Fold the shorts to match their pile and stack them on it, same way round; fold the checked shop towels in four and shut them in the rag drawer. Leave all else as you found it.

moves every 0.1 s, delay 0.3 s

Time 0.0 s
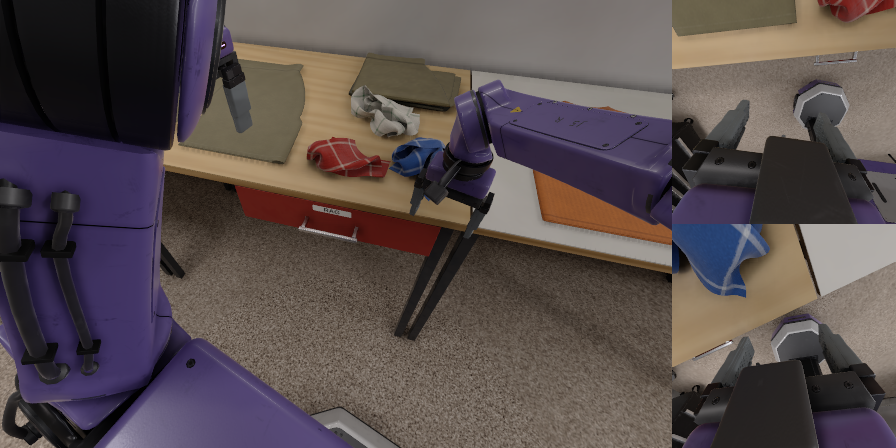C551 R550613343500600500585500448094e570535264 L453570363500600500585500448094e477508283 E531551

hold
R500498500 L500498500
R500494500e500494500 L500494500e500494500
R500488500e500488500 L500488500e500488500
R500481500e500481500 L500482499e500481500
R500476500e500477500 L500477499e500477500
R500471500e500474499 L500471500e499474499
R500469500e500473499 L500469500e499474499
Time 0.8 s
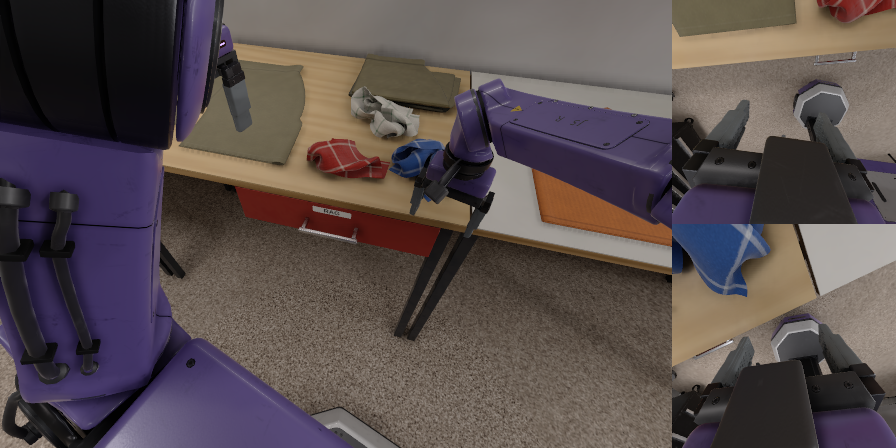C551 R550612343500600500585500448094e570534264 L453570363500600500585500448094e477507283 E531551

R500471499e500474499 L500471500e499475499
R500474499e500475499 L500474500e500476500
R500477500e500476500 L500476500e500476500
R500477500e500476500 L500476500e500475500
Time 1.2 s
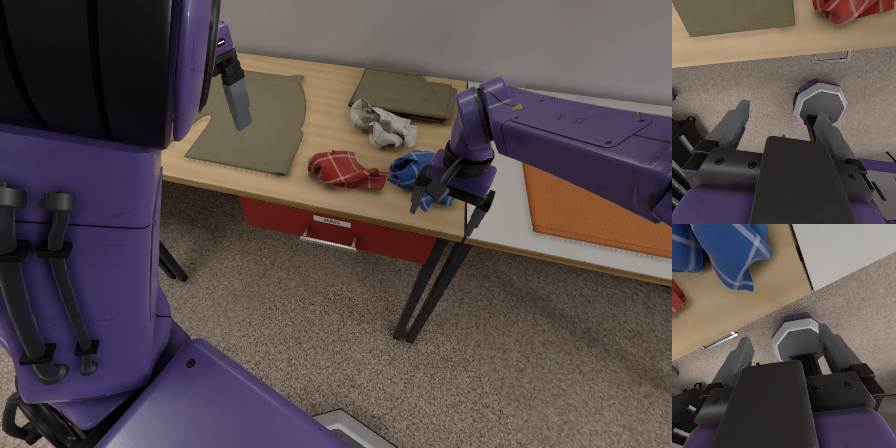C551 R550611343500600500585500448094e570534264 L453569363500600500585500448094e477506282 E531551

R500476500e500475500 L500475500e500475500
R500476500e500475500 L500476500e500475500
R500475500e500475500 L500475500e500475500
R500475500e500475500 L500475500e500475500
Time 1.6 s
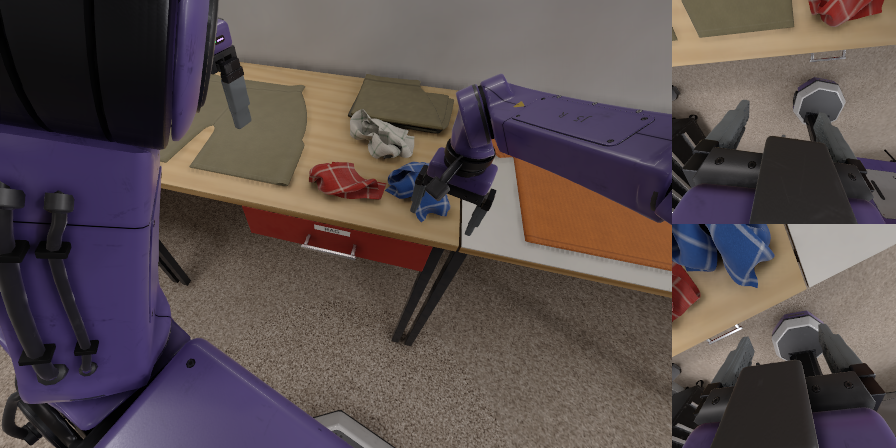C551 R550611343500600500585500448094e570534264 L453569363500600500585500448094e477506282 E531551

R500474500e500475500 L500475500e500475500
R500475500e500475500 L500475500e500475500
R500474500e500475500 L500475499e500475500
R500476499e500475500 L500476500e500475500
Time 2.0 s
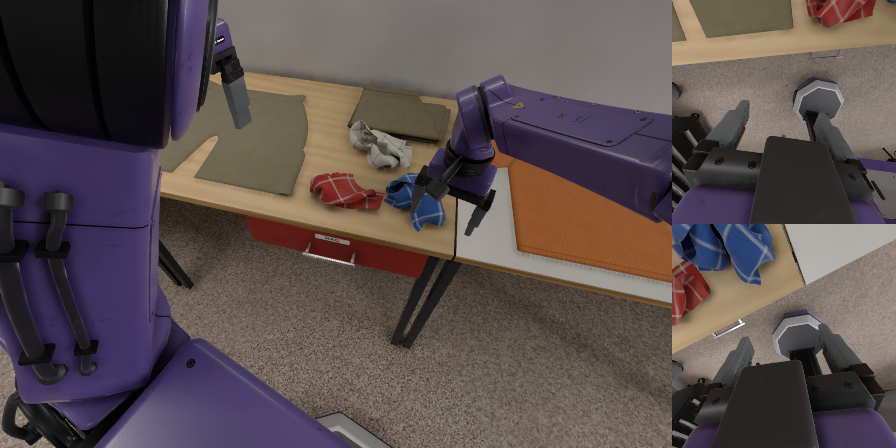C551 R550611343500600500585500448094e570534264 L453568363500600500585500448094e477506283 E531551

R500475499e500475500 L500475500e500475500
R500476500e500475500 L500476500e500475500
R500476500e500475500 L500476500e501475500
R500479500e500476501 L500478499e501475500
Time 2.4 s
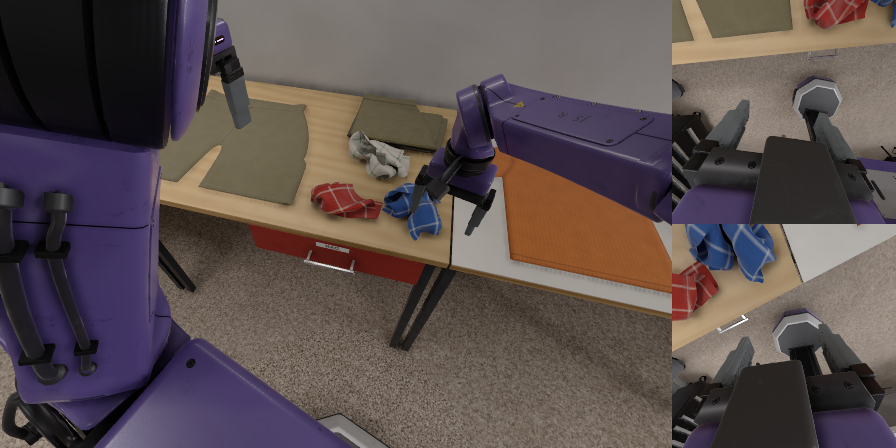C551 R550611343500600500585500448094e570534264 L453569363500600500585500448094e477506283 E531551

R500483500e501479501 L500483500e502478501
R500489500e501487501 L500489500e501486501
hold
hold
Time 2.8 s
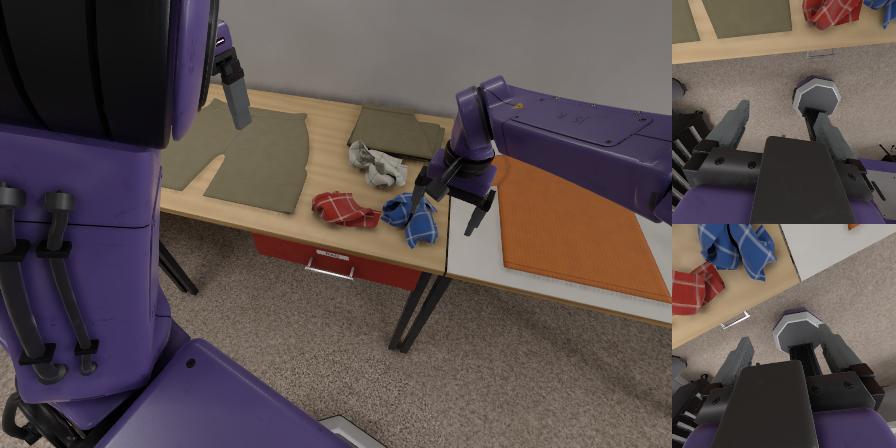C551 R550612343500600500585500448094e570534264 L453569363500600500585500448094e477507283 E531551

hold
hold
hold
E493502
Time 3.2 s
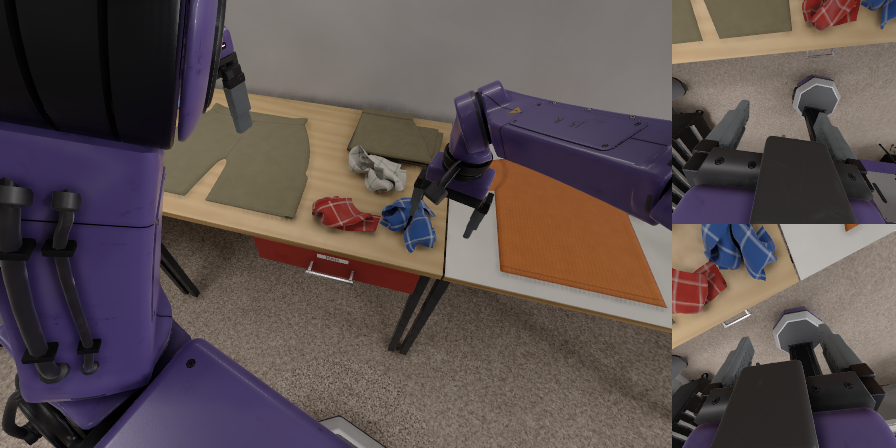C551 R550613343500600500585500448094e571535264 L453570363500600500585500448094e477508283 E531551

E470508
E438517
E409525
E396529
E405527
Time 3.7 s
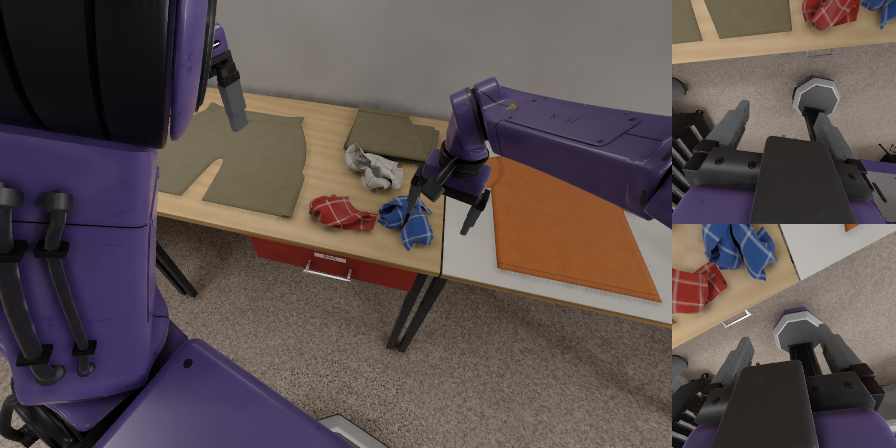C552 R543612346500600500588500453094e569535269 L446570360500600500588500453094e474507282 E528552

E434519
hold
hold
hold
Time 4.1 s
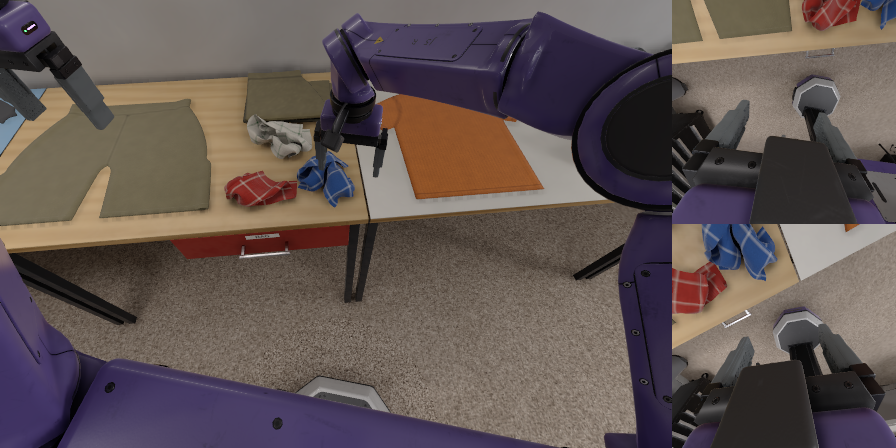C559 R496610355500600500600500491094e549533294 L400568331500600500600500491094e457506270 E505559

L501500500
hold
hold
hold
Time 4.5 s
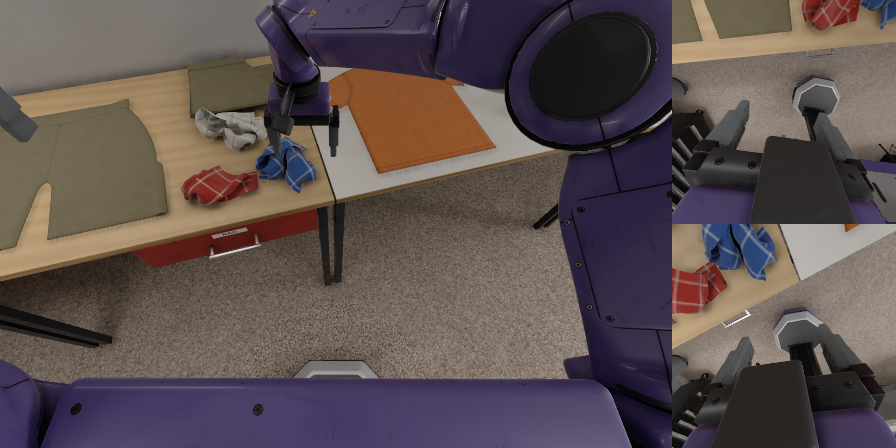C560 R486610355500600500600500499094e544533299 L393568323500600500600500499094e455505266 E500560

Le495496495
Le489493489
Le486492487
hold
hold
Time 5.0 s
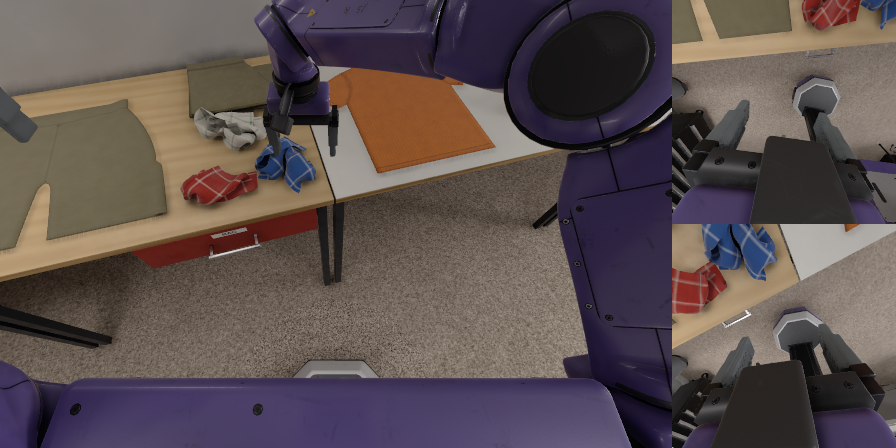C560 R486610355500600500600500499094e544533299 L393568323500600500600500499094e453504265 E500560

hold
hold
B500500502
B500500506
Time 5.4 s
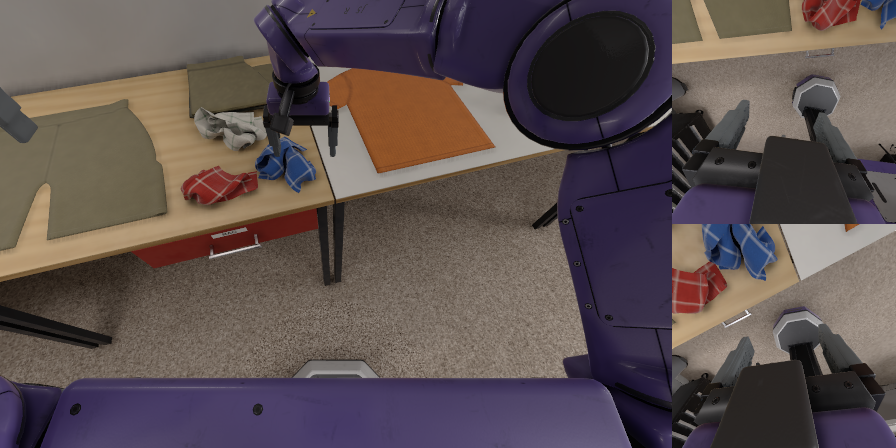C560 R486610355500600500600500499094e544533299 L393568323500600500600500499094e451503263 E500560

B500500514
B500500522
L499500499 B500500530
B500500537
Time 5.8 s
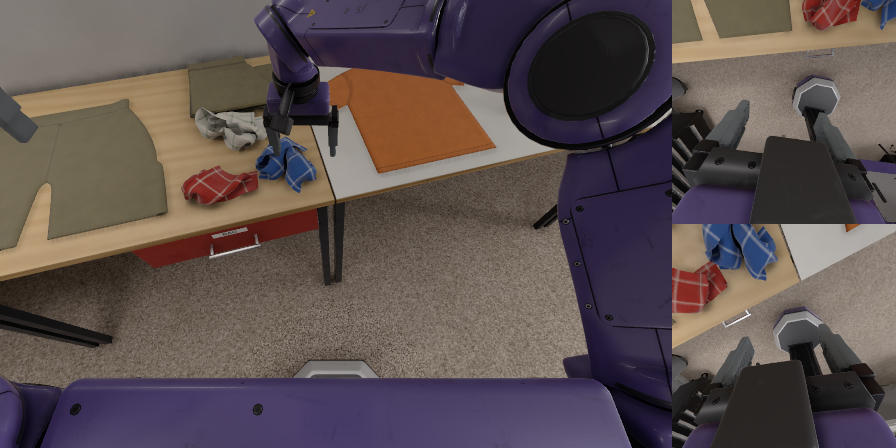C560 R486610355500600500600500499094e543533299 L393568323500600500600500499094e450503262 E500560

R499500500 B500500544
L499500499 B500500550
R499500499 B500500556
R499500499 L499500499 B500500562
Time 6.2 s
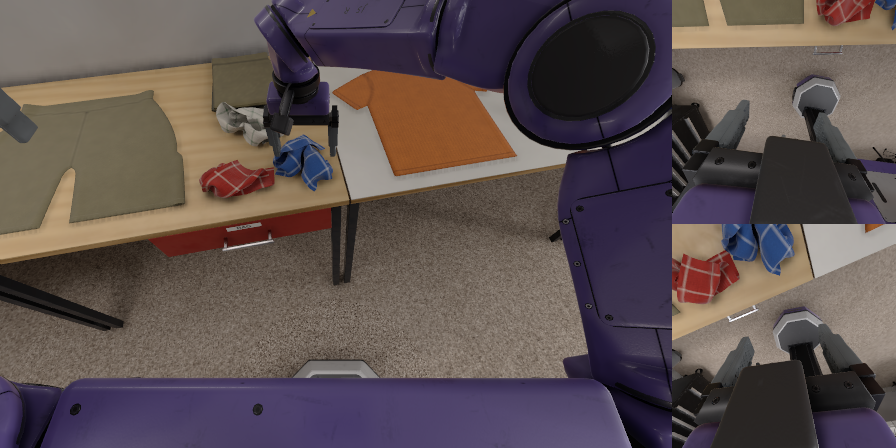C560 R486610355500600500600500499094e542533299 L393568323500600500600500499094e450503262 E500560

B500500568
B500500572
B500500576
L499499499 B500500580
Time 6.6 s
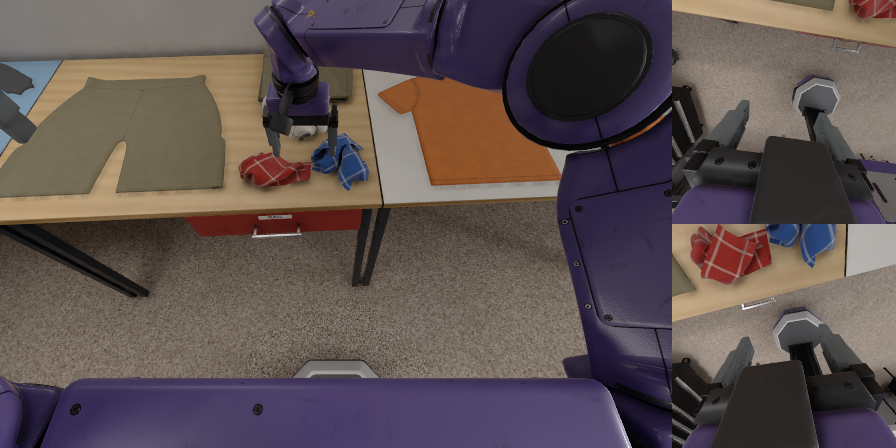C560 R485610355500600500600500499094e542533300 L392568323500600500600500499094e449503261 E500560

B500500583
B500500585
L500500499 B500500587
B500500588
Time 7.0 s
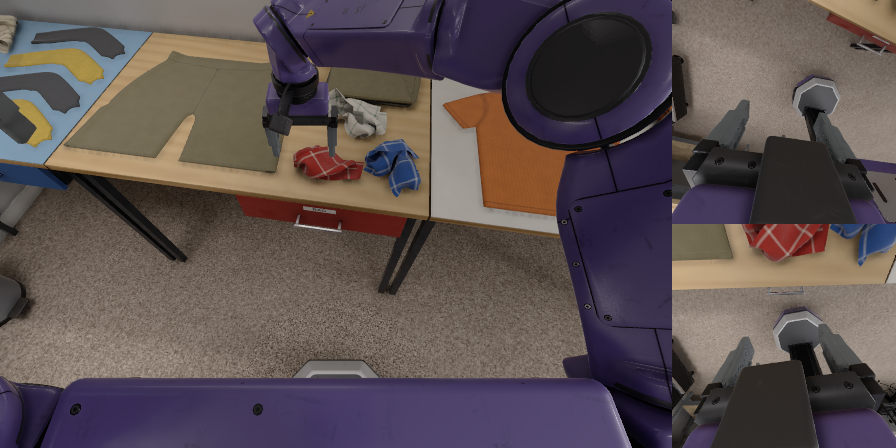C560 R485610355500600500600500499094e541533300 L392568322500600500600500499094e449503261 E500560

R499499499 B500500588
B500500588
B500500587
R500500500 B500500586
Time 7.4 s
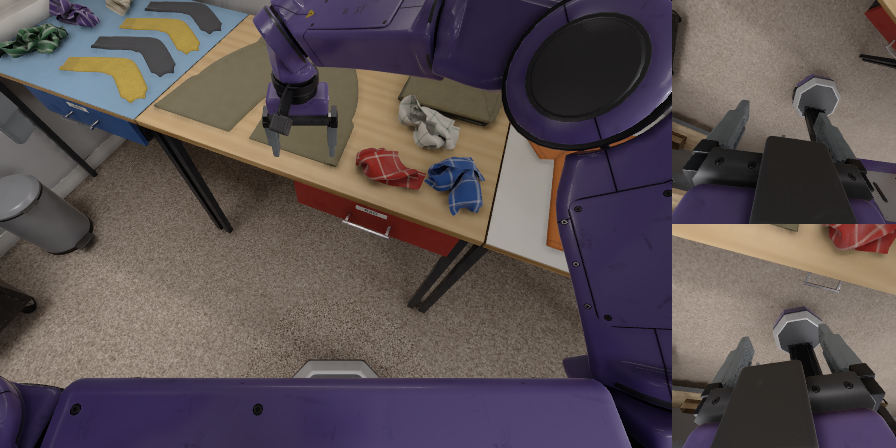C560 R485610355500600500600500499094e541533300 L392568322500600500600500499094e449503261 E500560

B500500583
R501500500 B500500580
B500500576
B500500572
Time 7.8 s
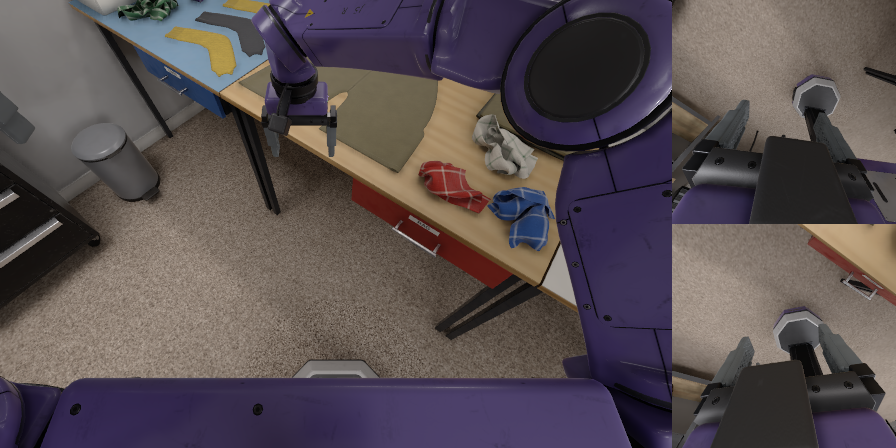C560 R485610355500600500600500499094e541533300 L392568322500600500600500499094e449503261 E500560

B500500567
L501500500 B500500562
R501500500 B500500557
B500500550
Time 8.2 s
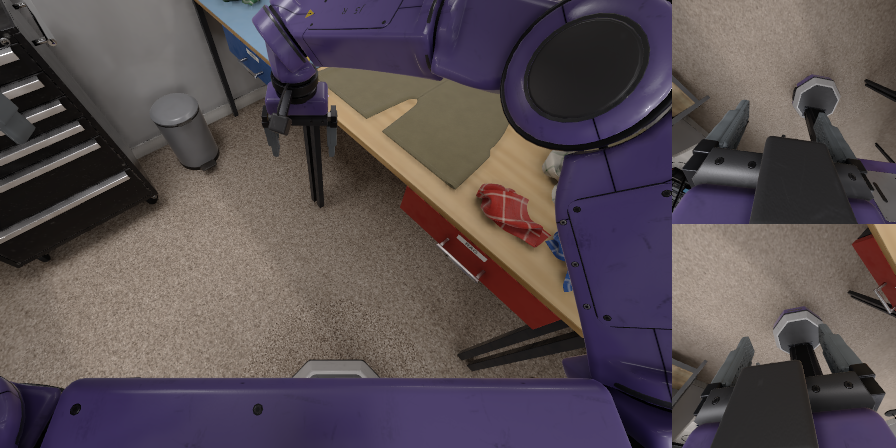C560 R485610355500600500600500499094e542533300 L392568322500600500600500499094e450503261 E500560

B500500543
B500500536
R502500500 L502499501 B500500530
B500500522
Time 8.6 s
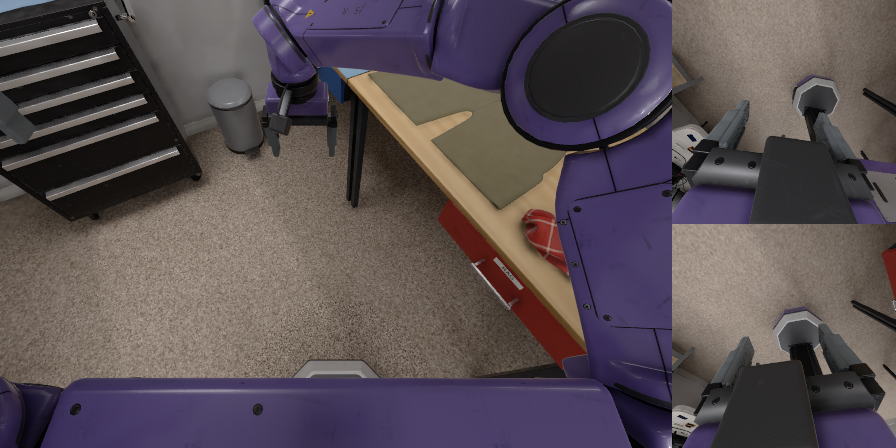C560 R485610355500600500600500499094e543533299 L392568322500600500600500499094e450503262 E500560

B500500514
B500500507
B503500502
B511500499
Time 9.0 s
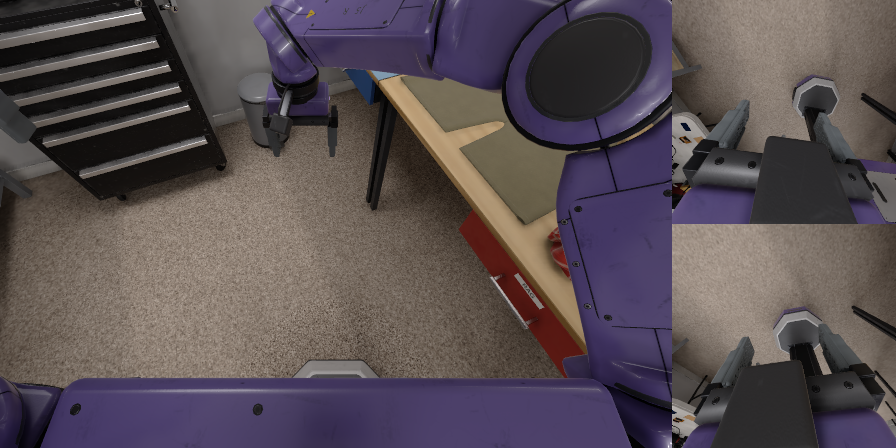C560 R486610355500600500600500499094e544533299 L393568323500600500600500499094e451503263 E500560

R501500501 B521500499
B530500499
B539500499
B547500499
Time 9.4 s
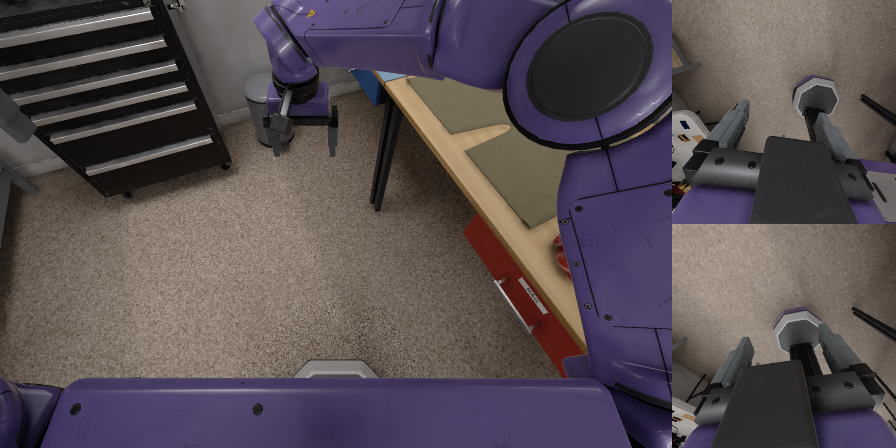C560 R486610356500600501600500499094e544533302 L393567323500600501600500499094e451503266 E500560

B554500500
B560500500
B565500500
B569500499
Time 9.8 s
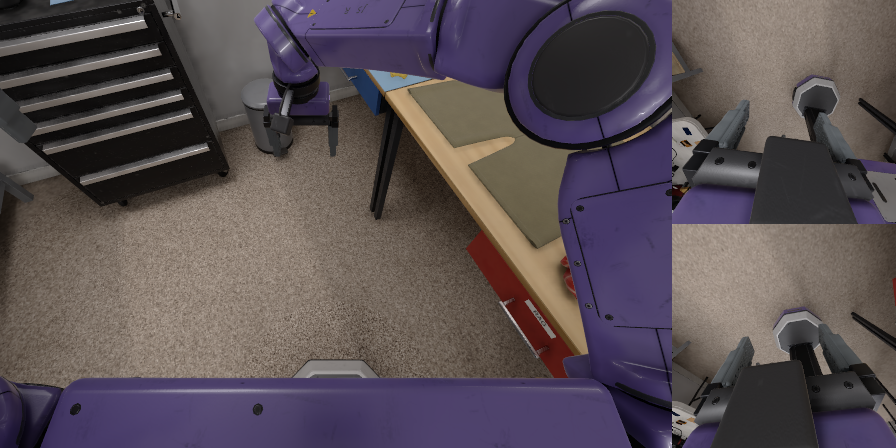C560 R486610355500600500600500499094e544533302 L393568323500600500600500499094e451503266 E500560

B571500499
B573500499
L501500500 B573500500
B572500500
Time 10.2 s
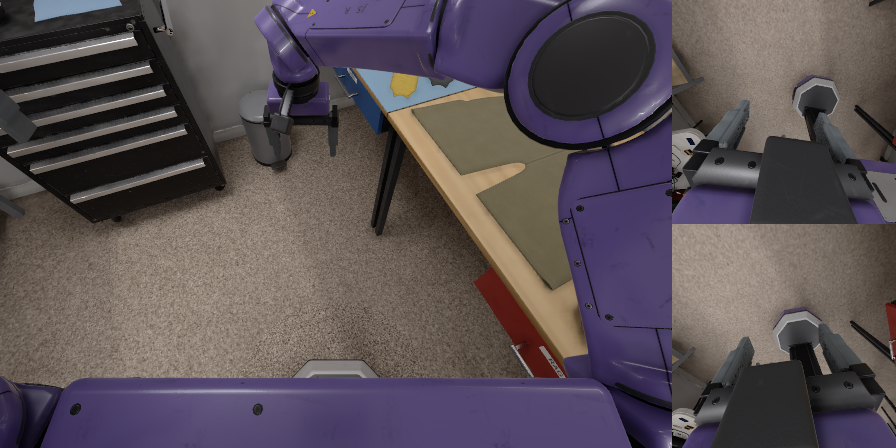C560 R486610355500600500600500499094e544533303 L393568323500600500600500499094e451503267 E500560

B569500499
B565500499
B560500499
B554500500
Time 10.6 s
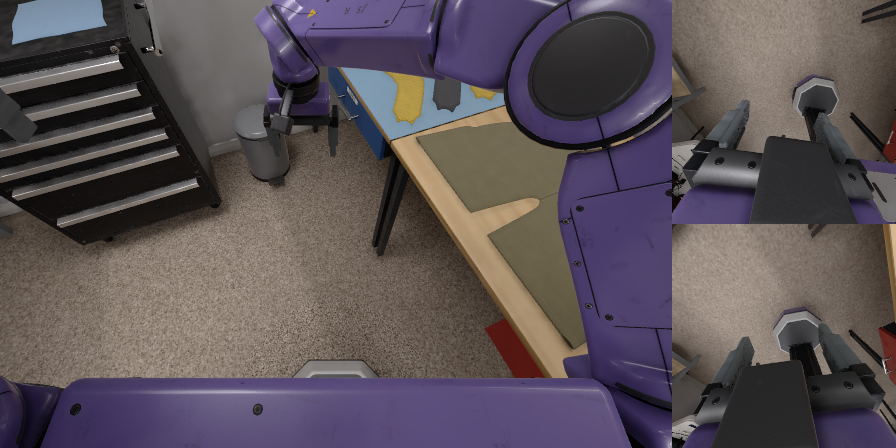C560 R486610355500600500600500499094e544533302 L393568323500600500600500499094e451503266 E500560

L500499498 B547500500
B539500500
B530500500
B521500500
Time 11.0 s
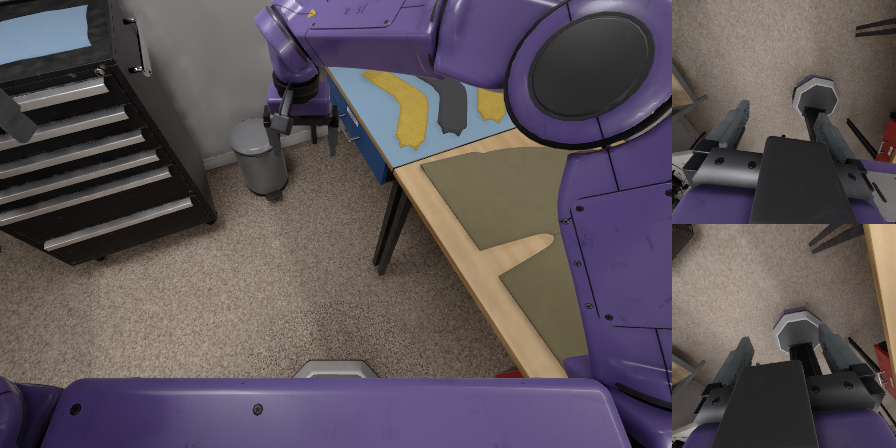C560 R486610355500600500600500499094e544533300 L393568323500600500600500499094e451503264 E500560

B512500500
B505500498
B504500491
B509500481
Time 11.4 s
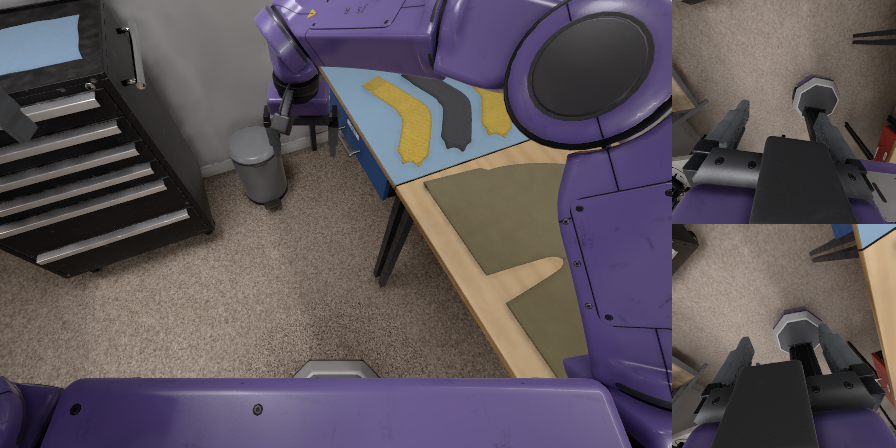C560 R486610355500600500600500499094e544533298 L393568323500600500600500499094e451503262 E500560

B515500470
R502502504 L502501505 B520499460
B525499450
L502500503 B530498442
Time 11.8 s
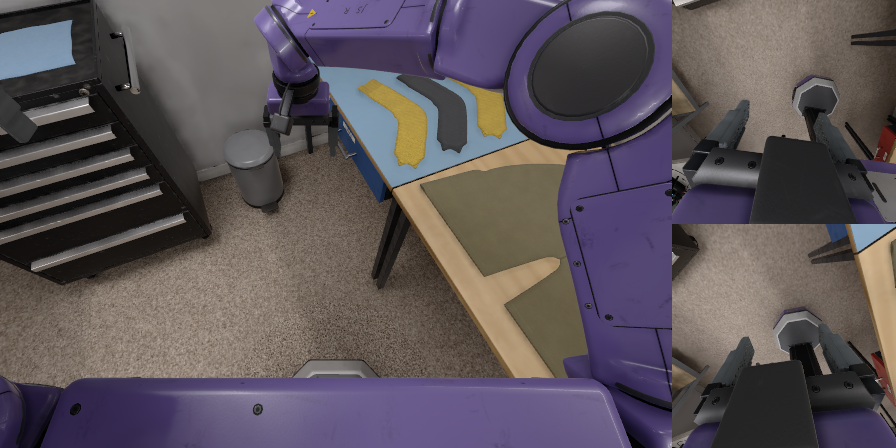C560 R486610356500600501600500499094e545533301 L393568323500600501600500499094e452503266 E500560

R502500500 B533498435
R502500500 B536498429
L502500501 B539497425
B541497420
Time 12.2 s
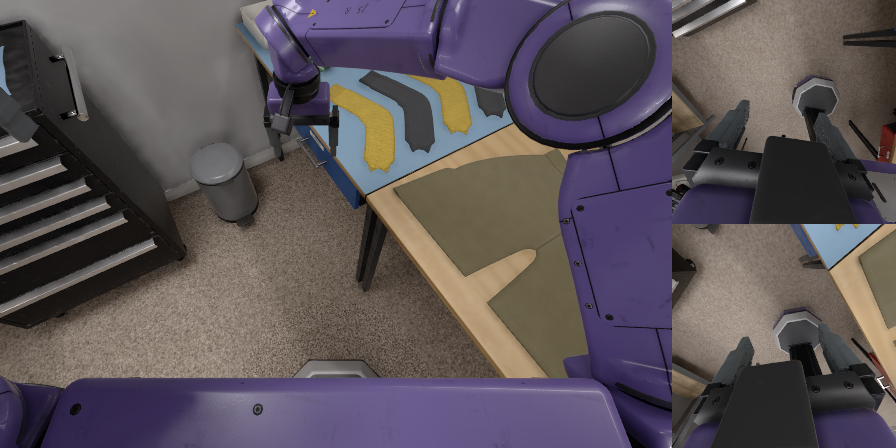C560 R486610355500600500600500499094e546533300 L393568323500600500600500499094e452503266 E500560

B542497417
R502500500 B543497417
B543496416
B543496417
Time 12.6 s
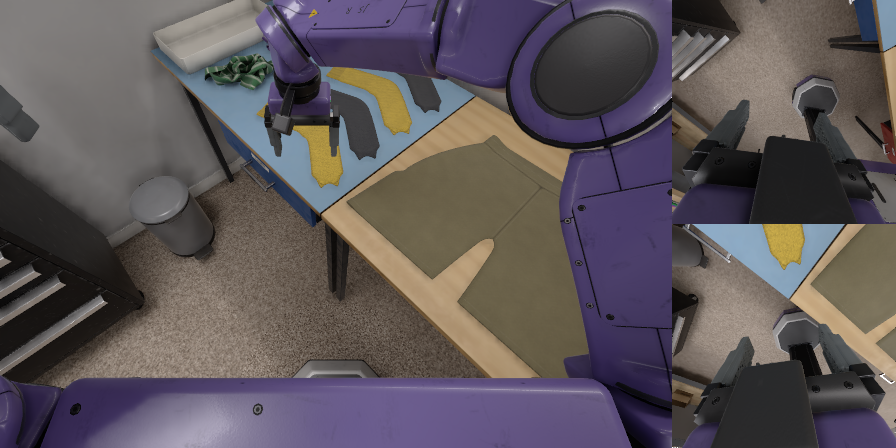C560 R486610355500600500600500499094e545533299 L393568323500600500600500499094e451503263 E500560

B541497421
B539497427
B536497430
B533498436
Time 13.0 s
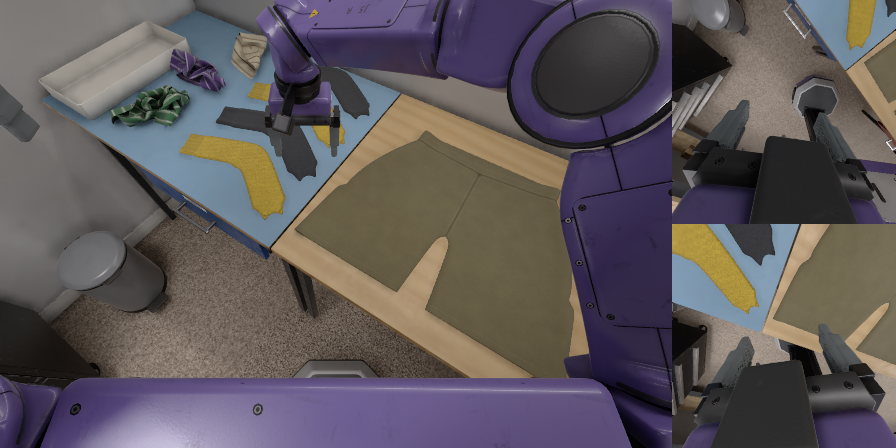C560 R486610355500600500600500499094e547533300 L393568323500600500600500499094e452503266 E500560

B529498445
R499499499 L500499498 B525498453
B520499461
L499499497 B514499472
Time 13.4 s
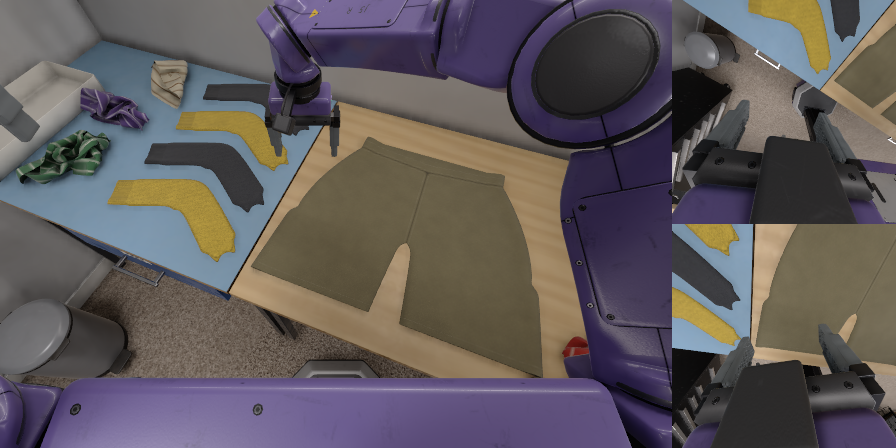C560 R486610355500600500600500499094e546533299 L393568323500600500600500499094e451503265 E500560

B509499482
R499498497 B504499491
R498499497 L499499497
L499500498
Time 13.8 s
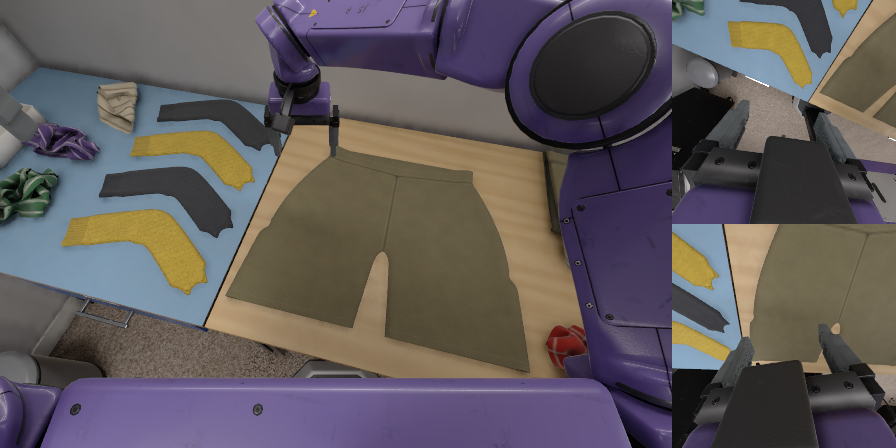C560 R486610355500600500600500499094e544533298 L393568323500600500600500499094e450503262 E500560

L499500499
R501500501
hold
hold
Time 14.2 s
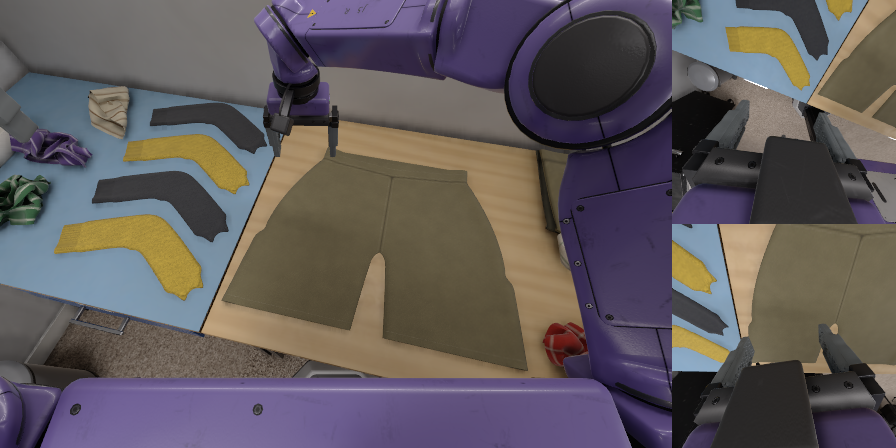C560 R486610355500600500600500499094e544533299 L393568323500600500600500499094e451503263 E500560

hold
hold
B500500500
R500504500e500504500 L500504500e500504500
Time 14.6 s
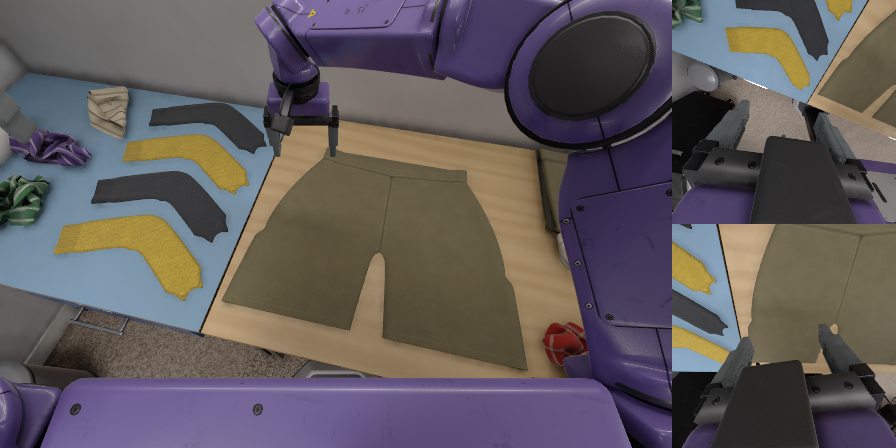C560 R486610355500600500600500499094e544533299 L393568323500600500600500499094e451503263 E500560

R500511500e500511500 L500511500e500511500
R500520500e500520500 L500520500e500519500
R500527500e500525501 L500527500e500524501
R500530500e500527501 L500530500e500525501
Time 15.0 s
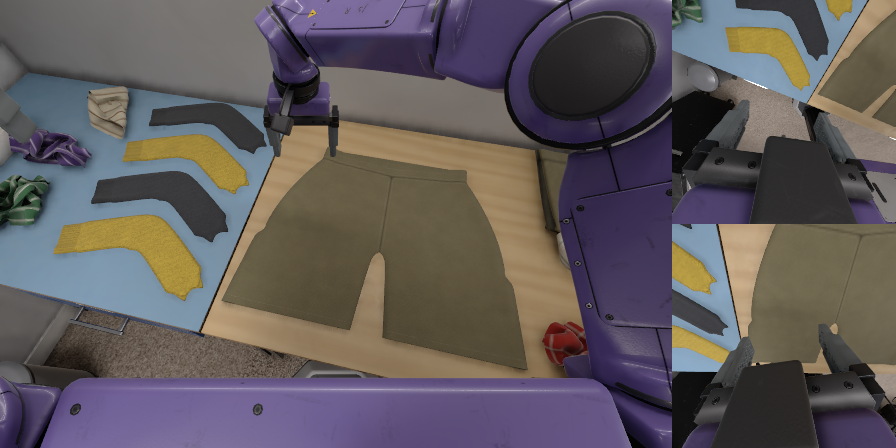C560 R486610355500600500600500499094e544533299 L393568323500600500600500499094e451503263 E500560

R500529500e500526501 L500529500e500525501
R500526500e500525500 L500525500e500525500
R500525500e500525500 L501524500e500525500
R500524500e500525500 L500524500e500525500
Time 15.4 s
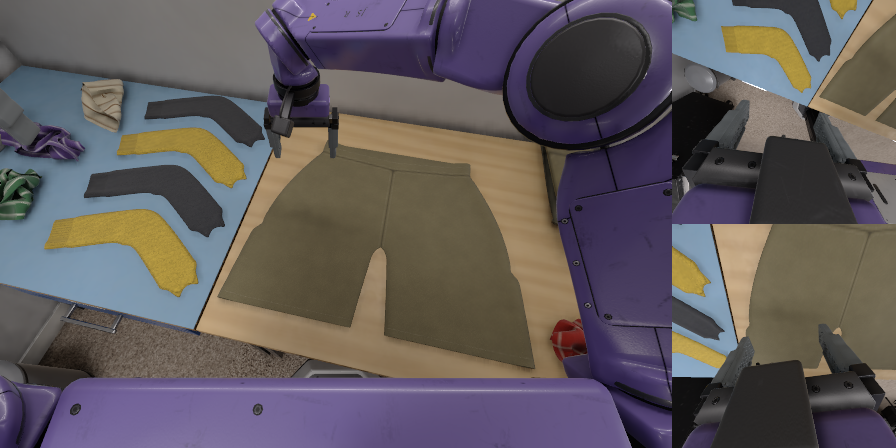C560 R486612355500600500600500499094e544535299 L393569323500600500600500499094e451504263 E500560

R501524500e501524500 L500524500e500525500
R500520500e501522499 L500520500e500524499
R500512500e500516498 L500512500e500519498
hold
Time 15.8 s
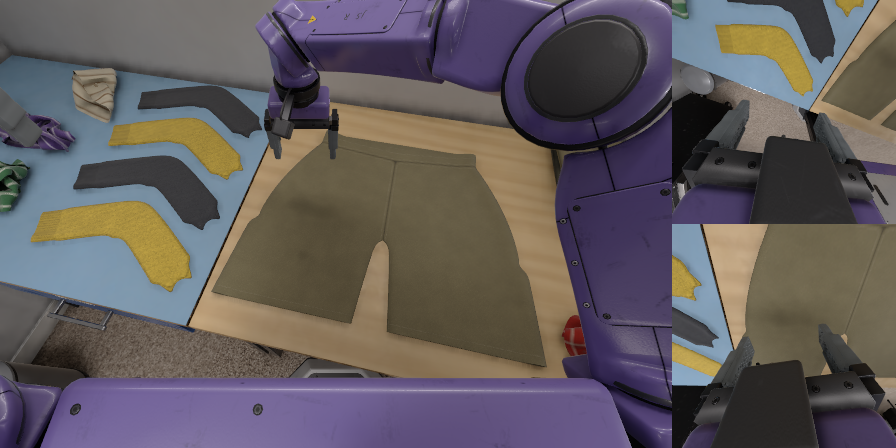C560 R486612355500600500600500499094e544535299 L393570323500600500600500499094e451504263 E500560

hold
hold
hold
hold
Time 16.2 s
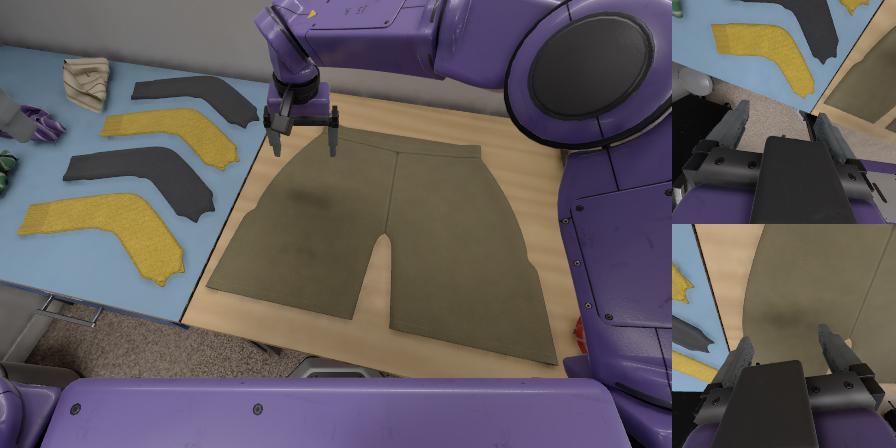C560 R486610355500600500600500499094e544533299 L393567323500600500600500499094e451503263 E500560

R504504508503501500486
R509508517506503499500
R515514530510505499500
R518518539513506499500
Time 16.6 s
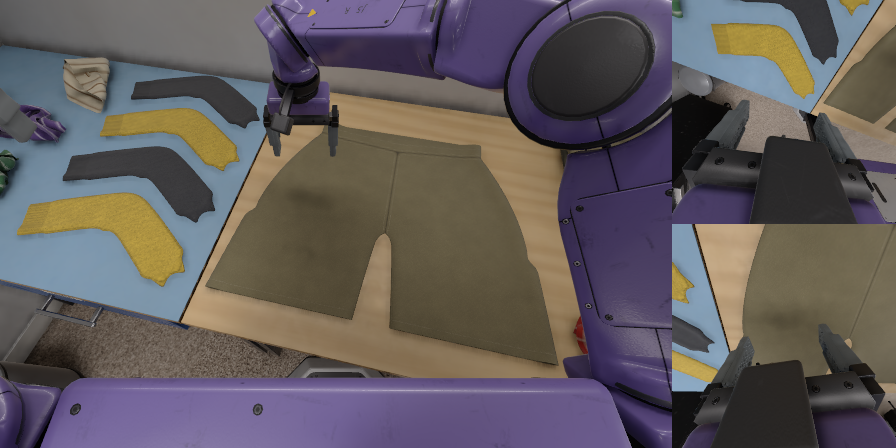C560 R486610355500600500600500499094e544533299 L393568323500600500600500499094e451503263 E500560

R521521545515507498500
R521522547516507498500
R521522547516507498500e496516507
R521521546516507498500e495517507
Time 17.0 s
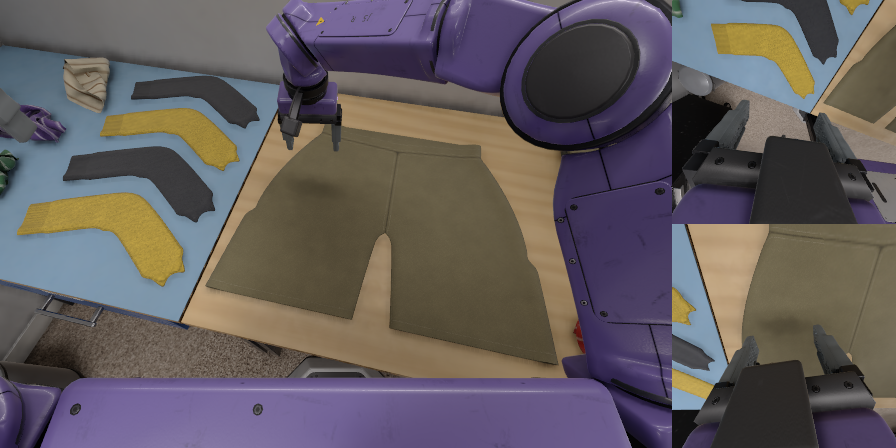C560 R491615366502599512600499493080e545536301 L393568323500600500600500499094e451503263 E500560

R522520546516507498500e494519507
R521520545516507498500e494522507
R517518539514505499500e494521506
R513513530511504499500
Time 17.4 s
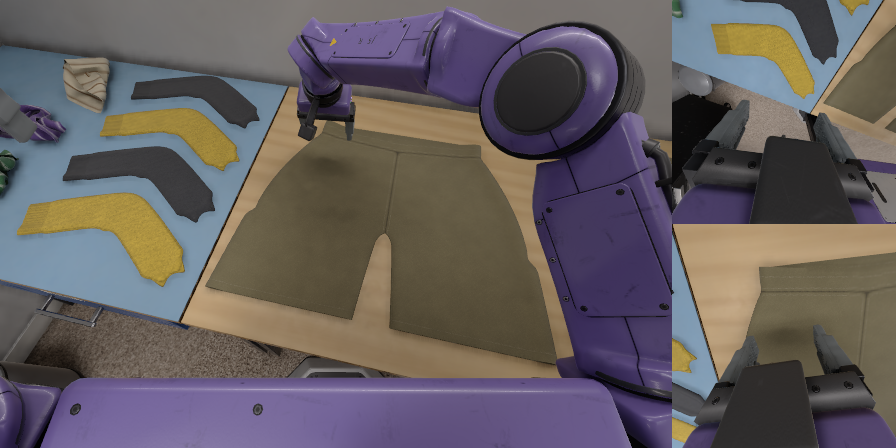C560 R499623383506595530599498484080e543543304 L393568323500600500600500499094e451503263 E500560

R507507517
hold
R501500501502500500500
hold
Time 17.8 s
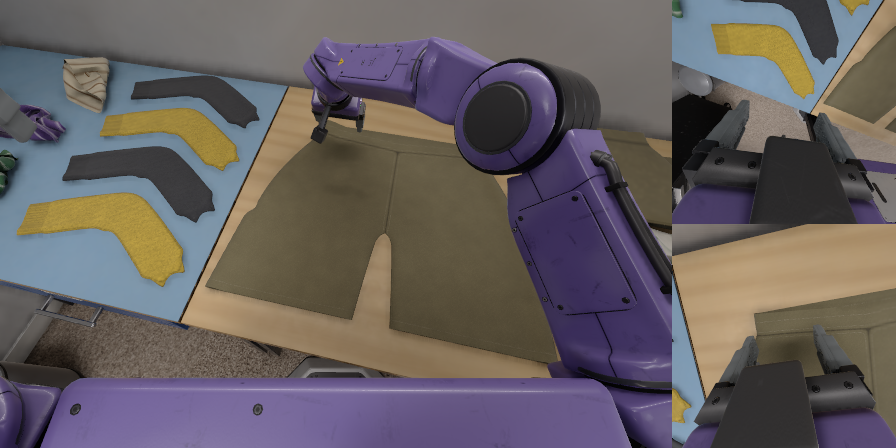C560 R505629396510589544597500478080e541550306 L393568323500600500600500499094e451503263 E500560

hold
R500500500
hold
L502503499499500500500
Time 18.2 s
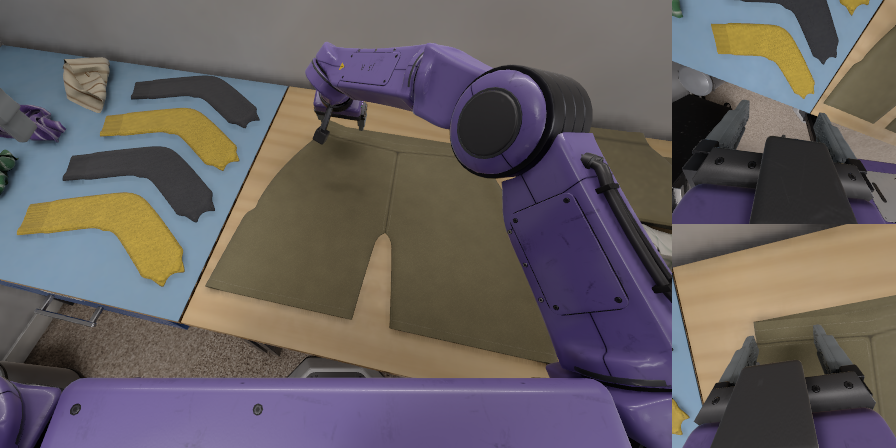C560 R505629397511588546597500477080e541549306 L393568323500600500600500499094e451503263 E500560

L504511498496500499500
L509523496491500497500e492501508
L514536494486500495500e485502512
L519548490481501495500e480503516
L525557484476502495500e477506521
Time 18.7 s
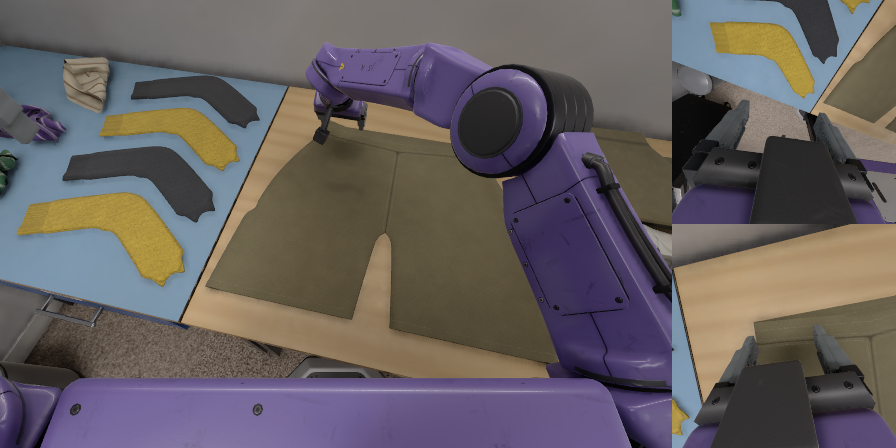C560 R505629397511588546597500477080e541549306 L393569323500600499600500499094e451503263 E500560

L531562477472503495500e473509524
L536564471470505495500e469513527
L539563465469507496500e466516529
L542559461469510497500e462520530
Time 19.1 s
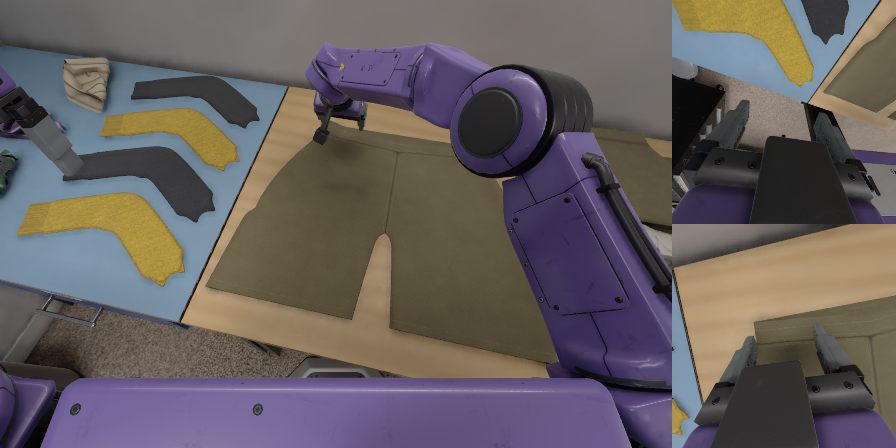C560 R505629397511588546597500477080e542549306 L401588318506596473600493499094e442505271 E500560

L544553458471513499500e460524529
L545546458475516500500e458528528
L544538460481519500500e457532525
L542531465487520499500e455535522
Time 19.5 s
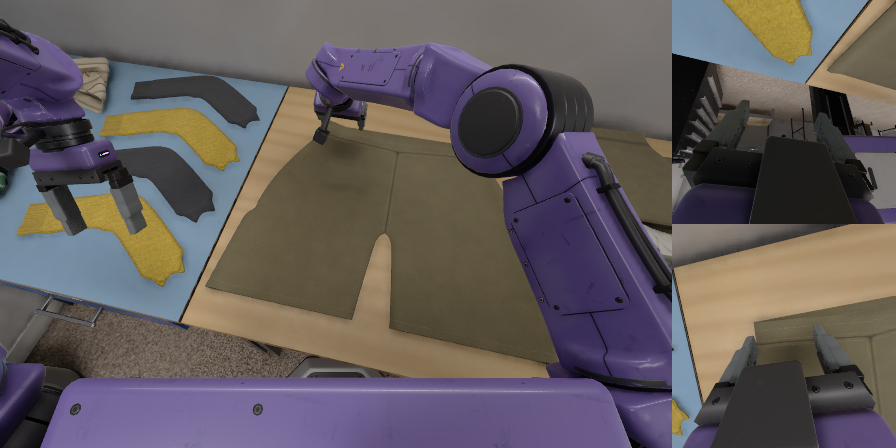C560 R505629397511588546597500477080e542549306 L415610305506578437599488493094e429512282 E500560

L540525472494520499500e454538517
L538520480501518498500e455540513
L536515488508515497500e456541507
L535510497515510496500e457541501
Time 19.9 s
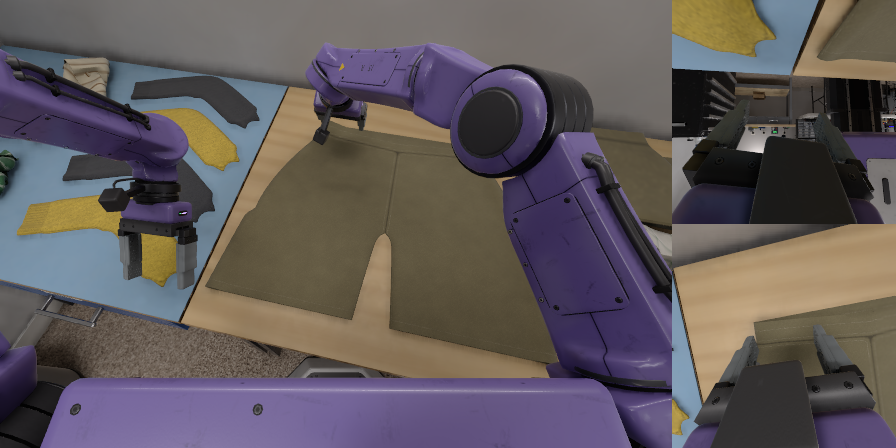C560 R505629397511588546597500477080e541549306 L430624291488561422595484473094e414524291 E500560

L532505506520505495500e458540496
L529501514523500495500e460538492
L525497520525496494500e464536489
L520494524526492495500e468533486
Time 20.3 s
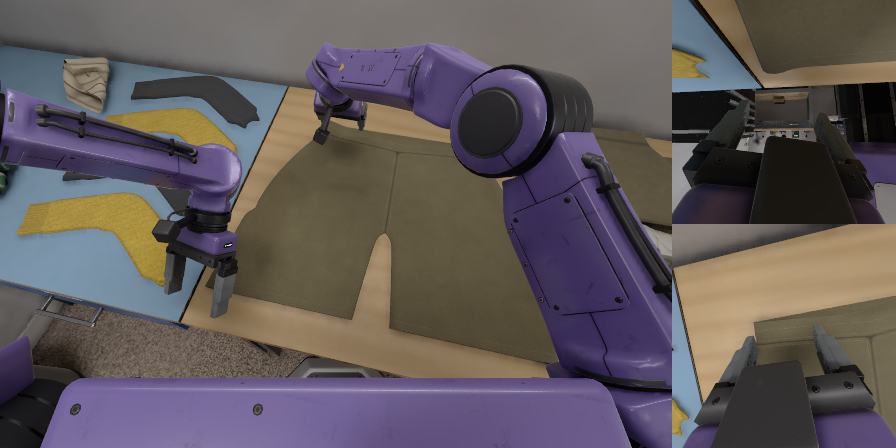C560 R505629397511588546597500477080e541549306 L443629288476569432588486455094e399539292 E500560

L515491527525489495500e471529484
L510489527524487495500e476524483
L505487526521487496500e478521483
L502487523519488496500e482519484
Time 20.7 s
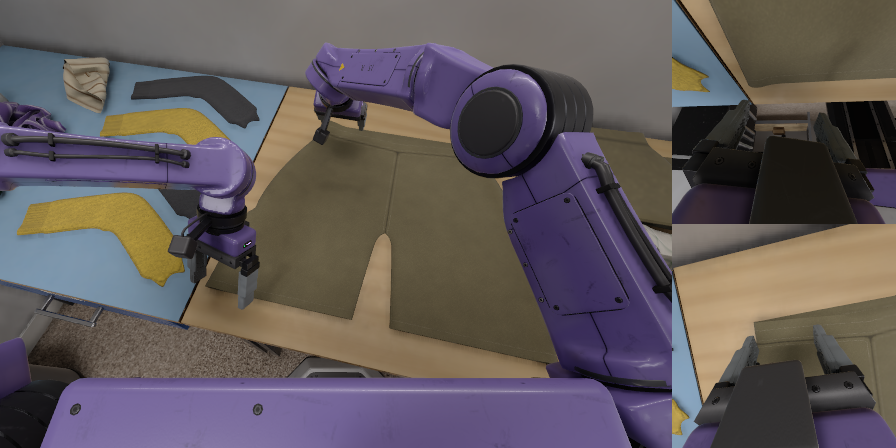C560 R505629397511588546597500477080e541549306 L452628295484588456590495456094e387551288 E500560

L500489520515489497500e485514486
L499491515511491498500e489509489
L499494510507494499500e495504494
Le497503497
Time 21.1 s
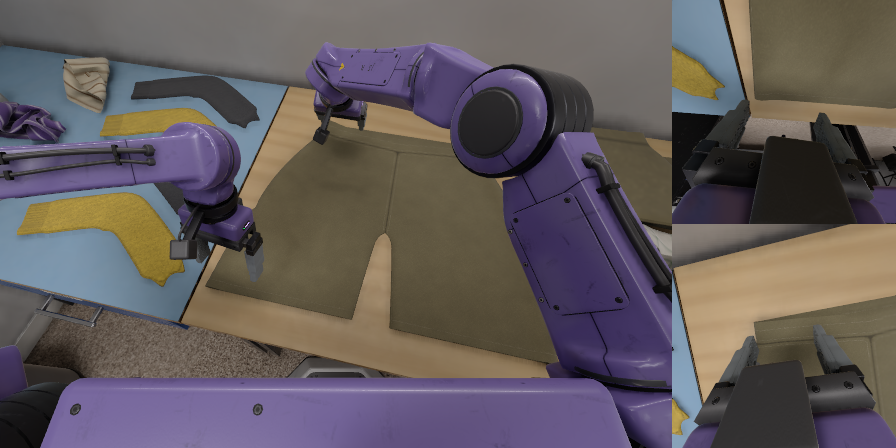C560 R505629397511588546597500477080e541549306 L454623304494597478595499470094e381558283 E500560

hold
hold
hold
R500503503 L501507499500500500486
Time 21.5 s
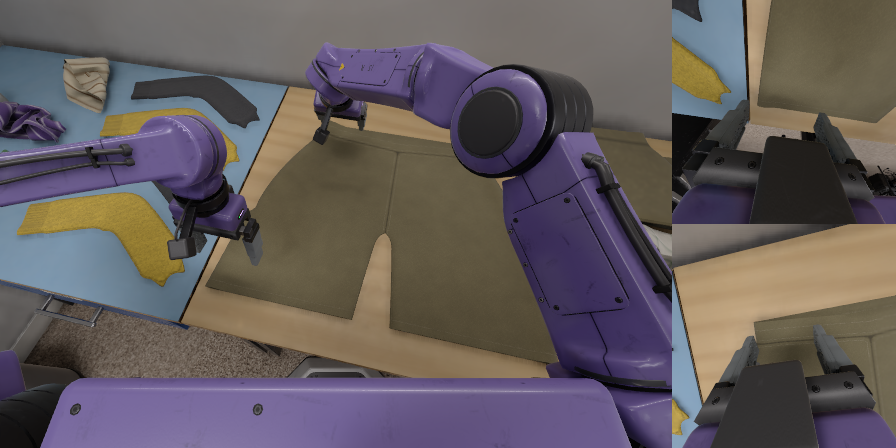C560 R505629397511588546597500477080e541549306 L454621307497599486597500477094e379559281 E500560

R501507506 L501516498
R502512510 L502527496
R502514513 L502534496
R501513513 L502532496501500500500
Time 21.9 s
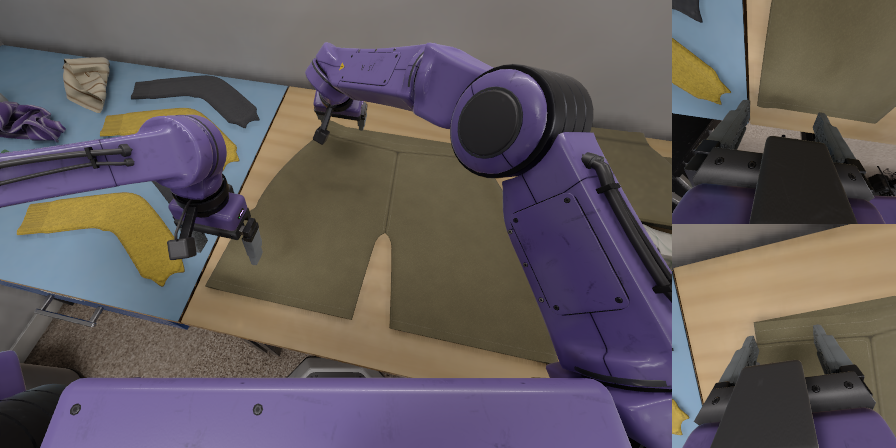C560 R505630397511588546597500477080e541551306 L454623307497599486597500477080e379560282 E500560

R501510510500500500500 L501526496
R501506506 L501514497
L501506498
hold
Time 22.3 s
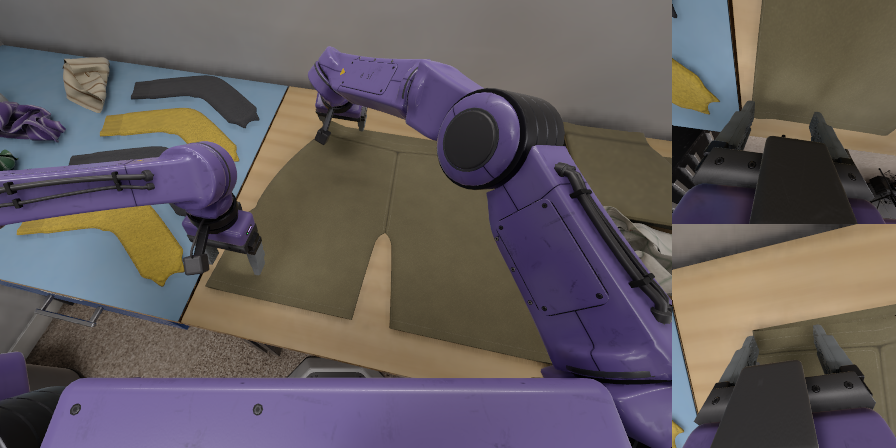C560 R506634401511588546597500477080e540559308 L454634306496599486597500477080e380564283 E500560

R500499500 L500500500
hold
hold
hold
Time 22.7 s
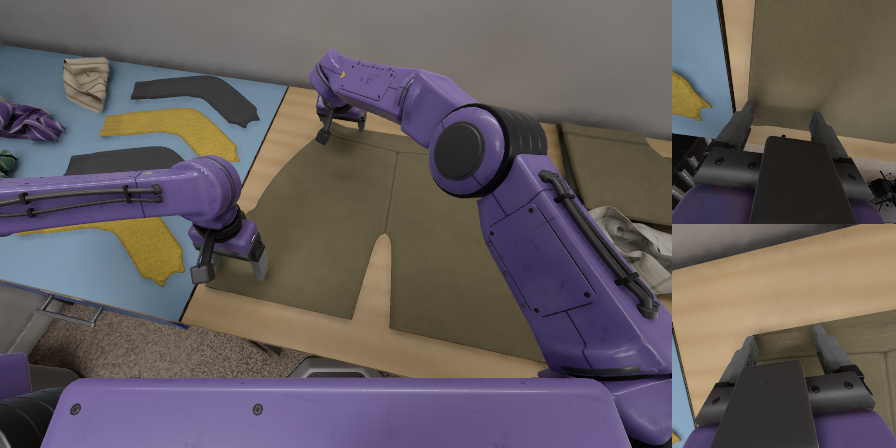C560 R506635402511588546597500477080e539561308 L454636305497599487597500477080e380564283 E500560

R500501500 L500501500e498505499
R500503500 L500503500
R500506500 L500506500
R500507500 L500507500
R500507500 L500507500
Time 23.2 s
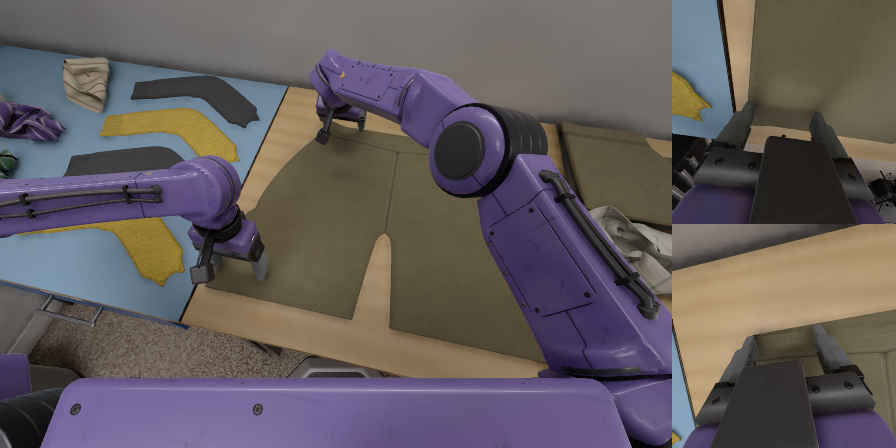C560 R506636402511588546597500477080e539561308 L454637306497599487597500477080e380566283 E500560

R500507500 L500507500
R500507500 L500507500
R500507500 L500507500
R500507500 L500506500
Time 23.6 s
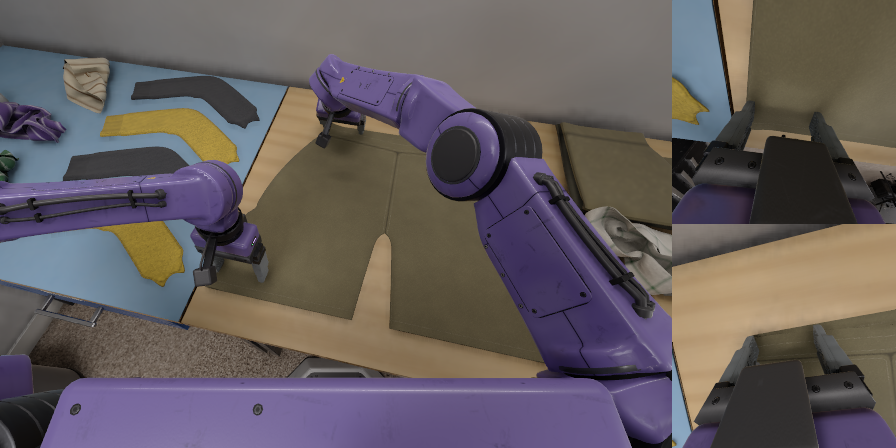C560 R506638403511588546597500477080e539563308 L454640306497599487597500477080e380567283 E500560

R500500500 L500500500
hold
hold
hold
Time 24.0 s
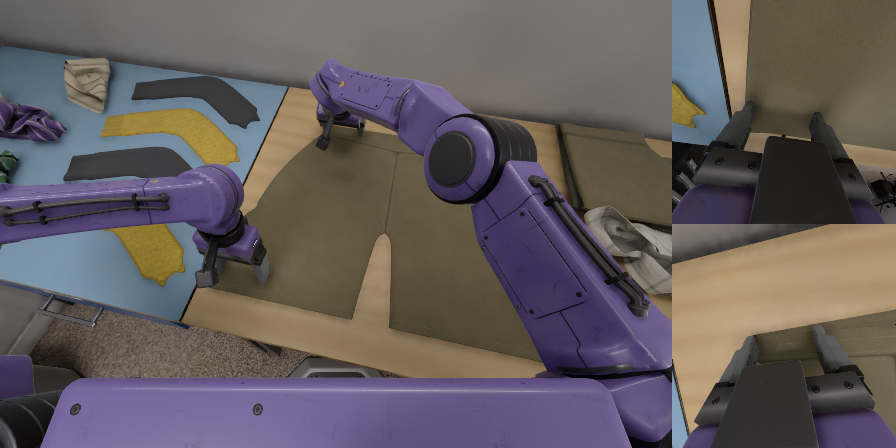C560 R506639403511588546597500477080e539564309 L454641306497599487597500477080e380567284 E500560

hold
hold
hold
R501501500
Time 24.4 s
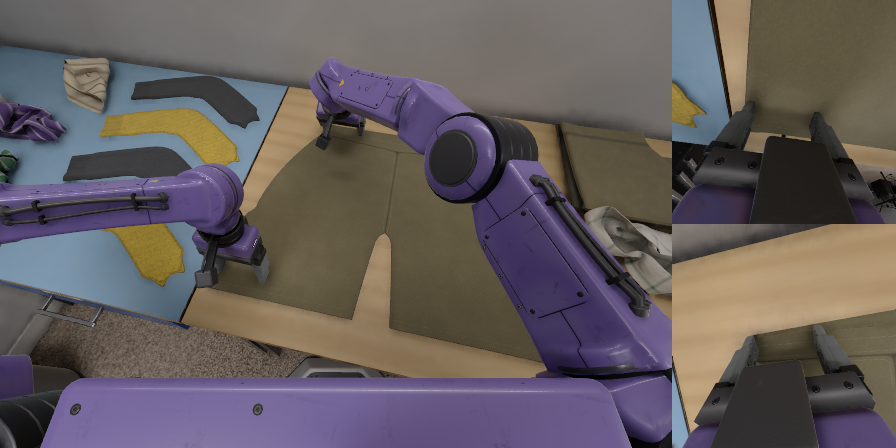C560 R506639403511588546597500477080e539564308 L454641306497599487597500477080e380567284 E500560

R501503500 L500501500
L500502500
R500503500
hold
L500502500499500500500
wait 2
R501503500499501500490 L501502500500500500490
R504503499499501500490 L504502499500500500490
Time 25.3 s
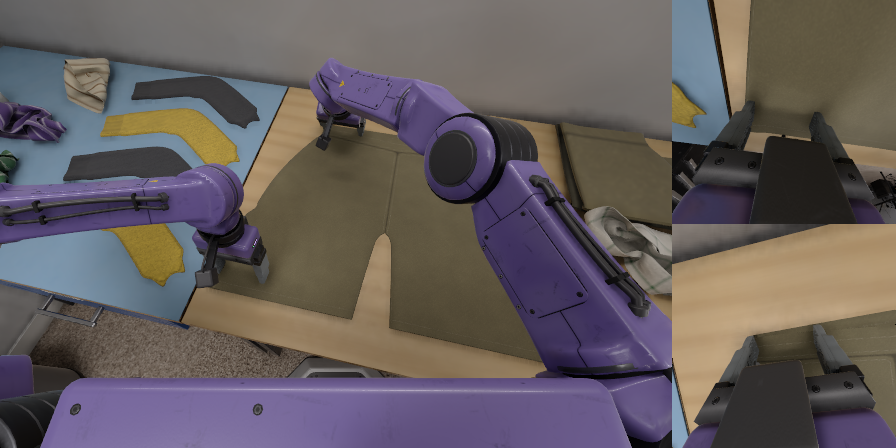C560 R506639403511588546597500477080e539564308 L454641306497599487597500477080e380567284 E500560

R509504498500500500490 L509502498500500500490
R513504498500500500490 L512502497499500500490
R515504497500500500490 L514502497499500500490
R515504498499500500490 L514502497499500500490
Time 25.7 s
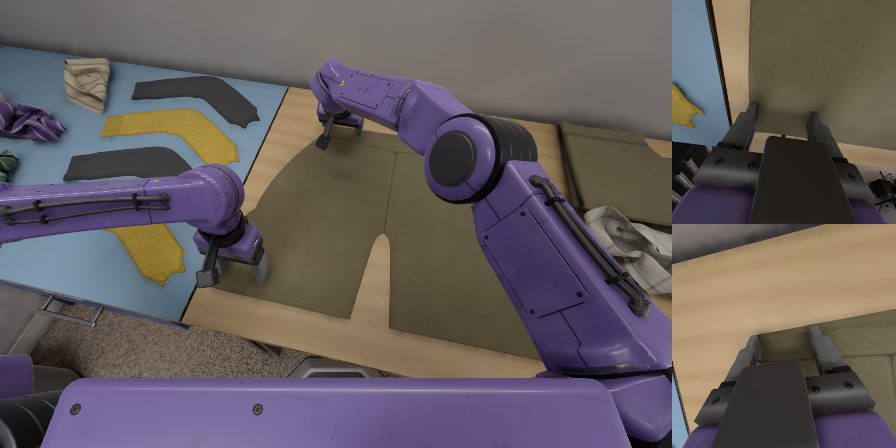C560 R506639403511588545597500476061e539564309 L455641306497599487597500477060e380567284 E500560

R514504498499500499490 L513502497500500500490
R513504498499500499490 L512502497500500500490
R512504498500500499490 L511503497500500500490
R509504499500500500490 L508502498499500500490
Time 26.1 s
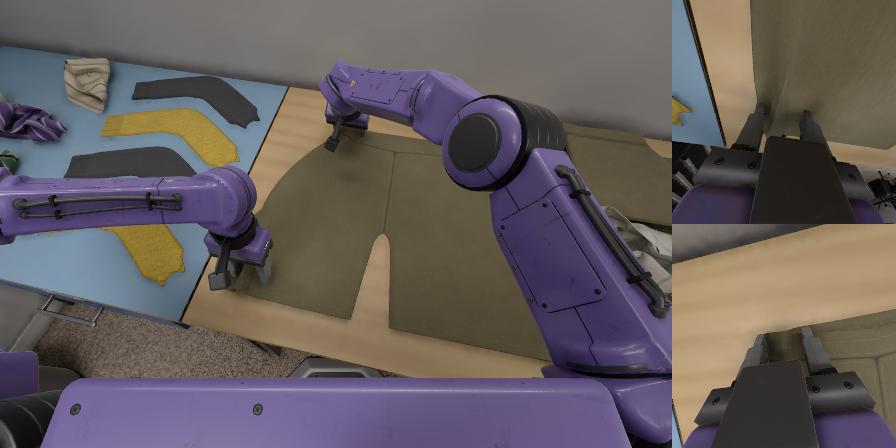C560 R511639402511588546597500477049e544559309 L460641305497599487597500477041e384566289 E500560

R506504500500500500490 L504502499499500500490
R503504500499501500490 L501503500499500500490
R502504500499501500490 L500503500499500500490
R501504501499500500490 L500503500499500500490
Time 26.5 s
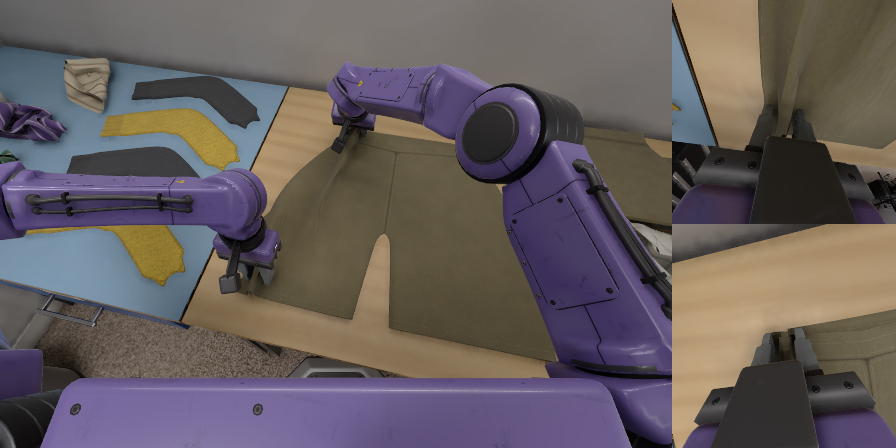C560 R514639401510588546597500477029e546556309 L463641304497599487597500477021e386566291 E500560

R501504501500500499490 L500502500499500500493
R501504501500500499494 L500502500499500500494
R501504501500500499494
R501504501500500500495
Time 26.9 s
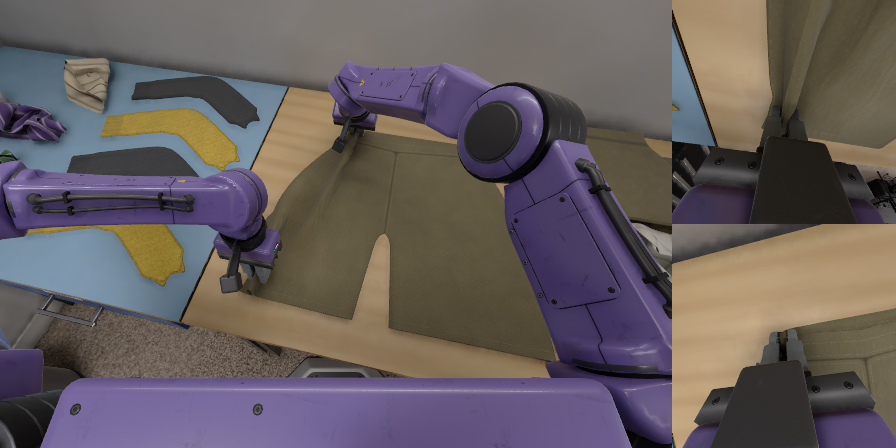C560 R514639401510588546597500477012e546556309 L463641304497599487597500478007e386566291 E500560

R501504501500500500495
R501504501499500500495
hold
hold
R500504501500500500500
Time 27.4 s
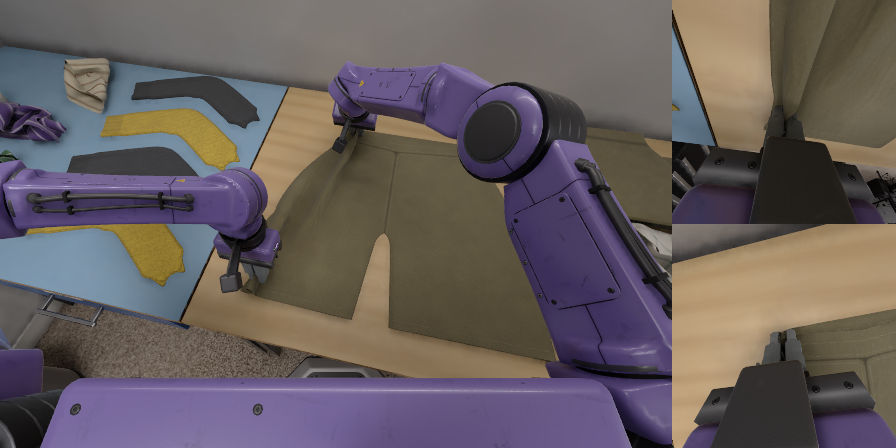C560 R514639401511588546597500477010e546556309 L463641304497599487597500478007e386566291 E500560

hold
hold
R501501501 L500497499500501500500
R501498500 L501490499
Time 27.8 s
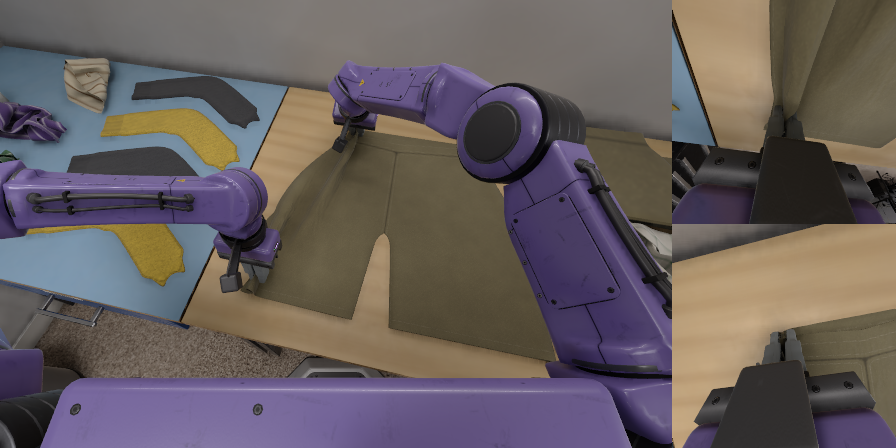C560 R514639401511588546597500477010e546556309 L463641304497599487597500478007e386566291 E500560

R502493500 L503481499
R503487500 L505473499
R504483499 L508469498e504484501
R504483499 L509468497501500501500e505484502
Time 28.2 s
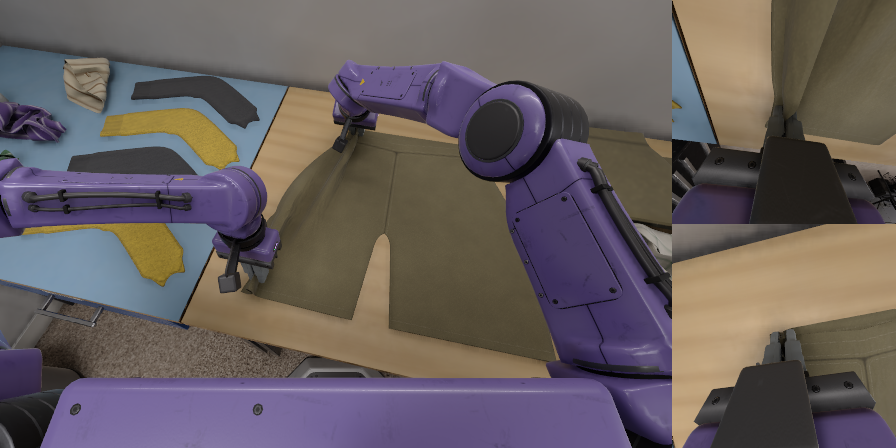C560 R515639400511588545597500477009e547555309 L464638303497599487597500477007e386564290 E500560

R505484499 L511469496
R507485499 L513471496501501500500
R509485498 L516472496
R510486498 L518473496
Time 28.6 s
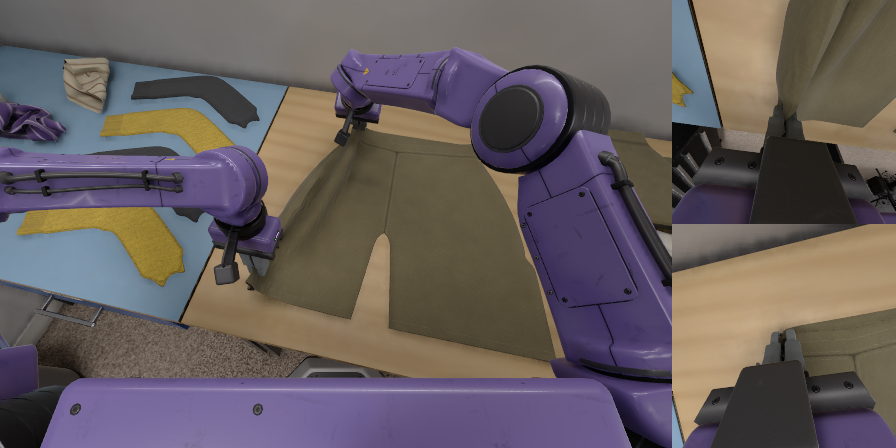C560 R516633400511588545597500477009e548551308 L467626303497599488597500477007e388557291 E500560

R510486498 L519474496501500500500e515482507
R511487498 L521475495e516484508
R511488498 L522477495
R512489497 L523478494
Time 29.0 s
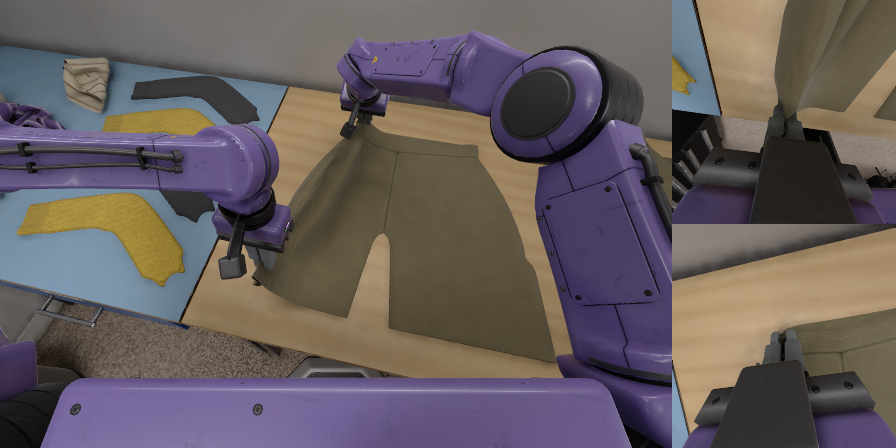C560 R519627399511588545597500477009e551546307 L473616301497599489597500476007e392550293 E500560

R513489497 L525479494501500500500
R514490497 L526480494
R514490497 L527482493501500499500e524486508
R514492497 L528483493e524489508
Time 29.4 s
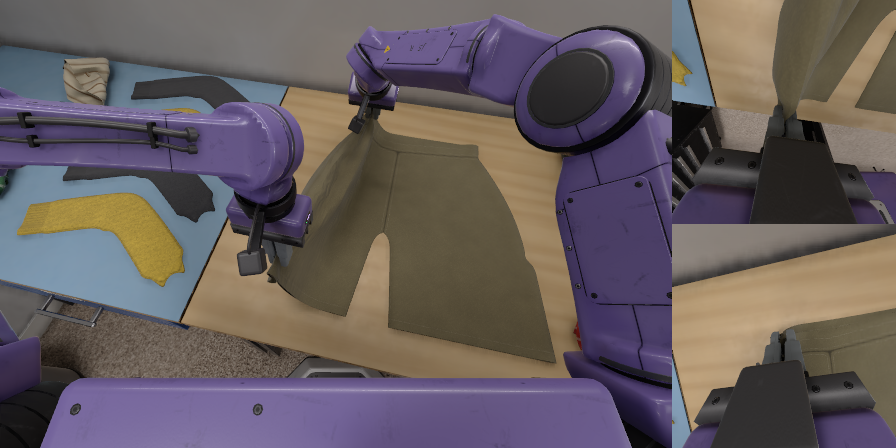C560 R523623398511588545597500477009e555542305 L481608299497599490597501476007e400544296 E500560

R515492497 L528485493e526489508
R515493497 L529487493e527488507
R516493496 L530488493501500500500e528488506
R516495496 L530489493e528490505
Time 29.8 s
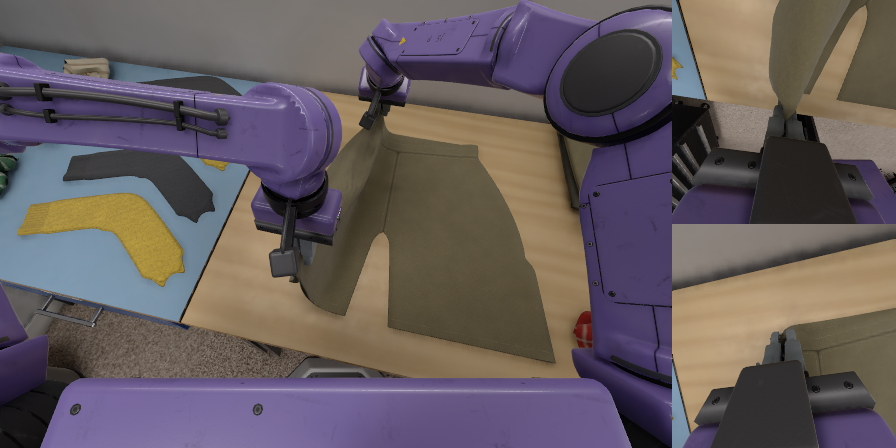C560 R529620397511588545597500477009e559538304 L491602297497600491597500476007e409539298 E500560

R513496497 L525492494
R510497498 L519495496
R505498499 L511497497500500499500
R502499500
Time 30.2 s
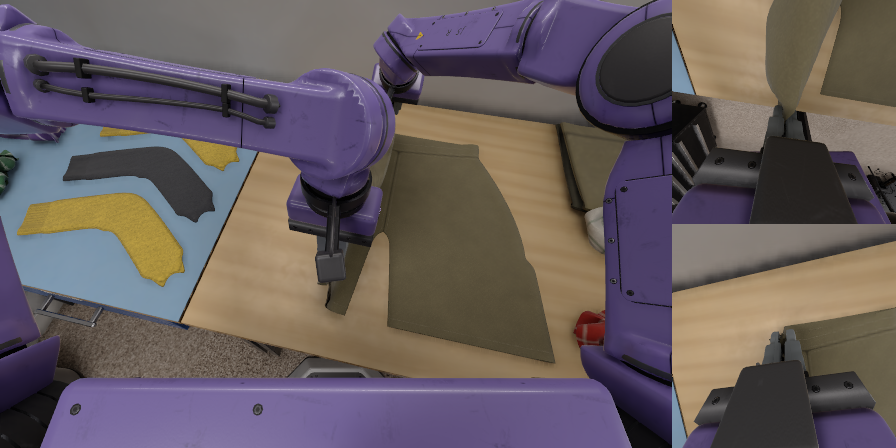C560 R534618396511588545597500477009e563535303 L501598294497600492597501476007e419535300 E500560

hold
hold
hold
hold
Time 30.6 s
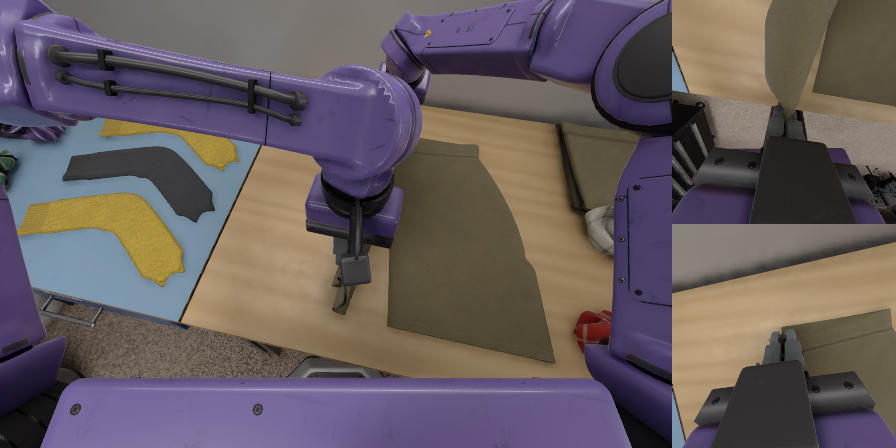C560 R535617395511588545597500477009e564535302 L504597294498600492597500476007e422534300 E500560

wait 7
R503500499502500500500 L504500499501500500500
R506500499503500499500 L510500498502500499500
R511499498505500499500e501490494 L517499496503500499500
R514499497505500499500e501488493 L523499494504500499500
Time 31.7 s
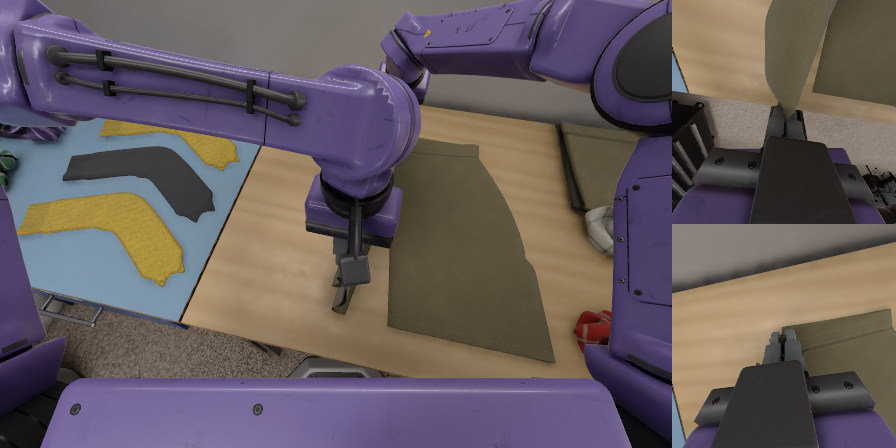C560 R536618395511588546597500477009e564534302 L504597294498600492597500476007e422534300 E500560

R516499496506500499500e502487492 L526499494505499499500
R516499496506500498500 L526500494505499499500
R513499496506500498500 L522500495504500499500e520497501
R509500497504500499500 L516500496503500499500
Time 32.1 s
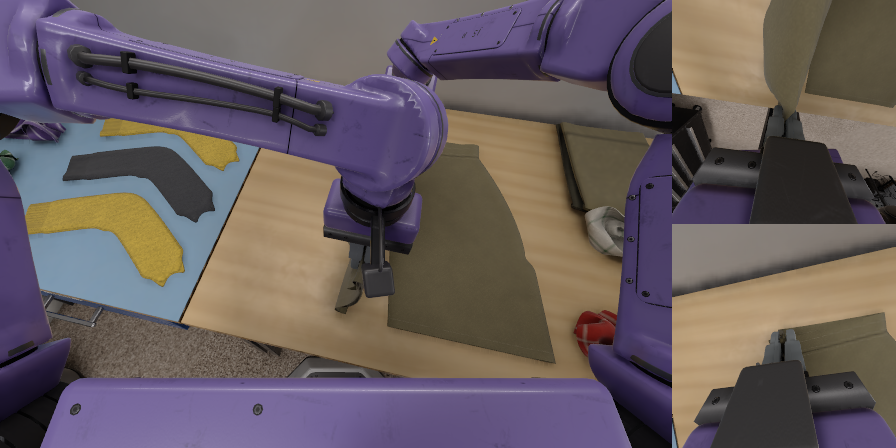C560 R540618394512585551597500477009e565531300 L512597292499600496597500477007e429532301 E500560

R505500499 L509500498
hold
R501500500
hold
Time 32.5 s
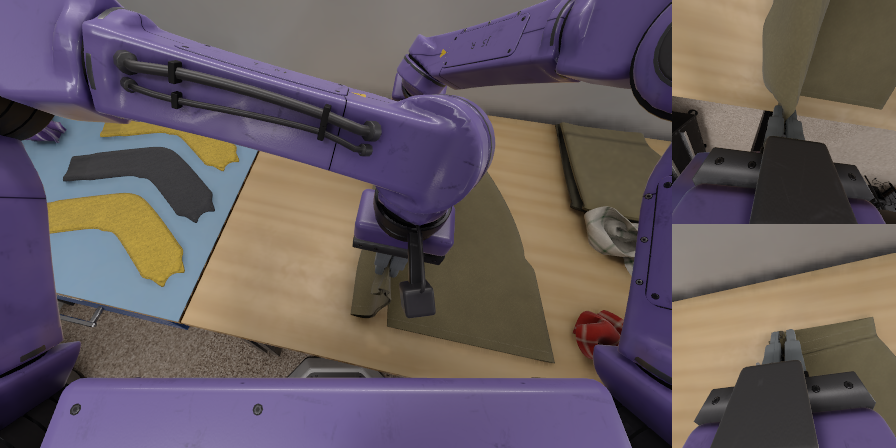C560 R544618393513582556597500477009e565528298 L518598290500600500597500477007e436531301 E500560

hold
hold
hold
R499500500
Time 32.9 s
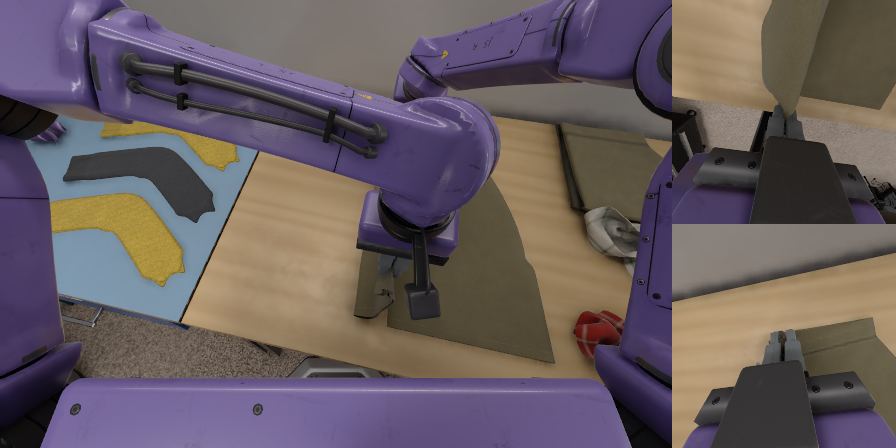C560 R544618393513582556597500477009e565528298 L518597291500600500597500477007e436531301 E500560

R497500501 L499499500 B500500499
B500500496
R497499501501499500500 L498499500500499500500 B500500493
R496499501 L498500500 B500500491
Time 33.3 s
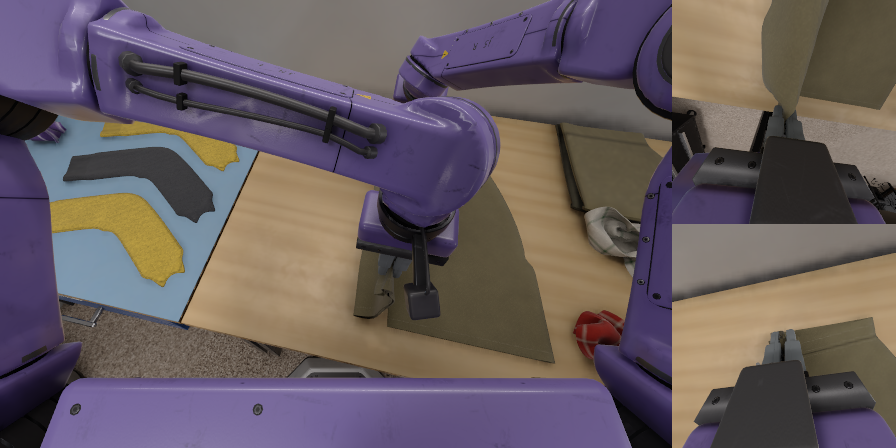C560 R544618393513582556597500477009e565528298 L518597291500600500597500477007e436531301 E500560

R493500502 L497500500 B500500489
R489500503500498500500 L496500501501498500500 B500500487
R487500503 L495500501 B500500484
R484500504500497500500 L494500501500497500500 B500500483
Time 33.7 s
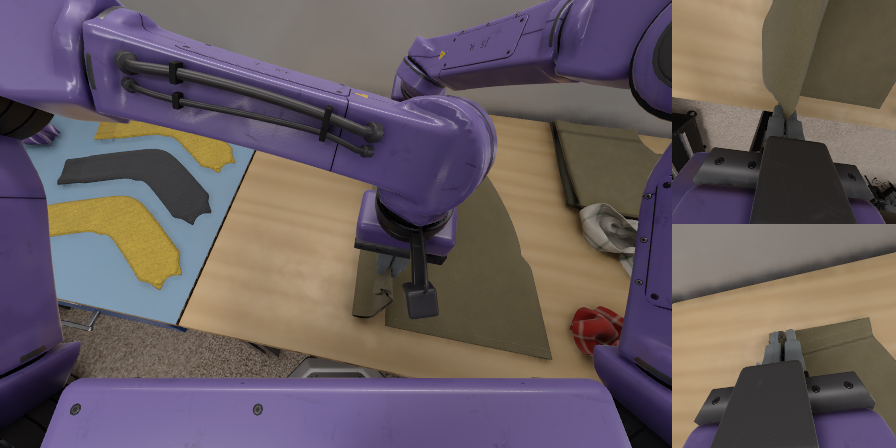C560 R542618394513582556598500478009e564528298 L517597291500600500598500478007e435531301 E500560

R482500504500497500500 L492500501500497500500 B500500481
R478499505500496500500 L491499502500496500500 B500500480
R475500504500496500500 L490499502500496500500 B500500478
R473499505501495500500 L489500502500496500500e489501499 B500500477
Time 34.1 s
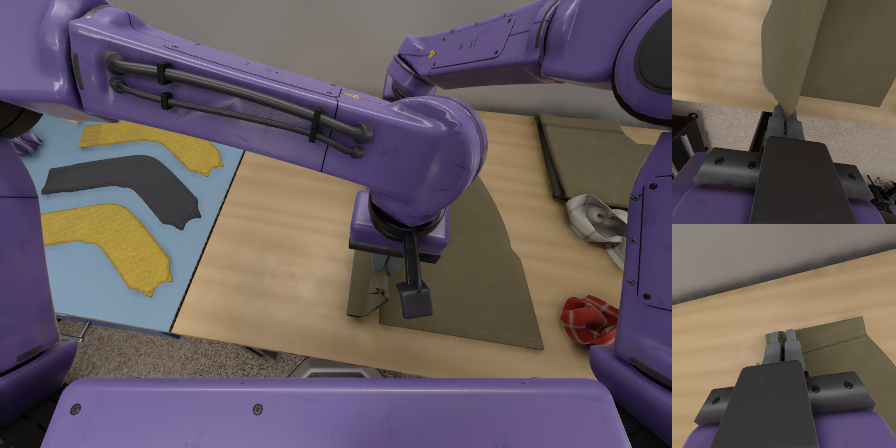C560 R537618395511582556598500481009e562530299 L515597291500600500598500481007e433530300 E500560

R471500505501495500500 L488500501500495500500e488502499 B500500476
R470500505500495500500 L488500502500495500500 B500500476
R468500504500495500500 L487499501500495500500 B500500476
R466500503500494500500 L487499501500495500500 B500500475
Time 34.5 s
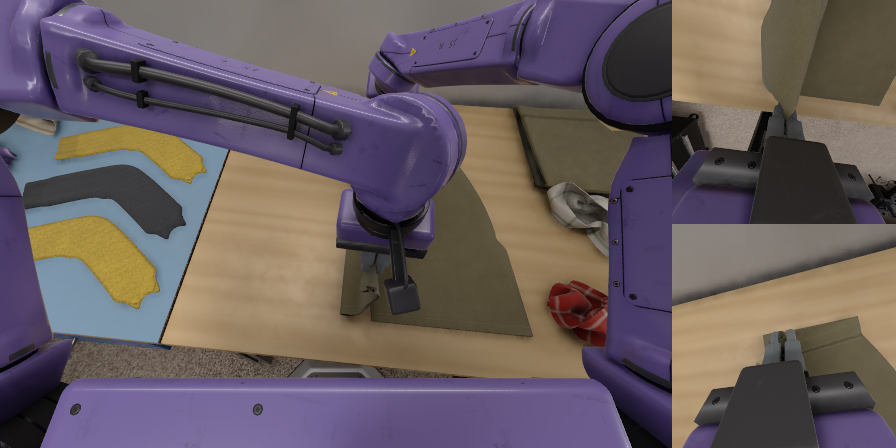C560 R527618397508582557599500486009e559532301 L511597292500600501599500487007e429530299 E500560

R466499503501494500500e483509503 L487499501500494500500 B500500475
R466499503501494500500e482510503 L487500501500494500500 B500500476
R466499502501494500500e482510503 L486500501500494500500 B500500476
R465500502500494500500e484512503 L486500500500495500500 B500500477
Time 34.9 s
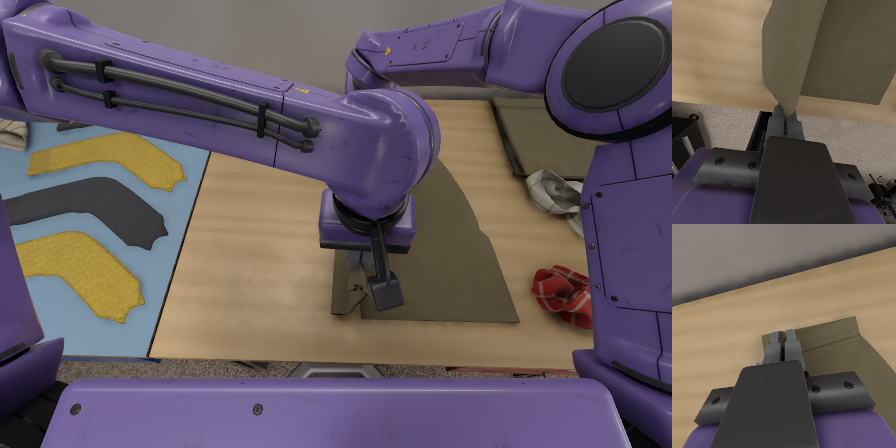C560 R515618398504582557600500493009e554536303 L507597293500600501600500493007e424529298 E500560

R466500501500494500500e484512503 L486499500500495500500 B500500478
R468500501500495501500e484512502 L487500500500495501500 B500500479
R469500500500495501500 L487500500500495501500 B500500480
R471500499501495500500 L488500500500495500500 B500500482
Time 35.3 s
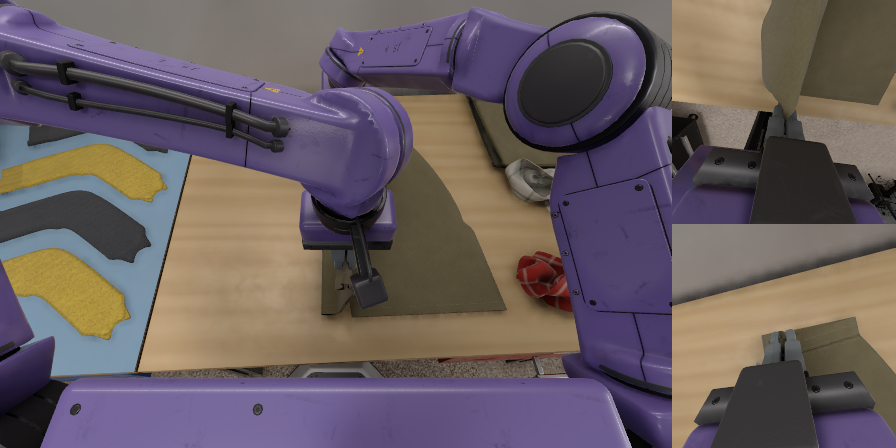C560 R503617399500582557600500500009e548540304 L502597293501600501600499500007e419529296 E500560

R472500499501495500500 L489499499500495500500 B500500484
R473499499501496500500 L490499499500496500500 B500500486
R476499499500496500500 L490499499500496500500 B500500488
R479500498500497500500 L492500499500497500500 B500500491
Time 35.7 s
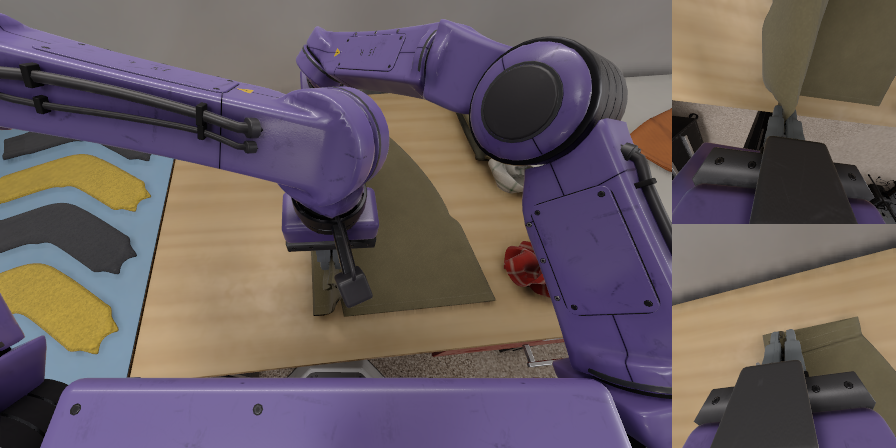C560 R492617399496582557600500507009e542544304 L497597293500600501600499507007e414529294 E500560

R482500498500497500500 L493500500500497500500 B500500493
R484500498 L494500499 B500500495
R489499499500498500500 L495500499500498500500e496502500
R491500499 L496500499e497502500
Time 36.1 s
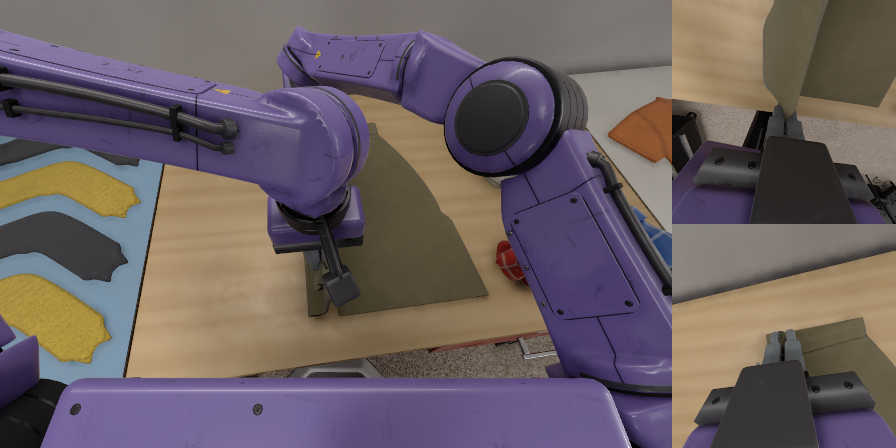C560 R484617398494582557599500511009e538548304 L494597293500600501599499511007e411528292 E500560

R493500499500498500500 Le498502500
R495500500 L498499500500499501500
R497499500
hold
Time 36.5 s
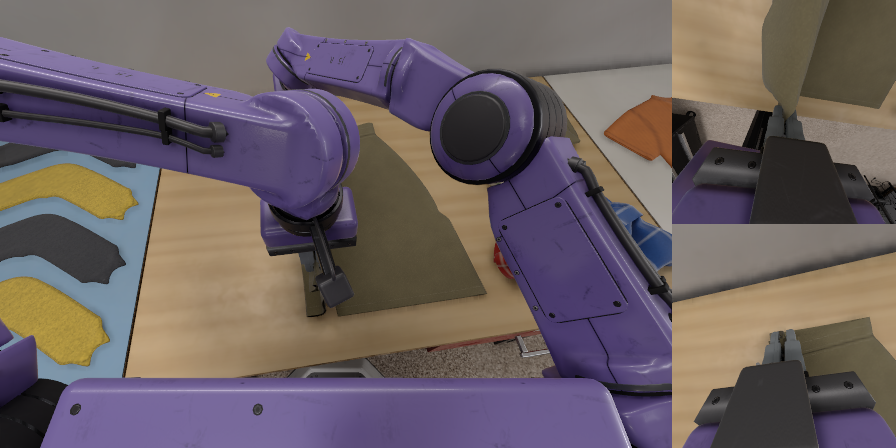C560 R480618398493582557599500513009e536550304 L493597293501600500599499513007e410529292 E500560

R499500500 L500500499
hold
hold
hold
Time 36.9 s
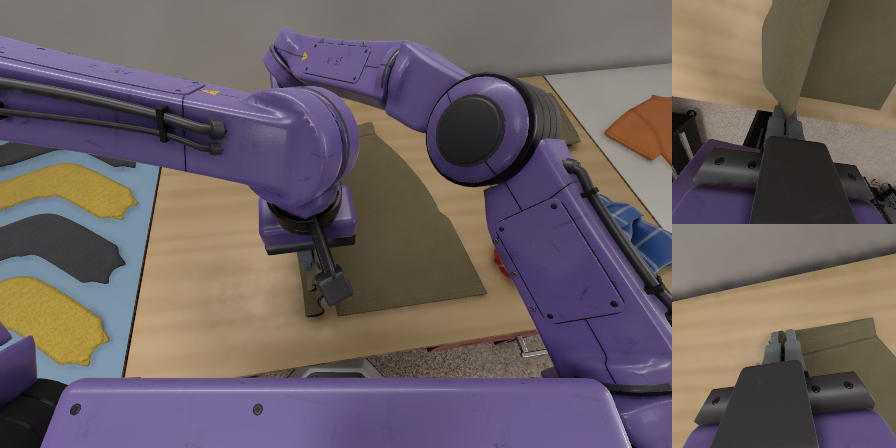C560 R480617398492582557599500513009e535550304 L492597293500600500599500514007e410529292 E500560

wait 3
Le499504503
Le498513509
Le498521514
Le498526517
R501500500 L501500500e500526516
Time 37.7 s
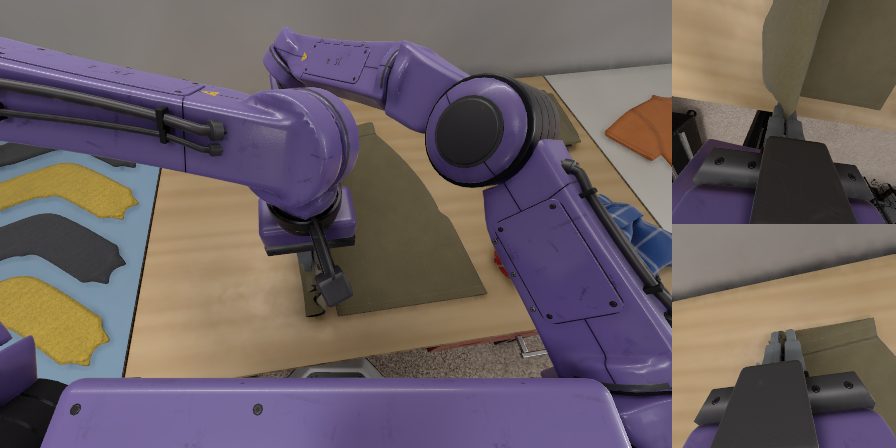C560 R480617398492582557599500513009e535550304 L492597293500600500599500514007e410530293 E500560

R504500500500500501500 L506503501e505518513
R507501501499499502500 L512506501501500500500e513509511
R512502501499499503500 L520510502e521503511
R515504502499499504500 L525513502502500500500e526502512
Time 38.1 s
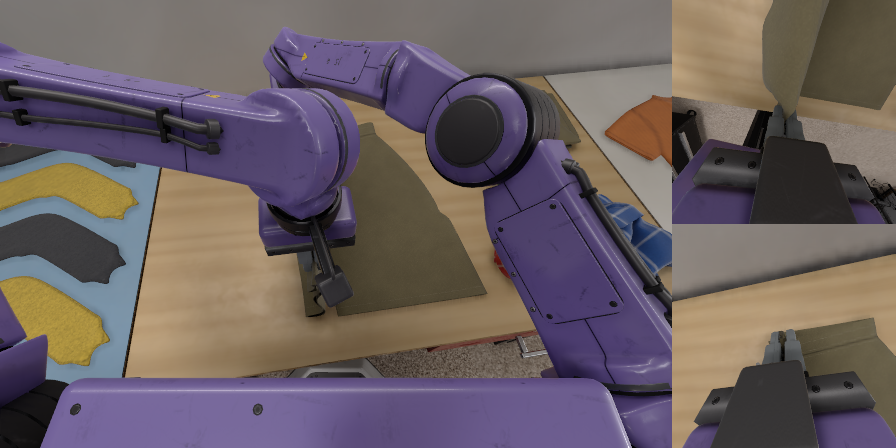C560 R480617398492582557599500513009e536550304 L493597293500600500599500514007e410539299 E500560

R517505502499499505500 L528515503502500500500e529503512
R516505502498499505500 L528516503502501500500e530504511
R515505502498499505500 L528516504502501500500e530505510
R514506502498498504500 L527517504502500500500e529506509
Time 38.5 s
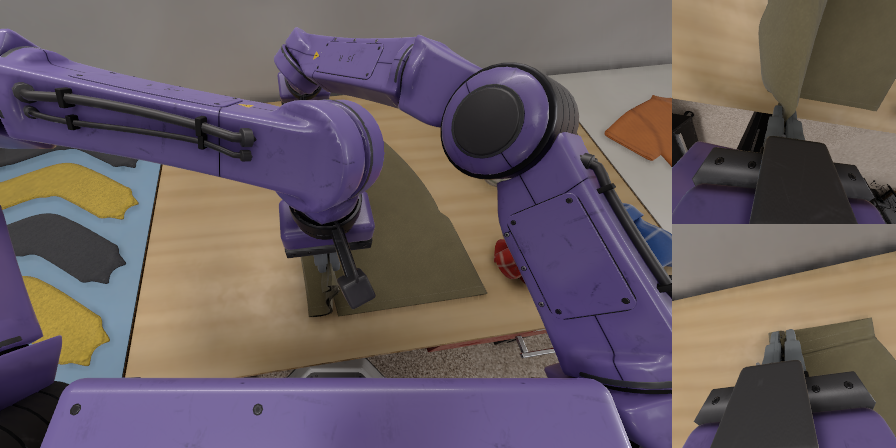C560 R484619398489582556599504514009e541548305 L500601294499600502599500514007e418540303 E500560

R513507502498498504500 L527517503502500500500e529507508
R512507501497498504500 L527517503503500499500e528507507
R511508501497499504500 L526518503e527509506
R511507502497499504500 L526518504502500500500e528509505
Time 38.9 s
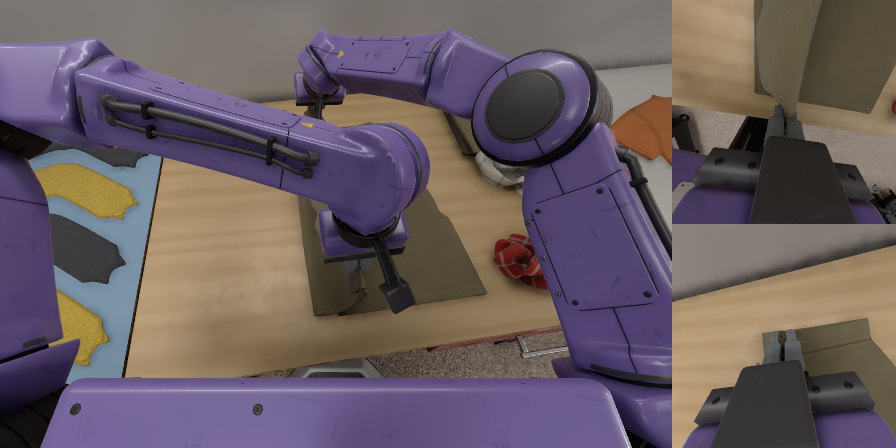C560 R489620399483583554598510516009e548548307 L509607295499600504599501513007e429542306 E500560

R511509502497499504500 L526519503502500500500e528510504
R511509502497498504500 L526519504502500500500
R512509502497499504500 L526519503502500500500
R511509501497499504500 L526519503
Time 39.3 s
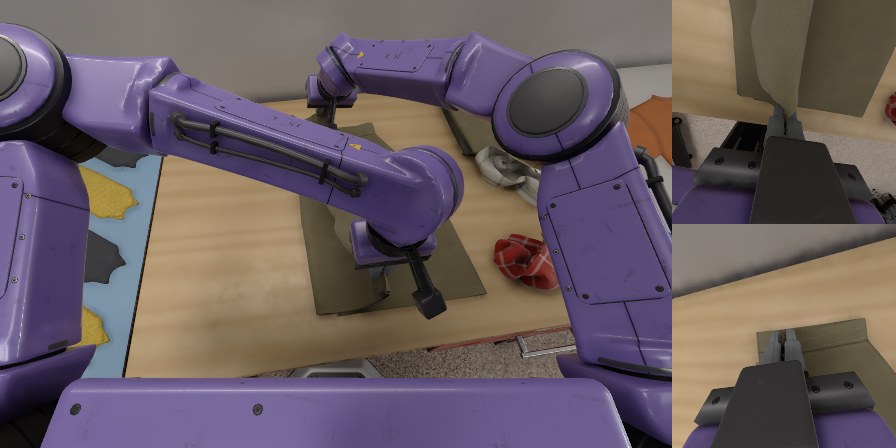C560 R493623400478584550597515517009e553550309 L519613296499600506599501513007e440545308 E500560

R512510501498499504500 L525519503501500500500e527512500
R512511501499499504500 L525520504501500501500e527516500
R512512502500499504500 L525520504
R513511502500499504500 L525520503500500501500
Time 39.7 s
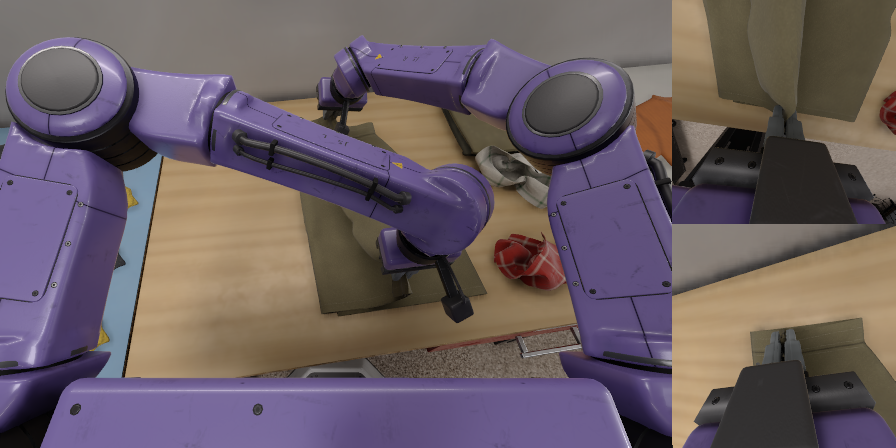C560 R497627400473584547596521518009e559553310 L528621297498600508599501513007e450549308 E500560

R513511502500499504500 L524520503500501501500
R513510502500499504500 L524520503500500501500e525518496
R512510502500498504500 L524520503500500501500e525524496
R511510501499498504500 L523520503500500501500e523523495
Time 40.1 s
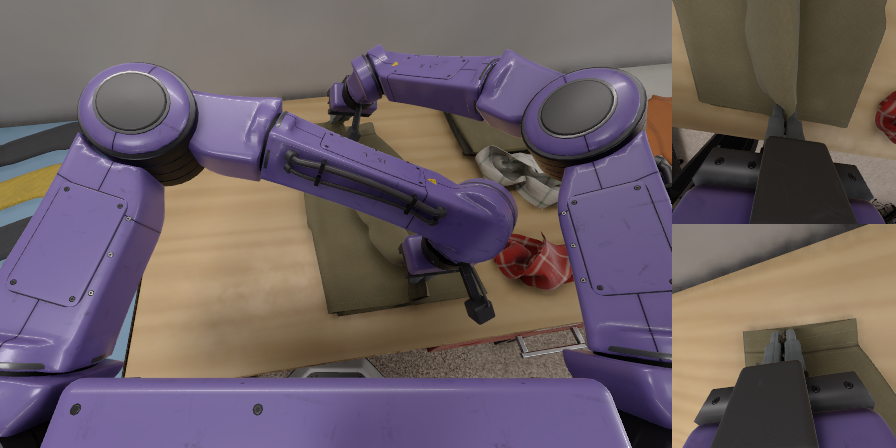C560 R502631401468583546595526519009e564556310 L537628298496600508599503514007e460554307 E500560

R509509501499499504500 L519517502e521517494
R507506501500500503500 L514512501500500501500e514512495
L508506500e507506497
hold
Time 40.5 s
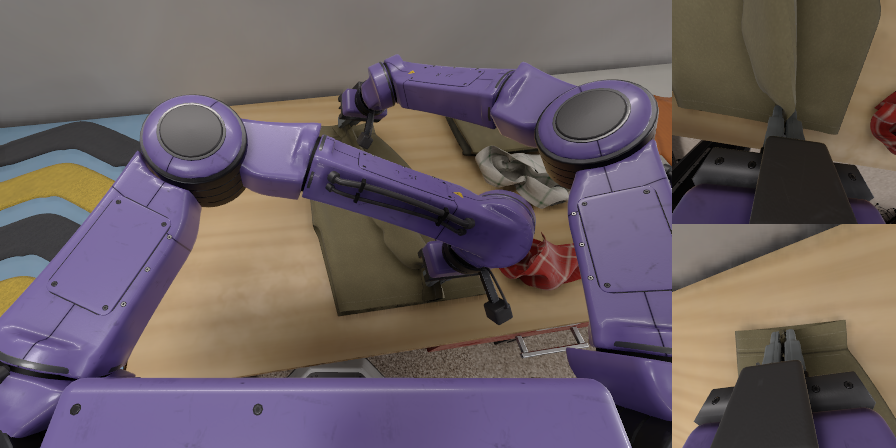C560 R506635401463582544593531521009e569560311 L546635300494600508599505513007e469561305 E500560

hold
hold
R502499501500500499540 L502500500500500498540
R503498501500500498540 L503499501501500497540
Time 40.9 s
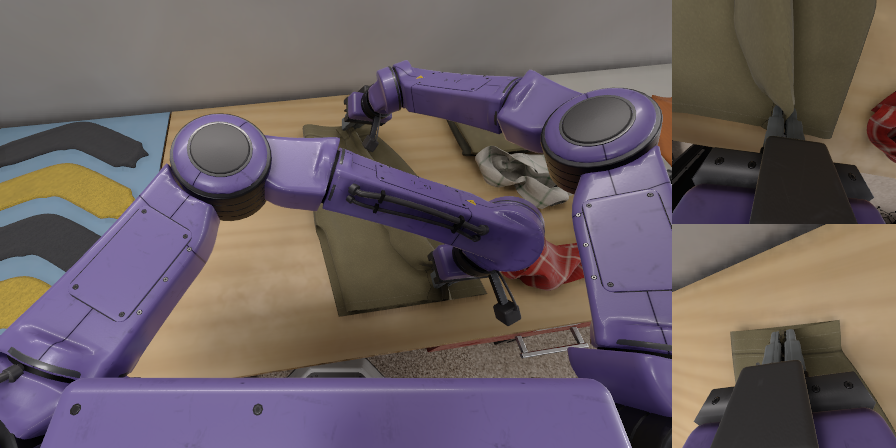C560 R508636401462581545592532521009e571561311 L548638300493599508599506514007e471563304 E500560

R504498501500501497540 L503498501501501497540
R503498501500501497531 L502497501501501497534
R503498500500501496500 L502497501500501497500
R503498500 L502498501500500497500
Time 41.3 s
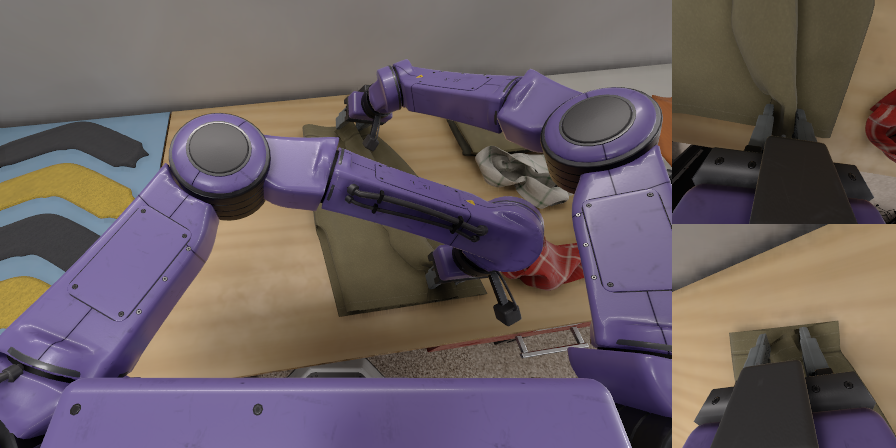C560 R508636402463581545593531521063e570560311 L549637300495600508599503513047e470563305 E500560

R502498500500500498500 L502498500
hold
hold
L500500500
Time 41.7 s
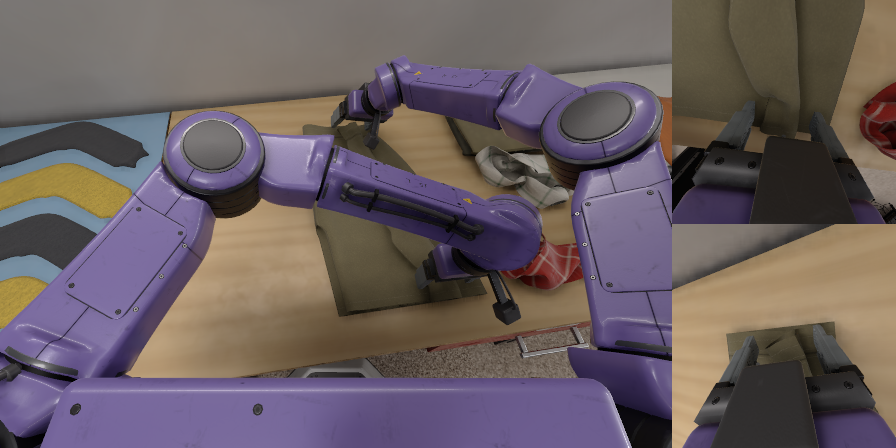C560 R509635402466583545594527520080e569559310 L550637300499600509599500513080e469563305 E500560

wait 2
R498500498500501498500
R495500497500501495500
R492501494500502491500
R491502493500503487500
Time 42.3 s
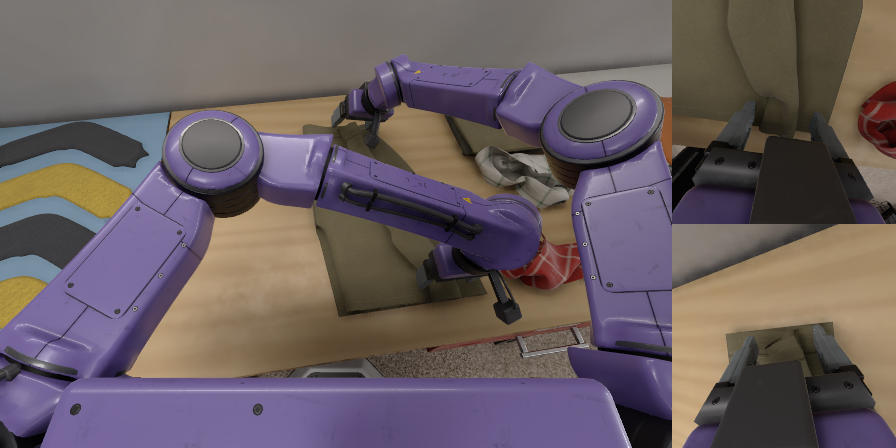C560 R510635402467583545594527520080e569559310 L550636300499600509599500513080e469563305 E500560

R494505493500504484500
R498506496500505484500
R506507499501504487500
R512505502501502491500
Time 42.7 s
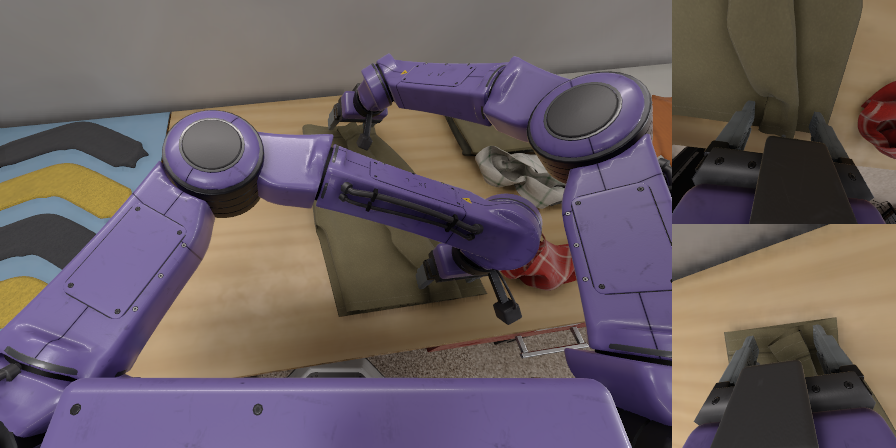C560 R507635400476586545597518518080e563556310 L550636300499600509599500513080e469563305 E500560

R516504502501501495500
R517502502
R518501502
R518500502e509496500
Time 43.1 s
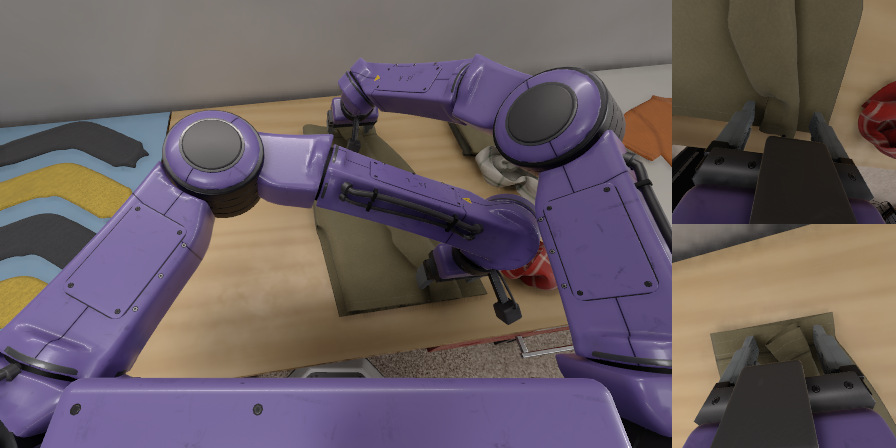C560 R509637400493588547599501513080e555554310 L550636300499600509599500513080e469563305 E500560

R517500503
R517500502
R518500502
R518499502
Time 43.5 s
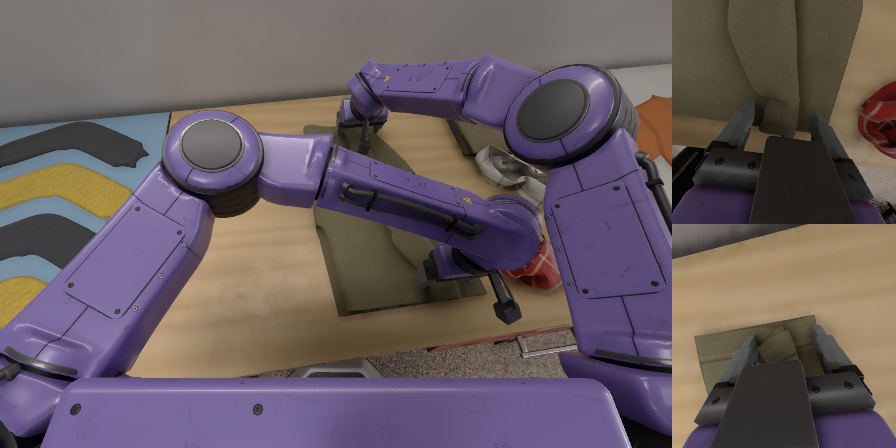C560 R515638400494588547599500513080e558553310 L550636300499600509599500513080e469563305 E500560

R515499502
R511500502
hold
hold
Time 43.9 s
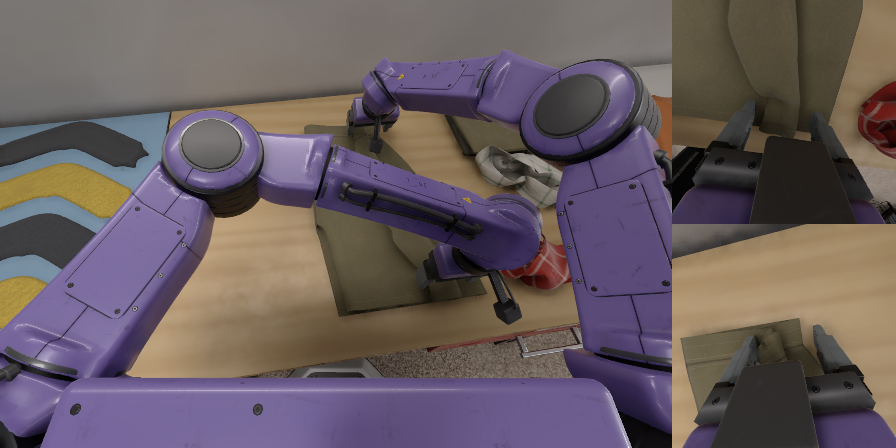C560 R522638401494588547599500513080e563552309 L550636300499600509599500513080e469563305 E500560

hold
R504500500
R508500500
R513500501
R516500502499500500500
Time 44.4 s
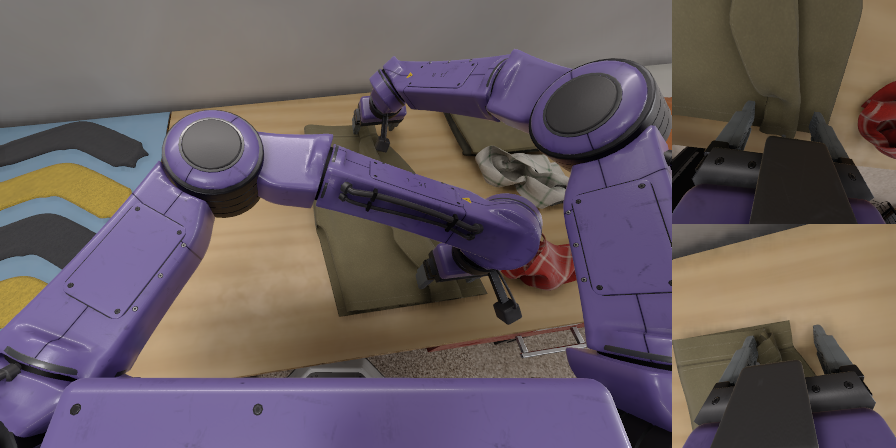C560 R524638401494588547599500513080e564552309 L550636300499600509599500513080e469563305 E500560

R519500502
R520500502
R519500502
R519499502499500499500
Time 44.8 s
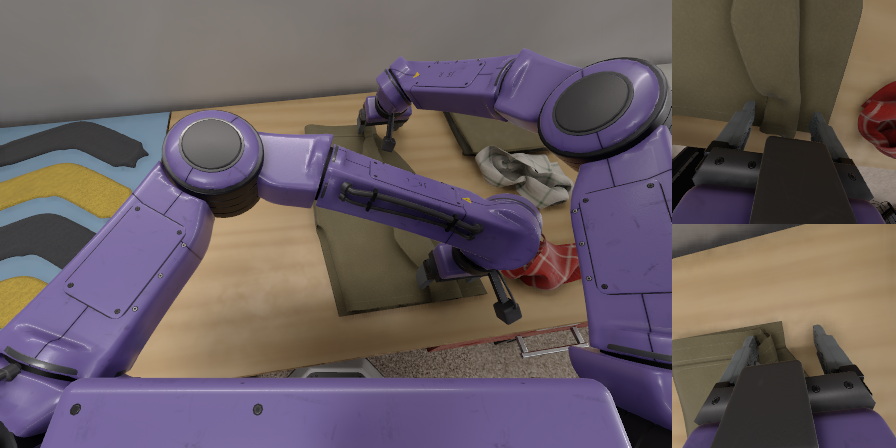C560 R528638402494588547599500513080e567552309 L550636300499600509599500513080e469563305 E500560

R519500502
R519500502
R519500502
R519499501
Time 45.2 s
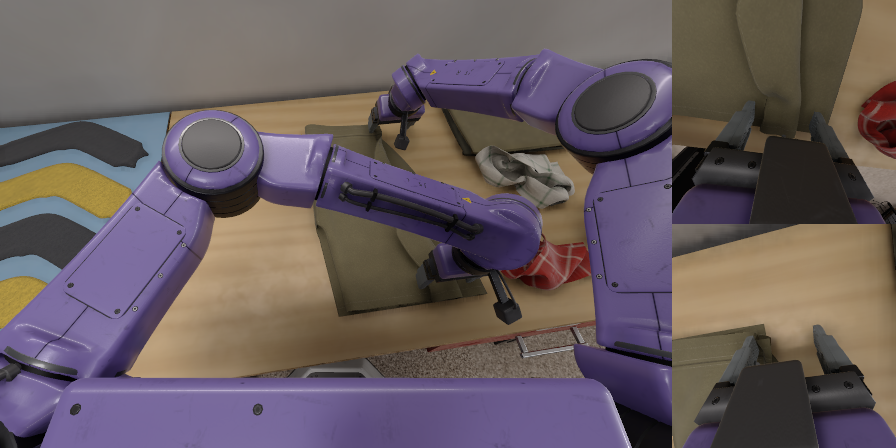C560 R535638403494589546599500513080e571553309 L550636300499600509599500513080e469563305 E500560

R516499501499500500500e507499498
R512499501
R506500501
hold
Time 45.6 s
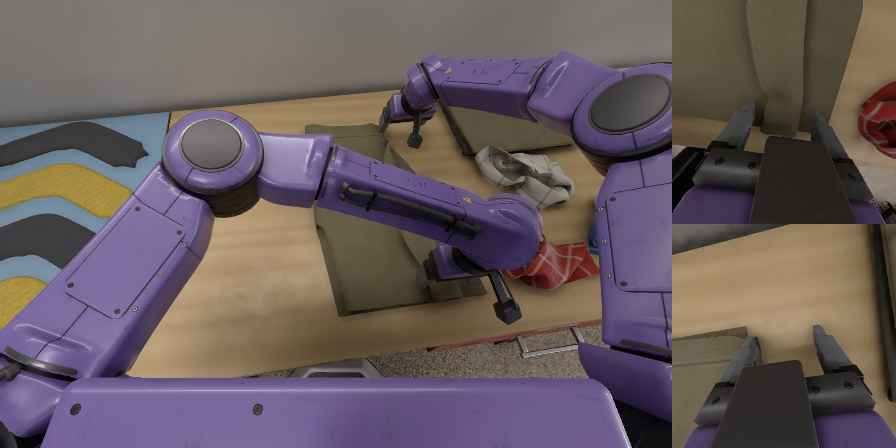C560 R542638403495589545599500513080e575553308 L550636300499600509599500513080e469563305 E500560

hold
hold
hold
hold
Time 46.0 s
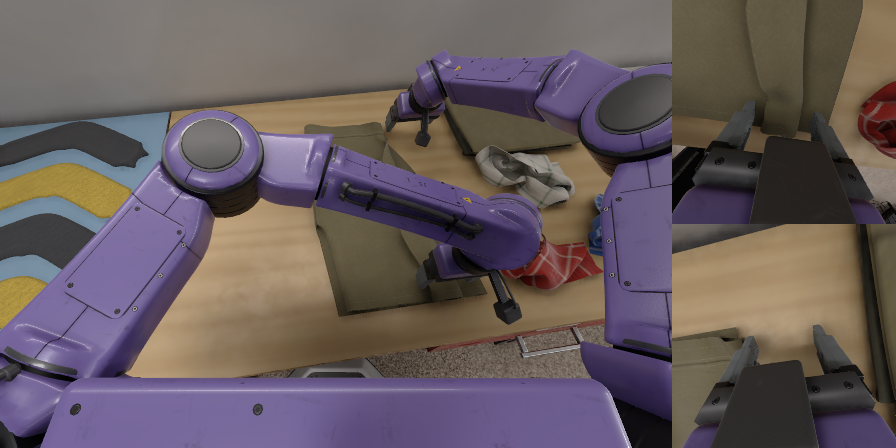C560 R545638403494589545599500513080e576553308 L550636300499600509599500513080e469563305 E500560

L496490500
L491480500499500500500
L482468501498500500500e479482506
L473463501497500500500e470481508
L462464503497500500500e460480509
L454471504e453481508
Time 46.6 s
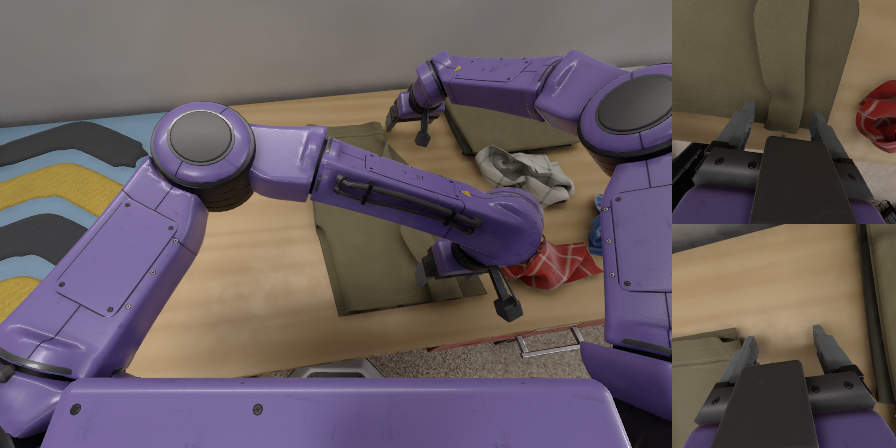C560 R545638403494589545599500513080e576553308 L547630300499600508599500513080e466559306 E500560

L448478506498500500500e447485507
L445481506e445489504
L444484508498499501500e444492501
L444487508e444493497
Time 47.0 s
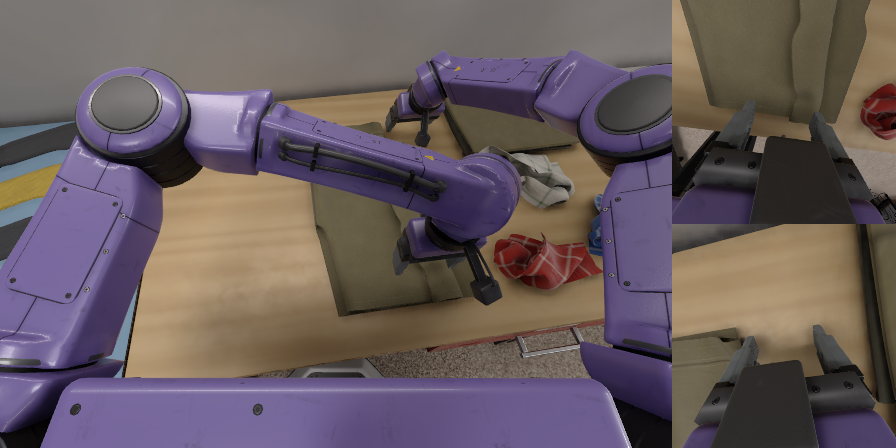C560 R545638403494589545599500513080e576553308 L532619302500600505599499513080e449552309 E500560

L444489509e444496494
L444490509499500501500e443498490
L444491510e443502487
L444493511498500501500e444503483
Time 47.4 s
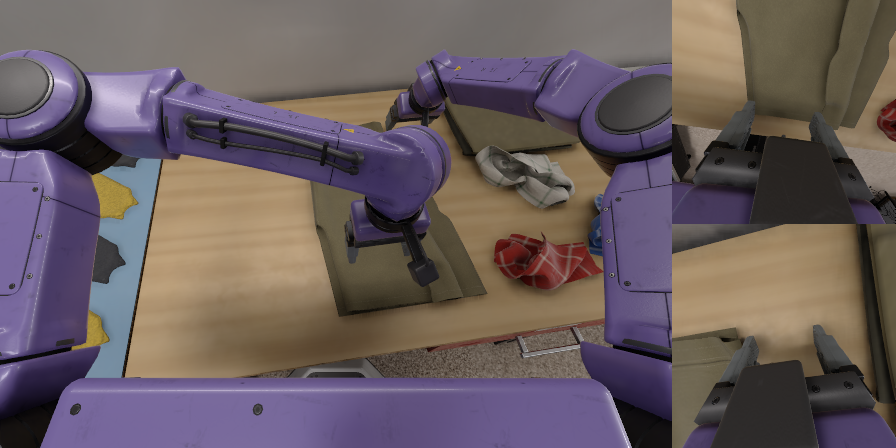C560 R545638403494589545599500513080e576553308 L512614305500600504599499513080e429550309 E500560

L443494511e445505479
L443495511e447507475
L443496512e450509472
L443497512499500501500e453510469
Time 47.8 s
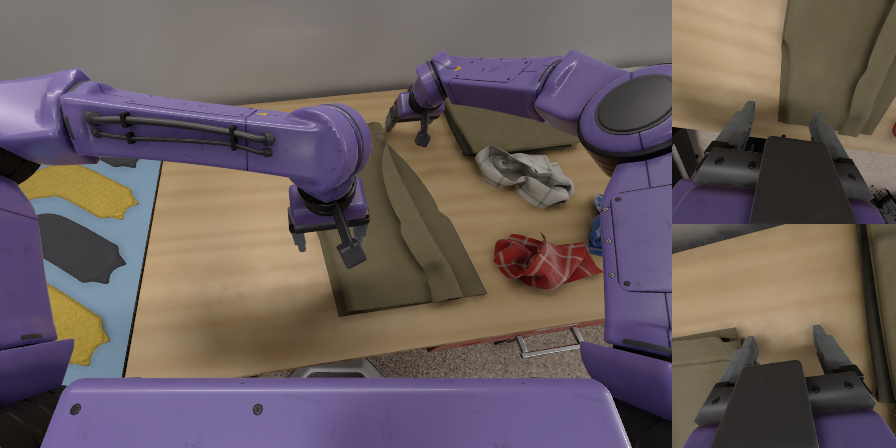C560 R545638403494589545599500513080e576553308 L492611309501600502599499514080e408551304 E500560

L443498512e455511466
L444498512e459511464
L444499512e463513463
L445499512499500501500
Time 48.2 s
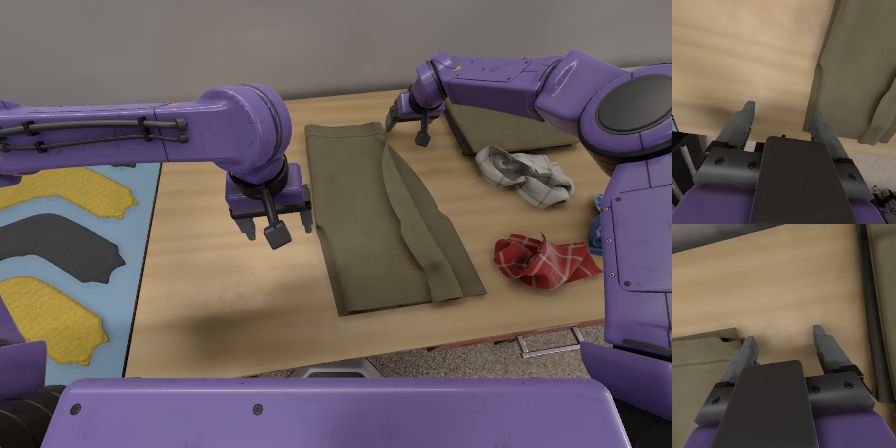C560 R545638403494589545599500513080e576553308 L472610313501600502599499514080e390555293 E500560

L453500510
L464500508
L479500504
R501500500 L491500502
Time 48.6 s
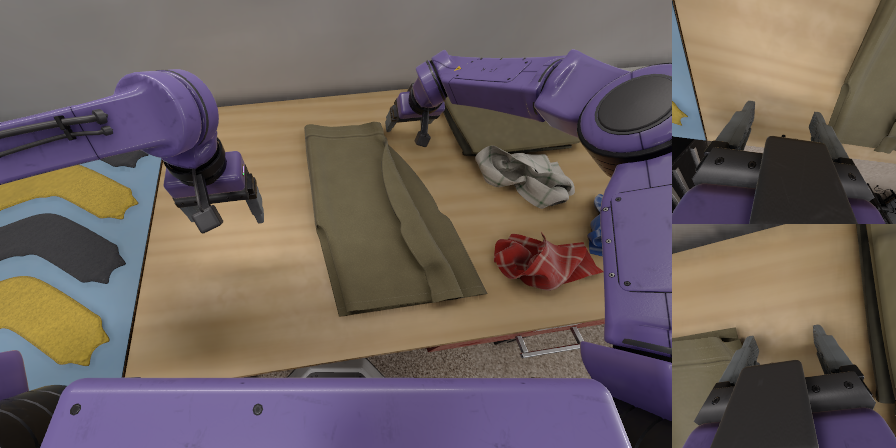C560 R545638403495589545599500513080e576553308 L453609317501600501599499514080e378559279 E500560

hold
hold
hold
R499493494499500500514
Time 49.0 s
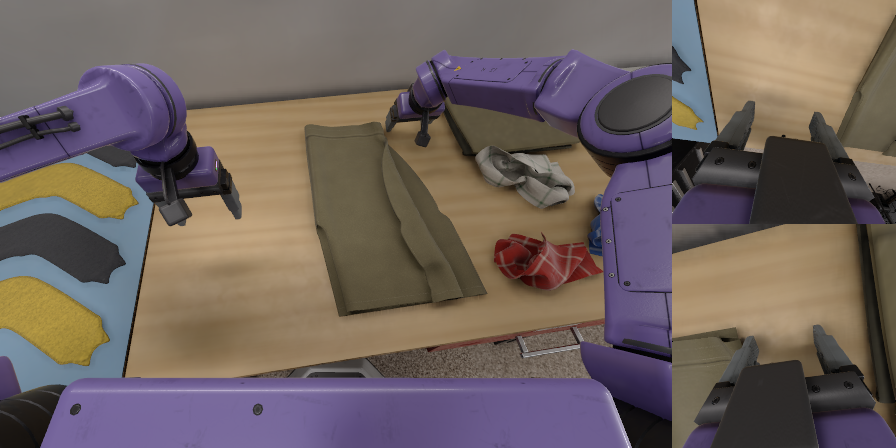C560 R545638403495589545599500513080e576553308 L448609319500600501599500513080e376560276 E500560

R498485487497500500500
R498477476494500499500
R497476467492500499500
R497483458490500498500
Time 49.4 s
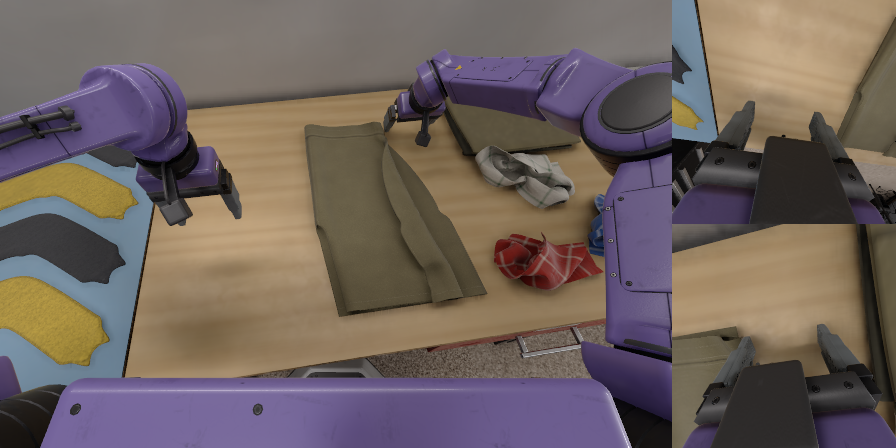C560 R544636401495590544599500513094e577550307 L448609319500600500599500514080e376560276 E500560

R497492452490500498500e508472485
R498498448490500498500e508473484
R497500447491500498500 L500500500
R498500447491500498500
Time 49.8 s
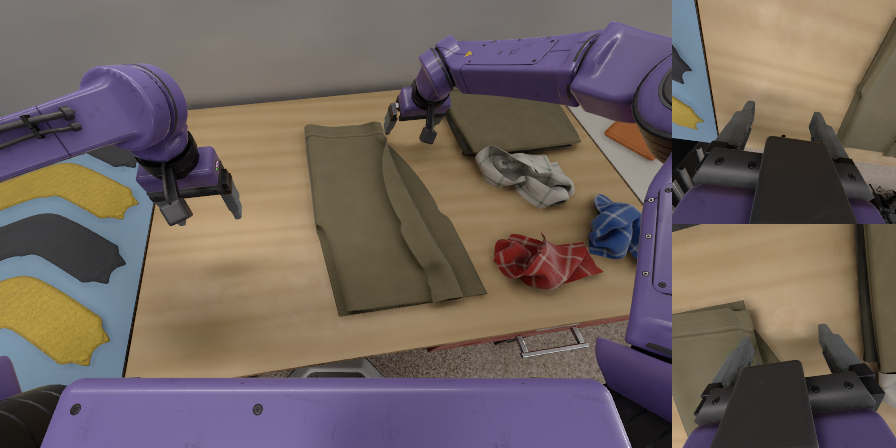C560 R543629388496594534599499513094e580540302 L448609319500600500599500514080e376560276 E500560

R498501448491500498500
R499501448491500498500
R498501448491500498500e505482484
R498500447491500498500e504482484
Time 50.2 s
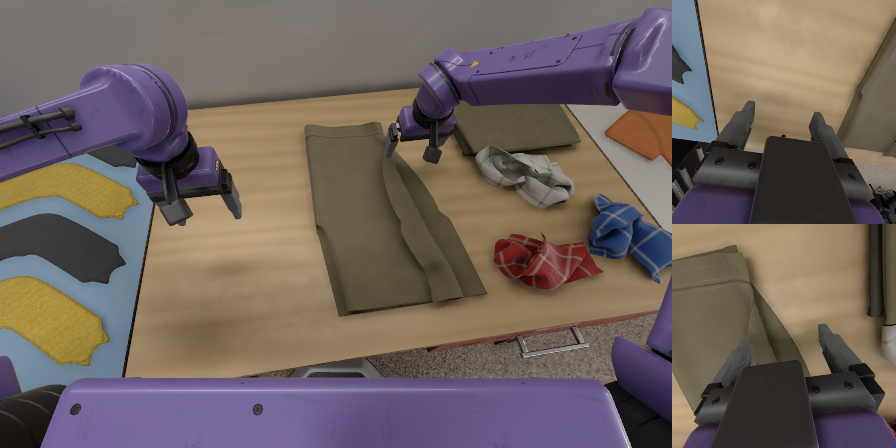C560 R542629370498597525599498513094e583532297 L448609319500600500599500514080e376560276 E500560

R498500447491501498500e504484485
R499500446490501498500e505486486
R500502448490500497500
R500511453490500497500
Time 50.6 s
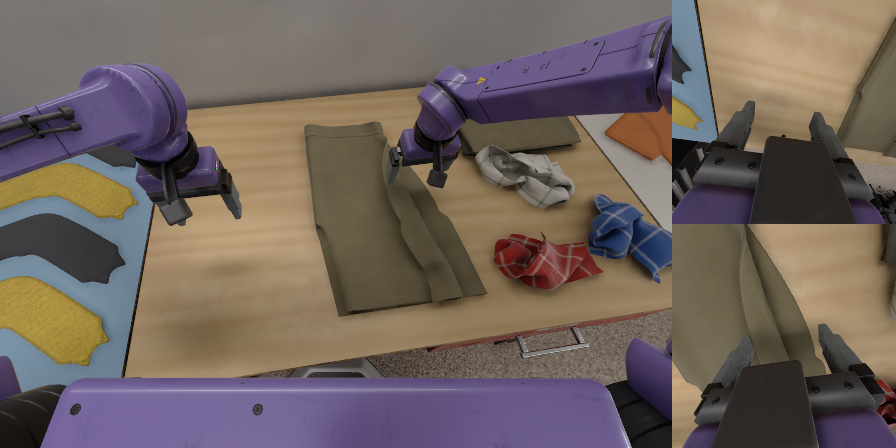C560 R542629353500599516599498513094e585527292 L448609319500600500599500514080e376560276 E500560

R499521460492500497500
R499526471
R500523481497500499500
R500515490498500499500
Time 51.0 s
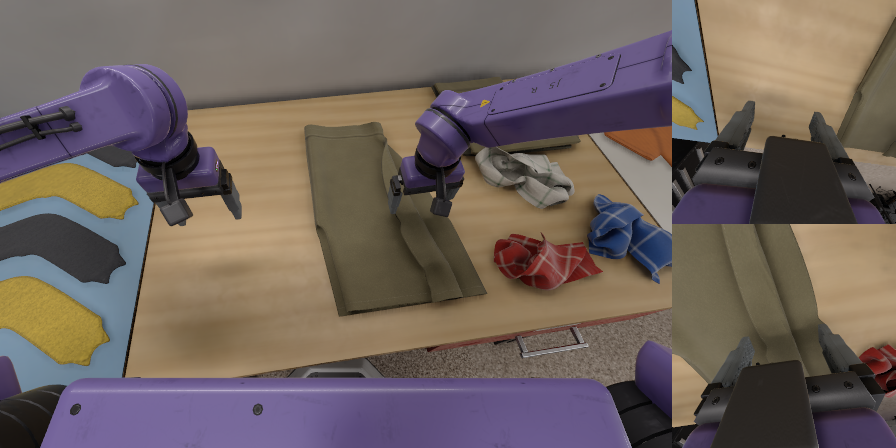C560 R541632334504600504599496513094e586523288 L448609319500600501599500514080e376560276 E500560

hold
hold
hold
R504501500
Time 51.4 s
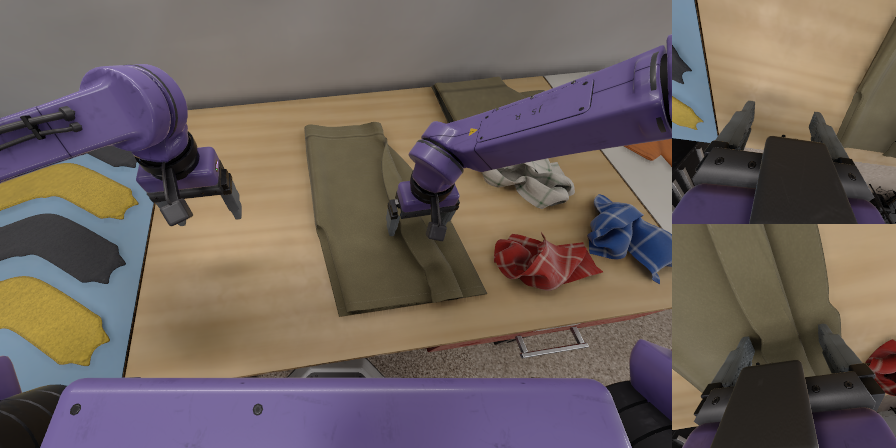C560 R541639329505600501599495513094e584525290 L448609319500600501599500514080e376560276 E500560

R509501501
R515501502
R518500503e509499494
R520500503e510499493
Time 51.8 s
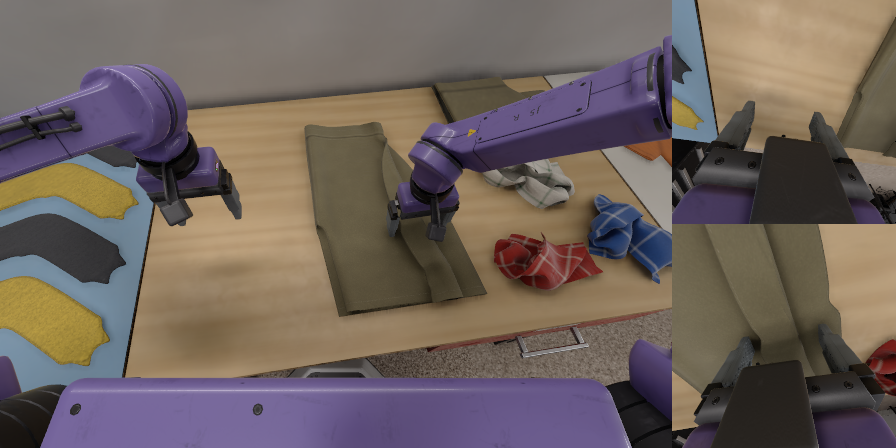C560 R542639329505600501599495513094e585525290 L448609319500600501599500514080e376560276 E500560

R521500503e511500493
R522500502e513501494
R522500503e513501494
R522500503e512501493
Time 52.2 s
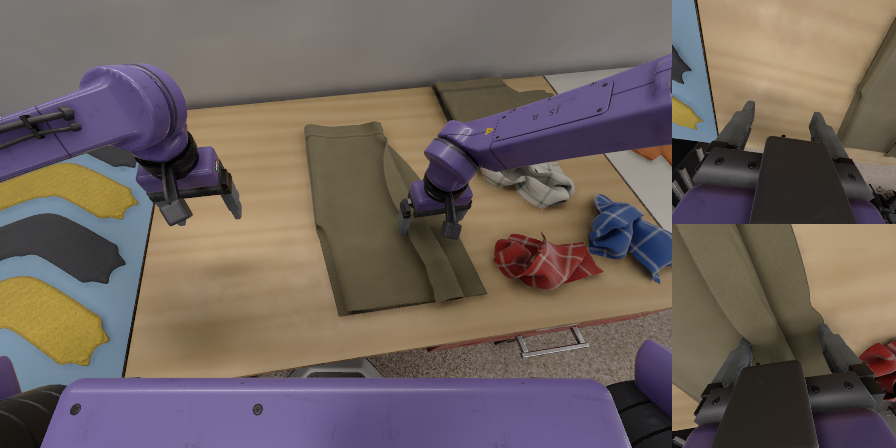C560 R549639330505600501599495513094e589525288 L448609319500600501599500514080e376560276 E500560

R522500503e511501493
R522500503e511501493
R521500503e511501494
R521500503e511502493
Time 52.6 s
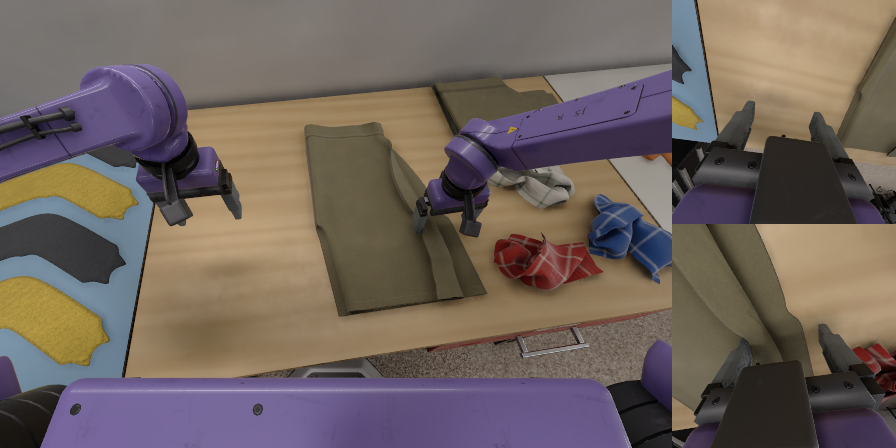C560 R557639331505600501599495513094e594525285 L448609319500600501599500514080e376560276 E500560

R521500503e511502493
R522500503e510502493
R522500503e510502493
R522500503e510502493
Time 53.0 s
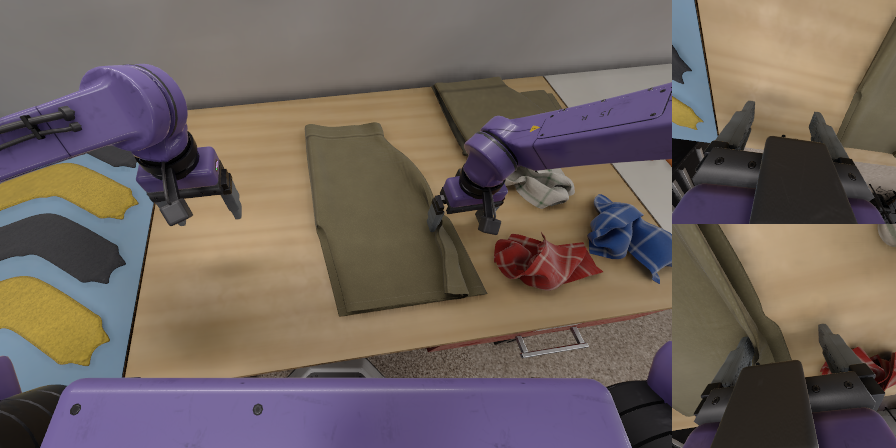C560 R565639332505600501599495513094e598526283 L448609319500600501599500514080e376560276 E500560

R521500503e510502493
R521500503e509502494
R521500503e509502494
R518500502e507502495
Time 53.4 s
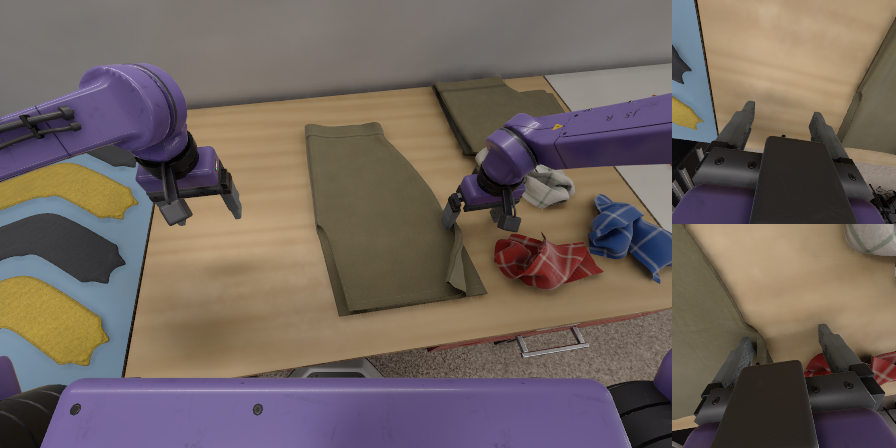C560 R573639333505600501599495513094e602527280 L448609319500600501599500514080e376560276 E500560

R514500501e505502496
R508500500e502501498
hold
hold
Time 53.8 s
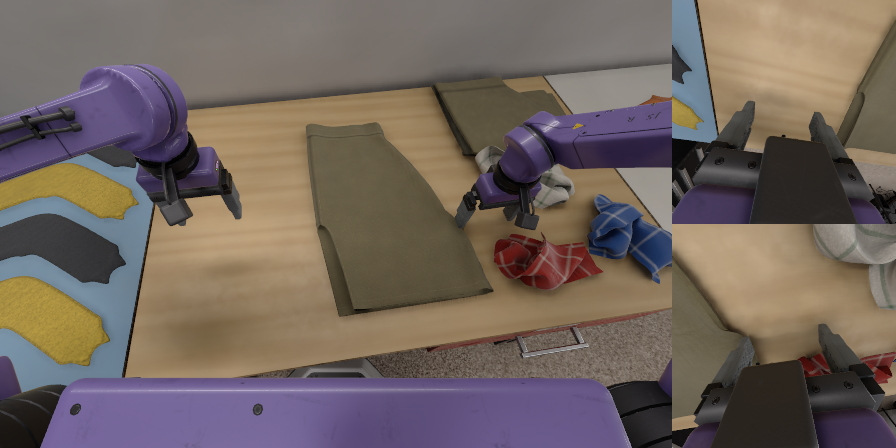C560 R579639334505600501599495513094e605528278 L448609319500600501599500514080e376560276 E500560

hold
hold
R500497501500502500500 L505502502500504500515
R500494501500504501500 L511503504500508500500
R499490502500507501500 L518506508500514500500
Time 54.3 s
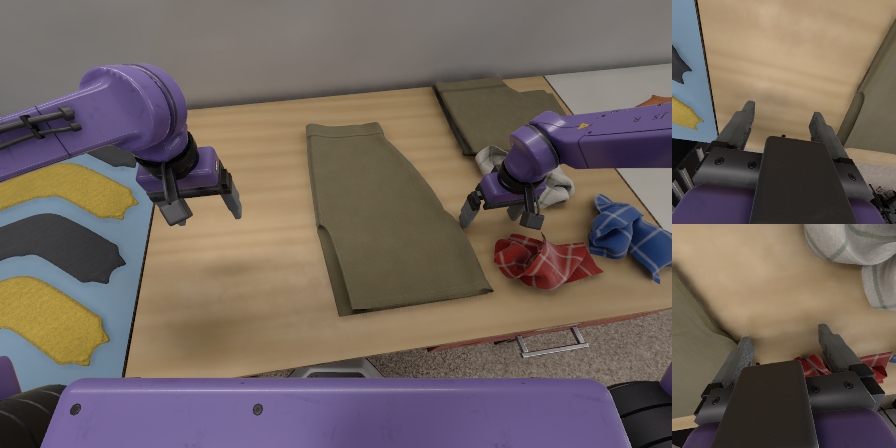C560 R580639334505600501599495513094e605528278 L448609319500600501599500514080e376560276 E500560

R499488502500508501500 L522507510500517500500e514503522
R499486502500510501500 L525508511500520500500e517506525
R498486503500510501500 L525509511500520499500
R497487503500510501500 L525509511500521499500
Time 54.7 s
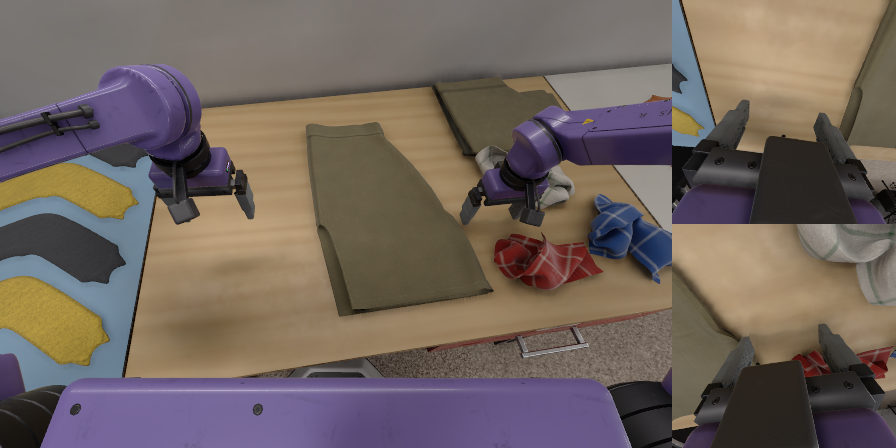C560 R580636335504600501600496506094e605527277 L453611321500600500600500499094e379560282 E500560

R497488503500510501500 L524509510500520500500
R497488503500510501500 L524508510500520500500
R497489504500510501500 L523508510500520500500
R496491504500510501500 L523508510500521499500e519509518
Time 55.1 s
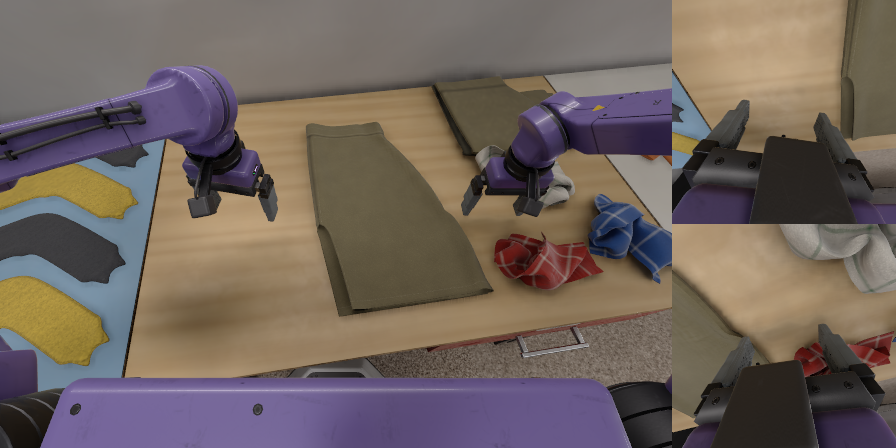C560 R579631336503600500600497494094e605525275 L462614325500600500596500474094e386562290 E500560

R496492504500510501500 L521508510500520499500e517511516
R495493504500510501500 L521508509500520499500e517513515
R495493504500510501500 L520508509501520500500
R495495504500510501500 L520508508501521500500
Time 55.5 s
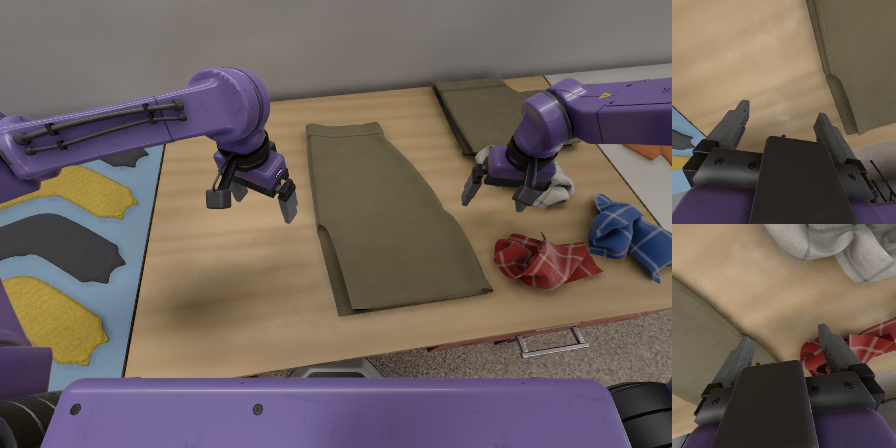C560 R578628337502600500598498481094e604524274 L470617328500600499587499450094e393565297 E500560

R495496504500511501500 L519508509501520500500
R495498504500511501500 L518508509500519500500
R494499505500513501500 L517508508500517500500
R491500505500515501500e491498506 L517507508500515500500e516511509
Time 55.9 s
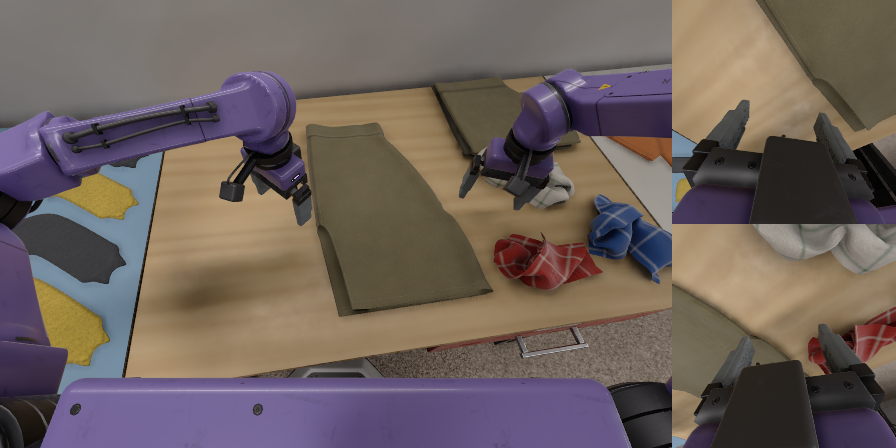C560 R576626338501600500595499468094e603524275 L478620332500600500571500430094e399568302 E500560

R488500506500518501500e487497508 L517506508500512499500
R484500507500519500500 L518506508500511499500
R481501507500520500500 L517505508501510500500
R478502508500520500500 L518505508501510500500
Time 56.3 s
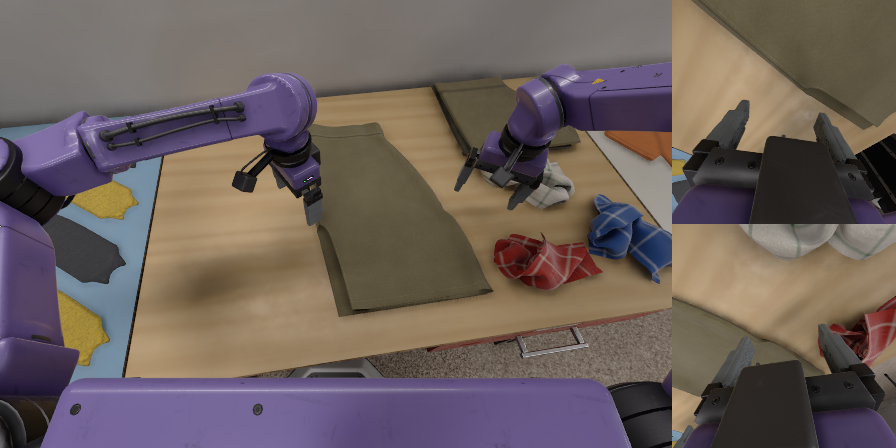C560 R573625340500600500587500451094e600523277 L484623335500600499556499417094e406571305 E500560

R477502508501521500500 L518505508500510500500
R475502508501521500500 L518505508500510500500
R474503508500520500500 L516505507500510500500
R474503508500520501500 L514506507501510500500e514509504
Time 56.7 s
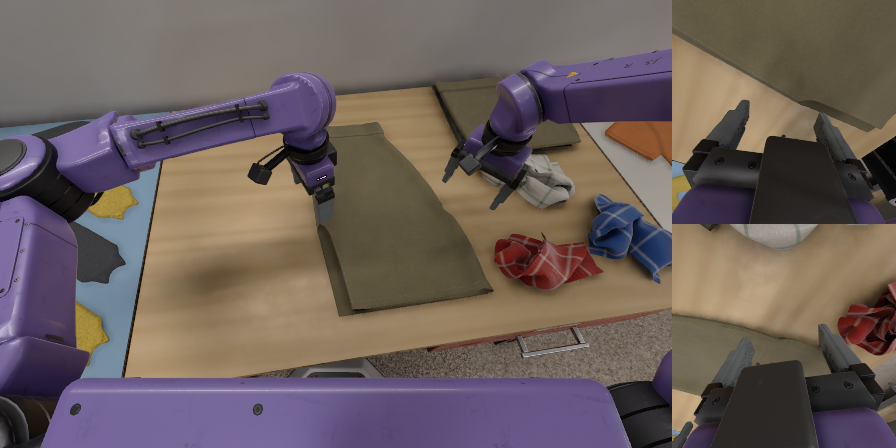C560 R566626343500600500572500431094e594522281 L490624338500600499545499411094e412573308 E500560

R475504507500520501500 L514506507501510499500e515511504
R477505507500520500500 L513507506500510499500e513511503
R479506506500520500500 L512507505500510500500e511508502
R481506505500520500500 L509509504500510500500e511509502
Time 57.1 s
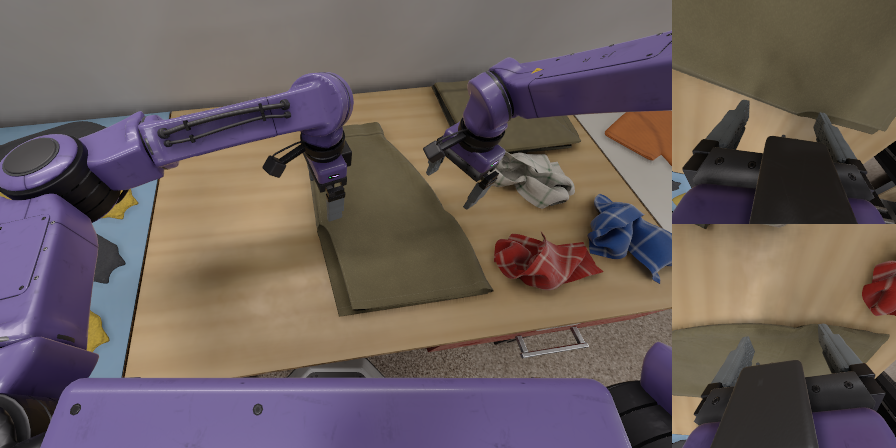C560 R557627346500600500552500415094e588522286 L496627340500600499533500406094e418576310 E500560

R484507504501520500500 L507511504501510500500
R489511503501519500500e484502507 L505514503500510500500
R493515502501517500500e487503508 L503517502500509500500
R497519501500511500500e491507509 L502519501
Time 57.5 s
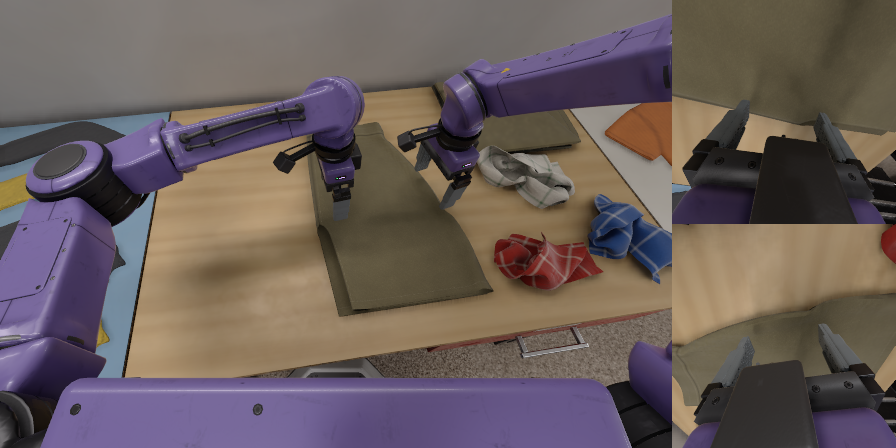C560 R550629348500600500529500404094e581523290 L500630342500600499521499402094e422579311 E500560

R499521500e495509510 L501519500
R500516500e498507507 L500513500
Re499503503
hold
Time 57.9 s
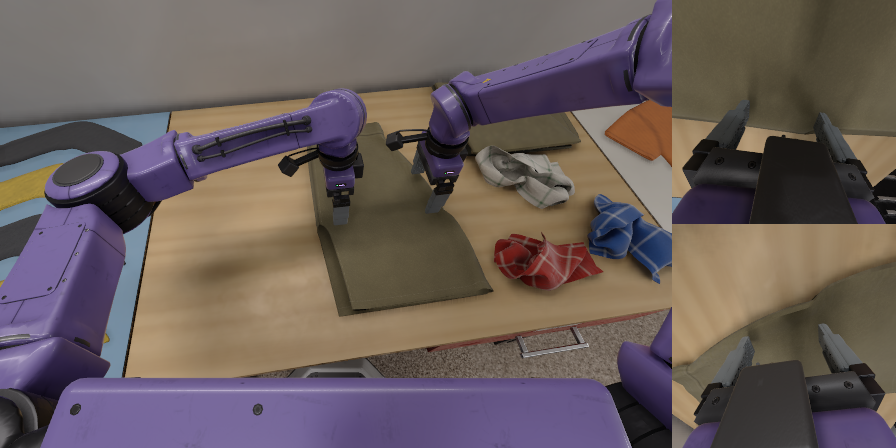C560 R548636349500600500513500401094e577525293 L501636342499600499513499401094e424583310 E500560

hold
hold
L500500500
R500502500 L500502500
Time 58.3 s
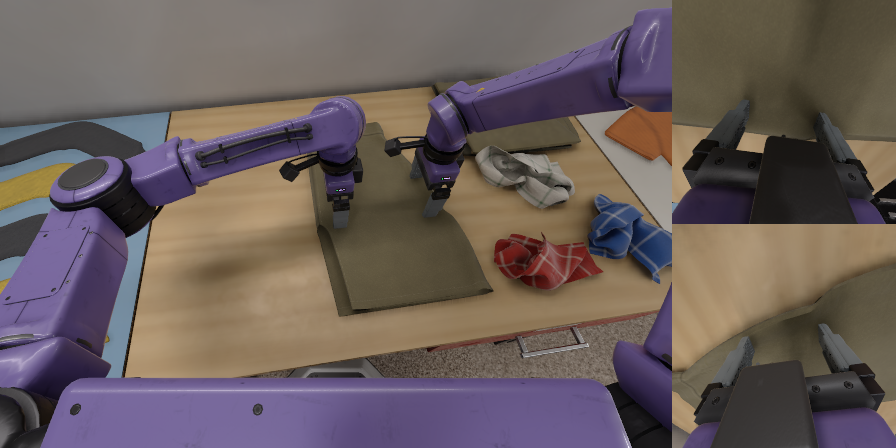C560 R548638349500600500513500401094e577526294 L501638343500600499513499401094e424584310 E500560

R500505499 L500504499501500500500
R500506499 L500506499
R501506499500501500500 L501506499
R501506500 L501506500500500499500
R501506500 L501506500
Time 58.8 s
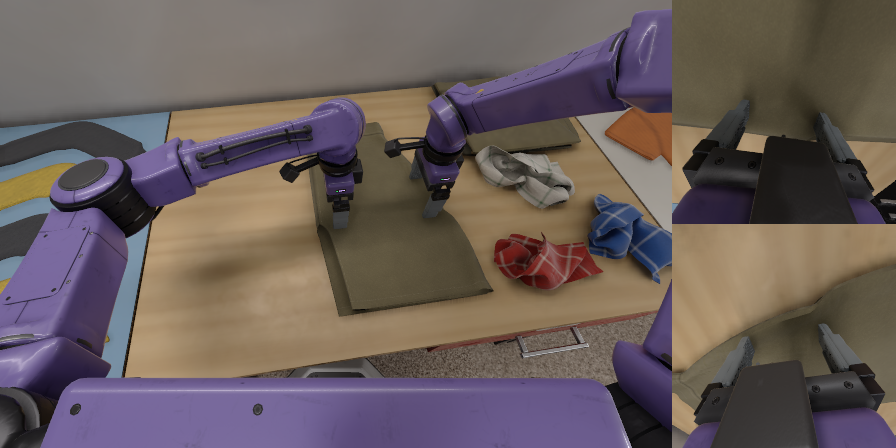C560 R548639349500600500514500401094e577527295 L501639342500600500513500401094e423585310 E500560

R500507500 L500506500
R500500500 L500500500
hold
hold
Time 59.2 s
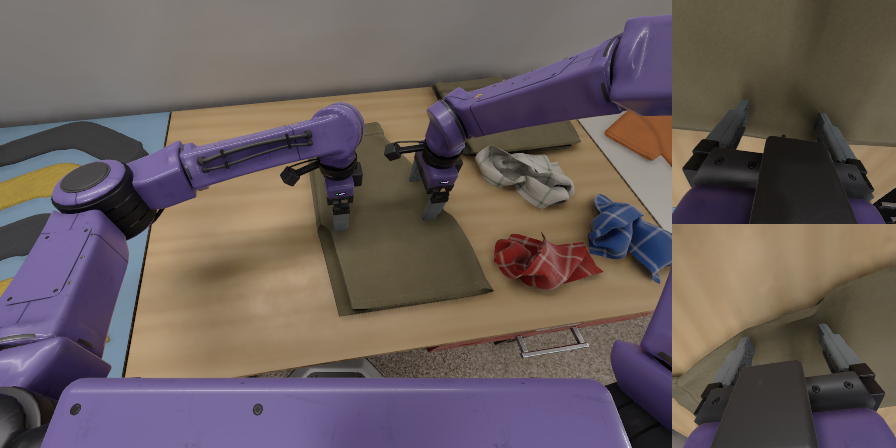C560 R548641349500600500513500401094e577527296 L501641343500600500513500401094e423586310 E500560

hold
hold
hold
hold
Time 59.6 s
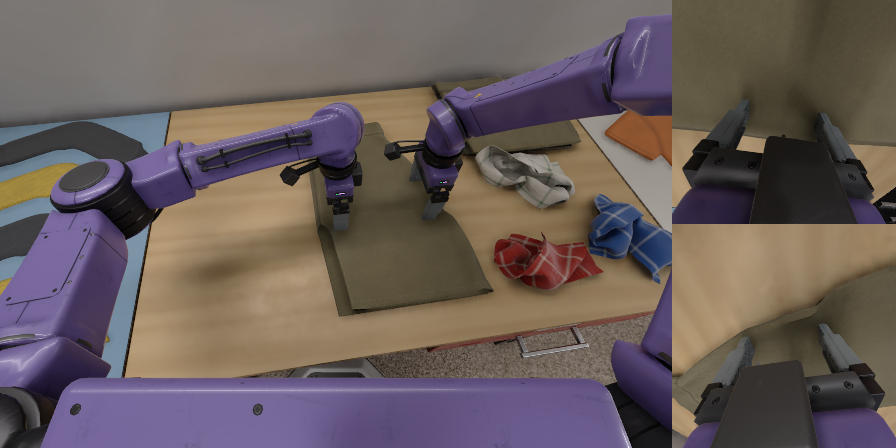C560 R548640349500600500513500401094e577527295 L501640342500600500513500401094e423585310 E500560

R500502500 L500502500
hold
R500503500 L500503500
R500503500 L500503500
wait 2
R500503500500500500490 L500503500500500500490
R500503500500500501490 L500504500500500500490
R500504500500500501490 L500504500500500500490
R501504501500500500490 L500504500500500500490
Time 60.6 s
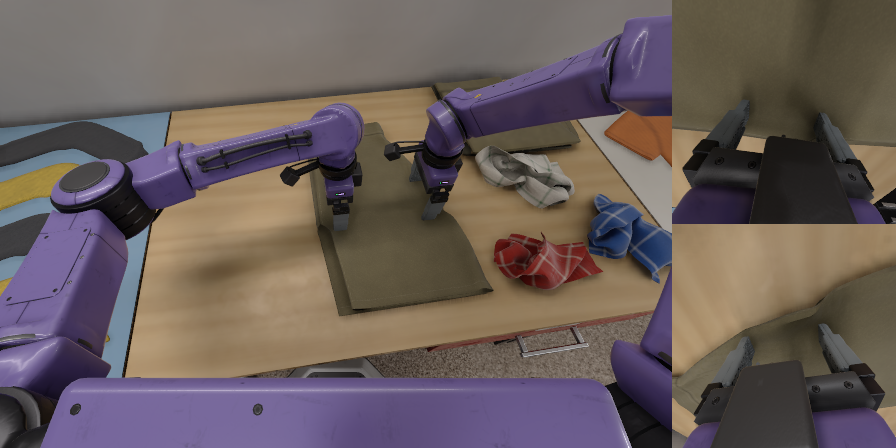C560 R548640349500600500513500401094e577527296 L501641343500600500513500401094e423586310 E500560

R500504501500500500490 L500504500500500500490
R500504501500500500490 L500504501500500500490
L500504501500500501490
L500504501500500501490
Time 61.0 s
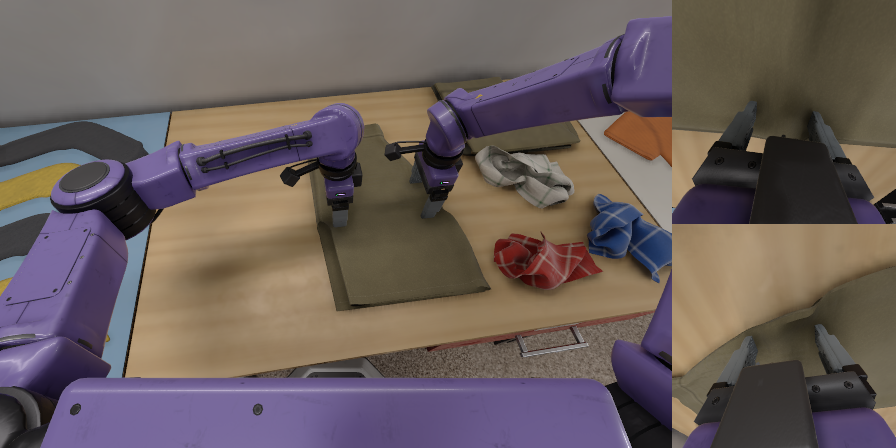C560 R548641349500600500513500401084e577528296 L501641343501600501513500401075e423586310 E500560

L500504501500500500490
R501503501500500500490 L500504501500500500490
R501504501500500500490 L500504501500500500490
R501504501500500500490 L500504501500500500490
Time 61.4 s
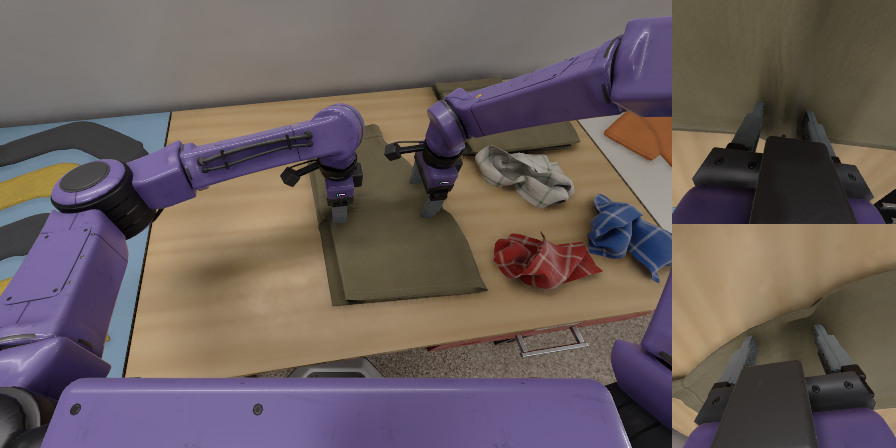C560 R548641349499600500513500401075e577528296 L501641343500600501513501401056e423585310 E500560

R500504501500500500490 L500504501500500500490
R500504501500500500490 L500504501500500500490
R500504501500500500490 L500504501500500501490
R501504501500500500490 L500505501499500501490
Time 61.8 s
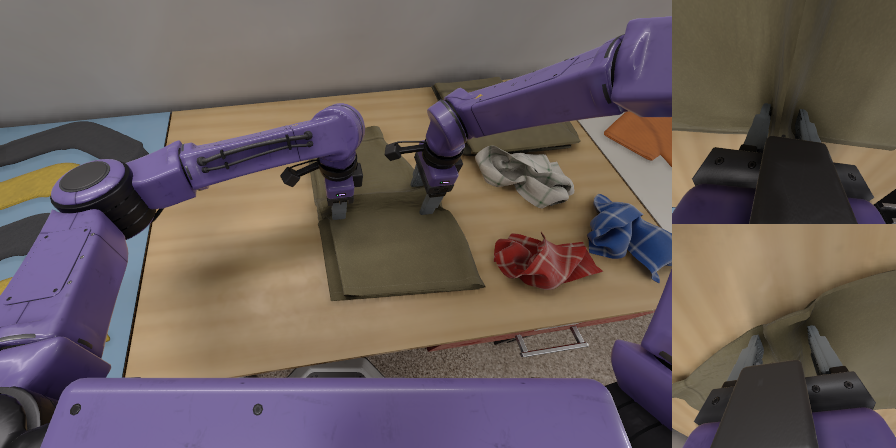C560 R548641349499600500513500401056e578528296 L501641343501600501513501401037e423585310 E500560

R501504501500500500490 L500504501499499500490
R501504501500500500490 L499504501500499500490
R500504501500500500490 L499504501500500500490
R500504501500500500490 L500505501500500500492
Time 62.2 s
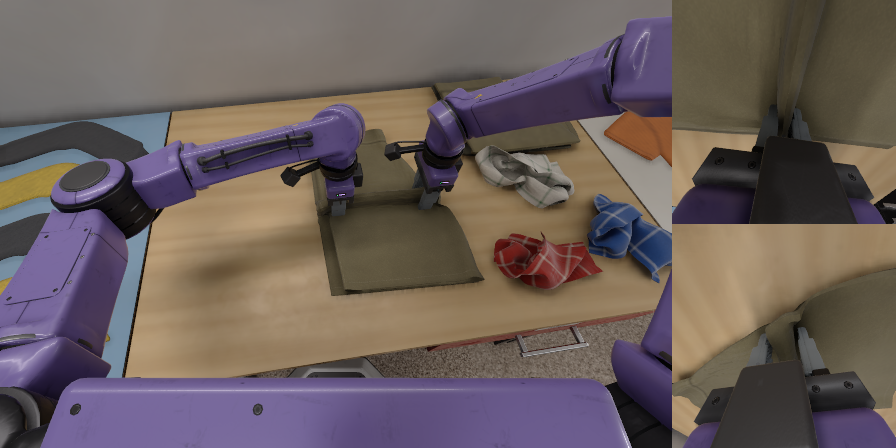C560 R548641349499600500513500401037e578528296 L501640343500600500512500401020e424585311 E500560

R500504500500500500490 L500505501500500500492
R501504500500500499490 L500505501500500500495
R501505500499500499490 L500504501499500500495
R501505500499500500492 L499504501499500501495
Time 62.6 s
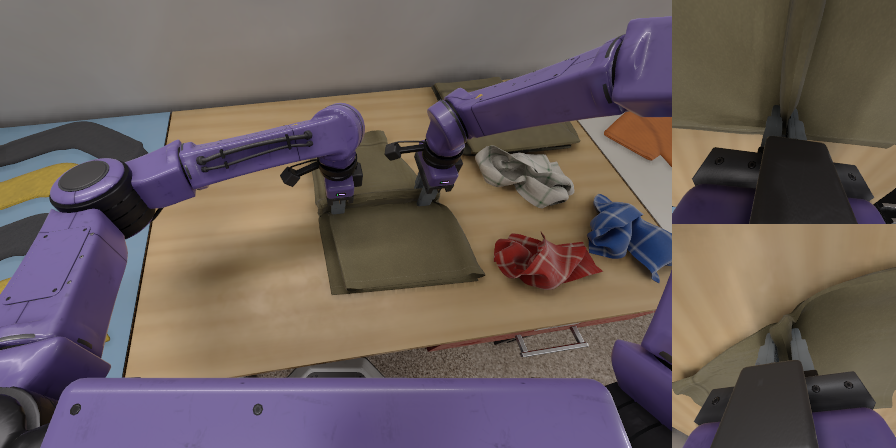C560 R548640349499600501513501401021e577528296 L501640343501600501513501401011e423585311 E500560

R501505500499500500492
R501504500499500500493 L500505501
R501504500499500500493
R501505500499500500493 L500504501
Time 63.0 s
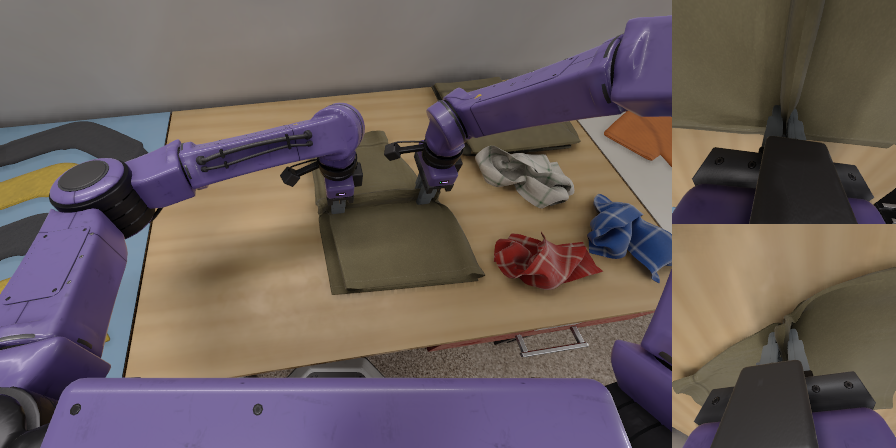C560 R548640349499600501513501401015e578528296 L501640343500600501513501401009e423585311 E500560

hold
hold
hold
hold
R501504499
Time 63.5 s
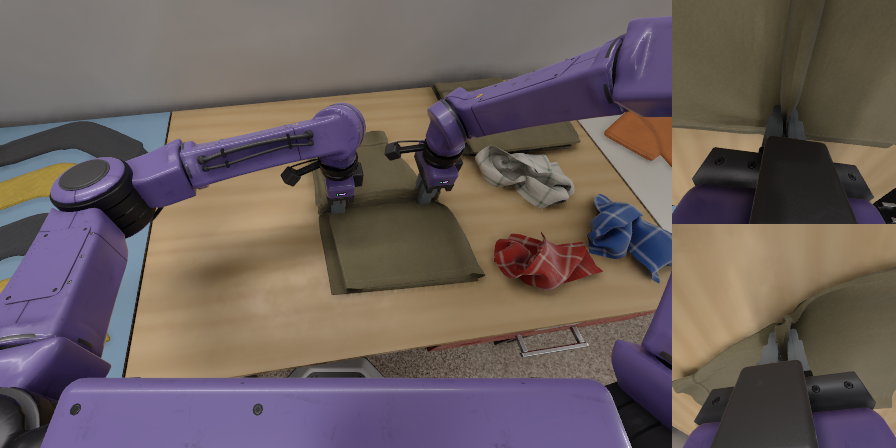C560 R548640349499600501513501401014e578528296 L501640343500600501513501401009e424585311 E500560

hold
hold
R501505500
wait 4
R501498499 L499498501
R501490499 L499490501
R501479500499501499493 L499479502
R501469500499501499494 L500469501e499484502
R500463499500500499494 L500463500
R500461499500500500494 L500461500
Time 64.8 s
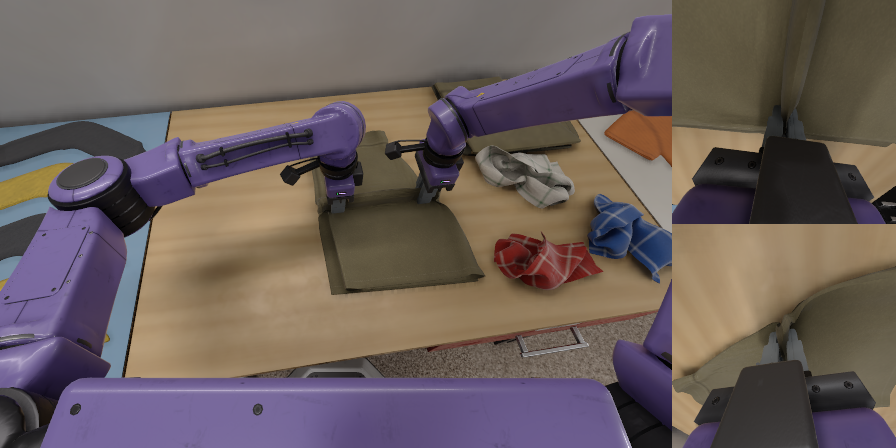C560 R548638348499600500513500401012e578526294 L501638342500600500513500401009e423582310 E500560

R501462500500500500495e501484483 L499462500499500500500
R501462501 L499462501500499500500
R500463500502500500500 L499463500502499500500e499480500
R500462500505500500500 L499462500505500501500e498479499
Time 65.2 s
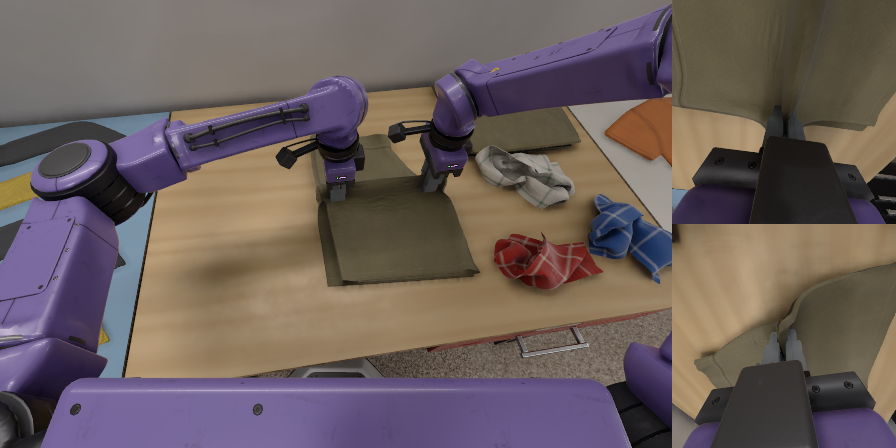C560 R548625348500600500513500401011e580520288 L501625343500600501513501401009e423574311 E500560

R500462499507500500500 L500462499507500501500e500478499
R501462499508500501500 L500462499508500501500e499475498
R501463500508500501500 L500462500508500501500e499475497
R500463500508500501500 L500462500508500501500e501476497
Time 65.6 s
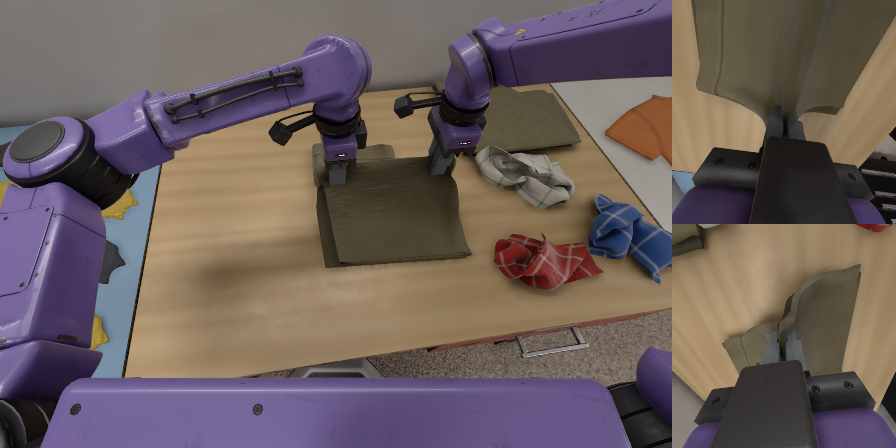C560 R548612348500600504513504401011e581514280 L501612343500600504513504401009e423567311 E500560

R500463500508501501500 L500463500508500502500e501476496
R500462500509500501500 L500462500509500502500e503476496
R500461501512500501500 L500462501512500502500
R500461504515500502500e518496474 L499461504515500502500
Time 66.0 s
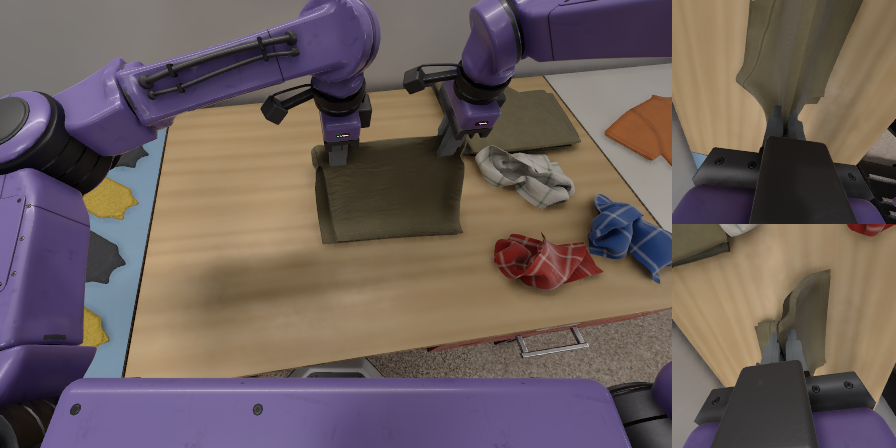C560 R548598348498599514513514402011e583509271 L501598343499599514513514402009e423558310 E500560

R499461507517500503500e525502478 L498461507518500502500
R498462511518500503500e529507483 L498461511519500503500
R498463515518500502500e526509488 L498462514519500503500
R498464517518500502500e523510493 L498464516518500503500
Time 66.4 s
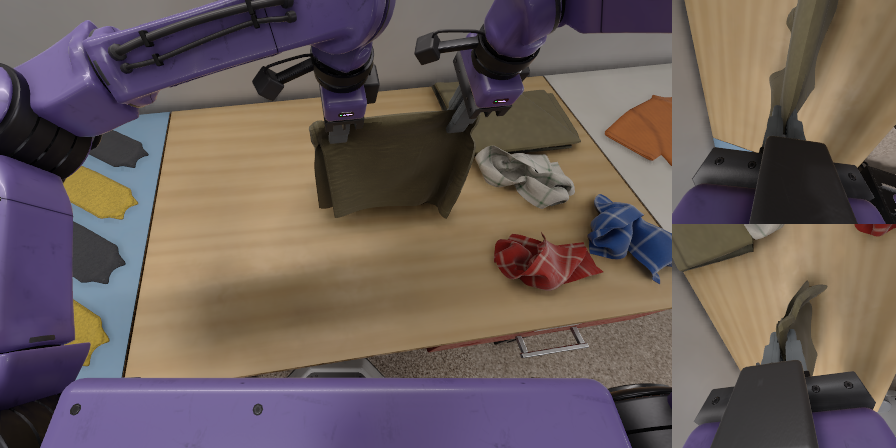C560 R548585349497596529512529405009e589507261 L501585344497596529513529405009e423549308 E500560

R498469515515500502500e520510496 L498470515515500502500
R499476512512500502500e515509499 L498477512511500502500
R499487507e509506500 L498486507507500501500
R500494503e504503500
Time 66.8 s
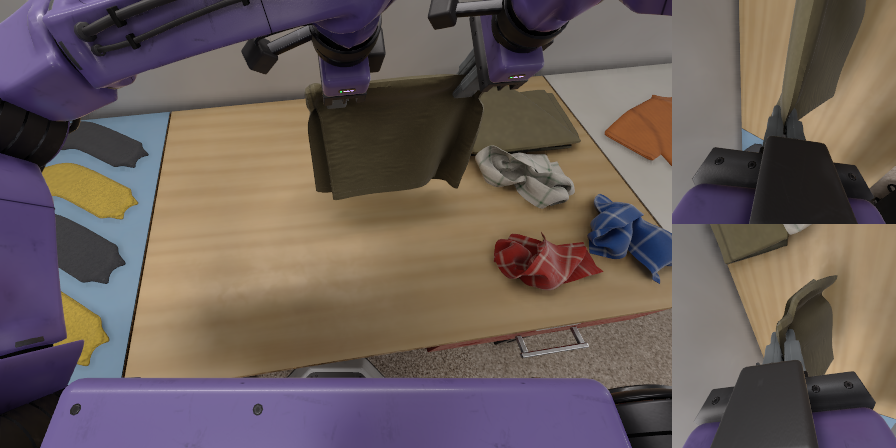C560 R547571354494587549511550414008e597511258 L500571349494587550511550414008e423544306 E500560

Re501501500
hold
hold
hold
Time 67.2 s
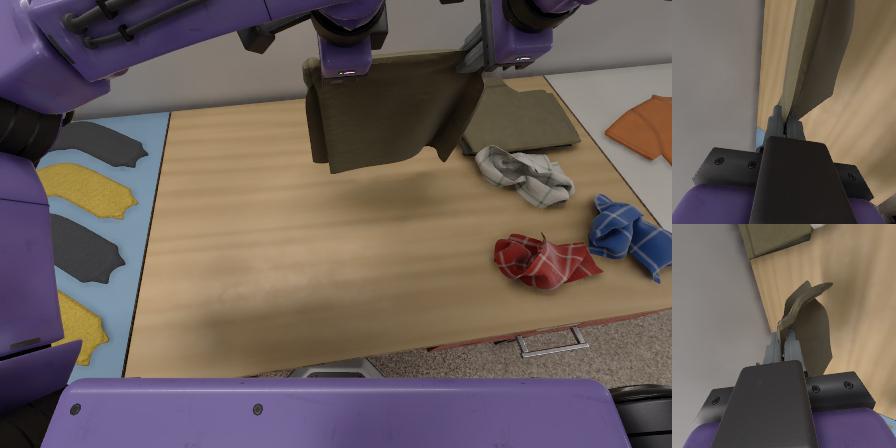C560 R547567357492583556510556418008e599512258 L500566351493582556511557418008e424543306 E500560

hold
R500500500
hold
hold
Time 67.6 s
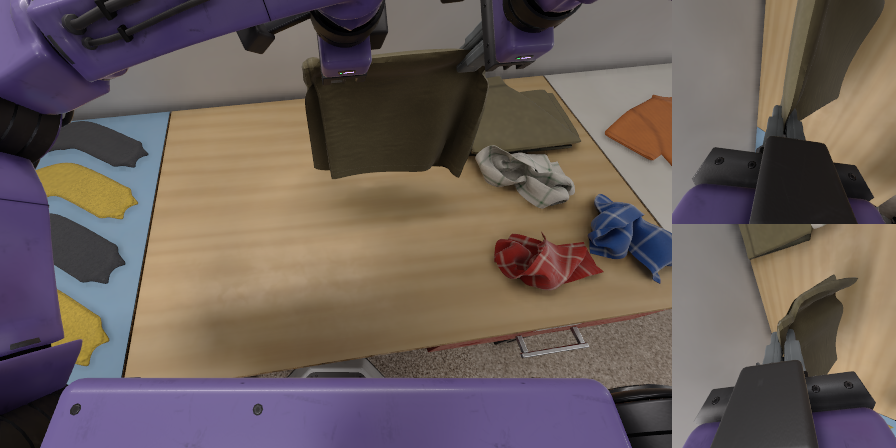C560 R547566357492583556510556418008e599512258 L500566351493582556511557418008e424543306 E500560

hold
hold
hold
hold
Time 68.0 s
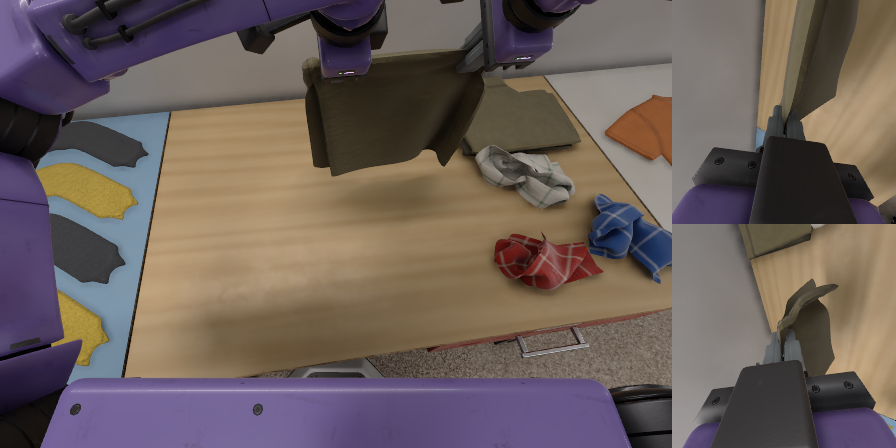C560 R547566357492583556510556418008e599512258 L500566351493582556511557418008e424543306 E500560

hold
hold
hold
hold
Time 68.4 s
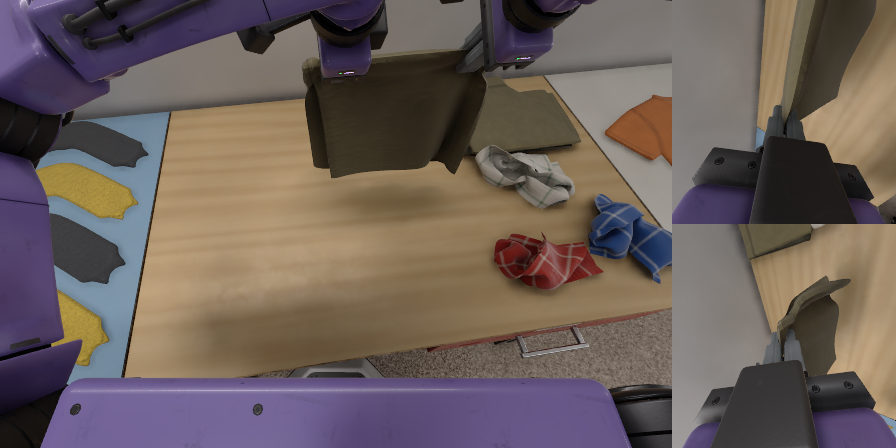C560 R547567357492583556510556418008e599512258 L500566351493582556511557418008e424543306 E500560

hold
hold
hold
hold
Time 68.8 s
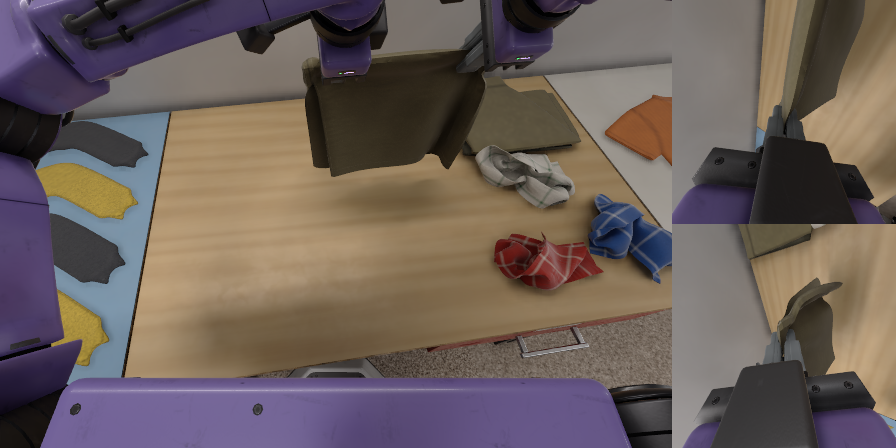C560 R547567357492583556510556418008e599512258 L500566351493582556511557418008e424543306 E500560

hold
R495498498501501500500 L495498500501501501500
R489497497501502501500e499500502 L489496500
R480494494502503502500e498500505 L480494500502503502500
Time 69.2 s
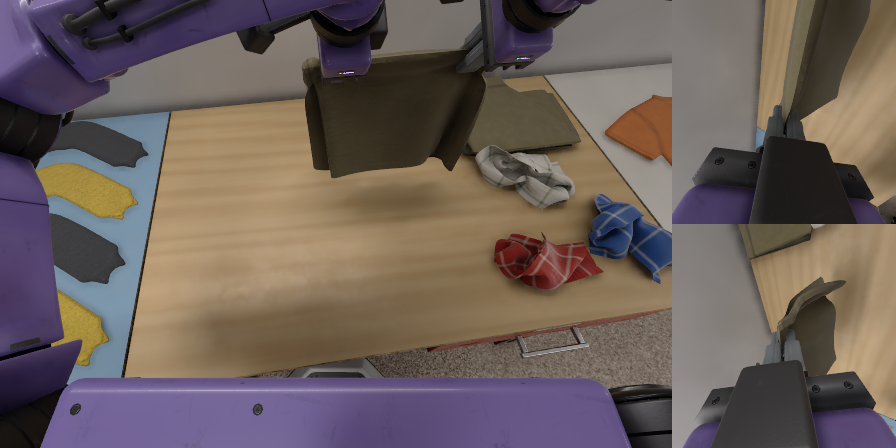C560 R547567357492583556510556418008e599512258 L500566351493582556511557418008e424543306 E500560

R473493493502504503500e498501508 L474493499502504503500
R470492491503505503500e496500509 L470493500502504504500
R469492491503504503500e494500510 L470492500502504505500
R470492491502504504500e494500510 L470492500502504505500
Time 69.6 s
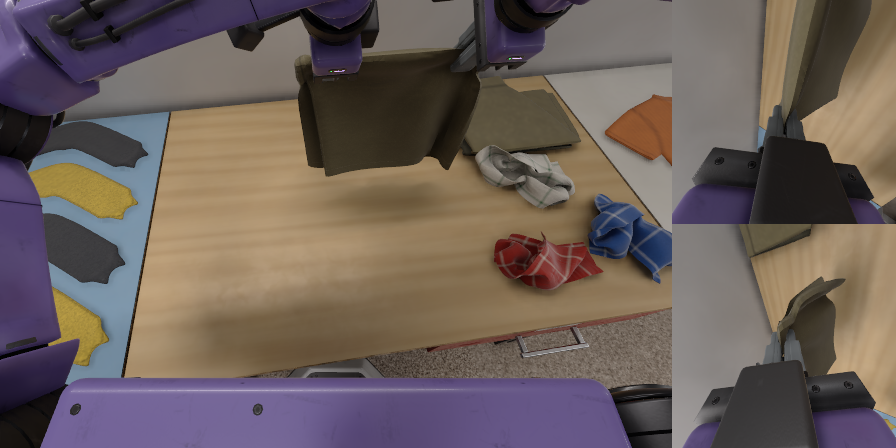C560 R542565356493582557507557418008e598512259 L495565351493581558508558419008e418544305 E500560

R471492492502504504500e493500511 L472492500502504504500
R475493493502504503500e493500510 L476493500501503503500
R481494495502503502500e494500508 L481494500501502503500
R489496497 L489497500
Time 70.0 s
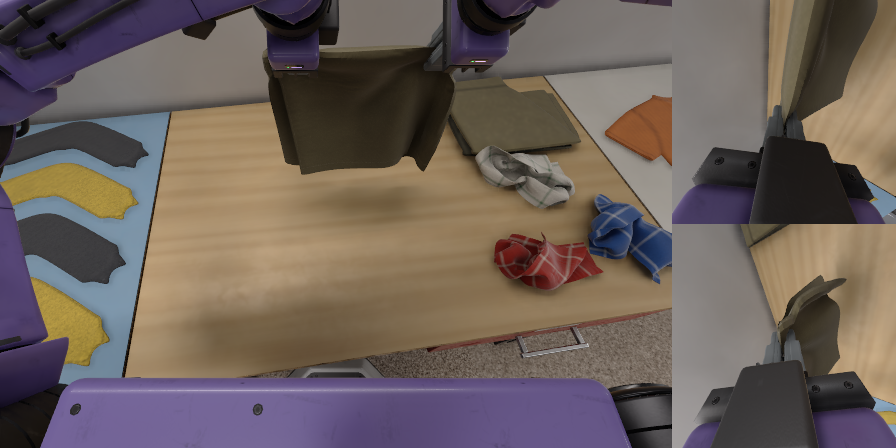C560 R531563353493580560501560420008e596512263 L484563351492580560501560420008e410545302 E500560

hold
R500499499500500501500
hold
hold
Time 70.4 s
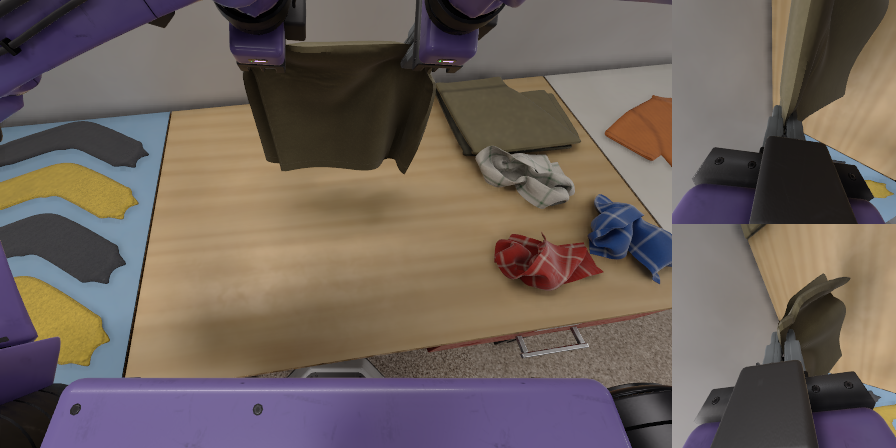C560 R525561351493579561497561421008e595512265 L478561352492579561497561421008e406546300 E500560

hold
hold
B499500500
B490500500
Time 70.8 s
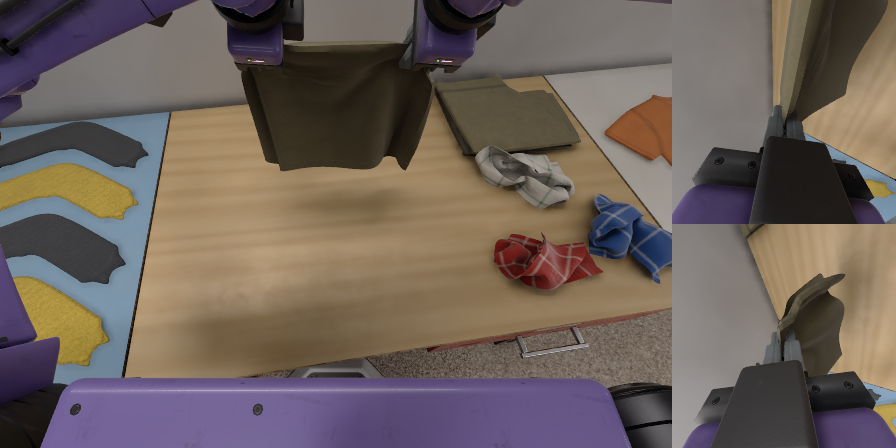C560 R525561351493579561496561421008e595512265 L478561352491579561497561421008e406546300 E500560

B475500500
R500498496 L500498496501501500500 B460500500
B449500499
B444500499
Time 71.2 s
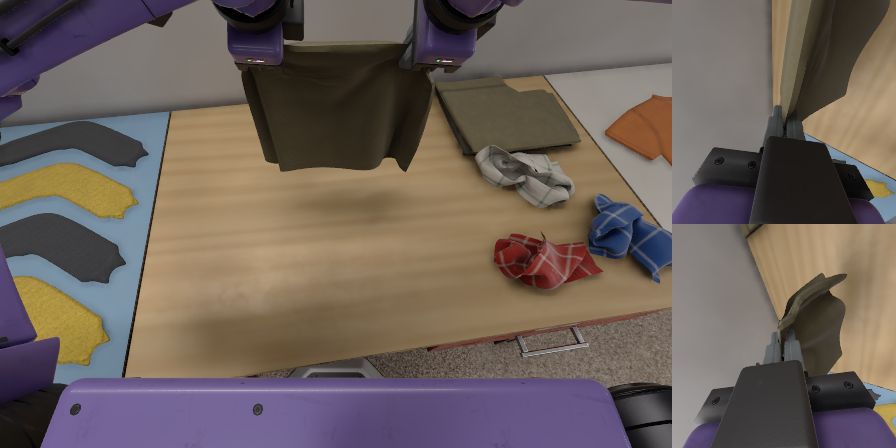C560 R525562351493579561496561420008e595512262 L478562351491579561497561420008e406546297 E500560

B444500499
B451500499
B463500499
B479500500
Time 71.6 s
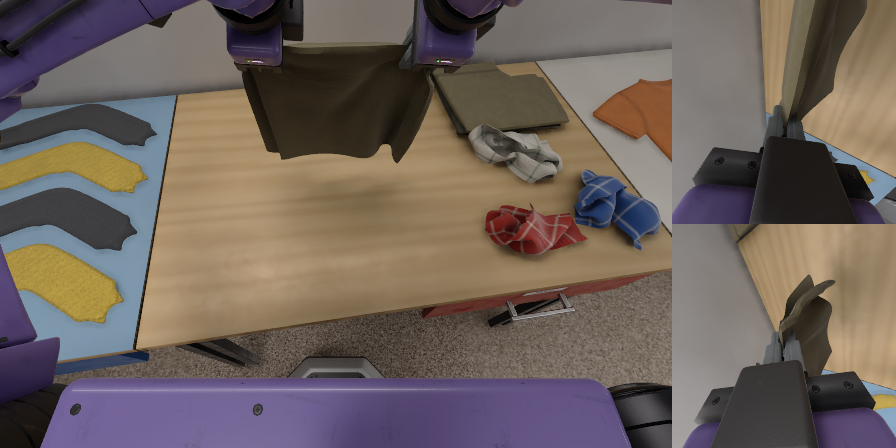C560 R525561351493579561496561421008e595512263 L478561352492578562497562421008e406546298 E500560

B493500499
B500500494
B501500486
L500499500 B500500478
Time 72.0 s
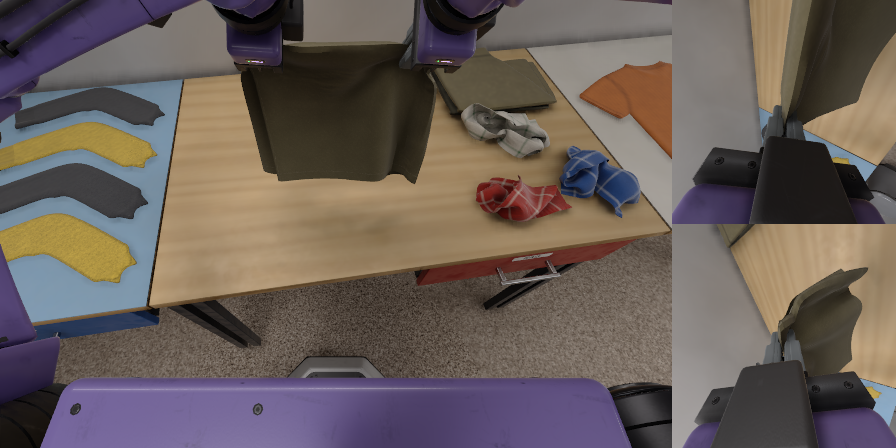C560 R525561351493578562496561421008e595512267 L478561352492578562496562421008e406547302 E500560

L501497496 B500500471
B500500464
R501500500 L501500500 B500500457
B500500451
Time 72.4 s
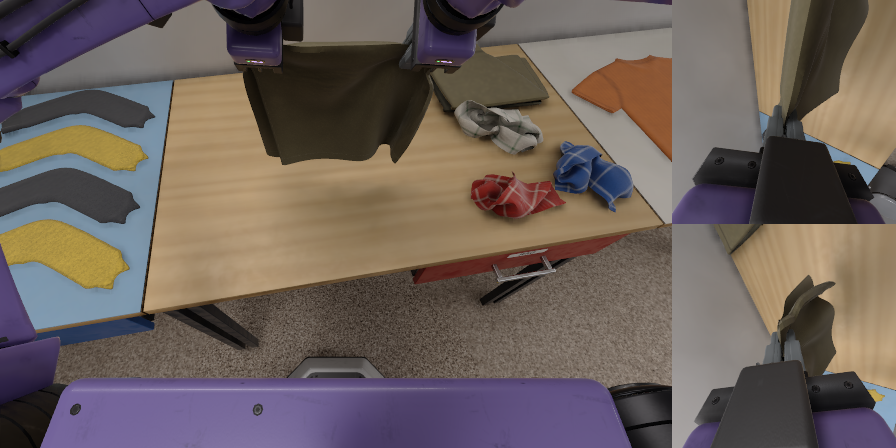C560 R525561351493579561496561421008e595512264 L478561352492579561497561421008e407546301 E500560

B500500445
L501499499 B500500439
R501498498 B500500434
L501499499 B500500429
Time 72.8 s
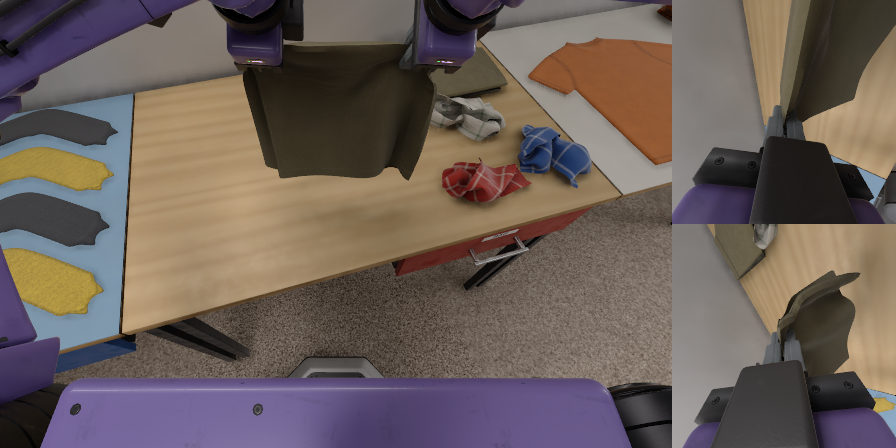C560 R525561351493579561496561421008e596512263 L479561352492579561497561421008e408546302 E500560

R501499500 B500500425
B500500421
B500500418
L501499499 B500500415
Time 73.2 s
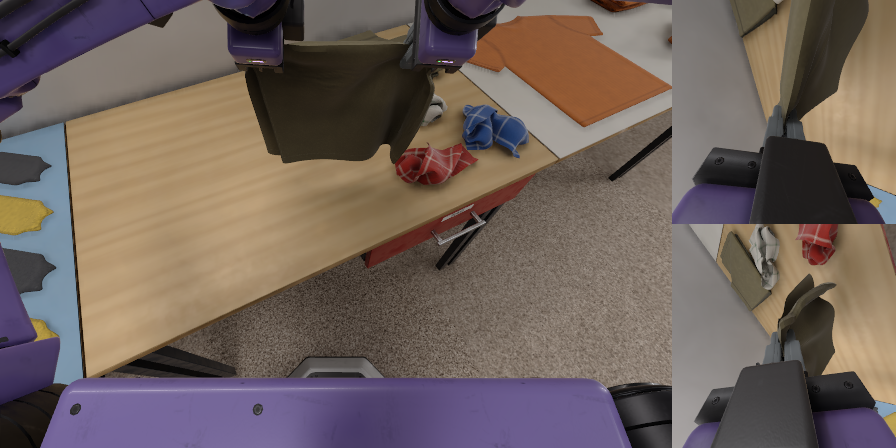C560 R525561351493579561496561421008e596512262 L479561352492579561497561421008e408546303 E500560

B500500413
B500500412
B500500412
B500500412
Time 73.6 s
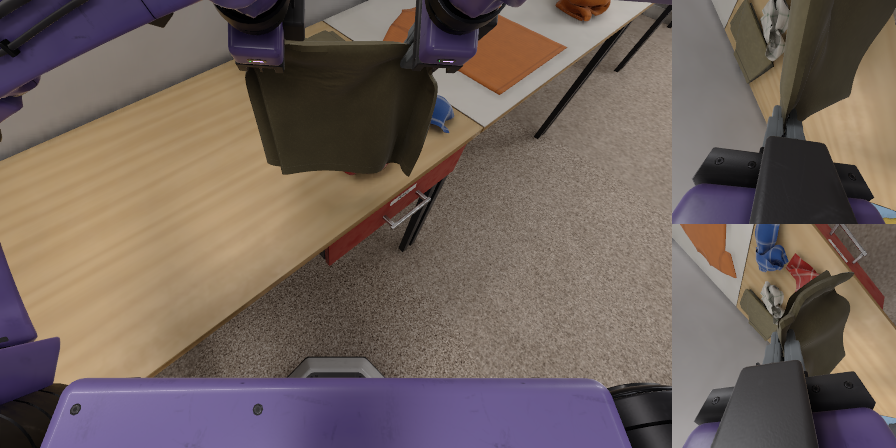C560 R526561351493579561496561421008e596512262 L479561352492579561497561421008e409546303 E500560

B500500412
B500500413
B500500415
B500500418
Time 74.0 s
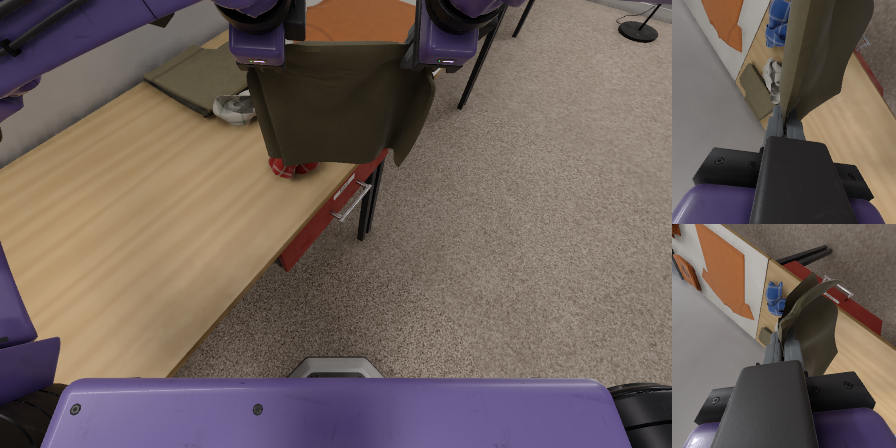C560 R525561351492579561496561421008e596512262 L479561352492579561497561421008e409546303 E500560

R500499499 B500500421
B500500425
B500500430
B500500435
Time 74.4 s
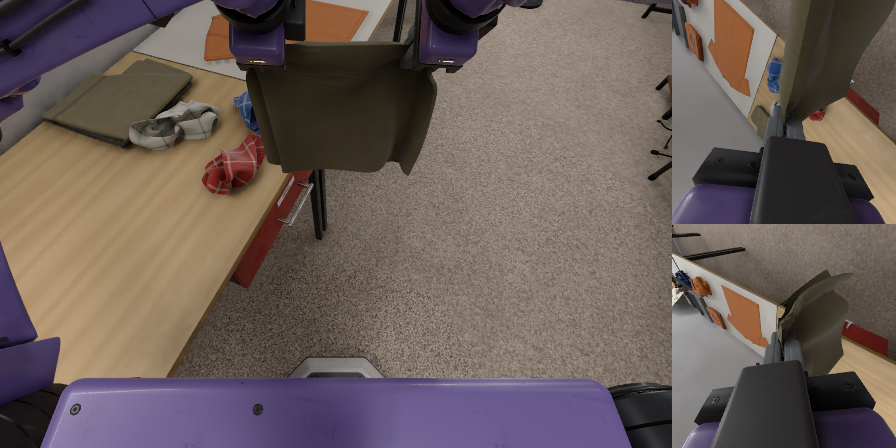C560 R525561351492579561496561421008e596512262 L479561352492579561497561421008e408546303 E500560

B500500440
B500500445
L498499500 B500500451
B500500458
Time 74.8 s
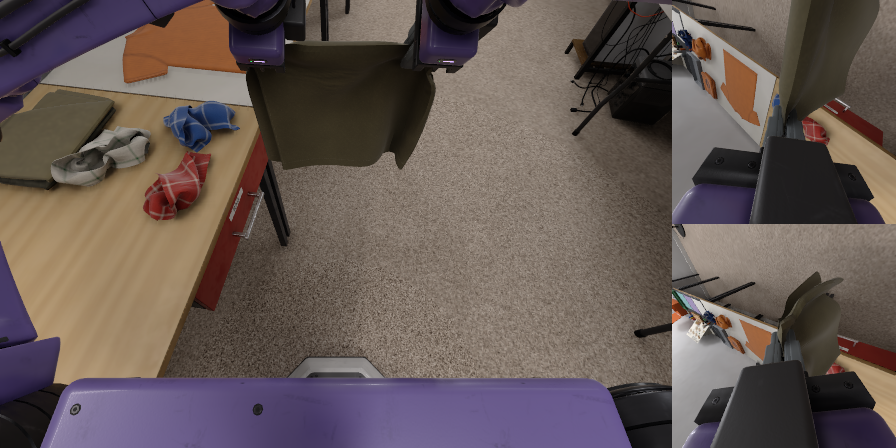C560 R526561351492579561496561421008e596512263 L479561352492579561497561421008e408546302 E500560

R499500499 B500500465
L499500499 B500500472
R498499500 L499500499 B500500479
R499499500 B500500487
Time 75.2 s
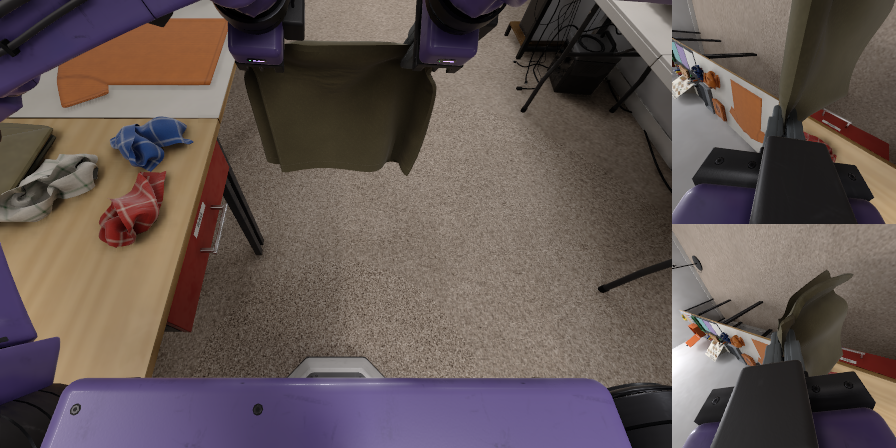C560 R525561351492579561496561421008e595512264 L479561352492579561497561421008e407546301 E500560

R498499500
B505500499
B514500500
L499500501 B525500500
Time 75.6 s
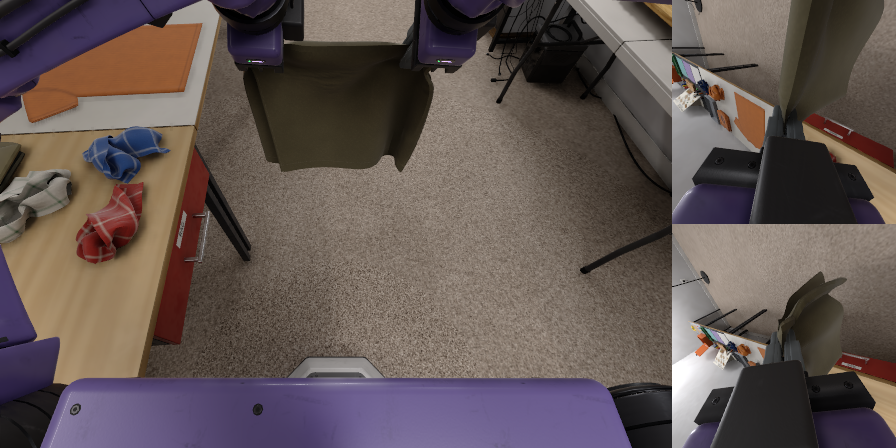C560 R525561351492579561496561421008e595512265 L478561352492579561497561421008e406546300 E500560

B535500501
R501502504 B545500501
B554500500
B561500500
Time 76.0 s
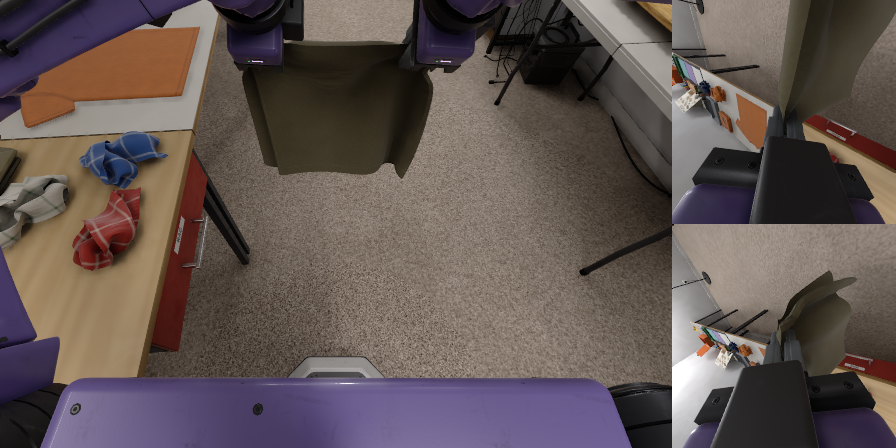C560 R525561351493579561496561421008e595512269 L478561352492578562497562421008e406546303 E500560

B565500500
B569500500
B570500500
B570500500
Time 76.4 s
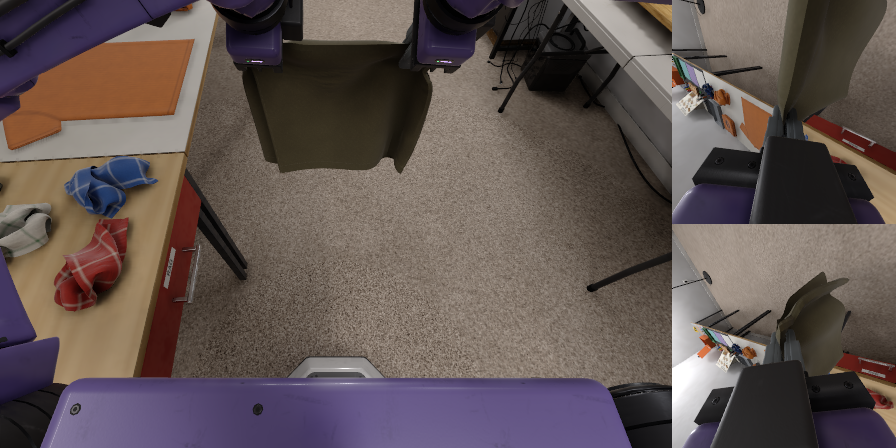C560 R525561351493579561496561421008e595512269 L478561352492578562497561421008e406546304 E500560

B568500500
B564500500
B558500500
B550500500
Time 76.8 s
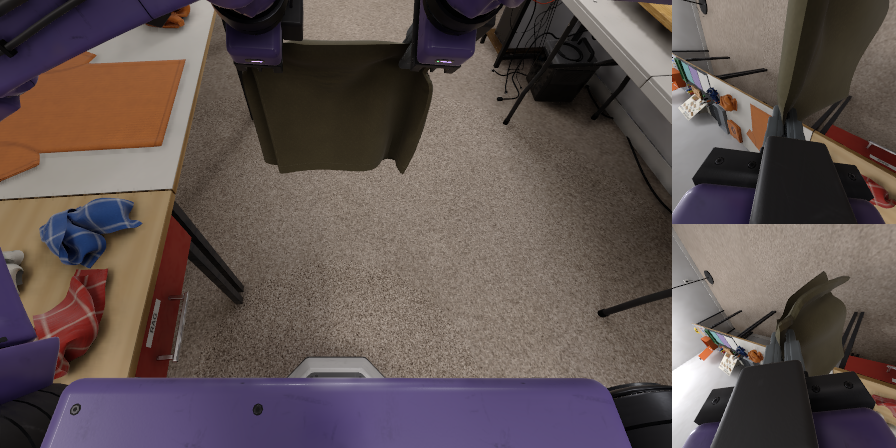C560 R525561351493579561496561421008e595512269 L478561351492579561497561421008e406546304 E500560

B542500500
B532500500
B521500500
B510500500
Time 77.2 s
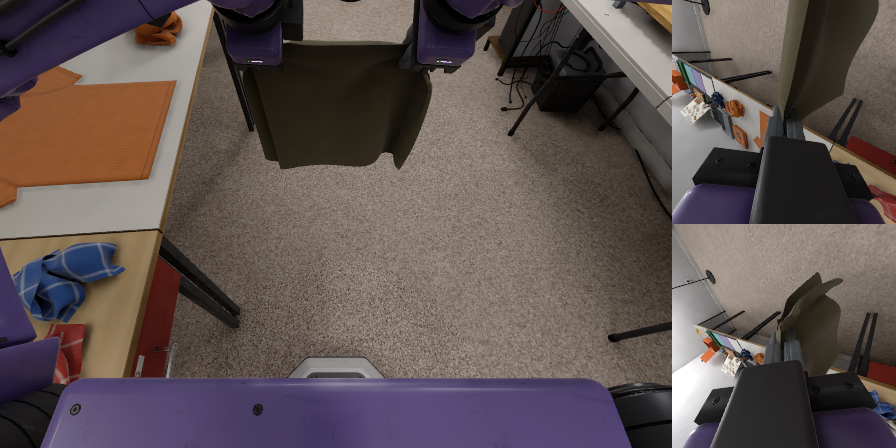C560 R525562351493579561496561421008e595512267 L478561351492579561497561421008e406546301 E500560

B503500502
B502500507
B503500515
B505500523
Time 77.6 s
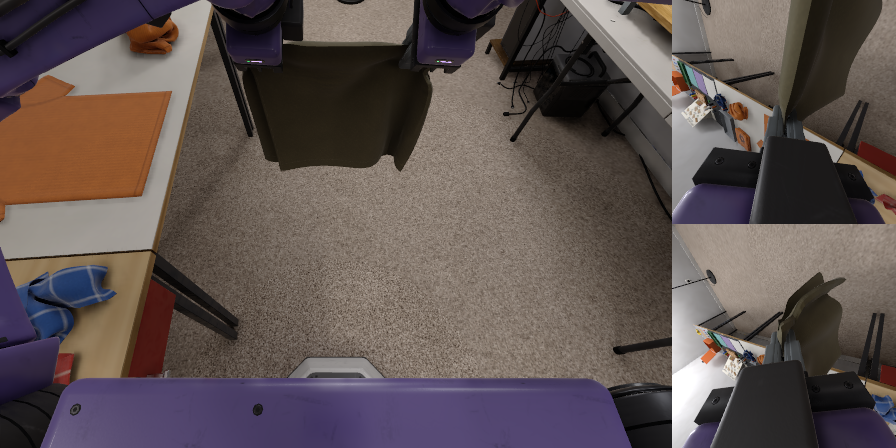C560 R525562351493579561496561421008e595512265 L478561351492579561497561421008e406546299 E500560

L498501502 B507500529
B510500535
R499499499 B511500542
B512501549
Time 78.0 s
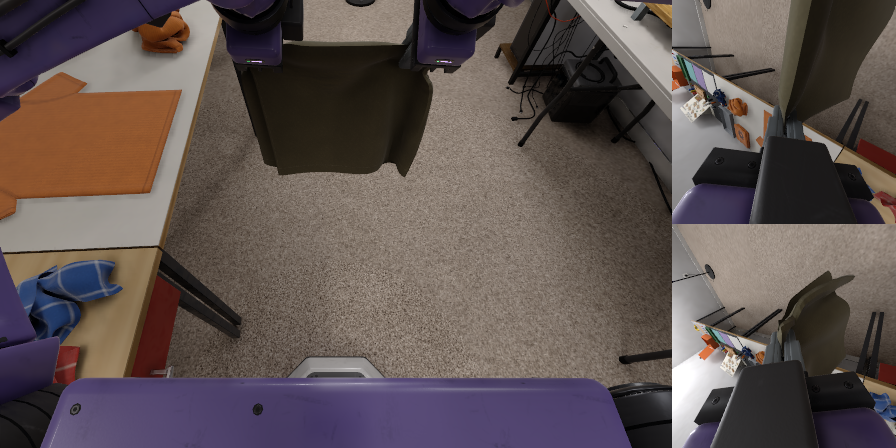C560 R525561351492579561496561421008e594512267 L478561351492579561496561421008e405546300 E500560

L499500500 B514501554
R498499500 B516501558
B517501563
L499500500 B518501569
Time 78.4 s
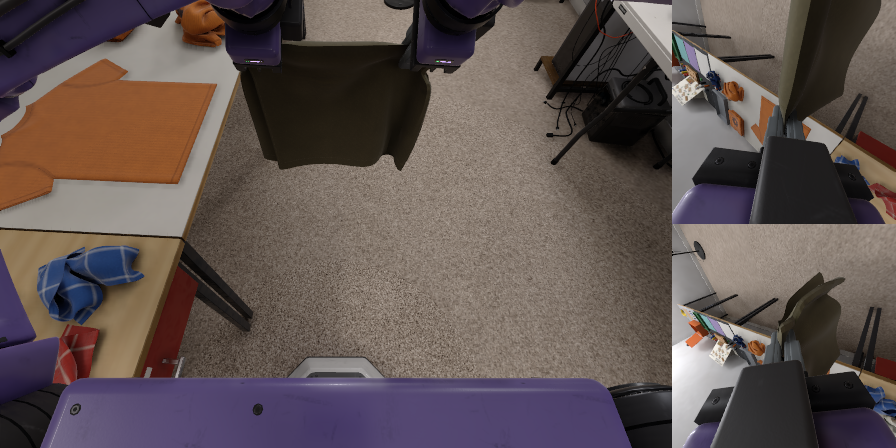C560 R525561351492579561496561421008e593512268 L478561351492578561496561421008e404546299 E500560

B519501573
L498499499500499500500 B520502577
B521502580
B522502582
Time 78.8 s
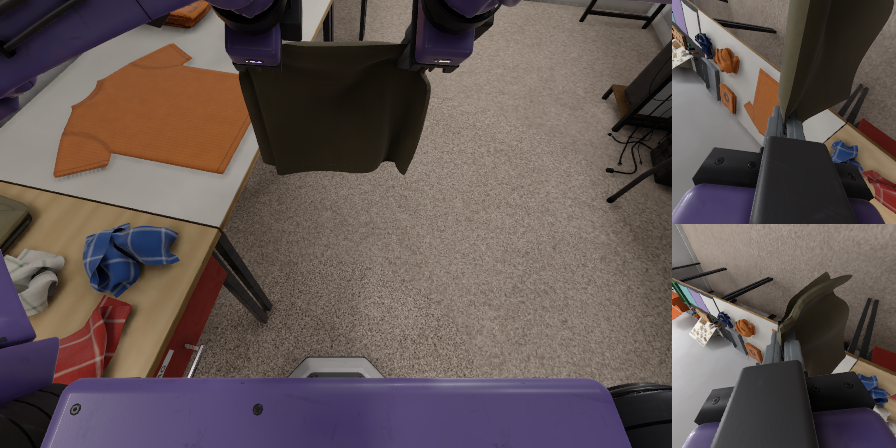C560 R525561351492579561496561421008e593512269 L478561351492579561496561421008e403546298 E500560

B522502584
B523502587
R499499499 B523502588
B523502588
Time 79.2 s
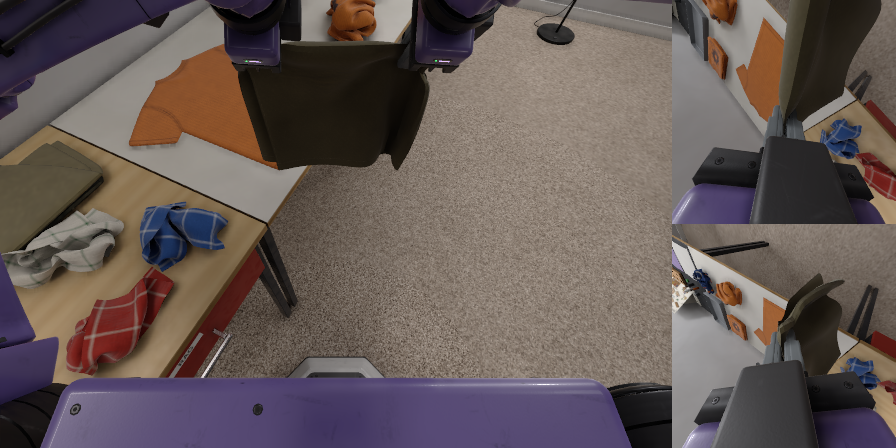C560 R525561351493579561496561421008e593512270 L478561351491579561497561421008e403546298 E500560

B523502588
B523502588
B523502587
B523502585
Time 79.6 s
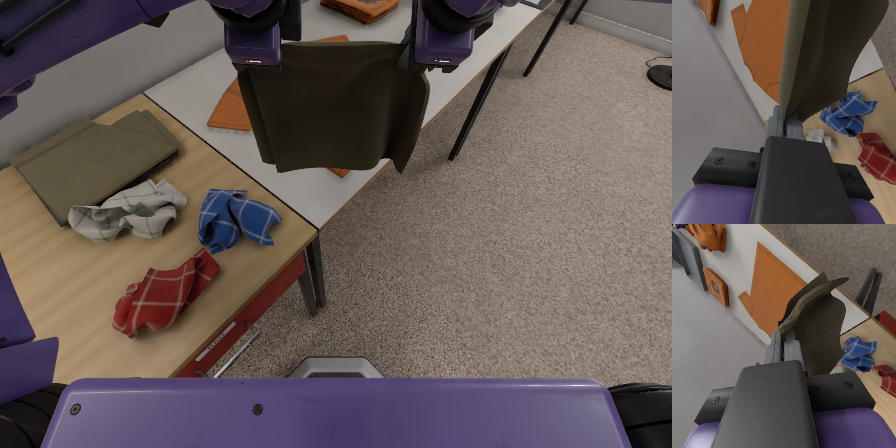C560 R524561351493579561496561421008e593512270 L478561351491579561497561421008e403546298 E500560

B522502583
B521502581
B520502578
B520502574
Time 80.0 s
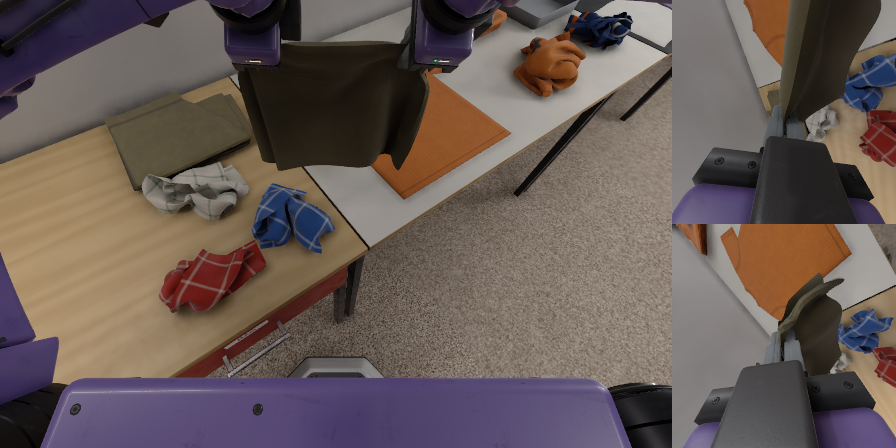C560 R524561351493579561496561421008e593512269 L478561351491579561497561421008e403546298 E500560

B518502570
B517502565
R501499499 B516502560
L501499499 B515501555
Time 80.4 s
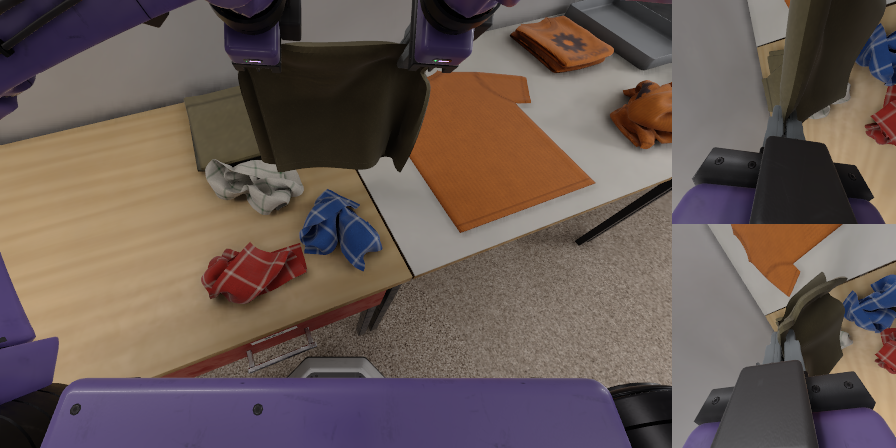C560 R524561351493579561496561421008e593512269 L478561351492579561497561421008e403546298 E500560

B513501549
B511501544
B509501538
B508501532
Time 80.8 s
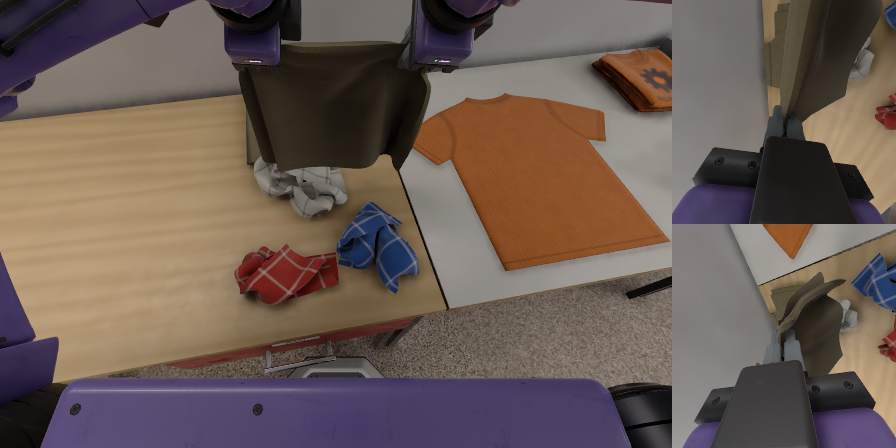C560 R525561351493579561496561421008e594512268 L478561351492579561497561421008e404546299 E500560

R501499498 B507501525
B505501518
R502500499 L502500500 B502501511
R502499499 L502499499
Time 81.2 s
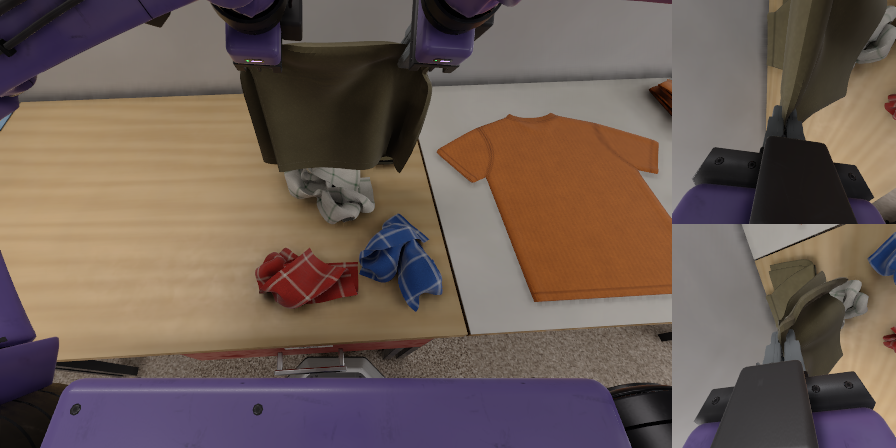C560 R525561351493579561496561421008e594512267 L478561352492579561497561421008e405546300 E500560

hold
hold
hold
B500500500
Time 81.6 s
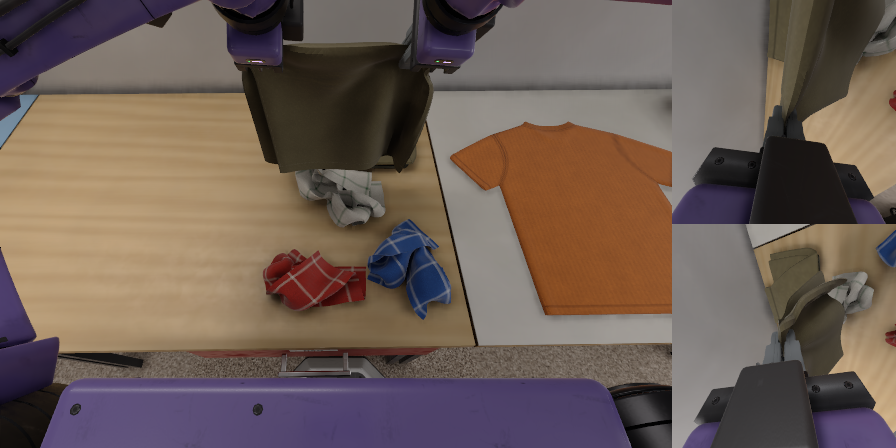C560 R525561351493579561496561421008e595512265 L478561352491579561497561421008e406546300 E500560

hold
hold
hold
hold
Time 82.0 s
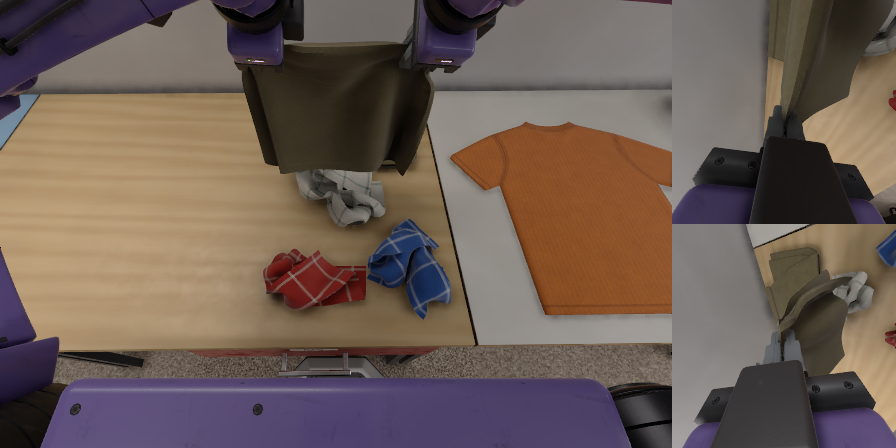C560 R525561351493579561496561421008e595512265 L478561352491579561497561421008e406546300 E500560

hold
hold
hold
hold
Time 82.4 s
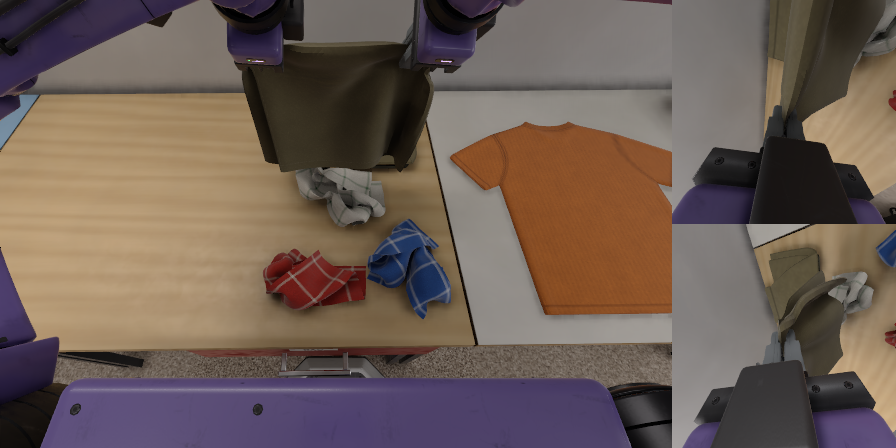C560 R525561351493579561496561421008e595512265 L478561352491579561497561421008e406546300 E500560

hold
hold
hold
hold
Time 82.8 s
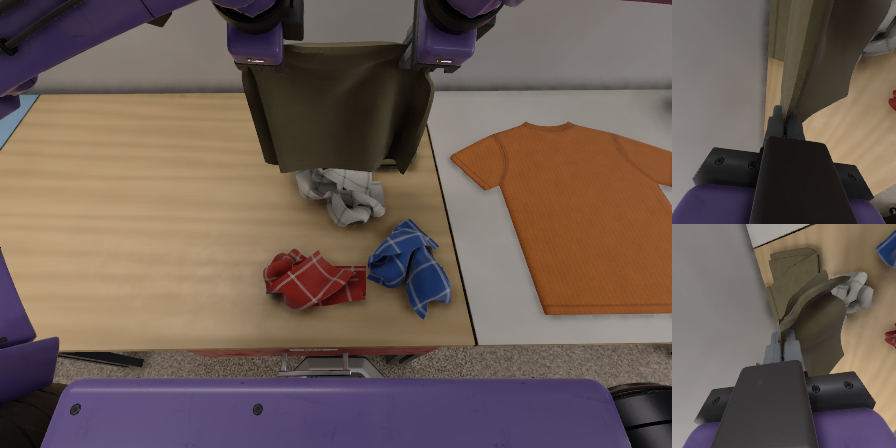C560 R525561351493579561496561421008e595512265 L478561352491579561497561421008e406546300 E500560

R502499506502500500500e503504505 L502500506502500500500
R505500514503500499500e505508511 L505500513503501499500
R509500524505500499500 L509500524505502498500
R511501532506499498500 L511501531506502498500
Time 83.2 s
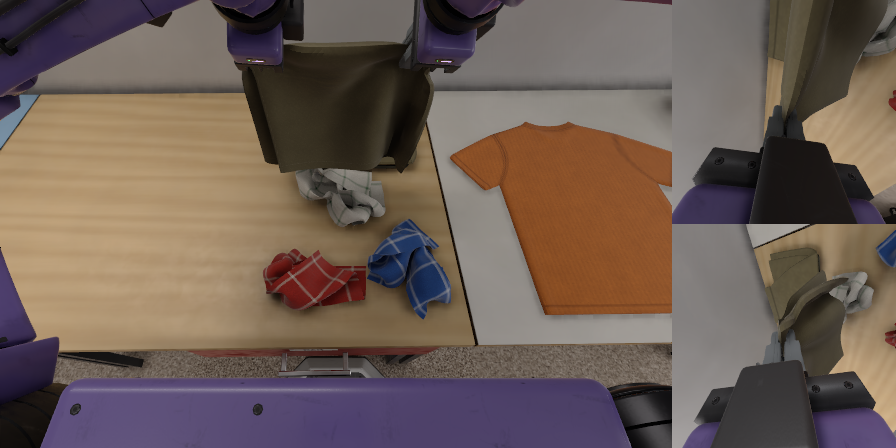C560 R525561351493579561496561421008e595512266 L478561352491579561497561421008e406546300 E500560

R512501535508499498500 L511501535508502498500e511521512
R511501536508499498500 L511501536509503498500
R510501536509500498500 L510502536509503497500
R509501537509500498500 L509501537509503497500
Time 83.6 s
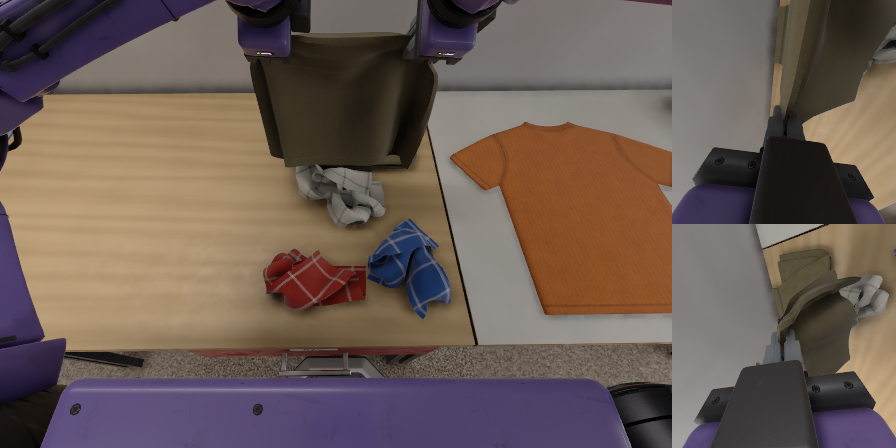C560 R528561360494575566497566425008e596515270 L481561360494575566496565424008e410551304 E500560

R509502537509500498500 L508502537509503497500e509517507
R508502536508499498500 L507502537509503497500e510516507
R507502537508499498500 L506502536509503497500e508517506
R505503537509499498500 L505502536509503498500e506513504
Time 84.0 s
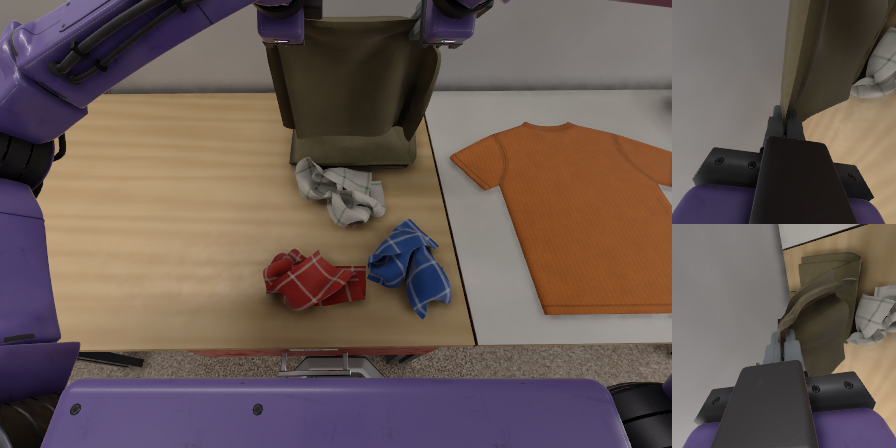C560 R532562373495568573499573432008e594517275 L485562374498569573496573431008e414557307 E500560

R503503537509500499500 L503502537509503498500e507512504
R501503537509500499500 L501502537509502498500e506511503
R501502537509499500500e485507517 L500502537510502498500e505510503
R500502537509499500500 L500502537510502498500e505508502
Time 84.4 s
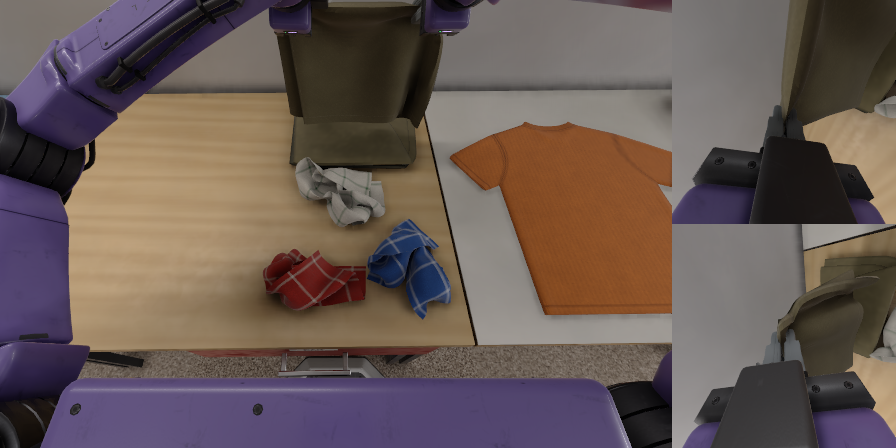C560 R534563387496561579502579439008e591520281 L487564387503561579496579439008e417562309 E500560

R500502537510499500500 L500503537510502499500e506508502
R500503537510499500500 L500503537509502499500e508507502
R501503537509498501500 L499503537509502499500e510506503
R500505537509498501500 L500504537509502499500e512507503
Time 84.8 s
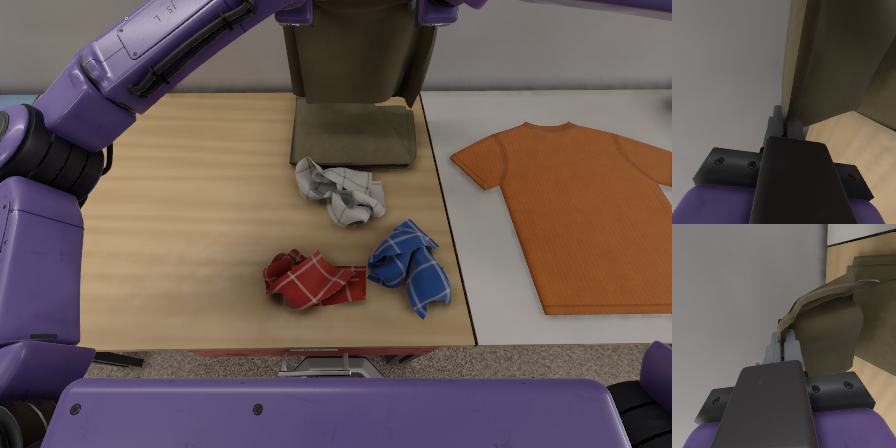C560 R534564400496553585503585447008e586523288 L488565400506553585496585447008e420565310 E500560

R500504537509499501500 L499504537510502499500
R500506536510499500500 L500506536510502499500
R500507536510499500500 L499507535511502499500
R500509534510499501500 L499508534511502499500
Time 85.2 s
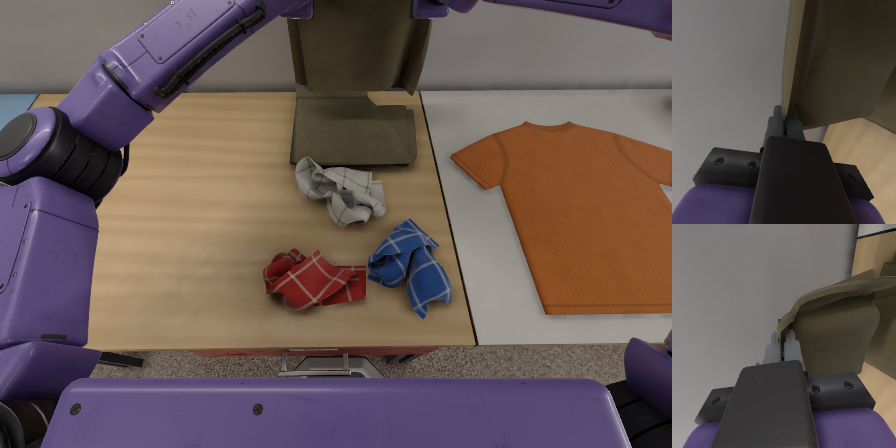C560 R534566414494544590503590456008e581529295 L488566414509544589496590456008e424567311 E500560

R500513532509499501500 L499513532510502499500
R500517528508499501500 L499517528508501499500
R500518522507500500500 L500518521506500499500
R501515515 L499515514505500499500
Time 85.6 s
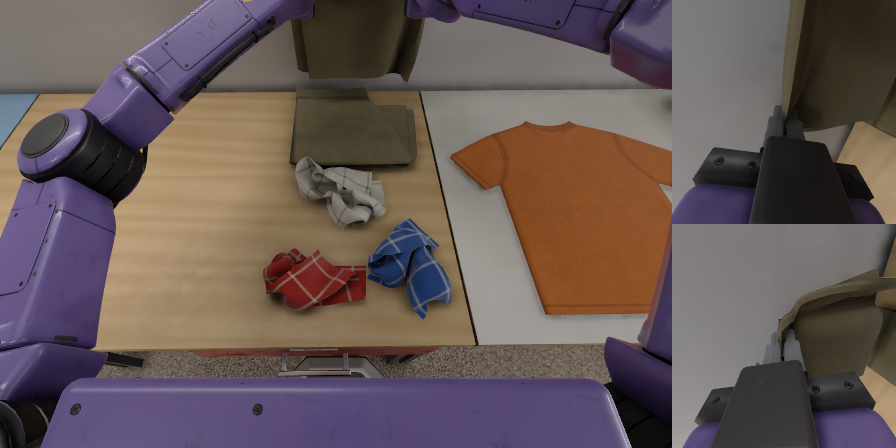C560 R534569427492533594503594467008e576538302 L488569427511533594496594467008e430568312 E500560

R500508508503500500500 L499508507
R500502502
hold
hold
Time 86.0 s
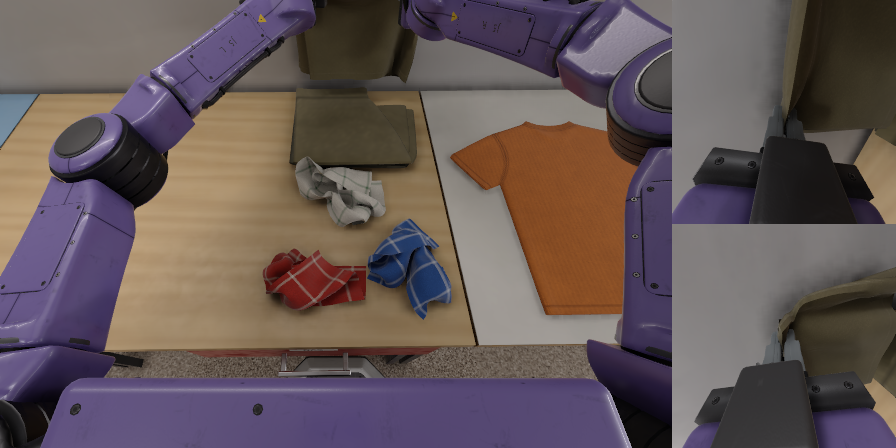C560 R534576434492527596503596473008e573546306 L488576434512527596497596473008e435570312 E500560

R501499500 L500499500
hold
hold
hold
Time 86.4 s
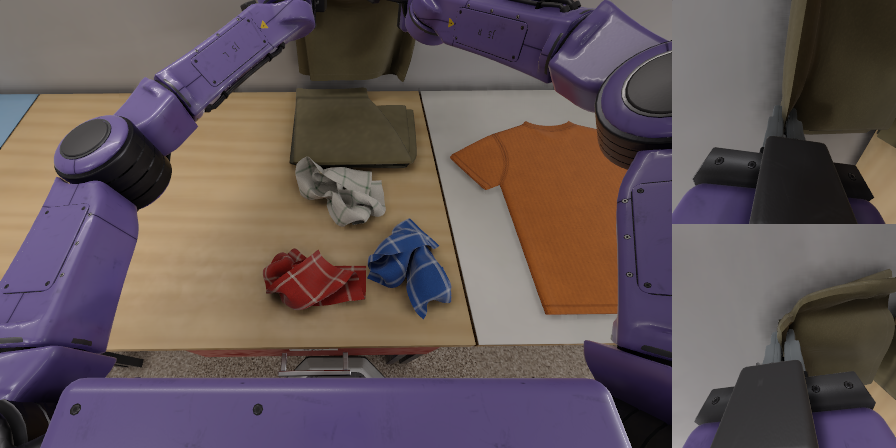C560 R534576435492526596503596474008e573546307 L488576435512526596497597474008e435570313 E500560

hold
hold
hold
hold
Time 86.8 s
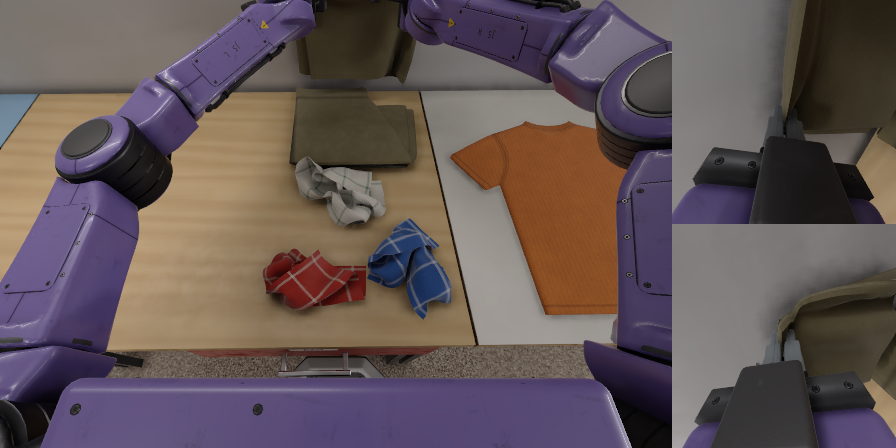C560 R534576435492526596503596474008e573546306 L488576435512526596497597474008e435570313 E500560

hold
hold
hold
hold
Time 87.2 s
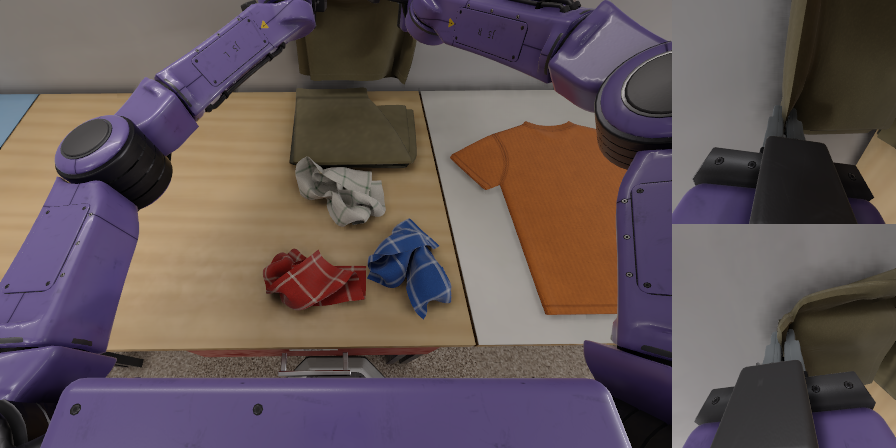C560 R534576435492526596503596474008e573546306 L488576435512526596497597474008e435570313 E500560

hold
hold
hold
hold
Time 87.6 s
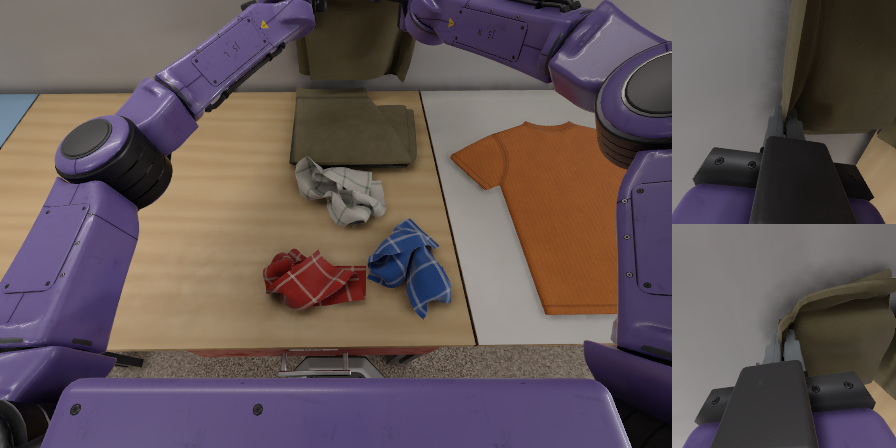C560 R534576435492526596503596474008e573546306 L488576435512526596497597474008e435570313 E500560

hold
hold
hold
R501504498e500499500 L499503498499500500500e498506500
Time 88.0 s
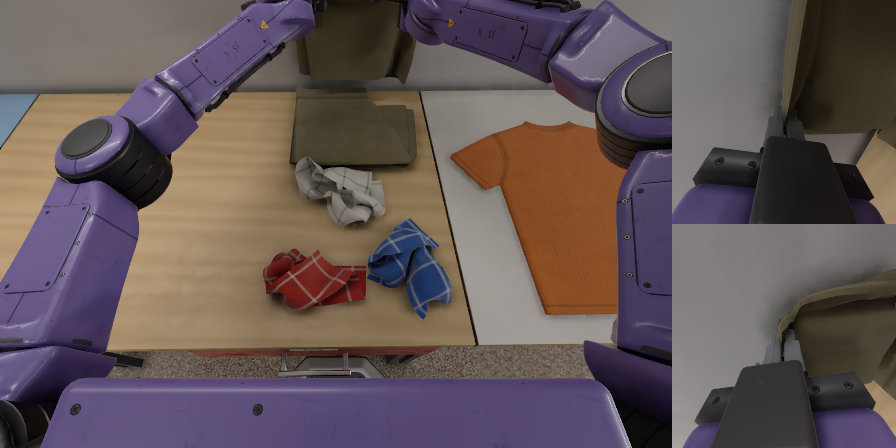C560 R534576435492526596503596474008e573546306 L488576435512526596497597474008e435570313 E500560

R501509496499500500500e504501500 L499509496498500501500
R501516493498500500500 L499516493497500501500
R501520491496501500500 L499521491497500501500
R501524488495501500500 L500523487496500501500
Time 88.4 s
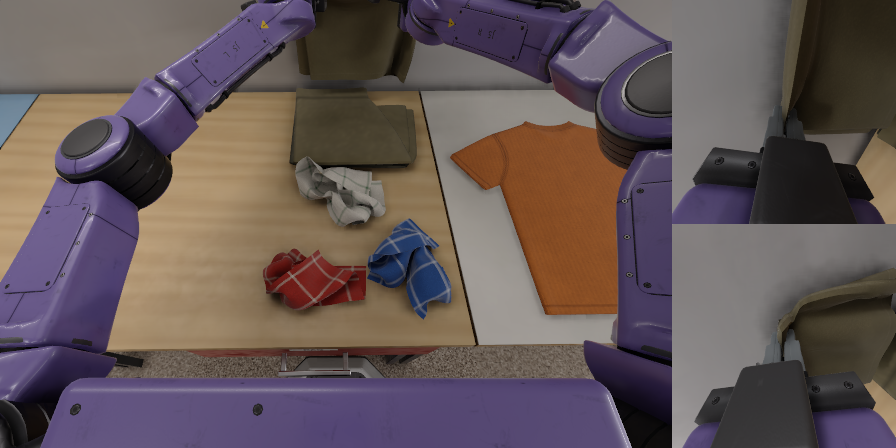C560 R534577434492526596503596474008e573546306 L488577435512527596497596473008e435572313 E500560

R501523485494501500500 L499523485494499501500
R501522483494501500500 L499522483494499500500
R501521481494501499500 L500521482493499500500e489510498
R501521481494501499500 L500521481493499501500
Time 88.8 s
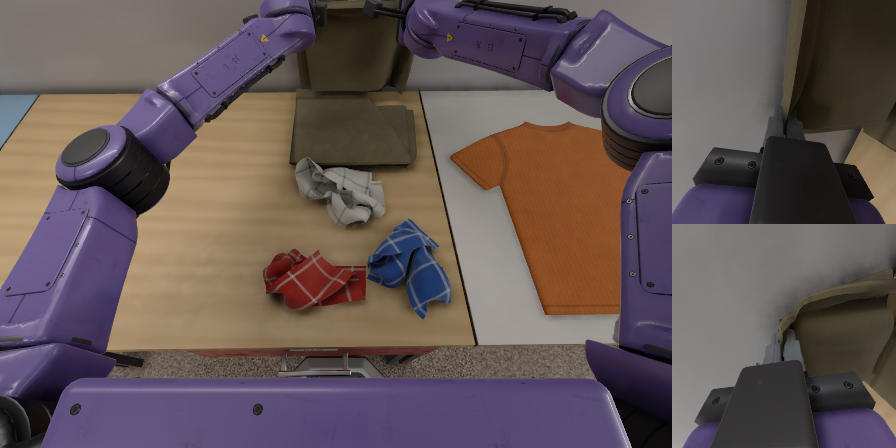C560 R535585431492531595502595469008e576547306 L488584431511531594496595469008e431575312 E500560

R501520481493501499500 L500521480493499501500
R500520480493501500500 L499520480494499501500
R500520480493501499500 L500521480494499500500
R500520480494501499500 L499520480494498500500
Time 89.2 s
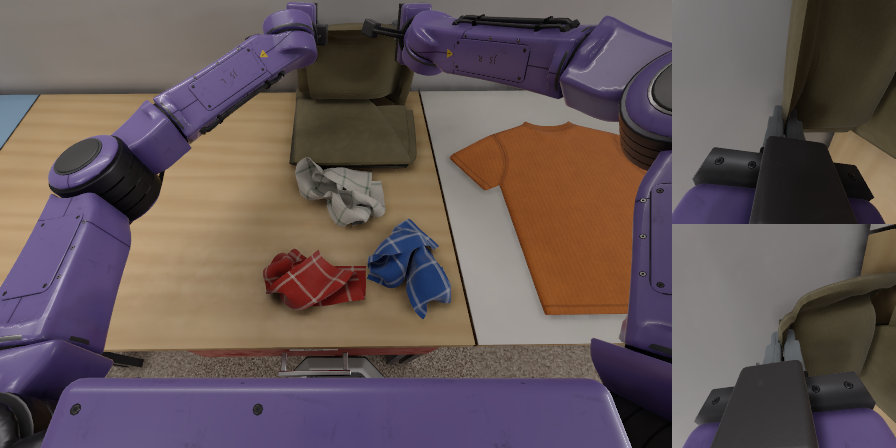C560 R535592425493538592503592462008e579545305 L488592425510539591495592461008e427578311 E500560

R501520480494501499500 L500520480494498501500e492509497
R500520480494501500500 L500520480494498501500e493510497
R500520480494501500500 L500520480494499501500e493510497
R500519480494501500500 L500519480494499500500
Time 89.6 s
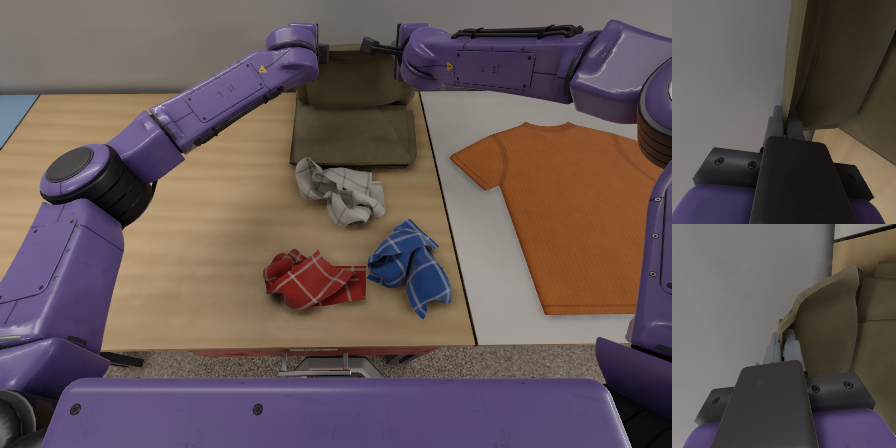C560 R535600418494546589503589454008e581543304 L488600418508546588496589454008e423581310 E500560

R500519480494501499500 L499520480493499500500
R500519480493501499500 L500519480493498500500
R500519479493501499500 L500519480493498501500
R501519479493502500500 L500519479493498501500
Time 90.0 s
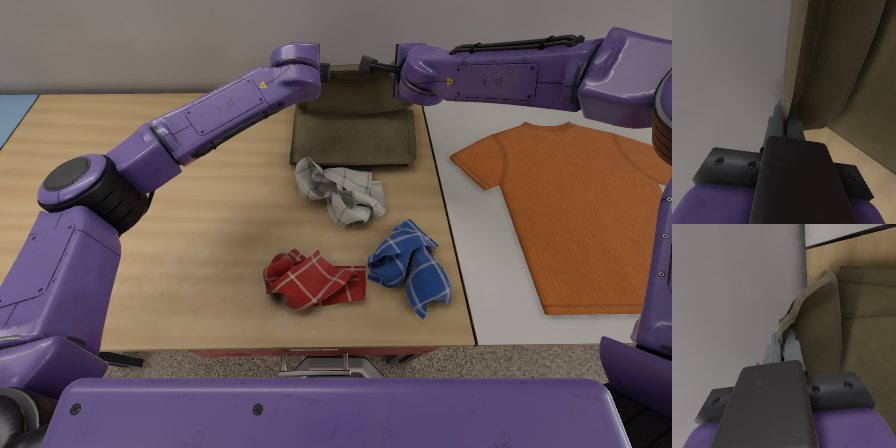C560 R535607411495552585502585448008e583542302 L488607411507552585496585448008e420584309 E500560

R500519479493502500500 L500519479493499500500e495509497
R500519479493501500500 L500519479493499500500
R500519479493501499500 L500519479493498500500
R500518479493501499500 L499518479494498501500
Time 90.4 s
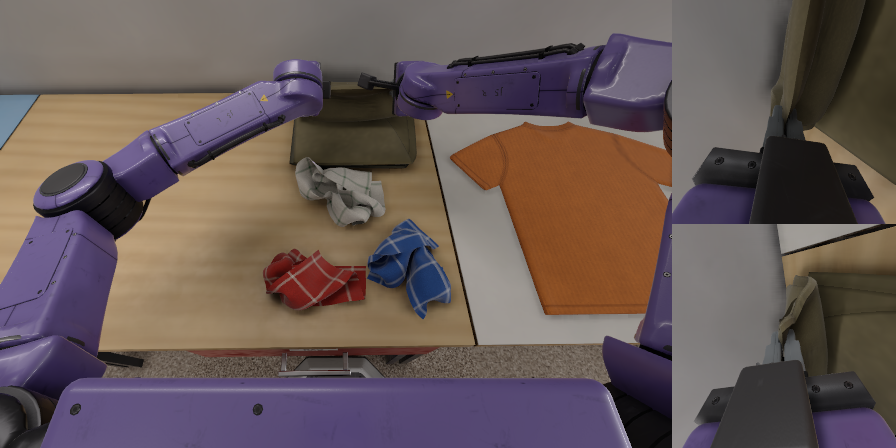C560 R535614403497559581502581441008e584541302 L488614403504559580496580441008e418586308 E500560

R500518478493501500500 L500517478493498501500
R500517477493501500500 L500516477493498500500
R500515476492501500500 L500515476492498500500e497507497
R500514475492502500500 L500515475492498500500e496508496
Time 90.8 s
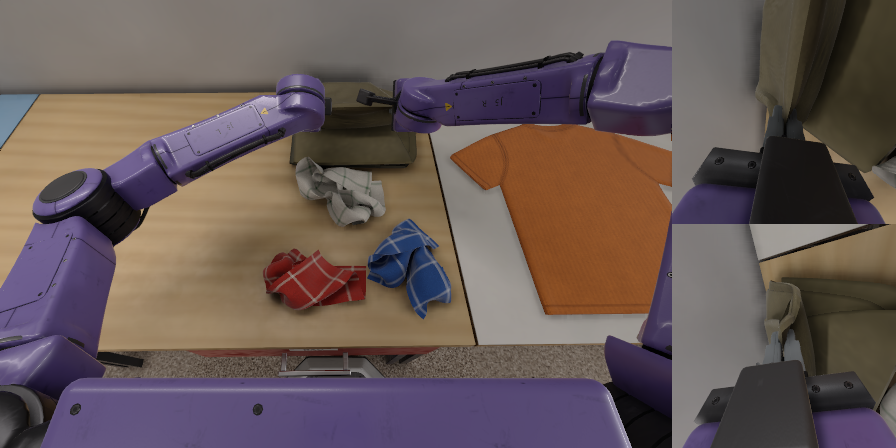C560 R535620396499565576501576435008e584541301 L488620396503565576497576435008e416588307 E500560

R500513475492502500500 L500513475491498500500e497506497
R500510478493501500500 L500510479493499500500
R500507484495501500500 L500507484494499500500
R500504490 L500504490
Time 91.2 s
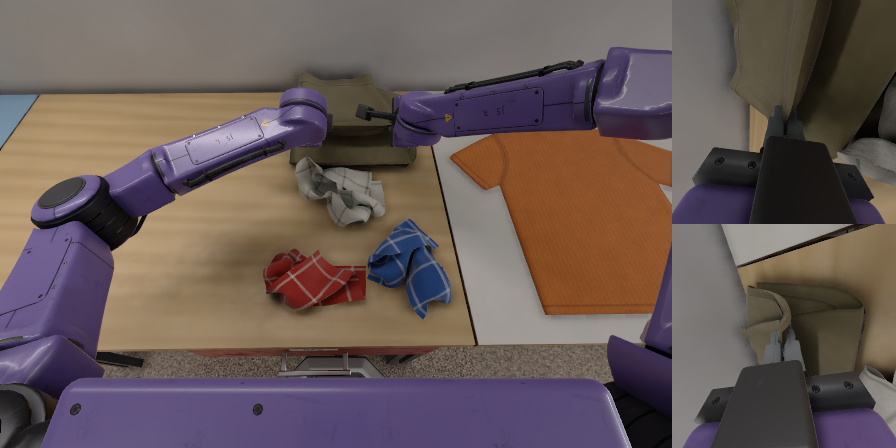C560 R535626387499572569500569428008e585540300 L488626387501572569499569428008e415590306 E500560

R501502496498500499500
hold
R500500499
R500500499
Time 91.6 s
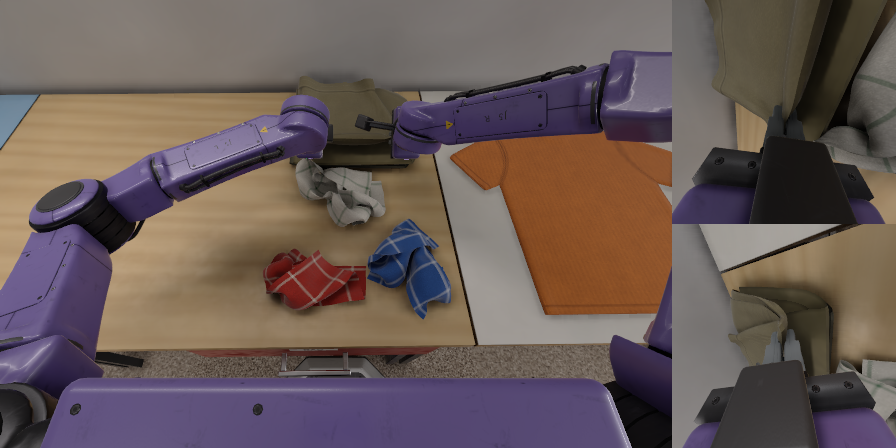C560 R534629382500576566499566424008e586539300 L488629382500576565500565424008e414591306 E500560

hold
hold
R500499497501500500500 L500499497
R500499494 L501499495501500500500
R500499492502500501500 L501499493502500500500
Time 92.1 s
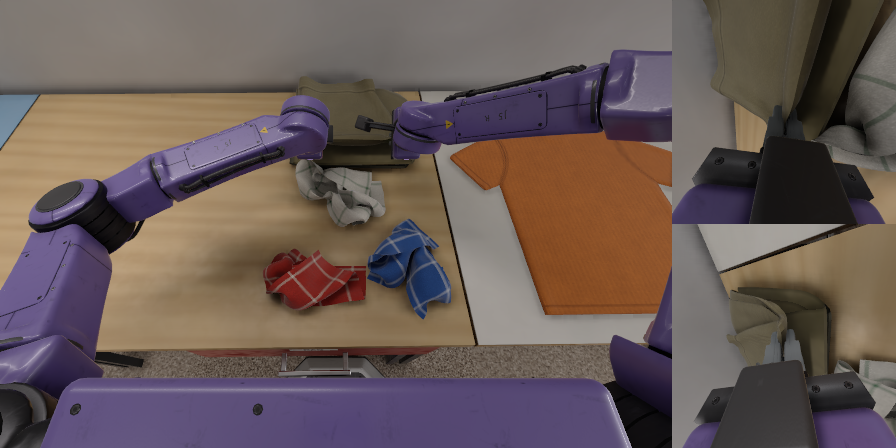C560 R535629382500576565500565424008e586539300 L488629382500576565500565424008e414591306 E500560

R500499492 L501499493502501500500
L500499495
L500500497501500500500
L500500499
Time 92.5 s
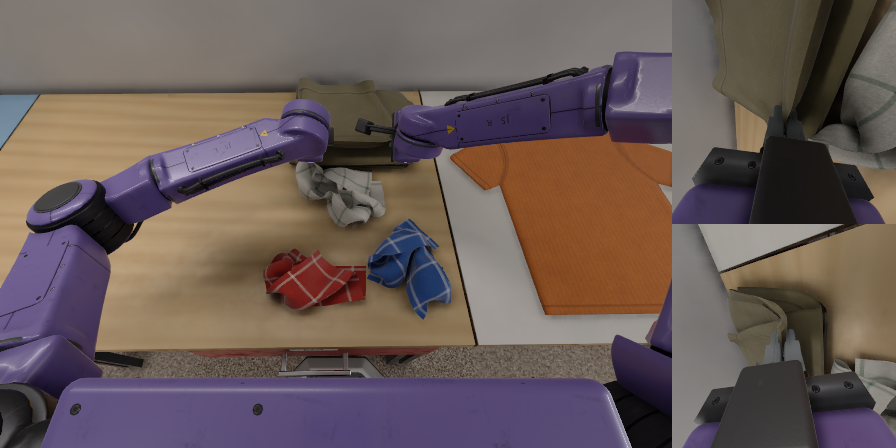C560 R535628380500575566500566425008e587539299 L488628380501575566499566425008e413591305 E500560

hold
hold
R500497498501500499534 L500498498500500500534
R500496497 L499496497
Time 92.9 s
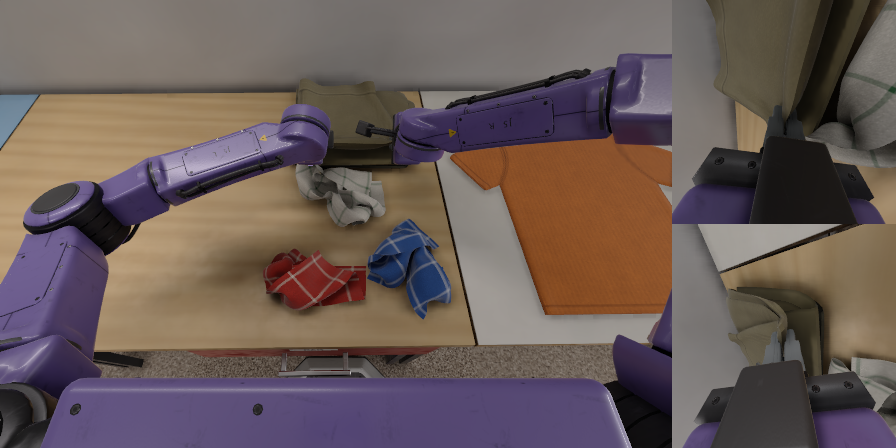C560 R535628379500575567499567425008e587538299 L488628379501574567499567426008e412591305 E500560

R500496497 L499496497
hold
hold
R500500500
hold
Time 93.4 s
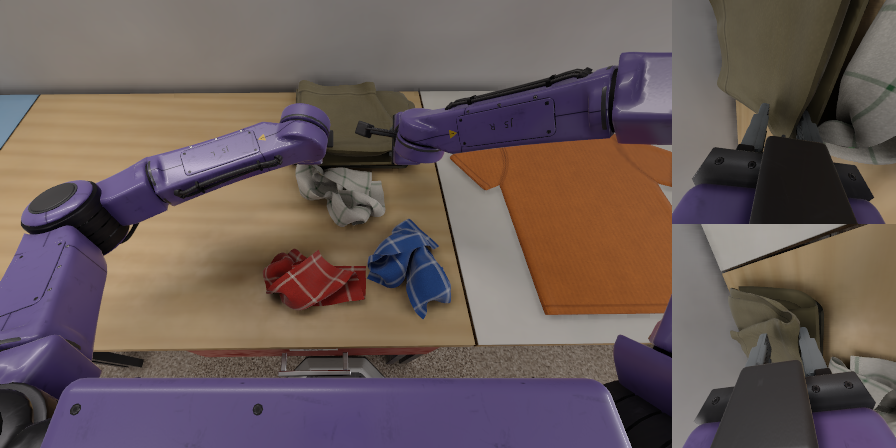C560 R535627378500574567500567426042e587538298 L488627379501574567499567426042e412590305 E500560

hold
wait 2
R500497496 L500497496
R500493491 L500493491e496501498
R500488484 L500488484e495500498
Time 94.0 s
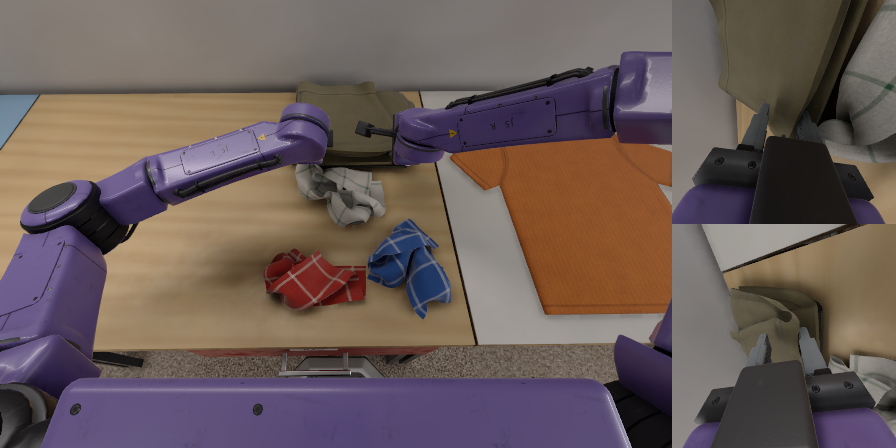C560 R535627378500574567500567426042e587537298 L488627379501574567499567426042e412590305 E500560

R500484480 L500484479e494498498
R500481478 L500481477e495495499
R500480478499500500500 L500480478
R501479478497500500500 L499480479498500500500
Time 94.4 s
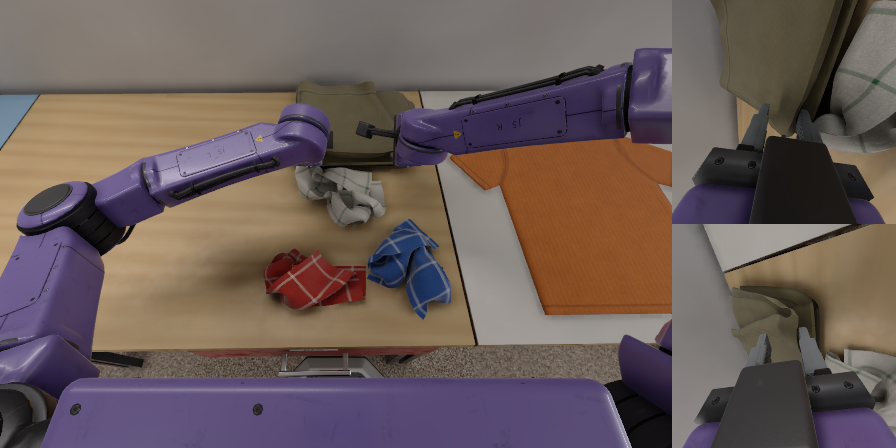C560 R534624374500574567500567426042e589534295 L488624374501574567499567426042e410590304 E500560

R503479479496500500500 L497479480496500500500
R506479481495500500500 L495478481495500500500
R508479482495500500500 L493479481495499500500e493490499
R511479483495500500500 L490479482496499501500e491490498
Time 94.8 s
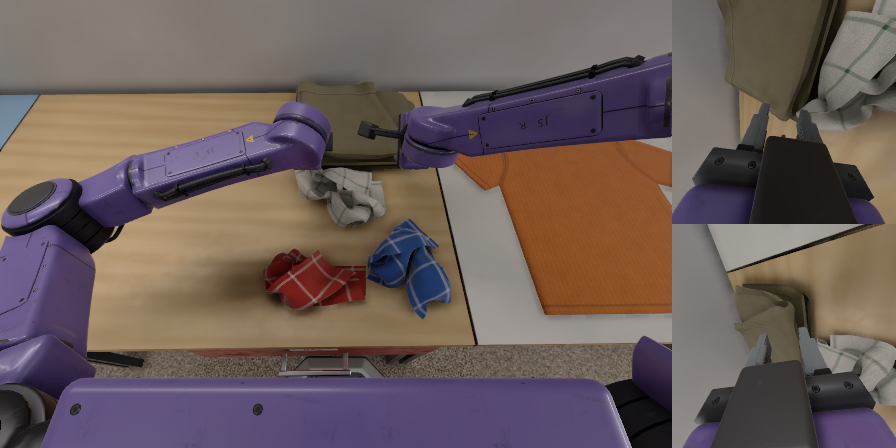C560 R535616366500576565500565424042e592529289 L487617366501575566499566425042e408587304 E500560

R513479483496500500500 L488479483496500501500e490489497
R514479485496500500500 L486478485496500500500e488487496
R515479486496500500500 L486479486495500500500e489486496
R513483489496500499500 L488483489
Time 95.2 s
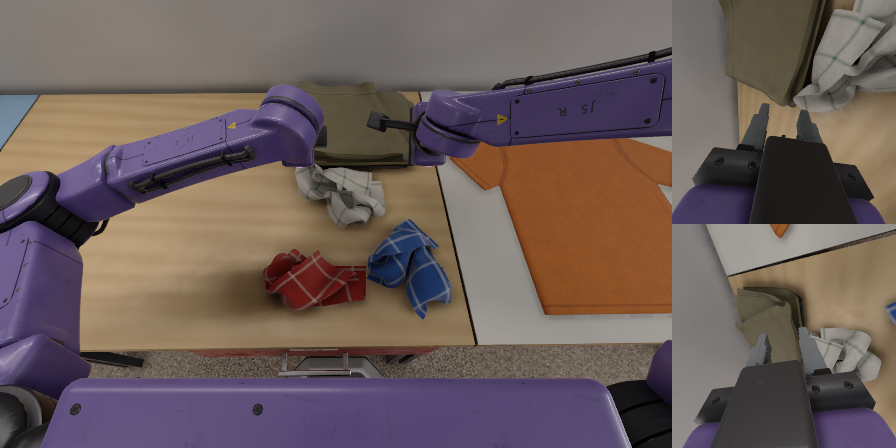C560 R538609359500579561500561421042e598525282 L484609359500579562499562421042e405583304 E500560

R511487492497500499500 L490487492497500500500
L494493496
hold
hold
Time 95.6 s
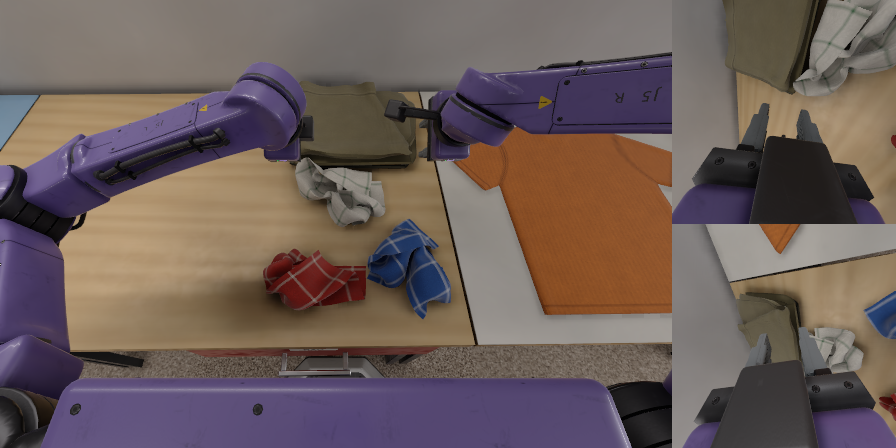C560 R543602355500582558500558418042e603523275 L480603355501581558499558419042e401579302 E500560

hold
hold
R500499500 L500499500
R500495500e502498500 L500495500e501496501
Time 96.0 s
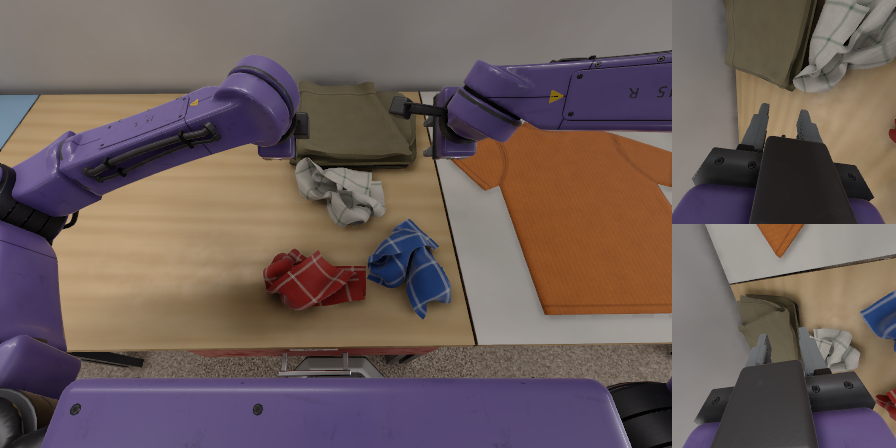C560 R544602355500582557500557418042e603523274 L479602355501582558499558418042e400578302 E500560

R500487500e502490500 L500487500e501488501
R500478500e502481499 L500478499e501479501
R500471499e501475498 L500471499e501472501
R500469499e501474498 L500470499e501471501
R500472500e501474499 L500472500e501473501
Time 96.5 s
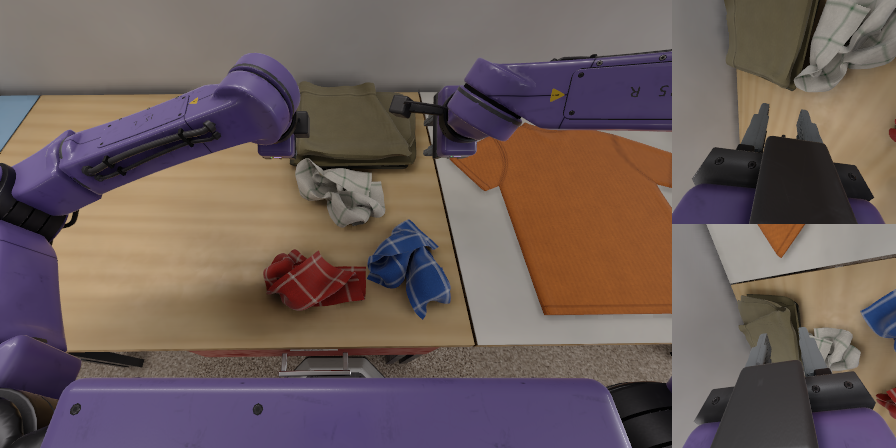C560 R544601355500582557500557418042e604523274 L479601355501582558499558418042e400577302 E500560

R500475500e500474500 L500475500e501475501
R500476500e500475500 L500476500e501475500
R500479500e500476501 L500479500e501477500
R500486500e499481503 L500486500e500483500
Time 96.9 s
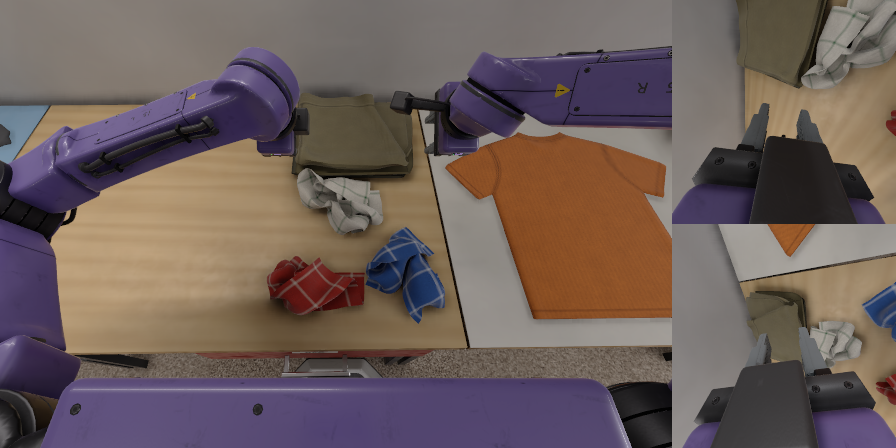C560 R544600355500582557500557418042e604522274 L479600355501582558499558418042e401576302 E500560

R500494500 Le499492499
hold
hold
hold
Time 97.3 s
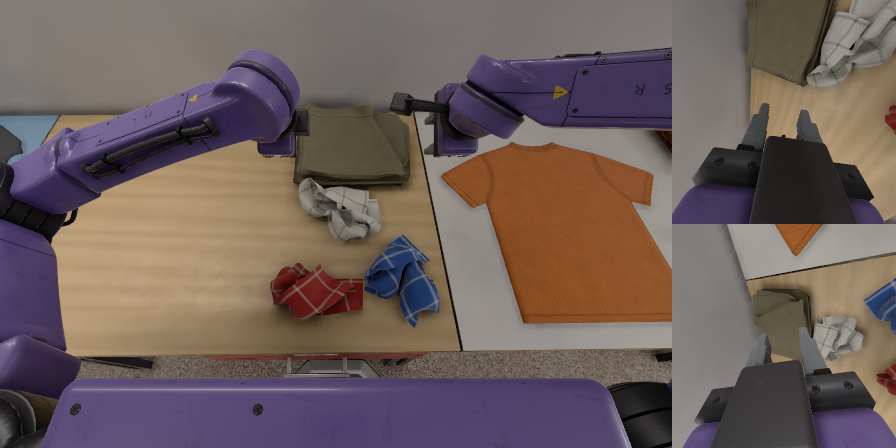C560 R544601355500582557500557418042e604523275 L479601355501582558499558418042e400578302 E500560

hold
R500504492497500500528 L492499497498497499528
R501510483494500500500 L483500494496495498500
R502517471489500500500 L471501491494491497500e480496487
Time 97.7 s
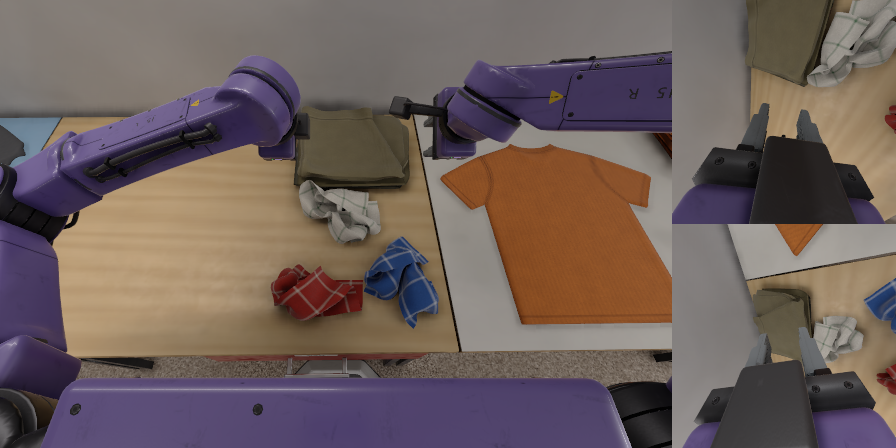C560 R544602355500582557500557418042e604524274 L479602355501582558499558418042e400579302 E500560

R502522462486500500500 L463502488492489495500e474499481
R502525457484500500500 L457502486491488494500e472497477
R502526456484500500500 L455502485491487494500e471495474
R503527456484500500500 L456502485491487495500e470495472
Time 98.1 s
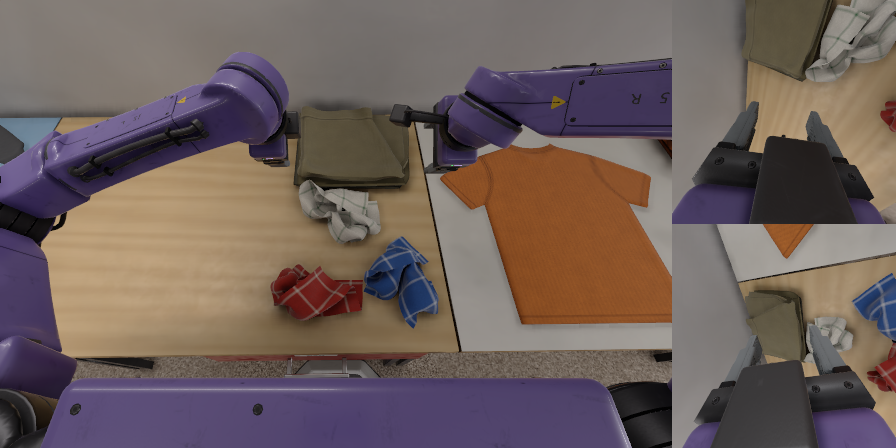C560 R544606348500587550500550413070e606525273 L472602353499584554507553416070e394577298 E500560

R503526456483500500500 L456502486490487495500e472495471
R503527455483501500500 L456502486490487494500
R503526456483501500500 L456501486490487494500
R502526456483500500500 L456502486490487494500
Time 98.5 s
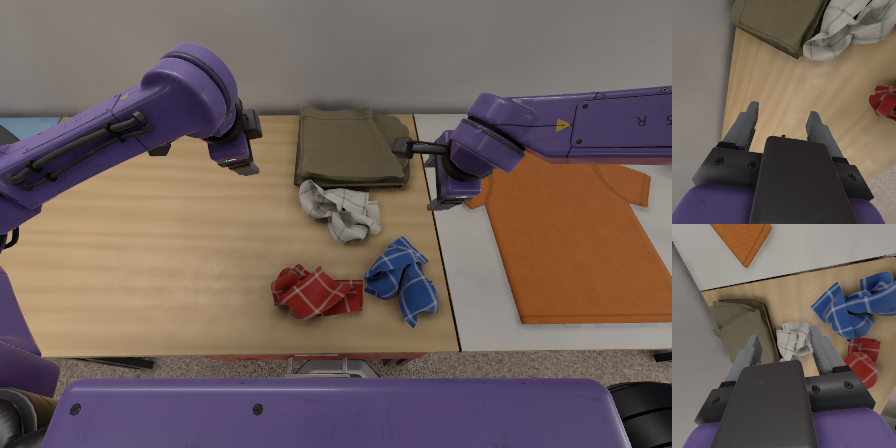C560 R545615332500595532500532405070e609527273 L457603348498590544524543413070e383576288 E500560

R502525457484500500500 L457502486491487495500
R502521464486500500500 L464502489492489496500
R502516472490500500500 L473501491494492497500
R501509485494500500500 L485500495496496498500
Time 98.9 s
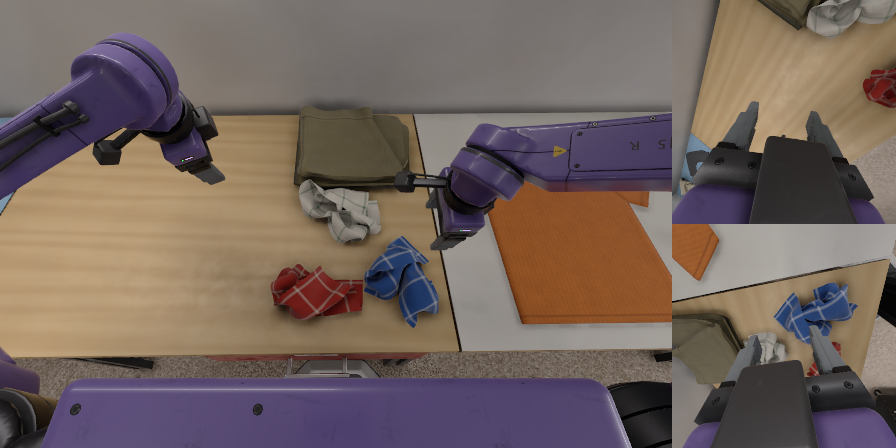C560 R546625316500599512500512401070e610530274 L441603343499595532541530414070e375573276 E500560

L493500498498498499500
hold
R500500500
hold
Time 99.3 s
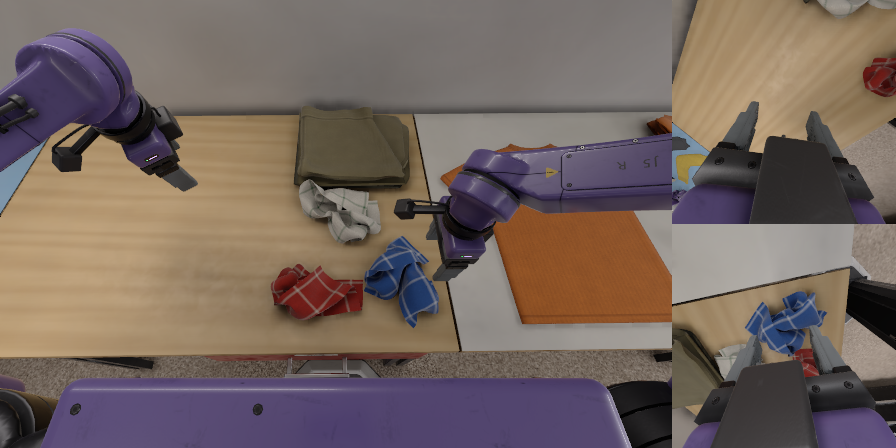C560 R546630307500600500500500400070e611532275 L432604340500597526550522416070e372572271 E500560

B499500500
B490500500
B475500500
B460500500
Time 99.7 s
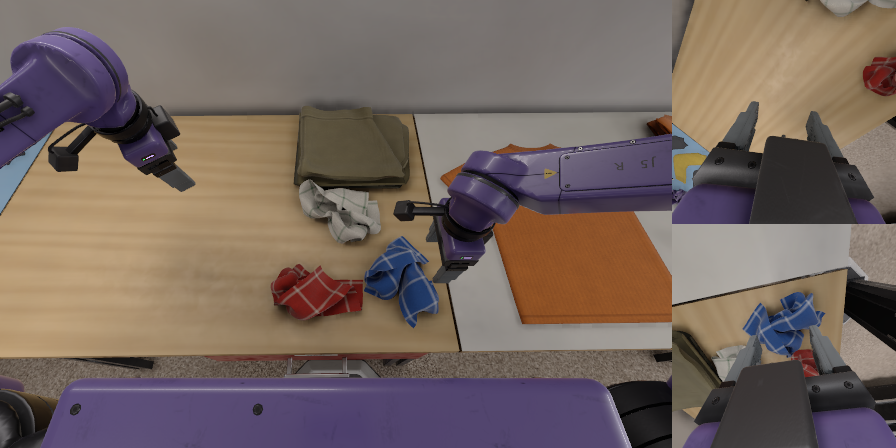C560 R546630307500600500500500400070e611532275 L431604340500597525550522416070e372572270 E500560

B453500500
B456500500
B467500500
B484500500
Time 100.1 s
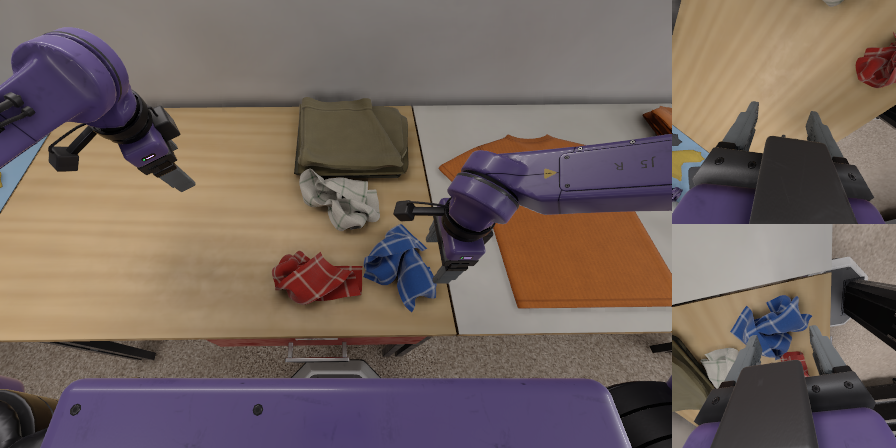C560 R546630307500600500500500400070e611532275 L431604340500597525550522416070e372572271 E500560

hold
hold
hold
hold
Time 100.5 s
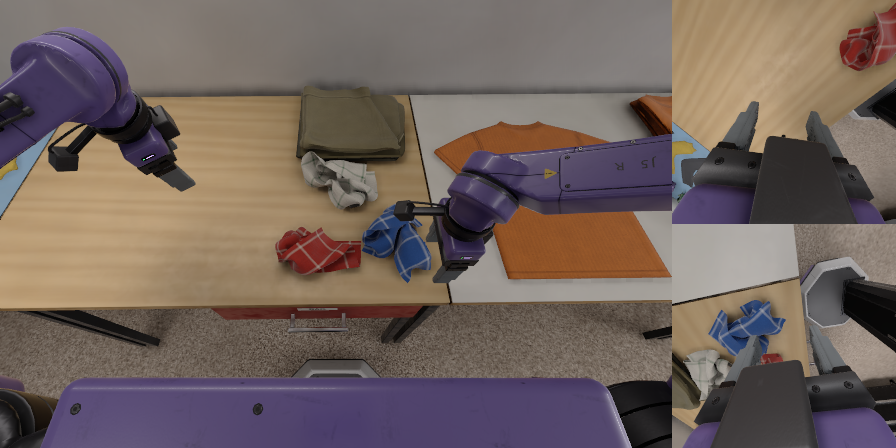C560 R546630307500600500500500400070e611532276 L431603340500597526550522416070e372572271 E500560

hold
hold
hold
R499502501500497500470
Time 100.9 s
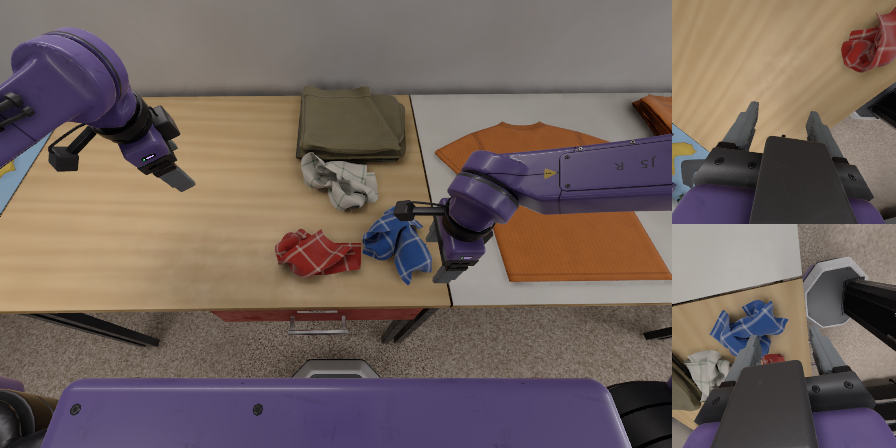C560 R546630307500600500500500400070e611532276 L431603340500597526550522416070e372572271 E500560

R499502500500492500500
R498504499500487500500
R498505500500483500500
R497506501500482500500
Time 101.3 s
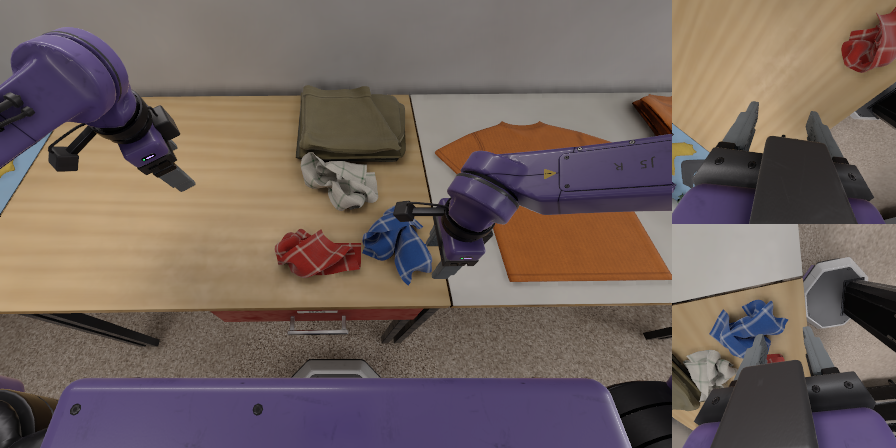C560 R546630307500600500503500400040e611532275 L431604340500597525550522416070e372572270 E500560

R497506501500481500500
R497506501500481500500
R498506501500481500500
R498506501500481500500
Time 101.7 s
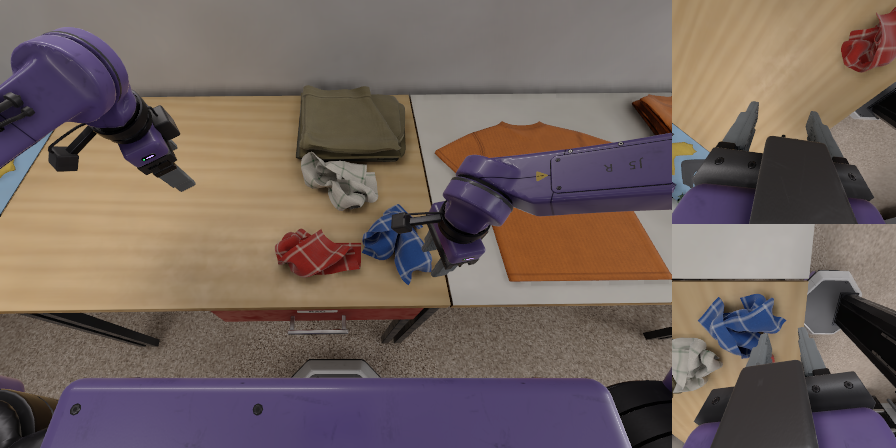C560 R545632307500600500525500403040e609532277 L431604340500597525550522416070e372572271 E500560

R497506500500480500500
R497506500500480500500
R497506501500480500500
R497507501500481500500
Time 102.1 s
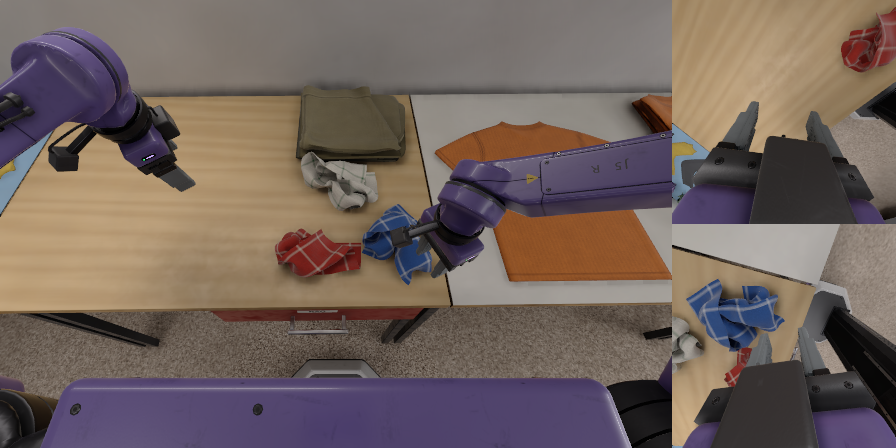C560 R544635308500600500548500412040e608533280 L431604340500597525550522416070e372572271 E500560

R497507501500481500500
R497506500500481500500
R497506500500481500500
R497506500500481500500
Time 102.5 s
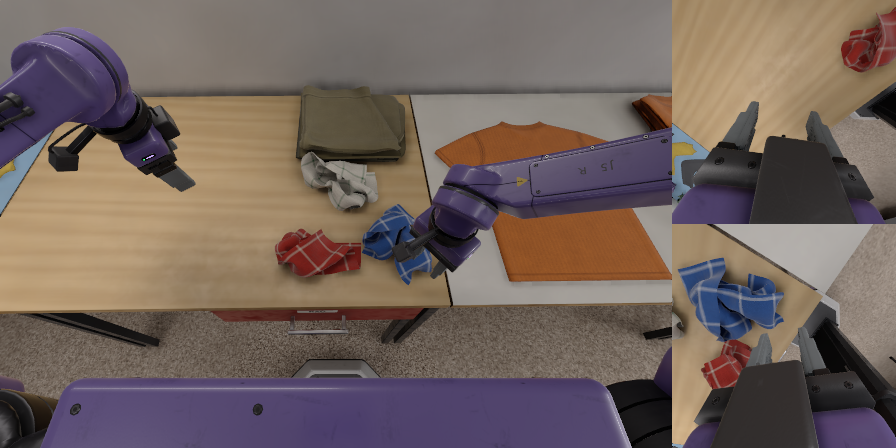C560 R543637308500600500568500426040e606533282 L431604340500597525550522416070e372572271 E500560

R497506501500481500500
R498506501500481500500
R498506501500481500500
R497506501500480500500
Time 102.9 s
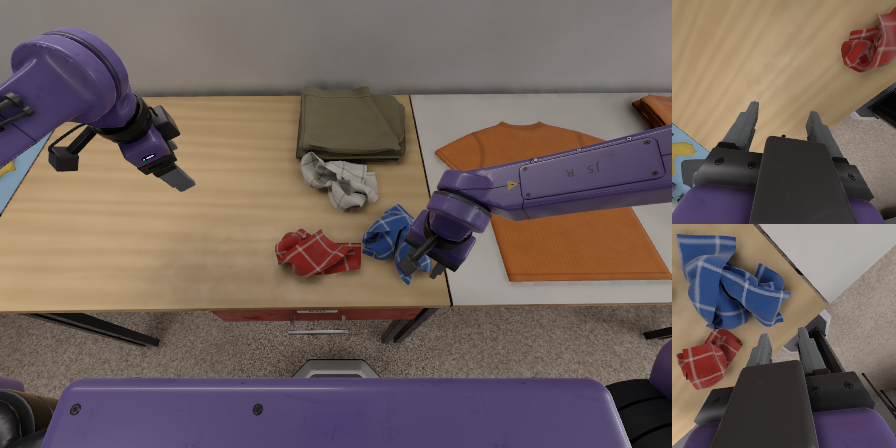C560 R542639308500600500583500445040e604534284 L431604340500597525550522416070e372572271 E500560

R497506501500480500500
R497506500500481500500
R497507500500481500500
R497507500500481500500
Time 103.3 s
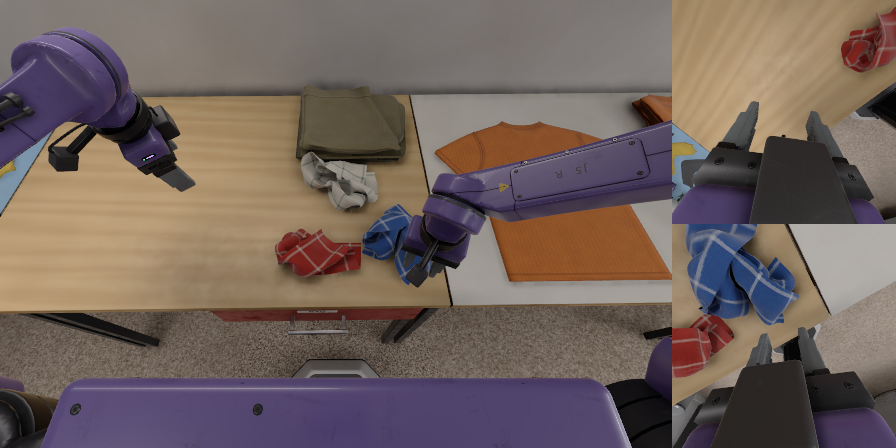C560 R541642308500600500594500467040e603534286 L431604340500597525550522416070e372572271 E500560

R497506501500481500500
R497506501500481500500
R497506501500481500500
R498505500500484500500
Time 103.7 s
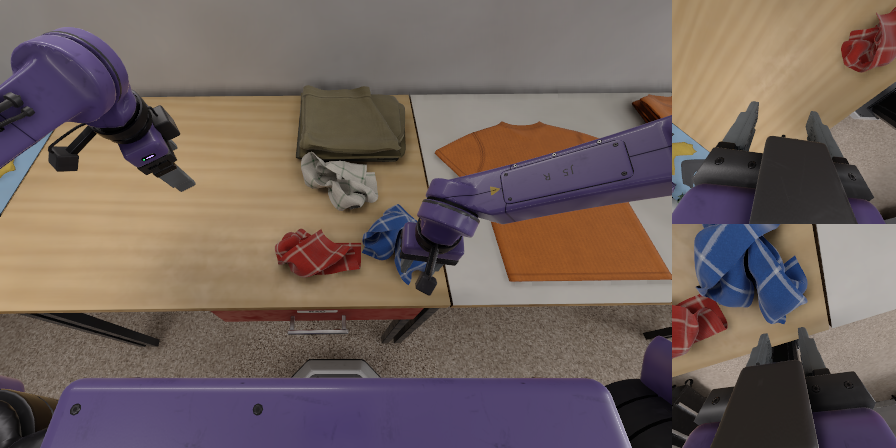C560 R540644308501600500600499490040e601535289 L431604340500597525550522416070e372572271 E500560

R499503500500488501500
R499502500500493500500
hold
hold
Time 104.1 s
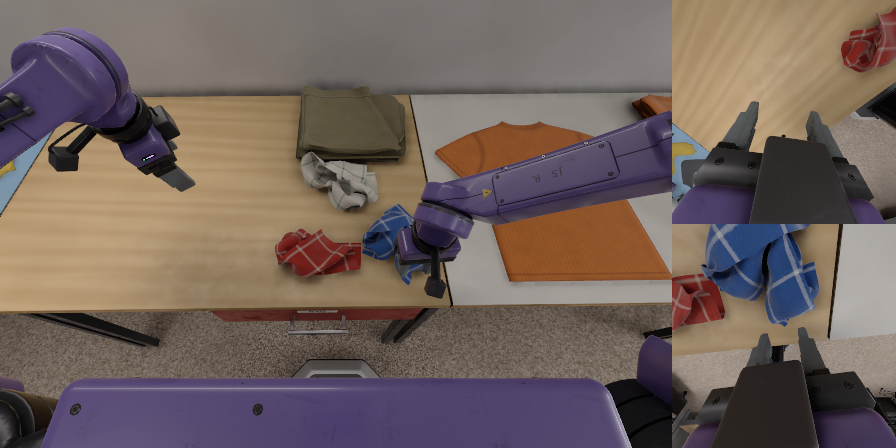C560 R539646309500600500599500511040e599535290 L431604340500597525550522416070e372572271 E500560

hold
R500506500
R500513500500500501500
R500522500
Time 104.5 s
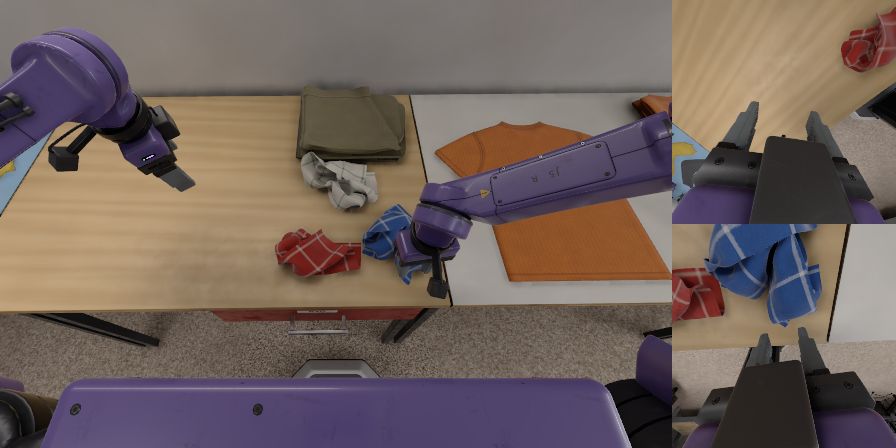C560 R539646309501600500599499514040e599535290 L431604340500597525550522416070e372572271 E500560

R500527500
R500526500
R500521499
R500512500
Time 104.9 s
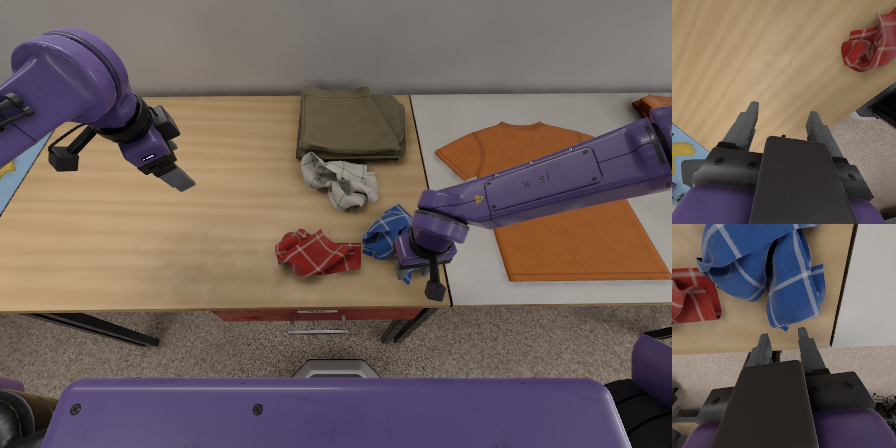C560 R539651309500600500599500514040e598538293 L431604340500597525550522416070e372572271 E500560

hold
hold
hold
hold
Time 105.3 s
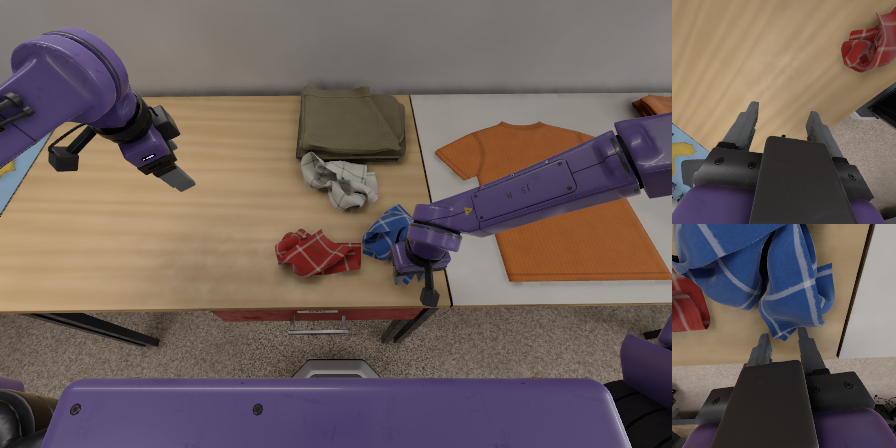C560 R539658309500600500599500514040e595542297 L431604340500597525550522416070e372572271 E500560

R500502500
R500504500
R500507500
R500507500
R500507500
R500507500
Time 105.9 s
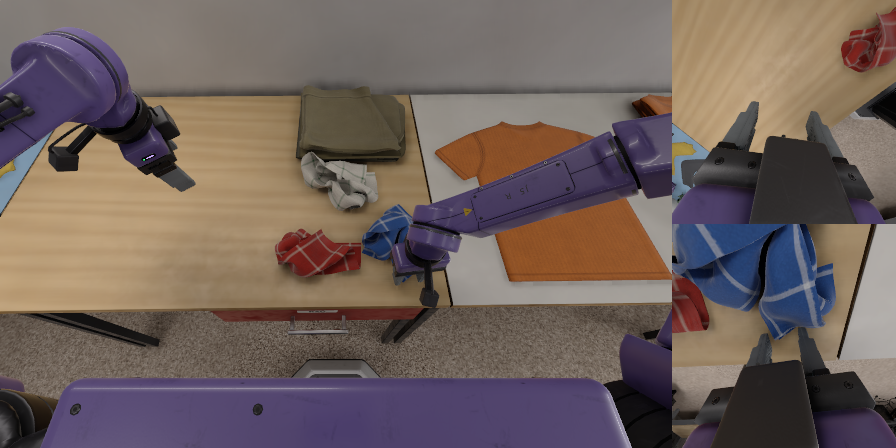C560 R539659309500600500599500514040e595543297 L431604340500597525550522416070e372572271 E500560

R500507500
R500500500
hold
hold
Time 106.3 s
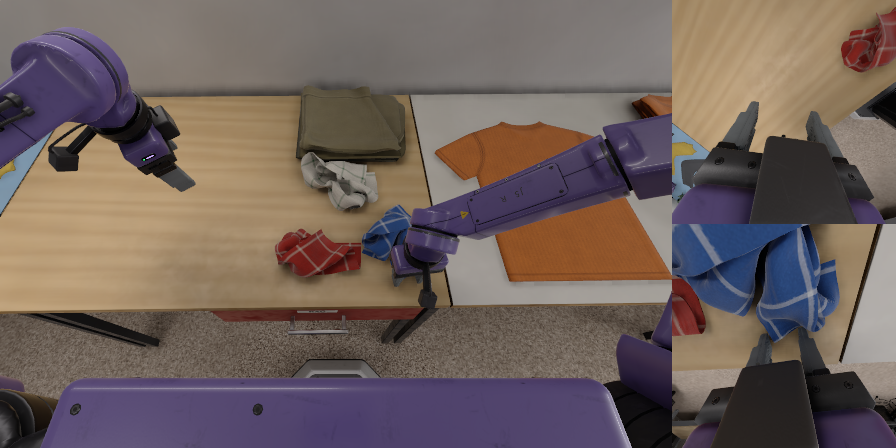C560 R539661309500600500599500514040e594544299 L431604340500597526550522416070e372572271 E500560

hold
hold
hold
hold
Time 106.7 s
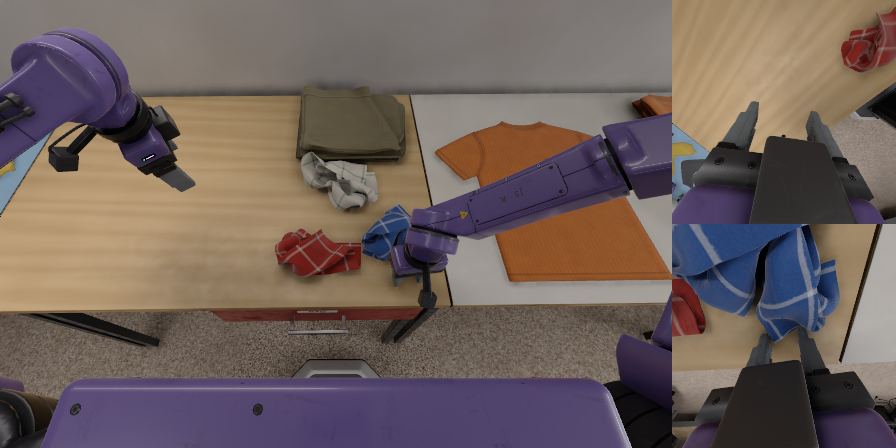C560 R539661309500600500599500514040e594544298 L431604340500597525550522416070e372572270 E500560

hold
hold
R500501500
hold
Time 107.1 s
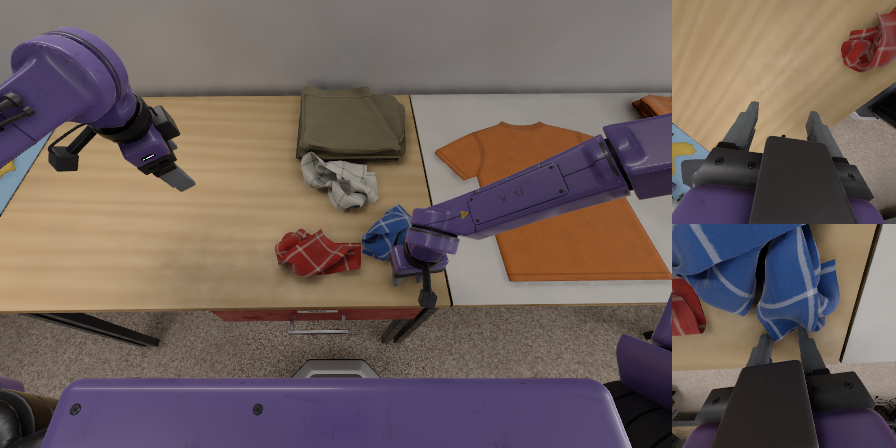C560 R539661309500600500599500514040e594544298 L431604340500597525550522416070e372572271 E500560

R500501500500501500500
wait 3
R500501499500500500490
R500501499500500500490
R500501500500500500490
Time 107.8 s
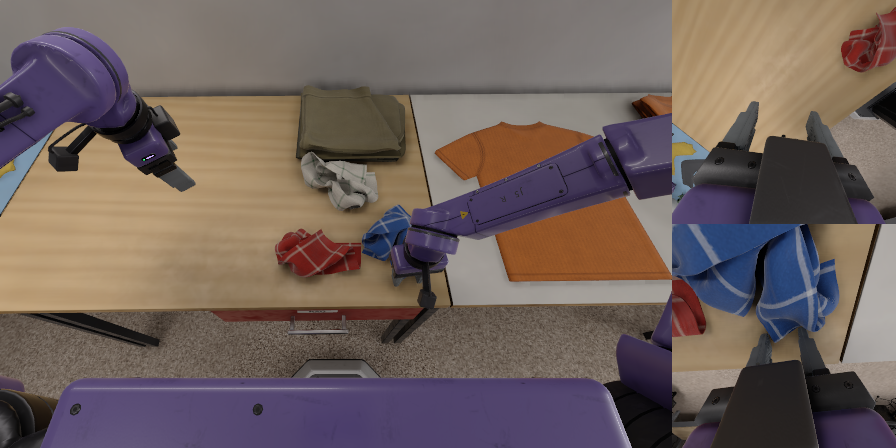C560 R539661309500600500599500513040e594544298 L431604340500597525550522416070e372572271 E500560

R500502500500500500490
R500502500500500501490
R500501500500499501490
R500501500500499500494
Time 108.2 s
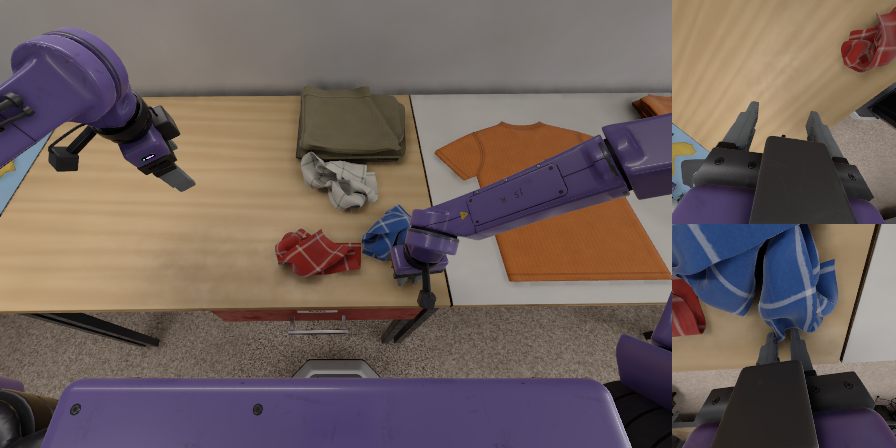C560 R539661309500600500599500513020e594544298 L431604340500597525550522416070e372572271 E500560

R500502500500500500494
hold
hold
R501501500
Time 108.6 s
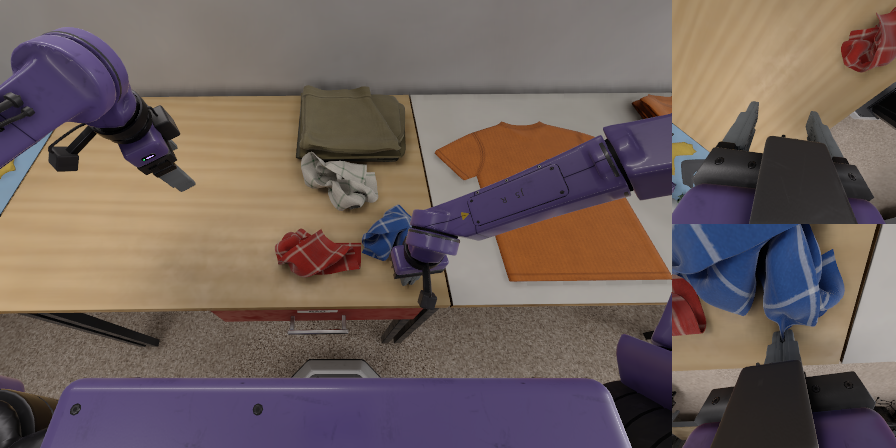C560 R539661309500600501599500513005e594544298 L431604340500597525550522416070e372572271 E500560

hold
hold
R500502500
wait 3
R500501500
hold
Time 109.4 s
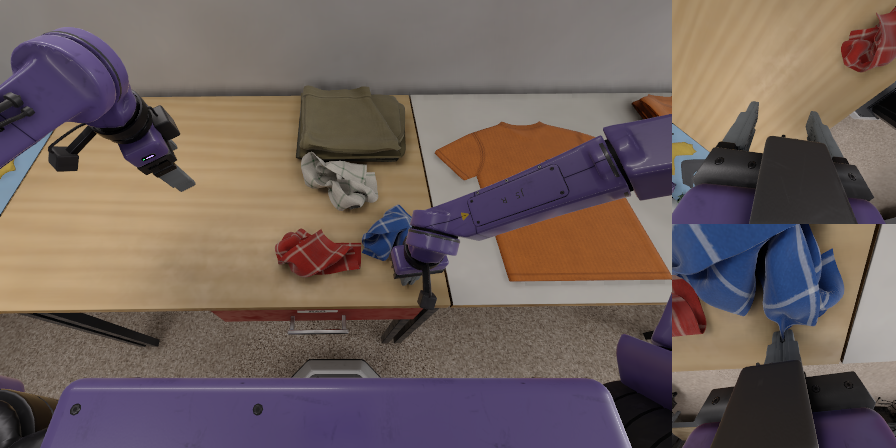C560 R539661309500600501599500513005e594544298 L431604340500597525550522416070e372572271 E500560

hold
R500502500
hold
hold
R500501500
hold
hold
R500502500
hold
hold
R500501500
hold
hold
R500502500
hold
hold
hold
R500501500
hold
hold
R500502500
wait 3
R500501500
hold
hold
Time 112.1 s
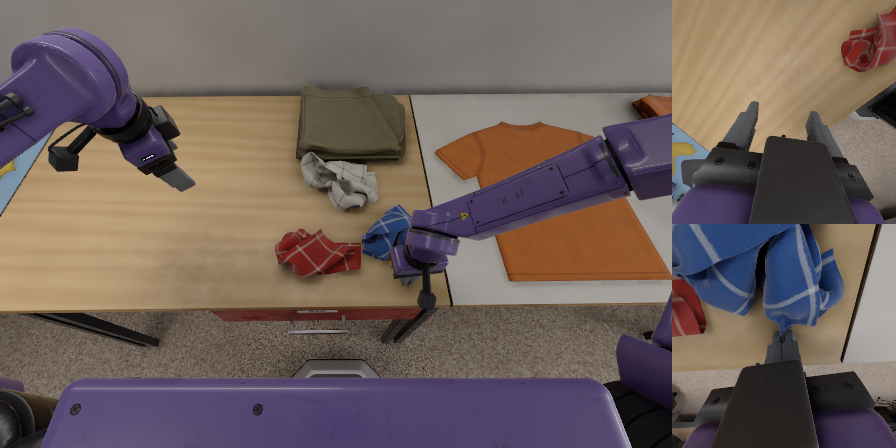C560 R539661309500600501599500513005e594544298 L431604340500597525550522416070e372572271 E500560

R500502500
hold
hold
hold
hold
R500501500
hold
hold
R500502500
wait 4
R500501500
hold
hold
R500493501
R500484502499499500500 L500500500500501500500
R500471504 L501500499
R500462504 L502500498499502500500
R500457505 L503500497
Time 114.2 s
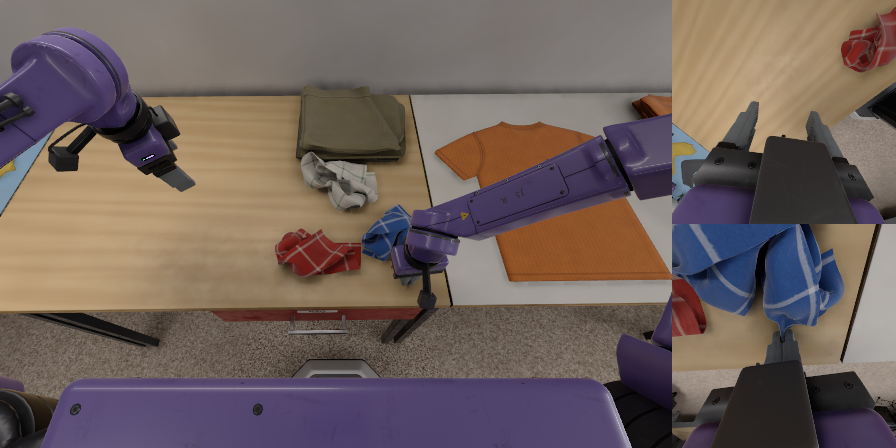C560 R539660309500600501599500513005e595542297 L431604340500597525550522416070e372572271 E500560

R500456506 L503501498499502500500
R500456507501500500500 L503501498499503500500
R499456508503501502500 L504502498499504498500
R499456509506502504500 L506502498499506496500
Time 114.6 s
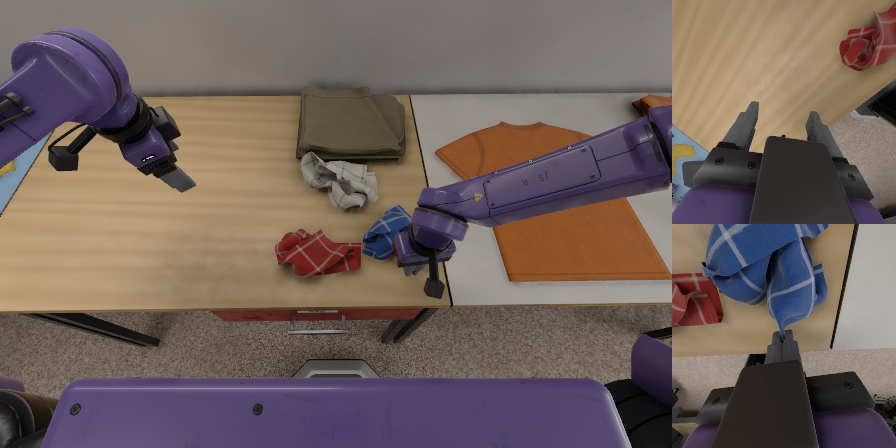C560 R539646311499600500599500514005e599535290 L432604339500597525548521415070e372572271 E500560

R499455510508504505500 L508503497498507494500
R499455511510504506500 L510503497498508494500
R498456511511505506500 L512505497498508493500
R497456511511505506500 L513506497498508493500
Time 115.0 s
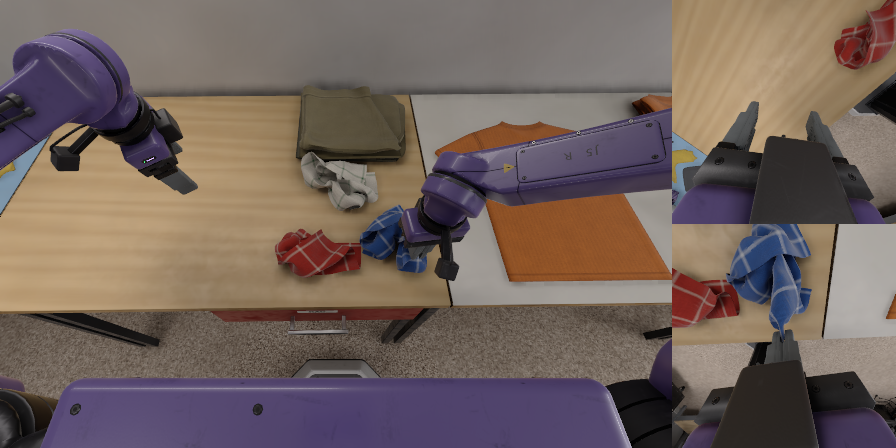C560 R538630314496600505599503512005e606530279 L434604339505597523544519412070e372572270 E500560

R497455512511505506500 L514507497497508493500
R497455512510504506500 L515507497497508493500
R497455512511504507500e517509480 L516507497498508493500
R497456512511504507500e520517486 L516507497498508491500
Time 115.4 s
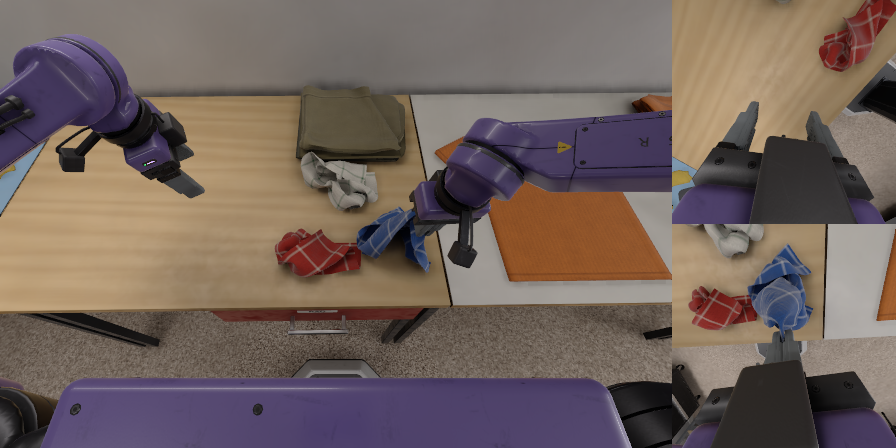C560 R538614318490598519599509507005e612528269 L438606337515597519536513408070e372573270 E500560

R497456512511505508500e521524490 L516507497499509490500
R497455512511505509500e518523492 L516507497499509489500
R497454512512504510500e516521491 L517507497500509488500
R496454511512504511500e513518492 L517507496500508487500
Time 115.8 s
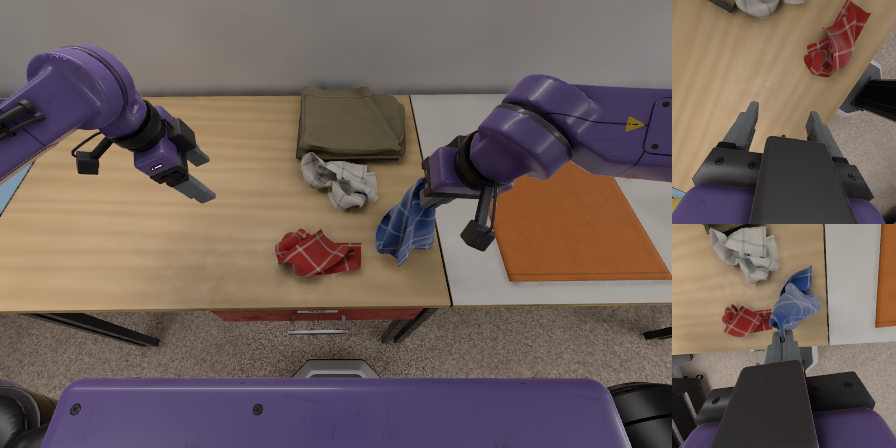C560 R537598322483593533598517504005e619533263 L444609336526596514527507404070e372575270 E500560

R496454511512504511500 L518508496500509487500
R496454511512504512500 L519508496500509487500
R496453512513504512500e506509494 L520508496500509487500
R496453511513504512500e504508496 L520509496499508486500
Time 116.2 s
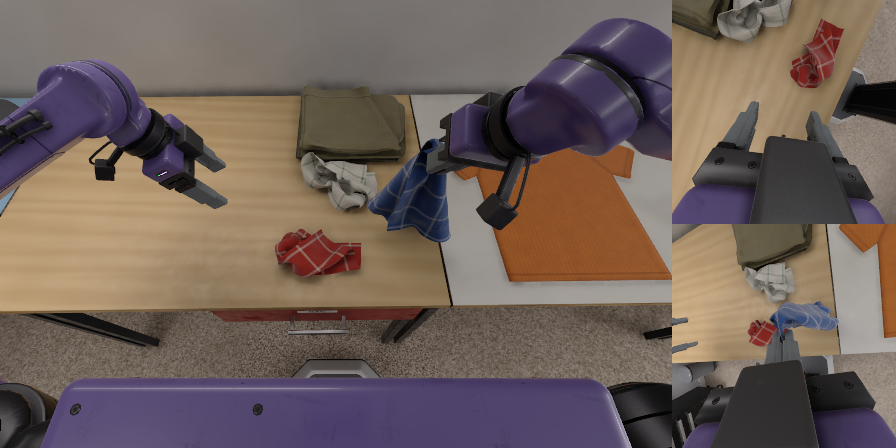C560 R535581326474584547596529502005e624540260 L450612335541591510517503402070e371577268 E500560

R496454511512504511500e503504497 L520508495499508486500
R496461509510504509500 L517507496500507489500
R496470507508503507500 L514505497500506492500e502510502
R497483504 L508504498500503495500
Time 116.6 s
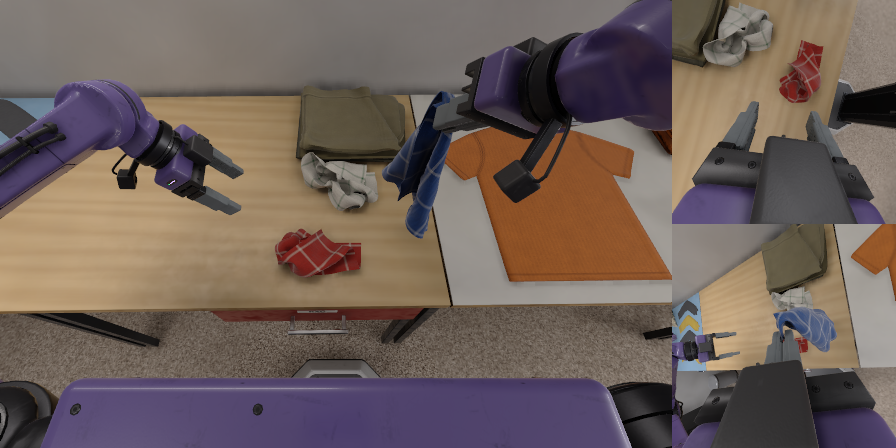C560 R534564330465572561591542502005e625542257 L457615334556583504507500400070e372580268 E500560

hold
R500499500501500501500 L501500500
hold
hold
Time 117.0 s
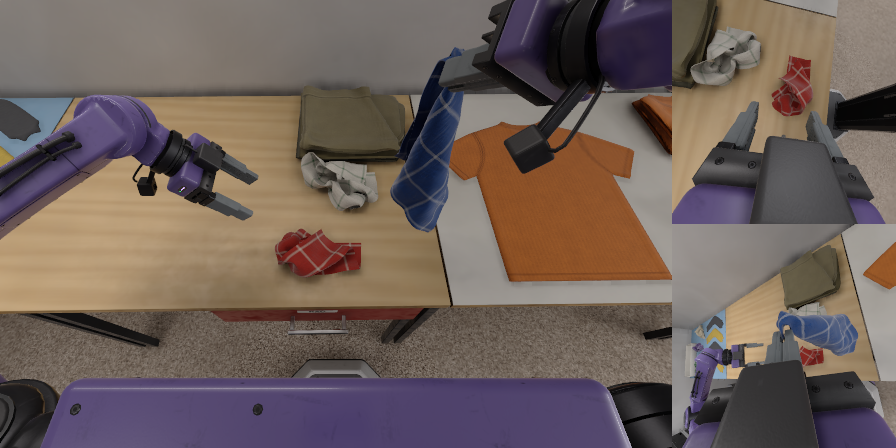C560 R533554332462563568587548504005e625541257 L462616333564577500500500400070e372582269 E500560

hold
R500500500
hold
hold
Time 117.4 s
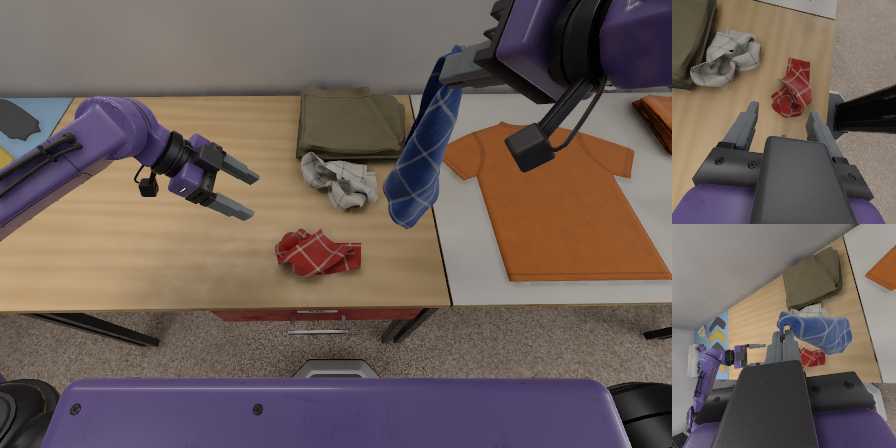C560 R533554332462562568587549504005e625542257 L462616333564577500500500400070e372582269 E500560

hold
hold
hold
hold
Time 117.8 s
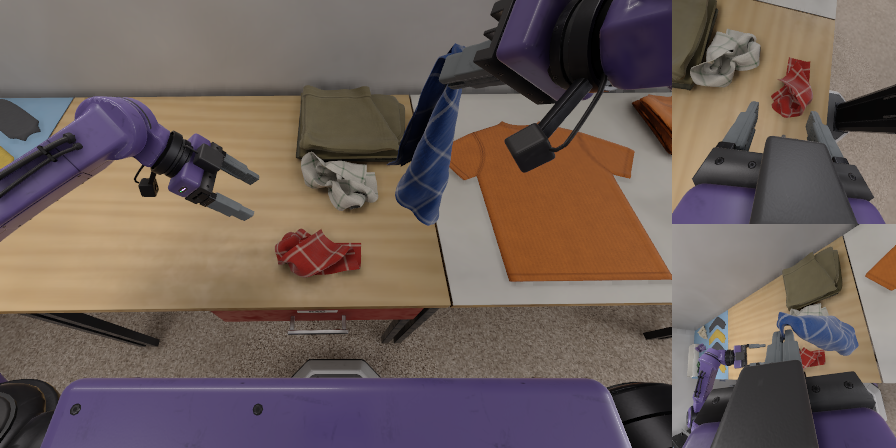C560 R533554332462562568587549504005e625542257 L462616333564577500500500400070e372582269 E500560

hold
hold
hold
hold
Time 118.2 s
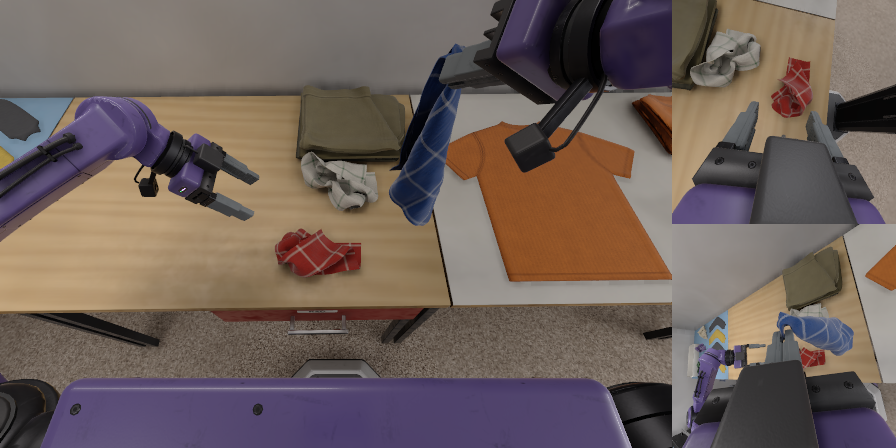C560 R533554332462562568587549504005e625542257 L462616333564577500500500400070e372582269 E500560

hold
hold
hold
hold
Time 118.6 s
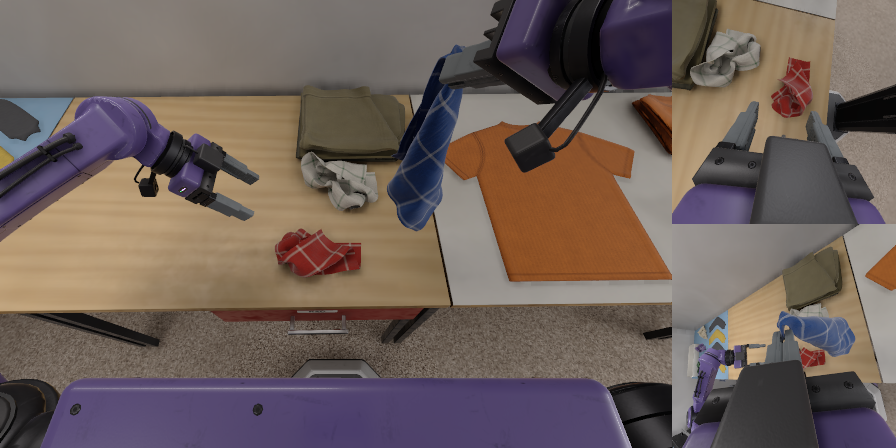C560 R533554332462562568587549504005e625542257 L462616333564577500500500400070e372582269 E500560

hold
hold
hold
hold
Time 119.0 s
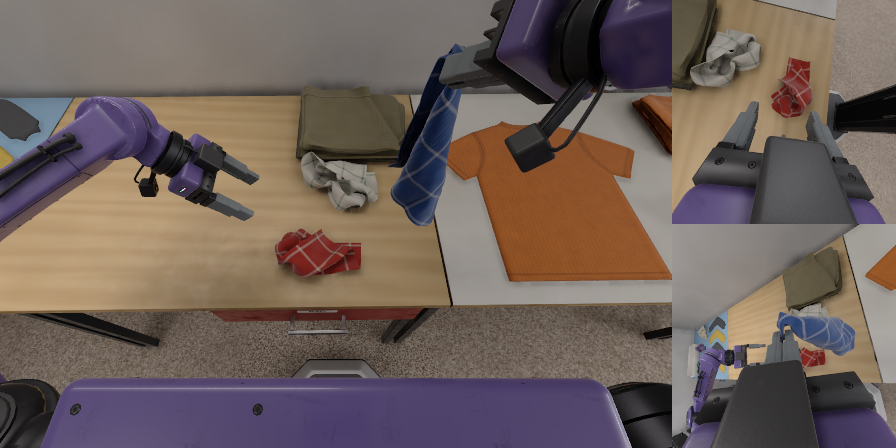C560 R533554332462562568587549504005e625542257 L462616333564577500500500400070e372582269 E500560

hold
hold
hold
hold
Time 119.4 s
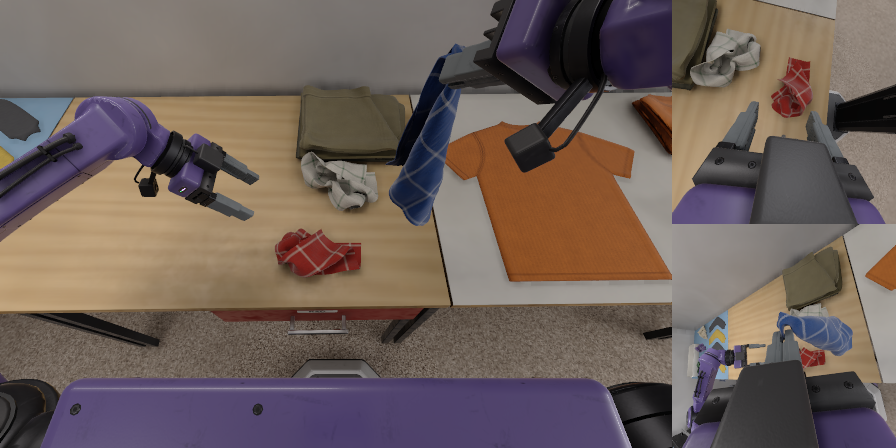C560 R533554332462562568587549504005e625542257 L462616333564577500500500400070e372582269 E500560

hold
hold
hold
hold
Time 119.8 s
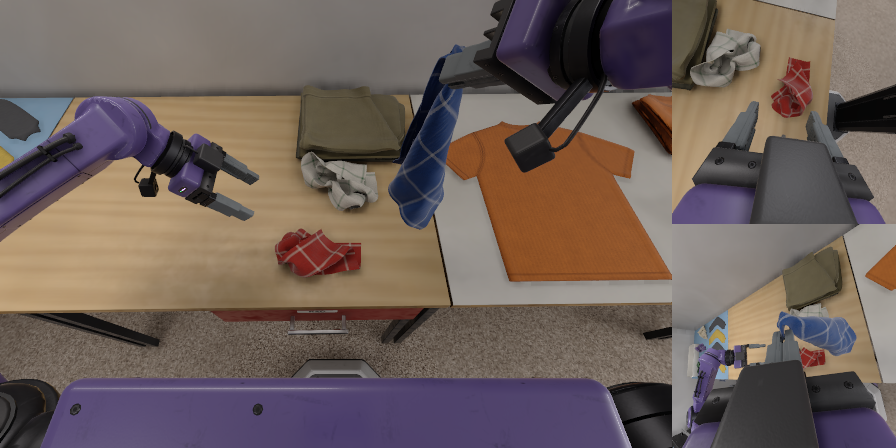C560 R533554332462562568587549504005e625542257 L462616333564577500500500400070e372582269 E500560

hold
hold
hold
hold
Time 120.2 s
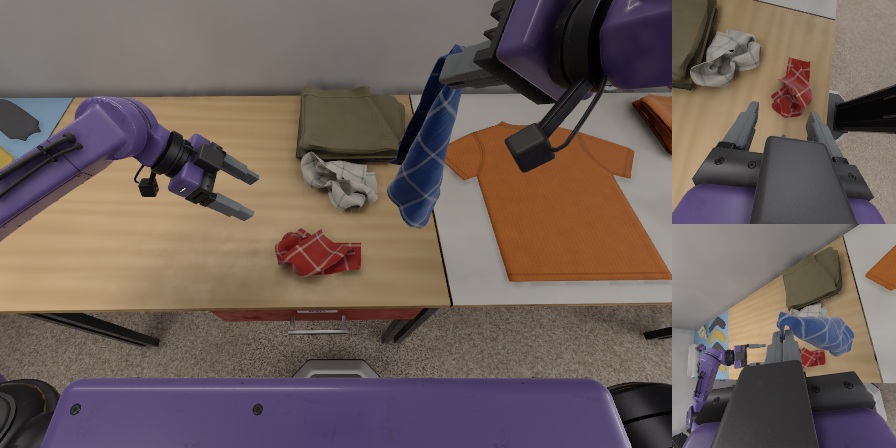C560 R533554332462562568587549504005e625542257 L462616333564577500500500400070e372582269 E500560

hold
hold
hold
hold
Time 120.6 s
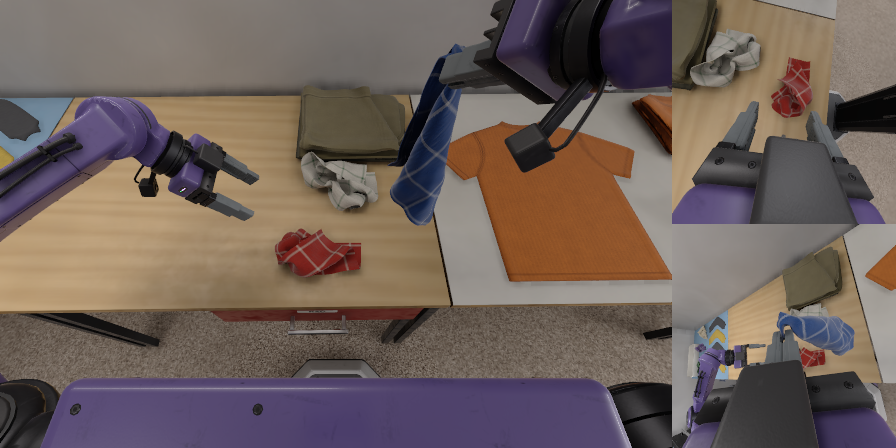C560 R533554332462562568587549504005e625542257 L462616333564577500500500400070e372582269 E500560

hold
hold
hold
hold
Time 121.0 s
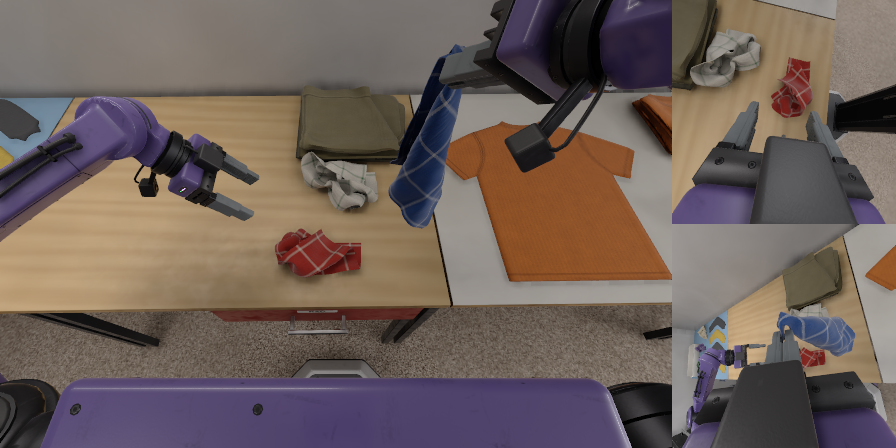C560 R533554332462562568587549504005e625542257 L462616333564577500500500400070e372582269 E500560

L508497503500501496474
L518494506500501492500
L531490511500501487500
L540487514500500483500
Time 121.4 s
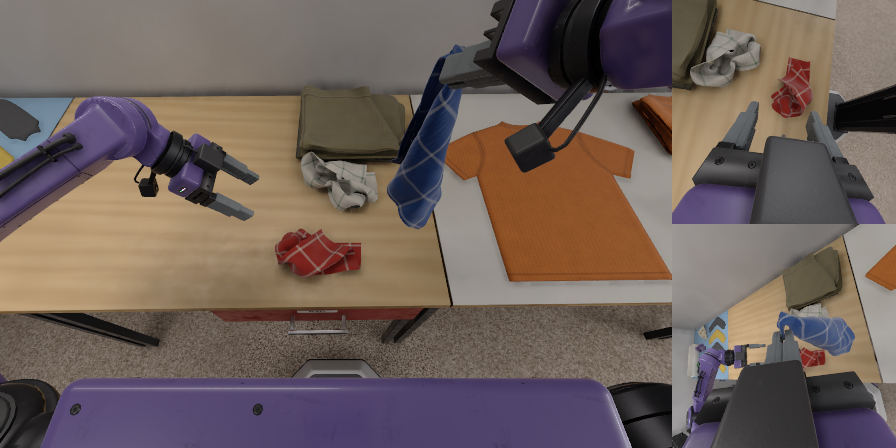C560 R533554332462562568587549504005e625542257 L462616333564576500500500400069e372582269 E500560

L545485515501500480500e515519519
L546485514501499479500e516523517
L545485513501499478500e518525516
L544486512500499478500e520526515
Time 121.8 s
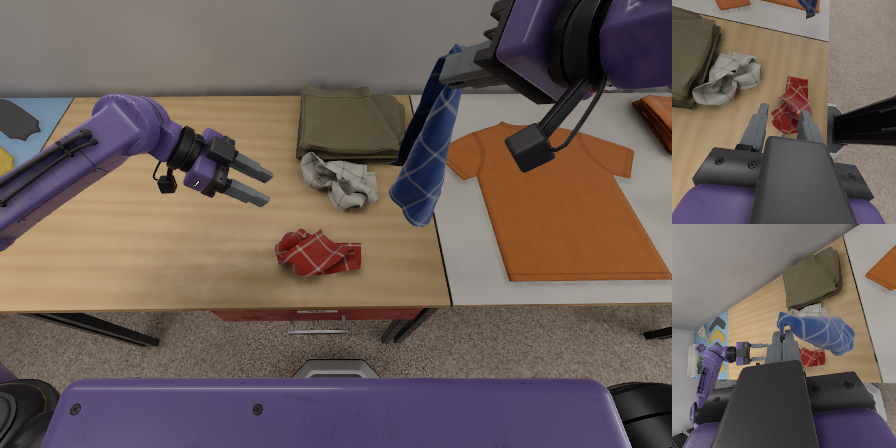C560 R533554332462562568587549504005e625542257 L473613336576565499499500400044e376587275 E500560

L543487511500500478500
L542488510500500479500
L542489509501499479500
L540490508501499479500
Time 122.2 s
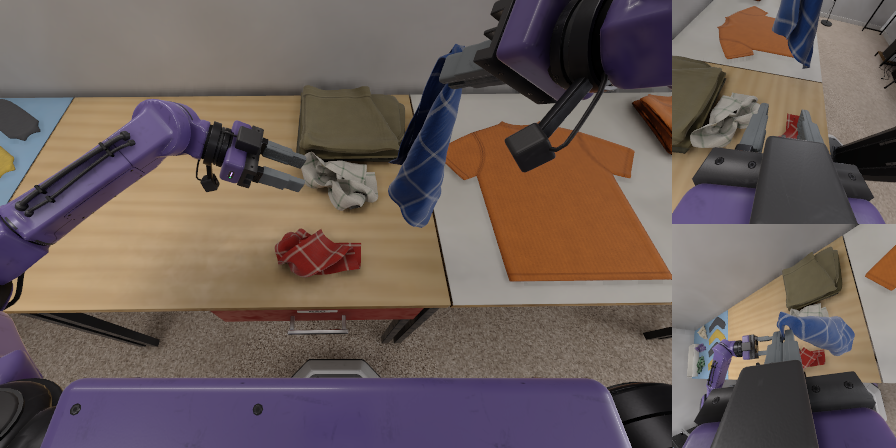C560 R533554332462562568587549504005e625542257 L489608341590543499499500400044e384596281 E500560

L534491506500499482500
L525493504500499486500e518517506
L514496502e509508503
L506499500500500496500e503503501
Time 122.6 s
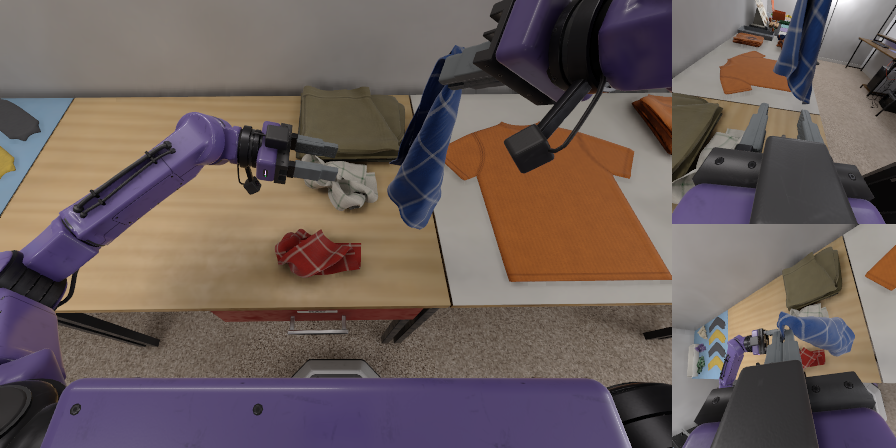C560 R533555332462563568587549504005e625542257 L504604344598519499499500400044e393606285 E500560

hold
hold
hold
hold
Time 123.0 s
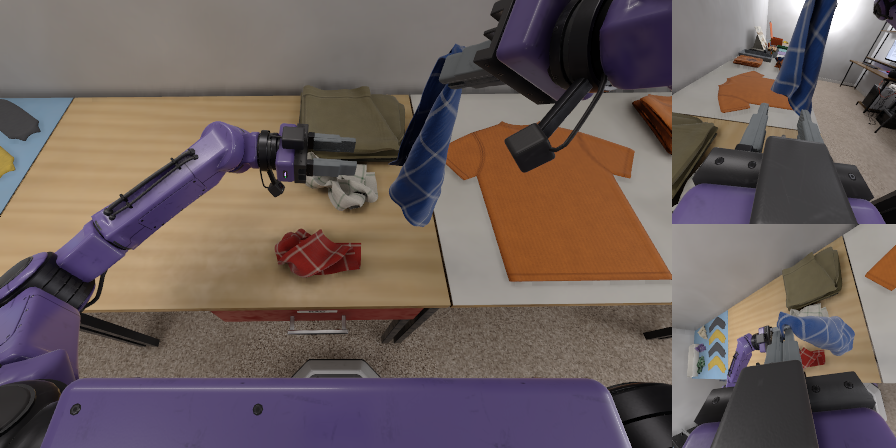C560 R533554332462562568587549504005e625542257 L509603345600509499499500400044e395608286 E500560

hold
hold
hold
hold
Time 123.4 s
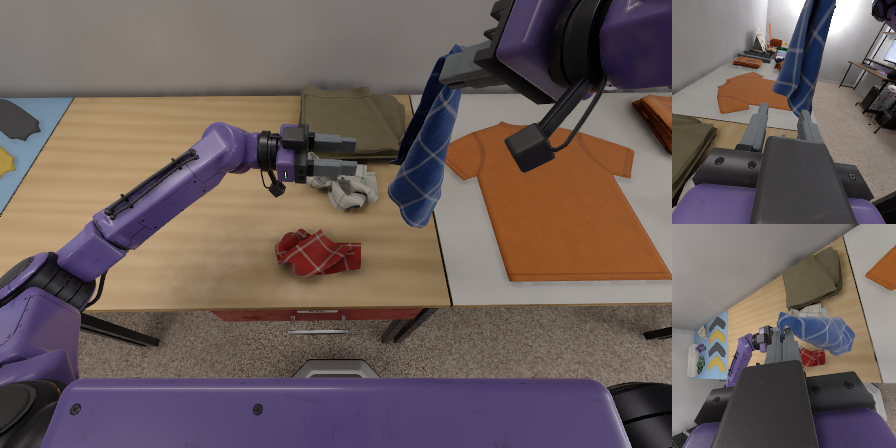C560 R533554332462562568587549504005e625542257 L509603345600509499499500400044e395608286 E500560

L504501502500500500492
L509503504
L515505506
L520506507
L523506507500499500500
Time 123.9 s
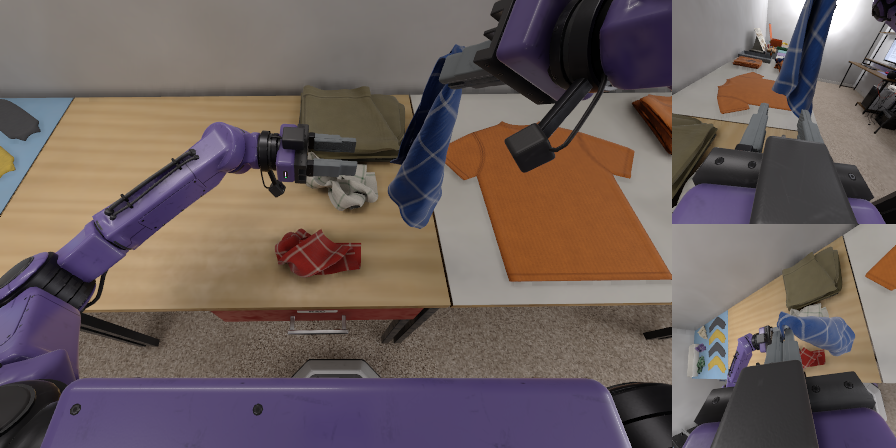C560 R533554332462562568587549504005e625542257 L510603345600509499499500400035e396608287 E500560

L524505505
L524504503
L525503501
L525502500e518503509
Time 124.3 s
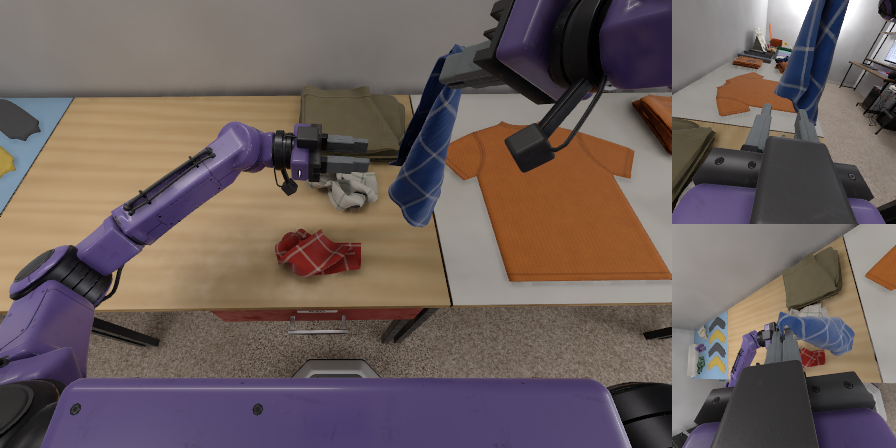C560 R533554332462562568587549504005e625542257 L517605348600508500500500400036e402609291 E500560

L525502499e517503508
L521502499e514502506
L515501499e510501505
L508501498e505500502
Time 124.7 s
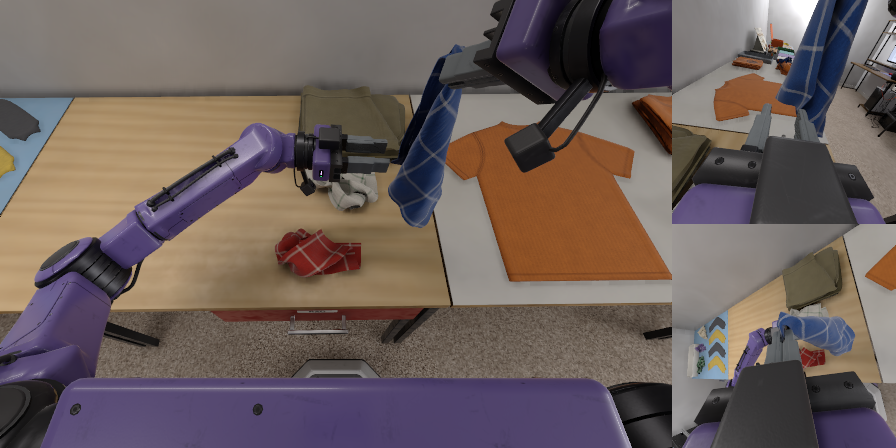C560 R533554332462562568587549504005e625542257 L526606348600508500500500400036e409610294 E500560

L503500499e502500501
Le501500500
hold
hold
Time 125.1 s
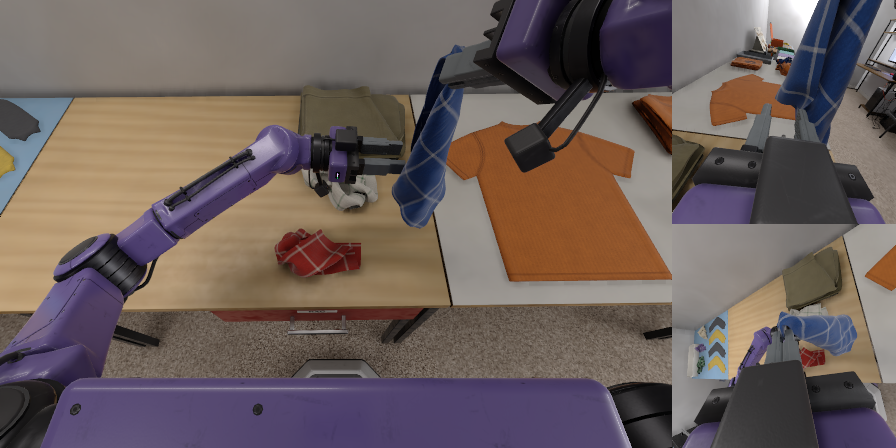C560 R533554332462562568587549504005e625542257 L531607347600508500500500400036e411610295 E500560

L500500500
hold
hold
hold
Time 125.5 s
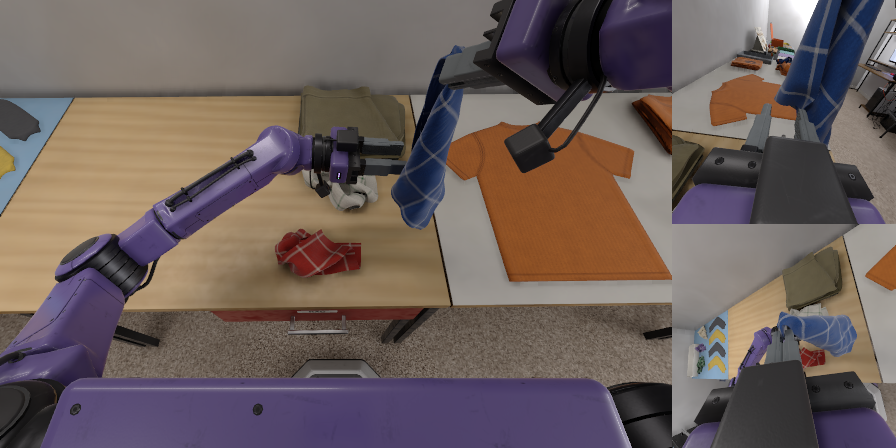C560 R533554332462562568587549504005e625542257 L531607347600509500500500400036e411610295 E500560

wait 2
L497500500
L493500500
L488499499
L485498498
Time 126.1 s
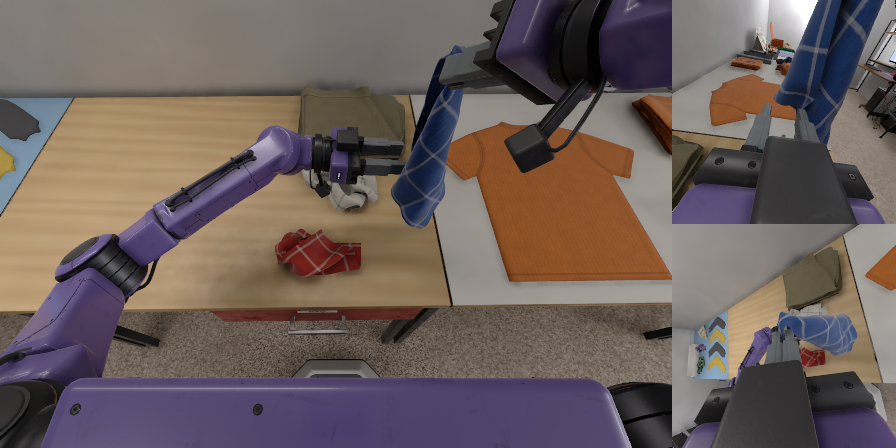C560 R533554332462562568587549504005e625542257 L531607347600508500500500400036e411610295 E500560

L483498497
L483497497
L484496495
L485495494
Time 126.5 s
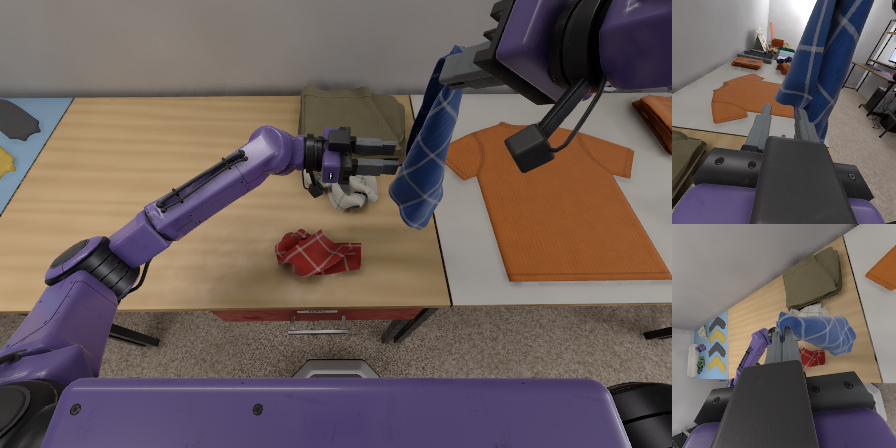C560 R533554332462562568587549504005e625542257 L526606347600509500500500400036e407610293 E500560

L488495493
L491496494
L496497496500501500500
hold
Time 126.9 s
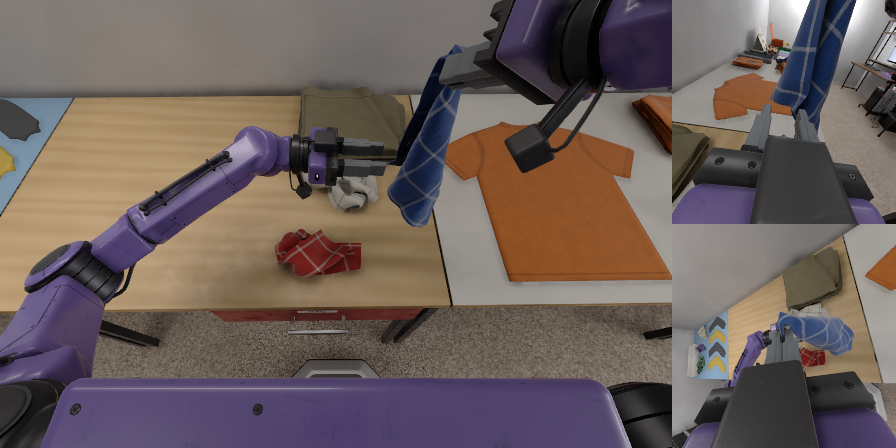C560 R533554332462562568587549504005e625542257 L521605345600509501501500400036e402609291 E500560

hold
L500500500
hold
hold
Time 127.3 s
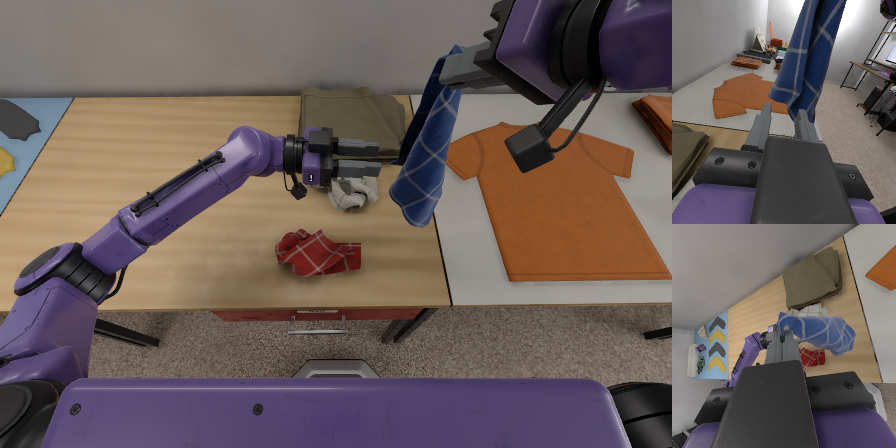C560 R533554332462562568587549504005e625542257 L520604344600509500500500400036e401608290 E500560

hold
hold
hold
hold
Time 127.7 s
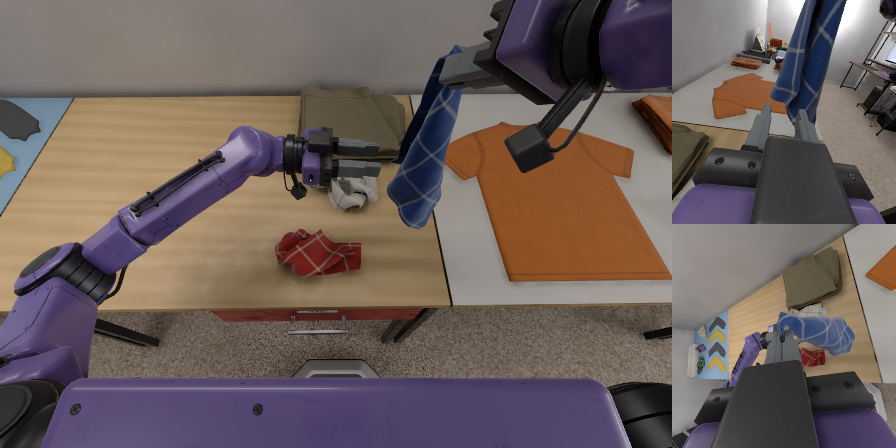C560 R533554332462562568587549504005e625542257 L520604344600509500500500400036e401608290 E500560

hold
hold
hold
hold
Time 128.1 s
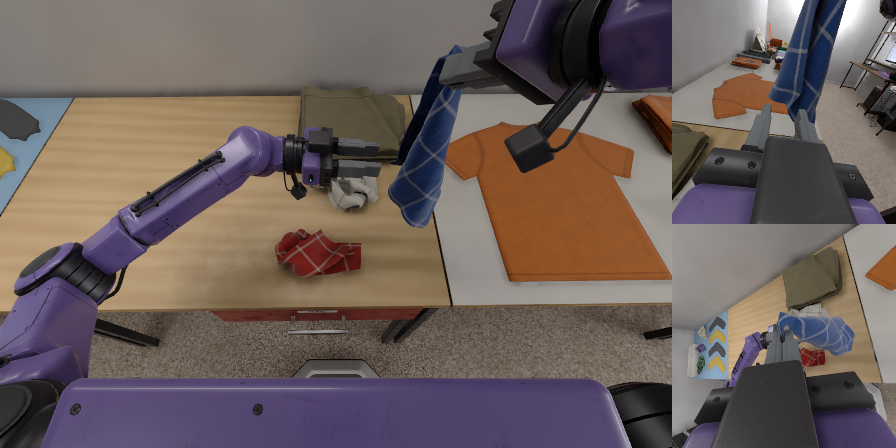C560 R533554332462562568587549504005e625542257 L519604344600509500500500400036e401608290 E500560

L500498498500500500490
L501496495
L504494493
L507493492
L512494494e504499504
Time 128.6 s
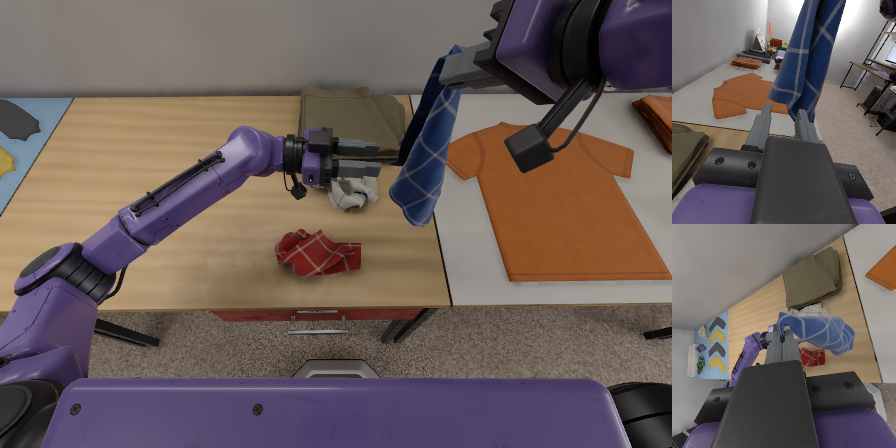C560 R533554332462562568587549504005e625542257 L519604344600509500500500400025e401608290 E500560

L515497496e508500506
L517499498500500501500e511501507
L516500500
L514500500
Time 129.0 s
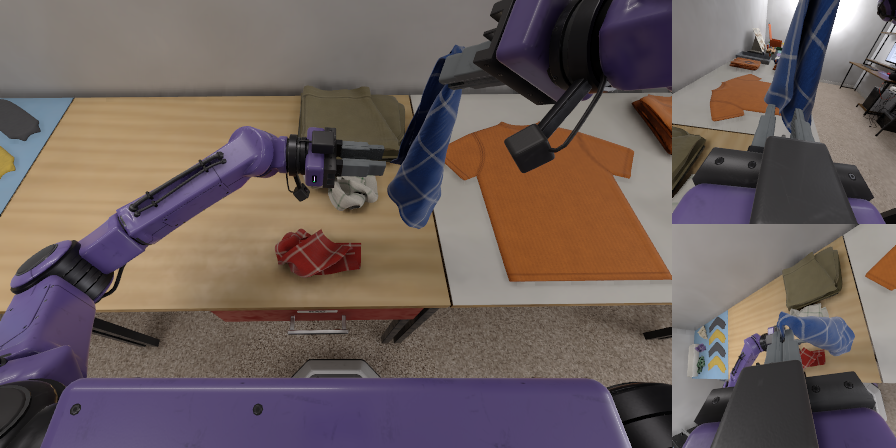C560 R533554332462562568587549504005e625542257 L522602342600509500500500400026e402608292 E500560

L510500500
L506500500
hold
hold
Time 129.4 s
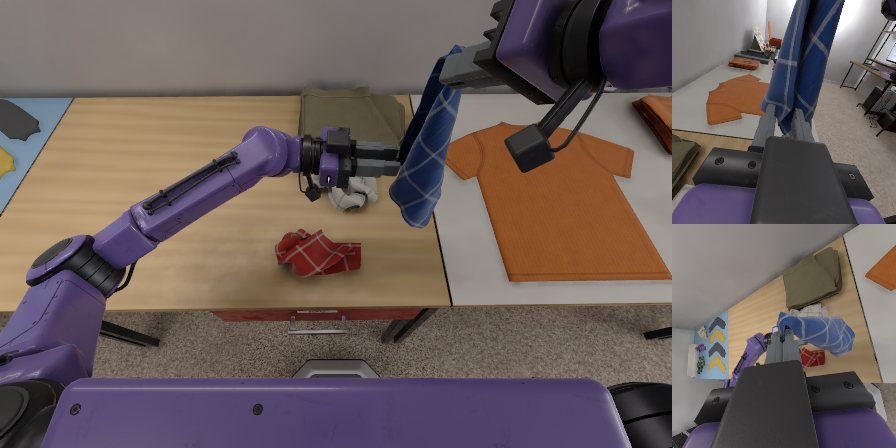C560 R533554332462562568587549504005e625542257 L528602341600509500500500400026e405608294 E500560

hold
hold
hold
hold
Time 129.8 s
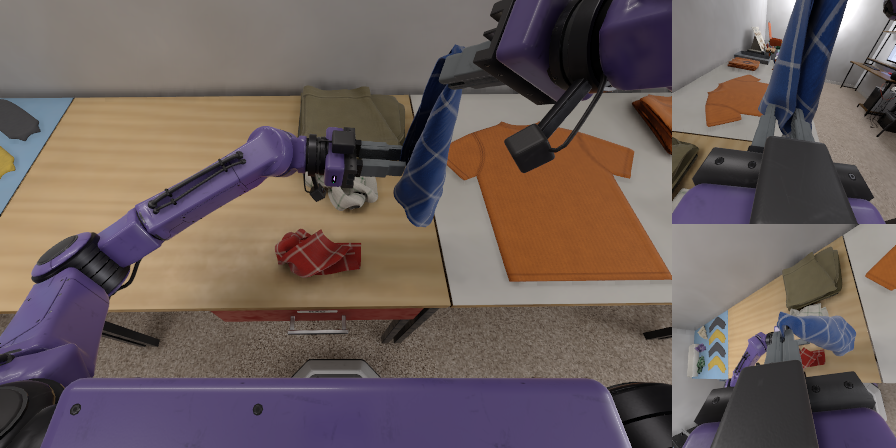C560 R533554332462562568587549504005e625542257 L529602341600509500500500400026e406608294 E500560

hold
hold
hold
hold
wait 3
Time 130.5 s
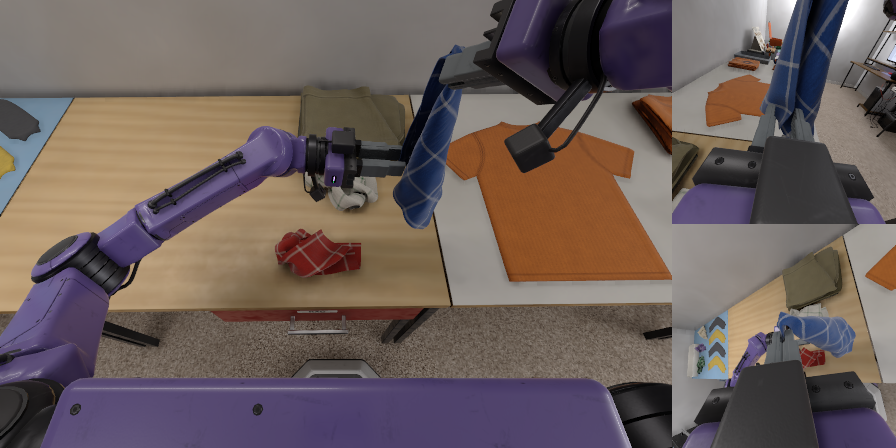C560 R533554332462562568587549504005e625542257 L529602341600509500500500400026e406608294 E500560

L503501501500500499500
L505502502
L505502502
L503501501
hold
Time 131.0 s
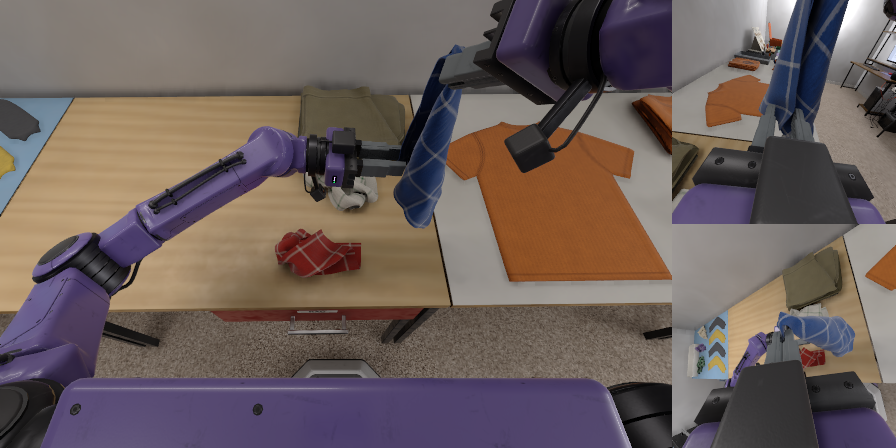C560 R533554332462562568587549504005e625542257 L530602342600509500500500400026e407608294 E500560

hold
hold
hold
hold
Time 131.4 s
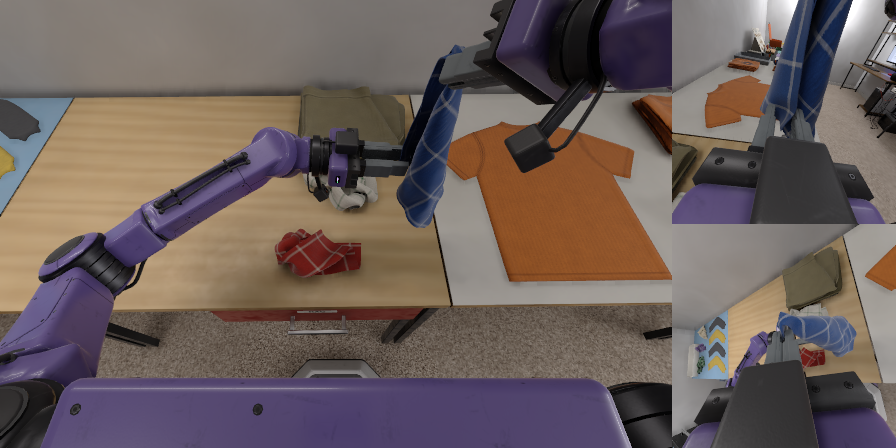C560 R533554332462562568587549504005e625542257 L531602342600509500500500400026e407608294 E500560

L500500500500500500474
hold
hold
hold
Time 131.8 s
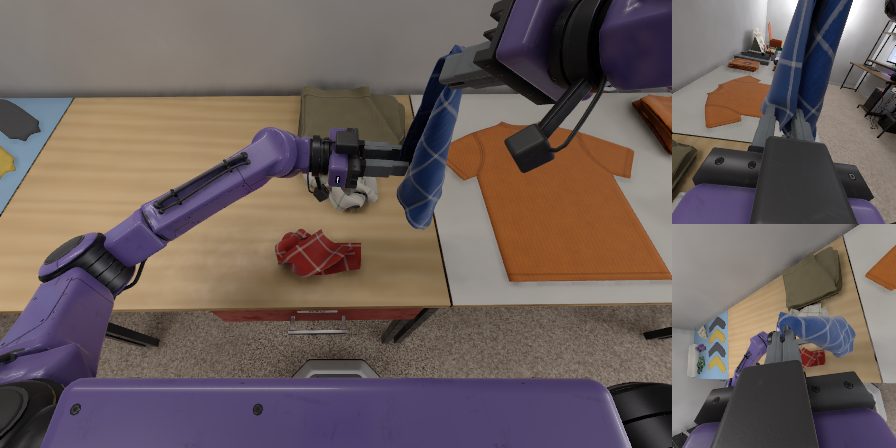C560 R533554332462562568587549504005e625542257 L531602342600509500500500400018e407608294 E500560

hold
hold
hold
hold
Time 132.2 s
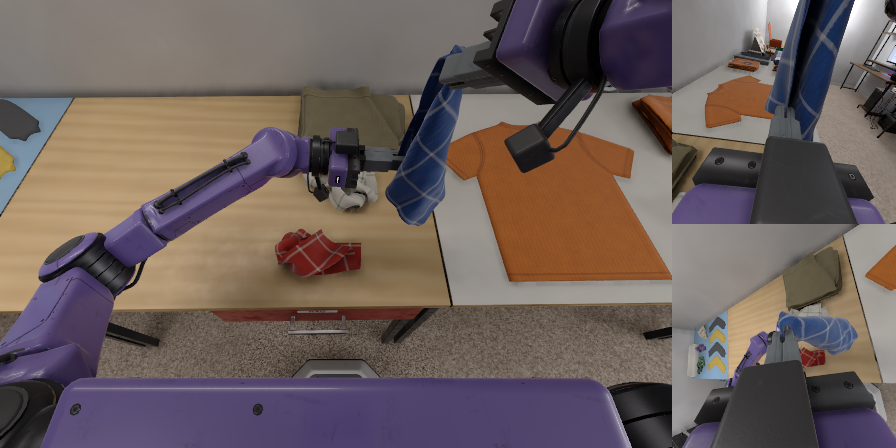C560 R533554332462562568587549504005e625542257 L531602342600509500500500400002e407608294 E500560

hold
hold
hold
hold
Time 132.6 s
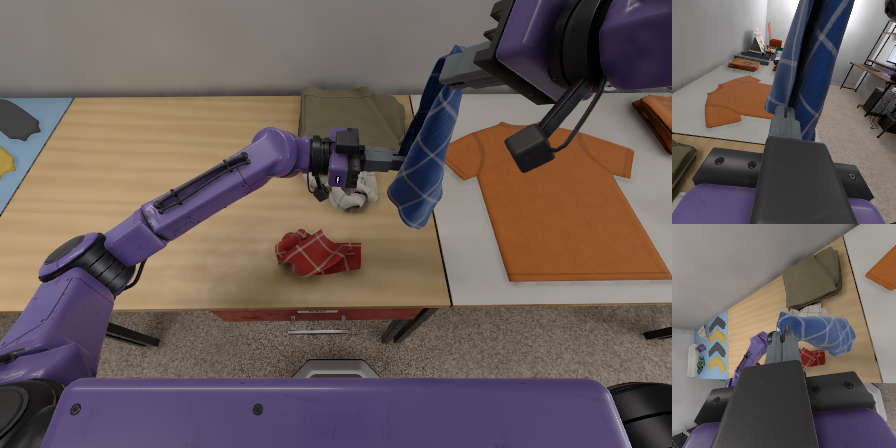C560 R533554332462562568587549504005e625542257 L531602342600509500500500400002e408608294 E500560

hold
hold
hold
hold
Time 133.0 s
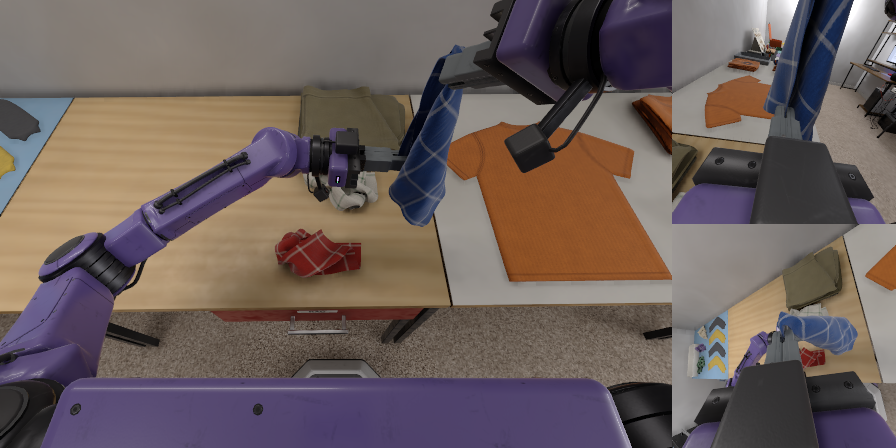C560 R533554332462562568587549504005e625542257 L531602342600509500500500400002e408608294 E500560

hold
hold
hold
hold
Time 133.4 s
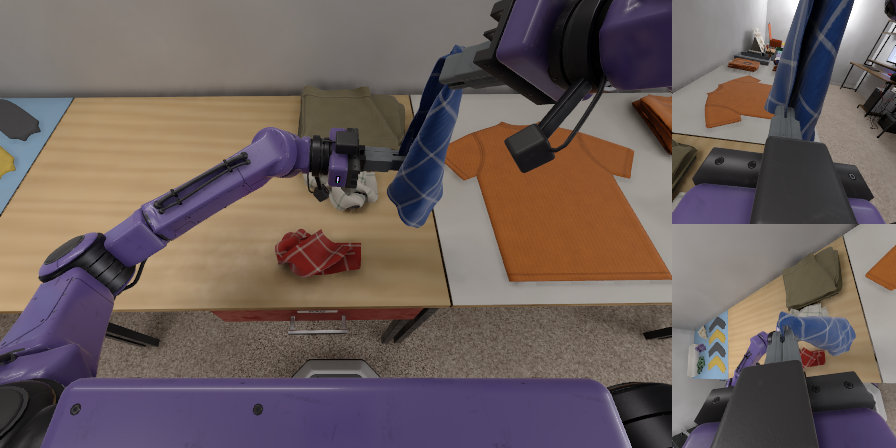C560 R533554332462562568587549504005e625542257 L531602342600509500500500400002e408608294 E500560

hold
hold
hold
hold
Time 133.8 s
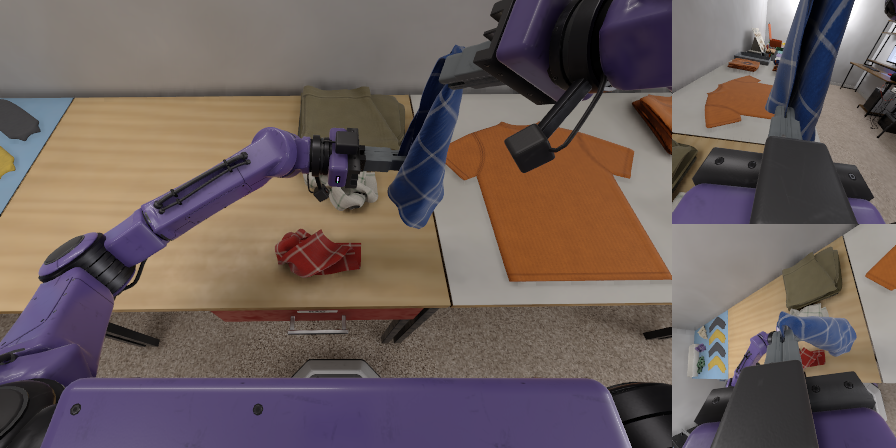C560 R533554332462562568587549504005e625542257 L531602342600509500500500400002e407608294 E500560

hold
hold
R500501500498499499500 L493499499500499503500
R501502500497498498500 L485498499500499506500
R501505501495496496500 L475496499501499511500
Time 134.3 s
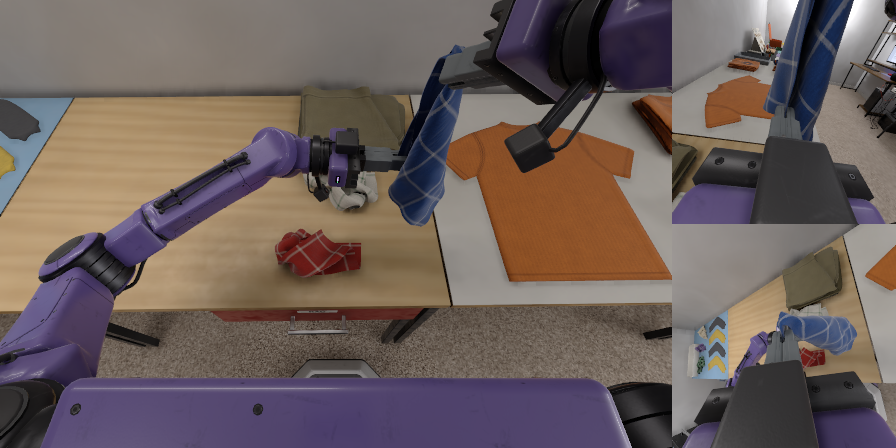C560 R533554332462562568587549504005e625542257 L531602342600509500500500400002e407608294 E500560

R501506501494494495500 L468494499502499515500
R500508502493493494500 L463493499502498517500e469462497
R500510502493493493500 L462492498502498518500e471464494
R500512502492493493500 L462491497502498518500
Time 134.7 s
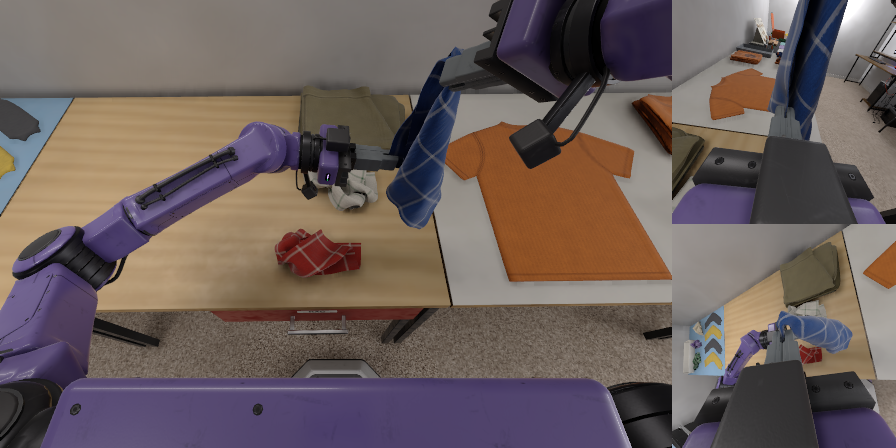C560 R533556333462566564588546505005e625541257 L525601342599517501501501400002e403604295 E500560

R499512502492492493500 L463490497503498519500
R498514502492492493500 L463488498503498519500
R496515503492492493500 L464487498502498520500
R496516503492493493500 L464486497502498520500
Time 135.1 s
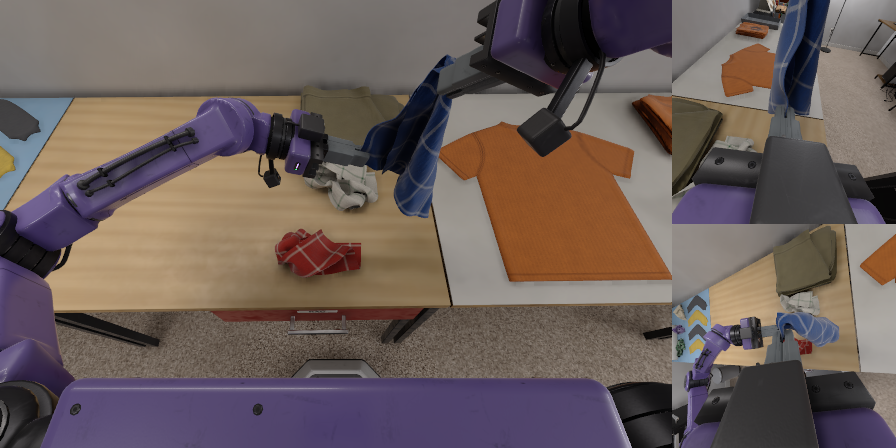C560 R533560333462576553592539509005e623539261 L510598341591541505504505400002e390587292 E500560

R495516503492493493500 L465485497502498520500
R494518503492493493500 L466485496502498519500e493475494
R493518504492492493500e493494510 L467484496502498519500e496477495
R491520504492492493500e485493518 L469483496502498520500e498477497
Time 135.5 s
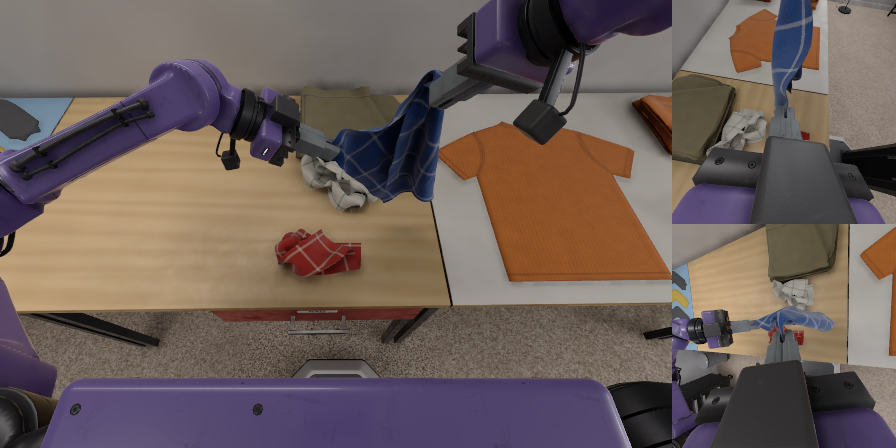C560 R532565334464583542593533514005e620536264 L498594340581559509505509400002e385578290 E500560

R490520504492492493500 L470481497502498520500
R489521504492493493500 L471480496502498520500
R489521504493493494500 L473481496502498519500
R489519503494494495500 L478483496502499516500
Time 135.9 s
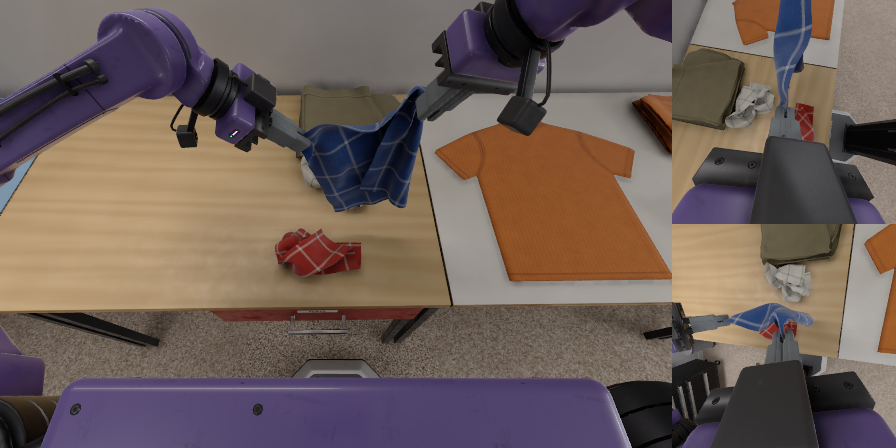C560 R529572336469591529594526521005e614533272 L485587339562577514505513401002e383566287 E500560

R491514502495495496500 L484486497502499513500
R495508501 L491492498501500508500
L496496499
hold
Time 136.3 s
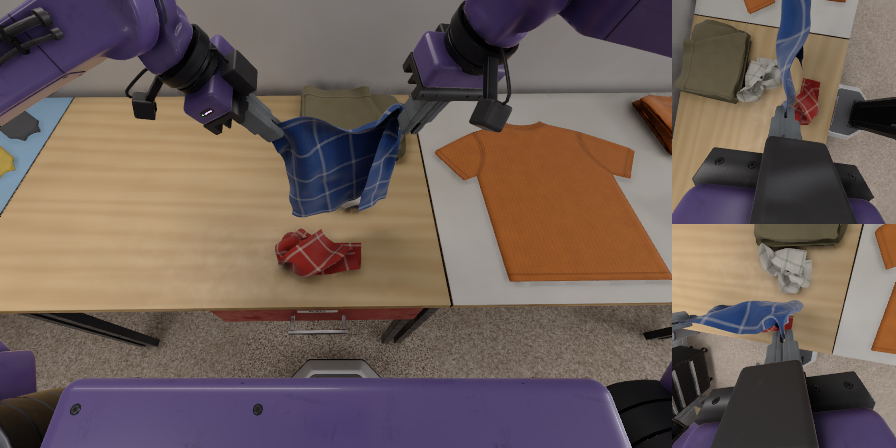C560 R525579337474595519594521526004e608531278 L477581338545588517504517402002e384558287 E500560

hold
hold
hold
hold
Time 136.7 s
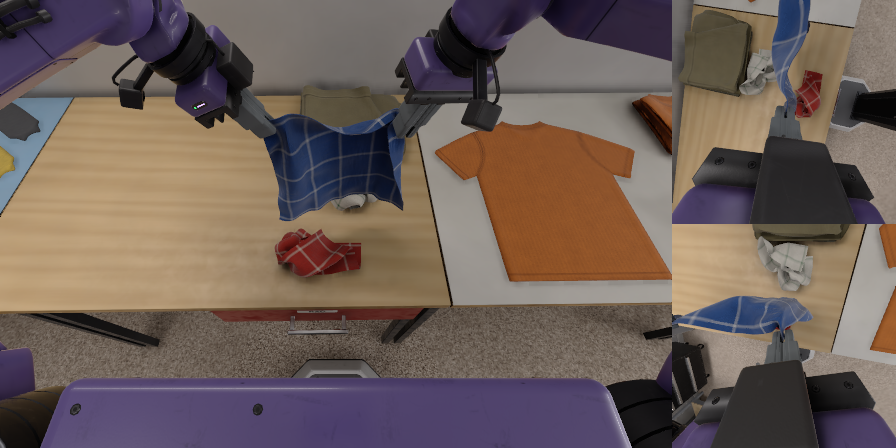C560 R524580337474595517594521527004e607531279 L475580337542589517504517402002e384557287 E500560

hold
R500500500
hold
hold
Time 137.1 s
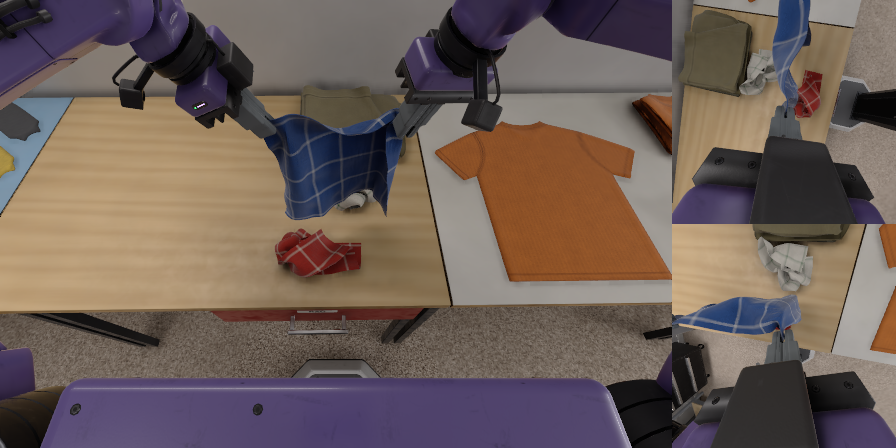C560 R524580337474595517594521527004e607531279 L476580337542589517504517402002e384557287 E500560

hold
hold
hold
hold
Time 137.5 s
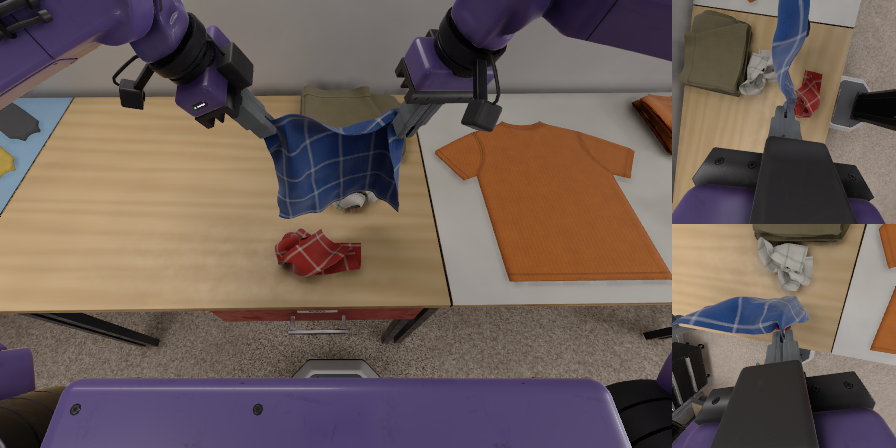C560 R524580337474595517594521527004e607531279 L476580337542589517504517402002e384557287 E500560

hold
hold
hold
hold
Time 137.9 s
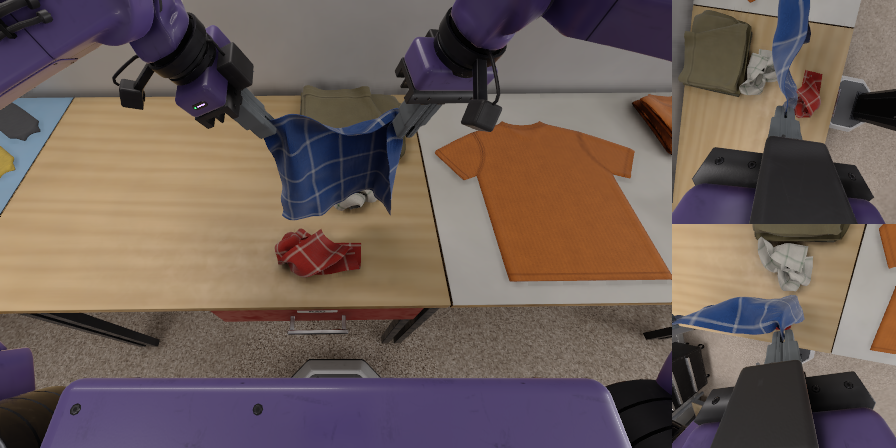C560 R524580337474595517594521527004e607531279 L476580337542589517504517402002e384557287 E500560

hold
hold
hold
R502500500500499498500 L498500500
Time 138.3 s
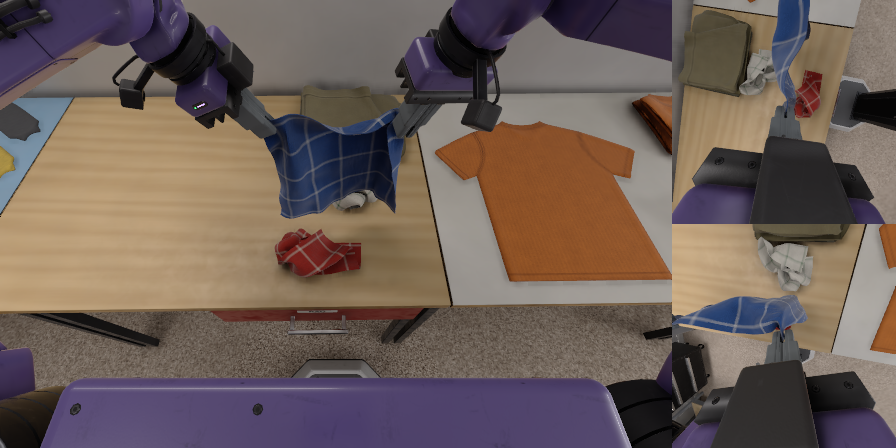C560 R524580337474595517594521527004e607531279 L476580337542589517504517402002e384557287 E500560

R504499499500498496500 L496500501
R506499499501497495500 L494500501
R507499498501497495500 L493500501
R507500498501497495500 L493500501
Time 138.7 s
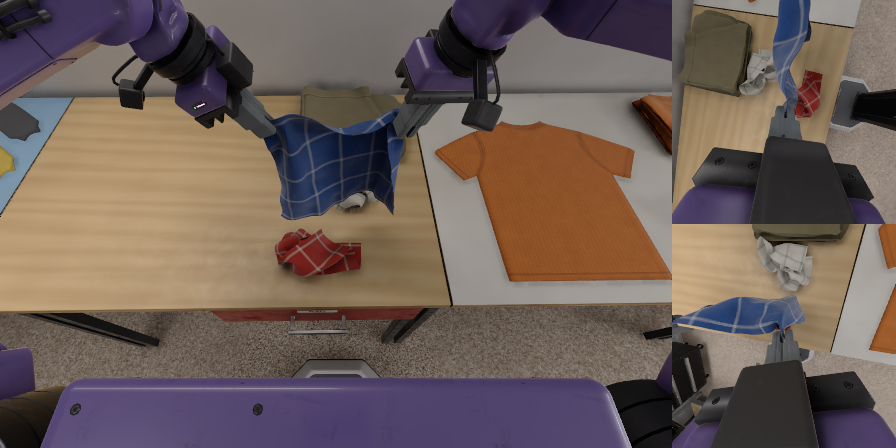C560 R525580337476596517594519528004e607530279 L475580337542589517504517402002e384557286 E500560

R507500498500497495500 L493500502
R507500499500497495500 L493500502
R507500499500497495500 L493500502
R507500499501498495500 L494500501
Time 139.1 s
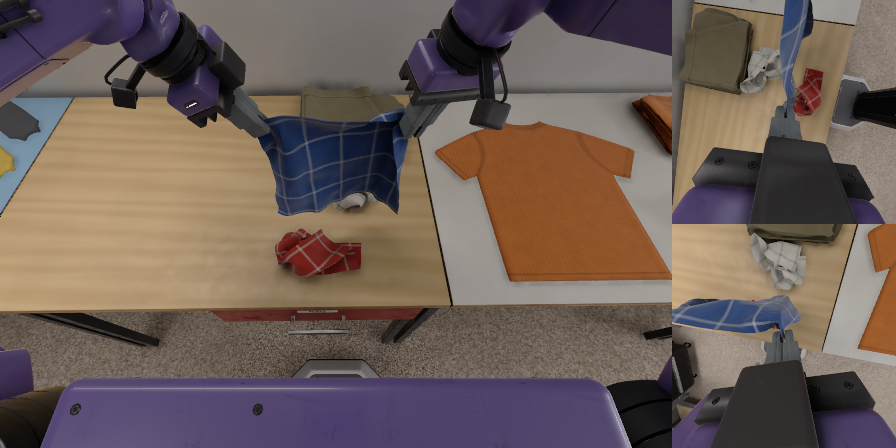C560 R528580337481597517594513532004e606529278 L473580338542589517504517402002e383558285 E500560

L496500501
hold
R501500500500500499500 L499500500
hold
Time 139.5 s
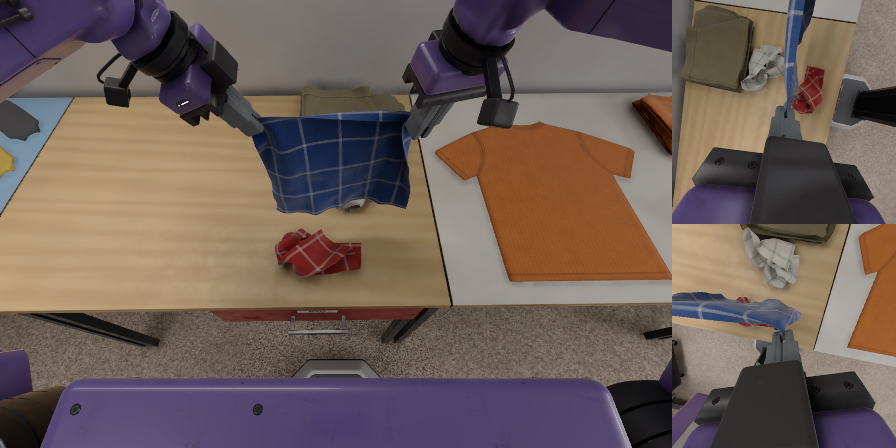C560 R530580336486597517594507535005e606528277 L471580339542589517504517402002e382558284 E500560

hold
hold
hold
hold
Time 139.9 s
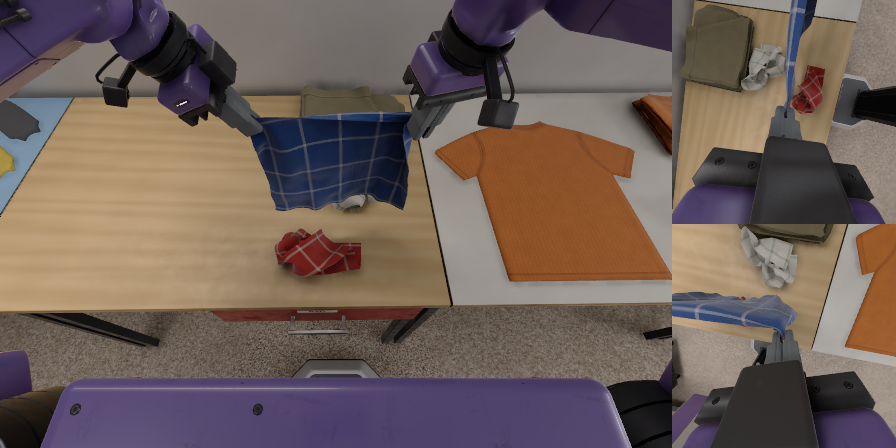C560 R530580336487598517594507535005e605528278 L470580339542589517504517402002e382558284 E500560

hold
hold
hold
hold
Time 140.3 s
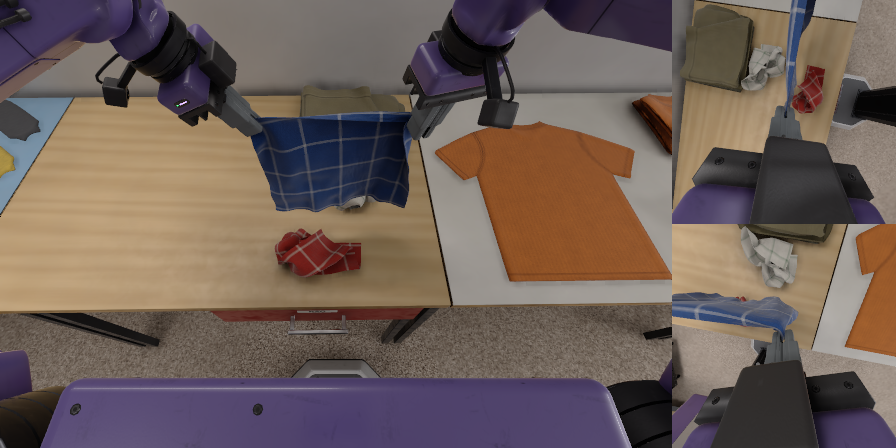C560 R530580336487598517594507535005e605528278 L470580339542589517504517402002e382558284 E500560

hold
hold
hold
hold
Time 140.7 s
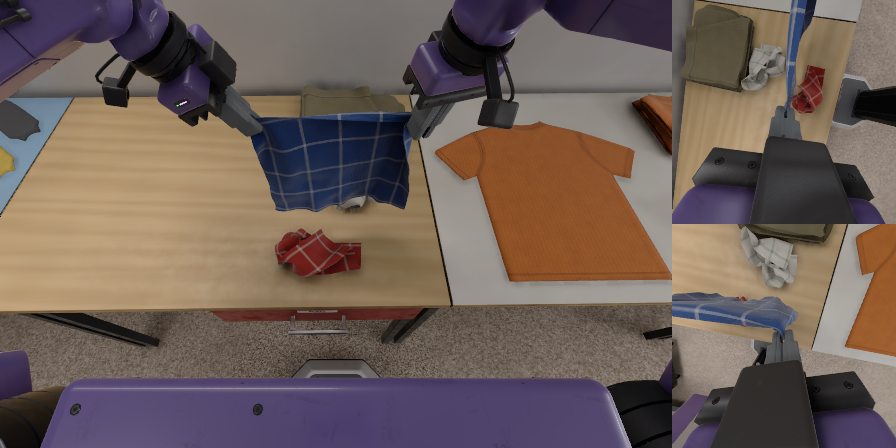C560 R530580336487598517594507535005e605528278 L470580339542589517504517402002e382558284 E500560

B500500501
B500500505
B500500512
B500500521
B500500528
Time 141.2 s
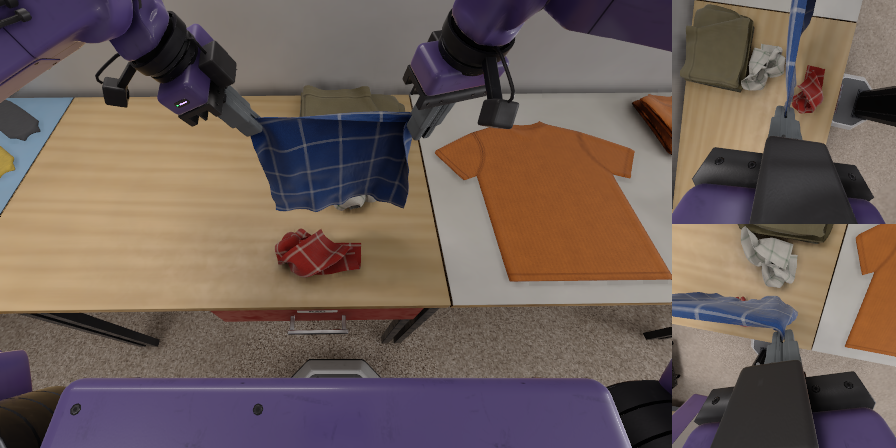C560 R530580336487598517594507535005e605528278 L470580339542589517504517402002e381558284 E500560

L498500500 B500500534
R499500500 B500500540
B500500547
R499500500 L499499499 B500500553
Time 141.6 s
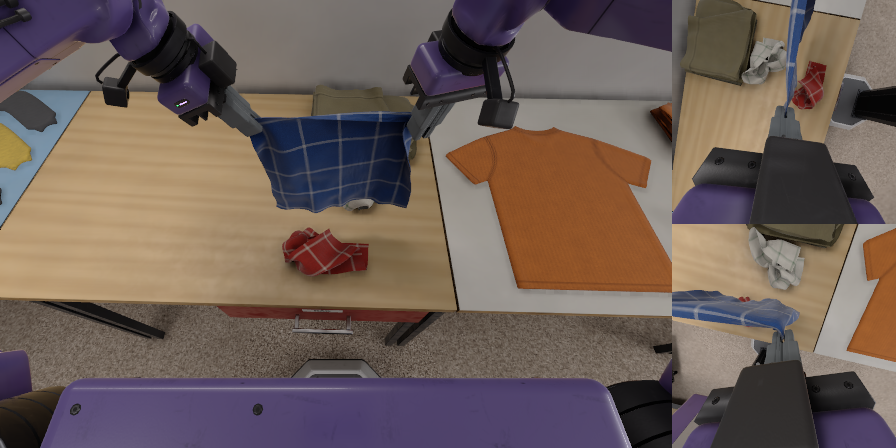C560 R530580336487598517594507535005e605528279 L470580339542589517504517402002e381558283 E500560

B500500558
B500500564
L499500500 B500500569
R500499499500499500500 L499500500 B500500573
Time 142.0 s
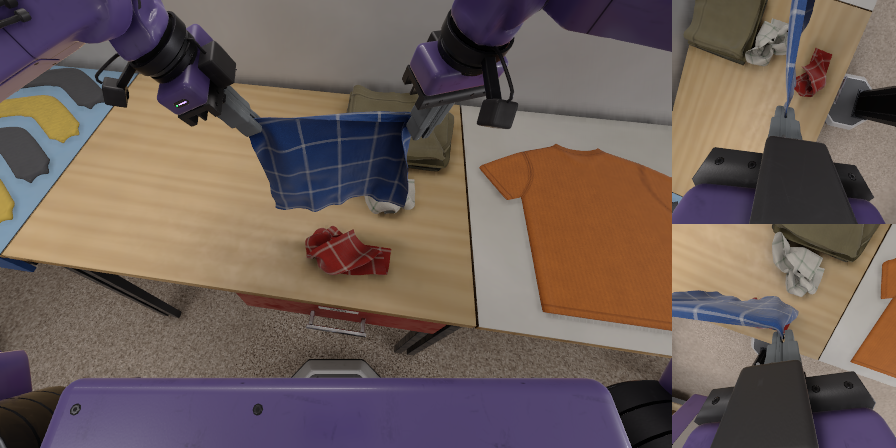C560 R530580336487598517594507535004e604528280 L470580339542589517504517402002e380558281 E500560

B500500576
B500500580
R500500500 B500500583
B500500586
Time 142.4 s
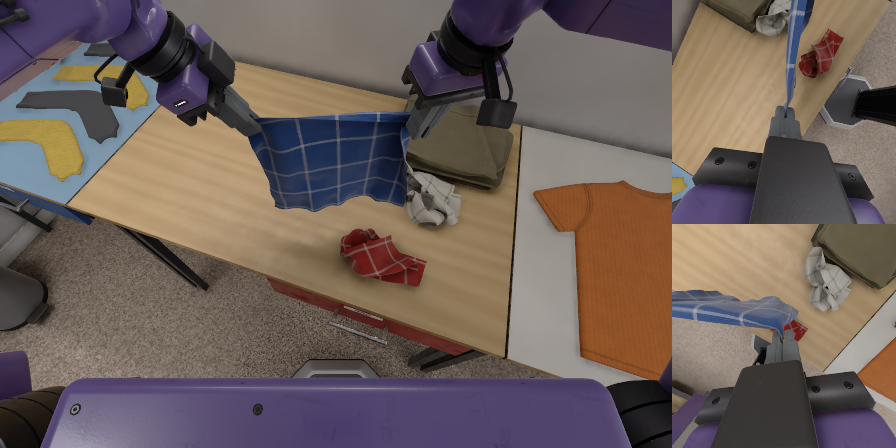C560 R530580336486598517593507535004e604528281 L470580339542589517504517402002e380558280 E500560

R499500500 B500500587
L499499499 B500500588
B500500589
B500500589
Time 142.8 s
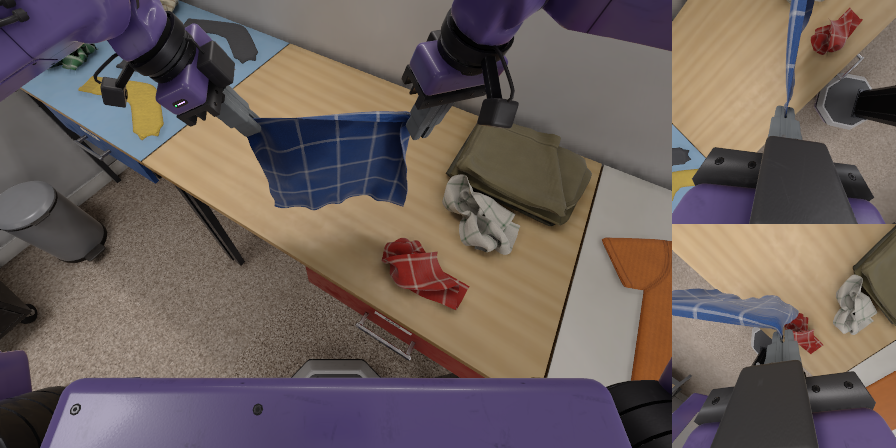C560 R530580336486598517593507535004e603528281 L470580339542589517504517402002e379558280 E500560

B500500588
B500500587
L500500500499499500500 B500500585
B500500583
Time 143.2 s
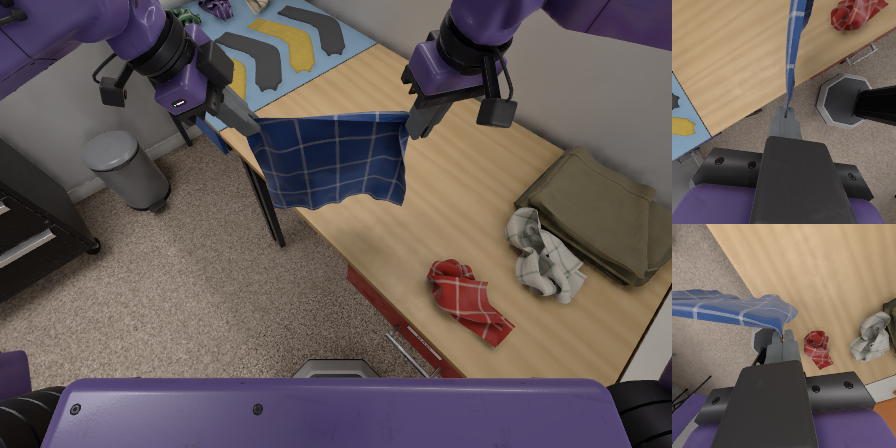C560 R529580336486598517593507535004e603528281 L470580338542589517504517402002e379558280 E500560

B500500580
B500500577
B500500572
L501500499 B500500567
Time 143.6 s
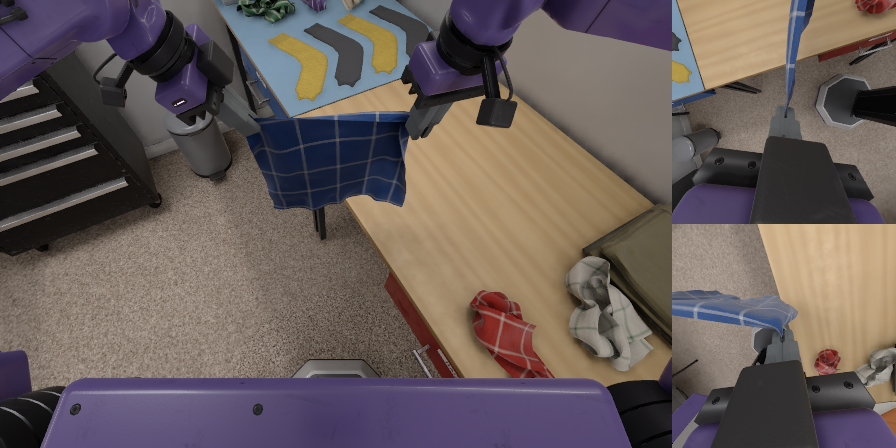C560 R529580336486598517593507535004e603528281 L470580339542589517504516401002e380558280 E500560

B500500562
R502500499 B500500557
B500500552
B500500546
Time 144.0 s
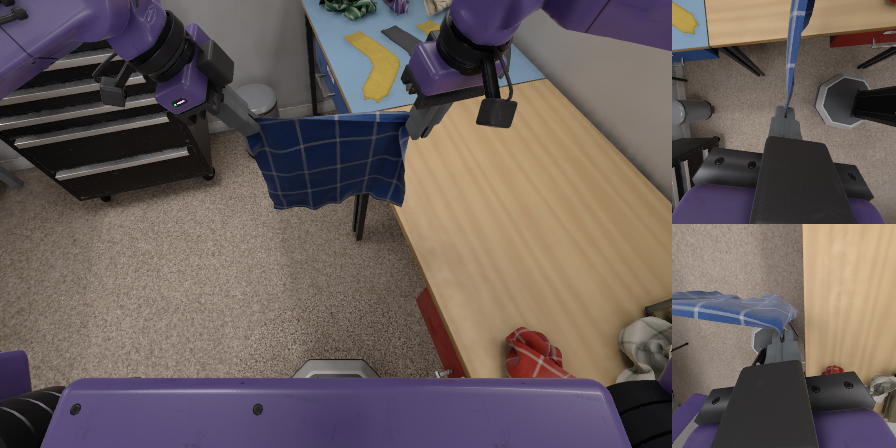C560 R529580336487598517593507535004e604528280 L470580339542589517505516401002e380558281 E500560

B500500539
L501499500 B500500532
Le501502502 B500500525
B500500518
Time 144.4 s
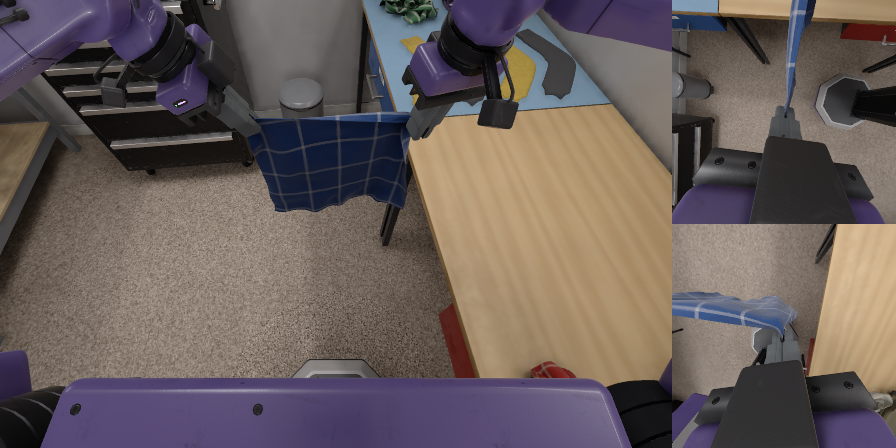C560 R530580336487598517593507535004e605528279 L470580338542589517504516401002e381558282 E500560

R501500500500501500500 L501500500500501500500 B500500511
R502500500 B501500505
B506500501
B514500500
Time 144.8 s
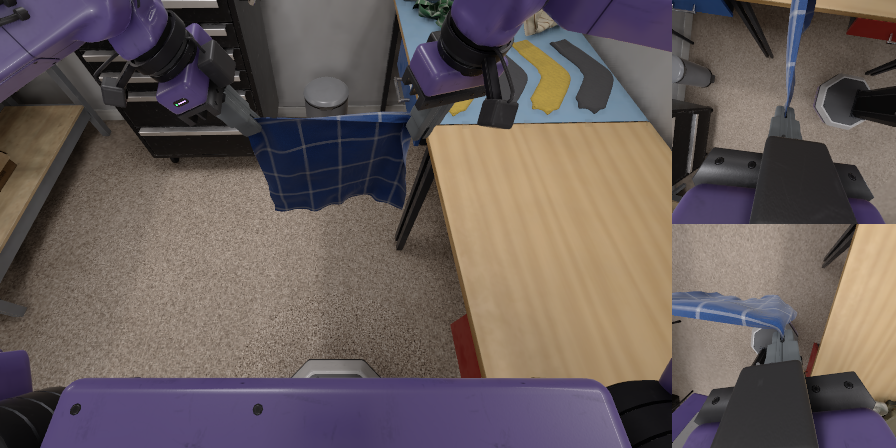C560 R530580336487598517593507535004e605528278 L470580339542589517504516401002e382559284 E500560

B525500499
B535500499
B544500499
B552500500
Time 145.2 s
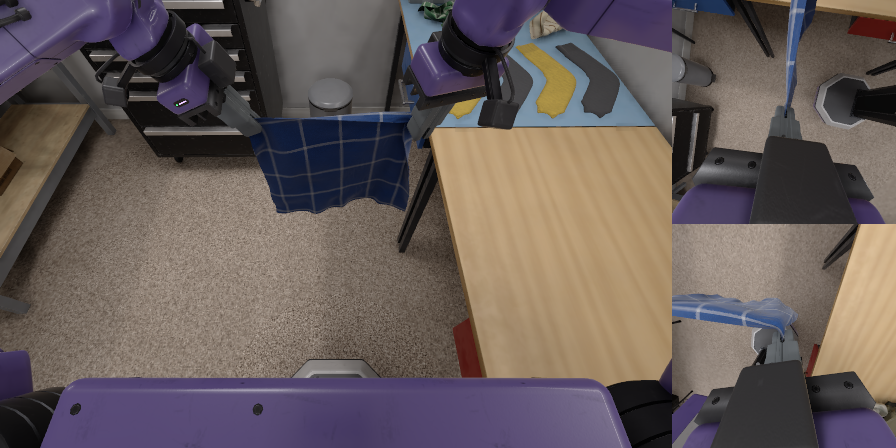C560 R530580337487598518594507535004e605528280 L470580339542589517503517401002e382559287 E500560

B559500500
B564500500
B568500500
B571500500
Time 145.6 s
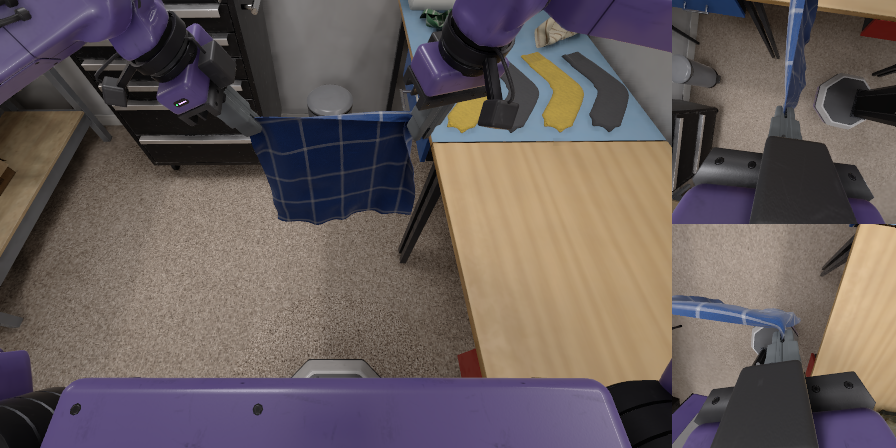C560 R530580336487598517594507535004e605528281 L470580339542589516503516401002e382559288 E500560

B572500500
B572500500
L500500500 B570500500
B566500500
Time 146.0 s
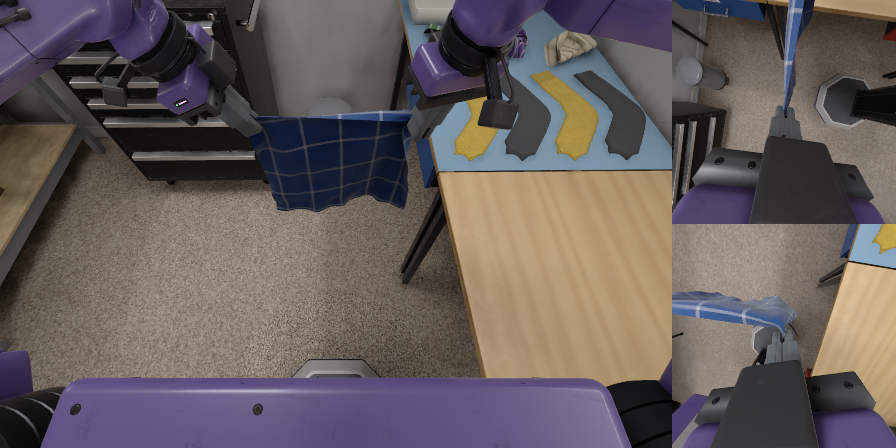C560 R530580336487598517594507535004e605528281 L470580339542589516503516401002e382559288 E500560

B561500500
B556500500
B549500500
B540500500
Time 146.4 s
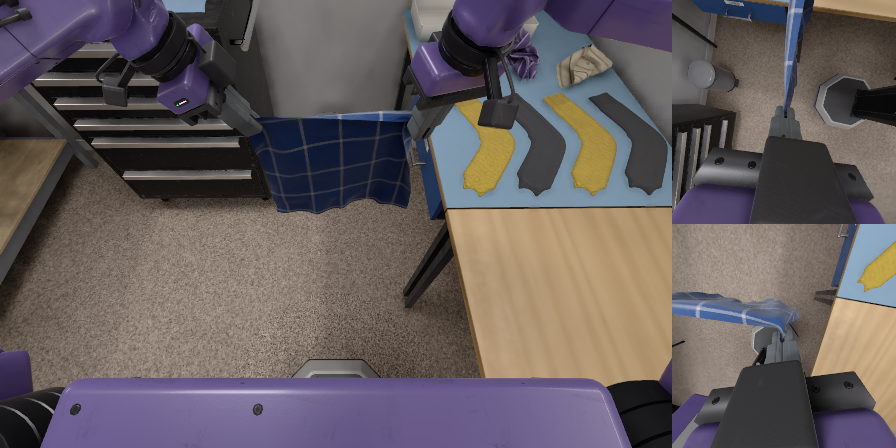C560 R530580336487598517594507535004e605528280 L470581339542589516503516401002e382559287 E500560

B530500500
B520500500
B510500500
B503500498
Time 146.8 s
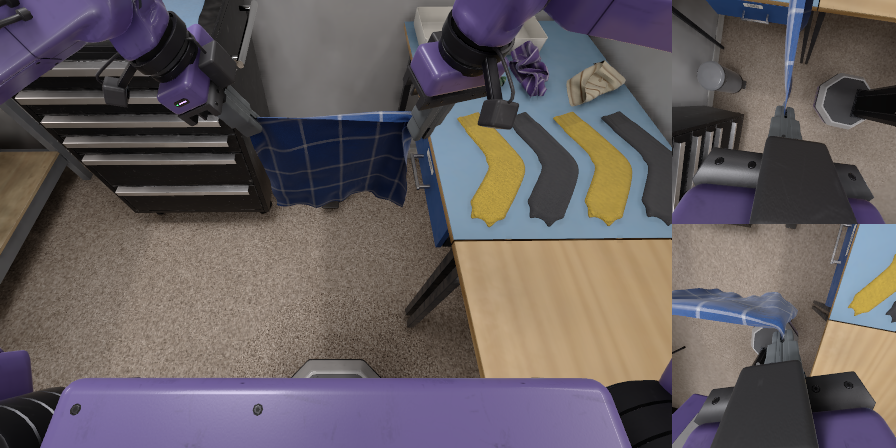C560 R530580336487598517594507535004e605528278 L470581338542589516503516401002e382559285 E500560

B500500492
B501500485
B502500478
B502500471
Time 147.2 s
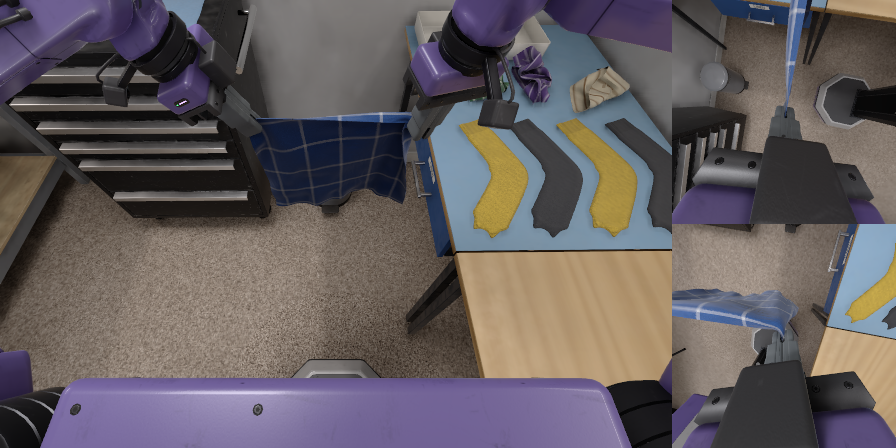C560 R530580336487598517594507535004e606528277 L470580339542589516503516401002e382559285 E500560

L501500501 B503500464
R501499499 B504500457
L501499499 B504500452
B504500446
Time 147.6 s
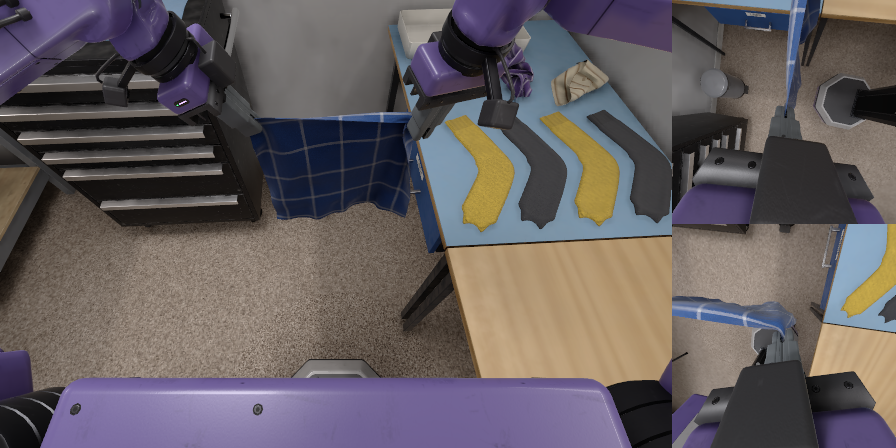C560 R530580336487598517594507535004e606528276 L470581339542589516504516401002e383559286 E500560

R501500500 L501500500 B505500440
L501500500 B506500435
B506500430
B506500426
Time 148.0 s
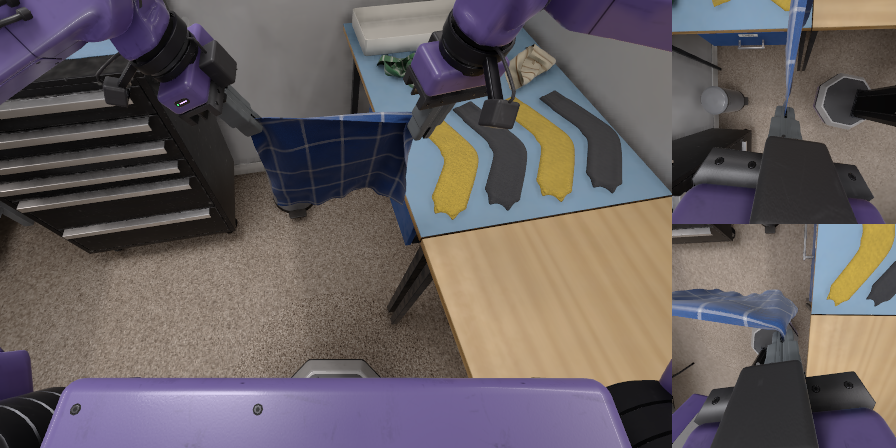C560 R530580336487598517594507535004e607528275 L470580339542589516504516401002e383559288 E500560

R501500499 B507499422
B507499419
B507499416
R501500500 B507499415
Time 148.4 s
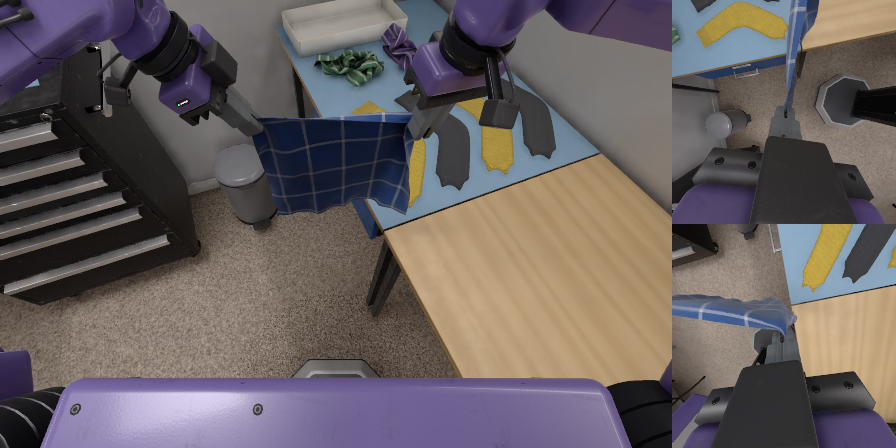C560 R530580336487598517594507535004e607528275 L471580339542589516504516401002e384559288 E500560

L501499499 B508499413
B508499412
B508499411
L500500500 B507499412
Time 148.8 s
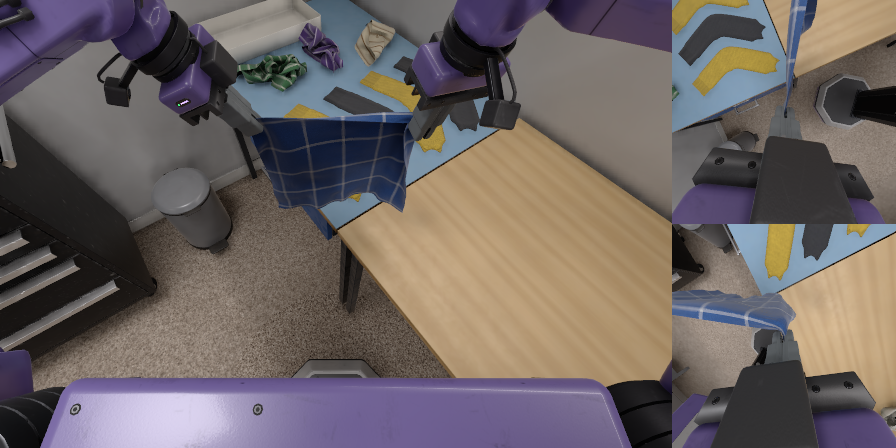C560 R530580336487598517594507535004e608528274 L471580339542589516504516401002e384559289 E500560

B507499412
B507499414
B508499416
B507499419
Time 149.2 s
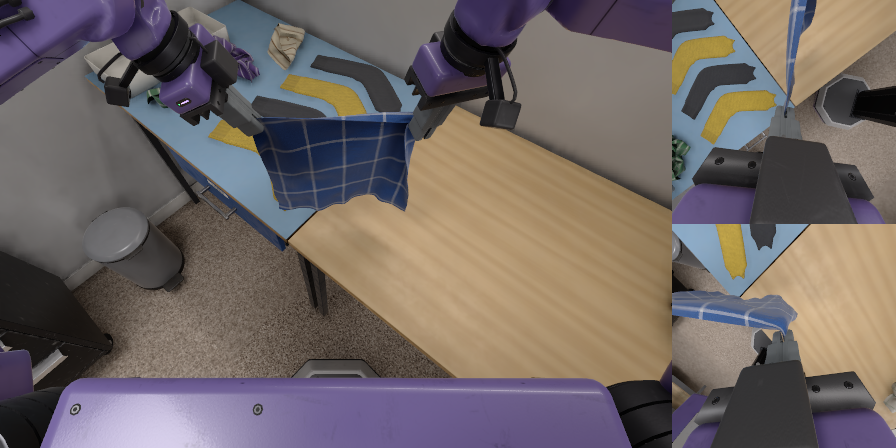C560 R530580336487598517594507535004e607528274 L471580339542589516504516401002e384559289 E500560

B507499421
B506499425
B506499429
B505499434
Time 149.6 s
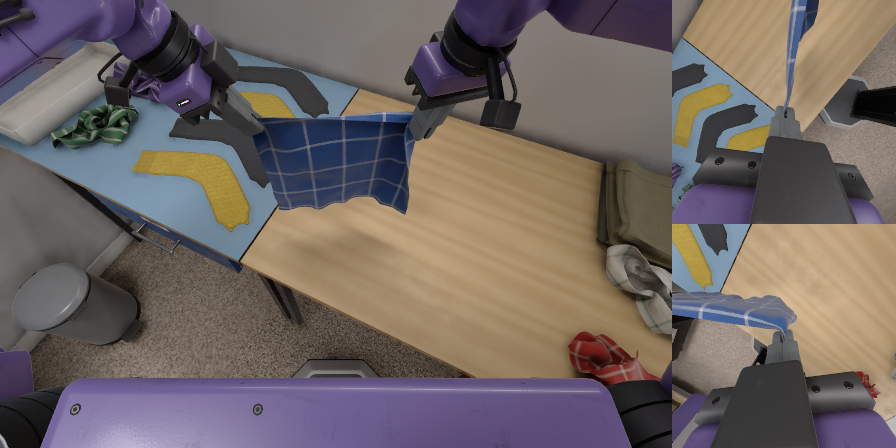C560 R530580336487598517594507535004e607528274 L471580339542589516504516401002e384559288 E500560

B505499439
B505499444
B504499450
R499500500 B503500456
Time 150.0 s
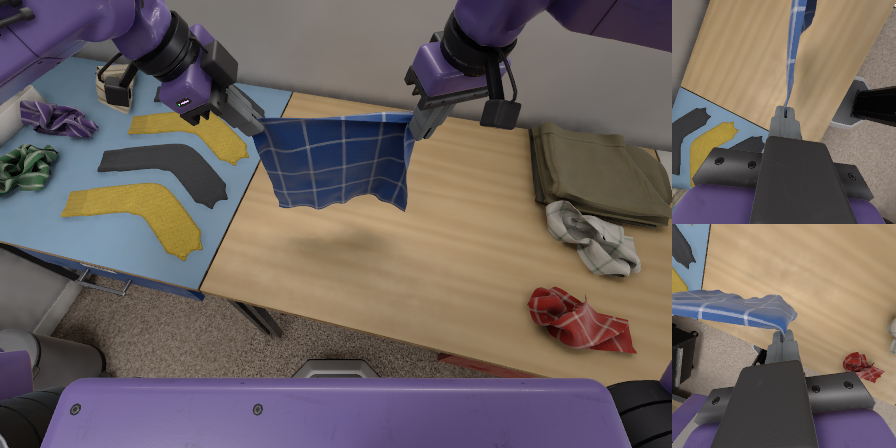C560 R530580336487598517594507535004e606528277 L471580339542589516504516401002e382559285 E500560

L499499499 B503500463
B503500469
B502500476
L499500500 B501500483
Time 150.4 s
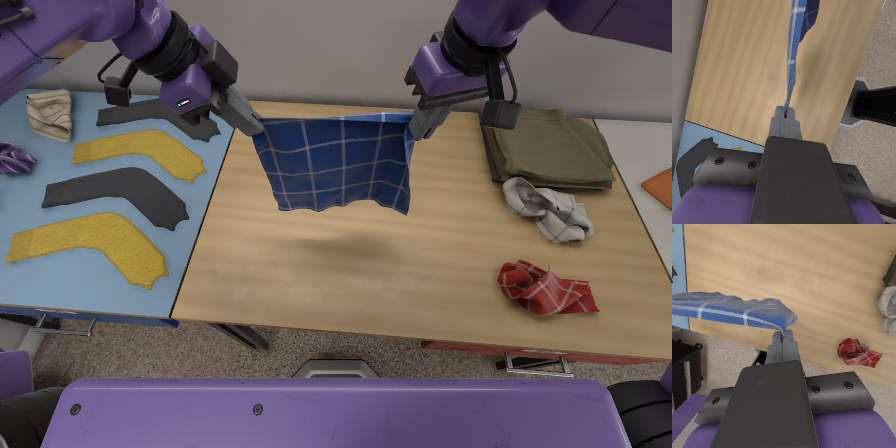C560 R530580336487598517594507535004e606528276 L471580339542589516504516401002e383559286 E500560

R499500500 L498500499 B501500490
hold
hold
hold
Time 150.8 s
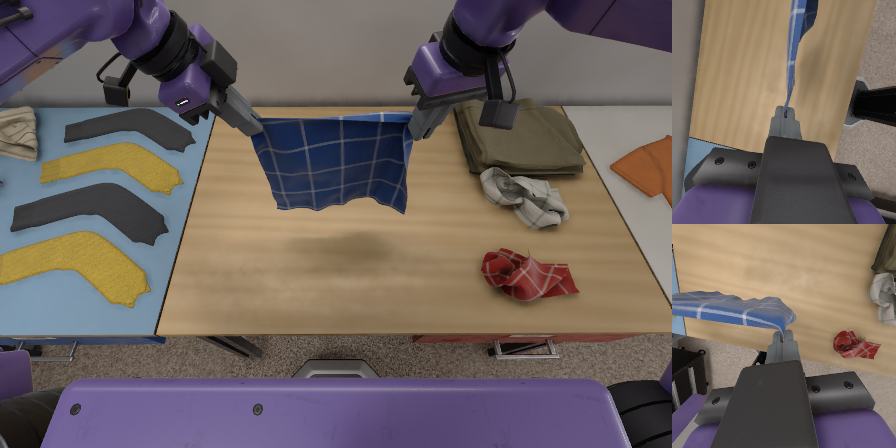C560 R530580336487598517594507535004e606528277 L470580339542589516504516401002e382559285 E500560

L500500500
hold
hold
hold
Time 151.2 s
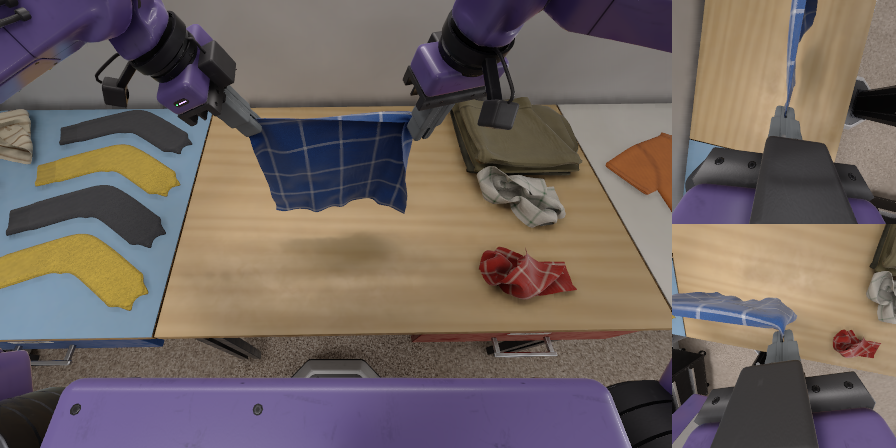C560 R530580336487598517594507535004e606528278 L470580339542589516504516401002e382559284 E500560

hold
hold
hold
hold
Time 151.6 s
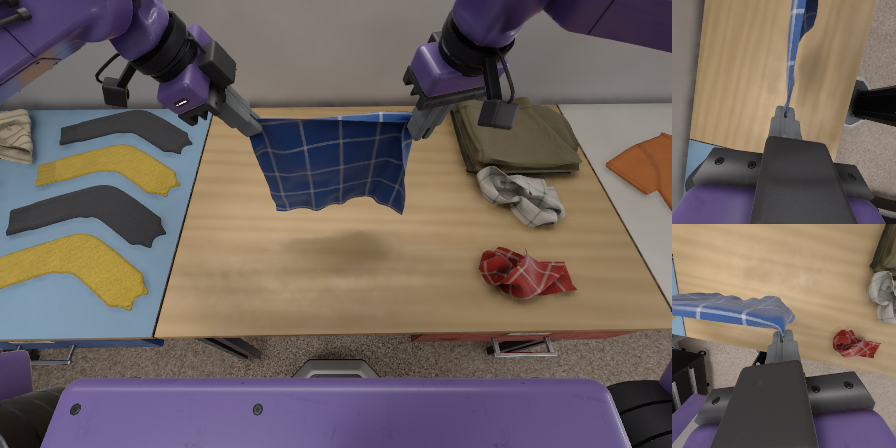C560 R530580336487598517594507535004e605528278 L470580339542589516504516401002e382559284 E500560

hold
hold
hold
hold
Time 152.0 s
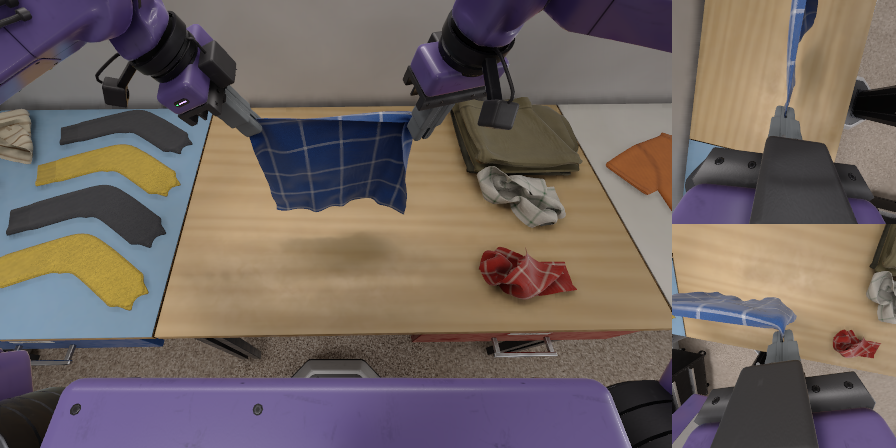C560 R530580336487598517594507535004e605528278 L470580339542589516504516401002e382559284 E500560

R500501494 L500501494
R500503488 L500503487
R499507479500501500500 L501507478
R499510473 L501510472
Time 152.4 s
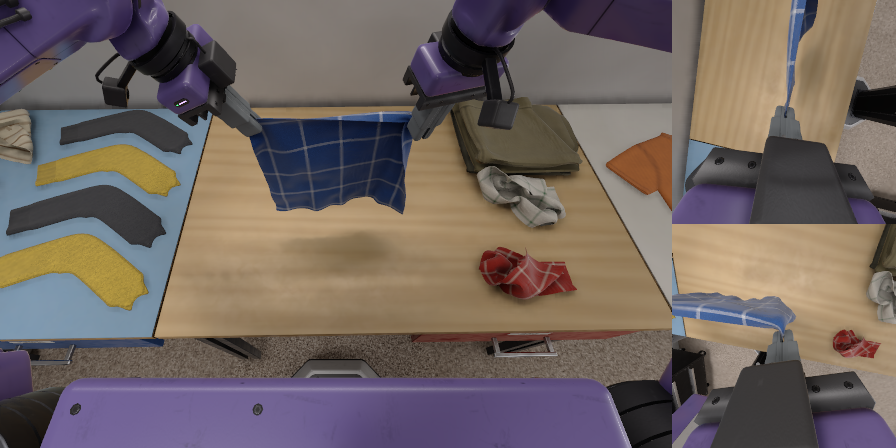C560 R530580336487598517594507535004e605528278 L470580339542589516504516401002e382559284 E500560

R499514470500502501500 L501514470
R499516471 L501516471
R500519473499502501500 L501519473
R500521475 L501521474
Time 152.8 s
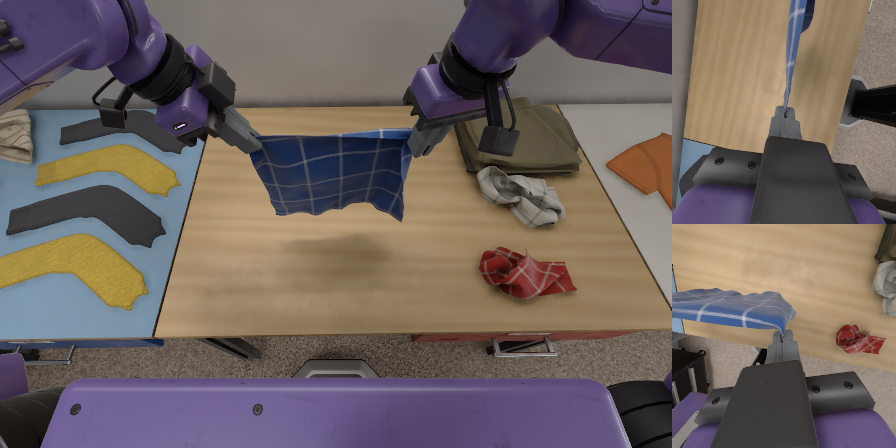C560 R530584328487598518594507533004e609529275 L470584330542589517504517402002e378560280 E500560

R500524477 L501523476500500500500
R500526478 L500525478e492510487
R500528481 L500528482e494513490
R500529486 L500530487
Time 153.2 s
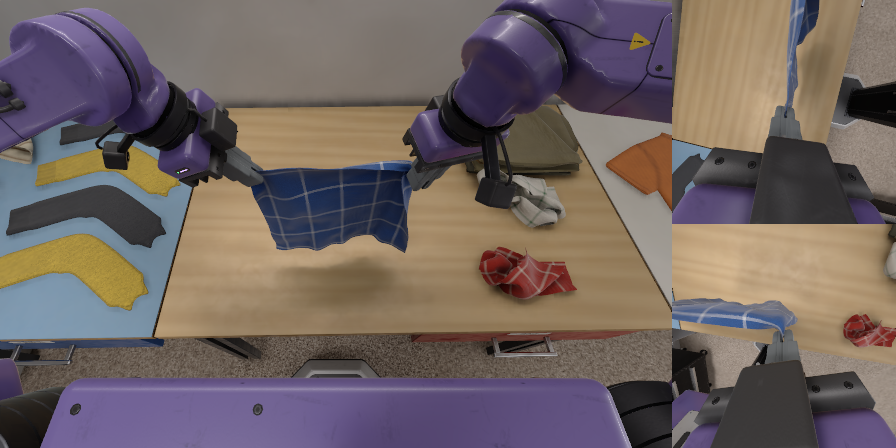C560 R529591318486597517594508532004e613532272 L471591320542589517504517402002e374562274 E500560

R500530497 L500530497499500500500
R500530507499500500500 L500530507498501500500
R500528516498500500500 L500528515497501500500
R500526521 L499526521497501500500
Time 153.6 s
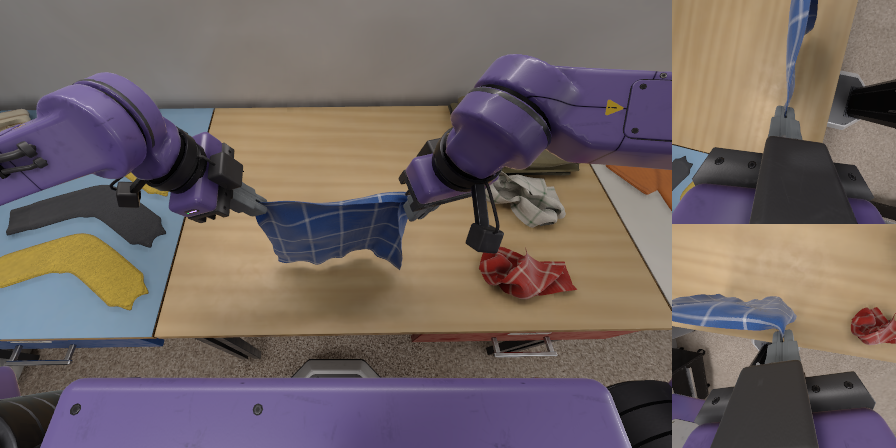C560 R529601313486598517594508532004e614535273 L471601315542589517504517401002e372566271 E500560

R500524523499500500500 L499524523
R500523523499500500500 L499523524498500500500
R500522524499500500500 L500522524498500500500
R500521525499500500500 L500521525498500500500
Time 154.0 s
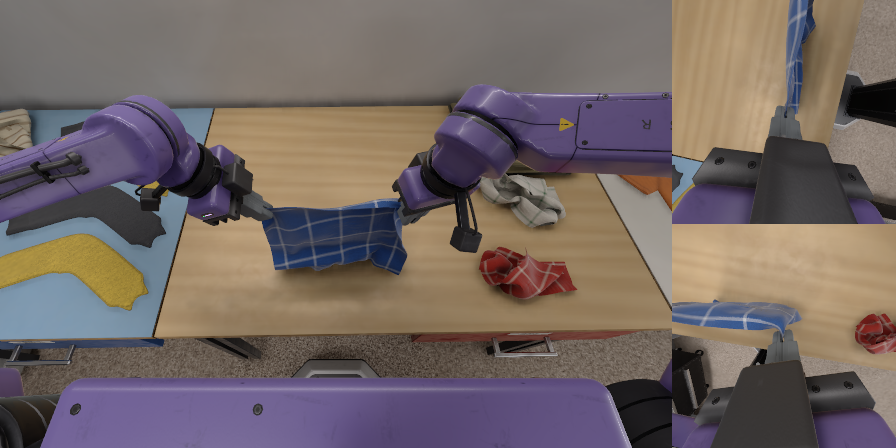C560 R529611319486598515594509532004e612537279 L471611321542590513503513401002e374569274 E500560

R500521526499500500500 L500521526498501500500e509510514
R500520527499500500500 L500520526e511512515
R500519527 L499520526499500500500
R500519527 L499519527499500500500
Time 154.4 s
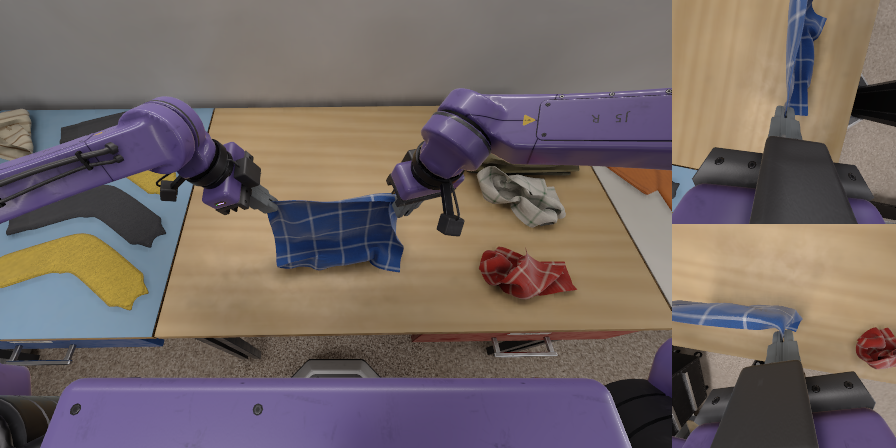C560 R529618327486598513594509531004e609539284 L471618329543590510503510401002e376571278 E500560

R500520526500500500500 L499519527
R500519527 L500518528
R500518528 L500519528
R500518529 L500518528
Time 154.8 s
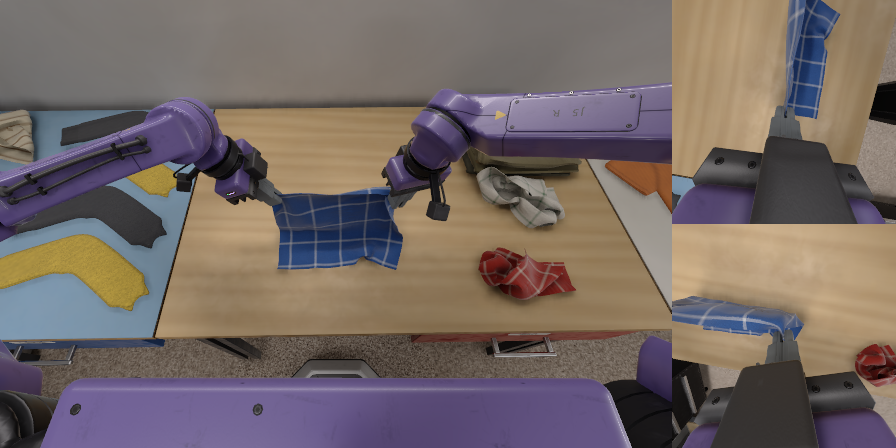C560 R529627338486598512594509531004e604543291 L471627340543590508502508400002e381576285 E500560

R500517529 L500517528
R500516529 L500516529
R500515529 L500516530e515510514
R500514529 L500514529e516510514
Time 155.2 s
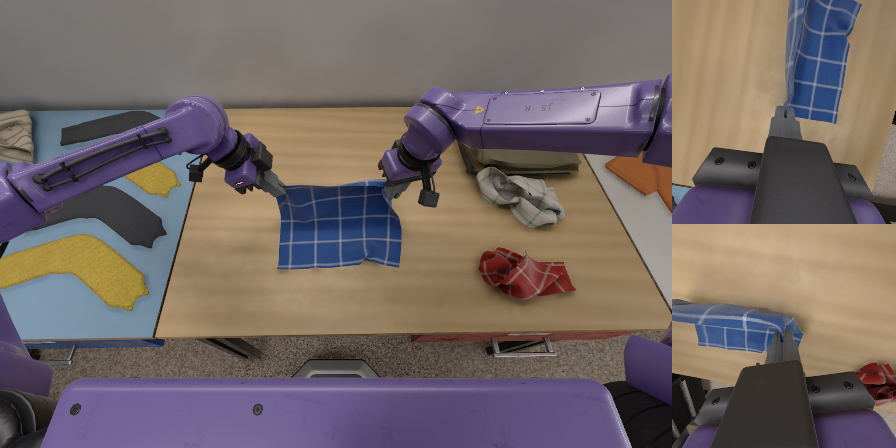C560 R529634349486598512594509532004e600548296 L471634350543590508502508400002e385578290 E500560

R500511525 L500511525e514510511
R500507520 L499507519
R499504510 L500504510
hold
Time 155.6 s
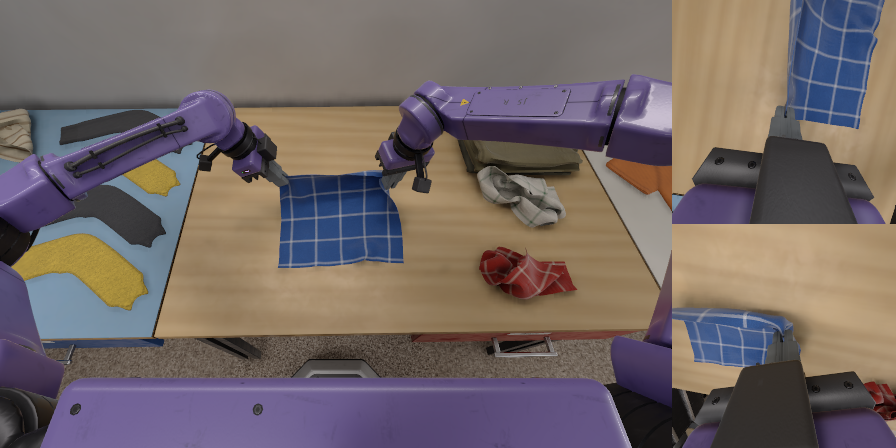C560 R530638358487598512594509532004e596551300 L471638360543590508502508400002e390580294 E500560

hold
hold
hold
hold
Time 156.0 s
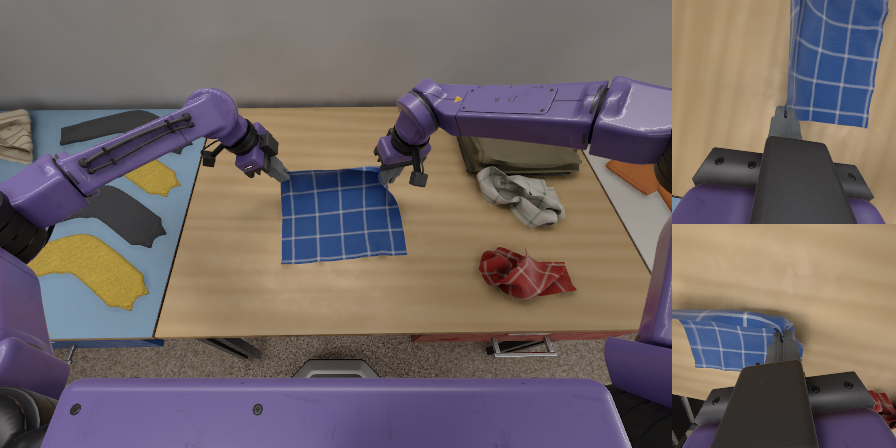C560 R529640362486598512594509531004e593553302 L471640363542590508502508400002e393582296 E500560

R501500497 L500500496503499501500
R501500492501500501500 L500500492506499501500
R502500486502500501500 L501499485509498501500
R502500481503500501500 L501499481512497501500
R502500479503500500500 L502500477513497502500
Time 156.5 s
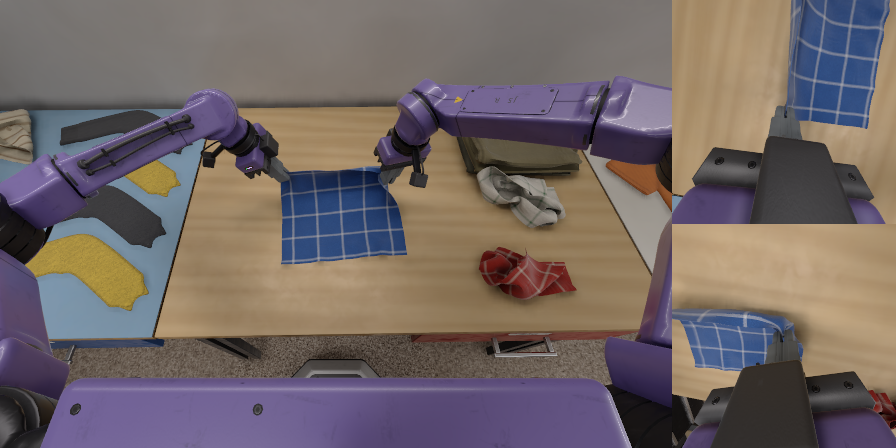C560 R530640360486598512594509532004e594553301 L471640362542590512503512401002e391582294 E500560

R502502478503500499500 L502502476513496502500
R502505479503500499500 L503505477512496502500
R502508480503500499500 L502508478511496502500
R501510480 L502510480511496502500
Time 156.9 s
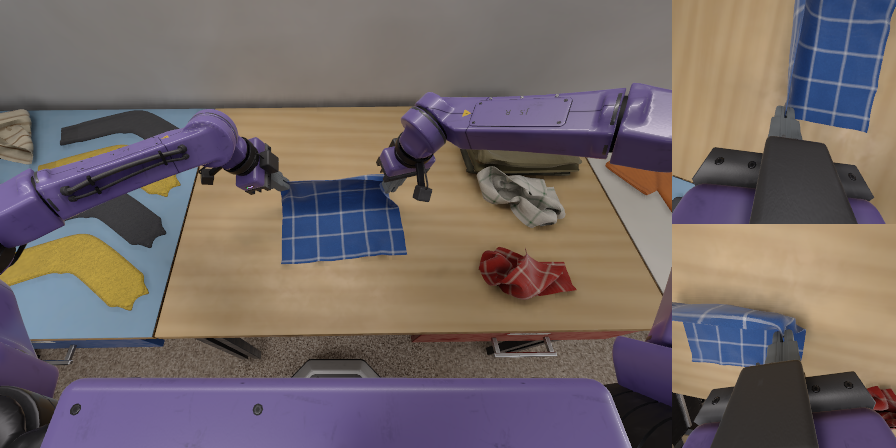C560 R530640355486598516594509532003e598551299 L471640356540588525506525403002e386581290 E500560

R502512480502501499500 L502512480511496502500e493511488
R501512481503501499500 L502513480511496502500
R502513481503500499500 L502513480511496502500
R501513481503500499500 L501513481511496502500
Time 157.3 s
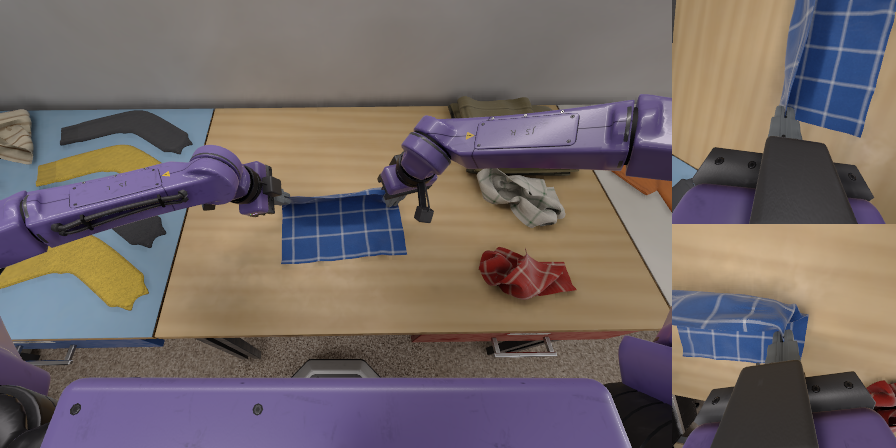C560 R531643346487597519595506532003e601550297 L472643347535584541510540409002e381582284 E500560

R502514481503500499500 L502513481510496502500
R502514481503501498500 L502514481510496503500
R502514481503500498500 L502514481510496502500
R501514481502500498500 L501515481510496502500
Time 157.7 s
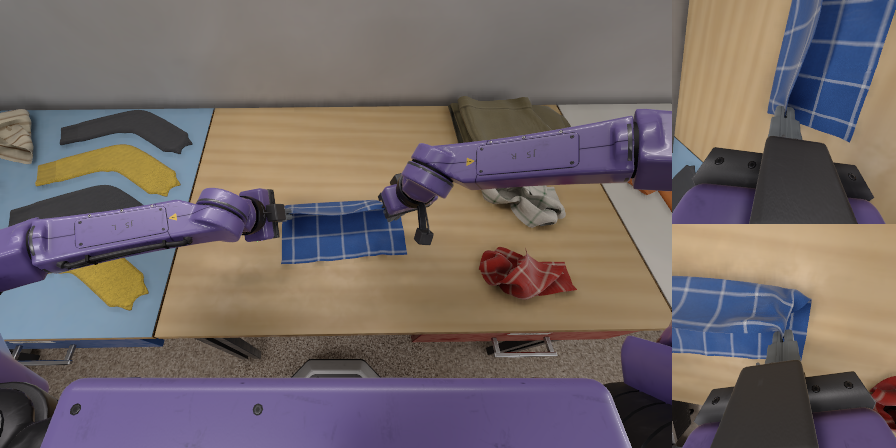C560 R531648340488596523595504532003e602551296 L472648340531579553513552416002e379586280 E500560

R501514481502500499500 L501514481510496502500
R501514481503501498500 L502514480508497502500
R501514481503501498500 L502513480507498502500
R501511484503500498500 L501511483505499501500
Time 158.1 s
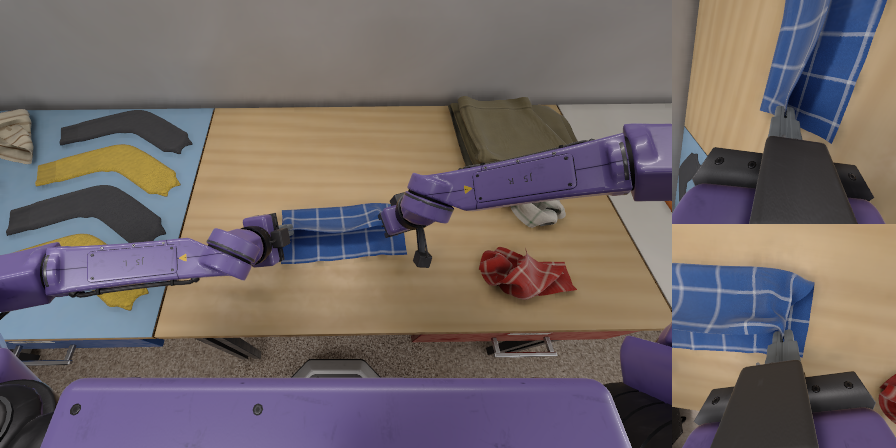C560 R532653333490596527595501531003e602551296 L473653334526572564516562423002e380592278 E500560

R501508488502500499500 L501509487504499501500
R500504493
L501503497
hold
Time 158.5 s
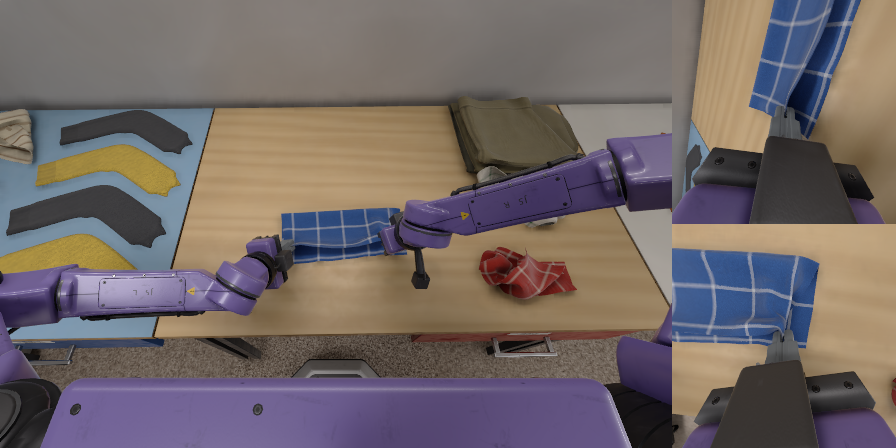C560 R532657327493595530595498531003e601553298 L473657327524568569516568428002e381597277 E500560

hold
hold
R501499497501500500527 L499498498500500500522
R502499495 L499496496
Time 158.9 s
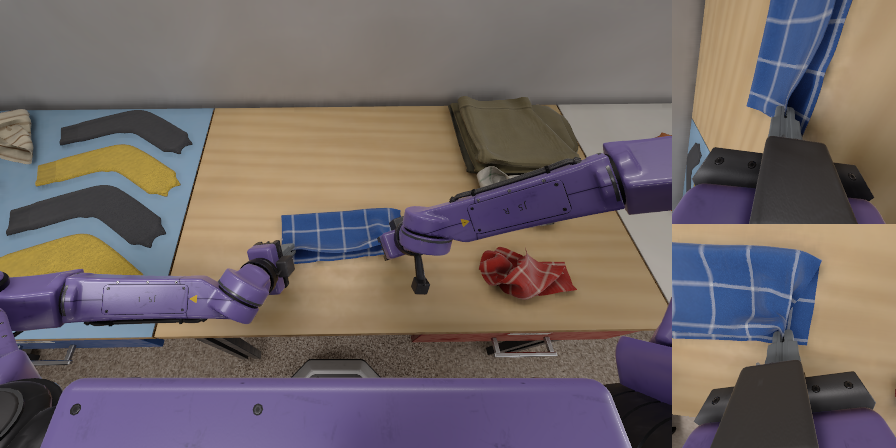C560 R532658326493595530595498531004e601553298 L474658326523568570516568429002e381597277 E500560

R502499495 L499497496
hold
hold
R500500500
hold
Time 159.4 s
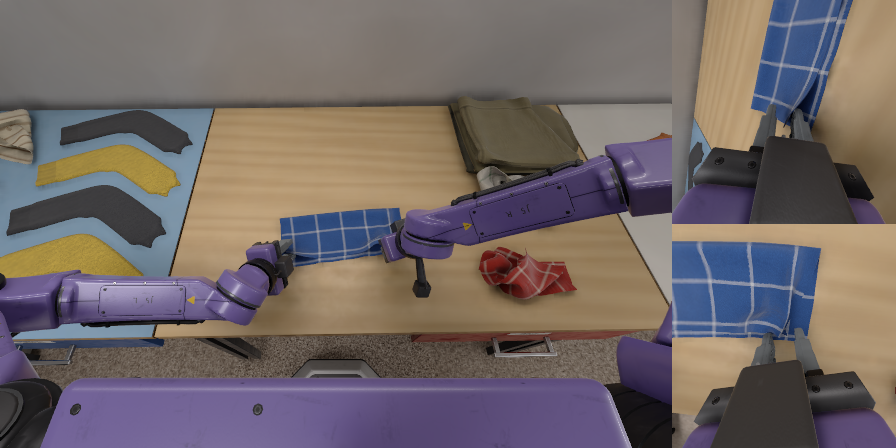C560 R532658325493595531595497531031e601553297 L473657326523567570516569429023e380597277 E500560

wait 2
R501498497500501499500 L495501496496500500500
R503496494 L490499493492501500500
R505491490 L484496490487501501500
R507487489499501500500 L481492491484502501500
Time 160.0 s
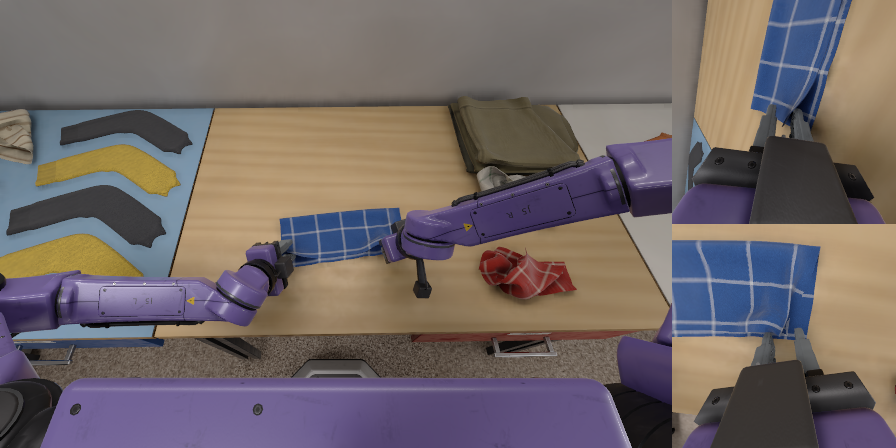C560 R533658325493595531595497531031e601553297 L473657326523567570516569429023e380597276 E500560

R508483488497502500500 L479488494482501503500
R510481491494503501500 L479485498482501504500
R512479493493504501500 L480481501482501505500e493479496
R514478495493504501500 L481478503482501505500e496481499
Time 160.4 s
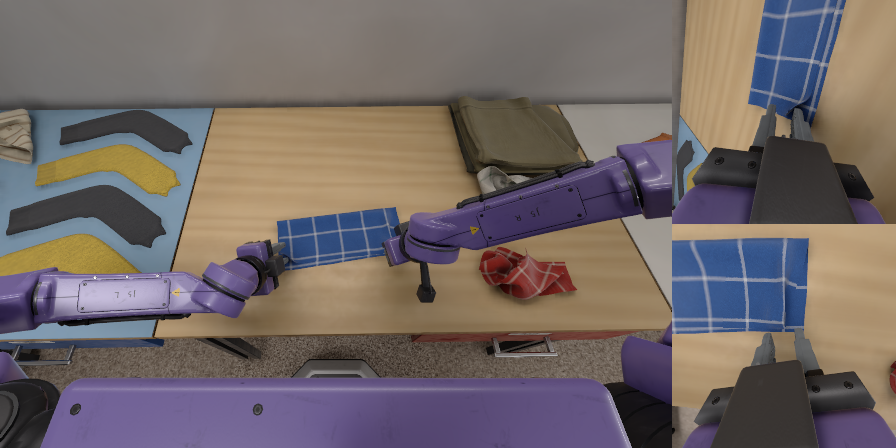C560 R535654321494595531595497530031e604550294 L468655322523578558515557419024e375589272 E500560

R516476497493505500500 L482475505482500506500e497483503
R517474499492506500500 L483472507482500506500e501484508
R518473501492508500500 L484471510483500505500
R519473502492508499500 L485471513485501505500
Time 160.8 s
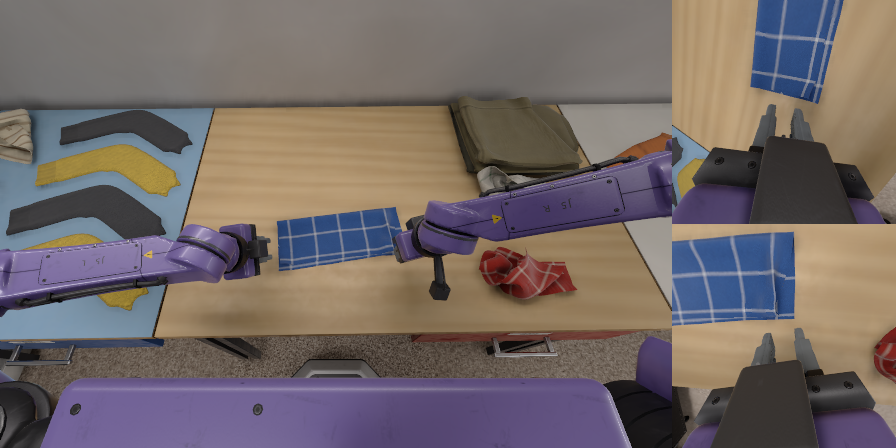C560 R539646319494597524597500525031e610546286 L460648323519590540511538408024e373581271 E500560

R520474502493508499500 L487471516486501504500
R520475503494507499500 L488472517487501504500
R517479503495506499500 L491475515489500503500
R513485503496504499500 L494481512492500503500
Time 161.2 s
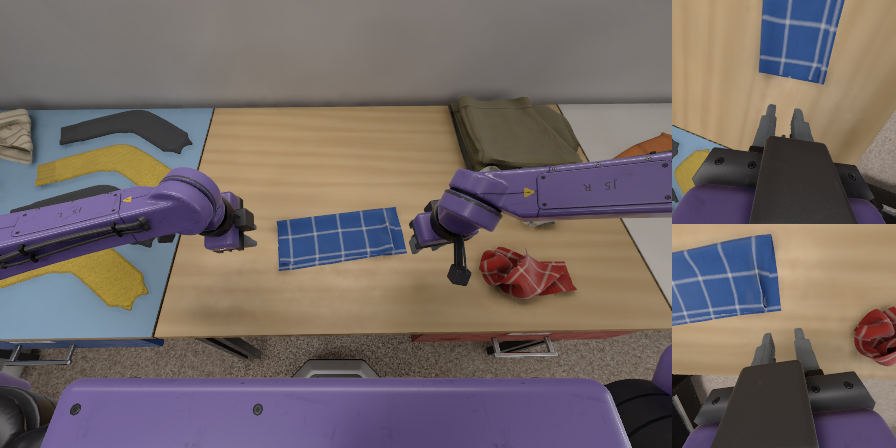C560 R545637319496599515599502516031e616543278 L455638326513597521509520402024e374576275 E500560

R507492502 L497490507
R503496501499501500500 L498496503
hold
hold
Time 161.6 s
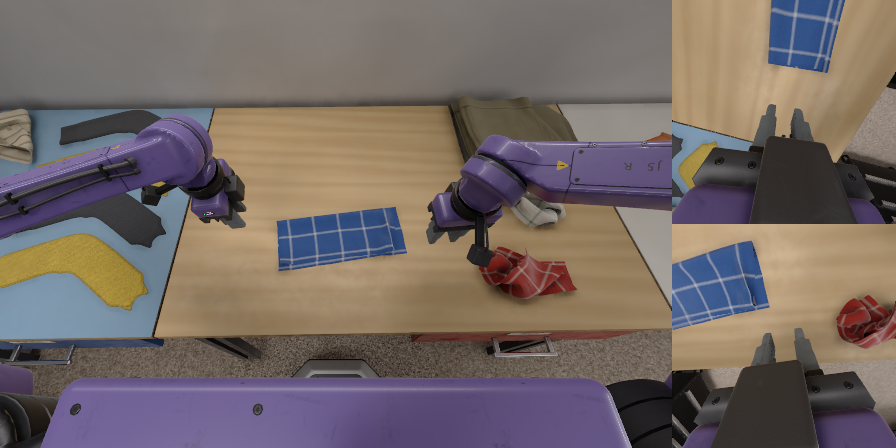C560 R551629320497600509600502509031e618542273 L451630332509599509508508401024e377573280 E500560

hold
L505501501500497500540
L510502501499493500540
L517503502498487500526
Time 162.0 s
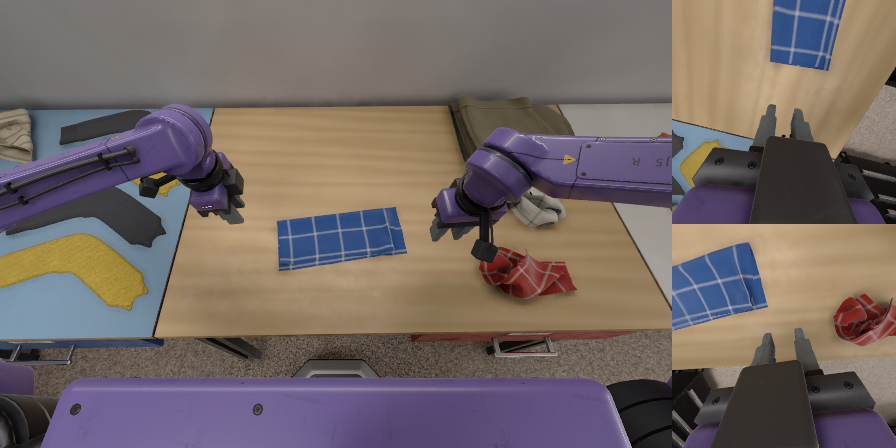C560 R552629320497600509600502509031e619542273 L451629332509599508508508401024e377572280 E500560

L521504502498483500500e515503519
Re500502501 L524505502498481500500
L525506502498480500500
L525505502498480500500
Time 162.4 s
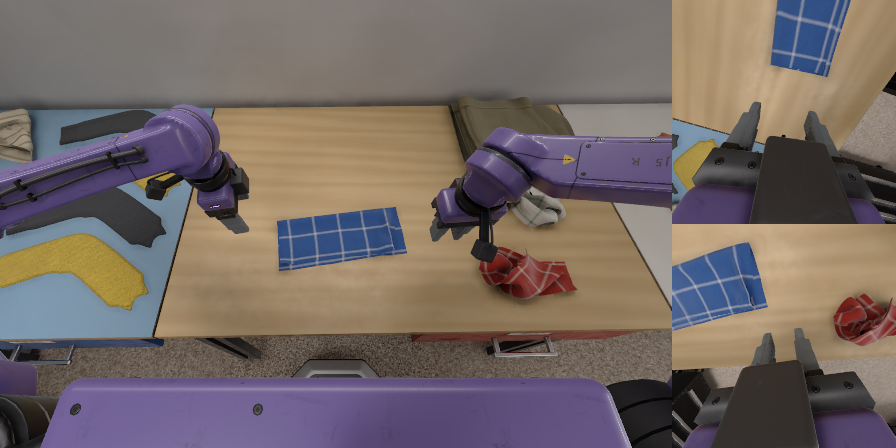C560 R552629320497600509600502509031e619542273 L455630332508599508518506402070e381572285 E500560

L524505502498480500500
L524506502498481500500
L523507502498481500500
L523507502498480500500
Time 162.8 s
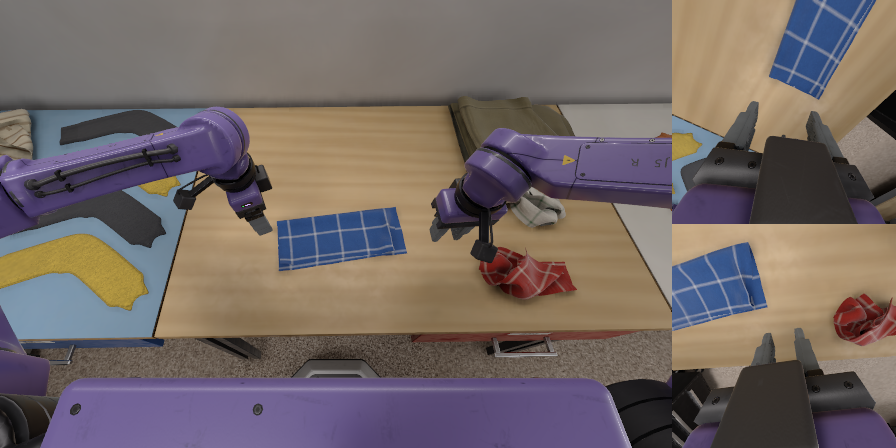C560 R552629320497600509600502509031e619542273 L464632333506600507542504409070e387572292 E500560

L523506502498480500500
L523507501498480500500e520499516
L523507501498481499500e521501514
L523507501498481499500e520502513
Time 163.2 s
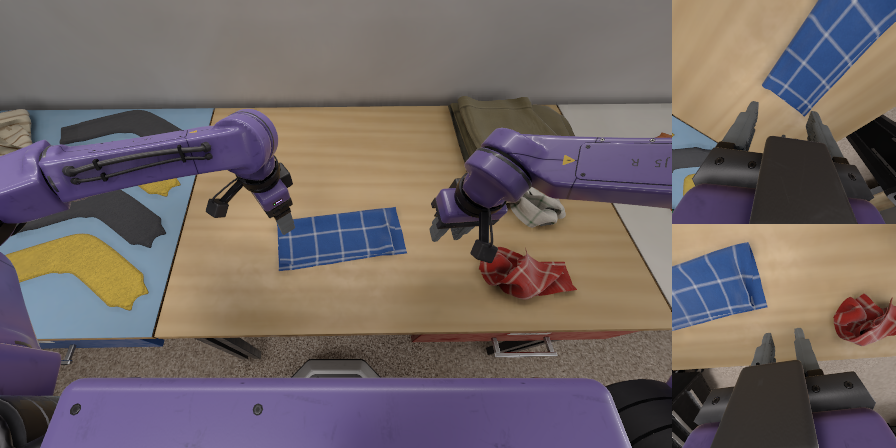C560 R552629320497600509600502509031e619542273 L472635334504600505563502422070e395571299 E500560

L523507502499481500500e521500513
L524506502499480500500e523499513
L526506502499480500500e525499512
L527506501499480500500
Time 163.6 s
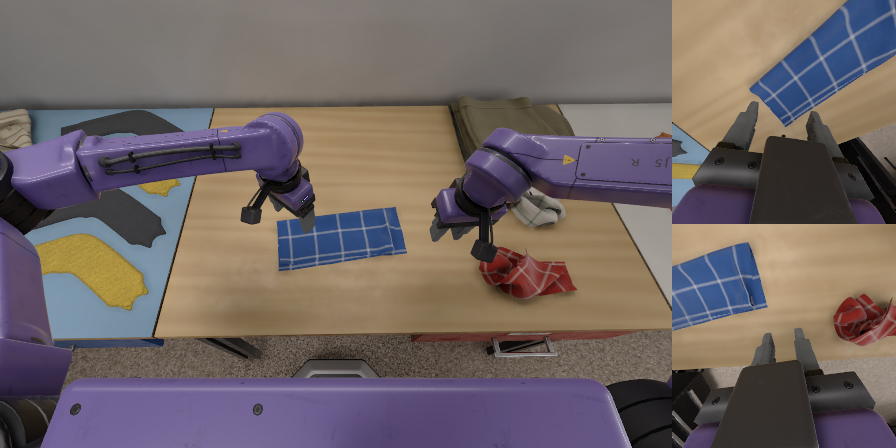C560 R552629320497600509600502509031e619542273 L481637334503600503580499440070e402571304 E500560

L526507501499481500500
L525508501499481500500
L523509501499480500500
L522510501499480500500e522503507
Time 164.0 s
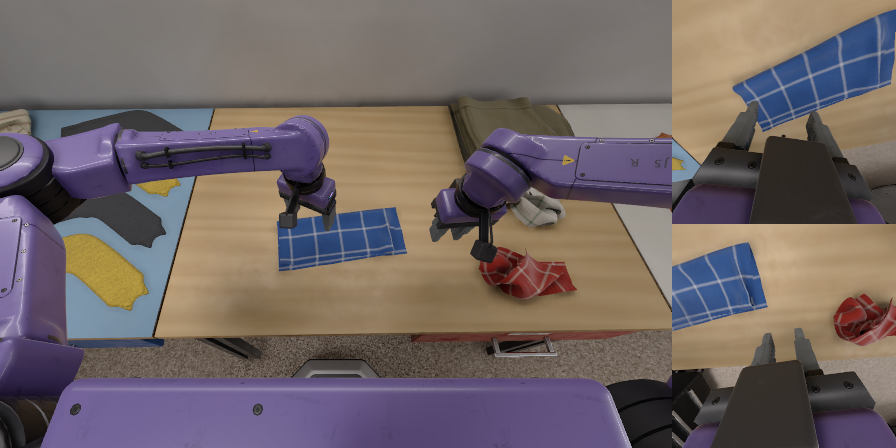C560 R552629320497600509600502509031e619542273 L490640335502600502592499462070e412570308 E500560

L519510501500481500500e521504506
L516513500499481500500e518505505
L512515501499481500500e517503504
Re500500500 L508522500499483500500e512509502
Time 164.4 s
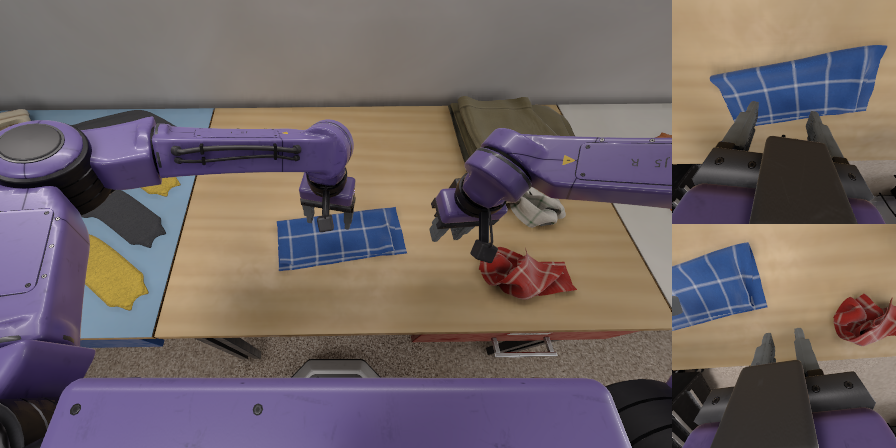C560 R552629320497600509600502509031e619542273 L498642335501600501599499483070e419570310 E500560

L504527500500487500500e508513501
L501530500500492500500e505517500
L500527500
L500518500
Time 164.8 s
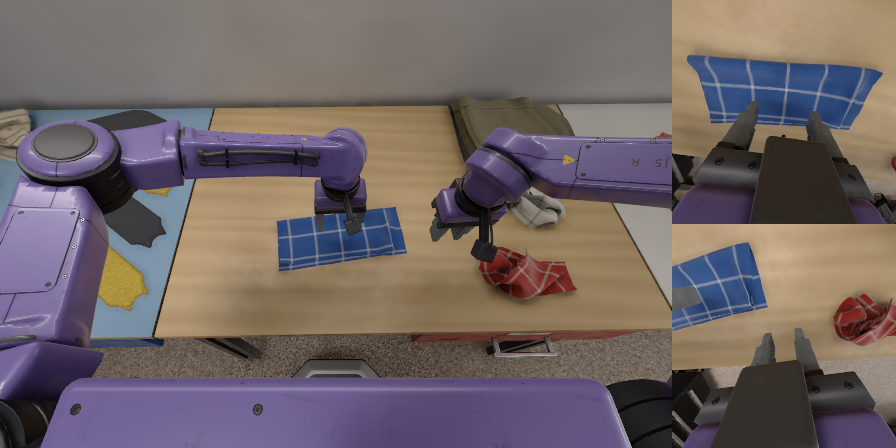C560 R551629320497600509600502509031e619542273 L503649335500600500600500508070e425573312 E500560

L500508500
hold
hold
hold
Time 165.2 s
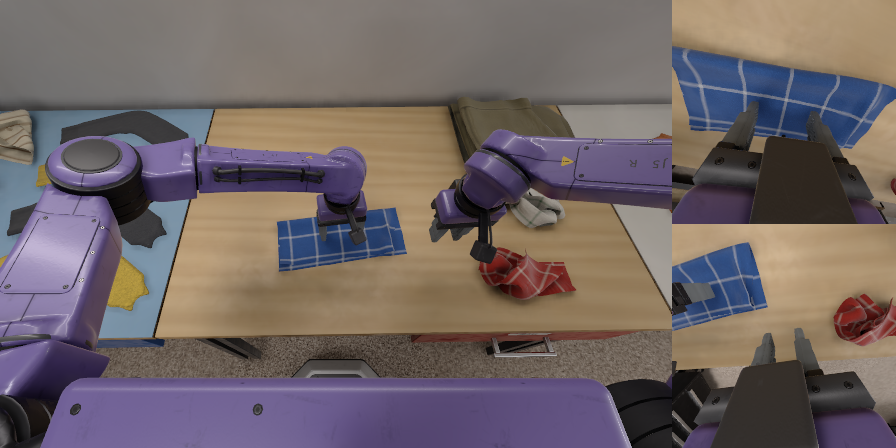C560 R552630320497600509600502509031e619543273 L503659335500600500599500513070e427578312 E500560

L500502500
L500504500
L500506500
L500506500
L500506499
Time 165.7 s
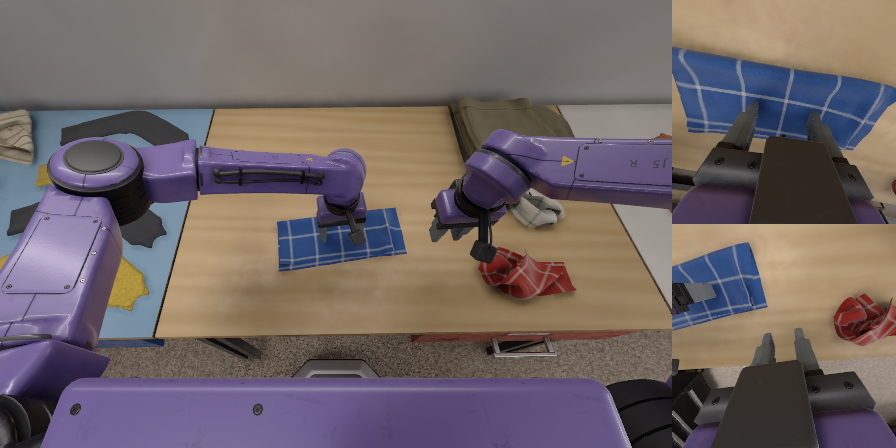C560 R552630320497600509600502509031e619543273 L503659335500600500599500513070e427578312 E500560

L500506499
L500506499
L500506500
L500500500
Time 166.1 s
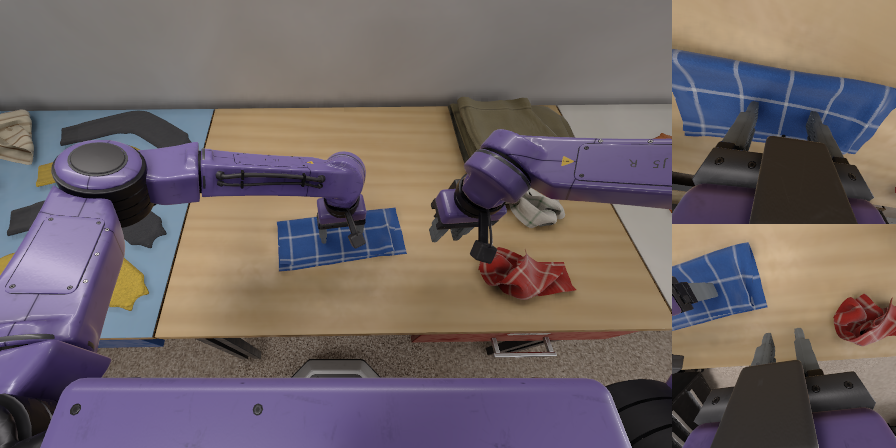C560 R552630320497600509600502509031e619543273 L503661335500600500599500513070e427579312 E500560

hold
hold
hold
hold
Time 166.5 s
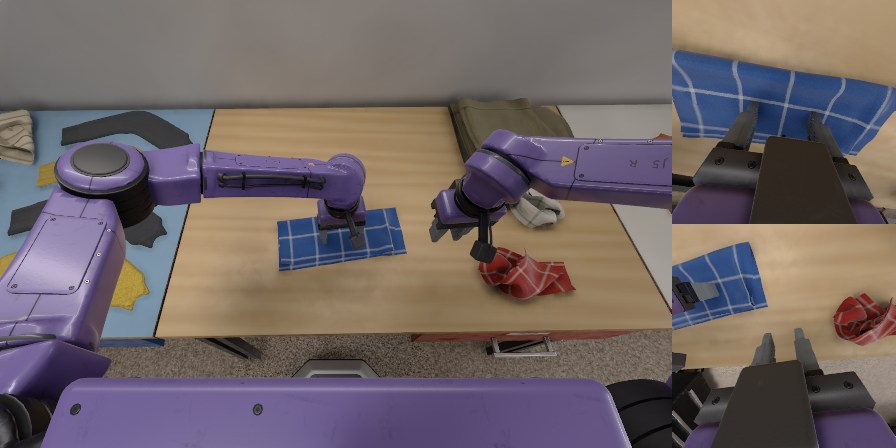C560 R552630320497600509600502509031e619543274 L503662336500600500599500513070e428579312 E500560

hold
hold
L500501500
L500502500
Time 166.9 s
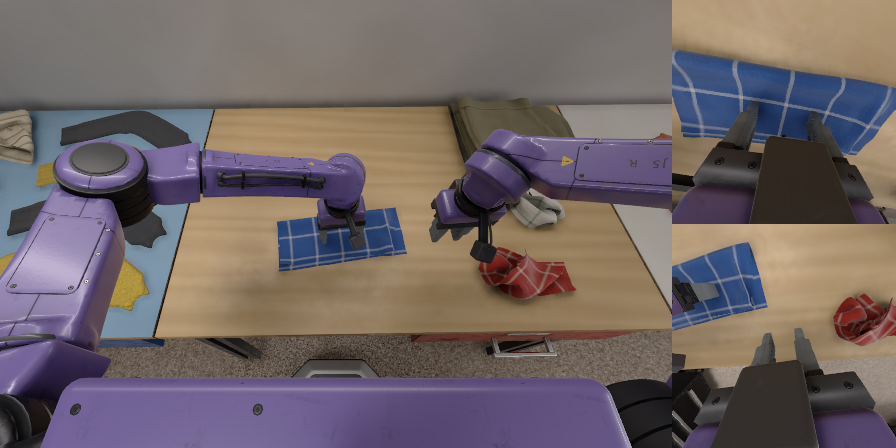C560 R552630320497600509600502509031e619543273 L503662335500600500599500513070e427579312 E500560

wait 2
L500502500500500500490
L500502500500500500490
L500503500500500500490
L500503500500500500490
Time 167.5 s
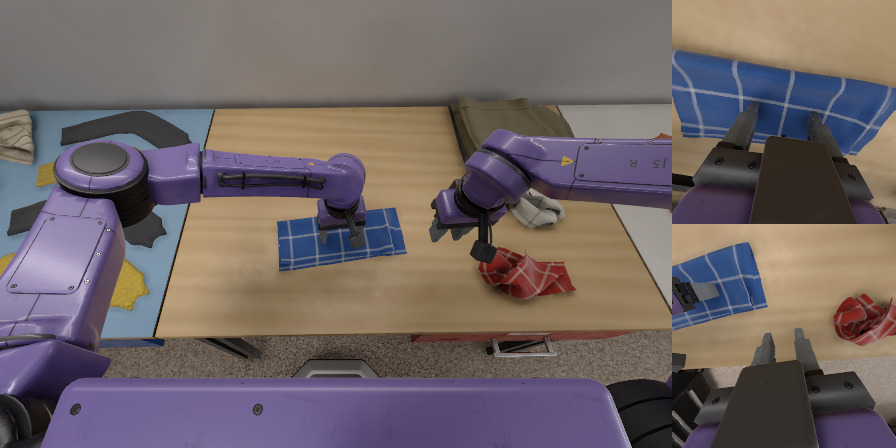C560 R552630320497600509600502509031e619543274 L503662336500600500599500513070e428579312 E500560

L499503500500500500490
L499503500500500500490
L499502500500500500490
L500503500500500500490
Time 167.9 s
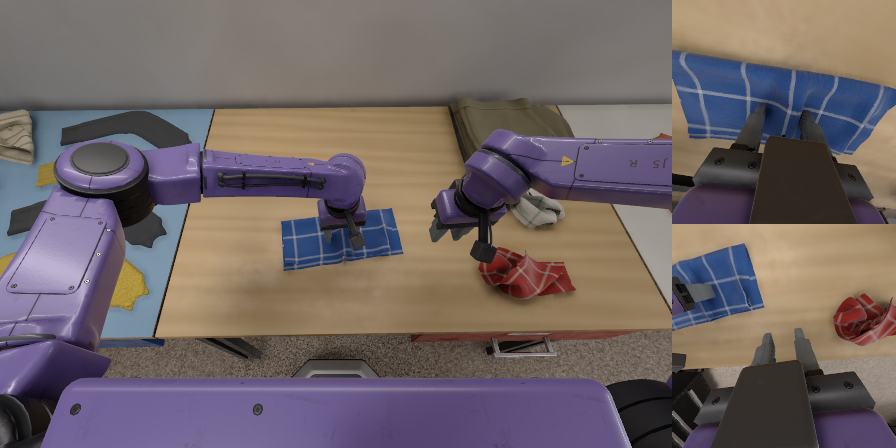C560 R552630320497600509600502509031e619543274 L503662336500600500599500513043e428579312 E500560

L500503500500500500490
L500503500500500500490
L499503500500500500490
L499502500500500500490
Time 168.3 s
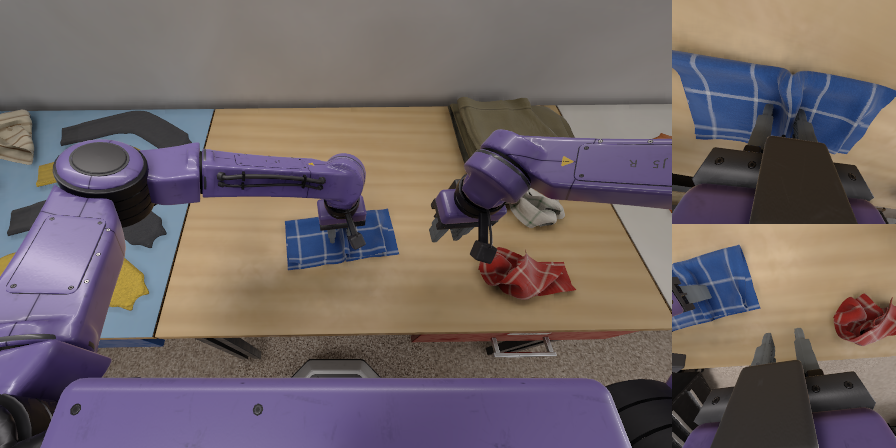C560 R552630320497600509600502509031e619543274 L503662336500600500599500513024e428579312 E500560

L499503500500500500493
L500503500500500500494
hold
hold
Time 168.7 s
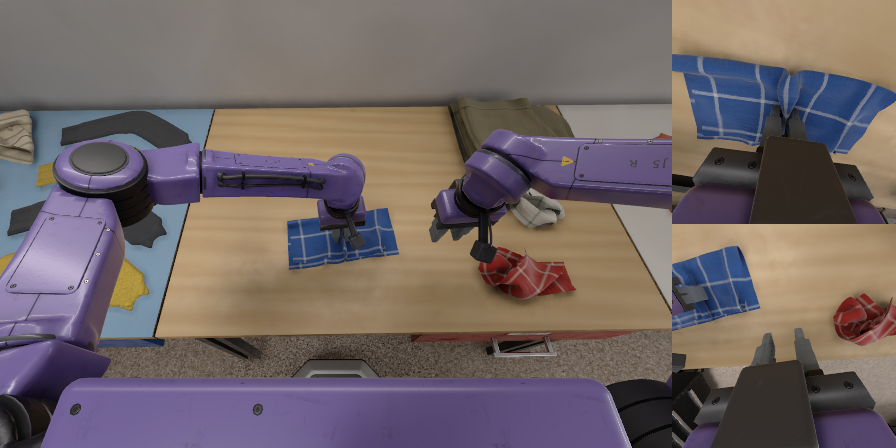C560 R552630320497600509600502509031e619543274 L503662336500600500599500513007e427579312 E500560

hold
L500502500
hold
L500503500
hold
hold
hold
hold
hold
L500502500
hold
L500503500
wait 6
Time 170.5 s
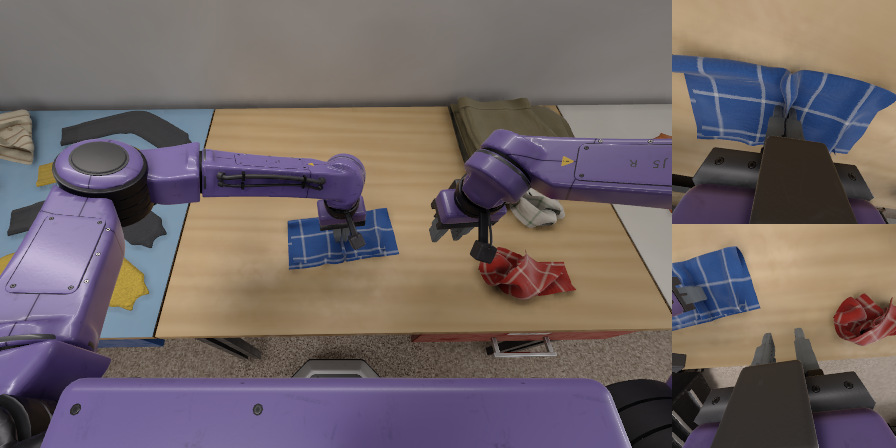C560 R552630320497600509600502509031e619543274 L503662336500600500599500513007e427578312 E500560

L500502500
hold
L500503500
hold
hold
hold
hold
hold
L500502500
hold
L500503500
hold
hold
hold
hold
hold
L500502500
hold
L500503500
hold
hold
hold
hold
hold
L500502500
hold
L500503500
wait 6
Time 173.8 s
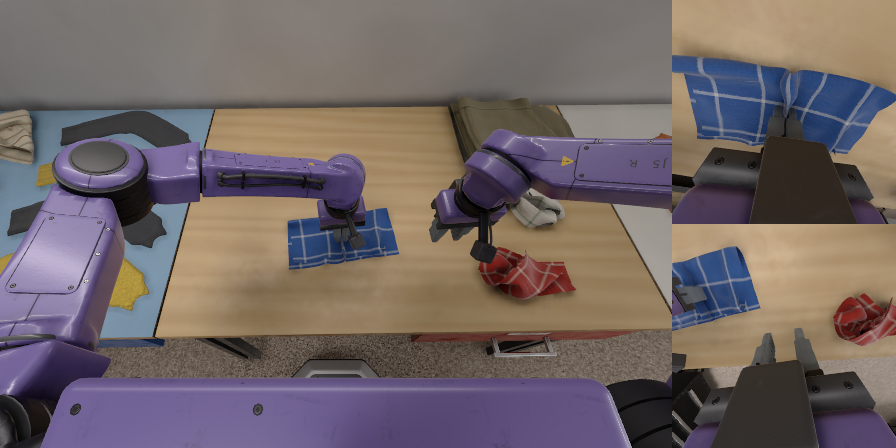C560 R552629320497600509600502509031e619543274 L503662336500600500599500513007e428578312 E500560

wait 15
L500497500
L500489500
L500479500
L500471500e495486500
L500466500
L500465500
L500465500
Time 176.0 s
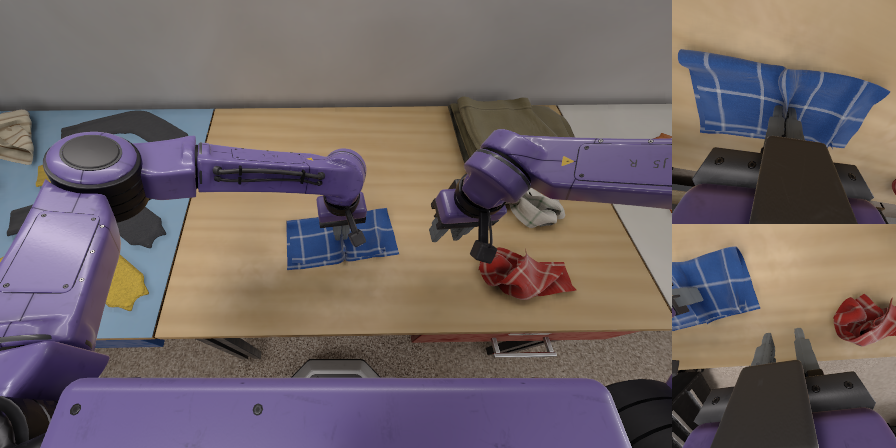C560 R552630320497600509600502509031e619543273 L503656335500600500599500513006e426574312 E500560

L499466500e497482499
L500466500e496483498
L500466500e497484498
L500466500e499482498
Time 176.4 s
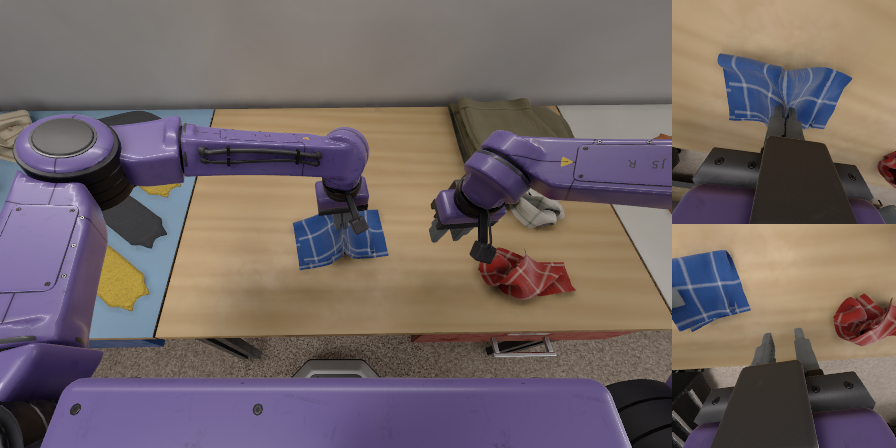C560 R552630320497600509600502509031e619543273 L503643335500600501599500513006e425567311 E500560

L500466500e500482498
L500466500e499482497
L500466500e500482497
L500466500e500481496
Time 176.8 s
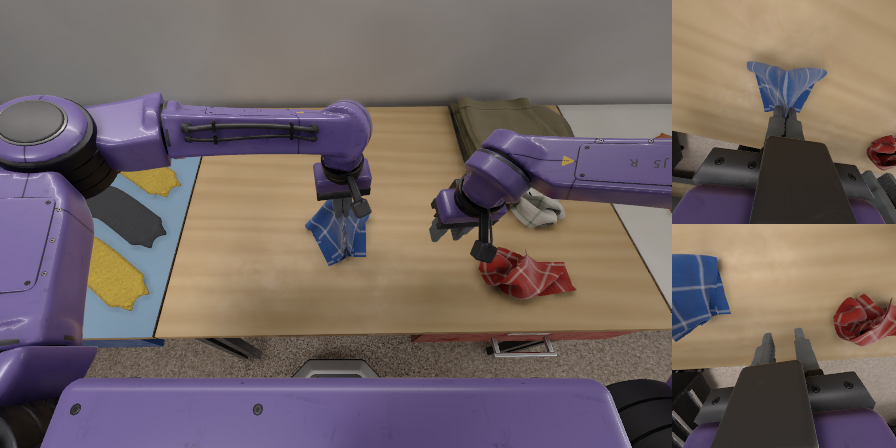C560 R552630320497600509600502509031e619543273 L503631335500600501599500513006e424561311 E500560

L500467500e500482496
L499472500e502485497
L500478499e500488497
L500488500
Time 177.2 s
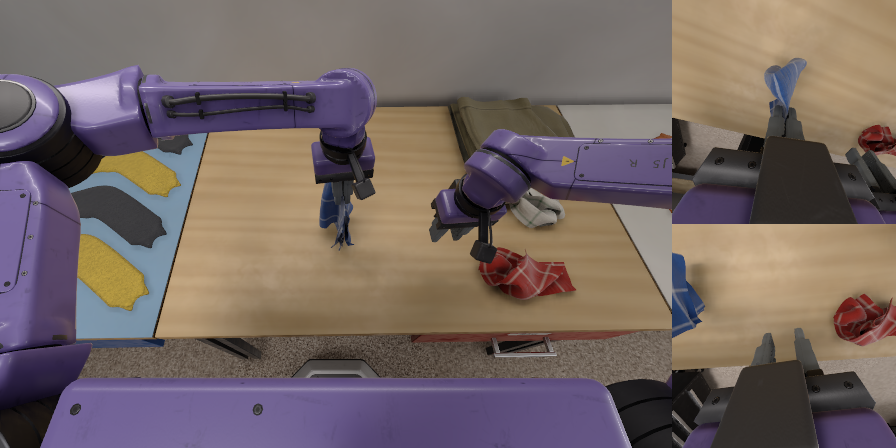C560 R552629320497600509600502509031e619543273 L503618335500600501599500513006e423554309 E500560

L500495500
hold
hold
hold
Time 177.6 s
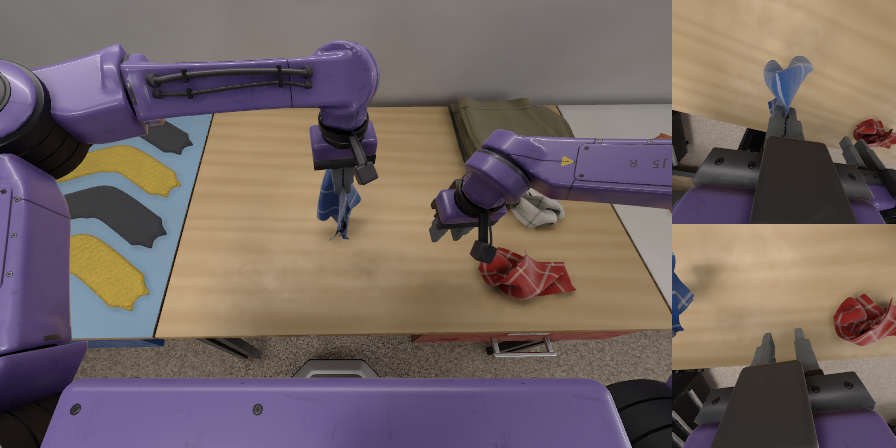C560 R552630320497600509600502509031e619543273 L503613336500600500599500513006e423551309 E500560

hold
hold
hold
hold
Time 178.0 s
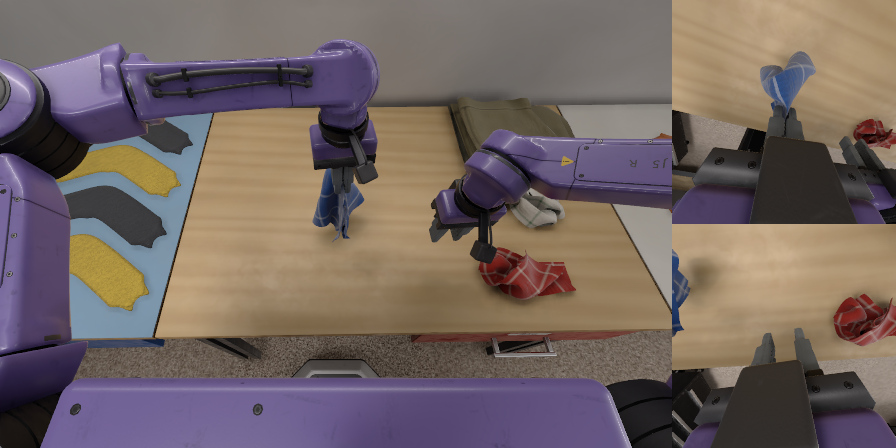C560 R552630320497600509600502509031e619543273 L503613335500600500599500513006e423551309 E500560

hold
hold
hold
hold
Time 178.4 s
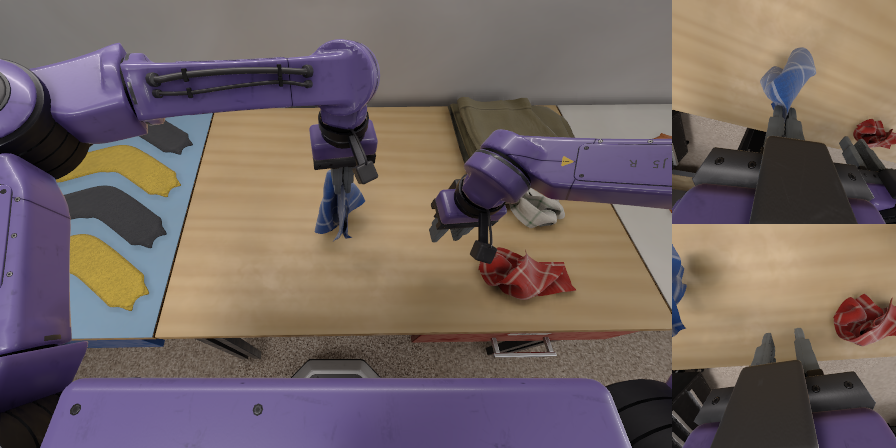C560 R552630320497600509600502509031e619543273 L503613335500600500599500513006e423551309 E500560

hold
hold
hold
hold
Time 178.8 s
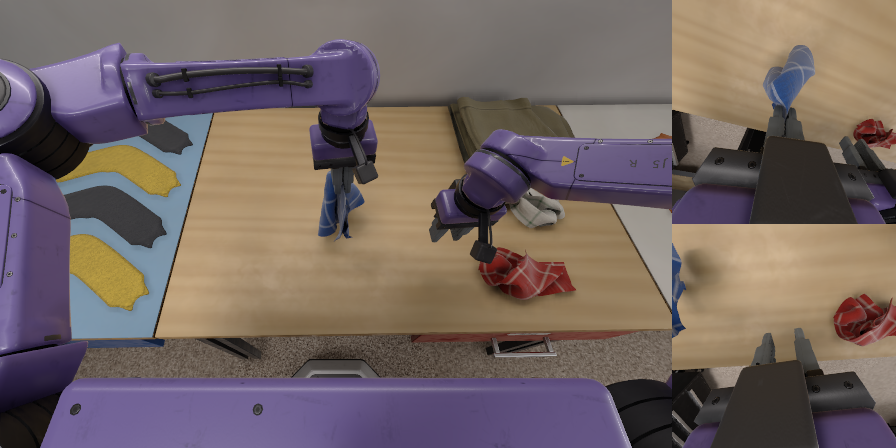C560 R552630320497600509600502509031e619543273 L503613335500600500599500513006e423551309 E500560

hold
B500500499
B500500495
B500500487
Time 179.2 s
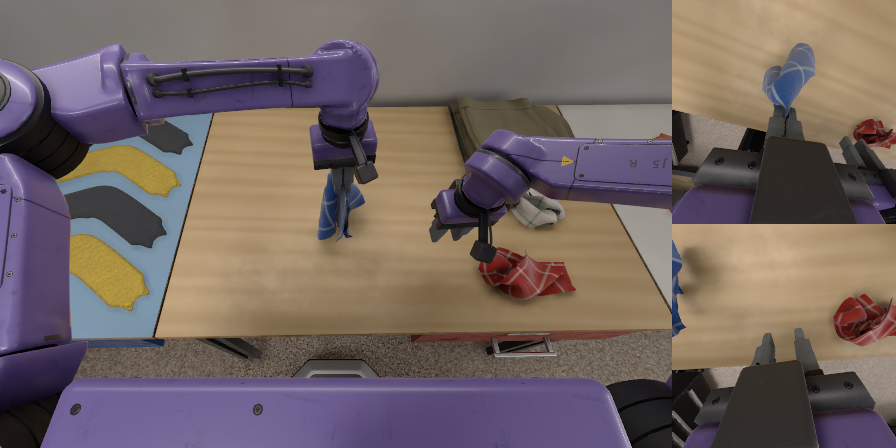C560 R552630320497600509600502509031e619543273 L503613335500600500599500513006e423551309 E500560

B500500477
L501500499 B500500468
L502500499 B500500461
R501500499 B500500453
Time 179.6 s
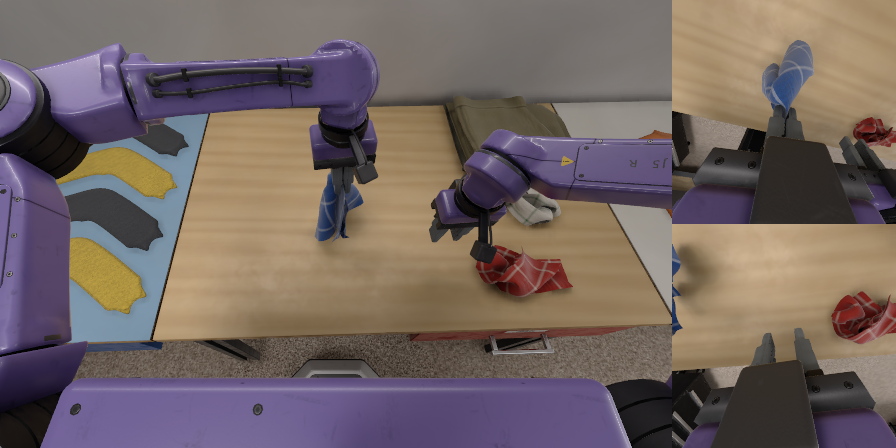C560 R552630320497600509600502509031e619543273 L503613335500600500599500513006e424551308 E500560

L501499500500501500500 B500500446
R501500499 B500500439
B500500434
B500500428
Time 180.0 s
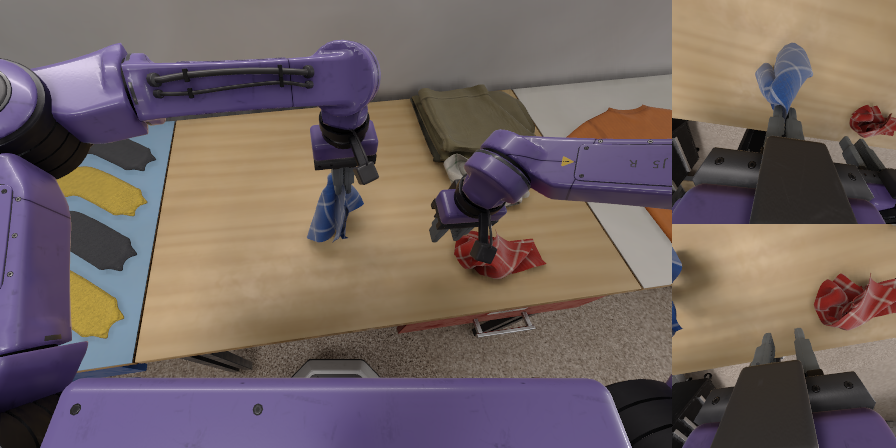C560 R552630320497600509600502509031e619543273 L503613335500600500599500513006e424551308 E500560

B500500423
L501500499 B500500419
B500500417
B500500415
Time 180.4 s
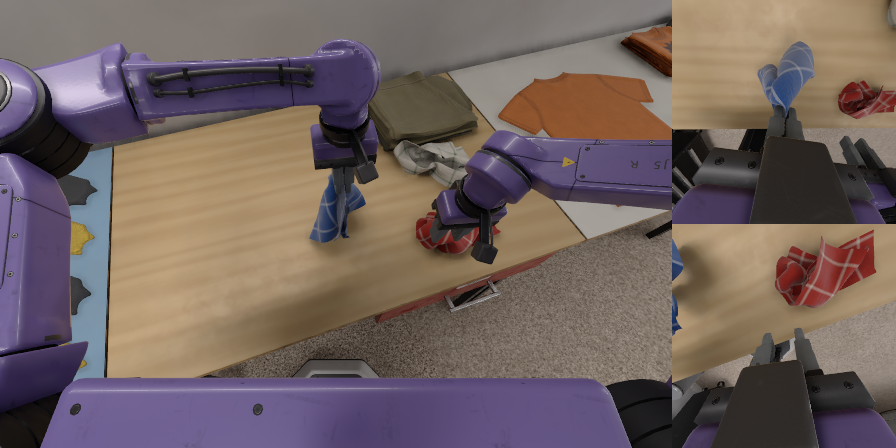C560 R552630319497600509600502509031e619543273 L503613335500600500599500512006e424551308 E500560

B500500414
B500500413
B500500413
B500500414
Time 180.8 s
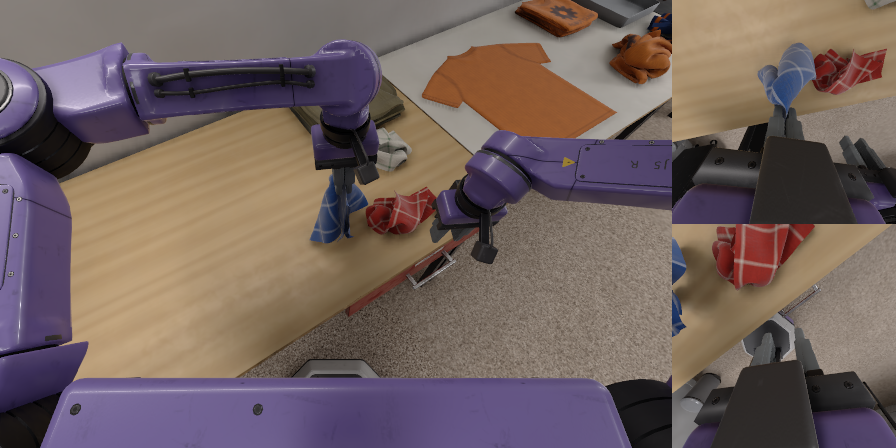C560 R552630319497600509600502509031e619543273 L503613335500600500599500512006e424551309 E500560

B500500417
B500500421
L499500500 B500500425
B500500429
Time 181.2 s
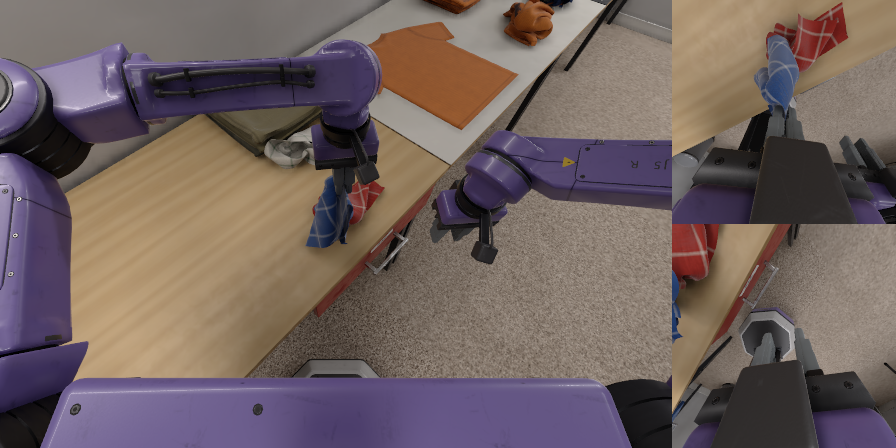C560 R552630319497600509600503509031e619543273 L503613335500600500599500512006e424551309 E500560

B500500435
B500500442
B500500449
B500500455
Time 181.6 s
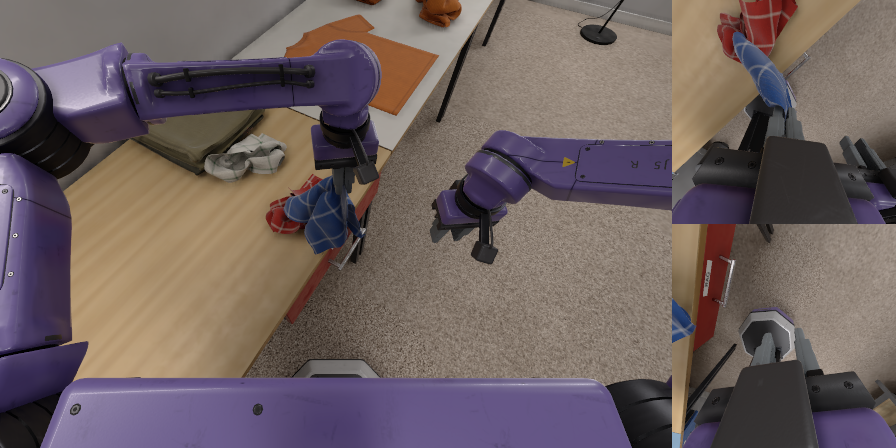C560 R552630319497600509600503509031e619543273 L503613335500600500599500512006e424551309 E500560

B500500463
L499500500 B500500472
B500500481
L498500500 B500500489
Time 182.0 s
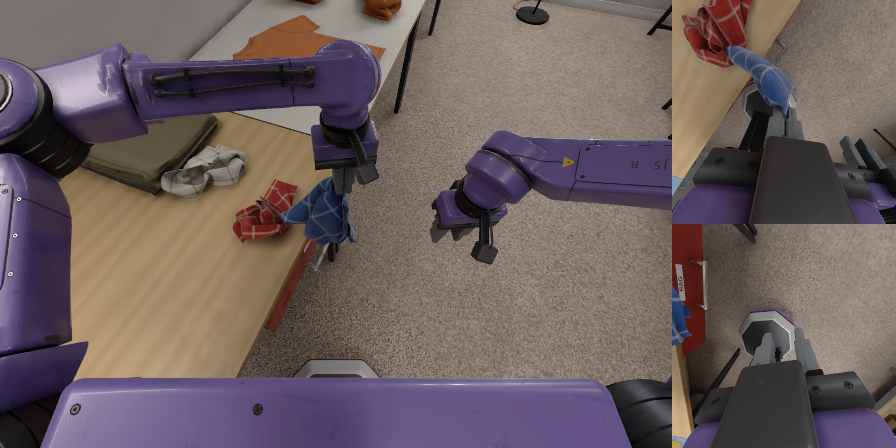C560 R552630320497600509600503509031e619543273 L503613335500600500599500512006e424551309 E500560

R498500501
hold
hold
R500499500
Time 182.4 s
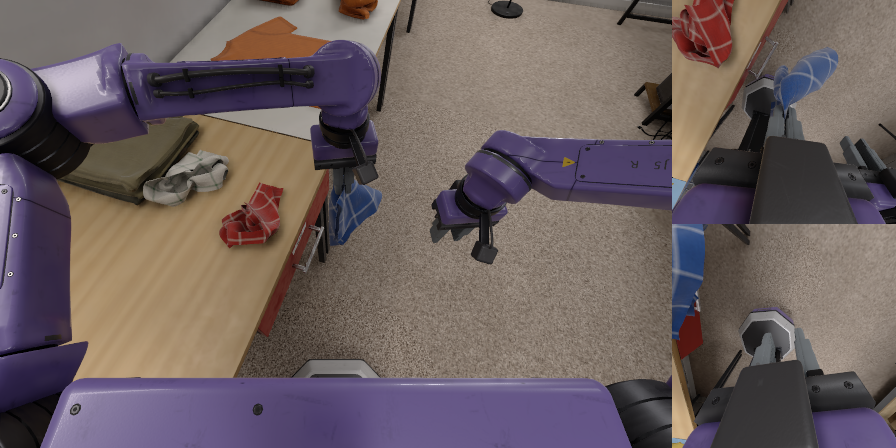C560 R552630320497600509600502509031e619543273 L503613335500600500599500512006e423551309 E500560

hold
hold
hold
hold
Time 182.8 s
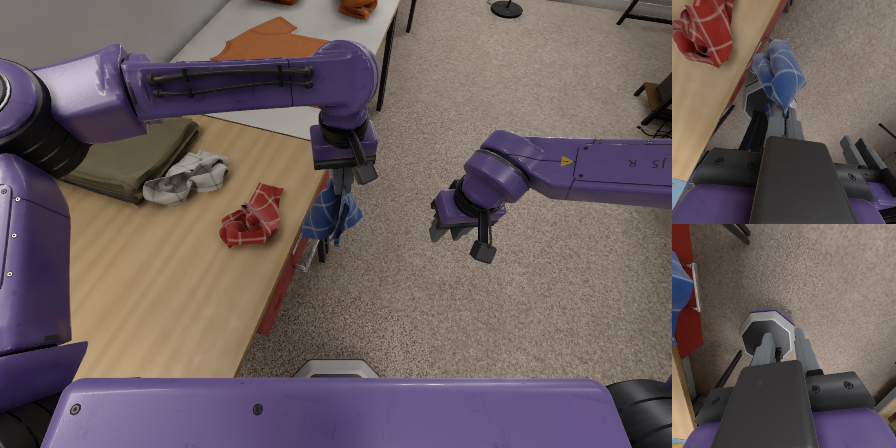C560 R552630320497600509600502509031e619543273 L503613335500600500599500512006e423551309 E500560

hold
hold
hold
hold
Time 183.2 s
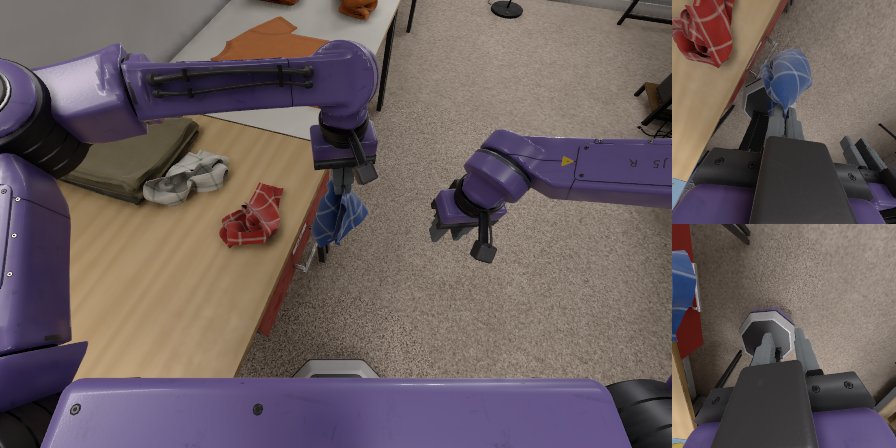C560 R552630320497600509600502509031e619543273 L503613335500600500599500512006e423551309 E500560

hold
hold
R493502502500502502497 L491499497
R486505504500503504500 L482499494
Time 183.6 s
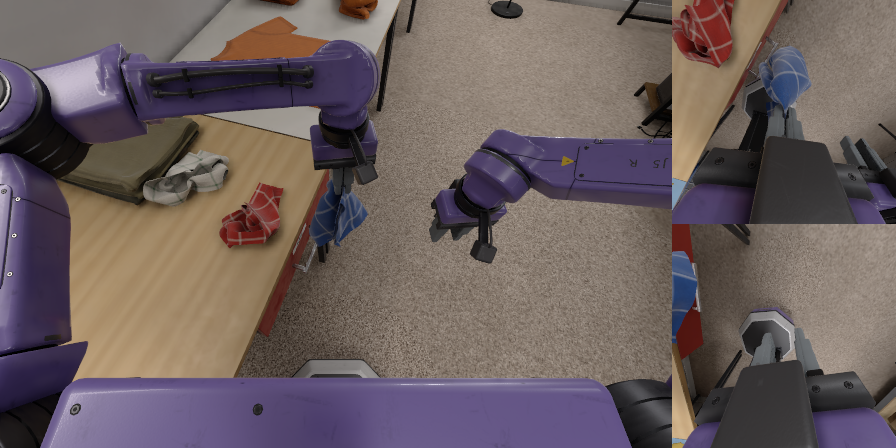C560 R552630320497600509600502509031e619543273 L503613335500600500599500512006e423551309 E500560

R476509506499506506500 L468498489e467499490
R468512508499508508500 L459498486e460500486
R463514509499509509500 L454498484e455501482
R461517510499509511500 L453498484e456501479
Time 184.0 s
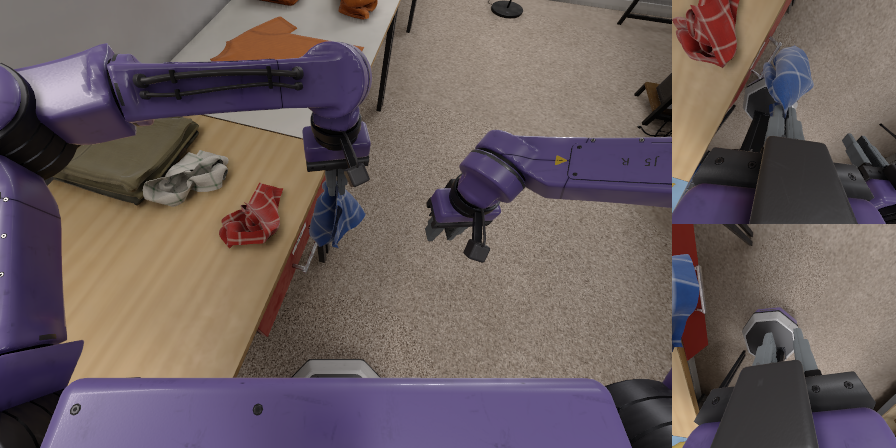C560 R548631321494599509600505506028e618543275 L499613334500600500599500512006e420551308 E500560

R460519510499510512500 L453497483e456501476
R459522511499511512500 L453497482e458502473
R458524512500512512500 L455497482e461503472
R457526512500511513500 L458498482e464505471
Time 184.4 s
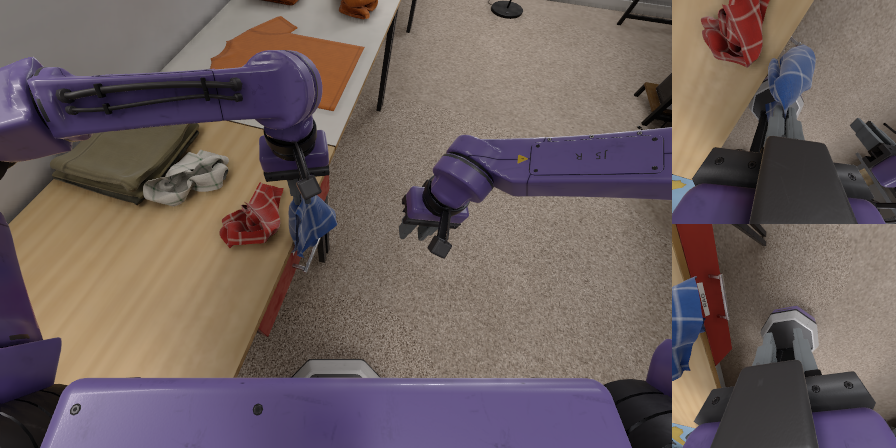C560 R536636324484598508599516495028e613545284 L483612329501600501599499512006e406551302 E500560

R458527511500509512500 L462498482e468506472
R460529511500507511500 L466498483
R461530510501505509500 L470498484
R462532510501504508500 L472498485
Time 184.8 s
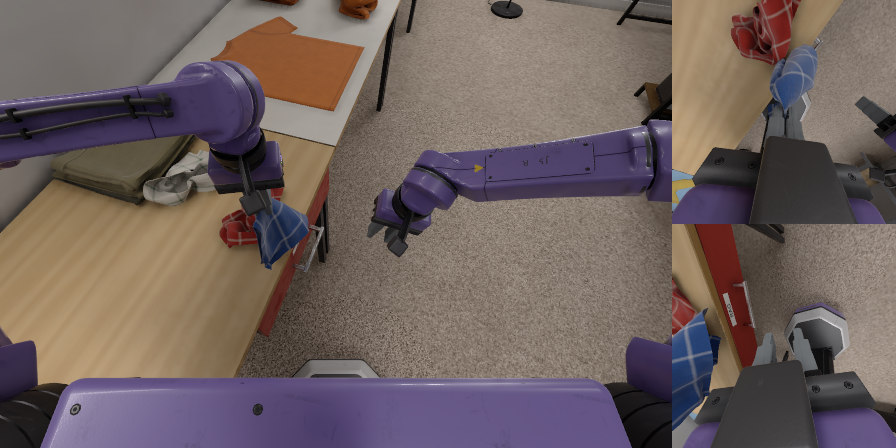C560 R519646329470595510593531480028e604554296 L466611321501600501599499512006e388553289 E500560

R464533510501504508500 L474498485
R465535510501504508500 L476498486
R467536510502503507500 L480499487
R469536509502502507500 L483499488
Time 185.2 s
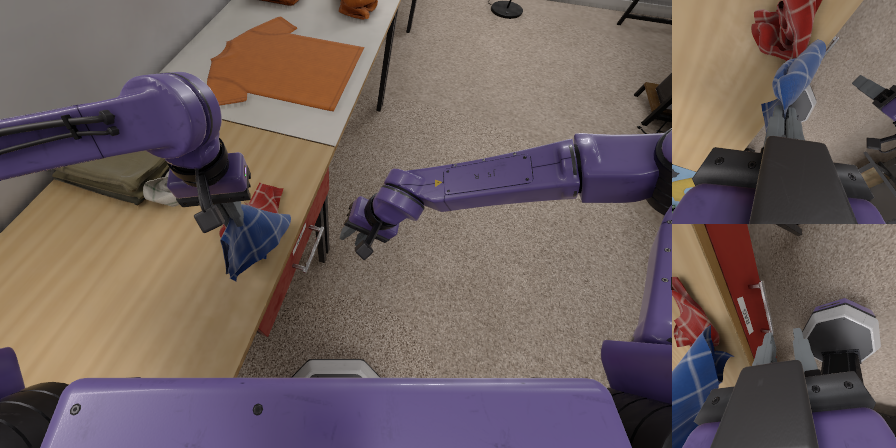C560 R505658332462591512588540475028e594564303 L455610316501600501599499512006e379555280 E500560

R475531508502502506500 L488499490
R481524506501502505500 L491499493
R490514503
R496506502
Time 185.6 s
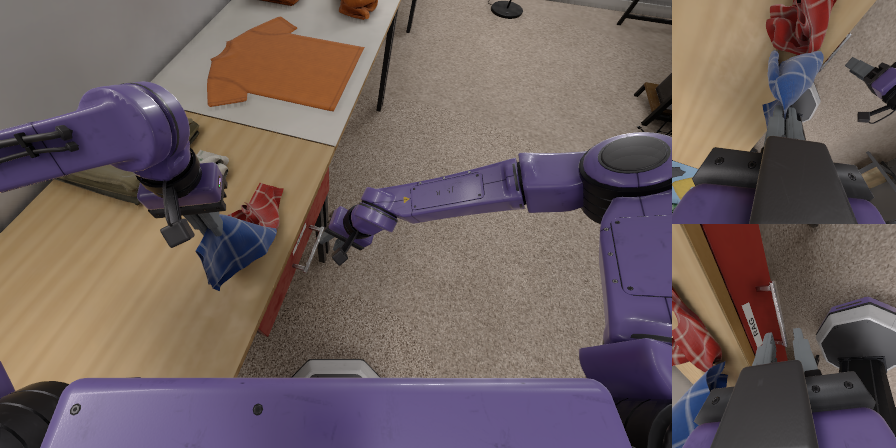C560 R494670336455588515584548473028e586575308 L449610312501600500599499512006e374557272 E500560

hold
hold
hold
hold
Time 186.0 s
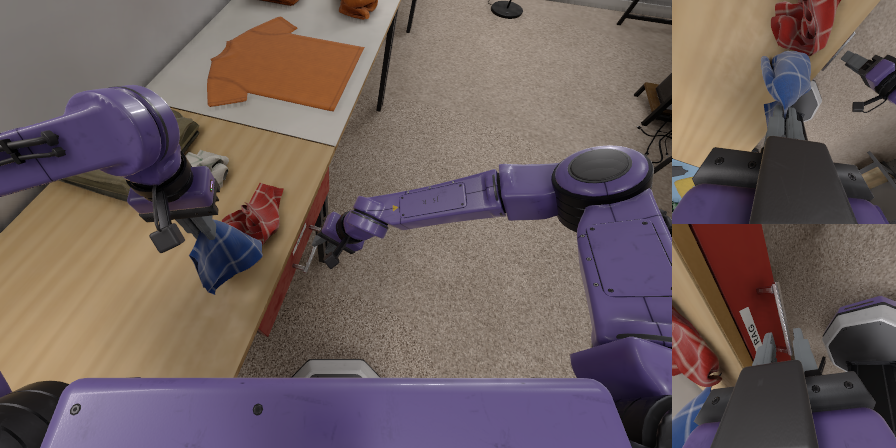C560 R491674337453587516582550472028e583579308 L448610311500600500599500512006e374557271 E500560

hold
hold
hold
hold
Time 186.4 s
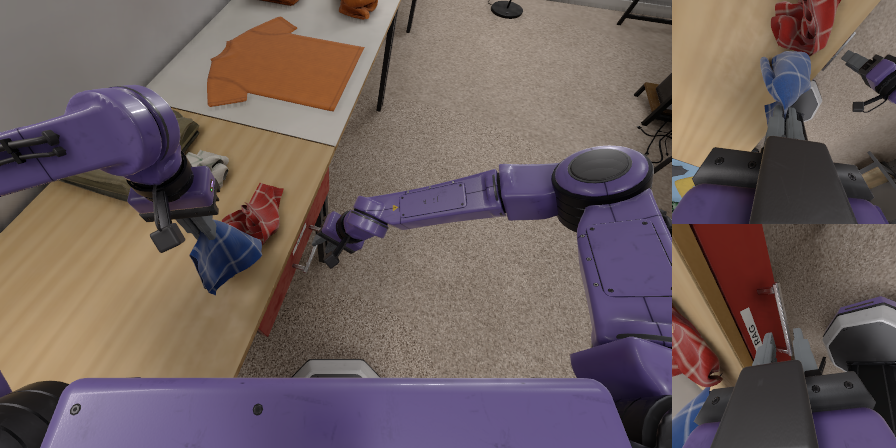C560 R491674337453587516582550472028e583579308 L448610311500600500599500512006e374557271 E500560

hold
hold
hold
hold
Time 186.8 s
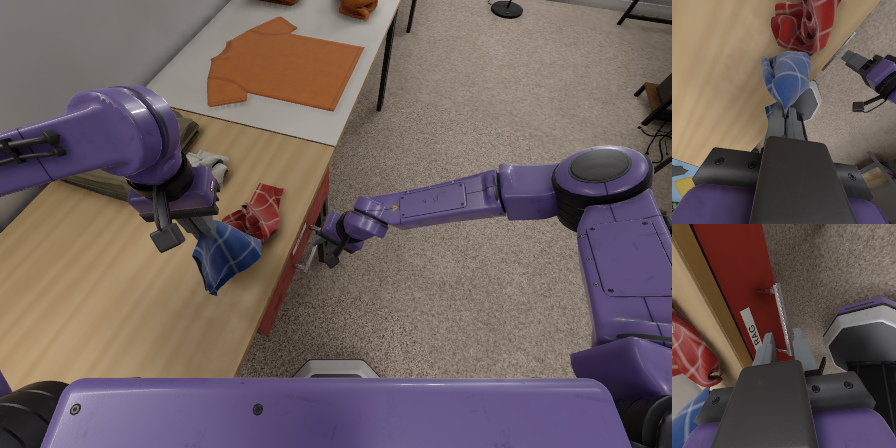C560 R491674337453587516582550472028e583579308 L448610311500600500599500512006e374557271 E500560

hold
hold
hold
hold
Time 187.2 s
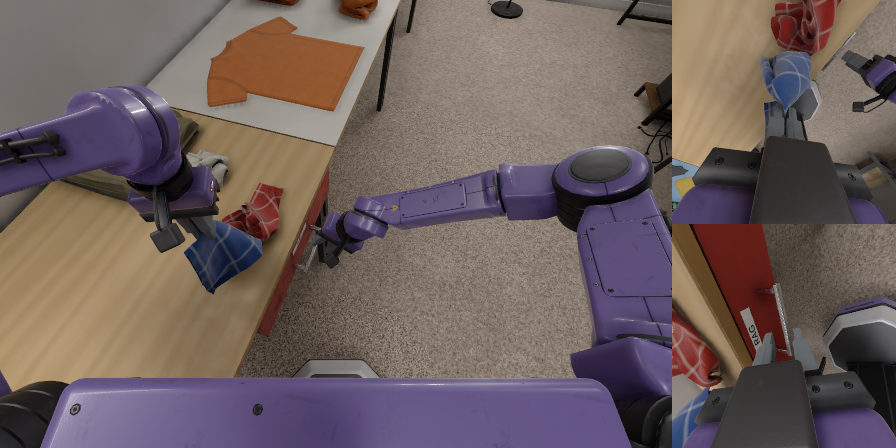C560 R491674337453587516582550472028e583579308 L448610311500600500599500512006e374557271 E500560

hold
hold
hold
R500501500
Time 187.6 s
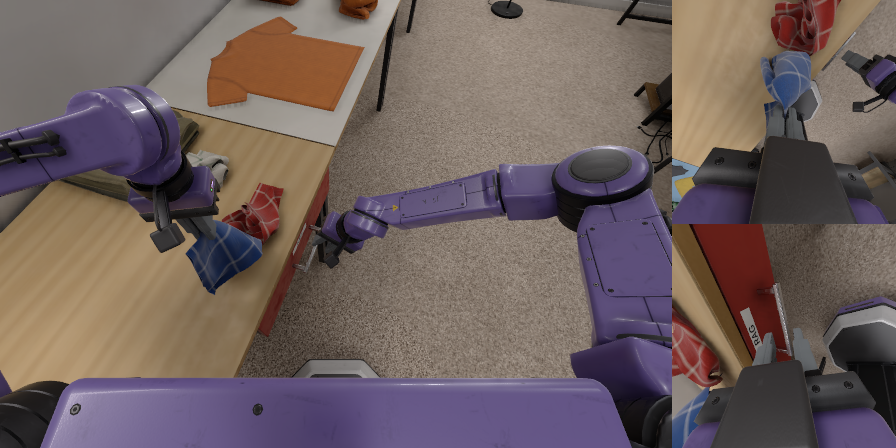C560 R491674337453587516582550472028e583579308 L448610311500600500599500512006e374557271 E500560

R499503500
R497505500
R497506501
R496506501
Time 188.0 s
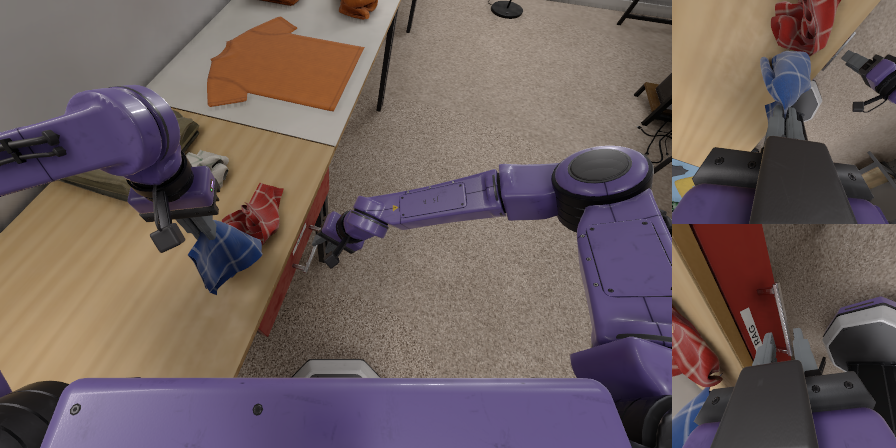C560 R491674337453587516582550472028e583579308 L448610311500600500599500512006e374557271 E500560

R497505501
R497505501
R497506501
R497506501
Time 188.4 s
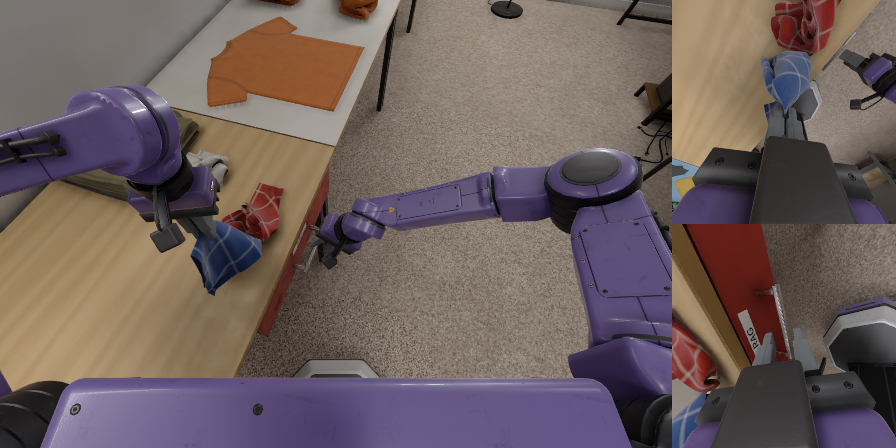C560 R490677337453587516582550472028e581581308 L448610311500600500599500512006e374557271 E500560

R497506501
R497506501
R497506501
R497506501
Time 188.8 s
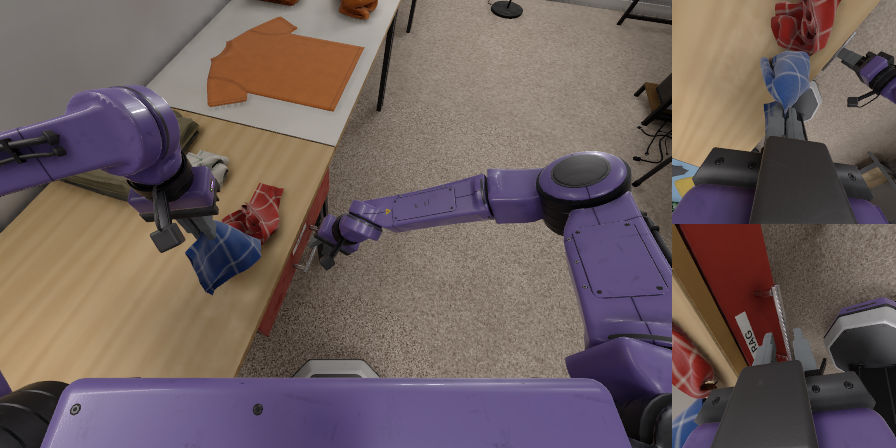C560 R489679337453587516582550472028e580582309 L448610311500600500599500512006e374557271 E500560

R497505501
R497506501
R497506501
R497506501
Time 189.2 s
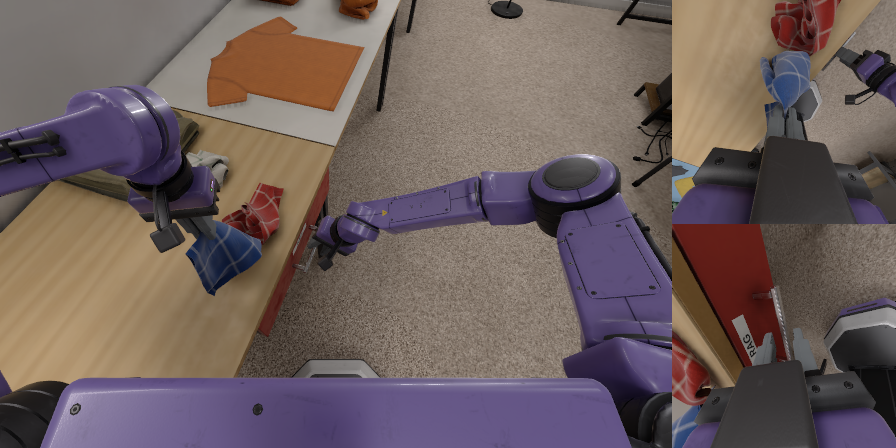C560 R487681338453587516582550472028e578584309 L448610311500600500599500512006e374557271 E500560

R497505501
R497506501
R497506501
R497506501501501500500
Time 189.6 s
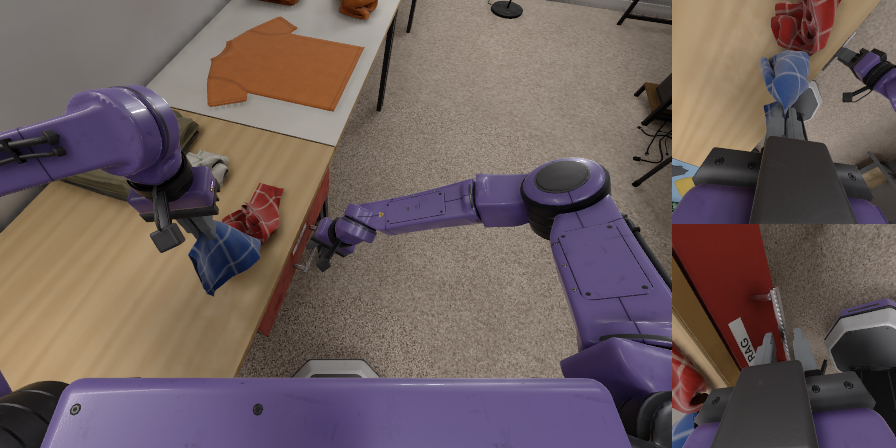C560 R486683338453587516582550472028e576585309 L448610311500600500599500512006e374557271 E500560

R497506501
R497505501
R499503501500500500500
hold
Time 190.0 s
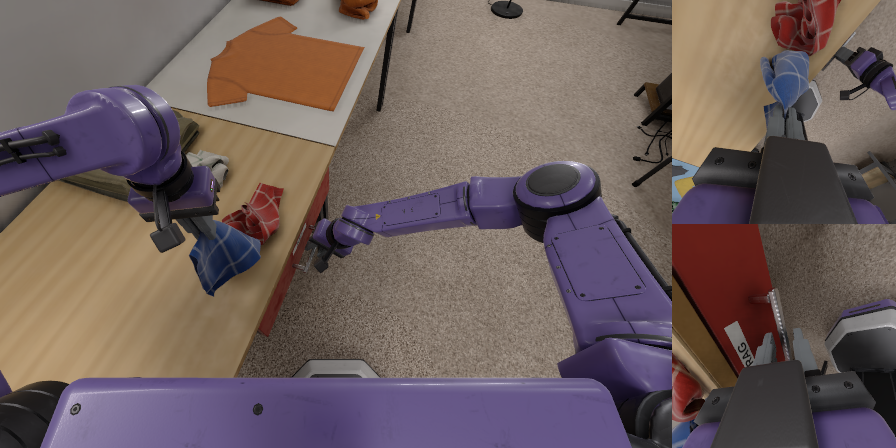C560 R485685339453587517582550472028e575587309 L448610311500600500599500512006e374557271 E500560

hold
hold
hold
hold
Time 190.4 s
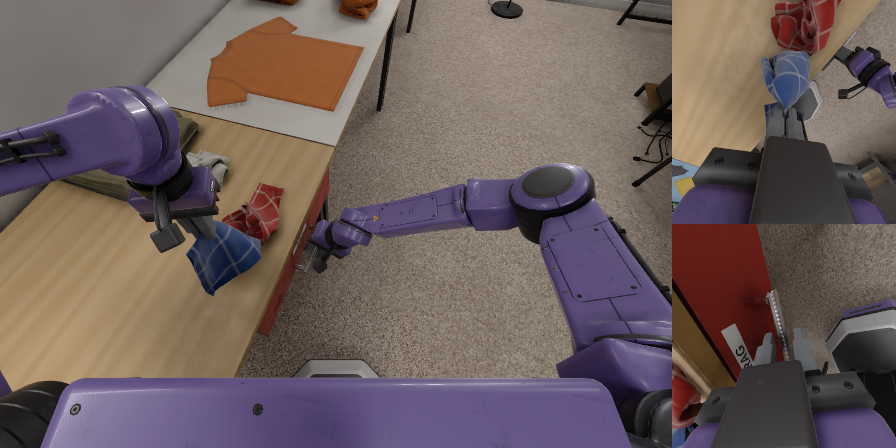C560 R485686339453587517582550472028e574588309 L448610311500600500599500512006e374557271 E500560

R500499500500500500473
hold
hold
R500500500
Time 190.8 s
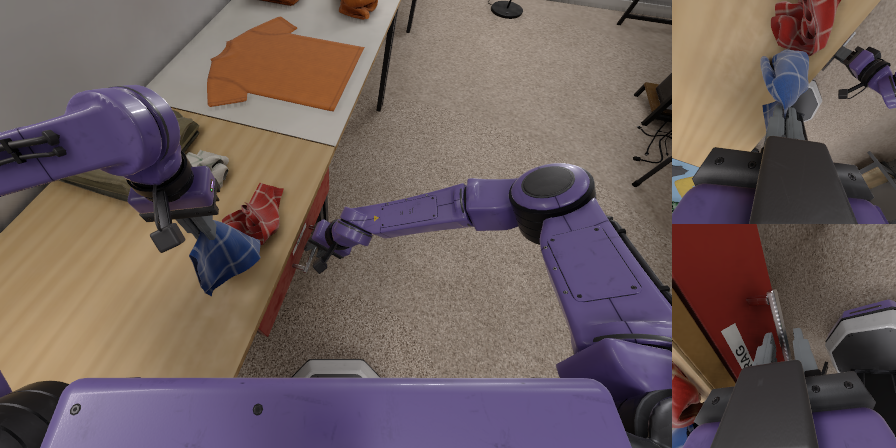C560 R485686339453587517582550472017e574588309 L448610311500600500599500512006e374557271 E500560

hold
hold
hold
hold
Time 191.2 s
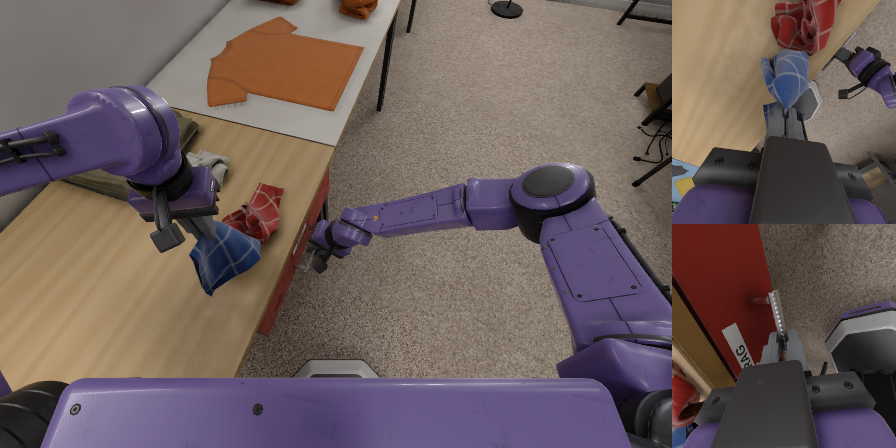C560 R485686339453587517582550473013e574587309 L448610311500600500599500512006e374557271 E500560

hold
hold
hold
hold
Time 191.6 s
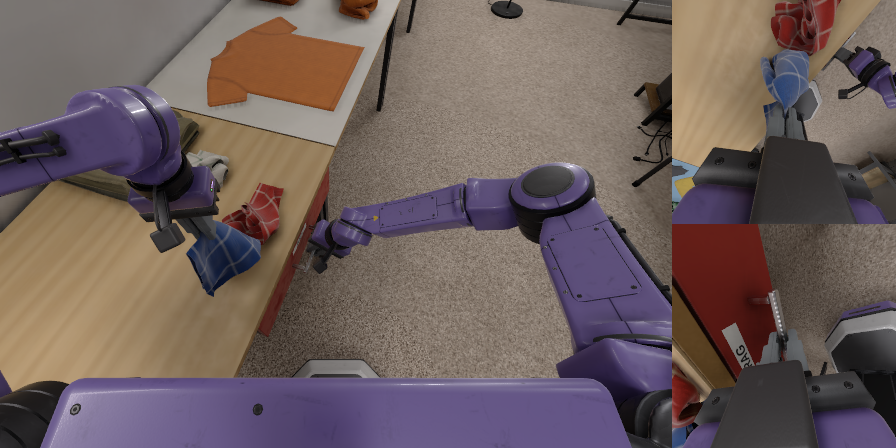C560 R485686339453587517582550473013e574587309 L448610311500600500599500512006e374557271 E500560

hold
R502500499
R505500498
R511500496
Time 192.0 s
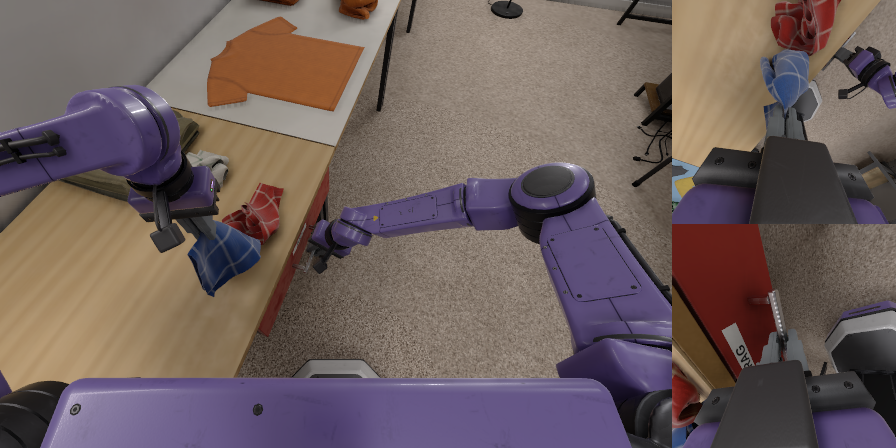C560 R485686339453587517582550473013e574587309 L448610311500600500599500512006e374557271 E500560

R518500494
R523500492 L501499499
R524500492
R524500492
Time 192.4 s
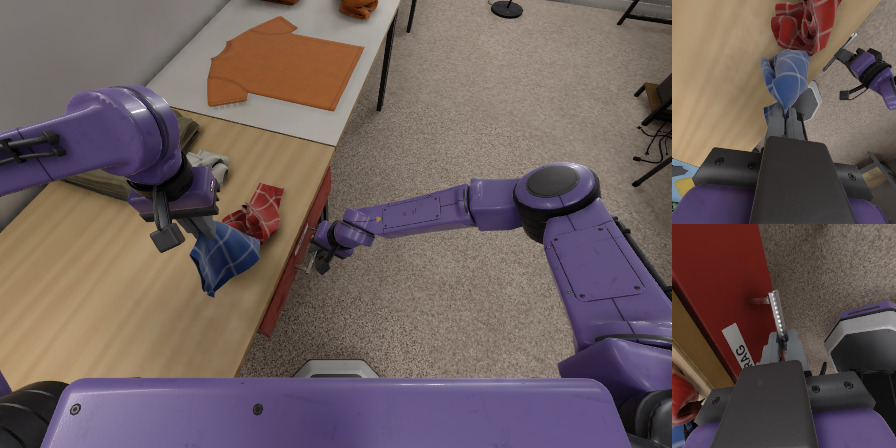C560 R488686338453587517582550473013e577587308 L448610311500600500599500512006e374557271 E500560

R523500492
R523500492
R523500491
R524500491
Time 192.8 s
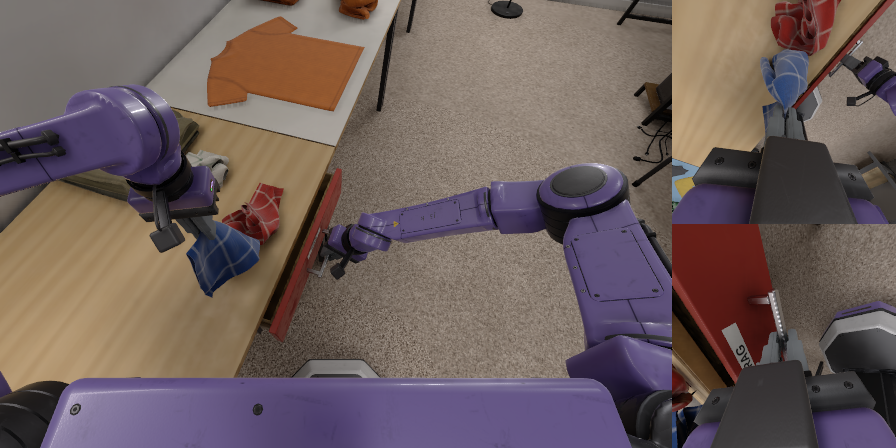C560 R496686335453586517582550473013e585585306 L448610311500600500599500512006e374557271 E500560

R524500491
R523500491
R523500491
R523500491
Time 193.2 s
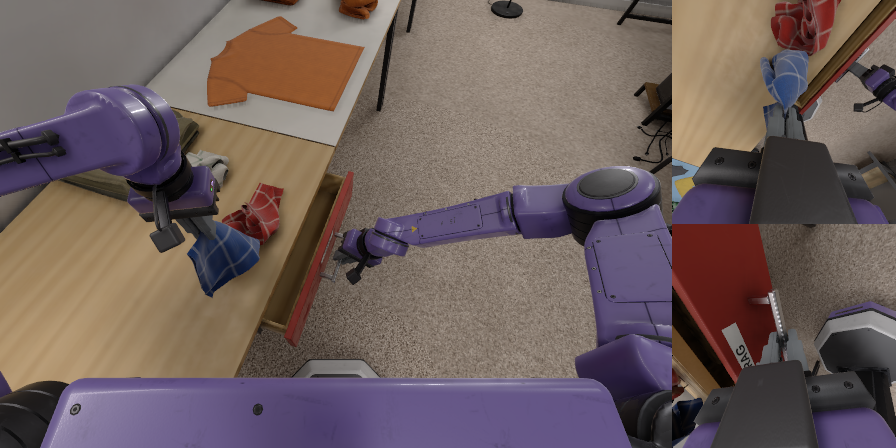C560 R505686332453586517582550473013e592584304 L448610311500600500599500512006e374557271 E500560

R523500491
R523500491
R523500491
R523500491
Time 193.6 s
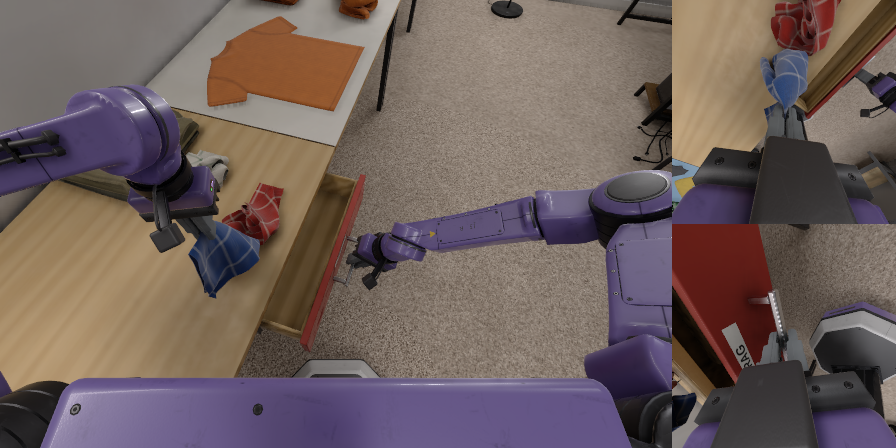C560 R513686329453586517582550473013e598582301 L448610311500600500599500512006e374557271 E500560

R523500491
R523500491
R523500491
R523500491498501501500
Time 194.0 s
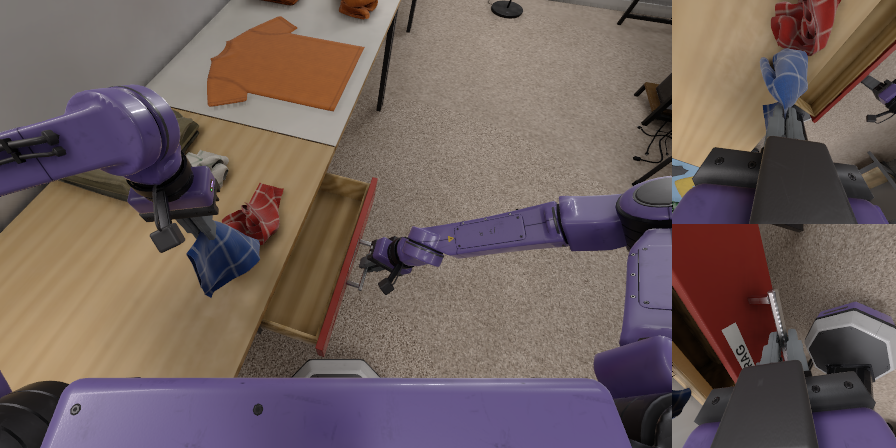C560 R521686326453586517582550473013e604580297 L448610311500600500599500512006e374557271 E500560

R523500491
R521500491
R517500492
R511500494499501500500
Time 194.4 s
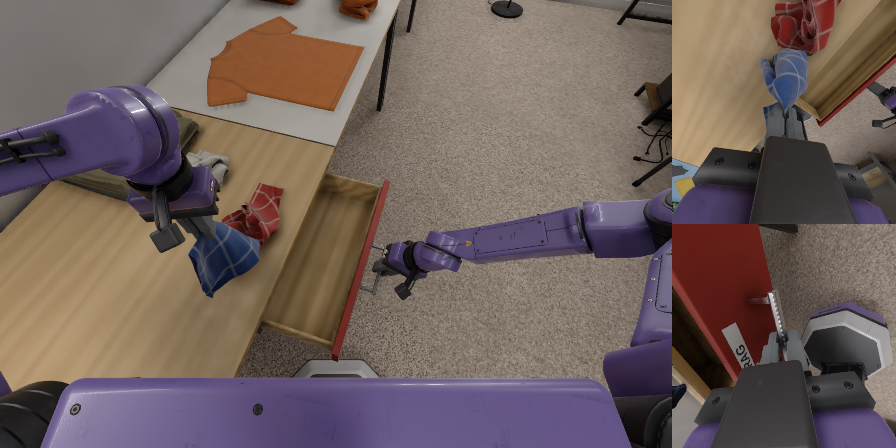C560 R529686324452586517582551473013e609577293 L448610311500600500599500512006e374557271 E500560

R506500496
hold
hold
hold
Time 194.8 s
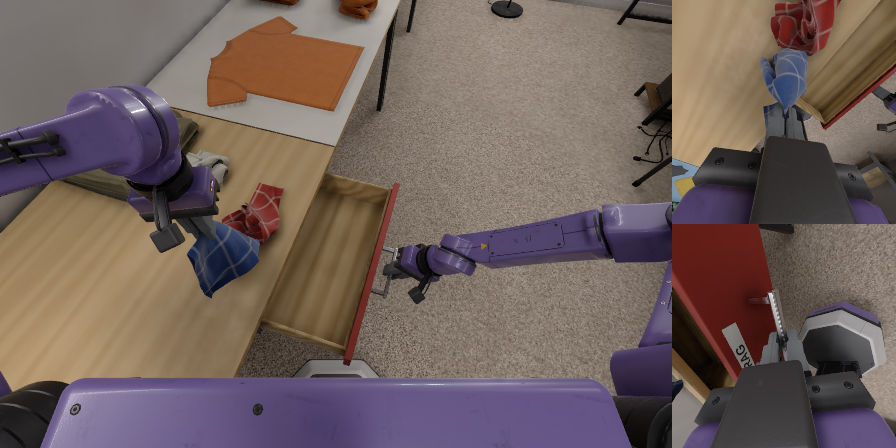C560 R534686322452586516582551473013e611575291 L448610311500600500599500512006e374557271 E500560

hold
hold
hold
hold
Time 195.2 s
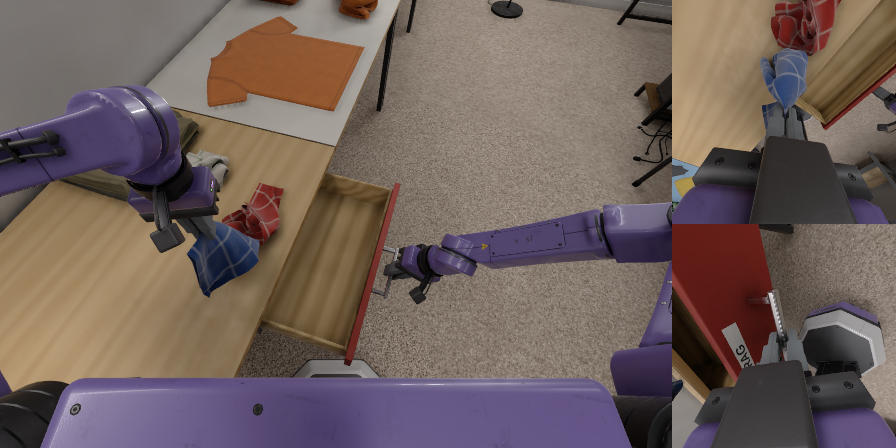C560 R534686322452586516582551473013e612575291 L448610311500600500599500512006e374557271 E500560

hold
hold
hold
hold
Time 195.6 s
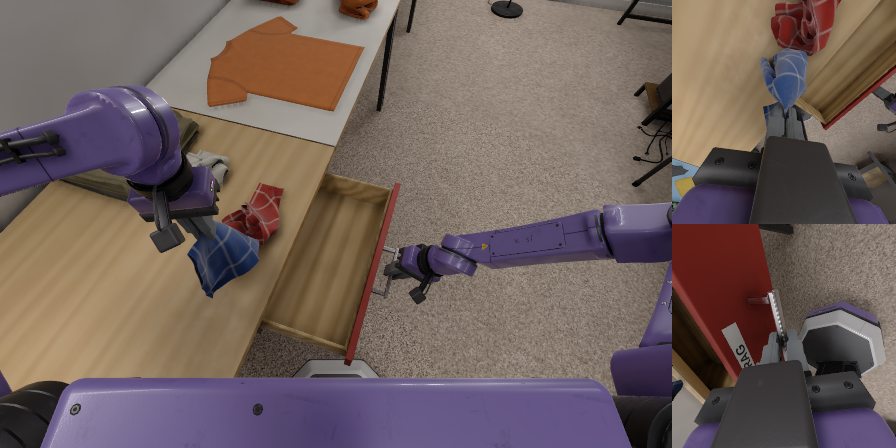C560 R534686322452586516582551473013e612575291 L448610311500600500599500512006e374557271 E500560

hold
hold
hold
hold
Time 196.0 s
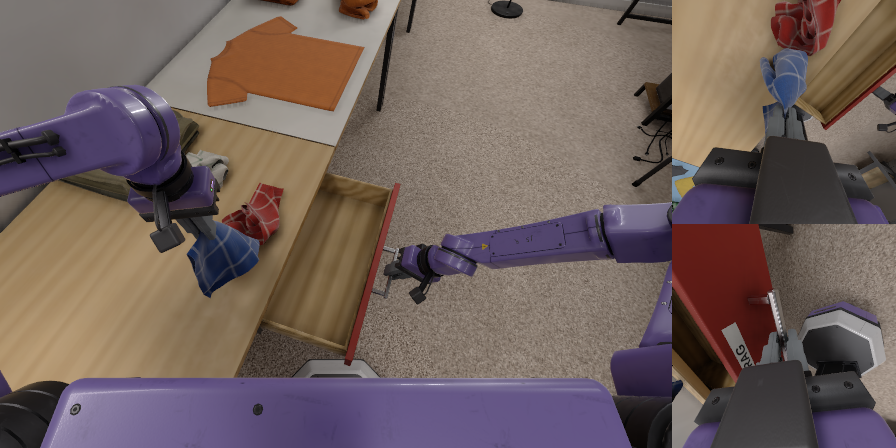C560 R534686322452586516582551473013e612575291 L448610311500600500599500512006e374557271 E500560

hold
hold
hold
hold
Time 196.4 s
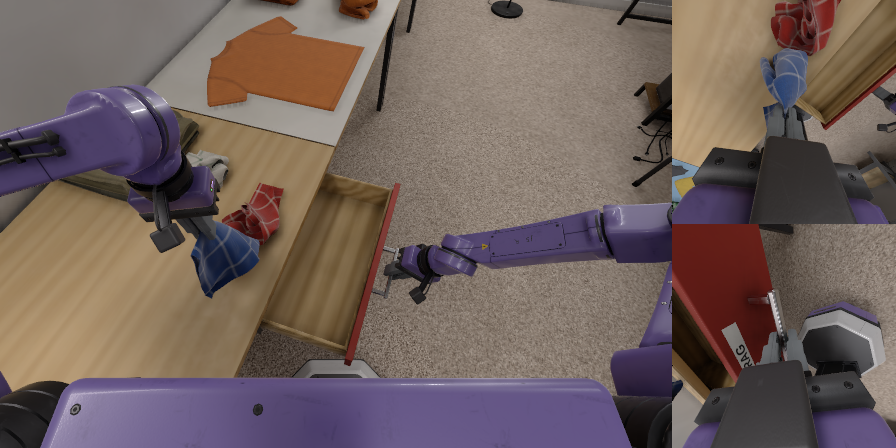C560 R534686322452586516582550473013e612575291 L448610311500600500599500512006e374557271 E500560

R501500498
R503500497
R506500496
R507500496
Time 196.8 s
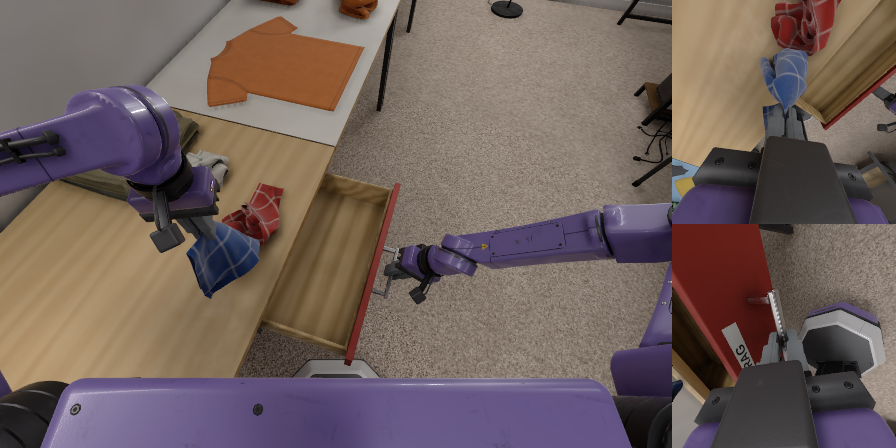C560 R534686322452586516582550473013e612575291 L448610311500600500599500512006e374557271 E500560

R507500496
R506500496
R507500496
R507500496499500500500
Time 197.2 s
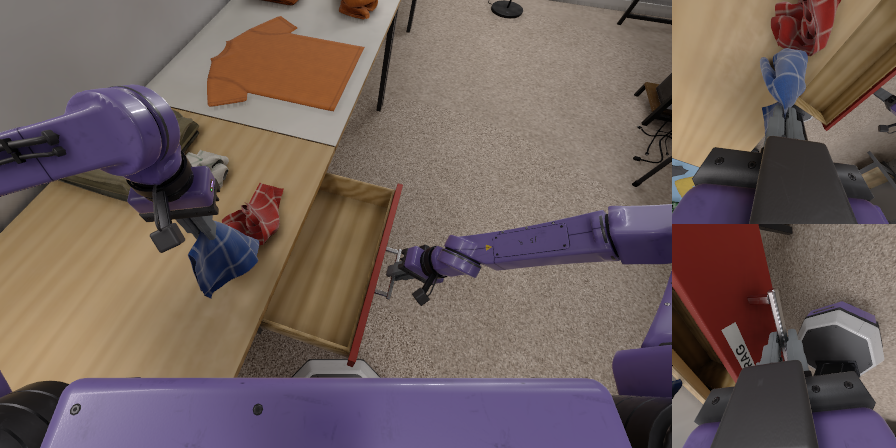C560 R537686321452586516582551473013e613574290 L448610311500600500599500512006e374557271 E500560

R507500496
R506500496
R506500496
R506500496
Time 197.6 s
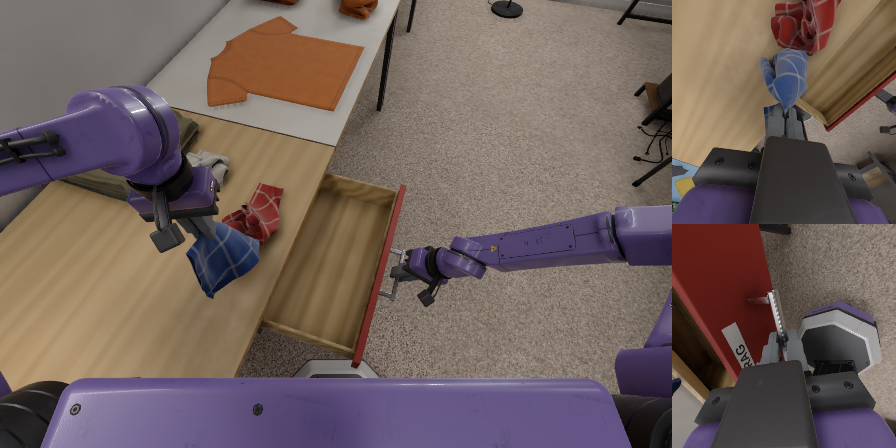C560 R539686320452586516582551473013e613573290 L448610311500600500599500512006e374557271 E500560

R507500496
R507500496
R507500496
R506500496
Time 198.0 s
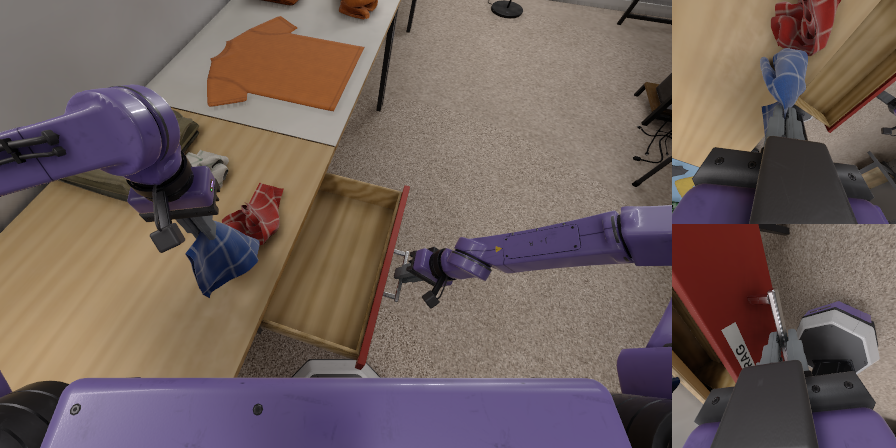C560 R541686320452586516582551473014e614572289 L448610311500600500599500512006e374557271 E500560

R506500496
R506500496
R507500496
R507500496
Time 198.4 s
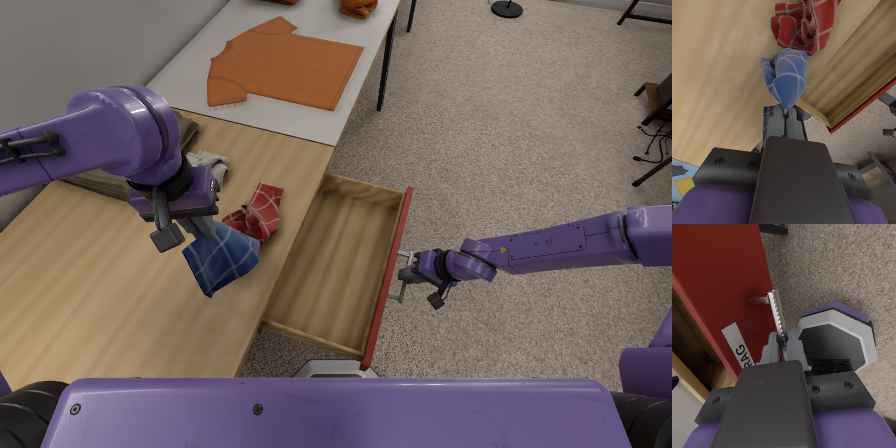C560 R544686319452586516582551473014e614570289 L448610311500600500599500512006e374557271 E500560

R507500496
R507500496
R506500496
R506500496
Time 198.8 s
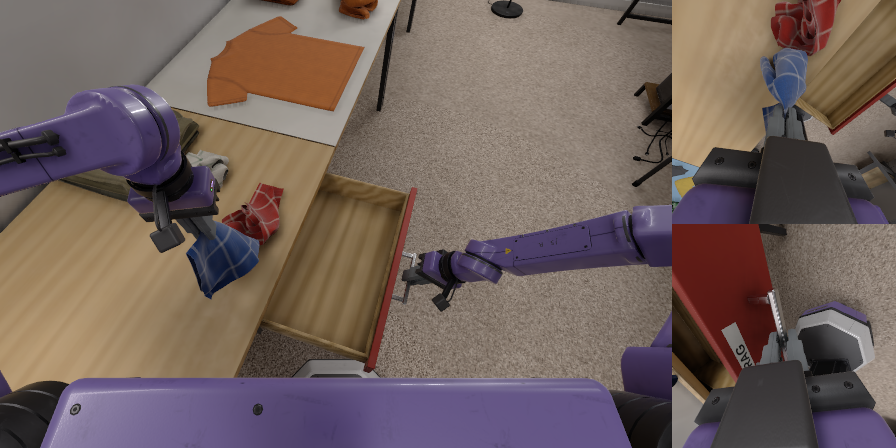C560 R546686318452586516582551473014e615569288 L448610311500600500599500512006e374557271 E500560

R506500496
R507500496
R507500496
R507500496
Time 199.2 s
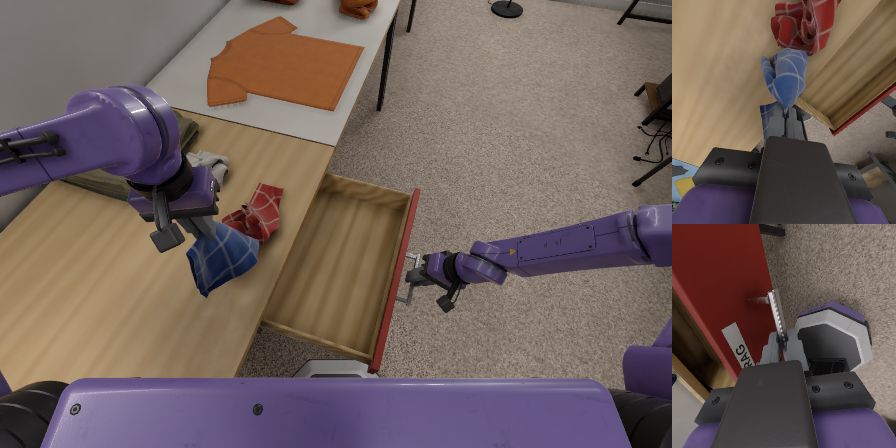C560 R548686317452586516582551473014e615567288 L448610311500600500599500512006e374557271 E500560

R507500496
R507500496
R507500496
R507500496
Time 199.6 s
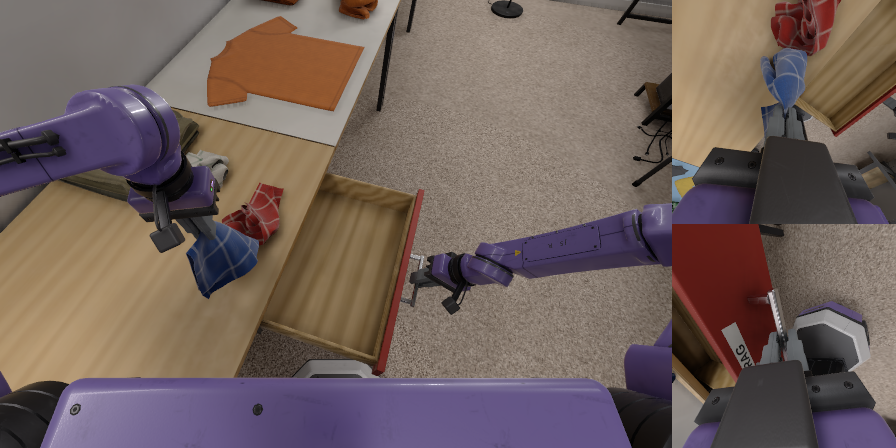C560 R550686317452586516582551473014e615566288 L448610311500600500599500512006e374557271 E500560

R507500496
R506500496
R507500496
R507500496
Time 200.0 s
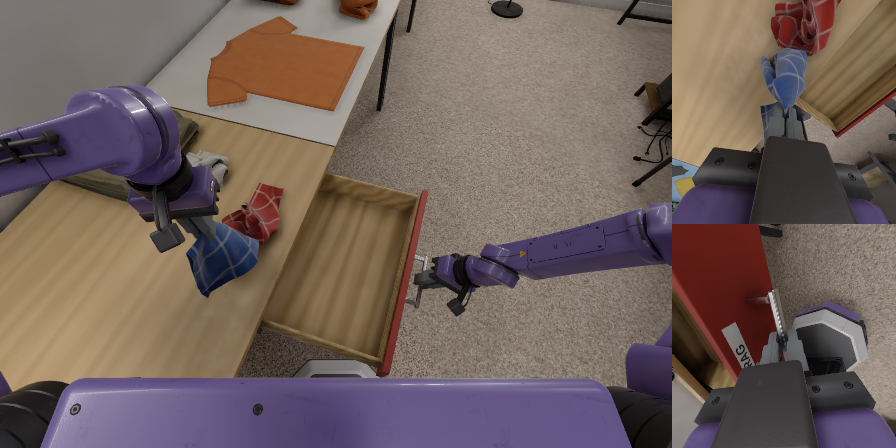C560 R553686316452586516582551473014e615564288 L448610311500600500599500512006e374557271 E500560

R507500496
R507500496
R507500496
R507500496
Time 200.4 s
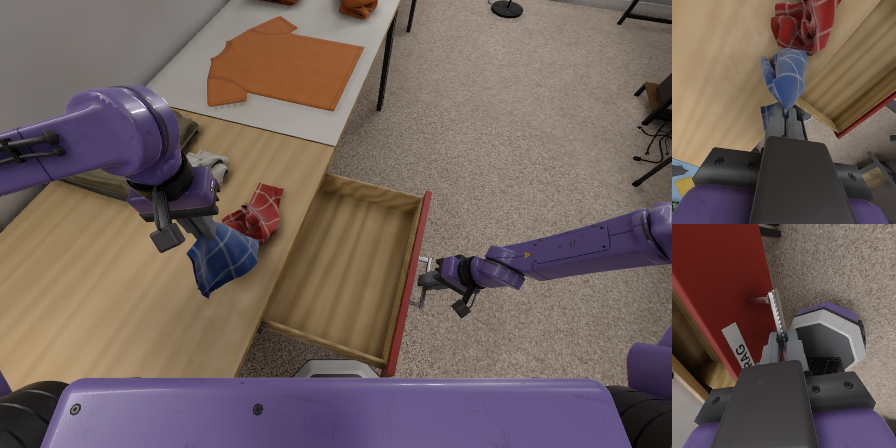C560 R556686315452586516582551473014e615563288 L448610311500600500599500512007e374557271 E500560

R507500496
R506500496
R507500496
R507500496
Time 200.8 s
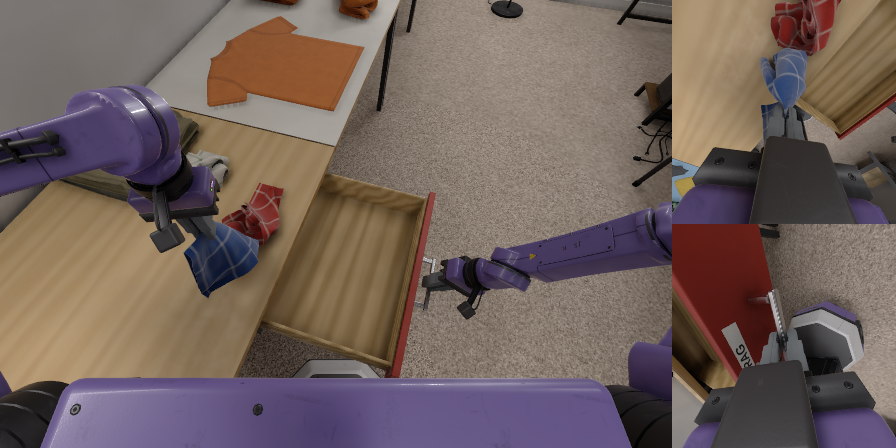C560 R558686314452586516582551473014e615562287 L448610311500600500599500512006e374557271 E500560

hold
hold
R501500498
hold
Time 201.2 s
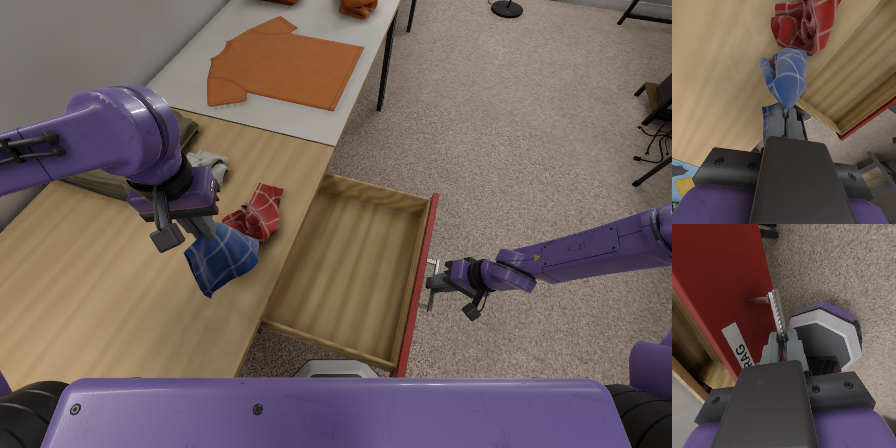C560 R560686313452586516582551473014e615561287 L448610311500600500599500512006e374557271 E500560

hold
hold
hold
hold
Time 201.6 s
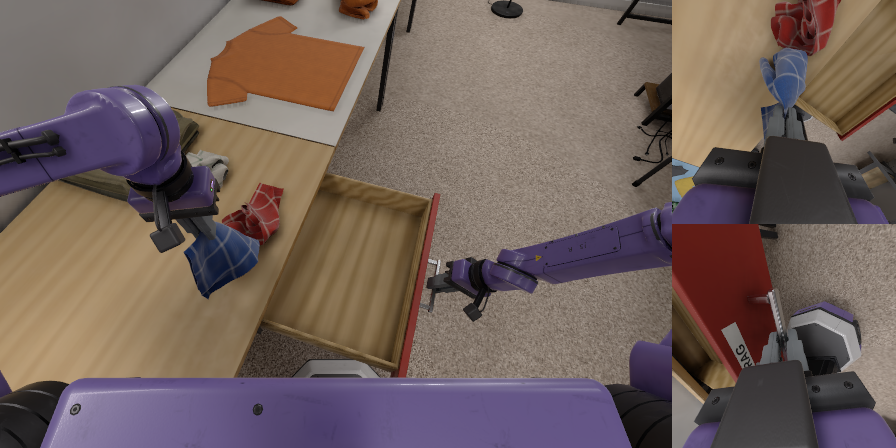C560 R560686313452586516582550473013e615561287 L448610311500600500599500512006e374557271 E500560

hold
hold
hold
hold
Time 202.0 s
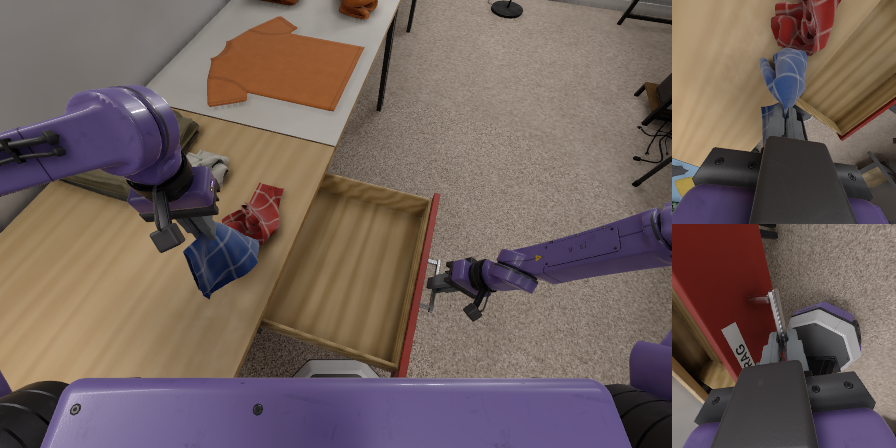C560 R560686313452586516582550473013e615561287 L448610311500600500599500512006e374557271 E500560

hold
hold
hold
hold
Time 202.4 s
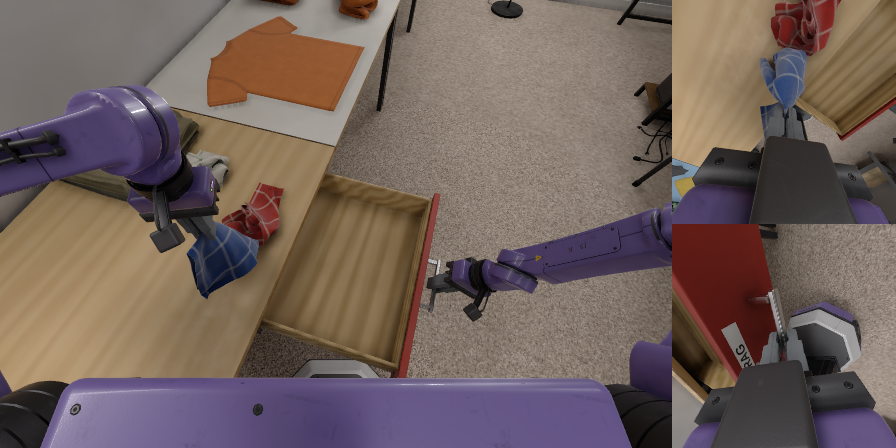C560 R560686313452586516582550473014e615561287 L448610311500600500599500512006e374557271 E500560

hold
hold
hold
hold
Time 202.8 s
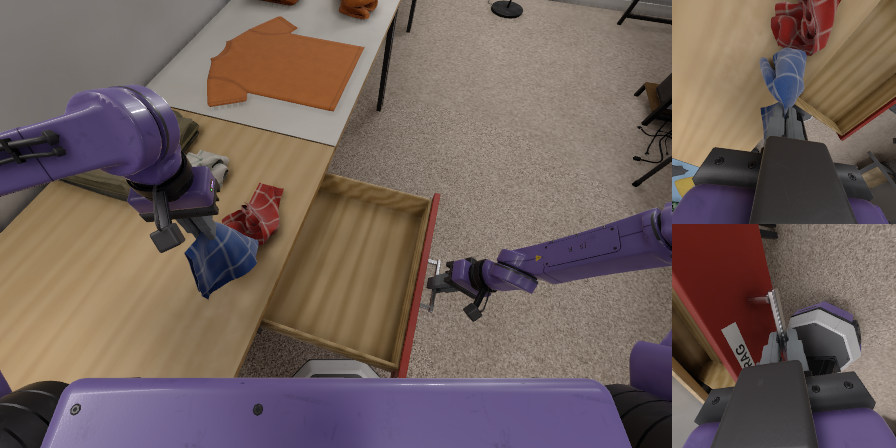C560 R560686313452586516582550473014e615561287 L448610311500600500599500512006e374557271 E500560

hold
R500500500500500500500
hold
hold
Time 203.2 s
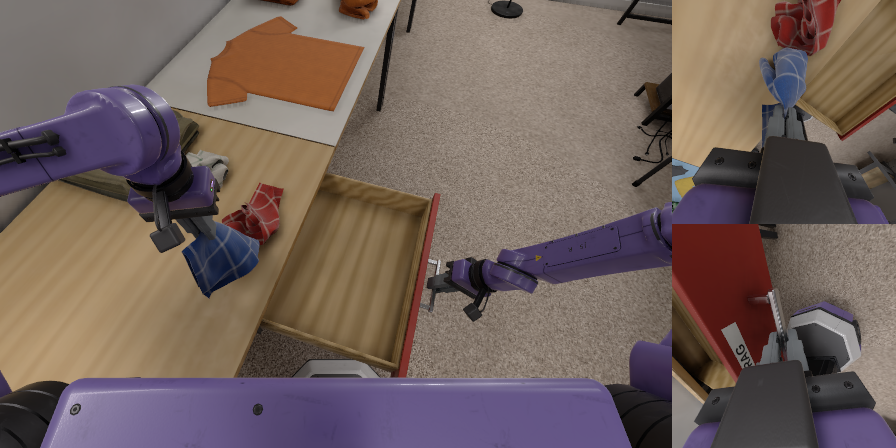C560 R560686313452586516582550473013e615561287 L448610311500600500599500512006e374557271 E500560

hold
hold
hold
hold
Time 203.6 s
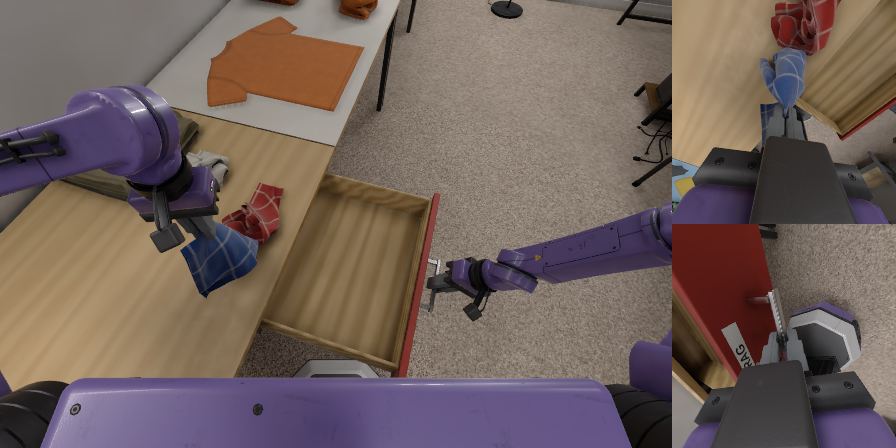C560 R560686313452586516582550473014e615561288 L448610311500600500599500512006e374557271 E500560

hold
R500500500500500500517
hold
hold
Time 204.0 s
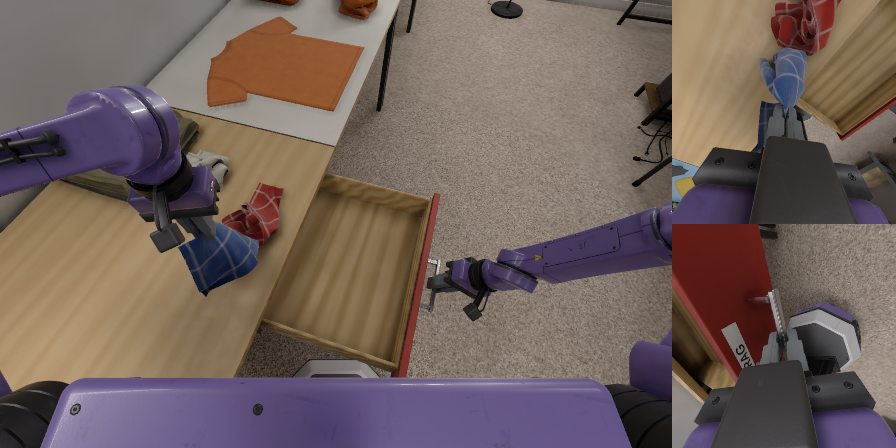C560 R560686313452586516582550473014e614561288 L448610311500600500599500512006e374557271 E500560

hold
hold
hold
hold
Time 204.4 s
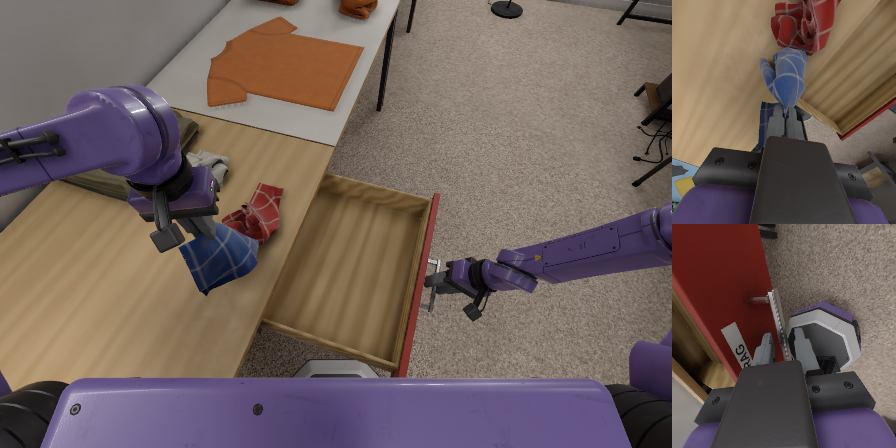C560 R560686313452587516582550473031e614561288 L448610311500600500599500512006e374557271 E500560

hold
hold
hold
hold
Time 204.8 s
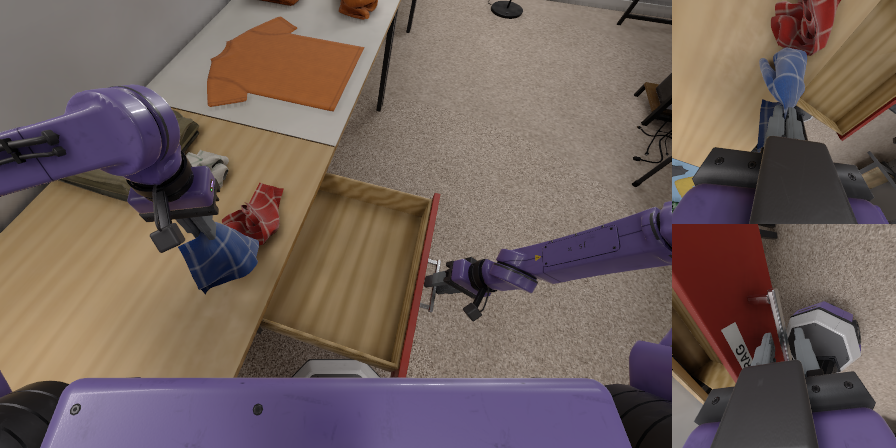C560 R560686314452586516582550473031e614561288 L448610311500600500599500512006e374557271 E500560

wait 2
R502496498
R505491497
R509484496
R511480496
R513477496
R512477496
R511480497
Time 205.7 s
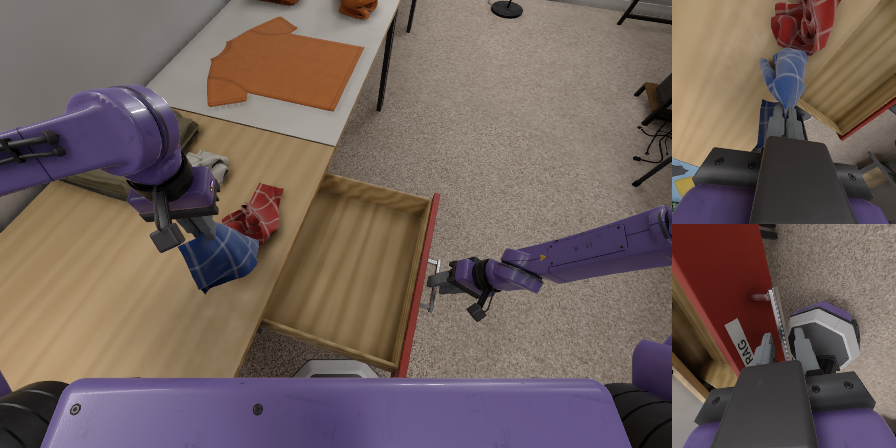C560 R562682312452586516582550473031e614555287 L448610311500600500599500512006e373557271 E500560

R508485497
R504492498
R502497499
hold
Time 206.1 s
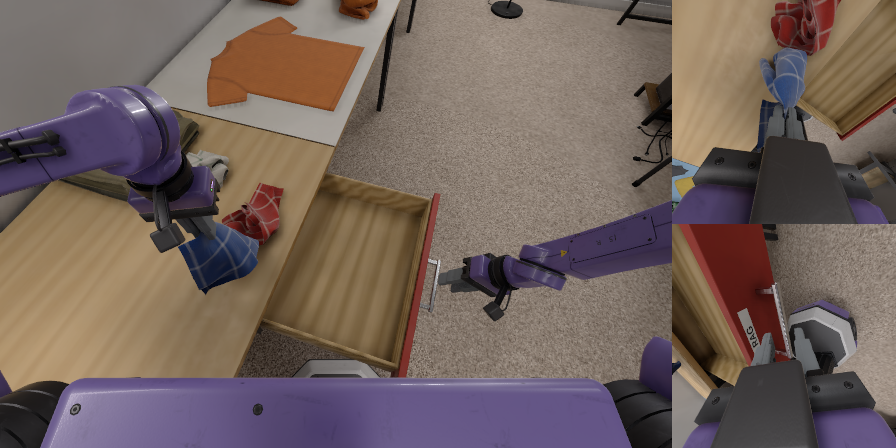C560 R567674311452586516582550473031e612546285 L448610311500600500599500512006e374557271 E500560

hold
hold
hold
R496499500500500502500
R488497500501498504500
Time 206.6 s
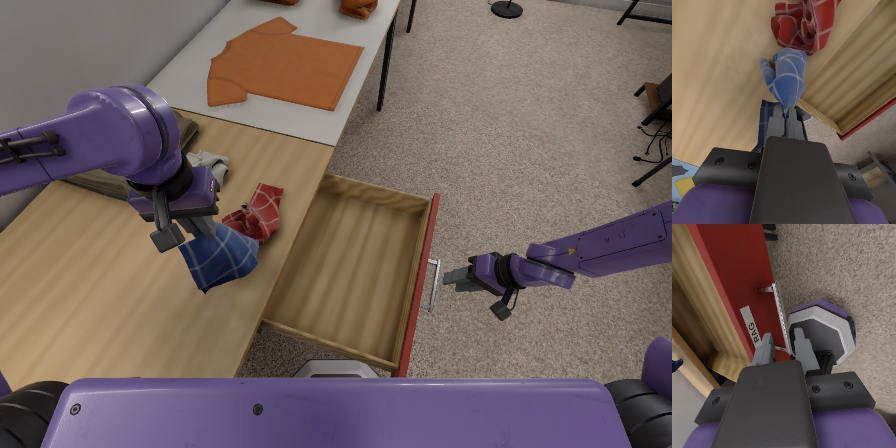C560 R568673311452587516582550473031e611545285 L448610311500600500599500512006e374557271 E500560

R476493499501495508500
R464487497502492512500e504506499
R452481494502488517500e506509498
R442474490502485521500e511513495
R437467483502481524500e510514496
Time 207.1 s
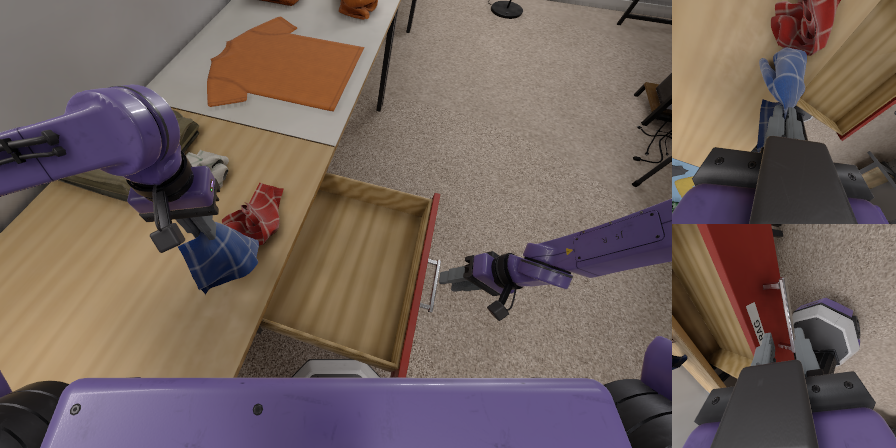C560 R562671311447583515580555476031e611546286 L448610311500600500599500512006e373557271 E500560

R437459476502477525500e510515495
R439454468502473525500e511517494
R449452462502469523500e511518493
R462454457502466519500e512521491
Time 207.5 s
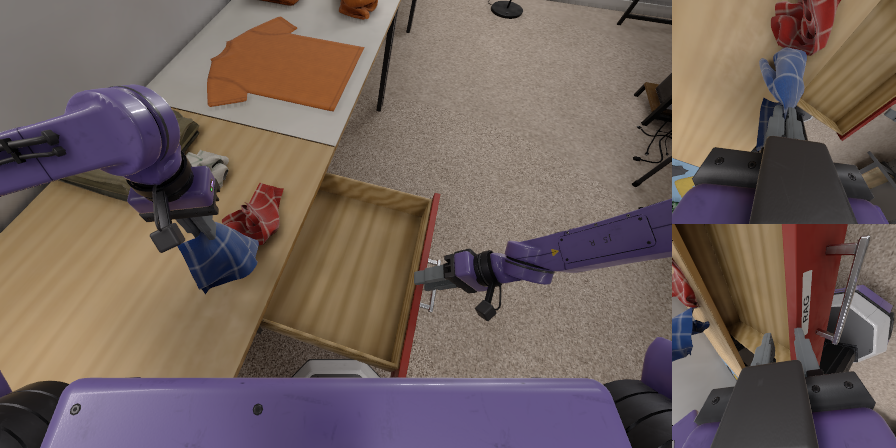C560 R542662307425566504566575492031e614551284 L448610311500600500599500512006e373557271 E500560

R478461456503463514500e514521489
R494471459506463506500e514521487
R509483466510464499500e514517486
R522495478514467491500e513515485
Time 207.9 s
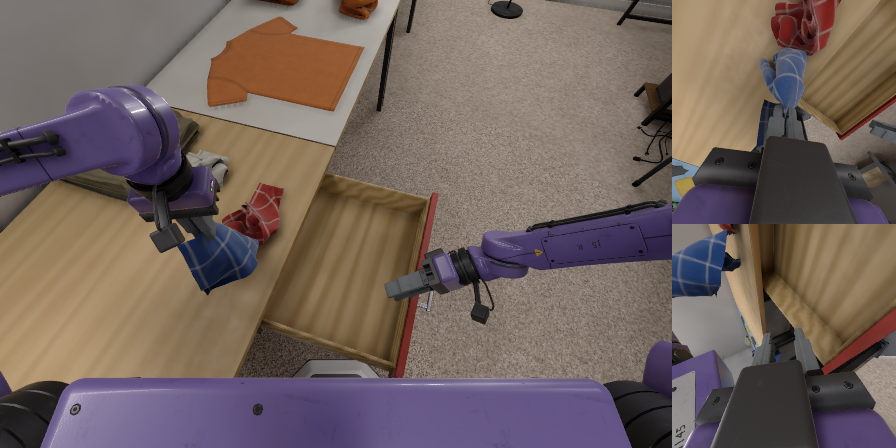C560 R524645293414545474542589516031e619557281 L448610311500600500599500512006e374557271 E500560

R532506493518471484500e512514485
R540514509521477478500e512513484
R545517525524484474500e511511484
R549515538527491472500e509509484
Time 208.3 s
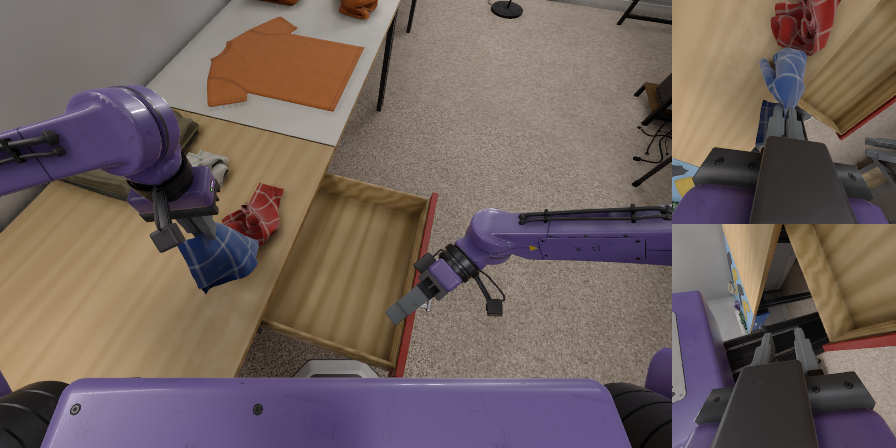C560 R528640282433552447532584543031e624563276 L448610311500600500599500512006e374558271 E500560

R550511547528496471500e508510485
R548505551528501472500e507509486
R545499551526504475500e506506488
R540494547524506479500e506503488
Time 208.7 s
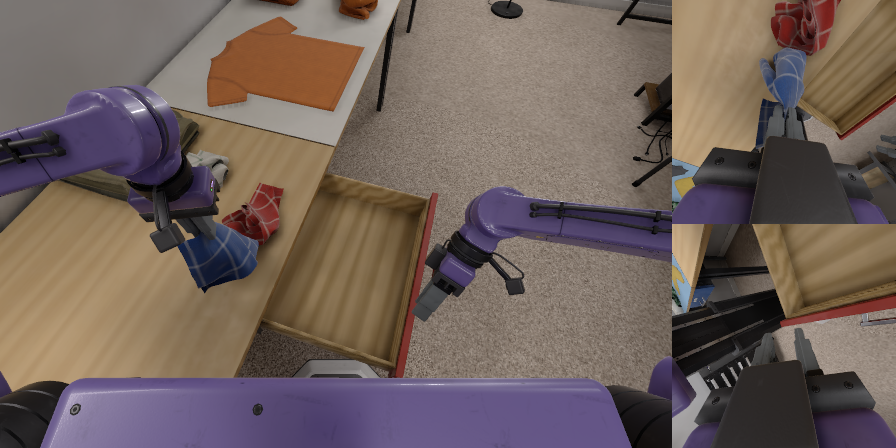C560 R544645291464583458544555571031e627567270 L448610311500600500599500512006e374557271 E500560

R535491540521506483500e504502490
R527491530516506487500e503503493
R518493520511504491500
R509496510
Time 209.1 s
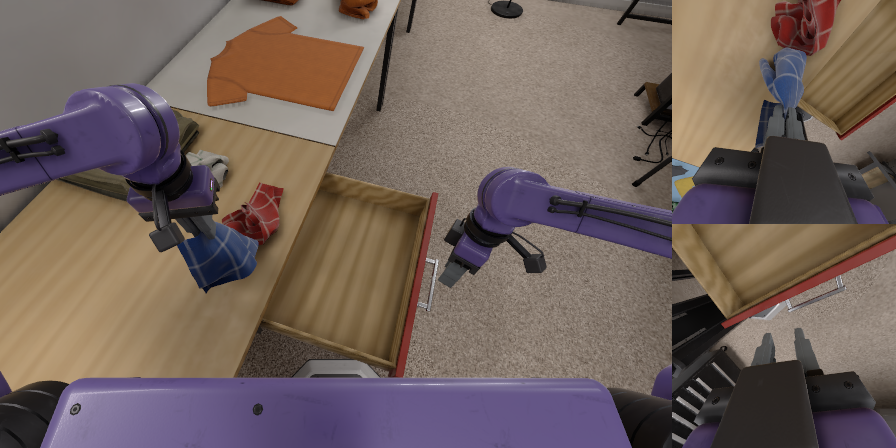C560 R559644309490599487558516580031e629569265 L448609311500600500599500512006e374557271 E500560

hold
hold
hold
hold
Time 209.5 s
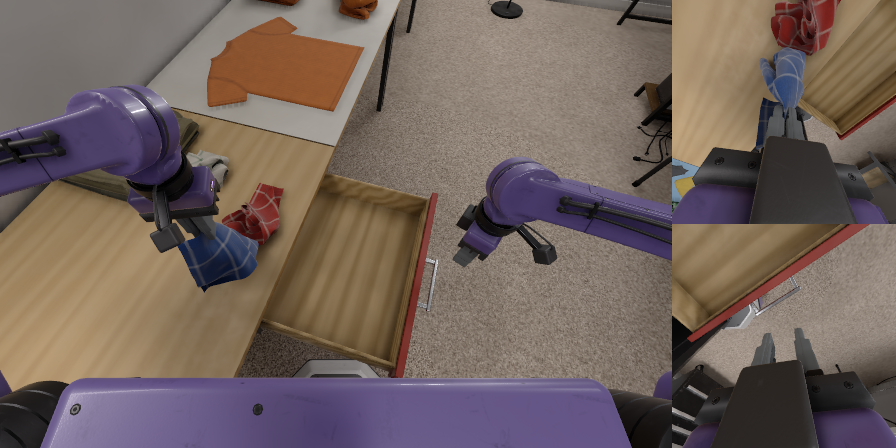C560 R565642315500600500563500578031e629569264 L448610311500600500599500512006e374557271 E500560

hold
hold
hold
L505501499500502500500
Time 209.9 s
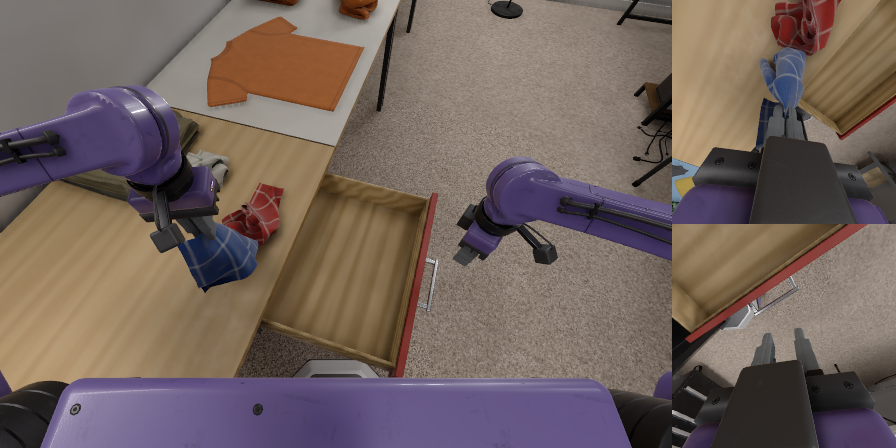C560 R565642315500600500563500578031e629569264 L448610311500600500599500512006e374557271 E500560

L512502499500505500500
L521505499500508500500
L527507499500510500500
L530510498500512500500
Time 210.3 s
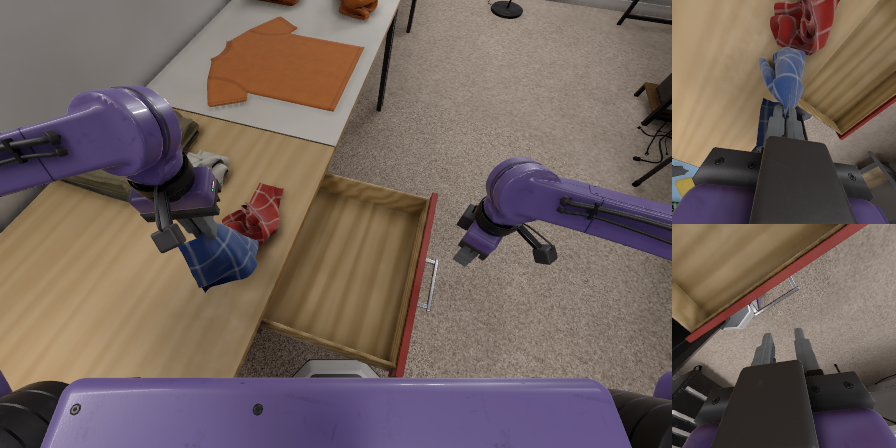C560 R566642315500600500562500578031e630569264 L449610310500600500599500510006e375557273 E500560

L530512497500513500500
L528514496500513500500e519502526
L527515495500513499500
L526517494500512499500
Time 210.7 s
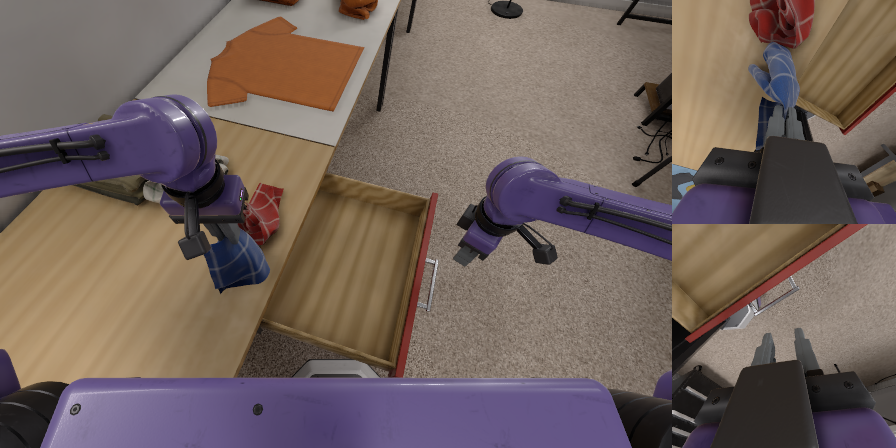C560 R565642315500600500562500578031e629569264 L459613310500600500600500496006e381554281 E500560

L525518493500511499500
L524520492500509500500
L523521492500507500500
L521523493500506499500e517512518
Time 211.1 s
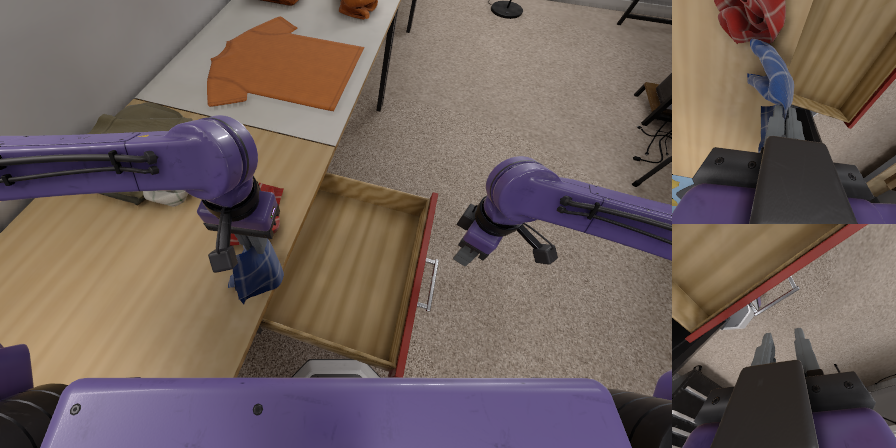C560 R565642315500600500562500578031e630569264 L469619308500600500598500481006e387555290 E500560

L517525494500506499500e514516515
R500500500 L512528496500506499500e511518512
L507530497501506500500e508517509
L503530499e504518506
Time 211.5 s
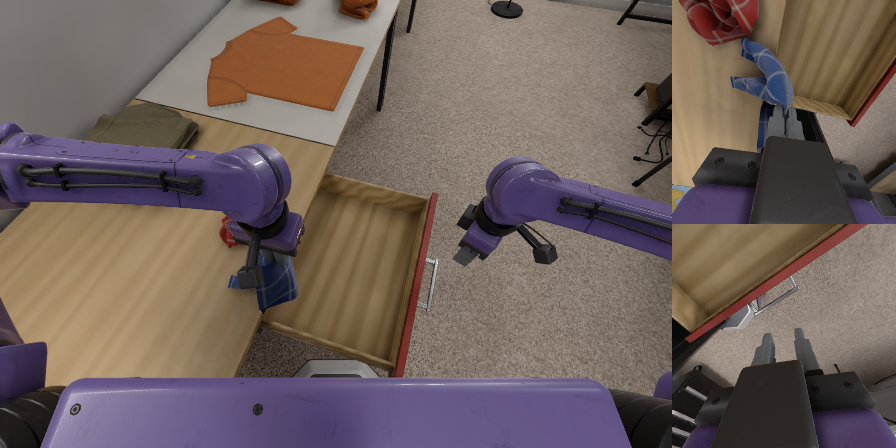C560 R565642315500600500562500578031e629569264 L476628305500600499596500473006e394559297 E500560

L500531500e503519504
L497531501e498518501
L495532501e497520500
L491530502
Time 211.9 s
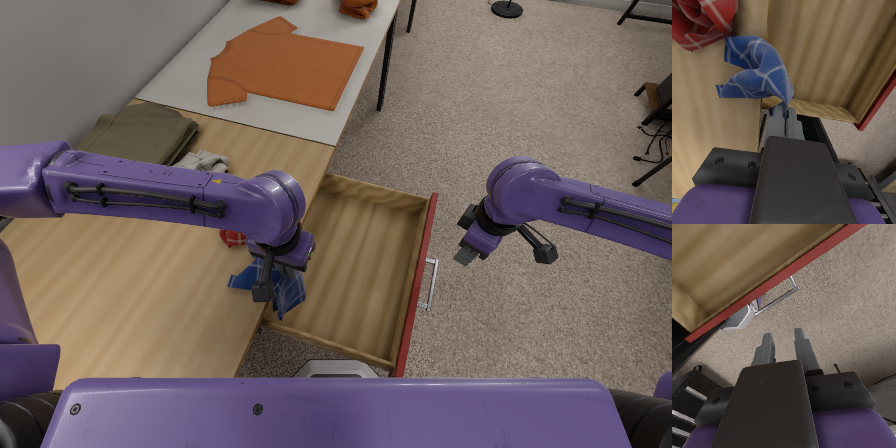C560 R566642315500600500563500578031e629569264 L478639305500600500595500468006e397566300 E500560

L488528504
L487528504
L491528503500500501500
L500527500501500502500e507516504
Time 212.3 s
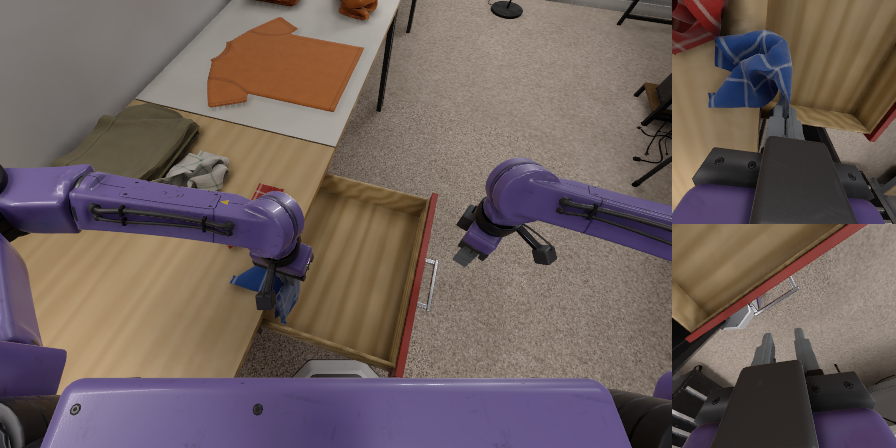C560 R566643315500600500562500578031e629569264 L476650306500600500595500468006e395573299 E500560

L509525497502500504500
L517523494502500505500
L521521493502500507500
L523519492503500507500
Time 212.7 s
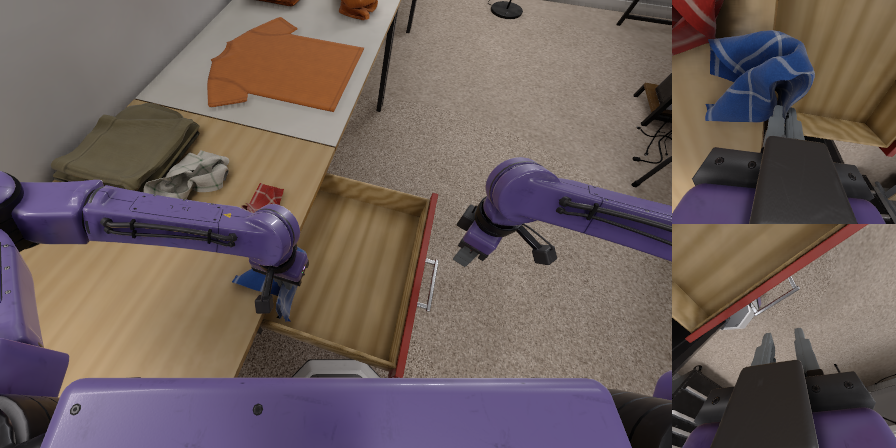C560 R566642315500600500562500578031e630569264 L475660306497600501595503468006e397577300 E500560

L524517492503500507500e543509518
L524516492503500507500e541512514
L524516492502500507500
L524516492503500507500
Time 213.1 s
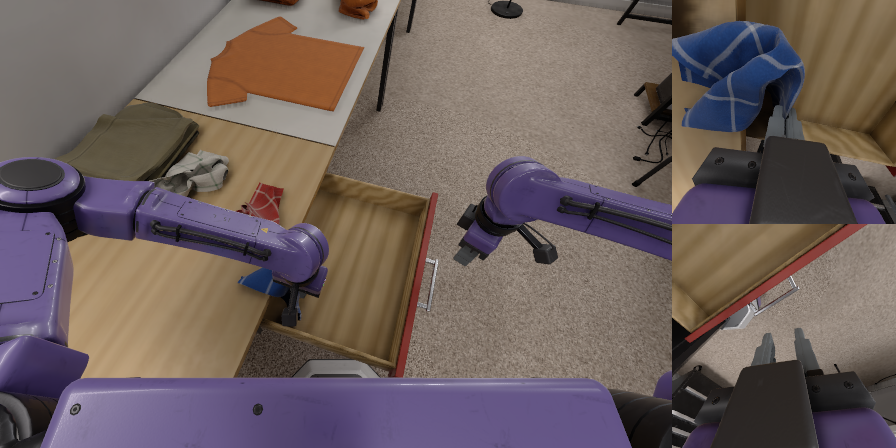C560 R566642315500600500562500578031e629569264 L482667303489599504594512468006e411580307 E500560

L523517492503500507500
L523518492503500507500
L522518492502500507500e540513501
L523518492502500506500e539515498
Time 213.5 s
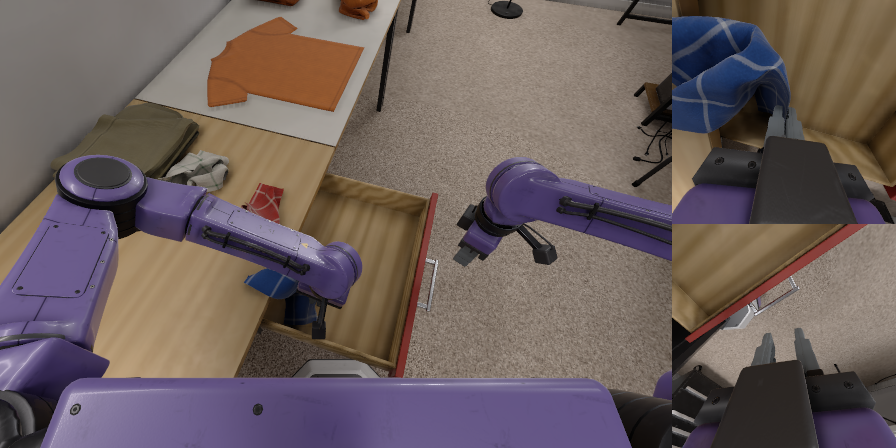C560 R566643315500600500562500578031e629569264 L491673300479598507592522469006e428585311 E500560

L522518492502500506500e539516495
L523518492502500506500e539515493
L523517492502500506500e537514491
L520514493502500504500
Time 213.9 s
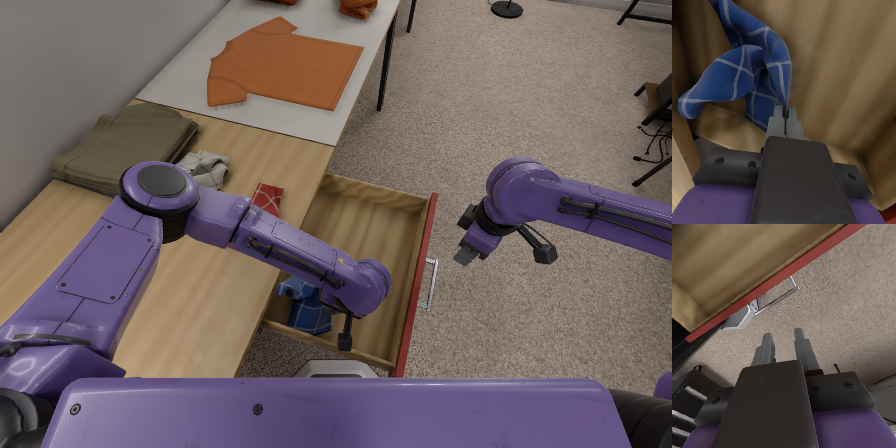C560 R566642315500600500562500578031e629569264 L499680298471595510590531469006e442589310 E500560

L515510495502501503500
L508505497
hold
hold
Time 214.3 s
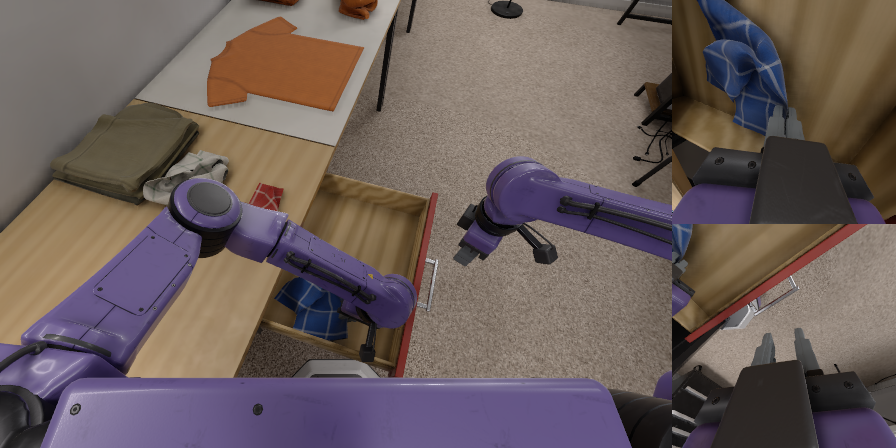C560 R565642315500600500562500578031e629569264 L506685295465593512588537470006e454594307 E500560

L500500500
hold
hold
hold
hold
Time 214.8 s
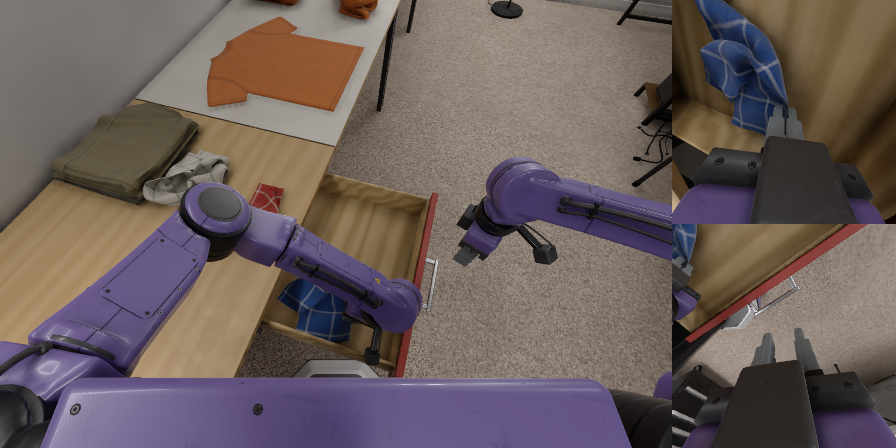C560 R566642315500600500562500578031e629569264 L507686295465593513588537470006e456594307 E500560

hold
hold
hold
hold
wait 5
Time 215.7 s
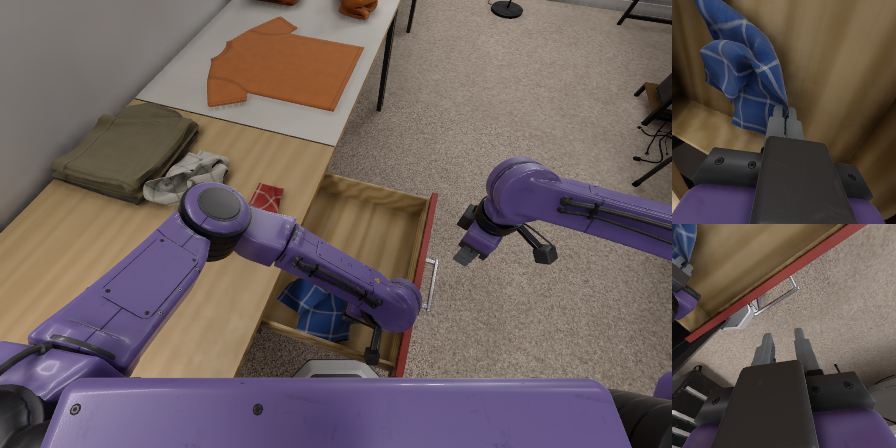C560 R566642315500600500562500578031e629569264 L507686295465593513588537470006e456594307 E500560

hold
R500497500500499502500 L497494502499499499500
R500493501501498504500 L495486504499499497500
R500488502501496508500 L491476507498500495500e475484510
R500485502501495510500 L488469508498500494500e468480511
R500484503501494512500 L486464509497500493500e463479510
R500484503501493512500 L487462510497500492500e462476508
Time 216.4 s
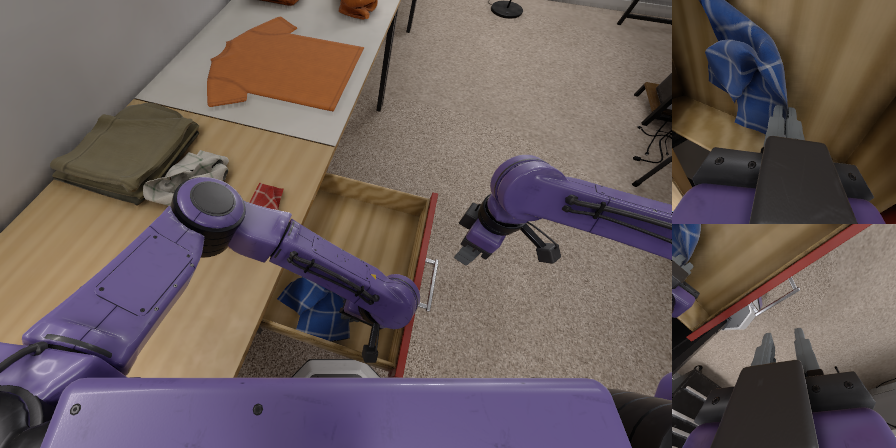C560 R566640316495600500561502580031e630569261 L506682296468594511589534470006e452591309 E500560

R500484502501493512500 L489461510497500492500e464478505
R500484501501493512500 L490461510497500493500e467477503
R499485501502494513500 L491461510498500494500e471479501
R498486501503494514500 L492461510498501495500e473478500
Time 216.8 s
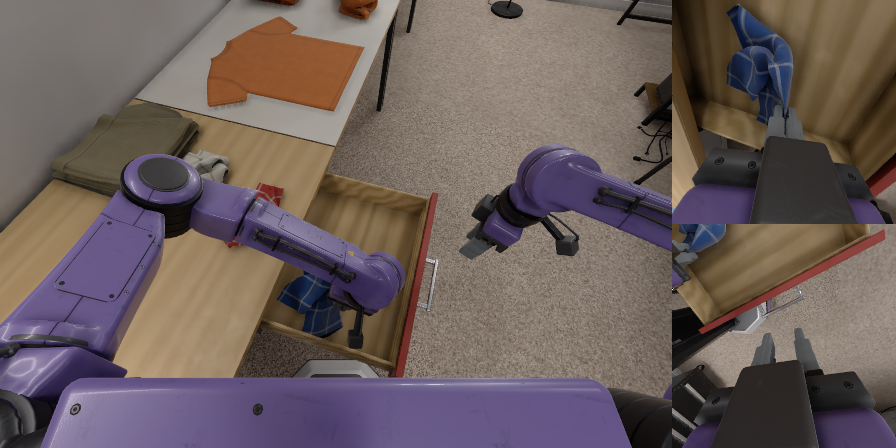C560 R566635317481598501553510584031e632570254 L501668299477597508592524468006e438583312 E500560

R497486501504494514500 L494461509498502496500e476478499
R496485501504494514500 L495460510498502496500e479478498
R495485502504494514500 L495460510498502496500e480481497
R494486502504494514500 L495460511498502496500e481481496
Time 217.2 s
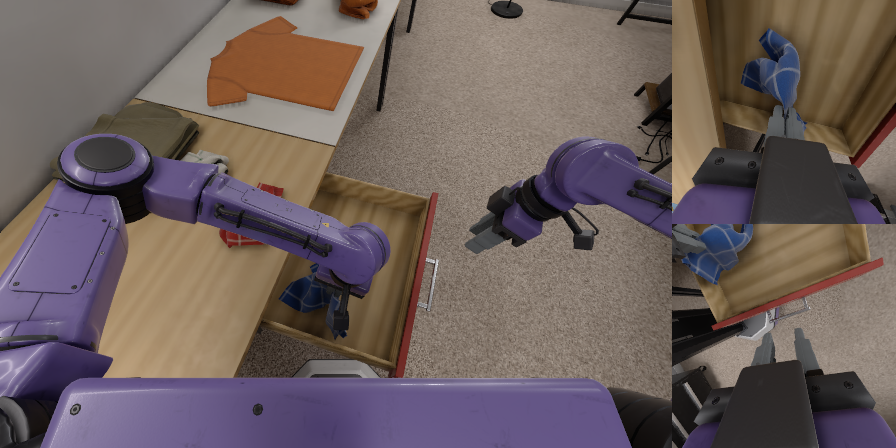C560 R565629317465593502544515589031e633571248 L498653303484599506593517467006e428575312 E500560

R494487502504494514500e501502491 L496460510498502496500e482481495
R493488502504494514500 L496460510498502496500e485482495
R493488502504494514500e500507495 L497461509498502496500e485483494
R492487503504494514500 L497459510498502496500e487483494
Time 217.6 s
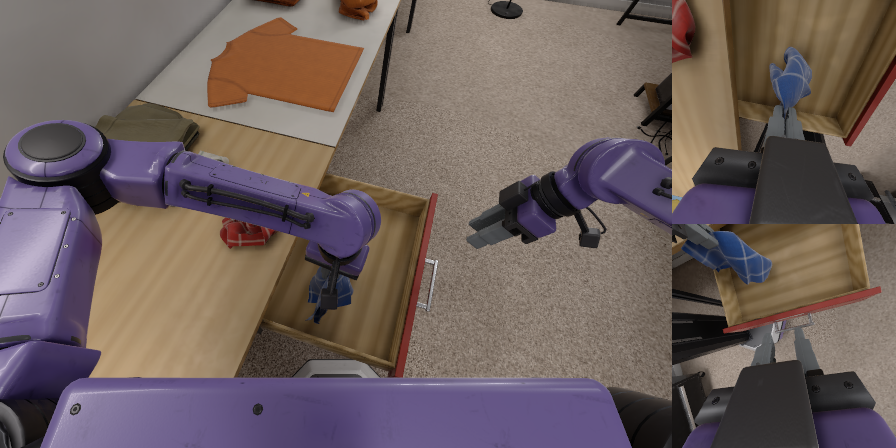C560 R563625318449586503534517592031e634572244 L497641307490599504593511464006e420569311 E500560

R492490502504494514500 L497460510498502496500e486482493
R491490503504494514500 L497459510498502496500e487483493
R491492503504494514500 L496460510498502495500e487483492
R491492502504494514500 L496460509499502495500e486486492
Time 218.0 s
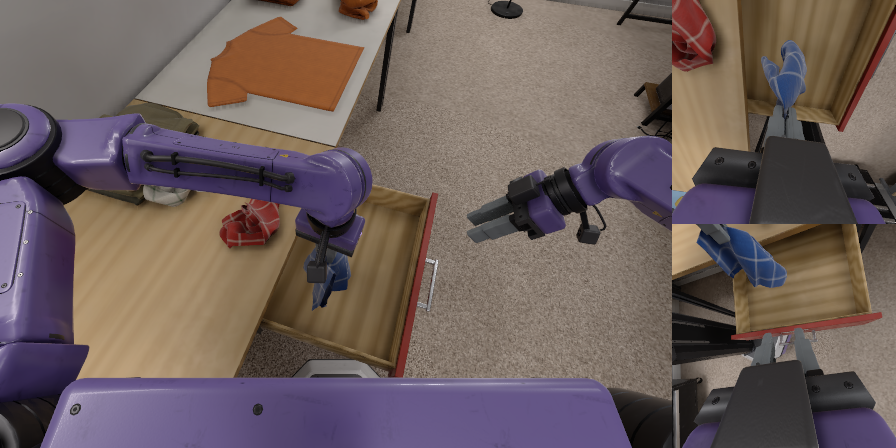C560 R560620318435576503524517596031e634573242 L496625310495600502592505461006e415562308 E500560

R491493502504496515500 L496460509500504493500e484489491
R491494502504497515500 L496459508501505492500e483493491
R490494502505498515500 L496459508501507490500
R490494502505498514500 L496460508501507490500
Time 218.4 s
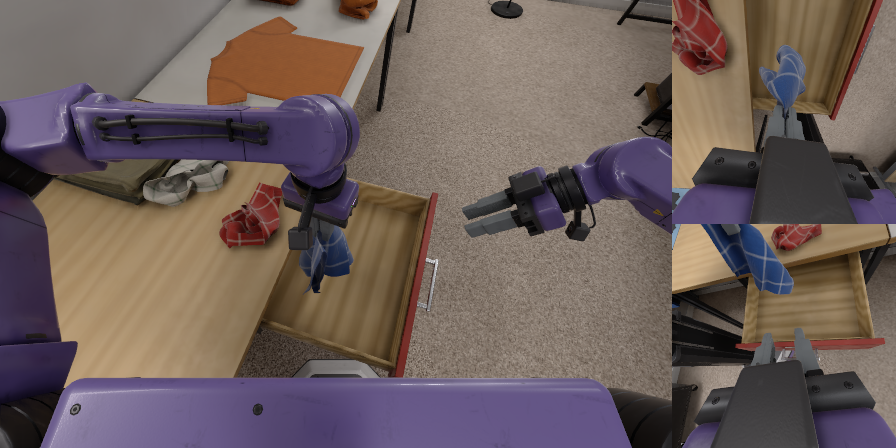C560 R557617319422563501514515598031e634573242 L495610313502600500591498459006e410556305 E500560

R489494502505498514500 L496460509501507490500
R488495502504498514500 L496459508501506490500e486496491
R488495502505498515500 L496458508501507490500e488498492
R487496502505498515500 L496459508501507490500e489499493
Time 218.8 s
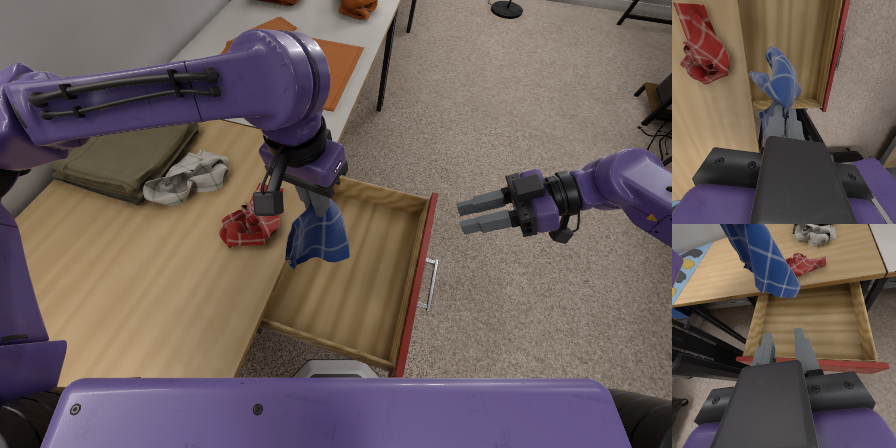C560 R554615320412548502509512599031e634573243 L493596317515599501586488451006e403554302 E500560

R487496502505499515500 L496459508502507490500e491497493
R486496502504499515500 L496459507502506490500e492497494
R486497502504498515500 L496459507502506490500
R486497502505498514500 L496460507501506490500
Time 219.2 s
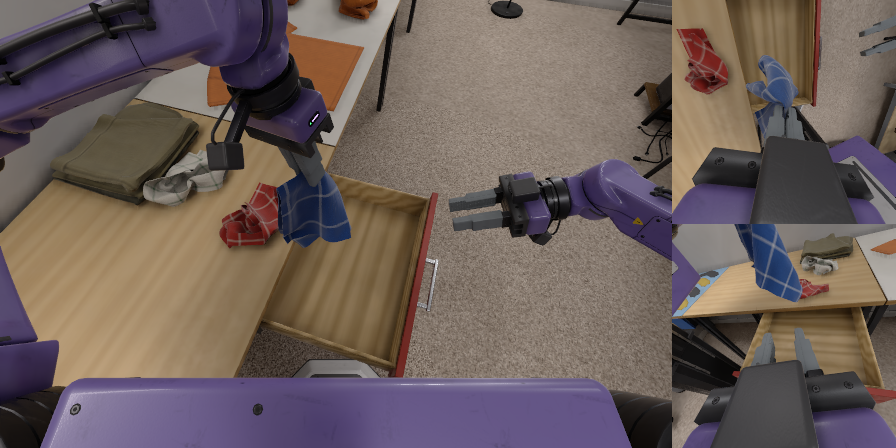C560 R549613321405531502505507600031e634573246 L492580319527596501579478444006e399553299 E500560

R488499502504499512500 L497466506501506491500
R491499502503499509500 L498474504501505493500
R495500500 L499485502
R498500500501500502500
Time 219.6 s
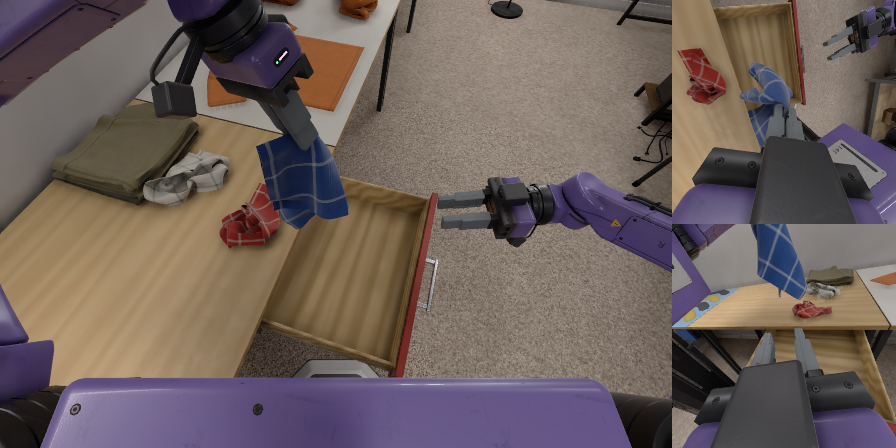C560 R544612322401513501502502600031e633573251 L490566322539592500572469437006e397551297 E500560

hold
hold
hold
hold
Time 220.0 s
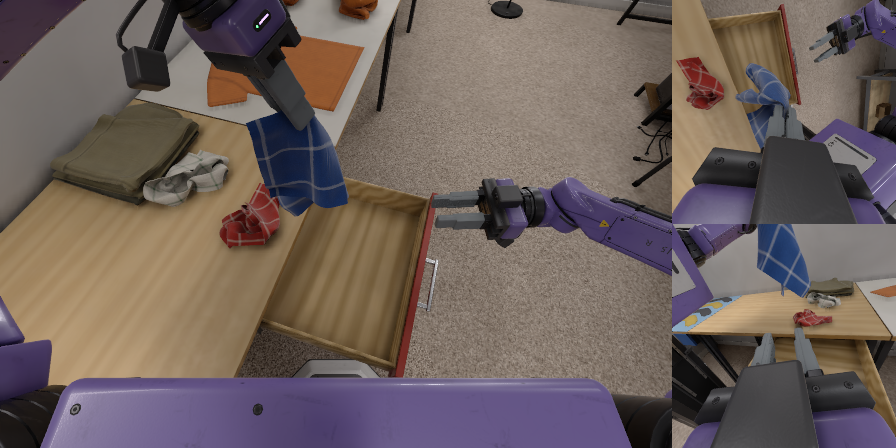C560 R543612322400509501501500600031e633573253 L490562323542591499569468435006e397551297 E500560

hold
hold
hold
R499500499500500501497
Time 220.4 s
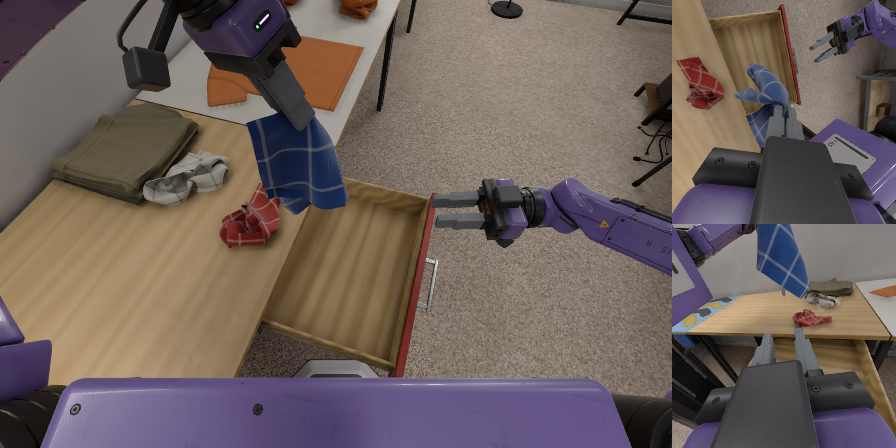C560 R543612322400509501501500600031e633574253 L490563323542591500569468435006e397551297 E500560

R497502499500501502500 L500499500500497500500e501502501
R495504499500503503500 L501498500500494500500
R492506500501506505500 L502498499500490500500
R489507500502509507500 L503498499500488500500
R487509500502510508500 L502497499500486500500
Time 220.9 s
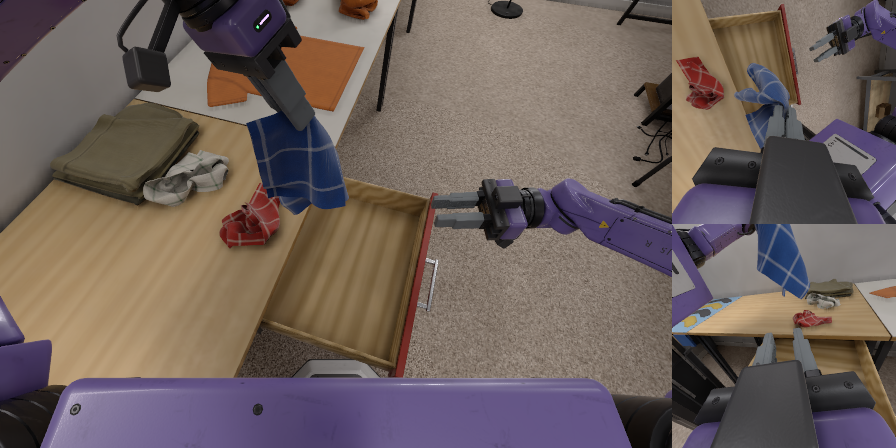C560 R542613322400508502502500600028e633574253 L490562323542591500570468437006e397551297 E500560

R486509500501510509500 L502497500500485499500
R485508501501510509500 L502497500500485500500
R484507503501510509500 L502497500500485500500e500493497
R484505503502510508500 L502497500500485500500
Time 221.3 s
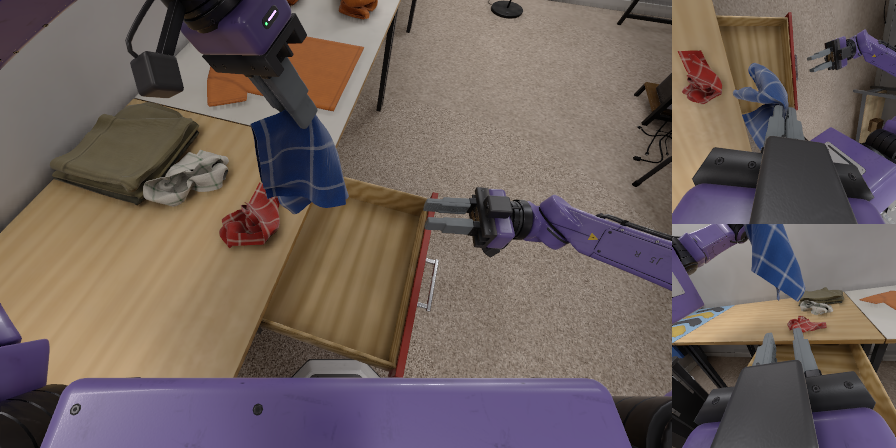C560 R538615322401499512512499599028e632575254 L491561322541591507579468448006e396548295 E500560

R484504503502510508500 L503498500500485500500
R484503504502510508500 L503497500500485500500
R483502505502510508500 L503497499500485500500
R483501505502510508500 L502497500500485500500
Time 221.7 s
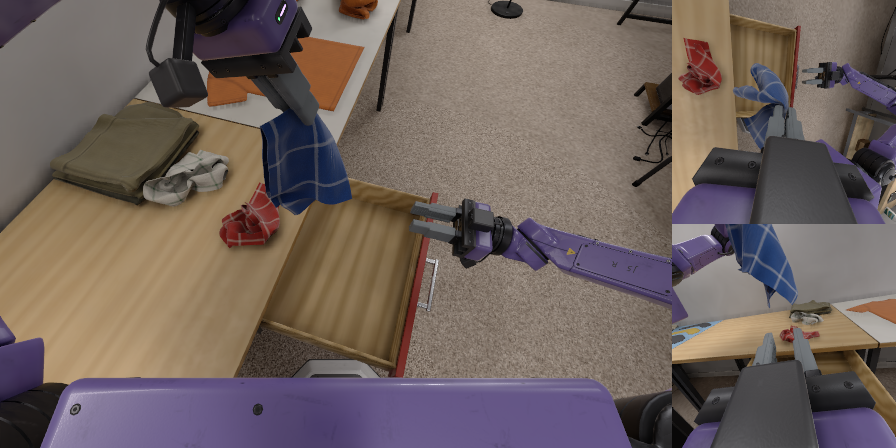C560 R533617323404488524524499597028e631578258 L492560322540591514588467464006e397545294 E500560

R482500506503510507500 L502497500500485500500e503490497
R481500506503510507500 L502497500500485500500
R480499507503509506500 L502497499501485500500
R479499507503509506500 L503498500501485500500
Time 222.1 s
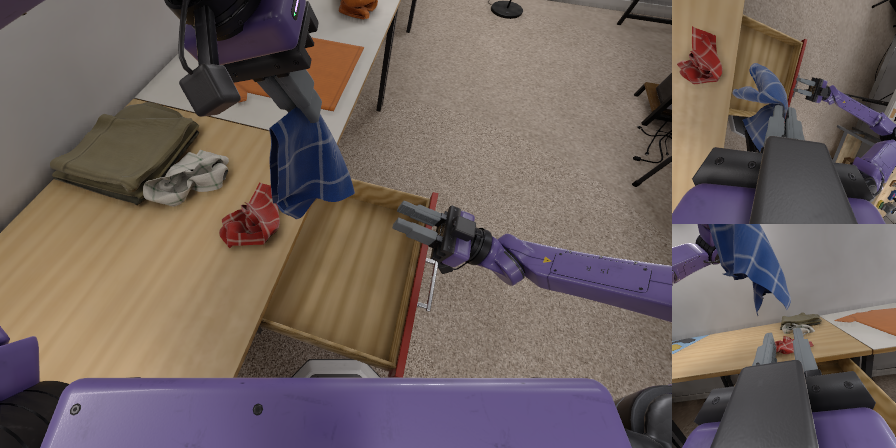C560 R526618325409477535536500593028e629582263 L493559322536591521593468481006e397541292 E500560

R478498506503508506500e489529507 L502497499500485500500
R478497503503506506500e490542491 L502497500500488500500
R484498503502505504500e492549474 L501498500500491500500
R492499504502505502500e492546468 L502499500500493500500
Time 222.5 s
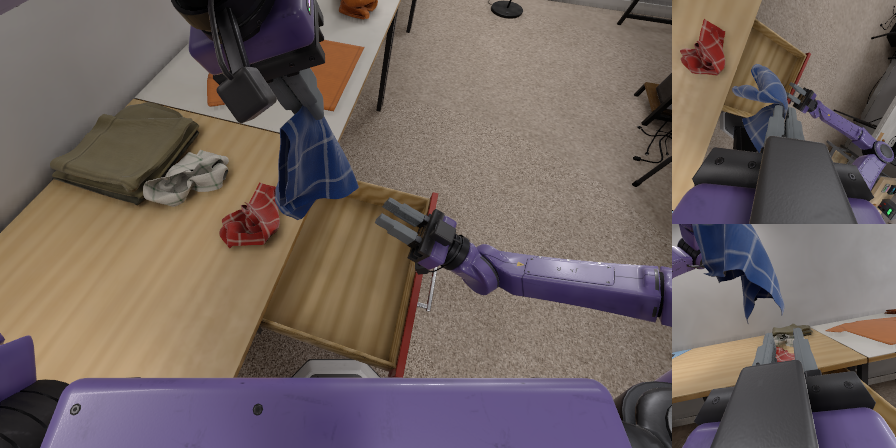C560 R519618327416469544546499589028e625589269 L494559322531591528595468499006e399536291 E500560

R495500505501505502500e491539471 L501499499500494500500
R493500505501505502500e487537476 L501498500500493500500
R486498507502506504500e477545475 L501498500500490500500
R481497509503508505500e468551472 L501498500500488500500
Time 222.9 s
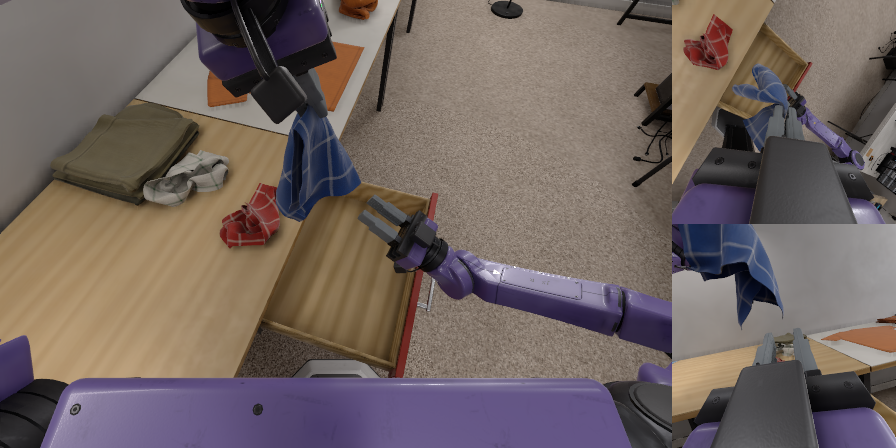C560 R513617329420463548552499585028e622605260 L494558322528591531594468510006e401534290 E500560

R482496509502508505500e466546475 L502498500501489500500
R487497507501506503500e472533482 L502498499501491500500
R493498504501504502500e484518490
Re493507495
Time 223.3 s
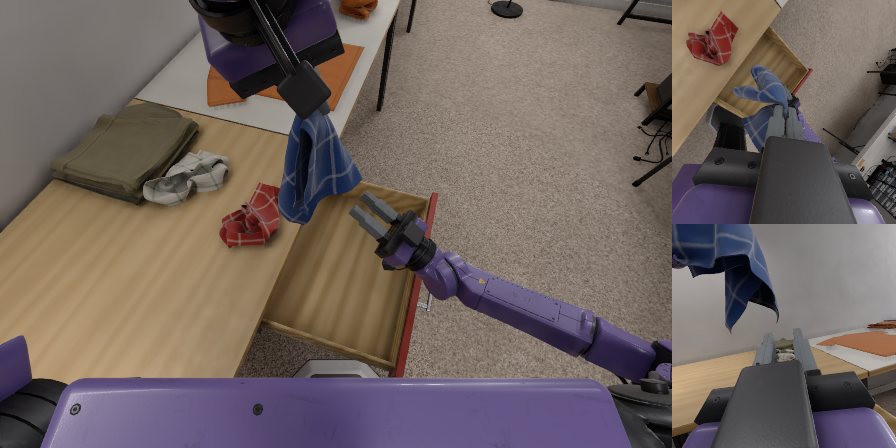C560 R508617331426458553558499581028e612622252 L495558322524591535592468522006e403530289 E500560

hold
hold
hold
hold
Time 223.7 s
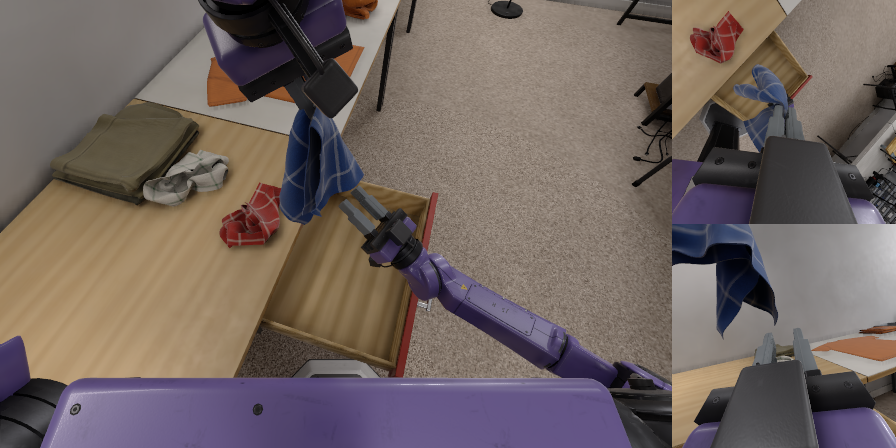C560 R506616333430456556562500578028e608626249 L495557322521591537591467527006e403529288 E500560

hold
hold
hold
hold
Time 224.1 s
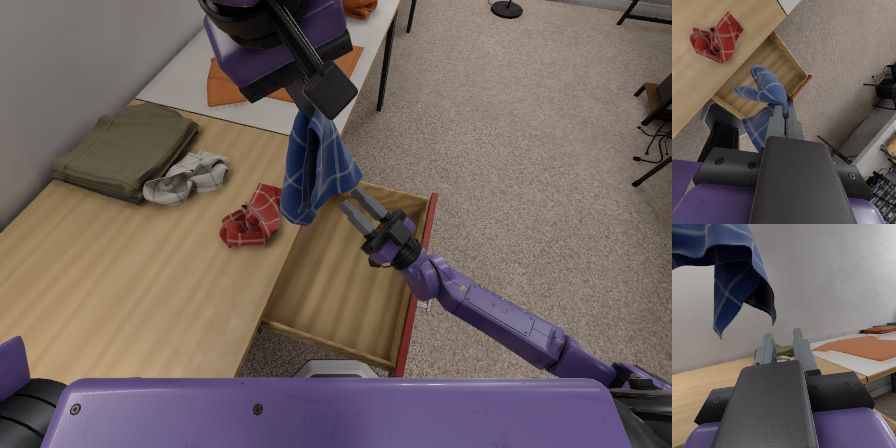C560 R506616333430456556562500578028e608626249 L495557322522590537591467527006e403529288 E500560

hold
hold
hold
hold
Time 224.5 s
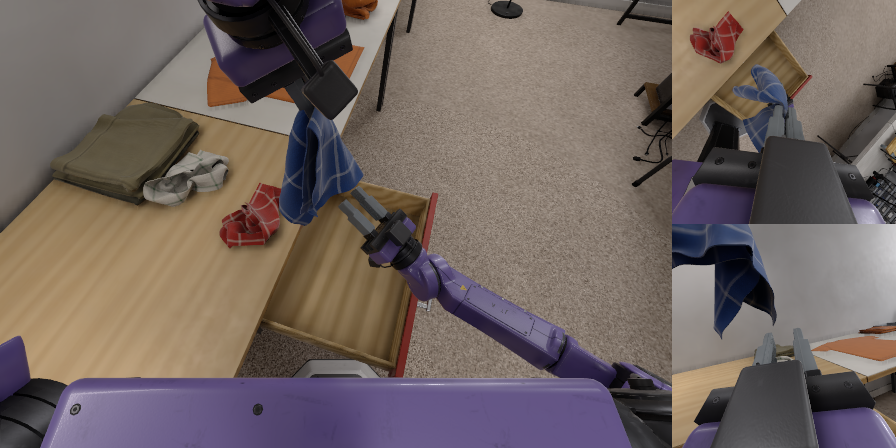C560 R506616333430456556562500578028e608626249 L495557322522590537591467527006e403529288 E500560

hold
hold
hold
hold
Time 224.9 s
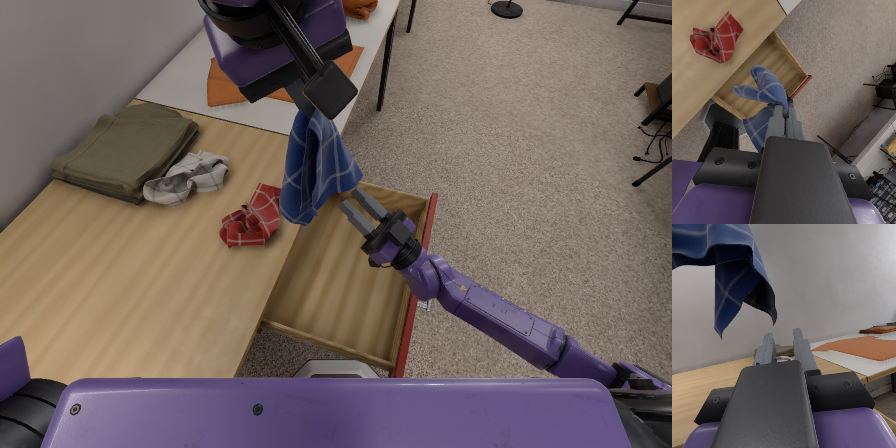C560 R506616333430456556562500578028e608626249 L495557322522591537591467527006e403529288 E500560

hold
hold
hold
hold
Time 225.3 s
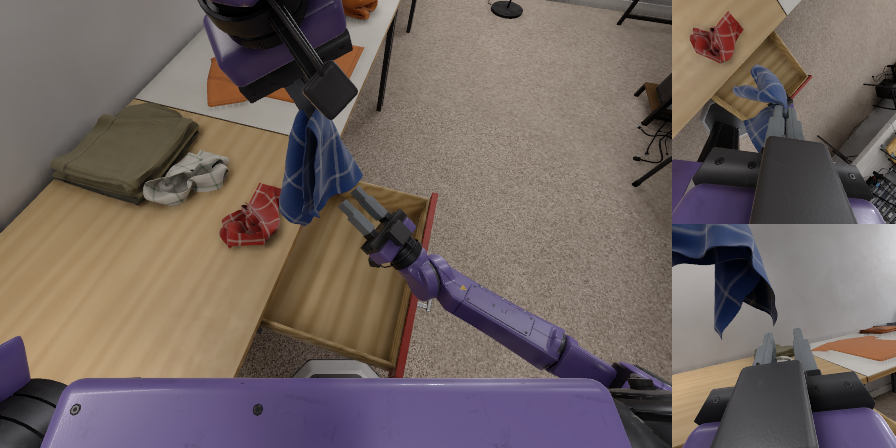C560 R506616333430456556562500578028e608626249 L495557322522590537591467527006e403529288 E500560

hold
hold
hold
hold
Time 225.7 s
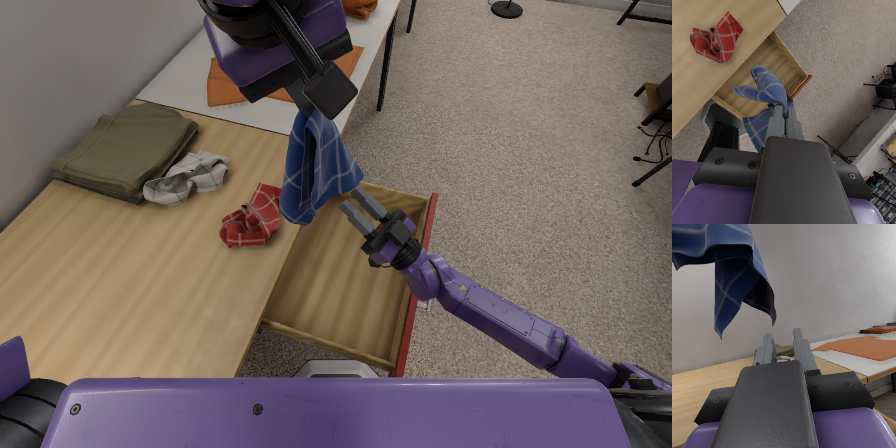C560 R506616333430456556562500578028e608626249 L495557322522590537591467527006e403529288 E500560

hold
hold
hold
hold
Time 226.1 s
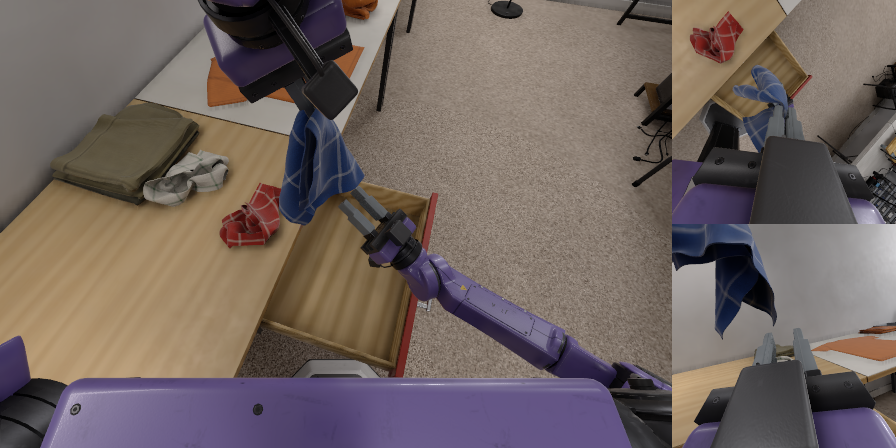C560 R506616333430456556562500578028e608626249 L495557322522590537591467527006e403529288 E500560

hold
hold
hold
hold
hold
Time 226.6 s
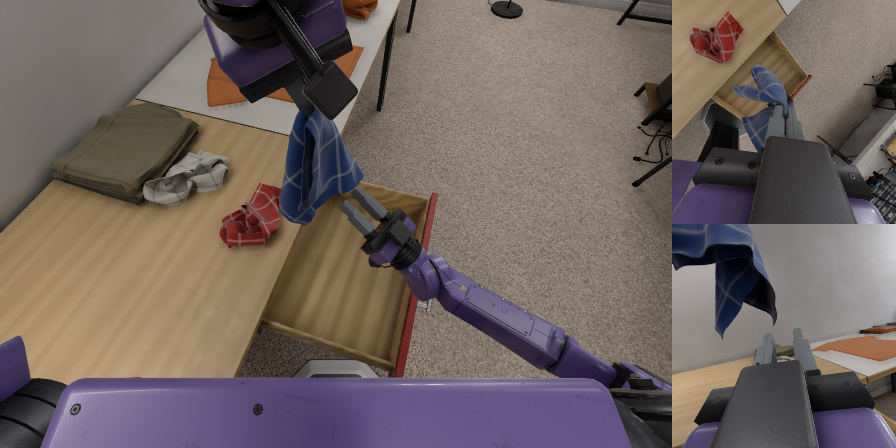C560 R506616333430456556562500578028e608626249 L495557322522590537591467527006e403529288 E500560

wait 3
R497499499500500500515
R495497498e496504497
R491495496e492508494
R489493495e489510492
R487492495e488511493
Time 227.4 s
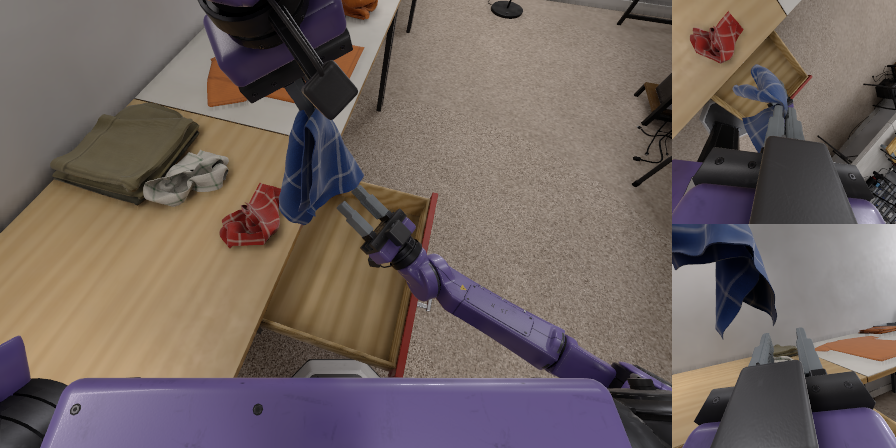C560 R505616333430456556562500578043e608626249 L495557322522591537591467527006e403529288 E500560

R487492495e488510493
R489493496e489508495
R492495497e492505496
R496497498e496503498
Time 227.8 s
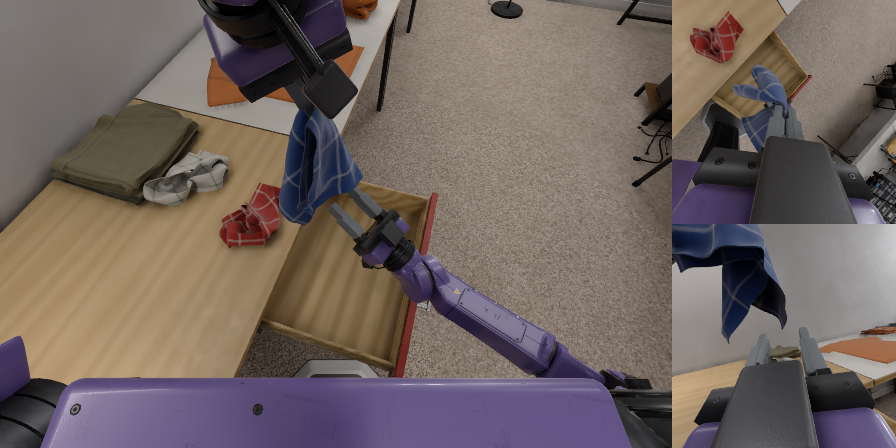C560 R501613331430456556562500578043e603630246 L495557322522590537591467527006e403529288 E500560

Re498501499
hold
hold
hold
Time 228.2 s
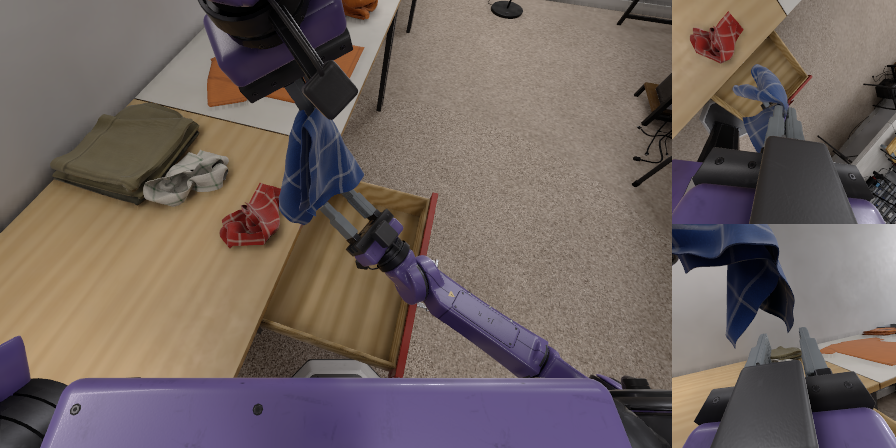C560 R499612330430456556562500578043e601632245 L495557322522591537591467527006e403529288 E500560

hold
hold
hold
hold
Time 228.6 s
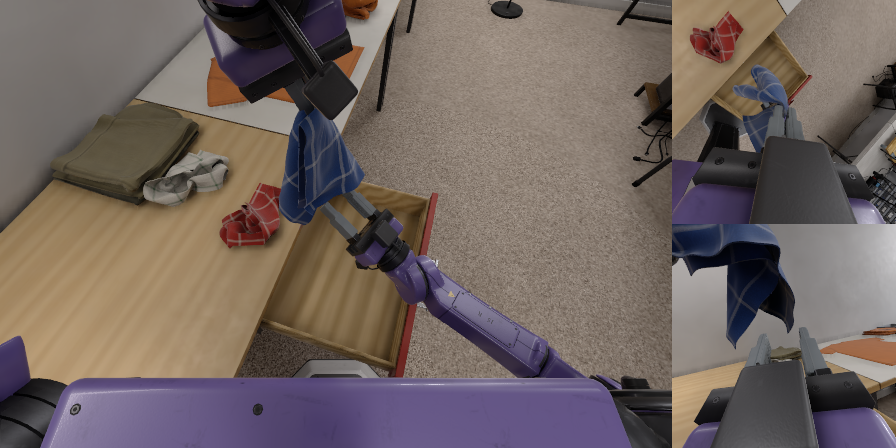C560 R499612330430456556562500578043e601632245 L495557322522590537591467527006e403529288 E500560

hold
hold
hold
hold
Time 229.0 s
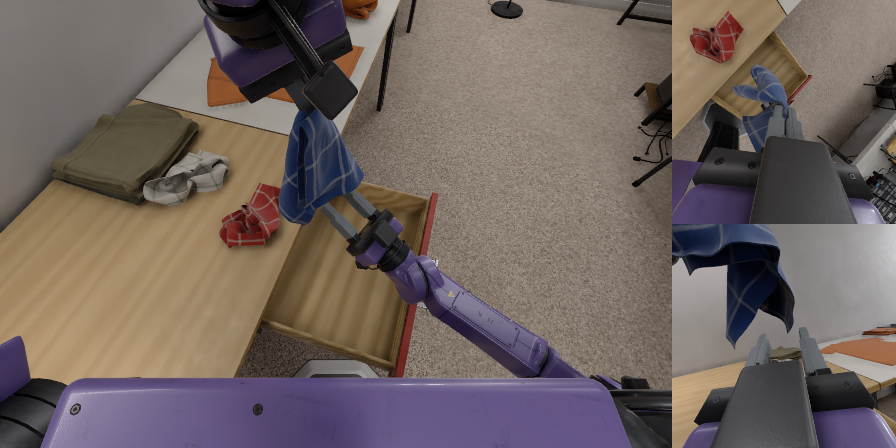C560 R499612330430456556562500578043e601632245 L495557322522590537591467527006e403529288 E500560

R497498502
R495497504
R491494508
R489493510
R488491511e485508508
R488491511e484509506
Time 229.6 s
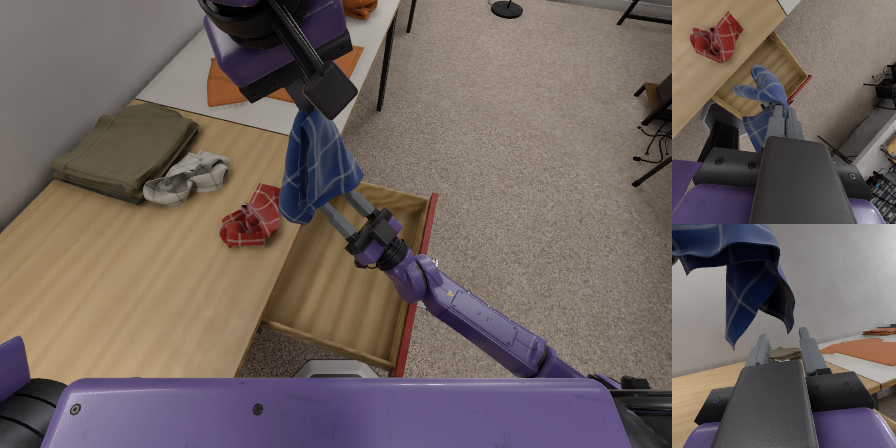C560 R498611331430456556562500578043e599632247 L495557322522590537591467527006e403529288 E500560

R488491511e482509505
R488492511e483507506
R490493509e486505505
R492495507e489504504
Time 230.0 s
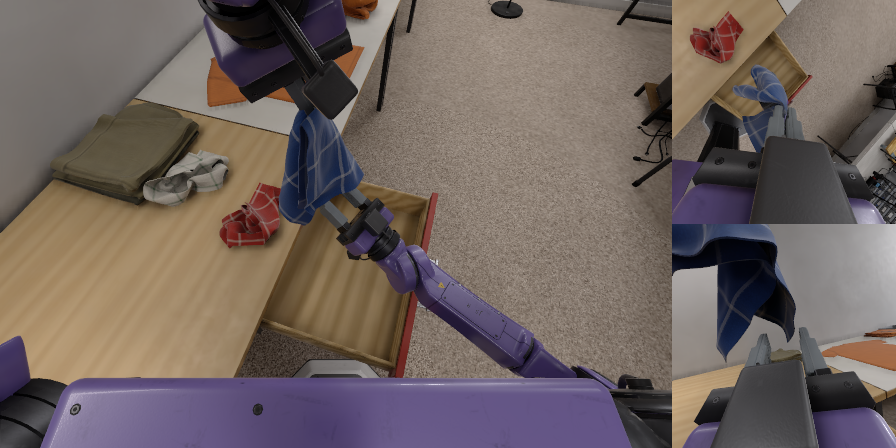C560 R493608335430456556562500578043e594635249 L495557322522591537591467527006e403529288 E500560

R496497504e494503502
Re497501501 L500500500
R500499500
hold
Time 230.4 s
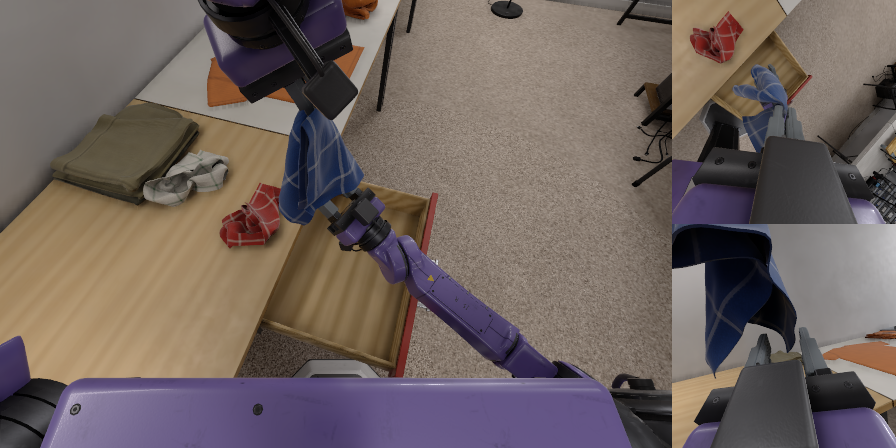C560 R490606338430456556562500578043e590637251 L495557322522591537591467527006e403529288 E500560

hold
R500500500500500500460
R500500500500500500460
R500500500500500500460
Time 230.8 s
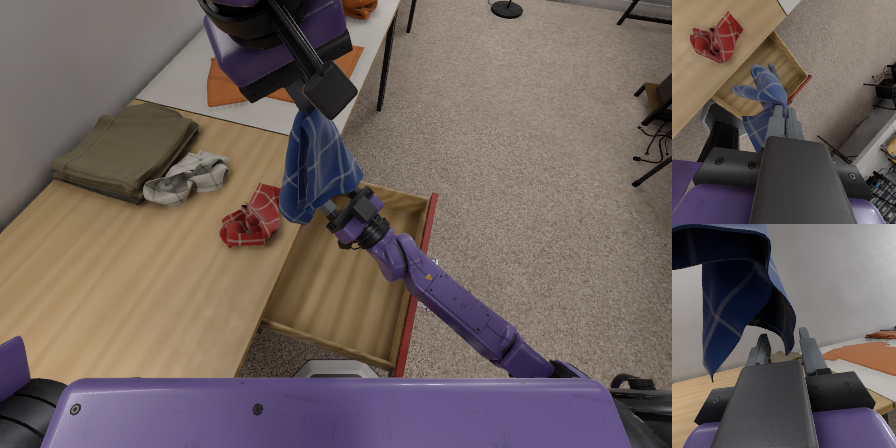C560 R490605339430456556562500578043e589637251 L495557322522590537591467527006e403529288 E500560

R500500500500500500487
hold
hold
hold
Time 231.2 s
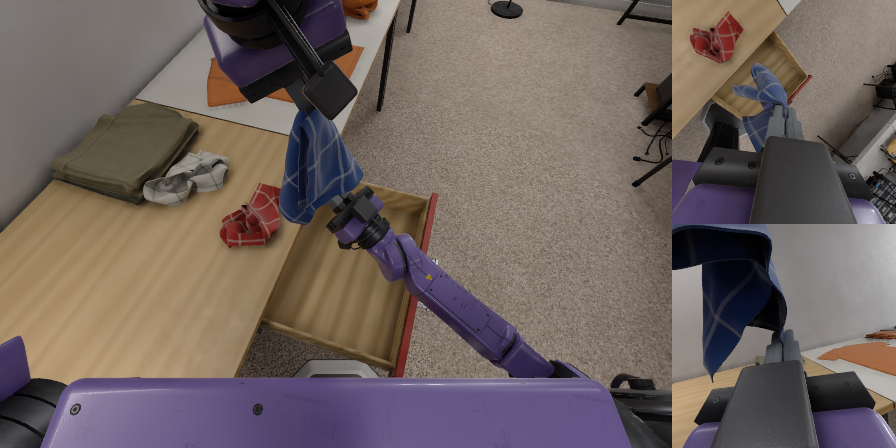C560 R490605339430456556562500578006e589637251 L495557322522590537591467527006e403529288 E500560

hold
hold
hold
hold
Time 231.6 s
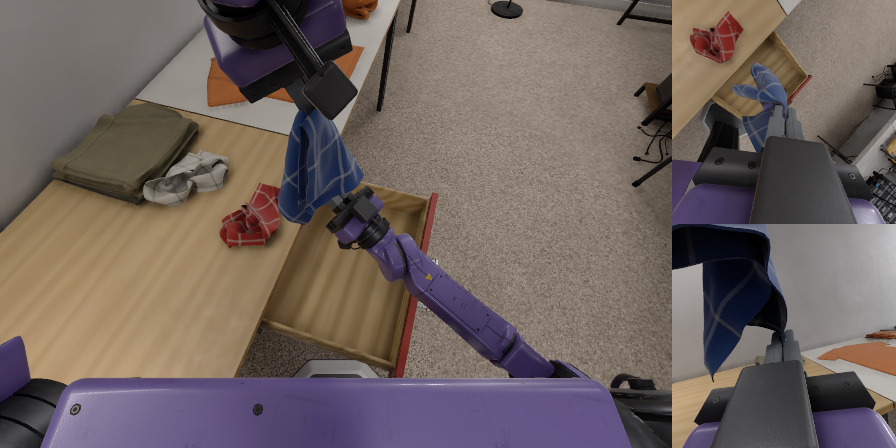C560 R490605339430456556562500578006e589637251 L495557322522590537591467527006e403529288 E500560

hold
hold
hold
hold
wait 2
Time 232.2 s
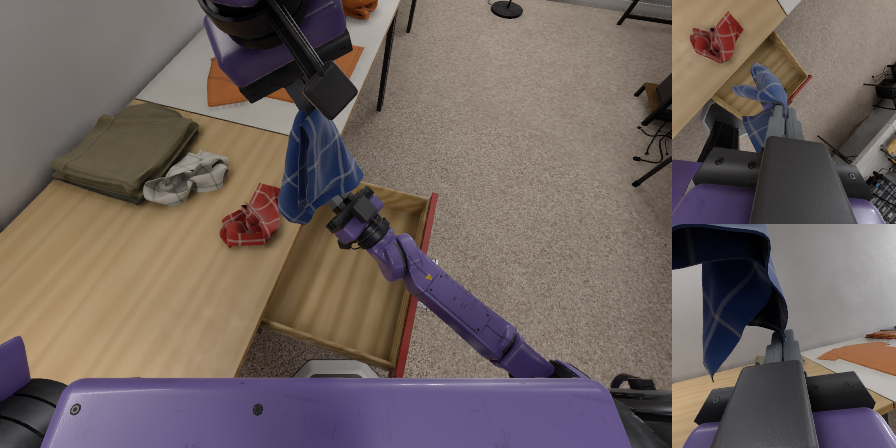C560 R490605339430456556562500578006e589637251 L495557322522590537591467527006e403529288 E500560

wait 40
R504499499498498497500 L497501500500503499500
R508497498497496495500 L493503500500506499500
R514494498495493491500e536478513 L488505499500510499500e483518501
R518492498494491489500e546467520 L485508499501513499500e480523501
R520490497492490487500e553454526 L483509499501516499500
R520489496492489486500e554442529 L483510500501517499500
R518488496492489486500 L483509500501516499500
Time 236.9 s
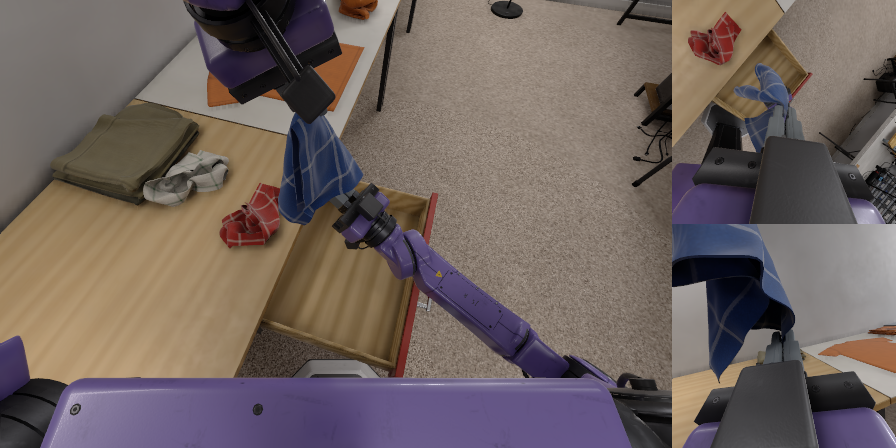C560 R493604338424463553558499582006e600630255 L492558322526590535592466519006e398534289 E500560

R517489496492489486500 L484510499501516499500
R516489496493490486500 L485510500502516499500
R515489496493491486500 L486510500502515499500
R513488497495491486500 L488510500502515499500
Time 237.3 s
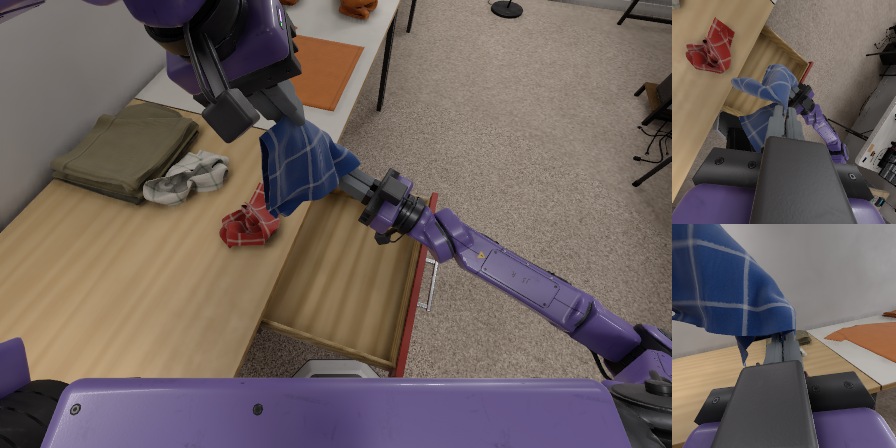C560 R499601337414480546548499588006e614615262 L487561322533589531594465502006e392541288 E500560

R512488497496492487500e512437508 L488510500502515499500
R512488496496493486500e507444503 L488511500502516498500
R511487495496493486500 L488511500503516498500
R510485495496492485500 L488512500503517498500e487523492
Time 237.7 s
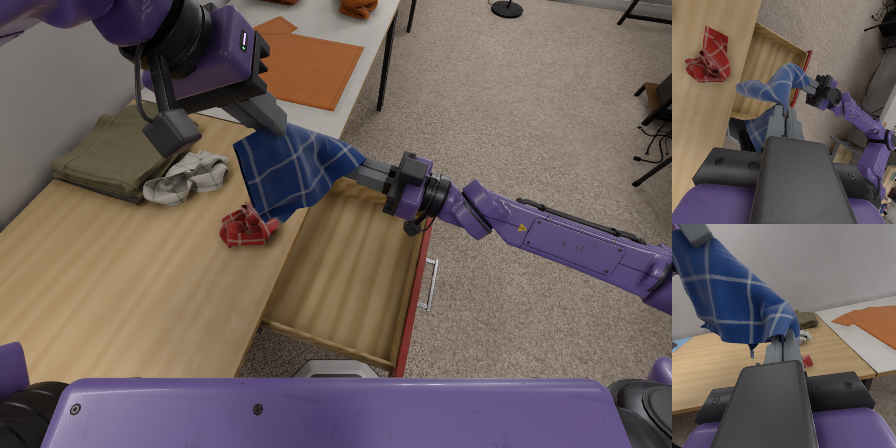C560 R505596335407501536536499593006e626583270 L482566322540588525591464481006e385550285 E500560

R510484495496492484500 L488513500503518498500
R510484495496491483500 L488514500503518498500
R509483494496492483500 L488515501503518498500
R508482494496491483500 L488515500504518498500
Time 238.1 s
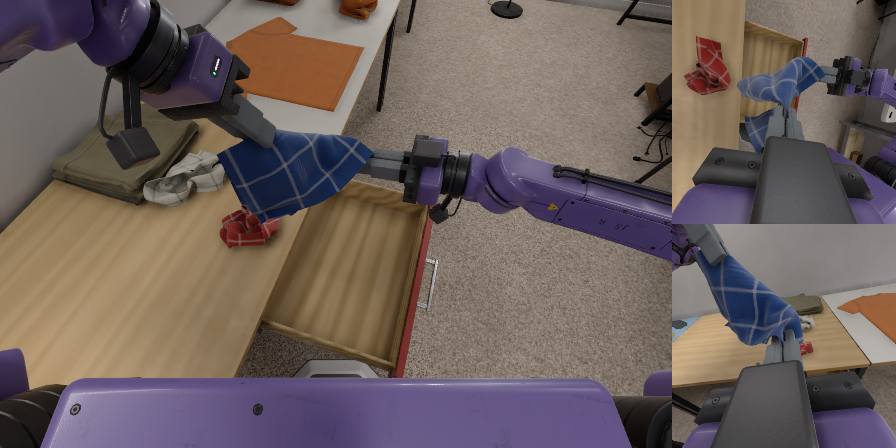C560 R509591334405518527527498596006e627565269 L477570322547586520584463461006e380558282 E500560

R507481493496492483500 L489516500503519497500
R506482493496492484500e489466501 L490515500503518497500
R504484494497493486500 L492513501503515498500
R503488496498495490500 L494509501502510499500
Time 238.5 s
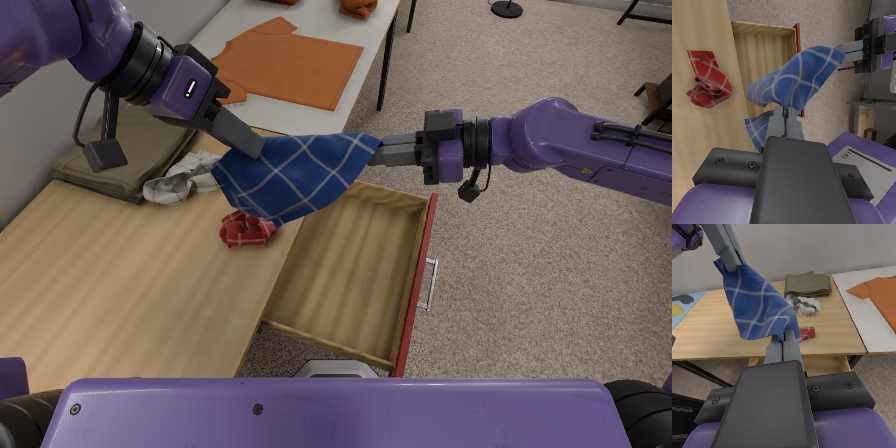C560 R512585332409538517517499598006e625552268 L473575322553584512572463441006e376563278 E500560

L497505500501505500500
R501497499
hold
hold
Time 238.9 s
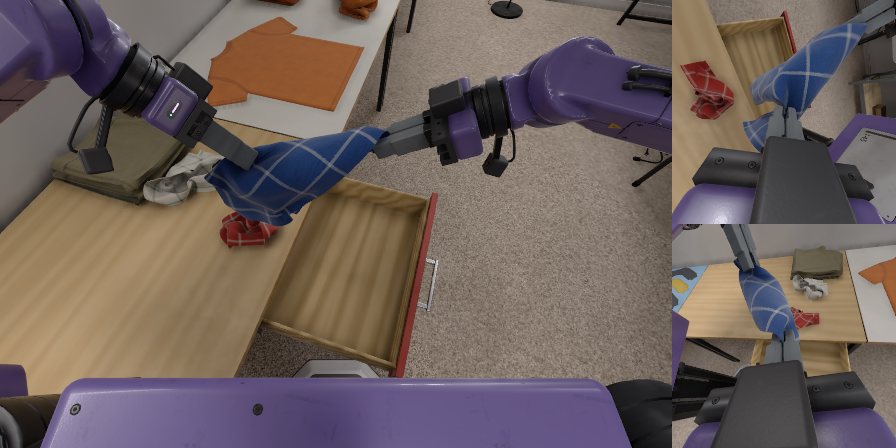C560 R514580330415553509510500599006e623544268 L470580322557582505559463429006e375566276 E500560

hold
hold
hold
hold
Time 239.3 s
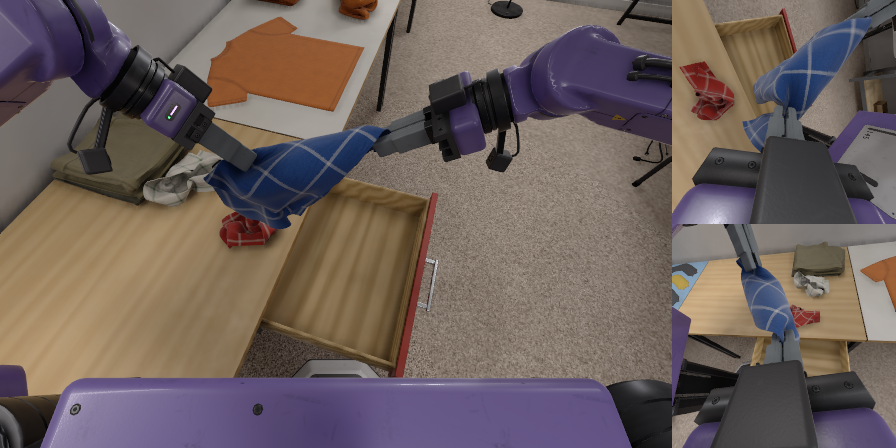C560 R514580330416553508510500600006e622544268 L470580322557582504559463428006e375566276 E500560

hold
hold
hold
hold
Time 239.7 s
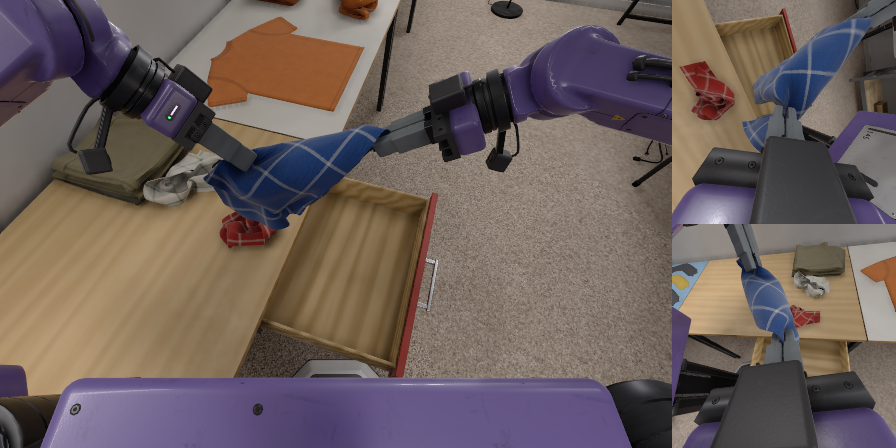C560 R514580330416553508510500600006e622544268 L470580322557582504559463428006e375566276 E500560

hold
hold
hold
hold
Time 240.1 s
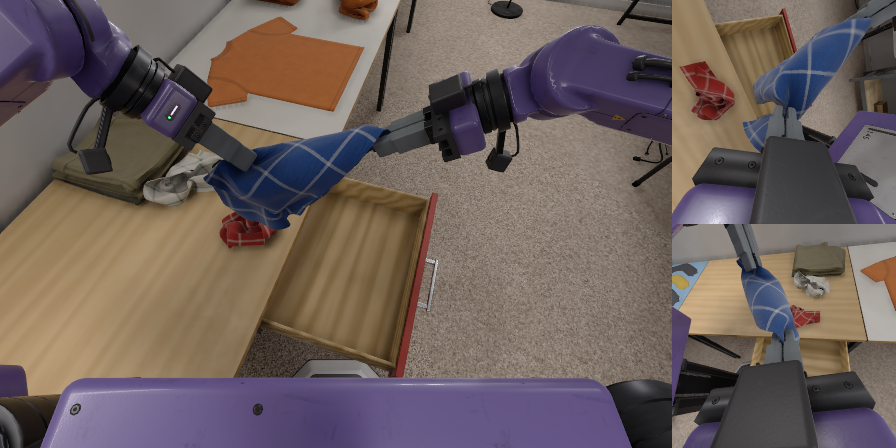C560 R514580330416553508510500600006e622544268 L470580322557582504559463428006e375566276 E500560

hold
hold
hold
hold
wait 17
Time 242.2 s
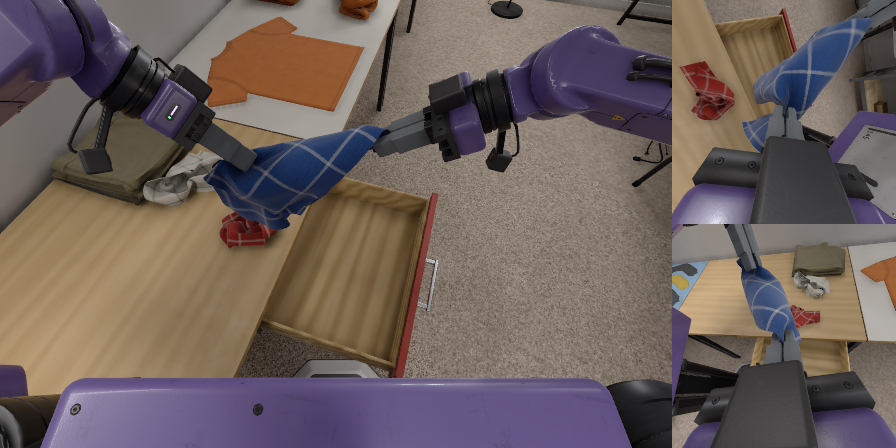C560 R514580330416553508510500600006e622544268 L470580322557582504559463429006e375566276 E500560

hold
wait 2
R500497499500499498500 L497495500500501500528
R501494499500499495500 L494489499
R502488499499498491500 L489482499e498499497
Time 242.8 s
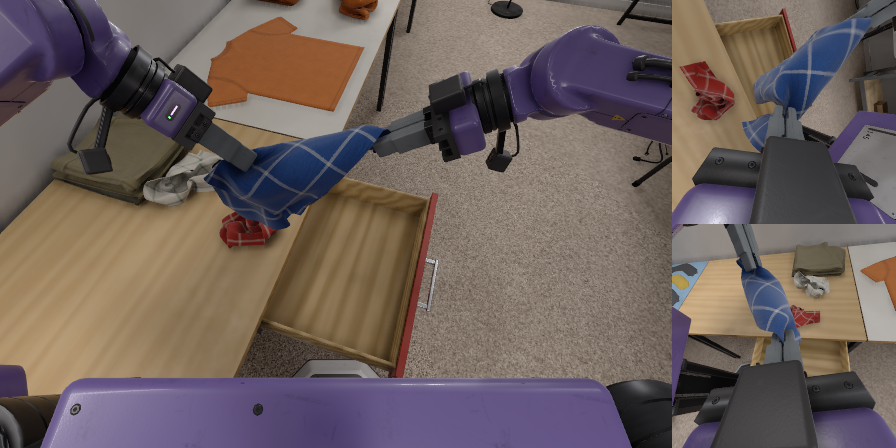C560 R514580330416553508510500600006e622544268 L470580322557582504559463428006e375566276 E500560

R504485498499498488500 L485480498501500499500
R505482498499498486500 L482486499503504496500
R505482498499498485500 L481495500506508493500
R505482499499498485500 L481504500509511490500
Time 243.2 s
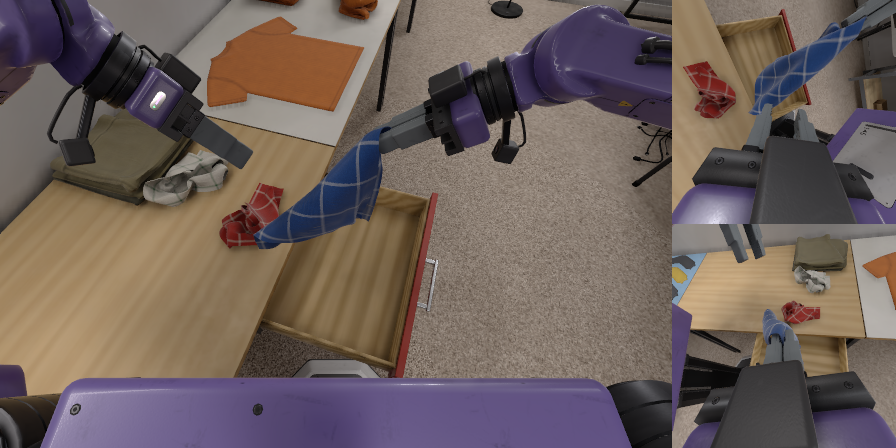C560 R515576329421561506508500600006e620539268 L467575322557582504559463428034e374565275 E500560

R505483499499497485500 L481510500510512489500
R505484499500497485500 L481513501510512489500
R506484499500497485500 L482515501509512489500
R506485499500498485500 L484517501510512489500
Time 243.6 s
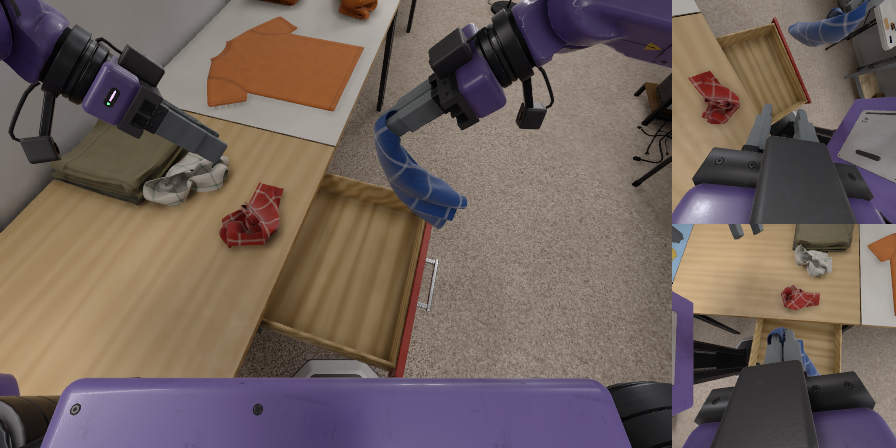C560 R517570329433574503505500600006e614530268 L460574322566575505546465418034e370568265 E500560

R505486499499498485500 L487519501510512488500
R504488499499498486500 L491519501510512488500
R503489500499498486500 L494519500510511488500
R503491500500499487500 L498519500510509487500
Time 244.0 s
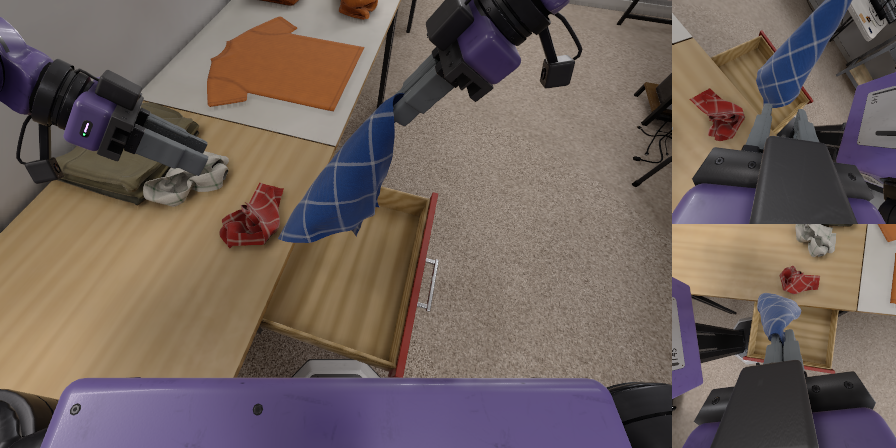C560 R519565328448585501502500600006e607522268 L454580323576564502528470409034e367570255 E500560

R503492499500499488500 L500520500510506485500
R503492498500500490500 L502521500510504484500
R502492498500500490500 L502521499510504484500
R502493498500500490500 L504523500511504484500
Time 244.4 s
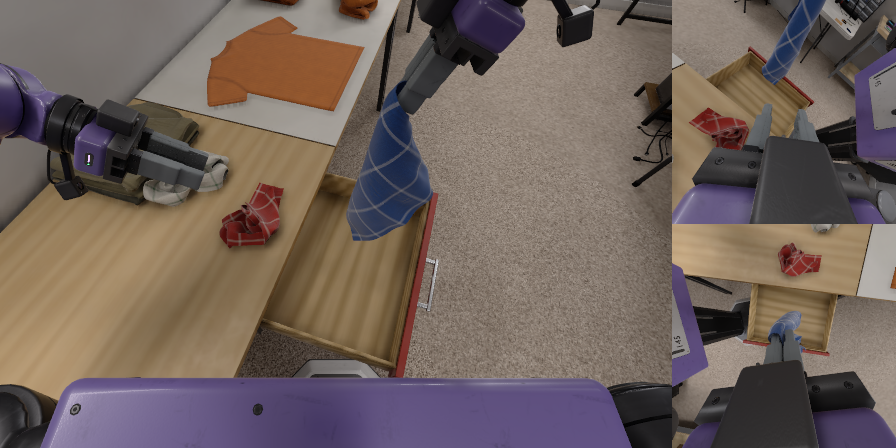C560 R520561328463593500500500600006e599516268 L453587323586551500512478403034e366570249 E500560

R501494499500500490500 L505524500511504484500
R501495499500500490500e485493502 L507526500510503484500
R501496499500500490500e487495504 L509525500510503485500
R501497498500500492500e491498505 L509521500508503487500
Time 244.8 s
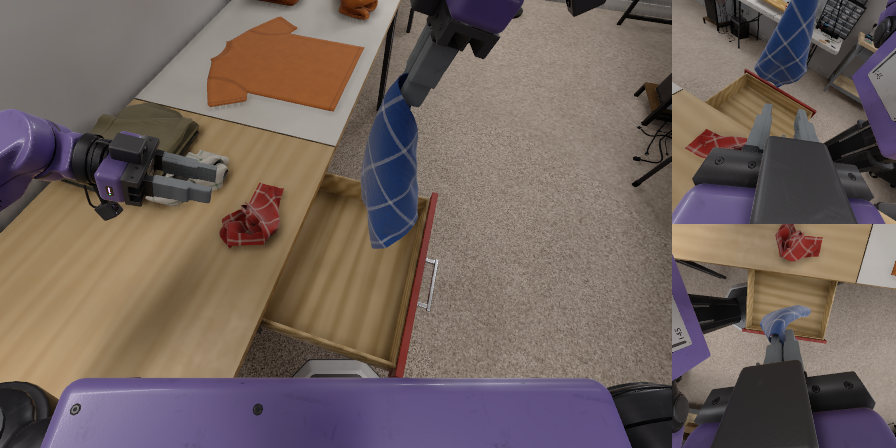C560 R521558328475597500501500600006e593512268 L454596323595532500504489401034e366571247 E500560

R501499499500500494500 L508516500506502491500
R500499499 L505510500504501495500
L502504500502500498500
hold
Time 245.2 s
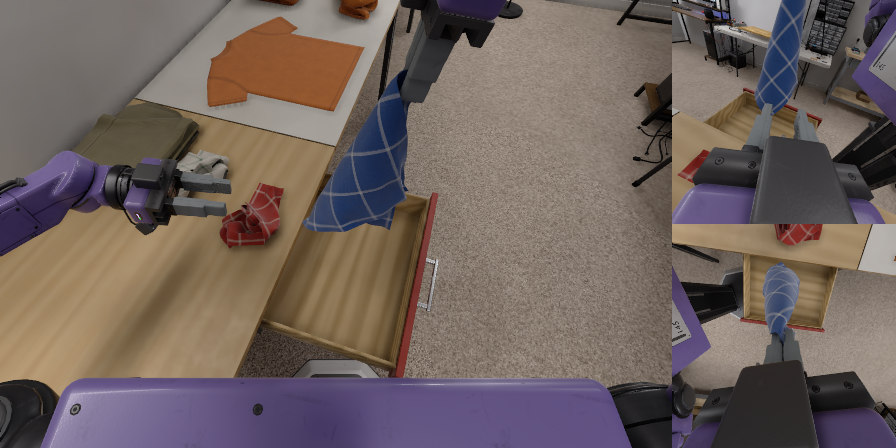C560 R521557327485599500501500600006e590511269 L457604323599516499499499400034e366574250 E500560

hold
hold
hold
hold
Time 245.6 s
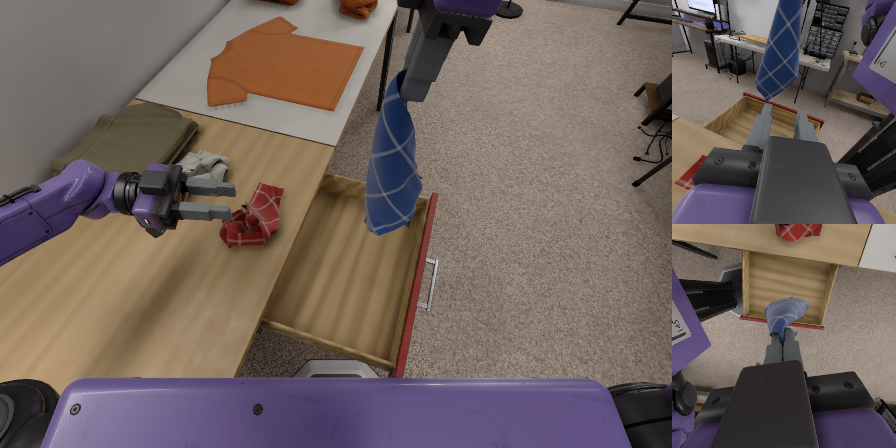C560 R521557327486599500501500600006e589511269 L458605323599514499499501400034e366575251 E500560

hold
hold
hold
hold
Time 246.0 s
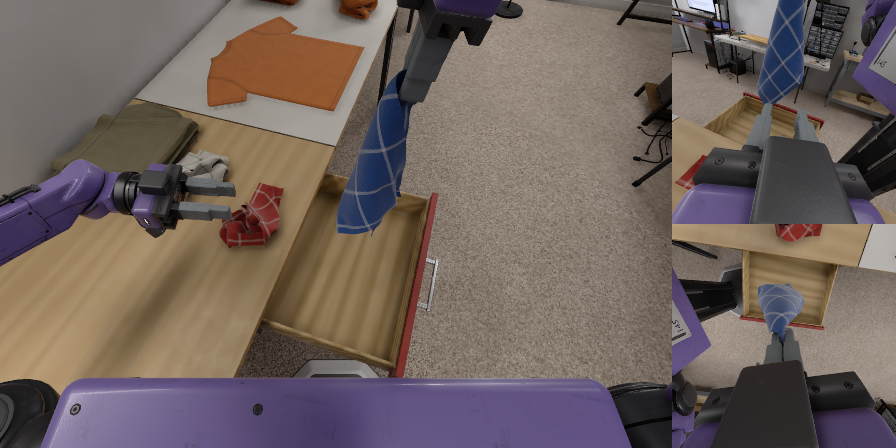C560 R521557327486599500501500600006e589511269 L458605323599514499499501400034e366575251 E500560

hold
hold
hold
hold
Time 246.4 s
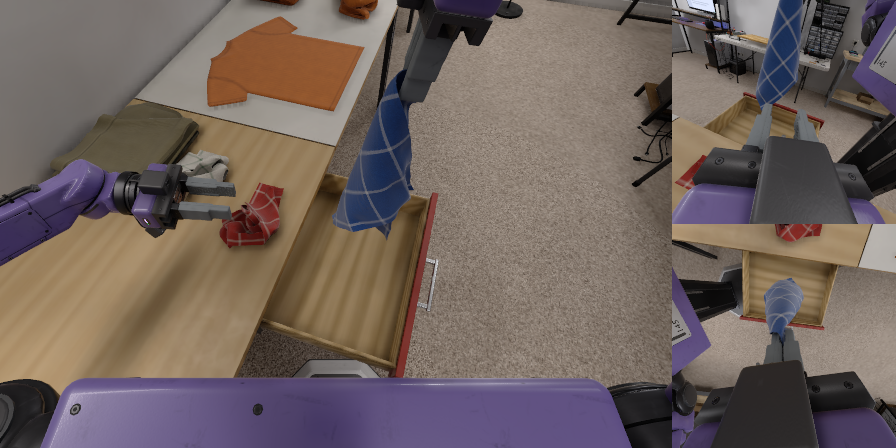C560 R521557327486599500501500600006e589511269 L458605323599514499499501400034e366575251 E500560

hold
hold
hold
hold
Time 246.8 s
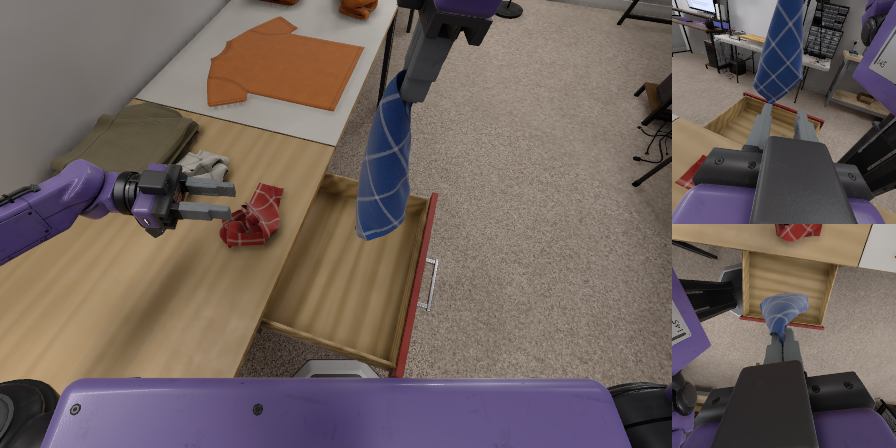C560 R521557327486599500501500600006e589511269 L458605323599514499499501400034e366575251 E500560

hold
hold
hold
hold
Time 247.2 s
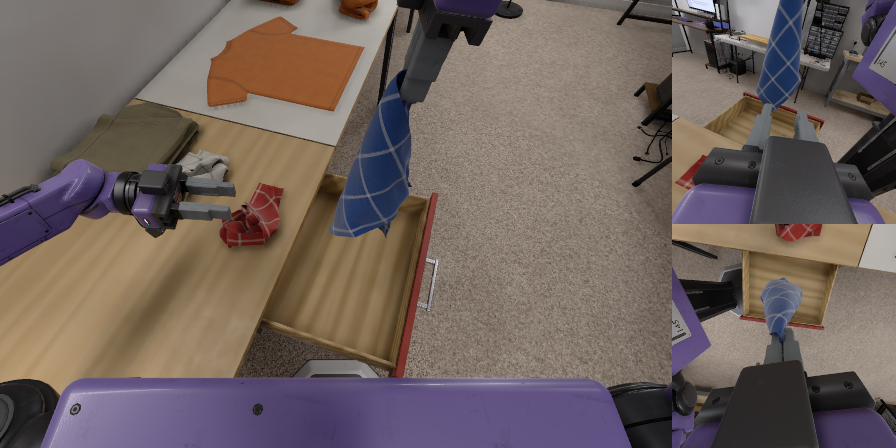C560 R521557327486599500501500600006e589511269 L458605323599514499499501400034e366575251 E500560

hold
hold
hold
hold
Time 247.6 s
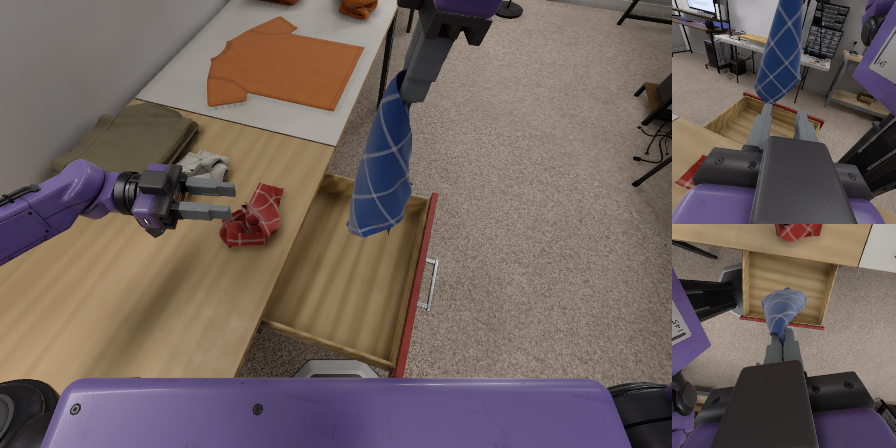C560 R521557327486599500501500600006e589511269 L458605323599514499499501400034e366575251 E500560

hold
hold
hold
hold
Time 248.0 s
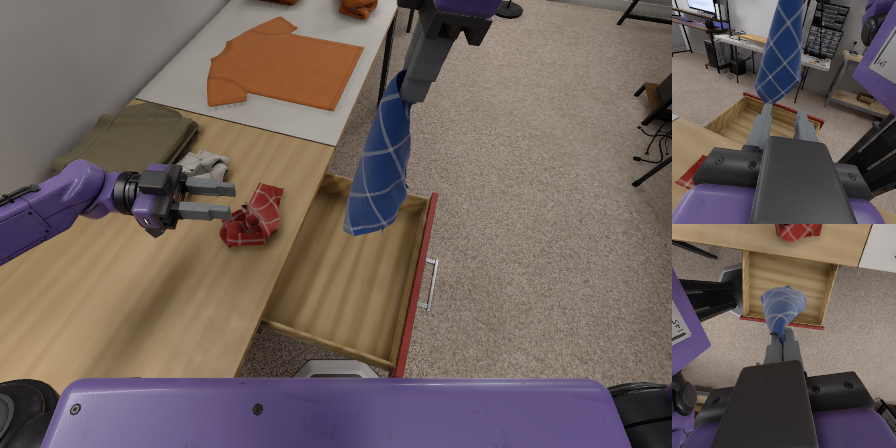C560 R521557327486599500501500600006e589511269 L458605323599514499499501400034e366575251 E500560

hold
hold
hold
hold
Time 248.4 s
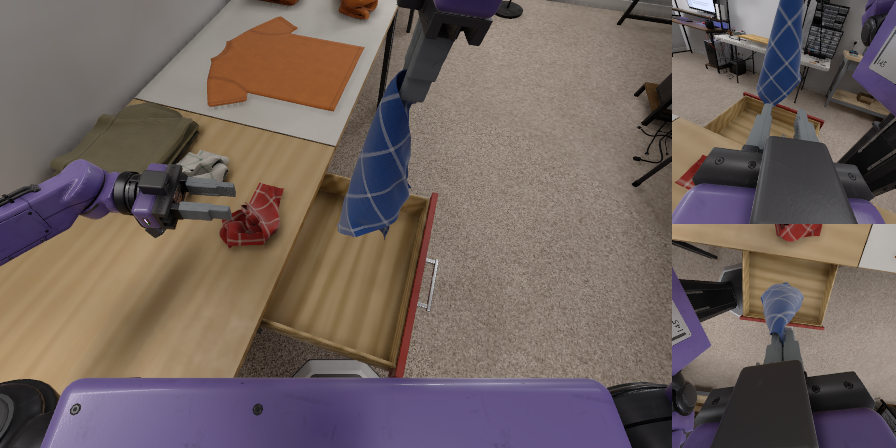C560 R521557327486599500501500600006e589511269 L458605323599514499499501400034e366575251 E500560

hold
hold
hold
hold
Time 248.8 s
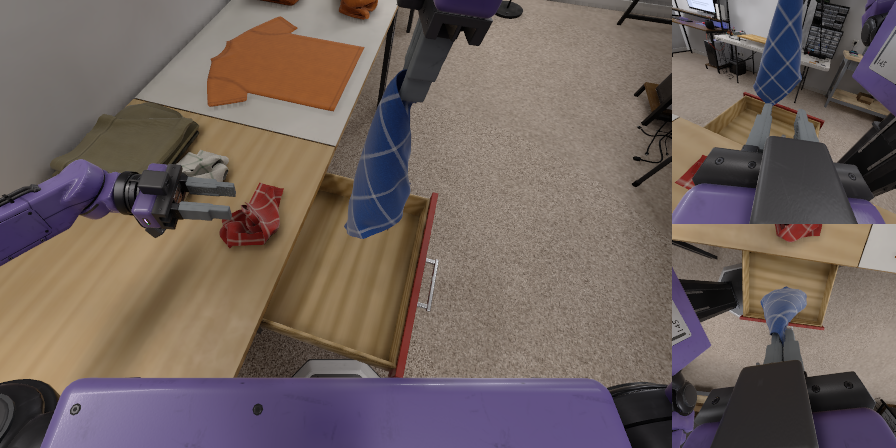C560 R521557327486599500501500600006e589511269 L458605323599514499499501400034e366575251 E500560

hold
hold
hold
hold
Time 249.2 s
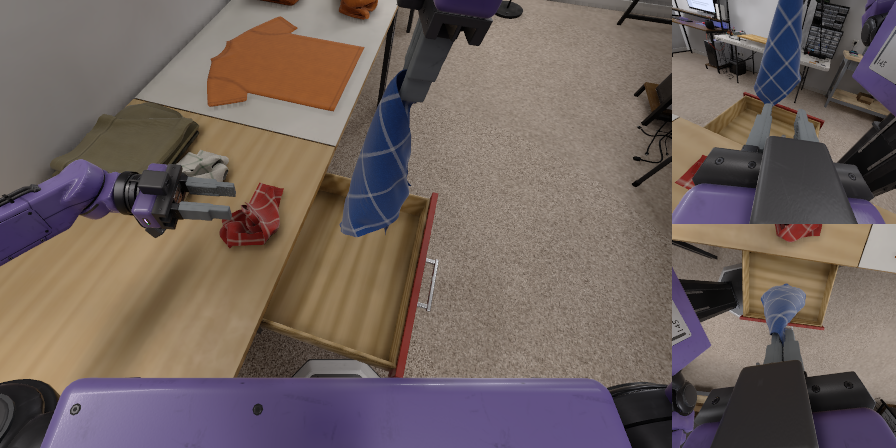C560 R521557327486599500501500600006e589511269 L458605323599514499499501400034e366575251 E500560

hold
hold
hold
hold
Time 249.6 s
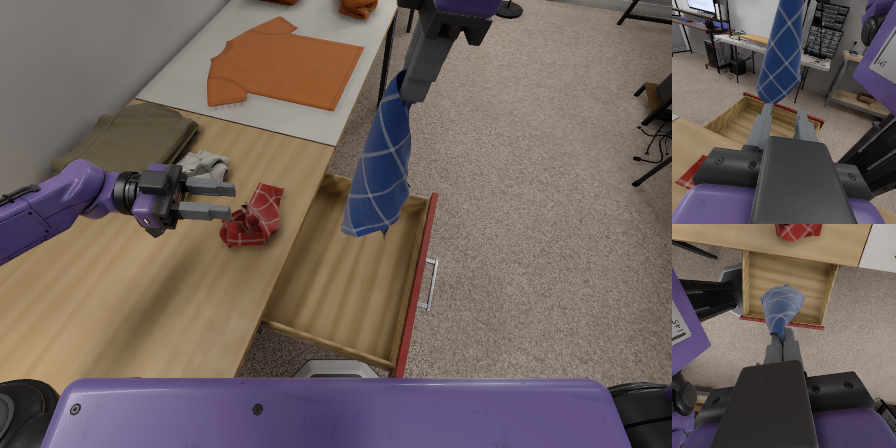C560 R521557327486599500501500600006e589511269 L458605323599514499499501400034e366575251 E500560

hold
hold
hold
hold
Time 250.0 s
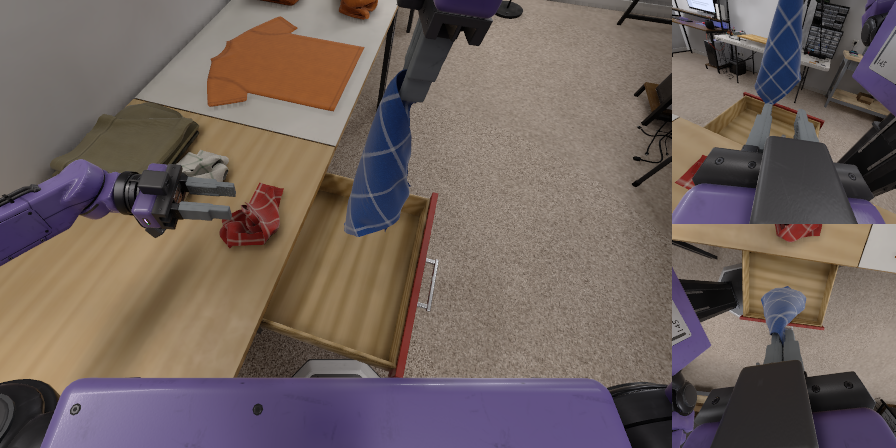C560 R521557327486599500501500600006e589511269 L458605323599514499499501400034e366575251 E500560

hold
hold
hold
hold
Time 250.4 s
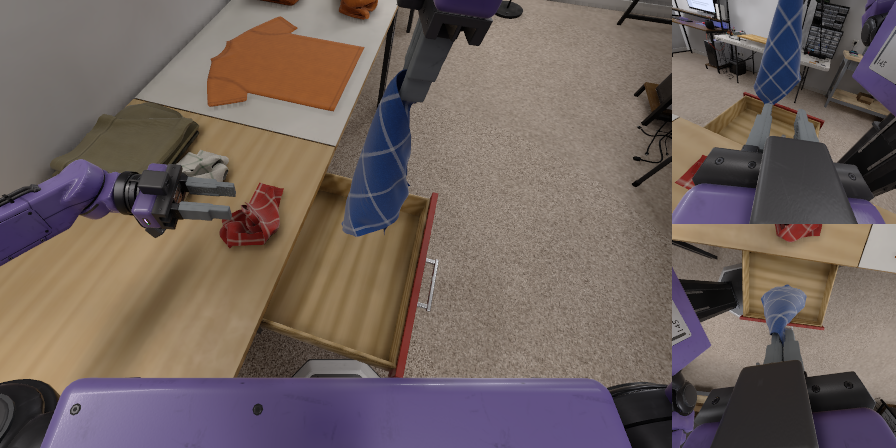C560 R521557327486599500501500600006e589511269 L458605323599514499499501400034e366575251 E500560

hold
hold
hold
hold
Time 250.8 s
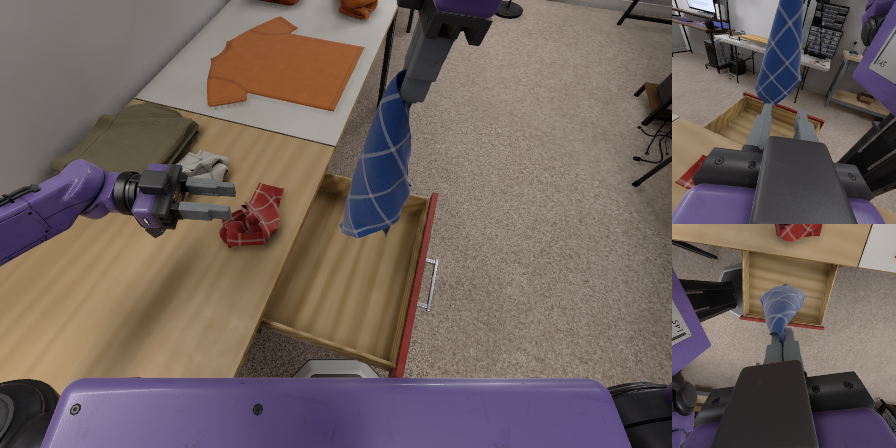C560 R521557327486599500501500600006e589511269 L458605323599514499499501400034e366575251 E500560

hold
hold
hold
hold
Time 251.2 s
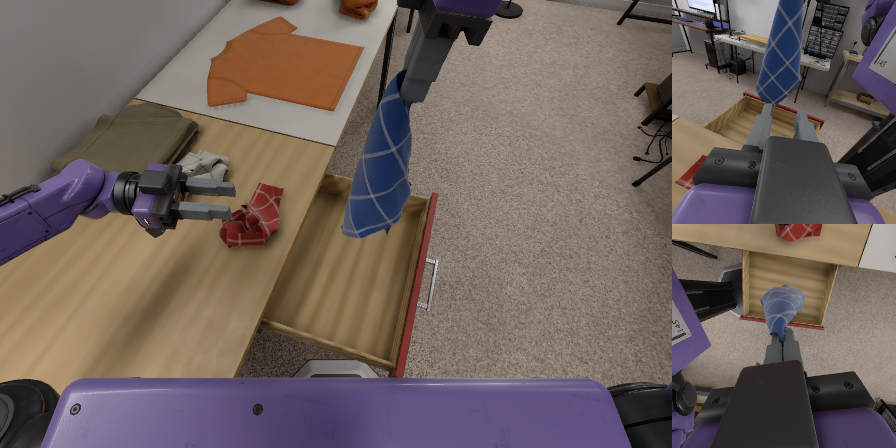C560 R521557327486599500501500600006e589511269 L458605323599514499499501400034e366575251 E500560

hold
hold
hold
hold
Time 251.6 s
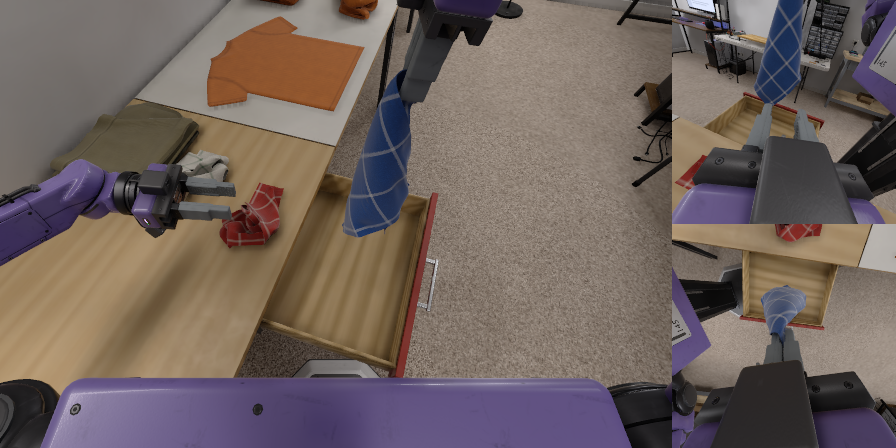C560 R521557327486599500501500600006e589511269 L458605323599514499499501400034e366575251 E500560

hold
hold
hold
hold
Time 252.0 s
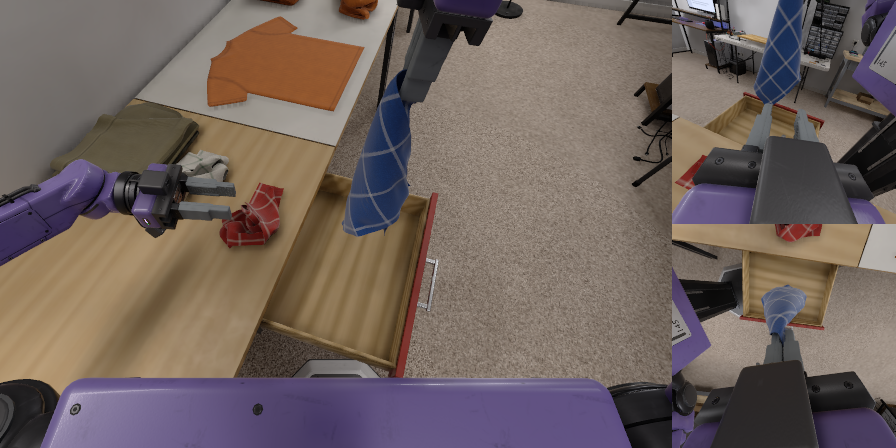C560 R521557327486599500501500600006e589511269 L458605323599514499499501400034e366575251 E500560

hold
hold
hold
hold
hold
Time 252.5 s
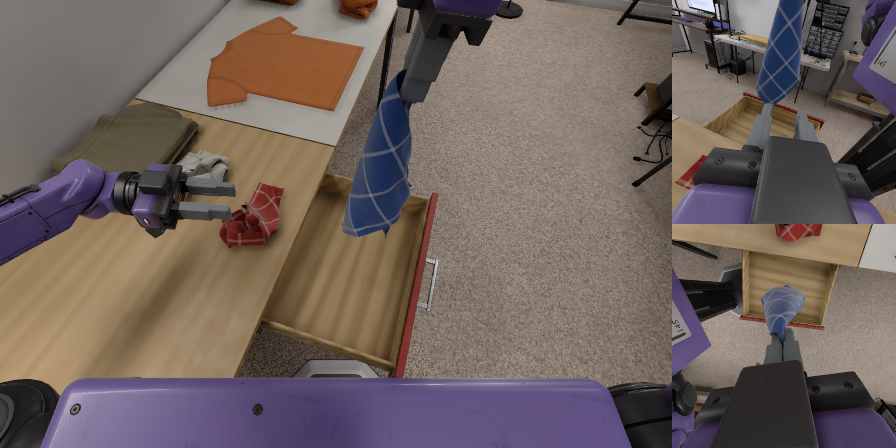C560 R521557327486599500501500600006e589511269 L458605323599514499499501400034e366575251 E500560

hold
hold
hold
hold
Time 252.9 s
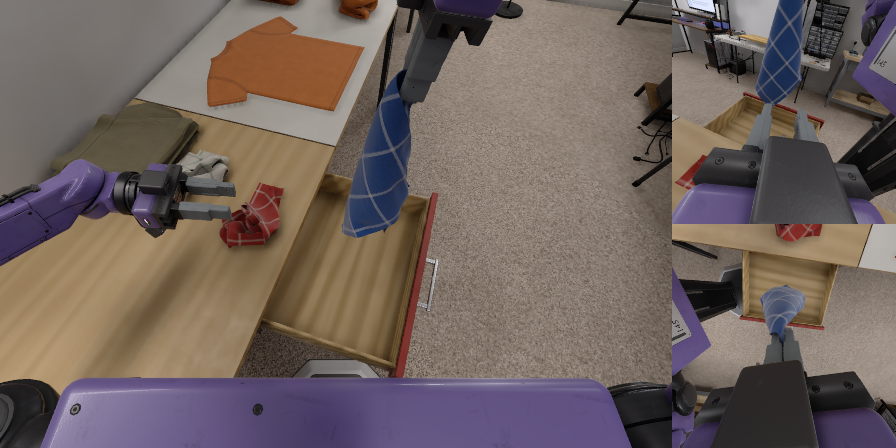C560 R521557327486599500501500600006e589511269 L458605323599514499499501400034e366575251 E500560

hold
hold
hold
L501500500500500500494
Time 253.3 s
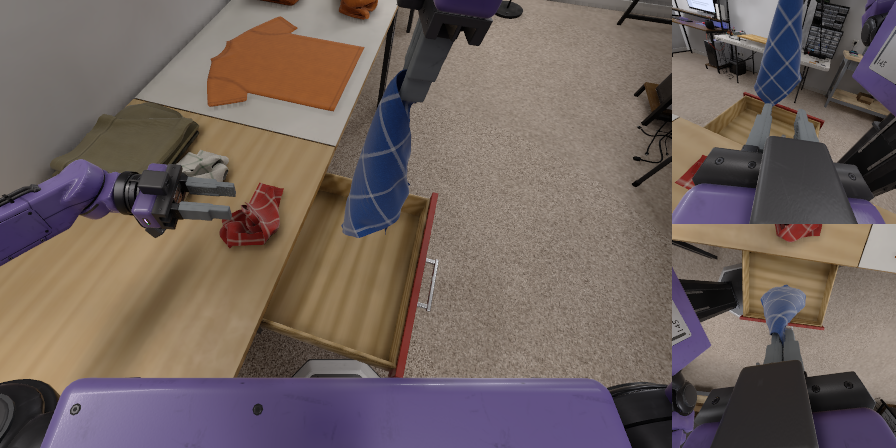C560 R521557327486599500501500600006e589511269 L458605323599514499499501400034e366575251 E500560

R500500501500504500500
R500500502500508500500e499500501 L501500500500499500500
R500500504500514500500e500501502 L502500500500497499500
R500499505500518500500e501502503 L502500501500496499500
R500499506500521500500e498499500 L503500501500495499500
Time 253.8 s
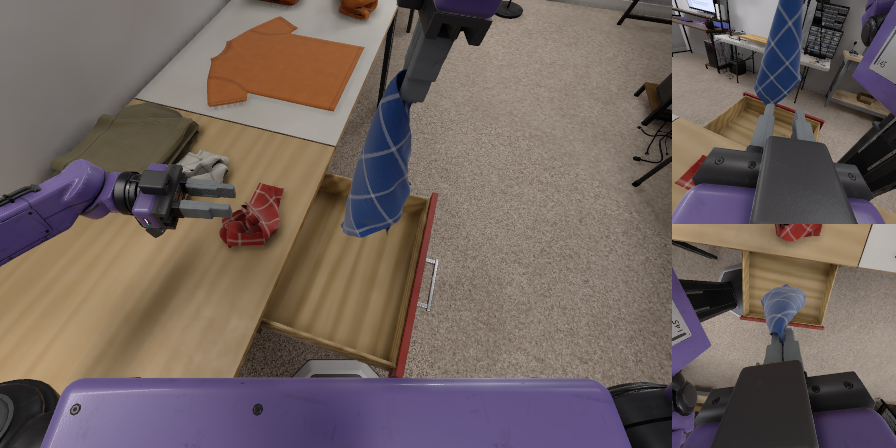C560 R521557327486599500503501600006e589510269 L458605323599514499499501400028e366575251 E500560

R500500506500522500500e498499501 L504500501500495499500
R499500506500522500500e498499501 L505501500500495499500
R499499505500522500500e497499500 L505501501500495499500
R499499506500522500500e494496498 L505501501499496499500
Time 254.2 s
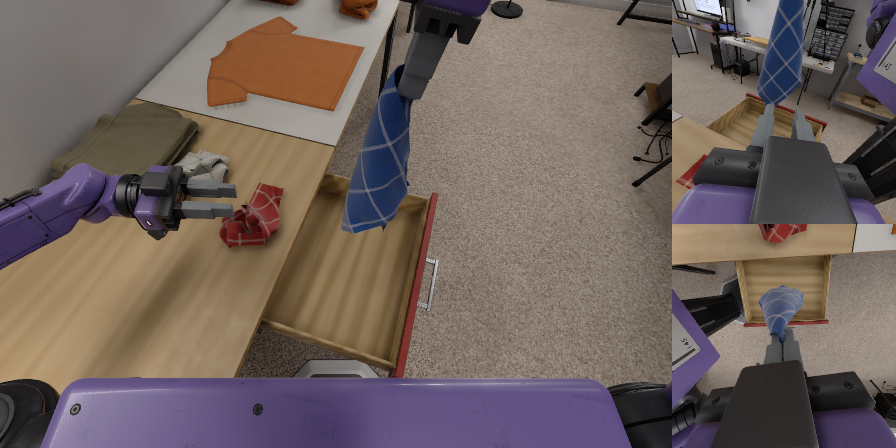C560 R521557329486599503525501597006e588510269 L459605323599513504504501400028e366574249 E500560

R500499506500522500500e495497499 L506500501499496499500
R499499506500522500500e496499501 L506500501500495499500
R499500505500522500500e496499500 L507501501500495499500
R500500505500522500500e495499500 L506501501500495499500
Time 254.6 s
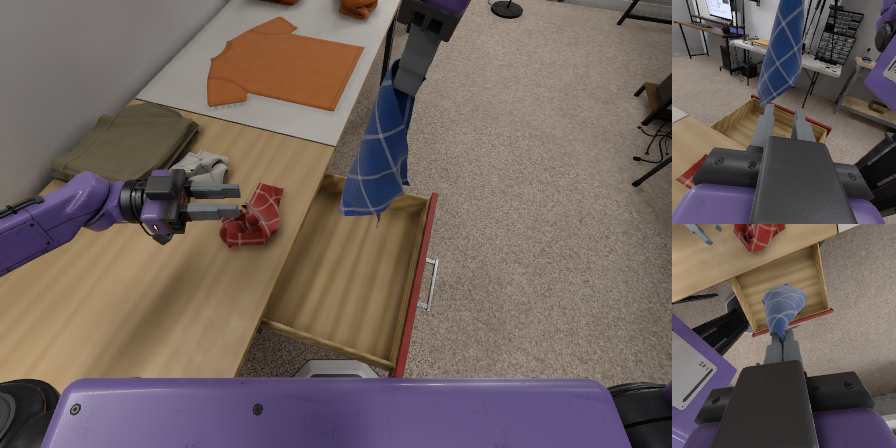C560 R521557331488599506551501586006e587510269 L460605323599512510510500401028e366574248 E500560

R500499506501522500500e496499501 L507501501500495499500
R500499506501522500500e494498500 L507501500500495500500
R499500506500522500500e491495498 L508501501500495500500
R499500505500522500500e489494496 L509501500500495499500
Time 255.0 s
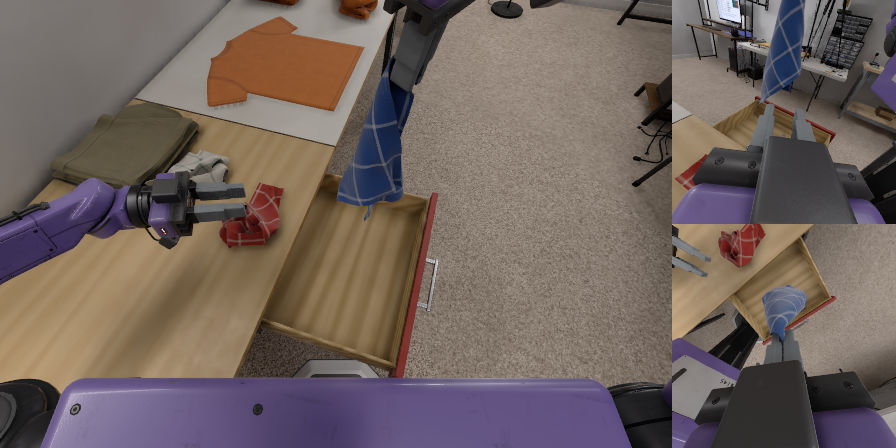C560 R521557333490599509572501569006e585509269 L463605324598510516516500401028e366574248 E500560

R499499505500521500500e491496499 L510501501500494499500
R499499505500521500500e493499502 L511502500501494499500
R500500506500522500500e492498502 L512502501501494499500
R500500506500522500500 L513502501501495499500
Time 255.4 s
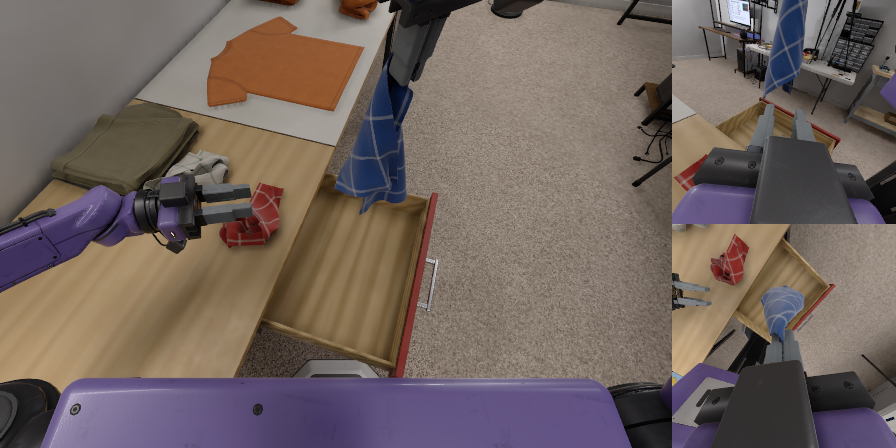C560 R520557335493599512589501546006e582508269 L466606324597510522522500403028e366574247 E500560

R500500506500522500500 L512501501500495499500
R499499506500522500500 L512501501500494499500
R499499506501522500500 L513500501500494499500
R499499506501522500500 L514500502500494499500
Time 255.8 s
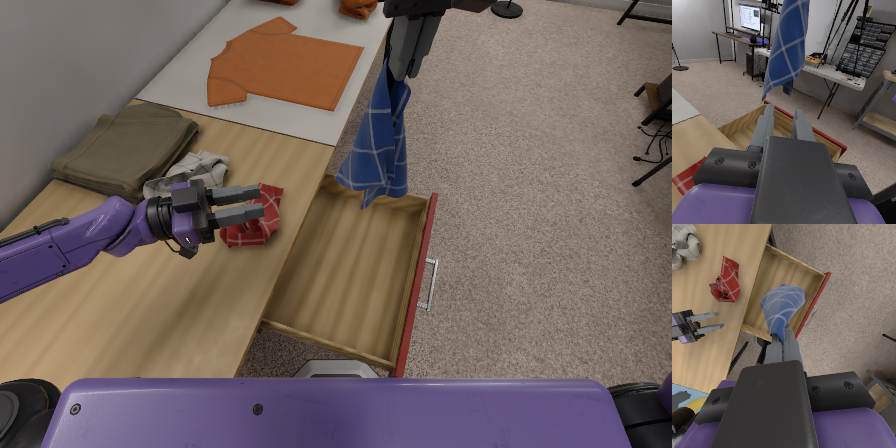C560 R520557337497599513598500521006e578507269 L470606324595508529529500404028e366575248 E500560

R500500506500521500500 L515499502500494499500
R500500506500521500500 L515498502500494500500
R500499506500522500500e485498499 L516496503501494500500
R499499505500522500500e485498500 L517493504501493499500
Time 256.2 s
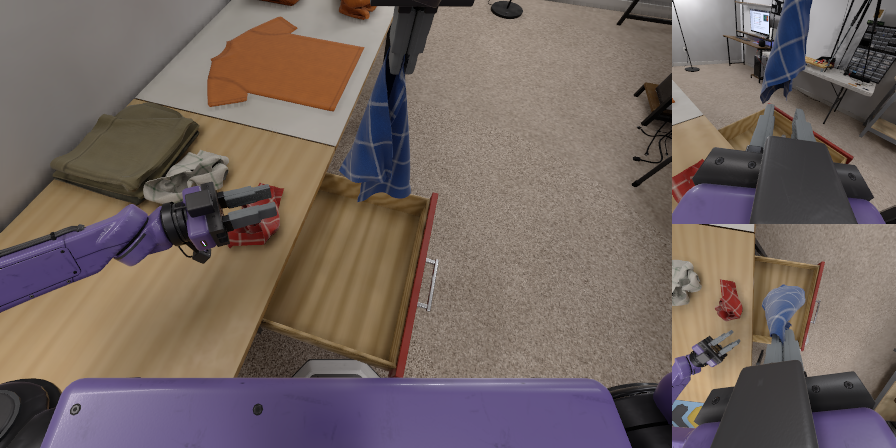C560 R520557340501599514600500493006e572505267 L475607325593507536536500407028e366576251 E500560

R499499505500522500500e485499500 L518491504501493499500
R499500505500519500500 L517491504500494499500e504519507
R500500505501517500500 L517491502500496500500e506528503
R500500504500515500500 L516490502500496500500
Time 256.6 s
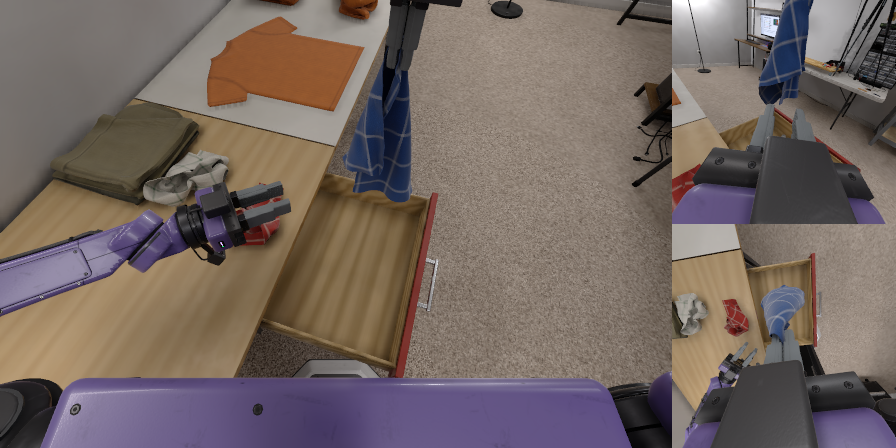C560 R520556342504599513594500466006e567504267 L481605326590506543543500410028e367580254 E500560

R500499504500517500500 L517487504501495500500
R500499505500519500500 L518485506501493499500e521559497
R499500505500521500500 L519483509501492499500
R499500506500521500500 L520482509501492499500
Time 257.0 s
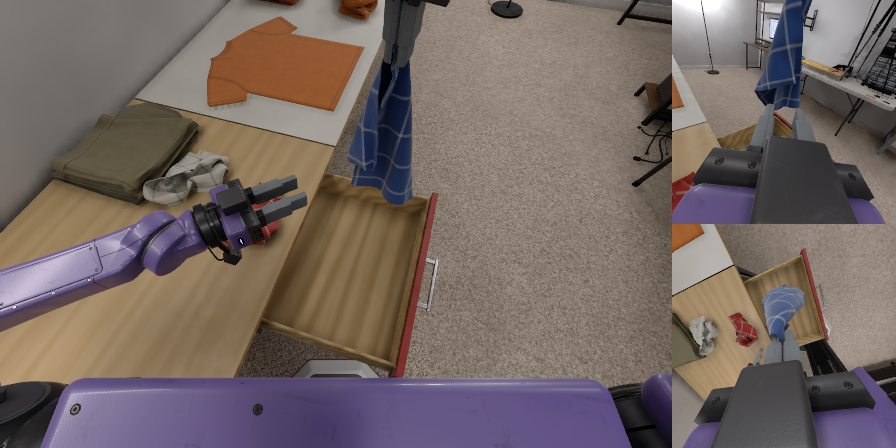C560 R519556343507599512585500447006e562504267 L488601327588506548548500412028e370593254 E500560

R499500505500518500500 L518484507500494499500e524534513
R500499504501514500500 L514487505500496499500e518522513
L509492503e510510509
Le505505504
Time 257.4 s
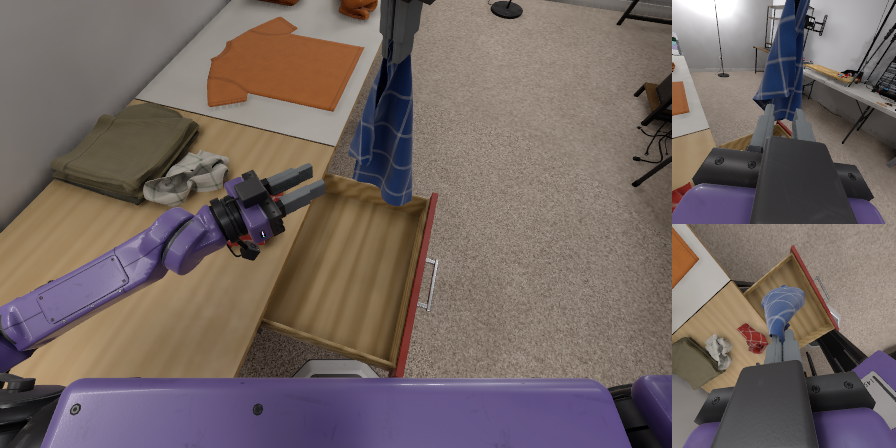C560 R519556345510599509568500427006e556504268 L495596330583504555555500417028e380611257 E500560

hold
hold
R500500500
hold
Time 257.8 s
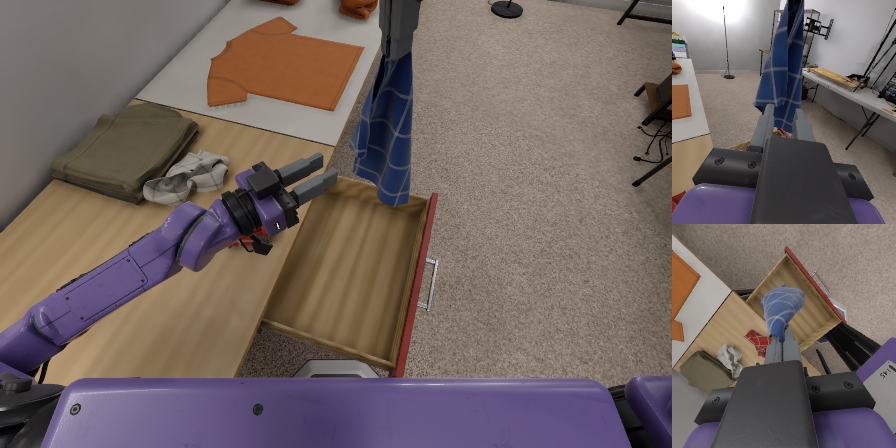C560 R519556346511599509561501421006e555504268 L497593331582504557557500418028e382614259 E500560

hold
hold
hold
hold
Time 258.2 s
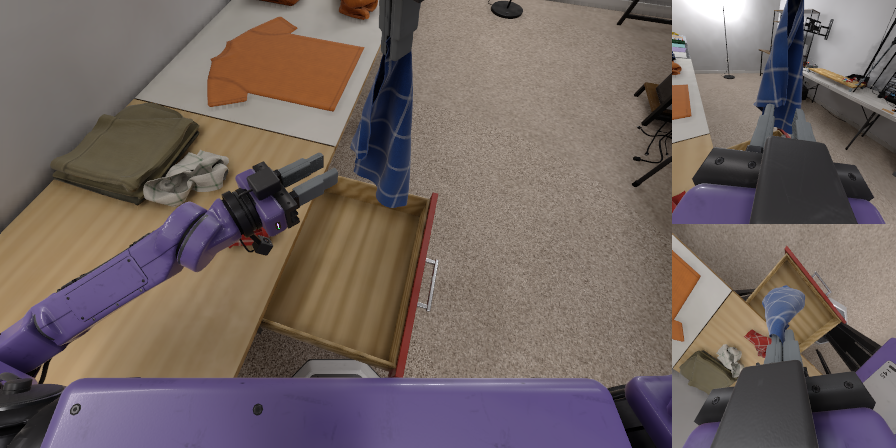C560 R519556346511599509562501421006e555504268 L498593331582504557557500418028e382613259 E500560

hold
hold
hold
hold
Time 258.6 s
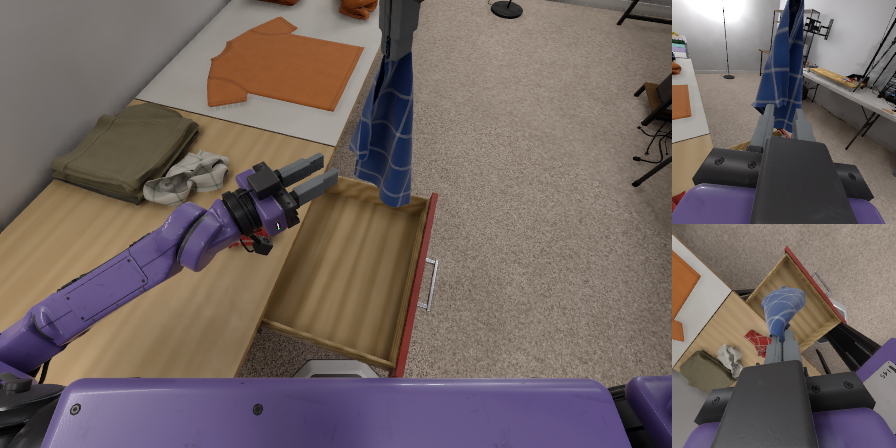C560 R519556346511599509562501421006e555504268 L498593331582504557557500418028e382613259 E500560

hold
L500500499500499500500
hold
hold
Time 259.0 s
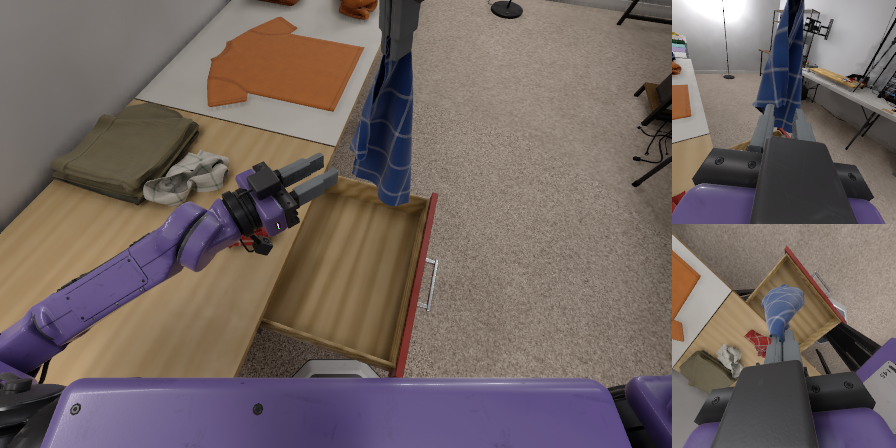C560 R519556346511599509562501421006e555504268 L498593331582504557557500418028e382613259 E500560

hold
hold
R500500501499503500500 L500501502500500500496e498497503
R500501501499505500500 L500501503500499500500e499497504
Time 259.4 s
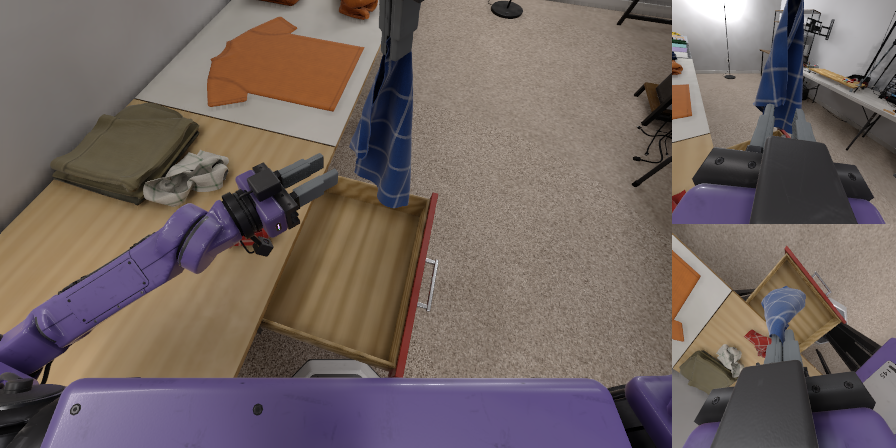C560 R519556346511599509562501421006e555504268 L497593330581504558558500419028e383614259 E500560

R500501502500508500500 L501502505500498500500e501499504
R500502502500511500500 L501503506500498500500e503502503
R500501502500512500500 L501503506500497500500e504504503
R500502502500513500500 L501503506500497500500e504504503
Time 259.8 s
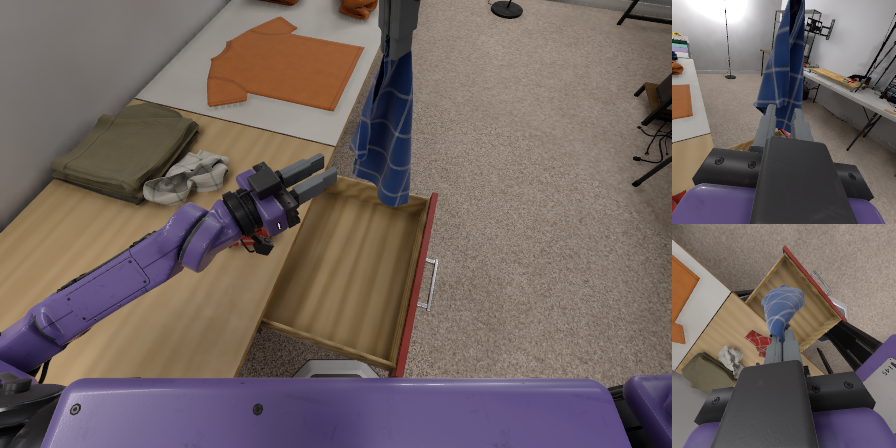C560 R519556346511599508557500418006e554505268 L498593331581504559559500419024e382613260 E500560

R499502503500512500500 L501503507500497500500e504504504
R500502503500513500500 L501503507500497500500e505504504
R500502503500512500500 L501503507500497500500e505504504
R500501503500513500500 L502503507500497500500e505503504
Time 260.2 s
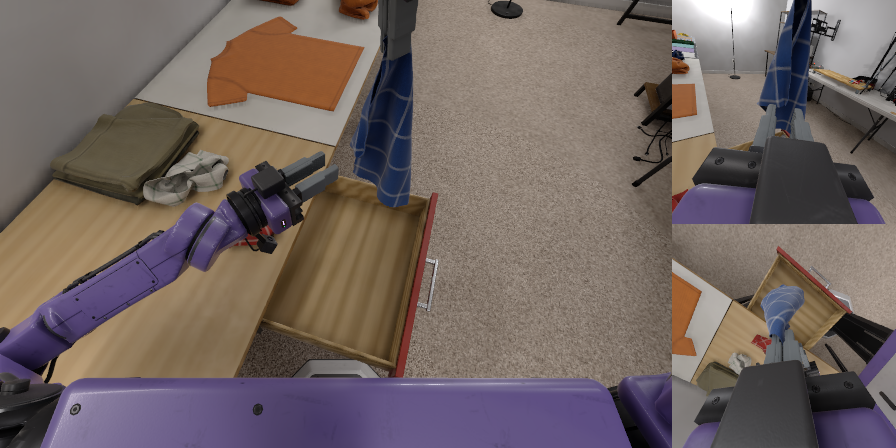C560 R519557347512599506544500410006e551505269 L498595334579504562562500421024e384615261 E500560

R500502503500512500500 L502503507500497500500e504503504
R499501503500513500500 L501503506500497500500e505503503
R499502502500512500500 L501503506500497500500e504503503
R499501502500513500500 L501504507500497500500e504502504
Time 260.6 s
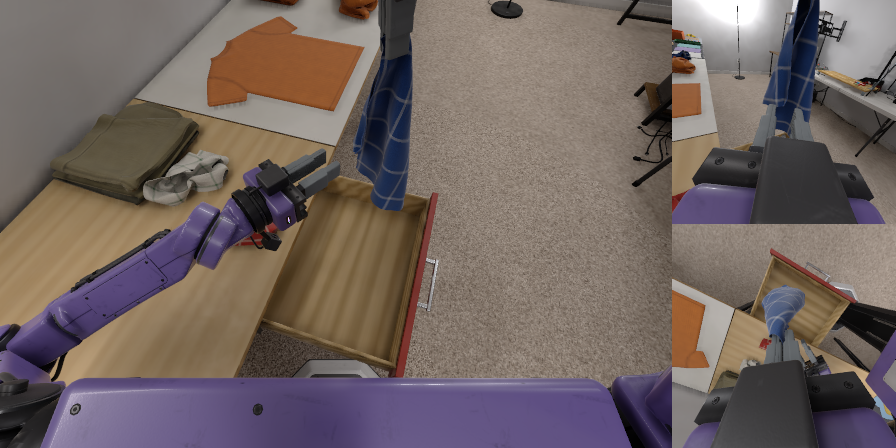C560 R519558348513599504529500404006e549507271 L499596336576504565565500424024e385616262 E500560

R500502502501512500500 L501503507500497500500e504502505
R500502503501512500500 L501503507500497500500e504502504
R500502503500512500500 L501503506500497500500e504502504
R500501503500513500500 L502503507500497500500e504502504
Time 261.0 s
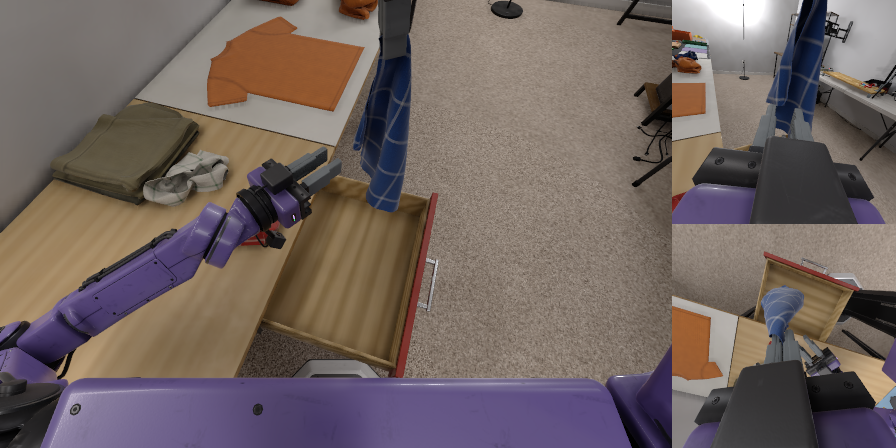C560 R518558349513599502514500401005e546508272 L499597339574504567567500426024e387617264 E500560

R499502503500513500500 L501503507500497500500e504502505
R499502503500512500500 L501503507500497500500e504502505
R500502502500510500500 L501503505e502501504
R500500501500508500500 L501502504500498500500e501499504
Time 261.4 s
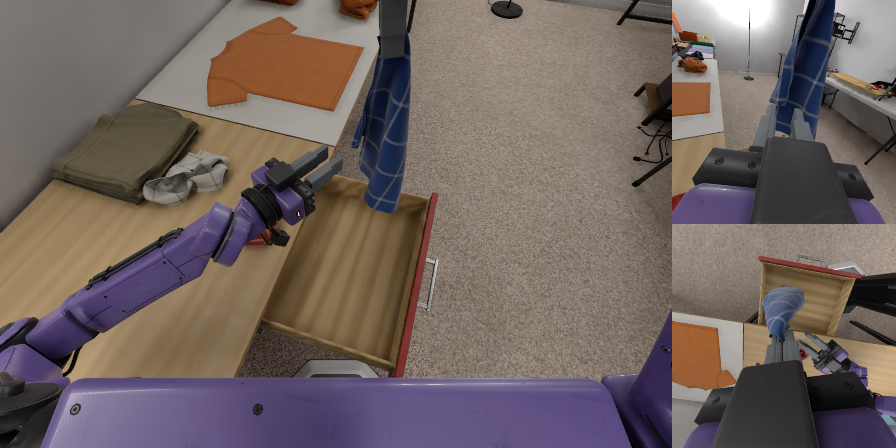C560 R518559350514599500498501400005e544509273 L499598341571503570570500429024e388618265 E500560

hold
R500500500
L500500500
hold
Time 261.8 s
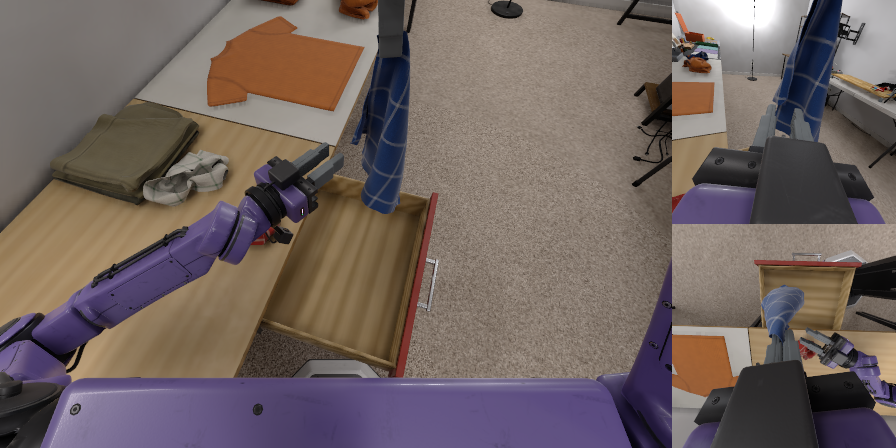C560 R518559351514599499488501401005e543510274 L500599343570503572572500430024e389618267 E500560

hold
hold
hold
hold
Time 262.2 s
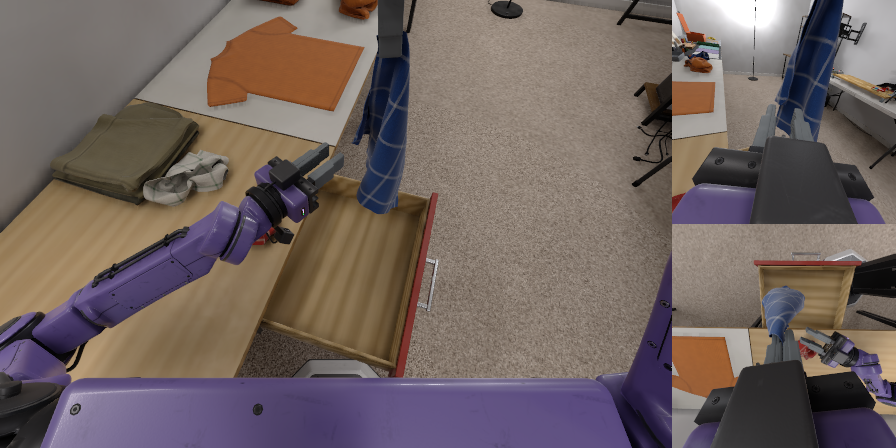C560 R518559351514599499487501401005e543510274 L500599343569503572572500431024e389618267 E500560

hold
hold
hold
hold
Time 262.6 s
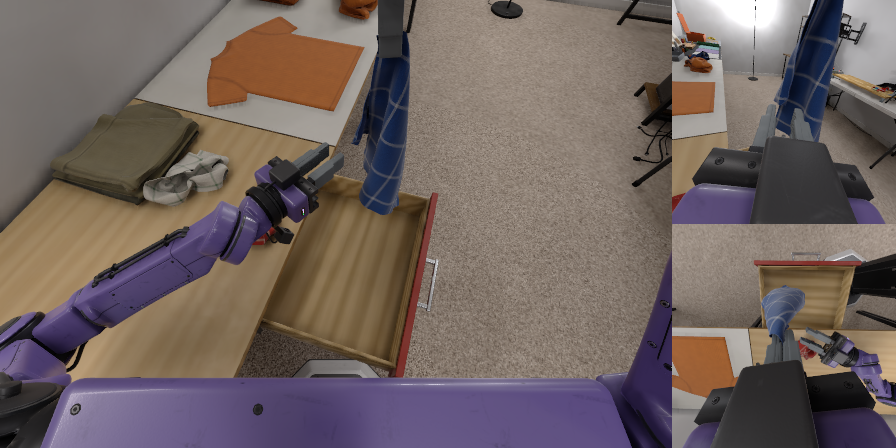C560 R518559351514599499487501401005e543510274 L500599343569503572572500431024e389618267 E500560

hold
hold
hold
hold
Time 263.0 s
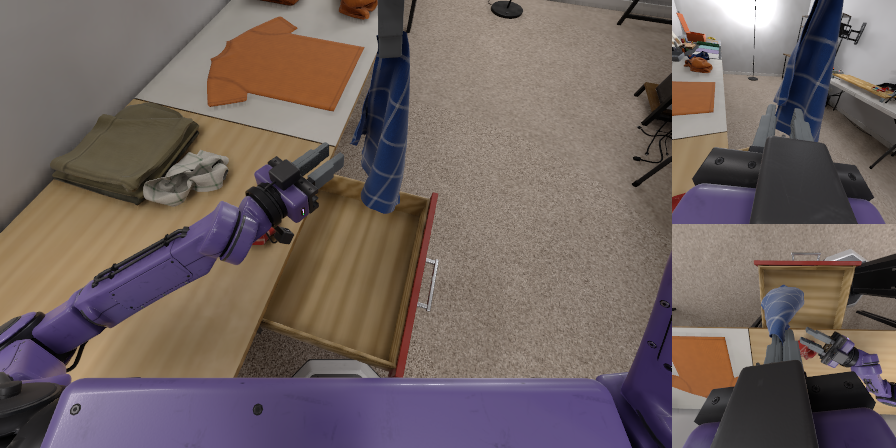C560 R518559351514599499487501401005e543510274 L500599343569503572572500431024e389618267 E500560

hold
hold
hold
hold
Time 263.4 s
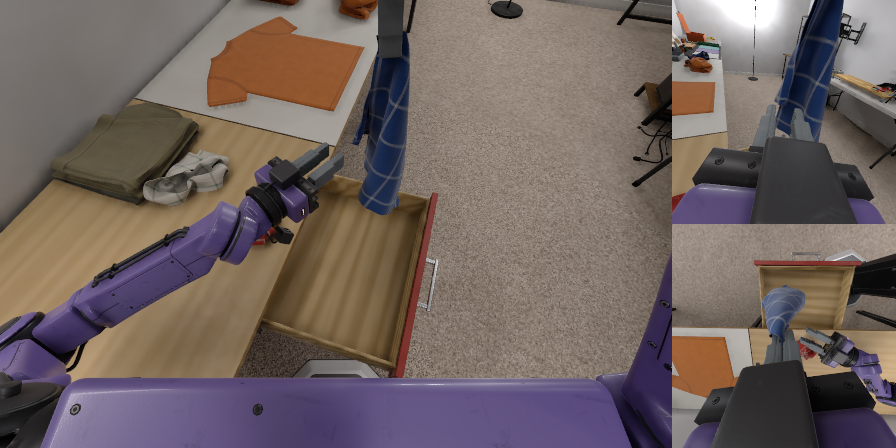C560 R518559351514599499487501401005e543510274 L500599343569503572572500431024e389618267 E500560

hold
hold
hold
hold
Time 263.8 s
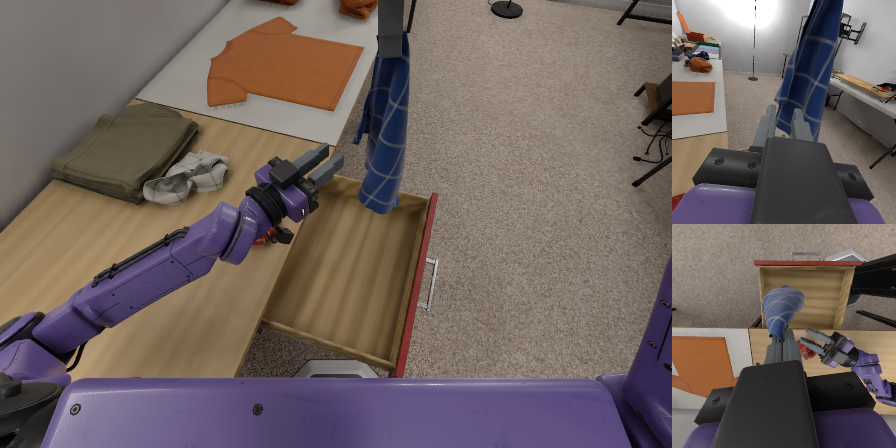C560 R518559351514599499487501401005e543510274 L500599343569503572572500431024e389618267 E500560

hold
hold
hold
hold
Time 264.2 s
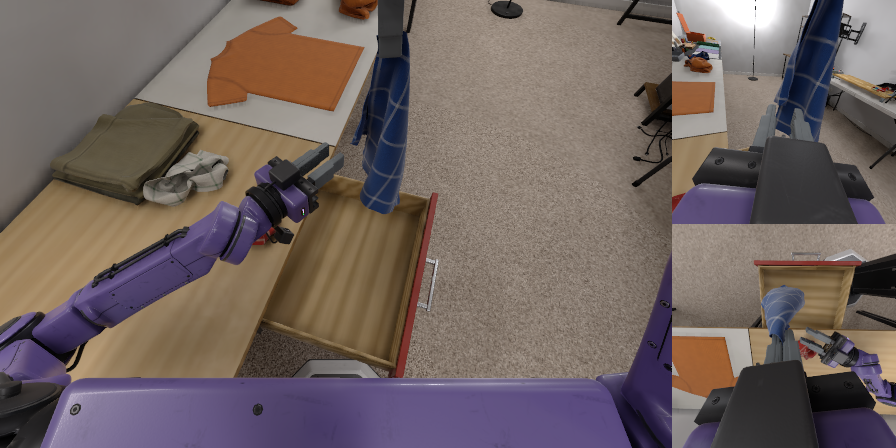C560 R518559351514599499487501401005e543510274 L500599343569503572572500431024e389618267 E500560

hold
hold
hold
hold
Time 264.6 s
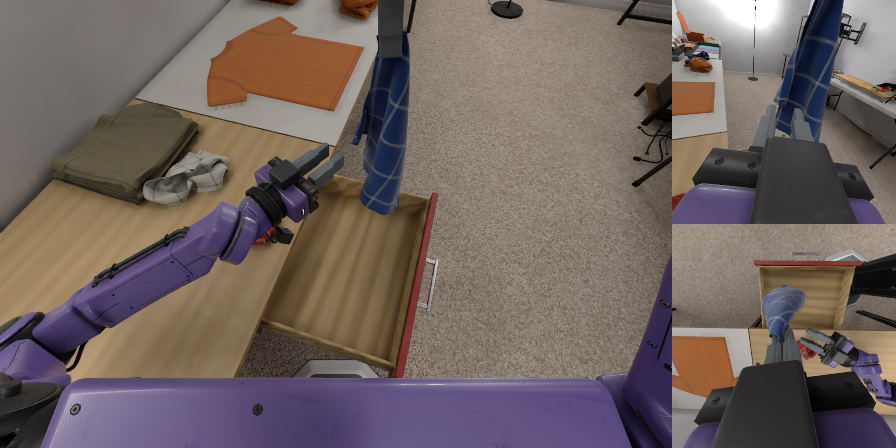C560 R518559351514599499487501401005e543510274 L500599343569503572572500431024e389618267 E500560

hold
L502500502500500500509
L505500505e503498508
L509501510e506497515
L512501513
L513501515
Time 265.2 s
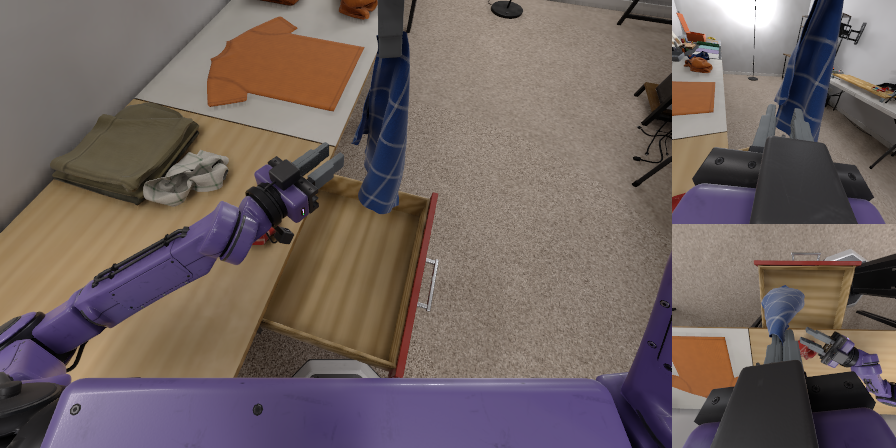C560 R518559351514599499487501401005e543510274 L500599344569503572572500431034e390618268 E500560

L514501514
L513501514
L513501514
L513501515
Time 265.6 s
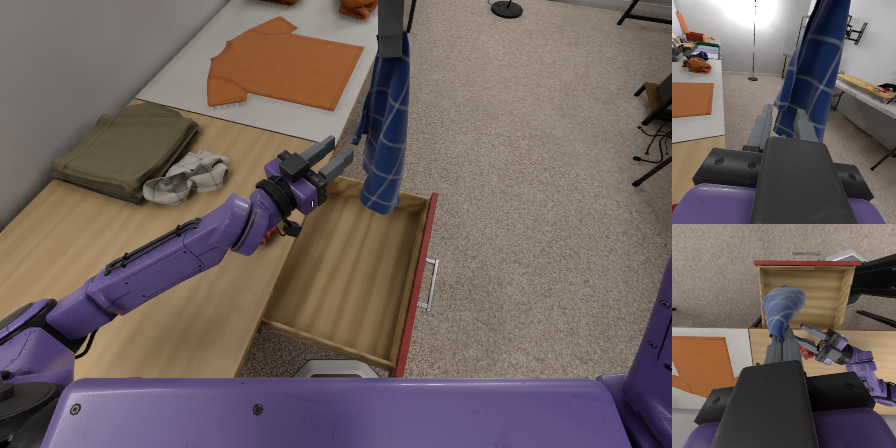C560 R518559351514599499487501401005e543510274 L504599348569503572572500431033e393618274 E500560

L513501514
L511501512
L508501509
L505500505
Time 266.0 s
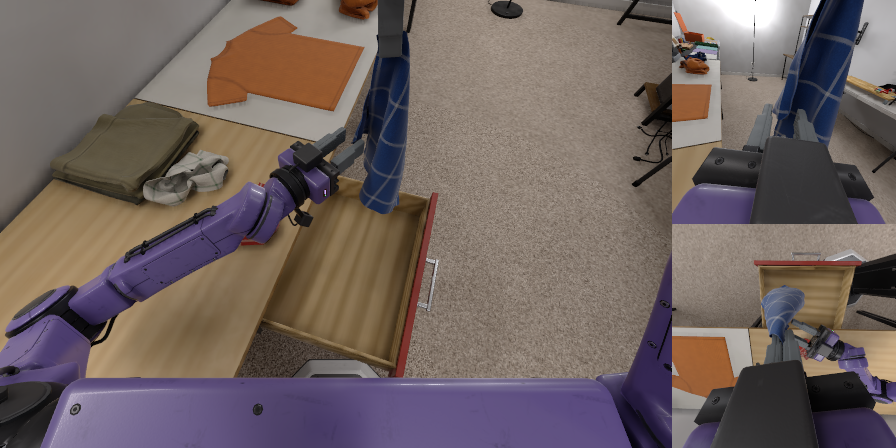C560 R518559351514599499487501401005e543510274 L509600353569503572572500430033e399618279 E500560

hold
hold
hold
L500500500500500500467
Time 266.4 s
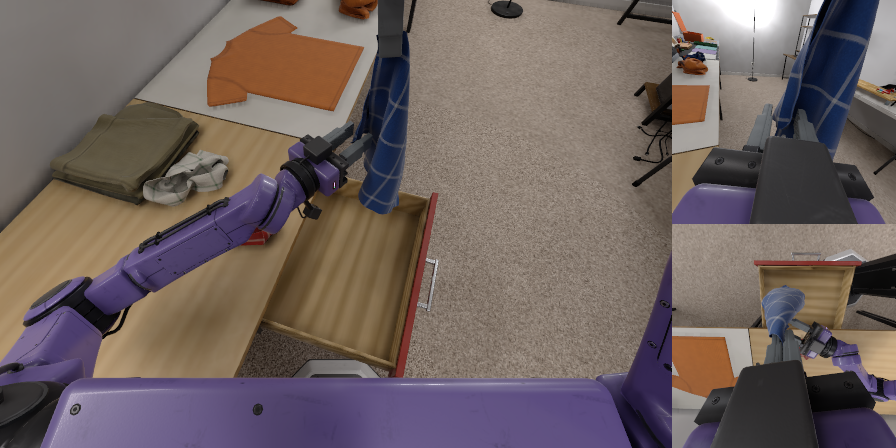C560 R518559351514599499487501401005e543510274 L512600357569503572572500431033e401618281 E500560

hold
hold
hold
hold
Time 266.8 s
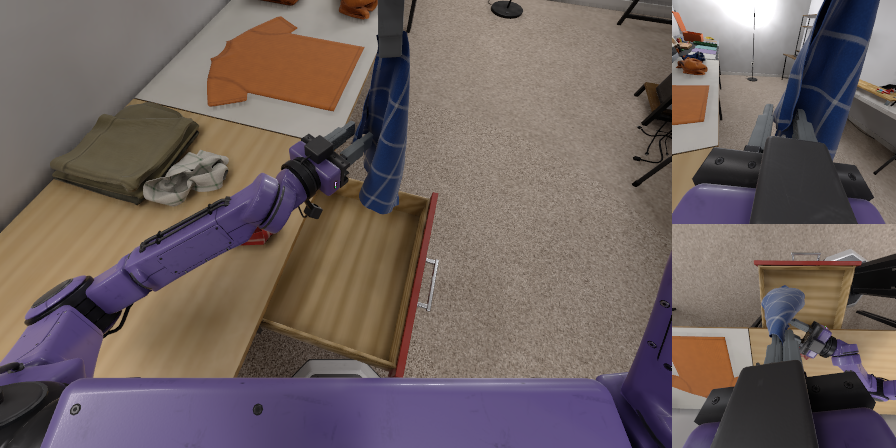C560 R518559351514599499487501401005e543510274 L512600357569503572572500431011e401618281 E500560

hold
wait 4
R500500499500496500500 L499500499500502501500
R501500497500492500500 L499500499499504502500
R501500495500486500500 L498499499498507503500
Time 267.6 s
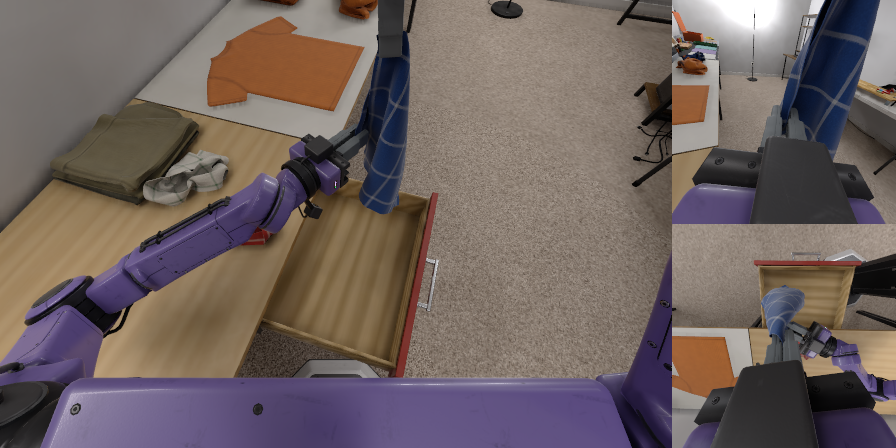C560 R518559351514599499487501401005e543510274 L512600357569503572572500431011e401618281 E500560

R501501494500482500500 L496499499498509503500
R501501494500479500500 L495499498498511504500e480469509
R501501494500478500500 L494499498497511504500
R501502493500478500500 L494497498497511504500
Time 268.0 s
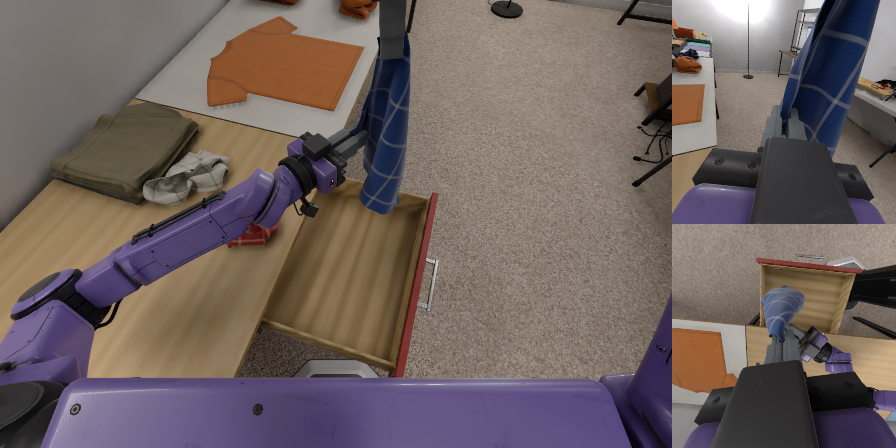C560 R518559350514599501502501400005e545508272 L511600356574507567567501426011e397612283 E500560

R501502492500478500500 L494497498497511504500
R501502492500478500500 L494497498497511504500
R500502493500479500500e515495495 L493497498497511504500e485440511
R500502493499480500500 L493496498497511505500
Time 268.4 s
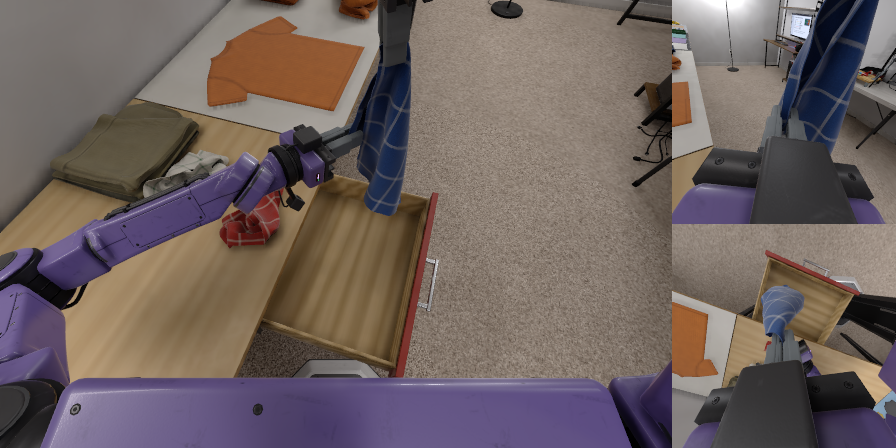C560 R519560347513599505529501404005e548506269 L509599355582512556556501417011e390599286 E500560

R500502494499482501500 L493496498497510506500
R501502494499483501500 L493496499497509506500
R500502493499483502500 L492496499497509507500
R500502493499482502500 L490495501498510508500
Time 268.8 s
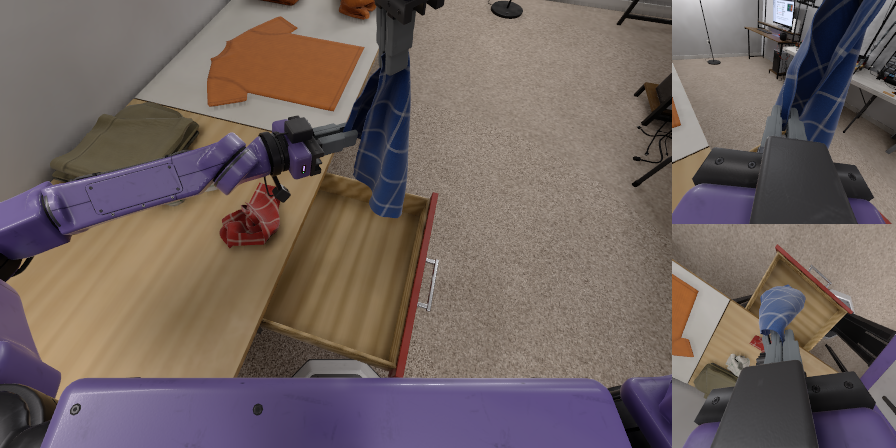C560 R519561345511599507553500415005e554504267 L507598355588518544545501410011e386577290 E500560

R499502492499481502500 L487493501498511510500
R499503492499480502500 L486492501497512511500
R499503491498479502500 L486491500496512512500
R499504491498478502500 L486492499496513511500
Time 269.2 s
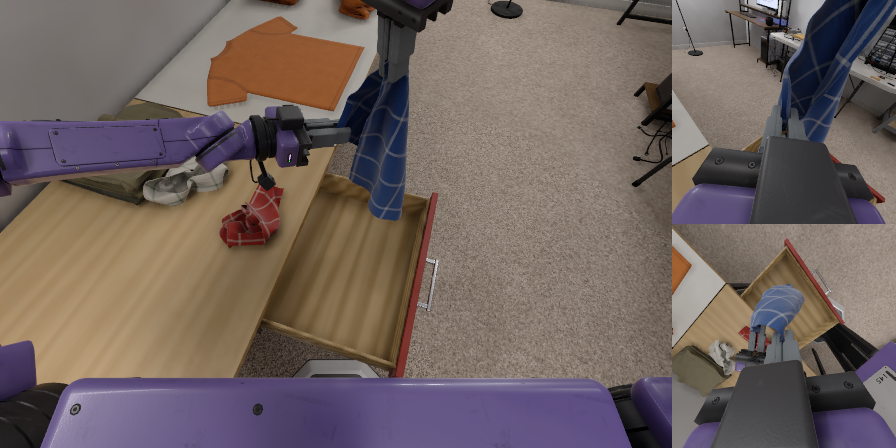C560 R519562343507599508570501429005e558503266 L503596355591527533533502406011e392547291 E500560

R499504491498478502500e521501503 L486492499497513511500
R498505491499478502500e520502503 L487492499497513511500
R498504491499478501500e518503504 L488491499498514512500
R498505491499478500500 L488492498499514514500
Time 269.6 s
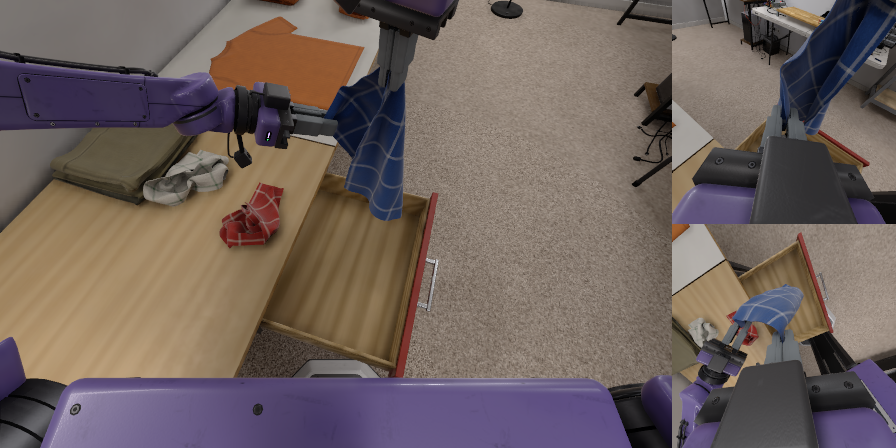C560 R518563339503600508587502450002e565504266 L498593355590540518519501402011e402530288 E500560

R498505491498479499500 L487491498501514515500
R498505491498479499500 L487491499501514515500
R498505491498479499500 L487491499501514515500
R497506490499478499500 L487490499501514515500
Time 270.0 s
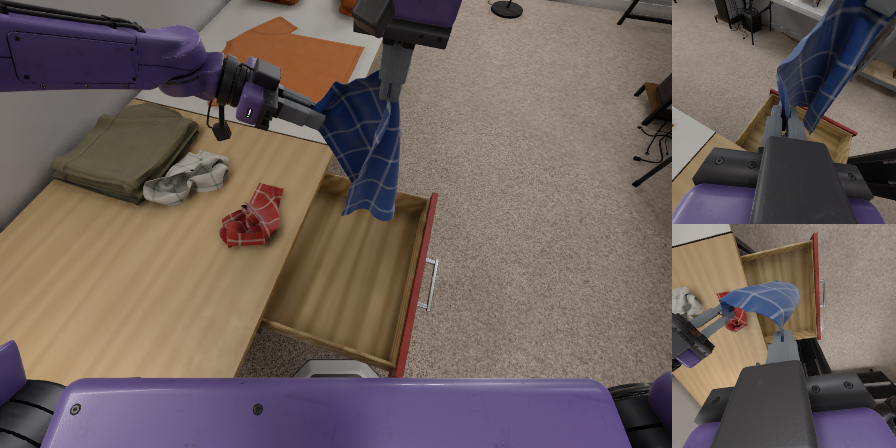C560 R517565336500600507597502476002e570505268 L493589355584554503502502400011e410523287 E500560

R497506491499478499500 L488490499502514514500
R497506491499478499500 L488490499502514514500
R498506491499478499500e511506507 L488490499502514514500
R498506491499478499500e511506508 L488490500502514514500
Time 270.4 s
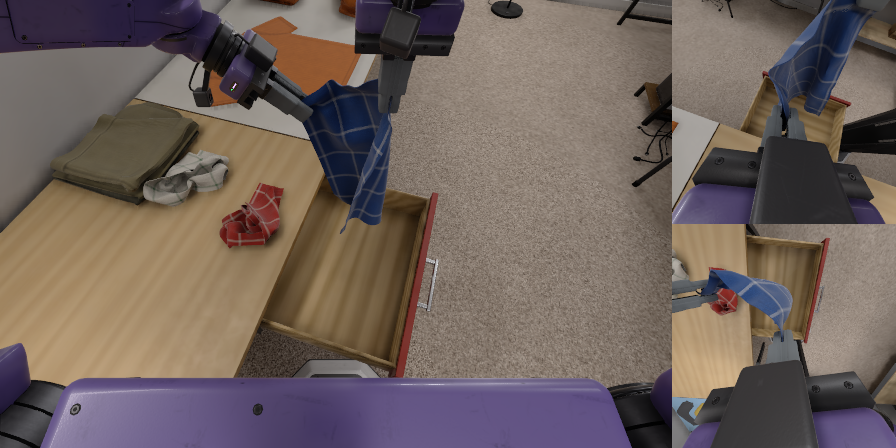C560 R516567333500600505600500502002e574506269 L488585355572568490484502401011e417520287 E500560

R498506492498478499500e510506509 L489491500503513514500
R498506493498479499500e507506509 L490491500505513514500
R497507493498479499500 L490491499506512513500
R497507492498478499500 L489490499507512513500
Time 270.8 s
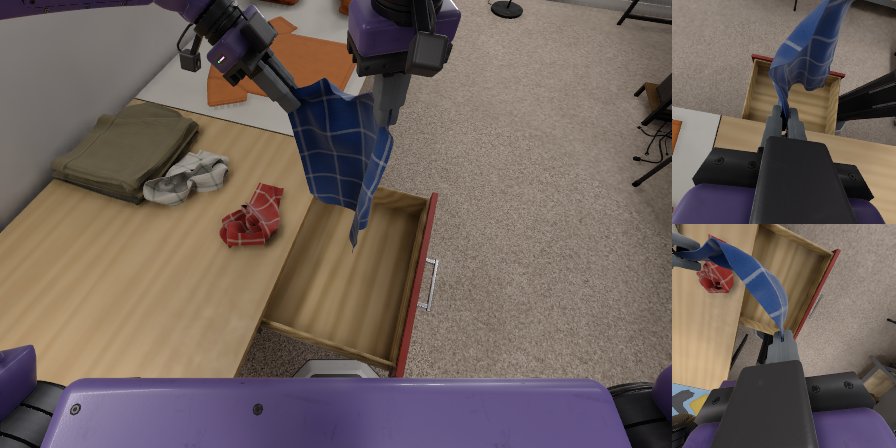C560 R516569330500600504596499530002e578508271 L484582354557580481467501406011e423519288 E500560

R497506493498478499500 L490490499507512513500
R497506493497478499500 L490491500507512513500
R497506494497479499500 L491492500506512513500
R497507494498479499500 L491492500506512512500
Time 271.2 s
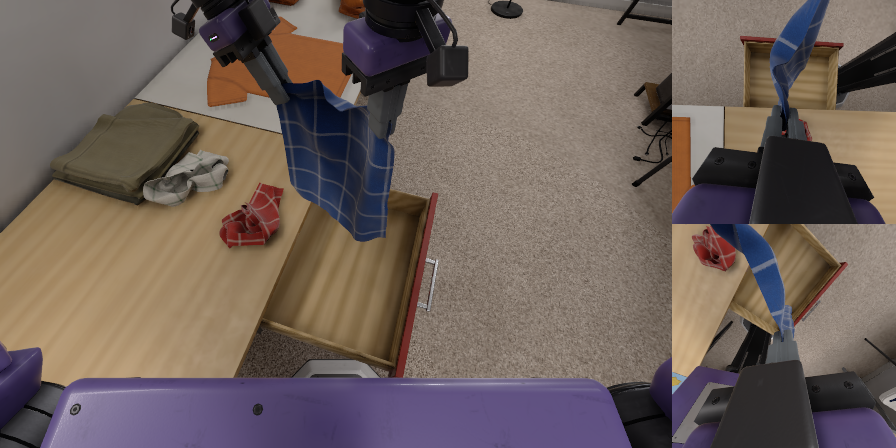C560 R515572327501600501584499554002e580510274 L480578354540590481453502412011e429516287 E500560

R497506495499482499500 L493492500506510511500
R498504496499487499500e503506507 L495494500505507508500
R498502497499493500500 L497497500503504505500
R499500499499497500500
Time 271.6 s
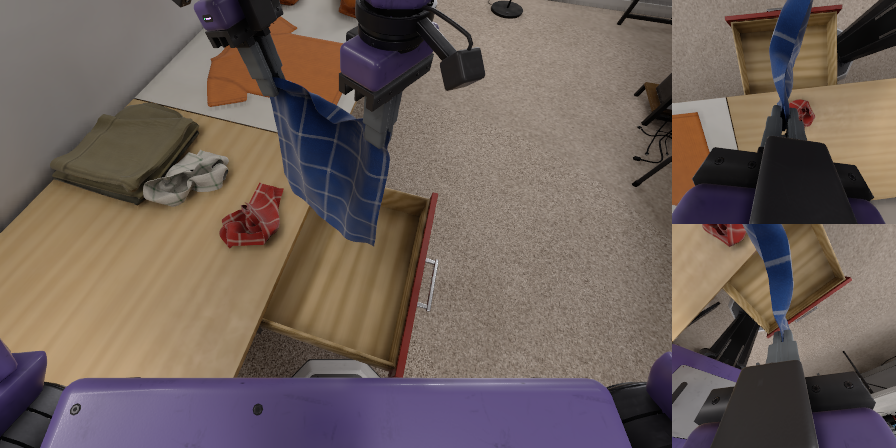C560 R514574325502600499567500574002e580512277 L477575354524596483440501420011e433514285 E500560

R500500500
hold
hold
hold
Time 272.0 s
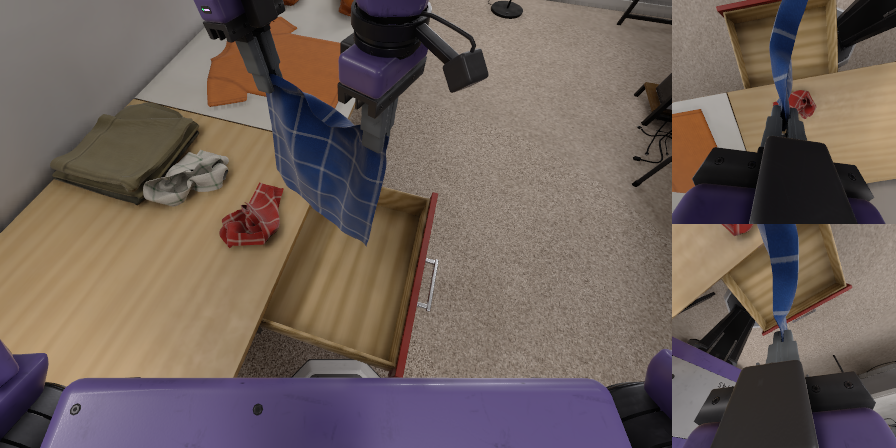C560 R513575325502600498562500578002e581513279 L476575355519597485438500422011e434514285 E500560

hold
hold
hold
hold
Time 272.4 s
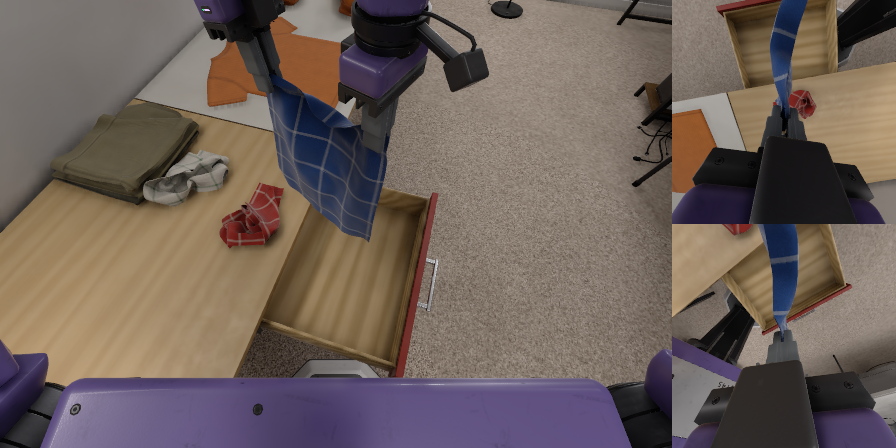C560 R513575325503600498563500578002e581513279 L476575355519597485438500422011e434514285 E500560

hold
hold
hold
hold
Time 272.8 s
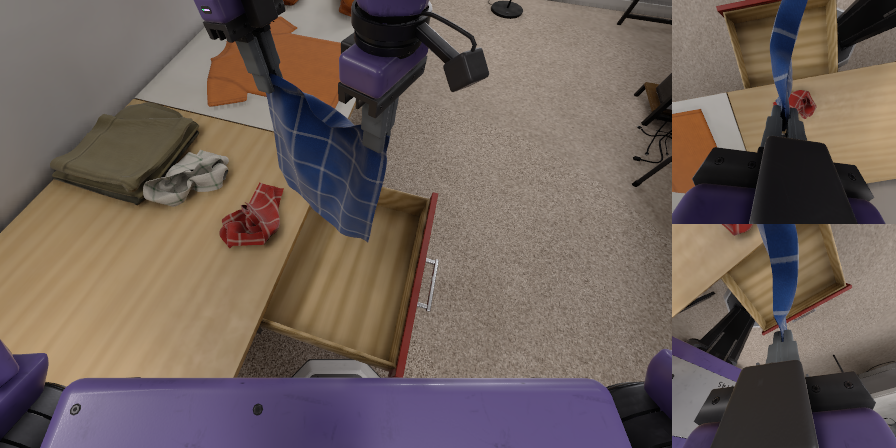C560 R513575325503600498563500578002e581513279 L476575355519597485438500422011e435514285 E500560

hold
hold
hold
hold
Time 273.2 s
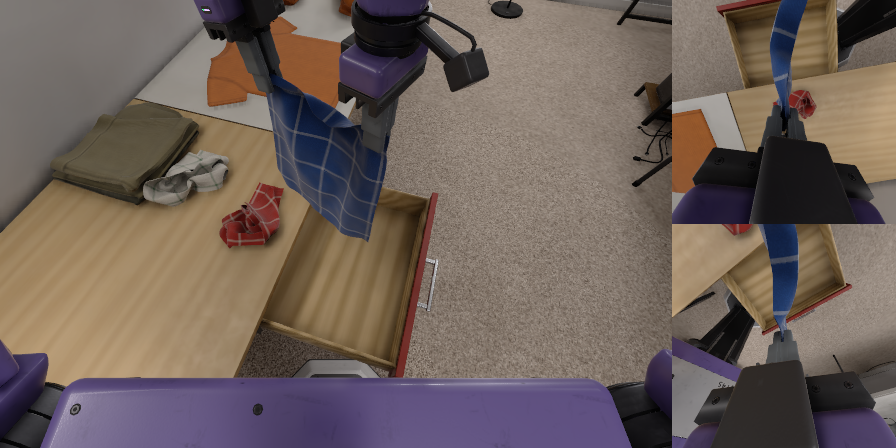C560 R513575325503600498563500578002e581513279 L476575355519597485438500422011e434514285 E500560

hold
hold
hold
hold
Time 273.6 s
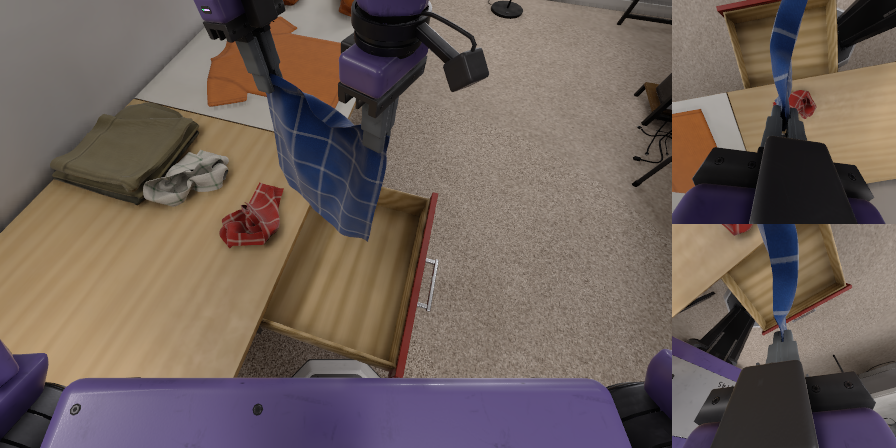C560 R513575325503600498563500578002e581513279 L476575355519597485438500422011e434514285 E500560

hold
L499500500
R502500498 L498500501
R503500497 L496500502
R505500496 L496500503
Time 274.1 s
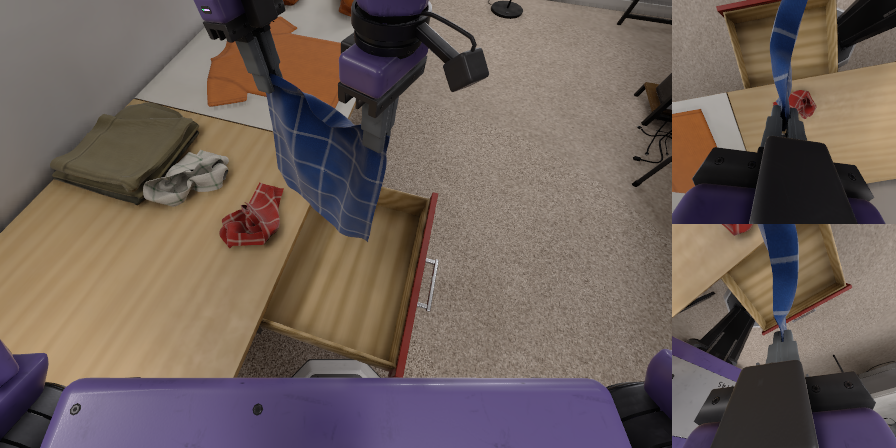C560 R513575325503600498563500578002e581513279 L476575355519597485438500422011e434514285 E500560

R505500496 L496500504
R505500496 L496500504
R504500497 L496500503
R504500497 L495500503
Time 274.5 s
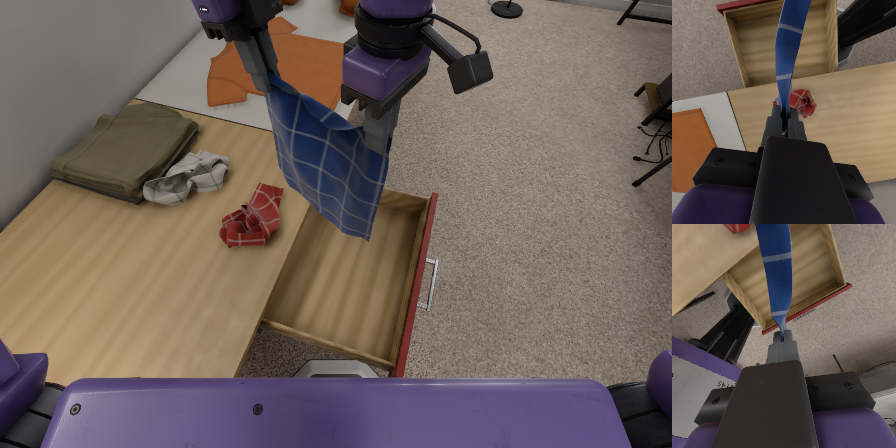C560 R514575324502600498563500578002e583513278 L475575355519597485438500422011e434514286 E500560

R503500497
L497500502
hold
hold
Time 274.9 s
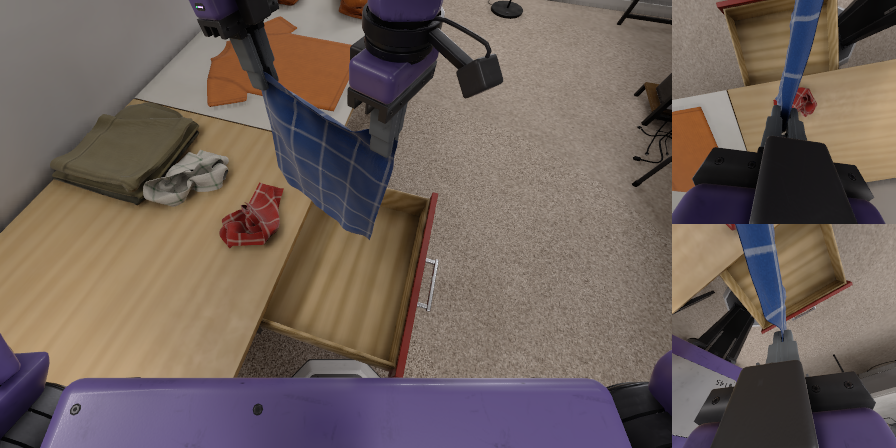C560 R516575323502600498563500578002e584513277 L473575356519597485438500422011e434515286 E500560

R500500500 L500499500
hold
hold
hold
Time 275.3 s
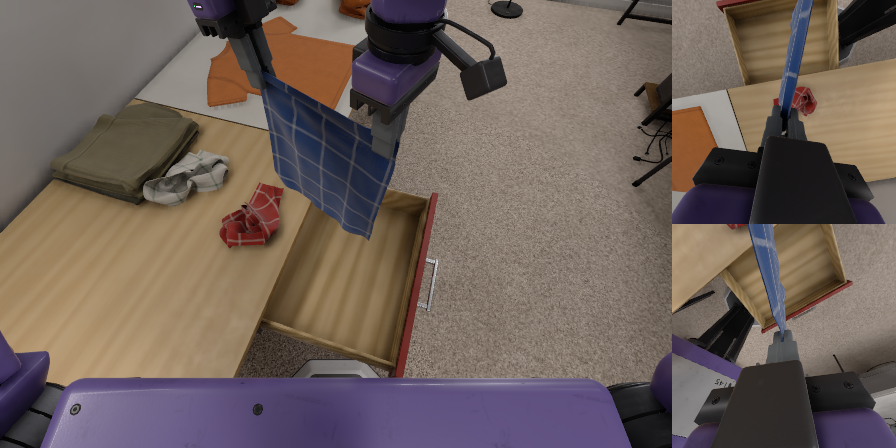C560 R516575322502600498563500578002e584513276 L473575357519597485438500422011e433515287 E500560

L500500500
hold
hold
hold
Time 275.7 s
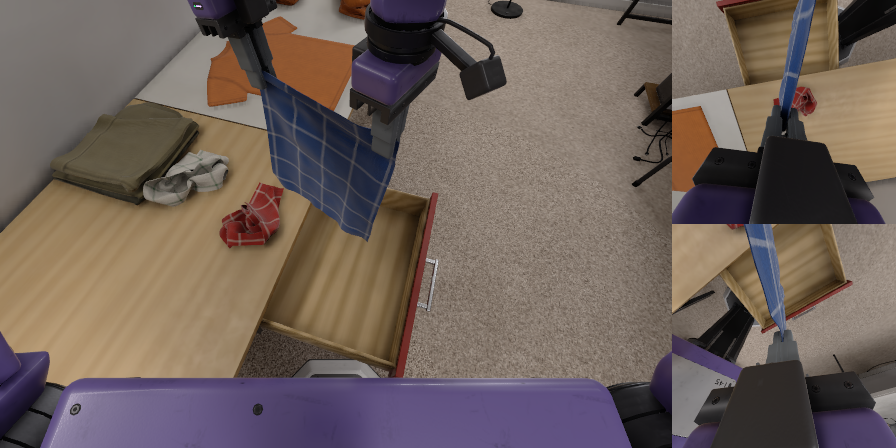C560 R516575322502600498563500578002e584513277 L473575357519597485438500422011e434515286 E500560

hold
B499500497
B496500486
B492500468
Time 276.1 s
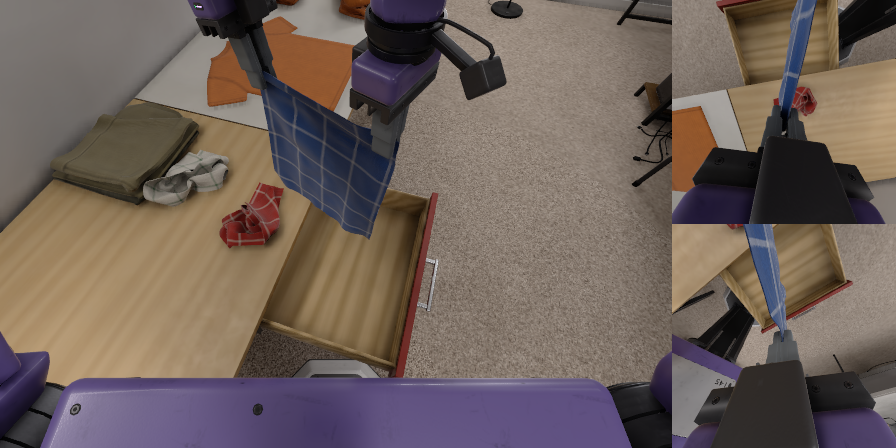C560 R516575322502600498563500578002e584513277 L473575357519597485438500422011e434515286 E500560

R502499498 L502499499 B488501450
R504499498 L504498498 B486501438
R504499498 B484501434
B485501438
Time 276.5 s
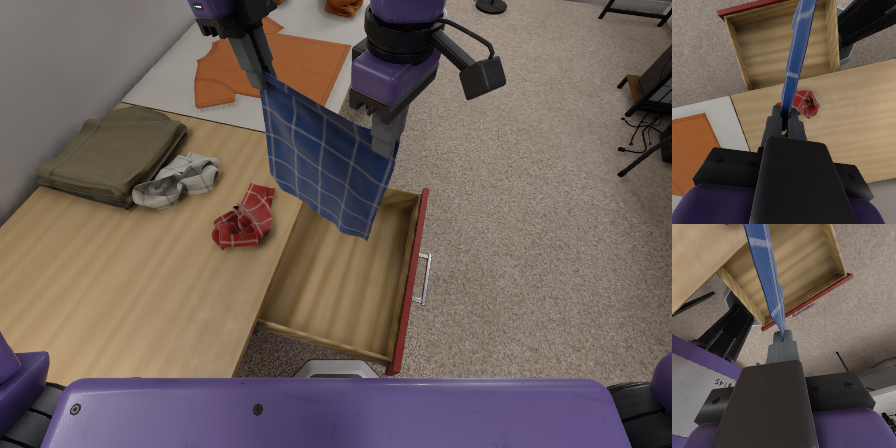C560 R516575322503600497563500578002e585513276 L473575357519597485438500422011e434515286 E500560

B487501448
B491500464
B495500484
R498500501 L497501501 B492500497
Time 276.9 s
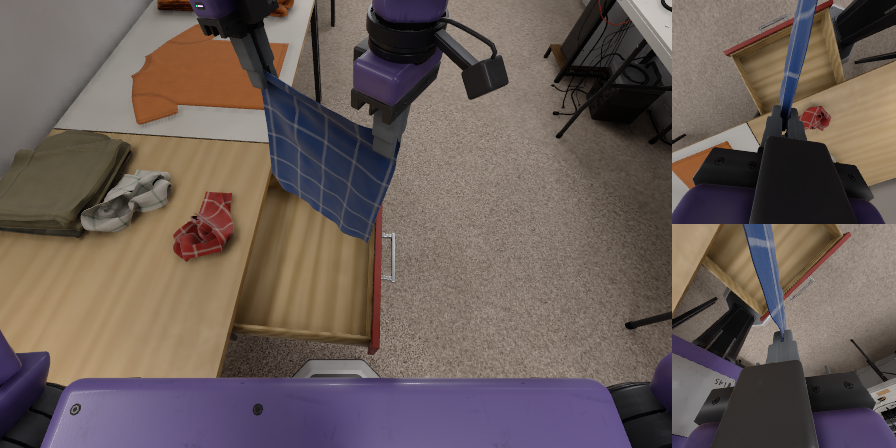C560 R516575322502600498562500578002e584513277 L473575357519597485438500422011e433515287 E500560

B479500502
B463500501
B451500501
B445500501
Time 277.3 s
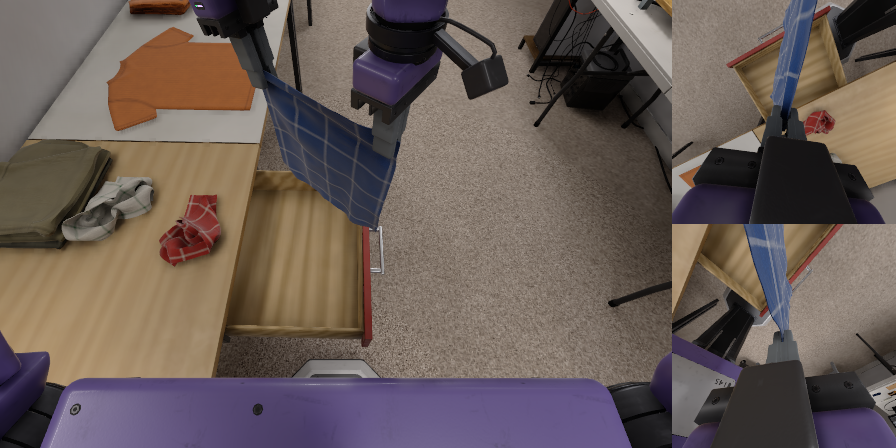C560 R516575322502600497562501578002e584513274 L473576356519597484438499422011e434515284 E500560

B446500501
R500501501 B454500500
B468500500
B485500501
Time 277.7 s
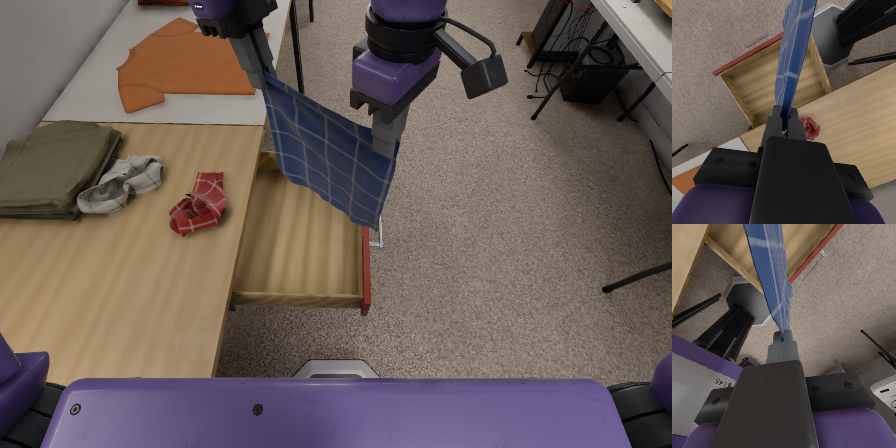C560 R516574323502600498562500578002e584513278 L473574357519597486438501422011e433515288 E500560

B496500506
B499500516
B498500530
R498499498 L497498498 B496500543
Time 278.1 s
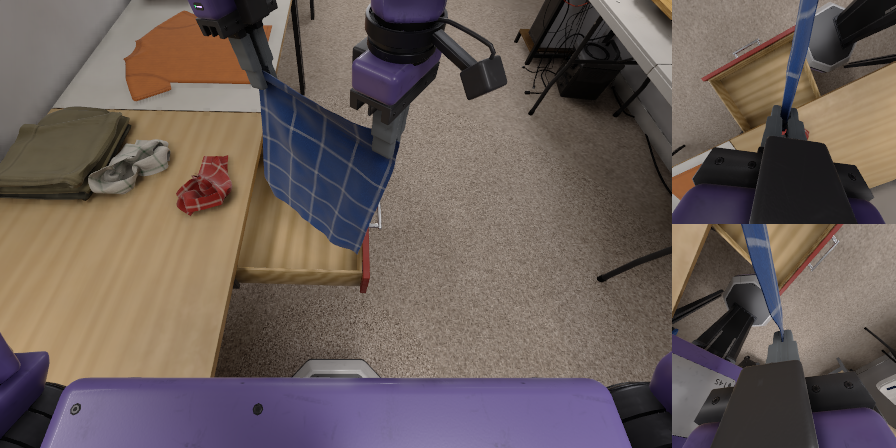C560 R516575322502600498562500578002e584513277 L473575357519597485438500422011e433515287 E500560

B494500554
R497499498 B493500564
L498500500 B493500572
B493500577
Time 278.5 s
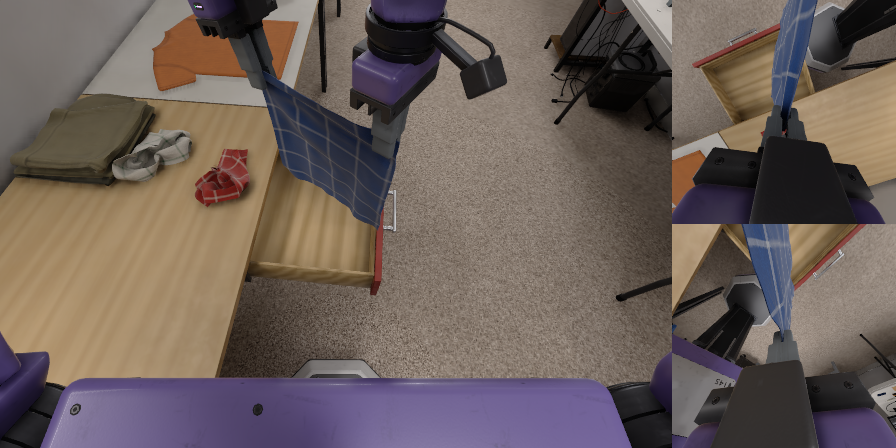C560 R516575322502600498562500578002e584513277 L473575357519597485438500422011e433515286 E500560

R500500500500499500500 B492499579
B491499580
B491499578
B492500574
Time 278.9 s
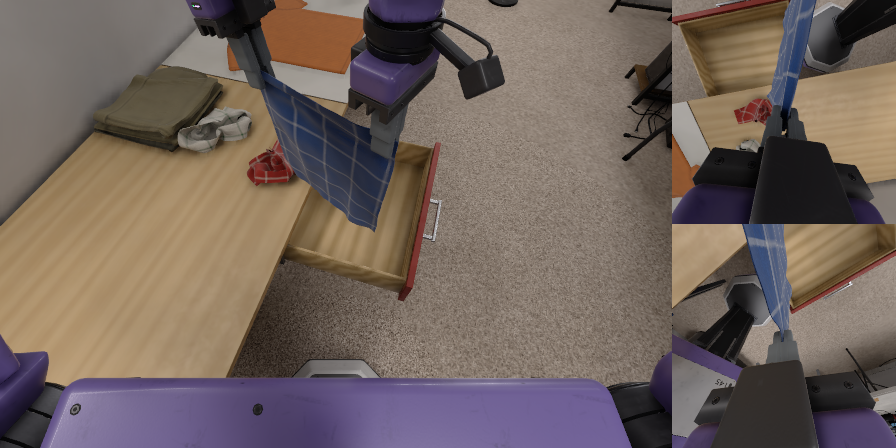C560 R516575322502600498563500578002e585513274 L473575357519597485438500422011e435515288 E500560

B493500567
B494500559
B495500549
L501500500 B496500538
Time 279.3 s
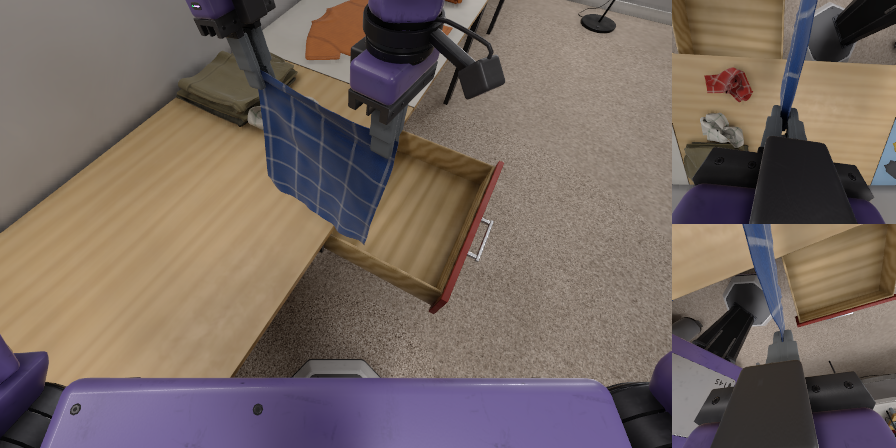C560 R516575322503600498562500579002e584513277 L473575357519597485438500422011e434515286 E500560

B498500524
R502500500 L502500500 B499500511
R503500500500501500500 L503500501
hold
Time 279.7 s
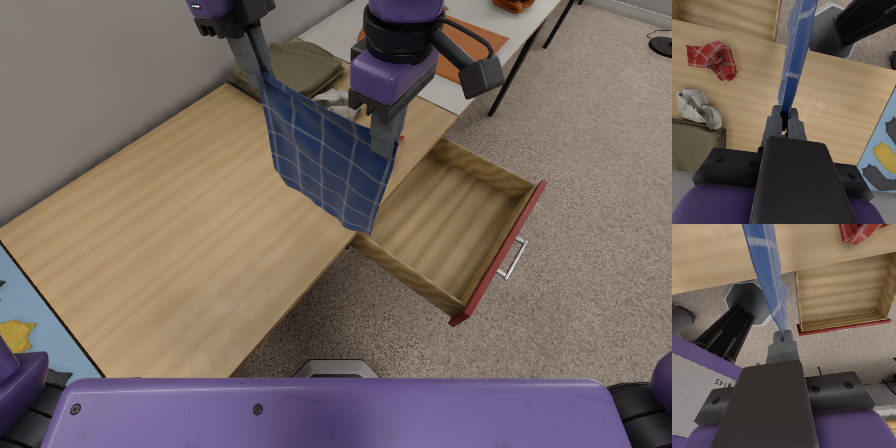C560 R516575322503600498562500579002e584513277 L473575357519597485438500422011e434515286 E500560

hold
hold
hold
hold
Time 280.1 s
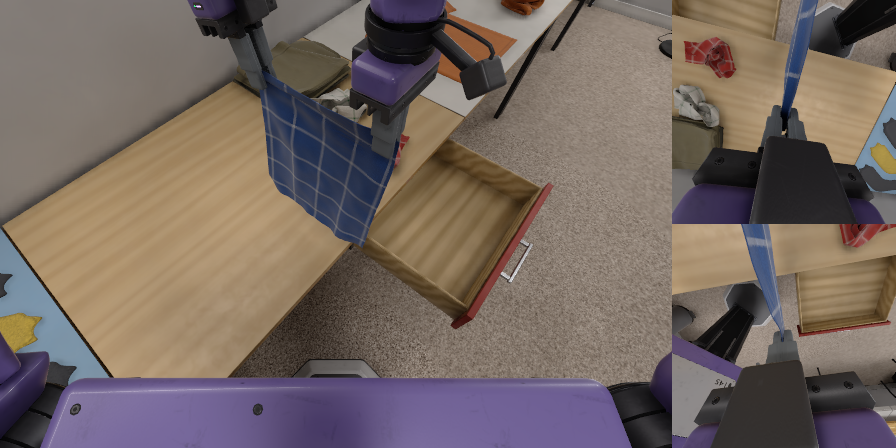C560 R516575322502600498563500578002e584513276 L473575357519597485438500422011e433515286 E500560

hold
hold
hold
hold
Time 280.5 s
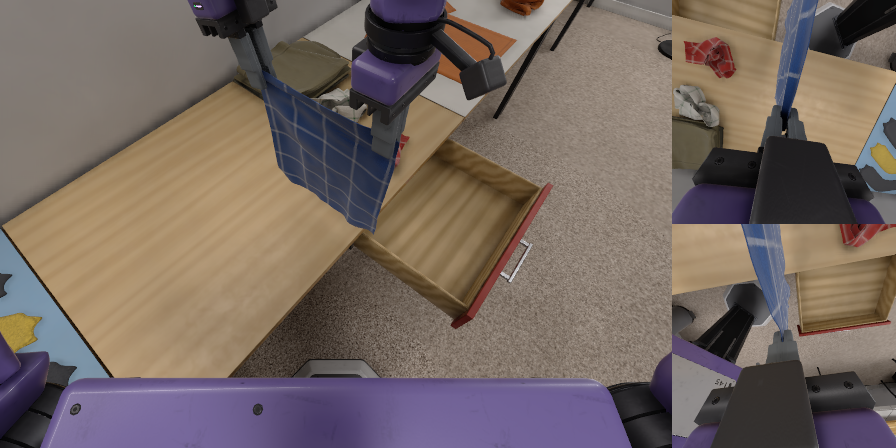C560 R516575322503600498563500578002e584513276 L473575357519597485438500422011e434515286 E500560

hold
L500500500
hold
hold
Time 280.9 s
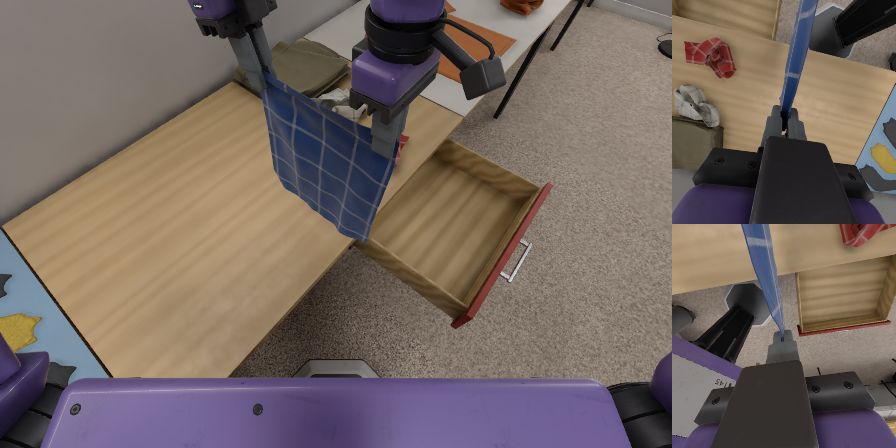C560 R516575322503600498563500578002e584513276 L473575357519597485438500422011e434515286 E500560

hold
hold
hold
hold
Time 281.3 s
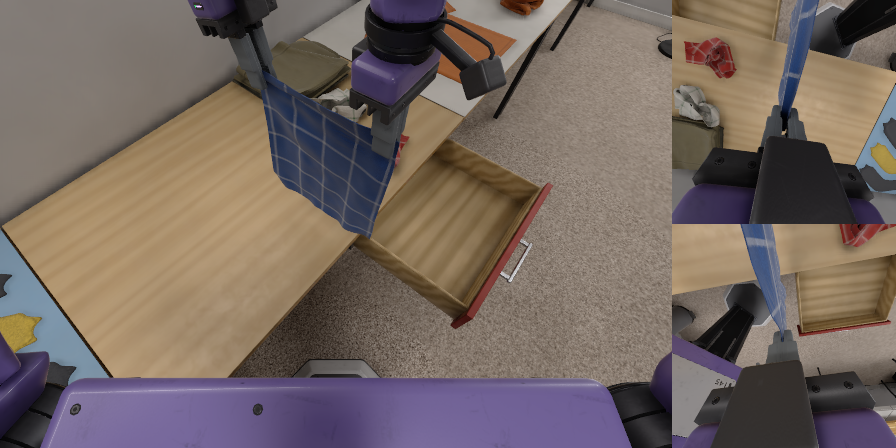C560 R516575322503600498563500578002e584513276 L473575357519597485438500422011e434515286 E500560

hold
hold
hold
hold
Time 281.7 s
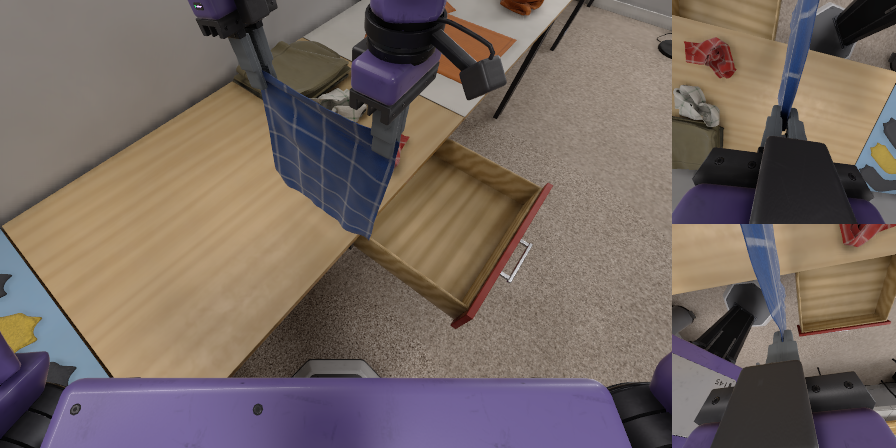C560 R516575322503600498563500578002e584513276 L473575357519597485438500422011e434515286 E500560

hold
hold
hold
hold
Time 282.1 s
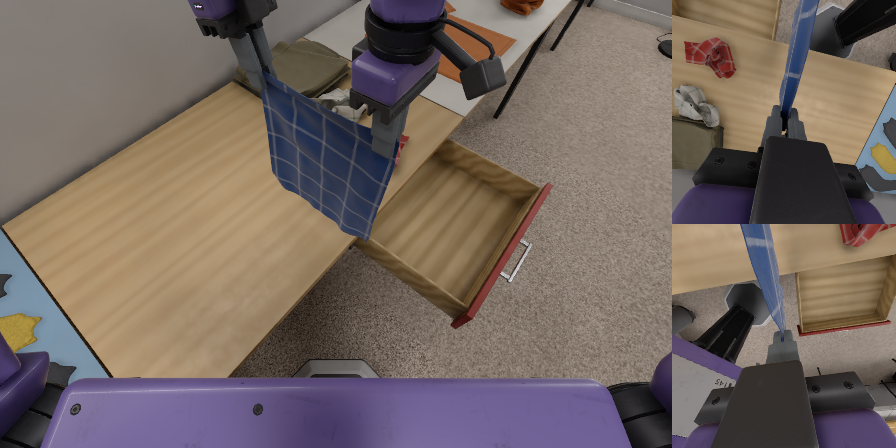C560 R516575322503600498563500578002e584513276 L473575357519597485438500422011e434515286 E500560

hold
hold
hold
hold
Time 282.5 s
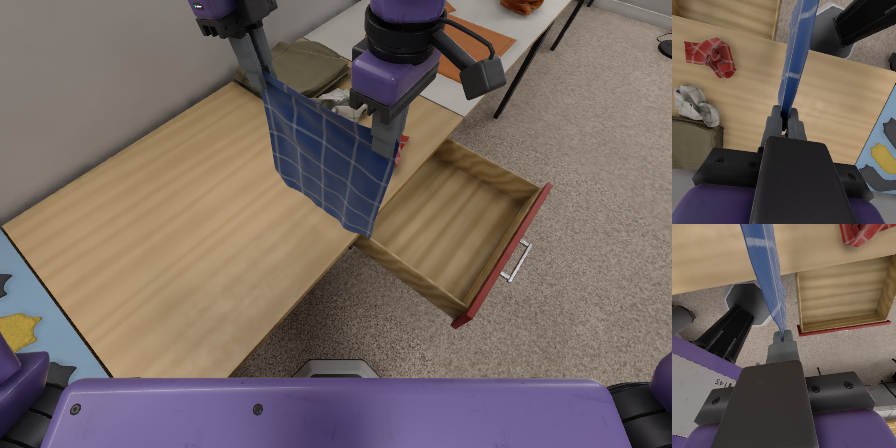C560 R516575322503600498563500578002e584513276 L473575357519597485438500422011e434515286 E500560

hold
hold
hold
R494500498 L495501499
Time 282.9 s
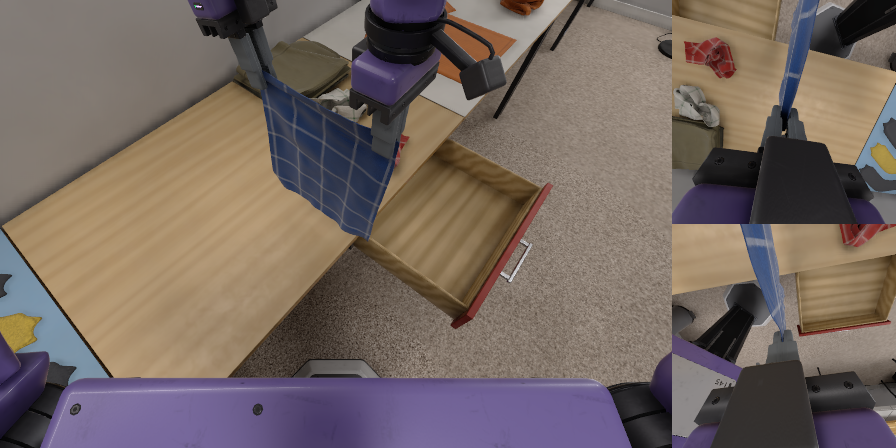C560 R516575322503600498563500578002e584513276 L473575357519597485438500422011e434515286 E500560

R488500496 L489502497501501501500
R479502493500501500500 L481504495
R473503491 L475506493501501502500
R470505490500502500500 L472508492501501502500
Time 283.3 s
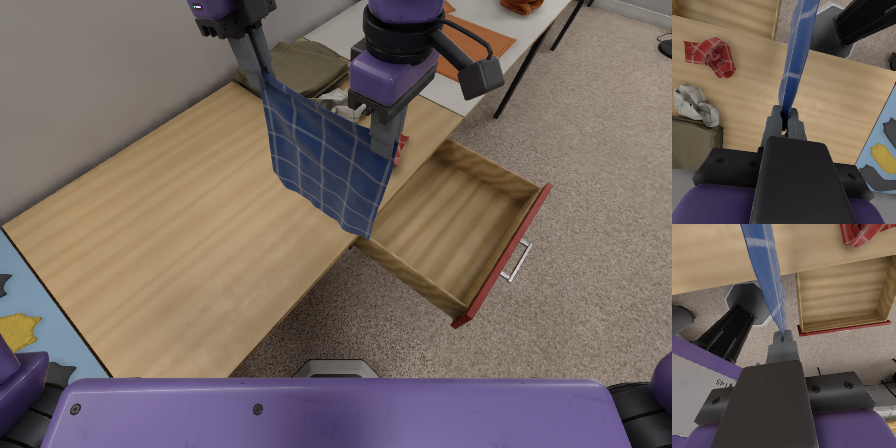C560 R514575322503600498563500578002e582512276 L471575356519597485437500422011e432515286 E500560

R471506489 L473510490501501502500
R472508488 L474512489501502502500
R473510486500501500500e482499504 L475513487502502502500
R475511484 L477514485502502502500
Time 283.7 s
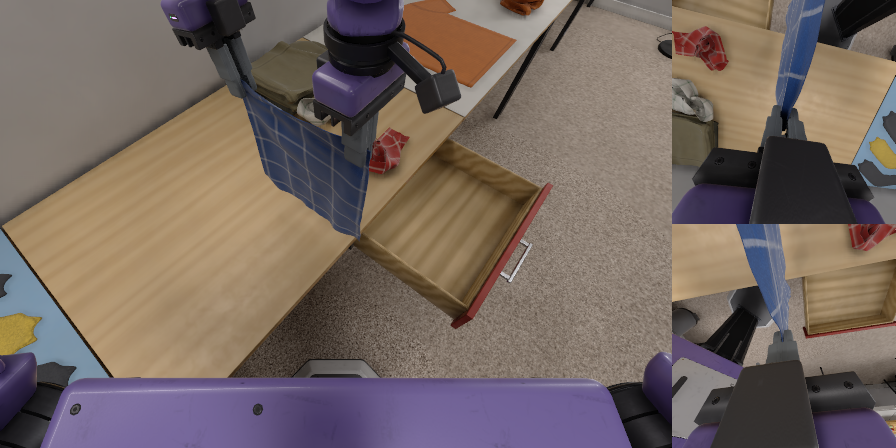C560 R505576319503600498564500577002e575511277 L463578354516598487436500423011e427513282 E500560

R478512482 L479516483502501502500
R480514481500501501500 L481517482
R482517480 L482518481
R484519481 L484519481
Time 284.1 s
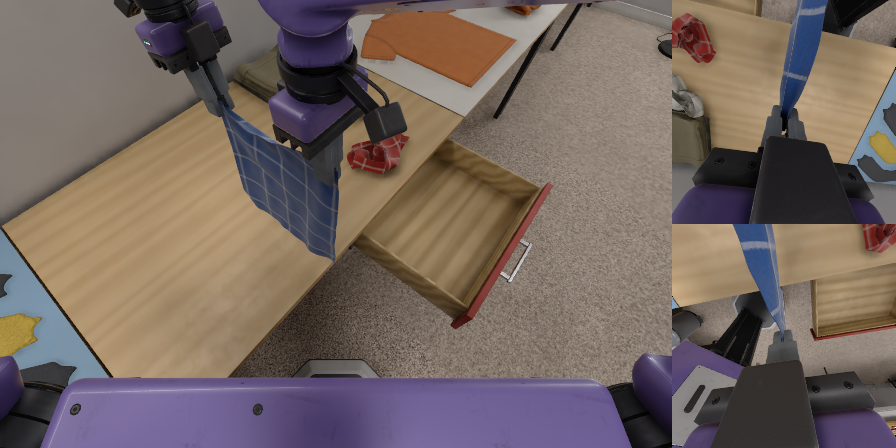C560 R495580313503600498565500576002e568510278 L454583349514598489435500424011e421511277 E500560

R486521483 L486521483
R491524489 L491524489
R498527497 L497526497
R506527507e501508512 L505526506
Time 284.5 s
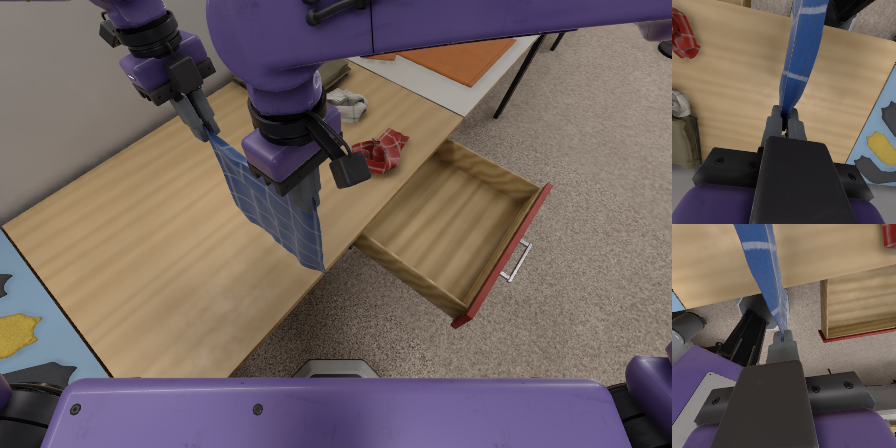C560 R489587306503600498566500575002e563510278 L448590342513598489435500424011e416510273 E500560

R512524514 L512524514
R517519519500500500500 L517519520
R519515521501500499500 L519516522501500499500
R520511522502500498500 L520512523502500498500
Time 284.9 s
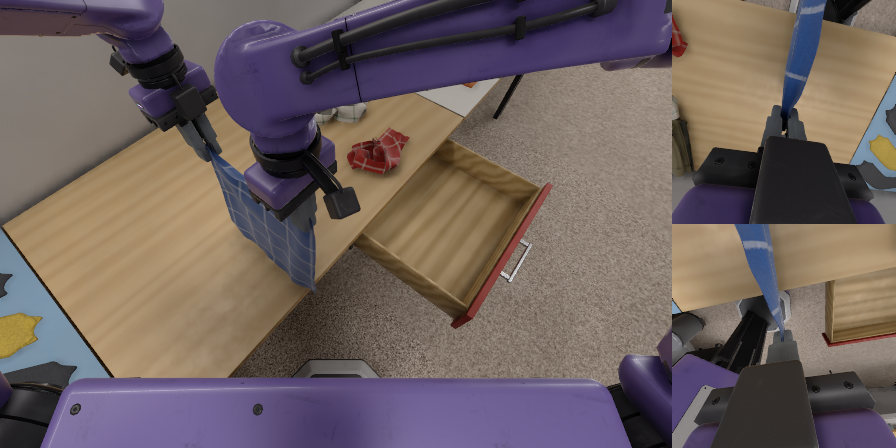C560 R490596307503600497566500576002e563512282 L449599343513598488435500424011e417512277 E500560

R520510523 L520510522503500498500
R519511523503500498500 L520511522503500498500
R519514522503500498500 L519513522504499498500
R518517521504500497500e504507507 L518517521504499497500
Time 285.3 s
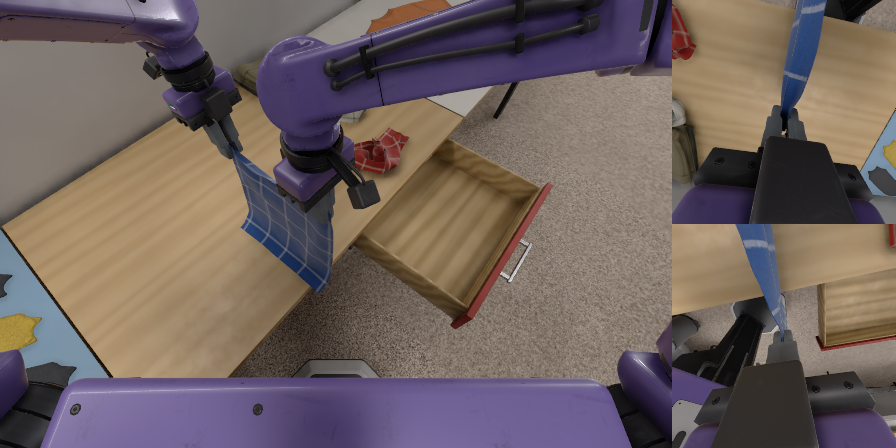C560 R496601314504600499566499575002e565514284 L454604350514598489435501424011e420515283 E500560

R517520520504500496500 L517519520504499497500
R515521518504500496500 L516522518504500496500
R515523518504499497500 L515523518504500496500
R515522518504499497500 L515523518505500497500
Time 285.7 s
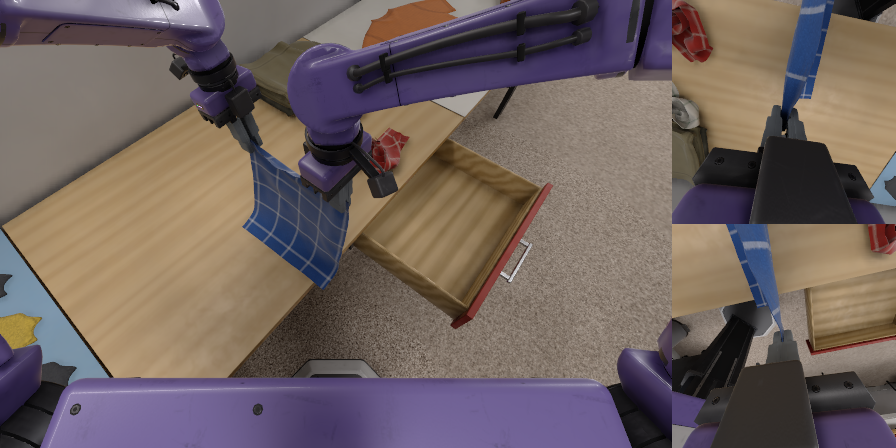C560 R503607323507600503566493575002e567516287 L462610359517598494435507424011e425521291 E500560

R516522518504500497500 L515522518504499497500
R516521518504500497500 L516521518504499497500
R516521518504500497500 L516521519504499497500
R516521519504500497500 L516521519504500497500
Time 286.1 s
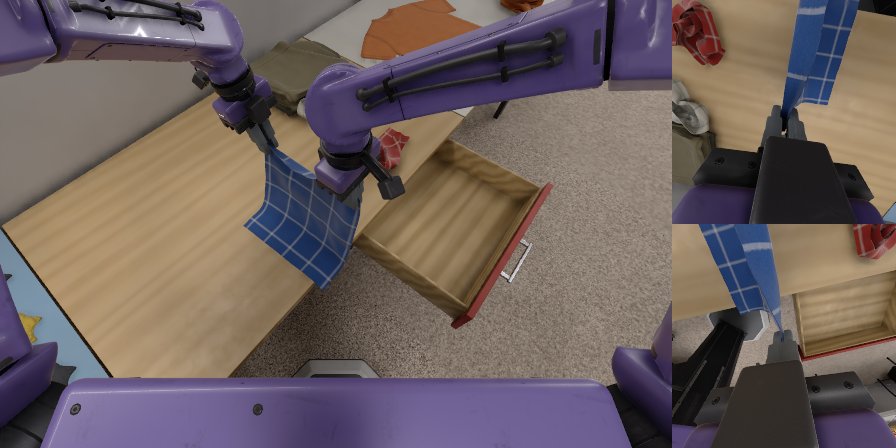C560 R509615329511599507565487575002e566519290 L468618365521598498436513424011e427527297 E500560

R517521519504500497500e501510510 L516521519504500497500
R517521519503500497500 L517521519504500497500
R517521519503500497500 L517521519504499497500
R517520519504500497500 L517520520504499497500
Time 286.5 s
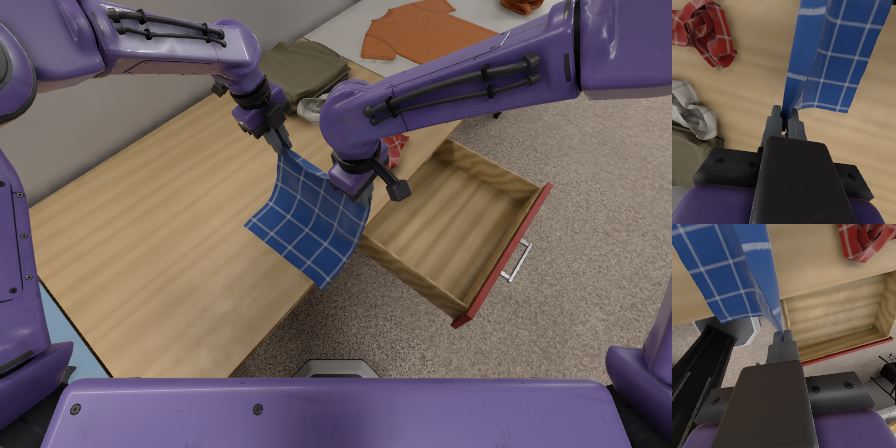C560 R515623336515598511564481574002e565522293 L474626372525597502437518425011e431534302 E500560

R516519519505499497500 L516519519504499496500
R513515516504499497500 L514516516504500497500
R510511512503500498500 L510512512504500497500
R506506507 L506506507
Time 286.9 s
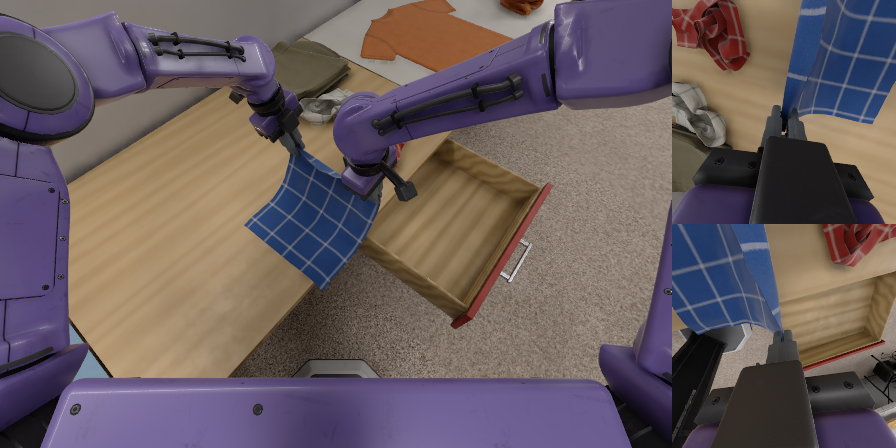C560 R521630343519597515563476574002e565526296 L480634379528596506438523425011e434542307 E500560

R503503502501500499500
hold
hold
hold
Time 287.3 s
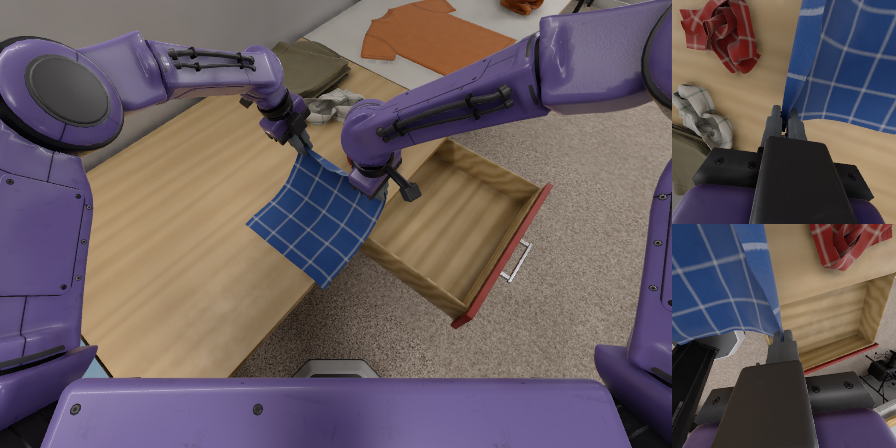C560 R524634346520596518563473573002e564527297 L482637382531595510439528426011e435546308 E500560

L500500500
Re504502501
Re516511506
Re529522512
Re536531515
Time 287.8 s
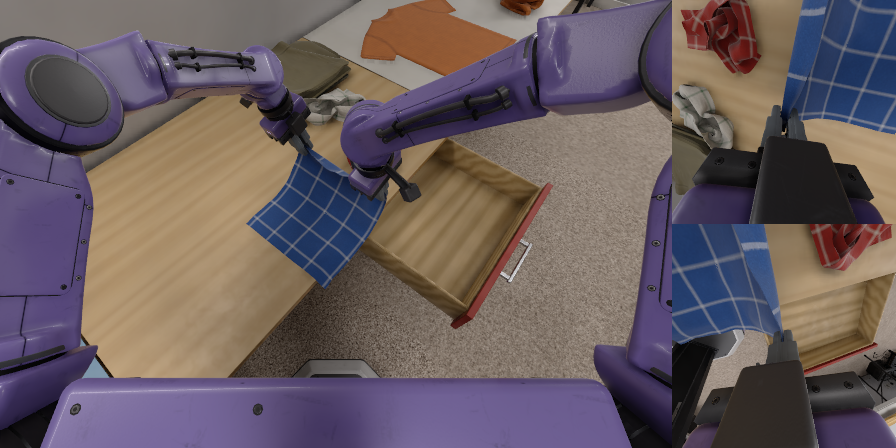C560 R524634346521596518562473573002e564527297 L482637382531595510439528426011e436546308 E500560

Re536536515
Re533540513
R500500500501500500500e530543511
Re527545509
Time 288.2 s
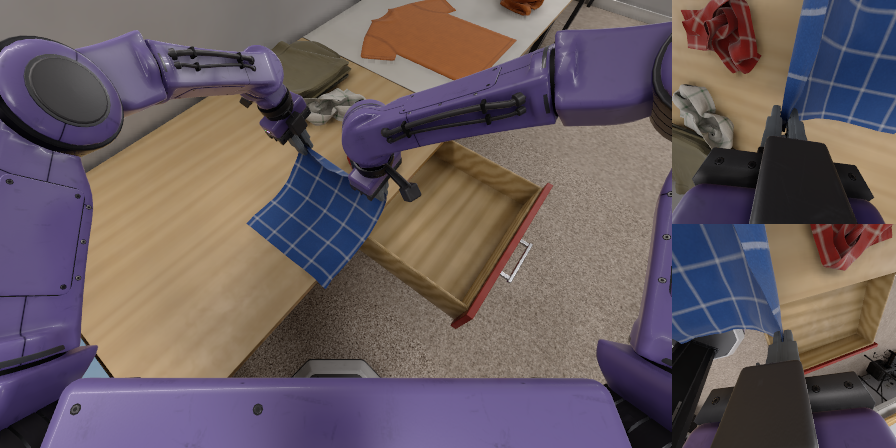C560 R524634346521596518562473573002e575537302 L482637382531595510439528426011e435546308 E500560

R500500500e523546507
Re518546505
R498500498e510533503 L498500498
R495500494501500499500e502516502 L495499495501500499500
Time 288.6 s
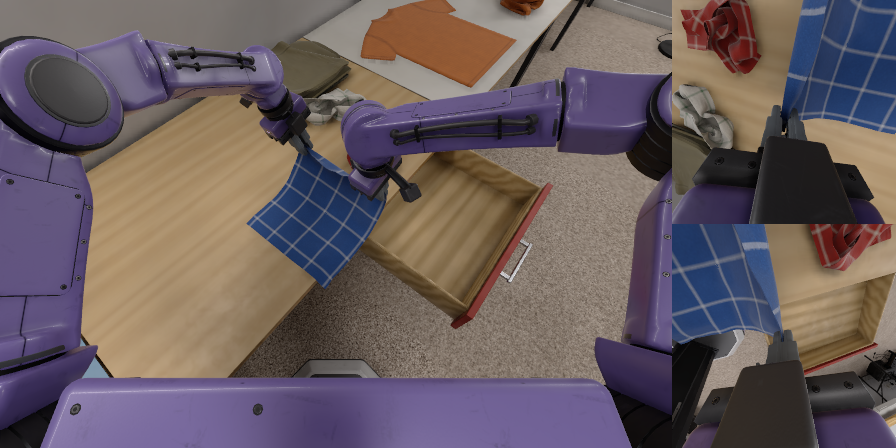C560 R524633346521596518562473573002e585553305 L482637382531595510439528426011e436546308 E500560

R491500489502500499500 L491498490502499498500
R487500484502500498500 L488498485502499497500
R486500482502500498500 L486498483503499497500
R486501482502500498500 L485499482503500497500e482483490
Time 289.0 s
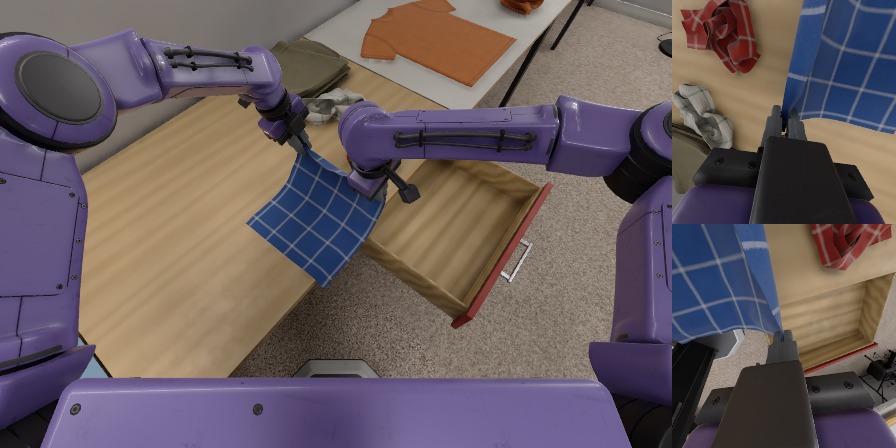C560 R522633345521596519562472573002e587560306 L481636381532594511439529426011e433544307 E500560

R486502482503500498500 L485499483503500497500
R486502482503500498500e486497504 L486499483503500497500
R485502483503500498500 L486501483503500497500
R485504483503500497500 L486503484504499496500
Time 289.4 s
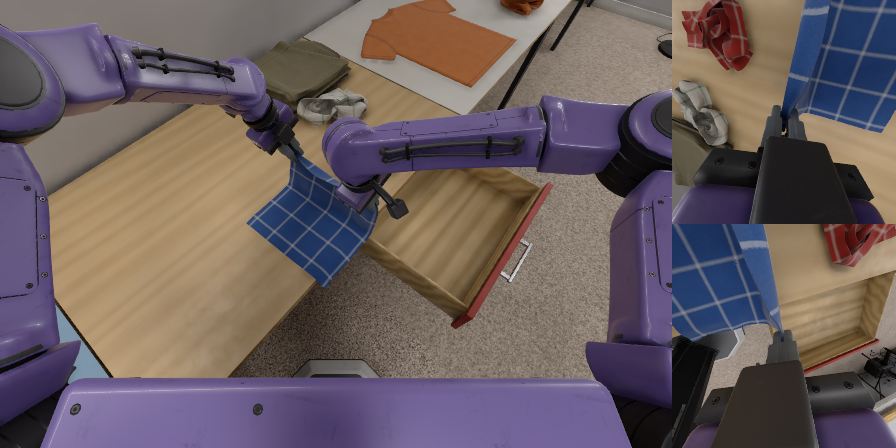C560 R517634338523595522562468572002e583558307 L476636375535592515441534427011e427538304 E500560

R486507484503500497500 L487506485504499496500
R487509485503500497500 L487508485505499496500
R488511486503500497500 L488510485504500496500
R489513486503500498500 L488512486504500496500
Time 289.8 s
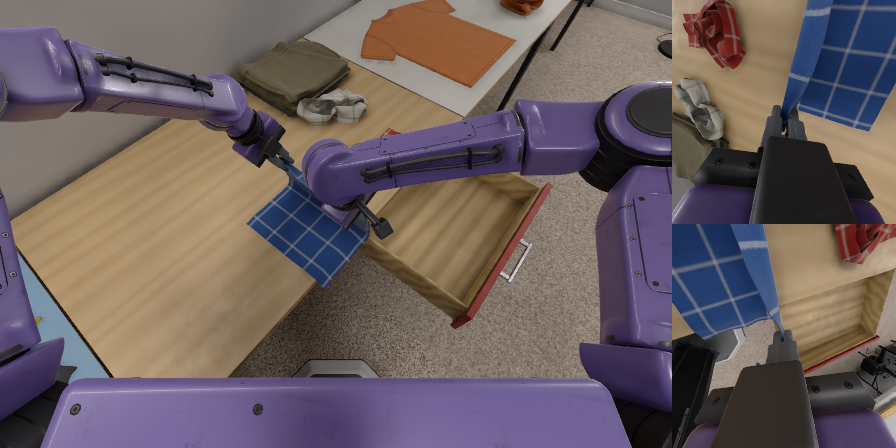C560 R512635332527593526561463570002e576557309 L471637369539590520443540428011e419535300 E500560

R489514486503500498500e480505503 L489513487504500496500
R489515486503500498500e480507503 L489514487505499496500
R489514487503499497500e479508503 L489514487505499496500
R489514487503499497500 L489514487505499496500
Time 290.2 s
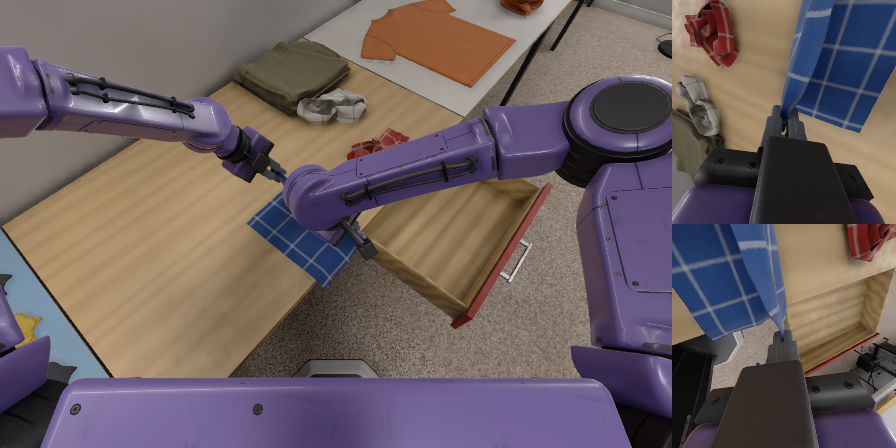C560 R508640327529591529560459569002e569557310 L467641364544587524446547430011e410536298 E500560

R489514486503500497500 L489514487505500496500
R489515486503500497500 L489514487505499496500
R489515487503500497500 L489514487505499496500
R490515487503500498500 L489514487505499496500
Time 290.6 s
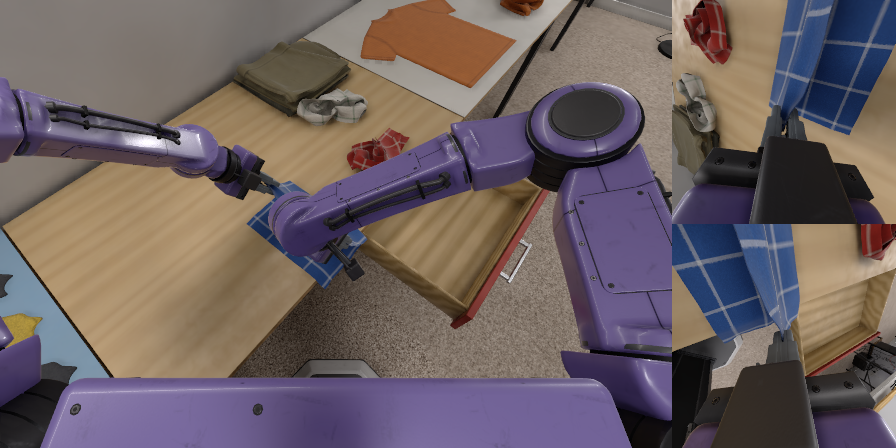C560 R504645323533589533558454568002e561560311 L463647359548583530449554433011e402541296 E500560

R490515487503500498500 L489514488505500496500
R490515487504500498500 L490515488505500496500
R490516488503500497500e477510497 L490515489504500496500
R490516488503499497500e479513497 L490515488503499496500
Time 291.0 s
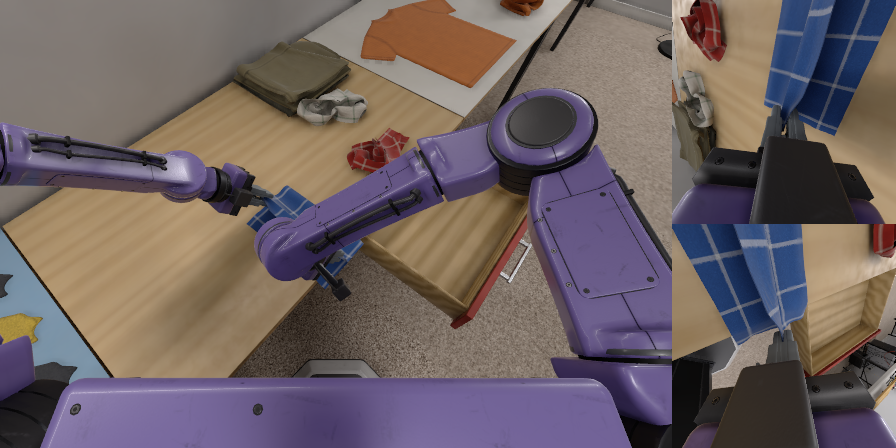C560 R500651318535586536556450566002e552562311 L459652355552578535452560436011e393547292 E500560

R492514490502500498500 L491513490502500497500
R494511492502500499500 L493510493502499498500
R497507495 L496506496
L498503498
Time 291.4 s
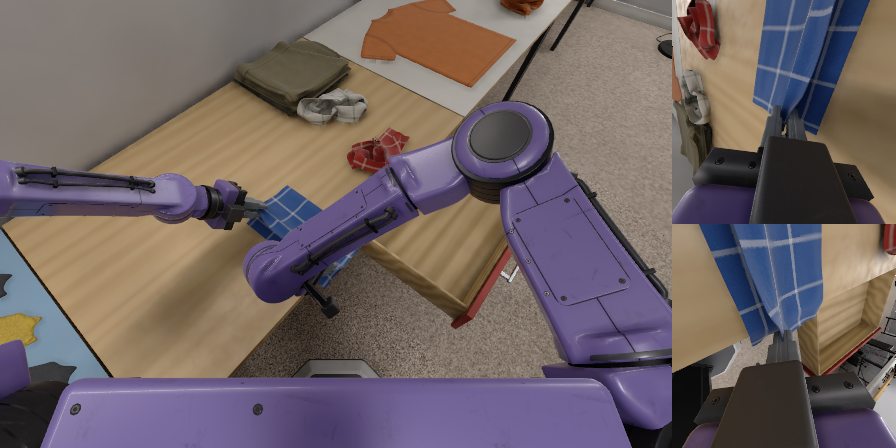C560 R496656314538584539554445564002e544565310 L455657351555574539456565439011e385555287 E500560

hold
hold
hold
R499499499500500499520 L499497499501501500514
R499498499 L499495498
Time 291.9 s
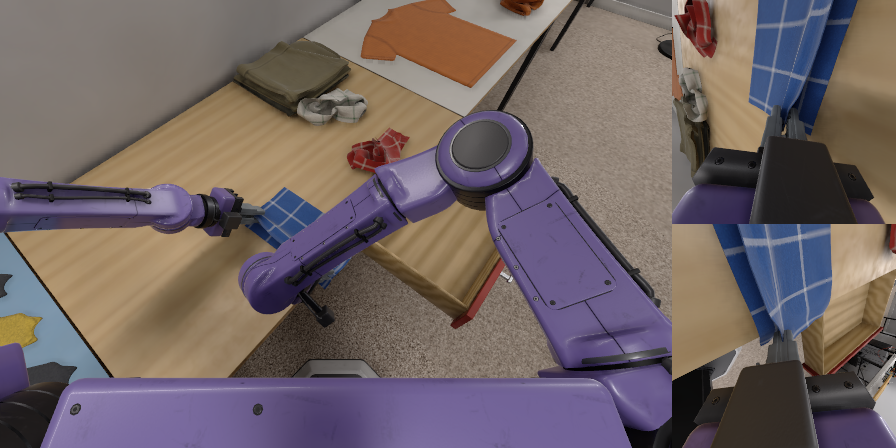C560 R495658313538583540554444563002e542566309 L454658349555573540456566439011e383558286 E500560

R499498499 L499495497
hold
hold
hold
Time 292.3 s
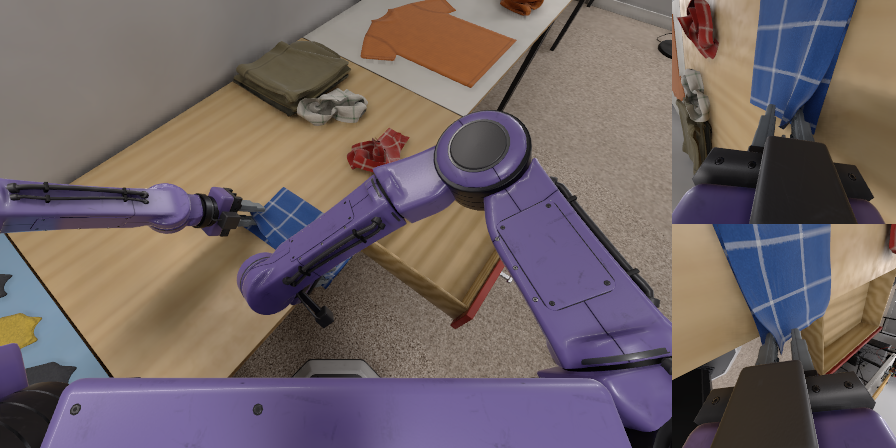C560 R495658312539583540554444563022e541566309 L454657349556573540456567440025e382557285 E500560

hold
L500500500
R500499499
R498499497 L498499498
R495498494 L495498495
R493496489 L490495491
R491493485 L487493488
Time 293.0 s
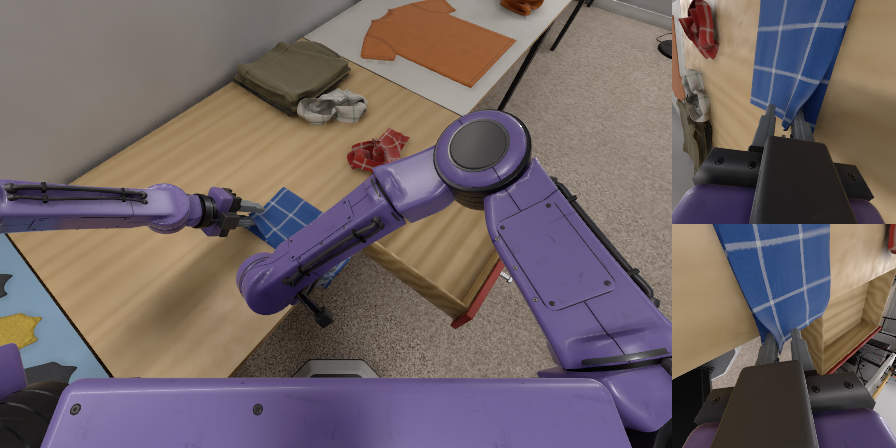C560 R495657312539583540554444563022e541566309 L454657349556573540456567440025e382557284 E500560

R492490483499499500500 L485491487499500501500
R494489483497499501500e499494499 L485490488
R498488483497500503500e505494501 L486489490498500502500
R502488484496501503500 L488489491
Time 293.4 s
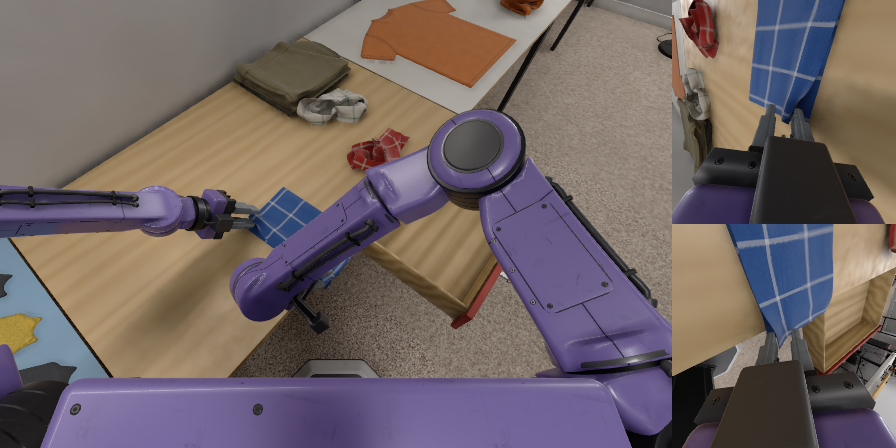C560 R493656309539583540554444563022e538565308 L450656346556573540456567440025e380556281 E500560

R503489487497500503500 L491490493498500501500
R503492490 L493493495
R501495494499500501500 L496496498499500501500
R501498497 L498498499
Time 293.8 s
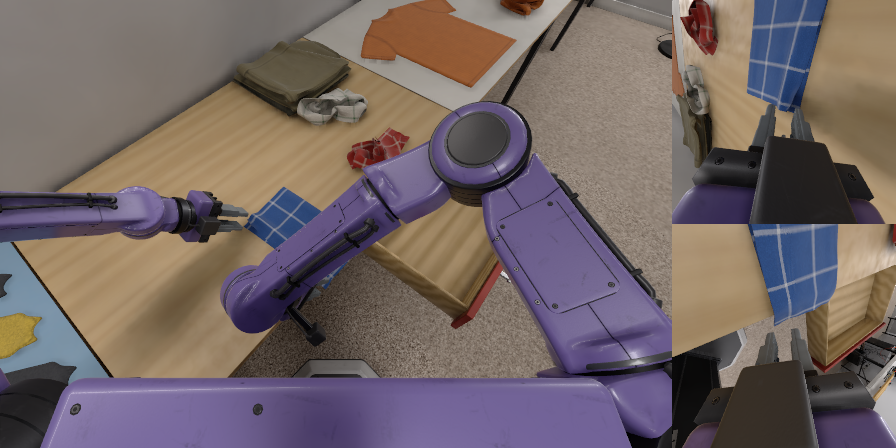C560 R492651302536585537555448566022e540561308 L445651342554574539455565439025e377550274 E500560

hold
R501500500
hold
hold
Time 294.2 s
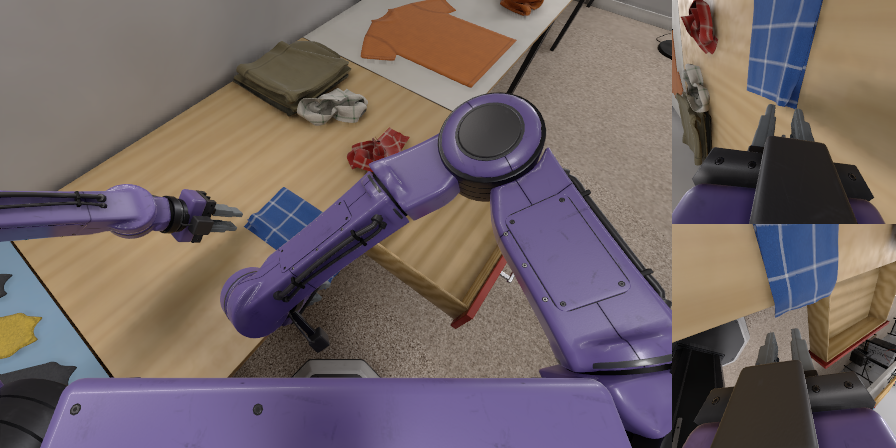C560 R492650300535586536555450566022e540560308 L443650341554575538454564438025e378549274 E500560

R503500500501502503518 L498497500499500501500
R507501500501504506500 L496493500498501502500
R513502500502507510500 L493488500496501503500
R517502500503509514500e532499507 L492485500495501504500
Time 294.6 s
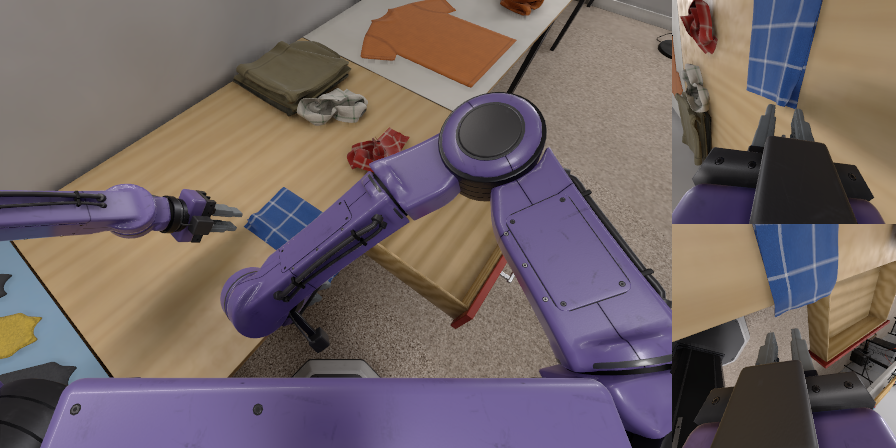C560 R493650300535587536556450566036e541560308 L443650341553576538454563438025e378548274 E500560

R518502500504511516500e537500507 L491484500494500505500
R518502500504511516500 L491483500494500505500
R516503501504511516500 L492483500494501505500
R515503501504511516500 L493484501494501505500
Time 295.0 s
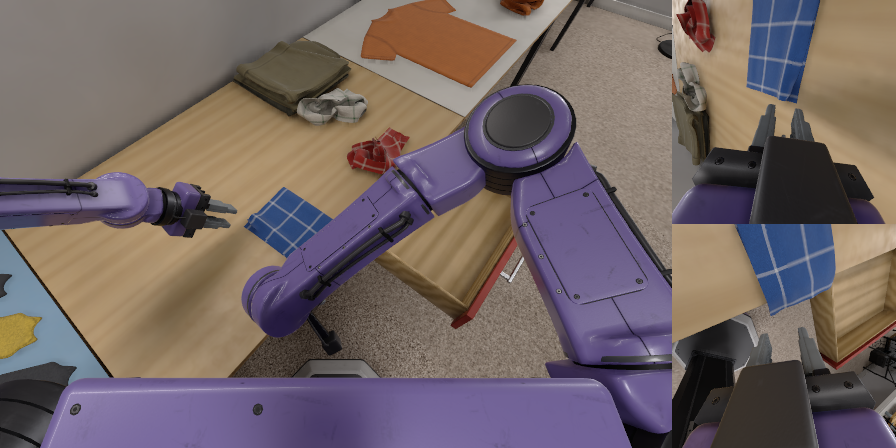C560 R498650300525590536570458558040e551559310 L440645341550580533451558435025e380541273 E500560

R513503502503511516500 L495485502494501505500
R512502504503510516500e537506500 L496486502495501505500
R511503506502510517500e539510498 L497486503495501505500
R510503507501509518500e542512495 L498486503496501504500
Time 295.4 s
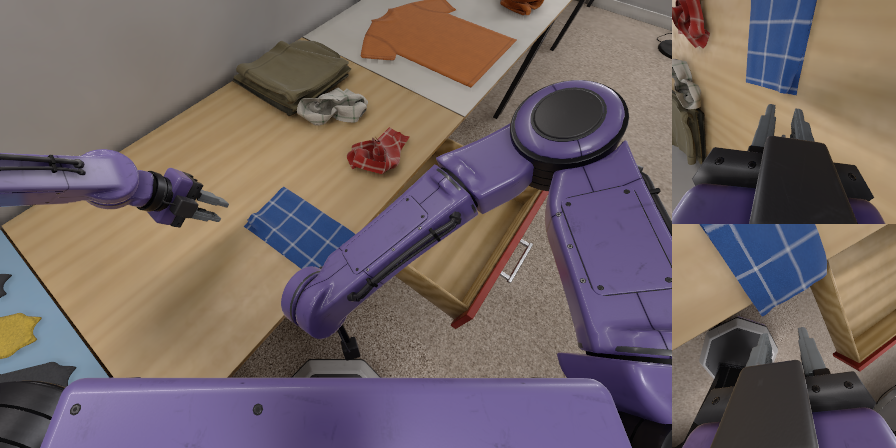C560 R503651301512592538584471545040e563559311 L438639341545585527447550431025e385533273 E500560

R509503507501509518500e544512493 L499486504496500504500e515486504
R509503507501509518500e544514491 L499487504496500503500e514487504
R510503507501509518500 L500488505496500503500
R510504507501509518500 L500488505496501503500
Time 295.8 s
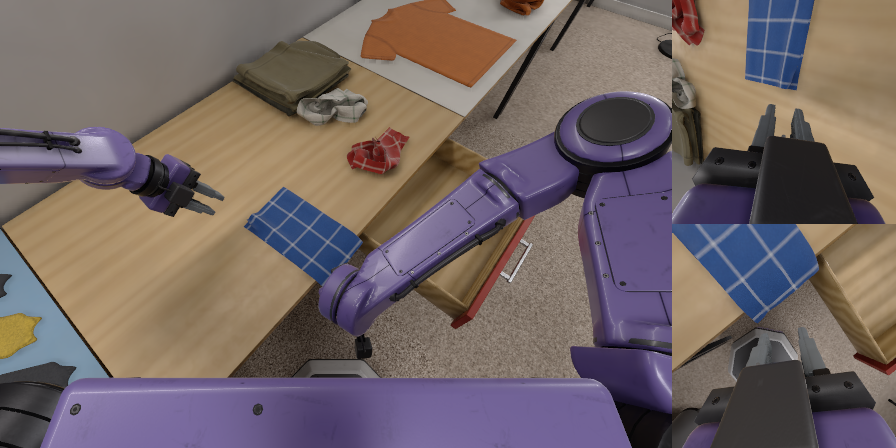C560 R507652303496592539593489534040e577563310 L436634342541589522444543429025e390528273 E500560

R509504508501508517500 L501489505496501504500
R508504507501508517500 L501488505496501504500
R508504507501509518500 L501489506496501503500
R508504506501509518500 L501489506496500503500
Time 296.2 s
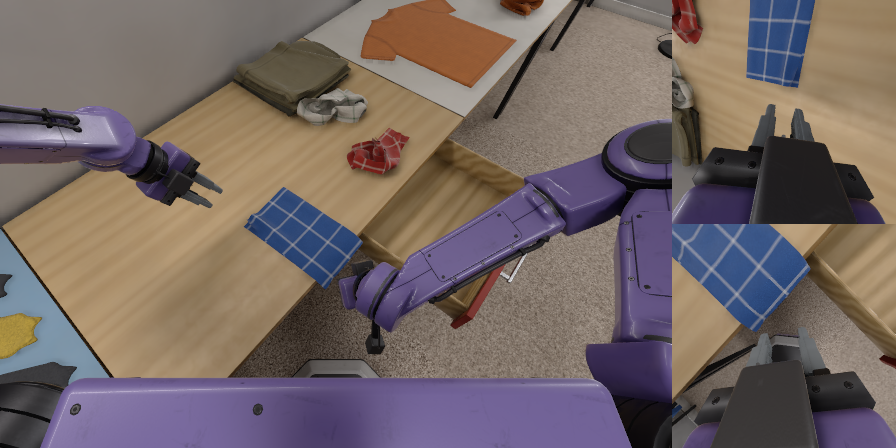C560 R510654305481589542597510523040e593568305 L436630344537591517442537428025e394524275 E500560

R507503506501509518500 L501489506496500503500
R506503506501509518500 L502489505496500503500
R504503504501509518500 L502489504497501503500
R503502503501508518500 L502490504497501503500
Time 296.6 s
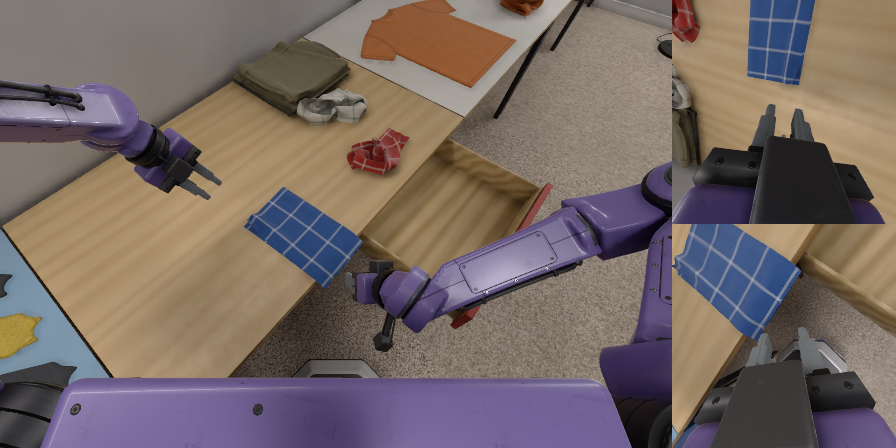C560 R513655308467582546594531513040e606574297 L437626346534593512440531426025e399522277 E500560

R502501502500507516500 L501492504497500503500
R499501501499505514500e522523471 L501493503
R498500501498504513500e522538458 L501494503498500502500
R497500500498504512500e523548447 L501494502
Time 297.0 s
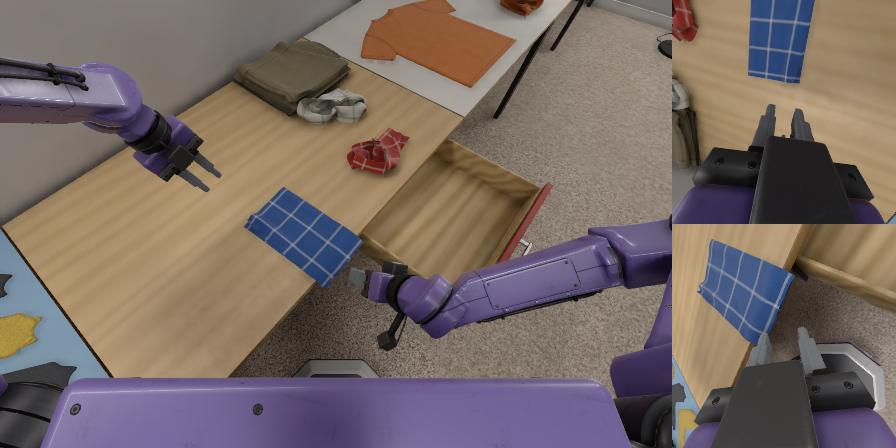C560 R514656309455573551586551503040e615580288 L437622348530595508438526426025e402520278 E500560

R502500501499504510500e517547442 L501495502499501501500
R503501502499503508500e512541444 L501496501
R503502502499503508500e506535448 L500496502499500501500
R501502502499503509500e502532449 L500496502499500501500
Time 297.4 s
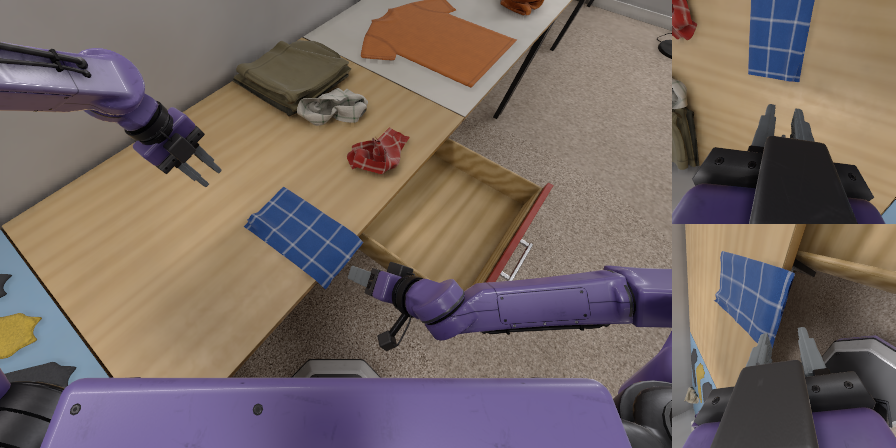C560 R513656309447567551578563497040e622595271 L438620349528596506438523425025e404519278 E500560

R501502502499505511500e498530448 L501495503498500501500
R502502503499506513500e494528447 L502494502498500501500
R502502503498507516500e492523449 L502492503498500502500
R501502503498507517500e490520454 L501492503498500502500
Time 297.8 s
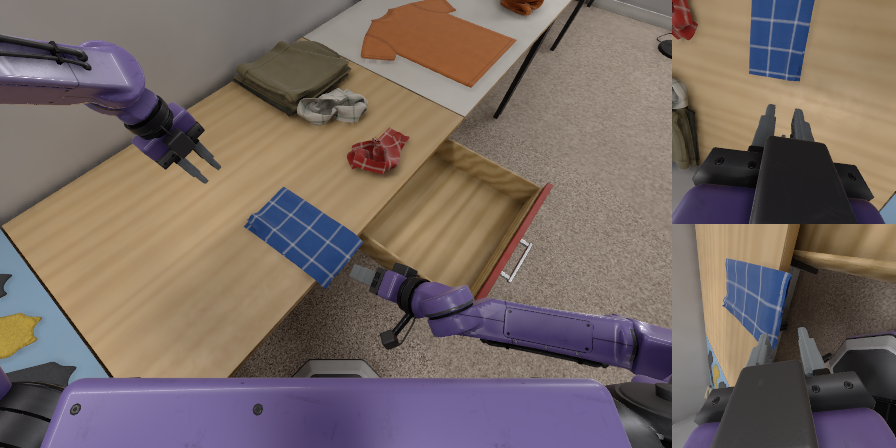C560 R514656310442562552570571493040e623606253 L438618349527596505437522425025e405519279 E500560

R500501503497507518500e488517459 L502492504498500502500
R499502503497507518500 L502493504498501502500
R498501503497507519500 L502492504498501502500
R498502502498507518500 L502493504498500502500
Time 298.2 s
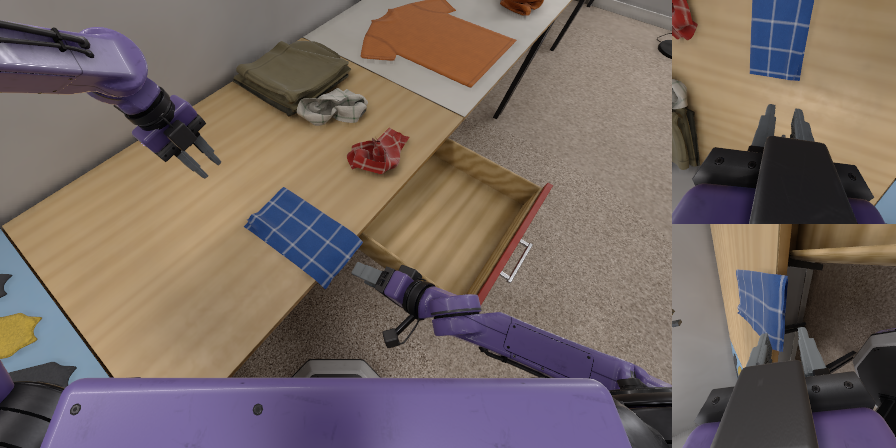C560 R514657311435552555554583486040e620614237 L439615351525597502437518424025e407518280 E500560

R499501502498506516500 L502494503498500501500
R499500501498505512500e488509480 L502495502498500501500
R499500501499503507500
hold
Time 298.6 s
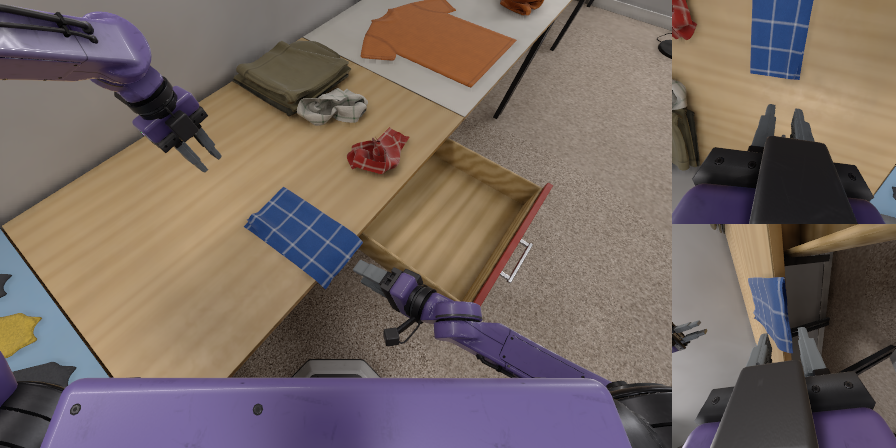C560 R513658312429538560532592479040e616618228 L439613352523597500436515424025e410518281 E500560

hold
hold
R500500500500500500514
R499501501501500501500
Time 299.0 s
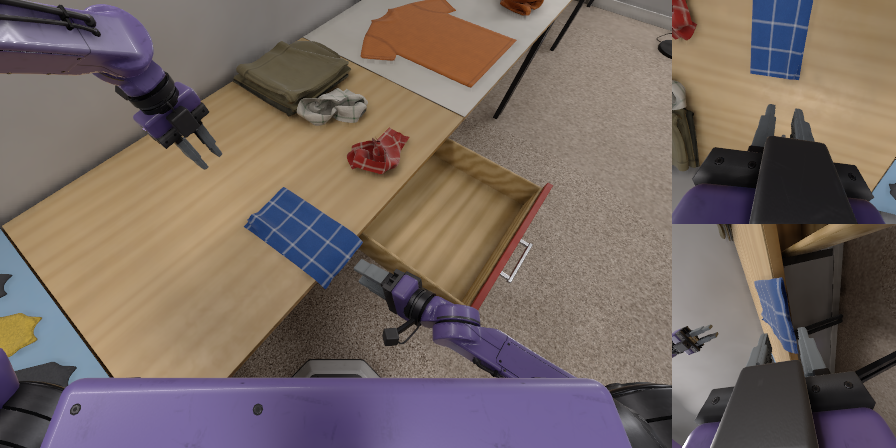C560 R513658312429534561526594478040e614619225 L440612352523597499436514424025e411518281 E500560

R498503502501500502500
R497504503502499502500
R497504504502499502500
R497504504502499503500
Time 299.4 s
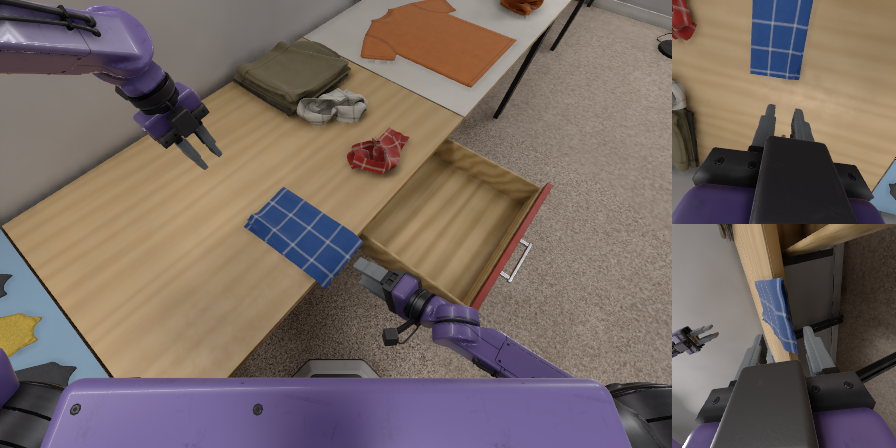C560 R513658313428533561525594478054e613620225 L440612352523597499436514424025e410518281 E500560

R497504503502499503500
R497504503502499503500
R496503503503499503500
R496503504
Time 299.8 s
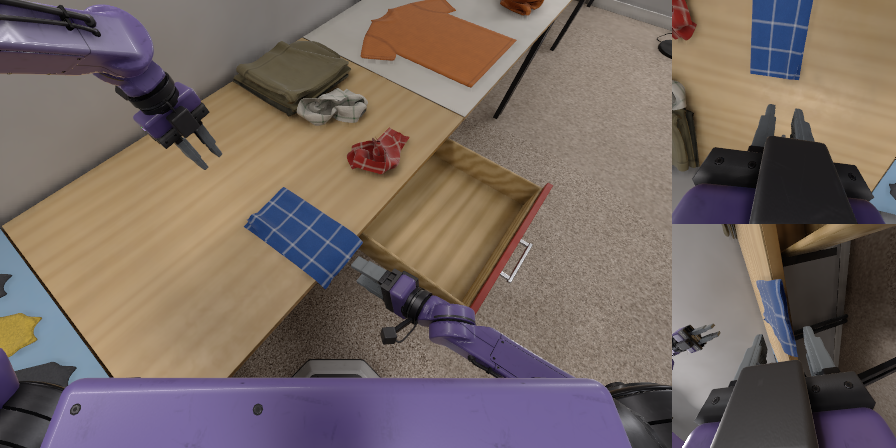C560 R512660314427529561522596481054e613621227 L440612352523597499436514424025e410518281 E500560

R496503504502500503500
R495503504502499503500
R496503504503499503500
R495501505
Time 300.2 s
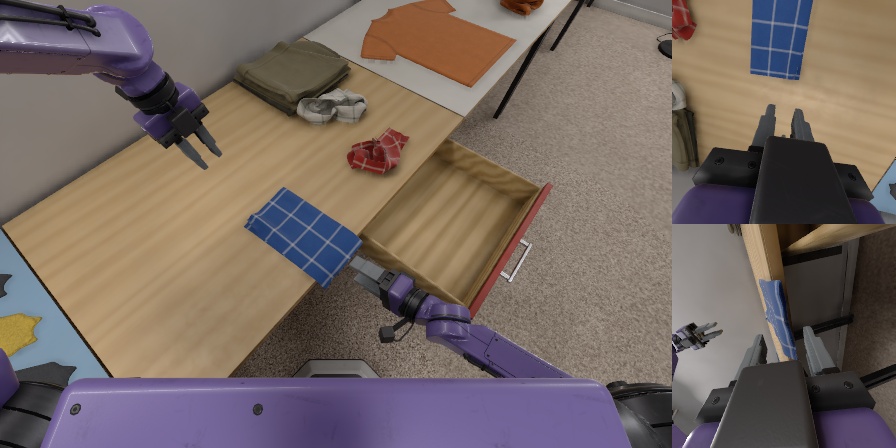C560 R510661315425525562519597484054e612622229 L440612352523597499436514424025e410518281 E500560

R495501504501500502500
R494500504501500502500
R495500504
R495501504501499501500
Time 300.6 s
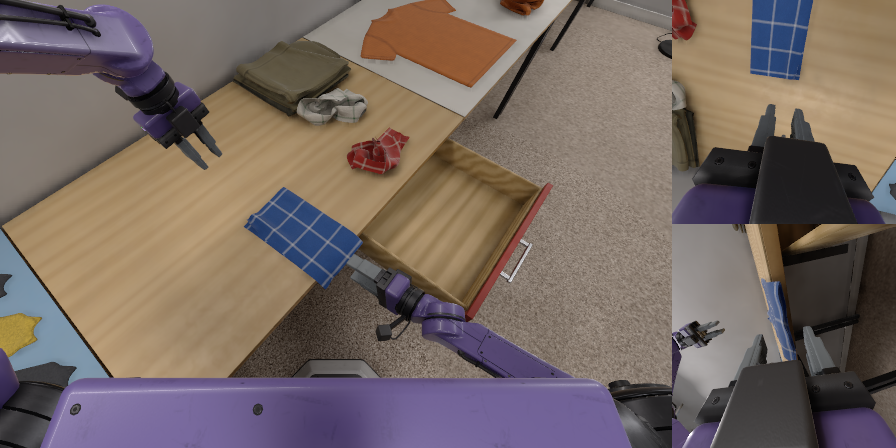C560 R509661317424521562516598487054e610624231 L440612352523597499436514424025e410518281 E500560

R495500505
R495500505
R495500504
R495501504501500501500
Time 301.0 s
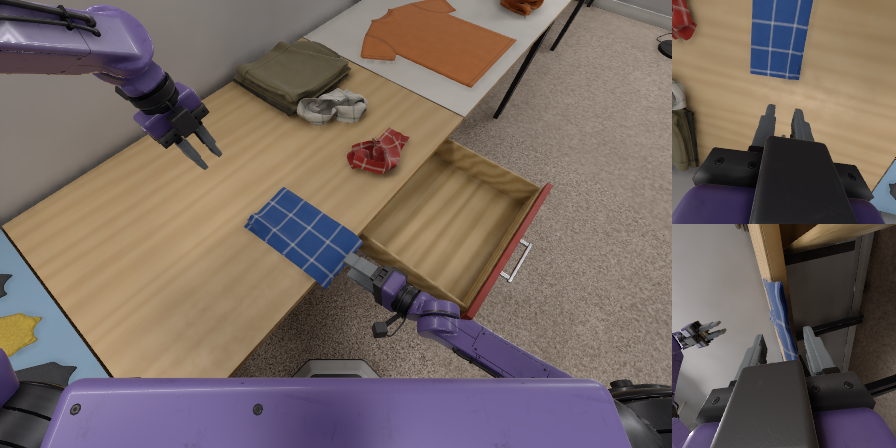C560 R507662319423519561515598488054e609625233 L440612352523597499436514424025e411518281 E500560

R494500504
R494500504
R495500504501499501500
R495501504
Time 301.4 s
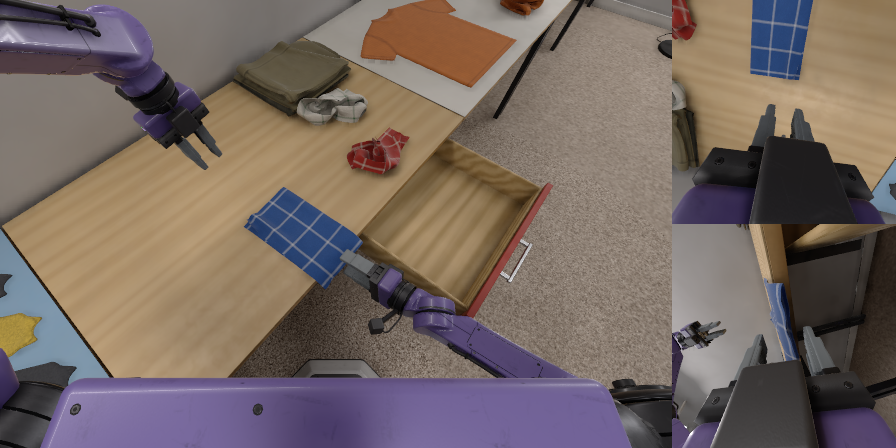C560 R505662320423518561514598489054e608627234 L440612352523597499436514424025e411518281 E500560

R495500504
R494500504
R494500504500500501500
hold
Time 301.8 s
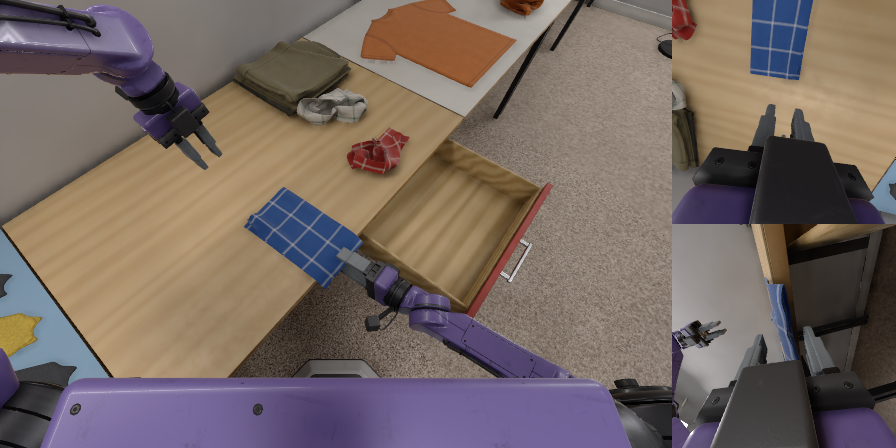C560 R503662322422516561513599490054e607628236 L440612352523597499436514424025e410518281 E500560

R498500501
hold
hold
R500500500501500500460
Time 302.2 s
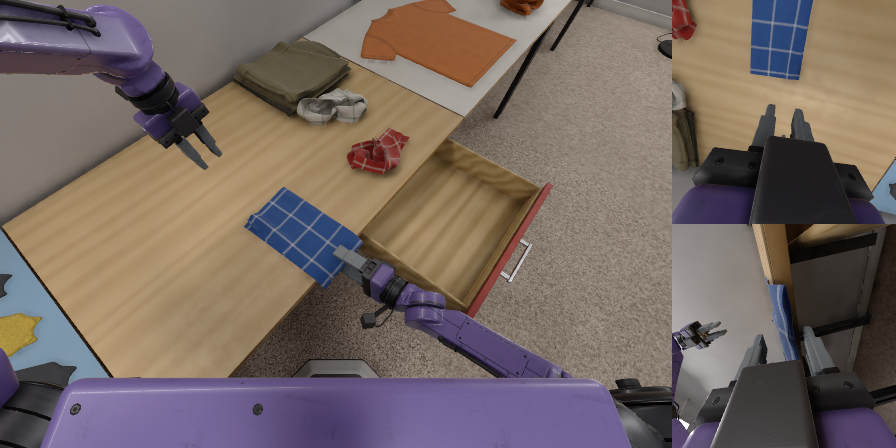C560 R501662323422516561512599490054e605629237 L440612352523597499436514424025e411518281 E500560

R500500500501500500460
R500500500500500500463
hold
hold
hold
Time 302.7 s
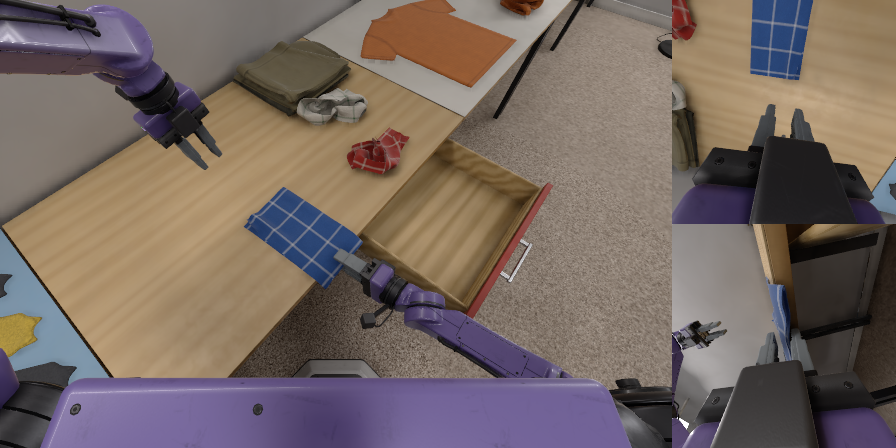C560 R501662323422515561512599491003e605629237 L440612352523597499436514424025e411518281 E500560

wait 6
R500494500499500499500
R500487501498500497500
R499477501498500496500
R498472502497500495500e502498498
R496468503496500494500e499500499
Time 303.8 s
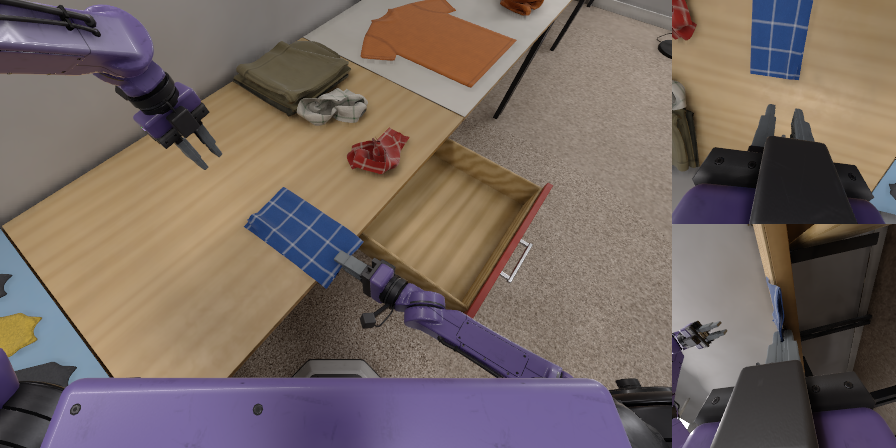C560 R501661323422516561513599490003e606628237 L440612352523597499436514424025e410518281 E500560

R495467504494500493500e496503503
R494468504493500491500e493506508
R494469505492500490500
R493469506492500490500
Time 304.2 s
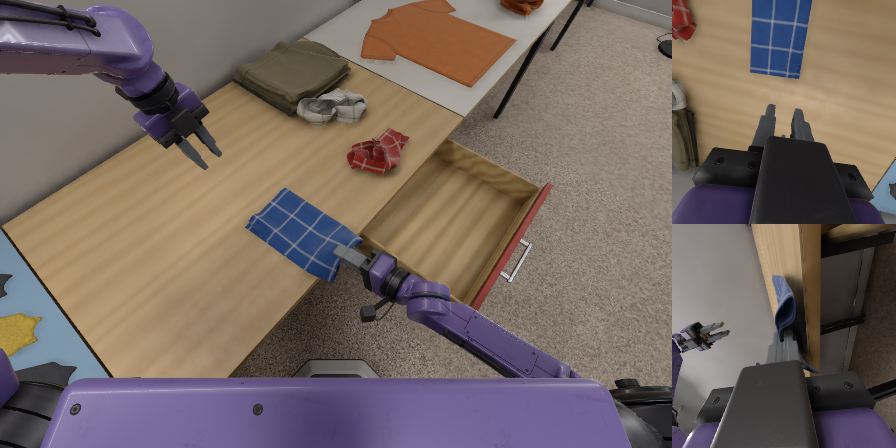C560 R500651324424524560519597485003e606628237 L440612352523597499436514424025e410518282 E500560

R492469507492500490500e488506531
R491470507492501489500e491500543
R491471508492501489500e494493555
R491471508491501489500e494486563
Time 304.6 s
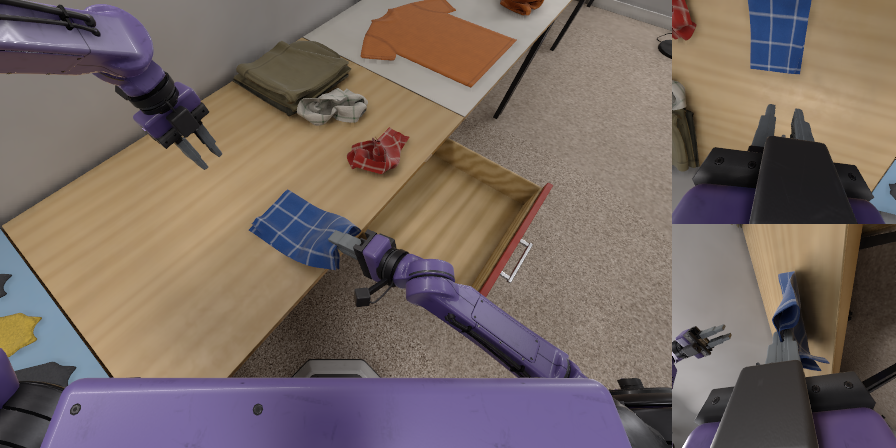C560 R498640326427539557530592476003e602631244 L440612352523597499436514424025e411518281 E500560

R491471509491500488500e492479567
R490472509490500487500e488472568
R490473510490501487500e481471564
R490473511489501487500
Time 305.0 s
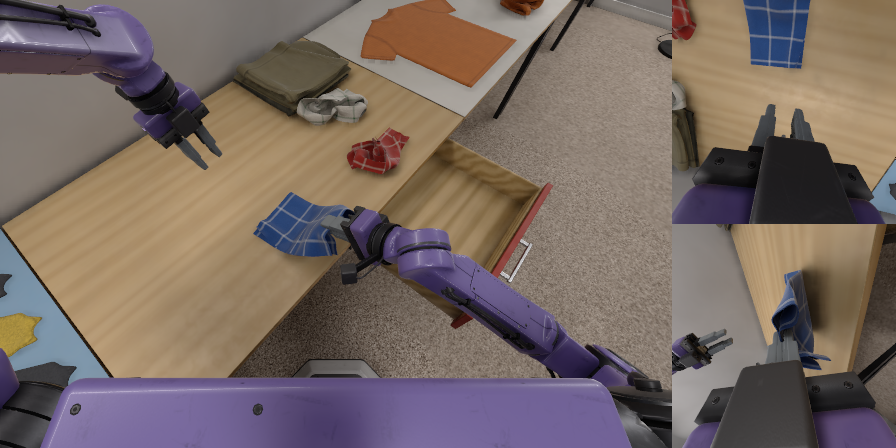C560 R495629328434553553541585466003e600627265 L440612352522597499436514424025e411518281 E500560

R490473512489501487500
R490473512489501487500
R491473512489501486500
R494473510488501485500e469460540
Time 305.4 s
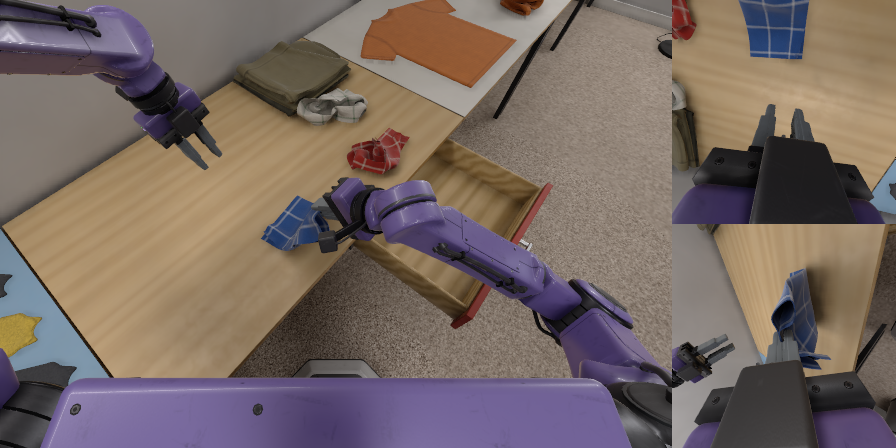C560 R491619332444569546553572456003e592617286 L440612352522597499436514424025e411518281 E500560

R497472508488501484500
R501471507487500484500
R504470507487499484500e488437527
R507473508487498484500e491433521
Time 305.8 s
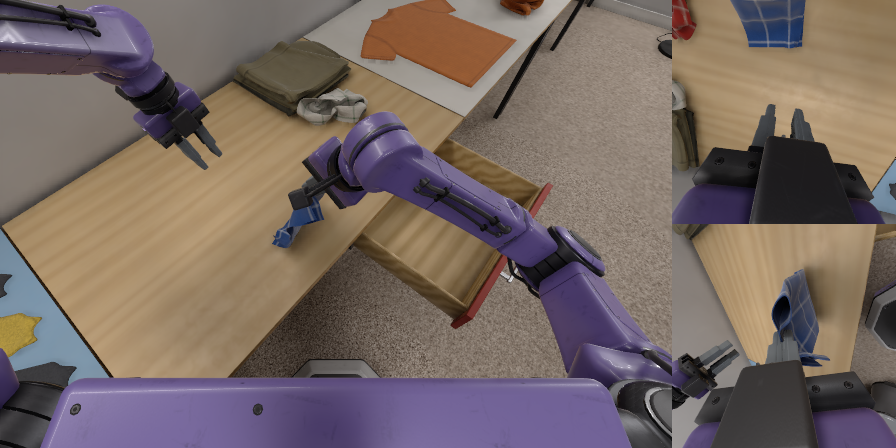C560 R488610336458584535564555446003e581603301 L440612352522597499436514424025e411518281 E500560

R510477508488497484500e493436514
R516483508489495486500e497447507
R522489506490492487500e503457502 Le500499501
R529495503492491489500e514466497
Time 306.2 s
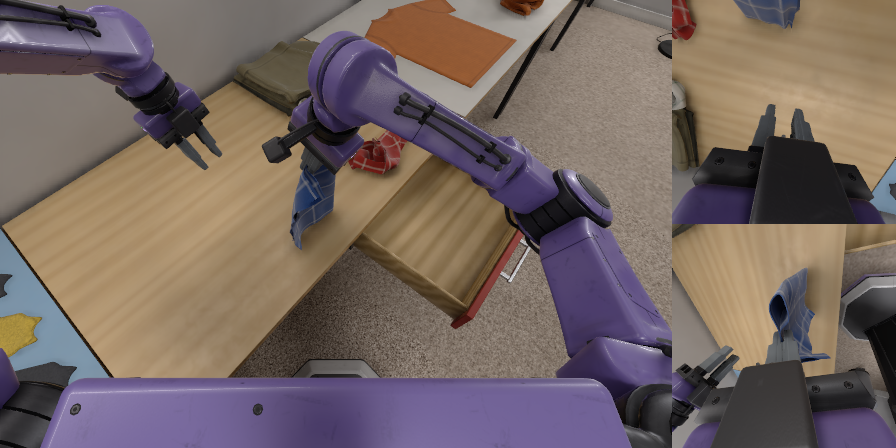C560 R490600339476595521573532440003e576580310 L440612352522597499436514424025e411518281 E500560

R533497499494491491500e518475495
R530498497496493494500
R523499496497495496500
R513500497
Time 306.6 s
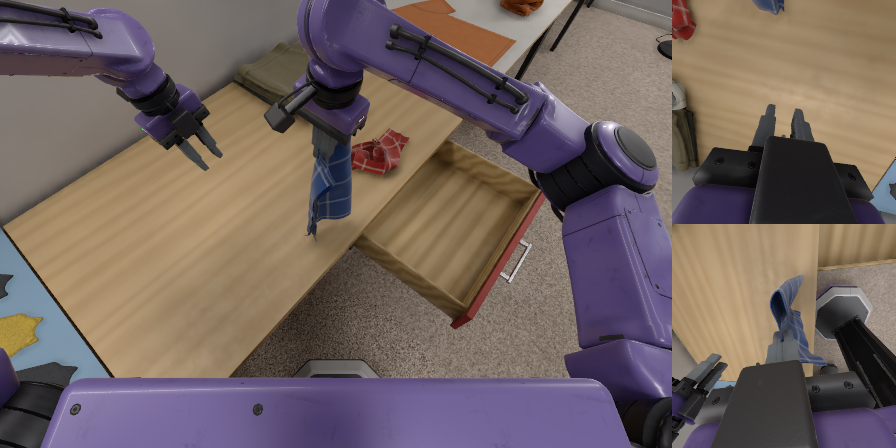C560 R498597341490599508582513445003e580567309 L440613352523597499436514424025e411518281 E500560

R505500499499499498500
R501500500
hold
hold
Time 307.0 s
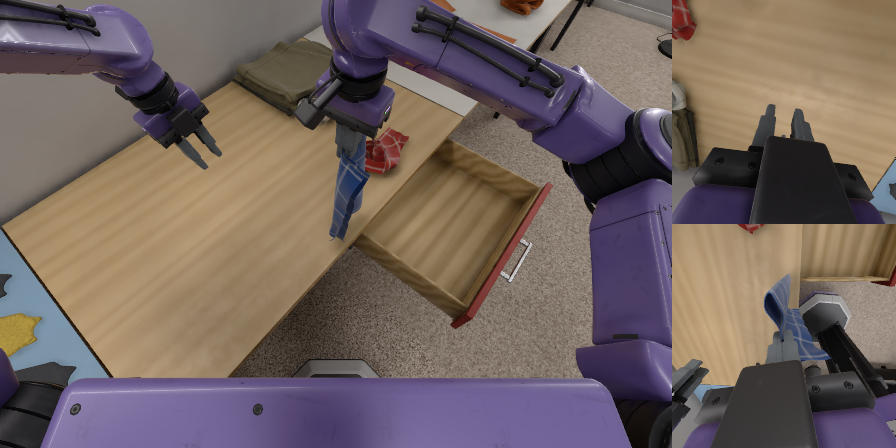C560 R505596340494600505586508449003e583565308 L440612352523597499436514424025e410518281 E500560

hold
hold
hold
hold
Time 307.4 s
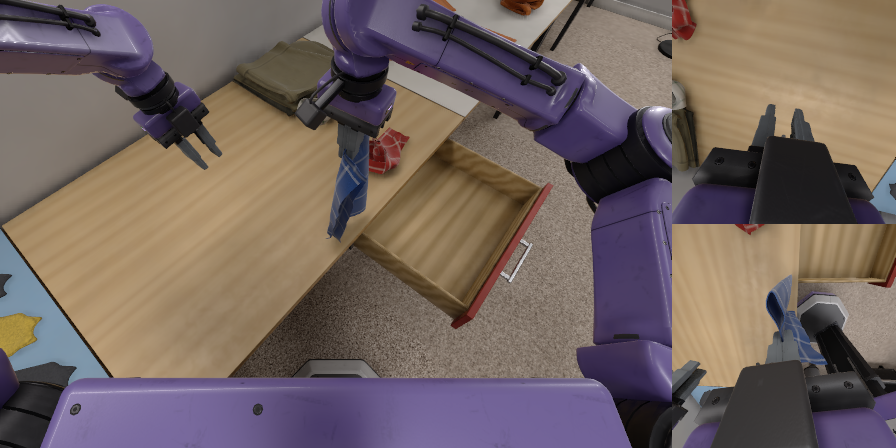C560 R505596340495600504586506449003e583565308 L440612352523597499436514424025e411518281 E500560

hold
hold
hold
hold
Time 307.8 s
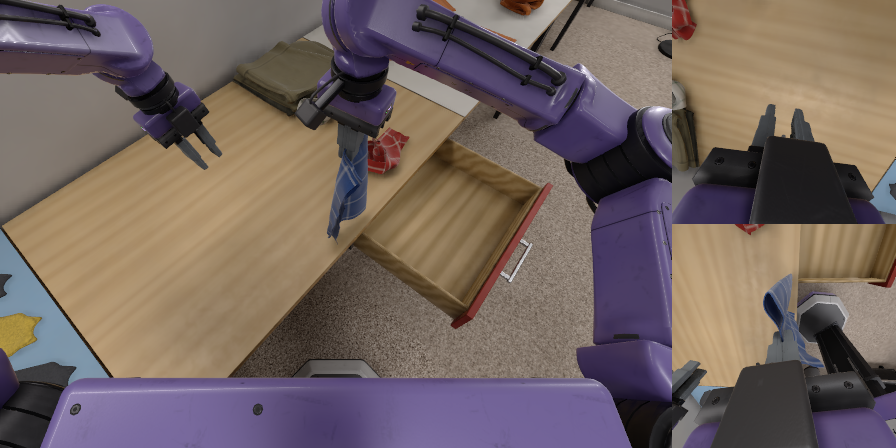C560 R505596340495600504586507449003e583565308 L440612352523597499436514424025e411518281 E500560

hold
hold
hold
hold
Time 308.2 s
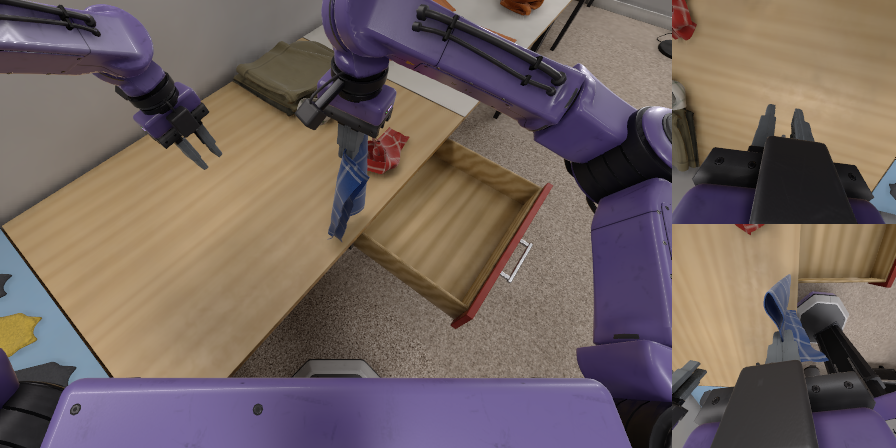C560 R505596340495600504586507449003e583565308 L440612352523597499436514424025e411518281 E500560

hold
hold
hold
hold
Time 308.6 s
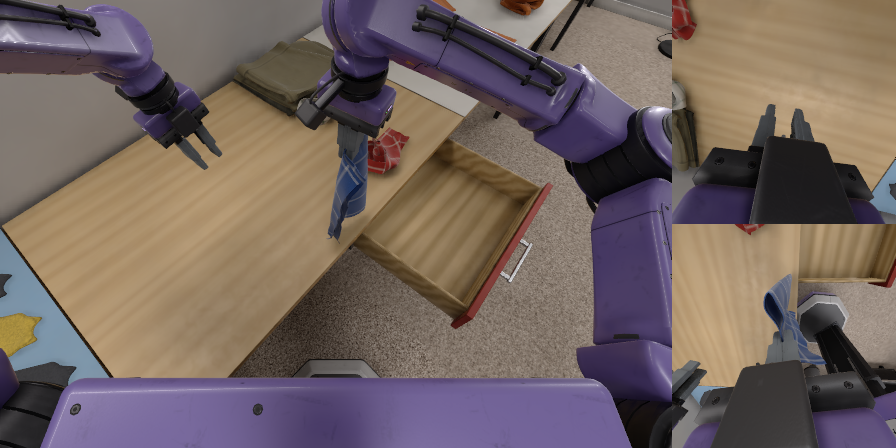C560 R505596340495600504586507449003e583565308 L440612352523597499436514424025e411518281 E500560

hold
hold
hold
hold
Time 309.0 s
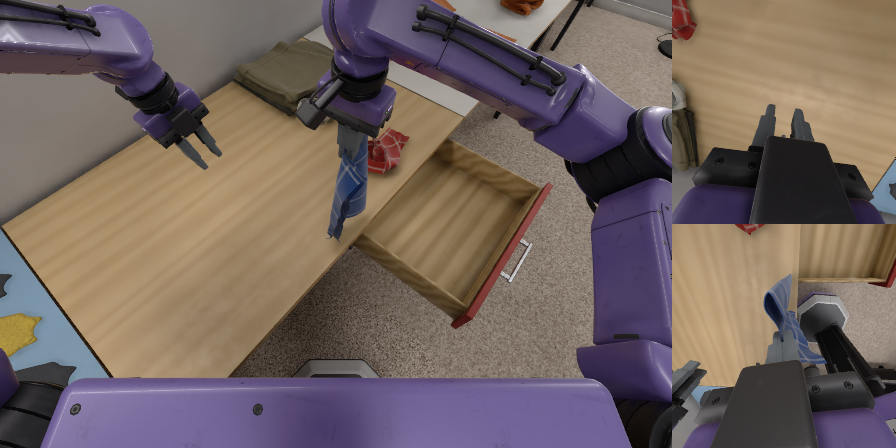C560 R505596340495600504586507449003e583565308 L440612352523597499436514424025e411518281 E500560

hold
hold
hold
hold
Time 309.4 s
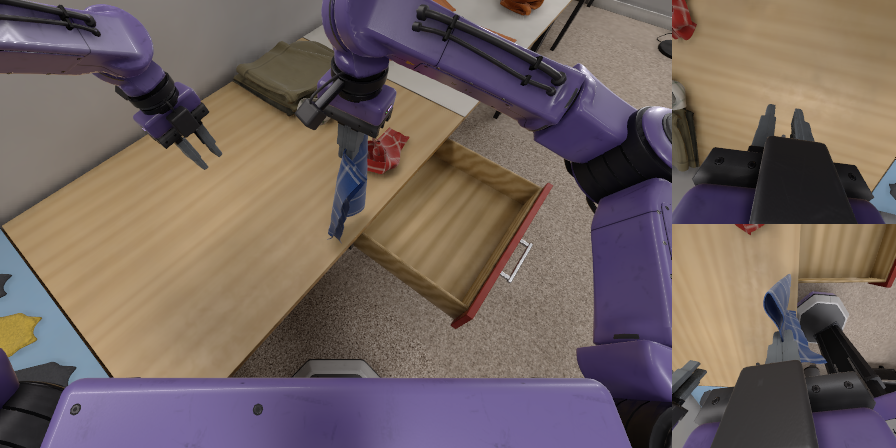C560 R505596340495600504586507449003e583565308 L440612352523597499436514424025e411518281 E500560

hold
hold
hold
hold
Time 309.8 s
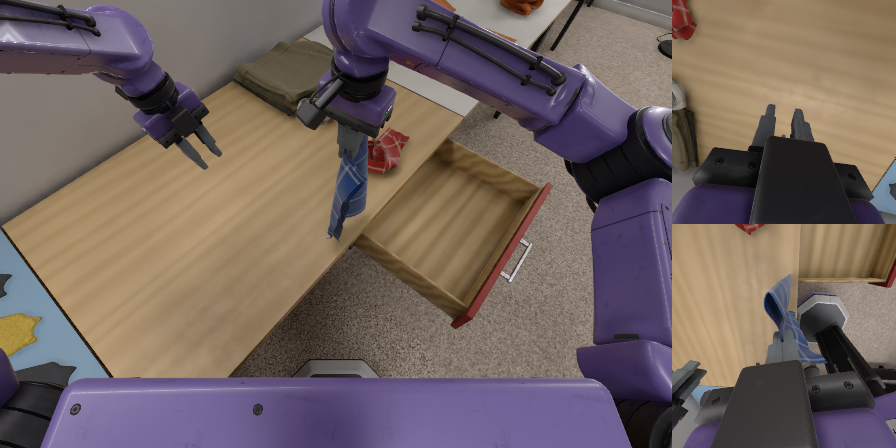C560 R505596340495600504586507449003e583565308 L440612352523597499436514424025e411518281 E500560

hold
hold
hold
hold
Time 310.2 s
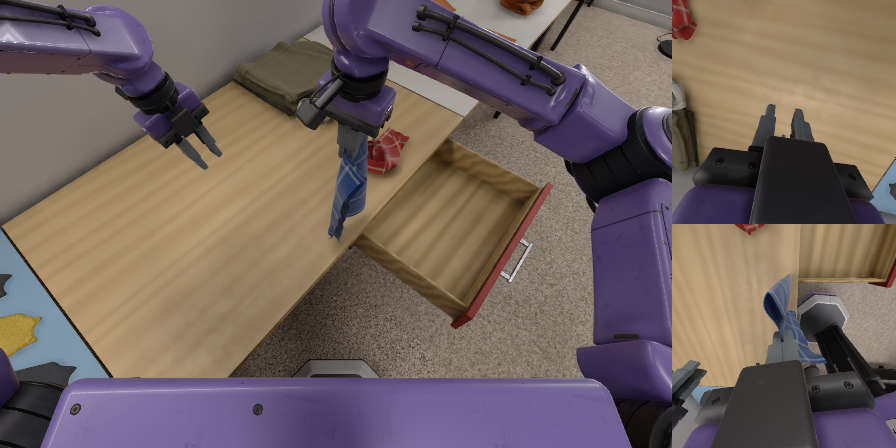C560 R505596340495600504586507449003e583565308 L440612352523597499436514424025e411518281 E500560

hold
B501500494
B502500483
B503500469
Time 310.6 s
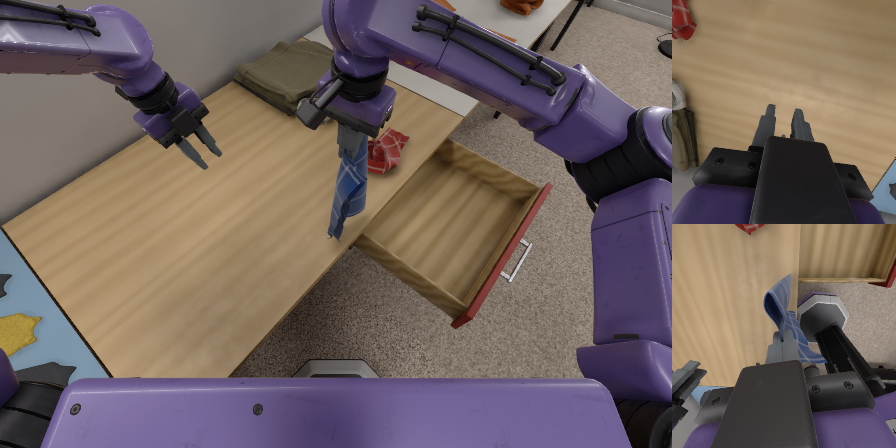C560 R505596340495600504586507449003e583565308 L440612352523597499436514424025e411518281 E500560

L502500501 B504500457
R503500500 L503500501 B505500446
B506500437
R502500500 B507499430
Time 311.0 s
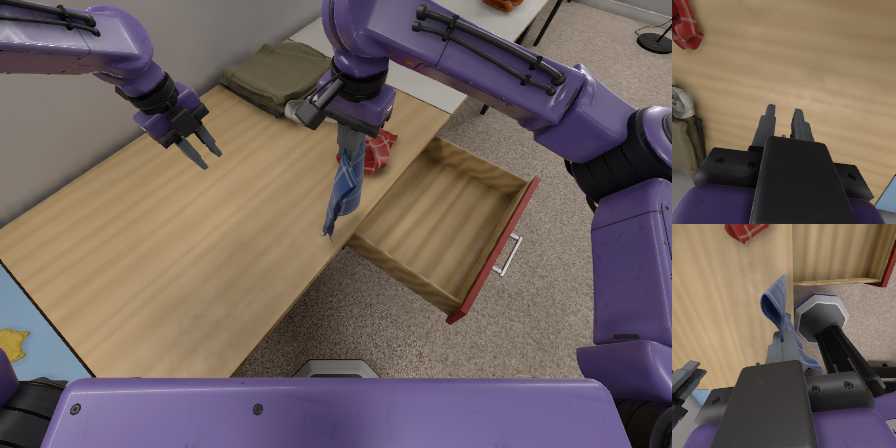C560 R505596340495600505586506449003e584565308 L440612352523597499436514424025e411518281 E500560

L501499500 B507499425
B507499421
B508499419
L501500500 B508499420
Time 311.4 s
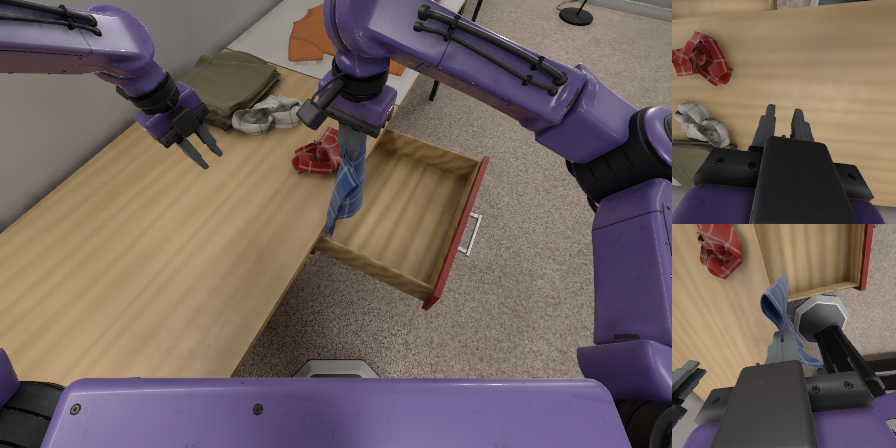C560 R506596340495600504586507449003e584565308 L440612352523597499436514424025e411518282 E500560

L501500500 B508499424
B507499429
B506499435
B505500444
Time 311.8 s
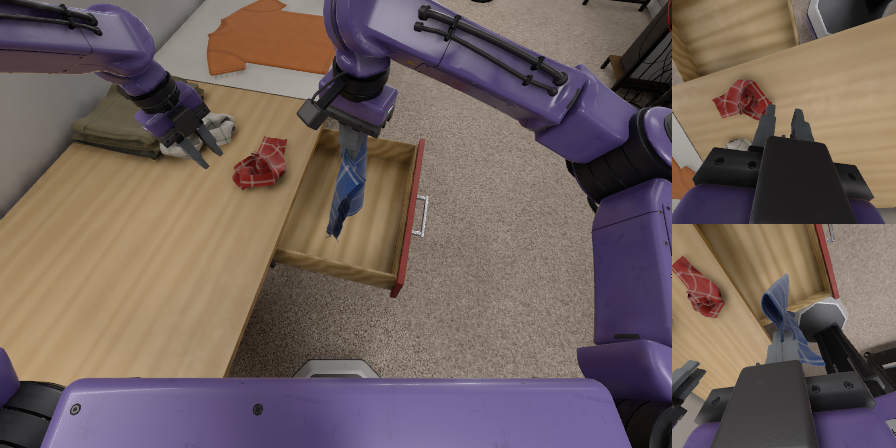C560 R506596340495600504586507449003e583565308 L440612353522597499436514424025e411518282 E500560

B504500454
L499500499 B503500466
L498500499 B502500478
R498500499 B502500490
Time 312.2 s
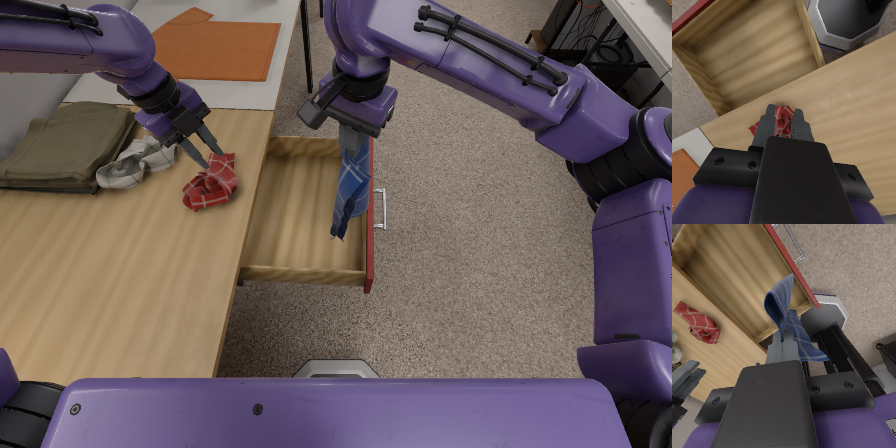C560 R506596340495600504586507449003e583565308 L440612352522597499436514424025e411518282 E500560

L497500499 B509500498
L498500499 B523500501
B539500501
R500503507 B550500501
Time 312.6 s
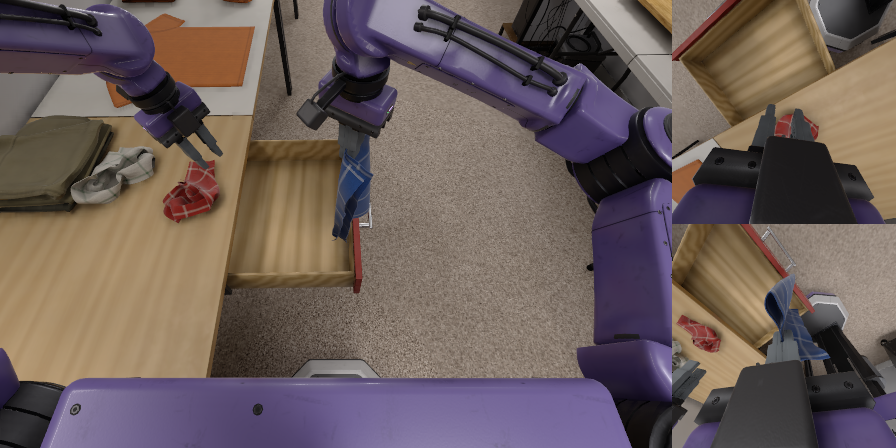C560 R505596340495600505586507449003e583565309 L440612353522597499436514424025e411518282 E500560

B556500501
B555500501
B547500501
B534500501
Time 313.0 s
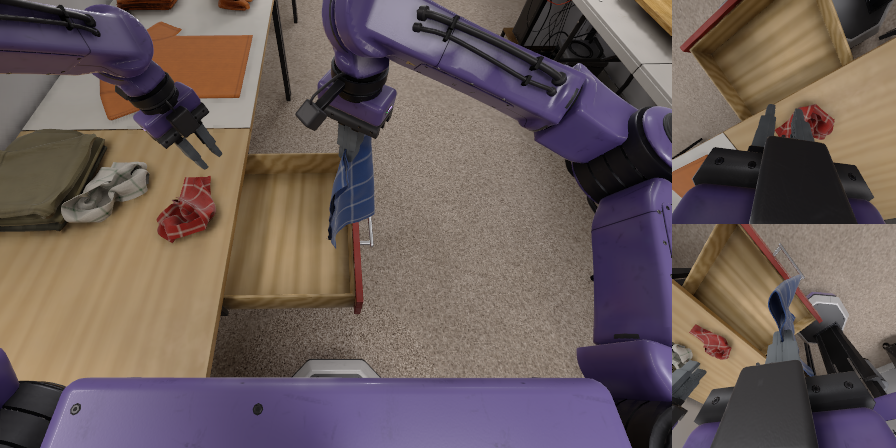C560 R505596340495600504586506449003e583565308 L440612352523597499436514424025e410518281 E500560

B518500501
B507500506
B504500519
R499498497 L499498497 B506500536
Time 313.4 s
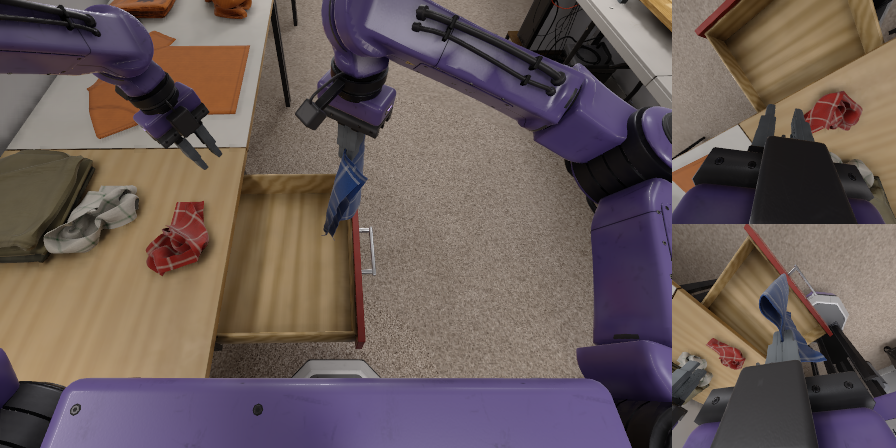C560 R505596340495600504586506449003e583565307 L440613352523597498436513424025e411518280 E500560

B509501552
L497502502 B512501564
B514501569
R498500499 L498500499 B513501568
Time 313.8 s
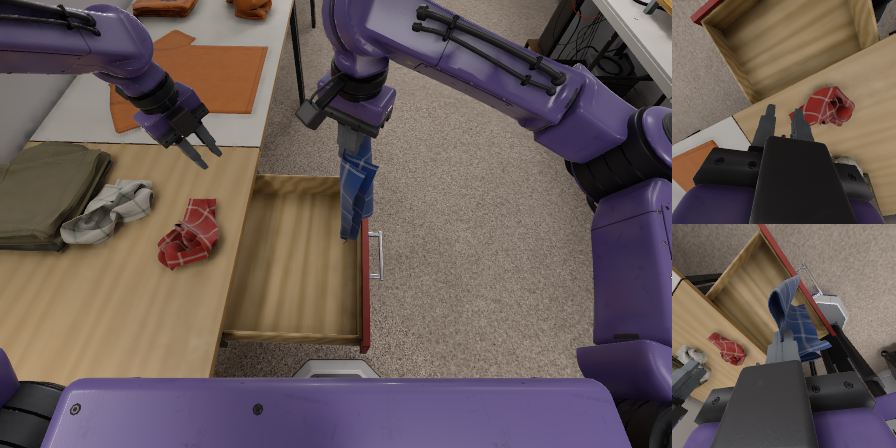C560 R505596340495600505586507449003e582565309 L439612352522597499436514424025e410518282 E500560

R499499498 B511501562
B509501551
R501499499 L501499500 B507500535
R502500500 B504500517
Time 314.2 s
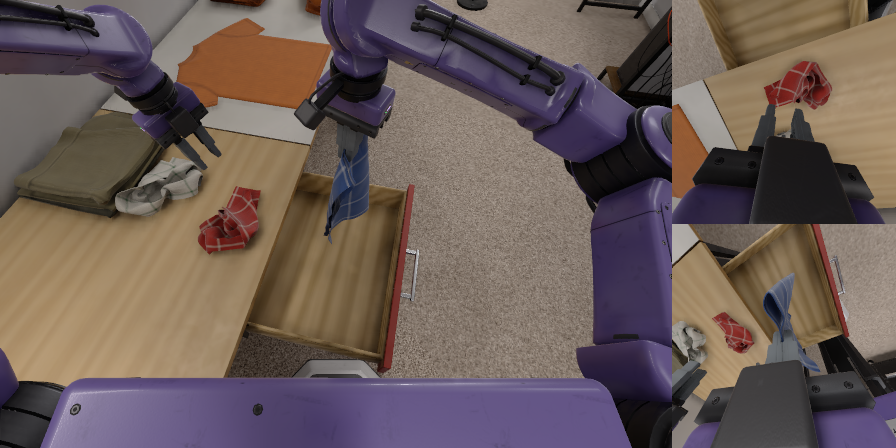C560 R505596340495600504586506449003e583564308 L439612352523597499436514424025e410518281 E500560

R503500500 L503499501
R504500499 L504499500
R502499499
hold
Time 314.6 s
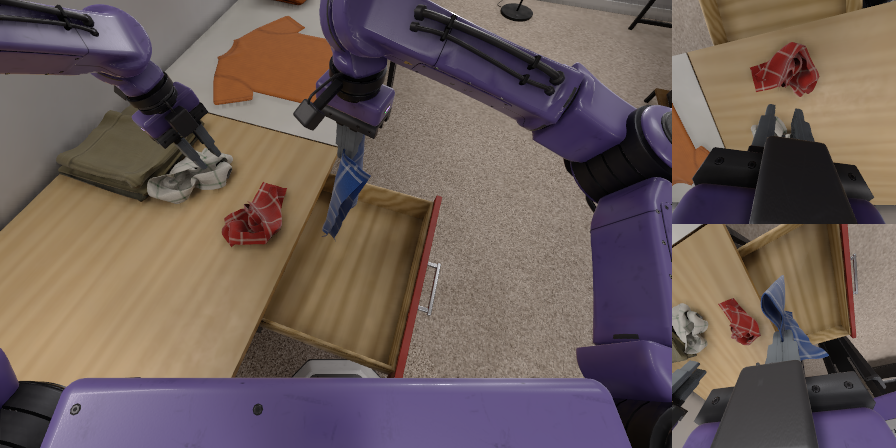C560 R505596340495600504586506449003e583564308 L439612352523597499436514424025e411518281 E500560

L499501500
hold
hold
hold
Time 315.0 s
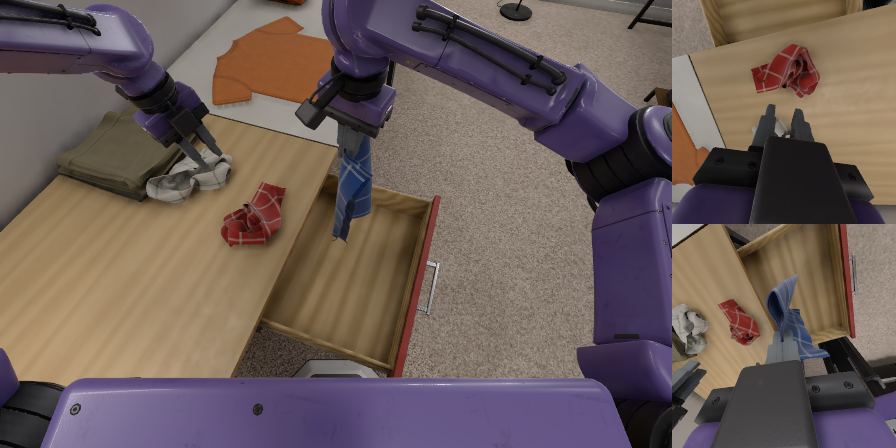C560 R505596340495600504586507449003e583564308 L440612352523597499436514424025e411518282 E500560

hold
hold
hold
hold
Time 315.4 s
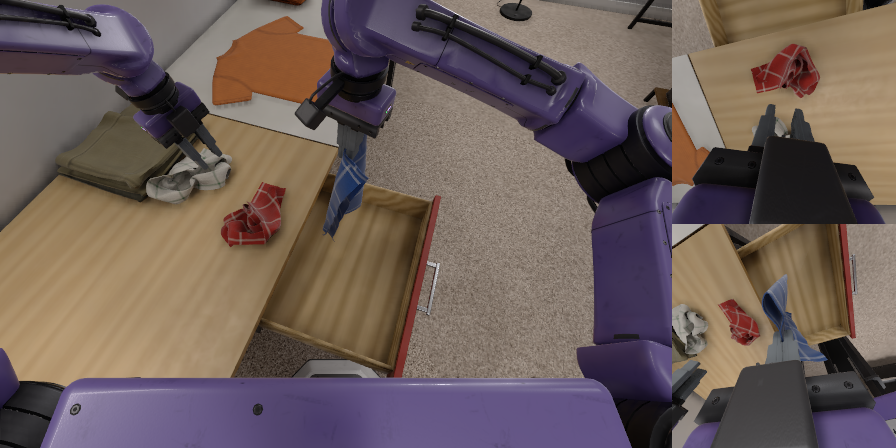C560 R505596340495600504586507449003e583564308 L440612352523597499436514424025e410518282 E500560

hold
hold
hold
hold
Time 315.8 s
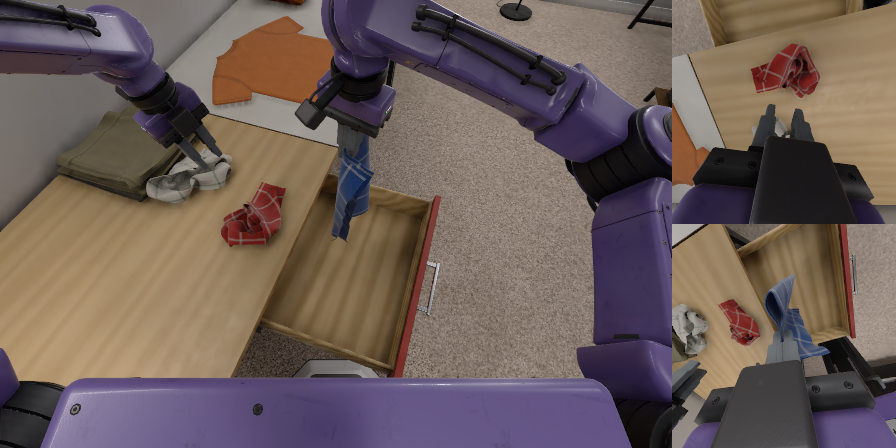C560 R505596340495600504586506449003e583564308 L440612352523597499436514424025e411518281 E500560

hold
R504503501500499500500
R508507503500498500500
R514512505499496499500
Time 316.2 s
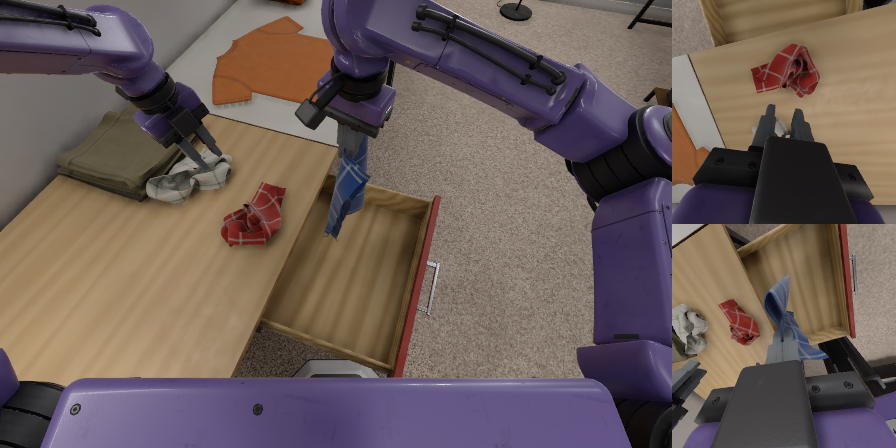C560 R505596340495600504586506449003e583564308 L440612352523597499436514424025e411518281 E500560

R518515507499495499500
R521517508499494499500e513515496
R522518508499494499500e513517496
R522518507499494499500e512518495
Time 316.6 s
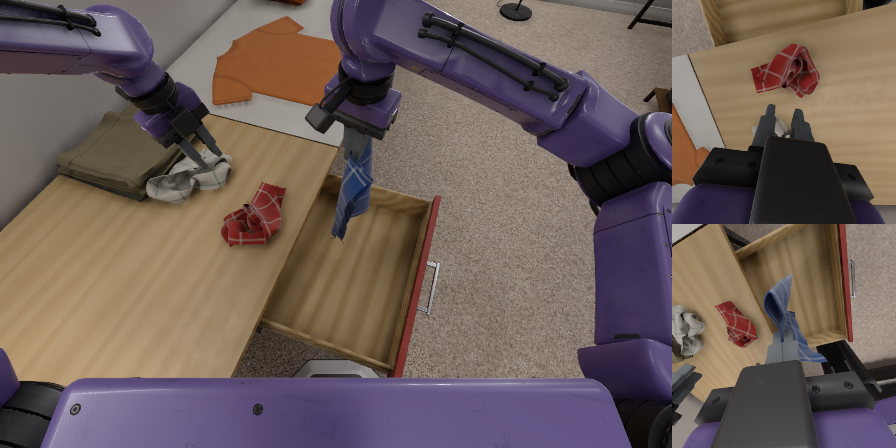C560 R509600342496600504588506452003e586567307 L440612352523597499436514424025e411518282 E500560

R523518507499494498500
R523517507499495498500
R523516507
R523515507499498499500
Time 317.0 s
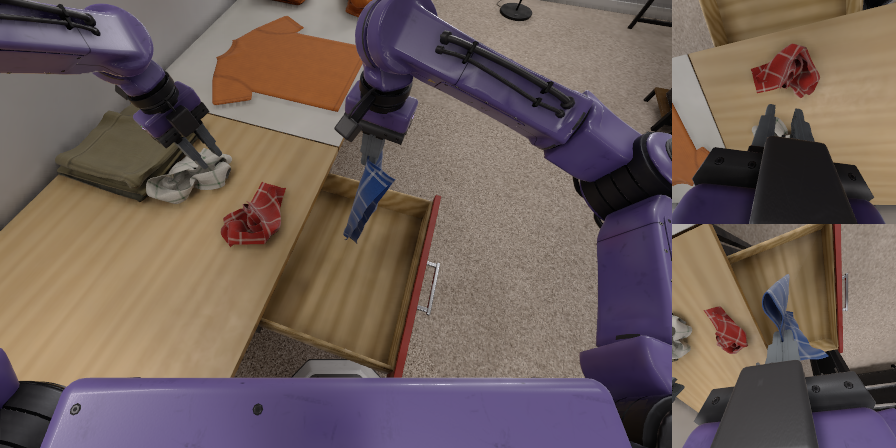C560 R517606344496600502591504459003e591574305 L440612352523597499436514424025e411518282 E500560

R524514507e513514492
R525514507500498499500
R525514507
R524514507500499499500
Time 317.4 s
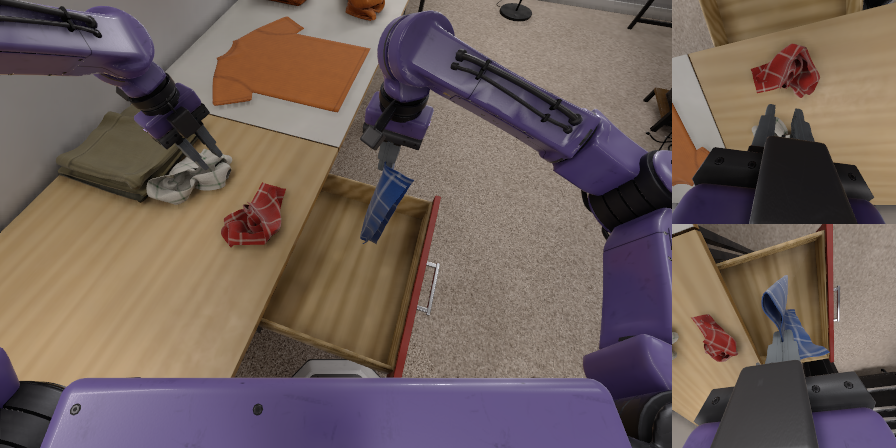C560 R526612347498600501592502462003e596577303 L440613352523597499436514424025e411518282 E500560

R523515507500499499500
R522518506500498498500
R519520505e507513493
R513524504499498499500e504516494
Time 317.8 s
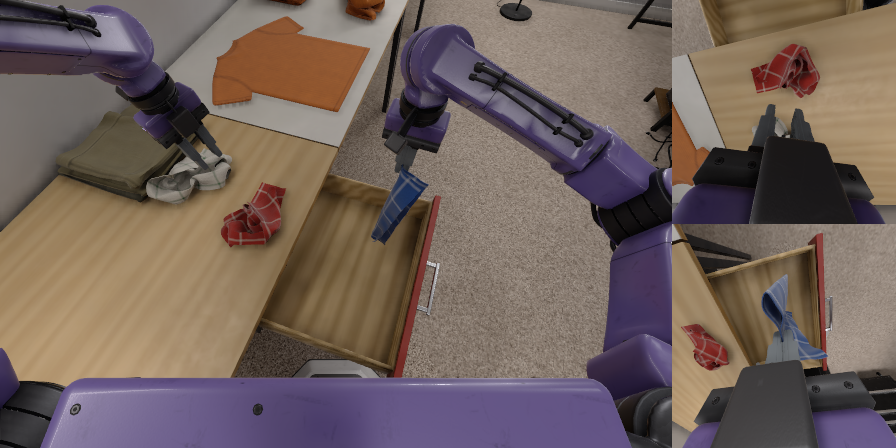C560 R534617350499600501593502463003e600581300 L440612352523597499436514424025e410518282 E500560

R506526503e500518496
R498527503e495517499
R491525503
R484521505
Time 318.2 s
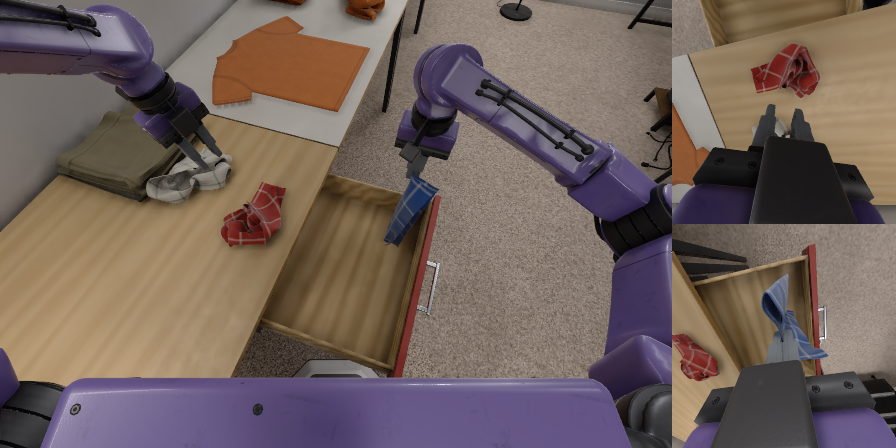C560 R540625351500600500594500465003e602586297 L440612352523597499436514424025e410518281 E500560

R480517507
R477515508
R476514508501500500500e479510508
R476514508501500501500e479512507
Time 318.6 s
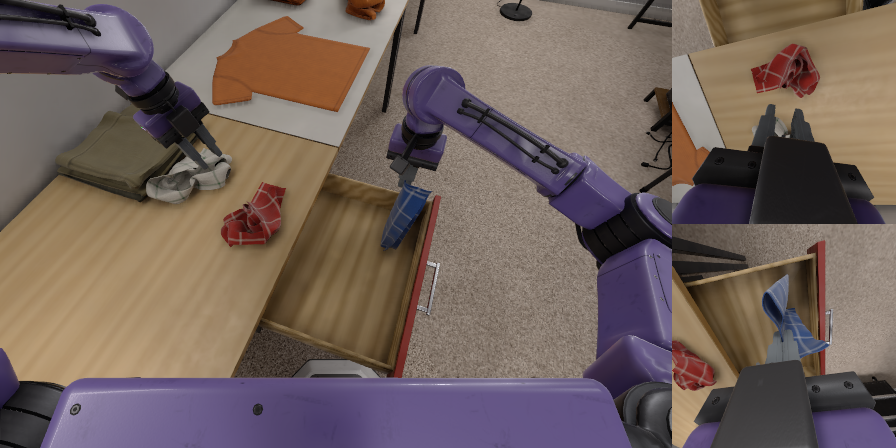C560 R535633353500600499594500465003e598590299 L440612352522597499436514424025e410518281 E500560

R477515508502500502500
R478517508502500503500
R478518508
R478518508501500503500
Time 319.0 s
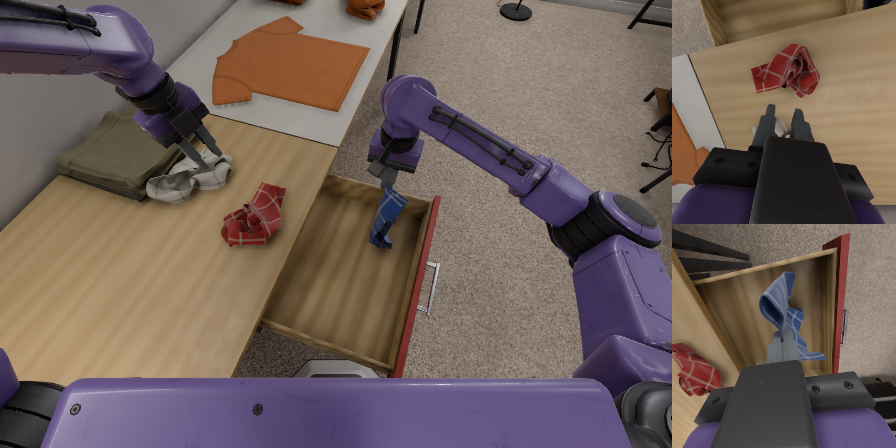C560 R528638356500600500594500465003e592593301 L440612352522597499436514424025e411518281 E500560

R478518507501500503500e481512502
R478518507502500503500e482513500
R478519508502500503500e481512500
R478519508502500504500e482511500
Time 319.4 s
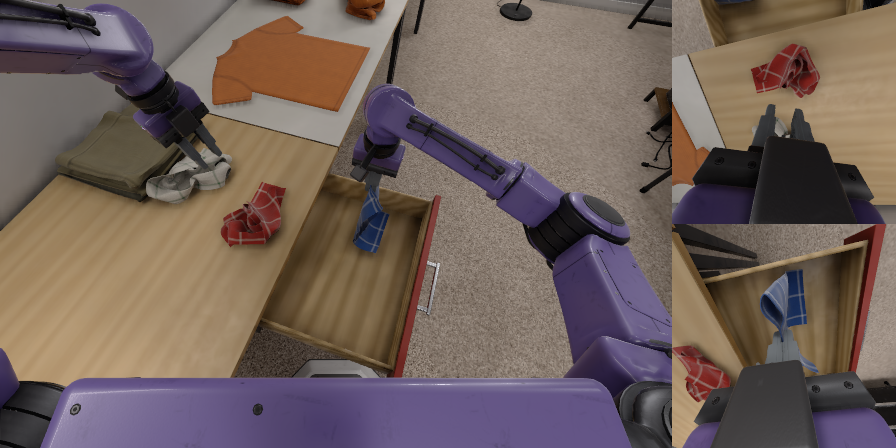C560 R520644359497600501594504465003e586596303 L440612352522597499436514424025e411518281 E500560

R479519508502500504500
R479518507502500505500
R479518508502499505500
R479518508502500505500
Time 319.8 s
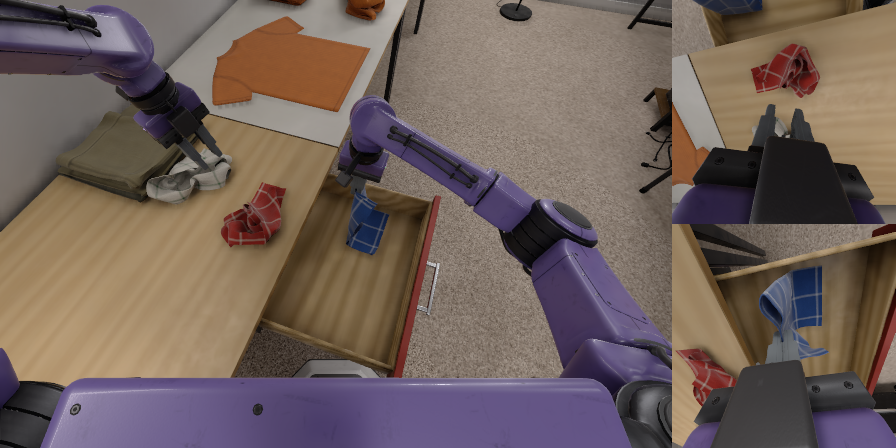C560 R511652362492600503593508465003e577601303 L440612352523597499436514424025e411518282 E500560

R479518507502500504500
R482516506502500504500e485508498
R487512505e489507497
R493507503
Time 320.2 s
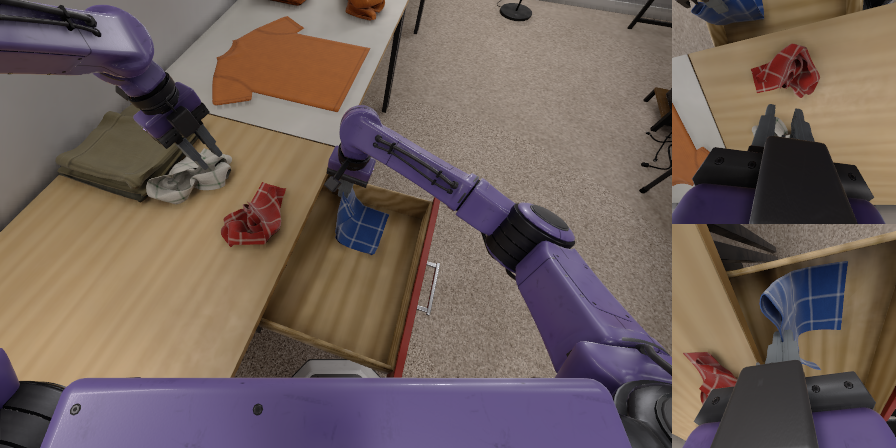C560 R503659365487599505593514466003e571604304 L440612352522597499436514424025e411518281 E500560

R497502501501500501500
hold
hold
hold
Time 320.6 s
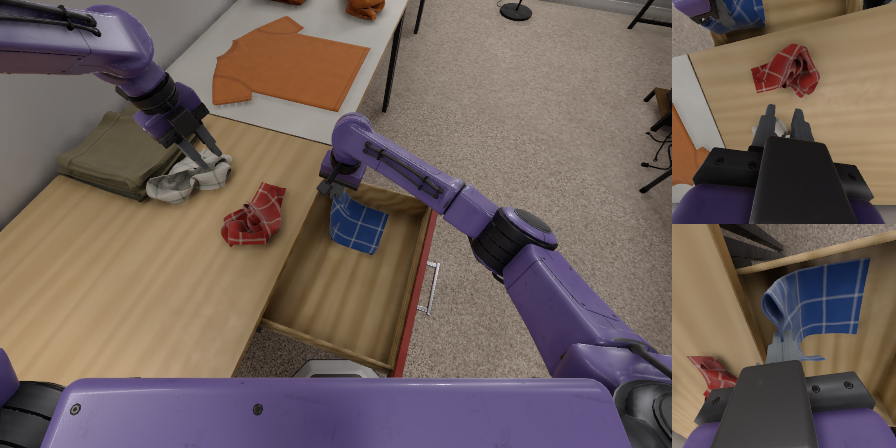C560 R500662366484599506593517466003e567605303 L440612352523597499436514424025e411518281 E500560

R504500498500500501500
R509500496
R516501494500500502500
R521502492500500502500
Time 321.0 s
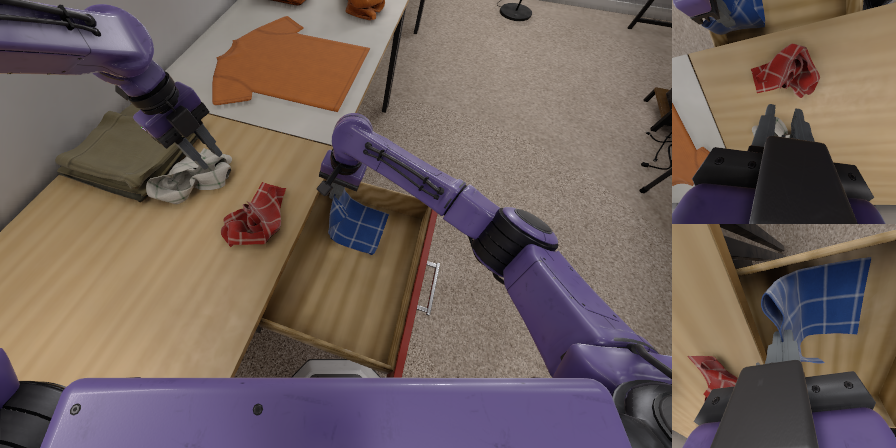C560 R500662366484599506592517466003e568605303 L440612352523597499436514424025e411518281 E500560

R523503491500500503500e527507490
R524504491501500503500e527508488
R524505491e526508487
R523506490501500502500
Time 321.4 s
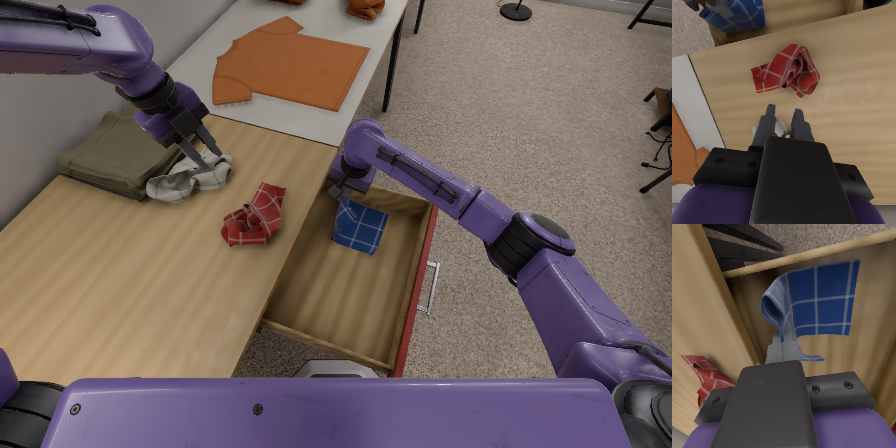C560 R507663363482598507592520466003e577607301 L440612352523597499436514424025e410518281 E500560

R522508490500500503500
R522510490500500503500
R522511491501500503500
R521512491e520507484
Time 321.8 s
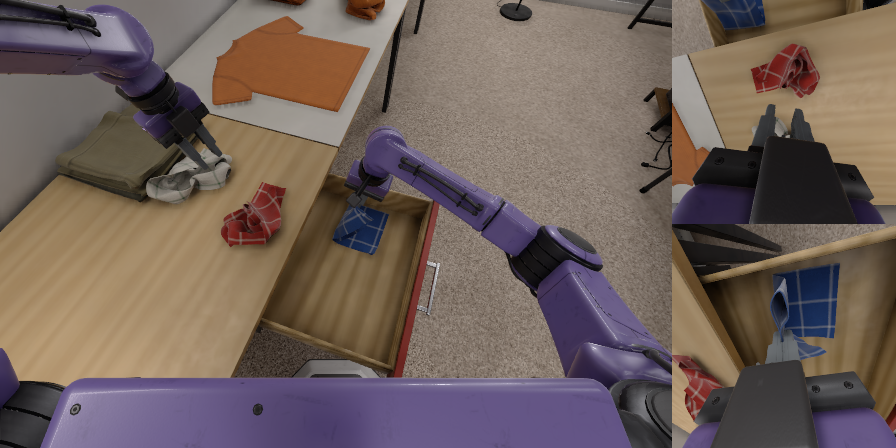C560 R515665360478597508591523466003e586609296 L440612352523597499436514424025e411518281 E500560

R520514491501500503500
R519515491500500503500
R518516491501501503500
R517516492501501503500
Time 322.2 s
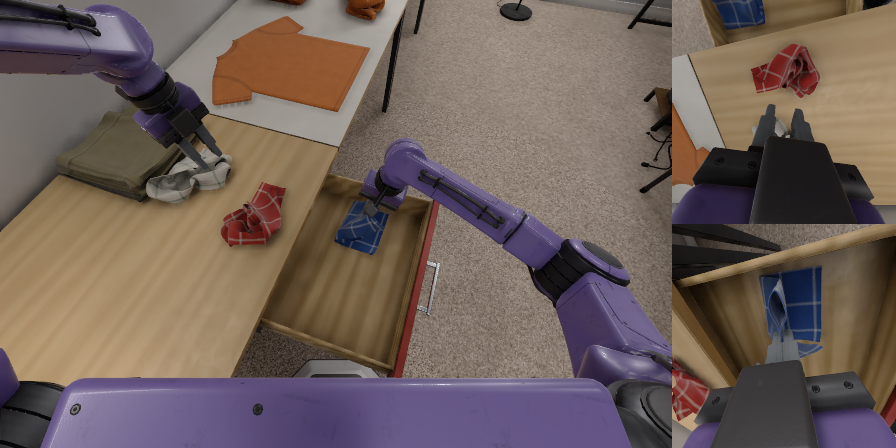C560 R523669356475597509590526466003e594611290 L440612352523597499436514424025e410518281 E500560

R514515493501501503500
R511511495
hold
hold
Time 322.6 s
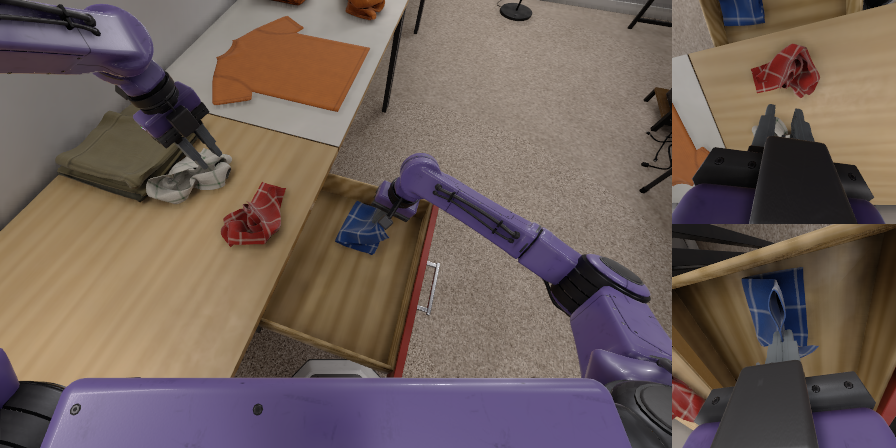C560 R529675354472595510589530466003e599613285 L440612352523597499436514424025e410518281 E500560

R500501499
hold
hold
hold
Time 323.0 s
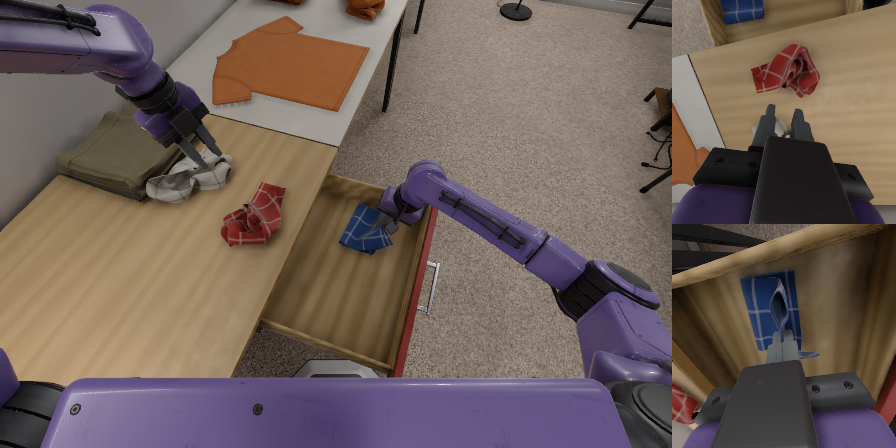C560 R530676353471595511589531466003e600613284 L440612352523597499436514424025e411518281 E500560

hold
R497497502
R494494504e495502502
R490491506
R487490508
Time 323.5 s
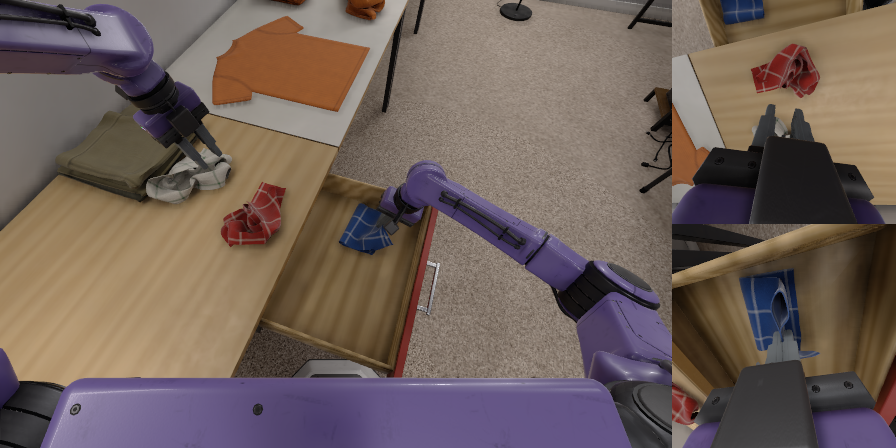C560 R530676353471595511589531466003e600613284 L440612352523597499436514424025e411518281 E500560

R484489509500501501500
R483489509
R483490509
R483490509500501500500
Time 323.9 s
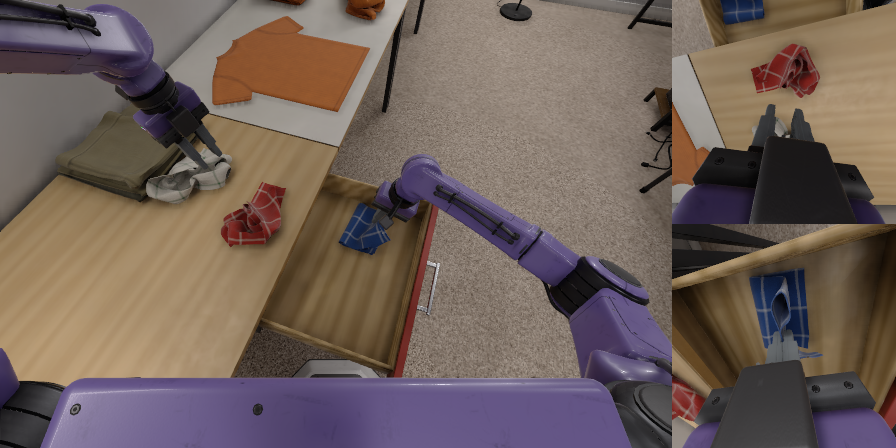C560 R526673355471595510589531465003e597613287 L440612352523597499436514424025e411518281 E500560

R485493507e487500508
R489494505500501500500e490501505
R494497503
hold
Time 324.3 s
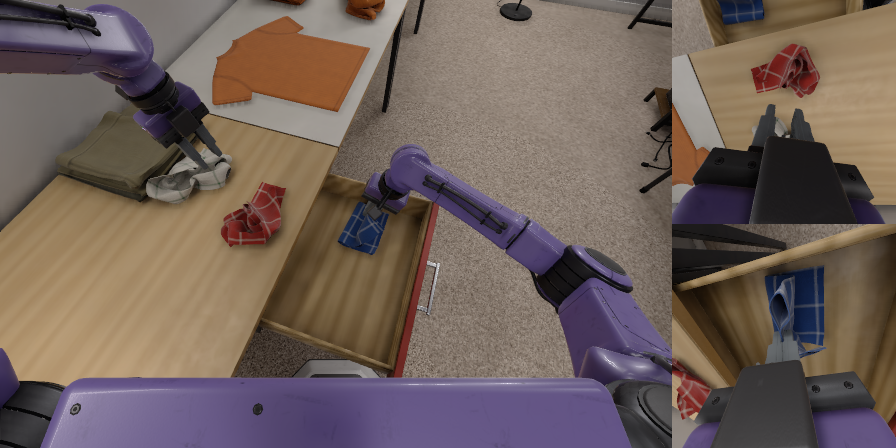C560 R520670358471595510588531464003e593612290 L440612352522597499436514424025e411518281 E500560

hold
hold
hold
hold
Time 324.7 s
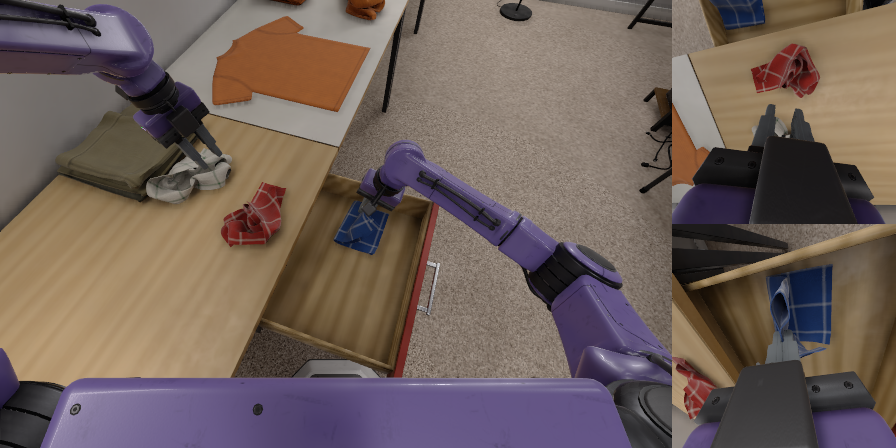C560 R518669359471595511588531464003e591612291 L440612352523597499436514424025e411518281 E500560

hold
hold
R501503499500500501500
R503506498
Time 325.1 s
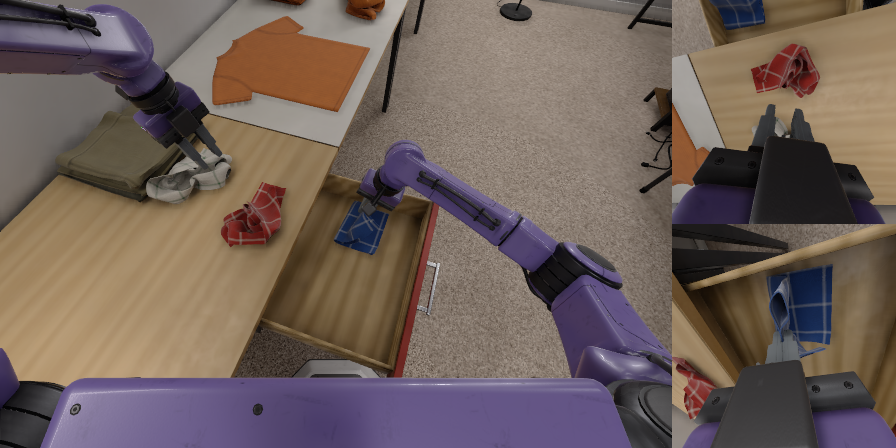C560 R518669359471595511588531464003e591612291 L440612352523597499436514424025e411518281 E500560

R506511497501500502500
R508513497502500503500
R509515497502501504500
R509516497502501504500
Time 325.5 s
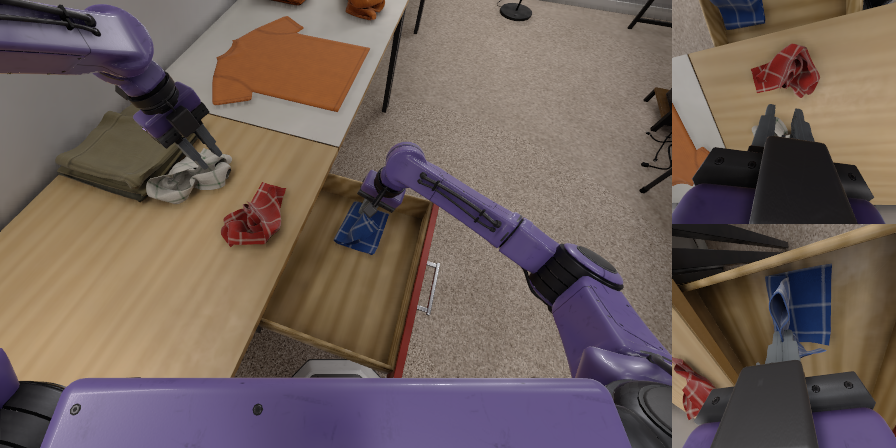C560 R519671359470595511588532464003e592613290 L440612352523597499436514424025e411518281 E500560

R509516497502500504500e507508488
R509516497502500505500e506509487
R508516498502500506500
R508517498502500506500
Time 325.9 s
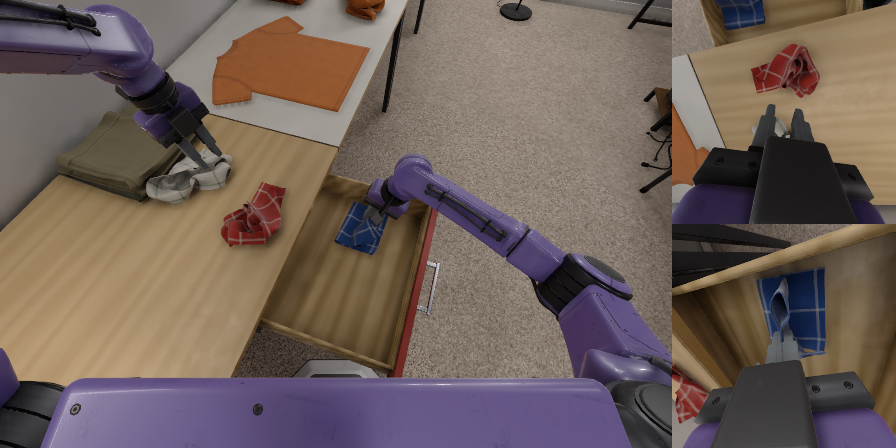C560 R522676358466593513586536464003e594614288 L440612352523597499436514424025e410518281 E500560

R508517498502500506500
R507516497503500507500
R505513497502500506500
R504510498502500505500
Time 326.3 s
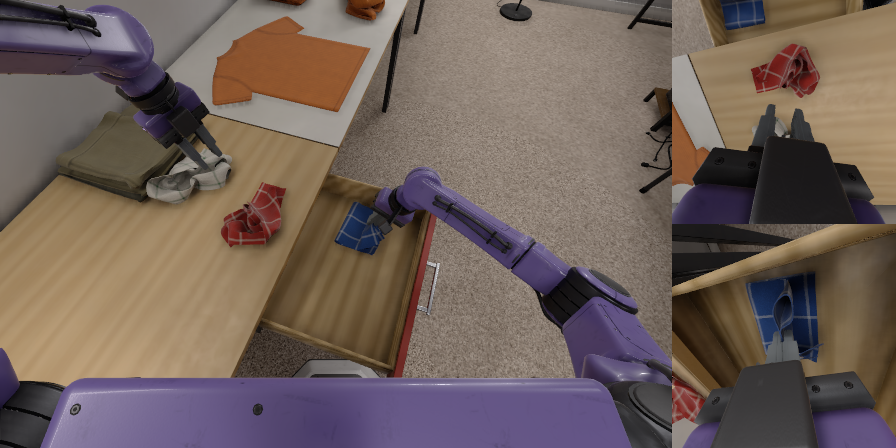C560 R525683357459590515583544465003e597618282 L440612352523597499436514424025e410518282 E500560

hold
hold
hold
hold
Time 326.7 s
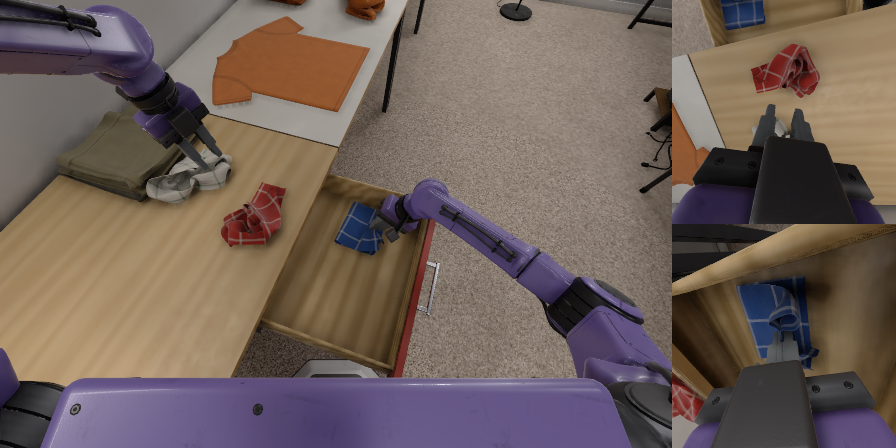C560 R527687356453587517580550467003e598619279 L440612352523597499436514424025e410518282 E500560

hold
R503499498
R506499497
R506499497
hold
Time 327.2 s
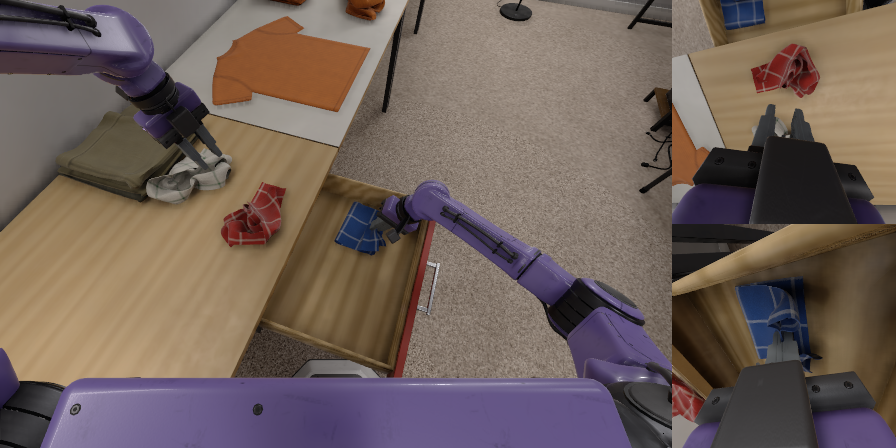C560 R527687356453587517580550467003e599619279 L440612352523597499436514424025e411518282 E500560

hold
hold
R500499500500500500519e499503498
R501497500
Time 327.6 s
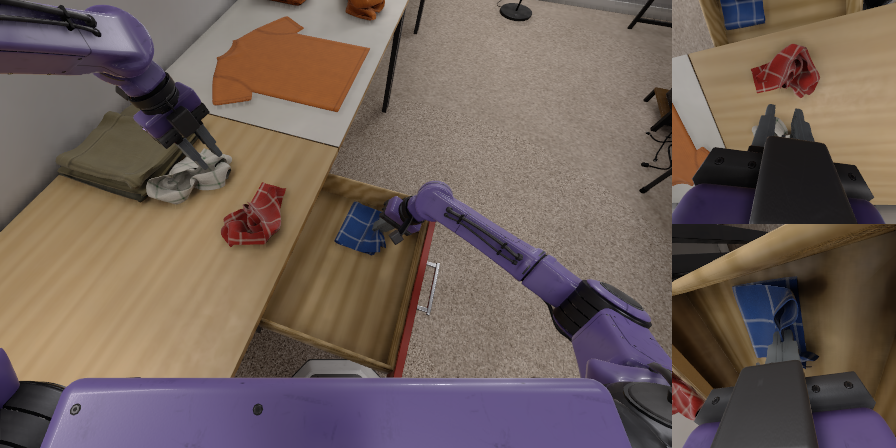C560 R529687355453587517580550467003e600619278 L440612352523597499436514424025e410518282 E500560

hold
hold
hold
R504498499500499499500
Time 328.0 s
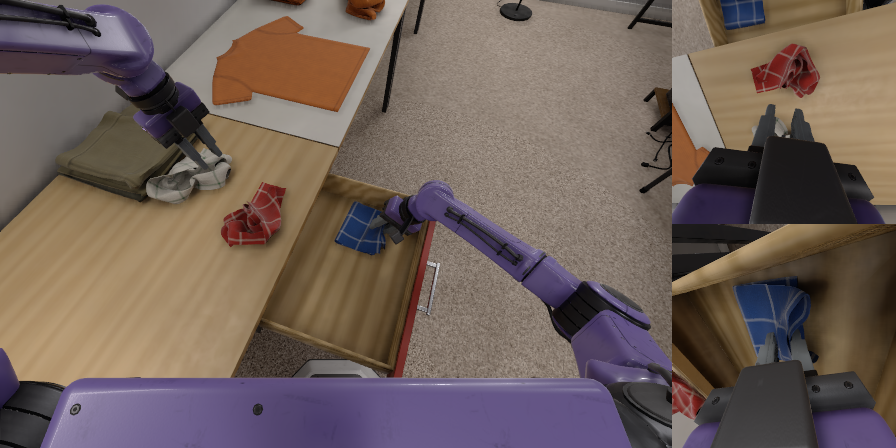C560 R529686355453587517580550467022e600619278 L440612352523597499436514424025e411518281 E500560

R509494497499499497500
R514488494498499493500
R515481493497499490500
R513477493496498488500
R510473495496497487500e503487511
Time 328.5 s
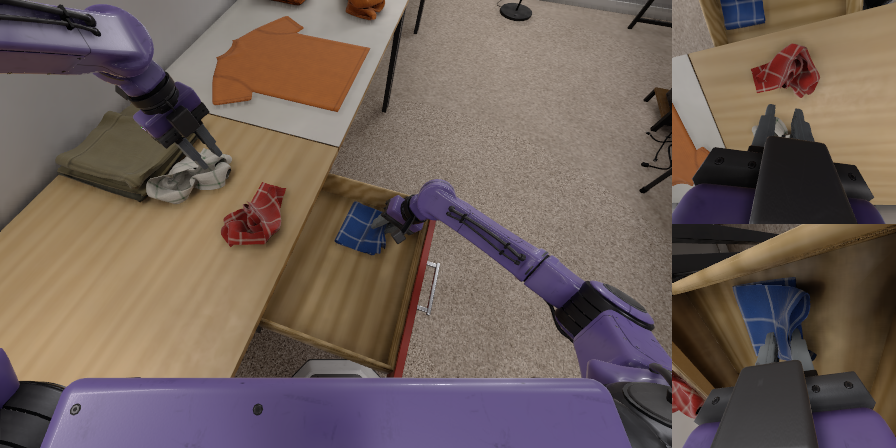C560 R531685355455588517581548467022e602617278 L440612352523597499436514424025e411518281 E500560

R507472495497496489500e502488510
R505471496498496491500e502488509
R503471495498495493500e503487508
R503471494498495494500e503488508
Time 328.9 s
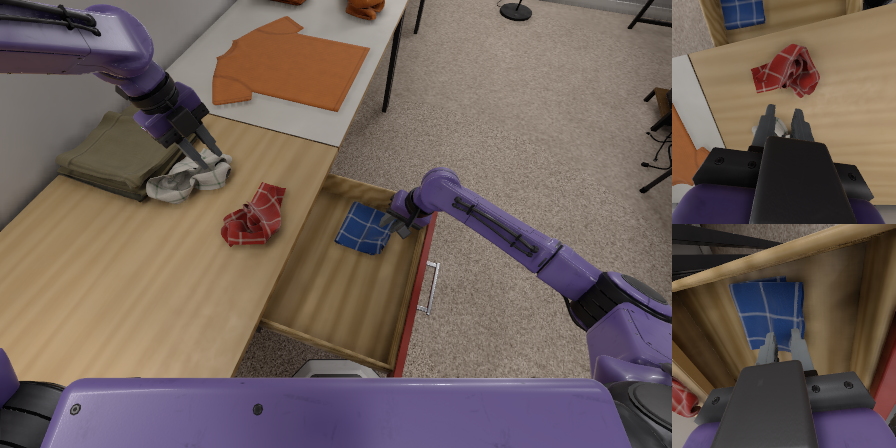C560 R535676352468594512588534467022e604612281 L440612352523597499436514424025e411518282 E500560

R502472493499494494500e503488507
R502472493499495494500e503488507
R500472493499495494500e502487508
R500472492499495495500e502488508
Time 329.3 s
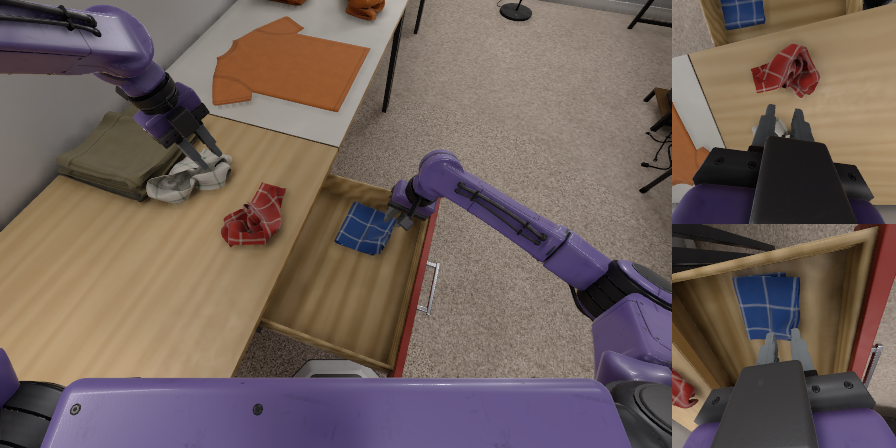C560 R537666351475597508592526472022e606608283 L440612352523597499436514424025e410518282 E500560

R499471492499495495500e501487508
R499472492499495495500e500488508
R498477493499496496500
R498483494499496497500
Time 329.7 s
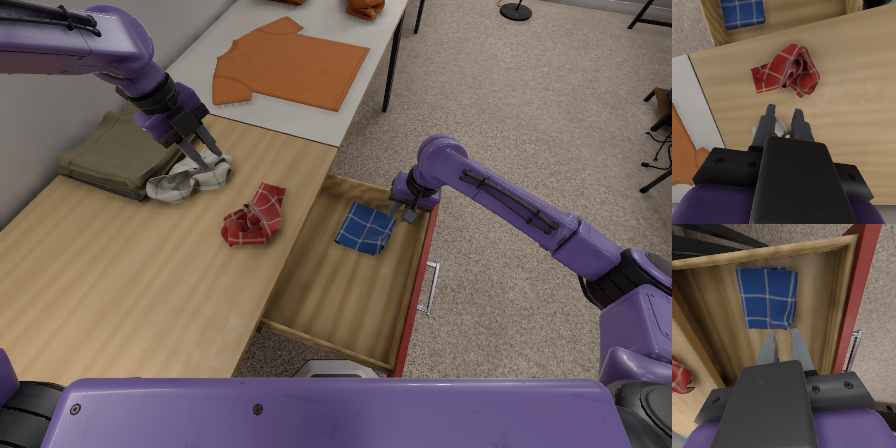C560 R537656348482598507596519478022e607603286 L440612352523597499436514424025e411518281 E500560

R499491497499498498500
R500495499
hold
hold
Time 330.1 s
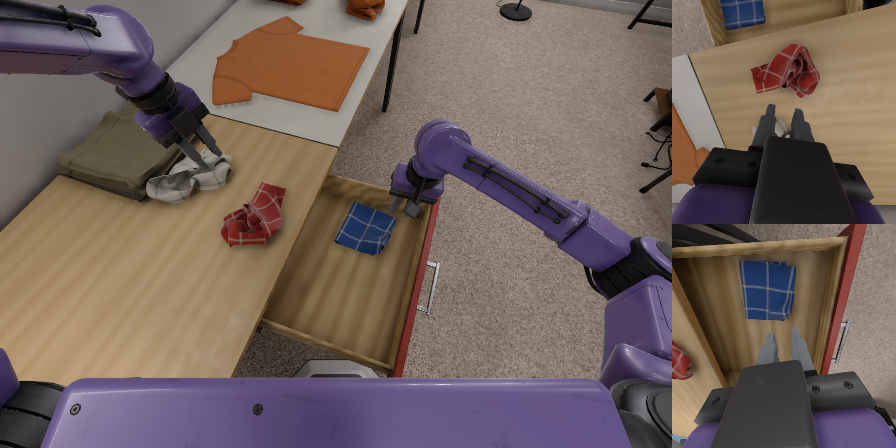C560 R536648345486599505597515483022e607600288 L440612352523597499436514424025e411518282 E500560

hold
R504498498500498500500 L502505504500501501515
R510495496500495500500 L504512509501501503500
R517490494501491501500 L508521515501502505500
R523487492501488501500 L510527520502502506500
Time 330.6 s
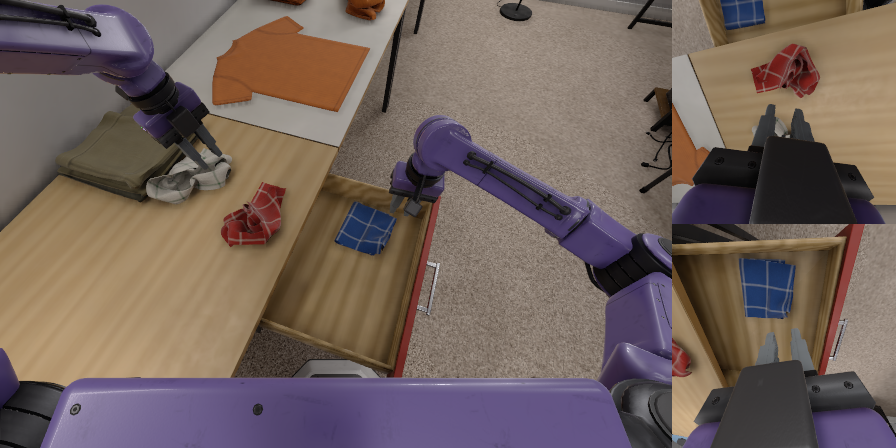C560 R536647345487599504598514483022e607600288 L440612352523597499436514424025e411518282 E500560

R525485490500485502500e518493484 L512531522502503507500
R525485490500484501500 L511532523502503507500
R521484491500483502500 L511532522502504508500
R519483492501483502500 L511531521502505508500
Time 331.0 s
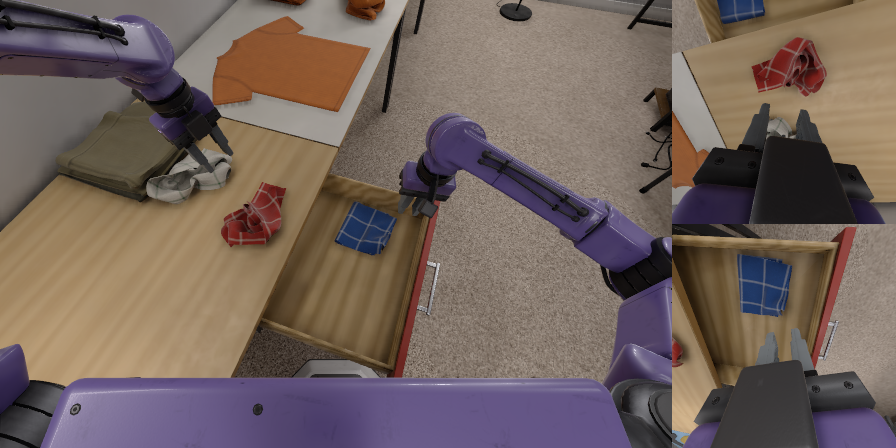C560 R543644343485599504599515494022e613597283 L442620358517599499433511426040e417522290 E500560

R515483493502482504500 L511529518502507506500
R511483493503483505500 L510526516502509504500
R507484492504483506500e514487486 L509524515501511503500
R505485491505483506500e514484486 L509522514501512502500
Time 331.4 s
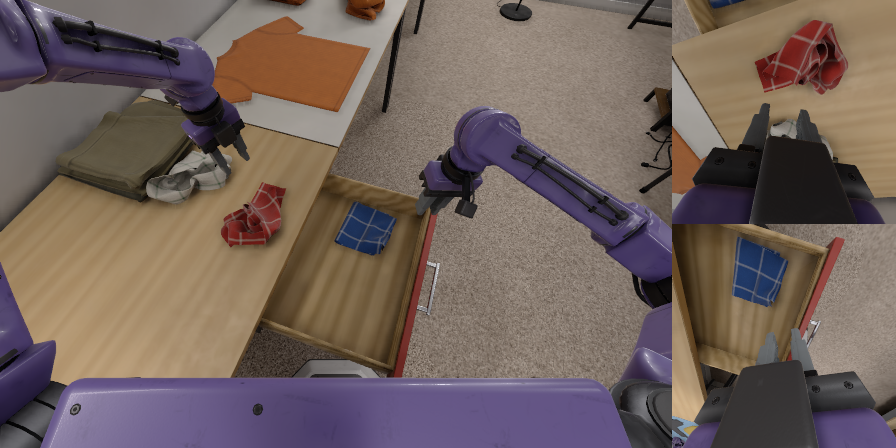C560 R550638340482598501597517516022e618594278 L446631366507600500429505430040e426530299 E500560

R504486490505483507500e514485484 L509521513500512502500
R503486490504482507500e512487485 L508520511500512502500
R503485490504482507500e510487487 L507519509501512502500
R503485490505483507500e510486486 L506519507501512502500
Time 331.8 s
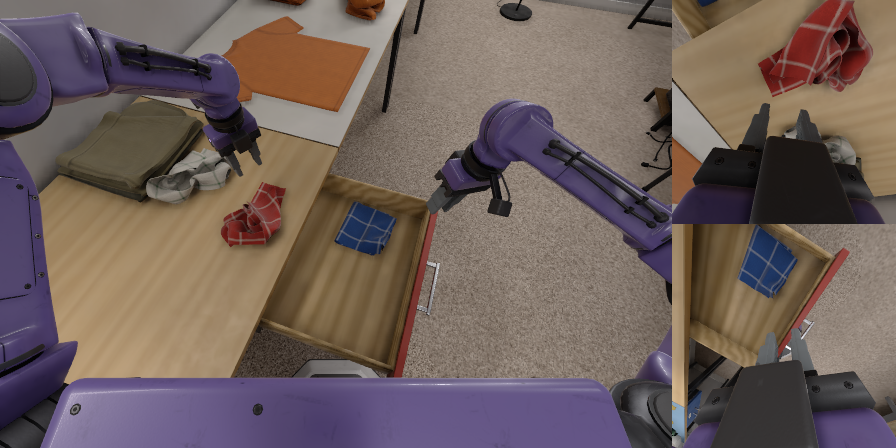C560 R553632337475597502590523537022e623588273 L450640371504600500420503440040e430539305 E500560

R503485490505484507500 L504519505501510502500
R503485491505484508500 L502518503500508501500
R503485492506484508500 L501517501
R503486493506484508500e508488485 L500517500500502500500
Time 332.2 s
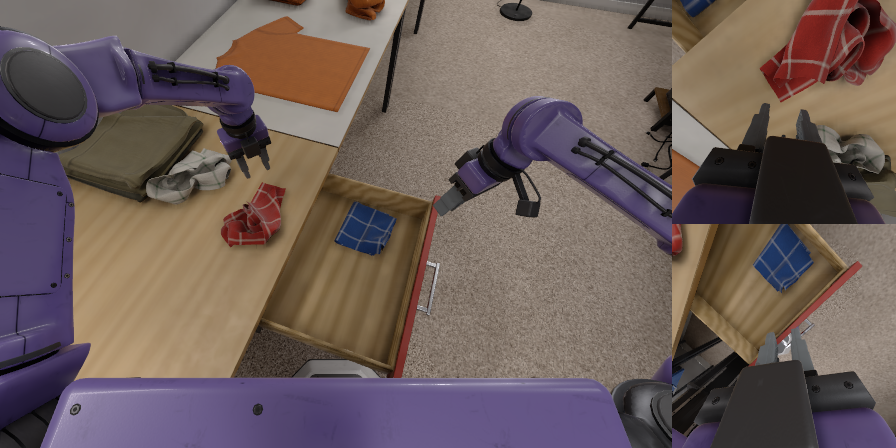C560 R554627333466594502577527557022e627584268 L452647374501600500412501453040e432546308 E500560

R503488494506487507500 L500514500
R502491496505490506500 L499510500
R501495497 L500506500
hold
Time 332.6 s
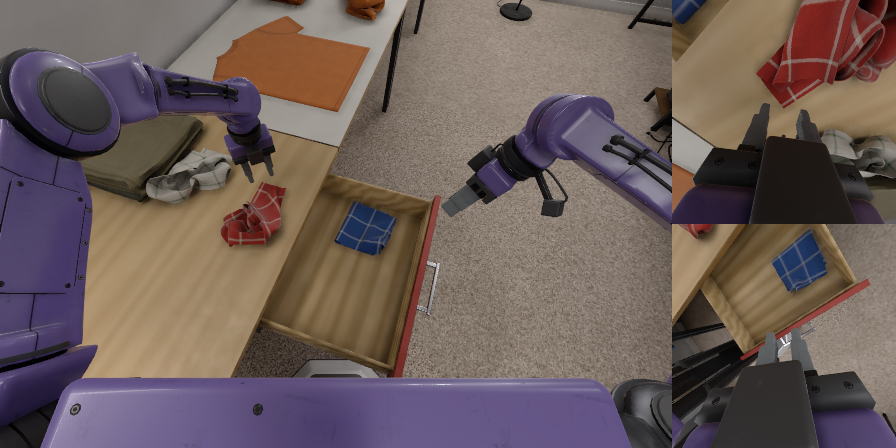C560 R555622330457590501562529573022e629580263 L453654375500600500409500458040e433550310 E500560

R500500500500499500500
hold
hold
L499503499
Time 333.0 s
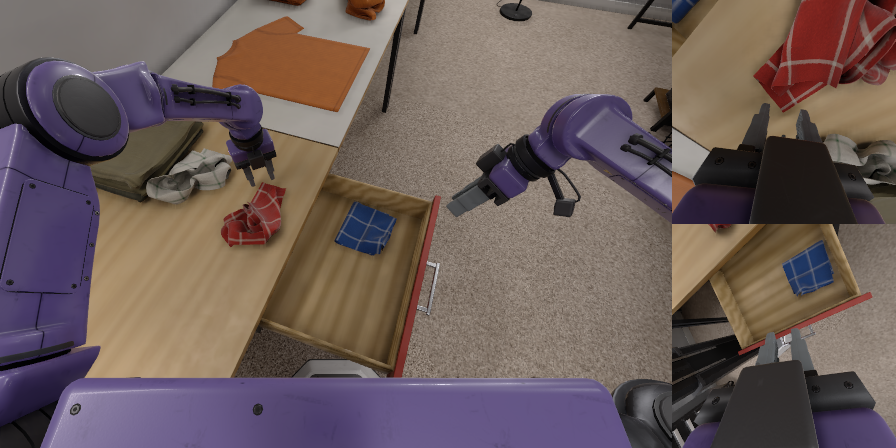C560 R555620329453588501555529578022e630579261 L453656375500600500409500458040e433551310 E500560

L498507499
L498510498
L498510499
L499507499
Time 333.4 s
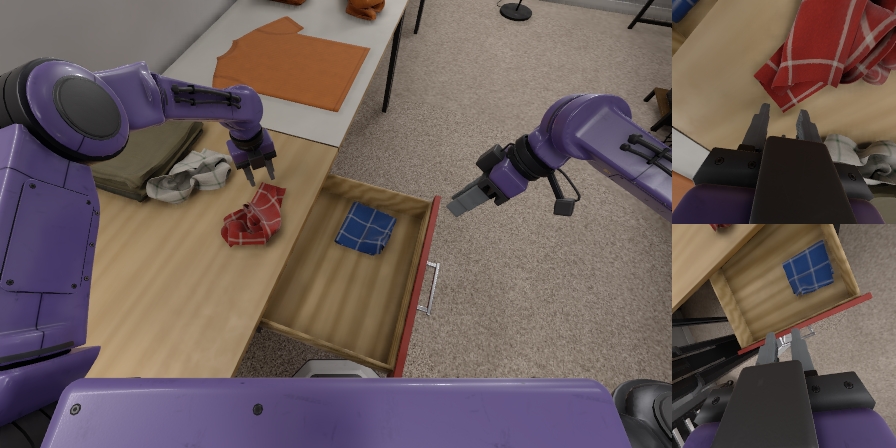C560 R555620330453588501555529579022e630579261 L453656375500600500409500458040e433552310 E500560

L499504500
hold
hold
hold
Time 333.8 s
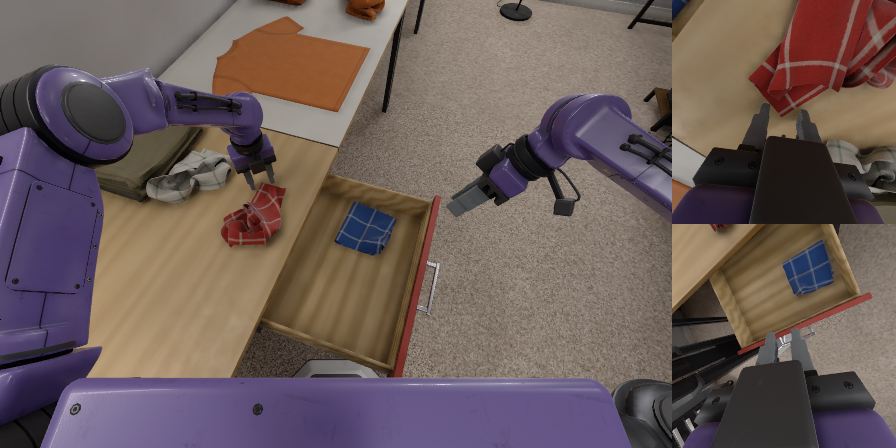C560 R555620330453588501555529579022e630579261 L452660374500600500409500458040e433553310 E500560

L500500500
L500502500501500501500
L500504500
L500505500
L500505500
L500505500
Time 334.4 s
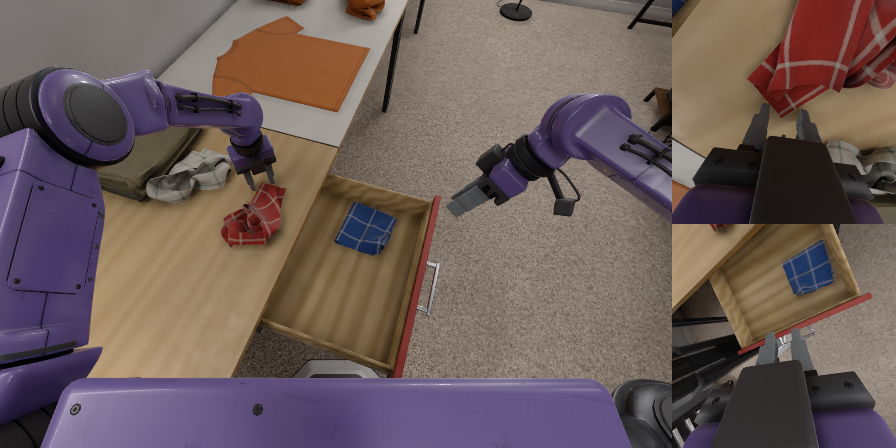C560 R555620330453588501555529579022e630579261 L452660374500600500409500458040e434554311 E500560

L500506499
L500506499
L500500500
hold
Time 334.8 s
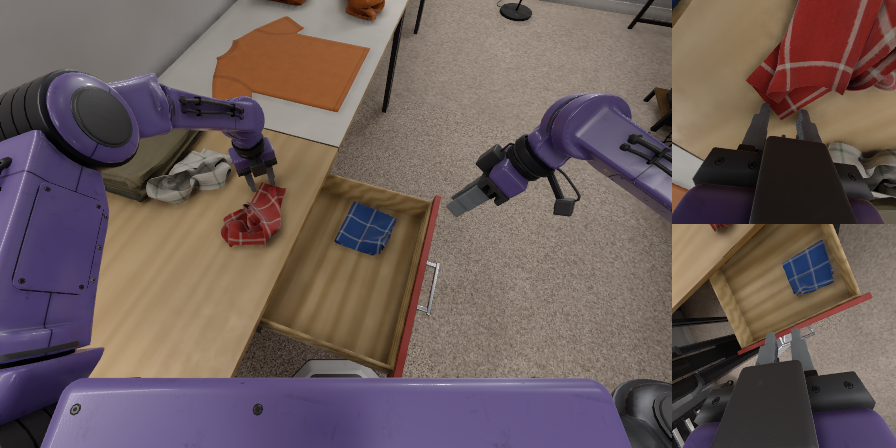C560 R555620330453588501555529579022e630579261 L452662374499600501409500458040e434555311 E500560

L500500500
hold
hold
hold
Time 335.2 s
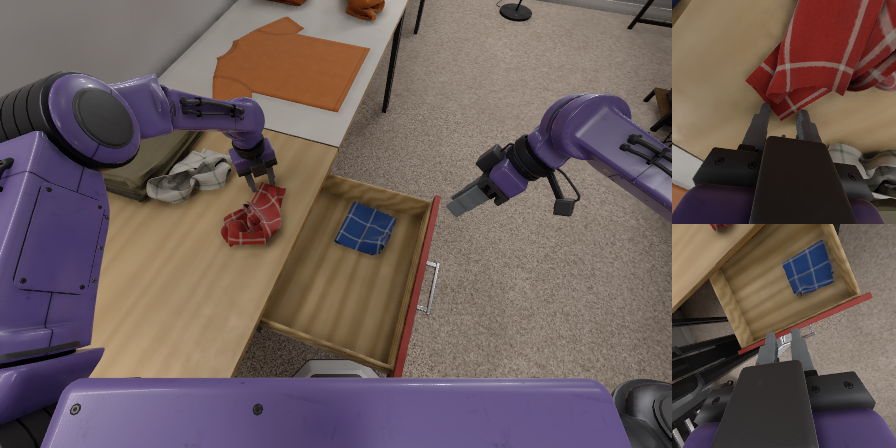C560 R555620329453588501555529579022e630579261 L452662375499600501409500458040e434555311 E500560

hold
L500501500
hold
hold
L500502499500500500490
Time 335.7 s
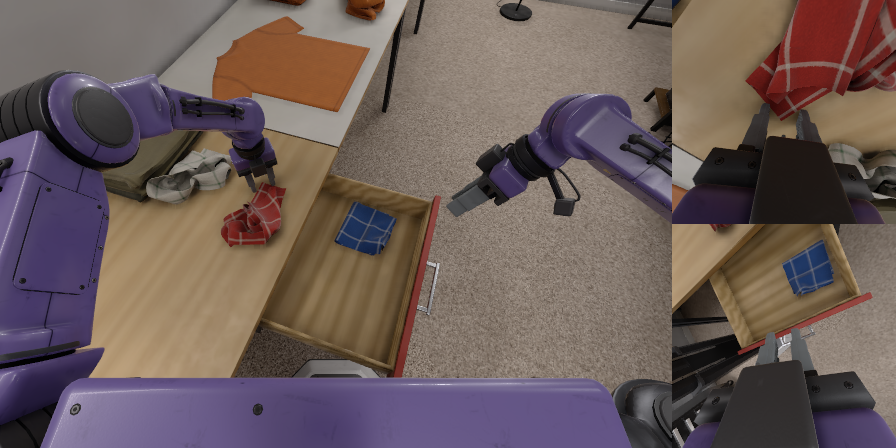C560 R555620330453588501555529579022e630579261 L452662374499600501409500458040e434555311 E500560

L500502500500500500490
L500502500500500500490
L500502500500500500490
L499502499500500500490
L499502499500500500490
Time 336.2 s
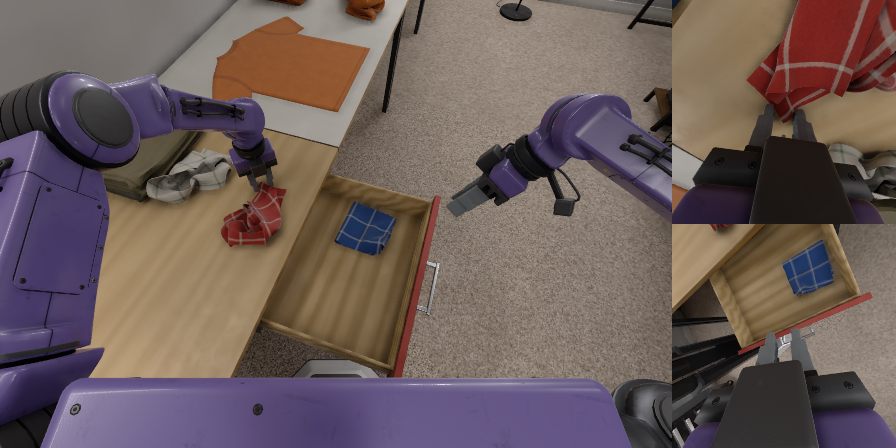C560 R555620330453588501555528579022e630579261 L452662375500600501409500458020e434555311 E500560

L499502500500500500492
L500502500500500500495
hold
hold
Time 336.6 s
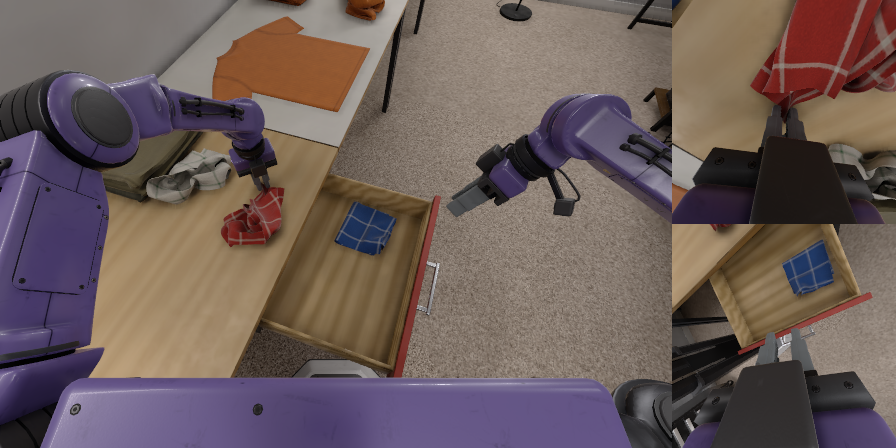C560 R555620330453588501555529579022e630579261 L452662374500600501409500458007e434555311 E500560

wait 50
R500499500501499502508 L499496499
R500499501502497504500 L499487498
R500498500503495507500 L498475497499500500500
R500497500503494509500 L498465496
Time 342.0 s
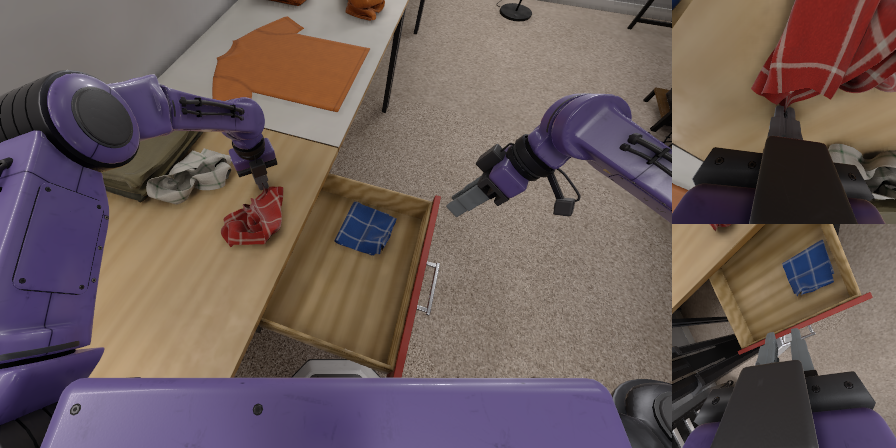C560 R555620330453588501555529579023e630579261 L452662374500600501409500458003e434554311 E500560

R500496499504494510500 L498461494
R500496500504494511500 L498460493
R500497500505495510500 L497461491
R500497500505495510500 L496462489
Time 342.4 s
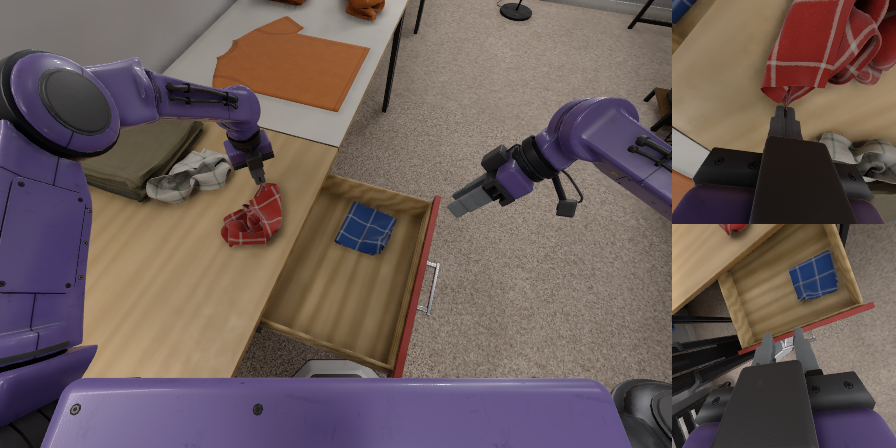C560 R555619330444583501546531583030e631579258 L452651373500600500409500458003e432546308 E500560

R499497500505495509500 L496463486
R499496500505495509500 L496463485
R498497500505495509500 L496463484
R498497500504495509500 L496463484
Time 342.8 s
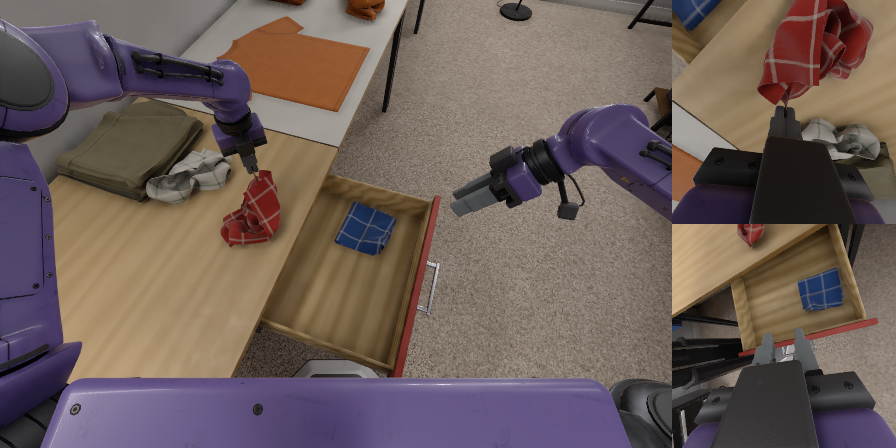C560 R555618330434575501537530588030e632578255 L450637369500600500409500458003e429535303 E500560

R498498500504495509500 L496464484
R498497500505495509500 L496464485
R498498500505496509500 L497463487
R498497500505496510500 L499462488
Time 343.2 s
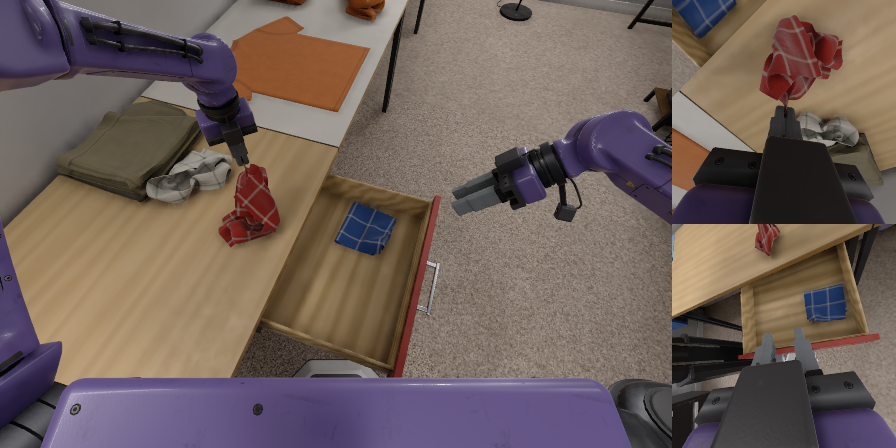C560 R555617330426567501528529592030e632577254 L449624363500600500409500458003e426525295 E500560

R498497500505496510500 L500461488
R498497500506497510500 L502461489
R498497499506497509500 L503461489
R498497499505497509500 L504462490
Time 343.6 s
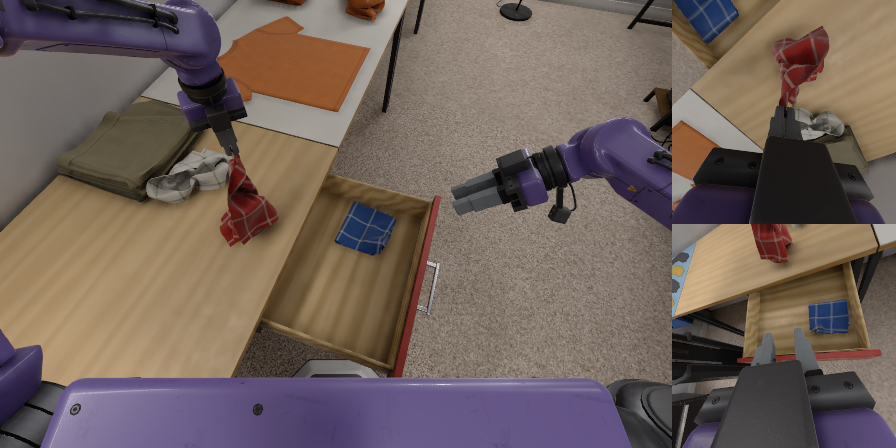C560 R554616330419558501519526595030e632577253 L448611359500600500409500458003e424518288 E500560

R497497500505497509500 L505462489
R497498500505497509500 L507462489
R497497500506497510500 L508462489
R497497500506497510500 L510463489
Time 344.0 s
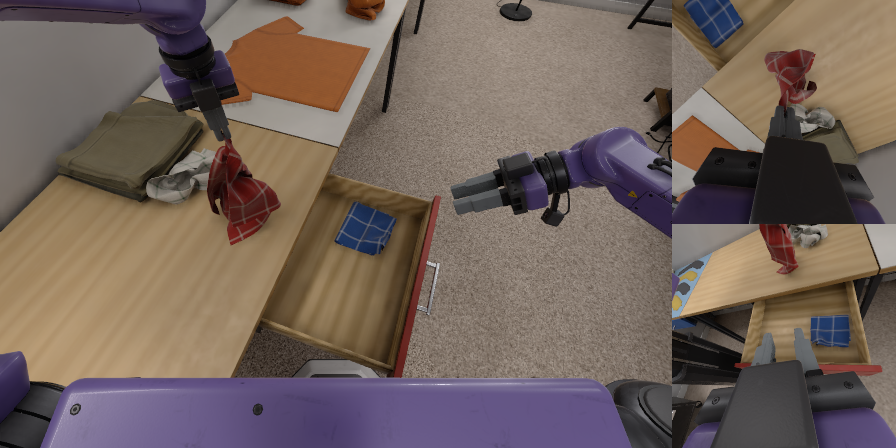C560 R553615330413548501513521597030e633577252 L450597355500600500409500458003e423513281 E500560

R496497500506497510500 L512464489
R496497500506498510500 L514465489
R496497500505498509500 L517467488e511491486
R497498500504499508500 L521470487e513491487
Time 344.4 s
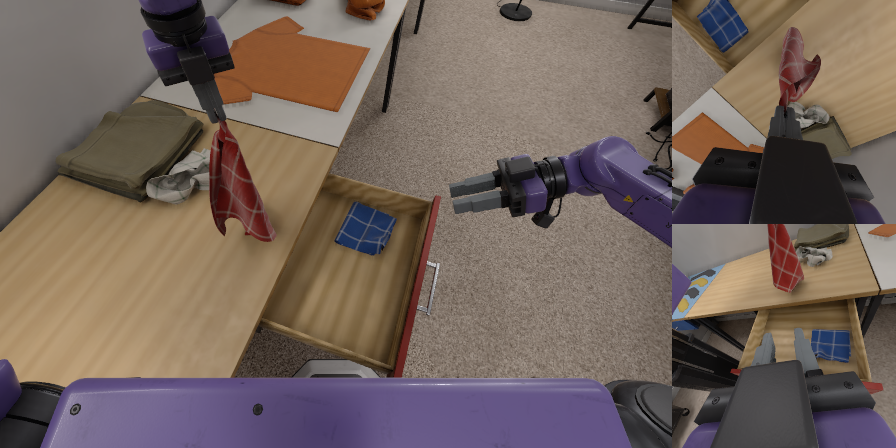C560 R552614330407537501507515599030e632578252 L453583351500600500409500458003e424509275 E500560

R497498500504499507500 L524472486
R497498500504499507500 L527474486
R496497500504499507500 L529476486
R496497500503499507500 L530478486
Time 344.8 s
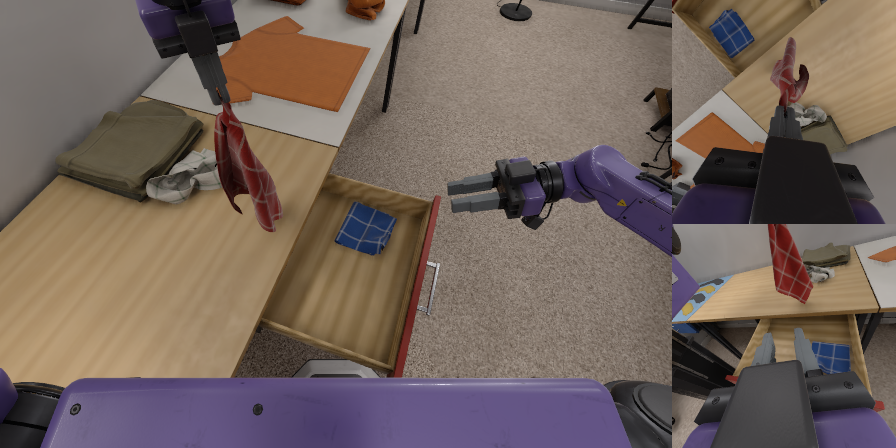C560 R551613330404527501504509600030e632579252 L460572346500600500409500458003e428505270 E500560

R496498500503499506500 L531480486
R497498500503499506500 L532481486
R497498499504500506500 L533483486
R497498500503500506500 L533486486e508500501
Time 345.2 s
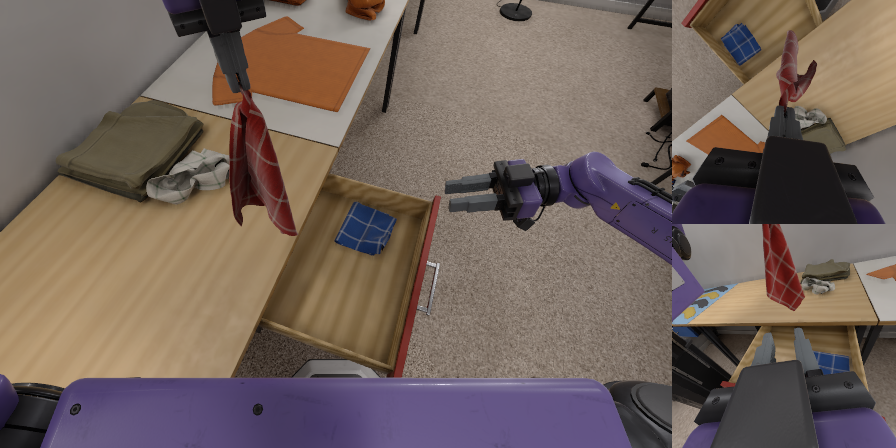C560 R549612330402519501502505600030e632581253 L471563341500600500409500458003e433503266 E500560

R497498500503500505500 L528489488e501502505
R497498500502499503500 L521492491e496503508
L511495496e497503506
hold
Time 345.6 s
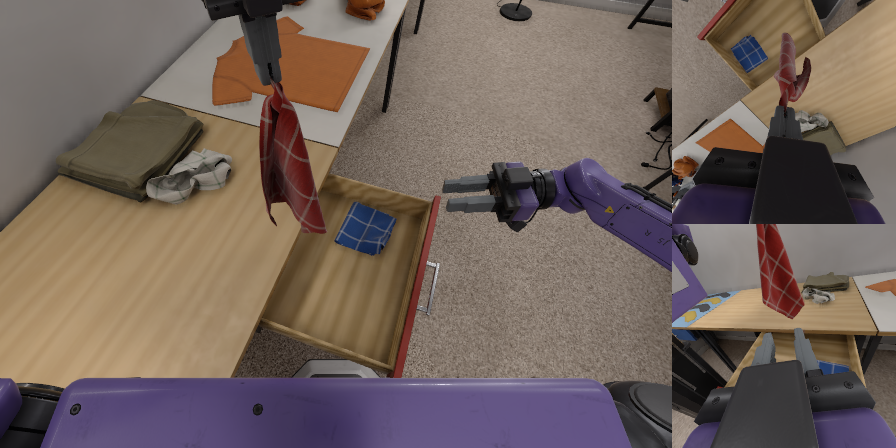C560 R548611330401512501501501600030e631582254 L482558336499600500409499458003e436503266 E500560

hold
R500500500
hold
hold
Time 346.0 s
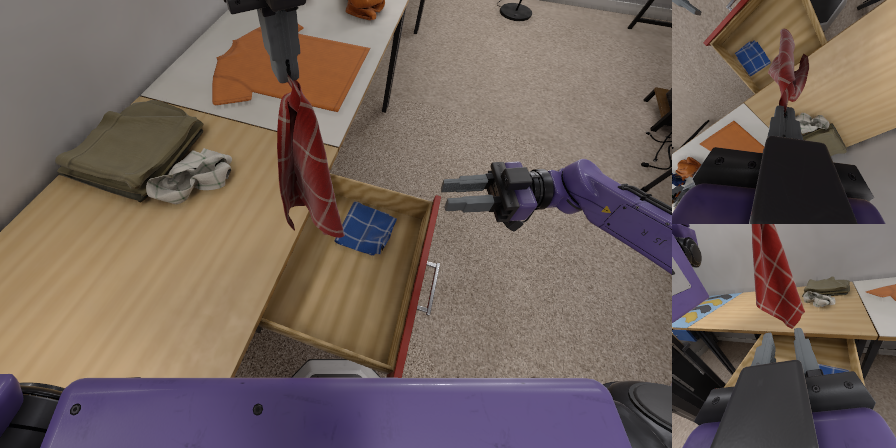C560 R548611330401511501501500600030e632582254 L485556335500600500409500458003e436504267 E500560

hold
L500500500
hold
hold
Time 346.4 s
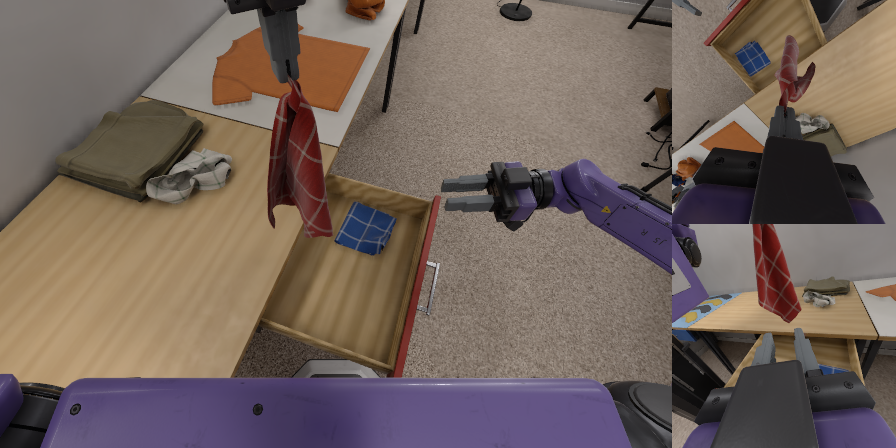C560 R548611330401511501501500600030e631583254 L485557335500600500409500458003e436504267 E500560

hold
hold
hold
hold
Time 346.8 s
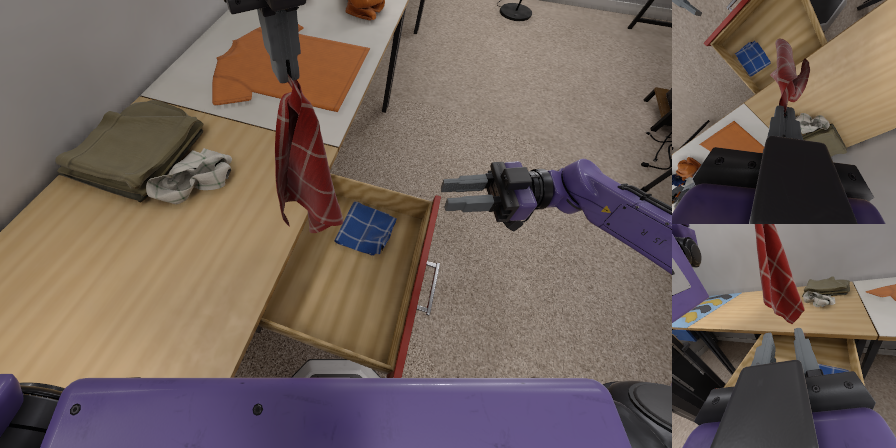C560 R548611330401511501501500600030e631583254 L485557335500600500409500458003e436504267 E500560

hold
hold
hold
hold
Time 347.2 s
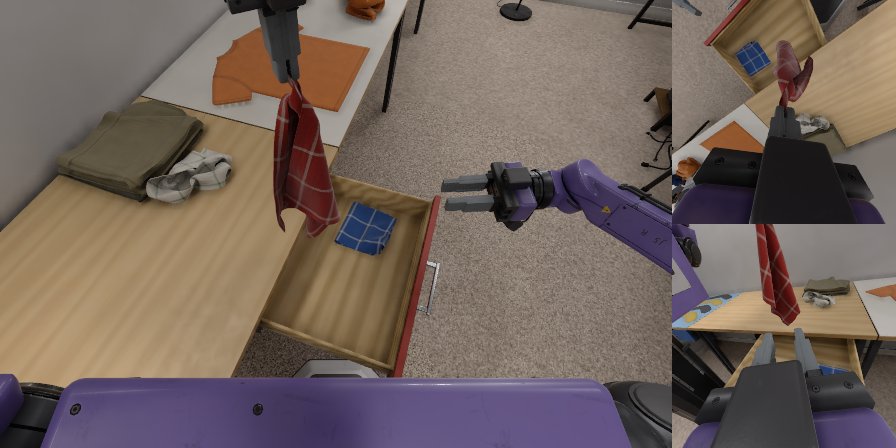C560 R548611330401511501501500600030e631583254 L485557335500600500409500458003e436504267 E500560

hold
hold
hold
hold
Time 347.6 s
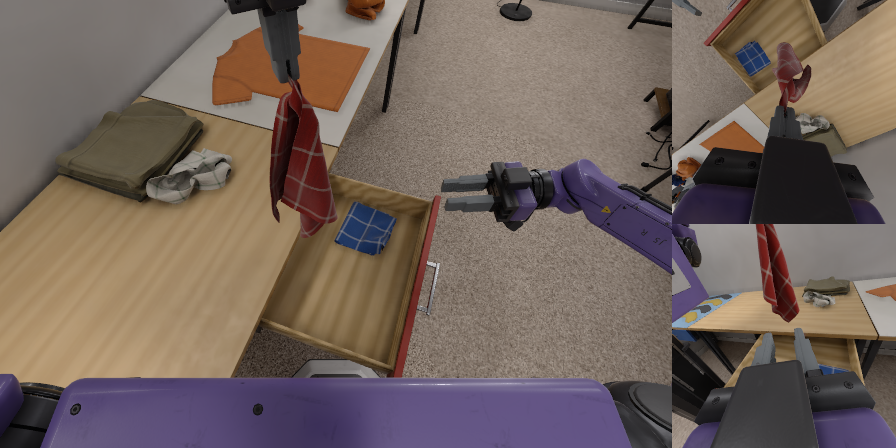C560 R548611330401511501501500600030e631583254 L485557335500600500409500458003e436504267 E500560

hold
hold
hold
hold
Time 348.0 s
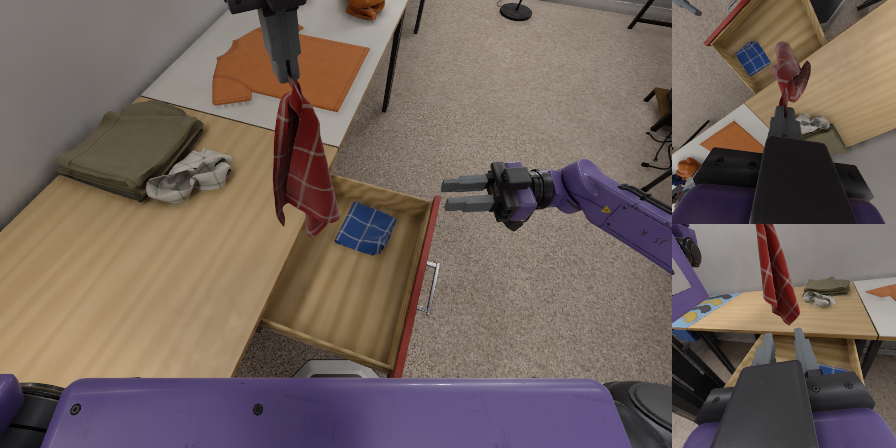C560 R548611330401511501501500600030e631583254 L485557335500600500409500458003e436504267 E500560

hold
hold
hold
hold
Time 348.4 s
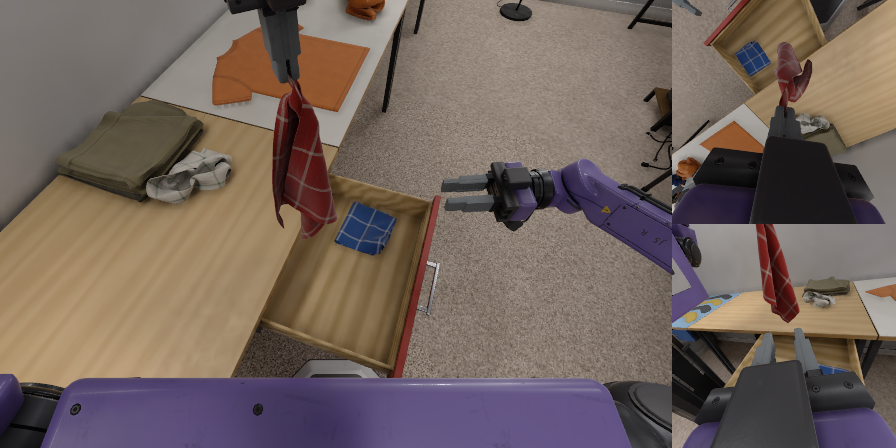C560 R548611330401511501501500600030e631583254 L485557335500600500409500458003e436504267 E500560

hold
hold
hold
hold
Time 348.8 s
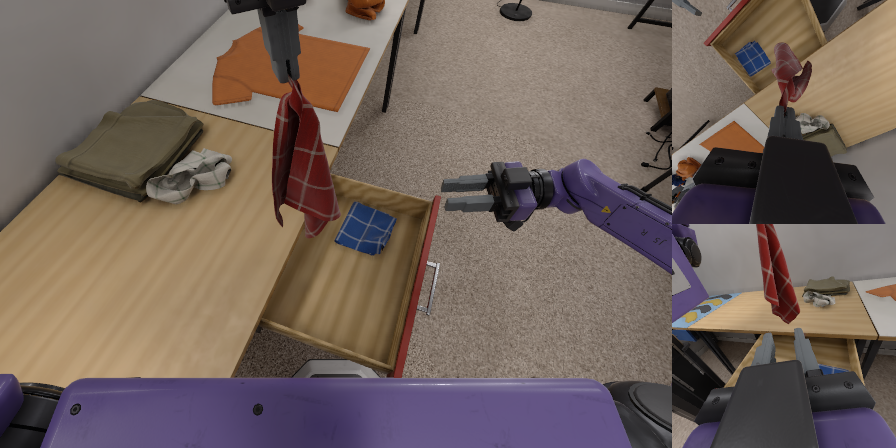C560 R548611330401511501501500600030e631583254 L485557335500600500409500458003e436504267 E500560

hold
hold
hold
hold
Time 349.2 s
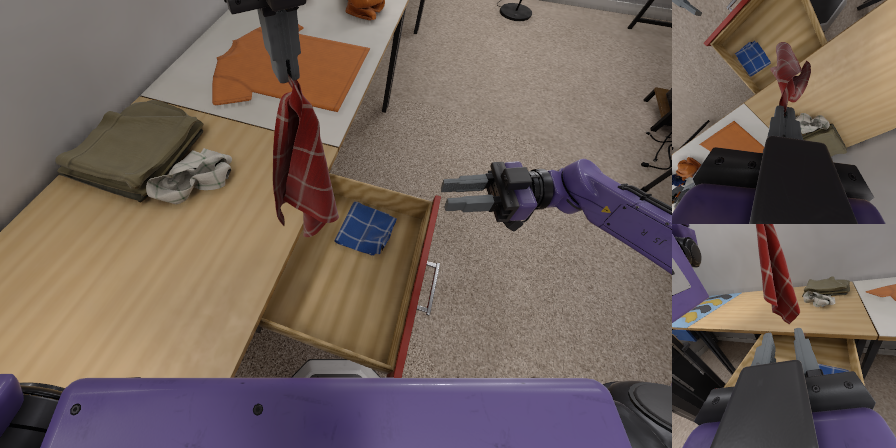C560 R548611330401511501501500600030e631583254 L485557335500600500409500458003e436504267 E500560

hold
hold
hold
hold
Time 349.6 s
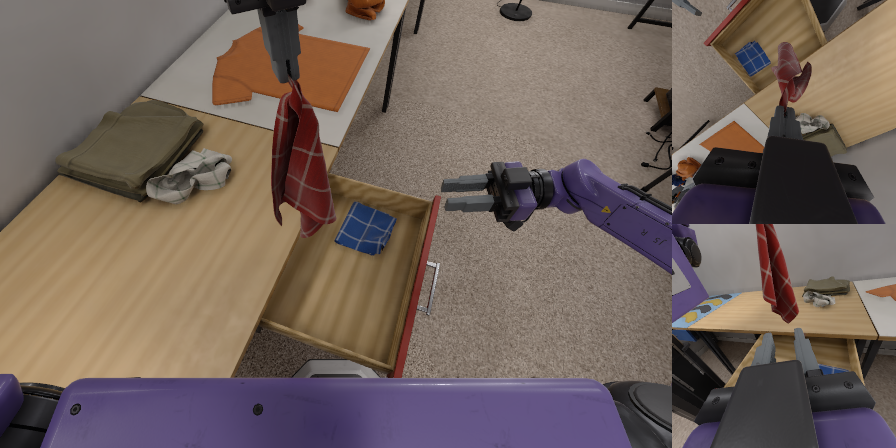C560 R548611330401511501501500600030e631583254 L485557335500600500409500458003e436504267 E500560

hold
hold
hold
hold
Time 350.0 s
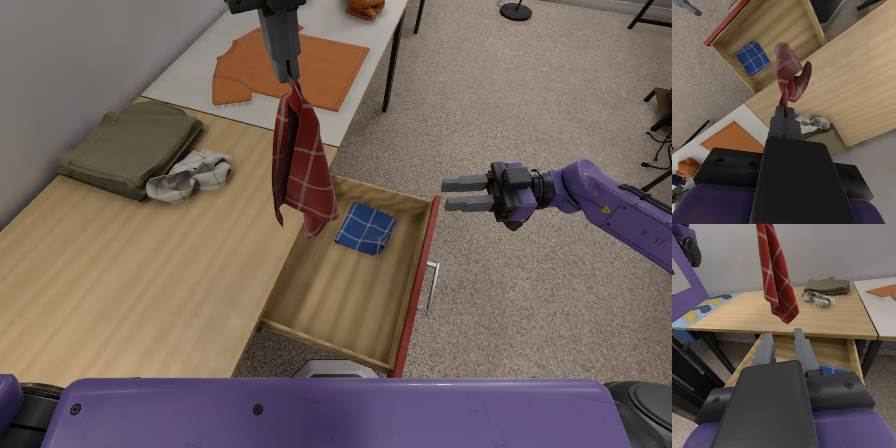C560 R548611330401511501501500600030e631583254 L485557335500600500409500458003e436504267 E500560

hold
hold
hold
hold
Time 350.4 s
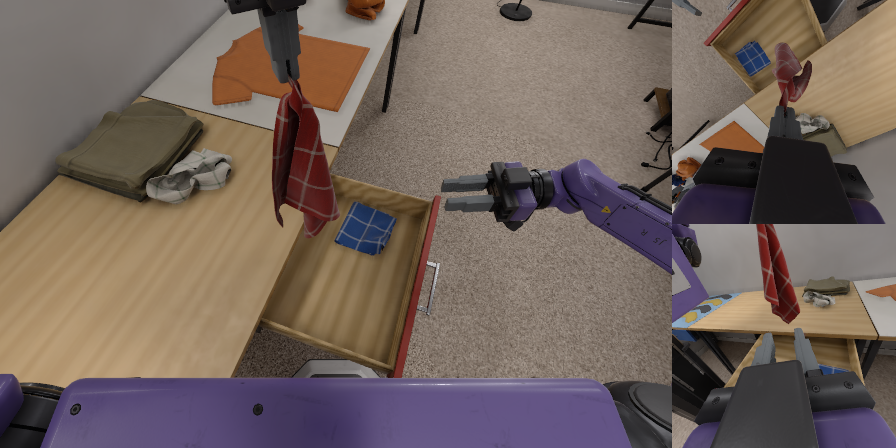C560 R548611330401511501501500600030e631583254 L485557335500600500409500458003e436504267 E500560

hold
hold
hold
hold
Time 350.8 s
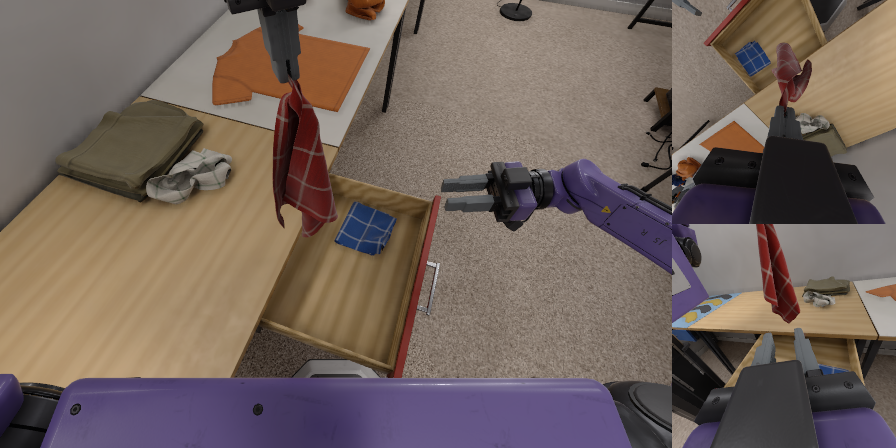C560 R548611330401511501501500600030e631583254 L485557335500600500409500458003e436504267 E500560

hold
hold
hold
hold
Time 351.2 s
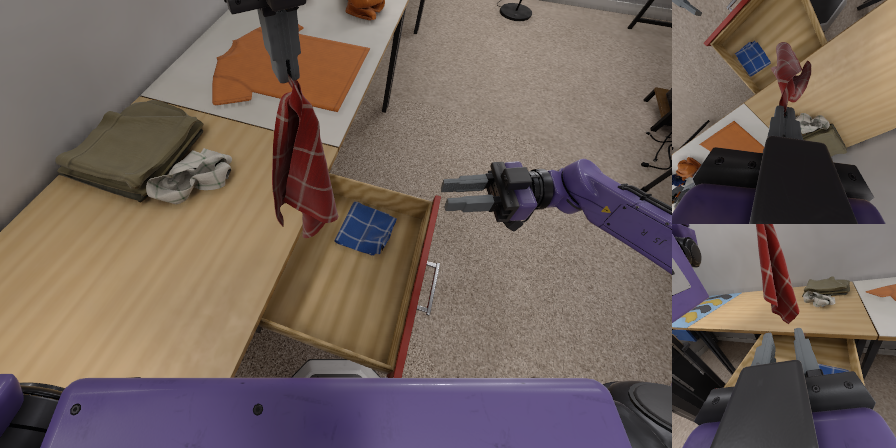C560 R548611330401511501501500600030e631583254 L485557335500600500409500458003e436504267 E500560

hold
R498500498500501501500 L500500501500498500500
R496500497500503501500 L501500502500496500500e498501504
R493501495500505501500 L501500503500493500500e497502506
R491501493500506501500 L502500504500491500500
R489501493500506501500 L501500505500490500500
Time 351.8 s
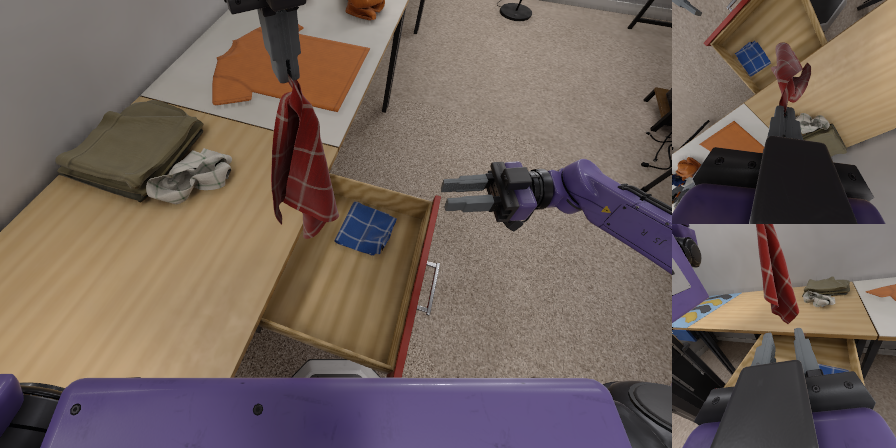C560 R548611329401510501501500600030e632582253 L485557335500600500410500457003e436504268 E500560

R489499493500507501500 L502500505500490500500
R488500494500507501500 L502500505500490500500
R488500494500507501500 L503500505500490500500
R487501495500507501500 L502500505500490500500
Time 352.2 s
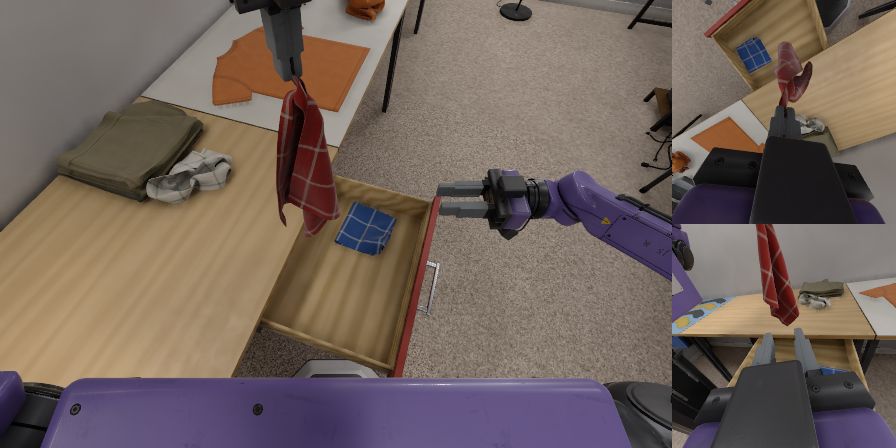C560 R544611327401509508508500600030e633579250 L486557337500600500415500448003e437504269 E500560

R486500495500507501500 L502500506500490500500
R486500495500507501500 L502500506500489500500
R486500495500507501500 L502500505500490499500
R486500496500507501500 L502500505501490500500
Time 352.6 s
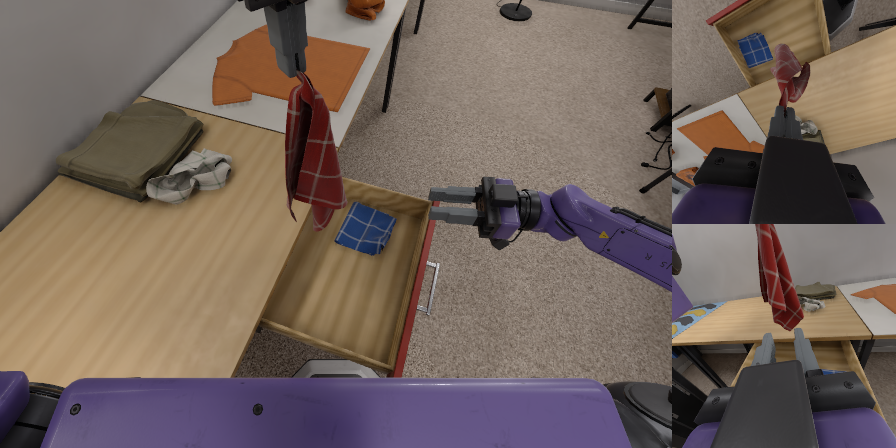C560 R540612325402508517517500598030e633577248 L487557339500600499422499437003e440505270 E500560

R485501496501507501500 L502499505501490500500
R484500496500507501500 L502499505500489500500
R484501497500507500500 L502500505500489500500
R483500497500507500500 L502500505500490500500
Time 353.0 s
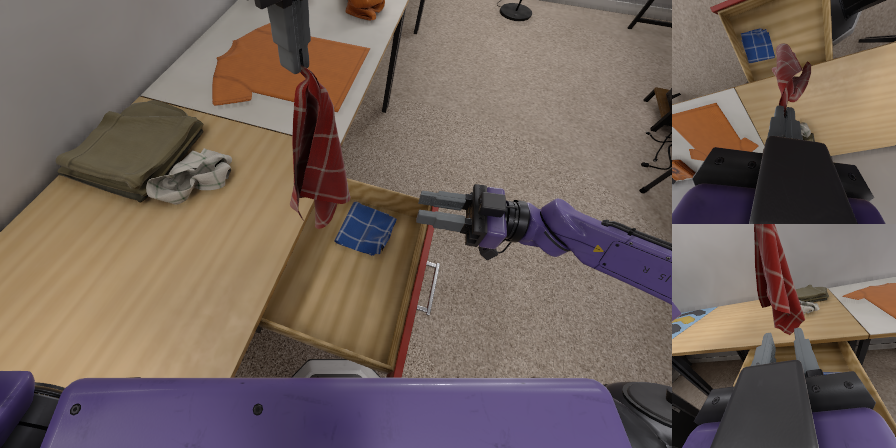C560 R535612324404507526526500597030e633576247 L488557341500600500431500428003e442505271 E500560

R483500498501507500500 L502500506500490500500
R482500498501506501500 L502500505500490500500
R481500499501507501500 L502500505500490500500
R480500499500507501500 L502500505500490500500
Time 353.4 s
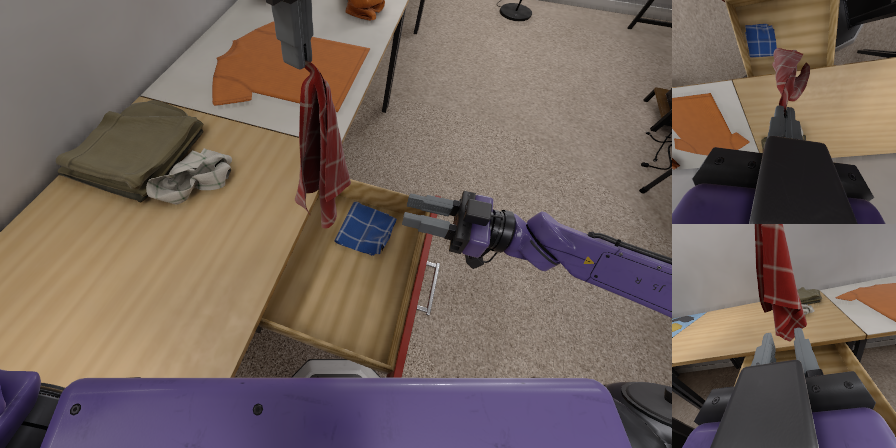C560 R529612323406506534534500594030e633577247 L489557343500600500441500419003e444506272 E500560

R480500500500507501500 L502500506500490500500
R479500500500507501500 L502500505500489500500
R478500500500507501500e493533501 L502500505500490500500
R477500499500506500500e487547494 L502500505500490500500
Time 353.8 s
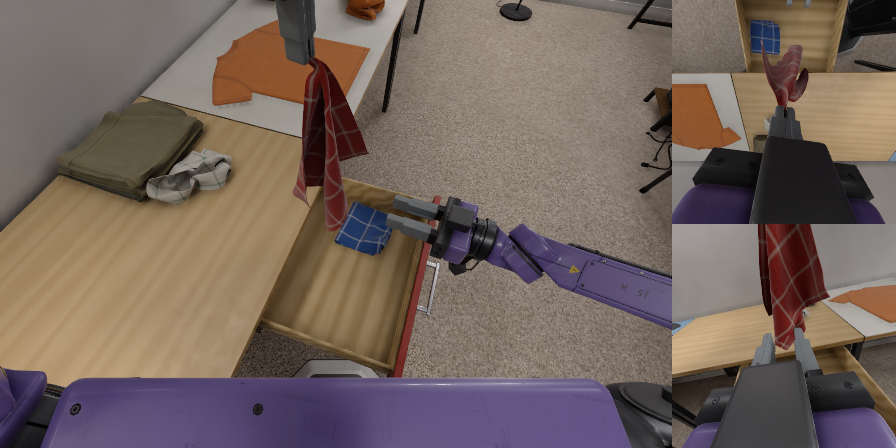C560 R522612323409505542542500591030e632582249 L489557344500600500452500412003e447507273 E500560

R478500500501506500500 L502500505500490500500
R483500502501506500500 L502500504500492500500
R489500502501505500500 L502500503501494500500
R494500501500503500500
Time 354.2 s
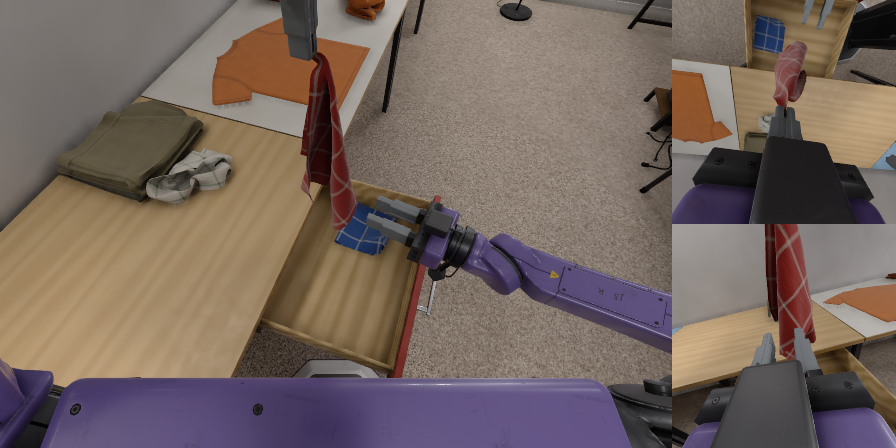C560 R513612322413504549549500587030e628597248 L490557346500600499463499407003e449508274 E500560

hold
R499500500
hold
hold
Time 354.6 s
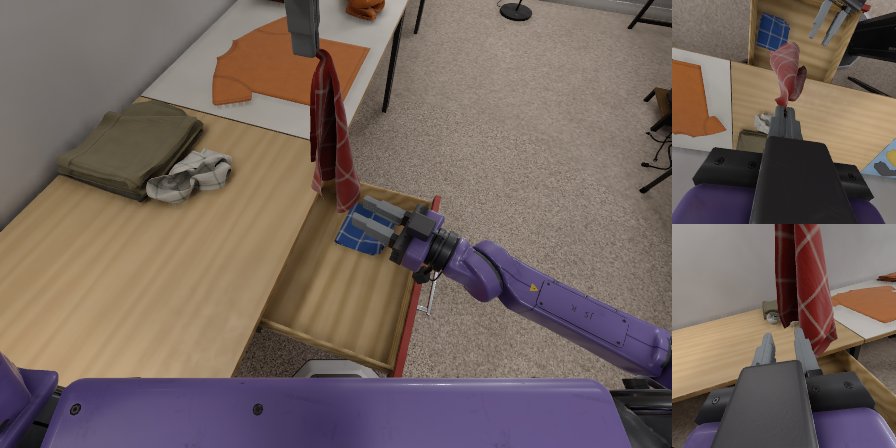C560 R510612323415503553553500585030e624606245 L491557347500600500470500405003e450508274 E500560

hold
hold
hold
hold
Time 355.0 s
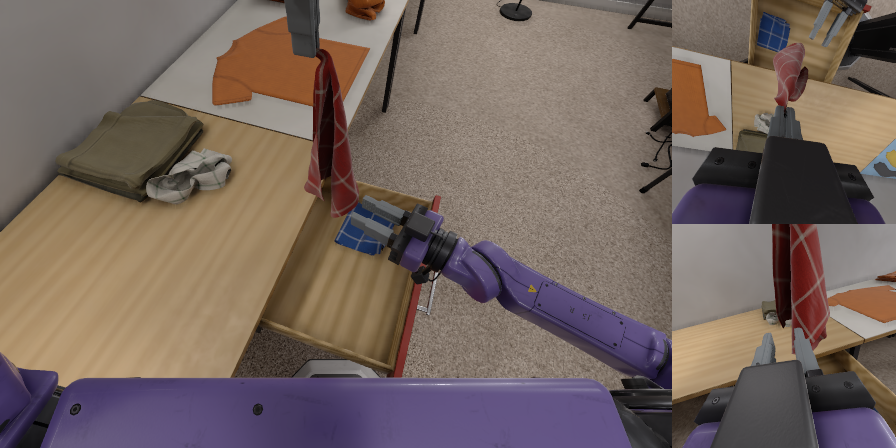C560 R510612323416503554554500584030e624607245 L491557347500600500470500405003e450508274 E500560

hold
hold
hold
hold
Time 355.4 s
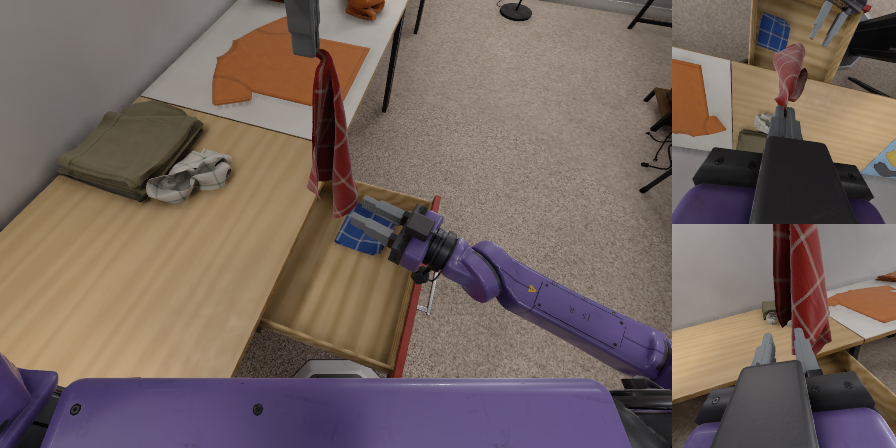C560 R510612323416503554554500584030e624607245 L491557347500600500470500405003e450508274 E500560

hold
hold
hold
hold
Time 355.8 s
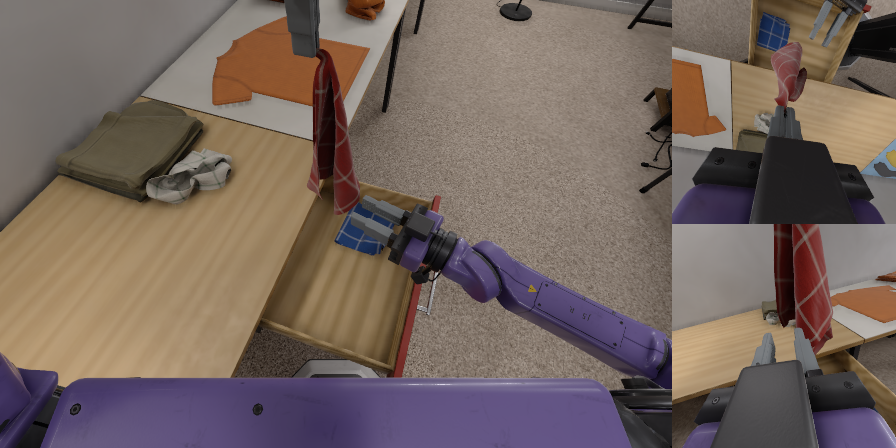C560 R510612323416503554554500584030e624607245 L491557347500600500470500405003e450508274 E500560

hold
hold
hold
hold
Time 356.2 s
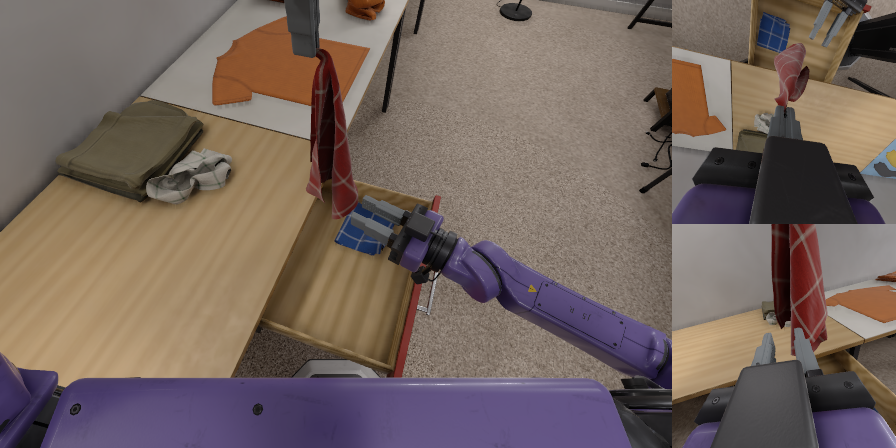C560 R510612323416503554554500584030e624607245 L491557347500600500470500405003e450508274 E500560

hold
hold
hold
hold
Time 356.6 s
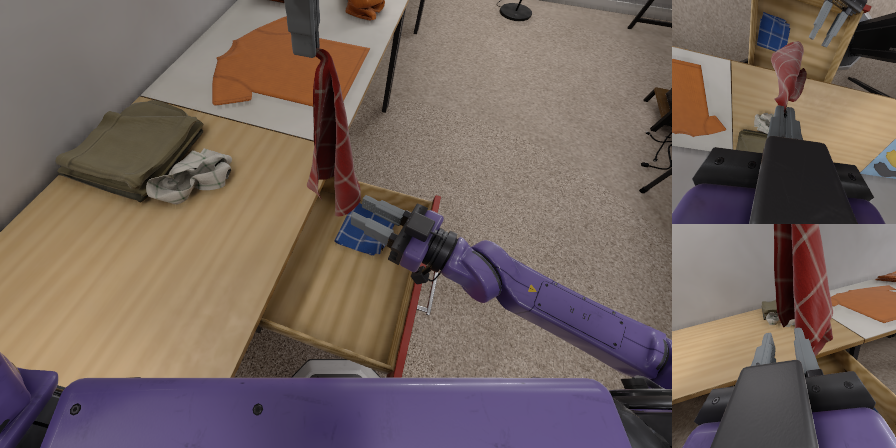C560 R510612323416503554554500584030e624607245 L491557347500600500470500405003e450508274 E500560

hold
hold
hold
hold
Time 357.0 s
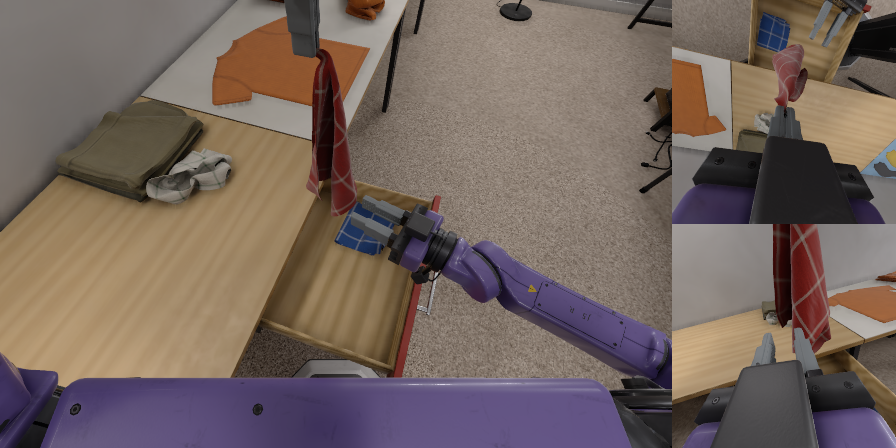C560 R510612323416503554554500584030e624607245 L491557347500600500470500405003e450508274 E500560

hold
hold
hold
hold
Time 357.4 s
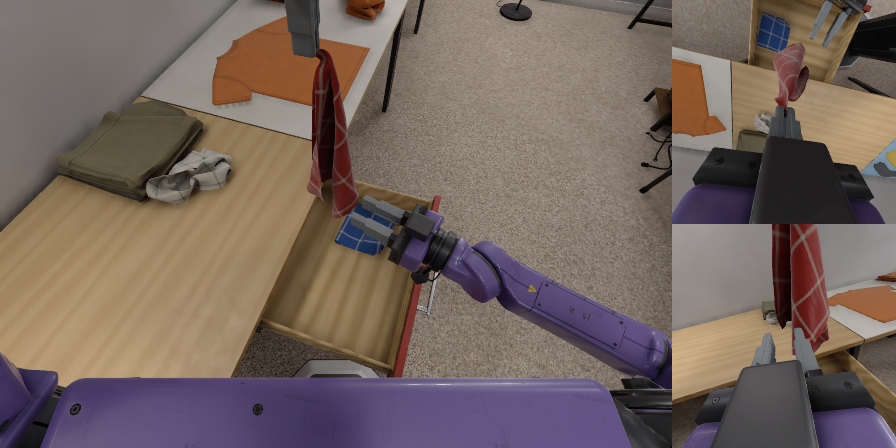C560 R510612323416503554554500584030e624607245 L491557347500600500470500405003e450508274 E500560

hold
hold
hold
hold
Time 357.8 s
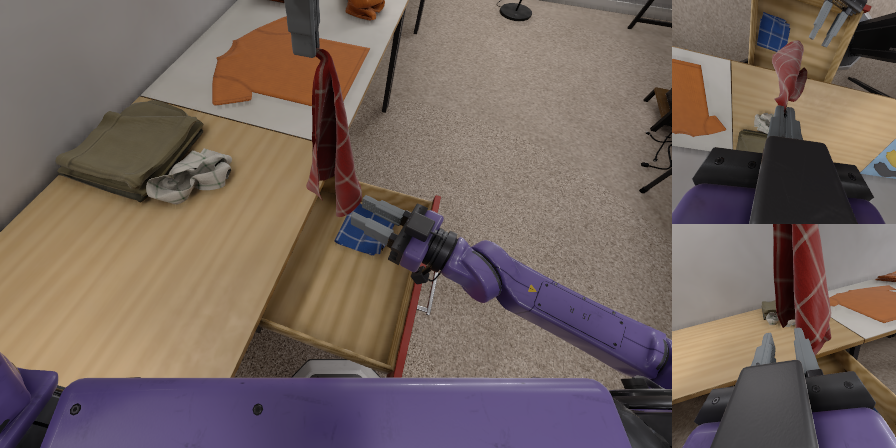C560 R510612323416503554554500584030e624607245 L491557347500600500470500405003e450508274 E500560

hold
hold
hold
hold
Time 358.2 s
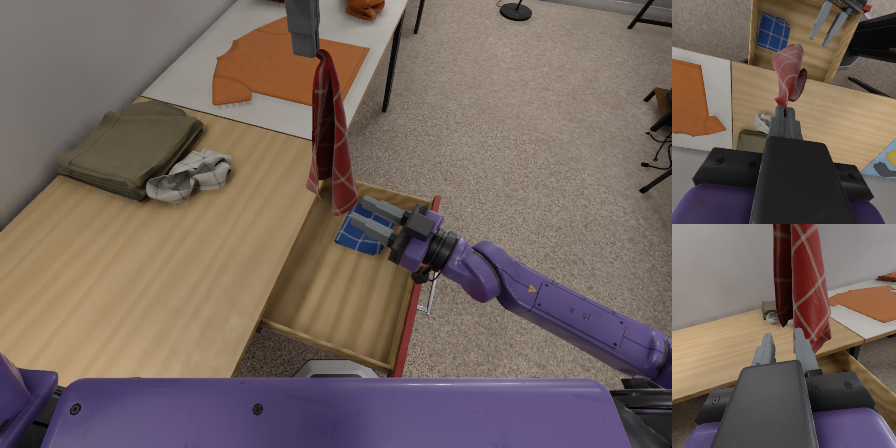C560 R510612323416503554554500584030e624607245 L491557347500600500470500405003e450508274 E500560

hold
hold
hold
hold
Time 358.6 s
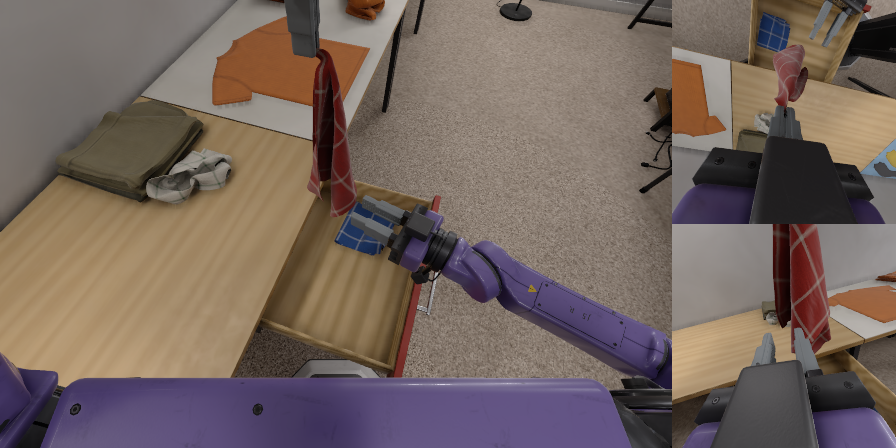C560 R510612323416503554554500584030e624607245 L491557347500600500470500405003e450508274 E500560

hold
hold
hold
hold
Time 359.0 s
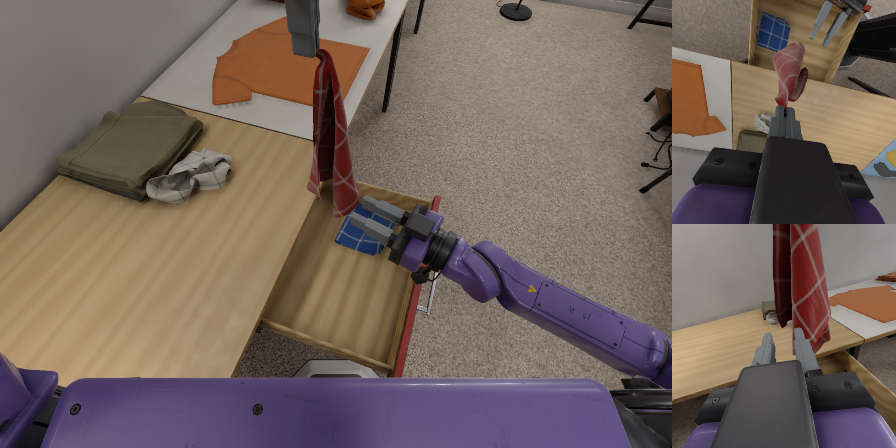C560 R510612323416503554554500584030e624607245 L491557347500600500470500405003e450508274 E500560

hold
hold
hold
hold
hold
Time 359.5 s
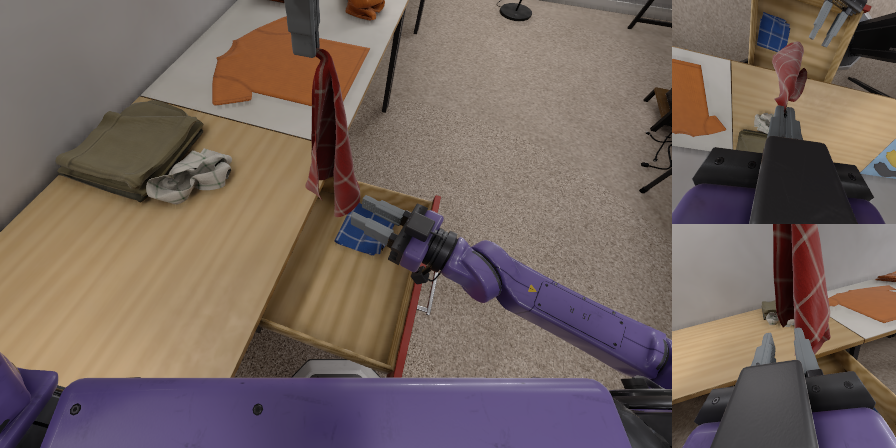C560 R510612323416503554554500584030e624607245 L491557347500600500470500405003e450508274 E500560

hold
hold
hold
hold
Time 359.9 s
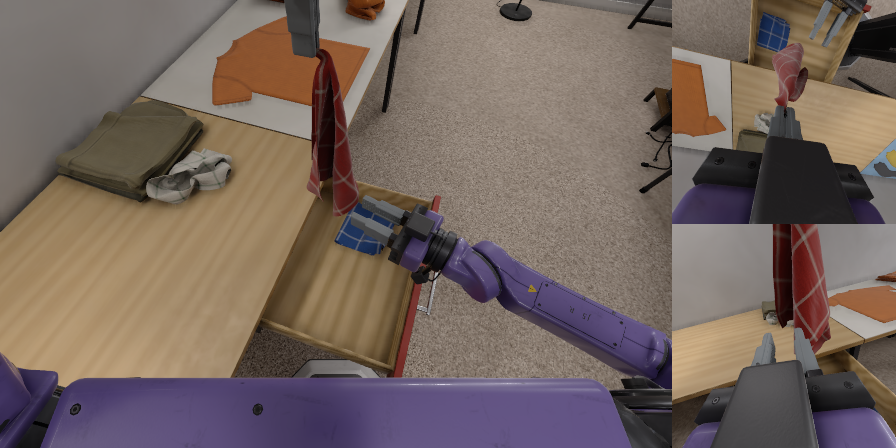C560 R510612323416503554554500584030e624607245 L491557347500600500470500405003e450508274 E500560

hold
R497500501500500500493
R493500503
R488500505
R485501506e489515511
R484501507e488515513
R484501507e488513514
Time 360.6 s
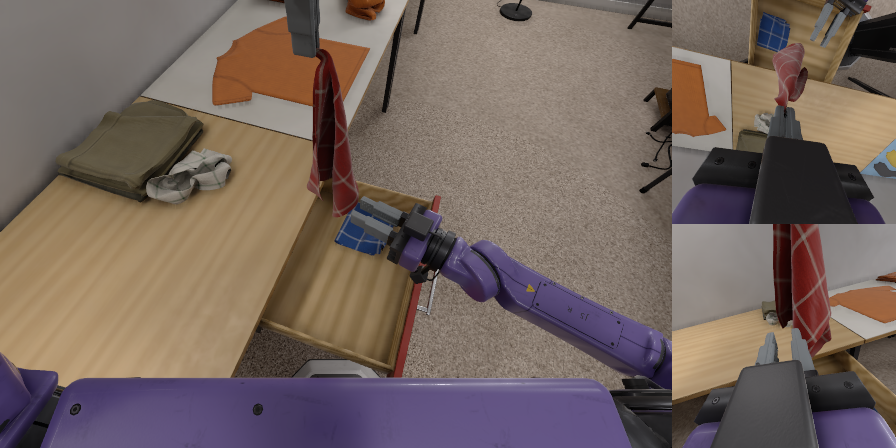C560 R508612324416503554554500584023e622610246 L491557347500600500470500405003e450508274 E500560

R486500506e490511512
R489501505e492507510
hold
hold
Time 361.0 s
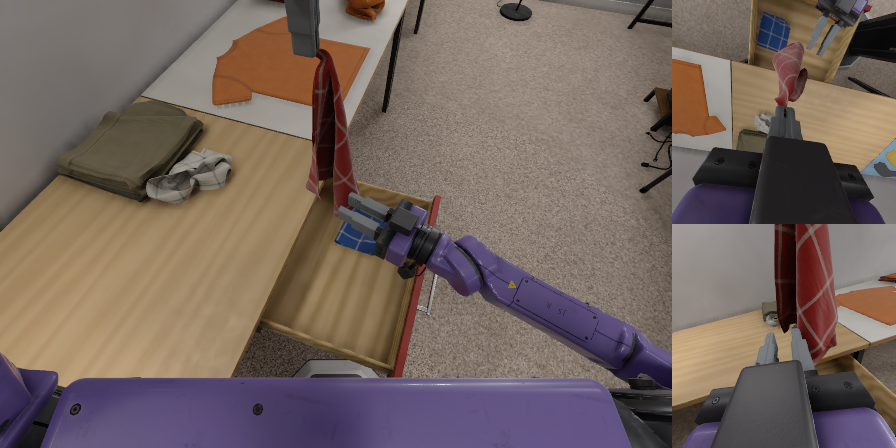C560 R503612326416503554554500584023e619614249 L491557347500600500470500405003e450508274 E500560

hold
hold
hold
hold
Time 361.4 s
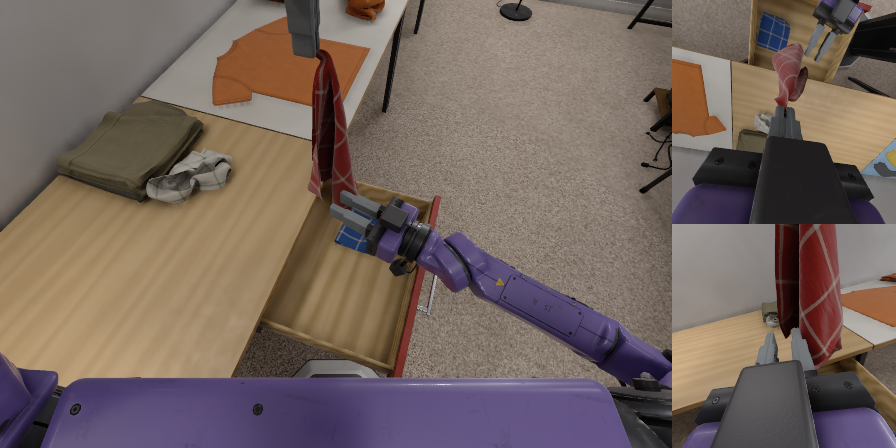C560 R500613327416503554554500584023e617616252 L491557347500600500470500405003e450508274 E500560

hold
hold
hold
hold
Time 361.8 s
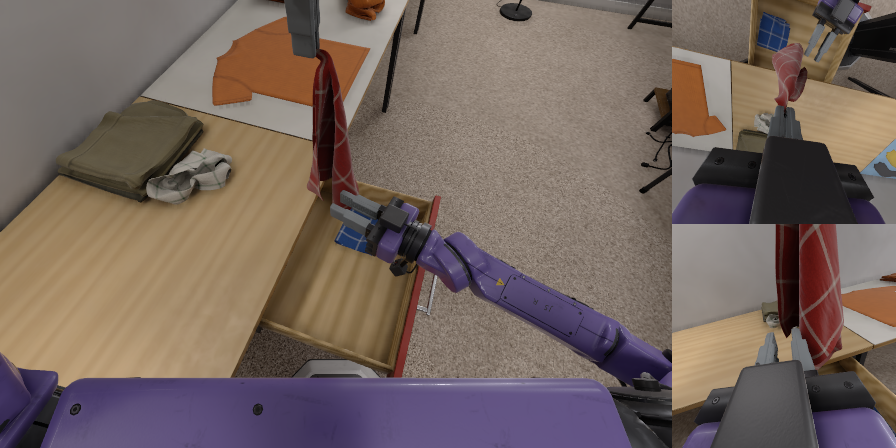C560 R500613327416503554554500584023e617616252 L491557347500600500470500405003e450508274 E500560

R499499500
R497500501
R494500503
R490500506e493506511
R487500508e491506515
R485501509e490505517
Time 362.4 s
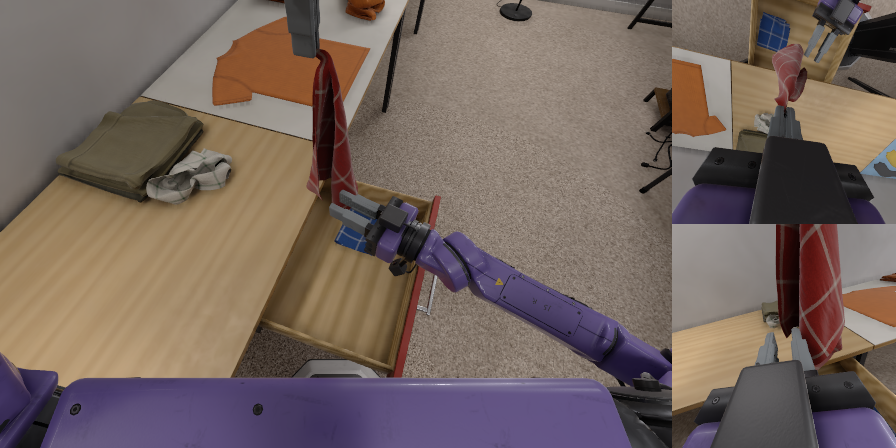C560 R499613328416503554554500584023e616617253 L491557347500600500470500405003e450508274 E500560

R485501510e489505517
R485501510e489504518
R485500509e490503517
R487500507e491502514
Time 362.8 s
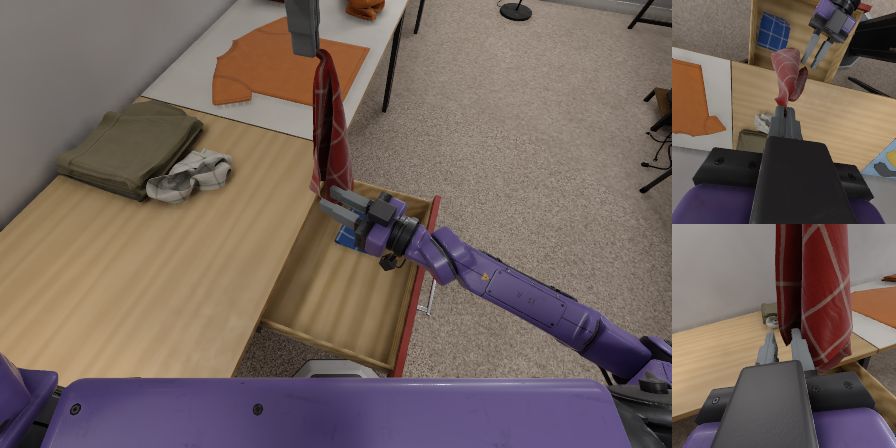C560 R494613331416503554554500584023e613619258 L491557347500600500470500405003e450508274 E500560

R491500505e494501511
R495500503e497501506
Re499500503
hold
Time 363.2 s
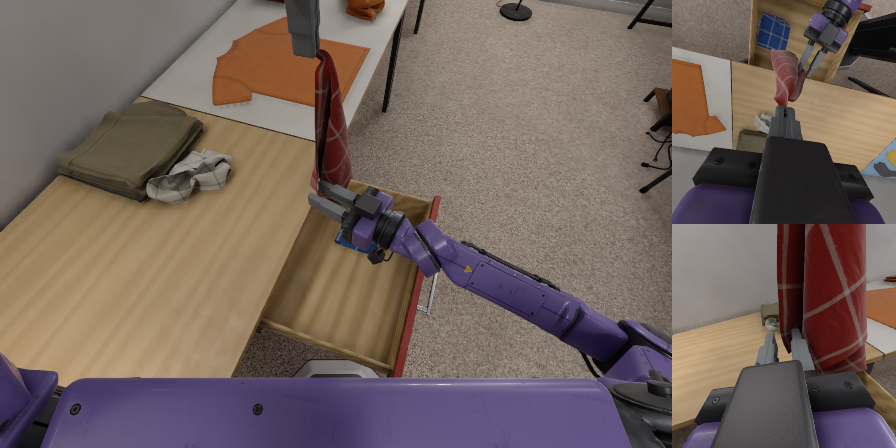C560 R490613334416503554554500584023e609620264 L491557347500600500470500405003e450508274 E500560

hold
hold
hold
R500500500500500500477
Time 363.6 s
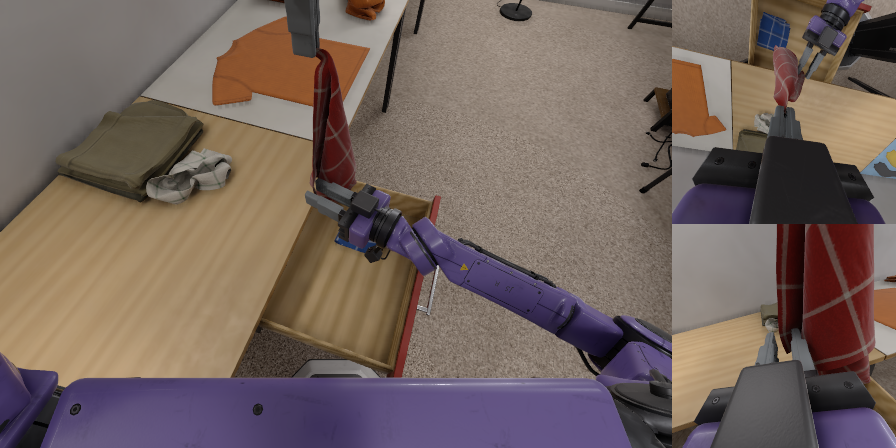C560 R489613334416503554554500584023e609620265 L491557347500600500470500405003e450508274 E500560

hold
hold
hold
hold
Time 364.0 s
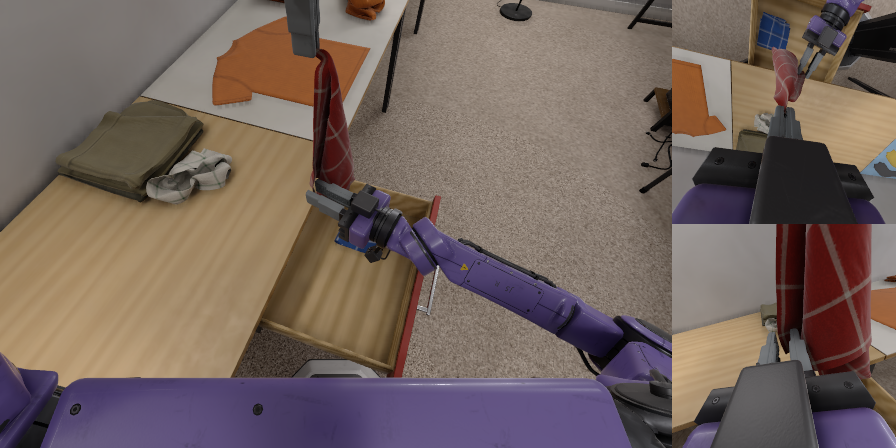C560 R489613334416503554554500584002e609620265 L491557347500600500470500405003e450508274 E500560

hold
hold
hold
hold
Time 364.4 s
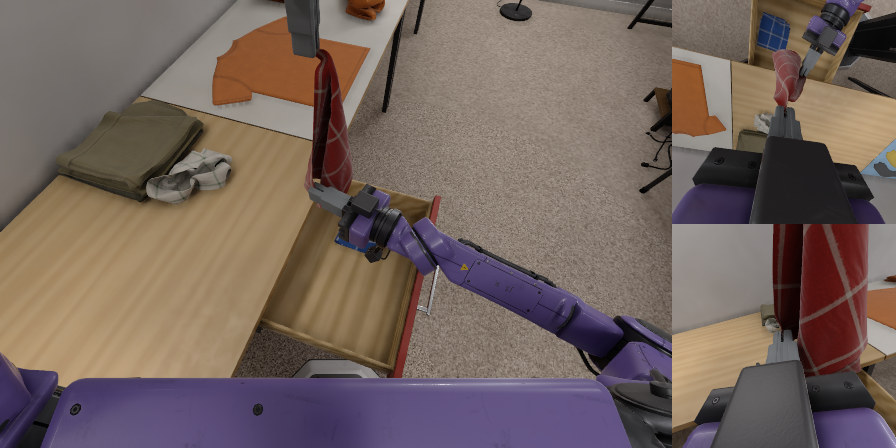C560 R489613334416503554554500584002e609620265 L491557347500600500470500405003e450508274 E500560

hold
hold
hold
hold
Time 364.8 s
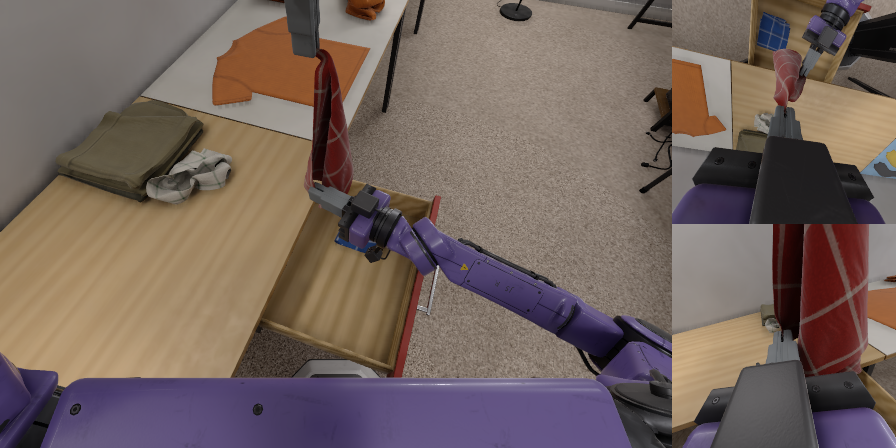C560 R489613334416503554554500584002e609620265 L491557347500600500470500405003e450508274 E500560

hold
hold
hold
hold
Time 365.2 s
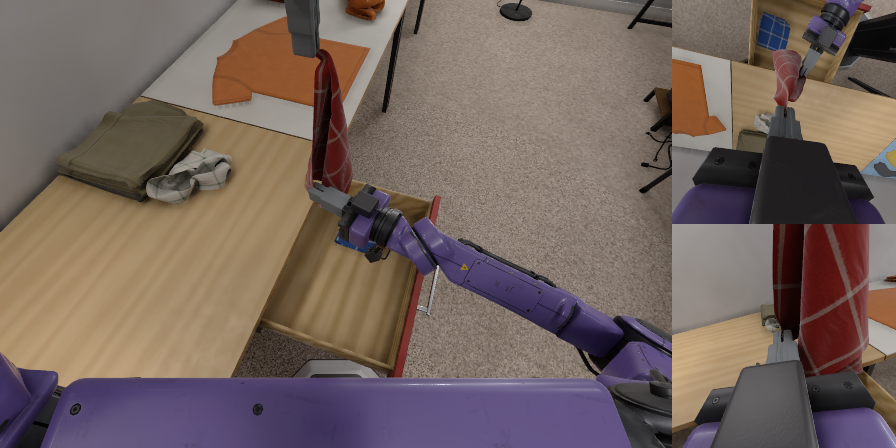C560 R489613334416503554554500584002e609620265 L491557347500600500470500405003e450508274 E500560

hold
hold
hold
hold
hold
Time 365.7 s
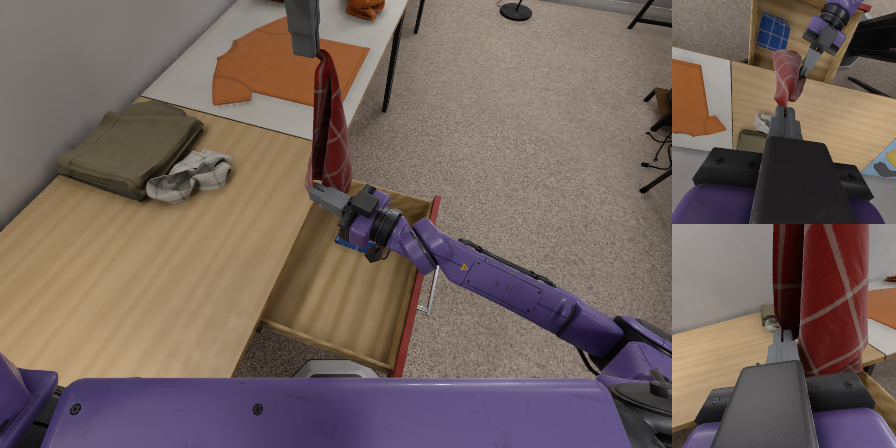C560 R489613334416503554554500584002e609620265 L491557347500600500470500405003e450508274 E500560

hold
R503497497499497498500 L497501502
R507494494498494496500 L493502504500502500500
R512491491497491493500e530444525 L490503507500503501500
R514490490496488491500e531429527 L489504508500504501500
R515491491496488490500e527422525 L490504508501504502500
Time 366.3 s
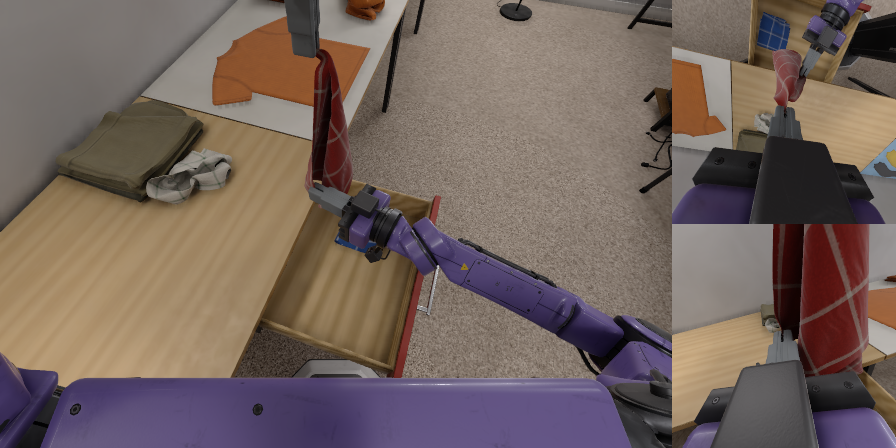C560 R490612334415505552552500585002e612616267 L490557348500600500470500405003e450508275 E500560

R513491493496490492500e519427519 L491503506501504501500
R511492494496492493500e511434515 L493503504501503501500
R508493494497492494500 L493502503500503501500
R509493495497493493500 L494503503500502501500
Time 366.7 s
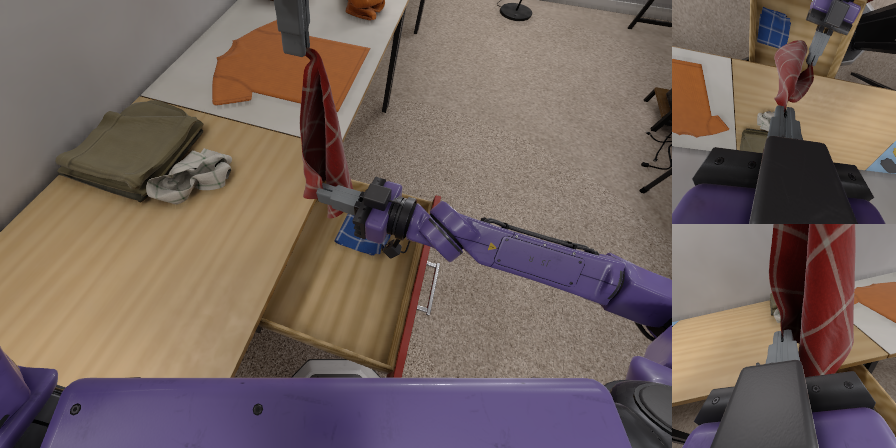C560 R494609330410516540540499591002e621591275 L487558351498600501465500406003e448509276 E500560

R509492496497494491500 L494503504501503501500
R510491496496496489500 L493504504501503501500
R510490495496497487500 L493505504501503501500
R510489494496497485500e474413493 L492505504501503501500
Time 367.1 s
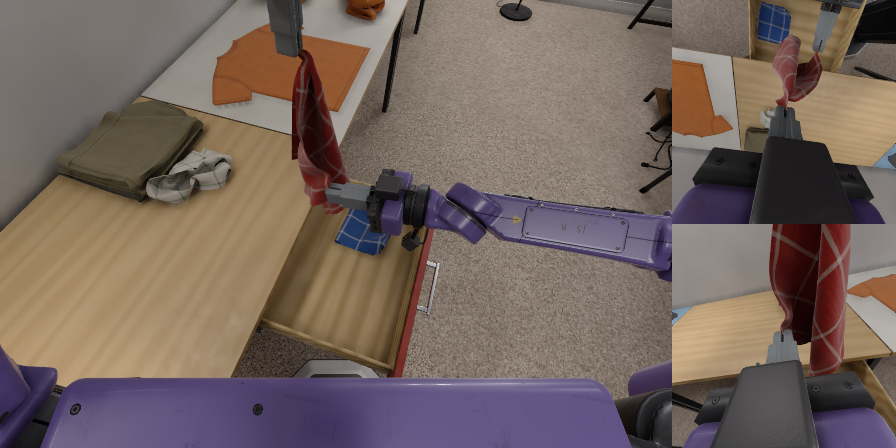C560 R498606328408524531532500595002e622568278 L484559352497600501462500408003e447509277 E500560

R512488494495497482500e460403485 L491507505501504502500
R514487494495497480500 L491508505501505502500
R515485495494498478500 L491509504501505502500
R514485495494501478500 L491509503501505501500
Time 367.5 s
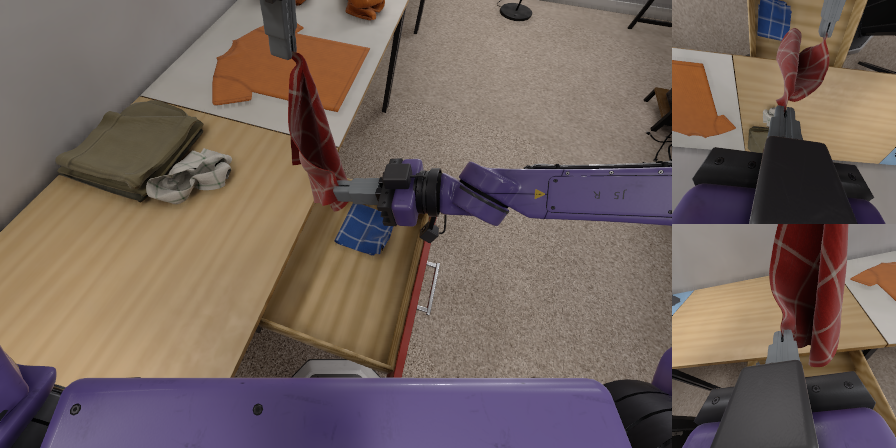C560 R501603327411536527529500596002e618547278 L482561353496600502459501409003e447509277 E500560

R513484495493504479500e435440456 L492508503501504501500
R512487494493506481500e463467465 L493508503501504501500
R510488495494506484500e495491479 L495507503501503501500
R509490497495505486500e516505492 L496507503501503501500
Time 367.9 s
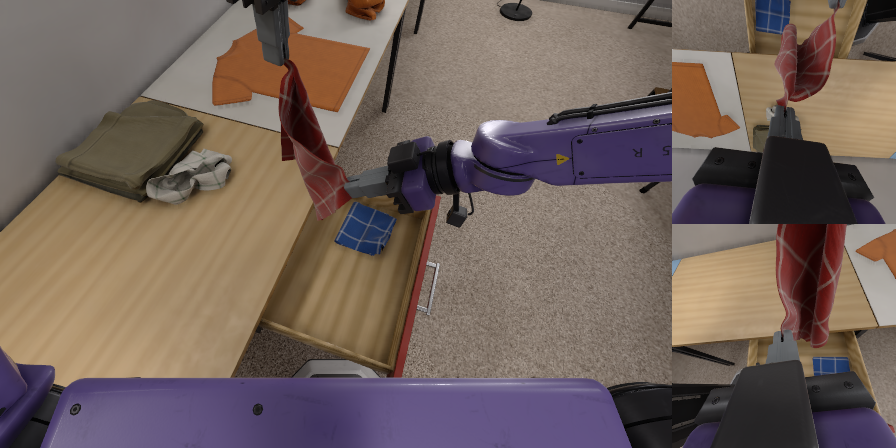C560 R507597324424561521527500596002e592510263 L479565355494600504453501412003e445509278 E500560

R509488499495506486500e519509498 L497507503500503502500
R510487499494507483500e512506499 L495508502500504502500
R510484498494509482500e502501498 L494510502501504501500
R510483497493511482500e494496498 L493511501501505501500
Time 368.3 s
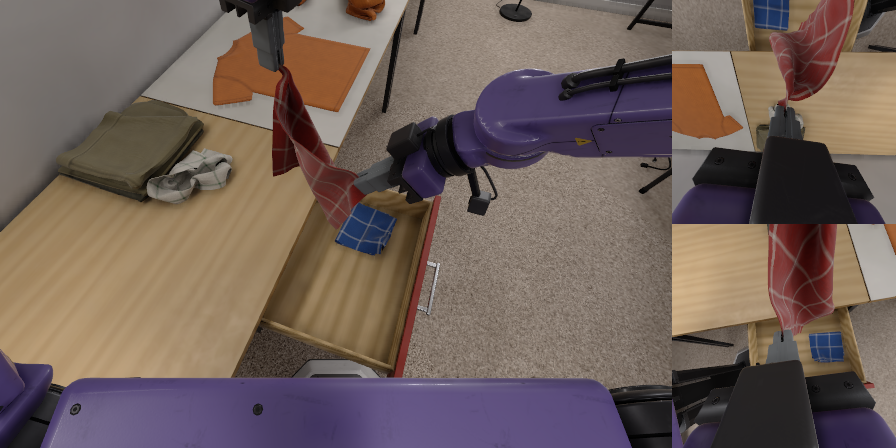C560 R510593323439576521534501594002e593508258 L477567356493600505449501414003e444509278 E500560

R509482497492512483500e488493499 L494511501501504501500
R509482498491512483500e482491500 L495511501501504502500
R510482499490512484500e478491501 L496512501501504502500
R509482499490511484500e475490502 L496512501501505502500
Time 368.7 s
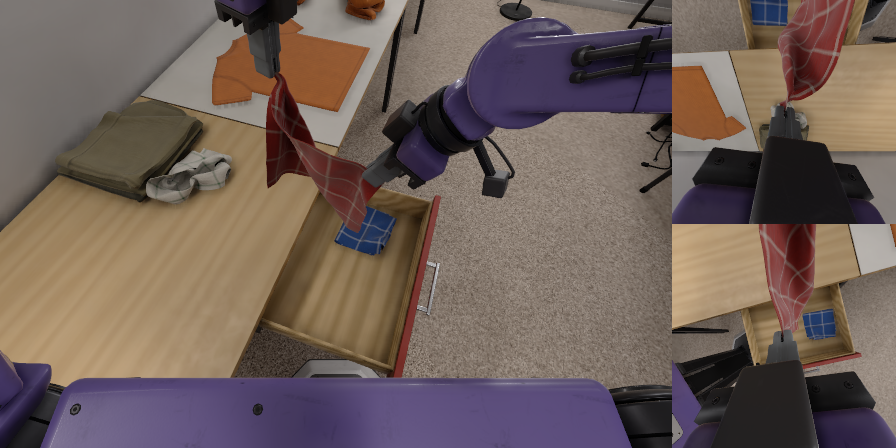C560 R514587322459589520545500590002e593508257 L475571357491599506444500417003e443509279 E500560

R507484498491510486500e477492503 L496511500501504501500
R504487498492508488500e481495505 L497509499501503501500
R503491498495506493500e488498504 L498506499500502500500
hold
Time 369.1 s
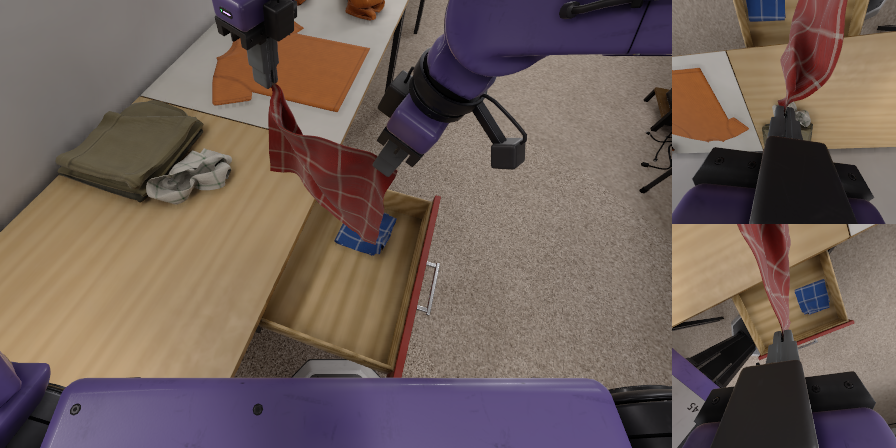C560 R517580321480597514557500582002e585505257 L473575357489599508440500420003e442509278 E500560

R501499500499501499500
hold
R500500500
hold
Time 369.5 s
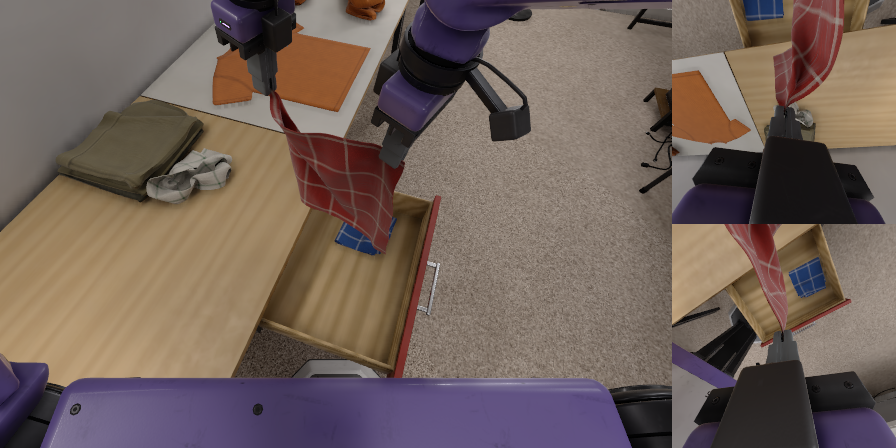C560 R519577321489599509562500578002e582504258 L473577357490599508438500421003e441509279 E500560

hold
hold
hold
hold
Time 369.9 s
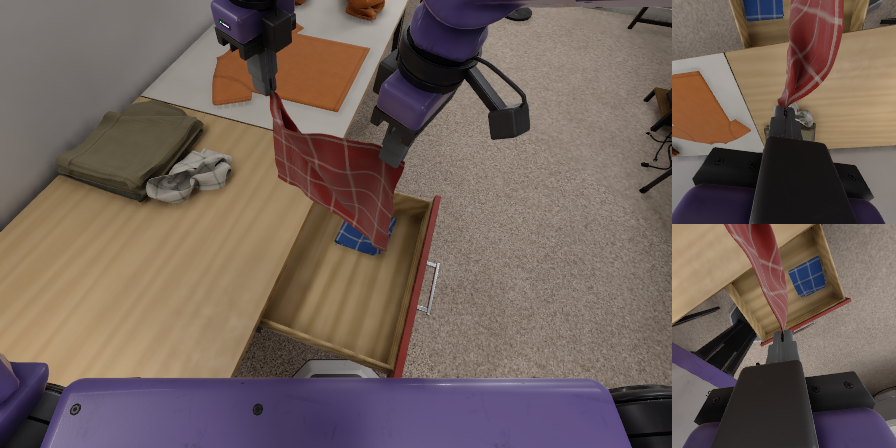C560 R519577321489599509562500578002e582504258 L473577357490599508438500421003e441509279 E500560

hold
hold
hold
hold
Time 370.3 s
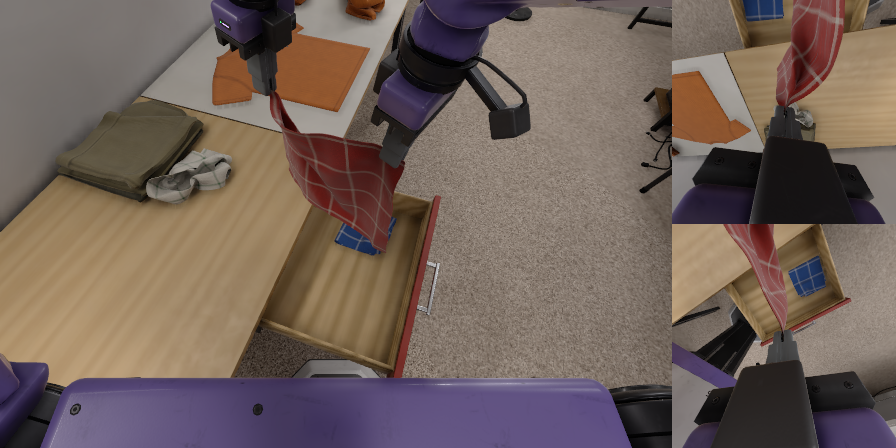C560 R519577321489599509562500578002e582504258 L473577357490599508438500421003e441509279 E500560

hold
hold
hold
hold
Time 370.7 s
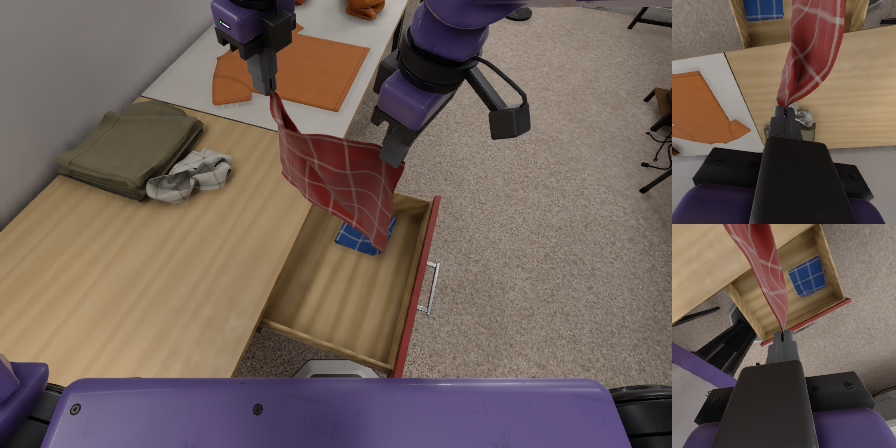C560 R519577321489599509562500578002e582504258 L473577357490599508438500421003e441509279 E500560

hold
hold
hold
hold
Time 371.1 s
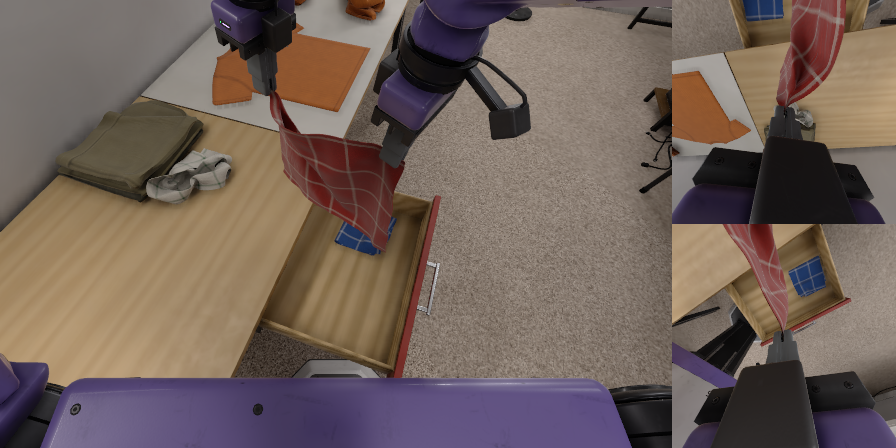C560 R519577321489599509562500578002e582504258 L473577357490599508438500421003e441509279 E500560

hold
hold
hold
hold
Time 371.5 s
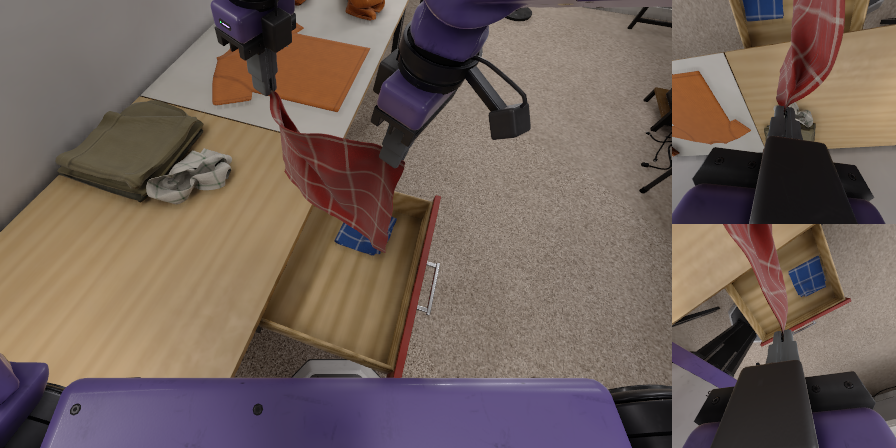C560 R519577321489599509562500578002e582504258 L473577357490599508438500421003e441509279 E500560

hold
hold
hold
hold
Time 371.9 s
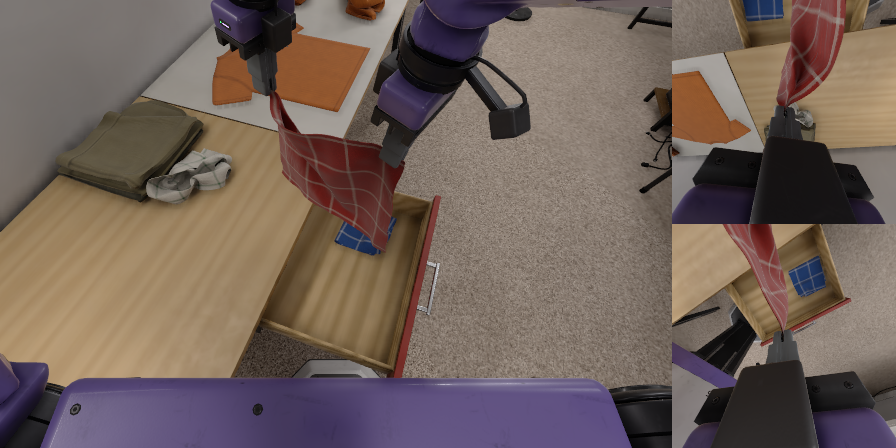C560 R519577321489599509562500578002e582504258 L473577357490599508438500421003e441509279 E500560

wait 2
R501501499 L498498501
R502502498e507502501 L497497502
R503503497e509504502 L495496503
R504502497e510504503 L496496504
R504502497e509504502 L496496504
R504502497e508503502 L496496504
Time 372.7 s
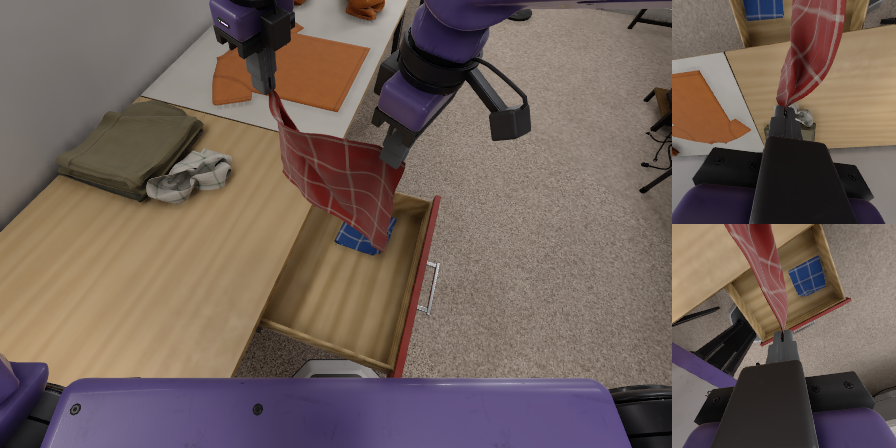C560 R519578321489599509562500578002e584505259 L472577358490599508438500421003e441509279 E500560

R503503497e508504502 L495496503
R503503497e508503502 L495496503
Re506503502 L496497502
hold
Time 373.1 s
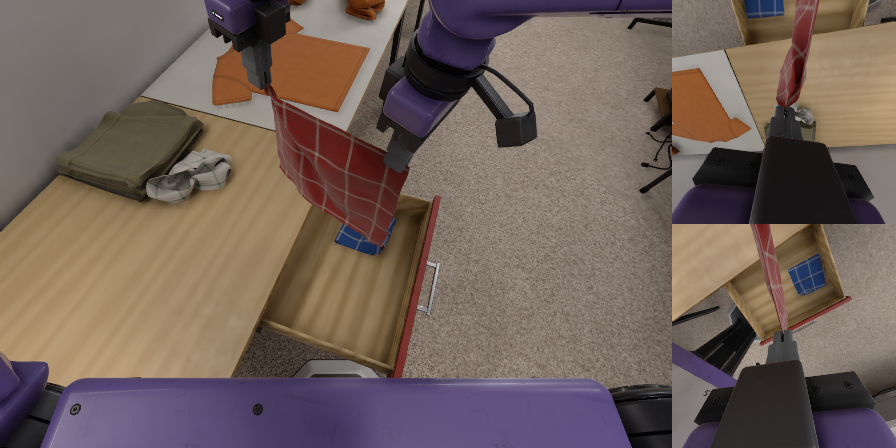C560 R520579320489599509562500578002e587506259 L470575359490599508438500421003e440510279 E500560

R500499500 L501501499
L501501499
hold
R500500500
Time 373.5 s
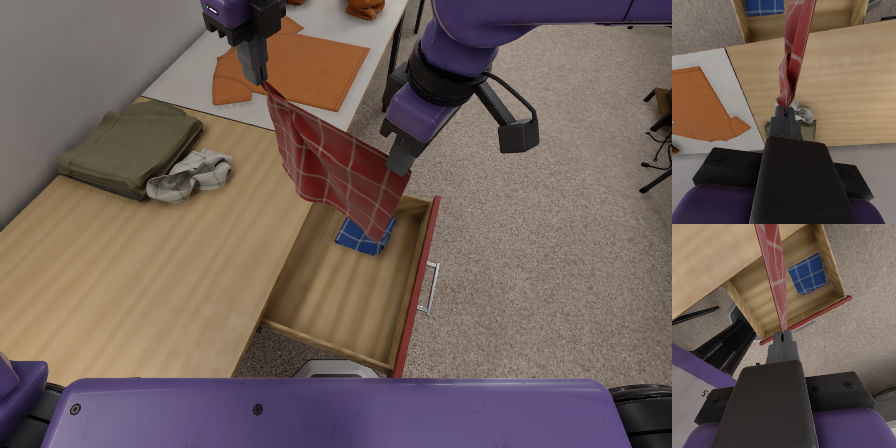C560 R521579319489599509562500578002e588507260 L469574360490599508438500421003e440510280 E500560

hold
hold
hold
hold
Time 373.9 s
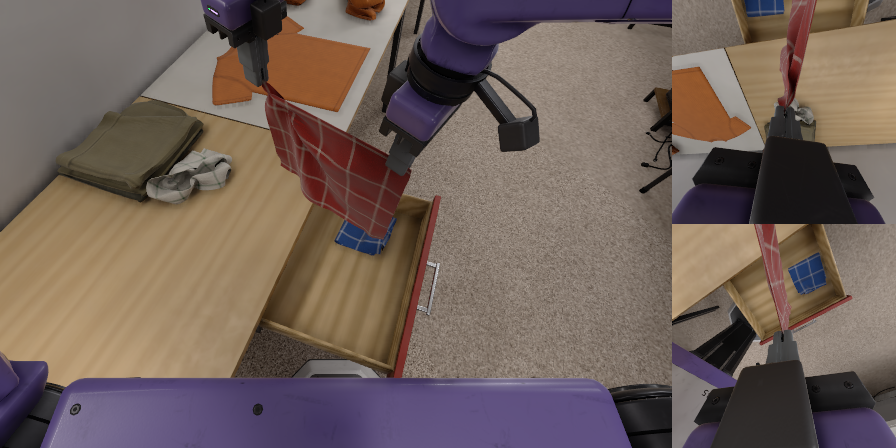C560 R521579319489599509562500578002e588507260 L470575359490599508438500421003e440510280 E500560

hold
hold
hold
hold
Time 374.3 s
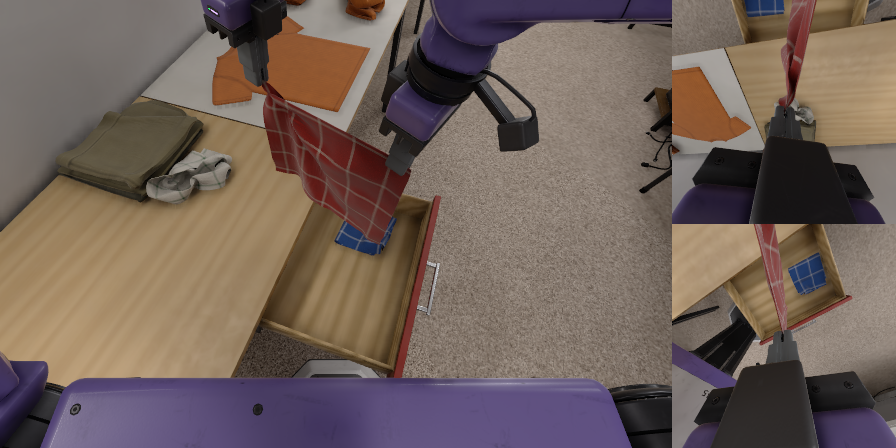C560 R521579319489599509562500578002e588507260 L470575359490599508438500421003e440510279 E500560

hold
hold
hold
hold
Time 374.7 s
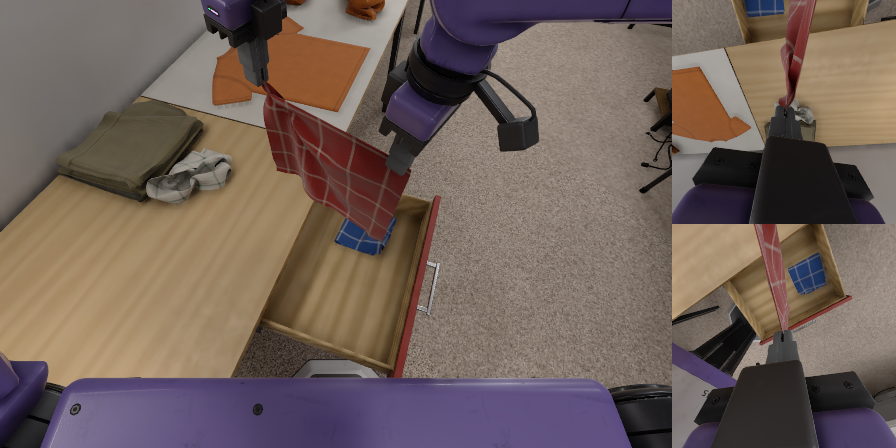C560 R521579319489599509562500578002e588507260 L470575359490599508438500421003e440510279 E500560

hold
hold
hold
hold
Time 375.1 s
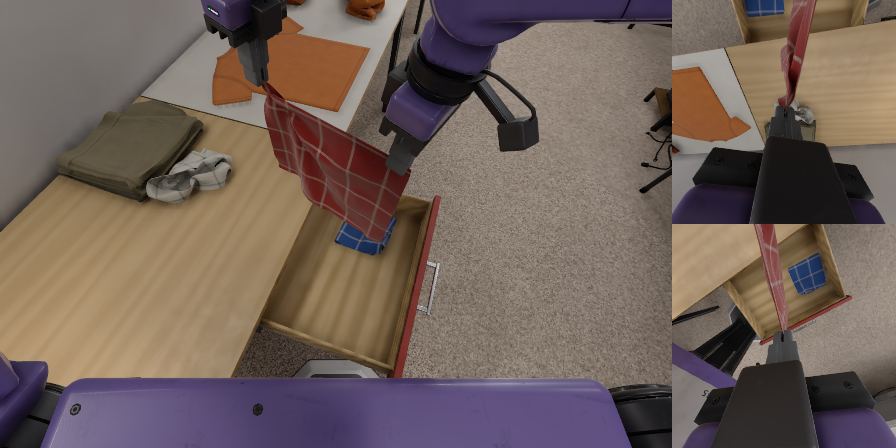C560 R521579319489599509562500578002e588507260 L470575359490599508438500421003e440510279 E500560

B499500497
B497500487
L500499500 B494500470
R502500498 L502499499 B491500452
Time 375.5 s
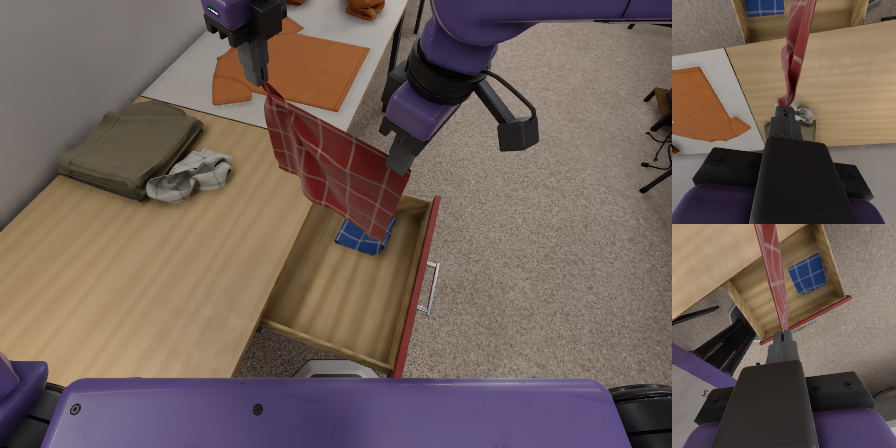C560 R521579319489599509562500578002e588507260 L470575359490599508438500421003e440510279 E500560

B488501438
L503499499 B486501431
R502499499 B486501430
R500499499 L500499500 B487501435
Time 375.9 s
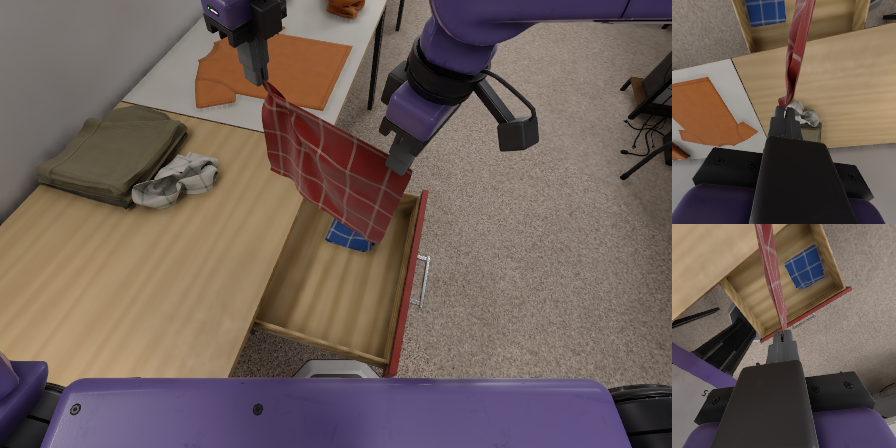C560 R521579319489599509562500578002e590507256 L470575359490599508438500421003e442510280 E500560

B489501443
B491500457
L498501501 B495500475
B495500492
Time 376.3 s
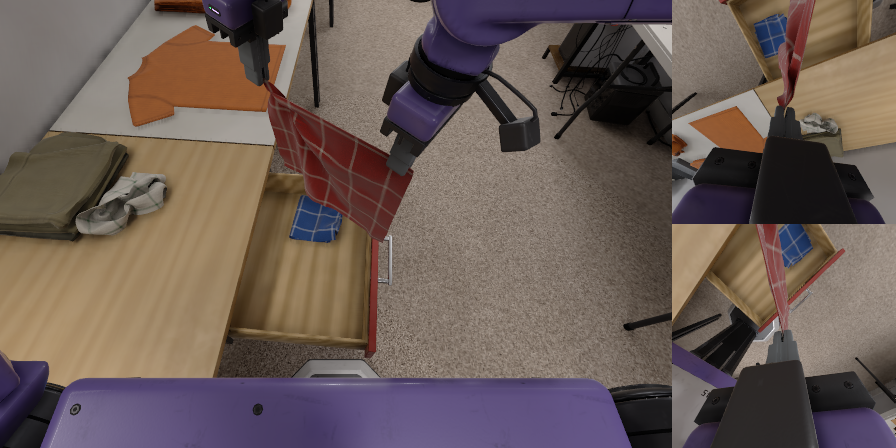C560 R521579319489599509562500578002e589507258 L470574360489599508438500421003e441510281 E500560

R497500501 L496501501 B486500501
B470500502
L498497495 B456500501
R501497491 B447500500
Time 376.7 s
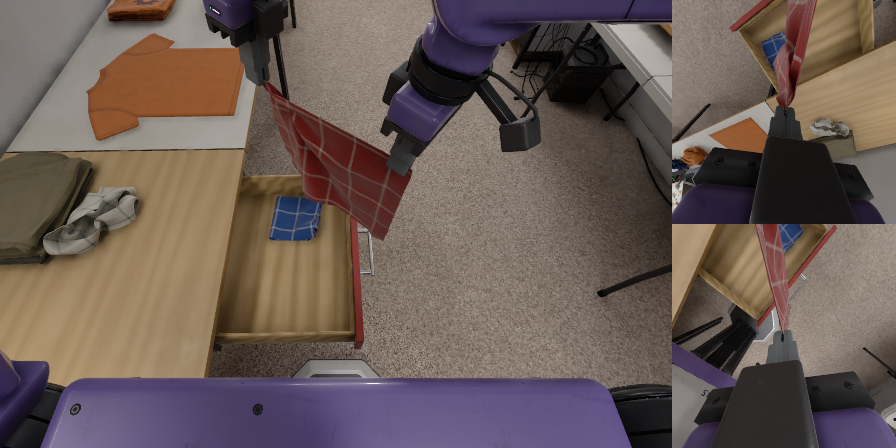C560 R521579319489599509562500578002e588507258 L470575359489599508438500421003e440510278 E500560

B444500500
B448500500
B459500500
B474500500
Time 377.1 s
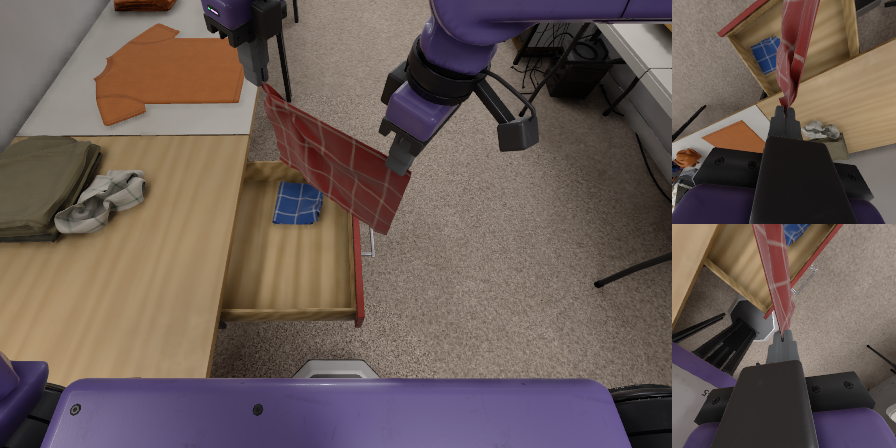C560 R521579319489599509562500578002e588507257 L470574360490599508438500421003e440510277 E500560

B489500501
B497500508
B499500520
R499500501 L499501501 B498500534
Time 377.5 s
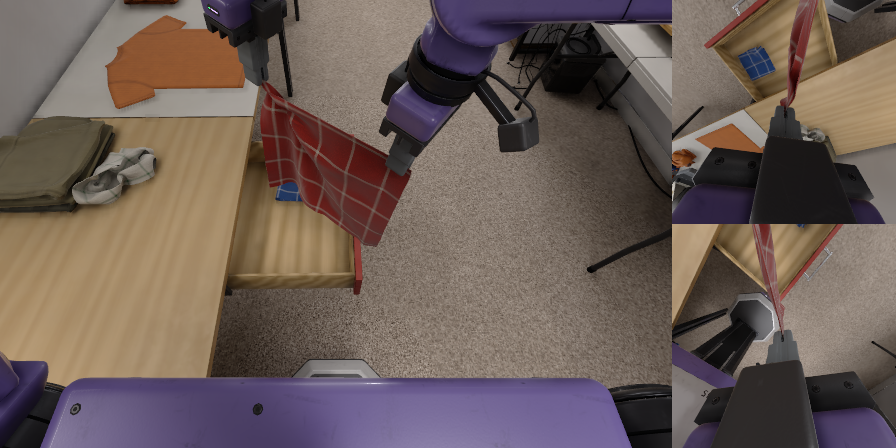C560 R521579320489599509562500578002e588507261 L470574360490599508438500421003e440510281 E500560

L497499498 B496500545
B495500555
L497499499 B494500564
R500500500 B493500572
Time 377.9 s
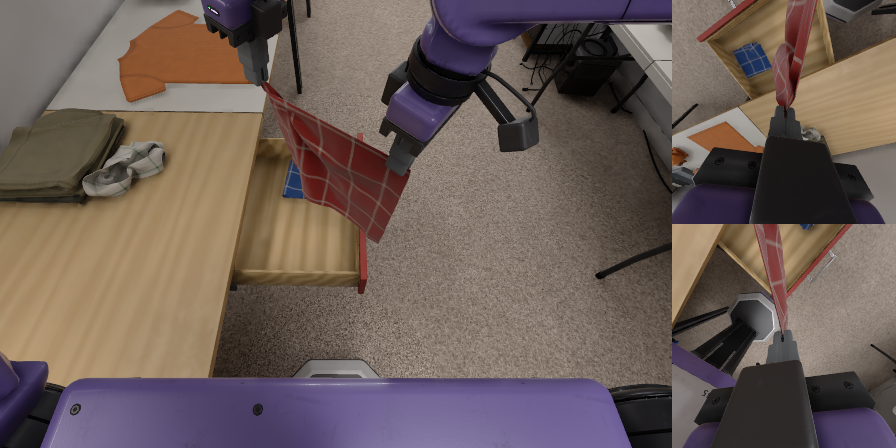C560 R520579319489599508562500578002e587507261 L470575359489599508438499421003e439510278 E500560

B493500577
L499500499 B493500580
B492500581
B492500580
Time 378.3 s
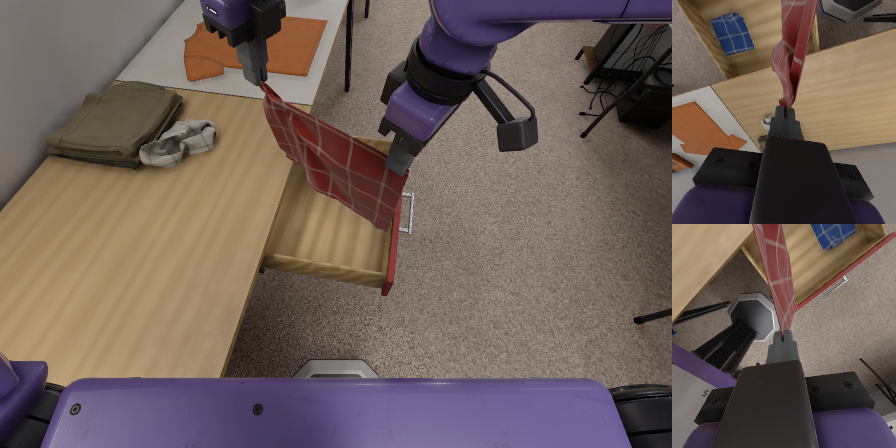C560 R520579319489599509562500578002e586506262 L469575359490599508438500421003e438510277 E500560

B493500577
B493500573
B493500566
B494500558
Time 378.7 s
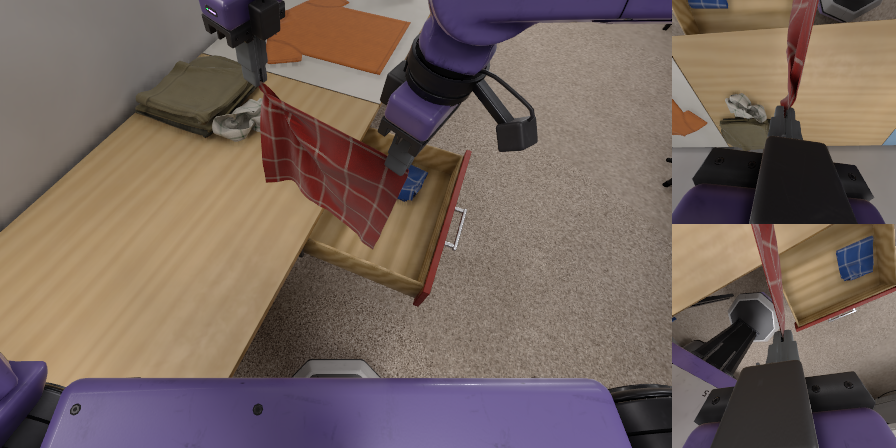C560 R520579319489599509562500578002e587506262 L469575359490599508438500421003e438510277 E500560

B496500548
L501499500 B497500536
L502500501 B498500524
B498500511
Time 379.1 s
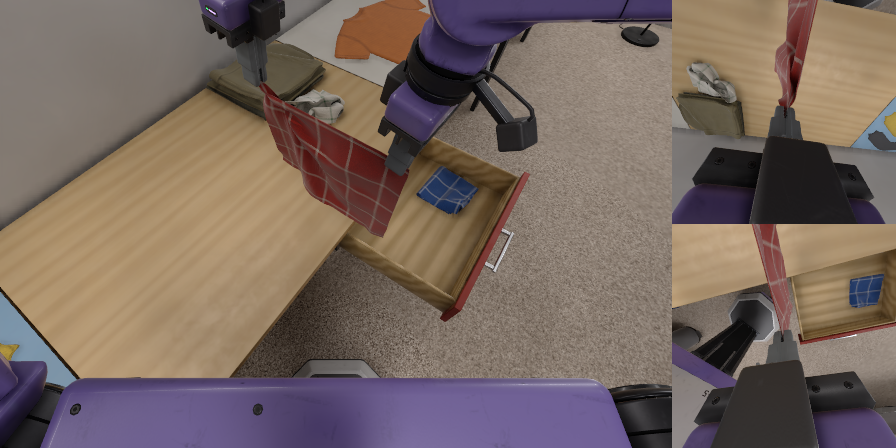C560 R520579319489599509562500578002e587506261 L469575359490599508438500421003e439510278 E500560

R502500500 L503500501
hold
hold
L499500500
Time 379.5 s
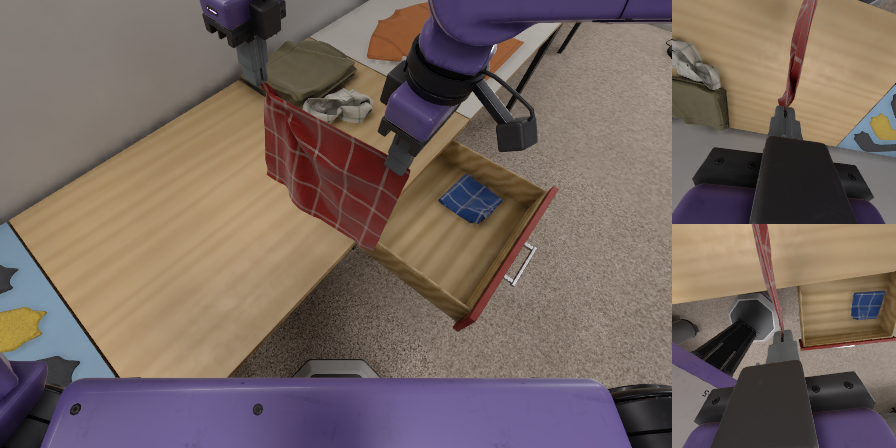C560 R521579319489599509562500578002e588506260 L470575359490599508438500421003e440510279 E500560

R500500500
hold
hold
hold
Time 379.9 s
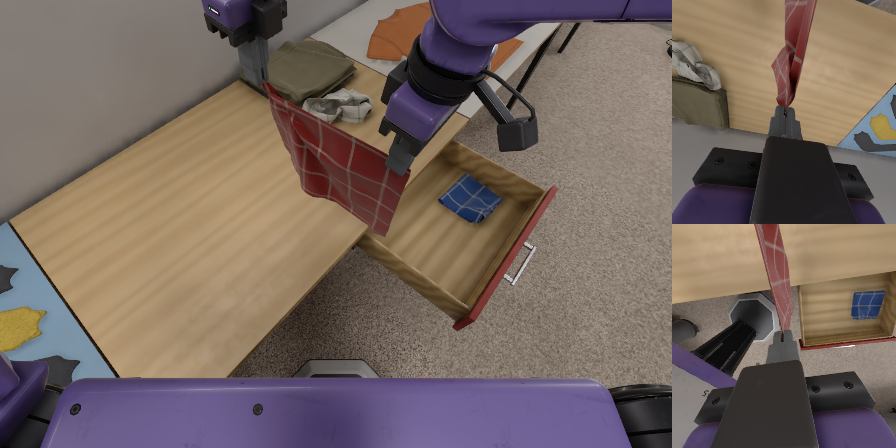C560 R521579319489599509562500578002e588507260 L470575359490599508438500421003e440510279 E500560

hold
hold
hold
hold
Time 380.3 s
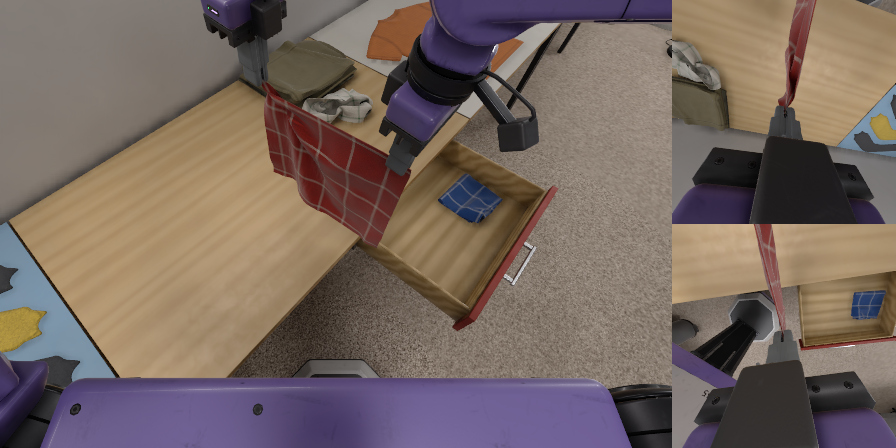C560 R521579319489599509562500578002e588507260 L470575359490599508438500421003e440510280 E500560

hold
hold
hold
R495501500 L495501500499500502500
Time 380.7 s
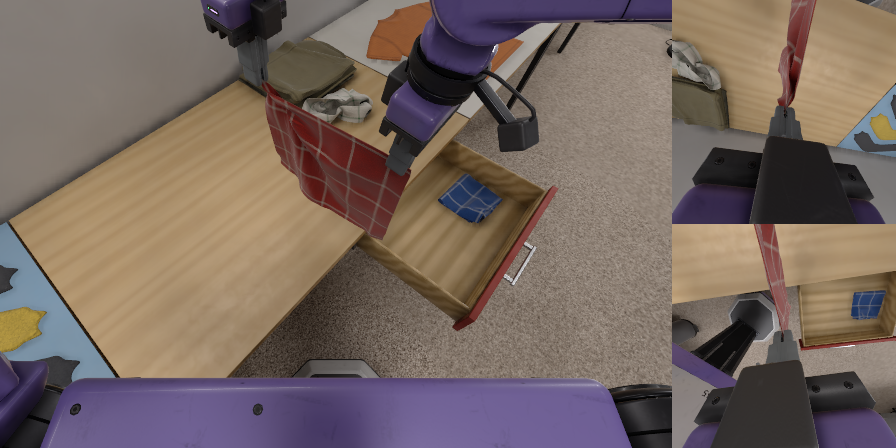C560 R521579319489599509562500578002e588507260 L470575359490599508438500421003e440510280 E500560

R489503499500501500500e495501509 L490503501499501504500
R481505499499501499500e492502515 L483505501498501507500
R475506498499502499500e490504520 L478507501497502509500
R473507498499502499500e487504521 L475508501496502510500
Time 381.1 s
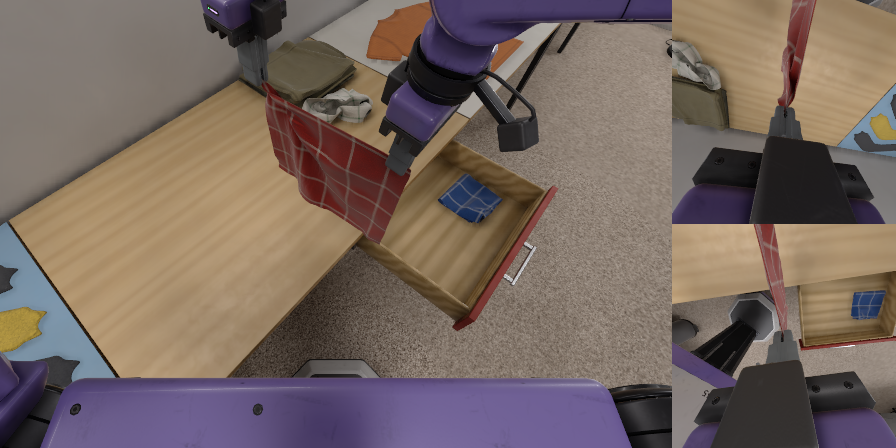C560 R520579319489599509563500578002e587506261 L469575359488599507438499421003e440510280 E500560

R472508496499502499500e487504521 L475508500496502511500
R473509494499502499500e486504519 L476508497496502512500
R474509492499502499500e483502514 L477509495496501512500
R476509489e482499508 L478510492496501512500
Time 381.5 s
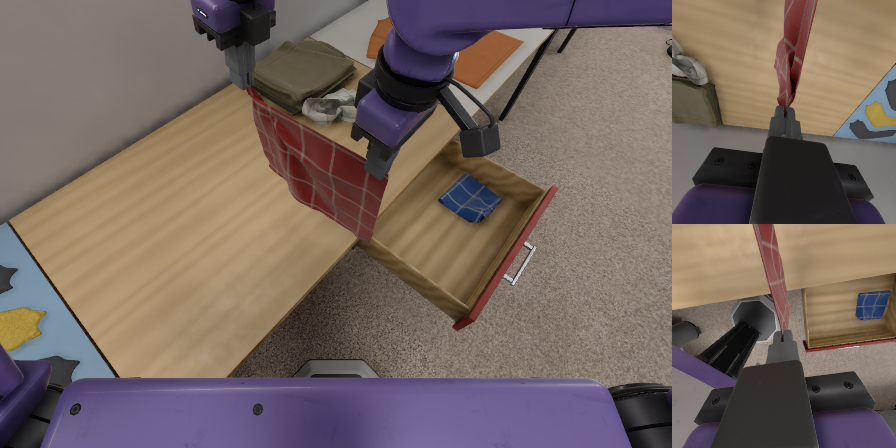C560 R511581319491599508565500576002e583508268 L461577360478598504437489423003e441511281 E500560

R477509488499501500500e481497504 L480510490495501513500
R479510486499501499500e482497503 L481510488495501513500
R480510486 L483509488495500513500
R482510485 L484510488496499513500
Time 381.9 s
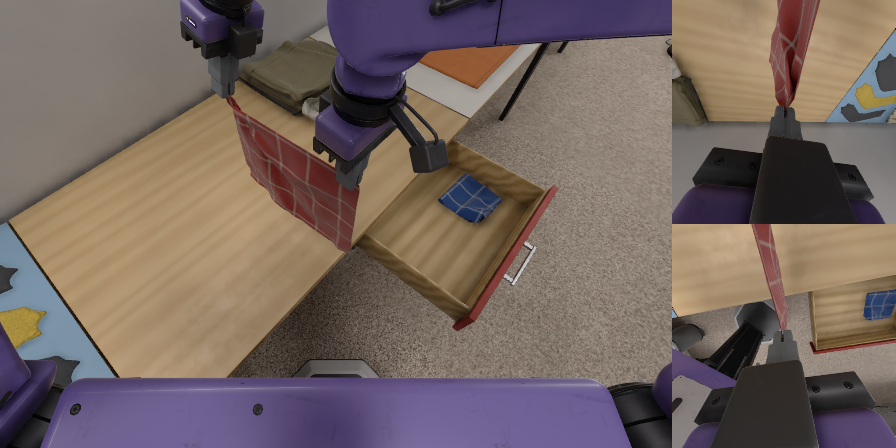C560 R503584316492599507566500575002e578508272 L454580358466594500438478425003e442511282 E500560

R483511485499500499500 L484510487496499513500
R483511484 L484510486496499513500
R484510485 L485510485495499512500
R486508487499500500500 L487508487496499511500
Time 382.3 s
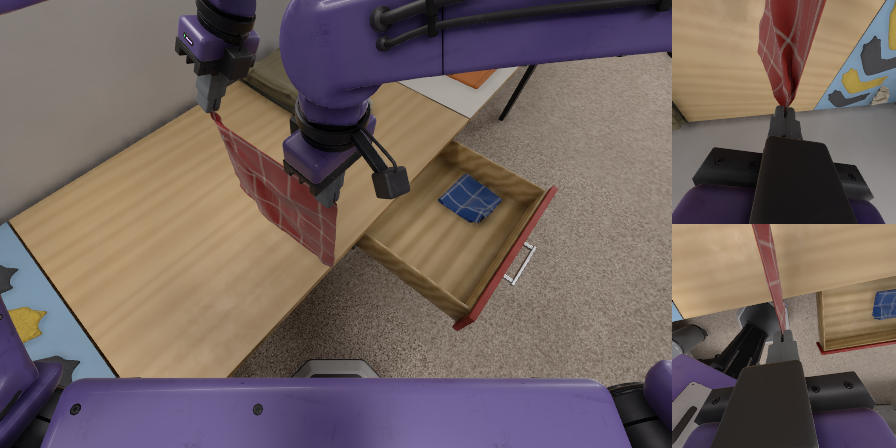C560 R495589311493600506567500574002e569507273 L447584354450586494443462427003e447512282 E500560

R490506490 L491506490497500508500
R495504494 L495503494498500505500
hold
hold
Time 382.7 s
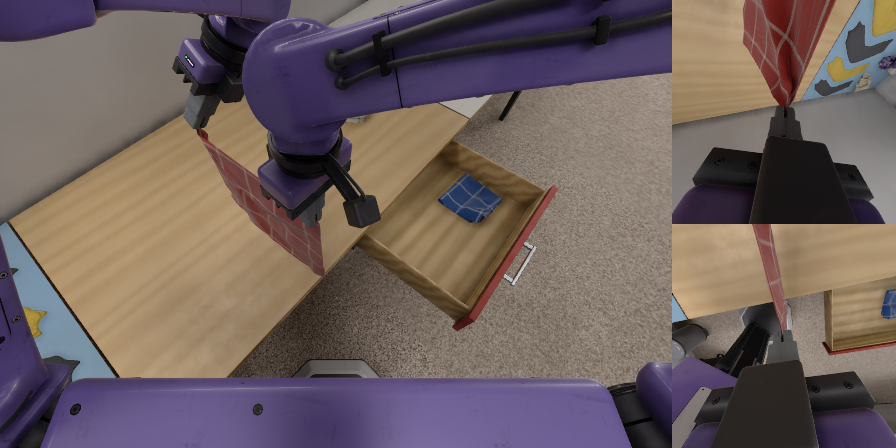C560 R490592306495600505567500574002e565506273 L442587349439579490450452428003e450512282 E500560

hold
hold
hold
hold
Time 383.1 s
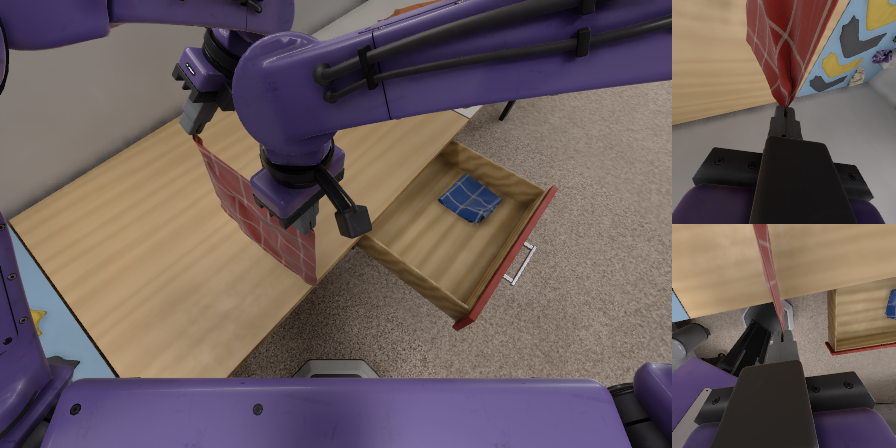C560 R489593305494600505567500574002e564506273 L441588348436576489452448429003e451513281 E500560

hold
hold
hold
hold
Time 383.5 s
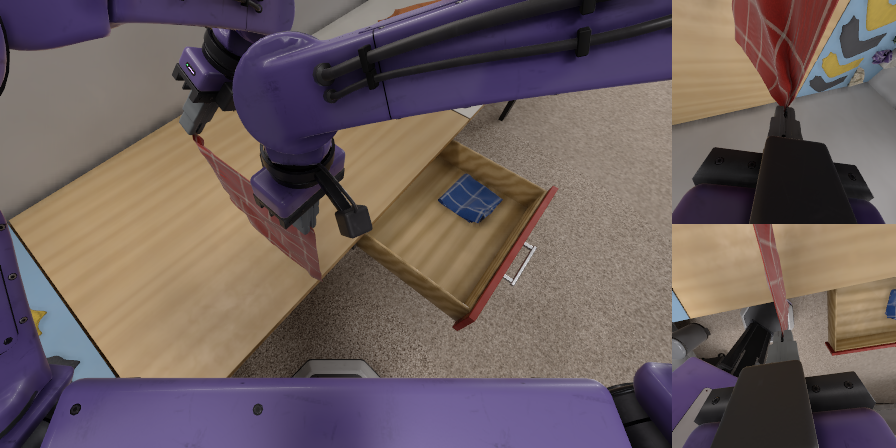C560 R489593305494600505567500574002e564506273 L441588348436576488452448429003e451513281 E500560

hold
L500500500
hold
hold
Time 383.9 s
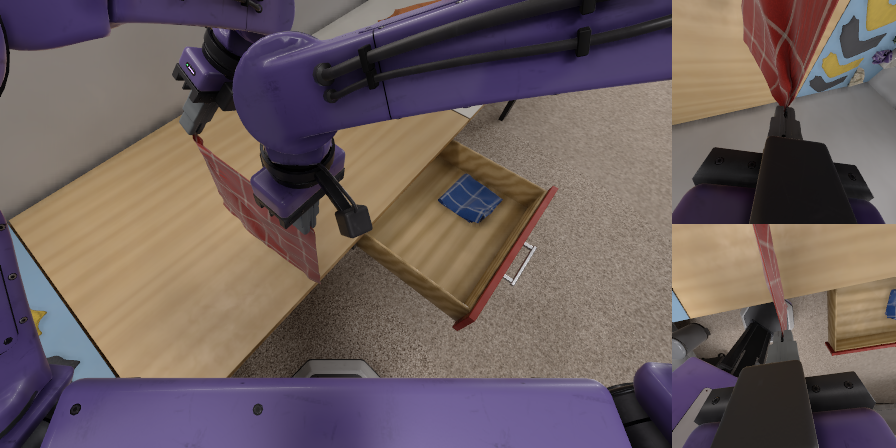C560 R489593305494600505567500574002e564506273 L441588348436576488452448429003e451513281 E500560

hold
hold
hold
hold
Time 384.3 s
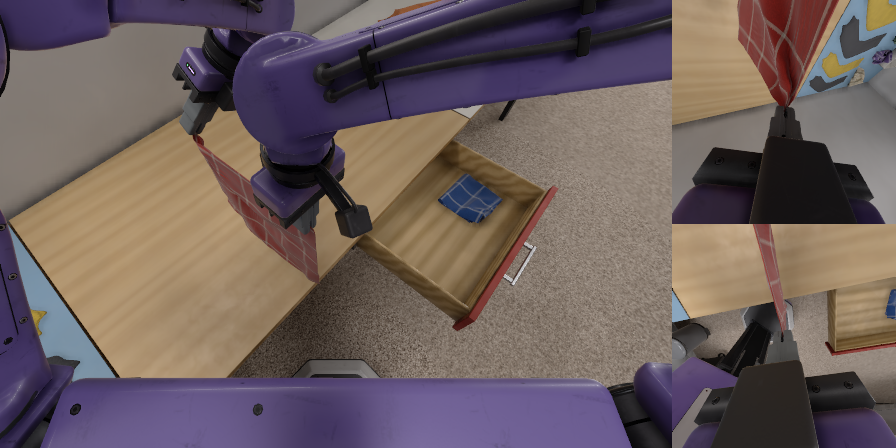C560 R489593305494600505567500574002e564506273 L441588348436576488452448429003e451513281 E500560

hold
hold
hold
hold
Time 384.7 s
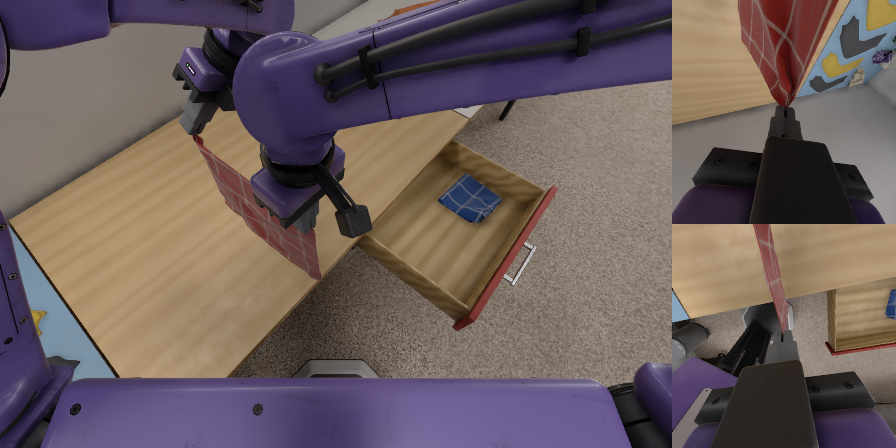C560 R489593305494600505567500574002e564506273 L441588348436576488452448429003e451513281 E500560

hold
hold
hold
hold
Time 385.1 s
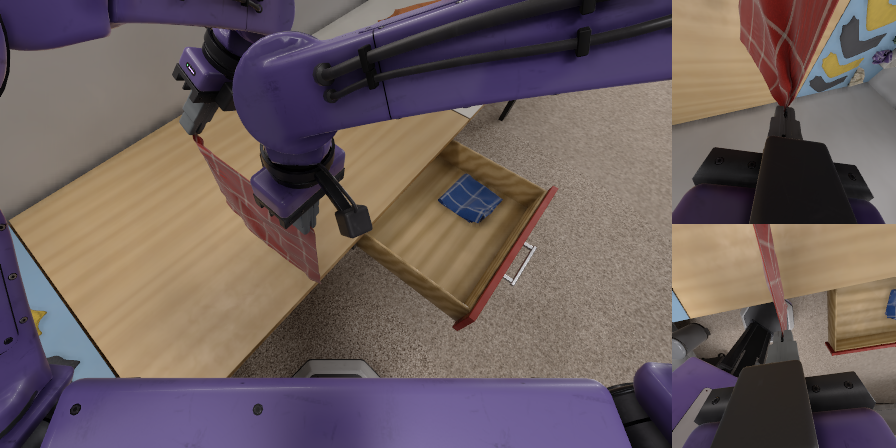C560 R489593305494600505567500574002e564506273 L441588348436576488452448429003e451513281 E500560

hold
hold
hold
R499502500500500499500 L499505501
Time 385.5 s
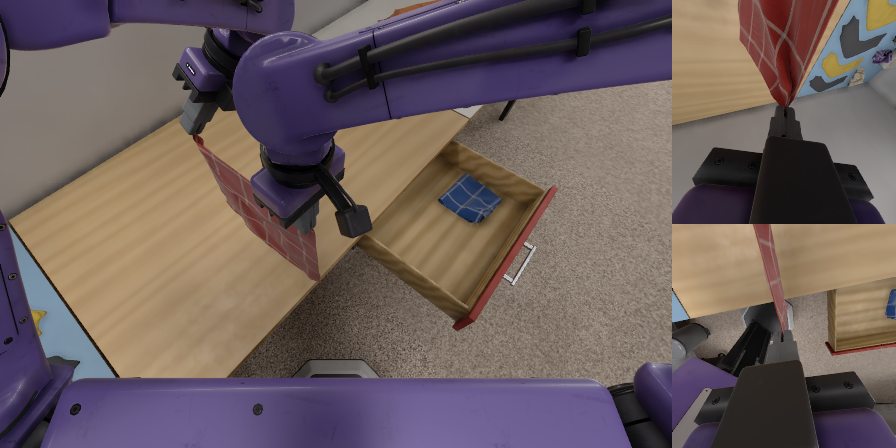C560 R489593305494600505567500574002e564506273 L441588348436576488452448429003e451513281 E500560

R499505501 L499511501501500499500
R498510502 L498520502502500498500
R498514503 L498525503
R500518503500499500500 L500528504502501498500
R502521504 L502528505
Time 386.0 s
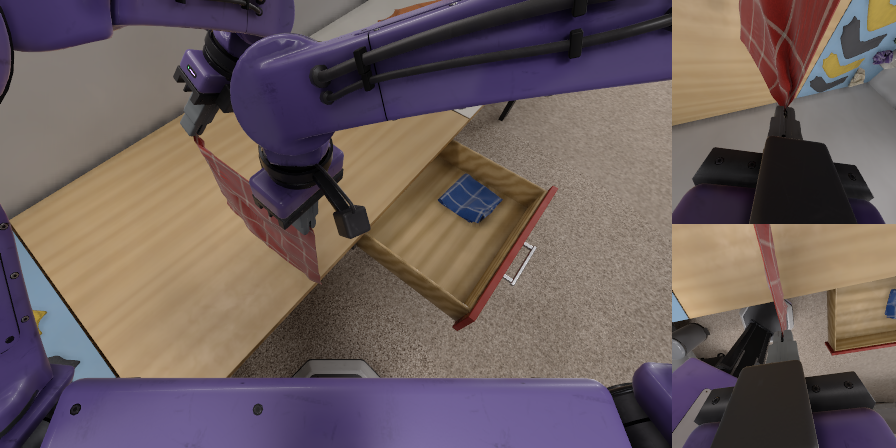C560 R488594305495600505567500574002e562507273 L440591348436576489452449429003e451513283 E500560

R506522507 L506526507
R510523510 L509524510
R513521514e504508512 L513520514
R515518517501500499500e505507511 L515518517501500499500
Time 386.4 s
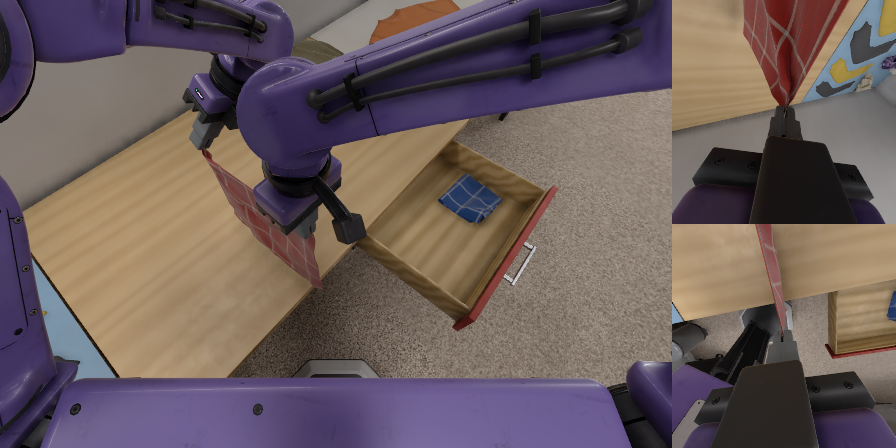C560 R489601306495600505566500575002e561508276 L441601350438578491450452428003e452517287 E500560

R517513519 L517514519
R518510520502500498500 L518511520502501498500
R519510520502500498500 L518510520502501498500e502518515
R518511520503500498500 L518511520503501498500e497519516
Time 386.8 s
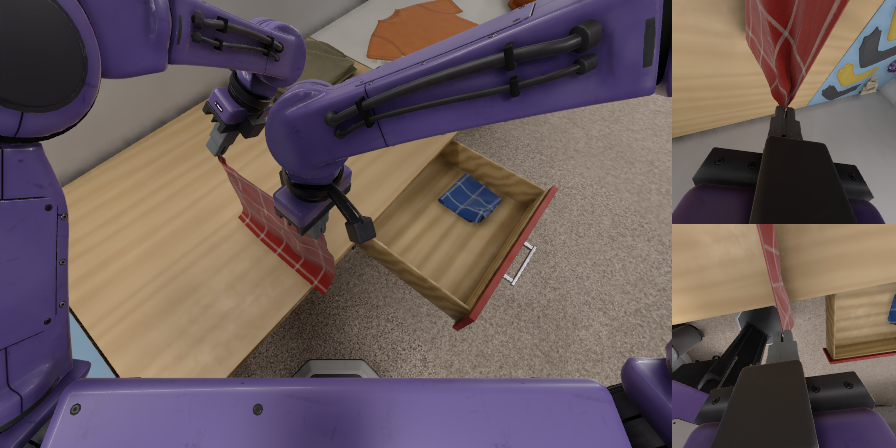C560 R493608311496600505567499575002e562511280 L445608355438578491450452428003e455523292 E500560

R517513519503500497500 L517514519503501498500
R516516518503500497500 L516516519504501497500
R515518517504500496500 L515518518504501496500
R515520516504501497500 L514519516504501496500
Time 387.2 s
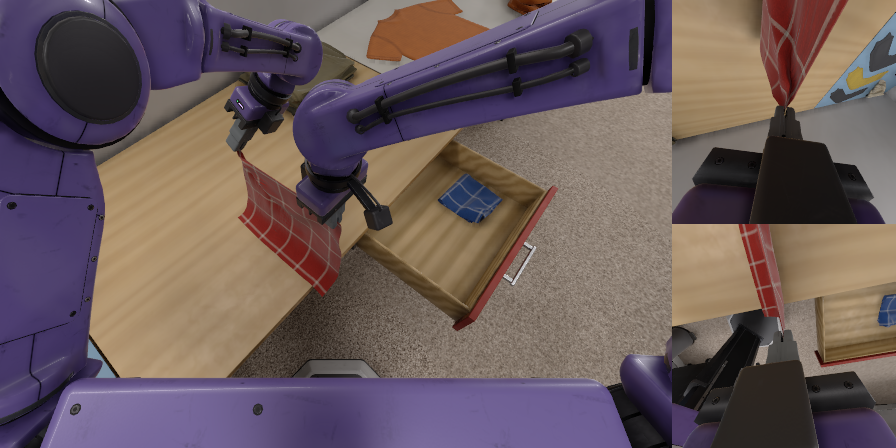C560 R500612319498600508567496575002e564512282 L452612362440580493449455427003e455530298 E500560

R515520515504500497500 L514521515504502497500
R514520515504500497500 L514521515504502497500
R514520516504500496500 L514521516504502497500e501521510
R515520516504500496500 L514520517503501496500e497524512
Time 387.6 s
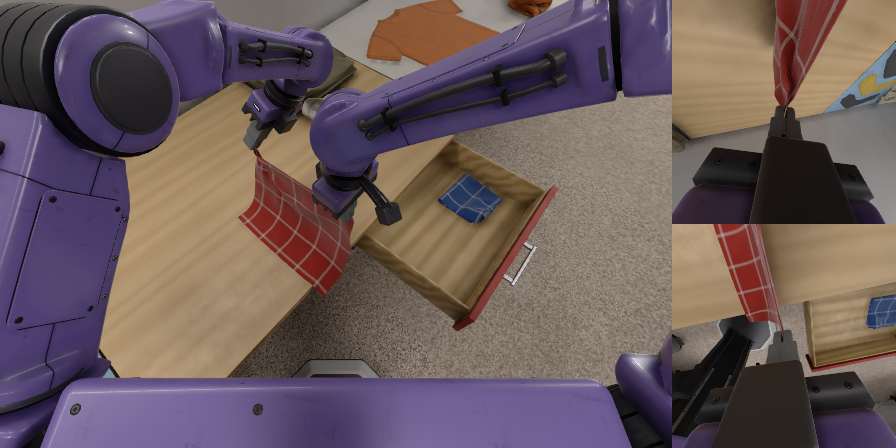C560 R505619325502599512567490574002e561514284 L457618368443582497446460426003e457537302 E500560

R514520516504500497500 L514520517503501497500e499526510
R514520516504500497500 L514520517504501497500
R515520516504500497500 L515520516504501497500
R515519516504500497500e493509509 L515519516504501497500
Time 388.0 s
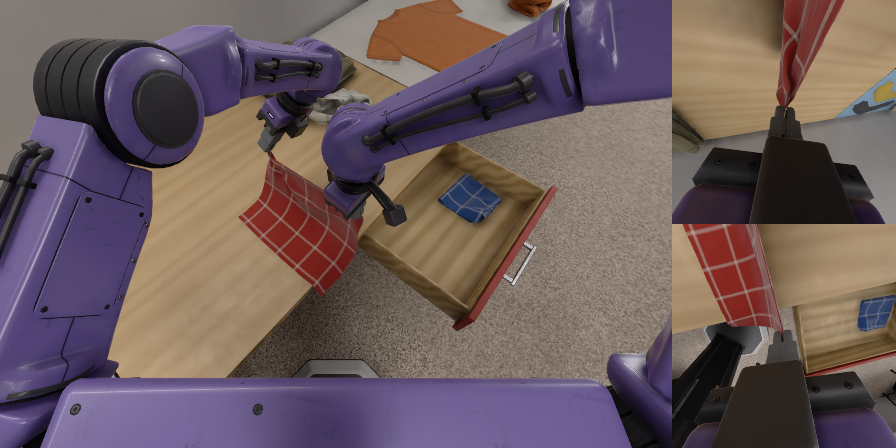C560 R510626331506599516566484573002e558516287 L463626374447584501443465425003e457546306 E500560

R515519516504500497500 L515519516504502496500
R515518516504501496500 L514519517505502496500
R513515514504501496500 L512516515
R510510511503500497500 L510511511503501497500
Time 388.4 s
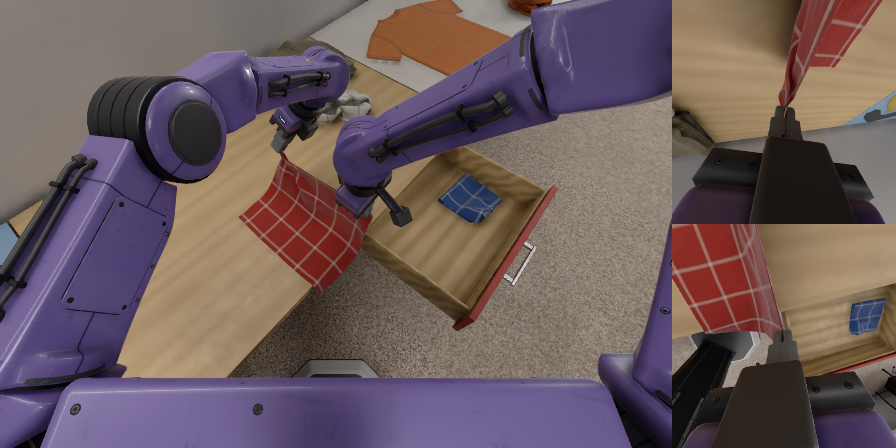C560 R516633337510597520565478573002e556519290 L468633380450586505442470424003e460556308 E500560

R506505506 L506506506
hold
R500500500501500500500 L500500501501500500500
hold
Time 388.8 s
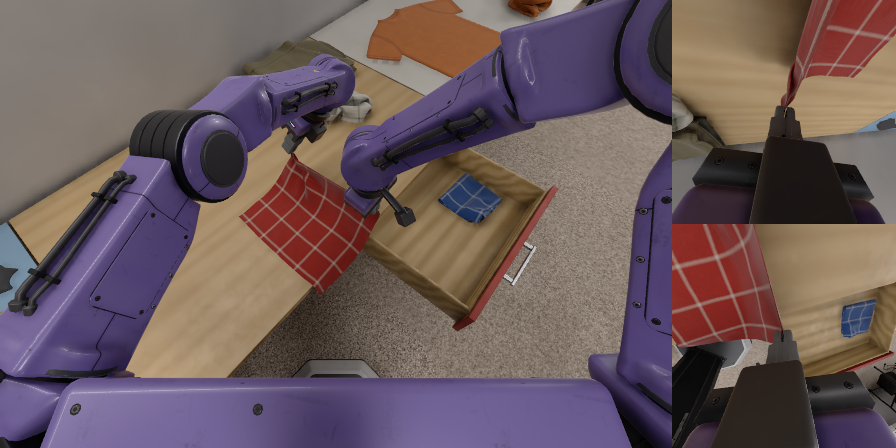C560 R520638341514596524565473571002e553521291 L472638384453588509439476424003e462563308 E500560

hold
L500500500
hold
Re508503504
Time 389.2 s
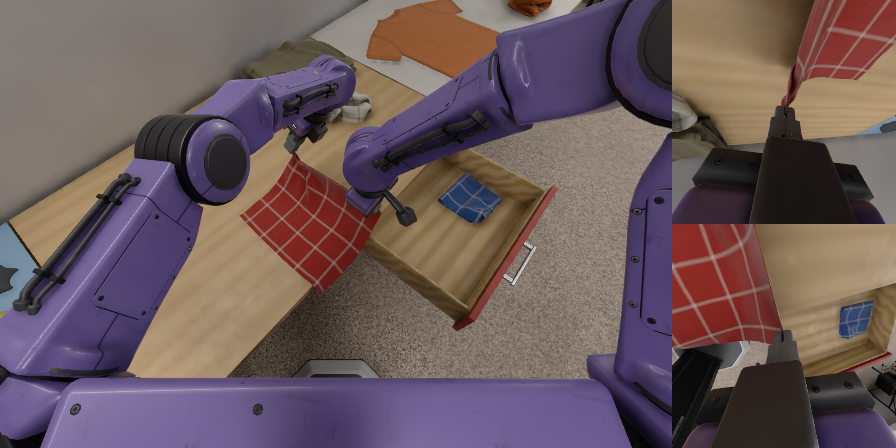C560 R520639342513596525565472571002e552521291 L472639385454588510439477424003e462563308 E500560

Re523510512
Re537517518
Re543524520
R501501500e544530520
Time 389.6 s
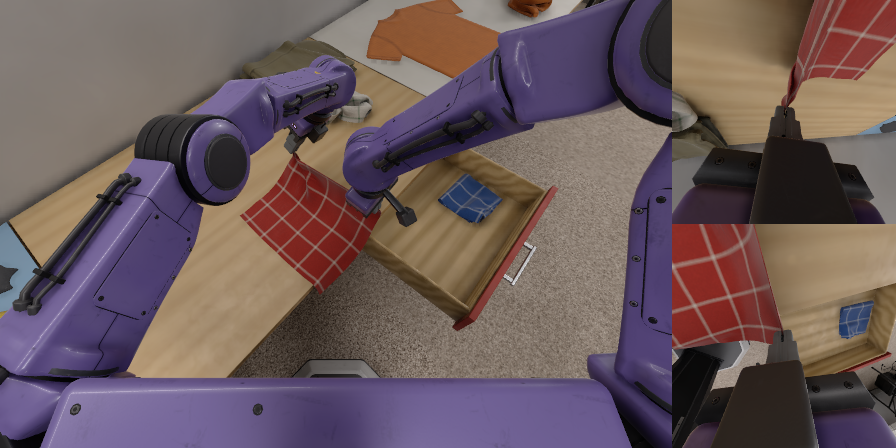C560 R520639342514596525564472571002e555522293 L473639385454588510439477424003e462563308 E500560

Re543534518
Re540538516
Re537542514
R500500500e534545512
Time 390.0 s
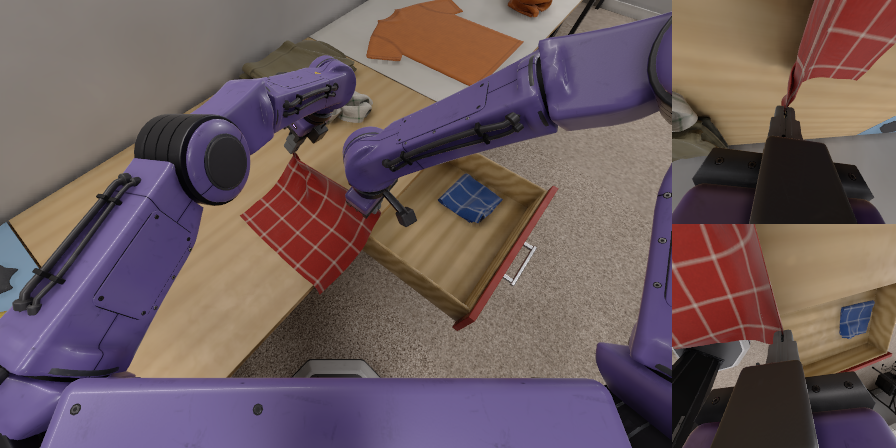C560 R520639342513596525565472571002e571532300 L472639385454588510439477424003e462563308 E500560

Re531546509
Re526549507
Re524550504
R500500500e519550502
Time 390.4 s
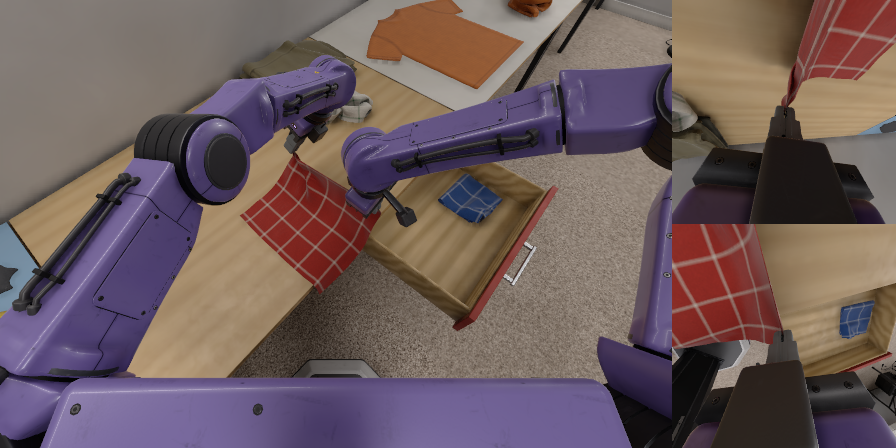C560 R520639342513596525565473571002e584548304 L472639385454588510439477424003e462563308 E500560

R499500499e511541501 L498499499
R496500495501500499500e504525501 L496499496501499498500
R492500491 L492497492502498496500
R488500486502500498500 L489497487503496493500
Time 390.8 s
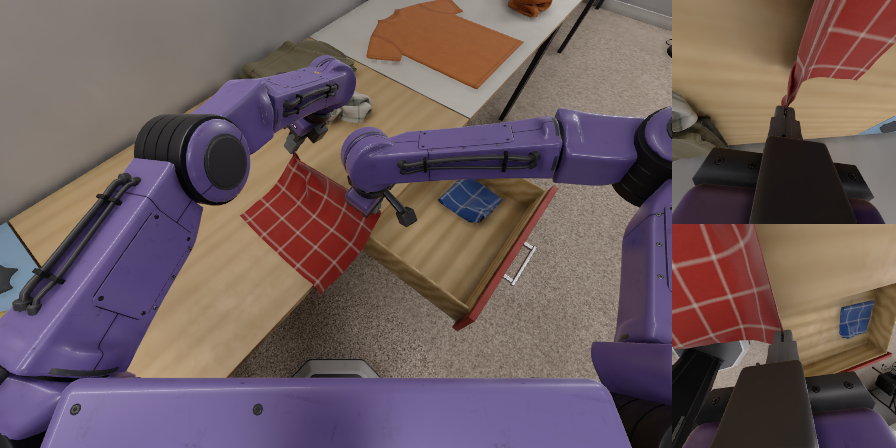C560 R520638342513596525565473571002e591565305 L472639385454588510439477424003e462563308 E500560

R486500484502501498500 L486496484503496492500
R485500482502501498500 L486497483503495492500
R485500482502500498500 L485498484503495492500
R486500483502500498500 L486499484503495491500
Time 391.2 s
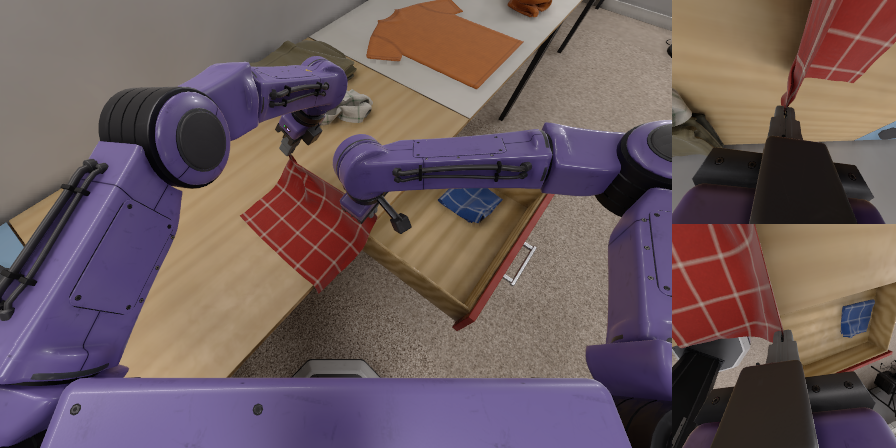C560 R517639338515595527564470570002e588566307 L469638381459591512441483421003e457551308 E500560

R486500484503500498500 L486500483503495491500
R486501484503500497500e482496505 L486501482502494492500
R486503484503500497500e480499505 L485504483501493493500
R486506485503500497500 L485506484501493494500
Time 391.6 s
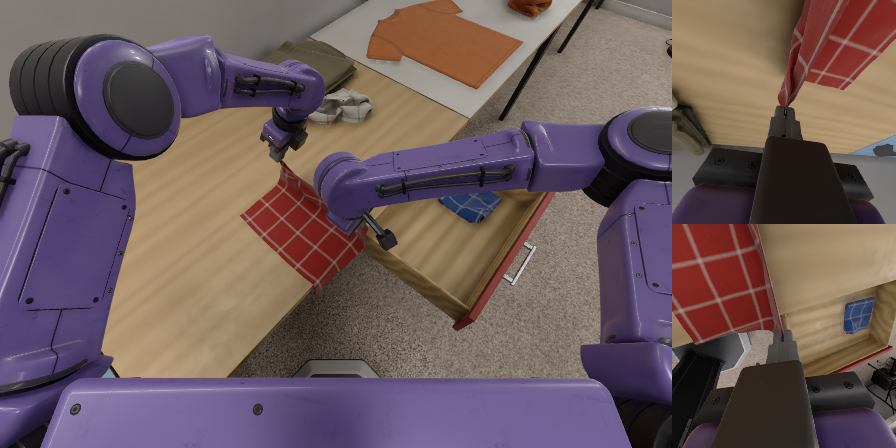C560 R512639332518594529564466569002e582564308 L464637375468594513444493417003e450540305 E500560

R487509486 L486509485501493495500
R488511486502500498500 L487510485501493495500
R488512486503500498500 L487512485501493495500
R488512487503500497500 L488512485501493495500
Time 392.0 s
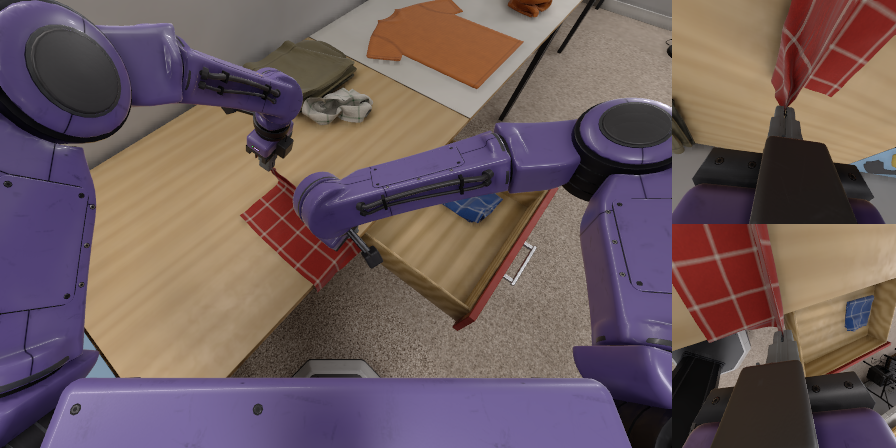C560 R507640326521592533563462568002e575563310 L459639369475596513451499413003e444535303 E500560

R488512487503500497500 L487513485501493495500
R489511487503500498500e479506502 L487512486500492495500
R489512487503500498500 L487513486500492495500
R489512487503500498500 L488514486500492495500
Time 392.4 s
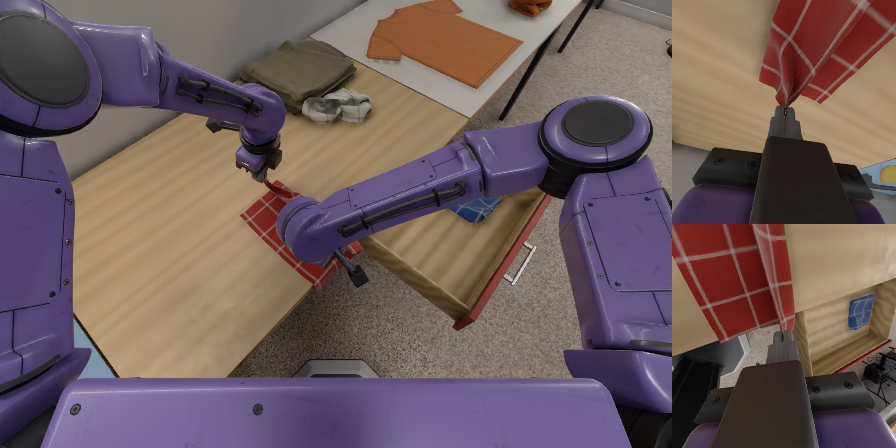C560 R502645322524590536561457566002e566564311 L454644364480597512459503409003e440532302 E500560

R489513487502500498500 L488515486500492495500
R489513487502500498500 L488514487500492495500
R490513488502500498500 L488514487500492496500
R490513489503500498500 L489515487500492496500
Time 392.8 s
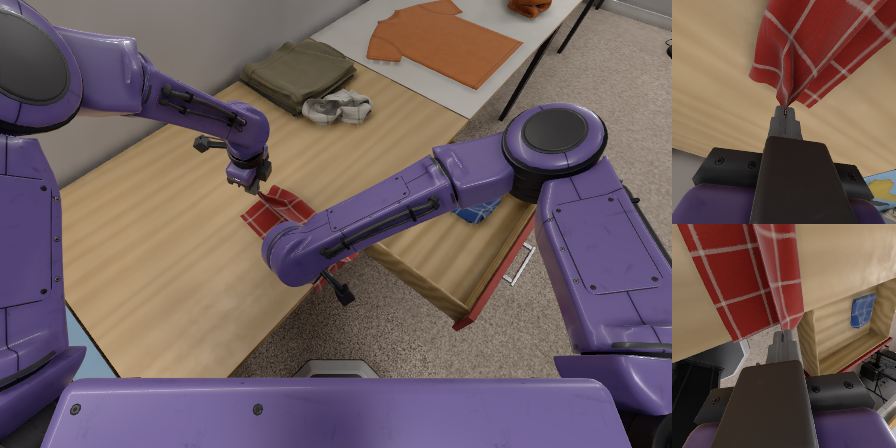C560 R498650317526588539560453565002e558566312 L449650359485598510469505405003e436533302 E500560

R491513489503500498500e478509497 L490516487500492496500
R491514489503500498500e480511497 L490517488499492495500
R492512490502500498500e484512498 L491516489498492496500
R493510492e487511497 L492513492498494497500
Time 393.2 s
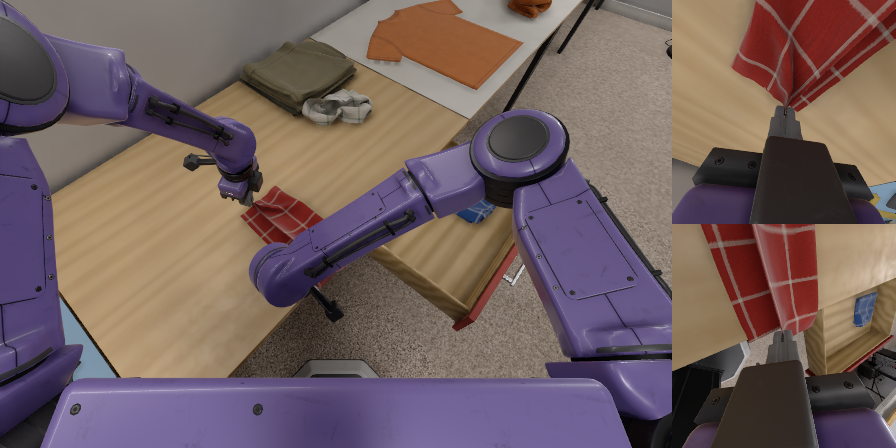C560 R495655313529586542559450563002e550568311 L445655355489599509479507403003e433533302 E500560

R496506495501500499500e492510498 L495509495498496498500
R498503498
hold
R500500500
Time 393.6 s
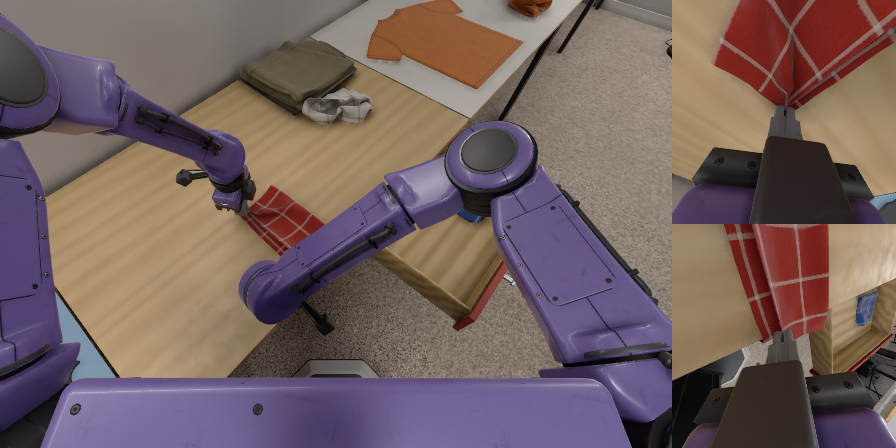C560 R492658310531585543558447562002e546572310 L443659351493600506487505401003e430535303 E500560

hold
hold
R499499499500500500520 L499501499501500500527
R499498499 L498502499
R499498499
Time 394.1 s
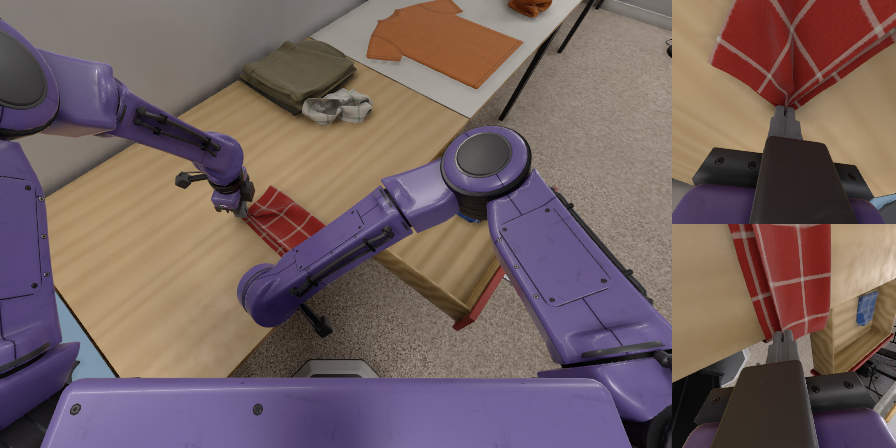C560 R492658310531585544558447562002e545573310 L442660351493600506487505401003e429536303 E500560

L499501500500499500500
hold
L500500500
hold
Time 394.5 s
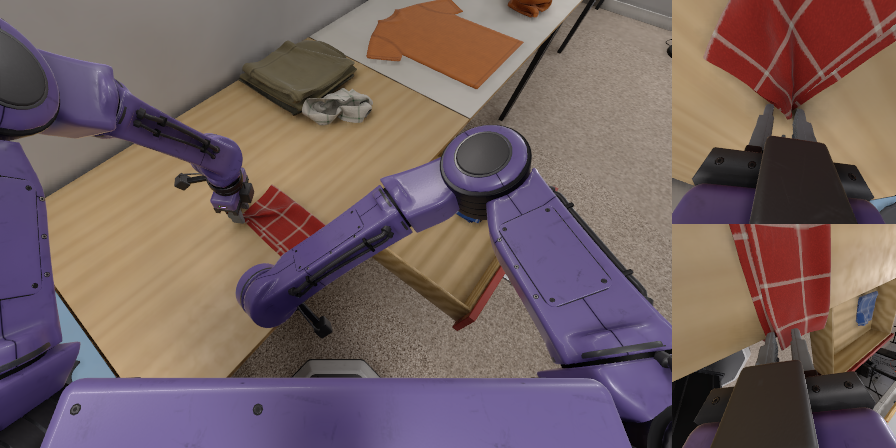C560 R491658310530585544558447562022e545572310 L442660351493600506488505401030e430536303 E500560

hold
R498498497 L499497500
R495497494 L498495500
R493494489 L497490499500501500500
R492492486 L496487498
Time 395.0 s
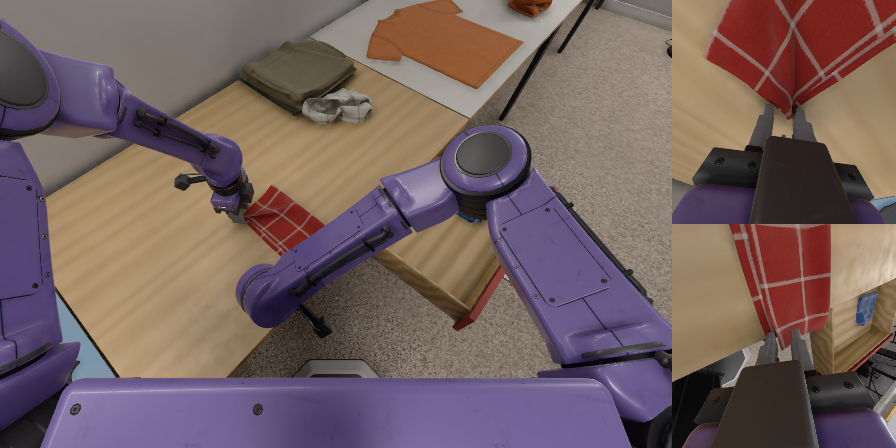C560 R491658309531585544558447562022e545572310 L442660351493600506488505401030e429536303 E500560

R493490484499500501500e493495498 L495483499e495493495
R496488484498500502500e499495500 L495481499e489490491
R500488485497500503500 L495480500e488489490
R503488486497500503500 L496480499e490489490
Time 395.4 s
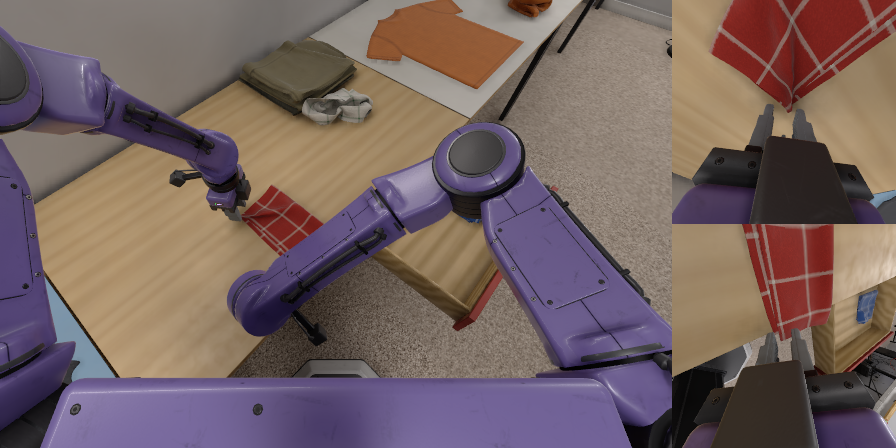C560 R489655305530585544558447562022e541570309 L440656351493600506487505401030e428533301 E500560

R504490488497500502500 L497484499e494490492
R505492490498500501500 L498487499e496493494
R503495495 L499493500e498496497
Le499499499
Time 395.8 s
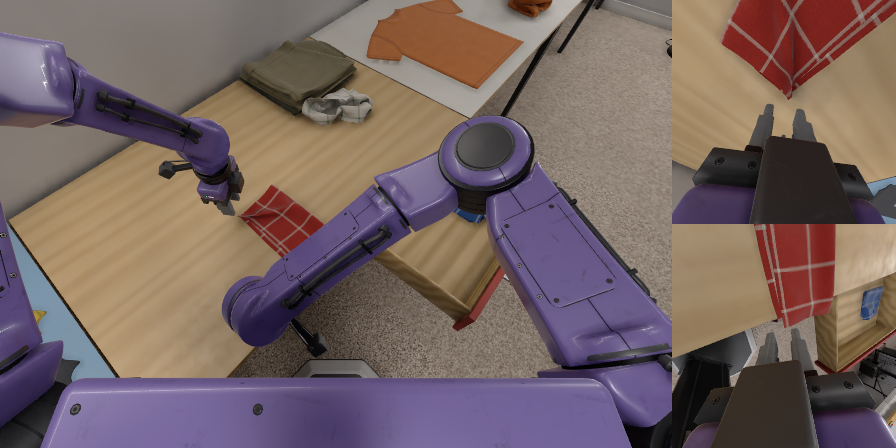C560 R489651300527587541560452564022e543568310 L439649351493600506487506401030e424529298 E500560

hold
R500500500
hold
hold
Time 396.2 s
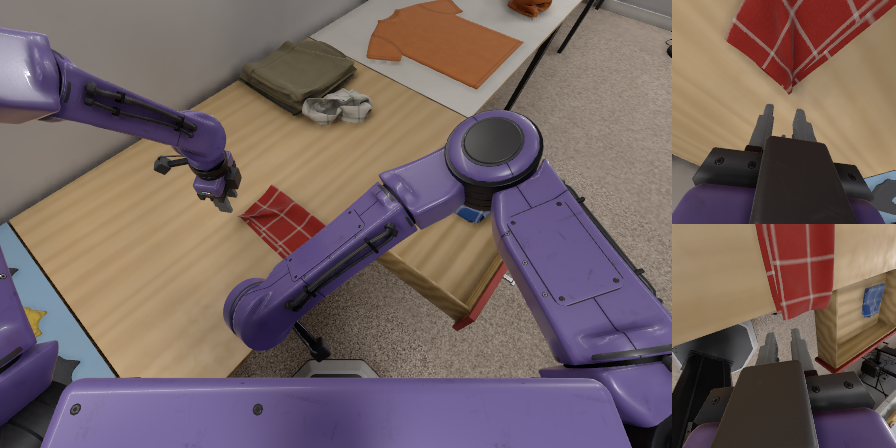C560 R490650298527588540560452564022e544567310 L438647351493600506487505401030e424528297 E500560

Re508515502
Re513531503
Re518544503
Re516546500
R501501500500500500532e513541497
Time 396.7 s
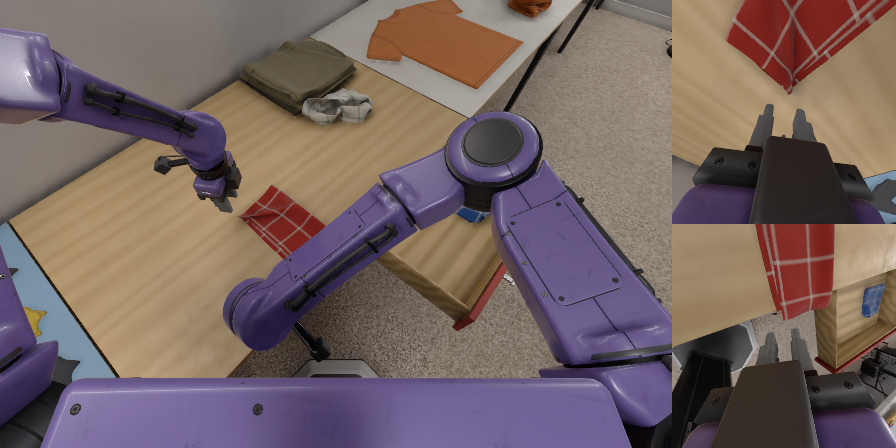C560 R490650298527588540560452564022e545570310 L438647351493600506487505401030e424528297 E500560

R503501500501502502500e514531497 L500497499499501499500
R508501499501504505500e519519499 L500493500499502499500
R514501499502508509500e525508501 L500487501499504498500
R519502499502511512500e533507501 L500483501500506498500
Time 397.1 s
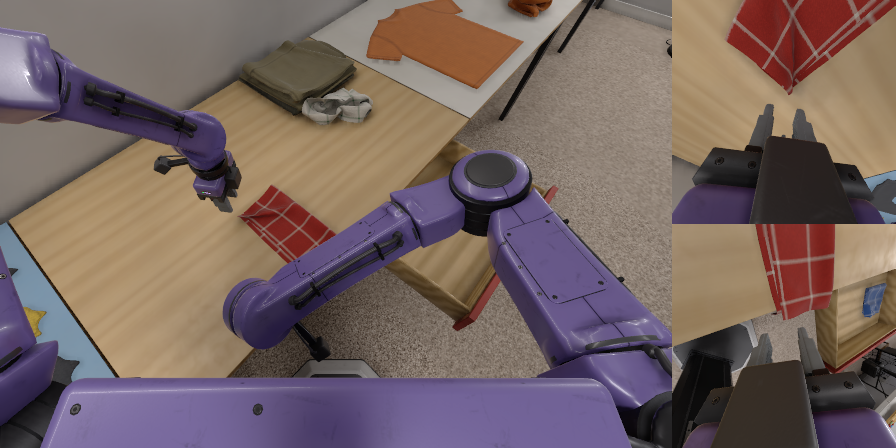C560 R490650298527588539561453564054e551586310 L438647351494600506487505401030e423528297 E500560

R522503500502513514500 L500480501499507498500
R522503500502514515500 L500480501499508498500
R520503501502514516500 L501481501499508498500
R517503502502513516500e540511491 L501483501499508498500
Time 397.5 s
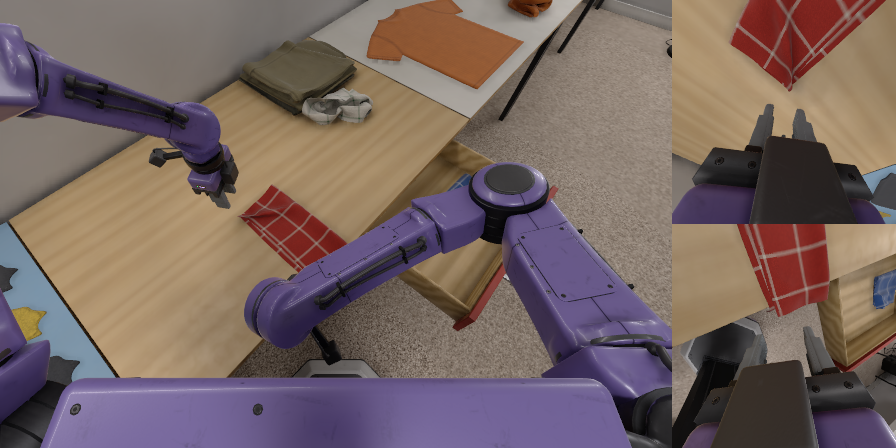C560 R496650298519590539574461555054e562589310 L438641351496600506481505402030e419526294 E500560

R514504504502512516500e540516487 L501485501499507498500
R512504505501511516500 L500486501499506497500
R510504506501510517500 L501487501500505497500
R509504506501509518500 L501488501500505497500
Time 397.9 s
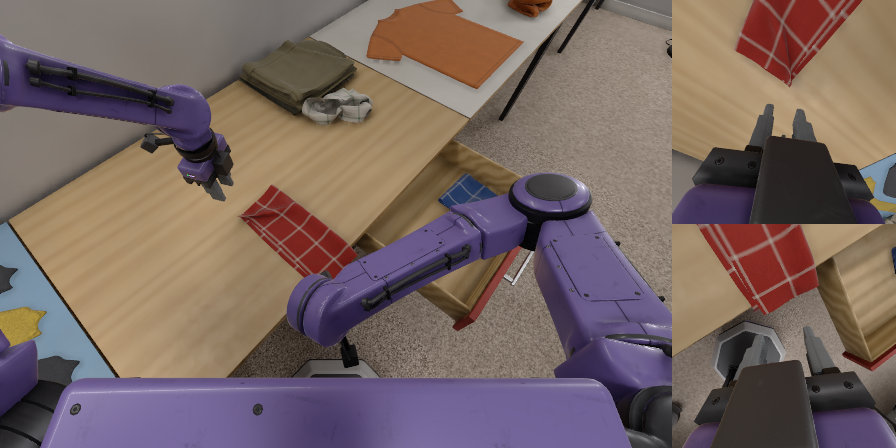C560 R502651299507592539588476541054e577593307 L439635351499600504471504404030e415525291 E500560

R509504507502509518500 L501489500500505498500
R510505507502510519500 L501489501499506498500
R509505507502509519500e540507473 L501489501499506498500
R509504506501509519500e539505471 L501490501499505497500
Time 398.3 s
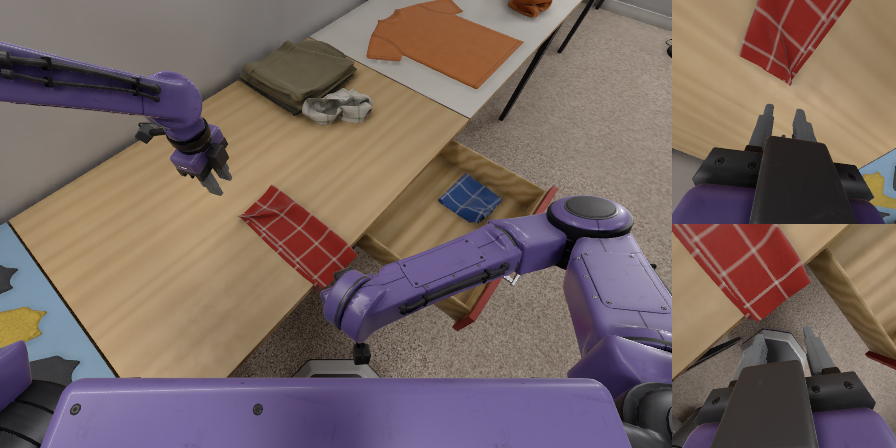C560 R506653301492591540596496529054e591597300 L439631352503600504465505406030e411524289 E500560

R508504506501509518500e535503471 L501490500500505497500
R507504505501509518500 L501491500500505497500
R506504505502509518500 L501491500500506498500
R505504504502509519500 L502492501499505498500
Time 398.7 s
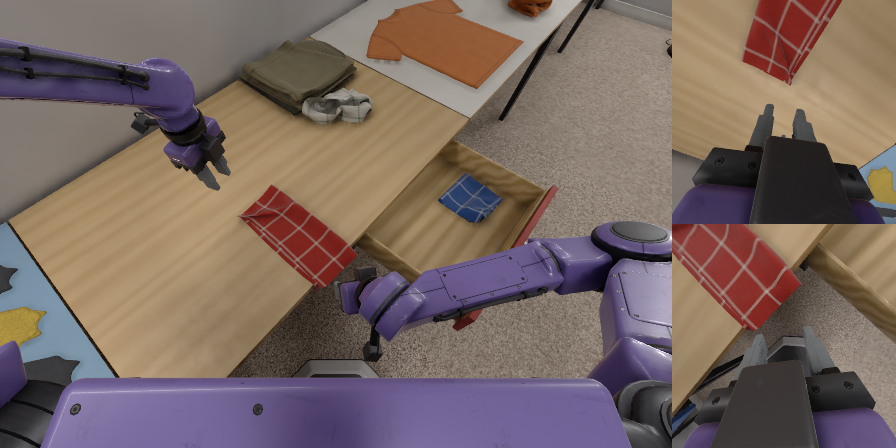C560 R509654303476587543597518517054e605598290 L439627352507600503459505409030e407524287 E500560

R504503503502509519500 L502491501499505498500
R502503502501509519500 L502491501499505498500
R501503501501507516500 L501492501500505498500
R500502500500505513500 L501494501500504498500
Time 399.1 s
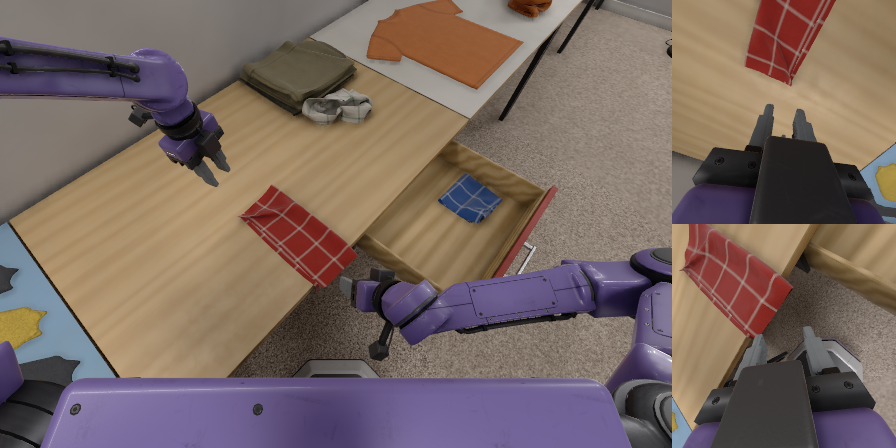C560 R511656305464580548593537508054e612598283 L440624352509600502454506411030e406525286 E500560

R497501499499503511500e509511476 L500495500500503498500
R497500500499503510500e509526459 L500496500500502498500
R496500499499503510500e506537445 L501496500500502499500
R497499499499502509500e501539438 L501496500500502499500
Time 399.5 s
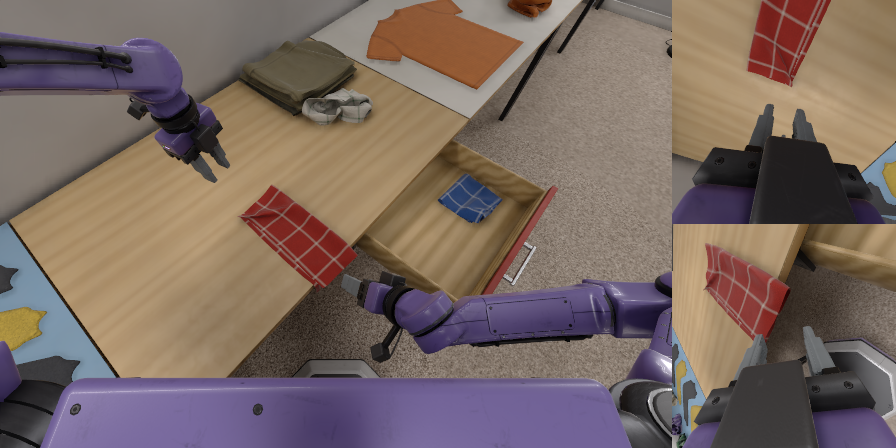C560 R511657305453571552583555501054e619599273 L440621353512599501449507414030e404526285 E500560

R501501500500503508500e496535434 L501496500500502499500
R504502502500503507500e493527440 L500496500500502499500
R505503502500504506500e493519451 L500497500500502499500
R502502502499504507500e491515459 L501496501500502499500
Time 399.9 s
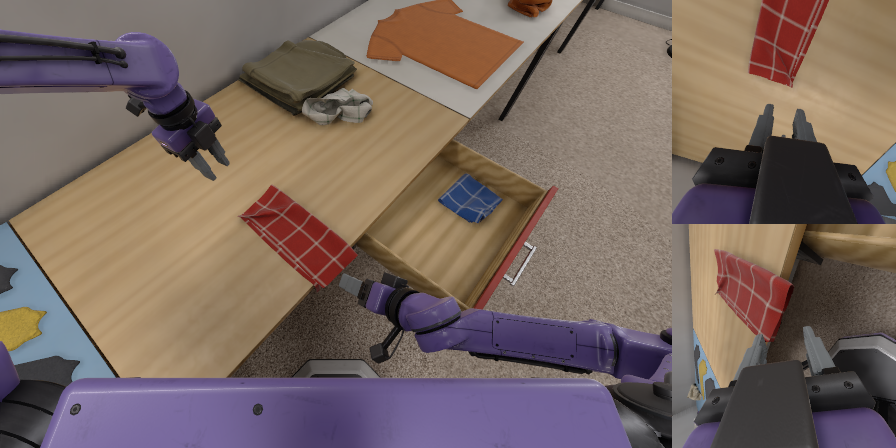C560 R509657305447567552577563498054e620609259 L440620353513599501447508416030e403526285 E500560

R500502501499505511500e488514456 L501495501500503498500
R499502502498506516500e486511453 L502493501500504498500
R499503501498507518500e486508456 L501492500500505497500
R498502502498507519500e487506464 L501491500500505497500
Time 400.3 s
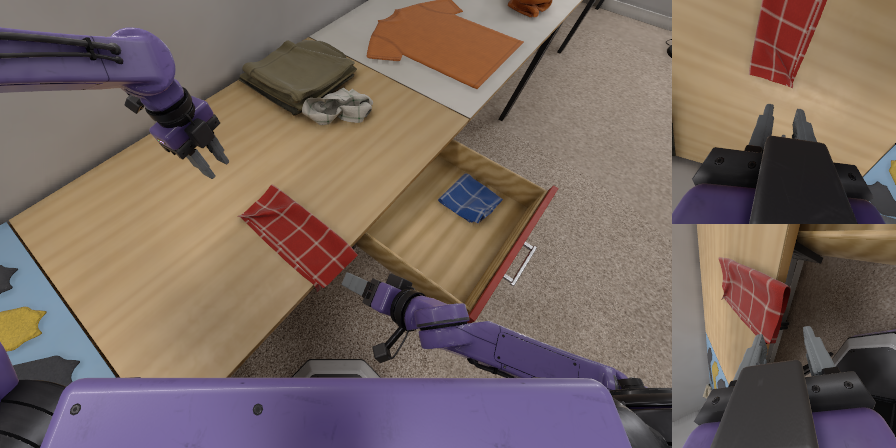C560 R511658306443562554570571493054e616618237 L441618353515599500445509417030e402526284 E500560

R498502502499507519500 L501492501500505497500
R497502503498507520500 L502492502500505498500
R496502503498507520500 L502492502500505498500
R495502503498506519500 L502492501500505497500
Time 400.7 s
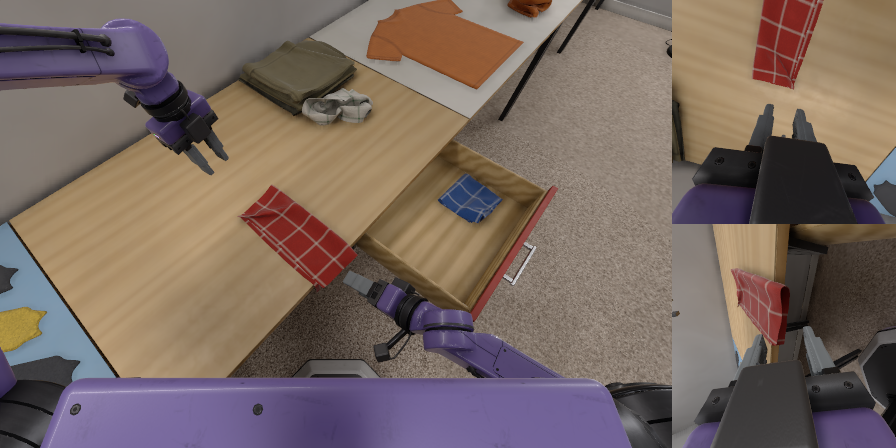C560 R510658306434549558551585486054e612621223 L441615353518598499440511421030e400527284 E500560

R496502502498505515500 L501494500500504497500
R497501502499504511500 L501495500500503498500
R498500501499502507500
R499500500500501503500
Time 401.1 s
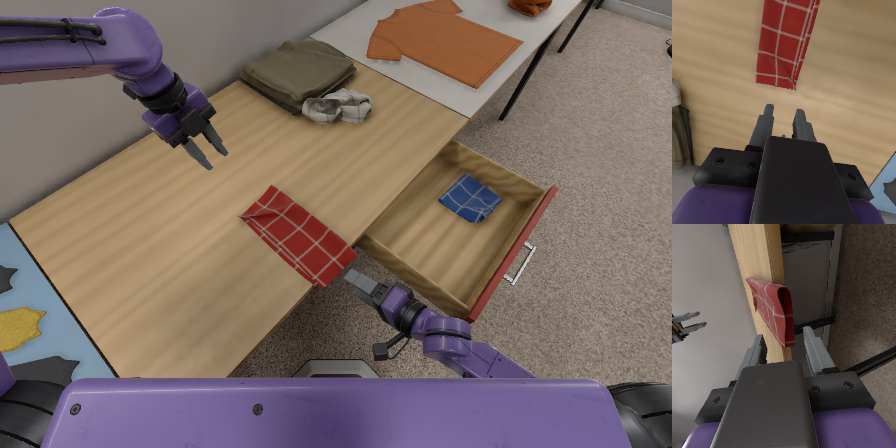C560 R508659307429534562528594480054e608622219 L442613353522598498436513425030e398528283 E500560

R500500500
R500500500
hold
hold
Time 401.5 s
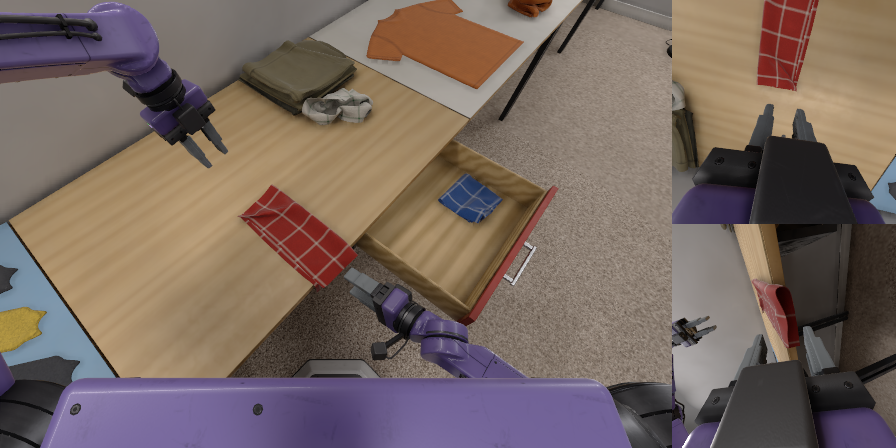C560 R508659307429530563522595479054e607623217 L442612353522598498435513426030e398528283 E500560

R500500500500500500496
R500501500501500501500
R500502500502501502500
R500504501503501503500
R500505502503501504500
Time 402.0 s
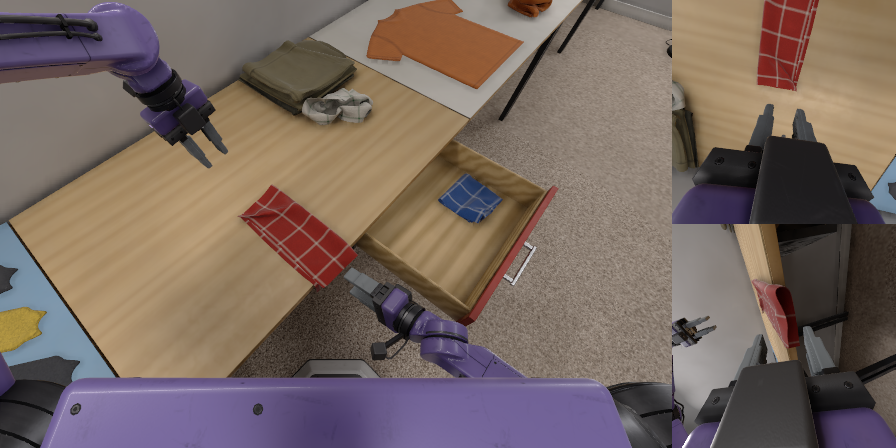C560 R508659308429530563522595480050e607623217 L442612353522598498435513425030e398528283 E500560

R499505502503500504500
R499505503503500504500
R499504503504500504500
R498505503504500504500
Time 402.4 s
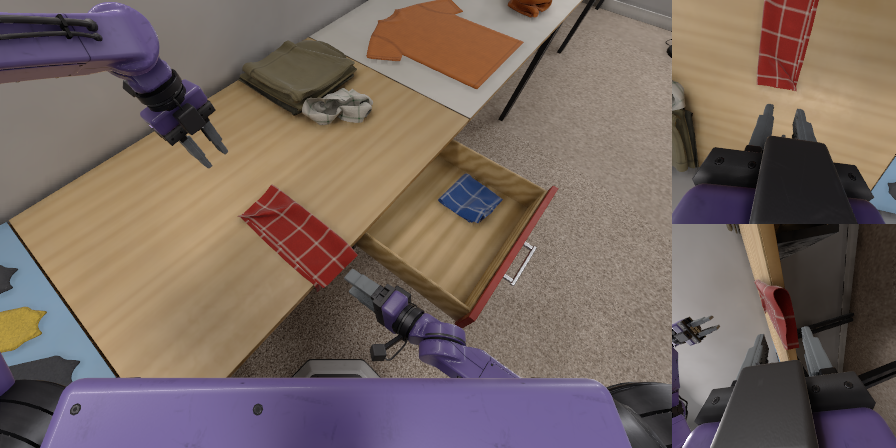C560 R508661308428525565519597483050e606624217 L442612353522598498435513425030e398528283 E500560

R497504503504500504500
R497504503504500504500
R497504503504500504500e499503509
R497503503504500504500e500503511
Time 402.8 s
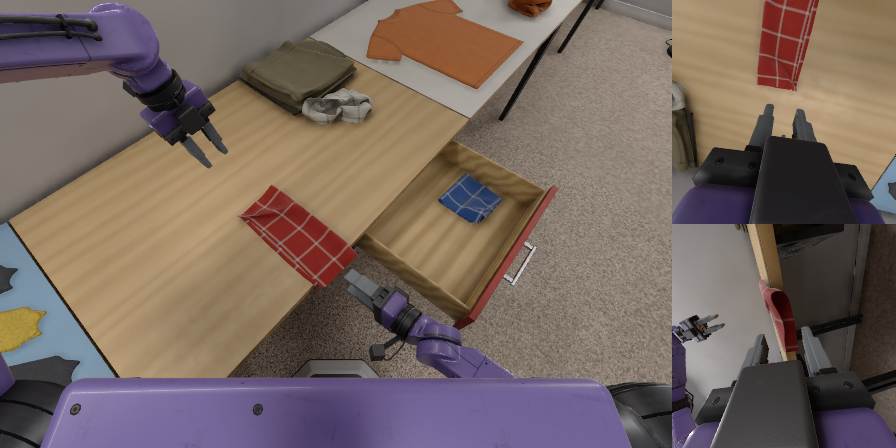C560 R507663309427518566513598488050e605625219 L442612353522598498435513425030e398528283 E500560

R497503503504500504500
R497503504504500505500
R496502504504500505500
R495502504504500504500e498505511
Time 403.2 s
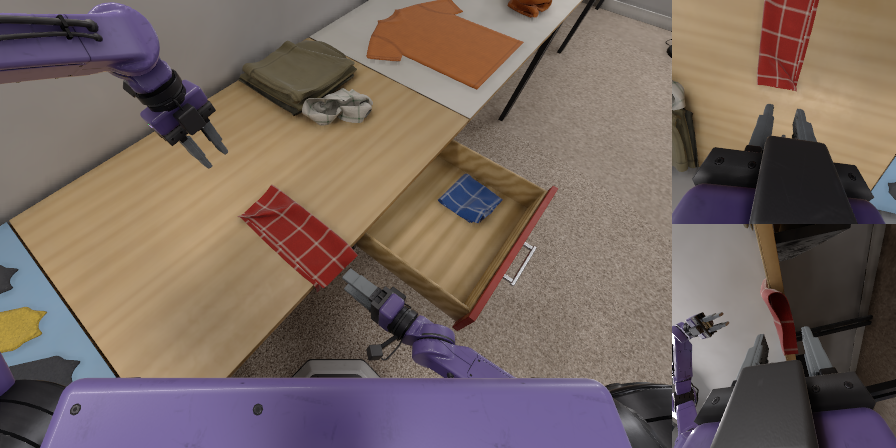C560 R506664310426511567508599493050e605627222 L442612353522598498435513425030e398528283 E500560

R495502504503500504500
R495502504503500504500
R496501505503500503500
R495501504503500503500
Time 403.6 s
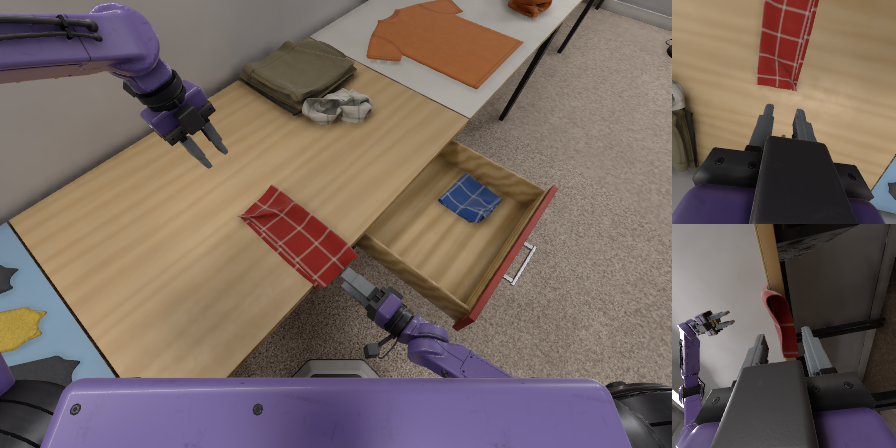C560 R504665312426503567503600498050e604628226 L442612353522598498435513425030e398528283 E500560

R495500504503500503500
R495501504502500503500
R495500505502500502500e497503510
R495500505502500502500
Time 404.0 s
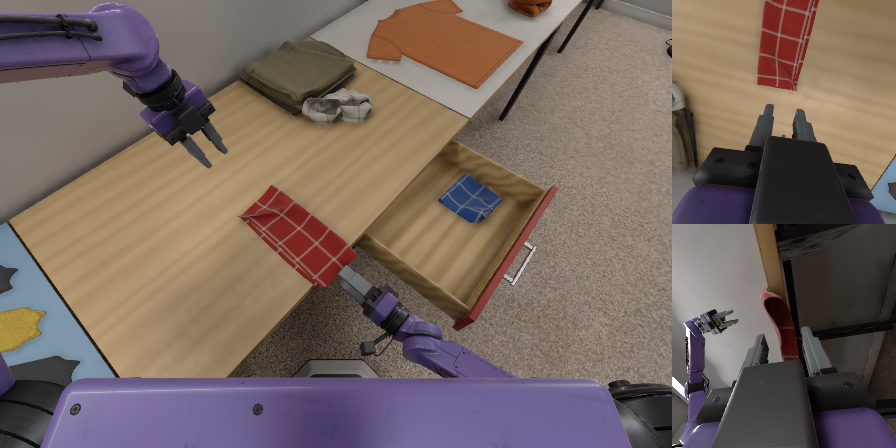C560 R503665313426498567498600501050e602630229 L442612353522598498435513425030e398528283 E500560

R495500504502500502500
R495500504502500502500
R495500504502500502500
R495499504
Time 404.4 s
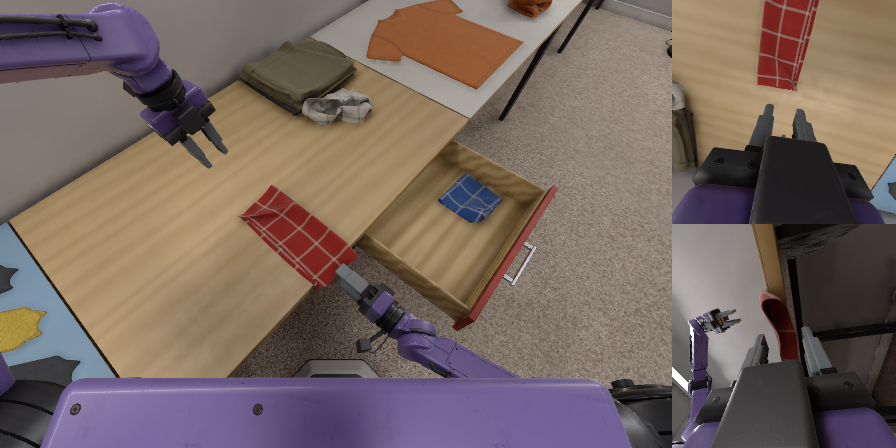C560 R501665315426494567495600504050e601632232 L442612353522598498435513425030e398528283 E500560

R495500505501500502500e498503509
R495499505e498502511
R496499504501500501500
hold
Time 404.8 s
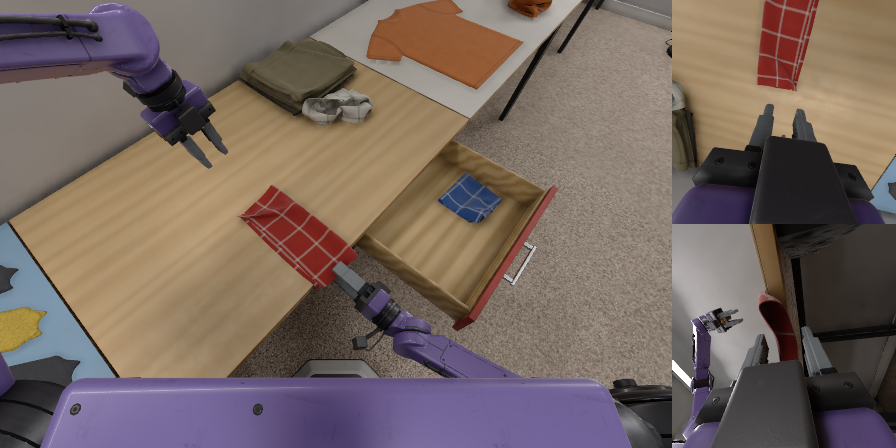C560 R499665317426491567493600506050e599633234 L442612353522598498435513425030e398528283 E500560

hold
hold
hold
R500499499
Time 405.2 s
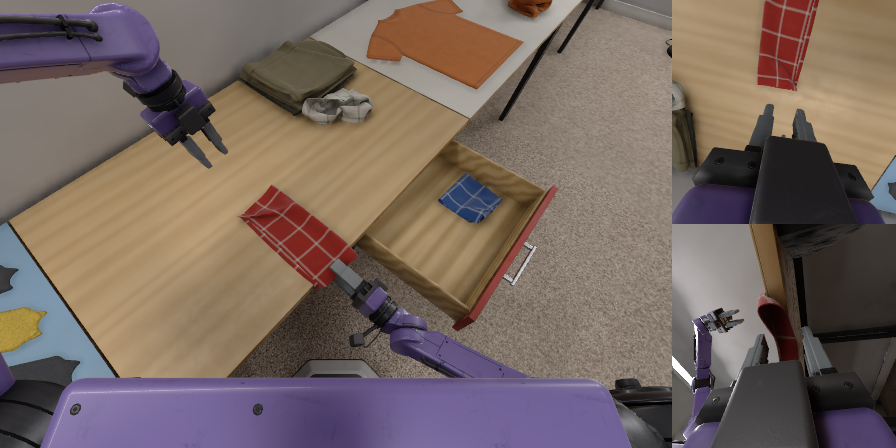C560 R498665318426490567492599507050e599633236 L442612353522598498435513425030e398528283 E500560

R500497499e504498503
R501495499
R501493499
R502493498500499500500
R502493498e507496503
R503494497e507495504
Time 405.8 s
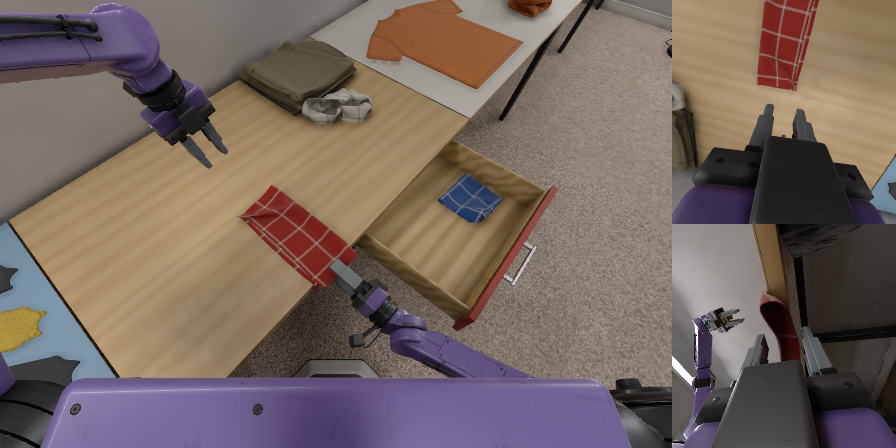C560 R498664317426490567492599507050e600632237 L442612353522598498435513425030e398528283 E500560

R503494497e507495502
R503495497e506496501
R503495497e506496500
R503494498499500499500e506496500
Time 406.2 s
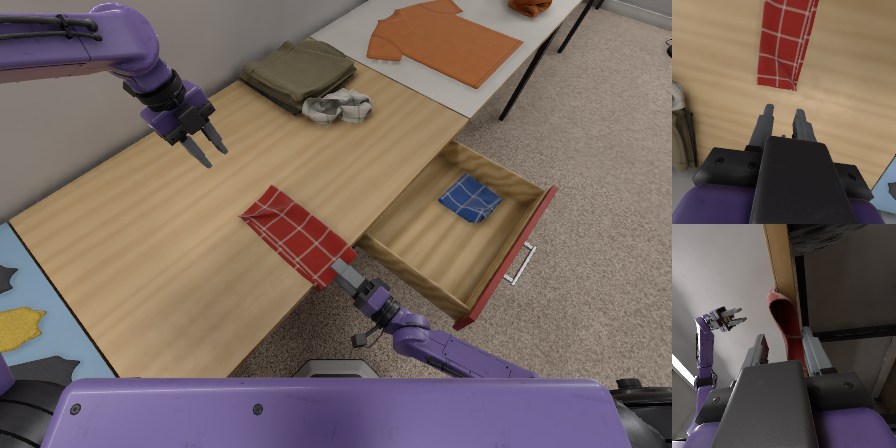C560 R499661317426490566492599507050e603631237 L442612353522598498435513425030e398528283 E500560

R503494498e506495499
R502494499498500498500e506496498
R502494498498500498500e505496498
R502495498498500498500e505496499
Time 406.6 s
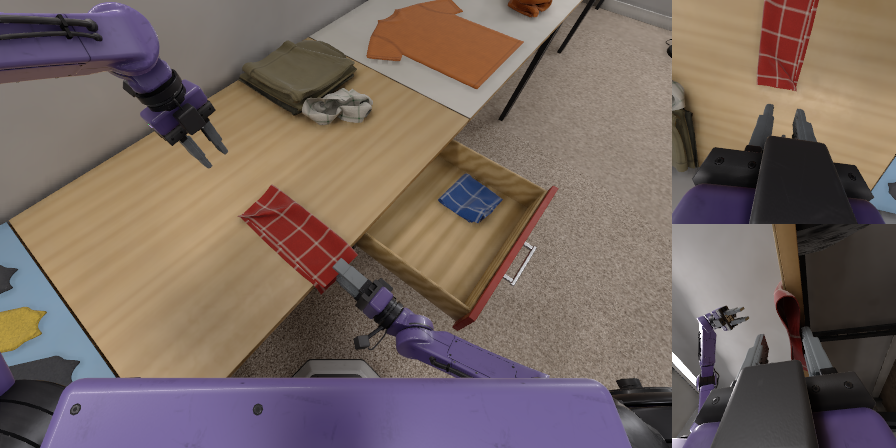C560 R500659316426491566493600506050e605629237 L442612353522598498435513425030e398528283 E500560

R501496498e504496500
Re502498501
R500499500
R500500500500500499500
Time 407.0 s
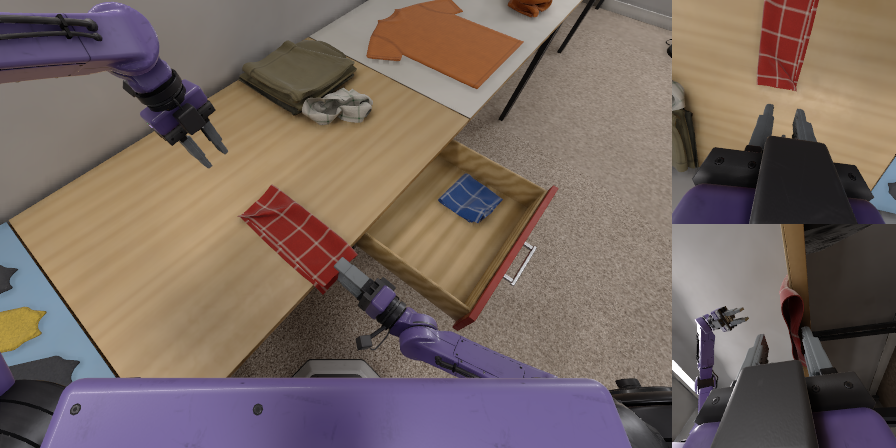C560 R501657315426494567495600504050e607628237 L442612353522598498435513425030e398528283 E500560

hold
hold
R500500500
R500499500
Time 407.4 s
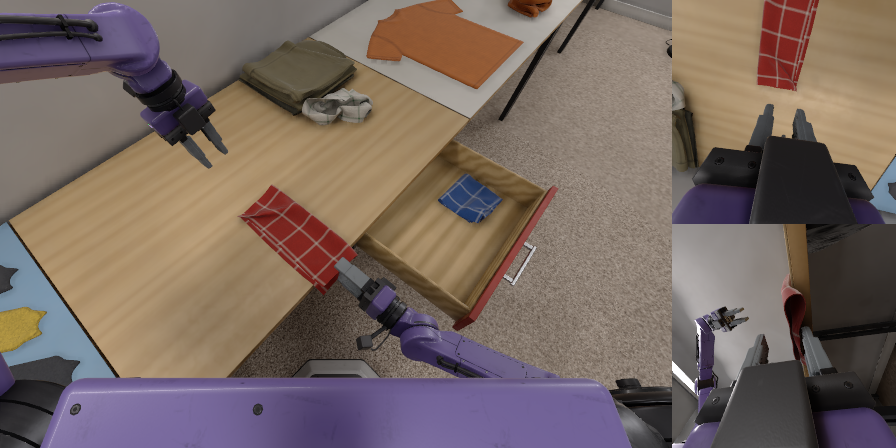C560 R501657315426495567496600504050e607627237 L442612353522598498435513425030e398528283 E500560

R500497501
R500495501499500500500e503498502
R499494502498500499500e503498502
R497493503498500498500e501499501
R494494505498500498500e497503499
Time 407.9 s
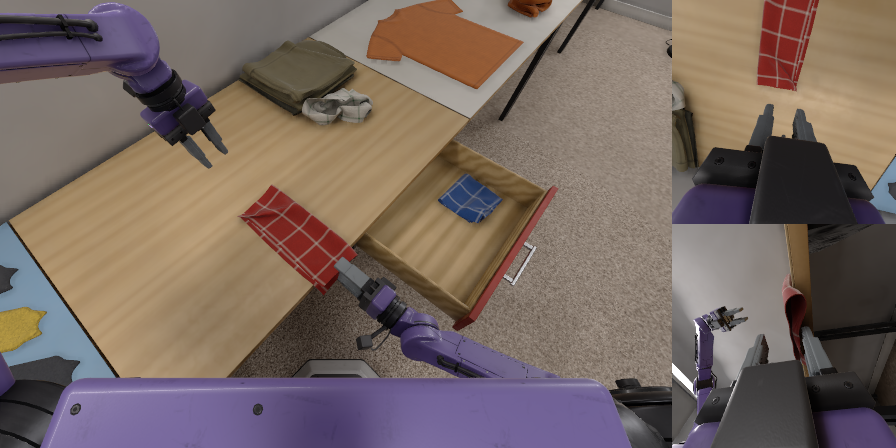C560 R501657315426495567496600503050e607627237 L442612353522598498435513425030e398528283 E500560

R493496506498500498500e494505498
R493498506
R495499504
R497500502500500499500
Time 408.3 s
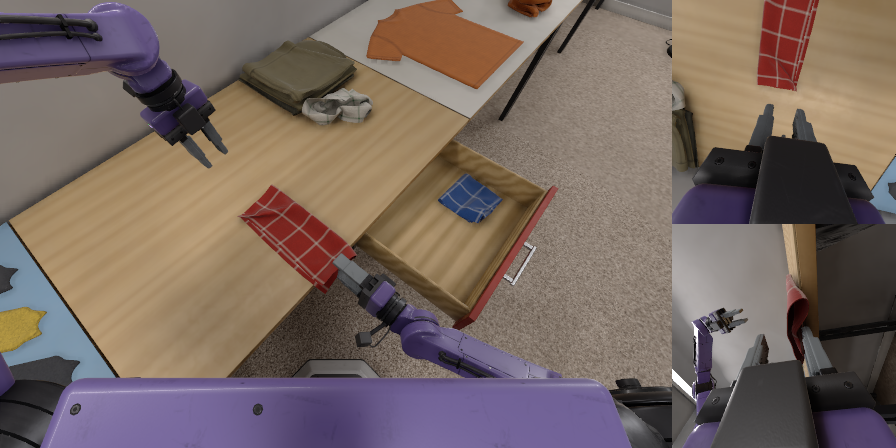C560 R499654316426498567498600501050e607628237 L442612353522598498435513425030e398528283 E500560

hold
hold
hold
R500503500500500500460
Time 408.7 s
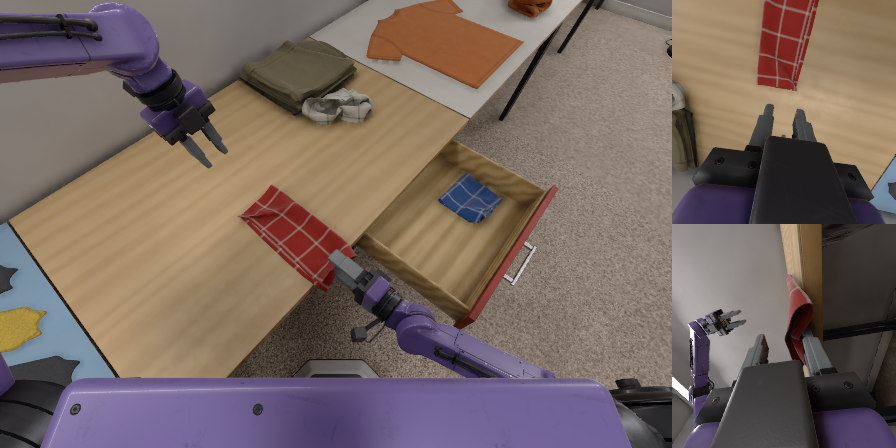C560 R498654318426500567500600500050e605629236 L442612353522598498435513425030e398528283 E500560

R500507500500500500460
R500510500500501500460
R500510500500501500482
R500510500
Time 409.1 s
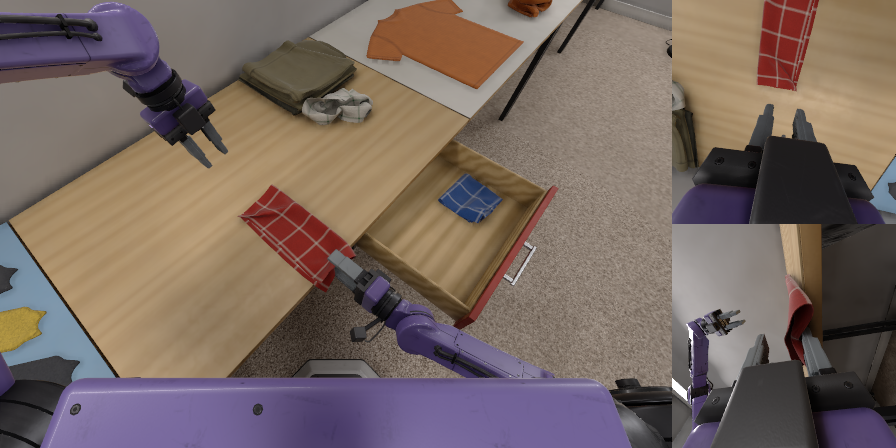C560 R498655318426500567500600500018e605629237 L442612353522598498435513425030e398528283 E500560

R500509500
R500507500
hold
hold
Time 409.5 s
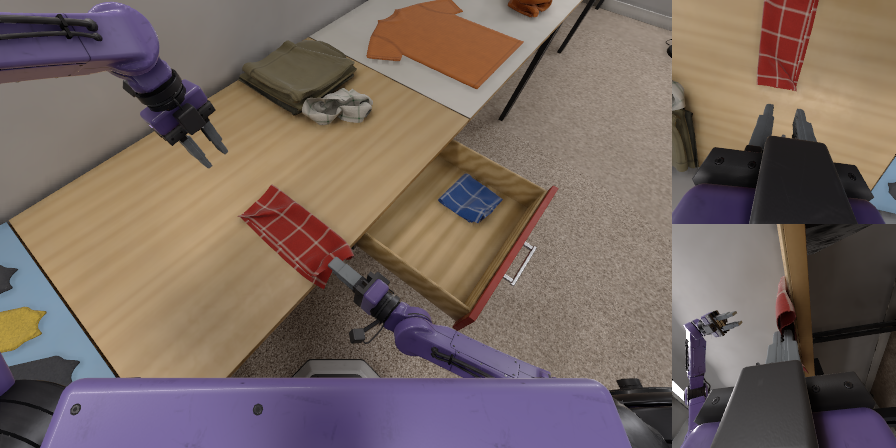C560 R498659318426500567500600500003e605629238 L442612353522598498435513425030e398528283 E500560

hold
R500494501498499498500
R500488501496500496500
R498479502494500494500
R497474501493499493500e465514442
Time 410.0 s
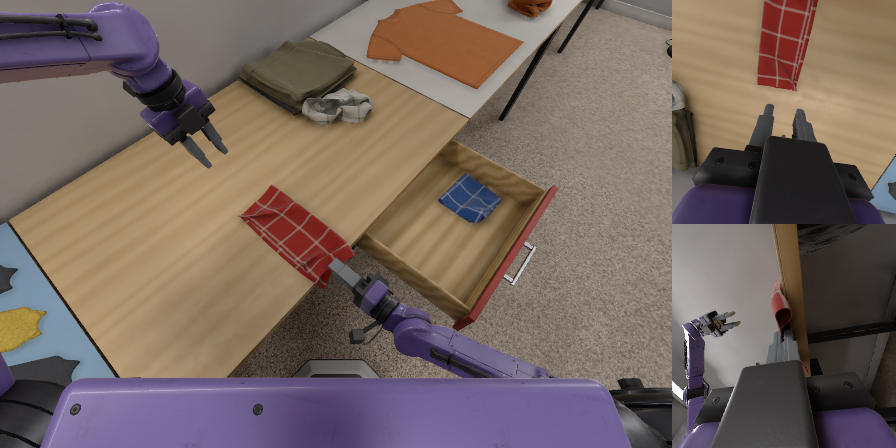C560 R498660318426500567500600500003e605629238 L442612353522598498435513425030e398528283 E500560

R498475500494498492500e469511454
R501481501494500493500e483505477
R501485503495501493500e494502495
R500483505494501494500e493503500
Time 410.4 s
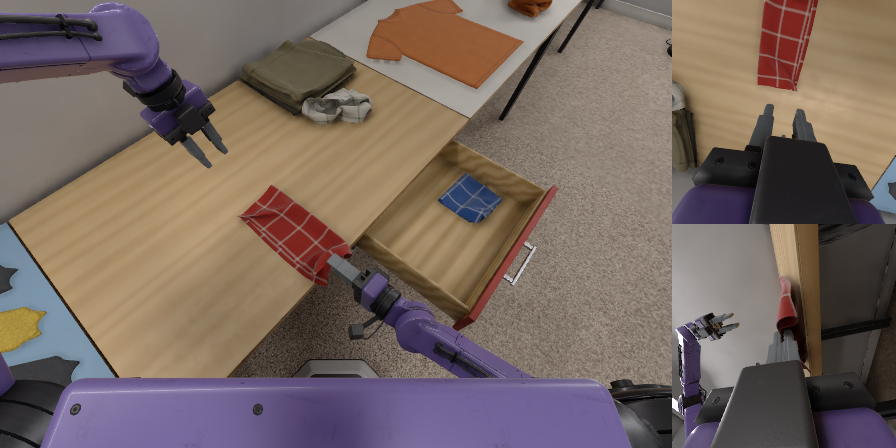C560 R497652318425510566507599493003e596633223 L442612353522598498435513425030e398528283 E500560

R498479505493500493500e491505504
R495474505492500491500e488508510
R494472506491500490500e482512516
R494471508490500489500e476515521
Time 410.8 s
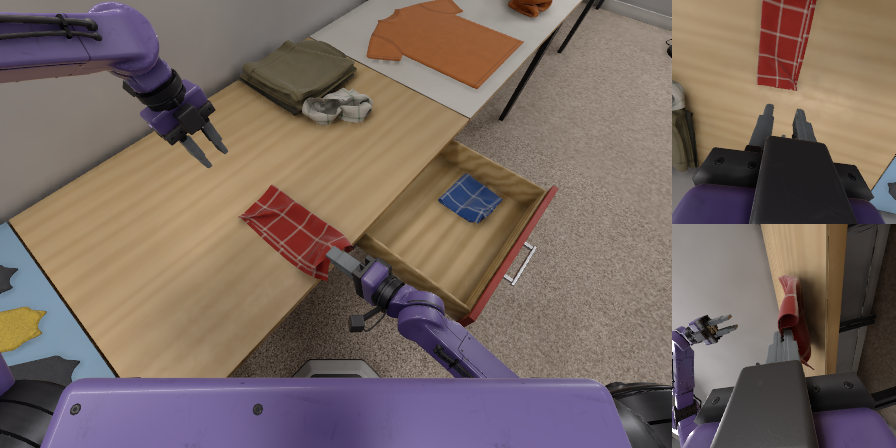C560 R497646319427521565516598486003e593634222 L442612353522598498435513425030e398528283 E500560

R494472509490500489500e472516527
R493472509491500489500e470515535
R493472508491500489500e474511546
R493472509490500489500e478506556
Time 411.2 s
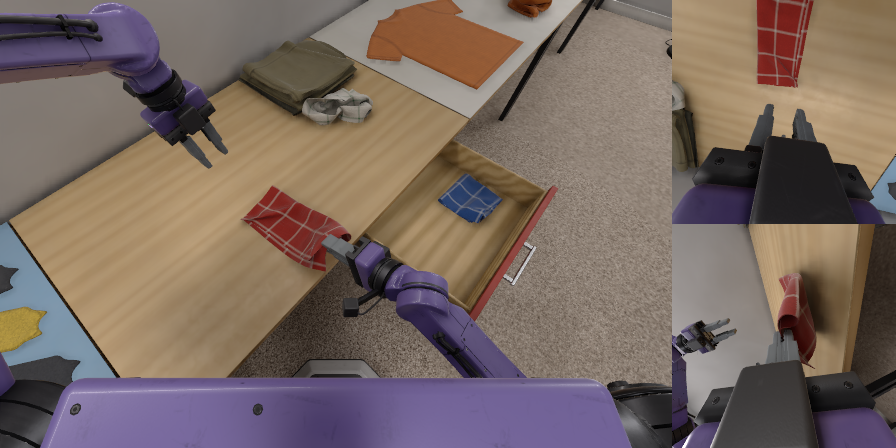C560 R495636322430537562527593475003e586639229 L442612353522598498435513425030e398528283 E500560

R493472509490500489500e480500564
R492473510490500489500e479494567
R491474511490499488500e477488568
R491474512490499488500e477481567
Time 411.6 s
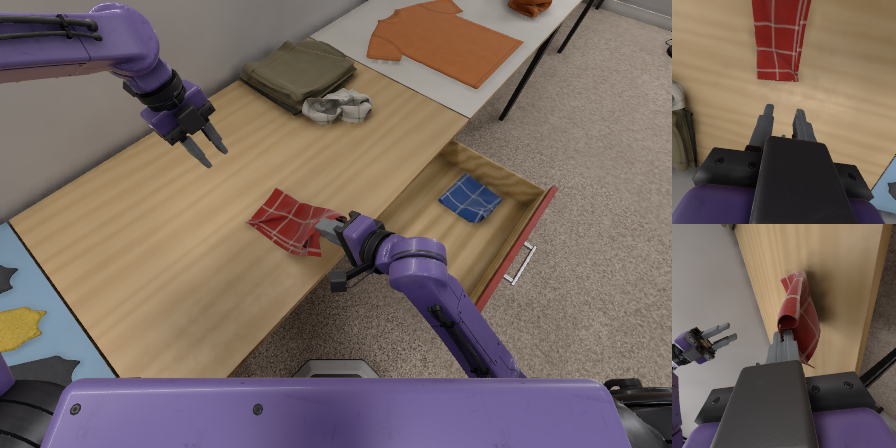C560 R492626325437552557538585464003e578641247 L442612353522598498435513425030e398528283 E500560

R491475513490500489500e476476563
R491475513490500489500e475473557
R491475514490500489500e478467556
R492473513490500488500e485458556
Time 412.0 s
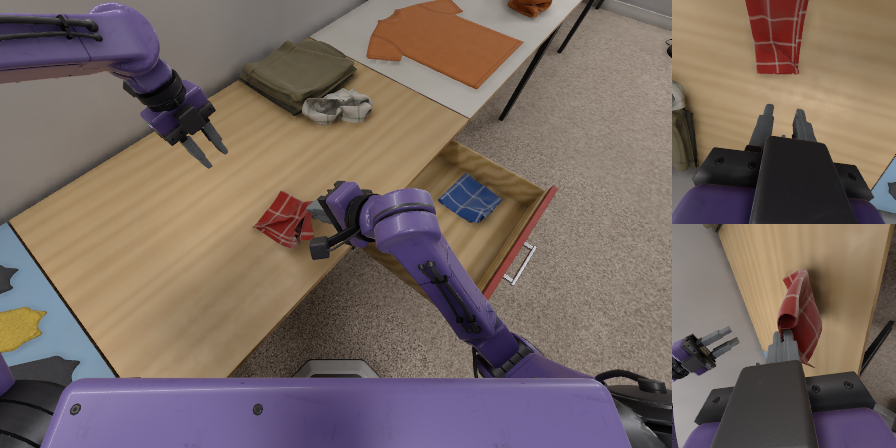C560 R489616329444567549550574455003e570636271 L442612353522598498435513425030e398528283 E500560

R495473512490500488500e495448557
R498472511489499487500e504439554
R503472510489499487500e510431549
R506470509488498486500e513427541
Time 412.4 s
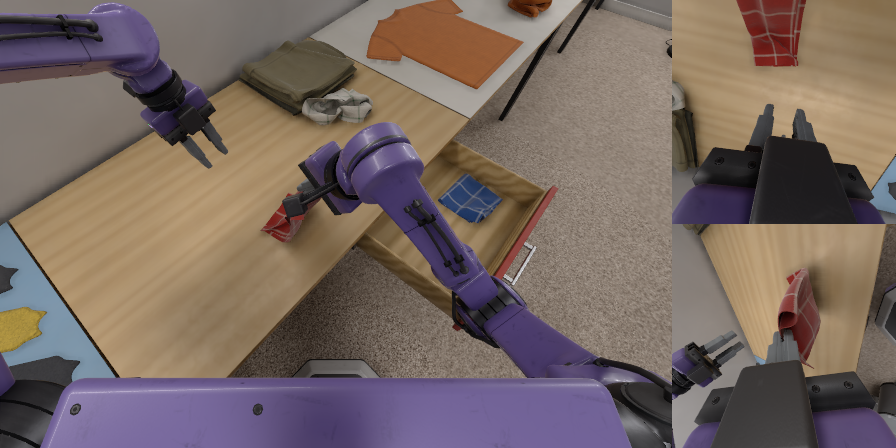C560 R486607334455580540559560446003e564621291 L442612353522598498435513425030e398528283 E500560

R510471509488498486500e512426532
R511472511488498486500e511428523
R513478512488497486500e508434515
R517483512489496487500e506442509
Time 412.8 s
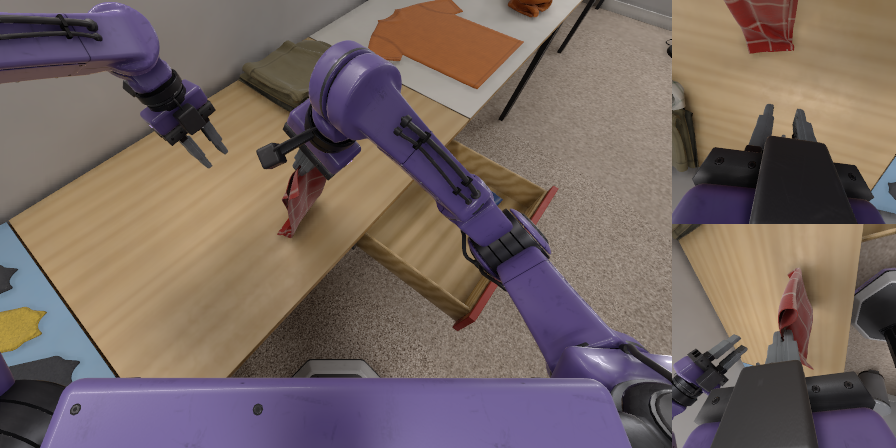C560 R487597338469591528569541440003e567596307 L442612353522598498435513425030e398528283 E500560

R524490508491494489500e512458503
R531494503493492491500e521468499
R535497498495492493500e528475495
R534499495496493494500e528478494
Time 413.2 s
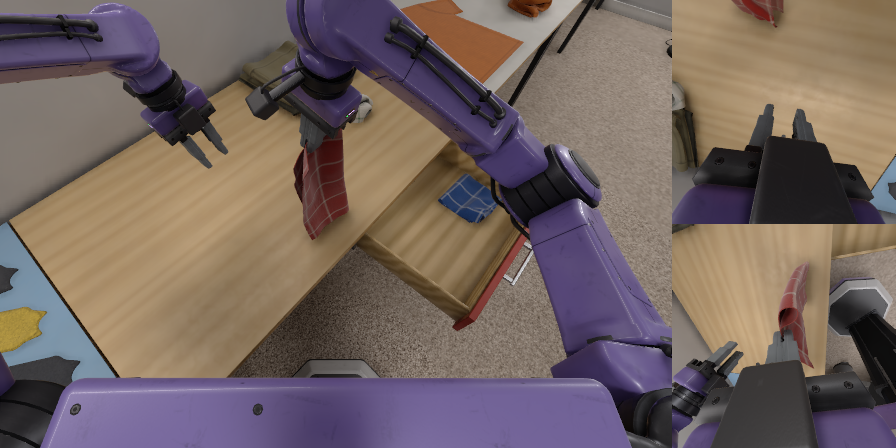C560 R492589342485598513576520439003e571575311 L442612353522598498435513425030e398528283 E500560

R528500494496495495500e523484494
R519499495497496496500e516487495
R510500497e509493497
hold
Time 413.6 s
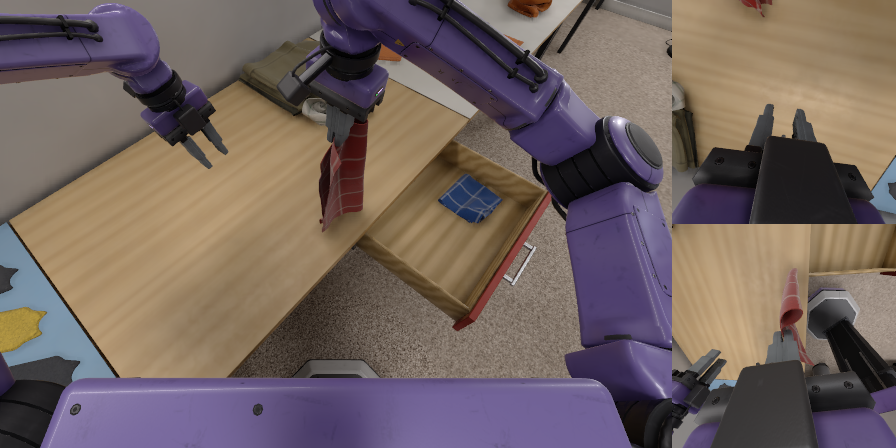C560 R502589342492599507582511444003e578569310 L442612353522598498435513425030e398528283 E500560

hold
R500500500
hold
hold
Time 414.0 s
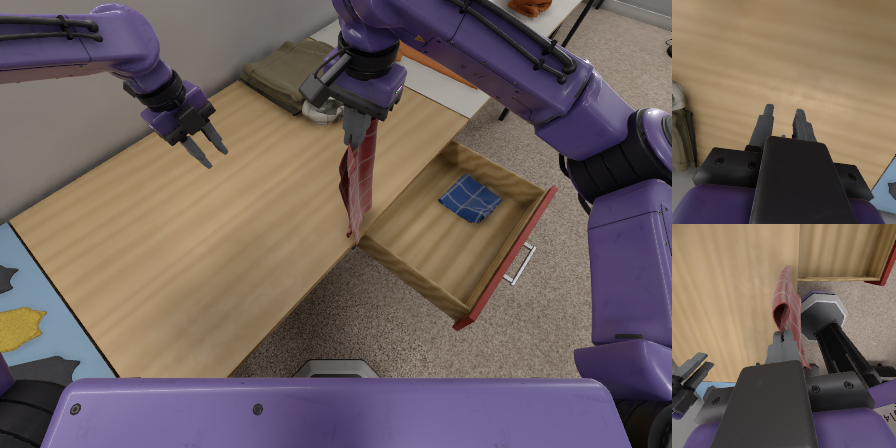C560 R507589340495600504585506447003e582566309 L442612353522597498435513425030e398528283 E500560

hold
hold
hold
hold
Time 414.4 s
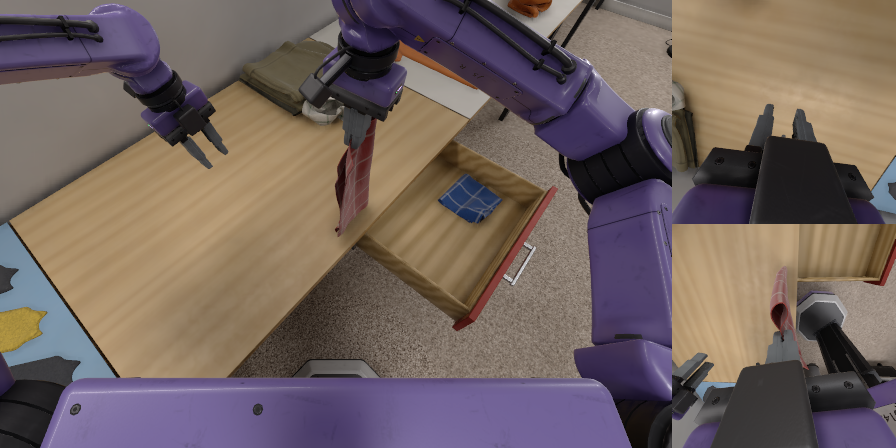C560 R507589340495600504585506447003e582566309 L442613353522598498435513425030e398528283 E500560

hold
hold
hold
hold
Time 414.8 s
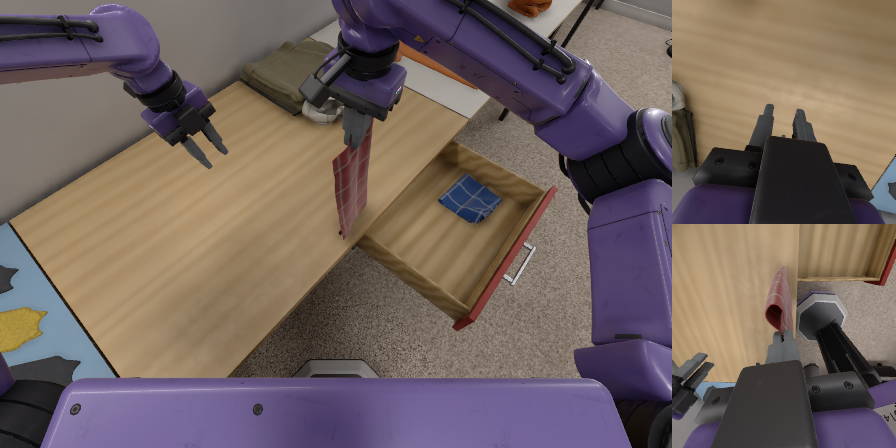C560 R507589340495600504585506447003e582566309 L442612353522598498435513425030e398528283 E500560

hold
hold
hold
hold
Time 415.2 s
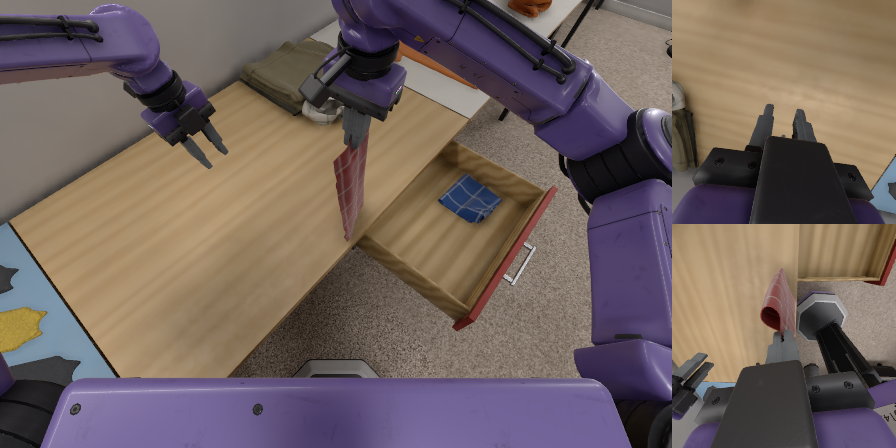C560 R507589340495600504585506447003e582566309 L442612353522598498435513425030e398528283 E500560

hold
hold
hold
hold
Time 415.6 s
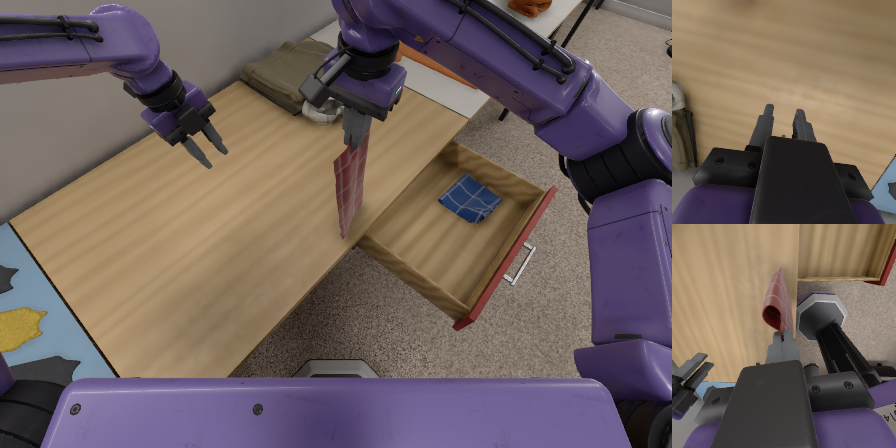C560 R507589340495600504585506447003e582566309 L442612353522598498435513425030e398528283 E500560

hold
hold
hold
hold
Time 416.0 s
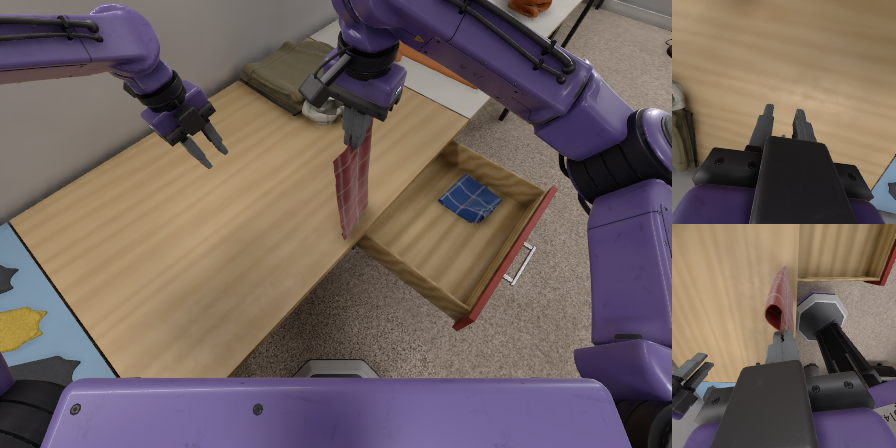C560 R507589340495600504585506447003e582566309 L442612353522598498435513425030e398528283 E500560

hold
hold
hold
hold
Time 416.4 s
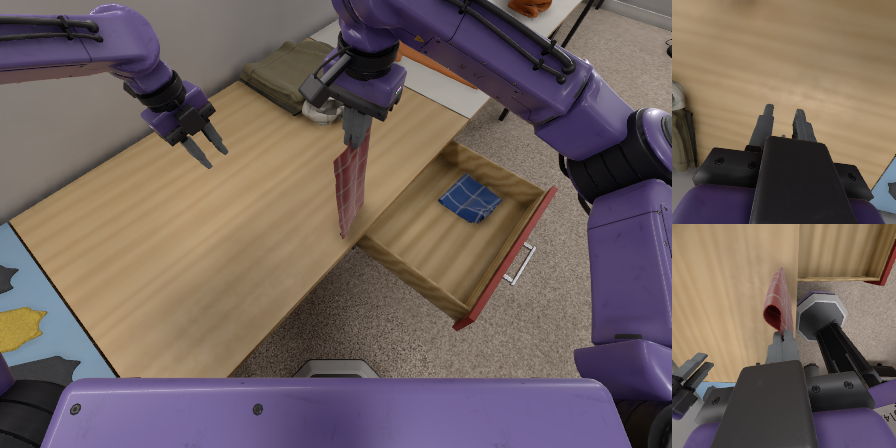C560 R507589340495600504585506447003e582566309 L442612353522598498435513425030e398528283 E500560

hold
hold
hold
B501500494
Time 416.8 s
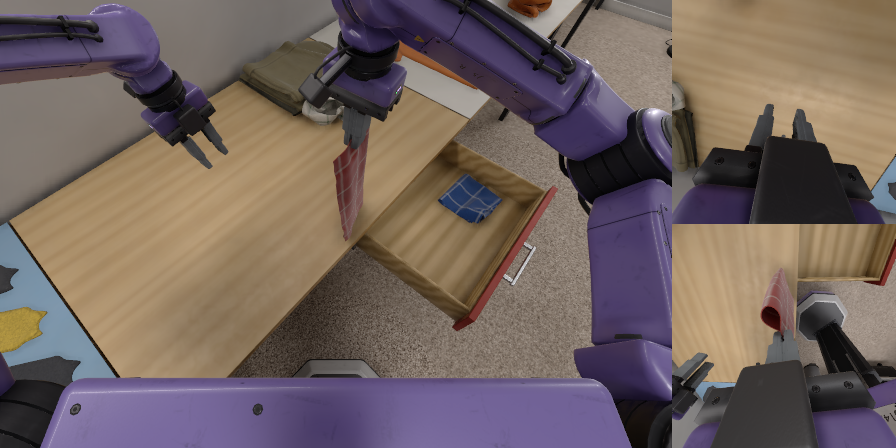C560 R507589340495600504585506447003e582566309 L442612353522598498435513425030e398528283 E500560

B502500482
B503500467
L502500501 B505500455
R503500500 L503500501 B506500444
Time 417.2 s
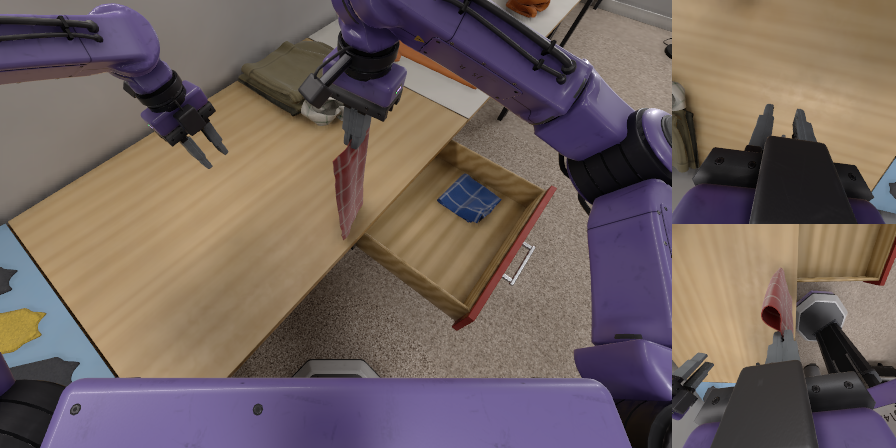C560 R508589340495600504585506447003e583566309 L442612353522597498435513425030e399528283 E500560

B507500435
R502500500 L502500500 B507499428
B508499423
B509499421
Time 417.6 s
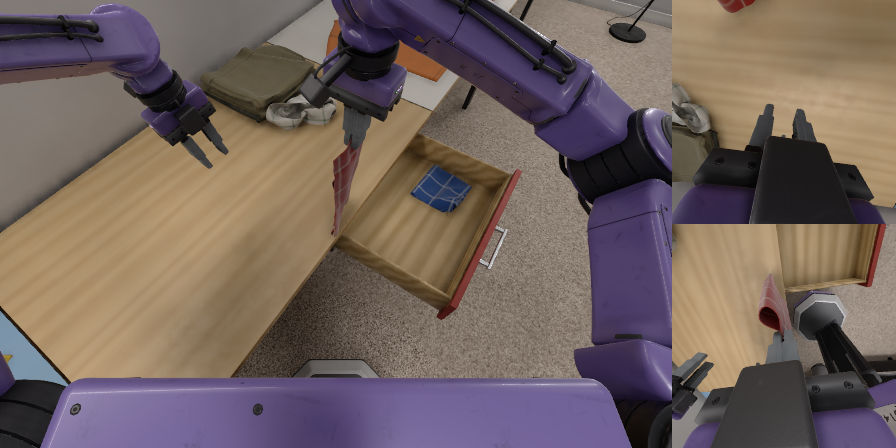C560 R508589340495600504585506447003e580566310 L442613353522597498435513425030e397528280 E500560

R501500500500501500500 B509499421
B508499423
L500500500 B507499428
B507499436
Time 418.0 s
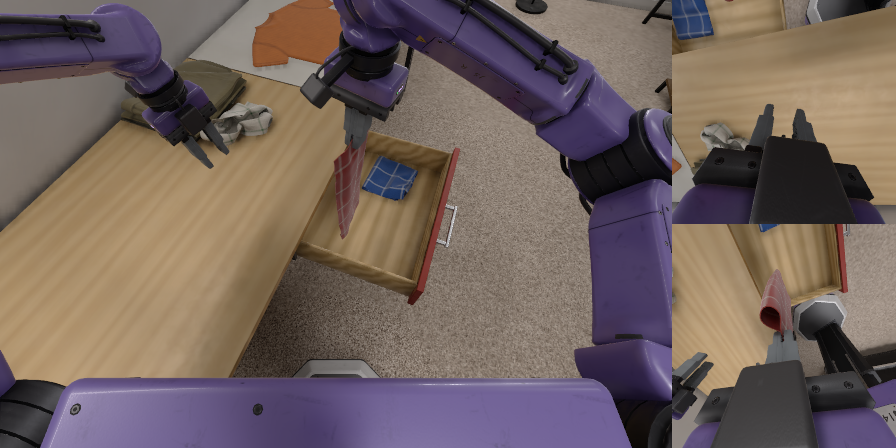C560 R508589340495600504585506447003e582566308 L442613353522598498435513425030e398528283 E500560

B506500445
L499500499 B505500456
L498500499 B504500468
R498499499 B502500481
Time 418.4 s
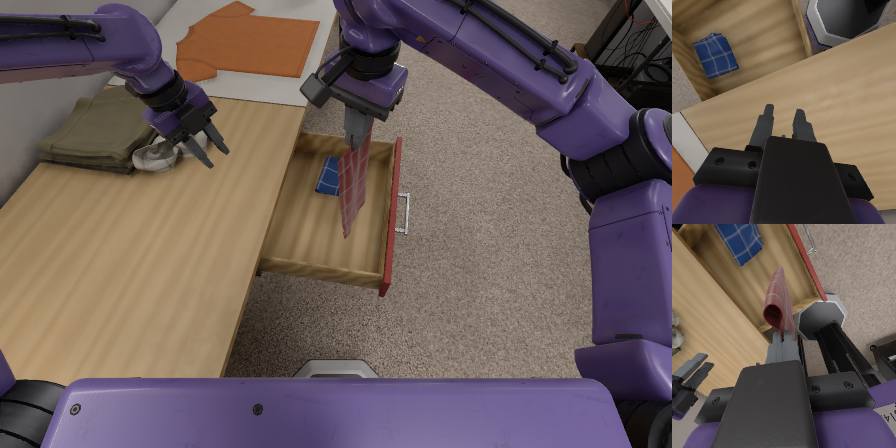C560 R508589340495600504584506447003e582565308 L442612354522598498435513425030e398528283 E500560

B503500493
L498499499 B513500499
R498500500500499500500 B529500501
L499502504500500500500 B543500501
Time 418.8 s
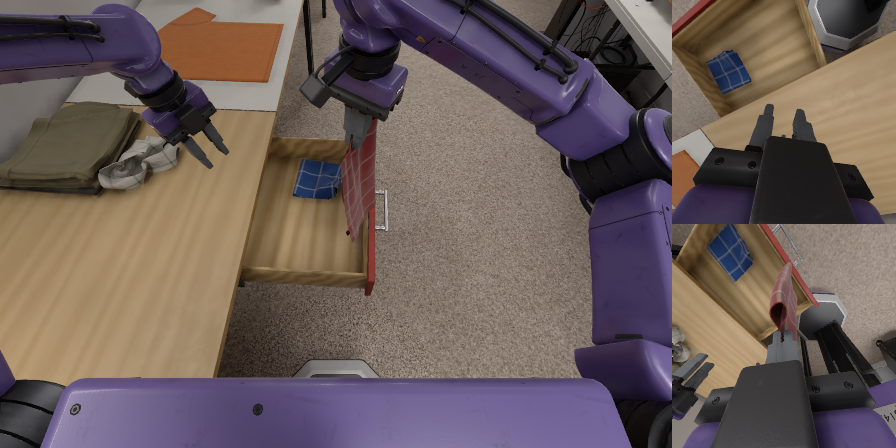C560 R508589340495600504584506447003e582565309 L442613353522598498435513425030e398528283 E500560

B551500501
B551500501
B544500501
B530500501
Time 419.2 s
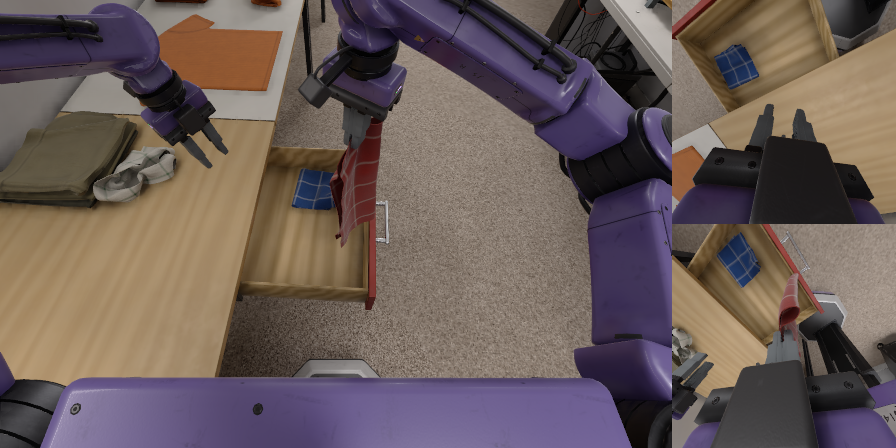C560 R507589340495600504585506447003e582565309 L442613353522598498435513425030e398528283 E500560

B513500502
B504500511
B505500527
R499499498 L499499498 B510500546
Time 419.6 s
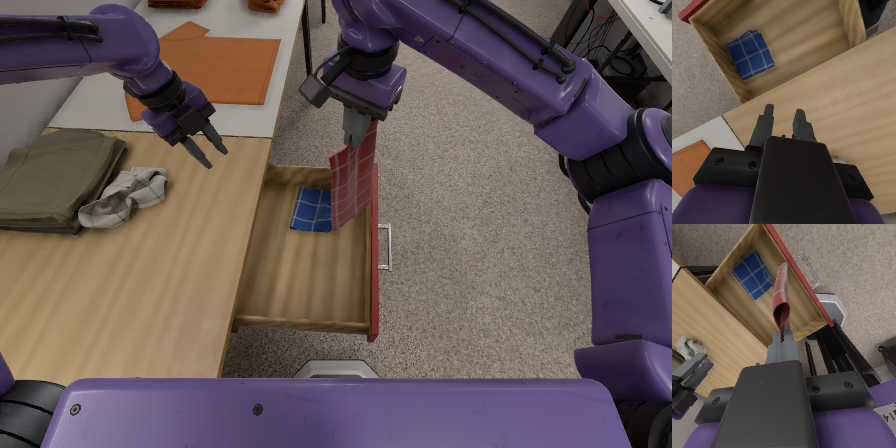C560 R507589340495600503585506447003e582565306 L442613353522598498435513425030e398528281 E500560

B513501559
R497502504 L496503503 B515501566
B515501566
B514501560
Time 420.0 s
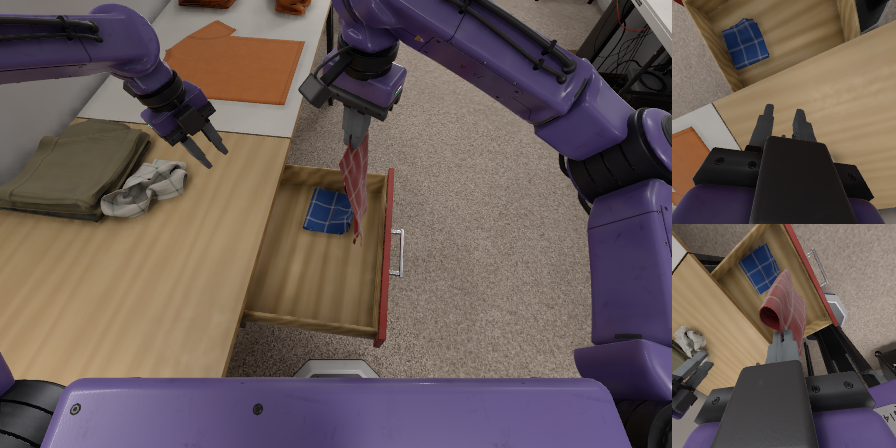C560 R507589340495600504585507447003e582566309 L442612353522598498435513425030e397528283 E500560

B511501547
L502499499 B507500530
L503500501
R503500500
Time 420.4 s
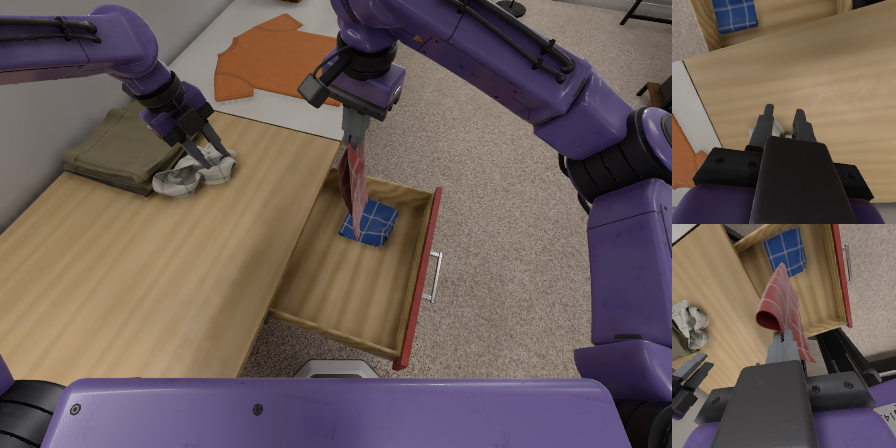C560 R507589340495600504585506447003e582565309 L442613353522597498435514426030e398528283 E500560

hold
L501499499
hold
hold
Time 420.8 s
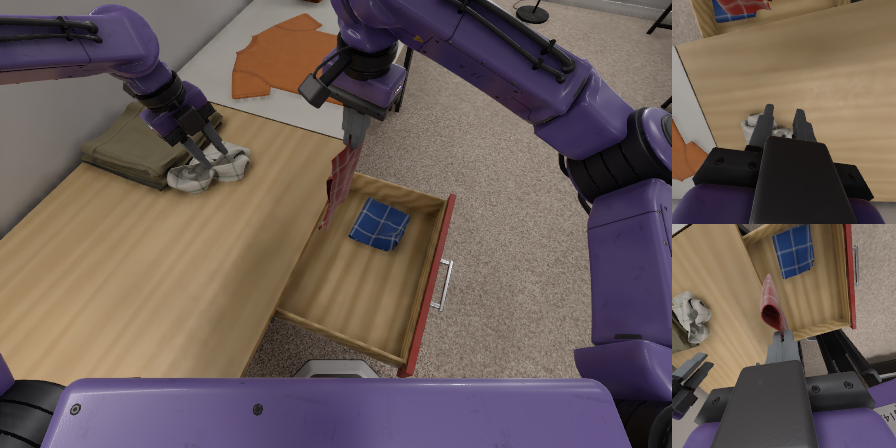C560 R507589340495600504585506447003e582565309 L442613353522598498435513426030e398528283 E500560

hold
hold
hold
hold
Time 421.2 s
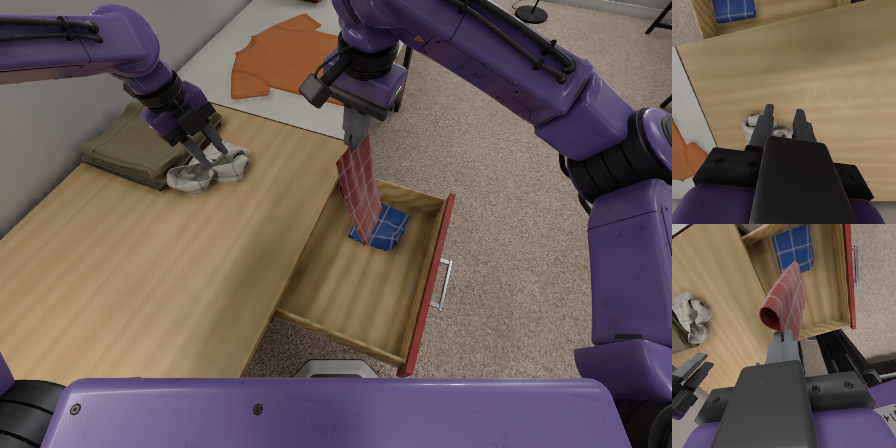C560 R507589340495600504585506447003e582565308 L442613353522598498435513425030e398528283 E500560

hold
hold
R504502497500499500500
R508505493500498500500e512499496
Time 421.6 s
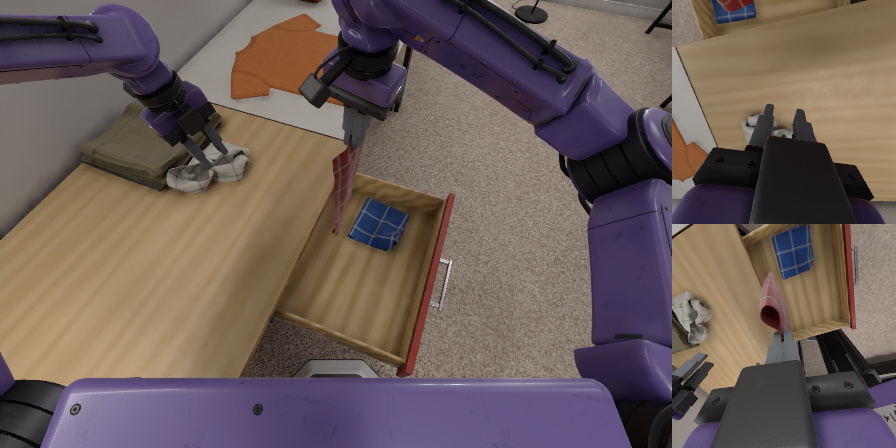C560 R507589340495600504585506447003e582565309 L442613353522598498435513426030e398528283 E500560

R514510488499497500500e520498493
R518513485499496499500e524498491
R520515484499496499500e524497490
R520516484499496499500e524497489
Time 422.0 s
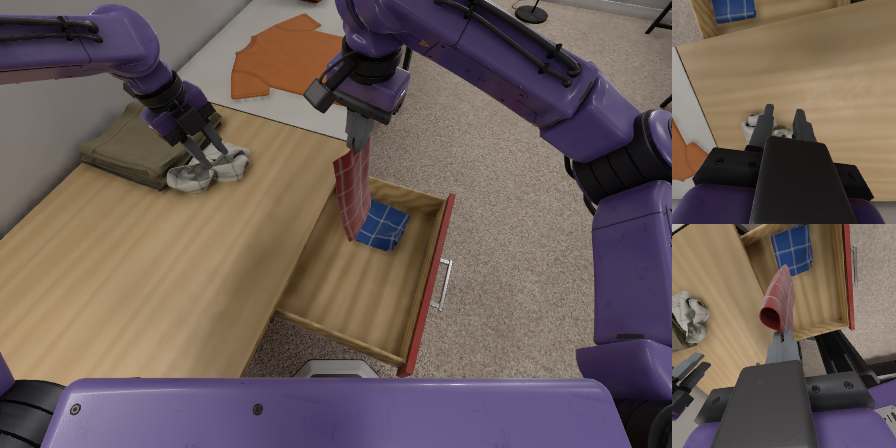C560 R510591338495600504586506449003e586565307 L442612353522598498435513426030e398528283 E500560

R520516485499496499500e524497488
R520517485499495499500
R521517485499495499500
R521518486498496499500
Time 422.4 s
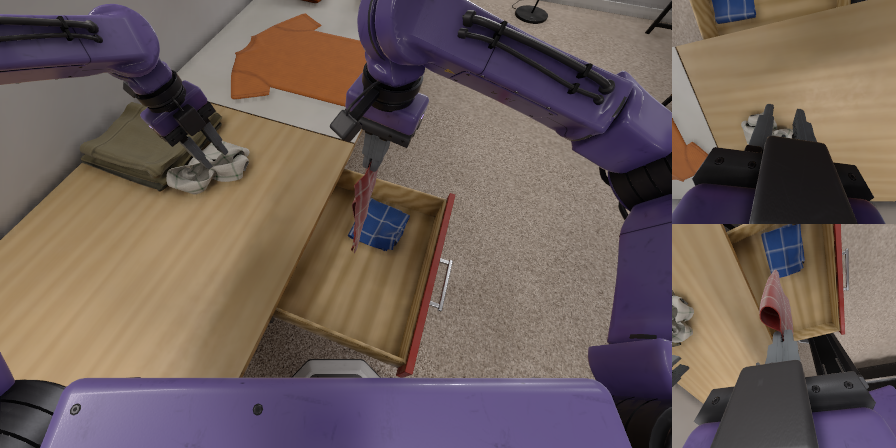C560 R517596333496600503588505453003e595565303 L442613353522598498435513426030e398528283 E500560

R521517486499497499500
R521517487499498498500e520511487
R522517487499498498500e519513487
R522516487499498498500
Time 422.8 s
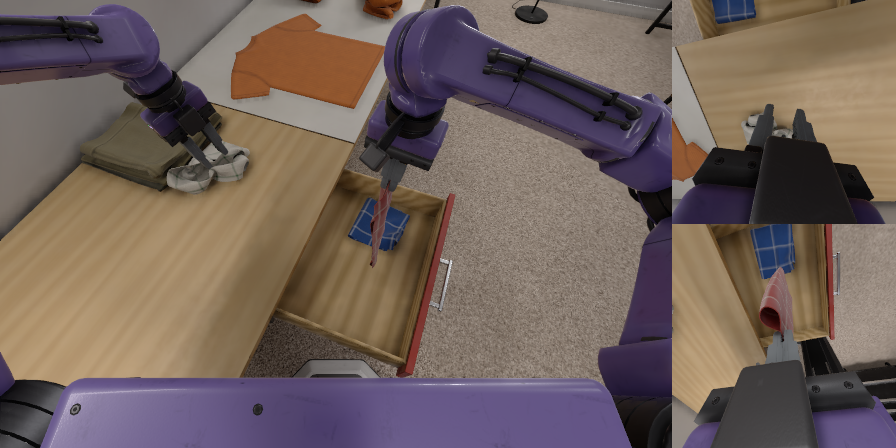C560 R524603327497600501591504458003e603568299 L442613353522598498435513426030e398528283 E500560

R521517487499498499500
R519519488499498499500
R515523491499498499500
R510526494499498498500
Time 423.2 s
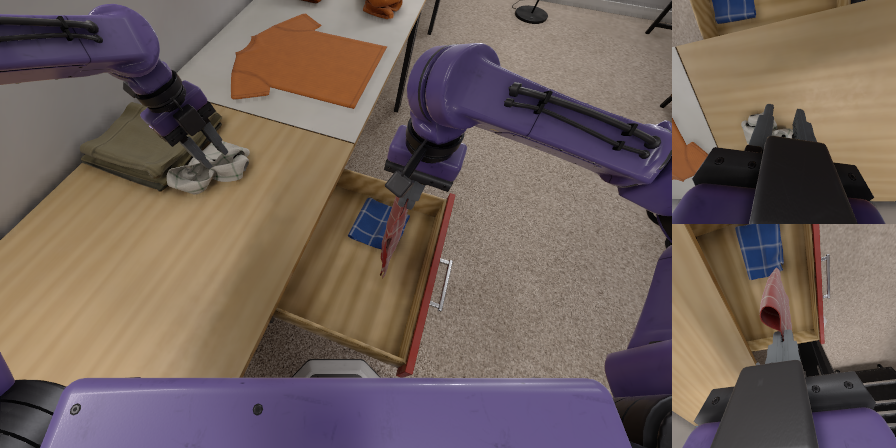C560 R532609323498600501592502460003e610572293 L442613353522598498435513425030e398528283 E500560

R504528498e502518496
R499528500
R492526503
R486523505
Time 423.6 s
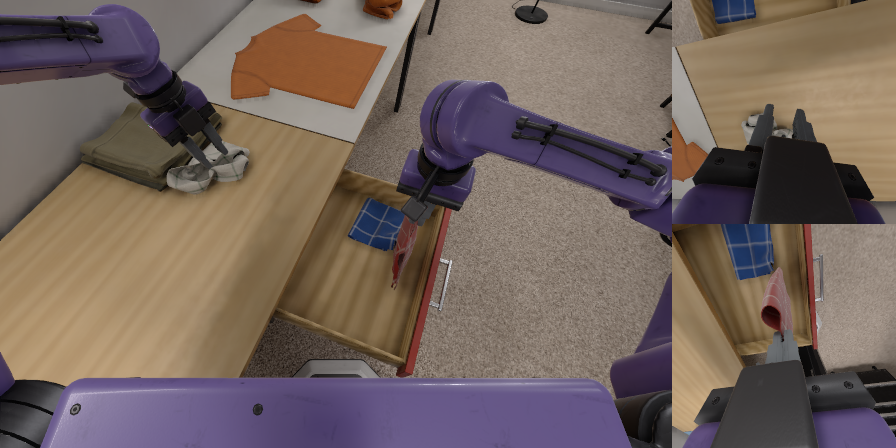C560 R536618320500600500592500462003e613577290 L442613353522598498435513425030e398528283 E500560

R480519508
R477516509e481514514
R476514510501500501500
R476515509501500502500
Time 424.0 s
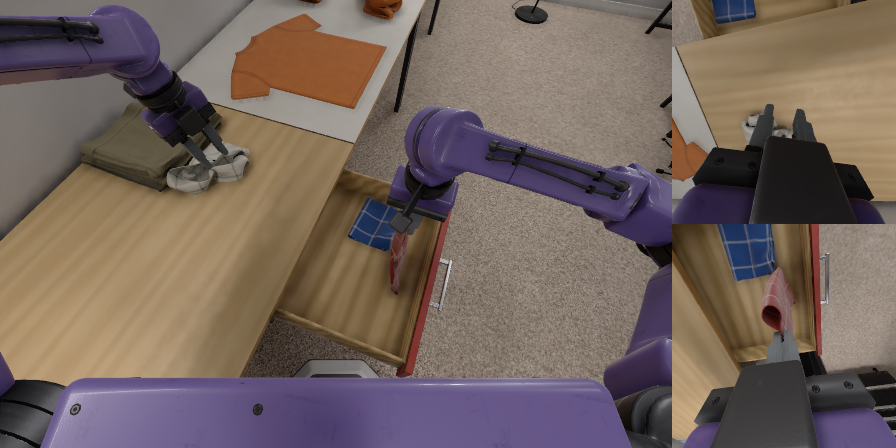C560 R532627322500600499592499462003e609582292 L442613353522598498435513426030e398528283 E500560

R477516509502500502500
R477518509502500503500
R477519509e484517506
R478519509501499503500
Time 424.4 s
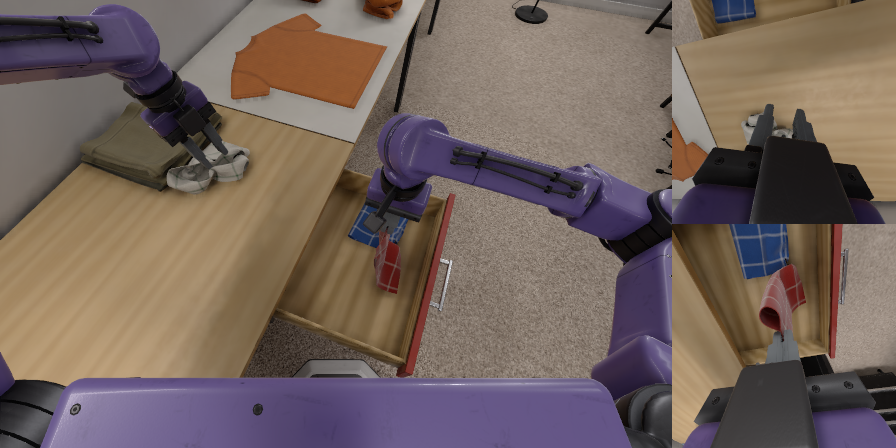C560 R523632325499600500592501462003e602586297 L442613353522598498435513426030e398528283 E500560

R478518508501499503500
R478518508502500503500
R478519508502500503500
R479520509502500503500e484518501
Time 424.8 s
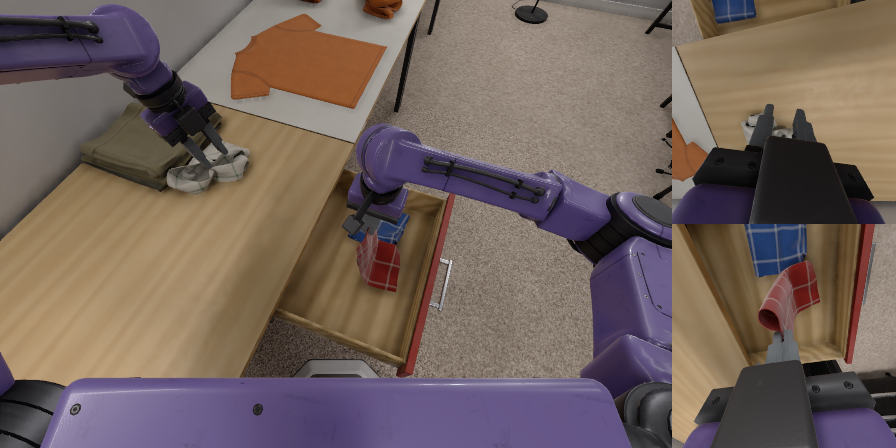C560 R515639329496600501593504462003e596592299 L442613353522598498435513426030e398528283 E500560

R479521509502500504500
R479520509502500505500
R479521508502500505500
R480521508502500504500
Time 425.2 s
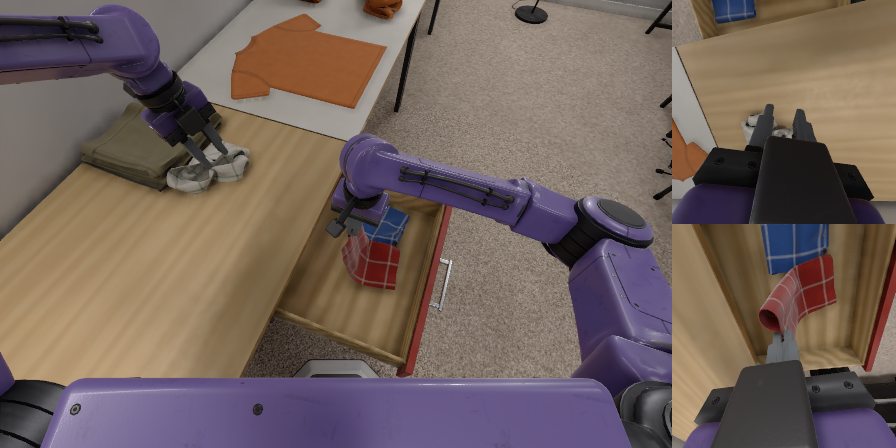C560 R508646332493600503592508462003e590597301 L442613353522598498435513426030e398528283 E500560

R480522507502500504500e486517497
R481521507502500504500e487517496
R485518506502500504500
R488513505
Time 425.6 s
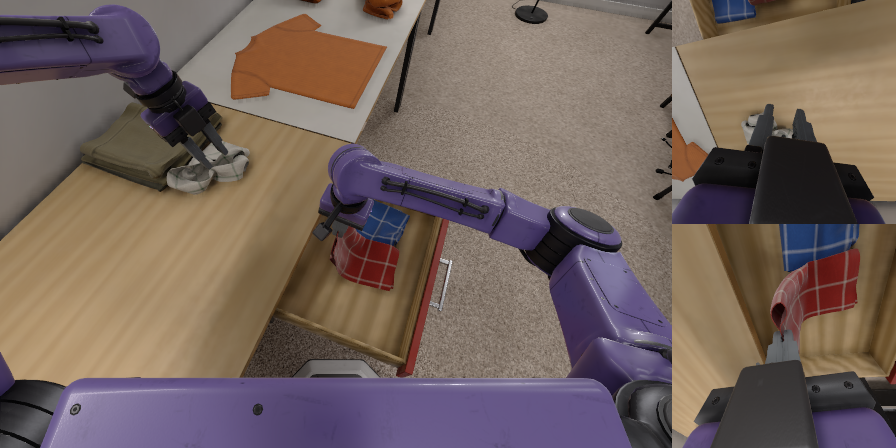C560 R500654335488599505592513462003e584602301 L442613353522598498435513426030e398528283 E500560

R494508503501500502500
hold
hold
hold
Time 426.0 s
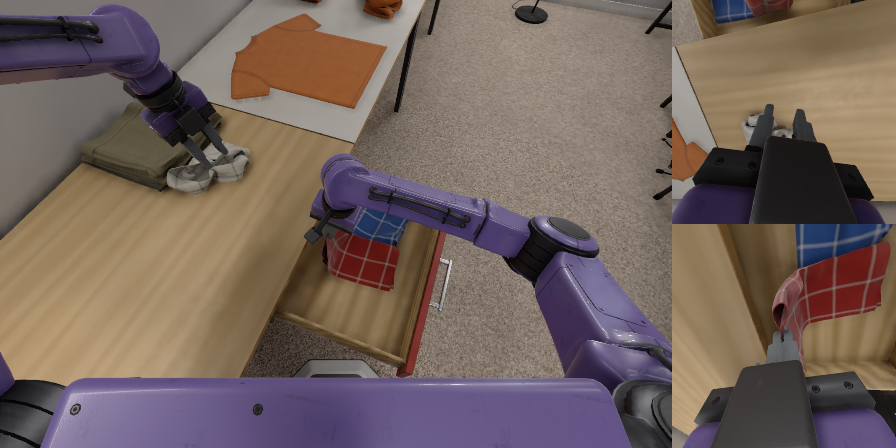C560 R495659337485599506591517463003e581606300 L442613353522598498435513426030e398528283 E500560

hold
R504500499
R509500499
R515501498500499501500
R520502496e520503491
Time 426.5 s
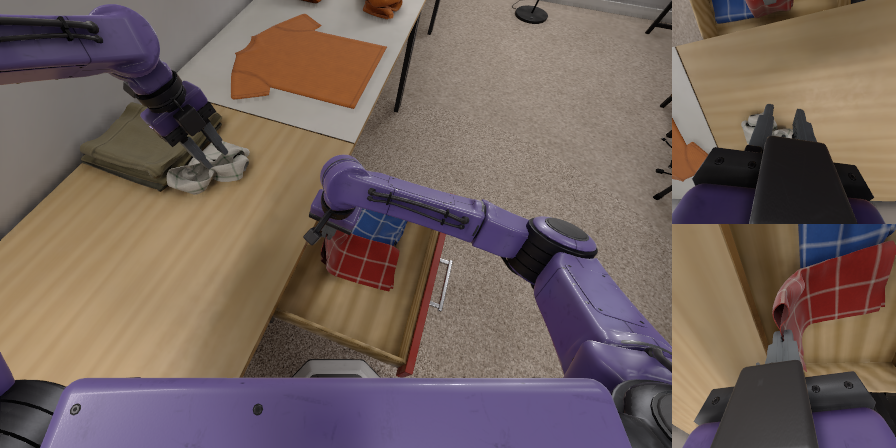C560 R495660337484598507591517463003e581606299 L442613353522598498435513426030e398528283 E500560

R523503495501499501500e522503489
R523503495501499501500e522503488
R523503495e522500488
R523505495500499501500e521500488
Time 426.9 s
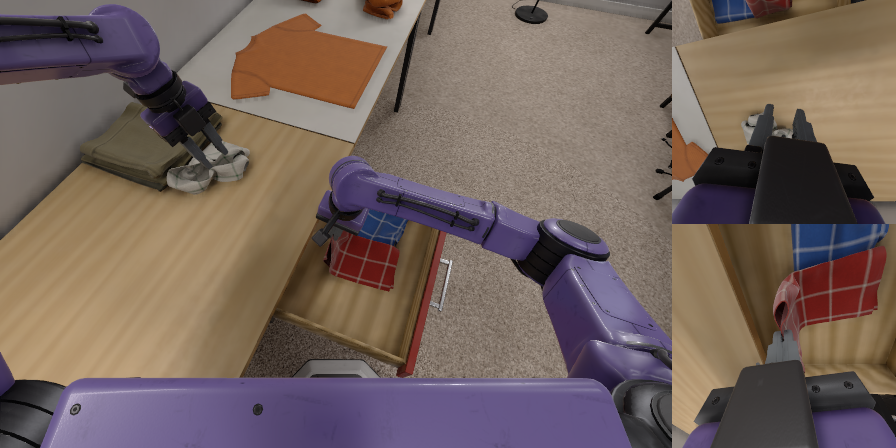C560 R501660336483598507591518463003e588607297 L442613353522598498435513426030e398528283 E500560

R523506494e521500487
R522507494500499501500e520500487
R522508494e519501486
R521509494501499501500
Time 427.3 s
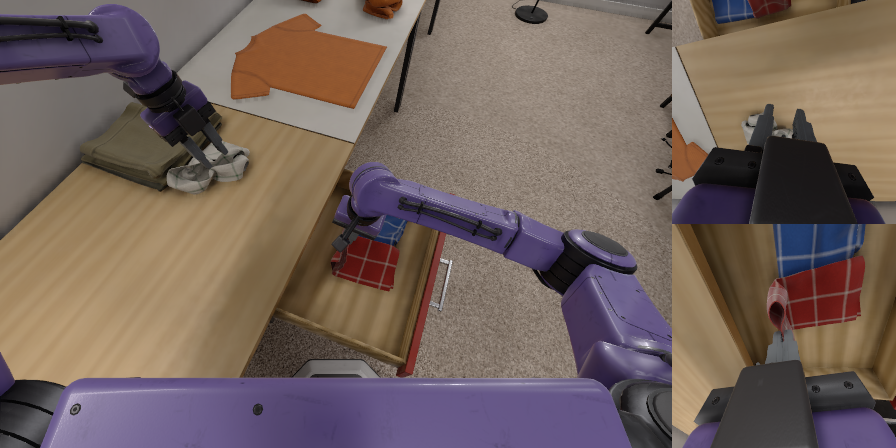C560 R509662334482598508591520465003e596607292 L442613353522598498435513426030e398528283 E500560

R520510494
R519512494
R519514495500499500500
R518515496500499501500
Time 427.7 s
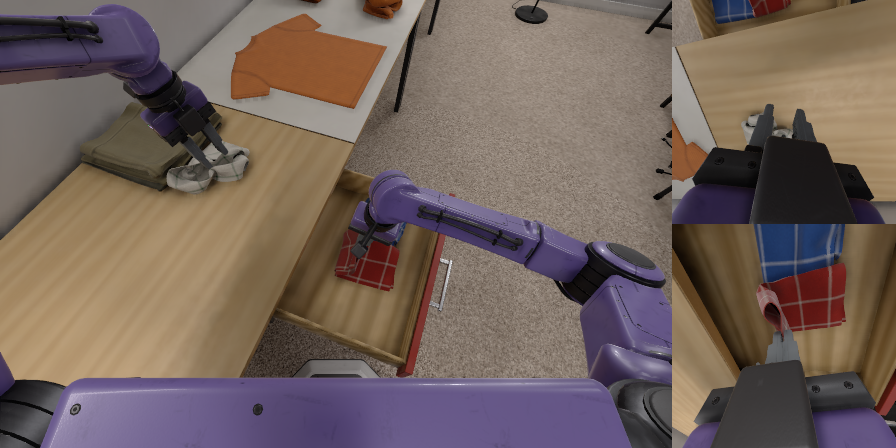C560 R517664332481598508592521466003e602607287 L442613353522598498435513426030e398528283 E500560

R517517496
R516517496501499501500e510504486
R515518496e509505486
R514518496501499501500
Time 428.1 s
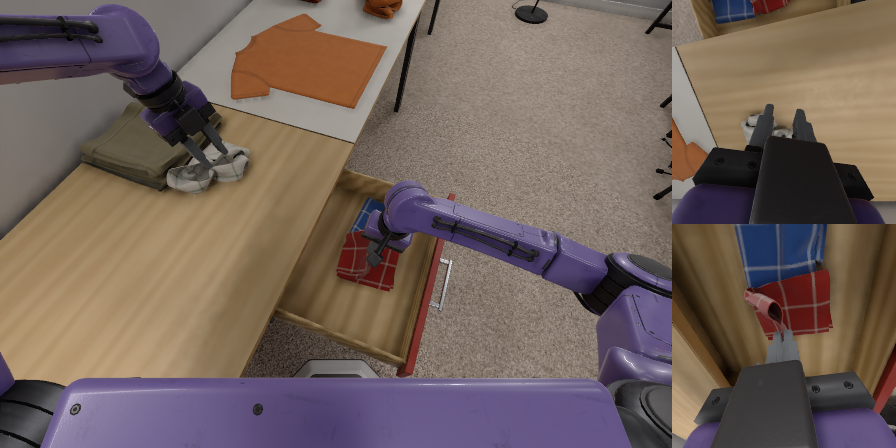C560 R524670330480598508592522467003e607607283 L442613353522598498435513425030e398528283 E500560

R513519496
R513521496501499501500
R512521497
R510520497501500501500
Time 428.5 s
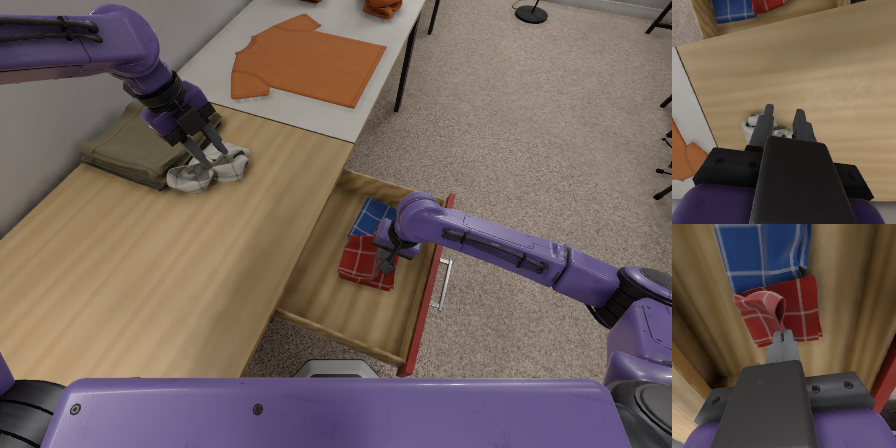C560 R529676329479597509592523468003e610608278 L442612353522598498435513426030e398528283 E500560

R508517497
R506513498
R503508499
hold
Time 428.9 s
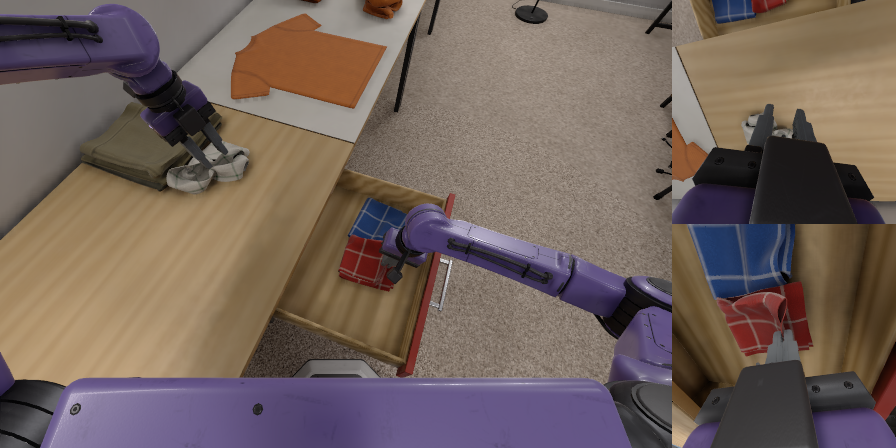C560 R533683327478597509592524468003e612609275 L442612353522598498435513426030e398528283 E500560

hold
hold
R501499499499500499517
R501498499e499502499
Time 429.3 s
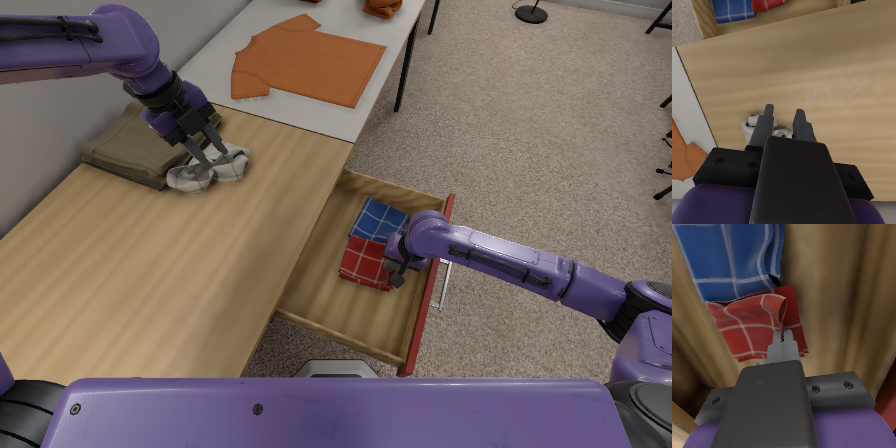C560 R534686327478597510592524468003e612609275 L442612353522598498435513426030e398528283 E500560

R501498499499500499500
hold
hold
hold
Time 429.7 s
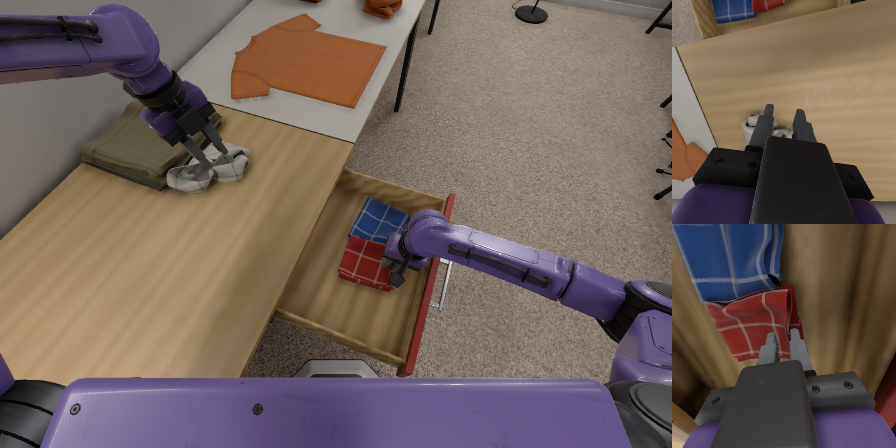C560 R534686327479597509592523468020e612610275 L442613353522598498435513426030e398528283 E500560

R501499500499500499500
R503498499499500497500
R506497498498500496500
R507497497498500495500
R507496497498500495500
R506496497498500495500
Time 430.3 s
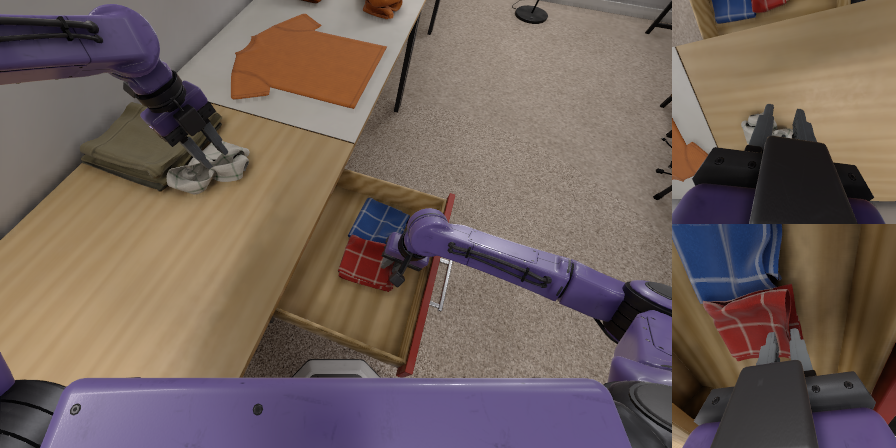C560 R535685327481598508592521468020e611609275 L442613353522598498435513426030e398528283 E500560

R505495498499500496500
R506495498499500496500
R506495498498500496500
R506495498498500496500
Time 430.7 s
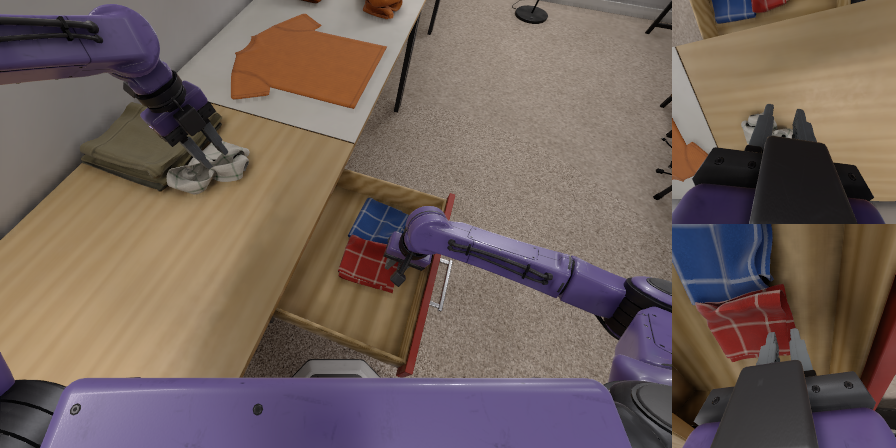C560 R537684326487599505593514467020e611608276 L442613353522598498435513426030e398528283 E500560

R505495498498500496500
R505495498499500496500
R504495498499499497500
R503494498499499498500
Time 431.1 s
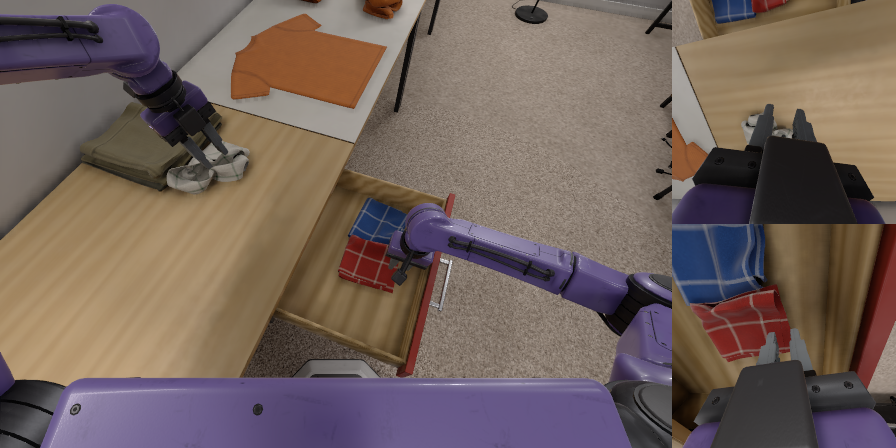C560 R539682325491600503594509467020e612607277 L442613353522598498435513426030e398528283 E500560

R502493499499498498500
R502493499499498498500
R502494499499498498500
R502494499499499498500e500500500
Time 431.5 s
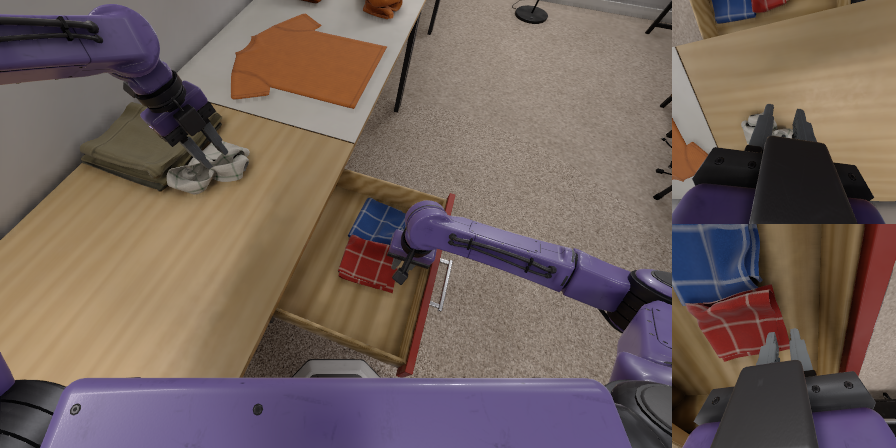C560 R541680324495600502595506468020e612606278 L442613353522598498435513426030e398528283 E500560

R502493500499499498500
R502493500500498499500
R501493500500498499500
R501493500500498499500
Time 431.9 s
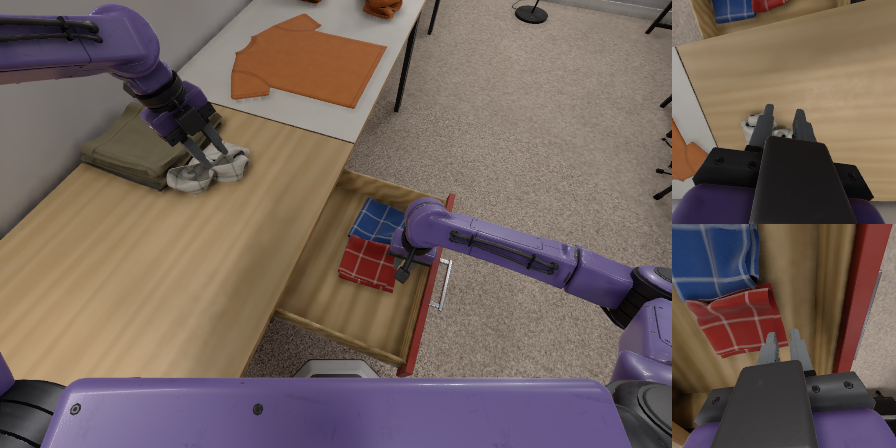C560 R542678324497600501595503470020e612605278 L442613353522598498435513426030e398528283 E500560

R500493500
R501493500500498499500
R501493499499498499500
R501493499499498500500
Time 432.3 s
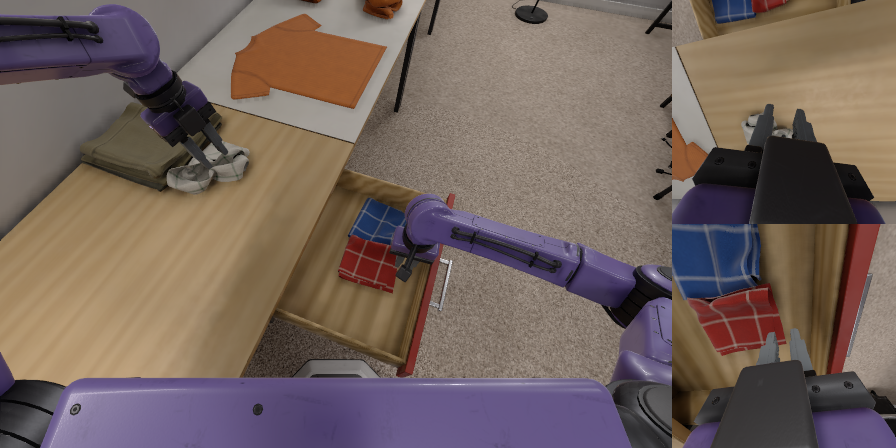C560 R542675324498600501596502472020e612604279 L442613353522598498435513426030e398528283 E500560

R501493500500498500500
R501493501500498500500
R501493500500497499500
R501494500
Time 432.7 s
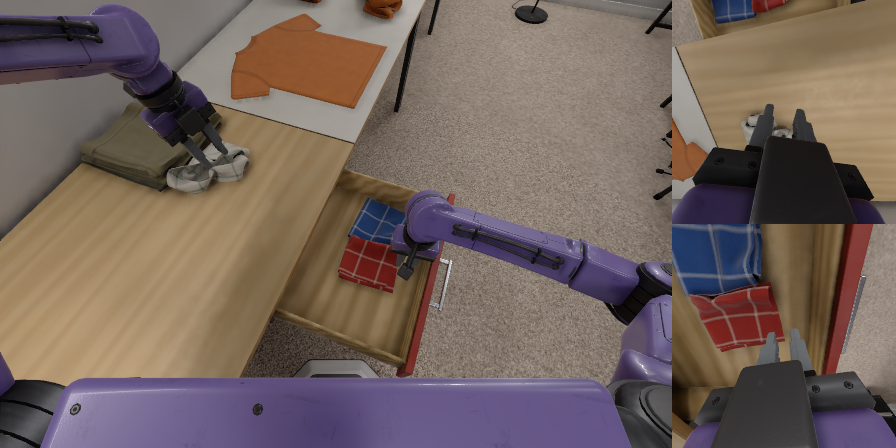C560 R542673324499600500597501474020e613603279 L442613353522598498435513426030e398528283 E500560

R501494500500498499500
R501493500500498500500
R501493500500498500500
R501493500500498500500e501500499
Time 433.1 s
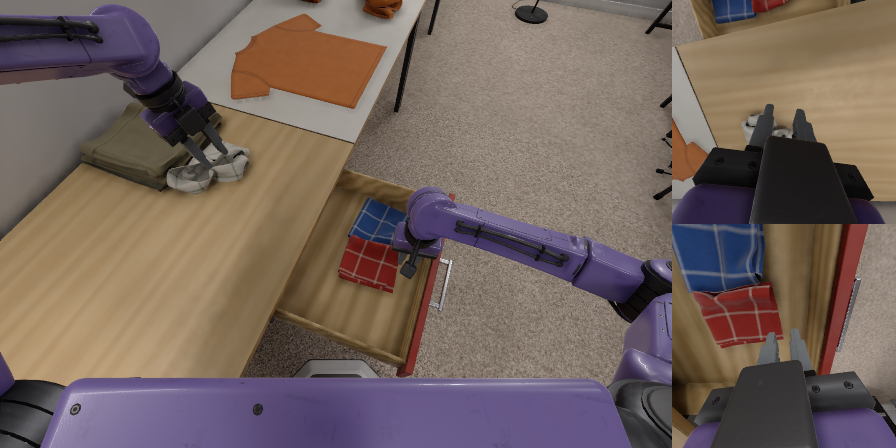C560 R543671324500600500597500477020e613602280 L442613353522598498435513426030e398528283 E500560

R501493500500498500500
R501493500500497500500
R501493500500497500500
R501493500500497500500
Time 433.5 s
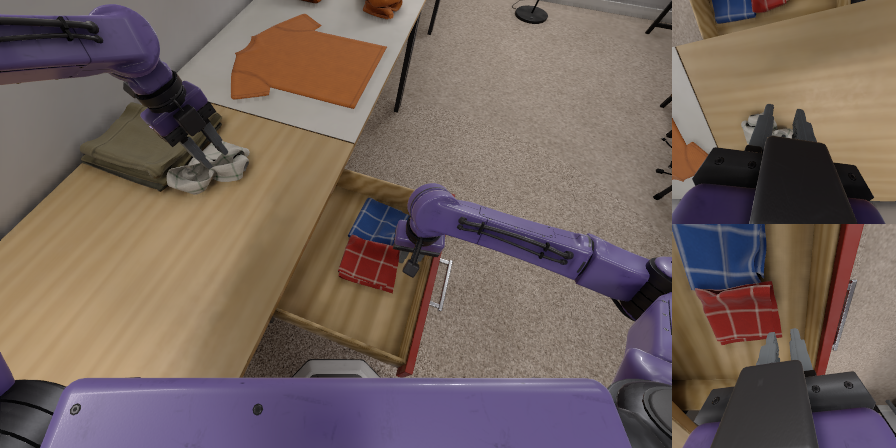C560 R543668324500600500598500480020e614601280 L442613353522598498435513426030e398528283 E500560

R501493500500497501500
R501493500
R501493500500498501500
R501493500500497500500
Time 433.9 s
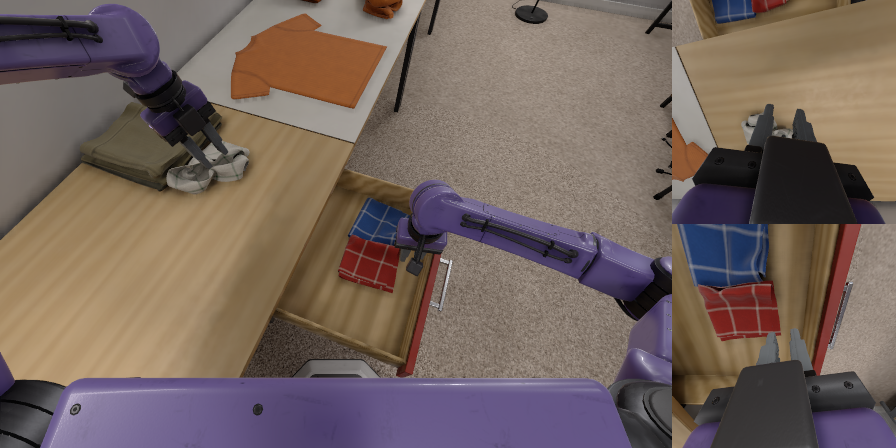C560 R543665324500600500599500483020e614600280 L442612353522598498435513426030e398528283 E500560

R501493501
R501493501500497500500
R501494500
R501494500501497501500
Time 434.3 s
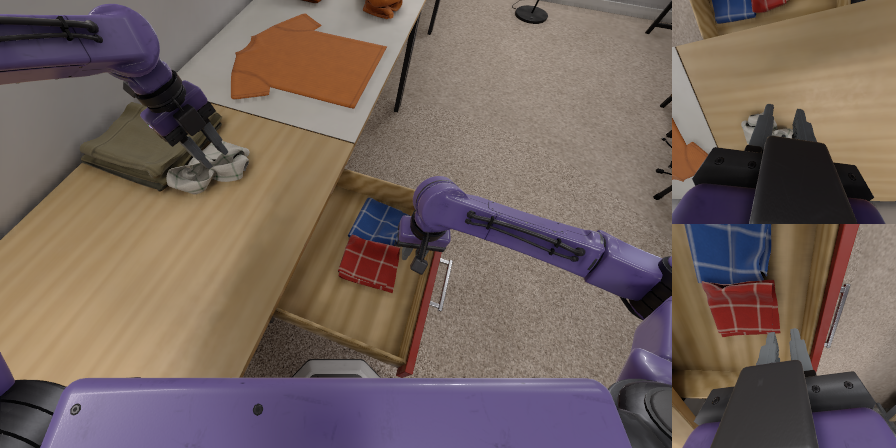C560 R544663324499600500599501487020e615598280 L442612353522598498435513426030e398528283 E500560

R501493500
R501493500500497501500
R501493500500497500500
R501493501500497500500
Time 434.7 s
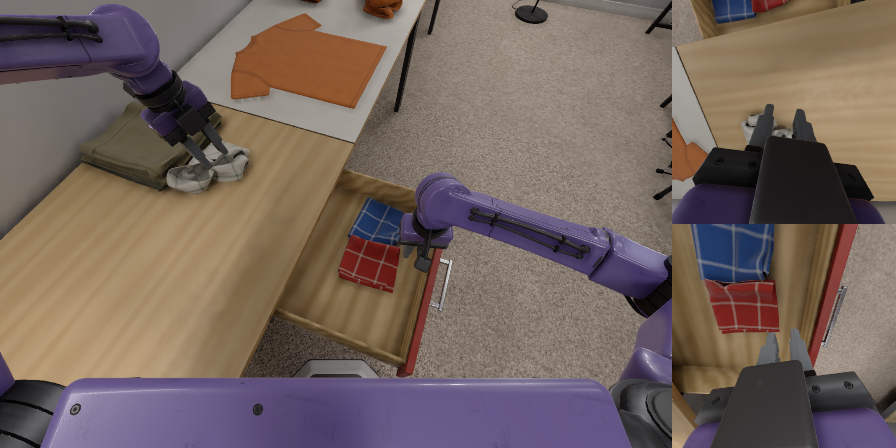C560 R544661324498600501599502490020e616597279 L442612353522598498435513426030e398528283 E500560

R501493501e502500498
R501493500500498500500
R501494500500497500500
R501493500
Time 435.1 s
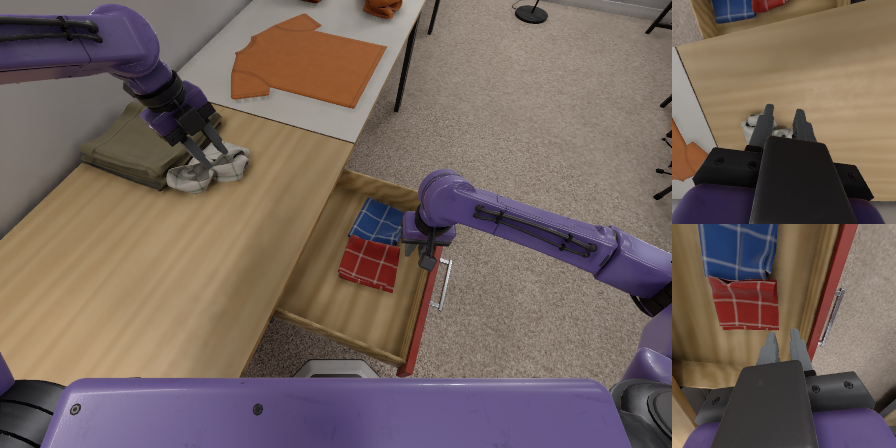C560 R544658324498600501600502493020e617596279 L442612353522598498435513426030e398528283 E500560

R501493501501497501500
R501493500
R501493500500497501500
R501493500
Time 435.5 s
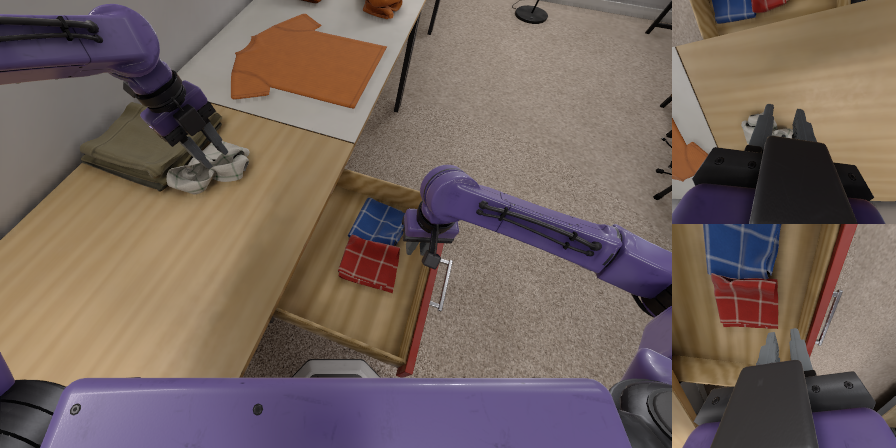C560 R545656325498600501600502496020e617596279 L442612353522598498435513426030e398528283 E500560

R501493501500497500500
R501493501500497500500
R501493501500497500500
R502493501500498501500
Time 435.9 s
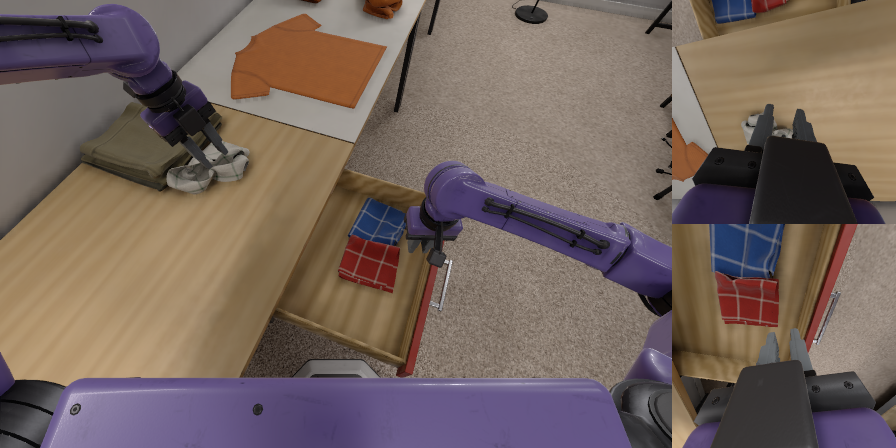C560 R545653325496600502600504499020e618594278 L442612353522598498435513426030e398528283 E500560

R502494501501498501500
R502494501501497501500
R501493500
R501493500500497500500
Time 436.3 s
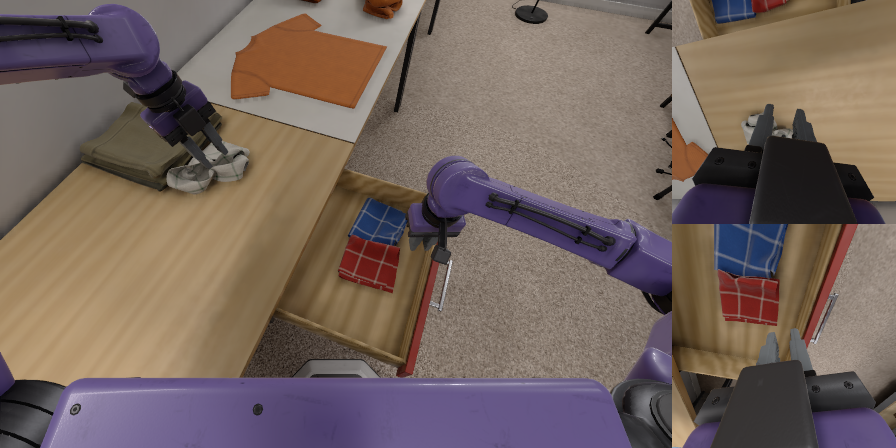C560 R546651325496600502600504502020e619593278 L442613353522598498435513426030e398528283 E500560

R501493500
R501493501500497500500
R501493501
R501493501500497501500e501501498
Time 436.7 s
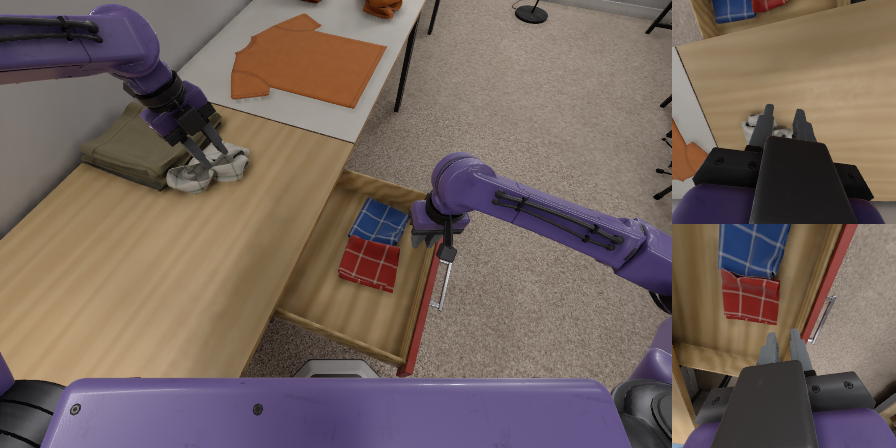C560 R546648325495600502600505506020e619592278 L442612353522598498435513426030e398528283 E500560

R501494501500497501500
R501494500
R501493501500498500500
R501493501501498500500
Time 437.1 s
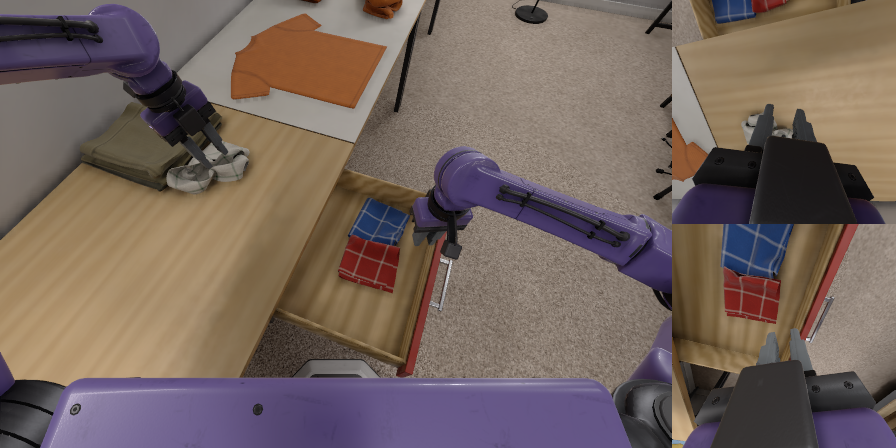C560 R547646326495600502599505509020e619592278 L442613353522598498435513426030e398528283 E500560

R501493501501497500500
hold
R501497500
hold
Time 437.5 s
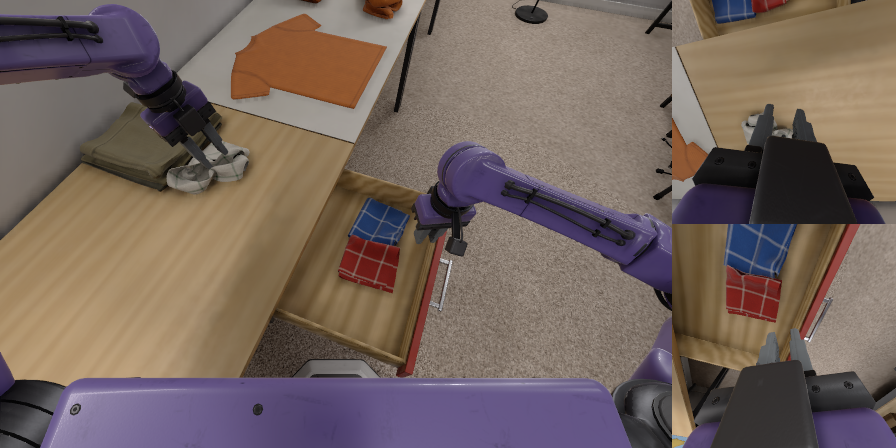C560 R547643326494600503599505512020e620591277 L442613353522598498435513426030e398528283 E500560

hold
hold
B503500500
B515500500
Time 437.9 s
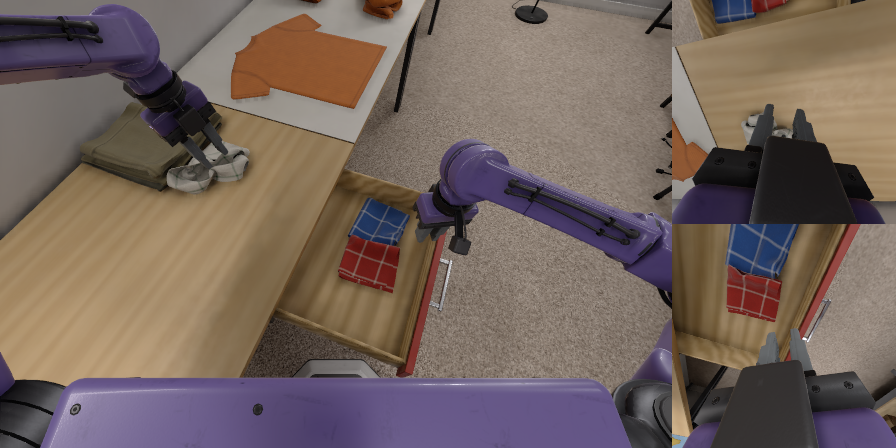C560 R547642326494600503599505514020e620590277 L442613353522598498435513426030e398528283 E500560

B531500501
B545500503
B552501505
B553501504
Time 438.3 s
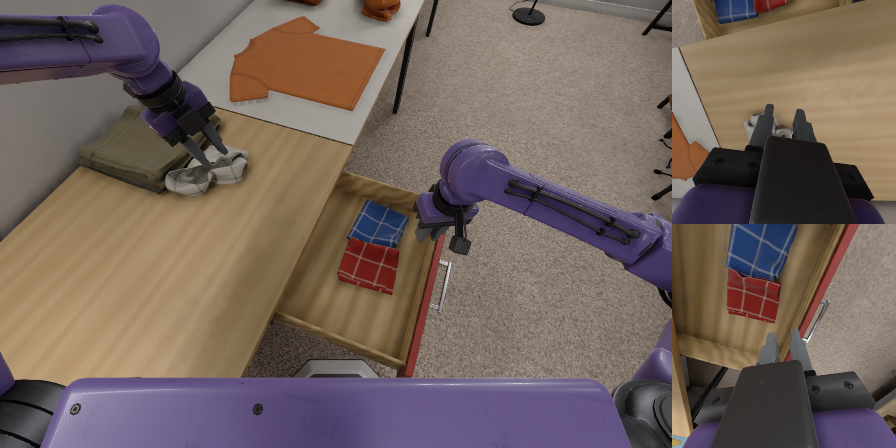C560 R547642327494600504599505514020e620590280 L442612354522598499435514426030e398528286 E500560

B546501502
B533500499
B516500499
hold
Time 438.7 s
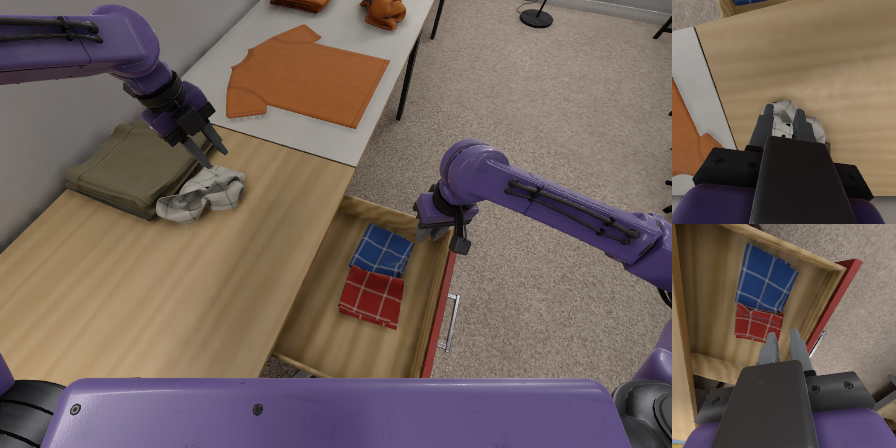C560 R547643325494600502599505514020e620590276 L442613353522598498435513425030e398528282 E500560

hold
hold
hold
hold
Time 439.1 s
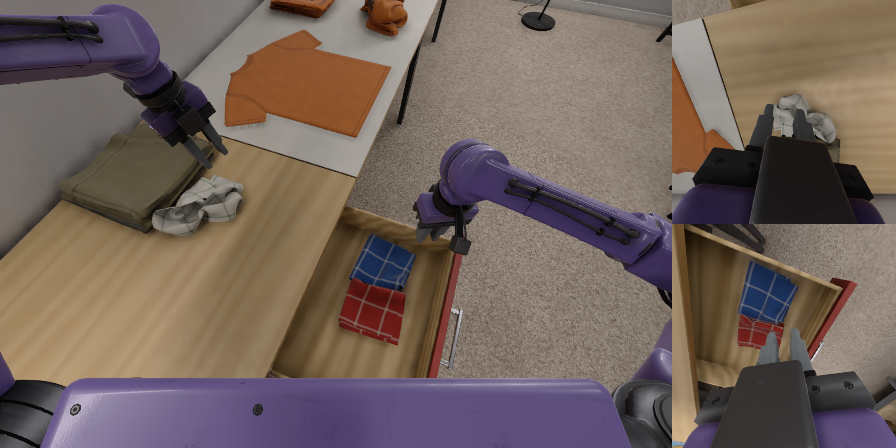C560 R547642326494600503599505514020e620590278 L442612354522598498435513426030e398528283 E500560

R502498501500497502510 L497500502500498501510 B500500500
R504493499501493503500 L493499502501495501500
R507489499502488506500 L487500505502491502500
R509486500502485508500 L484502509502489503500
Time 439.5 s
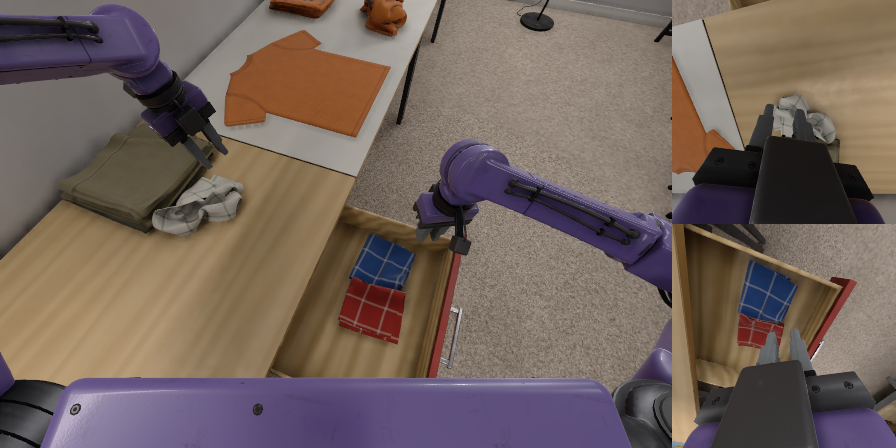C560 R547642326494600503599506514020e620590277 L442613353522598498435513425031e398528282 E500560

R510485502502483509500 L482505512502487504500
R509484502502482509500 L482506512502487504500
R509484502502482509500 L481507512503486503500
R508484501502482510500 L480507513503487503500
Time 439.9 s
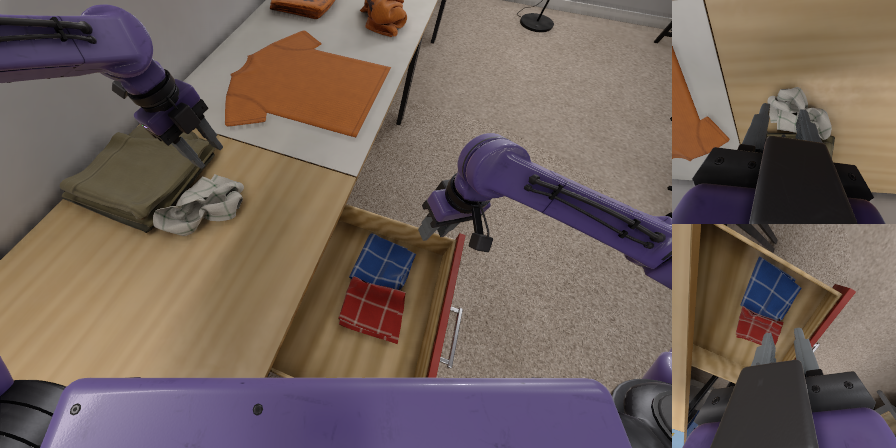C560 R550638326484599503594514531030e624587272 L437613357519598503444513418040e399527283 E500560

R507484501503483510500e507495486 L480508514503488503500
R506484502504483510500 L481510514502491504500
R506484503505484510500 L481514515502494504500
R506483503506484511500 L481517517502497504500
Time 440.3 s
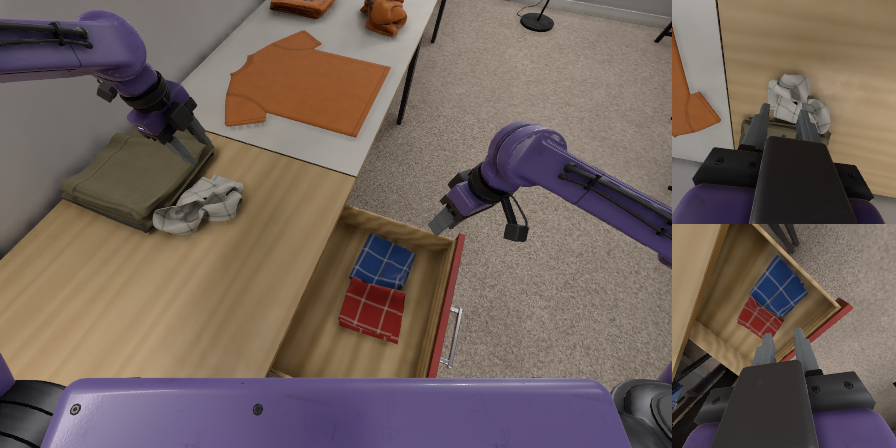C560 R553632327472596501582523552030e627584266 L430616361514599509458514410040e400527283 E500560

R505483502506485512500e506487487 L481523518502499504500
R505483502506485511500 L481525518501500504500
R504486502505488510500 L484523515501500503500
R503489502504491507500 L489518512501500502500
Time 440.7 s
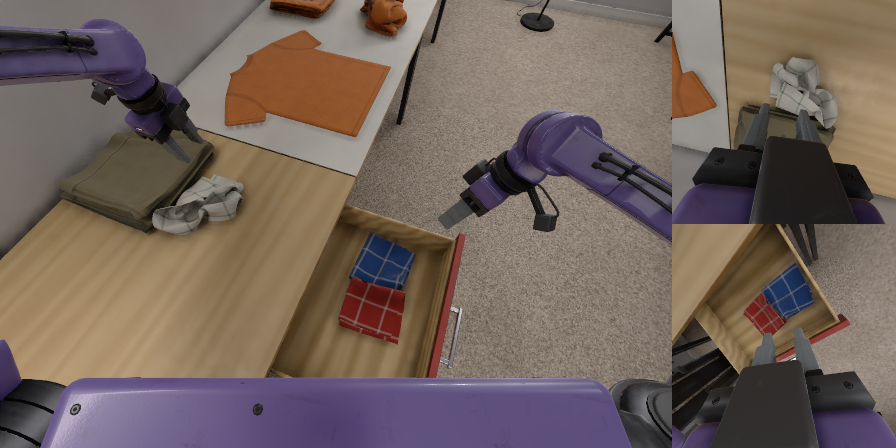C560 R555626327459591501567529569030e630582261 L423622367509599511462514408040e401530287 E500560

R501494501503495504500 L494511507
L498504503501500501500
R500500500500499501500
hold
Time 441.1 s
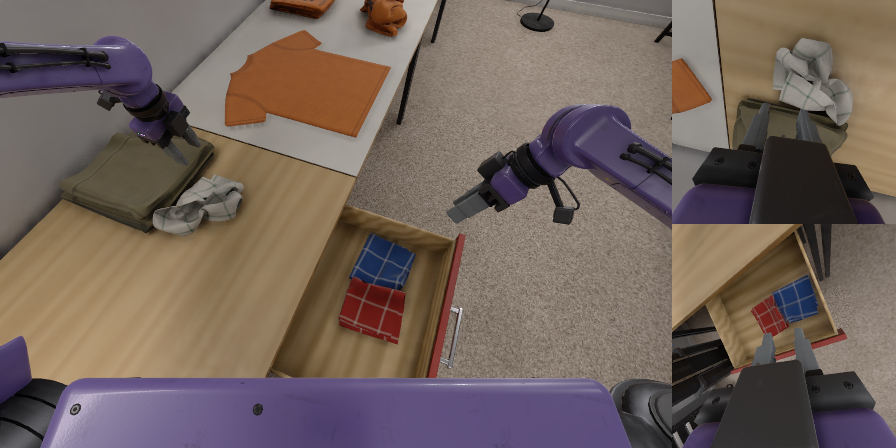C560 R556622328451587500555531578030e631579259 L418629372506599512462513408040e402535292 E500560

L500500500
L500501500500499500500
L500502501500496500500
R500499499 L500504502499492499500
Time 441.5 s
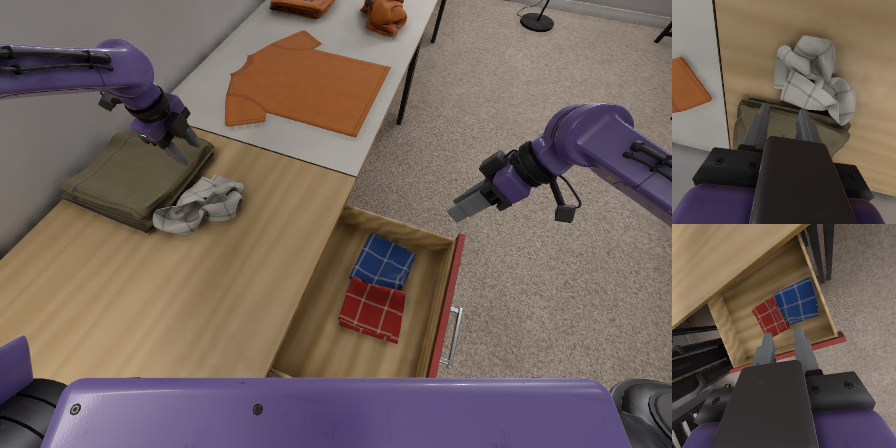C560 R556622328450587500554531578030e631579259 L418629372505599512462514409040e402535292 E500560

L501507504499486499500
L501509505498482499500
L502510505498480499500
L502510505498479499500
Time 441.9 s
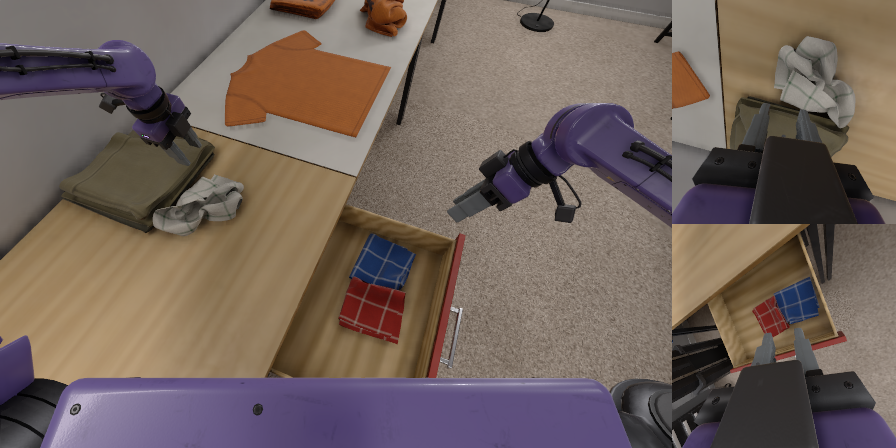C560 R556622328450587500554531578030e631579259 L418630373505599512470513405040e404535293 E500560

L502510505498479499500
R500500500 L502510505497479499500
L502510505497480498500
L502510505498480498500
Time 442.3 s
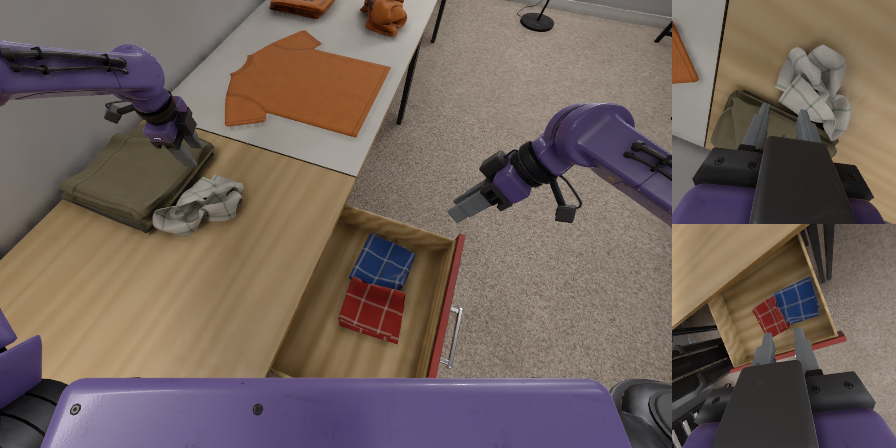C560 R556622328450587500554531578030e631579259 L419634374503599510496511401040e408537297 E500560

L501510504498479499500
L501509504498479499500
L502509503498479499500
L502509504498479499500
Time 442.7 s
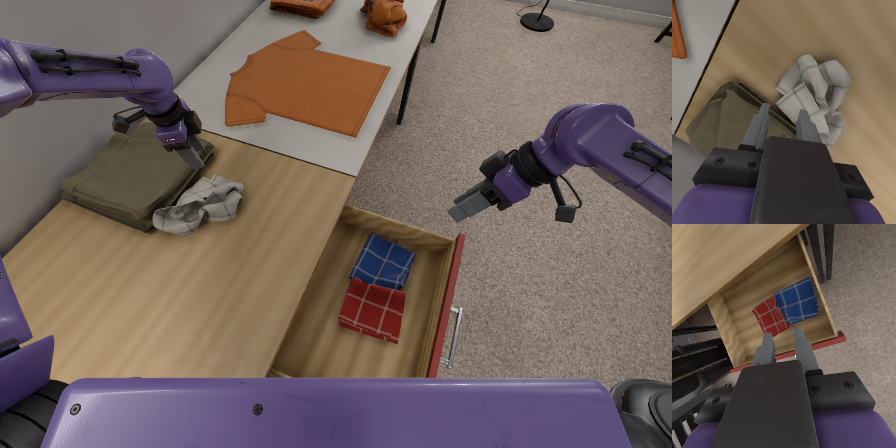C560 R556622328450587500554531578030e631579259 L419638376503600508521507403040e412539300 E500560

L501509503498479500500
L501507504498479500500
L501507503498479500500
L501506503498479500500
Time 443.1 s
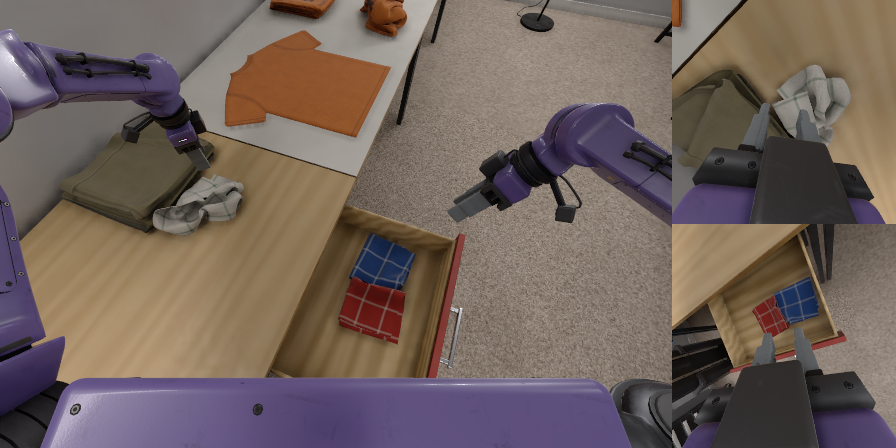C560 R556622328450587500554531578030e631579259 L420641378502600506547504412040e416542303 E500560

L502506503499479500500
L502507503499480500500
L501507503499480500500
L501508503498480500500
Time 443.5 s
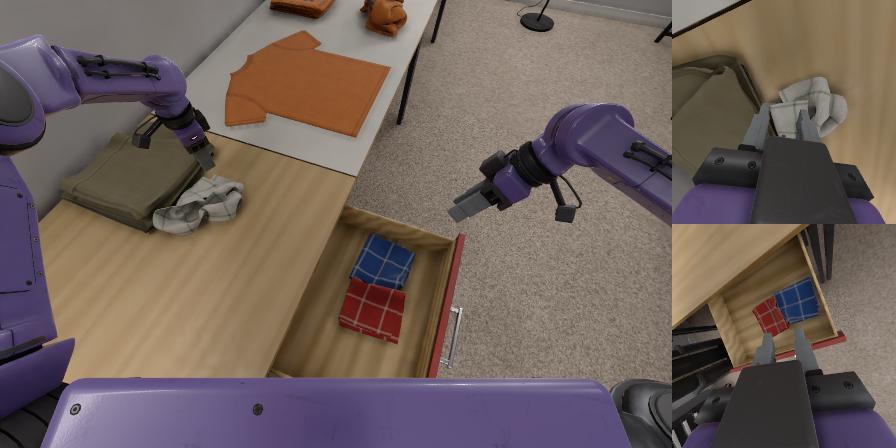C560 R556622328450587500554531578030e631579259 L420644379501600504568502427040e420544305 E500560

L500509502498479500500
L500511502498479500500
L500516501498481500500
L501520500499485500500
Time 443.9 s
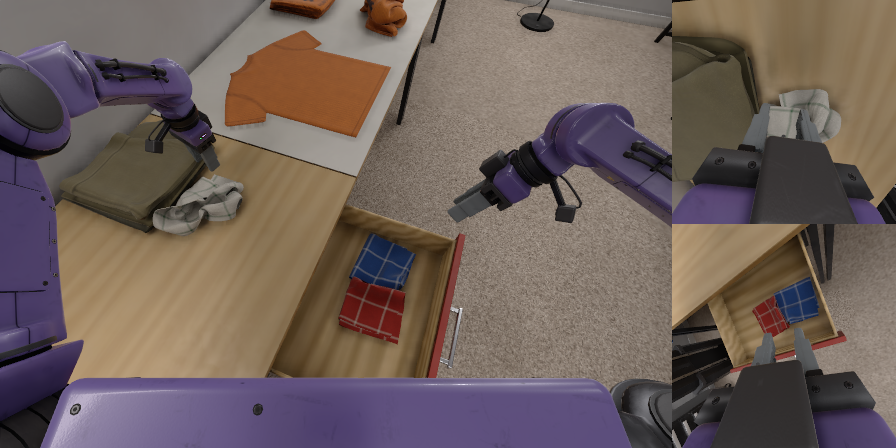C560 R556622328450587500554531578030e631579259 L421646380500600502585501447040e423547307 E500560

L500522500499491500500
L500520500500496500500
L500513500
hold
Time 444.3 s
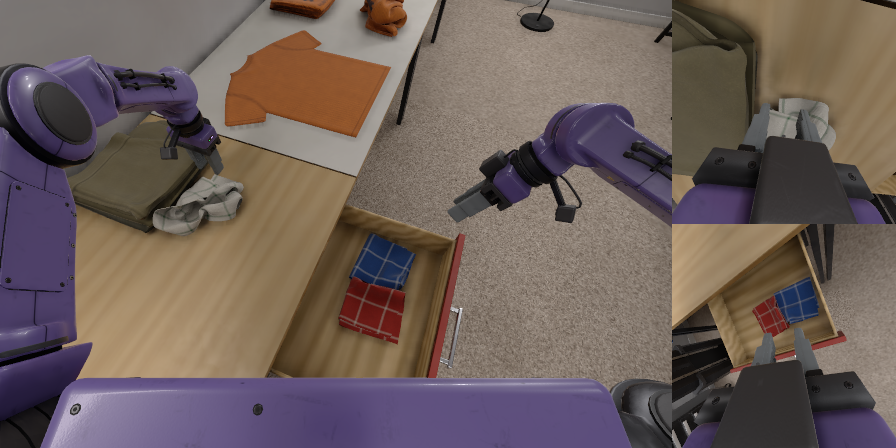C560 R556622328450587500554531578030e631579259 L421653380500600500594500465040e425553309 E500560

hold
hold
L501503500500505500496
L502507499500510500500
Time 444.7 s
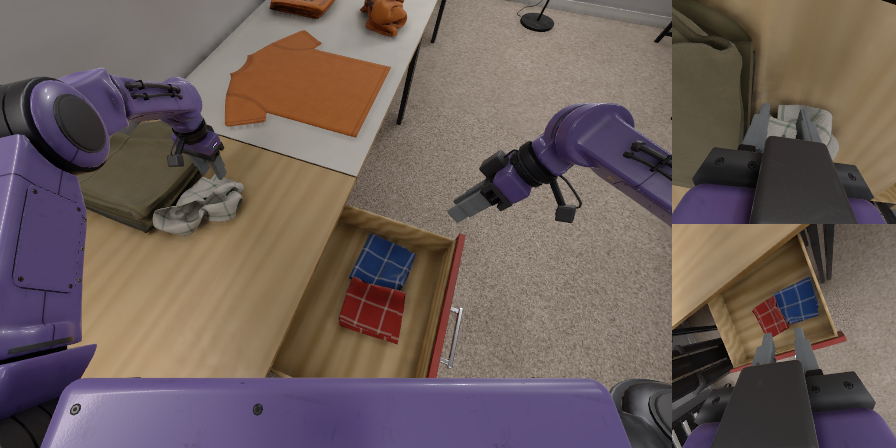C560 R556622328450587500554531578030e631579259 L421656380500600500594500465040e425555310 E500560

L503510499500513500500
L503509499500513499500
L502506500500509500500
L501503500500505500500
hold
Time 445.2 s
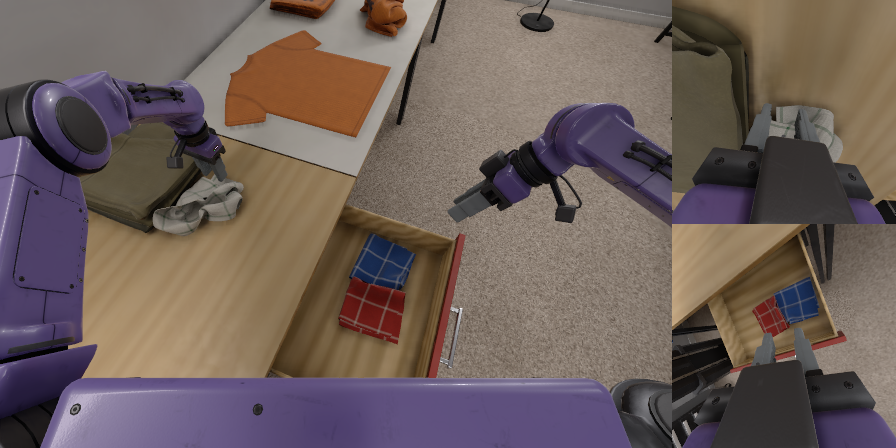C560 R556622328450587500554531578030e631579259 L422659380500600500589500455036e425557310 E500560

hold
hold
hold
L500502499
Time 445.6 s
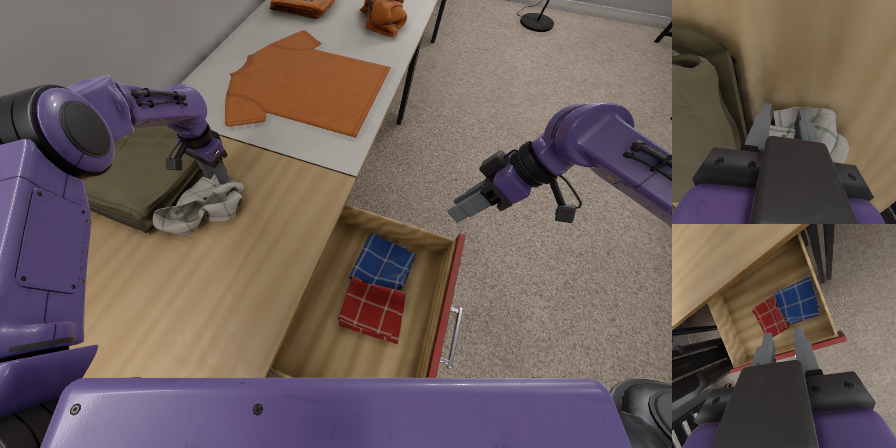C560 R556622328450587500554531578030e631579259 L422660380500600500586500449036e425558310 E500560

L500504499
L500506500
L500506500
L501505500501500500500
L500505500
L500505500
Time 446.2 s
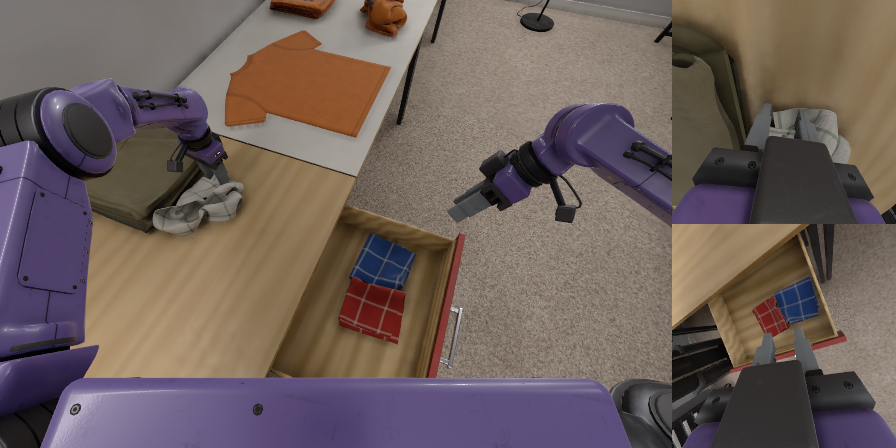C560 R556622328450587500554531578030e631579259 L422662380500600500586500449036e425559311 E500560

L500500500
hold
hold
hold
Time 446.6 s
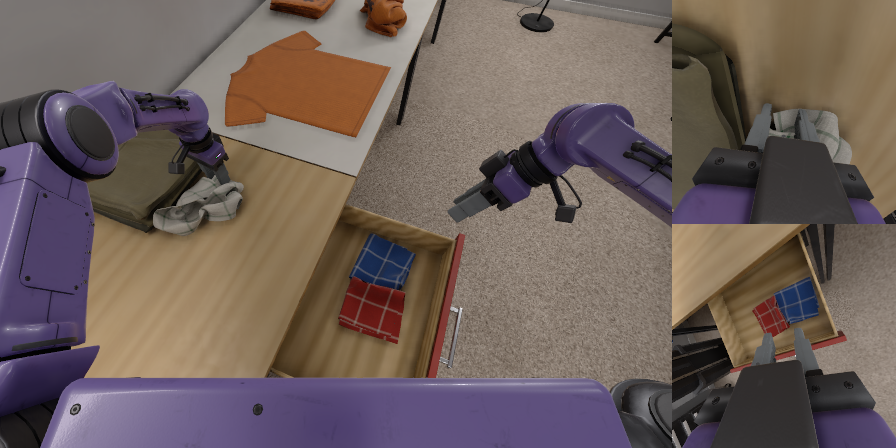C560 R556622328450587500554531578030e631579259 L422662380500600501586500449036e425560311 E500560

hold
hold
hold
hold
L499501500
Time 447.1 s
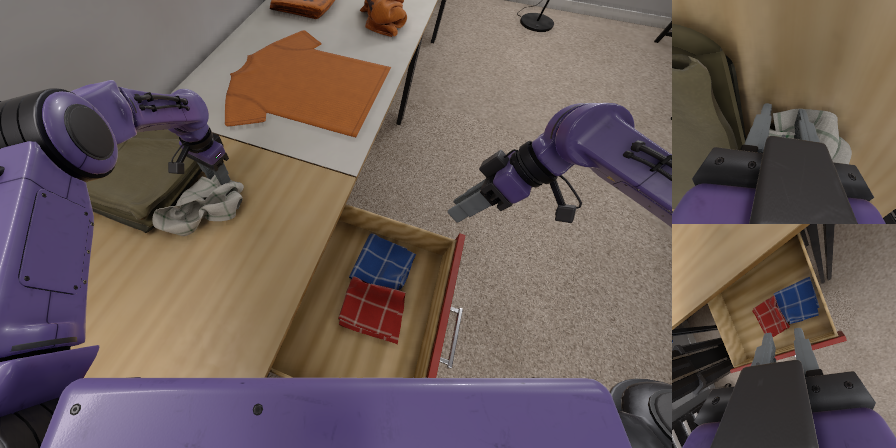C560 R556622328450587500554531578030e631579259 L422662380500600501586500449036e425559311 E500560

L499502500
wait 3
L500502500500499500464
hold
L499502500500500500500
L499502500
hold
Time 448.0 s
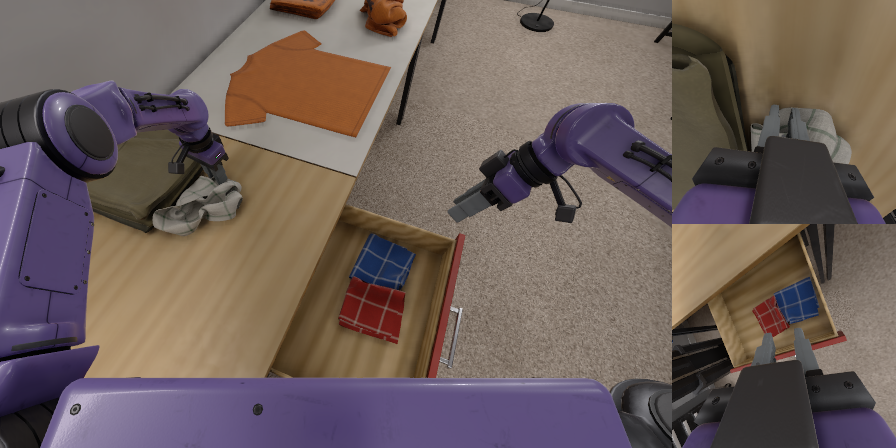C560 R556622328450587500554531578030e631579259 L422662380500600501587500450002e425559311 E500560

L499503500
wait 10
R499499500500499501500 L502497501
R499498500501499501500 L505491502
R499498500502498503500 L509480502499500500500
R499497499503497504500 L512471501
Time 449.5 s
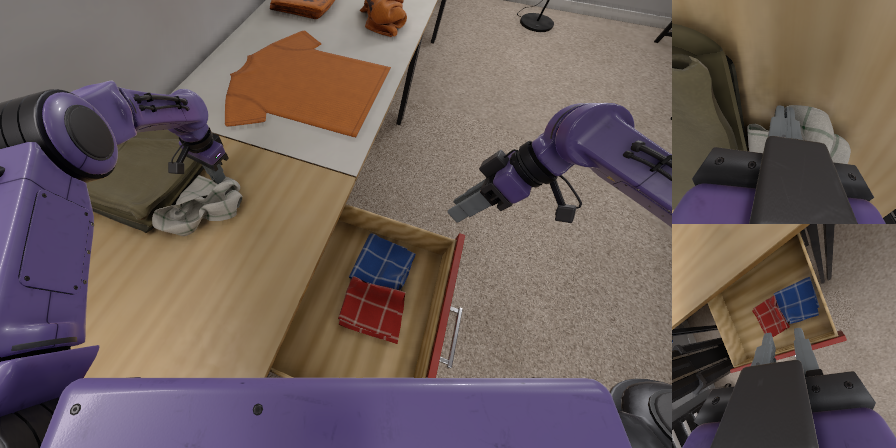C560 R556622328450587500554531578030e631579259 L422662380500600501586500449002e425559311 E500560

R499497499503496506500 L515467497
R499496500504495507500 L516466493
R498497501504495507500 L516468490
R498497502504495507500 L516468488
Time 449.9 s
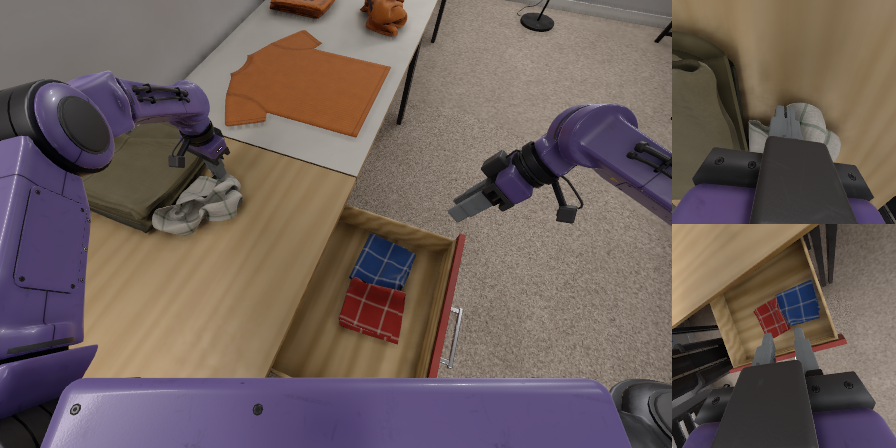C560 R556621328447585501550531581030e631578257 L426655380500600500586500449002e427553310 E500560

R498497501503495508500 L516469487
R498497501503495508500 L516470487
R498497501504496508500 L516470487
R498497501504496507500 L515469487
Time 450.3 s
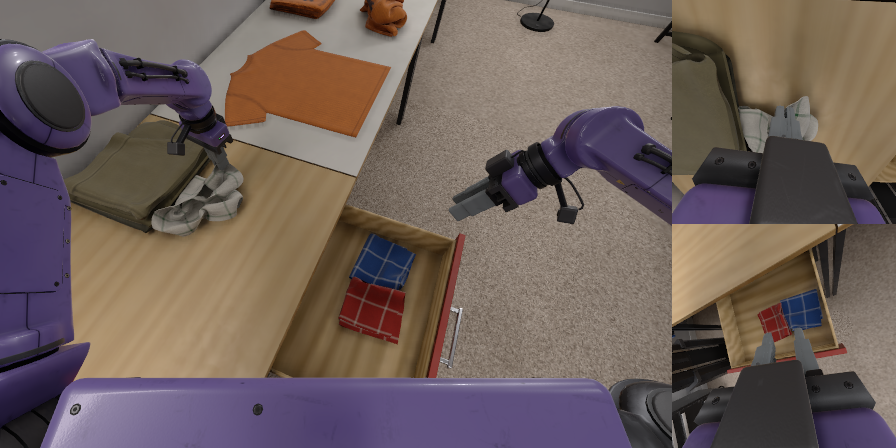C560 R555620328439580501542531585030e632578255 L431643377500600500586500449002e429541306 E500560

R498497501504496507500 L513468486
R498497500504496507500 L512468485
R499498500504496507500 L511468485
R499497500504497507500 L511468485
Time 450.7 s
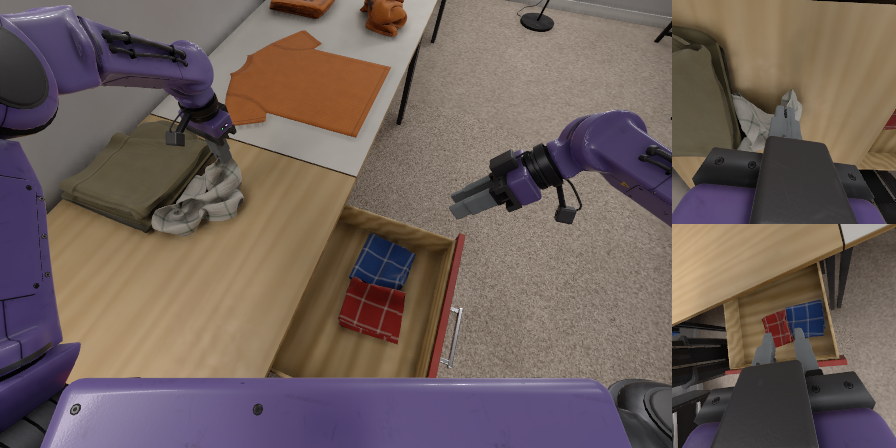C560 R555619329432573501534531589030e632578254 L437632372500600500586500449002e431531300 E500560

R499497500504496508500 L511468485
R499497501504497508500 L511469484
R499498500505496507500 L511469484
R498497500505497507500 L511469484
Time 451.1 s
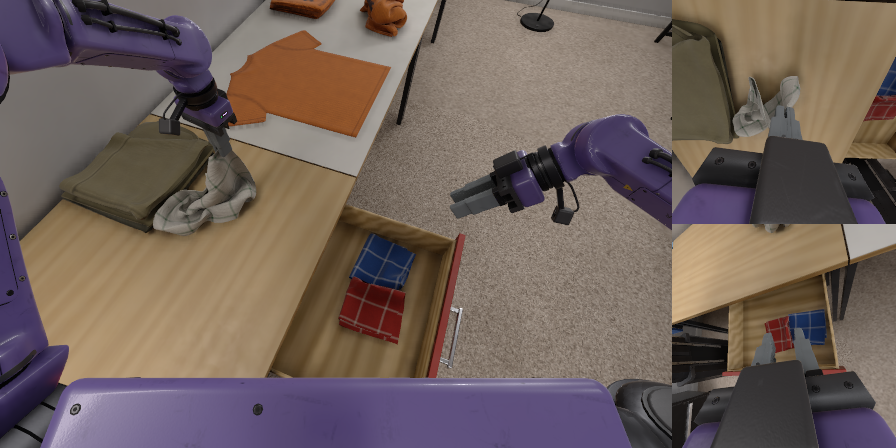C560 R554618329426567501527529592030e632577253 L441621367500600500586500450002e432522294 E500560

R498497500504497507500 L512469484
R498497501504497507500 L513469484
R499498501504497507500 L513469483
R498498500504497508500 L513469483
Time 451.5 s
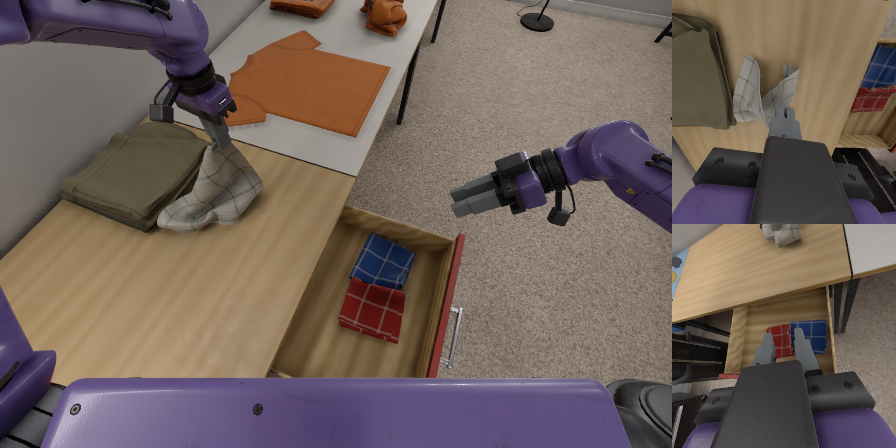C560 R554617329420560501521526594030e632577252 L445609361500600500586500450002e433515286 E500560

R498498500504498508500 L513470483
R498497500504498507500 L514471483
R498498500505498507500 L514471483
R498498500504498507500 L515471483
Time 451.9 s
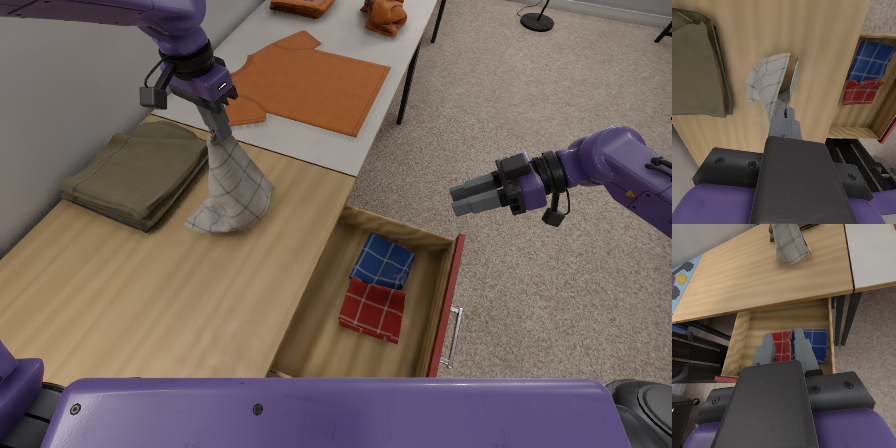C560 R553616329415552501515523596030e632577252 L450598355500600500586500449002e435509278 E500560

R497498499504498507500 L516471483
R497497499504498507500 L517471484
R497497499505498508500 L518471485
R497497500505498508500 L520472487
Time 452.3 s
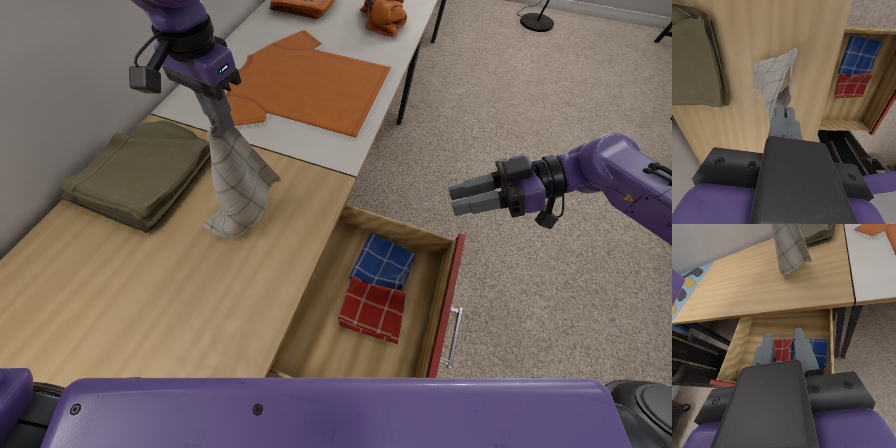C560 R552615329410544501510519598030e633578252 L455588349500600500586500449002e437505271 E500560

R497497501505498508500 L522473489
R496497501505498508500 L524474490
R496497500505499509500 L525475491
R495497499505499509500 L525476491
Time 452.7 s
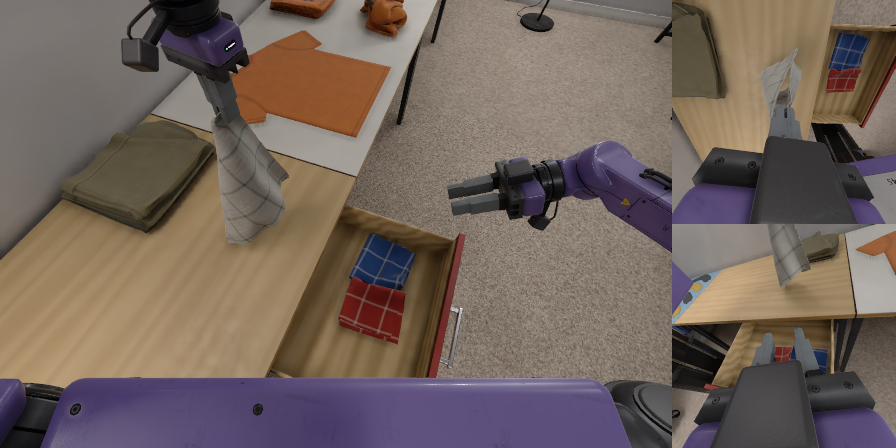C560 R551614329407536501507514599030e632578252 L461578344500600500586500450002e438503266 E500560

R495497500505499509500 L526477491
R495497500505499509500 L528477491
R495497500505499509500 L529478492
R495497500504499509500 L529479493
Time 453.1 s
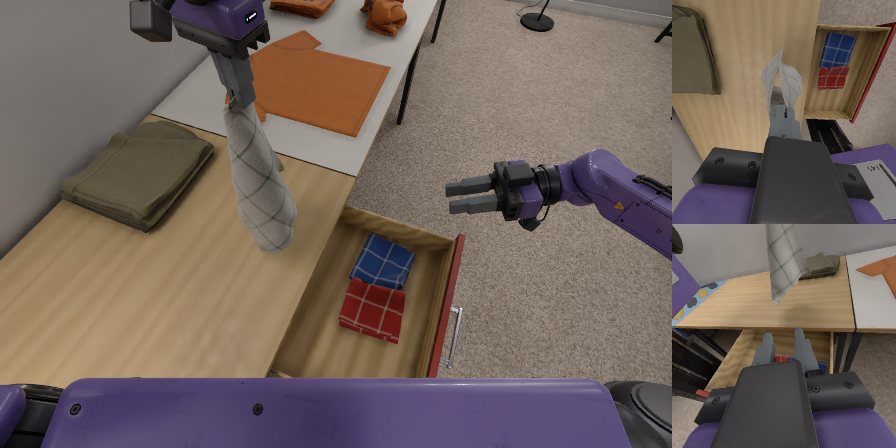C560 R550613329403525501503508600030e632580252 L471568340500600500586500450002e443502262 E500560

R496497500504499507500 L524484495e506501503
R496498500503499505500 L519488496e499502506
R497499499502499503500 L510494498e495501506
hold
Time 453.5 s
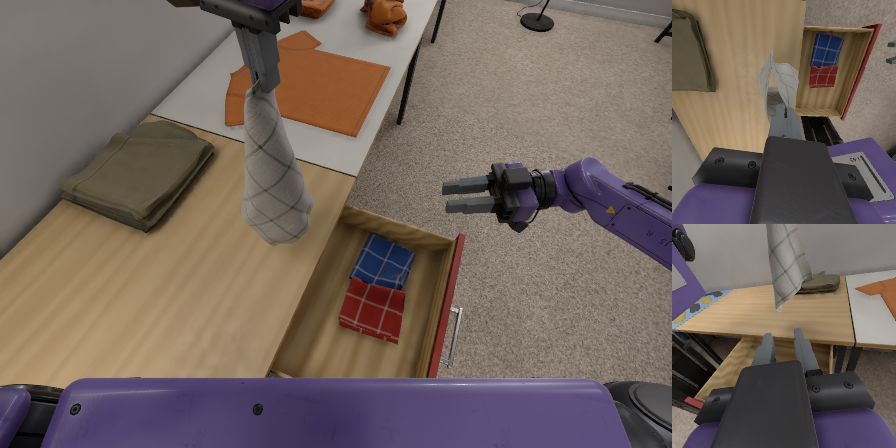C560 R548612329401514501501502600030e632582253 L481560337500600500586500450002e447502261 E500560

hold
hold
R501500500
hold
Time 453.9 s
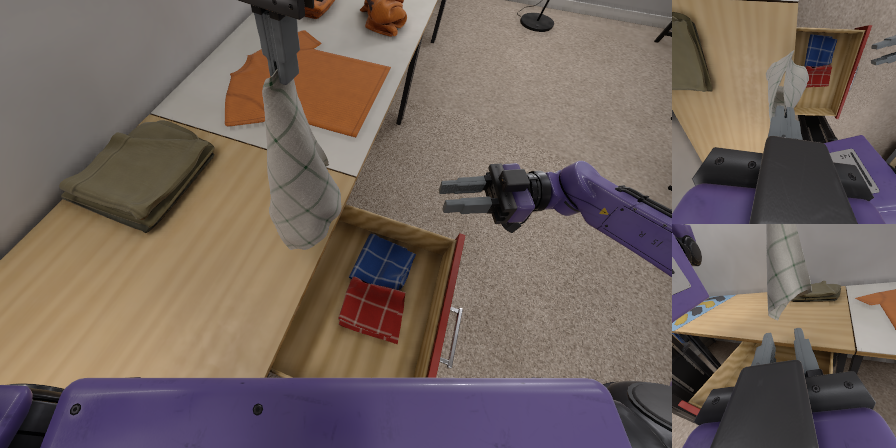C560 R547611329401511500500500600030e632583253 L485558337500600500586500450002e446502262 E500560

hold
hold
hold
L500499500
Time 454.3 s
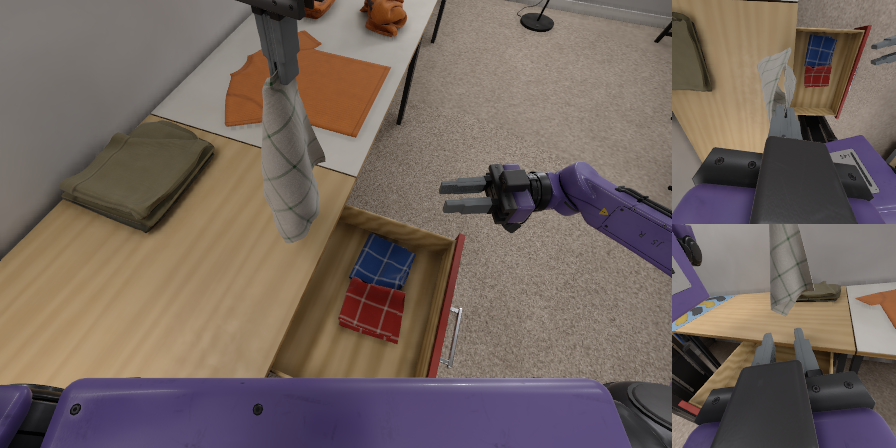C560 R547612329401510500500500600030e631583254 L485558337500600500586500450002e446502262 E500560

hold
hold
hold
hold
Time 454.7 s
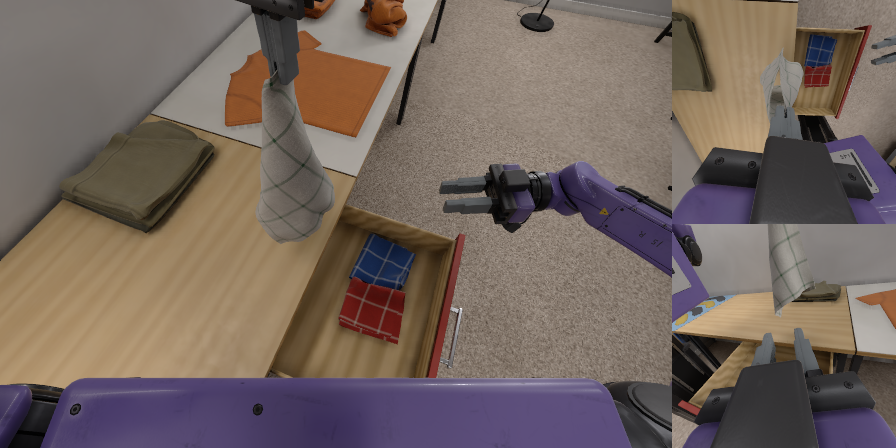C560 R547612329401511500500500600030e631583254 L485558337500600500586500450002e446502262 E500560

hold
hold
hold
hold
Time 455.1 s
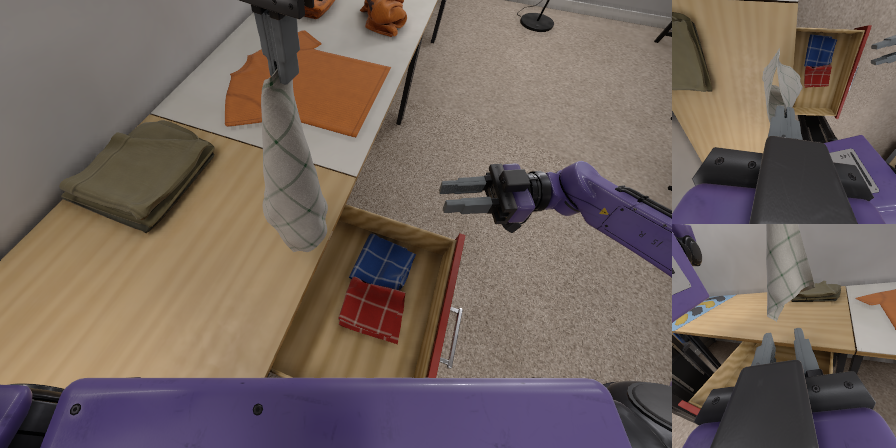C560 R547612329401511500500500600030e631583254 L485558337500600500586500450002e446502262 E500560

hold
hold
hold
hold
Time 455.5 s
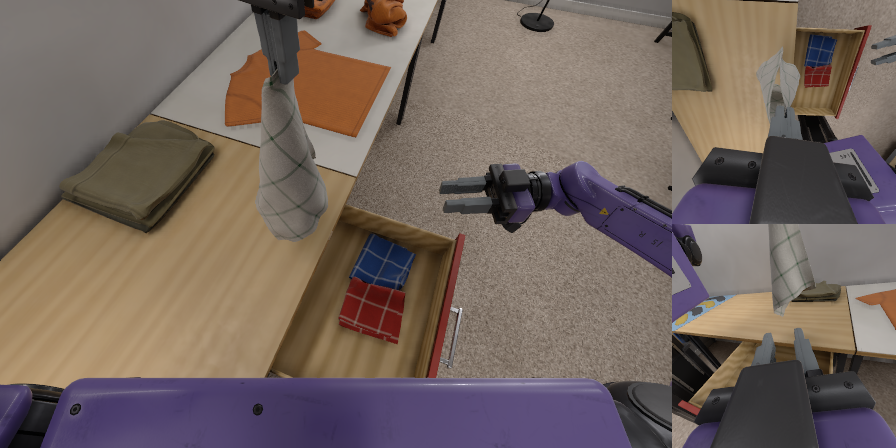C560 R547612329401511500500500600030e631583254 L485558337500600500586500450002e446502262 E500560

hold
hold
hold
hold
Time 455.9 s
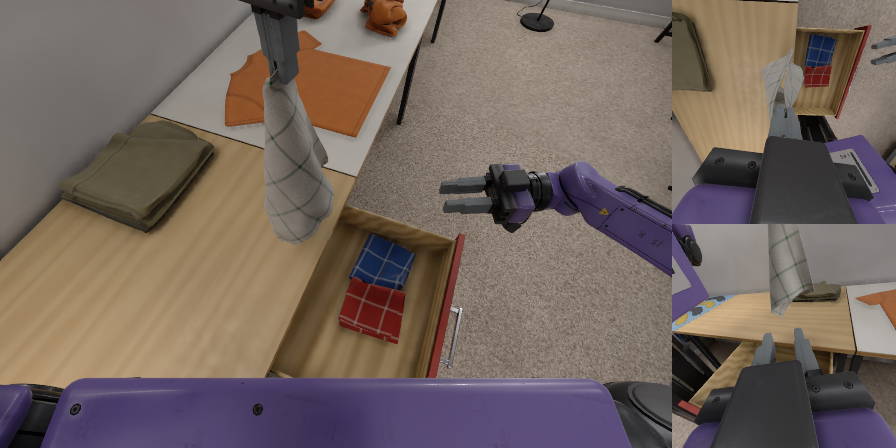C560 R547612329401511500500500600030e631583254 L485558337500600500586500450002e446502262 E500560

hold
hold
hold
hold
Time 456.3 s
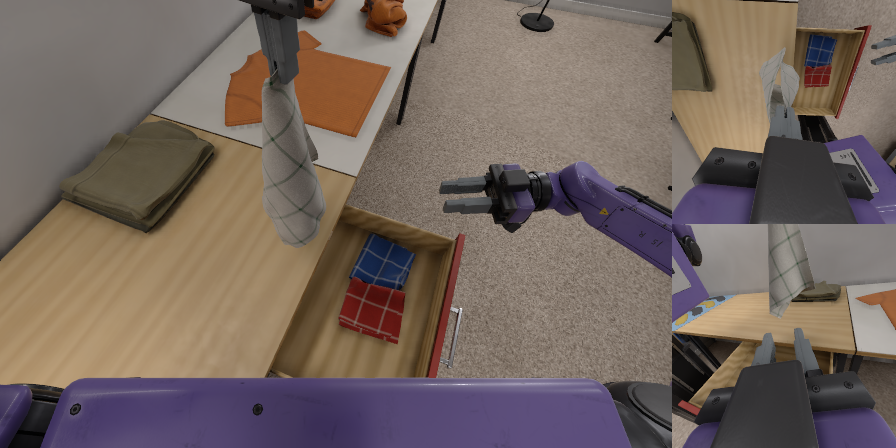C560 R547612329401511500500500600030e631583254 L485558337500600500586500450002e446502262 E500560

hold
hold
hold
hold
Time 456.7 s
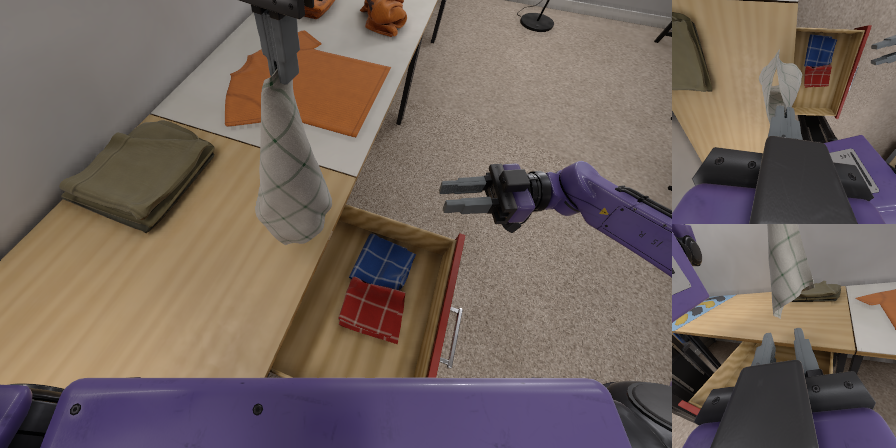C560 R547612329401511500500500600030e631583254 L485558337500600500586500450002e446502262 E500560

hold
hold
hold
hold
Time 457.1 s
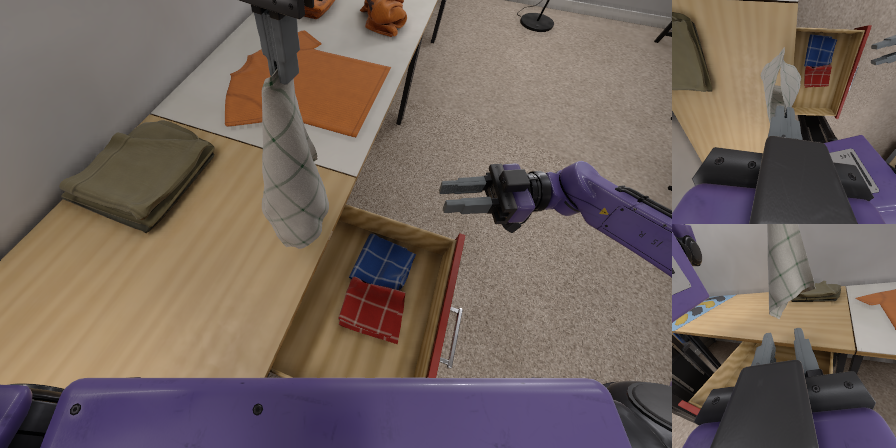C560 R547612329401511500500500600030e631583254 L485558337500600500586500450002e446502262 E500560

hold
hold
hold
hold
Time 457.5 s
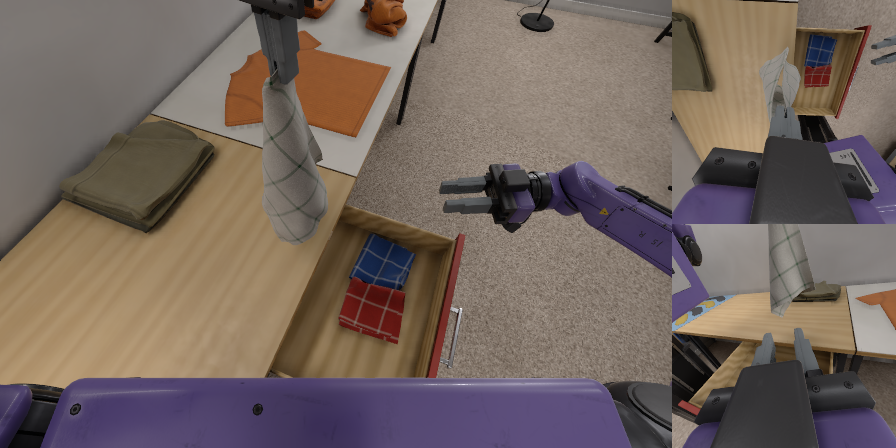C560 R547612329401511500500500600030e631583254 L485558337500600500586500450002e446502262 E500560

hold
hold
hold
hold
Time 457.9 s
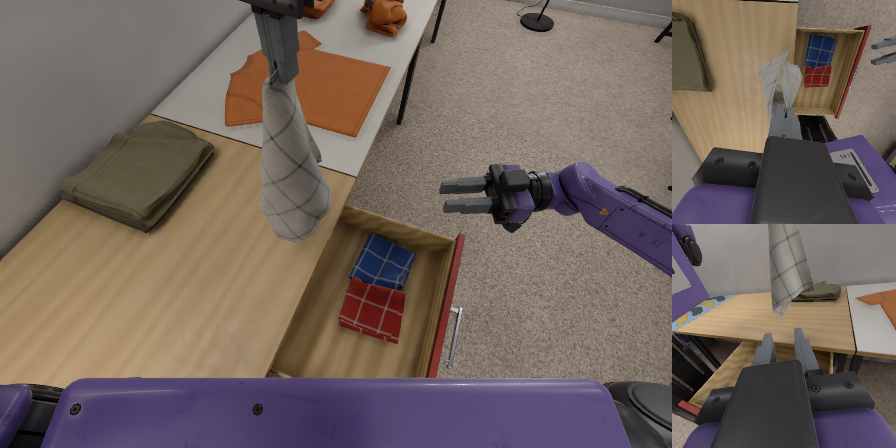C560 R547612329401511500500500600030e631583254 L485558337500600500586500450002e446502262 E500560

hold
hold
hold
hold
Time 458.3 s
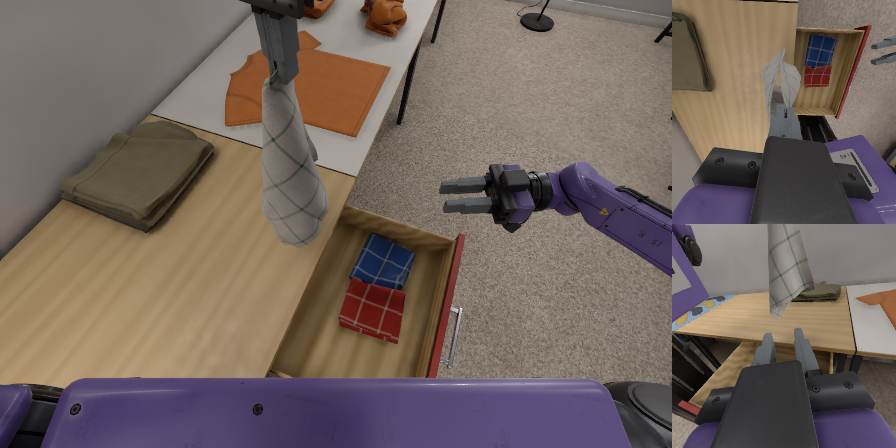C560 R547612329401511500500500600030e631583254 L485558337500600500586500450002e446502262 E500560

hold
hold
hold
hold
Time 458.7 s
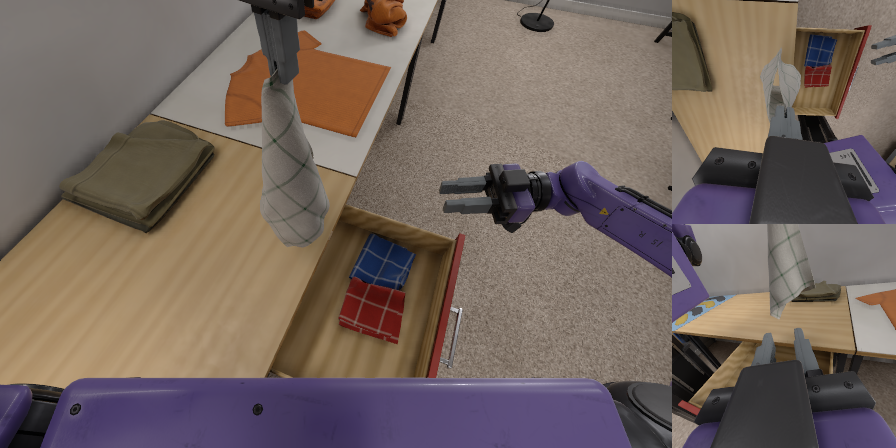C560 R547612329401511500500500600030e631583254 L485558337500600500586500450002e446502262 E500560

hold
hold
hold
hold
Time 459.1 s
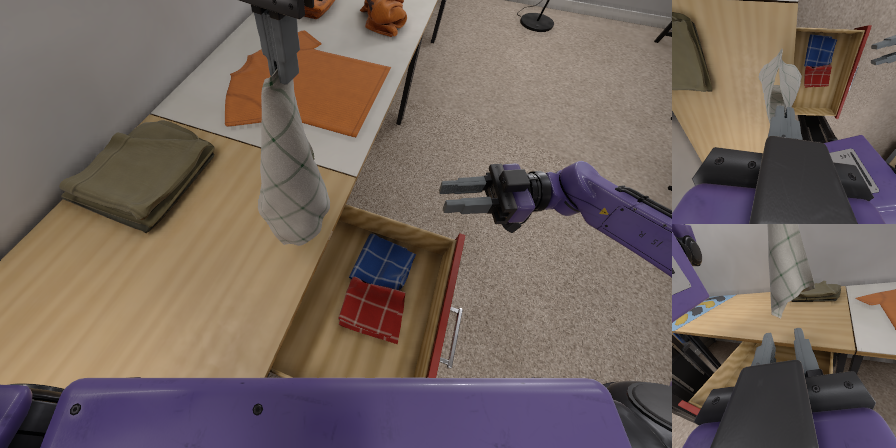C560 R547612329401511500500500600030e631583254 L485558337500600500586500450002e446502262 E500560

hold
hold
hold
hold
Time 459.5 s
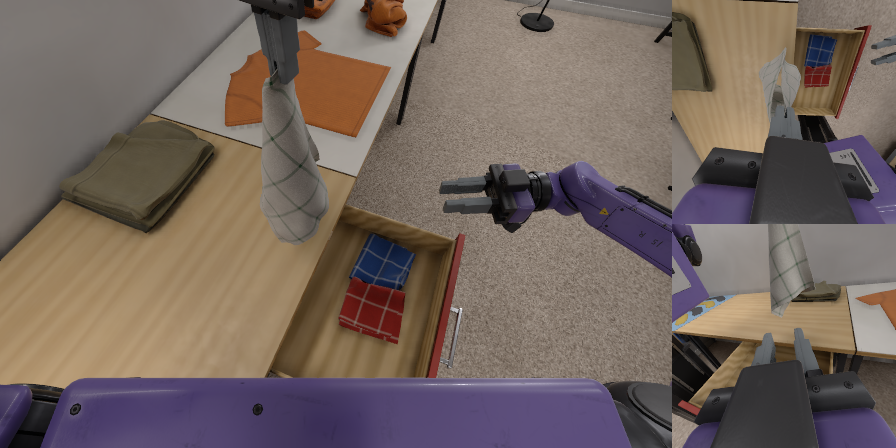C560 R547612329401511500500500600030e631583254 L485558337500600500586500449002e446502262 E500560

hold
R498500500500501500496 L500500500500503500500
R497499500 L500500501500506500500
R494499499500501500500 L500500501500510500500
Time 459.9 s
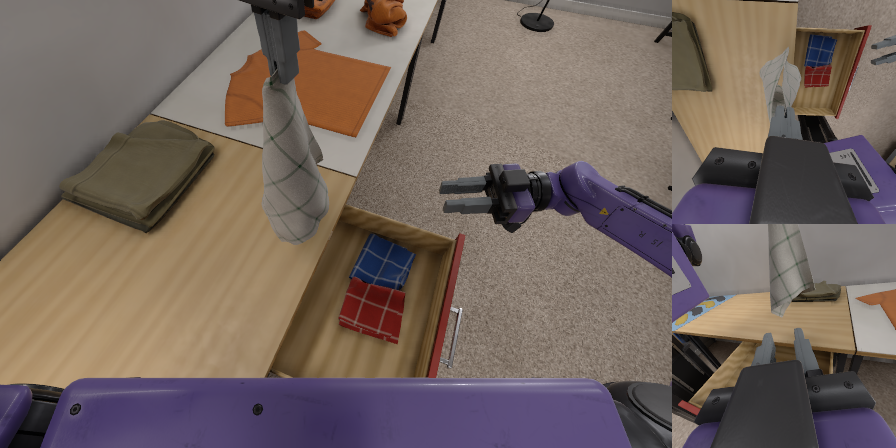C560 R547612329401511500500500600030e631583254 L485558337500600500586500450002e446502262 E500560

R493499499500502501500 L500500501500513500500
R492500499 L500500502500515500500
R493500499500502501500 L501500502500516500500
R492499500500502500500 L501500502500516500500
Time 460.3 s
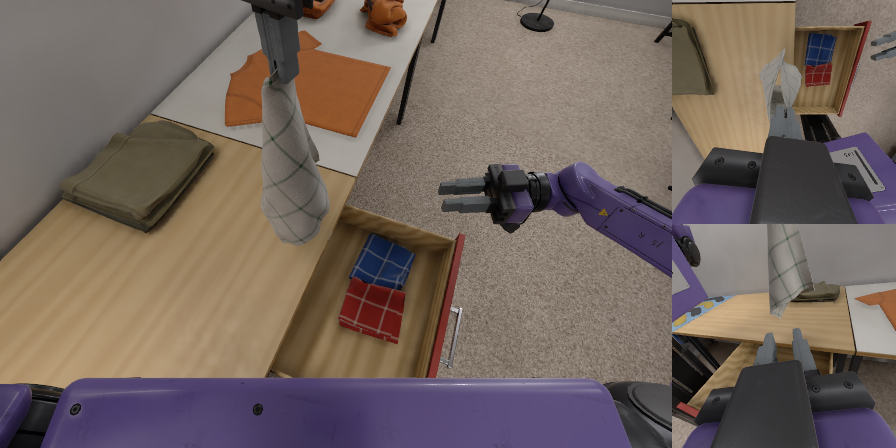C560 R546611329401511502502500600026e631583253 L485558337500600500582500443002e445502263 E500560

R492499499500502500500 L501500502500516500500
R492499499500502500500 L500500501500516500500
R492499499500502501500 L500500501500516500500
R492499499500502501500 L501500501500516500500
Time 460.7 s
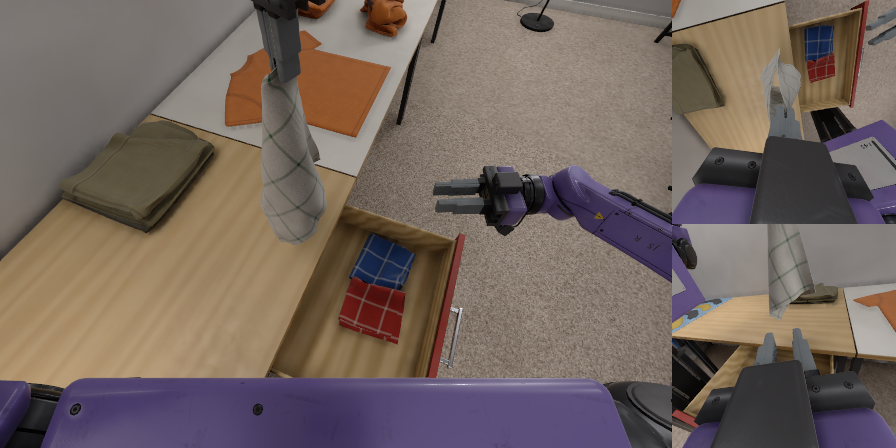C560 R543611329401510504504500600026e632583253 L485558338500600500569500428002e443503266 E500560

R492499500500502501500 L501500502500516500500
R493499500500502501500 L501500502500515500500
R493499500500502501500 L501500502500515500500
R492499499500502500500 L500500502500516500500
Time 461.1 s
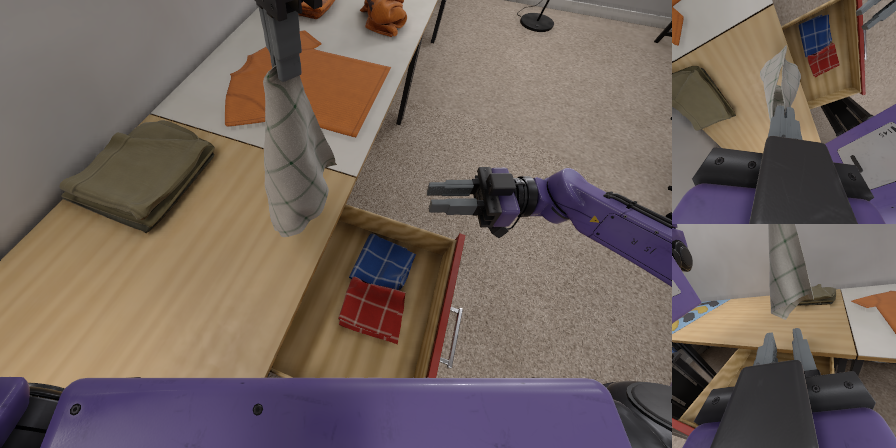C560 R540611329401509507507500600026e632583253 L486558338500600499553500415002e441504268 E500560

R492500499500503500500 L500499502500516500500
R492500499 L501499501500516500500
R492500499500502501500 L501500502500515500500
R492499499500502501500 L501500502500516500500
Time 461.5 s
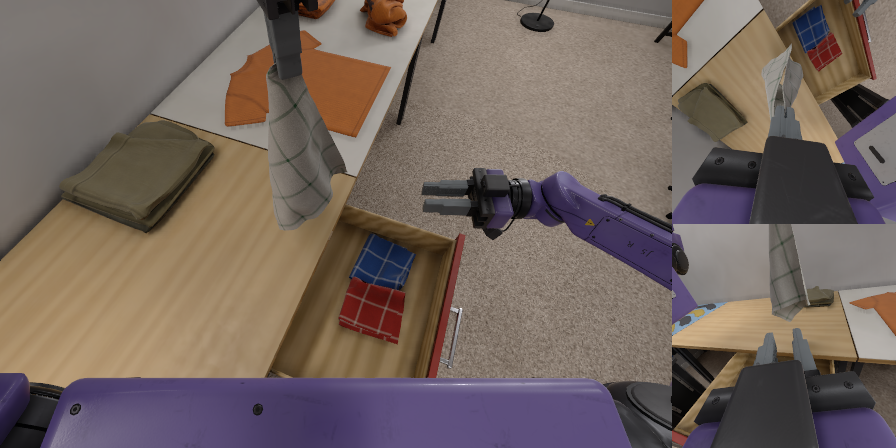C560 R538611328401508509509500600026e632583253 L486558339500600499535500407002e439505270 E500560

R493499499500502501500 L501500502500516500500
R493499499500502500500 L500500502500516500500
R492500499500502500500 L500500501501516500500
R492499499500502500500 L500500501500516500500
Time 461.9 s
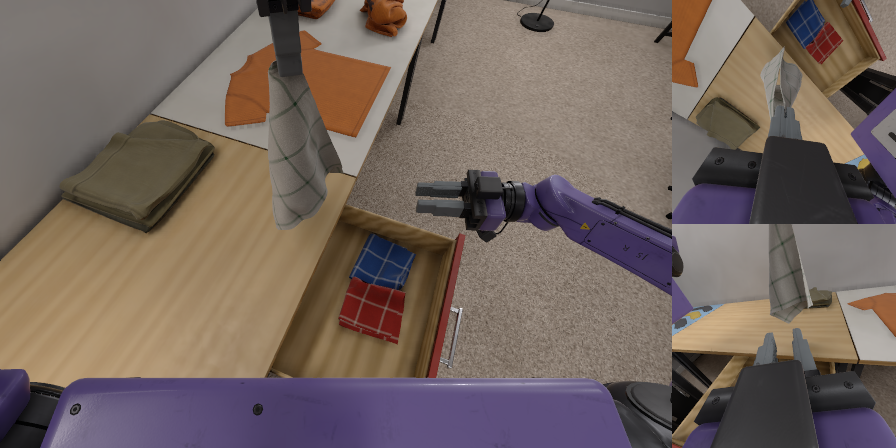C560 R535611328401507512512500599026e631583253 L486558340500600499517499401002e437506272 E500560

R492499500500502500500 L501500501500516500500
R492499500500502500500 L501500502500516500500
R492500500500502501500 L501500502500516500500
R492500499500503501500 L501499502500516500500
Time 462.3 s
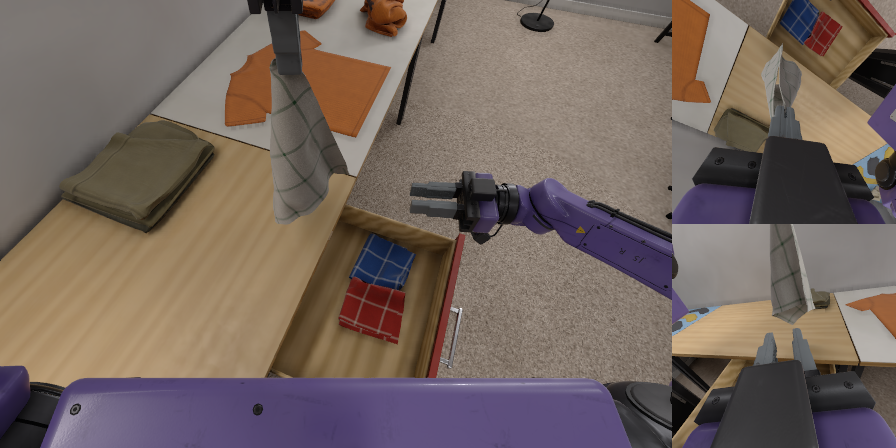C560 R532610328401507514514500599026e631583253 L486558340499600500496500400002e436507274 E500560

R493499499 L501500502500515500500
R493499499500502500500 L501500502500515500500
R493499499500502500500 L500500502500515500500
R492499499500502500500 L500500502500516500500
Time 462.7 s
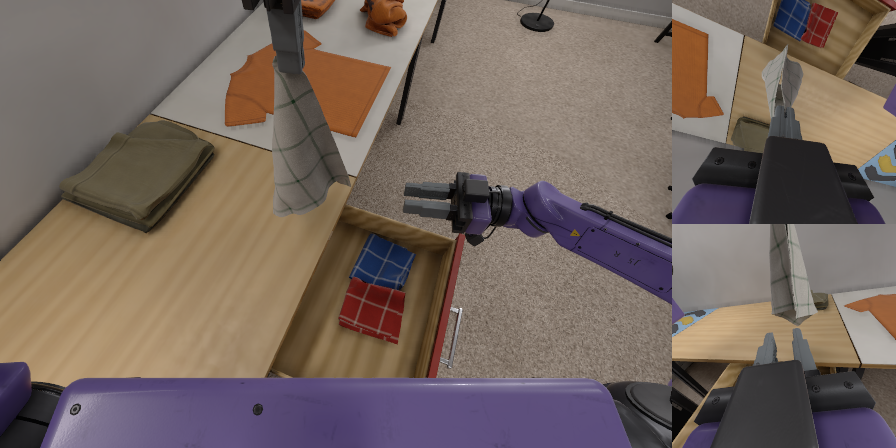C560 R529610328402506517517500598026e631584253 L487558341499600500477500403002e434508276 E500560

R492499499500502500500 L501500501500516499500
R492499499500502500500 L501500501500516500500
R492499500500502500500 L501499501500516500500
R492499499500502500500 L501500502500516500500
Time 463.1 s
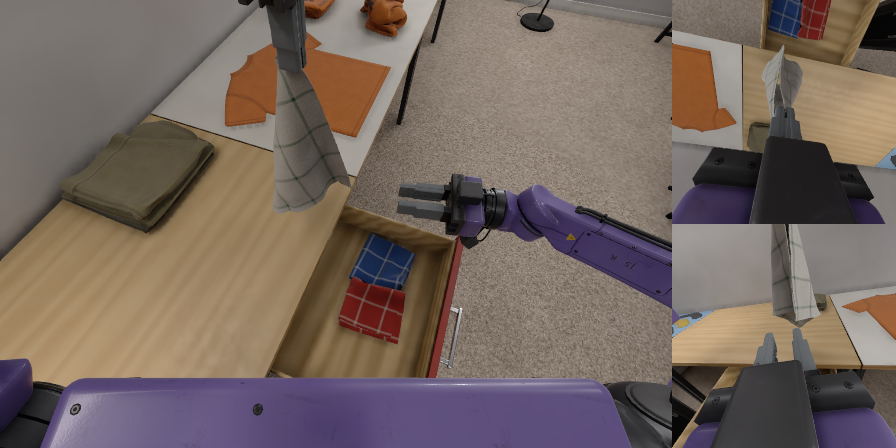C560 R527610328402506519519500598026e631585254 L487558342499600500458499409002e433509278 E500560

R492499499500502501500 L500500502500516500500
R492500499500502501500 L500500502500516500500
R493500500500502500500 L500500501500515500500
R494500500500502500500 L501500501500513500500
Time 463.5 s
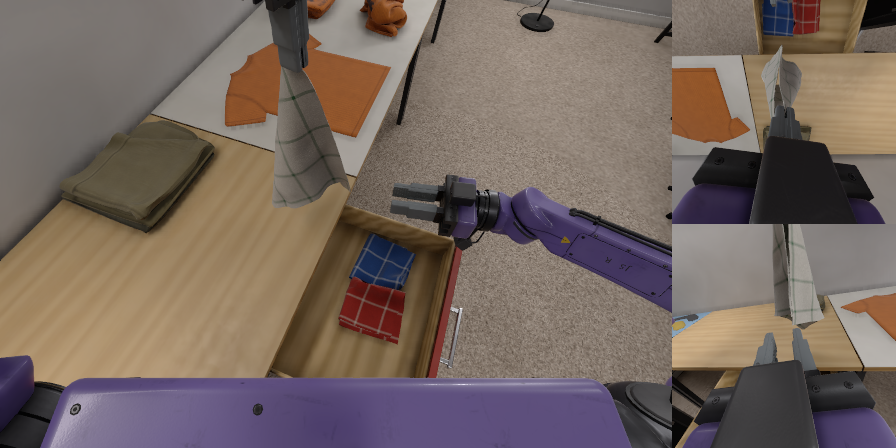C560 R524610327403506522522500598026e631585254 L487558342500600500441500419002e432511280 E500560

R495499500 L501500501500509500500
L500499501500505500500
hold
hold
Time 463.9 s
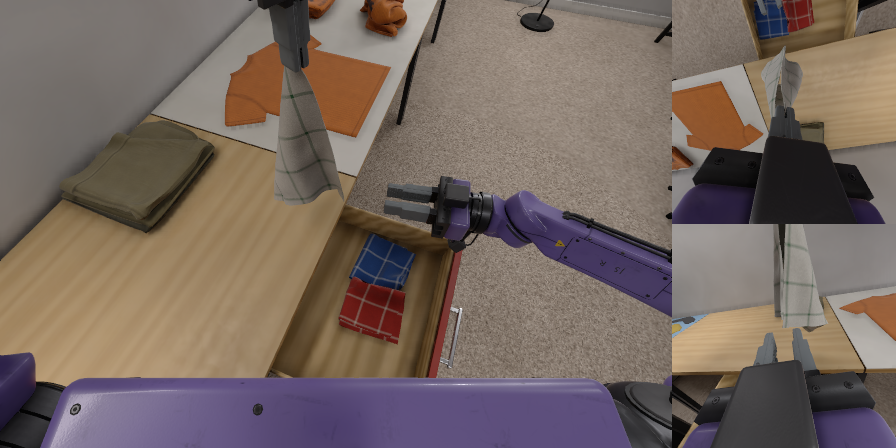C560 R521610327403506524524501597026e631586255 L488558343499600500428499431002e431512282 E500560

hold
hold
hold
hold
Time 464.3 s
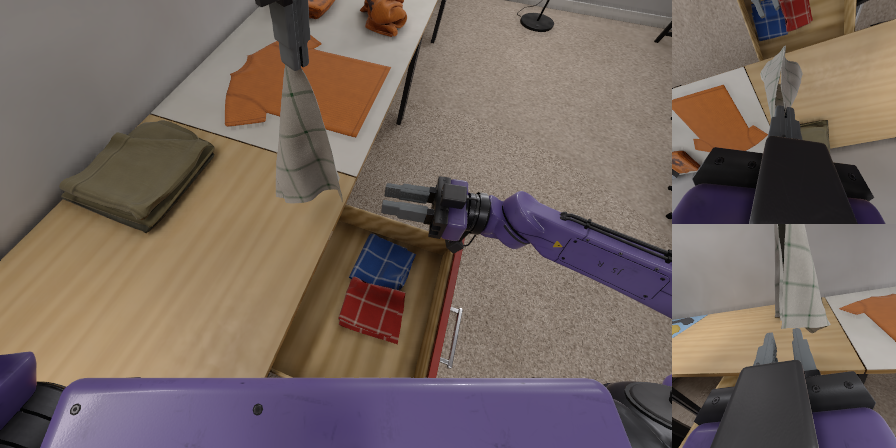C560 R521610327403505524524501597026e630586255 L487558343499600500426499433002e431512282 E500560

L500500500500501500500
hold
hold
hold
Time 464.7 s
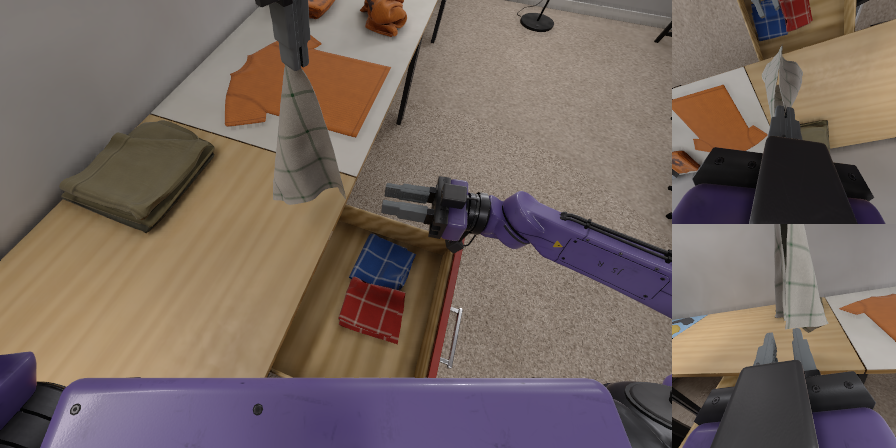C560 R521610327403505524525501597026e630586255 L487558343499600500426499433002e431512282 E500560

hold
hold
hold
hold
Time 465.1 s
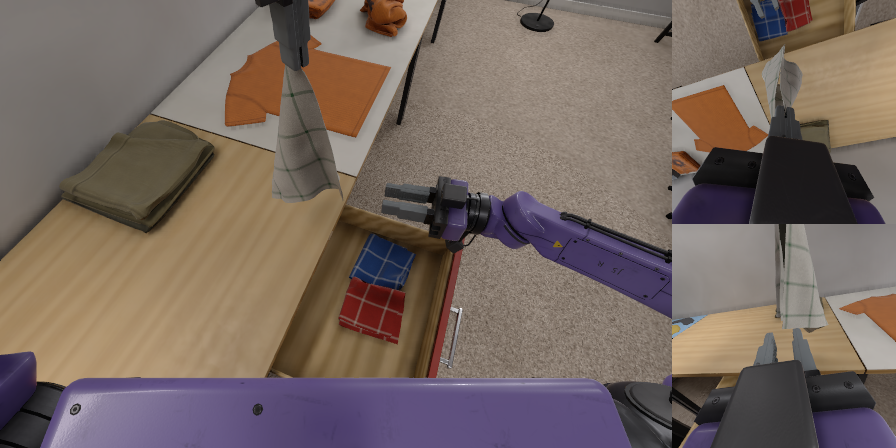C560 R521610327403505524525501597026e630586255 L488558343499600500425499434002e431512282 E500560

hold
hold
hold
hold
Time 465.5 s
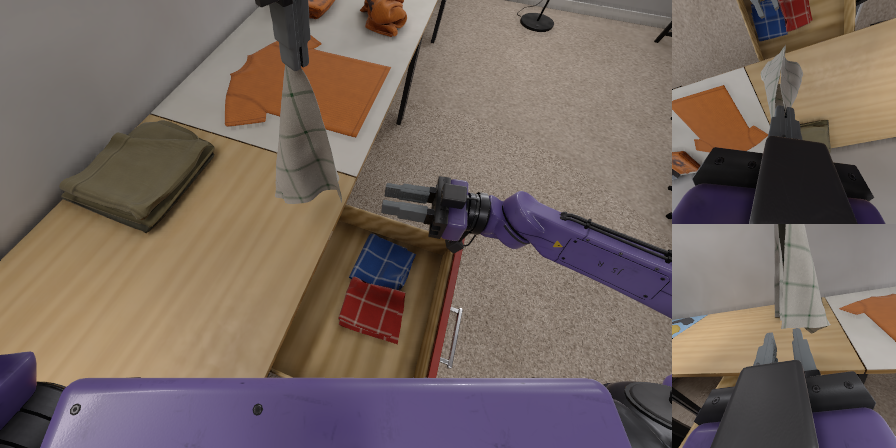C560 R521610327403505524525501597026e630586255 L487558343499600500425499434002e431512282 E500560

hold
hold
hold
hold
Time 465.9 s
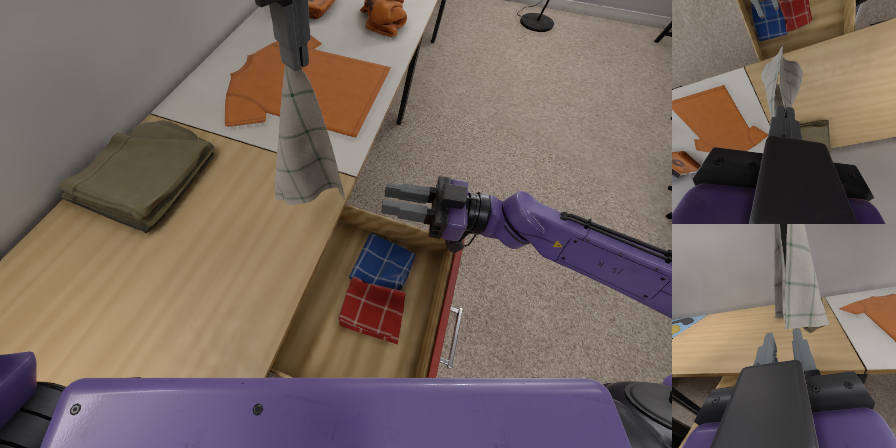C560 R521610327403505524525501597026e630586255 L487558343499600500425499434002e431512282 E500560

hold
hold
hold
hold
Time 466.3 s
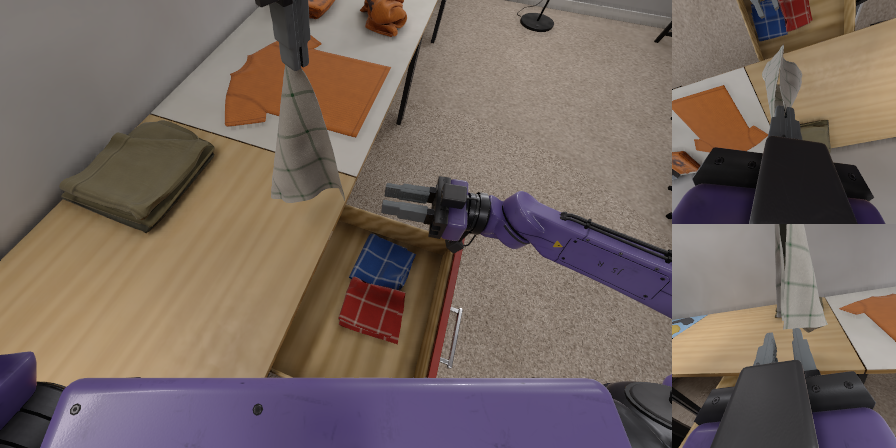C560 R521610327403505524525501597026e630586255 L487558343499600500425499434002e431512282 E500560

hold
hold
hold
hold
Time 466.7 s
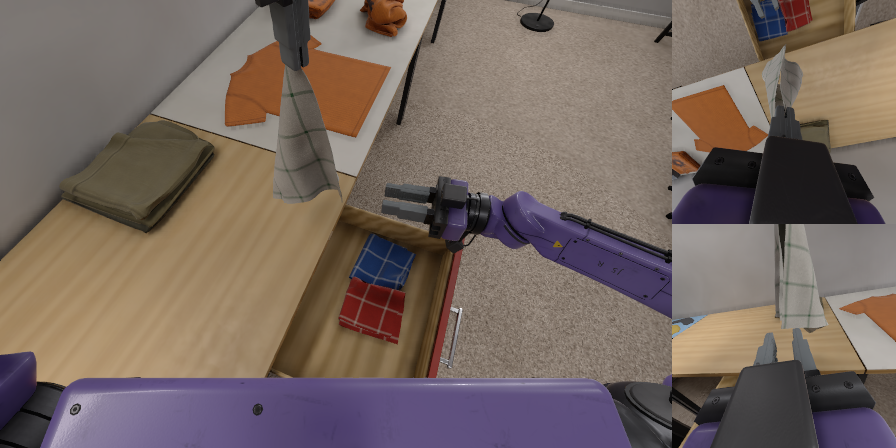C560 R521610327403505524525501597026e630586255 L488558343499600500425499434002e431512282 E500560

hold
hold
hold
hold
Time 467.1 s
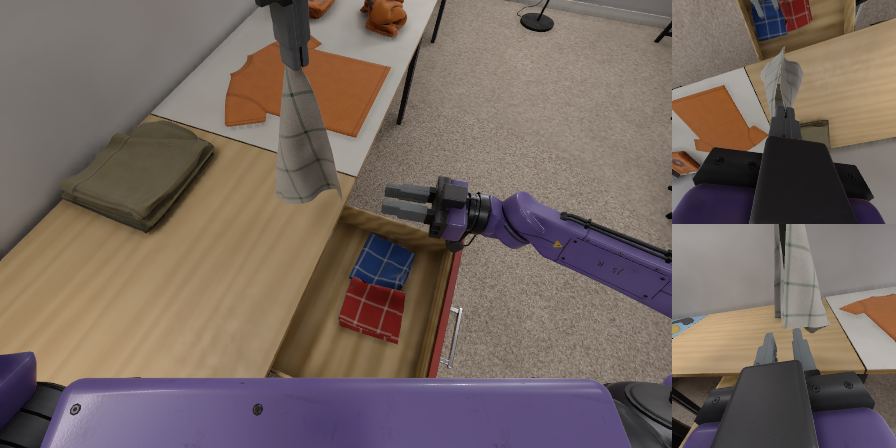C560 R521610327403505524525501597026e630586255 L488558343499600500425499434002e431512282 E500560

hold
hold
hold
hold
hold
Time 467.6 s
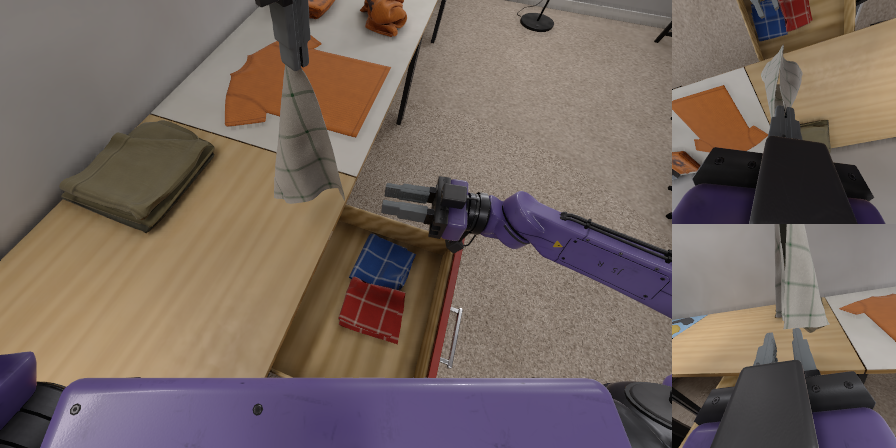C560 R521610327403505524525501597026e630586255 L487558343499600500425499434002e431512282 E500560

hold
L500500499499500498500
L500500499497500496500
L500500500494500494500
L499500500492500493500
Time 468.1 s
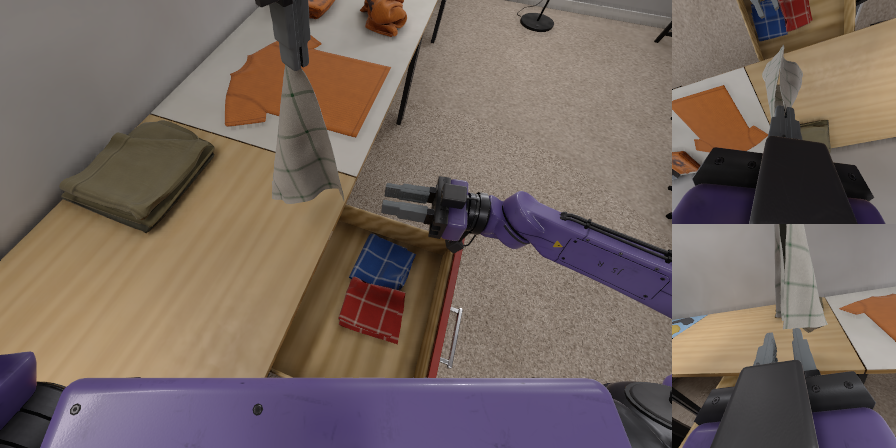C560 R521610327403505524525501597026e630586255 L488558343499600500425499434002e431512282 E500560

L500500501491500492500
L500500500490500491500
L500500500490500491500
L500500500490500492500
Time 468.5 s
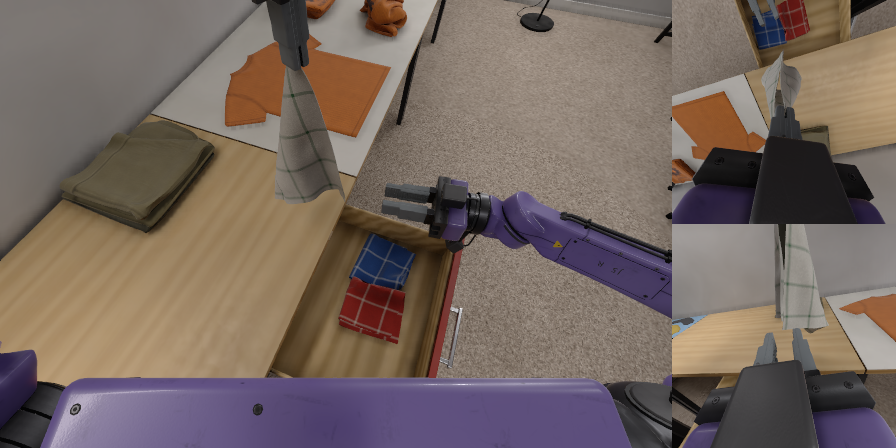C560 R521610327403505524525501597026e630586255 L488558343507599492425500433002e429514285 E500560

L500500500491500492500
L500500500491500492500
L500500500491500491500
L499500500490500491500
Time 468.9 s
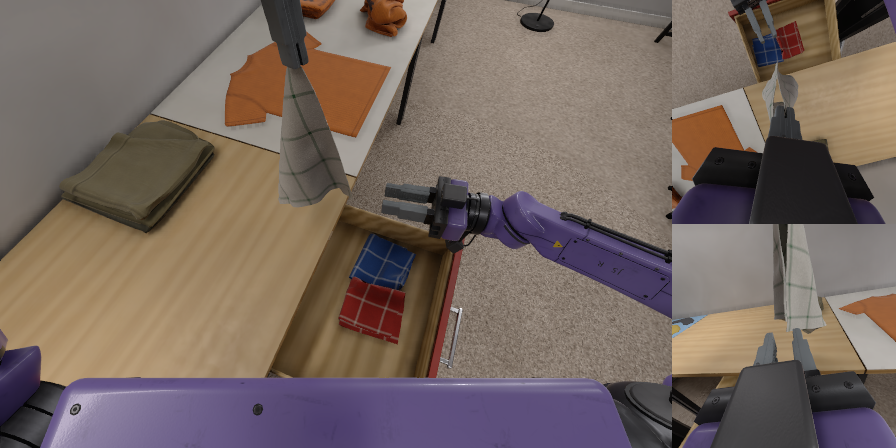C560 R521610327403505524525501597026e630586255 L488558343517597480425500433002e428518288 E500560

L499500500491500491500
L500500500491500492500
L500500499491500492500
L500500499490500491500
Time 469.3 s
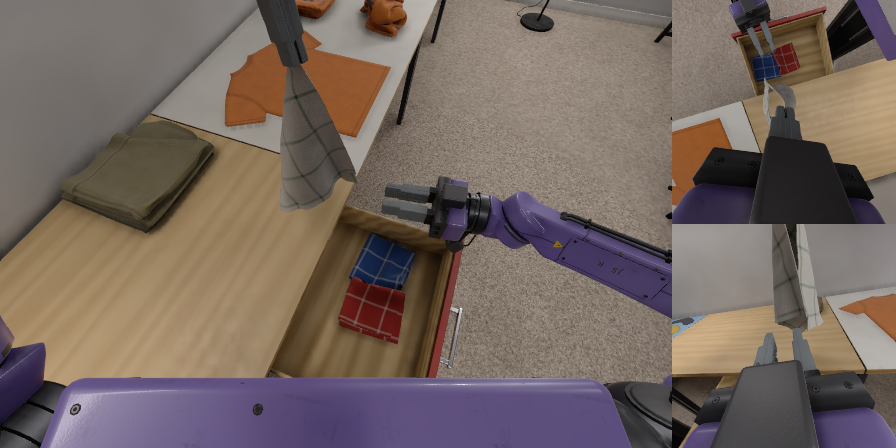C560 R521610327403505524525501597026e630586255 L487558343527591469425500433002e425521292 E500560

L500500500490500491500
L500500500491500491500
L500500500491500492500
L500500500491500492500
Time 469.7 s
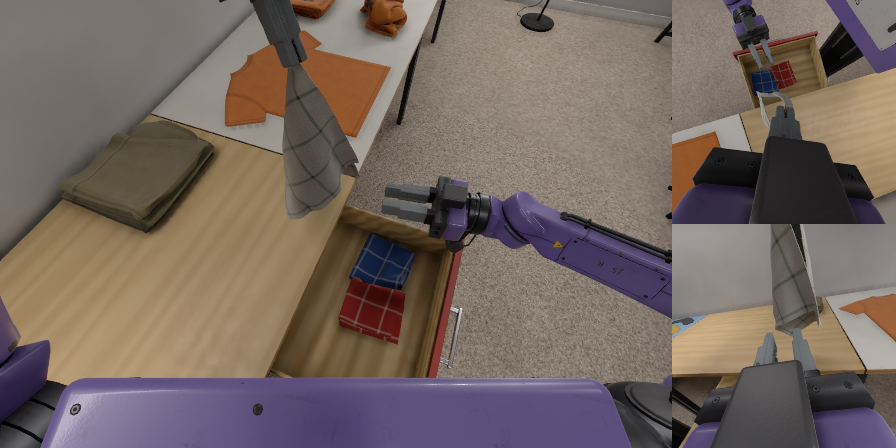C560 R521610327403505524525501597026e630586255 L488558343535585461426500433002e424524294 E500560

L500500500490500492500
L500500500491500491500
L499499500492500492500
L499500500494500494500
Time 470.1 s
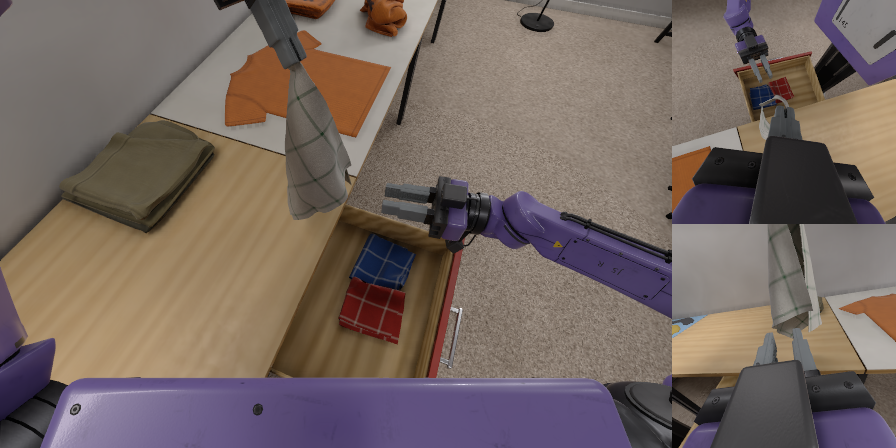C560 R521610327403505524525501597026e630586255 L488558343545574450426500433002e423529298 E500560

hold
hold
hold
hold
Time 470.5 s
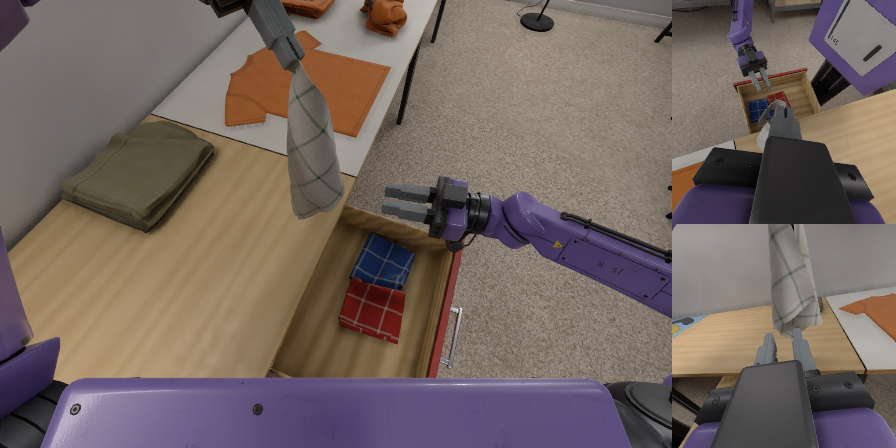C560 R521610327403505524525501597026e631586255 L487558343551565444426500433002e422533300 E500560

hold
hold
hold
hold
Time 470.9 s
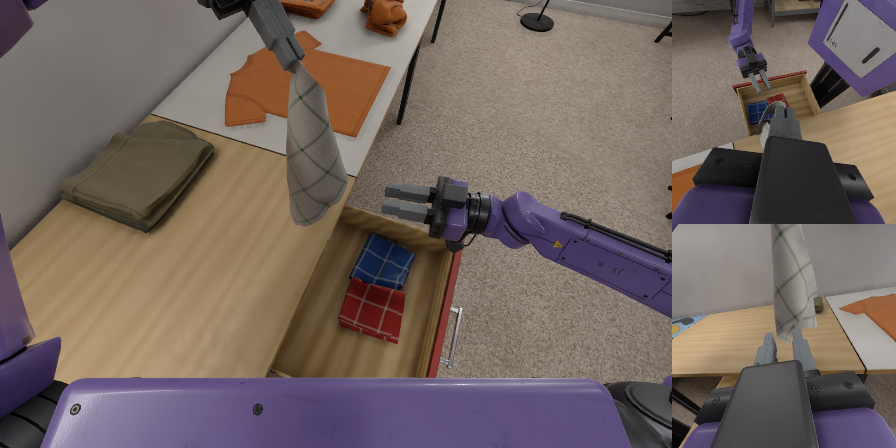C560 R521610327403505524525501597026e630586255 L487558343551565443426500433002e422533300 E500560

hold
hold
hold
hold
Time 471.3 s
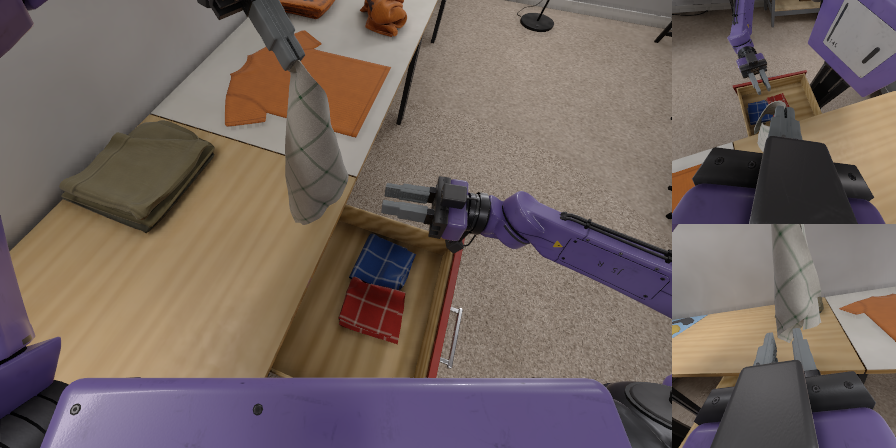C560 R521610327403505524525501597026e630586255 L487558343551565443426500433002e422533300 E500560

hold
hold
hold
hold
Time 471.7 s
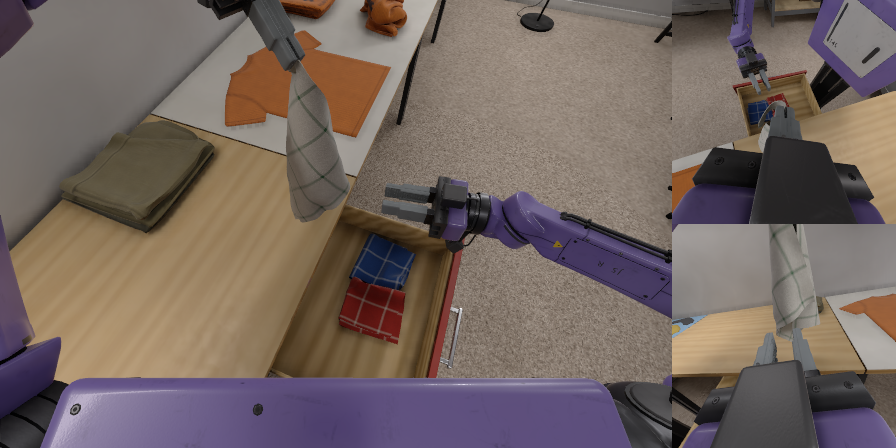C560 R521610327403505524525501597026e630586255 L487558343551565443426500433002e422533300 E500560

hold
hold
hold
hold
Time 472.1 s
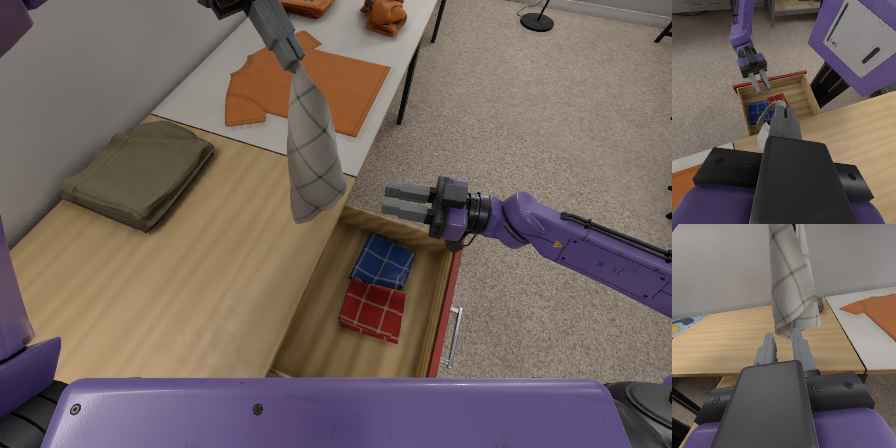C560 R521610327403505524525501597026e630586255 L487558343551565443426500433002e422533300 E500560

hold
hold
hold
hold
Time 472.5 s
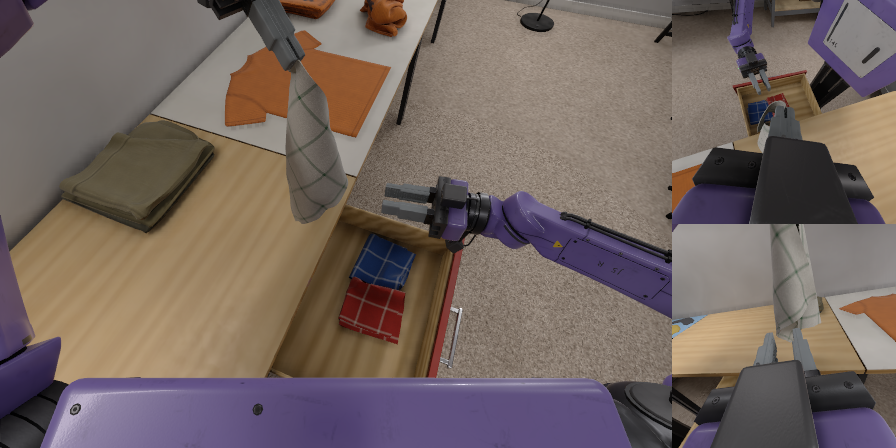C560 R521610327403505524525501597026e630586255 L487558343551565443426500433002e422533300 E500560

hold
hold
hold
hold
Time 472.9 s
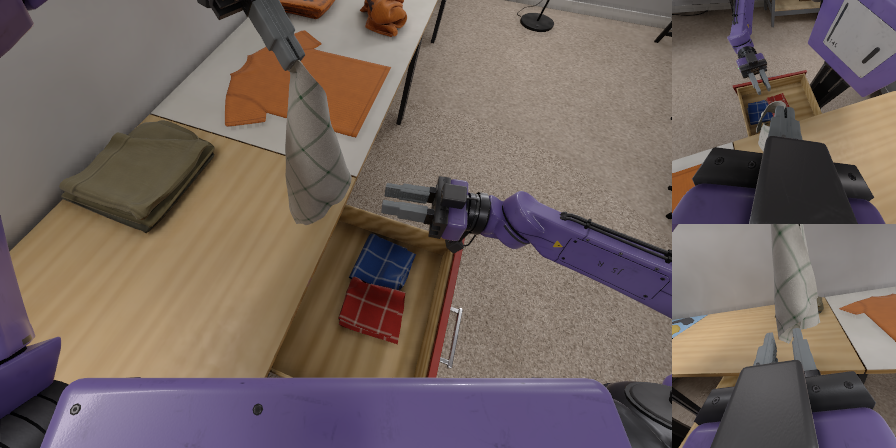C560 R521610327403505524525501597026e630586255 L487558343551565443426500433002e422533300 E500560

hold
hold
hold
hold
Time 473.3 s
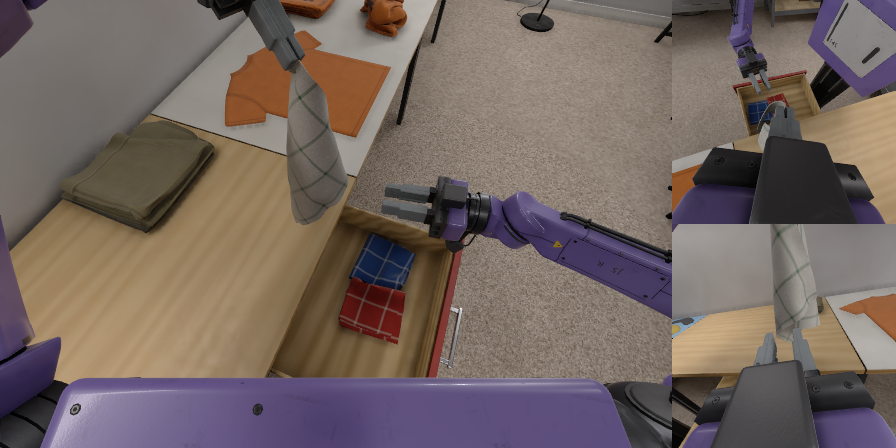C560 R521610327403505524525501597026e630586255 L487558343551565443426500433002e422533300 E500560

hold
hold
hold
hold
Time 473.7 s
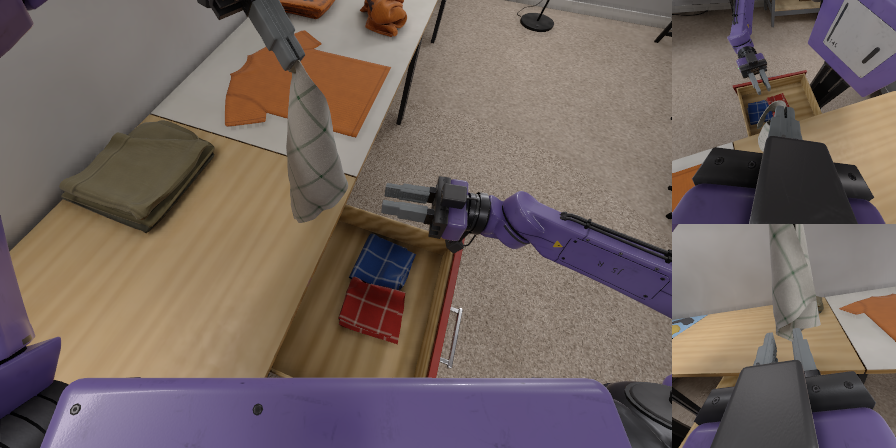C560 R521610327403505524525501597026e630586255 L487558343551565443426500433002e422533300 E500560

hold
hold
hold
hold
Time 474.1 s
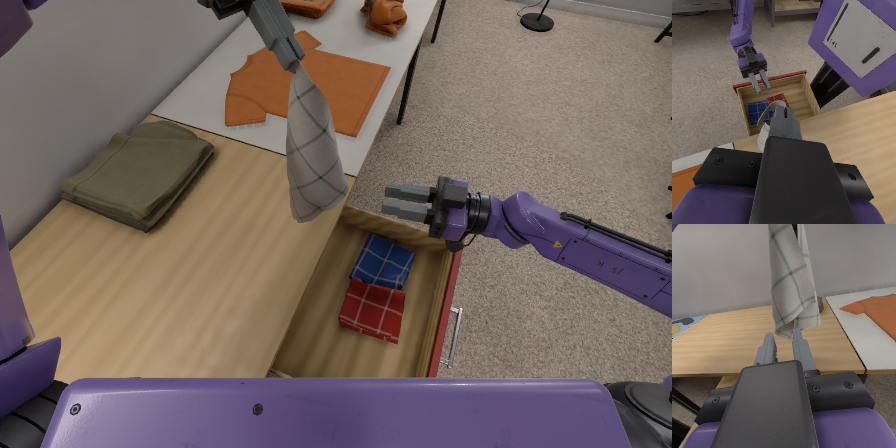C560 R521610327403505524525501597026e630586255 L487558343551565443426500433002e422533300 E500560

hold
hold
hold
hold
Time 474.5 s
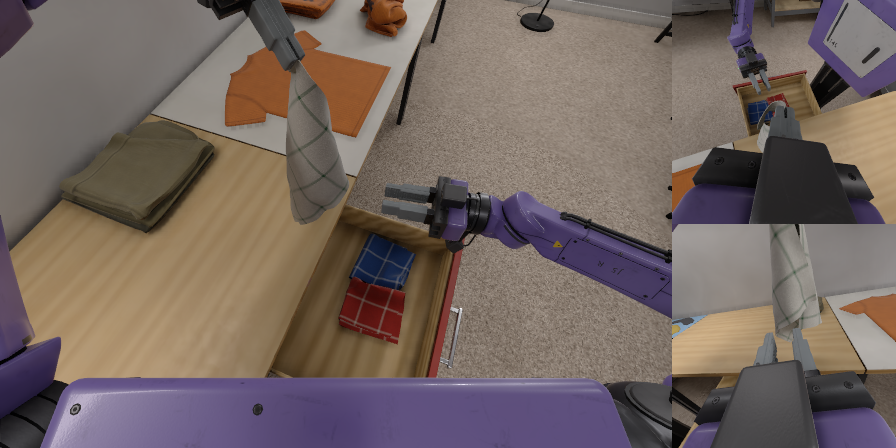C560 R521610327403505524525501597026e630586255 L487558343551565443426500433002e422533300 E500560

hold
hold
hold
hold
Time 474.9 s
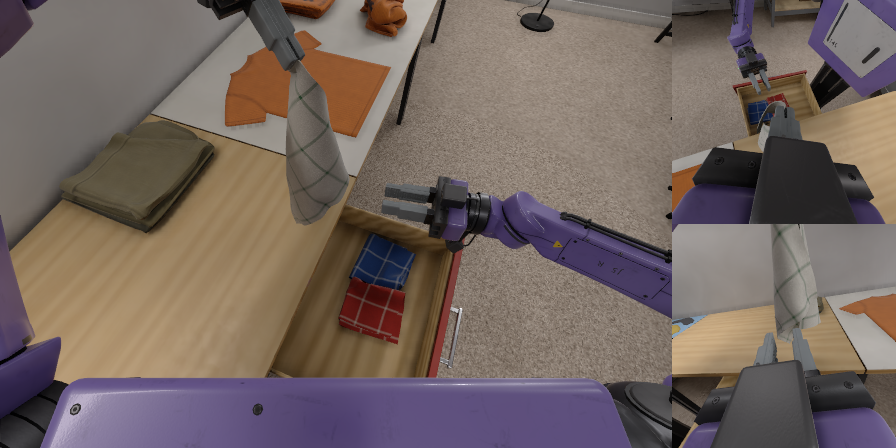C560 R521610327403505524525501597026e630586255 L487558343551565443426500433002e422533300 E500560

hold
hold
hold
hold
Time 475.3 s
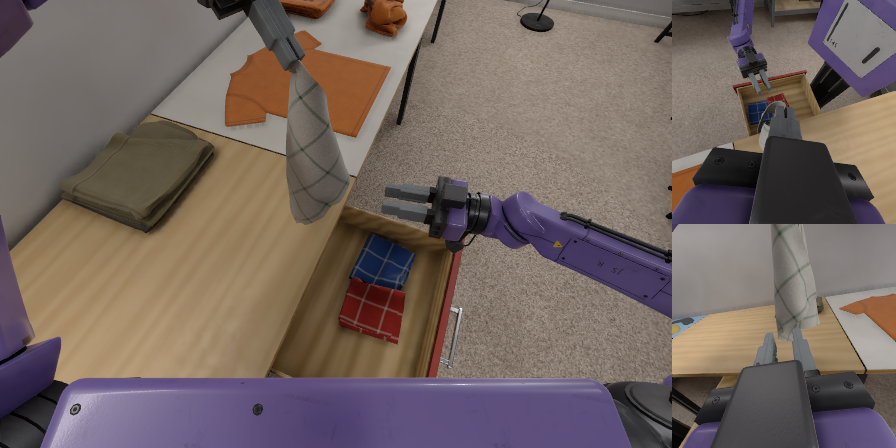C560 R521610327403505524525501597026e630586255 L487558343551565443426500433002e422533300 E500560

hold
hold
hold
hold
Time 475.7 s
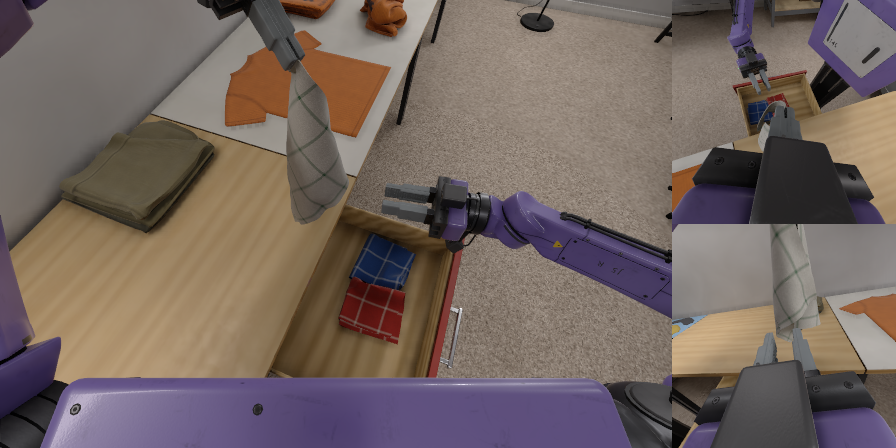C560 R521610327403505524525501597026e630586255 L487558343551565443426500433002e422533300 E500560

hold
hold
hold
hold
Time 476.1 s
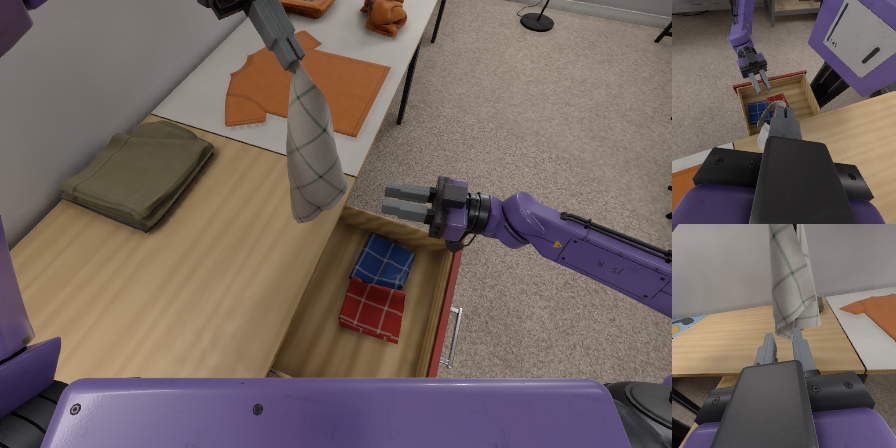C560 R521610327403505524525501597026e630586255 L487558343551565443426500433002e422533300 E500560

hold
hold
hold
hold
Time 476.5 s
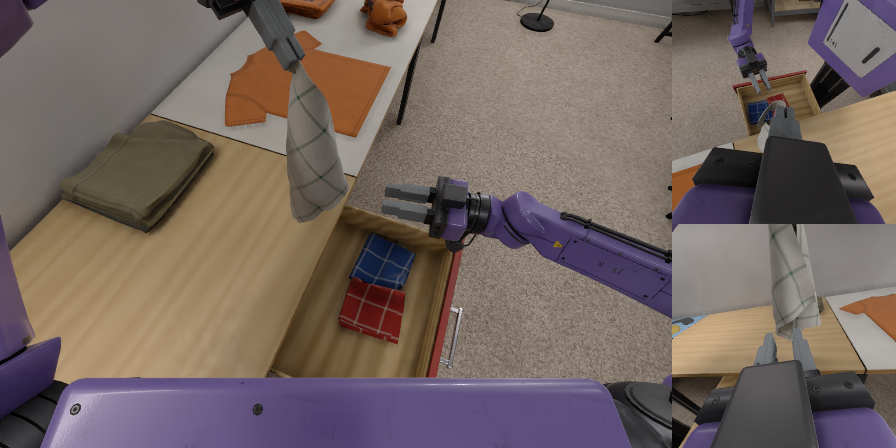C560 R521610327403505524525501597026e630586255 L487558343551565443426500433002e422533300 E500560

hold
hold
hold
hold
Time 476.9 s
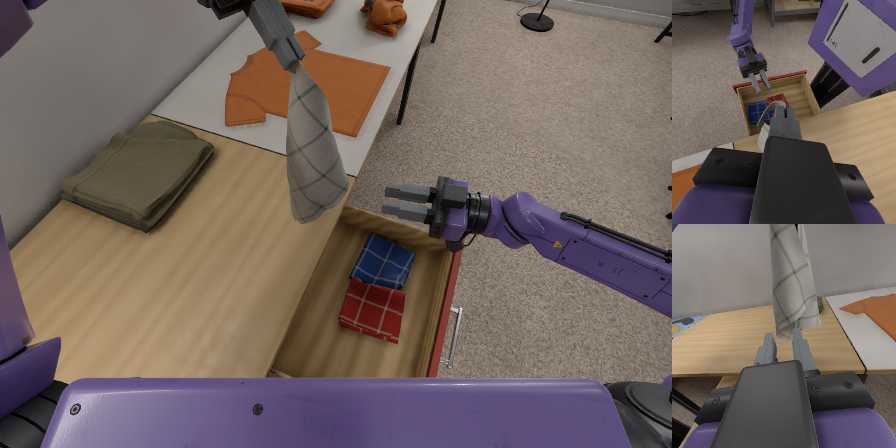C560 R521610327403505524525501597026e630586255 L487558343551565443426500433002e422533300 E500560

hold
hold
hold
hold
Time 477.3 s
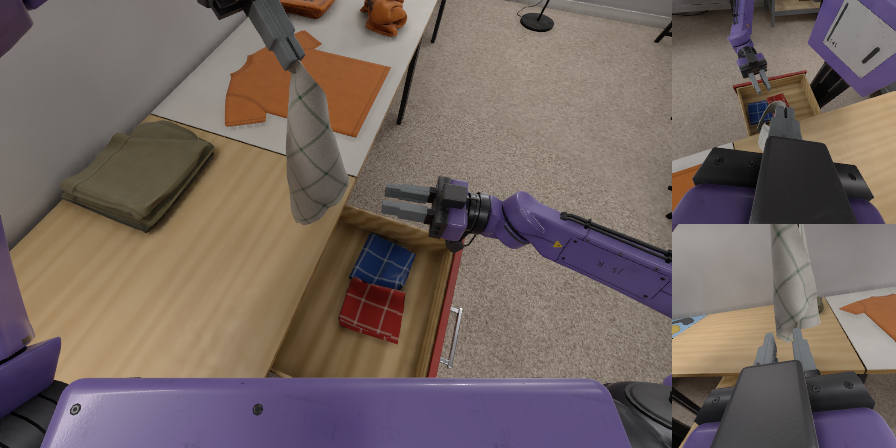C560 R521610327403505524525501597026e630586255 L487558343551565443426500433002e422533300 E500560

R500500499 L500499499501498501500
L500500499502496503500
L499500498503492505500
R500501499 L499500498505489507500
L499499498505487508500
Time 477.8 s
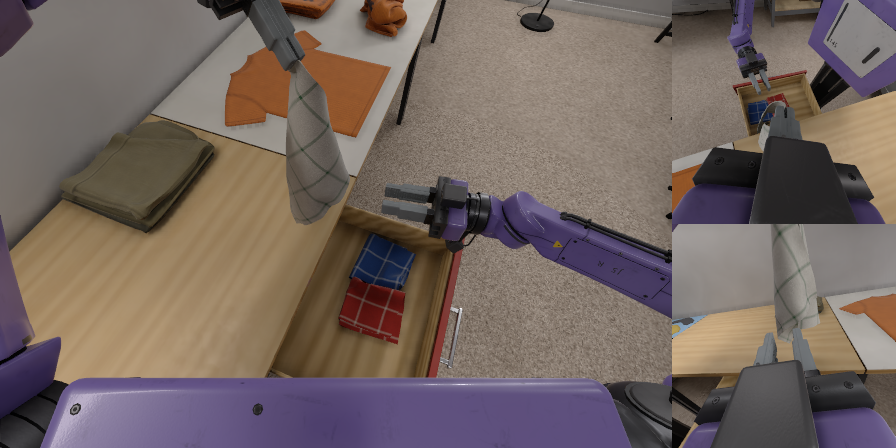C560 R521610327403505524524501597026e630586255 L488558343552565444427500432002e421532299 E500560

R500501499 L499499498506487508500
L499499498505488508500
R500501499 L499500498506488508500
L499500498505487509500
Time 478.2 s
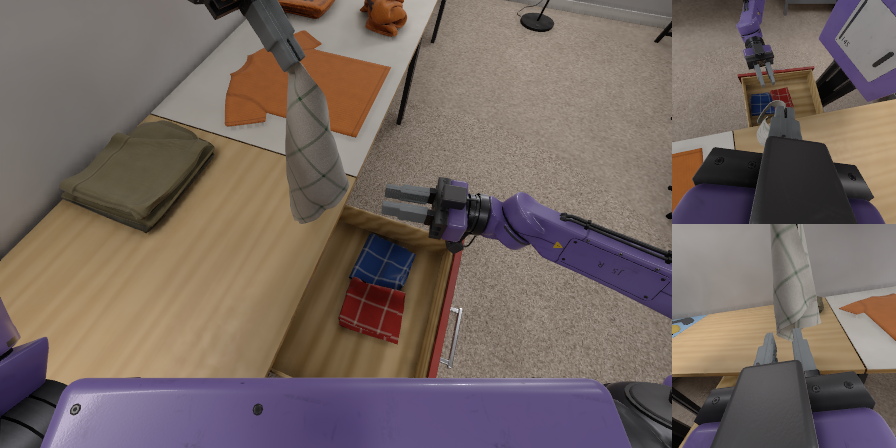C560 R521610327403505524525501597026e631586255 L487558342552572455437498423002e417526294 E500560

R500501499 L499500498506487508500
L499499498505487508500e495488484
R500501499 L499499498506487508500
L499499498505487509500
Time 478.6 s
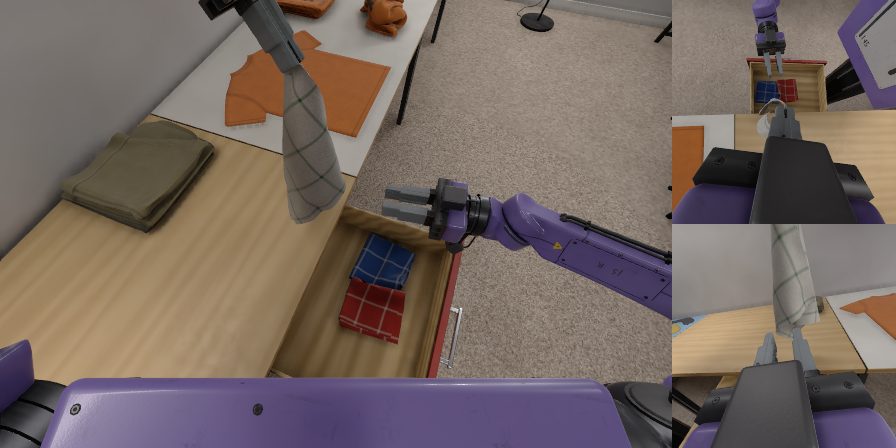C560 R521610327403505524524501597026e630586255 L487558342550580468450497414002e415520287 E500560

R500501499 L499500498505487509500
L499500498503488509500
R501501499 L499499498502488509500
L499499499501487510500
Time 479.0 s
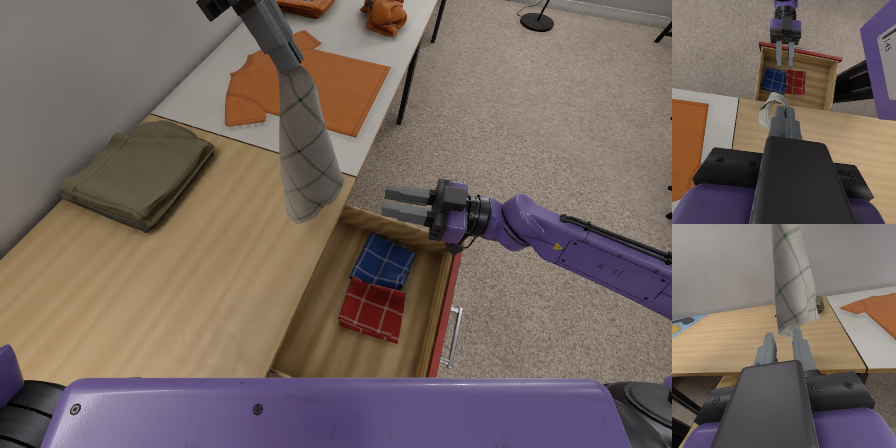C560 R521610327403505524524501597026e631586255 L487558341546587482464499407002e415516281 E500560

R500501500 L499500498500487510500
R500501499 L499500498500487510500
L499500498501487510500
R500501499 L499500498501487510500
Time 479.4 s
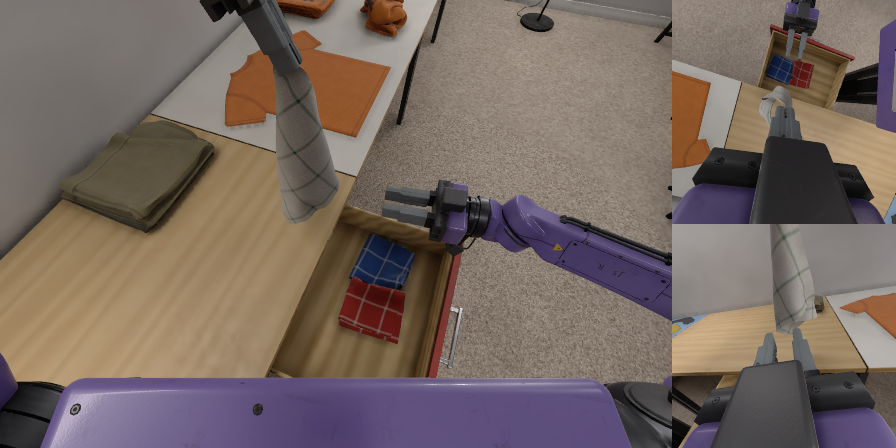C560 R521611326403505524524501597026e631586254 L486558341537592491480498402002e418511277 E500560

L499500498501487510500
R500501499 L499499498501488510500
L499500498500488510500
R500501499 L500500498500487510500
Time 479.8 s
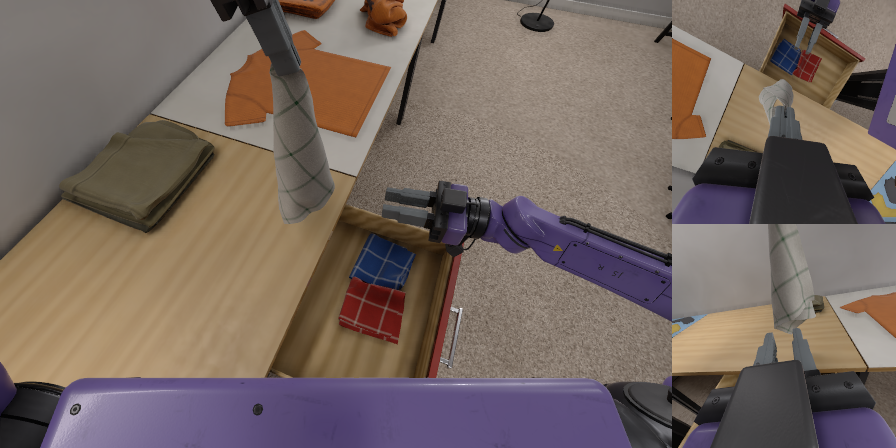C560 R521611326403505524524501597026e631586254 L486558340527596497496498400002e423508273 E500560

L499500498500487510500
R500501500 L499499499500487509500
R500501499 L499499498498488509500
L499500498497488509500
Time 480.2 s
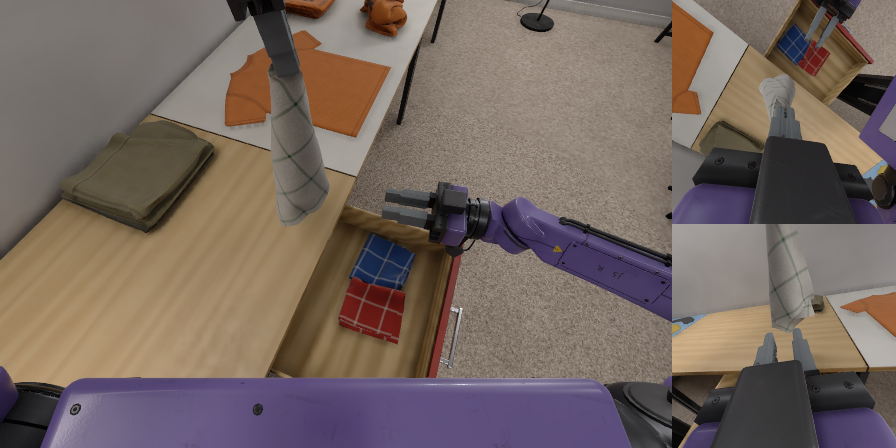C560 R521611326403505524525501597026e631586254 L486558339515599500512498401002e430505270 E500560

R500501499 L499501498496487509500
L499500498496487509500
L499500498496487509500
R500501499 L499500498496488509500
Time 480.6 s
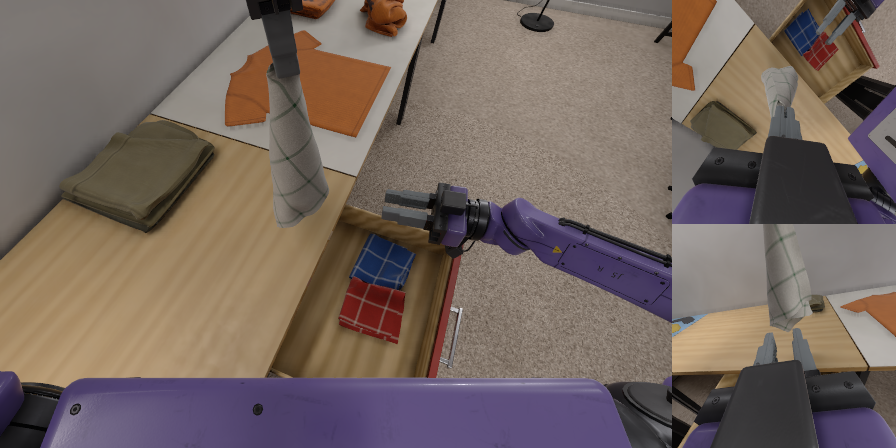C560 R521612326403505524525501597026e631586254 L485558339504600500527499404002e438504269 E500560

L499500499496487509500
R500501499 L499500499495487509500
L500500498495487509500
R500501500 L499500498495488509500
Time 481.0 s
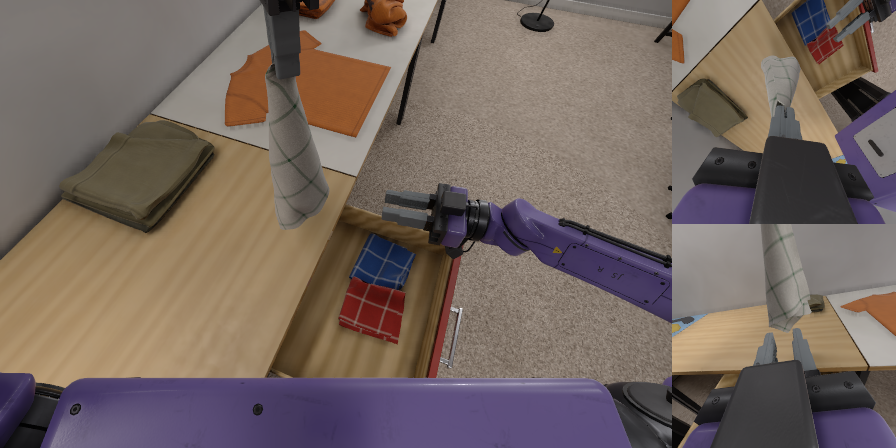C560 R521612325403505524525501597026e631586254 L485558338493600494543498410002e445505270 E500560

R500501499 L499501498496488509500
R500501499 L499500499497490507500
L499500499498492505500e505505507
hold
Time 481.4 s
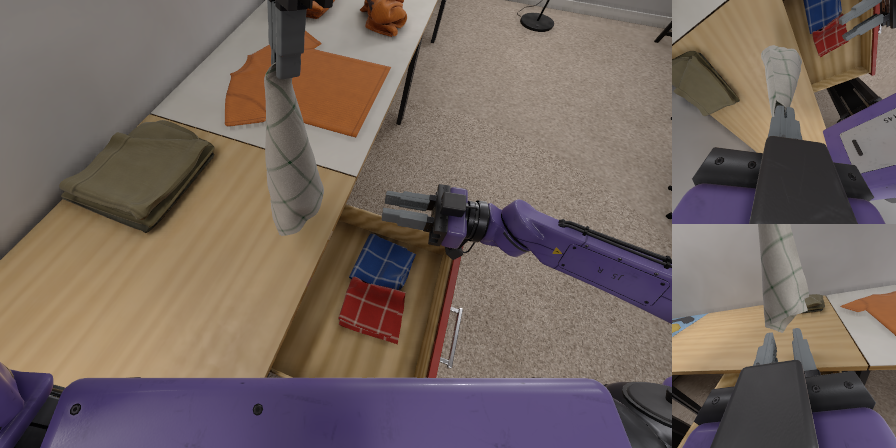C560 R521612325403505524525501597026e631586254 L485558337484598488555498417002e450507272 E500560

L499500499499498501500
hold
hold
hold
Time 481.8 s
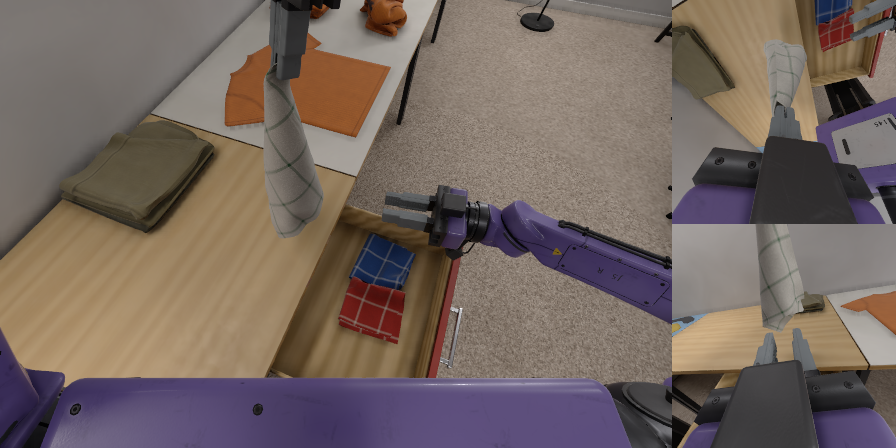C560 R521613325403505524525501597026e631586254 L485558337479596483564500423002e453509275 E500560

hold
hold
hold
L500500500
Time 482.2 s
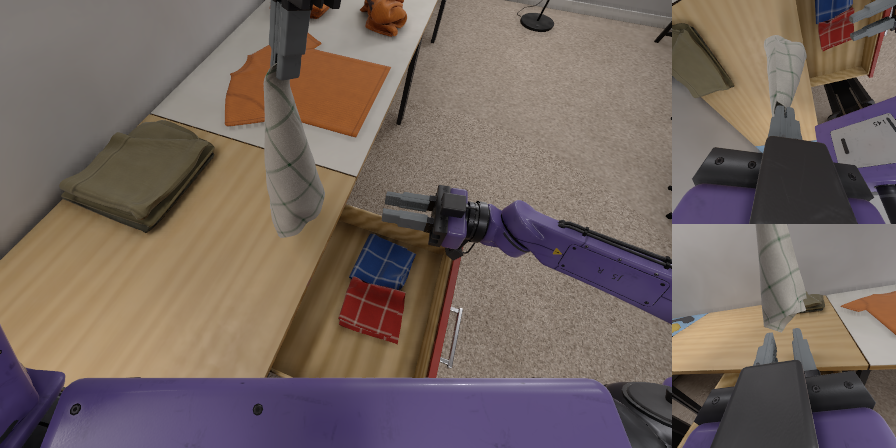C560 R521612325403505524525501597026e631586254 L485558337479596482564500423002e453509275 E500560

hold
hold
hold
hold
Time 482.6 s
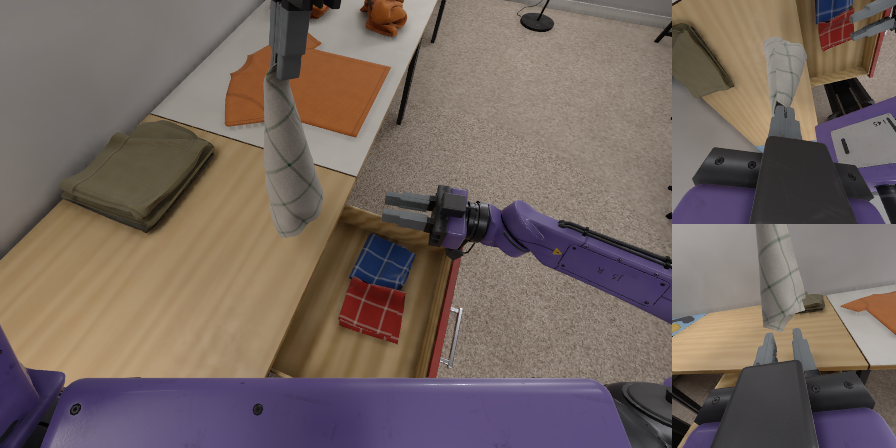C560 R521612325403505524525501597026e631586254 L485558337479596482564500423002e453509275 E500560

hold
hold
hold
hold
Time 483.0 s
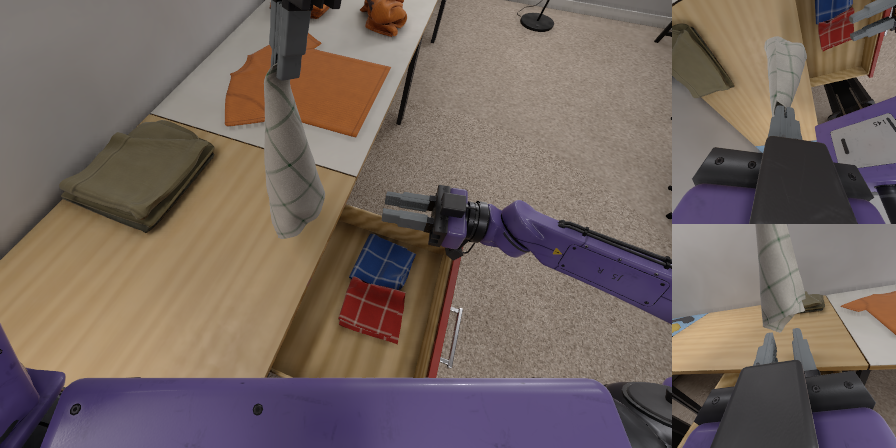C560 R521612325403505524525501597026e631586254 L485558337479596482564500423002e453509275 E500560

hold
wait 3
L500500500500503500500
R499500500 L500500500500506500500
L500500500500511500500
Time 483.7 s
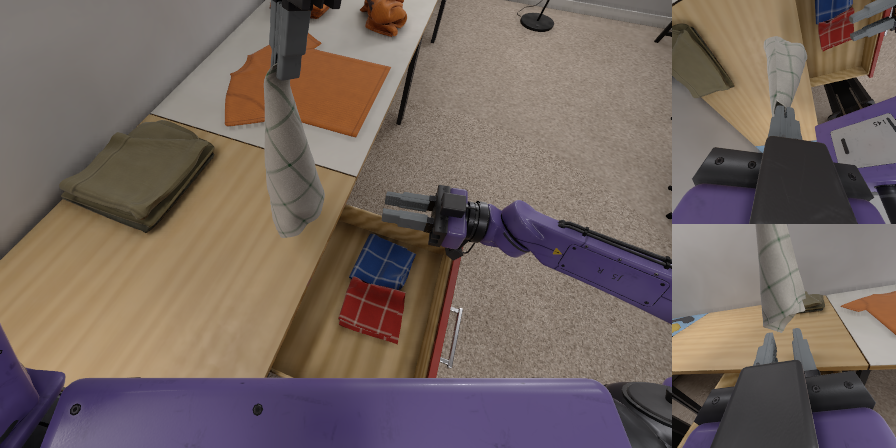C560 R521612325403505524525501597026e631586254 L485558337479596482564500423002e453509275 E500560

R498499500 L499500500500515500500
R498499499 L499499500500517500500
R498499499 L500499500500518500500
R498499499 L500499499500518500500
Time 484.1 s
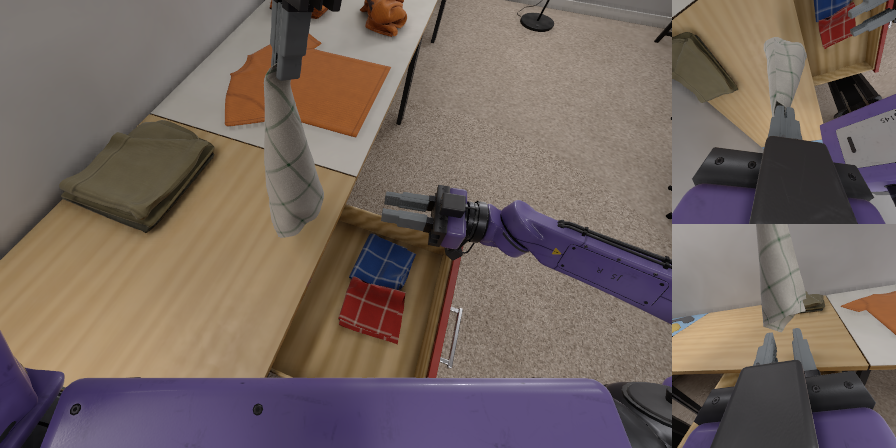C560 R521613325403505524525501597026e631587254 L485558337477596485555500416002e452509275 E500560

R498499500 L500500499500518500500
R498499500 L500500500500517500500
R498500500 L500500500500518500500
R498500500 L500500500500518500500
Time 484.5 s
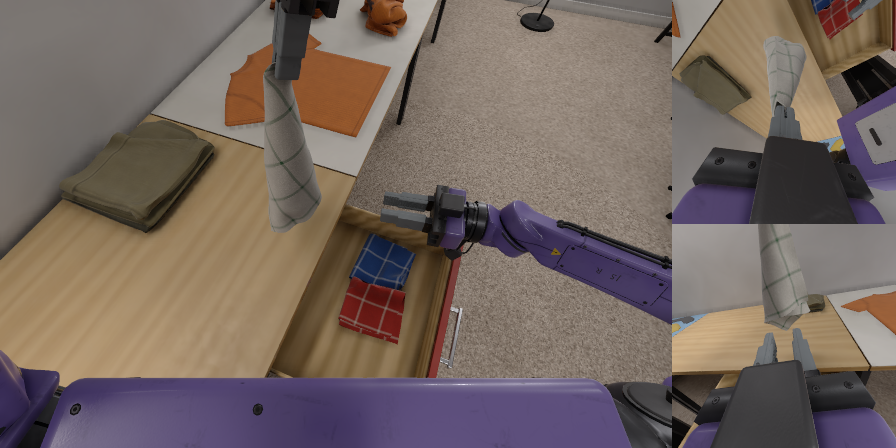C560 R520612325403505524525501597026e631587254 L485558337474596490535500406002e450508274 E500560

R498499500 L500500500501518500500
R498499499 L500500500500517500500
R497499499 L499500500500518500500
L500500500500518500500
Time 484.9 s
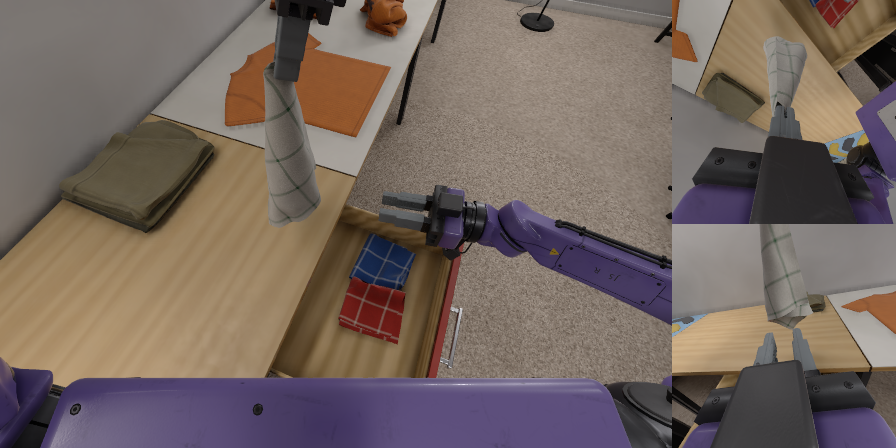C560 R520612325403505524525501597026e630587254 L485558337472596496513500401002e448507273 E500560

R498499500 L500500500500518500500
R498499500 L500499500500518500500e486500502
R498499500 L500499500500518500500
R498499500 L499500500500518500500
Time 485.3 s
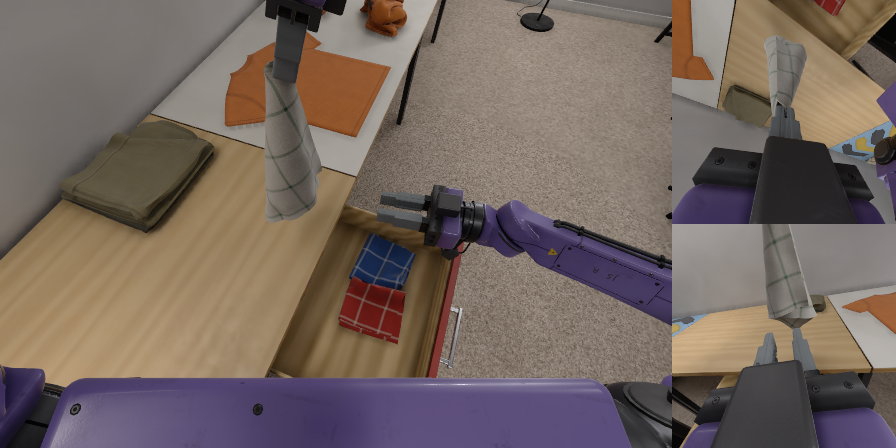C560 R519612325403505524524501597026e630587255 L485558337472596503491500400002e444506273 E500560

R498500500 L499500500500517500500
R498500499 L500500499500517500500
R498499499 L500500499500517500500
R498499499 L500500500500518500500
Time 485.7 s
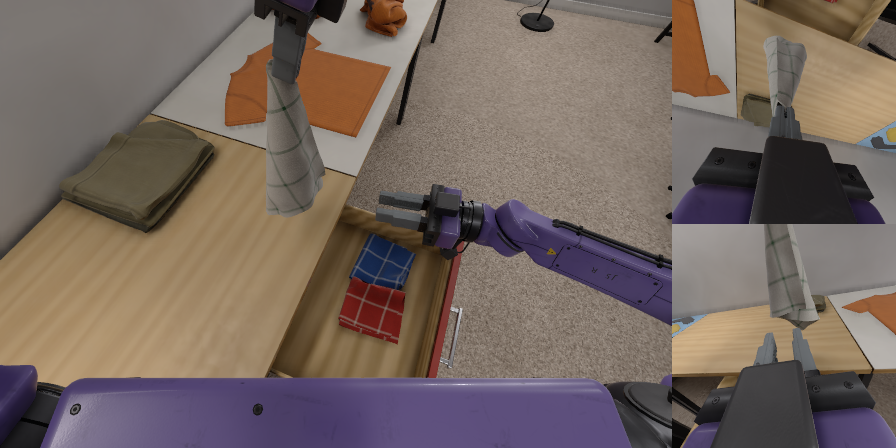C560 R518612325403505524525501597026e630588255 L485558337473596508469500405002e439507274 E500560

R498499500 L500500500500518500500
R498500500 L500500500500518500500
R498499500 L500500500500518500500
R498499500 L499499500500518500500
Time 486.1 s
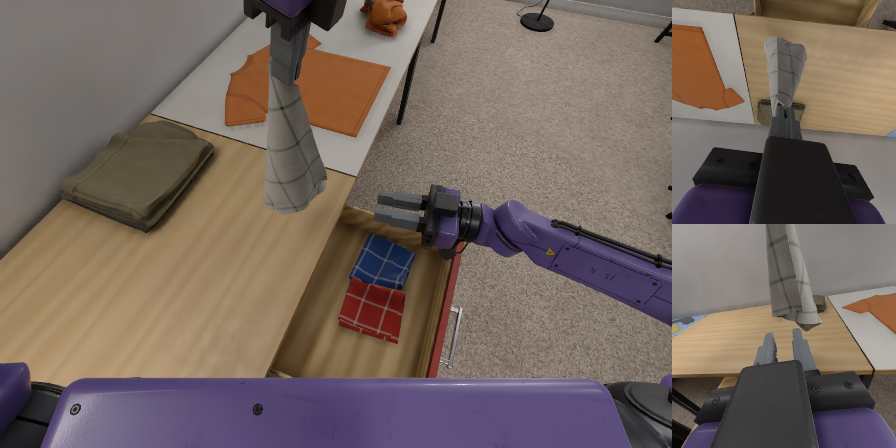C560 R517611325403505524525501597026e630588256 L485558337476596514449500414002e434507274 E500560

R498499500 L500499500500518499500
R498500500 L500500500500518499500
R498500500 L500500500500518500500e483507506
R498499500 L500500500500518500500
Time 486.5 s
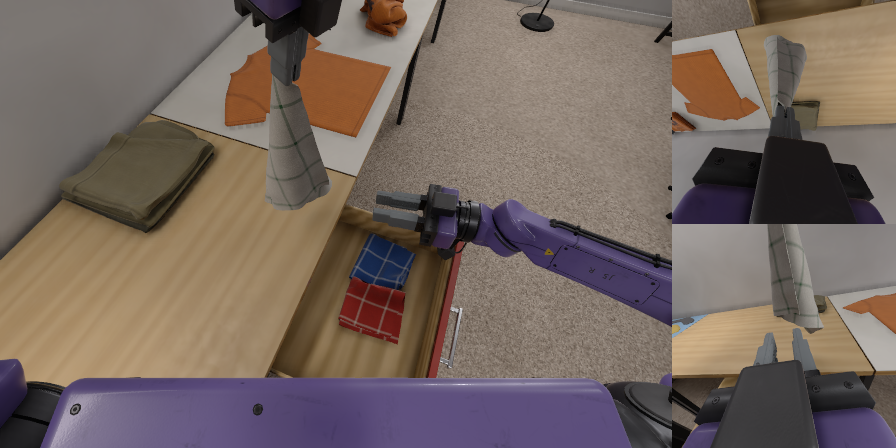C560 R517611325403505524524501597026e630588256 L485558337480596519431500428002e429508275 E500560

R498499500 L500500500500517500500
R498499500 L500500500500517500500
R498499499 L500500499500518500500
R498499499 L499499500500518500500
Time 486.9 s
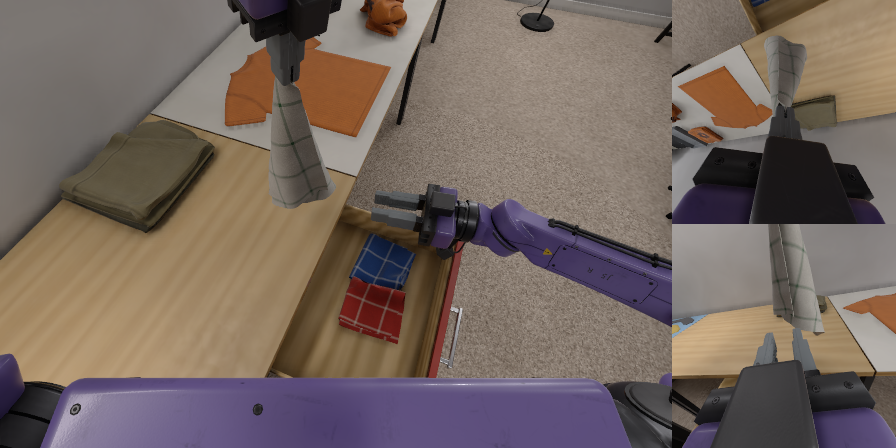C560 R516611325403505524525501597026e630588256 L485558337485596523416500445002e423510277 E500560

L500500500500518500500
R498500500 L500500500500518500500
R498500500 L500500500500518500500
R498500500 L500500500500518500500
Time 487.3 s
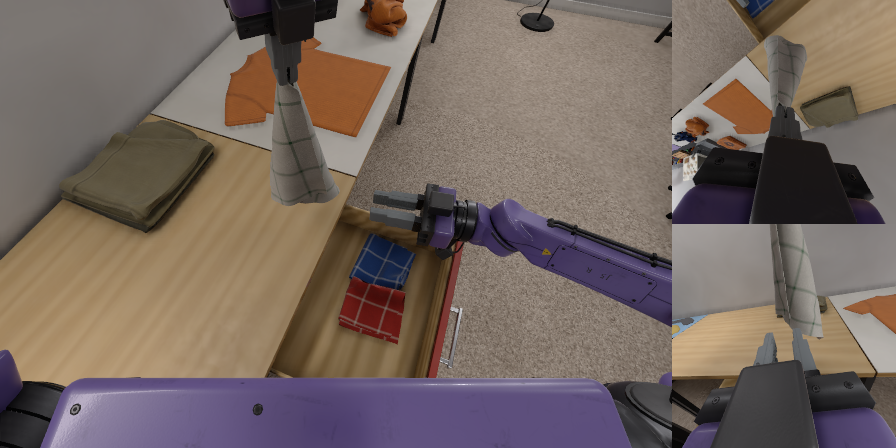C560 R515611325403505524525501597026e630589257 L485558337490596526406500465002e419513279 E500560

R498499500 L499500500500517500500
L500500500500514500500
L500500499500510500500e491508506
L500500499500506500500
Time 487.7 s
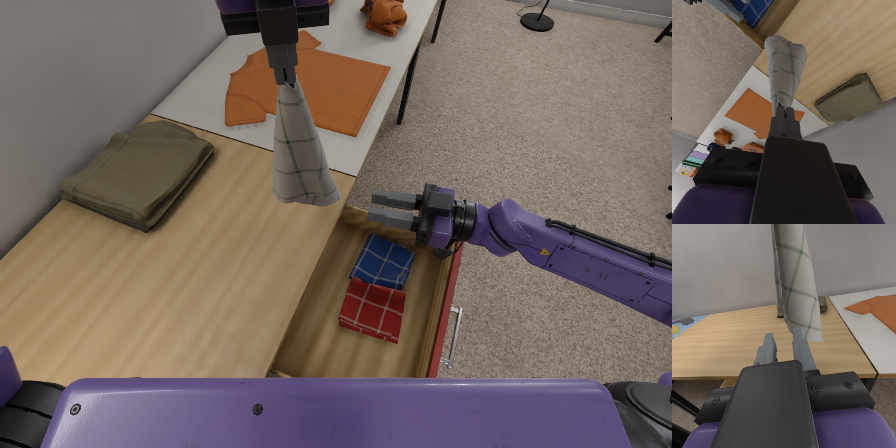C560 R515611325403505524524501597026e629589257 L485558337496596528401500487002e414516281 E500560

R500500499 L500500500
hold
hold
R500500500
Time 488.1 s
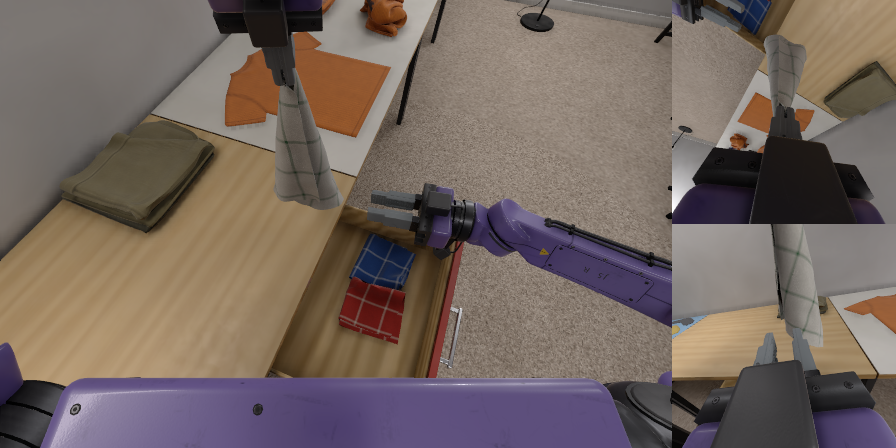C560 R515611325403505524524501597026e629589257 L485558337499596528400500496002e412518283 E500560

hold
hold
hold
hold
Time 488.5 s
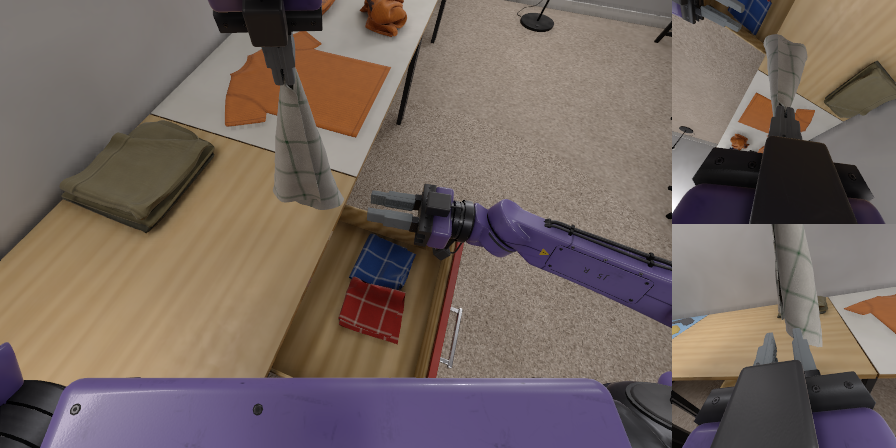C560 R515611324403505524525501597026e629589257 L485558337499596528400500496002e412518283 E500560

hold
hold
hold
R497498500
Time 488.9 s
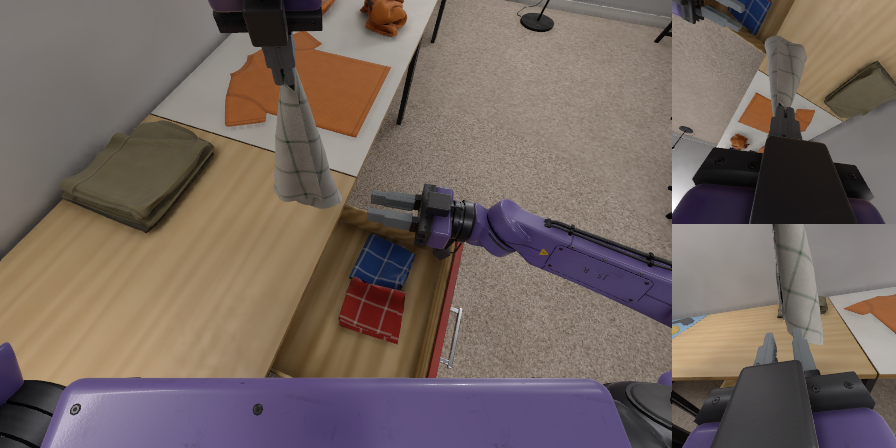C560 R515611324403505524525501597026e629589257 L485558337499596528400500496002e412518283 E500560

R494497500
R490495501
R487493501
R485492502
R485493501
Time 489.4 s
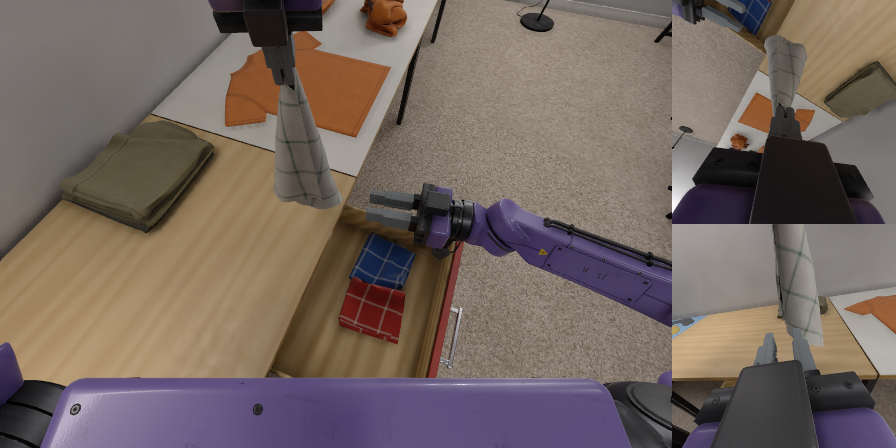C560 R513610325403505524525501597026e629590258 L485558337499596528400500496002e412518283 E500560

R484494502
R484495502
R484495503
R484496503
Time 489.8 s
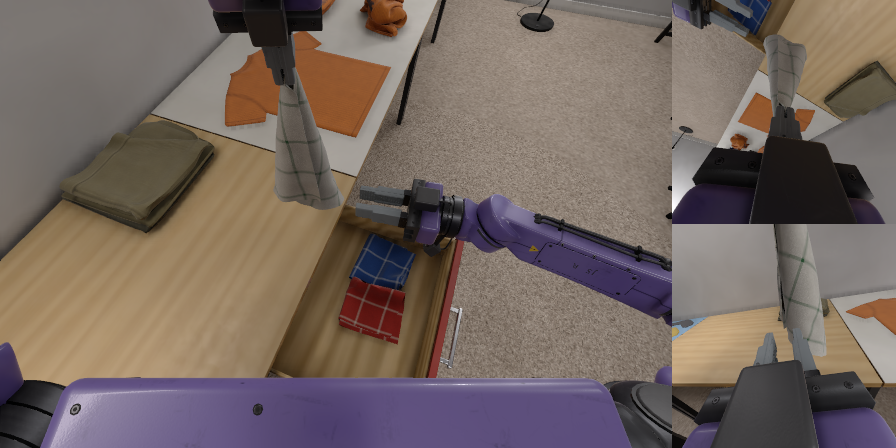C560 R508608325403505524524501597026e627591262 L485558337499596528400500496002e412518283 E500560

R484498503
R484499503
R484500503
R484499504
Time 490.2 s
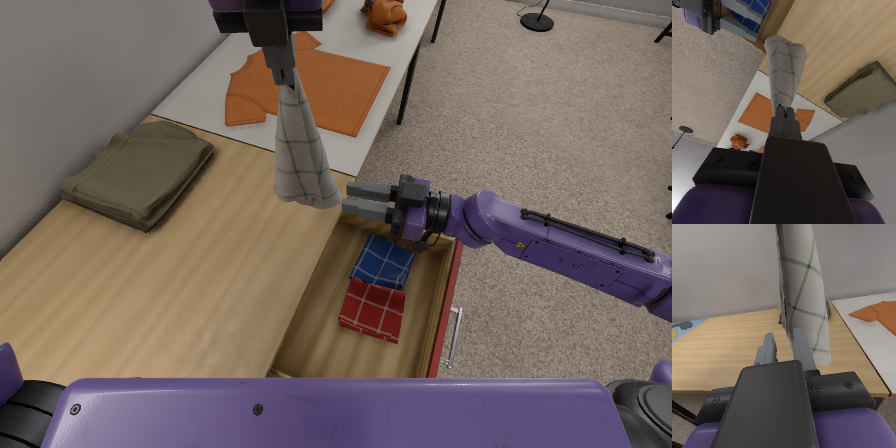C560 R502606326403505524524501597026e625592268 L485558337499596528400500496002e412518283 E500560

R484500504
R484500504
R484502503
R485505503
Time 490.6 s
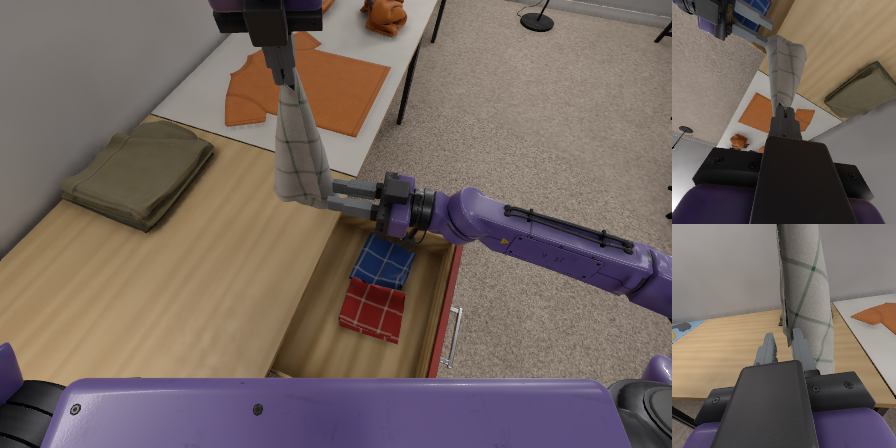C560 R496606328403505524524501597026e621594273 L485558337499596528400500496002e412518283 E500560

R487508501
R489510501
R492510501
R494508500
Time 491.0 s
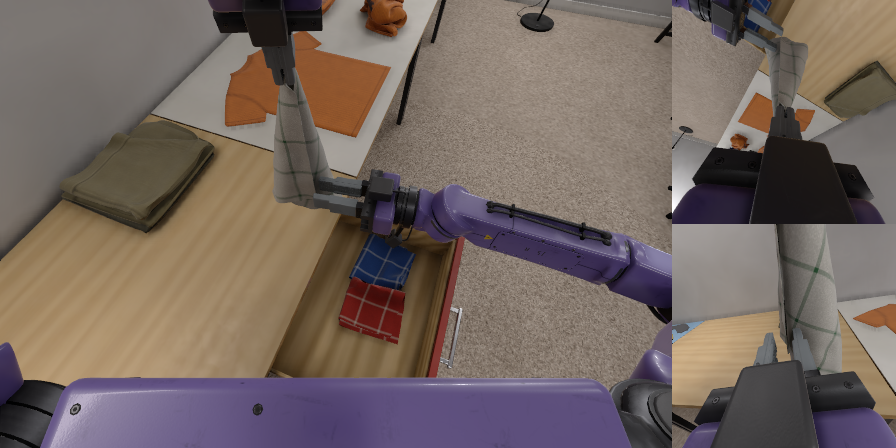C560 R491607329403505524524501597026e618596278 L485558337499596528400500496002e412518283 E500560

R497505500
hold
hold
hold
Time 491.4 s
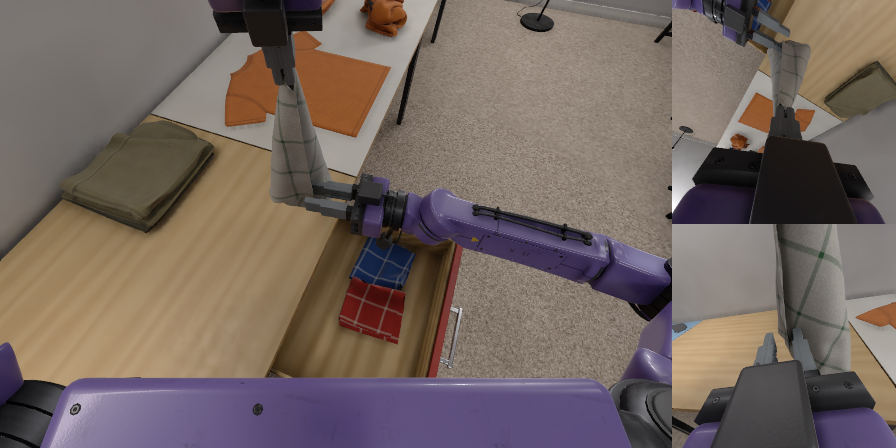C560 R488610329403505524524501597026e616598279 L485558337499596528400500496002e412518283 E500560

hold
hold
hold
hold
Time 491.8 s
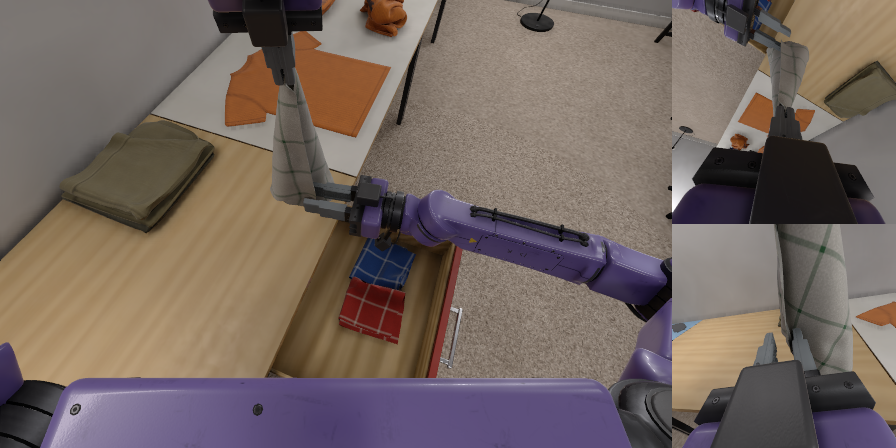C560 R488611329403505524525501597026e616598279 L485558337499596528400500496002e412518283 E500560

hold
R498500498
R496501497
R493501495
R491502495
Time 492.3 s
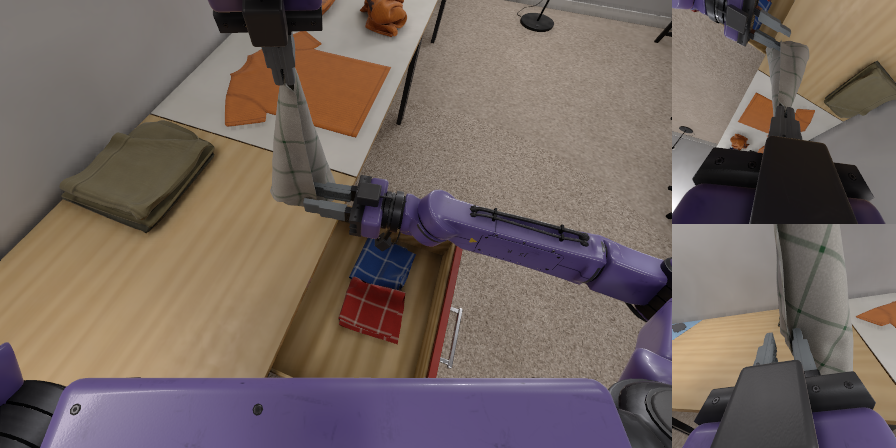C560 R488611329403505524525501597026e616598279 L485558337499596528400500496002e412518283 E500560

R491501496
R492501498
hold
hold
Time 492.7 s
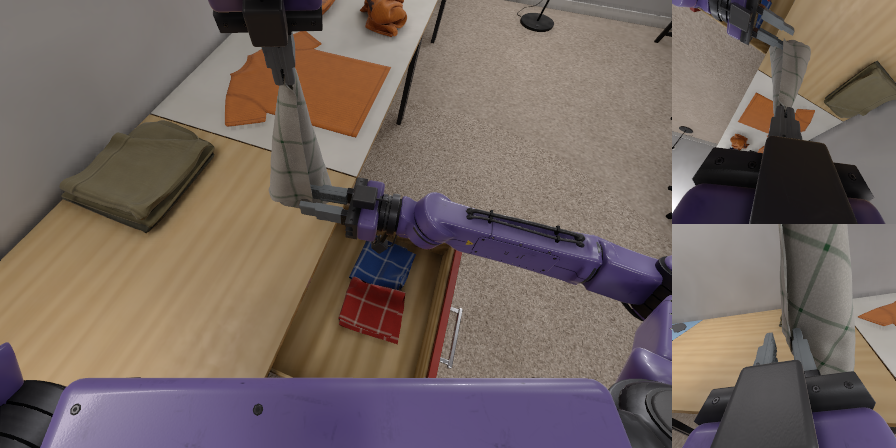C560 R485611328403505524524501597026e614599280 L485558337499596528400500496002e412518283 E500560

hold
hold
hold
hold
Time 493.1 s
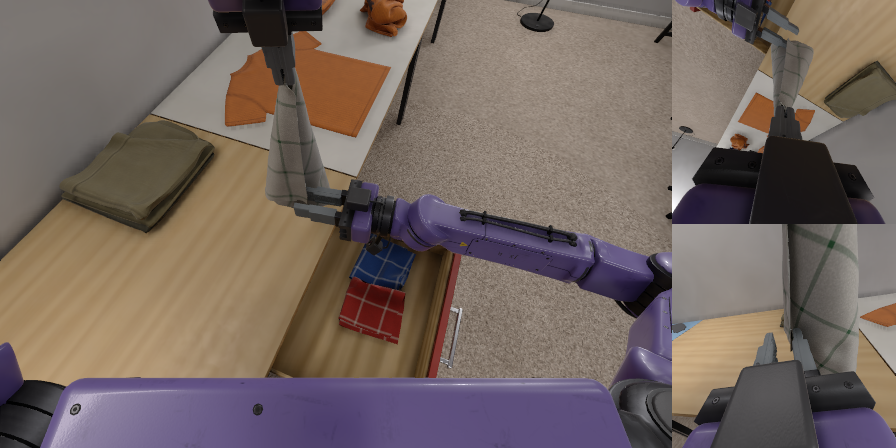C560 R483611327403505524524501597026e613599281 L485558337499596528400500496002e412518283 E500560

hold
hold
R497501501500501500474
R494502503
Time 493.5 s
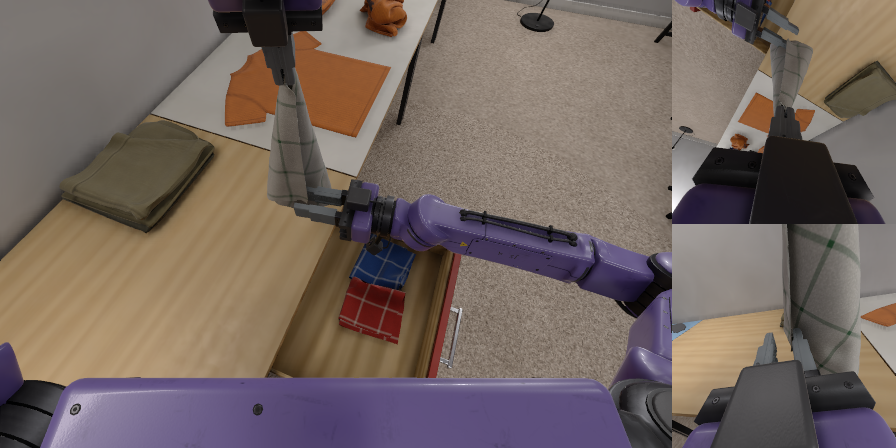C560 R484611327403505524524501597026e613599281 L485558337499596528400500496002e412518283 E500560

R494502503
hold
hold
hold
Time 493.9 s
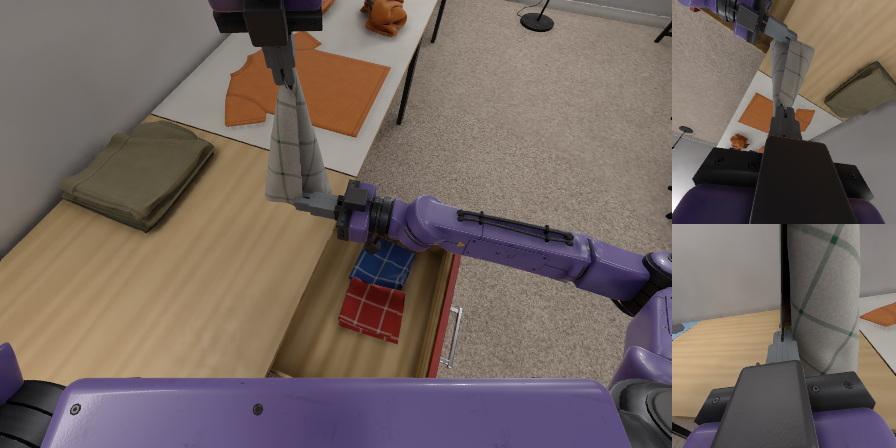C560 R482612328403505525525501597002e612600282 L485558337499596528400500496002e412518283 E500560

hold
hold
hold
hold
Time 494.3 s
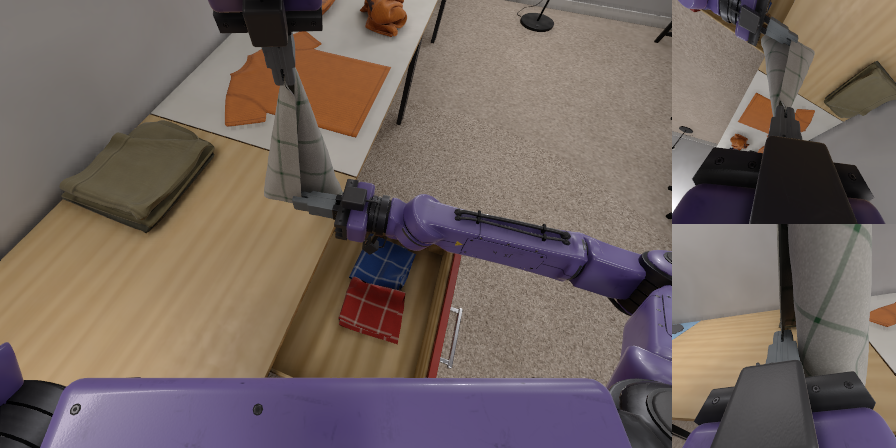C560 R482612328403505525525501597002e612600282 L485558337499596528400500496002e412518283 E500560

hold
hold
hold
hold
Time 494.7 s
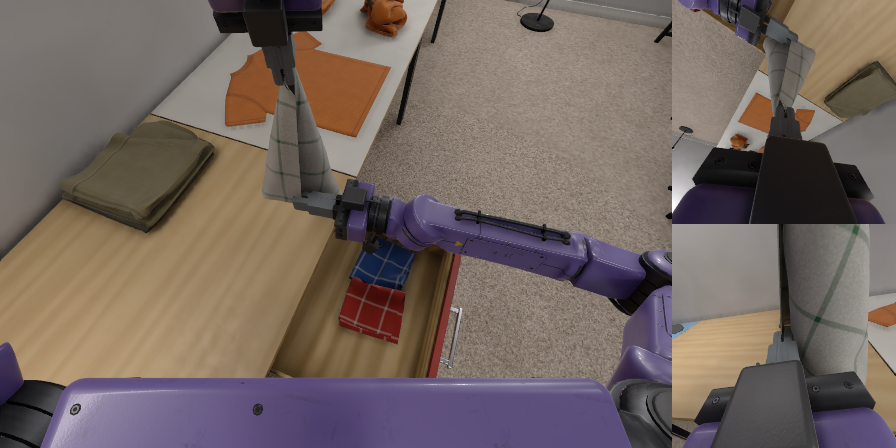C560 R482612328403505525525501597002e612600282 L485558337499596528400500496002e412518283 E500560

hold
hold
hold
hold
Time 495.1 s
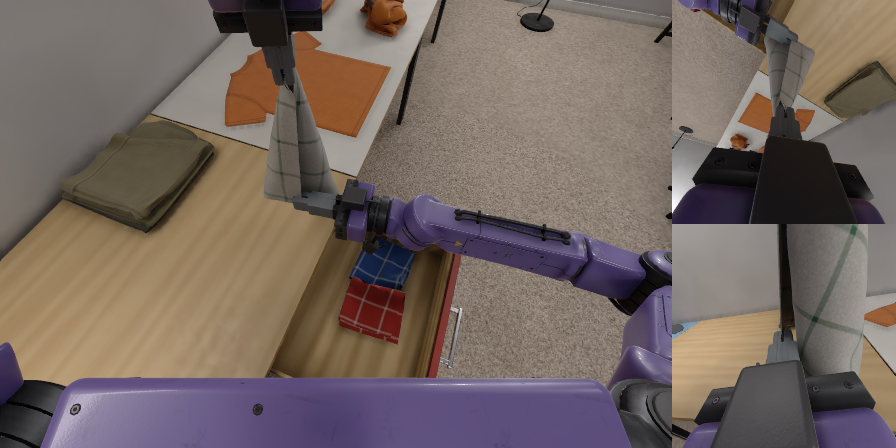C560 R482612328403505525525501597002e612600282 L485558337499596528400500496002e412518283 E500560

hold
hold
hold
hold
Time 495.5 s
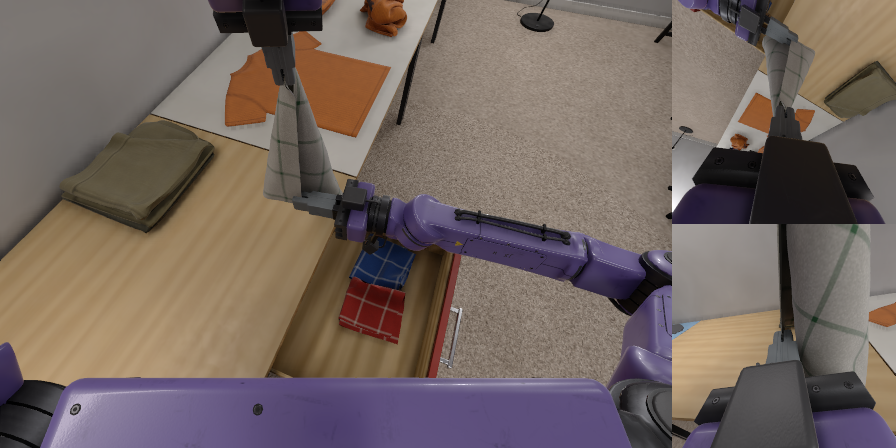C560 R482612328403505525525501597002e612600282 L485558337499596528400500496002e412518283 E500560

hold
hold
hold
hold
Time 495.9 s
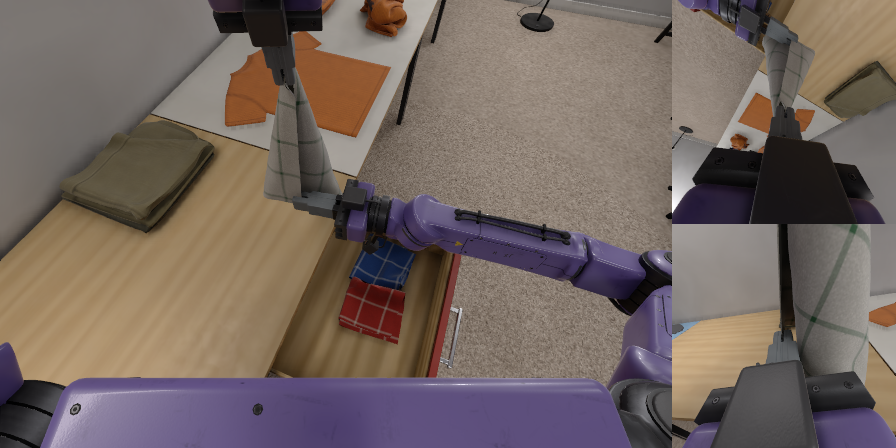C560 R482612328403505525525501597002e612600282 L485558337499596528400500496002e412518283 E500560

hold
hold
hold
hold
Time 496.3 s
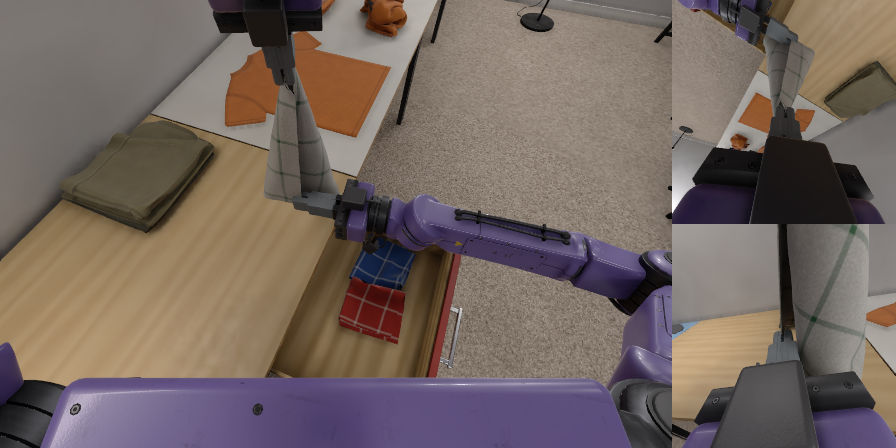C560 R482612328403505525525501597002e612600282 L485558337499596528400500496002e412518283 E500560

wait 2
R505498498500500498500 L498500502498499498500
R510495495499501495500 L495501506495498496500
R517491493498502491500 L492502510491497494500
R521488491497503489500 L490503513488496492500
R524486491497503487500 L489503514486495491500
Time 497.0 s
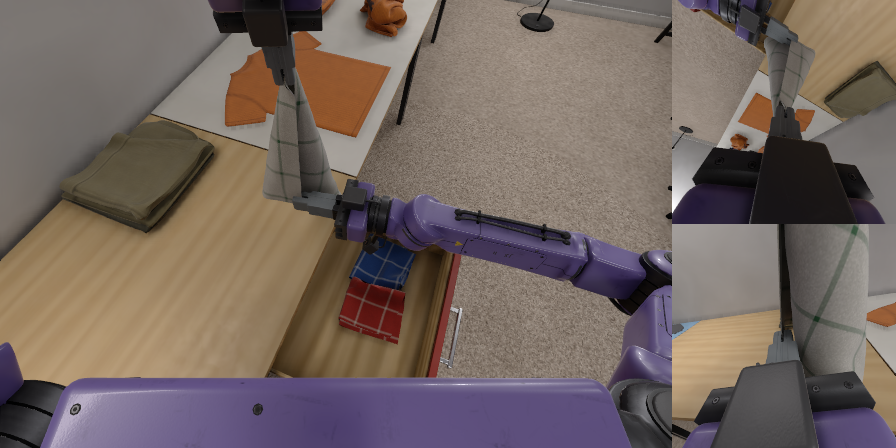C560 R483612328403506525525500597002e614597282 L484558337500596526400501495002e412519283 E500560

R523486492496503486500 L490504513486494491500
R520487493496501485500 L491505511488495492500
R517488495496499484500 L493505509490495493500
R516488495495497482500 L494505508491496493500
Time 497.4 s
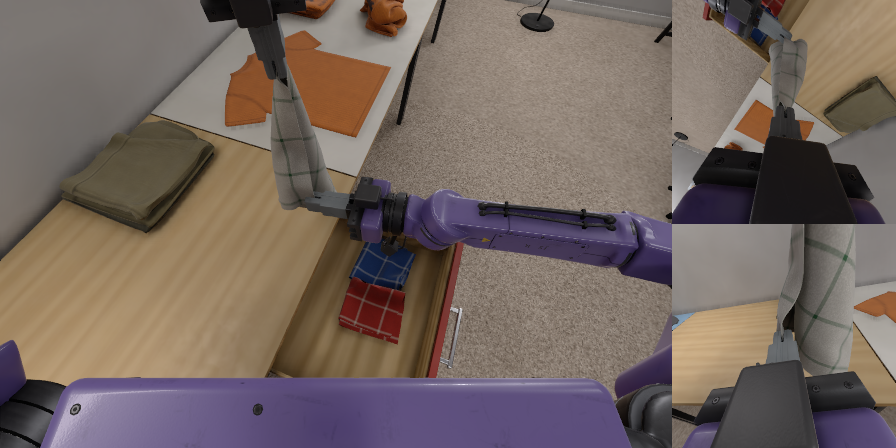C560 R490607325406520528529500596002e620574282 L481559342508599512401509489002e411522287 E500560

R515487497495497481500 L494506508490496494500
R515486497495497481500 L494506508490496494500
R514486498495497481500 L495507507490496493500
R514486498494499481500 L496507506491496493500
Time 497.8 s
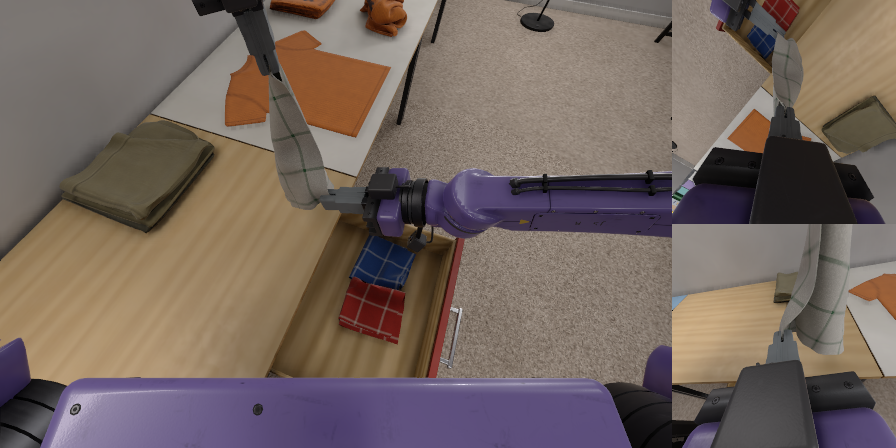C560 R497603322412539525528500596002e616545279 L479561345517599499403516482002e410525289 E500560

R514486498494503481500 L496507506491496493500
R513486498494506481500 L496507505491496494500
R512486498494507482500 L496507505491496494500
R511486498494507482500e463466469 L497507505491496494500
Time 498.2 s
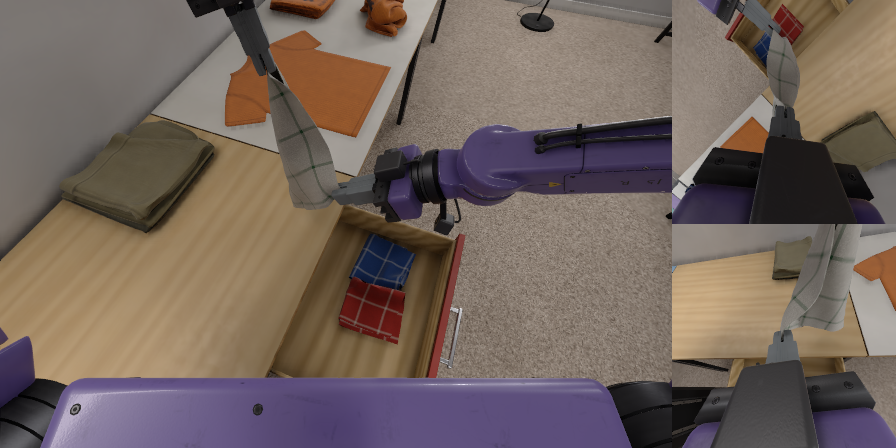C560 R502598321422559520525500597002e604521269 L477564348525596488406521475002e410529292 E500560

R511487498494507483500e480483480 L497508505491496494500
R511486499494507483500e493494490 L498508504491496494500
R511486500493508483500e497498496 L499509504491496495500
R511485501493509483500e493497498 L500508504491496495500
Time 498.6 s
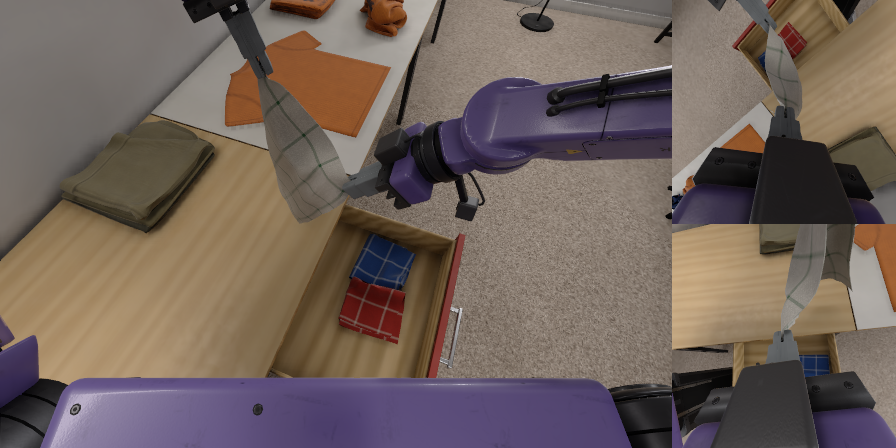C560 R506593321439576521534501594002e592508258 L476566350533592479409525467002e410532295 E500560

R510485500492510484500e489495499 L500509503491496494500
R509484500492510485500e486494500 L499509503491496494500
R508484500492510486500e483493501 L499510502491496494500
R508484501491510486500e482494503 L500510502492497494500
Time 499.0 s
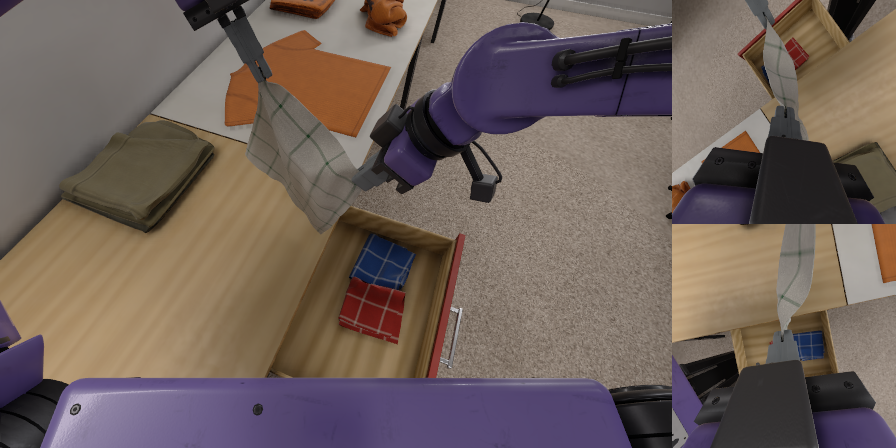C560 R510588320455587519542501591002e590507257 L475569351539587471412526461002e410535296 E500560

R508485501491511486500e482495506 L500510502492497494500
R507487501492509487500e484497508 L500508502493497495500
R505489501494507490500e488498508 L500507502494497496500
R503492501496504494500e493499505 L500504501496498497500
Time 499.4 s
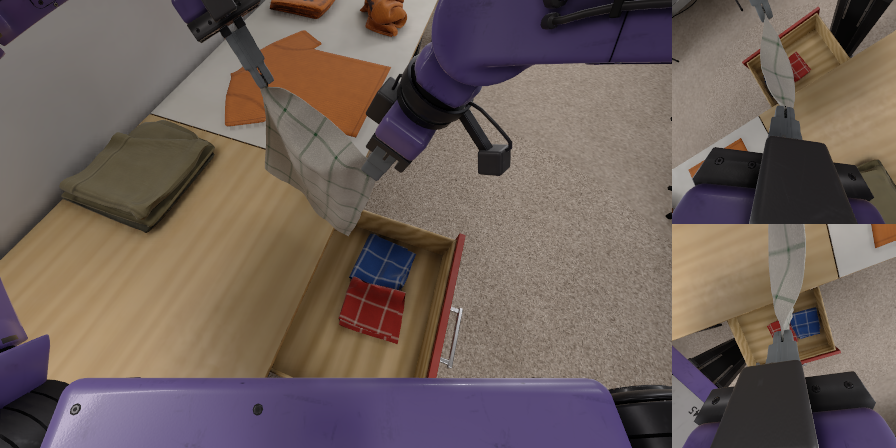C560 R513581321476596514554501584002e584504258 L475573352548580463416528453002e409540299 E500560

R502496500e497500503
R501499499500501499500
hold
R500500500
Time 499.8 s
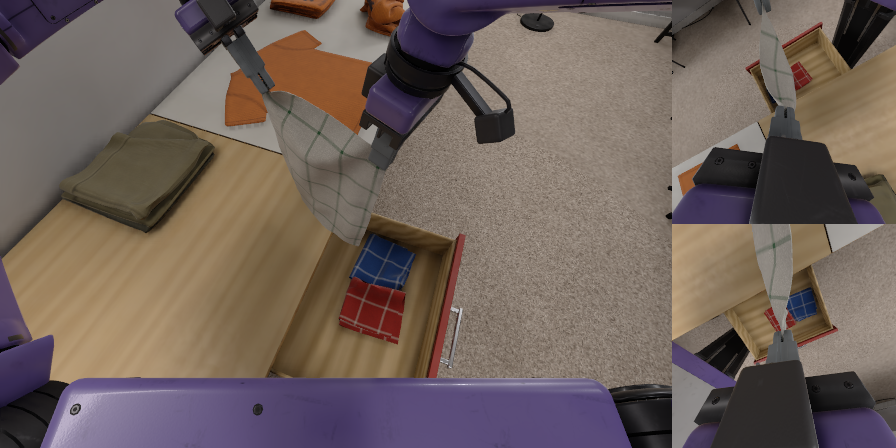C560 R515578321488599508561501579002e581504260 L475575353553574459419529449002e409542300 E500560

hold
hold
hold
hold
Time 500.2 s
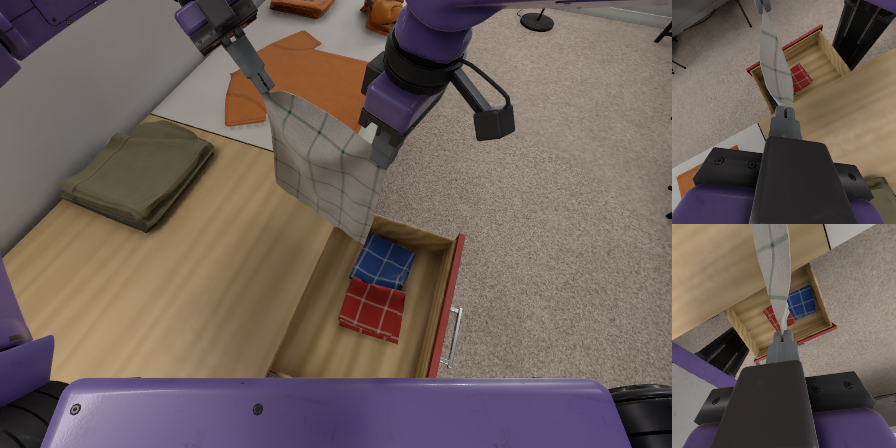C560 R515578321489599509562500579002e580504260 L475575353553574459419529448002e409542300 E500560

hold
hold
hold
hold
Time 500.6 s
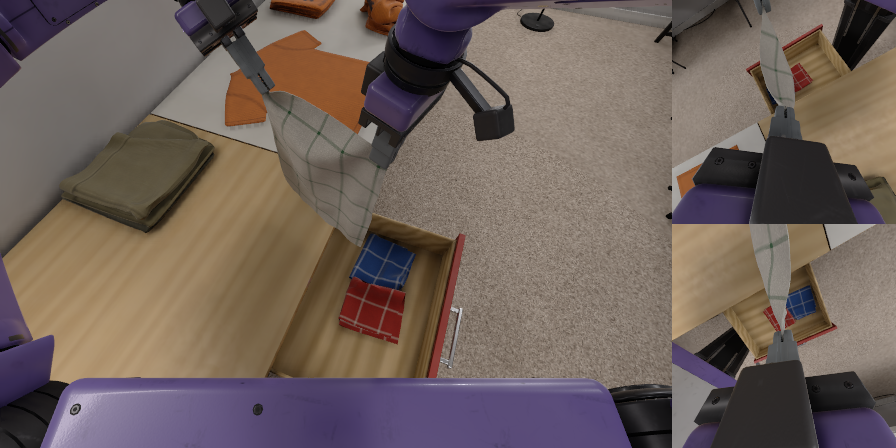C560 R515578321489599509562500579002e580504260 L475575353553574459419529448002e409542300 E500560

hold
hold
hold
hold
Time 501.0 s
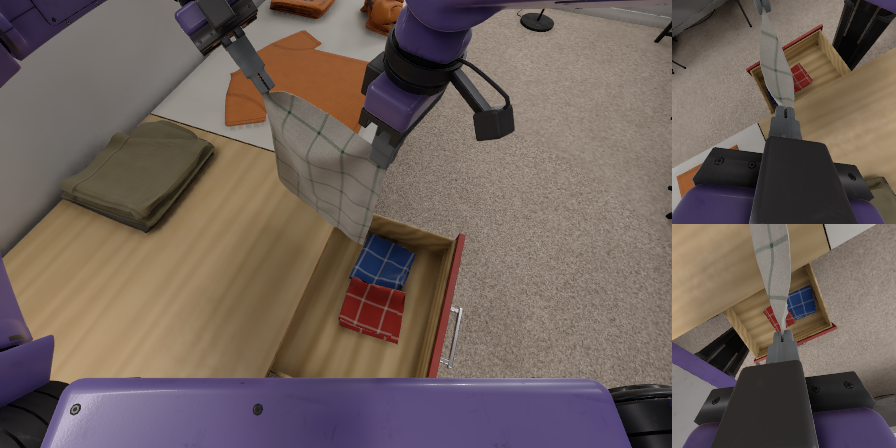C560 R515578321489599508562500579002e580504260 L475575353553574459419529448002e409542300 E500560

hold
hold
hold
hold
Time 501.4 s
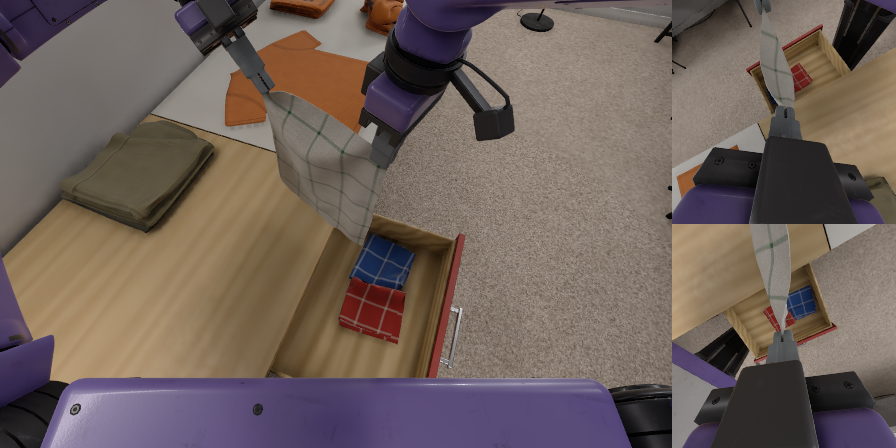C560 R515578321489599509562500579002e580504260 L475575353553574459419529448002e409542300 E500560

R501500499 L499500501
R503500498e507503502 L497500502
R504500497e510504503 L496500503
R504500497e512505504 L495500504
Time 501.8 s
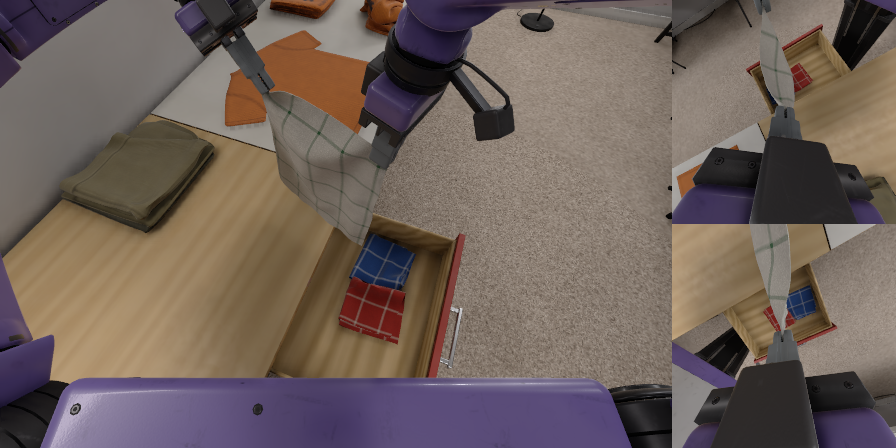C560 R515578321489599508562500579002e580504260 L475575353553574459419529448002e409542300 E500560

R504500497e510504503 L495500504
R504500496e510505503 L495500504
L496500503
R499500500e497499500 L500500499
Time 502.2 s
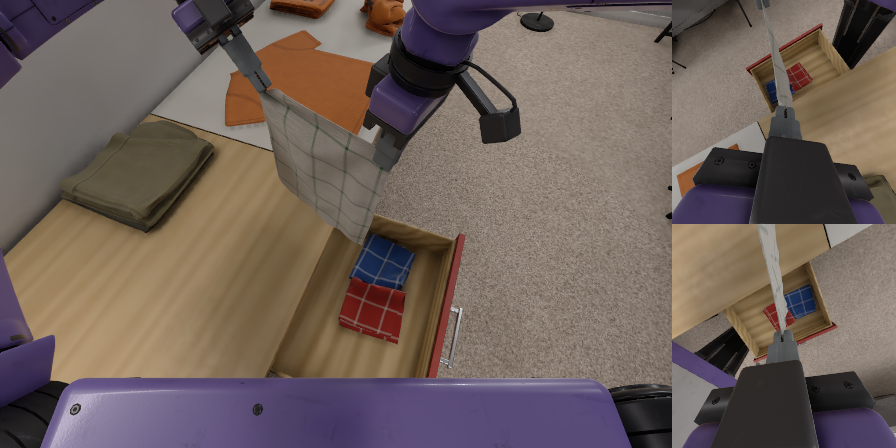C560 R517578320489599509562500579002e584505261 L473575354553574459419529448002e409542301 E500560

hold
hold
R500500500
hold
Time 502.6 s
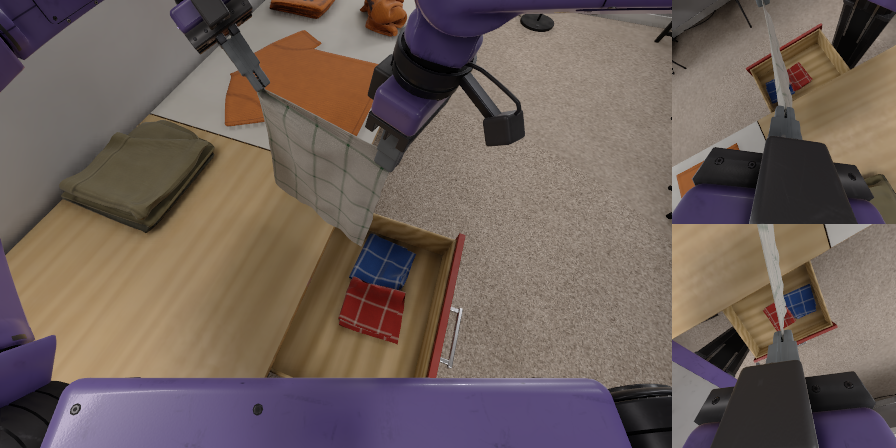C560 R517578320489599509562500579002e584506261 L473575354553574459419529448002e409542301 E500560

hold
hold
hold
hold
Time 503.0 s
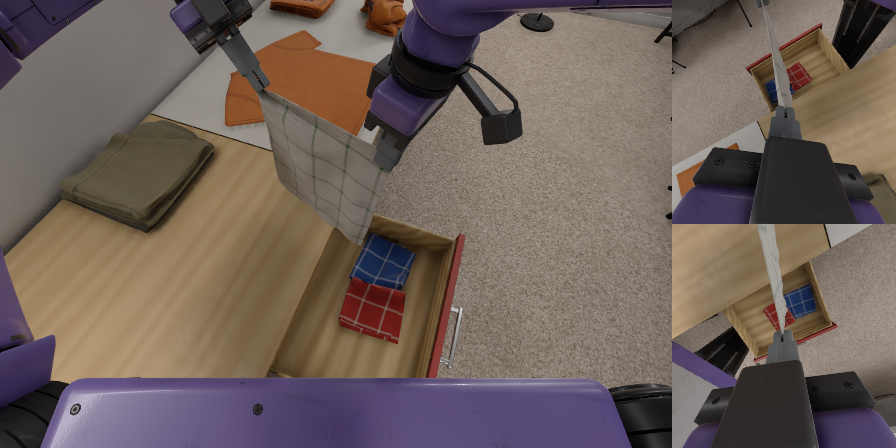C560 R517578320489599509562500579002e584505261 L473575354553574459419529448002e409542301 E500560

hold
hold
B497500492
B490500475
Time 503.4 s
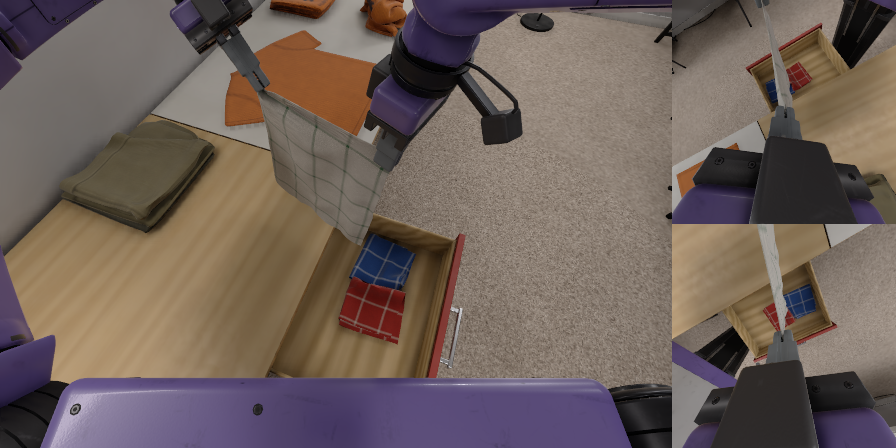C560 R517578320489599509562500579002e584505261 L473575354553574459419529448002e409542301 E500560

L502499499 B483501456
R503499496 B480501446
B480501447
L501499500 B484501458
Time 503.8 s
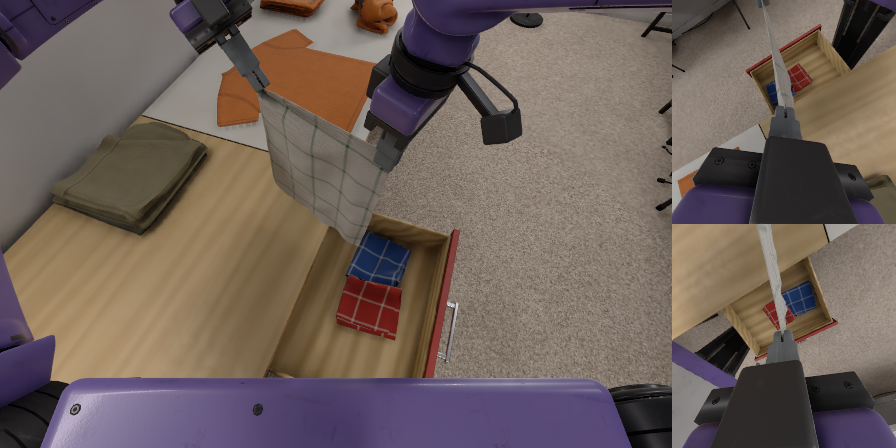C560 R517578320489599508562500579002e585505260 L473575354553574459420529448002e410542299 E500560

B491500476
B493500494
L495502503 B485500502
B472500502
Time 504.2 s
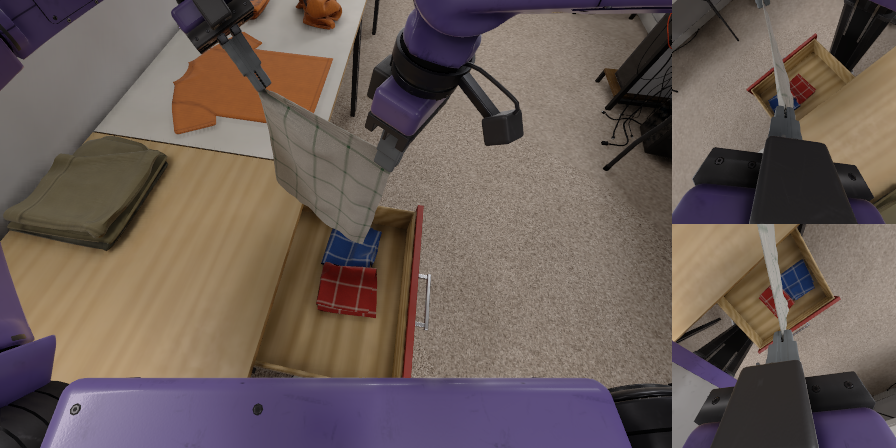C560 R517578320488599509562500579002e584506262 L473574355553575459419529449002e409542302 E500560

B458500501
L502495492501500501500 B448500501
R501497493 L501496494 B440500500
B436500500
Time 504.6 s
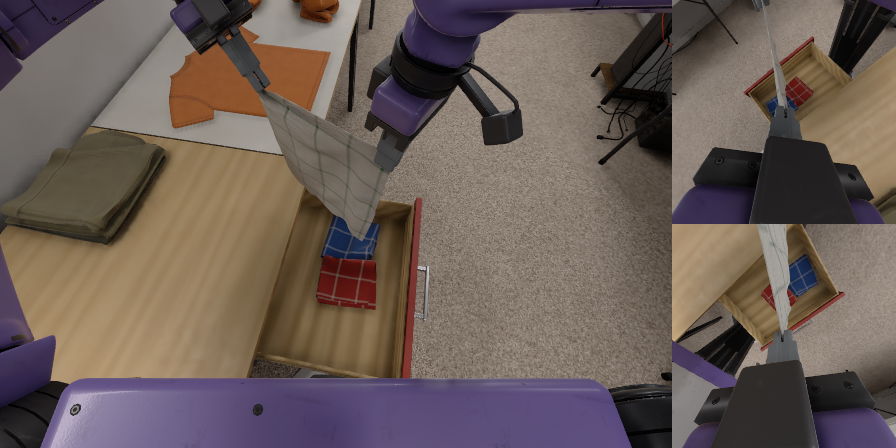C560 R517578319489599508562501579002e585505259 L473576354553574458419529448002e410542299 E500560

B435500500
B439500501
B445500501
B454500500
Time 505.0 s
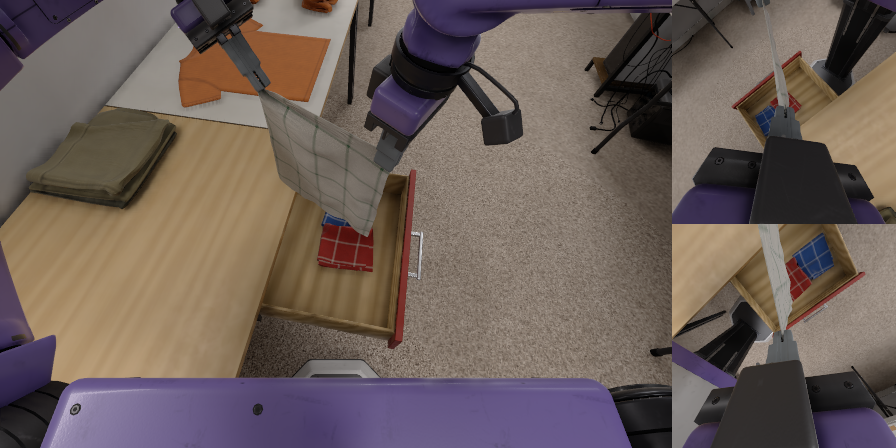C560 R517578320489599509562500579002e584505261 L473575354553574459419528448002e410542301 E500560

B466500500
B480500500
B492500502
B497500511
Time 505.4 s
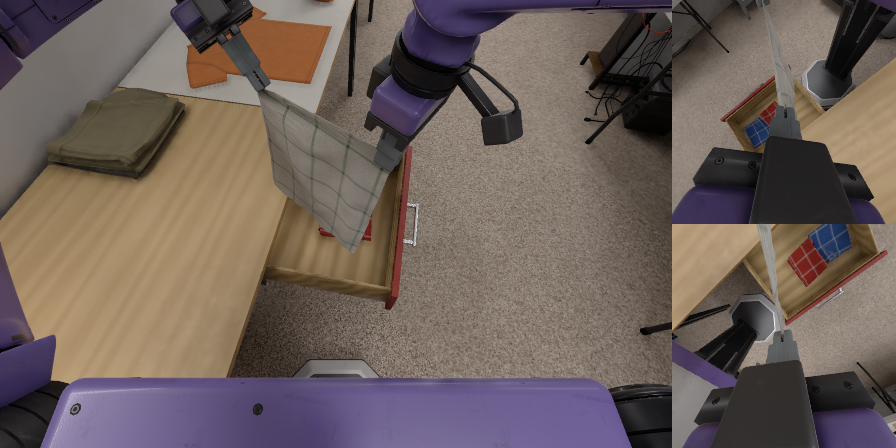C560 R517577320489599509562500579002e584506264 L473574355553575459419529448002e410542304 E500560

B497500526
R499500500 B495500542
L496498497 B493500555
R497499497 B491500565
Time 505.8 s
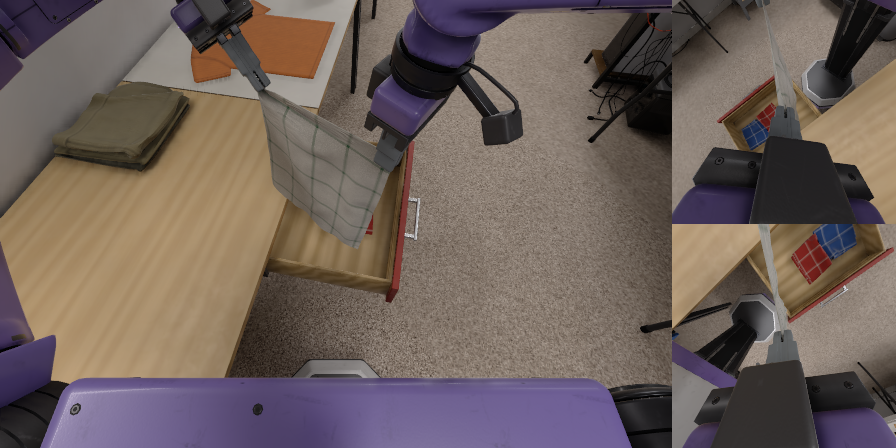C560 R517578320488599508562501579002e584505260 L473575354552574458419528448002e409542300 E500560

B490499573
R500500500 L499500500 B489499576
B489499575
B490499570
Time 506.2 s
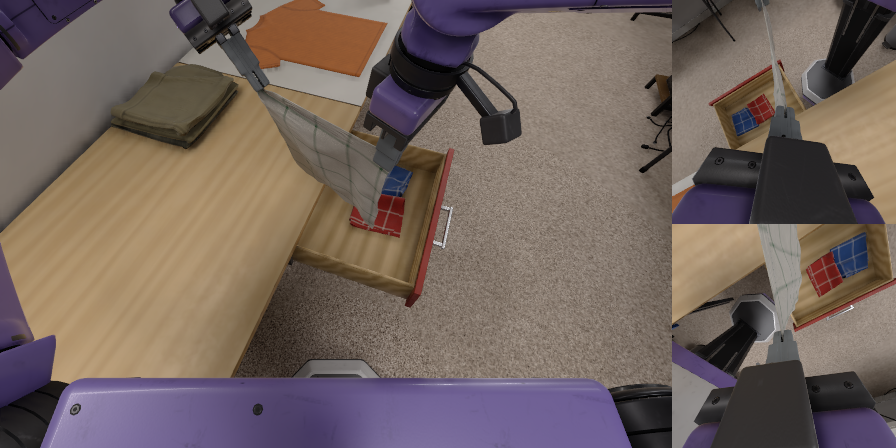C560 R516578320489599509562500579002e584505261 L473575354553574459419529448002e410542301 E500560

B491499563
L501500500 B493500552
B495500539
L503500501 B497500524
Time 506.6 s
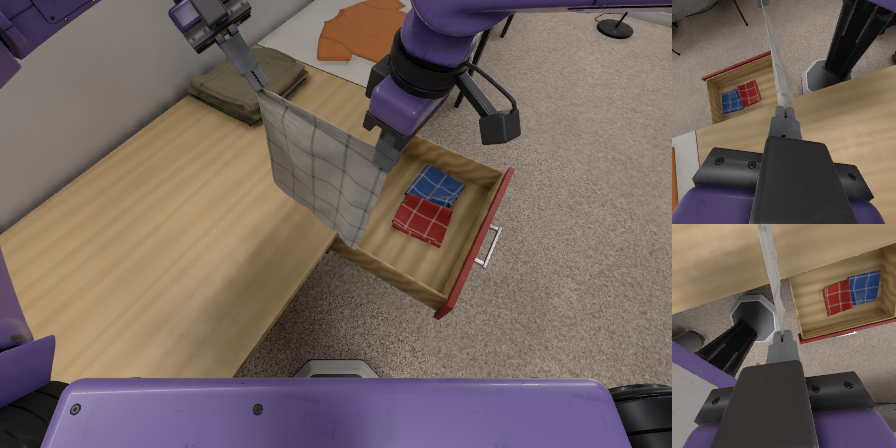C560 R516578320489599509562500579002e584505261 L473575354553574459419529448002e410542301 E500560

hold
R503500500
hold
hold
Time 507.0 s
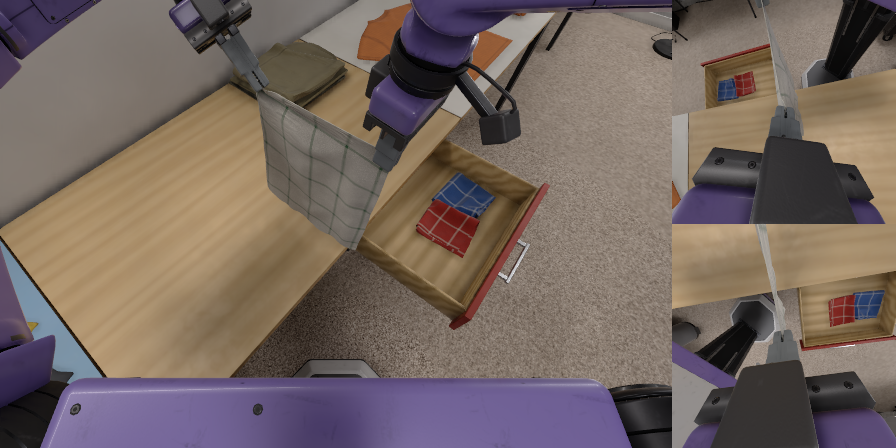C560 R516578320489599509562500579002e584505261 L473575354553574459419529448002e410542301 E500560

L500500500
hold
hold
hold
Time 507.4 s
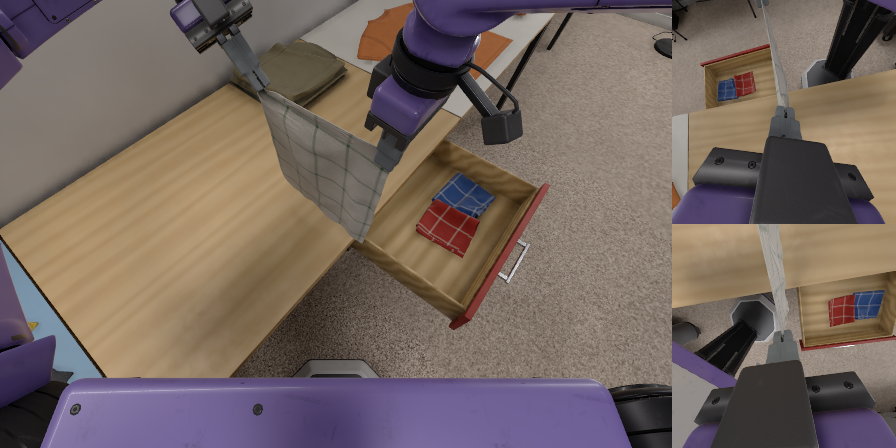C560 R517578320489599509562500579002e584505261 L473575354553574459419528448002e410542301 E500560

hold
hold
hold
hold
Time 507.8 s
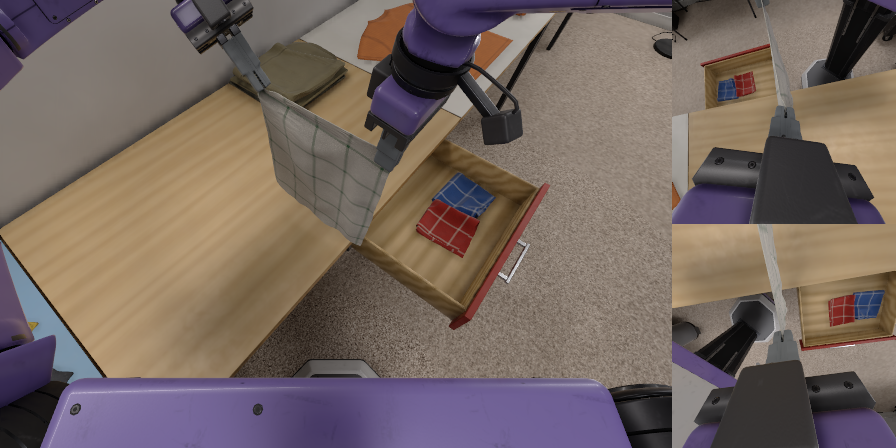C560 R517578320489599509562500579002e584505261 L473575354553574459419528448002e410542301 E500560

hold
hold
hold
R496501498 L497501498
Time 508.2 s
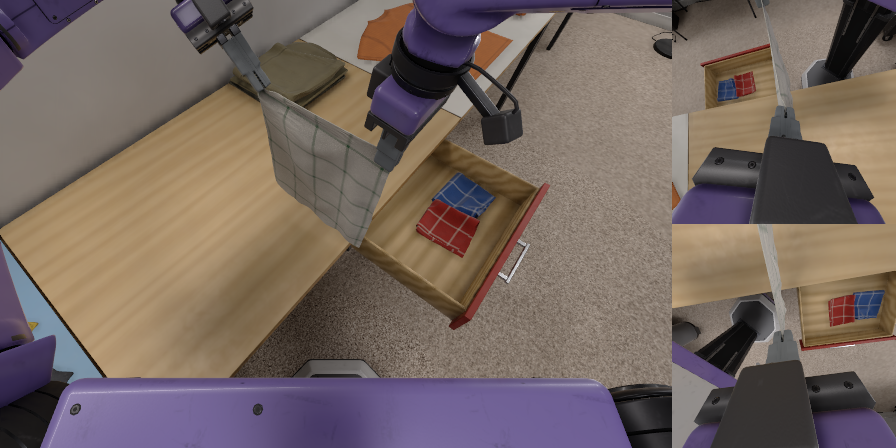C560 R517578320489599509562500579002e584505261 L473575354553574459419529448002e410542301 E500560

R492503495e498501505 L492503496
R486505492499501499500e497503510 L487505493
R481506490e497504514 L482506491500501500500
R479506489499501499500e495504515 L480507489
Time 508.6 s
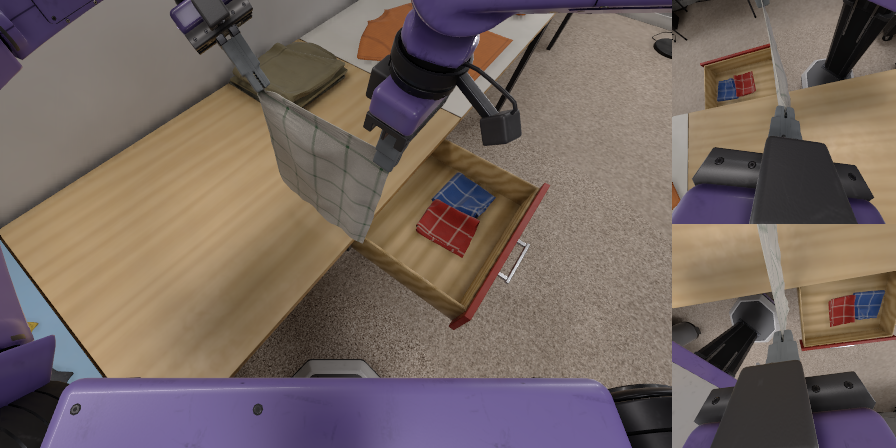C560 R516578320489599509562500579002e584505261 L473575354553574459419528448002e409542301 E500560

R478507488499500499500e494504516 L479507489
R479507488499500499500e493505516 L480507489
R479507488499501499500e492505516 L481508489500501500500
R479506489e491505516 L481508489
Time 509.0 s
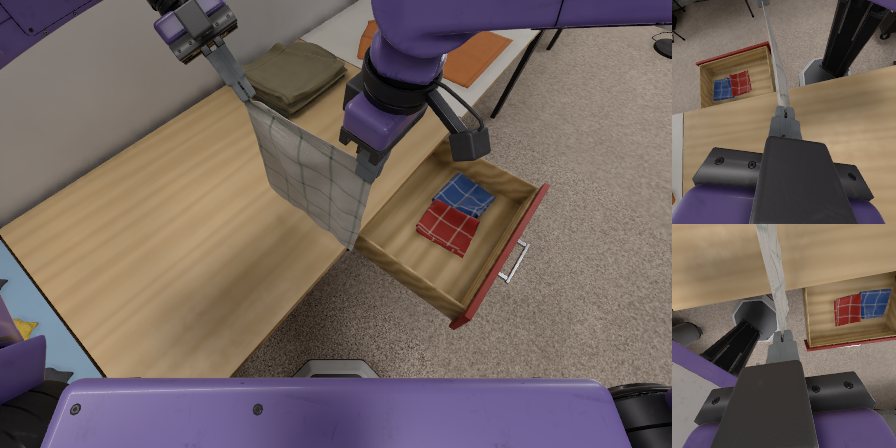C560 R509581316491599507563500578002e582507266 L466578350552574459419529449002e402543297 E500560

R479507489499501499500e487502512 L480508489
R479507488e484500507 L480507490
R479507488499500499500 L480507489499501501500
R478507488499500499500 L480507489
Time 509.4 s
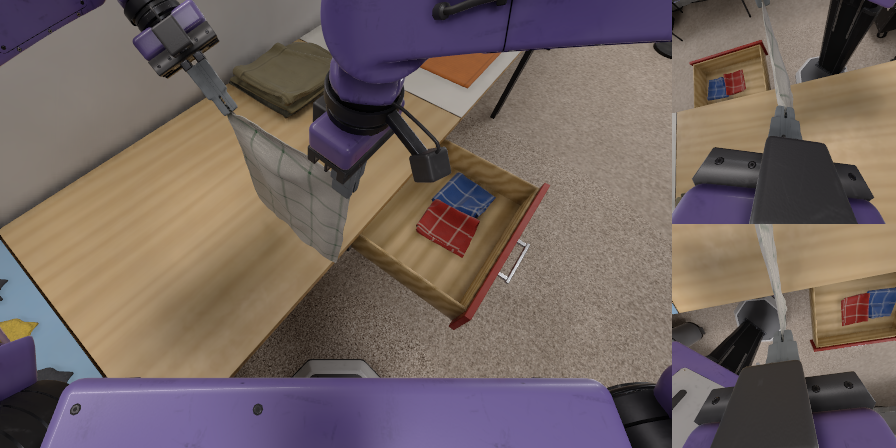C560 R501583312492599506564500577002e578508272 L459581346552574458419529450002e395545293 E500560

R479507488499501499500 L480507489500501500500
R479507488 L480508489500501500500
R480507488499501499500 L480508490500501500500
R482505490 L483506491
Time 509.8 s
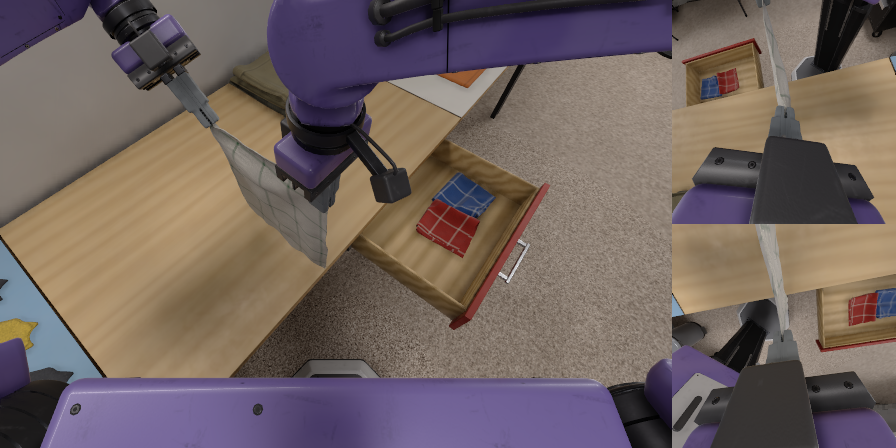C560 R493586308494600505564500577002e571507273 L451583343551574457418528450002e390546289 E500560

R487504493 L487504494
R493502496 L493502496
hold
hold
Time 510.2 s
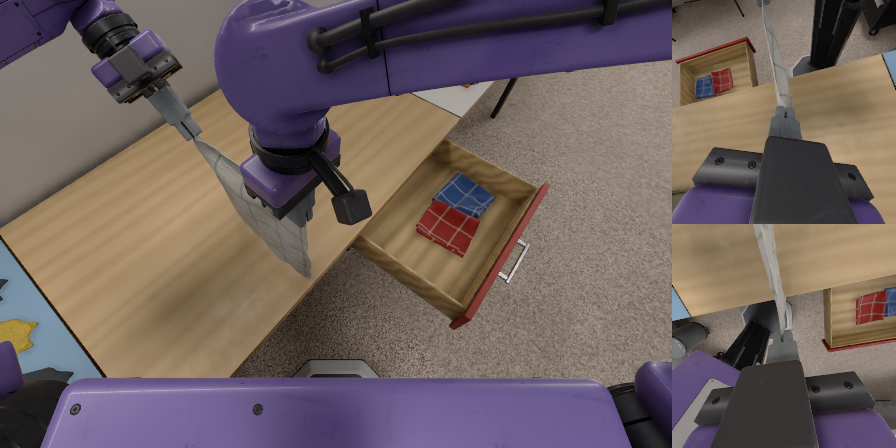C560 R487588304495600505565500576002e564507273 L445586339551574457418529451002e386548285 E500560

hold
R500500500
hold
hold
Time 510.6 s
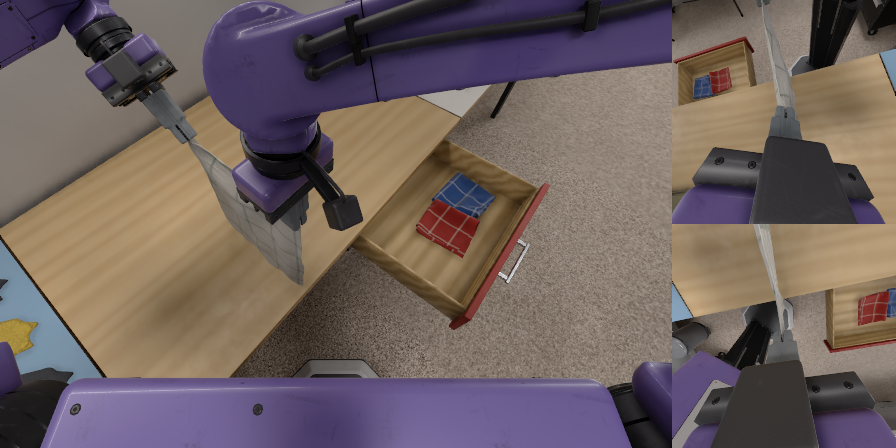C560 R486588303495600504565500576002e563507273 L444586339551574457417528451002e385548284 E500560

hold
hold
hold
hold
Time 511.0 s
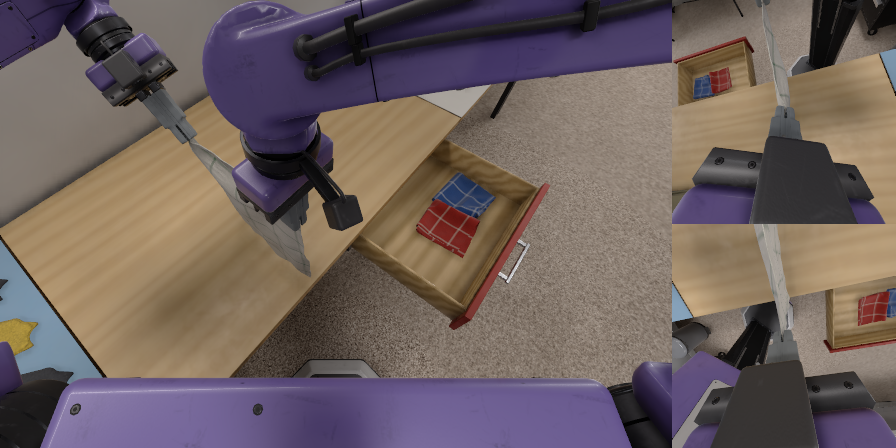C560 R486588304495600504565500576002e564507273 L444586339551574457418528451002e385548284 E500560

hold
hold
hold
hold
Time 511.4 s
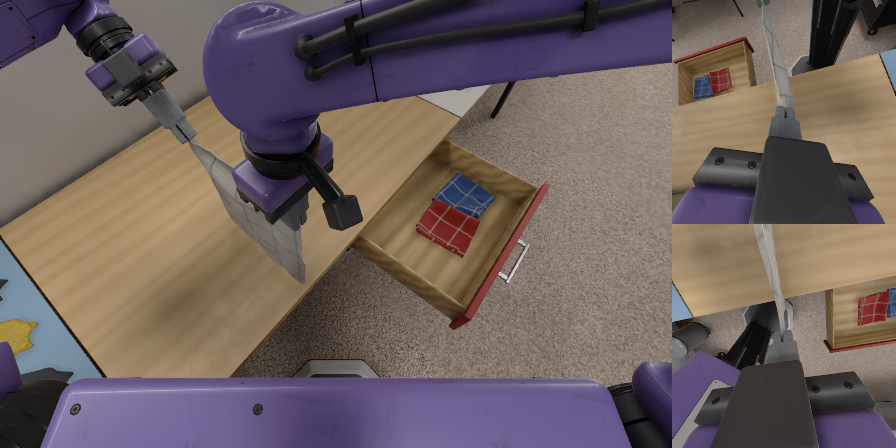C560 R486588304495600504565500576002e563507273 L444586339551574457418528451002e385548284 E500560

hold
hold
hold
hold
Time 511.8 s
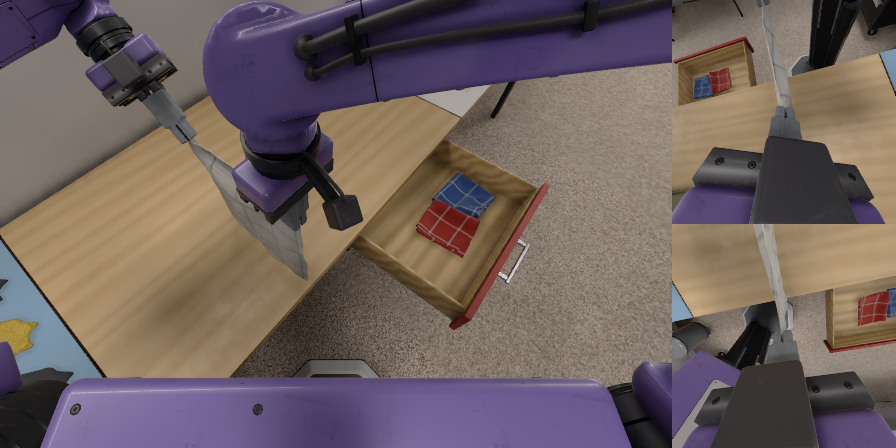C560 R486588304495600504565500576002e563507273 L444586339551574457418528451002e385548284 E500560

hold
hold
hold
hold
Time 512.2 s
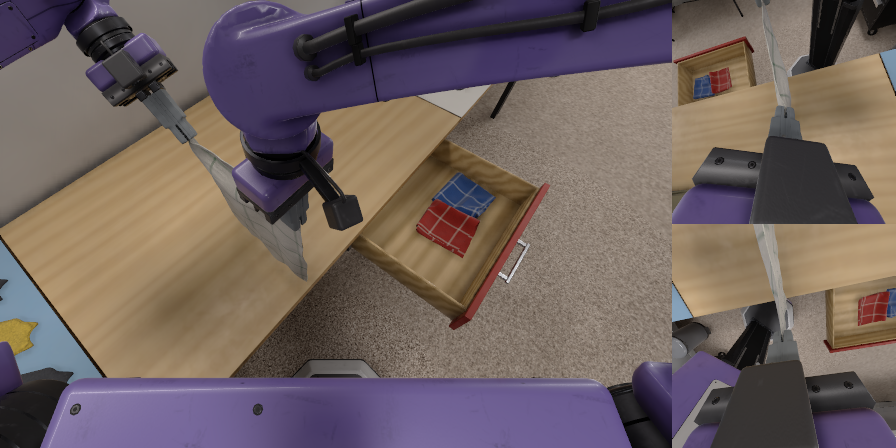C560 R486588304495600504565500576002e563507273 L444586339551574457418528451002e385548284 E500560

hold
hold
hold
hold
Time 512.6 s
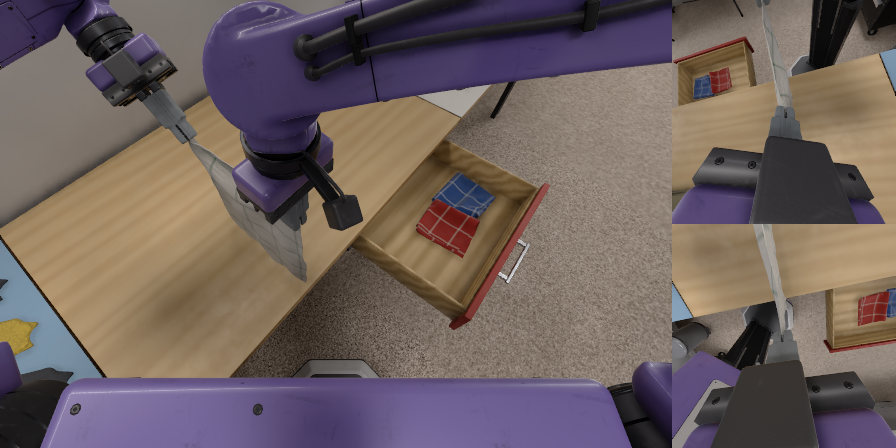C560 R486588304495600504565500576002e563507273 L444586339551574457418528451002e385548284 E500560

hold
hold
R500501499 L500505499
R500503498 L500511499
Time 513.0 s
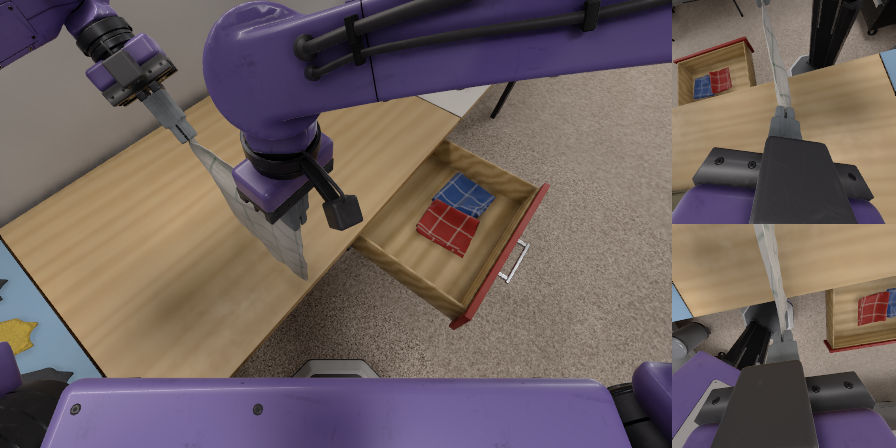C560 R486588304495600504565500576002e563507273 L444586339551574457418528451002e385548284 E500560

R500507498 L501519499
R501511499500499500500 L502524500
R505516504 L505525504500501500500
R509519510 L508522510
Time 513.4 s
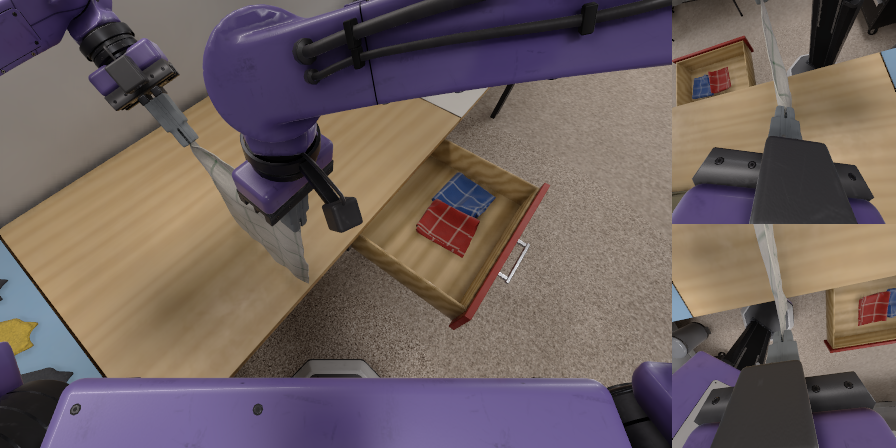C560 R486589303495600505565500576002e563507273 L444589339551574457417528451002e385549284 E500560

R512519515e505506511 L512519515
R515517517501500500500e507506511 L515516517502499500500
R517514519502500499500e508506509 L517513519503499499500
R517511520 L517511520504499499500
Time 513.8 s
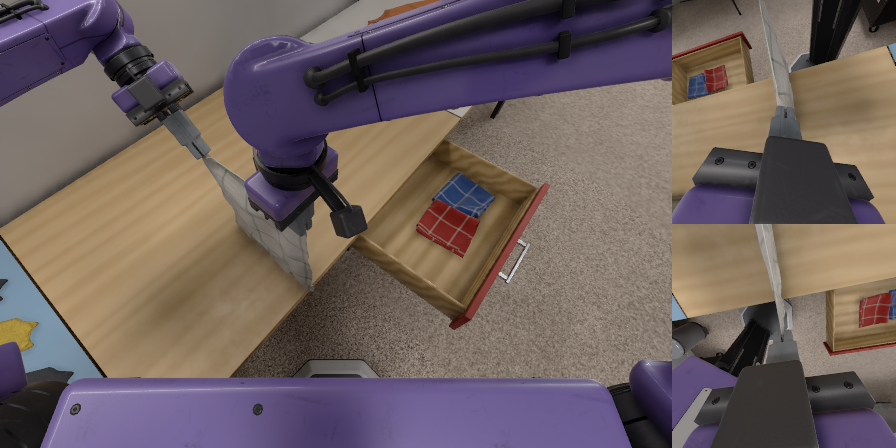C560 R488595306495600504564500577002e564508276 L447598341551574456417528452002e387551288 E500560

R517510520502500498500 L517510520505500498500
R517510520502500498500 L517510520505500498500
R517513520503500497500 L517513520506500498500
R516515519503500498500 L516515520507499498500
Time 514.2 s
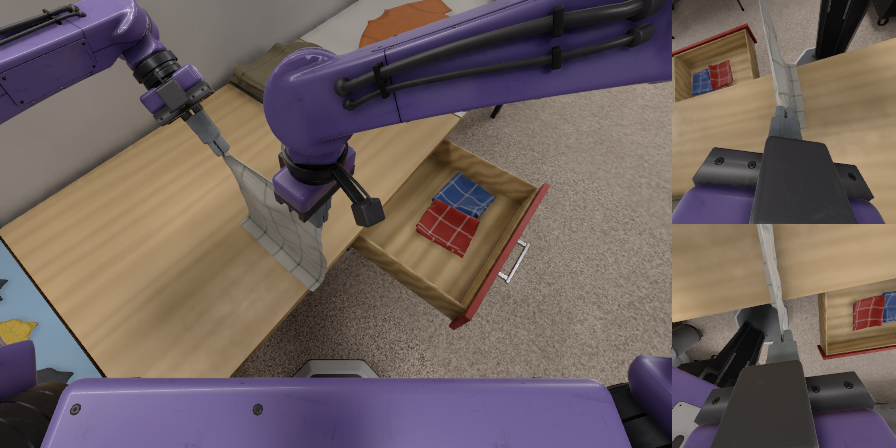C560 R494600313496600506564498577002e567510279 L453602348552575459418531453002e392553294 E500560

R516517518504500497500 L516517518508499498500
R515517517 L515517517508499498500
R514518517503500497500 L514518517507499498500
R514519517503500497500 L514519517507499498500
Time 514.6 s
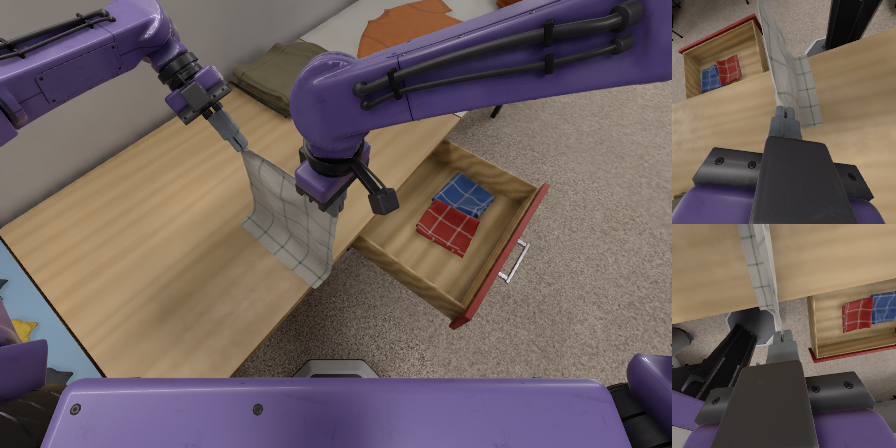C560 R500605320499600509564494576002e567512281 L459607355554577465418537455002e397555298 E500560

R514519517504500497500 L514520517507500498500
R514519516504500498500 L514519517507500498500
R514519516504501498500e499506508 L514519517507500498500
R515519516503501498500 L514519516507499498500
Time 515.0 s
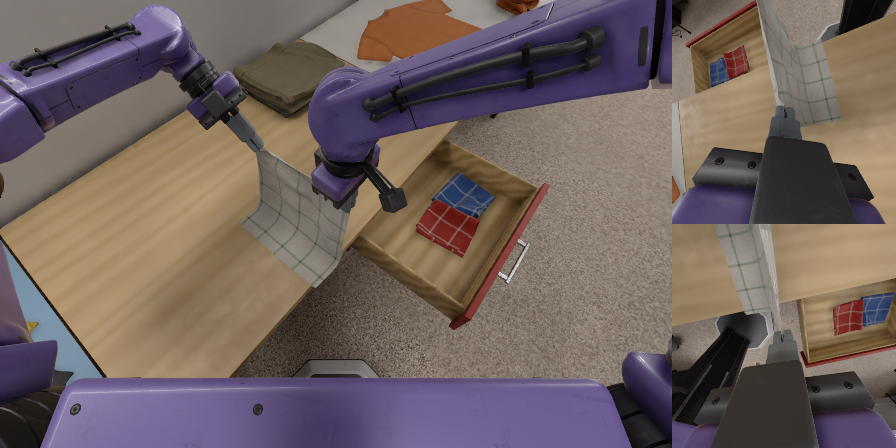C560 R505611325502599512564489576002e566513283 L463613361555578471419541458002e399558300 E500560

R514519516503500498500 L514519516507499498500
R514519517503500497500 L513520517507499499500e509514506
R513519516503500497500 L514519517507500499500
R514519516503500497500 L513520516507500499500
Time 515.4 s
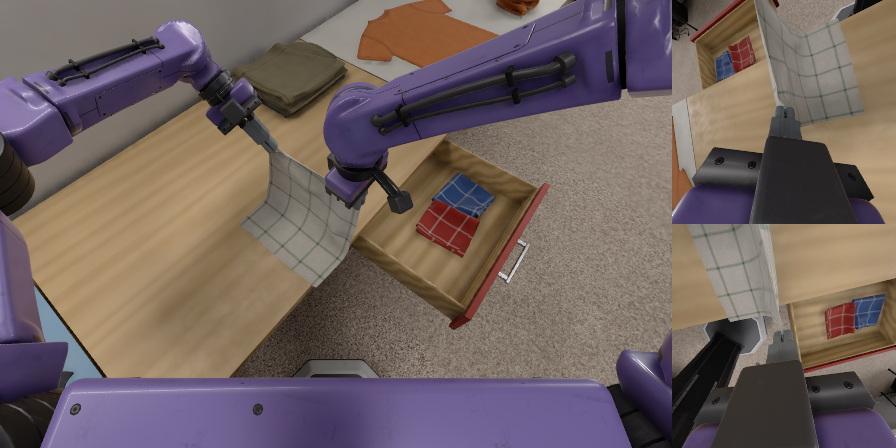C560 R511619332505598517564484575002e566516286 L469621367558579478421547462002e404562304 E500560

R514519516503500498500 L514519516508500498500
R515519517504500498500 L514519517508499498500
R515518517504500497500 L514519517508499498500
R514517516504500497500 L514518517508500498500
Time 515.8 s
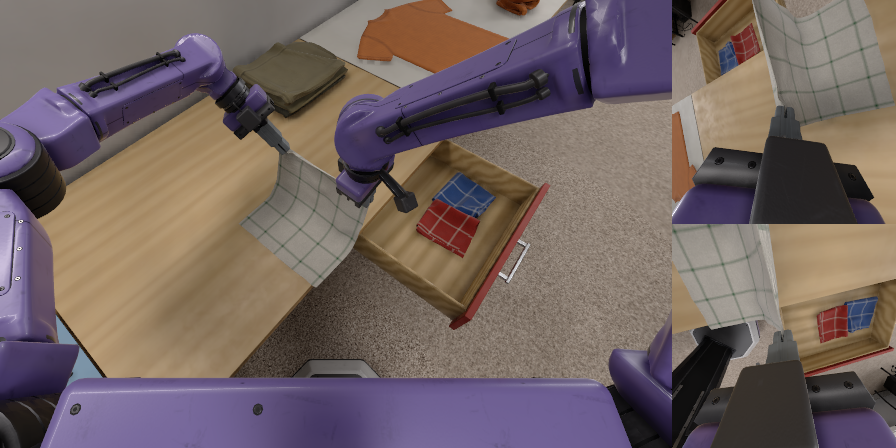C560 R516626338508598520564480574002e564518289 L474628373559579485421552466002e409567306 E500560

R512514514503500497500 L512515514508500498500
R509511510503500498500 L509511511506500499500
R505506506 L505506506504499499500
hold
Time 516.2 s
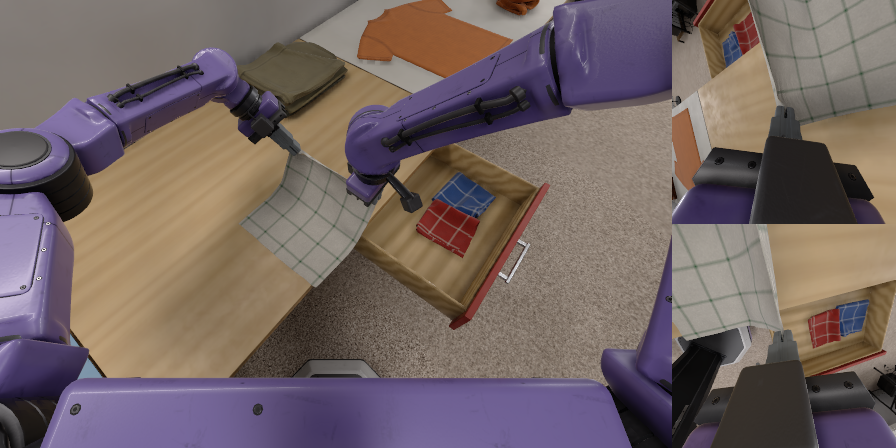C560 R520632343511597524563475573002e562520292 L478634379561579491423556471002e412571308 E500560

hold
hold
hold
hold
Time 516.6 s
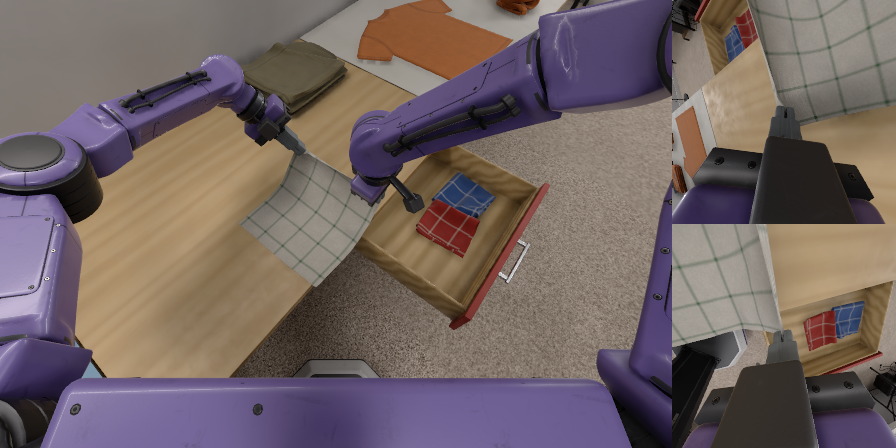C560 R522634345512596526563472573002e560522293 L480636381562579495424558473002e414573309 E500560

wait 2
Re503501502
Re514508507
Re528517514
R501501500e538526517
Re540531518
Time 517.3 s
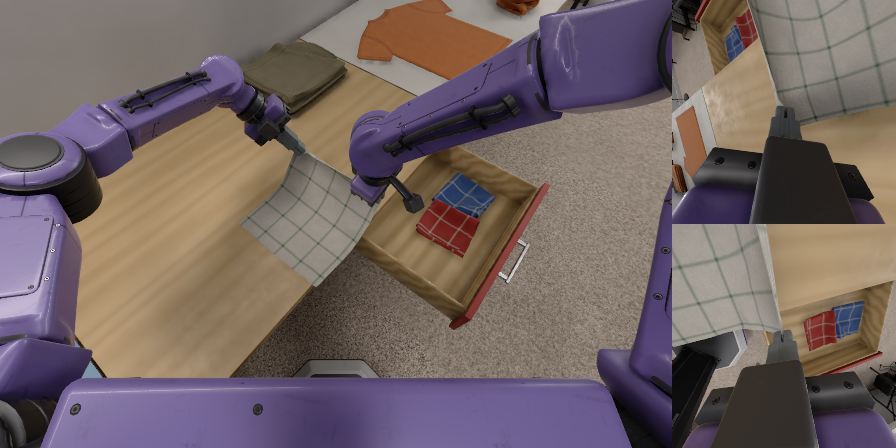C560 R522634345512596526563473573002e562522294 L480636381562579495424558472002e414573309 E500560

Re539536516
Re536540515
Re533543513
Re530546511
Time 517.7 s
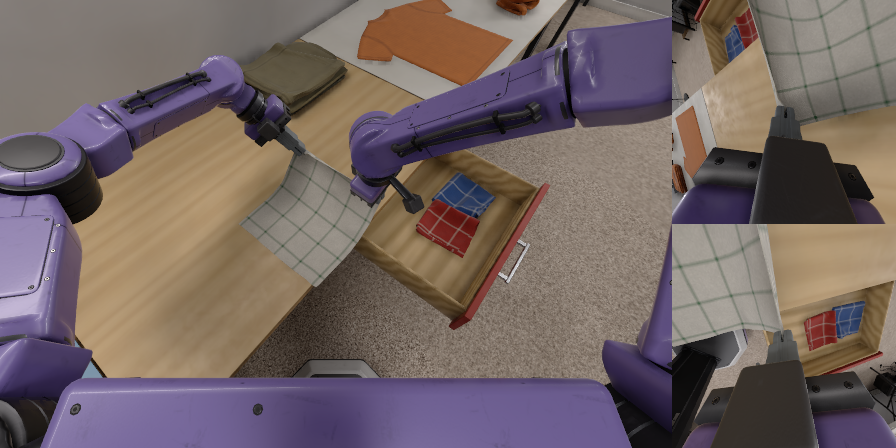C560 R522634345512596525563473573002e576533299 L480636381562579495424558472002e414573309 E500560

R500500500e527547508
Re522548506
Re516542504 L499499499
R497500496501500499500 L496498496500501500500
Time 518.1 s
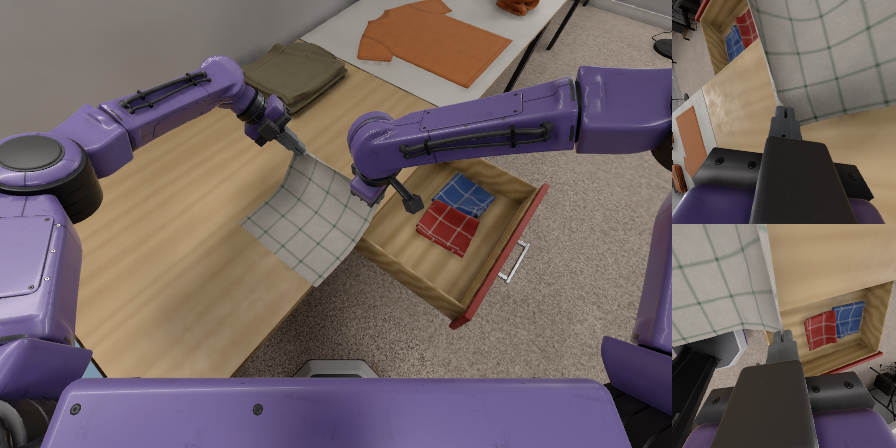C560 R522634345512596525563473573002e587549303 L480637381562579495424558472002e414573309 E500560

R493500493e498510503 L493498493501501500500
R489499488502500498500e490500504 L489498488501502500500
R486499485502501498500e489496504 L485498485501502500500
R485499483502501498500e484494505 L484498483501502500500
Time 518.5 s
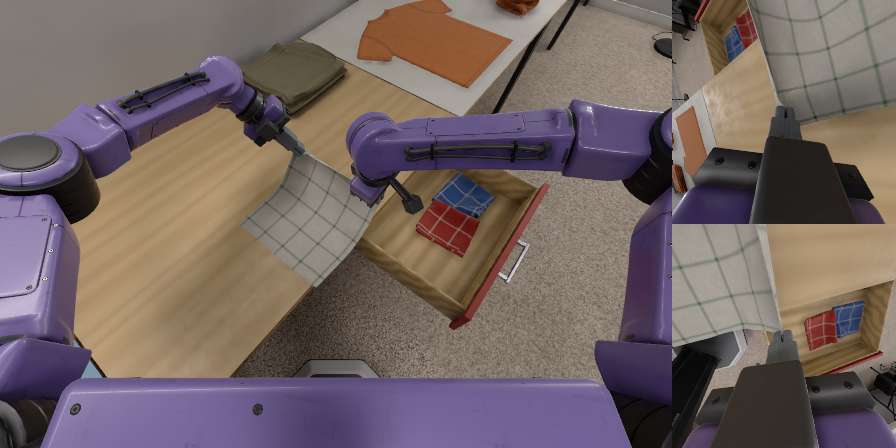C560 R521634344513596526563472573002e590559304 L479636379561579495423558473002e412572308 E500560

R484499483502500498500e484494505 L484499483501502500500
R484500483502500498500 L484500483501502500500
R485500483502500498500 L484500483501503500500
R485501483502500498500 L484500483501503500500
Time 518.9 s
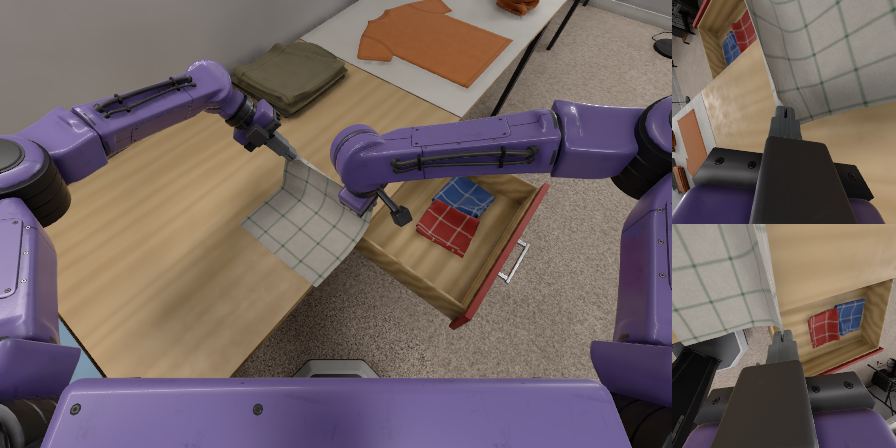C560 R516634339515595528562469571002e586558306 L474636374561579495423559476002e404570304 E500560

R485502483503500497500 L485502483501503500500
R485505483503500497500 L486505484501502500500
R486507484503500497500 L486507485501502500500
R487509485503500498500e479502504 L486509486501502500500
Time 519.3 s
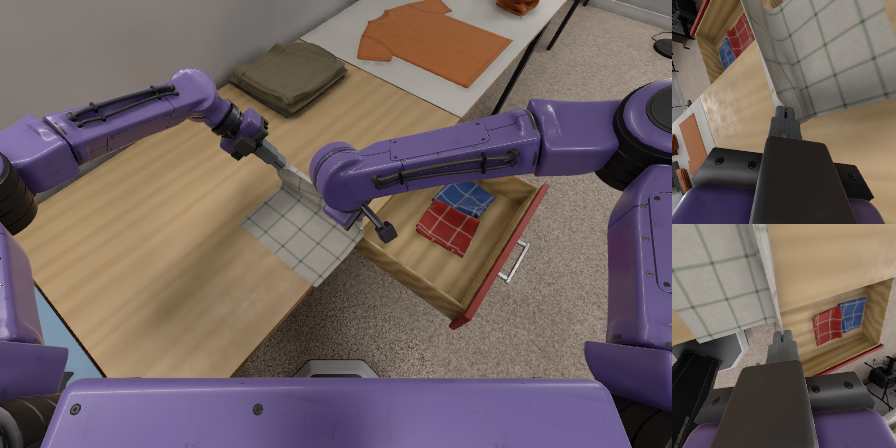C560 R510634333518593531562465570002e579555308 L468636368561579494422559479002e397569300 E500560

R487511486503500498500e479504504 L487510486501502501500
R487512486503500498500e479506504 L487512486501503501500
R488512486502500498500e478504503 L488512486
R488512486502500498500 L487512486501503500500
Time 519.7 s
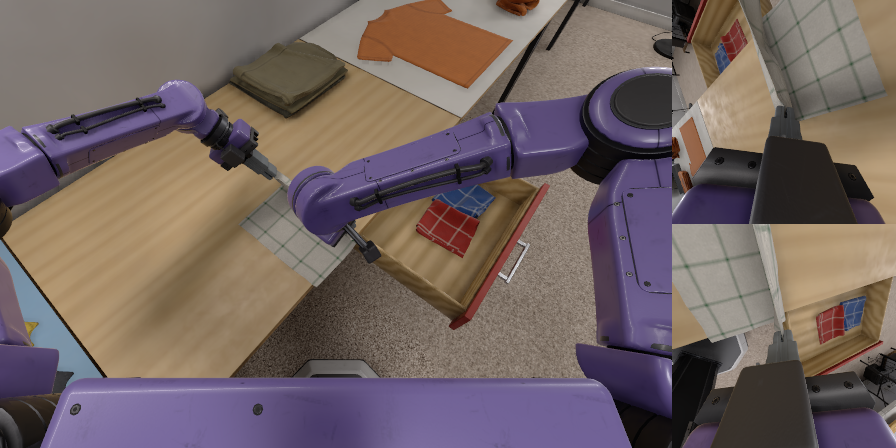C560 R506637328521592534561460569002e573554309 L464638363561579494422559481002e393569297 E500560

R488513486503500498500 L487512486
R487513486503500498500 L487512486501503500500
R488514486503500498500 L488513487501503501500
R488514487502500498500 L489513487501503501500
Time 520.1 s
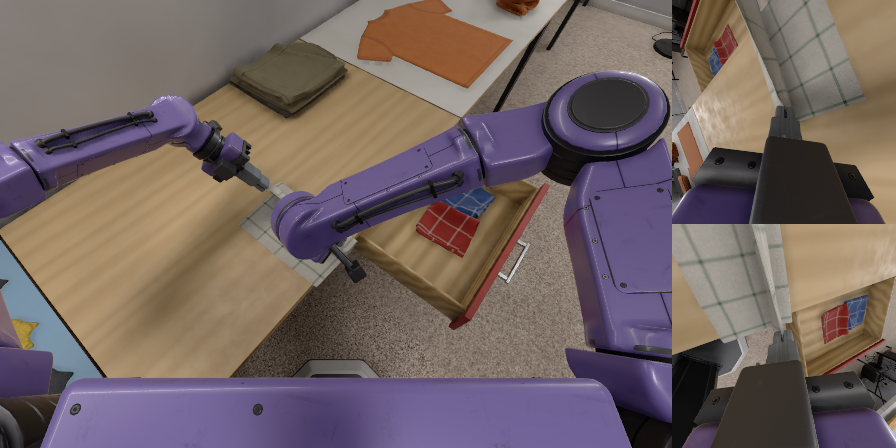C560 R501642322523590537559456568002e563556310 L459643358560580493421559485002e388571292 E500560

R489515488502500498500 L489514487
R489515488502500498500e478510499 L489514487500503501500
R489516488 L488515488501503501500
R490516488502500499500 L489515488501503501500
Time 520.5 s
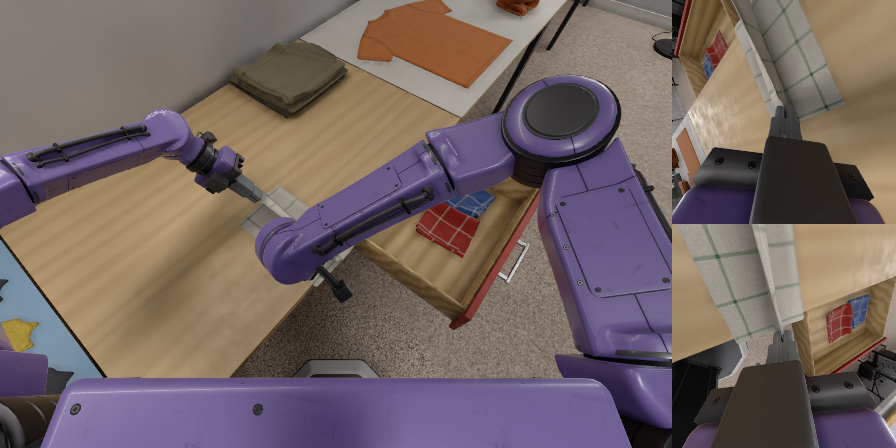C560 R496647318526588540558453566002e554558310 L454648353559580492420558488002e384572289 E500560

R490516488502500499500e480517498 L490515488501503501500
R490517488502500498500e481519498 L490516488
R491517489502500498500 L490516488500503501500e495508493
R493514492502500499500 L492514491
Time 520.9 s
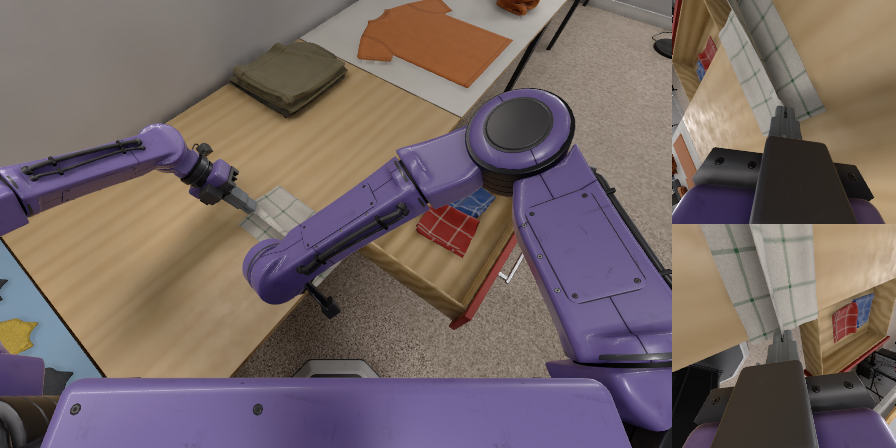C560 R492653314528586542557450565002e546562310 L450653349558581491419558491002e382574286 E500560

R495510494 L494510493
R497504497501500500500
hold
L500500500
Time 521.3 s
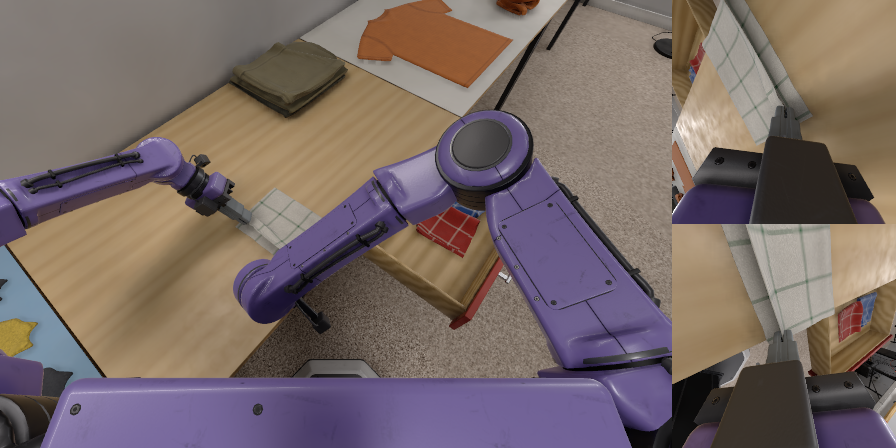C560 R490657311529585544557447564002e542566309 L447658345557581489418557493002e381575285 E500560

hold
hold
hold
R501500499 L500499499501500500500
L499498497501500499500
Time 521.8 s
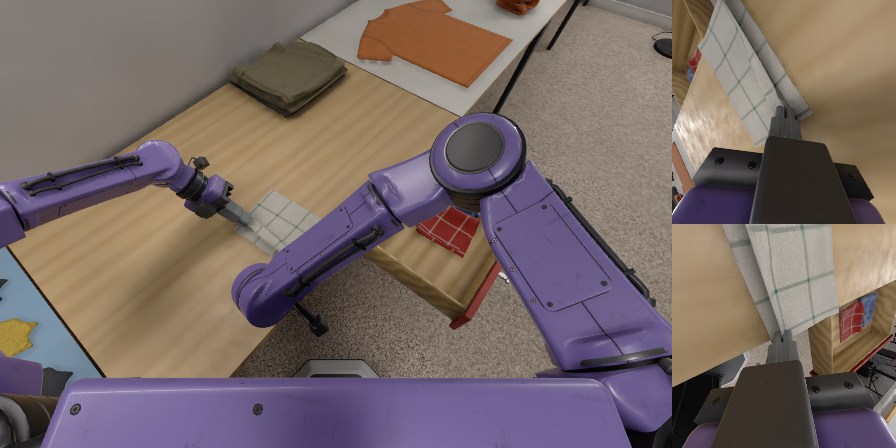C560 R489658310529585544557447563002e540567309 L447659345557581489418557493002e381576284 E500560

R502500499 L498498496502500499500
R502500498 L498497494502500498500
R503499497 L499498493502500498500
R503499497 L500498492502500498500
R504500497 L501499493502499498500
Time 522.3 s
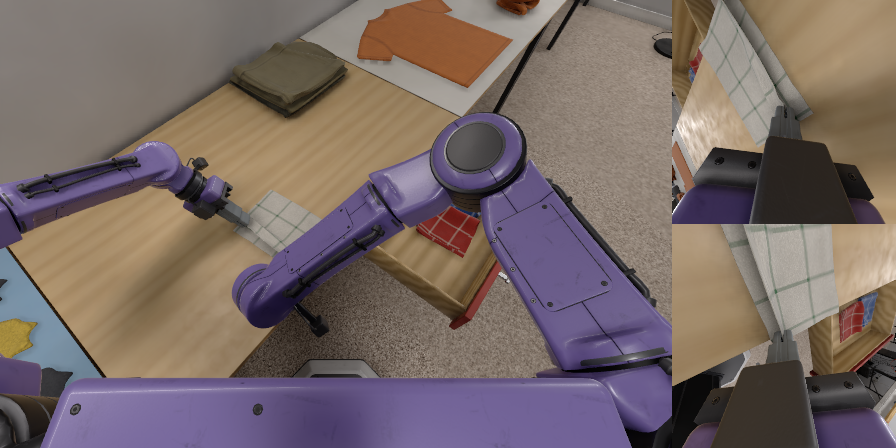C560 R490658310529585544557447563002e540567309 L446658344558581491419558494002e379576282 E500560

R505501496500500499500 L502500493
R506501495 L503500493502499498500
R505500495 L504501493
R504500496 L503501494
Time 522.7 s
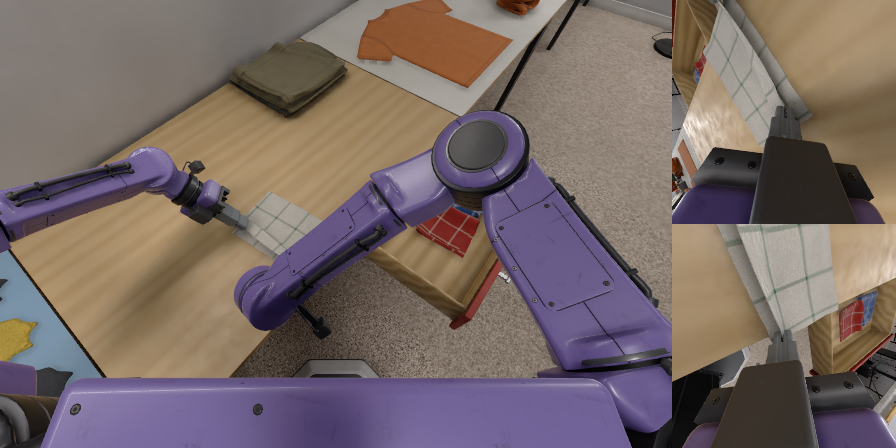C560 R491658309529585544557447563002e541566309 L446658341560580493420560495002e377576279 E500560

R503500497 L503501496
hold
L501500499
R501500500
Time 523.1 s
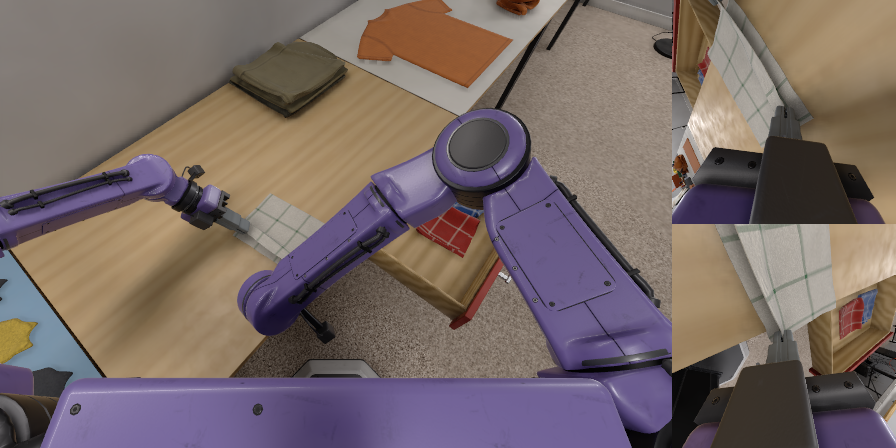C560 R492658307530584545556447563002e541565309 L448658339561579495421561496002e376576278 E500560

hold
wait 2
R500499499500500501520 L499499500500500500520
R499498498
L499499500
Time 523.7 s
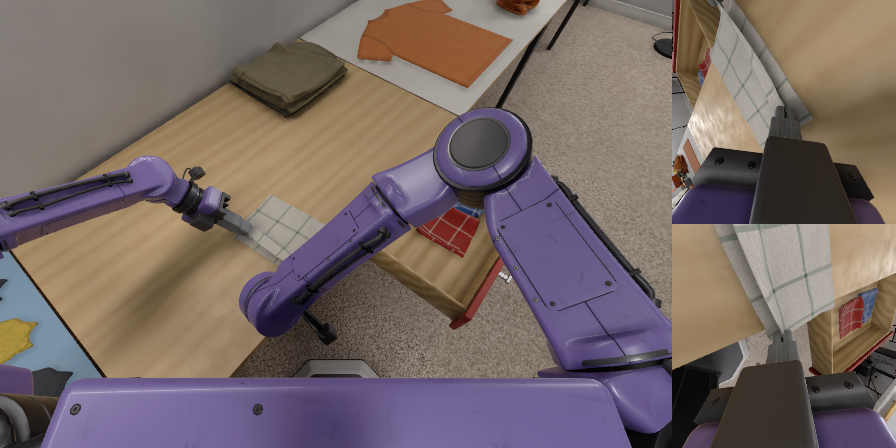C560 R493658307530584544556447563002e541565309 L448658339561579495421561496002e376576278 E500560

hold
R500499500
hold
hold
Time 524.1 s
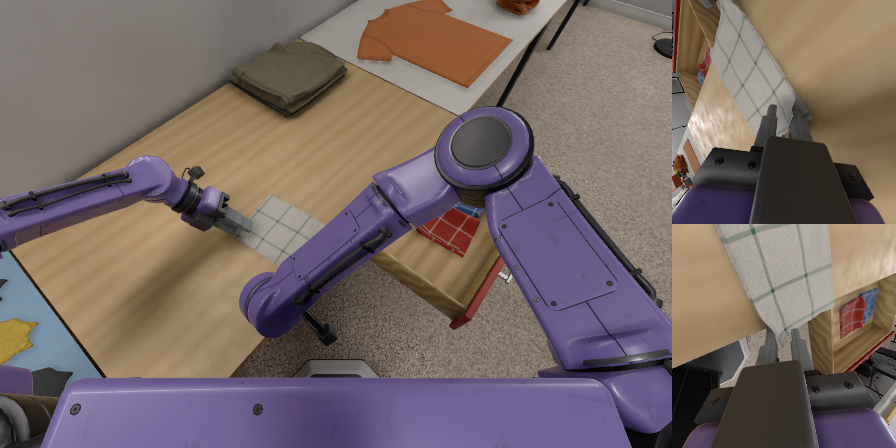C560 R492658306529585544557447563022e541565309 L448658339561579495421561496022e376576277 E500560

hold
R498499498 L497498499
R496497495 L494497499
R494495491 L490495499
R493493488 L488493499
R494492487e494497498 L486490499499499501500
R495491488499499501500 L486489498498498502500
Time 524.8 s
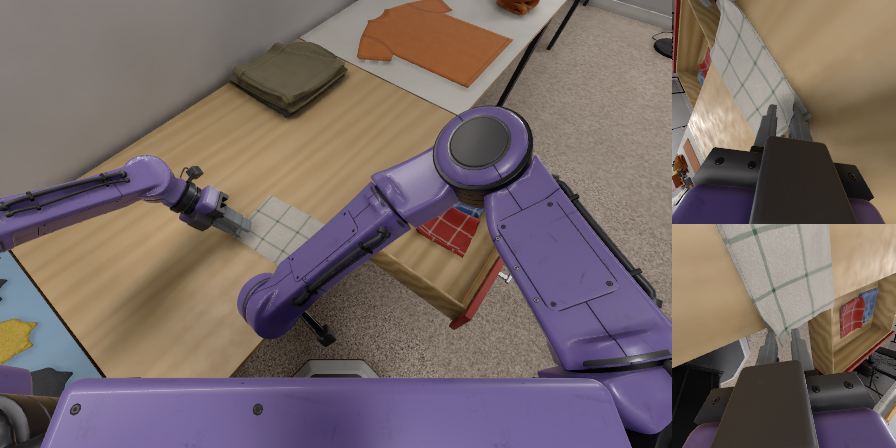C560 R492657305529585544557447563022e540564308 L446657338561579495421561496022e375575276 E500560

R498491489498500502500 L487488499498498503500
R501491490497500502500 L487487499498498504500
R503491490497500502500 L488485500497498505500
R504491491497500502500 L489485499497498505500
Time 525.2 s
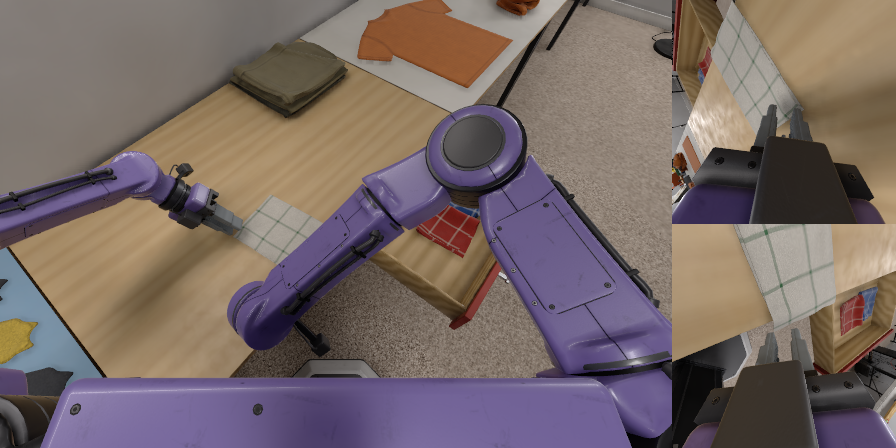C560 R490654301528585544557448564022e538563308 L441654338560580495420560494022e374574273 E500560

R504492492 L492487500497498504500
R504494494498500501500 L494490500
hold
hold
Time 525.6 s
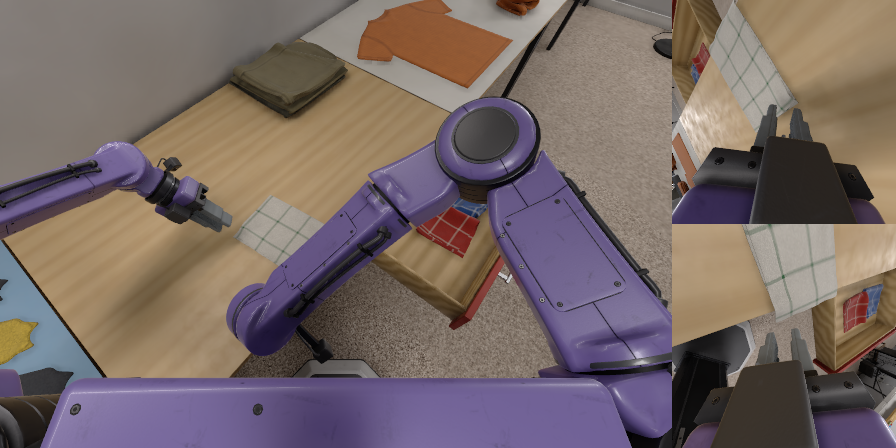C560 R490651298526587541558452566022e541560308 L437649338556583494417555490022e372572271 E500560

hold
R505500501501502503532 L500496501499498501500
R510501502501505506500 L499492503498496503500
R517502503501509510500e526500506 L499486505497494505500
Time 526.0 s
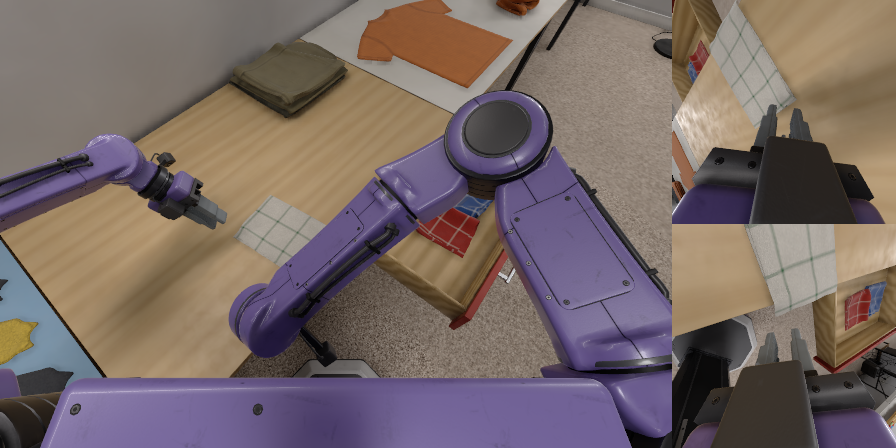C560 R491650297525588540558453566022e542560308 L436647338555583493417554488022e372571271 E500560

R522502503501512513500e533501506 L499483506496493506500
R524503504502513514500e538501506 L499481506495491506500
R523503504502514515500e539501504 L498481507495491506500
R520503505502514515500e537501502 L498482506495491506500
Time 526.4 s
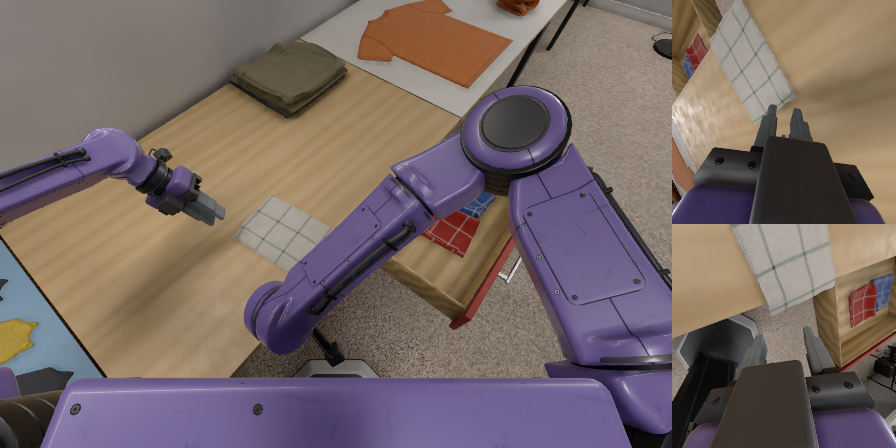C560 R496651297520590539569459560054e550560310 L435643340551586494415549481022e373569271 E500560

R517502505502513515500e538503501 L498484505495491506500
R514503506501512516500 L499486505496492506500
R512504507500511517500 L500487505497493505500
R510504508500510517500 L501487504498494504500
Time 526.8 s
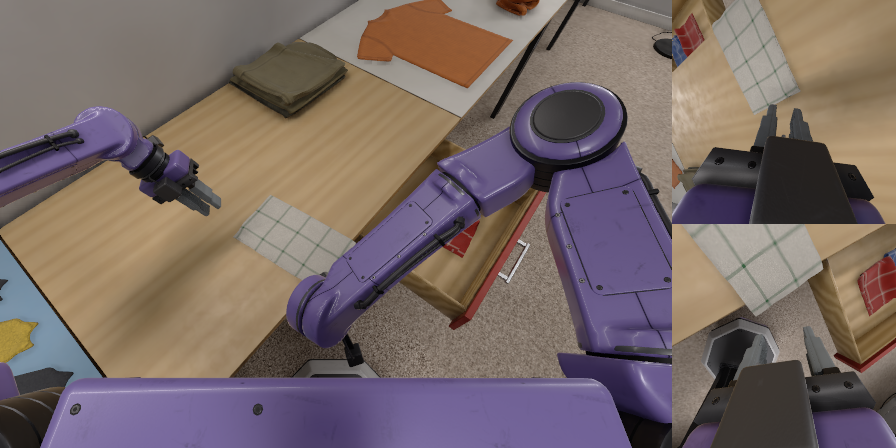C560 R503652299511591539583470547054e560560311 L435637341546588494415543470022e373567272 E500560

R510504509500509517500 L501488503498494503500
R510504509501509518500 L501489503498494503500
R510504508500509519500e548516485 L500490503498494503500
R509504508500508519500e547518482 L501490503498494504500
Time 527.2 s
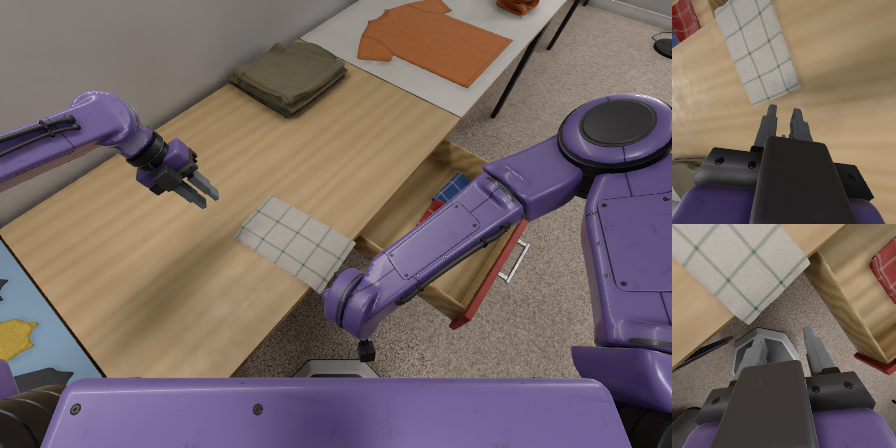C560 R507653302495592539594491534054e578563309 L435632343541591495416536460022e374564273 E500560

R509504508500508518500e545519480 L501490503498494504500e501497501
R508504507500508518500 L502491502498494504500
R507504506500509518500 L501492502498494503500
R506503506500509518500 L501491503499495503500
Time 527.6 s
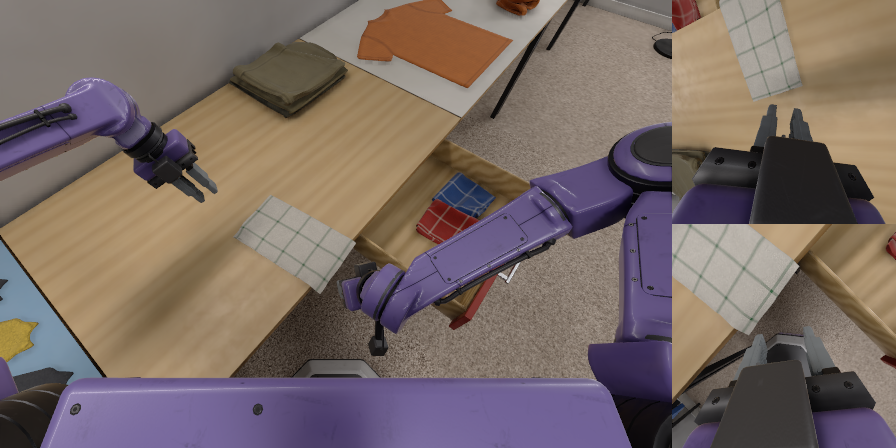C560 R511655305478589541596513524054e595569304 L435628344537593495417531453022e375562274 E500560

R505504505501509518500 L501491503499495503500
R504504504500509518500 L502491503498494503500
R503504503500509518500 L502491503498494503500
R501503502499508519500 L501491503498494503500
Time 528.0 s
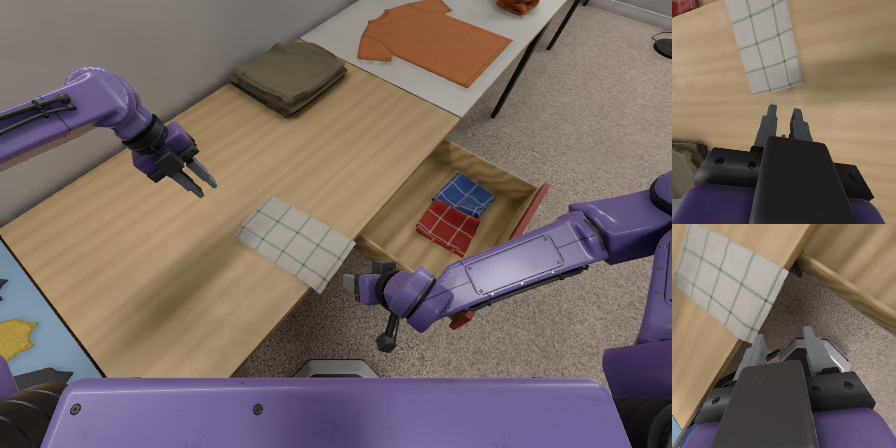C560 R513656307464582544593534513054e608575295 L435625345534594496420527447022e375560275 E500560

R498502500498506519500e530533457 L501491503499495503500
R496501499498504517500e529546445 L501493503499495503500
R500501500498503513500e525549437 L502493502499496502500
R502502501499503511500e517542441 L502495501499496502500
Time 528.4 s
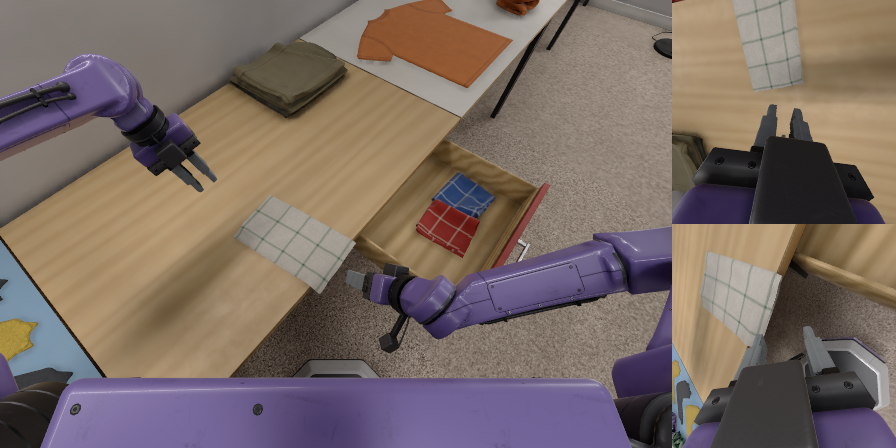C560 R513657308450573547584555503054e617583284 L436622346531595497423523440022e377558277 E500560

R503502502499503511500e510535445 L501495502500497501500
R500502502498503513500e505531448 L500495502500496501500
R500502503498503514500e501527450 L501493503500496502500
R499502503498504516500e498523454 L502492503499495502500
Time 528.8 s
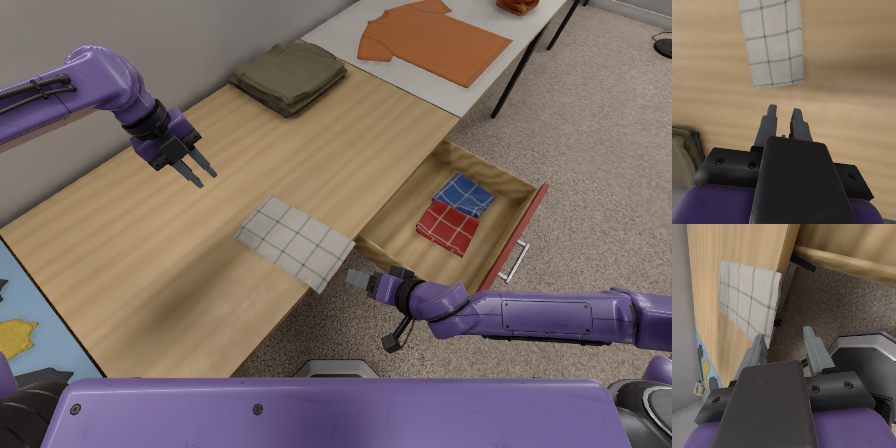C560 R513658308442566548574567498054e624599264 L436620347528596497426520436022e377557278 E500560

R499502503497505518500e496520460 L503492504499495502500
R498503503497505519500 L503492504499494502500
R496502504496505520500 L502491504499494503500
R496502504497505520500 L502491504499494503500
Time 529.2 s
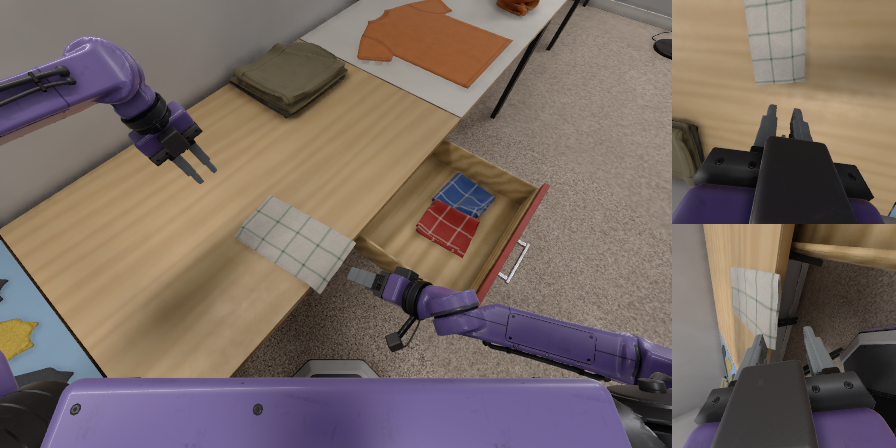C560 R513659309432555548560580493054e623608247 L437617348527596498429518432022e378555278 E500560

R496502503496505519500 L503491504499494502500
R497502503497504517500 L503493503499495502500
R497501503498504513500 L502494503499496502500
R498500502499503509500 L501497502500497501500
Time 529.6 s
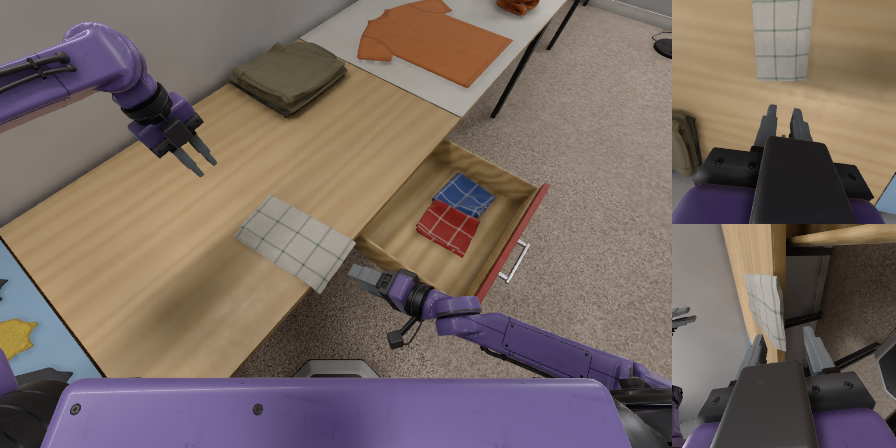C560 R511659310424540551538591486054e621612239 L438614350523597499434515426022e380552280 E500560

hold
R499500500500500501500
R499500500
R500500500
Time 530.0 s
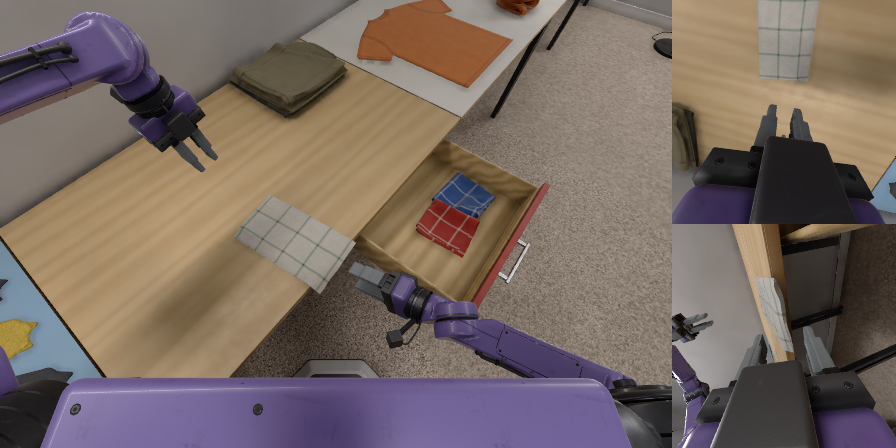C560 R511659311421531553525595483054e619615236 L438612351522598499437514424022e381551280 E500560

hold
R499501501
R497502502501500501500
R495502503501500502500
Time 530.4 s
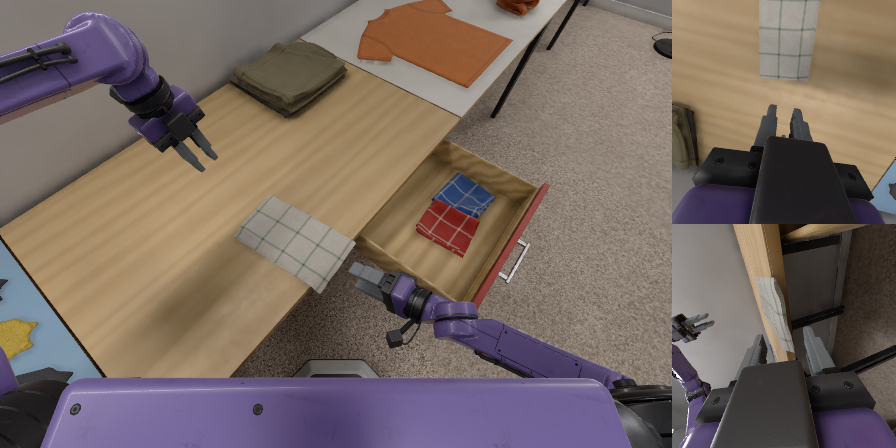C560 R510659311421531553526595483054e619615236 L438612351522597500437514424022e381551280 E500560

R495502504502500503500
R495502504
R495503503501500502500
R495502503501500502500
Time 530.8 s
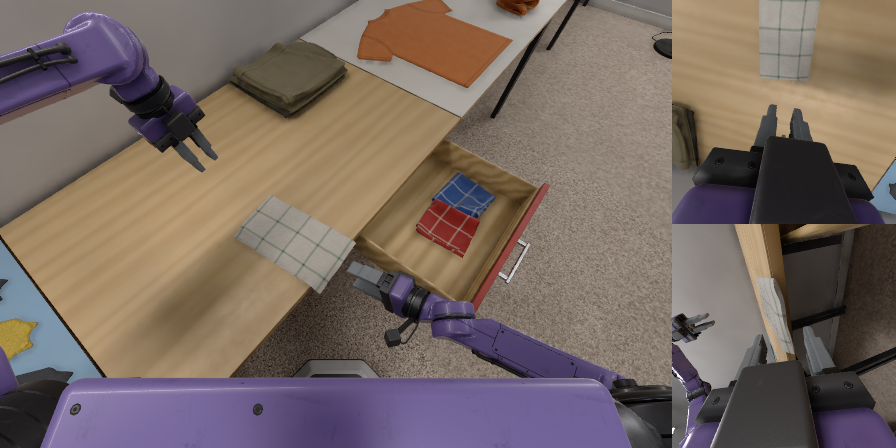C560 R509660312420529553524596484054e618617237 L438612351522597500437514424022e381551280 E500560

R495502504502500503500
R495502504
R495502504502500502500
R495502503501500502500
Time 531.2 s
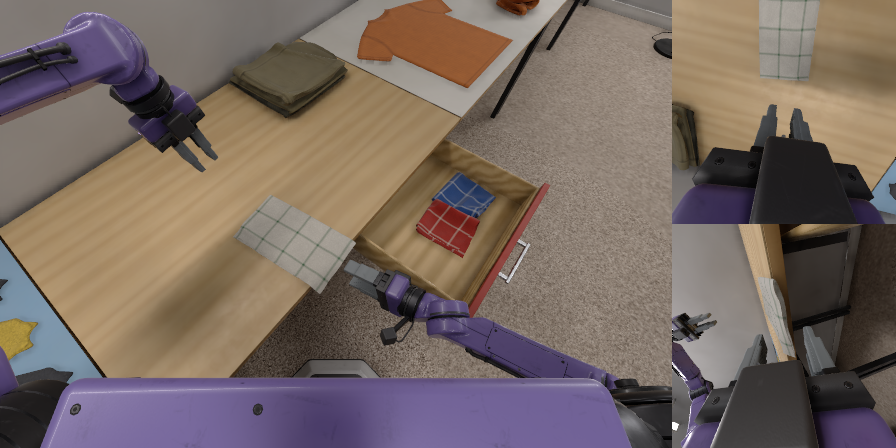C560 R507661313419526553521597486054e616619237 L438612351522597500437514424022e381551280 E500560

R494501503501500502500
R494500504501500502500
R494501504501500502500
R494501504501500502500e497502508
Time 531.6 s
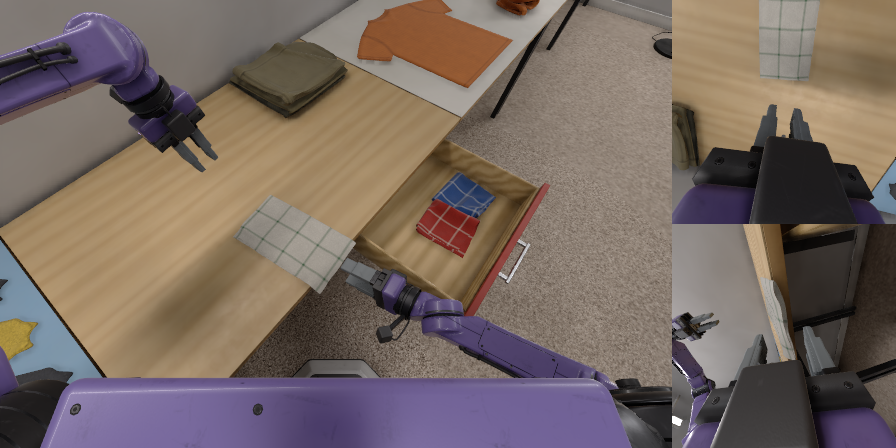C560 R505662314419522554518597488054e614621238 L438612351522597500437514424022e381551280 E500560

R494500503e497502508
R495500504501500501500e497502507
R495501504e496504504
R495501504501500501500e495504504
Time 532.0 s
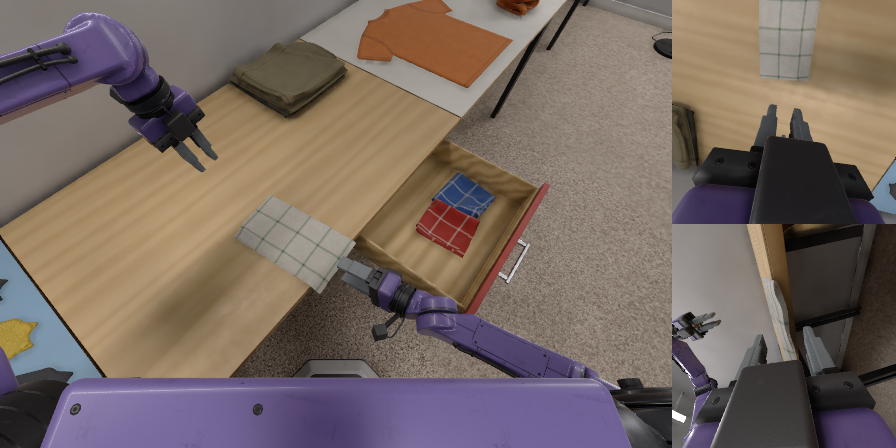C560 R503662316418520554516598489054e612623240 L438613351522597500437514424022e381551280 E500560

R494500504501500501500e495504504
R494500504501500501500e495504504
R494500503501500501500e495504504
R494500503e496504504
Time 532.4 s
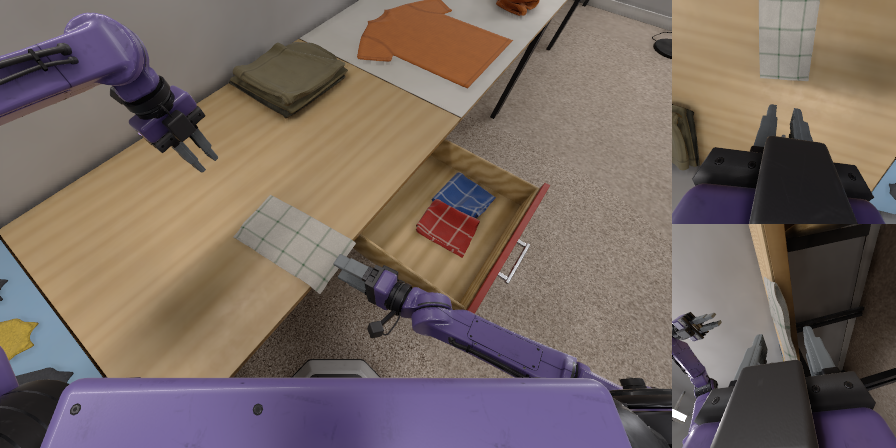C560 R501662317418518554515598490054e611624242 L438613351522597500437514424022e381551280 E500560

R494500504501500501500e496504504
R495500504e496504504
R497500502500500501500e498502502 L500499500
Re499500501
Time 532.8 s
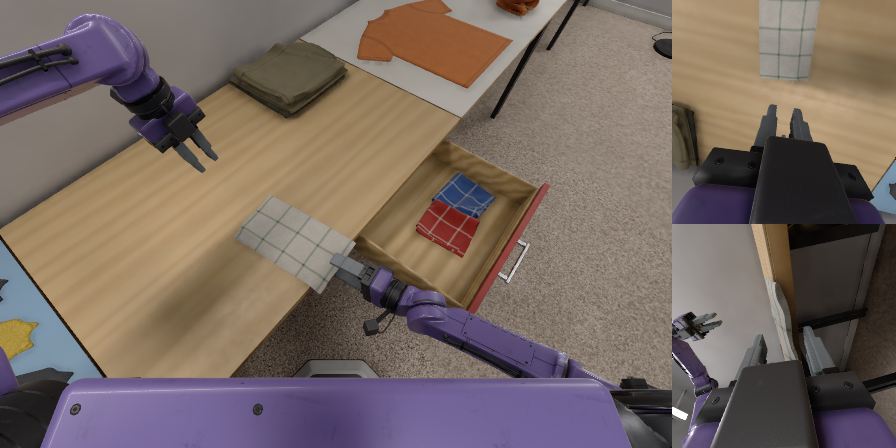C560 R499662319418517554514599491054e609625243 L438613351522597500437514424022e381551280 E500560

R500500500
hold
hold
R500500500500500500460
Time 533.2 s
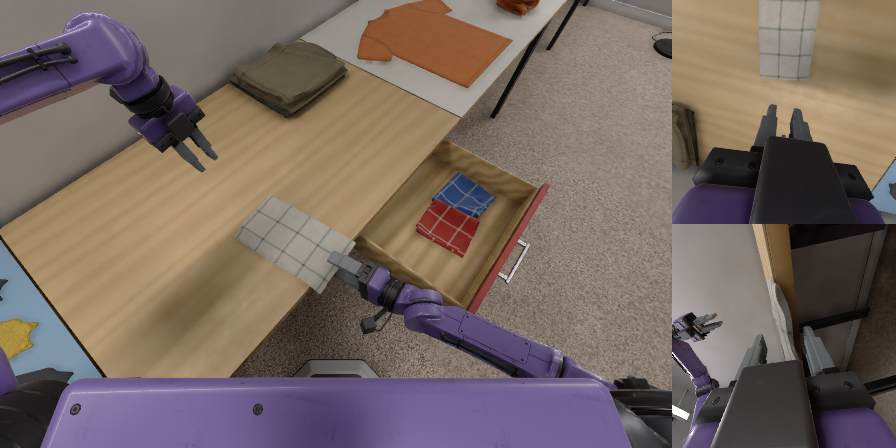C560 R498662319418516554513599491054e609626244 L438612351522597500437514424022e381551280 E500560

R500500500500500500460
R500500500500500500460
R500500500500500500481
hold
hold
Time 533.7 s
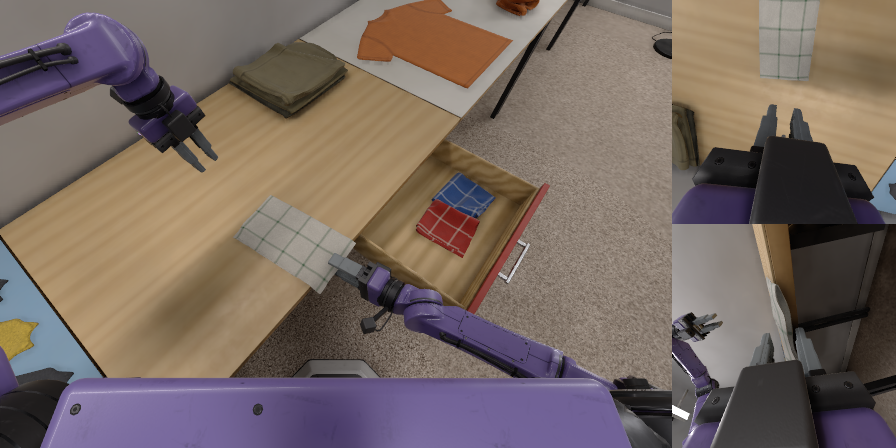C560 R498663319418516554513599491013e609626244 L438613351522597500437514424022e381551280 E500560

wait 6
R500494499
R500488500
R499479500500500499500
R499473501500500499500
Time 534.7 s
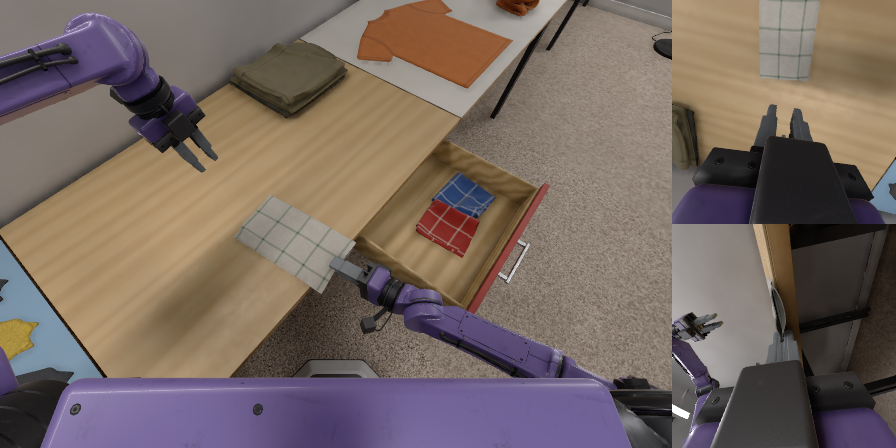C560 R498662319418516554513599491003e609626244 L438613351522597500437514424022e381551280 E500560

R498469500499500499500
R497468501499500498500
R495469502497500495500
R494470503495500492500
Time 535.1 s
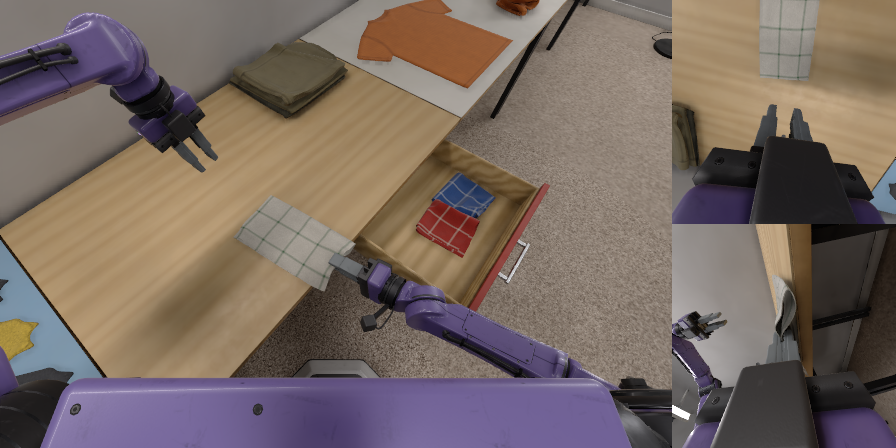C560 R498655319418517554514599491003e609625241 L438613351522597500437514424022e381551280 E500560

R494471505493501490500
R493473505492501489500
R493473506492501489500e480514516
R492473507493501489500e485509530
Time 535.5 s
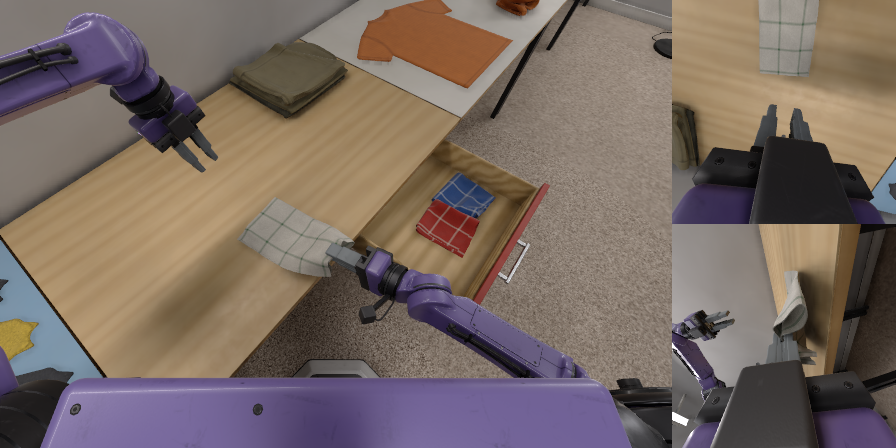C560 R496644320419525553521597486003e605629238 L438613351522597500437514424022e381551280 E500560

R492474508493501489500e488504541
R491474508493501489500e489498549
R491474507492501489500e488494554
R491474507492501488500e486489558
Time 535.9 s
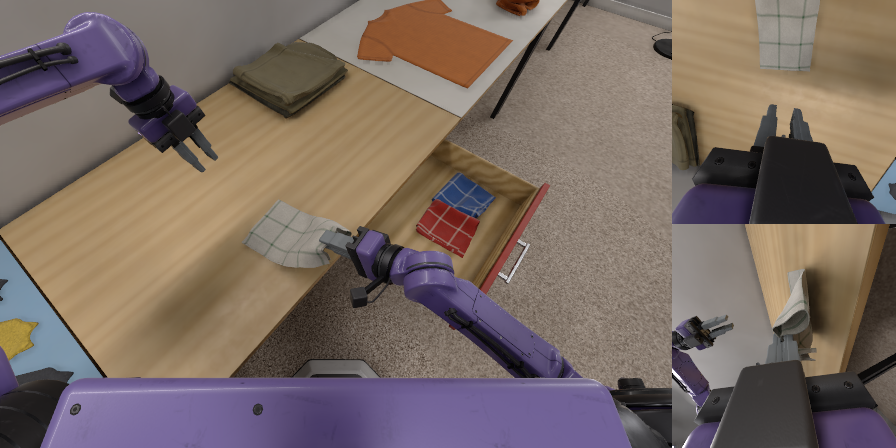C560 R494634323424540551533592477003e599632247 L438612351522597500437514424022e381551280 E500560

R492474507492502488500e484484560
R492475508492502488500e483478560
R492475509492502489500e482473558
R491475510491502489500e477471554
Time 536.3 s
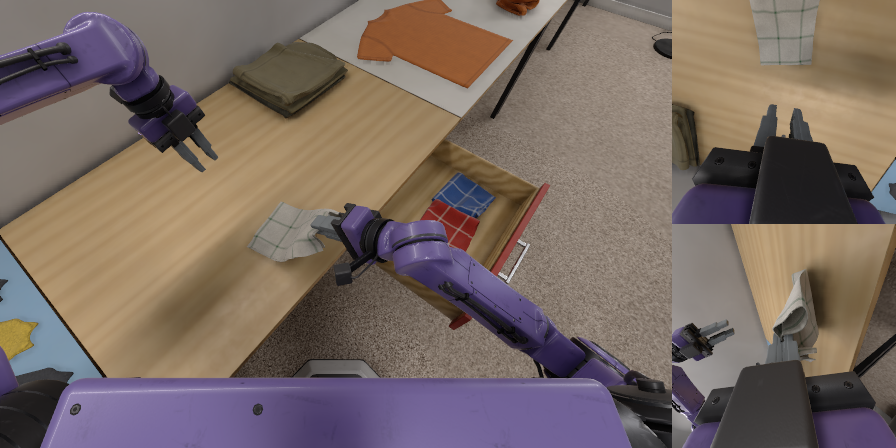C560 R490625325432555548545584468003e595629267 L438612351522598500437514424022e381551280 E500560

R491475510491503489500e472471549
R491474510491503488500e469469545
R492474511491503488500e470465542
R494473511491502487500e473459539
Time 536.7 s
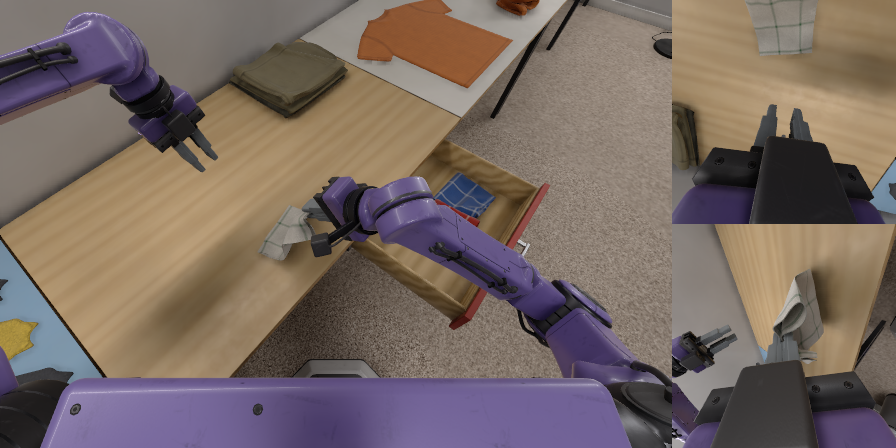C560 R487616329441569543554573458003e587620286 L438612351522598500437514424022e381551280 E500560

R497473509490502487500e480449537
R501472508489502486500e488439534
R506473507489502487500e496435527
R511474508489501487500e499434520
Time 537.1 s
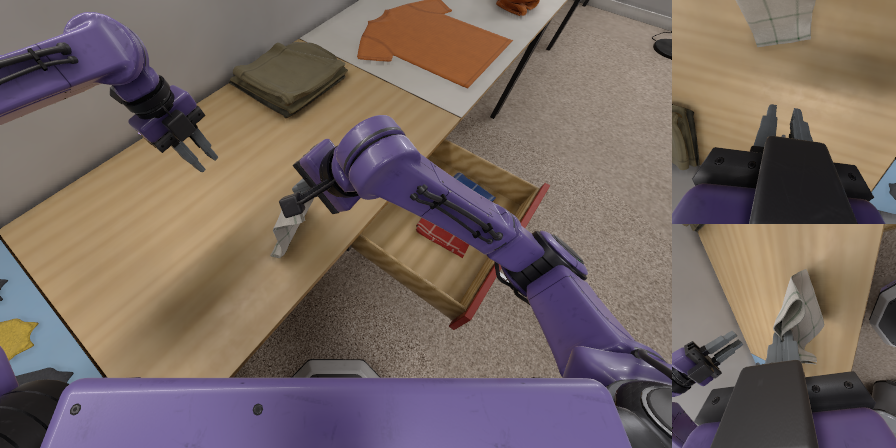C560 R484606332454581537563558449003e578606301 L438613351522597500437514424022e381551280 E500560

R516475509490500488500e505441512
R521477510490500488500e505445507
R524482511490500488500e507451503
R527488510490500489500e509456499 Le500503501
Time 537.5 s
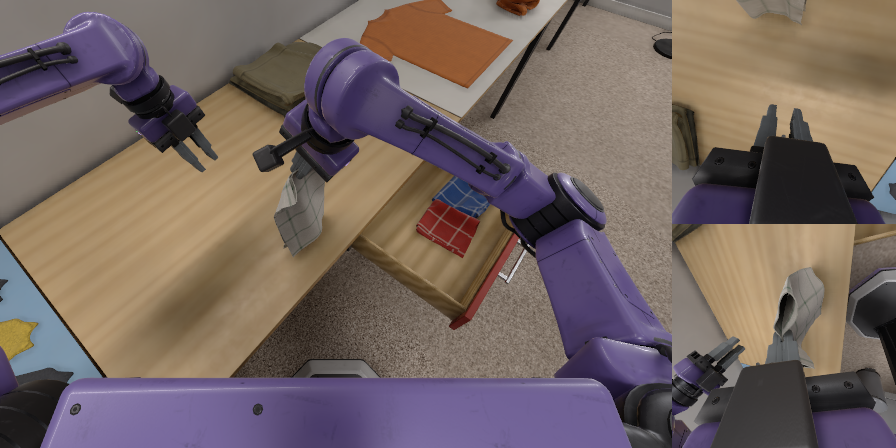C560 R487597335470592526570540441003e577583309 L438613351522597500437514424022e381551280 E500560

R530494508492500491500e516466495
R532498506495500494500e520477493
R533500503497500496500e526482490
R533501501497500497500e526485489
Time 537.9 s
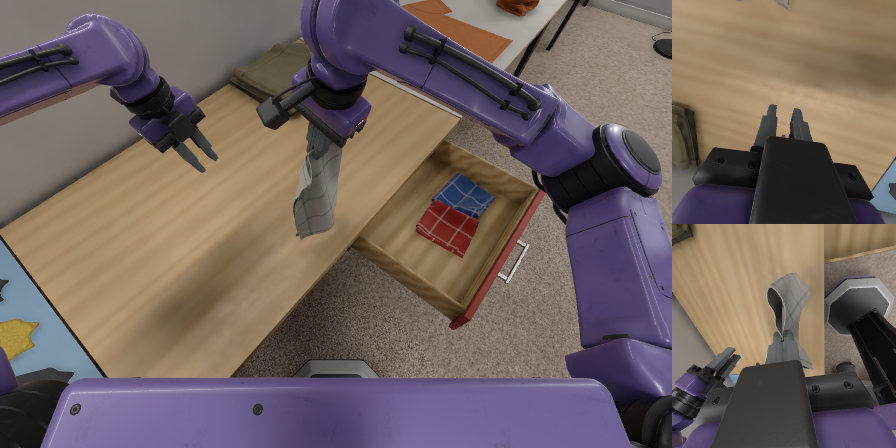C560 R495591339483598514575522437003e580567309 L438613351522597500437514424022e381552280 E500560

R533501499497500497500
R532501498
R532502498498500497500
R533503496497500497500e522501489
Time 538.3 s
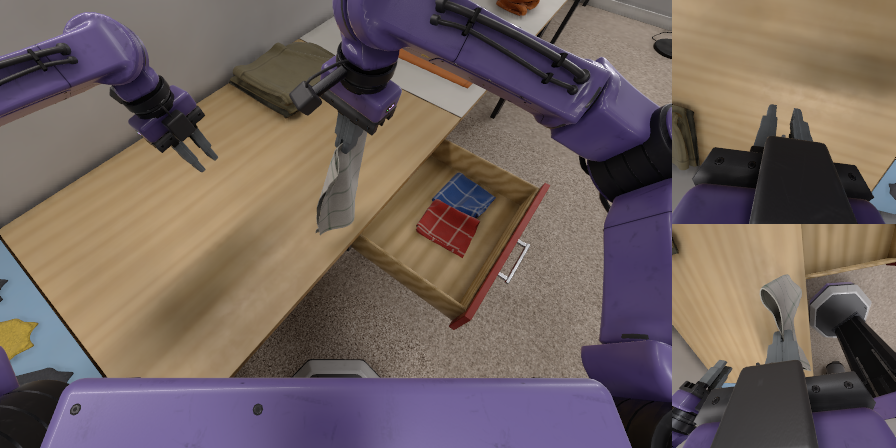C560 R507591340488599510575516436003e589561306 L438612351522597500437514424022e381552280 E500560

R533503496497500497500e520501489
R533502495497500497500e521503488
R533502496498500497500
R532503496498500497500
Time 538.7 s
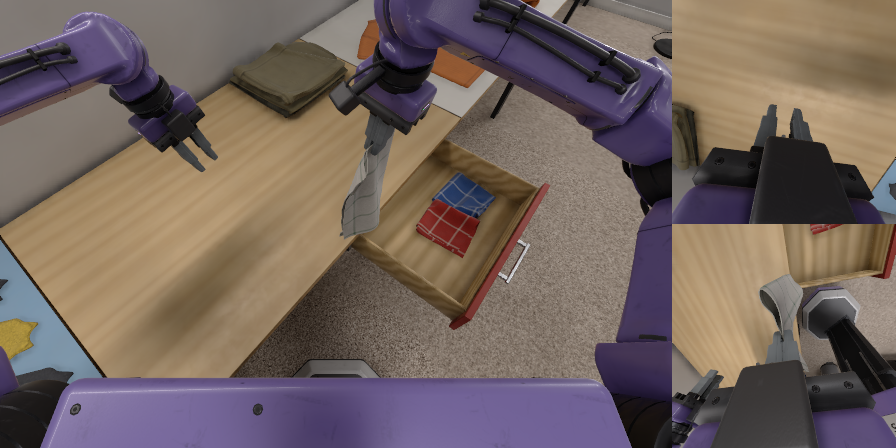C560 R519592339491599507576512436003e598561301 L438612351522597500437514424022e381552280 E500560

R532504496498500497500
R532505495e519502485
R532506496498500498500e519506485
R531507495e519507484
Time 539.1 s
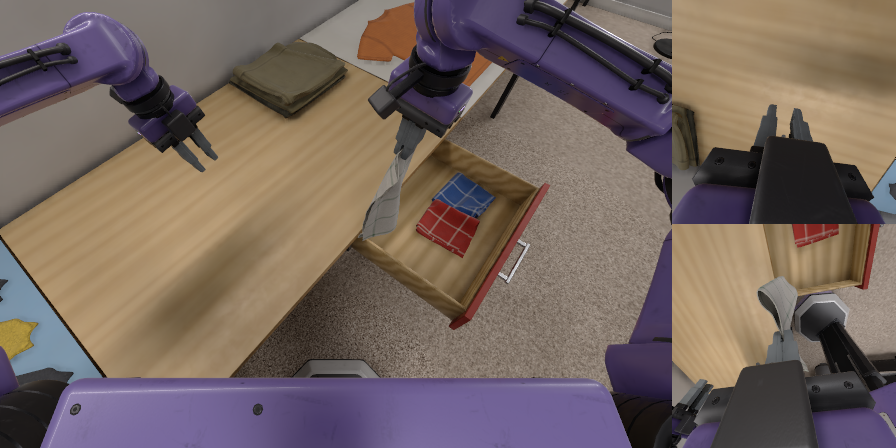C560 R530593338494600505576508436003e606562296 L438612351522597500437514424022e381552280 E500560

R531509495498500498500e518508484
R530510495
R530511495499500498500
R529512494499500498500
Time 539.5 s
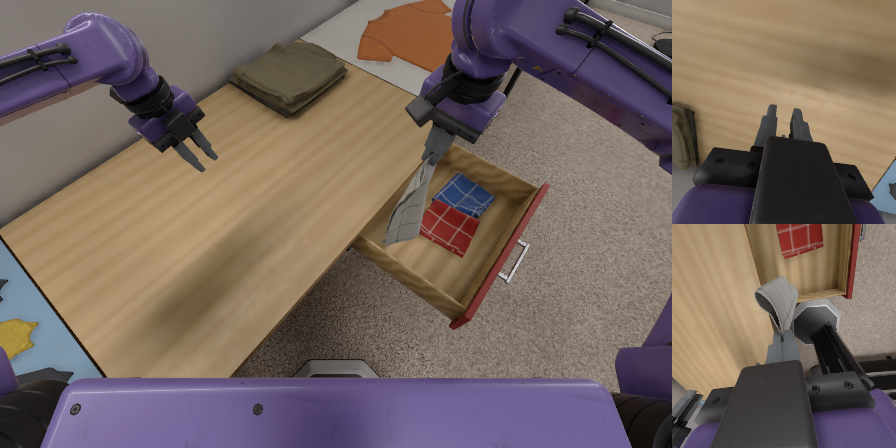C560 R542595336496600503576505436003e613564290 L438613351522597500437514424022e381552280 E500560

R529513493498500498500
R528515493
R527516492499500498500
R526517491499500498500e513510481
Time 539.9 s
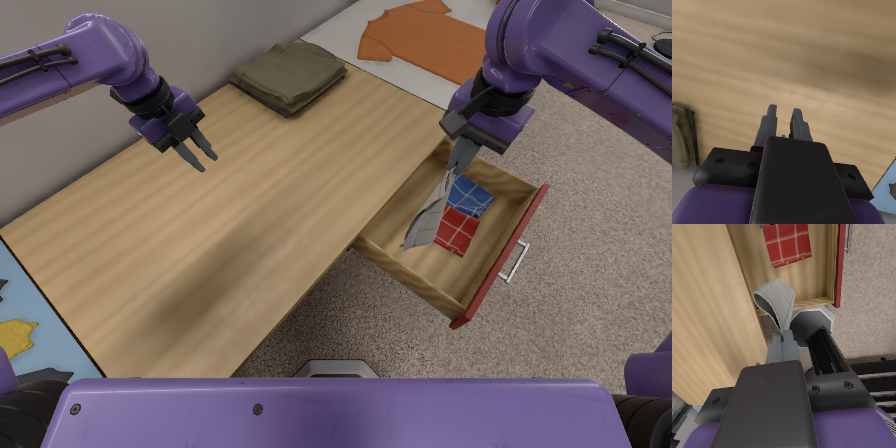C560 R551599334497600502576503436003e618566285 L438613351522597500437514424022e381552280 E500560

R524519490
R522521490
R520523490
R517523490
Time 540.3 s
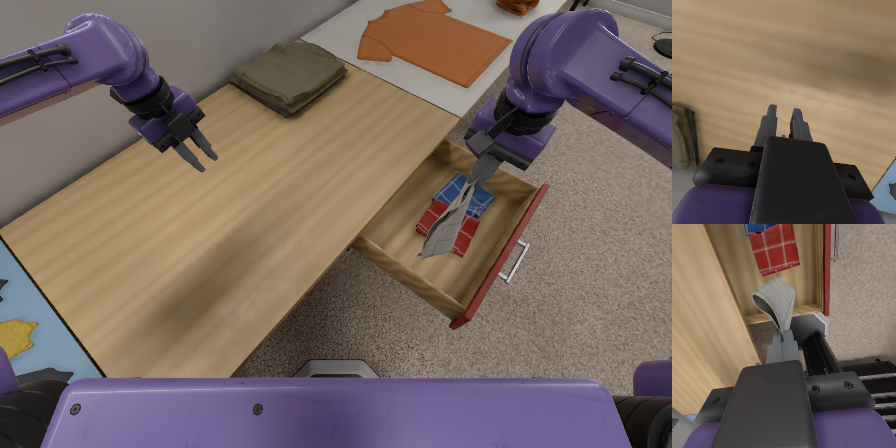C560 R562605331500600500577501436003e624570275 L438613351522597500437514424022e381552280 E500560

R514520492
R509515494
R505509497
hold
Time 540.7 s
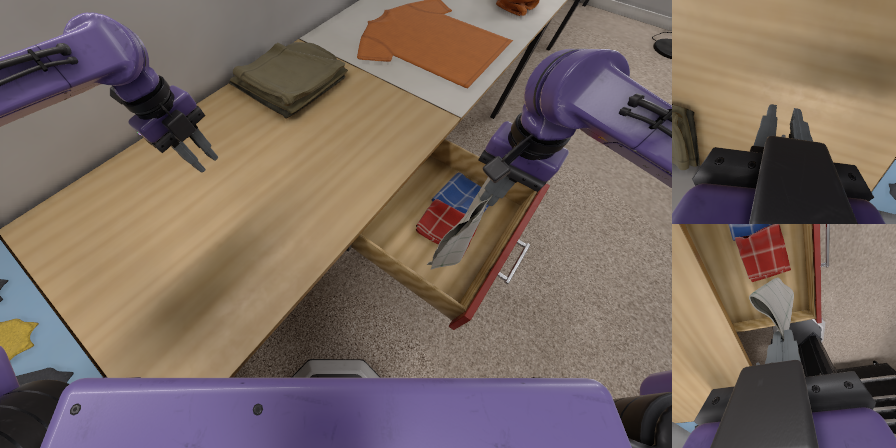C560 R569613327500600500577500436003e628572268 L438613351522597500437514424022e381552280 E500560

hold
hold
hold
hold
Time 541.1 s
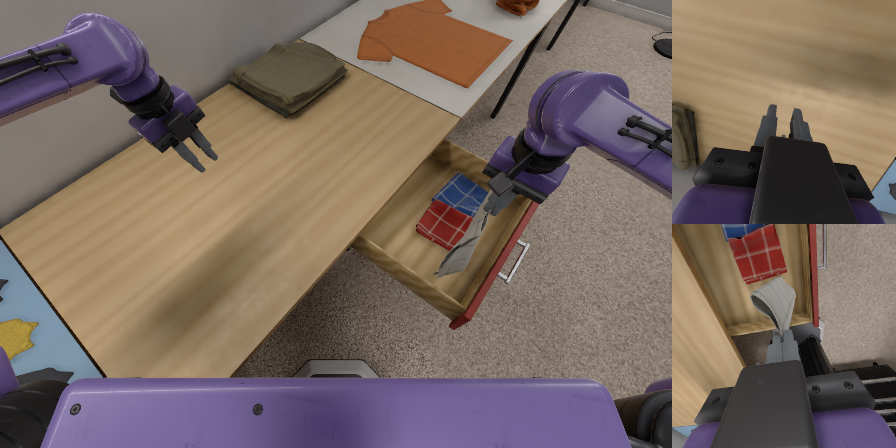C560 R571617326500600500576500436003e629573266 L438613351522597500437514424022e381552280 E500560

hold
hold
hold
hold
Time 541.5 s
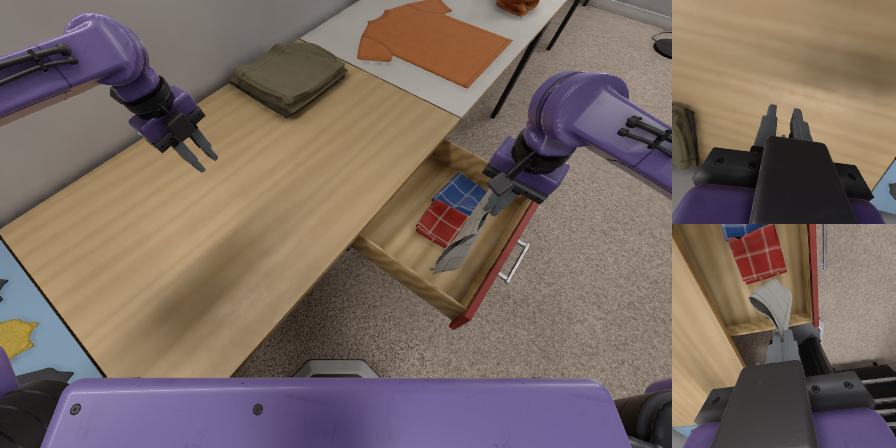C560 R571617326500600500576500436003e629573266 L438613351522597500437514424022e381552280 E500560

hold
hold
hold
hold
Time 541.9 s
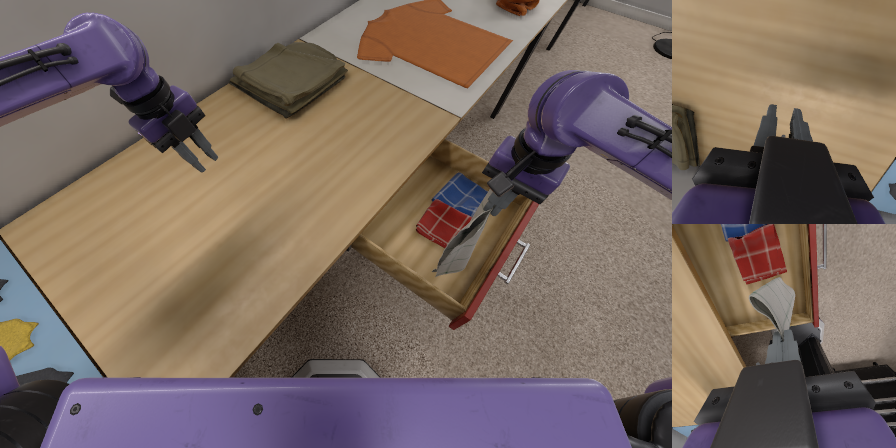C560 R571617326500600500576500436003e629573266 L438613351522597500437514424022e381552280 E500560

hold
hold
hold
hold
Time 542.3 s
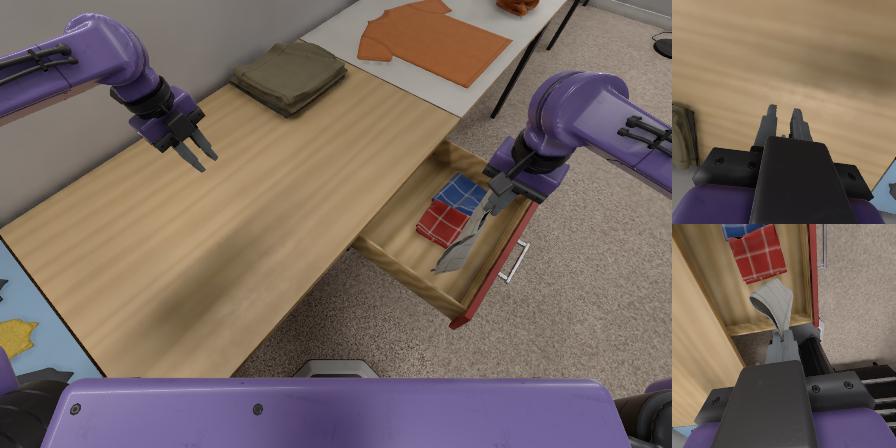C560 R571617326500600500576500436003e629573266 L438613351522597500437514424022e381552280 E500560

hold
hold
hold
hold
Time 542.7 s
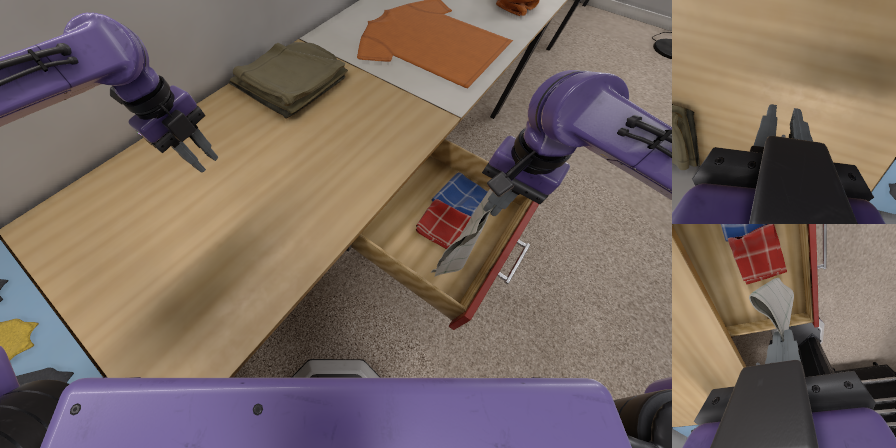C560 R571617326500600500576500436003e629573266 L438613351522597500437514424022e381552280 E500560

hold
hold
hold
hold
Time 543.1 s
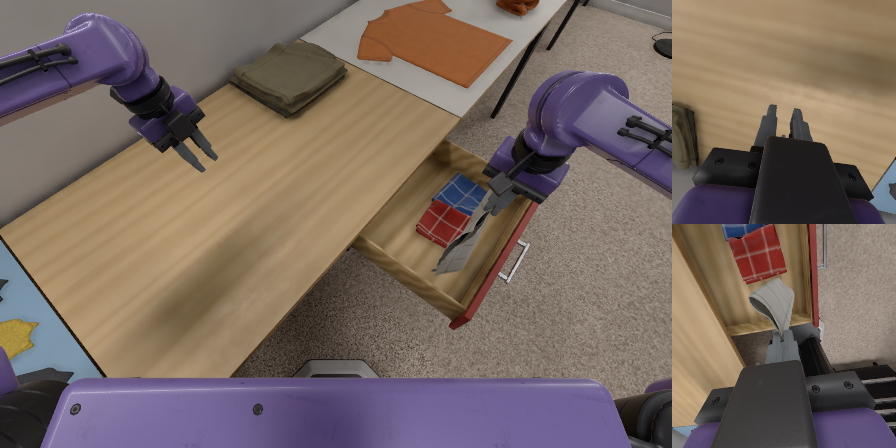C560 R571617326500600500576500436003e629573266 L438613351522597500437514424022e381552280 E500560

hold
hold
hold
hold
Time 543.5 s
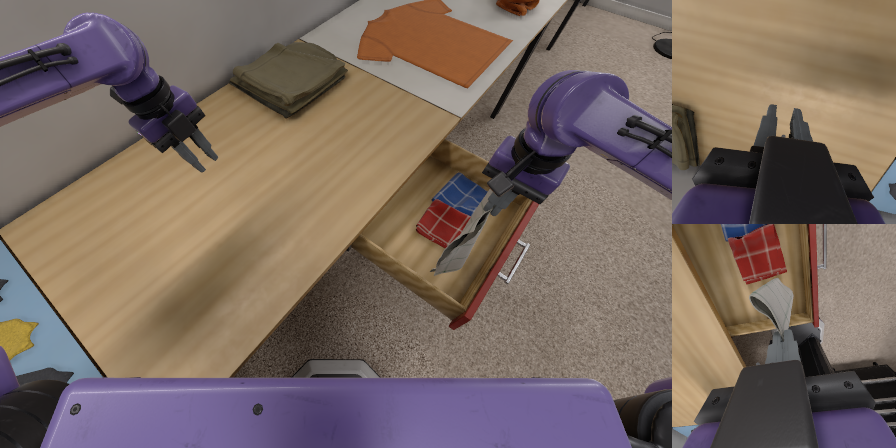C560 R571617326500600500576500436003e629573266 L438613351522597500437514424022e381552280 E500560

R499504499
R498510498
R498518497
R497522496
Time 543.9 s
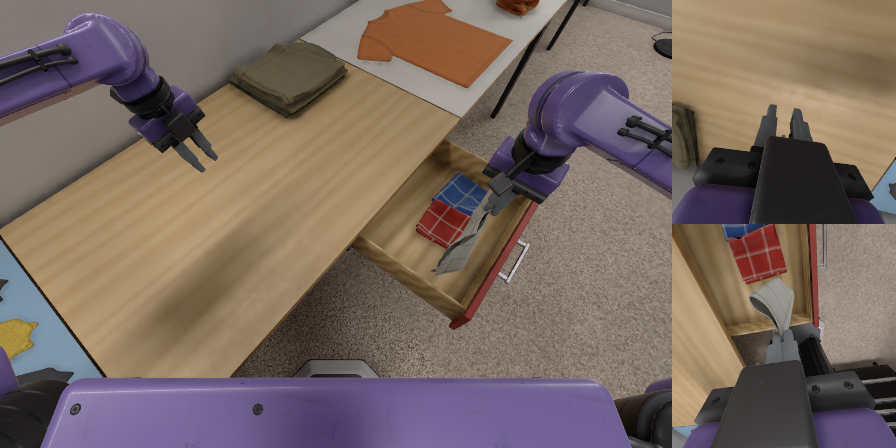C560 R571617326500600500576500436003e629573266 L438613351522597500437514424022e381552280 E500560

R497525496500501500500
R497526497e499509500
R497527499e499512500
R495526501e497511504
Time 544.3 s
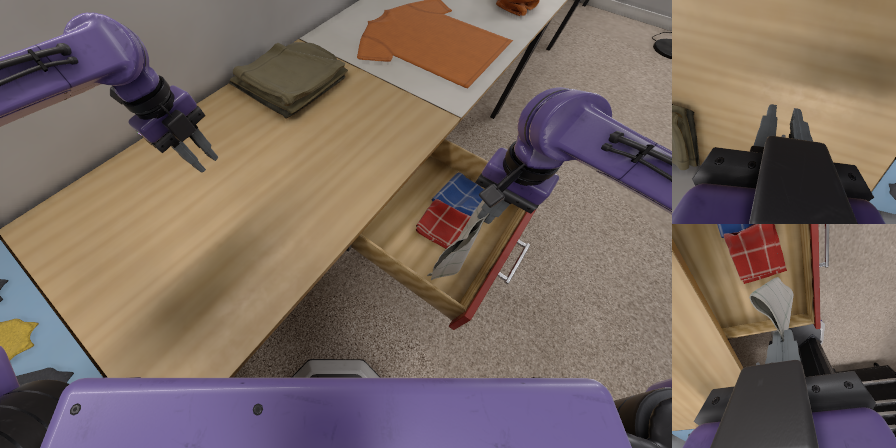C560 R570624325500600500576500435003e629574266 L438613351522597500437514424022e381552280 E500560

R491523506
R487519511
R484515515
R483513516
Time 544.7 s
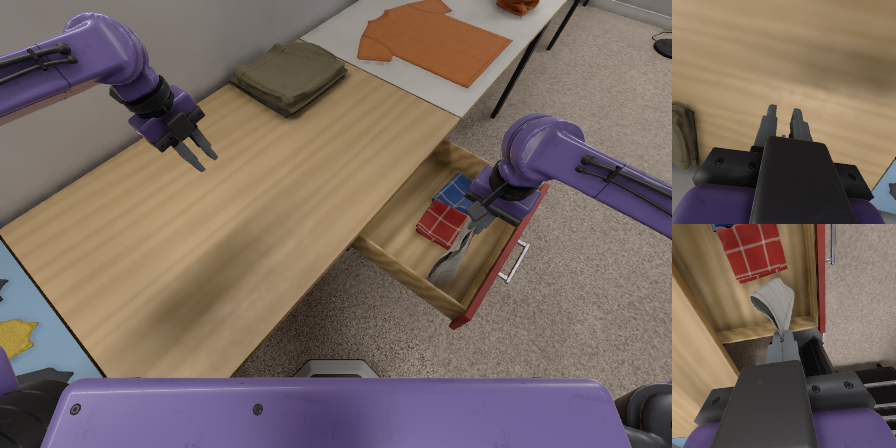C560 R568634325500600500576500435003e628578267 L438613351522597500437514424022e381552281 E500560

R483513516
R483513516501500501500
R483514516502500502500
R483515515
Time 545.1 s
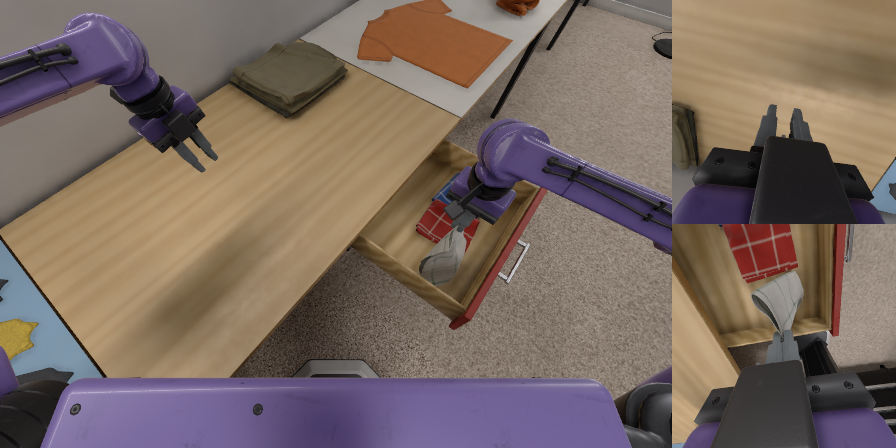C560 R562639331500600500576500435003e624581274 L438613351522597500437514424022e381552280 E500560

R483516515502500502500
R484516515502500502500e488514512
R484516515502500502500
R484516515502500502500
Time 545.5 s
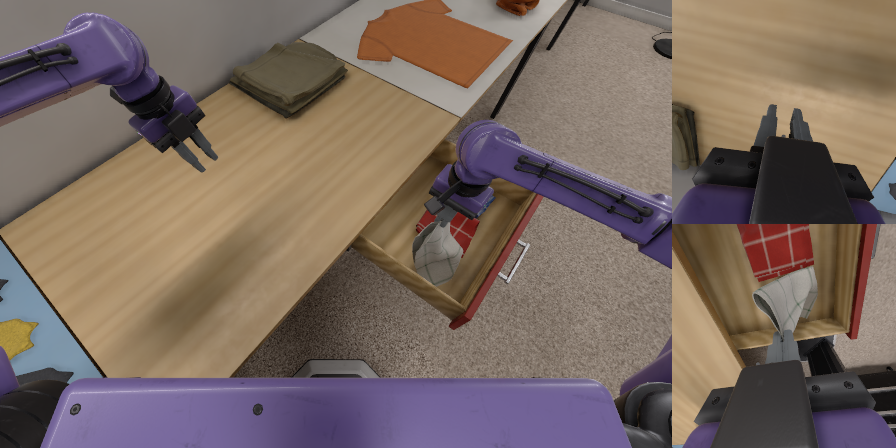C560 R556644337498600501576502435003e620584280 L438613351522597500437514424022e381552280 E500560

R484517515503500502500
R485517515503500503500
R485518514503500503500
R485518514503500503500
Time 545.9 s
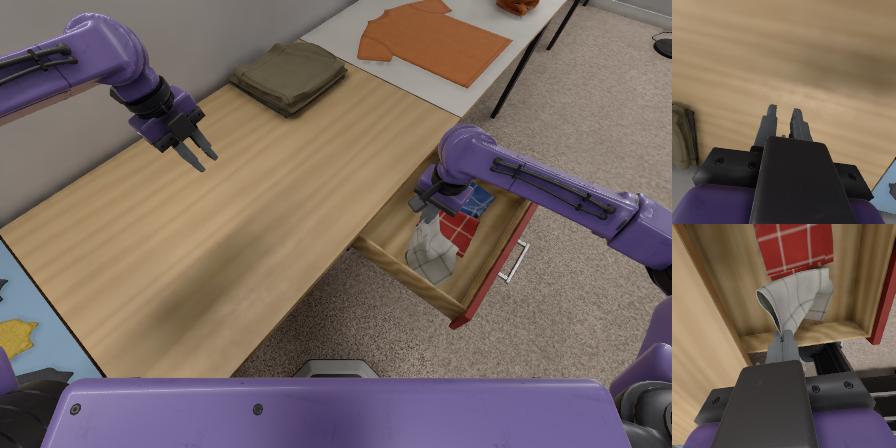C560 R550650342496600503576505435003e615589285 L438613351522597500437514424022e381552280 E500560

R485519514503500503500
R485519514503500504500e489514505
R486519513503500504500e489515504
R487519513503500504500
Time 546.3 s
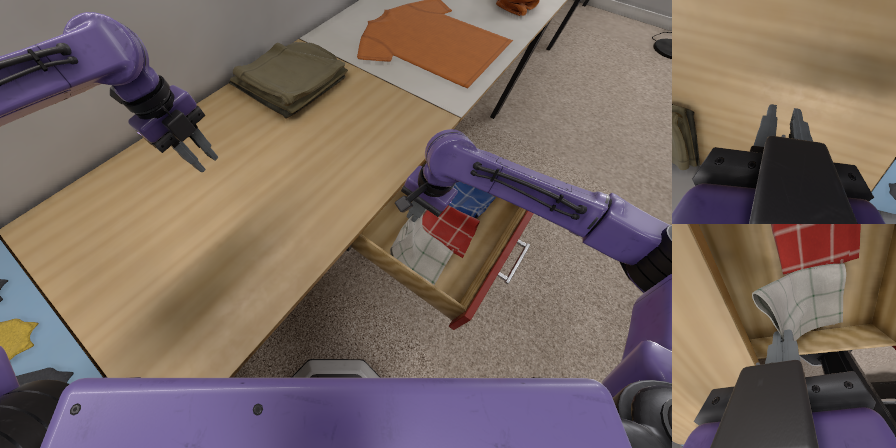C560 R545657348492600506576510435003e611592288 L438612351522597500437514424022e381552280 E500560

R489516511503500503500
R492512508
R495507504502500501500
hold
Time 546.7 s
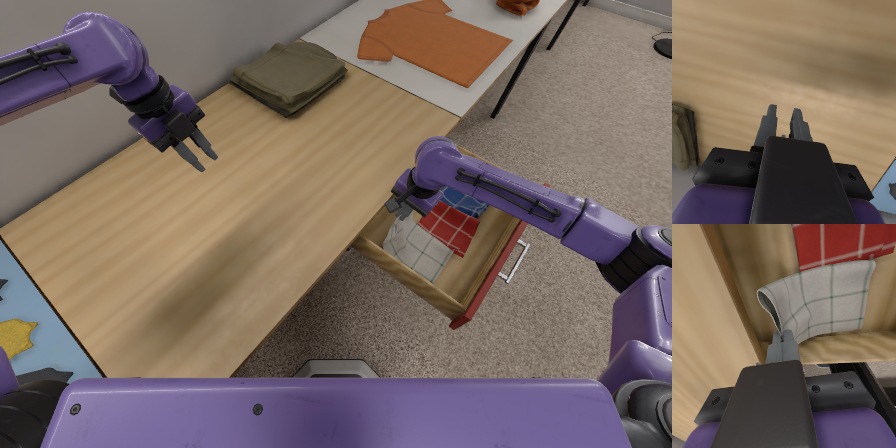C560 R540664352488599509575515436003e607597290 L438612351522597500437514424022e381552280 E500560

hold
hold
hold
hold
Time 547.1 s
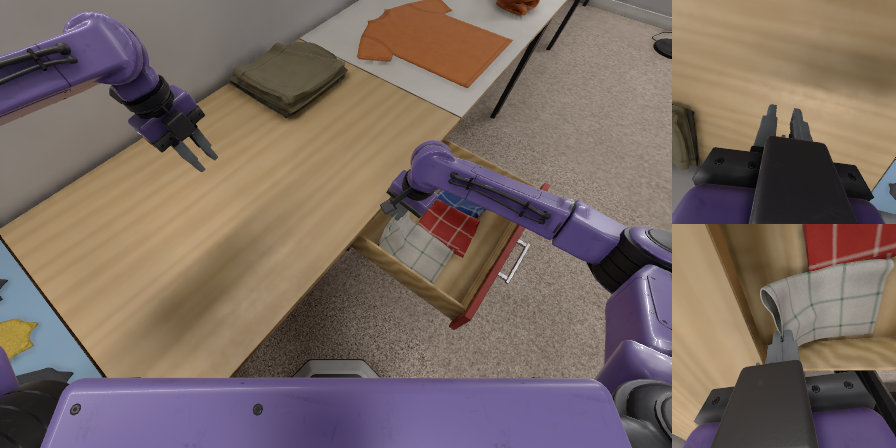C560 R539666353487599511575517436003e606598290 L438612351522597500437514424022e381552280 E500560

R504500497
R507500494
R513500489501500501500
R516501486
R518501485501500502500
R518502484e517498482
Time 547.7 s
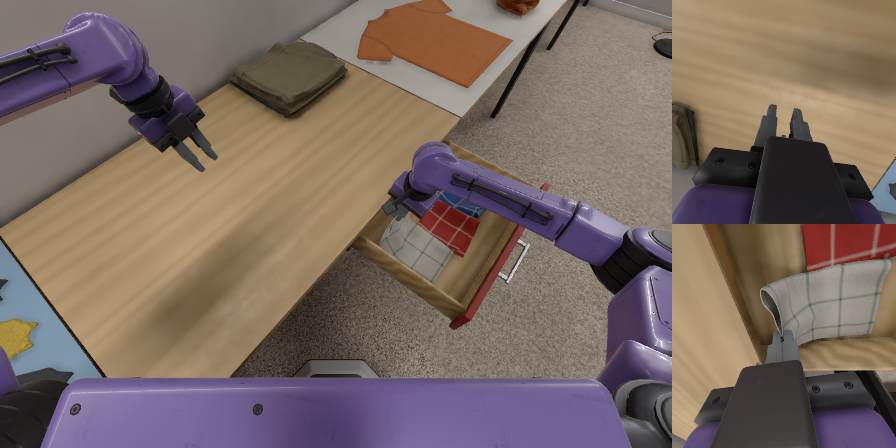C560 R540666352487599511575517436003e608597288 L438612351522597500437514424022e381552280 E500560

R519503484e517499480
R519504484501500501500
R518505485501500502500
R518506485501500502500
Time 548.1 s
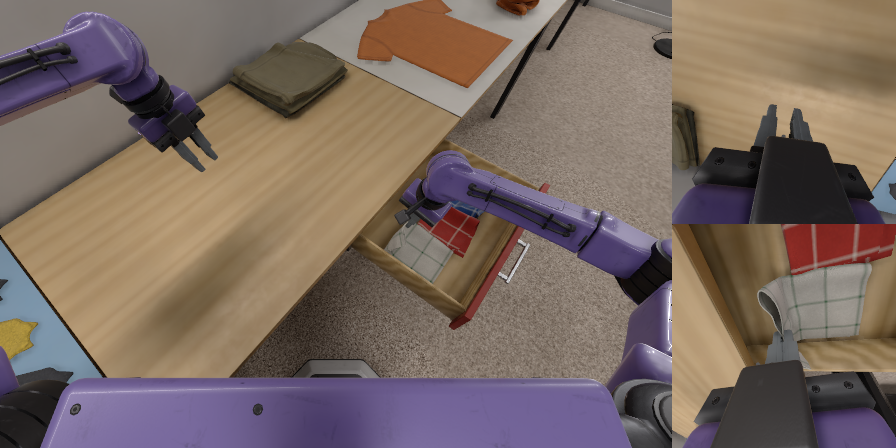C560 R547666347485598512575519436003e615596281 L438612351522597500437514424022e381552280 E500560

R517508485501499502500
R517509486
R516511486502500502500
R515513487
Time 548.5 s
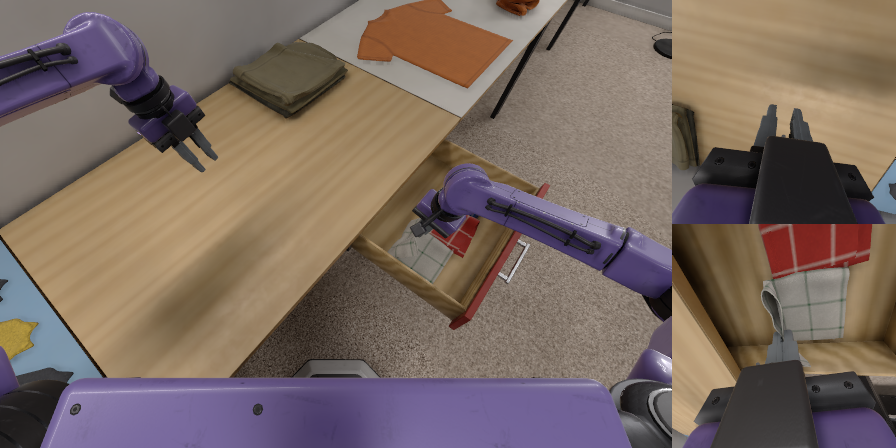C560 R553668341483598514574521436003e620594275 L438613351522597500437514424022e381552280 E500560

R514515487502500502500
R514517488501500502500
R513517489501500502500
R512518490501500502500
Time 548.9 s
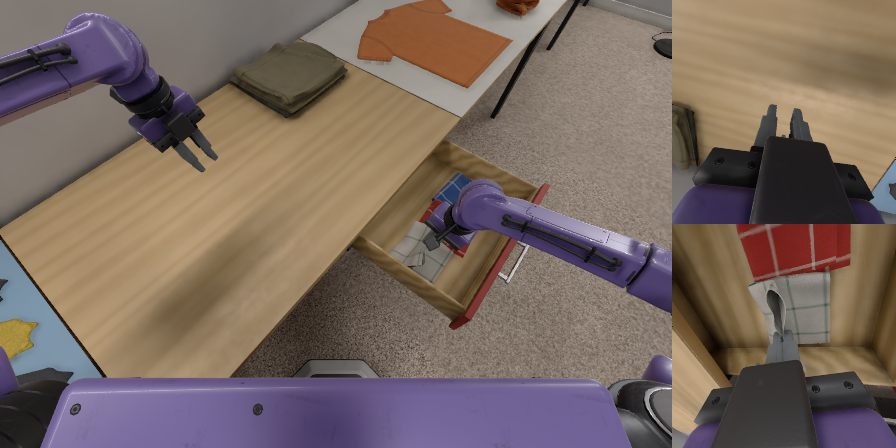C560 R559672336482597516574524437003e624593269 L438612351522597500437514424022e381552280 E500560

R510515492
R508512494501500501500
R504507497
R502503498501500500500
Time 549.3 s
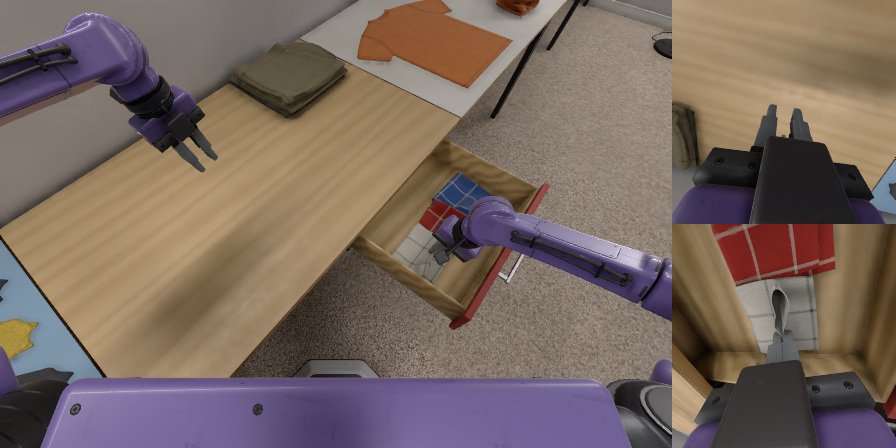C560 R563678333479596517573526437003e626592265 L438612351522597500437514424022e381552280 E500560

hold
hold
hold
hold
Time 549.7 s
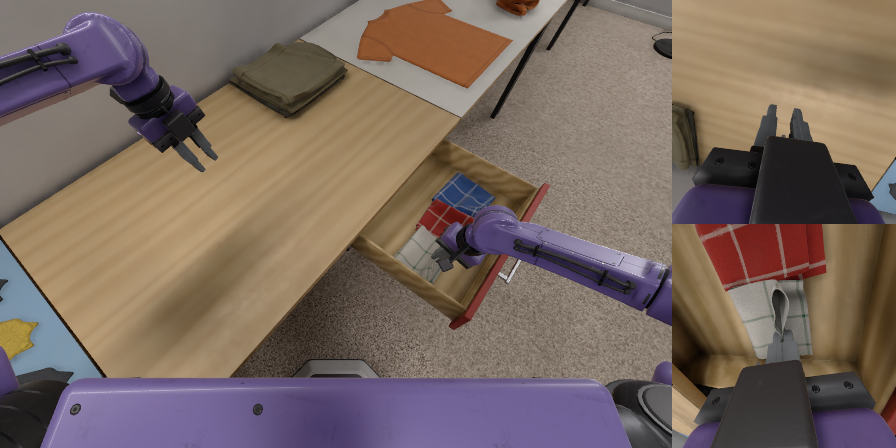C560 R565681331479596518573528438003e626592264 L438612351522597500437514424022e381552280 E500560

R501502500
R501504499
R503507497
R504509496
R505511496e500505496
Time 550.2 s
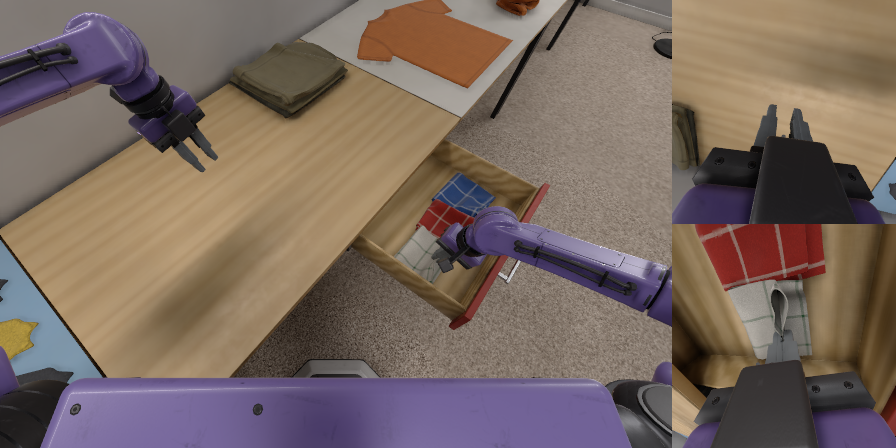C560 R565682331479596518573528438003e626592264 L438612351522597500437514424022e381552280 E500560

R504511496
R503509497
R503506498
hold
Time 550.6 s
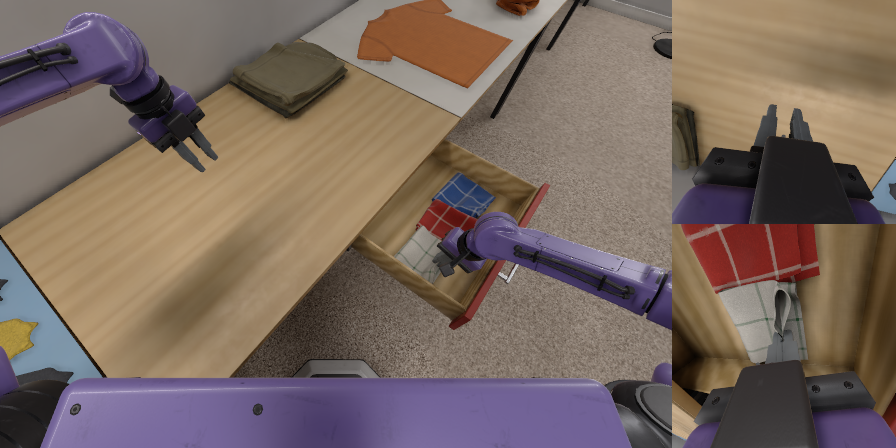C560 R567685329479596518573528438003e626594263 L438612351522597500437514424022e381552280 E500560

hold
hold
R500500499498500498517
R501499499497501497500
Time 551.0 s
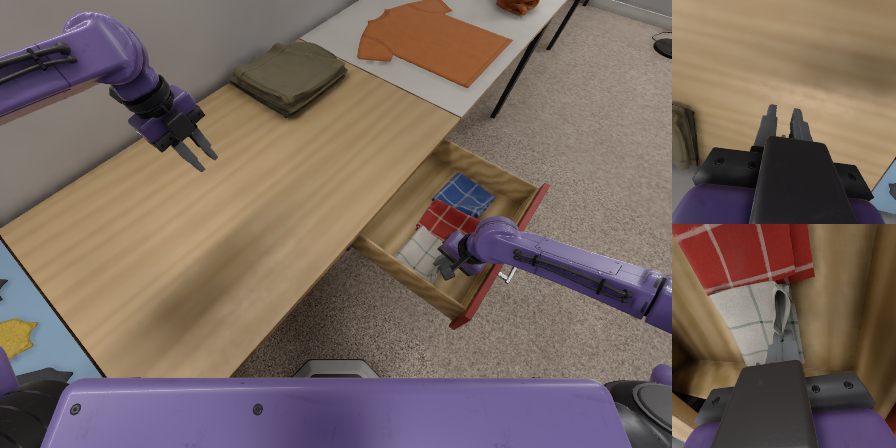C560 R567687329479596518573528438003e626594262 L438612351522597500437514424022e381552280 E500560

hold
hold
hold
hold
R500499499
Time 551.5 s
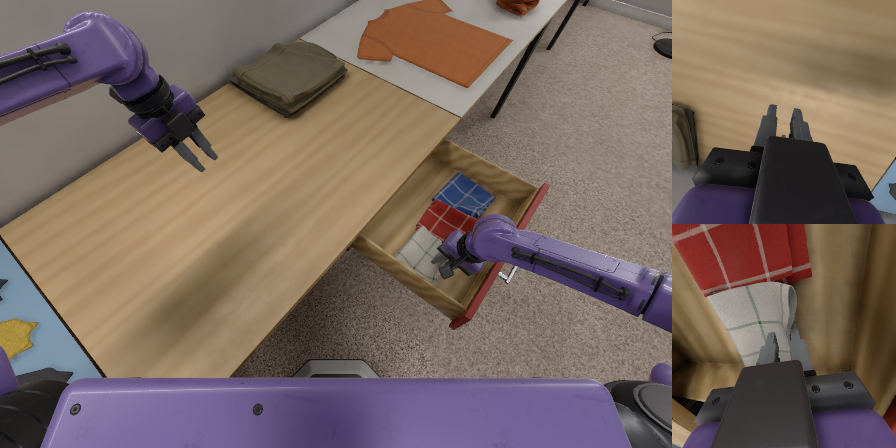C560 R568687329482597516573524437020e626594263 L438612351522597500437514424022e381552280 E500560

R501499498499499498500
R503498496498499497500
R505497496497499496500
R506496495497500496500
R505496495497500496500
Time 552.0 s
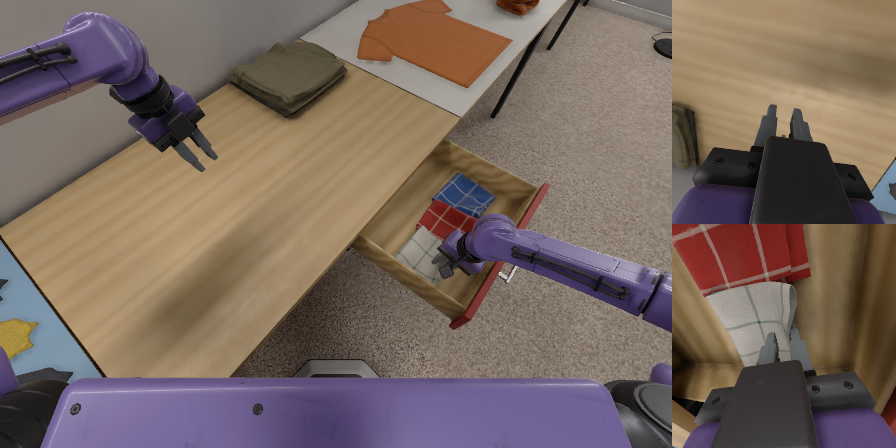C560 R568686328483597514574522437020e626594263 L438612351522597500437514424022e381552280 E500560

R504496495497500497500
R504495496497500497500
R505495496497500497500
R505495496497500497500
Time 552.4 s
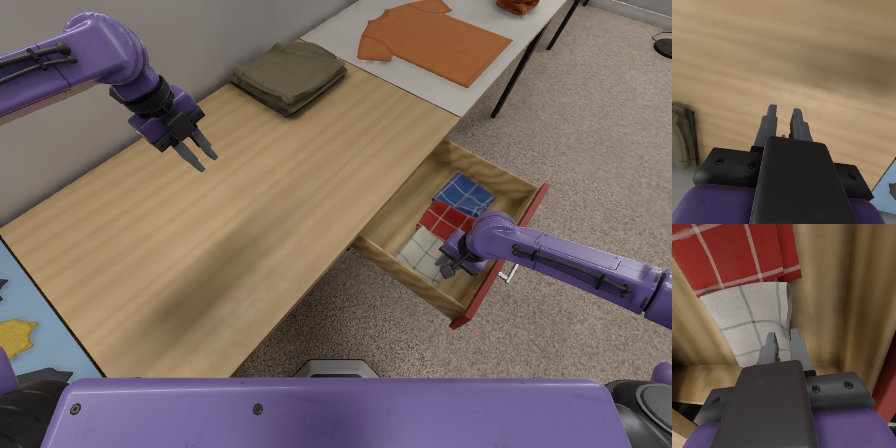C560 R570685326488599511575516436020e626593264 L438612351522597500437514424022e381552280 E500560

R505496496497500497500
R505495496498500497500
R504495497498500497500
R503494498498500497500
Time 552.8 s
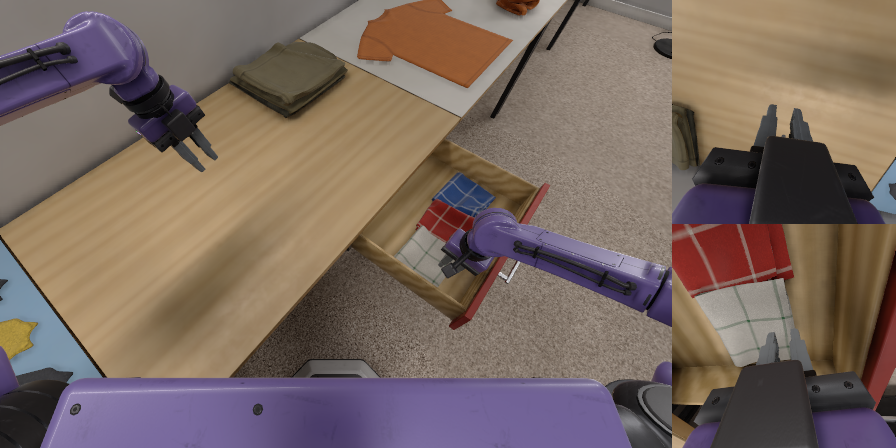C560 R572683325491599507576511436020e626592264 L438612351522597500437514424022e381552280 E500560

R502494498
R502494498499500498500
R503494498499500498500
R502493498498500498500
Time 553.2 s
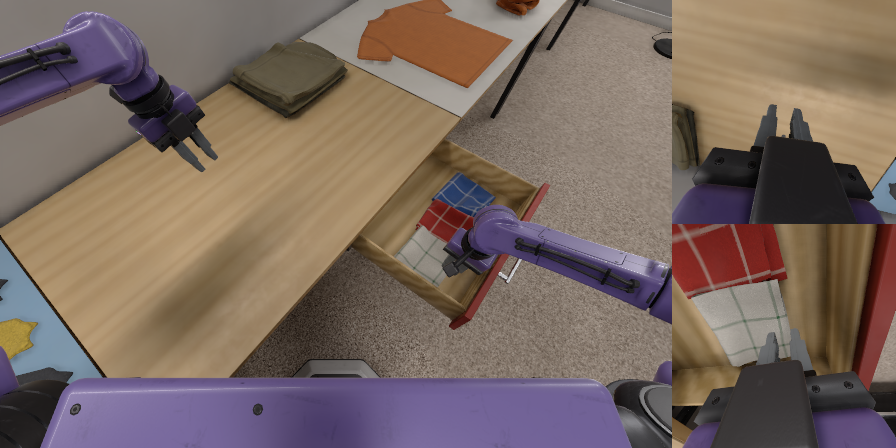C560 R573681324494600505576507436020e626591264 L438612351522597500437514424022e381552280 E500560

R502493498
R502493499498500499500
R502494499499500499500
R501493500
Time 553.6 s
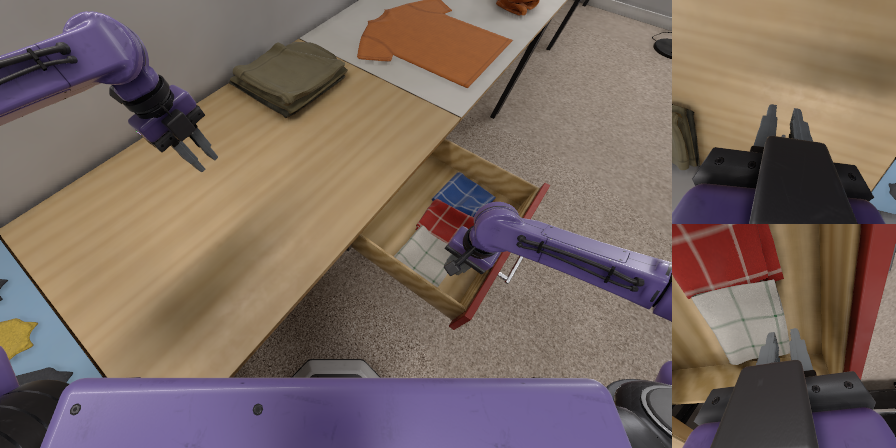C560 R574679323496600503576505436020e627590264 L438612351522597500437514424022e381552280 E500560

R501493499
R501493500499500499500
R501493500
R501493500
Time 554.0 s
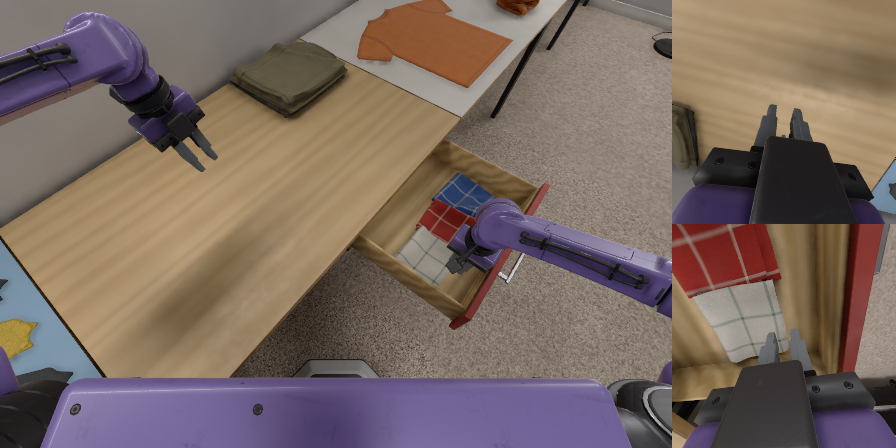C560 R574676323497600502576504436020e627589264 L438612351522597500437514424022e381552280 E500560

R501493499
R501493499500500499500
R501493500
R501493500499500499500
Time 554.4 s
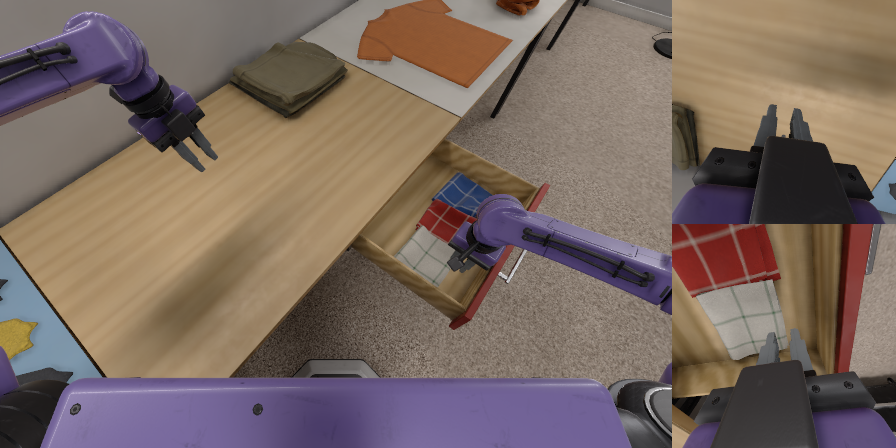C560 R575674323498600501576502435020e628588263 L438612351522597500437514424022e381552280 E500560

R501493500
R501494500
R501494500499500499500
R501493500
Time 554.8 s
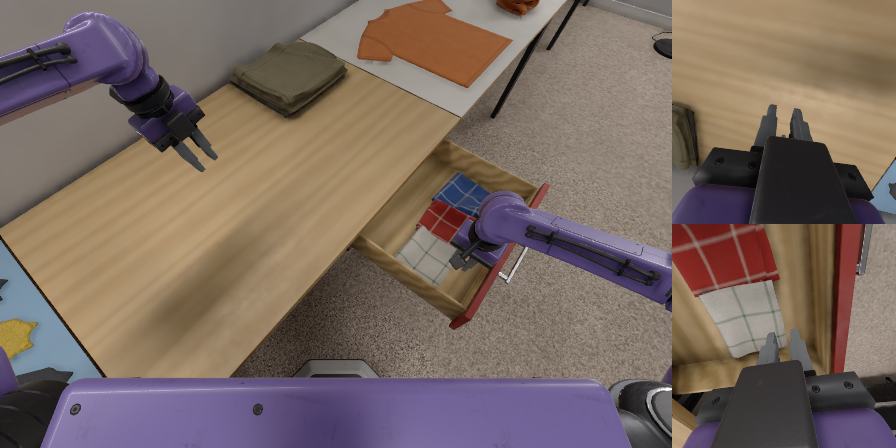C560 R575671323499600501576501435020e628587263 L438612351522597500437514424022e381552280 E500560

R501493500
R502493500
R502493500501500501500
R502493499
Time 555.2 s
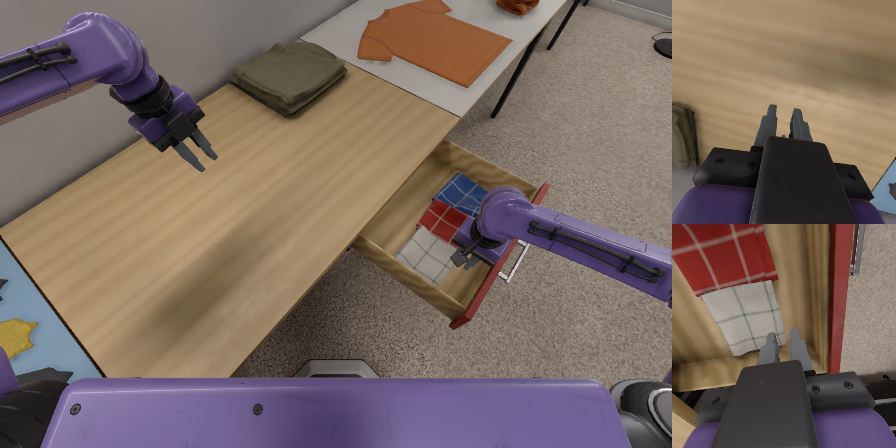C560 R575669323500600500576500435020e628586263 L438612351522597500437514424022e381552280 E500560

R502493499
R501494500
R501494500
R502494500500500501500
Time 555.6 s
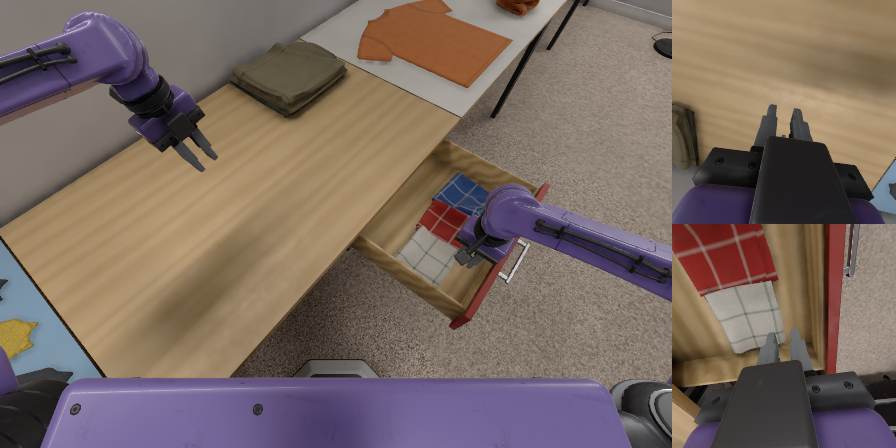C560 R576666323499600501576501435020e629585262 L438612351522597500437514424022e381552280 E500560

R502493500
R502493500501500501500
R502493500
R502494500
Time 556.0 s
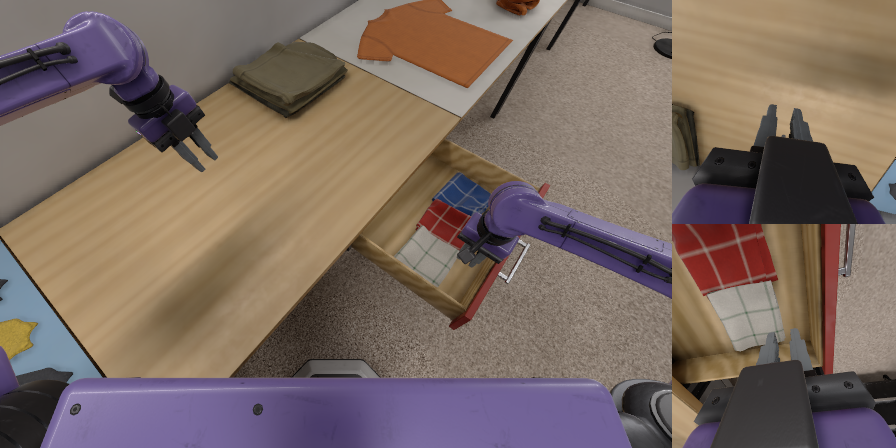C560 R577664323499600501576502435020e629584261 L438612351522597500437514424022e381552280 E500560

R502493500
R502493500500500501500
R502493500501500501500
R503494500
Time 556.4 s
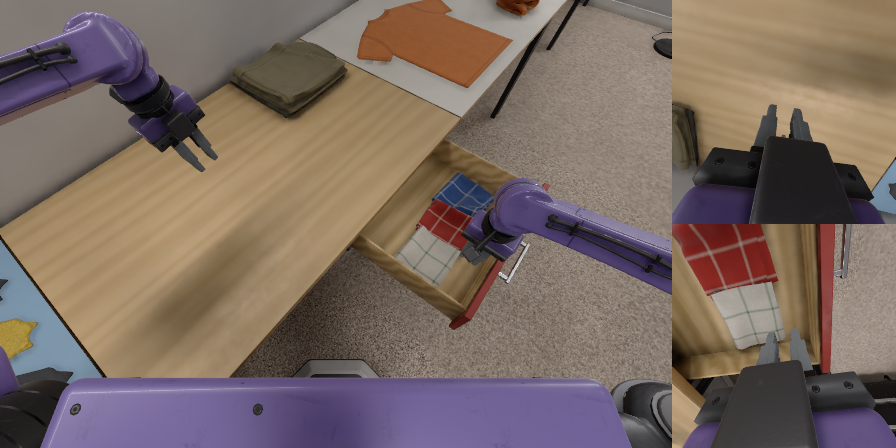C560 R577662323498600502576503436020e630583260 L438612351522597500437514424022e381552280 E500560

R502494500
R502493500
R502493500500500501500
R503493500501500501500
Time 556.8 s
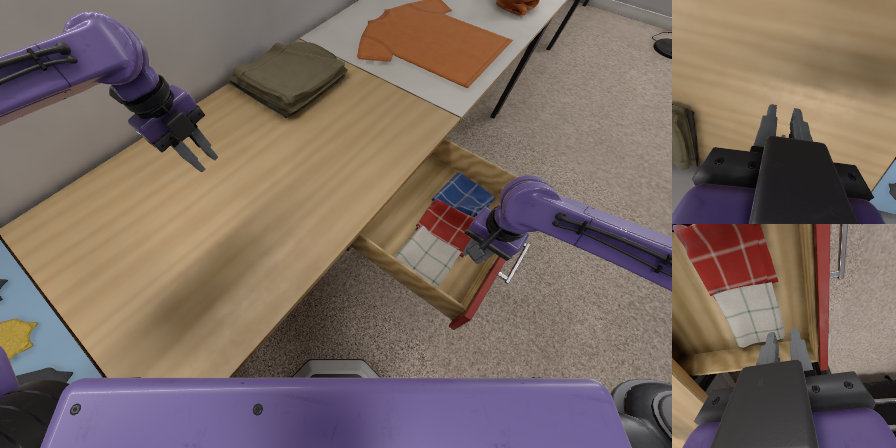C560 R578659323497600503576504436020e631581258 L438612351522597500437514424022e381552281 E500560

R503494500
R502494500
R502494500500500501500
R503493500
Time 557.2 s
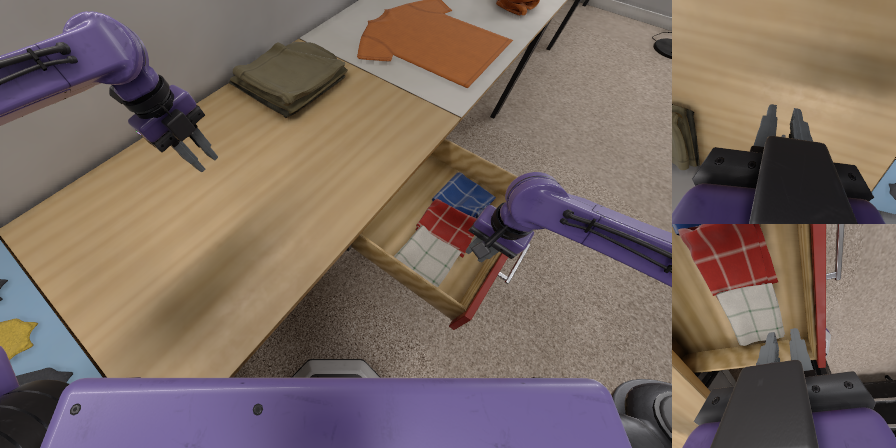C560 R579657323496600504576505436020e631580257 L438612351522597500437514424022e381552280 E500560

R503493500501500501500
R503493501
R502494500
R502494500
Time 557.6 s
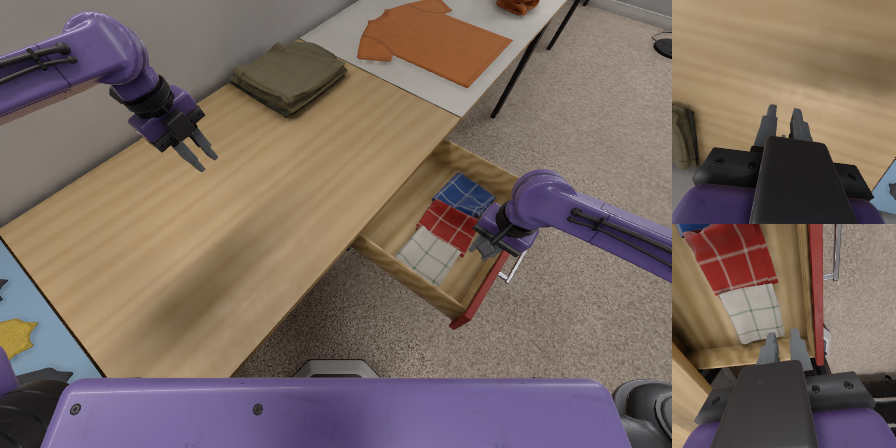C560 R580655323495600504576506436020e632579255 L438612351522597500437514424022e381552280 E500560

R502494500500500501500
R503494500
R503494500501500501500
R503494500
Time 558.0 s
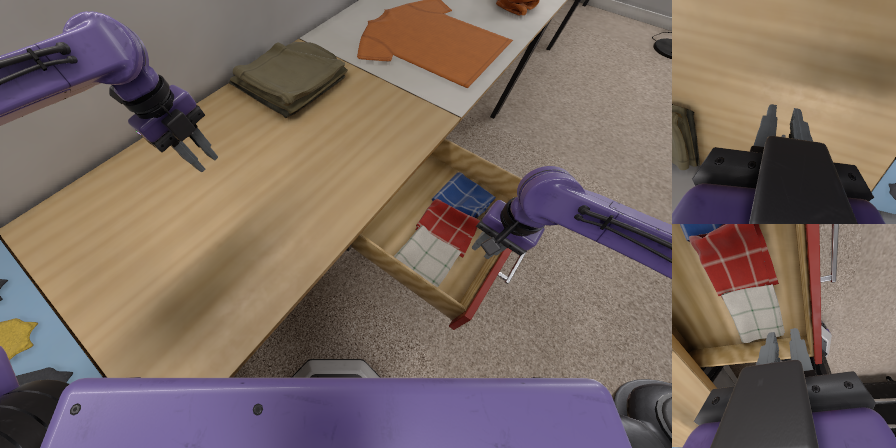C560 R581652323495600505576507436020e632578254 L438612351522597500437514424022e381552280 E500560

R502494501
hold
hold
R501500500
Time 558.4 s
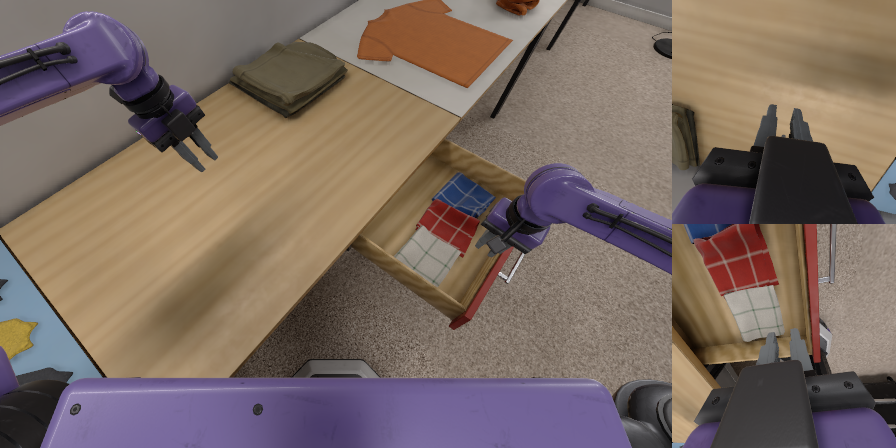C560 R582650323494600506576508436020e632577253 L438612351522597500437514424022e381552281 E500560

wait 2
R506500499501500501508
R514500499502500503500
R524501498504500505500
R531502497505500506500
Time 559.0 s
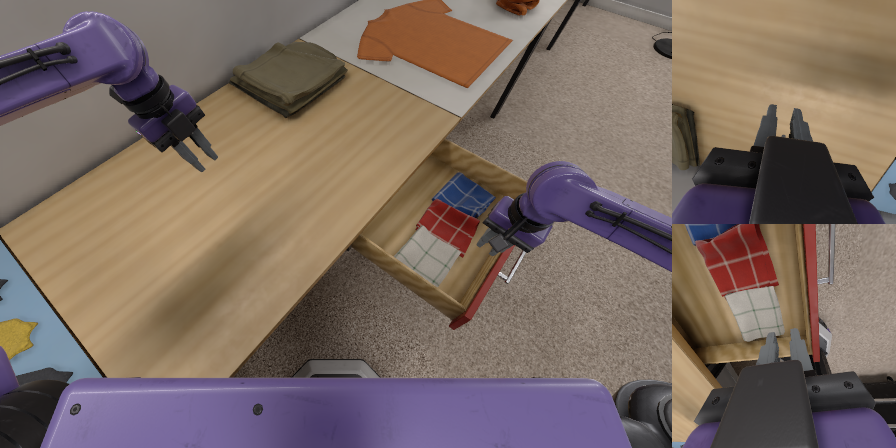C560 R582650323494600506576508436020e632577253 L438612351522597500437514424022e381552280 E500560

R535503497506500507500
R536504498506500507500
R536505499506500508500e500484477
R535506499506500508500e499485480
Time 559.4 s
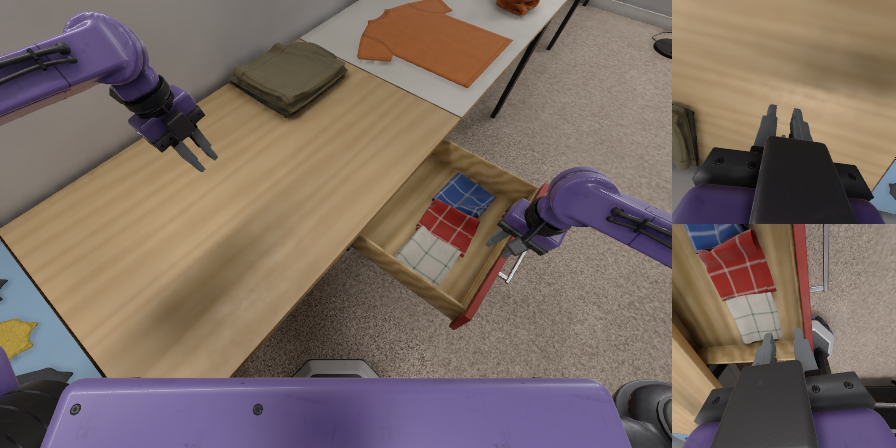C560 R591650322488599510575516436028e634572243 L438612351522597500437514424022e381552280 E500560

R535508500507500508500
R534511500507500508500
R532515501507500508500
R529520501506501507500
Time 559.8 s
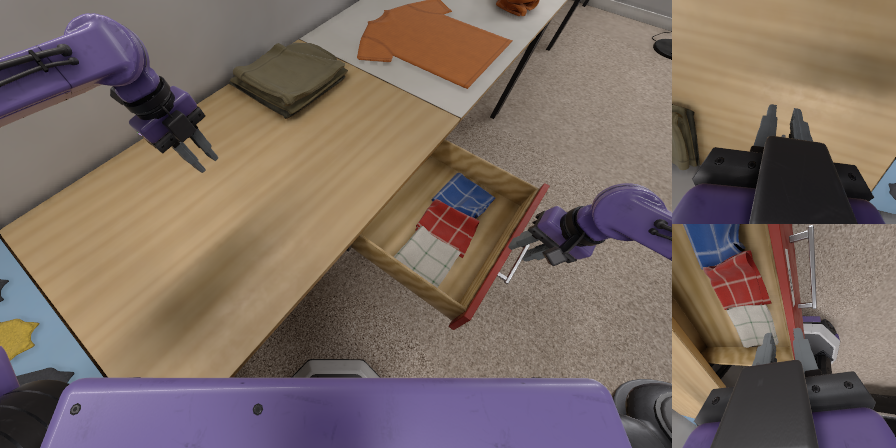C560 R604653322478596518573528438028e634568236 L438613351522597500437514424022e381552280 E500560

R525525501506500506500
R522528502505500505500
R519531502505500505500
R517531502504500505500
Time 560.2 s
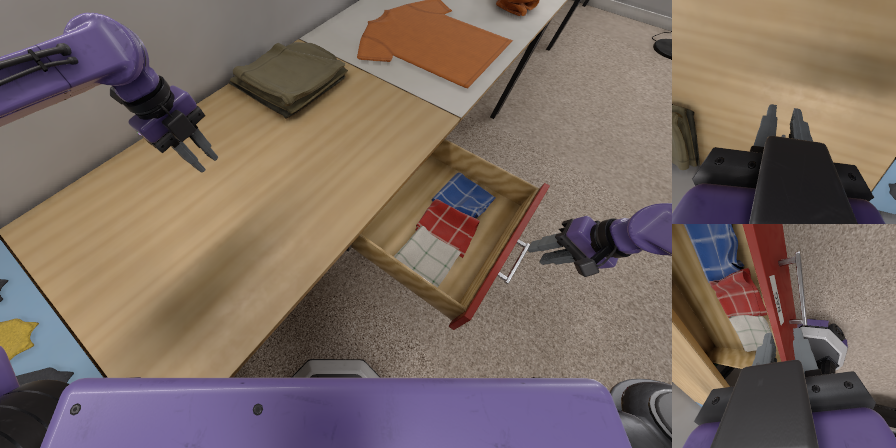C560 R615659322469592525570540440028e634568235 L438613351522597500437514424022e381552281 E500560

R513527501504500504500
R509521501
R504512501502500501500
R502505501
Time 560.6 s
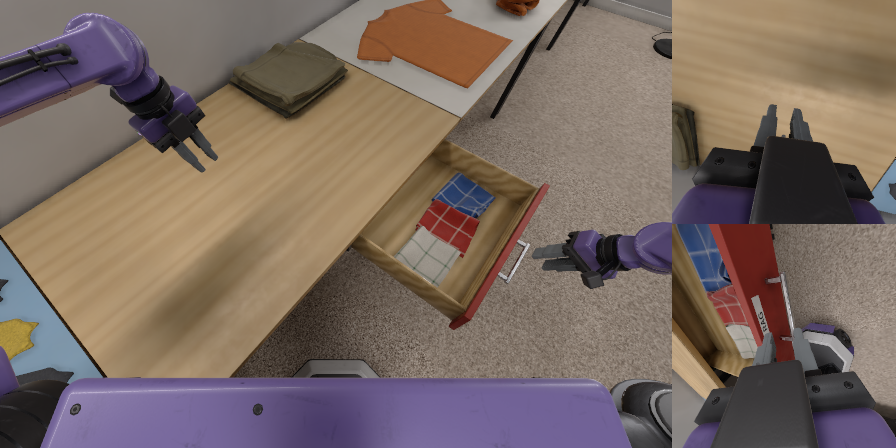C560 R622670323463588530567548443028e634572239 L438613351522597500437514424022e381552280 E500560

R500501500
hold
hold
R499501500
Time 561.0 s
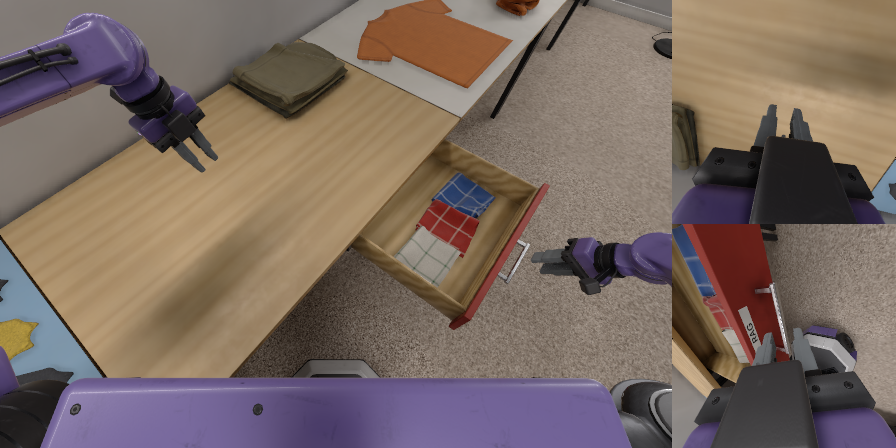C560 R623674323462586532566550444028e634573241 L438613351522597500437514424022e381552280 E500560

R498503501
R497505502
R497506502
R497505502
R497505502
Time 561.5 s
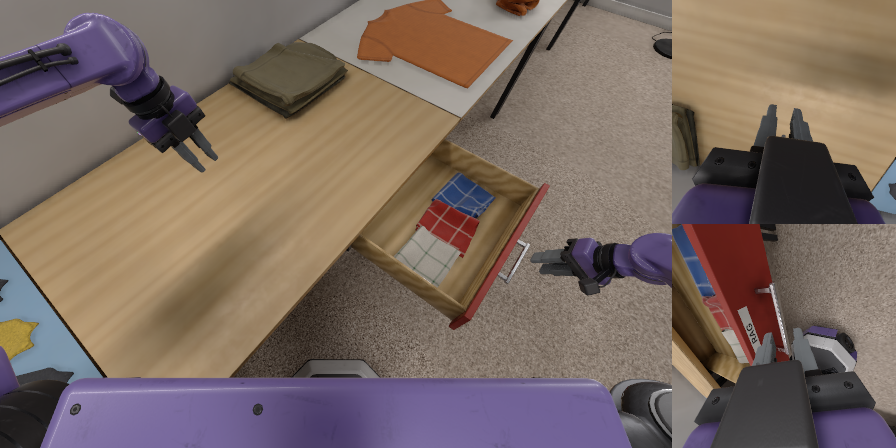C560 R623675323462587532566550444028e634574242 L438613351522597500437514424022e381552281 E500560

R497505502
R497506502
R497506502
R497506503
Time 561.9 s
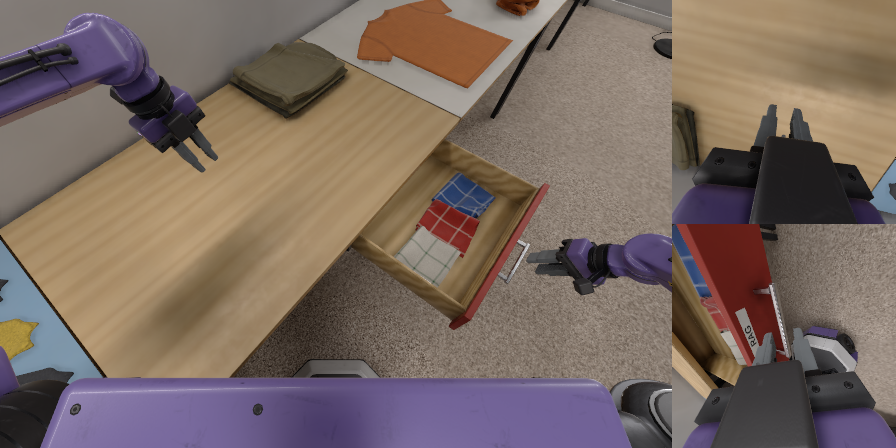C560 R622677324462587532566550444028e634575243 L438613351522597500437514424022e381552280 E500560

R497505503500501500500
R497505502
R497506502
R497506502
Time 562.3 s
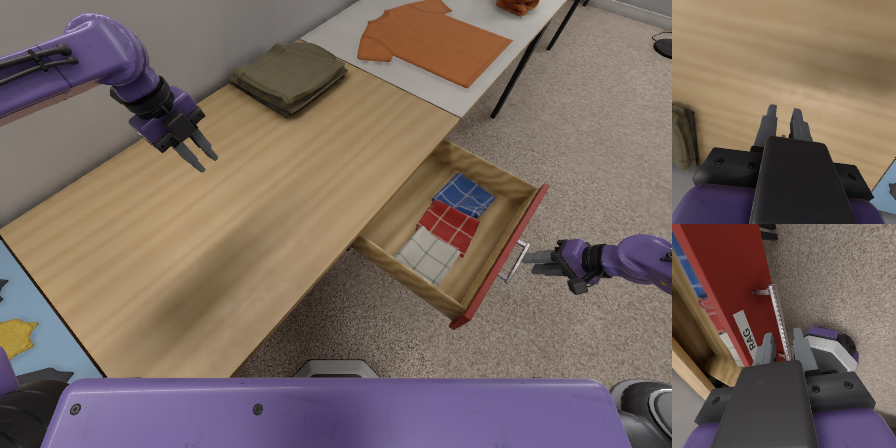C560 R621679325462587532566550444028e634576245 L438613351522597500437514424022e381552280 E500560

R497506502
R497505502
R497505502
R497505503
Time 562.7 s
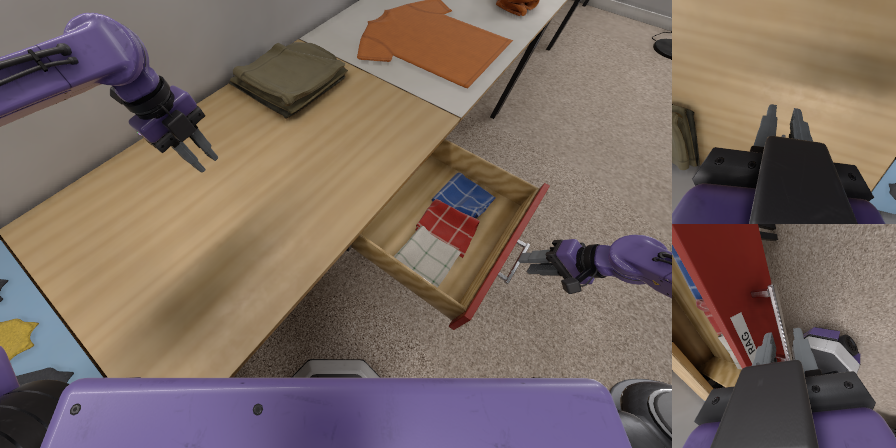C560 R620681326462587533566550444028e633577246 L438613351522597500437514424022e381552280 E500560

R497506503
R497506503
R497506502
R497505502
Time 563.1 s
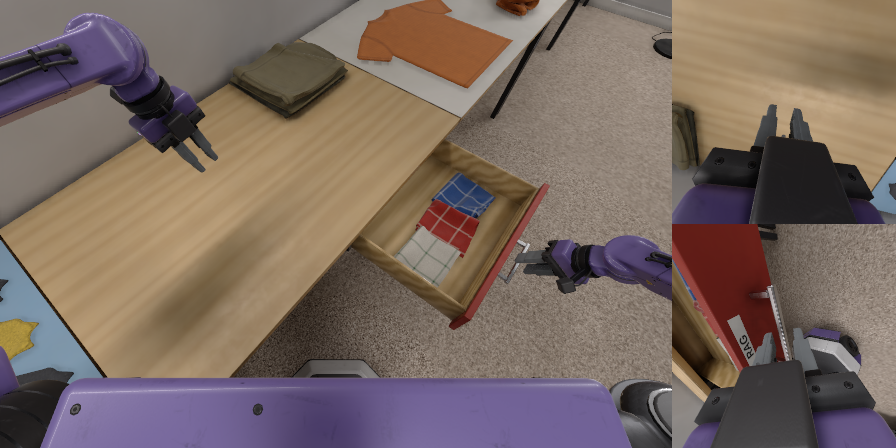C560 R619683327462587533566550444028e633578248 L438613351522597500437514424022e381552280 E500560

R497505502
R497505502
R497505502
hold
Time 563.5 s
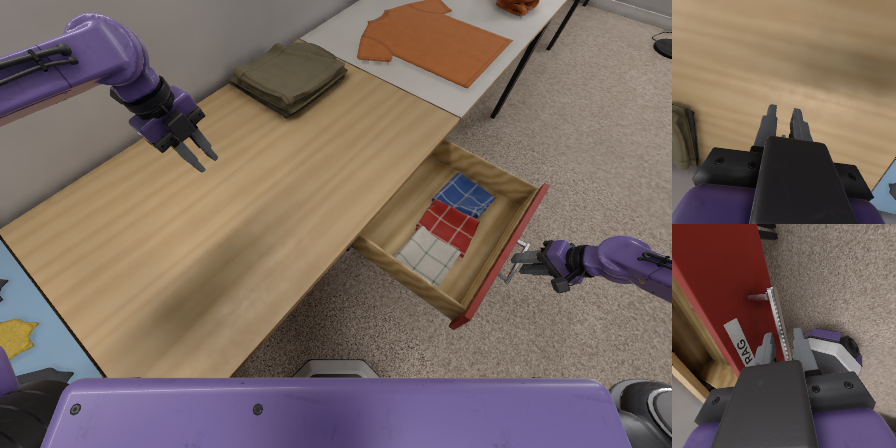C560 R618685327462587533566550444028e633580249 L438613351522597500437514424022e381552280 E500560

hold
R500500500
R500500500
hold
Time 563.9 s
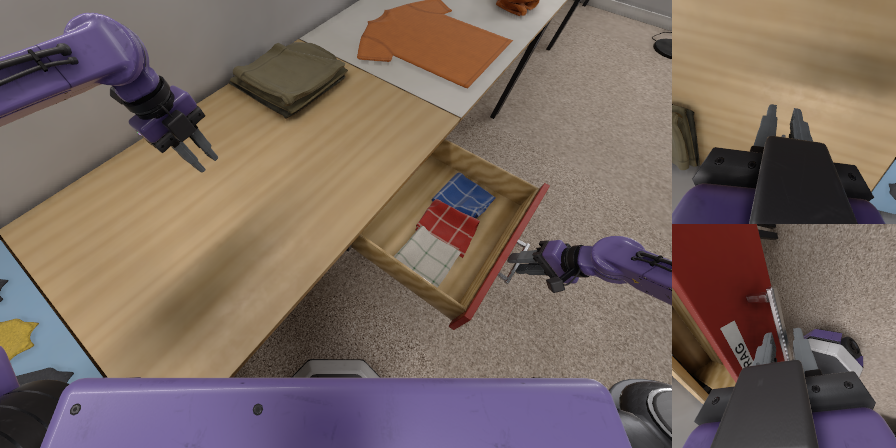C560 R617686328462586533566550444028e632580250 L438613351522597500437514424022e381552280 E500560

R500500500499500500472
hold
hold
hold
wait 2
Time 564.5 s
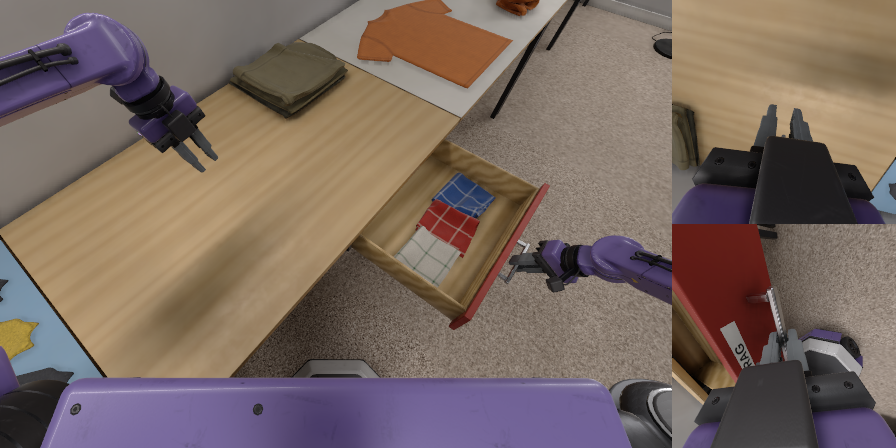C560 R617687328462587532566550444013e632580250 L438613351522597500437514424022e381552280 E500560

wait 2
R499500501
R497500503
R493500506
R487500511
R483500515
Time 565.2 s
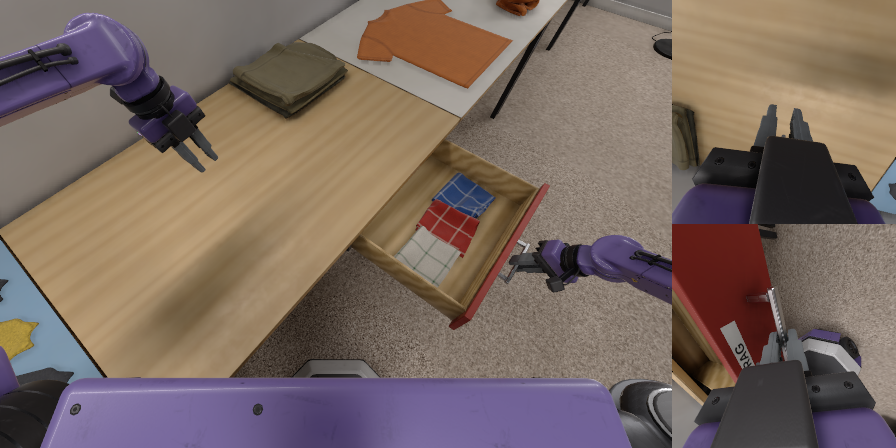C560 R617687328462587532567549444013e632581251 L438613351522597500437514424022e381552281 E500560

R480500517
R480500517
R480500517
R481500517
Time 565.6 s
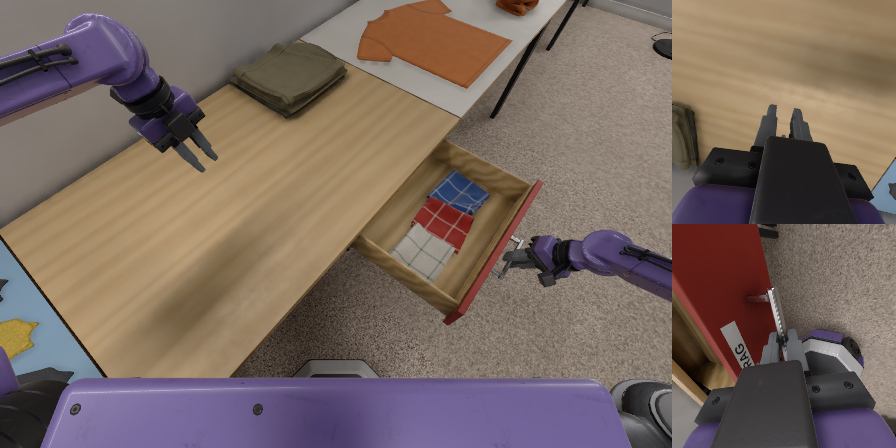C560 R612687333463587531567549444013e632582254 L438613351522597500437514424022e381552281 E500560

R481500517
R481500517
R481500517
R481500517
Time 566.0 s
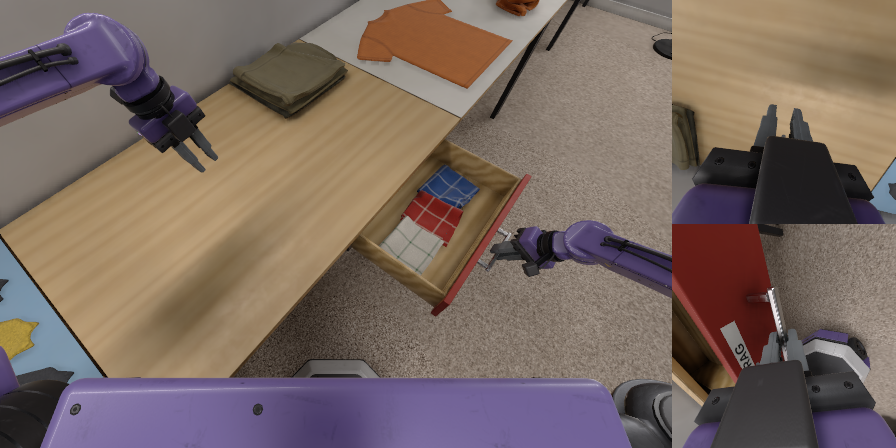C560 R606687337462587531567549444013e631583257 L438613351522597500437514424022e381552281 E500560

R481500517
R482500517
R482500517
R482500516501502502500
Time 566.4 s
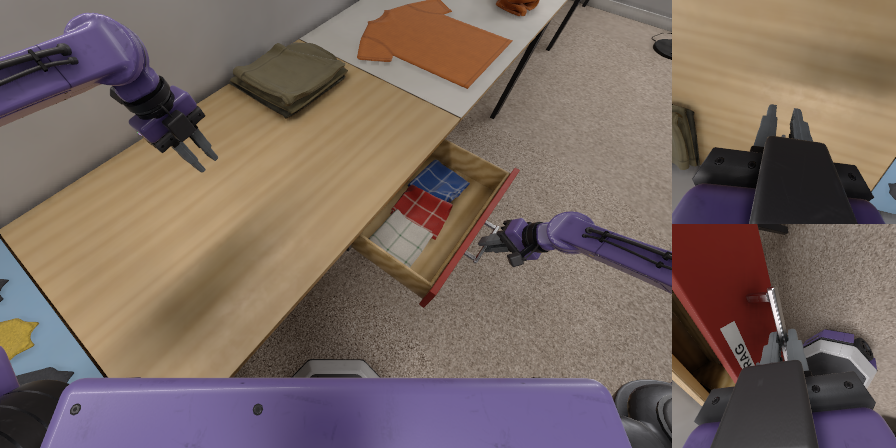C560 R599687344462587531567549444013e629585263 L438613351522597500437514424022e381552281 E500560

R482500517
R482500517
R482500517
R482500517
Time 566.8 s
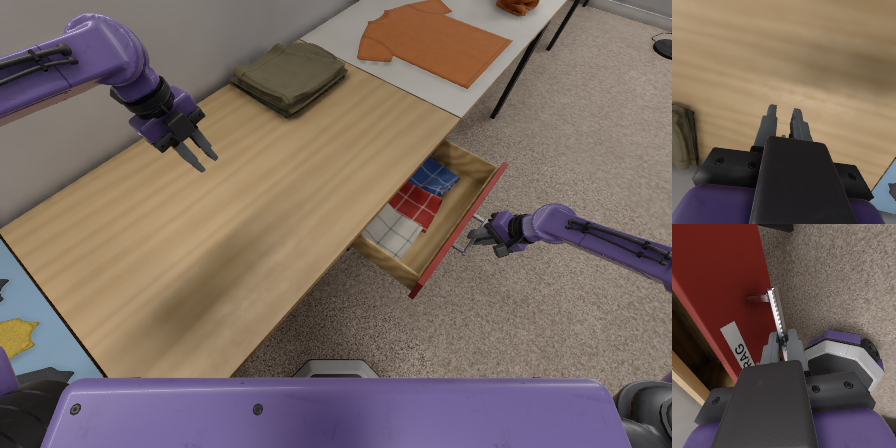C560 R592687349462587531567550444013e626586268 L438613351522597500437514424022e381552281 E500560

R482500517
R482500517
R482500517
R482500517
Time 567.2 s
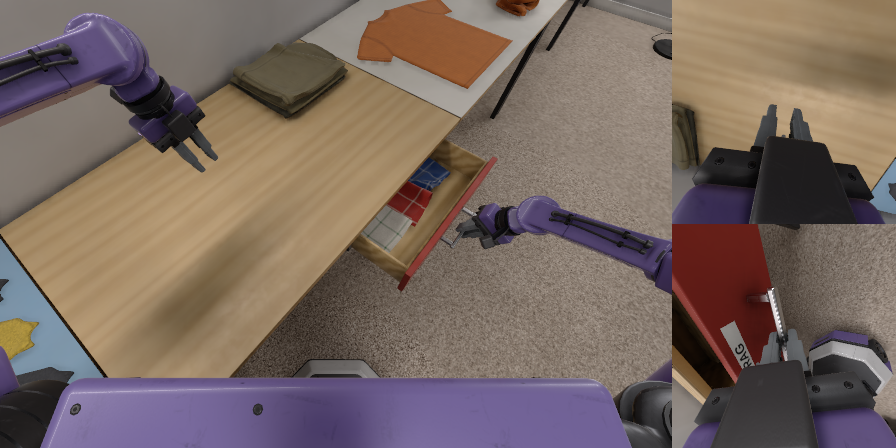C560 R586687355462587532567550444013e624587273 L438613351522597500437514424022e381552281 E500560

R482500517
R483500517
R483500517
R483500517
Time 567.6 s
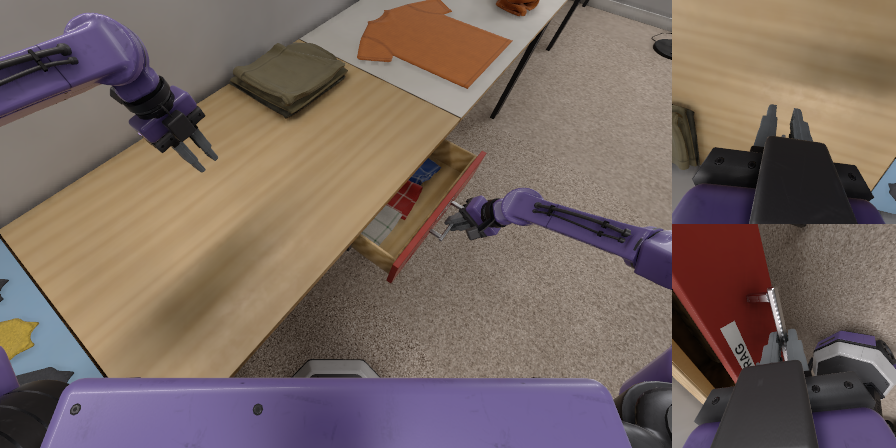C560 R579687360462587532567550444013e620588279 L438613351522597500437514424022e381552281 E500560

R483500517
R483500517
R483500517
R483500517
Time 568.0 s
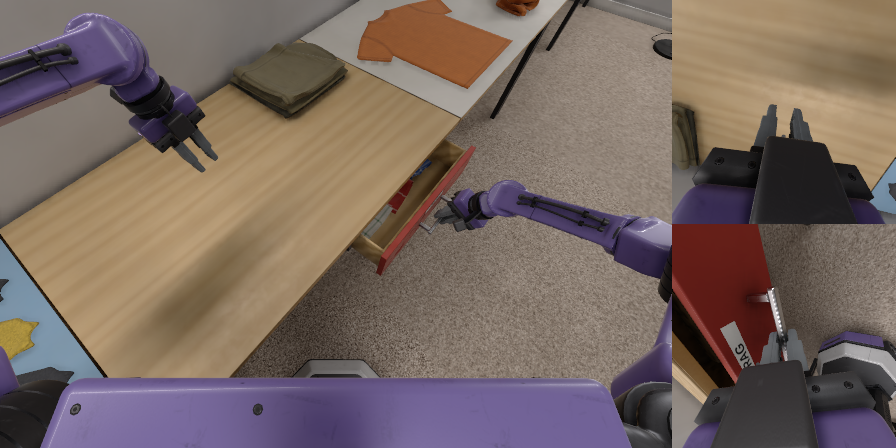C560 R573687365462587532567550444013e617589283 L438613351522597500437514424022e381552281 E500560

R483500517
R484500516
R487500514
R491500511
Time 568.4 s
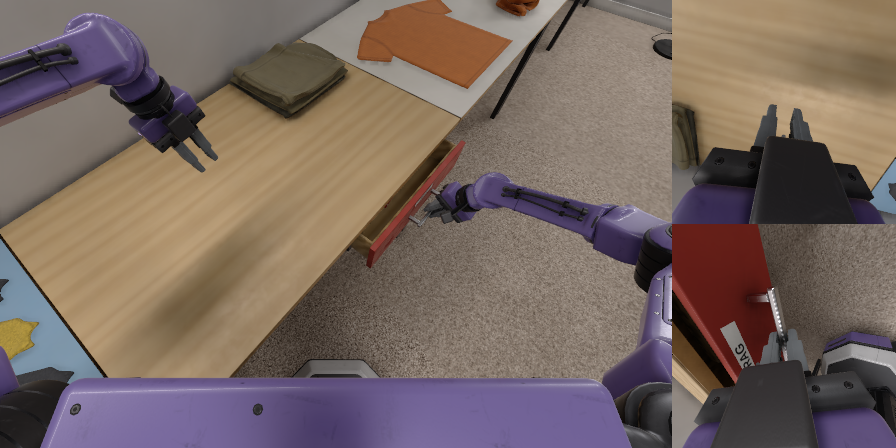C560 R566687371461587532567550444013e611590289 L438613351522597500437514424022e381552281 E500560

R495500507
hold
hold
hold
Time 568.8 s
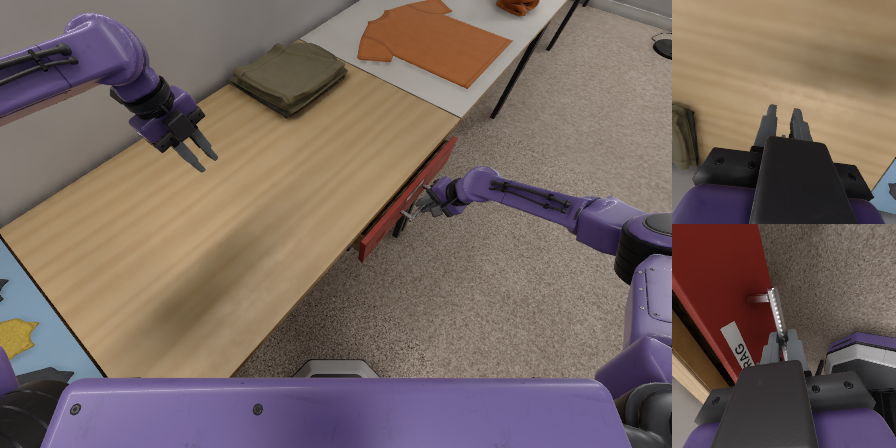C560 R562687374461587532567550444013e607591292 L438613351522597500437514424022e381552281 E500560

R501500502
R500500503
R499500504
R498500505
R497500506
R497500506
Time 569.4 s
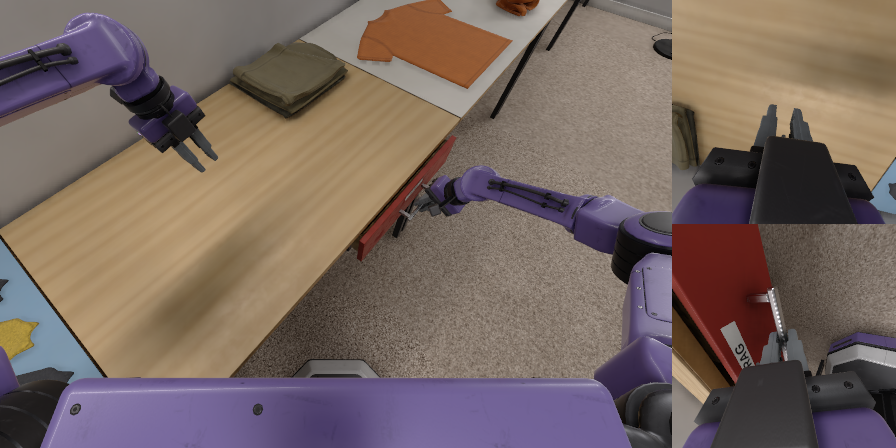C560 R561687375461587532567550444013e606591293 L438613351522597500437514424022e381552281 E500560

R497500506
R498500505
R498500505
R497500505
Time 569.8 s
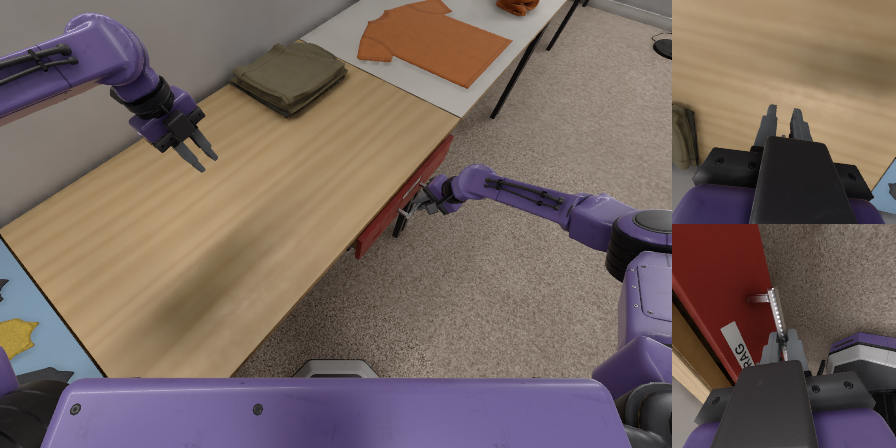C560 R560687376461587532567550444013e605592294 L438613351522597500437514424022e381552281 E500560

R497500505
R497500505
R497500505
R497500505
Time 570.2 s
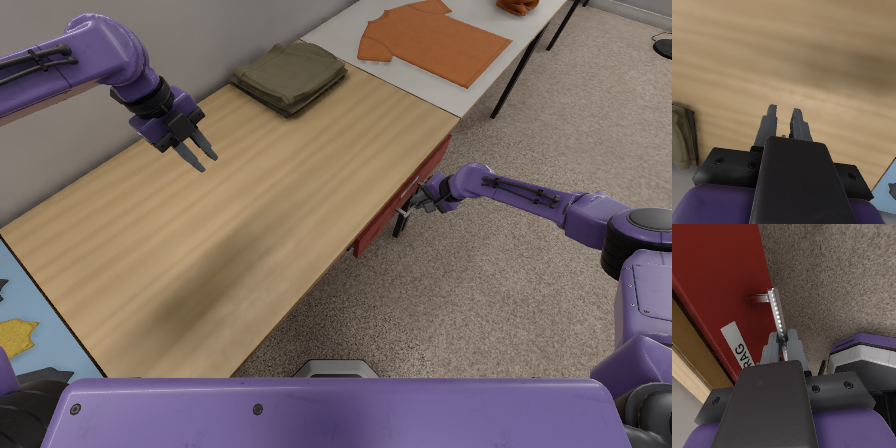C560 R558687377461587532567550444013e604592295 L438613351522597500437514424022e381552281 E500560

R497500505
R497500505
R497500505
R497500505
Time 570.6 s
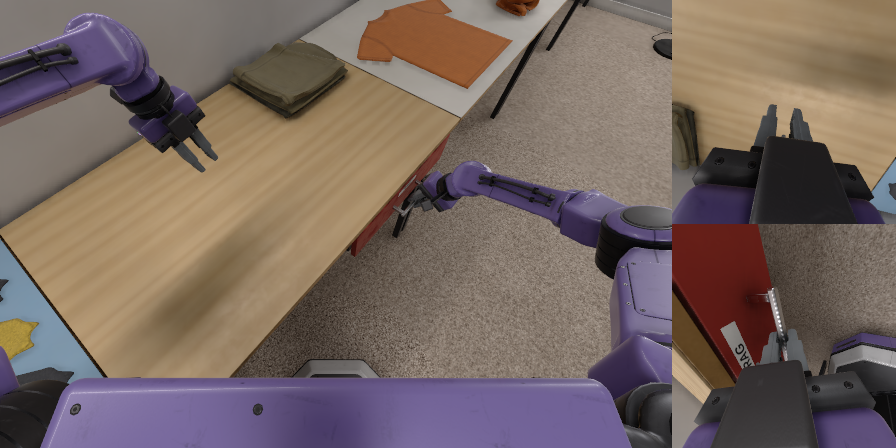C560 R557687378461587532567550444013e602592296 L438613351522597500437514424022e381552281 E500560

R496500506
R495500507
R500501501500501500500
R500500502500501501500
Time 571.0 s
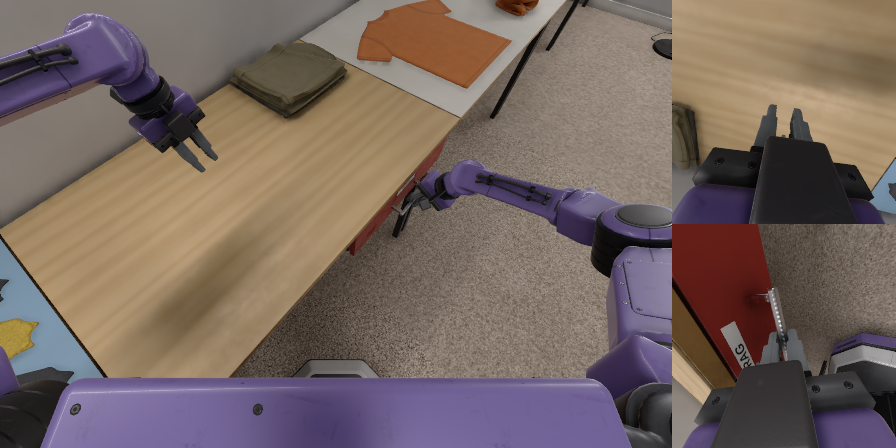C560 R556687379462587532567550444013e601592297 L438612351522597500437514424022e380552281 E500560

hold
R500500502
hold
hold
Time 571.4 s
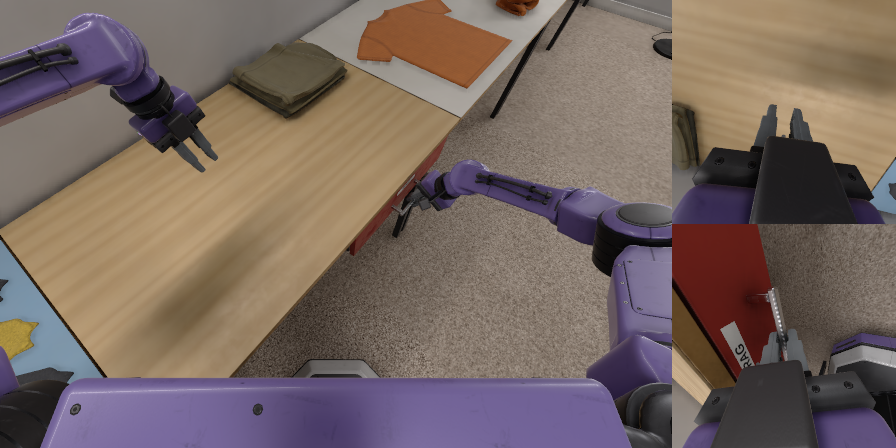C560 R557687379462587532567549444013e602592296 L438613351522597500437514424022e381552281 E500560

R500501501500500500500
hold
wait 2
R500501501500500500515
hold
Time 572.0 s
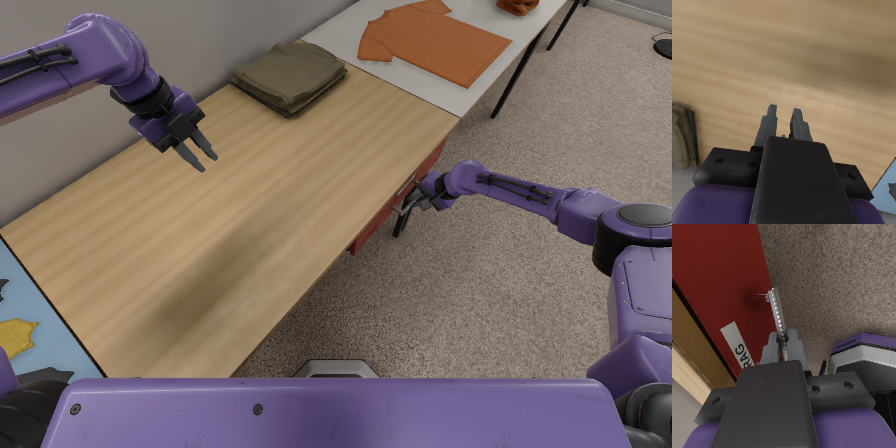C560 R557687379462587531567549444013e602592296 L438613351522597500437514424022e381552281 E500560

hold
hold
hold
hold
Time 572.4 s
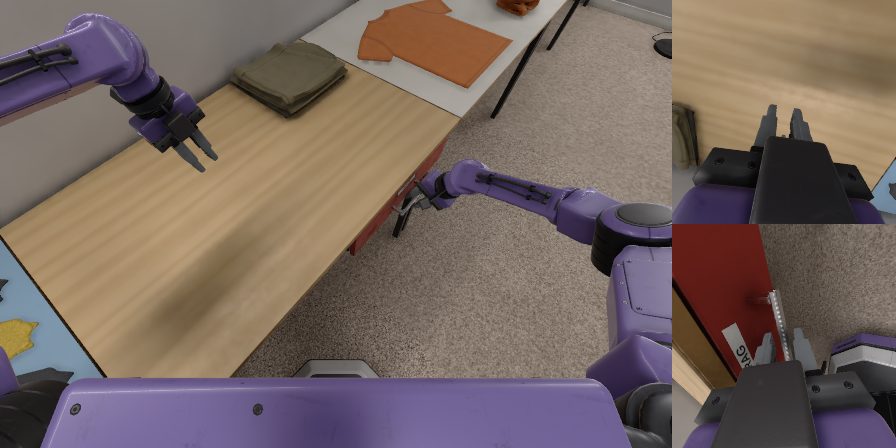C560 R557687379462587531567549444028e601592296 L438613350522597500437514424022e381552280 E500560

hold
hold
R502495499500501501500
R504490497501502501500
R507484495501502501500
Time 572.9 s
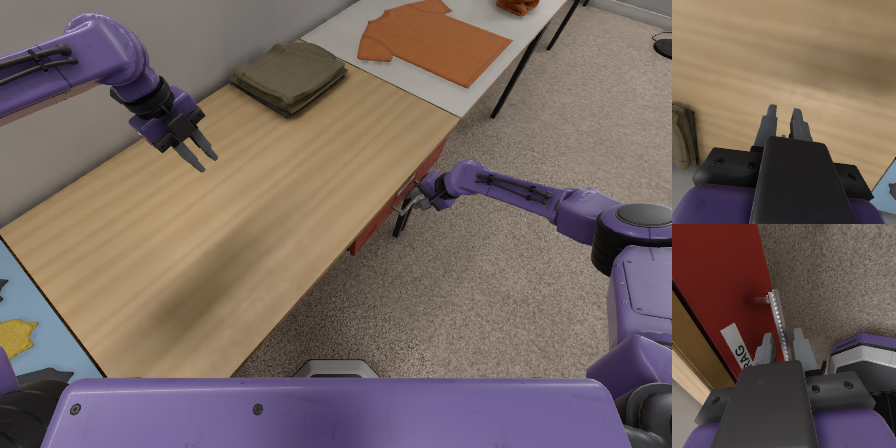C560 R557687379462587531567549444028e601592296 L438613351522597500437514424022e381552280 E500560

R508480494
R510478492
R509478492
R508482493
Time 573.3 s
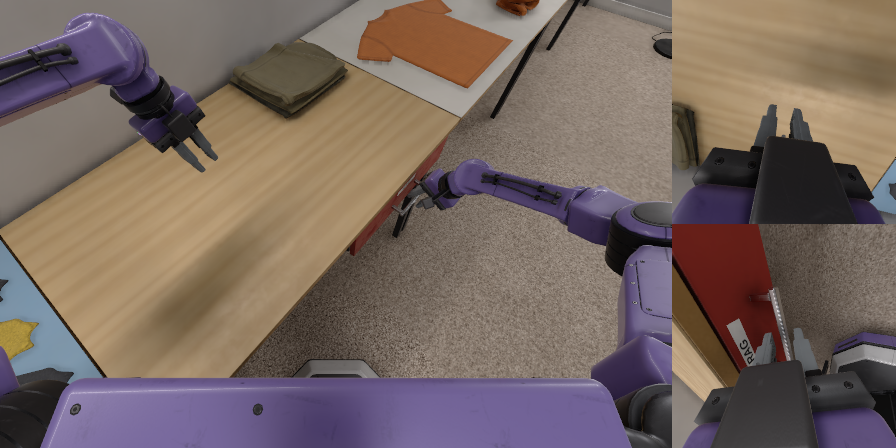C560 R559682377462586533565550443028e605588294 L438613351522597500437514424022e381552280 E500560

R505486495
R503492497
hold
hold
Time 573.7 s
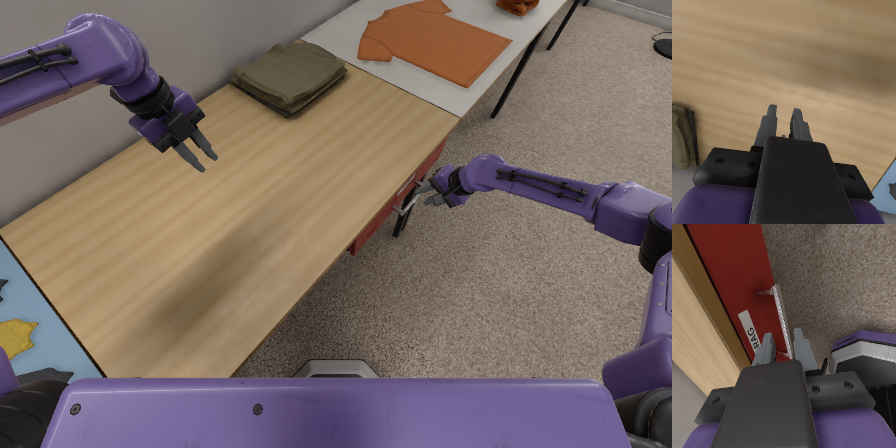C560 R562675375462586533565550443028e610583292 L438613351522597500437514424022e381552281 E500560

hold
R503494495499499499540 L501499496500500500540
R506486489498498498540e510491492 L502498491500500500540
R509476481498497496525e516483487 L502496485500500500540
R511469475498496494500e519478483 L503495479500500500513
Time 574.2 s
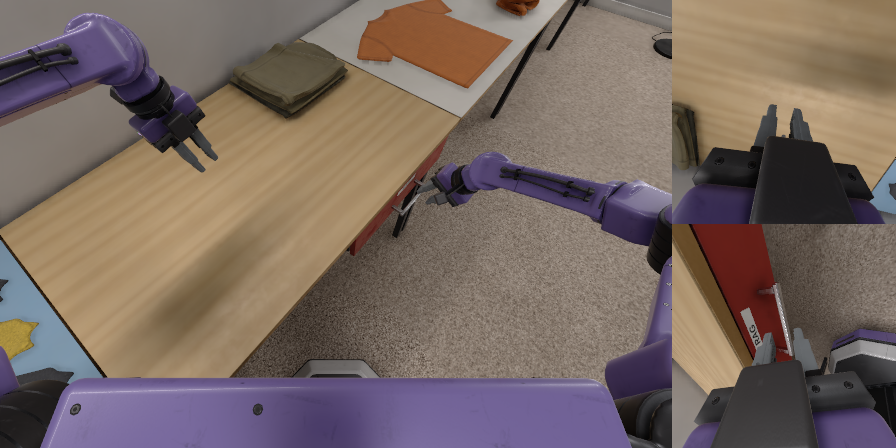C560 R562674374462586533565550443031e611582291 L438613351522597500437514424022e381552280 E500560

R511465471497495493500e520475480 L503495476
R510465470496495492500e519478478 L504495475
R508465469496494492500 L504495474500501501500
R507465468496493492500 L504494474
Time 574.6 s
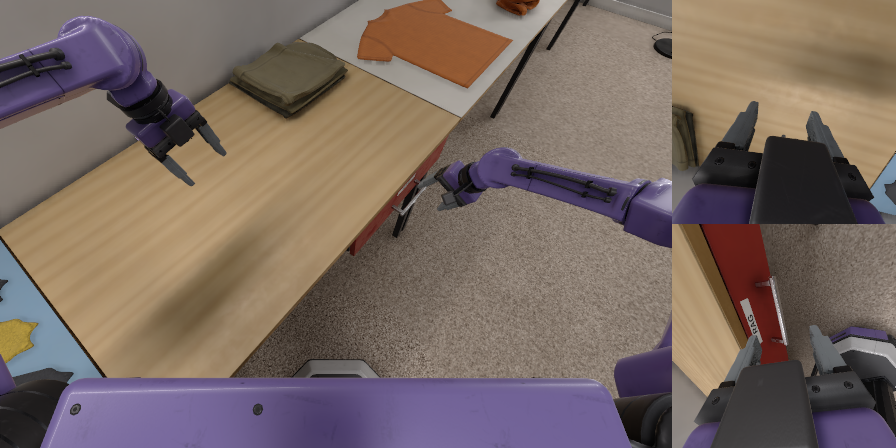C560 R565666368466589529570545445071e618574285 L439611345522597500437514424070e378552276 E500560

R506466466497491493500 L504494472501500502500
R504467465497490493500 L504494472502500503500
R502468465497490493500 L505493471503500503500
R500469464497490492500 L505494471502500503500
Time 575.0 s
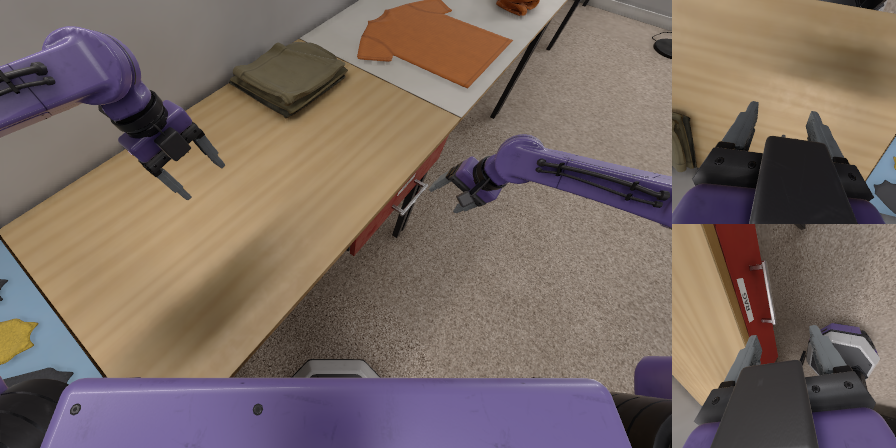C560 R568653356472593523578536449071e624568276 L440609336521598500436514424070e374553270 E500560

R498470464497490492500 L505494471502499503500
R496471464497490493500 L505494472502499503500
R496476469497492494500 L504495475502500503500
R497482476498494495500 L504496481
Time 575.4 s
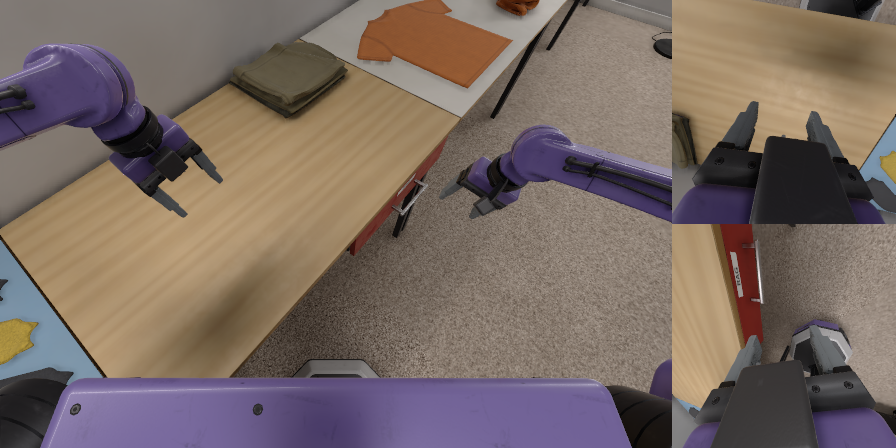C560 R569641344478596518586527458071e628565267 L442607325518598504436514424070e372554264 E500560

R498490486498496497500 L502498489
hold
hold
hold
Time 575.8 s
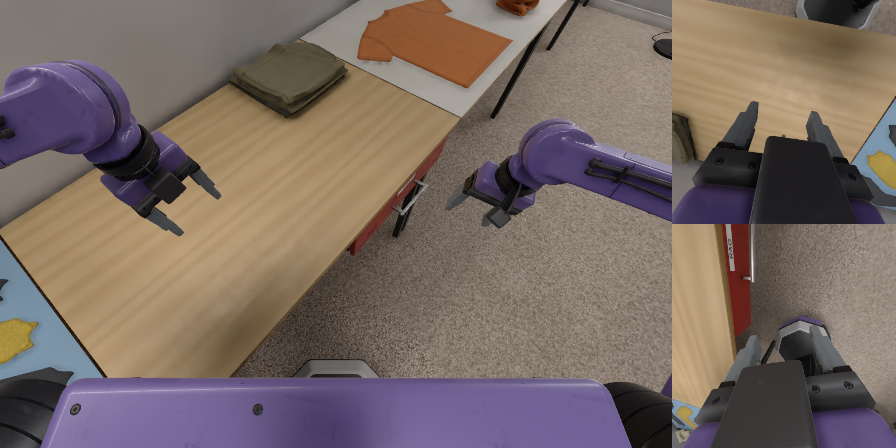C560 R568633334484598514592520465071e630564263 L444605317515599506436514424070e370555261 E500560

R500500500500500500500
hold
hold
hold
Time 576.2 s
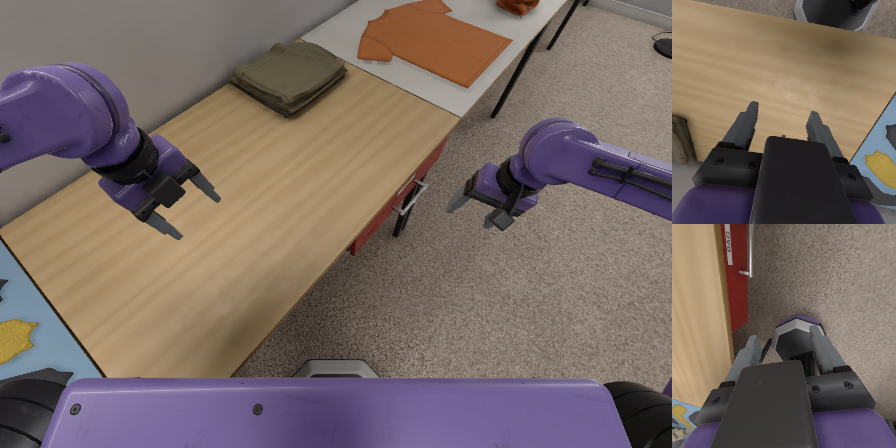C560 R567633333484598513592519466071e630564263 L444605316515599506436514424070e370555261 E500560

hold
hold
hold
hold
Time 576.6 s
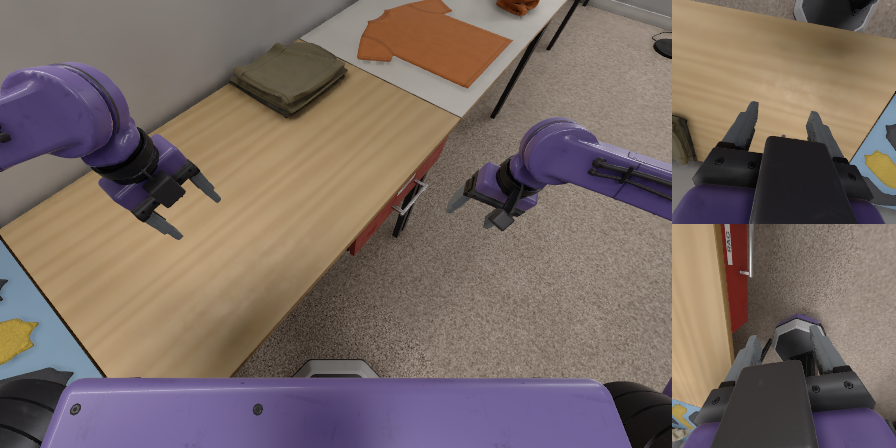C560 R567633333484598513592519466071e630564263 L444605316515599506436514424070e370555261 E500560

hold
hold
hold
hold
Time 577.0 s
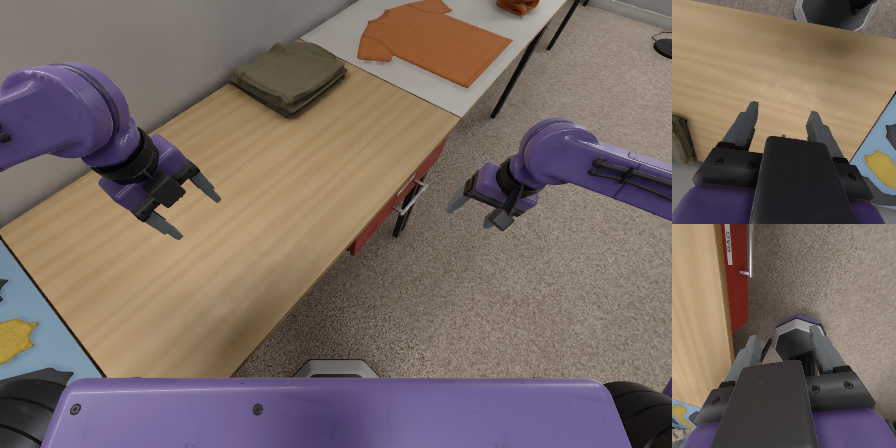C560 R567633333484598513592519466071e630564263 L444605316515599506436514424070e370555261 E500560

done
